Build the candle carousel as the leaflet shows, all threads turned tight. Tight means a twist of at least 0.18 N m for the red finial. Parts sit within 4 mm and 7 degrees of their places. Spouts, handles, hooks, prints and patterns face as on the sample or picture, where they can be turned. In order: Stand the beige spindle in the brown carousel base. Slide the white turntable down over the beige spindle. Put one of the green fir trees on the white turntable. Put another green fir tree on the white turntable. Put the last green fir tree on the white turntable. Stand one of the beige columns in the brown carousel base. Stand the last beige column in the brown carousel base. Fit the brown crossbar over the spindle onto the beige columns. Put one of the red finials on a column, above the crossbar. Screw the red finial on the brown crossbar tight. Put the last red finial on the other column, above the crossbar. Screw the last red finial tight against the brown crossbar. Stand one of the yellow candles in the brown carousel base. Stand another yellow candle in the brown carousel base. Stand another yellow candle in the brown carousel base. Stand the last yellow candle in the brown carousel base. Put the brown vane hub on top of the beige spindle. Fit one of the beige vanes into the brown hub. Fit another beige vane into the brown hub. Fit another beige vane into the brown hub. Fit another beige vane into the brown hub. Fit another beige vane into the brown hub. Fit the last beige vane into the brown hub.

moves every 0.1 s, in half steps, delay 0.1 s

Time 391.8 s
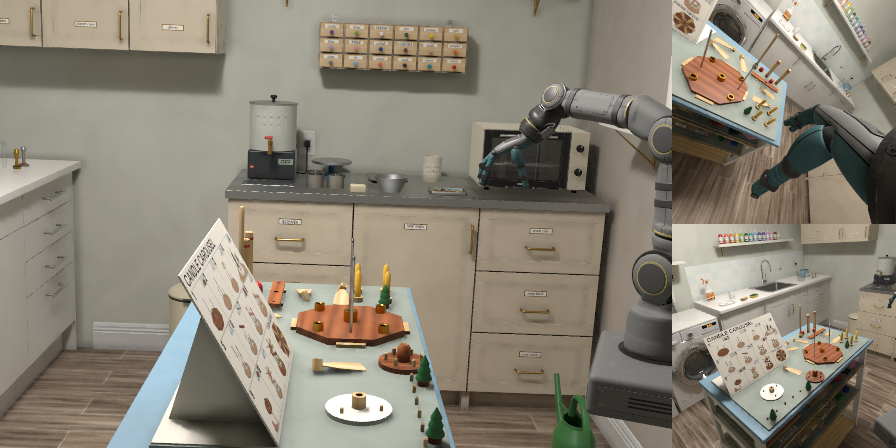C512 R599570725500600500407500536080t513490603i518589604m503590605e665536653

hold
R498494502
R498480502e500482500
R500464502e500464500
R500450500e500448500
R500452500e500448498
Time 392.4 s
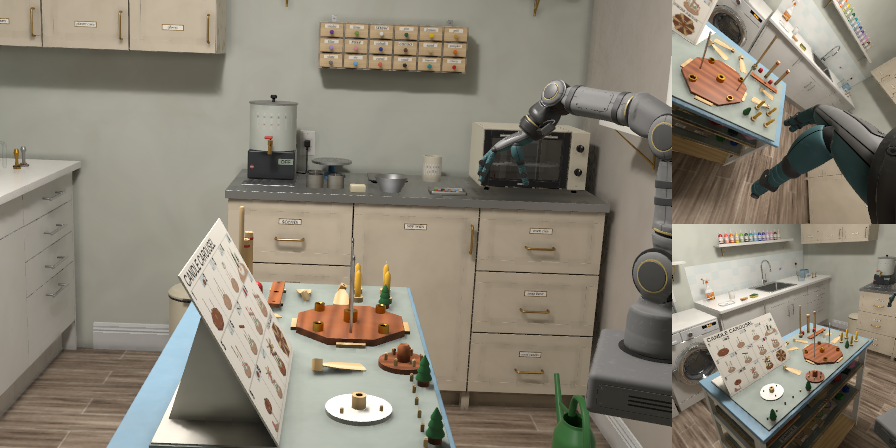C512 R599568725500600500407500536080t513490603i518589604m503590605e665534653

R498466500e500462500
hold
hold
hold
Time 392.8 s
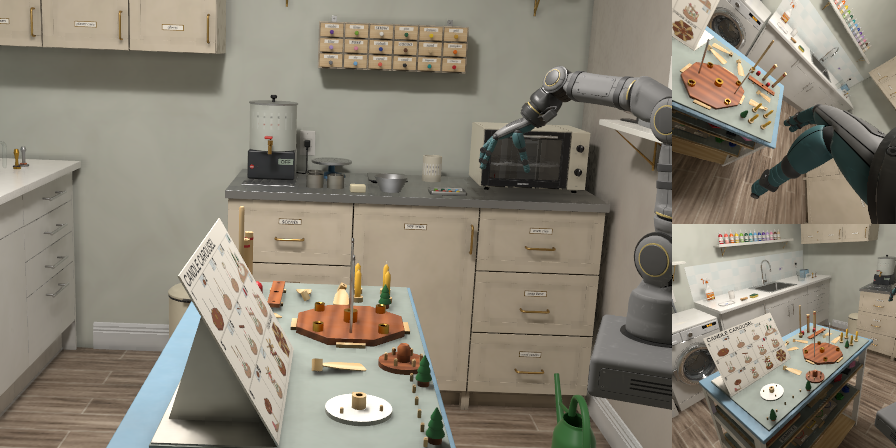C512 R599561725500600500407500536080t513490603i518589604m503590605e665527653

R500498502
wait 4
Ri501500500m501500500
Ri502500500
Rm502500500
hold
hold
hold
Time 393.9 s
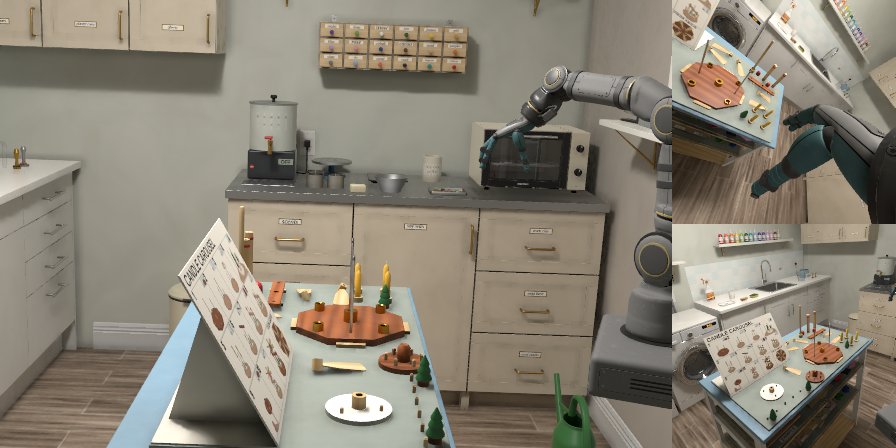C512 R599561725500600500407500536080t513490603i520589604m505590605e665527653

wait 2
B505497504
B514491512
B525484521
B535478529
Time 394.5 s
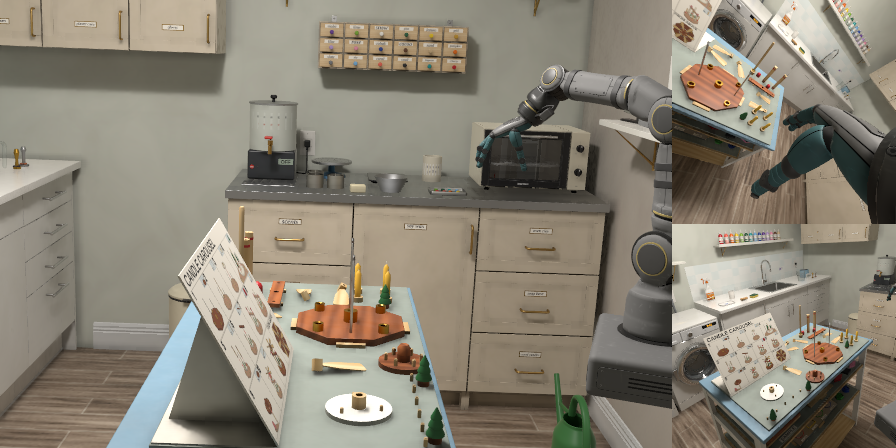C512 R595561726500600500406500534080t513490603i520589604m505590605e664527655

B544473537
B552468543
B557465547
B561464550
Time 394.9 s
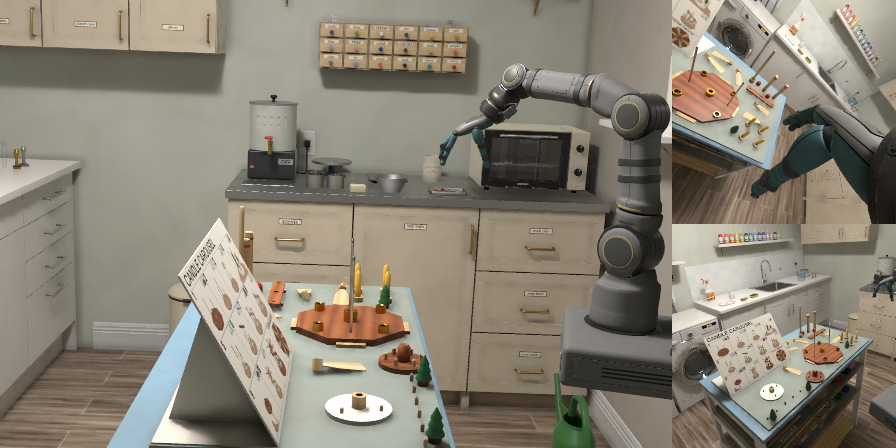C512 R574561734500600500403500524080t513490603i520589604m505590605e651527668

B562464551
B561464550
B557465547
B552468543
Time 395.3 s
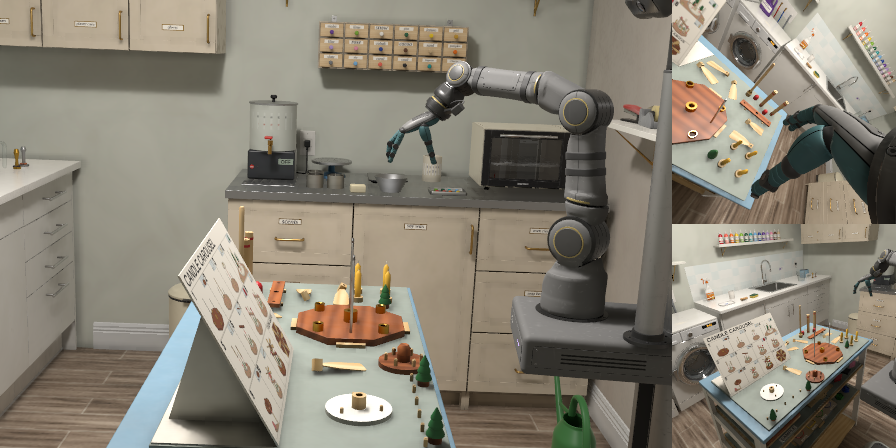C512 R544561740500600500401500510080t513490603i520589604m505590605e630527686

B545473538
B536478531
B526484523
B515490513
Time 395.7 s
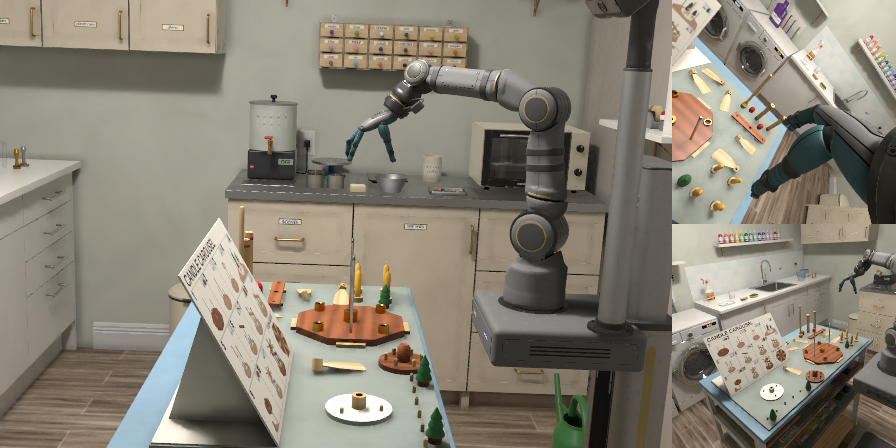C512 R523562742500600500400500500080t513490603i520589604m505590605e612527697

hold
hold
hold
hold
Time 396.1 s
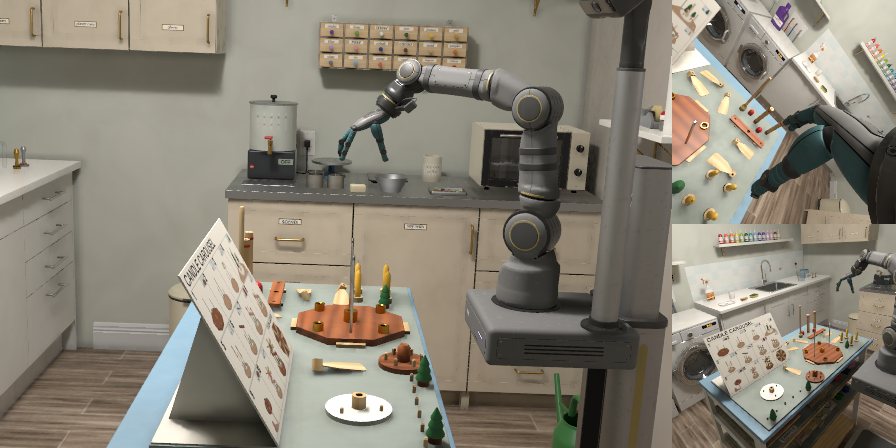C512 R520561742500600500400500499080t513490603i520589604m505590605e608527699

hold
R490506499498500500500t500504501i500493501m500496500
R482512496t500509501i500487501m500490500
R465526491494500503500t500511501i500486501m500488500
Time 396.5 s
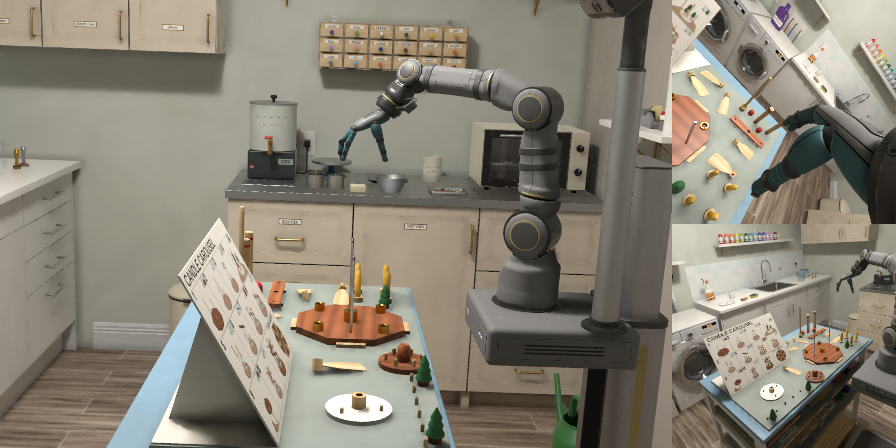C512 R520562741500600500400500499080t513492604i520585605m505588605e608527699

R449538489492500503500t500513500i500489500m500488500
R430552482488502505500t500511500i500489500m500488500
R414564480486502505500t500511500i500489500m500488500
R401572475482502506500t500513500i500489500m500488500
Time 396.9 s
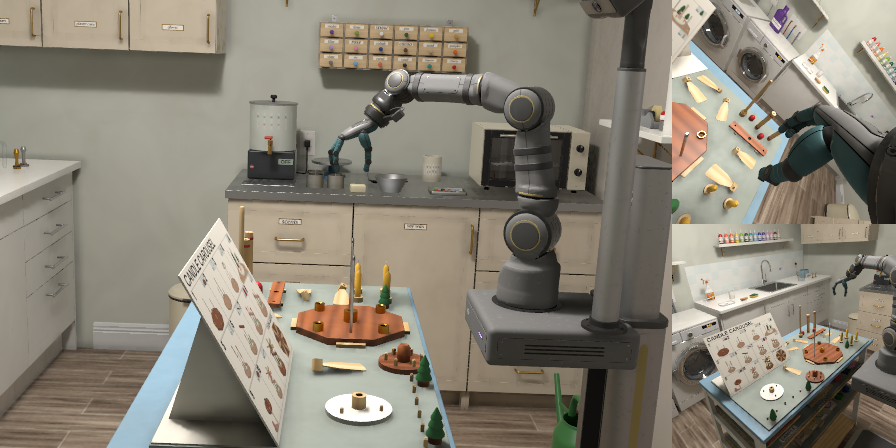C512 R511568739498600495400498500052t513506605i520569606m505572605e604527701

R395578473482502506500t500512500i500495500m500489500
R393580472481502508500i500495500m500495500
R391582472481502508500t500503500m500496500
R391582472481500508500
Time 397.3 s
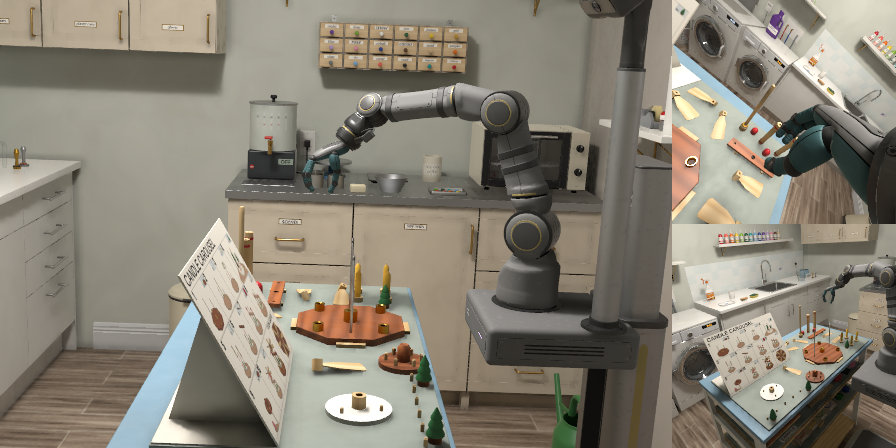C512 R494581734495599484400495501030t513518605i520561606m505561605e593530706

R391582474483500508500t501510497i500493498m500493498
R391582474483502508500t500501500i500499500m500499500
R391582474483502510500i500501500
R395582471483502510500
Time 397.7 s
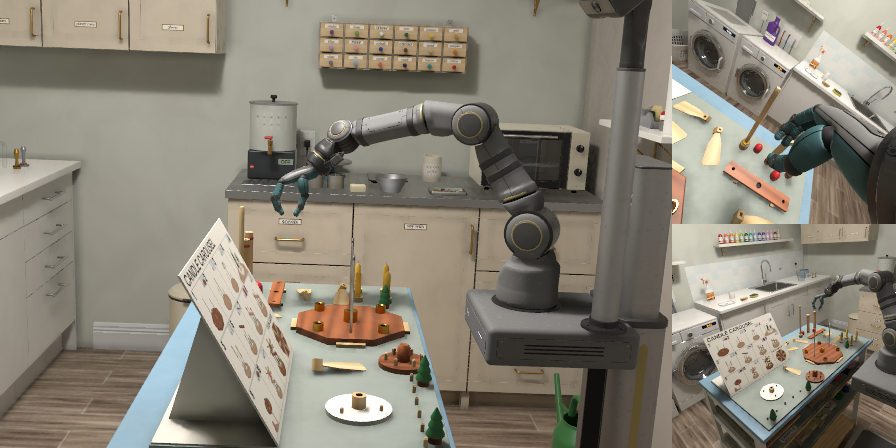C512 R476594729492596474400492502022t513523604i520556605m505557605e578537712

R403582471485502507500
R417578471487502507500
R431574474488502505500
R450564476492502505500
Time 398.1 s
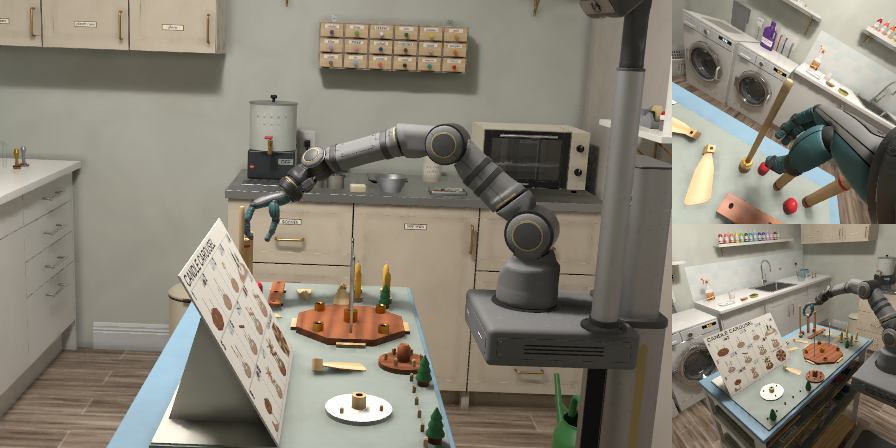C512 R460608724488593466401489504026t513520605i520559605m505559605e565549716

R466552481
R483536486498500502500
R491524491
hold
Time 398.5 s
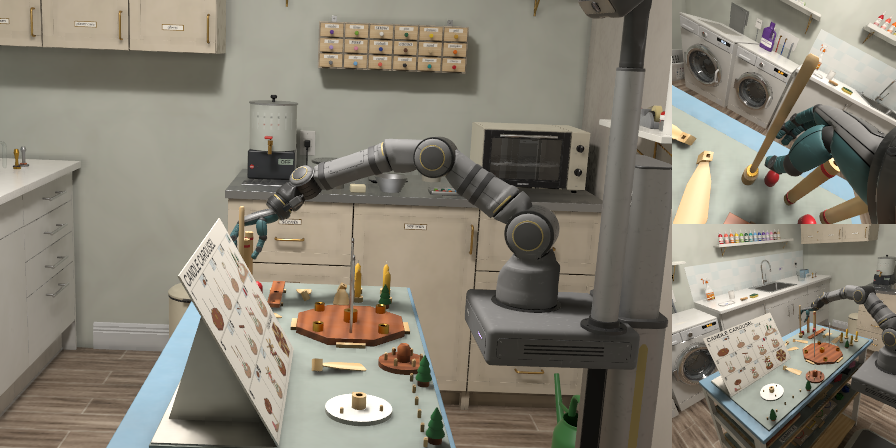C512 R454617720487592463401488504026t513520605i520559605m505559605e559557717

hold
R500500500
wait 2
R500508500
R500518496500502502500
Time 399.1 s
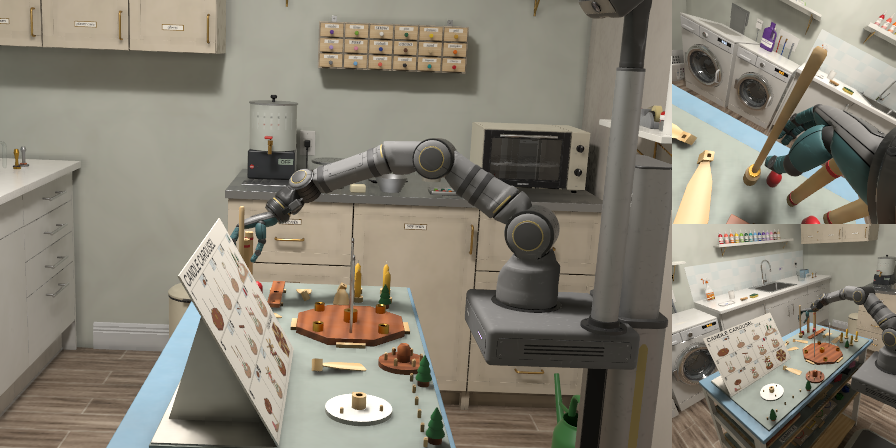C512 R454618720487592463401487504026t513520605i520559605m505559605e559557717

R497534492
R497544488
R495544486
R495534488
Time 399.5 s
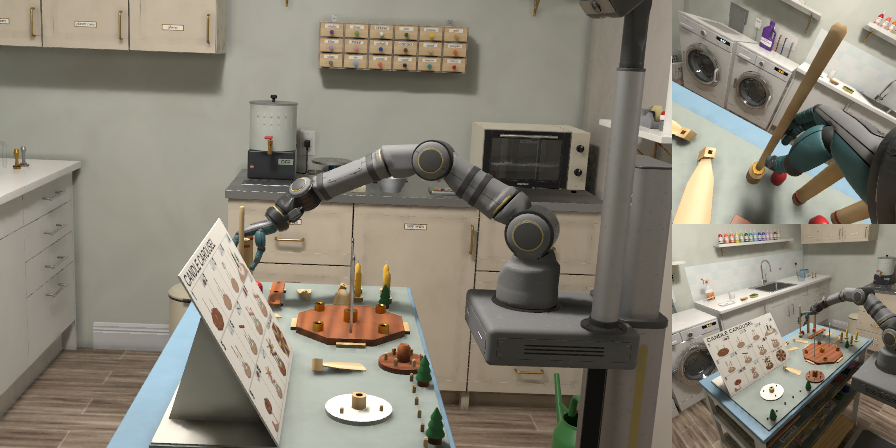C512 R454623719486592463401487505026t513520605i520559605m505559605e558559718

R497518492
hold
hold
hold
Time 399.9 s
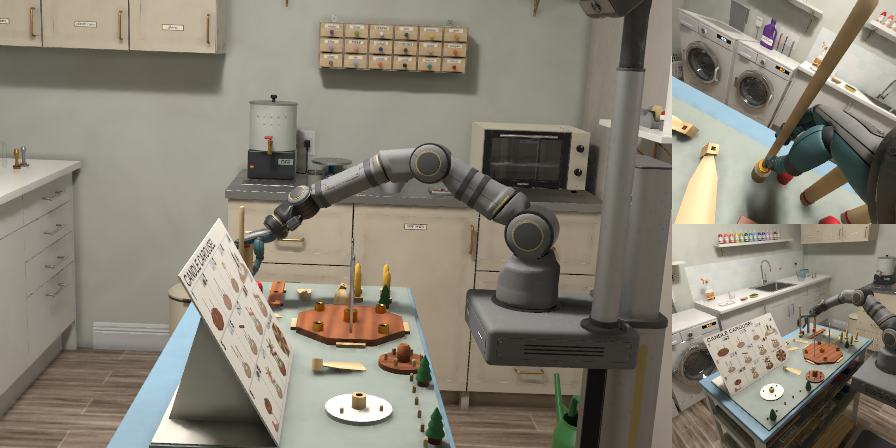C512 R453627717486592463401487505026t513520605i520559605m505559605e557560718

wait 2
R498502498t500506500i500495500m500495500
R498504498498500498500
Ri500495500m500495500
Rt500505500i500495500m500495500
R500500500t500505500i500495500m500495500
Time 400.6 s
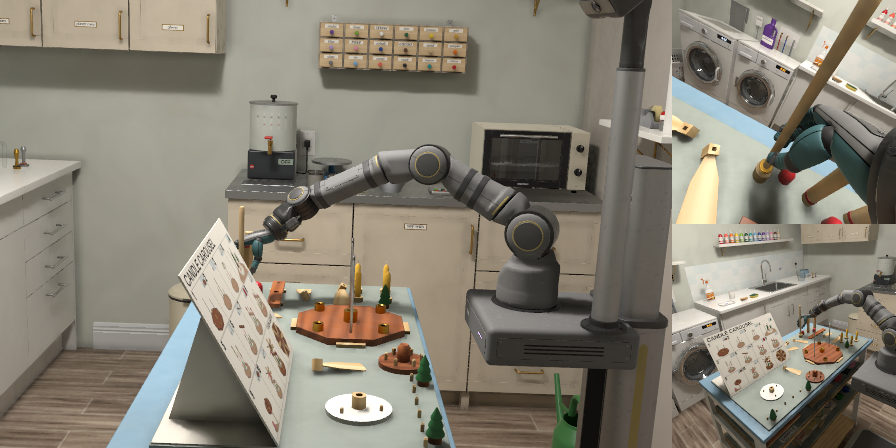C512 R453627717486592463401487505016t513525605i520554605m505554605e557561718

Rt500505500i500495500m500495500
R500494500t500505500i500494500m500494500
R500484500t500500499i500494500m500494500
R500462500t500504499i500498499m500498499
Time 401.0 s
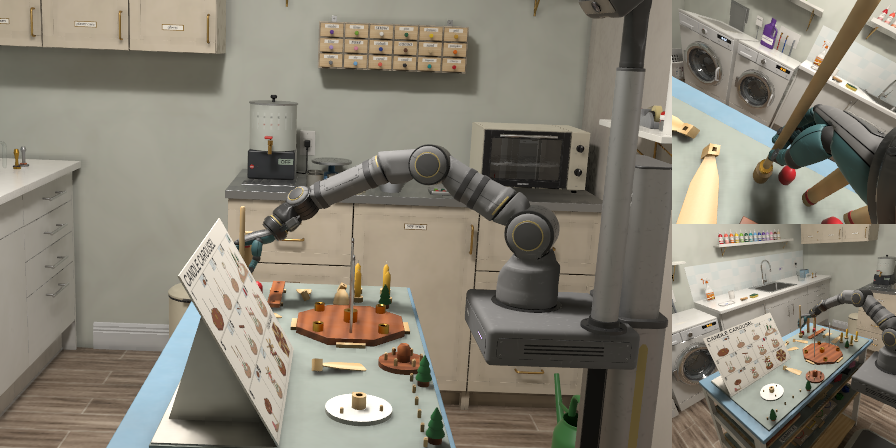C512 R453627717486592462401487505007t513529605i520549606m505548606e556561718

R500444500t501510497i499498498m500498498
R502440500t502516495i499497498m499497497
R502450500i499496498
R500468500t501512496i499494498m499493497
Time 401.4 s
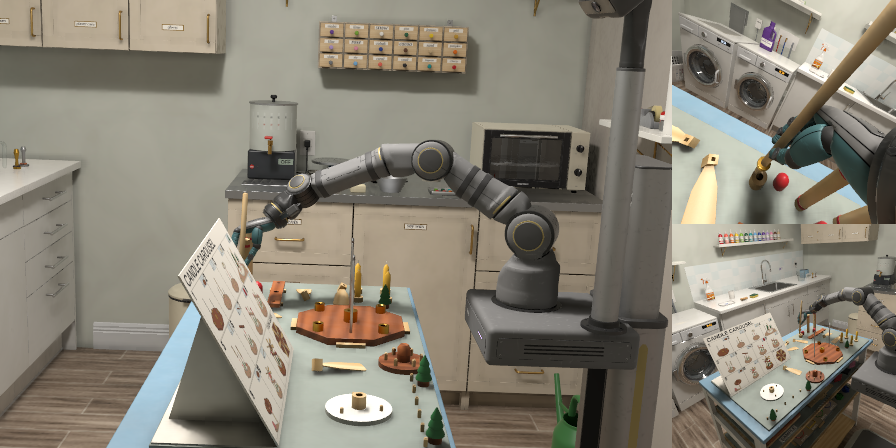C512 R453619717486592463401487505004t513531604i520548605m505549605e558558716

Rm500493497
hold
hold
hold
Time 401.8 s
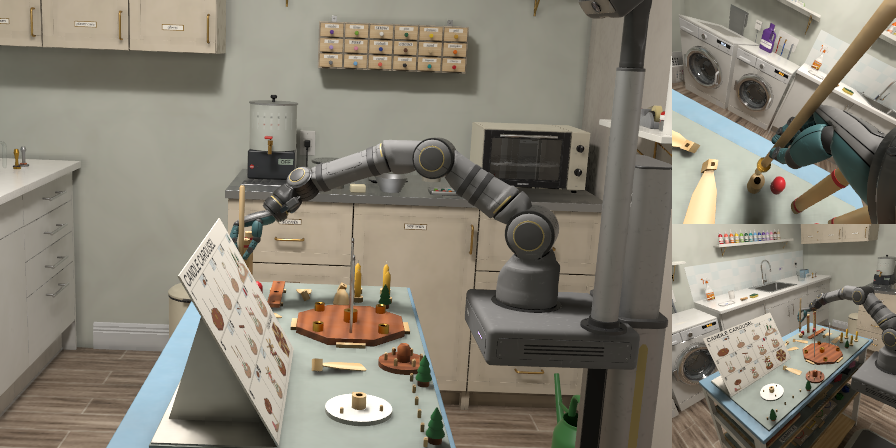C512 R453616717486592463401487505004t513531604i520548605m505548605e558557716

R506498499500496500500
R512498497502492500500
R521496492502484500500
R531496487502476500500
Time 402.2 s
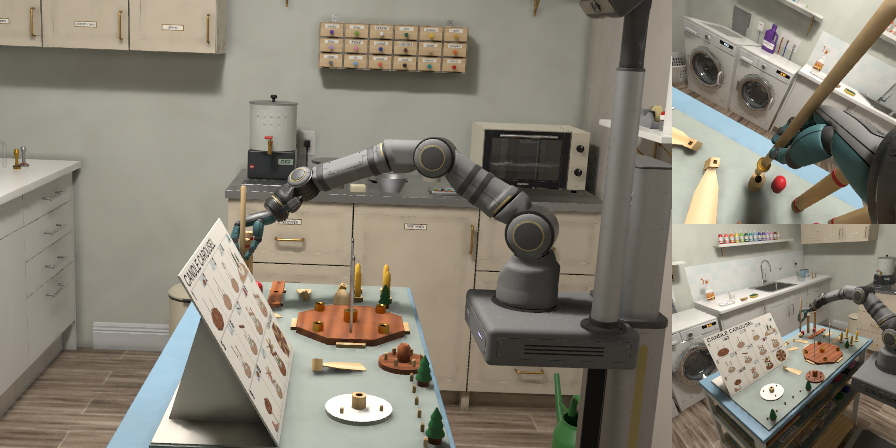C512 R454616717487592463401487503004t513531604i520548605m505548605e559557716

R545496482502468500500
R554494479502460500500
R560494475502454502500
R564494474502452500500
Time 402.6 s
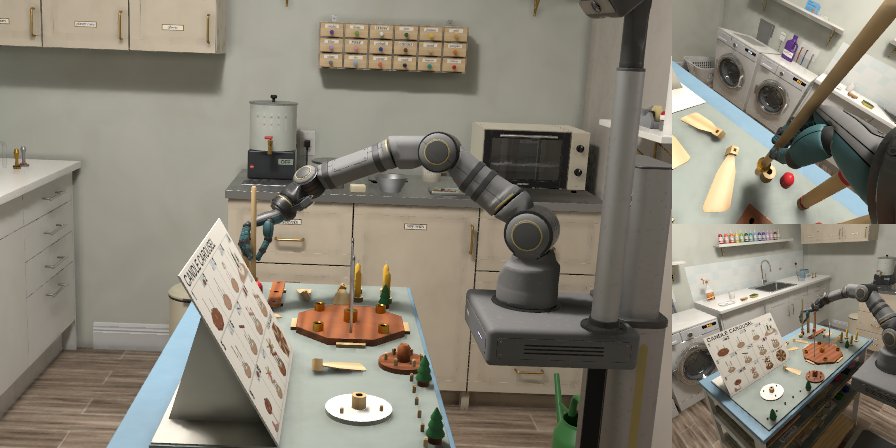C512 R462615713494592462402487484004t513531604i520548605m505548605e561554718

R566494472502450500500
R566494472502450500500
R566494472500450500500
R566494472500450500500
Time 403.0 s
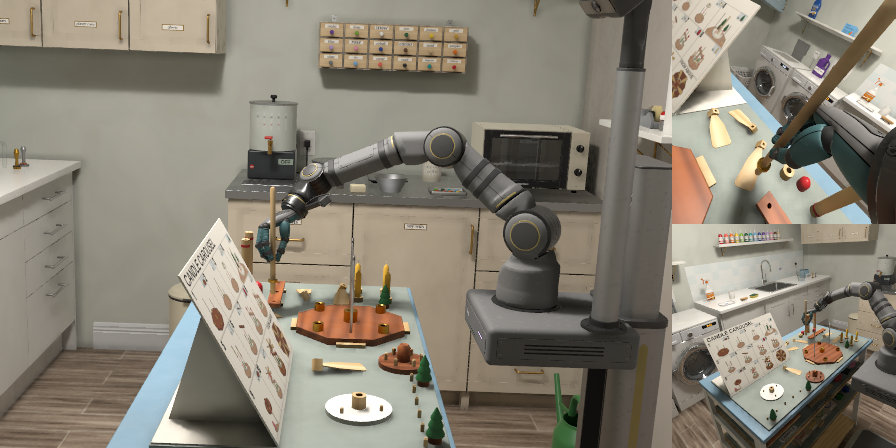C512 R473615709504593463410487457004t513531604i520548605m505548605e564552720

R566494472502450500500
R566494472502448502500
R566492472502450502500
R568494472500450502500
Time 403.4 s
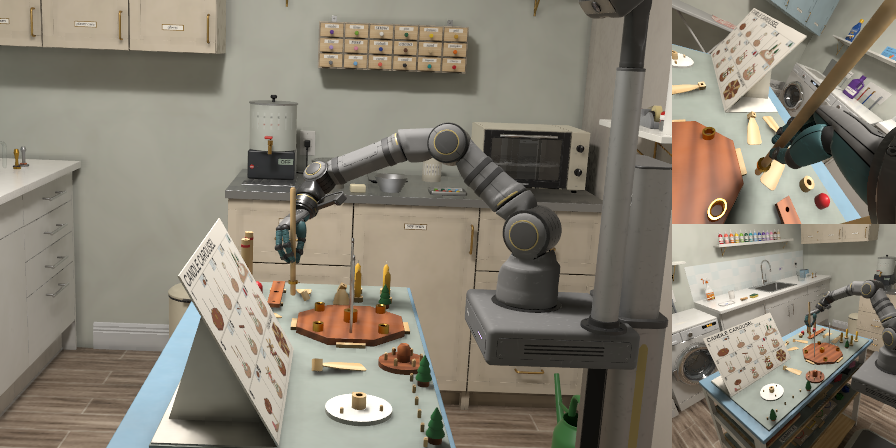C512 R484614704513593467427487433004t513531604i520548605m505548605e567550721

R568494472500450500500
R566494472500450500500
R566494472502450500500
R566494470502450502500
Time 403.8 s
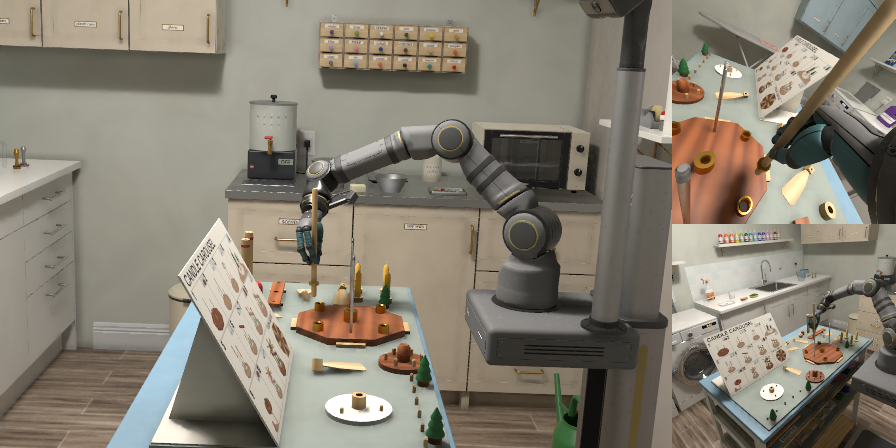C512 R495613700521594472449487415004t513531604i520548605m505548605e568548721

R568494470500450502500
R566494470500450502500
R560500475500454500500
R552506477500458500500
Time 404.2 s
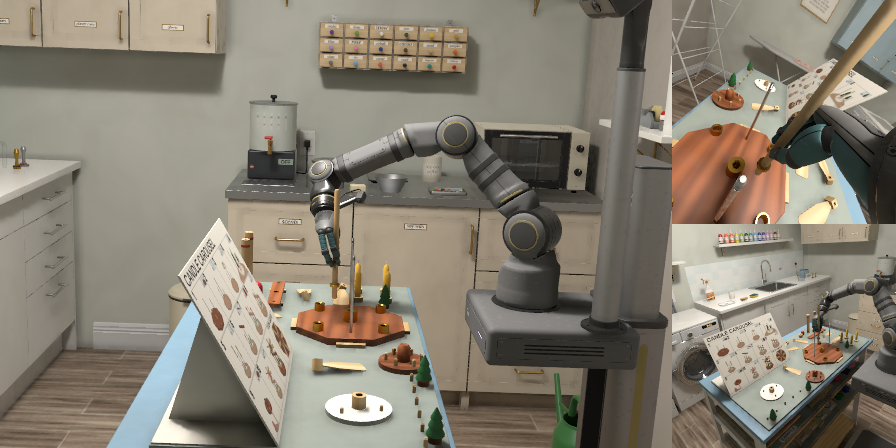C512 R507612695527594480475487404004t513531604i520548605m505548605e570546719

R543512482500468500500
R533516485500476500500
R521516492500484500500
R512514495
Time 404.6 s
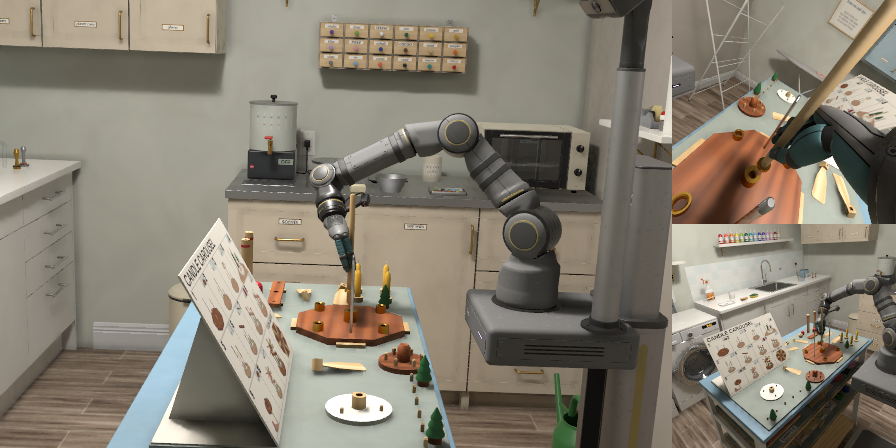C512 R514614692530594485493487401004t513531604i520548605m505548605e571544718

R504510500
hold
hold
hold
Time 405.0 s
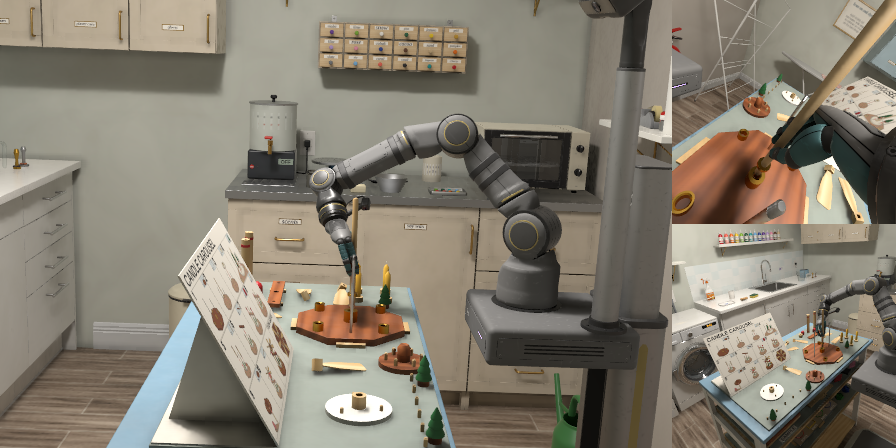C512 R515616692530594486496487401004t513531604i520548605m505548605e570545718

hold
R498500500500500502500t500511497i498493498
R498502500
R498506500
R498510500
R498514500
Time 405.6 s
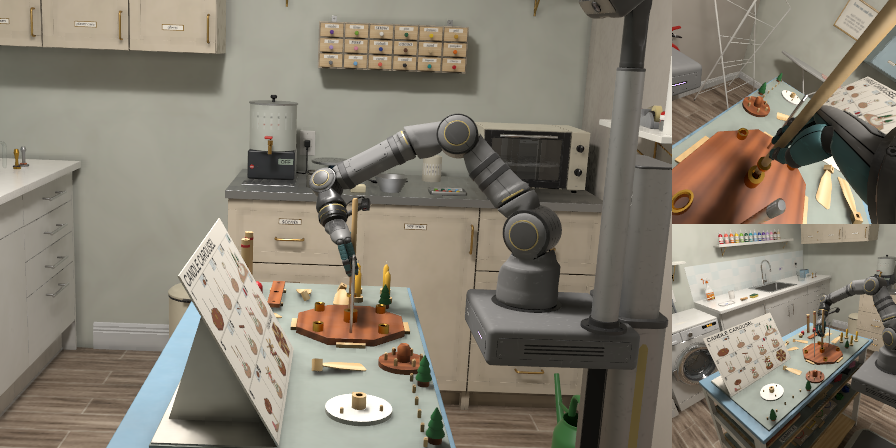C512 R515616692530595486496487401004t513531605i520547605m505548605e570545718

R498518502
R500520502
R500522502
R500524500
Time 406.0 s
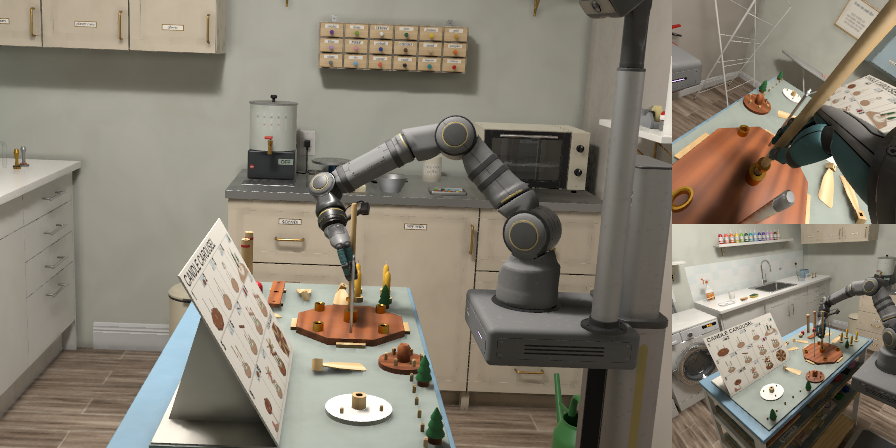C512 R514619692530595486496487401004t513531605i520547605m505548605e569546719

R500522500
R500518500
R500512500498500502500
hold
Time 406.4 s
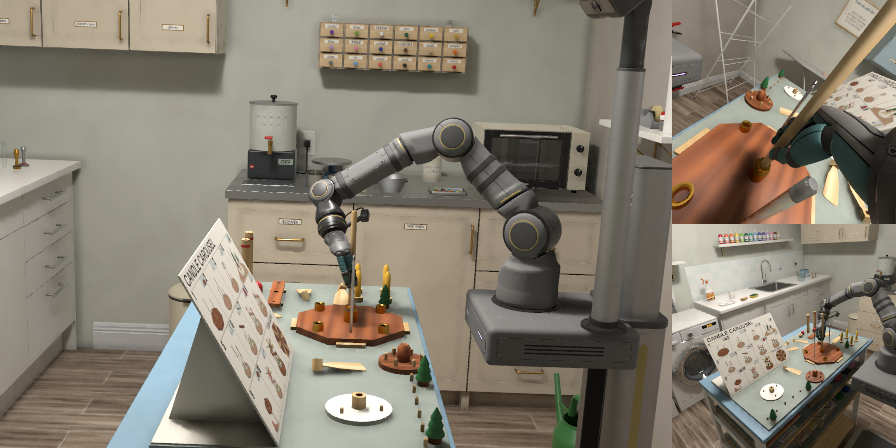C512 R515623692530594486496487401004t513531605i520547605m505548605e568547719

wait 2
Rt500509497i499496498m500495498
R498500500t500503499i500498499m500498499
Rt500499500i500501500m500501500
Rt500499500i500501500m500502500
Rt500498500i500502500m500502500
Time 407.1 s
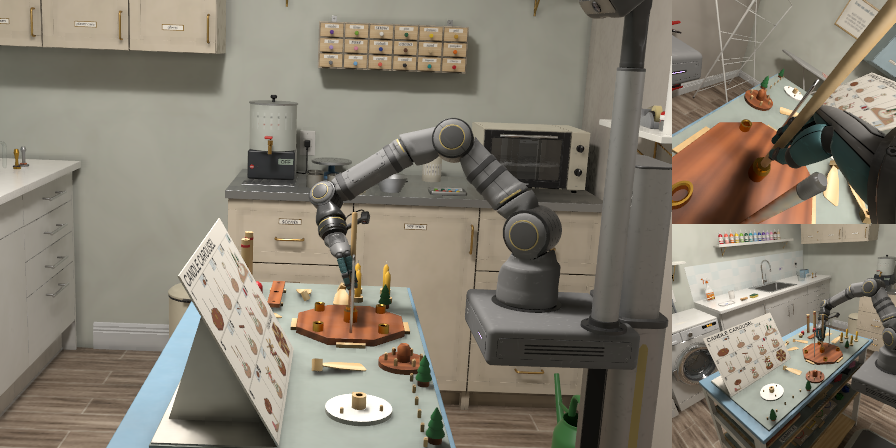C512 R514623692529595486496486401007t513529605i520549605m505549605e568547719

Rt500498500i500502500m500503500
R496494500t500494500i500505500m500505500
R490490499t500490500i499510500m500510500
R480482496i500509500m500508500
R469476491502502498500
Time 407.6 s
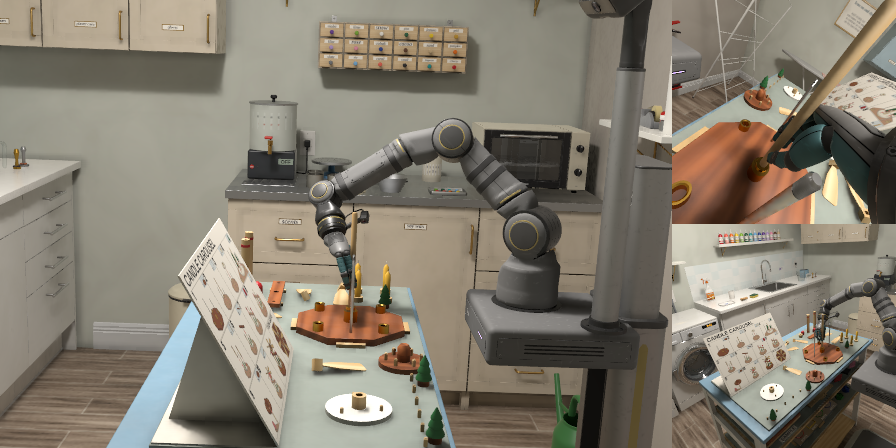C512 R514623692529595485496486401018t513524605i520554606m505555605e568548719

R458470476502504498500
R448470460502508498500
R442474437504512496500
R438480417506516495500
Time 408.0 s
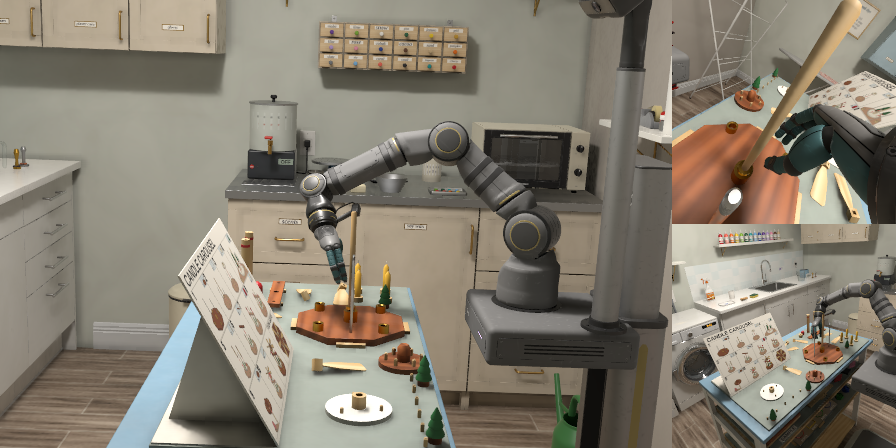C512 R508618689530594486494487401029t513518605i520560606m505560605e565550718

R438486397505520493500
R441494383507522493500
R448498374507524491500
R456500369507526491500
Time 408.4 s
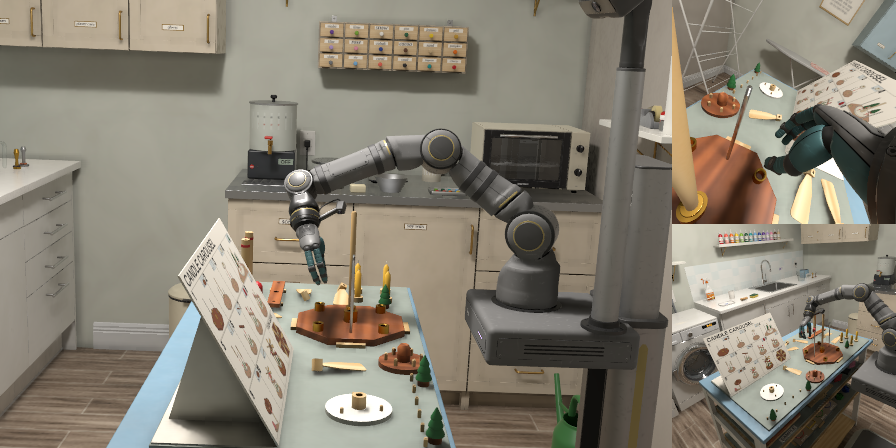C512 R498616673532594486484491402029t513518605i520560606m505560605e559554711

R468500366505526491500
R480500363505526491500
R491500360505526491500
R501500359505526491500
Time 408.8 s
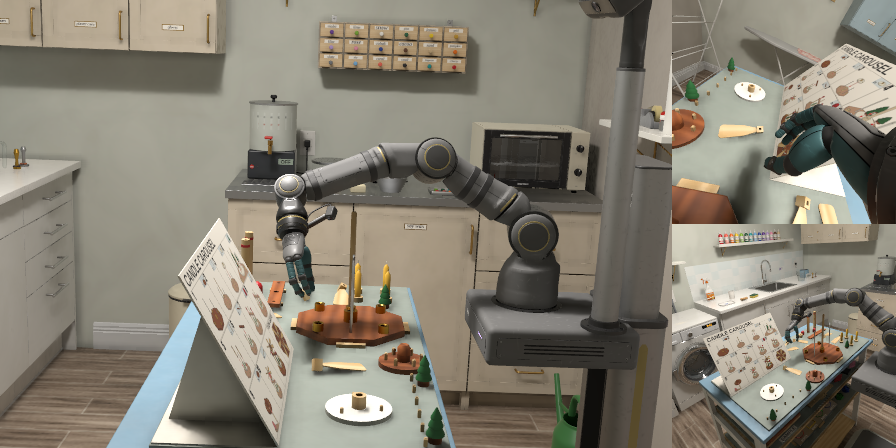C512 R492616651535593485469497405029t513518605i520560606m505560605e555557701

R509504361503526492500
R516508366503526490500
R525518371503524490500
R535528376503524490500
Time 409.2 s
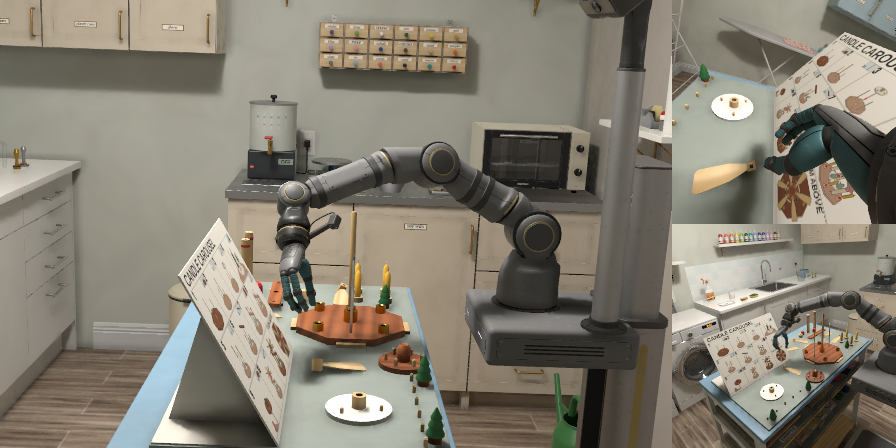C512 R493617628538591483456502410029t513518605i520560606m505560605e555558690

R546540381503524490500
R554550389503526490500
R559554394501526490500
R561556402501524490500
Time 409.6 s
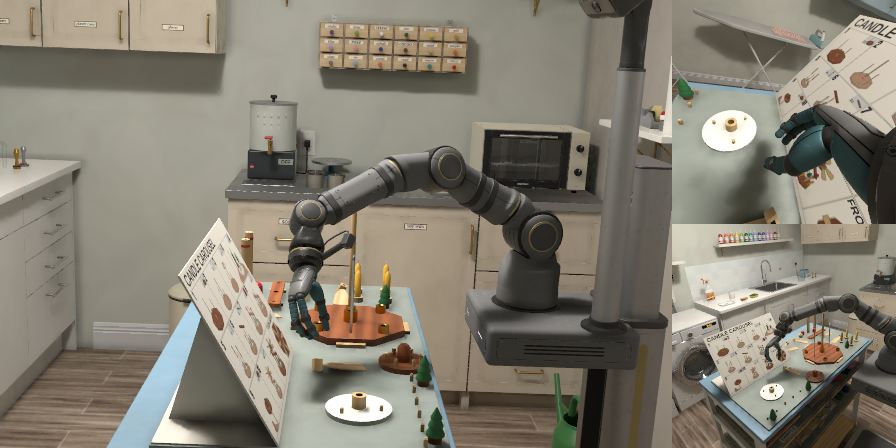C512 R500623607541589480444507417029t513518605i520560606m505560605e557559680

R555550415499520490500
R546544430499518492500
R534532451499514494500
R523522468
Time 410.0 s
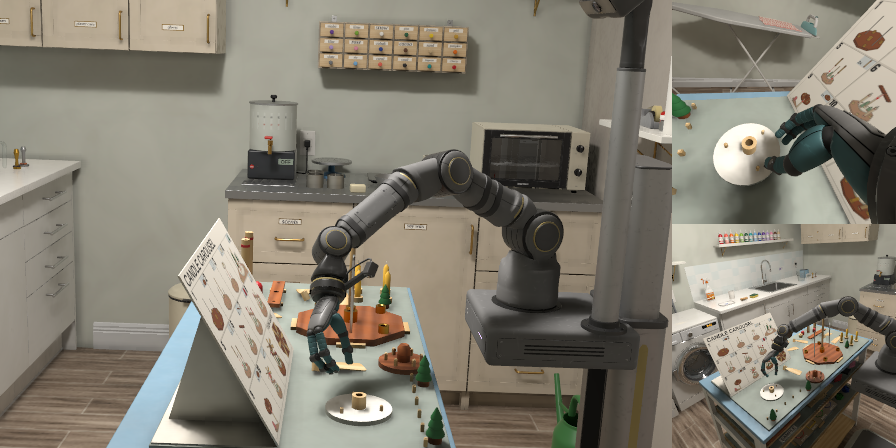C512 R509631592543586475435511425029t513518605i520560606m505560605e559560673

R513510483
R505504493500502500500
hold
hold
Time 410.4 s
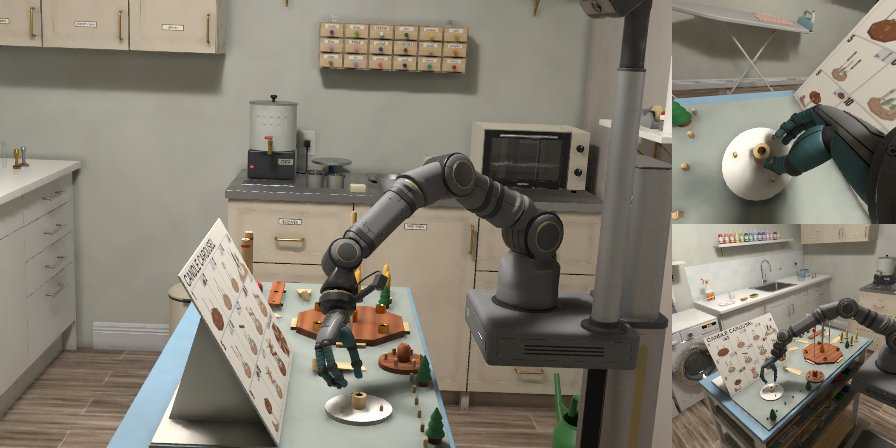C512 R512635587544586473432512428029t513518605i520560606m505560605e560560670

hold
hold
R500496502
R500496504
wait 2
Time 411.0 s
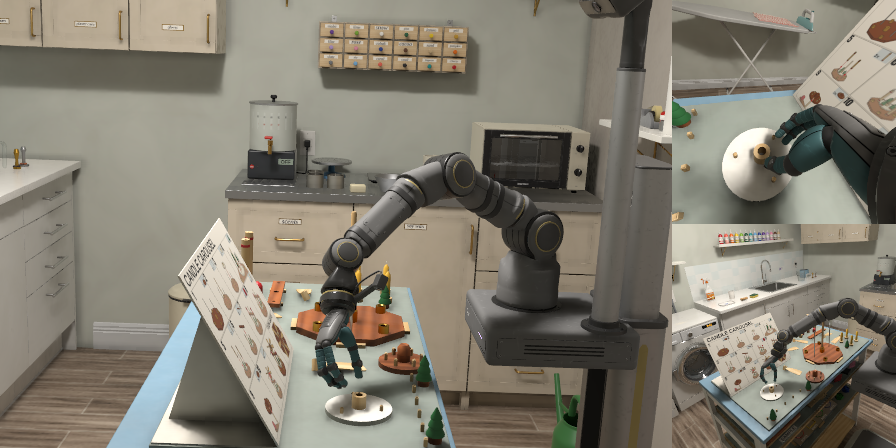C512 R512634587543586473431512428029t513518605i520560606m505560605e560560670

hold
R504504500t500499500i500501500m500501500
R508512497t500496500i500504500m500504500
R515526491m500504500e501508490
R519536488e499512488
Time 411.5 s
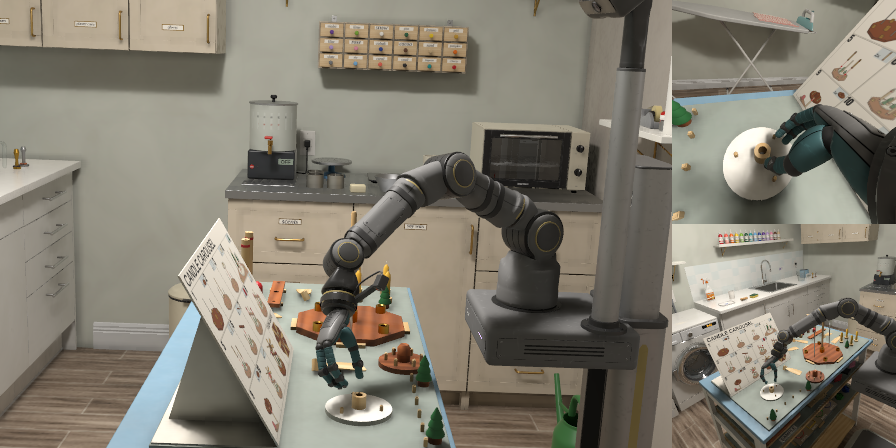C512 R513635587543586473431512428031t513517605i520561606m505561605e560560670

R519536488e499512488
R515530493498500500500e497510492
hold
hold
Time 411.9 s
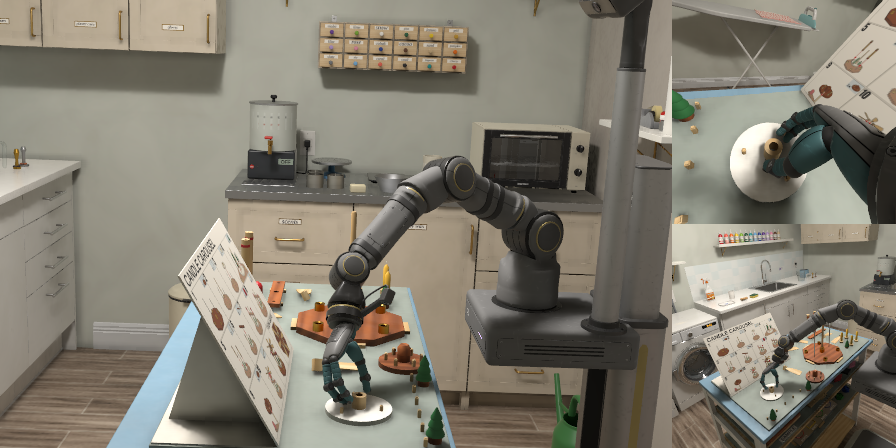C512 R516641585543586473432512428037t513515605i520564606m505564605e560562668

hold
hold
R502502502t500508500i500494500m500494500
R504504500i500489500m500489500
Ri500494500m500494500
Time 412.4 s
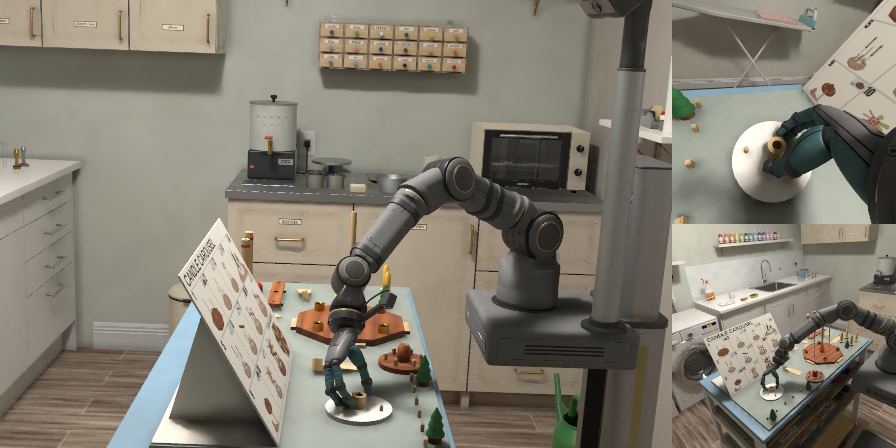C512 R516642584543586473432512428035t513516605i520563606m505563606e560562668

Rt500506500i500494500m500494500
Rt500504498i499498499m500499499
Rt501509498i499496499m500497499
R500496502t501514496i499495498m499495498
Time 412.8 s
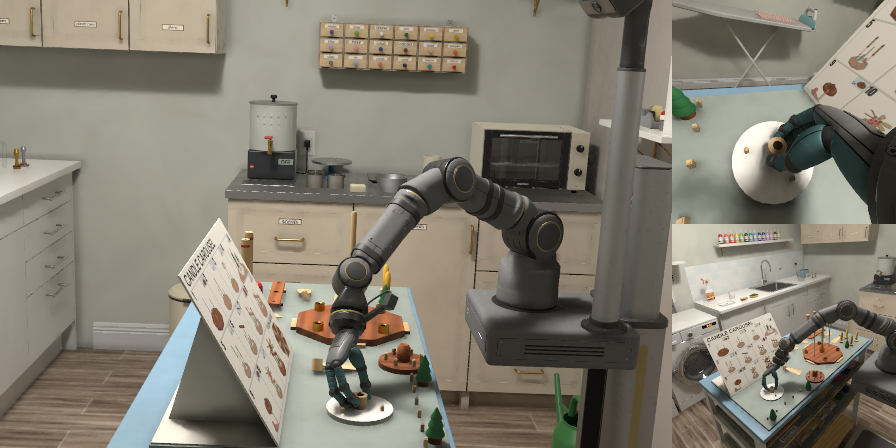C512 R517642584543586472432511428020t513522605i520555606m506555605e560562668

R500486502t501509498i500496499m500497499
R500464502
R500444502m500496499
R500438502
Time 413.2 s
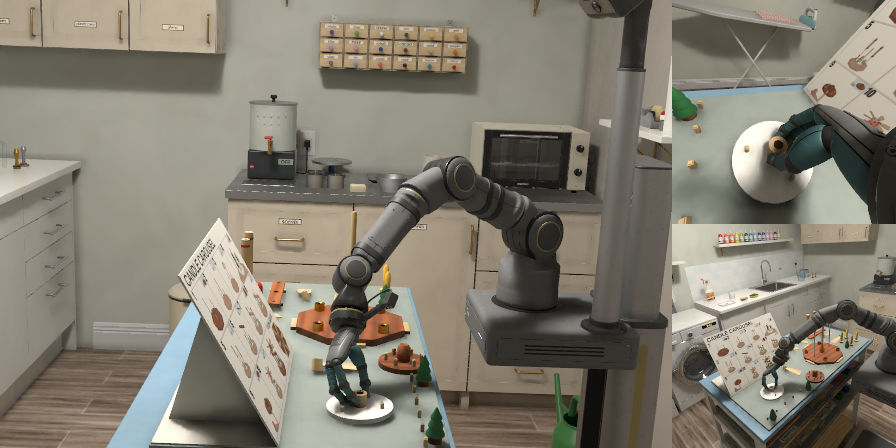C512 R517640584543586472431511428018t513524604i520555605m506555605e561560668

R498446502
R498466502t501510497i499495498m500495498
Rt501511497
Rt501512496i499494498m500494497
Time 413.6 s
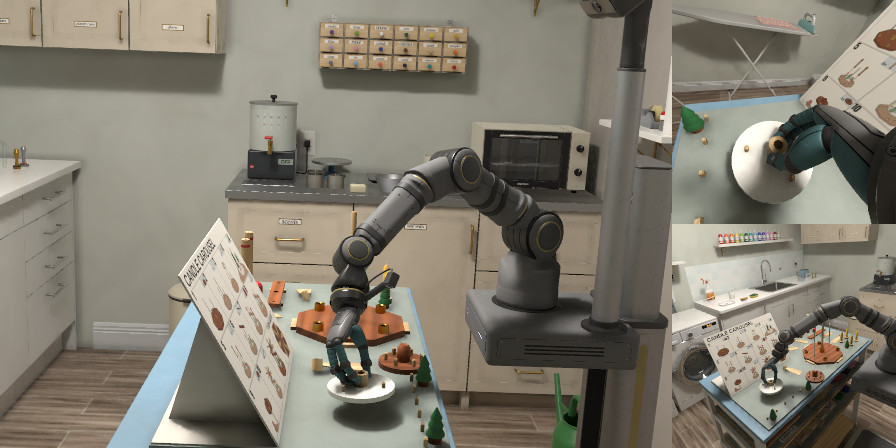C512 R517632584543586472431512428018t513524604i520555605m505555605e563557669

hold
Rm499494498
Rt501511497
R501494506
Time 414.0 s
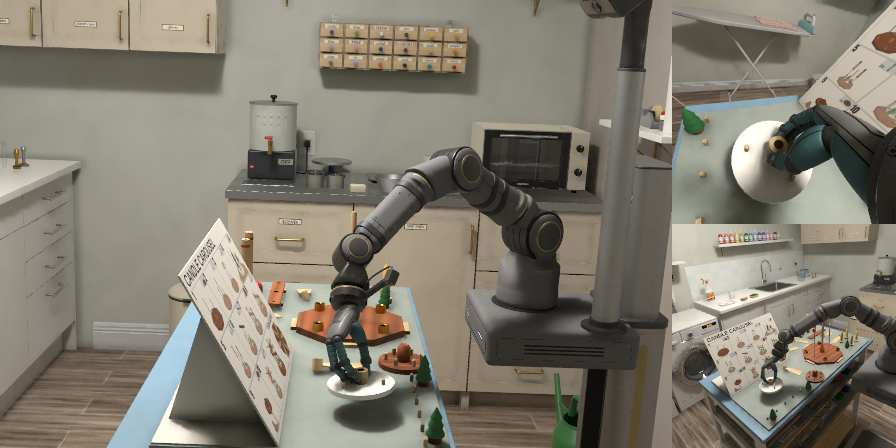C512 R517631584543586472432512428017t513525604i520555605m506555605e563557669

R499488514
R499476528500498500500
R498464544500496500500
R498448562502494500500
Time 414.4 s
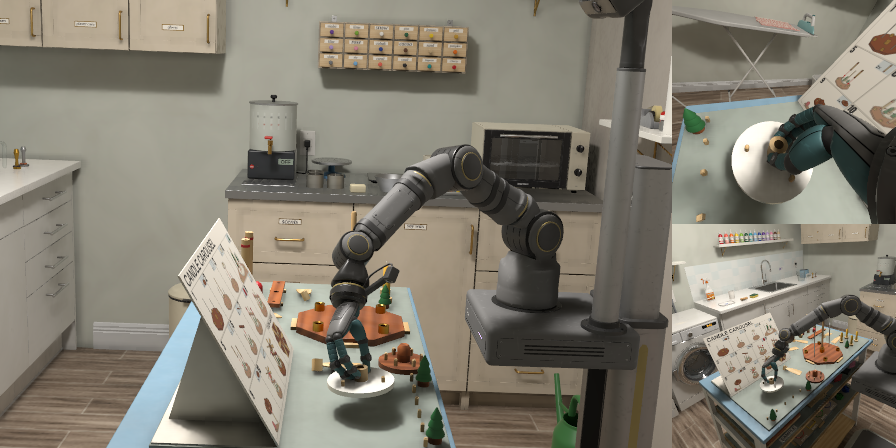C512 R517630586543586472432511428017t513525604i520555605m505555605e563555670

R497434581502492500500
R497420595500490502500
R495414605500488502500
R496410611500488502500
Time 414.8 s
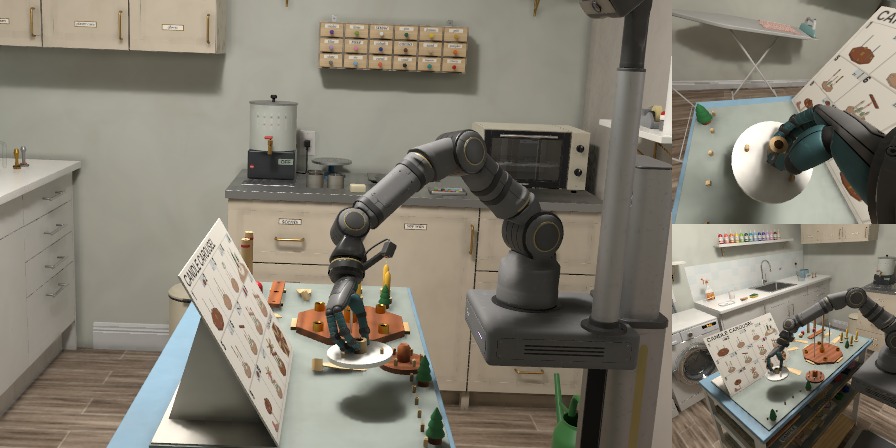C512 R516620597544586475434512425017t513525604i520555605m505555605e566548678

R496410613500488500500
R496412615500488502500
R498414615500488502500
R497416619500488502500
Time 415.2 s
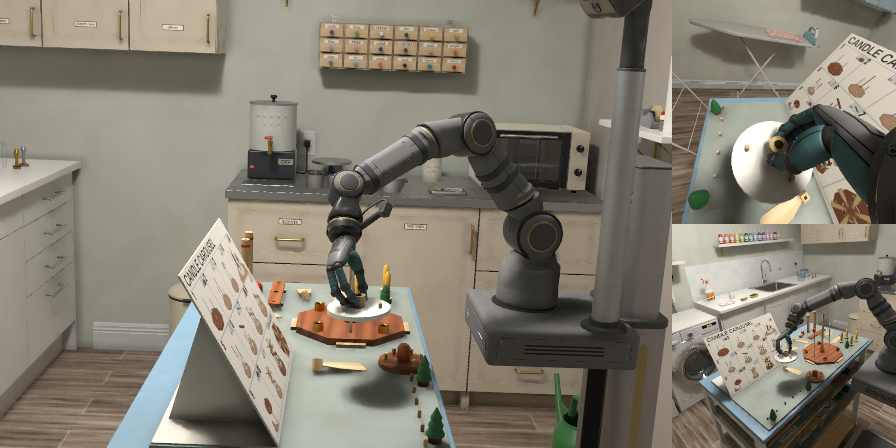C512 R515606616544587477439510421017t513525604i520555605m505555605e572540687

R499418619500490500500
R497420623502490500500
R499424623502490500500
R499428625500488502500
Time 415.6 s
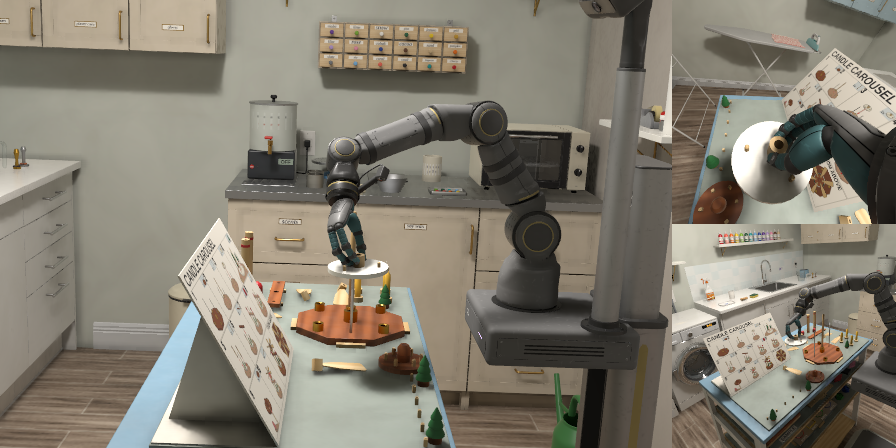C512 R515592635544587480444510418017t513525604i520555605m505555605e579535694

R499434627500488502500
R498440631500488502500
R496446633500488500500
R496454637500490500500
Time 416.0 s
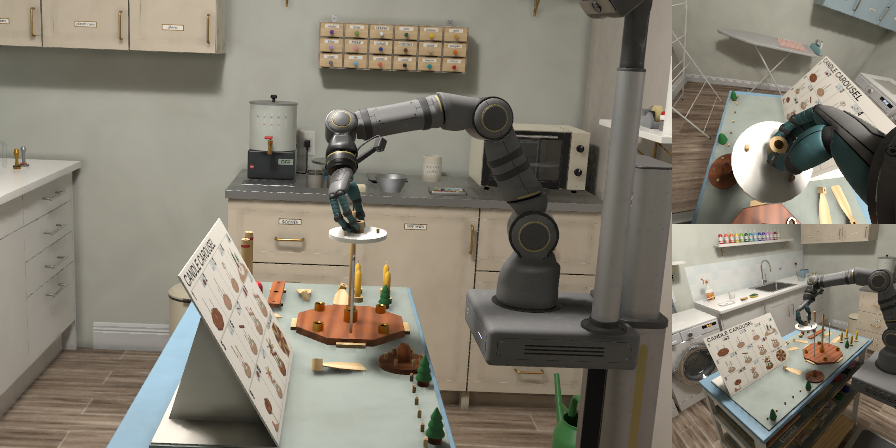C512 R515581655544588483449509414017t513525604i520555605m505555605e582533699

R494464637500490500500
R494476631500490500500
R495488619500490500500
R495498601500492502500
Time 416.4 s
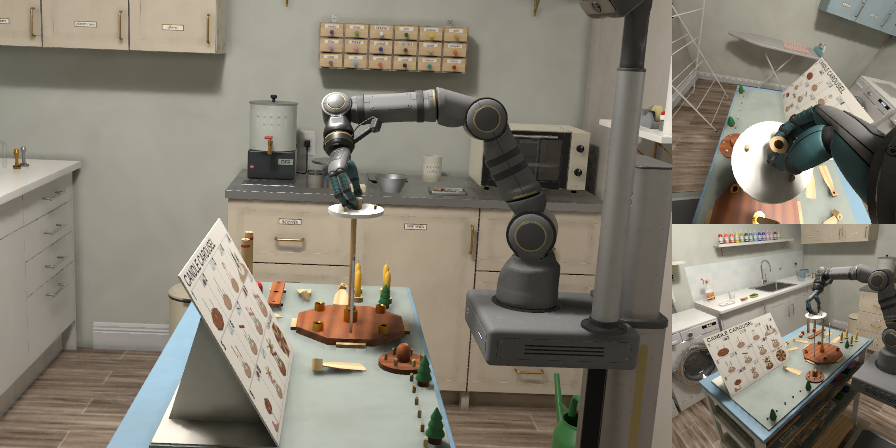C512 R514575678545588485454509412017t513525604i520555605m505555605e581534704

R497504579500494502500
R497510555t500511497m500494497
R499512530
R497512516502498498500t500509498i499495499m500495498
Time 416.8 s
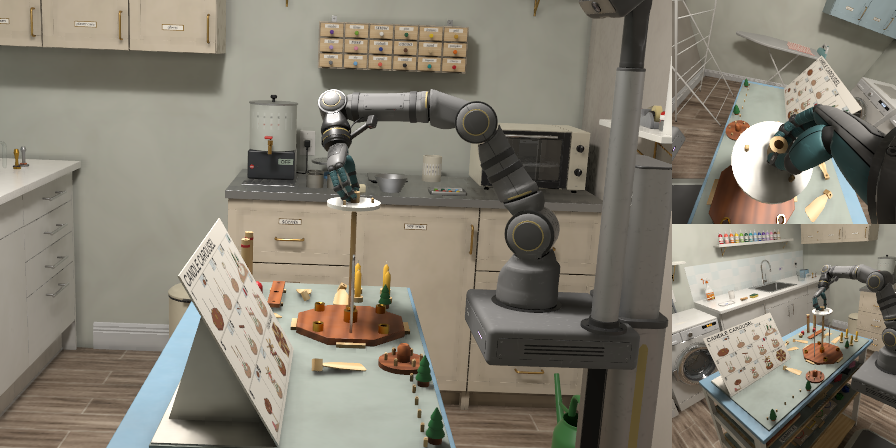C512 R514575692544589487457508410017t513525604i520555605m505555605e578536708

Rt500507498i499496499m500496498
hold
hold
hold
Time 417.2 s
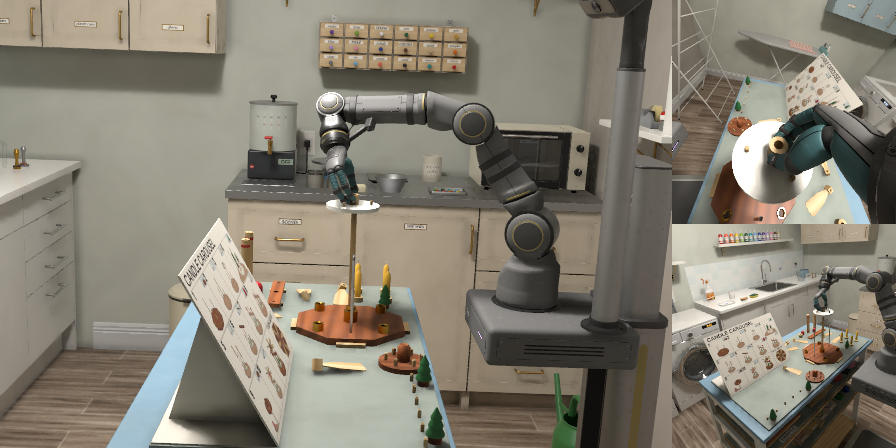C512 R513576694545588488458509410018t512524604i520554605m505555604e577537709

hold
hold
R500500498
hold
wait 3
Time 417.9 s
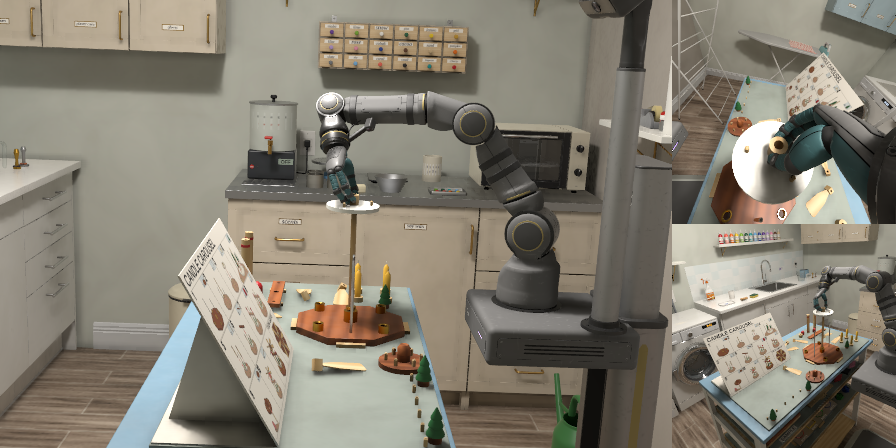C512 R513577694545588488458509410018t512524604i520554605m505555604e577537709

R502502502498502500500
R502504502
R502508502498502498500
R502510502498502498500
R502512502
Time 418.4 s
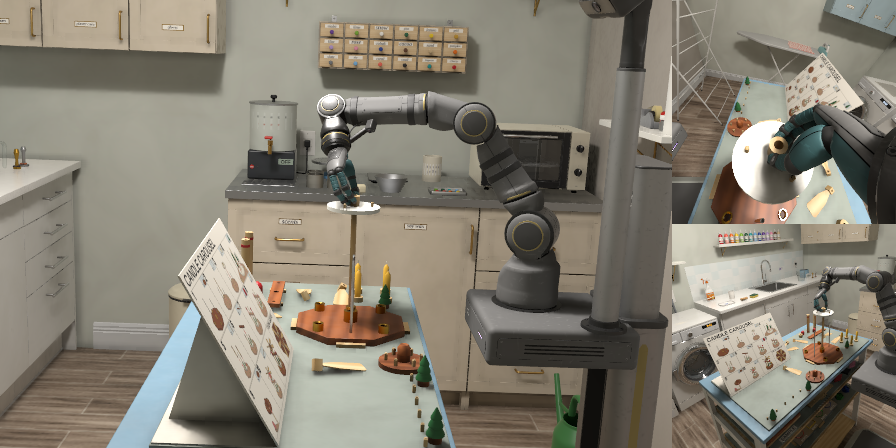C512 R514577694545588487458508410018t512524604i520554605m505555604e578537709

R502512502
R500510502
R500508502
hold
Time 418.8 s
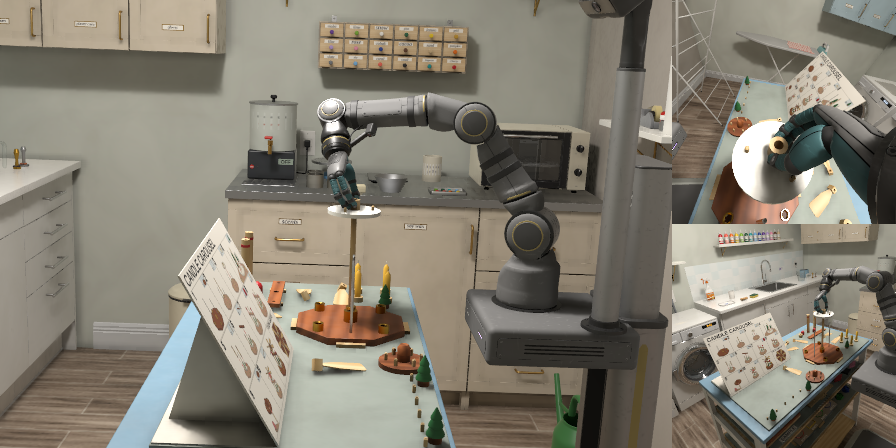C512 R514579694546588486457508410018t512524604i520554605m505555604e578537709

hold
hold
R500510498
R500522496500500498500
R499544492
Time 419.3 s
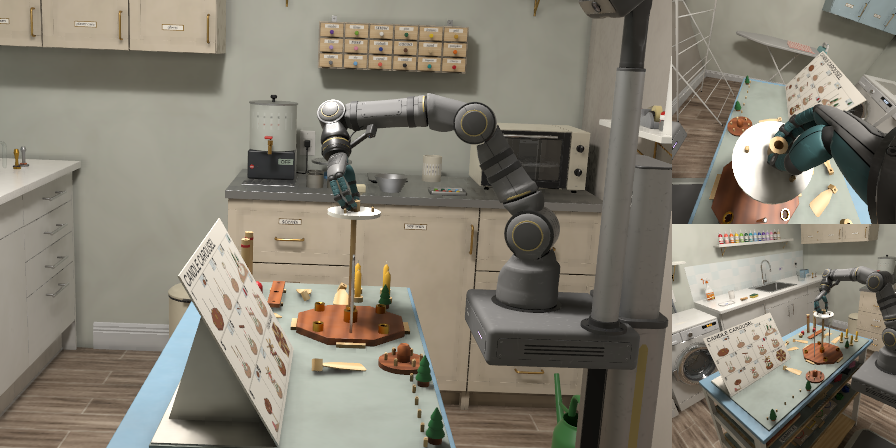C512 R514580694546588486457508410018t512524604i520554605m505555604e578537709

R499564488
R499586488
R501600490
R499610494t501509498i499495499m500495498
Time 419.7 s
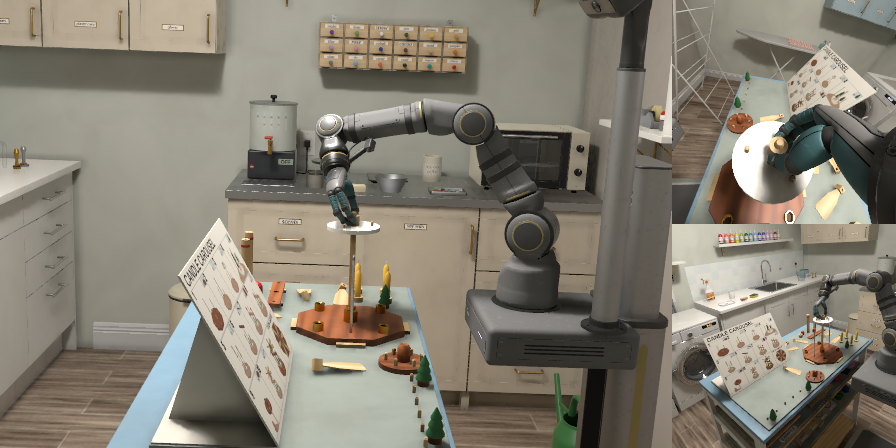C512 R514589692547587486457508410018t512524604i520554605m505555604e577537709

R500616498t501511497m500494498
R498620500i499494499
R500620500t501512497
R500614500
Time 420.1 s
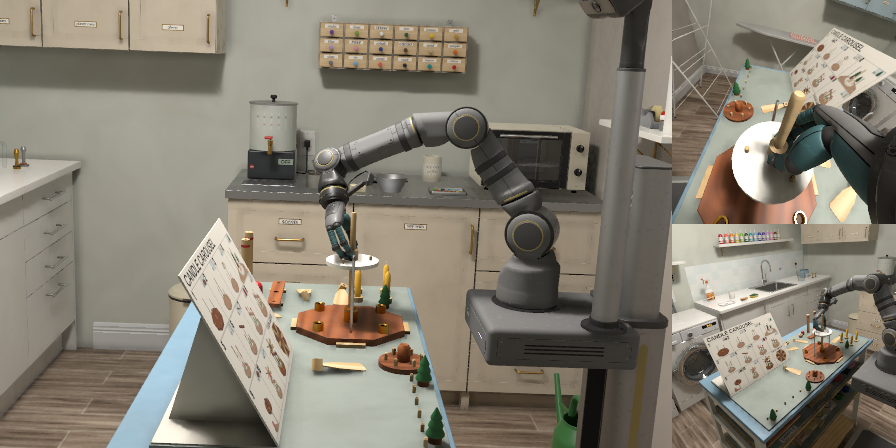C512 R514609692547587486457508410018t512524604i519554605m505555604e573540711

R500600500m500494498
R498578500
R500554500
R500532500
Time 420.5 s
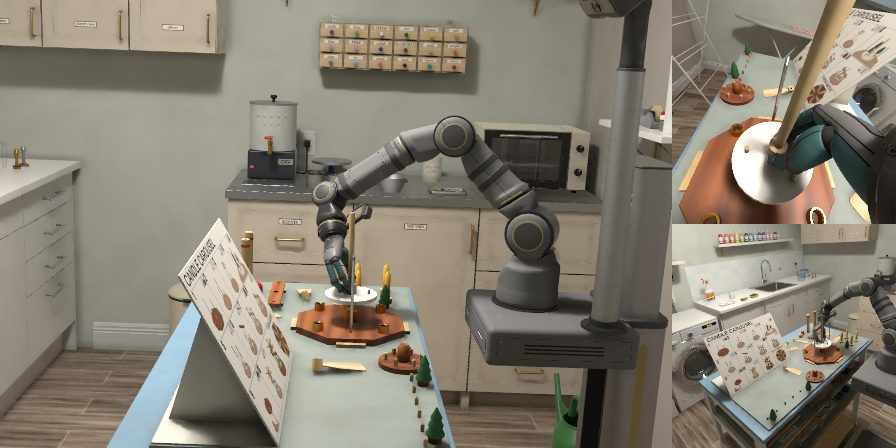C512 R514626692547587486457508410017t512524604i519554605m505555605e568545713

R500516500t501507498i500495498m500495498
hold
Rt500508498
Rt500510498
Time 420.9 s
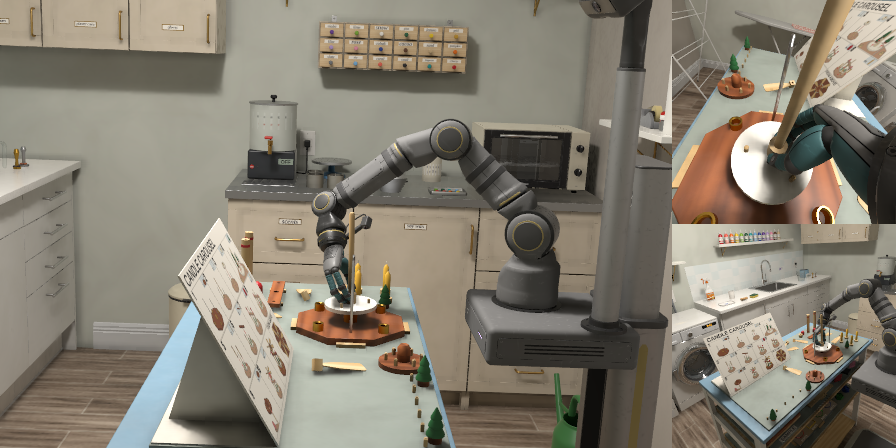C512 R514630691547587486457508410018t512524604i520554605m505554604e566547713

R500502502t501512497i499495499
Rt501513497
Rm500495499
Rt500506499i499497499m500497499
R500500500t500499500i500499500m500499500
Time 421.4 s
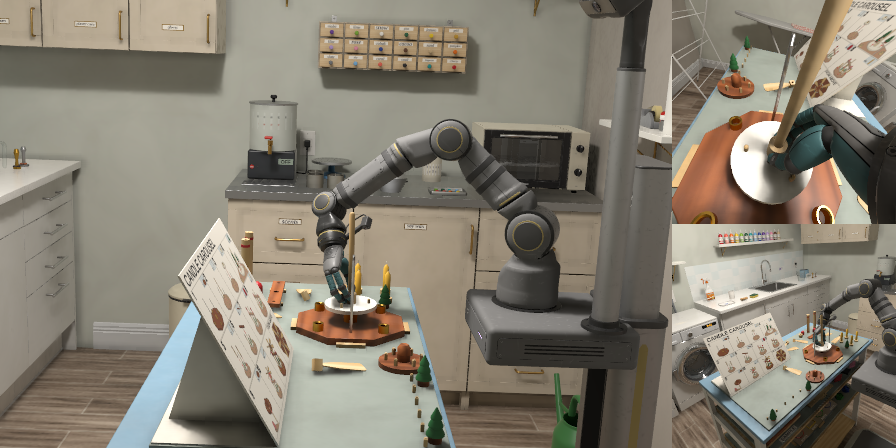C512 R514630691546587486457508410017t512524604i520554605m506554604e566547713

R500498500t500498500i500501500m500501500
Rt500498500i500502500m500502500
Rt500498500i500502500m500503500
Rt500498500i500503500m500503500
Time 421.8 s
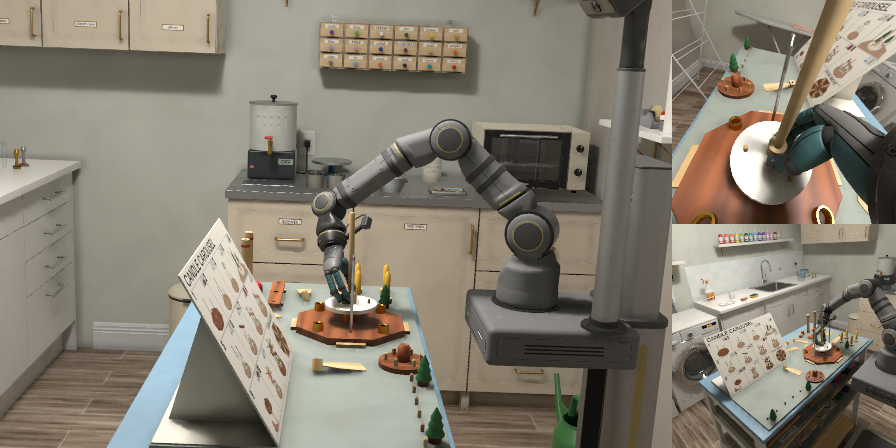C512 R514630691546587486457508410021t512522605i520556605m506555604e566547713

R498498502t500496500i500505500m500505500
R494494505m500504501
R487488507i500503500m500503501
R479480512t501498500m500502501
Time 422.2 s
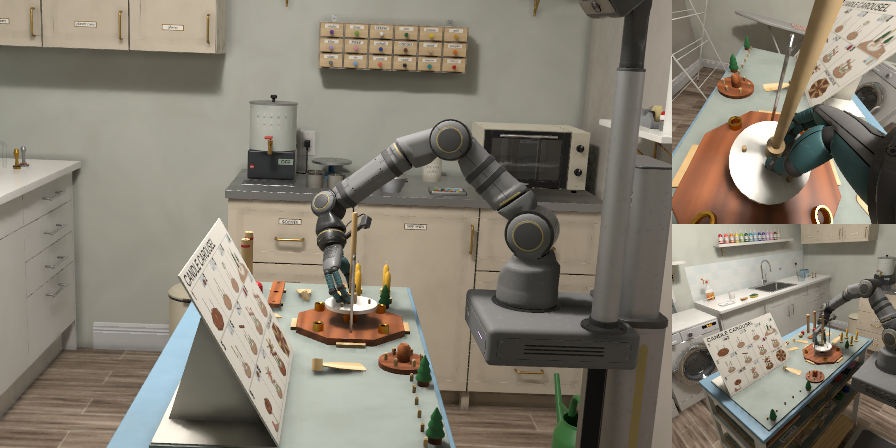C512 R513630692546587486457508410029t512518605i520560605m506560605e566547713

R472476523500502502500i500501500
R467474537503506506500
R465480555503510510500
R466486573503514514500
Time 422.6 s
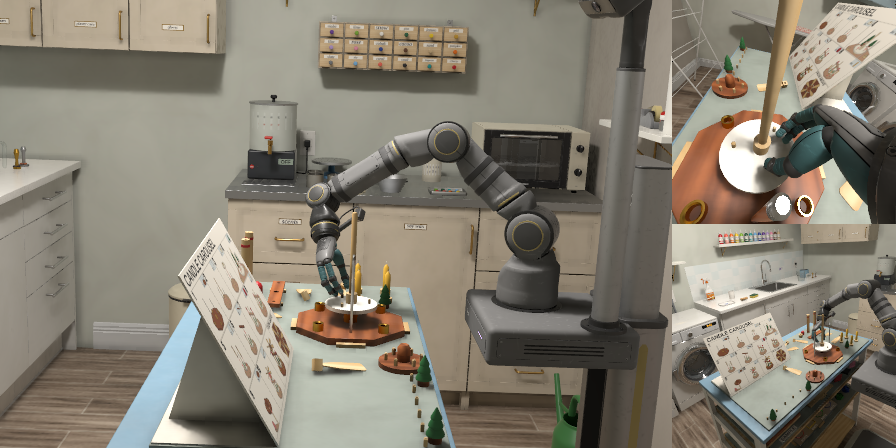C512 R509626696545588486455508411032t513517605i520561605m506562605e565548714

R476496593506516520500
R492504607508520525500
R514508613510524527500
R536510609511526529500
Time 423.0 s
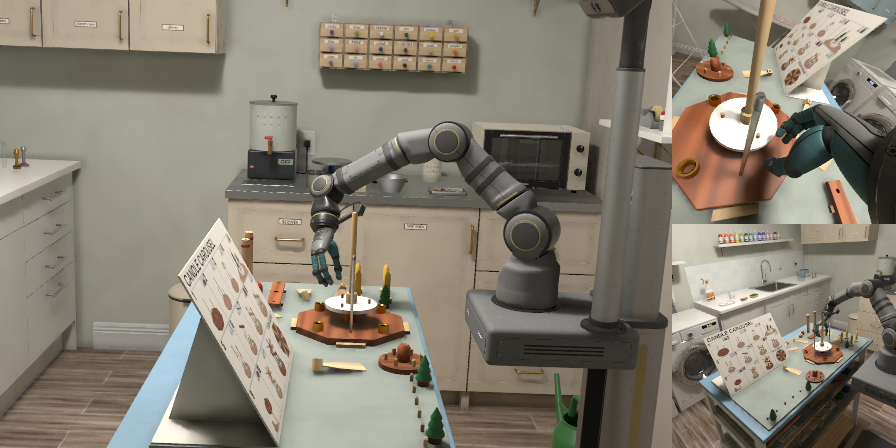C512 R505626711533593485446505416032t513517605i520562605m506562605e567548718

R559510597513526529500
R581512579515526529500
R600514559516526527500
R608514540516526525500
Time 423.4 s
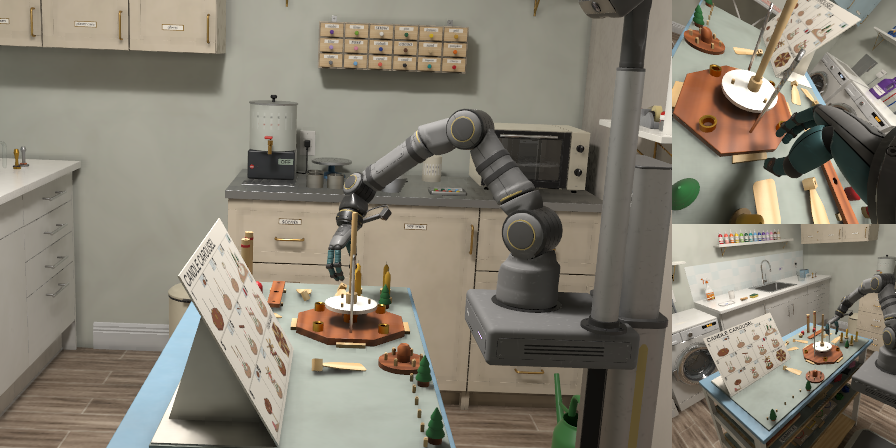C512 R514628727515598488434500425032t513517605i520562605m506562605e577541722

R606516523514522523500
R595516509512520519500
R576514501509514513500
R554510497507510507500
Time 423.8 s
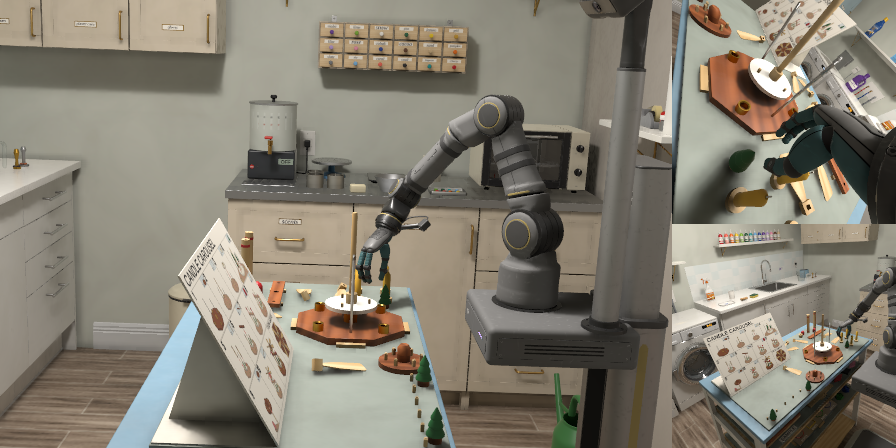C512 R530630731500600495424496435032t513517605i520562605m506562605e591533717

R534508497504506504500
hold
hold
R500500500500500500500
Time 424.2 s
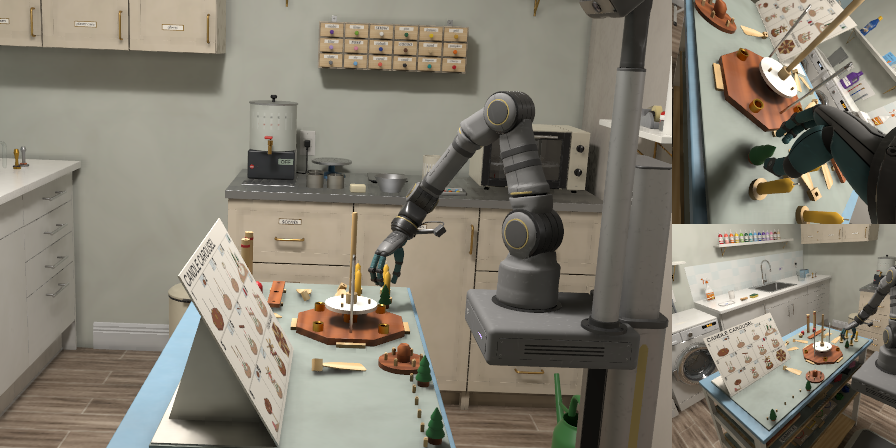C512 R536632731497600497422496438032t513517605i520562605m506562605e596530713

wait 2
R498506500t500498500i500502500m500502500
R498516500
R498534498
R498546498
R498546498
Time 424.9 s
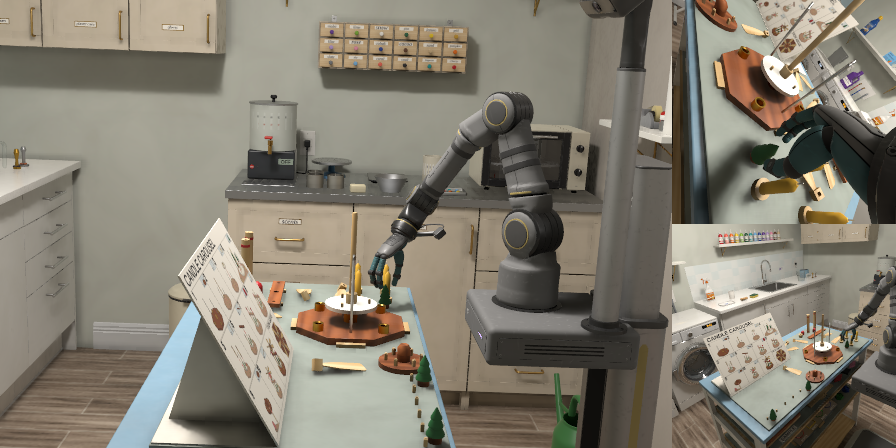C512 R536634731497600497422496437035t513515605i520563605m506563605e595531715

R498536500
R498522500
R498510500
hold
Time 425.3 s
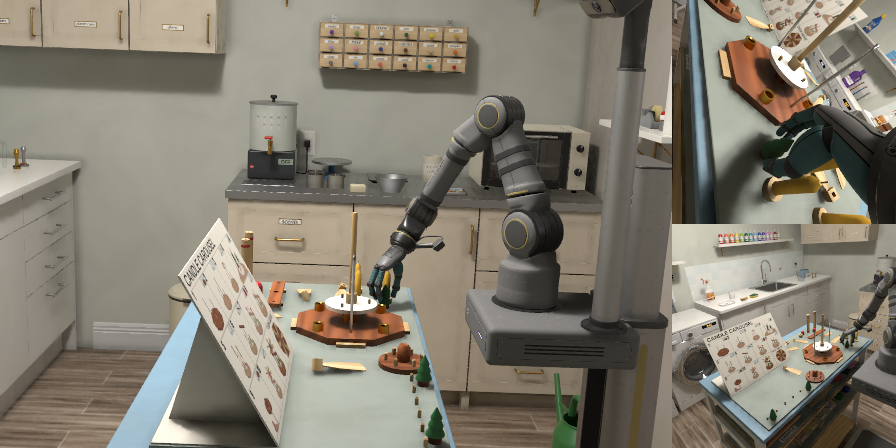C512 R536641730497600497422496437036t513515604i520563605m506563605e592533719

hold
hold
R500502500502498498500t500506500i500495500m500494500
R500504500i500489500m500489500
Ri500492500m500494500
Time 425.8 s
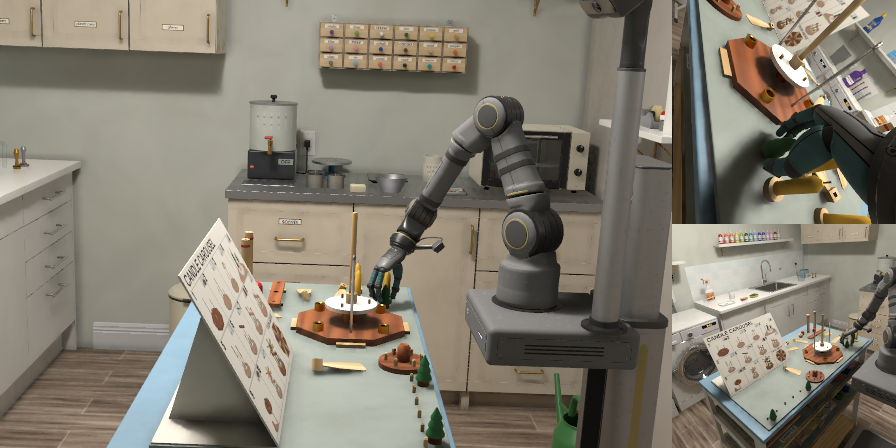C512 R536641730497600498422496437031t513517605i520561605m506561606e592533719

R500504500t500505500i500495500m500494500
Rt500504500i500497500
R500500500t500504500i500498500
R498494500t500502499m500498499
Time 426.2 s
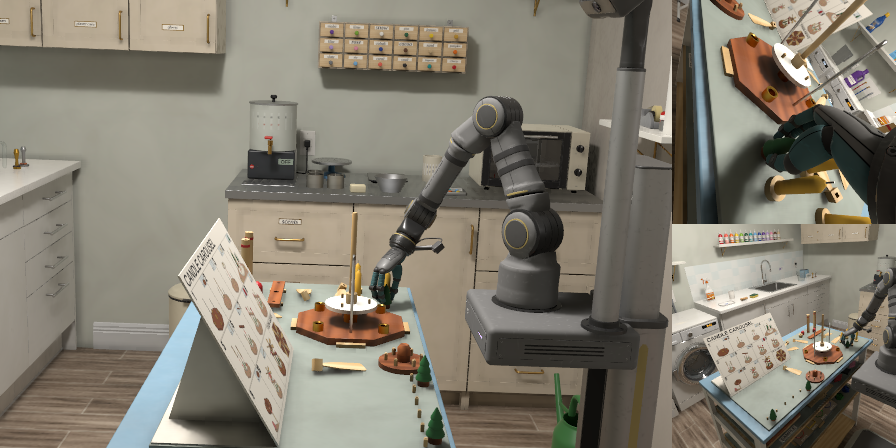C512 R536642730498600498423497437019t513522605i520554605m506554606e591533719

R498484500t500507498i499497499m499496498
R498464500t501511497i499495498m499494497
R500446502i499495498
R500440502t501512497i499494499m500494498
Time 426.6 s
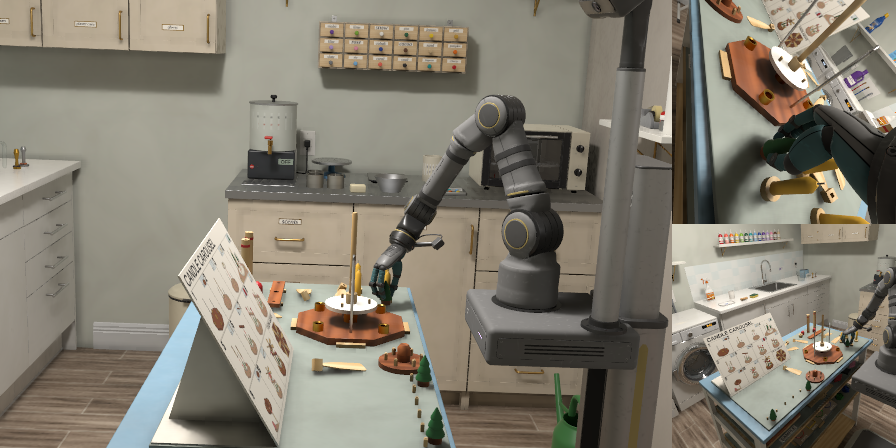C512 R536638730498600498423497437016t513524604i520553605m505553605e592533718

R500450500
R500468500t500507498i499496499m500495498
hold
Rm500496499
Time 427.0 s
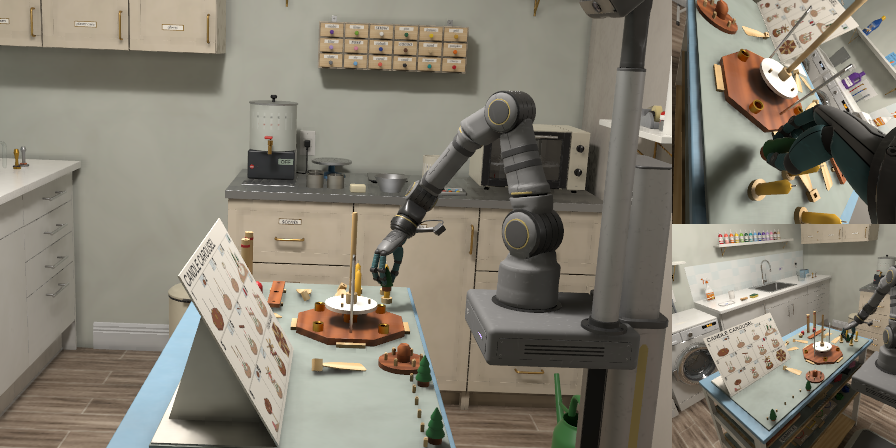C512 R536631730498600498423497437016t513524604i520552605m505553605e596530713

Ri500497499
R498500500
Rm500496498
Ri499496499
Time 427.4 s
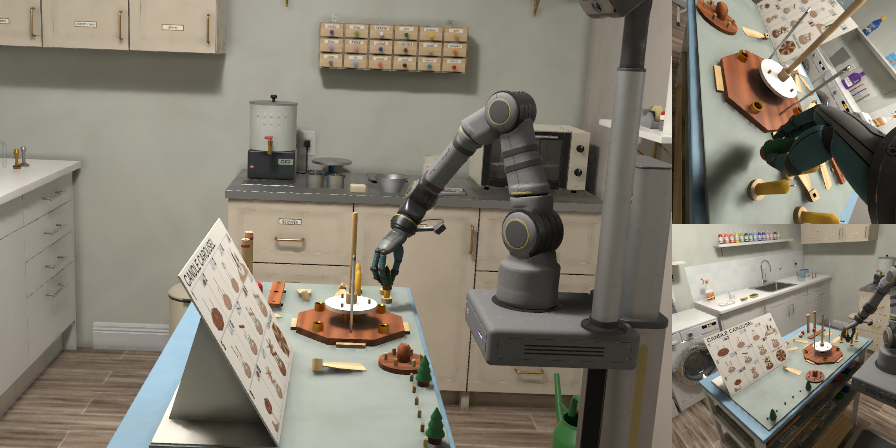C512 R536630730498600498423497437016t513524604i520552605m505553606e597530712

hold
R497498494500498500500
R495496484500494500500
R491490469500486502500
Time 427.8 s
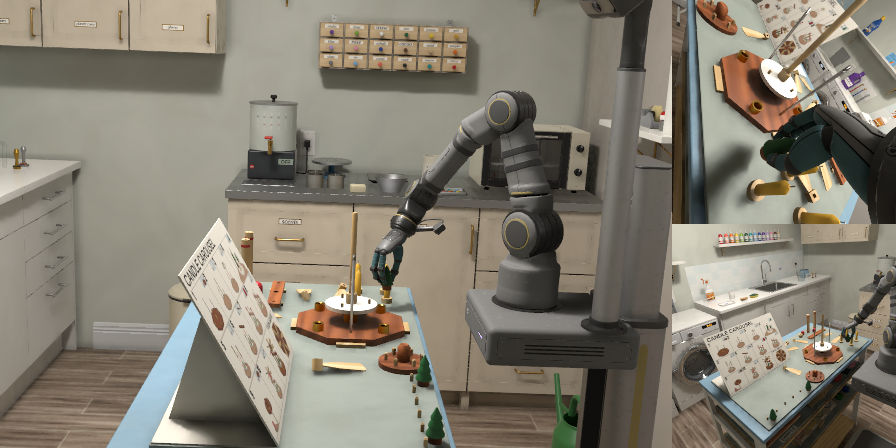C512 R536630730498600498423497436016t513524604i520552605m505553605e597530712

R486486455500480502500
R480480438500472504500
R477476424500466504500
R472472412499460506500
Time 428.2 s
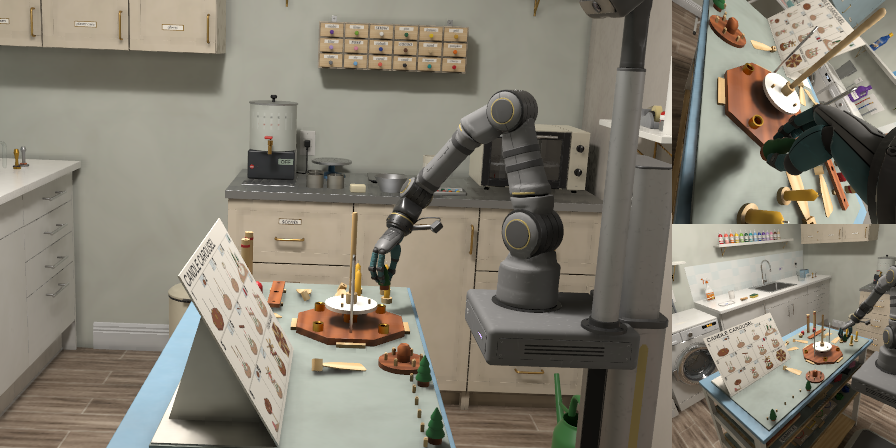C512 R534628722496600498431496428016t513524604i520552605m505553605e597529710

R471470404499456506500
R469472402499454506500
R471474404499456506500
R474480414499460506500
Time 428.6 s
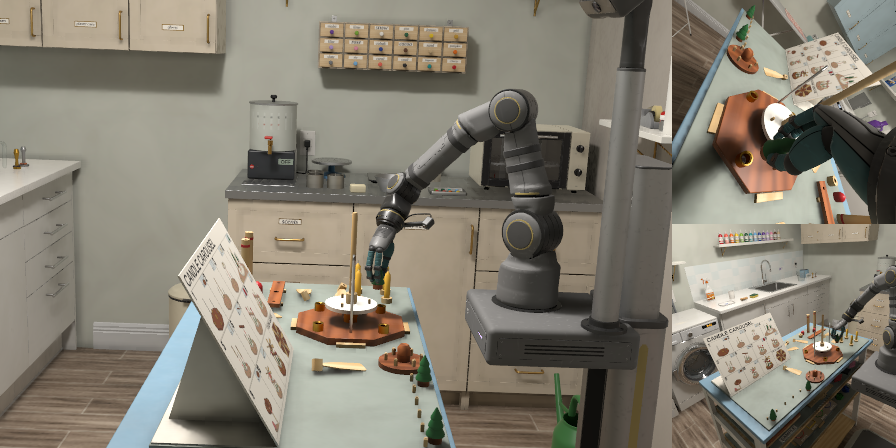C512 R529623707494600497451494413016t513524604i520552605m505553605e597529707

R477488424497466506500
R481498442498474504500
R486504457498480502500
R492508475
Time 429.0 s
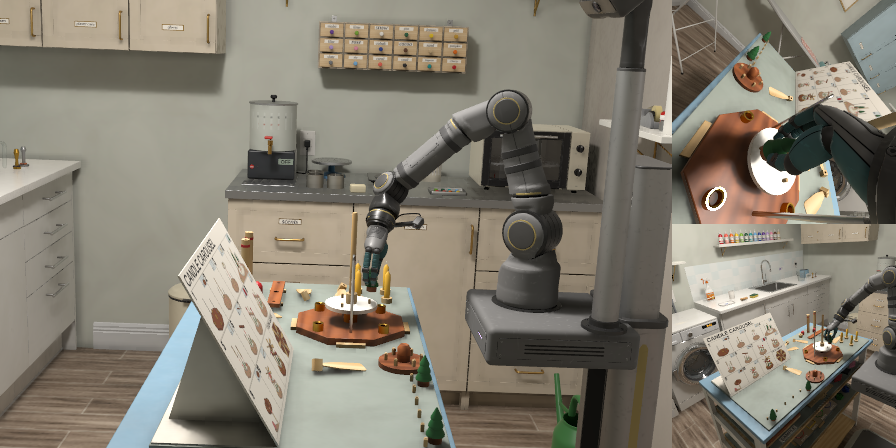C512 R525621694492599494469492405016t513524604i520552605m505553605e595529706

R495510486498494502500
hold
hold
R500502500500500500500
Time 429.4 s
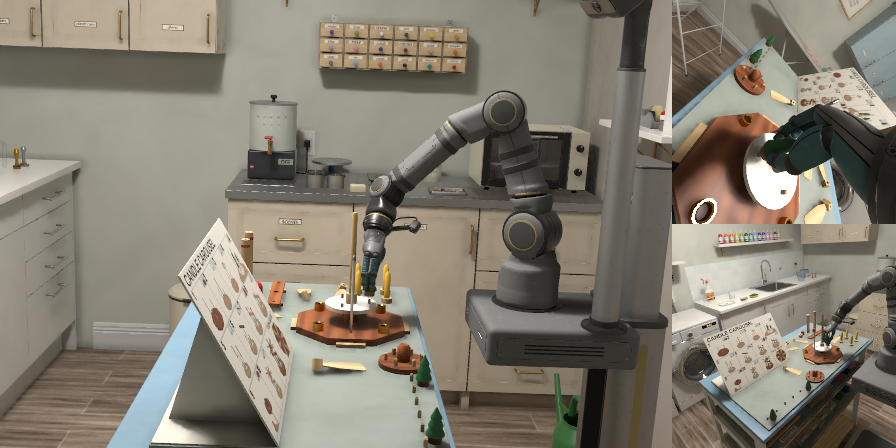C512 R525623691491599493473491404016t513524604i520552605m505553605e593530706

R500500502
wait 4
R500502500500500498500
R500506500
R500510500500500496500
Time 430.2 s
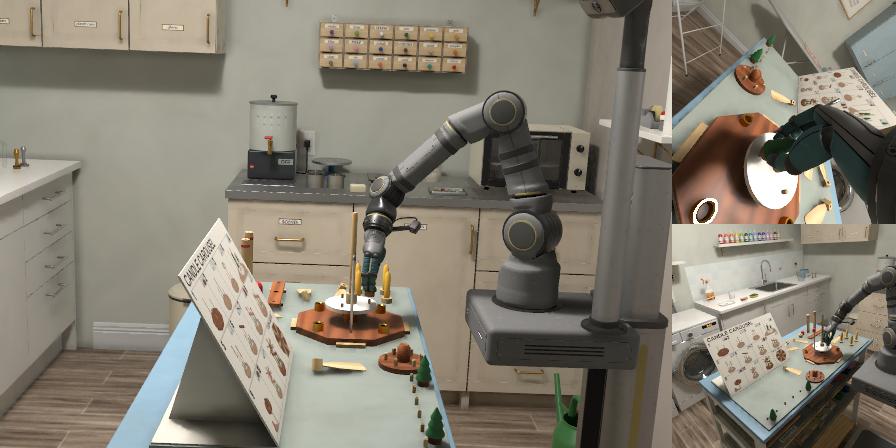C512 R525623691491599494473491404016t513524604i520552605m505553605e592530706

R500512502
R500514502
R500516502
R500516500
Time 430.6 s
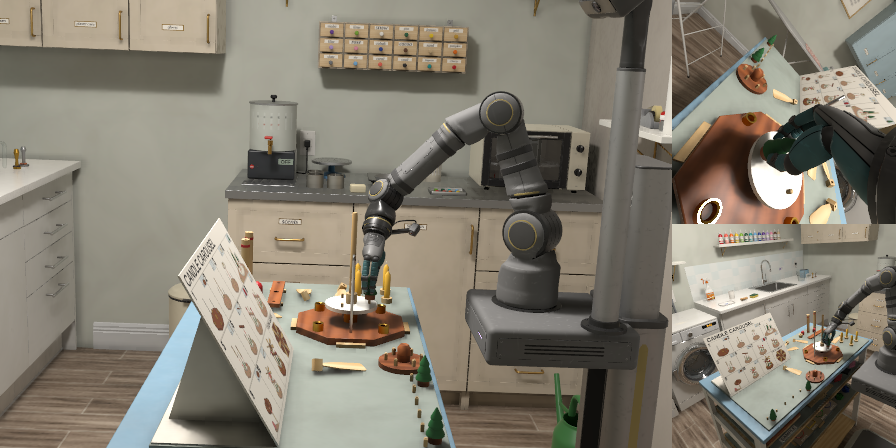C512 R525625692493600493473492404016t513524604i520552605m505553605e591530707

R498514500
R498510500
hold
hold
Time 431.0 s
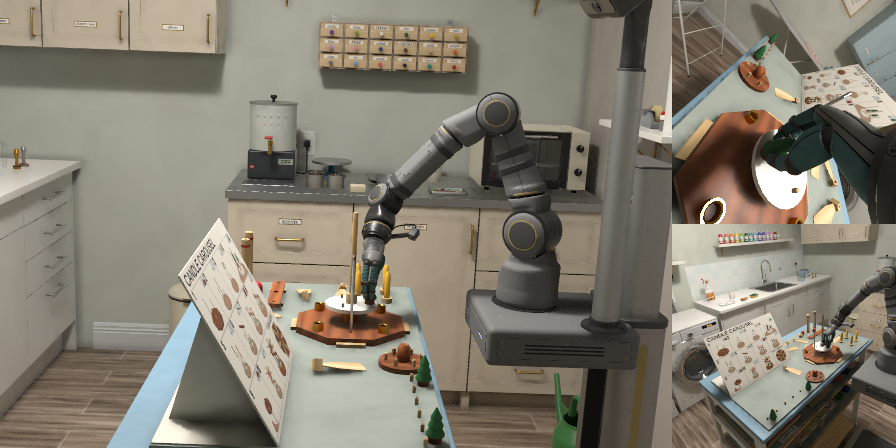C512 R525628691493600493473492404016t513524604i520552605m505553605e590531708

hold
R500498500t500506499i500497499m500497499
Rt500502500i500499500m500499500
Rt500499500i500501500m500501500
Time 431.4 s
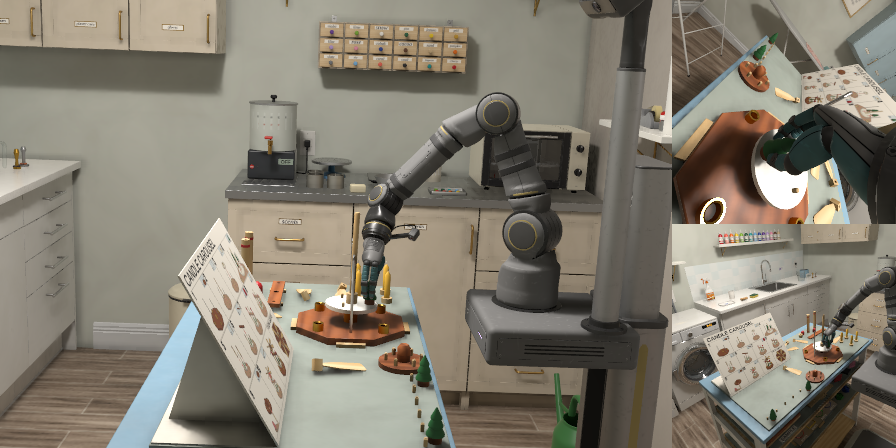C512 R525628691493600493473492404016t512523604i520552605m505553605e590531708

Rt500499500i500502500m500502500
Rt500498500i500502500m500502500
R500498502t500498500i500503500m500503500
R502492500t500494500i500507500m500507500
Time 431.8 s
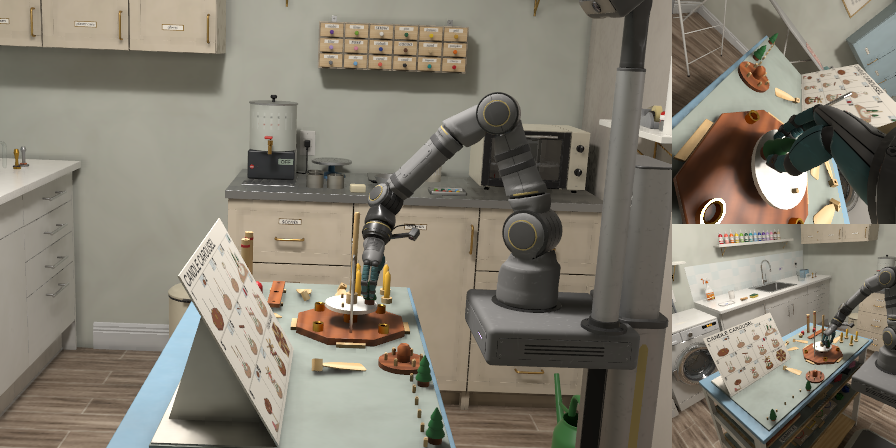C512 R525627691493600493473492404020t512522604i520554605m506555605e590531708

R504486498t500493500i500509500m500509500
R509478487500498500500t500495500
R514472475500496500500
R522468454500492500500
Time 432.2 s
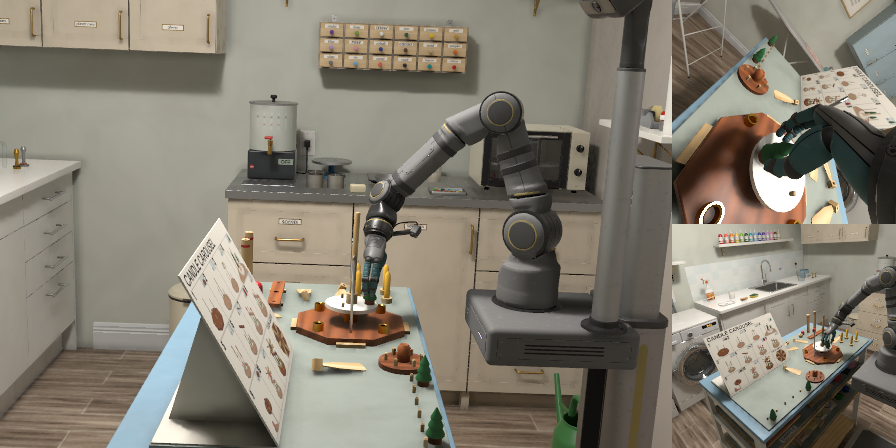C512 R526625690493600493473492404035t512516604i520563605m506563605e591530707

R528468431500488498500
R532476405500484498500
R532484385502482498500t501500500
R532494369502480498500
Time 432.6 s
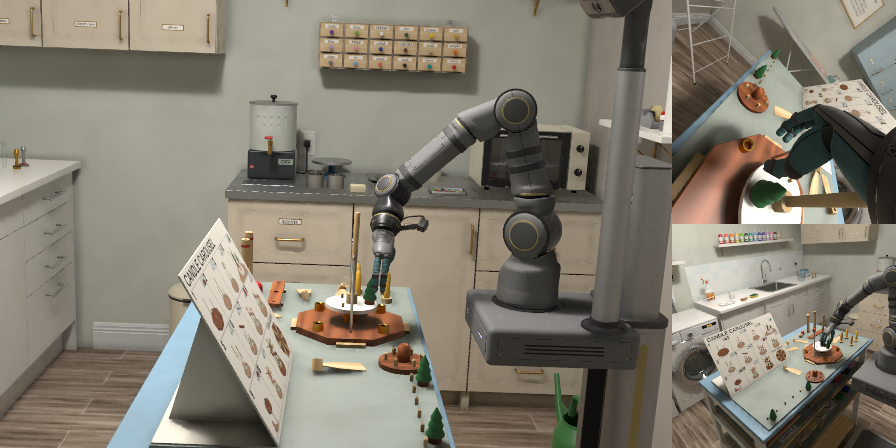C512 R531620678494600493480492402036t512515604i520564605m506564605e597528702

R534498360502478496500
R535500356502478496500
R535504358502476496500
R534512360502476498500
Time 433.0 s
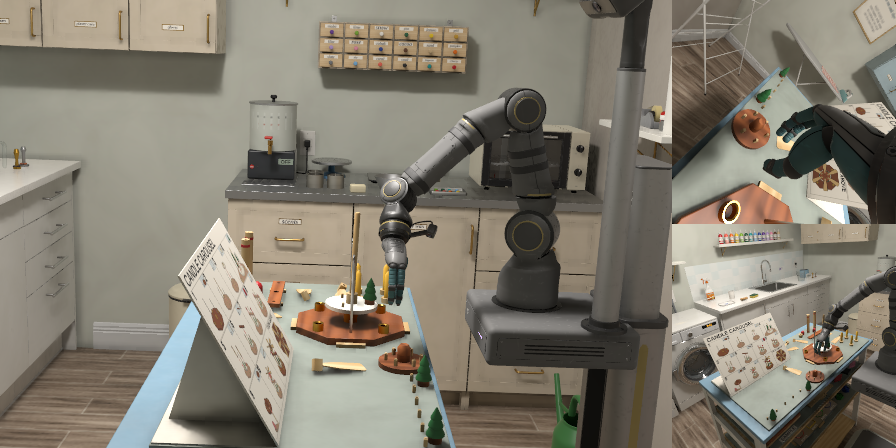C512 R536620655497600495492494401036t513515604i520564605m506564605e599528697

R534520362500476498500
R530532367500478498500
R529540373500480498500
R524544389500482498500
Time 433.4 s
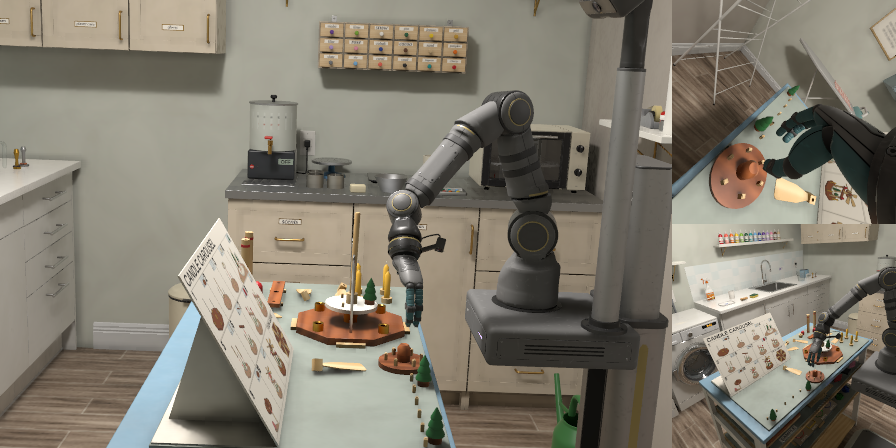C512 R542624632499600496505496400036t513515604i520564605m506564605e591529696

R522540410500484500500
R516532434500488500500
R510522457500492500500
R504512478
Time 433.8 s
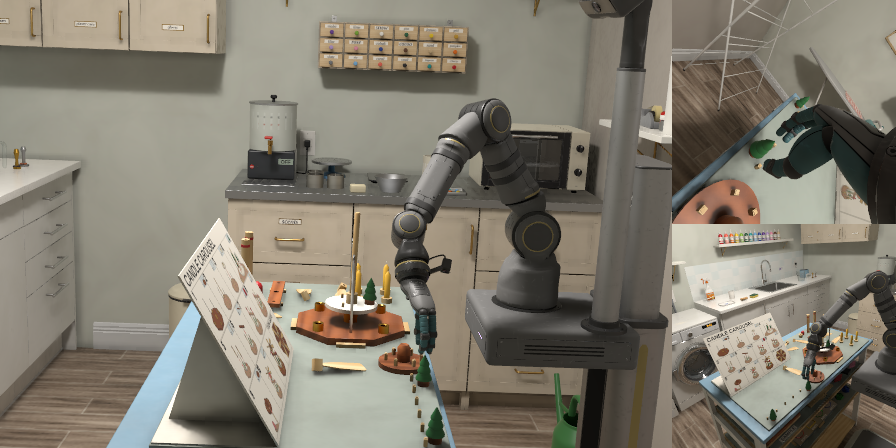C512 R546630617500600496514496401036t513515604i520564605m506564605e580534692

R501504492500498500500
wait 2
R498500502
hold
R498504502
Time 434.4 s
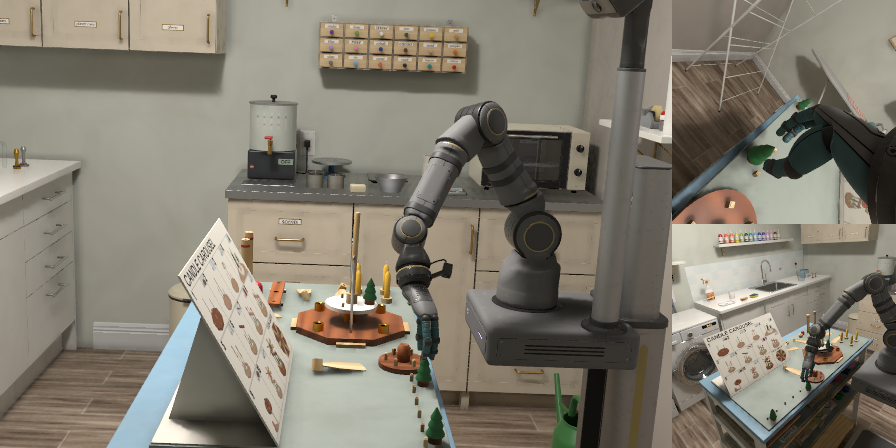C512 R547631615500600496515496401036t513515604i520564605m506564605e577536690

R500510502
R502524502
R502540502
R502548500500500498500
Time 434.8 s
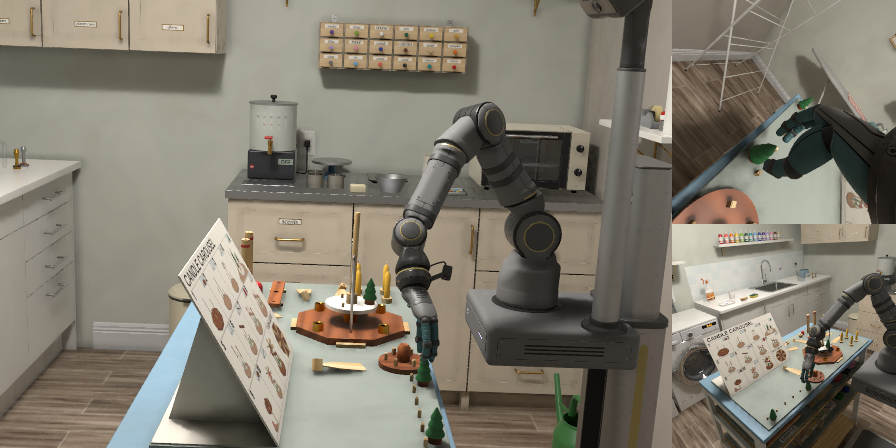C512 R547633615500600496515496401036t513515604i520564605m506564605e576537690

R500542500
R500528500
R500514502
hold
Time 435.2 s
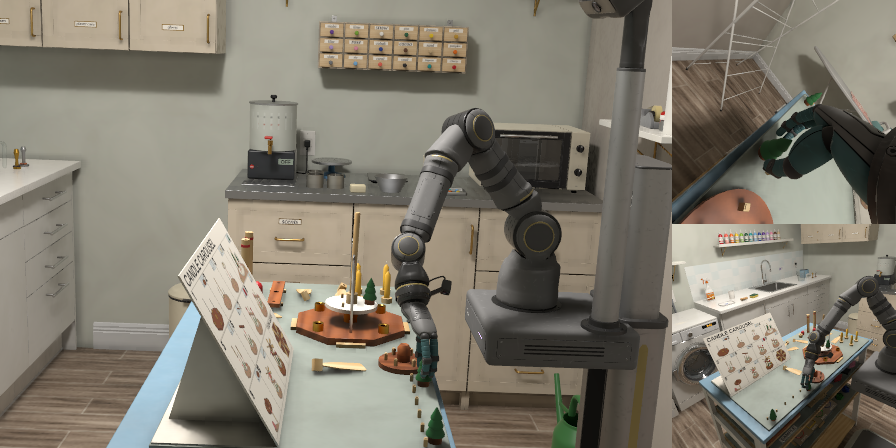C512 R547640615501600496515496401036t513515604i520564605m506564605e571540690

hold
hold
R500502500498500500500t500503500i500497500m500497500
Rt500508500i500491500m500491500
R500504502t500502500i500499500m500499500
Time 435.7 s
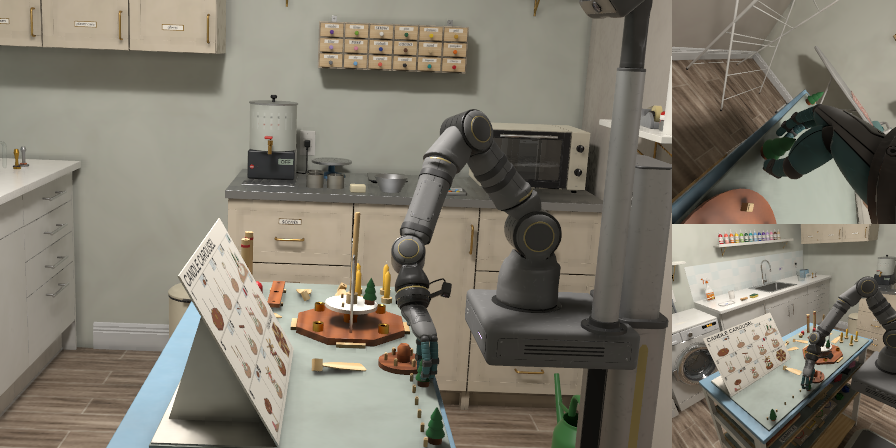C512 R547641615501600496515496401035t513516604i520563605m506564605e570541690

Rt500506499i499497499m500497499
R500500502t500502500i500496500m500496500
Rt500503500i500495500
R500492500t500502500m500495500
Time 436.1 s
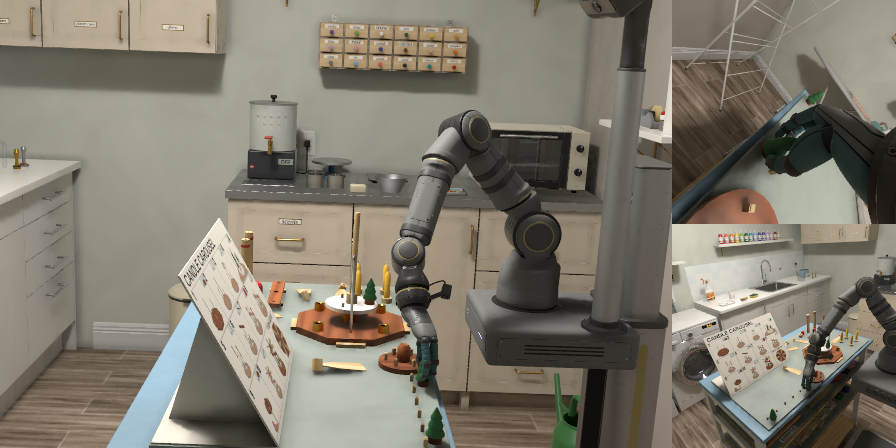C512 R547642615501600496515496401024t513522604i520558605m506558605e570541690

R500482502t500503500i500497500
R500462502t500501500i500499500
R500446502t500506499i499497499m500497499
R500442502t501510497i499495498m500495497
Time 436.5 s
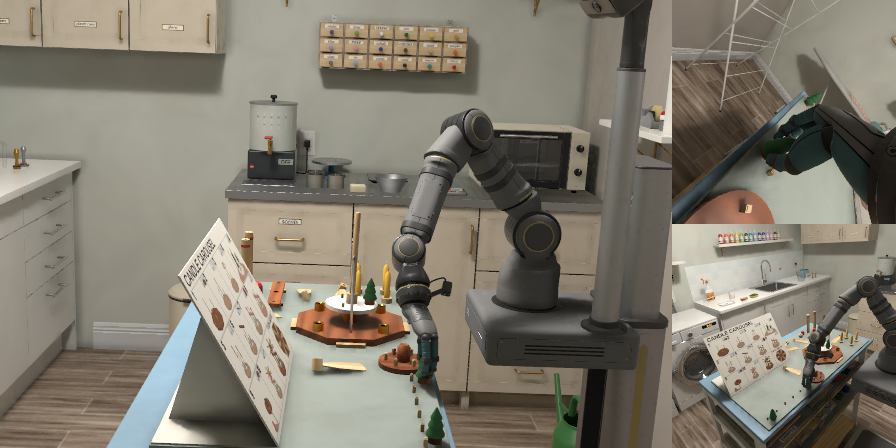C512 R547639615501600496515496401019t513523604i520554605m506554605e571540690

R500450502t501511497m499494498
R498468502t501511497i500495499m499493498
hold
hold
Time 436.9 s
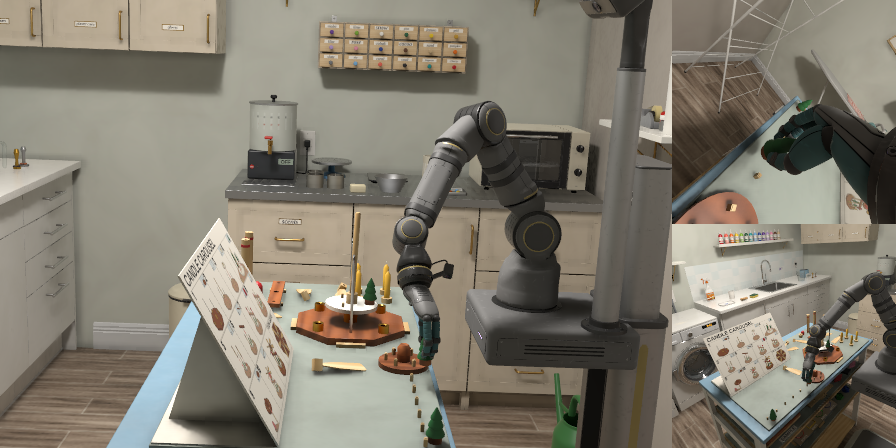C512 R547631615501600496515496401016t513525604i520553605m505554605e577536691

Rt500510497
hold
hold
R500492502
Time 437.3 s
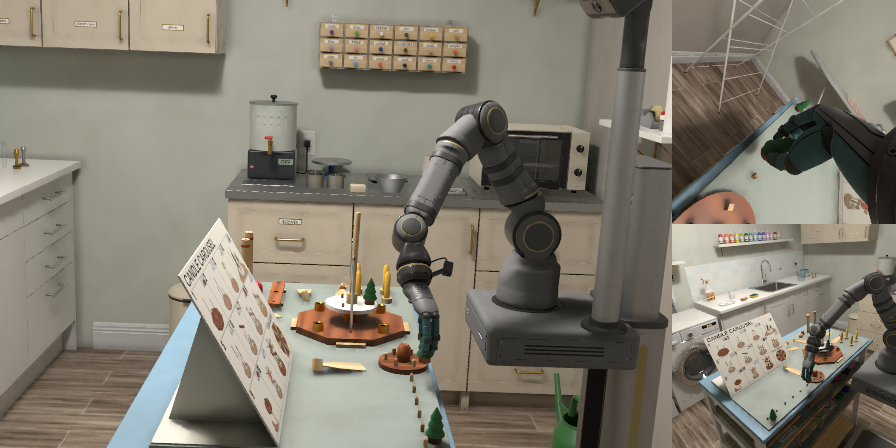C512 R547630615501600496515496401015t513525604i520553605m505553605e578536691

R498486502
R490474505500498500500
R477464512500496500500
R458452522500490502500
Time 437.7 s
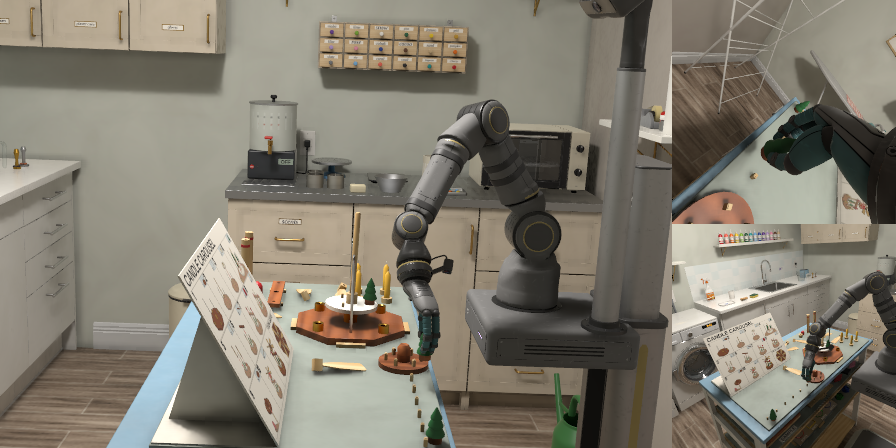C512 R547629615501600496516496401015t513525604i520552605m505553606e579535691

R441444531500486502500
R424444545500482502500
R411446556498478502500
R400450571498476502500
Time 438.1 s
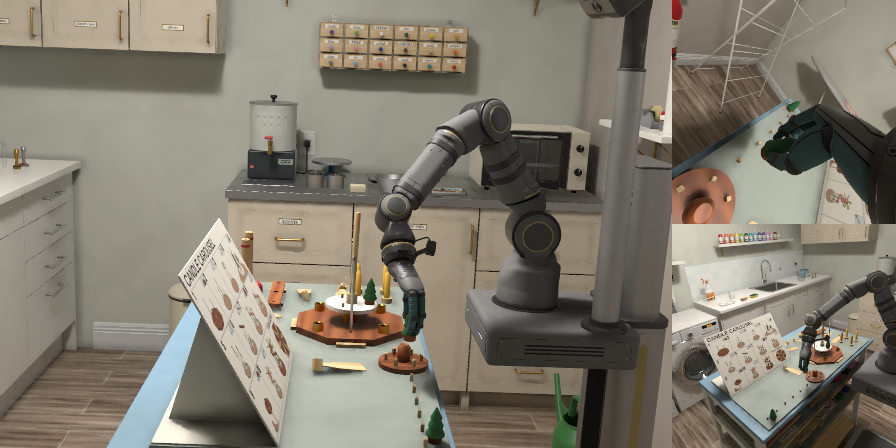C512 R539620619500600496522496403015t513525604i520552605m505553606e579535692

R399454581498472502500
R402462593500472502500
R409470601500472502500
R418478610500472502500
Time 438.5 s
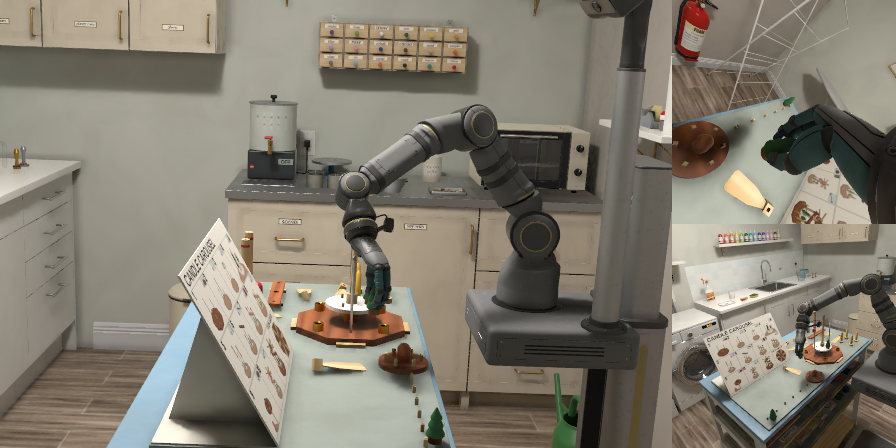C512 R522612632499600495537495407015t513525604i520552605m505553606e572539696

R426484617498474502500
R437490624498474502500
R443494628498476502500
R451500629500476500500
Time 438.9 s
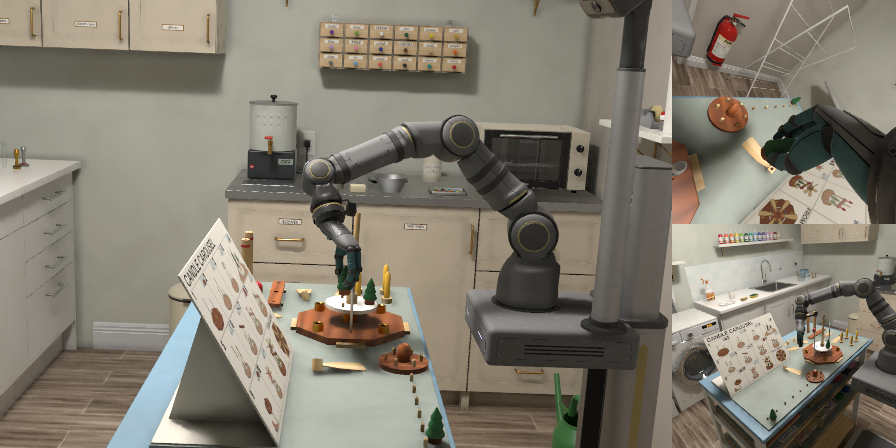C512 R509609650499600494551495414015t513525604i520552605m505553606e565545701

R461508626500476500500
R480518616500476500500
R501528600498476502500
R521538578498480502500
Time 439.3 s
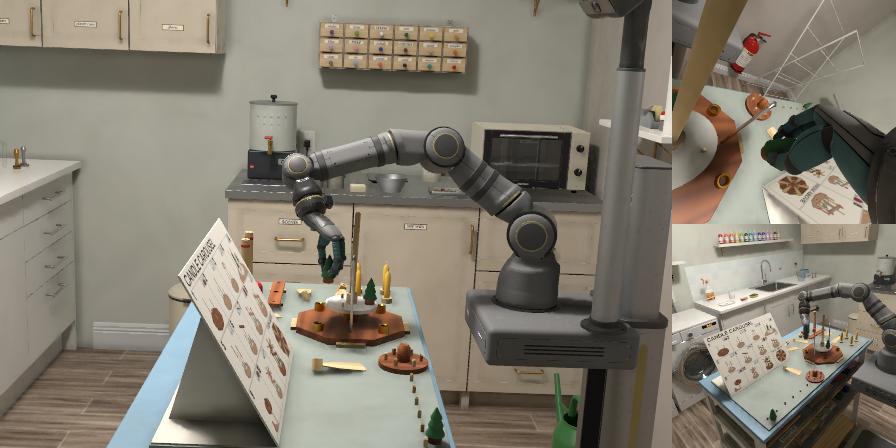C512 R502610671500600493562495422015t513525604i520552605m505553606e559552706

R535548557500482502500
R541550536500486500500e517482511
R540546520
R529534507500496500500
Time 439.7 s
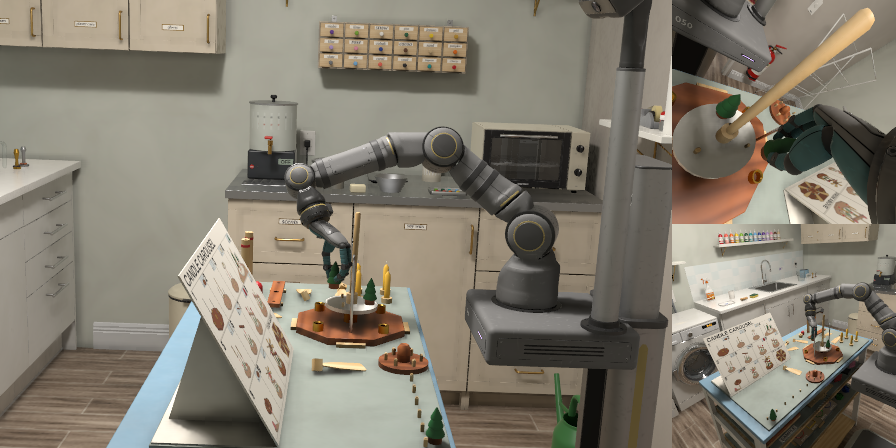C512 R506617682500600492571495429015t513525604i520552605m505553606e561551711

R518524502500498500500
R508514501
hold
hold
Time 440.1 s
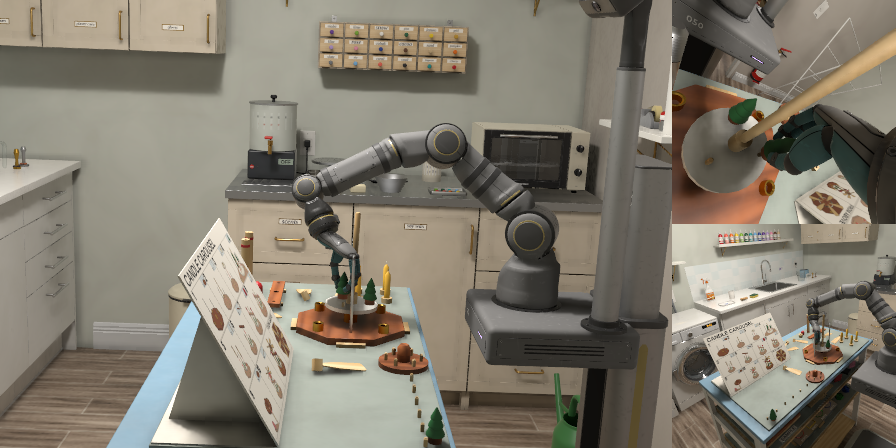C512 R510622683500600492572495431015t513525604i520552605m505553606e562550711

hold
R500500500
R500502502498500498500
R500506502
R500508504496500498500
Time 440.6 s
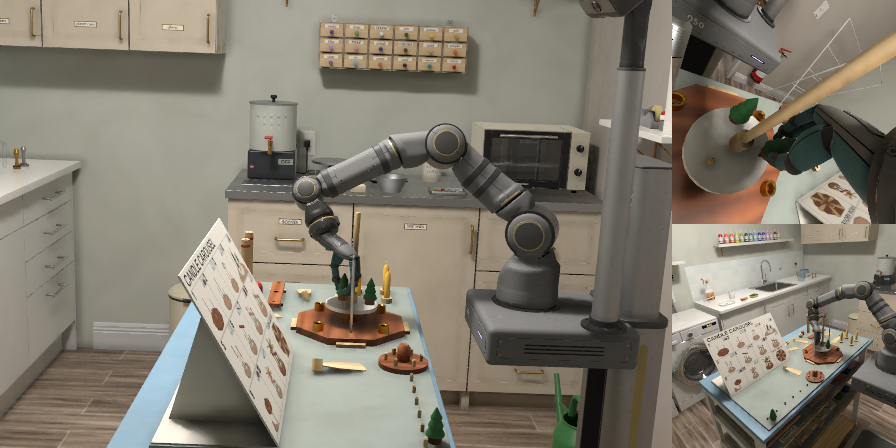C512 R511623683500600491572494431015t513525604i520552605m505553606e562550711

R500512502
R500514502
R500516500
R498516500
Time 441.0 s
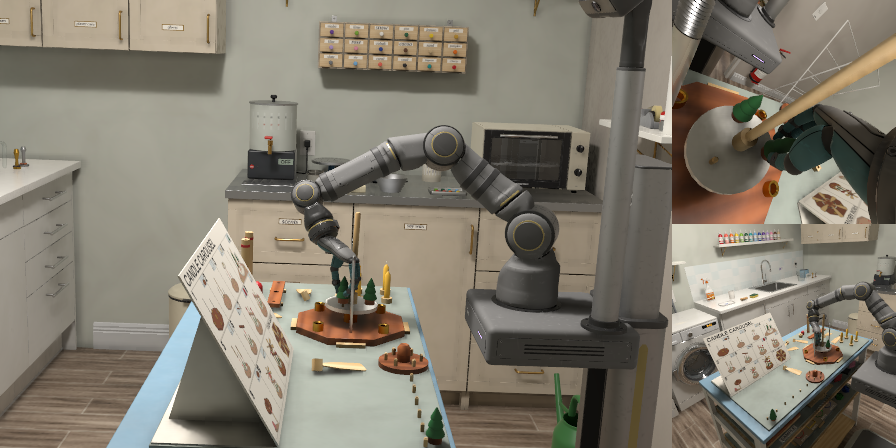C512 R511625683501599490572493431015t513525604i520552605m505553606e561551712

R498514500
R500510500
hold
R500502502
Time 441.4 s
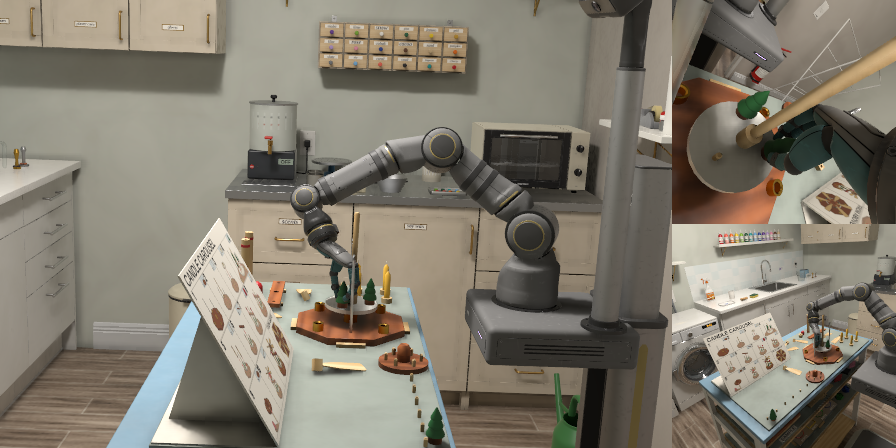C512 R510627683501599490572493431015t513525604i520552605m505553606e560552712

R500500502
Ri498495499m500493497
hold
hold
Rt501505499i500498499m500496498
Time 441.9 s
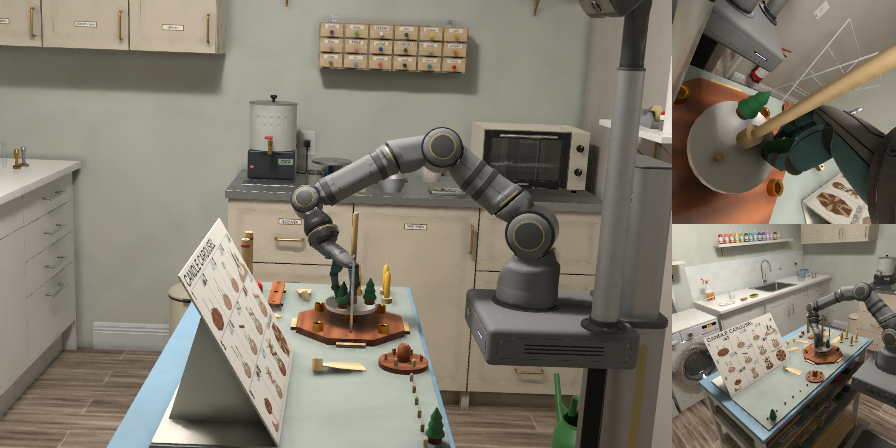C512 R510628683501599490572493431015t512525604i519552605m505553605e560552712

R500498500t500501500i501500500m500500501
Rt500499500i501501500m500501500
Rt500499500i500502500m500502500
Rt500498500i500502500m500502500
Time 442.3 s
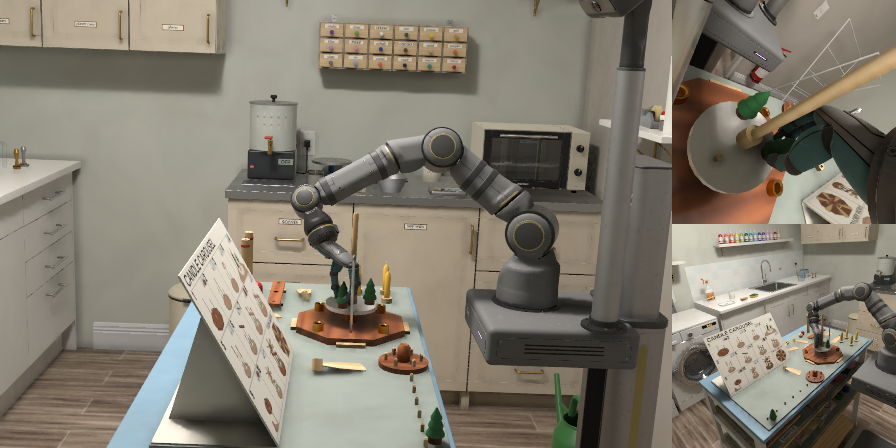C512 R510627683501600490572493431018t512523604i520553605m505554606e560552712

R500498502t500497500i500503500m500503500
R500492502t500492500i500509500m500509500
R498484502t500493500
R494468499500502500500
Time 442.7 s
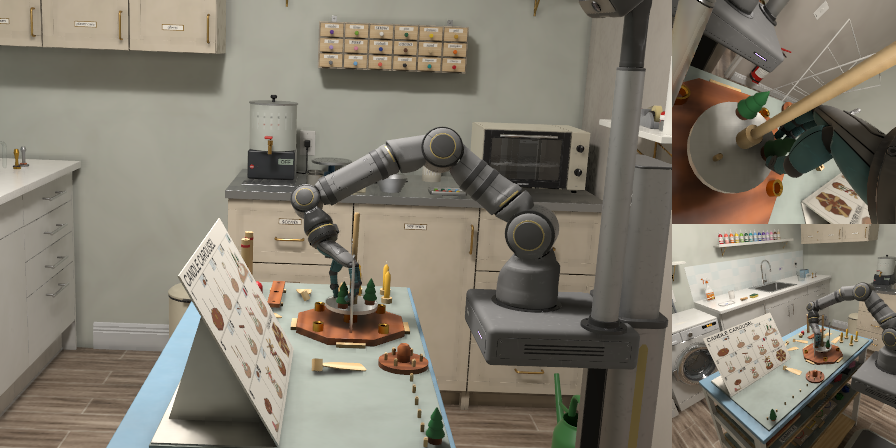C512 R510627683501599490572493431029t512518604i520559605m505560606e561552712

R488454497500506500500
R473436492500514500500
R459424488502522500500
R446416475502530500500
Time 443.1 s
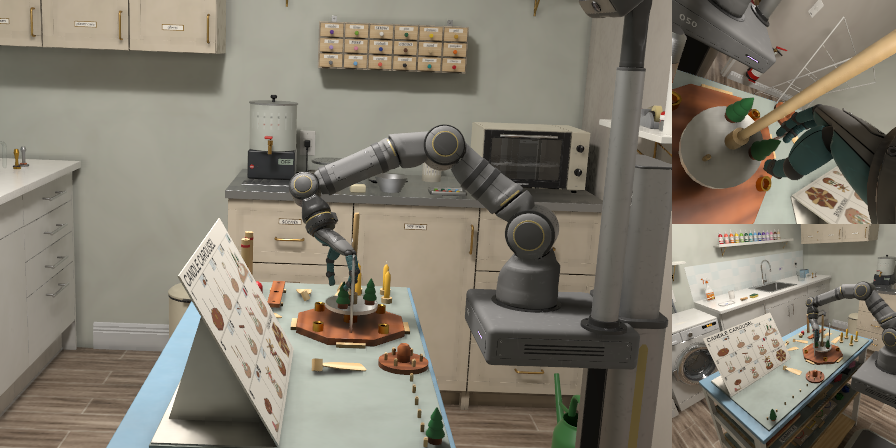C512 R508619683500600490569493428036t512515604i520563605m505564606e561551711

R440418461502538498500
R449430442500544498500
R465444423500550500500
R489462401500550500500
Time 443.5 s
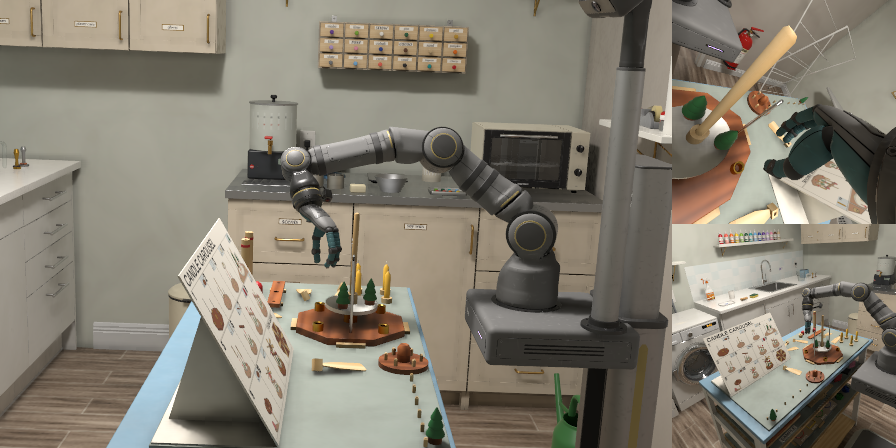C512 R499606676499600491552493415036t512515604i520563605m505564606e560552708

R509476383502552500500
R527488371500550498500
R536494364500552500500
R542498360500550500500
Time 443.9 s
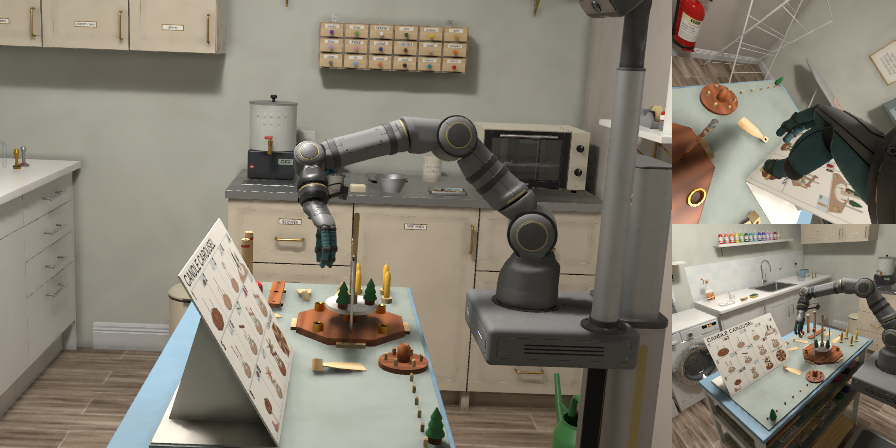C512 R500602656497600493525494403036t512515604i520563605m505564606e565545703

R542500360500550500500
R541500358500550498500
R542500360500552498500
R542500360500552498500
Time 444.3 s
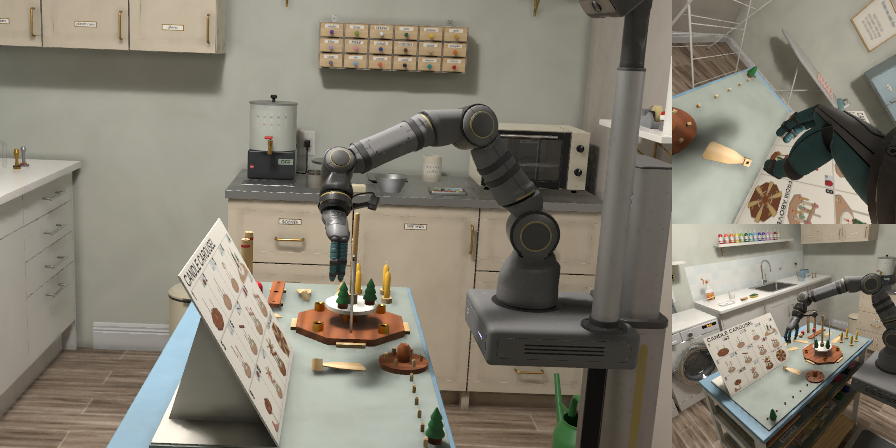C512 R507602633496600495496495400036t512515604i520563605m505564606e574537696

R544502362500550498500
R548510365500550498500
R551520371500550500500
R557532376498552500500
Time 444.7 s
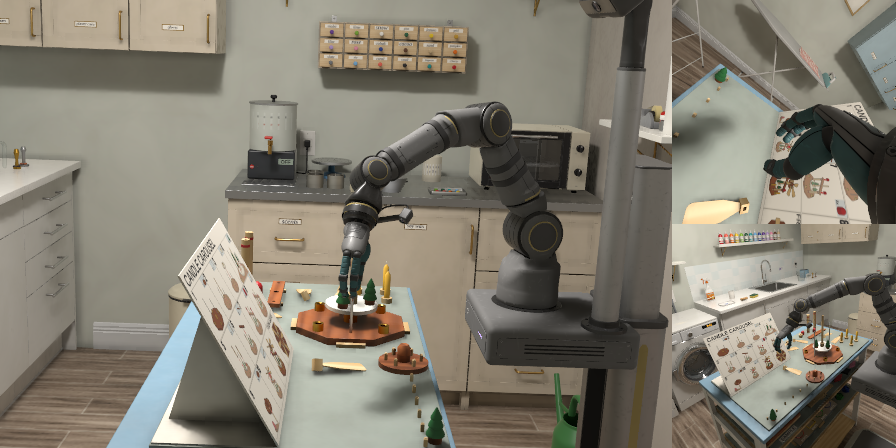C512 R514604610497600497467496406036t512515604i520563605m505564606e579535686

R564544382498552500500
R568556387498552498500
R572562391500550498500
R573566393500550498500
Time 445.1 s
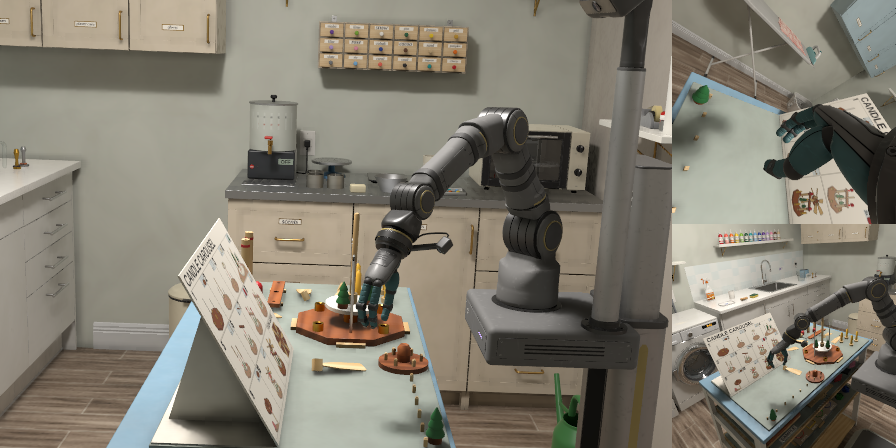C512 R525611590496600498441496419036t512515604i520563605m505564606e585536673

R575566393498550498500
R575564395498550500500
R571562399498548500500
R564554412498544500500
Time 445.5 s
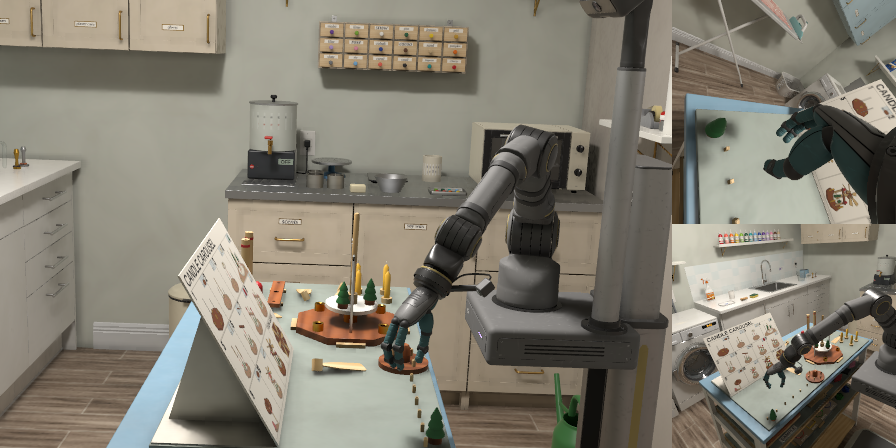C512 R537622572497600499421497439036t512515604i520563605m505564606e596544654

R554548427498536500500
R539534446498528500500
R525524464498518500500
R512512481
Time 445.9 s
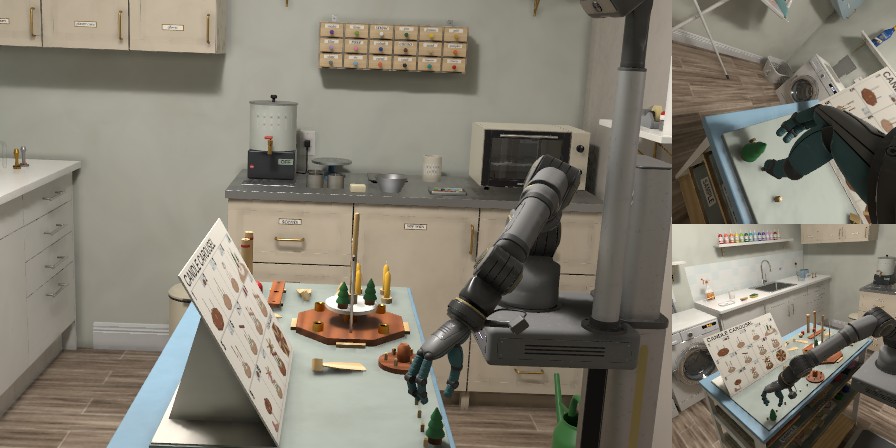C512 R546630560497600499410496457036t512515604i520563605m505564606e604557642

R503506494500504500500
hold
hold
hold
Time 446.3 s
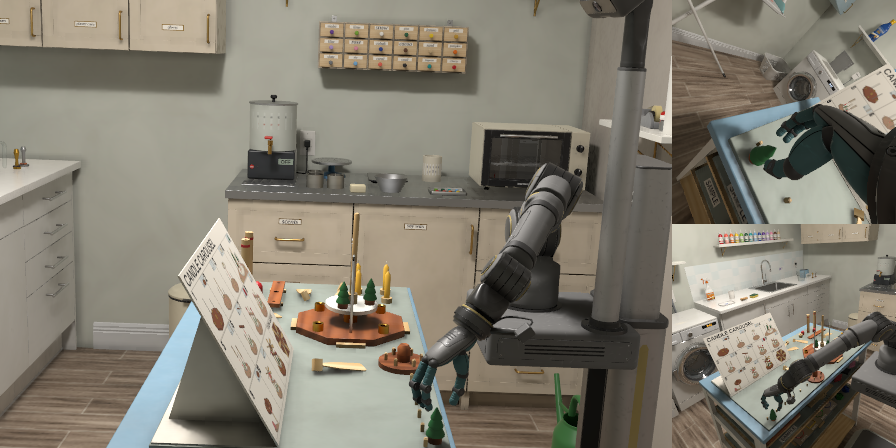C512 R547631558496600499409496459036t512515604i520563605m505564606e605561639

hold
hold
hold
R498498504
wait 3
R498506502
R496516502
R496534500500502498500
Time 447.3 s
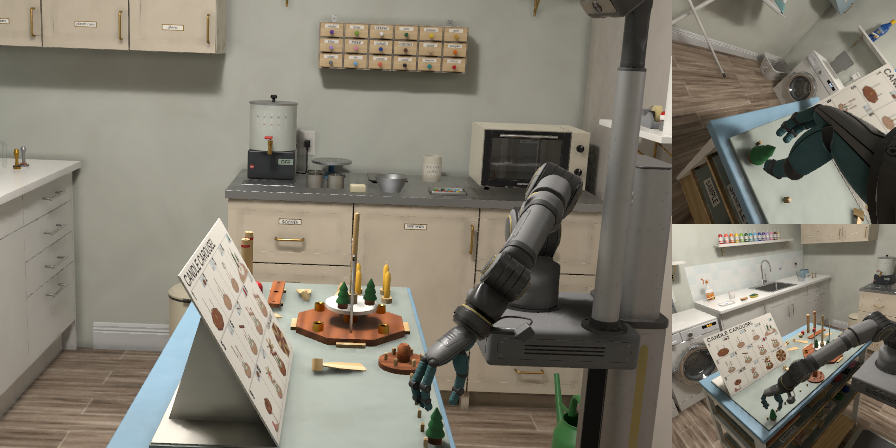C512 R547631558496600499409496459036t512515604i520563605m505564606e605561639

R494548501
R496546500
R496538502498500500500
R498520502
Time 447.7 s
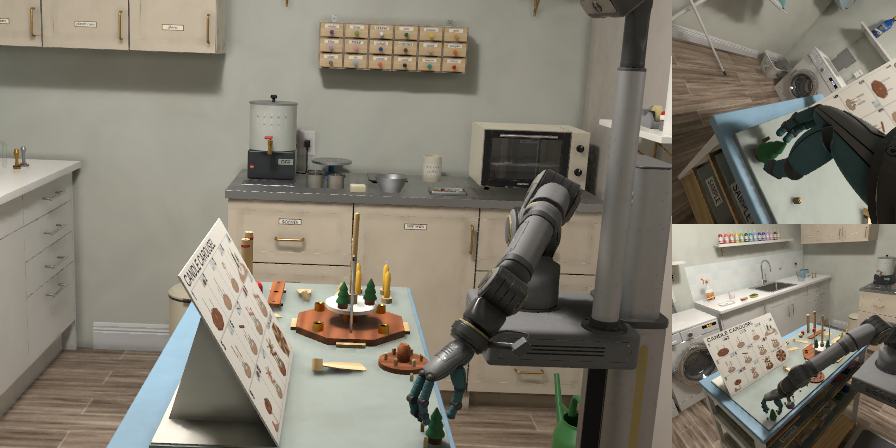C512 R546638558497600499408497460036t512515604i520563605m505564606e604564638

hold
hold
hold
R498502500t501503500i500497500m501496499
R498504500t501508500i500492500m501491499
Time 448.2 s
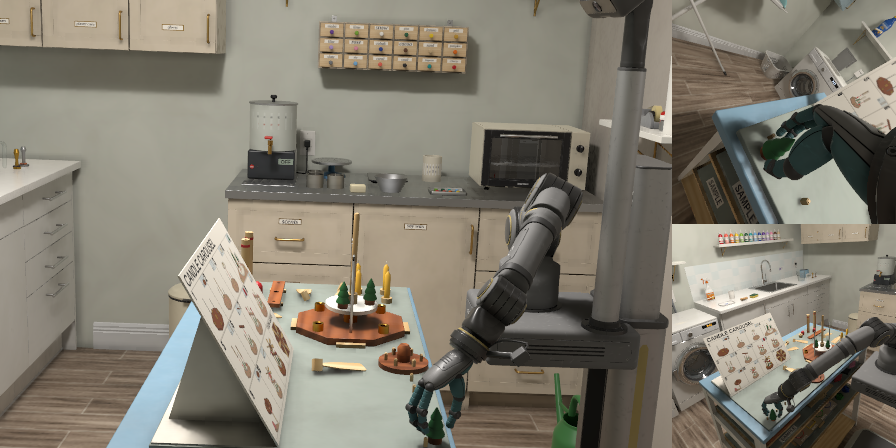C512 R546641558497600498408496460036t512515604i520563605m505564606e604565637

R498506500t501502500i500499500m500498499
Rt500506499i500498499m500497499
R498500502502498500500t500502500i500496500m500497500
Ri500496500
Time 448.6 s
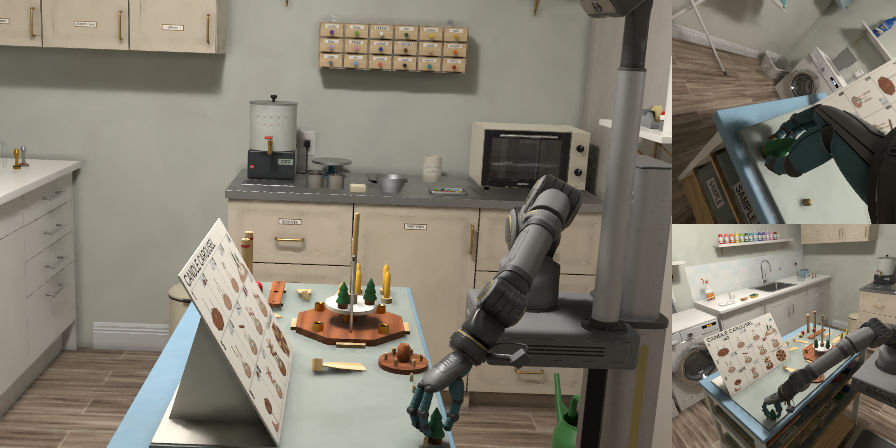C512 R546642558497600498408496460027t513520604i520560605m505559605e604566637

R498492502t500502501i500496501m500496501
R500484502500500500500i500497500m500496500
R500462502t500503500i500497500
R500444502
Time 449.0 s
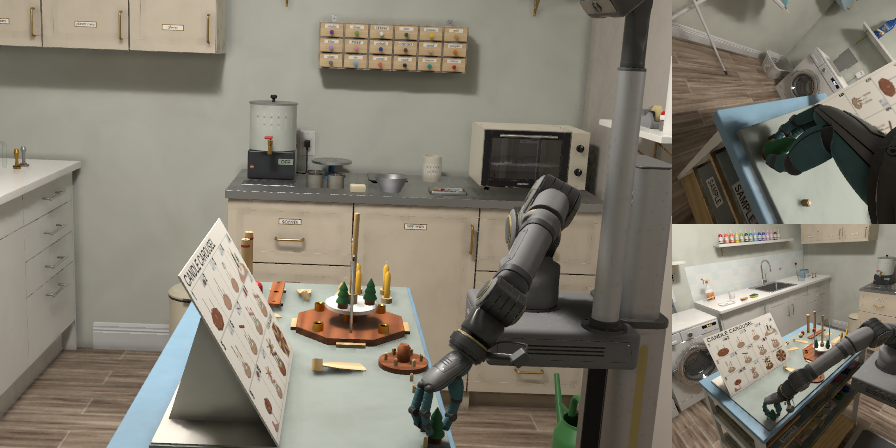C512 R546641558497600499409497459019t513523604i520555606m506555605e604566637

R498438502t500508498i499496499m500497499
R498448502t501512497i499494498m499495498
R498468502
Rt501511497m500493498
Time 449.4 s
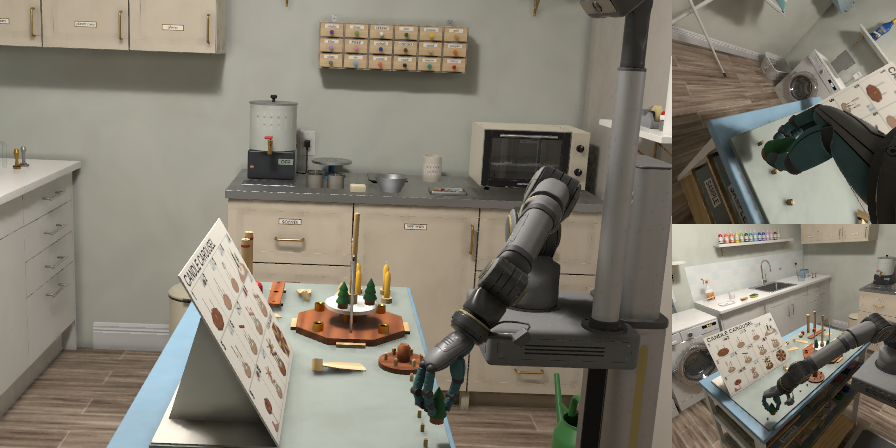C512 R546632558497600499409497459016t513524604i520553605m506554605e604562639

hold
Ri499495499
Rm499493497
hold
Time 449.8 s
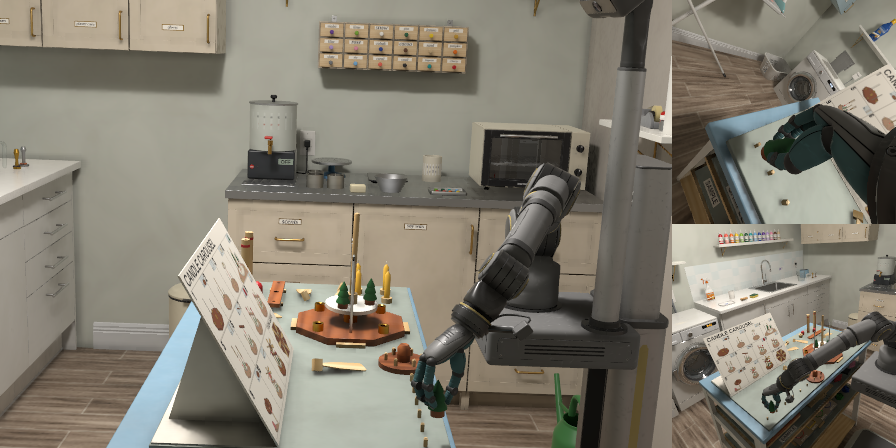C512 R546630558497600499409497459015t513525604i520552605m506554606e604561639

R498496502
R498490504t500509497m500494497
R497478510t500509498
R494466521m500494498
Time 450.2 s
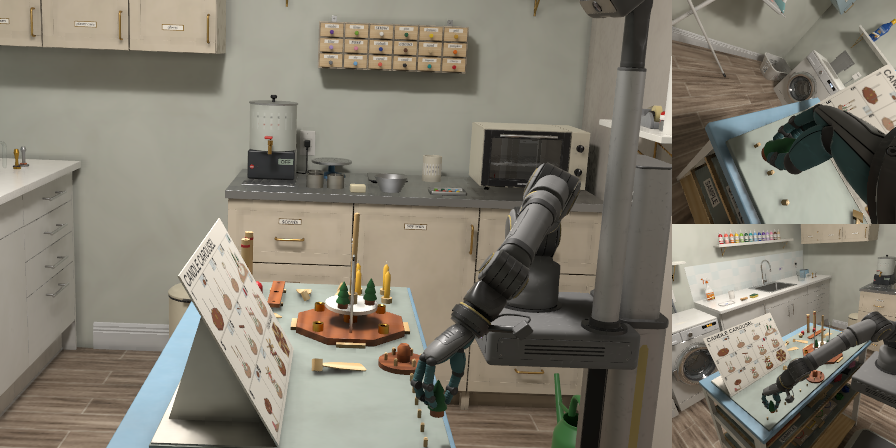C512 R546630558497600499409497459015t513525604i520552605m505553605e604561640

R487454537t501510497
R477444556
R467440577500498502500
R459442598t501509498i500496499
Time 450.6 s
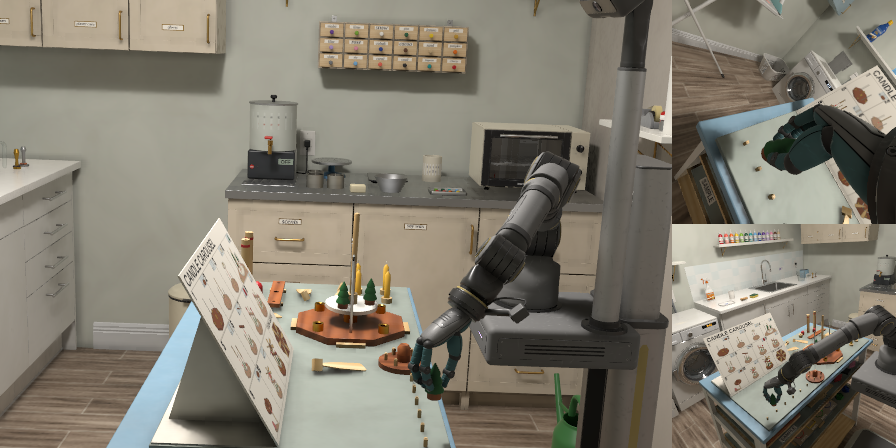C512 R545624563497600499409496459015t513525604i520552605m505553605e604555643

R454446615502496502500
R449454625e501432576
R448460631
R448466633502498502500t500508498i499497499m500495498
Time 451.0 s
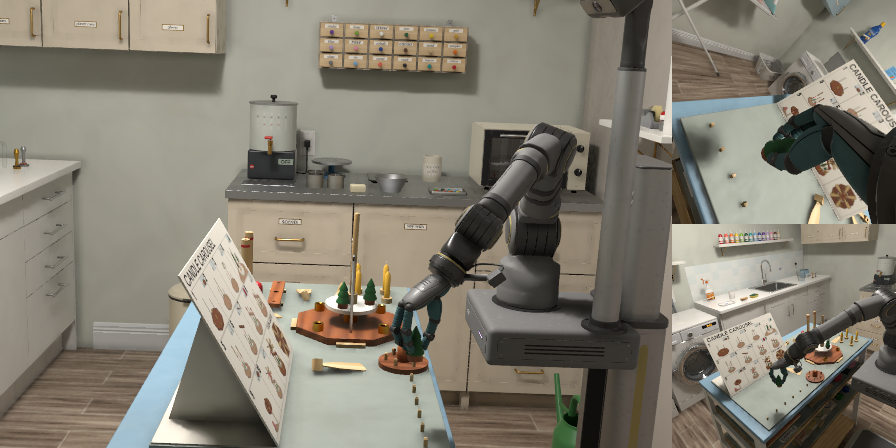C512 R537615580496600499410496457016t513524604i520552605m505553605e604542655

R448468635502498502500t500507498m500496498
R450472635
R450472635502498502500t500506498
R450472637t500508498m500495498
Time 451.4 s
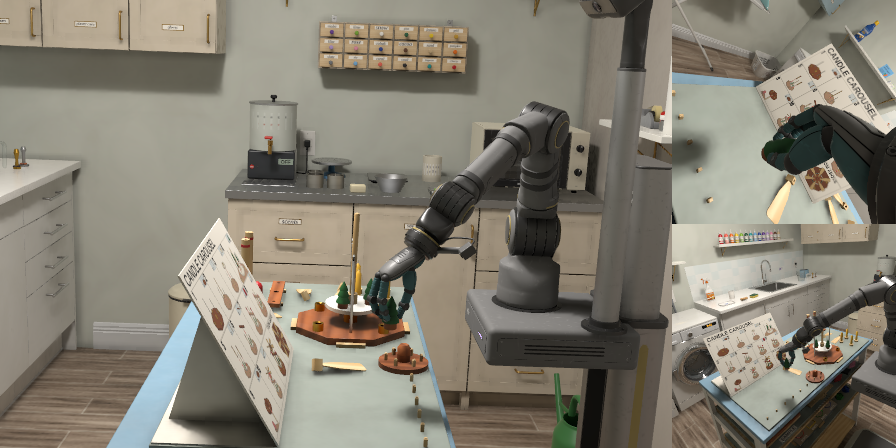C512 R529609602495600499410495456016t513524604i520552605m505554605e603533669

R448472637502498502500t501510498i499496499m500494498
R448474637502498502500t501511497i499495498
R448474637502496502500
R448476635
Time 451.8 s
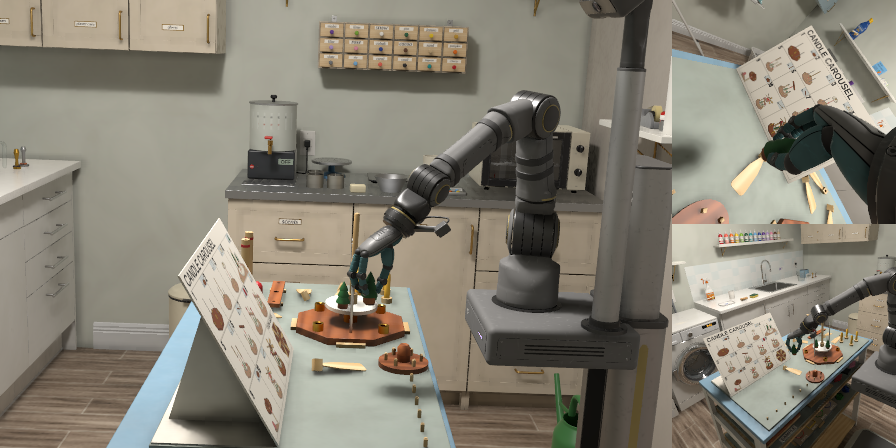C512 R520605624494600500411494455015t512525604i520552605m505554605e602528683

R448476637i499496499
R448478637502498502500
R448478637
R448480637502496502500
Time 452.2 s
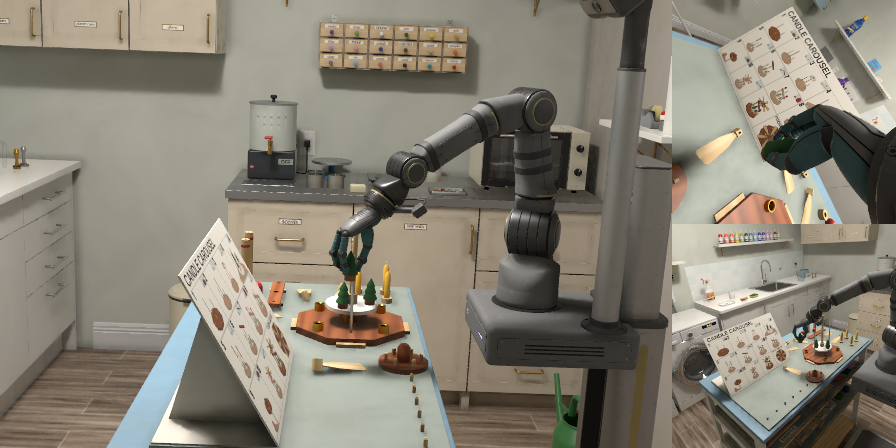C512 R512601647493600500411494454015t513525604i520552605m505554606e603527693

R448478635502496502500
R448480635502496502500
R454480635
R464484632502498502500
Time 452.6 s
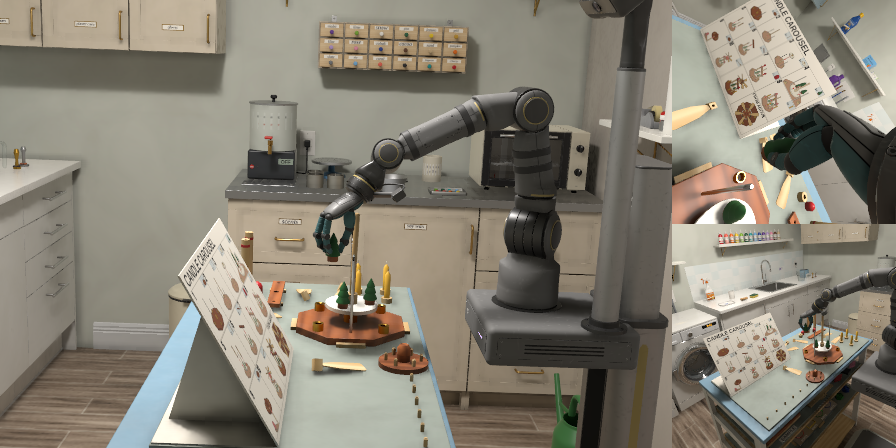C512 R503598669492600501412494452015t513525604i520552605m505554606e602527695

R483496622502496504500
R504512608
R526534588
R546556566502498502500
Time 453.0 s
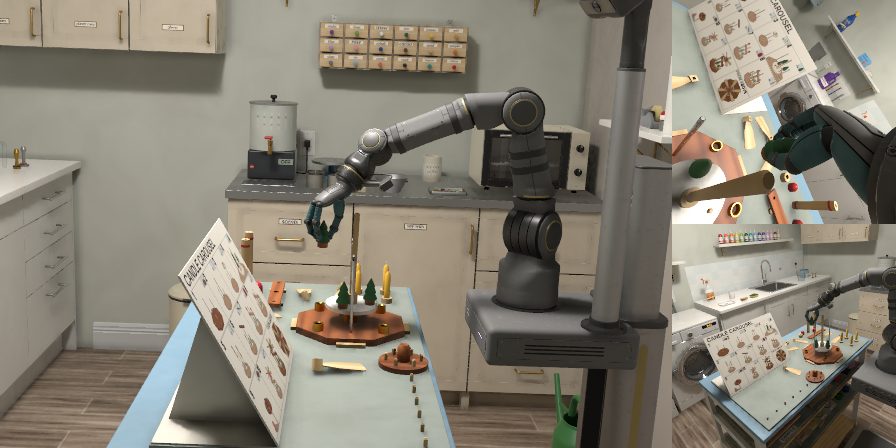C512 R499596690491600502413493451015t513525604i520552605m505554606e599528695

R554578543
R554594525
R543598512500498500500t501509498m500493497
R531590505
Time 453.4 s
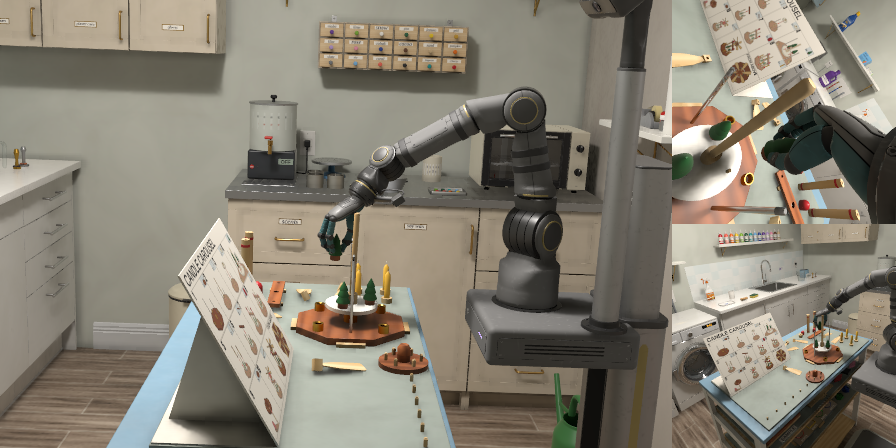C512 R507607699489599502414492450015t513525604i520552605m505554606e601527698

R516572503e463508469
R506550501
R502530502
Rt501509498i500496499
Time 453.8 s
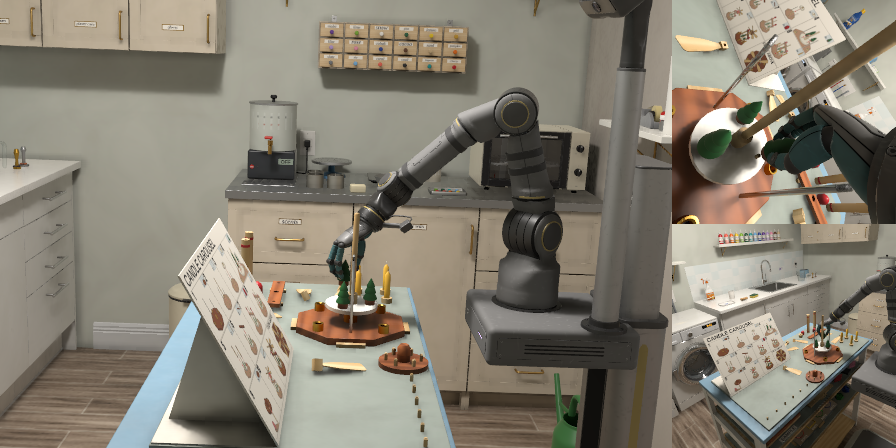C512 R511621699489599502414492449016t513524604i520552605m506554605e595528694

Rt501508498
hold
Ri499497499m499494497
Rt500507498
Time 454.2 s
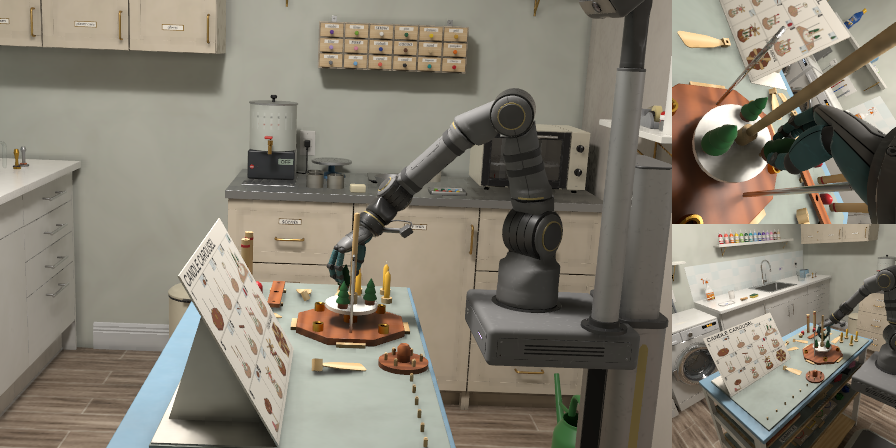C512 R511622699489599502414492449016t513524604i520552605m506553605e594529693

Rm500495498
Rt500508498
Rt501511498i500496499m500494498
R500500498t501511497m500493497
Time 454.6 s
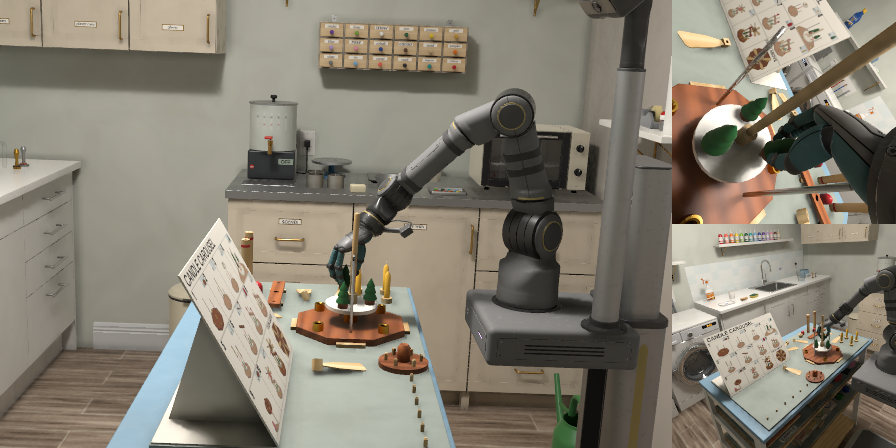C512 R511622699489599502414492449016t513524604i520552605m505553605e594529693

hold
Rt501509498m500494498
Rt501507498i499497499
Rm499495498
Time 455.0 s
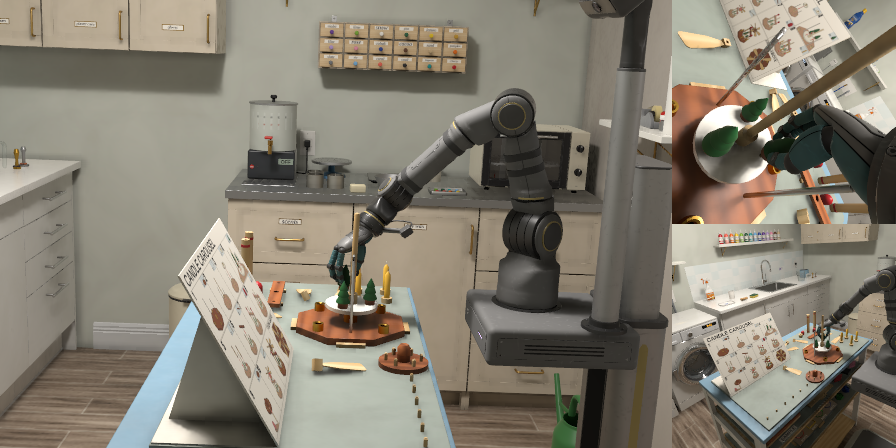C512 R511622699489599502414492449015t513525604i521552605m506554605e594529693

Rt500506498i499498499
R498500502t500506499
Rt500508498i499497499m500494497
R496502502500500498500t501511497i499495499m500493497
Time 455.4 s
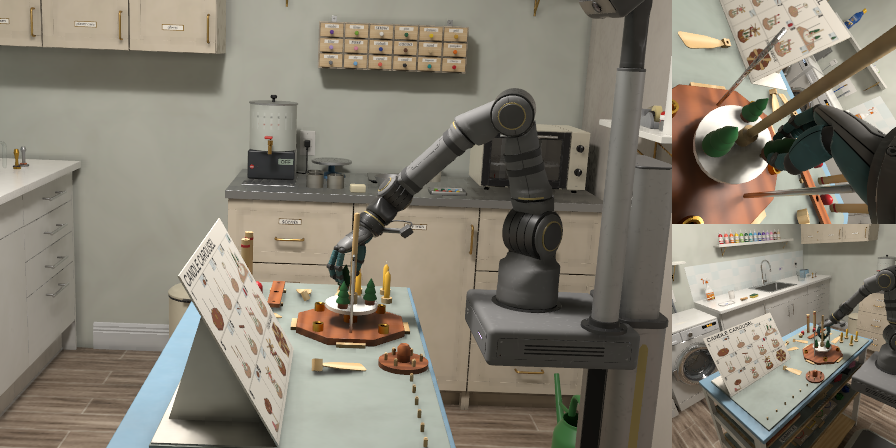C512 R511623699489599502414492449016t513524604i520552605m505553605e594529693

R496506500
R496510500500500496500
R498512500
R498514502
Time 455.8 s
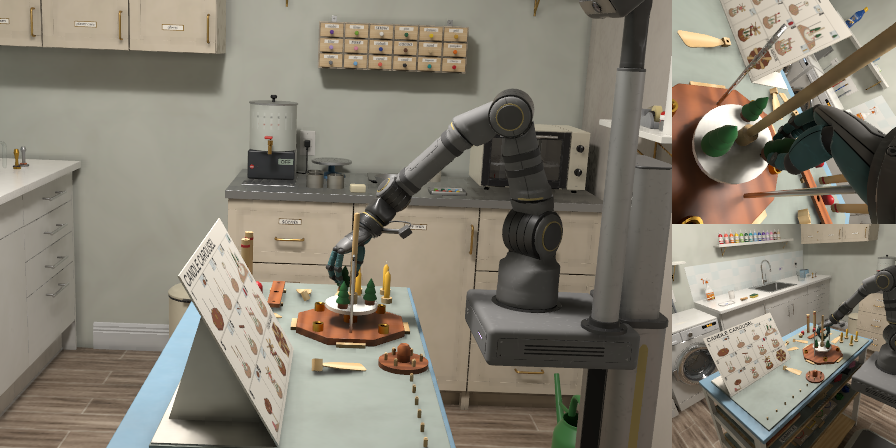C512 R511623699490600502414493449015t513524604i520552605m505553605e593529692

R498516502
R498518502t500510498i499496499
R498514502
R500510502t500509498m500494498
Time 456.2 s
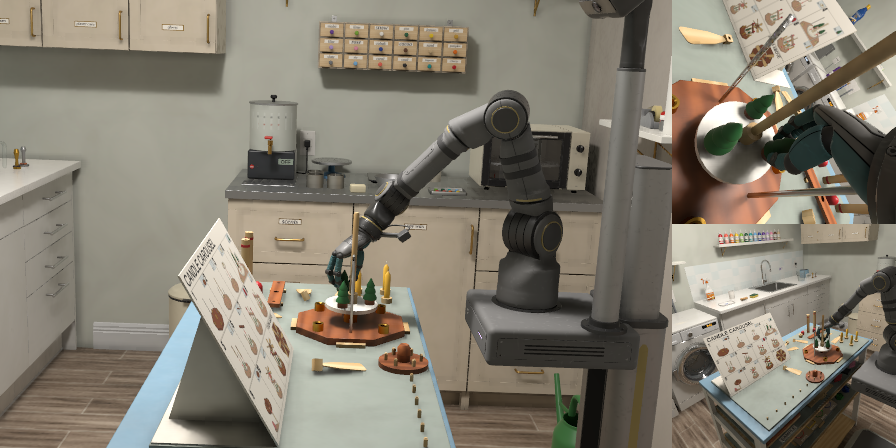C512 R511626699491600502414493449015t513524604i520552605m505553605e590530690

Rt501508498i500497499m500495498
Rt501507498i500498499
Rt501505498m500496498
Rt500504499i500499499
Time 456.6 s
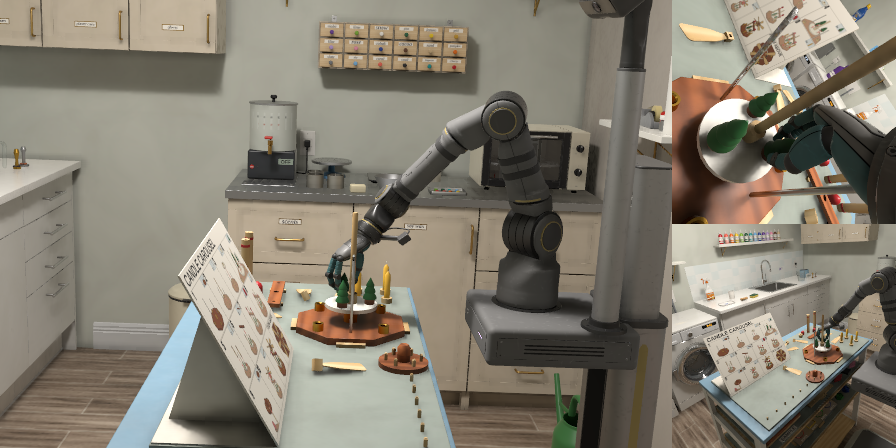C512 R511627699491600502414493449016t513524604i520552605m505553605e589531690

Rt500507498i500498499m500495498
Rt501511498i499496499m500494498
Rt500505499i499498500m500497499
R498498500t500499500i500500501m500499500
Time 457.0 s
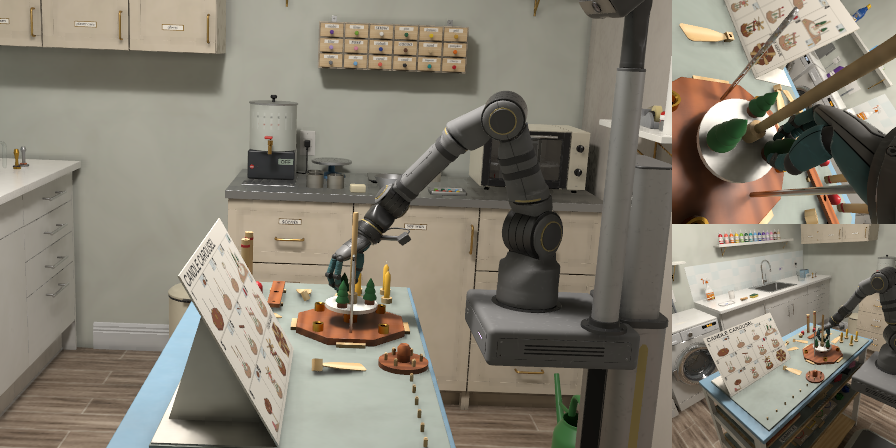C512 R511627699491600502414493449016t513524604i520552605m505553605e589531690

Rt500498500i500501500m500501500
Rt500498500i500502500m500502500
Rt500498500i500503500m500503500
Rt500497500i500503500m500503500
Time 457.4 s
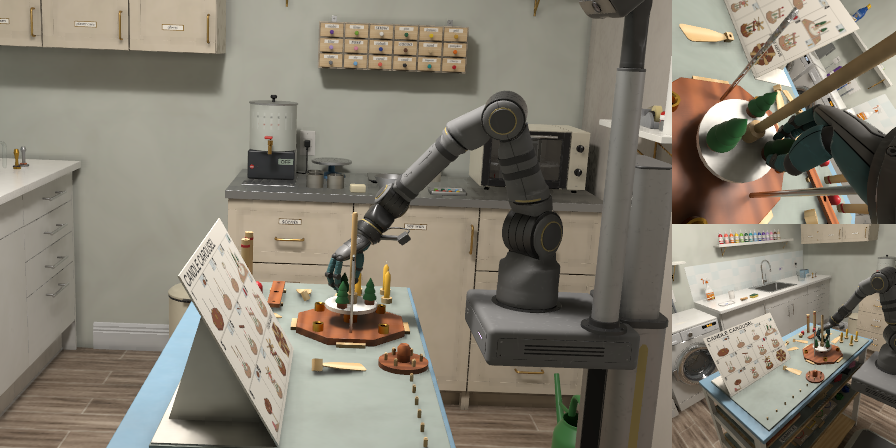C512 R511627699491600502414493449019t512522604i520553605m505554605e589531690

R500496502t500495500i500507500m500506500
R500490502i500507500m500506500
R500478502500502500500
R498462502500504500500
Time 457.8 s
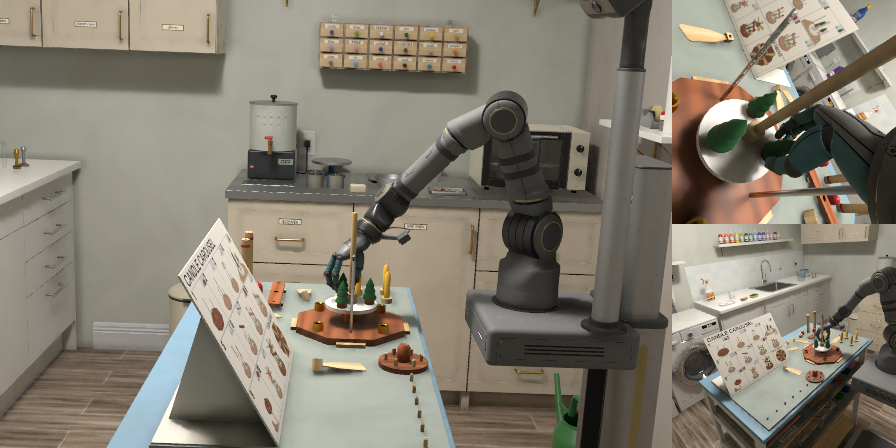C512 R511627699491600502414493449029t512518604i520560606m505560605e590530690

R496444502500508500500
R492428503498514498500
R480420506498524498500
R463422513498534496500
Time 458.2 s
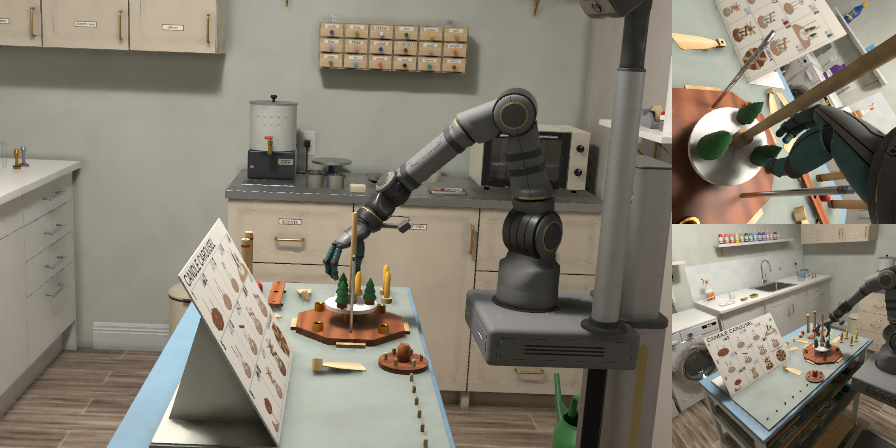C512 R510619699491600502412493452033t512517604i520562606m505562605e597528694

R442430521500538496500
R422442529500540496500
R411448534498536496500
R403450537498530498500
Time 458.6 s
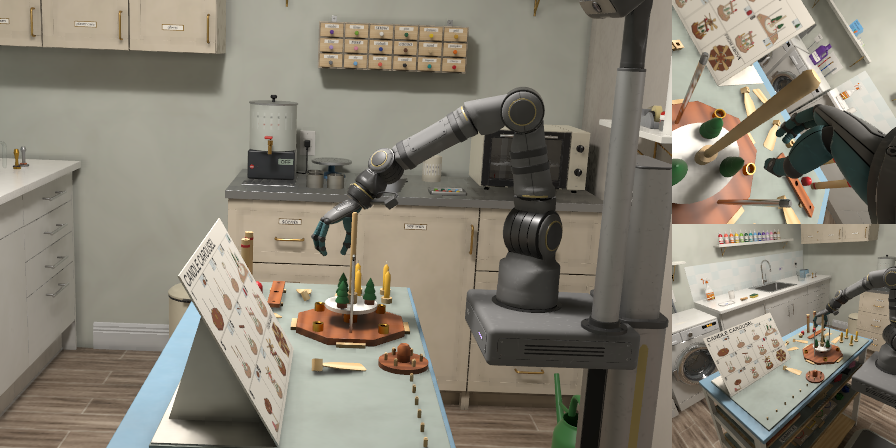C512 R503607702494600503405495471033t512517604i520562606m505562605e598528695

R409448534498522498500
R420448529e428532460
R440454522500506500500e446528475
R457462516
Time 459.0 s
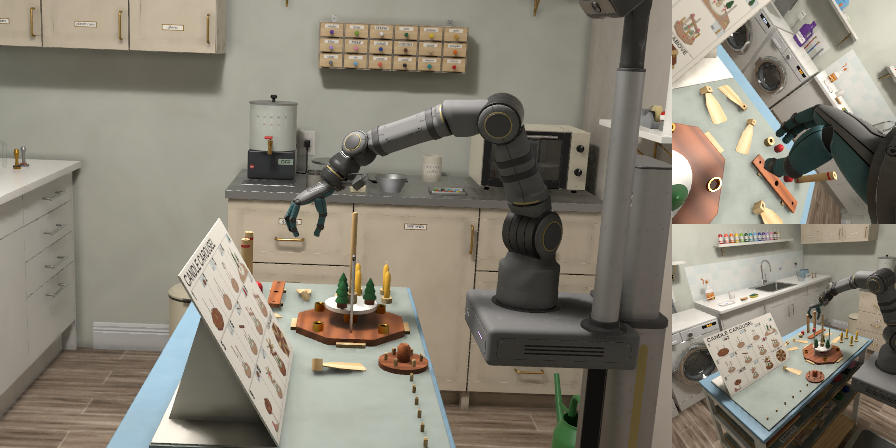C512 R488598708496600502401497485033t512517604i520562606m505562605e585532686

R475476510
R489486507
hold
hold
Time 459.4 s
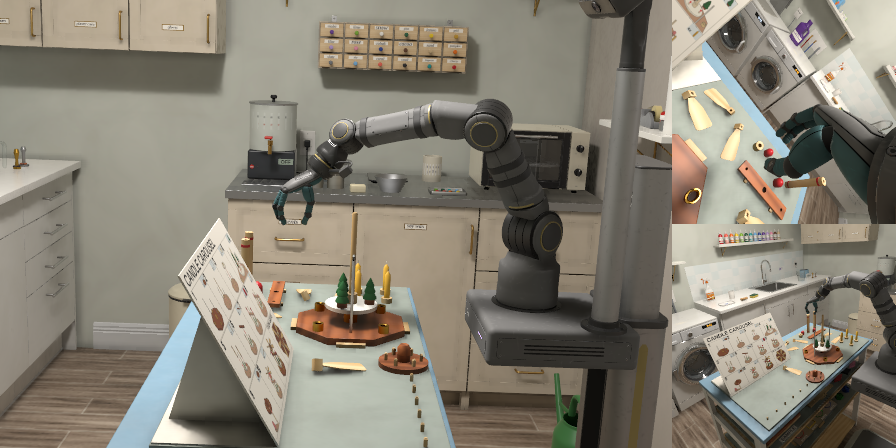C512 R482593710496600503401497486033t512517604i520562606m505562605e580535685

hold
hold
B500496500
B500483499
B500468497
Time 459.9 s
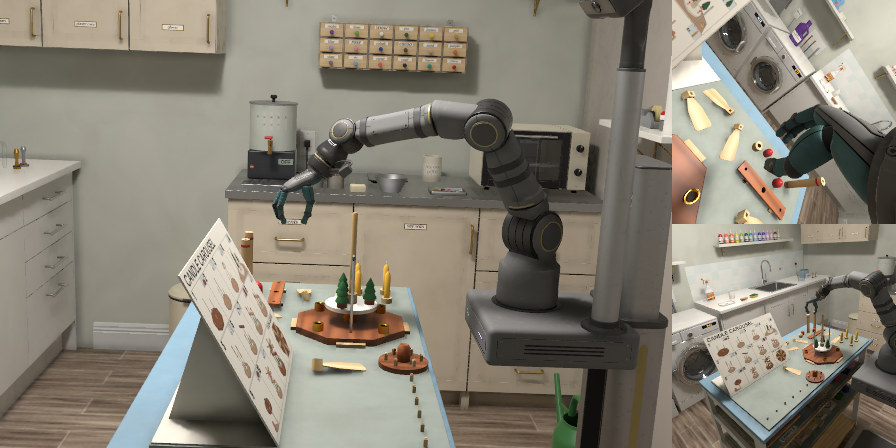C512 R482593710496600503401496486033t512517604i520562606m505562605e580535685

B501458496
R499500508 B501460497
B501472498
hold
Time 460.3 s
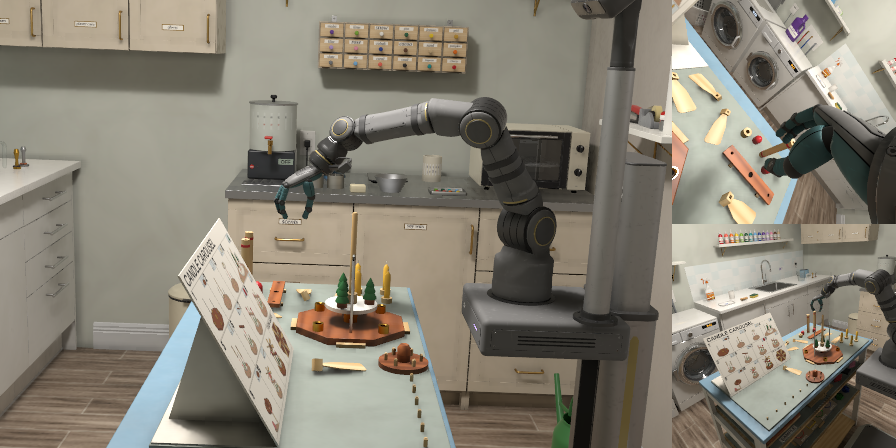C512 R482593726496600502401496487033t512517604i520562606m505562605e580535700

hold
hold
hold
hold
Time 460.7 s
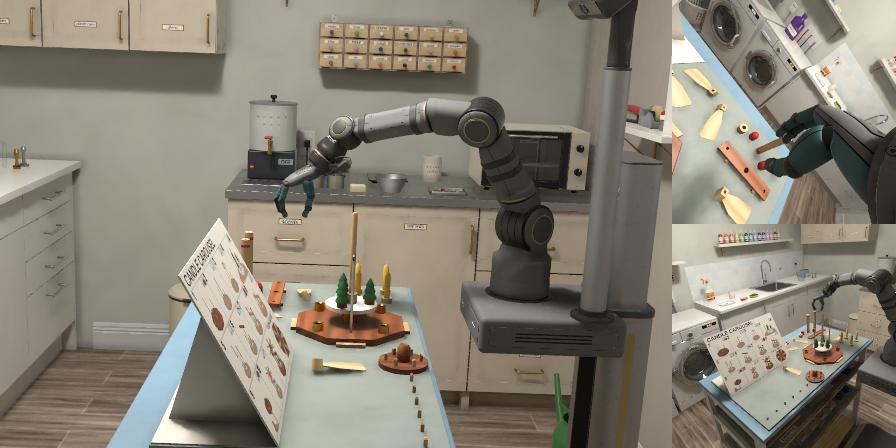C512 R481593728496600503401496487033t512517604i520562606m505562605e580535702

hold
hold
R492504503500502500500
R483508508500506500500
R467514513500512498500
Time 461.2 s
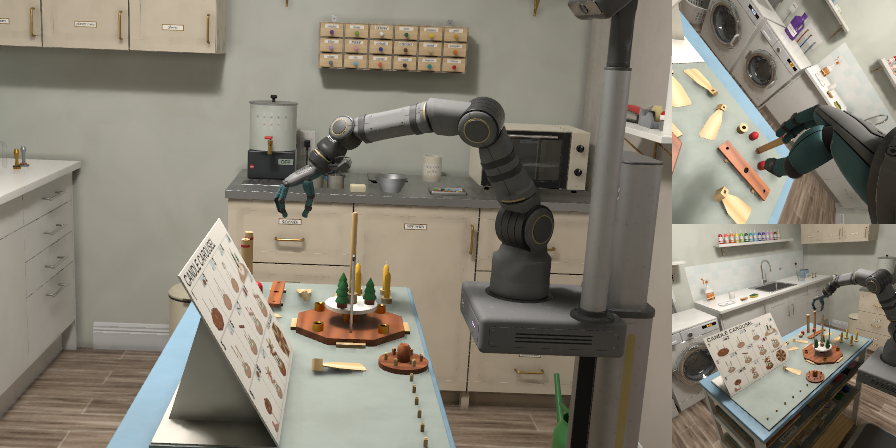C512 R481593728496600503401496487033t512517604i520562606m505562605e580535702

R453522518498518498500
R434530524498526498500
R420538529498532498500
R411542534498536498500
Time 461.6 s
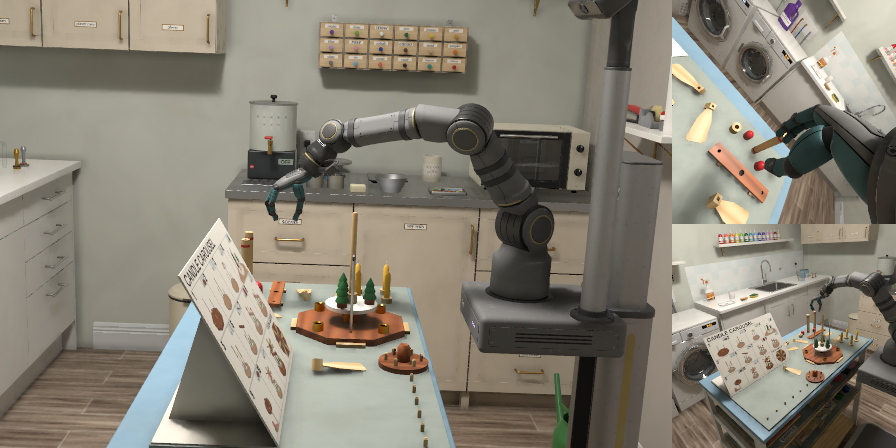C512 R475596731497600502400498496033t512517604i520562606m505562605e572540701

R409544534498536498500
R418540531496532498500
R430534526498526500500
R450526521498520500500
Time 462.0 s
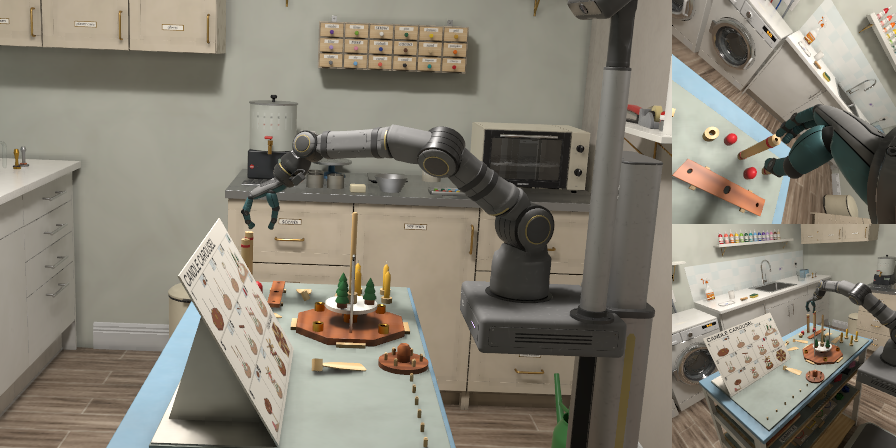C512 R460603736500600501401500516033t512517604i520562606m505562605e558554702

R465518515498514500500
hold
hold
hold
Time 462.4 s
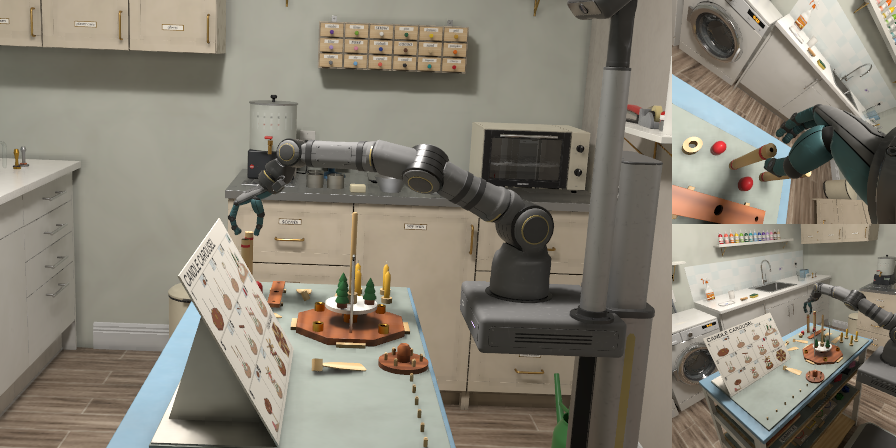C512 R453607739501600500403501525033t512517604i520562606m505562605e552562707

R500498500
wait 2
R498508502
R498518502502500502500
R498536502
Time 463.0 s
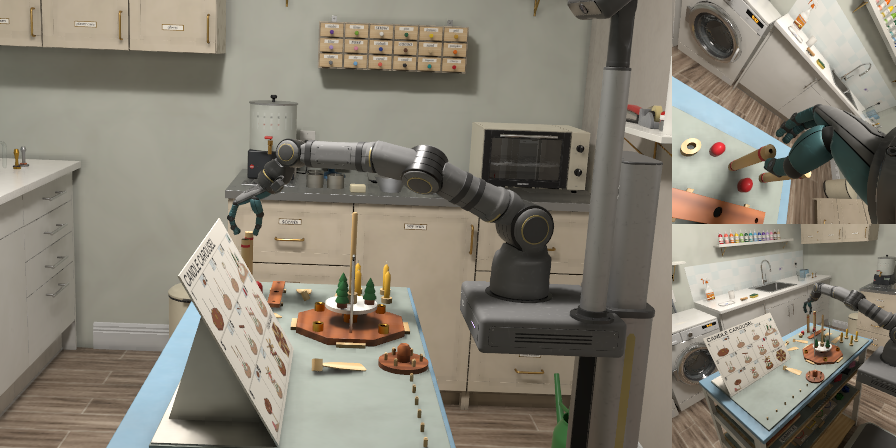C512 R453607739500600500403500526033t512517604i520562606m505562605e552563707

R498548500
R500548500500502500500
R500538500
R500522502
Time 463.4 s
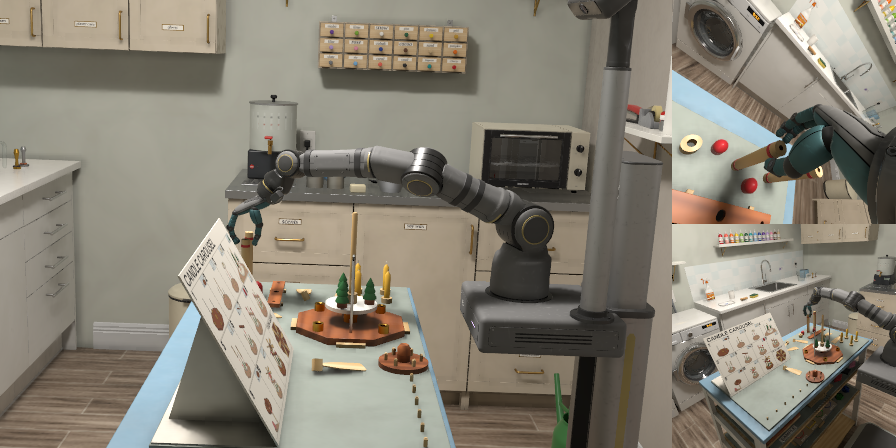C512 R452614739500600501403499526033t512517604i520562606m505562605e551564706

hold
hold
hold
hold
R502502502t500506500i500493500m500494500
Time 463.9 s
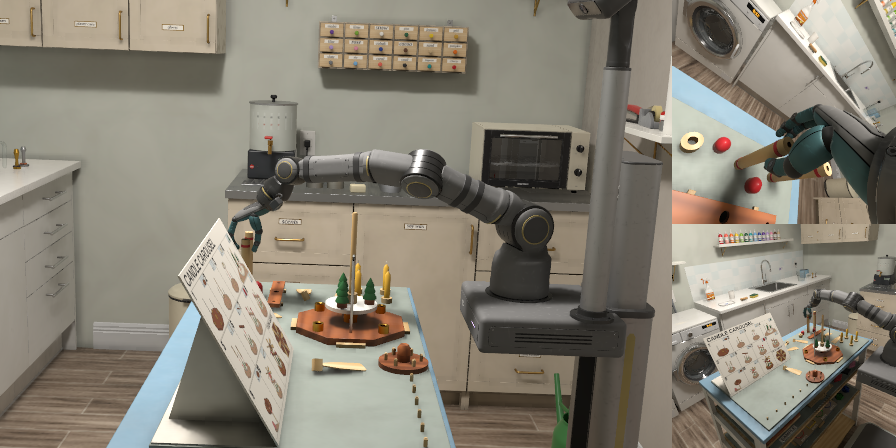C512 R452617739500600501404499526033t512517604i520562606m505562605e551565705

R502504502t500511500i500489500m500489500
Rt501504499i500497499m500498499
Rt500501500i500497500m500499500
Rt500503500i500497500m500496500
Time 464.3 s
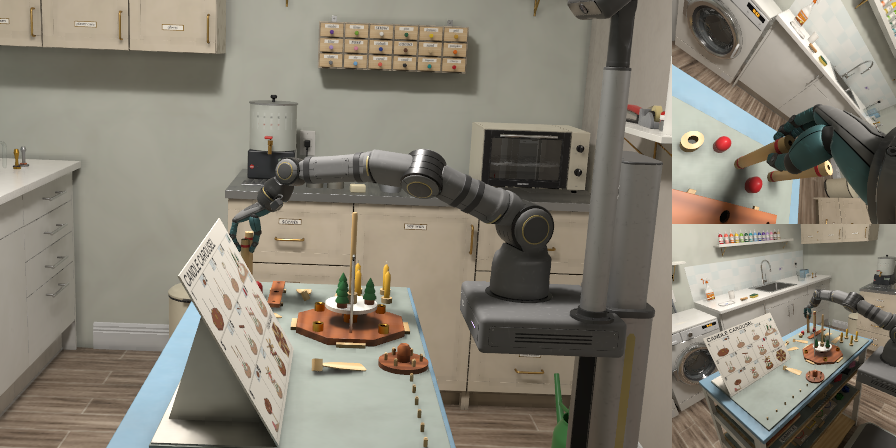C512 R452617739500600501404499526019t513524604i520555605m505556605e551564705

Rt500502500m500496500
R500492500t500504500m500495500
R500484500t500501499m500499499e500502498
R500462500t501506499i499497499m500498499e502496502
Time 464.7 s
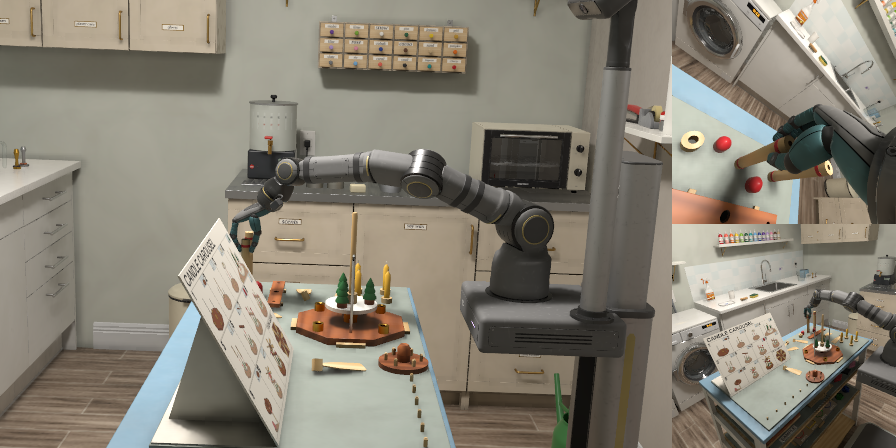C512 R452617739500600501404500526015t513525604i520552606m505553606e551564705

R500446500t501510497i499495498m500496498e503492506
R500440500498498500500i499495498e503488510
R502448502t501510497i499494498m500495498e503490508
R502468502e501494506
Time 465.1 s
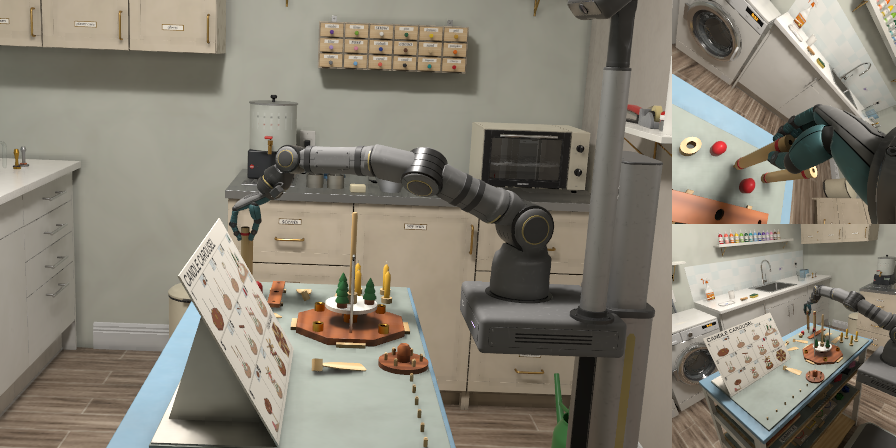C512 R452609739500600500403500526013t513526604i520551605m506552605e552563706

R500484502500500500500
R500494502
hold
hold
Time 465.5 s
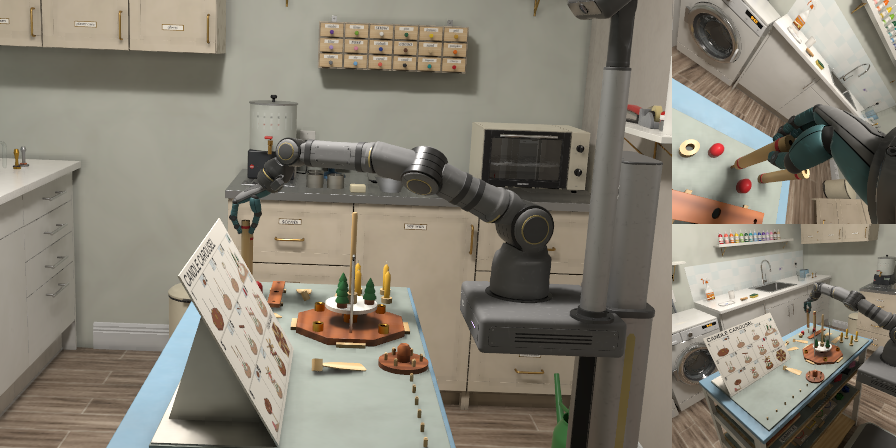C512 R453606739500600500403500526013t513526604i520551605m506552605e552563706

hold
hold
Rt502509498
hold
hold
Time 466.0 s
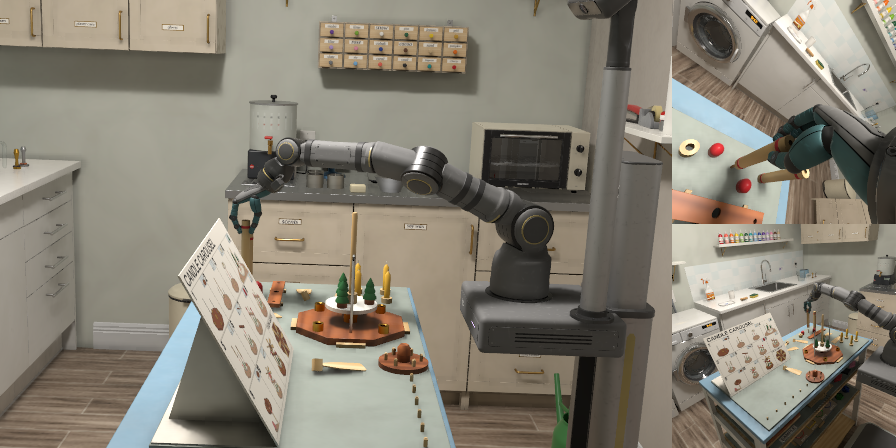C512 R453606739500600500403500526013t513526604i520551605m506552605e552563706

hold
Rt500509498
hold
hold
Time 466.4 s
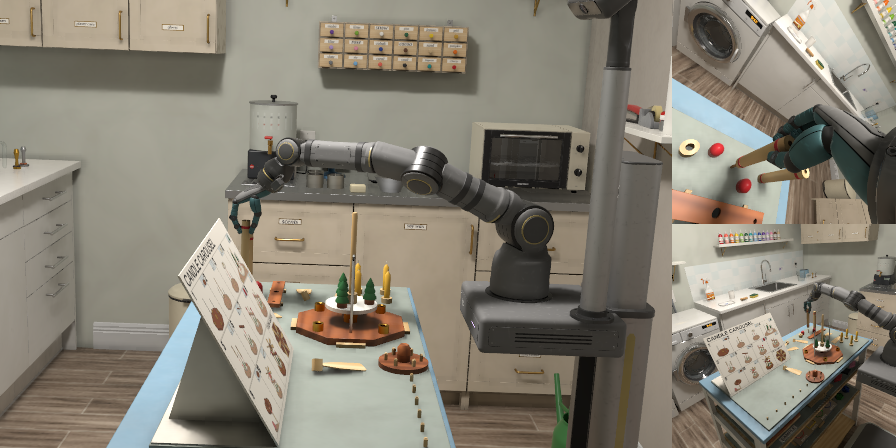C512 R453606739500600500403500526013t513526604i520551605m506552605e552563706

hold
R506492495500502500500
R511480489500506500500
R522462476500510500500
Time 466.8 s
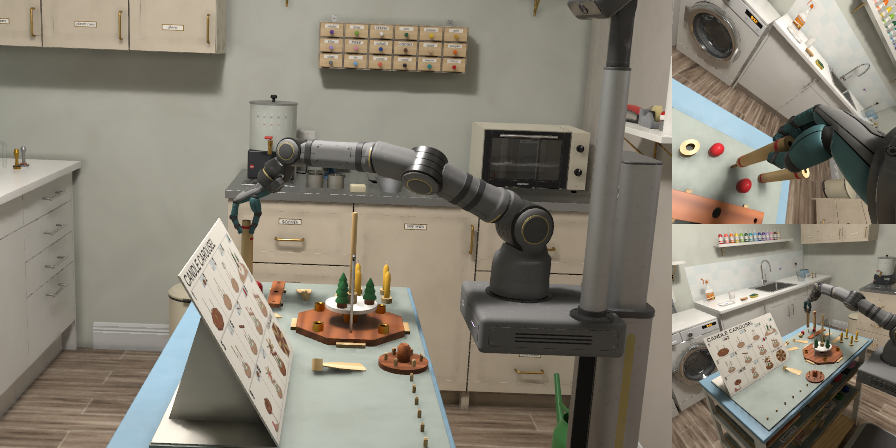C512 R453606738500600500403500526013t513526605i520551605m506552605e552563706

R533446465500514500500
R546426452500520500500
R555410441500524498500
R562398434500528498500
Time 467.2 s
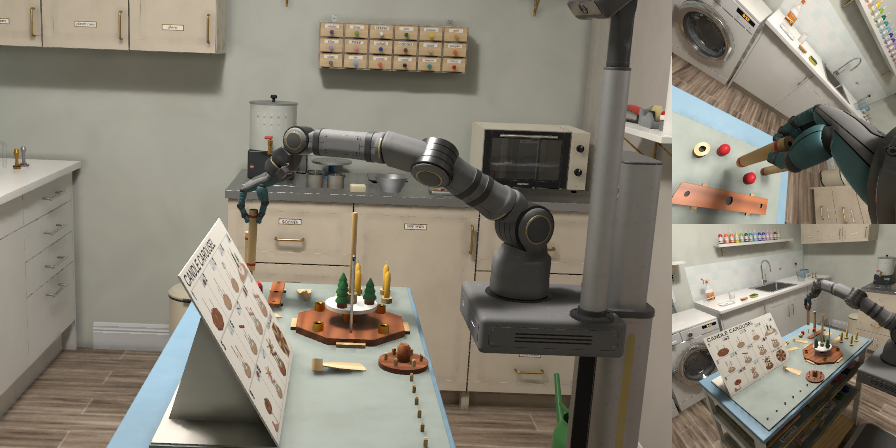C512 R458596732500600500406499534013t513526605i520551605m506552605e556557700

R566394430498530498500
R570394427498530498500
R572398425498532498500e552476449
R575408421500530498500
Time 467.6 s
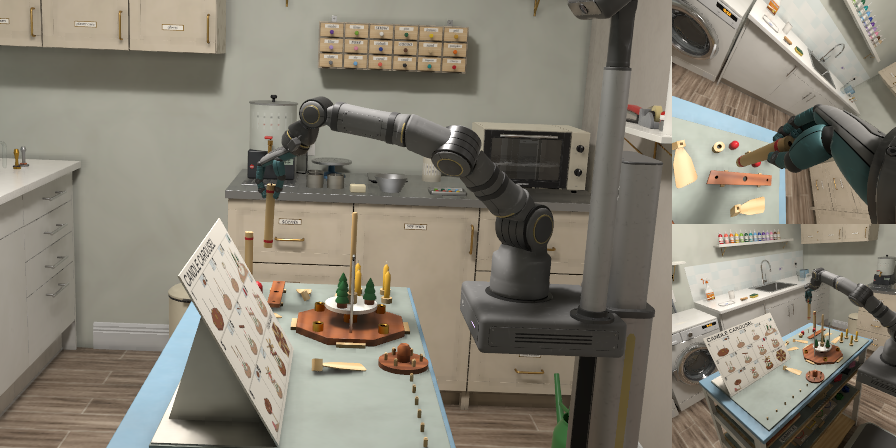C512 R469579721500600499413500549013t513526605i520551605m506552605e566550690

R579424417500532498500
R584444408500530498500
R590464404500532498500
R595480397500530498500
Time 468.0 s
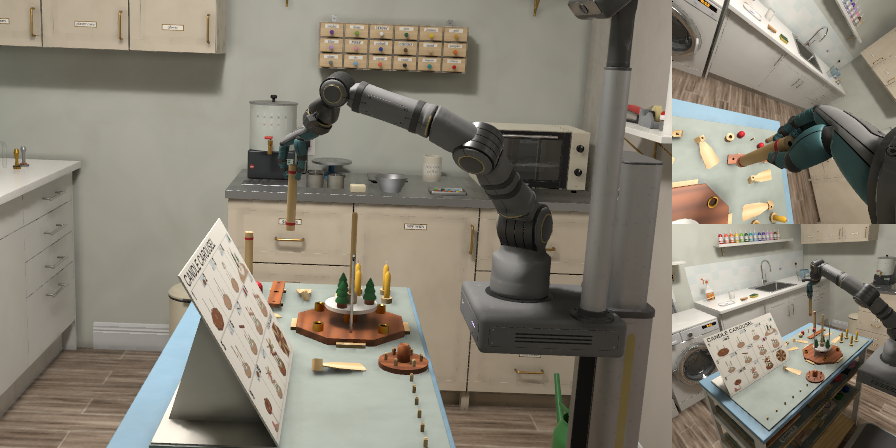C512 R483567706500600499423501564013t513526605i520551605m506552605e576547682

R599492395500530498500e576514433
R599498393500530498500
R599502393500530498500
R591506399500528498500
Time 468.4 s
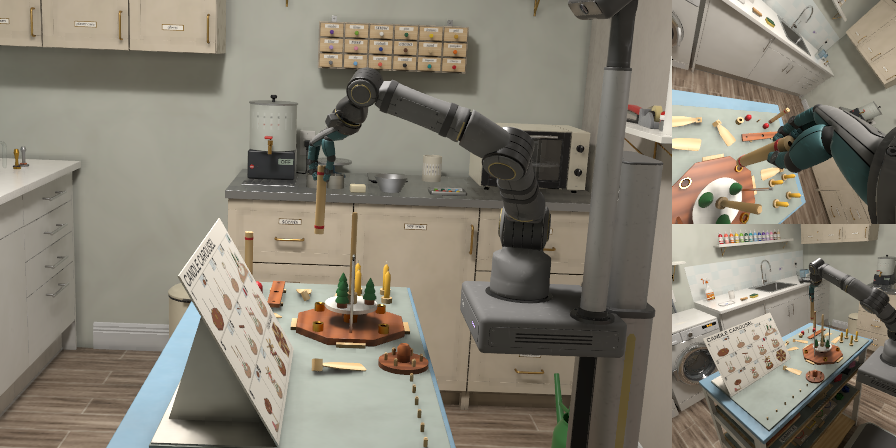C512 R499565689500600499435501576013t513526605i520551605m506552605e589548671

R582510410500526498500
R566516430498520498500
R549518447498516498500
R531520469
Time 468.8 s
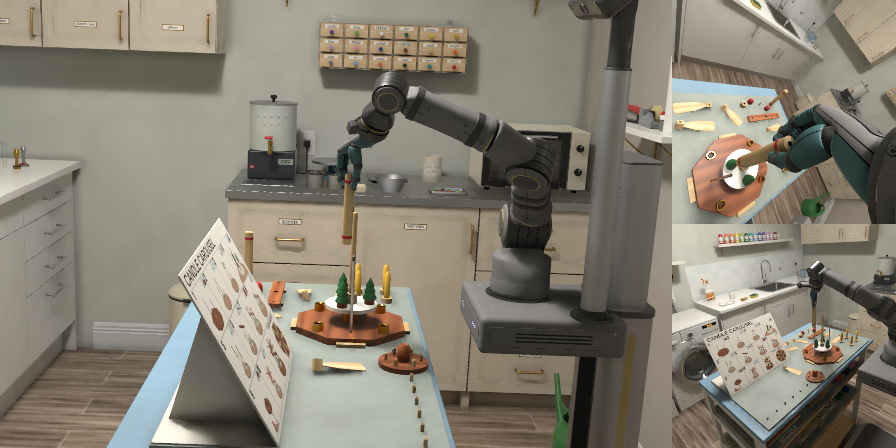C512 R512567675500600498447501585013t513526605i520551605m506552605e599552664

R516516482500506498500
R505512493
hold
hold
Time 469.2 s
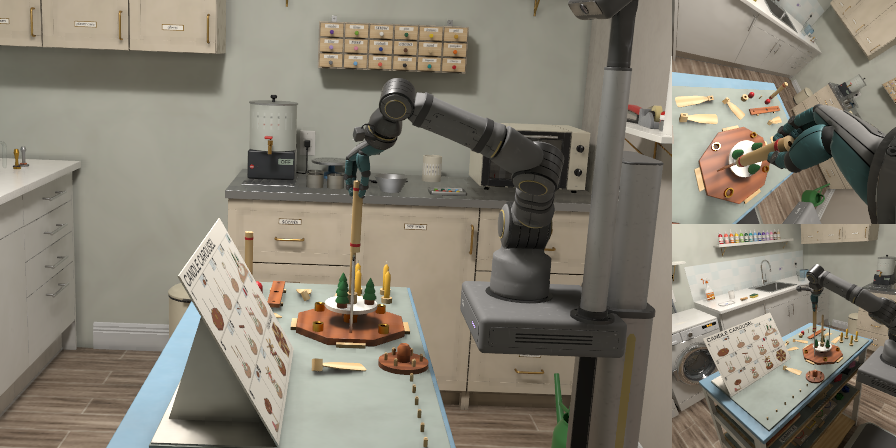C512 R515570671500600498450502587013t513526605i520551605m506552605e602554662

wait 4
R498500504
hold
hold
hold
R498500504
R496502504
R495504507498500498500
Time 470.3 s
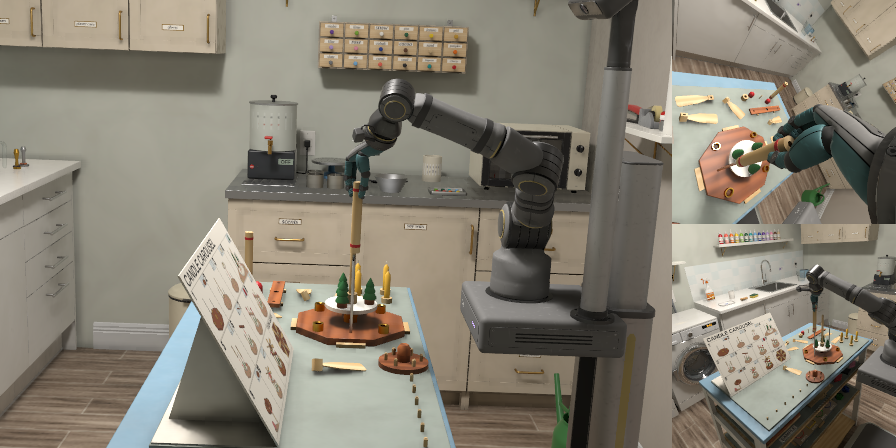C512 R515570671501600498450502587013t513526605i520551605m506552605e602554662

R494508505
R496510504
R498512502
R498510502
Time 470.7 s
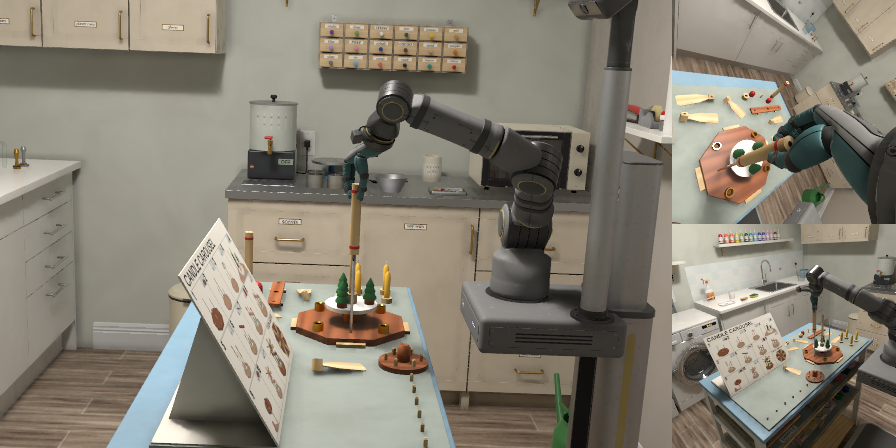C512 R515571672502600497450503587013t513526605i520551605m506552605e601554662

hold
R498504504
hold
hold
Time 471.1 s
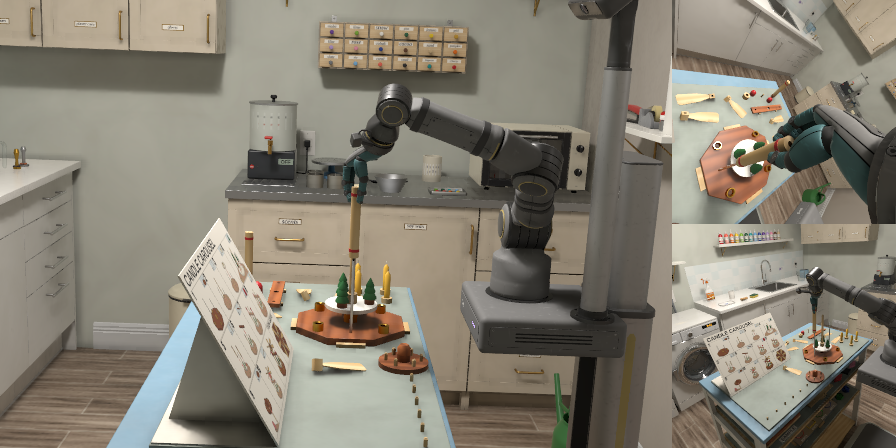C512 R515573672501600497450503587013t513526605i520551605m506552605e602554662

hold
R500508502
R500520502
R500544502
R498566502e516526480
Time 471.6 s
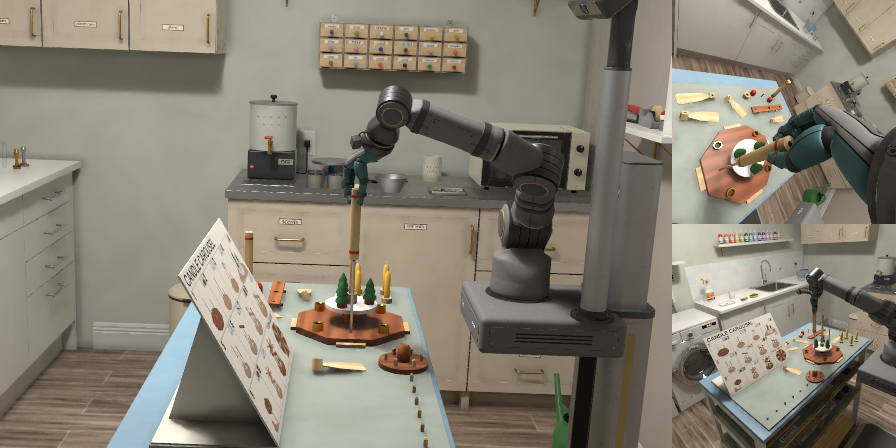C512 R515574672501600497450503586013t513526605i520551605m506552605e602554661

R498586502e520534476
R498600502
R500610504
R500614504
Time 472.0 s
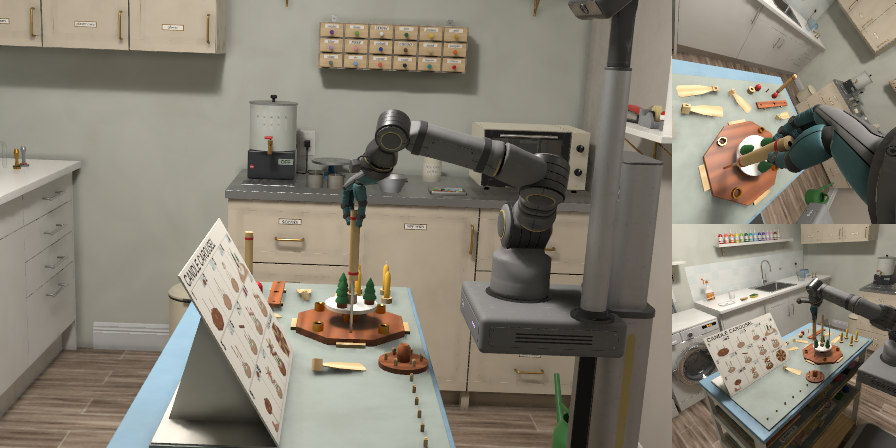C512 R515587672502600497450503587013t513526605i520551605m506552605e605559658

R500610504
R498600502
R498580502
R498558502
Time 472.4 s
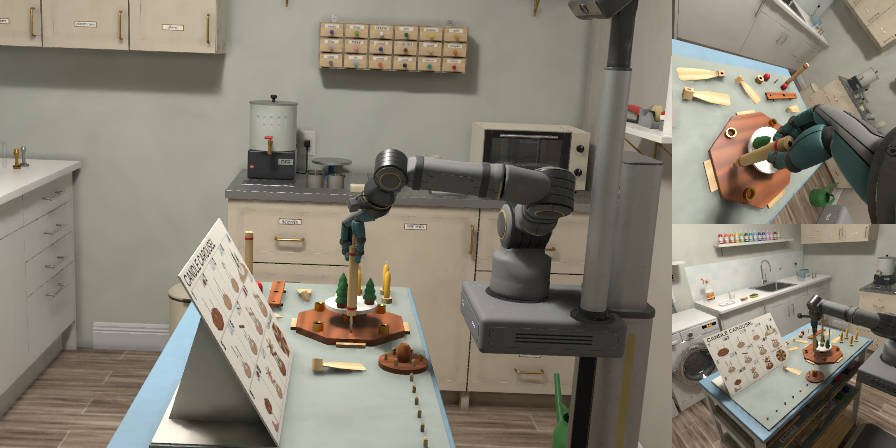C512 R515605672501600497450503587013t513526605i520551605m506552605e608565655

R500534502
R500518502
hold
hold
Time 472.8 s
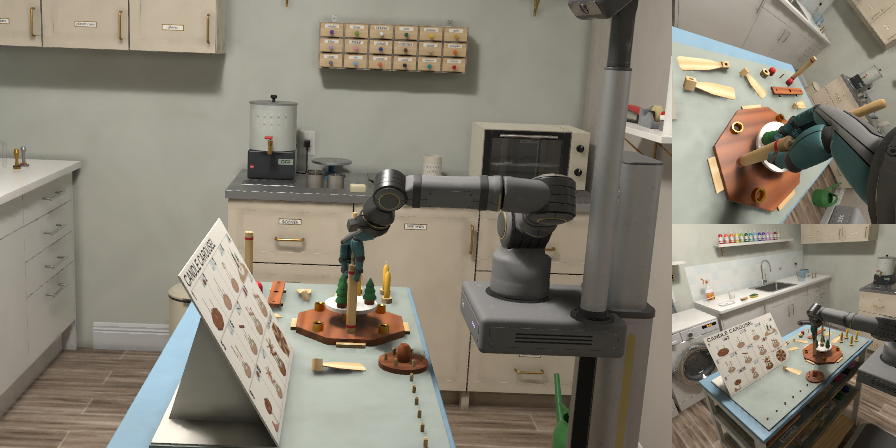C512 R515613672501600497450503587013t513526605i520551605m506552605e608567654

hold
R498500502t501505499i499497499m500498499
R498498502t500501500i500500501m500499500
Rt500499500i500501500m500501500
Rt500498500i500502500m500502500
Rt500498500i500502500m500503500
Rt500497500i500503500m500503500
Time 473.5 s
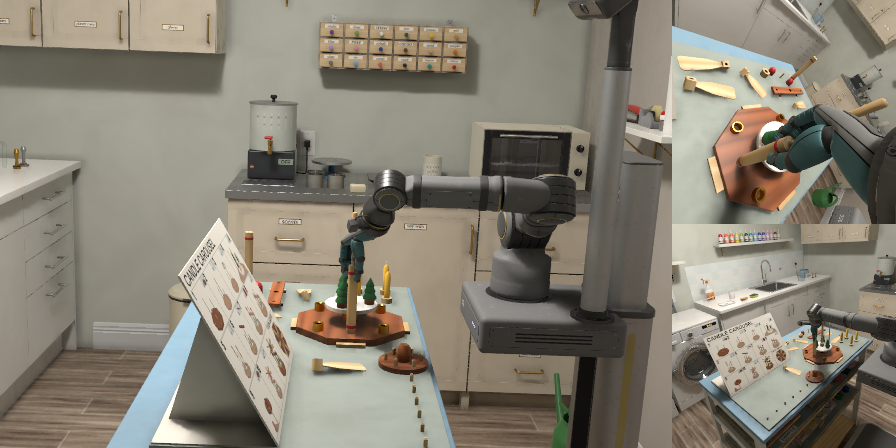C512 R515613672501600497450503587016t513524605i520552605m506553605e608567654

R500494502t500493500i500508500m500508501
R500486502e500500500
R500470504i500506500m500505500e500496502
R499454506e498490504
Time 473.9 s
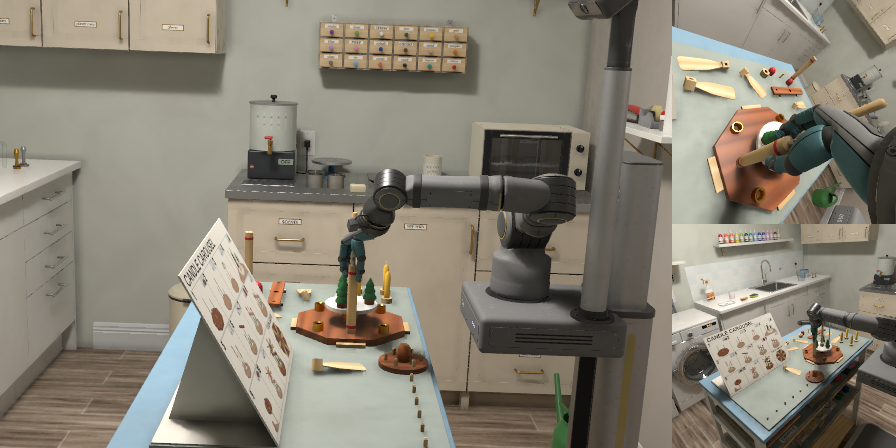C512 R515612672501600497450503587028t513518605i520559606m506560605e608567654

R493438513500498500500
R486428521500496500500
R475426538498492502500
R465434553498490504500
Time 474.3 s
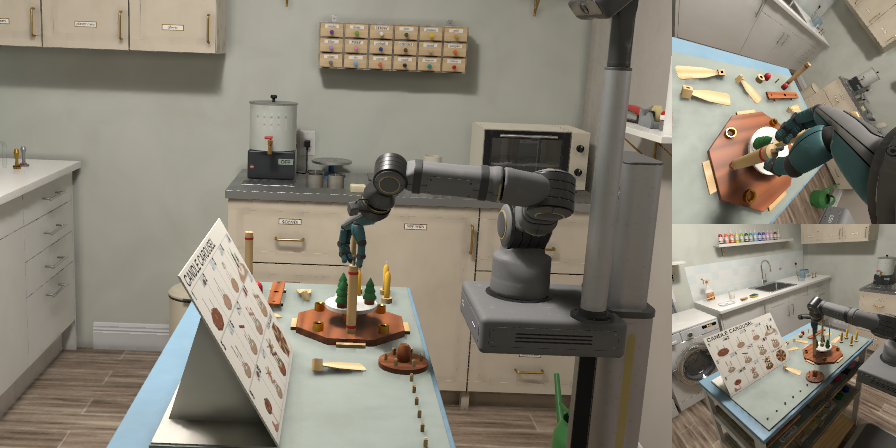C512 R514604673501600497449503586032t512517605i520562606m506562605e607564655

R450452573498488504500
R438470588498486504500
R429490603498484504500
R424502611497482506500
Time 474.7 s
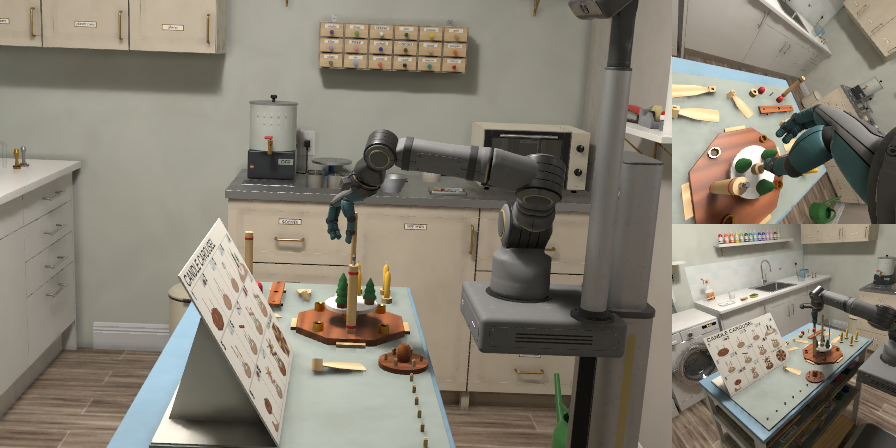C512 R507595683500600496444503583032t512517605i520562606m506562605e601558659

R422512615497482506500e431474540
R420514618497482508500
R420516618497482506500
R420518618497480506500
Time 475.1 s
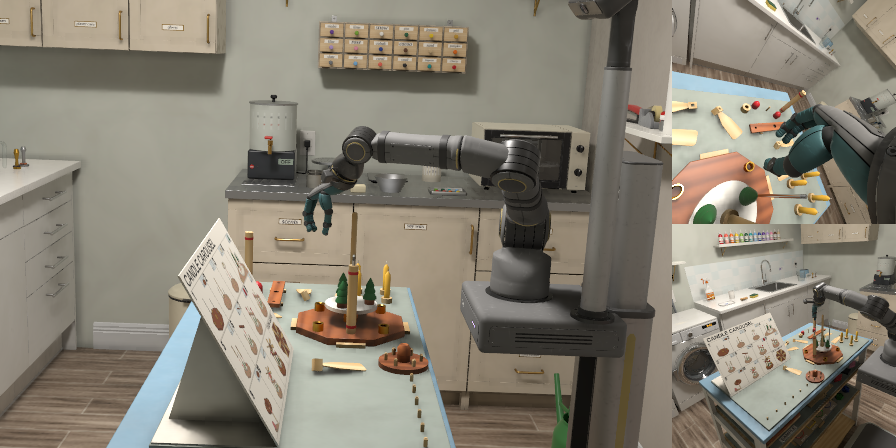C512 R494596701498600494436503576032t512517605i520562606m506562605e590553666

R420518618497480506500
R420520618497480508500
R422520617497480508500
R422522617497480506500e420510592
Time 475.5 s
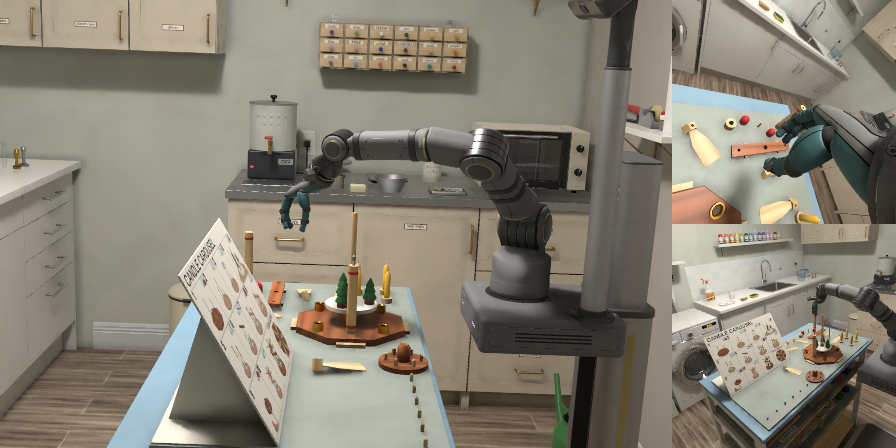C512 R481599720495600492427502569032t513517605i520562606m506562605e576549678

R422522617497480506500e418522598
R422524617495482507500
R426526615495482507500
R429524609495482507500
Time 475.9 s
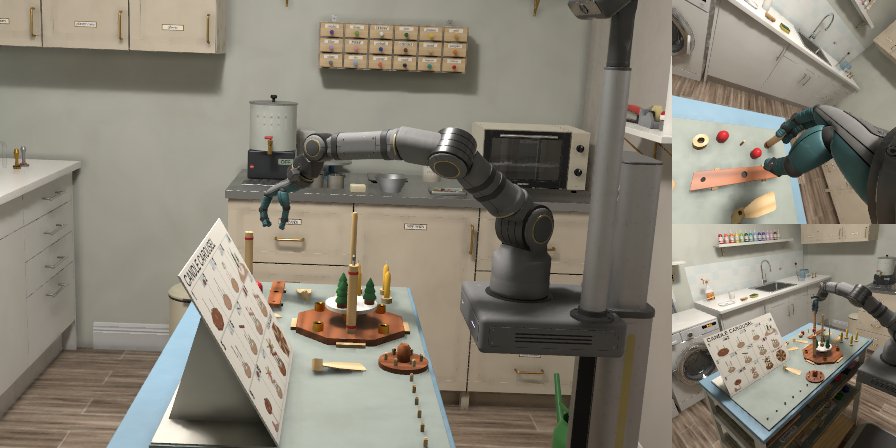C512 R468602740494599490420501560032t513517605i520562606m506562605e562552694

R440522594497484506500
R449518579496486504500
R463514558496490504500
R474510541
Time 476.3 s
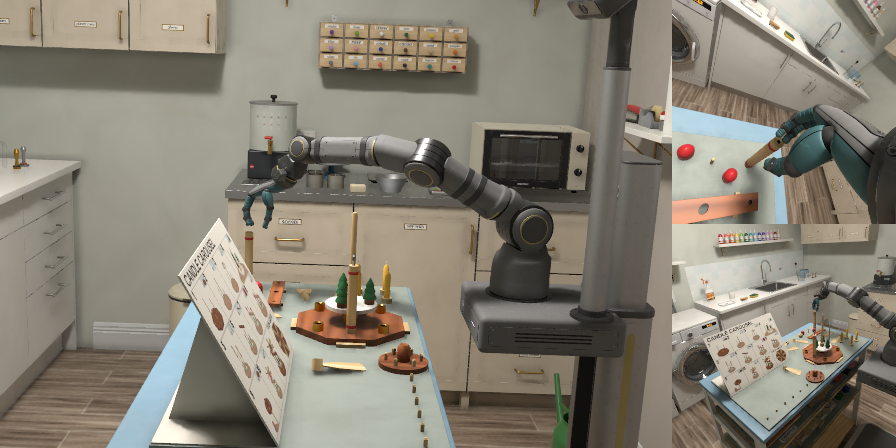C512 R457606756492599487415500552032t513517605i520562606m506562605e553560712

R486506521498496502500
R493502509
hold
hold
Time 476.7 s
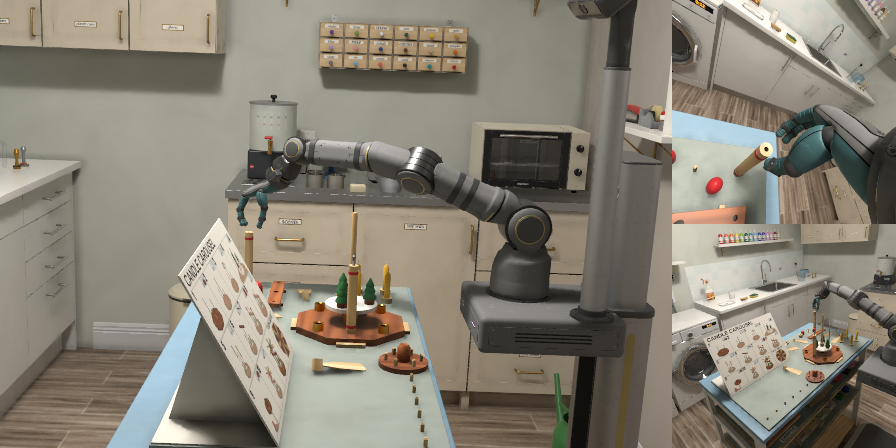C512 R454607761492599486413500550032t513517605i520562606m506562605e550565720

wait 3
R502500500
R502500498
hold
hold
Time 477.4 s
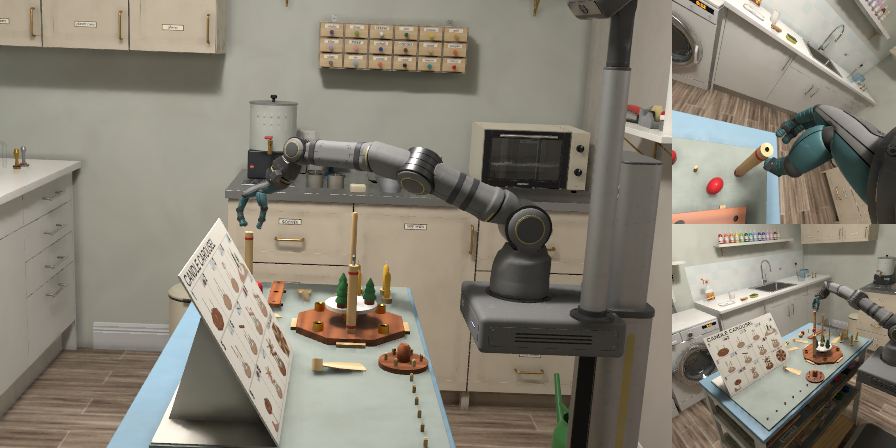C512 R454607761491599485413500550032t513517605i520562606m506562605e550565720

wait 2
R500506500
R500518498500502500500
R498536496
R495546494
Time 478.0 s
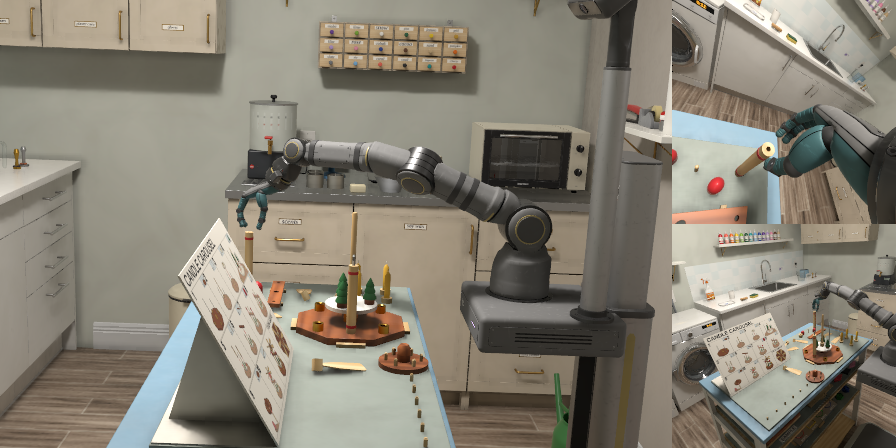C512 R454608760491599485413500550032t513517605i520562606m506562605e550565719

R495546494
R497536494
R500522496
hold
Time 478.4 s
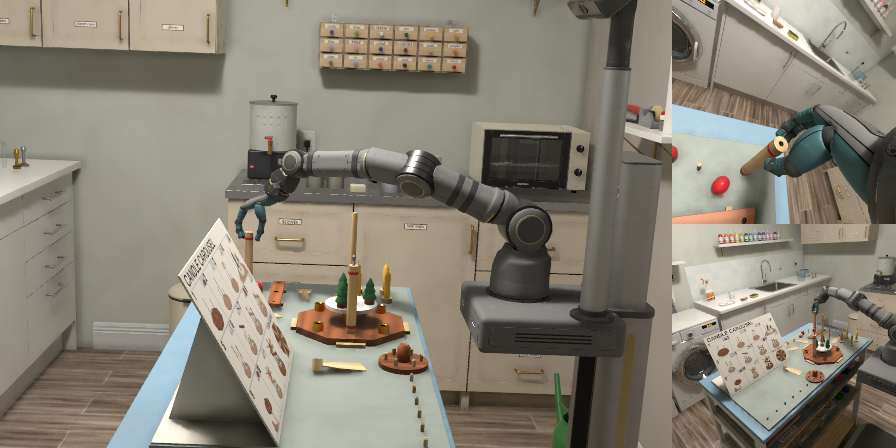C512 R453615759491599486414500550032t513517605i520562606m506562605e550567718

R500502500
hold
hold
R500502500498500500500t500505500i500496500m500498500
R500504500t500507500i500491500m500492500
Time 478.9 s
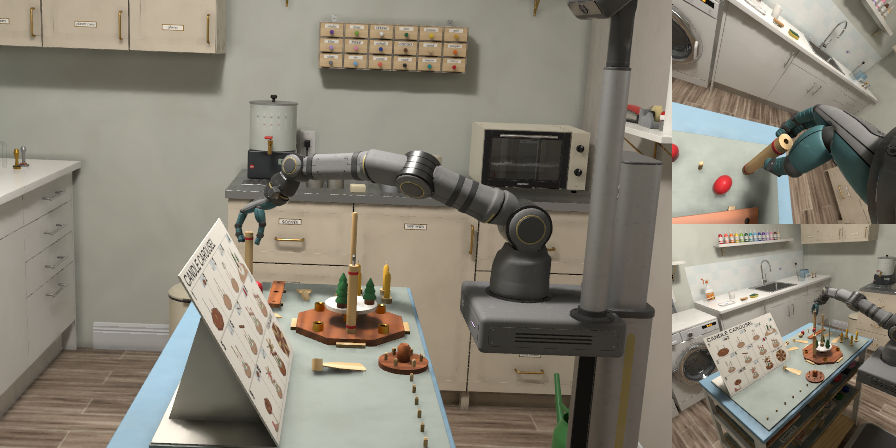C512 R453617759491599486414500550032t513517605i520562606m506562605e549567717

Rt500507500i500494500m500489501
R500502500t500506500i500494500m500495500
Rt500505500i500496500m500496500
Rt500503499i500497499
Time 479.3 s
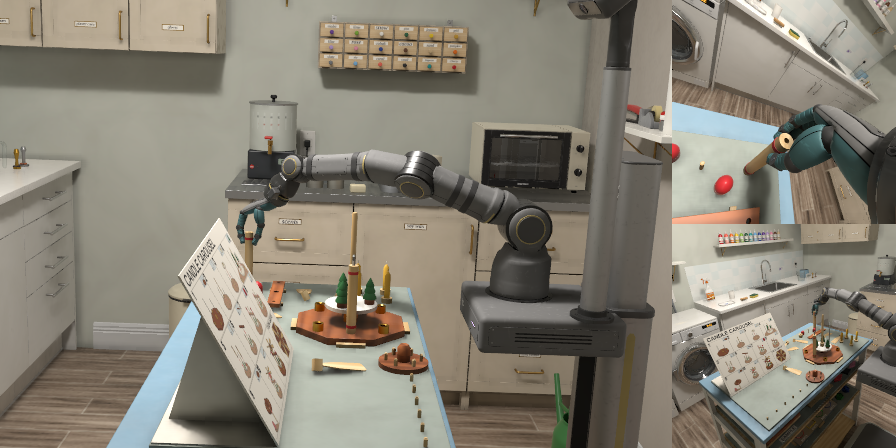C512 R453617759491598485414500550017t513524605i520554606m506553606e549567717

R500494502t501506498i499496499m499495499
R500484502t501510496i499495498m499494497
R500462502t501511497
R500444500t501511497i499494498m500495498
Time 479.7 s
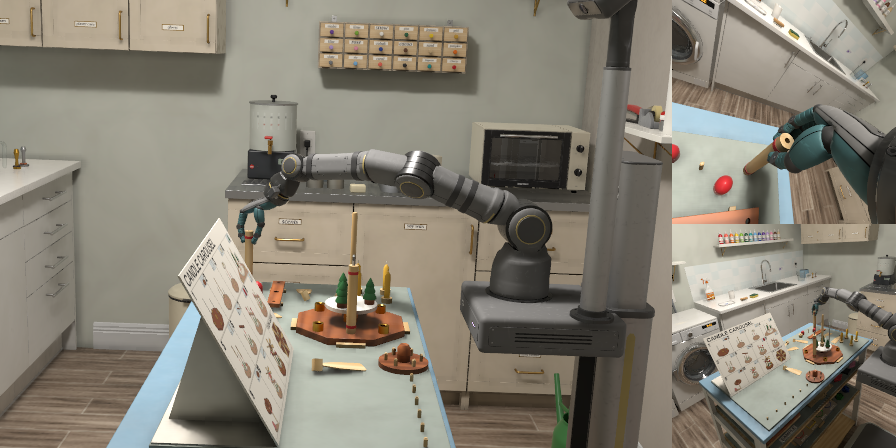C512 R453616759491598485414500550013t513526604i520552605m505551605e549567718

R500440500
R500450500
R500468502t500510497i499495499
hold
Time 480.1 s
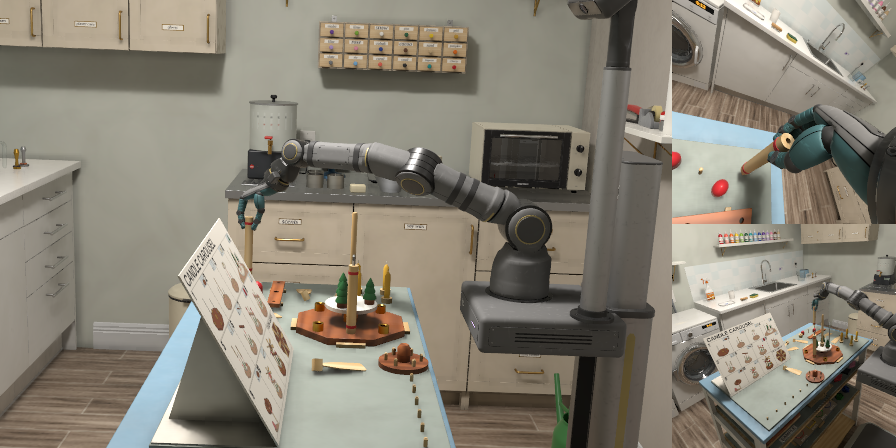C512 R453607759491598485414500550013t513526604i520552605m505551605e550565719

hold
hold
hold
Rt502510497
hold
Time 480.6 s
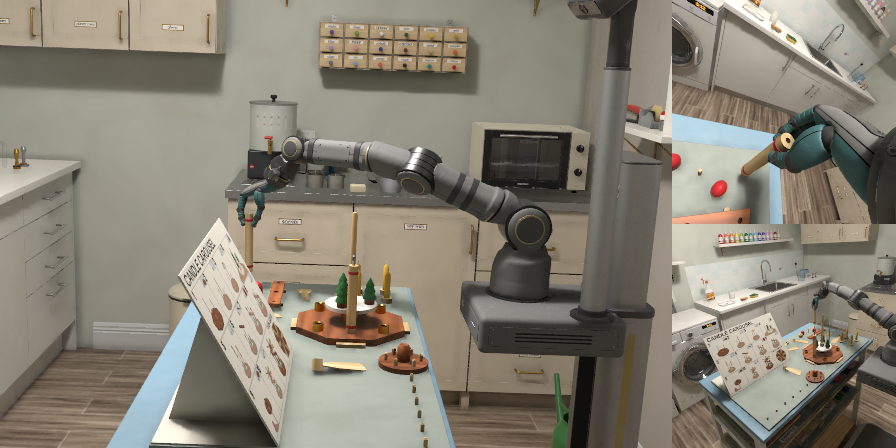C512 R453606759491598485414500550013t513526604i520552605m505551605e550565720

hold
hold
Rt500510497
hold
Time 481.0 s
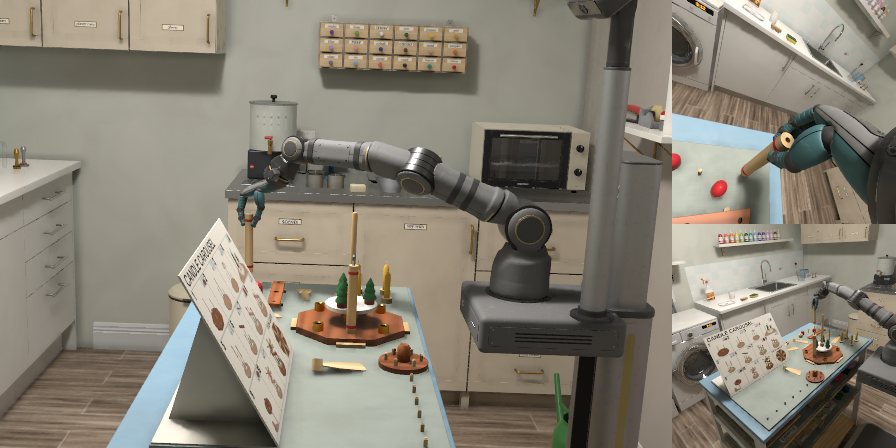C512 R453606759491598485414500550013t514526604i520552606m505551605e550565720

hold
hold
hold
R506496497500496500500
R509492493500492500500
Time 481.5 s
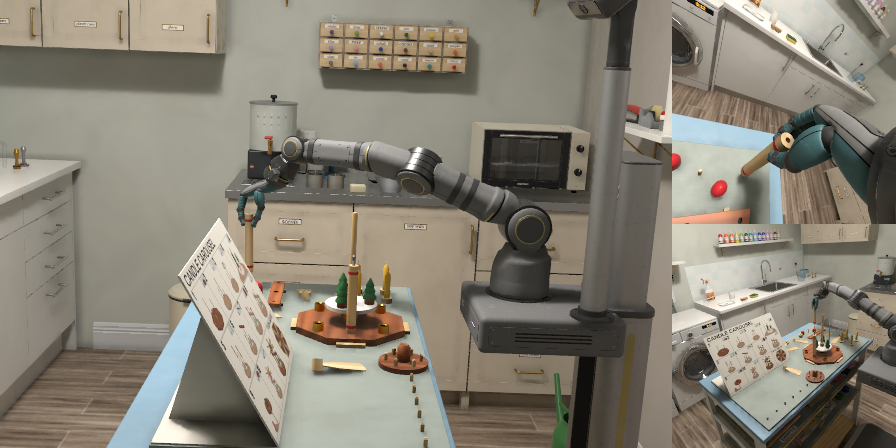C512 R453606759491598485414500550013t513526604i520552606m505551605e550565720

R519486486500484500500e510476481
R526482478500478500500
R537474471500468500500
R547468464500460500500
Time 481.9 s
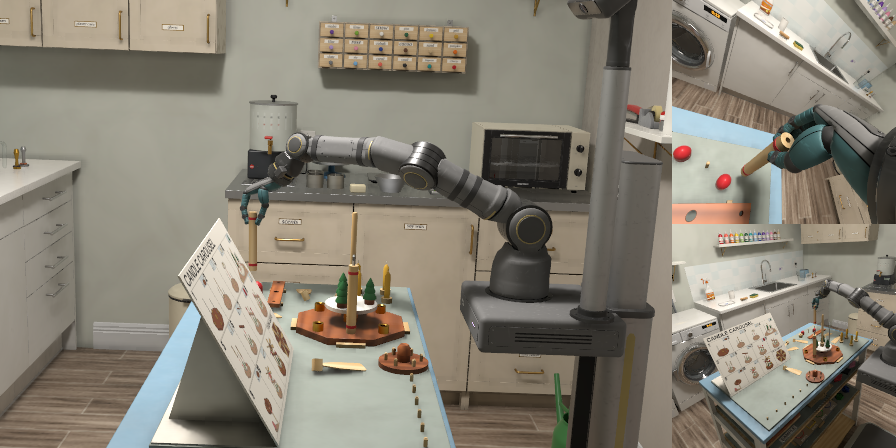C512 R456604757493598484409500542013t513526604i520552606m505551605e552562717

R553464461500454500500
R556462457502452500500
R556462457502452500500
R556462455500450500500
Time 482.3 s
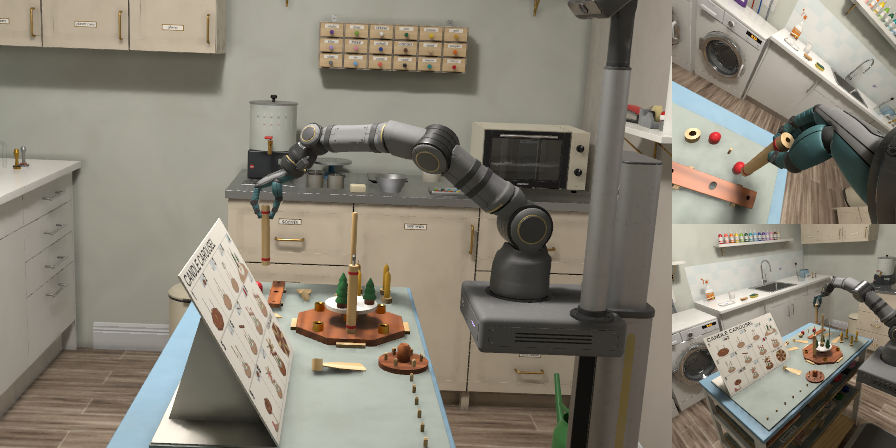C512 R464598750496599483402499518013t513526604i520552606m505551605e558552715

R556460455500450500500
R556460457500450500500
R558460457500450500500
R556462457500450500500
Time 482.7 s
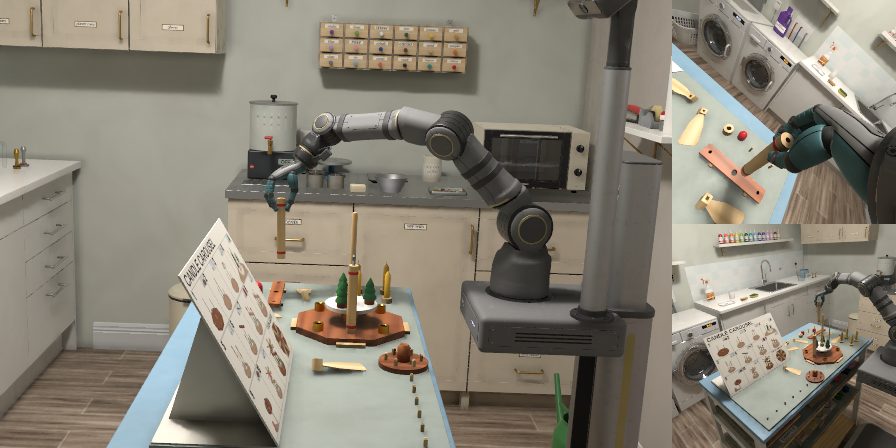C512 R474592742501599484401499489013t513526604i520552606m505551605e565544715

R556462457500450500500
R556462457500450500500
R556460457500450500500
R556460457498452500500
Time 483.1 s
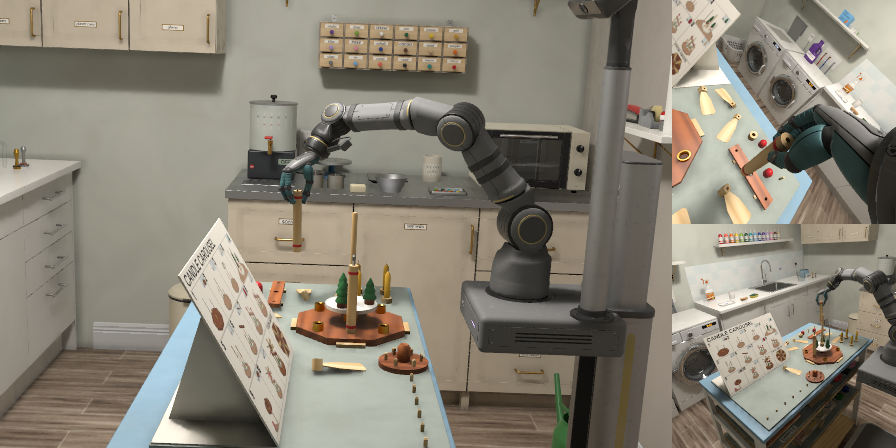C512 R484586735505599485408498461013t513526604i520552606m505551605e571539715

R556462457498450500500
R556462455498450500500
R556462455500450500500
R556462455500450500500e519490492
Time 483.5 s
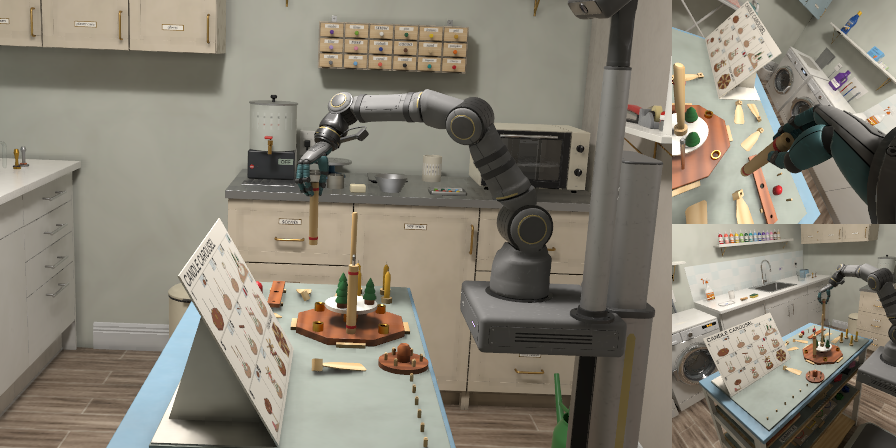C512 R493579728508599486422498437013t513526604i520552606m505551605e576536716

R556462455500452500500
R556460455500452500500
R556462457500452500500
R556464457498450500500
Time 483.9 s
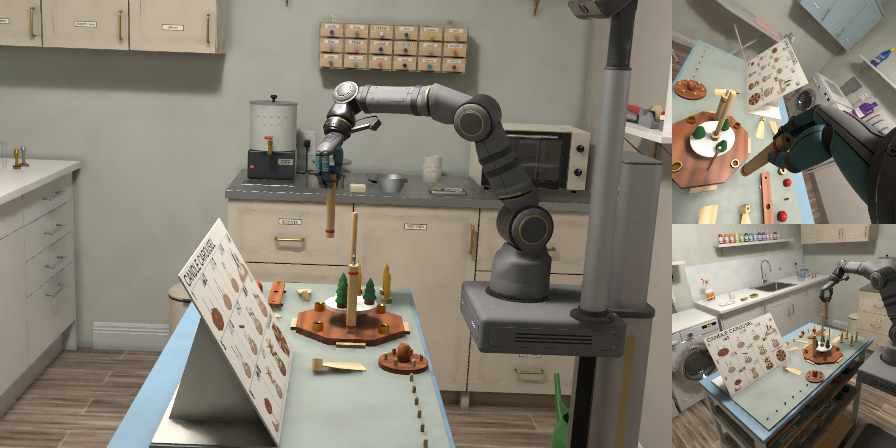C512 R503573720511599489443498418013t513526604i520552606m505551605e580534715

R553472461498454498500
R545480464498460498500
R536492473500468498500
R526500480500476500500
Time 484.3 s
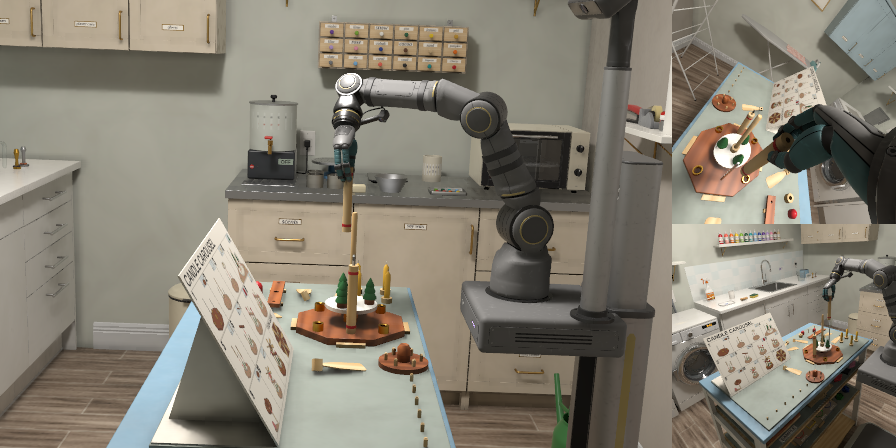C512 R512569714514599492466497406013t513526604i520552606m505551605e583532714

R517506488500486500500
R509510493500492500500
hold
R500504500
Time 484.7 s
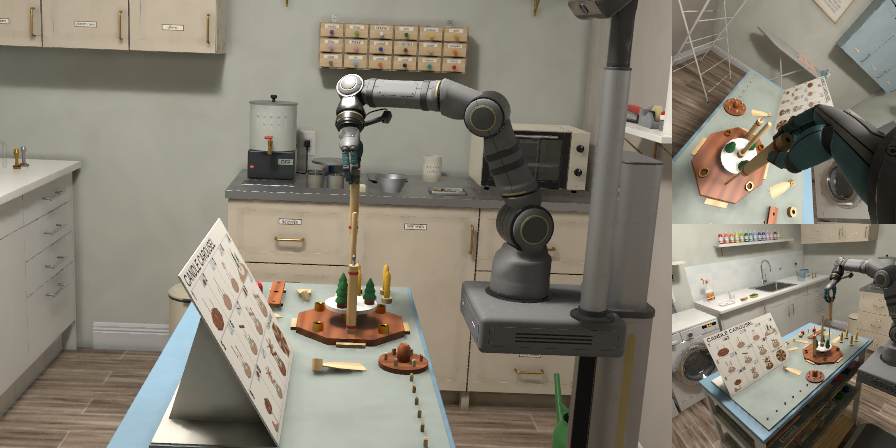C512 R515570712514599493474497403013t513526604i520552606m505551605e585532714

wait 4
R498500502
hold
hold
hold
R500500500
R500504500498500500500
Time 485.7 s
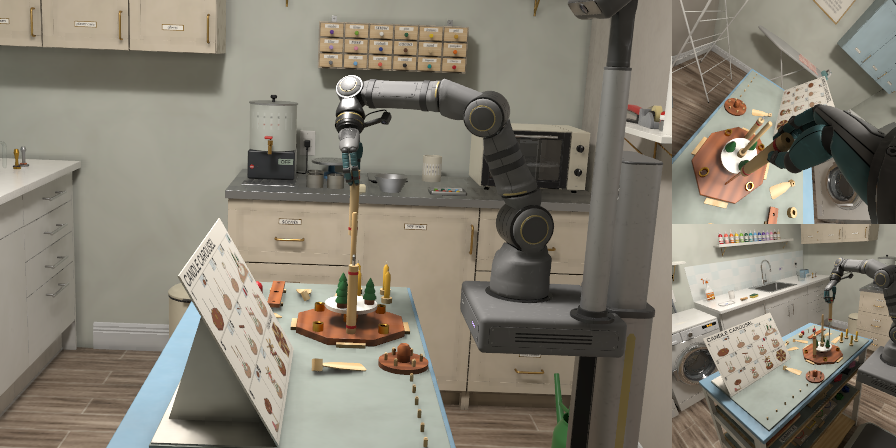C512 R514570712514599493474497403013t513526604i520552606m505551605e584532714

R500506498
R500510498
R498512498498500500500
R498514500
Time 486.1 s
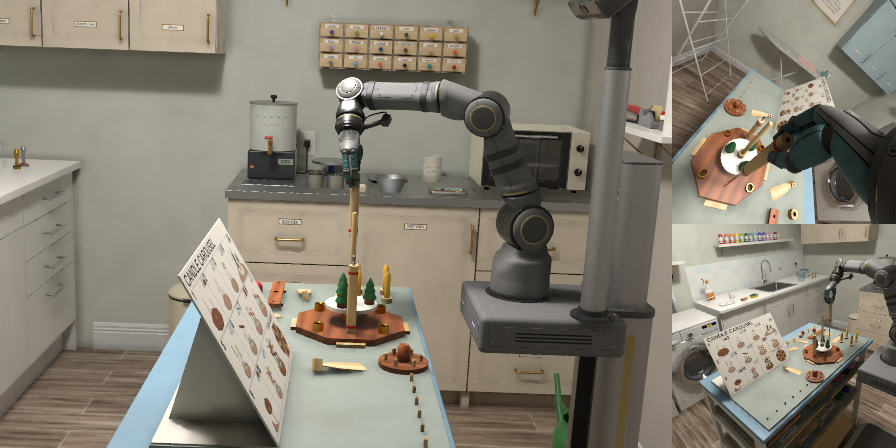C512 R515571711514599493474496403013t513526604i520552606m505551605e585532714

hold
R500508502
hold
hold
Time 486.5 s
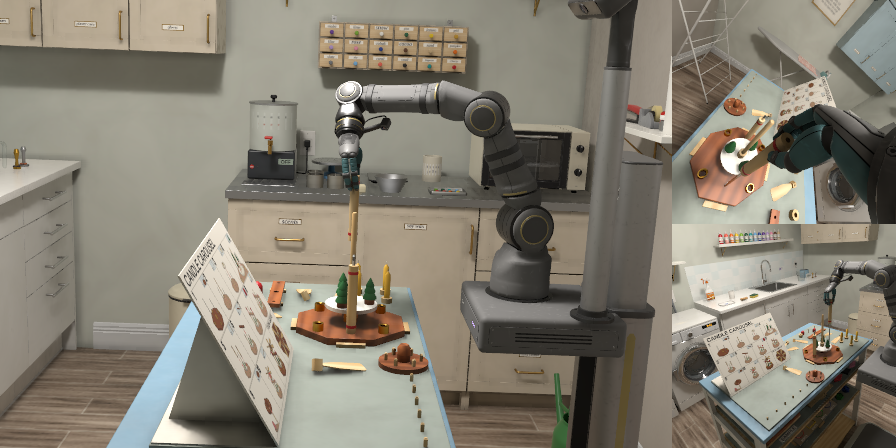C512 R514573711514599492474496403013t513526604i520552606m505551605e584532714

hold
R500508500
R500522500
R500544502
R498566502
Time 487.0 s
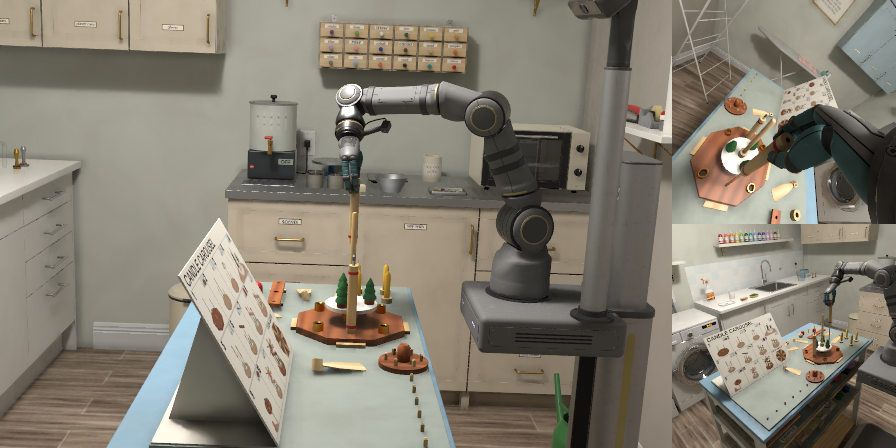C512 R515575711514599492474496403013t513526604i520552606m505551605e585532714

R498586502
R498600500
R500610500
R500614502
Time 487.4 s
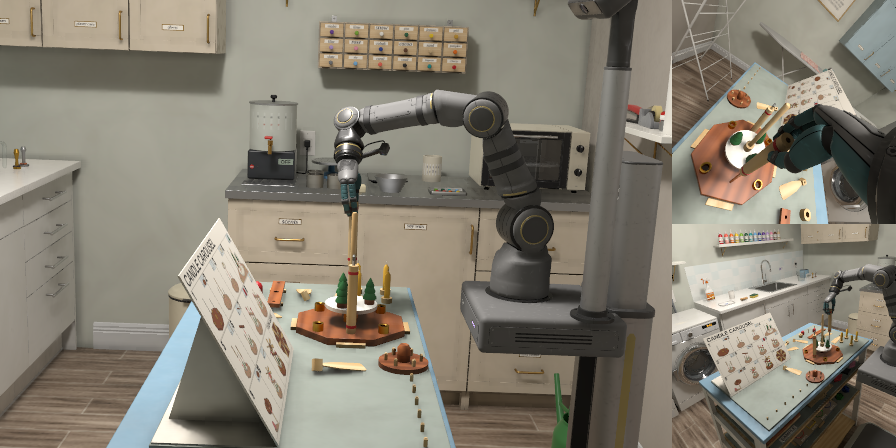C512 R514589711514599492475496403013t513526604i520552606m505551605e584532714

R500610502
R498600502e467518489
R498580500
R498558502
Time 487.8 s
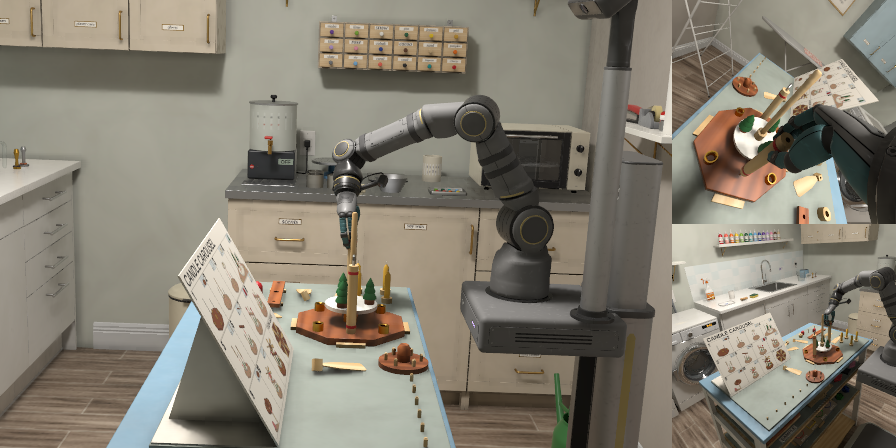C512 R514607711514599492474496403013t513526604i520552606m505551605e579534713

R500534502
R500518502
hold
hold
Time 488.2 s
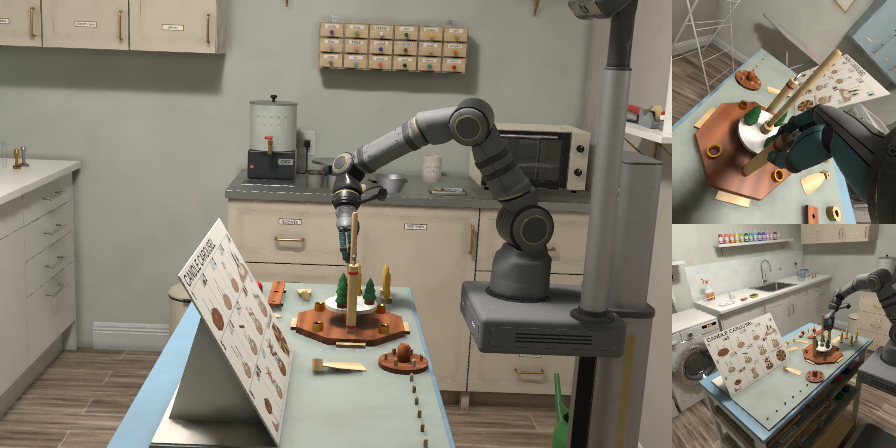C512 R514613711514599492474496403012t513526604i520552606m505551605e576536712

hold
Rt500505499i500497499m500497499
R498500500t500499500i500499500m500499500
Ri500501500m500501500
Rt500499500i500502500m500502500
R500498502t500498500i500503500m500503500
Rt500498500i500503500m500503500
R500492502t500491500i499509500m500509500
R498486502t500487500i500512500m500513500
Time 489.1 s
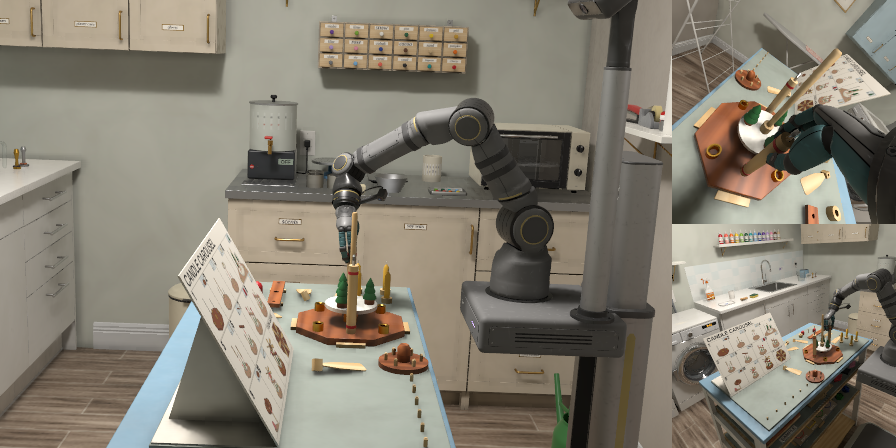C512 R514613711514599492474496403020t513523604i520556606m505555605e576536712

R492478501500498500500t500490500
R484472501502496500500
R468472503502492500500
R454474506502488500500
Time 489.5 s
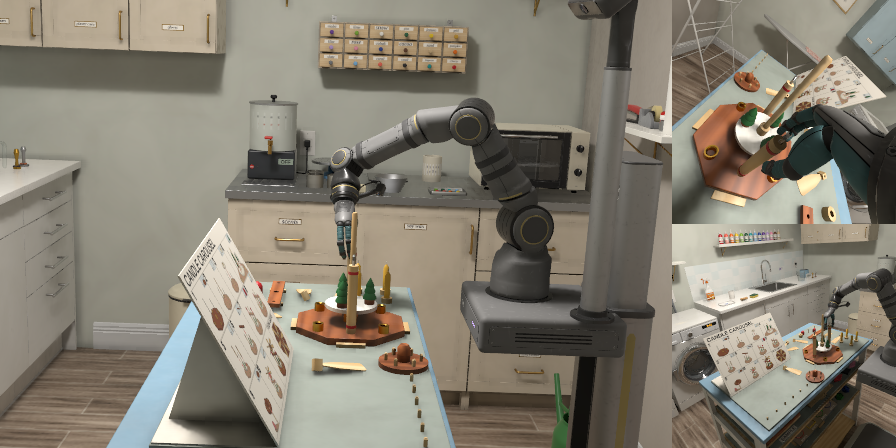C512 R513610711514599493476496403042t513512604i520567606m505567605e576536712

R443484509502486500500
R441494509502484500500
R448502507502486502500
R460504506502490502500
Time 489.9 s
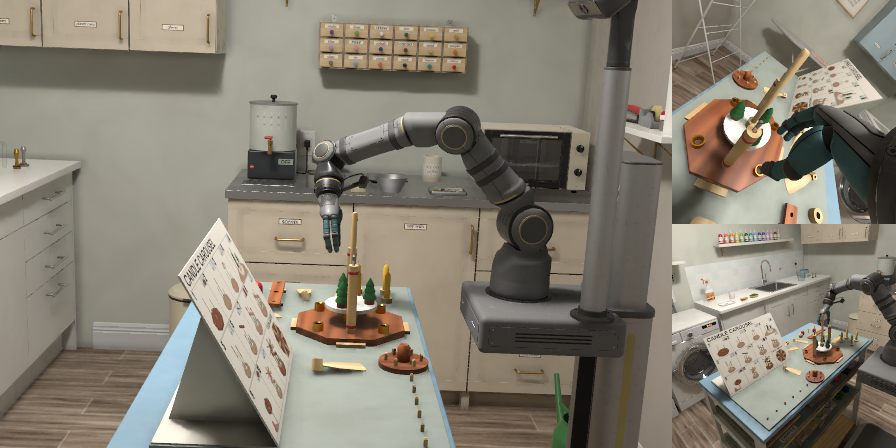C512 R504607713515599495484498401043t513512604i520567606m505567605e569541712

R476504504500494502500
hold
R496500500
hold
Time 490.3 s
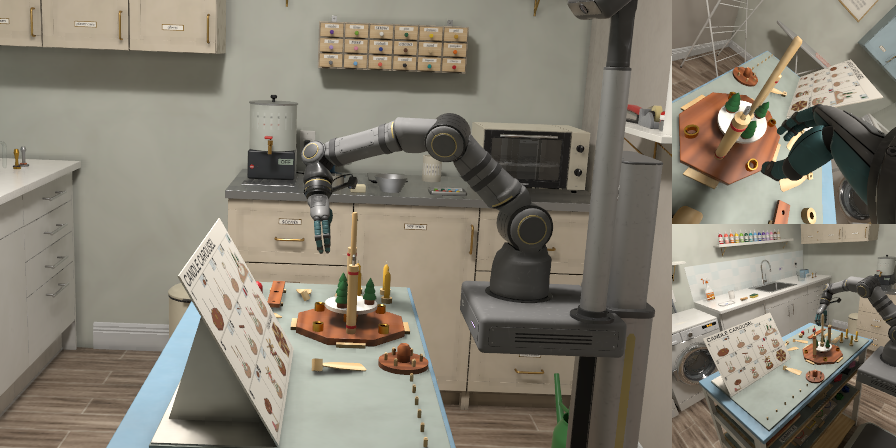C512 R500608713514599496487498401043t513512604i520567606m505567605e564545713

hold
hold
B500497500
B499489500
B499476500
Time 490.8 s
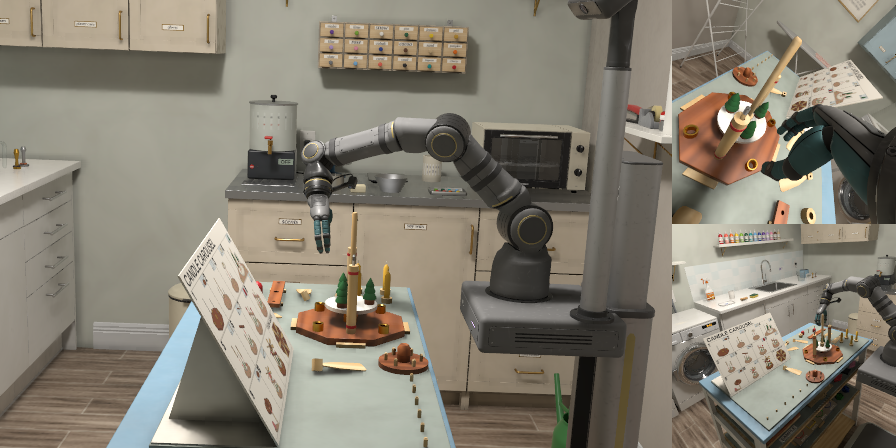C512 R500608713514599496487498401043t513512604i520567606m505567605e564545714

B498463500
B498452500
B497443500
B496435500
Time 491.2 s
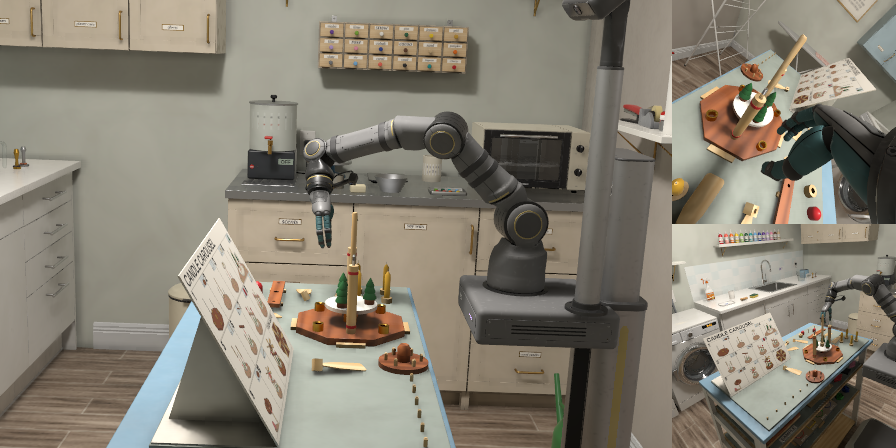C512 R501608729514599496487498401043t513512604i520567606m505567605e565545726

B496431500
B496430500
B496431500
B496435500
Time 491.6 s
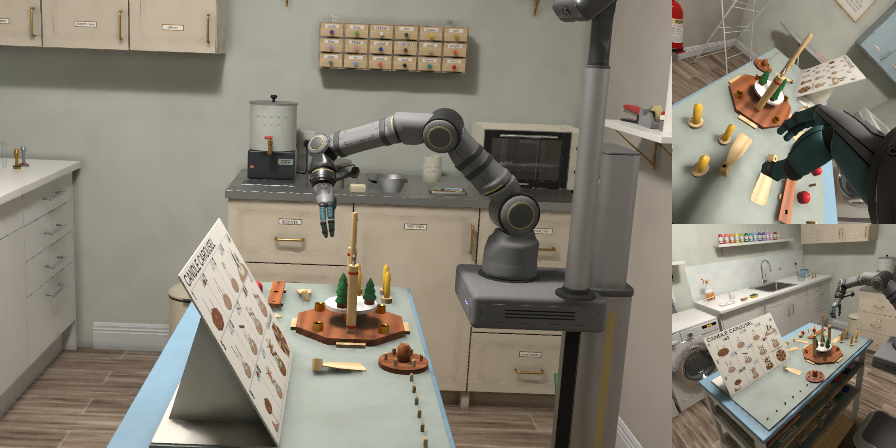C512 R502608756514599496487498401043t513512604i520567606m505567605e566545753

B497442500
B498451500
B498461500
B499474500
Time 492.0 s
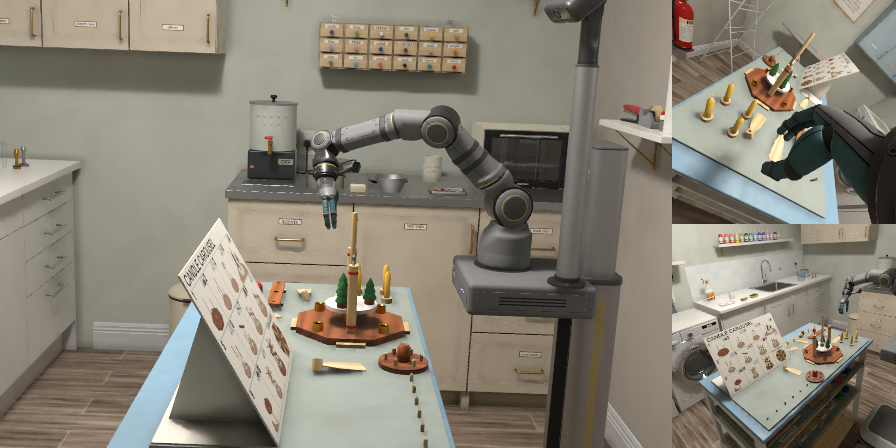C512 R503608779514599496487498401043t513512604i520567606m505567605e568545777

B499487500
R500500496 B500496503
B500497508
B500493515
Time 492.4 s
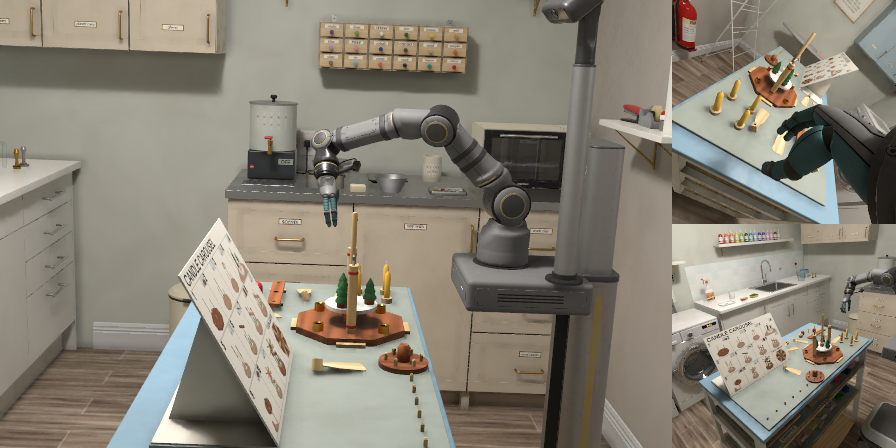C512 R504608783514599496488498401043t513512604i520567606m505567605e568545784

B500488522
B500484530
B501481537
B501478544
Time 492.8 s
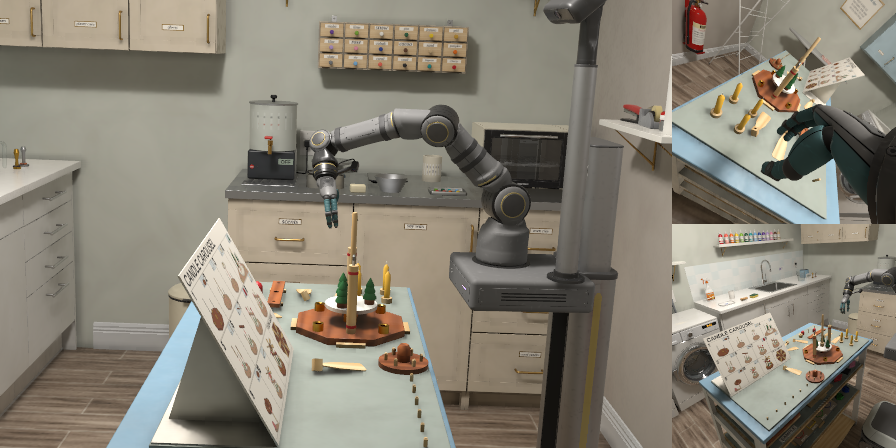C512 R504608780515599497494498400043t513512604i520567606m505567605e568545784

B501475550
B501471556
B502468562
B502466567
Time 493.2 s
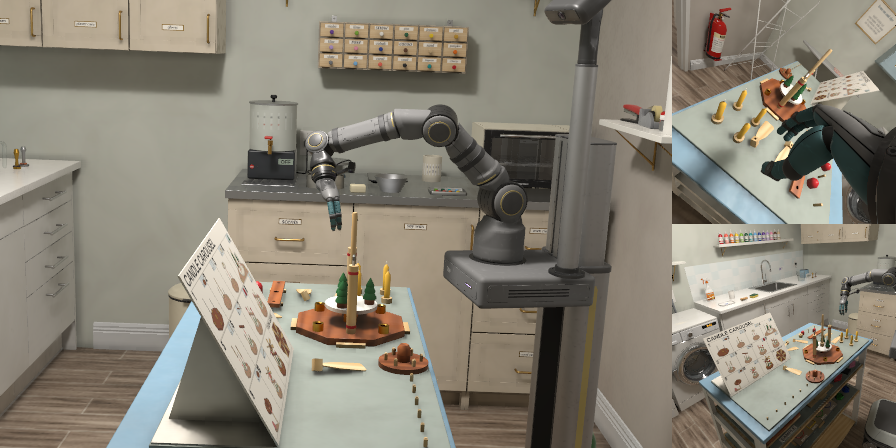C512 R505608772515599499509498400043t513512604i520567606m505567605e568545786

B503464572
B503462577
B503459581
B503457584
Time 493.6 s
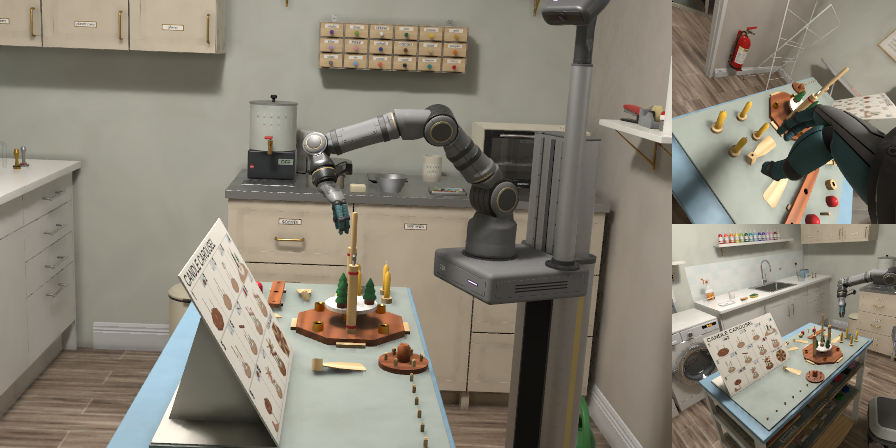C512 R509608762515599502529498404043t513512604i520567606m505567605e567545788

B503456587
B504455589
B504455591
B504454592
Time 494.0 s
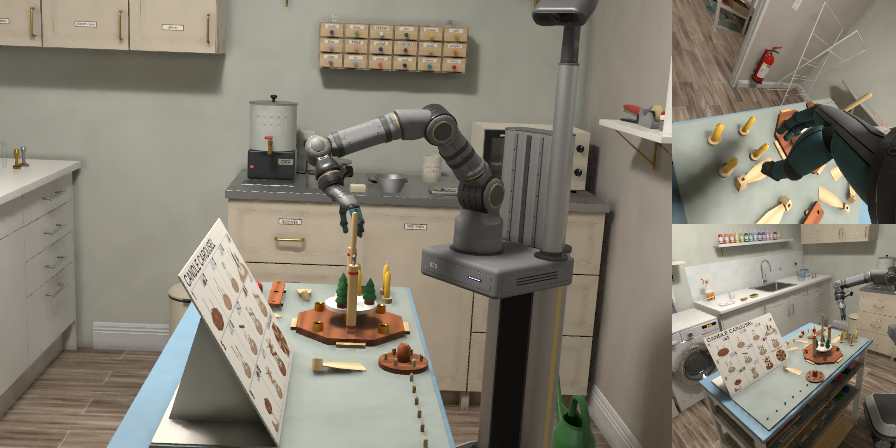C512 R516608751514599506551498414043t513512604i520567606m505567605e566545791

B504453593
B504453593
B504454592
B504455590
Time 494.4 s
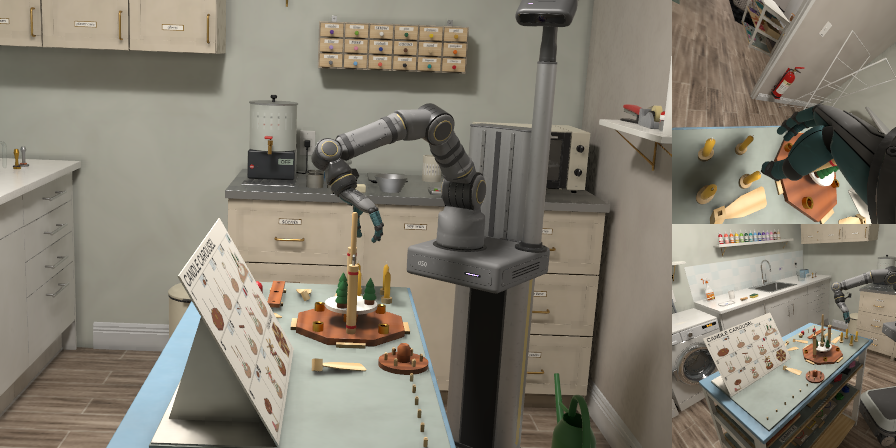C512 R525608742512599509571498430043t513512604i520567606m505567605e564545793

B503455589
B503456587
B503458584
B503460579
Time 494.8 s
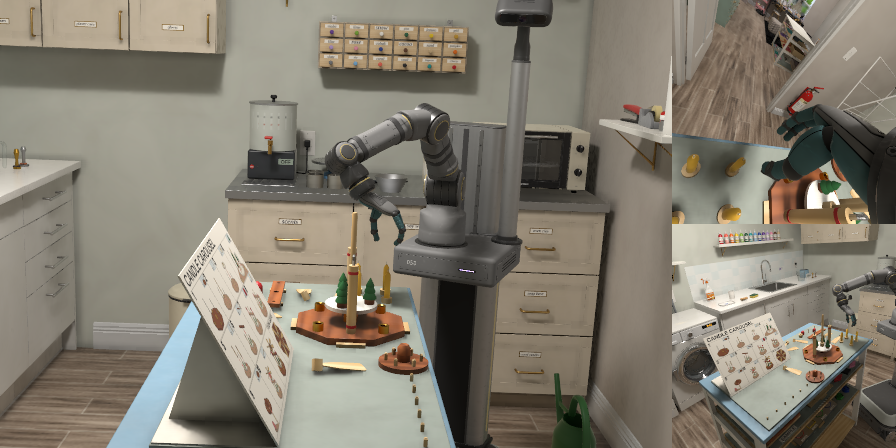C512 R537608736509599512586498449043t513512604i520567606m505567605e562545795

B503462575
B502464571
B502466567
B502469561
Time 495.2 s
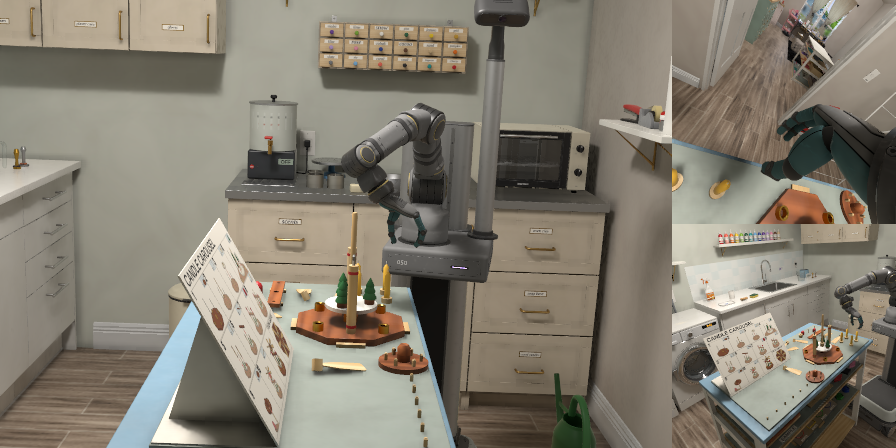C512 R547608733507599513595498468043t513512604i520567606m505567605e560545796

B502472555
B501475549
B501479543
B501482536
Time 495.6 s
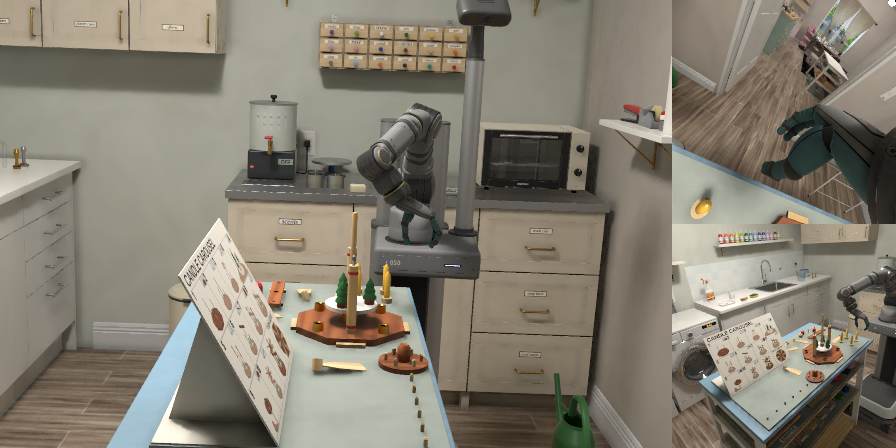C512 R555608732505599514598498483043t513512604i520567606m505567605e558545796

B500486529
B500489522
B500493514
B500496507
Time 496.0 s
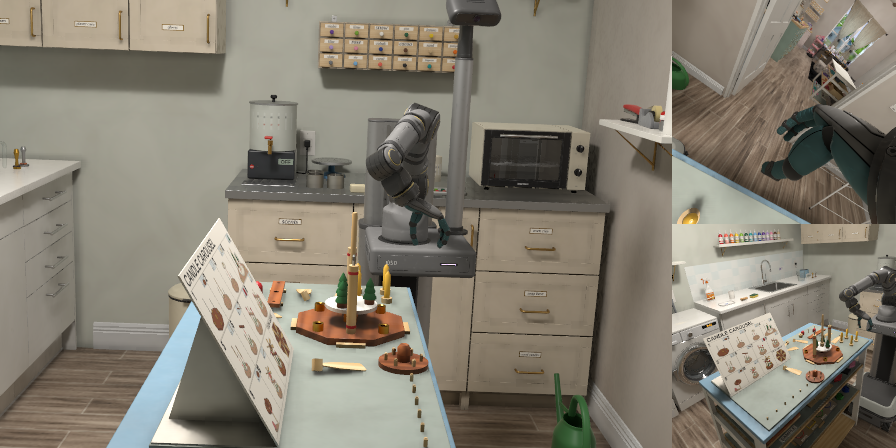C512 R559608732503599514600498490043t513512604i520567606m505567605e557545797

B499495502
B498487500
B496476499
B494464499
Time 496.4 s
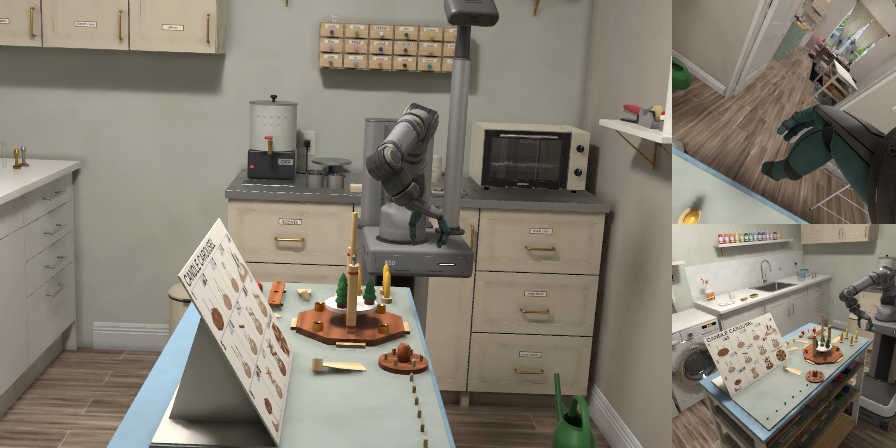C512 R557608733503599514600498491043t513512604i520567606m505567605e555545797

B493454500
B492445500
B490438500
B489433499
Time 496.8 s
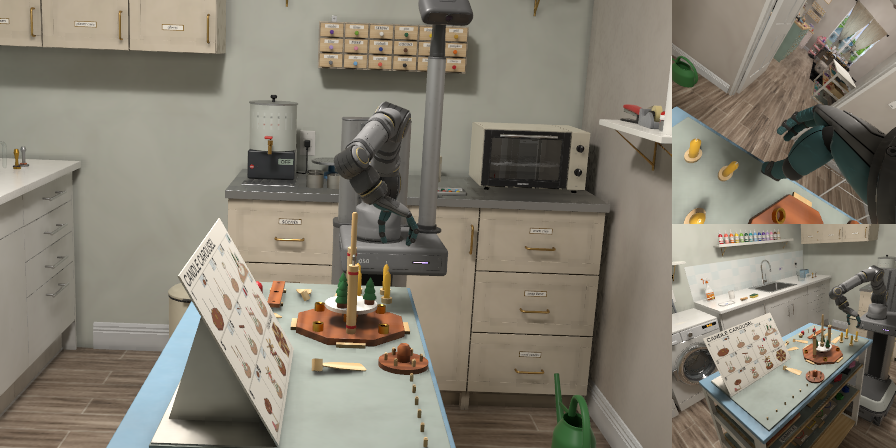C512 R537608735503599514600498491043t513512604i520567606m505567605e538545799

B488429500
B489428500
B489429500
B489432499
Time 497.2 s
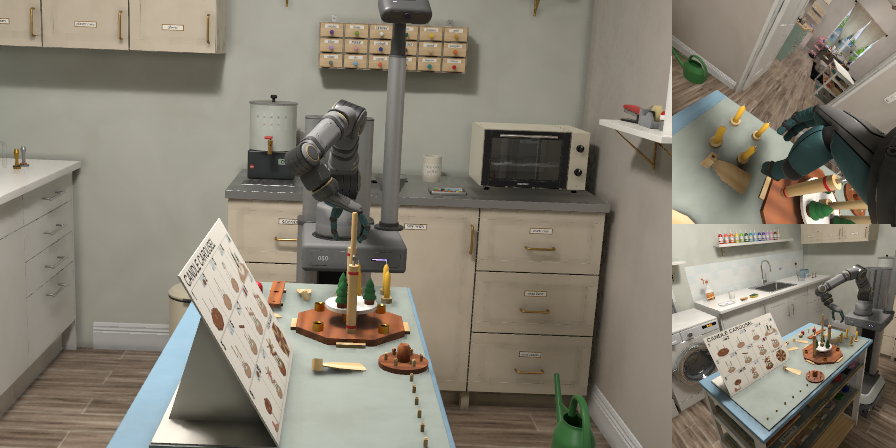C512 R509608738503599514600498491043t513512604i520567606m505567605e510545802

B489436500
B491442500
B492450500
B494460500
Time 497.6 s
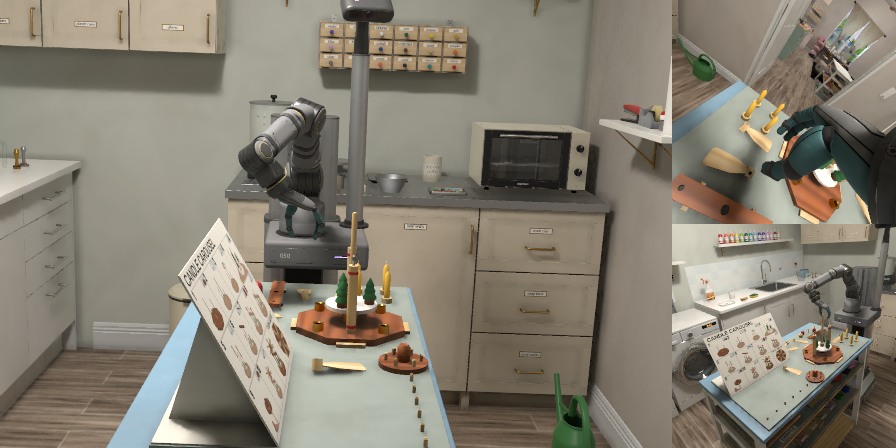C512 R484608742504599514600498491043t513512604i520567606m505567605e484545805

B495470500
B497482500
hold
hold
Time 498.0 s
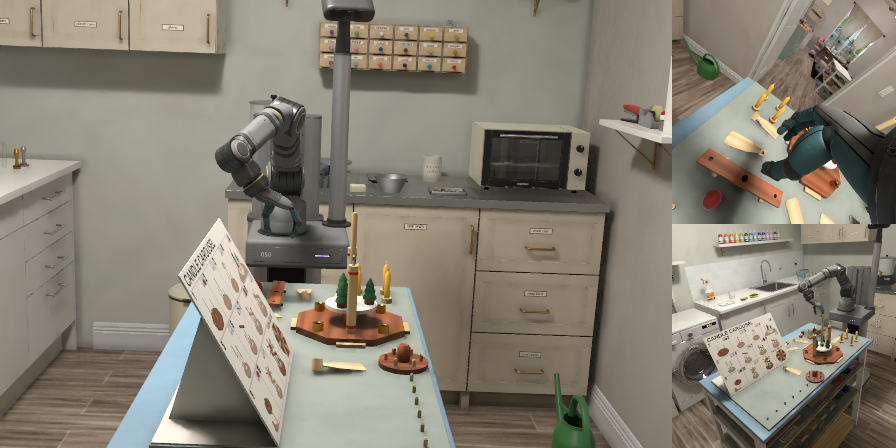C512 R472608743504599514600498491043t513512604i520567606m505567605e471545807

hold
hold
hold
R498508496
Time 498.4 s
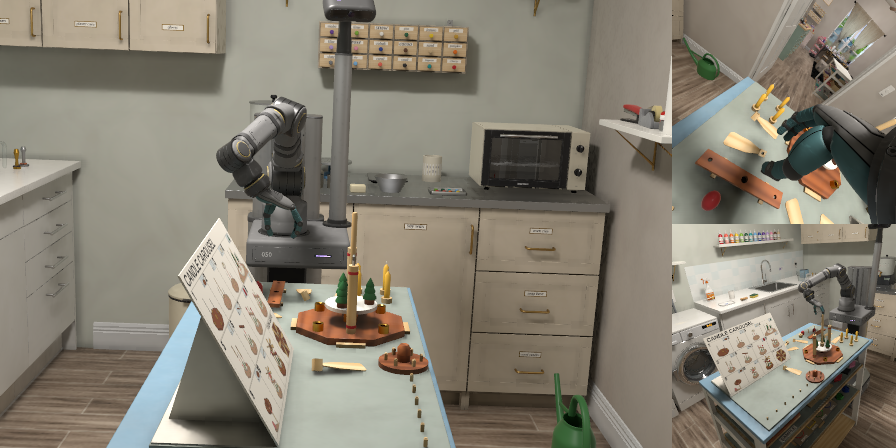C512 R473608743503599514600498491043t513512604i520567606m505567605e471545807

R497520492502498500500
R495540484504496500500
R492558477506494501500
R491578471508492501500
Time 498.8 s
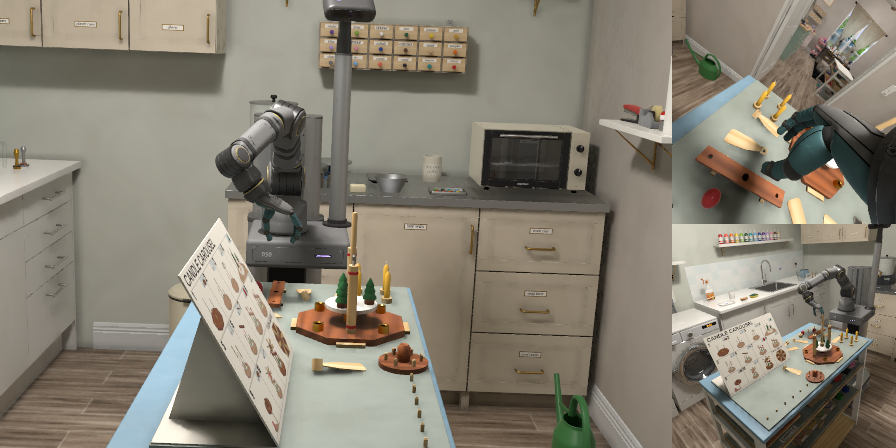C512 R473612741503599516600498492043t513512604i520567606m505567605e470547805

R491590465510490501500
R491592467510490501500
R491582469508490501500
R494562478506492501500
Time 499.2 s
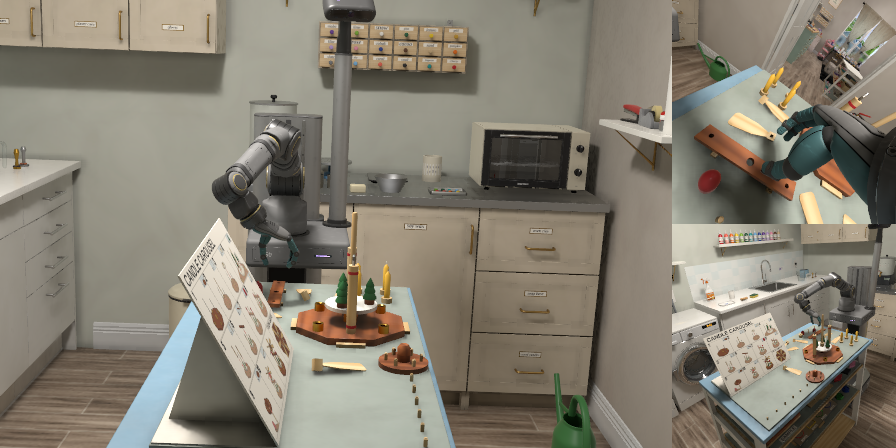C512 R471626736501598522600499497043t513512604i520567606m505567605e468559796

R495542484
R497524492
hold
hold
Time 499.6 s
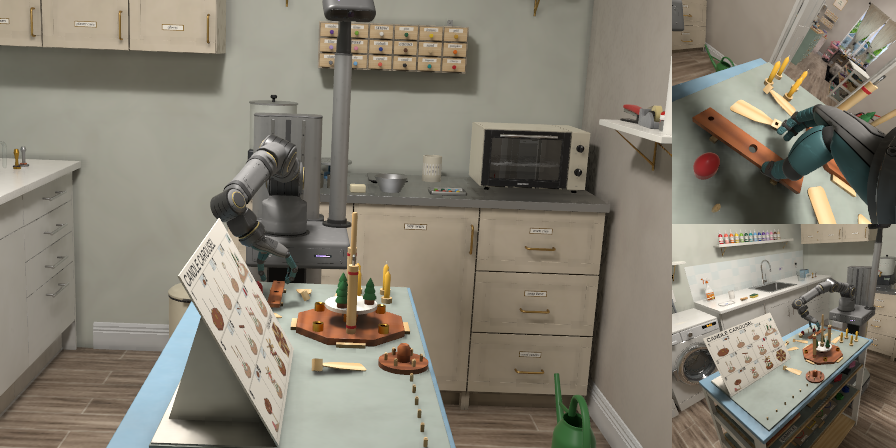C512 R471634733500597524600500500043t513512604i520567606m505567605e466569792

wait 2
R500506500
R500516504
R503534508
R501546512
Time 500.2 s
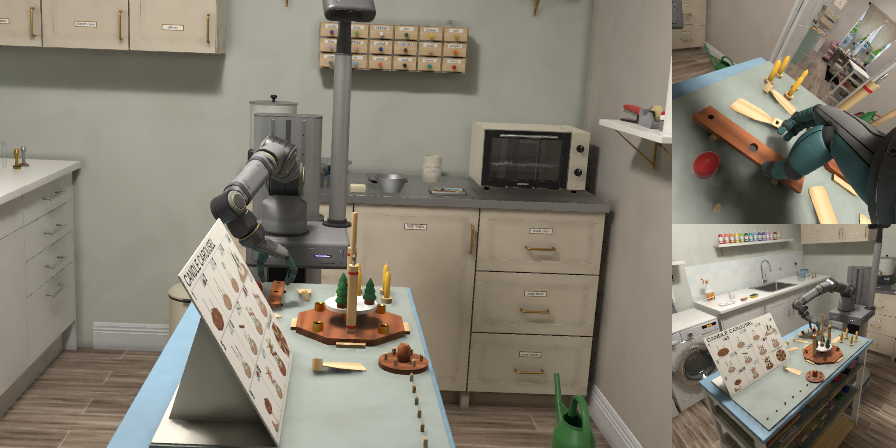C512 R471635734500597524600500500043t513512604i520567606m505567605e466569791

R501544512
R501536508500502500500
R501520506
hold
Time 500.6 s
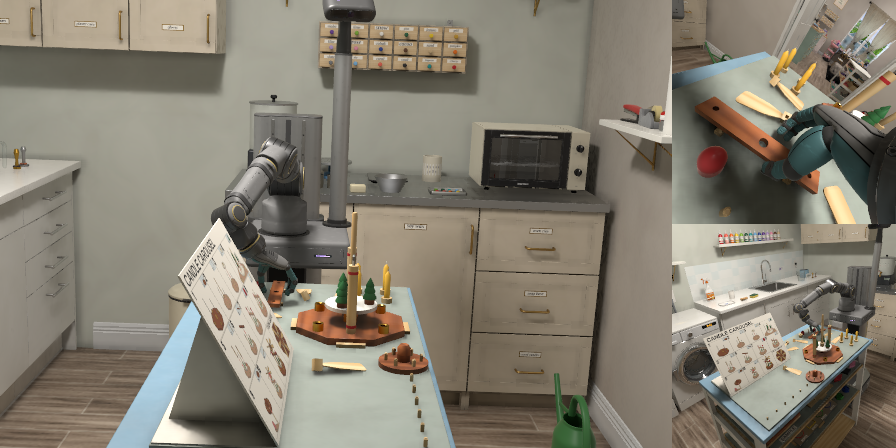C512 R471642735500597524600500500043t513512604i520567606m505567605e466570791

hold
hold
R500502500500498500500t500503500i500497500m500497500
R500504500t500506500i500494500m500495500
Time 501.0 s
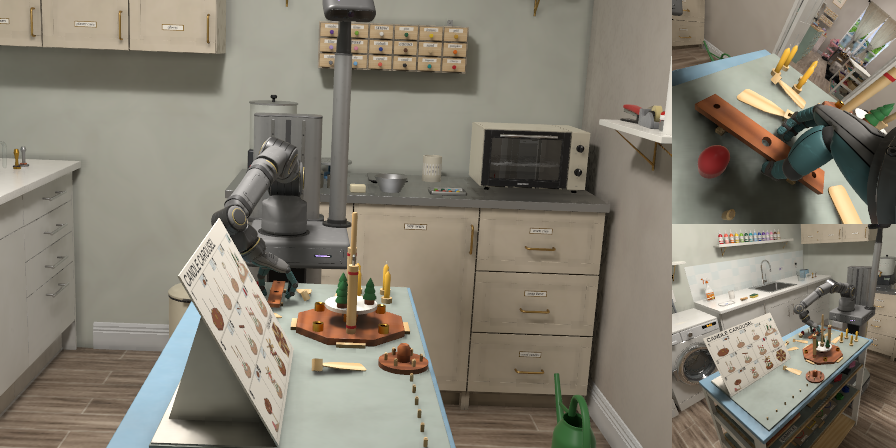C512 R471643736500597524600500499043t513512604i520567606m505567605e466570791

Rm500495500
Rt499505500i500493500m500495500
Rt499504500i500494500m500495500
Rt500504500m500495500
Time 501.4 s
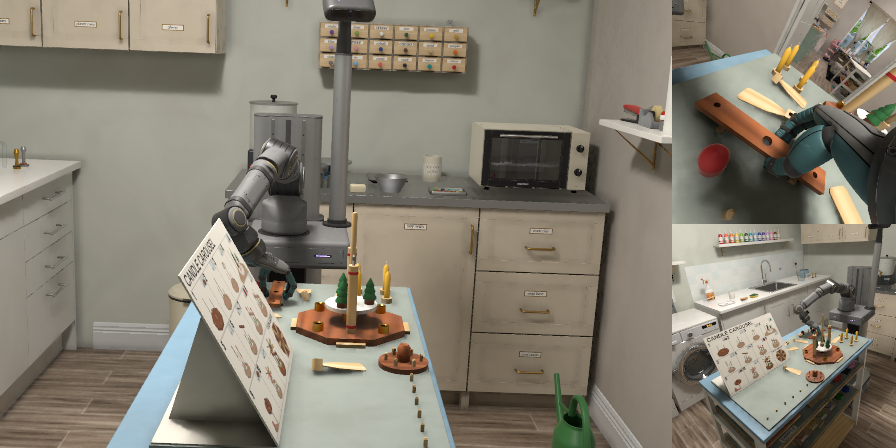C512 R471644736500597524600500500030t513517604i520560606m505561605e466570791

R500494502t501500500m500499500
R500484502t501506499i499495499m500498499e508494501
R498462502t501513497i499493498m500495498
R498444500t501517495i499491497m500493497
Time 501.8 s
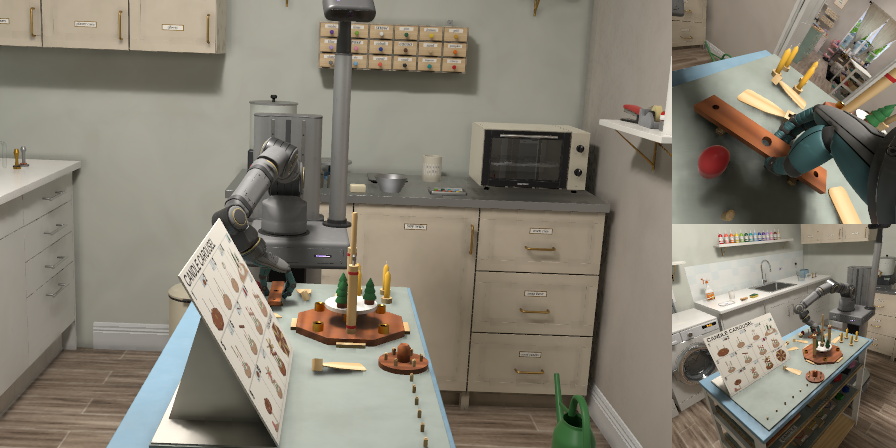C512 R471642736500597524600500500027t513518605i520557606m505558605e467570791

R498440500t501516496
R498450500t501516496i499490498m499492498
R500468500
hold
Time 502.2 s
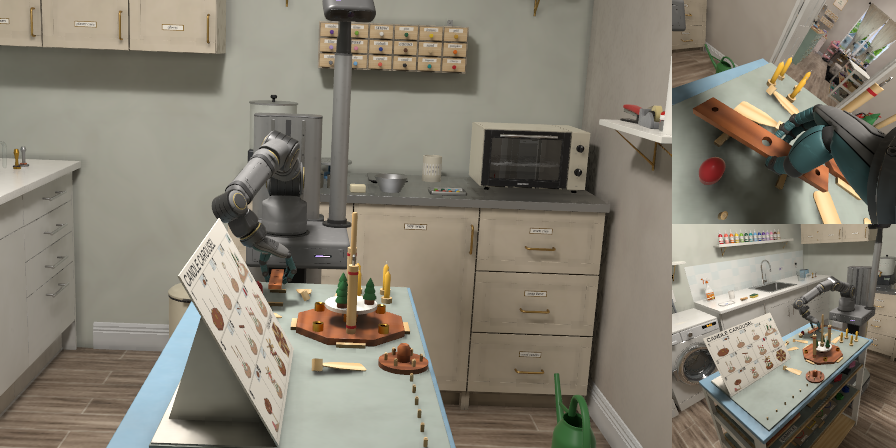C512 R471634736500597524600500500025t512520604i521557606m505558605e467566793

R500494500502500500500
Rt502514497i498492498m500494498
Rt502512498i499493498m500495499
R498500500t501510498i499494498m500496499
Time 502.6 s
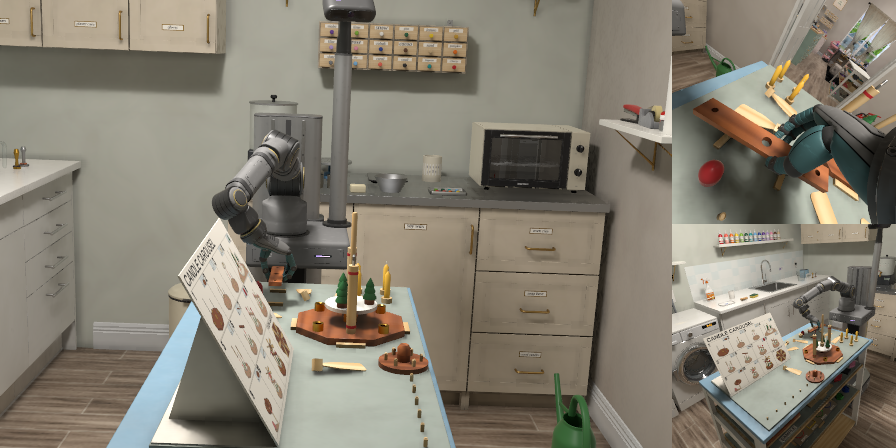C512 R471632736500597524600500500025t512519604i520557606m505557605e467565793

Rt502510498
hold
hold
hold
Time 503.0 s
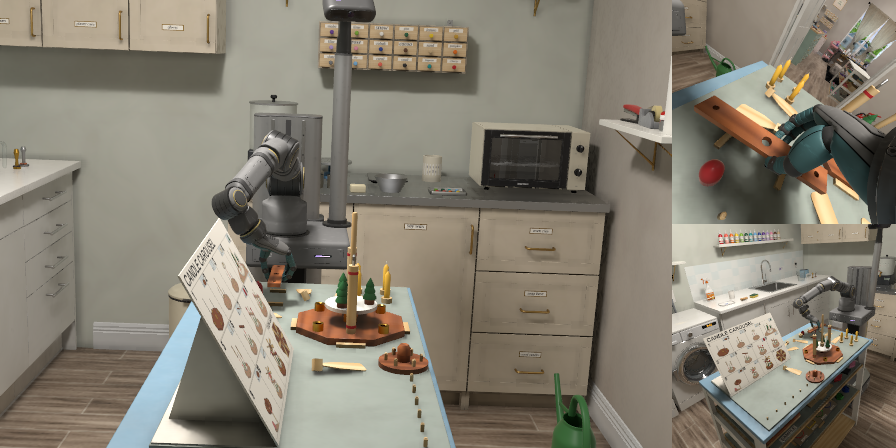C512 R471632736500597525600500500026t513519605i520557606m505557605e467566793

Rt501511498
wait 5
R500494504500504500500
R503490506500508500500
R505482512500516500500
R508474517500522500500
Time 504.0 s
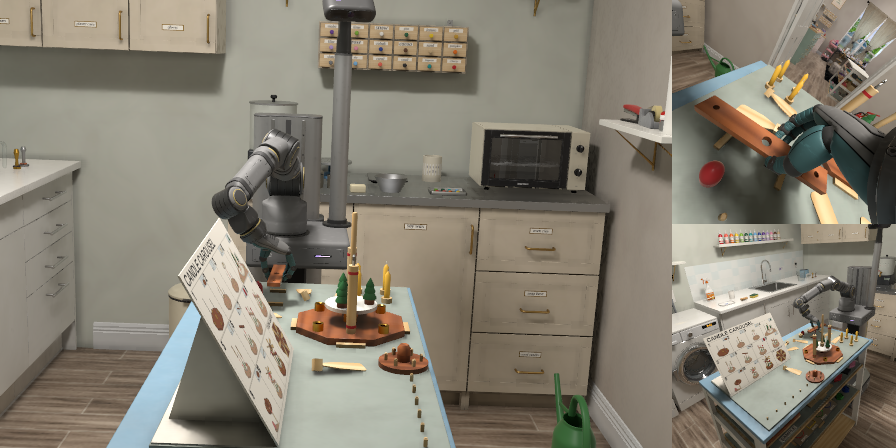C512 R471632736501597524600500498026t513519605i520557606m505557605e468564793

R512464523500530500500
R515456529502538500500
R515450533502544500500
R517446537502548500500
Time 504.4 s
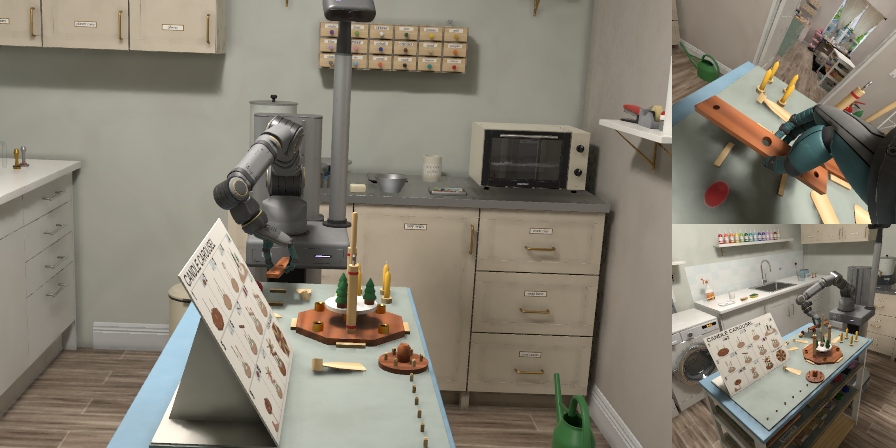C512 R473627739504597524599500483026t513519605i520557606m505557605e470555799

R517444537502548500500
R517446537502548500500e519432575
R517446535502546500500
R517450533502544498500
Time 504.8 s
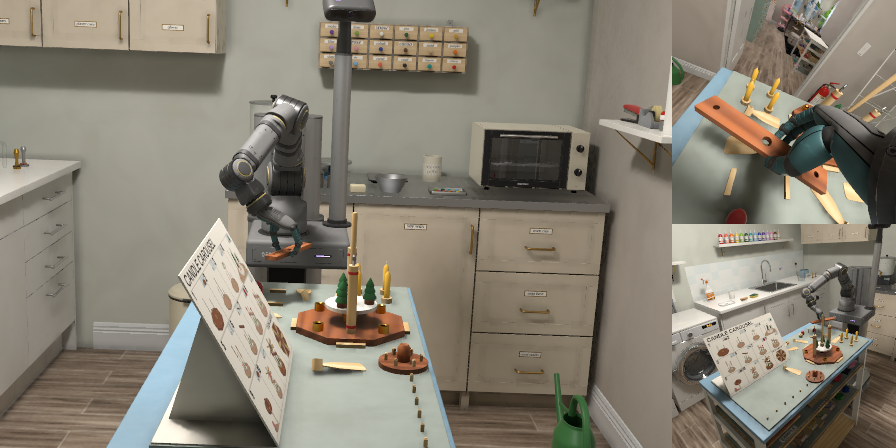C512 R476618745511597523590500457026t513519605i520557606m505557605e472543810

R515454531502540498500
R510464525502534498500
R506472518500524500500
R505482512500516500500
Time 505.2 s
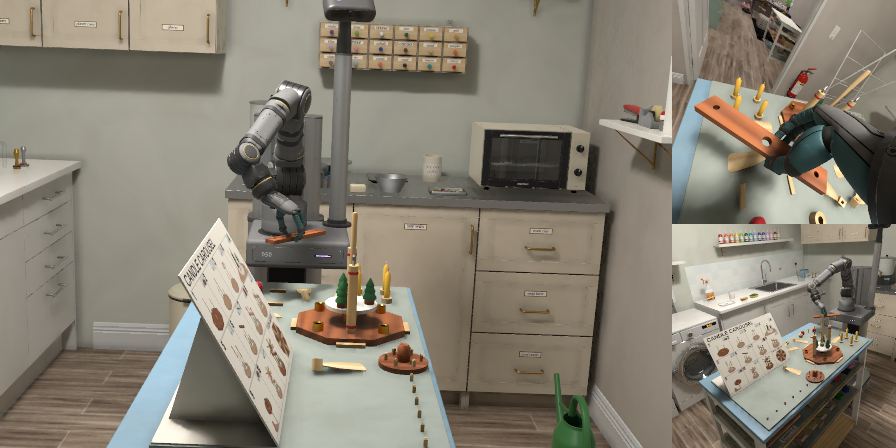C512 R479610751517597520577500436026t513519605i520557606m505557605e473534823

R503488506
hold
hold
hold
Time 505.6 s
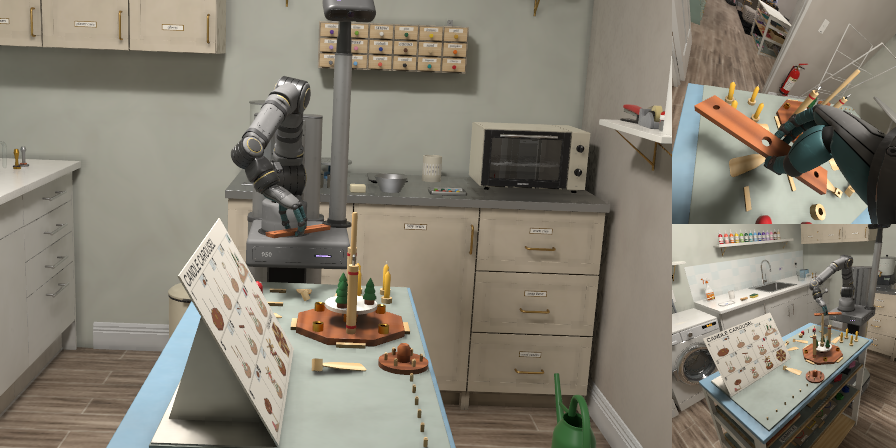C512 R480608752518597519572500431026t513519605i520557606m505557605e472532827

hold
B500506500
B499515499
B499527498
B498538497
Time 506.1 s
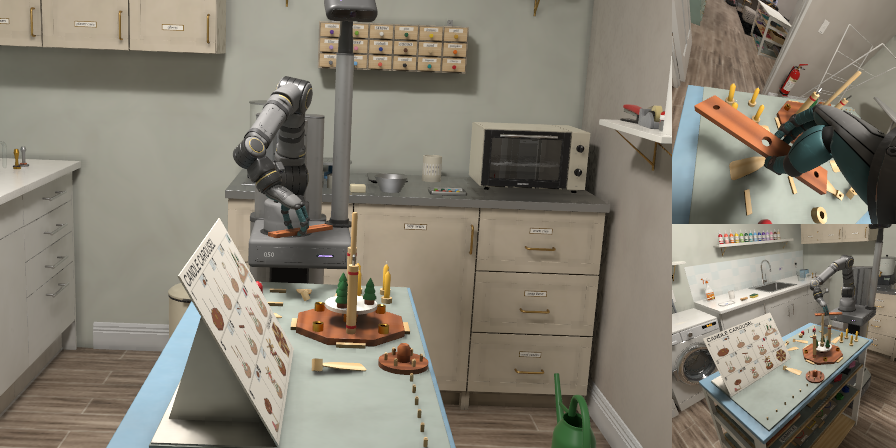C512 R483608752518596519572500431026t513519605i520557606m505557605e475532827

B498548497
B498557497
B498563496
B497569496
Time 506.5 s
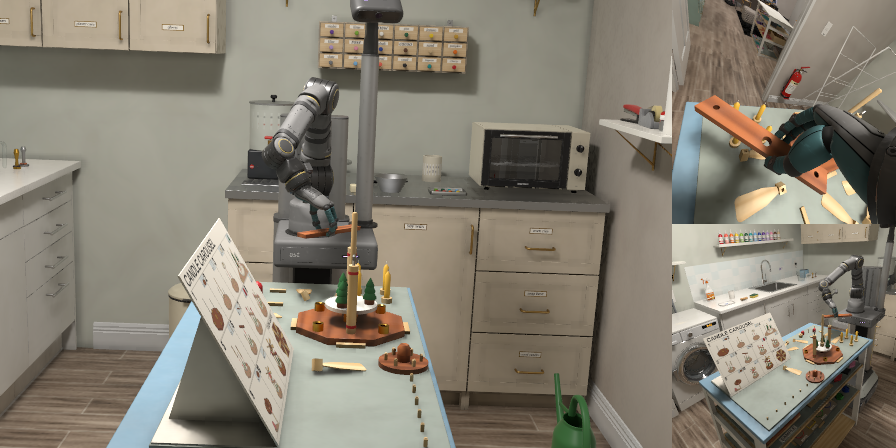C512 R502608754518597519572500430026t513519605i520557606m505557605e492532829

B497572495
B497574496
B497573495
B497571496
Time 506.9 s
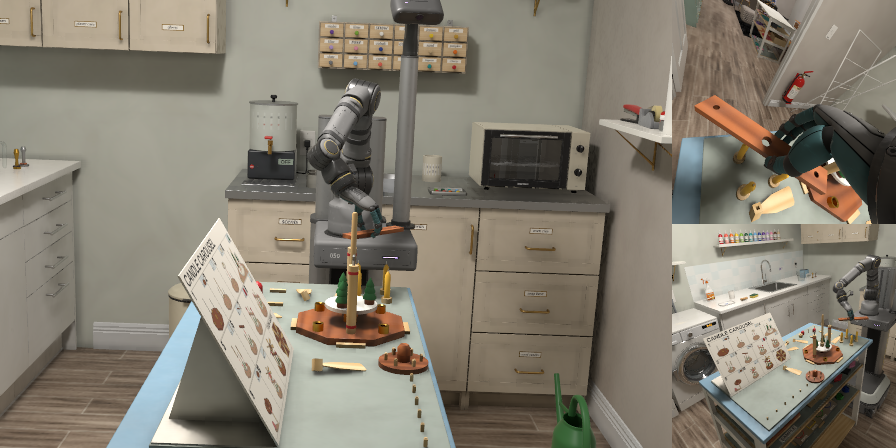C512 R529608755518597519571500430026t513519605i520557606m505557605e520532830

B498566496
B498560496
B498552496
B498543497
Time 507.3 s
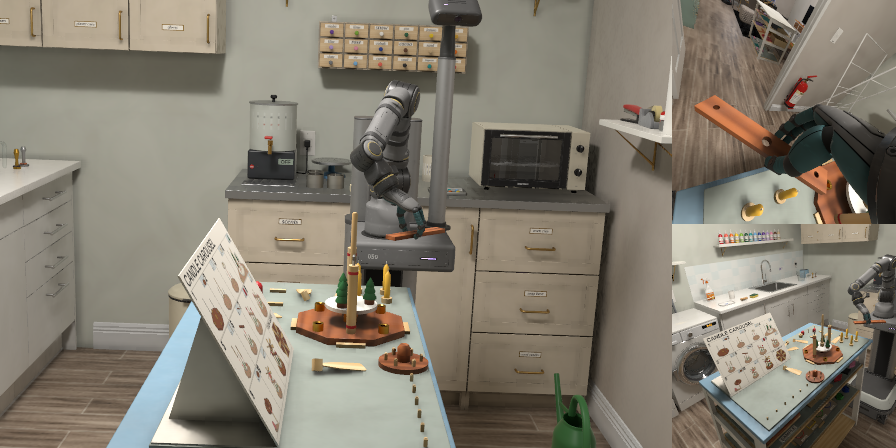C512 R554608756518597518570500429026t513519605i520557606m505557605e546532832

B498533498
B499522499
hold
B500504497
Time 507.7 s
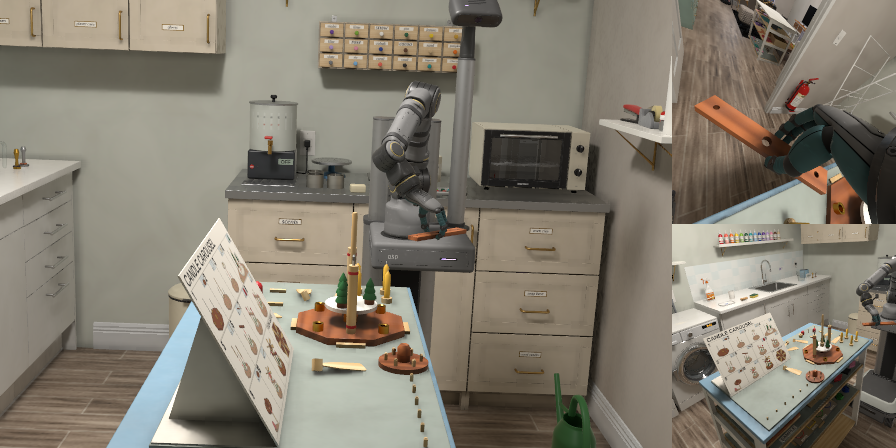C512 R566608757519597518570500428026t513519605i520557606m505557605e560532832

B500504491
R500500500 B500510484
B500515477
B501519469
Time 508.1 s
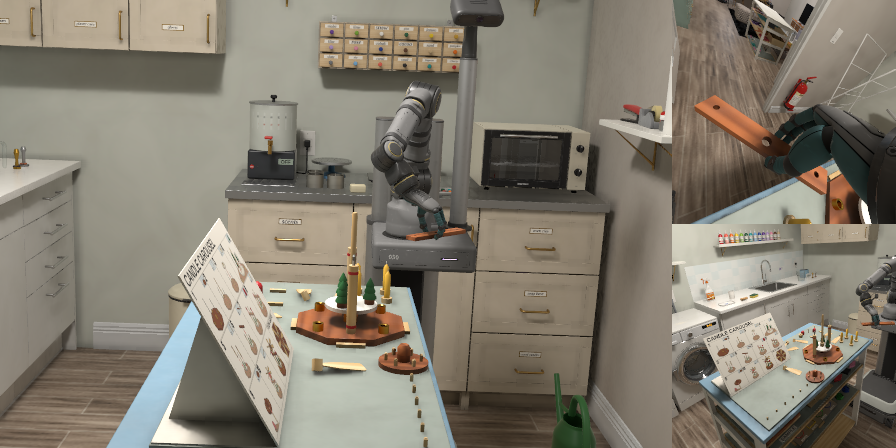C512 R564608757519597518568500426026t513519605i520557606m505557605e562532832

B501523462
B501527455
B501532449
B502535443
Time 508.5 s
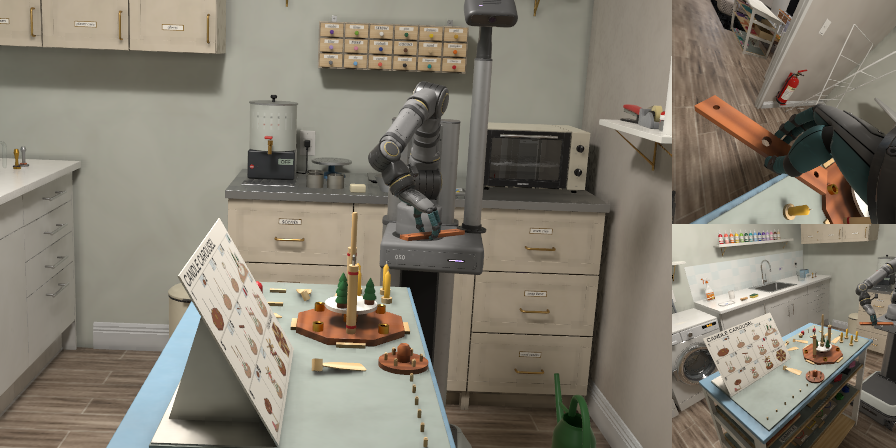C512 R561608756521597515559500419026t513519605i520557606m505557605e566532832

B502538437
B503541431
B503545427
B503548423
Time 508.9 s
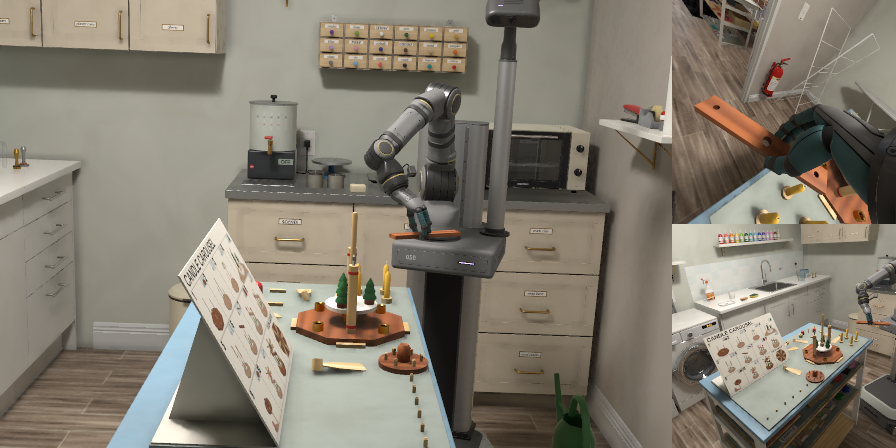C512 R556608756524597511544500410026t513519605i520557606m505557605e574532829

B503550419
B504551415
B505553412
B505554410
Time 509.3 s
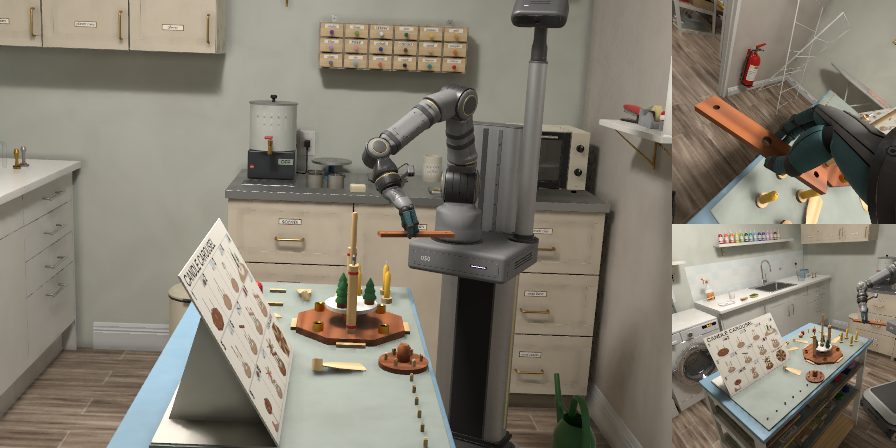C512 R549608757525597506522500403026t513519605i520557606m505557605e583532825

B505555409
B504556408
B504556408
B505556408
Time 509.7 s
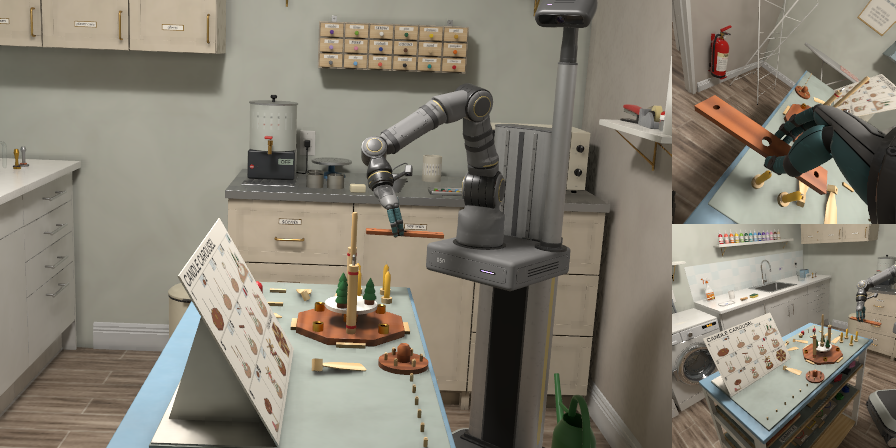C512 R542608760526597499497500400026t513519605i520557606m505557605e592532817

B505555409
B505555410
B504553412
B504552415
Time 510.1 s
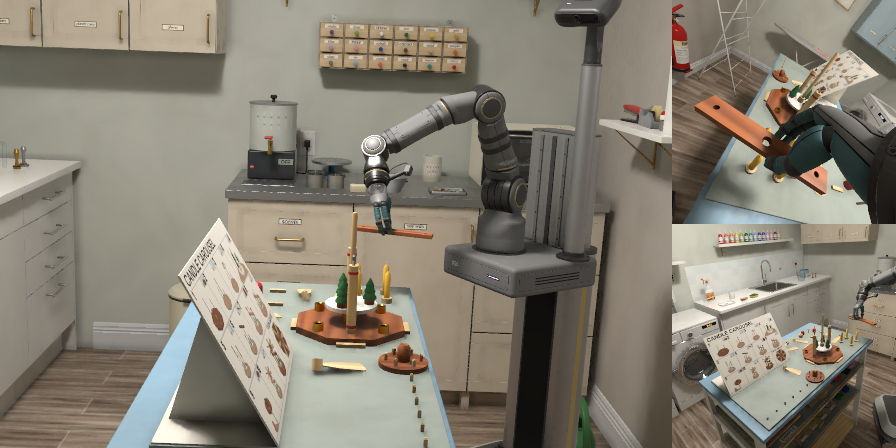C512 R536608764525597493472500404026t513519605i520557606m505557605e599532807

B504550418
B503548422
B503544426
B503541431
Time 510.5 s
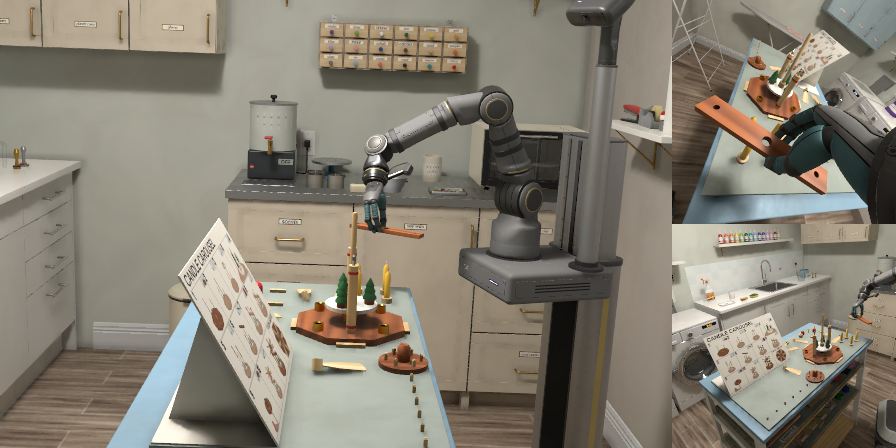C512 R532608770522597487449500414026t513519605i520557606m505557605e603532794

B503539436
B502536442
B501532448
B501527455
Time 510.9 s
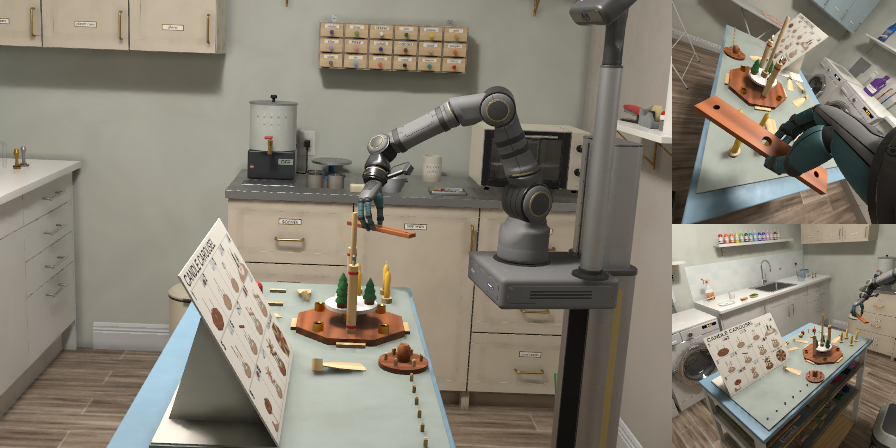C512 R529608774520597484437500422026t513519605i520557606m505557605e604532788

B501523461
B501519468
B500515475
B500511483
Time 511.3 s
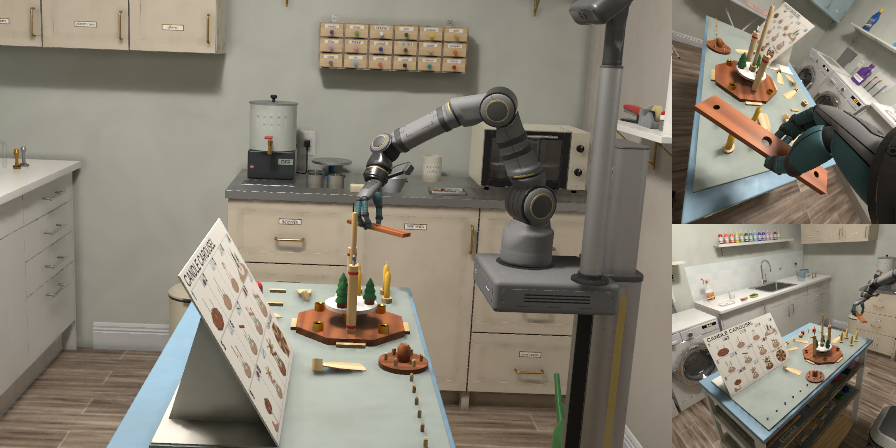C512 R528608777518597482429500429026t513519605i520557606m505557605e604532783

B500506490
B500504497
B498510500
B495521501
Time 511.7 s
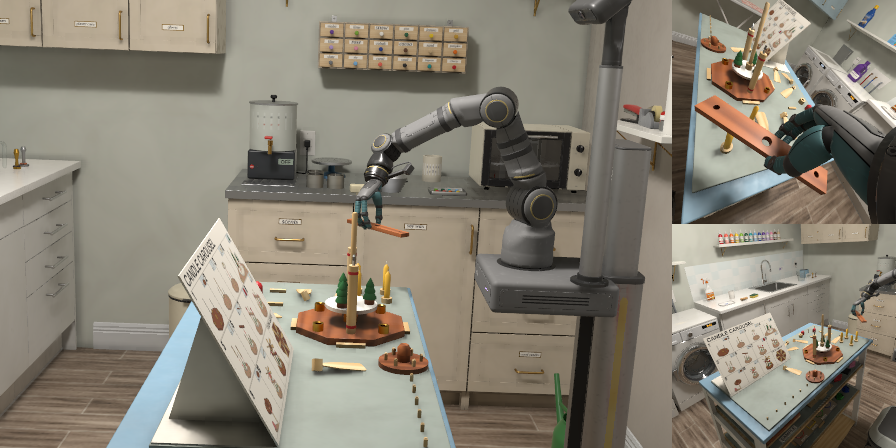C512 R528608778518597481428500431026t513519605i520557606m505557605e603532781

B492535500
B489546500
B487555500
B486562500
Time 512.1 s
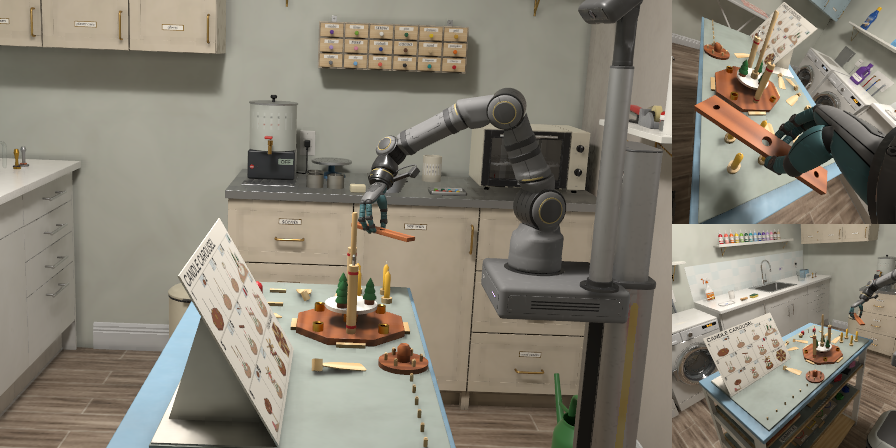C512 R531608763518596481428500431026t513519605i520557606m505557605e606532769

B485567500
B484569500
B484569500
B485566500
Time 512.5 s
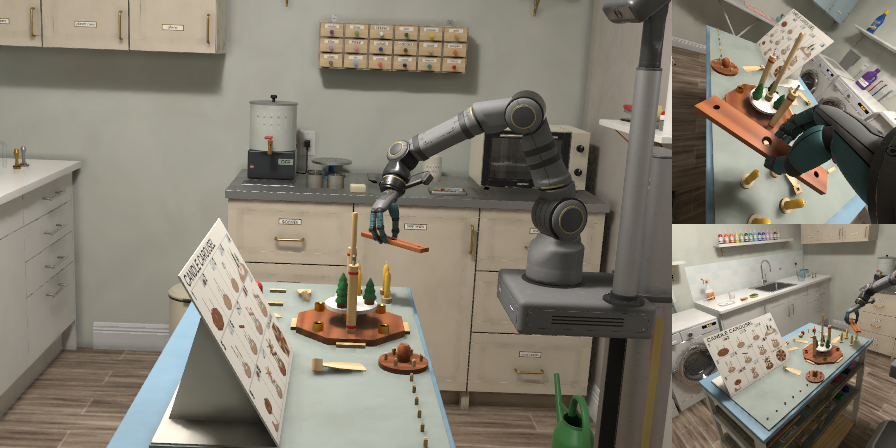C512 R537608736518597481428500431026t513519605i520557606m505557605e612532743

B486560500
B488552500
B490543500
B493532500
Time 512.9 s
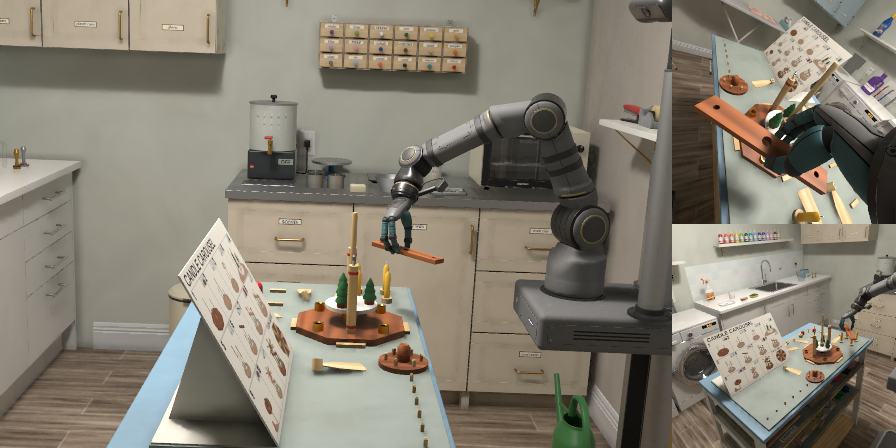C512 R542608713518597481428500431026t513519605i520557606m505557605e617532719

B496519500
hold
hold
hold
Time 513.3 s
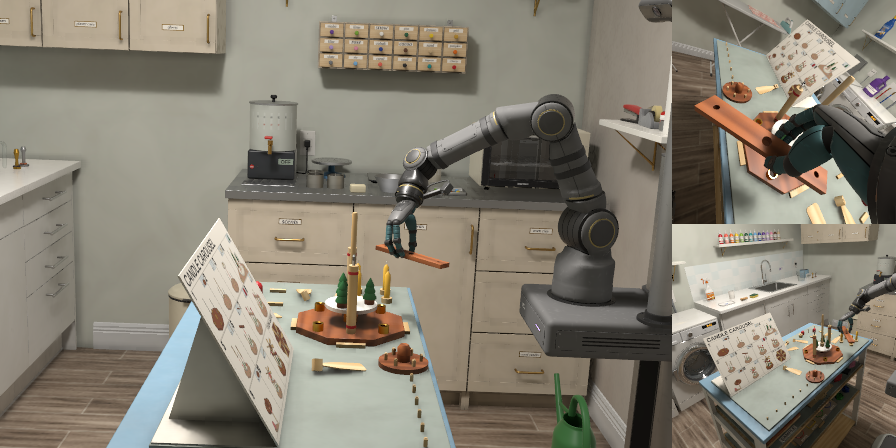C512 R543608706518597481428500431026t513519605i520557606m505557605e619532710

hold
hold
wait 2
R498492500500504500500
R494482499500508500500
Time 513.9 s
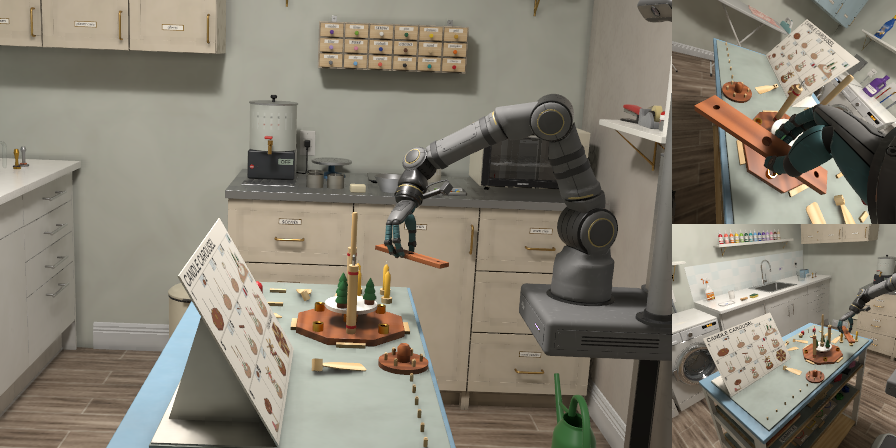C512 R543608706518597481428500431026t513519605i520557606m505557605e619532710

R490466497500514500500
R483452493500520500500
R477434492498528498500
R473418490498536498500
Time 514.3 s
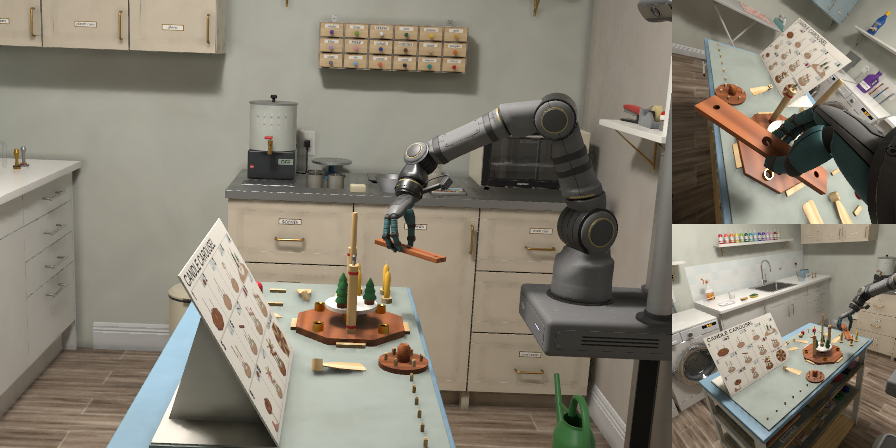C512 R542604706517597480423500436026t513519605i520557606m505557605e621531710

R467406491498542498500
R463400489498544500500
R457406486500546500500
R448418483498546500500
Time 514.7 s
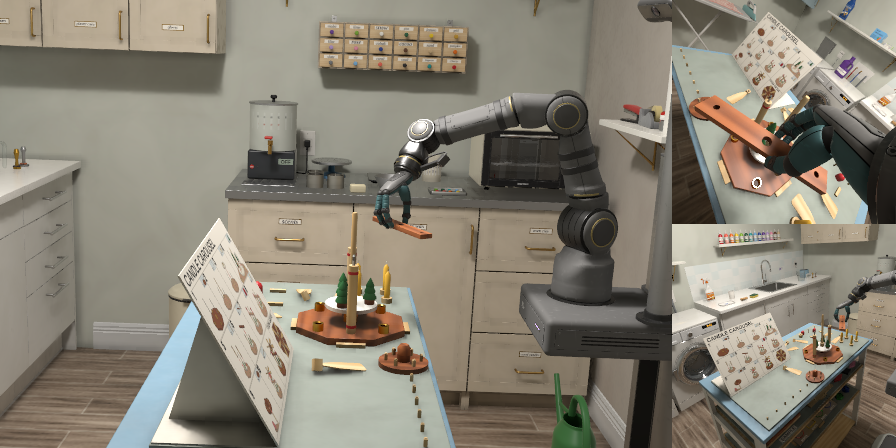C512 R537590704513596476411501454026t513519605i520557606m505557605e627529711

R438436478498546498500
R430454476498544500500
R427478474498540500500
R430496476498536500500
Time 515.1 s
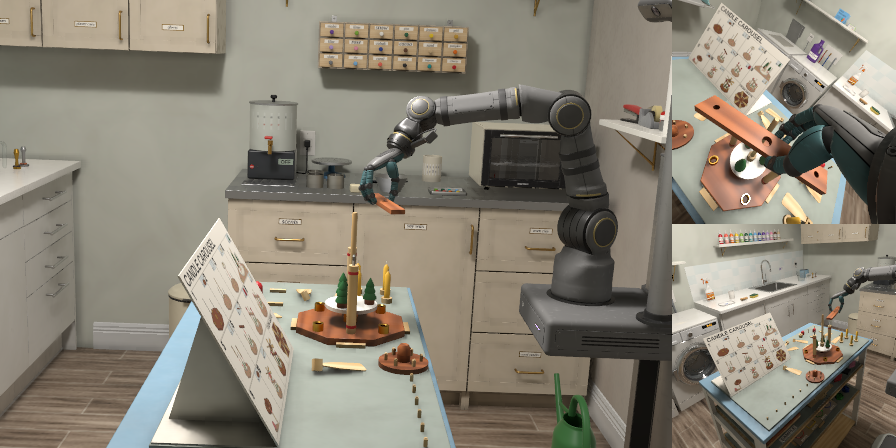C512 R527578700507596473402501479026t513519605i520557606m505557605e626529709

R442510481498528500500
R455516486500522500500
R471518493500514500500
R484514497
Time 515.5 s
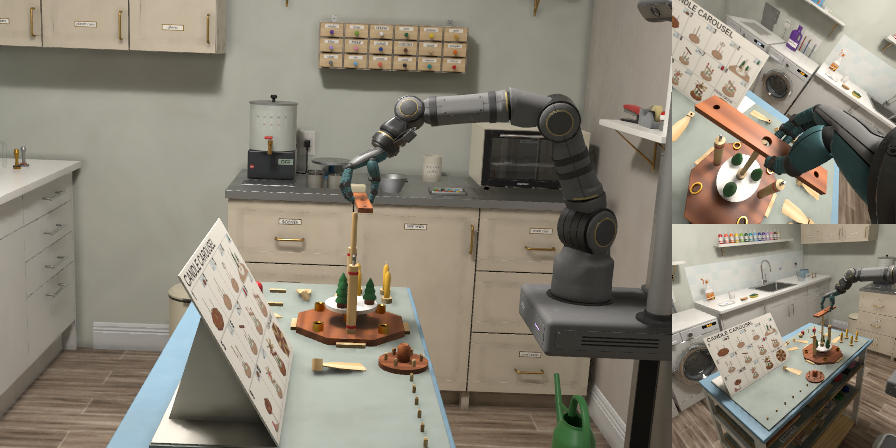C512 R517578696502596472400501497026t513519605i520557606m505557605e620532705

R494510501
R498504502
hold
hold
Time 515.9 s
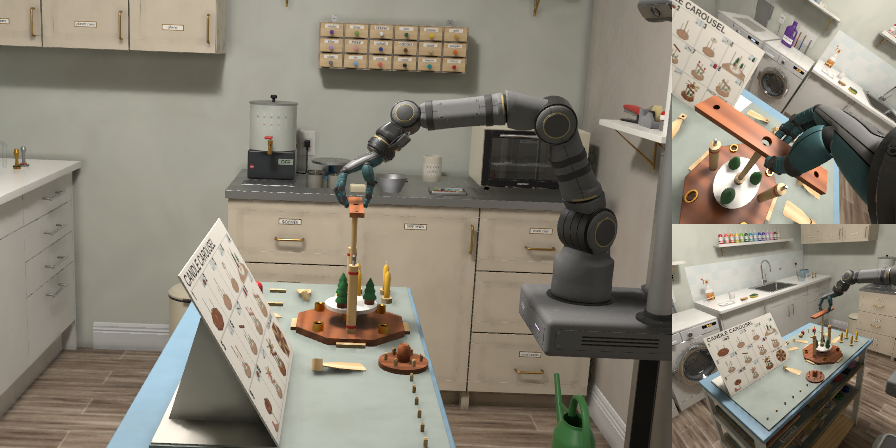C512 R515580696501596472400501500026t513519605i520557606m505557605e618533704

R498502502500500502500
R498504502
R498508502
R498510502
R498512502
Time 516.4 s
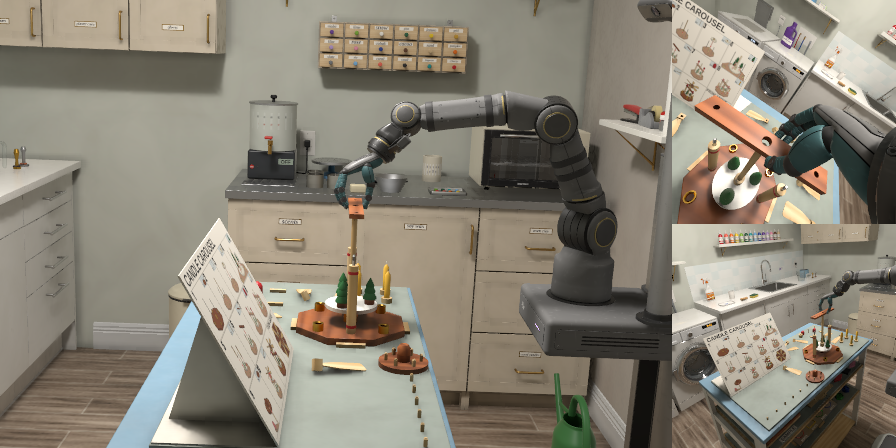C512 R515581696500596472400500500026t513519605i520557606m505557605e619533704

R498512502
R500510502
R500508502
hold
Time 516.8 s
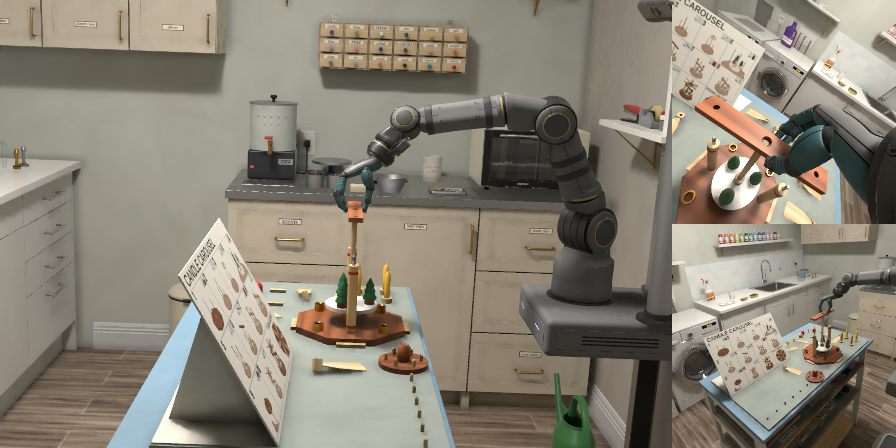C512 R514583696500596472400500500026t513519605i520557606m505557605e618533704

hold
hold
R500506502
R500516502500502500500
R500536502
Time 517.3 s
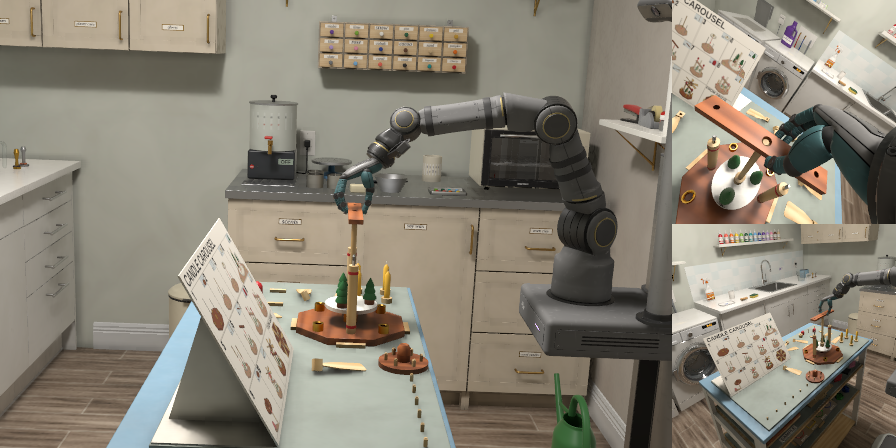C512 R515583696500596472400500500026t513519605i520557606m505557605e618533704

R498552500
R498562502
R498562502
R500550502502500502500e491506491
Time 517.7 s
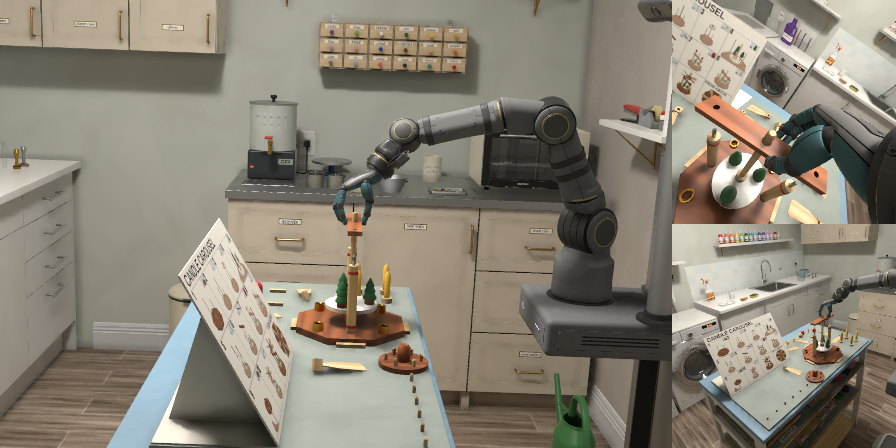C512 R514591696500596472400500501026t513519605i520557606m505557605e617533703

R500534502
R500518502
R500508500500500500500
R500502502
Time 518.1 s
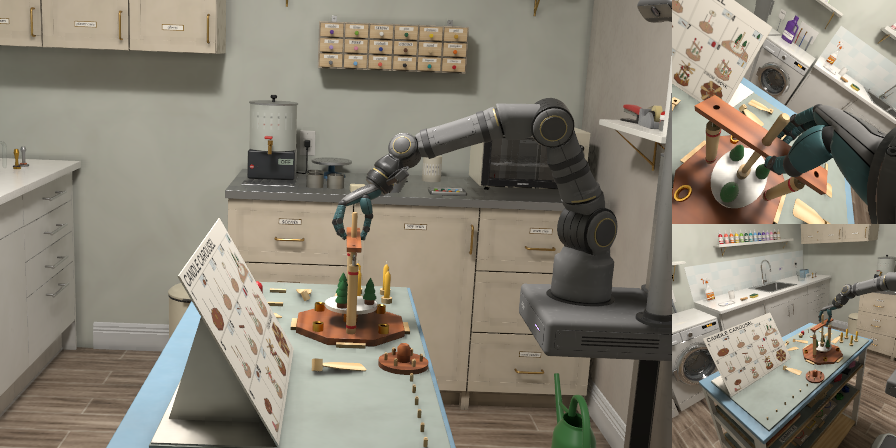C512 R514598696499596473400500501026t513519605i520557606m505557605e616534702

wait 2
R500500502
R500502502498500500500
R500506502
R500510502498498500500
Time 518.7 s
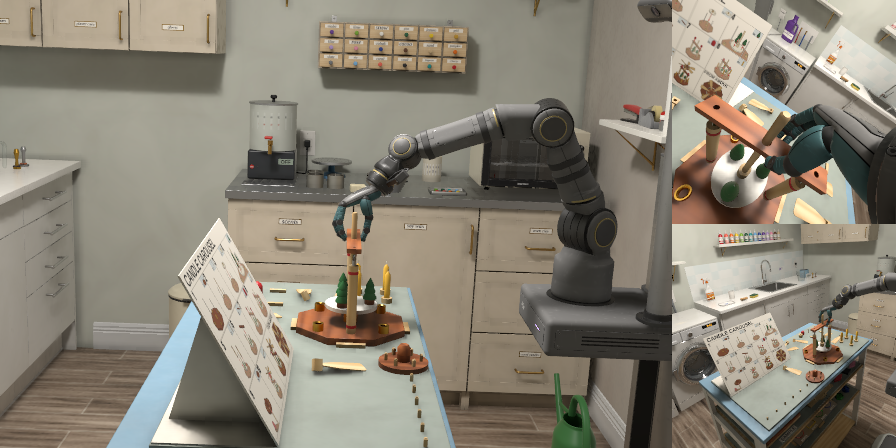C512 R514598696499596472400500501026t513519605i520557606m505557605e616534702

R498514500
R498516500
R500518500
R500520502
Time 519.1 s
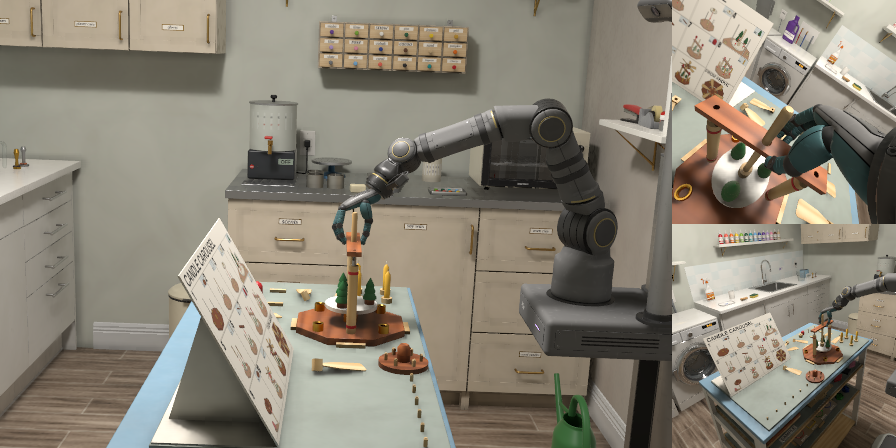C512 R514600696500596472400500500026t513519605i520557606m505557605e615534703

R500522502
R500522502
R500518502
R500512500
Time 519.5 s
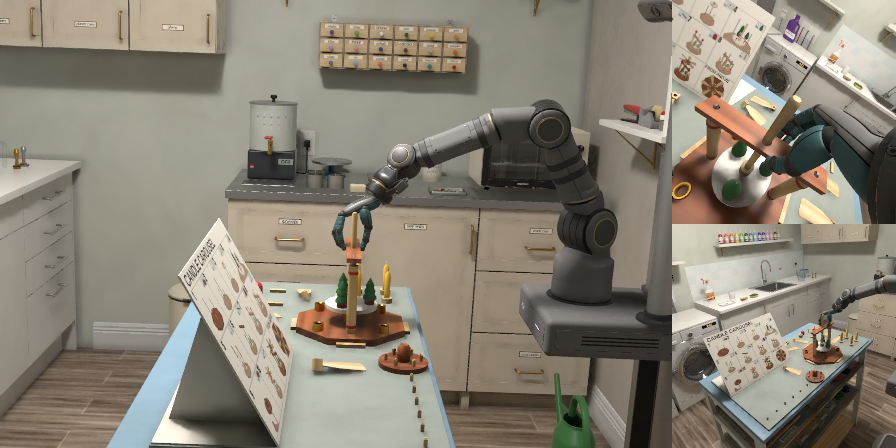C512 R514604696500596472400500500026t513519605i520557606m505557605e614535703

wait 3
Rt501508499i499495499m500497499
Rt500503500i500498500m500499500
R500498502t500499500i500501500m500501500
Rt500499500i500501500m500502500
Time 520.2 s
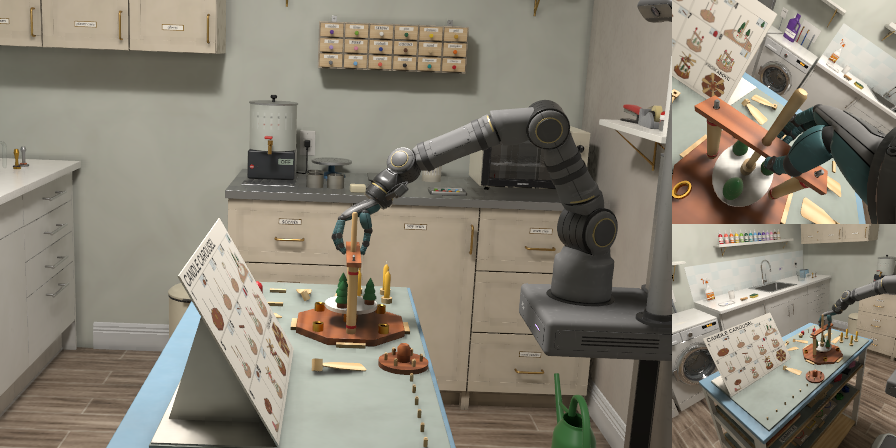C512 R514605696500596472400500500028t513517605i520558606m505558606e614535703

Rt500498500i500502500m500502500
Rt500498500i500503500m500503500
R498494502t500495500i500507500m500506500
R499488506t500497500
R495480510502500500500i500504500
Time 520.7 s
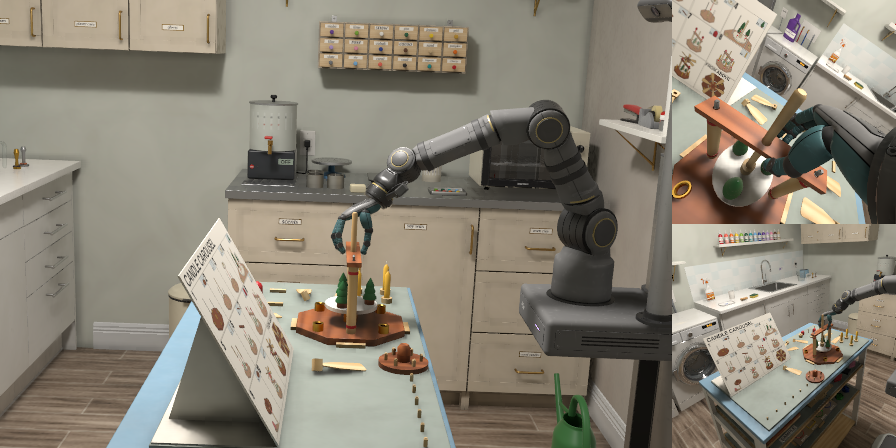C512 R514605696500596472400500500034t513515605i520561606m505562606e614535703

R487474515504498500500
R472476521506496499500
R454482526510494499500
R433494534516492501500
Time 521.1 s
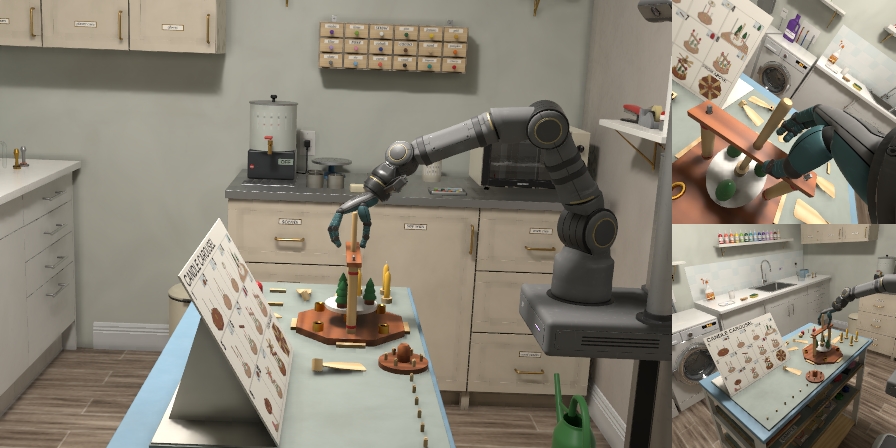C512 R513602698500596473400500499039t513513605i520565606m505565606e613536703

R415508540522490502500
R401522543526488502500
R397530541528486501500
R405532537524488502500
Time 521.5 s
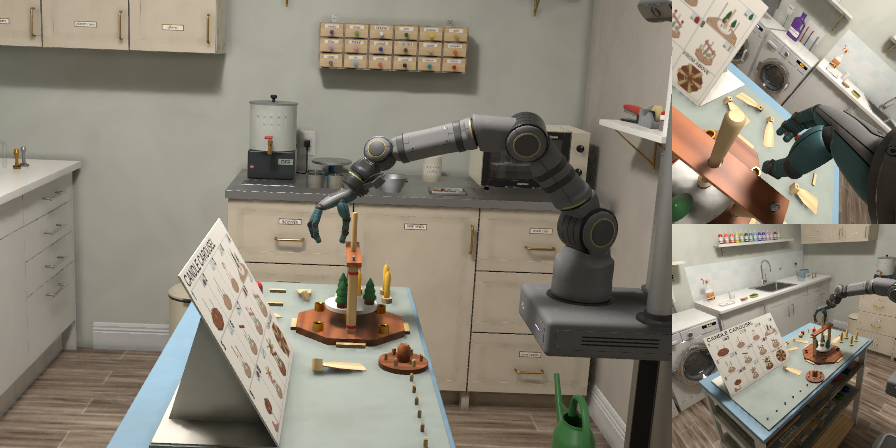C512 R500602704501599484400500494039t513513605i520565606m505565606e602544702

R420528531520490504500
R442520523514492505500
R459514516510494503500
hold
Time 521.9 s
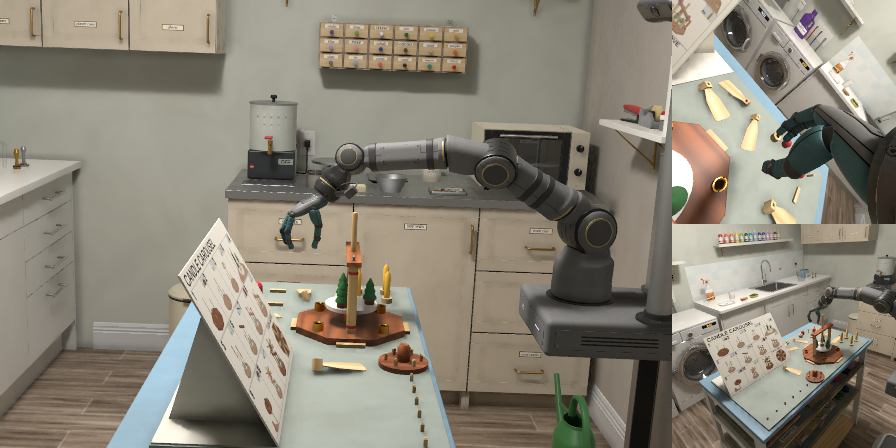C512 R486607710501600497401501487039t513513605i520565606m505565606e589559705

hold
hold
R500498502
hold
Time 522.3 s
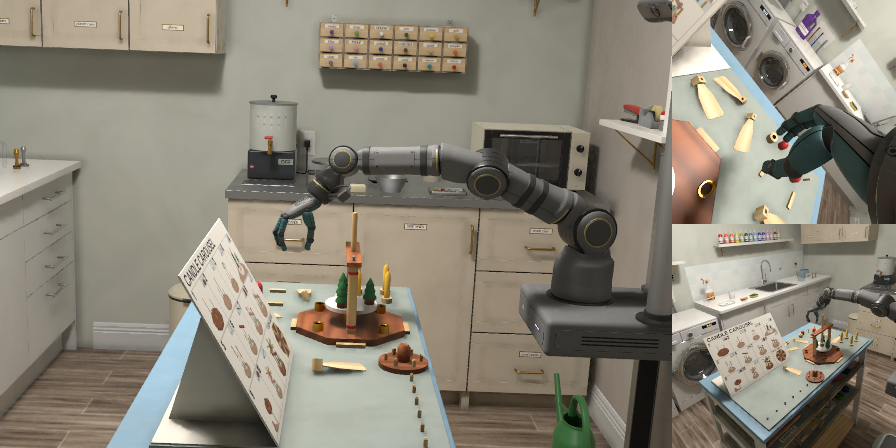C512 R483608711500600500401500486039t513513605i520565606m505565606e586563707

hold
B503498500
B513493501
B527485502
B541478502
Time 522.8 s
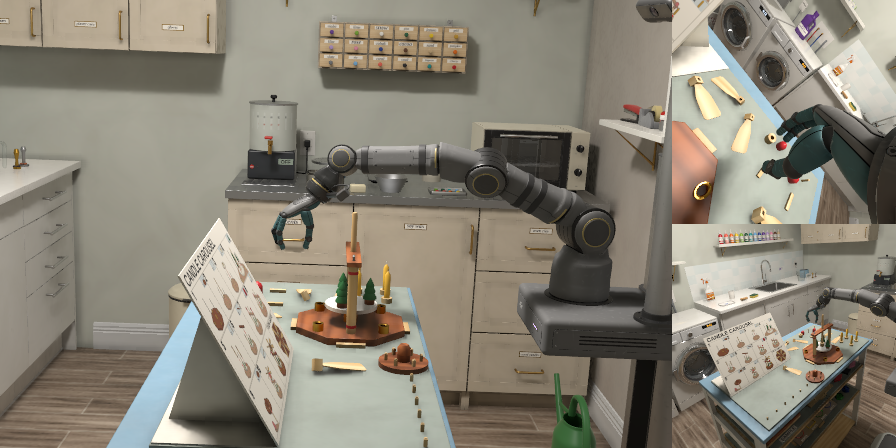C512 R481607712500600500401500486039t513513605i520565606m505565606e585563708

B549473502
B553471503
B552472503
B546476503
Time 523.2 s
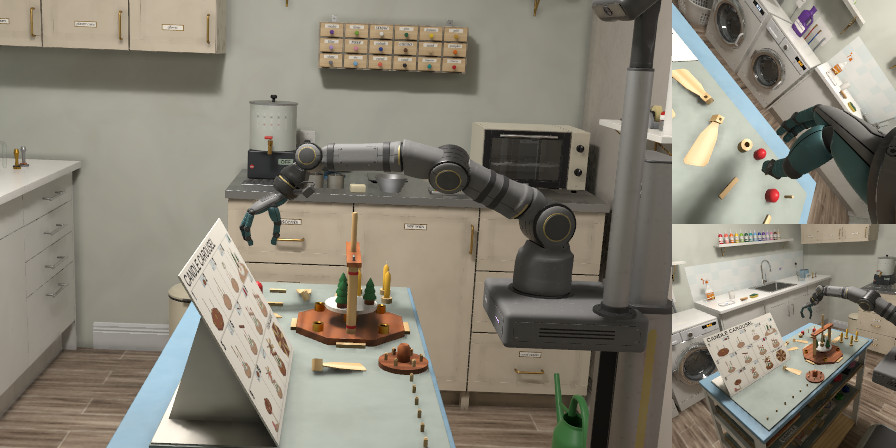C512 R461608722500600500401500485039t513513605i520565606m505565606e567563717

B535482502
B521489501
hold
hold
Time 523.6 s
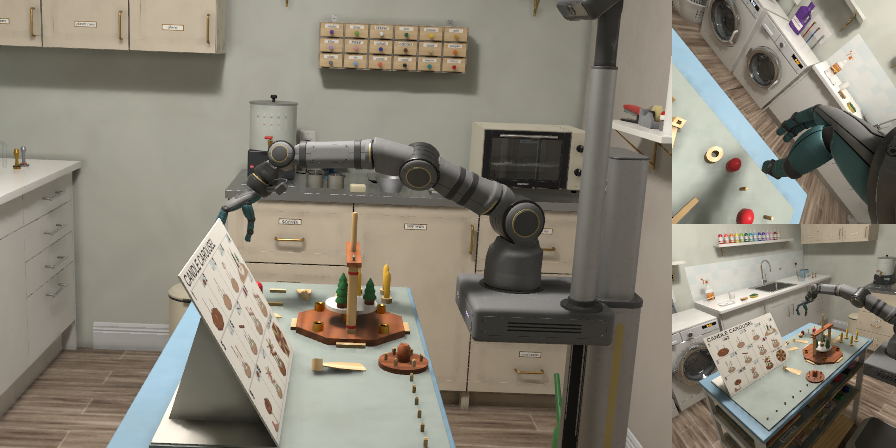C512 R448608728501600499401500484039t513513605i520565606m505565606e552563725

hold
hold
hold
hold
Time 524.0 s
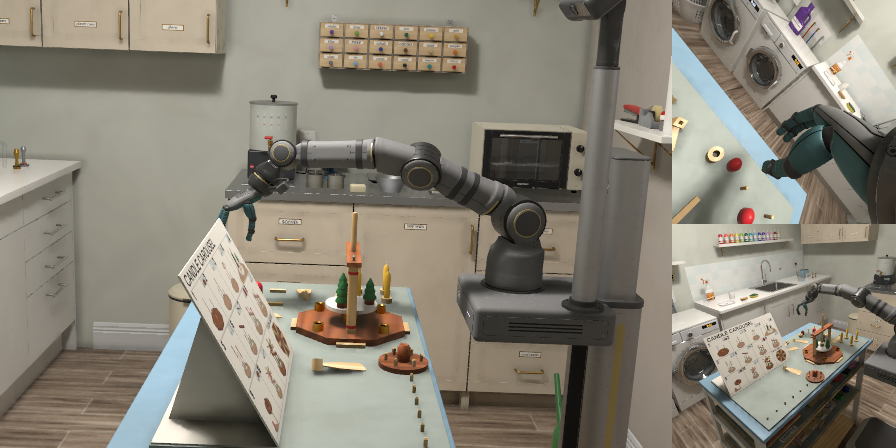C512 R449608728500600500401500484039t513513605i520565606m505565606e552563725

hold
R500508500
R500520500
R500540500
R500558500
R500578500
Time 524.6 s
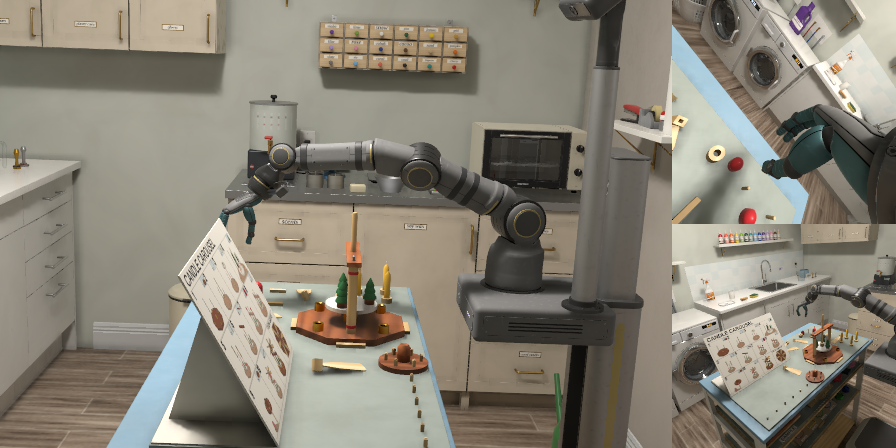C512 R449611728500600500401500484039t513513605i520565606m505565606e552563725

R500590498
R500590498
R500580500
R500560502
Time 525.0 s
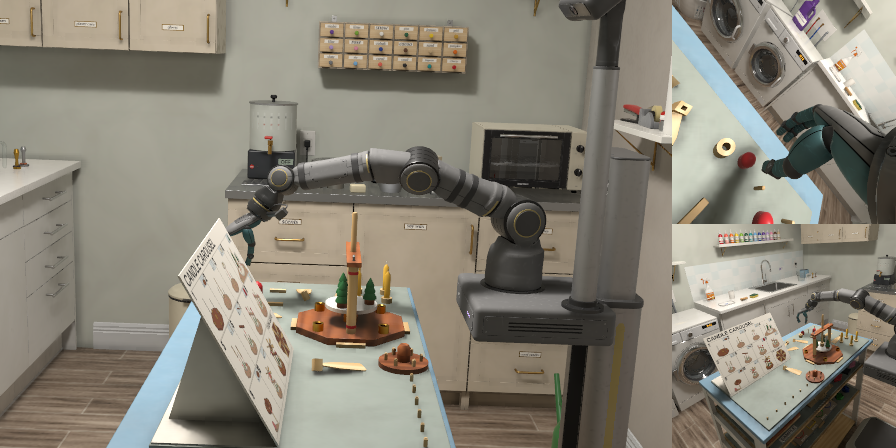C512 R449625727500600500401500484039t513513605i520565606m505565606e551566724

R500544502
hold
R500510500
hold
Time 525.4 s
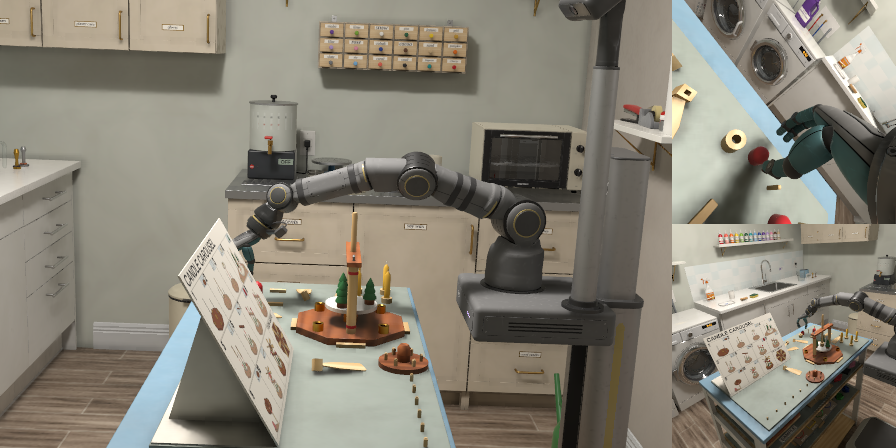C512 R448633727500600500401500484039t513513605i520565606m505565606e549569724

hold
hold
R502508502t500502500i500498500m500499500
R502518502
R502536502
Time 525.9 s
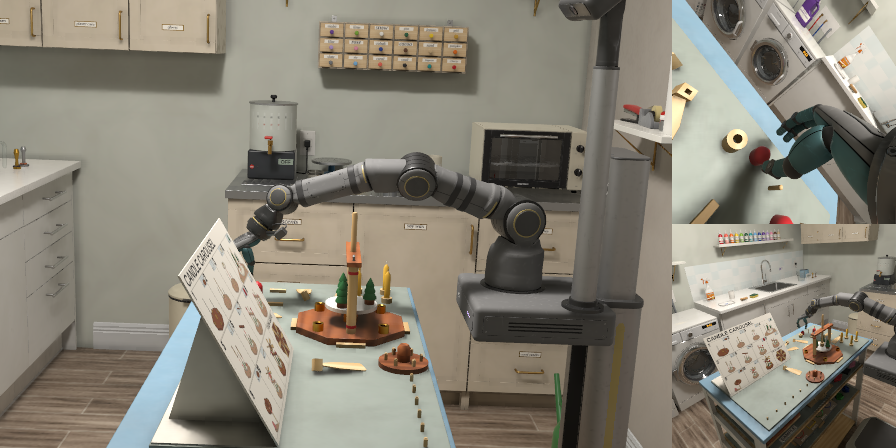C512 R448634727500600500401500484039t513514605i520565606m505565606e549569724

R500546500
R500546500
R500536500
R500520502
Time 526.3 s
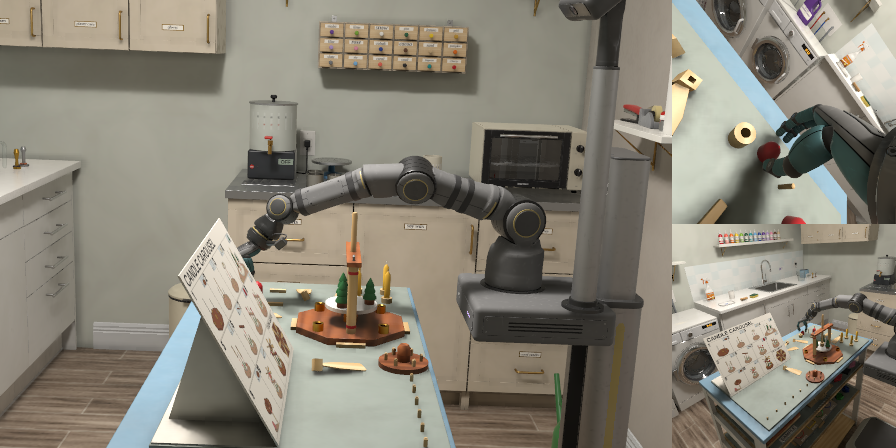C512 R449641727500600499401500484036t513515605i520563606m505564606e548571724

hold
hold
R500500500
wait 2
R500502500502500502500t500506500i500493500m500495500
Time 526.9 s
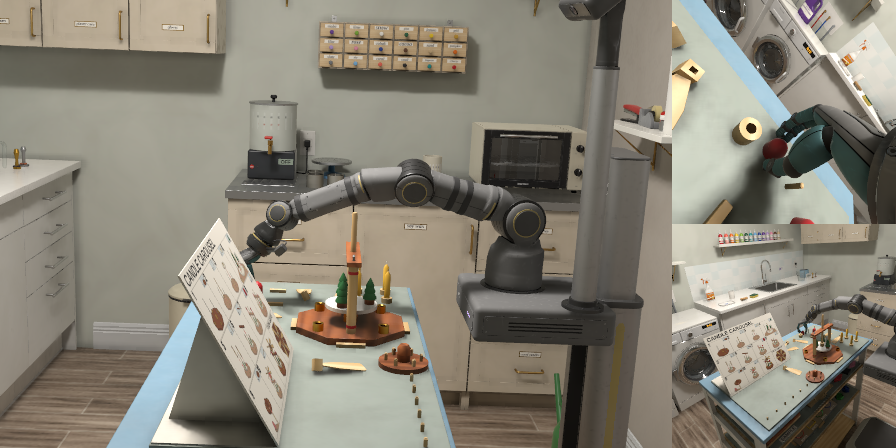C512 R449643727500600500401500484036t513515605i520563606m505564606e548573724

R500504500
R500504500i500493500m500494500
Rt500505500m500494500
Rt500504499i499496499m500498499
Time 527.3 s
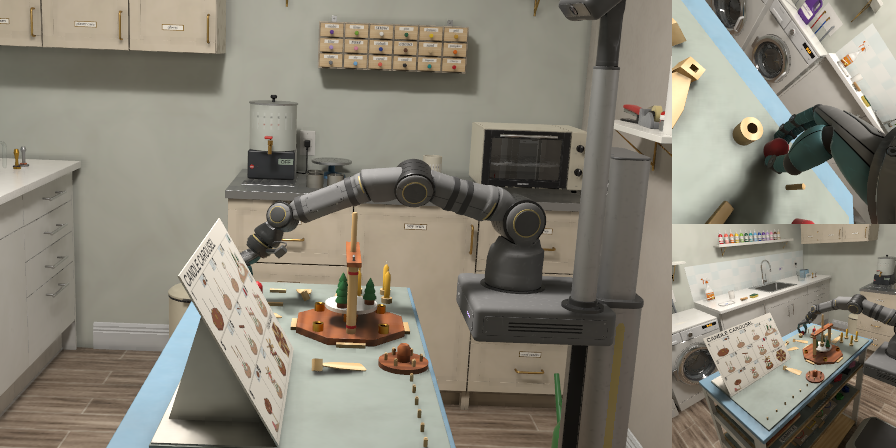C512 R448644727499600501401500484024t513520605i520556606m505559606e548573724

Rt501514497i499492498m500494498
R500494502t502521493i498488496m500491496
R500484502
R500462502t501518494
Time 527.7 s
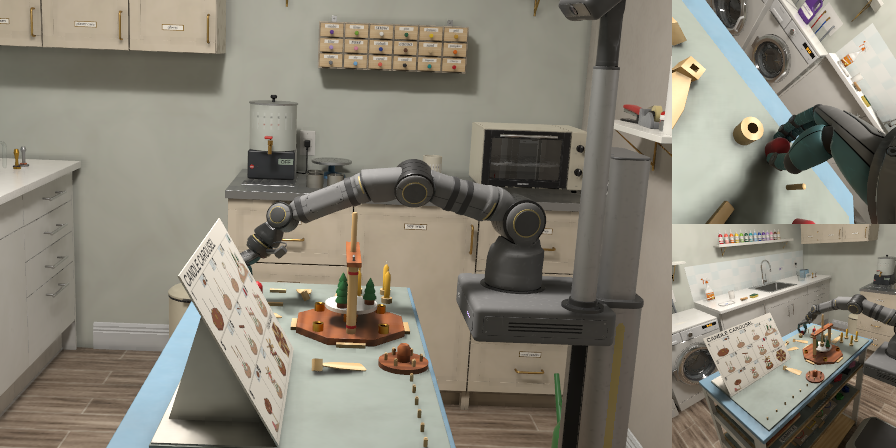C512 R448644727500600501401500484018t513524604i520554605m505556605e548573724

R500444500t501515496i499490498m500493498
R500440500t501513496i499491498m500494498
R500450502t501511497i499493498m500495499
R500468502t501508498i499494498m500497499
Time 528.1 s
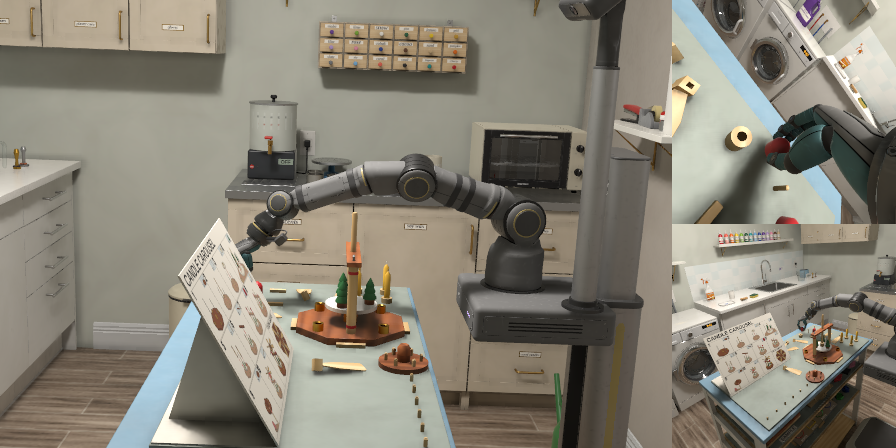C512 R448636727499600501401500484018t513524604i521554606m505556605e549569724

Rt501506498i499495498m500498499
Rt500504499i499496499
R500498502t501504499i499497499m500499500
Rt501507498i499496499m500498499
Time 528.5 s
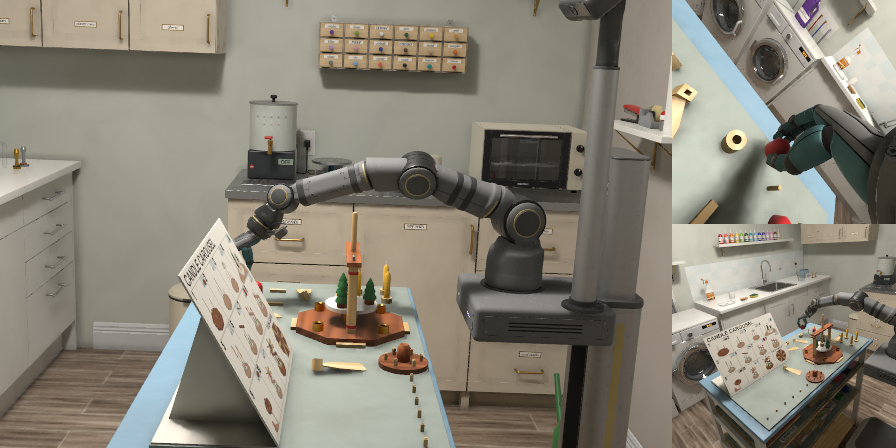C512 R448633727500600501401500484019t513523604i521554605m505556605e550568724

Rt501510498i499495499m500496499
Ri499494499
R502498500t501511497i499493498m500495499
R506494495500496500500
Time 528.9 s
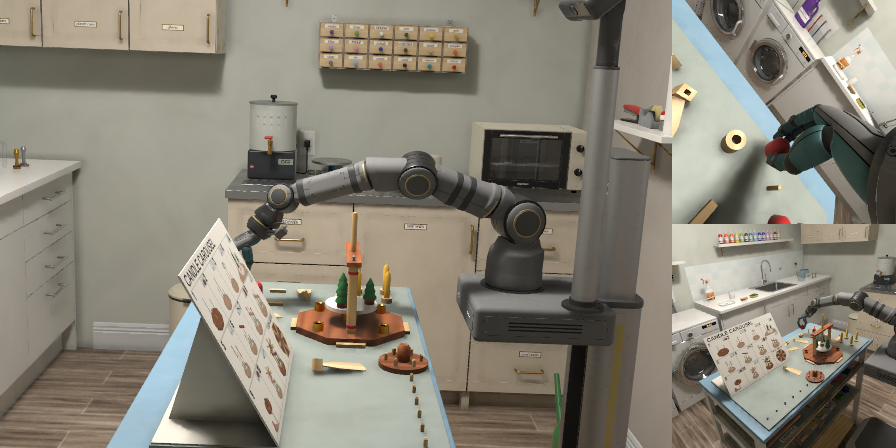C512 R448633727500600501401500484019t513523604i520554606m505556605e550568724

R513490491500492500500t501508498i499495498m500497499
R526484480500484500500t501506499i499496499m500498499
R537476471500476500500e525452492
R554466457498468500500e535438493
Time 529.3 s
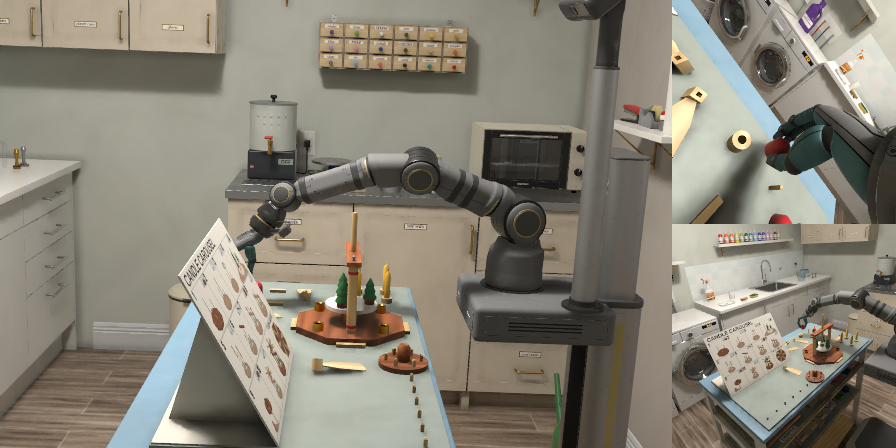C512 R451631725499600501402499479019t513523604i521554606m506556605e551565723

R566458448498460500500
R575454439498454500500
R579450437500452500500t501506499i499496499
R580450434500450500500t501505499m500498500
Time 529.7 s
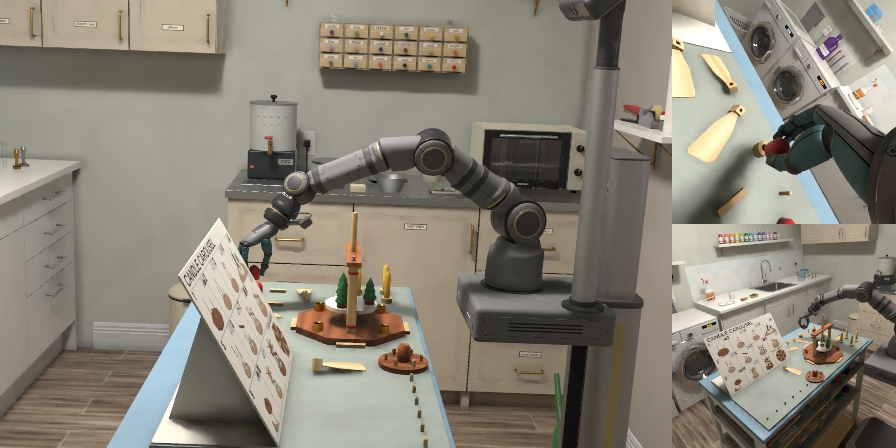C512 R462625716499600500409499458019t513523605i521554606m506556605e557554723

R580448433500450498500i499497499m500499500
R582450432498450498500
R580448434498450498500t501504499
R580450434498450498500
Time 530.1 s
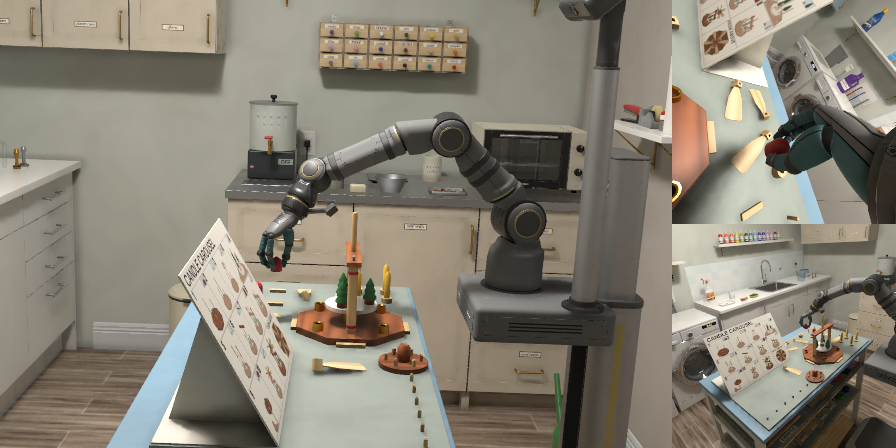C512 R475617705499600499425498434020t513523605i520554606m505556605e566545724

R580448434500450498500
R580450434500450498500t501506499i499496499m500498499
R580450434500450498500t501508498i499495499m500497499
R580450434498450498500
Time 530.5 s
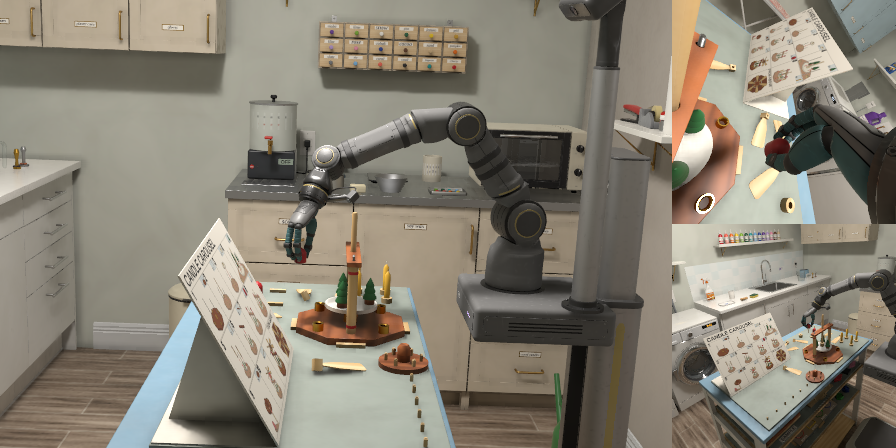C512 R489608694499600499447499415020t513523605i520554606m505556605e574538725

R580450434498450498500t501508498
R580450434498450500500
R579452437500450500500
R573460441500454498500
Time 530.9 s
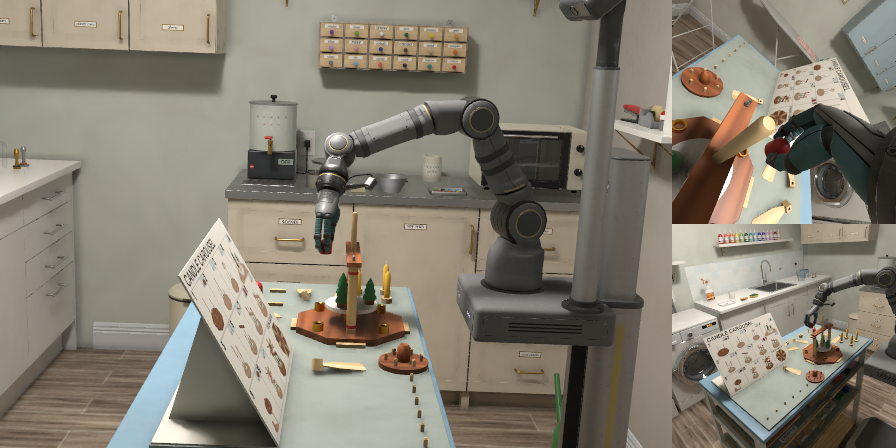C512 R502600683500600498473498404019t513523604i520554606m505556605e580535724

R564470448500460498500t501507499
R551484459500468498500
R537494469498476498500
R522504482t501506499i500496499m500498500
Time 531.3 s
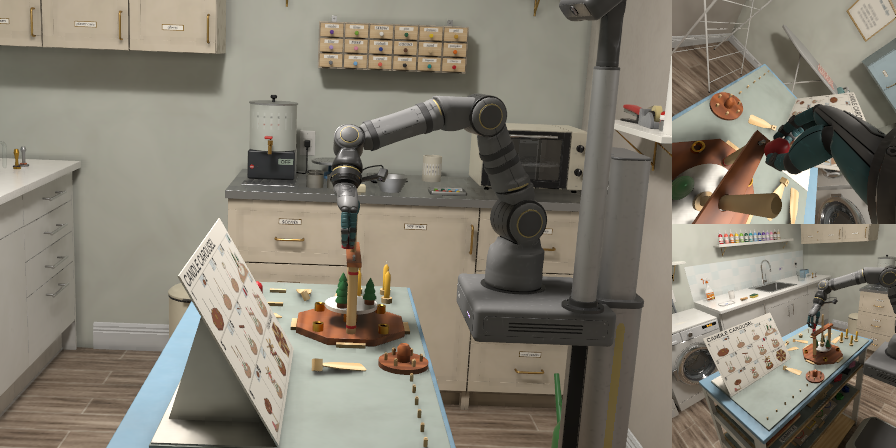C512 R513595674500600498495498400019t513523605i520554606m505556605e584533724

R511508491500492500500t500504499i500497499m500499500
R504508498
R502504500500498500500t500503499i499498499m500499499
Rt500503499
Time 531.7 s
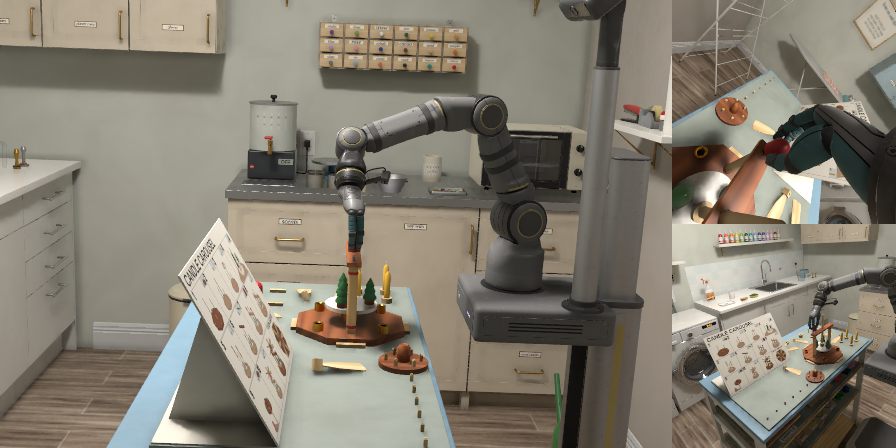C512 R515597672501600498500498400020t513522605i521554606m505556606e584533723

hold
Rt501506498i500496499m500498499
R498498502t501511498i499494499m500496499
R498500502t502515496i499492498m499494498
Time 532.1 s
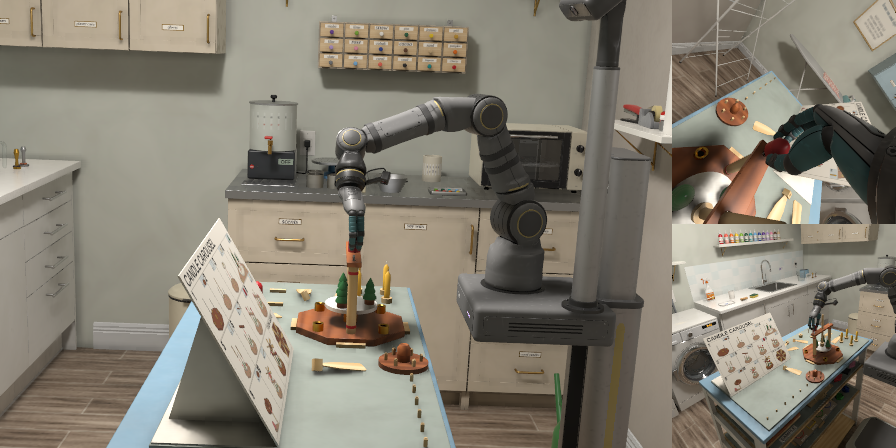C512 R515597672501600498501498400020t513523604i520554605m505556605e584533723

R498500502500500502500t502516496i498491498m499493498
R500504502498500504500t501514496i499492498m500494498
R500506500499500506500t501511497i499493498m500495499
R500510500t501508498i499494498m500497499
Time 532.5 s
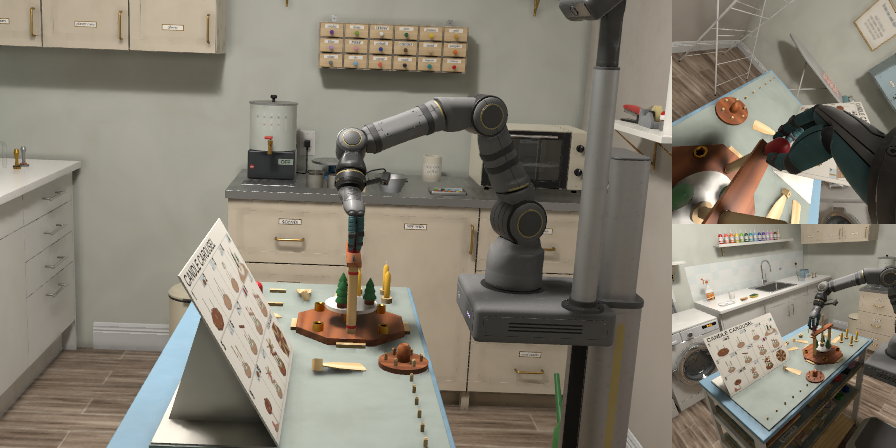C512 R515597672500600497501497400018t513524604i521554606m505556605e584533723

R500512500t500506498i499495498m500498499
R500514502t500505499i499496499m500499499
R500516502t500505499i499497499
R498514502t501508498i499496499m500497499
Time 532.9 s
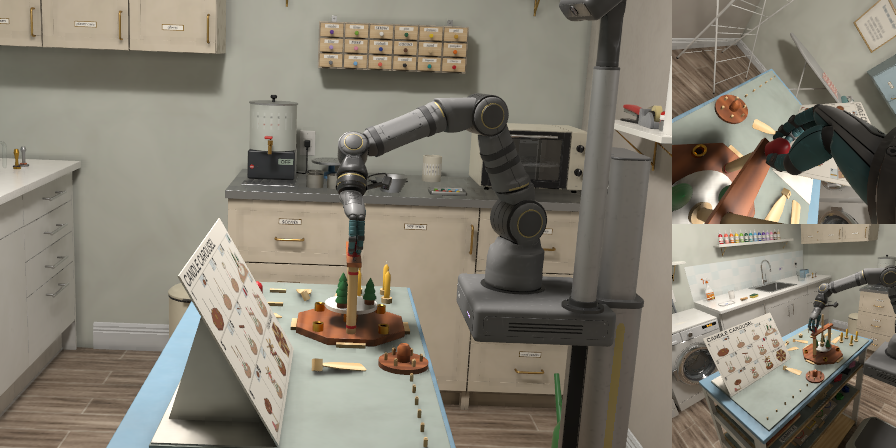C512 R515599672498600497501497400019t513523604i521554606m505556605e584533723

R498510502t501510498i499495499m500496499
R498506502i499494498
hold
hold
Rt501508498
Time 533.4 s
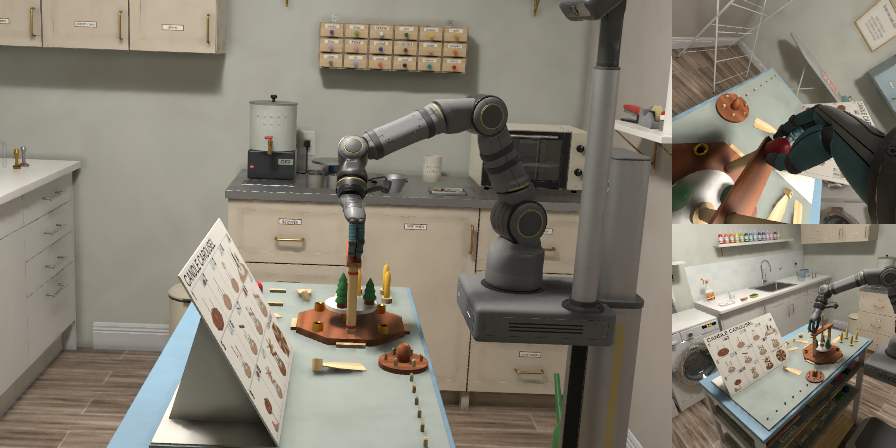C512 R515601672498600497501497400019t513524604i521554605m505556605e584533723

Rm500497499
Ri499495499
hold
R498502500502500500500
R496500500506504497500
R496500500506524495500t500507498
R496500500504552496500
R498500500500588498500m500498500
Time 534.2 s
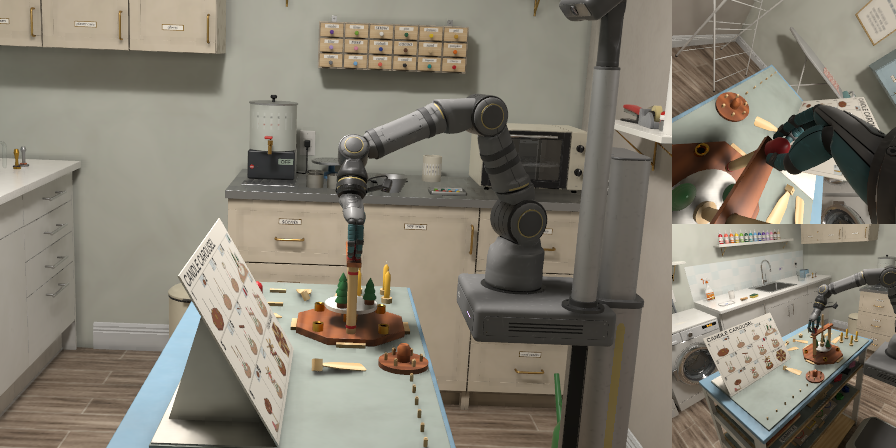C512 R515601672500600500494500400019t513523604i521554605m505555605e584533723

R500500502500612500500t500508498
R500500502500616500500
R500500502500608500500t501508498m500497499
R500500502498598500500
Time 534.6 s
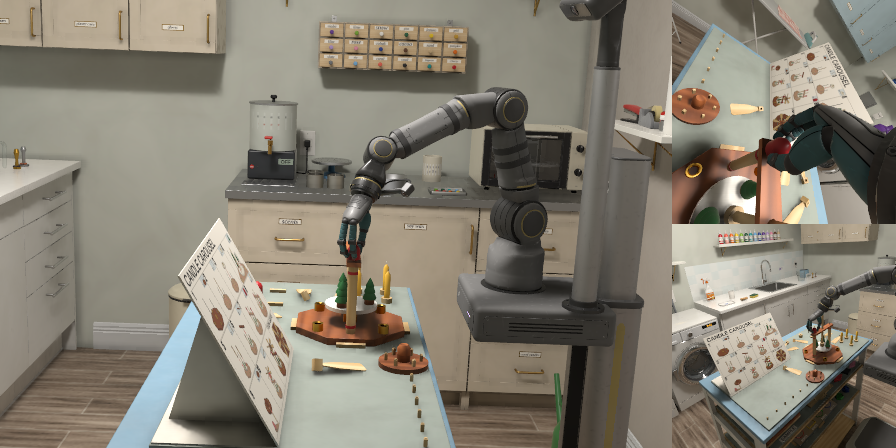C512 R515601672500600501439501421019t512524604i521554606m505556605e595529725

R500500502498592500500t502507499
R500500502498590500500t502506499
R500500502500590500500
R500500502500604500500m500497499
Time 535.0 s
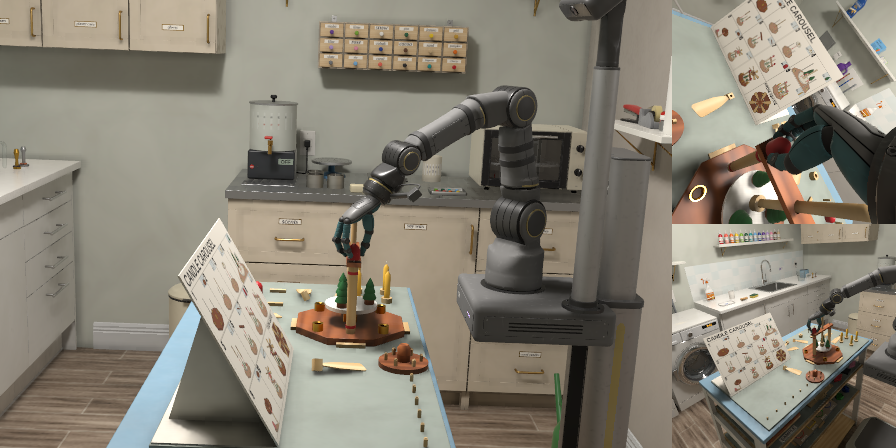C512 R515601672501600499407500462019t512524604i521554606m505557605e600528725

R498500502500620500500t502505499
R498500502500634502500t502504499m500498499
R498500502502640502500m500497499e456530414
R498500502502642500500
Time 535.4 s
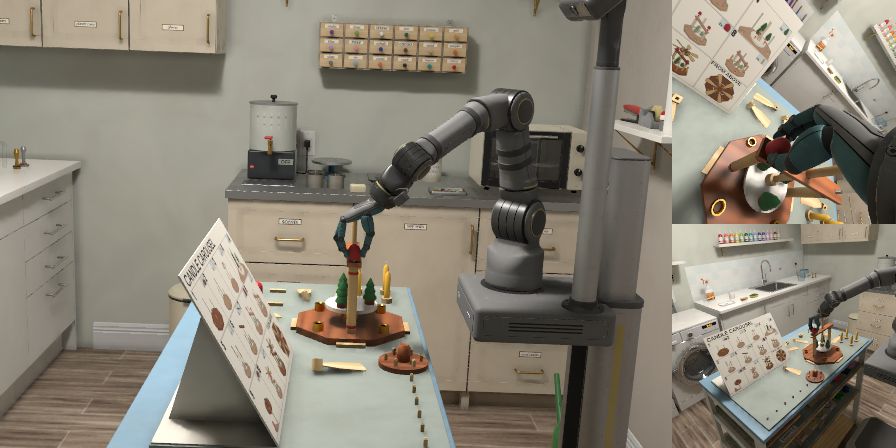C512 R515601671500600499404501528019t512524604i521554606m505557605e597529719

R500500502502642500500t502506498
R500500502500640500500t502507498
R500500500500638500500t502508498
R500500500500638498500t502509498i498493498m500496499
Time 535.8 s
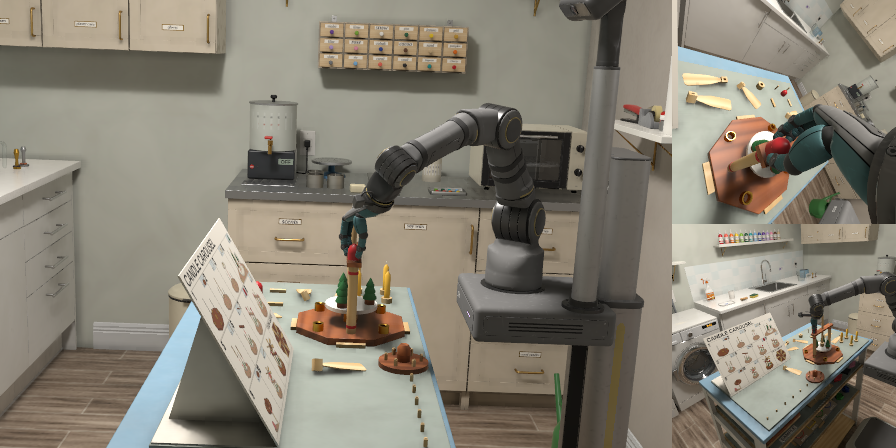C512 R515601672499600499454500589019t513523604i521554606m505556605e588537704

R500500500500634498500t502510498
R502500500500598498500
R502500502500554498500t502508498
hold
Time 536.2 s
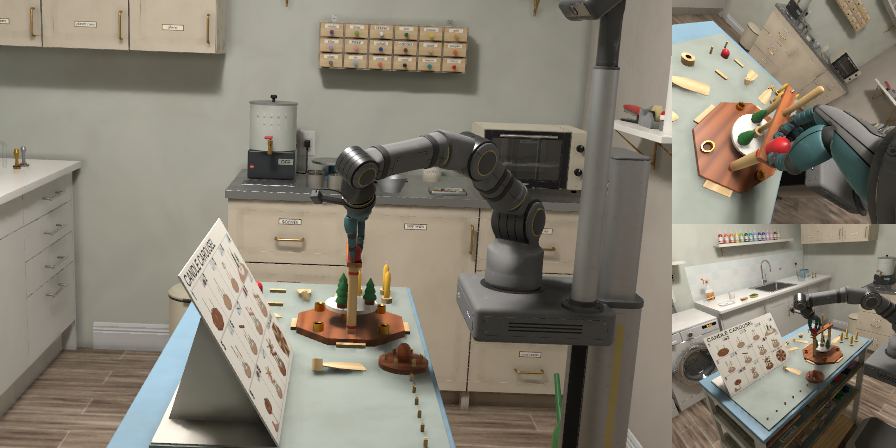C512 R515601671499600500522500598018t513524604i520554606m505556605e575552693

Rt502506499i499493498
Rt501506499m501498499
Ri499494498
R500500500500500500500t500504499i499497499m500499499
R500500500500504500500t500501500i499500500m499500500
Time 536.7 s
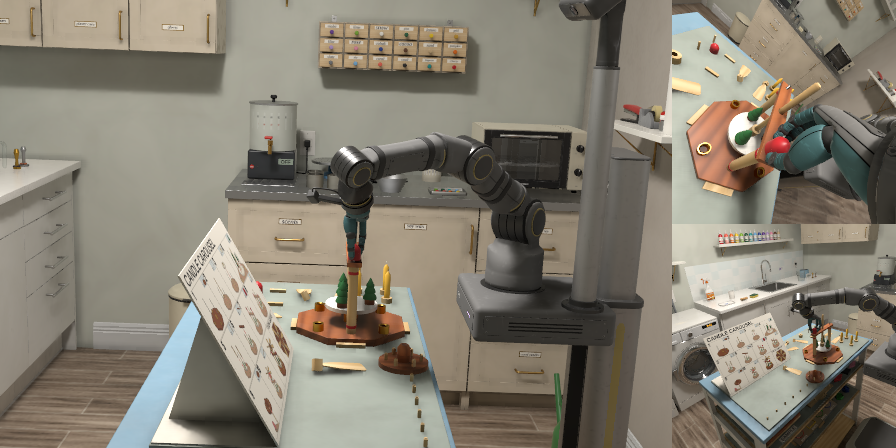C512 R515601672500600500526500597019t514523605i521554606m506556605e573555693

R500500500500494500500t500499500i500501500m499501500
R500498502498472500500t500498500i500501500m500501500
R500498502498438500500t500497500i500501500m500502500
R500498502498406500500t500497500i500502500m500503500
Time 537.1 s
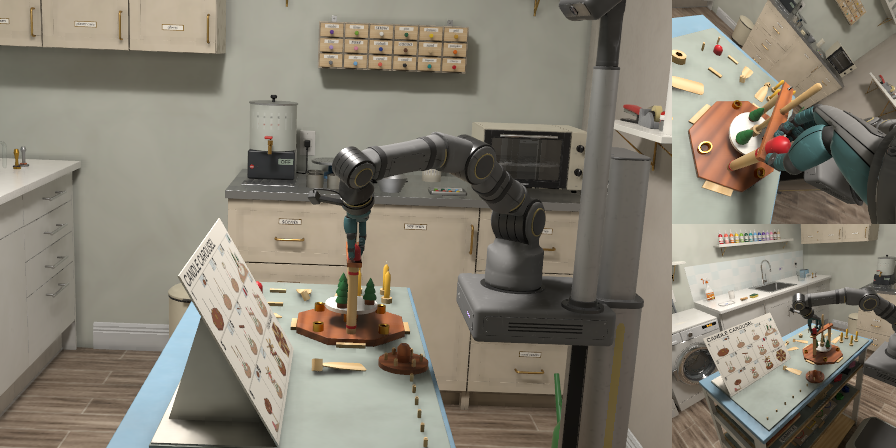C512 R515601671500600500514500599023t514522605i521557606m505558605e576552694

R500498502500384502500t499495500i499506500m500505500
R500498504500372502500
R502498504500368502500i499503499m501502500
R500498504500368500500t499499500
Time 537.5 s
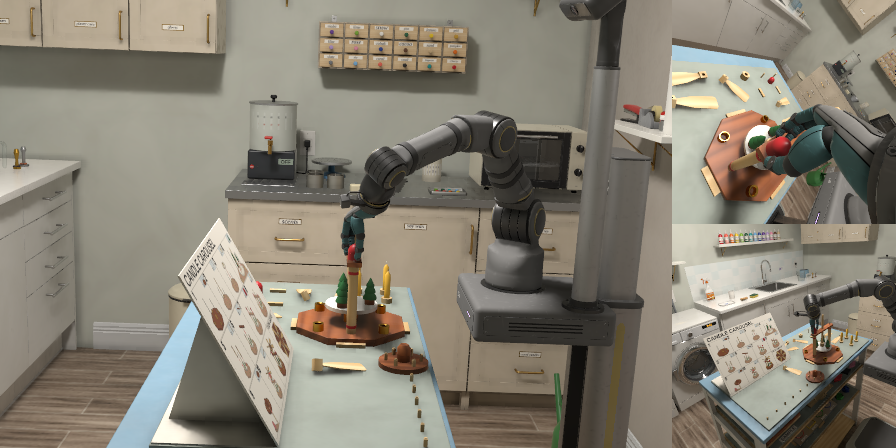C512 R515601671500600499457500590032t514518605i520562606m505562605e585541699

R502498502502368500500
R500498504502368502500
R500500502500368502500
R500500504500372500500
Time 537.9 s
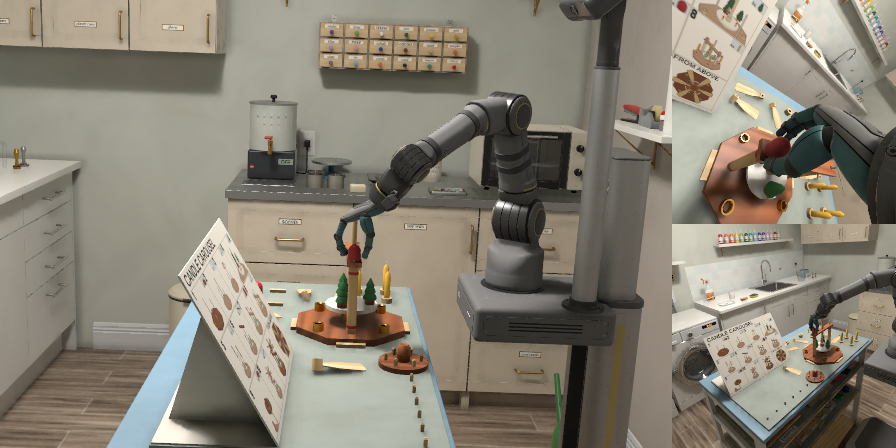C512 R515601672500600500406500535032t513517605i520562605m506562605e595531714

R500500502500380500500
R498498502500392500500
R496498504498400502500
R494498505498406502500
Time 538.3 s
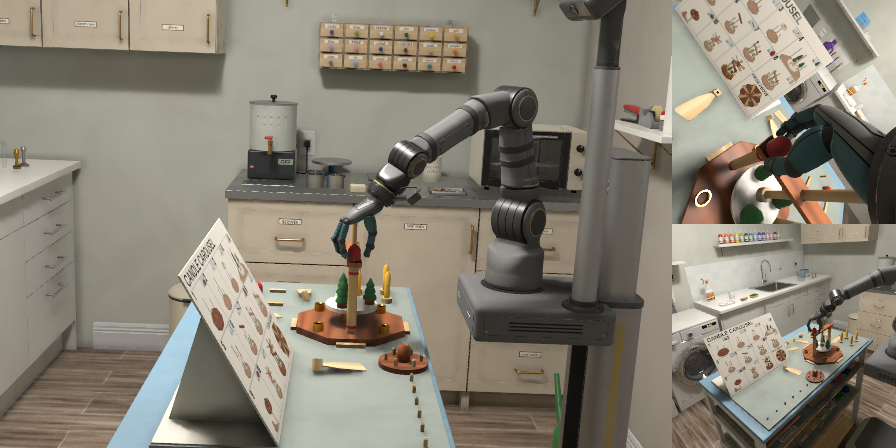C512 R516601672501600500405501468032t513517605i520562605m506562605e600528724

R494498505500406502500
R494496503500404502500
R496496498500394500500
R496498498498382500500
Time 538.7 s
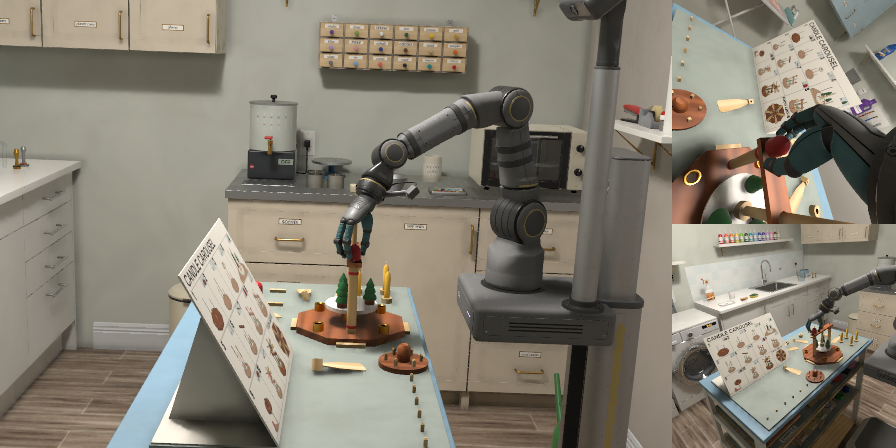C512 R515601672500600501435501424032t513517605i520562605m506562605e598528725

R496498498498372500500
R498500498498368500500
R498498500498366500500
R500500502500366500500
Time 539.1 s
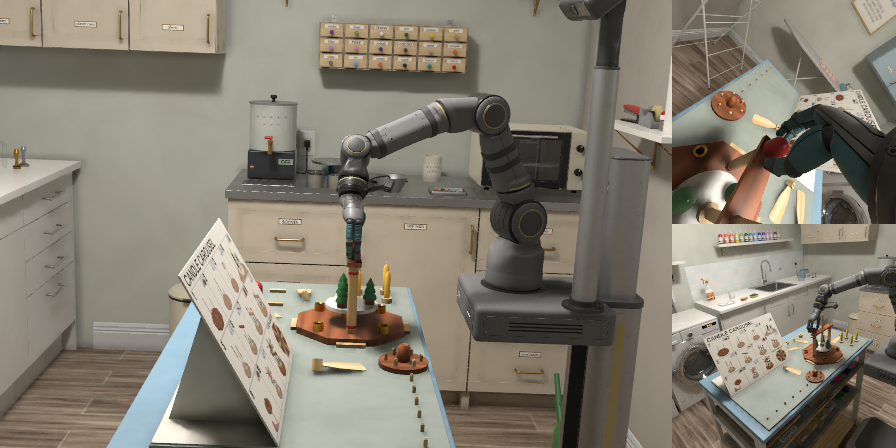C512 R515601672500600500501500400032t513517605i520562605m506562605e585532723

R498500502500368500500
R500500502500368500500
R500500502500396500500
R500500502500436500500
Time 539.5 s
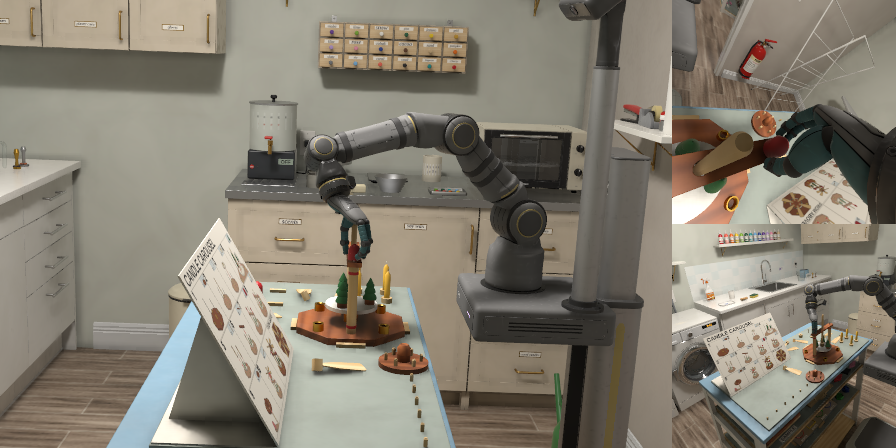C512 R514601672499600500570500428032t513517605i520562605m506562605e568544718

hold
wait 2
R500498502t500501500i500501500
R502496502500504498500t500505500i500496500m500495500
R502494504500506498500
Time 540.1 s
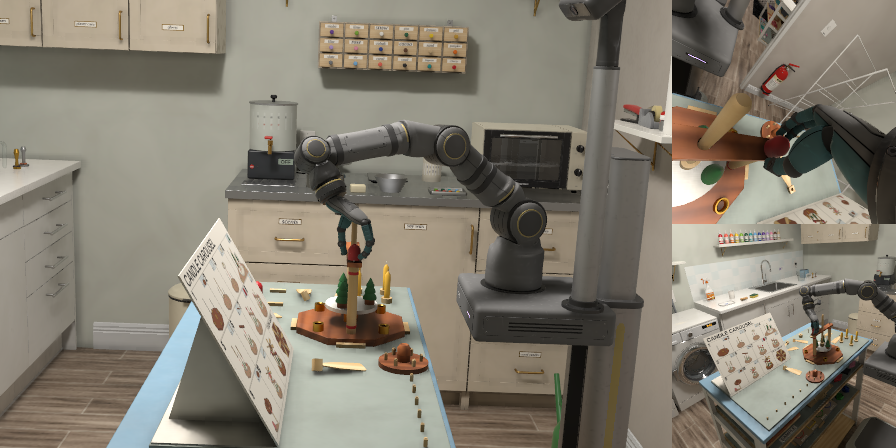C512 R514601672499600500582500443032t513517605i520562605m506562605e563550715

Rt500505500m500495500
R502498502500508498500t500504500i500496500m500496500
R500498502500526498500i500496500
R500498502500552500500t500505499i500499500m500498499e535462513
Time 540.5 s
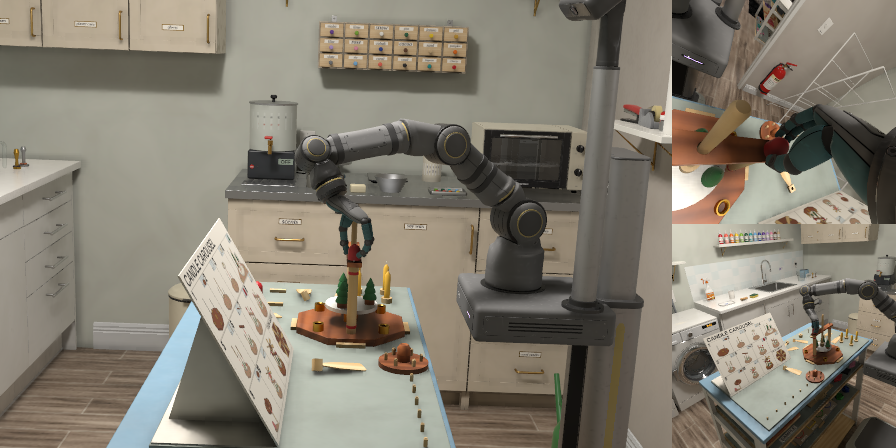C512 R515601672500600500580500440023t513522605i520558605m506557605e563549716

R500498502500588500500t501518494i499494498m499493497
R502498502500616500500t503527489i498489497m499488495
R502498504500634500500t504522492i499491497m499491496
R504496504500640500500t504523491i499490497m500489496
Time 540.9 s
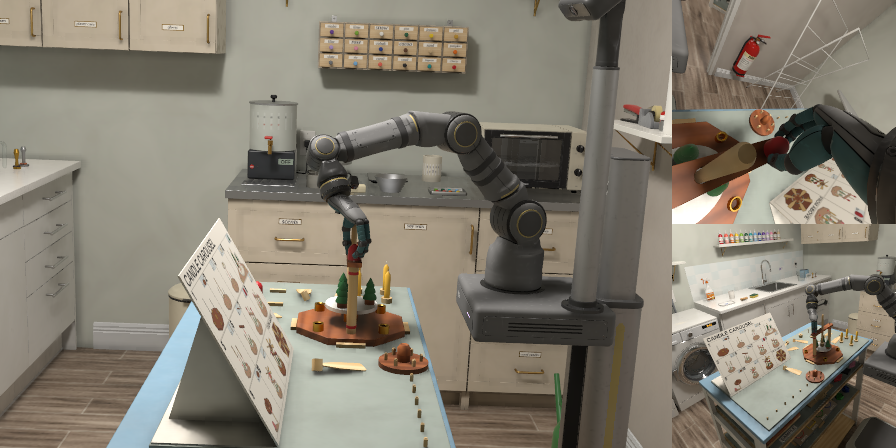C512 R514601672500600500550500413018t512524604i520556605m505555604e571541719

R504496502500640500500t504521492m500490496
R504496502500640500500t504519493i498491498m500491497
R504496502500630500500t504517494i498493498m500492497
R504496502500618500500t503515496m500493498
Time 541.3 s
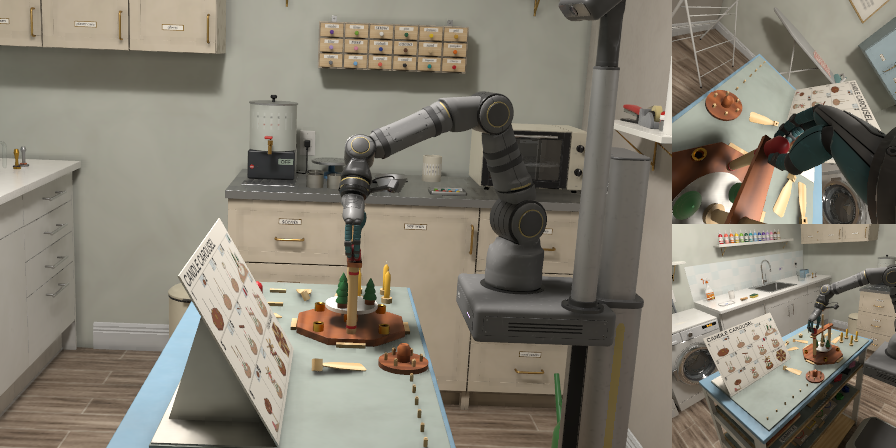C512 R515601672501600500472501404018t512525604i520556605m505555605e589531724

R502498502500608500500t503512496i499494498m500494498
R502496500500600500500t503511497
R502498498500596500500t502510497i499494499
R502498498500598502500t502511497i499493499
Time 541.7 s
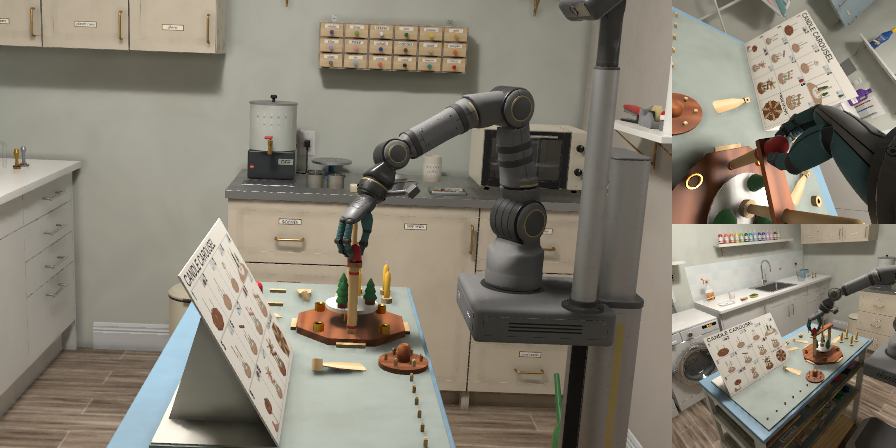C512 R515601672502600500419502441018t513525604i520557605m506556605e599528726

R502498498500606502500t502514496i499492498m499492497
R500496498502616502500
R500496498502628502500t502513496
R500496498502636502500t502512496
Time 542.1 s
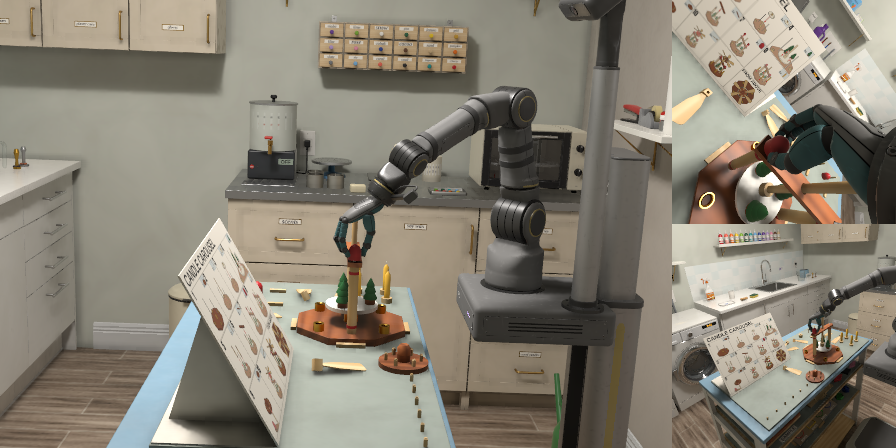C512 R515601672502600499400502495018t513525604i520557605m505555605e599528723

R498496498502640502500i499493498m500493498e449538406
R498496498502642502500
R498496498502642500500
R500496500502642500500t503515496
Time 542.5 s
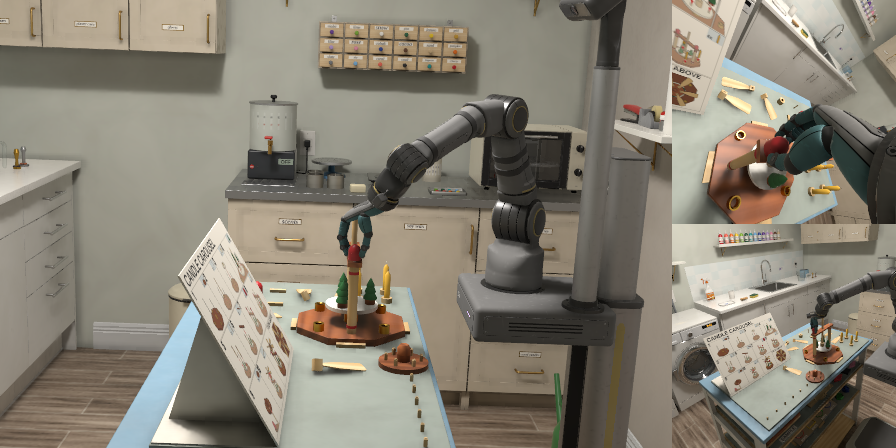C512 R515601672501600499426502567018t512524604i520556605m505554605e592534709

R500496500502642498500
R500496500502634498500
R500496500502596498500t502513496
R500496502502552500500t502512497m500494498
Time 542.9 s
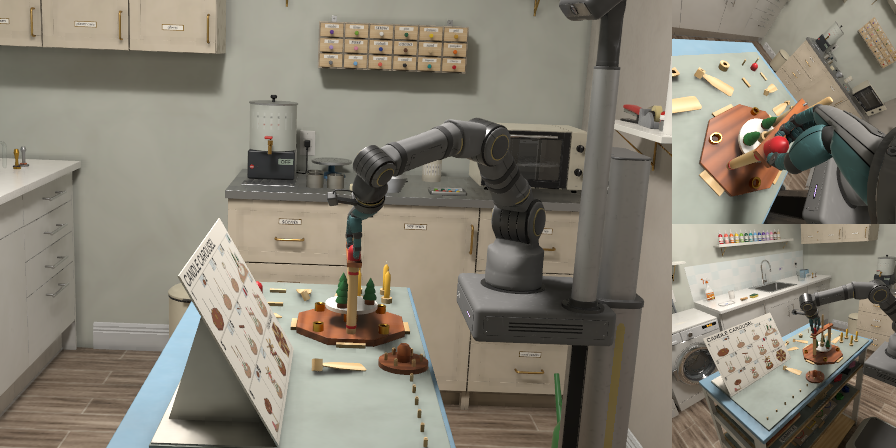C512 R515601671500600499497501600018t513525604i520556605m505555605e579547696

Rt501511497i499494499m500495498
hold
Rt501510497i499495499
Rt501509497m501496498
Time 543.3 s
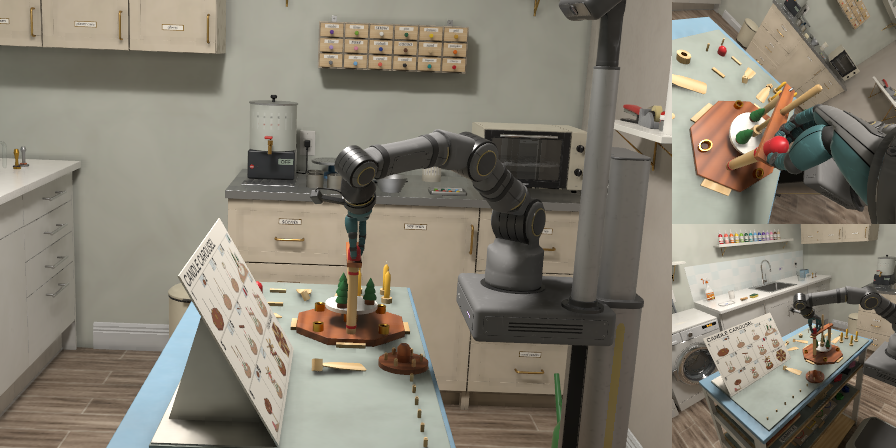C512 R515601671500600500520500598019t513524604i520556605m505555605e575553693

Rt501508498
Ri500496499m500497499
R500494504t501510497i500495498m500495498
Rt501511497i499494498
hold
Rt501513496i499493498m500494498
Rt501514496
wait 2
R500496502500504500500t501507498i499496499m500497499
Rt500499500i499500500m500499500
R502496502500484500500i500501500m500501500
R502496502500454500500t500499500i500502500m500502500
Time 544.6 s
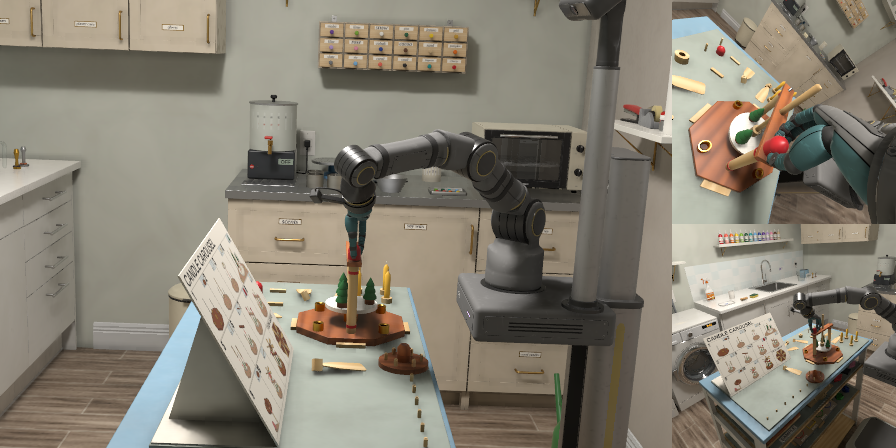C512 R515601671500600500521500598020t513523604i520557605m506555605e574553693

R502496504498418500500t500499500i500502500m500503500
R500498504498392500500t500498500i500503500m500503500
R500498504500376500500t500495500i500504500m500505500
R502498502500370500500i500502500
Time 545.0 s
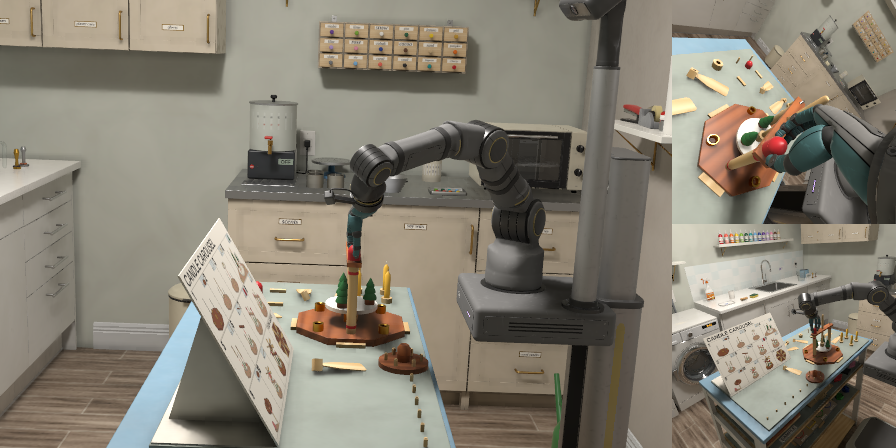C512 R515600672501600499485501599025t513521605i520559605m506558605e582544697

R502498502500368502500t500497500
R502500502498368500500
R500500504498368500500
R500500502498368500500
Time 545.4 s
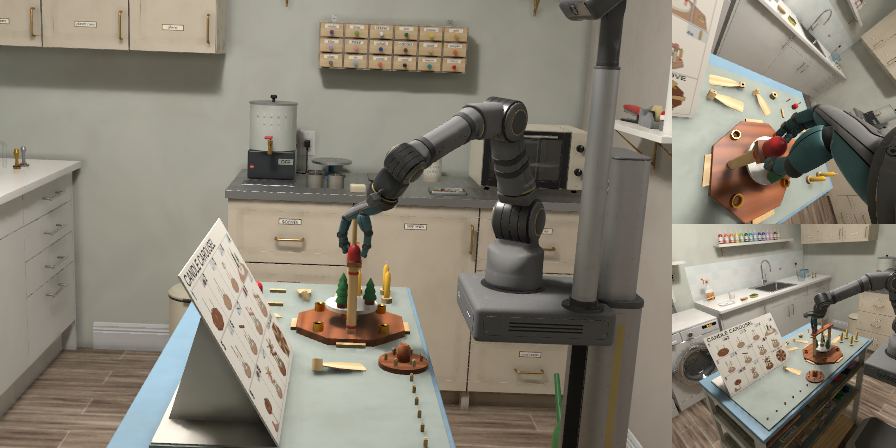C512 R516600672501600500421501561032t513517605i520561605m506562605e593533710

R498498504498374502500
R500498502498378502500
R498498502498388502500
R496498502498396502500
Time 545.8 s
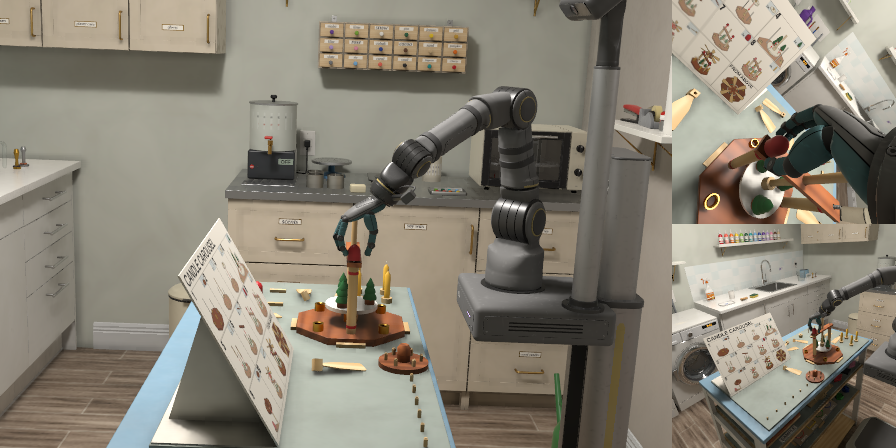C512 R516600672502600500400502492032t513517605i520562605m506562605e600528723

R494498505500402502500
R494498505500402502500
R496498502498398502500
R498498500498390500500
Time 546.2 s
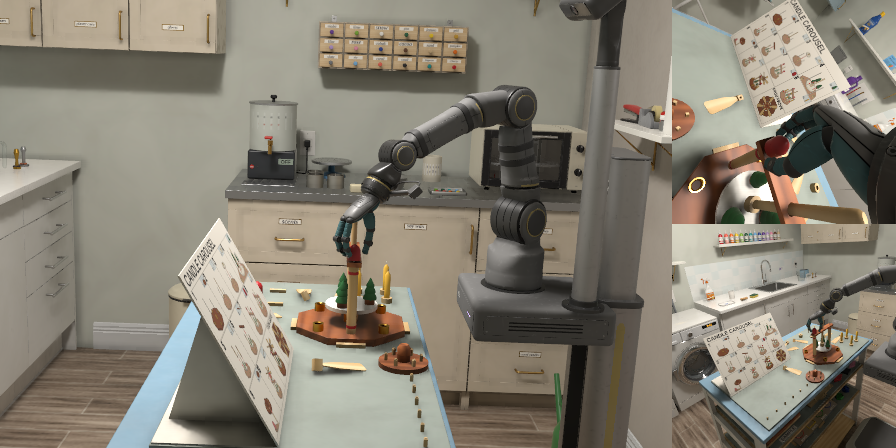C512 R516600672501600501421502439032t513517605i520562605m506562606e599528726

R498496498496380500500
R498498498496372500500
R496498498496368500500
R496500500498368500500
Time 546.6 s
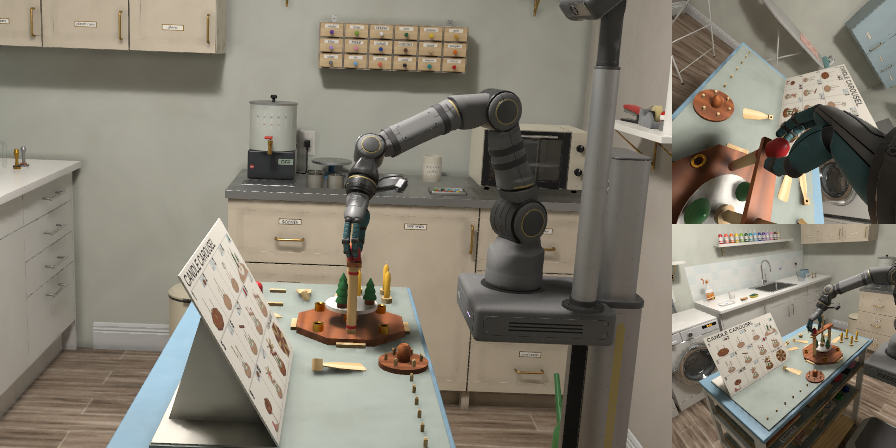C512 R515600672501600500474501403032t513517605i520562605m506562606e589531723

R498500500498368500500
R500500502498368500500
R500500502498368500500
R500500502500386500500
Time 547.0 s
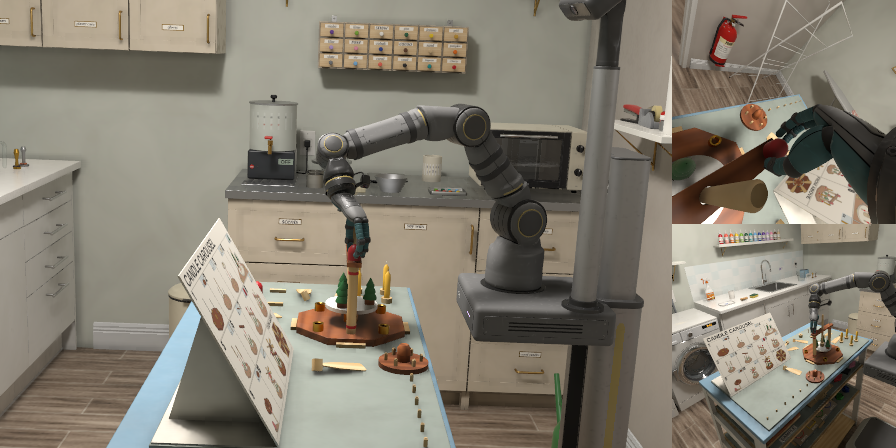C512 R515600672501600500548500412032t513517605i520562605m506562606e572540719

R500500502500426500500
hold
hold
hold
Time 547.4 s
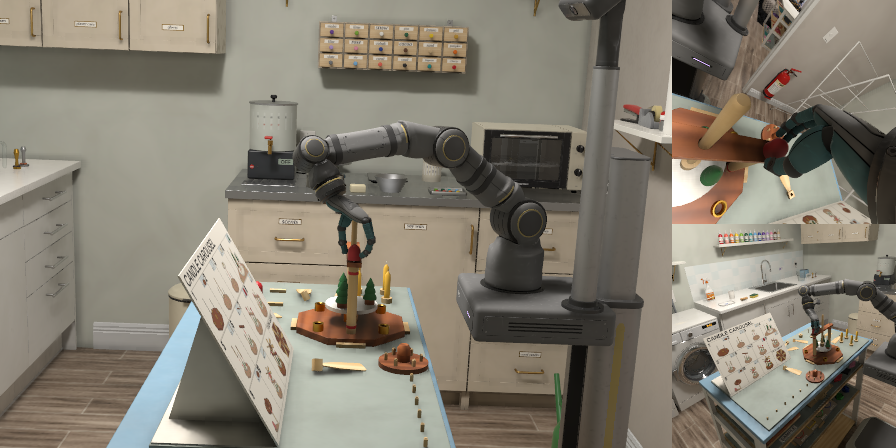C512 R515600672501600500585499447032t513517605i520562605m506562606e562551714

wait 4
R498500500
hold
hold
hold
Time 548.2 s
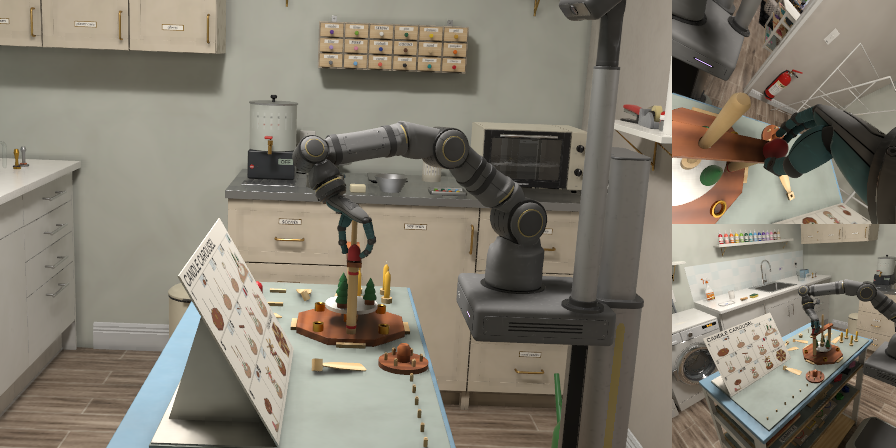C512 R515600672501600500585499447032t513517605i520562605m506562606e562551714

R500500504500504500500t500503500i500499500m500497500
R500500504500506500500t500506500i500496500m500494500
R500500504
R500500502498508500500t500505500i500496500m500495500
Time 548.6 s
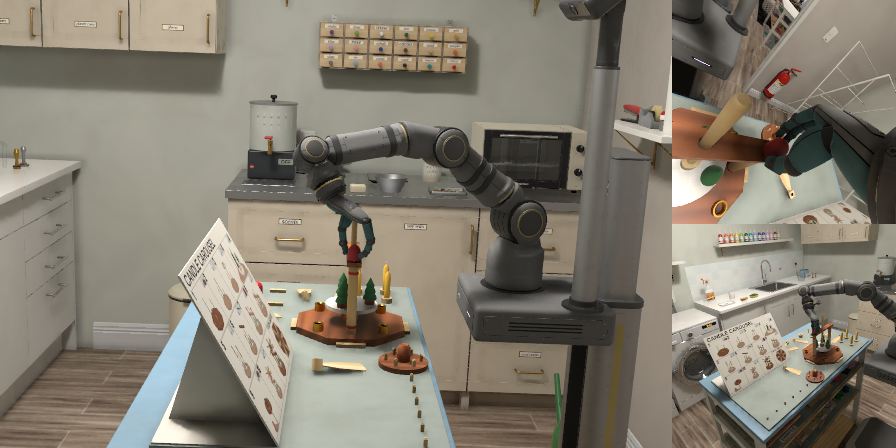C512 R515601672501600500584499446026t513521605i520559605m506558606e562551714

R500500502500526500500t500499500i500496500
R500500502500552500500t501512497i499496499m499494498e535460515
R500498502500588500500t502524491i499491497m499490495
R500498502500616500500t503528488i499489496m499487494
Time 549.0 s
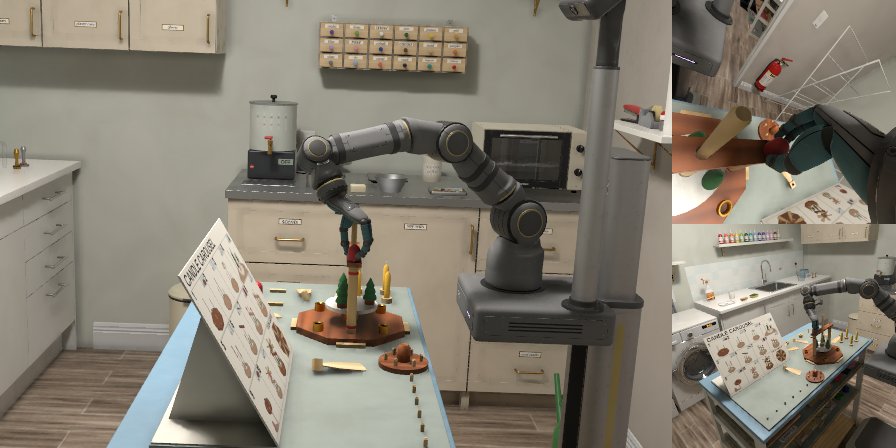C512 R515601672500600500573500432020t513523604i520555605m505555605e565548716

R502496502500634500500t502524490i499491497m500489495
R502496502500640500500t502523491i498490497m500488495
R502496502500640500500t502522492i498491497
R502496504500638500500t502520493i499492498m499489496
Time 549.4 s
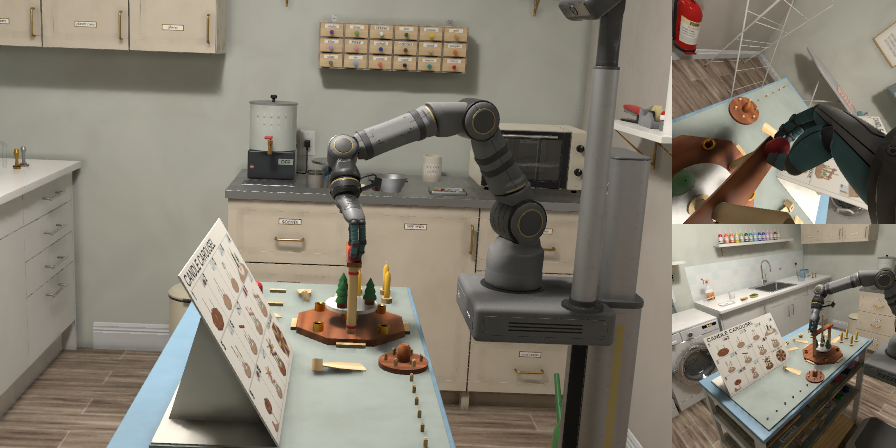C512 R515601672500600500507500400018t513524604i520555604m505555605e579535721

R502496504500630500500t502518494i499494498m499491496
R502496504500620500500t502516495i499495499m500492497
R502496502500610500500t502513497i499495499m501493498
R500496502500600500500t502511497
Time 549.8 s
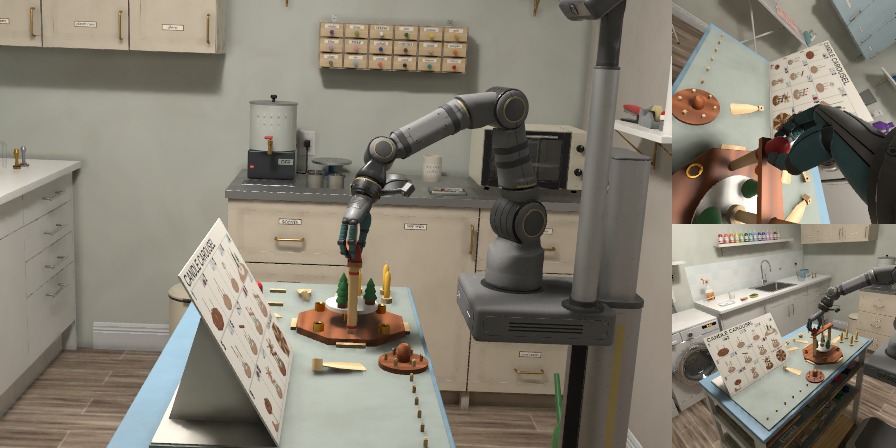C512 R515601672501600500438501422018t512525604i520556605m505556605e595529725

R500496500500594500500
R502498500500592500500t501508498i499496499m500493498
R500498498502600500500t501507498i499495499
R500496500502606502500m500494498
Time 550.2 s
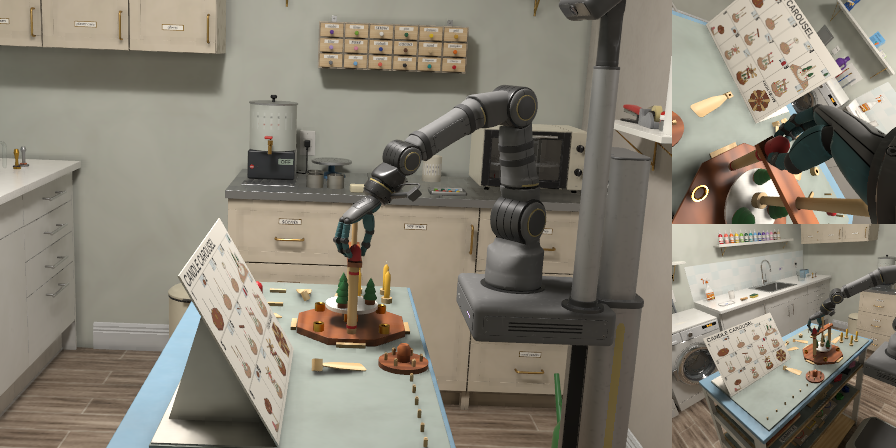C512 R516601672502600499406501466019t512525604i521557605m506557606e600528725

R498496500504620502500t502507498
R498496500504630502500m499492497
R498496500504638502500
R498496500504640502500t502509497i498494498e447546400
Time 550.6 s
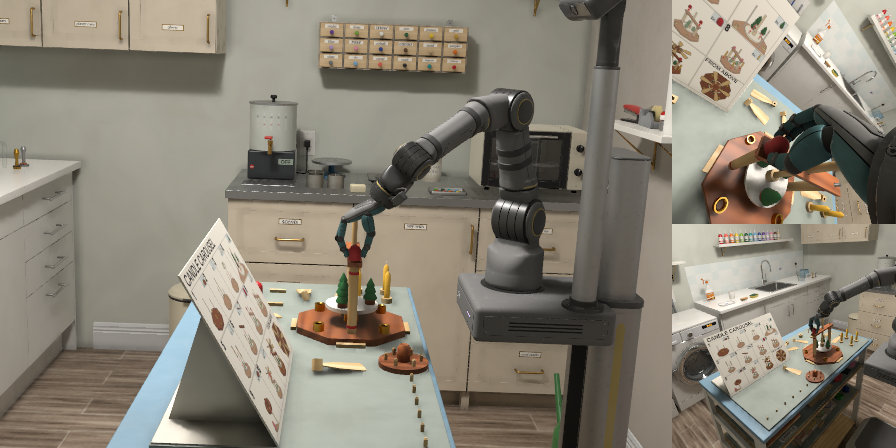C512 R516601672502600498406502533019t513524604i521556605m505556605e597529719

R498496500502642500500t502511497
R500496500502642500500
R500496500502642500500t502514496i499494499m500493498
R500496502502638498500t502516495i499493498m501492497
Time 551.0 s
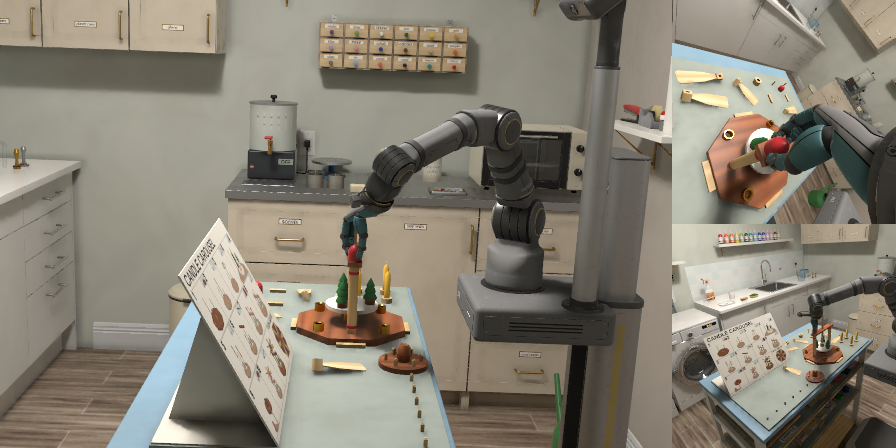C512 R515601672500600499459501591019t513524604i520556605m505555605e588538703

R500496502502604498500t501515495
Rt501513496m500493497
hold
R500496502500504500500t501512496i499494498
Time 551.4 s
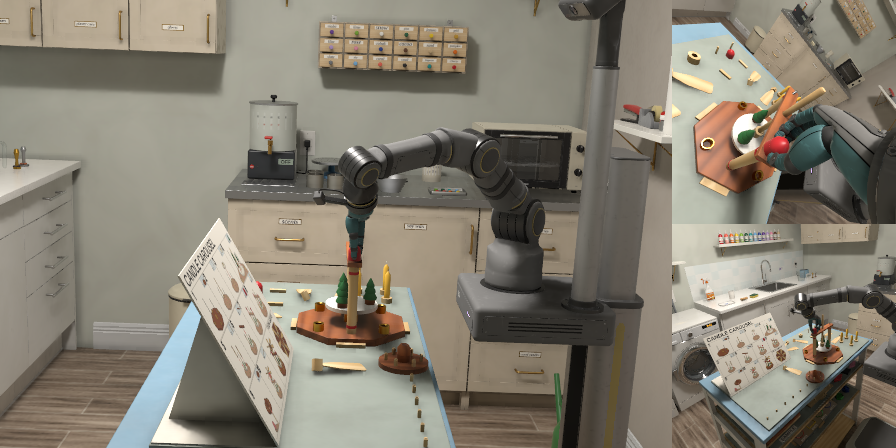C512 R515601671501600500514500599018t513524604i520556605m505555605e576551694

Rt501512497
R500496502
Rm500494498
R500496502500502500500t501505499i499497500m500497499
R500496502500504500500t500500499i500501500m500501500
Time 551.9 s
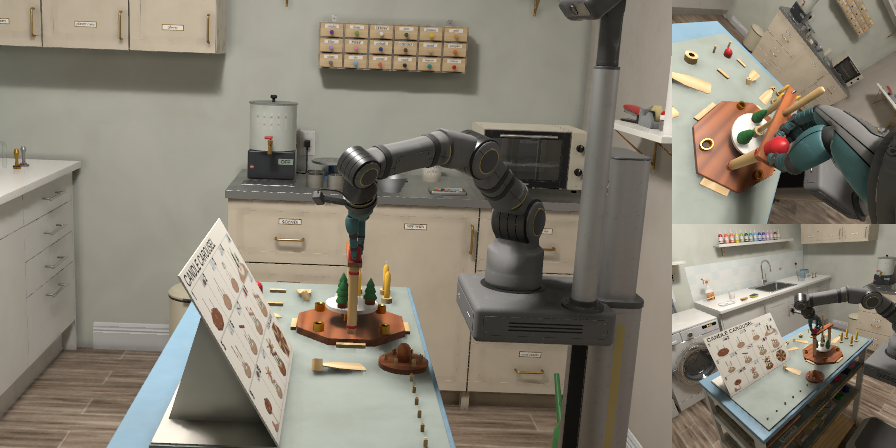C512 R515601671501600500514500599018t513524604i520556605m505555605e576551693

R500496504500490500500t500499500i500501500
R500498504498466500500t500498500i500502500m500502500
R500498504498430502500t500498500i500502500m500502500
R502498502498400502500t500497500i500504500m500504500
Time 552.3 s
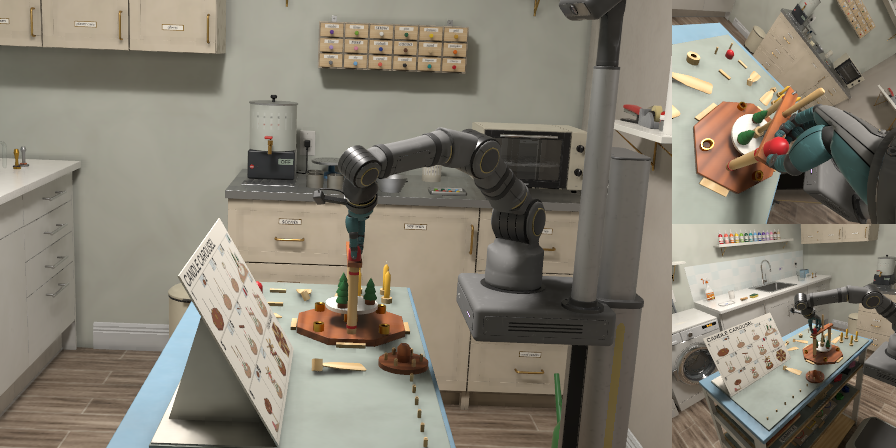C512 R515601672501600500510500600023t513522604i520558605m505557606e577550694

R502498502500380502500t500497500i500502500
R502498502500370500500t500497500m500503500
R500498502500368500500
R500498504500368502500i500501500
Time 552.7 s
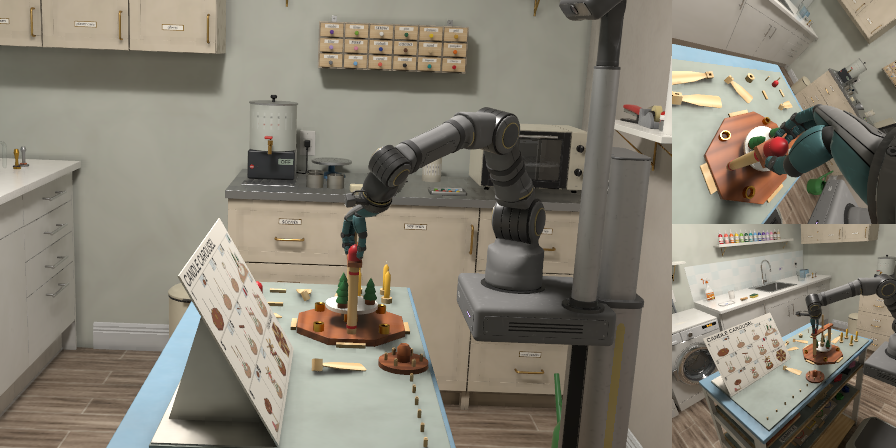C512 R515601672501600499450501587029t513519604i520560605m505560606e588538702

R500500504498368502500t500499500
R500500504498370502500
R500500502498374500500
R500498502498384500500
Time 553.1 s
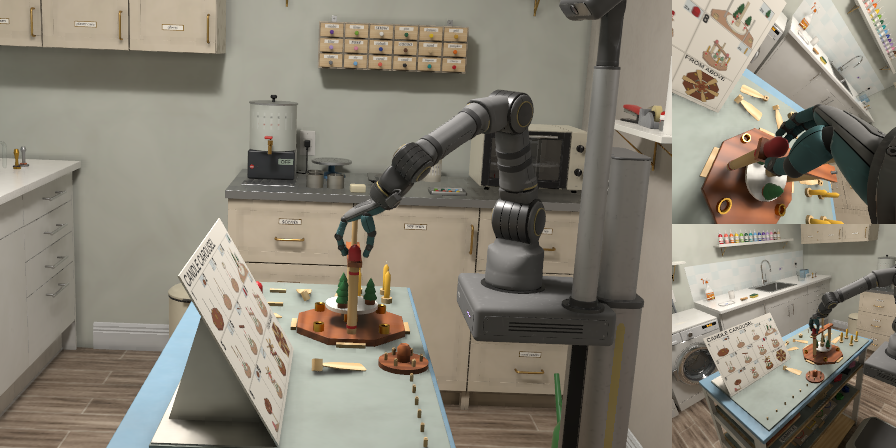C512 R516601672501600499404501528031t512518604i520561605m505561606e597530717

R498498502498392502500
R496498502498400502500
R494498505500404502500
R494498505500406502500
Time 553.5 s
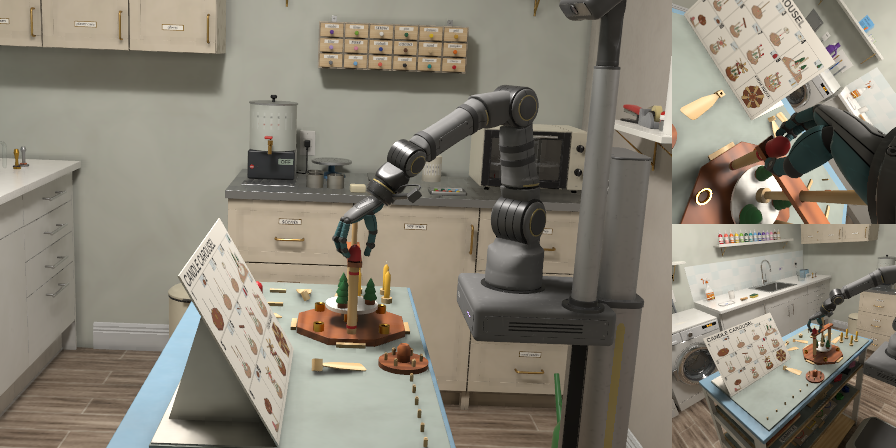C512 R516601672502600499406501465031t512517604i520561605m505561606e601528725

R496498502500400502500
R498498500498394502500
R498498498496384502500
R496498498496376500500
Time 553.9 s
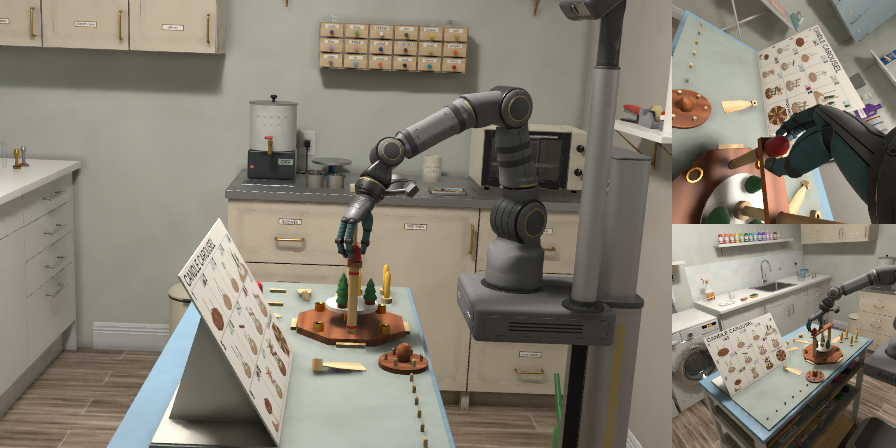C512 R515601673501600501439501421031t512517604i520561605m505561606e596528725

R496498498496370500500
R496498500498368500500
R498498500498366502500
R500500502498368500500
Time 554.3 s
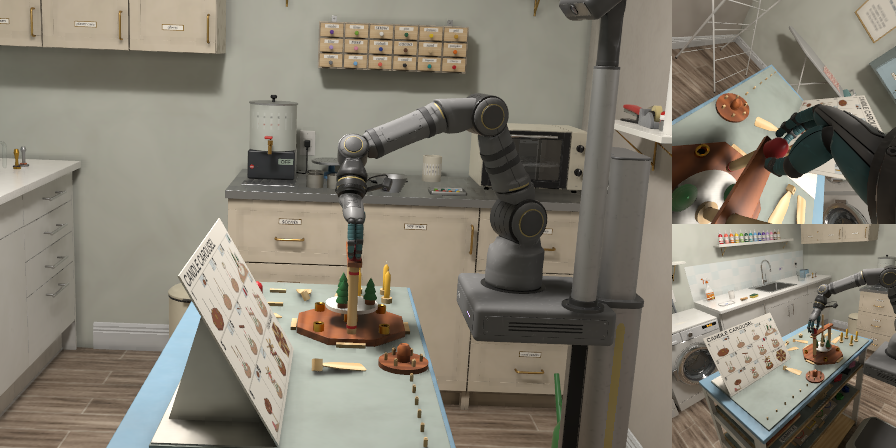C512 R515600672501600500506500400031t512517604i520561605m505561606e582534722

R500500502500368500500
R500500502500374500500e417590453
R500500502500406500500
hold
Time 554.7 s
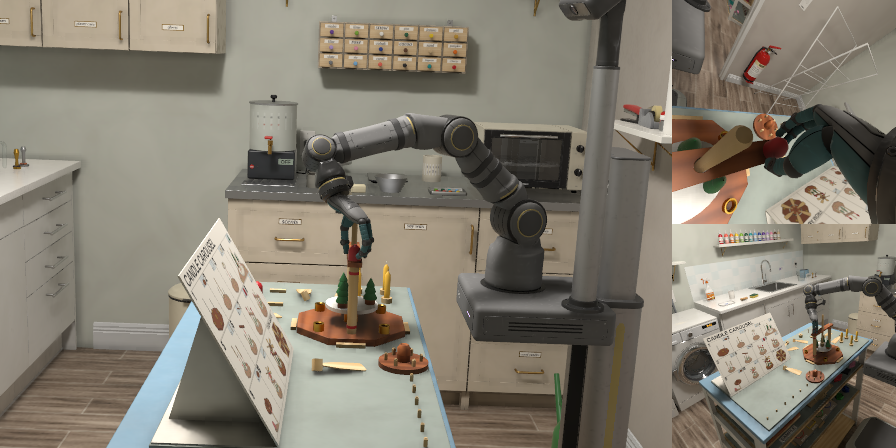C512 R515601672500600500573500432031t512517604i520561605m505561606e566546716

hold
hold
hold
hold
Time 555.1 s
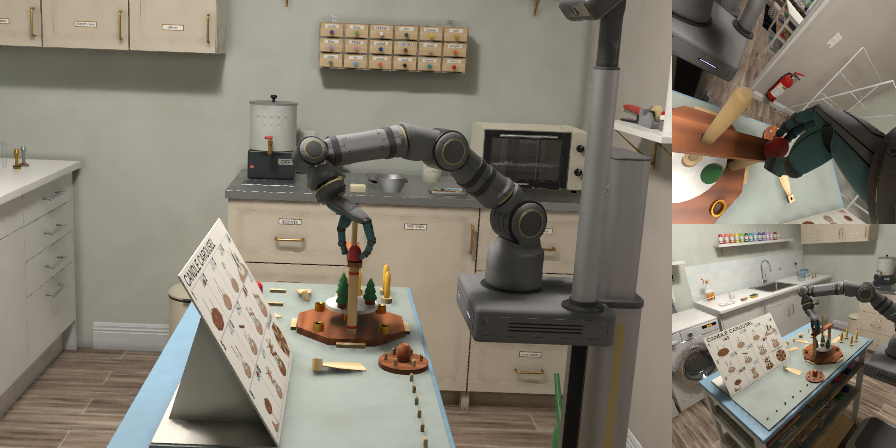C512 R515601672501600500587499450031t512517604i520561605m505561606e562552713

R500498502500504500500t500505500i500495500m501494499
R500498502500506500500
hold
R500498502500508500500t500501500i499500500m500499500
R500498502500524500500t501509498i499496499m499496499
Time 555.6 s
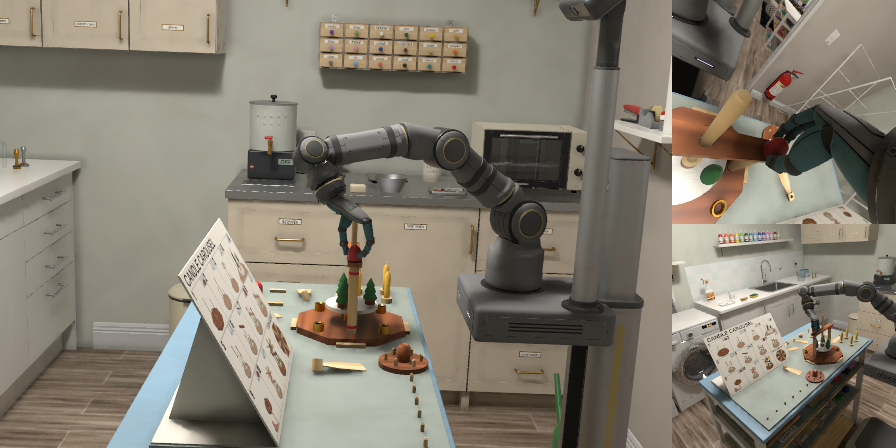C512 R515601672501600500585499448023t512521604i520557605m506556605e563551713

R500498502500548500500t502515496i499493499m499493498
R500498502500582500500i499493498
R502498502500608500500t502516495i499493498m500493497
R502496504500624500500t502517494i499492497m500493497
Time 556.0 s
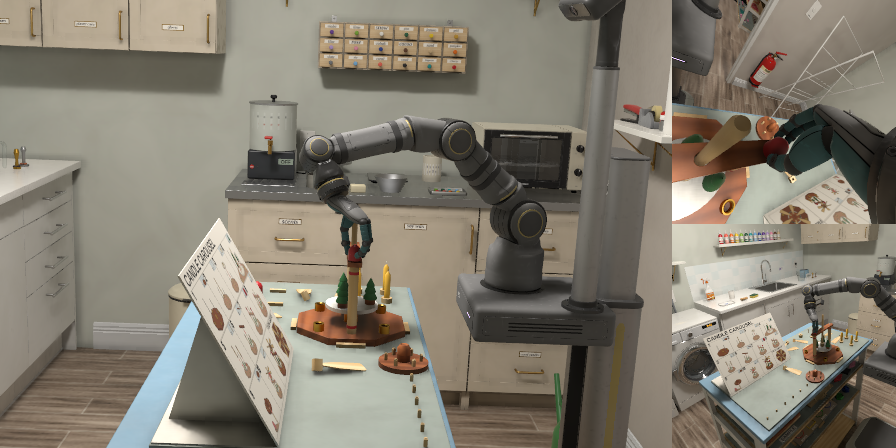C512 R515601672500600500559500420019t512523604i520556605m505555605e569543717

R502496504500630500500t502518494
R502496502498632500500t502519494i499492498m500492497
R502496502498632500500t503521492i499491497m500491496
R502496502500632500500t504522492i498490497m500490496
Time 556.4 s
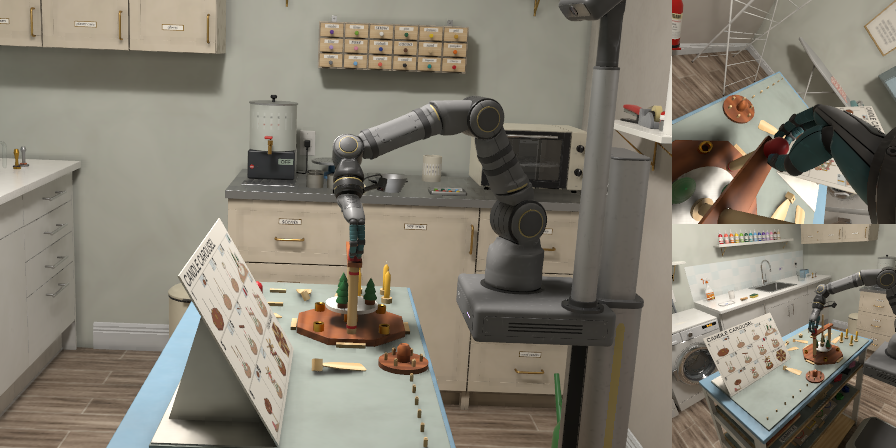C512 R515601672500600500498500400019t512524604i520555605m505555605e582534721

R502498504500628500500t504520493i498491497m499491496
R502496502500618500500t504518494
R502496502500604500500
R500496500500596500500t503516494
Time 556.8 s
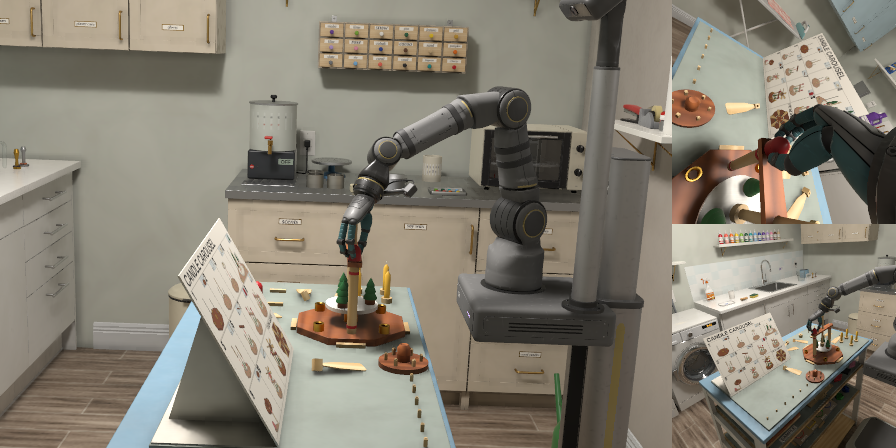C512 R515601672501600500432501427018t512525604i520556605m505556605e597529725

R502496500500592500500t503517494
R502496500500592502500
R500496500500596502500t502518494i499489497m500489496
R498496500502610502500
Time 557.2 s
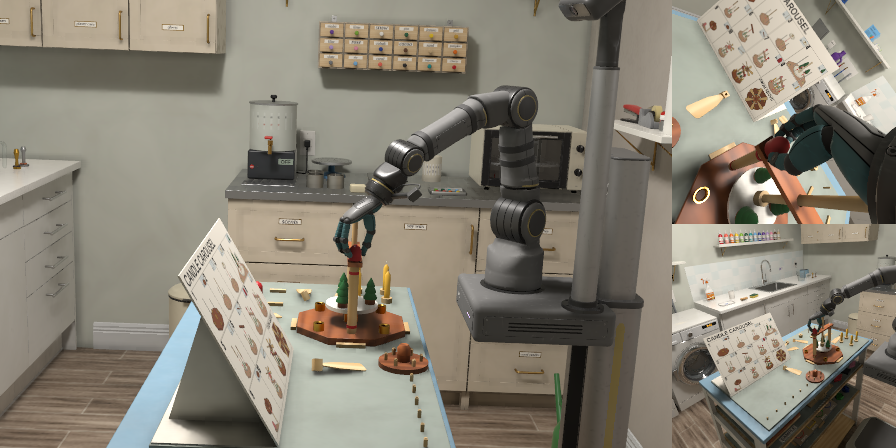C512 R516601672502600499404501471018t513525603i520557605m504556605e601528725

R498496500502622500500
R498496500502630502500
R498496500502632502500e454534412
R498496500502632502500t502516494i498490497m501491496
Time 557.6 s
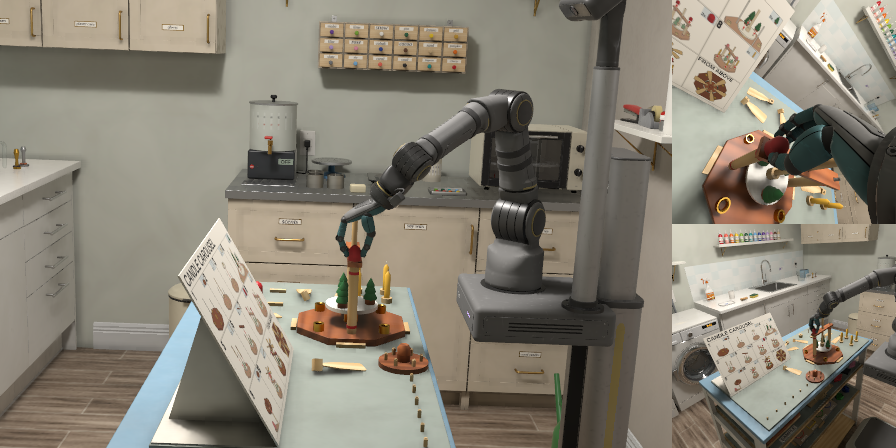C512 R516601672501600498408502538018t512525604i521556605m504555605e597530718

R500496500502632500500
R500496500502632500500t502515495i498491497m501492496
R500496502502632498500m500492497
R500496502502632498500
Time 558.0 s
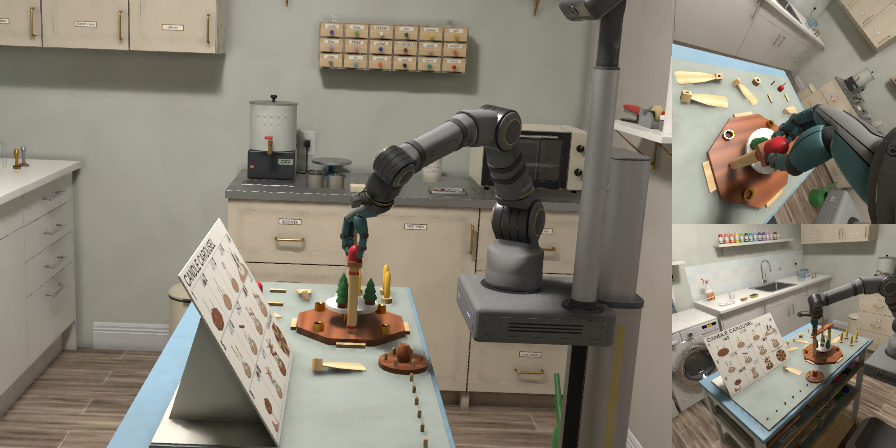C512 R515601671500600499460501591018t512524604i521556605m506556605e588538703

R500496502502614498500
R500496502502576498500
R500496502500536500500
hold
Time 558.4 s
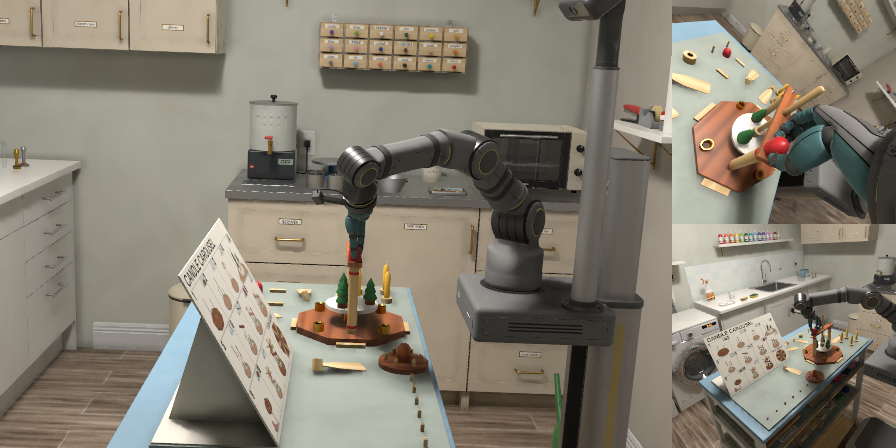C512 R515601671500600500518500598019t512524604i521556605m505555605e576552694

hold
Rt503512496i498493498m500493497
hold
hold
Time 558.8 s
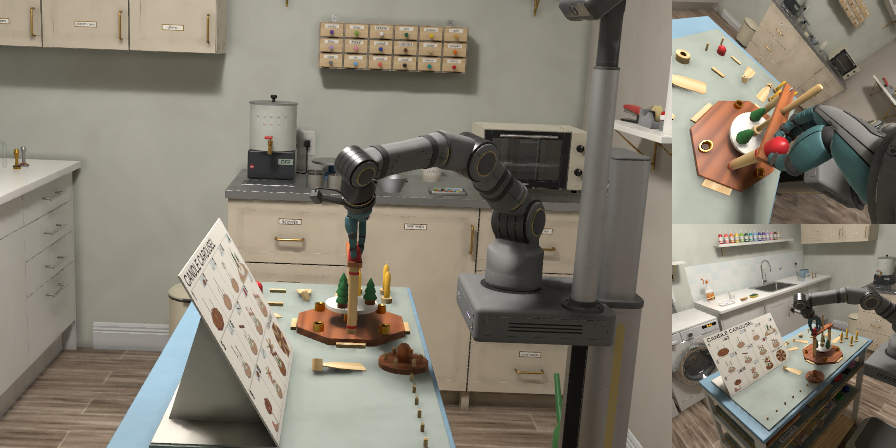C512 R515601671500600499520501598019t513524604i520556605m506555605e575553693

R502494502t502510497i499494498m500494497
Rt501511497i499493498
Rt501512497m500493497
Rt501514496i498491498
Rt502516495m499492497
Rt502517494i498490497m499491496
Rt502519494i498489497m499490496
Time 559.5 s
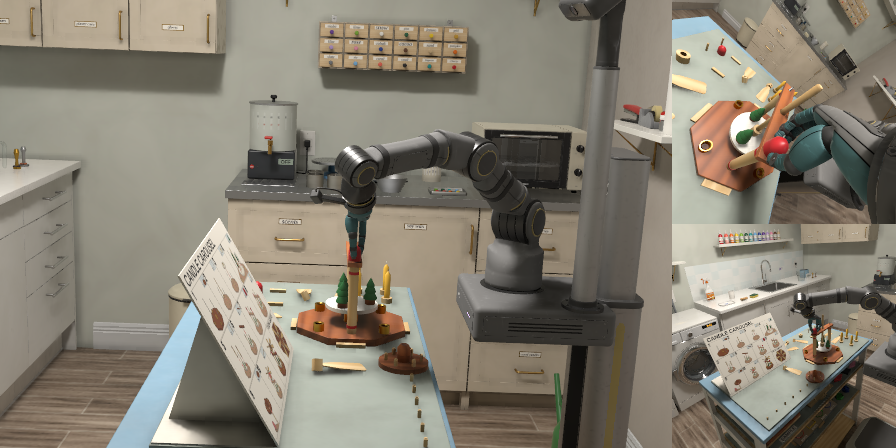C512 R515601671500600499520501598019t513524604i520556605m505555605e575552693

Rt502516495i498490497m500491496
R502494504500504500500t501507498i499496499m500496498
Rt500499500i500501500m500501500
R502494502500486500500t500499500i500501500
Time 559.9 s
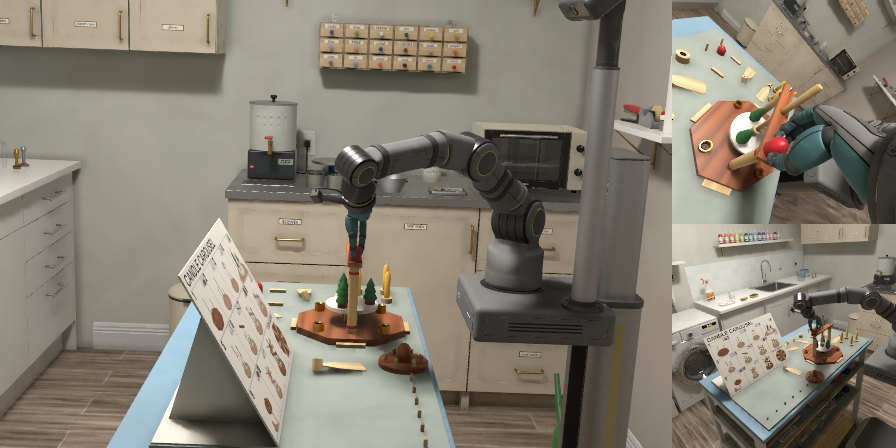C512 R515601671500600499521501598020t513524604i520557605m505555605e575552693

R500496502500458500500t500499500i500502500m500502500
R500498502500420500500t500498500i500502500m500503500
R500498504500390500500t500496500i500503500m500504500
R502498504500370502500t500497500
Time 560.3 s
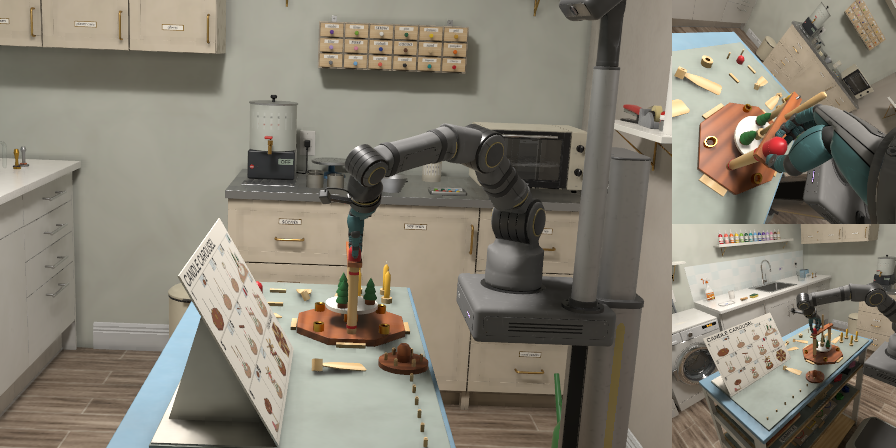C512 R515600671500600499495501600025t513521604i520559605m505558605e578548695

R502498504500360502500t500497500
R502498502500358502500m500501500
R500500502500358500500t500498500m500501500
R500500502500358500500
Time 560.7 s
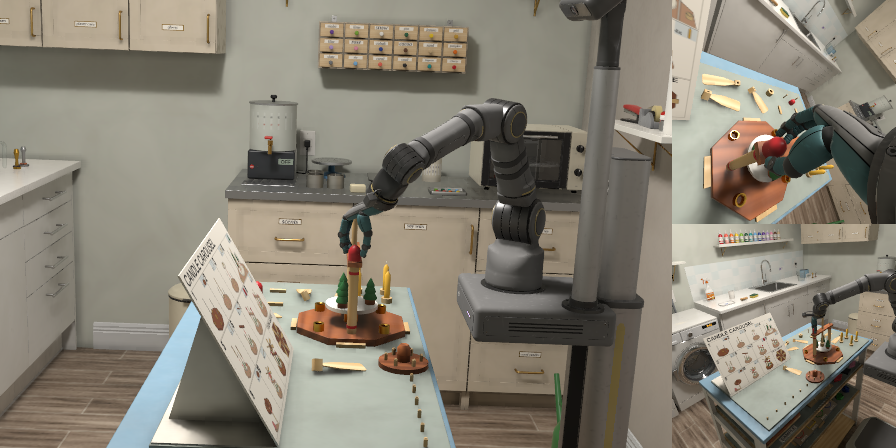C512 R516600672500600499425501566030t513518604i520561605m505561605e591535707

R500500504498360500500
R500500504498372502500
R498498504498386502500
R498498502498398502500
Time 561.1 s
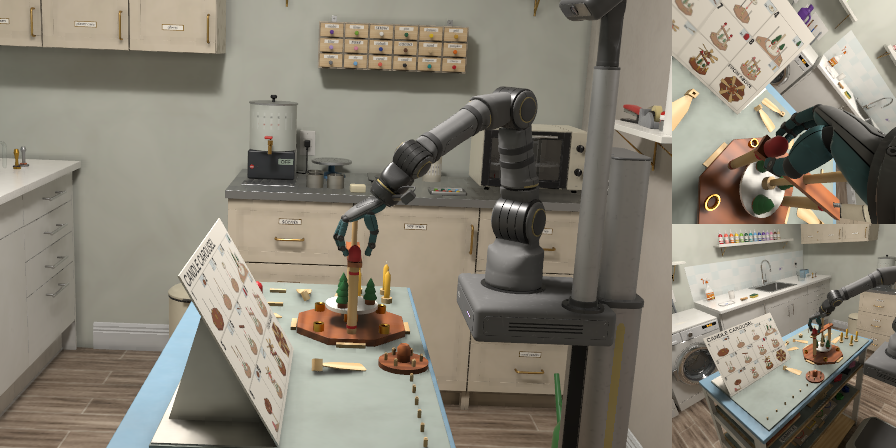C512 R516600672501600500400501494031t513517604i520561605m505561605e599528722

R496498502500404502500
R494498505500408502500
R494498505500408502500
R496498502498398500500
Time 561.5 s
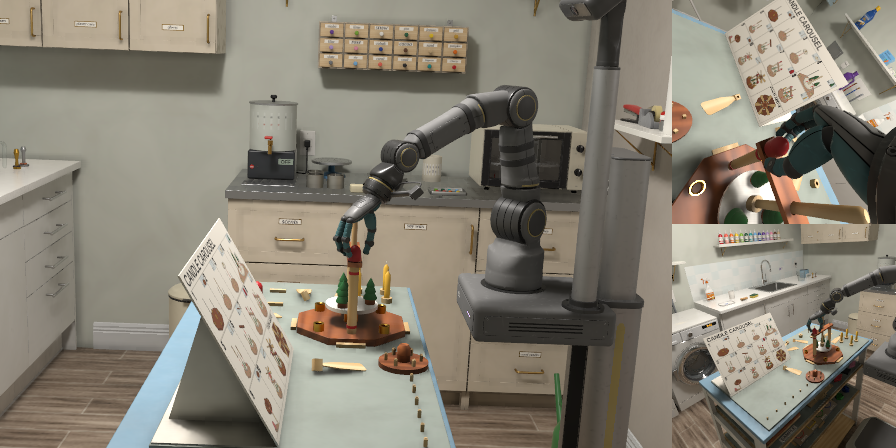C512 R516600672501600500418501443032t513517604i520561605m505562605e600528726

R498498498498384500500
R498498498496370502500
R496498498496362502500
R496498500496358502500
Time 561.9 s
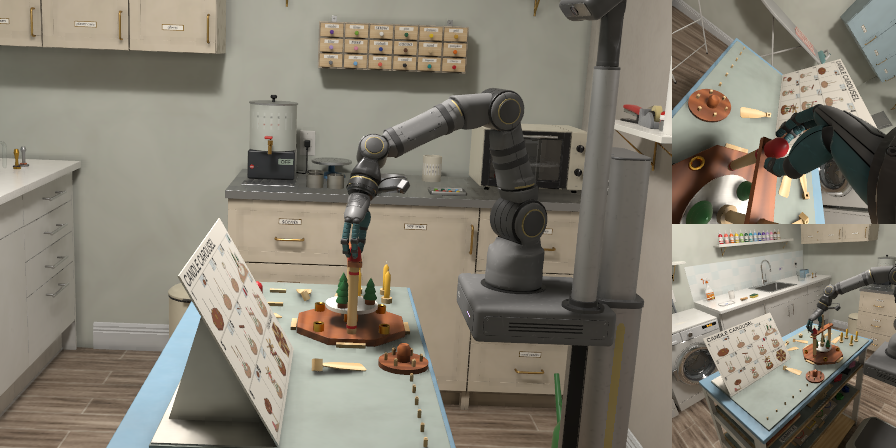C512 R516600672501600500469501405032t513517604i520561605m505562605e593530724

R498498500498356500500
R498500500500356500500
R500500500500358500500
R500500502500388500500
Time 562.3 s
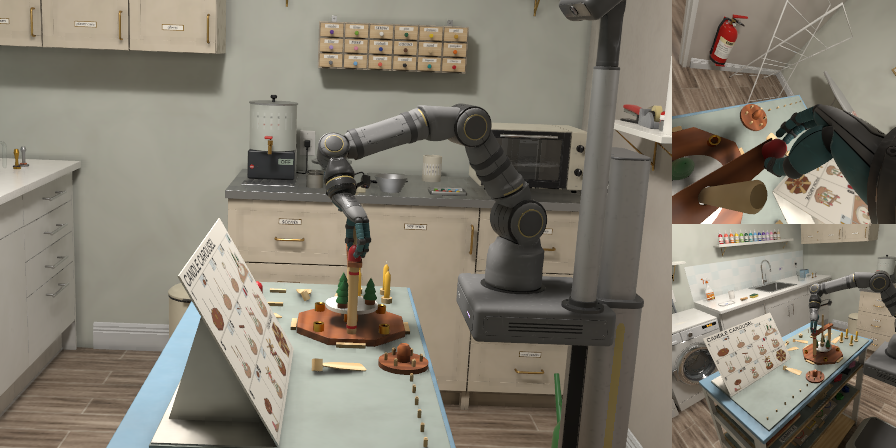C512 R515600672500600500549500413032t513517604i520561605m505562605e575539719

R500500504500432500500
R500498504500472500500
hold
hold
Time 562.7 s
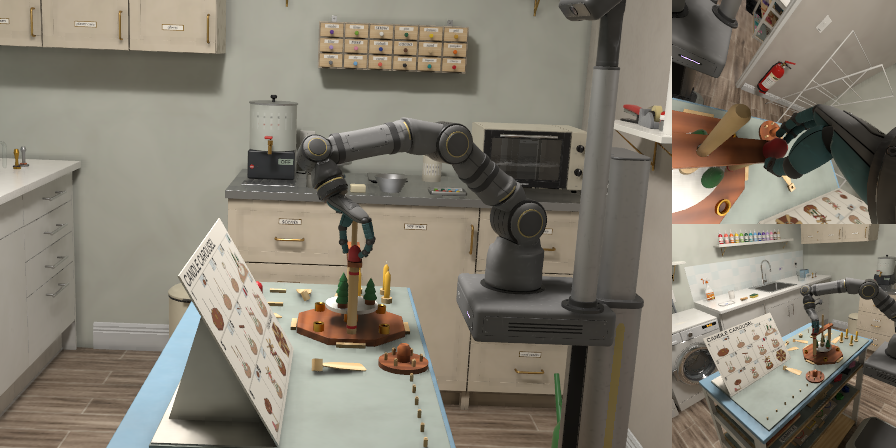C512 R515600672500600499579500439032t513517604i520561605m505562605e565548715

hold
hold
hold
R500500502
R500502500
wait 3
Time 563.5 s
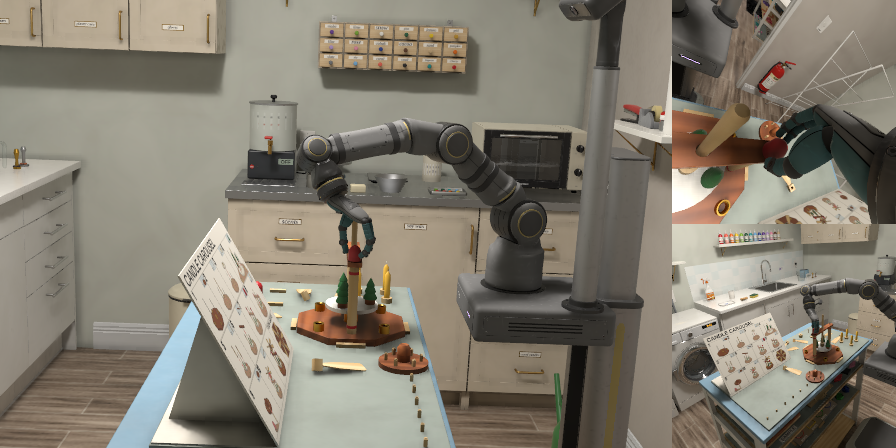C512 R515601672500600500579500439032t513517604i520561605m505562605e564548715

hold
R498500504500504500500t500504500i500495500m500495500e503498494
R498500504500506500500
Rt500504500i500495500
R500498502500508500500t500503500i500496500m500496500
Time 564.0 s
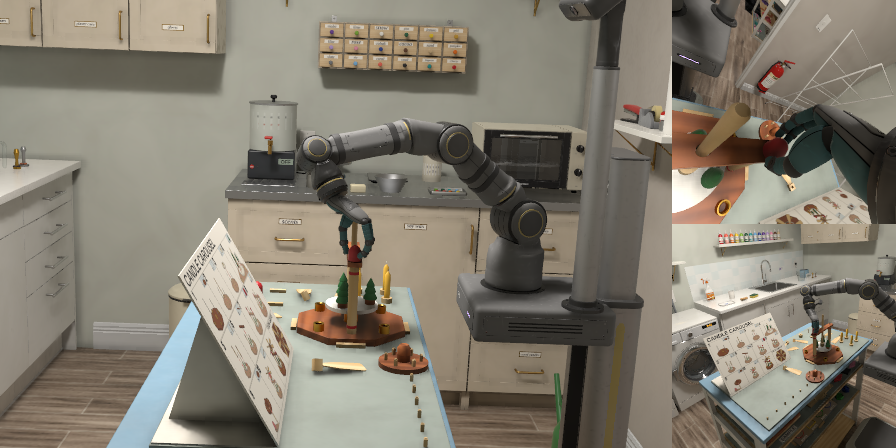C512 R515601672500600500578500438026t513520604i520558605m505558605e565548714

R500498502500526500500t500503500
R500498502500552498500t500504499m500498499
R500498504500588498500t501516495i499492497m500493497
R500498504500616500500t503526490i498486495m500488494
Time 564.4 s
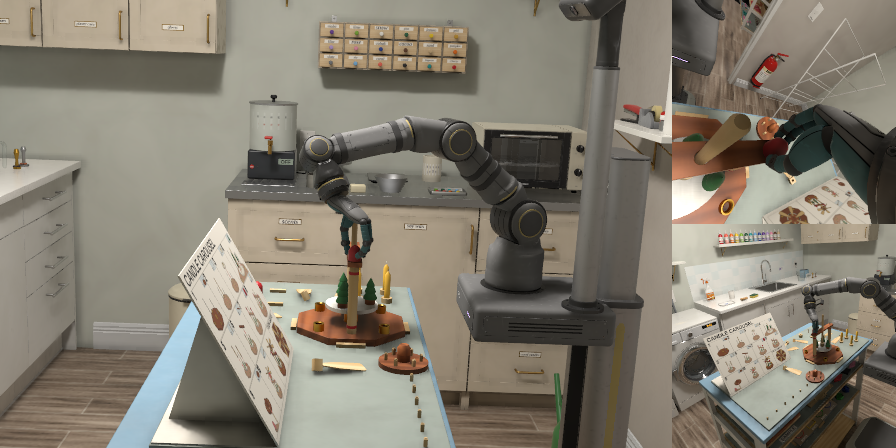C512 R515601672500600500570500429021t513522604i520556606m505556605e567546715

R500498504500632500500t504526490
R502496504500638500500i498486495m499487495
R502496504500640500500m499488496
R502496504500640500500t504522492i497488496m499489496
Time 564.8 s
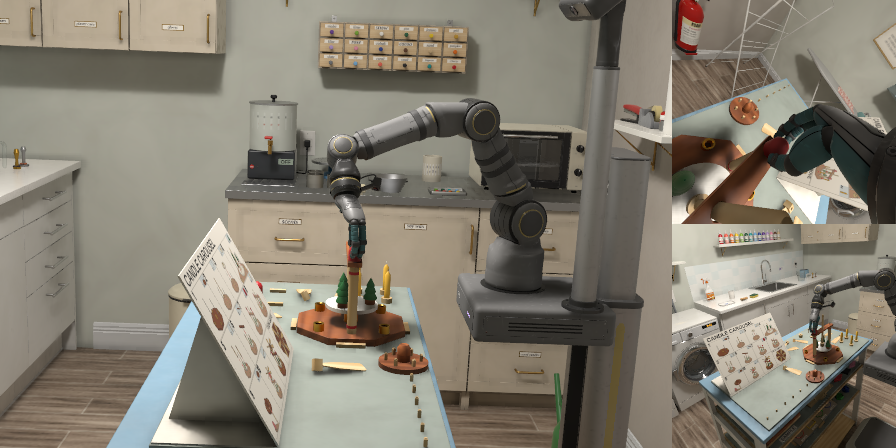C512 R515601672501600500508500400018t512524603i521555605m505555604e582534721

R502496504500628500500t504519494i497489497m500491497
R502498504498614500500t503516495i498490497m500492497
R502498502498602500500t503514496i499491497m500493497
R502498502500594500500t502511497i499491498m500493498
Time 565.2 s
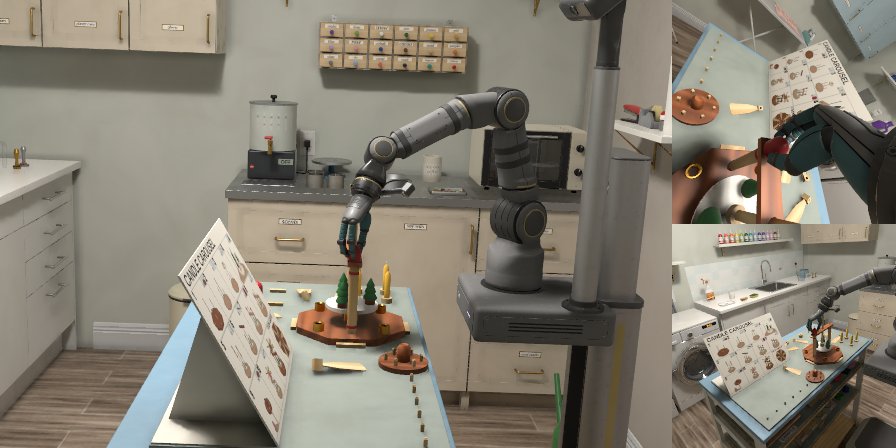C512 R515601672501600500437501422018t513525604i520556605m505555605e597529725

R502498500500590500500t502510498i498492498m500494498
R502498500502592500500i498491498
R502498500502602500500
R500498500502616500500t502509498
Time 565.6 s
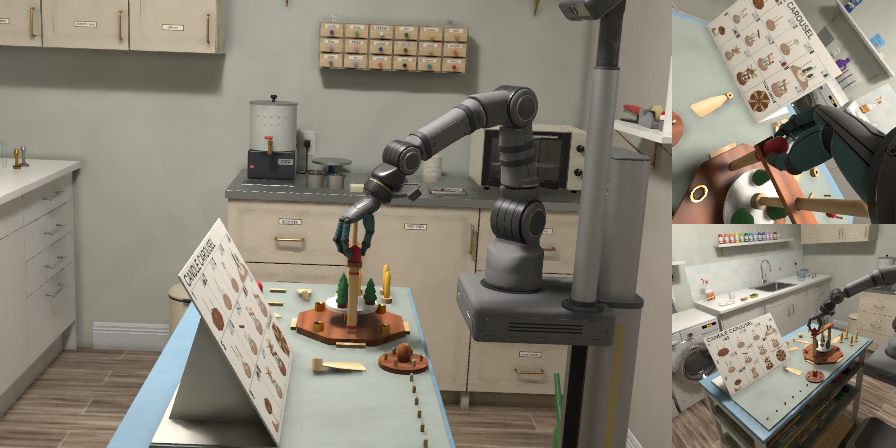C512 R515601672502600499406501465019t513524604i520556606m505556605e601528725

R500496500502628502500t502507498i499492498
R498496500504636502500i499493498m501495498
R498498500504640502500t501506498e451540404
R498498500504642500500t501507498i499492498
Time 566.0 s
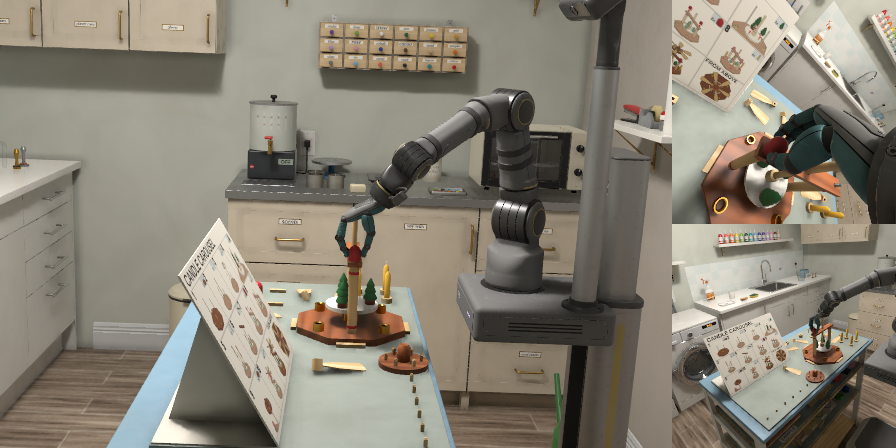C512 R516601672501600498405502533019t513524604i520556606m505555605e597530717

R500496500502642500500t501510497m500495498
R500496500502642500500t502513496i498492497m499494498
R500498500502640498500
R500498500502638498500
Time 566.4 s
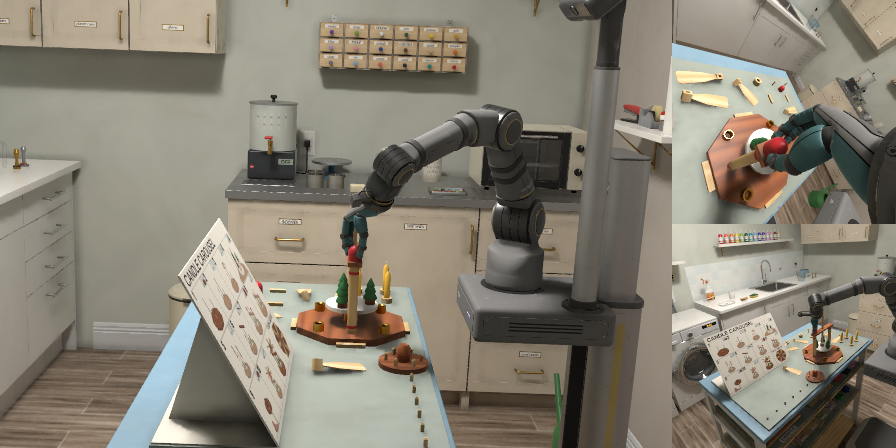C512 R515601672500600498459502591019t513523604i521555605m505555605e587540701

R500498502502604498500t503514496i499491498m500493498
Rt503516495i499489497m500492497
hold
R500496502500504500500i498490497m500493497
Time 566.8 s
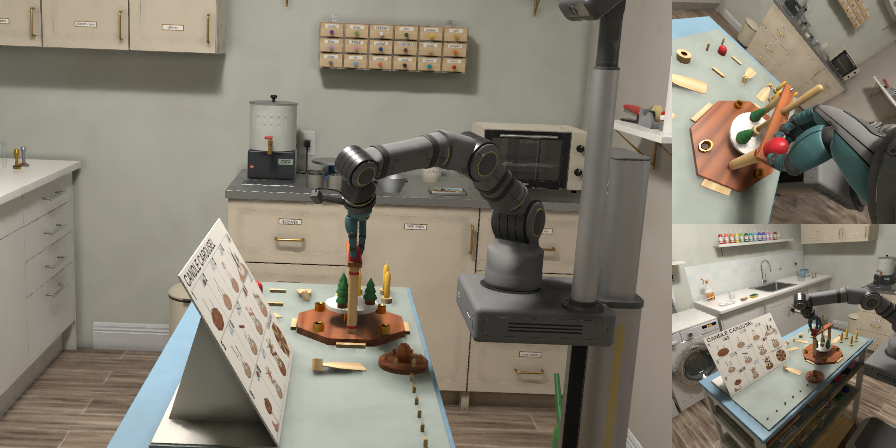C512 R515601672500600499522501598019t513523604i520555605m505555605e575553693

Rt502514496m500494498
Rt502513496i498491497
Rm500495498
Rt502512497i499492498
Rt502511497
Rm500495498
Ri498492498m500496498
Rt501510498i498493498
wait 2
R500496502500504500500t501506499i499495499m500497500
Rt500501500i500499500m500499500
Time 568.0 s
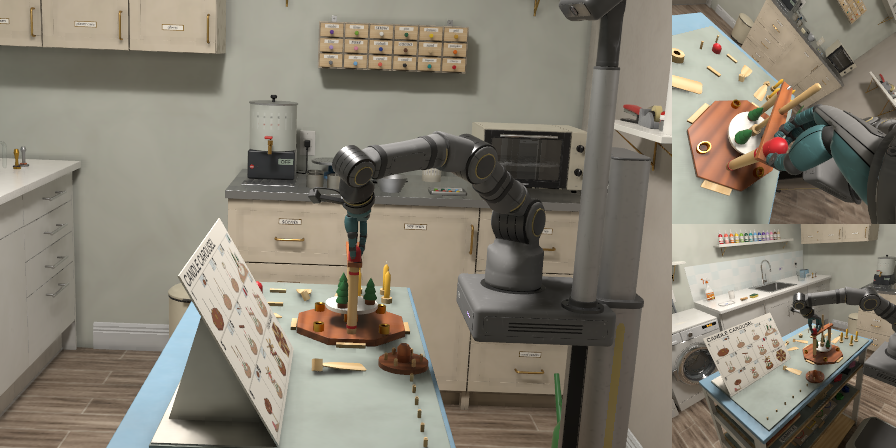C512 R515601671500600499524500597019t513523604i520556606m505555605e574554693

R500496502500482500500t500499500i500501500m500501500
R500496502500454500500t500499500i500501500m500502500
R500496504498416500500t500498499i500502499m500502499
R500498504498388500500t500497500i500502500m500502500
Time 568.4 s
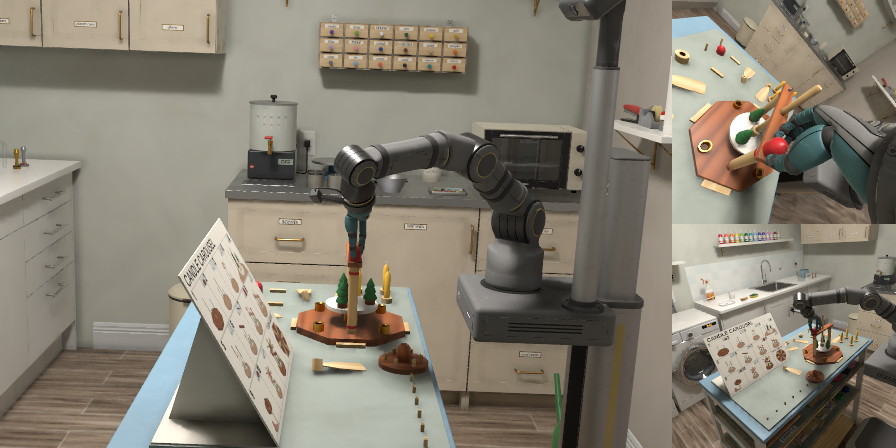C512 R515600671500600499516500599023t513522605i520558606m505557605e576552693

R500498504498370502500t500496500i500505500m500504500
R502498504500364502500i500504500
R502498502500362502500i500502500
R502500502500362502500
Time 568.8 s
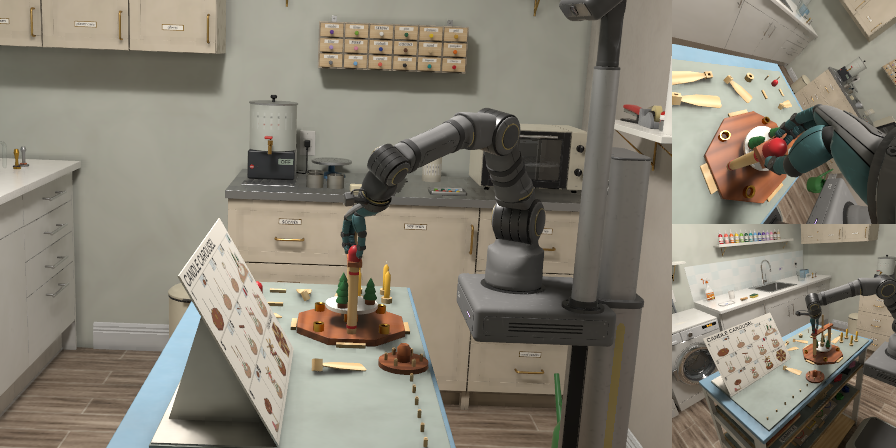C512 R515600672501600499451501587030t513518604i520562606m505560605e588538702

R500500502500362502500
R500500504498364502500
R500500504498374502500
R500500504498384500500
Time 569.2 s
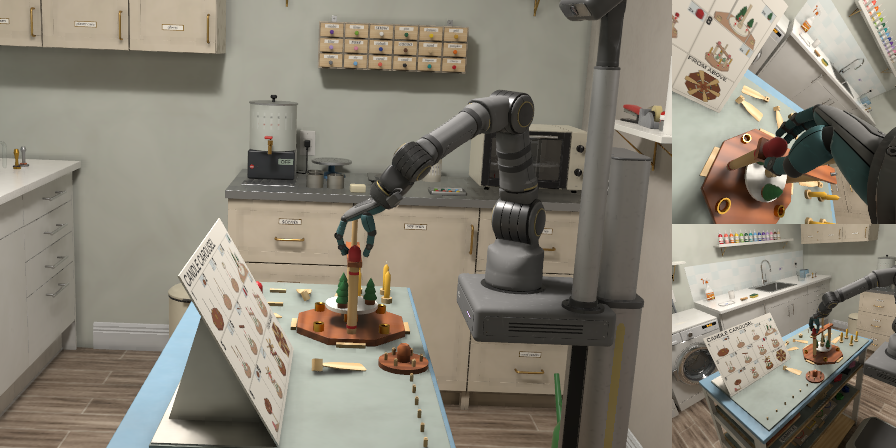C512 R516600672501600500403501526031t513518604i520562606m505561605e597530718

R498498502498392500500
R496498502500400502500
R494496505500404502500
R494498505500404502500
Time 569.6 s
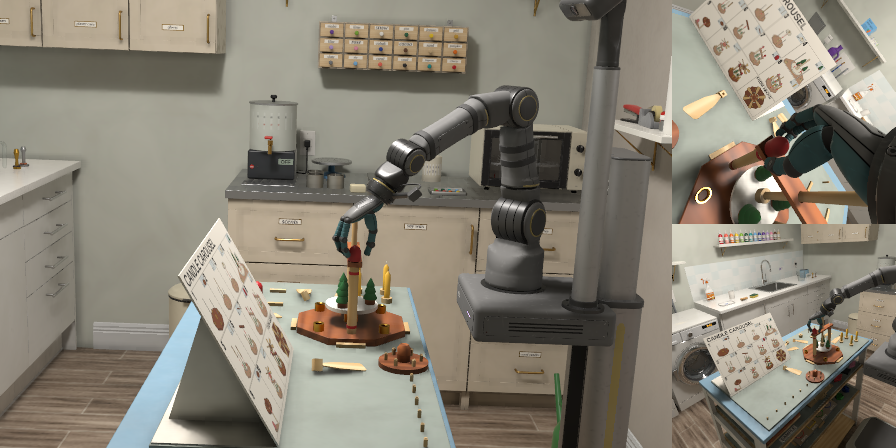C512 R516601672502600499407501463031t513518604i520562606m505561605e601528725

R496498502498398502500
R496498498496388502500
R496498498496378502500
R496498498496370502500
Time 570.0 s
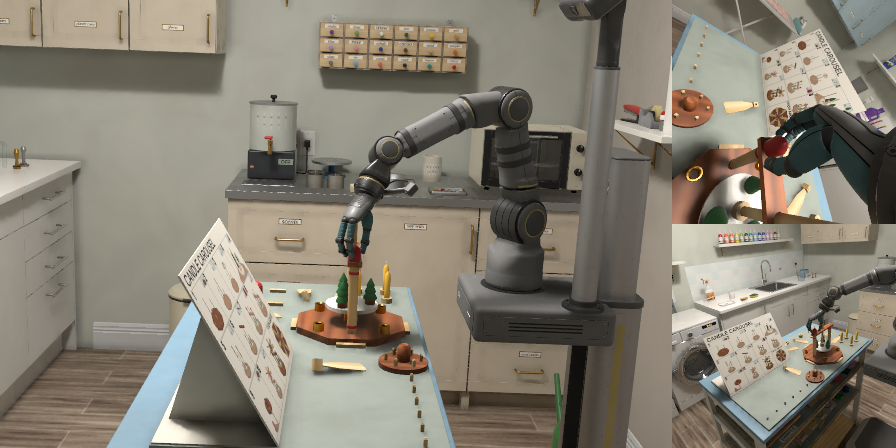C512 R516601673501600501442501419031t513518604i520562606m505561605e596529725

R498498498498364500500
R498498500498362500500
R498500500498360500500
R500500502498368500500
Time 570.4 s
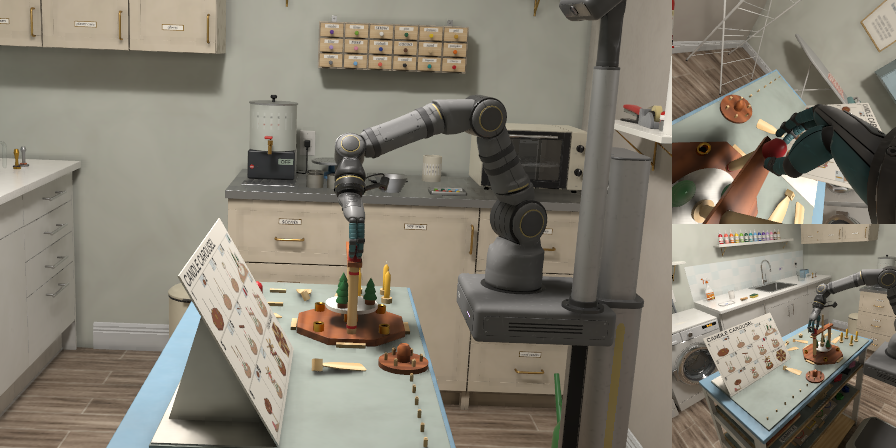C512 R515600672500600500514500401031t513518604i520562606m505561605e581535721

R500500504498406500500
R500500504500450500500
hold
hold
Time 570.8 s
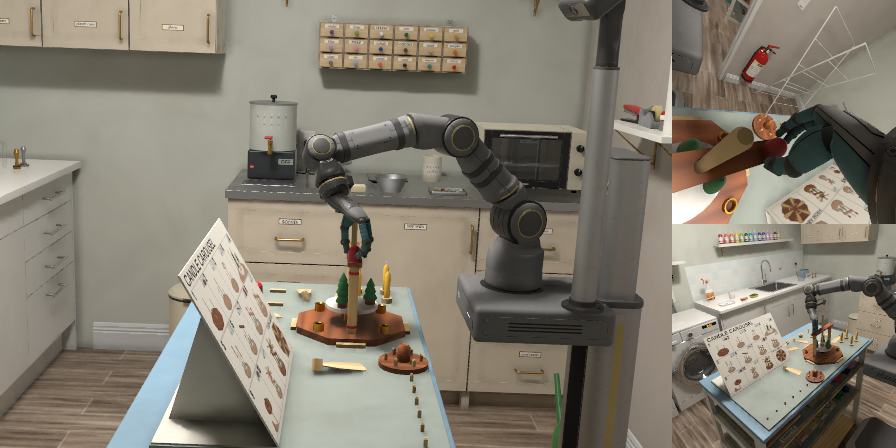C512 R515600672500600499567499426031t513518604i520562606m505561605e568545717

hold
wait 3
R500500500
hold
hold
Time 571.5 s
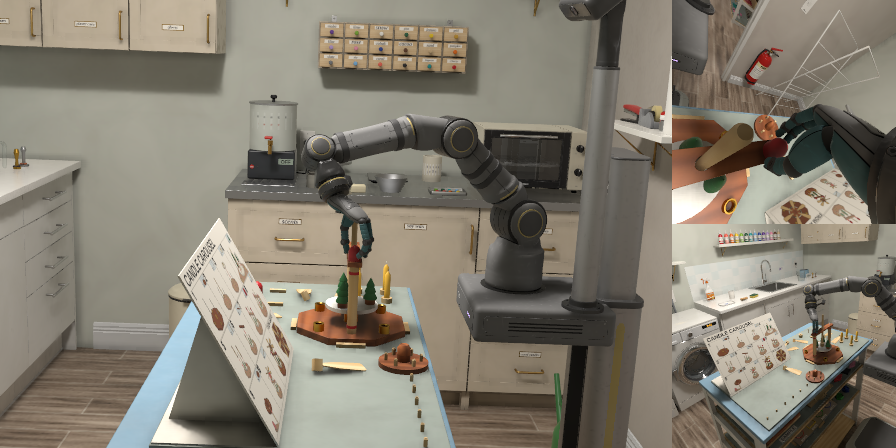C512 R515600672500600499568499427031t513518604i520562606m505561605e567545716

R500500502500504500500t500505500i500494500m501495500
R502500502500506500500e508494495
Rt500505500i500494500m500495500
R500500500500508500500t500504499i499497499m500498499
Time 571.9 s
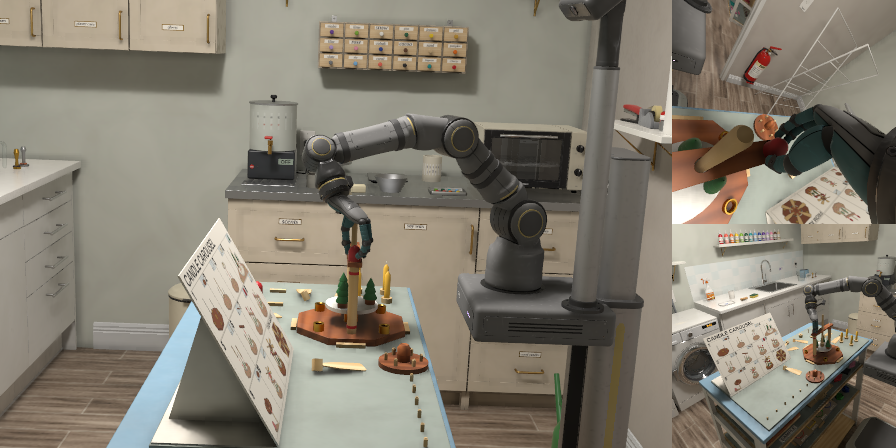C512 R515601672500600499567499426023t513521605i520557606m506557605e568545716

R500500500500524500500t501515496i499493498m499493498
R500500502500550500500t502525491i498488496m499489495
R502498502500584500500t503527489i498487495m499488495
R502498502500610500500t503526490
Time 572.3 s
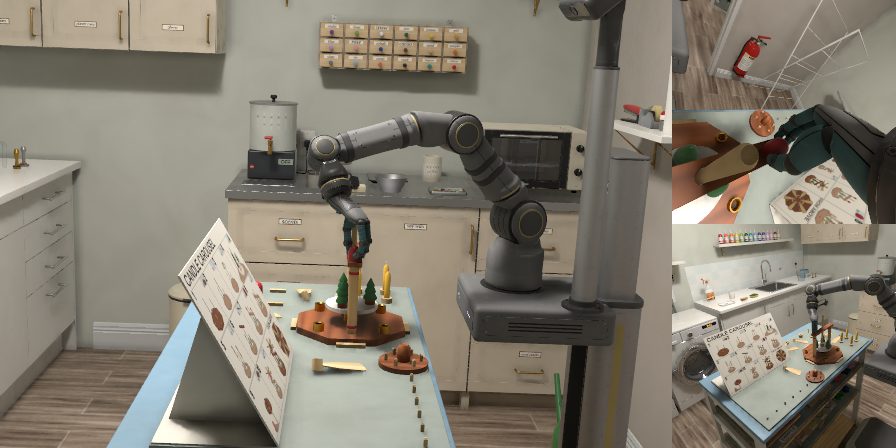C512 R515601672500600500553500415018t513524604i520555605m505555605e570542717

R502498502500626500500t502523491i498488496m500490496
R500498502500632500500t502521493i499489497m501491497
R500498502500634500500t502519493i499490497m501492497
R500498502500632500500t502517495i499491498m500493498
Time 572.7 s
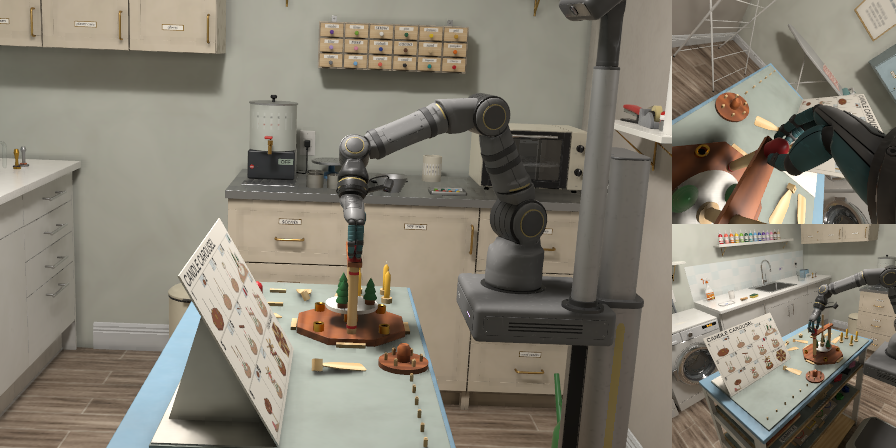C512 R515601672500600500486500401018t512524604i520554605m505555605e585533721

R502498502498622500500t502514496i498493498m500494498
R502498502498608500500t503511497i498494498m500495498
R502498502498598500500t503509498i499495499m500495498
R502498502500592500500t503508498m500495498
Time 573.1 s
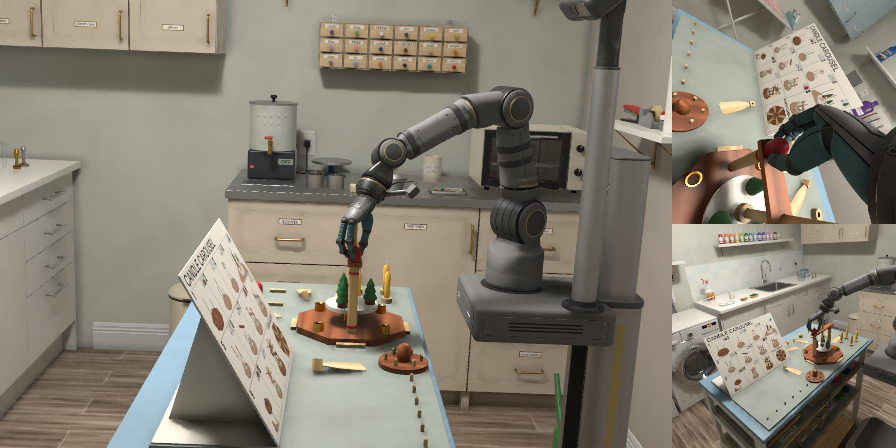C512 R516601672501600500426500433019t512524604i520556605m505557605e598528725

R502498500500590500500t503511497i499492498m500493497
R500498500502592500500t502511497i498491497m500491497
R500498500502606500500t502512497i498490497
R500498500502620500500m499490497
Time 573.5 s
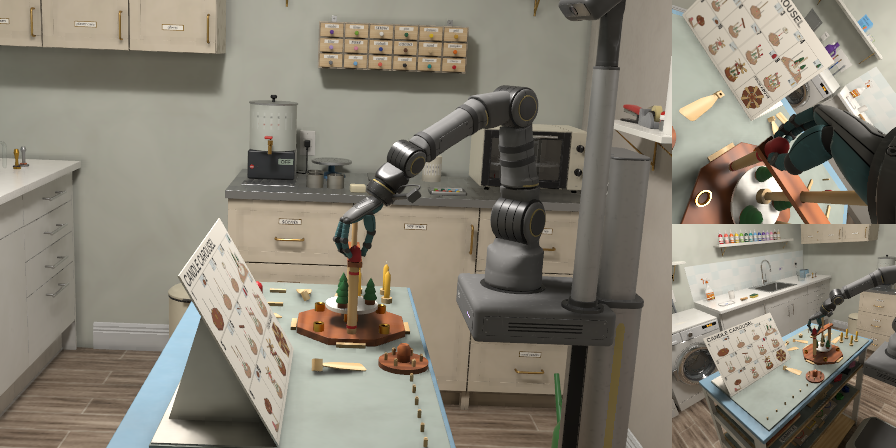C512 R516601672502600499402501479019t512525604i520556605m506557605e601528725

R500498502502632502500t503514496i498490497
R500498502502634502500e460532411
R500498502504636500500t503513496
R500496502504636500500
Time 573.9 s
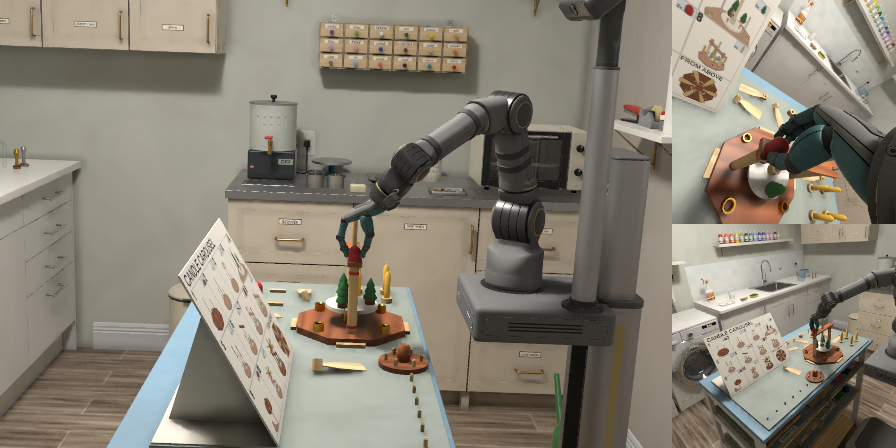C512 R515601672501600498413502550018t514525604i520556605m505556605e596531715

R500498500504636500500t501512496m500492497
R500498500502636500500
R500498500502634498500
R502498502500624498500
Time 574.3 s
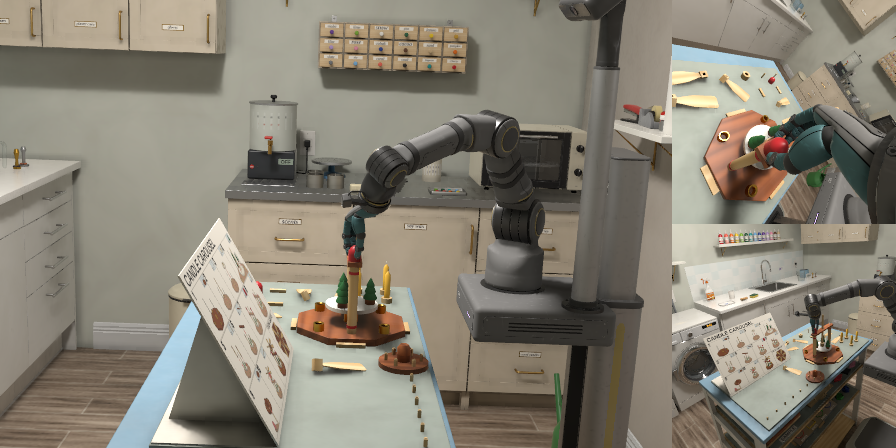C512 R515601671500600499474501596019t514524604i520556605m505556605e586541699

R502498502500586498500
hold
hold
Rt499513496i499491497
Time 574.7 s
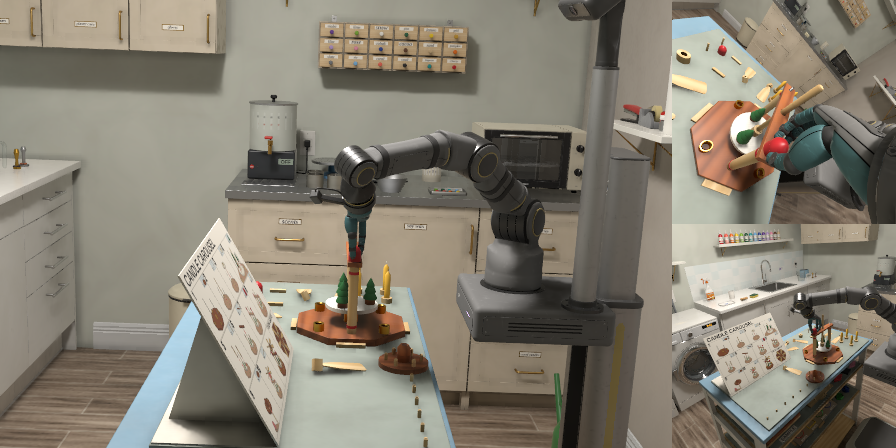C512 R515601671500600499521501598019t514524604i520556605m505555605e576553693

hold
Ri499492498m500494498
R502498500500500500500t499506498i499496499m500497499
R502498500500504500500t500499500i499500500m499500500
R502498502500490500500i500501500m500501500
R502498502500464500500t500498500i500502500m500502500
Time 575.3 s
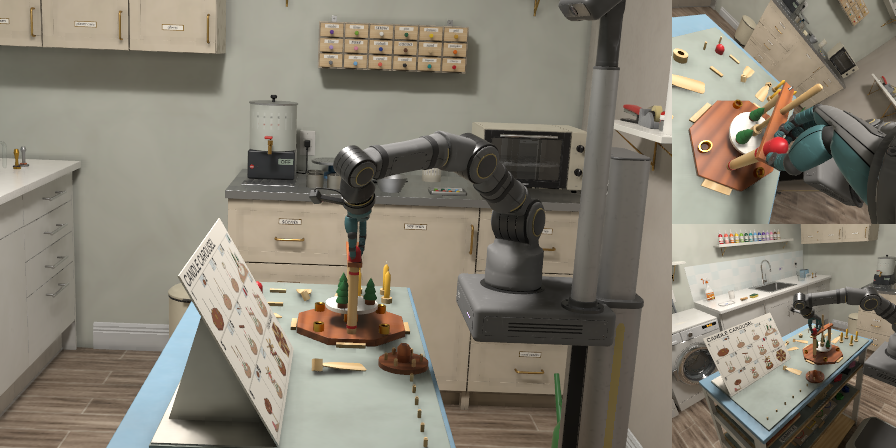C512 R515601671500600499522501597020t514523604i521556605m505556605e575553692

R502498502500426502500t500498500i500502500m500502500
R502498502500392502500t500497500i500503500m500503500
R500496504500370502500t500496500i499503500m500503500
R500496504500360502500t500497500
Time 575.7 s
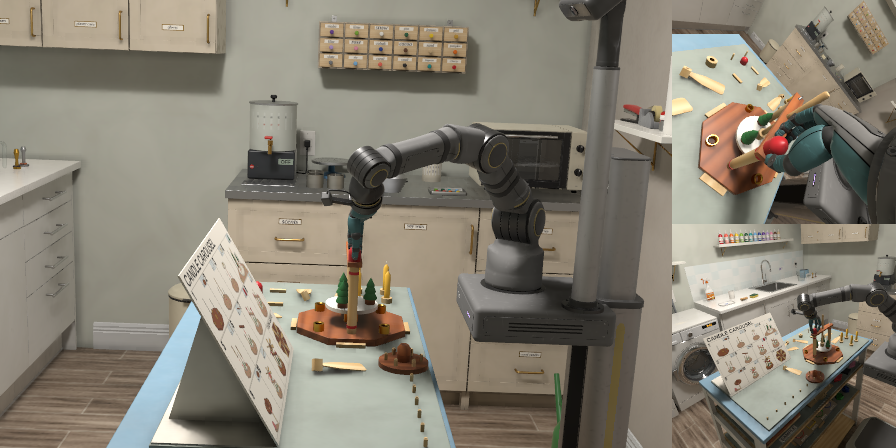C512 R515601671500600499491501600025t514521604i521559606m505559605e582546695

R500498504500356502500t499498500
R500498502500356502500m501501500
R502500502500356500500t499499500
R502500502500358500500
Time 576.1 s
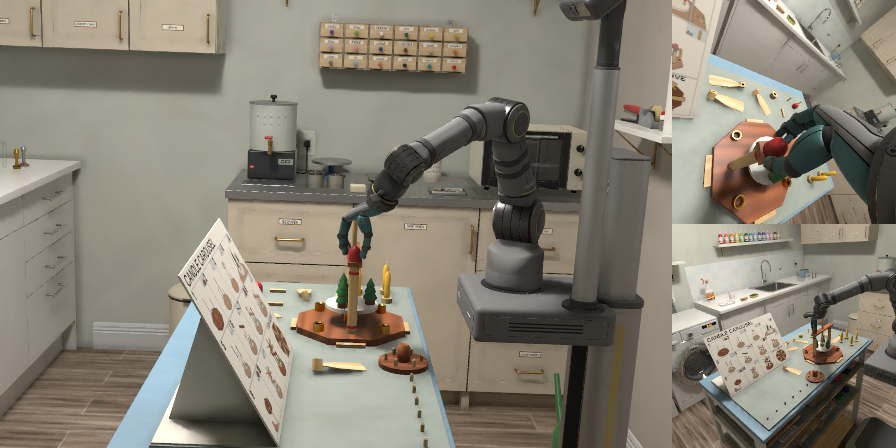C512 R515601672500600499421501561030t514518604i520562606m505561605e594533709

R500500504500368500500
R498498504498384502500
R496498502498398502500
R496498502498406502500
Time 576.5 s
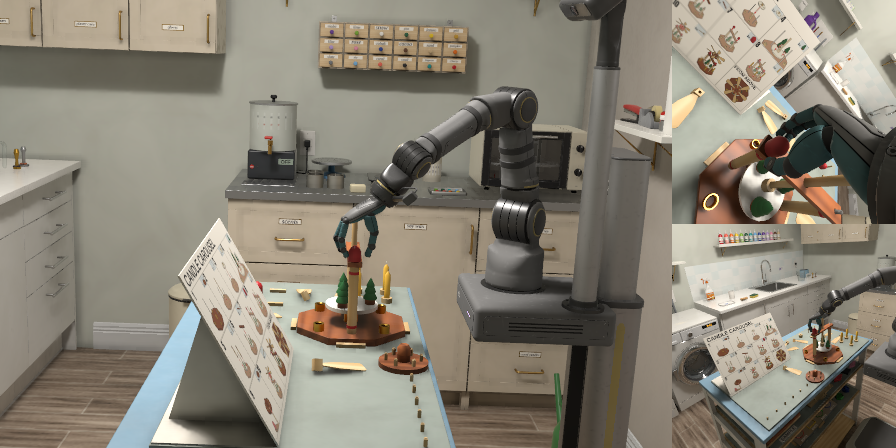C512 R516601672501600500401501489031t513518604i520562606m506561605e600528723

R496498504500408502500
R496498504500408502500
R496498502500400502500
R496498500498384500500
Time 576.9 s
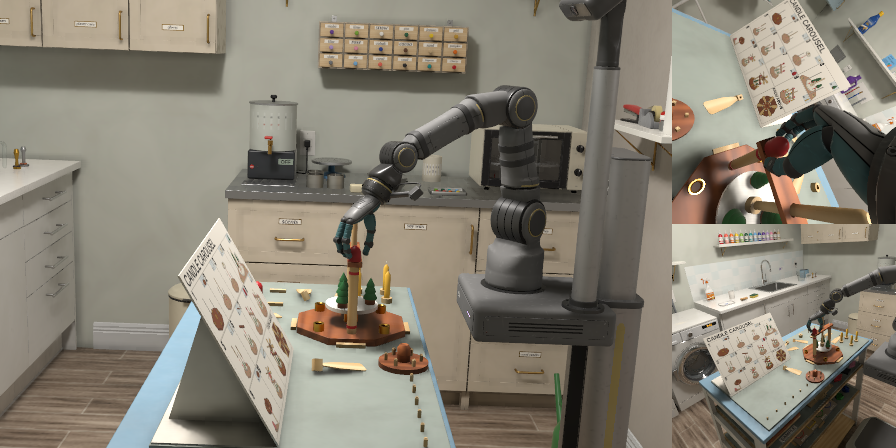C512 R516601672501600500420501440031t513518604i520562606m506561605e600528725

R496498498498368500500
R496498496496358500500
R496498498496356502500
R498498500496356500500
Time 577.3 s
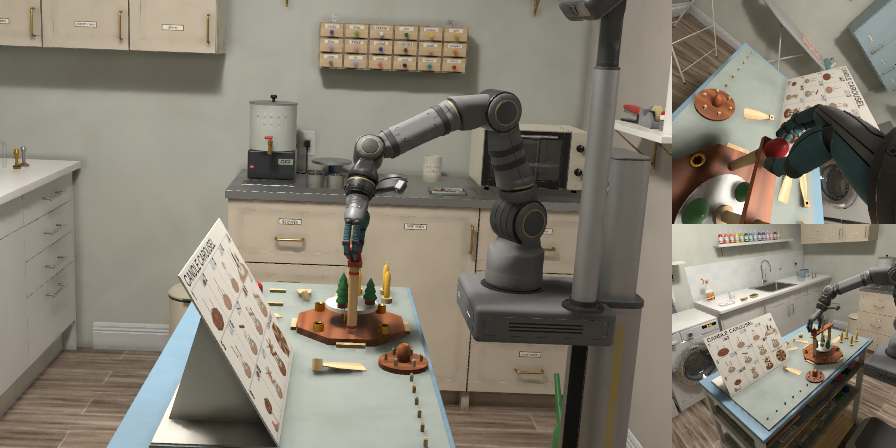C512 R515601672500600501477501403031t513518604i520562606m506561605e589531722

R498500502498356500500
R500500502500356500500
R500502502500378500500
R500500502500422500500
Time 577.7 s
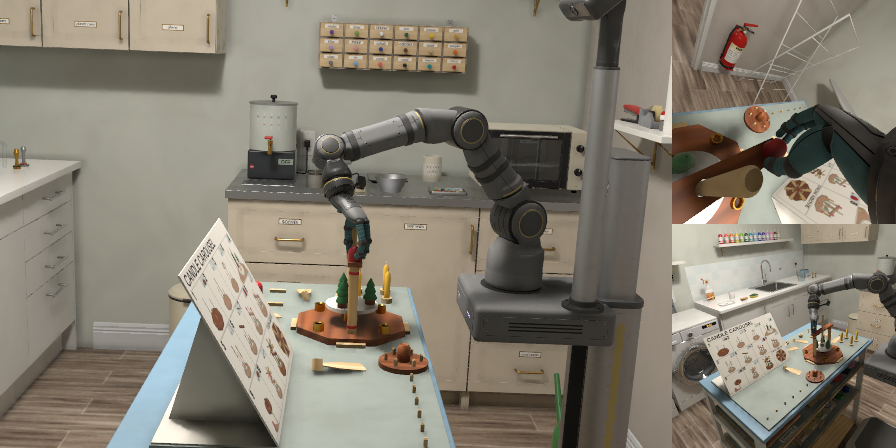C512 R515601672500600499556500417031t513518604i520562606m506561605e571542717

hold
hold
hold
hold
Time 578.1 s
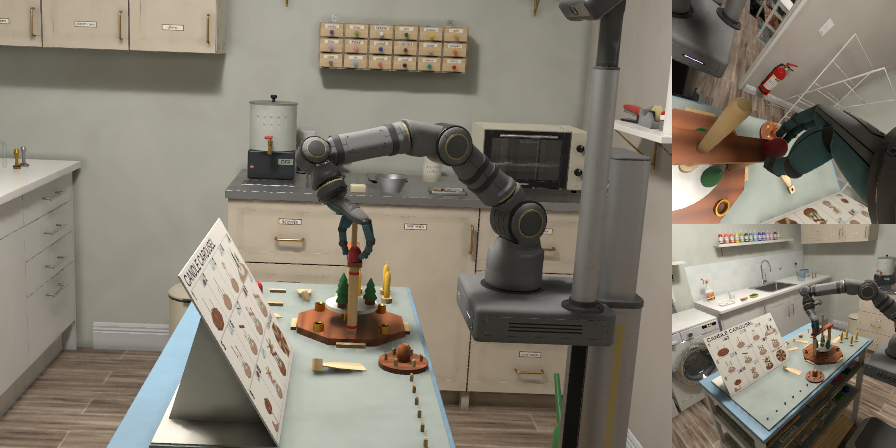C512 R515601672500600499581500441031t513518604i520562606m506561605e564549714

R500496502500504500500t499504500i500494500m500495500
R500496502500506500500
Ri500494500m500495500
Rt500503500i500495500m500495500
R500504502t500501500i500499500m500496500
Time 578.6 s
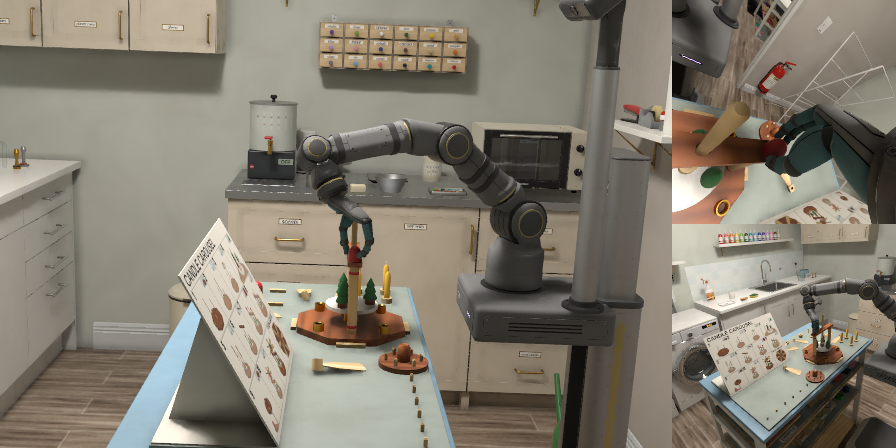C512 R515600672500600499580500439023t512521604i520556606m506557605e565548714

R500510502500504500500t501511498i499494498m499495498
R500510502500520500500t502523492i498488495m499490495e514486501
R500506504500542498500t504532487i498484494m499486493e527470508
R500502502500570498500t504530487
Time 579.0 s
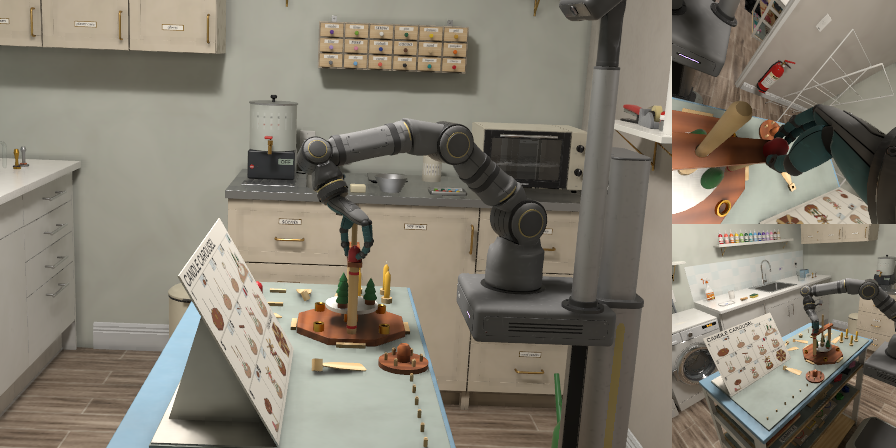C512 R515602672500600500578500437019t512523604i520554605m505554605e565548714

R500500502500592498500t505530486i498483494m500487494
R500500504500606500500
R502500504500612500500t505530487
R502500504500614500500t506529488i497485495
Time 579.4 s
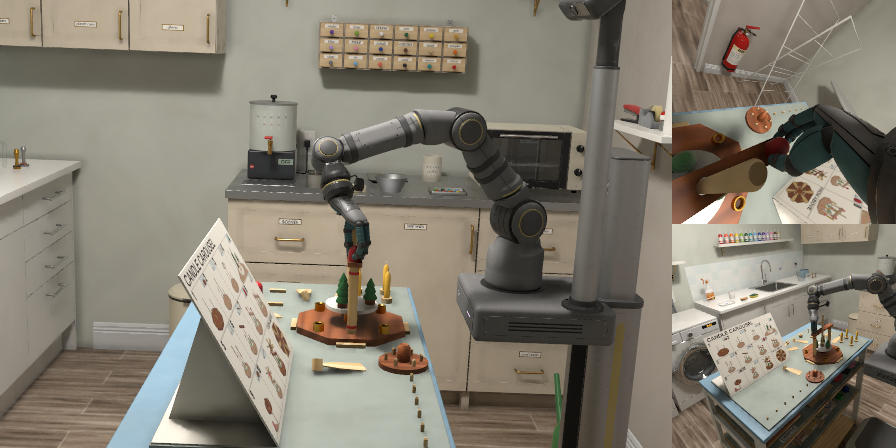C512 R515602672501600500542499409017t511524604i521553605m506553604e574539718

R502500504500608500500t506527489i497486495m499487495
R502500504500578500500t507525491i497487496m499488496
Rt507523492i497488496m499489496
Rt507521493i498489496m499490496
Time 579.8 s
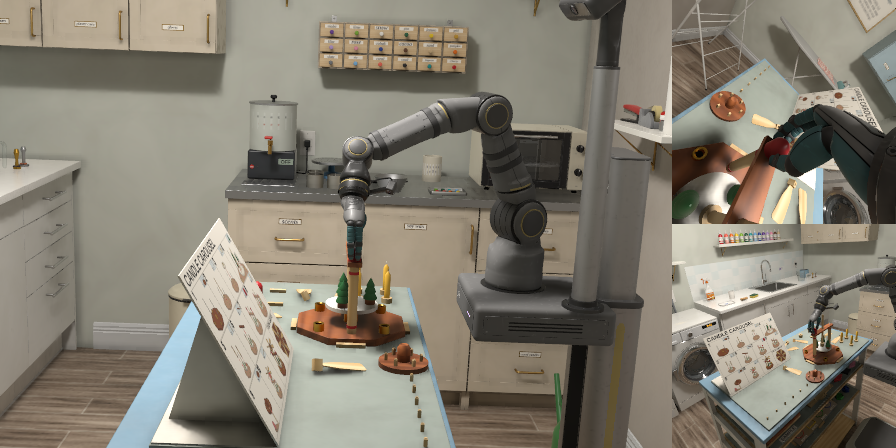C512 R515602672500600499483499401017t510524604i520553605m506554605e587531722

R500502502500504500500t507519494
Rt507518494i498489496m499491496
Ri498490497
Rt506520493i498489496m499491496
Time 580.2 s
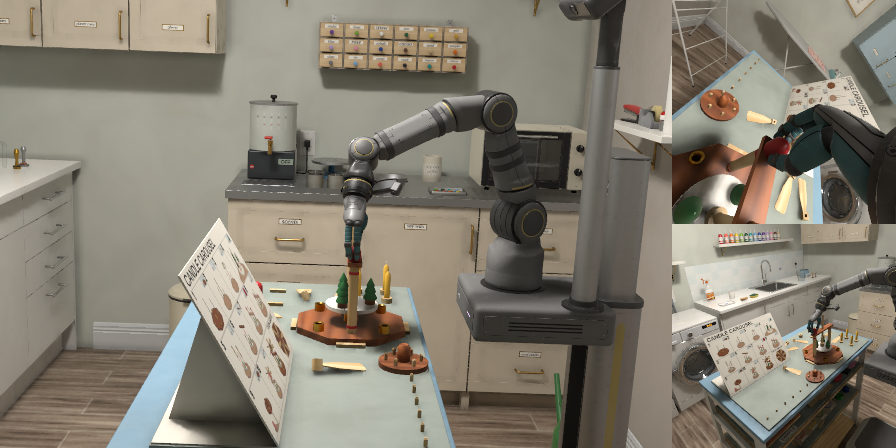C512 R515602672500600499476499403018t511524604i520554605m506554605e589531722

Ri498488496
R502500502
Rt506519493
hold
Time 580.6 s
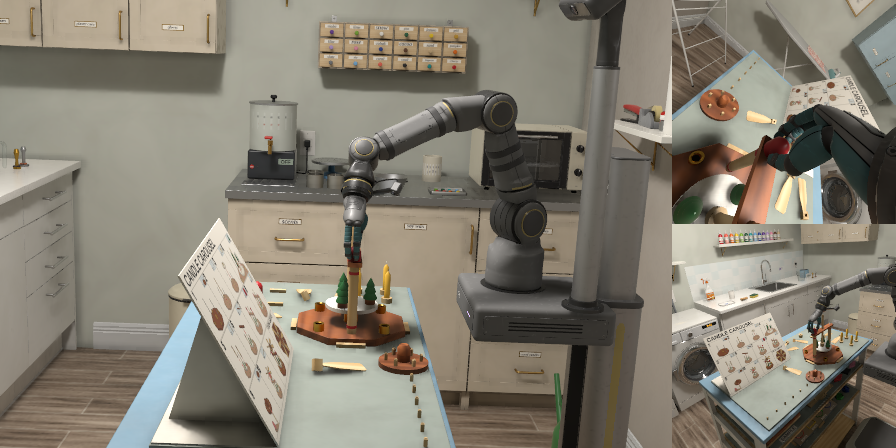C512 R515602672500600499476499403018t512524604i520554605m505554605e589531722

hold
Rm500491497
hold
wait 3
R502500502500516498500
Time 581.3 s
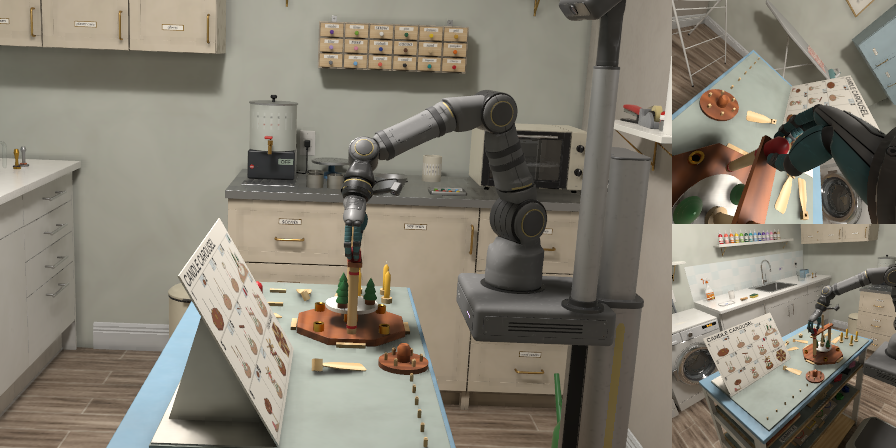C512 R515602672500600499476499403018t513524604i520554605m506554605e589531722

R504500502500536498500
R504500502500562498500
R504500502502580500500
R504502502502592500500
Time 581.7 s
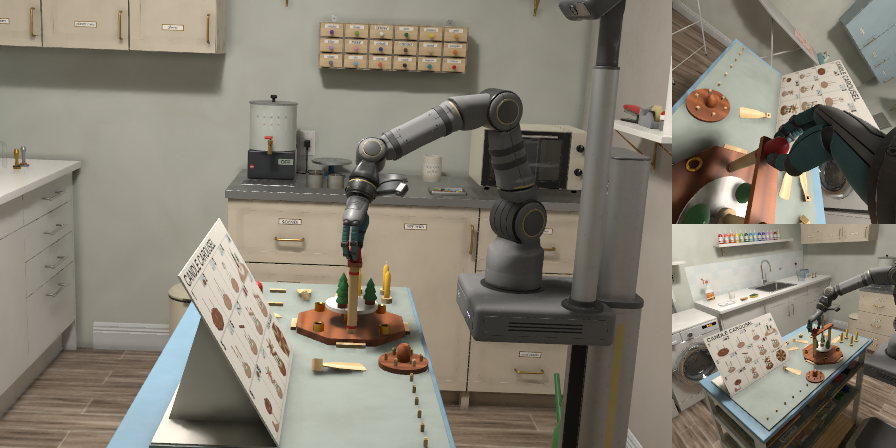C512 R515602672501600499456499410018t513524604i520554605m506554605e592530723

R504502502502594500500
R506502501500594500500
R506500499500592500500
R504500500500592500500
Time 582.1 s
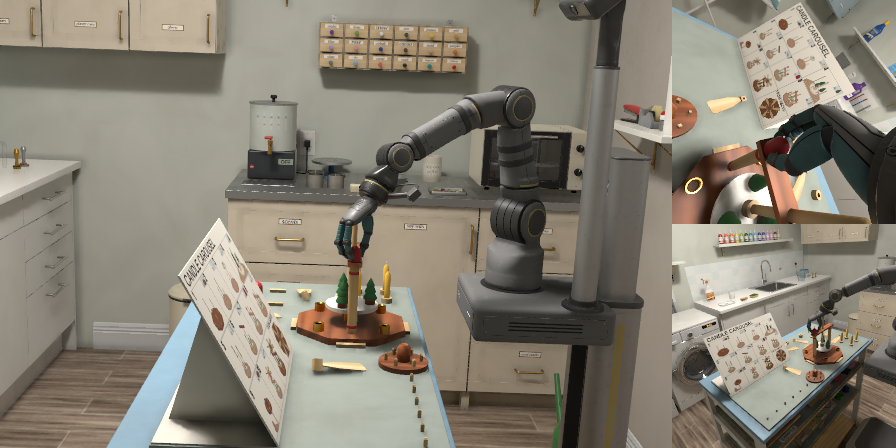C512 R515602672501600500416501445018t512524603i520555605m506554605e599528725

R504500500500594500500
R502500500500576500500
R502500502500548502500
hold
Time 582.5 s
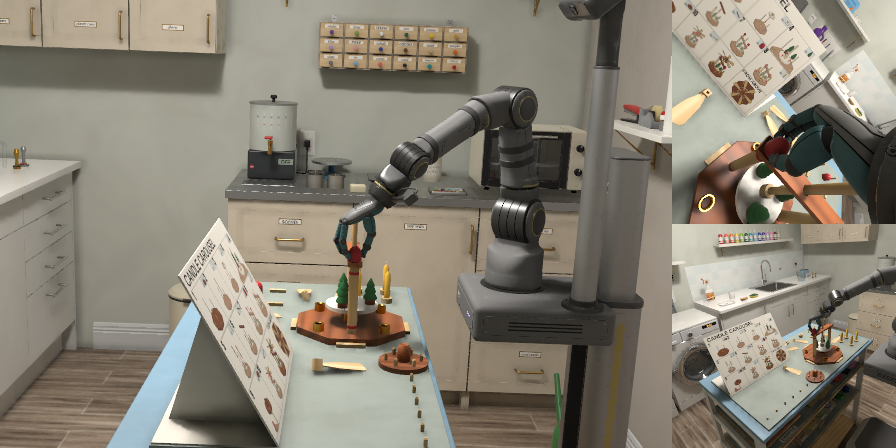C512 R515602672501600499400500490018t511524603i520554605m506555605e600528723

hold
hold
hold
R502500502500522498500
R502500500500538498500
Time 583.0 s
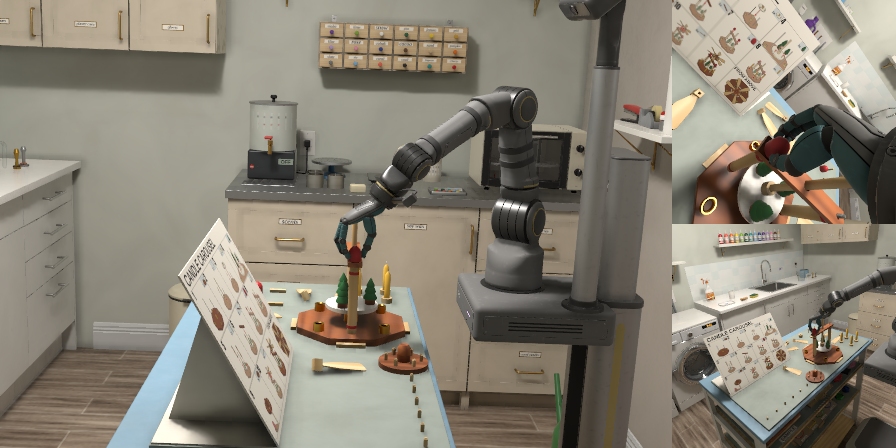C512 R515602672500600499400500495018t510524603i520554605m506555605e600528722

R502500500500538498500
R502500502502524500500
hold
hold
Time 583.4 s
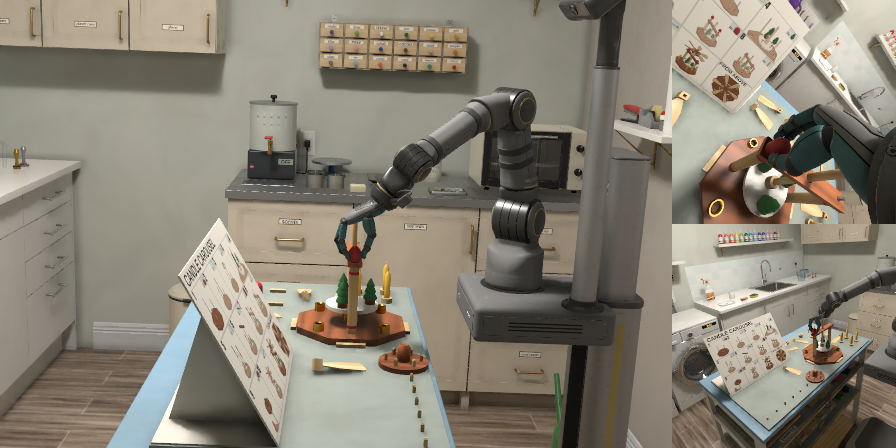C512 R515602672500600499401500512018t511524603i520553605m506556606e599529720

Rt508518494
hold
R502500502500502498500t509518494
R502500502500518498500t505517494
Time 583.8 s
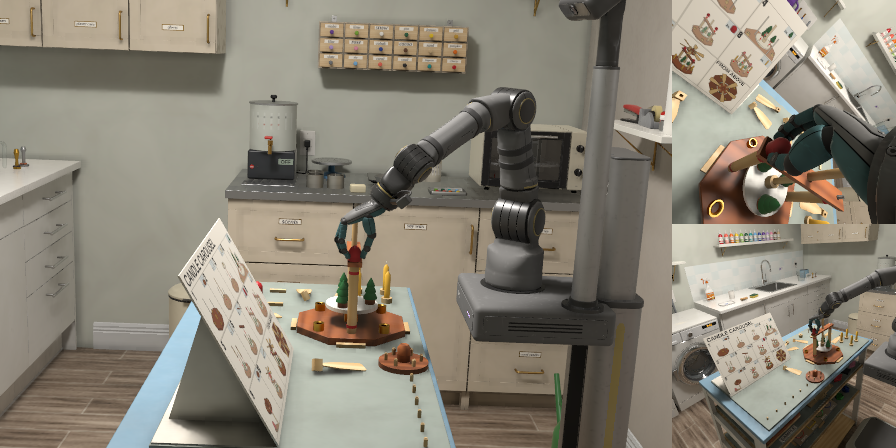C512 R515602672500600499401500513017t514525604i520553605m506556606e599529719

R502500502500536498500
R504500504500538498500
R504500504500526500500
hold
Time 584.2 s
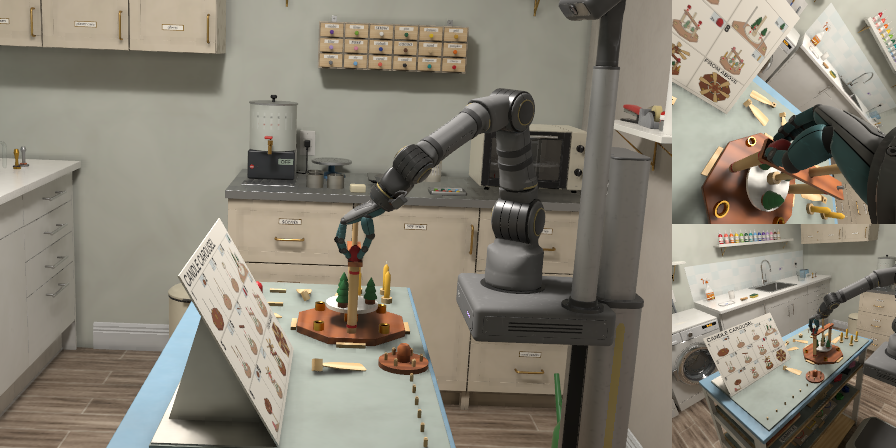C512 R515602671500600499404500527013t519528603i520551604m506556606e597530717

hold
R505502506502502498500
Rt492511496
Rt489510496
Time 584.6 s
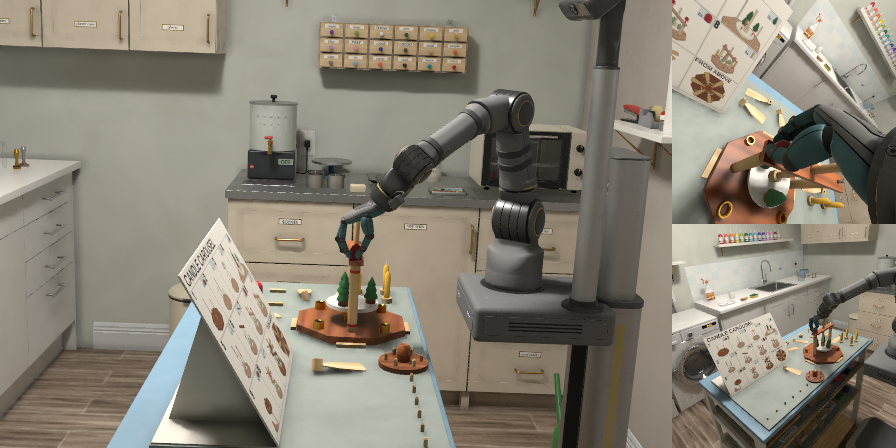C512 R515602671499600499405500531008t521531602i519549604m506555605e597530716

hold
Rt490510496i499494498m499489496
R503500508t497504498i500498499m500494498
R503498508t502499500i500502501m500499500
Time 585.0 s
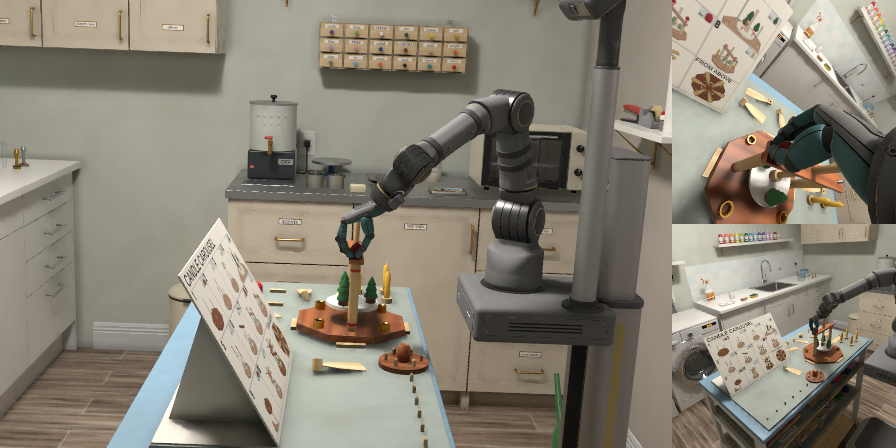C512 R515601671500600499405500531006t517532601i519546603m506556605e597530716

R503496508t502498500i500504501m500501500
R503492508t501498501i500504501
R501492508500490500500t500497500i500504500m500501499
R501494506500468500500t499497500i500502499m500501499
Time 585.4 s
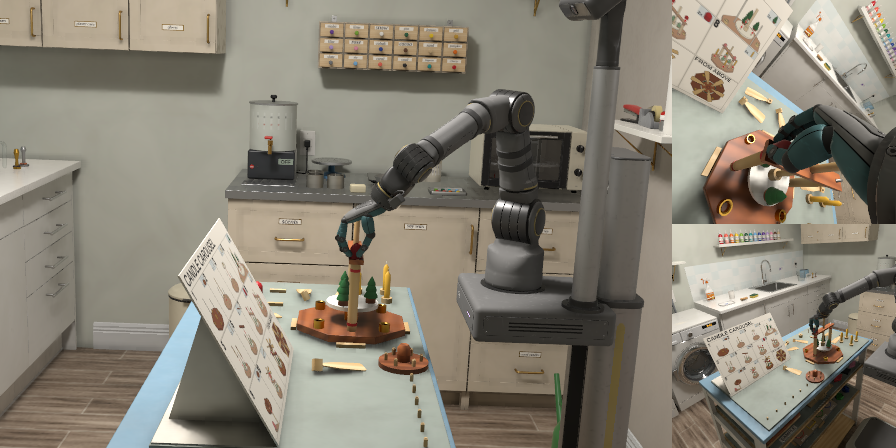C512 R516601671500600500405500531012t520530602i519551604m506558606e597530716

R500496504500438500500t496491501i500507500m500505499
R500498504500410500500t493488502i500509501
R501496506500394500500t492487503i500508501m499504500
R498496504498394500500t496494502m499500500
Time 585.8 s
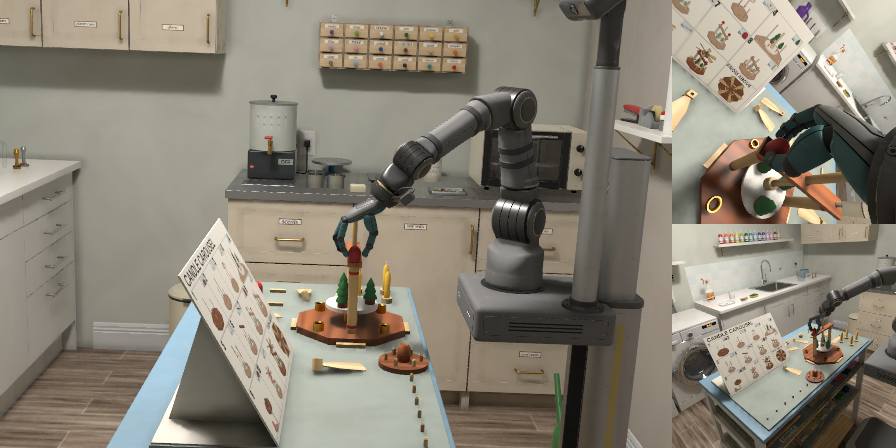C512 R516601672501600500400501496029t516520603i520560605m506563605e599528721

R496496502498402502500i500501500
R494498505498406502500t500502500i500499500m500498500
R496498504500406502500i500498500
R496498502498402502500
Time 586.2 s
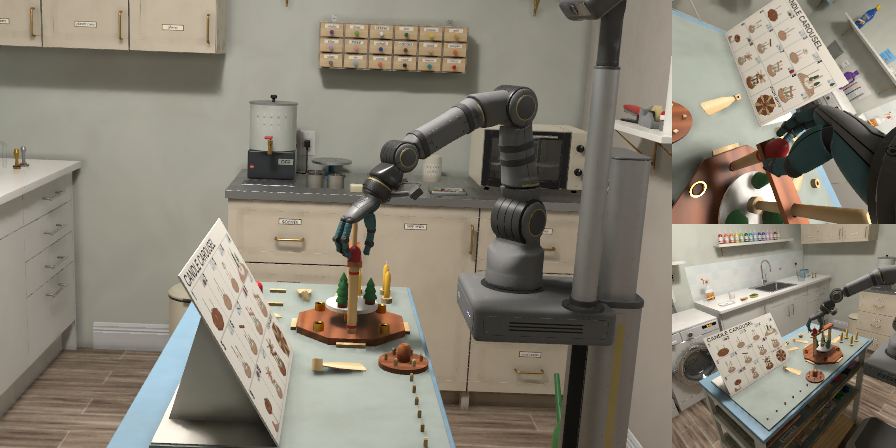C512 R516601672501600500418501443033t513516605i520563605m505562605e600528725

R498498498498392502500
R498498498496396502500
R496498498496424502500
R498498500
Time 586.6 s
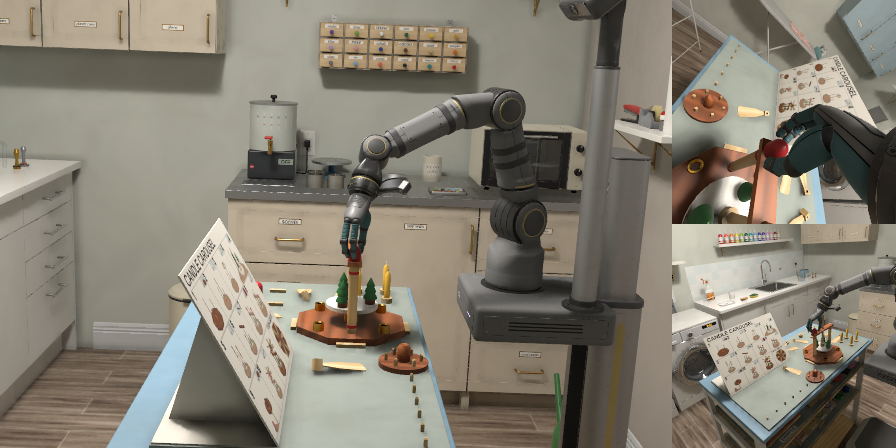C512 R516600672501600500463500407032t513517605i520561605m505562605e593529724

hold
hold
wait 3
R498500502502504500500t500504500i500497500m500496500
R496502504502506502500t500505500i500496500m500495500
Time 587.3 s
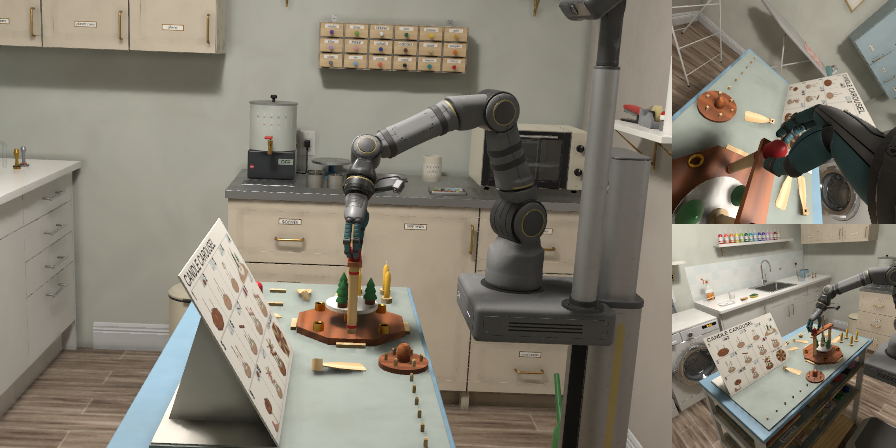C512 R515600672500600499472499404032t513517605i520561605m505562605e590530723

Rt500505500i500496500m500495500
Rt500505500i500496500m500495500
R498504502500502500500t500505500i500496500m500495500
R500510502t499500500i500496500m501500500
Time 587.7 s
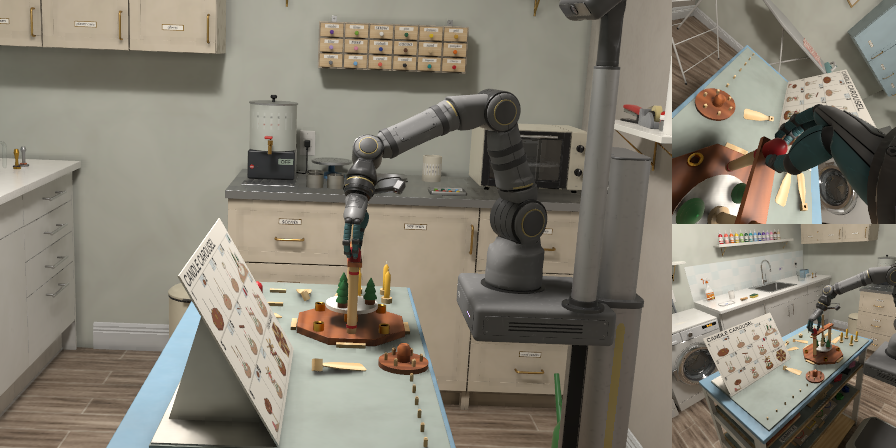C512 R515601672499600500470500405023t513522605i520557605m505557605e591530723

R500510502500510498500t500507498i500498500m500497499
R500508502500518500500t501520493i499492497m499491496
R500502502500518500500t503530487i498488495m499486493
Rt504531486i498486495m499484493
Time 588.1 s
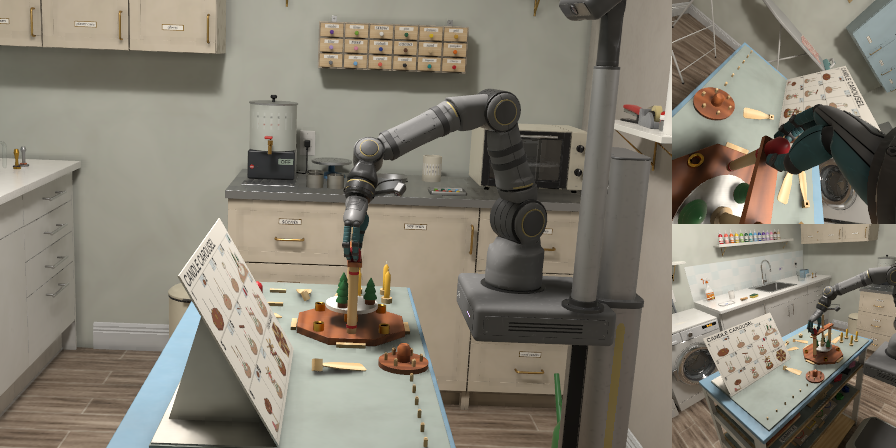C512 R515602672500600500466500406019t513524604i520555605m505556605e591530723

Rt504531486i498486495
Rm499484493
Rt505530486
Rt505529487m500485493
Rt506528487
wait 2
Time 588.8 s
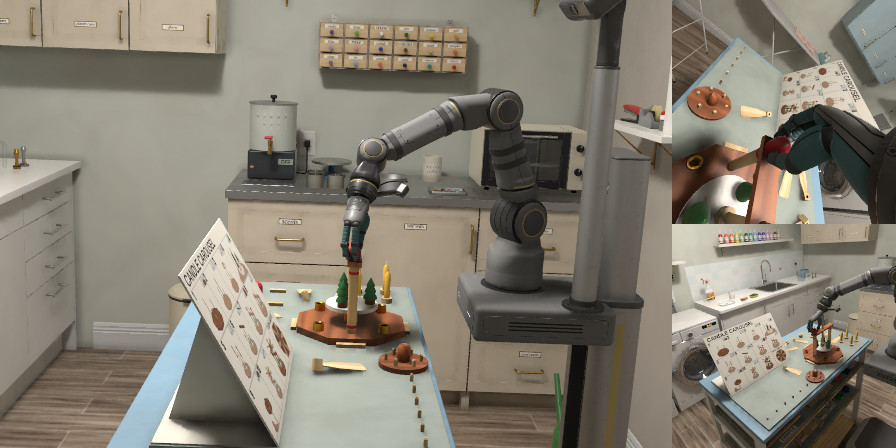C512 R515602672500600500461500408017t513525604i521554605m505555605e592530724

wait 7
R500500500500538500500
R500500502500572498500
R500500500500572500500
hold
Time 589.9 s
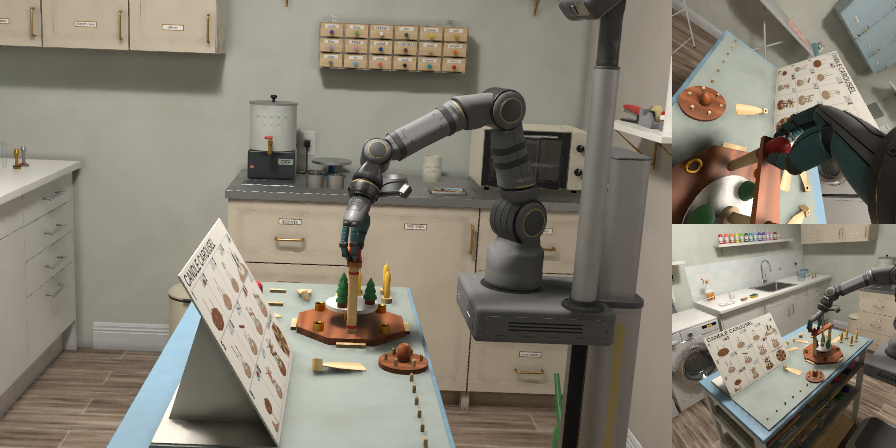C512 R515602672500600500447500415017t511525604i521554605m506556605e595529724

hold
hold
hold
hold
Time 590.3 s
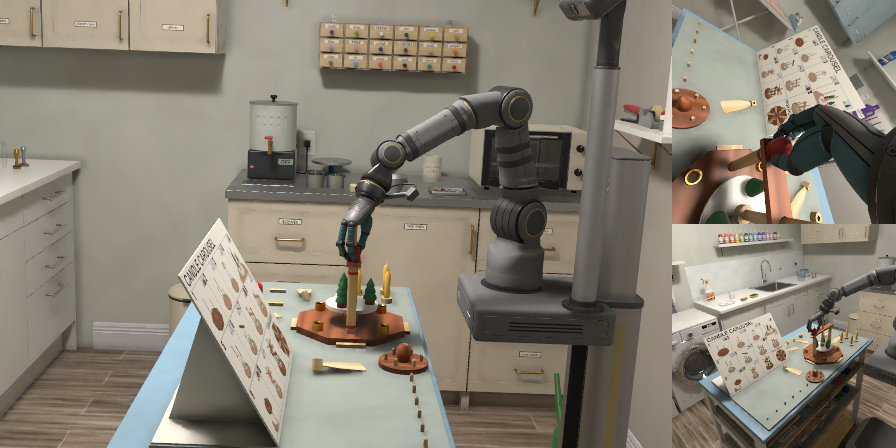C512 R515602672500600500433500426016t508526603i521553604m506556605e597528725

hold
R498498504
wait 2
R499500506500518500500
R501500506500530500500
R500500504500530500500
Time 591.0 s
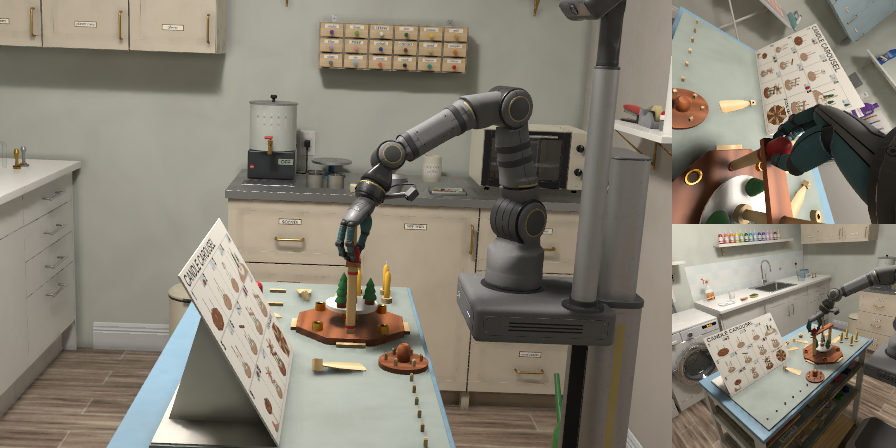C512 R515602672500600500430500429016t508526603i521553604m506556605e597528725

hold
hold
hold
hold
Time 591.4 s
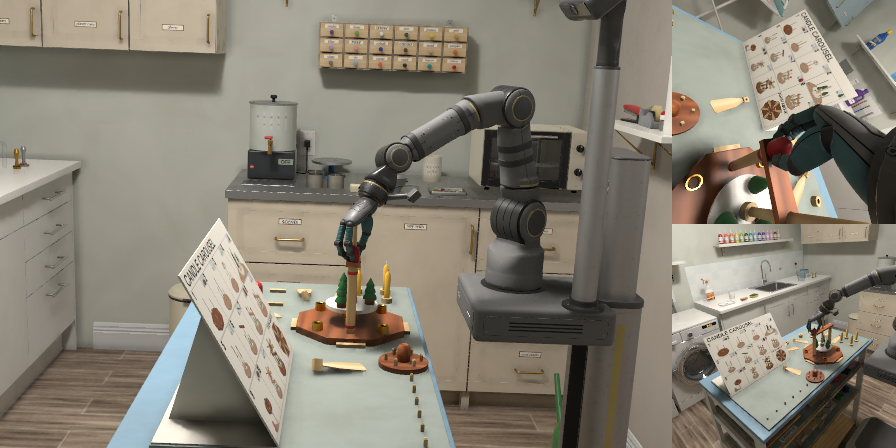C512 R515602672500600500423500436015t507527603i521553604m506556605e599528725

R499498506t509520492i497491497m499487495
R499496506t503507498i499497499m500495499
Rt500499500i500501500m500501500
Rt500499500i500501500m500501500
Rt500498500i500501500m500501499
Rt500498500i500501500m500501499
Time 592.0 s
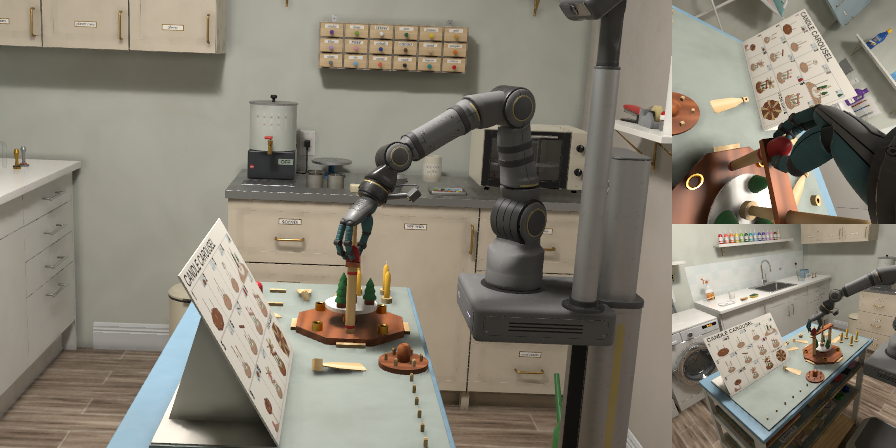C512 R515602672500600500423500436020t506525603i522556605m506559606e599528725

R498492504t501493500i499505500m500504499
R498486504t503491501i500508500m500507500
R494478505500502500500t505492501i499509500m500505500
R489472507i498504500m499501500
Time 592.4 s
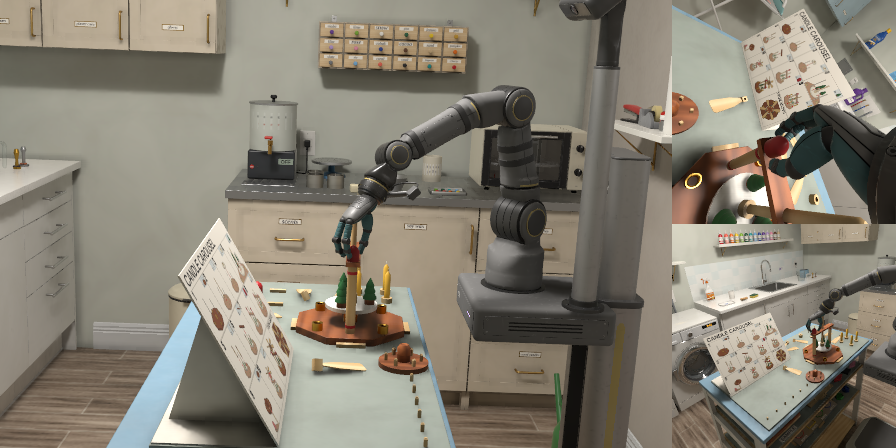C512 R515601673500600500423500436033t508518604i522562605m506564605e599528725

R471470517500506500500i498500500
R454472528500508500500t502499500
R436484544500512500500
R421498559500514500500e462512479
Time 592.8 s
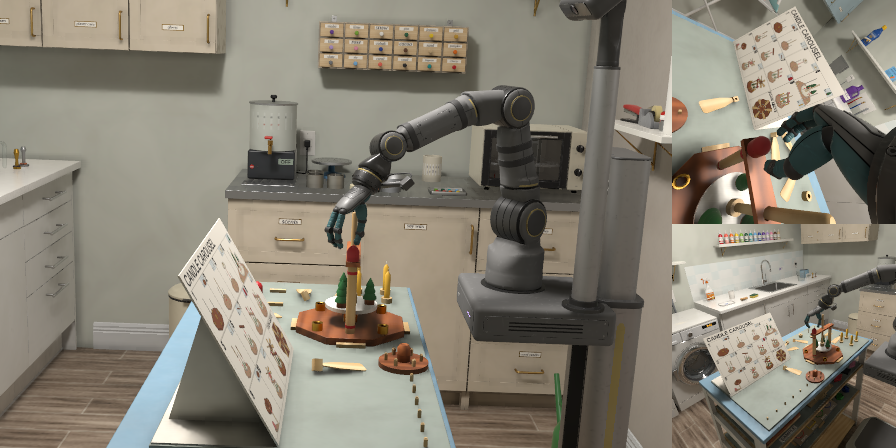C512 R510596675500600500421500439036t512515604i520564605m505564605e598528725

R410512572500518500500
R405526583500520500500
R408536593500522500500
R413544600500520500500
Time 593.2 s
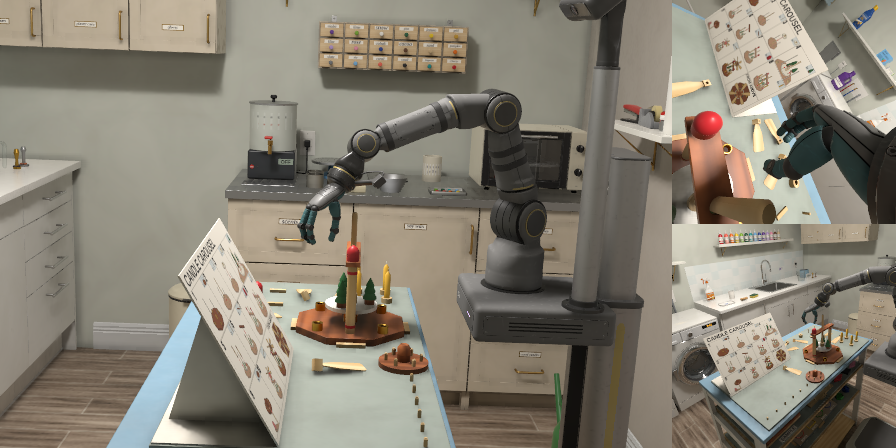C512 R496598687500600500415500447036t512515604i520564605m505564605e591530722

R419548606500520500500
R425552607498520502500
R431558609498522502500
R435562608500520502500
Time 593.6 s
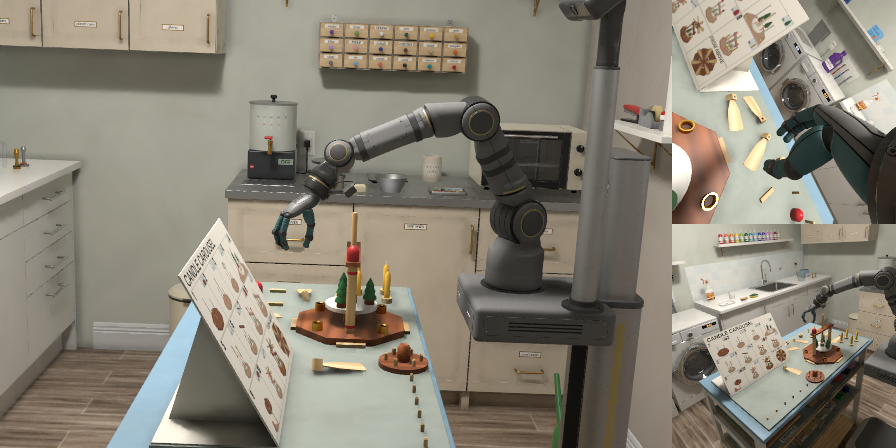C512 R482606704500600500409500458036t512515604i520564605m505564605e580535721

R440564610500520500500
R442564610500520500500
R444566612500520500500
R448566611500520502500
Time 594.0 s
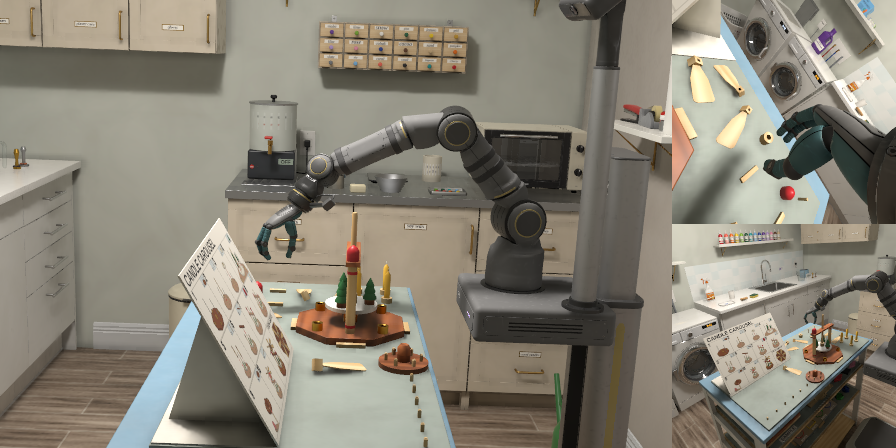C512 R472617722501600500405501468036t512515604i520564605m505564605e570541725

R450566609500518502500
R455562602500518502500
R460554590500516500500
R468546573500514500500
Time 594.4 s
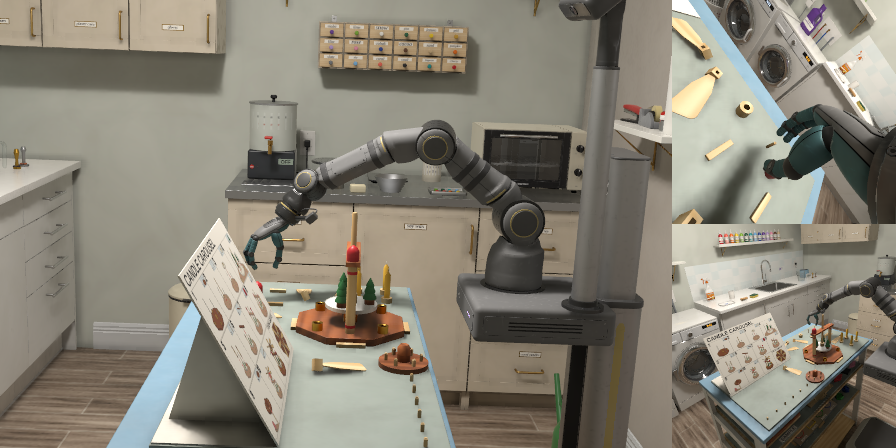C512 R463628739500600500402500479036t512515604i520564605m505564605e560550731

R477534554
R485522537500506502500
R492512521
R497504510
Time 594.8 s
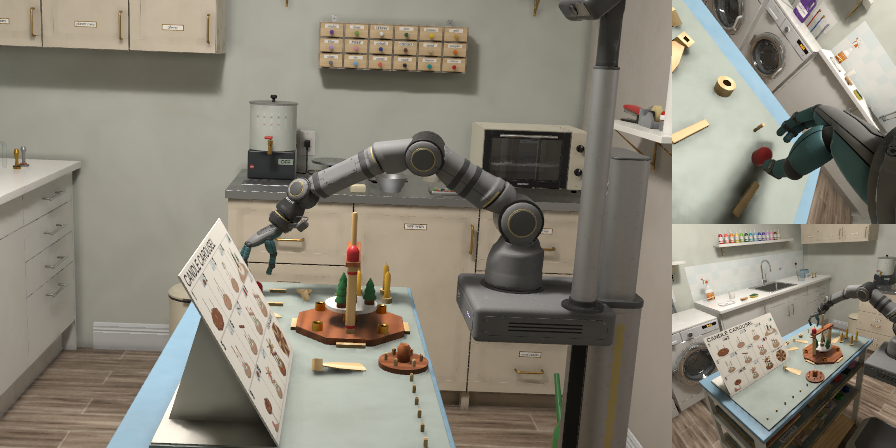C512 R459634748500600500401500484036t512515604i520564605m505564605e555557735

hold
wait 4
R500498498
hold
hold
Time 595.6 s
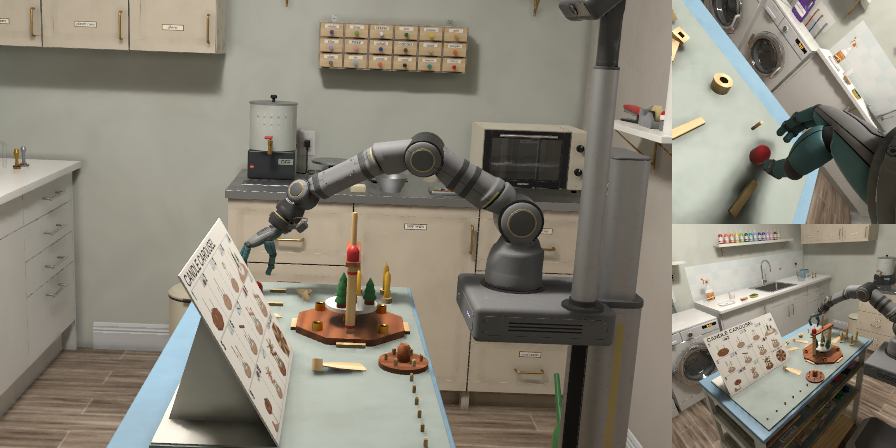C512 R459634749500600500401500484036t512515604i520564605m505564605e554558736

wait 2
R502508500
R502518500e493508493
R502536500e490516495
R500546502502502500500e488520497
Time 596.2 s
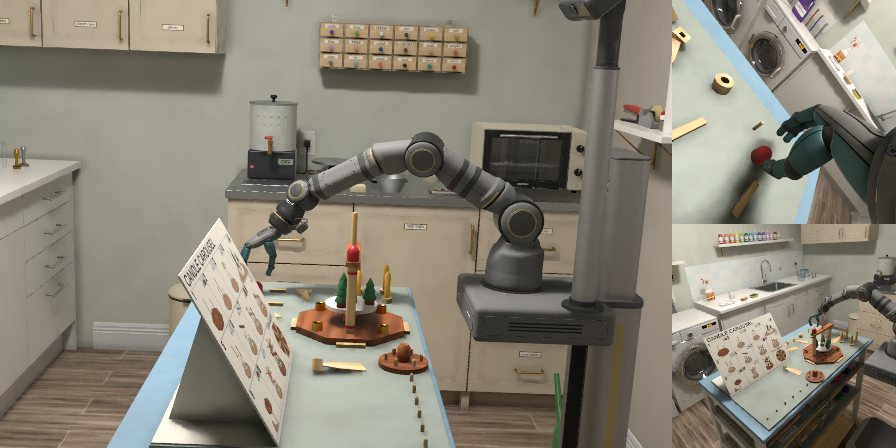C512 R459635749500600500401500484036t512515604i520564605m505564605e554558736

R500546502
R500536502
R500520500500500500500
hold
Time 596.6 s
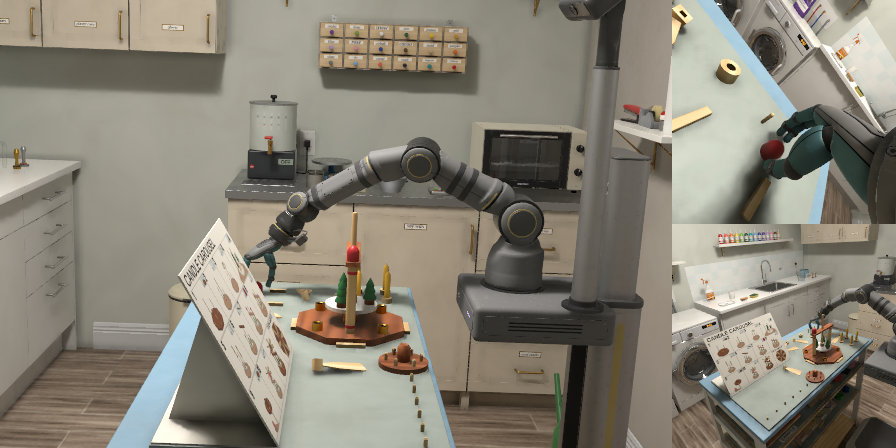C512 R459642749500600500401500485036t512515604i520564605m505564605e553561735

hold
R500500502
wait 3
R500502500t500502500i500498500m500498500
R498504500500498500500t500504500i500492500m500492500
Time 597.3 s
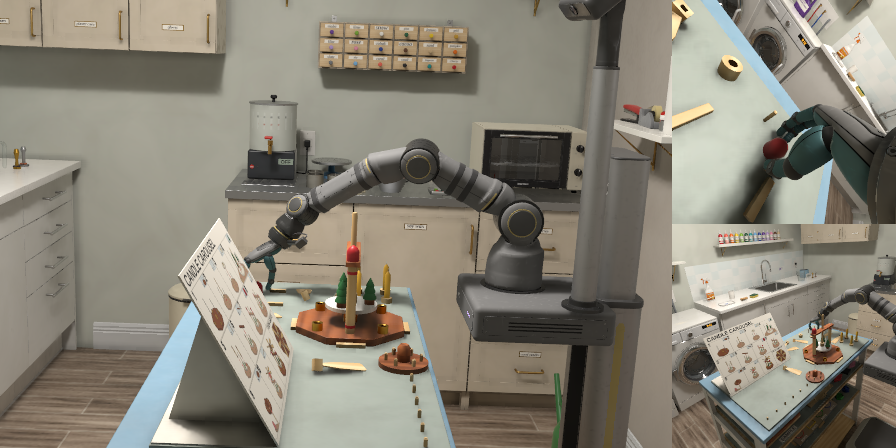C512 R459643749500600500401500485036t512515604i520564605m505564605e552562736

Ri500493500m500491500
Rt500504500i500496500m500496500
Rt500503500i500496500m500496500
Rt500503500
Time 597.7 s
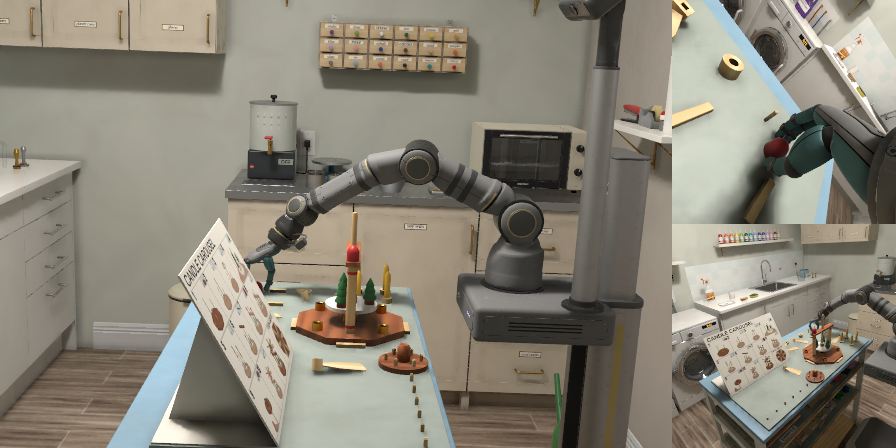C512 R459644749500600500401500484026t513519604i520557605m505557605e552562736

R502494500t500503500
R502484500t500499500i500501500m501500500
R500462500t501512497i499495498m500495498
R500444500t502523492i498489496m500489495
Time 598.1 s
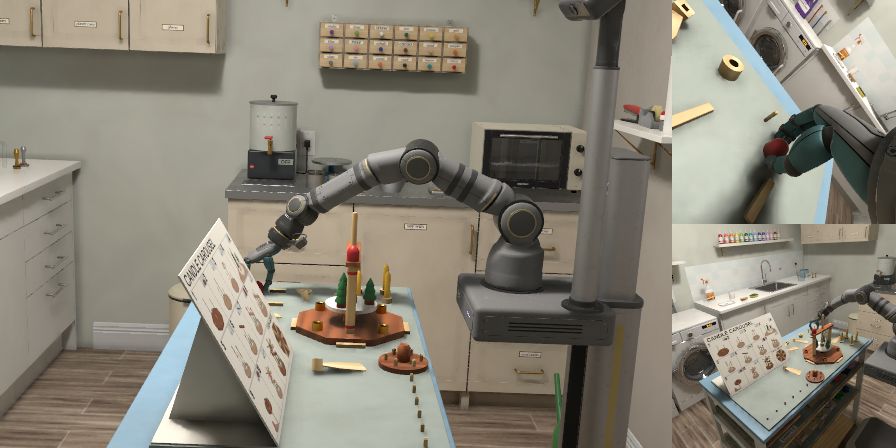C512 R459643749500600500401500484022t513520604i520555605m505555605e552562736

R500440502t503531487i498485495m499485493
R500450502t503529488
R500470502t503528489i498485495
R500484500t503525490m499487494
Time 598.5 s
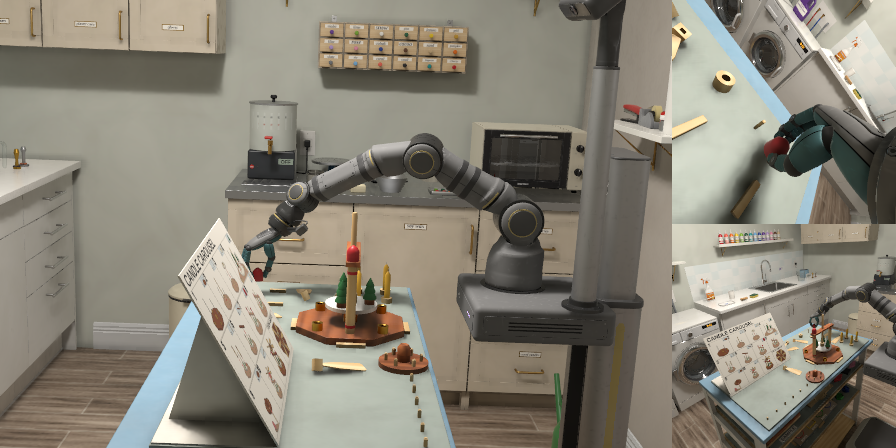C512 R459635749500600500401500484017t513524603i520554605m505554604e554558735

Rt502522492i498488496m500489495
Rt502519494i499490497m500491497
Rt501516496i499492498m500493498
Rt501514496i499493498m500494498
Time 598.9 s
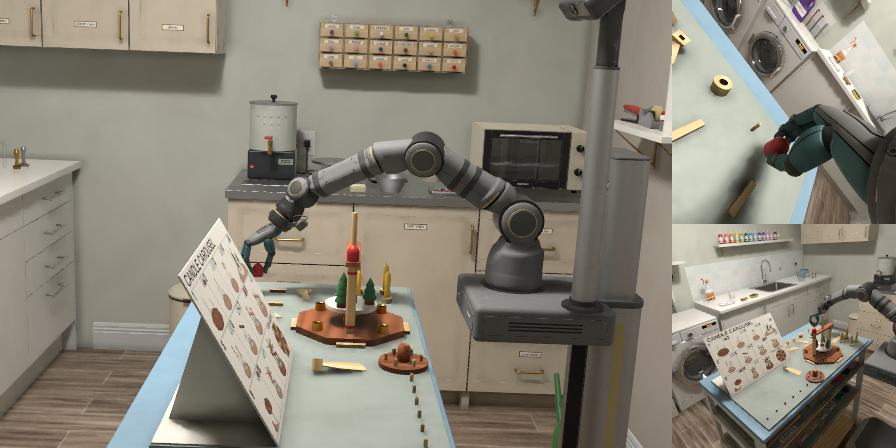C512 R459633749500600500401500484018t513523604i520554605m505553604e555557735

R502498500500498500500t501511497i499494498m500495498
R508496499500496500500t501508498i499495499
R516490501500490500500m500496498
R526482500500484500500
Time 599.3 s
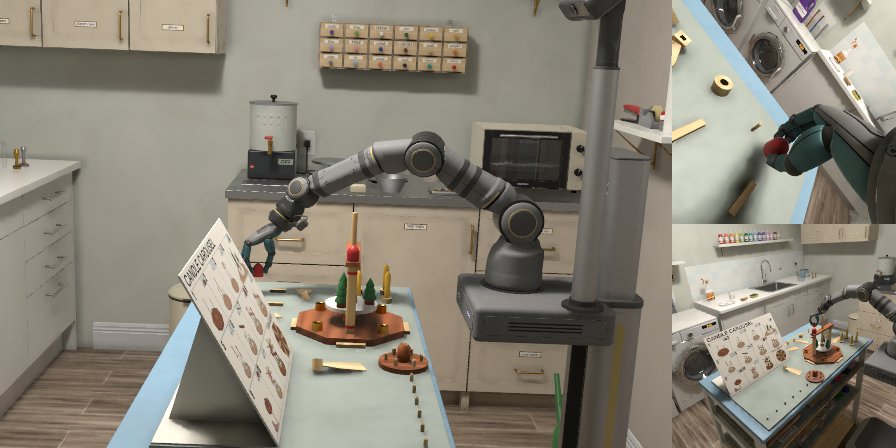C512 R460633748500600500401500483019t513523604i520554605m505554605e555557735

R538474501498476500500t501510497
R548468500498468500500t501511497i499494498m500495498
R558464499498462500500t501513497i499492498m500493498
R562462498500460500500t501515496i499491498m500492498
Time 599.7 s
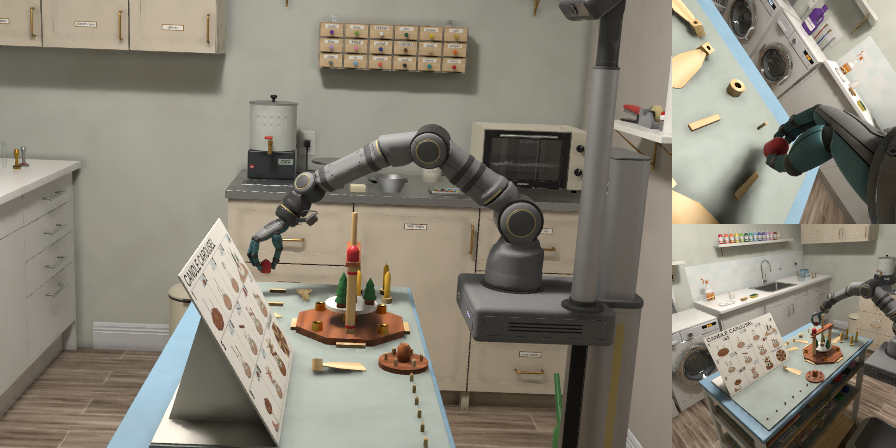C512 R465629748500600500404500472019t513522604i520554605m505554605e558552738

R558462497500462500500t501516496
R550466497500466500500
R540474498500472498500t501513497i498493498m499494498
R528482499500480498500t501509498i499495498m499495498
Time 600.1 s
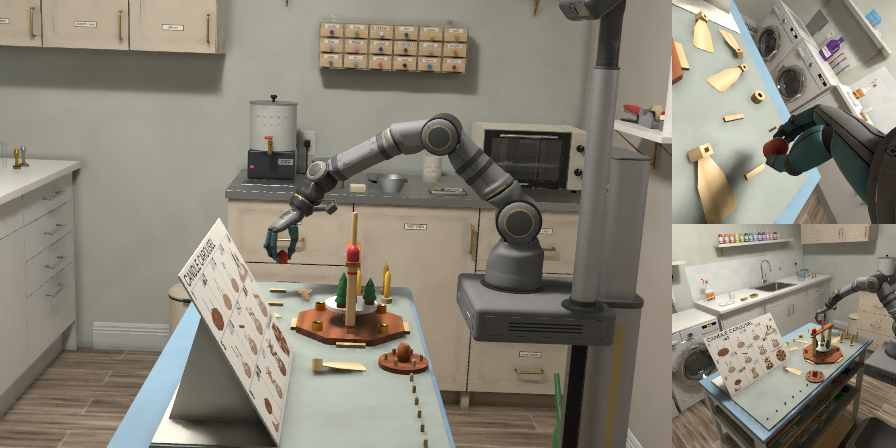C512 R475623748499600500412499452018t513522604i521554605m506553605e565546741

R518490500498488498500t501507499i499496499m499497499
R508494499t500505499i499497499m500498499
Rt500505499
Rt500504499i500498499m500499499
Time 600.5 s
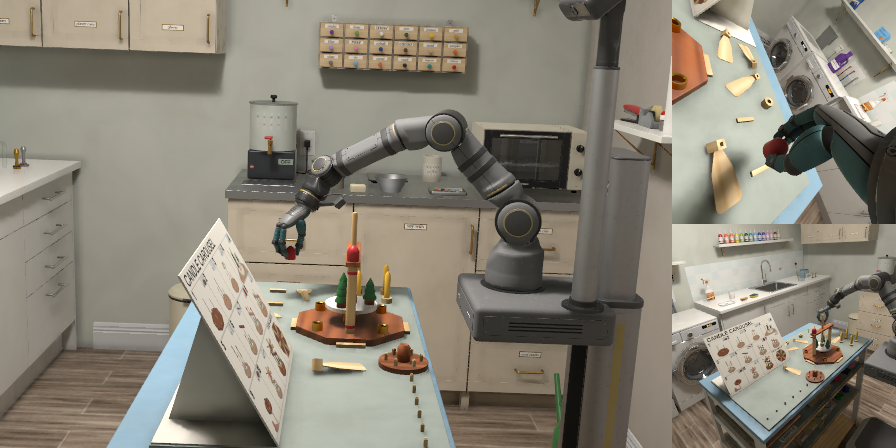C512 R478621748500600499417499444020t513521605i520554605m505553605e567544742

hold
Rt500506499m500498500
Rt501510498i499495499m500496499 B499501500
Rt501514496i499493498m500494498 B496508500
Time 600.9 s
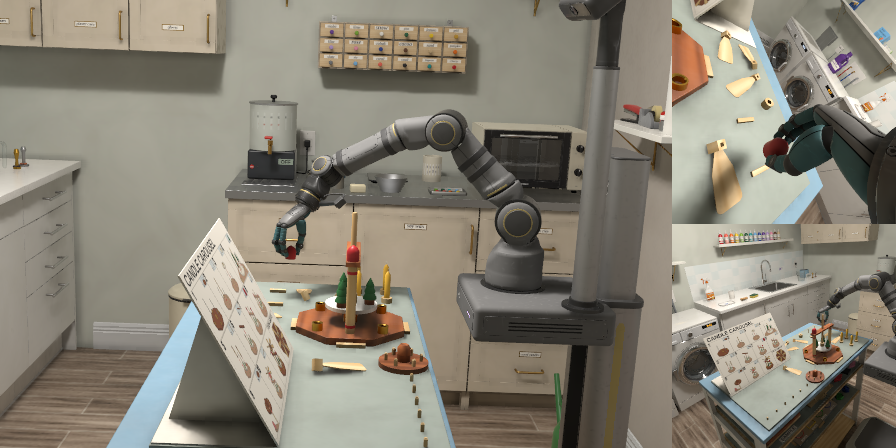C512 R478621748500600499417499444020t513521605i520554605m505554605e567544742

Rt501512497 B490520500
Rt501511497 B483535500
Rt501510498i499494499 B477547500
Rt501509498 B473554500
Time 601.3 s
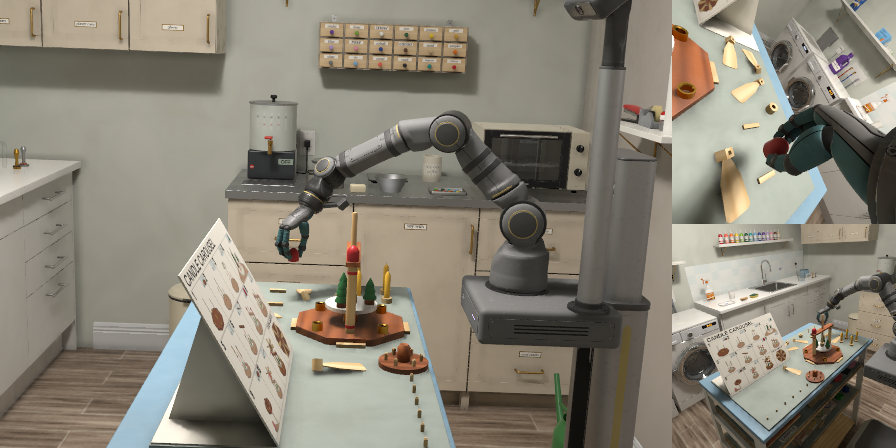C512 R482621741500600499417499444019t513522604i521554605m505553605e570544735

Rm500495499 B473554500
Rt501508498i499495499m500496499 B475550500
Rt501506499i499496499m500497499 B480540500
R498500504t501505499i499497499m500498499 B486528500
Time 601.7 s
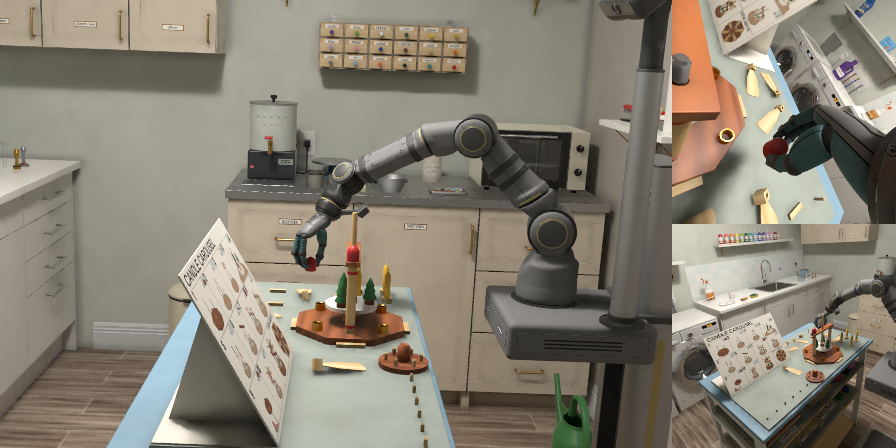C512 R492621719500600499417499444019t513522604i521554606m505553606e581544714

R499500506500500500500t500504499
Rt500503499i499498499m500499499
Rm500499500
Rt500506499m500498500
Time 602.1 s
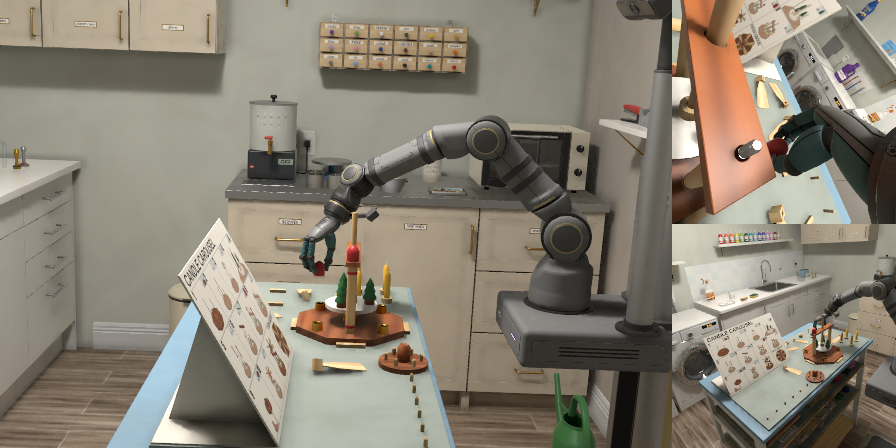C512 R496621712500600499417499444020t513521605i520554605m505553605e584544707

Rt501510498i500496499m500496499
Rt501514497i499493499m500494498
Rt501512497
Rt501511498i499494499m499495498
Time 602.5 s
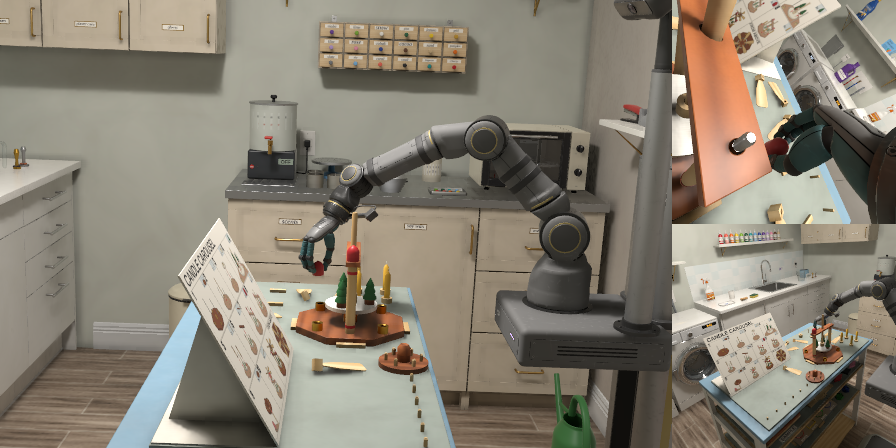C512 R496621713500600499417499444019t513522604i520554605m506553606e584544707

Rt501508498i499495498m499496498
Rt500506499i500496499m500497499
Rt500505499i500497499m500498499
Rt500504499i500498499m500499499
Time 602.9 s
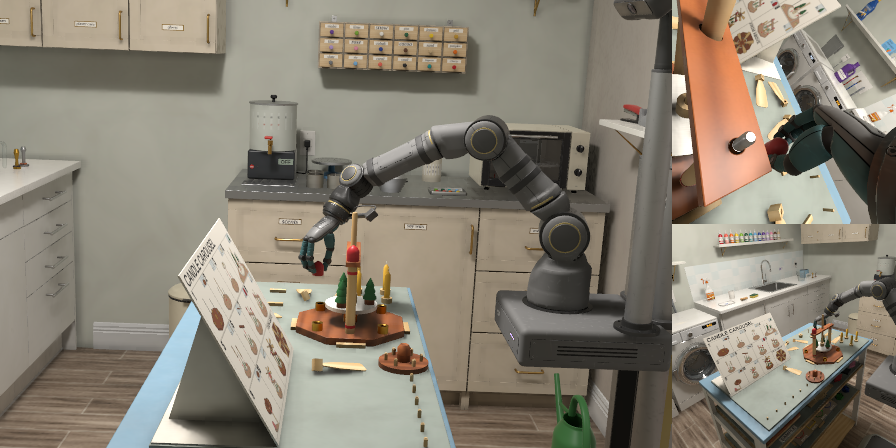C512 R496621713500600499417499444019t513521604i520554606m505553605e584544707

Rt500503499
R502494500500498500500m500499500
R504486500500496500500t500506499i499497499m500498499
R508470499500490500500t501510498i499495499m500496499
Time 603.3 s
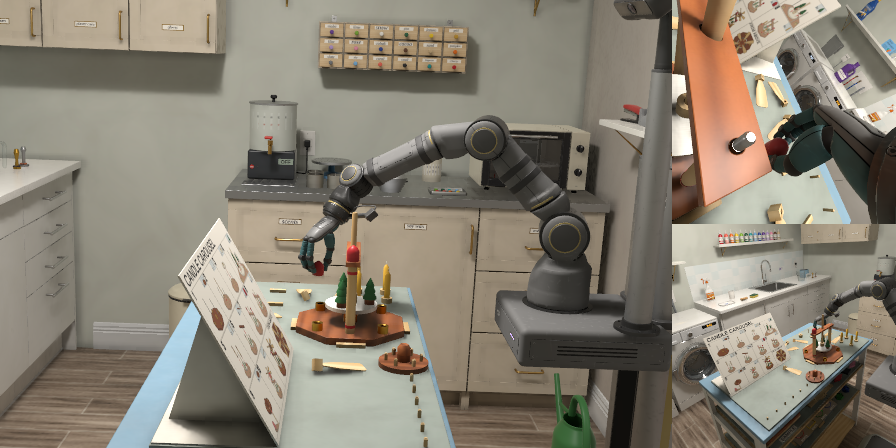C512 R496621713500600499417499444020t513521604i520554605m505554605e584544707

R514452499500484500500t501514497i499493499m500494498
R520430498500478500500i499493498
R528412497500472500500t501512497
R536404497498466500500t501509498i499495498m500496498
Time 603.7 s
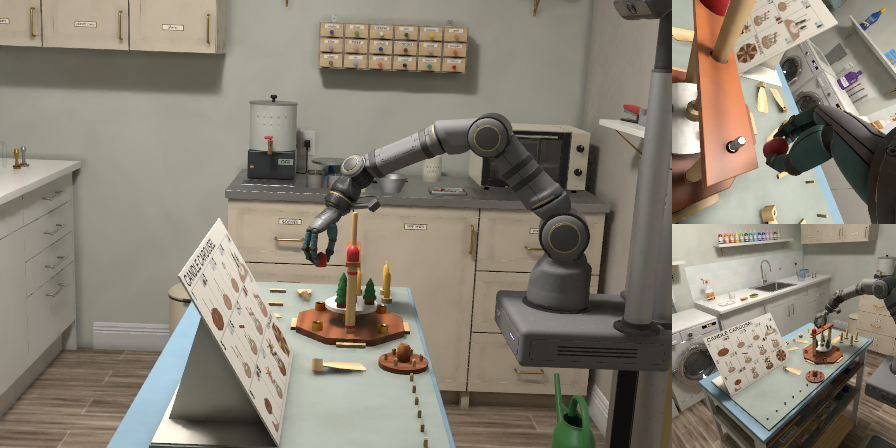C512 R498614713500600499422499437019t513522604i520554606m505553605e586542707

R548406498498462500500t501507499i499496499m500497499
R556422499498462500500t501506499i499497499
R560444497500466498500t501505499m500498499
R558470497500470498500
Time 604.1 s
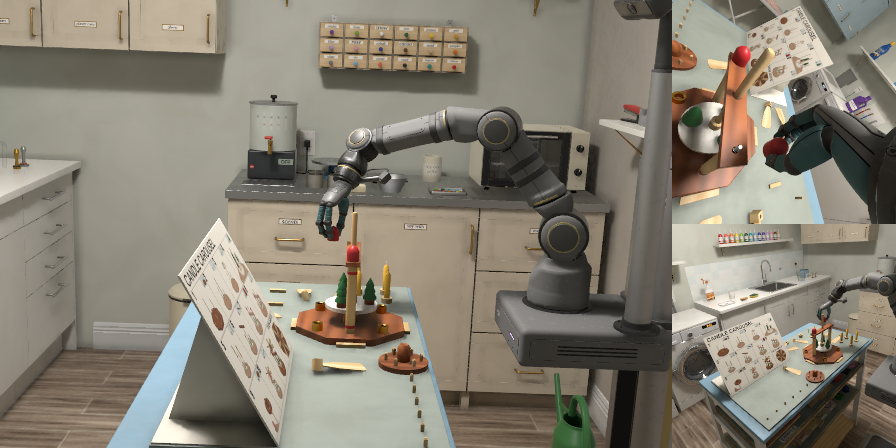C512 R505599712499600499436498423019t513522605i520554605m505553605e592538708

R552492495500478498500t500505499
R538506499498484500500
R524512500t500507498i500496499m500497499
R512512501t500508498
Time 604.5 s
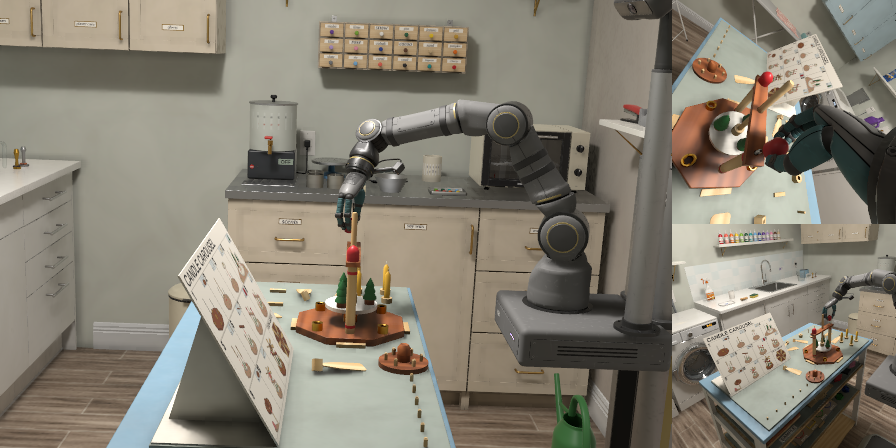C512 R514595711500600499448499415020t513521605i520554605m505553605e596535708

R504506500500498498500
Rt501510498i499495499m500496499
hold
Ri499494499
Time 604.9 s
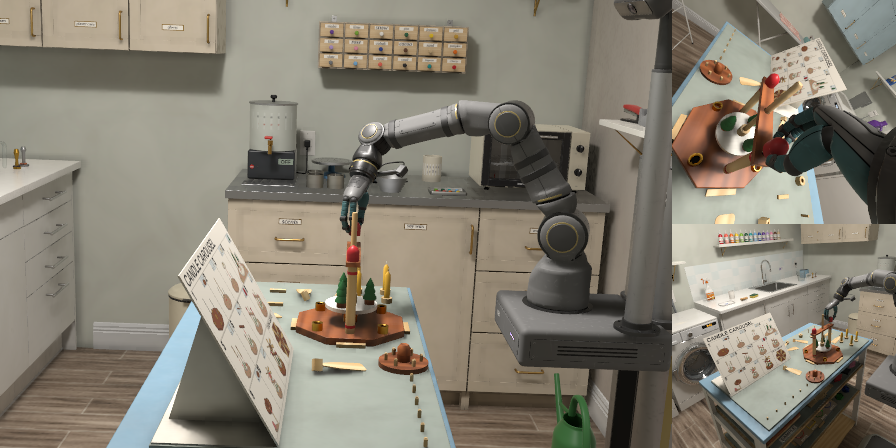C512 R515597711500600498450498414019t513522604i521554605m505553605e597535708

Rt501509498
Rt501507499i499496499
Rt501505499m500497499
Rt500504499i499497499m500498499
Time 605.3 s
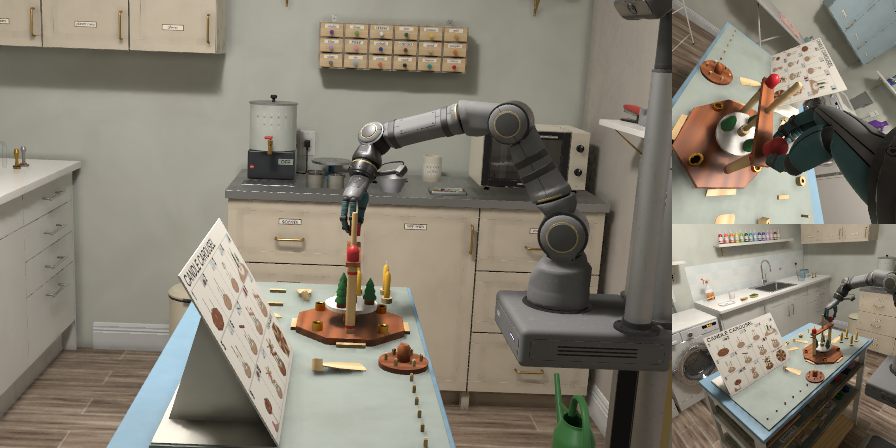C512 R515597711500600498450499413019t513522604i521554606m505553605e597535708

R498502502t500504499i500498499
Rt500503500m500499500
Rt500504500
Rt501507498i499497499m500498499
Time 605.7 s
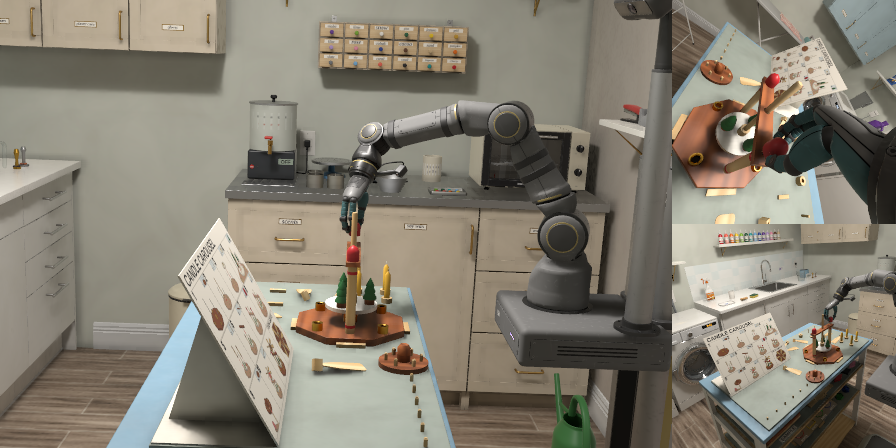C512 R515597711500600498450499414020t513521605i520554605m505553605e596535708

hold
Rt501505499i499497500
Rt500506499i499496499m500497499
R500500500502500502500t501511498i499494499m500495499
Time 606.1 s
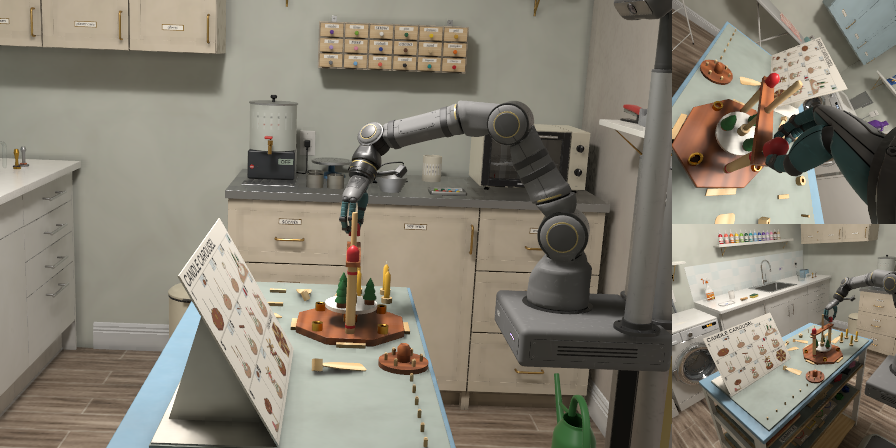C512 R515597712500600498450499414020t513522604i520554605m506553605e596535708

R500500498502500504500t501512497i499494498m499495498
R502502496503500506500t501510498
R502504496503500506500t500508498i500496499m500497499
R500508498t500506498m500498499
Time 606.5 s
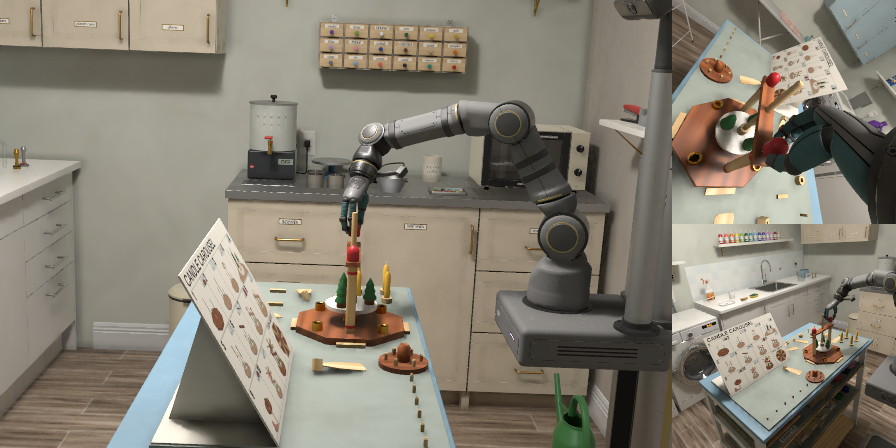C512 R515597711499600499450499414019t513522604i520554605m505553605e597535707

R500510500502500502500t500506499
R500514500t500505499i499497499m500498499
R500514502t501507499i499496499
R500512500
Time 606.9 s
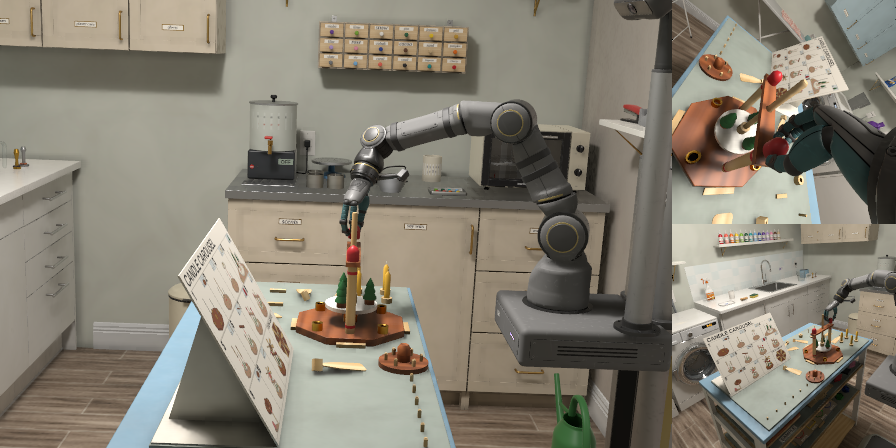C512 R515599711497600500450499414020t513521604i521554605m505553605e598535707

R500508502m500497499
hold
hold
R500500500t501506499m500497499
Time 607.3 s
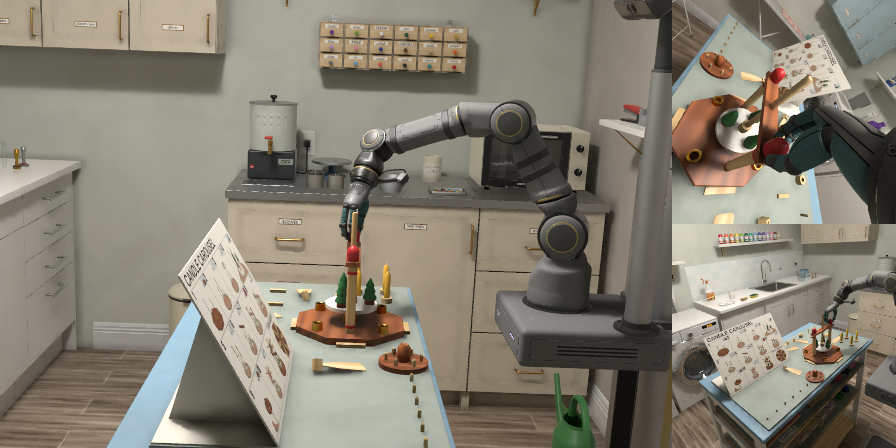C512 R515601711497600501450499414019t513522605i521554605m505553605e598535707

Rt501505499i500497499
Rm500498499
hold
R500500502500500498500
R500500502498500496500t501506498i499496499m500497499
R500498502497514494500t501507498
R502498502498538496500t501508498i499495499m500496499
R502498502500572498500t501511498i499493499m500495499
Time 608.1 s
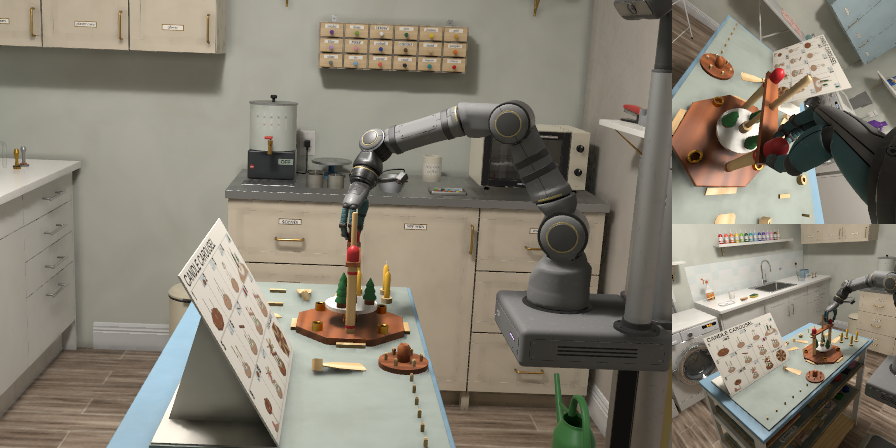C512 R515601711499600500449499414019t513522604i521554605m505554605e597535707

R502498502500604498500t502513497i499493498m500494498
R502498500500620498500t502512497
R504500502500620500500t502509498i499495498m500495498
R504500500500614500500t502505499i499496499m500497499
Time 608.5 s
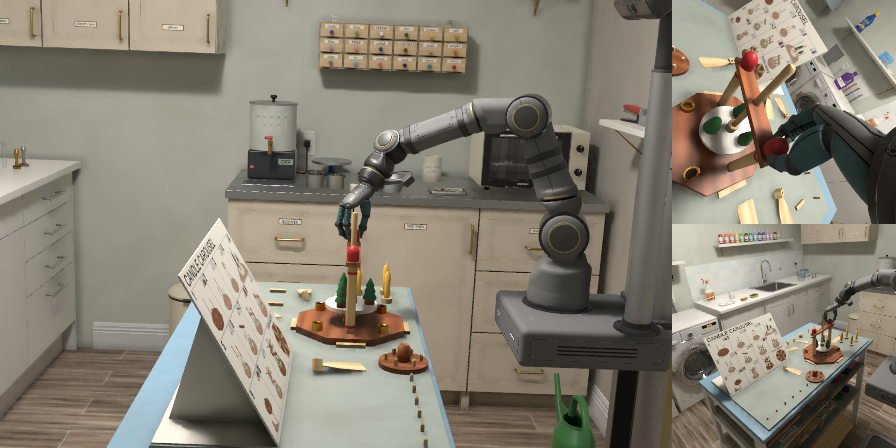C512 R515601711501600500414500449018t512523604i521554605m505554605e606530703

R504500500500604500500t503504499
R502498498500598500500i499496499
R500500498500594502500i499495499
R500500496500598502500t502505499i499493498m499494498
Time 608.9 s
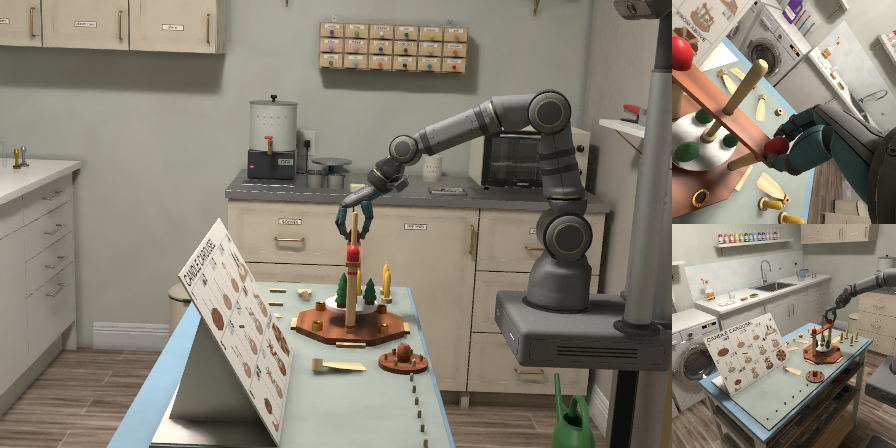C512 R516601711501600499400501509020t513523604i521556606m506555606e615528699

R500500498500608502500t502507499m499493498
R500498498502618500500t502508498i498492498
R498498498502630500500
R498498498502636500500i498494499m500494498
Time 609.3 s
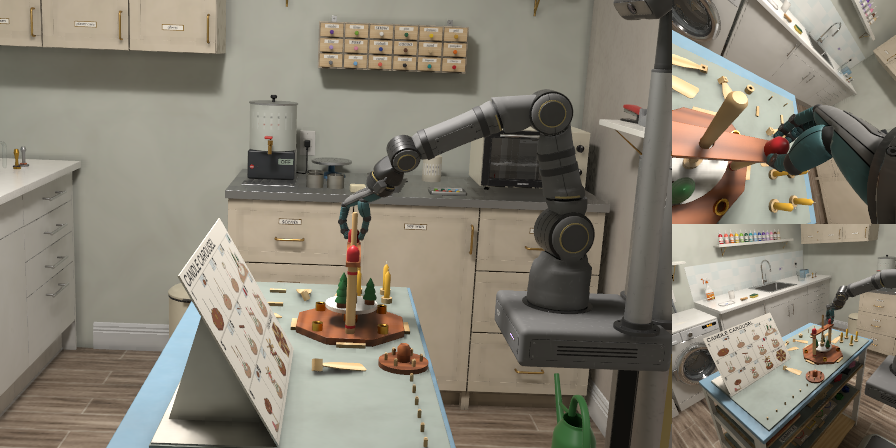C512 R516601711500600498422501563019t513523604i521555605m505555606e612528696

R498498498502642500500t502507498
R498498498502644500500m500495498
R498500498502644498500t502507499i500495499
R498500498500644498500t502506499m500496499
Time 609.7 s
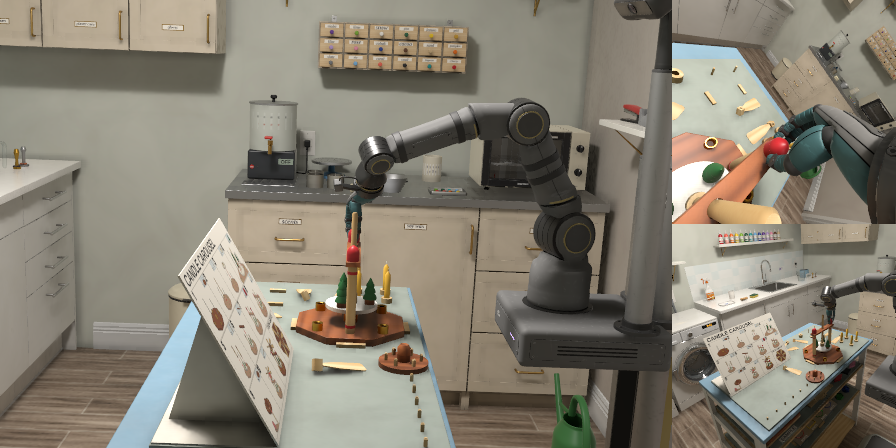C512 R516600711499600499490501599020t513522604i520554606m505554606e597534690

R498500498500644498500
R500500498500626498500t502505499i499496499m500497499
R500500498500584498500t501504500i499497499
Rt501503500m500497499
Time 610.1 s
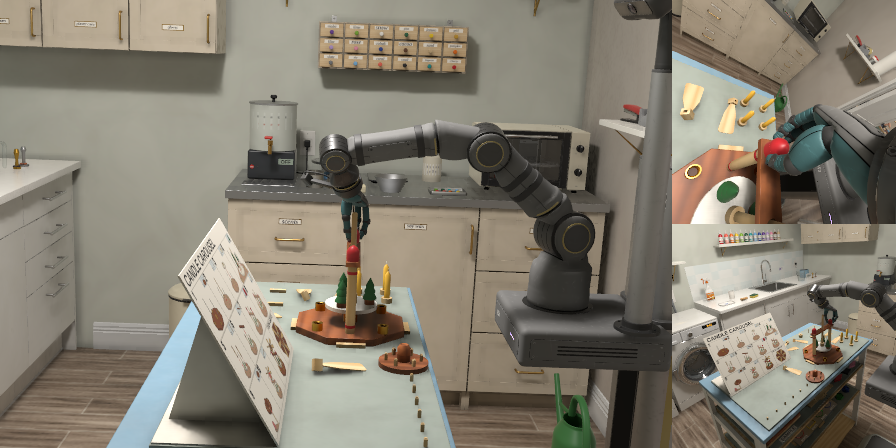C512 R515600711499600500565501576020t513522604i521554606m505555606e579549688

Rt500502500i500498499
hold
Rt499502499
Rt499501499m500498499
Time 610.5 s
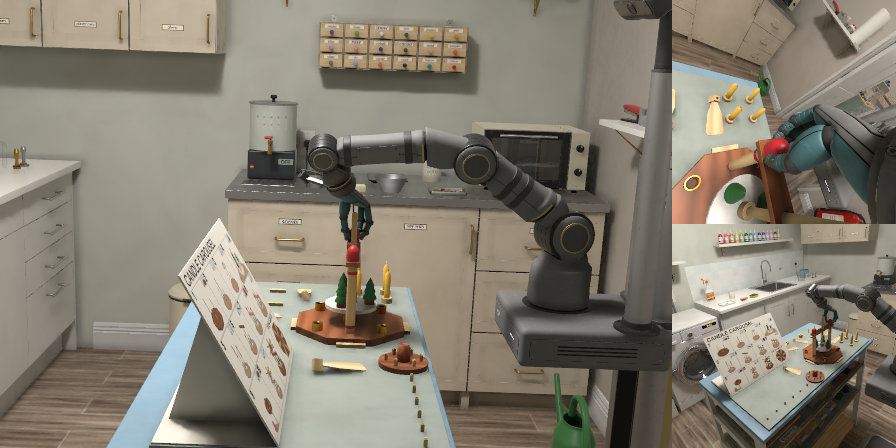C512 R515601711500600500577500563020t514521605i521554605m505555606e575553689

R500500498500502500500t500501500i500499500m500499500
R500500498500504500500t500500501i500501500m500501500
R500500498500488500500t500499500m500501500
R500500500500462500500t500498500i500502500m500502500
R500498500500424500500t500497500i500502500m500502500
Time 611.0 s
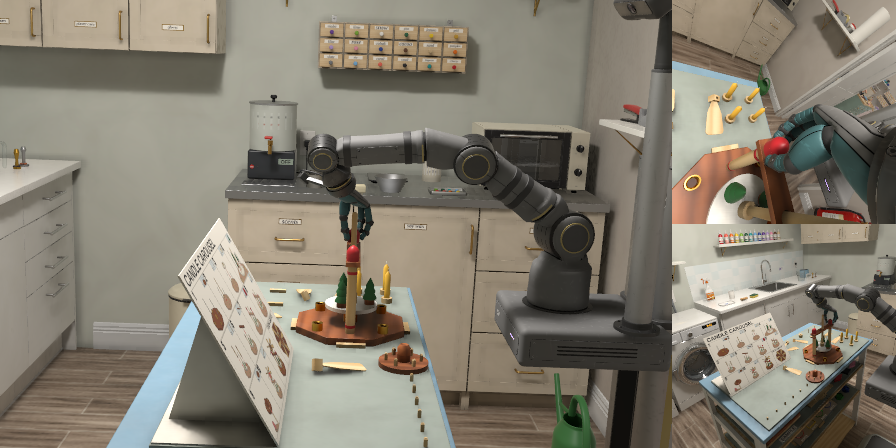C512 R515601711500600500576500565023t514521605i521556606m505556606e575553689

R500498500500396500500t500495500i500505500m500505500
R502498500500378500500t500497500i499505500m500505500
R502498502500370500500m500504499
R502498502500368502500
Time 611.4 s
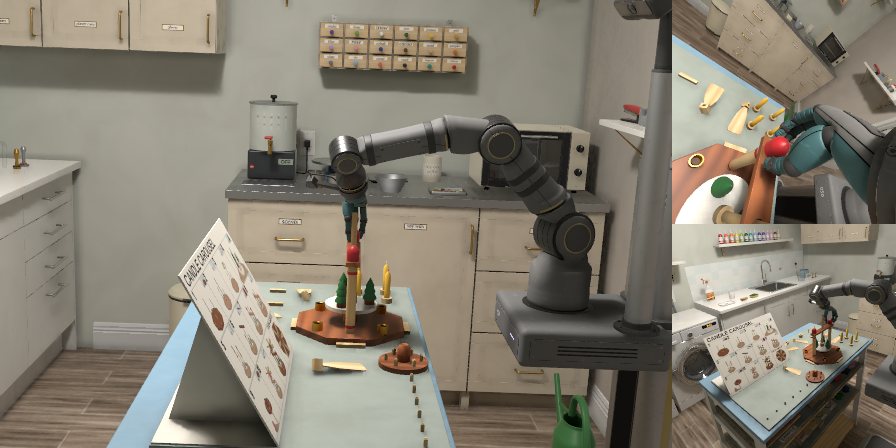C512 R515601711500600499528501596032t513517605i521561606m505561606e586543687

R502498502500368502500m500500499
R502500502500368502500t499500500
R500500500500368500500
R500500502500374500500
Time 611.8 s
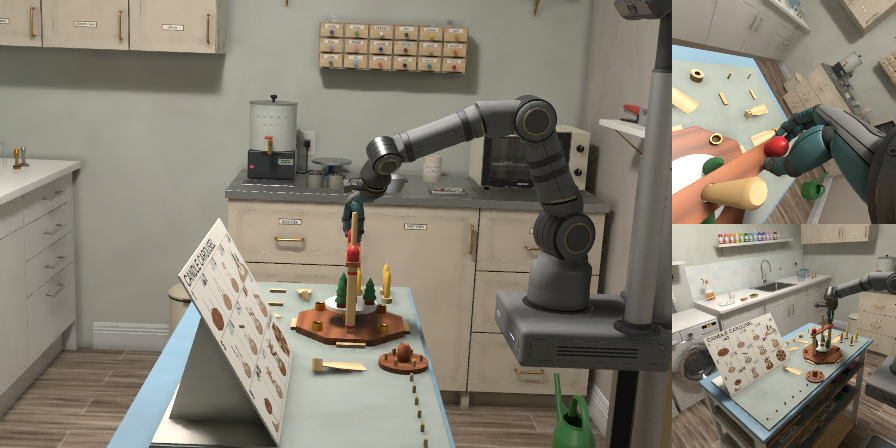C512 R516600711500600499454501589033t513517605i520562606m505562605e603531691

R500500502500382502500
R500500502500390502500
R498498504500398502500
R496498504502404502500
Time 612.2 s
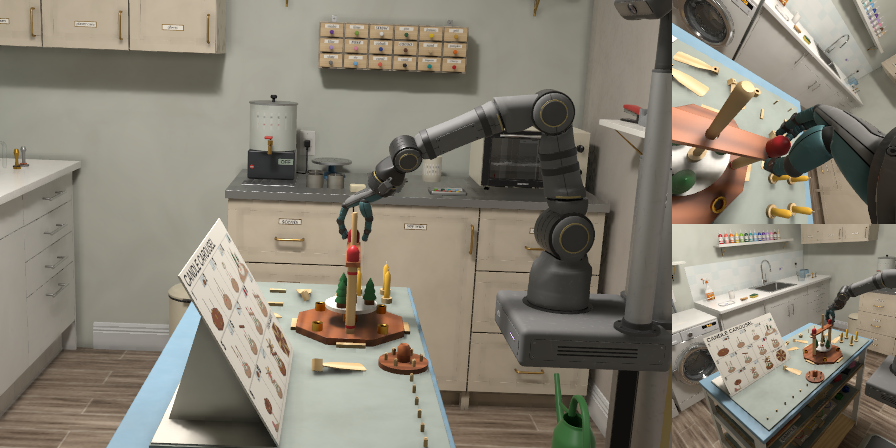C512 R516601710501600499409501540033t513517605i520562606m505562605e614528697

R496498504502406502500
R498500502500402502500
R496498502500396502500
R496498500498384502500
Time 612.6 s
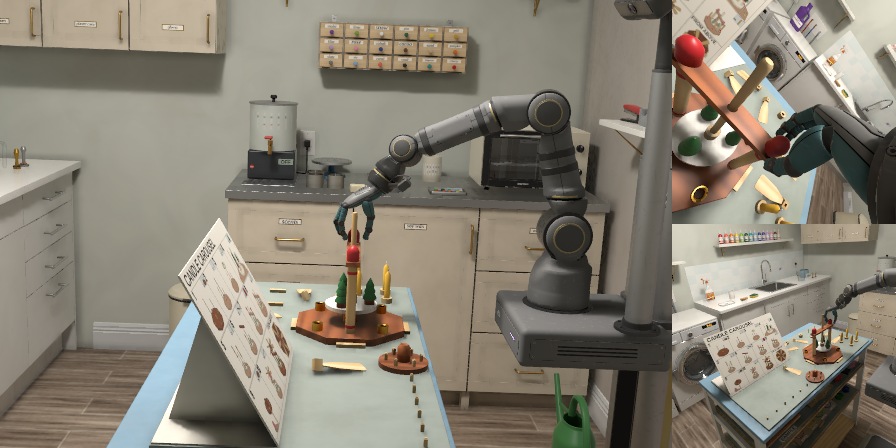C512 R516601711501600500401501487033t512517605i520562606m505562605e614528699

R494498501498376502500
R496498500498370502500
R496500500498368502500
R498500500500366500500
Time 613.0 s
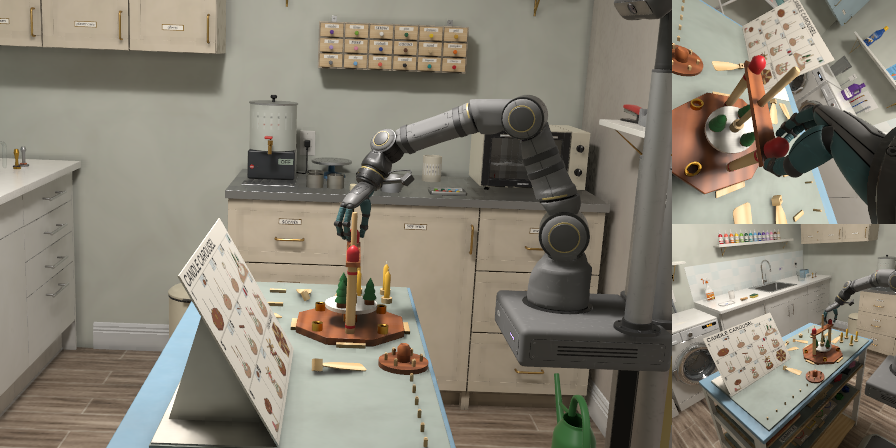C512 R515600711500600500432500426033t512517605i520562606m505562605e603532704

R500502500500366500500
R500500500500368500500
R500500500500376500500
R500500502500412500500
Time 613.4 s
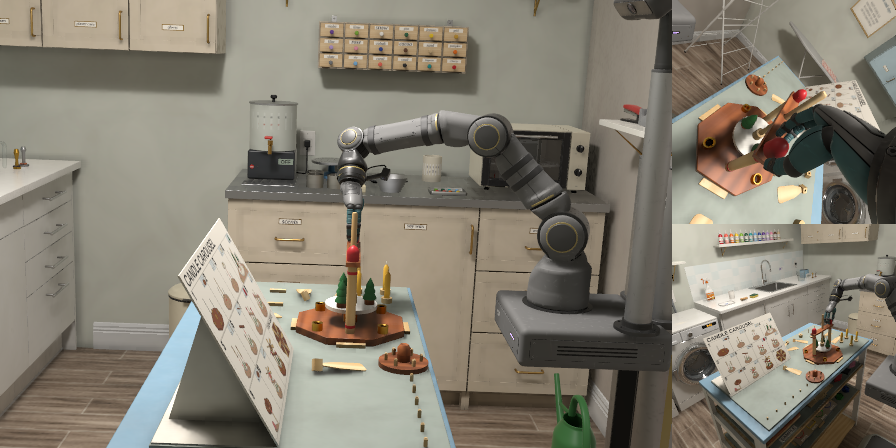C512 R515601711500600500503500400033t512517605i520562606m505562605e587543711

R500500502500452500500
hold
hold
hold
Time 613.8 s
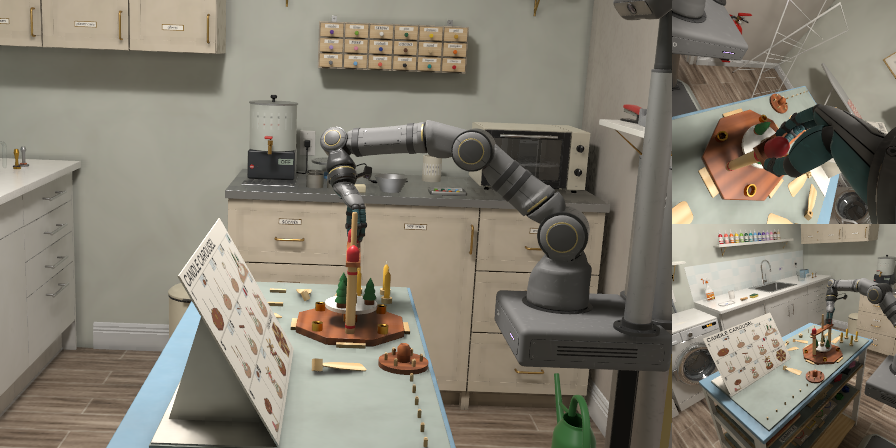C512 R515601711500600500532500405033t512517605i520562606m505562605e579551713

hold
R500498498500504498500t500506499i500493499m500495500
R500498498500506498500
R500498498t500506500i500494500m500495500
R500498498500508500500t500504500i500497500m500496500
R500498500500526500500t501510498i499496499m500496499
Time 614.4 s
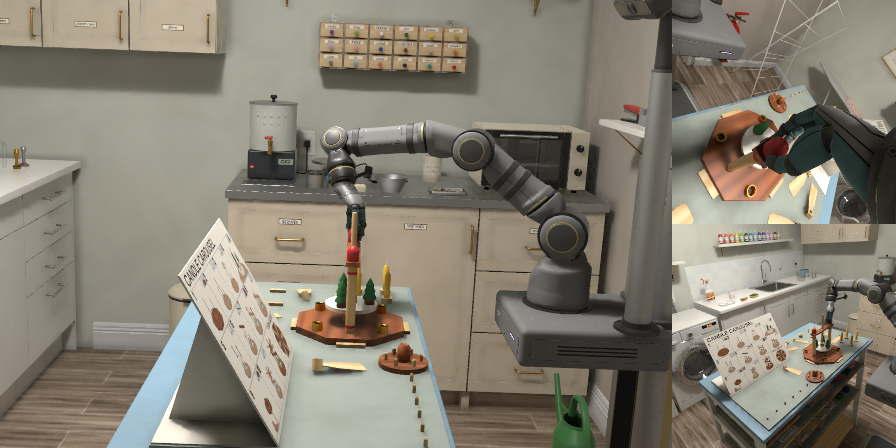C512 R515601711500600500530500405023t513521604i520556605m505557605e579551713

R500500500500552500500t502520493i498491497m500492496
R502500500500588500500
R502498500500616500500t502519494i499490497m500492497
R502496500500634500500t502520493
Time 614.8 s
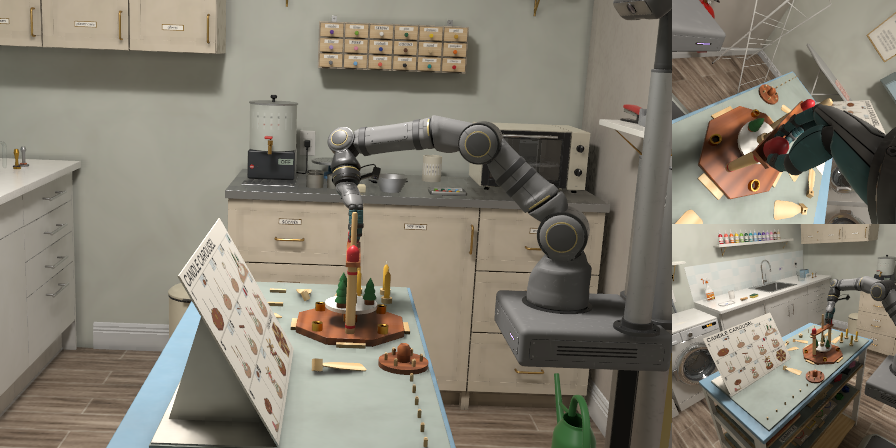C512 R515601711500600500506500400018t512524604i520555605m505554604e584546712

R502496500500640500500t503522493i499489497m500491498
R502498500500640500500t504521493i498490497m499491497
R502498500500640500500t505519494i498491498m499492498
R502498500500632500500t505515495i498493498m500494498
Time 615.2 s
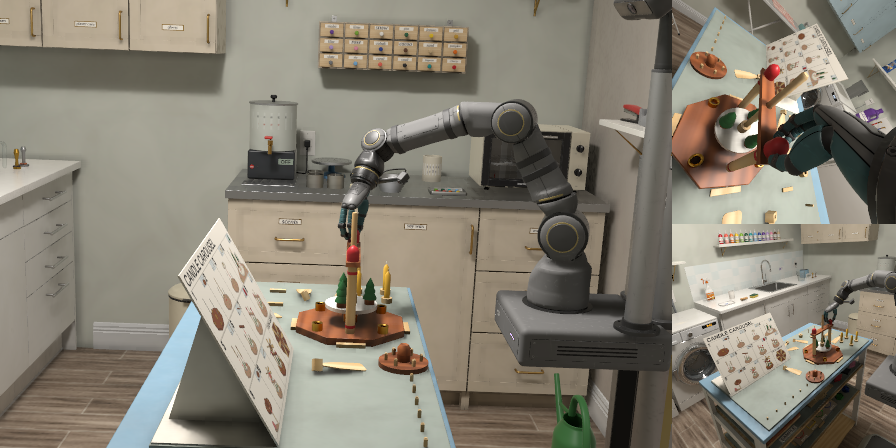C512 R515601711501600500434500424018t511524604i521554605m505554605e600533706

R502498498500622500500t504512497i499494499m500496499
R502498498500610500500t504507498i499496499m500498499
R502498496500602500500t503506499i499496499m500498499
R500498496500596500500t503504499i499497499m500498499
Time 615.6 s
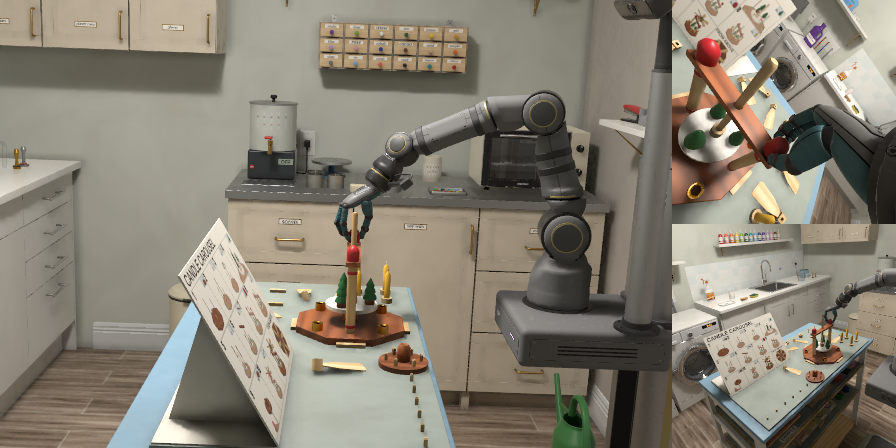C512 R516601711501600499401501487018t512524604i521555606m505555605e613528700

R500498496500596500500t503505499i499495499m500497499
R498498496502602500500t503507498i499494498m500495498
R498498500502610500500t502510498i498493498m500492498
R498498500504622500500t502511497i498492498m500491497
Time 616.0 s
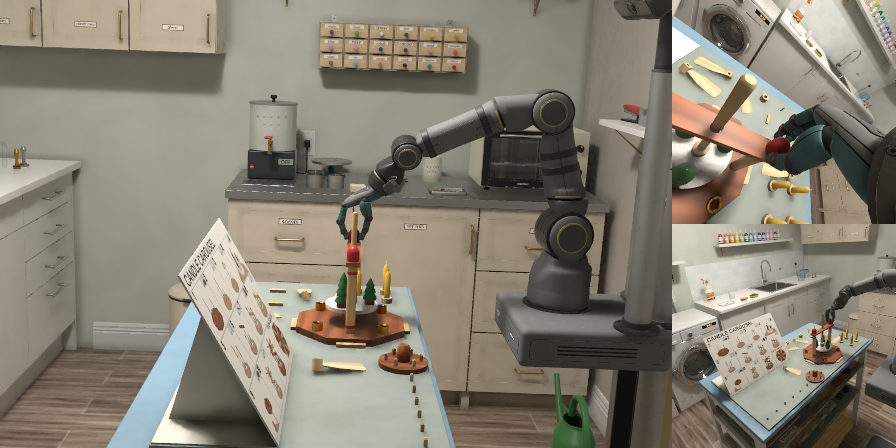C512 R516601710501600498409502541019t513524604i521556605m505557606e614528697

R498498500504632500500t502513496i498491497m500490496
R498498500504638498500t501512496e407538454
R498498500504642498500t501511497m500492497
R500498500504642498500t500512497i499492498
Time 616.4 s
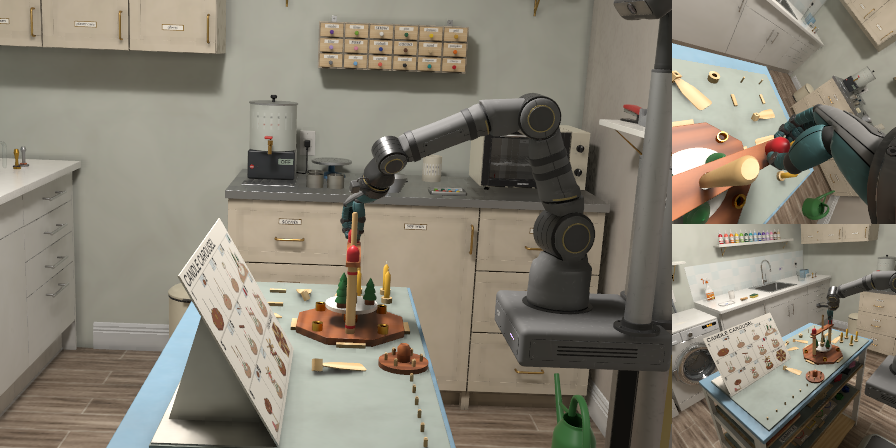C512 R515601710500600498459502591018t514525604i520555605m505556605e604531692

R500498500502642498500
R500498498502640500500
R500498498502634498500
R502498498502598498500t500510497i498493498m501494498
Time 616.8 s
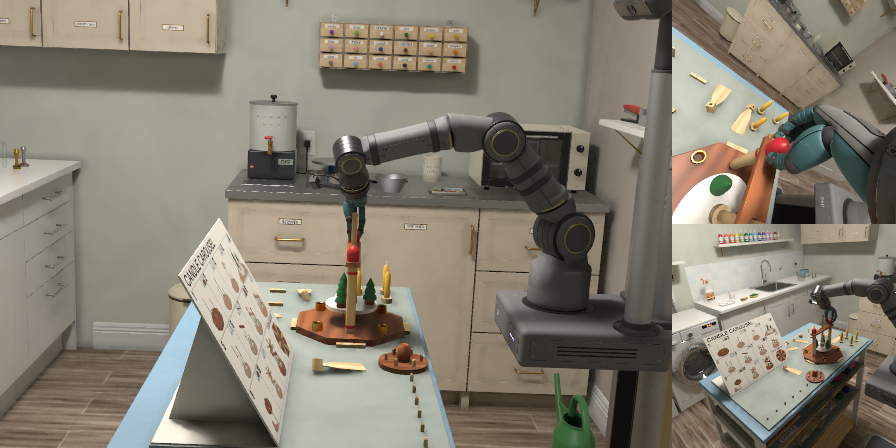C512 R515601711500600499539501592018t514525604i521555605m505556605e585543686

R502498498500554498500t500508497i498494498
Rt500507498m500495498
R502498498500504500500i499494499m500494498
Rt499510497i499493498m500493497
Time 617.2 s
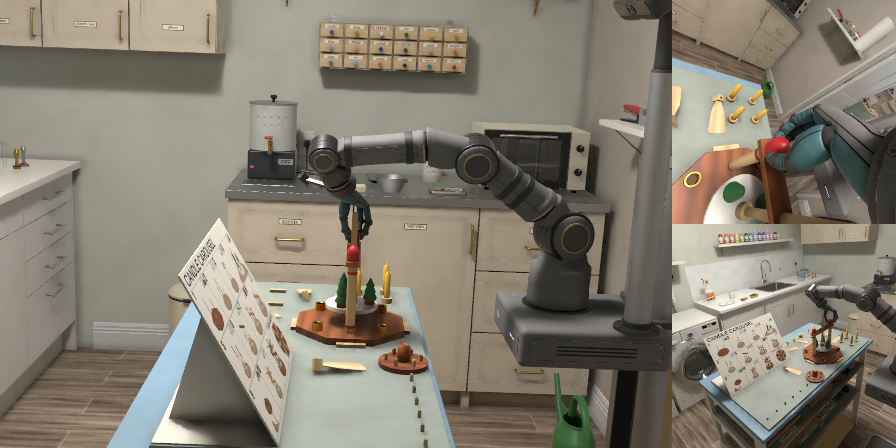C512 R515601711500600499574500567019t514524604i520555605m505556605e576553688

Rt499512497i499492498m500492497
Rt499510498i498493498m500493498
R502498498500500500500t500504499i499497499m500497499
R502498498498504500500t500499500i500501500m500501500
R502498498498488500500t500499500i500501500m500501500
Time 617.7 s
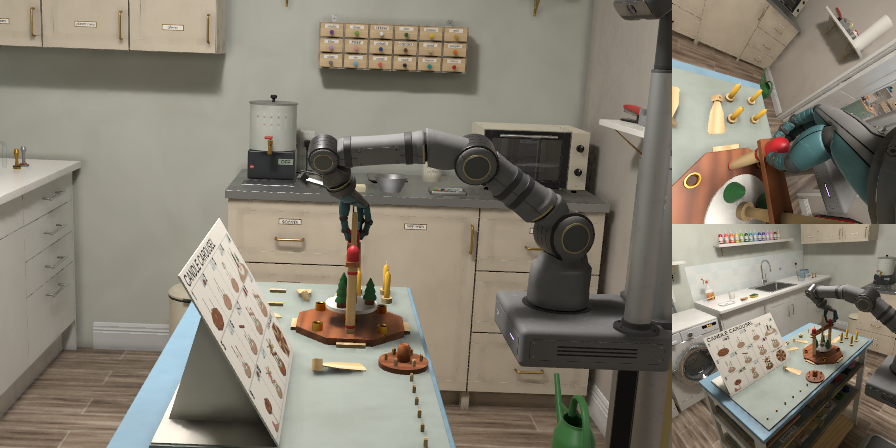C512 R515601711500600500575500566019t514524604i521555605m506556605e575553688

R500496498498464500500t500498500i500502500m500502500
R500496500500426502500t500498500i500502500m500502500
R500496500500398502500t500496500i500503500m500504500
R502498502500378502500t499496500i499504500m500504500
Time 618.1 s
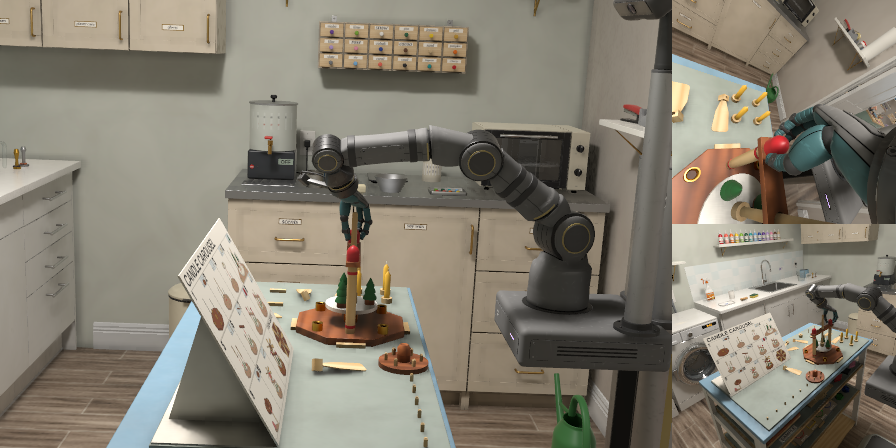C512 R515601710501600499564500577024t514522604i521559606m506559606e579550687

R502498502500370500500t499496500i499503500
R502498502500368500500i499501500m500501500
R502498502500368502500
R502500500500368502500
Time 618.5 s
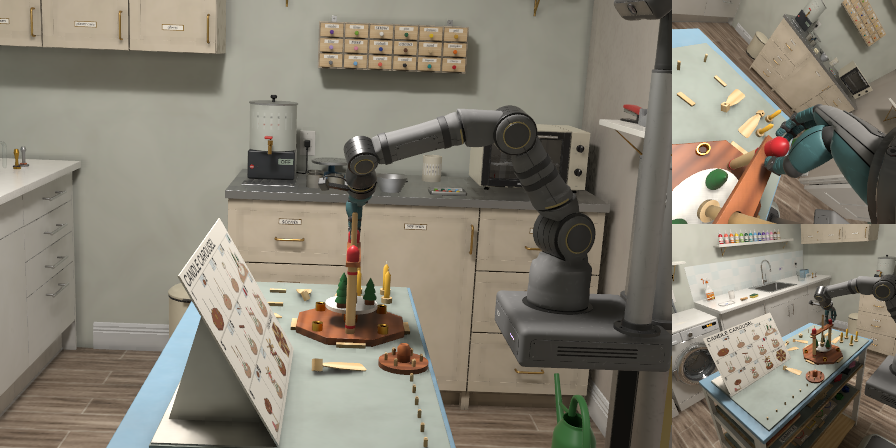C512 R515600710501600499498501600032t513518604i520562606m506562606e595536687

R502500502500370502500
R500500502500376502500
R500500502498384502500
R498498502498390502500
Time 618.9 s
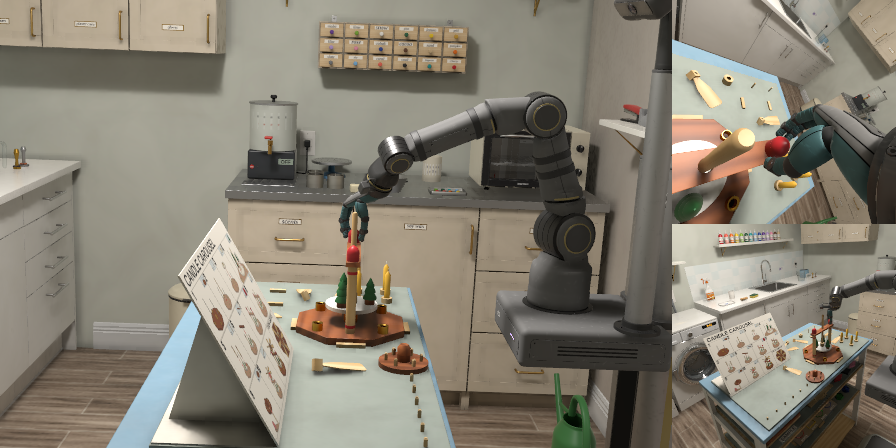C512 R516601710501600499430501572032t513518604i520562606m506562606e610529694

R498498502500398502500
R496498504500402502500
R498498504502404502500
R496498504500398502500
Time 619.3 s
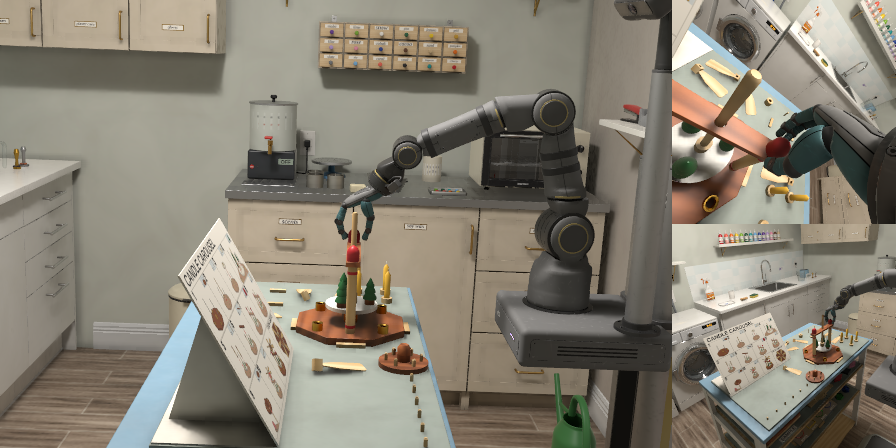C512 R516601710501600499402501519032t513518604i520562606m506562606e615528698

R496498502500392502500
R494498501498382502500
R496498498498374502500
R496498500498370502500
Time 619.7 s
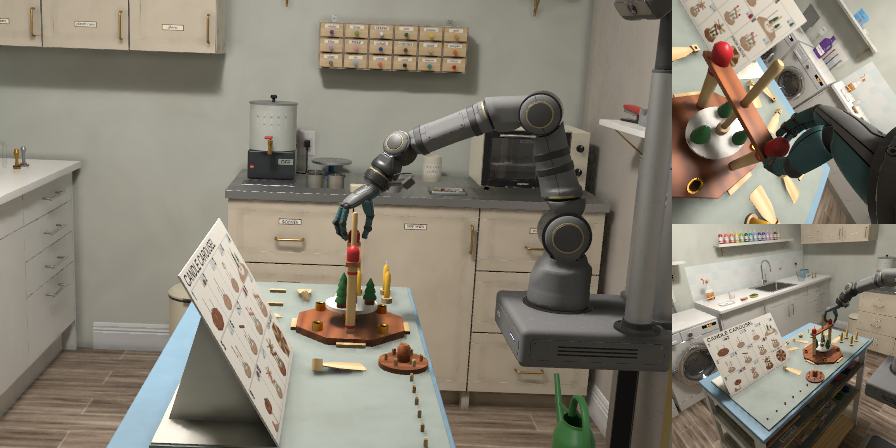C512 R516601711501600500408501461032t513517604i520562606m506562606e609530701

R498500500498368502500
R498502502498368500500
R498502500498368500500
R500500500498368500500
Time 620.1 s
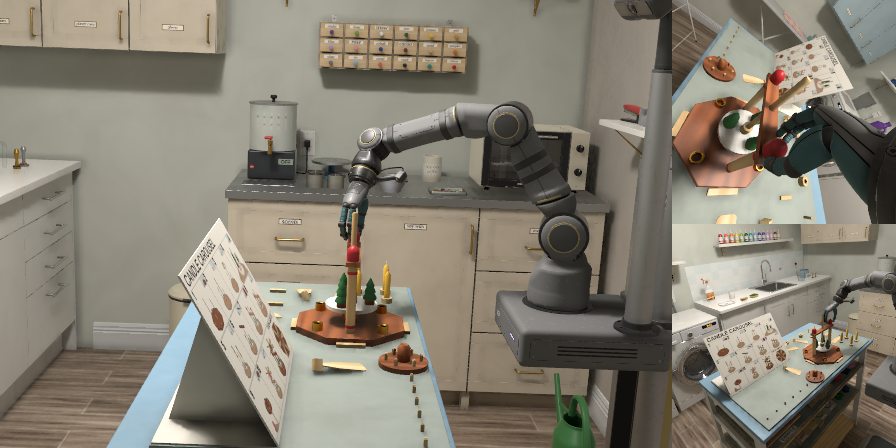C512 R515600711500600500459500409032t513517604i520562606m506562606e594537708

R500500500498376500500
R500500502500410500500
hold
hold
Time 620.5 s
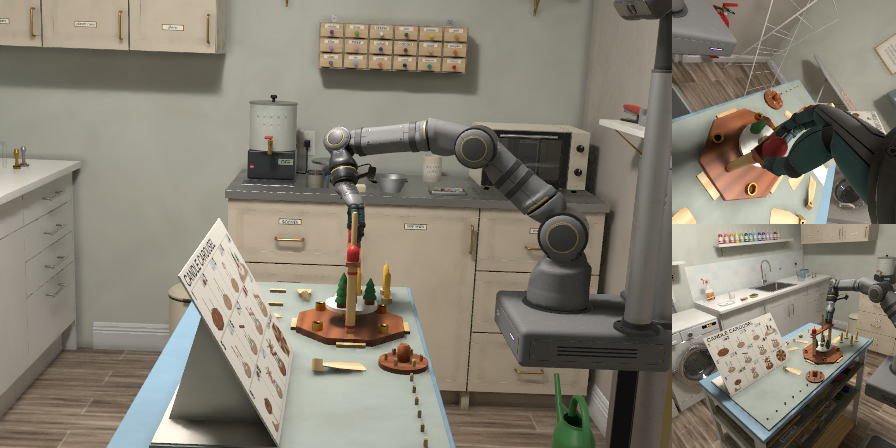C512 R515601711500600499529499404032t513517604i520562606m506562606e579551712

R502498500
R502498500500500500500
hold
R500498500
R500498500500502500500t499505500i500494499m500494499
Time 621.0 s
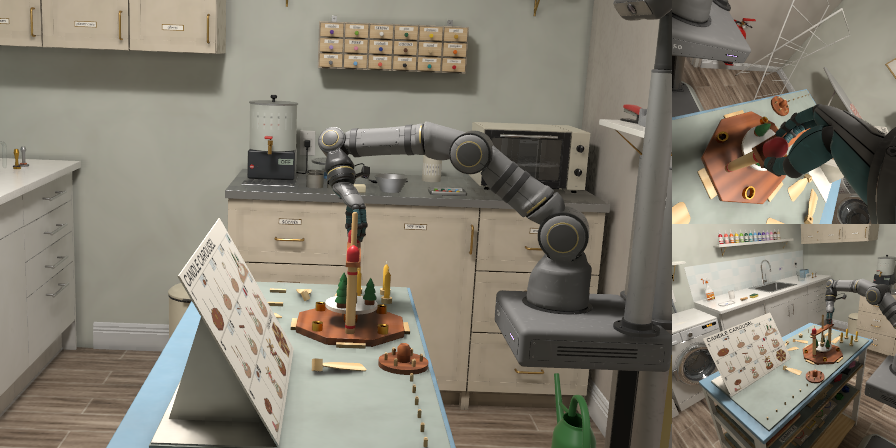C512 R515601711500600499535499406032t513517604i520562606m506562606e578553712

R500498502500506500500
Ri500495500m500494500
Ri500499500m500499500
R500500500500514500500t501508498i499497499m500497499
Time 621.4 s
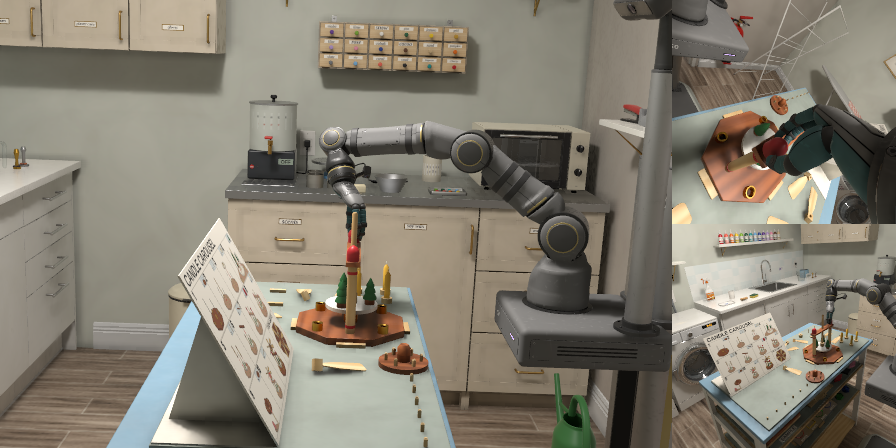C512 R515600711500600500533499406023t512521604i520557605m506556605e578552712

R500500500500536500500t502520493i499491497m499492496
R502500500500566500500t504530487i498486495m499486494
R502498500500596500500i498486495
R502496500500618500500t504529488i498484495m500487495
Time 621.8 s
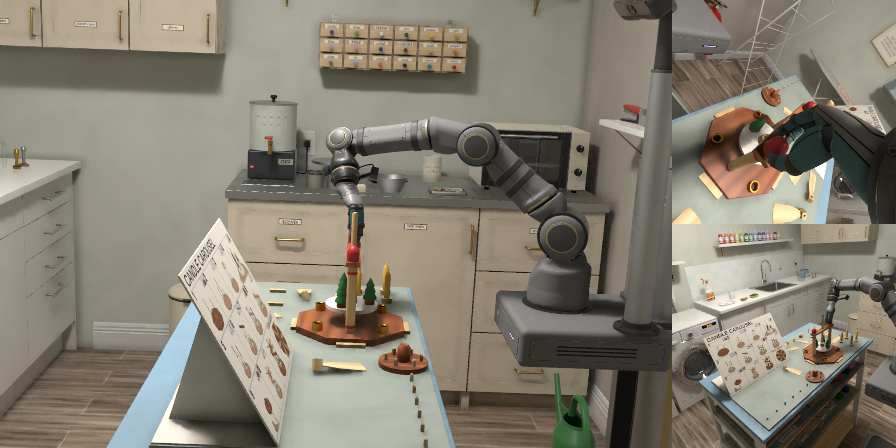C512 R515601711500600500511500401018t512525603i520556604m505554604e581548712

R502496500500628500500t504528488i498485495
R502496500500632500500t504526489i498487496m499489495
R502498498500632500500t505522492i498490497m499491496
R502498498500632500500t505518494i498492498m499493497
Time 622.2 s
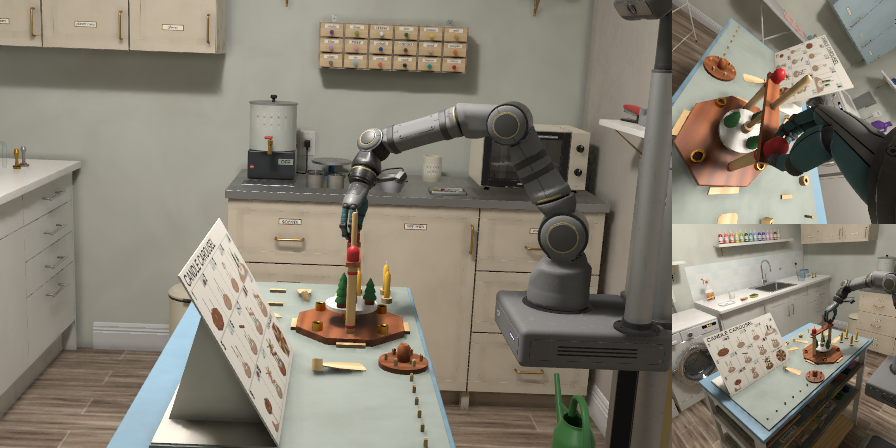C512 R515601711501600500443500418017t511524604i520555605m505554604e596536707

R502498498500632500500t504515495i499493498m500494498
R502498498500626500500t504513496i499494498m500495498
R502498498500612502500t504511497
R502498498500600502500t504511497
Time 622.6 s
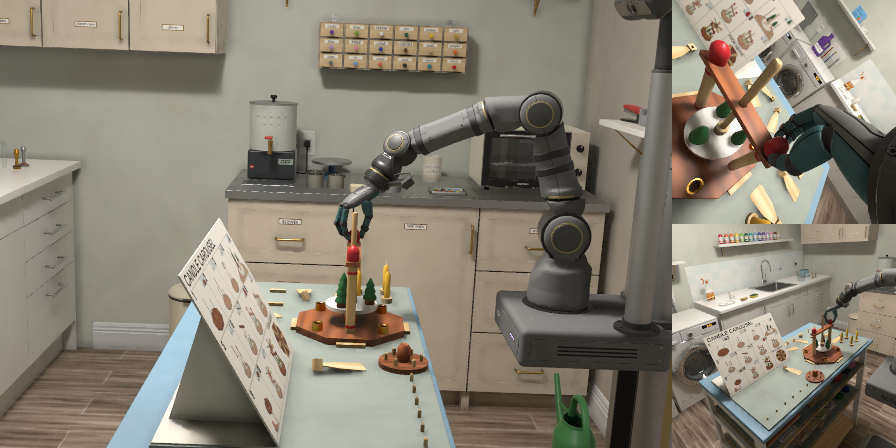C512 R516601711501600500402501479018t511525604i520556605m505555605e611529701

R500498496500592502500t504515496i498491498m500492498
R500498496500592500500t504518494i498489497m500491497
R500498496500594500500t504519493i498488496m500490496
R498498496500604500500t504518494
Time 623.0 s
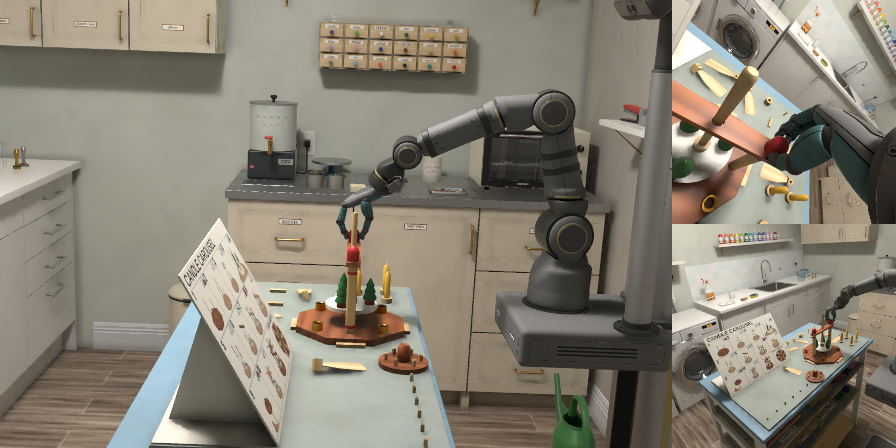C512 R516601711501600498405501532018t512525604i520557605m505556605e615528698

R498498498502616500500t504517494
R498496498502626500500i498488497
R498496498504632500500
R498496498504632498500
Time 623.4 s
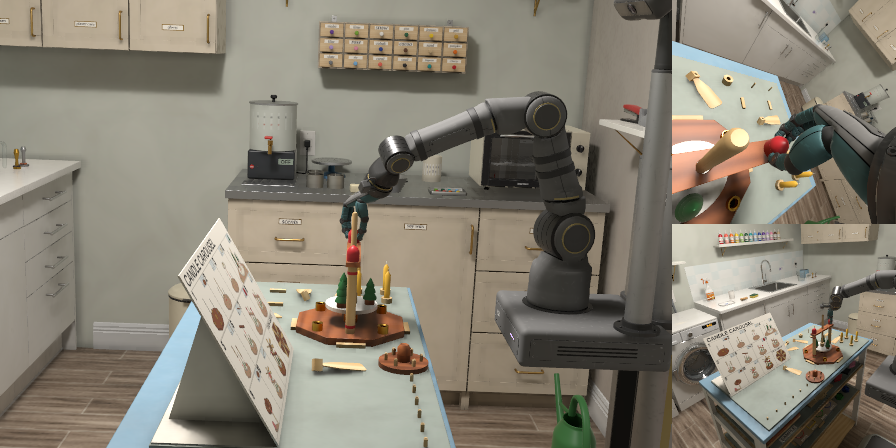C512 R516601711500600498445502583018t512525604i520556605m505555605e609529694

R496498498502634498500t504516495i499489497m500492497
R498498498502632498500t503515495
R498498500502632498500i499490497m500493497
R498498500502632498500t503514496i498491497m500494498
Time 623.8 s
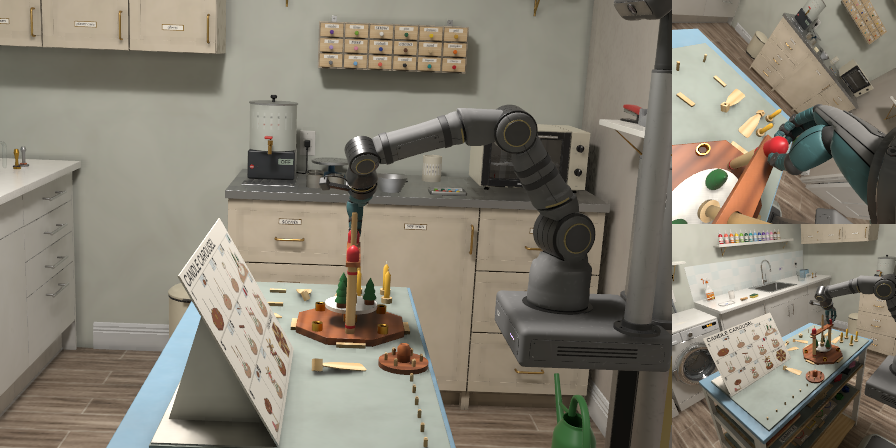C512 R516601711499600499517501599018t512525604i520556605m505555605e593537688

R498498500500630498500t503513496
R500498500500598498500
R500498500500556498500
R500496500500522498500t503515496
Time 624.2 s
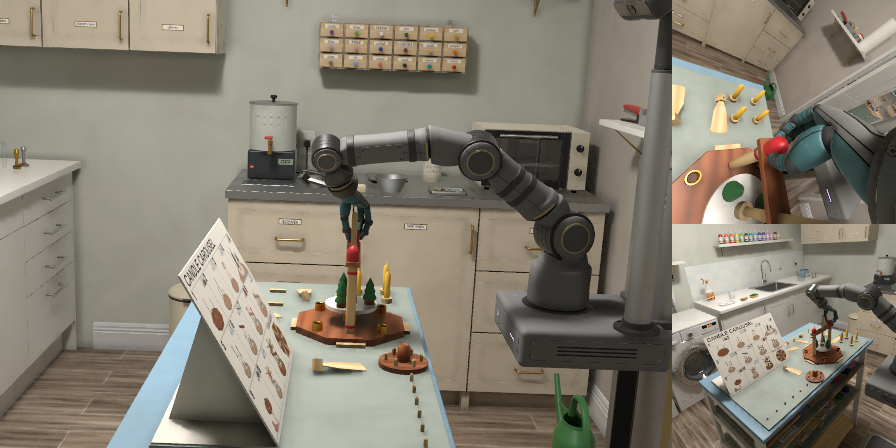C512 R515601710499600499575501567019t512524604i520556605m505555605e577551688

Rt503516495i499490497m500493497
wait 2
R502498502500502500500t501510497i499494498m500496498
Rt500502500i500499500m500499500
R500498502500482500500t500499500i500501500m500501500
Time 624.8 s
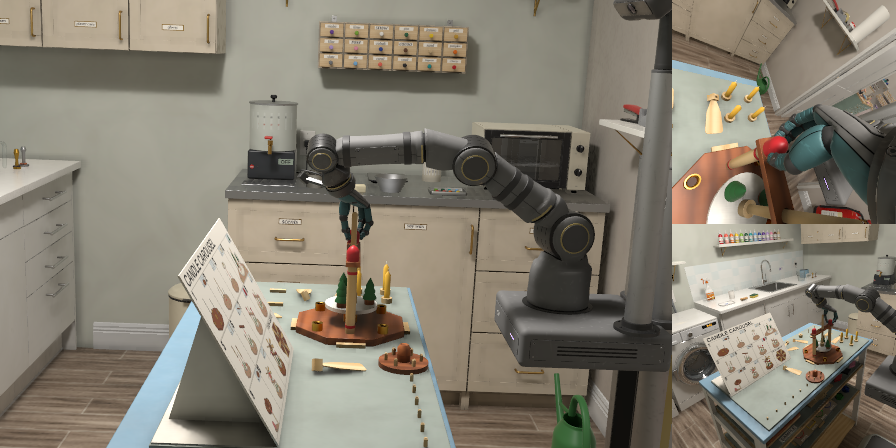C512 R515601710500600499578501562019t513524604i520556605m506555605e575554689

R500498500500452500500t500499500i500502500m500502500
R500498500500412500500t500499500i499502500m500502500
R502498500500382500500t500498500i499503500m500502500
R502498500500366502500t500496500i500504500m500504500
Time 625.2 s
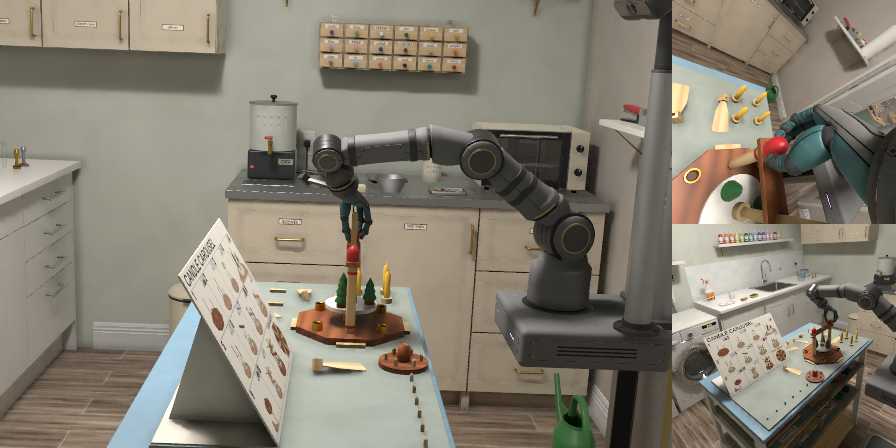C512 R515601710500600499564501577023t513522604i520559605m506558605e579549687

R502498500500360502500t500497500i500502500
R502498502500358502500t500497500
R502500502500358502500t500498500
R502500502500358502500t500498500
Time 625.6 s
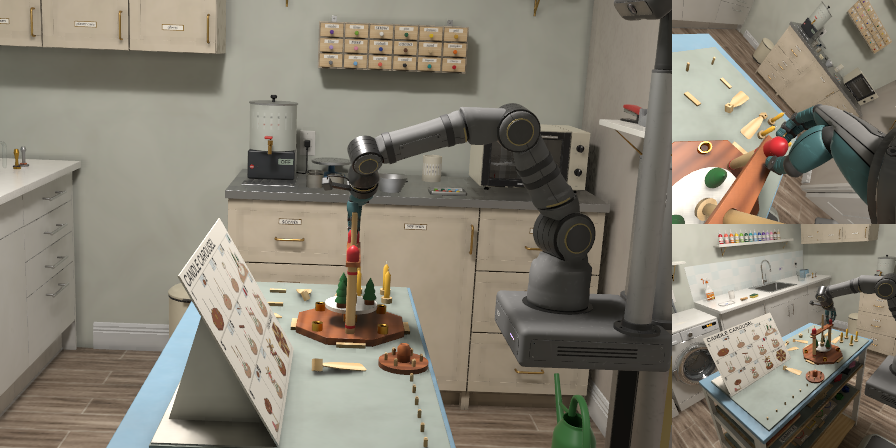C512 R515600710500600499491501600030t513519604i520562605m506561605e597535689

R502500500500360502500
R500500500500372502500
R500500502500388502500
R498500504500400502500
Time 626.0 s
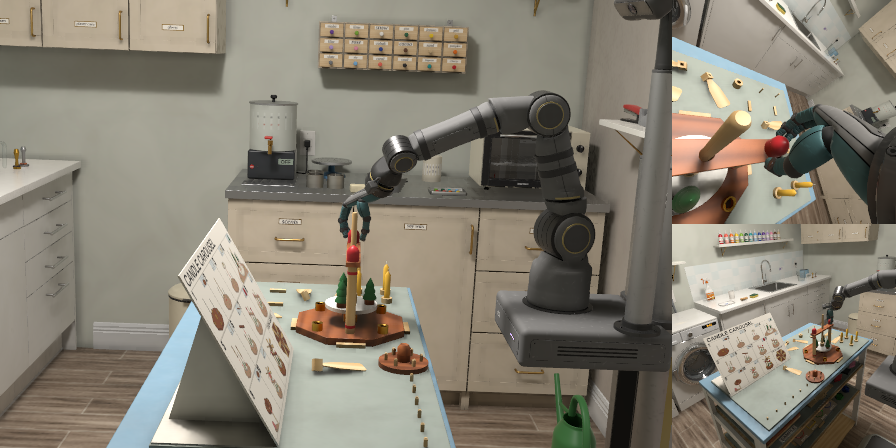C512 R516601710501600499422501562031t512517604i520561605m506562605e612529696

R498498504500406502500
R496498504500406502500
R496498504500406502500
R496500502500392502500
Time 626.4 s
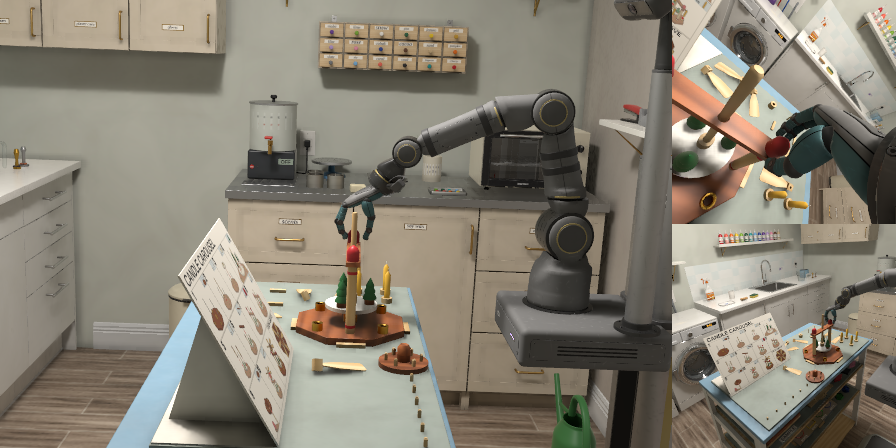C512 R516601711501600499401501512031t512517604i520561605m506562605e615528698

R496498500500376502500
R496498500498362504500
R496498500498358504500
R496498500498356502500
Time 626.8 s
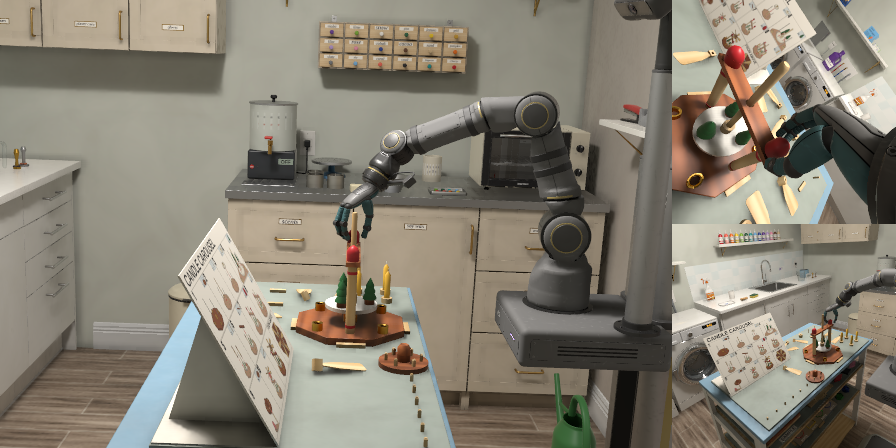C512 R516600711501600500414501448031t512517604i520561605m506562605e607530702

R498500500500356502500
R498500500500356500500
R500502500498362500500
R500500502498400500500
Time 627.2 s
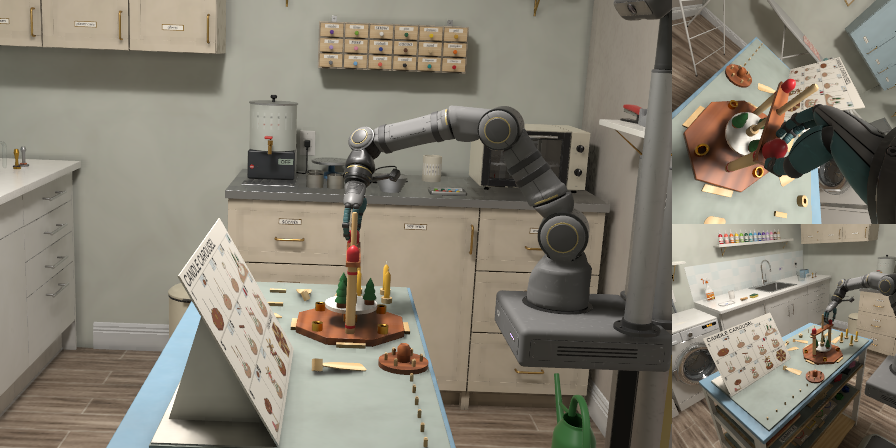C512 R515600711499600500480500402031t512517604i520561605m506562605e590540710

R500500502498444500500
hold
hold
hold
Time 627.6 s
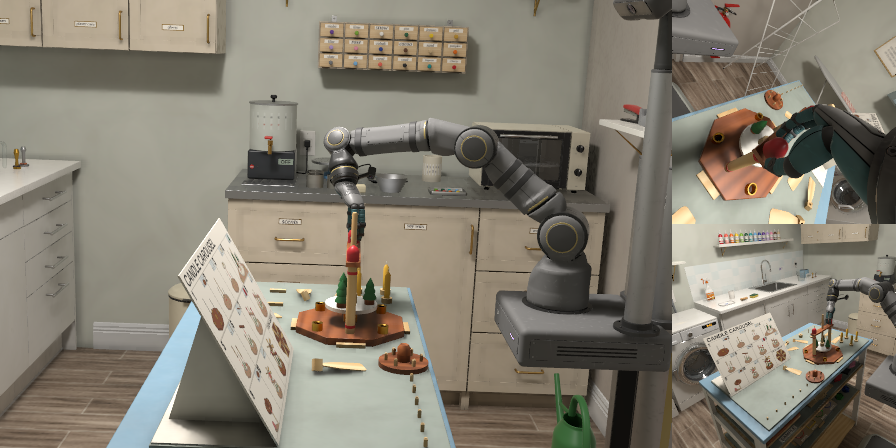C512 R515600711500600499524499403031t512517604i520561605m506562605e580550713

hold
R500500500502504500500t500505500i500496500m500495500
R500500498502506500500
R500500498502506498500i500496500m500495500
R500500500502508498500m500498500
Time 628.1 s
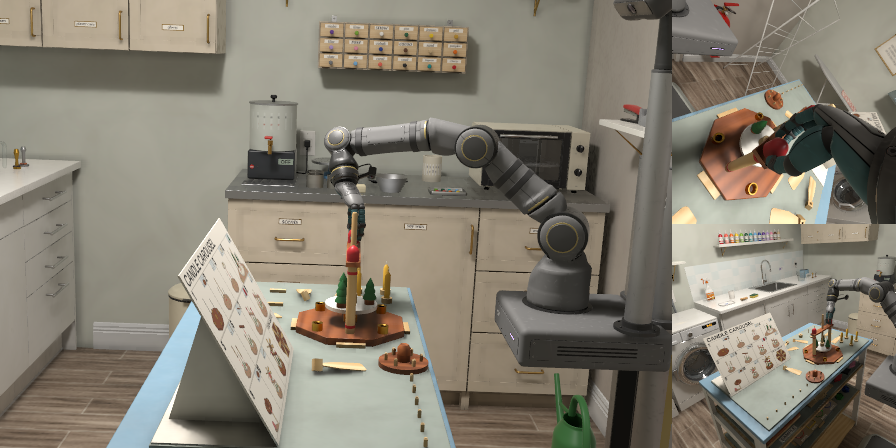C512 R515601711500600500523500403024t512521604i520558605m506558605e580549712

R498500500500526500500t501507498i500497499m500497499
R500498500500552500500t502519494i499492498m499493497
R502498500500586500500t503529488i498487496m499487494
R502498500500612500500t504530487i498487495
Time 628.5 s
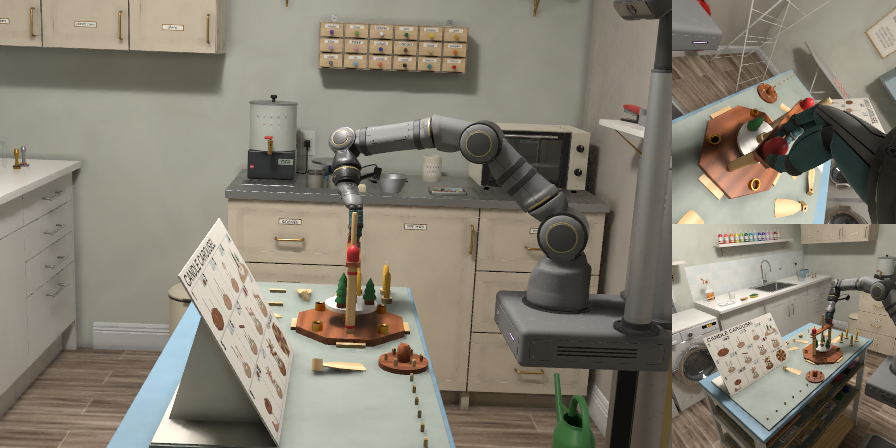C512 R515601711500600500505500400019t512523604i520556605m505555604e583547712

R502496500500628500500t504530487i498485495m500487494
R502496500500636500500t505529488m500487495
R502496498500638500500t505527489i499487496m500488495
R502498500500638500500t505524491i499489497m499489496
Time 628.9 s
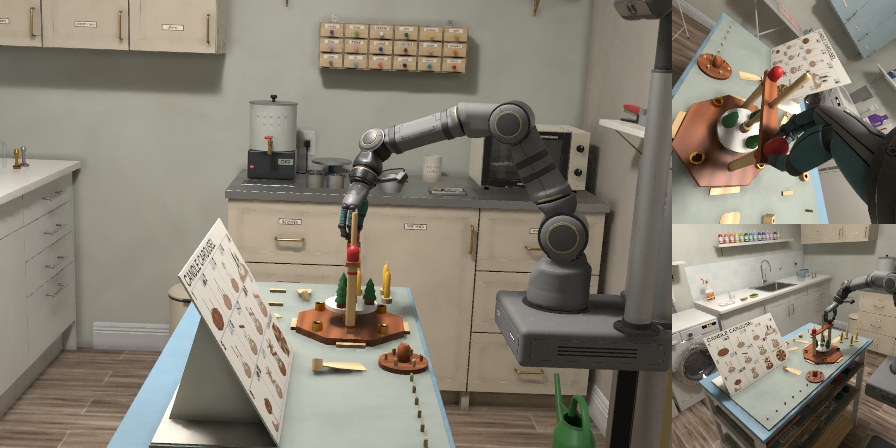C512 R515601711501600500438501421018t511524604i520555605m505555604e597535707

R502498498500628502500t505520493i499491498m499491497
R502498498502618500500t505516495i498493498m500493498
R502498498502608500500t504511497i498495498m500495498
R500498496500600500500t504509498i498496499m500496499
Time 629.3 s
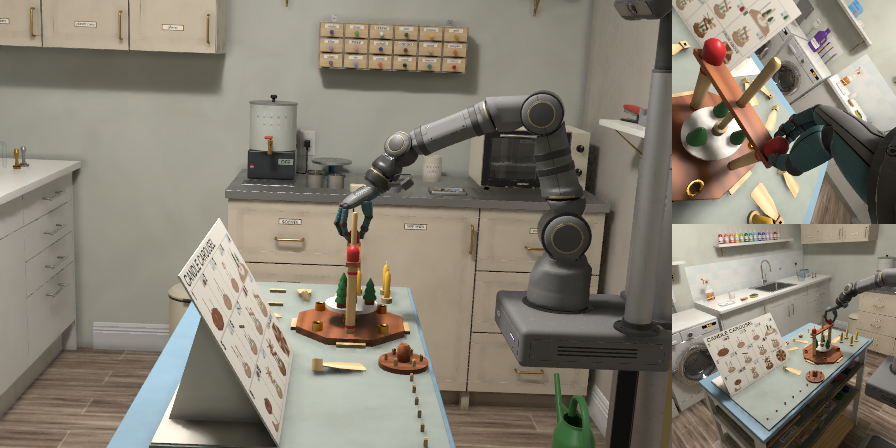C512 R516601711502600500402502483018t511525604i520556605m505555605e611529700

R500498496500594502500t504508499i499495499
R500498496500596502500t504511497i499493498m500494498
R498498496502604502500t504514496i499491498m500492497
R498498496502614502500t503512496m500492497
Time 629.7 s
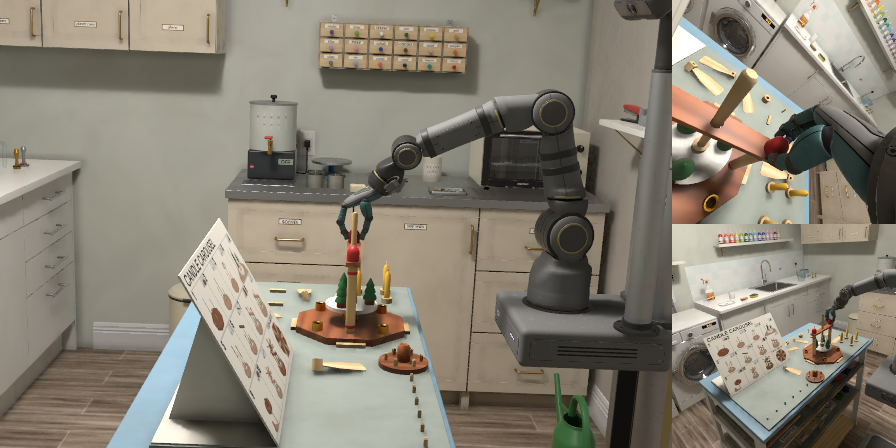C512 R516601711502600499407502537019t512525604i520557605m505556605e615528698

R496498498504626502500
R496498498502634502500
R496496498502638500500m500493497e405538450
R498496498502638500500
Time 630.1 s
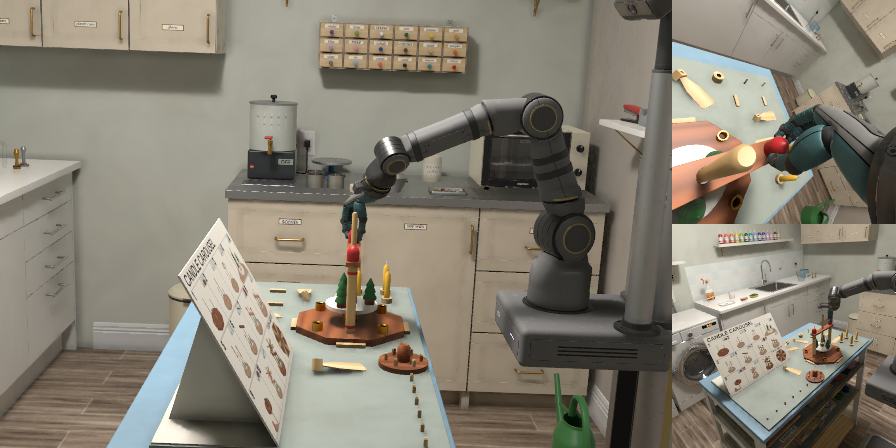C512 R516601711501600499454501589018t512524604i520556605m505555605e607530693

R498498498502638500500i499493498
R498498498504638500500
R498498498502638500500t503512497m500494498
R498498498502628498500
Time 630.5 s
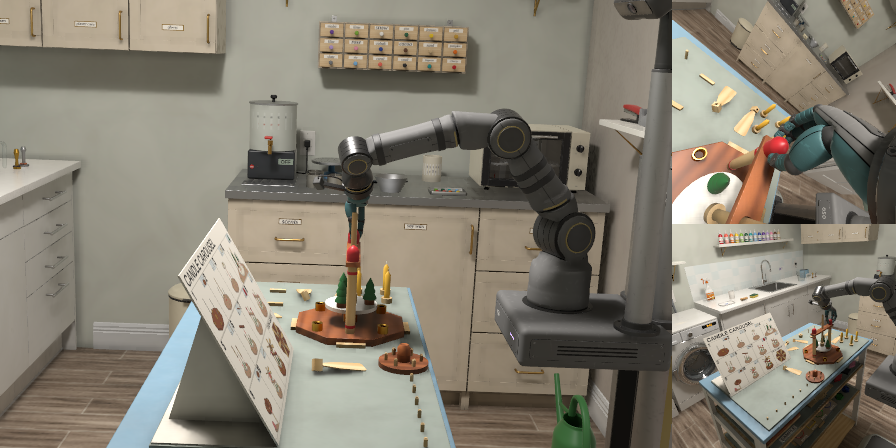C512 R516601711500600500530501595019t512524604i520556605m505555605e590539686

R498498500500590498500
R500498500500548498500
hold
hold
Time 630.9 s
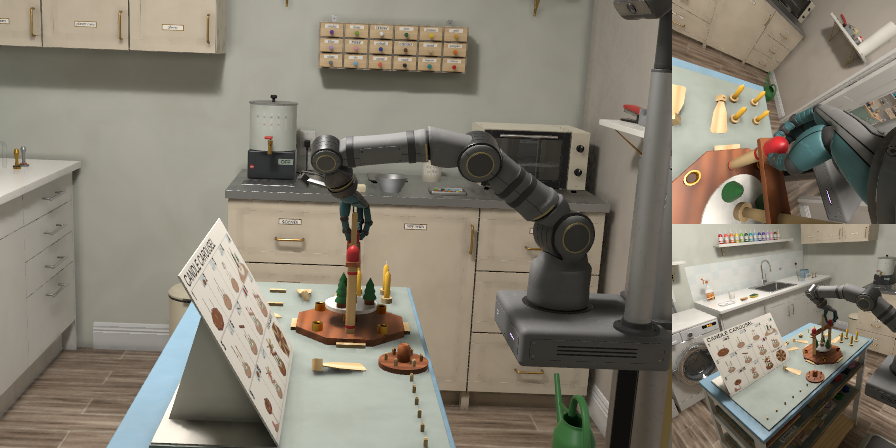C512 R515601710500600500572500570019t513524604i520556605m505555605e577552687

hold
R500498500500504500500t501508498i499495498m500496498
R500498500500502500500t500502500i500498500m500499500
R500498500500482500500t500499500i500501500m500501500
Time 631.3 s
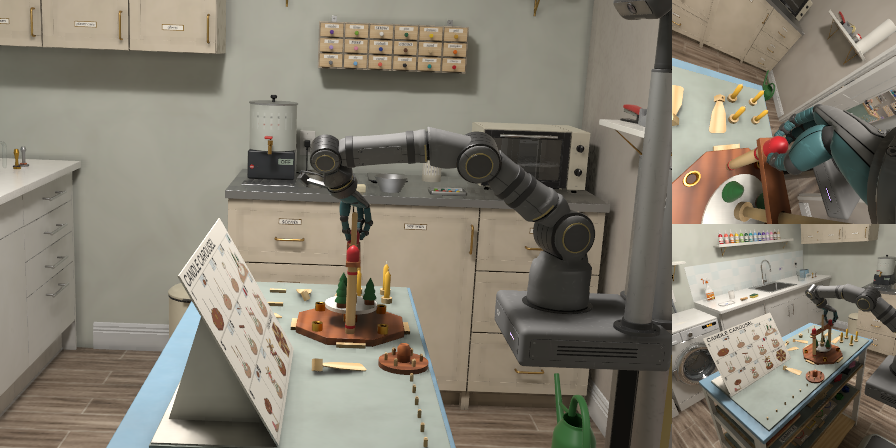C512 R515601710500600500573500569019t513524604i521557605m505555605e576552687

R500498500500452500500t500499500i500501500m500501500
R500498500500412500500t500498500i500502500m500502500
R502498502500384500500t500498500i500502500m500502500
R502498502500366500500t500495500i500504500m500504500
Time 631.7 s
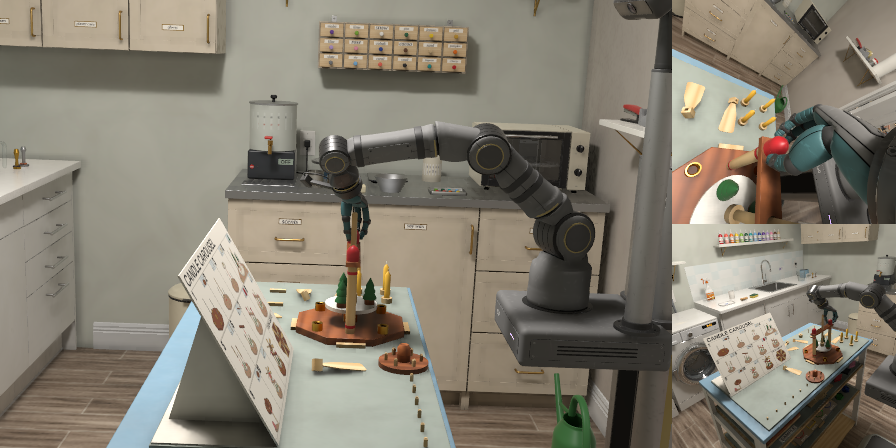C512 R515601710500600500549500587023t513522604i521559606m505558605e581547685

R502498500500360500500i499503500m500504500
R502498500500358500500m501503500
R502500500500358500500t500498500
R502500502500358500500
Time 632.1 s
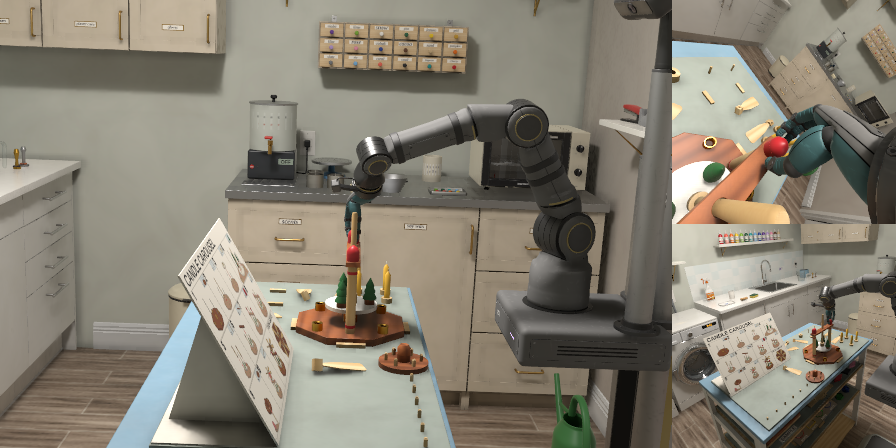C512 R516600710501600500472500596031t513518604i520562606m505562605e599534688

R500500502500360500500
R500500502498374502500
R498498502498390502500
R498498504500402502500
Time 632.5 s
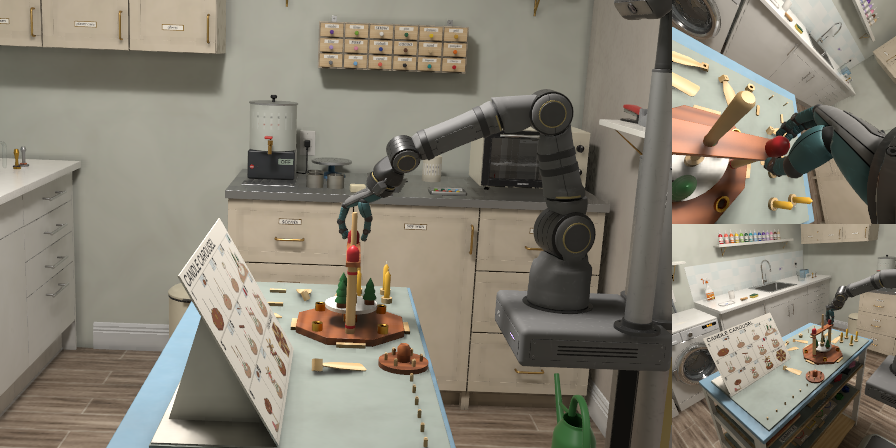C512 R516601710501600500413501549032t513517604i520562606m506562605e613528696

R496498504500408502500
R496500504500406500500
R496498504500404500500
R496498502500390500500
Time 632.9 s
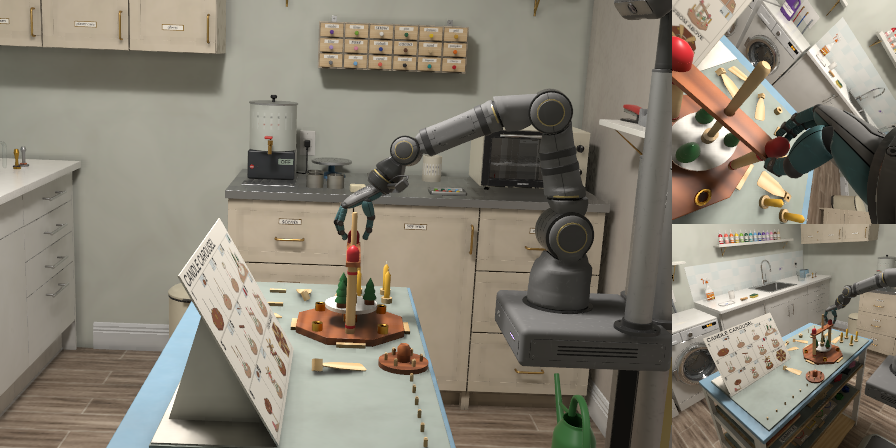C512 R516601711502600500400502497032t513517604i520562606m506562605e614528698

R496498500498376502500
R496498500498362502500
R496498500496358502500
R496500500498356500500
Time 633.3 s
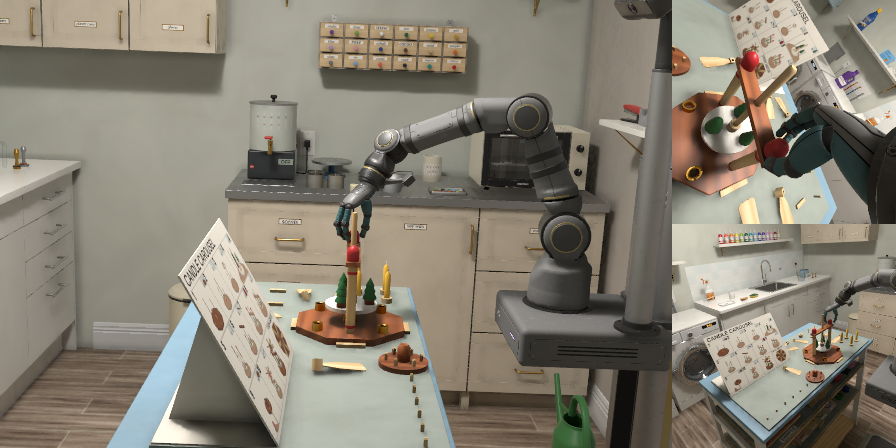C512 R516600711501600501425501434032t513517604i520562606m506562605e605531702

R498502500498356500500
R498502500498356500500
R500500500498362500500
R500500502498400500500
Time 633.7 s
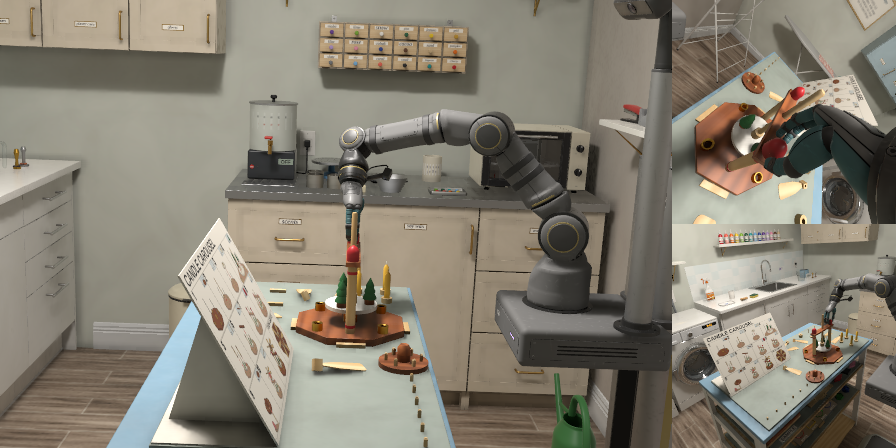C512 R515601711500600500499500400032t513517604i520562606m506562605e587542710

R502500502500444498500
hold
R502498500
hold
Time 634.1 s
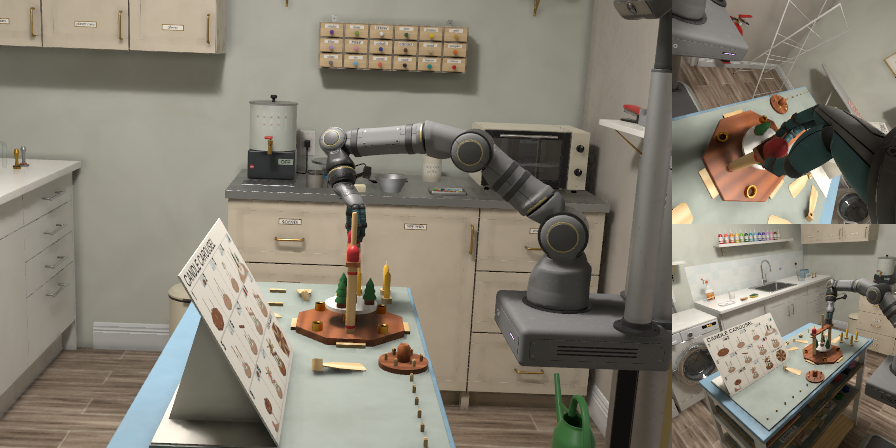C512 R515601711501600500533500405032t513517604i520562606m506562605e578552712

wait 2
R498498500498504502500t500502500i500497500m500497500
R498498500498506502500t500505500i500494500m500495500
R500498502498506502500m500495500
R500498502500508502500t500504500i500495500m500495500
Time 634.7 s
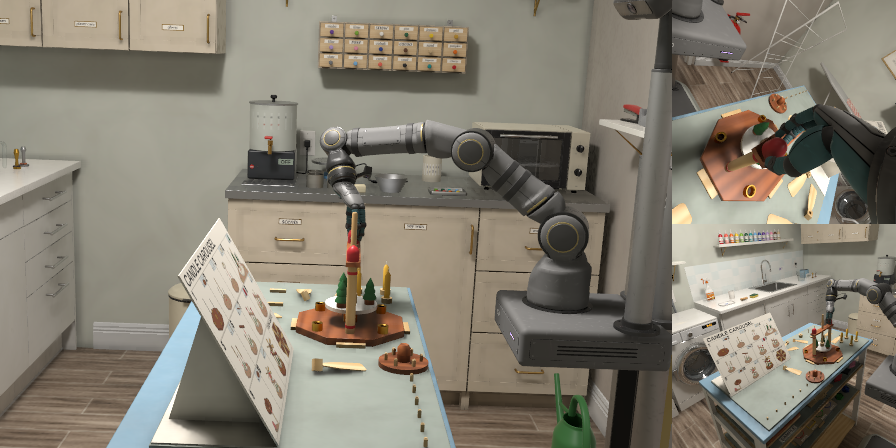C512 R515600711500600499531499405026t513520604i520558606m506558605e578551712

R500500502500526500500t500501500i500499500m500499500
R500498500500554500500t501512497i499494498m500495498
R500500500500588500500t502523492i498488496m499490495
R502498502500616500500t503527489i498486495m499488494
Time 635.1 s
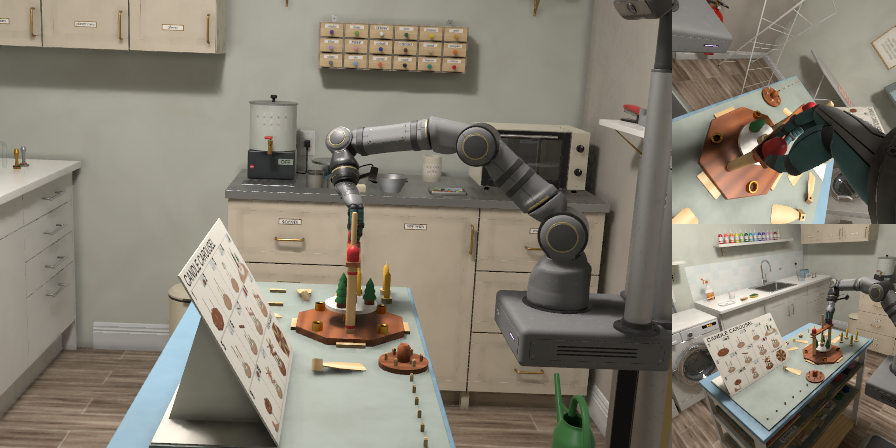C512 R515601711500600500513500401020t512523604i520556605m506555605e581548712

R502498500500632500500t504524491m499490496
R502496500498640500500
R502496500498640500500t504522492m500491497
R502498500498640500500t504520493i499488496m500492497
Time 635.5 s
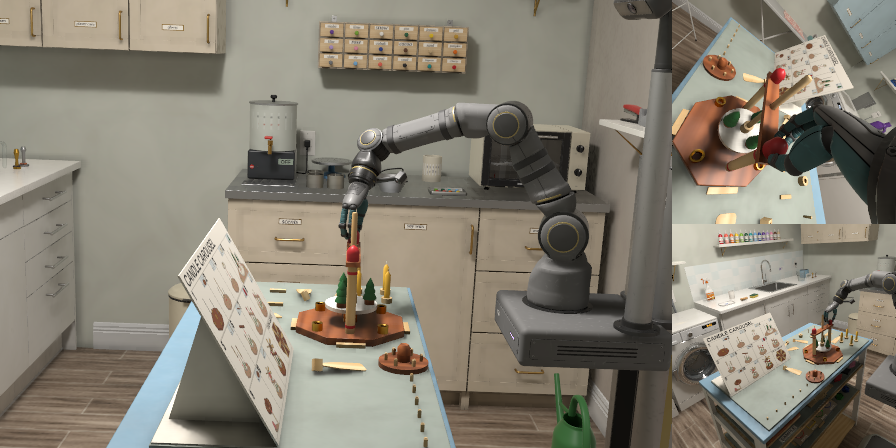C512 R515601711500600500442500418018t511524604i520555605m505554604e596536707

R502498498500630500500t504517495i499490498m500493498
R502498498500620500500t504514496i499492498m500494498
R502498498500610500500t503511497i499493498m500496499
R502498496500600500500t503509498i499494498m500497499
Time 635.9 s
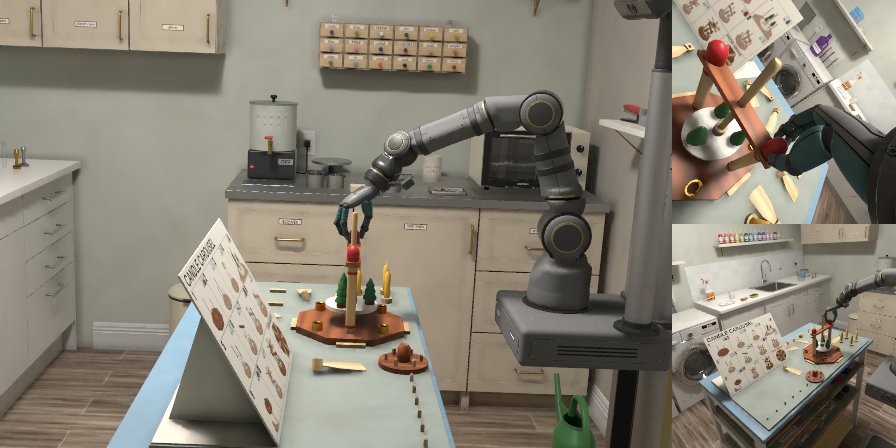C512 R516601711500600500402500479018t511524604i520555606m505554605e611529700

R500498496500594500500t503507498
R500498496500592500500t503509498i498492498m500495498
R498498496500600500500t504510498
R498498496502608500500t504512497i498490498m500493498
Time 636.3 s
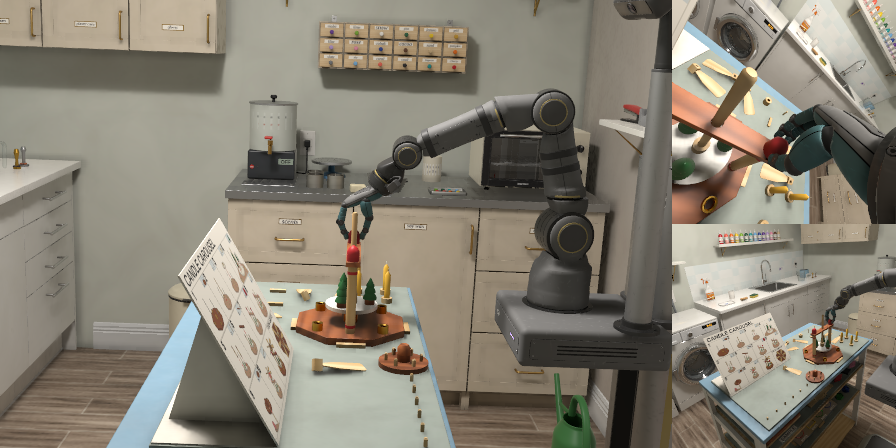C512 R516601711500600498406501534019t511524604i520556605m505555605e615528698

R496498496502620500500
R496498498502630500500i499490497
R496498498502636500500t504510497
R496498498502640498500t504509497i499492497m500495498
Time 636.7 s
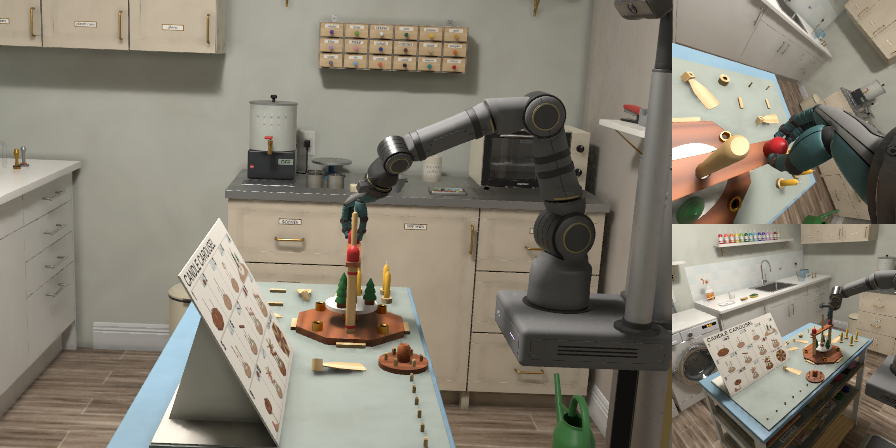C512 R516601711500600498448502586019t512524604i520556606m505555605e609529694

R496498498502642498500t503509498
R498498496502642496500m501496499
R498498496502642498500t503513497
R498498498500638496500t504514496i498492498m500495498
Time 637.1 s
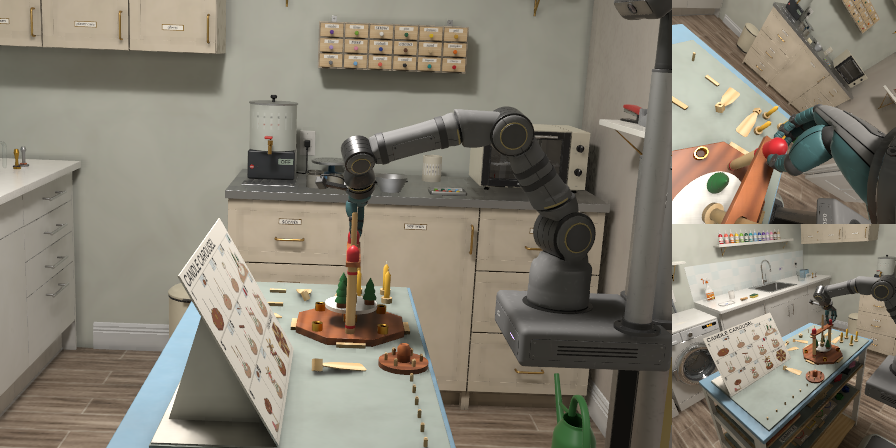C512 R516601711499600499526502596019t512523604i520555605m505555605e591538687

R498498498500604498500t503512497
R498498498500560498500
Rt503511497m500495498
R500498498500506498500
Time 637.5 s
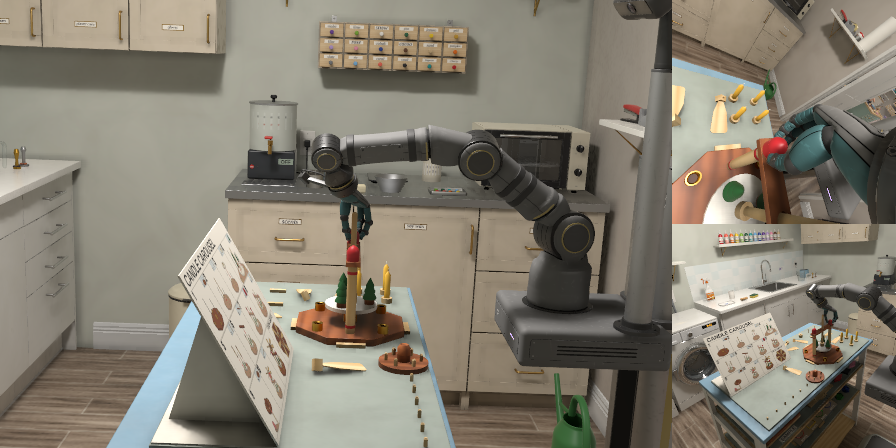C512 R515601711499600499573501568019t513524604i520556605m505555605e577551688

Rt503510497
Rt502510497
hold
Rt501506499i499495499m500497499
R498498500500504500500t500501500i500499500m500499500
R498498500500496500500t500499500i500501500m500501500
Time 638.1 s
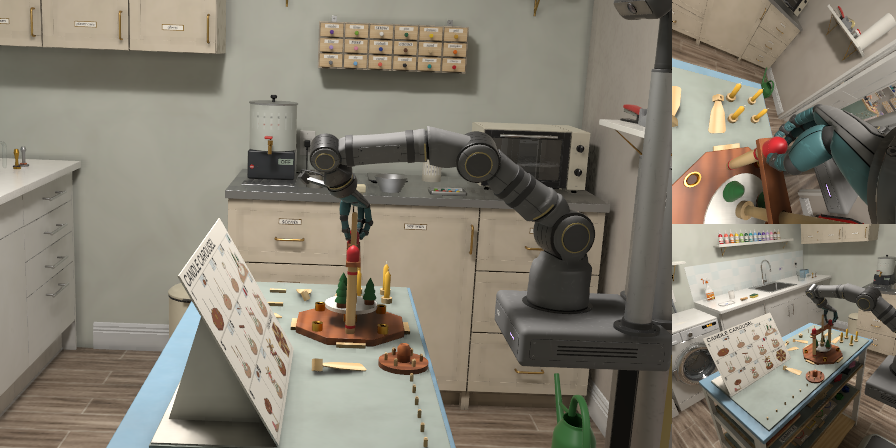C512 R515601710499600499574501567019t513523604i520556606m505555605e576552688

R498498500500474500500t500499500i500501500m500502500
R500498500500442500500t500498500i500502500m500502500
R502498500500406500500t500497500i500502500m500502500
R502498500502382500500t500495500i500504499m500504499
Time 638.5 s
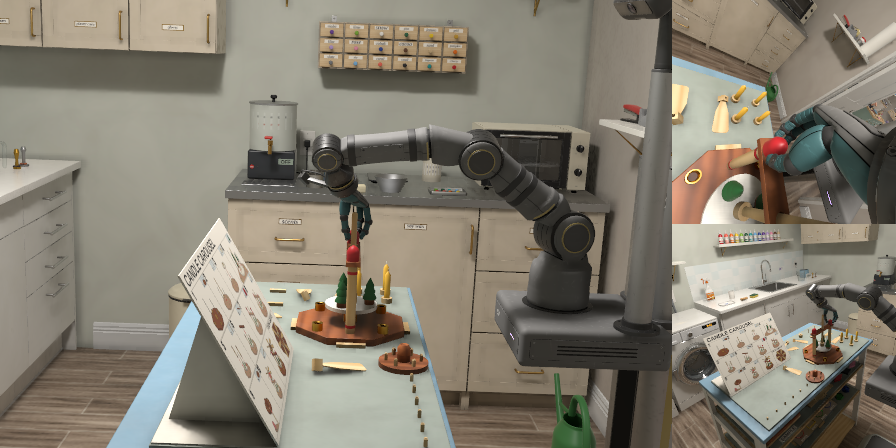C512 R515600710499600499566501575023t513522604i520559606m505558605e578550687

R502498502502366500500m500504499
R502500502502362502500i500502500m500503500
R502500502500362502500
R502500502500362502500
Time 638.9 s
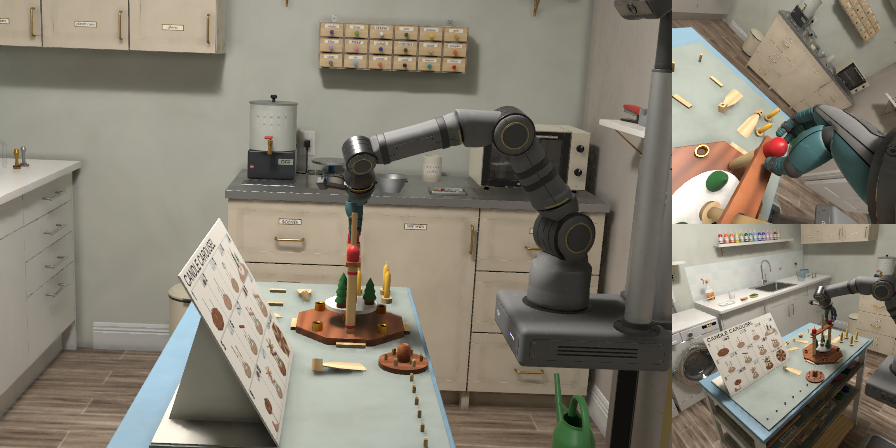C512 R515600711500600499501501600031t513518604i520562605m505562605e594536687

R500500500500362500500i500499500
R500500500500368502500
R500500500500380502500
R500498502500394502500
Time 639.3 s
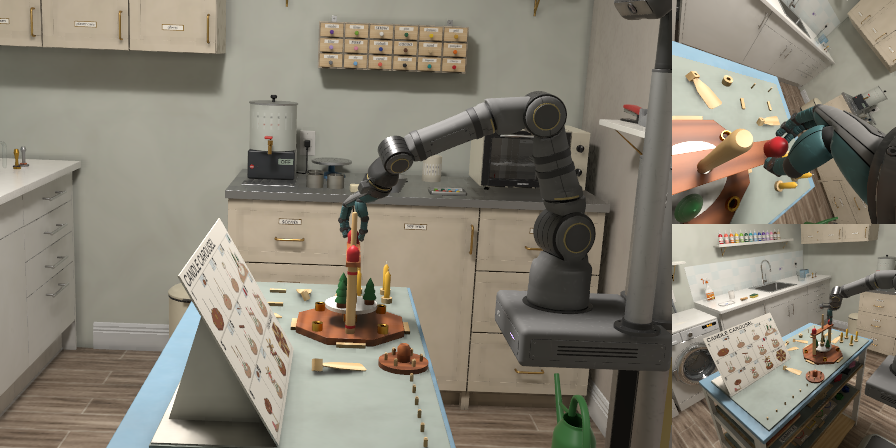C512 R516601710501600499430501571032t513517604i520562606m505562605e610529694

R498498504500402502500
R497498506502406502500
R497498506502408502500
R496500504502402502500
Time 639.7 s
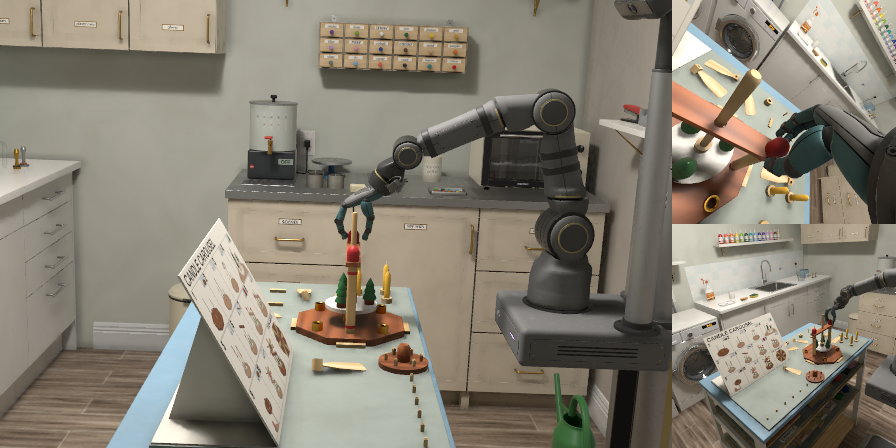C512 R516601710501600499402501520032t513517604i520562606m505562605e615528698

R496500500500390502500
R496498498498376502500
R496496500498366502500
R496498500498362502500
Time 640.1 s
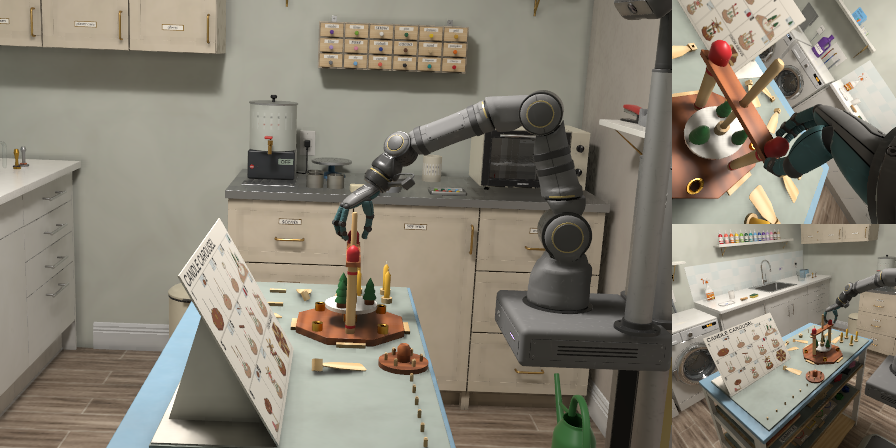C512 R516601711501600500408501461032t513517604i520562606m505562605e609529701

R496500500498360502500
R498502500500362502500
R500500500500362500500
R500500502500378500500
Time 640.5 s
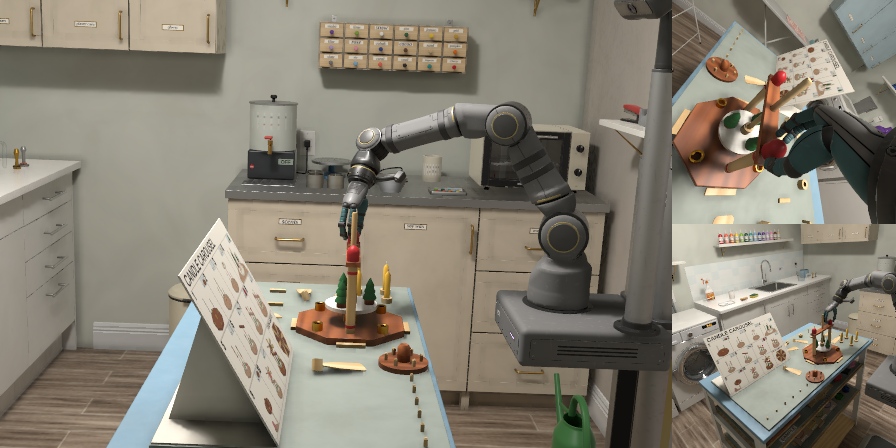C512 R515600711499600500463500407032t513517604i520562606m505562605e593537708

R500500502500420500500
R500500502500462500500
hold
hold
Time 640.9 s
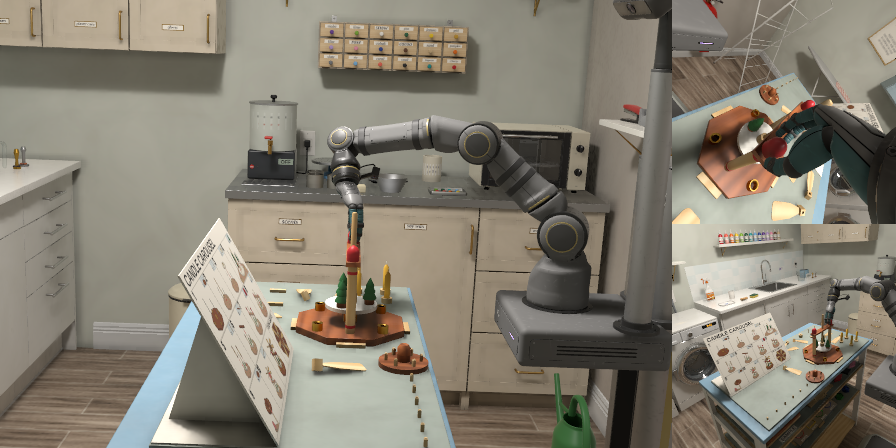C512 R515601711499600499516500401032t513517604i520562606m505562605e582547712

hold
R500500500500504498500t500501500i500498500m500498500
R500500500500506498500t500505500i500494500m500495500
hold
R500498500500508500500i500495500m500495500
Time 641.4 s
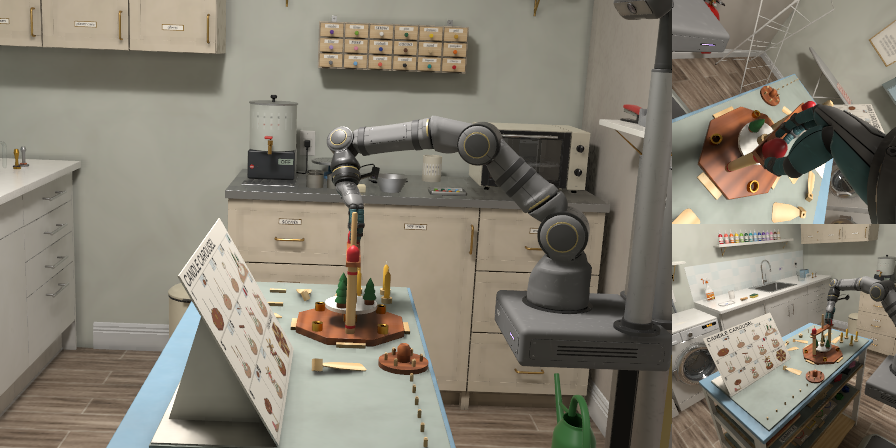C512 R515601711500600500516500401029t513518604i520560606m505560605e582548712

R500498500500526500500t500504500m500496500
R500498500500550500500t501510497i499494498m500495498
R500500500500584500500t502522492i498488496m500491496e558446475
R502500500500610500500t503527489i498486495m500489495
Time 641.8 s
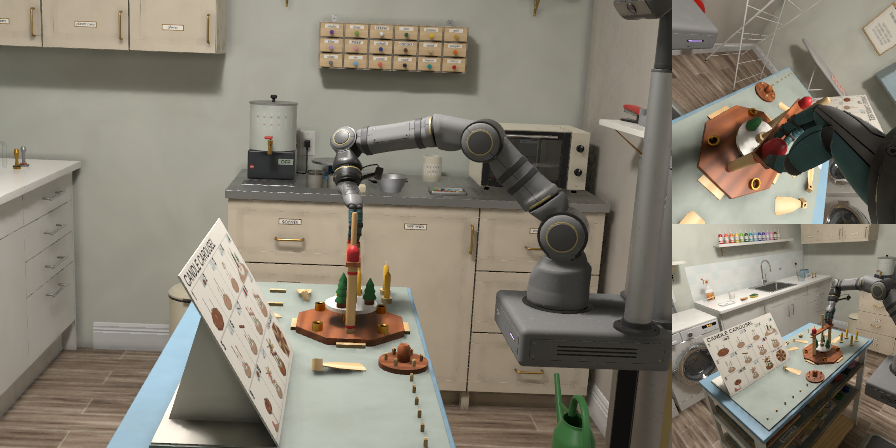C512 R515600711500600500503500400021t513522604i520555606m505555605e584545711

R502498500500628500500t503524491i498488496m500491496
R502498500500634500500i498486495m500490496
R502498500500636500500t504522492i498488496m500491496
R502498500500634500500t504519494i498489497m500492497
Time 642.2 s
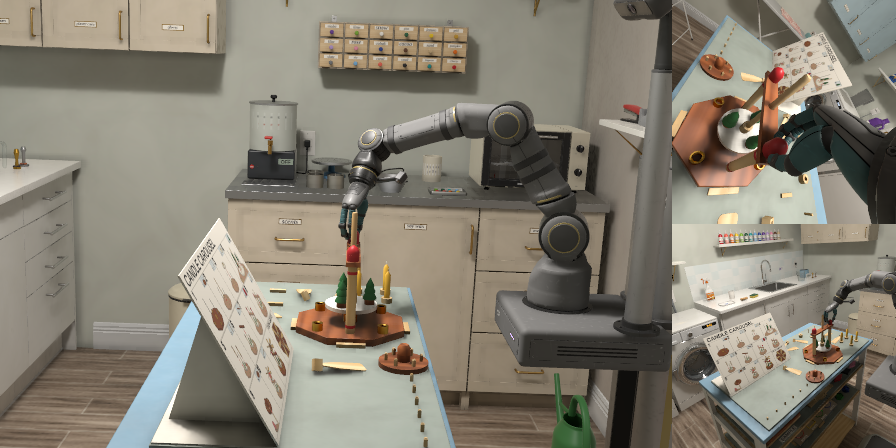C512 R515601711500600500441500420018t512524604i520554605m505554604e598534705

R502498500500626500500t504517495i498491498m499494498
R502498500500614500500t504514496i498492498m499494498
R502498498500604500500t504511497i499492498m500496499
R500498498500598500500t503509498i499493498
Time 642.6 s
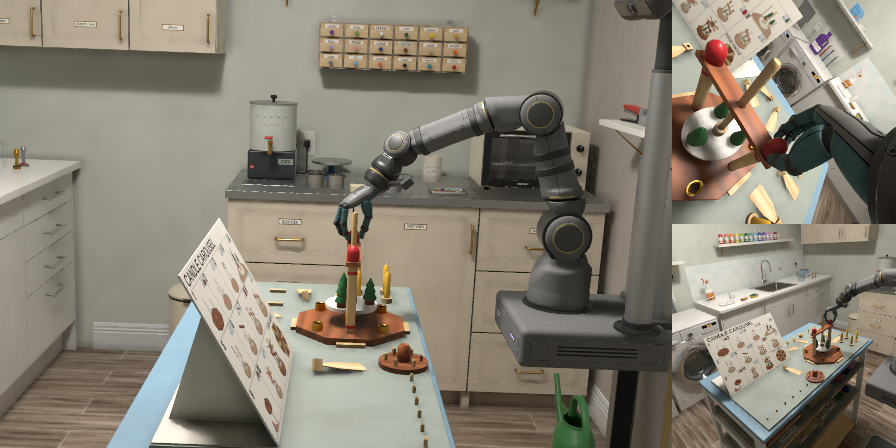C512 R516601711501600500402501480019t512524604i520555606m505555605e612529700

R500498496500594500500i499492498
R500500496500598500500t503508498
R498500496502610500500
R498498498502622500500i498493498
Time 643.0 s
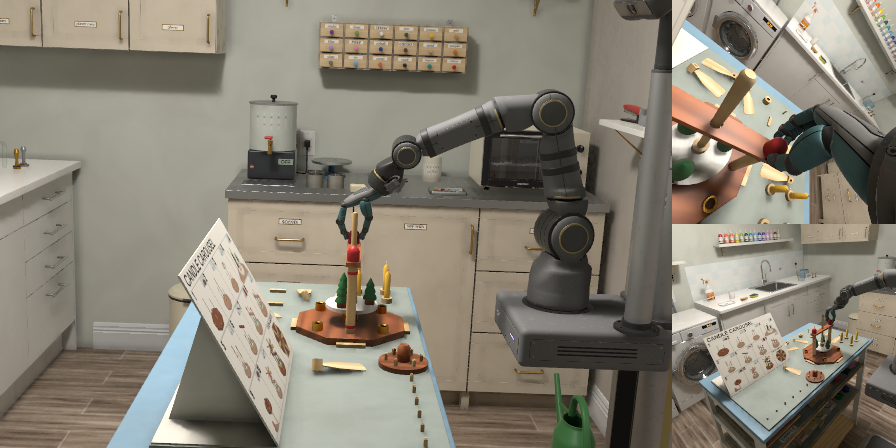C512 R516601711501600498406502535019t512524604i521556606m505556605e615528697

R498498498504630500500
R498498498504634500500t503510498i498492498
R496498498504636498500t503511497
R496498498502638498500
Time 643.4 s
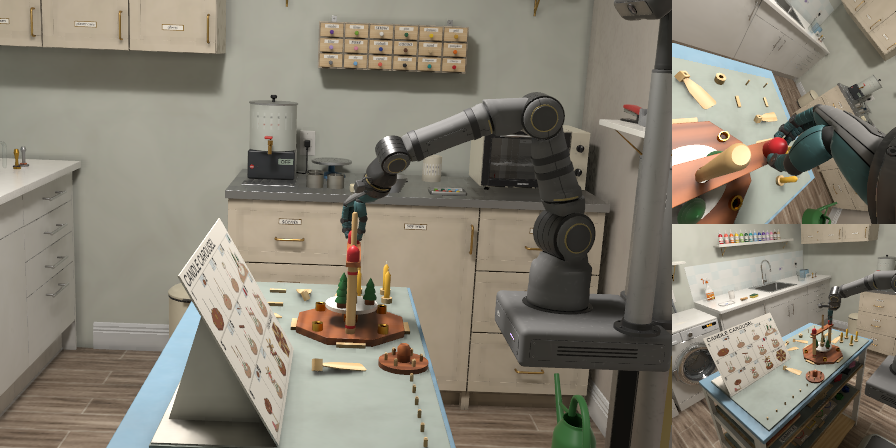C512 R516601711500600498452502588020t513523604i520556606m505555605e606531692

R496498498502638498500
R498498498502638498500t503511497
R498498498502636498500
R498500498502620498500t503510498
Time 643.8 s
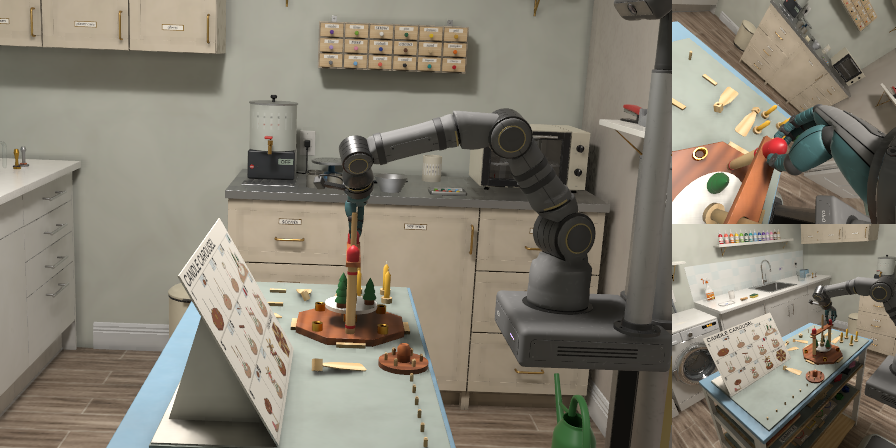C512 R515601711500600499528501596019t513523604i520555606m505555605e588541686

R498500498500580498500t503509498
hold
Rt503508498i499493498m499496499
hold
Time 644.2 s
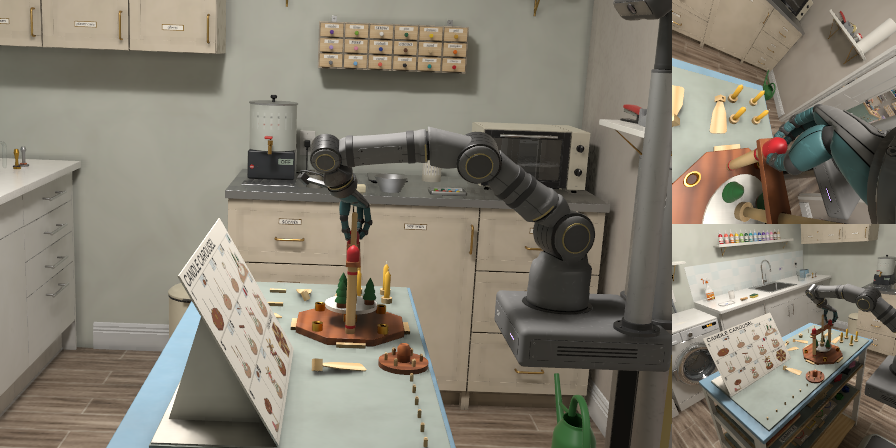C512 R515601711500600500573501568019t513523604i520556606m505555605e576553687

R500498500500500498500m500497499
Rt501507498
hold
Rt501506498i499494498
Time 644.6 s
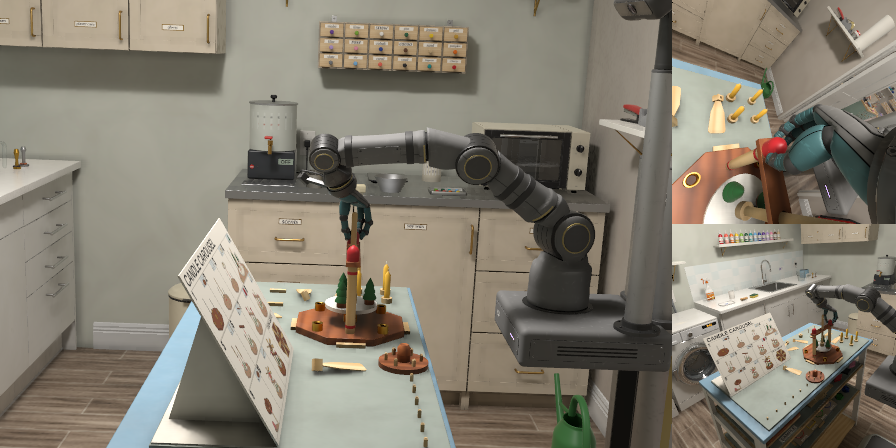C512 R515601710500600499574500567020t514523604i520556606m505555605e576553687

R500498500500502500500t500503500i500497500m500499500
R498498500500504500500t500500501i500501500m500501500
R498498500500486500500t500499500i500501500
R500500500500458500500t500498500i500502500m500502500
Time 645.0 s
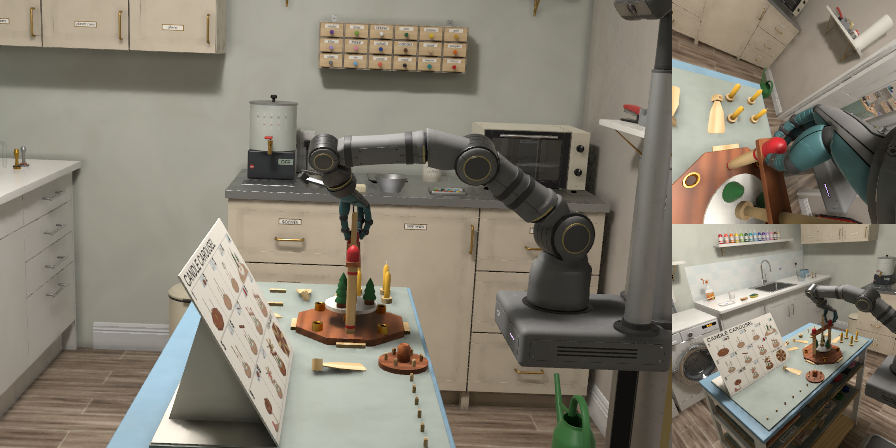C512 R515600710500600499575500566022t514522605i520557606m505556605e576553687

R500500500500420500500t500497500i500502500m500502500
R502500500500390502500t500495500i500505500m500504500
R502498502500370502500m500504500
R502498502500362502500t499497500i500502500
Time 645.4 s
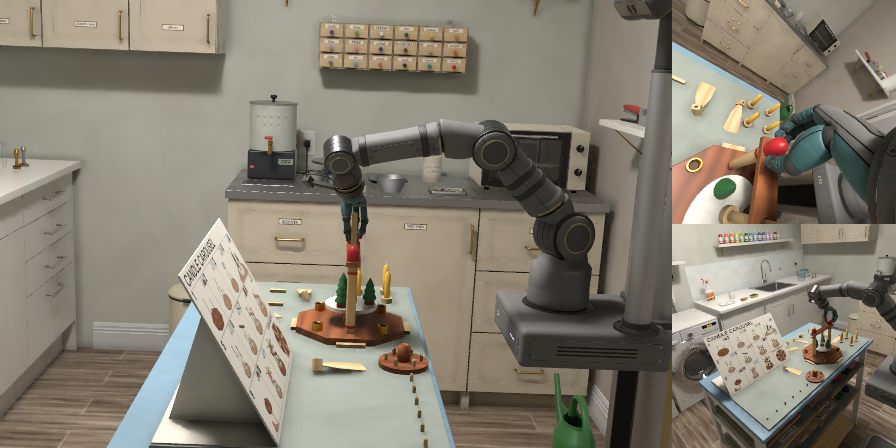C512 R515601710500600499538500592029t514519605i520561606m505560606e583546685

R502498502500360500500t499499500
R502500500500360500500
R502500500500358500500
R502500500498360502500
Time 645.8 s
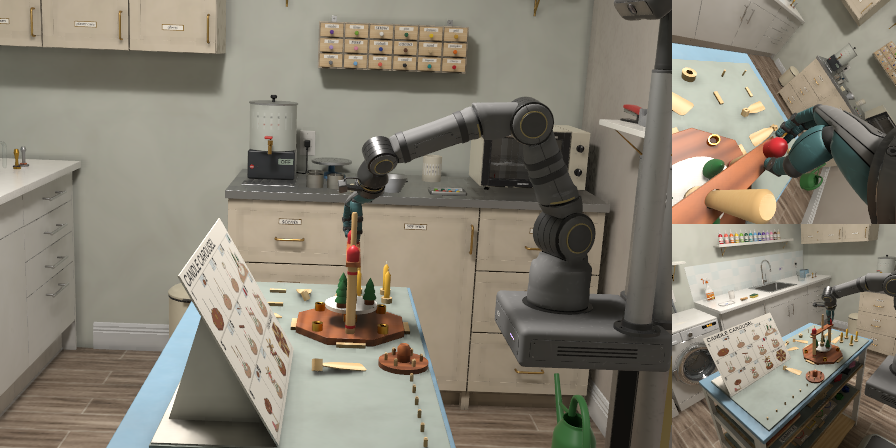C512 R515600710501600499460501592032t513517605i520562606m505562606e601533689

R500500502498370502500
R498500502498386502500
R498498504500400502500
R498498504500406502500
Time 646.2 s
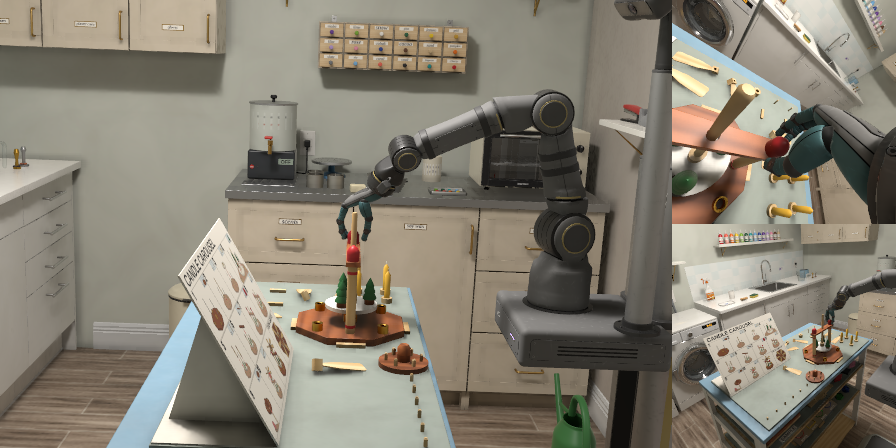C512 R516601710501600499409502541032t513517605i520562606m505562606e614528696

R499498506500406502500
R496498504500404502500
R496498502500392502500
R494498501498378502500
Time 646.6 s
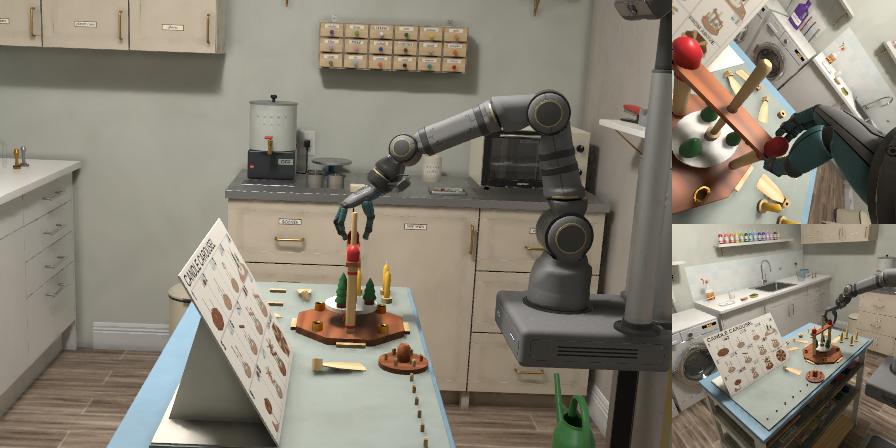C512 R516601711502600500401501489032t513517605i520562606m505562606e614528699

R494498501498364502500
R494500501498358502500
R496500500498358502500
R498500500498358502500
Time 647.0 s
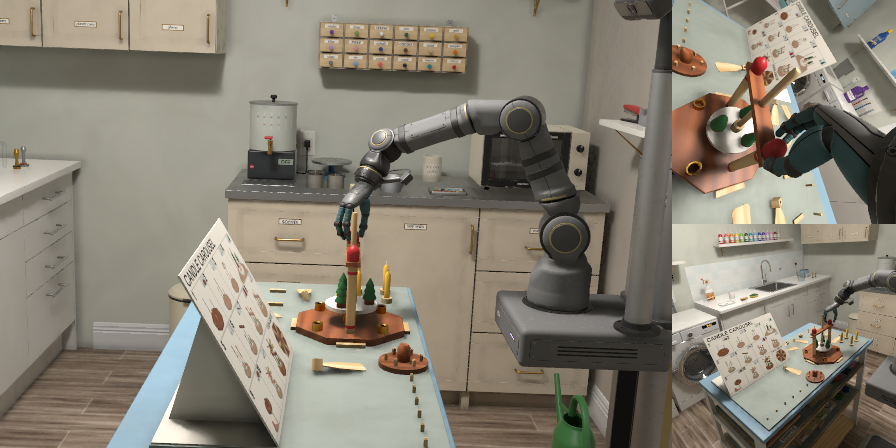C512 R515600711501600500435501424032t513517605i520562606m505562606e602532704

R500500500498358500500
R500502500498362500500
R502502502498396500500
R500500502498440500500
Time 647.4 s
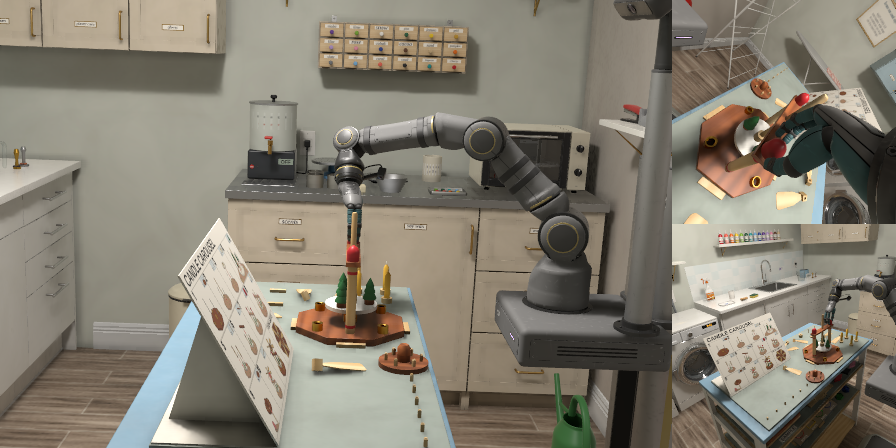C512 R515601711500600500510500401032t513517605i520562606m505562606e584545711

hold
hold
hold
R500498500502504500500t500503500i500495500m500498500
R500498500502508500500t500506500i500492500m500494500
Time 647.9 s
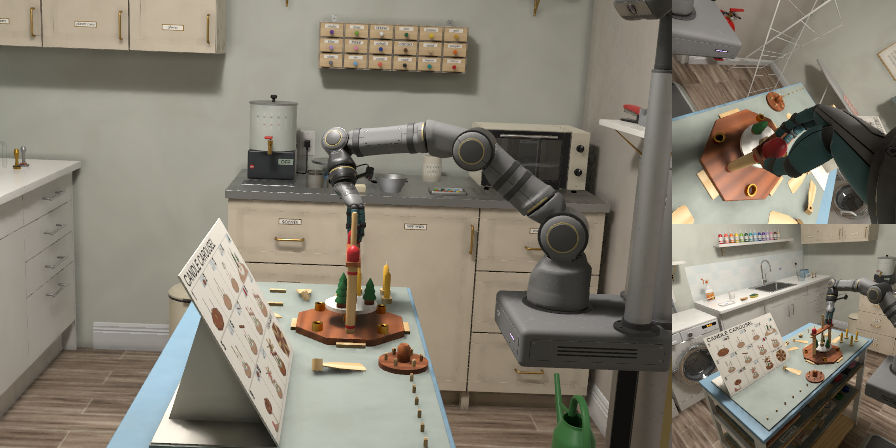C512 R515601711500600499527499404032t513517605i520562606m505562606e579551712

Ri500492500
R502500500t500505500i500494499m500494500
R500506500t500501500i499496499m500499500
R500510500500504500500t501512497i498492498m500495498
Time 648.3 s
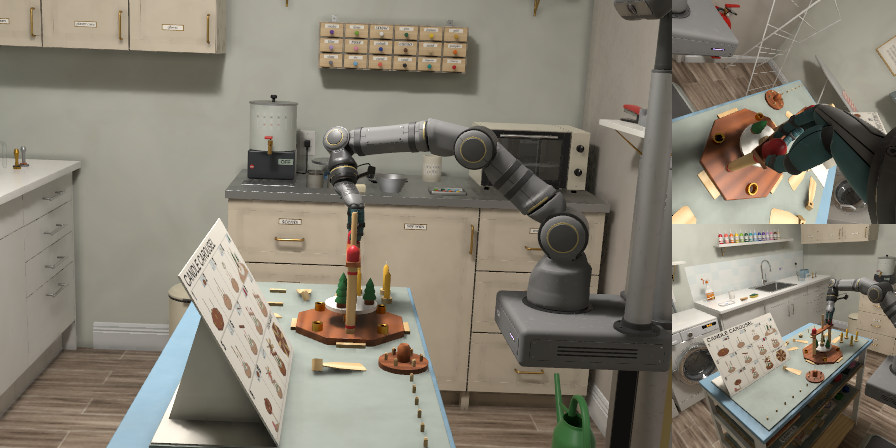C512 R515600711500600500524500403022t513521605i521555606m505556606e580550712

R500510500500518500500t502522492i498488496m500491496
R500506502500540500500t503528489i498485495m500488495
R500504500500568500500t503529488i498484494m499489495
R500502500500590500500t504527489
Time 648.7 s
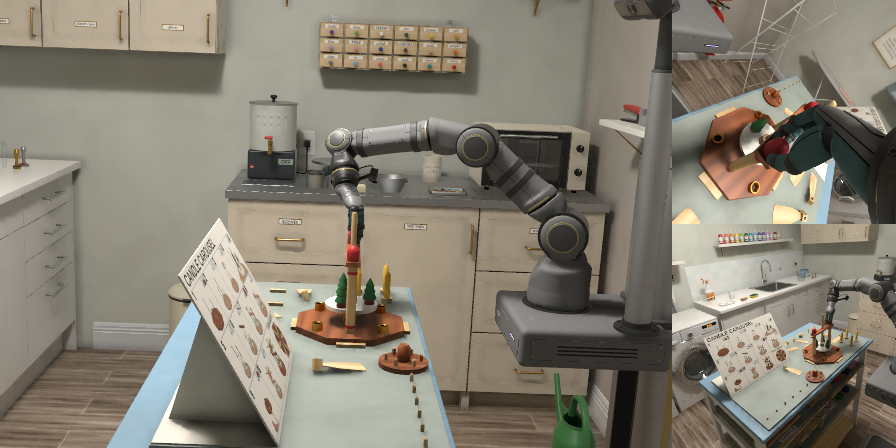C512 R515602711500600500516500401018t512523604i521553606m506554605e581548711

R500502500500602500500t504526490i496486495
R500502500500606500500t504524491i496487496m500490496
R500502500500608500500t504522492i497488496m501492497
R500502500500602500500t504520493i498488496
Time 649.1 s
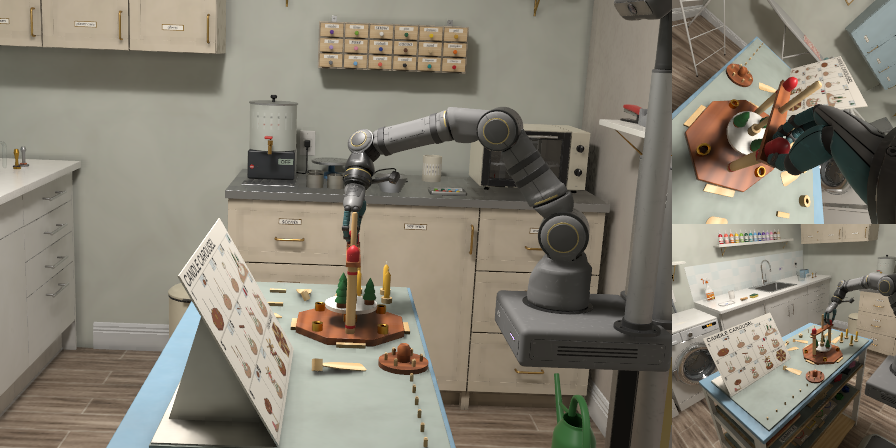C512 R515602711500600500463500407017t512524604i521553606m504554604e593538708

R500502500500574500500t504518494i498489496m500493497
R500502500500540500500t504516494i497490496m500493497
Rt504515495i497491497m500494497
Rt504516495
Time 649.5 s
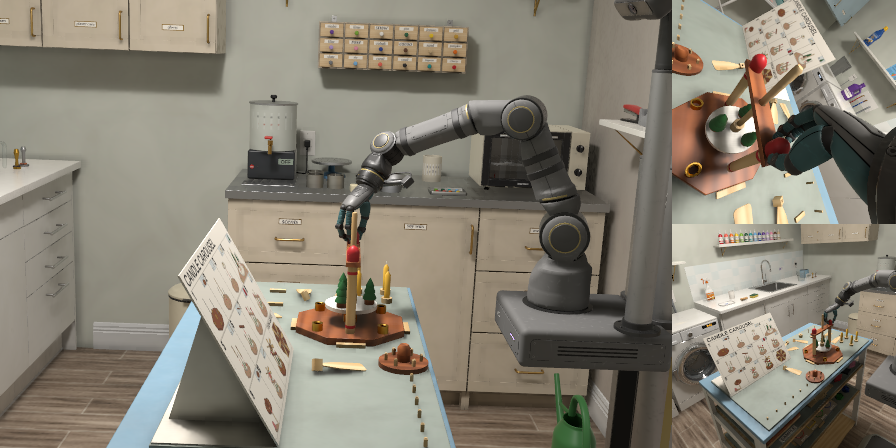C512 R515602711500600500425500434017t512524604i521553605m505554605e603532704

Rt504522492i497487495m500491496
Rt505526489i497485494m500489495
Rt506526490
hold
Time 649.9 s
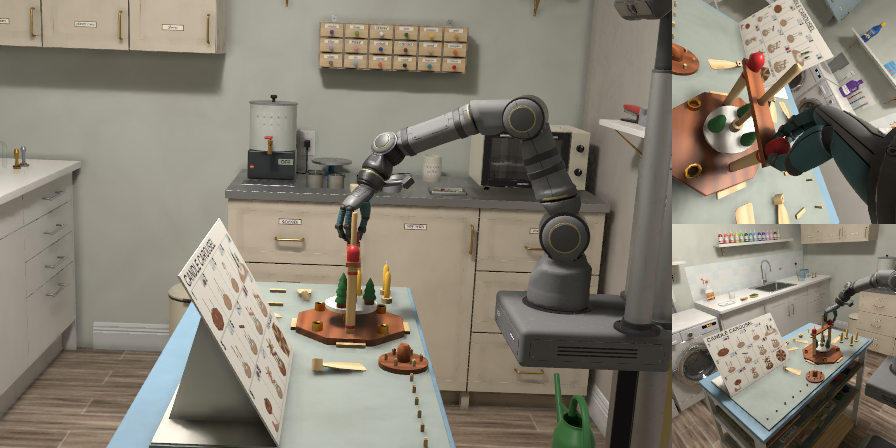C512 R515602711500600500424500435017t512524604i520554605m505555604e603532704

hold
Rt506525490
hold
hold
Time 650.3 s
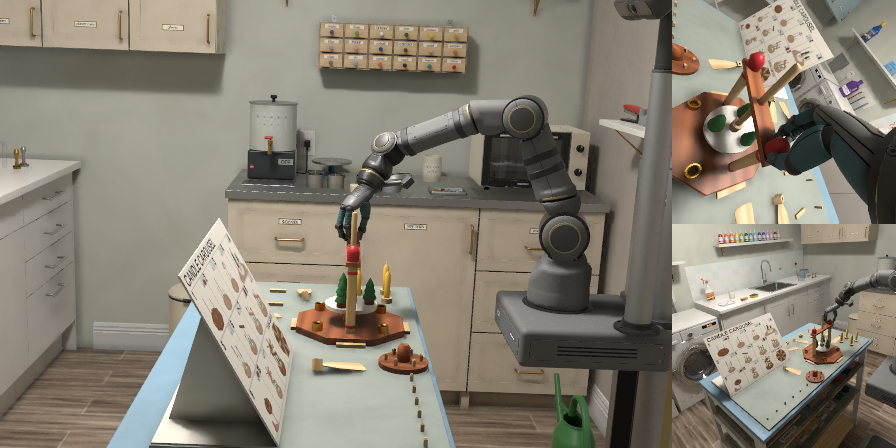C512 R515602711500600500424500435017t513524604i520554605m505555604e603532704

hold
hold
hold
hold
R500500500500516500500
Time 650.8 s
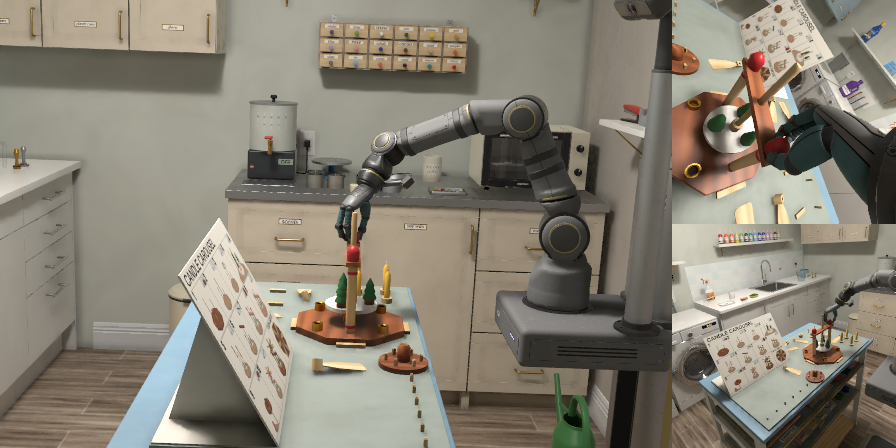C512 R515602711500600500424500435017t514524604i520554605m505555604e603532704

R500500500500536500500
R502500500500564500500
R502500500500582500500
R502500498500594500500
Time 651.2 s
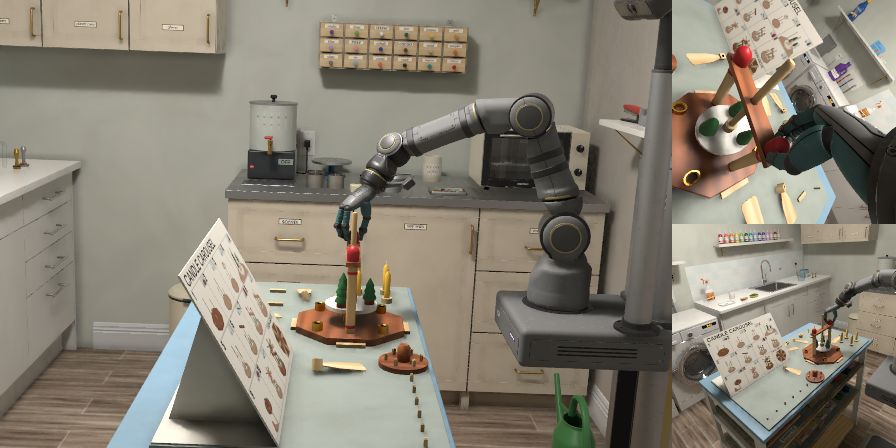C512 R515602711500600500411500454017t514524604i520554605m505554604e606531702

R502502498500596498500
R502502498500594500500
R500502498500592500500
R500502498500594500500
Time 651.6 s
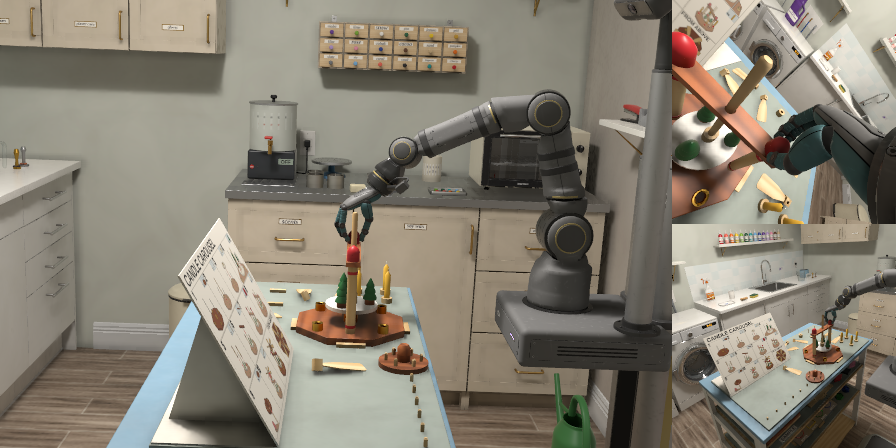C512 R516602711501600500400501506017t514524604i520554605m505555604e613528699

R500500498500594500500
R498500500500574502500
R498500500502544502500
hold
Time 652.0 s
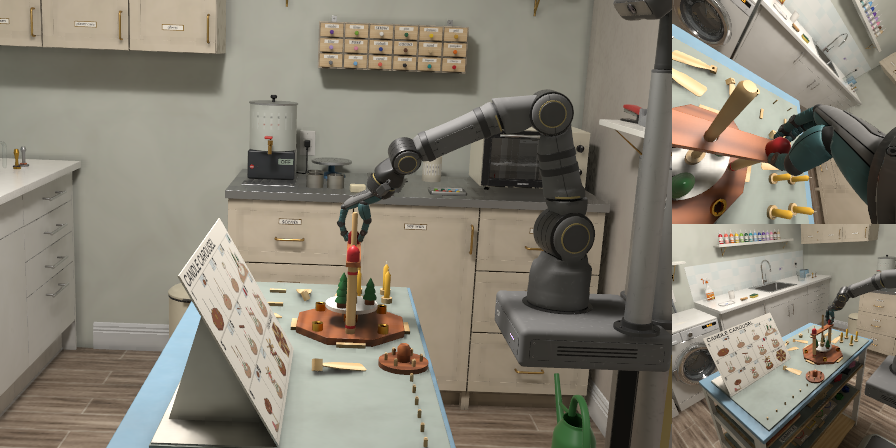C512 R516602711500600499414500551017t512525604i520554605m506555604e614528696

hold
hold
hold
R500500502500504500500
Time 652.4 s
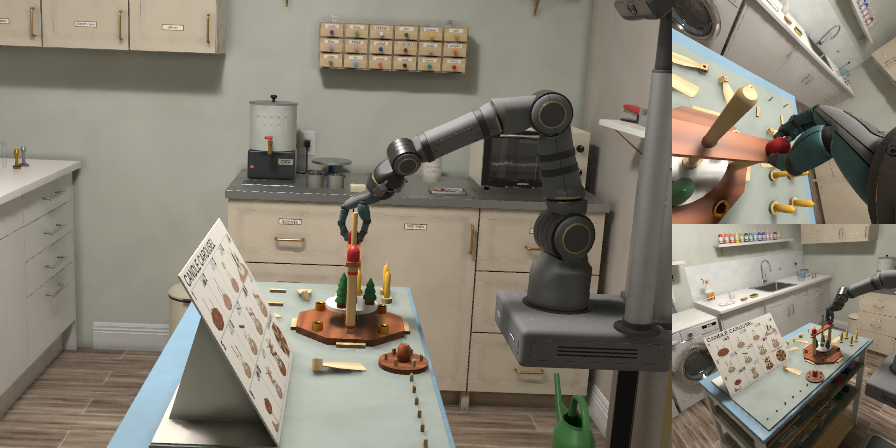C512 R516602711500600500416500555017t511525604i520554605m506555604e613528696

R500500500500520500500
R500500500500538500500
R500500500500536498500
hold
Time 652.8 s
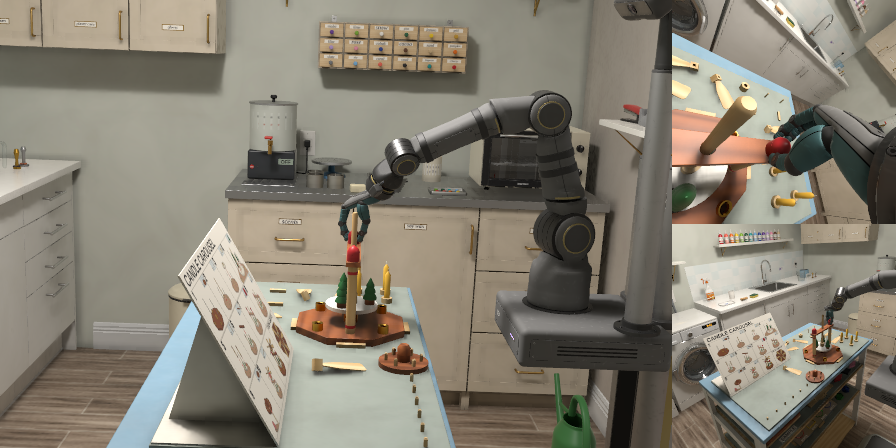C512 R515602710500600500423500564017t511525604i520554605m506556604e612529695

R500500502500508500500
hold
hold
hold
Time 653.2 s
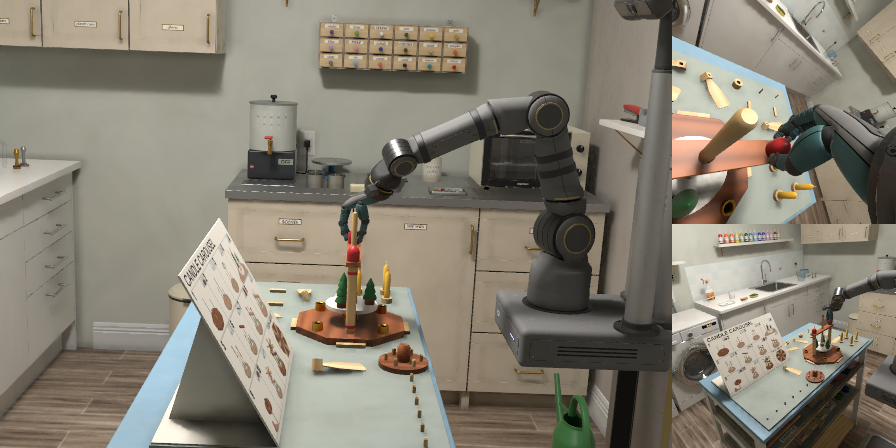C512 R515602710500600500427500569017t511525604i520554605m506556604e611529694

R500500500500522498500
R500500500500538498500
R500500500500538500500
R500500500500524500500
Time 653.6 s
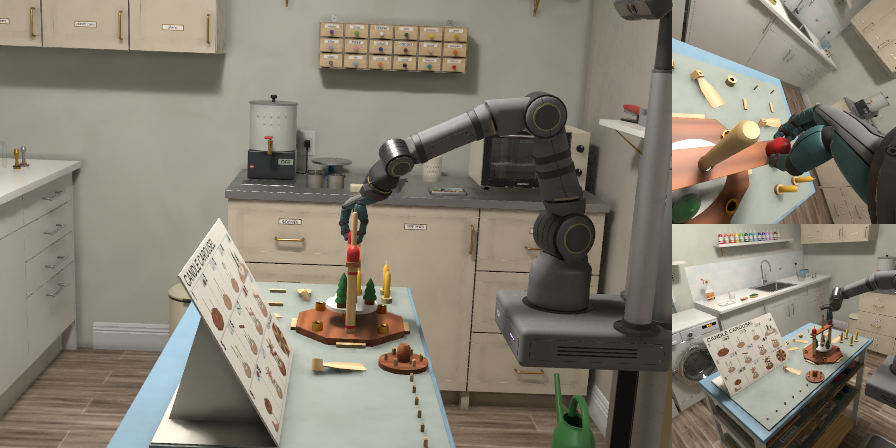C512 R515602711500600500436500577017t510525604i520554605m506556604e609529694

hold
hold
hold
R500500500500522500500
R500500500500538500500e476510478
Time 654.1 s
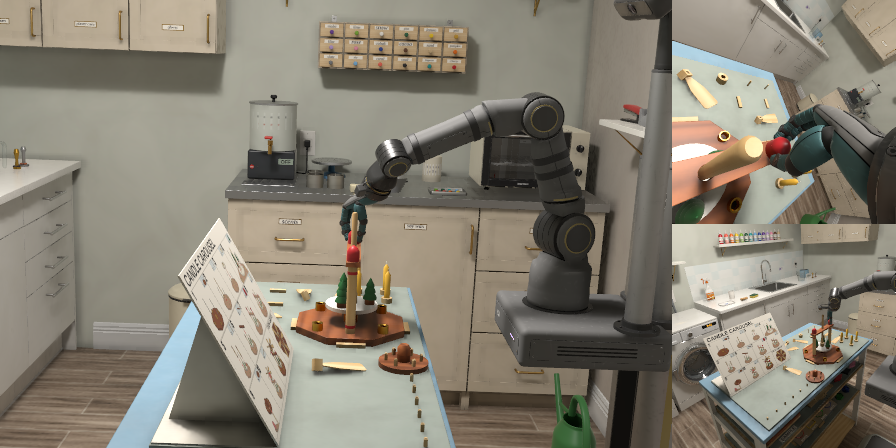C512 R515602711500600500441500581017t509525603i520554605m506556604e608530693

R500500500500538500500
R500500500500524500500
hold
hold
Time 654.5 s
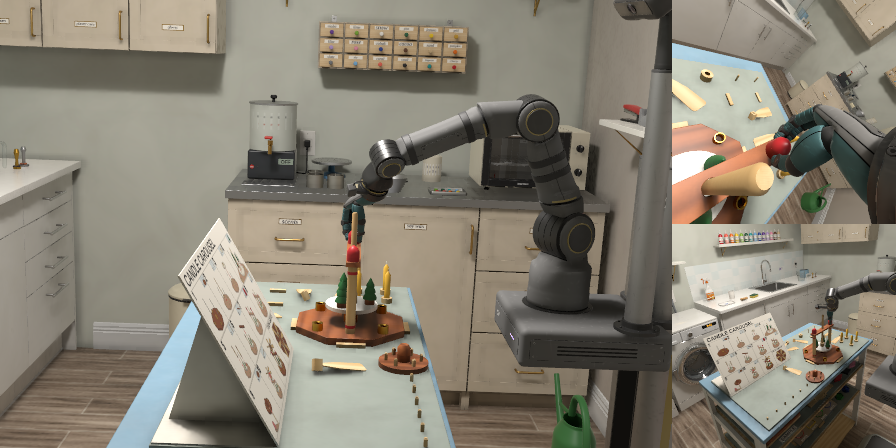C512 R515602710500600500456500590017t507525603i520554605m507556605e604531690

hold
R500500500500516500500
R500500500500530500500
R500500500500530500500
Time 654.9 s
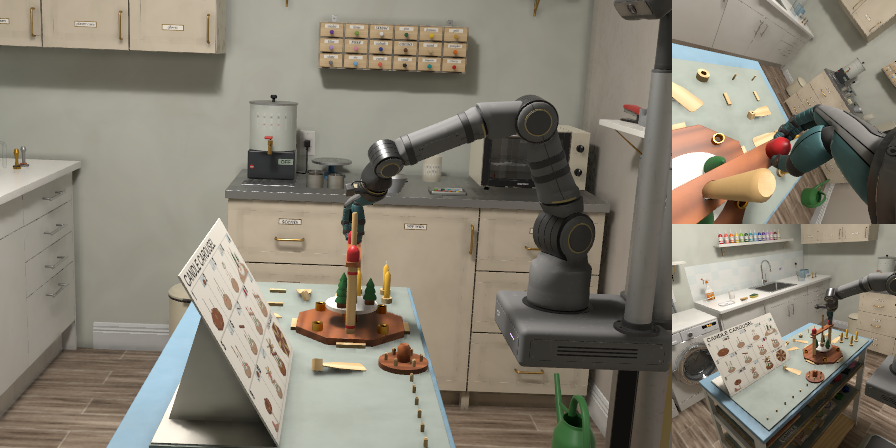C512 R515602710500600500460500592017t507525603i520554605m507556605e604532690

R502500500
hold
hold
hold
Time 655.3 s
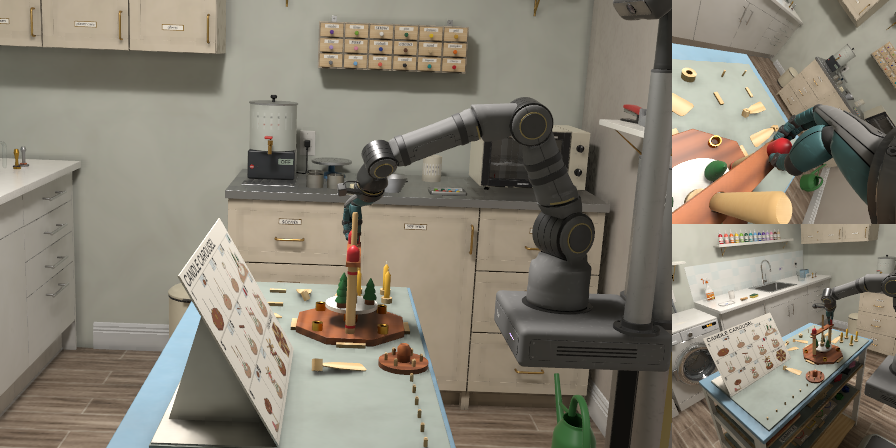C512 R515602710500600501470499595018t511525604i520553605m507557605e601533688

R504498502t504513496i499493498m499493498
Rt499500500i500499500m500499500
Rt500499500i500501500m500501500
Rt500498500i499502500m500501500
Rt500498500i499502500m500501500
R502496502t500497500i499502500m500502500
R500492502t501494500i500505499m499505499
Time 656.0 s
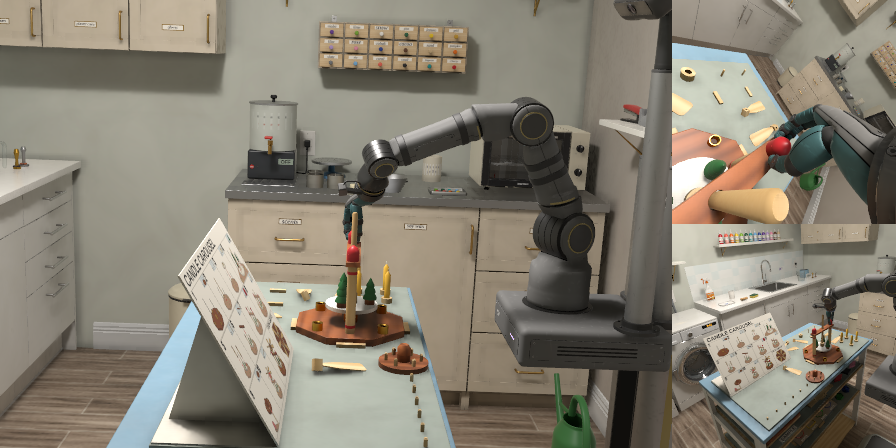C512 R515602710500600500470500595023t511522604i520557606m507560605e601533688

R500484502i500505499
R501476508t502497500i500505499m499502500
R502468520i500502501m499499501
R504464540i500500501
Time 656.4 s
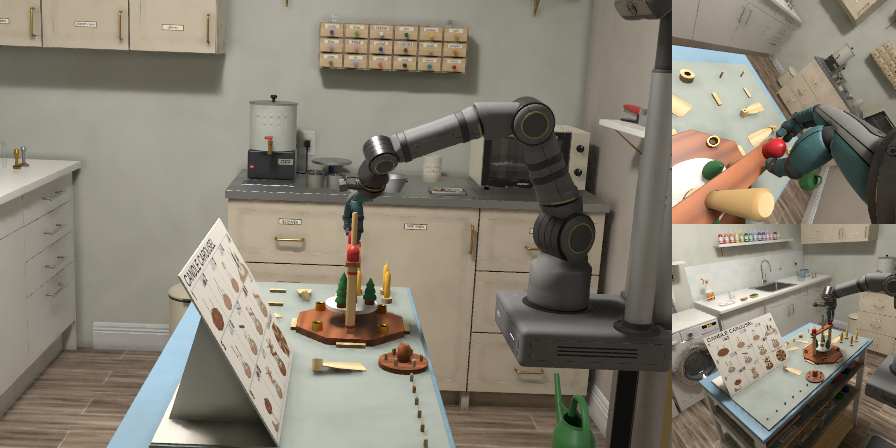C512 R516599711500600500470500596033t512517604i520562605m506564605e602533688

R506464562498502500500m500498500
R508472588
R510486610t500500501
R511510620500502500500
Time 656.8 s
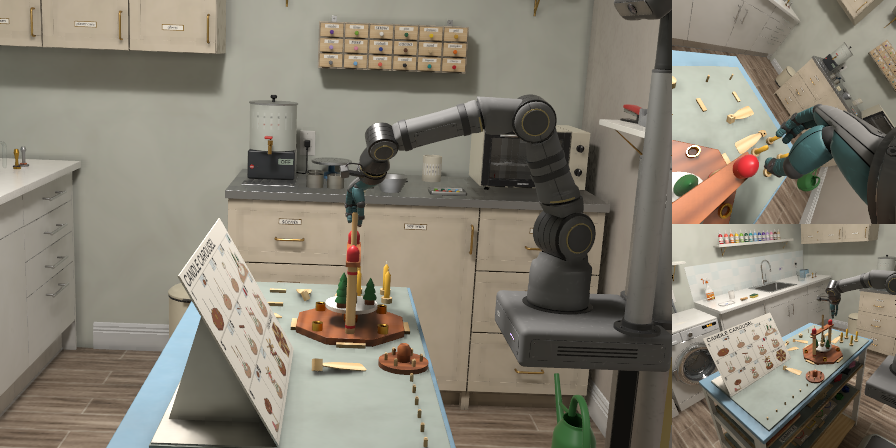C512 R517594721500600499471501596032t513517604i520562606m506562605e604532691

R511530622
R510556616502504500500
R510576606
R508594594500504500500
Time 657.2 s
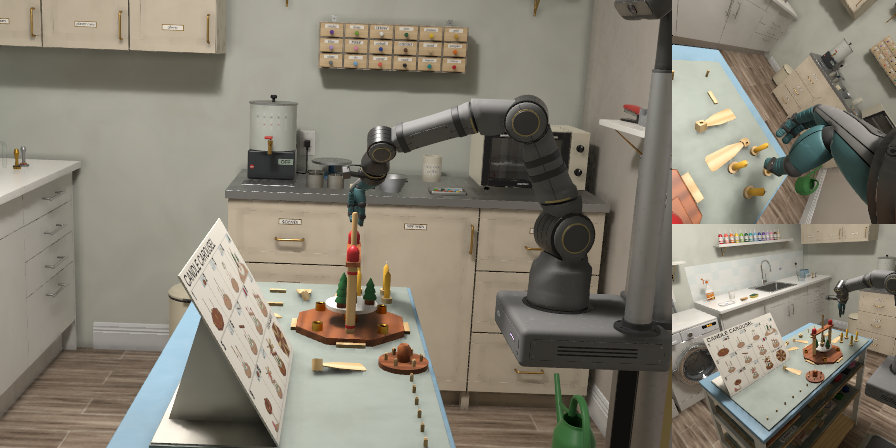C512 R518599741500600500472500596032t513517605i520562606m506562605e602532695

R507602582
R506596568
R505584556
R504560542
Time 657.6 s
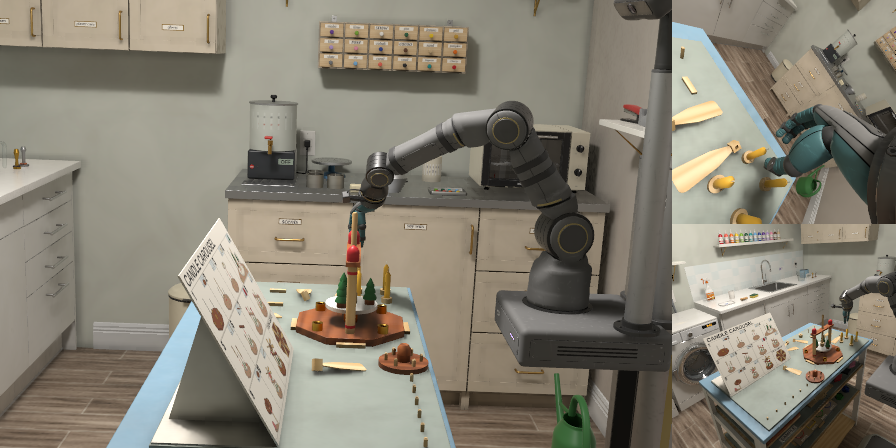C512 R519615754500600499474501596032t513517605i520562606m506562605e594536697

R503542530500502500500
R501522516
hold
hold
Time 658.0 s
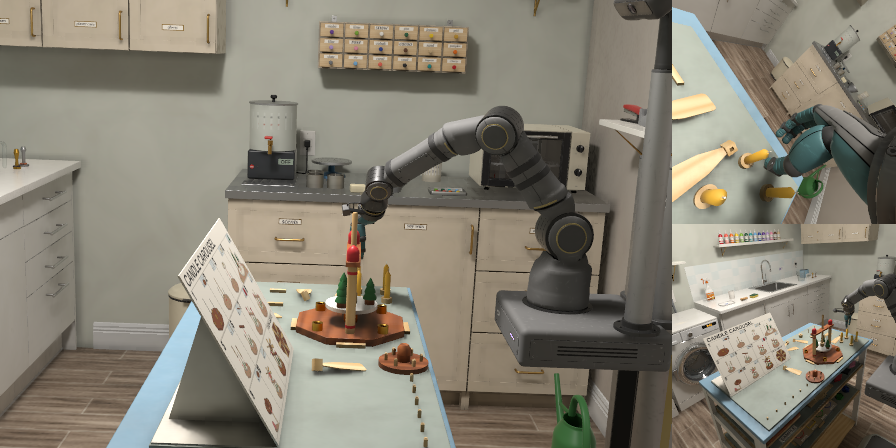C512 R520622759500600499475501597032t513517605i520562606m506562605e589539699

R500500500
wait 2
R500508500t500502500i500499500
R502516500502498500500t501510498i500495499m500496499
R502534500t500503500i500497500m500498500
R502546500t500507498i500496499m500497499
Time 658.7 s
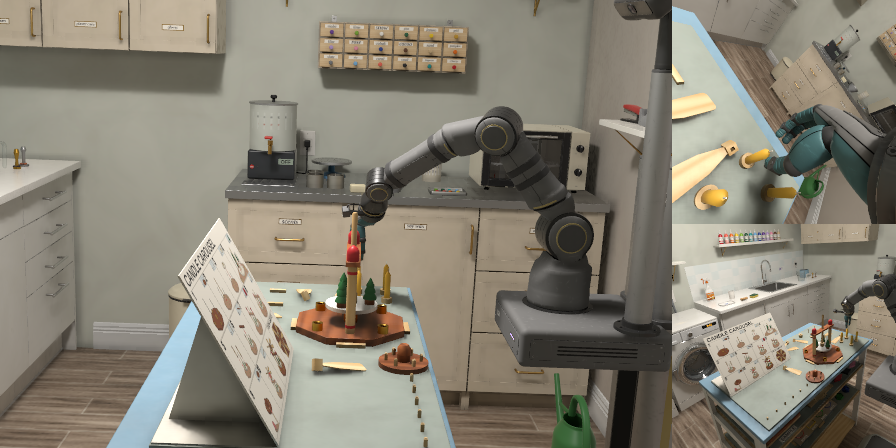C512 R520624759500600499474501597028t513520605i520560605m506561605e589539699

R500546500t501515495i499492498m499493498
R500536502t500501500i500499500m499500500
R500520502t500494502i500502501m500501501
hold
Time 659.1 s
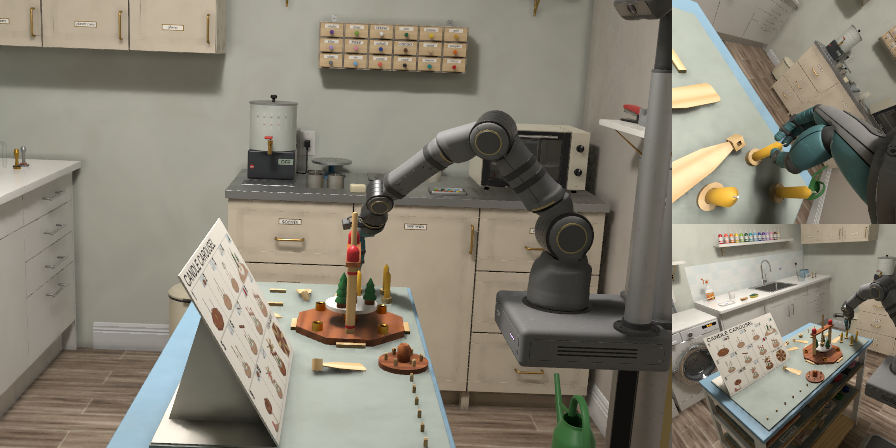C512 R520631759501600500474500597011t513531602i519554604m505555603e586542698

hold
R500500500
hold
hold
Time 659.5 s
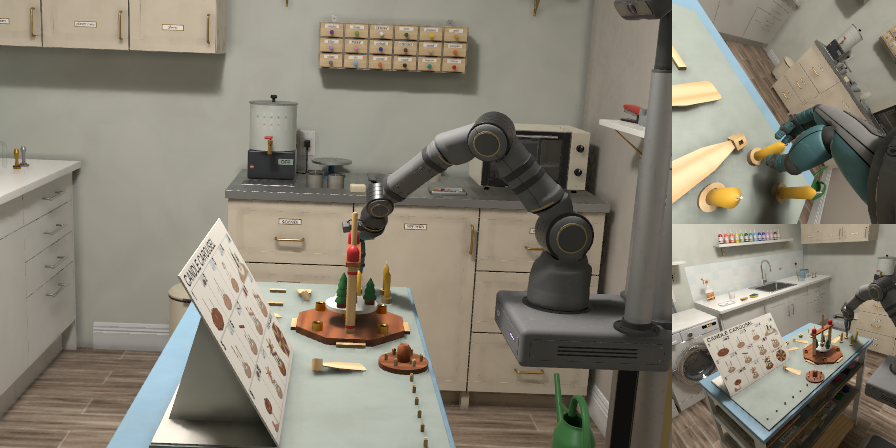C512 R520632759500600500474500597024t513521605i520558605m505558605e585542698

hold
R500502500t500505500i500496500m500497501
R500504500500502500500t500506500i500495500m500491501
Rt500506500i500495500m500495500
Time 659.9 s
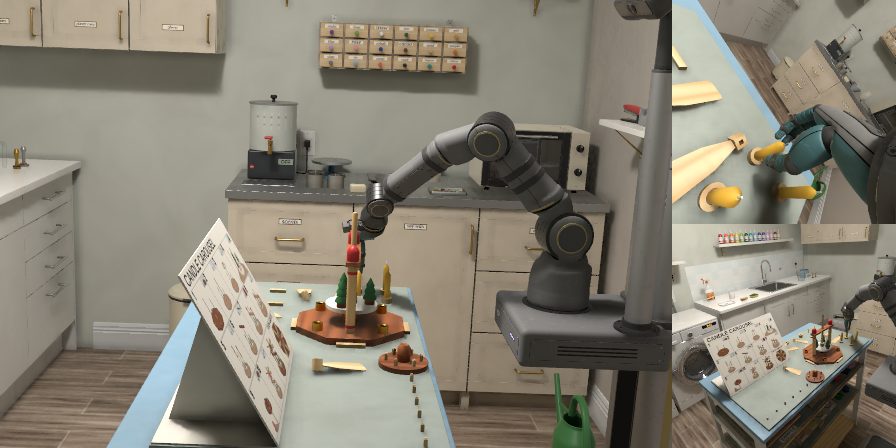C512 R520632759500600500474500596023t513522605i520557605m505558605e585542698

Rt500505500i500495500m500494500
Rt500503499i500498500m500498499
Rt500507498i500497499m500496499
R500494502t500507498i500497499m500496498
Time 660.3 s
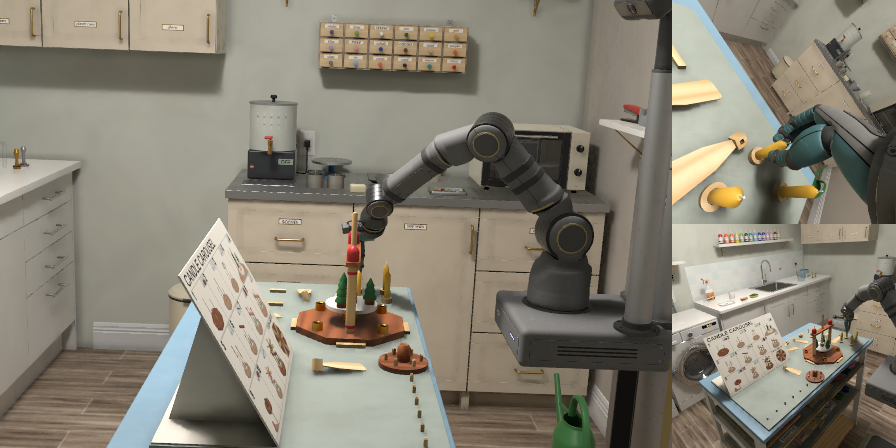C512 R520632759500600500475500597010t513528605i520551606m505551606e585543698

R500486502
R500464502
R500446500i499497499
R498440500
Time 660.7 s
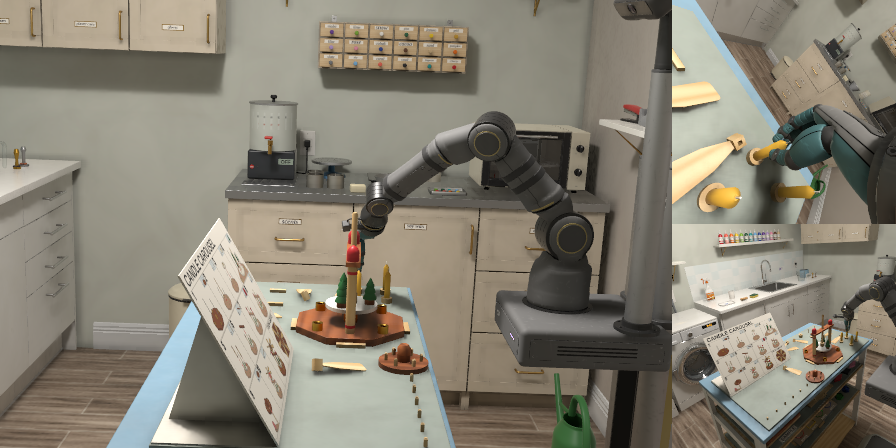C512 R520630759500600500475500597008t513530604i520551605m506550605e586542698

R500450500
R500468500
hold
hold
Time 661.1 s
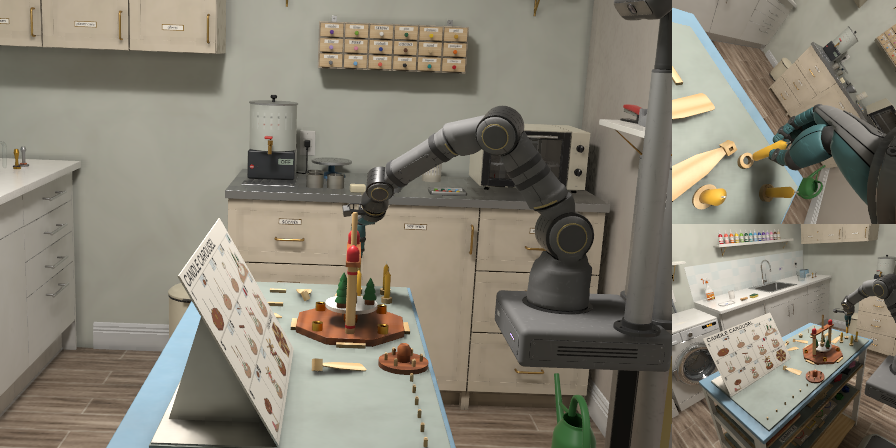C512 R520622759500600500475500597008t513530604i520550605m506550605e589539699

hold
hold
R503496494
R511492485
R519484466
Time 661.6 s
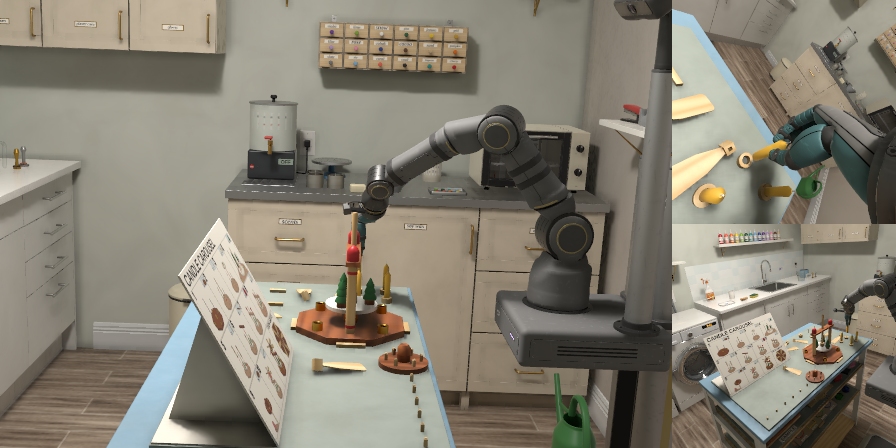C512 R521621758500600500475500597008t513530604i520550605m506550605e590539698

R528476449
R538470426
R544466408
R544468390498500500500
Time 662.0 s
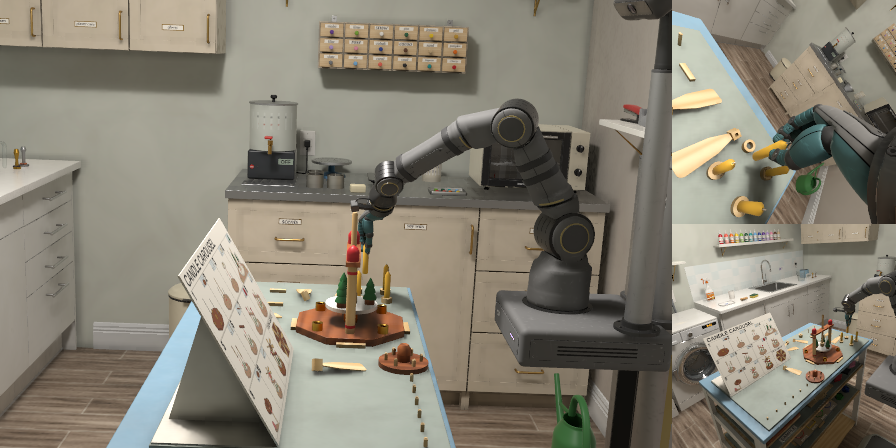C512 R525617749500600500475500597008t513530604i520550605m506550605e596535696

R541472380
R534480370498502500500
R526488367
R516496362
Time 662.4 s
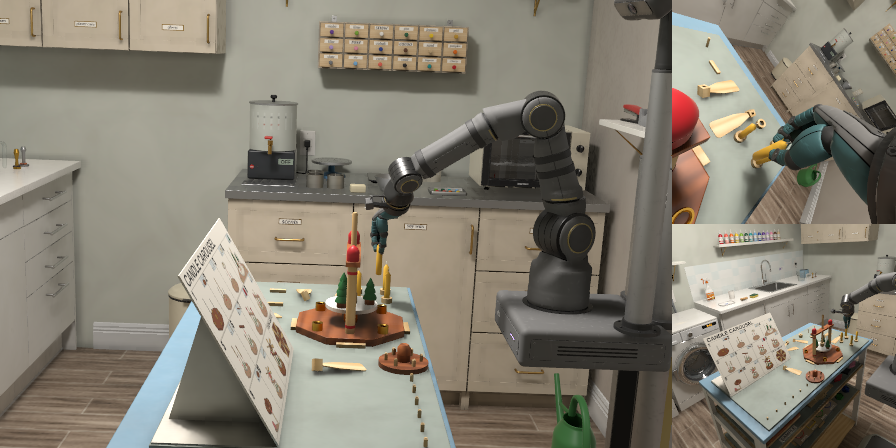C512 R532613729499600500475500597008t513530604i520550605m506550605e609529694

R510504363
R502510361498500500500
R498514362
R494518362
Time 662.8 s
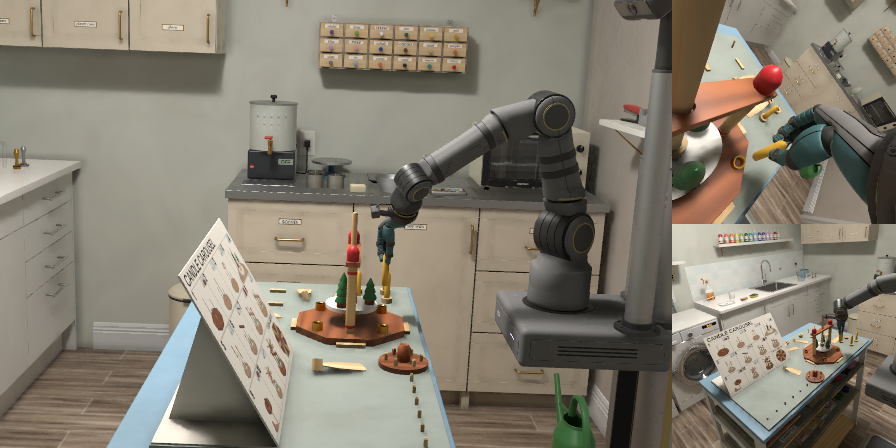C512 R534614703499600500475500597008t513530604i520550605m506550605e611529690

R492522366498502500500
R491528378
R490532394
R493534418498500500500
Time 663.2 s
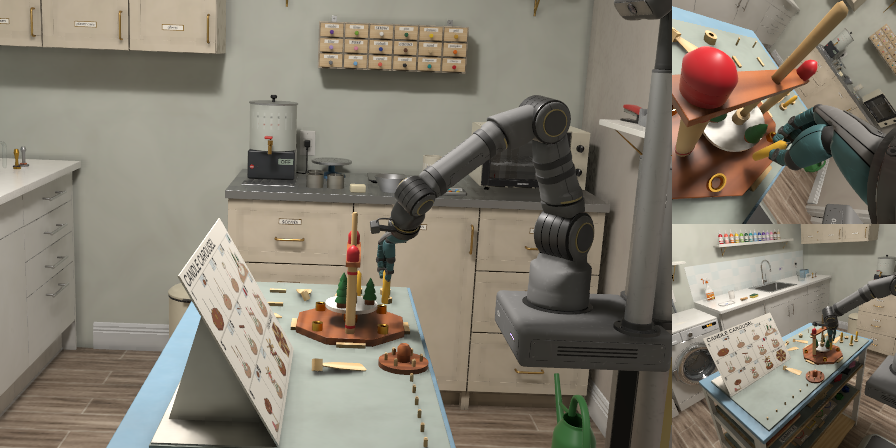C512 R533617684499600499476500597008t513530604i520550605m506550605e608531684

R494530438
R497526462
R498520480498500500500
hold
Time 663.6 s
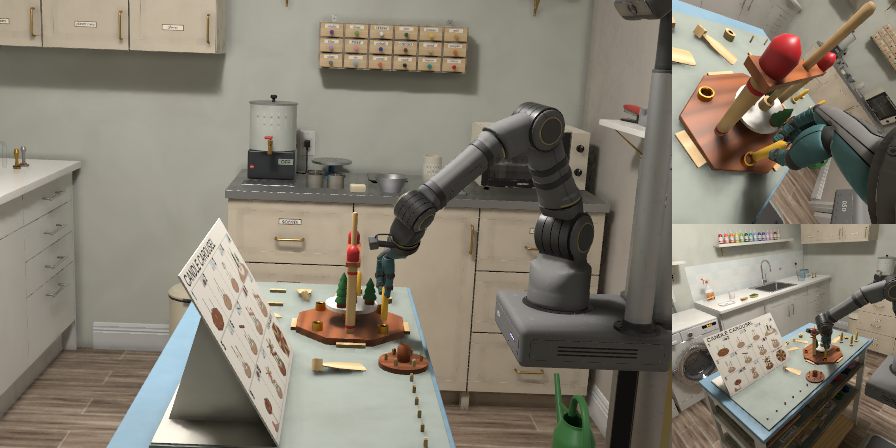C512 R532622674499600499476501597008t513530604i520550605m506550605e603534678

hold
hold
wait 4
R498498504
hold
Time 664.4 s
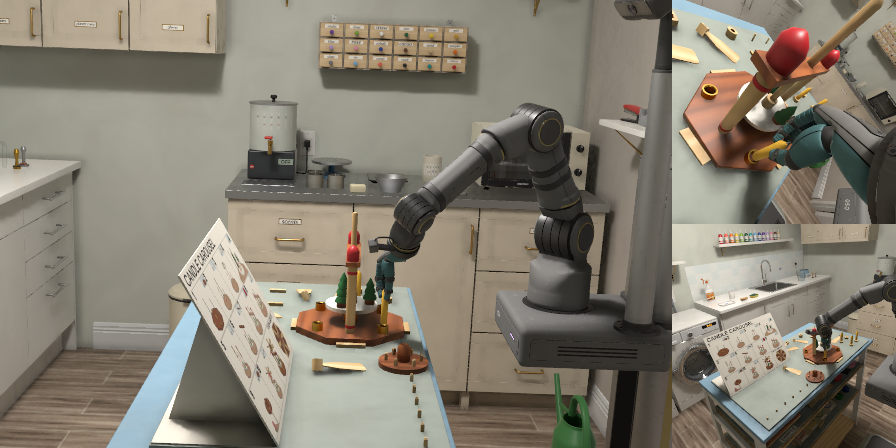C512 R532623674499600498476501597008t513530604i520550605m506550605e603535677

hold
Rt501506498
hold
hold
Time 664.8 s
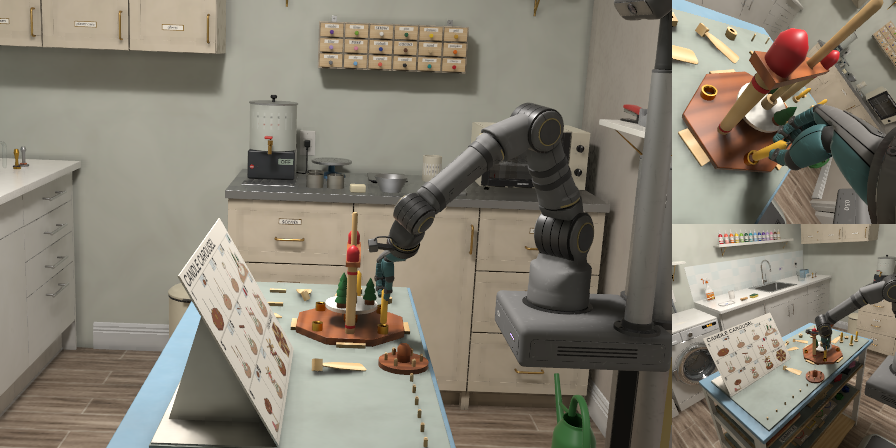C512 R532623674499600498476501597008t513530604i520550605m506550605e603535677

R500502500
R500504500
R498508500
R498510502
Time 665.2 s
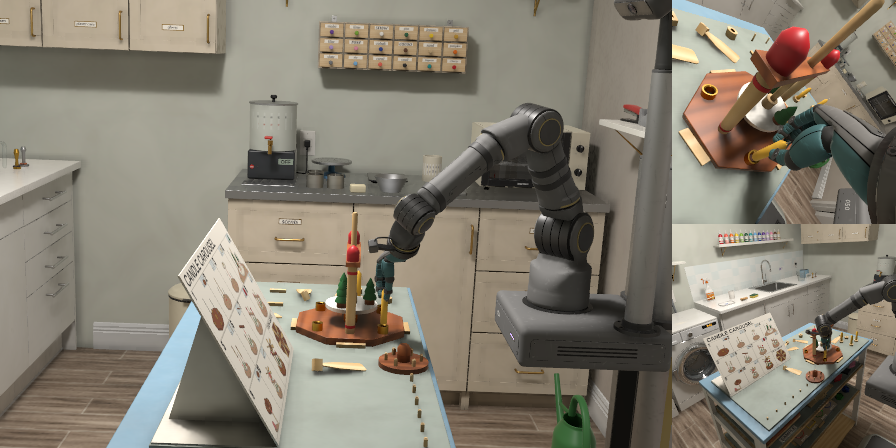C512 R532624674499600498476501597008t513530604i520550605m506550605e603535677

R498512502
R500512502
R500510500
hold
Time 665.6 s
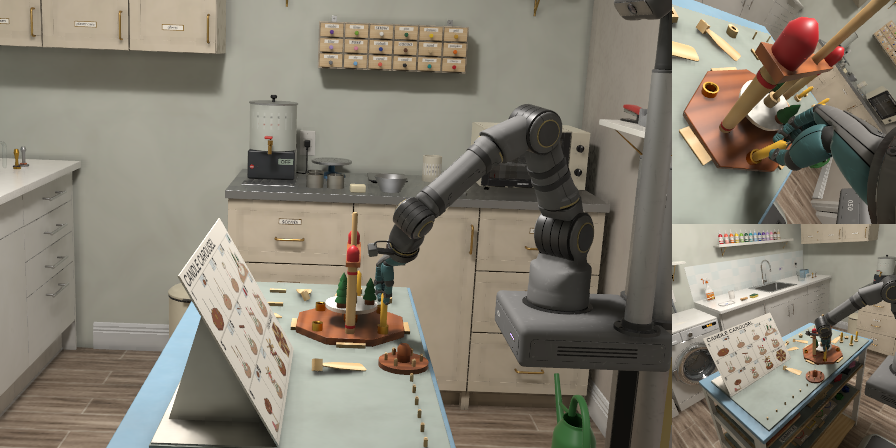C512 R532626674499600498476501597008t513530604i520550605m506550605e602536676

R500504502
R498504502
hold
hold
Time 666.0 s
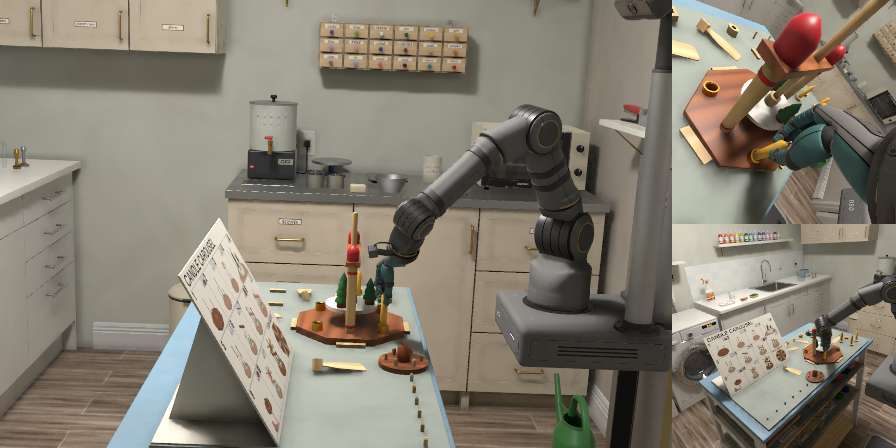C512 R532626674498600498476501597007t513530604i520550605m506550605e602536676

hold
R500498502t501504499i500498500m500498500
R500496502t500501500i500499500m500499500
Rt500499500i500501500m500501500
R500494500t500499500
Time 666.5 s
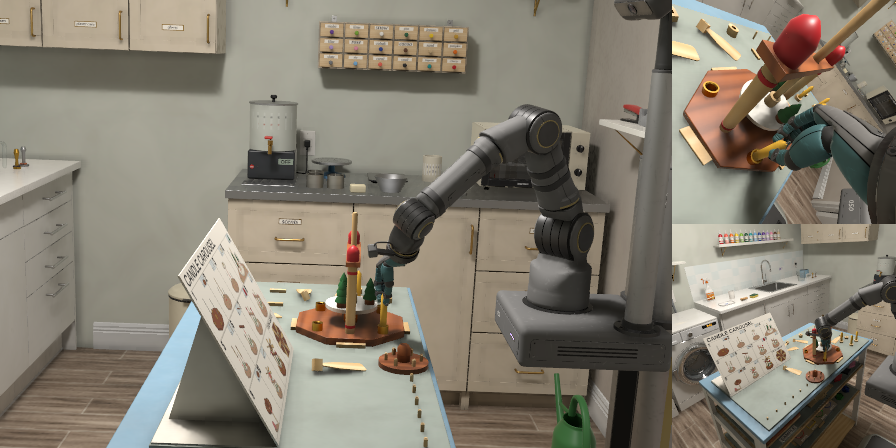C512 R532626674499600498476501597009t513529604i520551605m506550605e602536676

R498480500502500498500t500498500i500502500m500502500
R498466500504500496500t500499500
R498468500
Ri500499500
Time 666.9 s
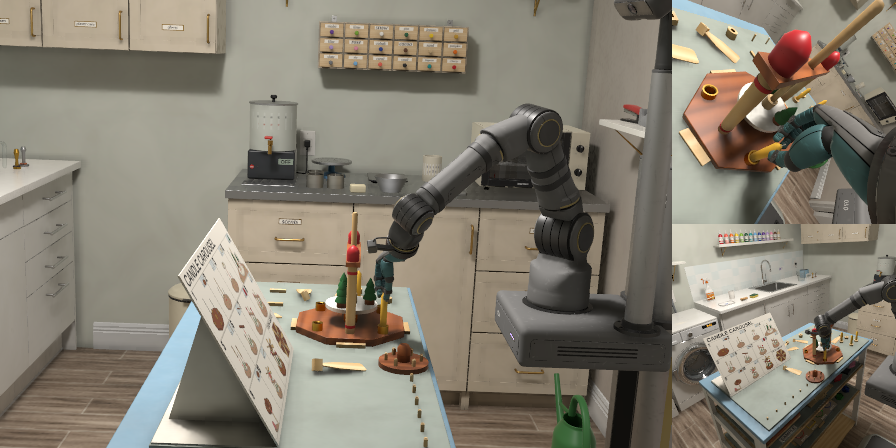C512 R532622674500600500476500597012t513527604i520553605m506552605e602535677

Rt500499500i500500499m500501500
Rt500498500i500501500
Ri500501500
hold
Rt500505500i500496500m500495500
R498502502
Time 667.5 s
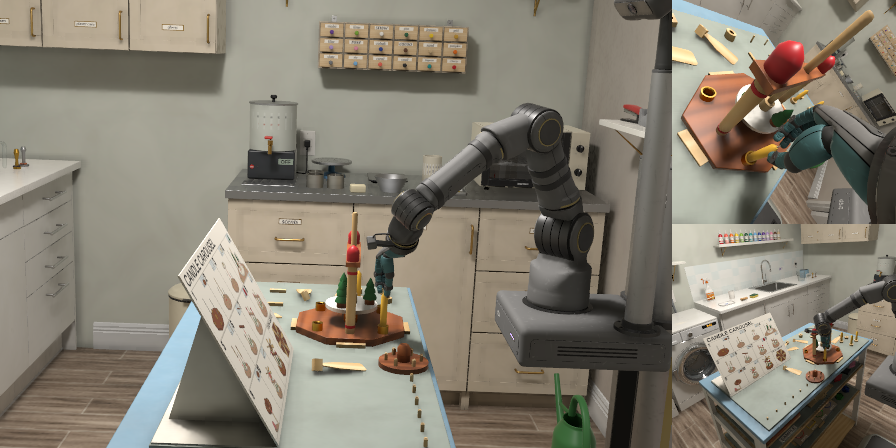C512 R532621673501600500476500597015t513526604i520553605m506553605e603535677

R498506502i500495500m500495500
R498510502t500503499i500498500m500498499
R500514502t501512496i499494498m499494497
R500516502t501514495i499493498m499493497
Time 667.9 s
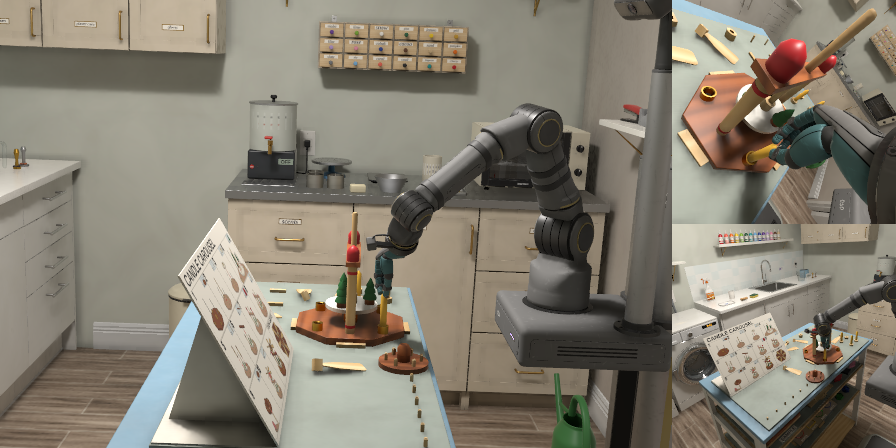C512 R532622673501600500476500597005t513531604i520548605m506548605e602535677

R500518502
R500520502t501513495i498493497m500493497
R500520500t500510496m500495498
R500522500t499504498i499496498m500499499
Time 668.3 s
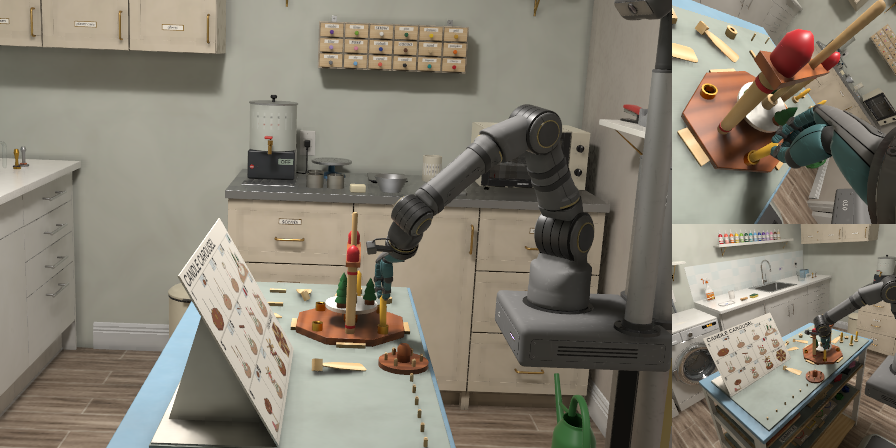C512 R532624674500600500476500597000t514534603i520549605m505545604e601536676

R500520500t499502499i499497499m500501500
R498518502i499495498
hold
Ri499495499
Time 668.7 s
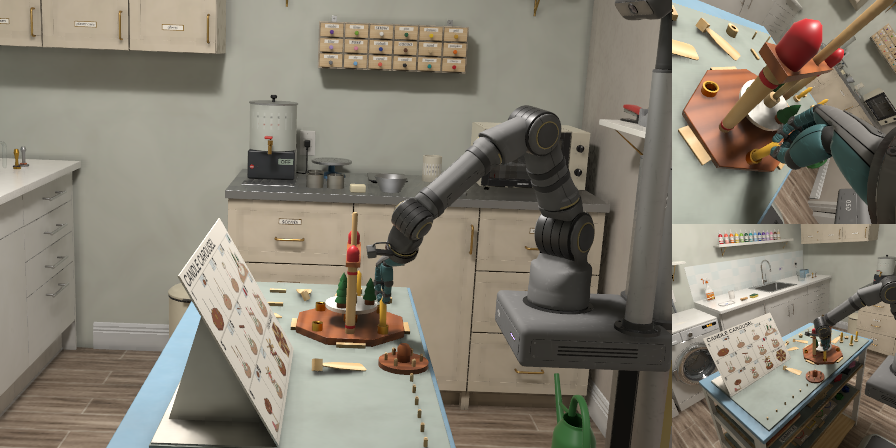C512 R532625674500600500476500597001t514533603i520549605m505544603e601536675

Rt500504499i499497500m500501501
R500514500
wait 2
R500508500t500502499i500498499m501500500
R498500500t500499500i500499500m500499500
R498494502i500501500m500501500
R498488502t500498500i500502500m500502500
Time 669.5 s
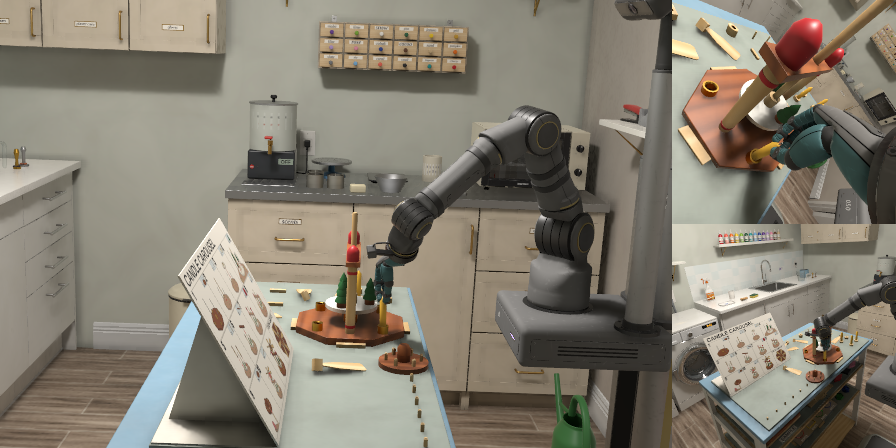C512 R532625673500600500476500597002t514532603i520550605m505544603e601536675

R500474502500498500500t500498500i500502500m500503500
R500462502500494500500t500497500i500503500m500504500
R500448502500488500500t500492501i500506500m500510501
R501442506500482500500t500492501m500510502
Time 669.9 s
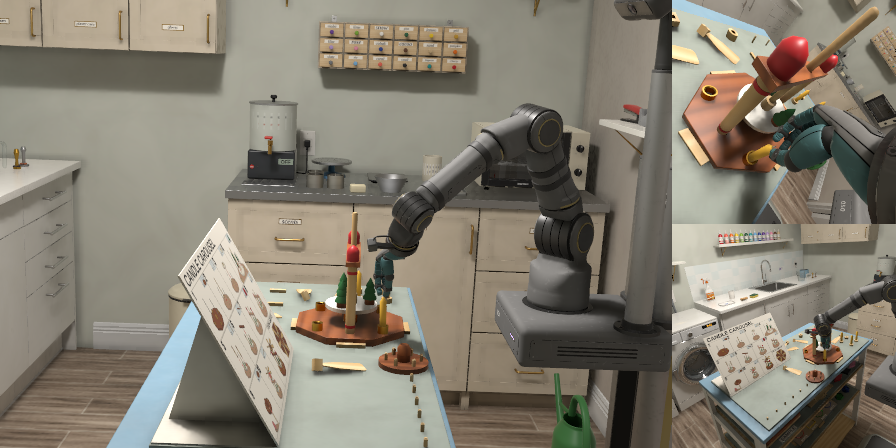C512 R532621673500600500474500597008t513529603i520553605m505548603e602535677

R499442514500472500500t499493501
R500448524500464500500m500504501
R501462538500458500500
R504472548500456500500t500499500
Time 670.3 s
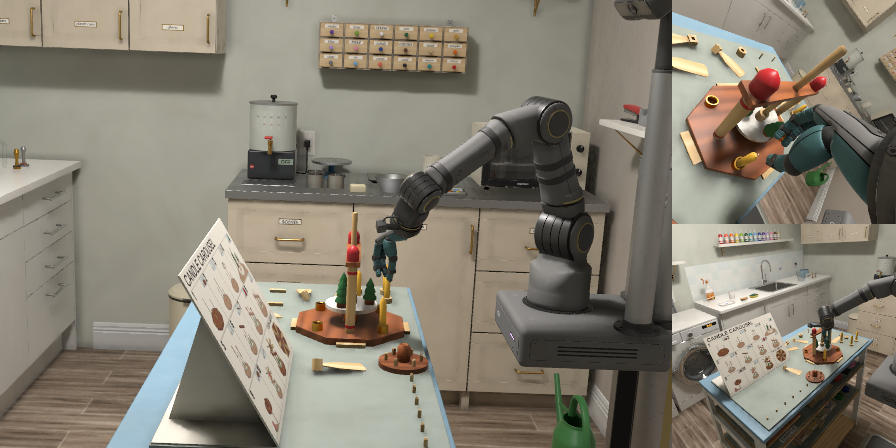C512 R532612676500600500459500591023t513522604i520557605m505557605e608531682

R505486560500454500500
R506492568500452500500
R506498572500452500500m501500500
R506500572500450500500
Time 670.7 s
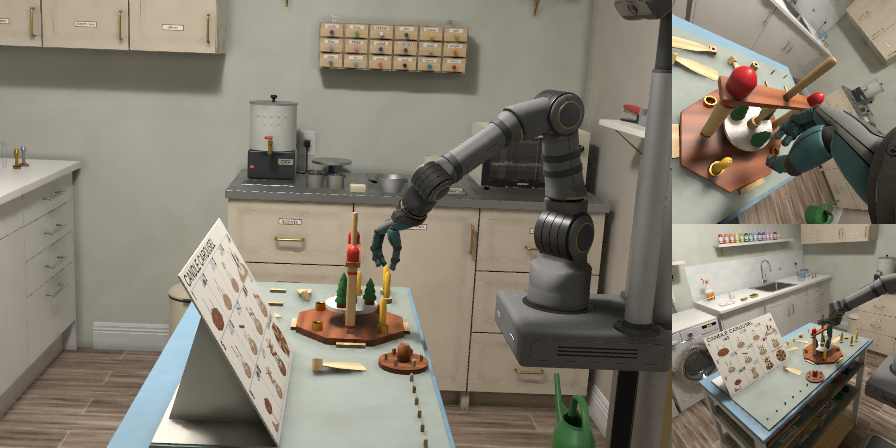C512 R533609685500600500436500577023t513521604i520557605m505557605e616528691

R506500572500452500500
R506500572500452502500
R507500574500452502500
R507500574500452500500
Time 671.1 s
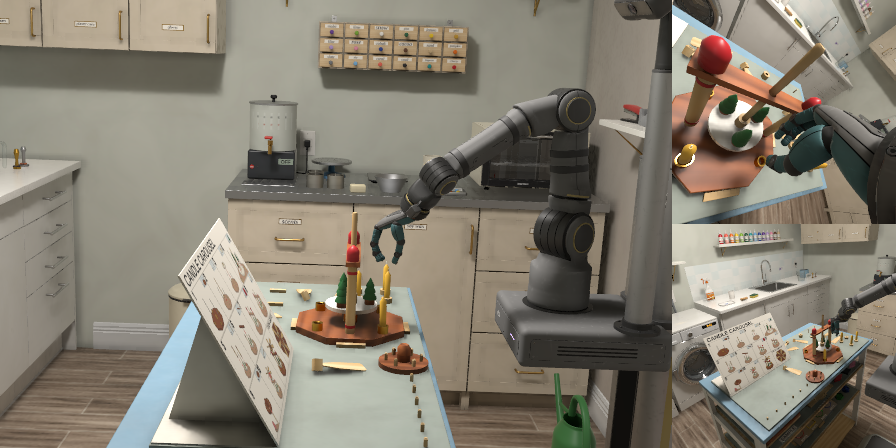C512 R534609697500600500417500557023t513521604i520557605m506557605e624527699

R507502574500452500500
R504502572500452500500
R504506572500452500500
R504508570502450500500
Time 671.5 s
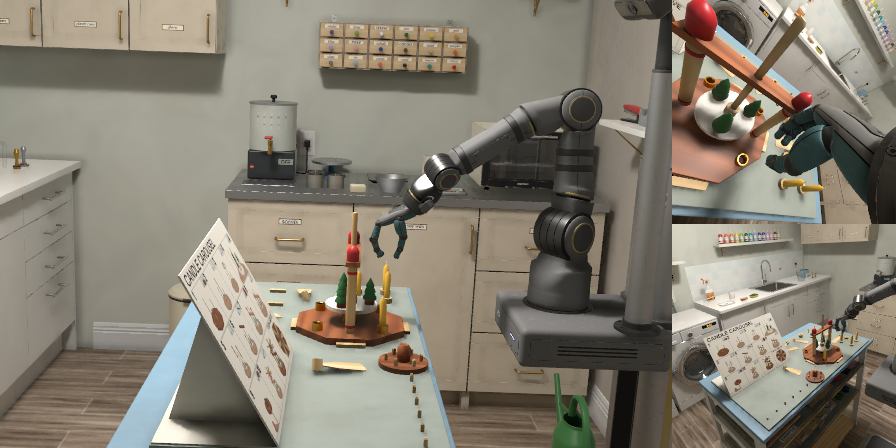C512 R535610709500600499405500532023t513521604i520557605m506557605e630527705

R504514570502450500500e509516574
R504518570502450502500
R504526570500452500500
R506532570500452500500
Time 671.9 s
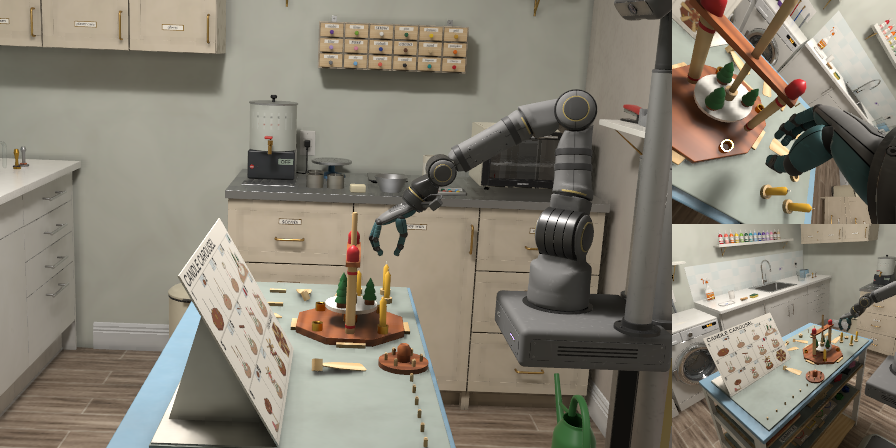C512 R536611720499600500400499504023t513521604i520557605m506557605e632530715

R506534568502452498500
R506534566502452500500
R506534564502452500500
R505532560500456500500
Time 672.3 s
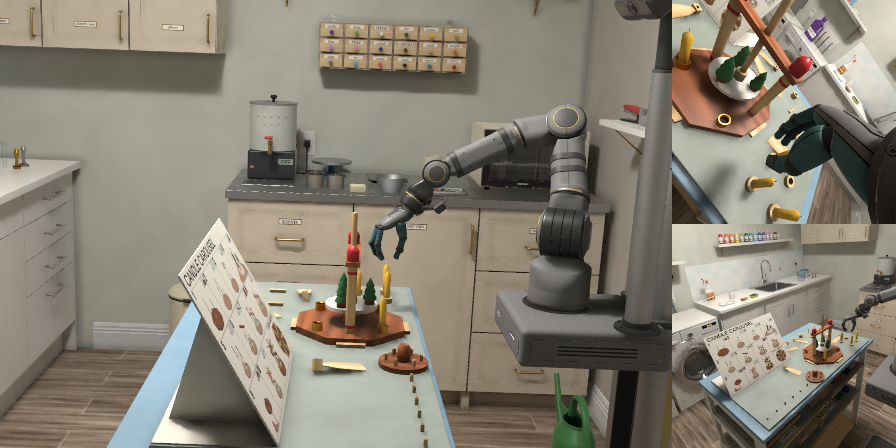C512 R537617731500600500403500476023t513521604i520557605m506557605e634539735

R505528554500460498500
R504522544500468498500
R503516532502476500500
R502510522500484500500
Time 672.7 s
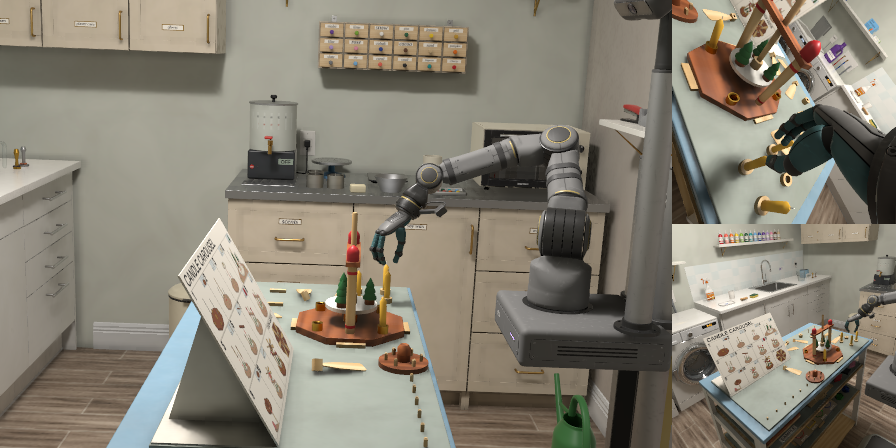C512 R538622740500600499411500455023t513521604i520557605m506557605e635552749

hold
R499502506500496500500
hold
hold
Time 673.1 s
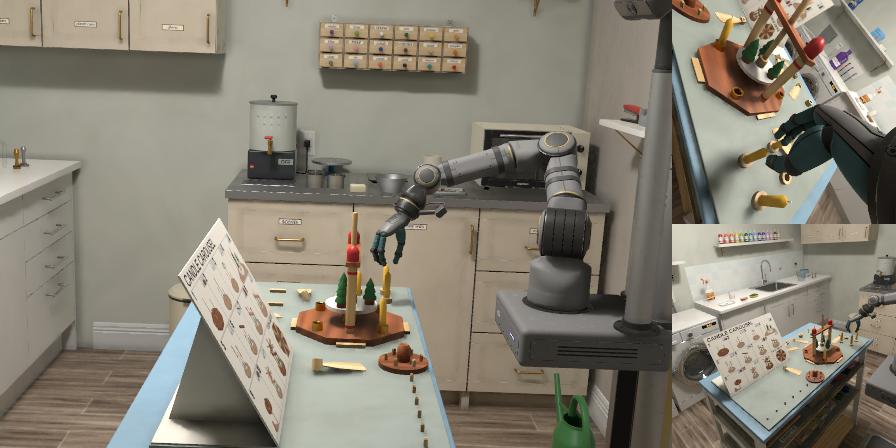C512 R538622742500600499413500450023t513521604i520557605m506557605e634556751

hold
hold
hold
R498500498
R498500496
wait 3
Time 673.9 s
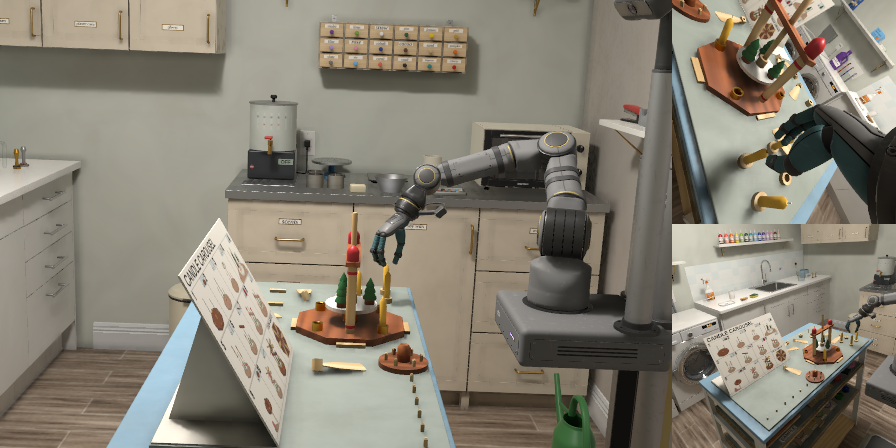C512 R538623742500600500413500450023t513521604i520557605m506557605e634556751

hold
R500506500
R500516500
R500534500
R500546500502500500500
R500546500
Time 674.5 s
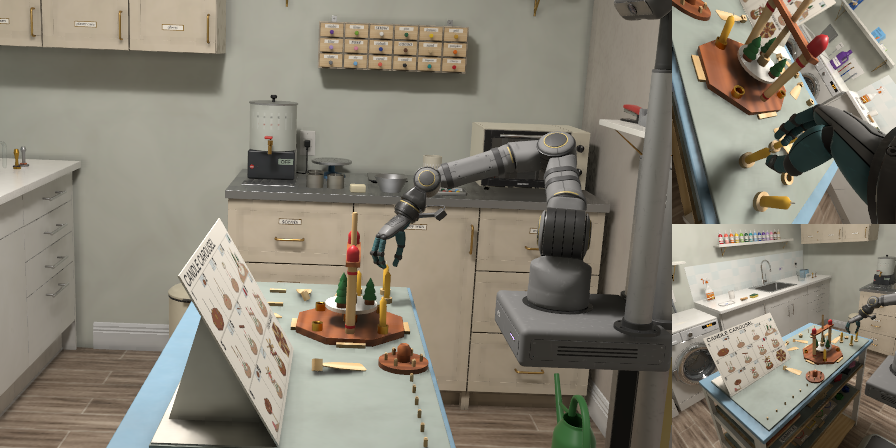C512 R538625742500600500413500450023t513521604i520557605m506557605e634557752

R500536500
R500522500
hold
hold
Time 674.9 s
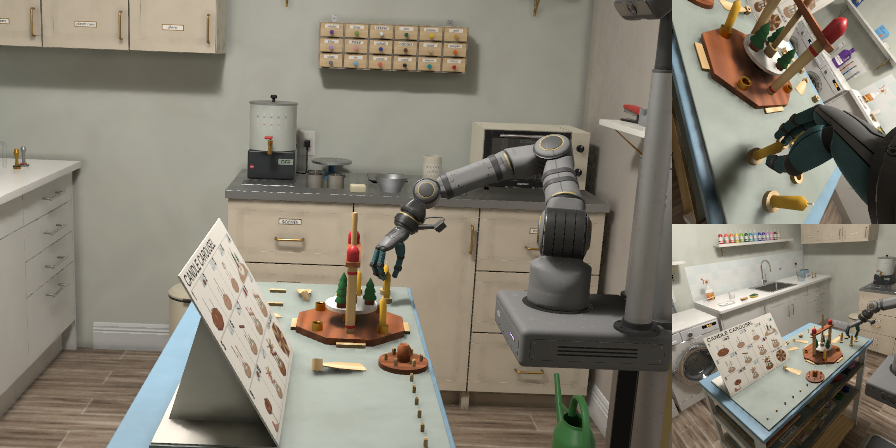C512 R538631742500600501413500450023t513521604i520557605m506557605e633558753

hold
R498502498t500502500i500497500m500497500
R496504498498500500500t500504500i500495500m500495500
Rt500504500i500495500m500495500
Rt500504500i500494500m500495500
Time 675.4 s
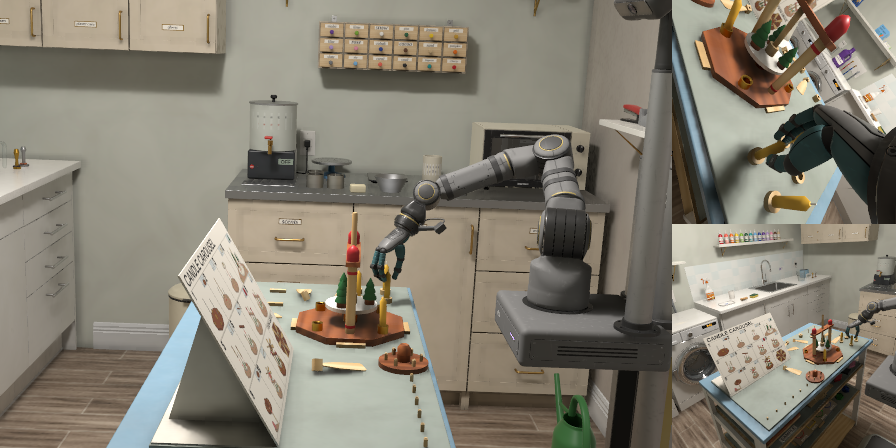C512 R538632741500600500413500450020t513523604i520555605m506555605e632559753

Rt500504500m500496500
Rt500504500
R500494500t500501500
R500486500t500503499i499497499m499497499
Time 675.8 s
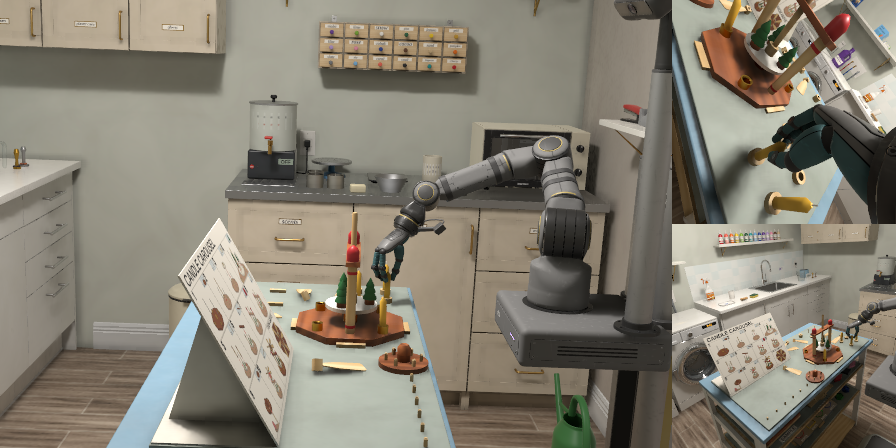C512 R538632741500600500413500450010t513527604i520550606m506550605e632559753

R500464500t500505498i499496498m499496498
R498446500
R498442500t501506498i499497499m500497499
R498450500
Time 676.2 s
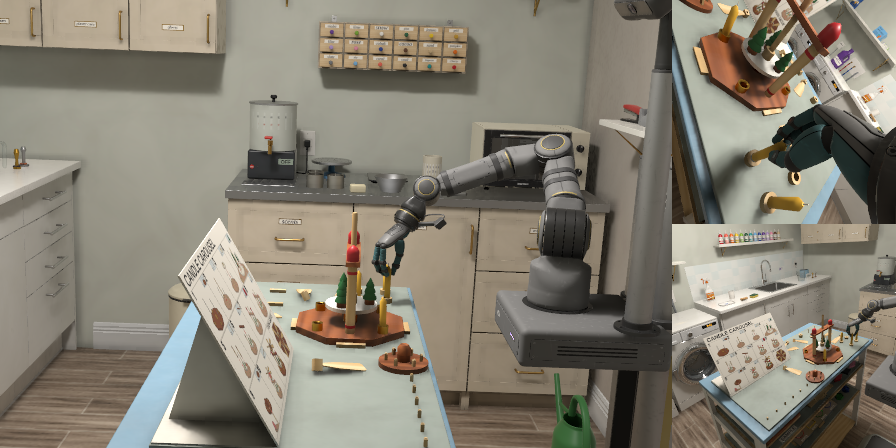C512 R538628741500600500413500450008t513528604i520548605m505548605e633558752

R500470500
R500484500t500505499
hold
hold
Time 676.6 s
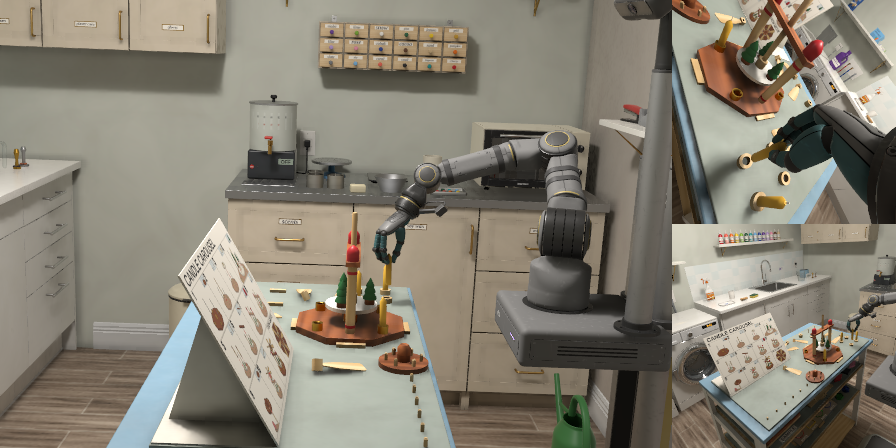C512 R538621741500600500413500450008t513528604i520548605m505549605e635556751

hold
hold
Re490474483
Re479450464
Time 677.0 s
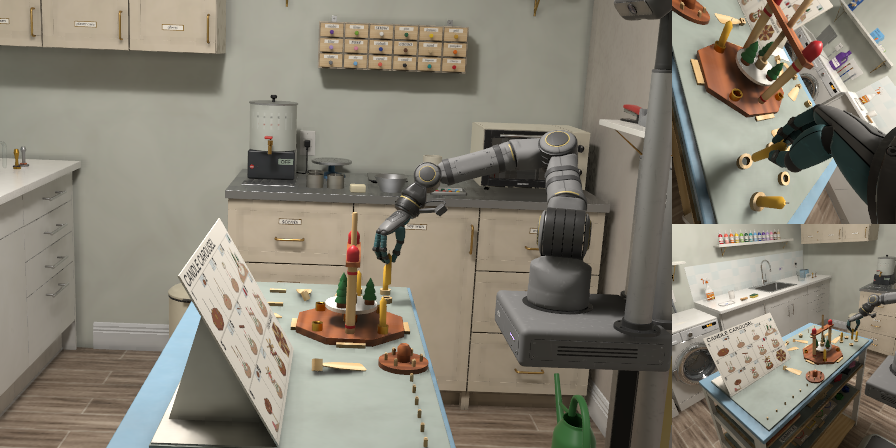C512 R538621741500600500413500450008t513528604i520548605m505549605e635556751

Re469432449
R498500500e465432441
Re460438439
Re458446439
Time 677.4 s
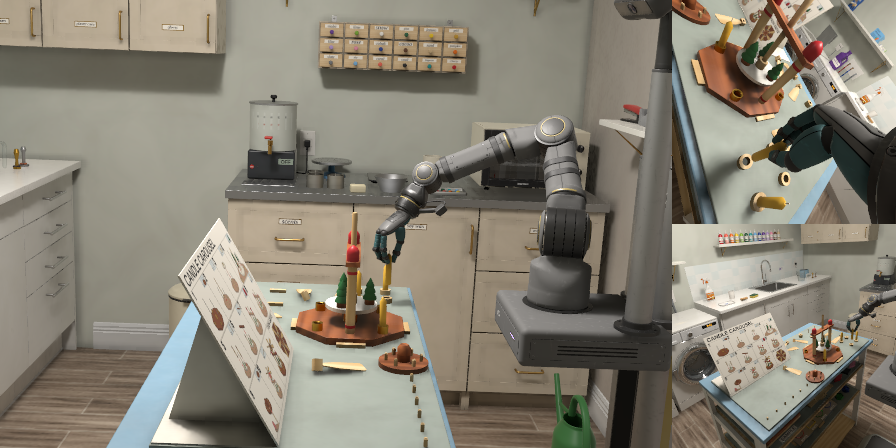C512 R538621741500600500413500450008t513528604i520548605m505549605e631547744

R498500500e456452440
Re456458440
Re454464440
Re457472442
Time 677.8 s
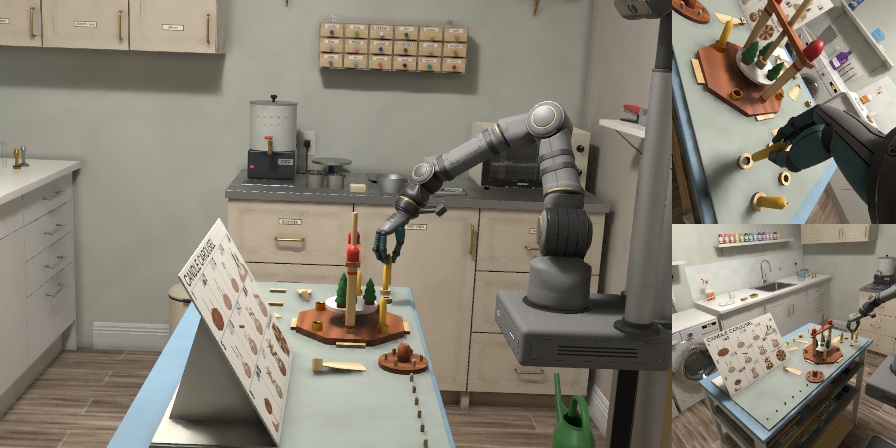C512 R538621741500600500413500450008t513528604i520548605m505549605e624538734

hold
Re482490474
hold
hold
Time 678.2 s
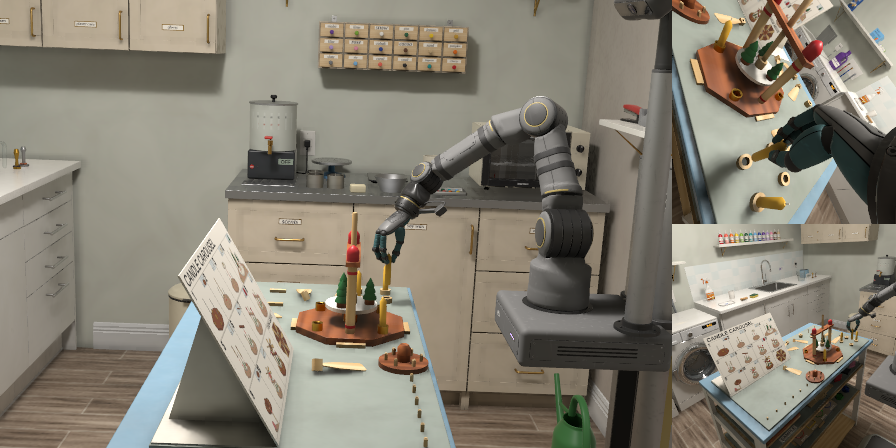C512 R537621741499600500413499450008t513528604i520548605m505549605e618534726

R500500500
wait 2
R497500494500498500500t499506499
R497498486500494500500
R495498472500488500500e505502506
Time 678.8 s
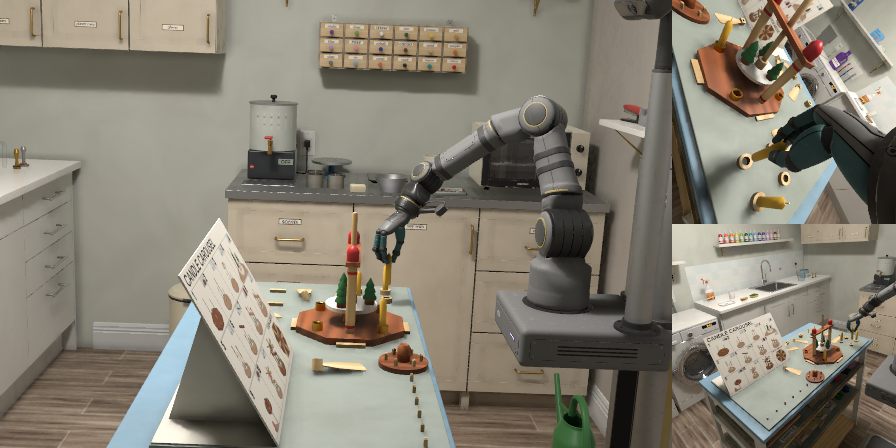C512 R538621741500600500413499450008t512528604i520548605m505549605e618534726

R494496456500480500500e505502510
R490494439500474500500e505504512
R487492421500466500500
R484492409500460500500
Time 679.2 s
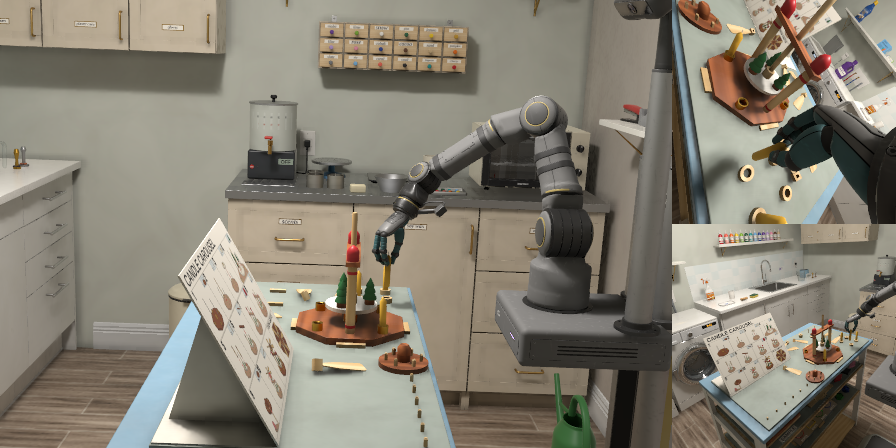C512 R537621735500600500418499442008t512528604i520548605m505549605e618534727

R483492401500456500500
R485496405500458500500
R486502413500462500500
R490510429500470500500
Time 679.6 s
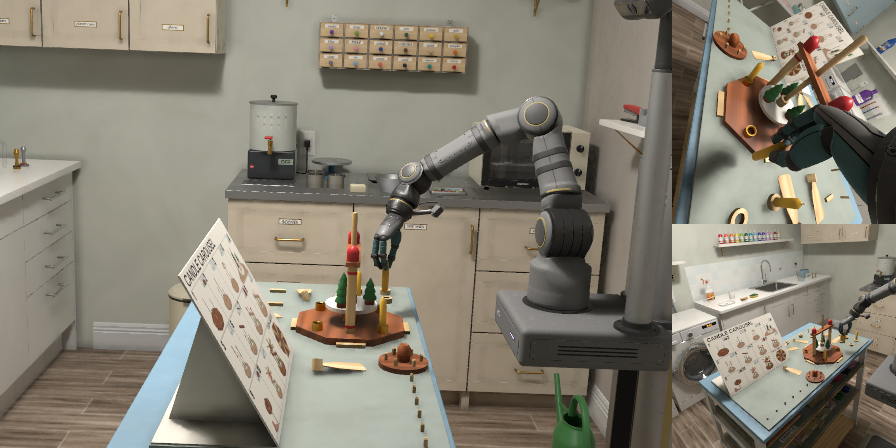C512 R534620720500600500434500425008t512528604i520548605m505549605e616535727

R491514445498478500500e476508504
R495514464498486500500e482508504
R496514480498492500500
R497510494500496500500
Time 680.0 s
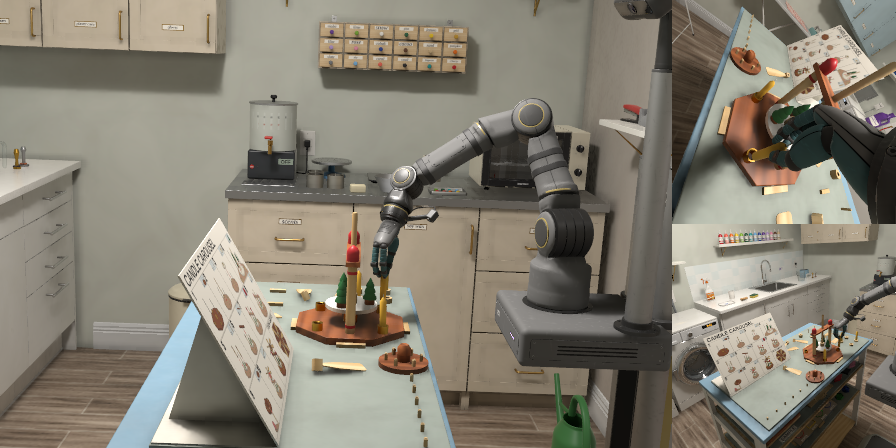C512 R533622709500600500446499416008t512528604i520548605m505549605e612536728

hold
hold
R500500500
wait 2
R498502500502500500500
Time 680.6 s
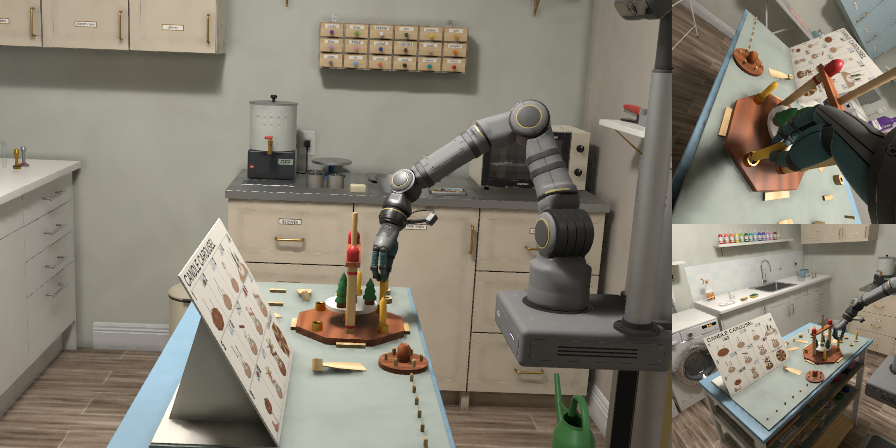C512 R533623708500600500448499415008t512528604i520548605m505549605e612537729

R498504500504500500500
R498508498506500499500
R500510498t501506498i500498500
R500512498504500500500
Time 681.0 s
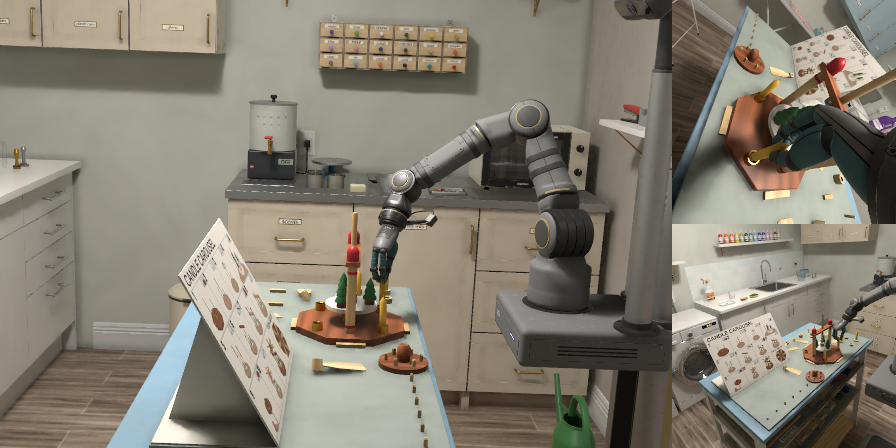C512 R533624708500600502448501415008t512528604i520548605m505549605e611537728

R500512500
R498510500
hold
R500504500
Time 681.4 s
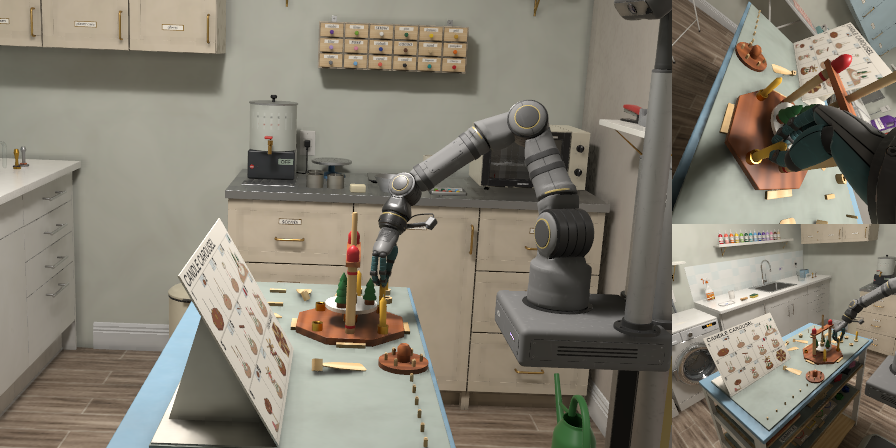C512 R533625708500600503448502415007t512529604i520548606m505549605e611537728

hold
hold
hold
R500500500t501504499
R498496500t500501500i500499500m500499500
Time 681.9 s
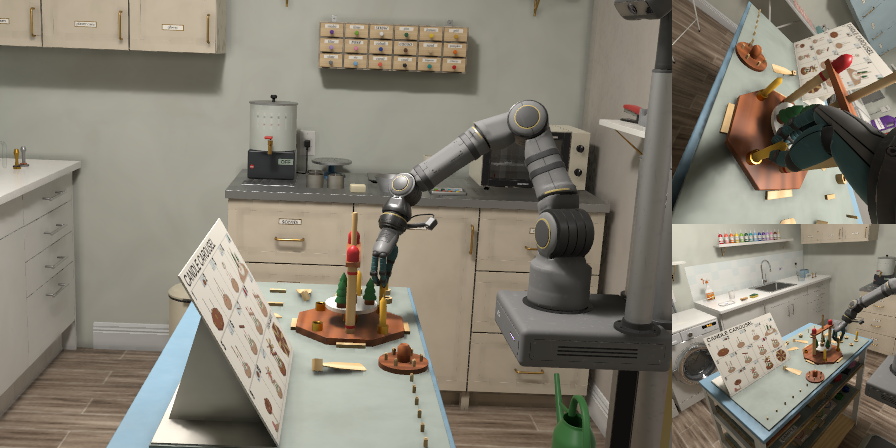C512 R533626708500600503448502415007t512529604i520548606m505549605e610537728

Rt500499500i500501500m500501500
R498494502t500499500i500502500m500502500
R500482504496500498500t500498500i500502500m500502500
R501468506492500499500t500498500i500502500m500502500
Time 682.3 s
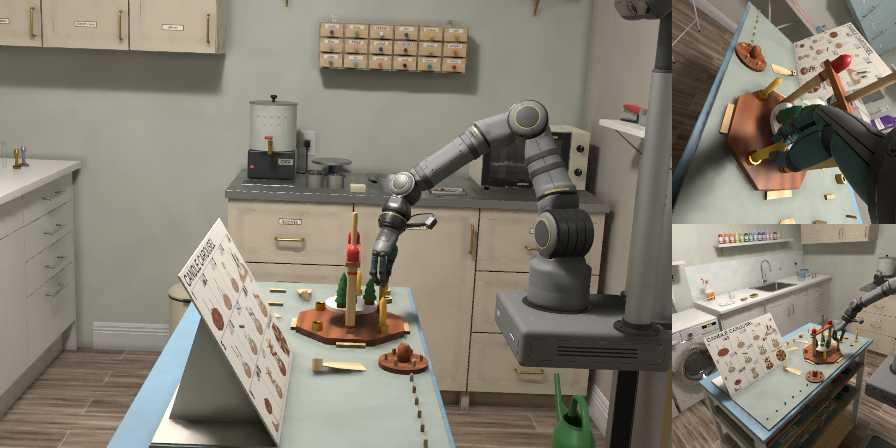C512 R533625708500600503448503415010t512527604i520549606m505550605e611537728

R501470506
Rt500501500i500501500
Rt500501500i500502500m500501500
Rt501500500m500501500
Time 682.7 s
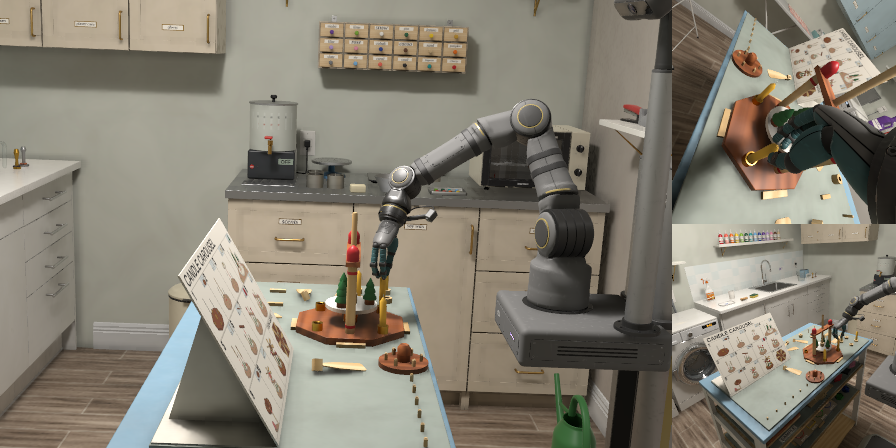C512 R533621708500600500448500415013t512526604i520551606m505552605e612537728

Rt500499500
Rm500501500
R498500500t500505500i500494500m500495500
R498502500t500505500
R498506500t500505500
R500510500t501504499i499496499m500497499
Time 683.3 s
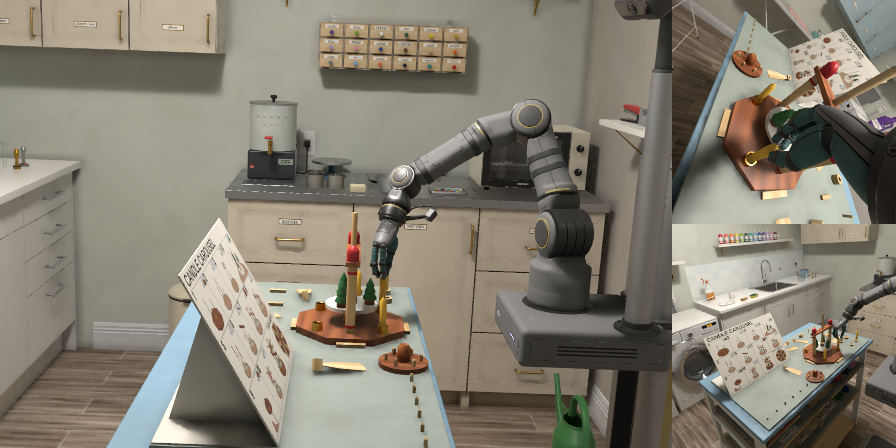C512 R533621708500600500448500415008t513529604i520549606m505550606e612537728

R500514500t501508497i499495498m500496498
R500516500t500501500i500500499m500499500
R500518500t500499500i500499500
R500520500t500504499i499497499m500497499
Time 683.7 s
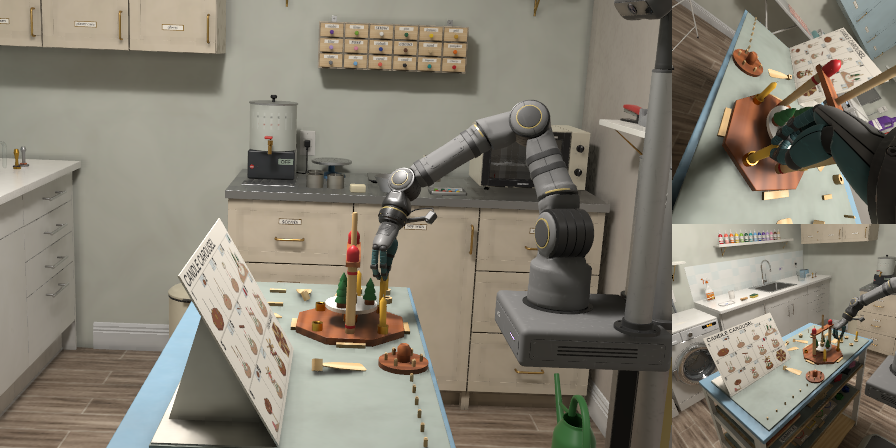C512 R533622708500600500448500415003t513531604i520546605m505548605e611537729

R500522500t501506498
R498522500
R498520502
R498516502
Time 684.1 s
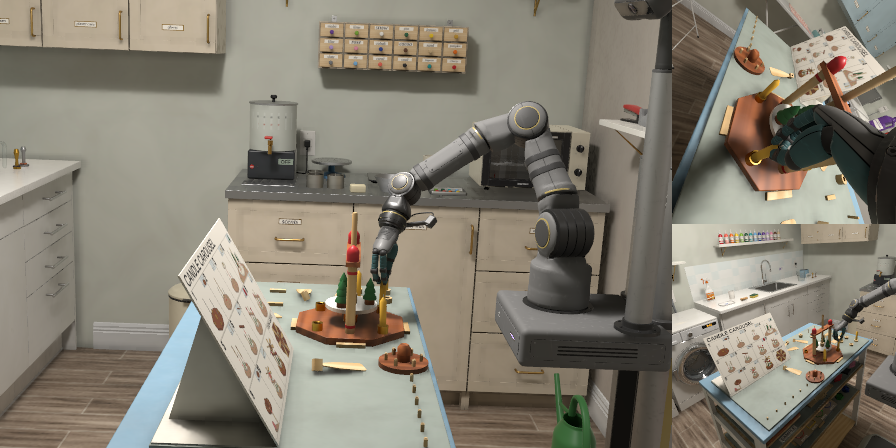C512 R533625708500600500448500415004t512530604i520546605m505548605e611538730

R500514502
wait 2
R500506502t501505499
R500500502t500502500i500499500m500499500
R500492502t500499500i500501500m500501500e501492490
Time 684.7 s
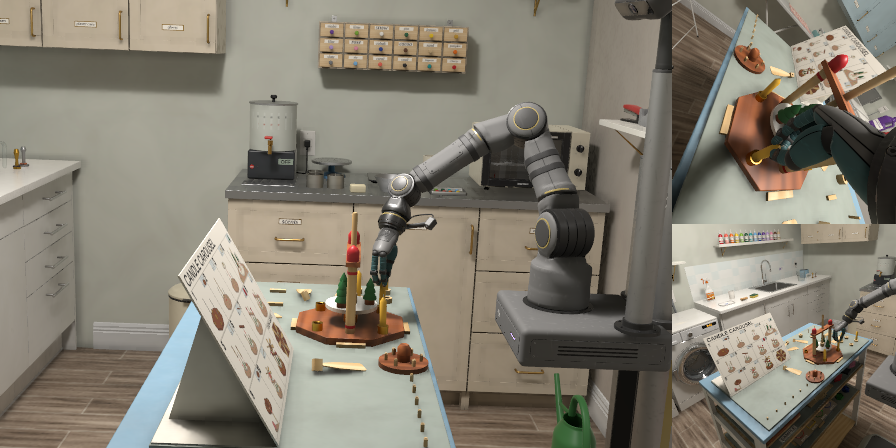C512 R533626708500600500448500415004t512530604i520546605m505548605e610539731

R498484500t500498500i500501500m500501500
R498470500t500498500i500502500m500502500
R498458500t500497500i500503500m500504500
R500458500t500494500i500508500m500507500
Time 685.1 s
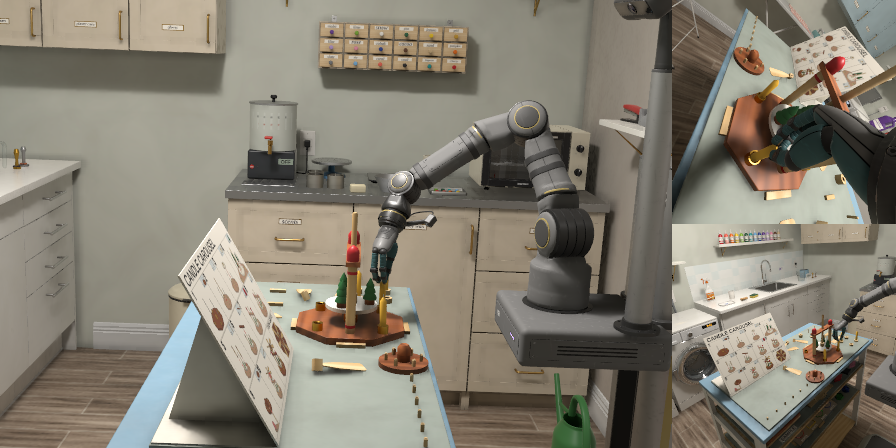C512 R533623708500600500448500415007t512529604i520548605m505549606e611537729

R500464500
Ri500506500
hold
hold
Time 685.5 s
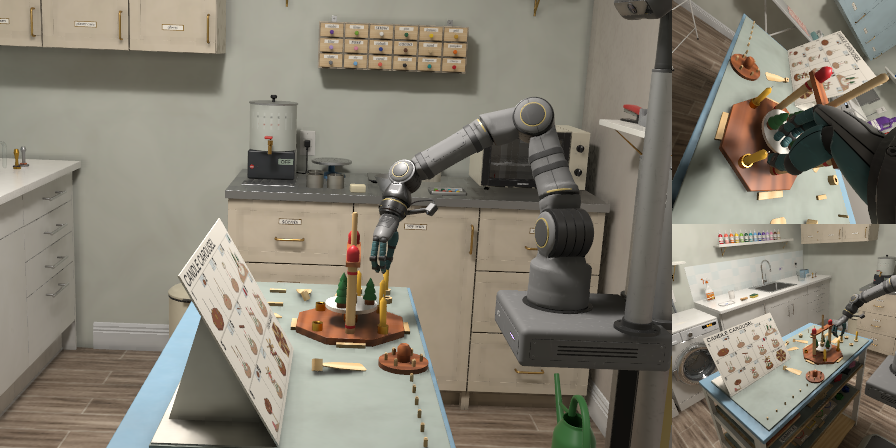C512 R533617708500600500448500415019t512523604i520555605m505556606e613535726

hold
R498490500500502500500
R496478500500504500500
R494460499500508500500
R491442495500512500500e514480459
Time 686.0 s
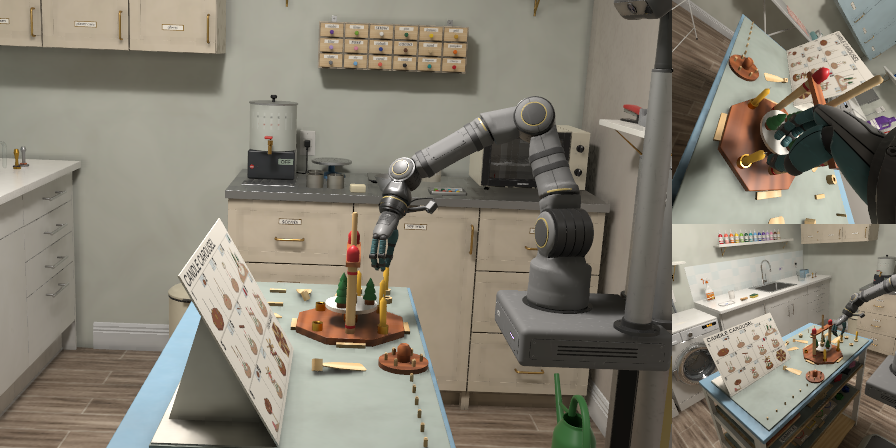C512 R532616708500600500447500415020t512523604i520556605m505556606e614535726

R487420493500518500500e519474440
R485400491500522500500e520472428
R481384492500524500500e519474422
R481376492500526500500
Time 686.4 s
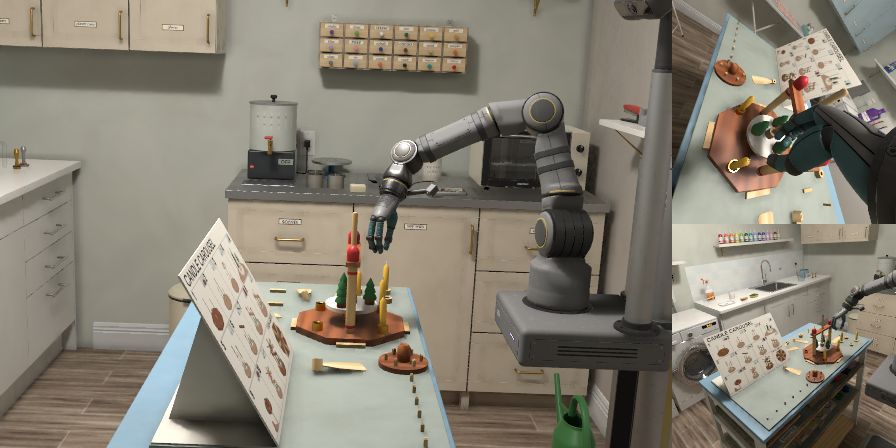C512 R531604707500600500440500420020t512523604i520556605m505556606e616531717

R479370490500528500500
R481370490500528500500
R479368490500528500500
R479370492500528500500
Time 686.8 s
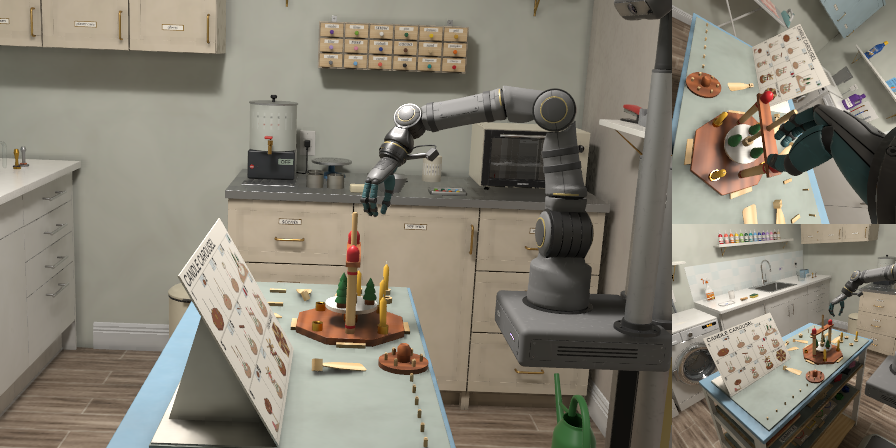C512 R528583706500600500428500431020t512523604i520556605m505556606e619528704

R479374492498528500500
R481382492498526500500
R485396493498522500500e490504525
R488414495500518500500e486504527
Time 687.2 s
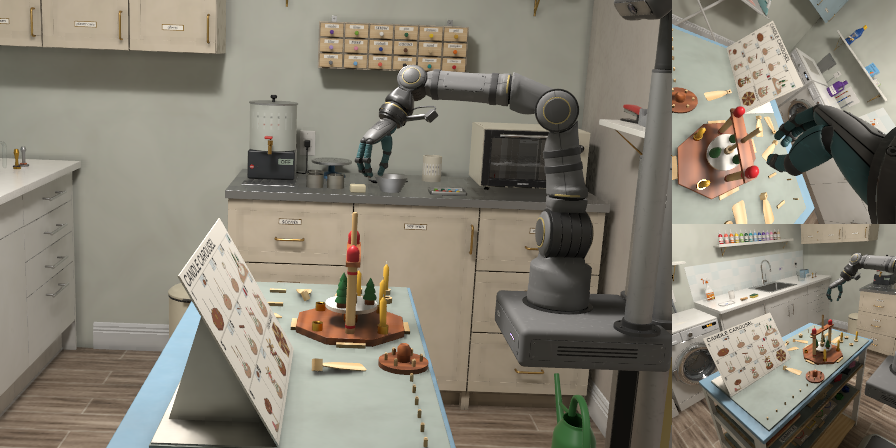C512 R525562704500600500418500443020t512523604i520556605m505556606e619528703

R490438497500514500500
R492458499500510500500
R494478501
hold
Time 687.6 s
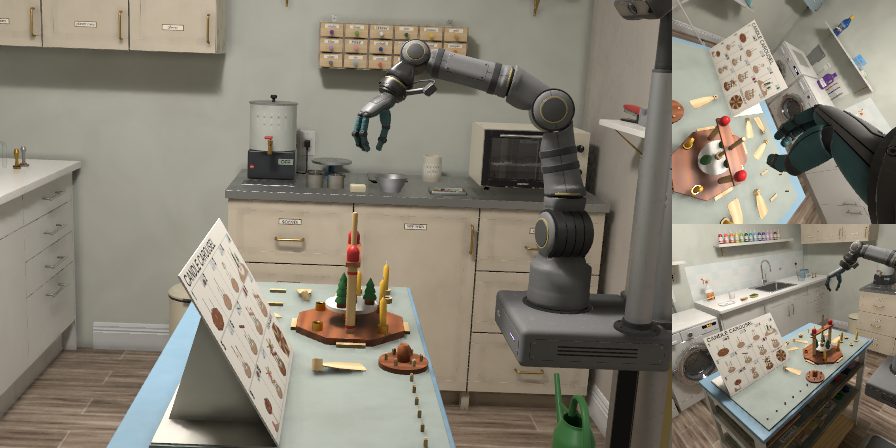C512 R523549703500600500413500451020t512523604i520556605m505556606e617528707

hold
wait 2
R500498500
R500496500
R502492502500500502500
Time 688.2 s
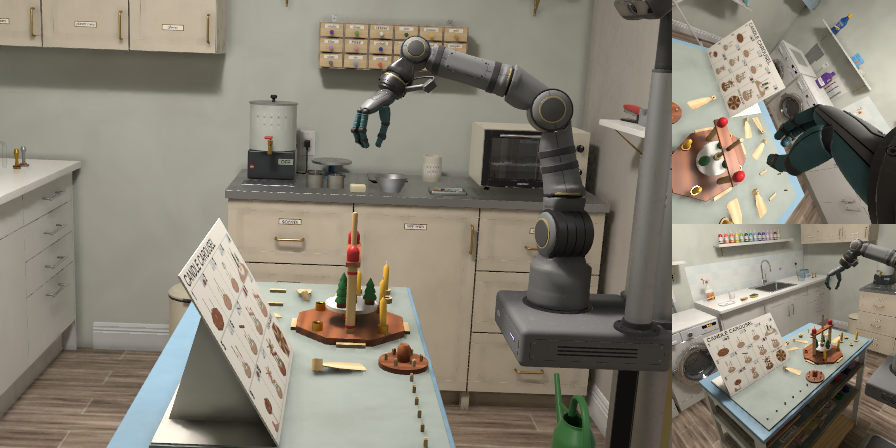C512 R523548703500600500413500451020t512523604i520556605m505556606e616528707

R504488502
R508484501500500504500e510498497
R510480501501500506500e512498497
R510476501501500506500e516498497
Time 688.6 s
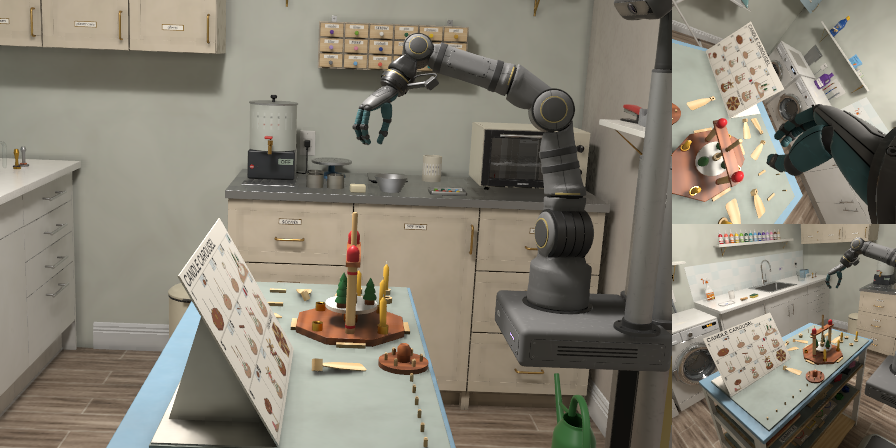C512 R524546703498600500413499451020t512523604i520556605m505556606e617528706

R510476499501500506500e513496491
R510476497503500506500e513496489
R510478495503500506500
R509480493505500506500e513498483
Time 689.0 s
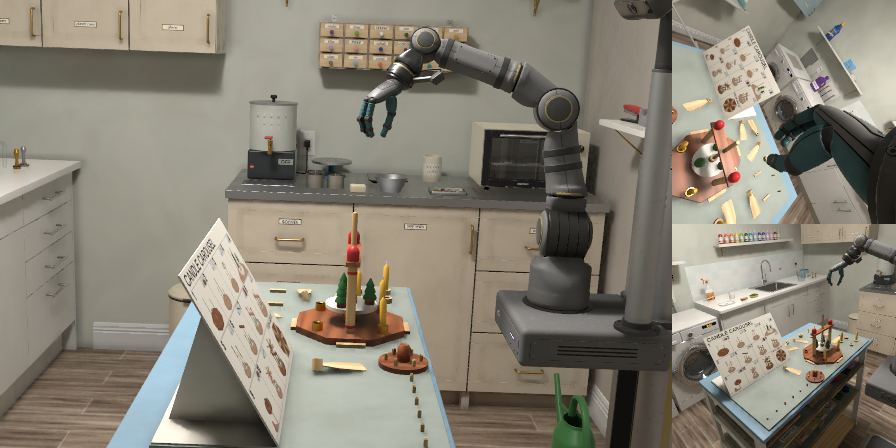C512 R525542703495600501413496451020t512523604i520556605m505556606e619528705

R507484491504500504500e509498483
R505490491504500502500e506498481
R501494492504500502500e502498482
R499500492504500500500e498498480
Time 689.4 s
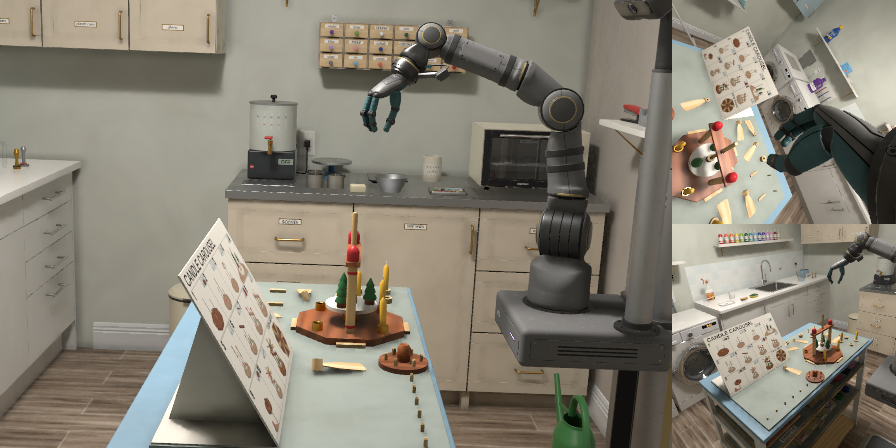C512 R527540701492600503413495451020t512523604i520556605m505556606e621527703

R495506494504500498500e494500482
R494512497502500496500e491500485
R490516499502500496500
R488518501499500494500
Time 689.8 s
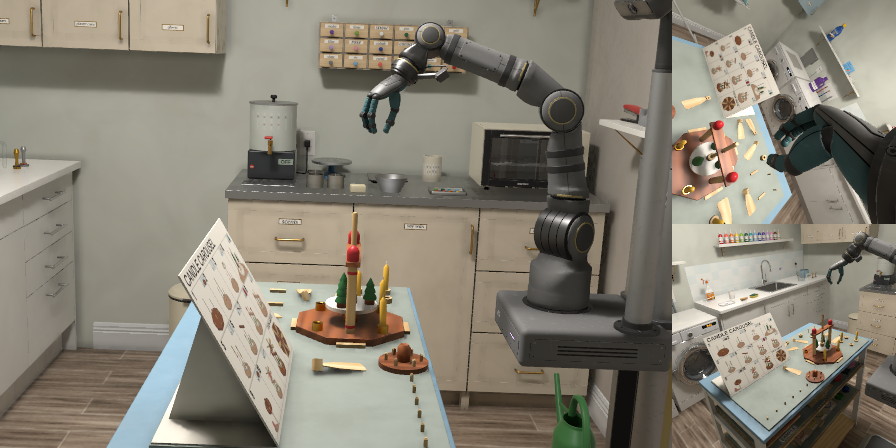C512 R526541700493600505413497451020t512523604i520556605m505556606e620527700

R488520503
R488520505497500494500
R489520507495500494500e486502501
R489518509495500494500e484502505
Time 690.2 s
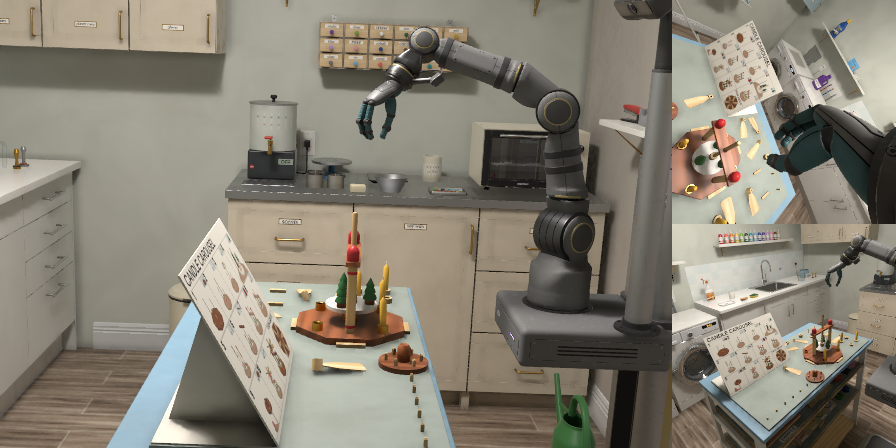C512 R524544700496600505413499451020t512523604i520556605m505556606e618527698

R489516511494500497500
R491514513494500497500
R493512511
R495510507496500496500
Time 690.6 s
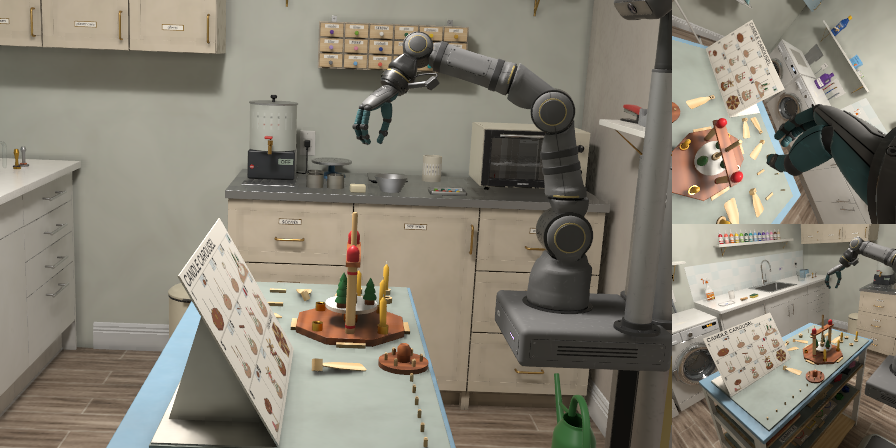C512 R523547702499600502413500451020t512523604i520556605m505556606e616528699

R497508506
hold
R498502504
hold
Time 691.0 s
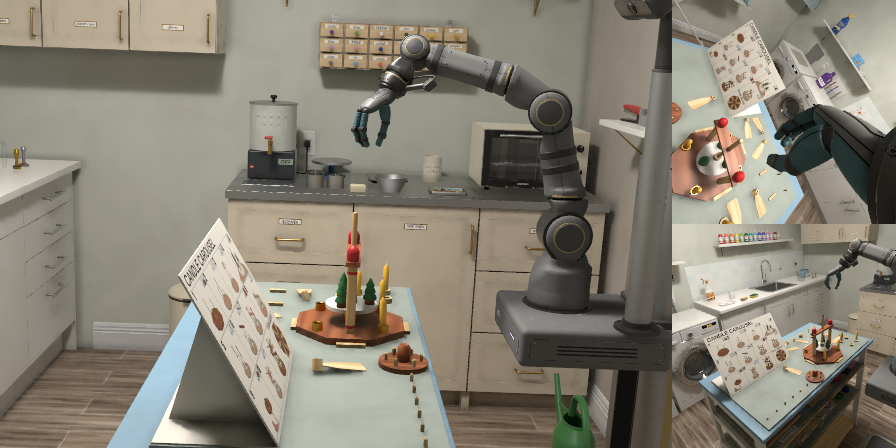C512 R523548702500600500413500451020t512523604i520556605m505556606e615528699

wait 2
R499508506500498500500t501498500i500501500m500501499
R499518510500496500500m500502499
R498536520500492500500i500501500m500502500
R497554530500488500500
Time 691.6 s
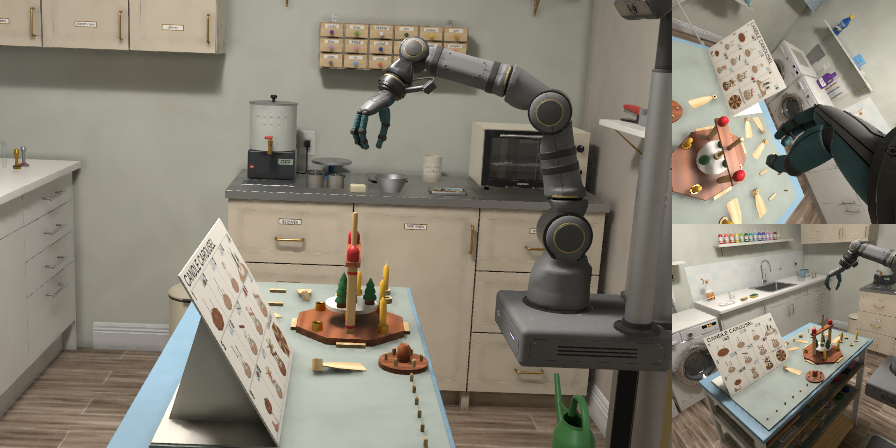C512 R522550703500600500413500450023t513522604i520557605m505557605e615528699

R496576543500484500500
R497594551500480500500
R495608559500478500500
R496616563500476500500
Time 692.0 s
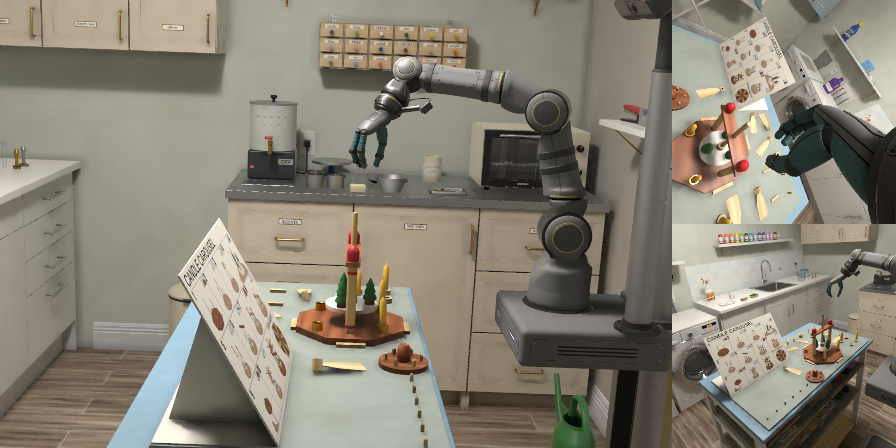C512 R522562710500600500418500442024t513521604i520557605m505558605e614528700

R496620567500476500500
R496622565500476500500
R496622565500476500500
R494620565500474500500
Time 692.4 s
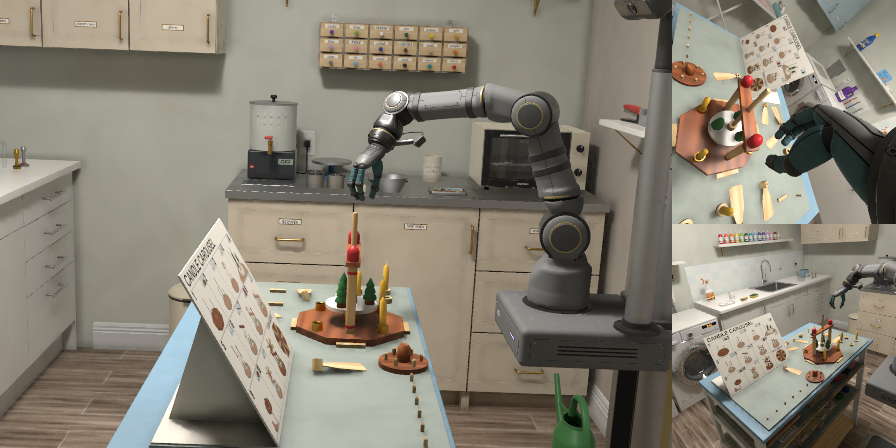C512 R521582721500600500427500431024t513521604i520557605m505558605e608530703

R496620565500474500500
R496620565500474500500
R496618563500476500500
R495610559500478500500
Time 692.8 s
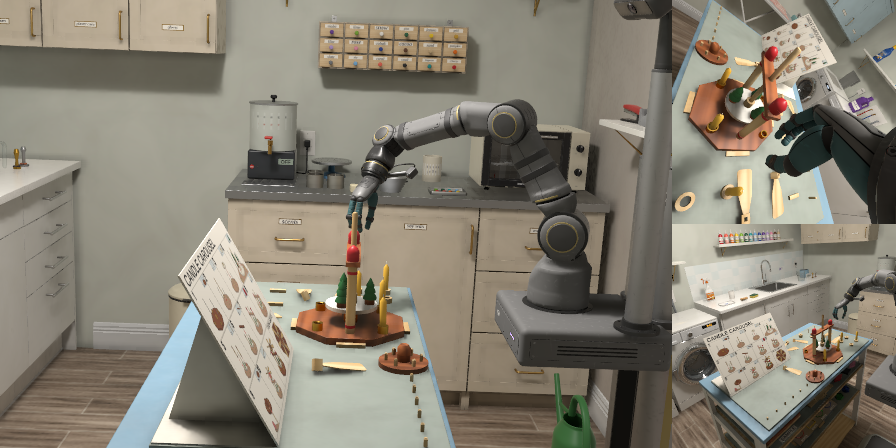C512 R521602731500600500438500421024t513521604i520557605m505558605e597535709

R497596551502480500500
R498580542502484500500
R499558530502488500500
R498540520500492500500
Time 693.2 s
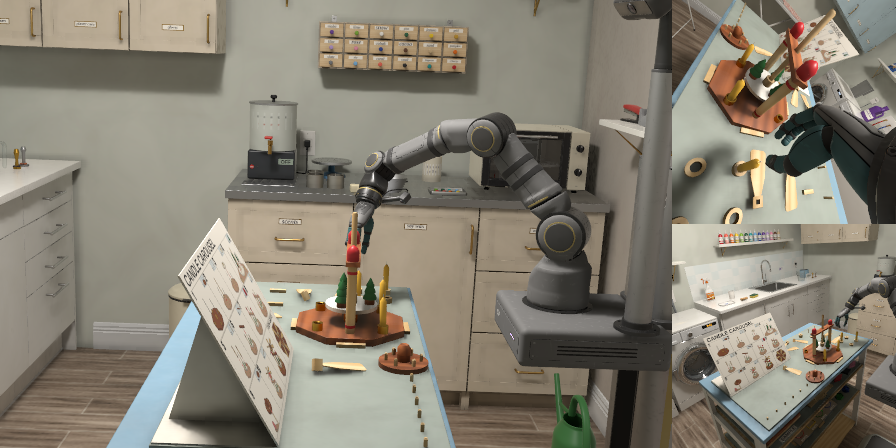C512 R520618740500600500447500415024t513521604i520557605m505558605e588543717

R499520512
hold
hold
R500500500
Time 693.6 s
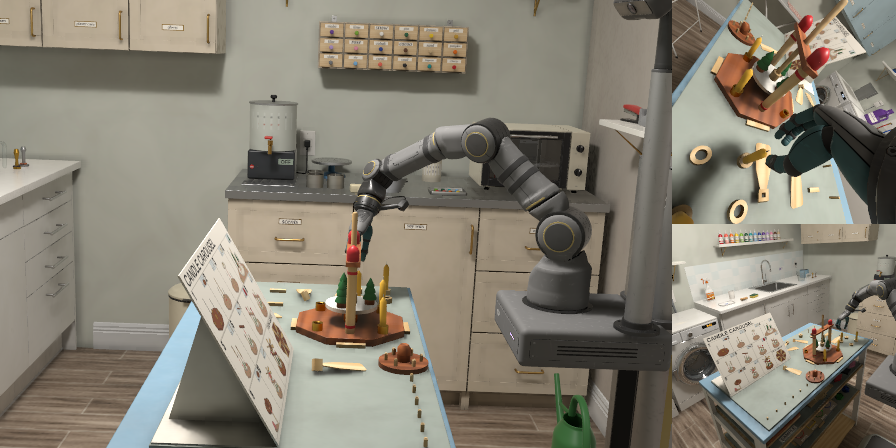C512 R520622742500600500450500414024t513521604i520557605m505558605e586547719

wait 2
R500508500
R500518500
R500536498
R502546498
R502546500
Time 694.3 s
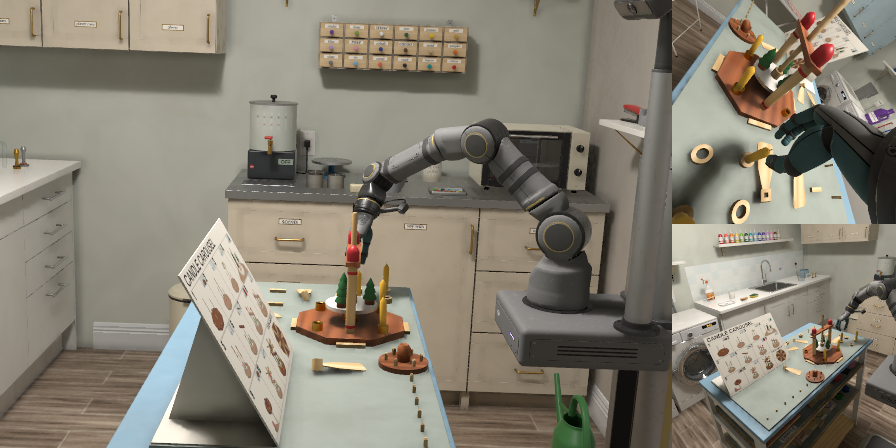C512 R520625742500600500450500414024t513521604i520557605m505558605e585547720

R502538500
R500522500
hold
hold
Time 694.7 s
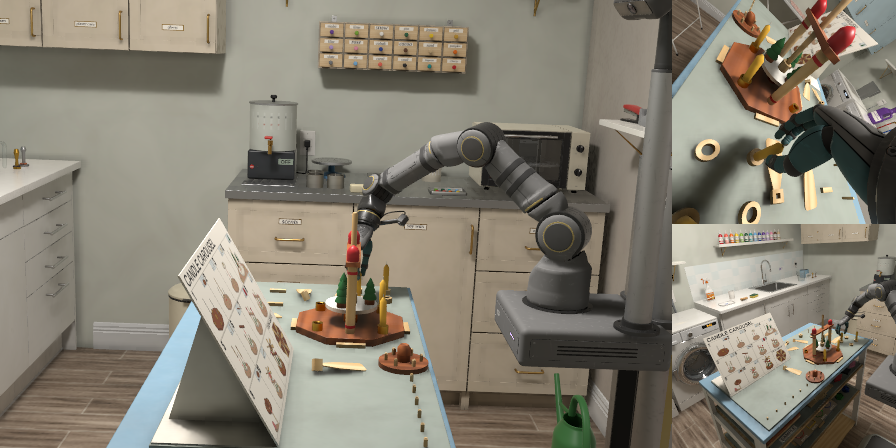C512 R520632741500600500450500414024t513521604i520557605m505558605e584549721

hold
R500502502t500502500i500498500m500497500
R500506502500498502500t500504500i500496500m500495500
Ri500496500m500495500
Rt500503500i500496500m500495500
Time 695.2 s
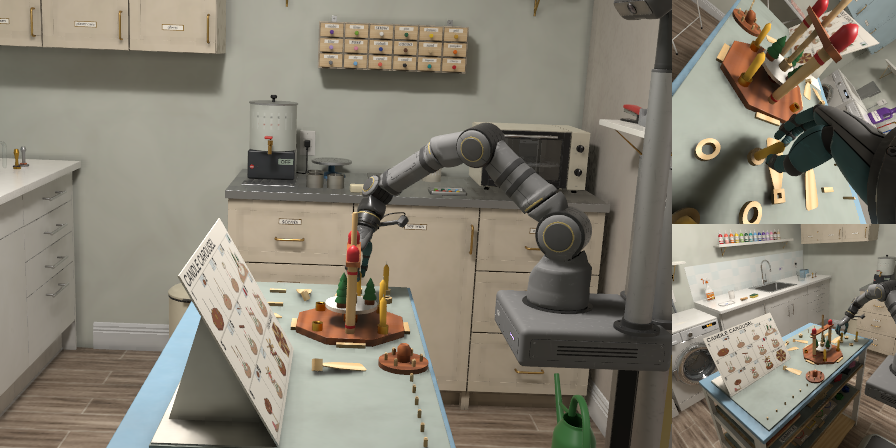C512 R520632742500600500450500413020t513523604i520556605m505556605e584550721

R500500500500500500500t500503500i500495500m500495500
R500498500
R500492500t499503500i500497500
R500484500t499503500
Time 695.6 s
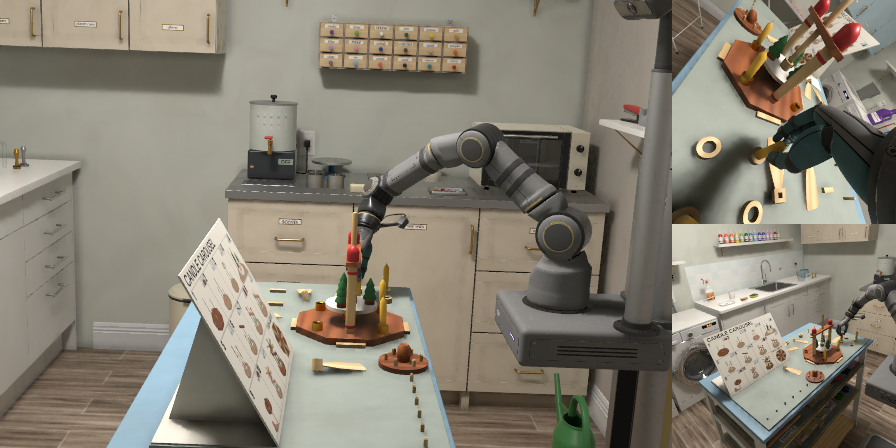C512 R520633742499600500450500413011t513526604i520550605m505550605e584550721

R500464500t500501499m500498499
R500446500t501505498i499497499m500496498
R498440500
R500450500i499497499
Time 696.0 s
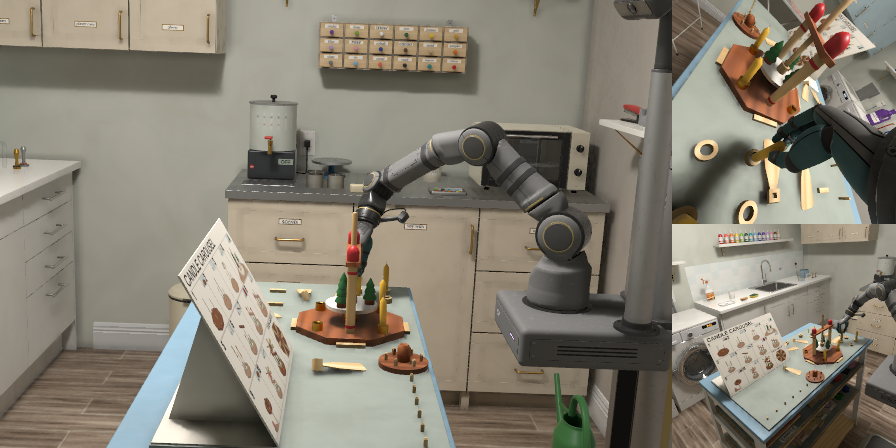C512 R520628742499600500450500413009t513527604i520549605m505549605e585548720

R500468500
hold
hold
hold
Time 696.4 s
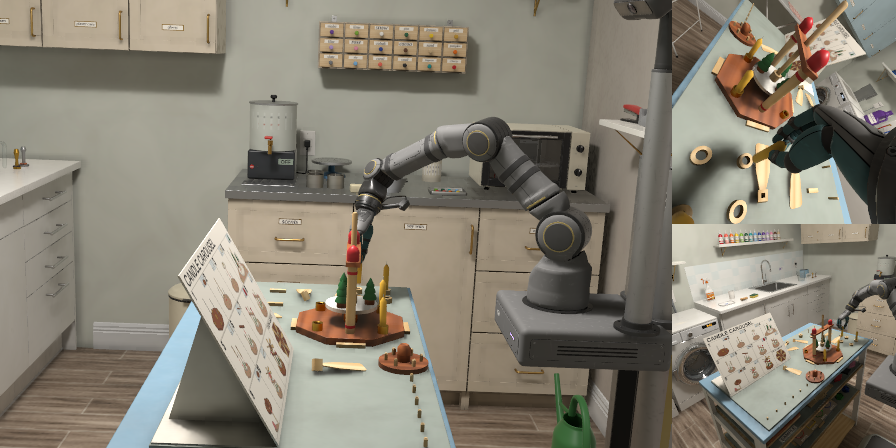C512 R520621741499600500450500413008t513528603i520549605m506548605e587546719

hold
R496492496
R489482489500498500500
R476466476498496500500
R465456463498492498500
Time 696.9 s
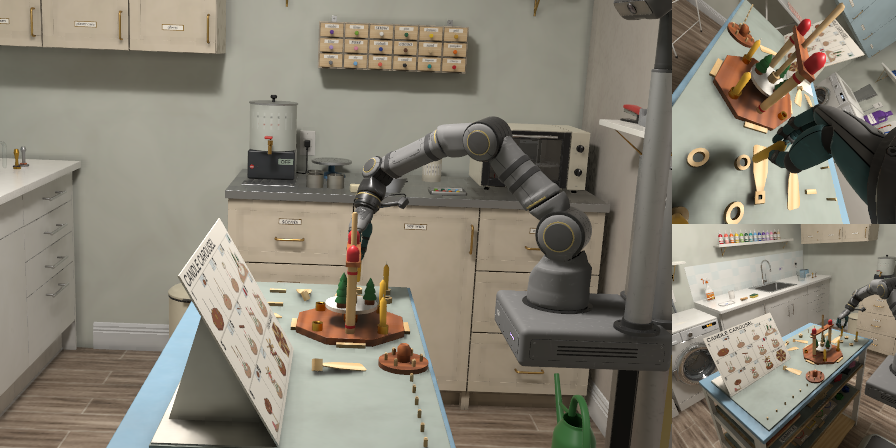C512 R519620741499600500451500413008t513528603i520549605m506548605e587546719

R449452444498488498500
R435456430498484496500
R428474412498482496500e458532476
R427496404496480496500e451542474
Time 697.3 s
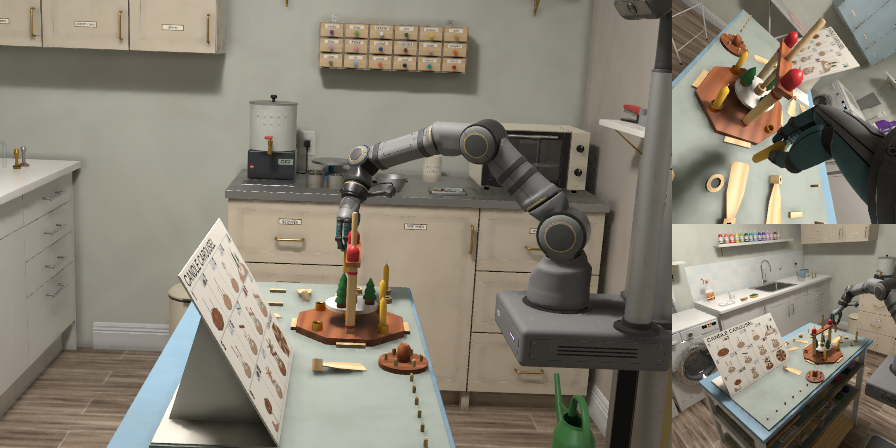C512 R511612731501600499457499410008t513528603i520549605m506548605e584547717

R437524401496480498500
R448542410498482498500
R461550427498486498500
R473548442498488498500
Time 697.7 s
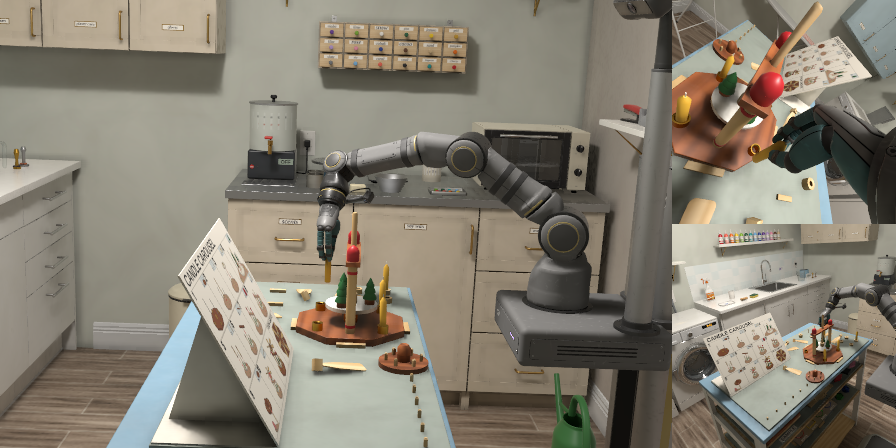C512 R501616716503600497467499406008t513528603i520549605m506548605e576554713

R485540463
R494528480
R497516494
R500506498
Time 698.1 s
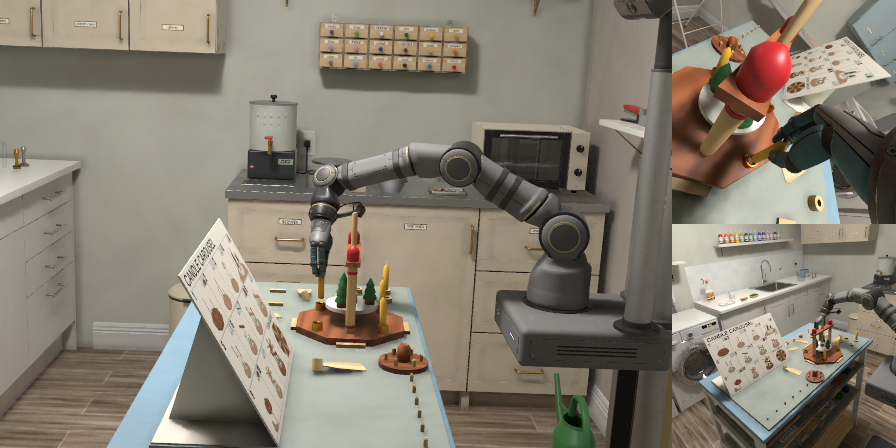C512 R498622709504600497471498404008t513528603i520549605m506548605e573559711

hold
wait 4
R502498502
Rt499504499
hold
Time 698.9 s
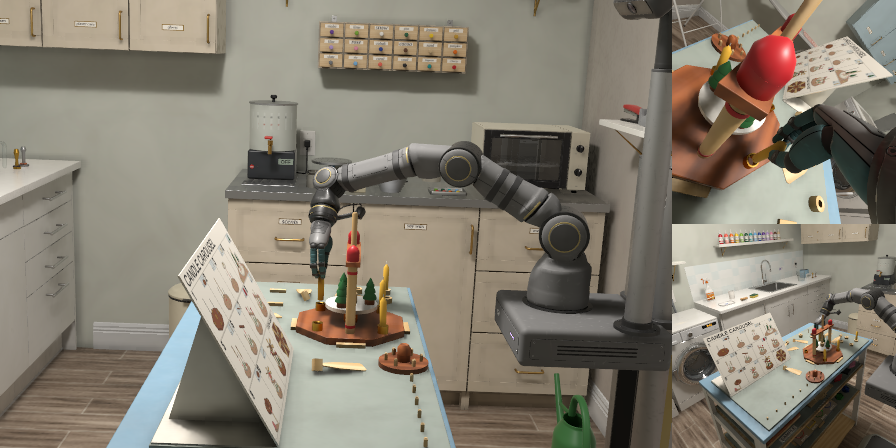C512 R498623709504600497471498404008t513528603i520549605m506548605e572559711

R500500502
hold
hold
hold
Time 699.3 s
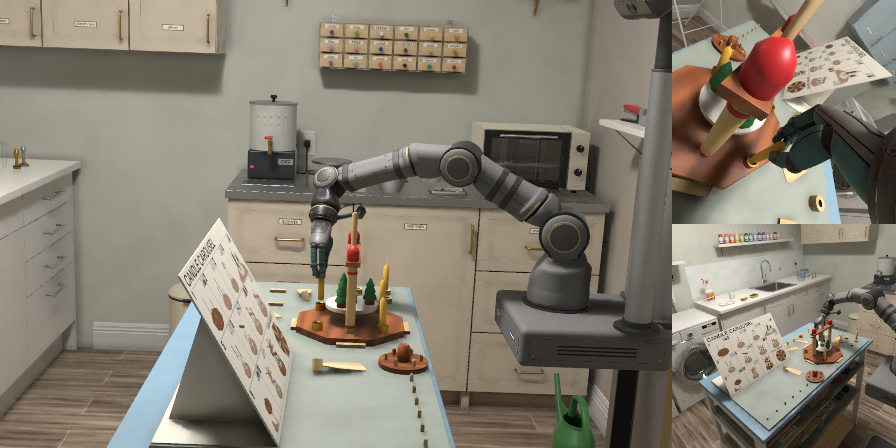C512 R498623709504600497471498404008t512528604i520549605m506548605e573559711

R500500500
R500504500502500500500
R502508500
R502512500
R502512500
R500512500
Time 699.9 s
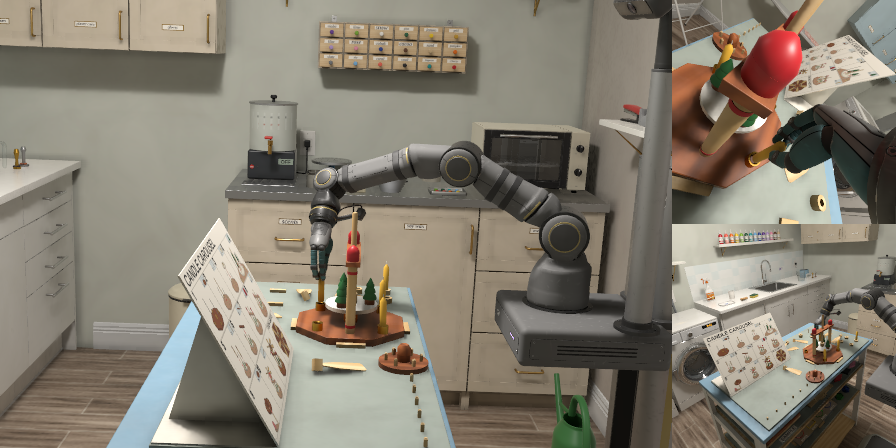C512 R498624709504600497471499404008t512528604i520549605m506548605e572559711

R500510500
R500508500
hold
hold
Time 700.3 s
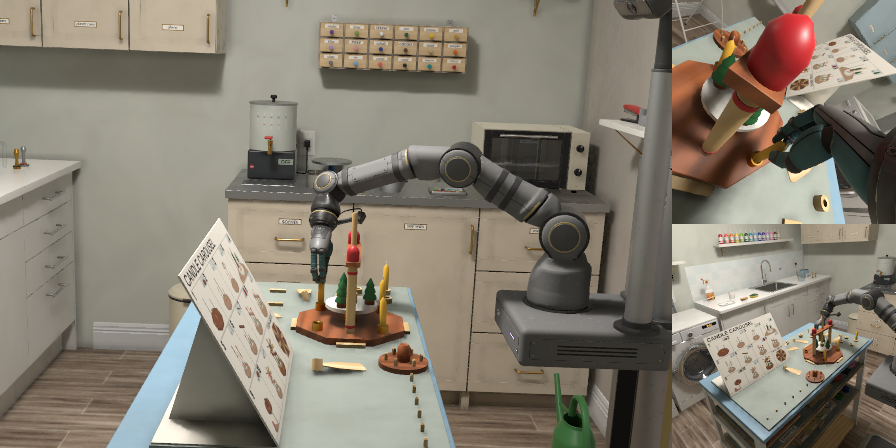C512 R498626709504600497471499404008t512528604i520549605m506548605e572559711

R500498500t501504499m500498500
R500494502t500501500i500499500m500499500
Rt500499500i500501500m500501500
R500492502t500499500i500501500
R500480500502500504500t500499500i500501500m500501500
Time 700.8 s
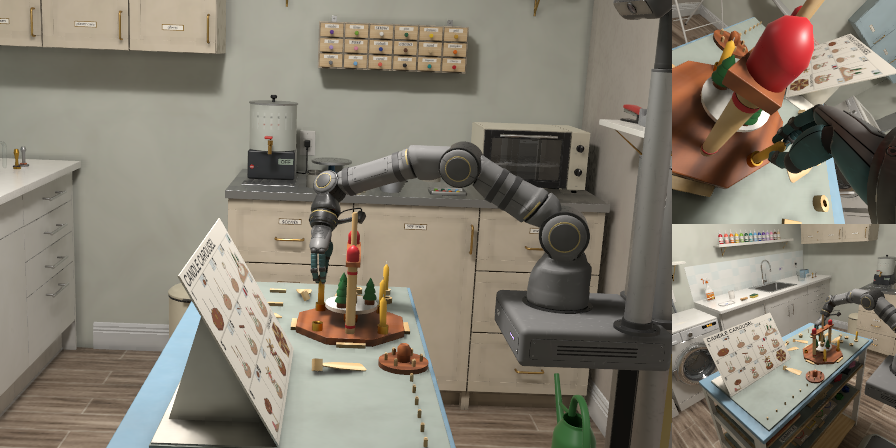C512 R498626709504600497471499404009t512527604i520549605m506549605e572559711

R502466500505500508500m500501500
R502468500505500508500
hold
Ri500503500m500503500
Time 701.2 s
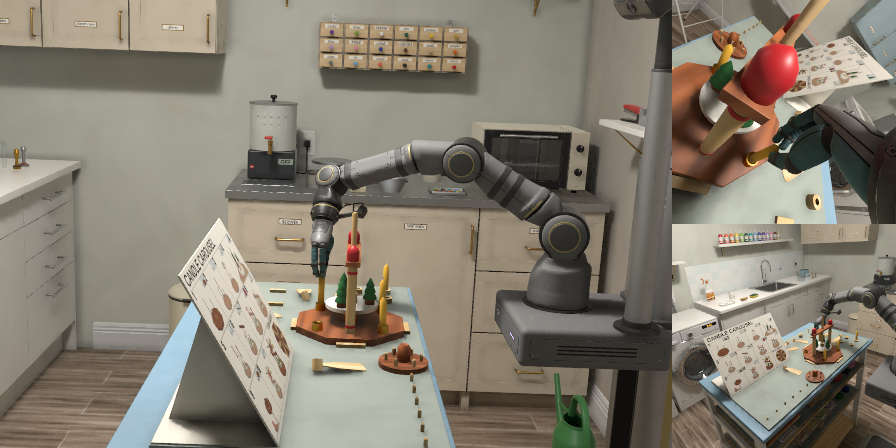C512 R498621709501600499471500404011t512526604i520550605m506550605e574556710

hold
hold
hold
Rt500504500i500495500m500496500
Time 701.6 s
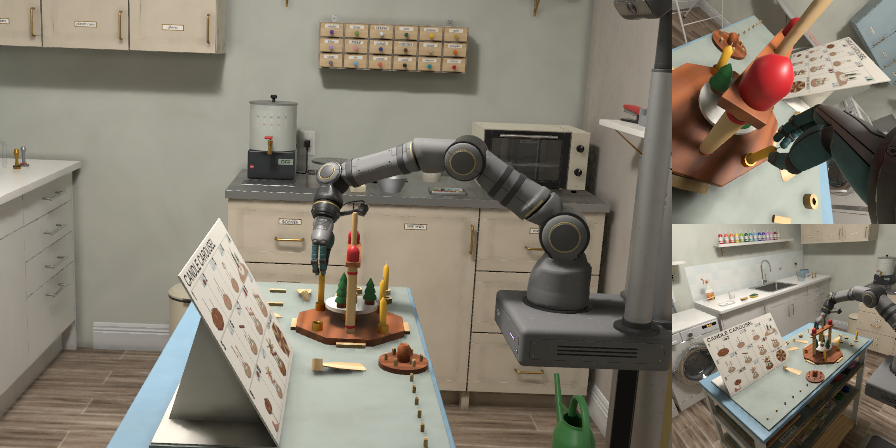C512 R498621709500600500471500404014t512526604i520553605m506553605e574556710

R500504500i500495500
R500508500t500503501i500495500m500495500
R500512500t500503501
R500514502t501502499i500498499
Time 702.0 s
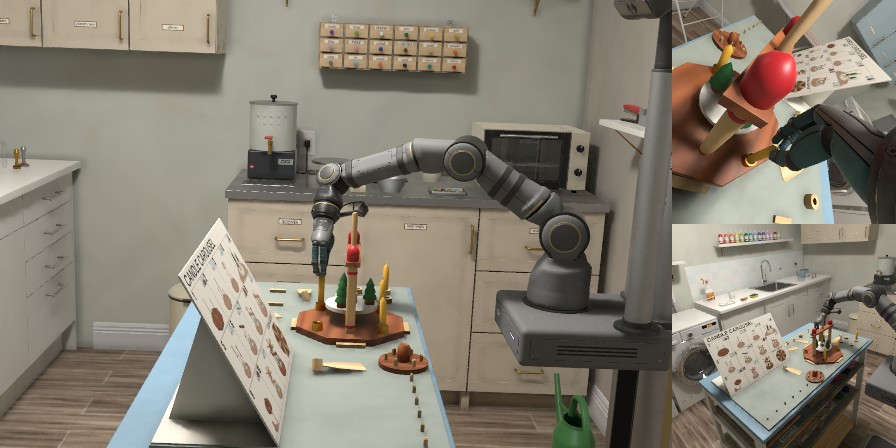C512 R498622709500600500471500404006t512529604i520548605m506548605e574556710

R500516502t501512496i499493498m499494498
R500518502t501510496i499494498
R500520500t500506498i499497499m500496498
R500522500m500497498
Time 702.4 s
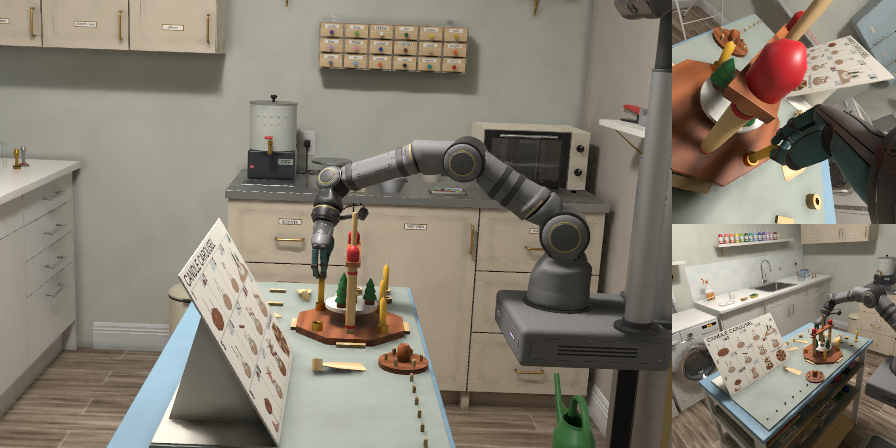C512 R498623709500600500471500404003t513531604i520546605m505547605e574556710

R500522502
R500520502
R500516502
hold
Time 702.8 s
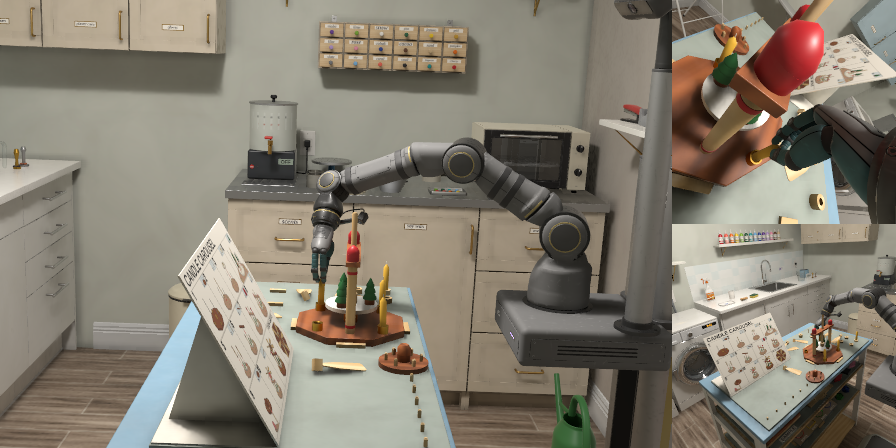C512 R498626709500600499471500404004t512530604i520547605m505547605e574557710

hold
R500506502t501504499m500498499
R500500502t500501500i500499500m500499500
R500492502t500499500i500501500m500501500
R500486502i500501500m500501500
R499478508500502500500t500498500i500502500m500502500
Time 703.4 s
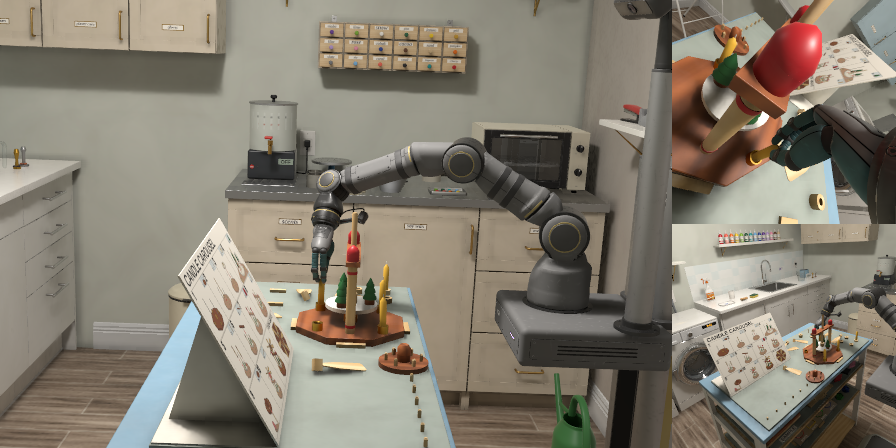C512 R499625709500600500471500404006t512529604i520547605m505548605e574557710

R497470516500504502500t500497500i500503500m500503500
R497468532500512502500t500492500i500509500m500509500
R497468551500518500500i500509500
R497478575500528500500t501495500
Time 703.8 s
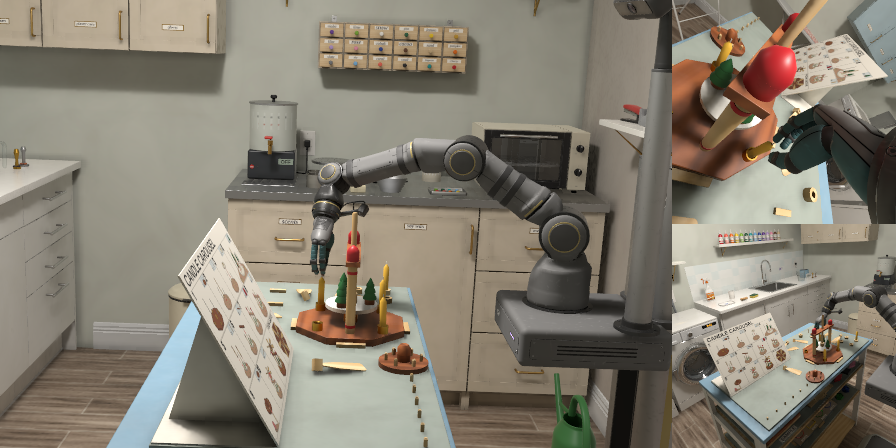C512 R498621712500600500467500405016t512525604i520553605m505554605e575556711

R498488593500536500500
R506498608500542500500
R516504613500546500500e514496527
R531504616500548500500e522486524
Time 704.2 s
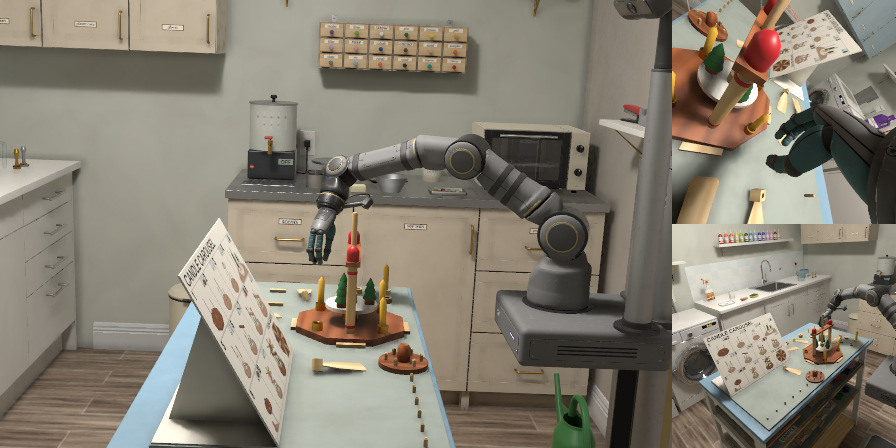C512 R498619727500600500449500414023t513522604i520558605m505557605e576556716

R544504610500548500500
R562504603500548500500
R577504591500548500500
R591504576502550500500
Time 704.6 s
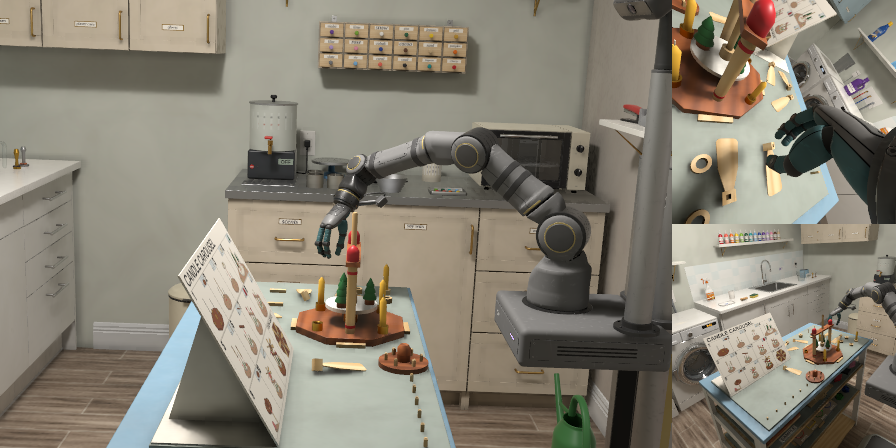C512 R505620746500600499427499431023t513521604i520558605m505557605e581552719

R600504561502550498500
R607508547502548498500
R608510534500544498500
R600510523500538500500
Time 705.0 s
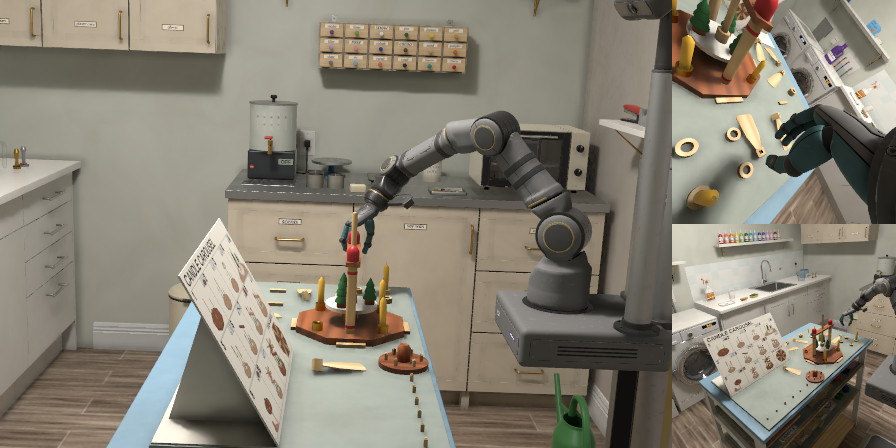C512 R522621756500600500411500455023t513521604i520558605m505557605e591543719

R586508514500532500500
R563506510500524498500
R543504508500518498500
R522502504
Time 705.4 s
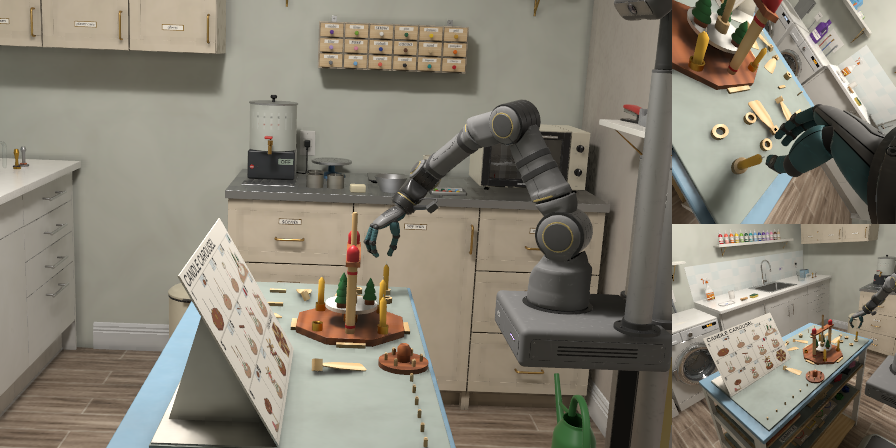C512 R536622759500600500404500472023t513521604i520558605m505557605e600536716

hold
hold
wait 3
R498500500
hold
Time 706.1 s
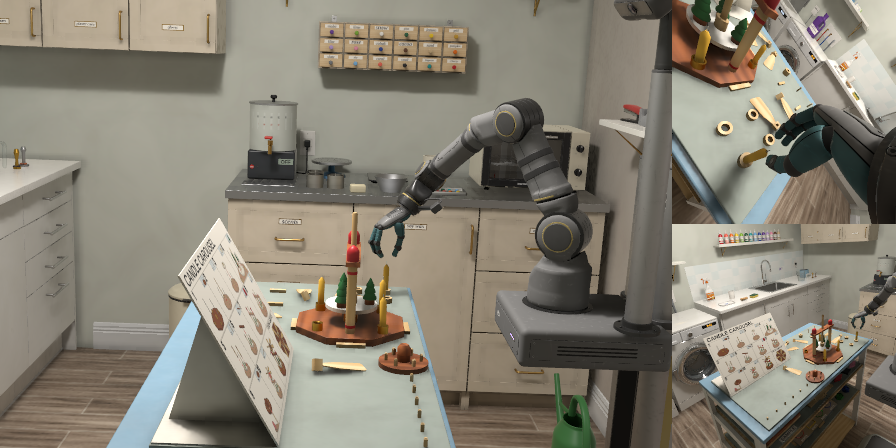C512 R538622759500600500403500474023t513521604i520558605m505557605e602535715

hold
R498508498
R498518498
R498536498
R498548500
R500550500
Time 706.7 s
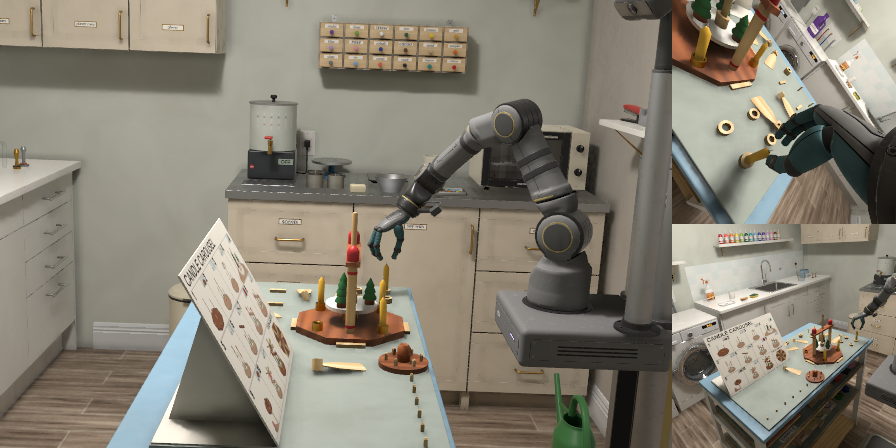C512 R537624759500600500403500474023t513521604i520558605m505557605e601535716

R500540500
hold
hold
hold
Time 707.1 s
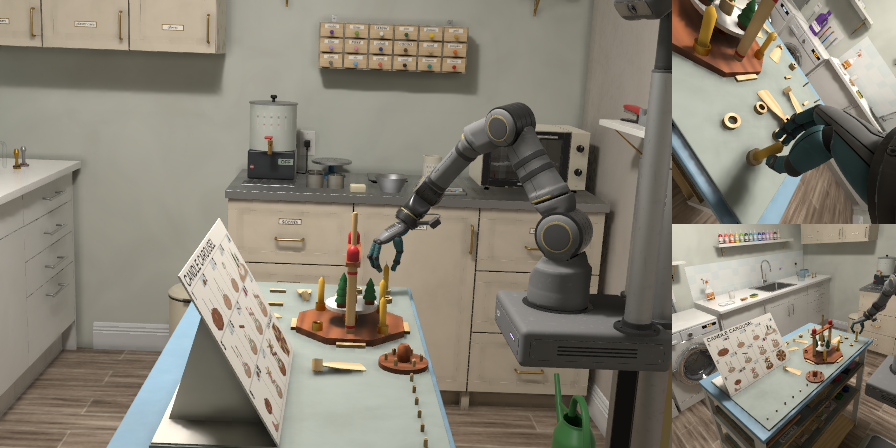C512 R537632759500600500403500474023t513521604i520558605m505557605e598538718

hold
R500504500t500504500i500496500m500496500
R500506500i500491500
Ri500496500
Rt500503500i500496500m500496500
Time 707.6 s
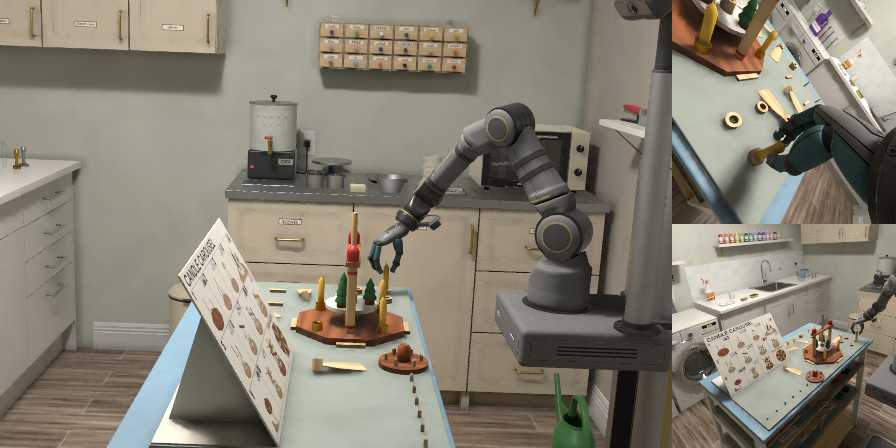C512 R538632759500600500403500474018t513524604i520554605m505555605e598538718

Ri500497500m500496500
Rt500503500m500496500
R500494502
R500484500t500503500
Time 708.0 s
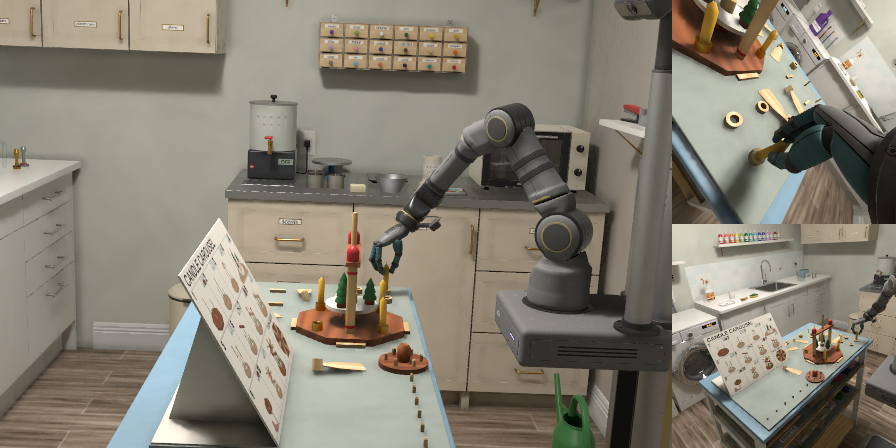C512 R538633759500600500403500474011t513527604i520550605m505550605e598538718

R500464500i499498500
R498446500t500505499i499497499m500498499
R498440500
R500450500t500506498i500496499m500496499
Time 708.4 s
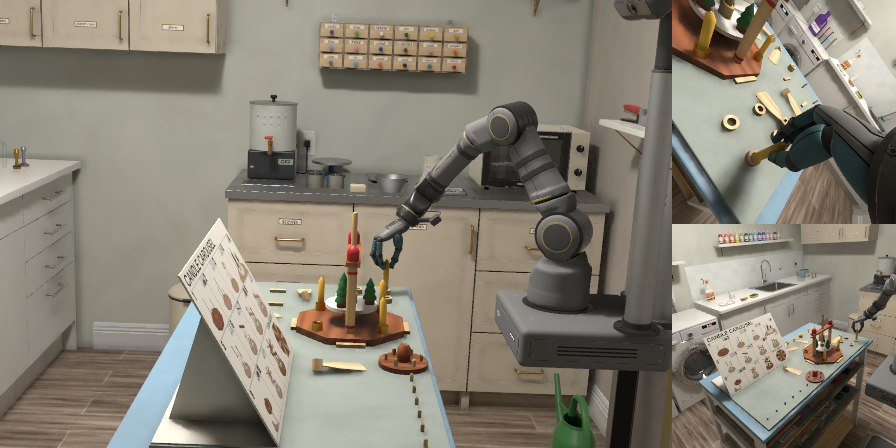C512 R538628759500600500403500474009t513528604i520549605m505550605e600536717

R500468500
hold
hold
Rt501505499
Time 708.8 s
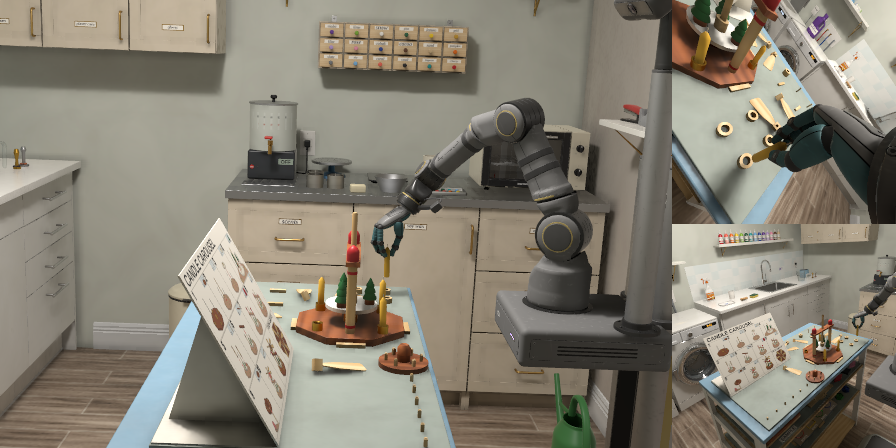C512 R538621759500600500403500474007t513528604i520548605m505549605e602534715

hold
hold
R494494497500504500500
R485484491500508502500
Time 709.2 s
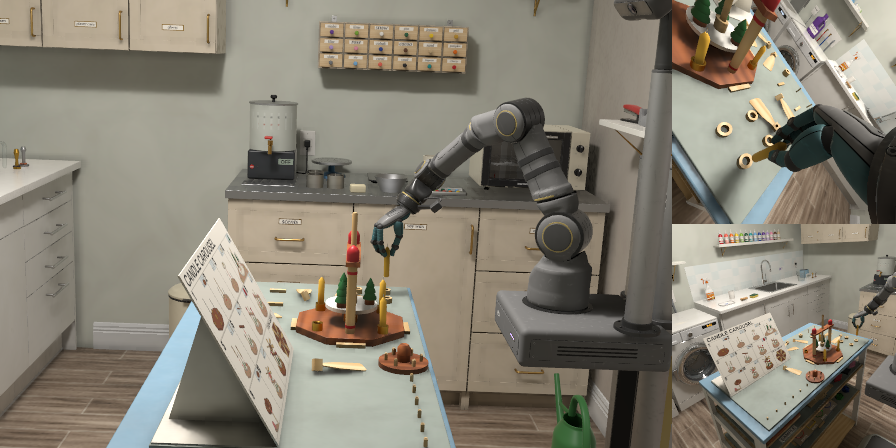C512 R538621759500600500403500474007t513528604i520548605m505549605e602534715

R470470483500516502500
R457456474500524502500
R442440463498534500500
R430426456498542500500
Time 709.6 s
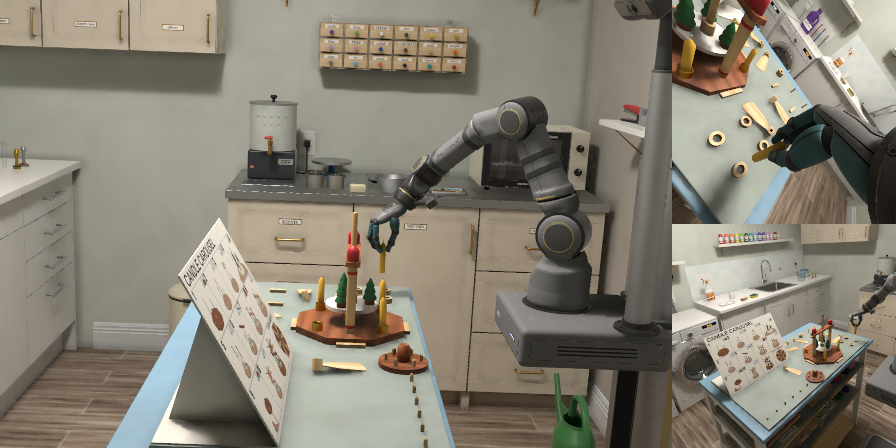C512 R534618757499600500402500482007t513528604i520548605m505549605e604533712

R419416451500546500500
R415412447500548502500
R414418439500550502500
R417426431498552502500
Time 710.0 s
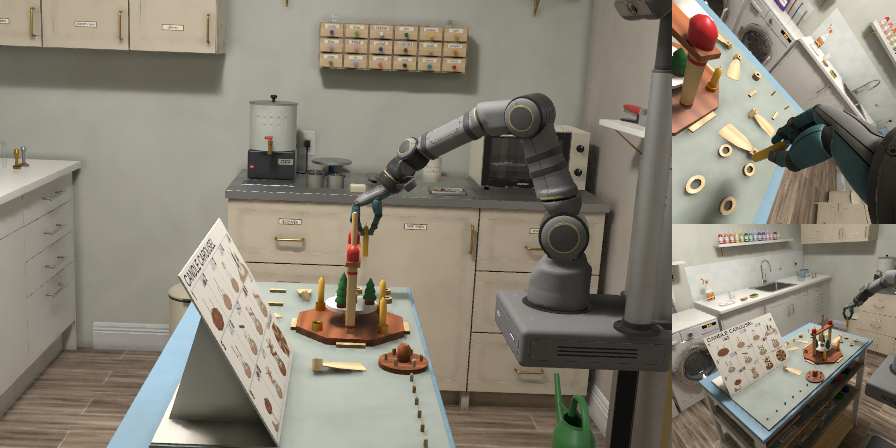C512 R522605749500600500400500506007t513528604i520548605m505549605e606531705

R421442421498552502500
R426456410500552502500e475506444
R431472398500552502500
R436484387500552502500
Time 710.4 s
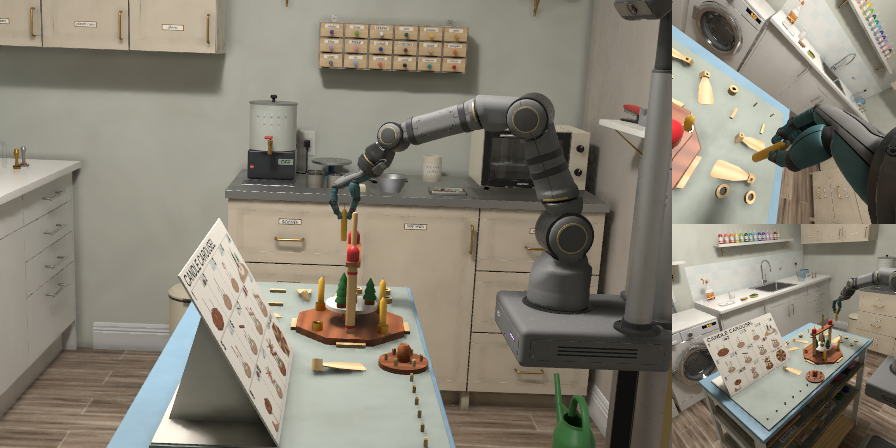C512 R509594736499600500406499534007t513528604i520548605m505549605e604531698

R441498381500552502500
R447508380500552502500
R457522381500552502500
R469534384500552502500
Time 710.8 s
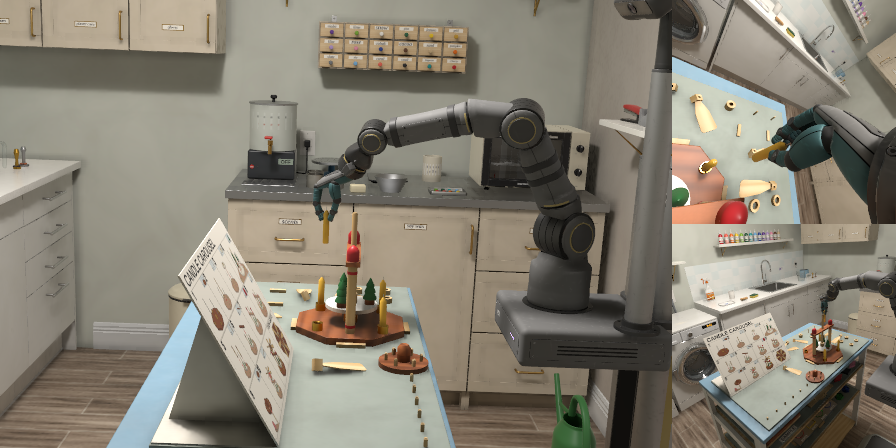C512 R499593717499600500420499560007t513528604i520548605m505549605e597535686

R482550387500550502500
R494564390500550502500
R502576393500550500500
R507582397500550500500
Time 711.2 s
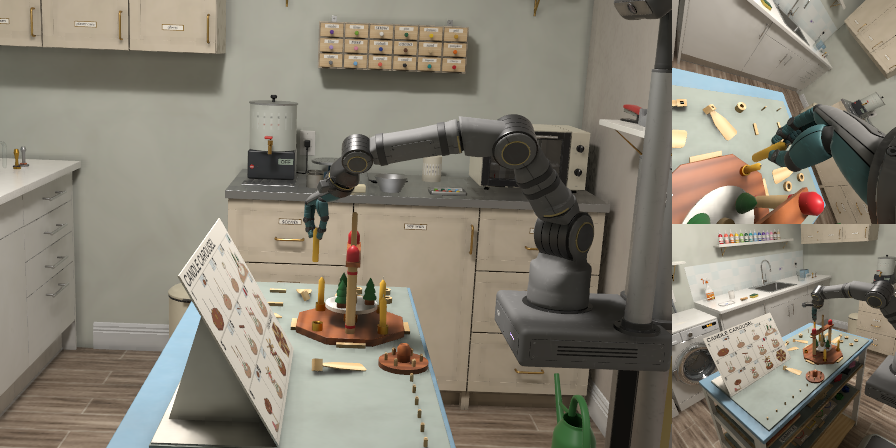C512 R495600698498600501441498581007t513528604i520548605m505549605e591543673

R509582405500548500500
R508580415498542500500
R508572433498534500500
R506560451498524500500
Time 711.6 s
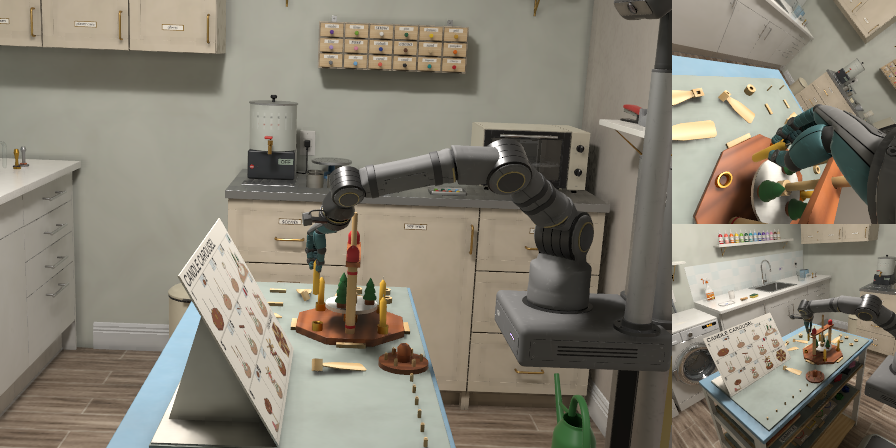C512 R496613681498600502465497594007t513528604i520548605m505549605e586555662

R503544470500516500500
R503530484
hold
hold
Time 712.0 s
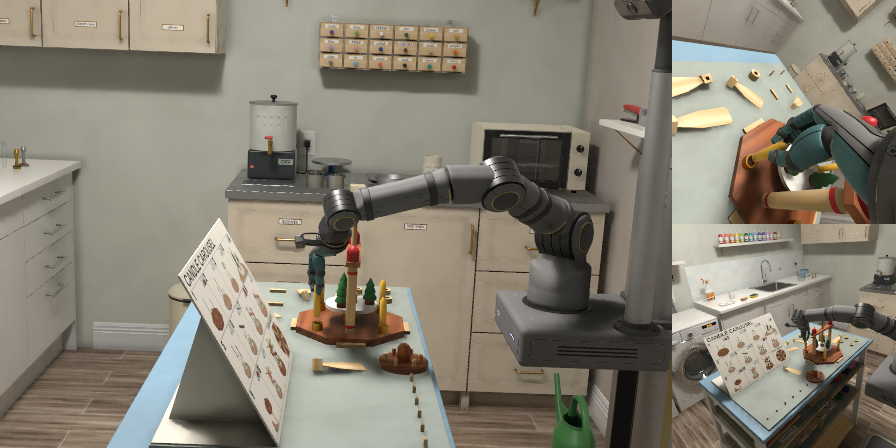C512 R497622674498600502476497597007t513528604i520548605m505549605e583562659

R500500502
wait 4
R500498504
hold
hold
hold
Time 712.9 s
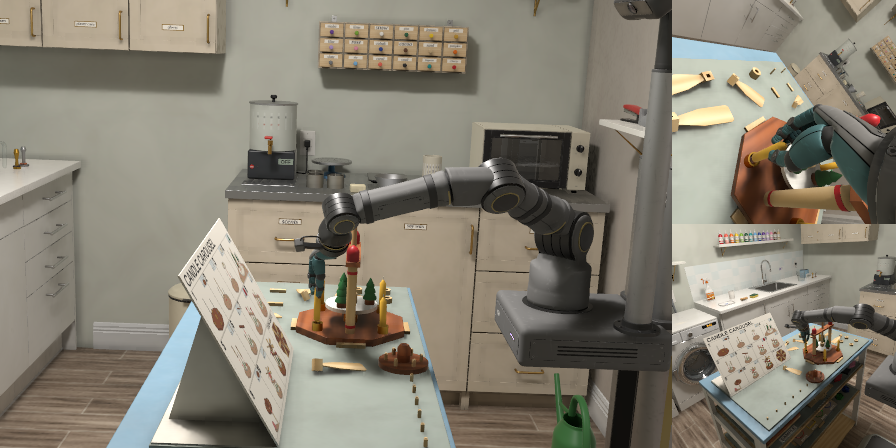C512 R497623674499600502477497597007t513528604i520548605m505549605e583562659

R500500504498500500500
R502502504
R503506506496500500500
R502510504
R500512504496500498500
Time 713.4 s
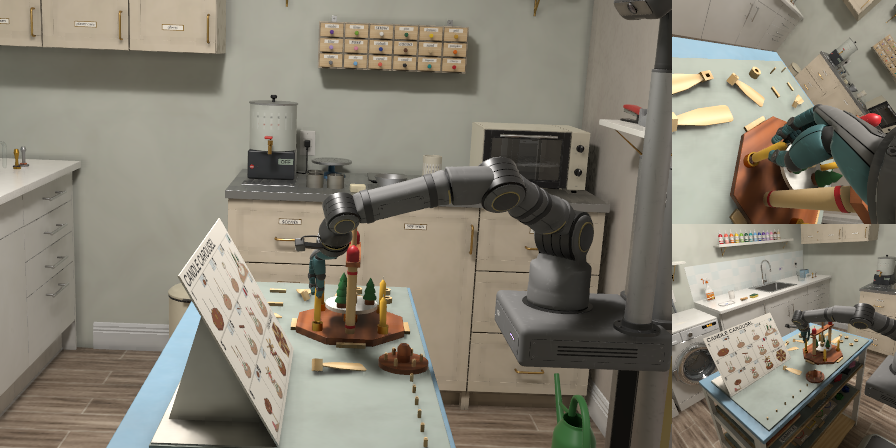C512 R497623675498600501477498597007t513528604i520548605m505549605e583562659

R500512502
R500510502
R500506502500500500500
hold
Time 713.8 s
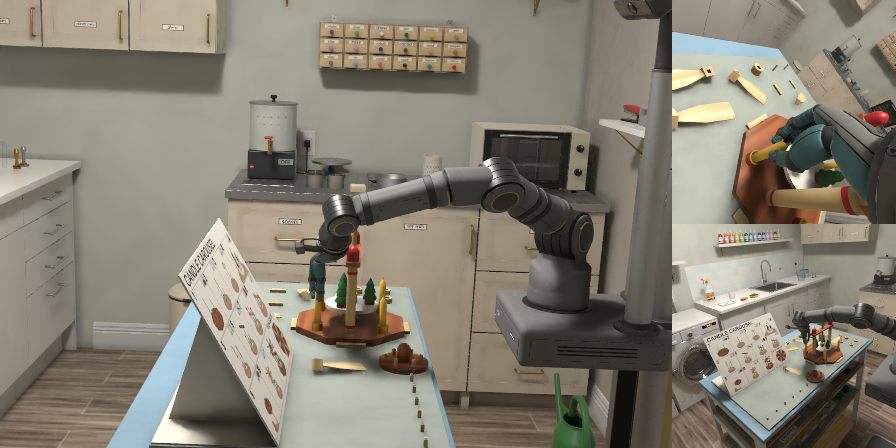C512 R497625675499600500477500597007t513528604i520548605m505549605e583562659

hold
R500498502t501505499i499498499m500498499
R500494502t500502500i500499500m500499500
Rt500499500i500501500m500501500
R500492502t500499500i500501500m500501500
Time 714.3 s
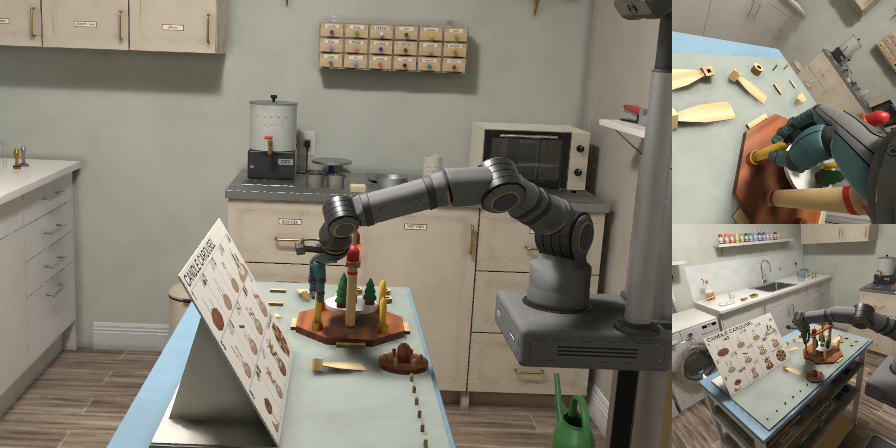C512 R497625675499600500477500597008t513528605i520548605m505549605e583562659

R500480500t500498500i500502500m500502500
R500468500502500498500t500498500i500503500m500502500
R500470500i500502500
Rt500500499i500502500m500502500
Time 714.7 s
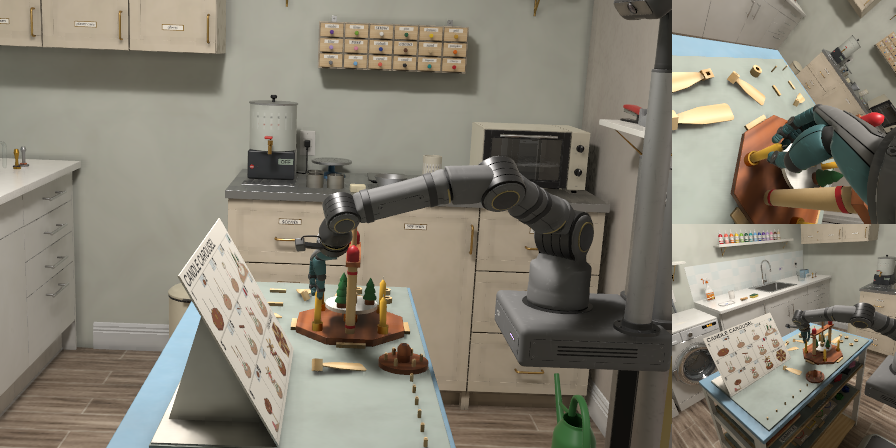C512 R497623675499600500477500597012t513526605i520550605m505551605e583561660

Ri500502500
Rt500501500
hold
Rt500500501
R500500502t500504500i500494500m500495500
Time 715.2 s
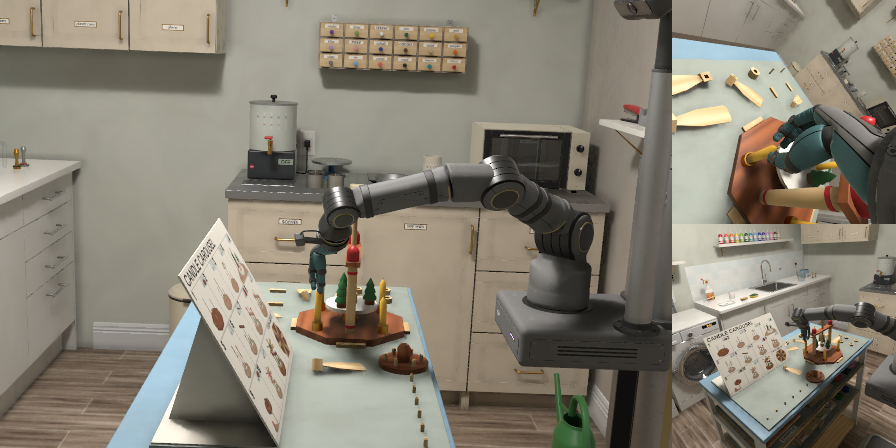C512 R497621675500600501477499597014t513526604i520553605m505553605e583561660

R500502502t500505500
R500506502t500502500i499499500m500499500
R500510502t501510497i499496498m500496498
R500514502t500502500i500499500m500498500
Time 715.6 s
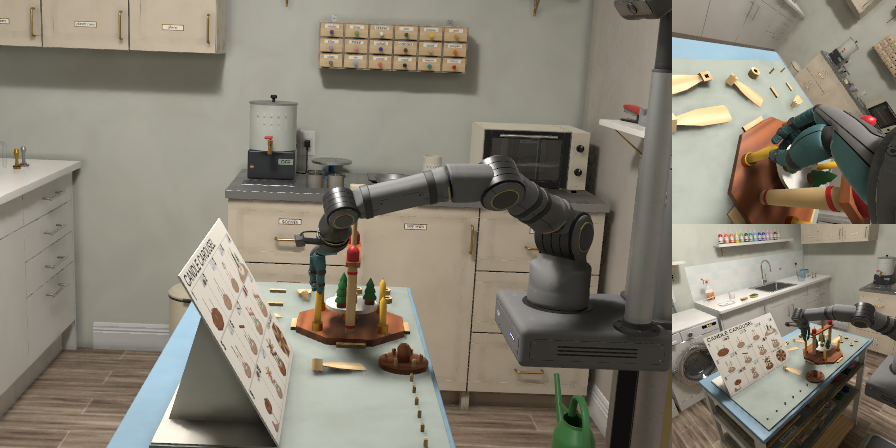C512 R497621675500600501477499597007t513529604i520549605m505549605e583561660

R500516502t500506498i499496499m500496499
R500518502t501513495i498492498m499491496
R500520502t502520491i498489496m499488494
R500522500t502517493i498492497m499490495
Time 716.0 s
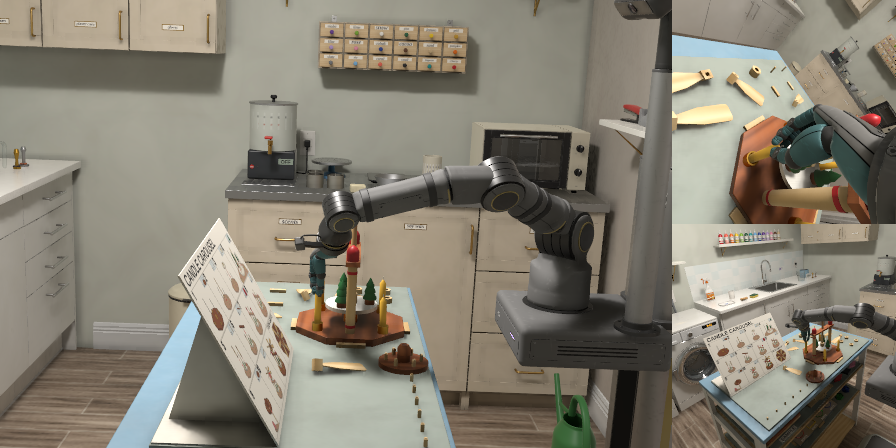C512 R497623675500600501477499597002t513533603i519546605m505549606e583562660

R500524500t501514494i499494497
R500522500t501511496i499495498m500492496
R500518500t501510496i499496498
Rt501509497
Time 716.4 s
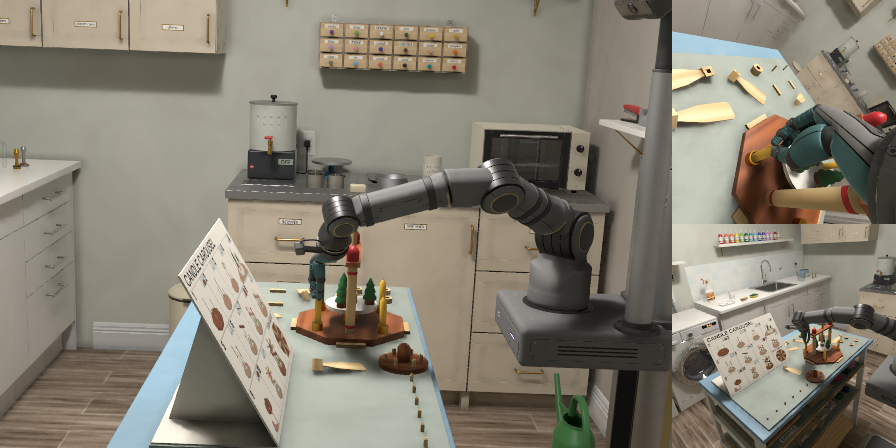C512 R497625675499600501477499597001t513534603i520545605m505549606e582563659

R500516500t500508497m500493496
Rt500509497m500491496
Rt501510496i499495498
Rt501513495i499494498m499490495
Rm499489495
Rt501510496i499495498m500492496
R500506502t501503499i499499500m500497499
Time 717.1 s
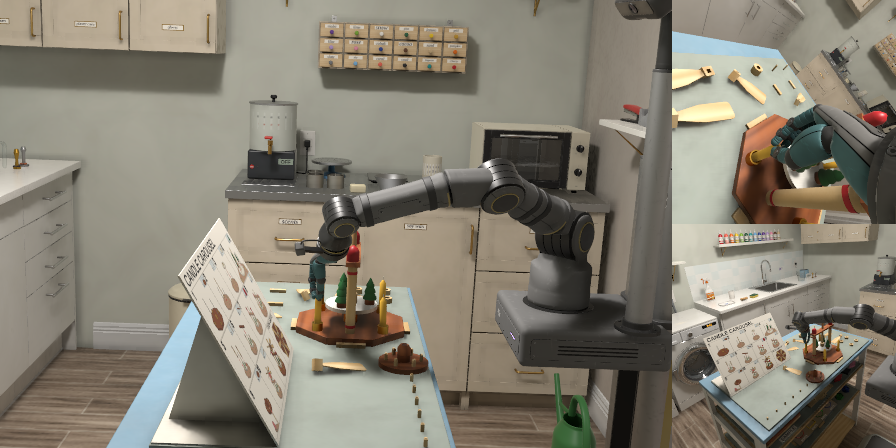C512 R497625675499600501477499597001t513533603i520545604m505549605e582563659

R500500502t500499500i500501500m501501500
R498492502t500498500i500502500m500502500
R500484500t500498500i500503500m500503500
R501472494t500497500i500503500m500503500
R505462484t500494500i500507500m500506500
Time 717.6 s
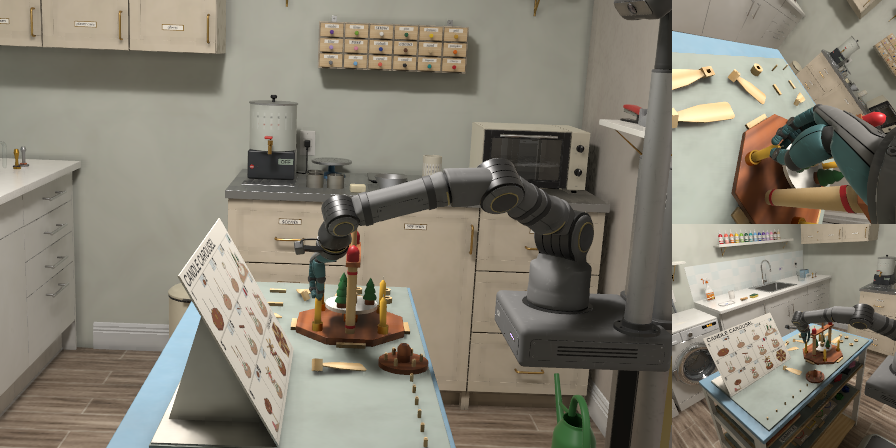C512 R497625675500600501477499597005t513531603i520547604m505551605e583562660

R509454465500502500500t500487501i500513501m500510500
R513452443500504500500t500486501i500514501m500511500
R527460419498506500500i500511501
R540472404498508500500
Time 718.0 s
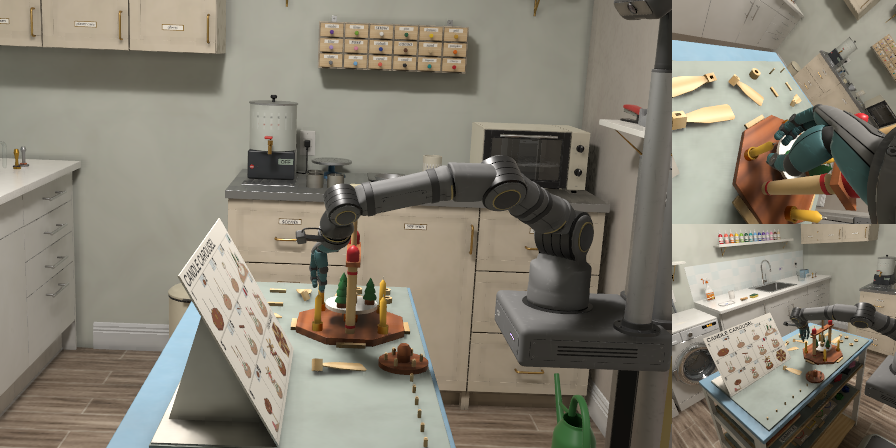C512 R498618670500600501477499597026t513521604i520559605m505560605e584561659

R561492398498510498500t500497500e531508461
R577510401500514498500
R595528413500516498500
R608540428500516500500
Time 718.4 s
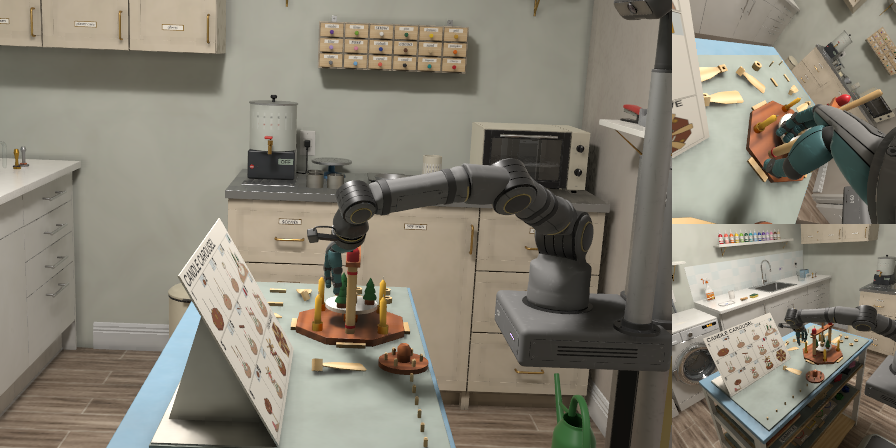C512 R507615653500600500483500599036t513515604i520564606m505564605e588562654

R616548445500516500500
R619552457500516500500
R608550468500516500500
R590544476500514498500
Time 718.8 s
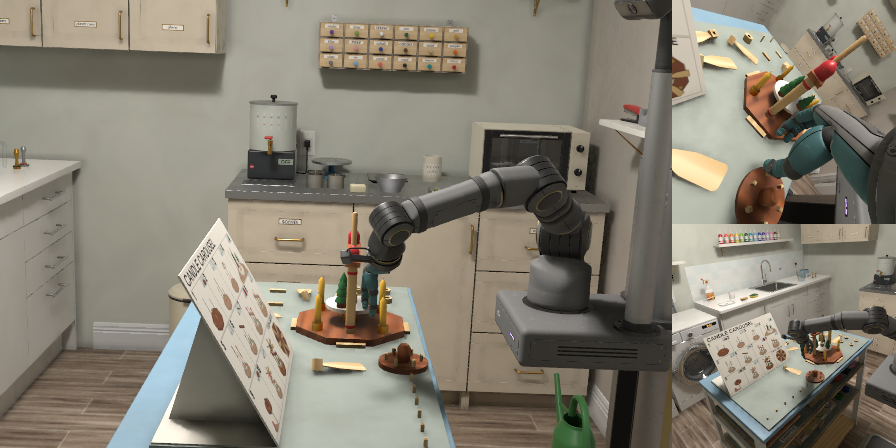C512 R526623642500600500492500600037t513515604i520564606m505564605e601558648

R565534484500512498500
R543524490
R524514496
hold
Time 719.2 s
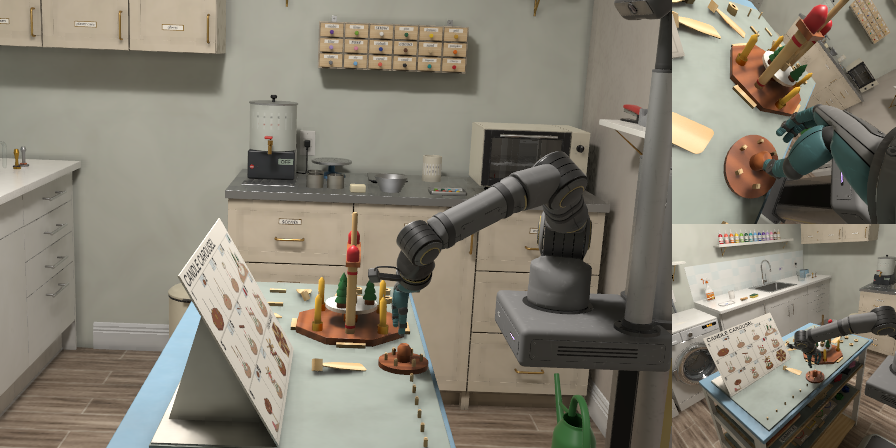C512 R538629639500600500499500600037t513515604i520564606m505564605e608556646

hold
hold
R498508500
R498518500500502500500
R498534500
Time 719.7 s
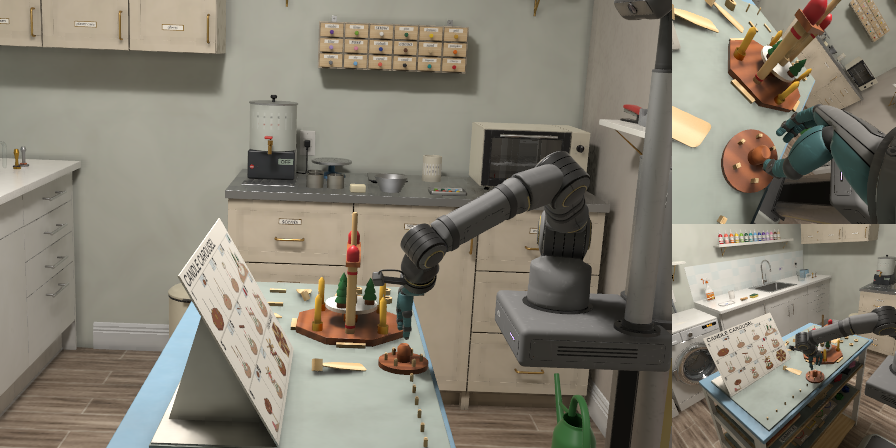C512 R540630638500600500500500600037t513515604i520564606m505564605e609556645

R498546502
R498546502
R498538502
R500522502
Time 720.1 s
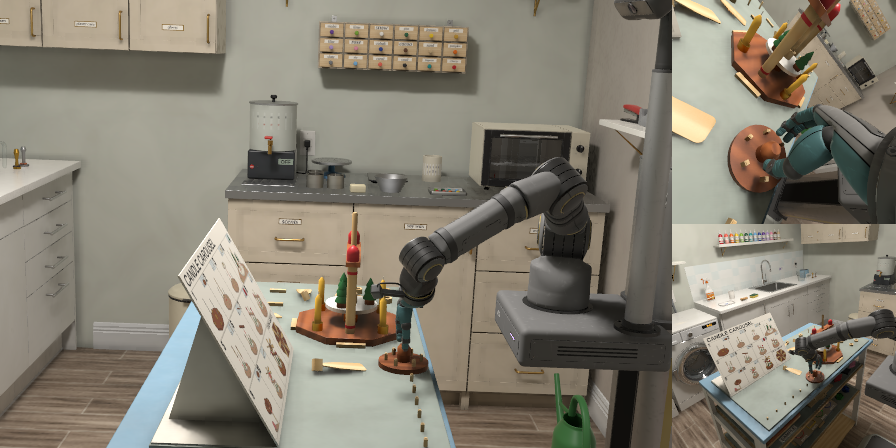C512 R540637638500600500500500600037t513515604i520564606m505564605e607560644

hold
hold
hold
R498502502t500503501i500496500m500497500
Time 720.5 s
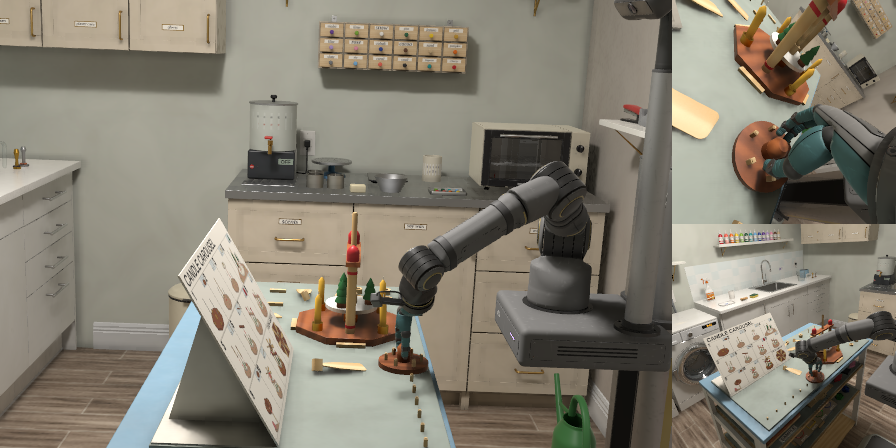C512 R540640638500600500500500600037t513515604i520564606m505564605e607561643

R498504502500500498500t500505501i500494500m500495500
Rt500505500i500494500m500495500
Rt500506500i500493500m500495500
R500500502t500506500m500495500
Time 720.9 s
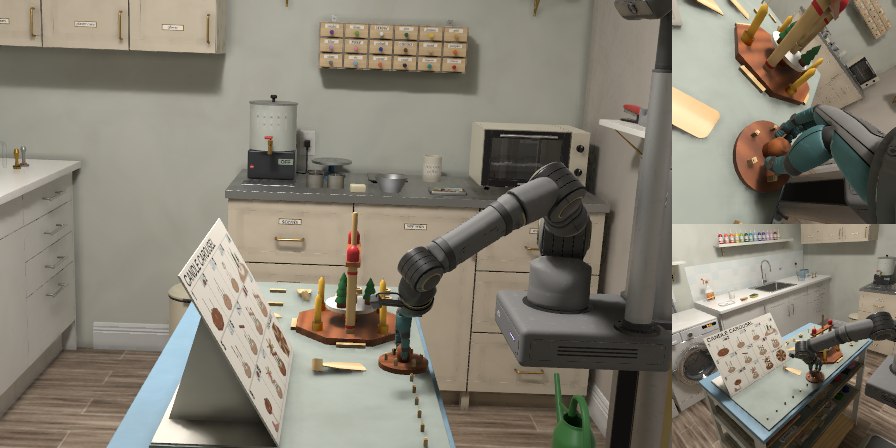C512 R540640638501600500500500600027t513519605i520558606m505560605e606561643

R500498502t500501500i500498500m500499500
R500492502t500508498i499495499m500496499
R500484502t501516495i498491497m500493497
R498464502t501519493i498489496m500491496
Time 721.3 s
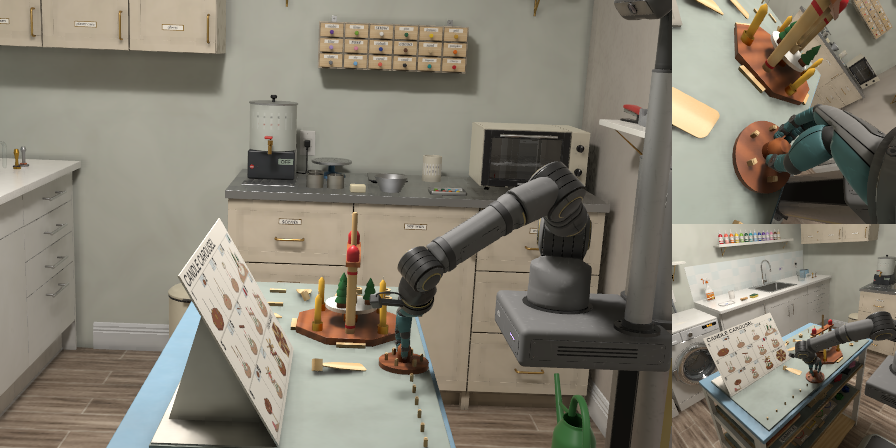C512 R540640638501600500501500600021t513523605i520555606m505556605e606561643

R498446502t502516495i499491497m500492497
R498440502t502516495i499490497m500492497
R500448502
R500468502t502518494i498490497m499491497
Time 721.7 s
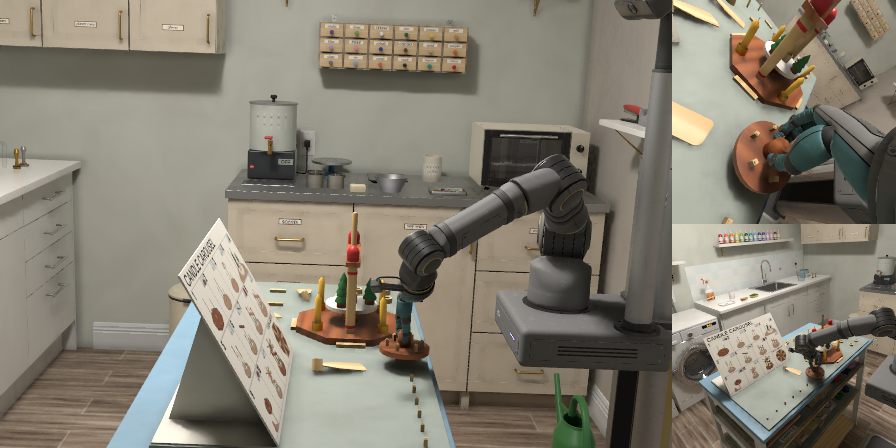C512 R540632638501600500500500600019t513523604i520554605m506556605e607558645

Rt502517495m499492497
hold
Rt502515496i499491498m500493498
Ri499492498
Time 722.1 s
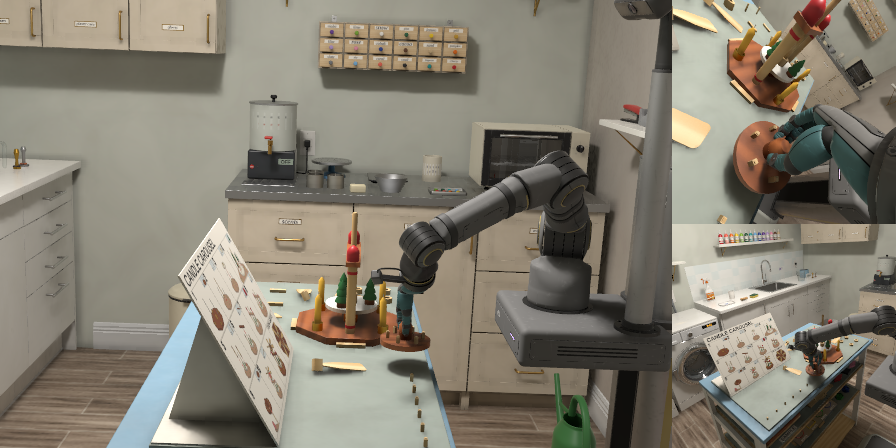C512 R540629638501600500500500600019t513523604i520554605m505555605e608556646

Rt502514496m500494498
R498494504500498500500t501513497i499493498
R497486508t501511497m500495498
R493470517500494500500t501510497i499494498
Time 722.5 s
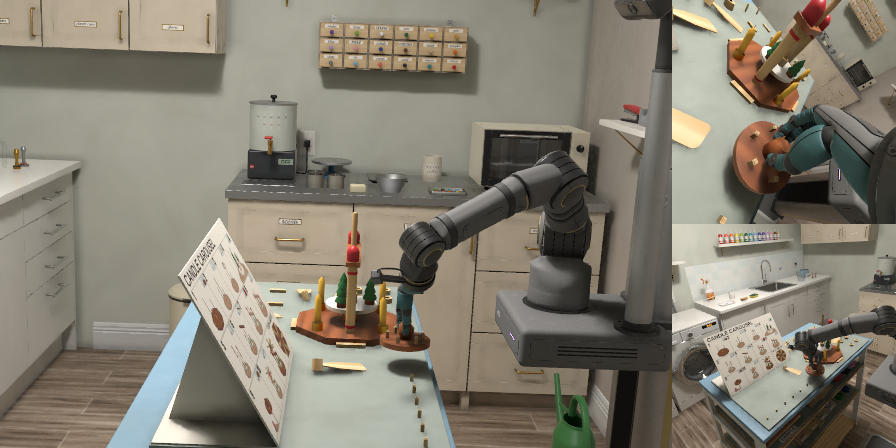C512 R540629638501600500500500600019t513523604i520554606m505555605e608556646

R488454525500492500500t501509498m500496499
R483434536500488500500i499495499m500497499
R476414546500486500500
R473398555500482500500m500496499
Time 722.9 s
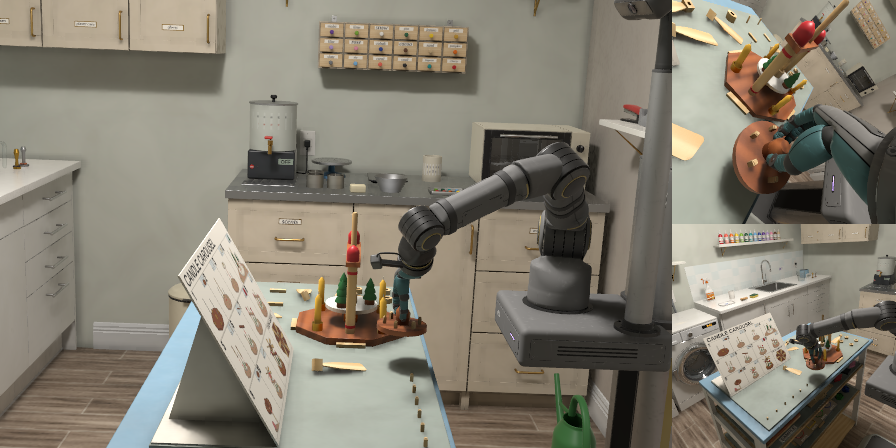C512 R538621642501600500495500600019t513523604i521554606m505555605e609552648

R469388561500480500500
R468384565500480500500t501508498m500496499
R466382567502480502500
R466382569502480502500t501507499i499496499m500497499
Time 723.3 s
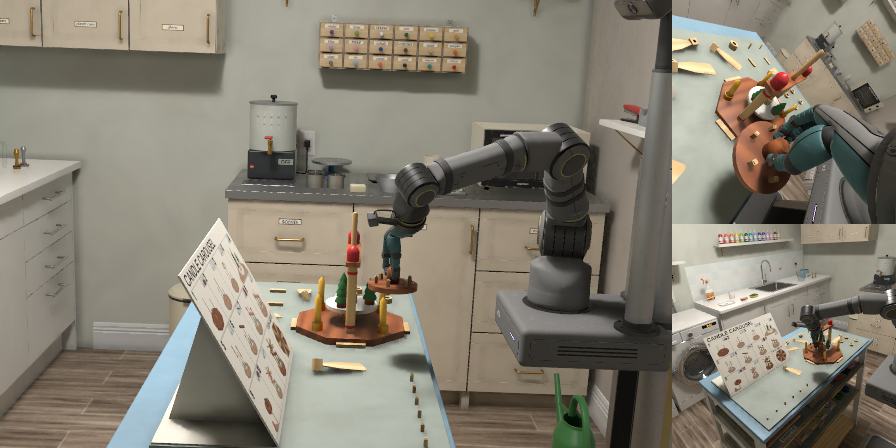C512 R533603652501600500484500599020t513523604i521554606m505556605e610544656

R466386573502480502500t501506499
R465392579500478500500m500498499e502470546
R464400588500478500500t501505499
R462414594500480500500i499497499
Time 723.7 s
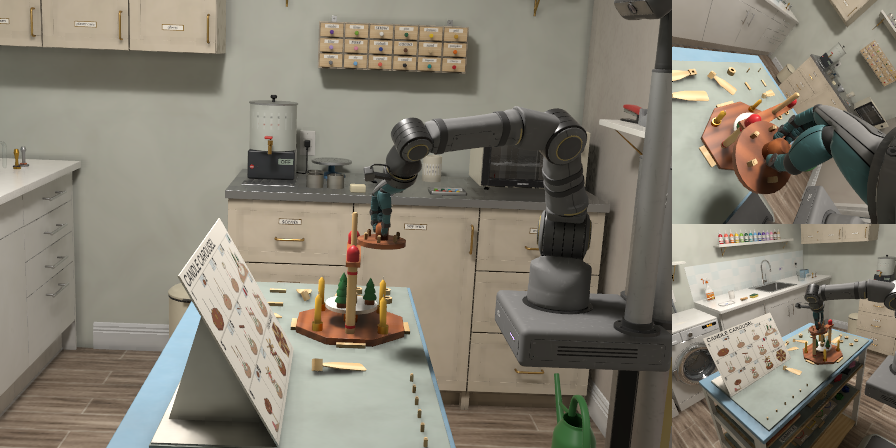C512 R527584664500600501472499596020t513522605i520554606m505556605e611538664

R459430602502480500500
R459452602500482500500t500505499
R458472596500482500500t500506499i500496499
R463492582500486502500t500508498
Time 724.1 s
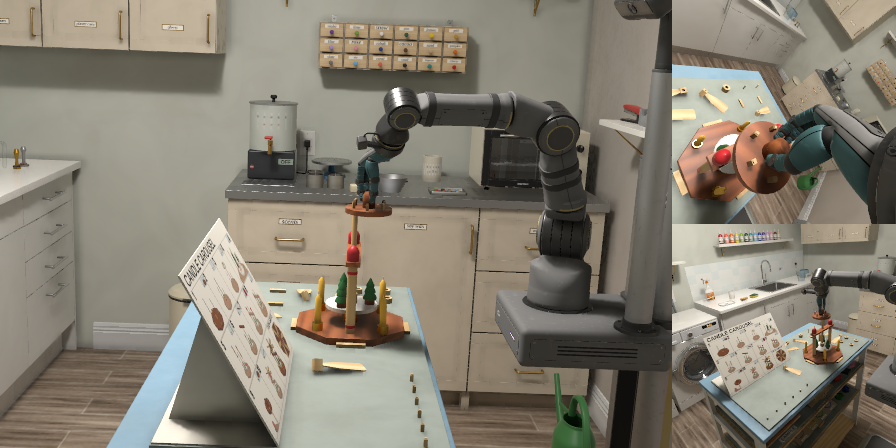C512 R520573680500600501462499592020t513522605i520554606m505556605e610534671

R468504565500488502500m500497499
R476512544
R486514525
R493512513502498500500i499495498
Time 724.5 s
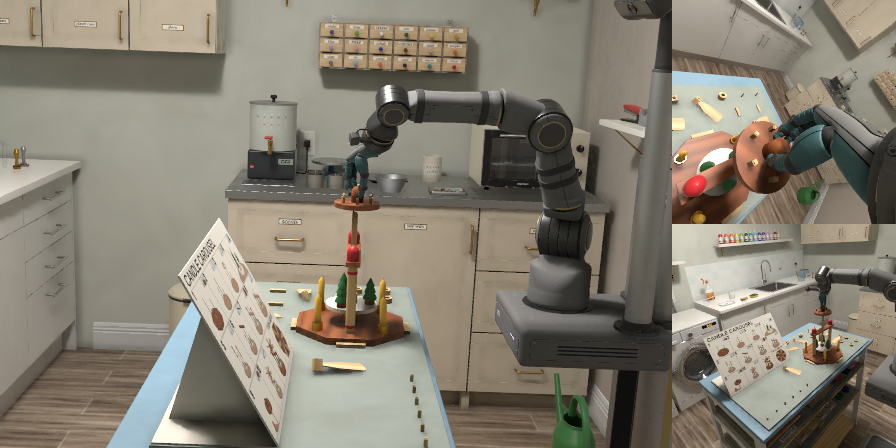C512 R515573690500600501456499590020t513523605i521554606m505556605e608534675

Rt501508498
hold
Rt501510498i499494499m500496499
Rt502512497m500495498
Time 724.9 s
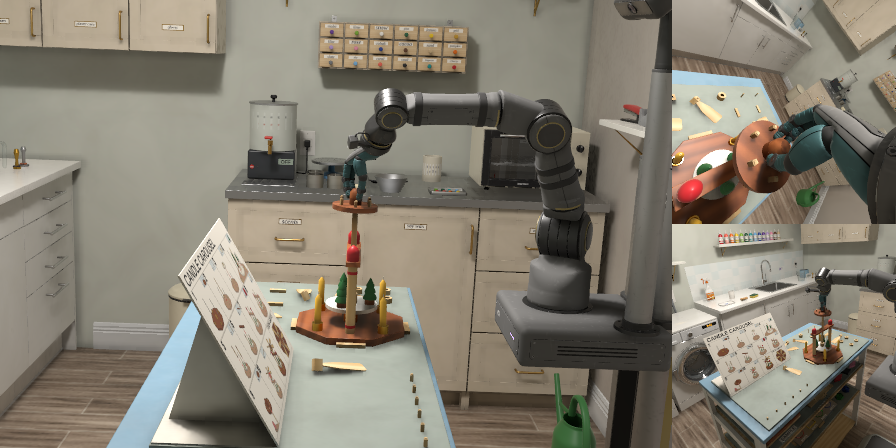C512 R515575691500600502455499589020t513523604i521554605m505556605e607534675

Rt502513497i498493498m500494498
Rt502511497m500495498
R498502502t501509498i499494498m500496499
R498504500500502498500t501508498i499495499
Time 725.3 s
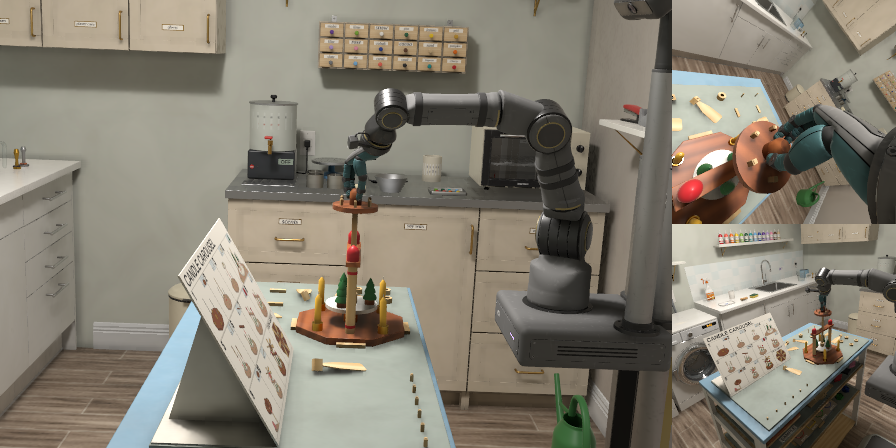C512 R515575691500600502455498589019t513523605i520554605m505555605e607534675

R498508500500504496500m500497499
R498510500499504494500
R498512502502504496500t501508498
R500512502t501507498
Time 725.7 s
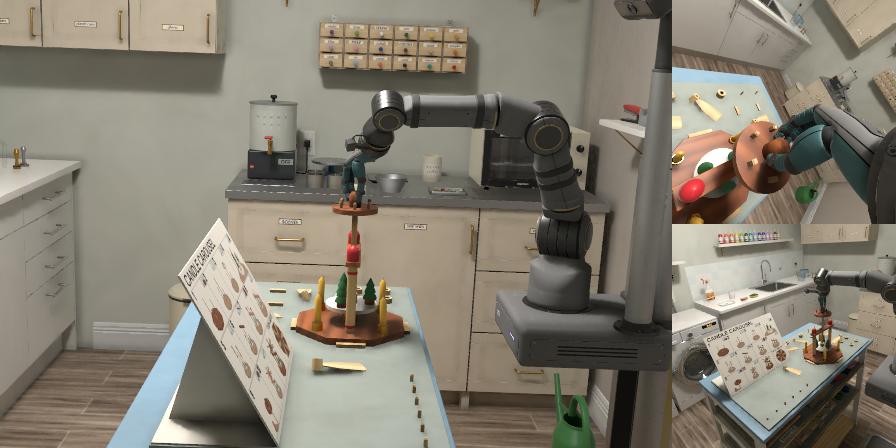C512 R515576691502600502457499590020t513523605i520554606m505556605e606535674

R500514502i499495498m500497499
R500514502
R500516504t501508498
R498518502t501512497i499494498m500495498
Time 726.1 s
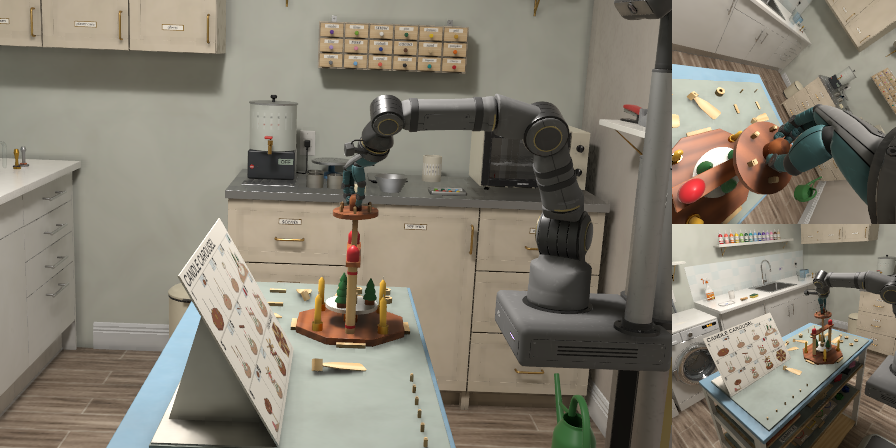C512 R515578691502600502458499591020t513522604i520554605m505555605e605535673

R498518502t501516496i499492498m500493498
R498518502t501518495i499491498
R500518502m500493498
R500520502t502516495
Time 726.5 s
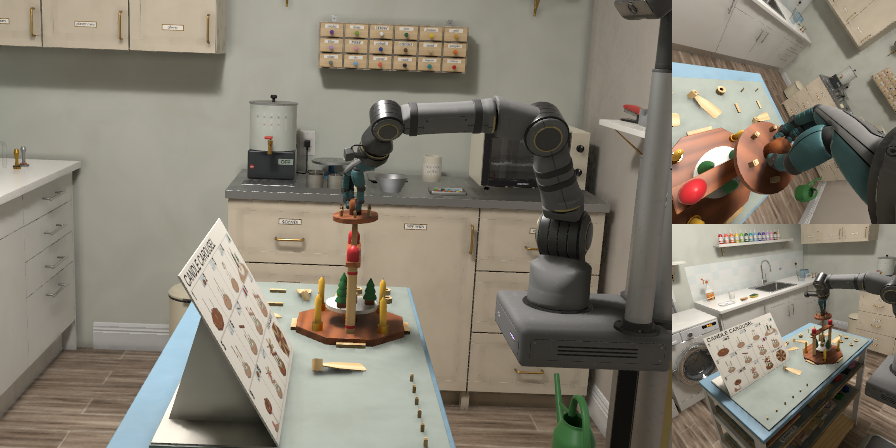C512 R515581691502600502458499591018t513523604i520554605m505556605e605535673

R500518500t502513496i499492497m500494497
R498518500t502511497i499494498m500495498
R498514500t501510497
R498512502i498495499
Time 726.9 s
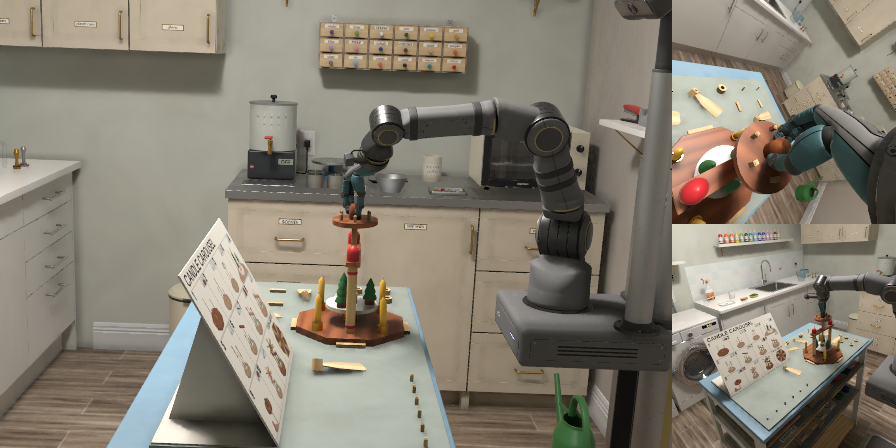C512 R515583691502600502458499591019t513523604i521553605m505555605e606535673

Rt501512497
Rt501514496i499493498m500494498
Rt501512497i499494498m500495498
Rt501513497i499493498m499494498
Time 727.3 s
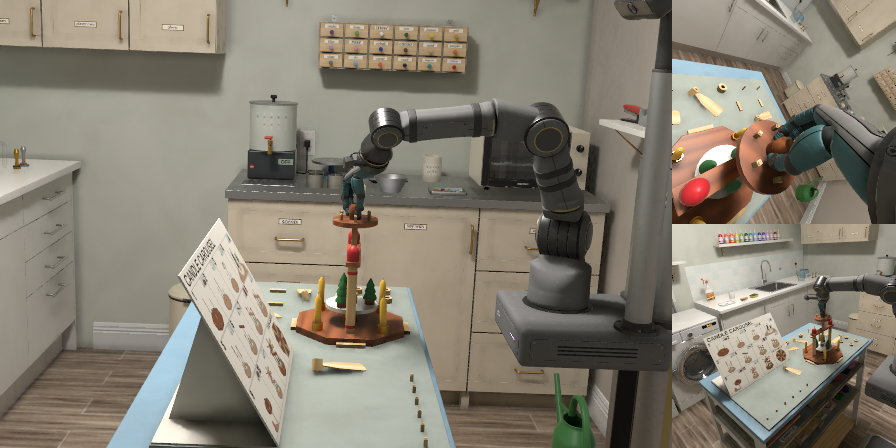C512 R515584691502600502458499591018t513523604i520553605m506555605e605535673

hold
hold
Rt501507498i500497499m500497499
R500500500t500499500i500500499m501500500
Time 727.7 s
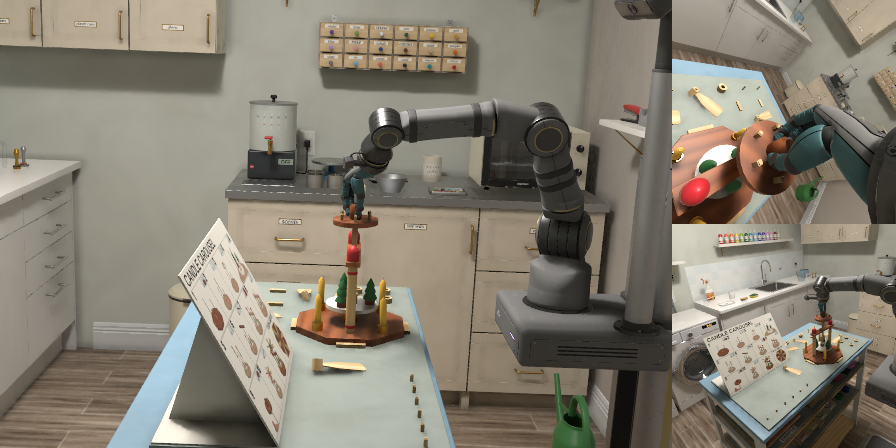C512 R515584691502600502458499591018t513524604i520553605m505555605e605535673

Ri500501500m501501500
Rt500498500i500502500m501502500
Rt500498500i500503501m500502500
R498498502t500497500i500503500m500503500
R498490502t500496500i500506500m500504500
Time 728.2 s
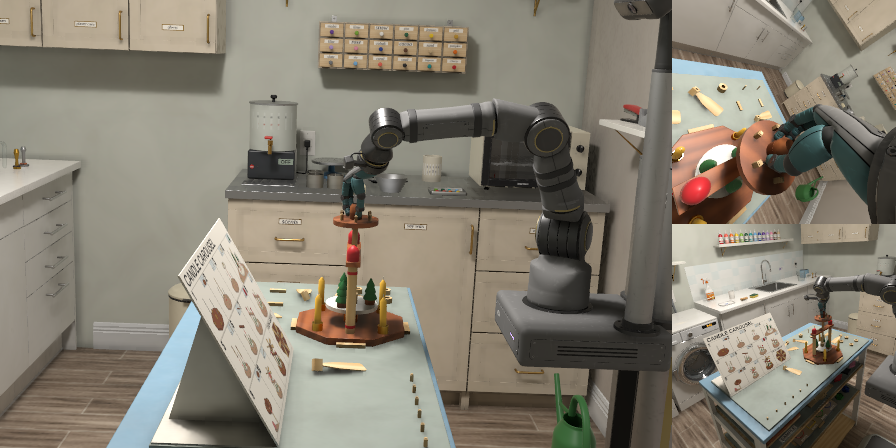C512 R515584691502600502458499591023t513521604i520555605m506557605e605535673

R498480502
R500468502i500504500
R500458502
R500458502
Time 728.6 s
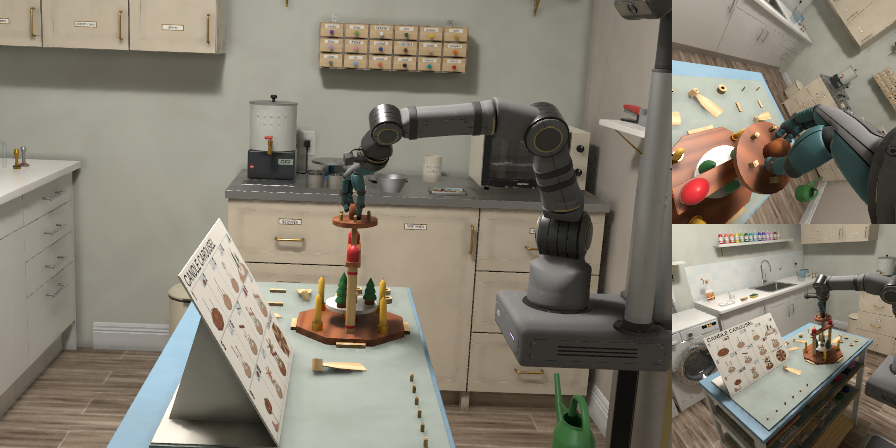C512 R515582691503600502458499591031t513517604i520561605m506561605e605535673

R500466504
R500480504
R498490502
hold
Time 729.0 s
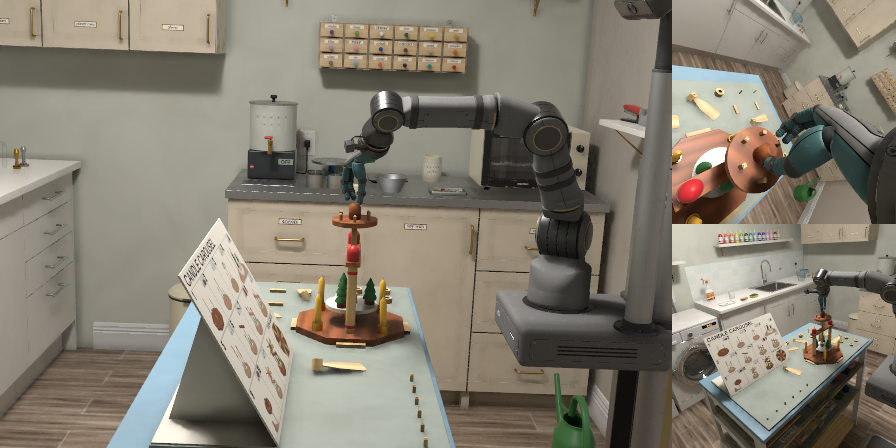C512 R515576691502600502458499591031t513517604i520561605m506561605e605535674

hold
R500500502
hold
Rt499499500i499502500
Rt499493501i498509501m499493497
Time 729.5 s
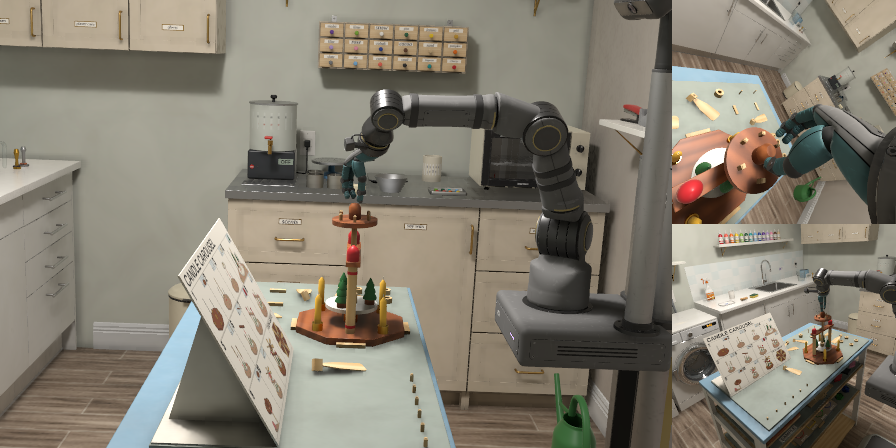C512 R515575691502600502458499591031t513517604i520561605m506561605e605535674

Rt499484501i496518501m499482483
Rt500477500i496522500m499476467
Rt500479498i495519497m500483463
Rm500493478
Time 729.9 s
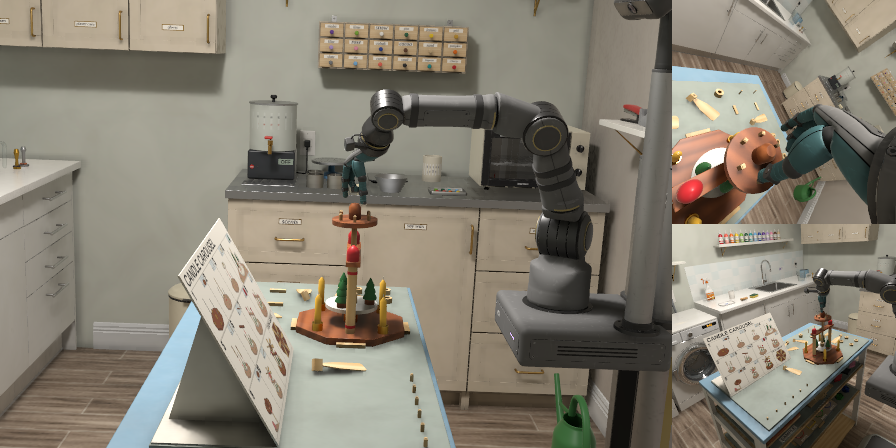C512 R515575691502600502458499591049t512499605i516582606m504539581e605535674

Ri497505498m501498491
Rm501500496
hold
hold
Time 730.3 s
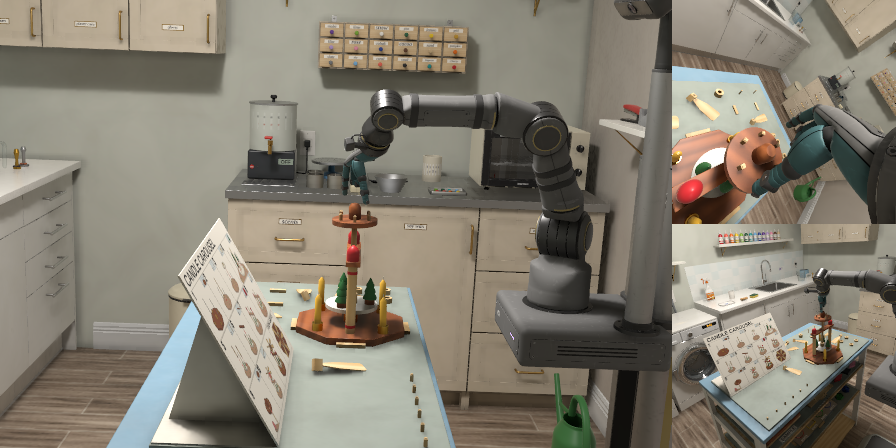C512 R515575691502600502458499591060t512490603i513589604m505536564e605535674

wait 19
R499500506498496500500t500504501i500496501
R497500510496492500500t501510501i500488502
R494500519492486503500t501515501i500483502
R490498525488478503500t500513500i500485501
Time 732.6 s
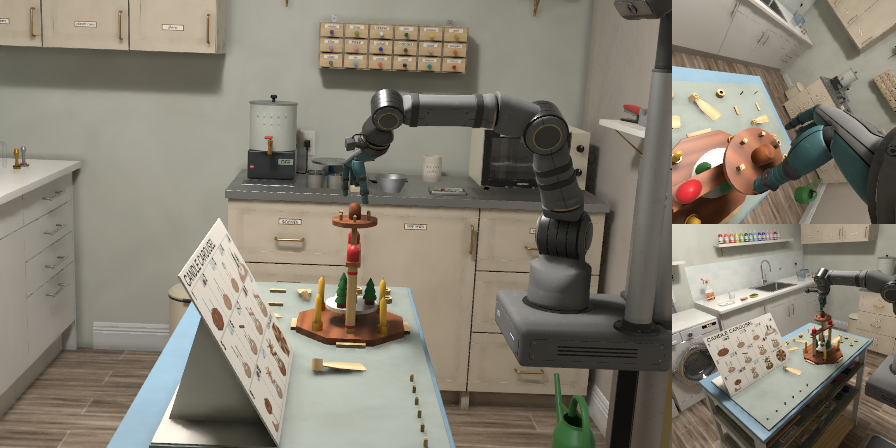C512 R514575692502600501455500589050t513496605i513581605m506536563e606535675

R487498533482470504500t500511500i500489500
R484500542480464504500t500512500i500490500
R482502548478460502500t500513500i500489500
R482504550476458502500t500503500i500497500
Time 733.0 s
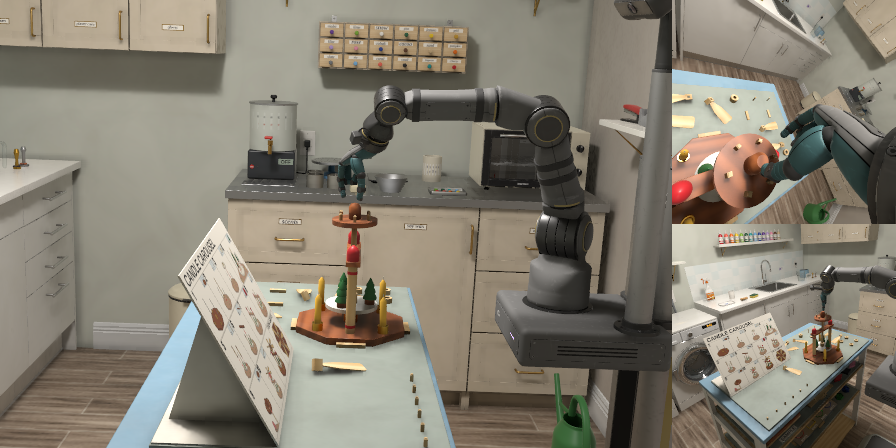C512 R512575697501600492441507580027t513512605i513566606m506536563e608532681

R482506550476456500500t500513497i501487497m500500498
R482508548478458500500t500501500i500496500m499500500
R482508542480462500500t500503500
R485508533484468499500t500504500i500496500m500500501
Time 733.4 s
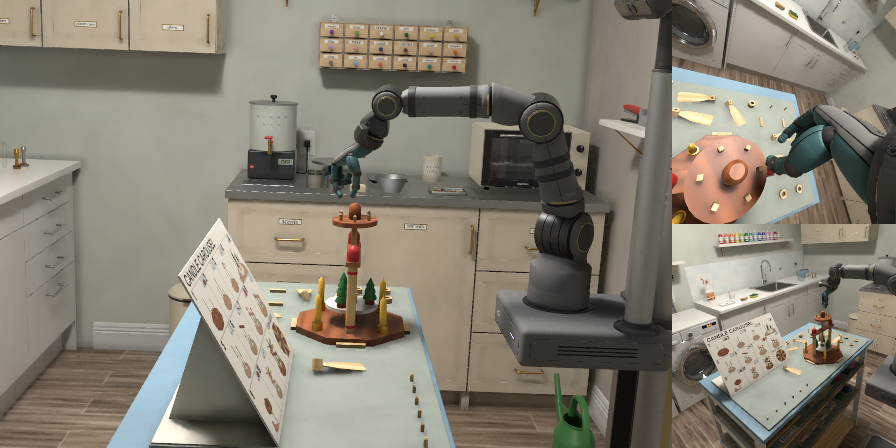C512 R509577704505598480423517562014t513520604i513557605m505536562e607531687

R488508525488476499500t501517496i502483495m500500498
R491506517492484499500t500502500i500498499m500501500
R495504510t500496501i499507501
Rm500500501
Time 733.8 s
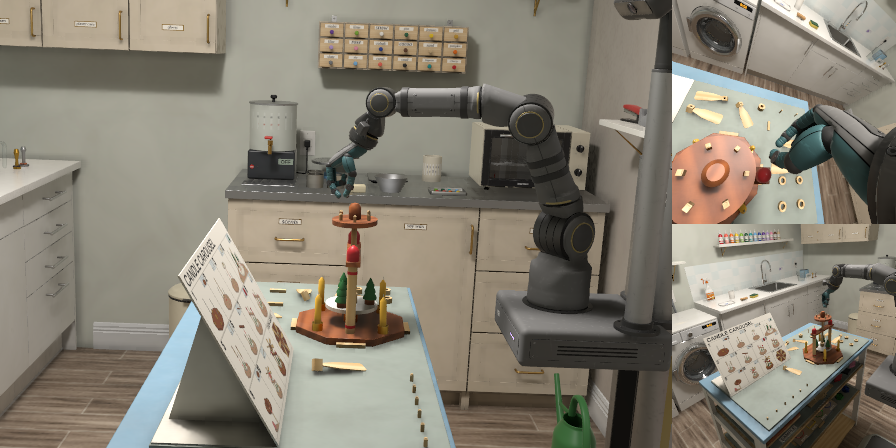C512 R508578708509596474416521550003t513527603i514549603m505537562e603532690

hold
hold
hold
B501499500
B507493500
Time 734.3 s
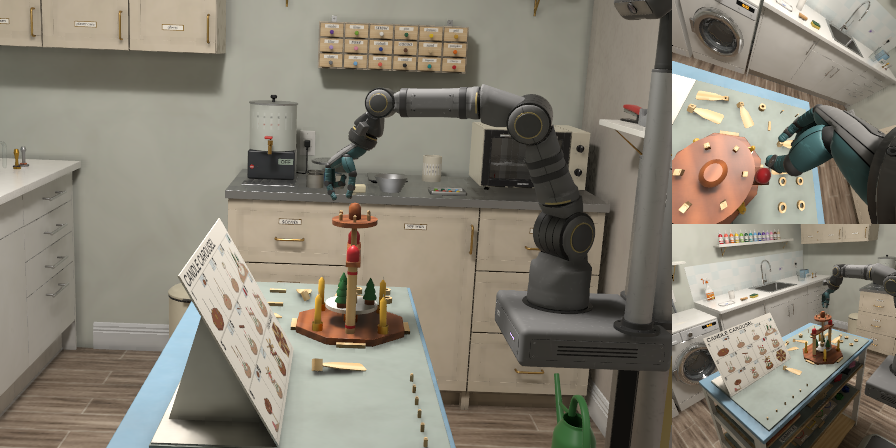C512 R508578708509596473416522549014t513521604i513558605m505537562e603532690

B517483501
B528471501
R493502509498500498500 B535465501
B536464501
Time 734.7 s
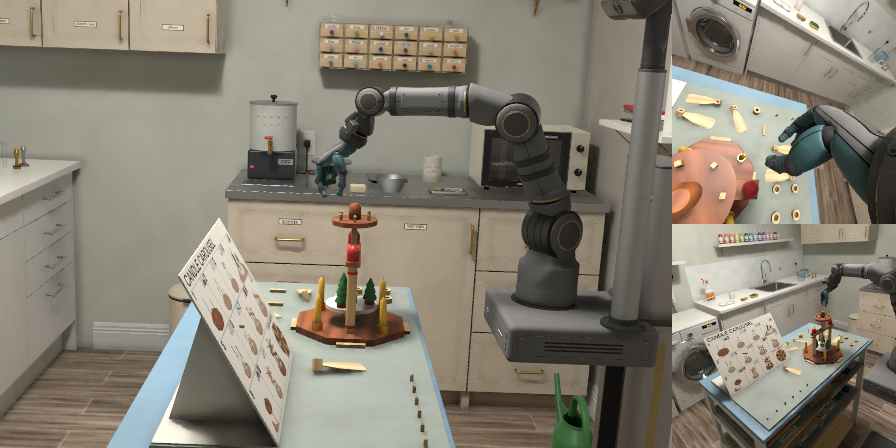C512 R500578716509596474415521549014t513521604i513558605m505537562e597532696

B529471501
B517482501
hold
hold
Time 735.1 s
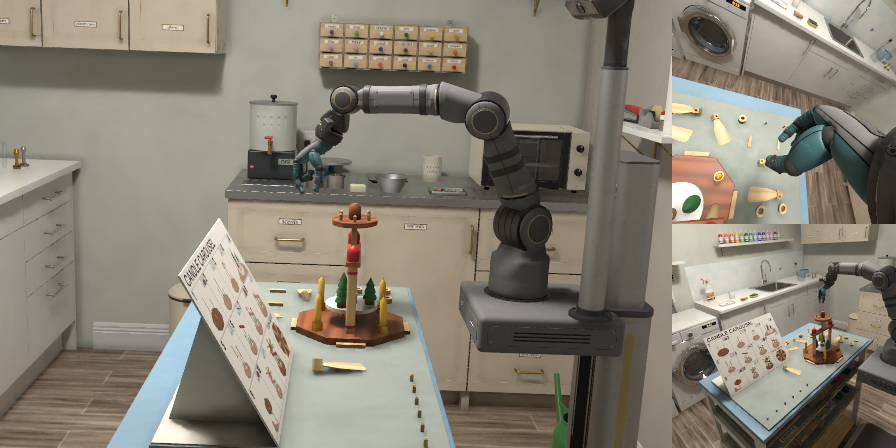C512 R489578726510596473415523548014t513521604i513558605m505537562e585532707

hold
hold
hold
hold
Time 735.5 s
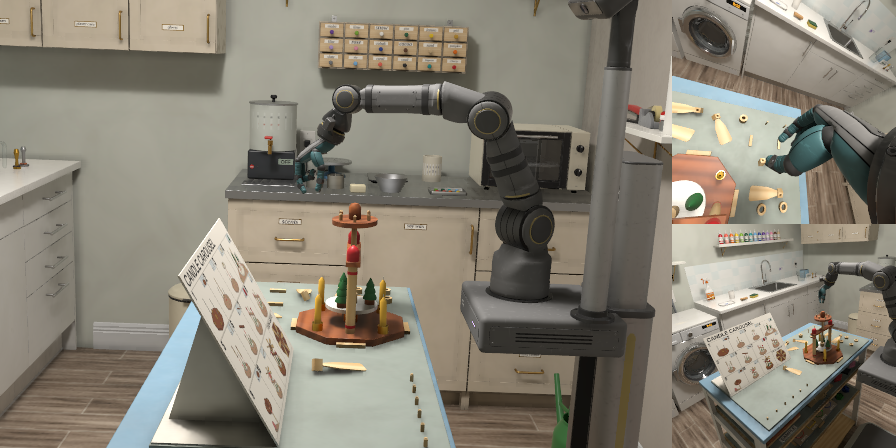C512 R490578725510596473415522548014t513521604i513558605m505537562e585532707

hold
R498508504498498500500
R497520508498494498500
R495540512494488499500
R492558519492484497500
R488580525488476495500
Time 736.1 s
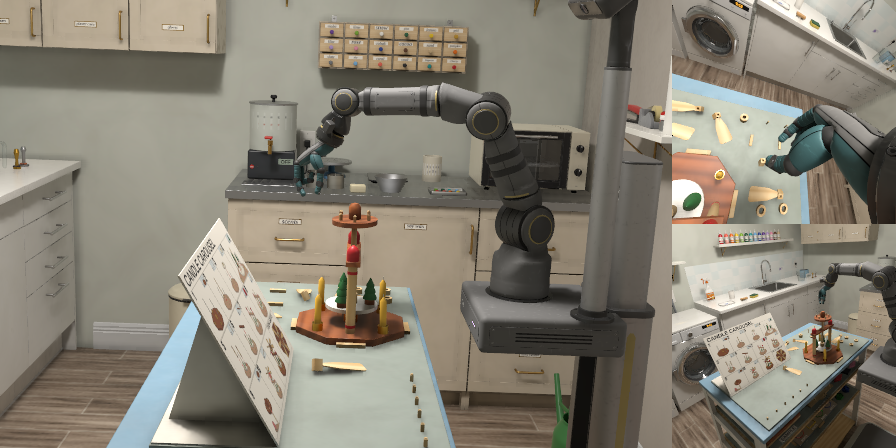C512 R490580726511595472414523546014t513521604i513558605m505537562e584532708

R485598531485472493500
R483614536483466493500
R482624540483464491500
R482628540483462491500
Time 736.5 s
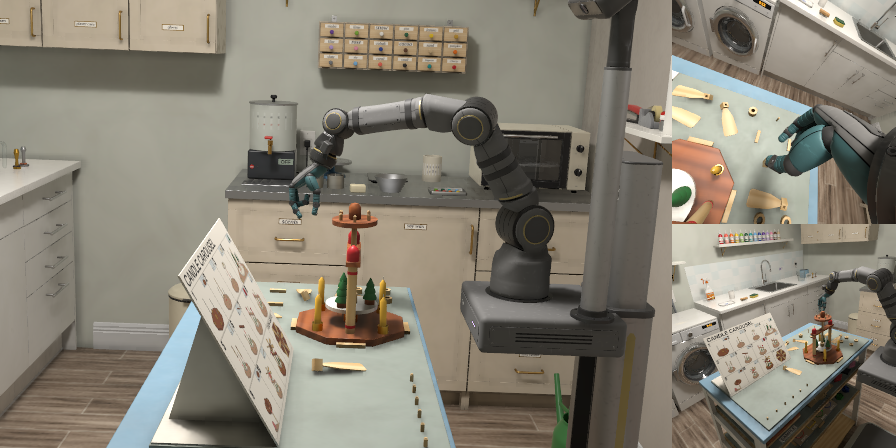C512 R488595730519593467409529530014t513521604i513558605m505537562e576536711

R482628540483462489500
R481624538483464489500
R483616536485466489500
R485602531487470489500
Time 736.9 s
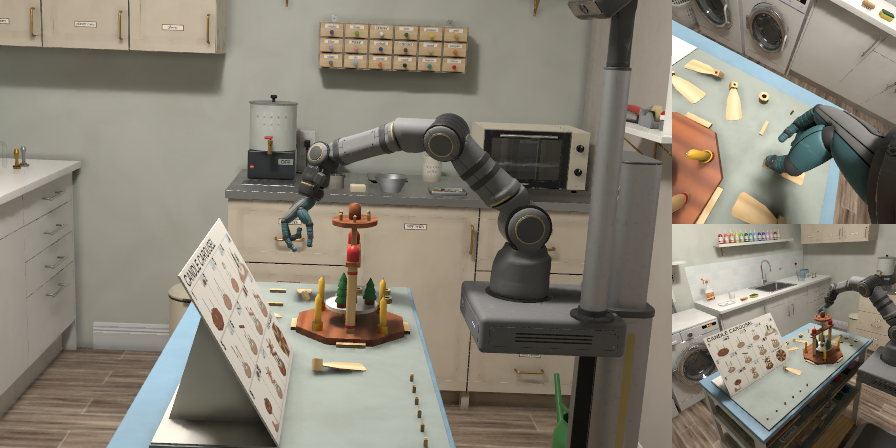C512 R485616737532588464407537507014t513521604i513558605m505537562e562547719

R488584525491476491500
R492562519493482495500
R495542512496488496500
R497522508
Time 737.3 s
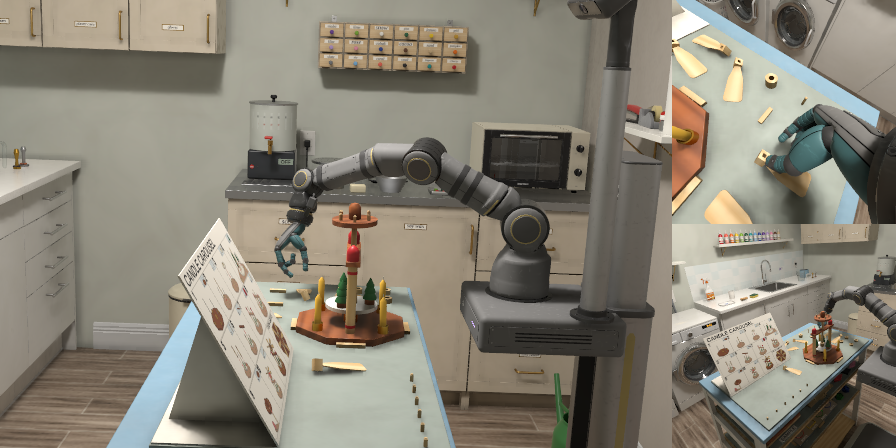C512 R483632741543583464410542490014t513521604i513558605m505537562e553561727

hold
hold
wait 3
R500500498
hold
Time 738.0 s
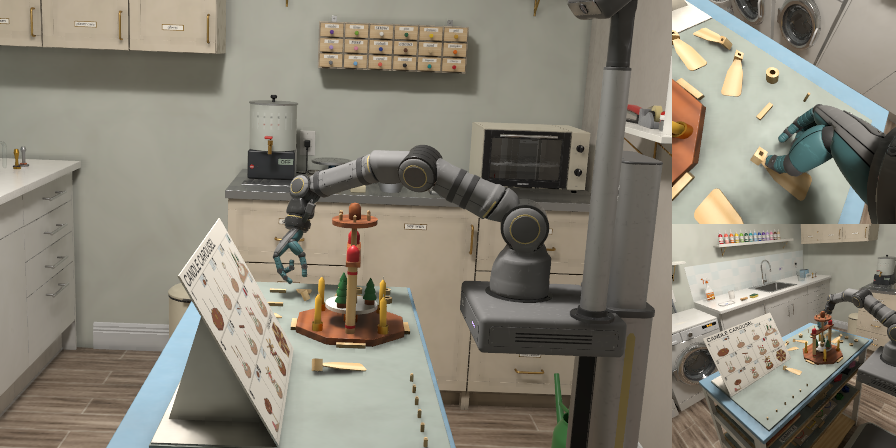C512 R483634742544582465410543487014t513521604i513558605m505537562e552565729

hold
hold
hold
R504506498
R509514493
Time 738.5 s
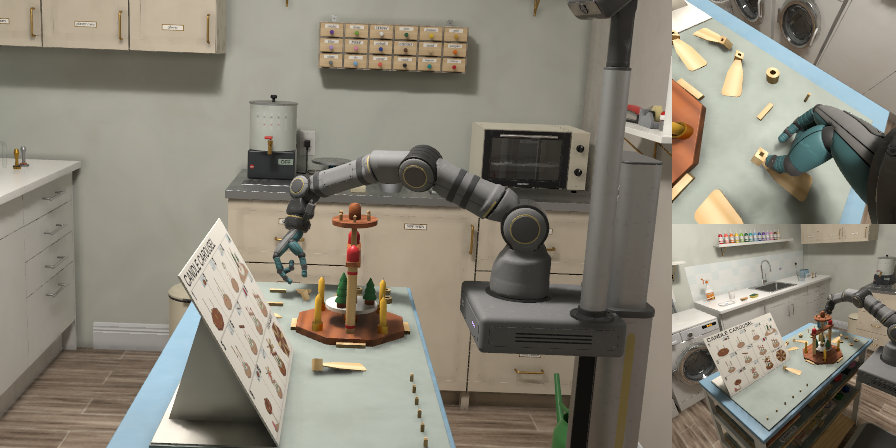C512 R483635742544582465410543487014t513521604i513558605m505537562e552565729

R519528486
R522538482e500490480
R522538482e500490482
R517530486
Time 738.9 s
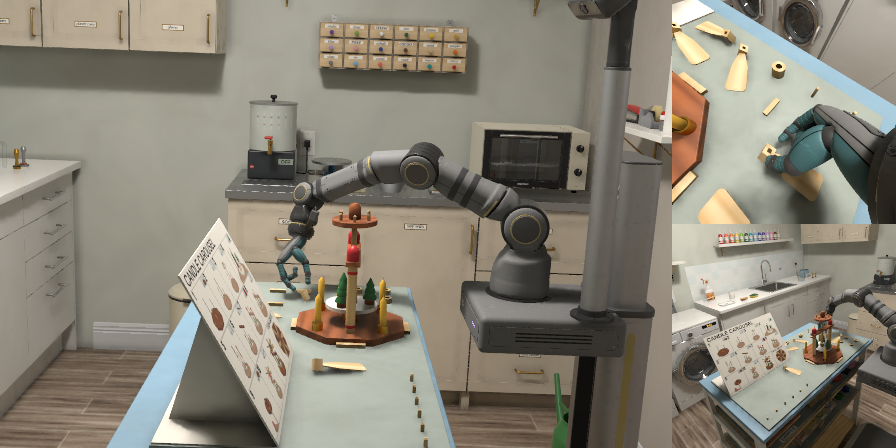C512 R486639740544582464410543487014t513521604i513558605m505537562e553563727

R511518493
hold
hold
hold
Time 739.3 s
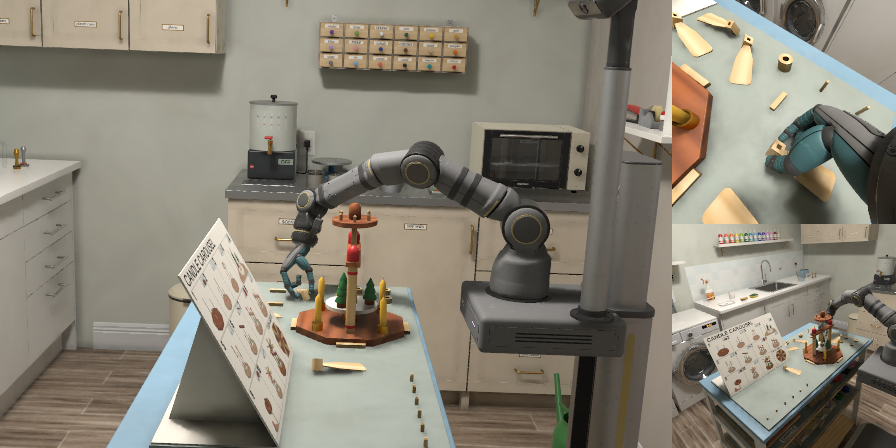C512 R488643738544582465410543487014t513521604i513558605m505537562e553562725

R500500500500498498500t500503500i500498500
R500502500t500505500i500496500
Rt500505500i500495500
R500502500t500505500i500495500
Rt500504500i501495500
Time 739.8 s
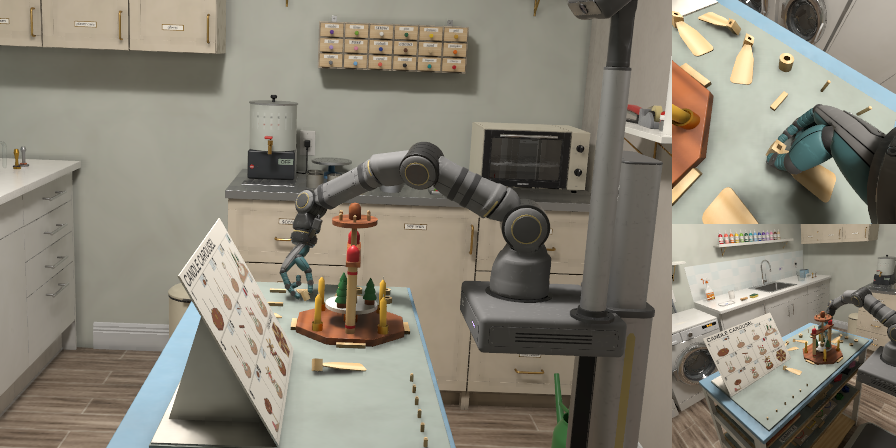C512 R488643738545582465411543487009t513524604i513555605m505536562e552563725

Rt500502500
R500494500t500507498i501492498m500500499
R500484500t501516494i502485494m500500497
R500462500t502522491i503479491
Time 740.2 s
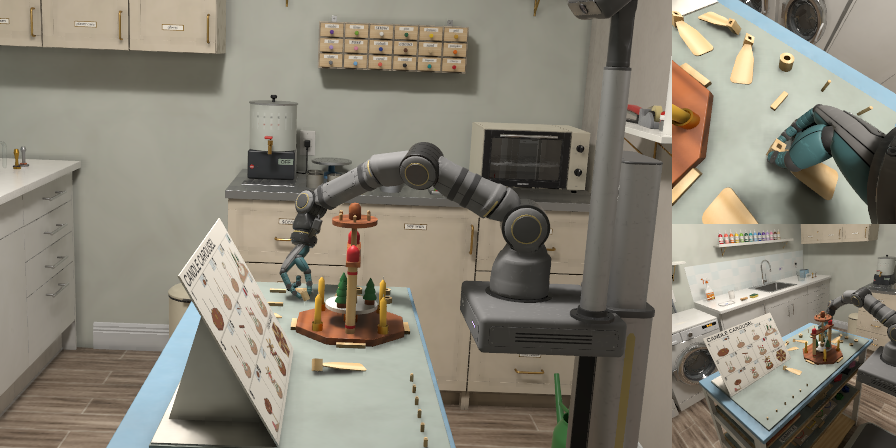C512 R488643738545582465411543487005t513527605i513552606m505536562e552563725

R502444500m500500497
R502440502t503521491i503479490m500500497
R500450502i498479490
R500468500t506520492m500500497
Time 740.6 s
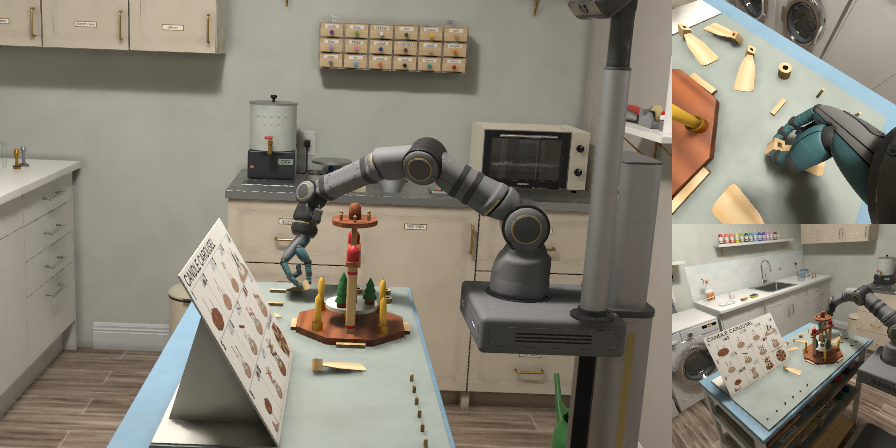C512 R488636738545582465411543487002t511529604i518551605m505537558e554559725

hold
hold
Rt504522491m500500498
hold
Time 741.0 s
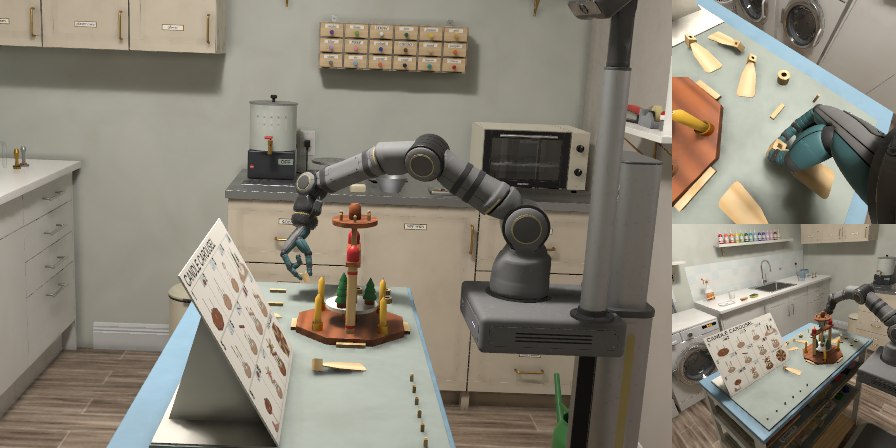C512 R488632738545582465411543487003t514528604i514551605m505537556e555558725

hold
Rm500501499
Rt503522491
Rt502522491
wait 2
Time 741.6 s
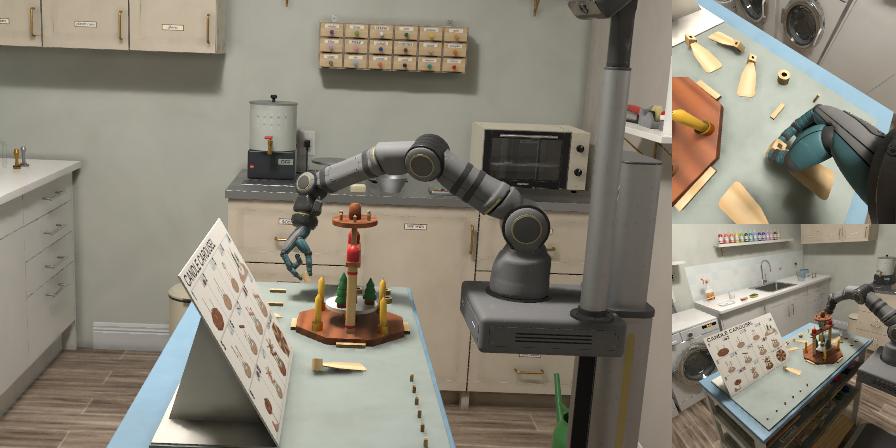C512 R488632738545582465411543487003t513528604i514551605m505538553e555558725

hold
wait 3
R502490498500498502500
R504478496500494504500
R505458488503488506500
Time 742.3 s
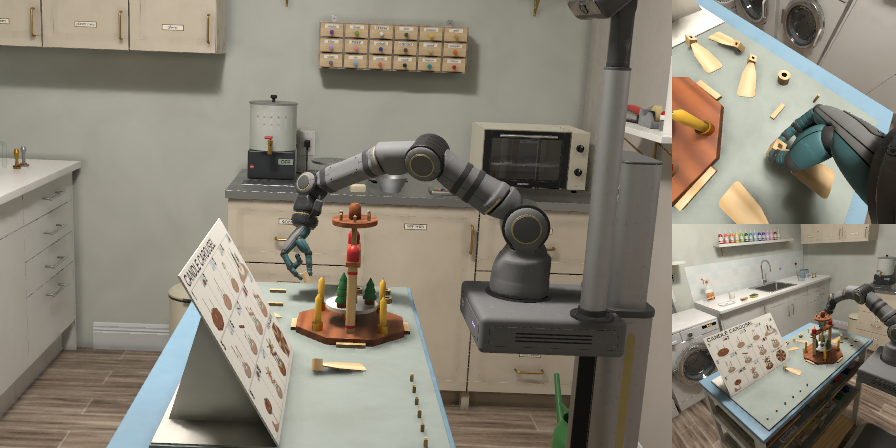C512 R488631738545582465411543486003t513528604i514551605m505538553e555558725

R508440481503482510500
R510414475503476514500
R513396469501470516500
R517378464502464518500
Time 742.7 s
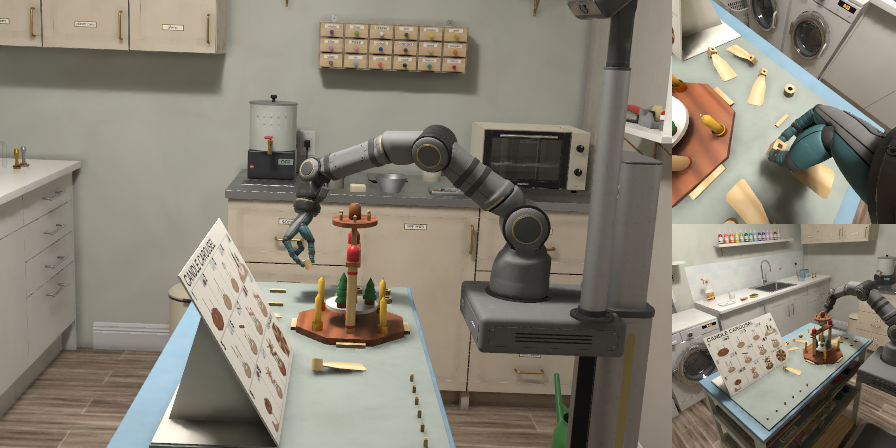C512 R489621735543585471410538478003t513528604i514551605m505538553e558552723

R519372462502462518500
R521366462500460520500
R518368460500460520500
R520372458498460520500
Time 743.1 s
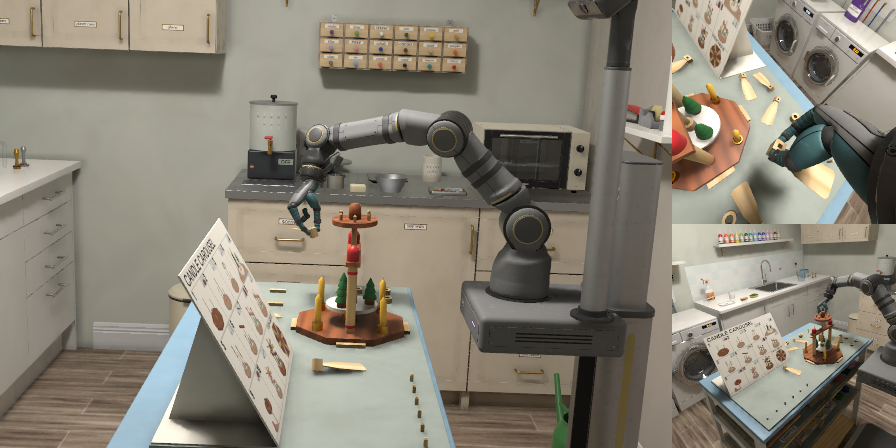C512 R492600729539590481414528458003t513528604i514551605m505538553e566544721

R522378452496460520500
R529394441494460521500e535472485
R534412431494460521500
R539438416492462519500
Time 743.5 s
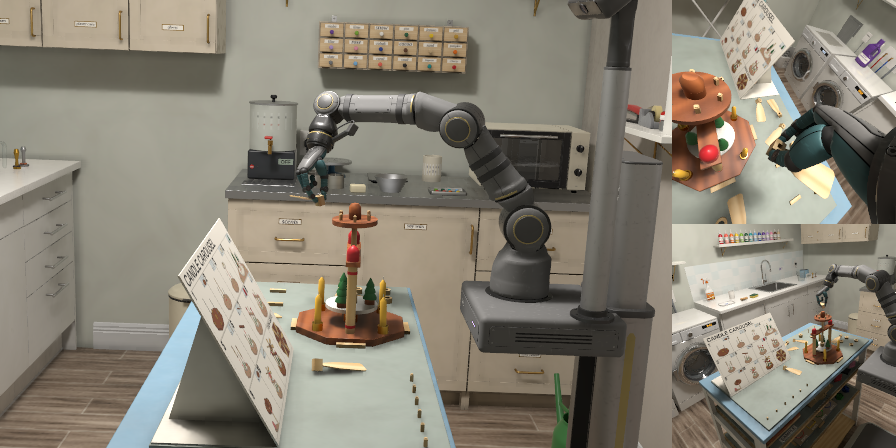C512 R496580721531594487423517439003t513528604i514551605m505538553e572539720

R544460406491462517500
R544484404491466515500
R542500410491470513500
R534512427493476511500
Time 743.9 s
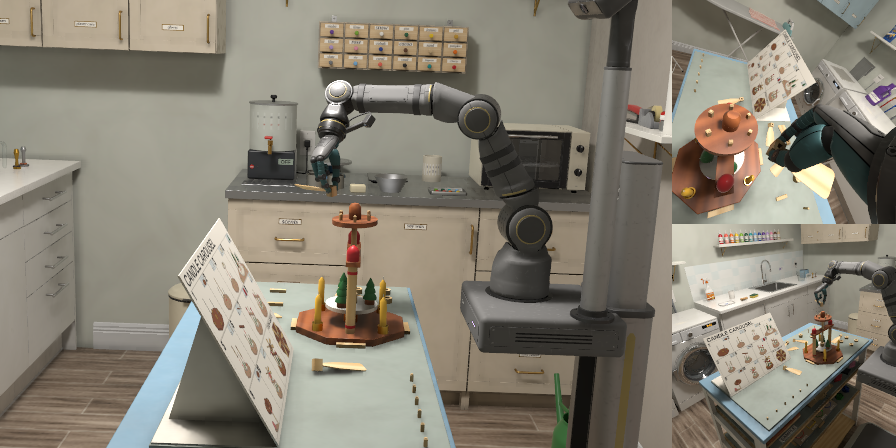C512 R503574705524596489436507423003t513528604i514551605m505538553e581533716

R527516443493482509500
R515518467496488504500
R509516483
hold
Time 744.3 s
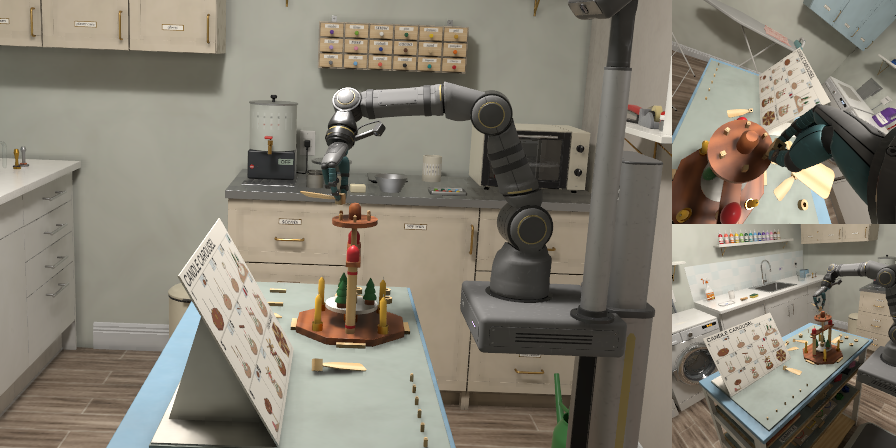C512 R507577696520597488444501417003t513528604i514551605m505538553e587531714

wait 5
R498500502
hold
hold
R500502502
R500504502498500502500
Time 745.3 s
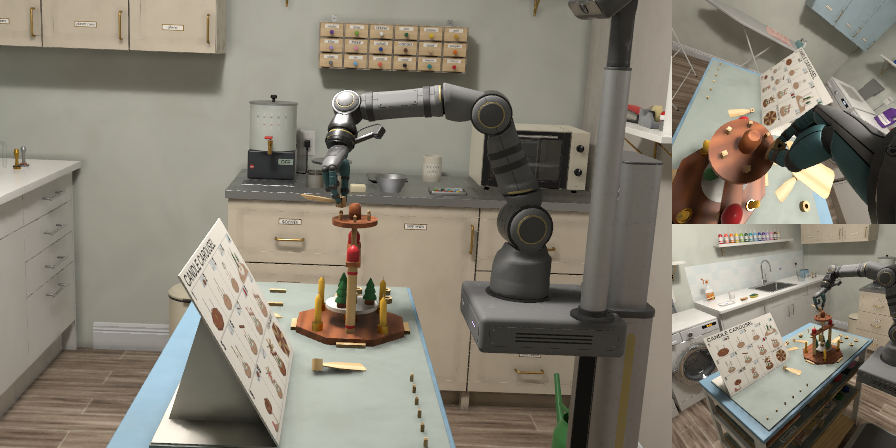C512 R507578696521597488445502417003t513528604i514551605m505538553e587531714

R500508502
R500512502
R500514502498500500500
R498512504496500498500
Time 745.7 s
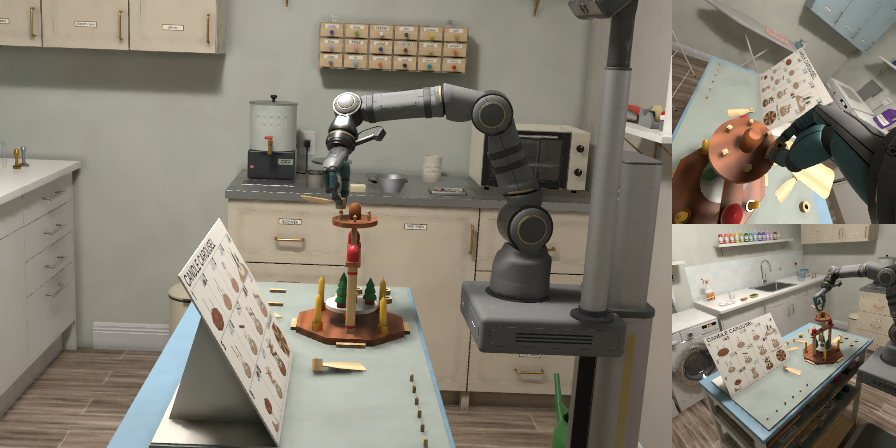C512 R507579696520597487445500417003t513528604i514551605m505538553e587531714

R499512506494500499500
R499512506494500497500
R498516504
R498520502498502498500
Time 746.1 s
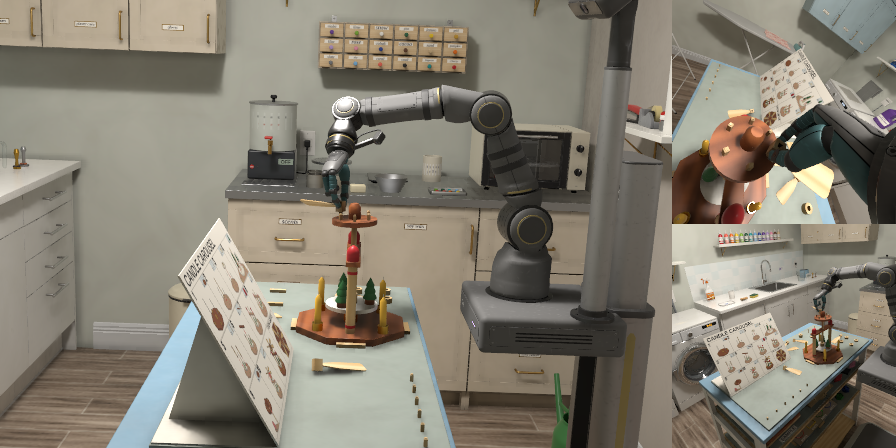C512 R507581696520597485445498417003t513528604i514551605m505538553e586531715

R500522502
R500522502
R500522502500502500500
R500522500
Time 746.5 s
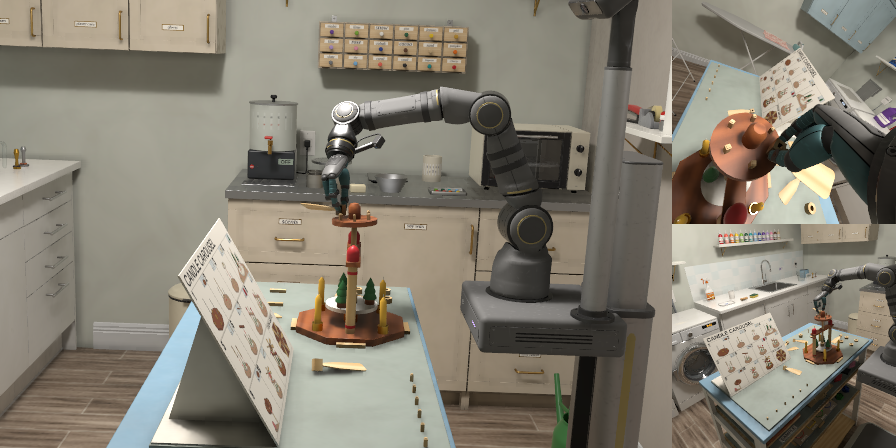C512 R507583697521596483444498417003t513528604i514551605m505538553e586531715

R500518500
R500516500
hold
hold
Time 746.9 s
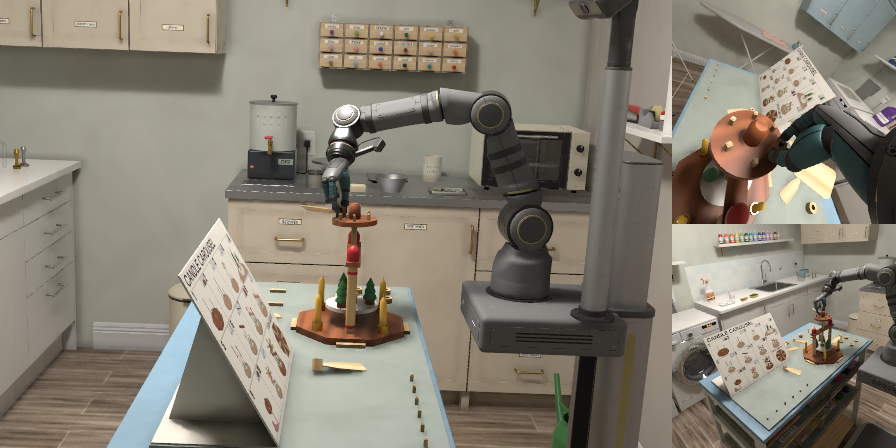C512 R507585697520596483443497418003t513528604i514550605m505538553e586531715

hold
R498506500t502517494i502484494
R498502500t501506498i501494498
R498500500t500499500i500501500
Rt500499500i500501500
Rt500499500i500502500
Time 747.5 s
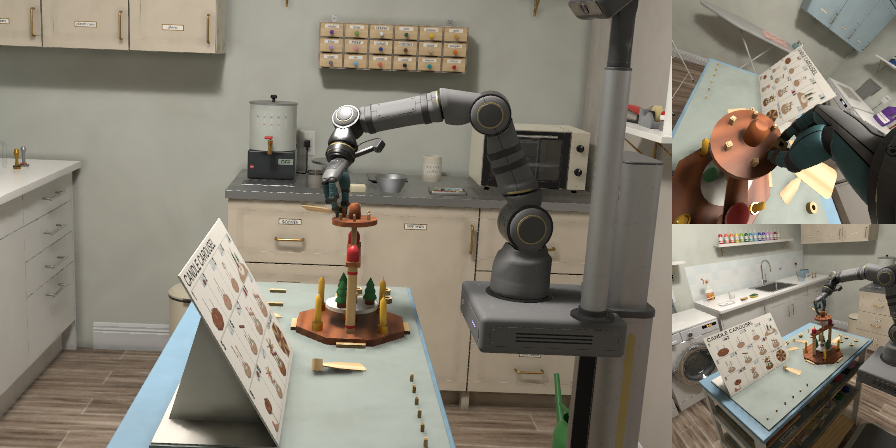C512 R507585697521596483443498418005t514527604i514551605m505538553e586531715

Rt500498500i500502500
R500494502t500498500i500503500
R500486502t500498500i500502500
R500476498500502500500t500498500m500499503
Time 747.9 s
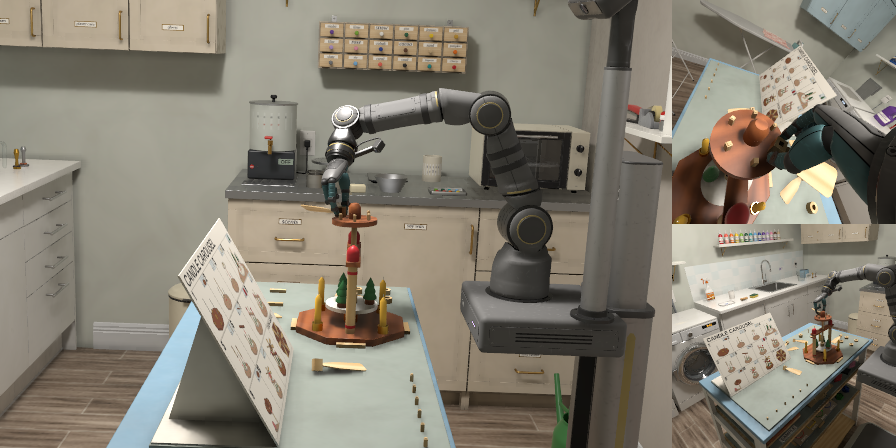C512 R507585696521596483443498418008t513525604i514554605m505538553e586531715

R497468492500506500500m500500505
R496464480502512500500i499501500m500500505
R495464468504520498500m500500503
R494470454506528497500t499499500m500500502
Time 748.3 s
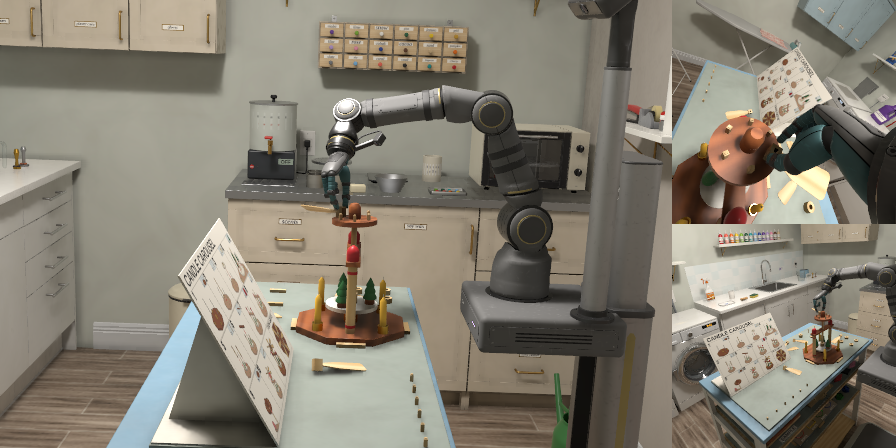C512 R507580695520596483441498419011t513523604i514556605m505537558e587531715

R491478443508536495500m500500502
R490488431508542495500
R489494425507546493500m500500502
R489498423507548493500m500500502
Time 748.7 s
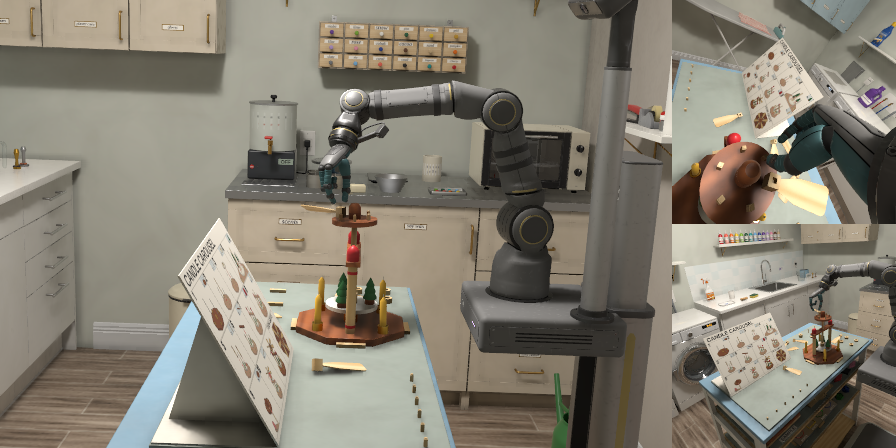C512 R506576687520597483427503432012t513522604i513556605m505537560e592529713

R489498421507548493500
R487500421505548493500
R487500421505548493500m500500501
R487504425505548491500
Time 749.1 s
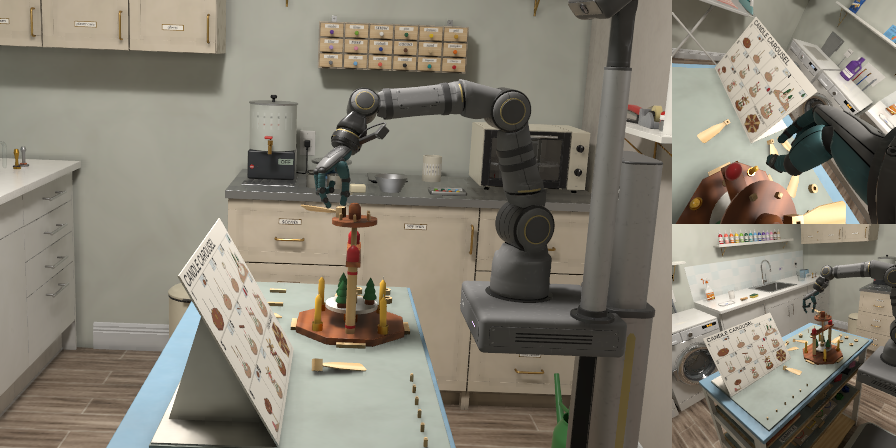C512 R504576673519597482412509454012t512522604i513556605m505537562e594529710

R490510429505548491500
R490520437503550492500
R491532443503550492500
R492546451503550490500
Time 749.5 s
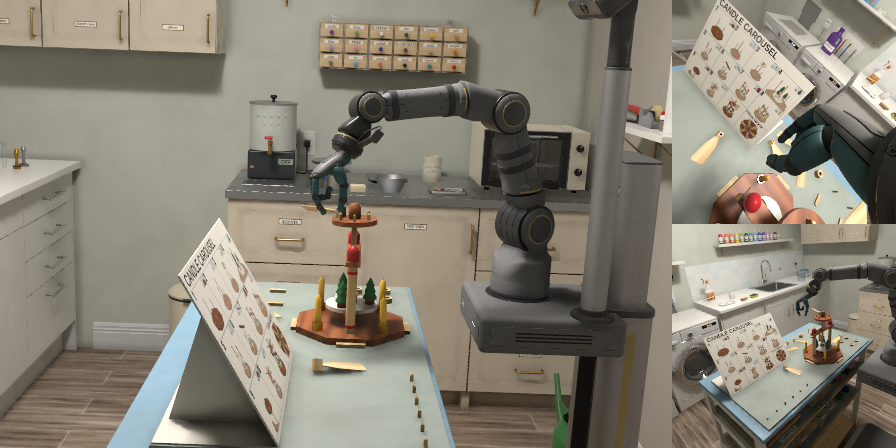C512 R502578661519596481403515480012t512522604i513556605m505537562e592530706

R492558459501548490500
R493566465501548490500
R495570468499548490500
R495572468499550488500
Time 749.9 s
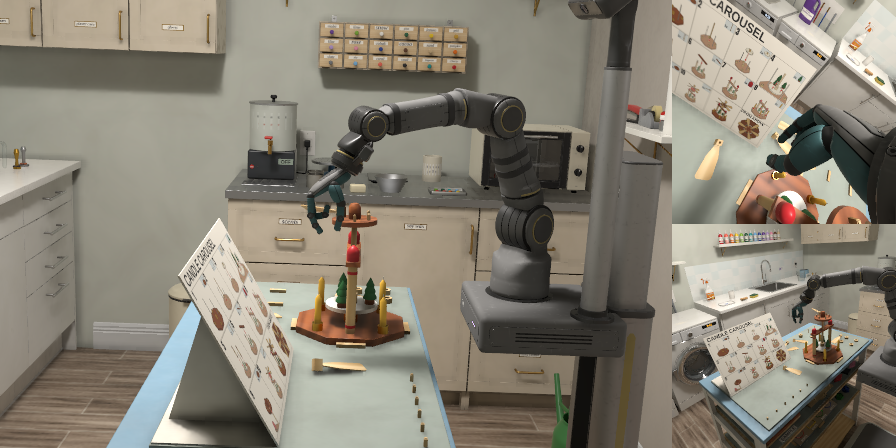C512 R501586653518596477402520508012t512522604i513556605m505537562e588532700

R495572470499550488500
R495572470499550488500e477530448
R495574470497548490500
R495572468497548490500
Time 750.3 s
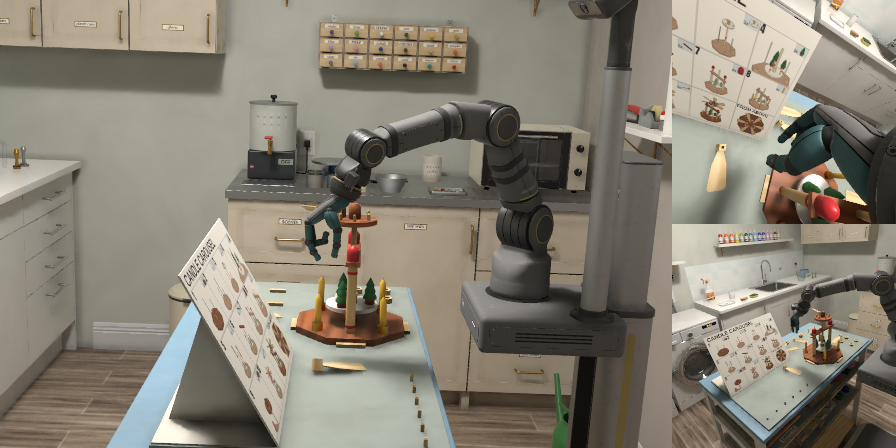C512 R500598647517594472410527535012t512522604i513556605m505537562e584536693

R495572470495548490500
R495572470495548490500
R495574470495548490500
R495574470493548491500
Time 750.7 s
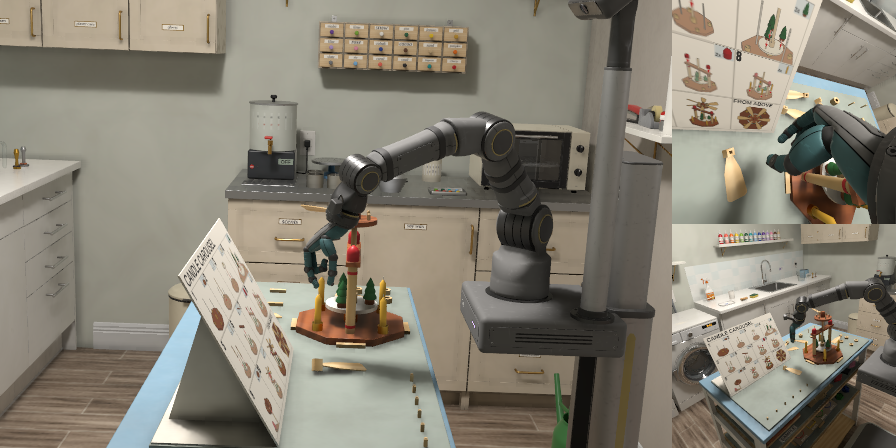C512 R499610642514593465425533557012t512522604i513556605m505537562e580542685

R495572470493548491500
R497570470491546493500
R497568472493544493500
R498560476493540495500
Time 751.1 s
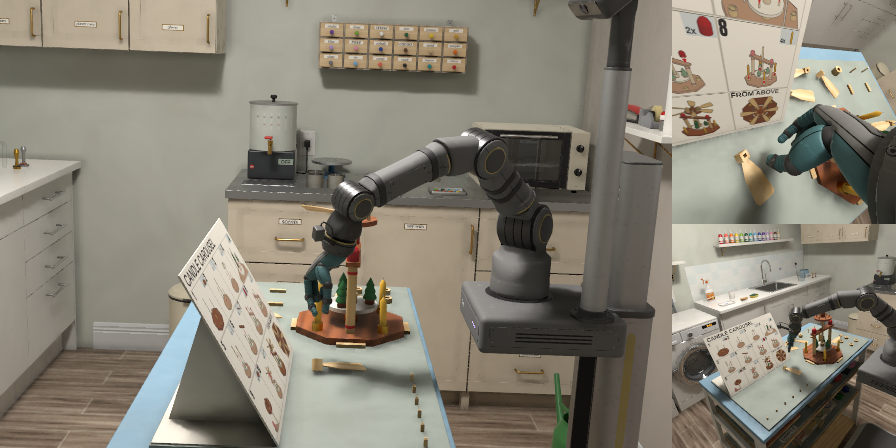C512 R499623636508591459445538574012t512522604i513556605m505537562e576550678

R496550482494534497500
R497534486496524496500
R499522490496516498500
R500512496
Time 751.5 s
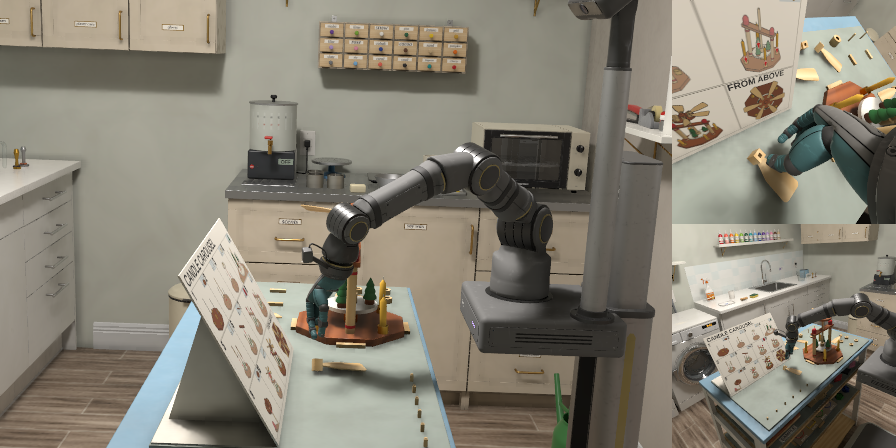C512 R498632632502589455463542583012t512522604i513556605m505537562e573557674

R500506500498504500500
hold
hold
hold
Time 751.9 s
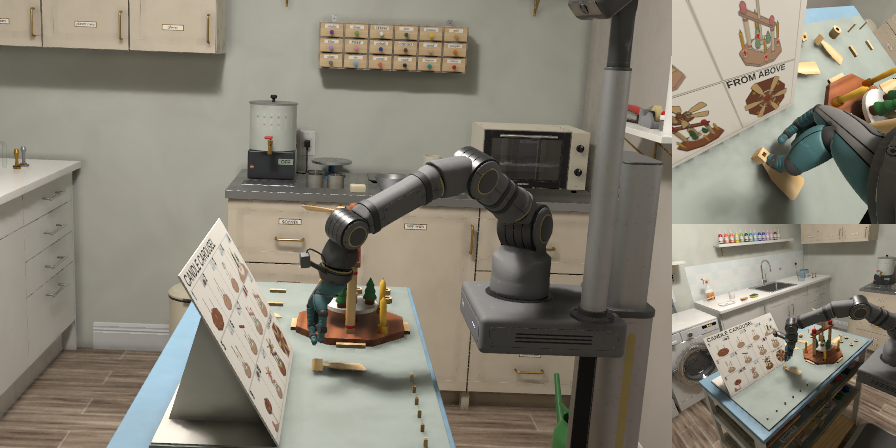C512 R498634631500589454466543583012t512522604i513556605m505537562e572558673

R500506498t500498500i500502500
R499514494
R501530486
R500542482502500500500
R502542482
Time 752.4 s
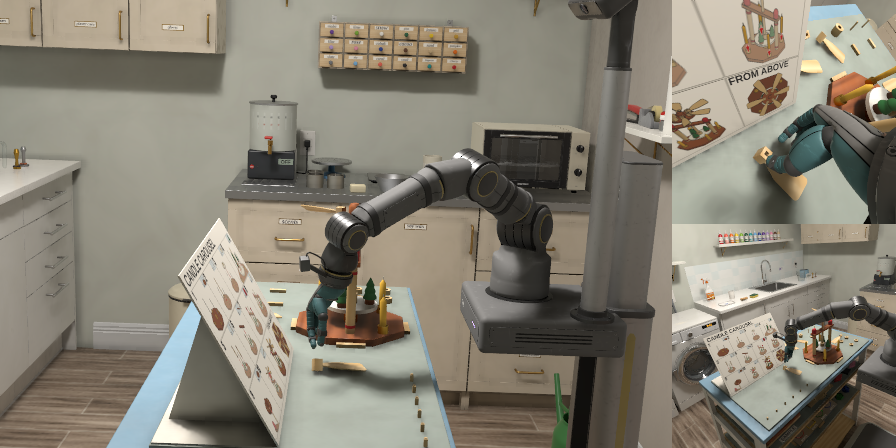C512 R498636630500589454466543583014t512521604i513558605m505537562e572560672

R501534486
R501518492
hold
R500500500
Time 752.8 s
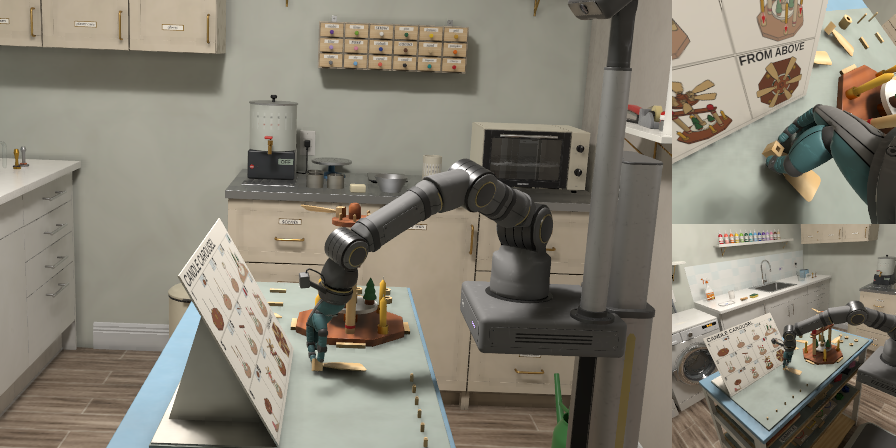C512 R498642627501589455466542584014t512520604i513558605m505537562e571564670

hold
hold
R498502500498500498500t501503500i500498500
R498504498t501505500i500496500
Rt500505500i500496500
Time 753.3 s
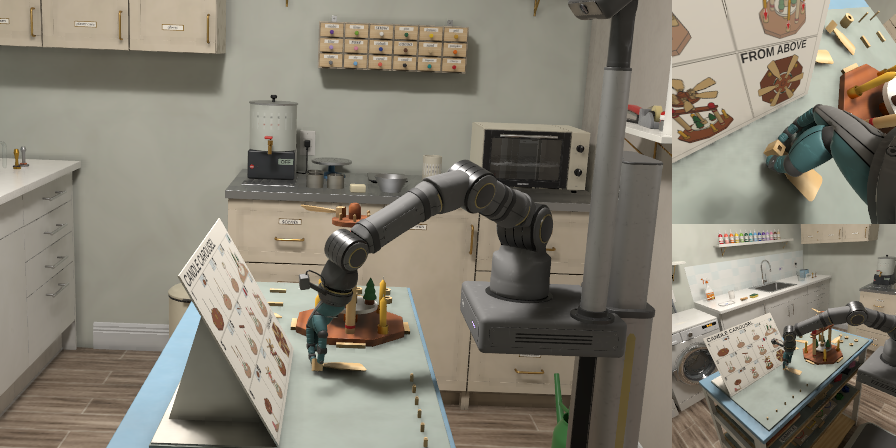C512 R498642627501589455466543584013t513522604i513557605m505537562e571565670

R500502500t500504500i500496500
Rt500503500i500495500
Rt500503500
R500492502t500502500
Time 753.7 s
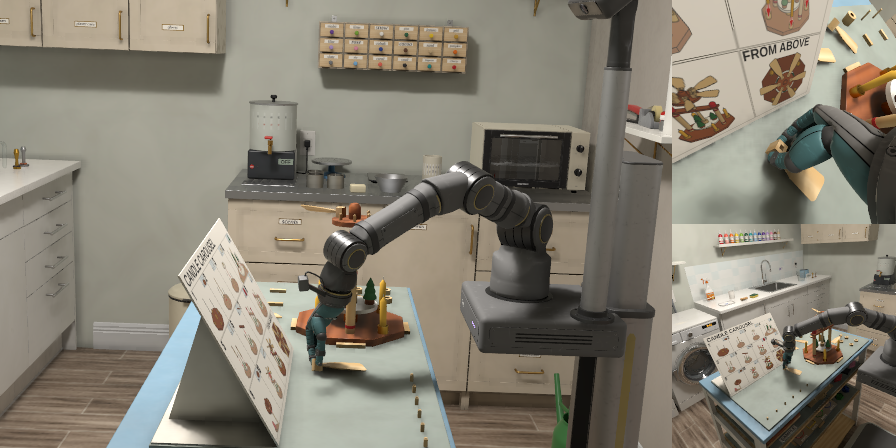C512 R498643627501589454466544584006t513526604i513553605m505537562e570565670

R500484502t500507498i501493498m500500499
R500462502t502516494i503485494m500500497
R500444502t502522491i504479490
R500440502m500500497
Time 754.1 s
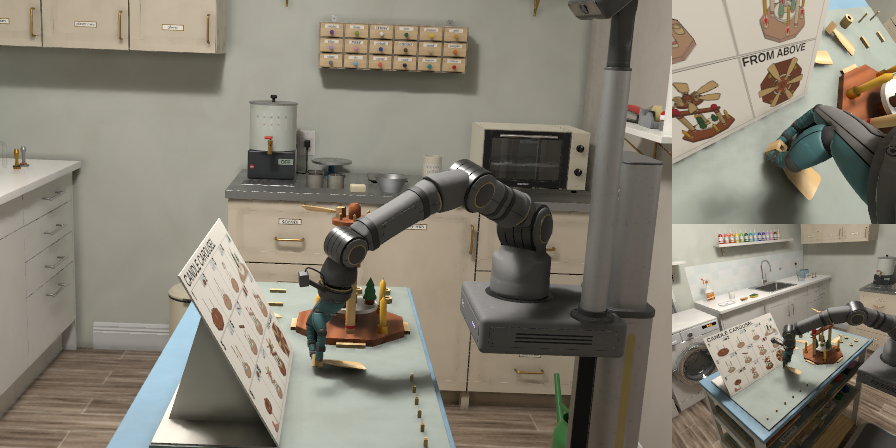C512 R498640627501589454466544584003t513528604i514551605m505537561e571564670

R500450502t502521492i503479491m500500497
R500468502
Rm500500497
hold
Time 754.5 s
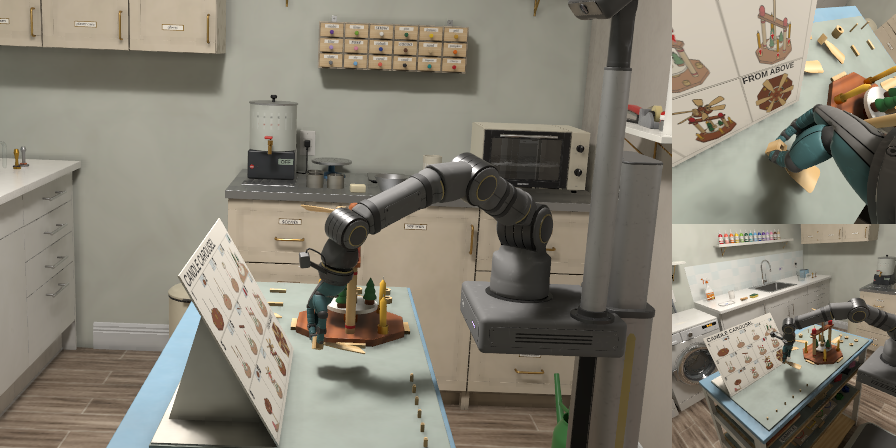C512 R498632627501589454466544583003t512528604i515550605m505537557e572561671

hold
Rt505521491m500500498
hold
Rm500500498
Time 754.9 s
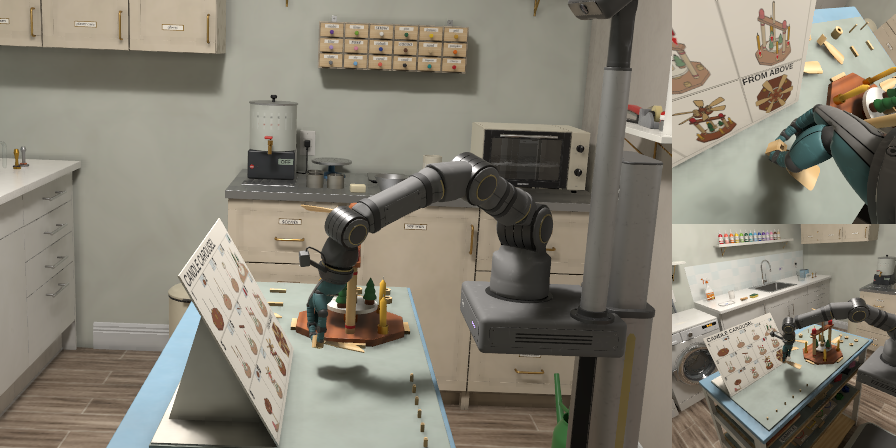C512 R498632627501589454466544583003t512528604i515551605m505537555e572561671

Rt505521492
hold
hold
hold
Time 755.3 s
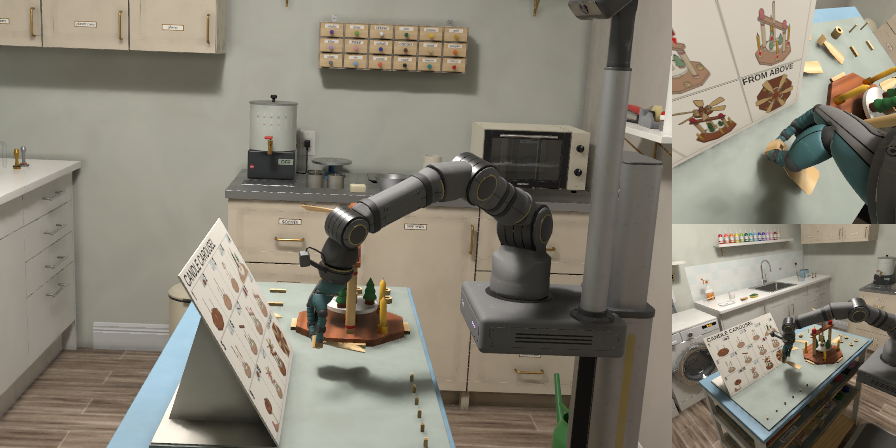C512 R498632627501589454466544584003t514528604i515551605m506537553e572561671

Rt503521491
hold
hold
hold
hold
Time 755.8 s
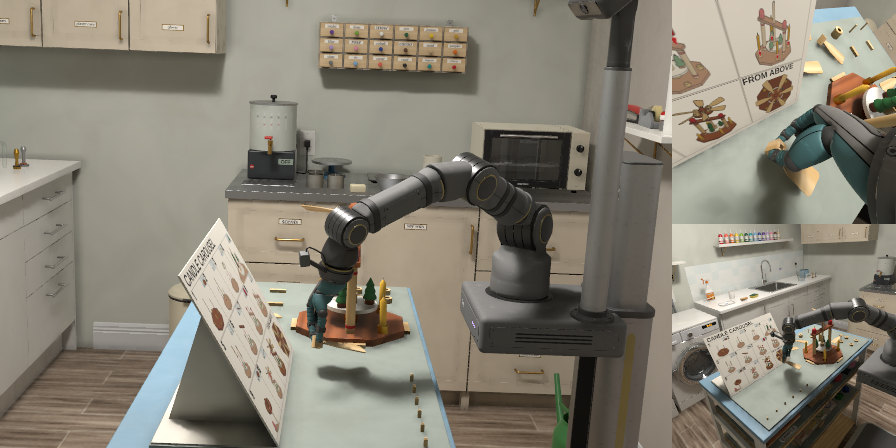C512 R498632627501589454466544584003t514529604i515551605m506537553e572561671

R501490508502500500500
R503480514
R508462527504498500500
R513446537506498499500
R517426551508498499500
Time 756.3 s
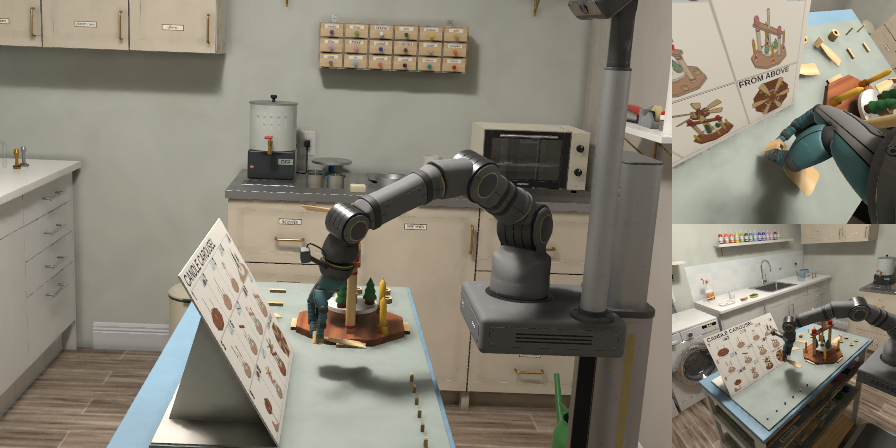C512 R499629628501589455466543584003t514529604i515551605m506537553e573559672

R522410560510498497500
R524396570512496497500
R527390578514496497500
R527388582514496497500
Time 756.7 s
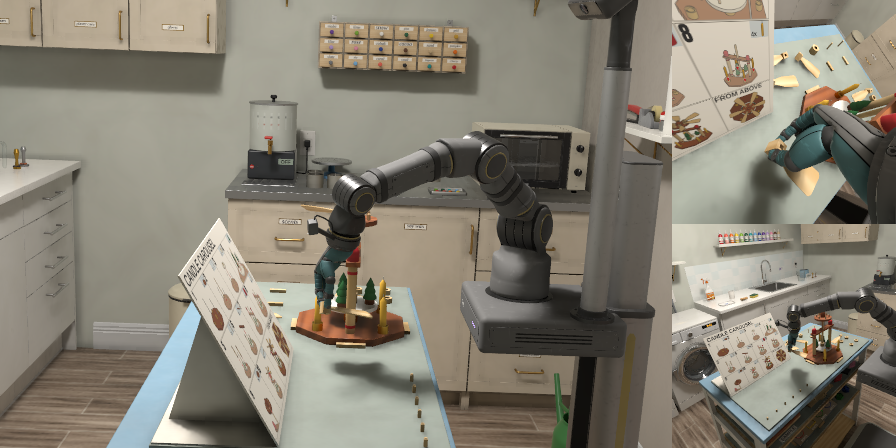C512 R502616638503591460465539585003t514529604i515551605m506537553e577549677

R530390584514496497500
R528392586516496497500
R530394588516496497500
R530396592518496496500
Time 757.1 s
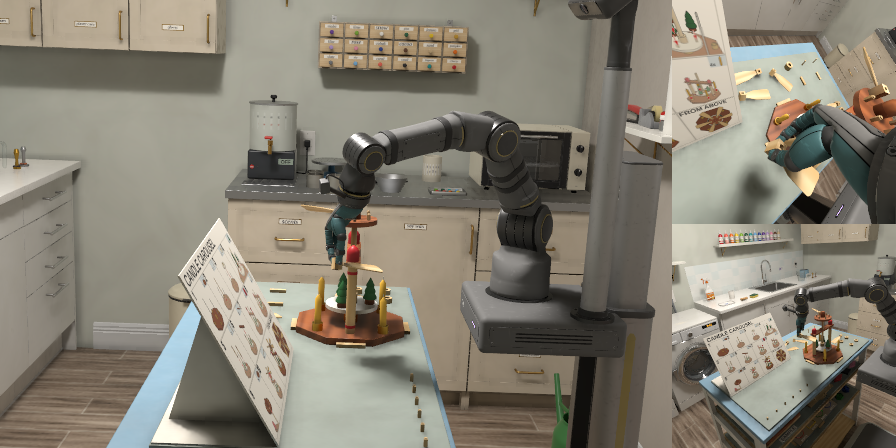C512 R507598651505594467464532587003t514529604i515551605m506537553e584540685

R533398593520496496500
R533406597522496496500
R533416599526494498500
R535434603528494497500
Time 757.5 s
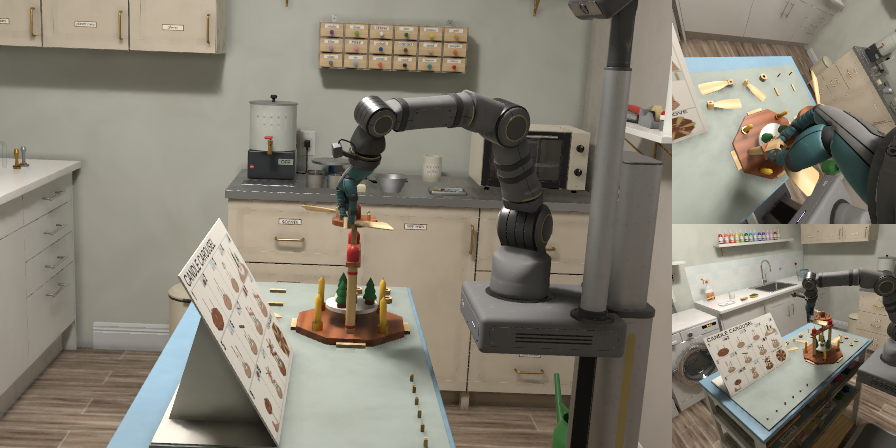C512 R512581667507597477462524589003t514529604i515551605m506537553e590534693

R536456605528494495500
R535482601528494495500
R530504592526494496500
R525520574520494498500
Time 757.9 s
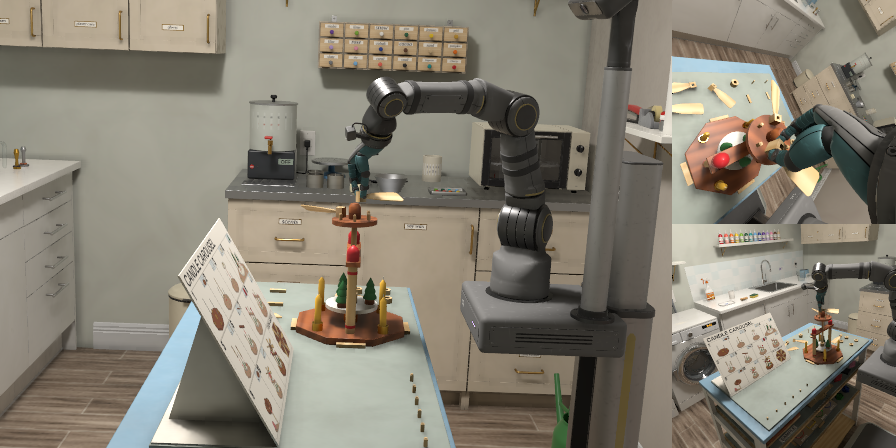C512 R518572684509599492459511591003t514529604i515551605m506537553e596529701

R517528557516496499500
R511528535
R506524520
R501514508502500500500
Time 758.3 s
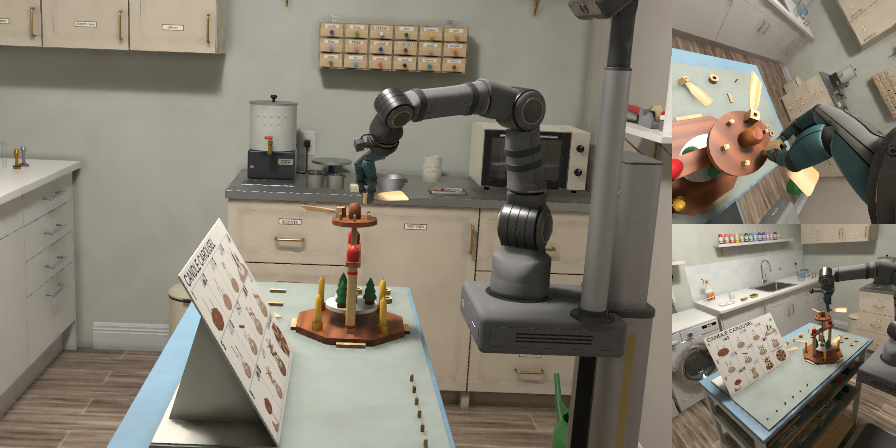C512 R522576695510599503457502590003t514529604i515551605m506537553e600528707

hold
hold
hold
R500500502
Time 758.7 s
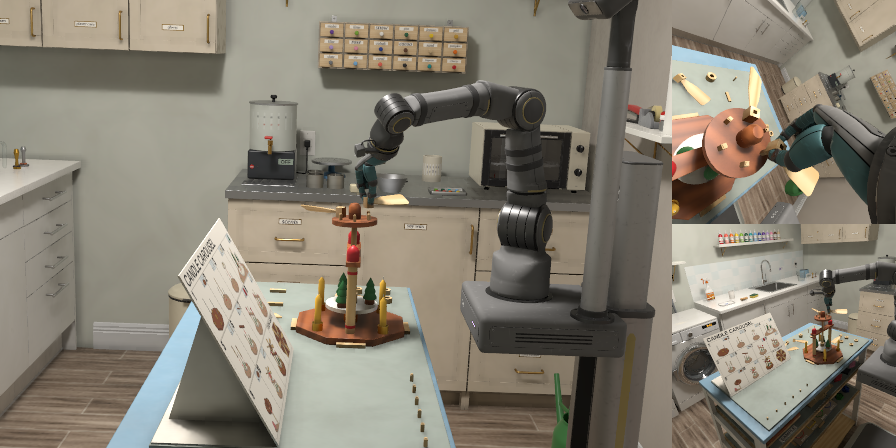C512 R522578696510599504457501590003t514529604i515551605m506537553e601528708

R500504502
R500506502502500498500
R500510500
R500512500502500500500
R502512502500500504500
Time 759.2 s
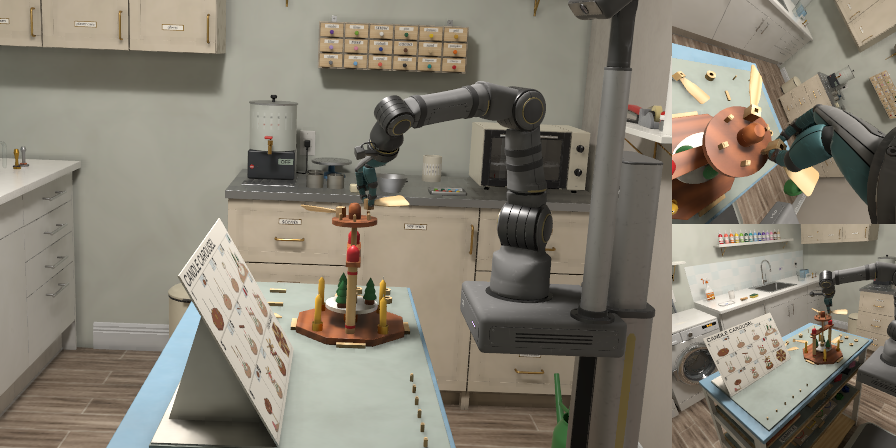C512 R522579696511599505457500590003t514529604i515551605m506537553e600528708

R504510502499500508500
R506508501499500510500
R506510501499502510500
R504512502499502508500
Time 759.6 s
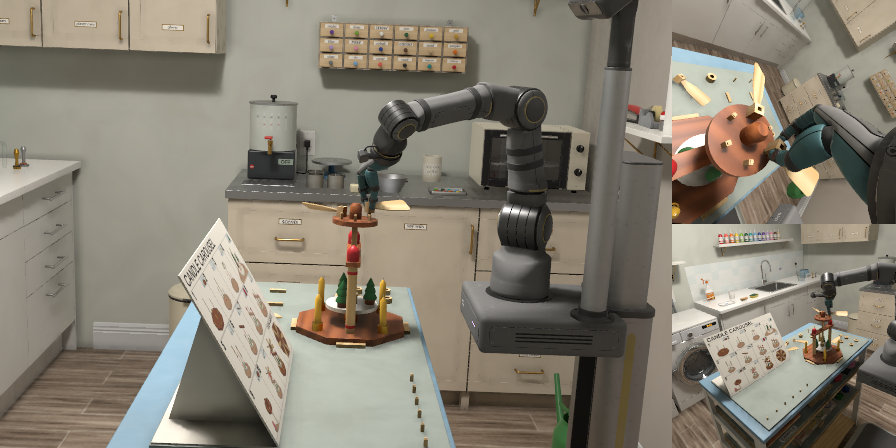C512 R523580696506600504457499590003t514529604i515551605m506537553e602527709

R502516502501502506500
R500520502500502502500
R498520500500502500500
R498522500500504500500
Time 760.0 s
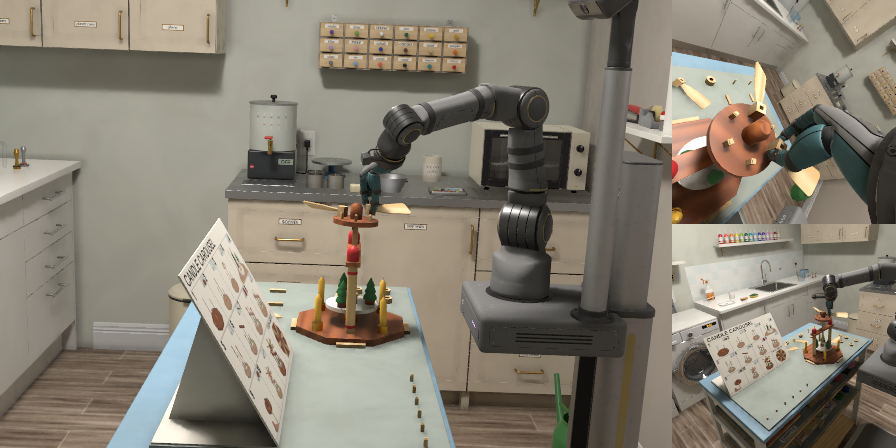C512 R523582696503600504458497591003t514529604i515551605m506537553e603527711

R498520500
R498520502
R498516502
R498516502
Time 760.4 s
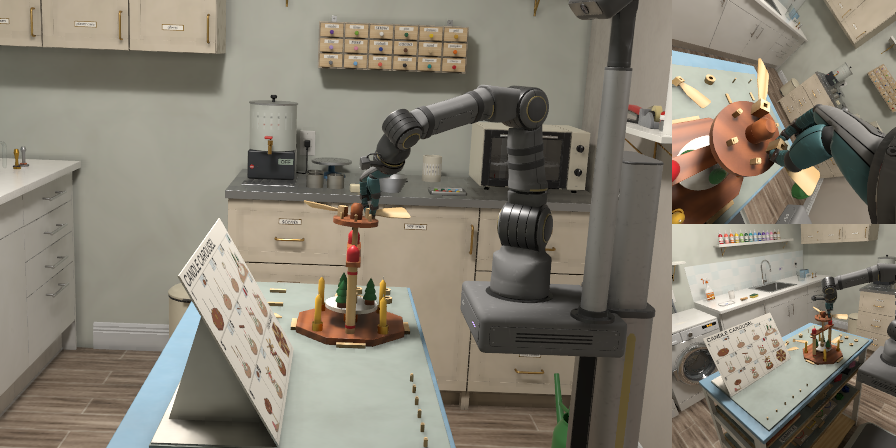C512 R523584696502600504459497591003t513529604i515551605m506537553e602527710

hold
hold
hold
R498504502t503516494i502484494
R498500502t501505498i501494498
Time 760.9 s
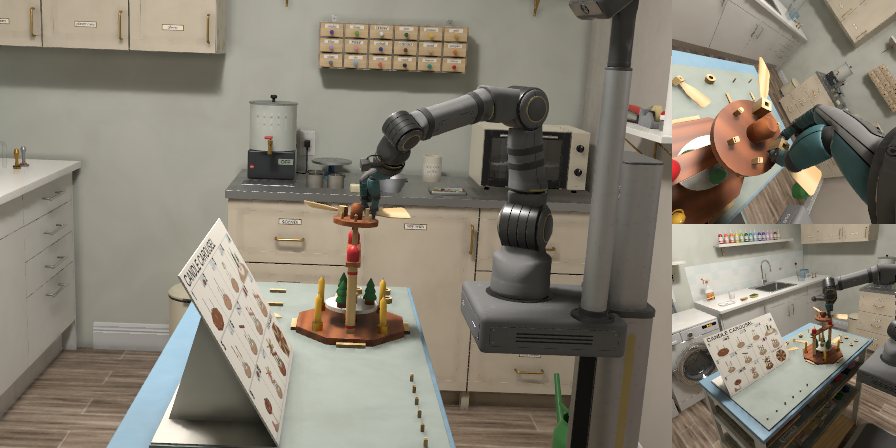C512 R523585696502600504459497591003t513529604i515551605m506537553e602527710

Rt500499500i499500500
Ri498501500
Rt500499500i499502500
R498498502t500498500i500502500
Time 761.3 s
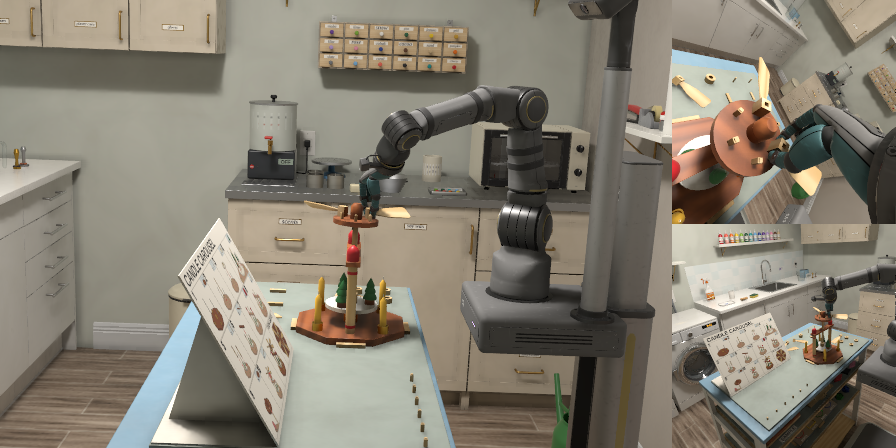C512 R523585696503600504459497591006t513526604i515553606m506537553e602527710

R498492502t500497500i500503500
R498486502
R498474504500498500500t500498500m500500503
R499464508500496500500i499500499m500500505
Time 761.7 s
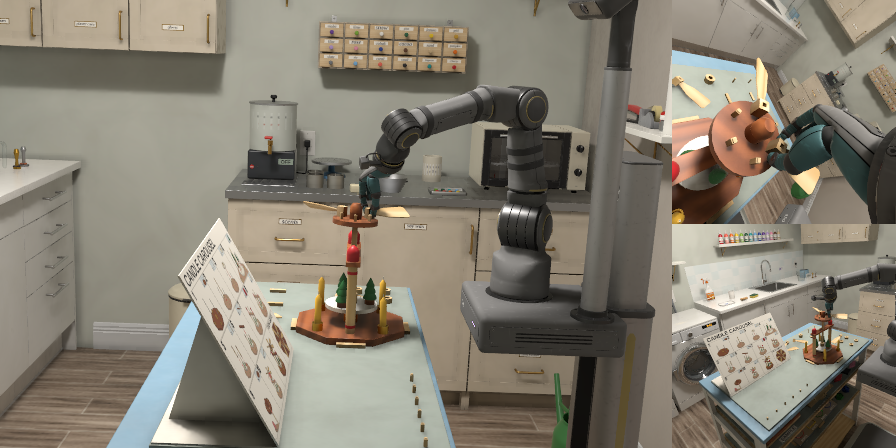C512 R523584696503600504459497591010t513524604i515556606m506537553e602527710

R496458520502490502500m500500505
R495460533502484504500i499500500m500500505
R490472549503476506500t500499500i499501500m500500504
R489488561503468506500
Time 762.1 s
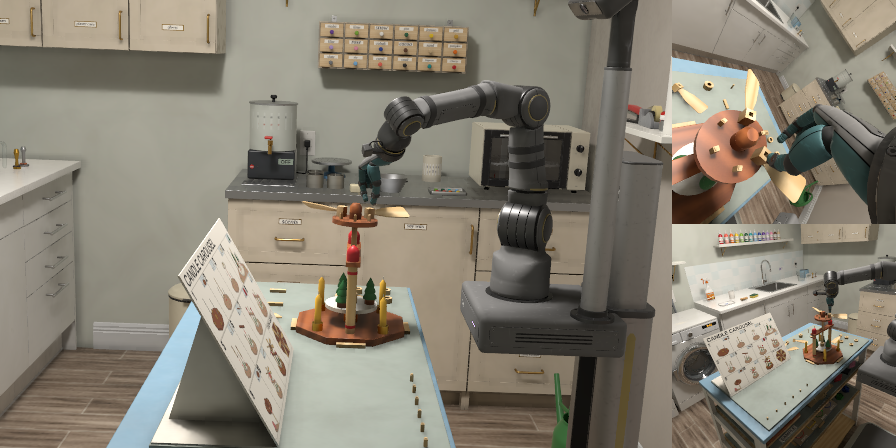C512 R522577699501600505454496589010t513523604i514556605m506537560e604527712

R485508576505462508500i499500500e539502571
R483526584505458510500m500500501
R482538588503454512500
R482546588503454512500
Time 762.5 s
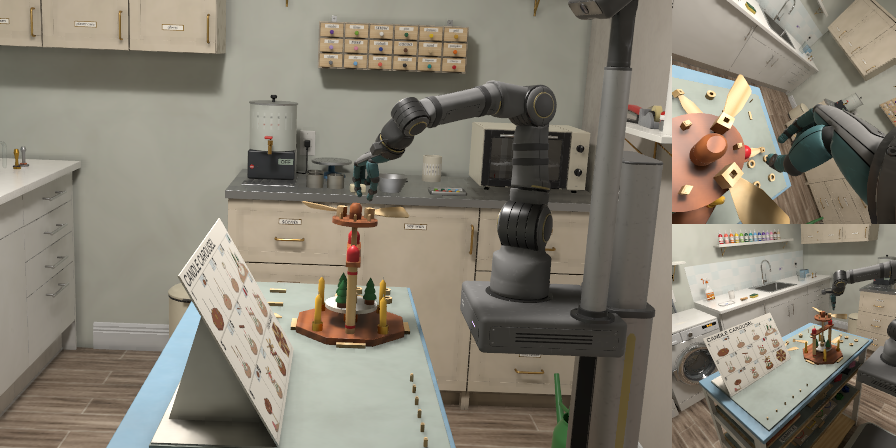C512 R520578711495600507436491577011t513523604i513556605m506537562e610527723

R484550588503454512500
R484554588501454512500t500500501
R486558588501454512500e546528560
R486562588499452512500e539528557
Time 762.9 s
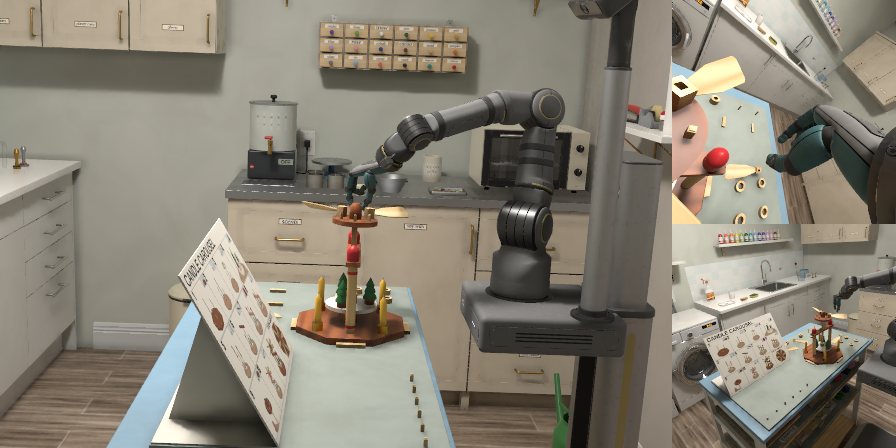C512 R517587726487599506419486557011t513522604i513556605m506537562e618530734

R488570585499452512500e531528551
R489580581497452512500e520524544
R493590579497454512500e508524541
R495598577497454512500e495528551
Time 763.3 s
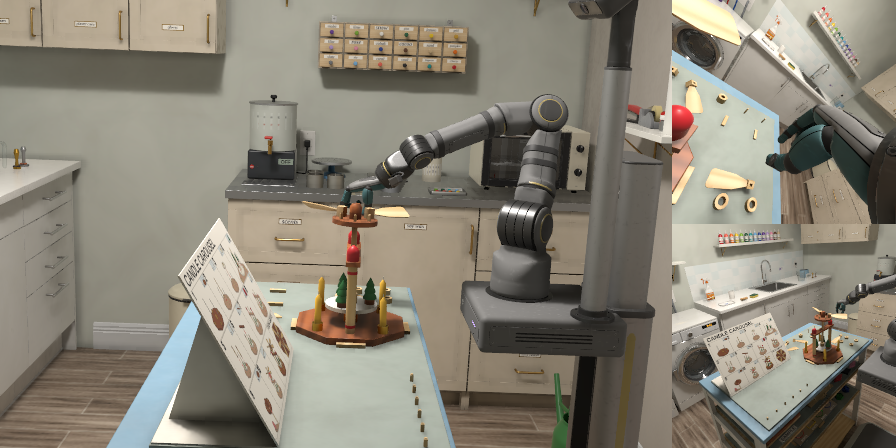C512 R515599740479598501408480533011t513523605i513556605m506537562e623535743

R497606573497458512500e484538566
R498610566497460510500e484564592
R499608556497466508500e489584601
R500602546496474504500e497598601
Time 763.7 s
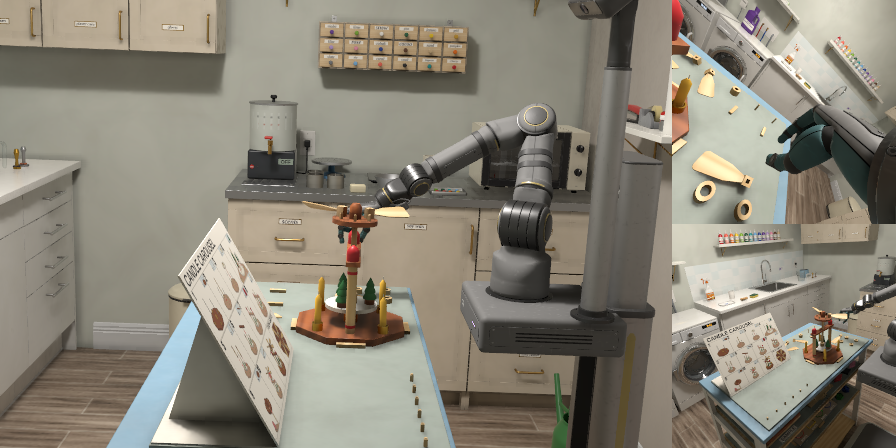C512 R514616751474596493404474510011t513523605i513556605m506537562e622541754

R501588530498482502500e495582573
R500570518498488502500e495564551
R501548508e495542529
R498530504e498528518
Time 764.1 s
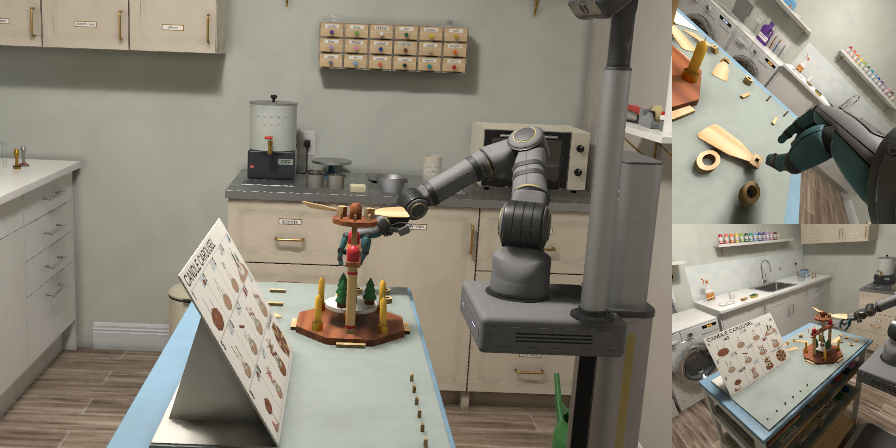C512 R514630756473595488404472499011t513523605i513556605m506537562e621555768

R500516502e499516510
Re500508504
hold
hold
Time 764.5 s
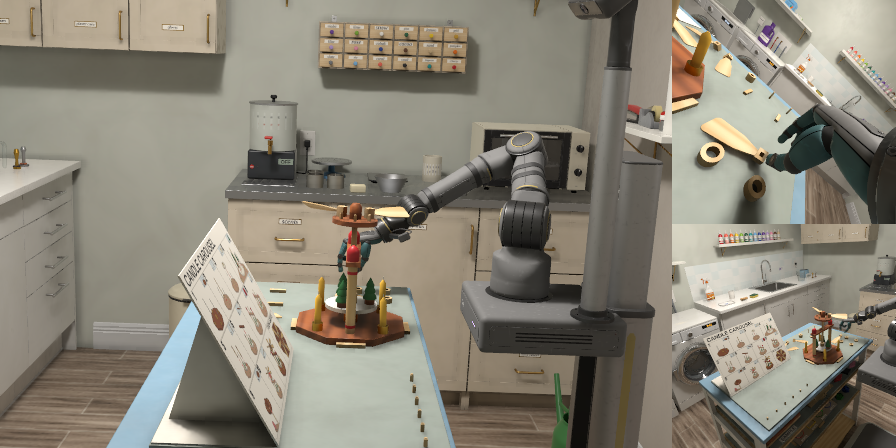C512 R514633756472595488404472499011t513523605i513556605m506537562e620559770

hold
hold
R496506498502500498500t500498500i500502500
R494516499
R488532495502500498500
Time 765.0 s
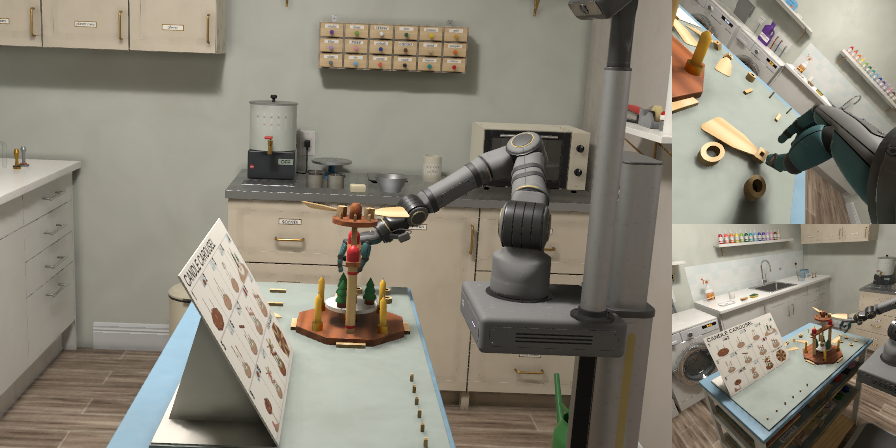C512 R514634756473596488404472499012t513522605i513557605m506537562e621559770

R486544495
R483546493
R488536495
R492522497
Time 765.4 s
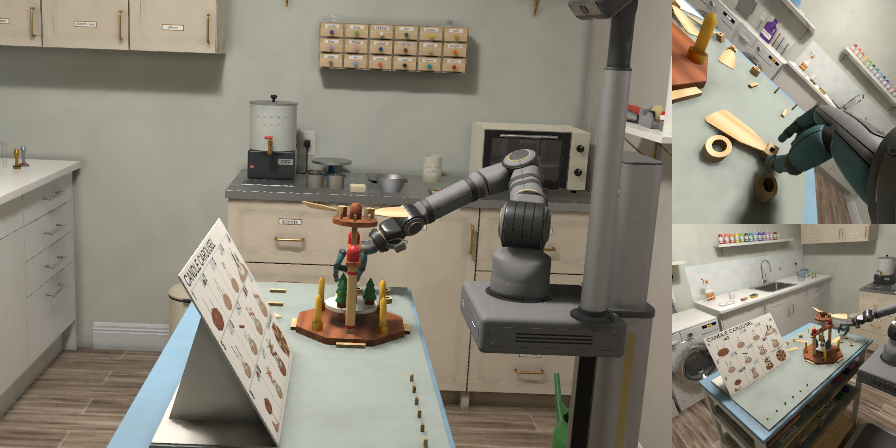C512 R512640755473596489404473499014t513521605i513558605m506537562e620570776

hold
hold
hold
hold
R500502500t500507500i500495500e496492498
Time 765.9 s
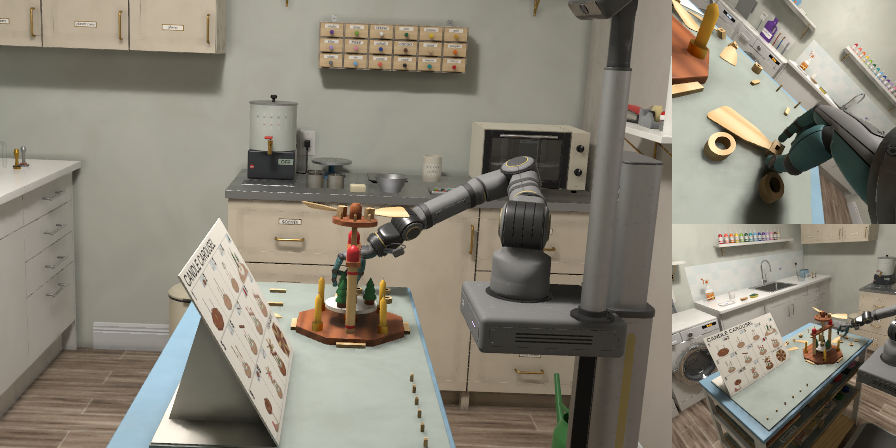C512 R511642755473596489404473499014t513521605i513558605m506537562e620575777

R500504500e496490498
Rt500507500i500495500
Rt500505499i501495500
Rt500502499i500499500
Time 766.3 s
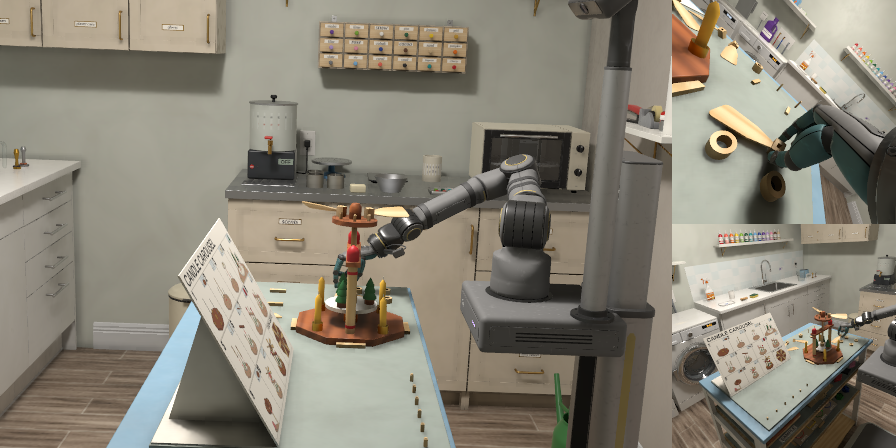C512 R511643755473596489404473499006t513527605i513554605m506537562e619573777

Rt500509497i501491497m500500499
R500494500t502517494i503483494m500500497
R500486500t502522491i504478491e495472490
R500464500m500500497
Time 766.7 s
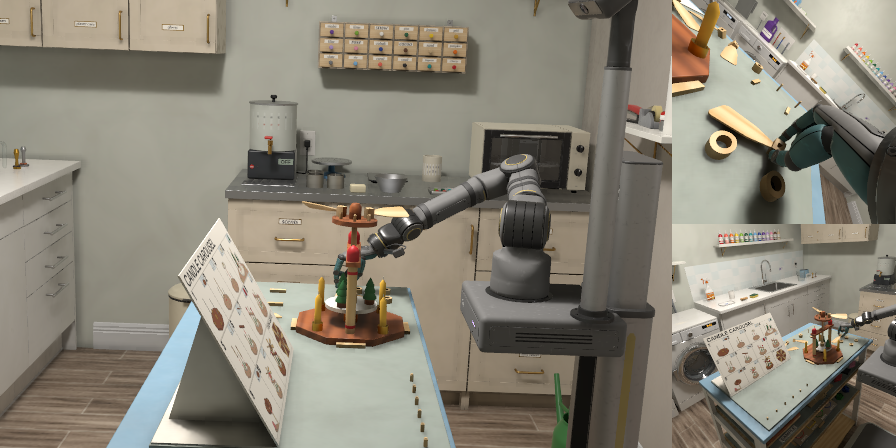C512 R511642755473596489404473499003t513529604i514552605m506537560e619573777

R498446498t502522491m500500497
R498440498i504479491
R498450500m500500497
R498468500
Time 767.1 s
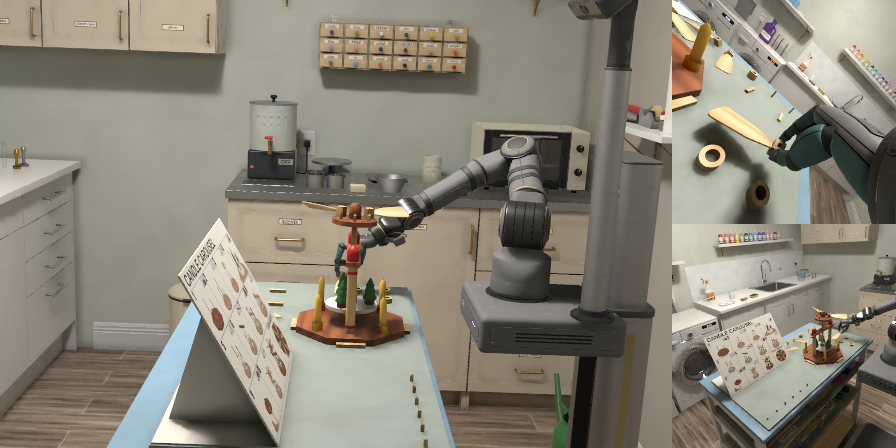C512 R511634755473596489404473499002t513529604i513552605m506537557e618562772

hold
Rt503522491m500500498
hold
hold
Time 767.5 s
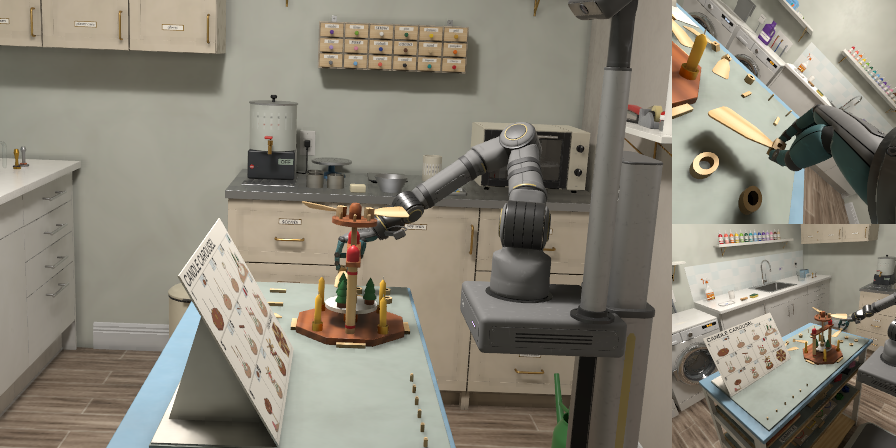C512 R511631755473596489404473499002t513529604i513552605m506537554e615553767

Rm500501498
hold
R500502498
hold
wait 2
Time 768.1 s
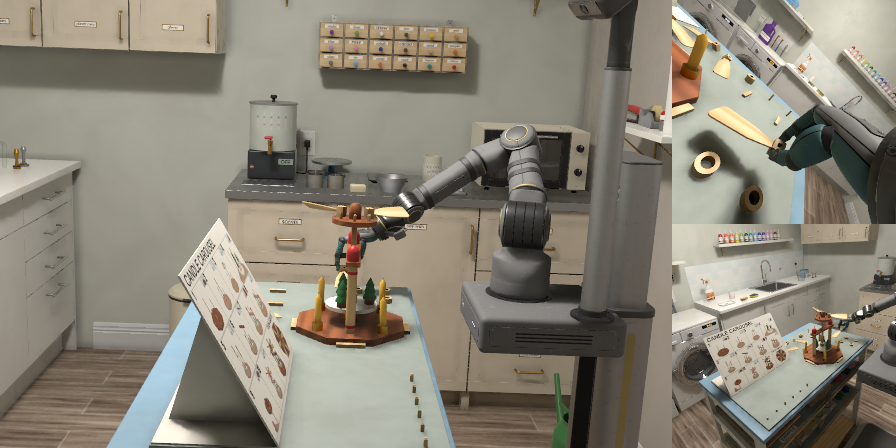C512 R511632755473596489404473499003t513529604i513552605m506538552e616554768

Rt504521491
hold
hold
hold
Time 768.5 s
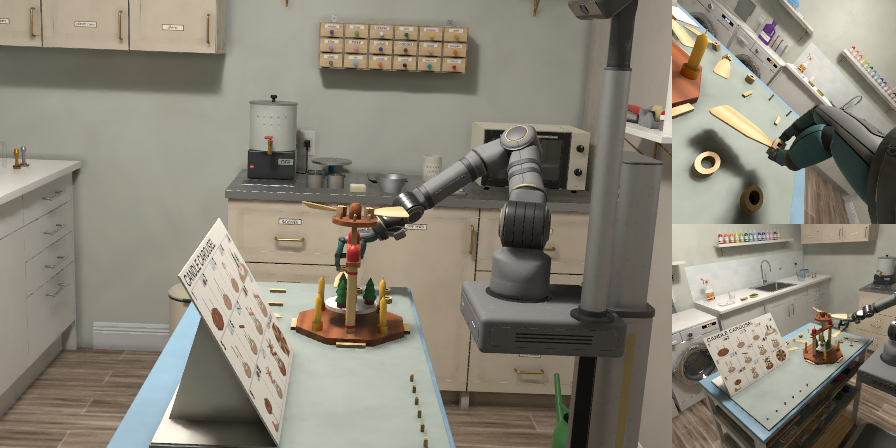C512 R511632755473596489404473499003t514529604i513552605m506538552e616554768

Rt502521491
Rt501521491
hold
hold
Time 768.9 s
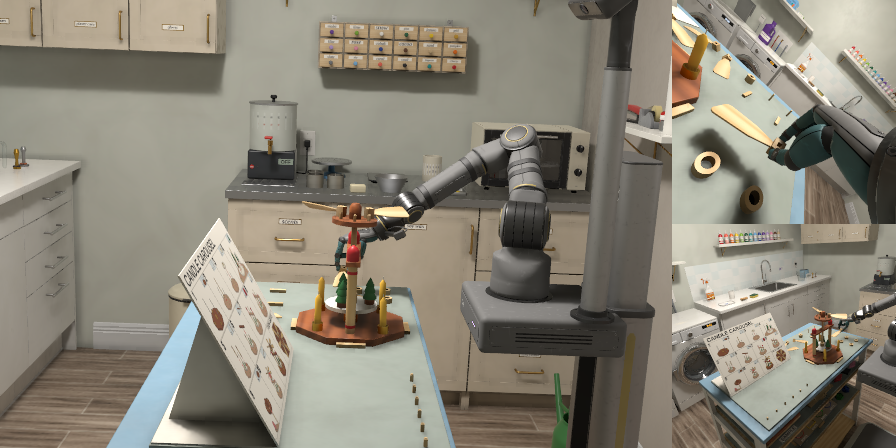C512 R511632755473596489404473499003t514529604i513552605m506538552e616554768

hold
R500490496500504498500
R499478492500506498500
R499456484498512496500
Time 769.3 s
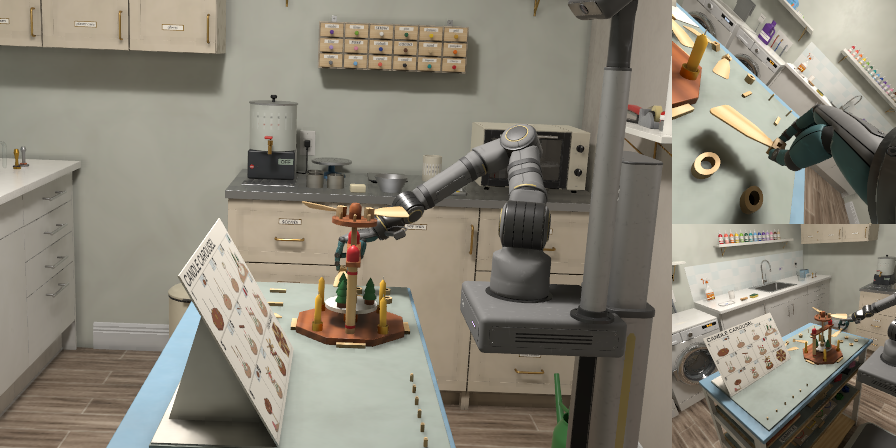C512 R511631755474596489404473500003t513530604i513552605m506538552e616554768

R498436478497518494500
R497412470495526492500
R497392464493532493500
R496378456491538491500
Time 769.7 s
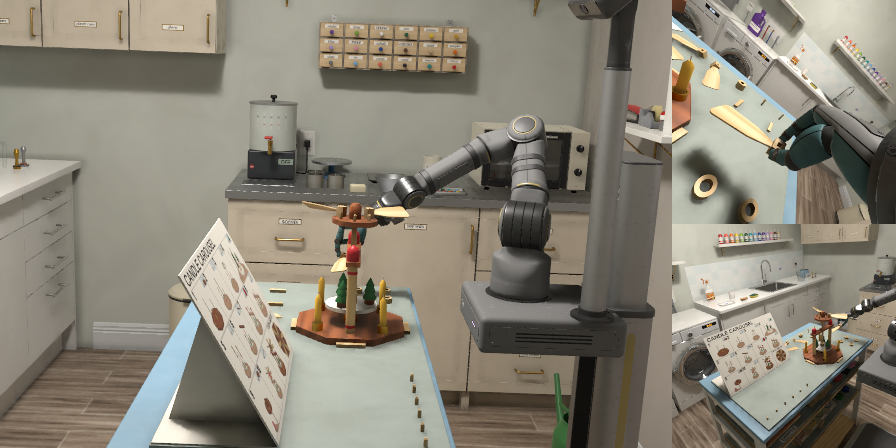C512 R511620751475596490403476511003t513530604i513552605m506538552e618548762

R498372452489540491500e522464452
R497370448489542491500e517470460
R499370446487542491500e507474465
R499374440487542493500e494470458
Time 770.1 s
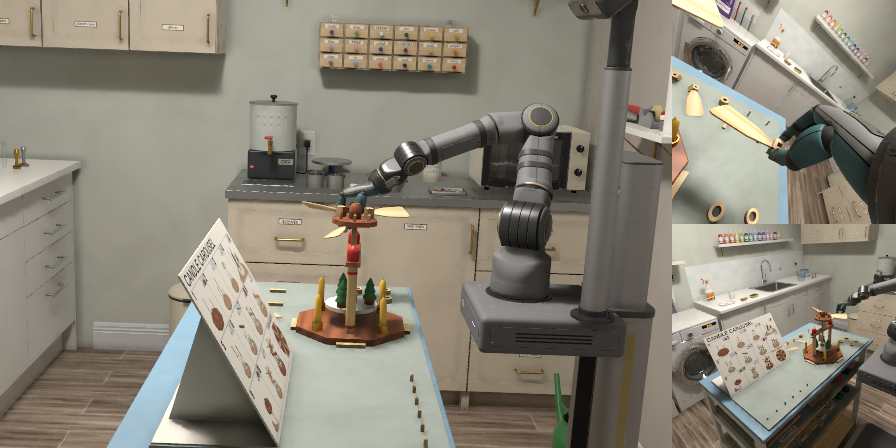C512 R511599743478597490408483534003t513530604i513552605m506538552e622541754

R496384430487542493500e482468453
R494402416487542493500e471464444
R491420402487542493500e460462435
R490442386488540495500e455460426
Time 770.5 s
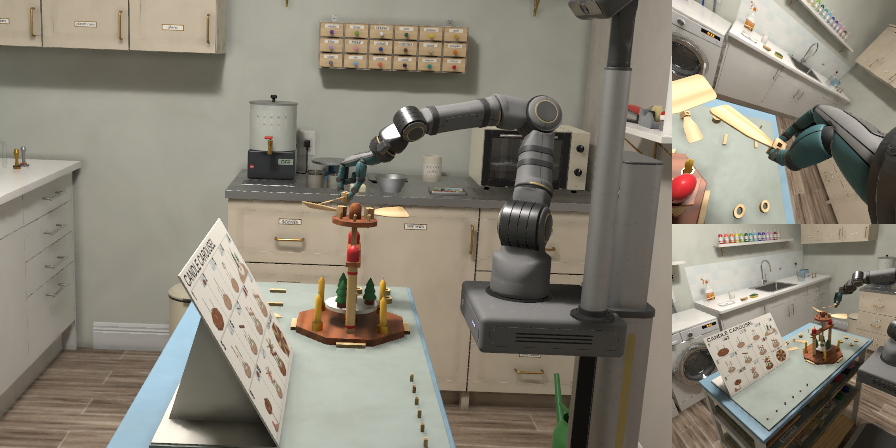C512 R511580731479597488418490557003t513530604i513552605m506538552e620535746

R488460373488540497500e450462416
R490478366488540497500e449468406
R490490364488538499500e449474400
R490502372488536499500
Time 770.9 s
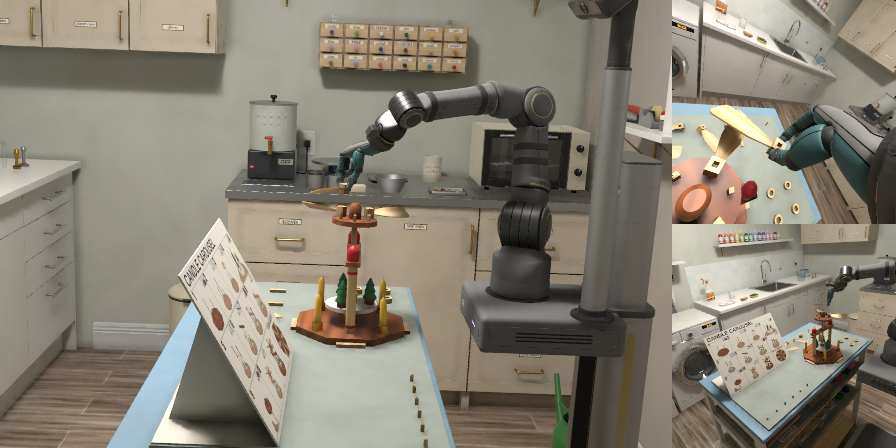C512 R510573711479597486434496575003t513530604i513552605m506538552e612529733

R492510388488530499500
R494516412490524501500
R496518434492518501500
R498518460496512500500
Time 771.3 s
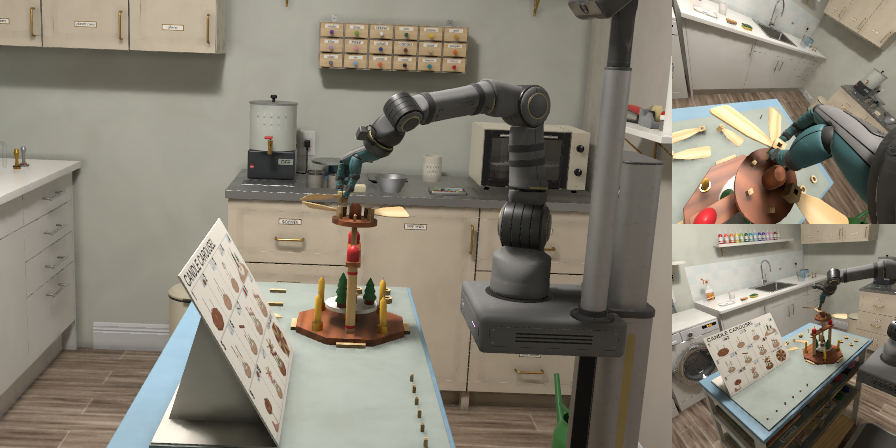C512 R508575692476596484448501585003t513530604i513552605m506538552e605527717

R498516480
R497510492
R498504500
hold
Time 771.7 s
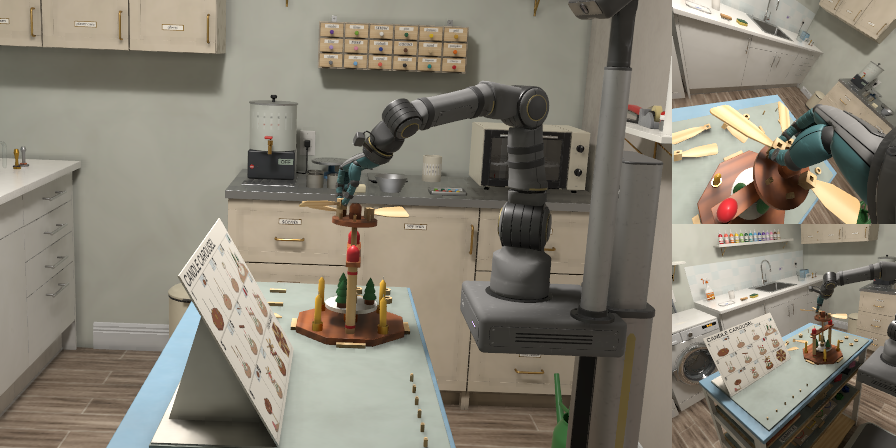C512 R508578688476596484451502587003t513530604i513552605m506538552e603527712

hold
hold
hold
R498498504
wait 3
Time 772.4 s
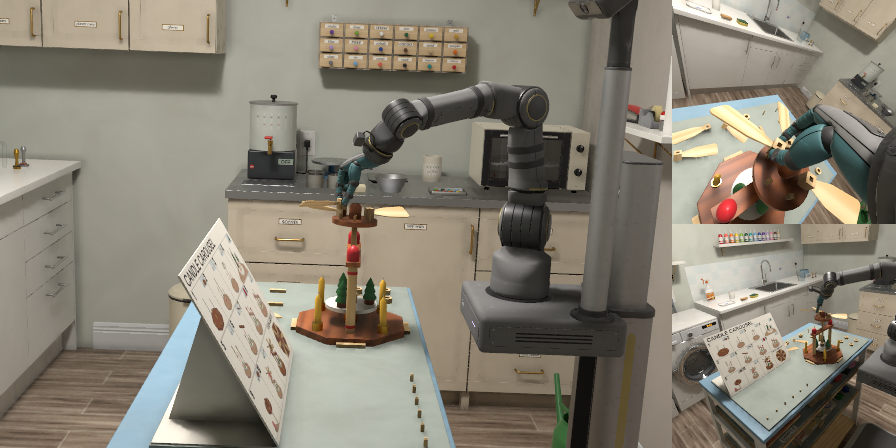C512 R508577688476596484451502587003t513530604i513552605m506538552e603527712

hold
R498502502
R498504502498502500500
R498508502
R498510502
R498512500
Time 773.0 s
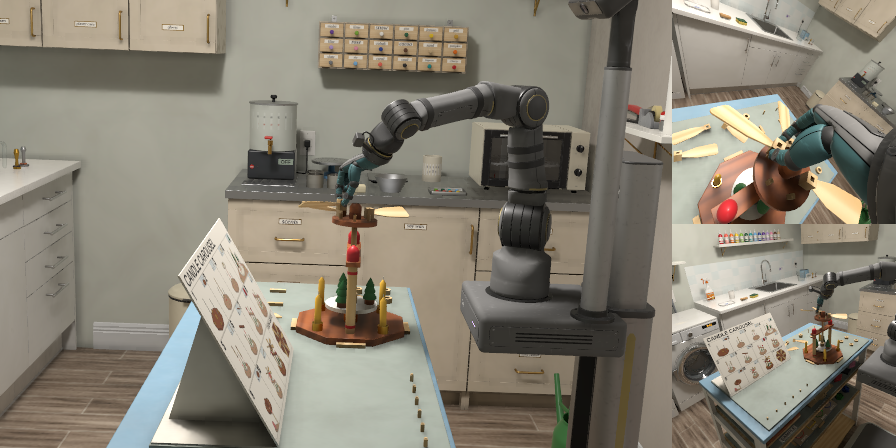C512 R508578688475596484452502588003t513530604i513552605m506538552e603527712

R498512500502500498500
R496512498505500493500
R494510497507500489500
R494510497507500489500
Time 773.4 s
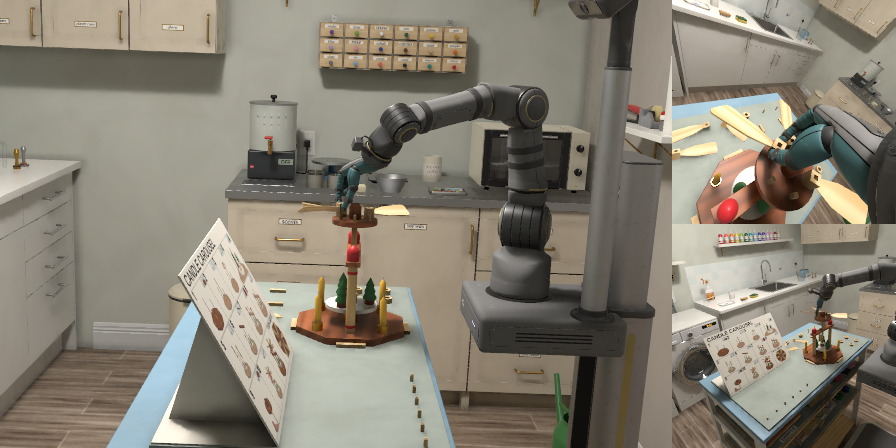C512 R508580688477596485452502588003t513530604i513552605m506538552e603527711

R494512497505500490500
R496516498
R498520500
R500522502
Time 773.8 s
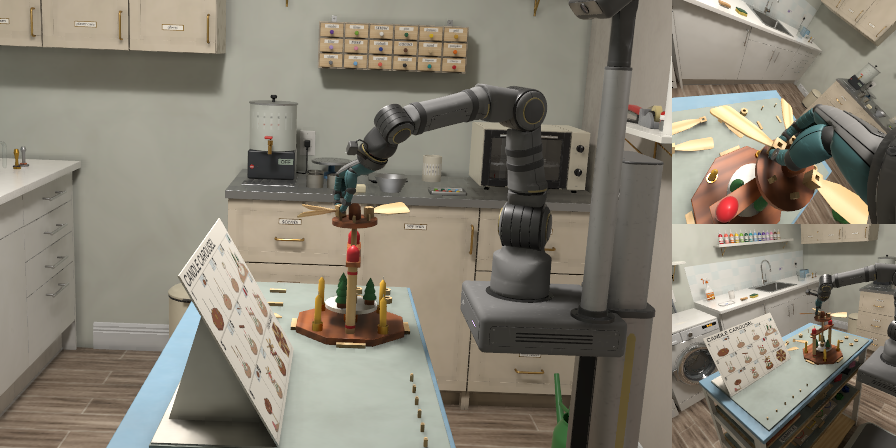C512 R507581687482598488452502588003t514530604i513552605m506538552e601528707

R500522502
R500522502
R498520502502502500500
R498518502
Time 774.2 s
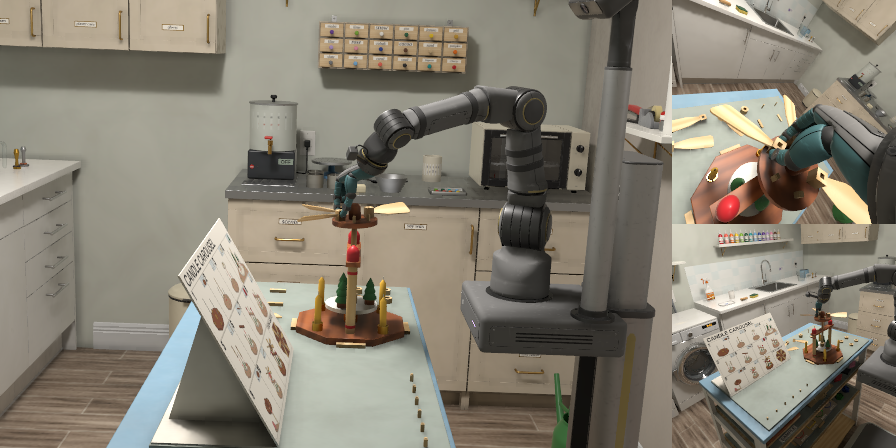C512 R508584687482598488452502588003t514530604i513552605m506538552e600528706

hold
R498514500500500498500
hold
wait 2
R498506502t501511496i502489496
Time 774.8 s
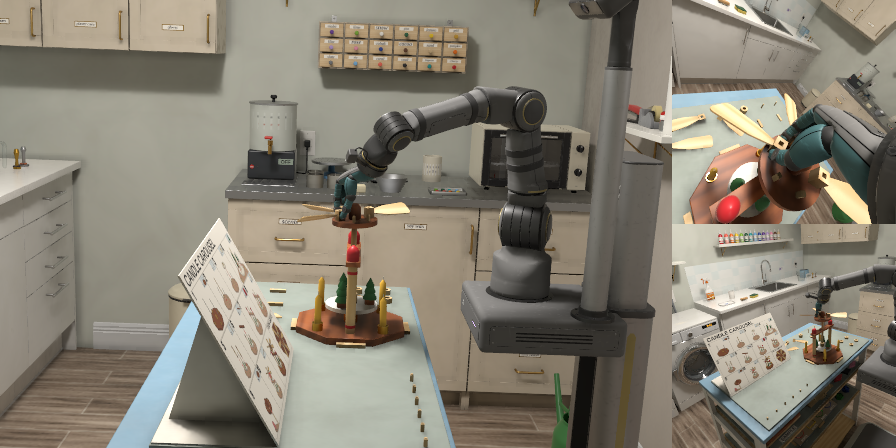C512 R508585688482598489453501588003t514529604i513552605m506538552e600528706

R498500502t501500500i500499500
Rt500499500i500501500
Rt500499500i500502500
R500500500t500499500i500502500
R500498500t500498500i500502500
R500492500t500498500i500502500
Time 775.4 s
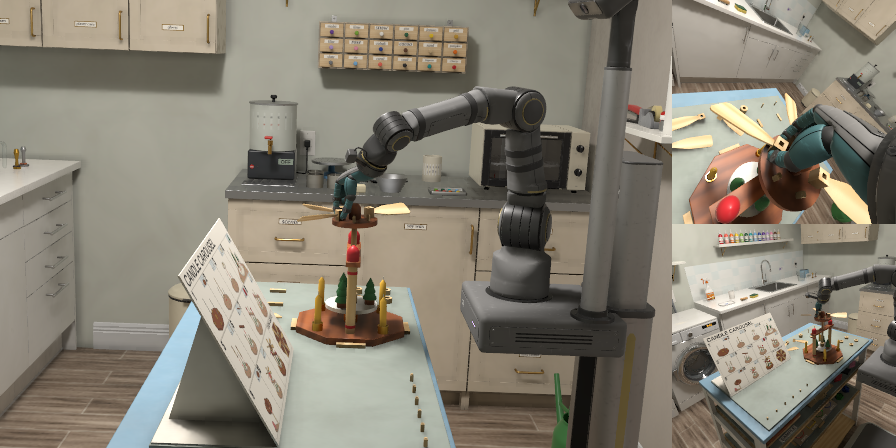C512 R508585688482598489453501588007t514527604i513554605m506538552e600528706

R498486502t500497500m500500501
R499474506500498500500i499500500m500499505
R497462512502494500500t499498500m500498506
R496450524504490498500m500499506
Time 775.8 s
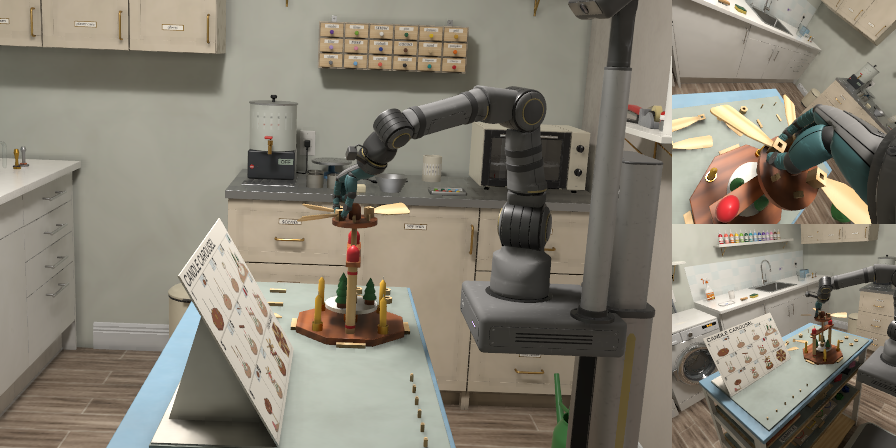C512 R508583688482598489452501588010t514524604i513556605m506538554e600528706

R495444539508482497500t499499500i500501500m500498503
R493444557512476495500m500499503
R492450571516468497500m499500502
R490464585518462496500
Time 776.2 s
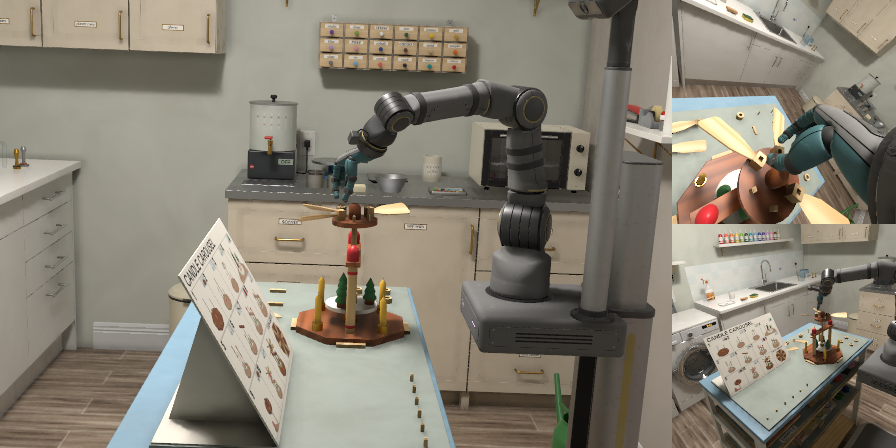C512 R507574693484598491445499583010t513523604i513556605m506535560e602527710

R490480591520458496500m500501501
R490502591522458498500i500499500m500501501e526502562
R492522585522456498500m500501501
R491546577522456500500
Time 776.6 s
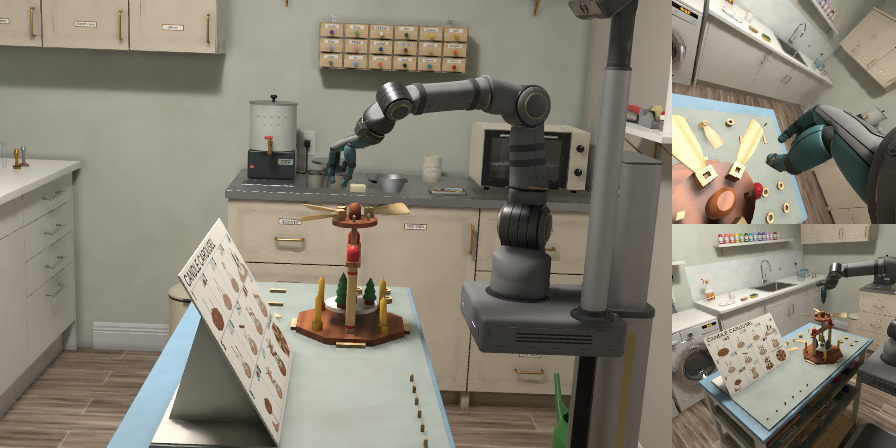C512 R506570707488599499428492568011t513523604i513557605m505536561e606527719

R492564569520456502500
R493576557520458504500
R496582547518460504500
R497578536516464505500
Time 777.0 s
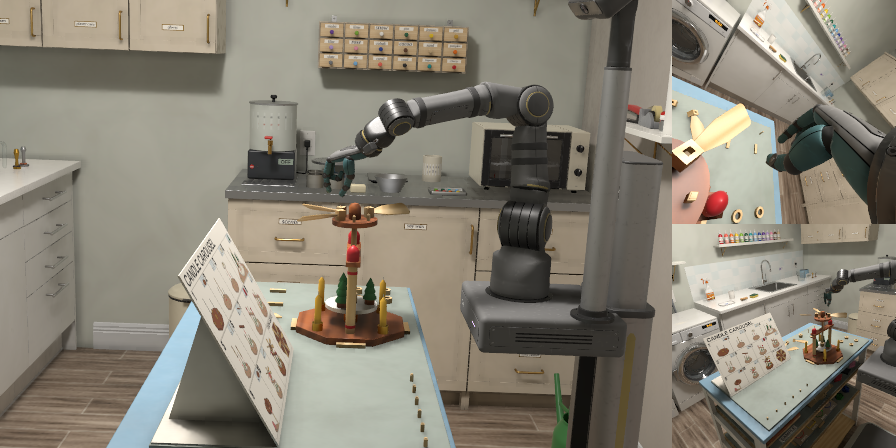C512 R504579719486599508413484547011t513523604i513556605m505536562e610528728

R499568530514470503500
R498550522510478503500
R499534516506486501500
R499518508502492502500
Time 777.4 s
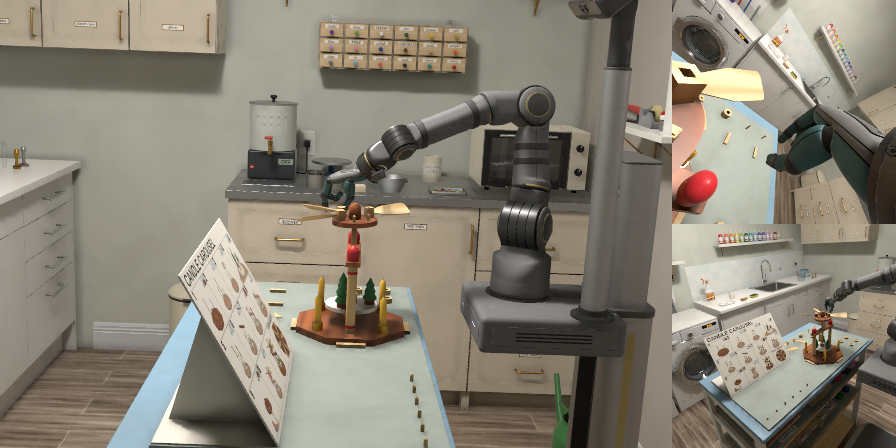C512 R504591725482597514406479528011t513523604i513556605m505536562e611528729

hold
hold
hold
hold
B500494500
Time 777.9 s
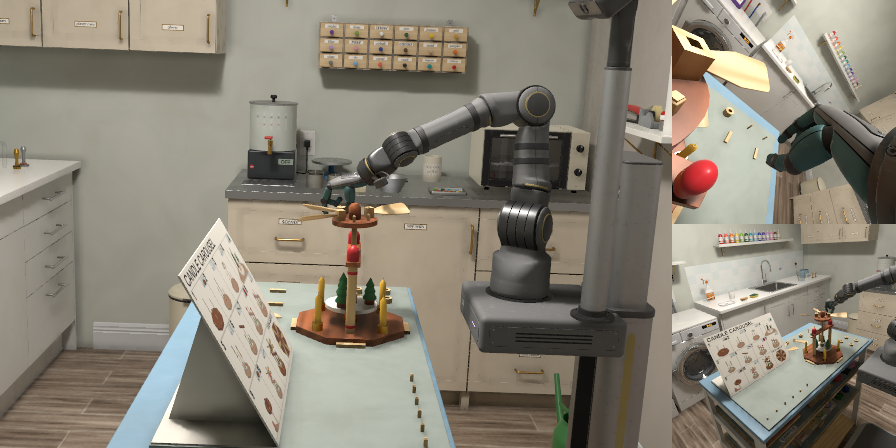C512 R504593726481597514406478524011t513523604i513556605m505536562e611528729

B499483500
B498469500
B498457499
B497447499
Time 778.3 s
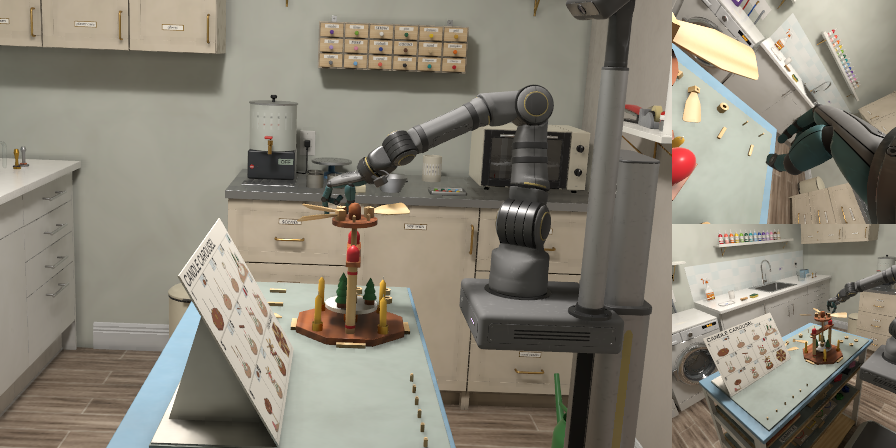C512 R504593733481597514406478524011t513523604i513556605m505536562e612528735

B497439499
B496433499
B497430499
B497430499
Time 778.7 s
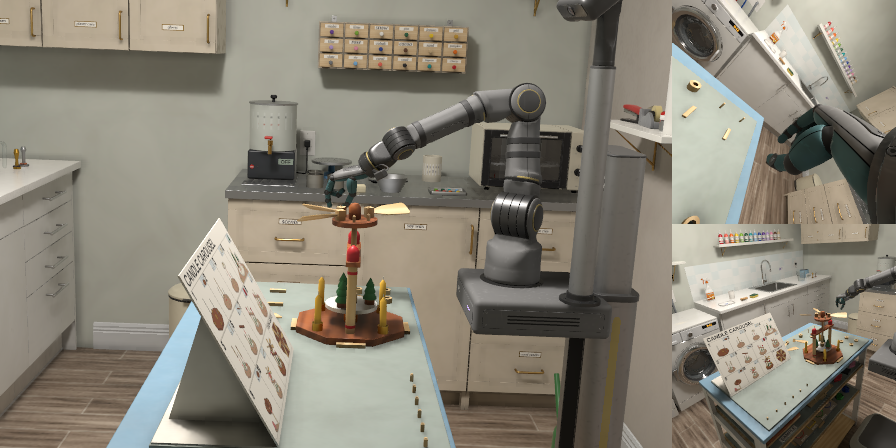C512 R506593759481597514406478525011t513523604i513556605m505536562e613528758

B497433499
B496438499
B497445500
R500500498 B498455500
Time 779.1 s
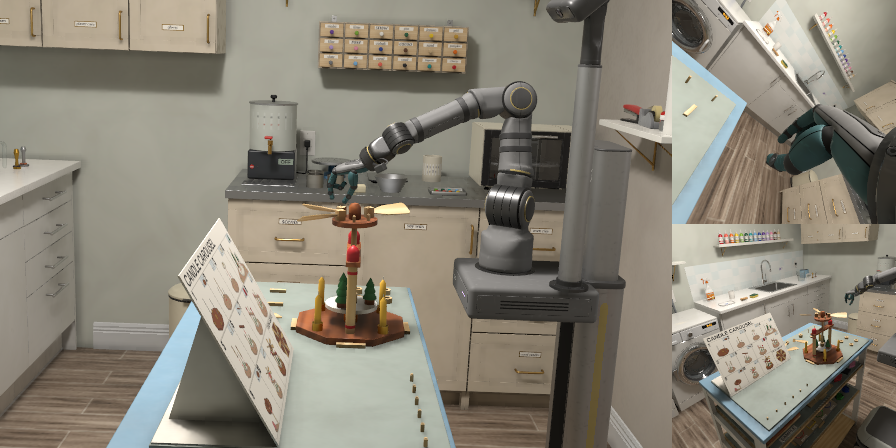C512 R507593786481597514406478525011t513523604i513556605m505536562e614528785

B499466500
B499479499
B499491500
B499497504
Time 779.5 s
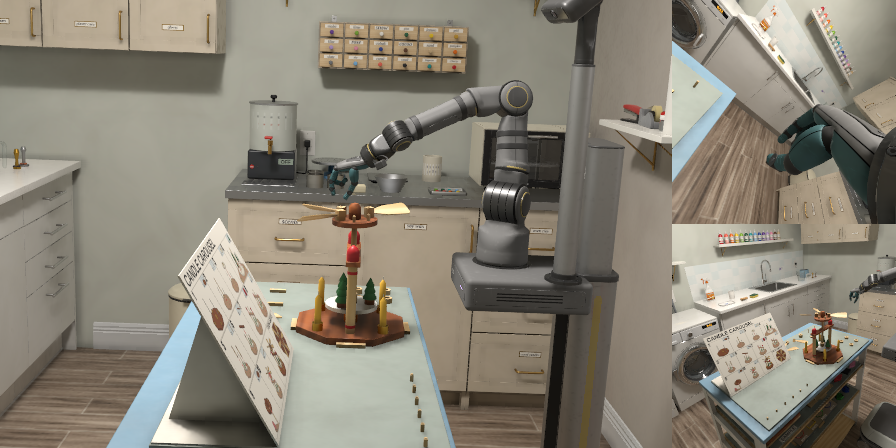C512 R507593798481597514406478525011t513523604i513556605m505536562e615528800

B500496511
B500491519
B501487526
B501483533
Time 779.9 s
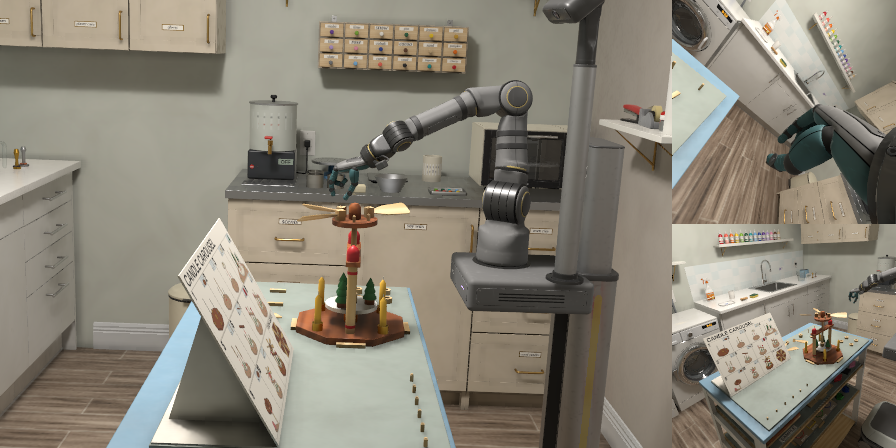C512 R507593795480597514405478522011t513523604i513556605m505536562e615528801

B501480540
B501476547
B501473553
B501470559
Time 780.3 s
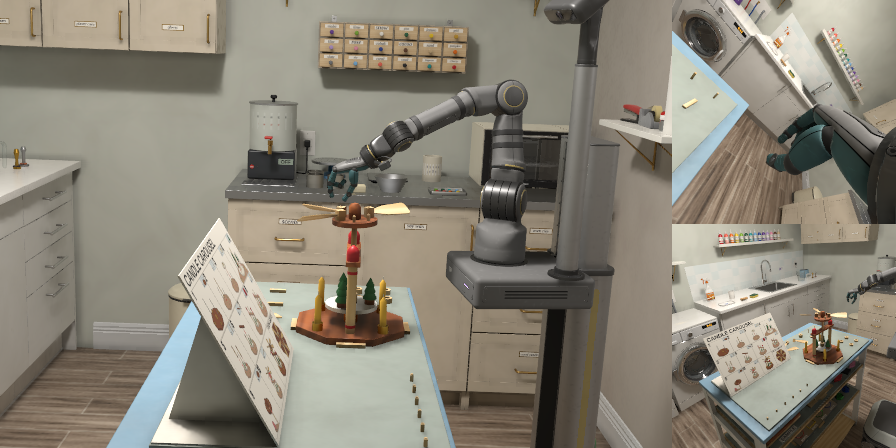C512 R506593790479597511403478511011t513523604i513556605m505536562e613528808

B502468565
B502465570
B503463575
B503460579
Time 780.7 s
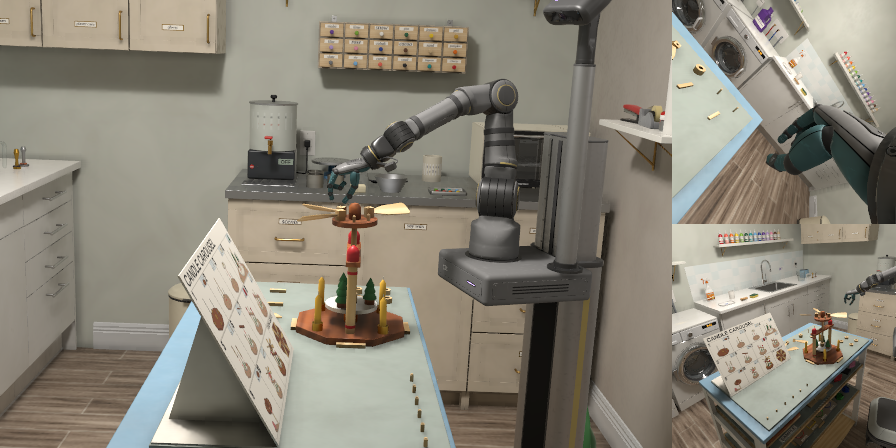C512 R507593781477597507403478493011t513523604i513556605m505536562e608528817

B503459582
B503457585
B503456588
B504455591
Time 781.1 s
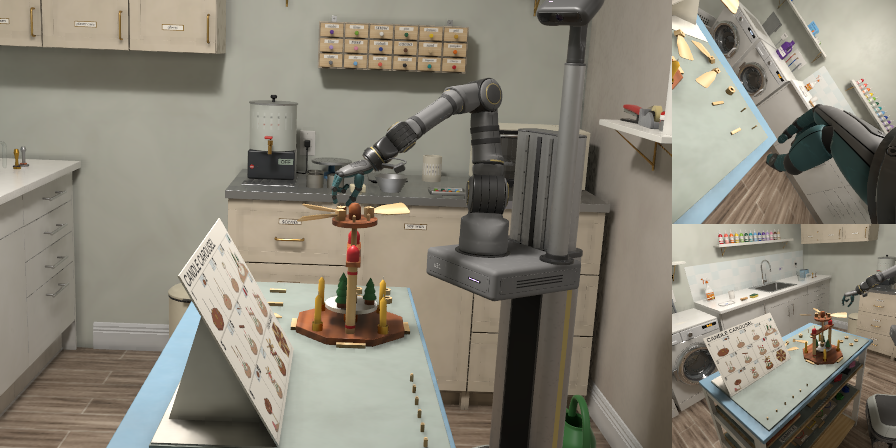C512 R509593769476597502407478471011t513523604i513556605m505536562e600528828

B504454592
B504454592
B504454592
B504454592
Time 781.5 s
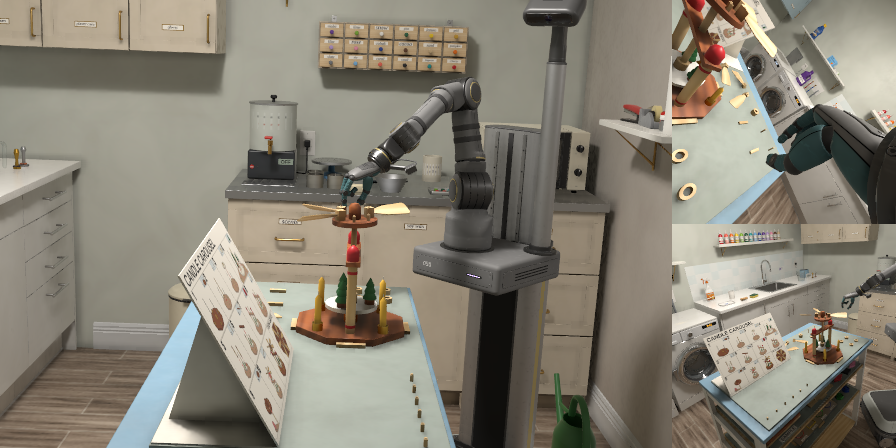C512 R515593758477597496417478448011t513523604i513556605m505536562e588528837

B504454591
B503455589
B503457587
B503459584
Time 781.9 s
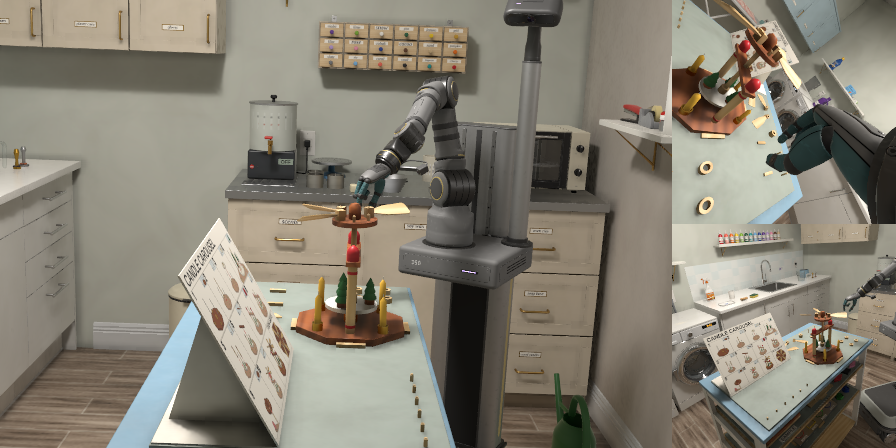C512 R523593749478597490433478429011t513523604i513556605m505536562e574528844

B504460581
B503462577
B503464572
B502466567
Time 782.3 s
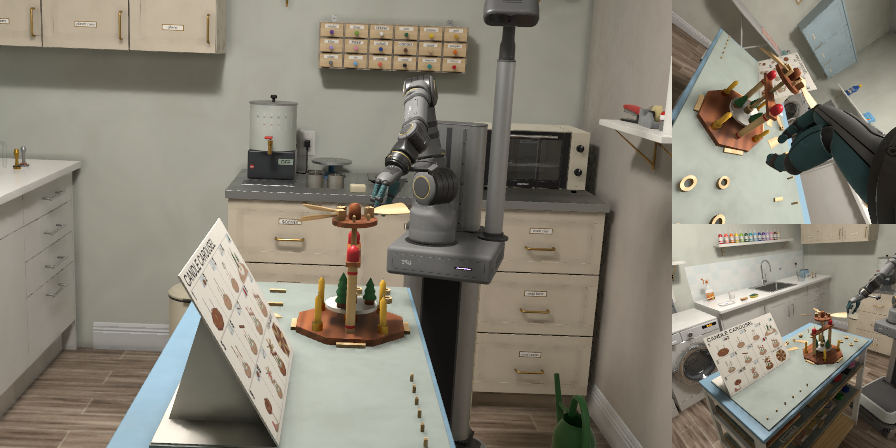C512 R532593742481597486450478416011t513523604i513556605m505536562e561528846

B502469561
B501472556
B501476549
B501478543
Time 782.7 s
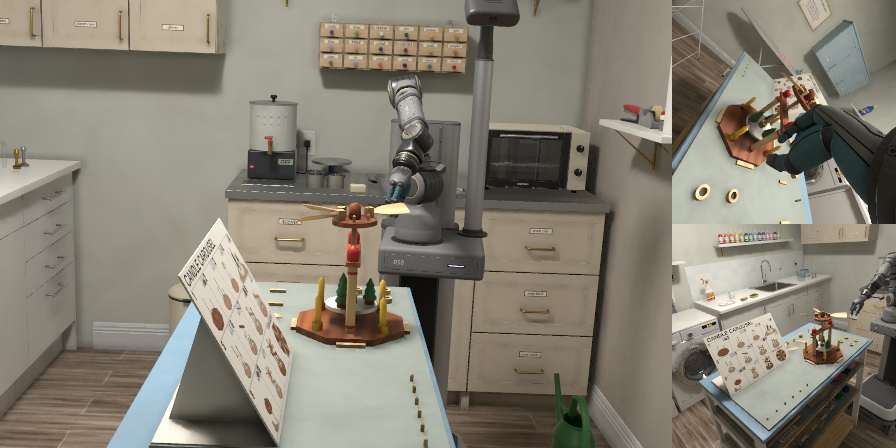C512 R540593738484597483465478409011t513523604i513556605m505536562e550528845

B501482536
B500485530
B500489522
B500493514
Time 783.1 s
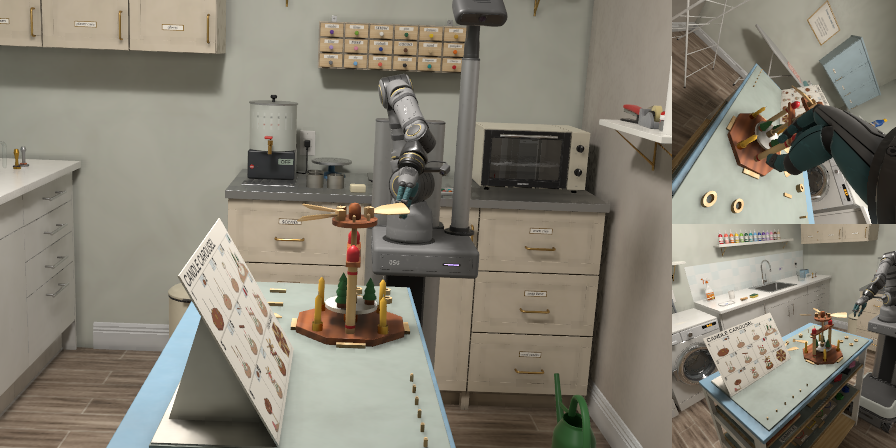C512 R544593737486597481474478406011t513523604i513556605m505536562e544528844

B500497507
B498494502
B495483500
B491468500
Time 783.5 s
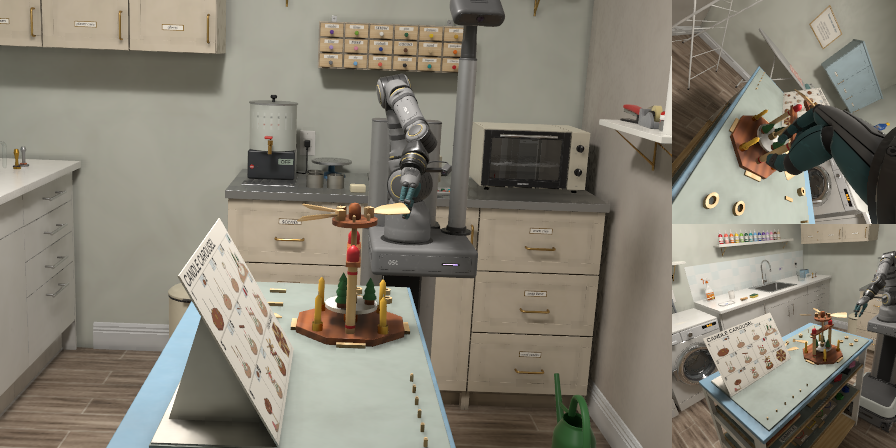C512 R545593737486597481476478406011t513523604i513556605m505536562e542528844

B488455500
B485445500
B483438500
B482436500
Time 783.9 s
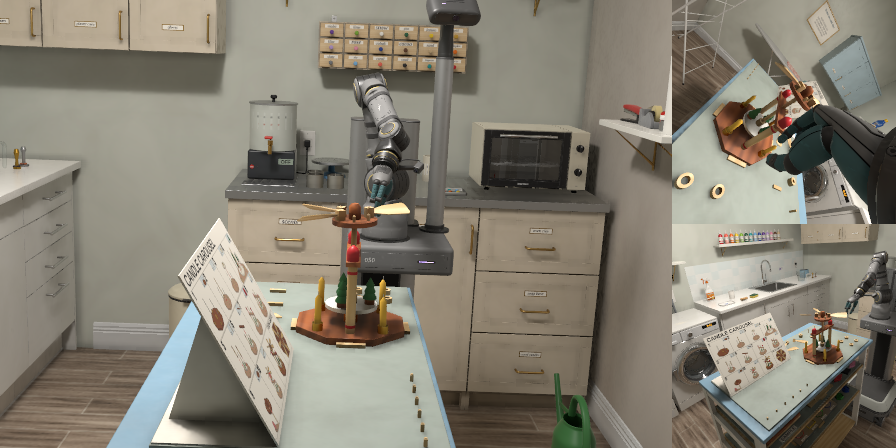C512 R526593742486597481476478406011t513523604i513556605m505536562e526528849

B483439500
B485445500
B488455500
B491467500
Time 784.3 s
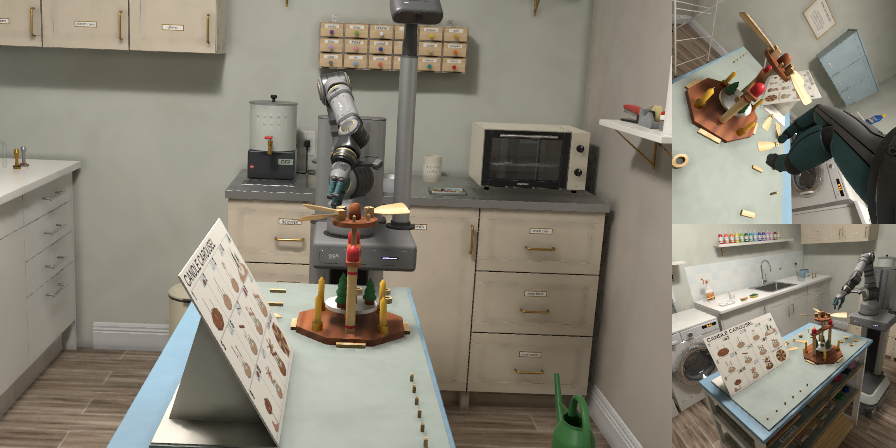C512 R502593748486597481476478406011t513523604i513556605m505536562e501528855

B495482501
hold
hold
hold
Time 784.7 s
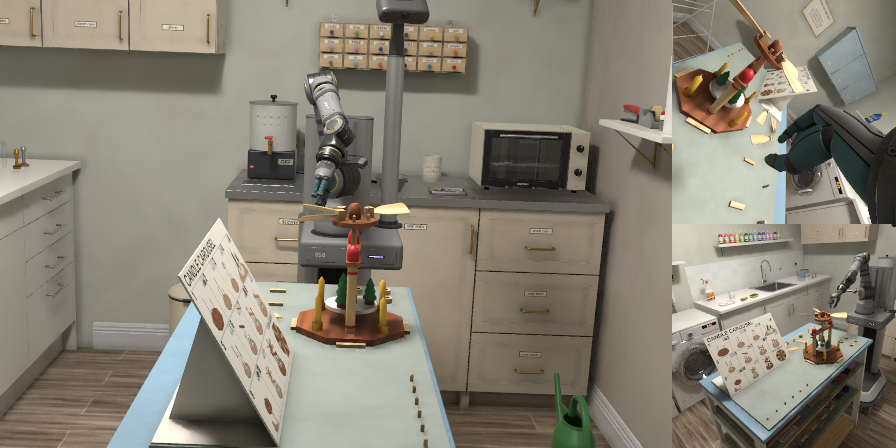C512 R496593750486597481476478406011t513523604i513556605m505536562e492528858

hold
hold
hold
R498502498
R493508493500498502500
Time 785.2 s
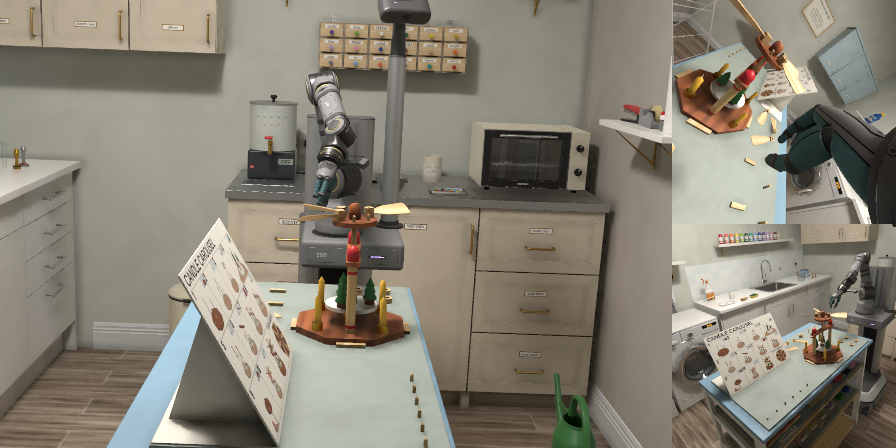C512 R496593750486597481476478406011t513523604i513556605m505536562e492528858

R487518487498494502500
R480536474497486506500
R471552464497480508500
R464562455495476510500
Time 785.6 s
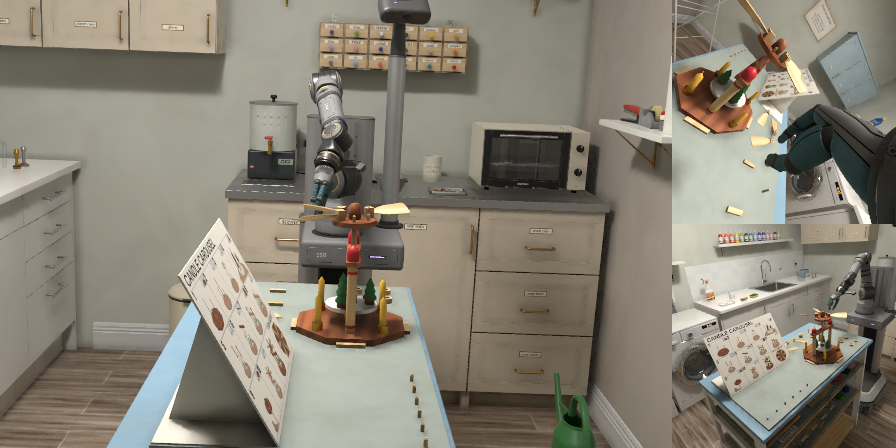C512 R494597747485597479481476405011t513523604i513556605m505536562e495528856

R457560450493474511500e595504419
R449560442491472511500e589518400
R437560429489468513500e575536375
R426558416489462513500e555556356
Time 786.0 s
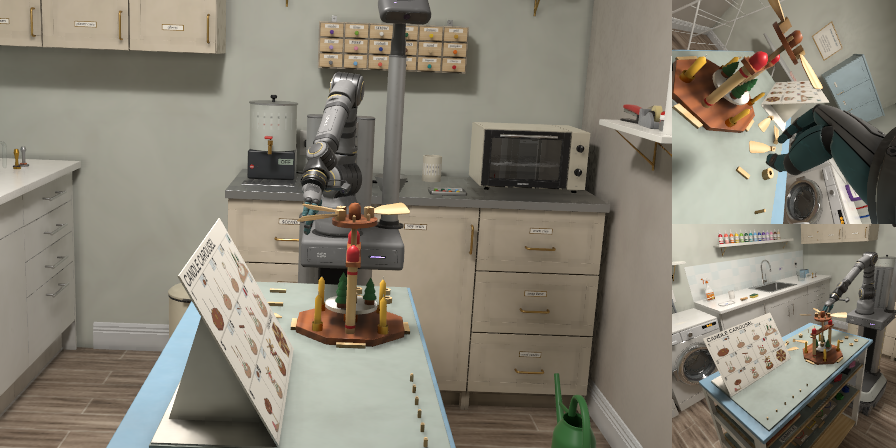C512 R487607739482595473497472404011t513523604i513556605m505536562e510528844

R419548405487458515500
R415540401485458513500
R417542401483458514500
R419552405481458512500
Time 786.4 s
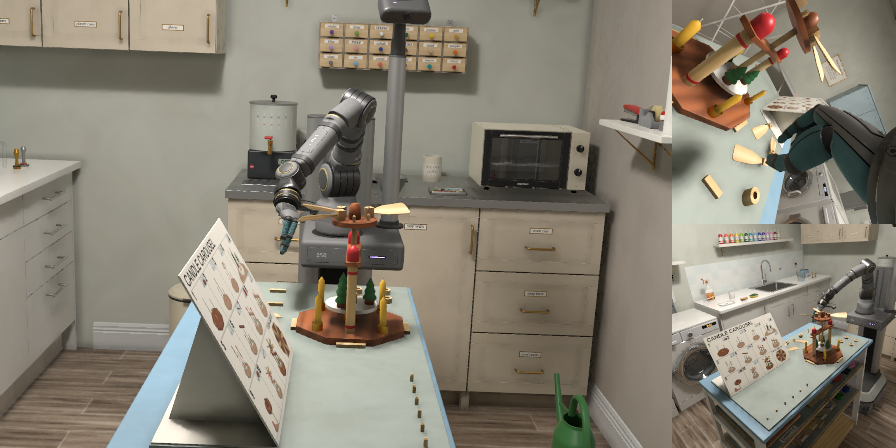C512 R474615723482591463521466408011t513523604i513556605m505536562e516538820

R424568412481458512500
R431578422483460510500
R442576435483466508500
R455568448486472505500
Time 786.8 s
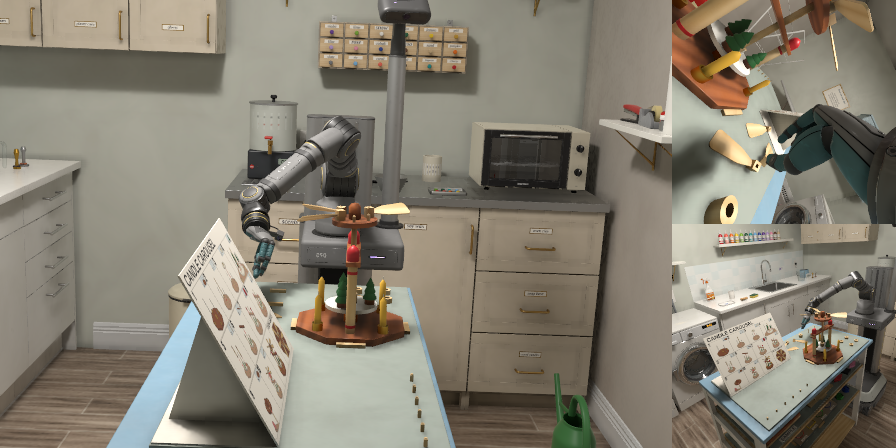C512 R462626709487586451544461419011t513523604i513556605m505536562e506556801

R471550463488480503500
R482532474492486503500
R491516487
hold
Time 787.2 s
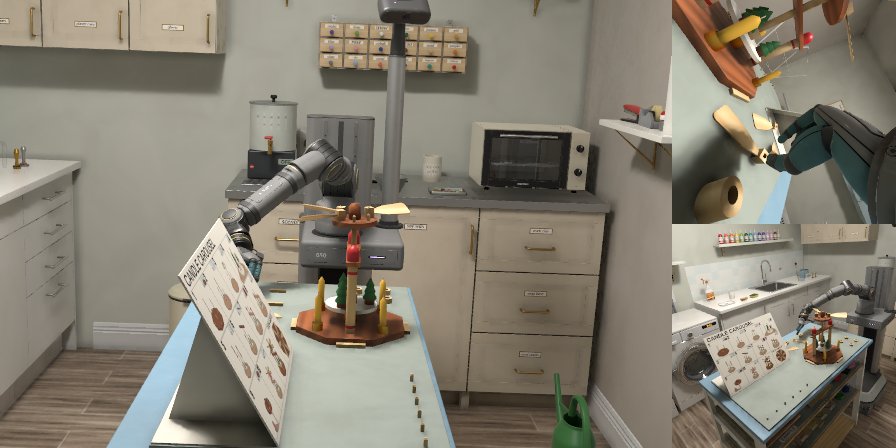C512 R457635702491583445553457427011t513523604i513556605m505536562e495571795

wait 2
R500498498
Rt500498500i500501500
R500502496i500502500
R497510492498500502500t500498500
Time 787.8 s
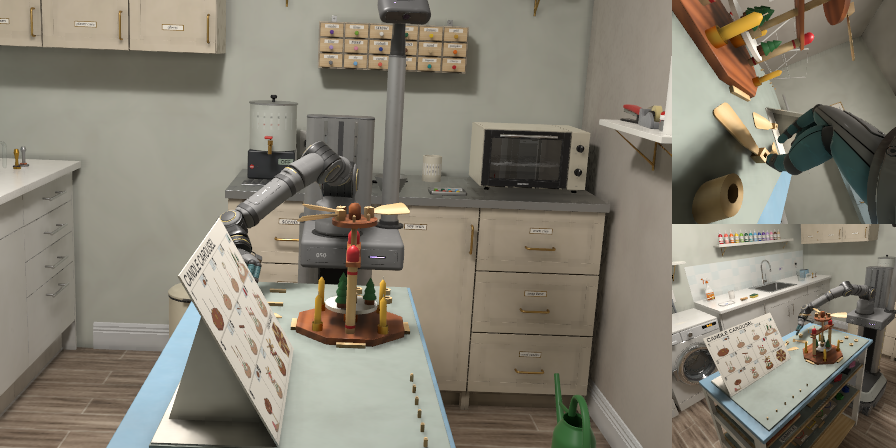C512 R456635702491582444554457428011t513522604i513556605m505536562e494573795

R497522484
R496536474498498502500
R496538474
R496534478
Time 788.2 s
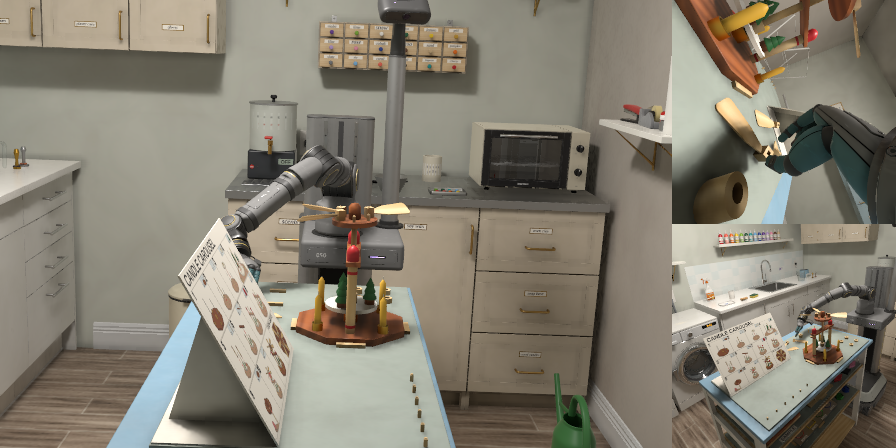C512 R456638699491582443555457428014t513521604i513558605m505537562e493576794

R497520486
hold
hold
hold
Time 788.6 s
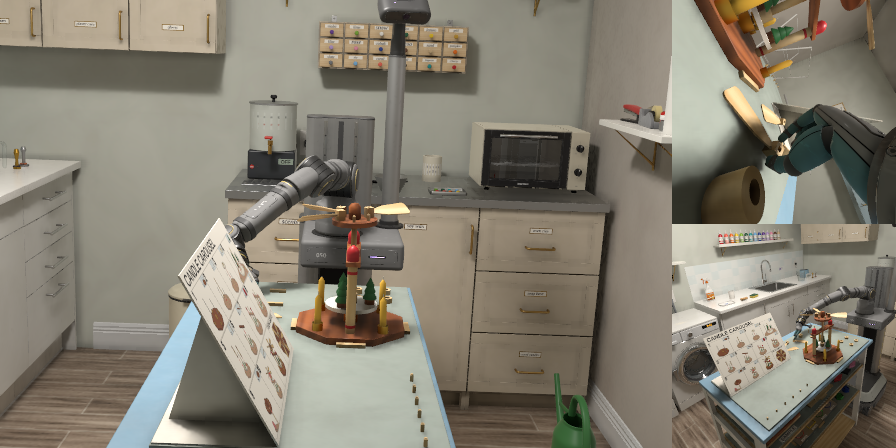C512 R455642696491582443555457429014t513521604i513558605m505537562e490582794

R500500500
hold
Rt500504500i500496500
R500504498500502500500t500506500i500495500
R500506496i500495500
Rt500504500i500495500
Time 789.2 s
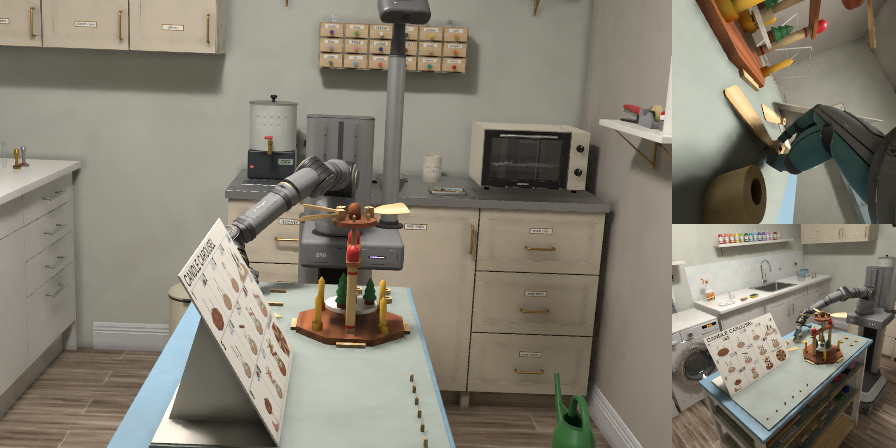C512 R455643696491582443555457428009t513524604i513555605m505537562e490582794

Rt500504500i500495500
Rt501505498i501494498
R498496498t501513495i502487495m500500498
R498492498t502521492i504480491m500500497
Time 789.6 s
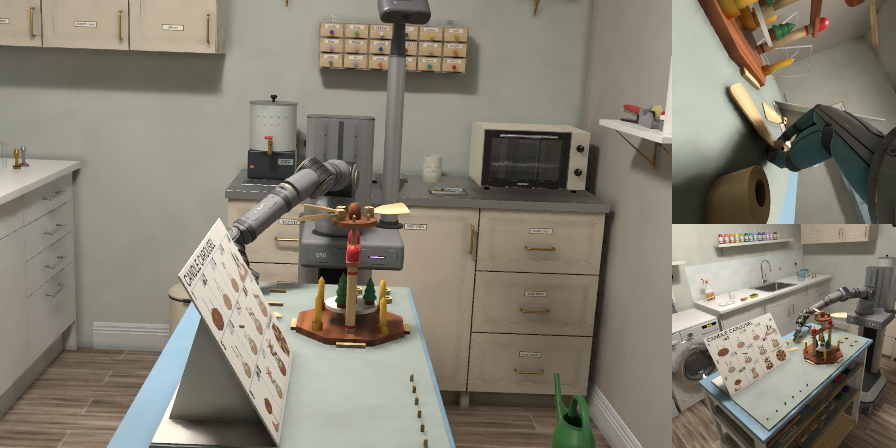C512 R455643696490582443554457428005t513527604i513552605m505537562e490583793

R498480500t502521491i504480491
R500460500t502521492m500500497
R500442500i501480491m500500497
R500442500
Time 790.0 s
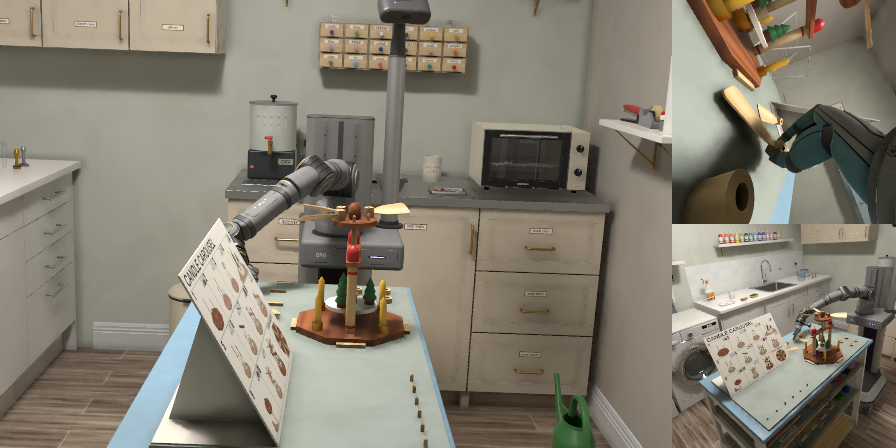C512 R455639696490582443554457428003t512528604i513551605m505537558e490581794

R500452502t504521492m500500497
R500472502
hold
Rm500500498
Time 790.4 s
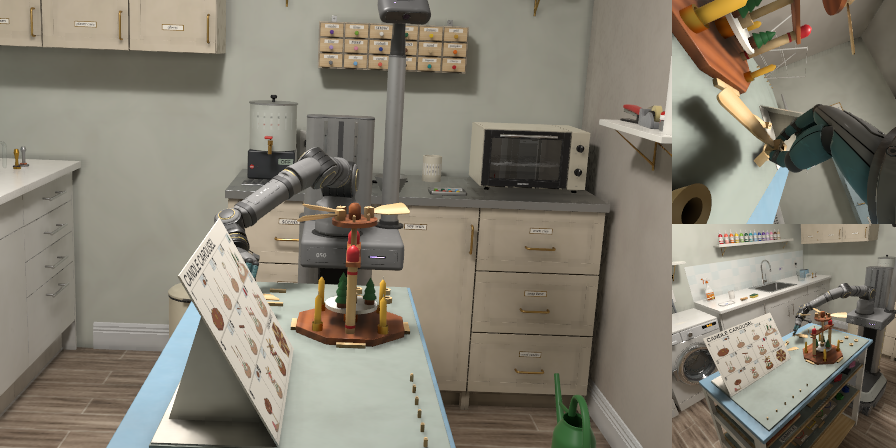C512 R455632696490582443554457428003t512528604i515551605m505537555e491576794

hold
hold
Rt505521491m500501499
hold
hold
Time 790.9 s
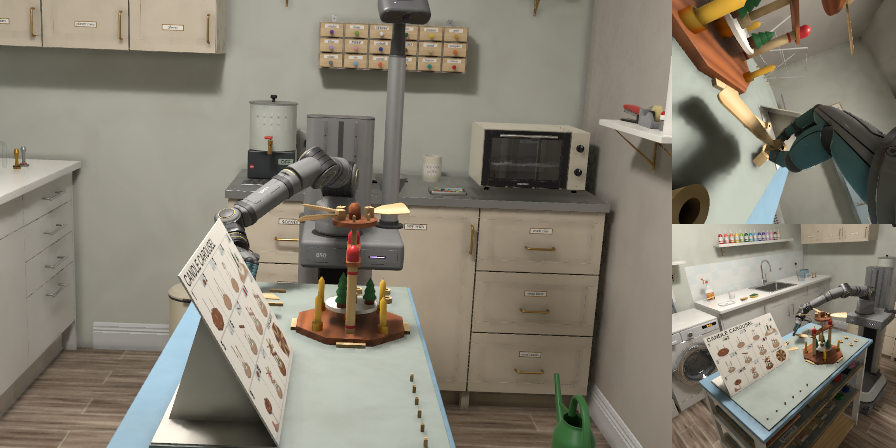C512 R455632696490582443554457428003t513528604i515551605m505537553e491576794

R502500500
hold
hold
hold
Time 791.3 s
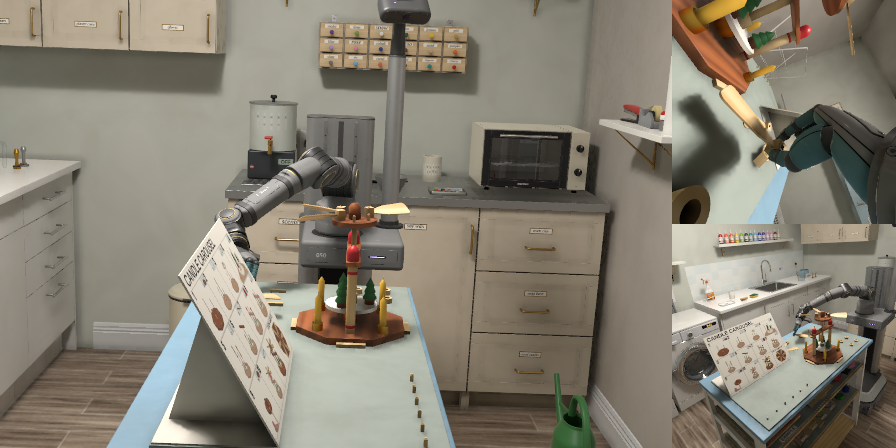C512 R455632696490582443554457428003t513529604i515551605m505538553e492576794

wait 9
R505490506
R511482513502502500500
R522466526
R533452537504506502500e553432513
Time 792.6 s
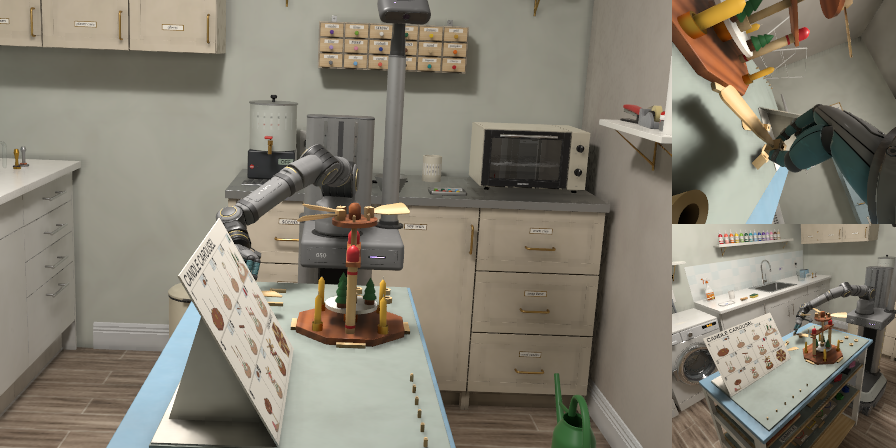C512 R456631697490582444554457428003t513529604i515551605m505538553e493574795

R549434550504508502500e571410528
R564420559506510501500e582396545
R576412567506512501500
R585410571510516501500
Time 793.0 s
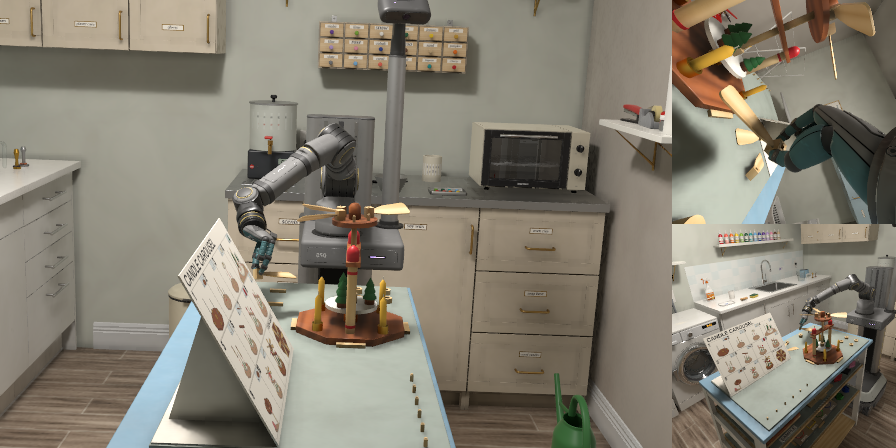C512 R464620705487583446551459424003t513529604i515551605m505538553e503561799

R592412568512522501500
R598414565516526501500
R602414559520530500500
R603414553522534500500e537430623
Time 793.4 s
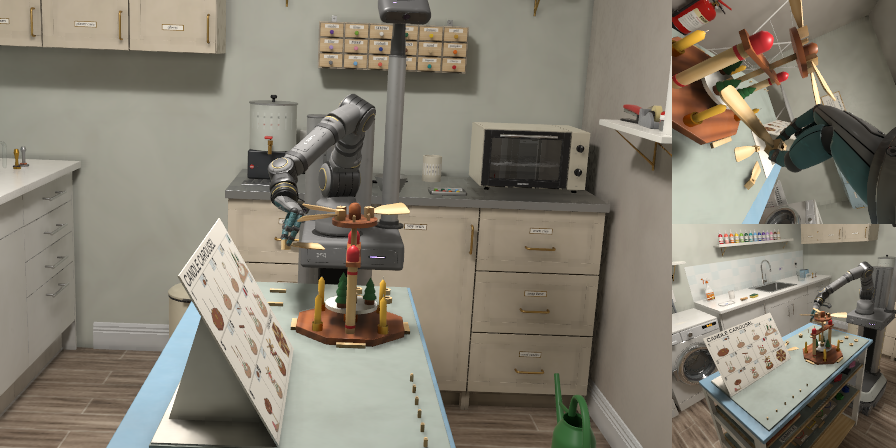C512 R480605716480586453542464416003t513529604i515551605m505538553e516542814

R598414537522536500500e557460597
R593414526520538498500e594498562
R589408512520540498500
R593400508522542498500
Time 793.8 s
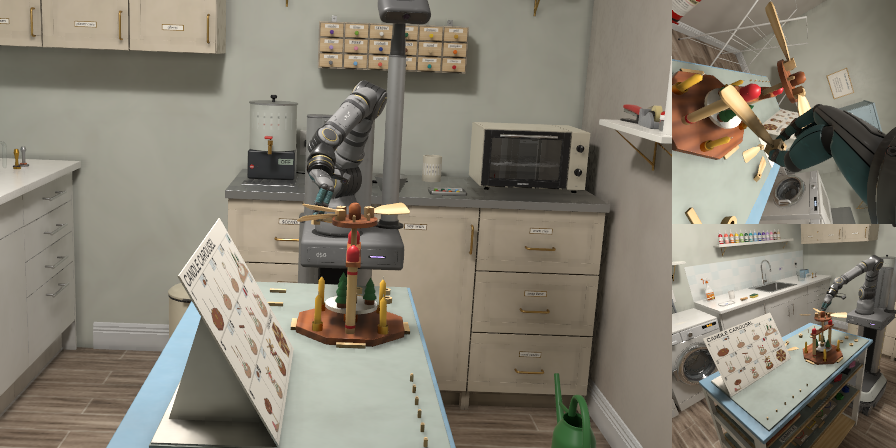C512 R497590724473592472521477405003t513529604i515551605m505538553e530535833

R597394503522544498500
R599398501522544496500
R588412498520540494500
R572428498518534494500
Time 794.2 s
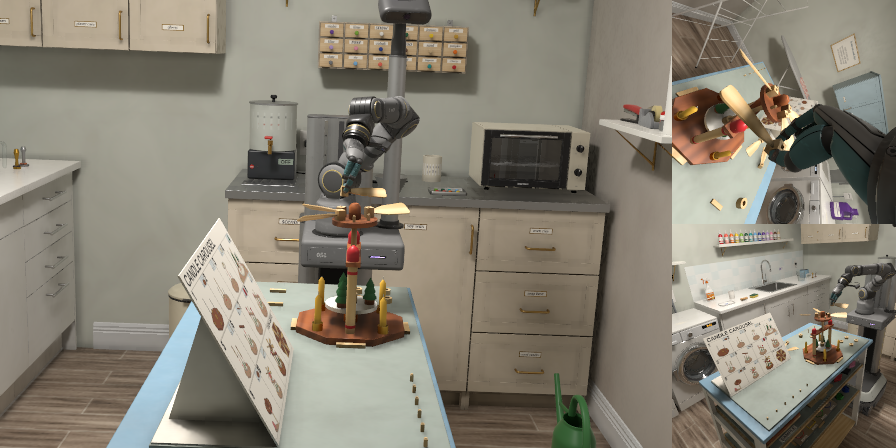C512 R512575725470594488500487401003t513529604i515551605m505538553e546546831

R552446497514526495500
R536462499510518495500e493522465
R520478500506512495500e496516476
hold
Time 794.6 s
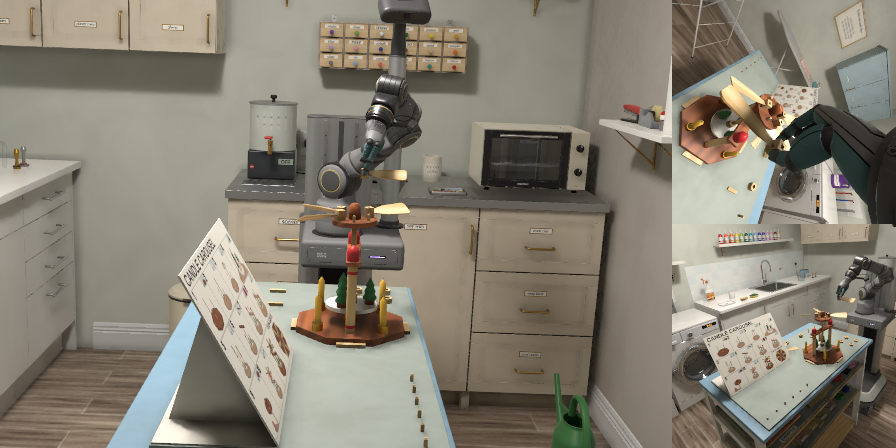C512 R521566725471596499485495401003t513529604i515551605m505538553e547552824

R502496500
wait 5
R496500498
hold
hold
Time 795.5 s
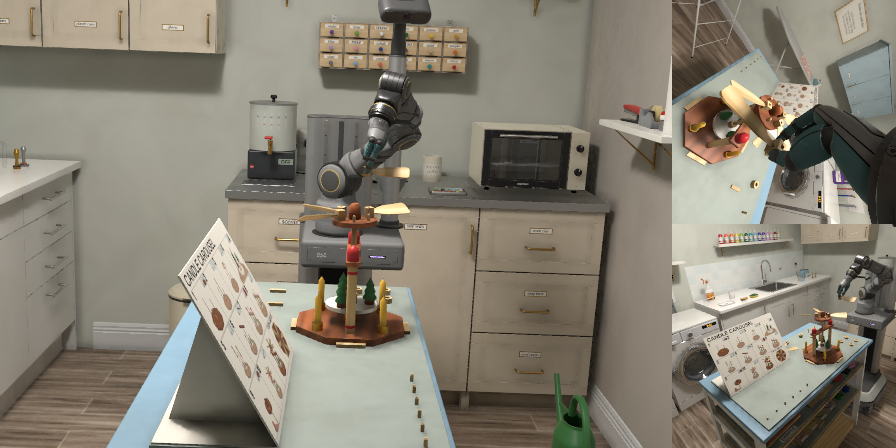C512 R522565725472596501484496401003t513529604i515551605m505538553e547553822

hold
hold
B500505500
B499516500
R500498500 B499532499
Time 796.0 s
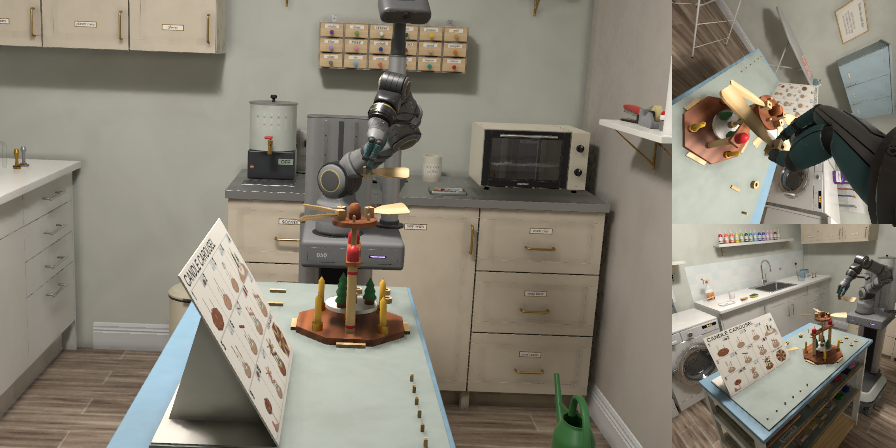C512 R522565725472596501484496401003t513529604i515551605m505538553e547553822

B498546499
B498557499
B498563499
B498565499
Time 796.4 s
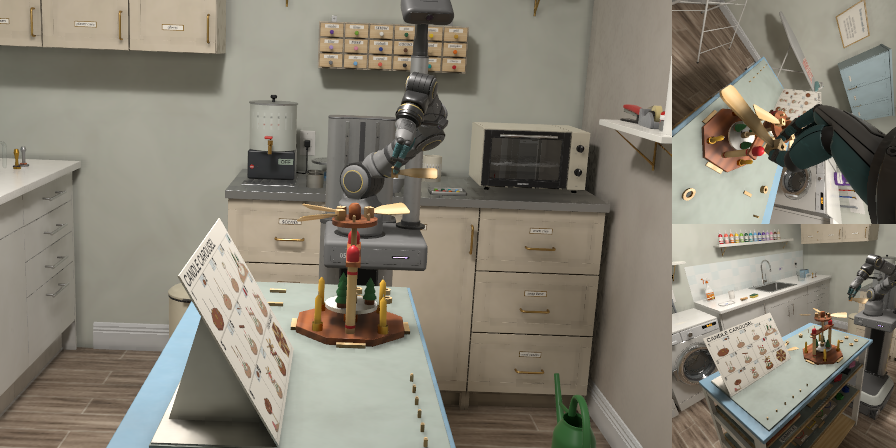C512 R541565726472596501483496401003t513529604i515551605m505538553e563553823

B498562499
B498556499
B498545499
B499531499
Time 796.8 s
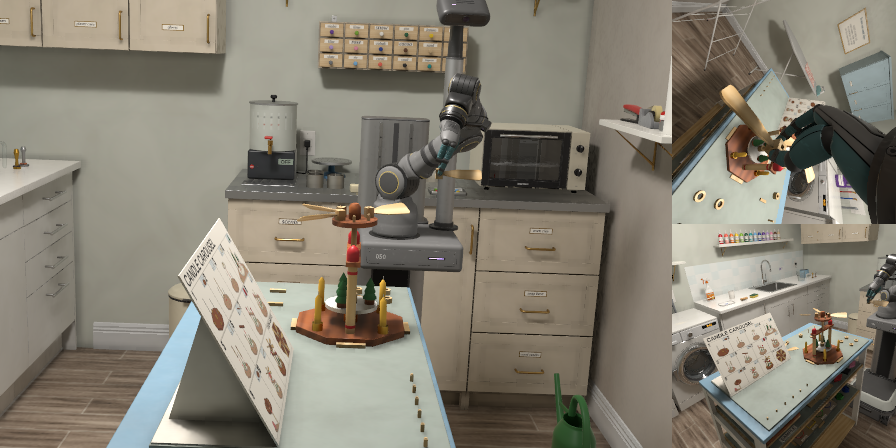C512 R565565727472596501483496402003t513529604i515551605m505538553e588553823

B499515499
B500506497
B500504492
B500509485
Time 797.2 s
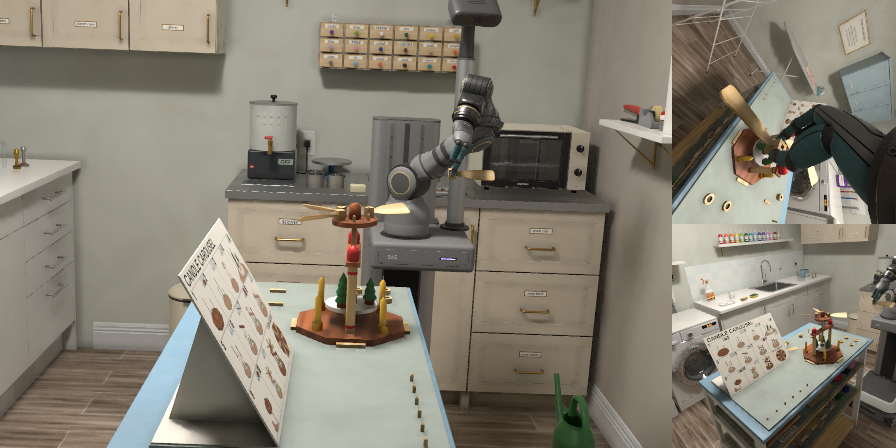C512 R569565727472596501482496402003t513529604i515551605m505538553e596553823

B500514477
B500519470
B501523462
B501527456
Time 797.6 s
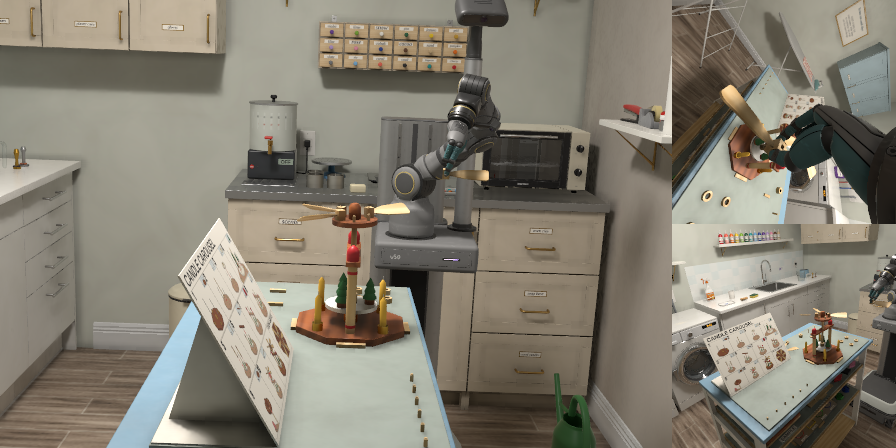C512 R566565726472596503476496403003t513529604i515551605m505538553e598553821

B502531449
B502535443
B502539437
B502542432
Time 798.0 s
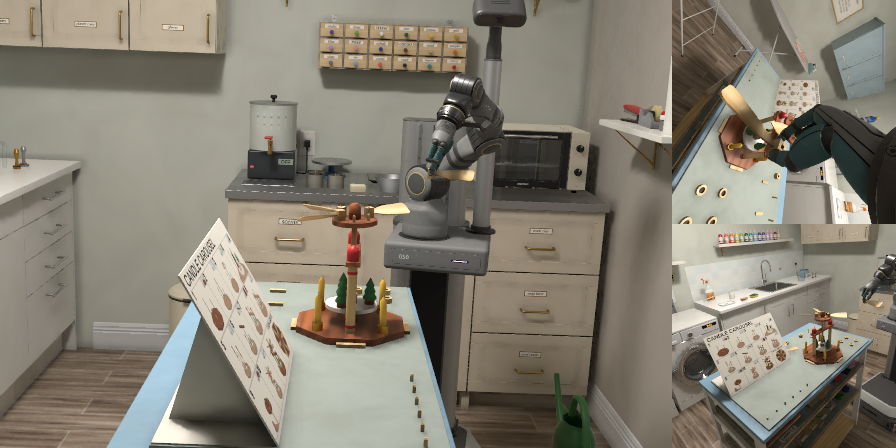C512 R557565726473596507462496408003t513529604i515551605m505538553e602553815

B503544427
B504547423
B504550419
B504552415
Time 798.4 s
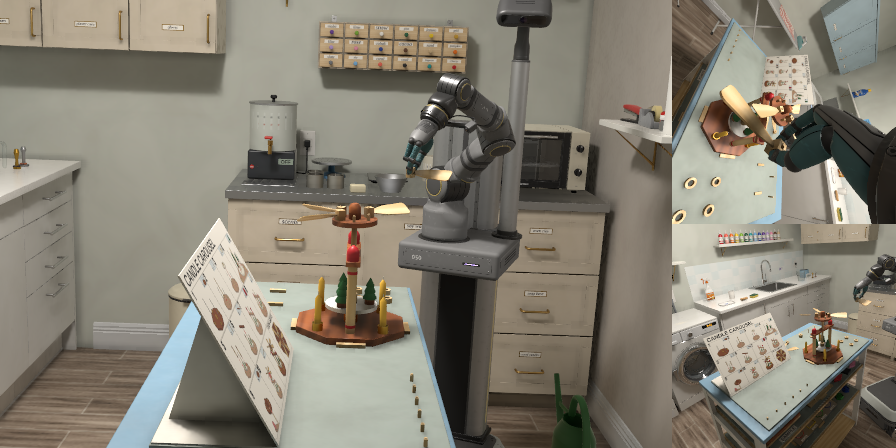C512 R545565727475596512444496417003t513529604i515551605m505538553e607553805

B504553412
B504554411
B505555409
B505556408
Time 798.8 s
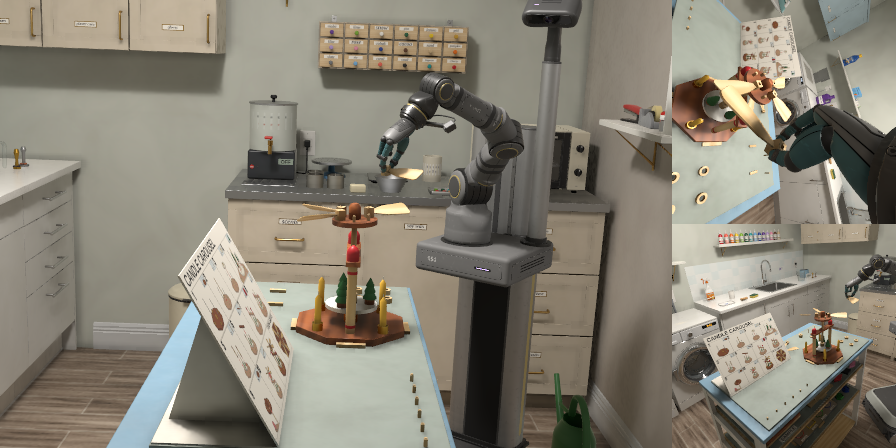C512 R531565731478596518426496433003t513529604i515551605m505538553e611553793

B505556407
B504556408
B504556409
B504555411
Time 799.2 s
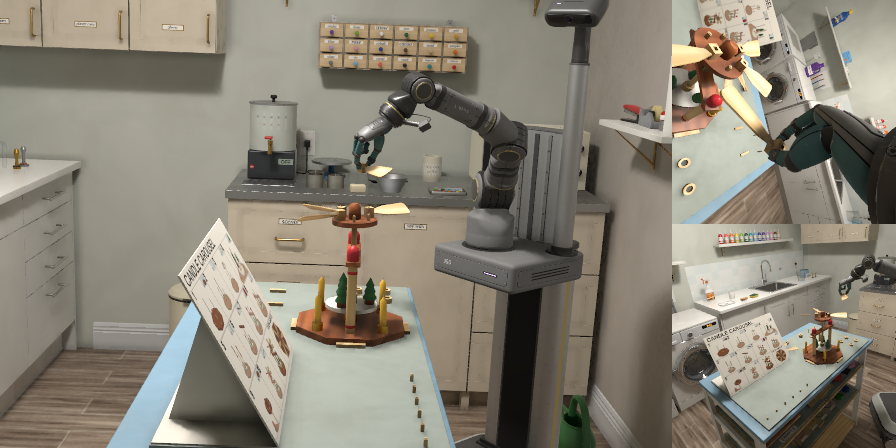C512 R518565740484596523411496454003t513529604i515551605m505538553e611553779

B505553413
B505551415
B504550418
B503547422
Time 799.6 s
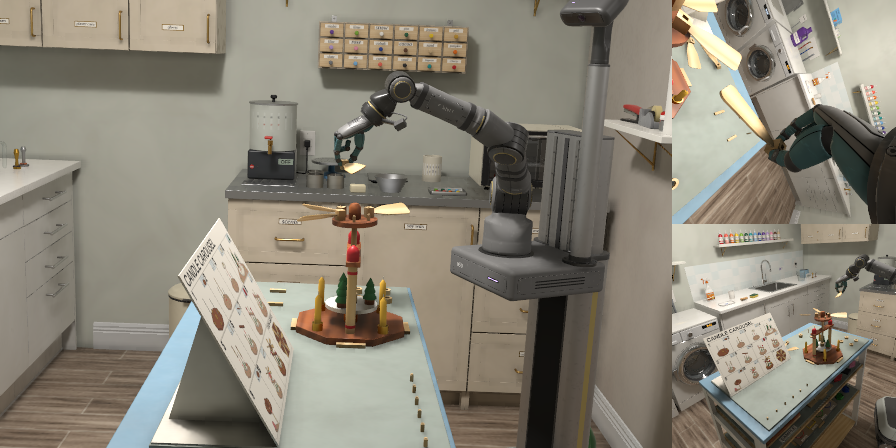C512 R508565750490596526403496477003t513529604i515551605m505538553e607553766

B503545427
B503541432
B502538437
R498500502 B501535443
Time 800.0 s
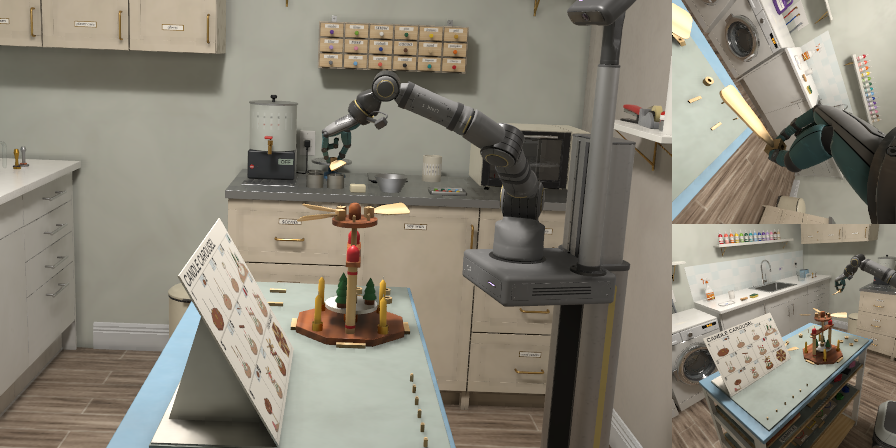C512 R502565760495596528400496497003t513529604i515551605m505538553e602553755

B501531449
B501527456
B501523462
B501519469
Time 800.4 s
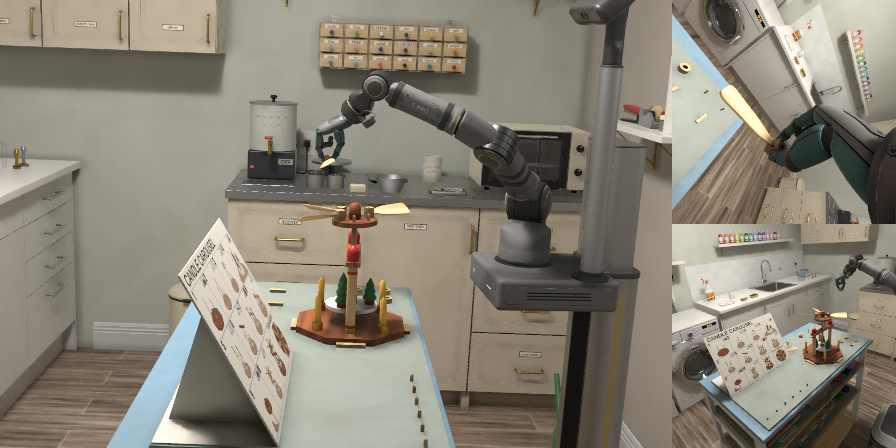C512 R499565768499596528401496511003t513529604i515551605m505538553e597553749

B501514477
B500510484
B500505492
B499505497
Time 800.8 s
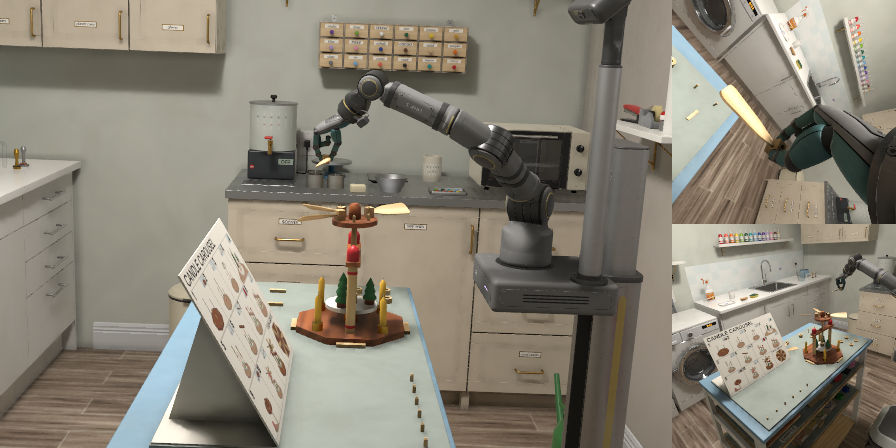C512 R498565772501596528402496517003t513529604i515551605m505538553e594553746

B498510500
B496521500
B494532500
B492543500
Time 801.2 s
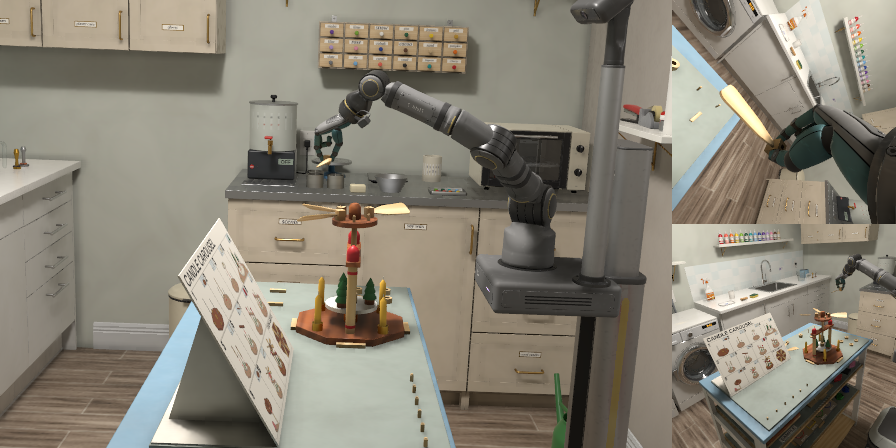C512 R499565767501596528402496517003t513529604i515551605m505538553e595553742

B491552499
B490559499
B489565499
B488569499
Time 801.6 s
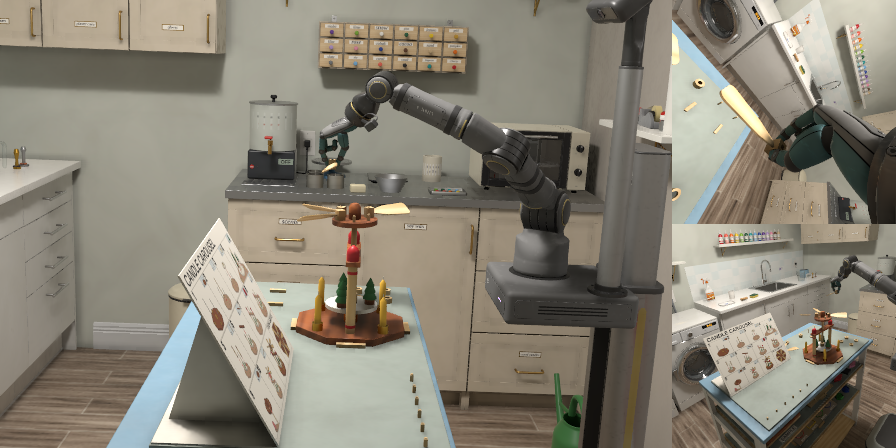C512 R502565746501596528402496517003t513529604i515551605m505538553e598553723

B487572499
B487573499
B487572499
B488569499
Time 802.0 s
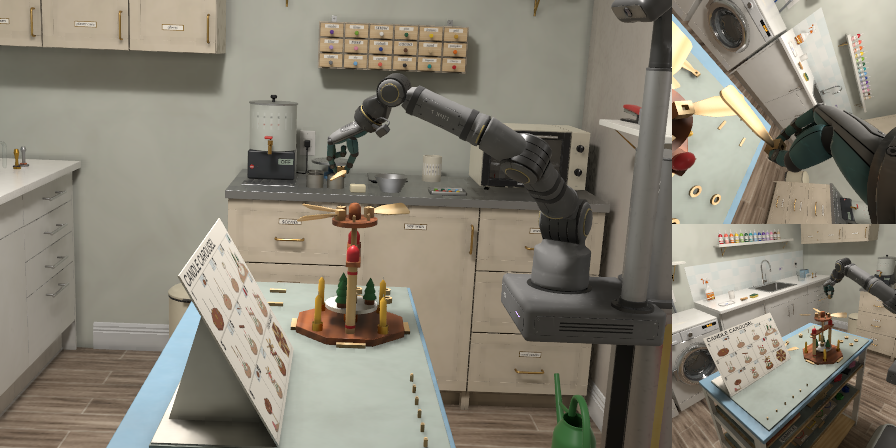C512 R508565717501596528402496517003t513529604i515551605m505538553e603553695

B489564499
B490557499
B491550500
B492541500
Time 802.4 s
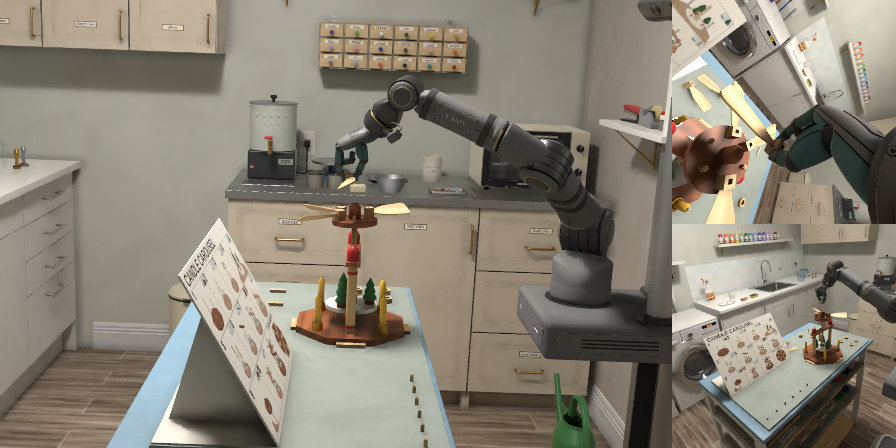C512 R512565693501596528402496518003t513529604i515551605m505538553e608553669

B494531500
B497519499
hold
hold
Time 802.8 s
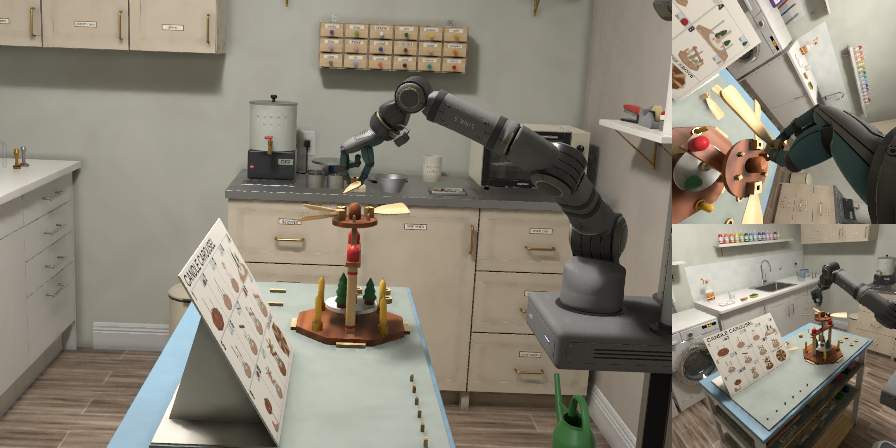C512 R514565682501596528402496518003t513529604i515551605m505538553e610553656

hold
hold
hold
hold
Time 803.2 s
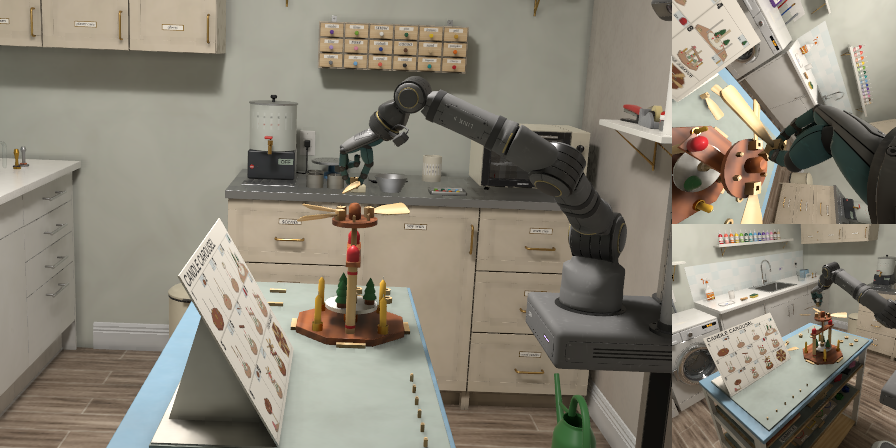C512 R514565682501596528402496518003t513529604i515551605m505538553e610553656

hold
R500508504
R500518504
R500534504
R500542504
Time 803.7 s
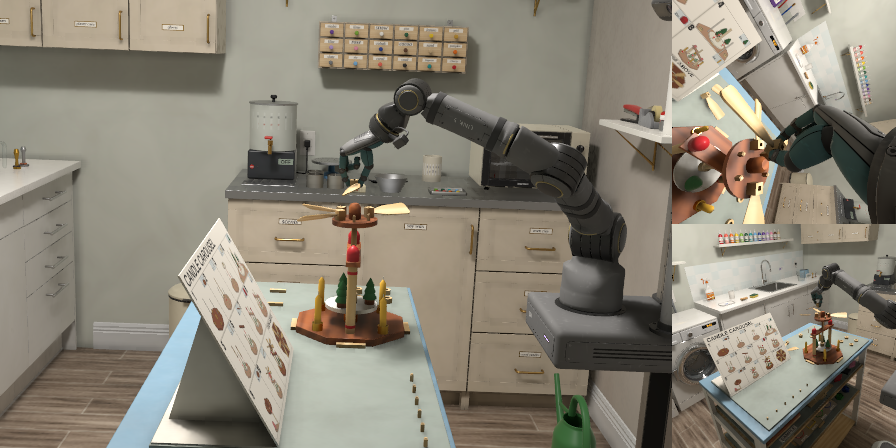C512 R514567682501596528402496518003t513529604i515551605m505538553e610553655

R500550504
R500550504
R500542502500498500500
R500530502
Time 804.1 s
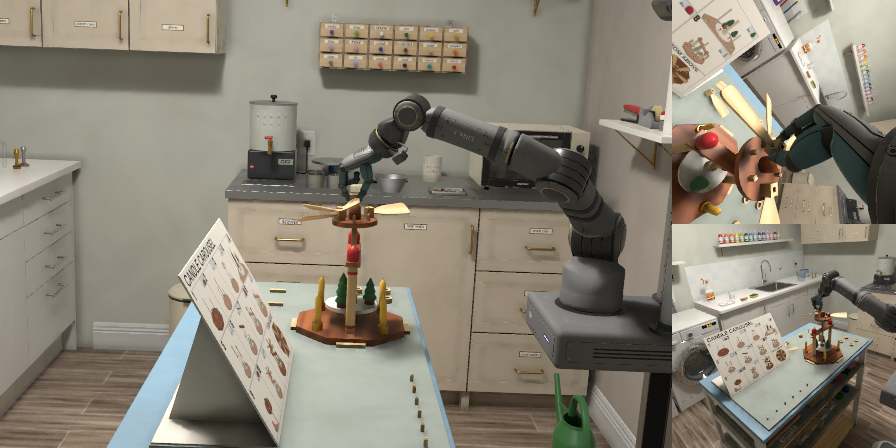C512 R514575683501596528402496518003t513529604i515551605m505538553e612555652

R500516502
hold
hold
hold
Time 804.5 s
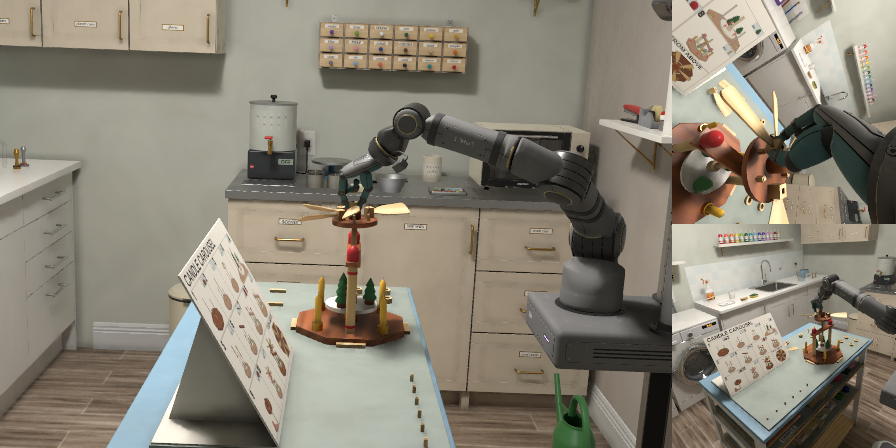C512 R514578683501596528402496517003t513529604i515551605m505538553e613556650

R500500504
R502502504
R502506504500498500500
R502510502
R502512500502498502500
R502512500504498502500
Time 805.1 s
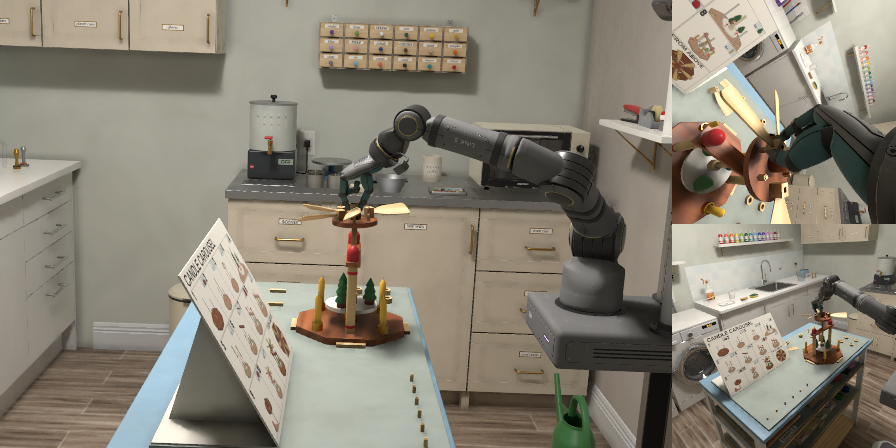C512 R514579683500596528401496516003t513529604i515551605m505538553e613556650

R504512498506498503500
R504512498507498505500
R504514500
R502518500502498502500
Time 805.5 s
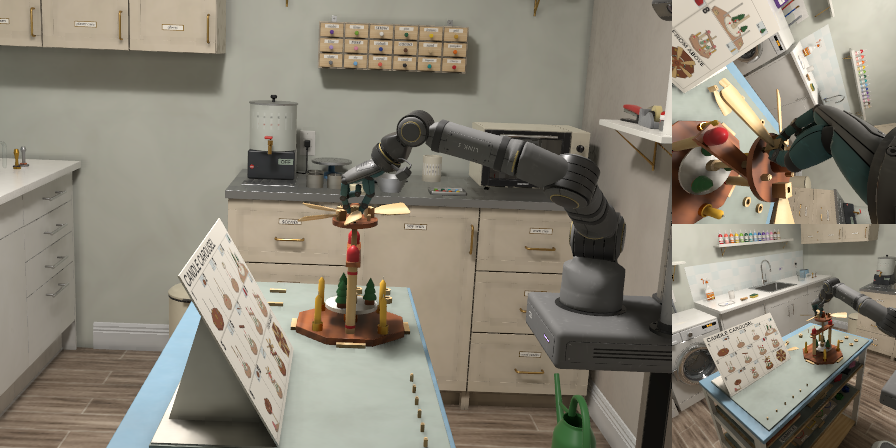C512 R515581682498595532401492515003t513529604i515551605m505538553e615557648

R500522504502498500500
R500524504
R500524504500498500500
R500522502
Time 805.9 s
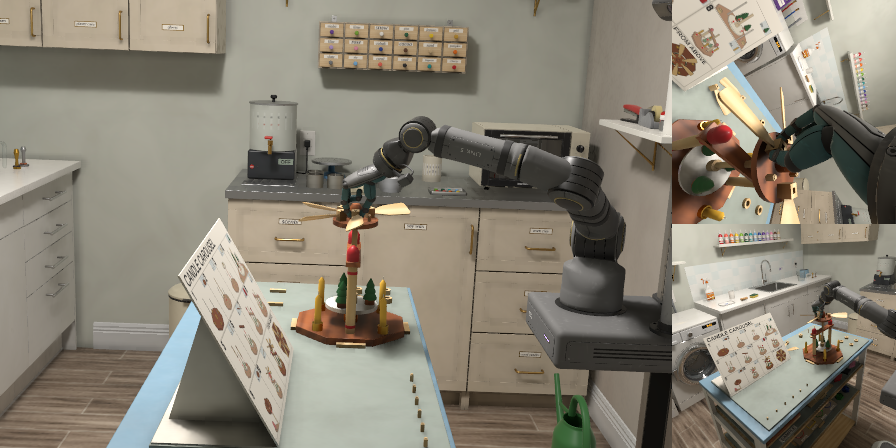C512 R515583682496594533401491514003t513529604i515551605m505538553e616558647

R500520502500498498500
R498516502
hold
hold
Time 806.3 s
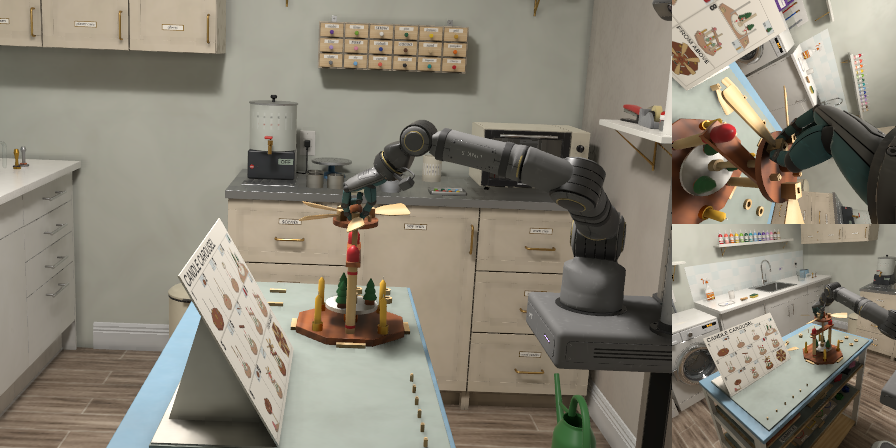C512 R515584682496594533401491513002t512529603i515551605m505538553e617558646

R498512504
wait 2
R498506504t504515494i501484494
R498500504t501505498i500494498
Rt500499500i500501500
R498500504t500499500i500501500
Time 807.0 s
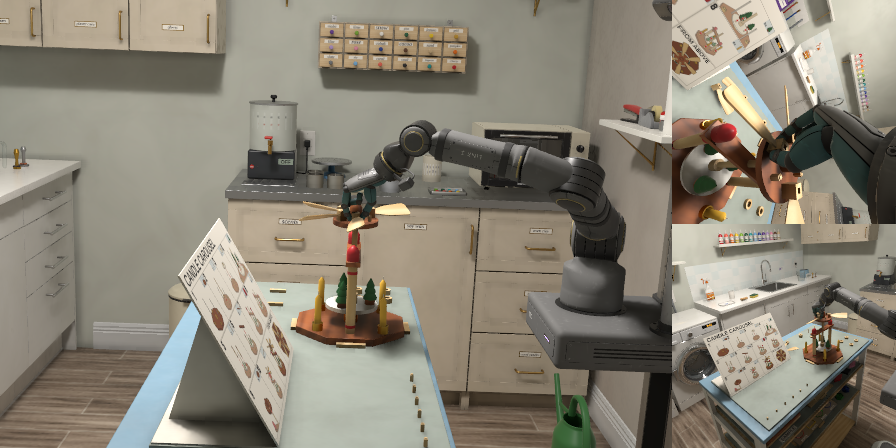C512 R515585682496594533401492513003t512529603i515552605m505538553e617558646

Rt500499500i500502500
R498498502t500498500i500502500
R498490502
R500480502
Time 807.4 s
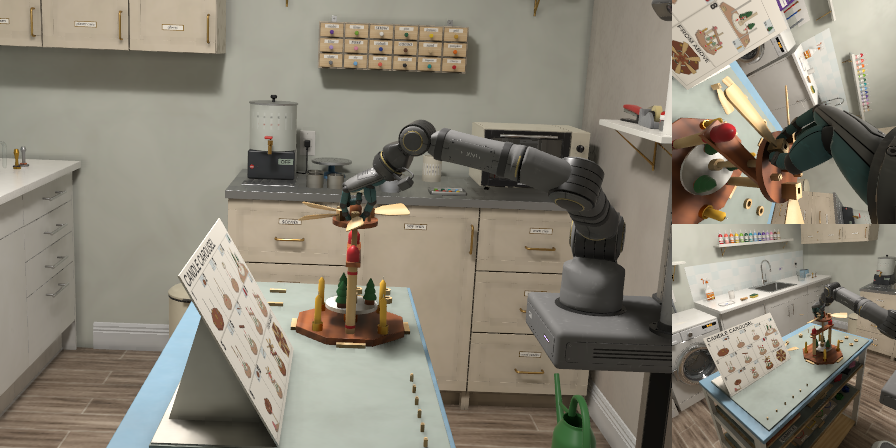C512 R515584682497594533401492513007t512526603i515555605m505538553e617558646

R500468504t501497500m500499503
R500458502t501497501i499500500m500500505
R498458502i498501500m500500505
R500466502m500500505
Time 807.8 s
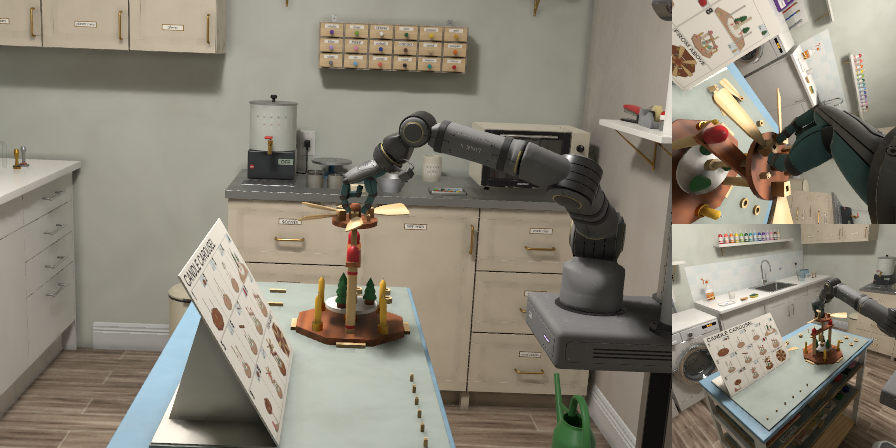C512 R515579682497594533401492513010t512524604i515555605m505537556e616557647

R500480504m500500504
R500490502m500500502
Rm500500502
hold
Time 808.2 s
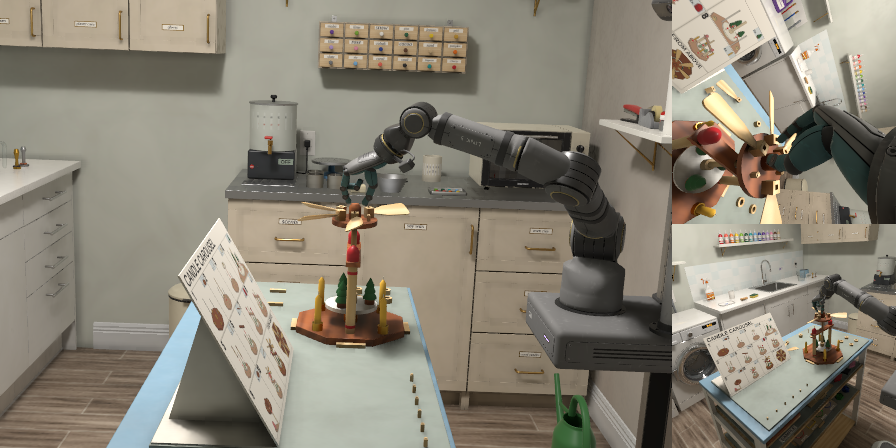C512 R515576682497594533401492513011t512523604i513556605m505537560e616556649

hold
R505492506496500500500m500500501
R513484507494500501500
R527468512488498499500e521468514
R539454515484496497500e530456521
R556434519478496498500
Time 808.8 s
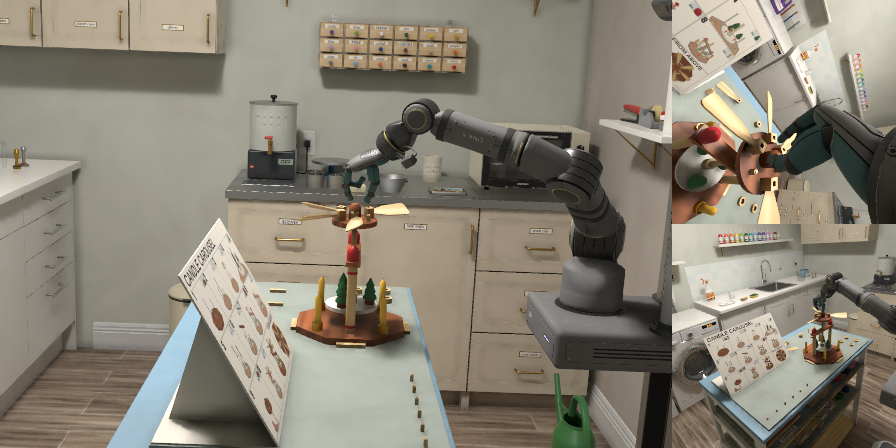C512 R517574683497595530401492513011t512523604i513556605m505537562e617554649

R568422524474496496500
R577414525470494497500
R577412527469494495500
R569420526471494495500
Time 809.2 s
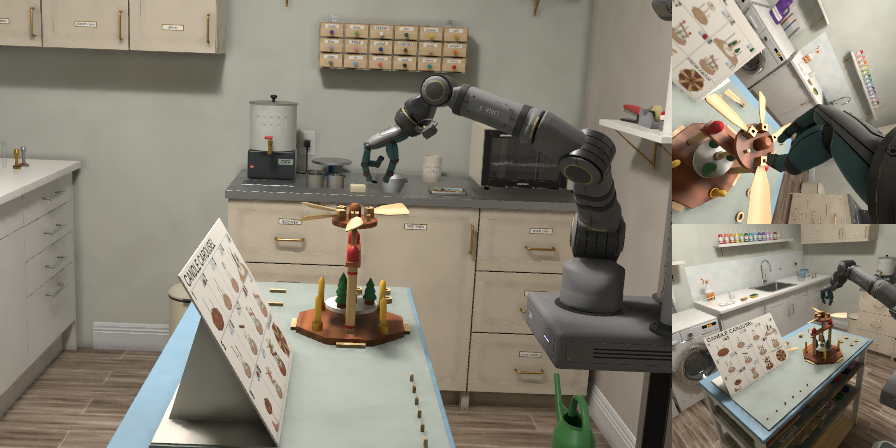C512 R527562685497599516401495511011t512523604i513556605m505537562e624545654

R558432523477496494500
R541452514484496495500
R529466511488498497500
hold
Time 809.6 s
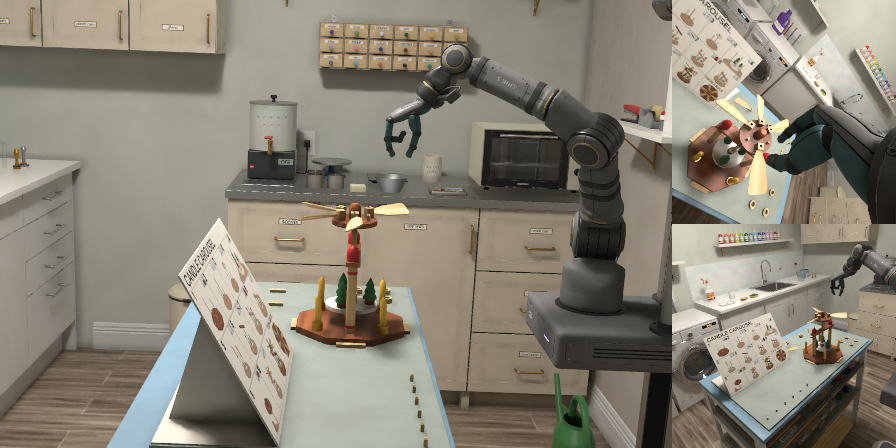C512 R538550689500600502400499508011t512523604i513556605m505537562e628538661

R506492503
hold
hold
hold
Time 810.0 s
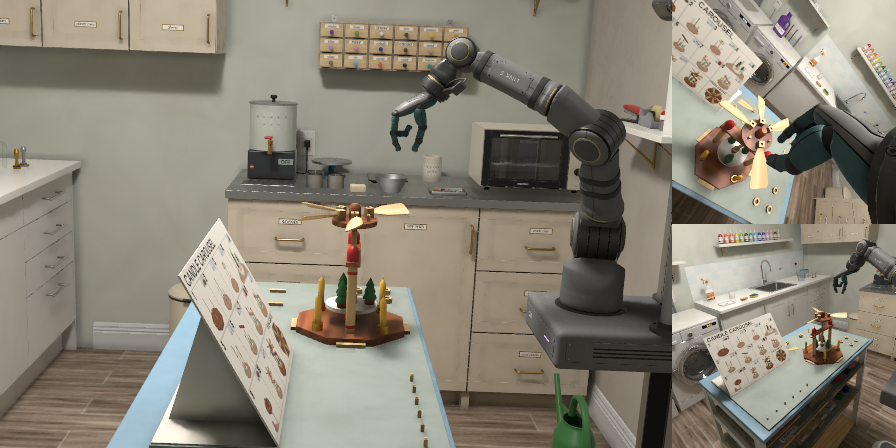C512 R540548689500600499400500508011t512523604i513556605m505537562e629537662

hold
R498502502500498500500
R496508502498494498500
R494516505497490494500
R492524505495482490500
R490532503493476489500
R490538501489468489500
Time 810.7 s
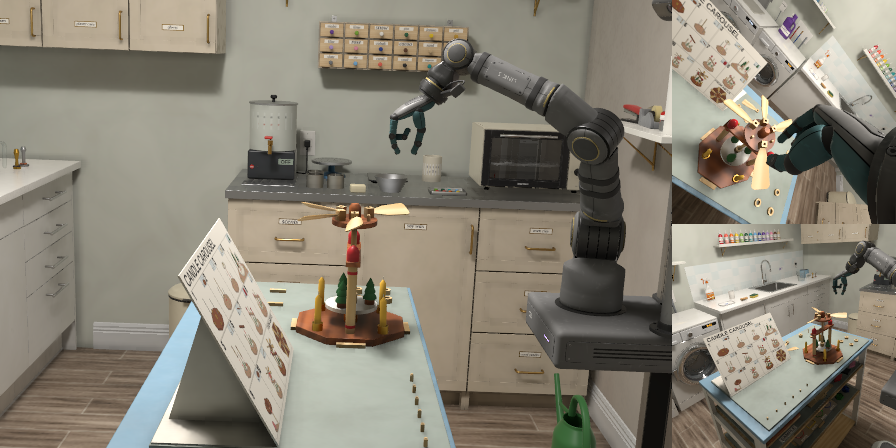C512 R539550689503600498400503503011t512523604i513556605m505537562e628537664

R490542499485460489500
R493540495483452491500
R495534492480444496500
R497526488474440502500
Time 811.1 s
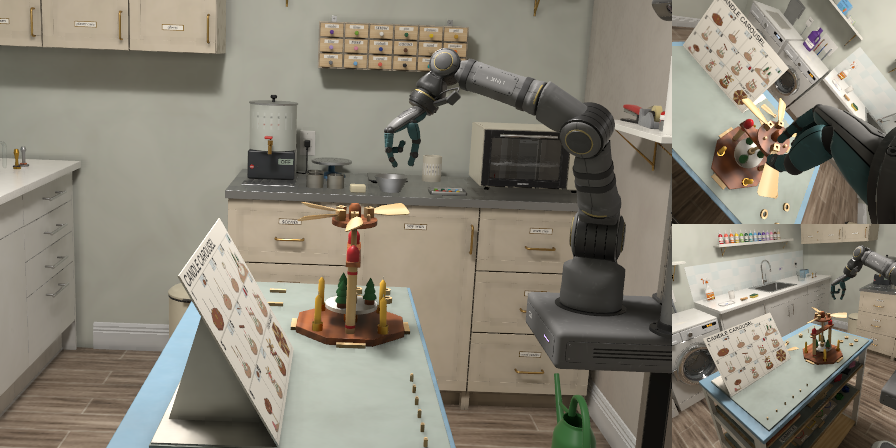C512 R538557689510599492402509481011t512523604i513556605m505537562e626534670

R497516490469444513500e494482565
R490504495462458524500e509478574
R480494502455480534500e530474584
R472480505449502541500e550474590
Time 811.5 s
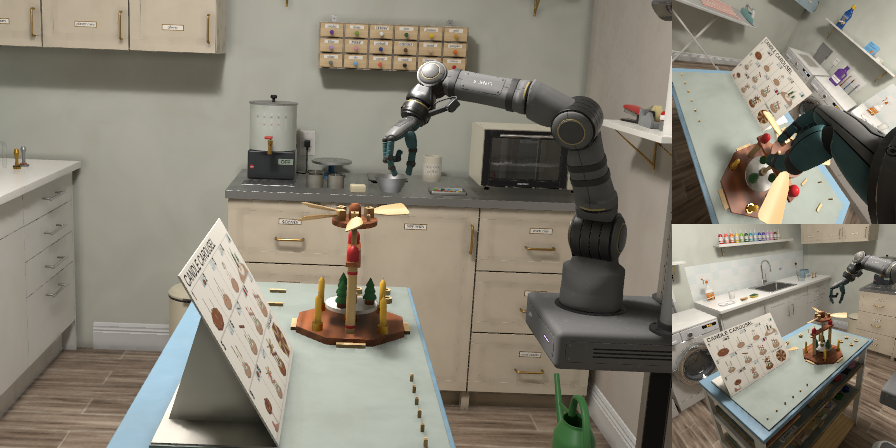C512 R537560686510597480413499451011t512523604i513556605m505537562e624531681

R474466502448520543500e570476590
R483448493450530543500e590482584
R501428484456534544500e607488575
R520414474464534545500e620498561
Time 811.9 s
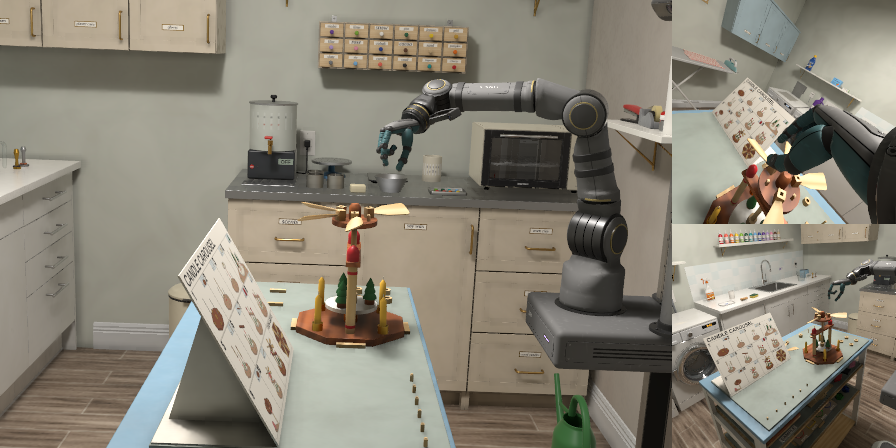C512 R532556686486587453415465461011t512523604i513556605m505537562e634527695

R541402468474536547500e633508544
R549390467487542551500e633516522
R525374492499558558500e608518500
R483366538509576559500e559510483
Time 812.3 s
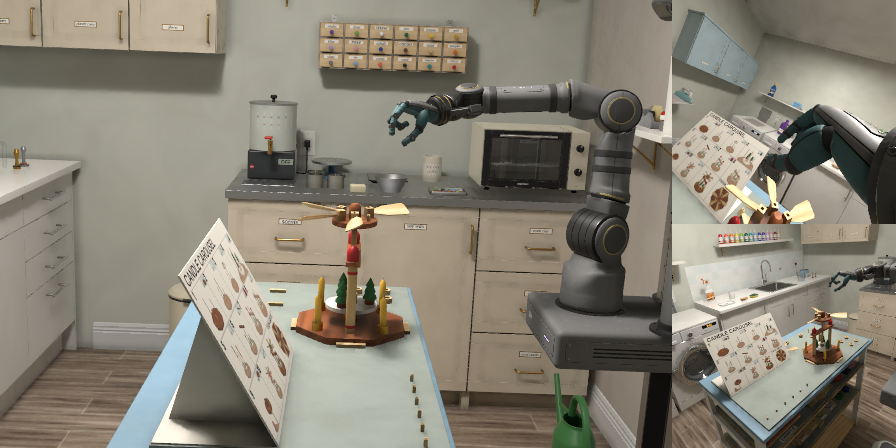C512 R536540681454570445422438486011t512523604i513556605m505537562e654528704

R447380585514588547500e508498473
R434414616516592523500
R443458622514586497500e456488476
R459500606512576473500e450490478
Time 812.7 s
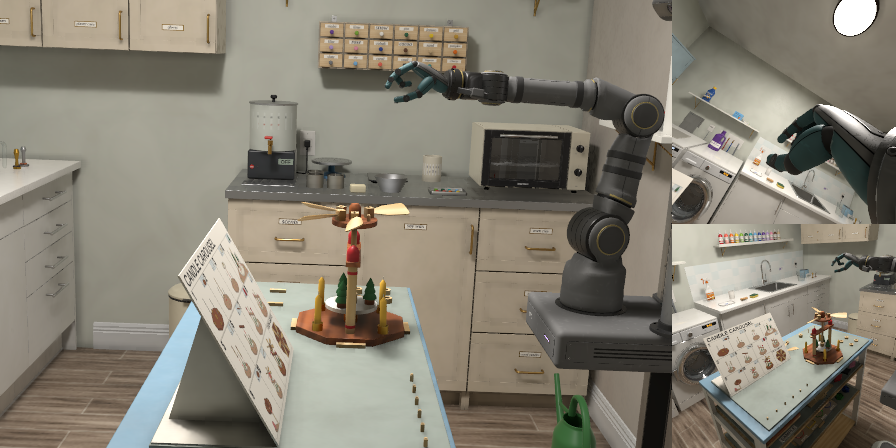C512 R531519692418554479443419513011t512523604i513556605m505537562e661529701

R477534580508562453500e450492476
R490564549505544439500e450492480
R502582520502526430500e452494484
R513590491497510426500e457496488
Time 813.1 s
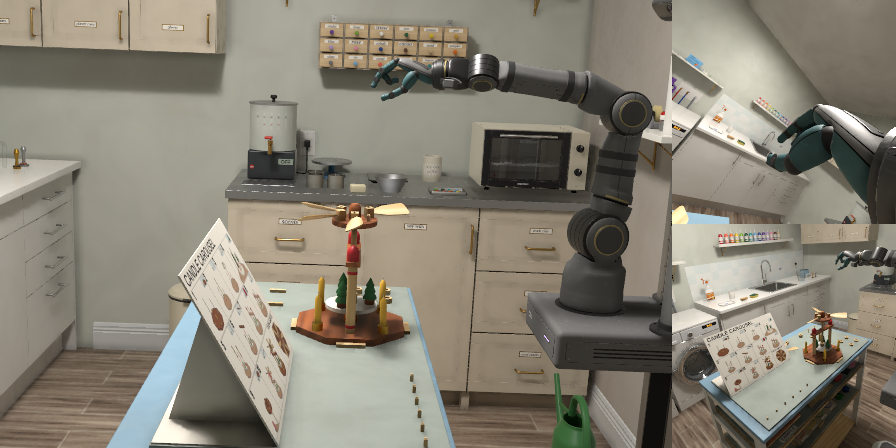C512 R526523708430570513436430531011t512523604i513556605m505537562e653527697

R523588468495494426500e459498492
R530578449494482430500e463498493
R533566441492472436500e465500493
R532554437491468445500e469500495
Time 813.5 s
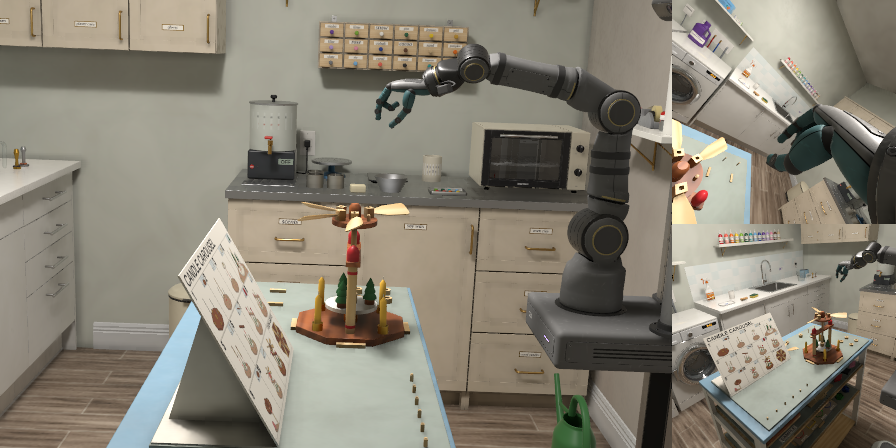C512 R530538704464592513414462533011t512523604i513556605m505537562e646527696

R531542439490466453500
R527530447491468463500
R524522458491472471500
R517514468492480479500
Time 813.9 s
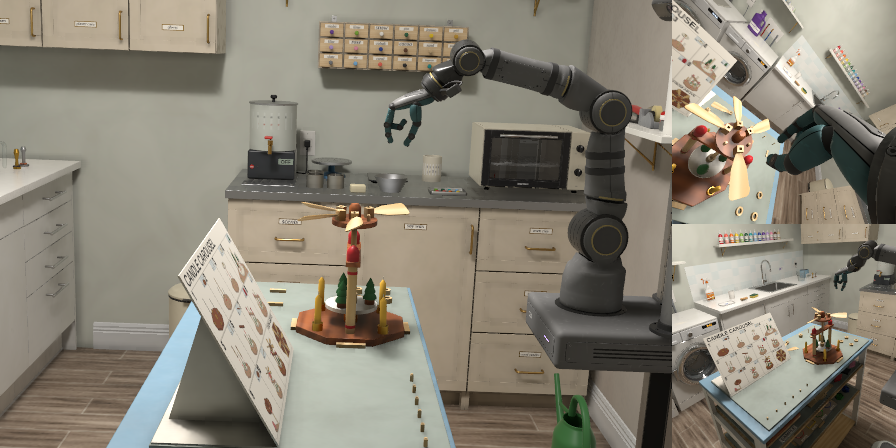C512 R537546694490599504402490517011t512523604i513556605m505537562e642527695

R510508479495488486500
hold
hold
hold
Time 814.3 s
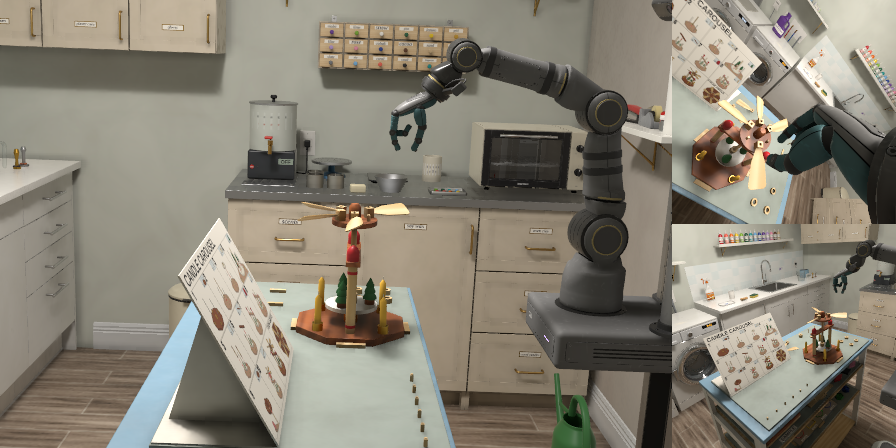C512 R540548689500600500400500508011t512523604i513556605m505537562e640527695

hold
B501497500
B502490500
B504479500
B506467500
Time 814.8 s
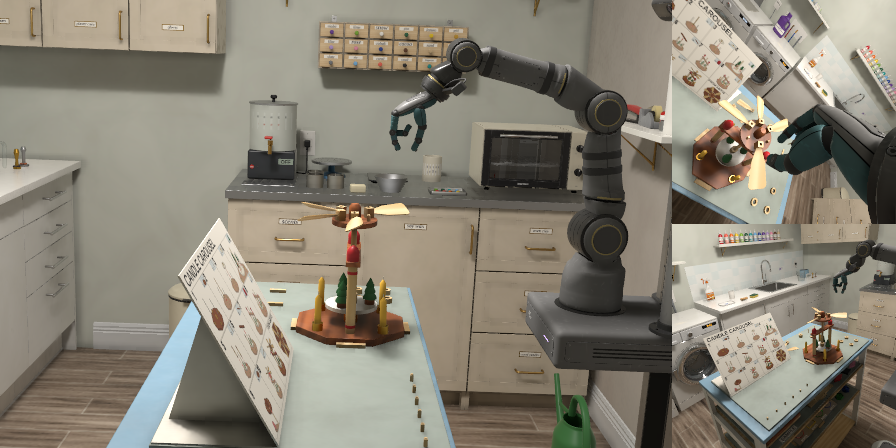C512 R540548690500600500400500507011t512523604i513556605m505537562e640527696

R499500508 B508457500
B509448500
B510441500
B512435500
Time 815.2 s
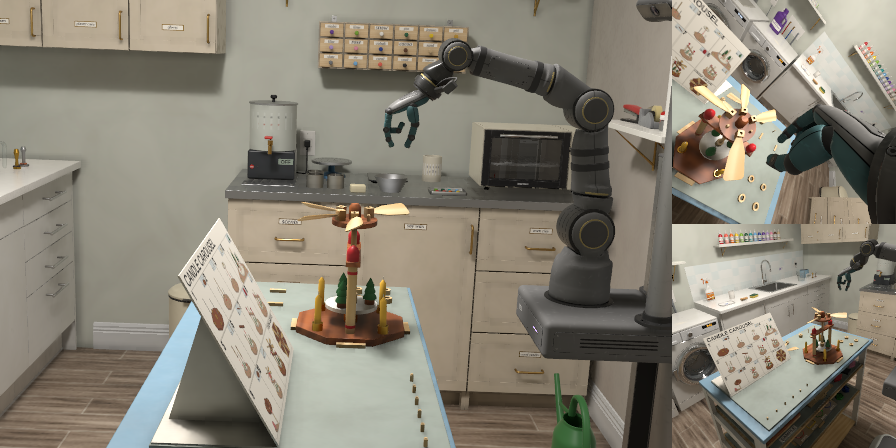C512 R537548706500600500400500508011t512523604i513556605m505537562e637527712

B513431500
B513428501
B513427501
B513429500
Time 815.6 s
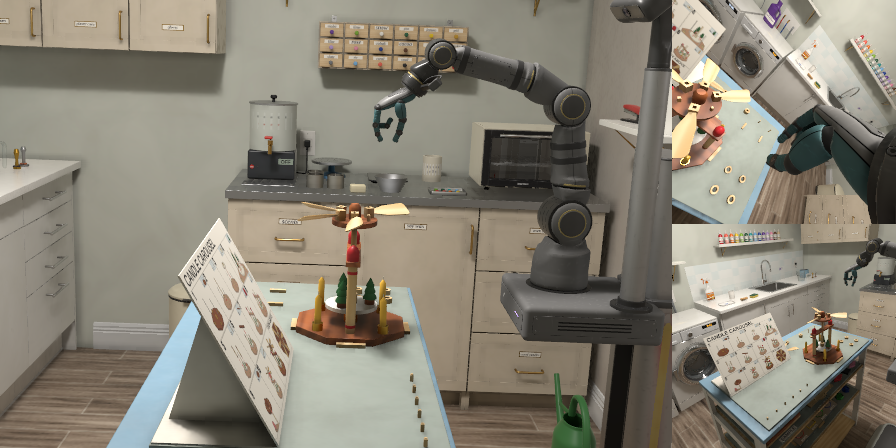C512 R532548733500600500400500508011t512523604i513556605m505537562e632527739

B513432500
B512436500
B511442500
B509450500
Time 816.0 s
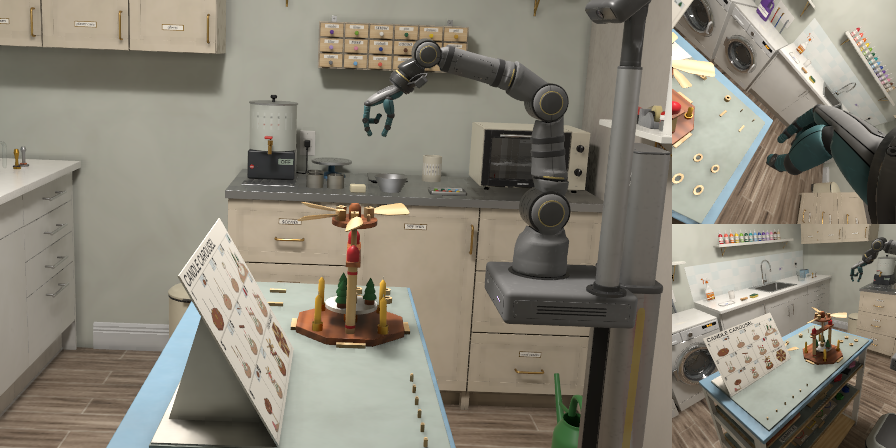C512 R527548761500600500400500507011t512523604i513556605m505537562e627527766

B507460500
B505470500
B503481500
B502491501
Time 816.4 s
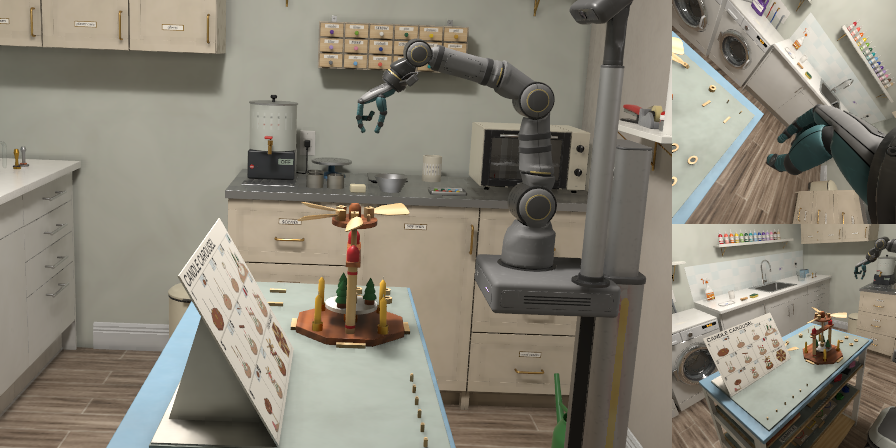C512 R524548778500600500400500507011t512523604i513556605m505537562e624527784

B501496504
B500495509
B500490516
B500485524
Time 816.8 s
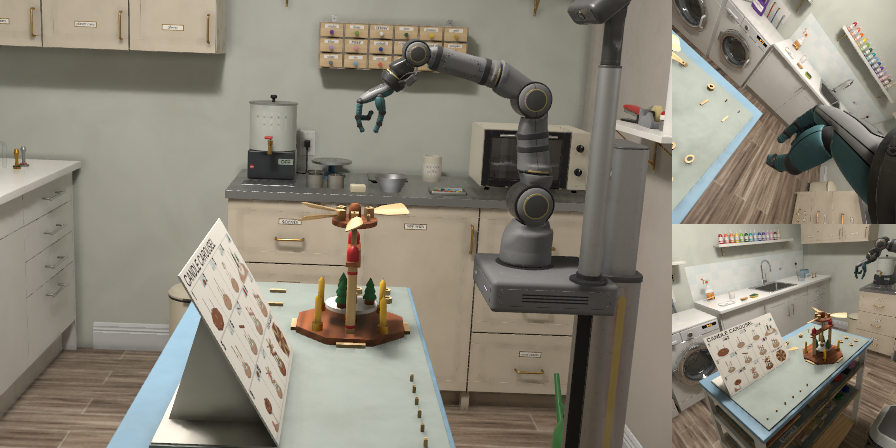C512 R524548779500600500400500506011t512523604i513556605m505537562e624527786

B501481532
B501477539
B501473545
B501470551
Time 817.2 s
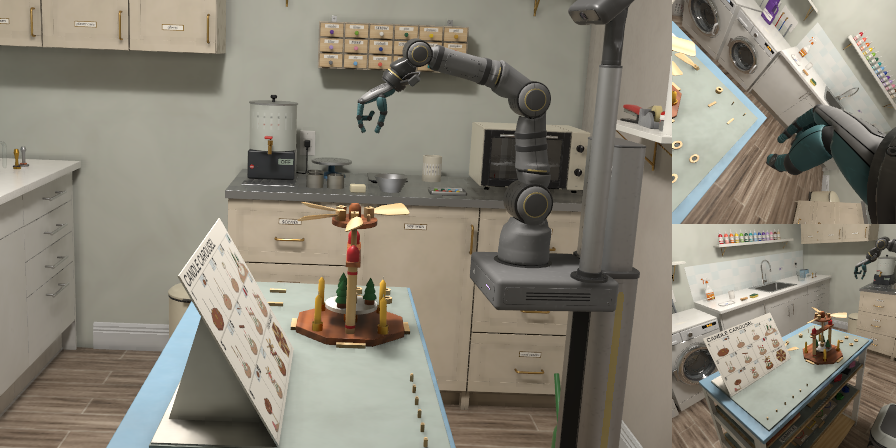C512 R524548776500600500400500498011t512523604i513556605m505537562e624527792

B501466557
B502463563
B503459568
B503457573
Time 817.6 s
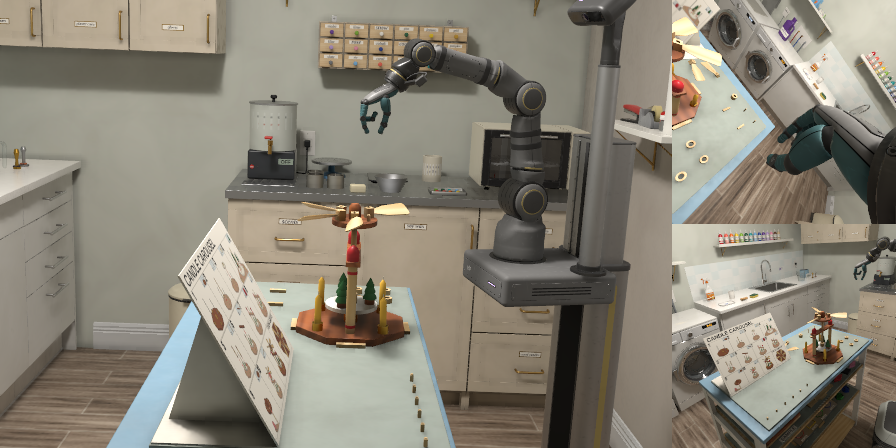C512 R527548771500600500401500483011t512523604i513556605m505537562e622527802

B503454578
B503452582
B504450585
B504448587
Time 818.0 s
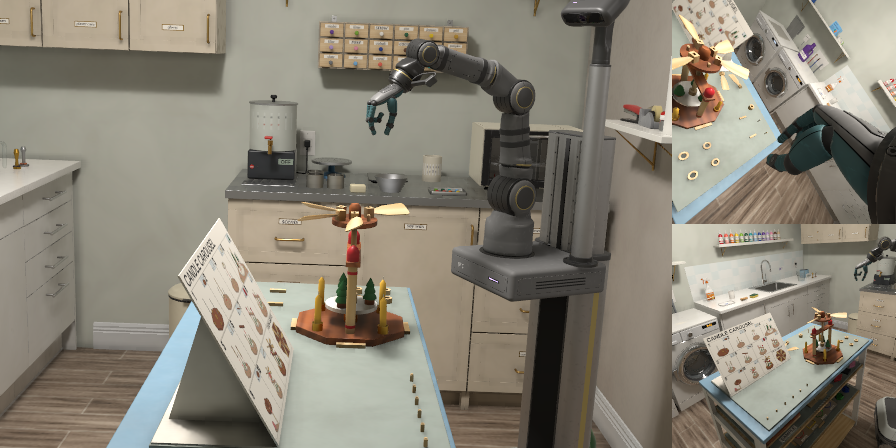C512 R531548765500600500407500462011t512523604i513556605m505537562e618527815

B505447589
B505446591
B505445592
B504445592
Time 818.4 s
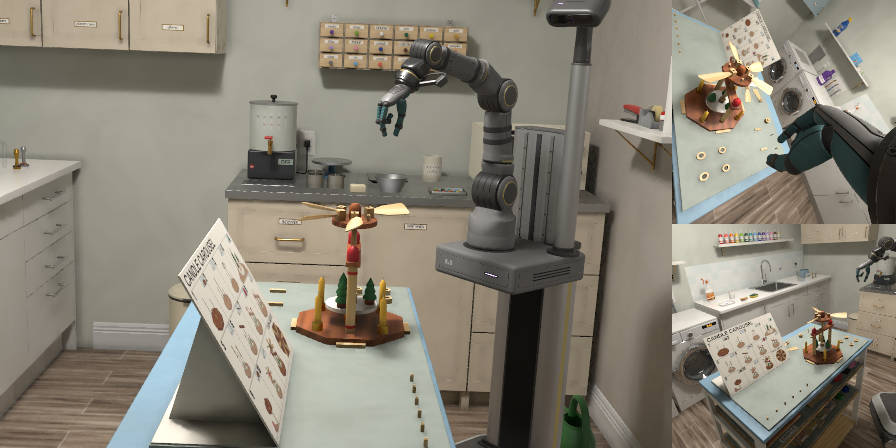C512 R536548759500600500419500441011t512523604i513556605m505537562e609527828

B504445592
B504446592
B505447591
B505448588
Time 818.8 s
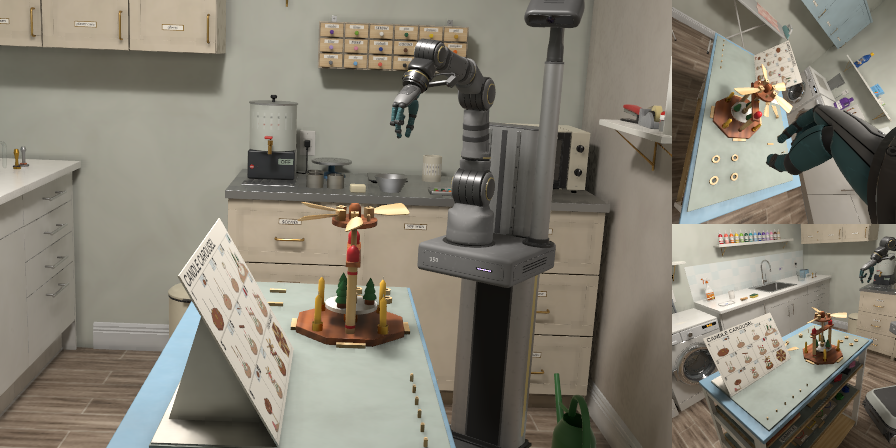C512 R544548754500600500437500422011t512523604i513556605m505537562e596527840

B504449585
B503451582
B503454579
B503456575
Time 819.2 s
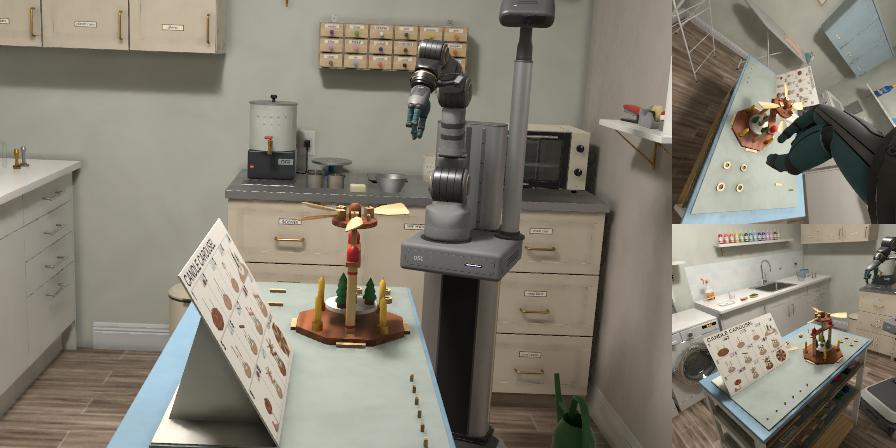C512 R552548752500600500457500410011t512523604i513556605m505537562e582527847

B503459570
B503461565
B502465559
B501468553
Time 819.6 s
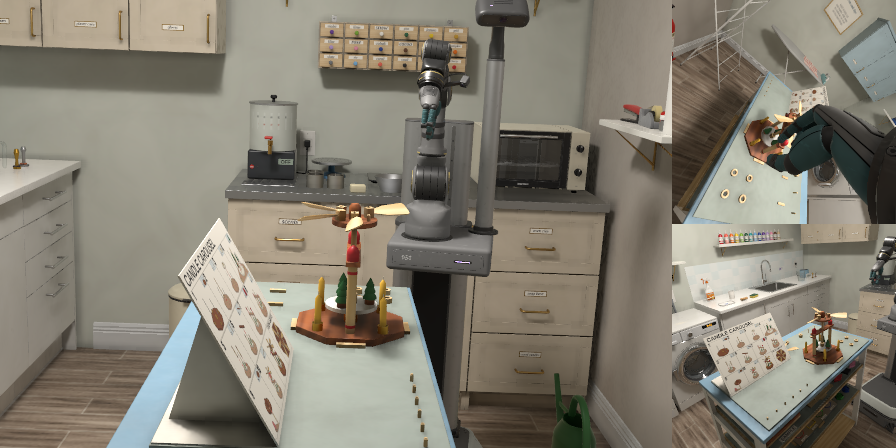C512 R559548751500600500476500403011t512523604i513556605m505537562e570527851

B501472547
B501476541
B501480534
B500485527
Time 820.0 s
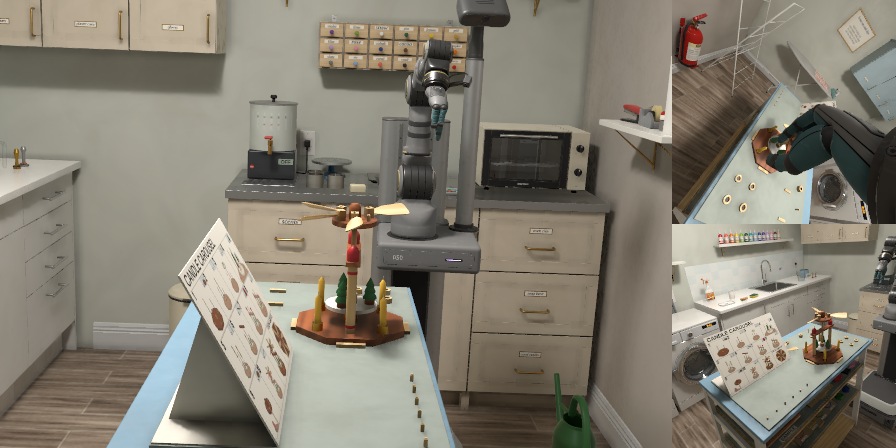C512 R564548751500600500489500401011t512523604i513556605m505537562e561527852

B500489519
B500493512
B500496505
B500495501
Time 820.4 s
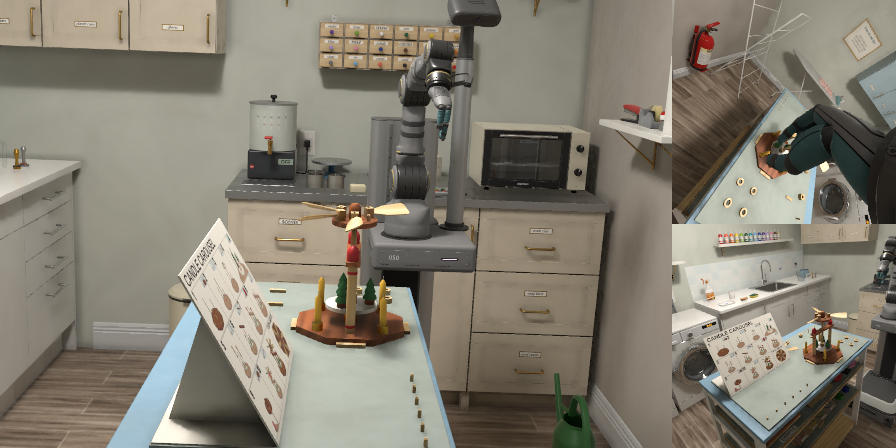C512 R566548752500600500495500400011t512523604i513556605m505537562e557527852

B500489499
B500479500
B500470500
B500462500
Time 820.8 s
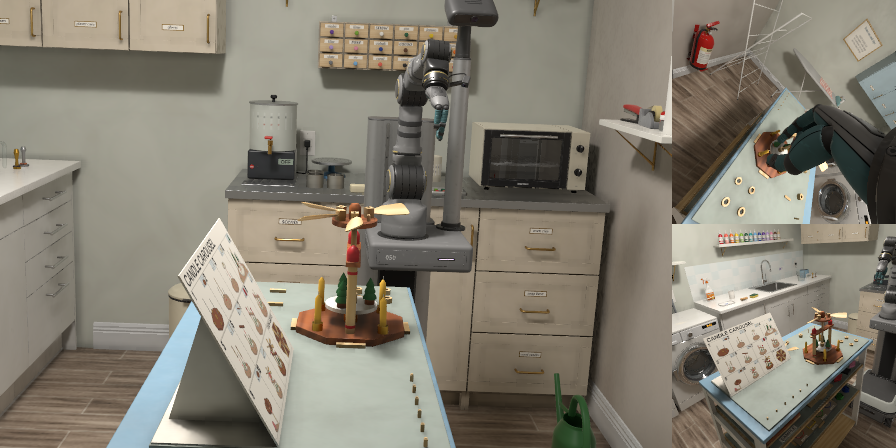C512 R563548752499600500496500400011t512523604i513556605m505537562e553527852

B500455499
B500448499
B500442499
B500436500
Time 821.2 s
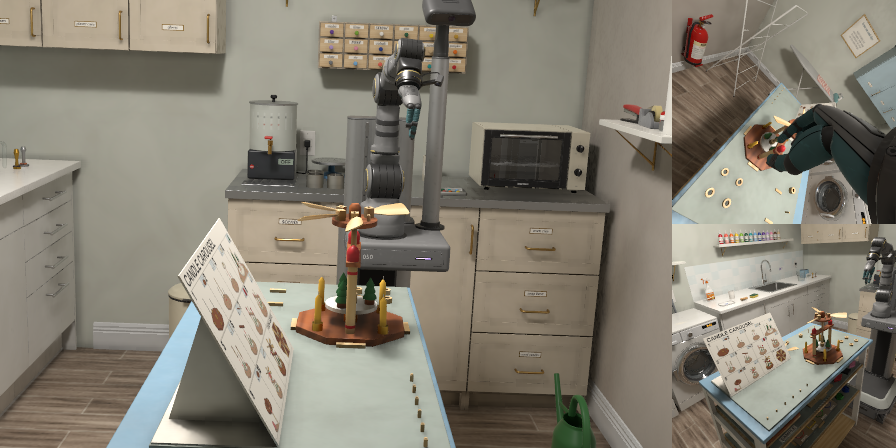C512 R545548751500600500495500400011t512523604i513556605m505537562e536527851

B500431500
B500427500
B500425499
B500424499
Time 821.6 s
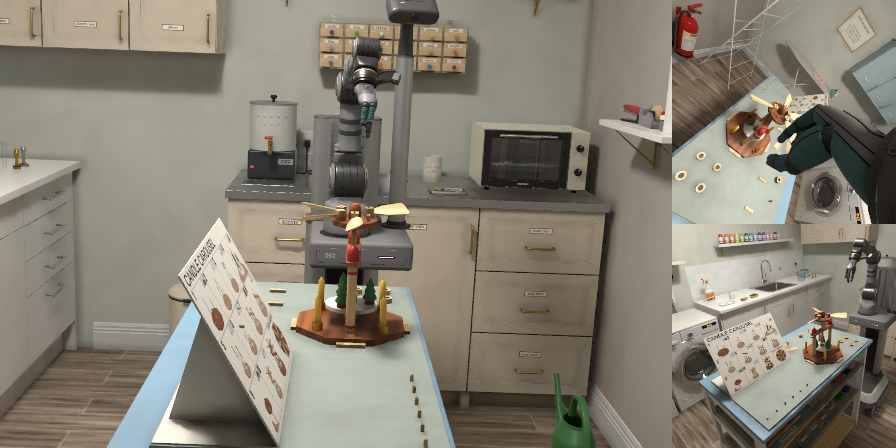C512 R514548751500600500495500400011t512523604i513556605m505537562e502527850

B500423499
B500422500
B500423500
B500426500
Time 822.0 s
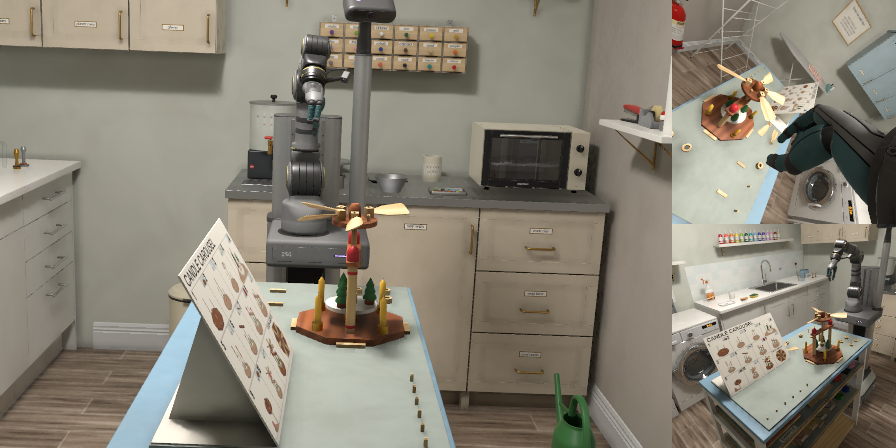C512 R487548750500600500495500400011t512523604i513556605m505537562e478527850

B500430499
B500433499
B500438499
B500444500
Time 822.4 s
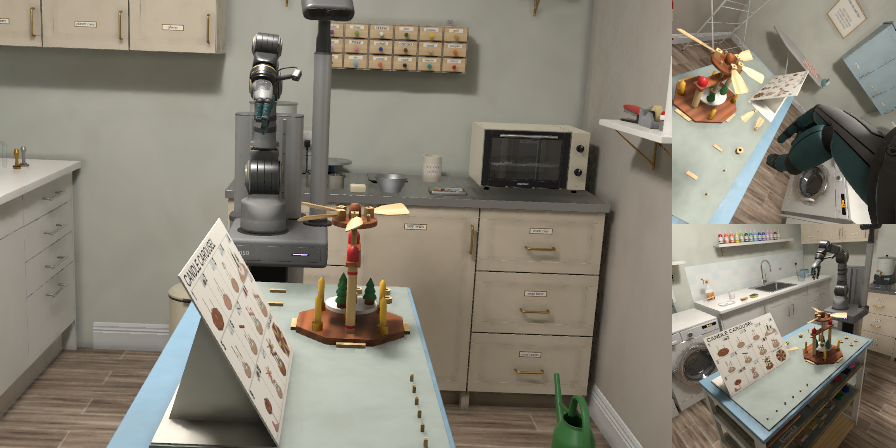C512 R458548749500600500495500400011t512523604i513556605m505537562e450527849

B500451500
B500458500
B500466499
B500474500
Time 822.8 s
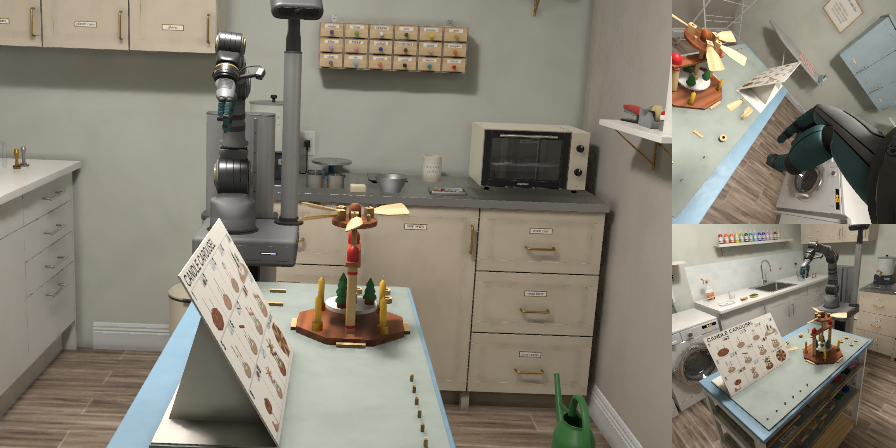C512 R437548749500600500495500400011t512523604i513556605m505537562e429527849

B500482500
B500491500
B500496502
B500496507
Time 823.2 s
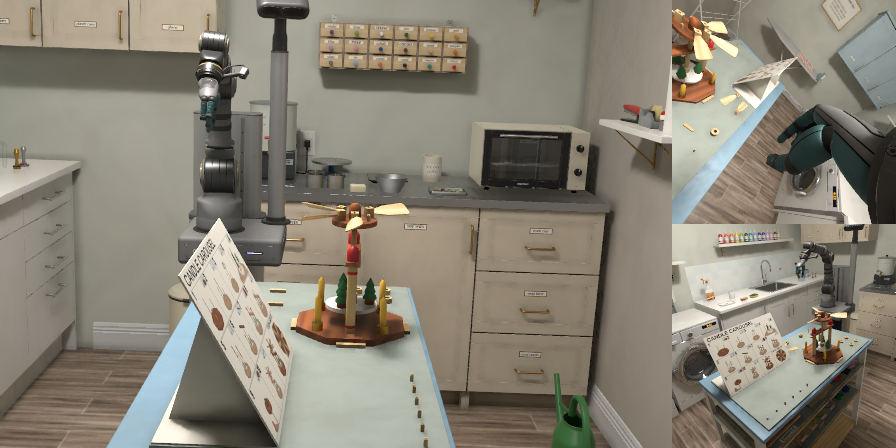C512 R429548749500600500495500400011t512523604i513556605m505537562e421527849

B500491515
B500486522
B501481530
B501477536
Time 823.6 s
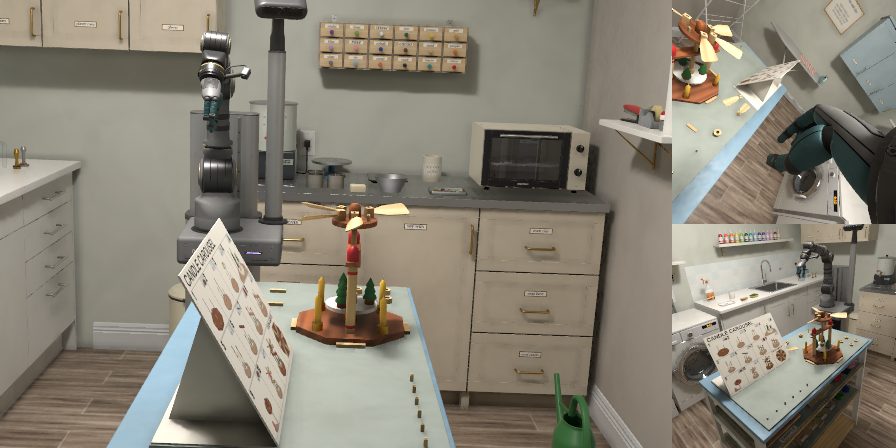C512 R431548749500600500498500400011t512523604i513556605m505537562e419527849

B501473543
B501469550
B502465556
B502461562
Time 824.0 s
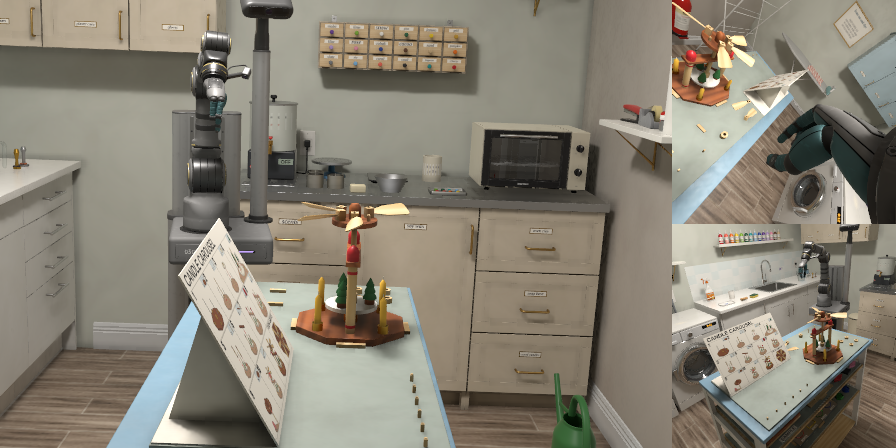C512 R434548750500600500510500400011t512523604i513556605m505537562e411527848

B502458567
B503455573
B504452577
B504450581
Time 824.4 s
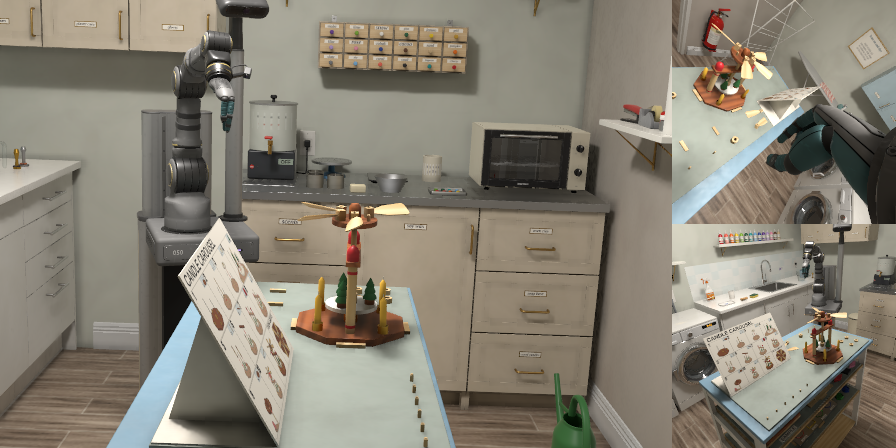C512 R439548753500600500528500404011t512523604i513556605m505537562e399527845

B504448584
B504446587
B504444589
B504443590
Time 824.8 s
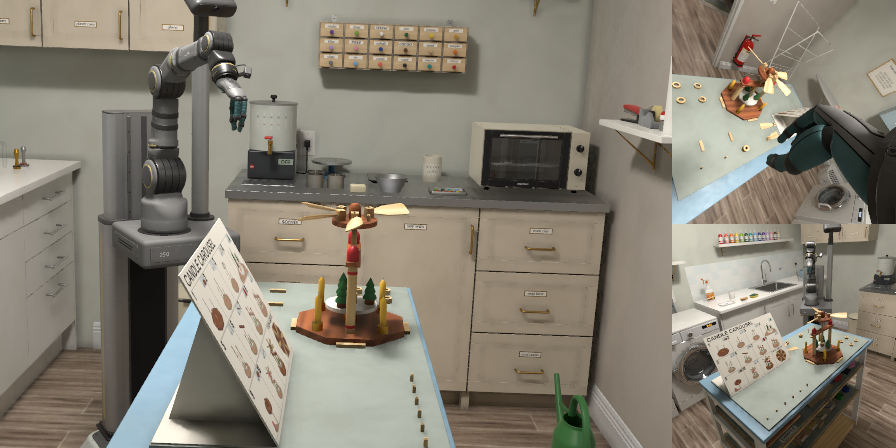C512 R445548758500600500549500413011t512523604i513556605m505537562e384527838

B505443592
B505443593
B505443593
B505443591
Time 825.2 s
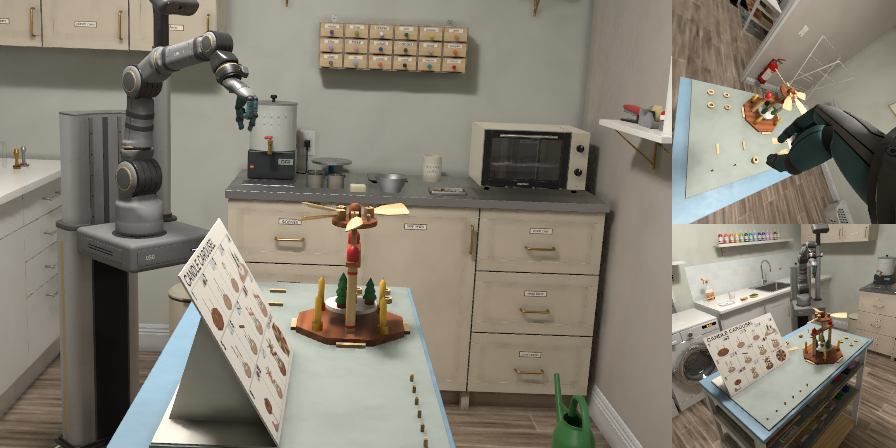C512 R449548764500600500570500428011t512523604i513556605m505537562e371527826

B505444590
B504445588
B504447586
B504448582
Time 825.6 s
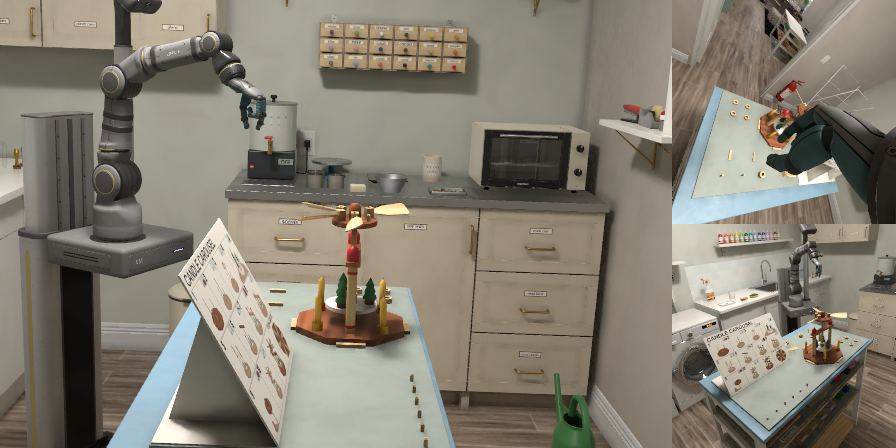C512 R452548771500600500585500448011t512523604i513556605m505537562e361527812

B504451579
B503453574
B503457570
B502460565
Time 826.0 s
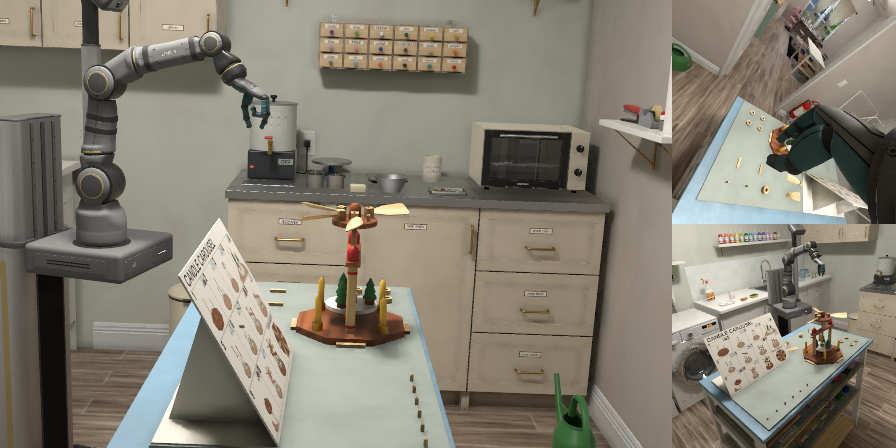C512 R453548778500600500595500468011t512523604i513556605m505537562e355527797

B502463559
B501467553
B501471547
B501475541
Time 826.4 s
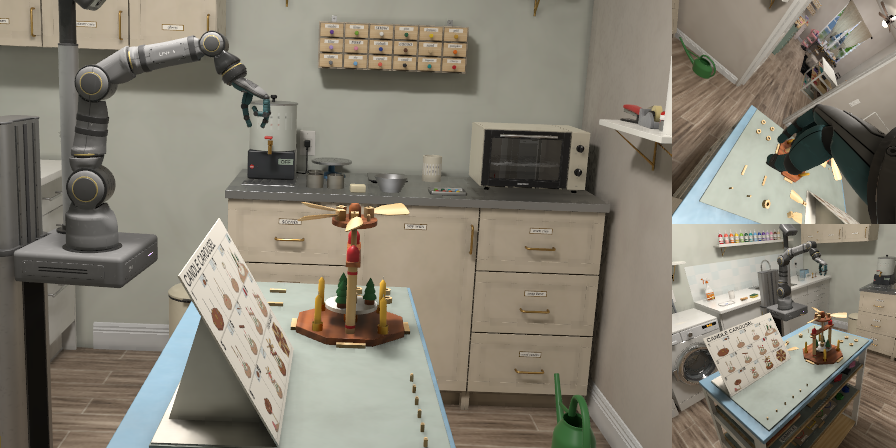C512 R453548783500600500599500484011t512523604i513556605m505537562e353527786

B501479533
B501484526
B500488519
B500493512
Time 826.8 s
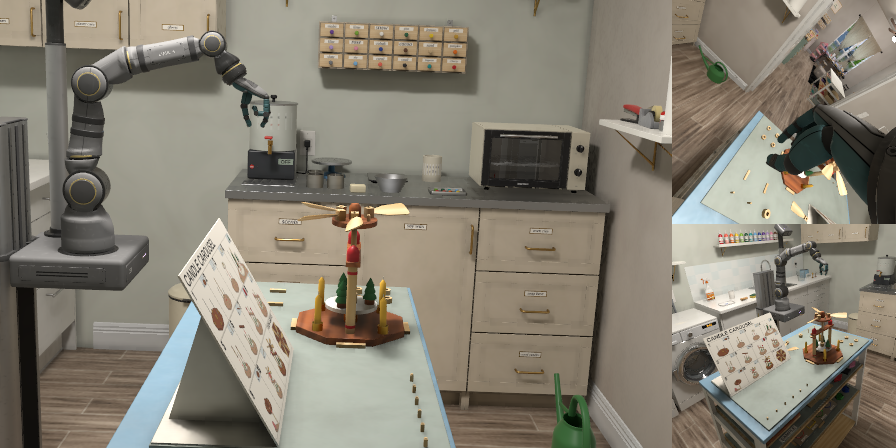C512 R453548786500600500600500494011t512523604i513556605m505537562e353527779

B500496504
B503496500
B504494499
B504495500
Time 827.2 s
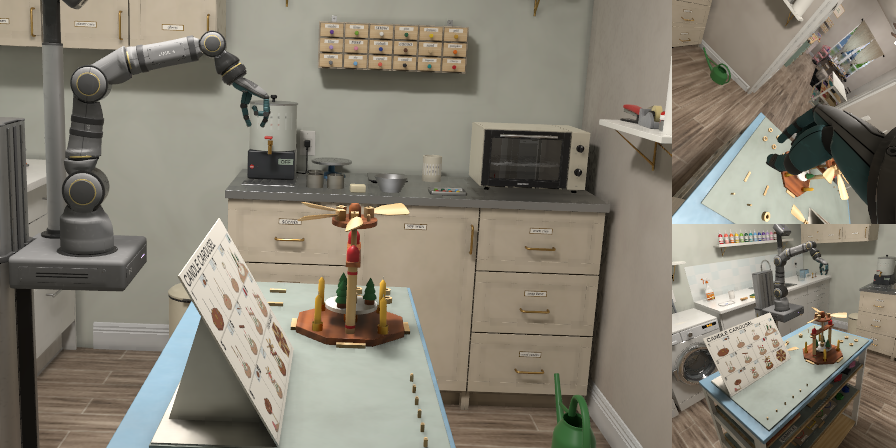C512 R453548786500600500600500496011t512523604i513556605m505537562e353527777

hold
hold
hold
hold
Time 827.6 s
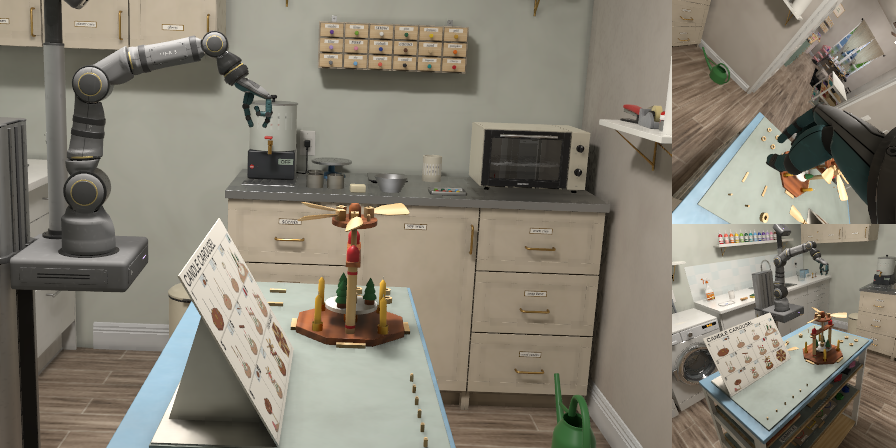C512 R454548785500600500600500496011t512523604i513556605m505537562e354527776

hold
R501506490t500497500i499502500
R502514480500500498500
R502526460498502496500i500502500
R505538443497502494500
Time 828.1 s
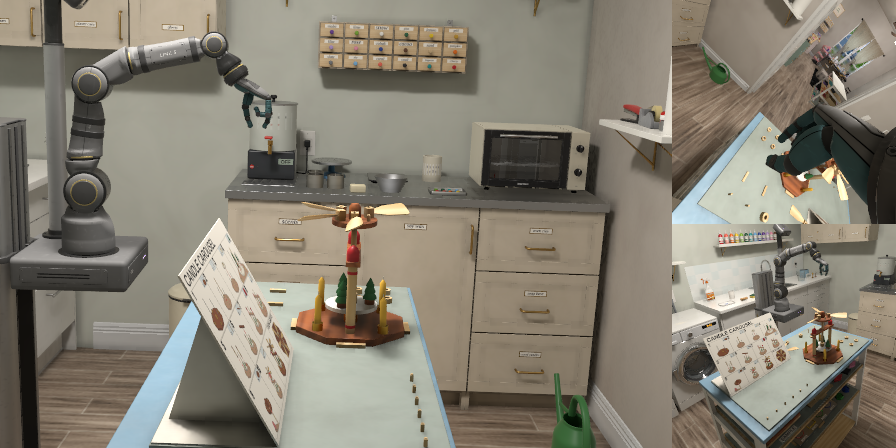C512 R454549784500600500600500496014t512521604i513558605m505537562e354527776

R507554421497502492500
R507566405497502490500
R508574391495502488500
R507580383495504488500
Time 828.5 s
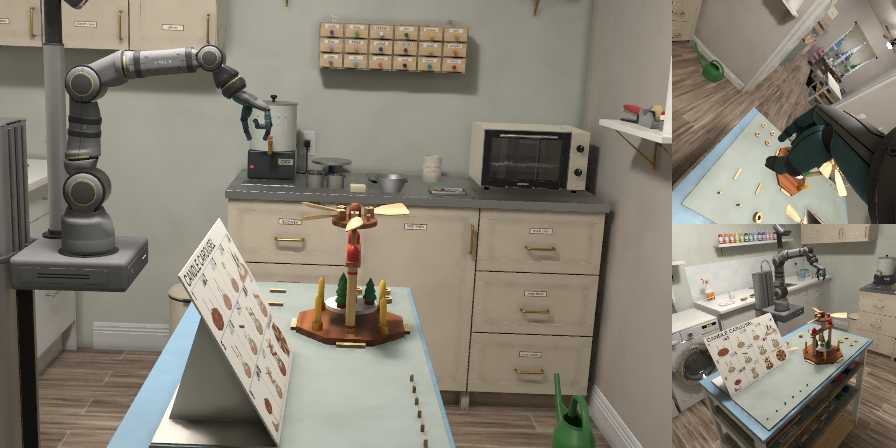C512 R455557773504600498600496495015t512520604i513558605m505537562e350527774

R507582381495504488500
R507584379495504488500
R507584381495504488500
R507582381493504489500
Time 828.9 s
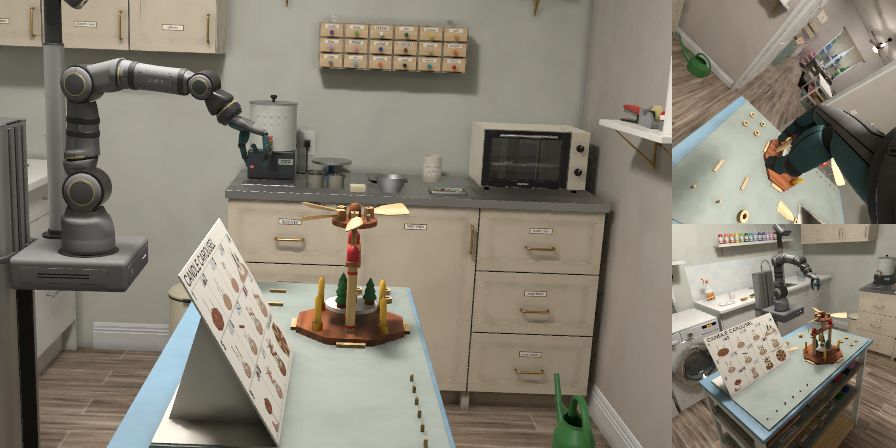C512 R456570754511599496599489493015t512520604i513559605m505537562e349527773

R507584381493504489500
R507582381493502487500
R507584381495502486500
R507582381495502486500
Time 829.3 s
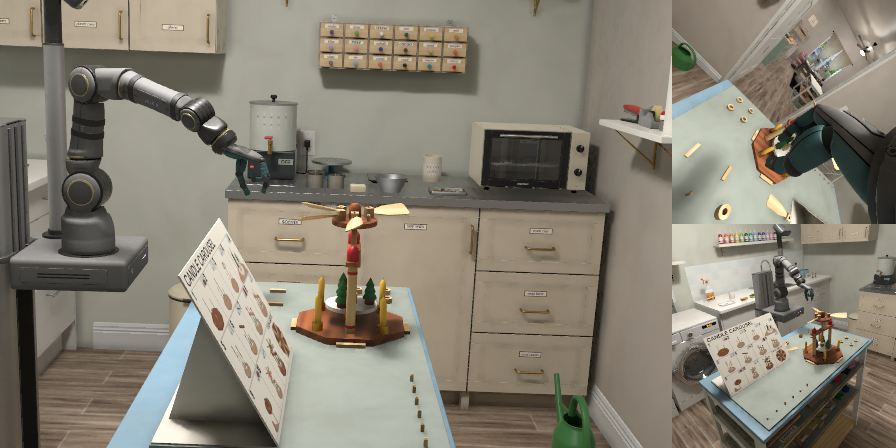C512 R458584734517598493598482492015t512520604i513559605m505537562e356527771

R509582381493504489500
R509582381493504489500
R509584383493504489500
R507584383493502487500
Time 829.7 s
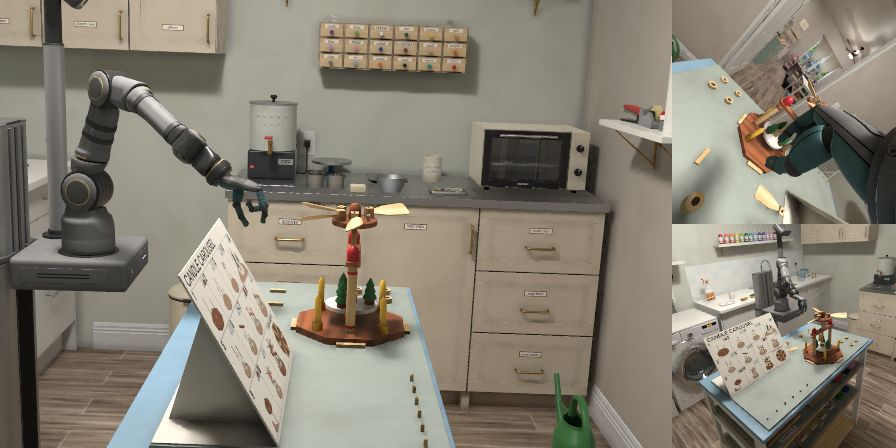C512 R459598714524597489597475491015t512520604i513559605m505537562e368530767

R507582381493502487500
R507582381493504487500
R509582381495504486500
R510582385495504486500
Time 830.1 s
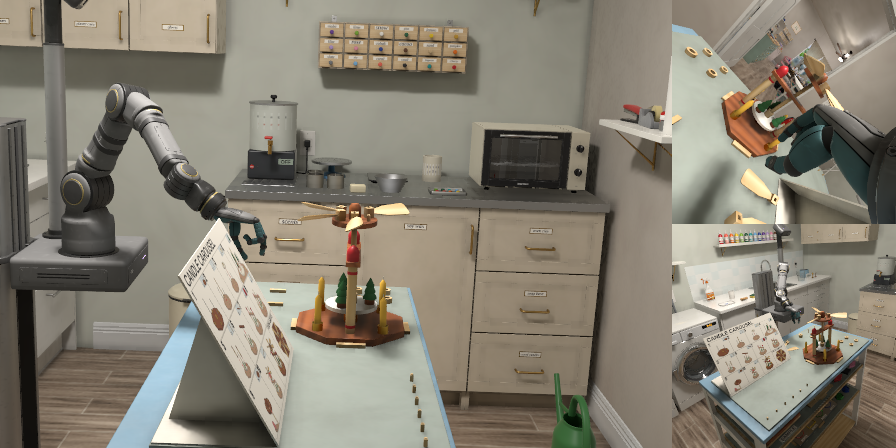C512 R461612694530594486594468491015t512520604i513559605m505537562e381538756

R508580387493502489500
R508576391493502489500
R507568405493502491500
R507556421495502490500
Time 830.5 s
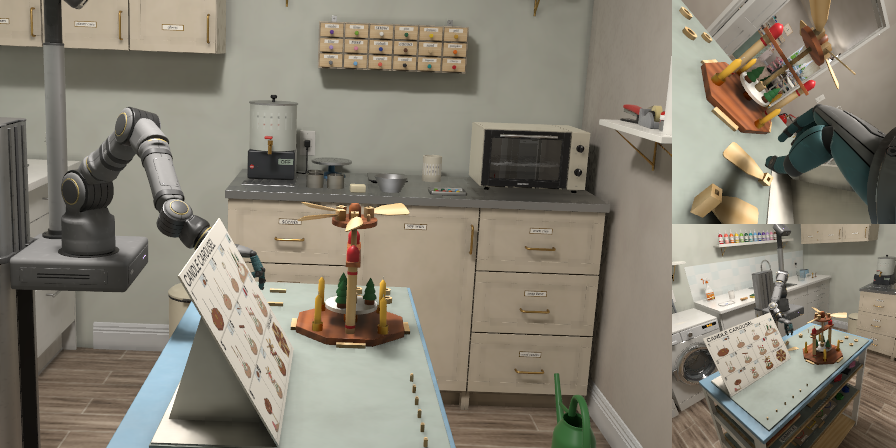C512 R462625675536592482592462490015t512520604i513559605m505537562e389552742

R505540443495502492500
R503526462
R502514480
R503506492
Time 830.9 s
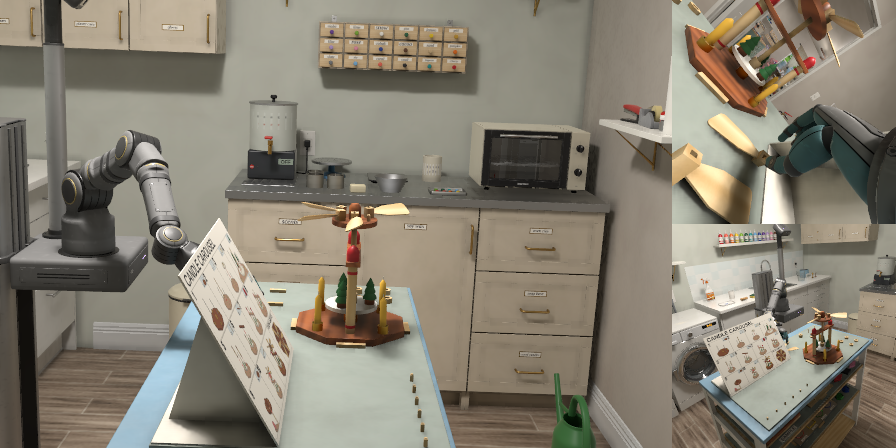C512 R463633663540589480590458490015t512520604i513559605m505537562e391563734

hold
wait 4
R500498502
hold
hold
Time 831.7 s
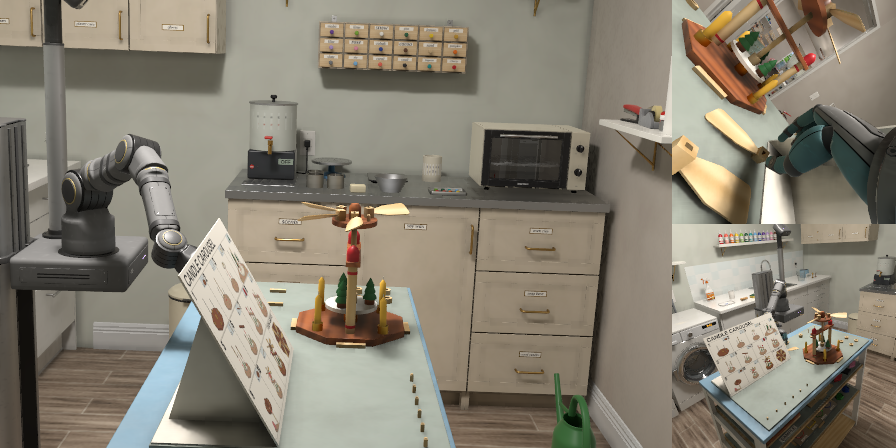C512 R464634662540589479590457490015t512520604i513559605m505537562e391565733

hold
R504506500
R508516497500500498500
R514532495
R517542492500502498500
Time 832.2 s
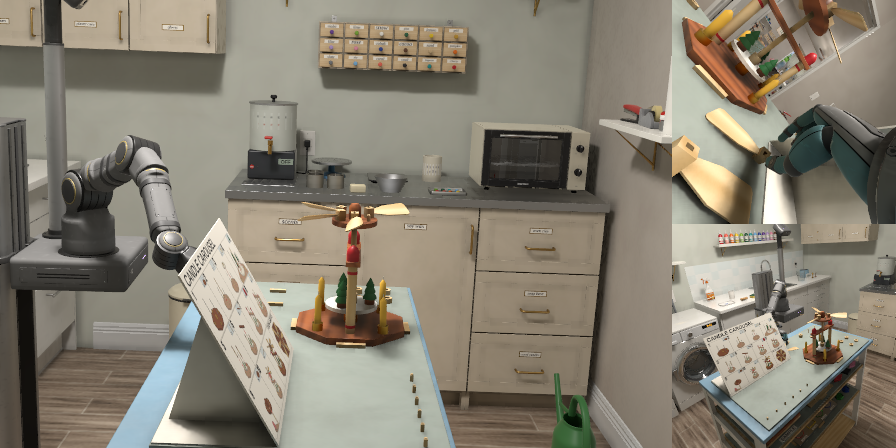C512 R464635662540589479590457490015t512520604i513559605m505537562e391565733

R517540490
R515532493
R510520495
hold
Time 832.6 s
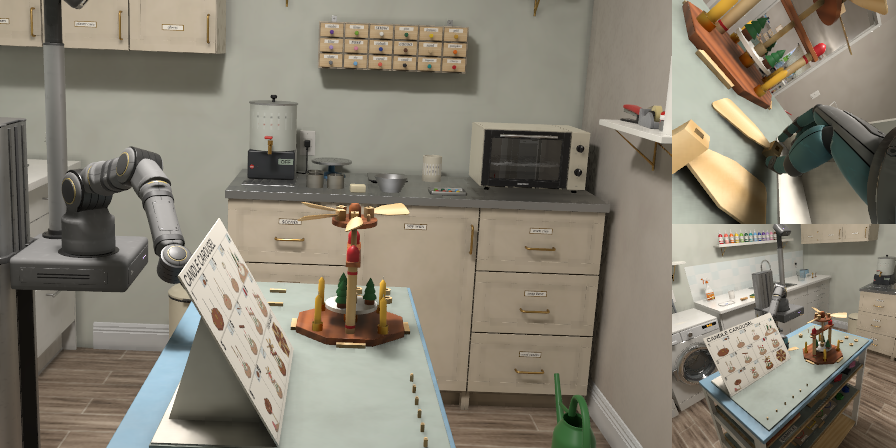C512 R467642661541589479589457489015t512520604i513559605m505537562e392572730

hold
hold
R502502500t501504500i500497500
R502502500498500500500t501506500i500495500
R502504500i500495500
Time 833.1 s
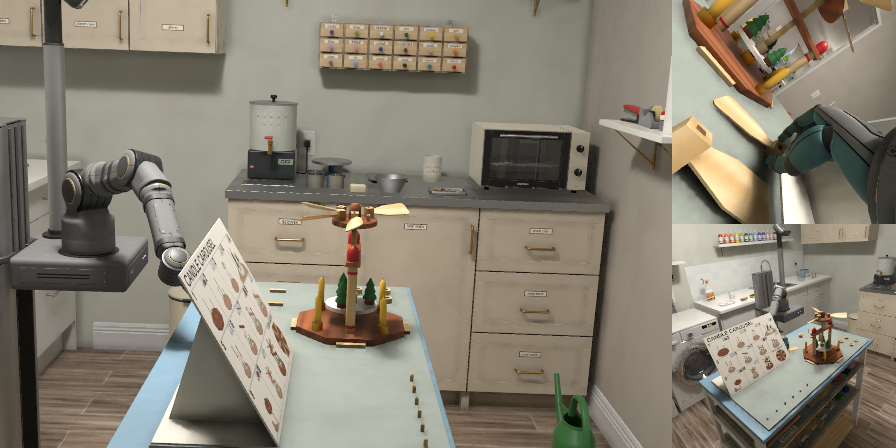C512 R467643660541589479589456489013t513521605i513557605m505537562e393573730

Rt500505500i500495500
R500500500t500504500i500495500
Rt500502500i500497500
R500492500t500507498i501491497m500500499
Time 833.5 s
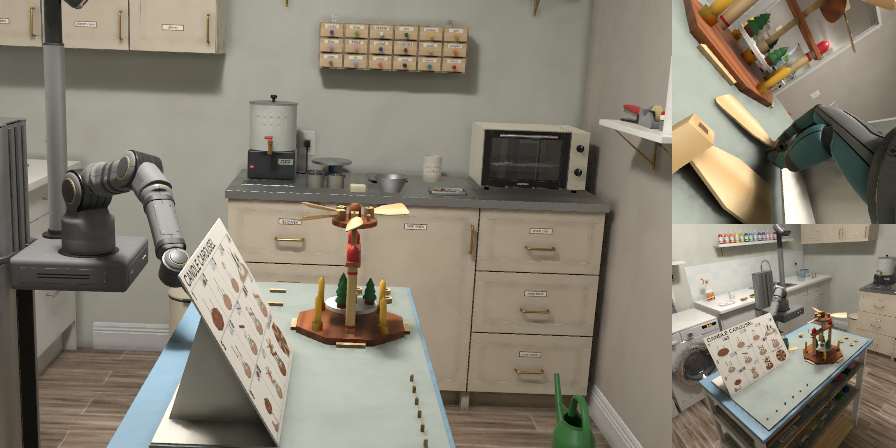C512 R468643660541589478589456490006t513526605i513553606m505537562e393573730

R500484500t502516494i503484493m500500497
R502462500t502521491i504479490
R500446500t502521491m500500497
R502440500t502522491i503480491m500500497
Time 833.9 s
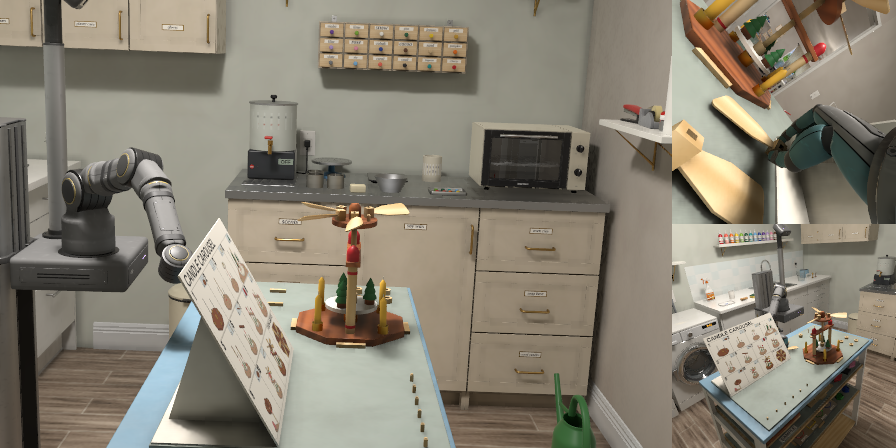C512 R468640660541589478589456490003t513528604i513550605m505537560e392572730

R500450502
R500468500m500500497
hold
Rt506520492i499479491m500500498
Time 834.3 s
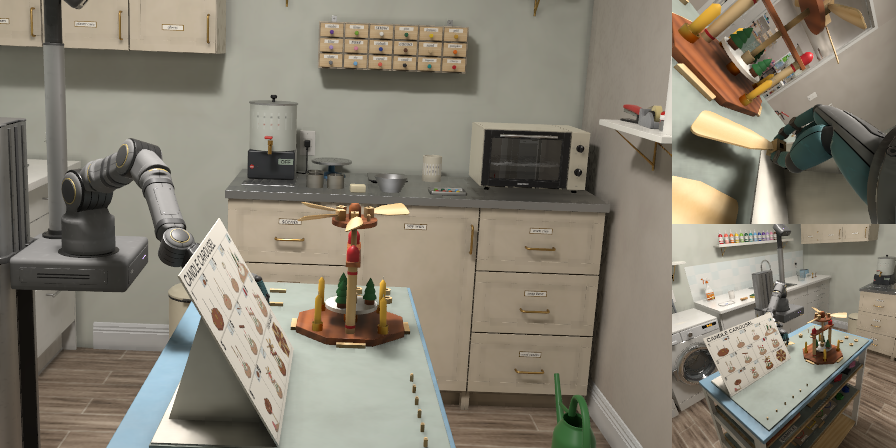C512 R468632660541589478589456490002t510529603i518550605m505537556e392567732

Rt508520492i499479490m500500498
hold
hold
Rm500500498
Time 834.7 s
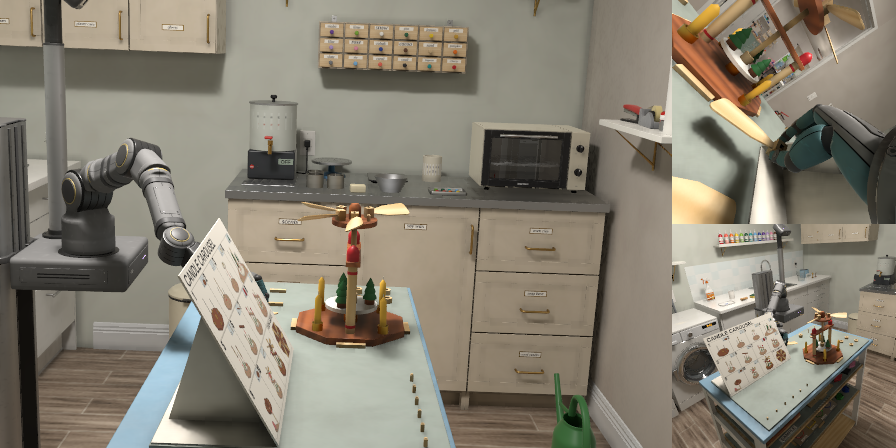C512 R468632660541589478589456490003t513528604i513551605m505537554e392567732

Ri504479491
Rt501521491
Rt499522491
Rt498522491
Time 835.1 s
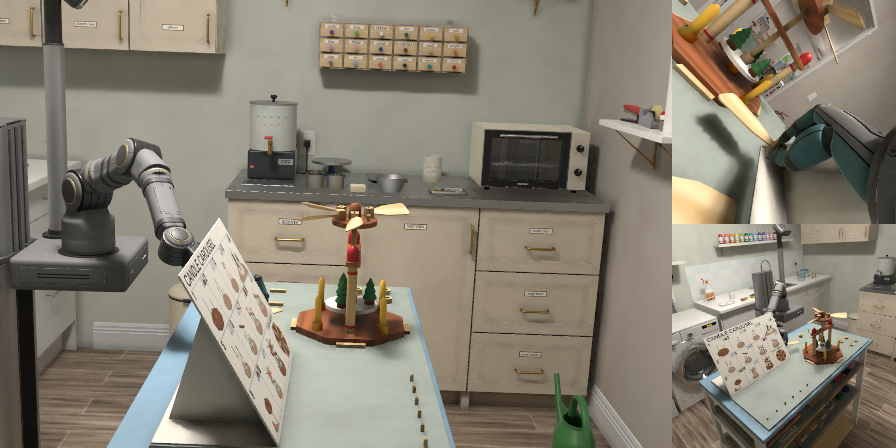C512 R468632660541589478589456490003t515528604i513551605m506537553e392567732

hold
hold
hold
hold
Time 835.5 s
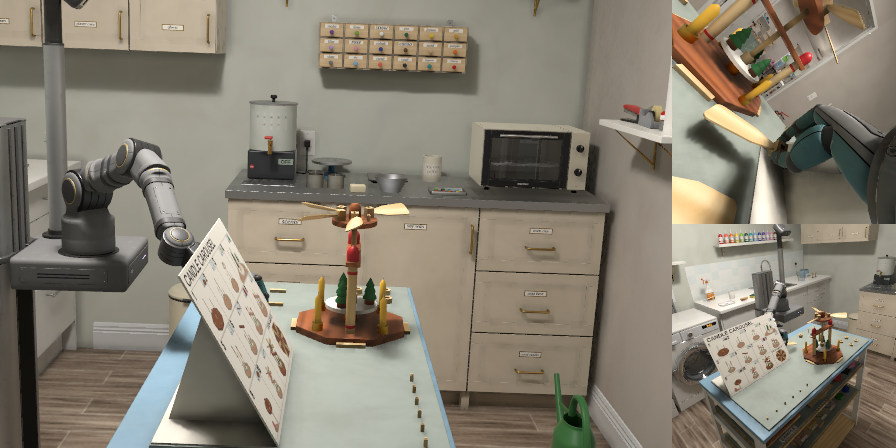C512 R468632660541589478589456490003t509529604i513551605m506537552e392567732

R497496508500496502500
R491490517502494504500
R481482532502490504500
R472474547505486506500
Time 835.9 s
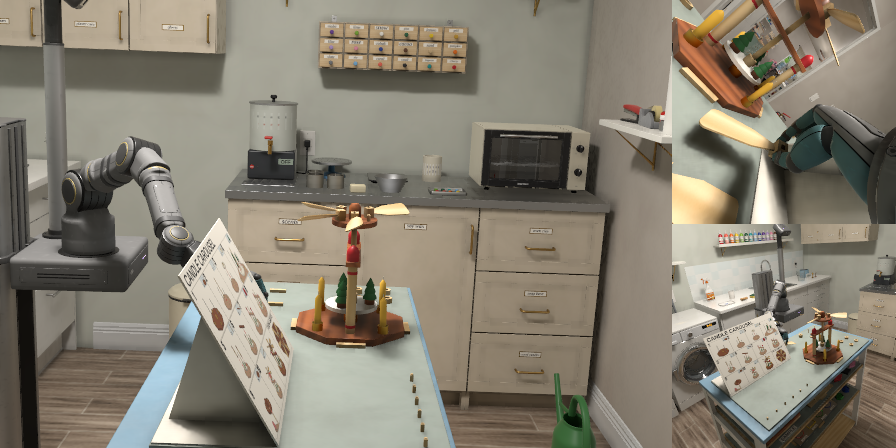C512 R467631662540589479590457491002t508529603i513551605m506537552e391566733

R460466566505478508500
R453458579505474512500
R444450591505470514500e478428548
R439446598507468515500
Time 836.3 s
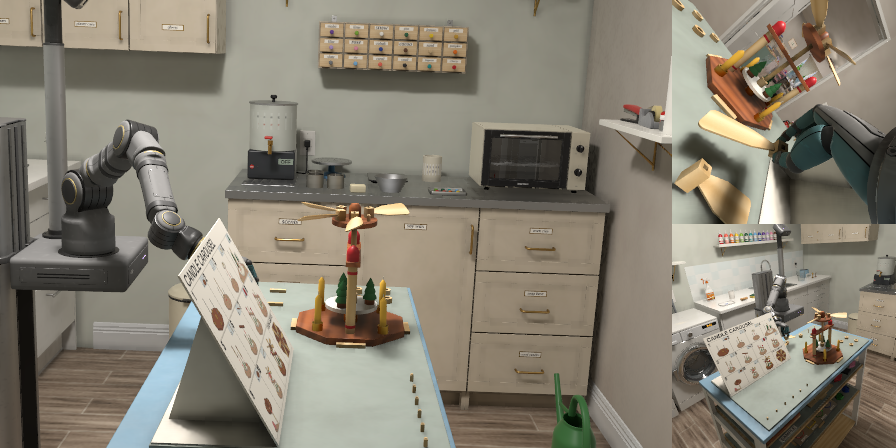C512 R460626672538591486592461501002t508529603i513551605m506537552e389557737

R437446604507466515500
R437446604507464515500
R439448600505466516500
R442448596505468516500
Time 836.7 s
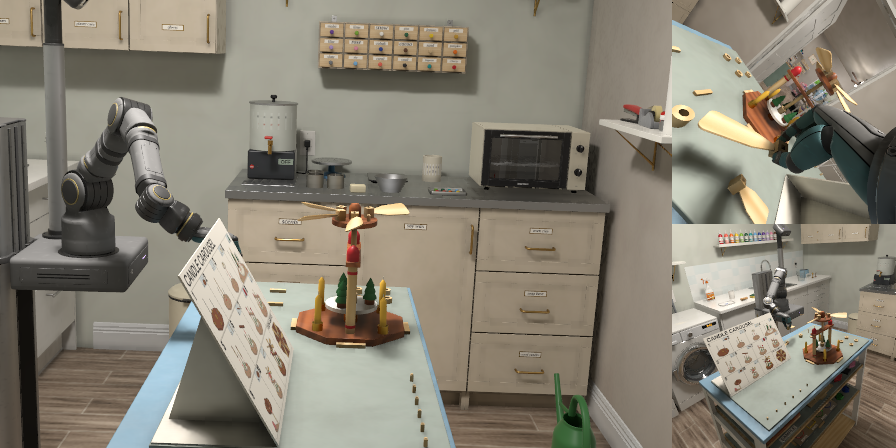C512 R449617689532594496593469518002t507529603i513551605m506537552e384545746

R449456583503472514500
R460464570503476512500
R470474551503482510500
R481482534503488508500
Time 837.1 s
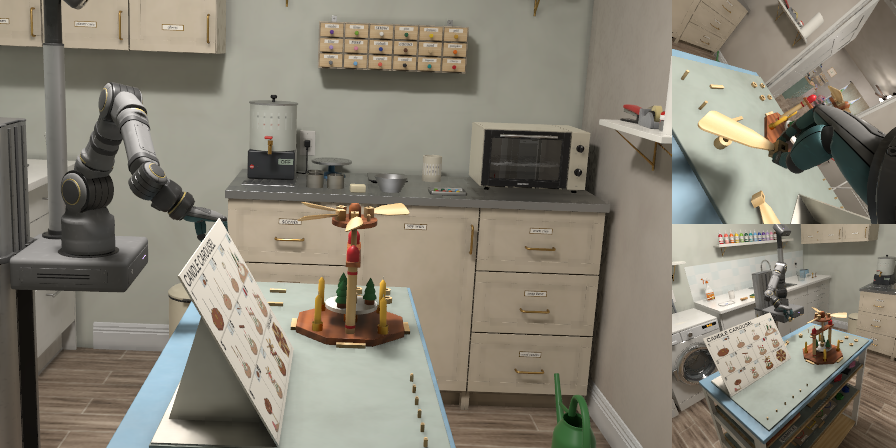C512 R441610703526597501592475532002t507529603i513551605m506537552e376537754

R490490519
R497496508500496502500
hold
hold
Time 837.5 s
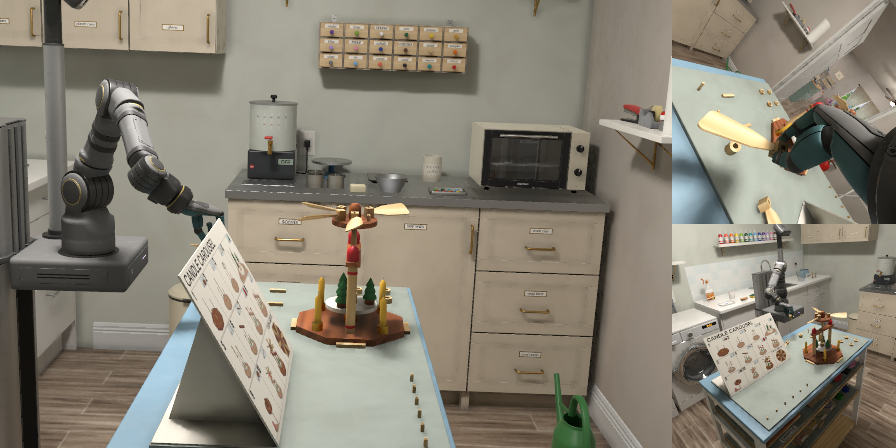C512 R439608706523597503591477535002t507529603i513551605m506537552e374535756

hold
B500504498
B500515494
R500498502 B501527490
B501531489
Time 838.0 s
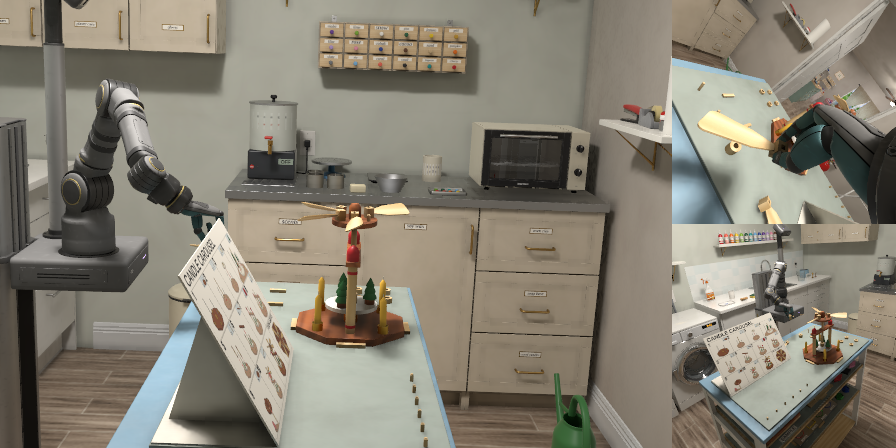C512 R438608707523597503591477535002t507529603i513551605m506537552e374535757

B500522493
B500509495
B500504493
B500507486
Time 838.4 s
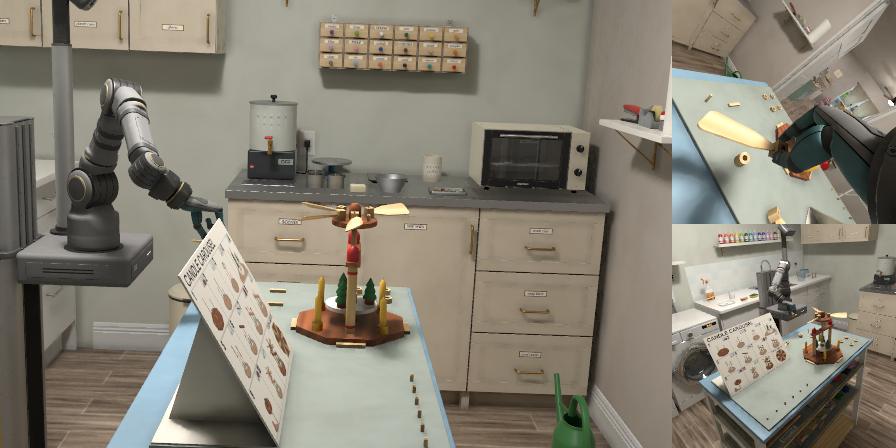C512 R437608715523597502592477533002t507529603i513551605m506537552e373535766

B500513479
B500518471
B501523464
B501527457
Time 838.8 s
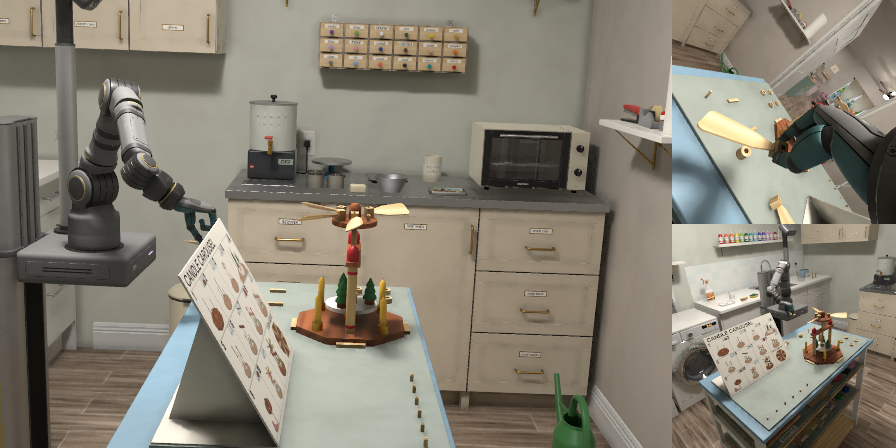C512 R433608713524597501593477528002t507529603i513551605m506537552e372535768

B502531450
B502535444
B502538438
B502541433
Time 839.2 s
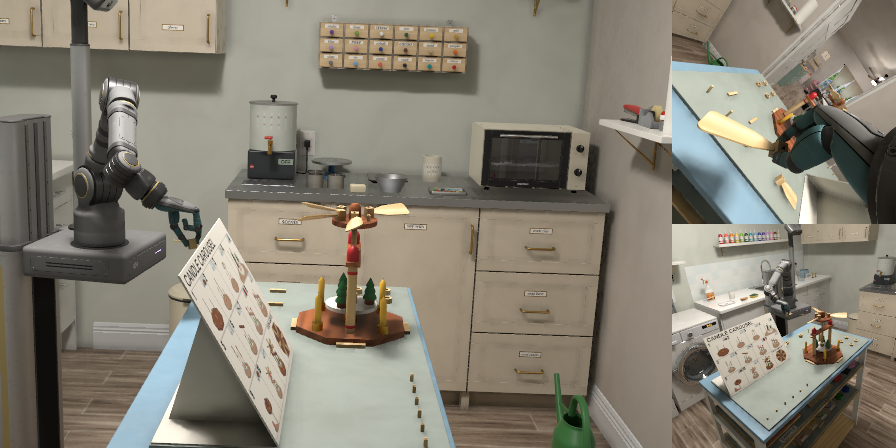C512 R423608712524597498596477515002t507529603i513551605m506537552e370535775

B503545428
B503548423
B504550419
B504552416
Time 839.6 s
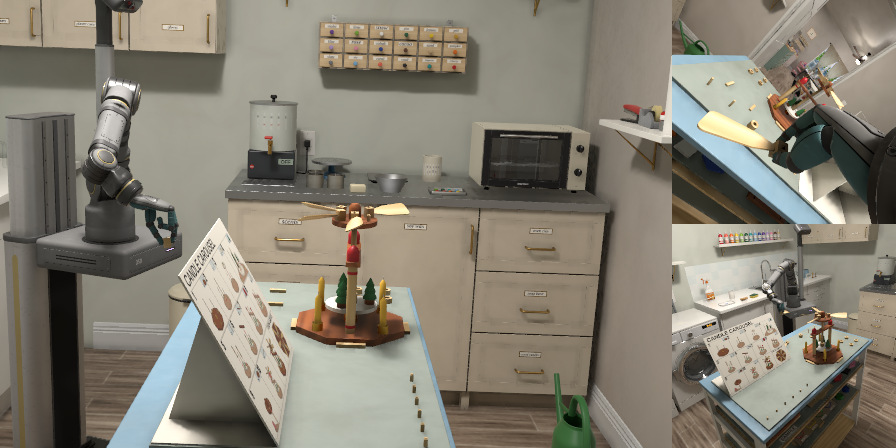C512 R409608714523597494597477496002t507529603i513551605m506537552e369535785

B504554413
B504555411
B505556409
B505557408
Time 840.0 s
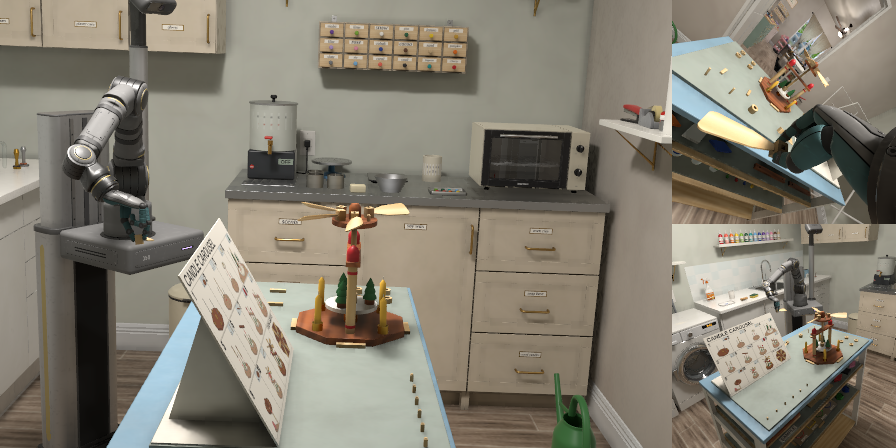C512 R392608720521597488593477473002t507529603i513551605m506537552e371535798

B505557407
B505557408
B505556409
B505556410
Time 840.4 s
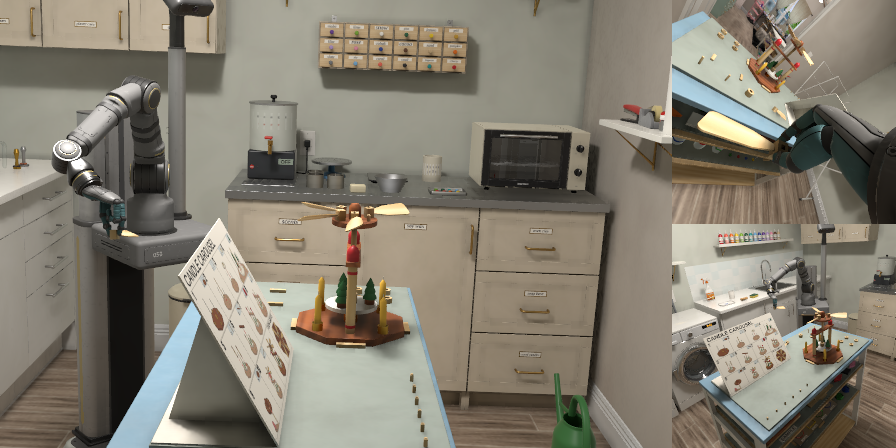C512 R376608730517597483584477450002t507529603i513551605m506537552e376535811

B504554412
B504553415
B504550418
B504548422
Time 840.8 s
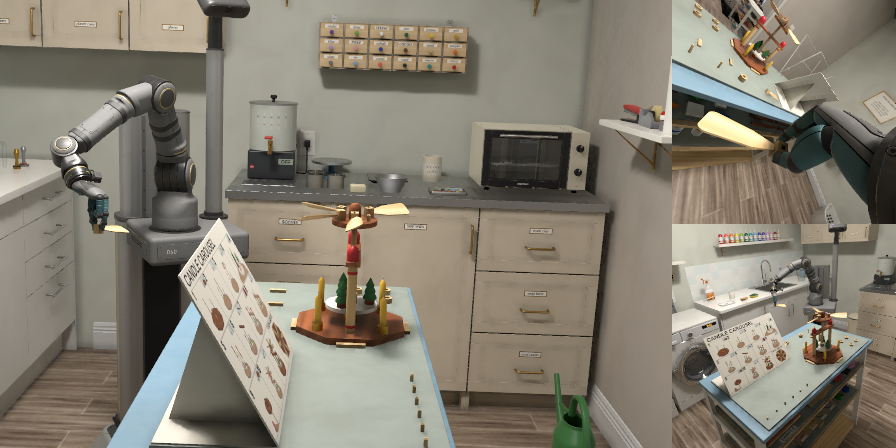C512 R364608743512597480569477431002t507529603i513551605m506537552e383535822

B503545426
B502543431
B502540436
B502536442
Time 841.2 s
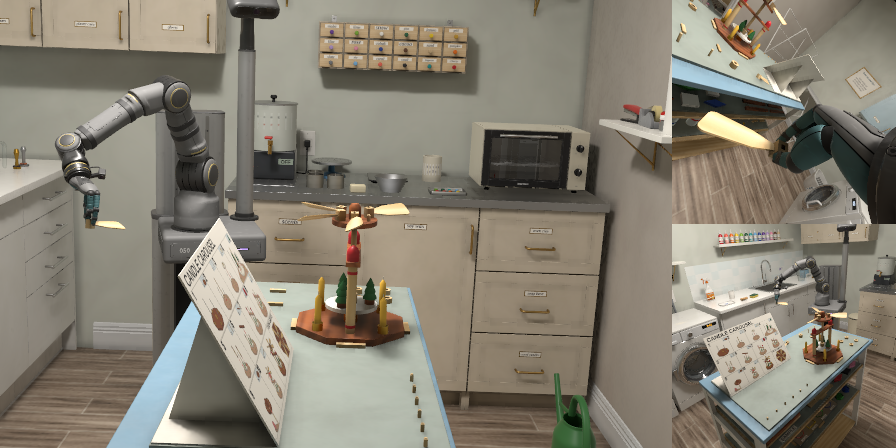C512 R357608756508597478553477418002t507529603i513551605m506537552e392535829

B502532448
B501528455
B501524462
B500519469
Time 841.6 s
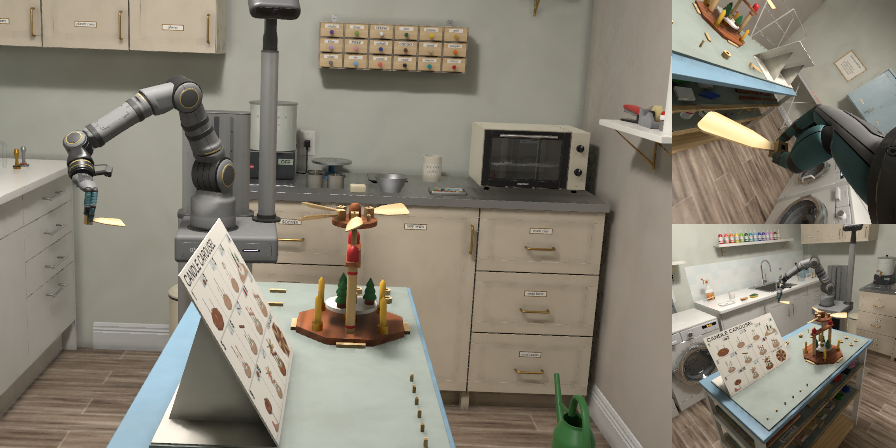C512 R353608766504597477540477411002t507529603i513551605m506537552e399535833

B500515476
B500510483
B501506490
B500504497
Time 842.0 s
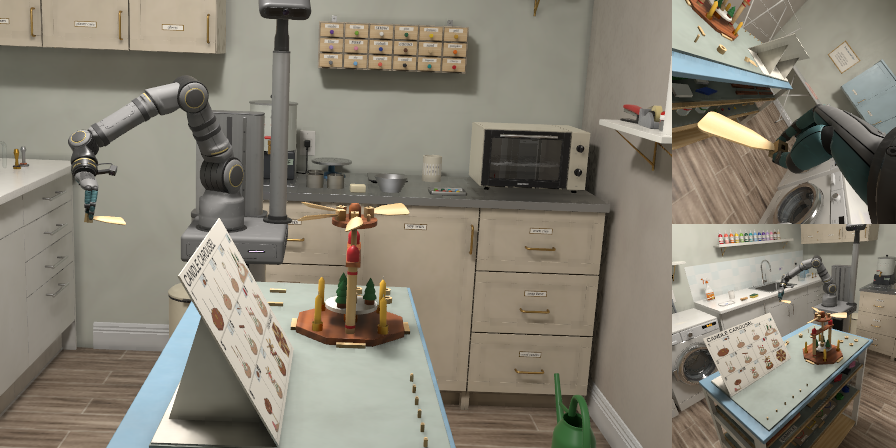C512 R352608771503597477534477409002t507529603i513551605m506537552e402535835

B500507500
B500515501
B500525500
B500534500
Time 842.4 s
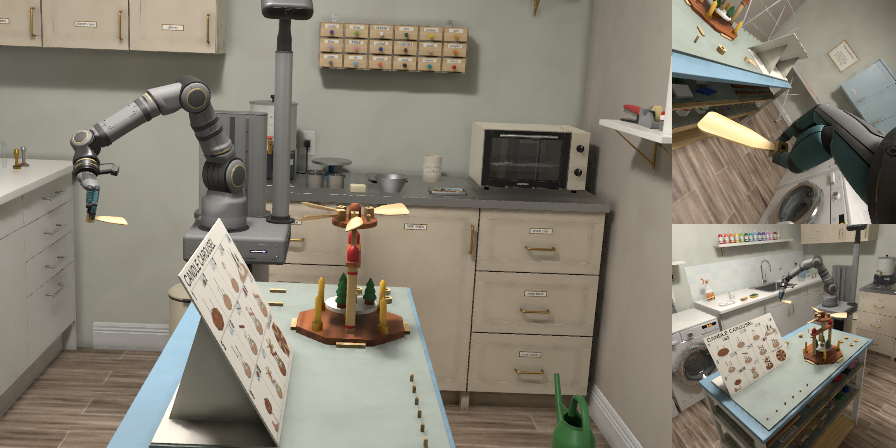C512 R354608771503597476533477409002t507529603i513551605m506537552e405535835

B500542499
B500549500
B500556500
B500562500
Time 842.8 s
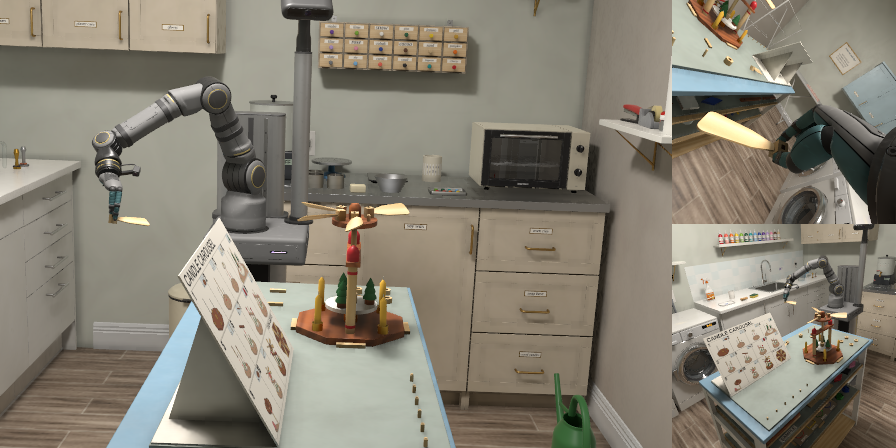C512 R369608771503597477533477409002t507529603i513551605m506537552e421535835

B500567499
B500571499
B500574500
B500576500
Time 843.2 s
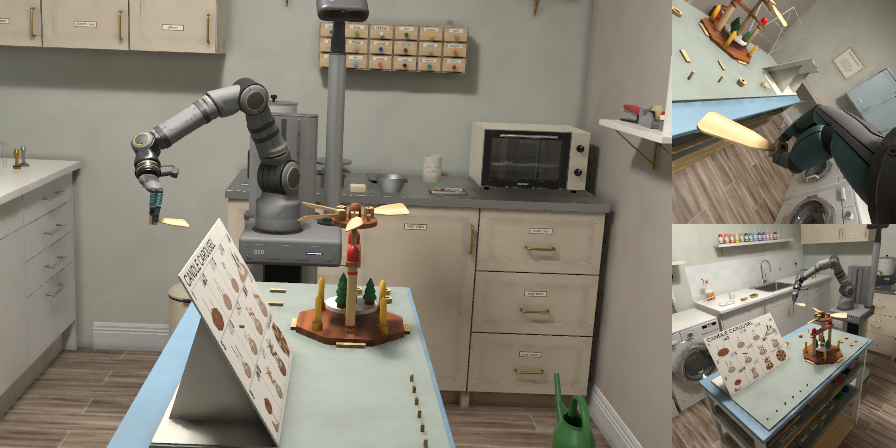C512 R396608772503597477533477408002t507529603i513551605m506537552e447535835

B500577500
B500577499
B500576499
B500574499
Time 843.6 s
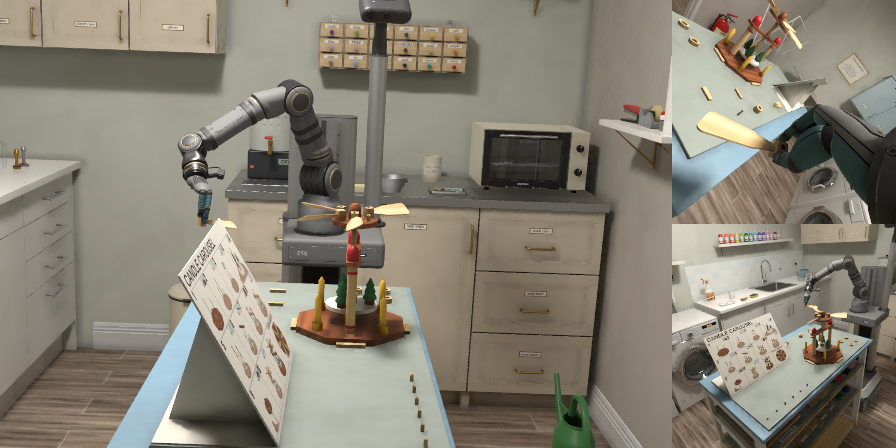C512 R426608772503597477533477408002t507529603i513551605m506537552e477535836

B500571500
B500567500
B500561500
B500555500
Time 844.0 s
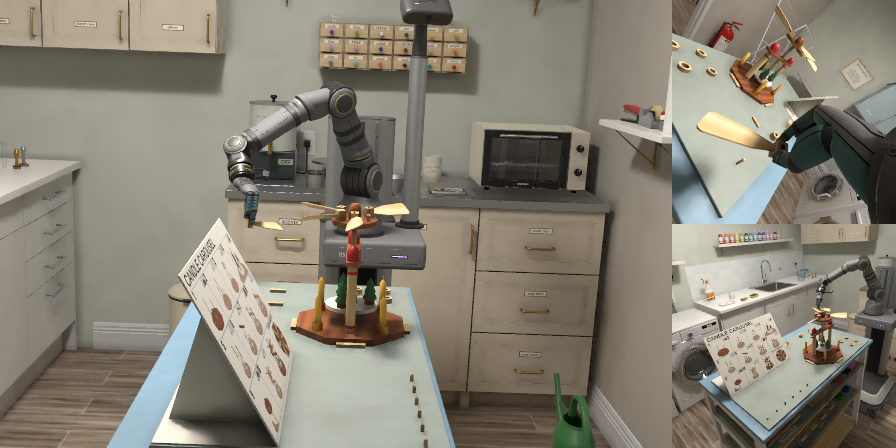C512 R455608772502597477533477408002t507529603i513551605m506537552e506535836

B500548500
B500541499
B500533499
B500525500
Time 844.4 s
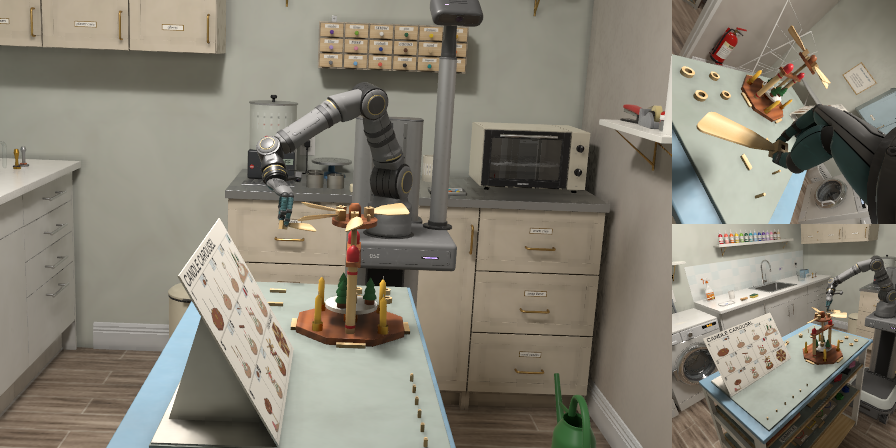C512 R475608772502597477533477408002t507529603i513551605m506537552e526535836

B500516500
hold
B500503497
B500505491
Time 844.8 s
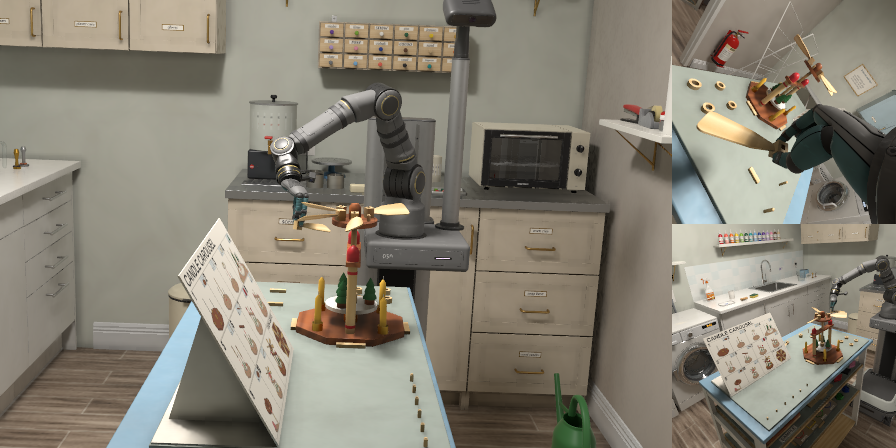C512 R482608772502597477533477408002t507529603i513551605m506537552e533535836

B500510483
B500515476
B501519469
B501524462
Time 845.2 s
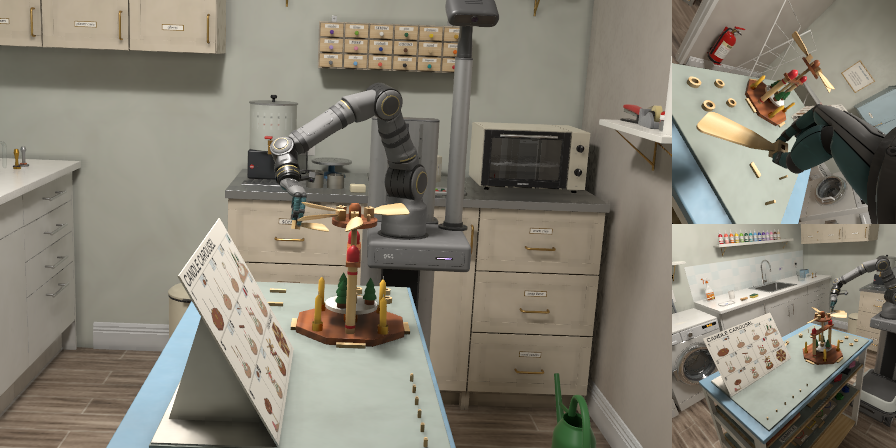C512 R481608775502597476529477407002t507529603i513551605m506537552e535535837

B501528455
B501532448
B502535442
B503538437
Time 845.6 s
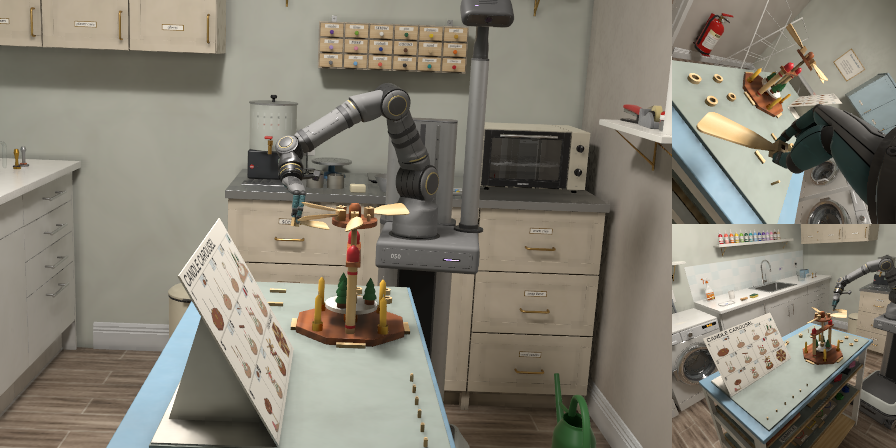C512 R480608784499597476518477404002t507529603i514551605m506537552e541535838

B503542432
B503545427
B503548422
B504550419
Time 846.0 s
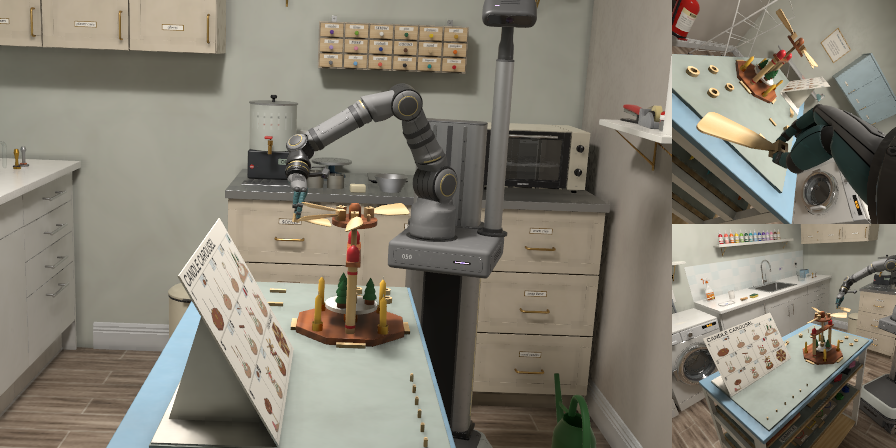C512 R481608797494597477500477403002t507529603i514551605m506537552e551535840

B504552416
B504553413
B504554410
B505555409
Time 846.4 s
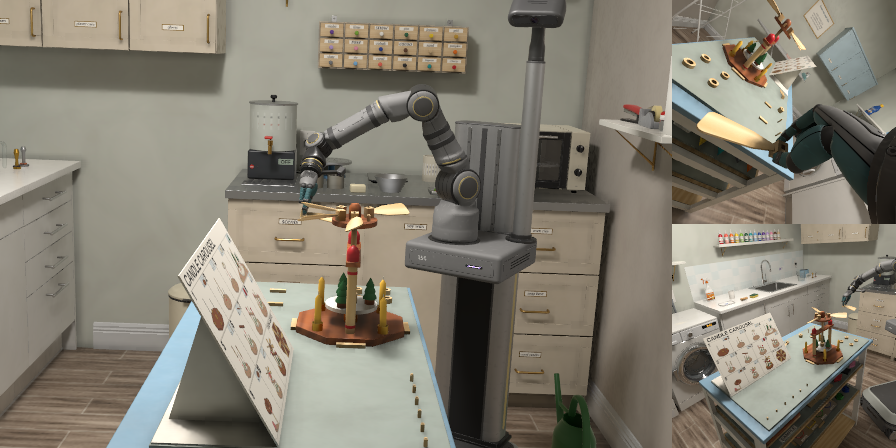C512 R485608814489597479477477405002t507529603i514551605m506537552e563535839

B505556408
B505557407
B504557407
B505556409
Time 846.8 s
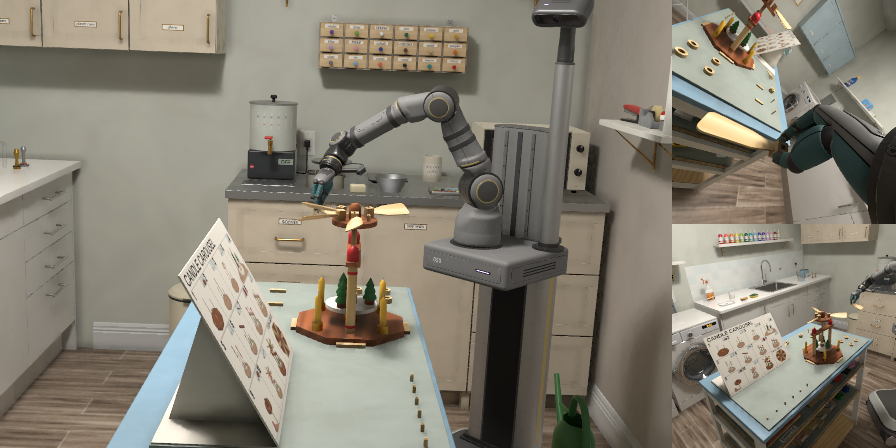C512 R494608830484597482454477414002t507529603i514551605m506537552e576535835

B505555410
B505554412
B504552414
B503550418
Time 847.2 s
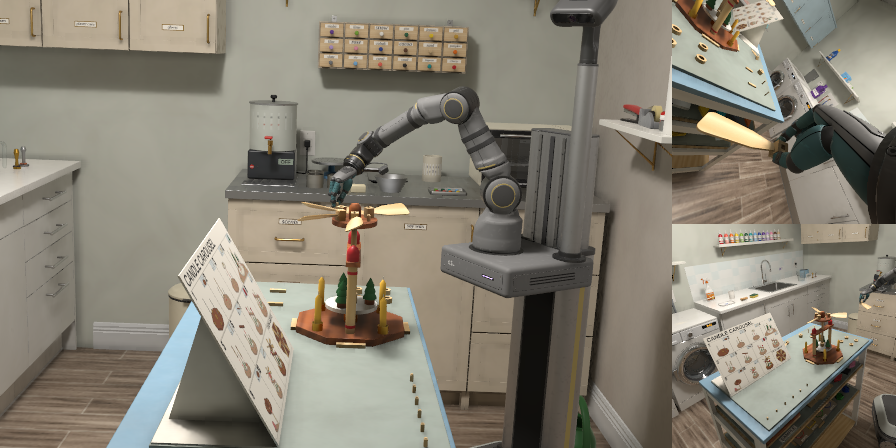C512 R507608843480597487434477428002t507529603i514551605m506537552e587535827

B503548421
B503546425
B503543430
B503539435
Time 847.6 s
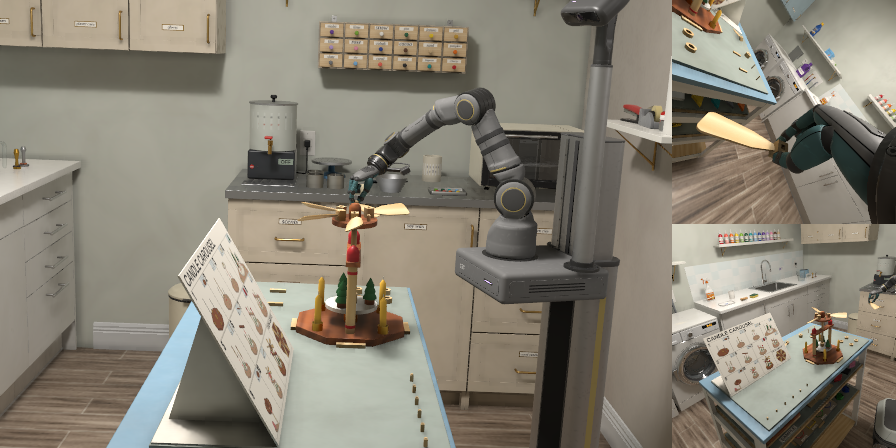C512 R521608852478597492420477445002t507529603i514551605m506537552e595535819

B502536441
B502533447
B501529453
B501525459
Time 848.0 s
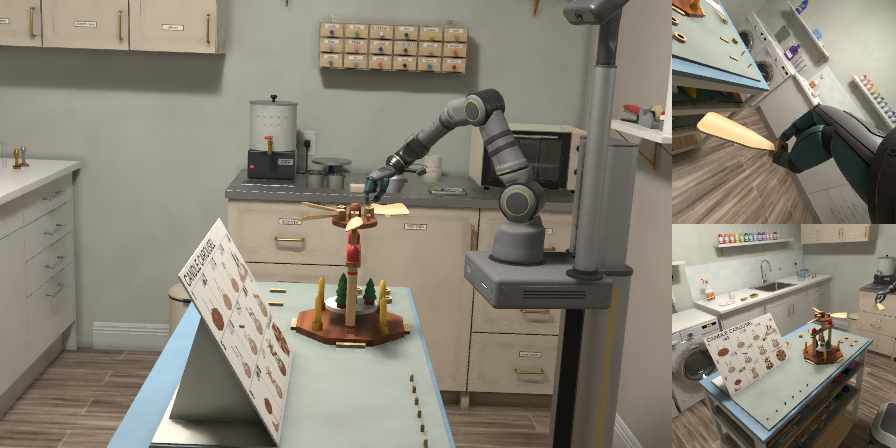C512 R532608857477597495412477459002t507529603i514551605m506537552e600535812

B500520466
B500516474
B500512481
B500508488
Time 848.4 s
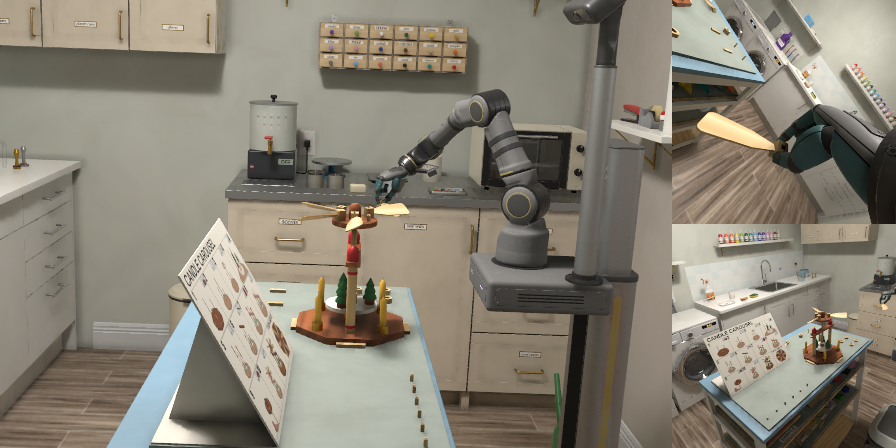C512 R539608858476597498408477468002t507529603i514551605m506537552e602535807

hold
B500505499
B501512500
B501522500
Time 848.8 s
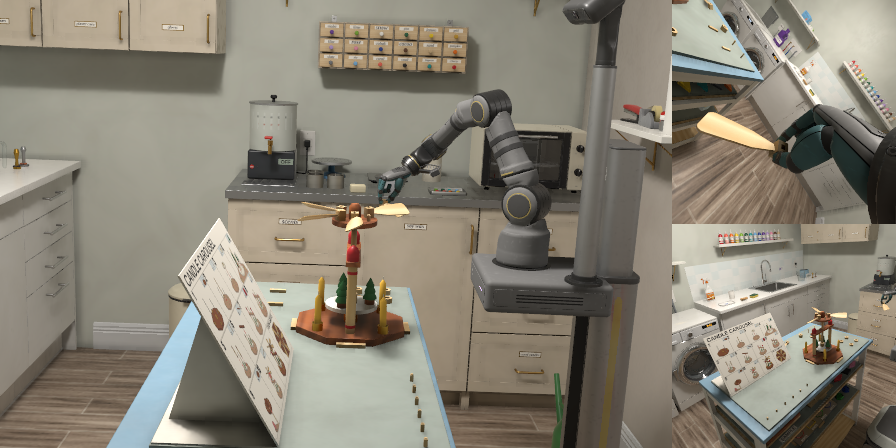C512 R541608859476597498407477470002t507529603i514551605m506537552e603535805

B500532500
B500540500
B500548500
B501554500
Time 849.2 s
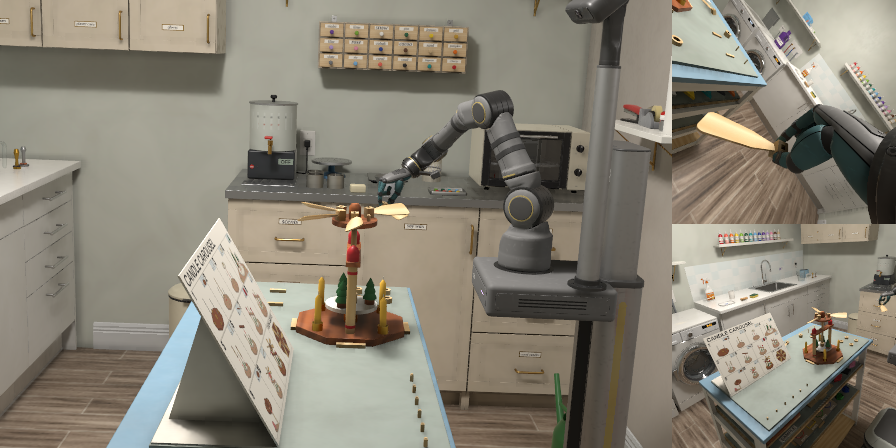C512 R540608847476597498407477470002t507529603i514551605m506537552e602535794

B501561500
B501566500
B500571500
B500574500
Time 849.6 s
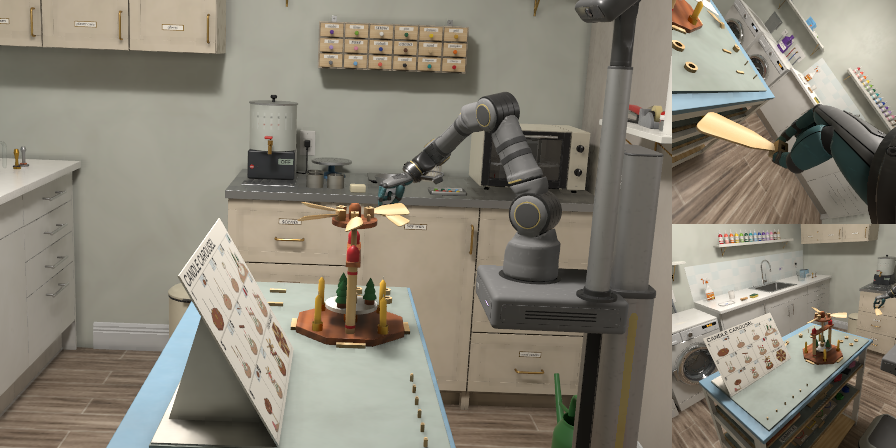C512 R539608824476597498407477470002t507529603i514551605m506537552e601535771

B501576500
B501577500
B501577500
B501575500
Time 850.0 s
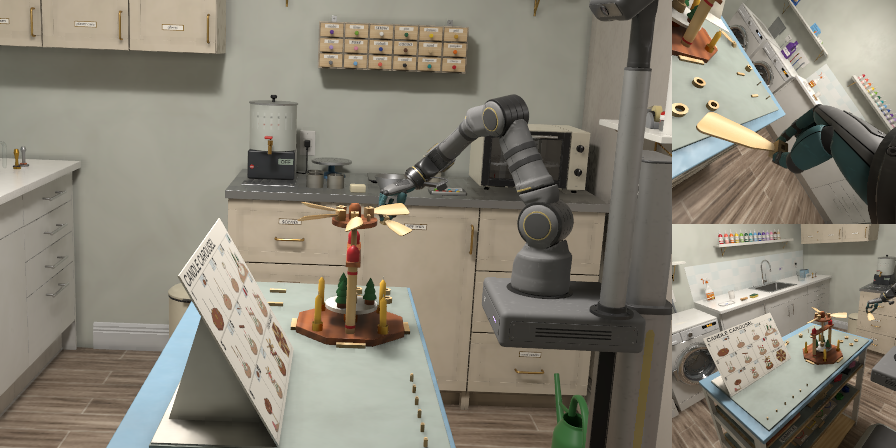C512 R538608794476597498407477470002t507529603i514551605m506537552e600535741

B501573500
B501569500
B500565500
B500559500
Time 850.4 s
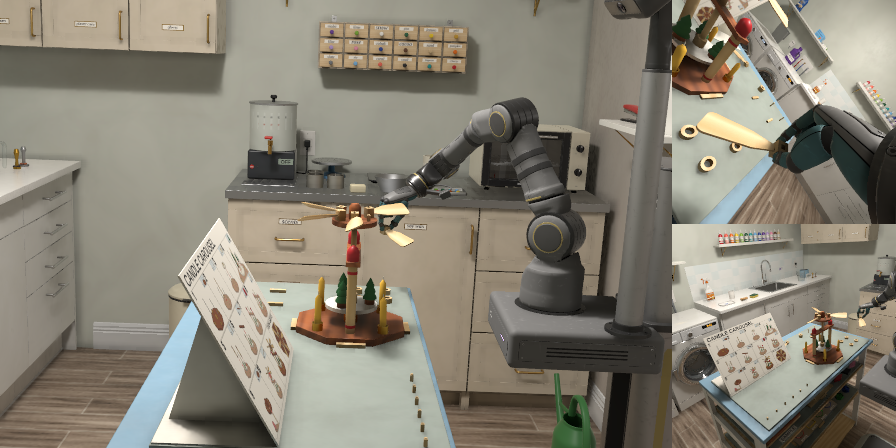C512 R537608764476597498407477470002t507529603i514551605m506537552e599535711

B500553500
B501545500
B501537500
B501529500
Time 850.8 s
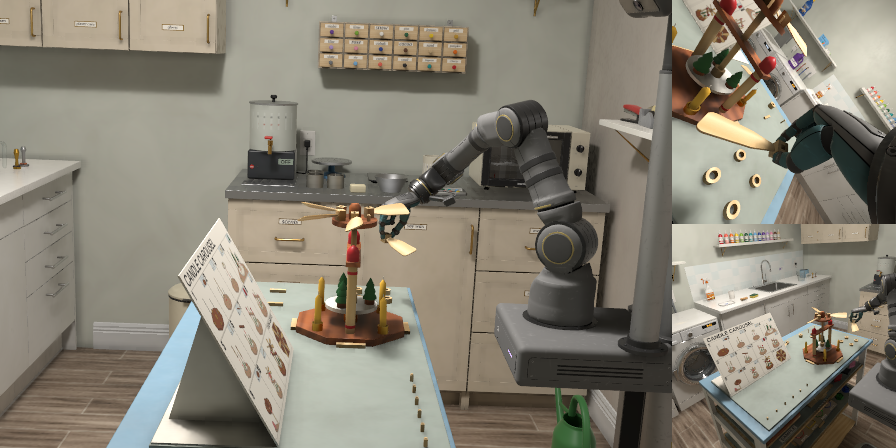C512 R536608742476597498407477470002t507529603i514551605m506537552e598535689

B500520500
B500510500
hold
hold
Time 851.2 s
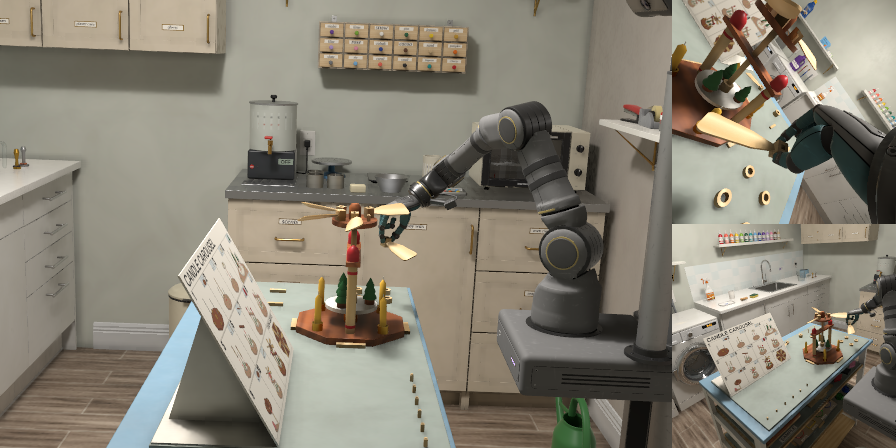C512 R536608733476597499407477470002t507529603i514551605m506537552e598535681

hold
hold
R500498498
R502490496500498498500
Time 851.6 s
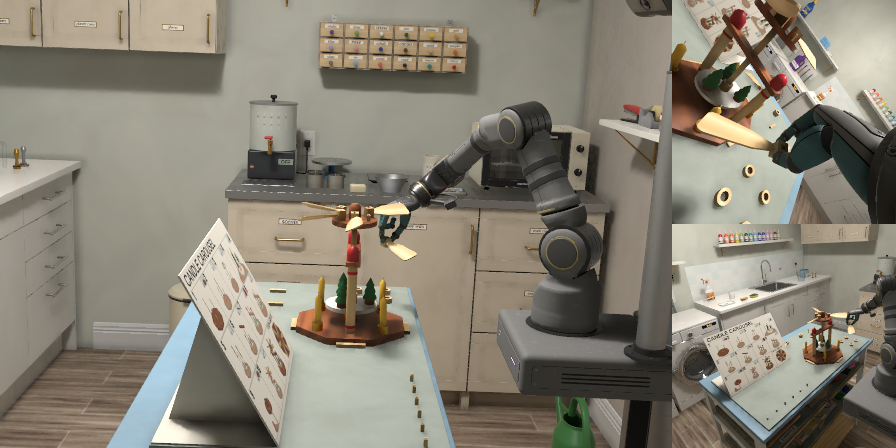C512 R536608734476597498407477470002t507529603i514551605m506537552e598535681

R505480490500496498500
R508460477500490496500
R513442467499486494500
R520418454499480492500
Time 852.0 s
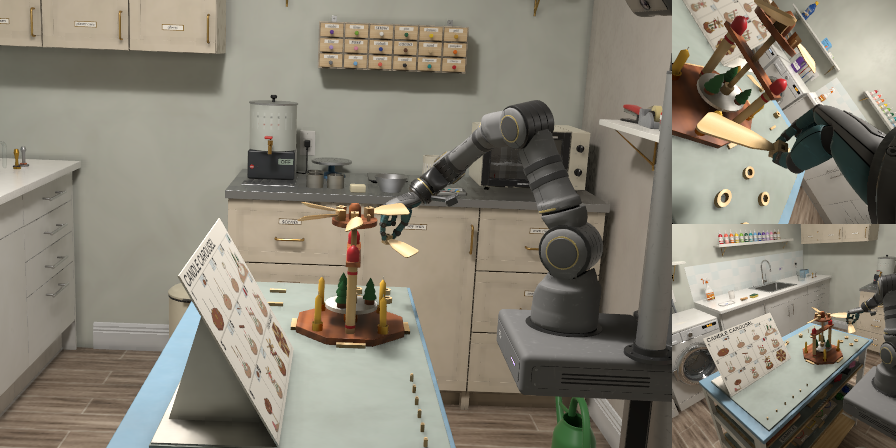C512 R537605732477597498408478468002t507529603i514551605m506537552e599534679

R525400444499476490500
R528386435499474488500
R528380431499472486500
R519388426501470486500
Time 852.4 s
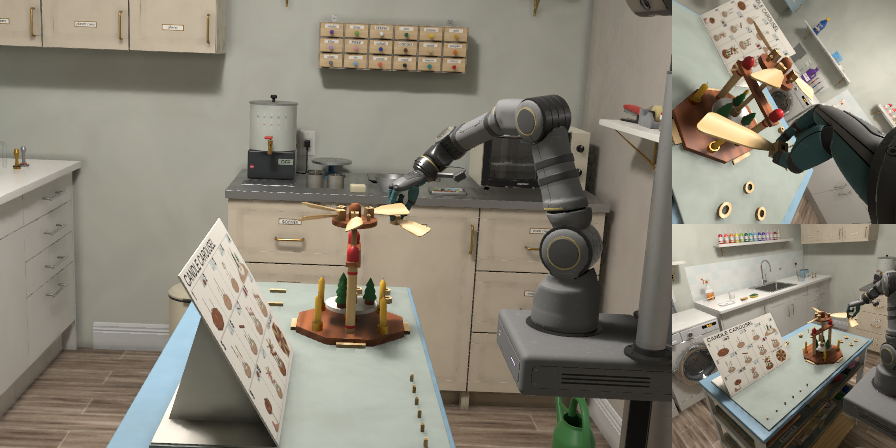C512 R541590724483598495412482457002t507529603i514551605m506537552e606530674

R507398421501468486500
R486422415501468486500
R468444411501468486500
R443474407503470486500
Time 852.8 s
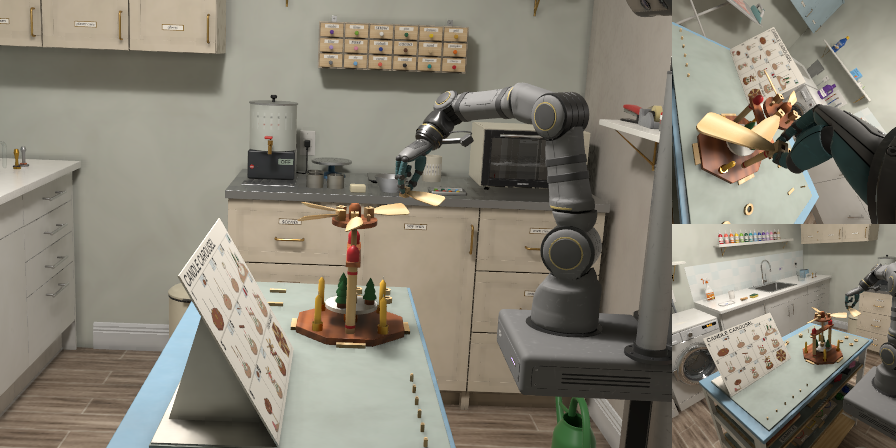C512 R543573711492599494419490442002t507529603i514551605m506537552e612528669

R425498404503472488500
R416520411503478490500
R417532421501482494500
R430536438502488496500
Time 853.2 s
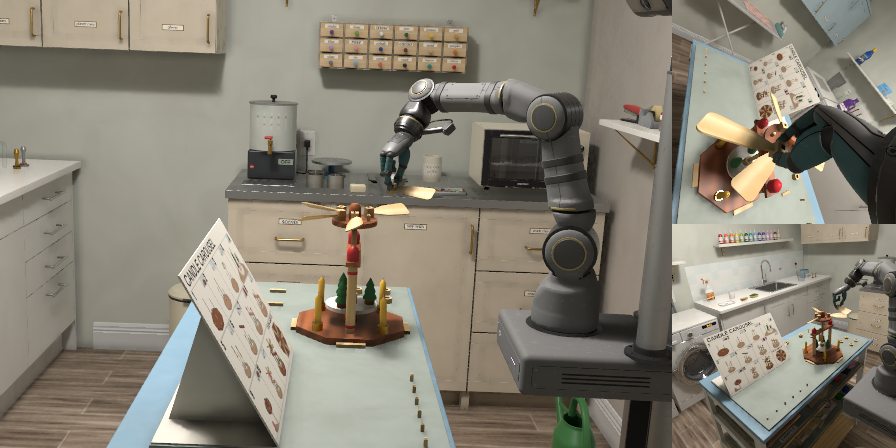C512 R533571695500600495429497429002t507529603i514551605m506537552e608528668

R446534455500492498500
R465528473
R481522486500498500500
hold
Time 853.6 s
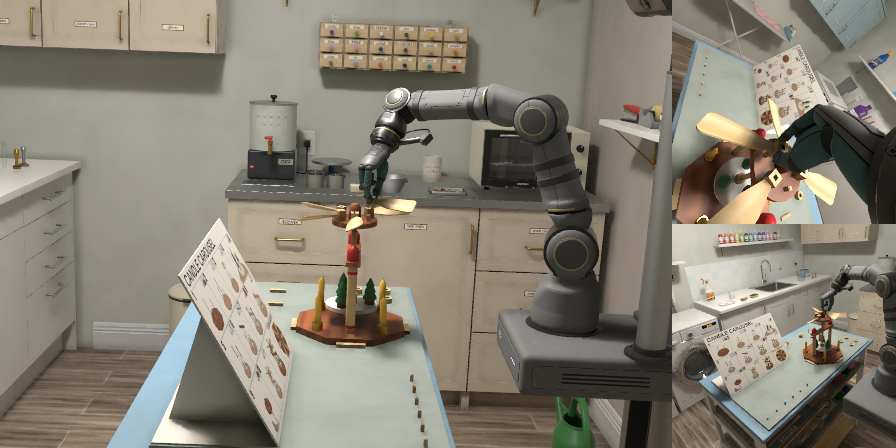C512 R523576686503600496434499425002t507529603i514551605m506537552e602530668

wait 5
R500500502
hold
hold
R500500502498504500500
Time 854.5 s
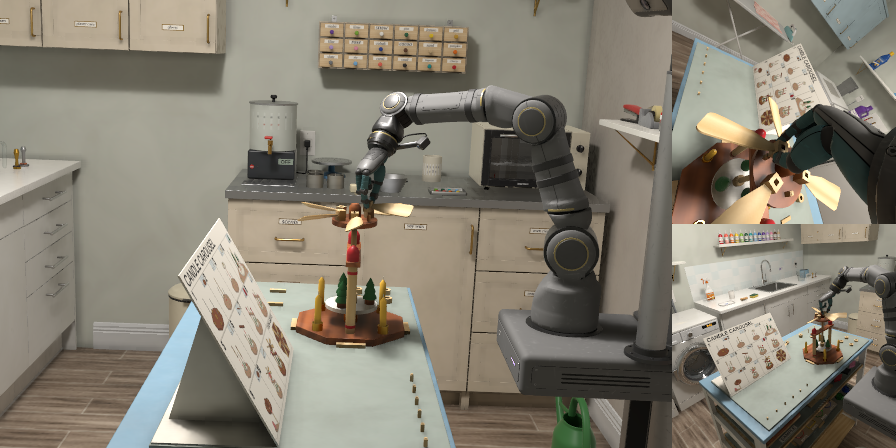C512 R522578686503600496434499425002t507529603i514551605m506537552e602530668

R500500502498510500500
R502500504498518498500
R502500504498524498500
R502500504496526498500
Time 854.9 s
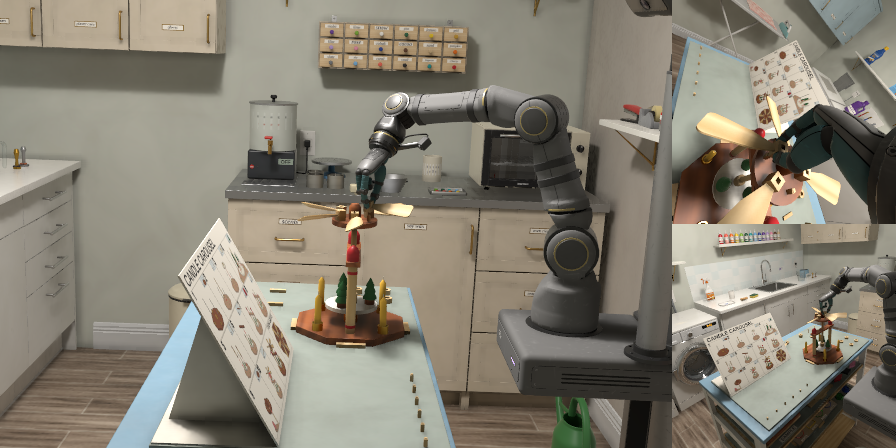C512 R522578686503600495429498429002t507529603i514551605m506537552e603530667

R502500502496522500500
hold
hold
hold
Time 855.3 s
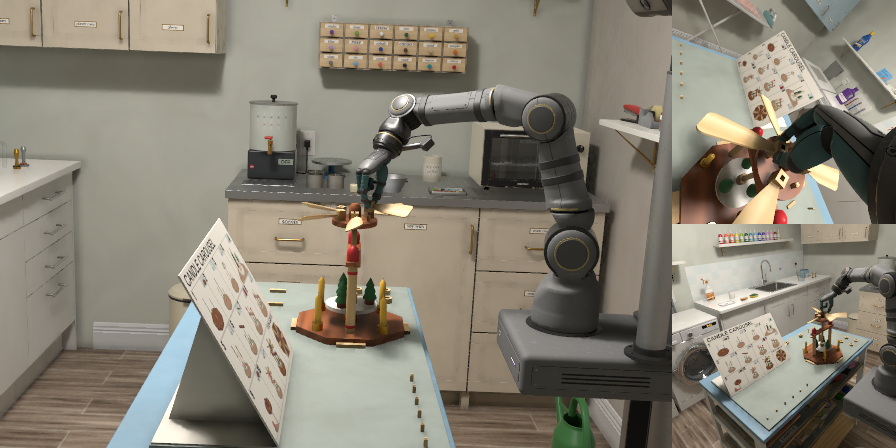C512 R523578686502600493422497438002t507529603i514551605m506537552e606529666

R498502502
R498504500
R498508500
R500510500
R502512500500500502500
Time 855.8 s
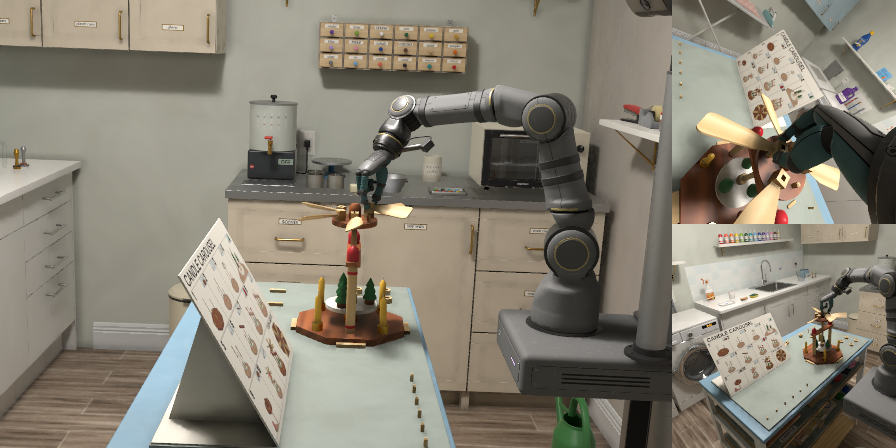C512 R523579686502600493422497438002t507529603i514551605m506537552e606529666

R504512502500500504500
R504512502499502506500
R504512502499502506500
R502514502499500506500
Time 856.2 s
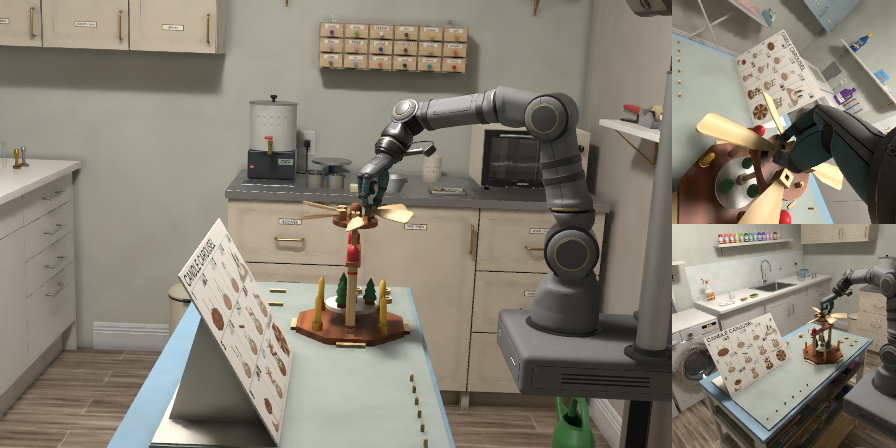C512 R523581686500600492421495438002t507529603i514551605m506537552e607528666

R500518502
R498522502
R498524502
R498524502
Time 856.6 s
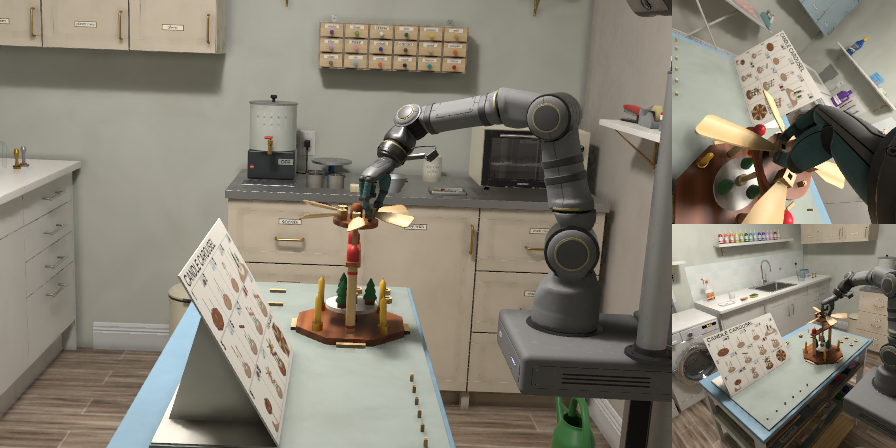C512 R524583686497600492422493438002t507529603i514551605m506537552e608528666

R498522502
R498520502
R498516502
hold
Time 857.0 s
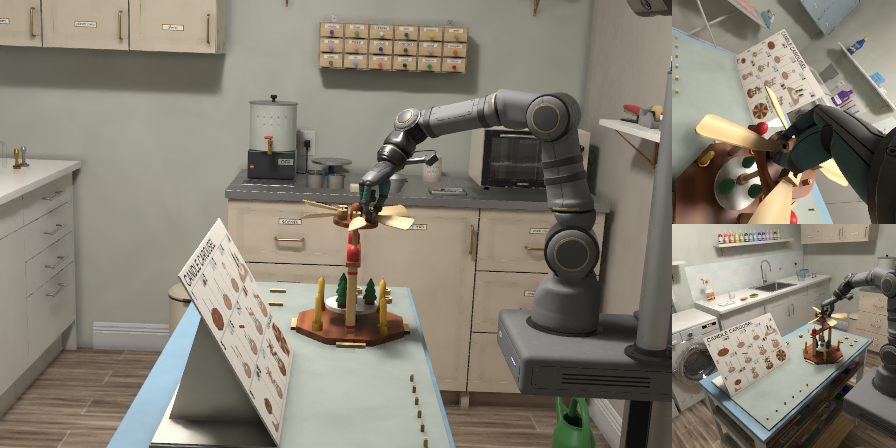C512 R524585686497600492422493438002t506530603i514551605m506537552e608528666

hold
hold
R496506500t508515495i502484494
R496502500t503505499i501494499
R496500500t500499500i500501500
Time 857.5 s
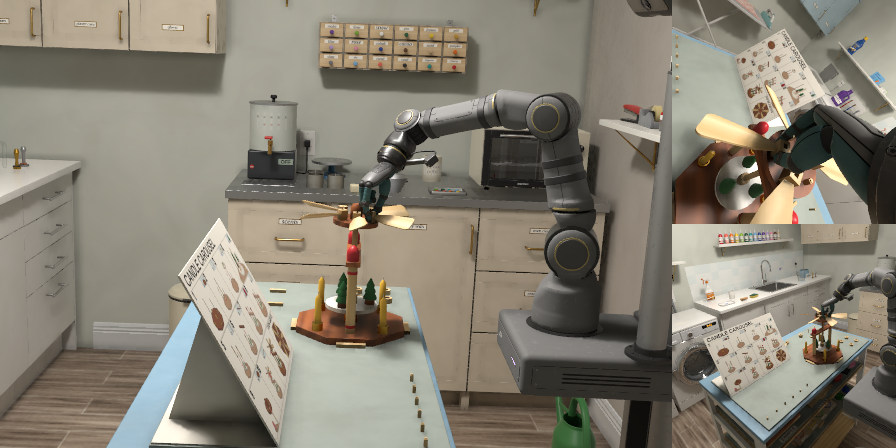C512 R524585686497600492422493438002t506529603i513551605m506537552e608528666

Rt500499500i500501500
Rt500498500i500502500
R500500502t500498500i500502500
R500494502t500497500i500503500
R500486502
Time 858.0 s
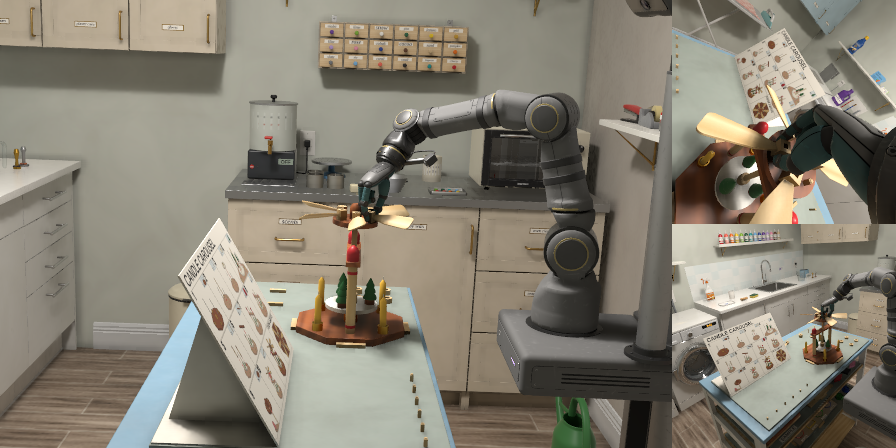C512 R524585686497600492422493438006t505527603i514554606m506537552e608528666

R502470502t503497501m500499503
R506454503500500498500t505498501m500500505
R519438510498502496500t505498501i499500500m500500505
R536428517495506494500t504499501m500500505
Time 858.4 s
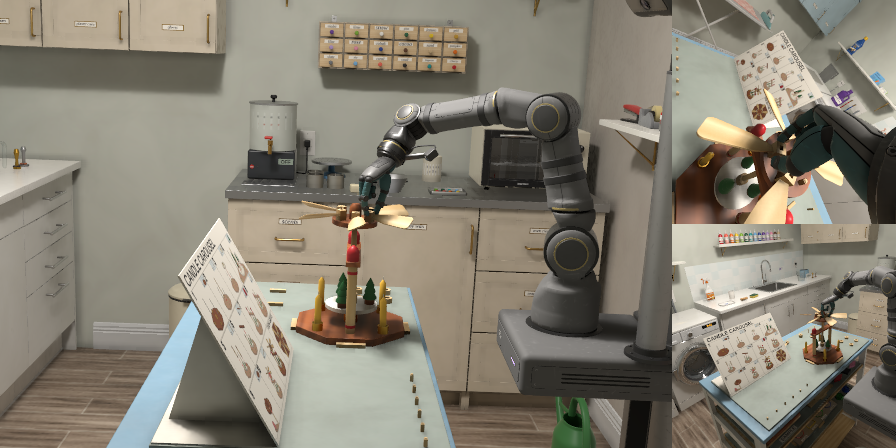C512 R524581687498600492422493438010t508524604i514556606m506536555e609528666

R556430525493510493500m500500505
R577442531491512489500t502500500m500500504
R596468536487514485500
R606496539484518481500t501500500
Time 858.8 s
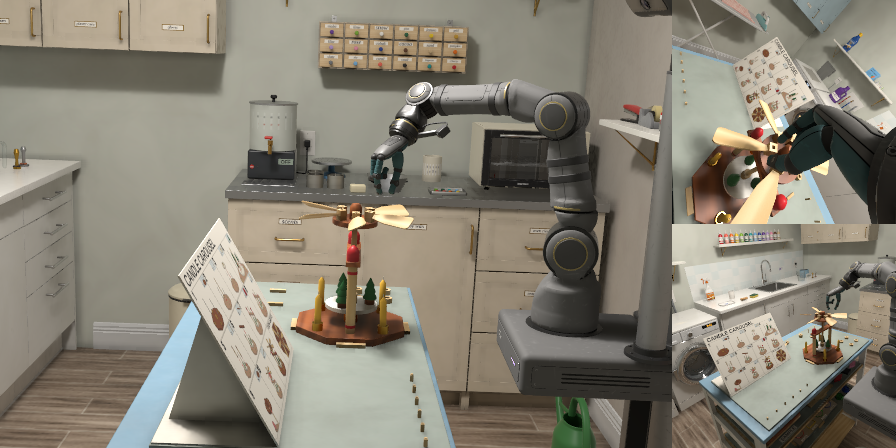C512 R532570690501599489419494442011t512523605i513556606m506537561e613527666

R610528538482520480500m500500501
R608556534480520480500
R591582530480518480500
R573600528480518482500
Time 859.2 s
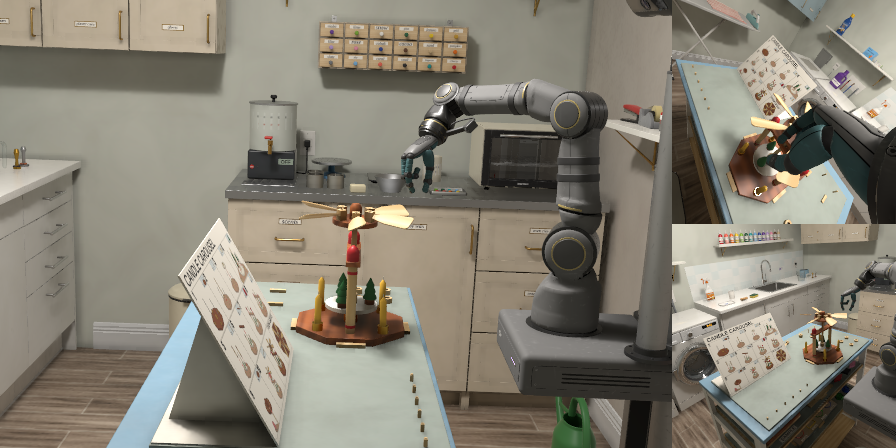C512 R550572696509597479413498451011t512523605i513556606m506536562e621527664

R546614524482516484500
R524624522485516485500
R498628518489514489500
R473626516491512491500
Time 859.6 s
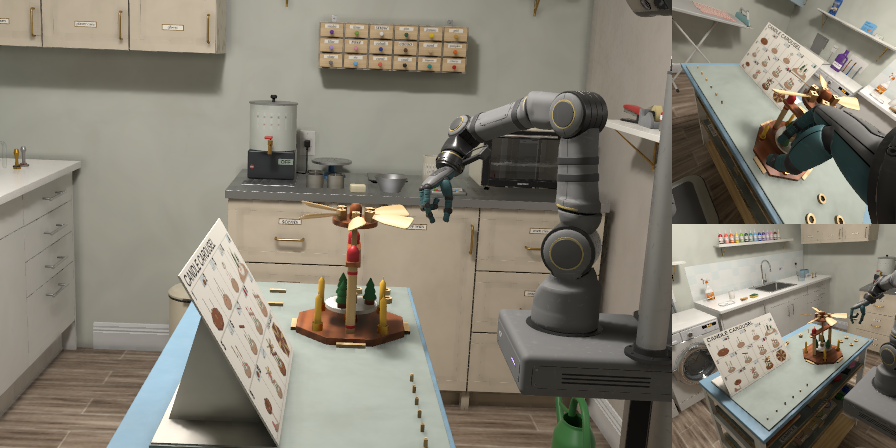C512 R561590700516593467408501460011t512523605i513556606m506536562e619527666

R451618514491508493500
R437610514493506495500
R433590512496504496500
R435572510498504498500
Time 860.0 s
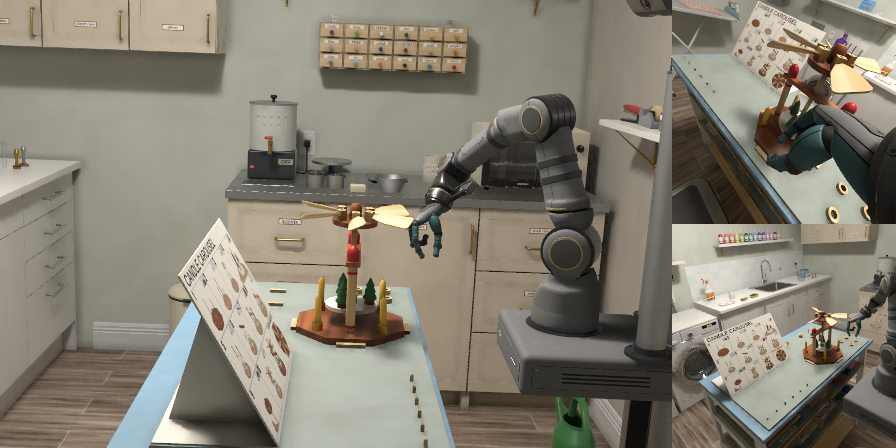C512 R555610702518590461406504465011t512523605i513556606m506536562e605530673

R448548507
R462532503
R478516502
hold
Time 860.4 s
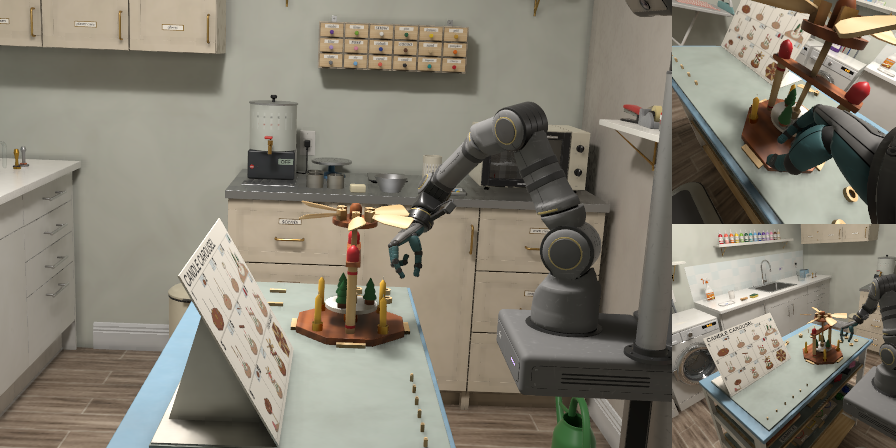C512 R546620703519589459406505467011t512523605i513556606m506536562e595535678

hold
R498500500
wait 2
B500498500
B500492500
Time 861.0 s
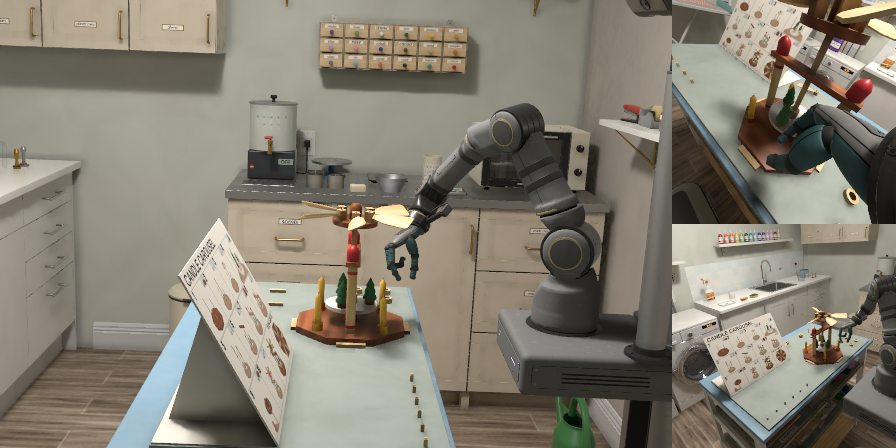C512 R544621703518590460406504467011t512523605i513556606m506536562e594536678

B499484501
B499474501
B498465501
B498457501
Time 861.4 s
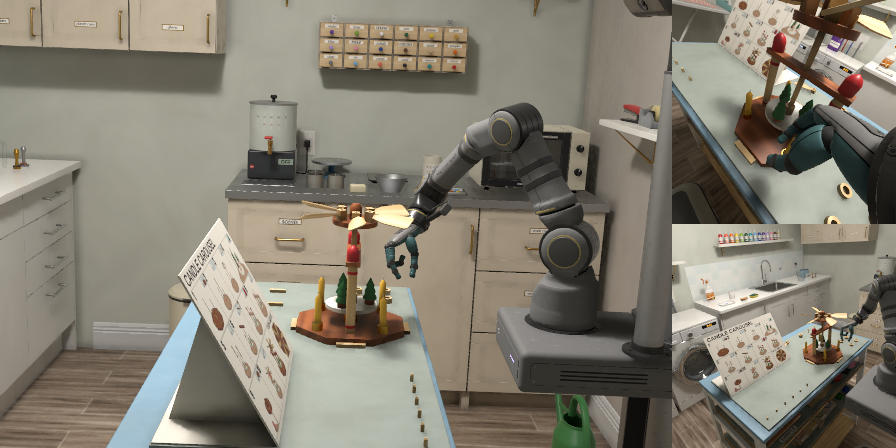C512 R545621708519590460406505467011t512523605i513556606m506536562e594536684

B498450502
B498443502
B497437502
B497432502
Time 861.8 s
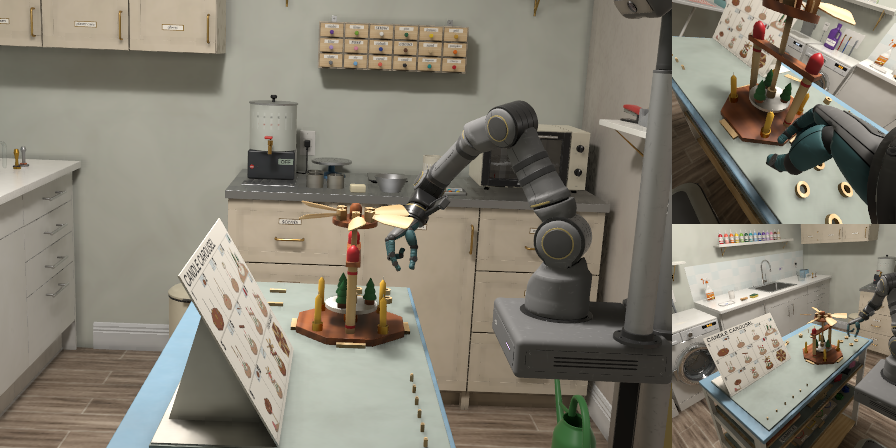C512 R546621727519590460406505466011t512523605i513556606m506536562e595536702

B497428502
B497425502
B496423503
B496423503
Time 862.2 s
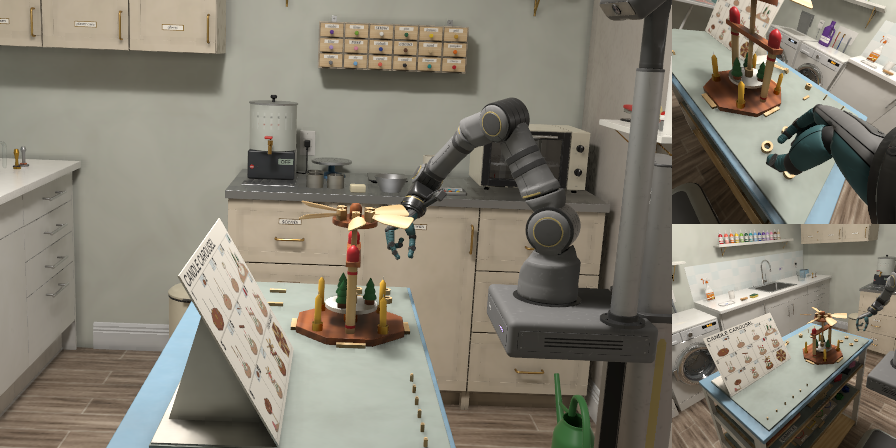C512 R547621755519590460406505466011t512523605i513556606m506536562e597536730

B497423503
B497425502
B497428502
B497432502
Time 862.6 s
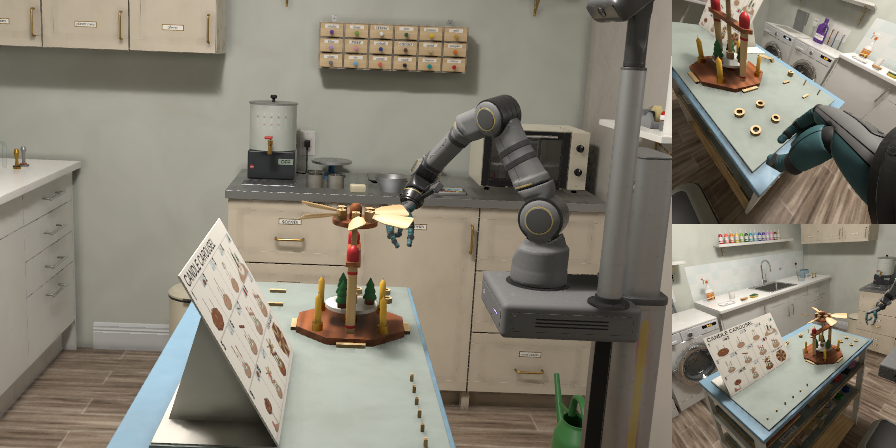C512 R549621785519590460406504465011t512523605i513556606m506536562e599536761

B497437502
B498443502
B498450502
B498457502
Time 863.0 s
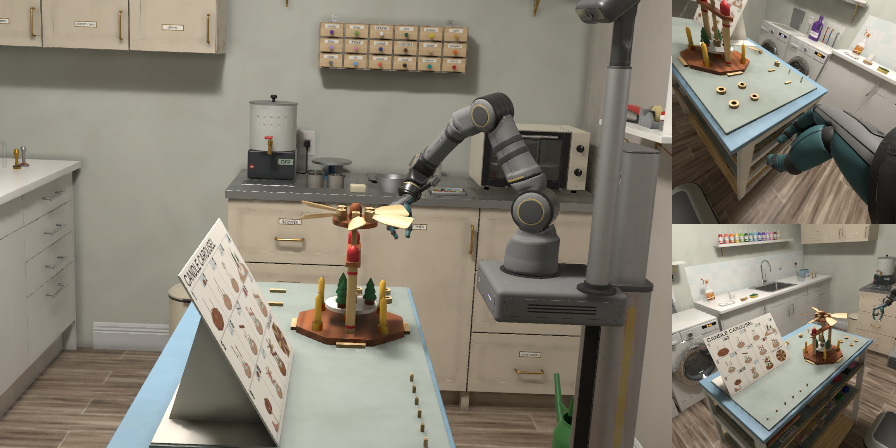C512 R550621810519590460407504465011t512523605i513556606m506536562e600536786

B498465501
B499474501
B499483500
hold
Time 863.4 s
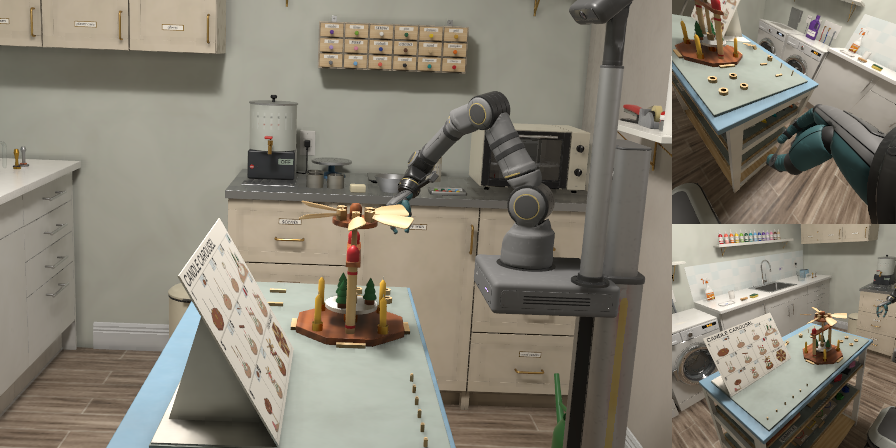C512 R551621825520590460407504464011t512523605i513556606m506536562e600536801

B500496503
B500495509
B500490517
B500486524
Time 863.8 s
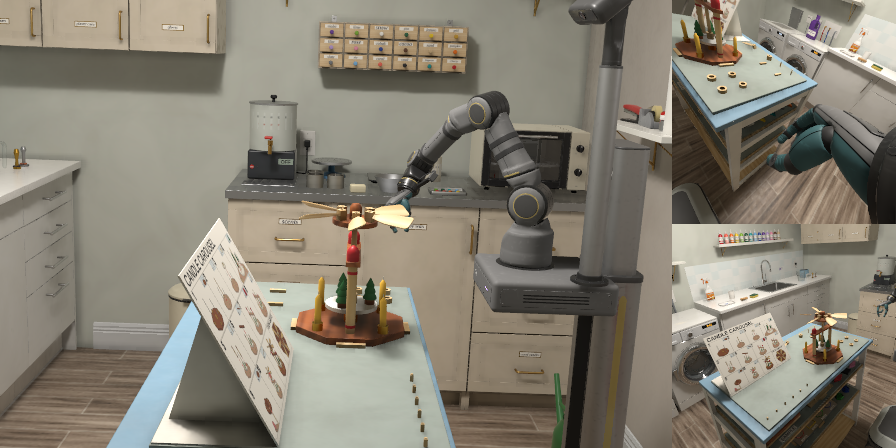C512 R550621826520590461407505463011t512523605i513556606m506536562e600536803

B501481531
B501476538
B501472545
B501468551
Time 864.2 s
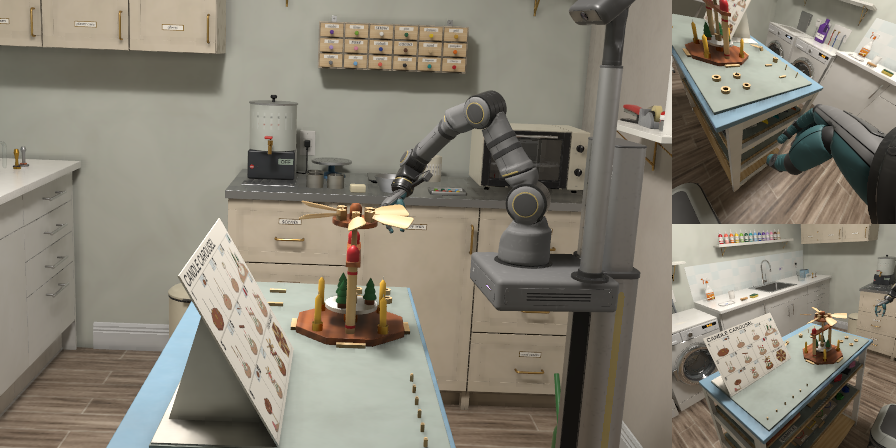C512 R547621825523590462410505456011t512523605i513556606m506536562e599536807

B502465557
B503461563
B503458569
B503455574
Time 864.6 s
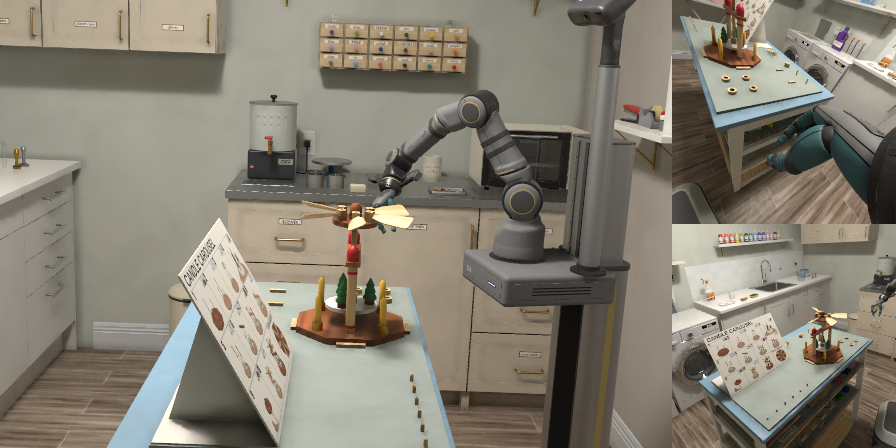C512 R541621824529590466418504443011t512523605i513556606m506536562e595536813

B503453578
B504450581
B504448585
B504446588
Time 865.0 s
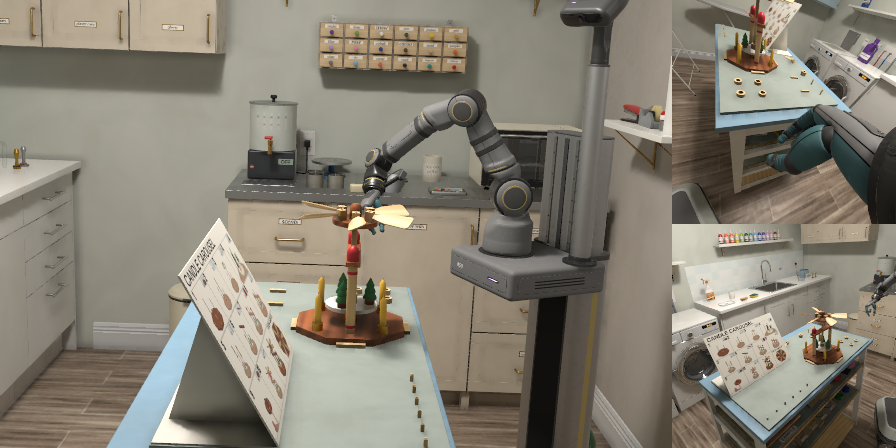C512 R533621820535590473432504427011t512523605i513556606m506536562e588536821

B504445590
B505444591
B505444592
B505444592
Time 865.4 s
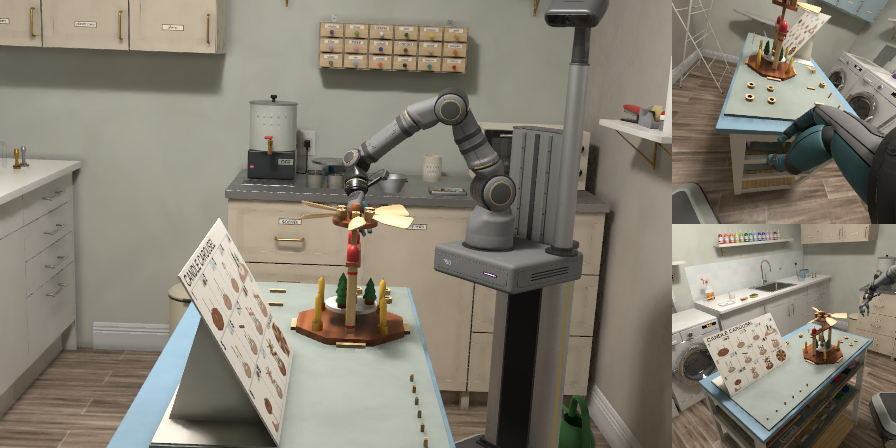C512 R525621813541590482452504412011t512523605i513556606m506536562e579536828

B505444592
B505444591
B504445590
B504446588
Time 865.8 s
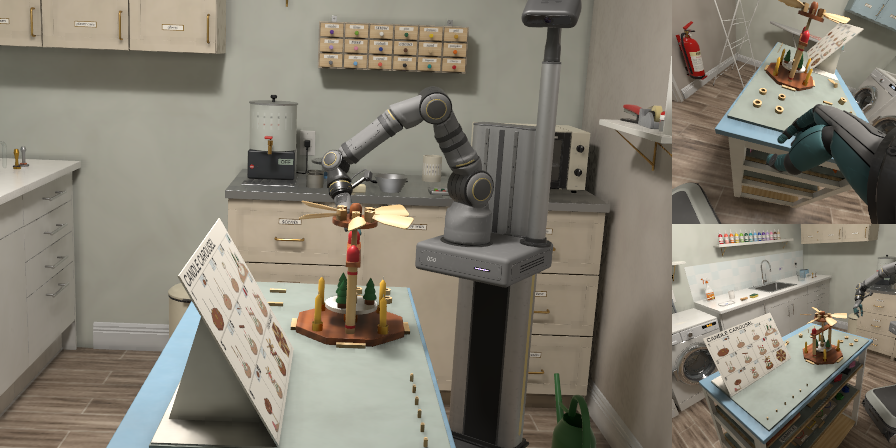C512 R519621804544590493476504403011t512523605i513556606m506536562e567536832

B504448585
B504450581
B503453577
B503455573
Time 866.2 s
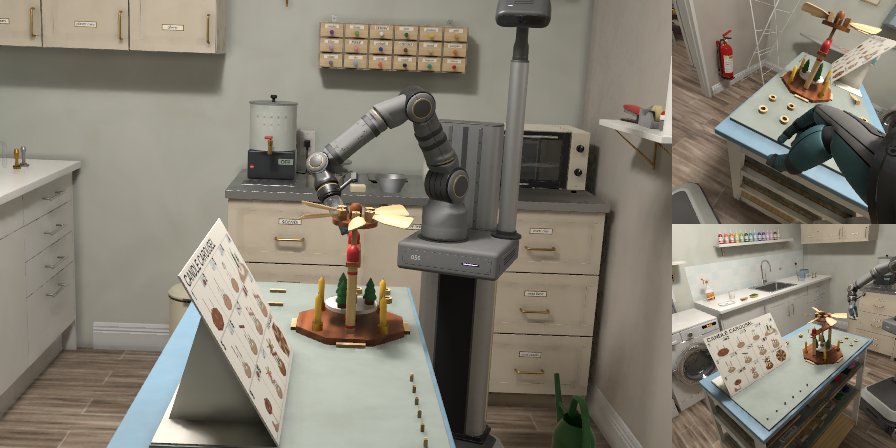C512 R515621795544590504500504400011t512523605i513556606m506536562e556536833

B503458568
B502462563
B502466557
B501469551
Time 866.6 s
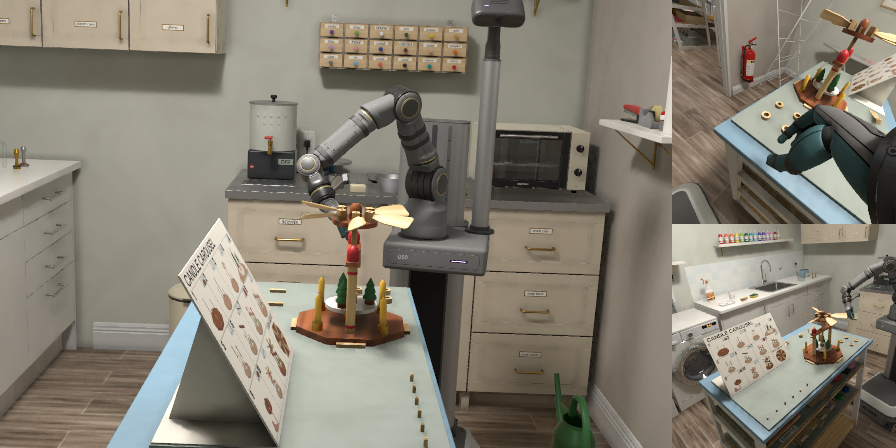C512 R514621787543590512519504402011t512523605i513556606m506536562e546536832

B501472545
B501477538
B501481531
B501486523
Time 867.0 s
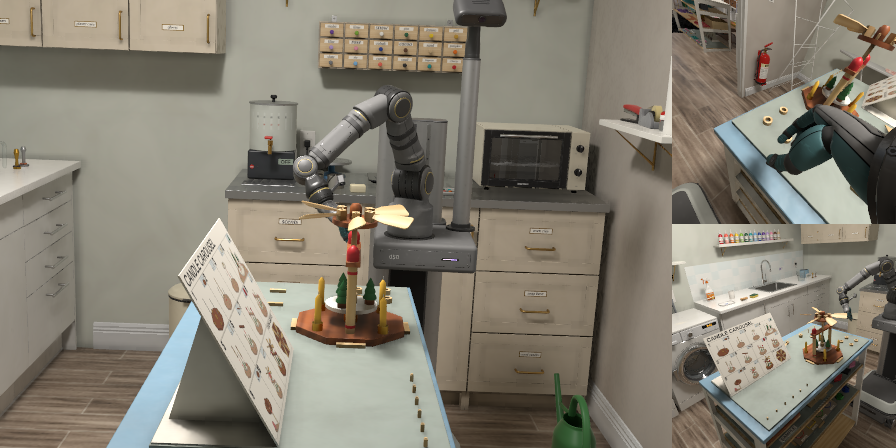C512 R514621782541590518531504405011t512523605i513556606m506536562e540536831

B500490516
B500495508
B500496503
B500492500
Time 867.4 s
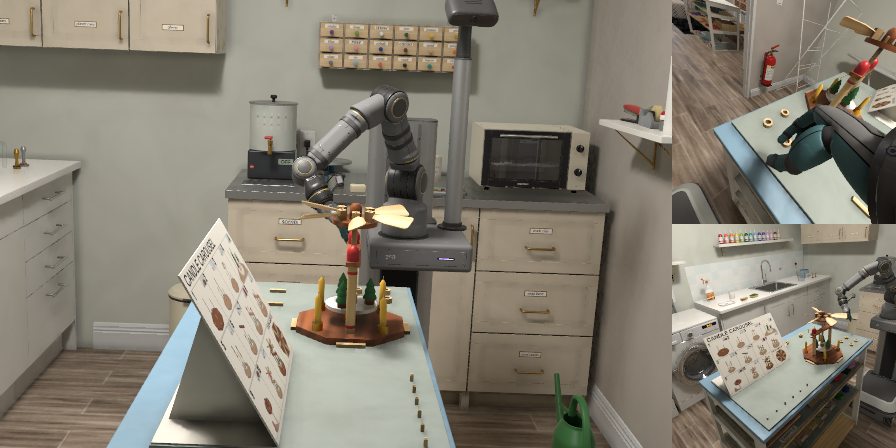C512 R514621780540590520536504407011t512523605i513556606m506536562e538536830

B500484500
B500475499
B500466499
B500458500
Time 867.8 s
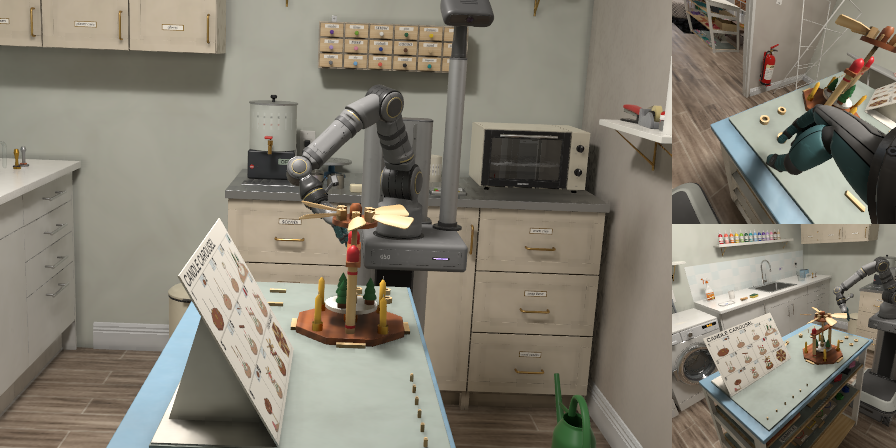C512 R510621780540590520536505407011t512523605i513556606m506536562e533536830

B500451500
B500444500
B500438499
B500433500
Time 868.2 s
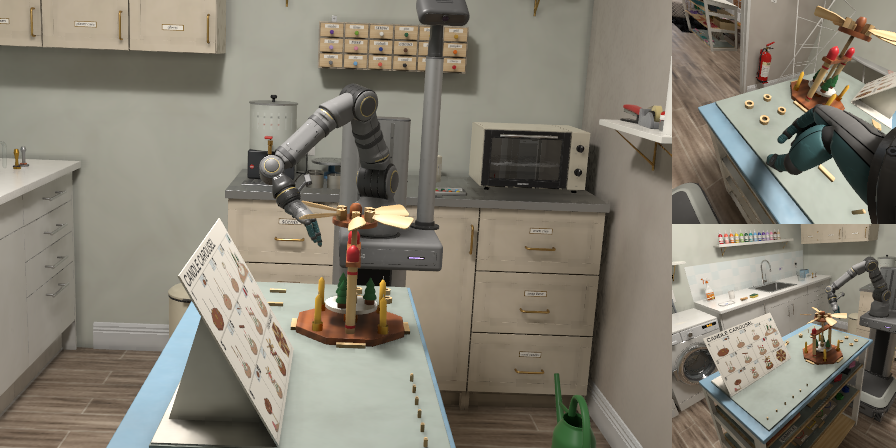C512 R491621780540590520536505407011t512523605i513556606m506536562e514536830

B500429500
B500426500
B500424499
B500423499
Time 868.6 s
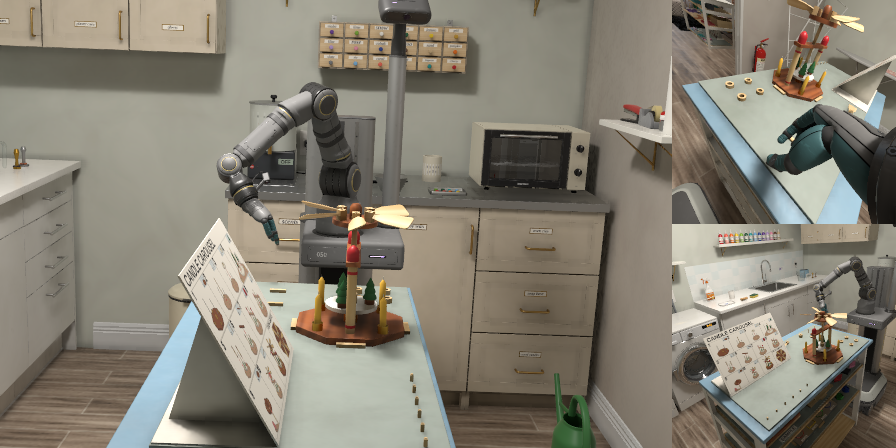C512 R463621780540590520536505407011t512523605i513556606m506536562e486536830

B500422499
B500423500
B500425500
B500428500
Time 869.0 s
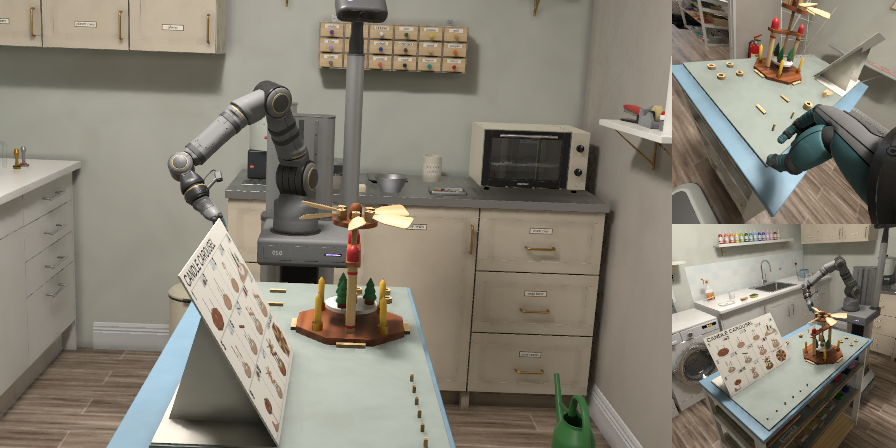C512 R431621780540590520536504407011t512523605i513556606m506536562e455536830

B500432499
B500437499
B500442500
B500449500
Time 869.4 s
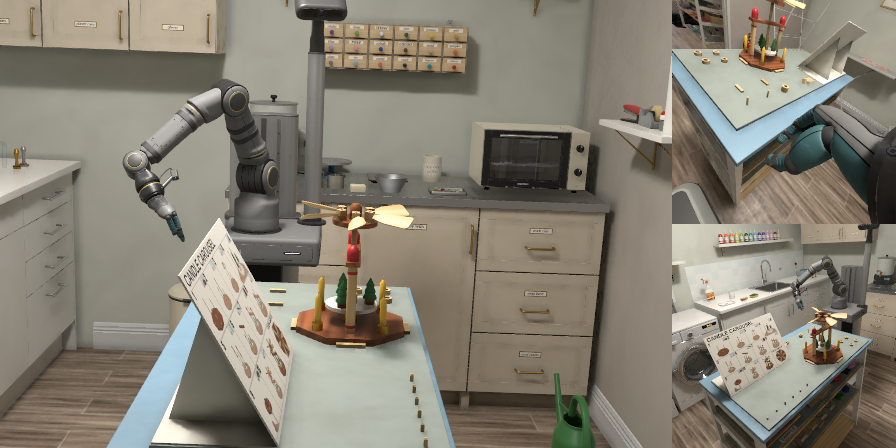C512 R403621780540590519536504407011t512523605i513556606m506536562e427536830

B500456500
B500464500
B500471500
B500480500
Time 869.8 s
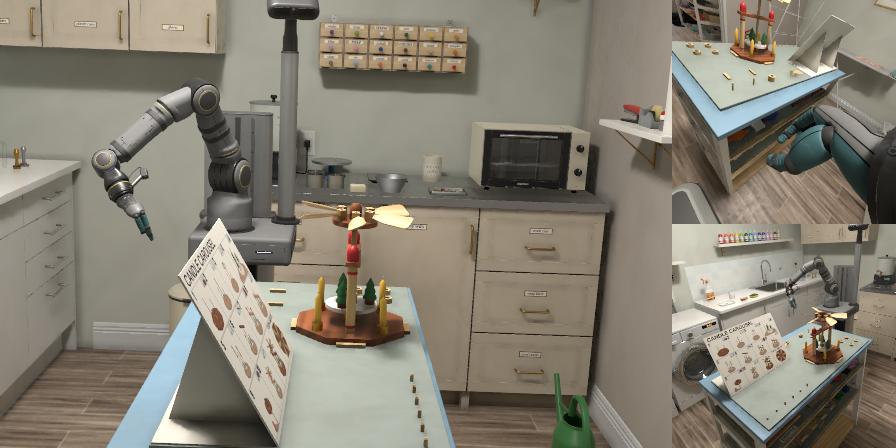C512 R385621780540590520536504407011t512523605i513556606m506536562e409536830

B500489500
B500496501
B500497506
B500493513
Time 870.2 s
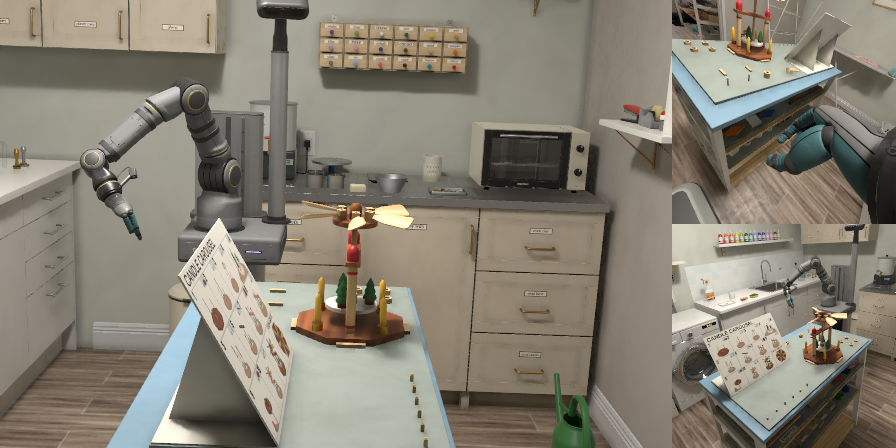C512 R379621780540590520536504407011t512523605i513556606m506536562e403536830

B500487521
B500482527
B500478534
B501475541
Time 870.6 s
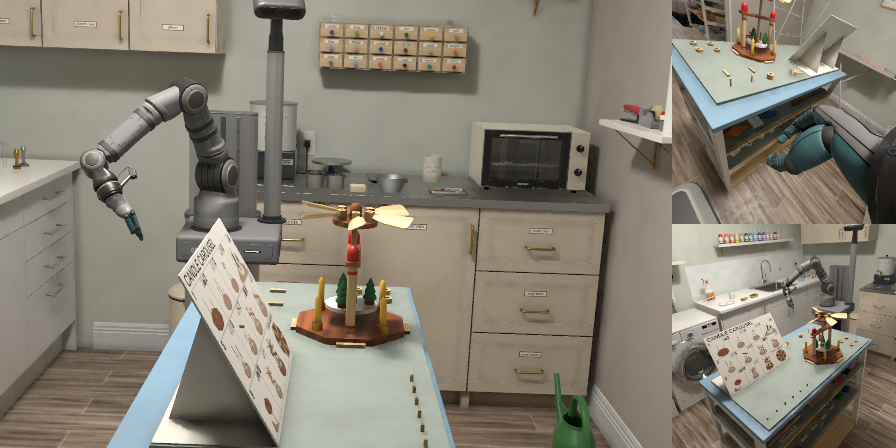C512 R380621778539590522540505409011t512523605i513556606m506536562e401536829

B501471549
B502467555
B502463560
B503460565
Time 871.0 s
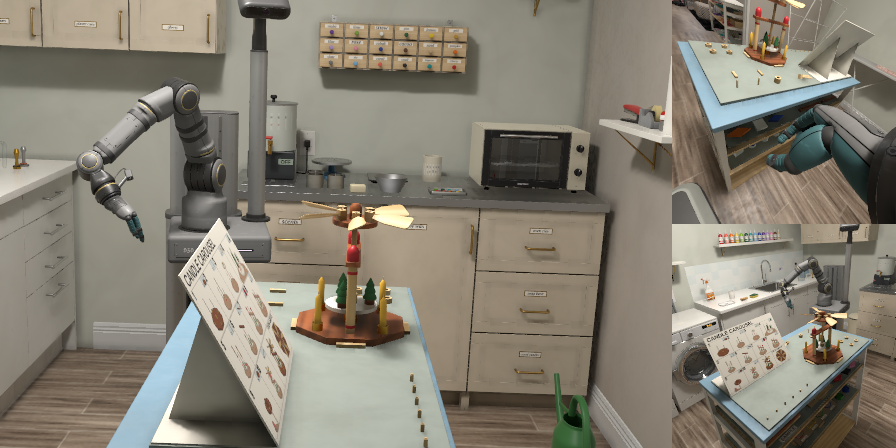C512 R382621773536590526552505415011t512523605i513556606m506536562e396536826

B503457571
B503454576
B503451579
B503449582
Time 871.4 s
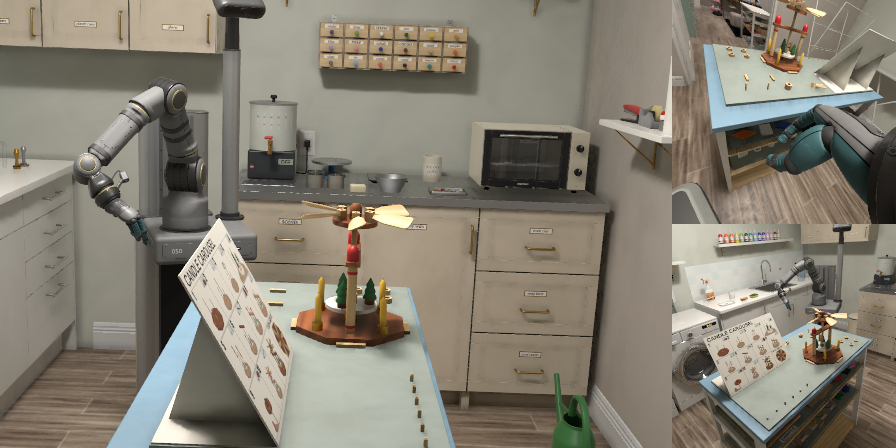C512 R385621765530590533567505426011t512523605i513556606m506536562e389536820

B504447586
B505446589
B505445591
B505444591
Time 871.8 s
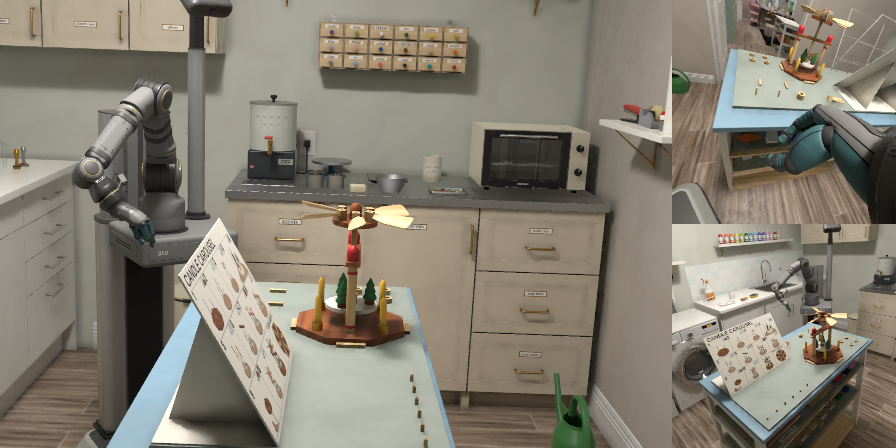C512 R390621757521590539583504444011t512523605i513556606m506536562e381536812

B504444592
B505444592
B505444592
B505444591
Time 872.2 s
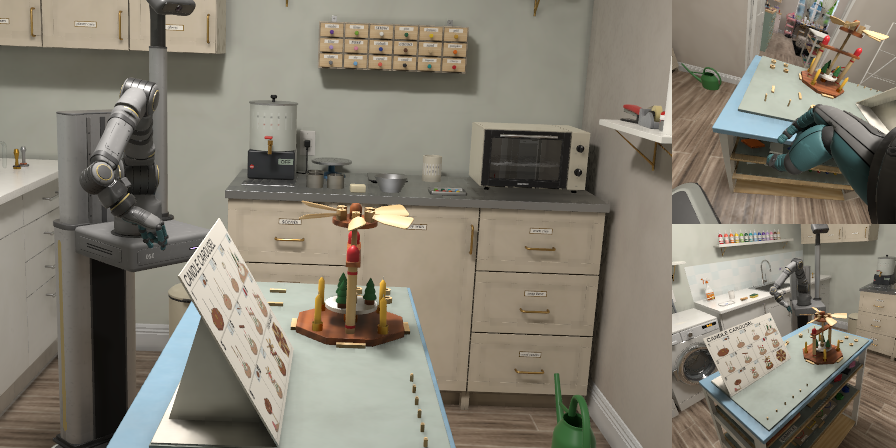C512 R398621751511590543594504467011t512523605i513556606m506536562e376536801

B504445590
B504447587
B504449584
B504451581
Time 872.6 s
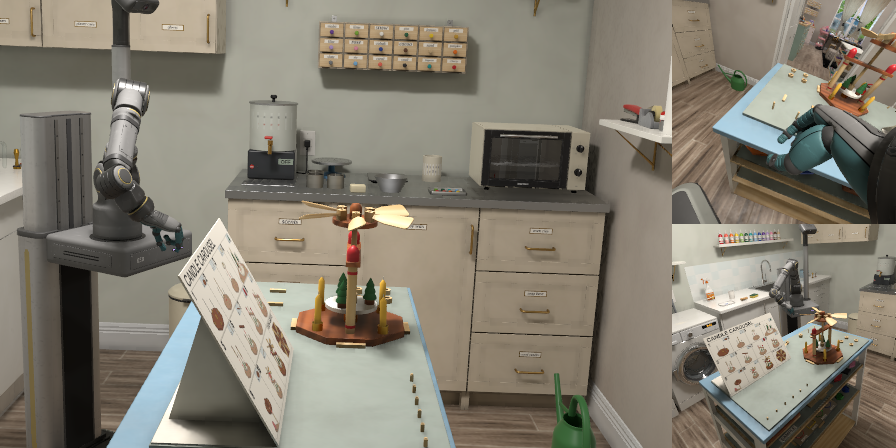C512 R407621746500590544599504491011t512523605i513556606m506536562e373536789

B503453577
B503455573
B503458568
B502462563
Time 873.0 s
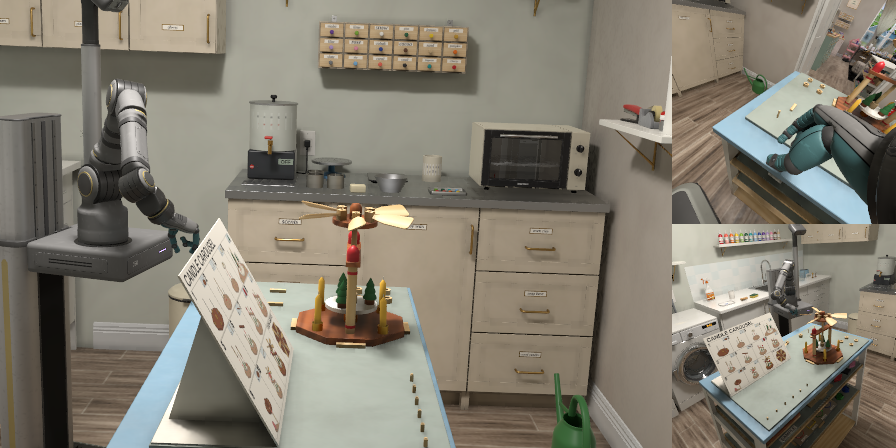C512 R416621744490590543599504513011t512523605i513556606m506536562e373536779

B502466557
B501469551
B501473544
B501477537
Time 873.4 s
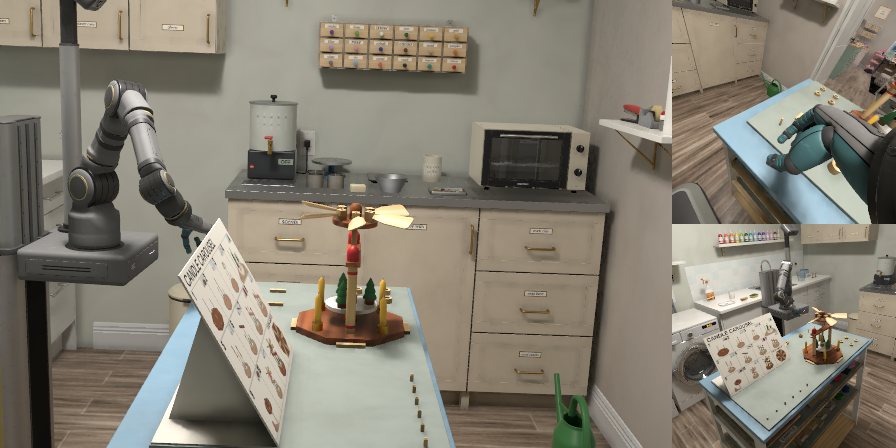C512 R423621744483590541596504529011t512523605i513556606m506536562e375536771

B501481531
B500485524
B500490517
B500495509
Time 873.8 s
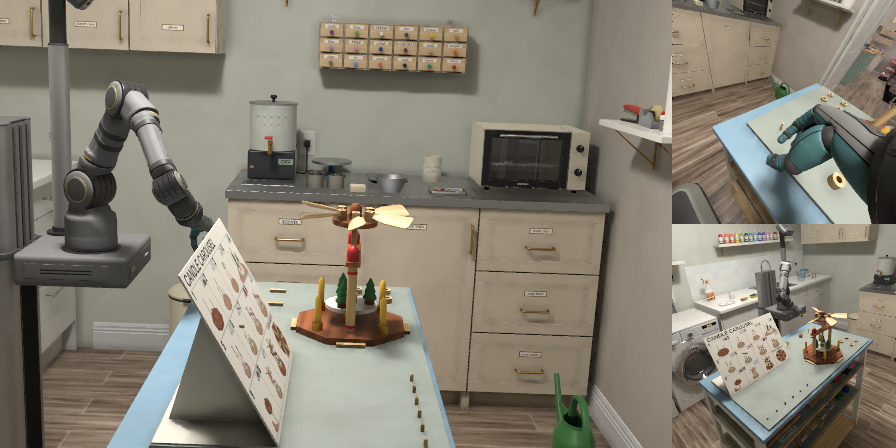C512 R427621744480590540593505537011t512523605i513556606m506536562e377536767

B500495503
B500487500
B501472499
B501458500
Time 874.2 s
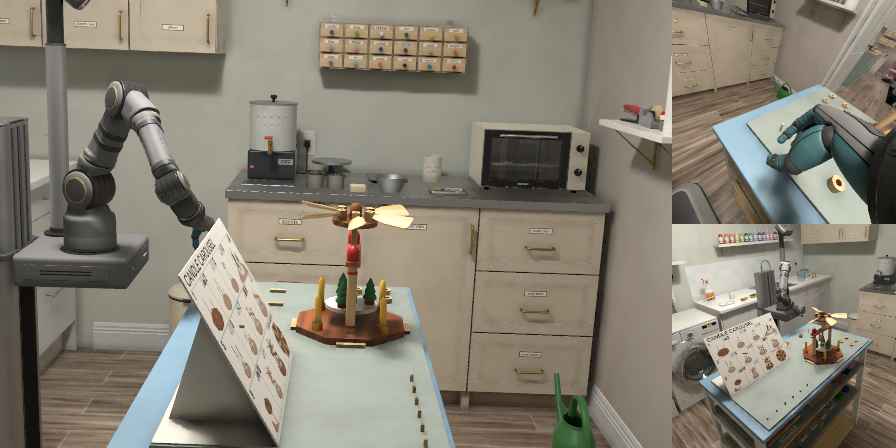C512 R428621743479590539592505539011t512523605i513556606m506536562e377536765

B501446500
B501438500
B502434500
B502434501
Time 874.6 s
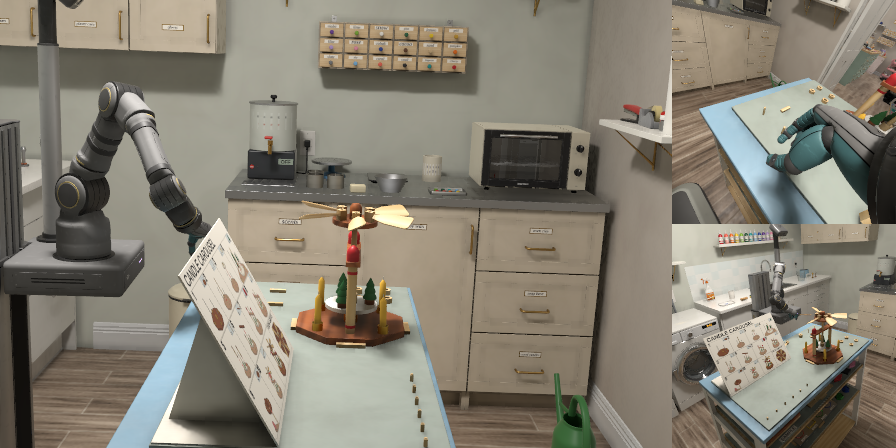C512 R429621723479590539592505539011t512523605i513556606m506536562e378536745

B502439501
B501446500
B501458500
B500471500
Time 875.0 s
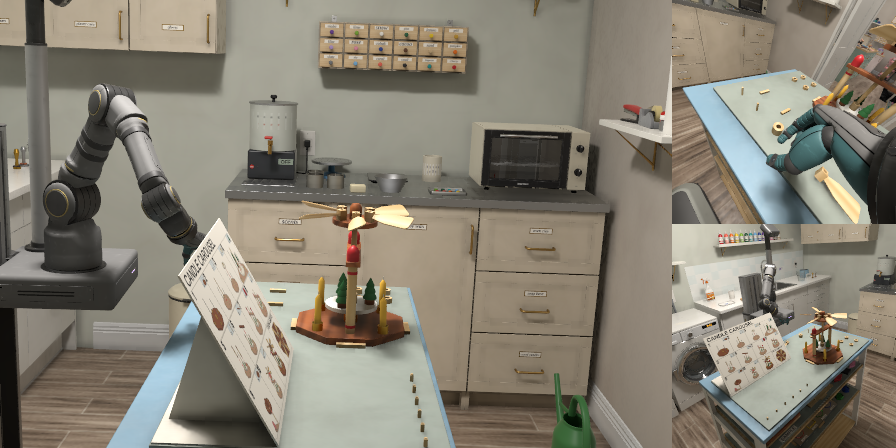C512 R431621698479590539592504539011t512523605i513556606m506536562e380536721

B500486500
hold
hold
hold
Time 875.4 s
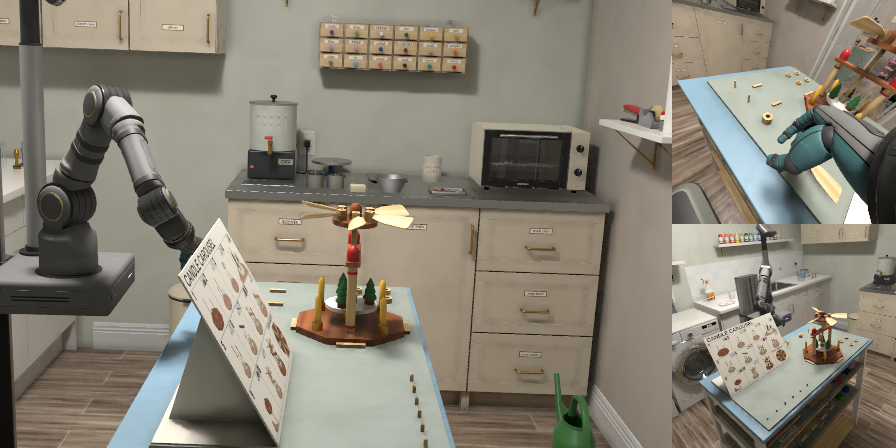C512 R431621690479590539592504539011t512523605i513556606m506536562e380536713

hold
hold
hold
R504502496502502502500
R509506491504506504500
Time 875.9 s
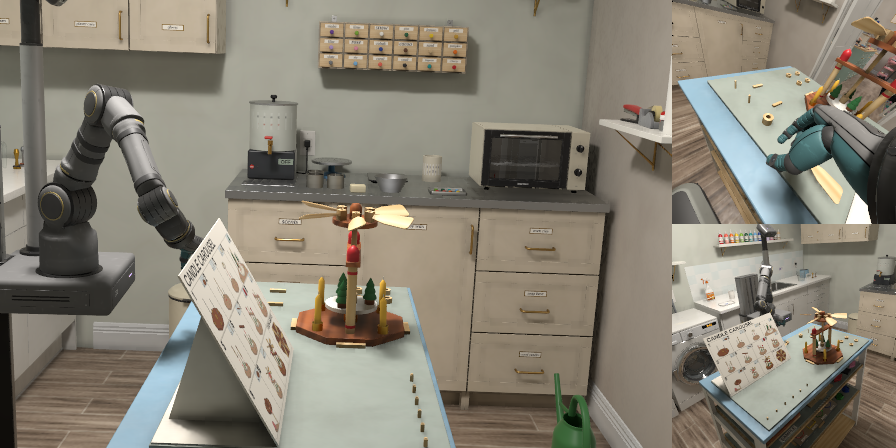C512 R431621691479590539592504539011t512523605i513556606m506536562e380536713

R518514482509510505500
R530522475513514509500
R541530466517518511500
R551536459521522514500
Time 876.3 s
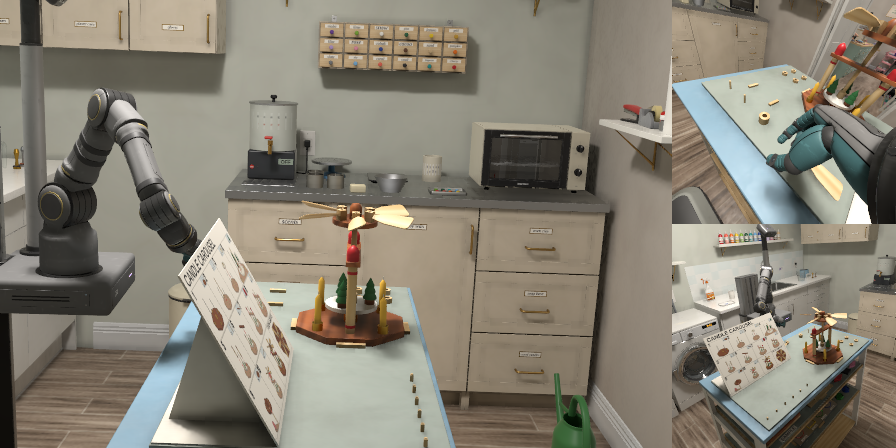C512 R434623688478587545594506534011t512523605i513556606m506536562e385540709

R558542453527526514500
R564546448530528515500
R564548448531528513500
R560546450529528511500
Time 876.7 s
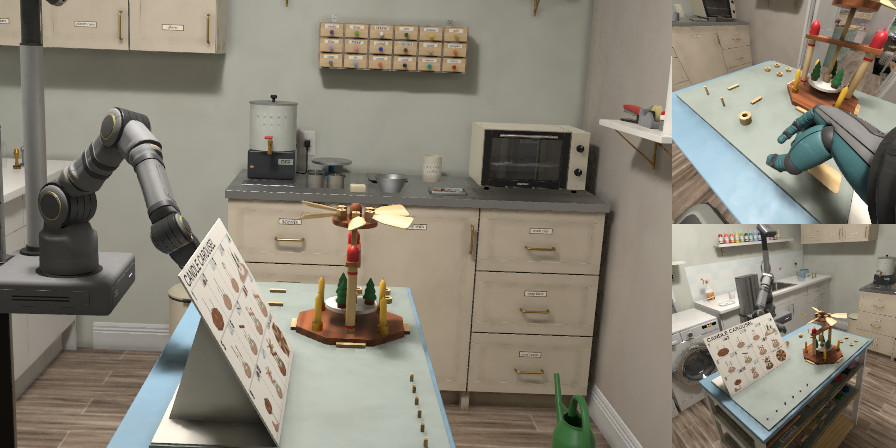C512 R442629682478578558597510523011t512523605i513556606m506536562e393549702

R550538457525524508500
R543530464521520506500
R532522475514514505500
R523516484510510503500
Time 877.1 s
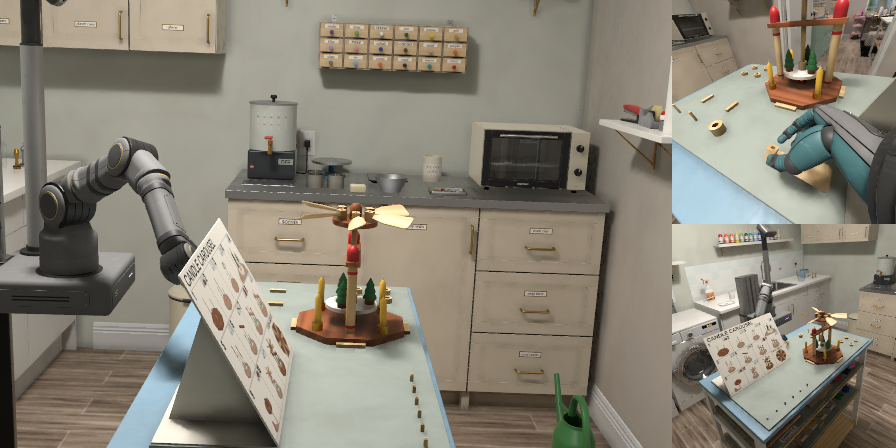C512 R451635675483567572598513511011t512523605i513556606m506536562e398563693

R511508491
R506504495502504500500
hold
hold
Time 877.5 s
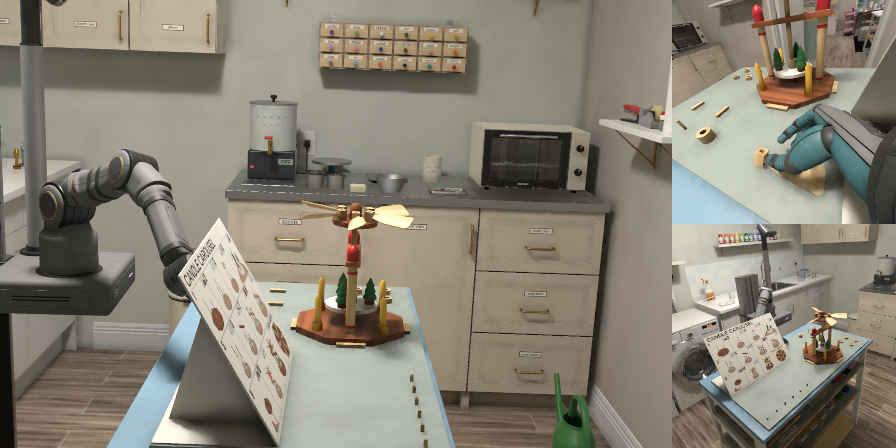C512 R454637673485563576599514508011t512523605i513556606m506536562e398568690

hold
R500498500
hold
hold
R500498502
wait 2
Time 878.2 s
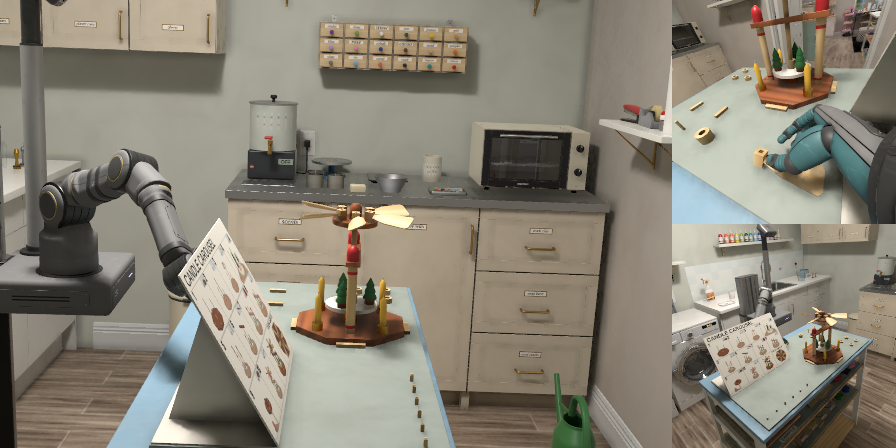C512 R454637673486563576599514507011t512523605i513556606m506536562e398568691

hold
R497504506t500498500i500502500
R495512512
R492522527
R491530535
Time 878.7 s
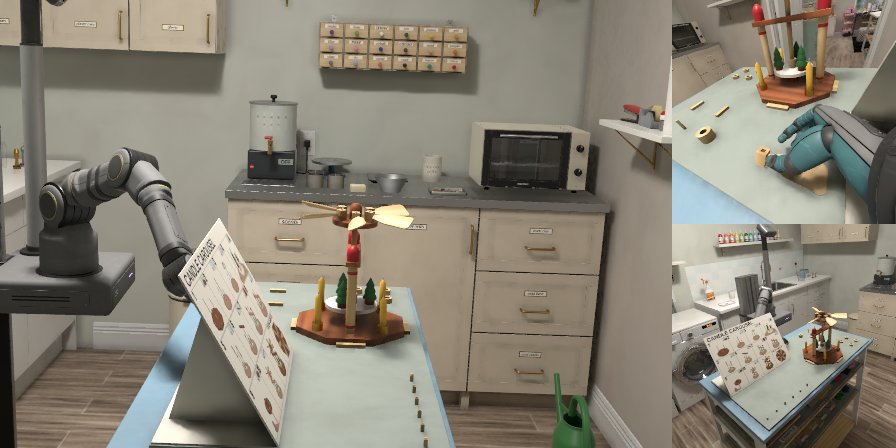C512 R454638674486563576599514507013t512521605i513557606m506537562e398567691

R491528537
R493522529
R497512516
hold
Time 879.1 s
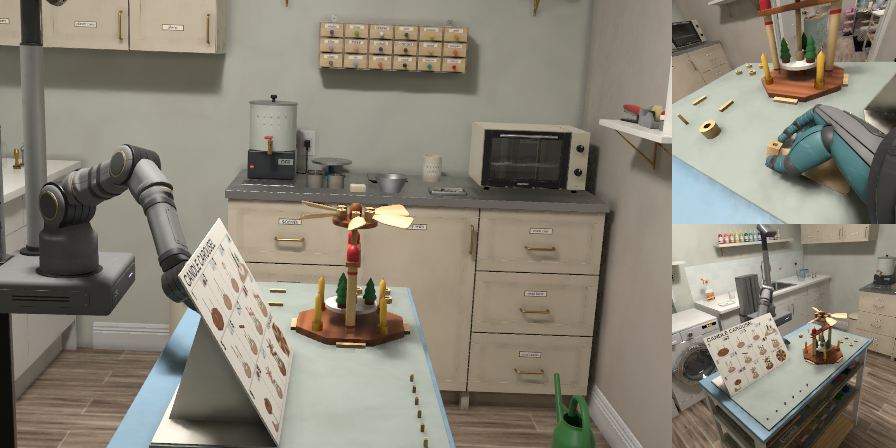C512 R452642679486563576599514507014t512521605i513558606m506537562e399565693

R500502502
hold
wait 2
R500500502500502500500t500504500i500496500
R500502504t500506500i500494500
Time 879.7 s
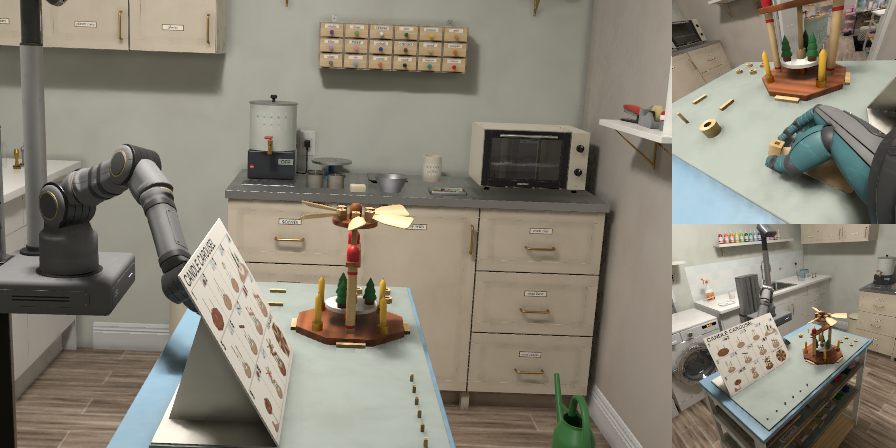C512 R452643680486563576599514507014t512521605i513558606m506537562e399565693

Ri500494500
R500502502500502500500t500505500i500494500
Rt501503499i501495499
R500498500t501512496i502487495m500500498
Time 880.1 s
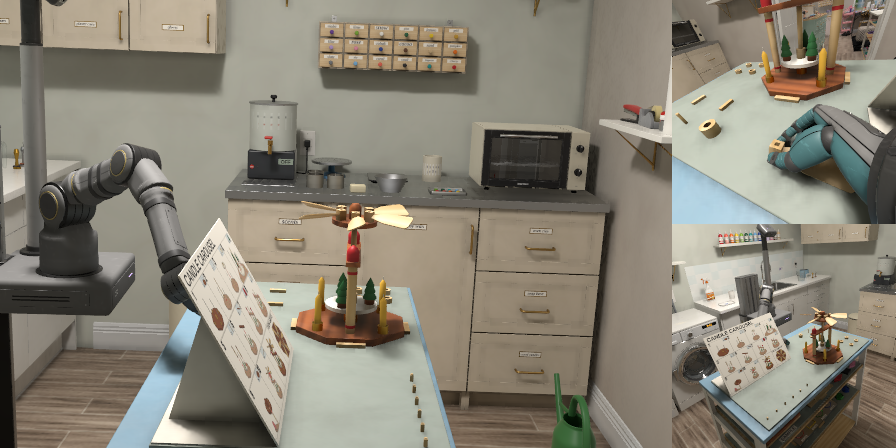C512 R452643680487563576599514506006t512526605i513552606m506537562e399565693

R500494500t502520492i503481491m500500497
R500484500t503522491i504480491
R500464500m500500497
R500444500i504480491m500500497
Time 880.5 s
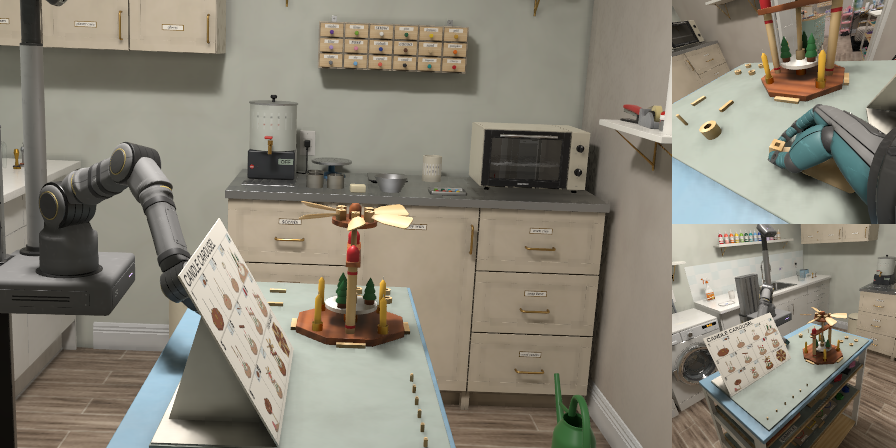C512 R452642680487563576599514505003t512527604i513550605m506537560e399564694

R500440502
R500448502m500500497
R500468500
hold
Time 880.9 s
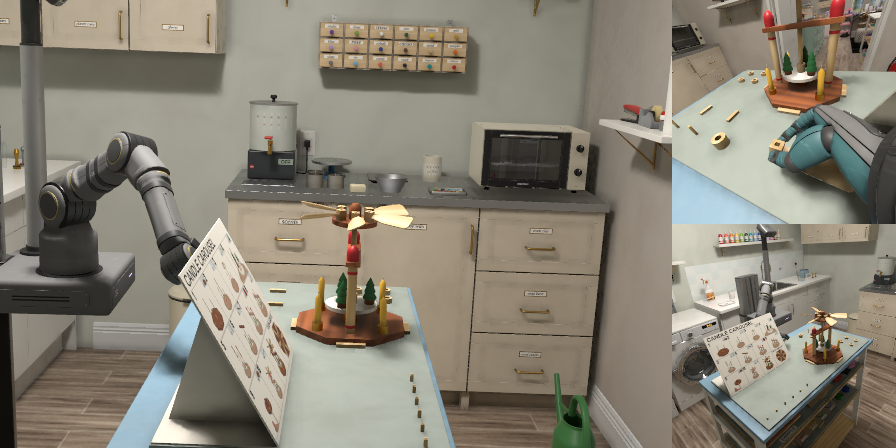C512 R452633681487563576599514505003t513527604i513550605m506537556e397559695

Rm500500498
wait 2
Rm500501498
hold
R502502502
hold
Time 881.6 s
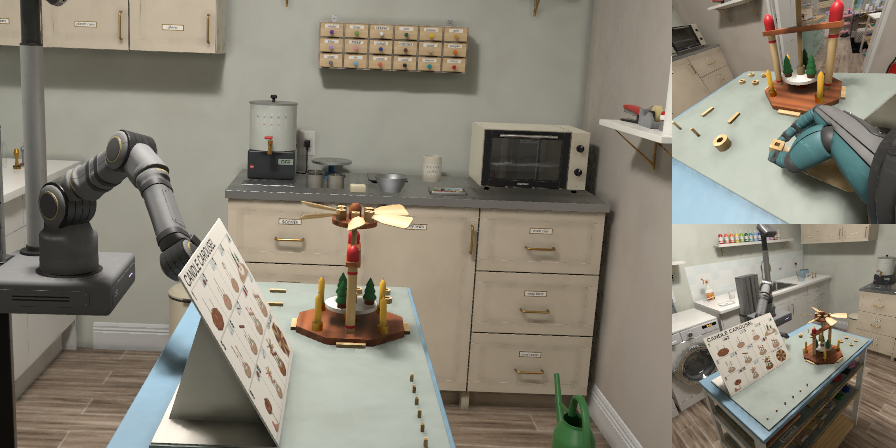C512 R452632680487563576599514505004t513527604i513550605m506538553e396558696

hold
R500500500
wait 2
Rt504521492
hold
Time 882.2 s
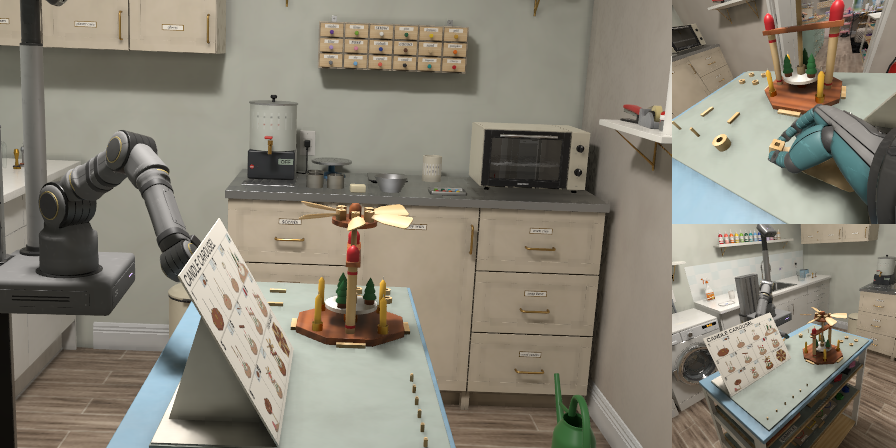C512 R452632680487563576599514505004t513527604i513550605m506538553e396558696

hold
hold
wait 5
R504496504500504498500e505498508
R509494509500508498500
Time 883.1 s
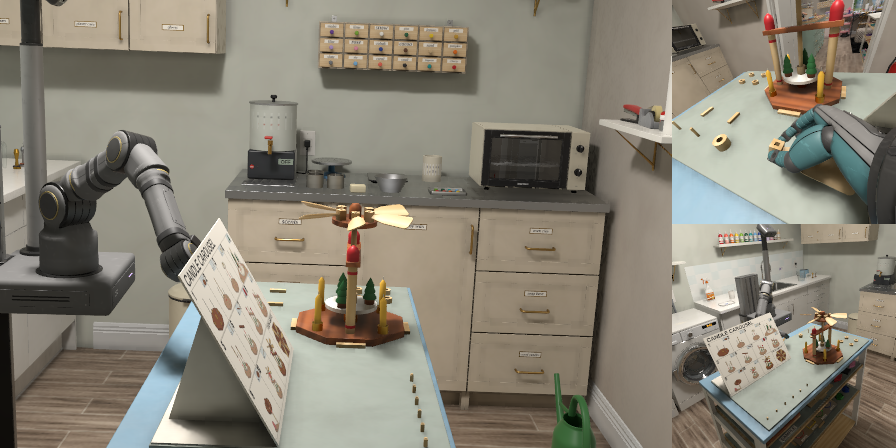C512 R452632680487563576599514505004t514527604i513550605m506538553e396558696

R518490516498516496500
R526488524498524496500
R537482533495532494500
R546478542493540495500
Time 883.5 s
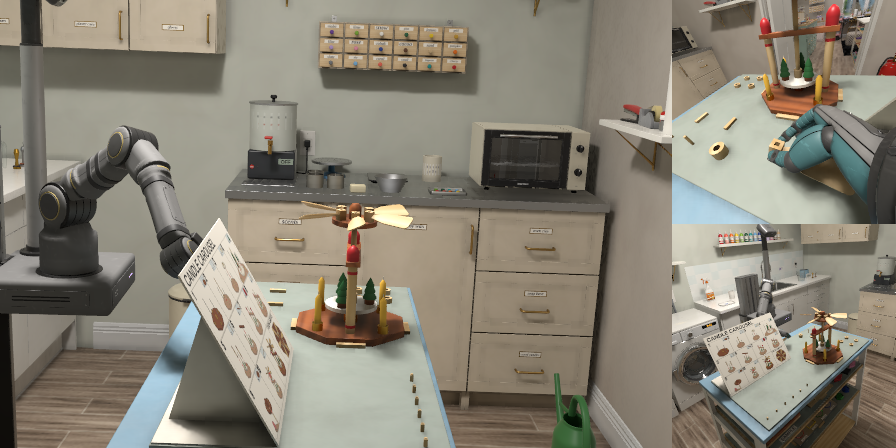C512 R455631682494564577599512498004t514527604i513550605m506538553e396555699

R552476547491544493500
R555474549491548493500
R555474551491550493500
R555474551491550493500
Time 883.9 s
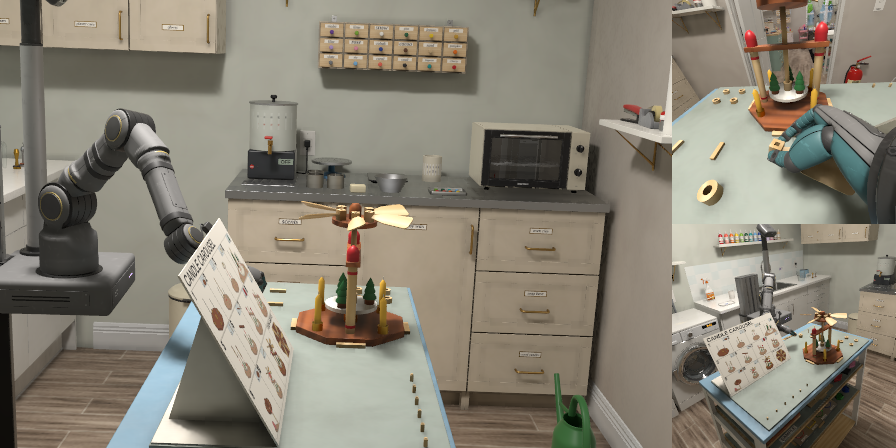C512 R464628690514567573596508474004t514527604i513550605m506538553e393547707

R555474551491548495500
R553476549492546497500
R546478544492542497500
R537482537494536499500
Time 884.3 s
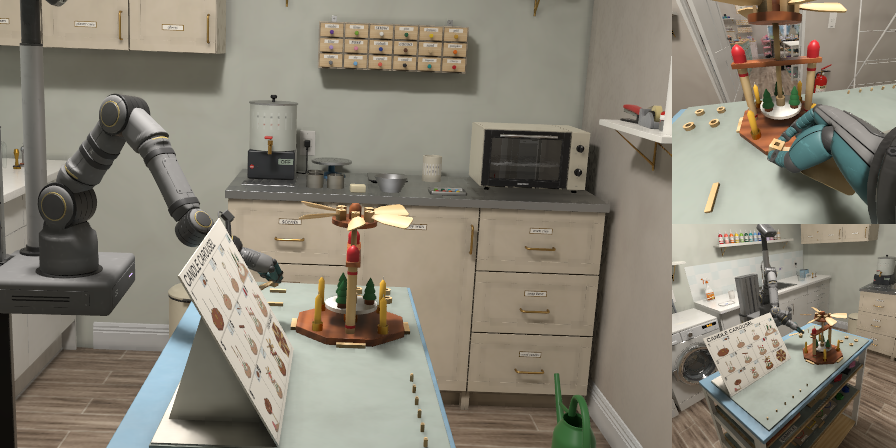C512 R473623698536569563585503448004t514527604i513550605m506538553e388540716

R529488528494526499500
R520492518496518498500
hold
hold
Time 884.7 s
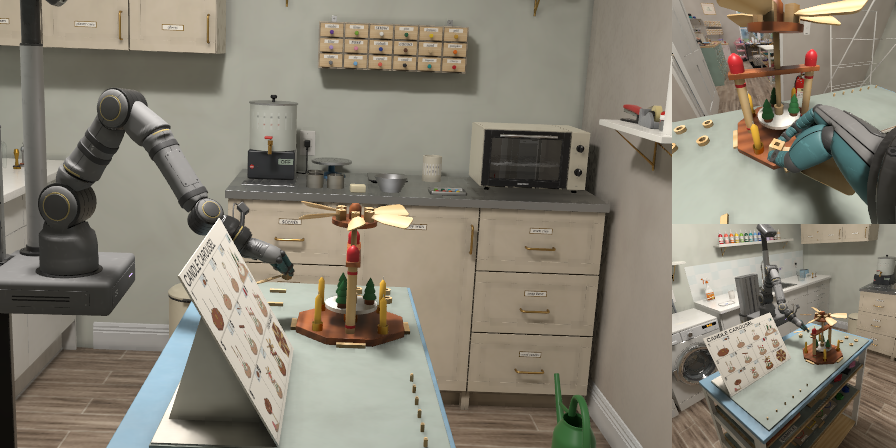C512 R479621703547571553575500434004t514527604i513550605m506538553e386537721

R502498500500502500500
hold
hold
hold
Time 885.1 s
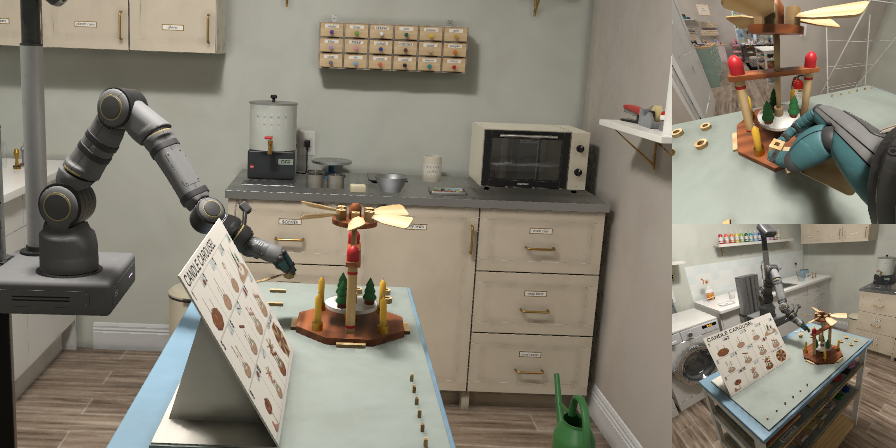C512 R480621703548571551574499432004t514527604i513550605m506538553e385537722

B500503500
B500513499
B500527498
B500541496
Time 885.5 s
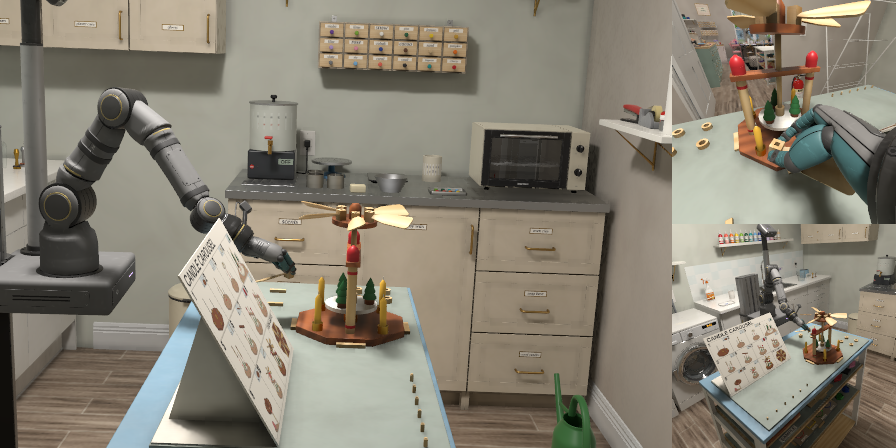C512 R480621705548571552573500432004t514527604i513550605m506538553e385537723

B499552495
B499561495
B499566495
B500567495
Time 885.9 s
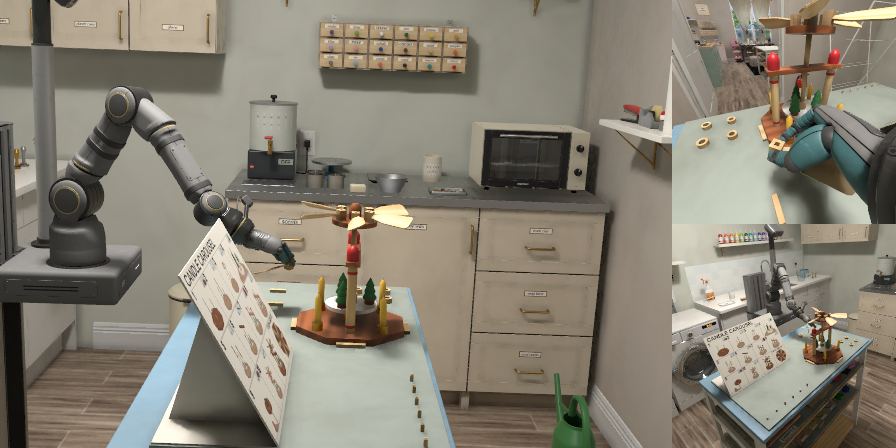C512 R478621725549571551573499431004t514527604i513550605m506538553e384537742

B500565494
B500559495
B500550495
B500538497
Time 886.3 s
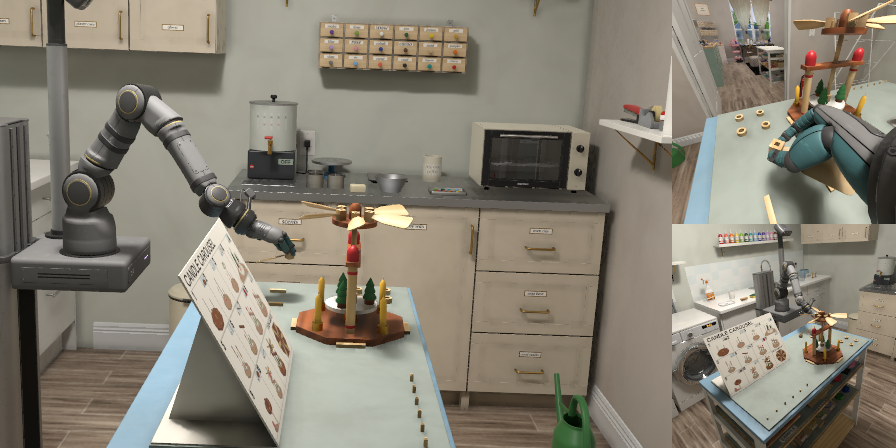C512 R478621749550571550572499430004t514527604i513550605m506538553e384537767

B499525498
B499511499
B500504496
B501505490
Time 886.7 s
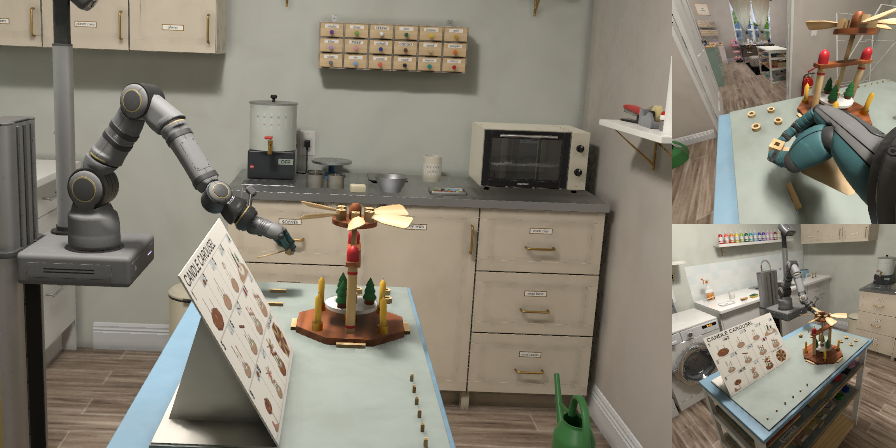C512 R477621757550571550571499430004t514527604i513550605m506538553e383537778

B500510482
B500515475
B500520468
B501524461
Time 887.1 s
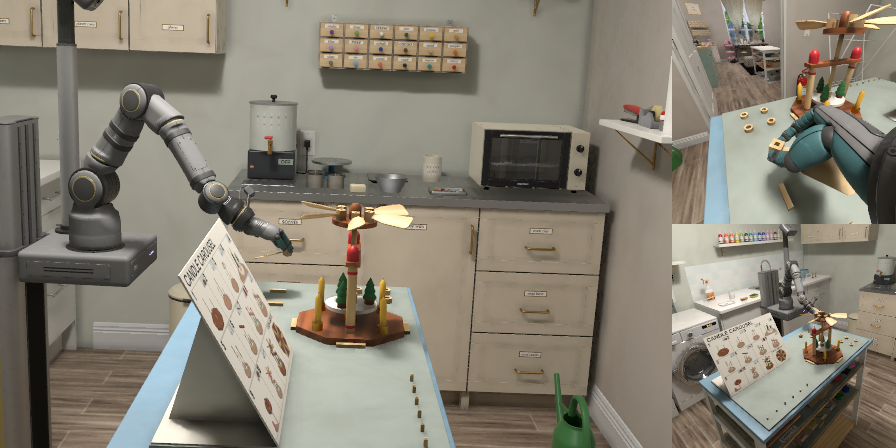C512 R475621753552571547567499426004t514527604i513550605m506538553e383537779

B501528454
B502531448
B502535442
B502538437
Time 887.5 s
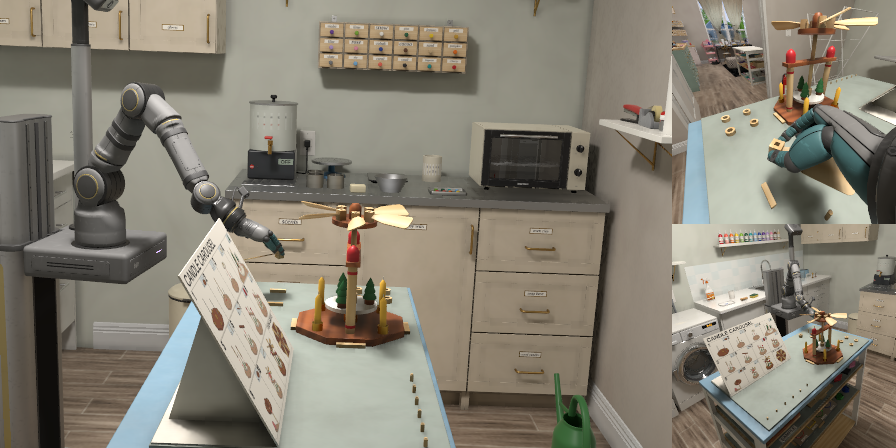C512 R471621746558571540557499418004t514527604i513550605m506538553e383537784

B502541431
B503544426
B504547422
B504549419
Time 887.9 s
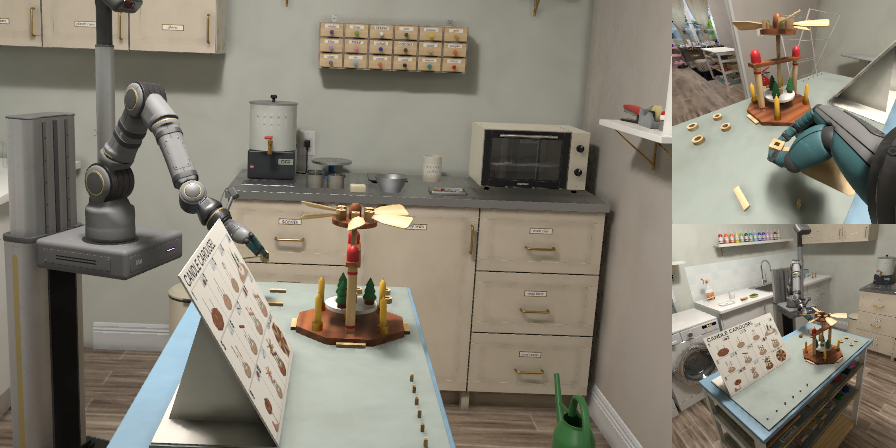C512 R462621737565571528540499408004t514527604i513550605m506538553e383537791

B504551415
B504552412
B504554410
B504554409
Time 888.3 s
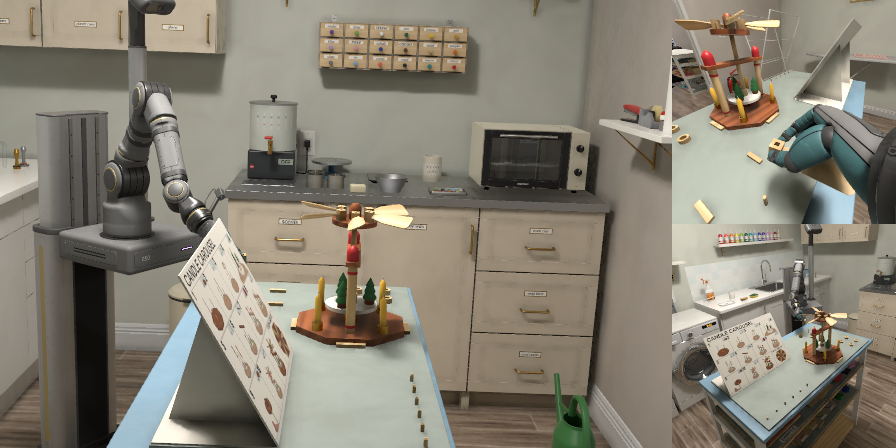C512 R449621729569571512517499402004t514527604i513550605m506538553e385537800

B505555408
B505555407
B505555408
B504555409
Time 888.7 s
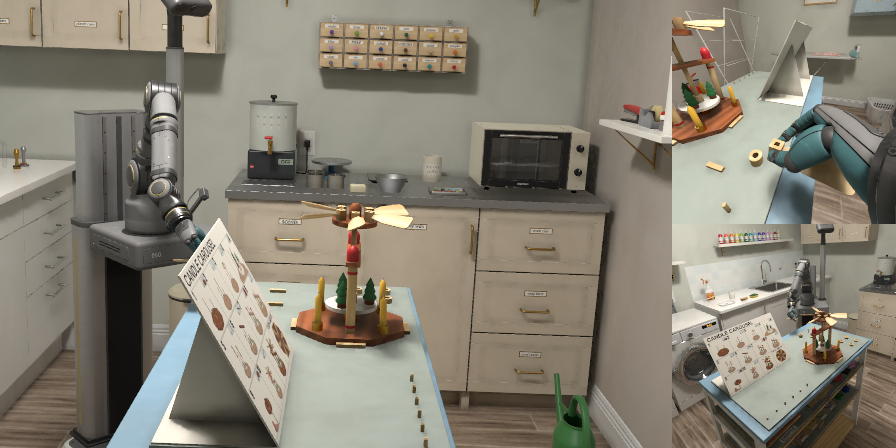C512 R433621724570571494492499400004t514527604i513550605m506538553e389537808

B504554410
B504553412
B504551415
B504549418
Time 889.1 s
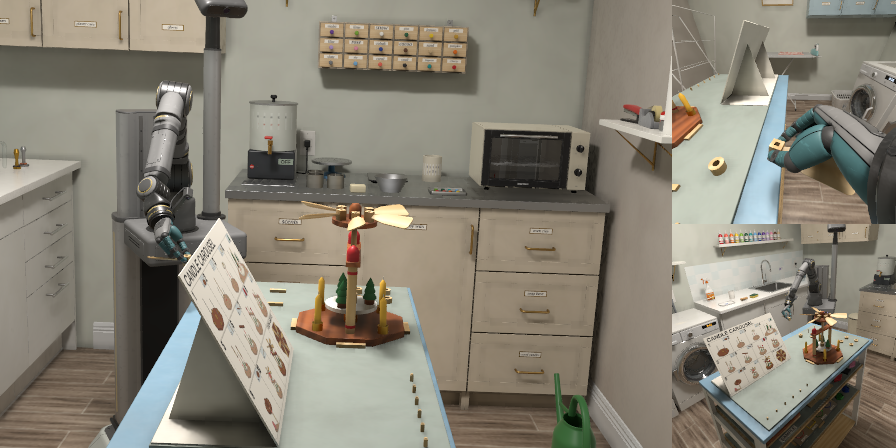C512 R418621723566571477467499405004t514527604i513550605m506538553e396537816

B504547421
B503544425
B503542431
B502538436
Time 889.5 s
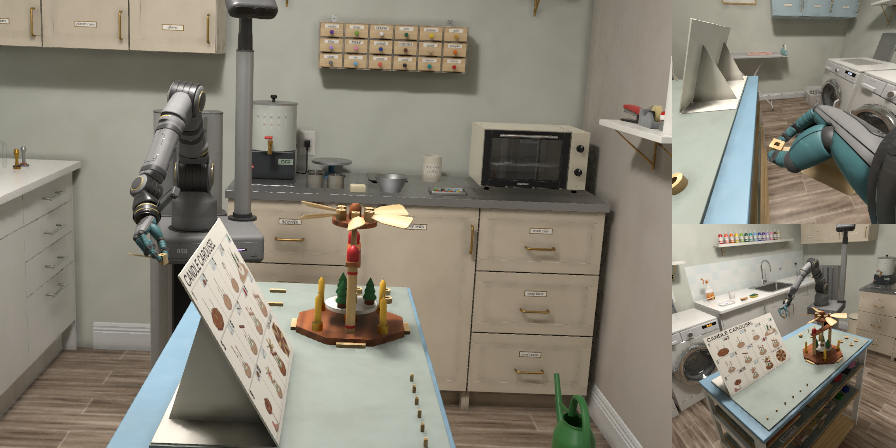C512 R404621724560571463448499415004t514527604i513550605m506538553e403537820

B502535441
B501531447
B501528454
B501524460
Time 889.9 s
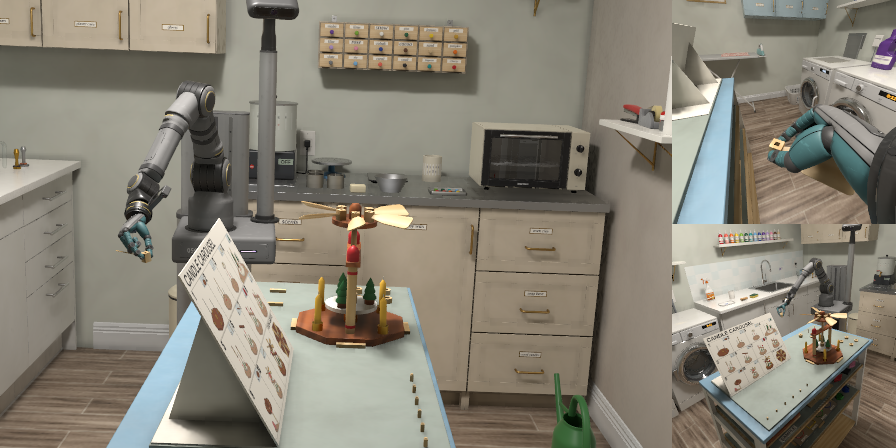C512 R394621728553571454435499424004t514527604i513550605m506538553e409537823

B501520467
B501516474
B500511481
B500507489
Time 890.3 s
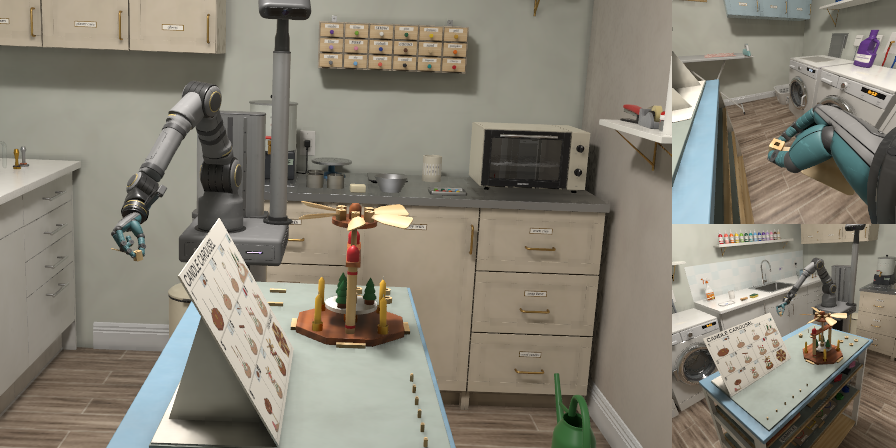C512 R389621730549571449429499430004t514527604i513550605m506538553e412537824

B500504496
B500507499
B500515500
B500527500
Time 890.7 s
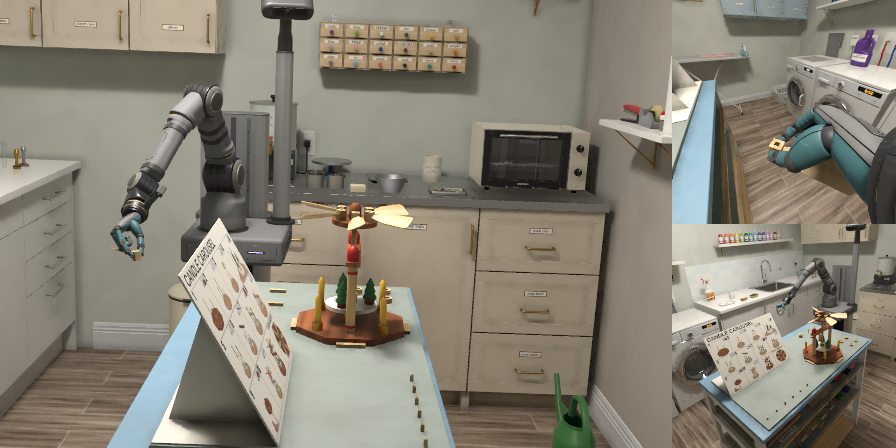C512 R389621731548571449428499431004t514527604i513550605m506538553e414537824

B501538501
B501547500
B501555500
B500562500
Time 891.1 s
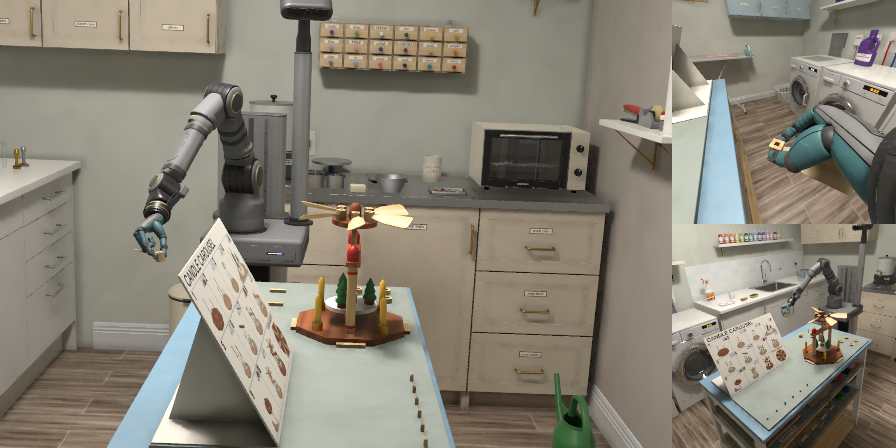C512 R405621730548571449428499431004t514527604i513550605m506538553e427537823

B500567501
B501571500
B501574500
B501575500
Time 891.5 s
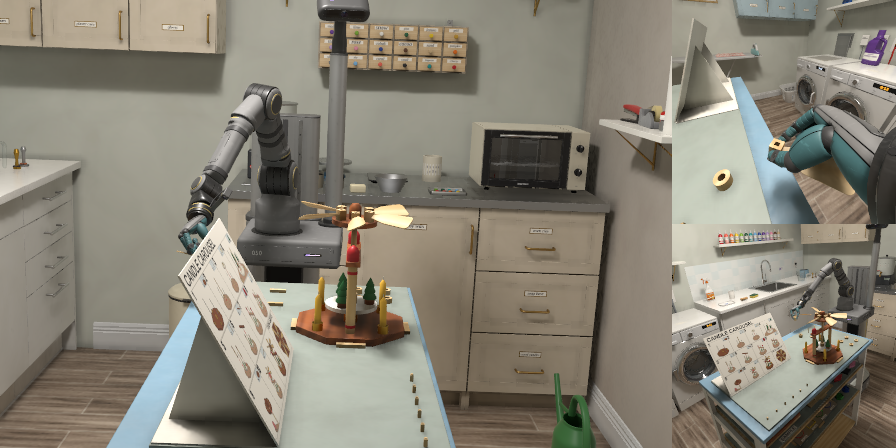C512 R432621729548571449428499431004t514527604i513550605m506538553e453537822

B501574501
B501572500
B501568500
B501562500
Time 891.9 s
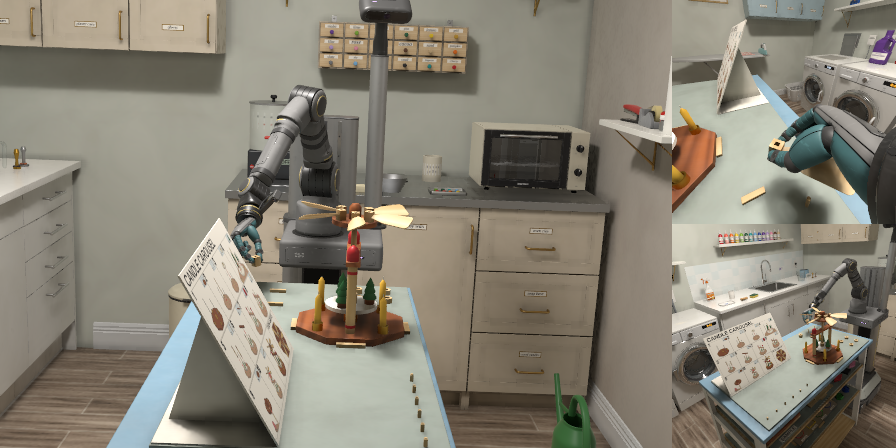C512 R462621728548571449428499431004t514527604i513550605m506538553e483537821

B501555501
B500546500
B500537500
B500527500
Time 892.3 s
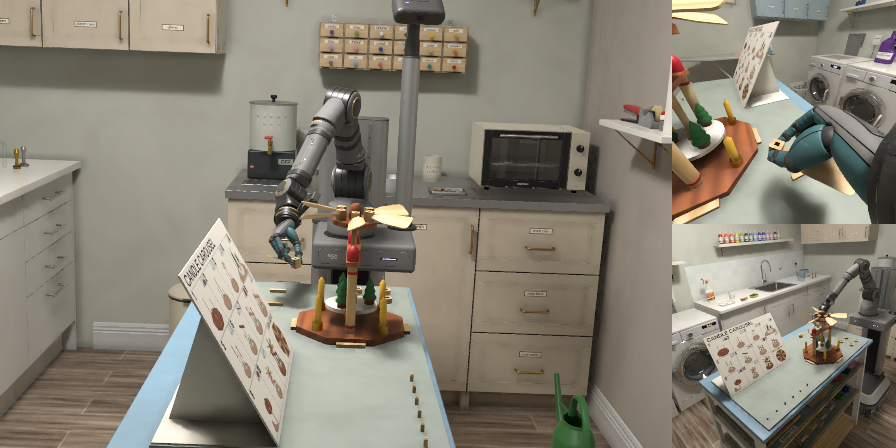C512 R484621727548571449428499431004t514527604i513550605m506538553e506537820

B501517500
hold
hold
hold
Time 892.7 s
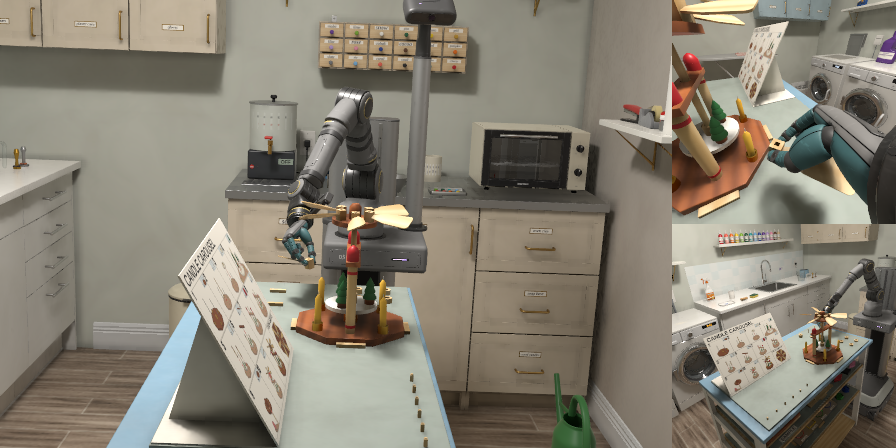C512 R489621726548571449428499431004t514527604i513550605m506538553e514537819

hold
hold
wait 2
R500494500
R500486500
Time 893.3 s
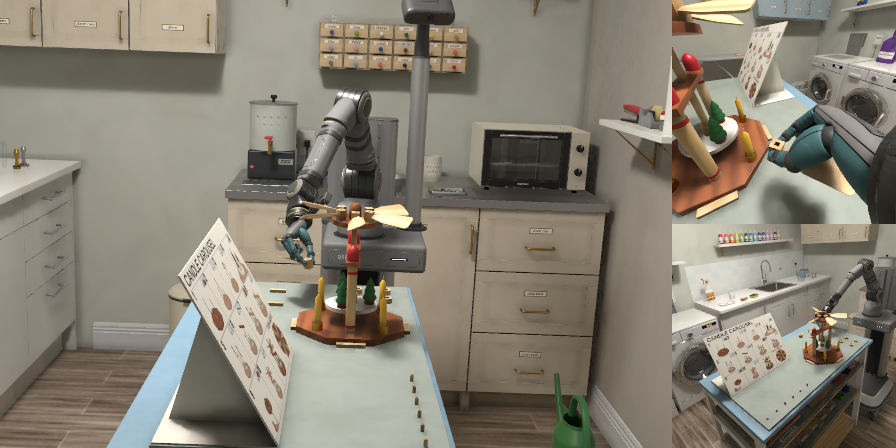C512 R489621726548571449428499431004t514527604i513550605m506538553e513537820

R502470498500504500500
R505454493500508502500
R513432489500516504500
R519412484499522506500
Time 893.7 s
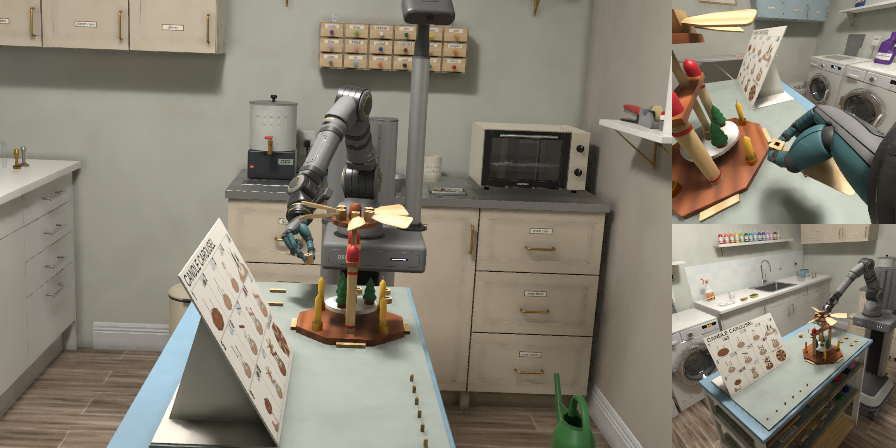C512 R489617726547571448427499432004t514527604i513550605m506538553e514535822

R524394480499530506500
R528382475499536508500
R534376471501542508500
R537376467501544510500
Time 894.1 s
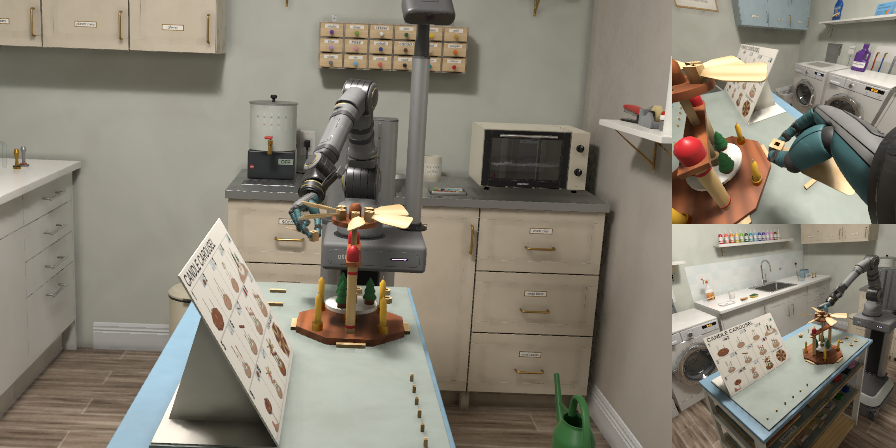C512 R492601723536572441417496444004t514527604i513550605m506538553e519531830

R545384460501546510500
R550396453501546510500e536508477
R559420442503546510500
R566442436503546510500
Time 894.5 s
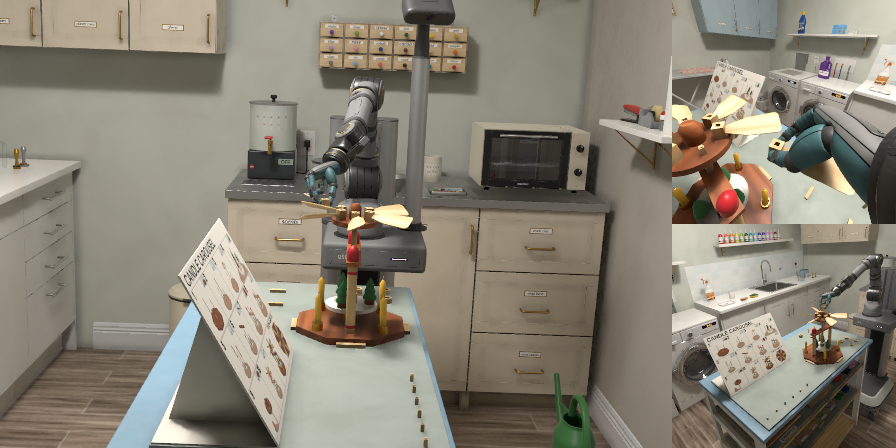C512 R499582717516574435406492467004t514527604i513550605m506538553e524530833

R568470432503542510500
R566492436503536508500
R555508445503528506500
R542516458500520504500
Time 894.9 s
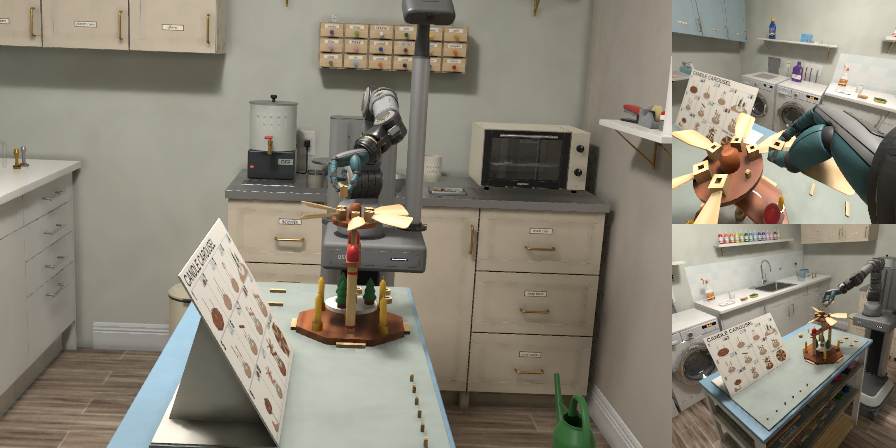C512 R510575706496576435401487490004t514527604i513550605m506538553e532537819

R526518474500512502500
R513514487500506502500
R503508494
R500504498
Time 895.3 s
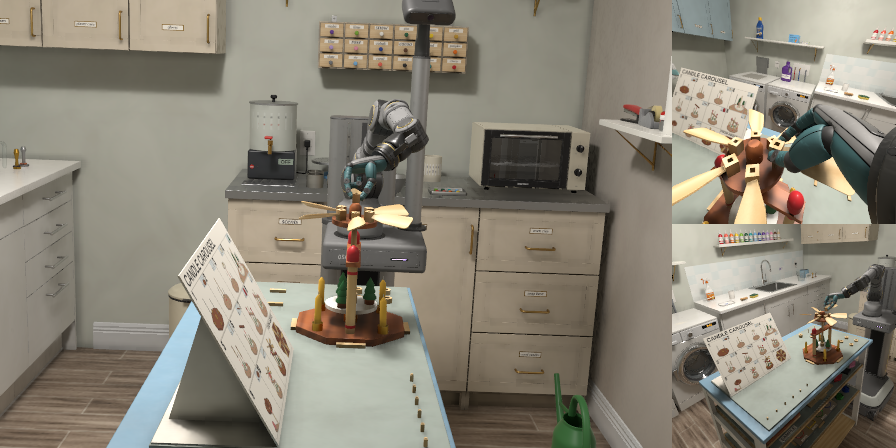C512 R515577700489576436401485499004t514527604i513550605m506538553e536544811

hold
hold
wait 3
R496498500
R494498501
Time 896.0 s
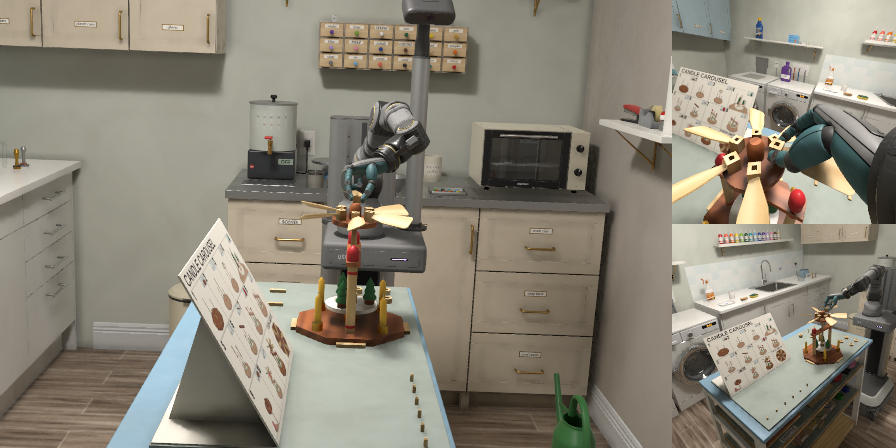C512 R516578700489576436401485499004t514527604i513550605m506538553e537545810

hold
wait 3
R500500500
R500502500
R500506502500500498500
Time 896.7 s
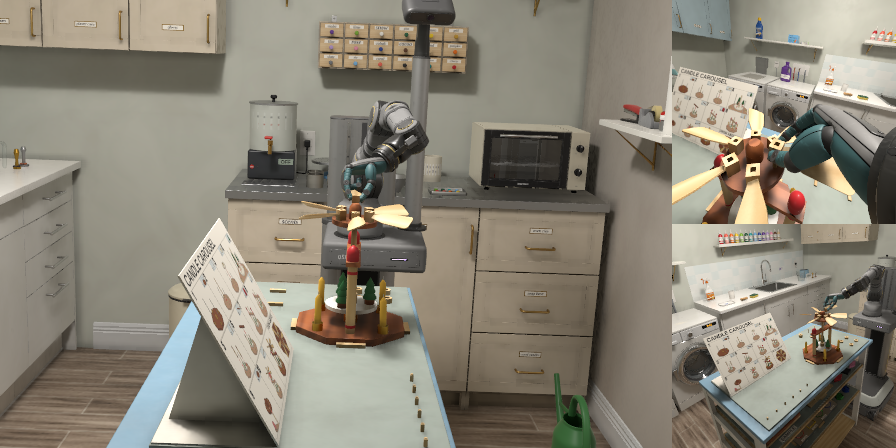C512 R515578700489576436401485499004t514527604i513550605m506538553e536545810

R498510502498500498500
R498512502
R498512504496500498500
R498512504492500497500
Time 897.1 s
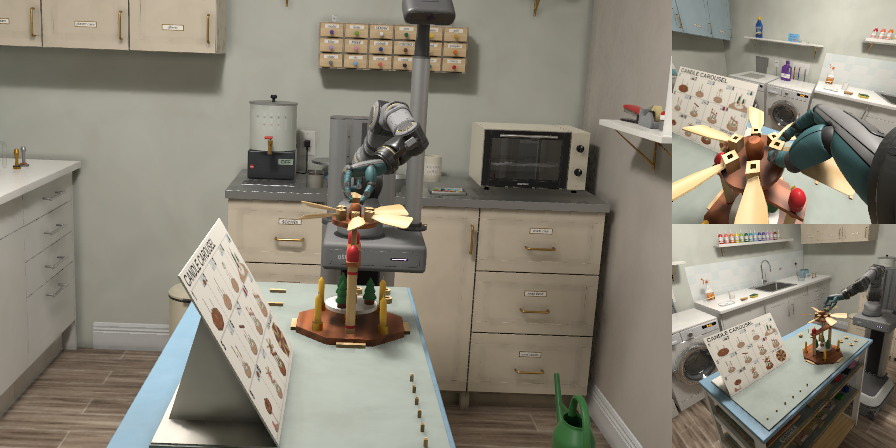C512 R515579700489576436401485500004t514527604i513550605m506538553e536544811

R499510506490500495500
R499510508490500497500
R499512506492500497500
R498514504494502499500
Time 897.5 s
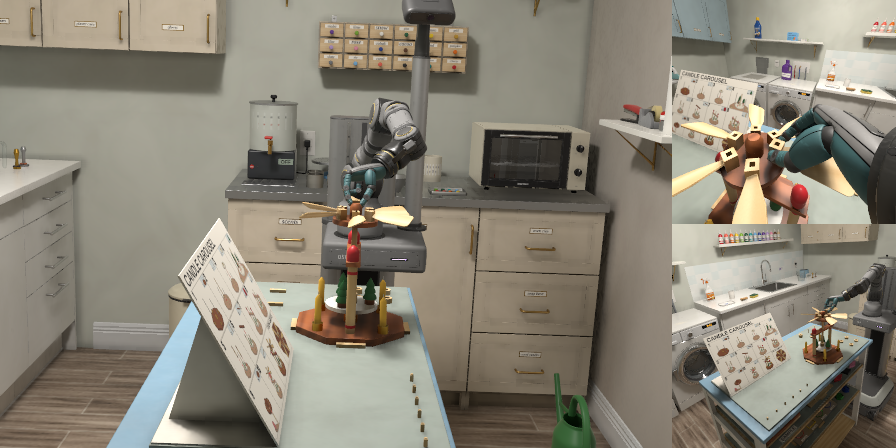C512 R515581701491573432401487500004t514527604i513550605m506538553e537543813

R498518500498504498500
R500520498
R500522496502504500500
R500522496
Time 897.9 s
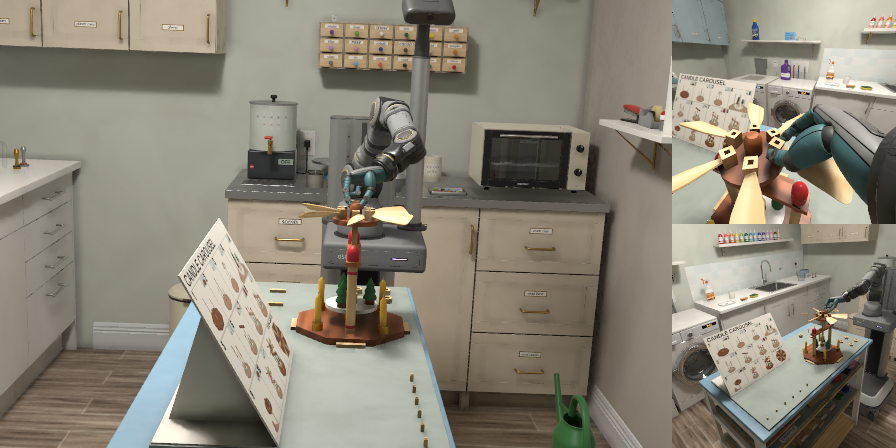C512 R515582702490571430401488502004t517528604i513550605m506538553e537542813

R500524496
R500522496
R500520496
hold
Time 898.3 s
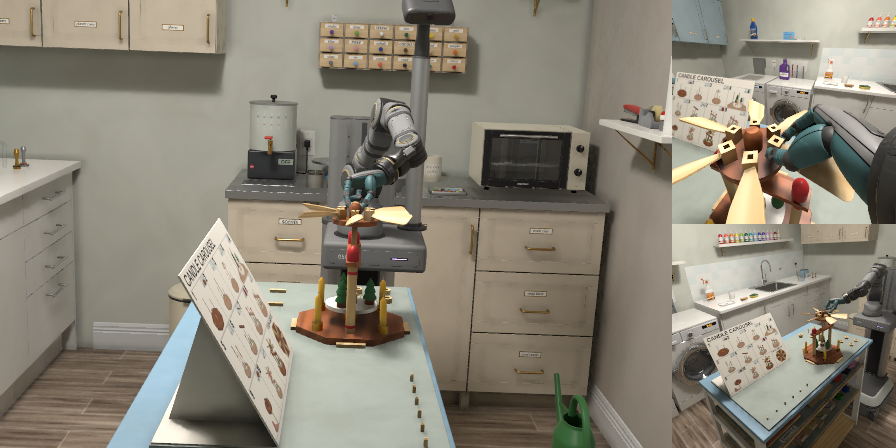C512 R515584702489571430401488503003t518528604i513550605m506538553e538543812

hold
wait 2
R498512496
R498514496
R498516496
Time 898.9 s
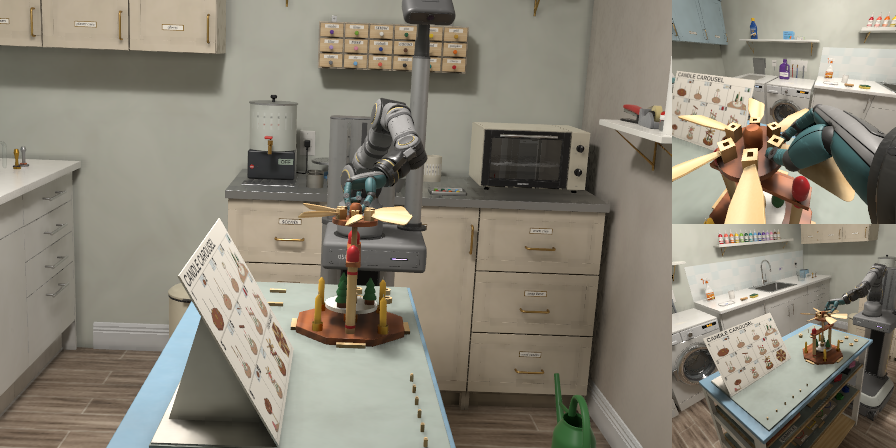C512 R515585702489571430401488503003t518528604i513550605m506538553e538543812

hold
R500514496
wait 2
R498510496502496500500
R498508496502490500500
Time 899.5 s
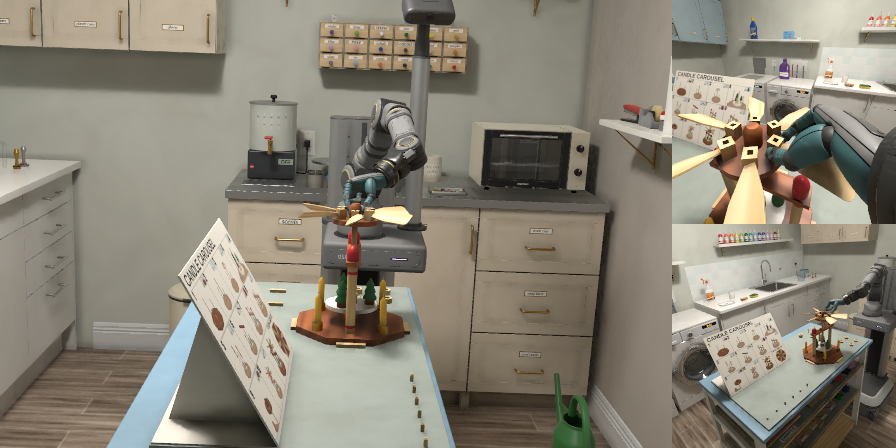C512 R515586702489571430401488503003t519528604i513550605m506538553e538543812

R496504496502480500500
R496500496502474500500
R494498499502474500500
R496498498500478500500
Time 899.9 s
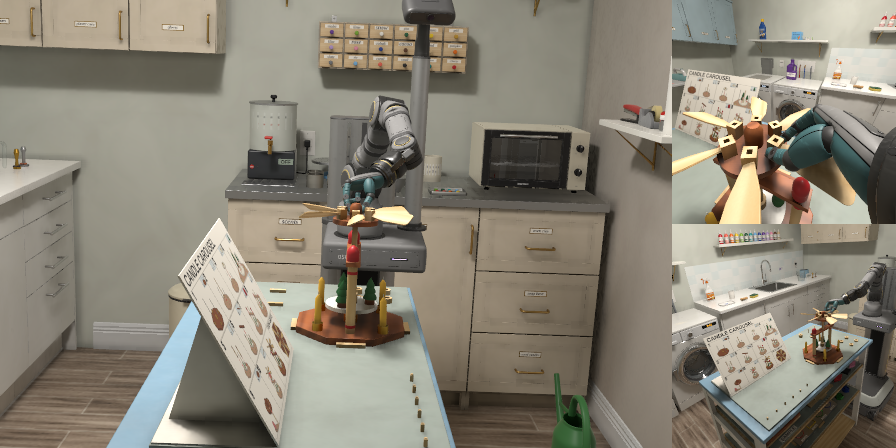C512 R515585702495571430401488494003t519528604i513550605m506538553e536541814

R498498498500490500500
R500498498500502498500
R502498498500510498500
R502500500500514500500
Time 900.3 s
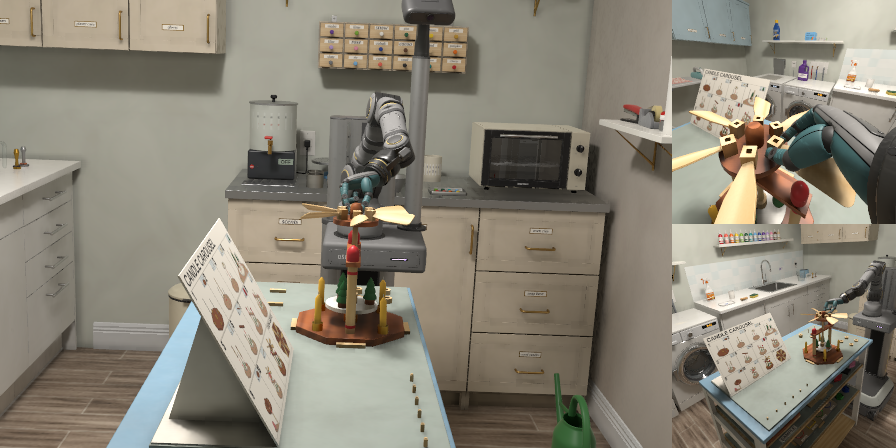C512 R515585702501571430402488487003t518528604i513550605m506538553e535539816

R502500500500510500500
hold
R498500500
hold
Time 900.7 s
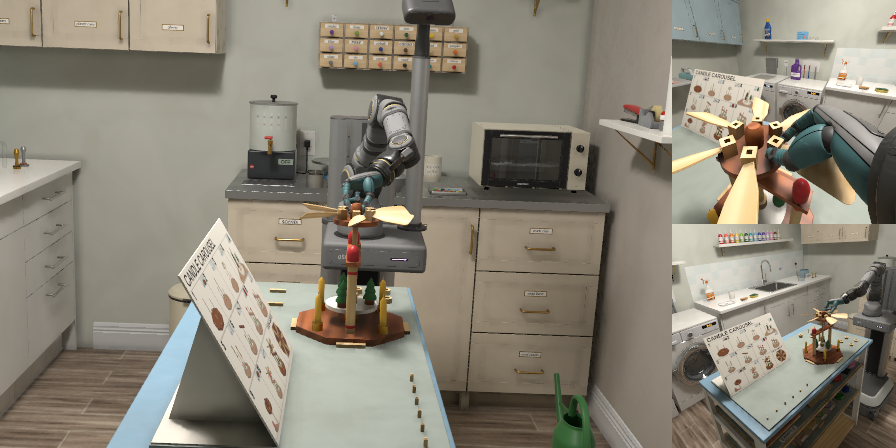C512 R515585701497571430401488493003t518528604i513550605m506538553e536541815

hold
hold
R496500498500494500500
R496500498500488500500
R494500499500480500500
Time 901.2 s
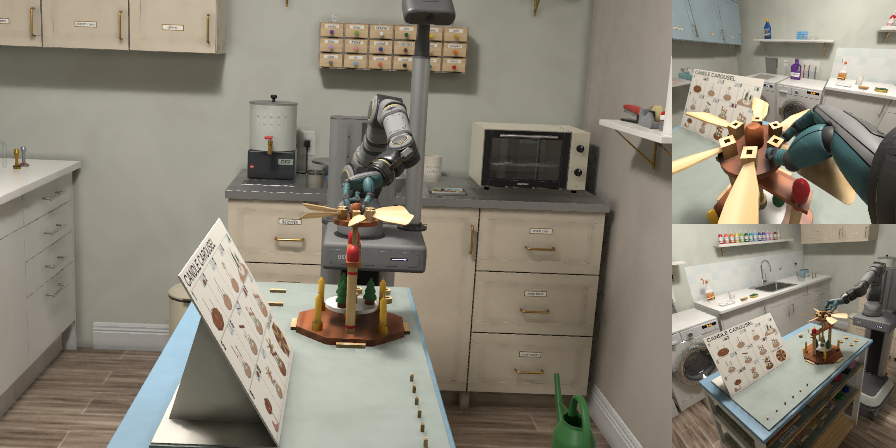C512 R515585702497571430401488492003t518528604i513550605m506538553e536541815

R496500500500474500500
R496500500500476500500
R496498500500484500500
R498498500500498498500e506500501
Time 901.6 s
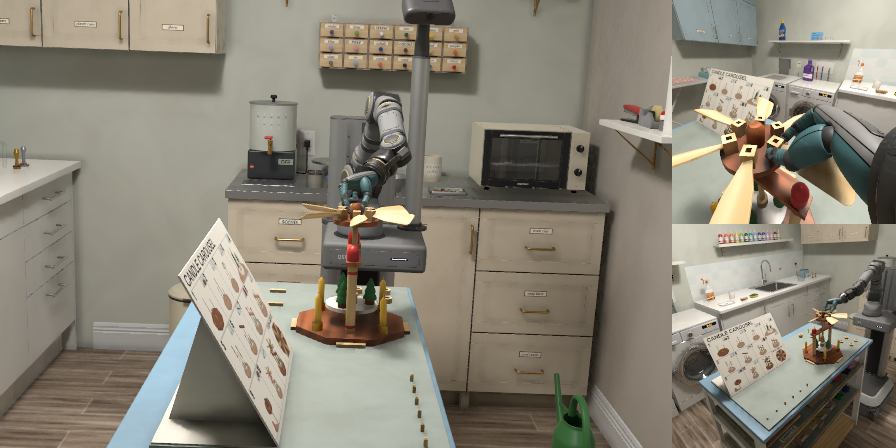C512 R515585701505571430403488480003t518528604i513550605m506538553e533538818

R500500500500510500500
R504500500500518500500
R502500500500518500500
R500500500500514500500
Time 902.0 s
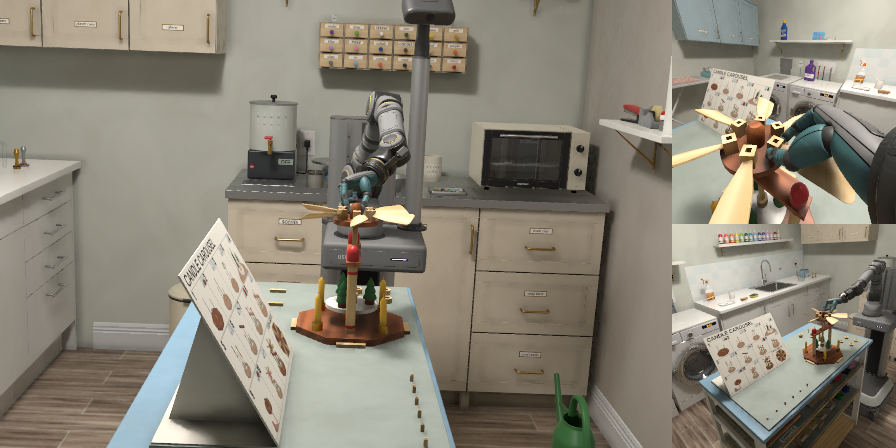C512 R515585702504571430402488482003t518528604i513550605m506538553e535539817

hold
hold
hold
R498498498502498500500
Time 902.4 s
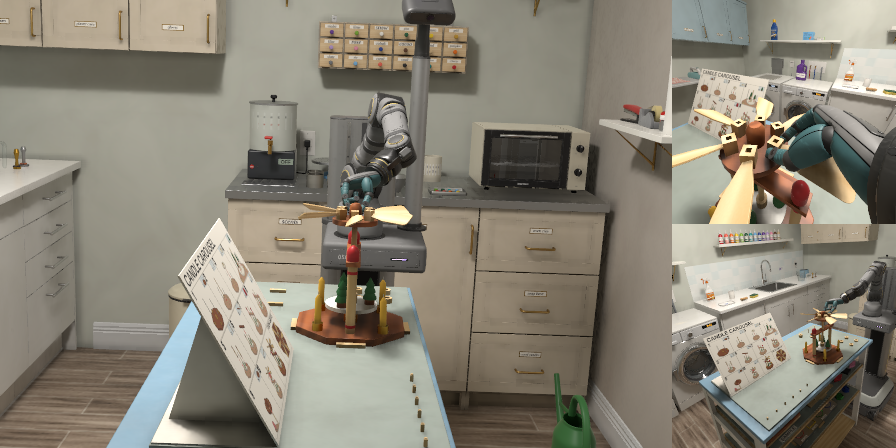C512 R515585702500571430402488488003t518528604i513550605m506538553e536540816

R496498498504498500500
R496496496506498499500
R496496496506498499500
hold
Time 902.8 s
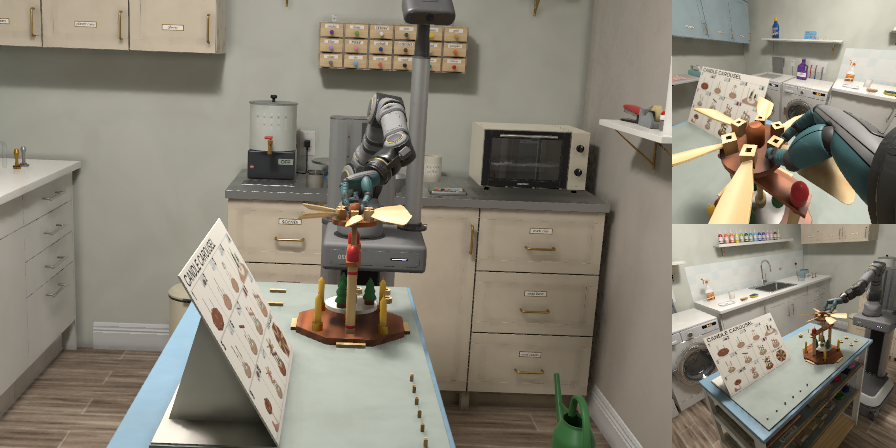C512 R515585701501573431402488487003t518528604i513550605m506538553e535540816

hold
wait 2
R498498500t499511497i502489497
Rt500499500i500499500
R498498500i500501500
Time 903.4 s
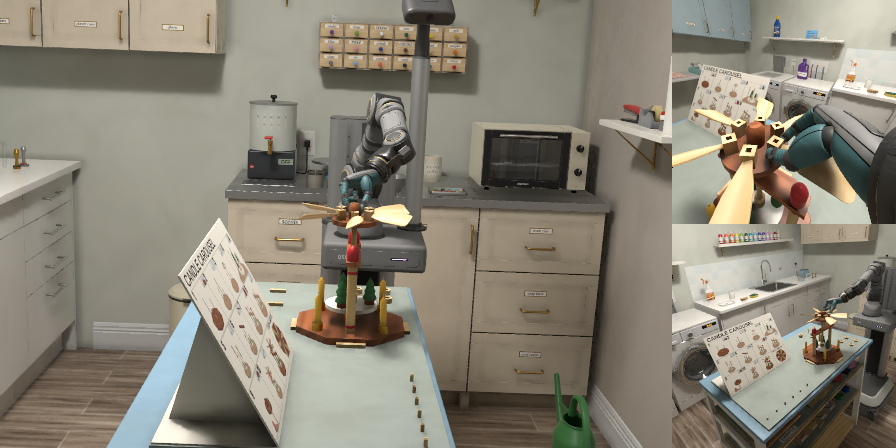C512 R515585701501573432402488486004t518528604i513550605m506538553e535540815

Rt500499500i500501500
Rt500499500i500502500
Rt500498500i500502500
Rt500497499i500503499
Rt500498500
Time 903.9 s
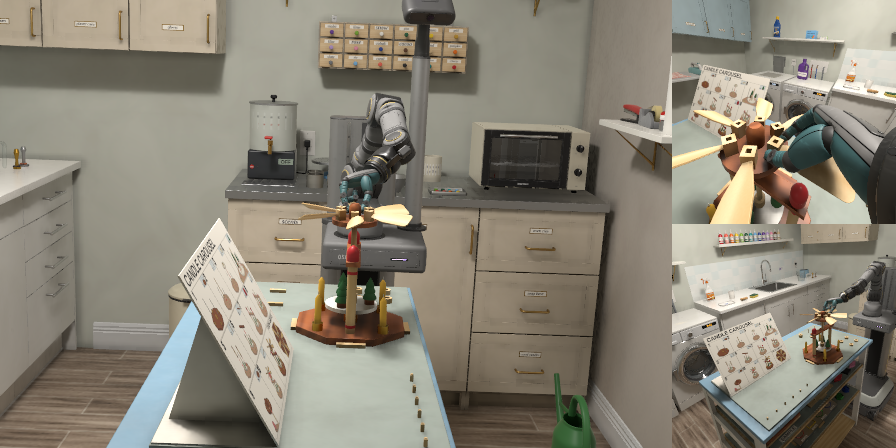C512 R515585701501573432402488486008t518525604i513553605m506538552e535540815

Rt498499500i500502500m500499504
Rt496499501m500499505
hold
Rt497499500m500500503
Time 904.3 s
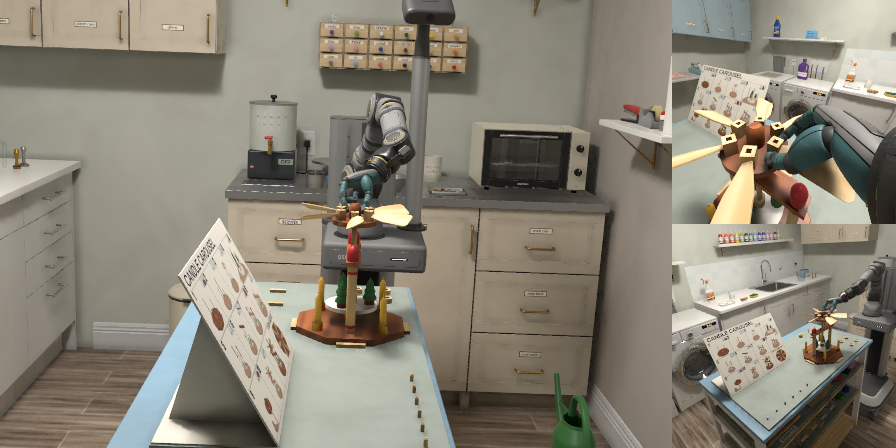C512 R515585701501573432402488486011t515523605i513556605m506537556e535540815

Rt498500500
Rm499500502
R498494500
R498486500m500500502
R498474500m500500502
R498462500
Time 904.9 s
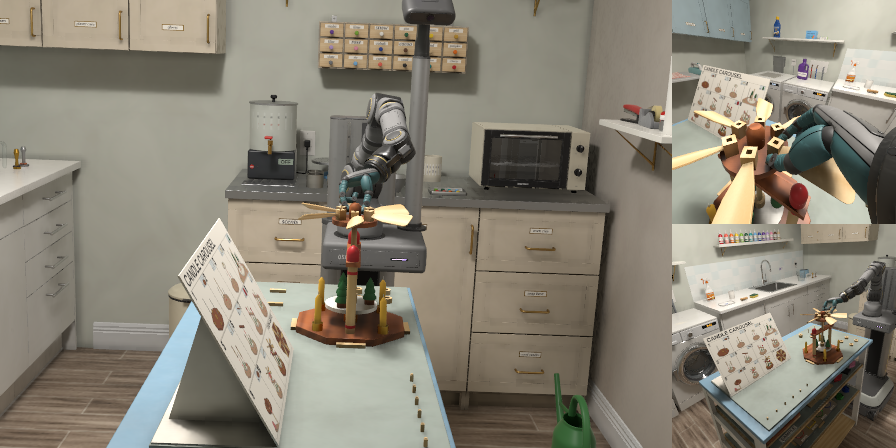C512 R515584701501573432402488486011t513522605i513556605m505537559e535540816

R498458500m500500502
R498462500
R500472500
R498484500m500500501
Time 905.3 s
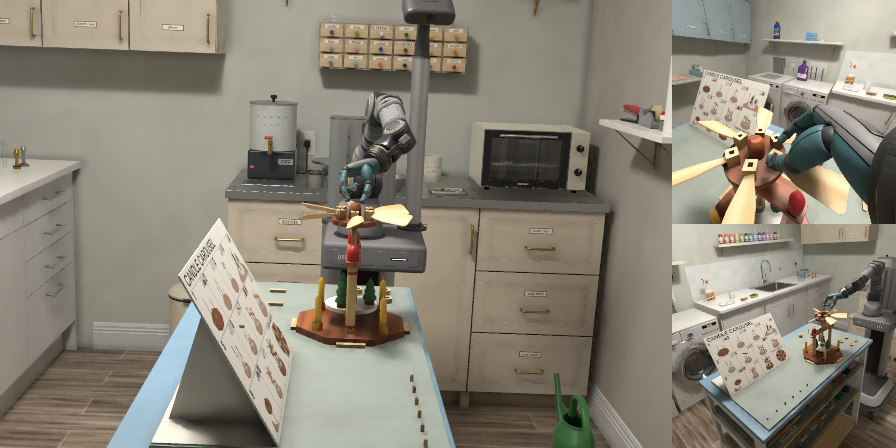C512 R515578701501573432402488486011t513522605i513556605m505537562e534539816

hold
hold
hold
R500494502t500497500i500503500
R501488508t500492500i500509500
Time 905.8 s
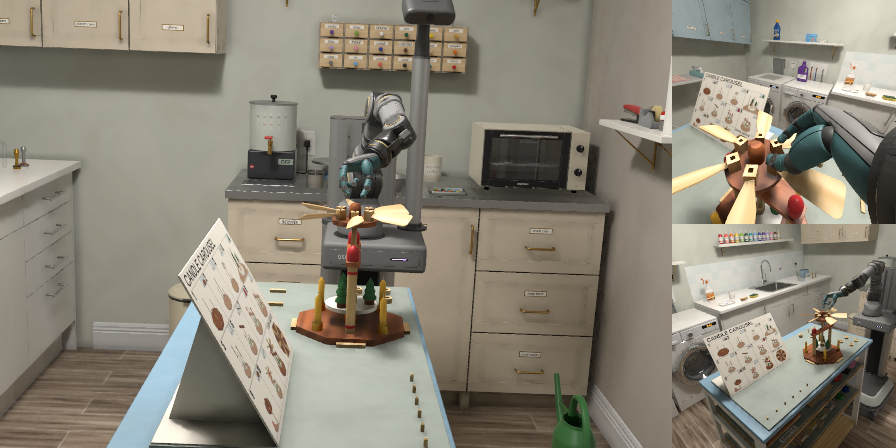C512 R515576701501573432402488486011t513522605i513556605m505536562e533539817

R500478522t500487500i500514500
R501472538t500483500i500517500
R502462562t500481500i500518500
R504456584t500481499i500517499
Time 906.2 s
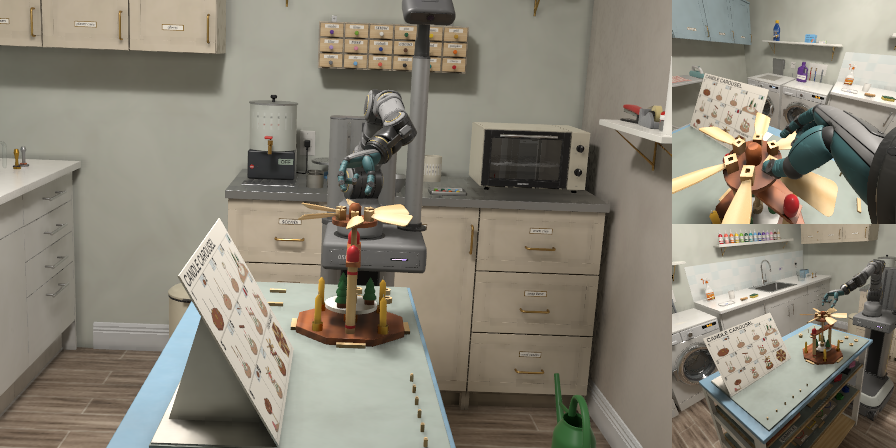C512 R515573704501573432402488486029t513511605i513569605m505537562e533537820

R503452602t500485498i500514498
R506454612t500491498
R503462604
R504468590
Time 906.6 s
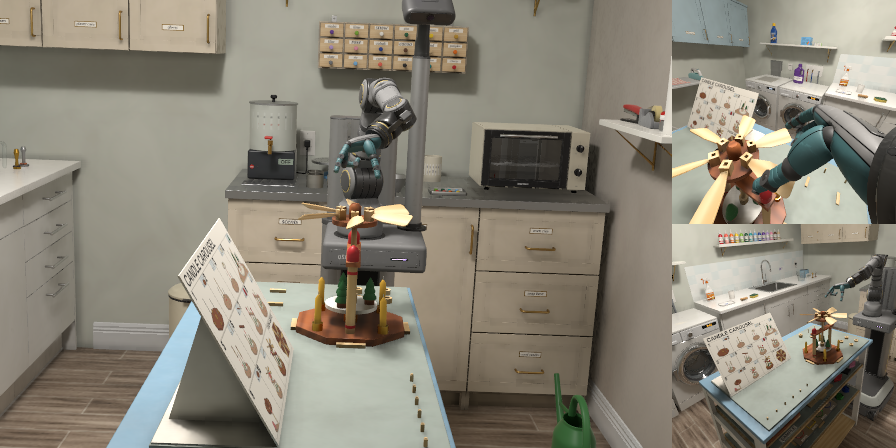C512 R516566719501573432402488486058t513492604i513588604m505537562e529530834

R502478566
R500484546
R500492524
hold
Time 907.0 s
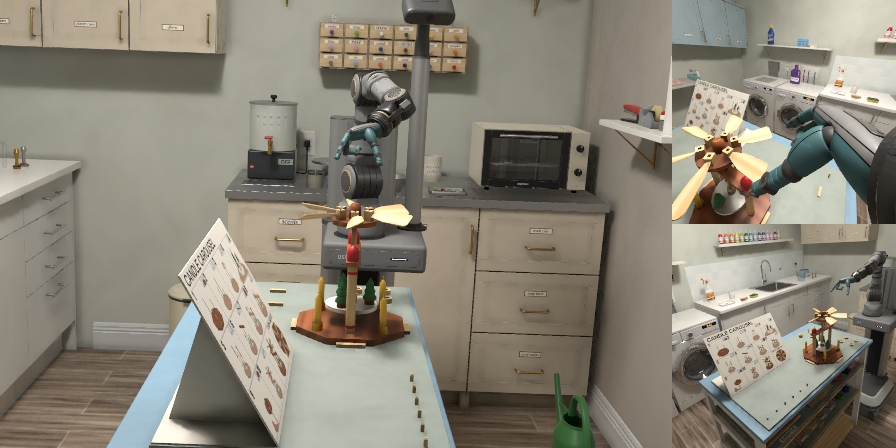C512 R516561732501573432402488486060t513490603i513589604m505537562e524527846

hold
hold
hold
hold
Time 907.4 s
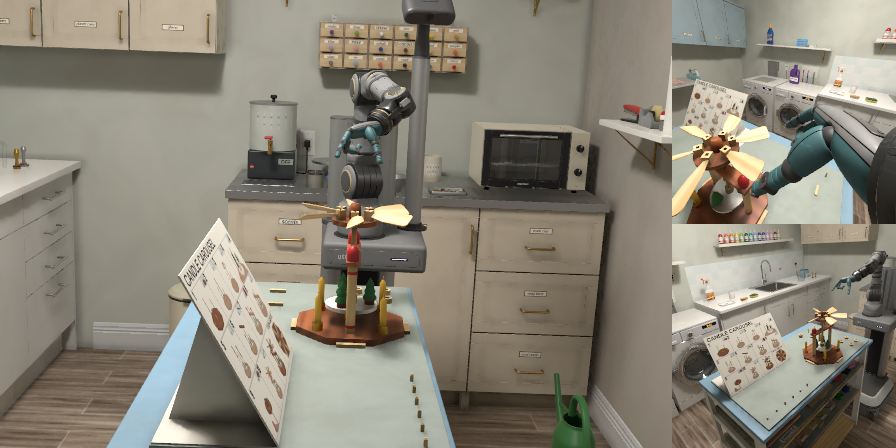C512 R517561734501573432402488486060t513490603i513589604m505537562e524527847

hold
hold
hold
hold
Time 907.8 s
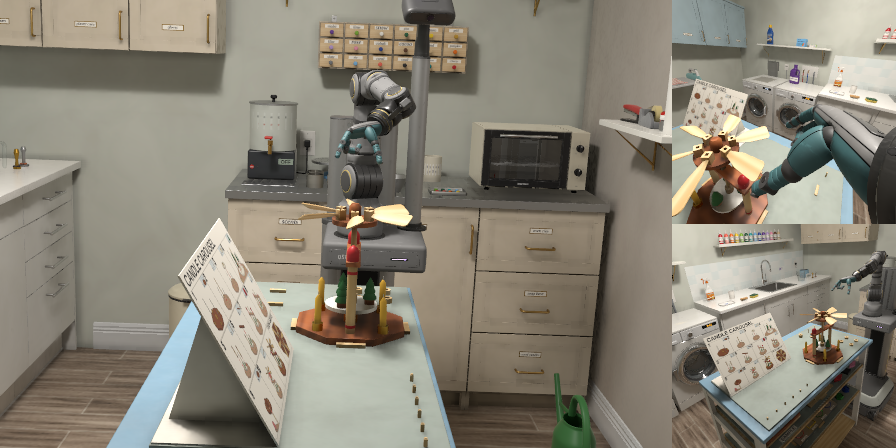C512 R517561734501573432402488486060t513490603i513589604m505537562e524527847

hold
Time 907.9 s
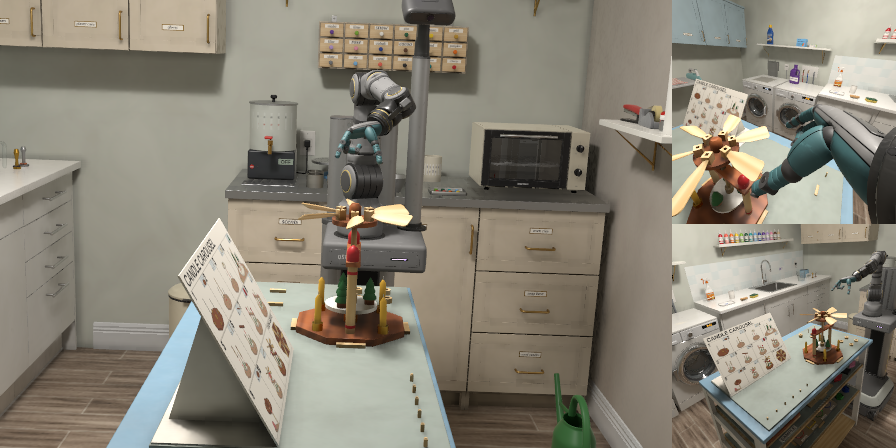C512 R517561734501573432402488486060t513490603i513589604m505537562e524527847

hold
hold
hold
hold
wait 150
done
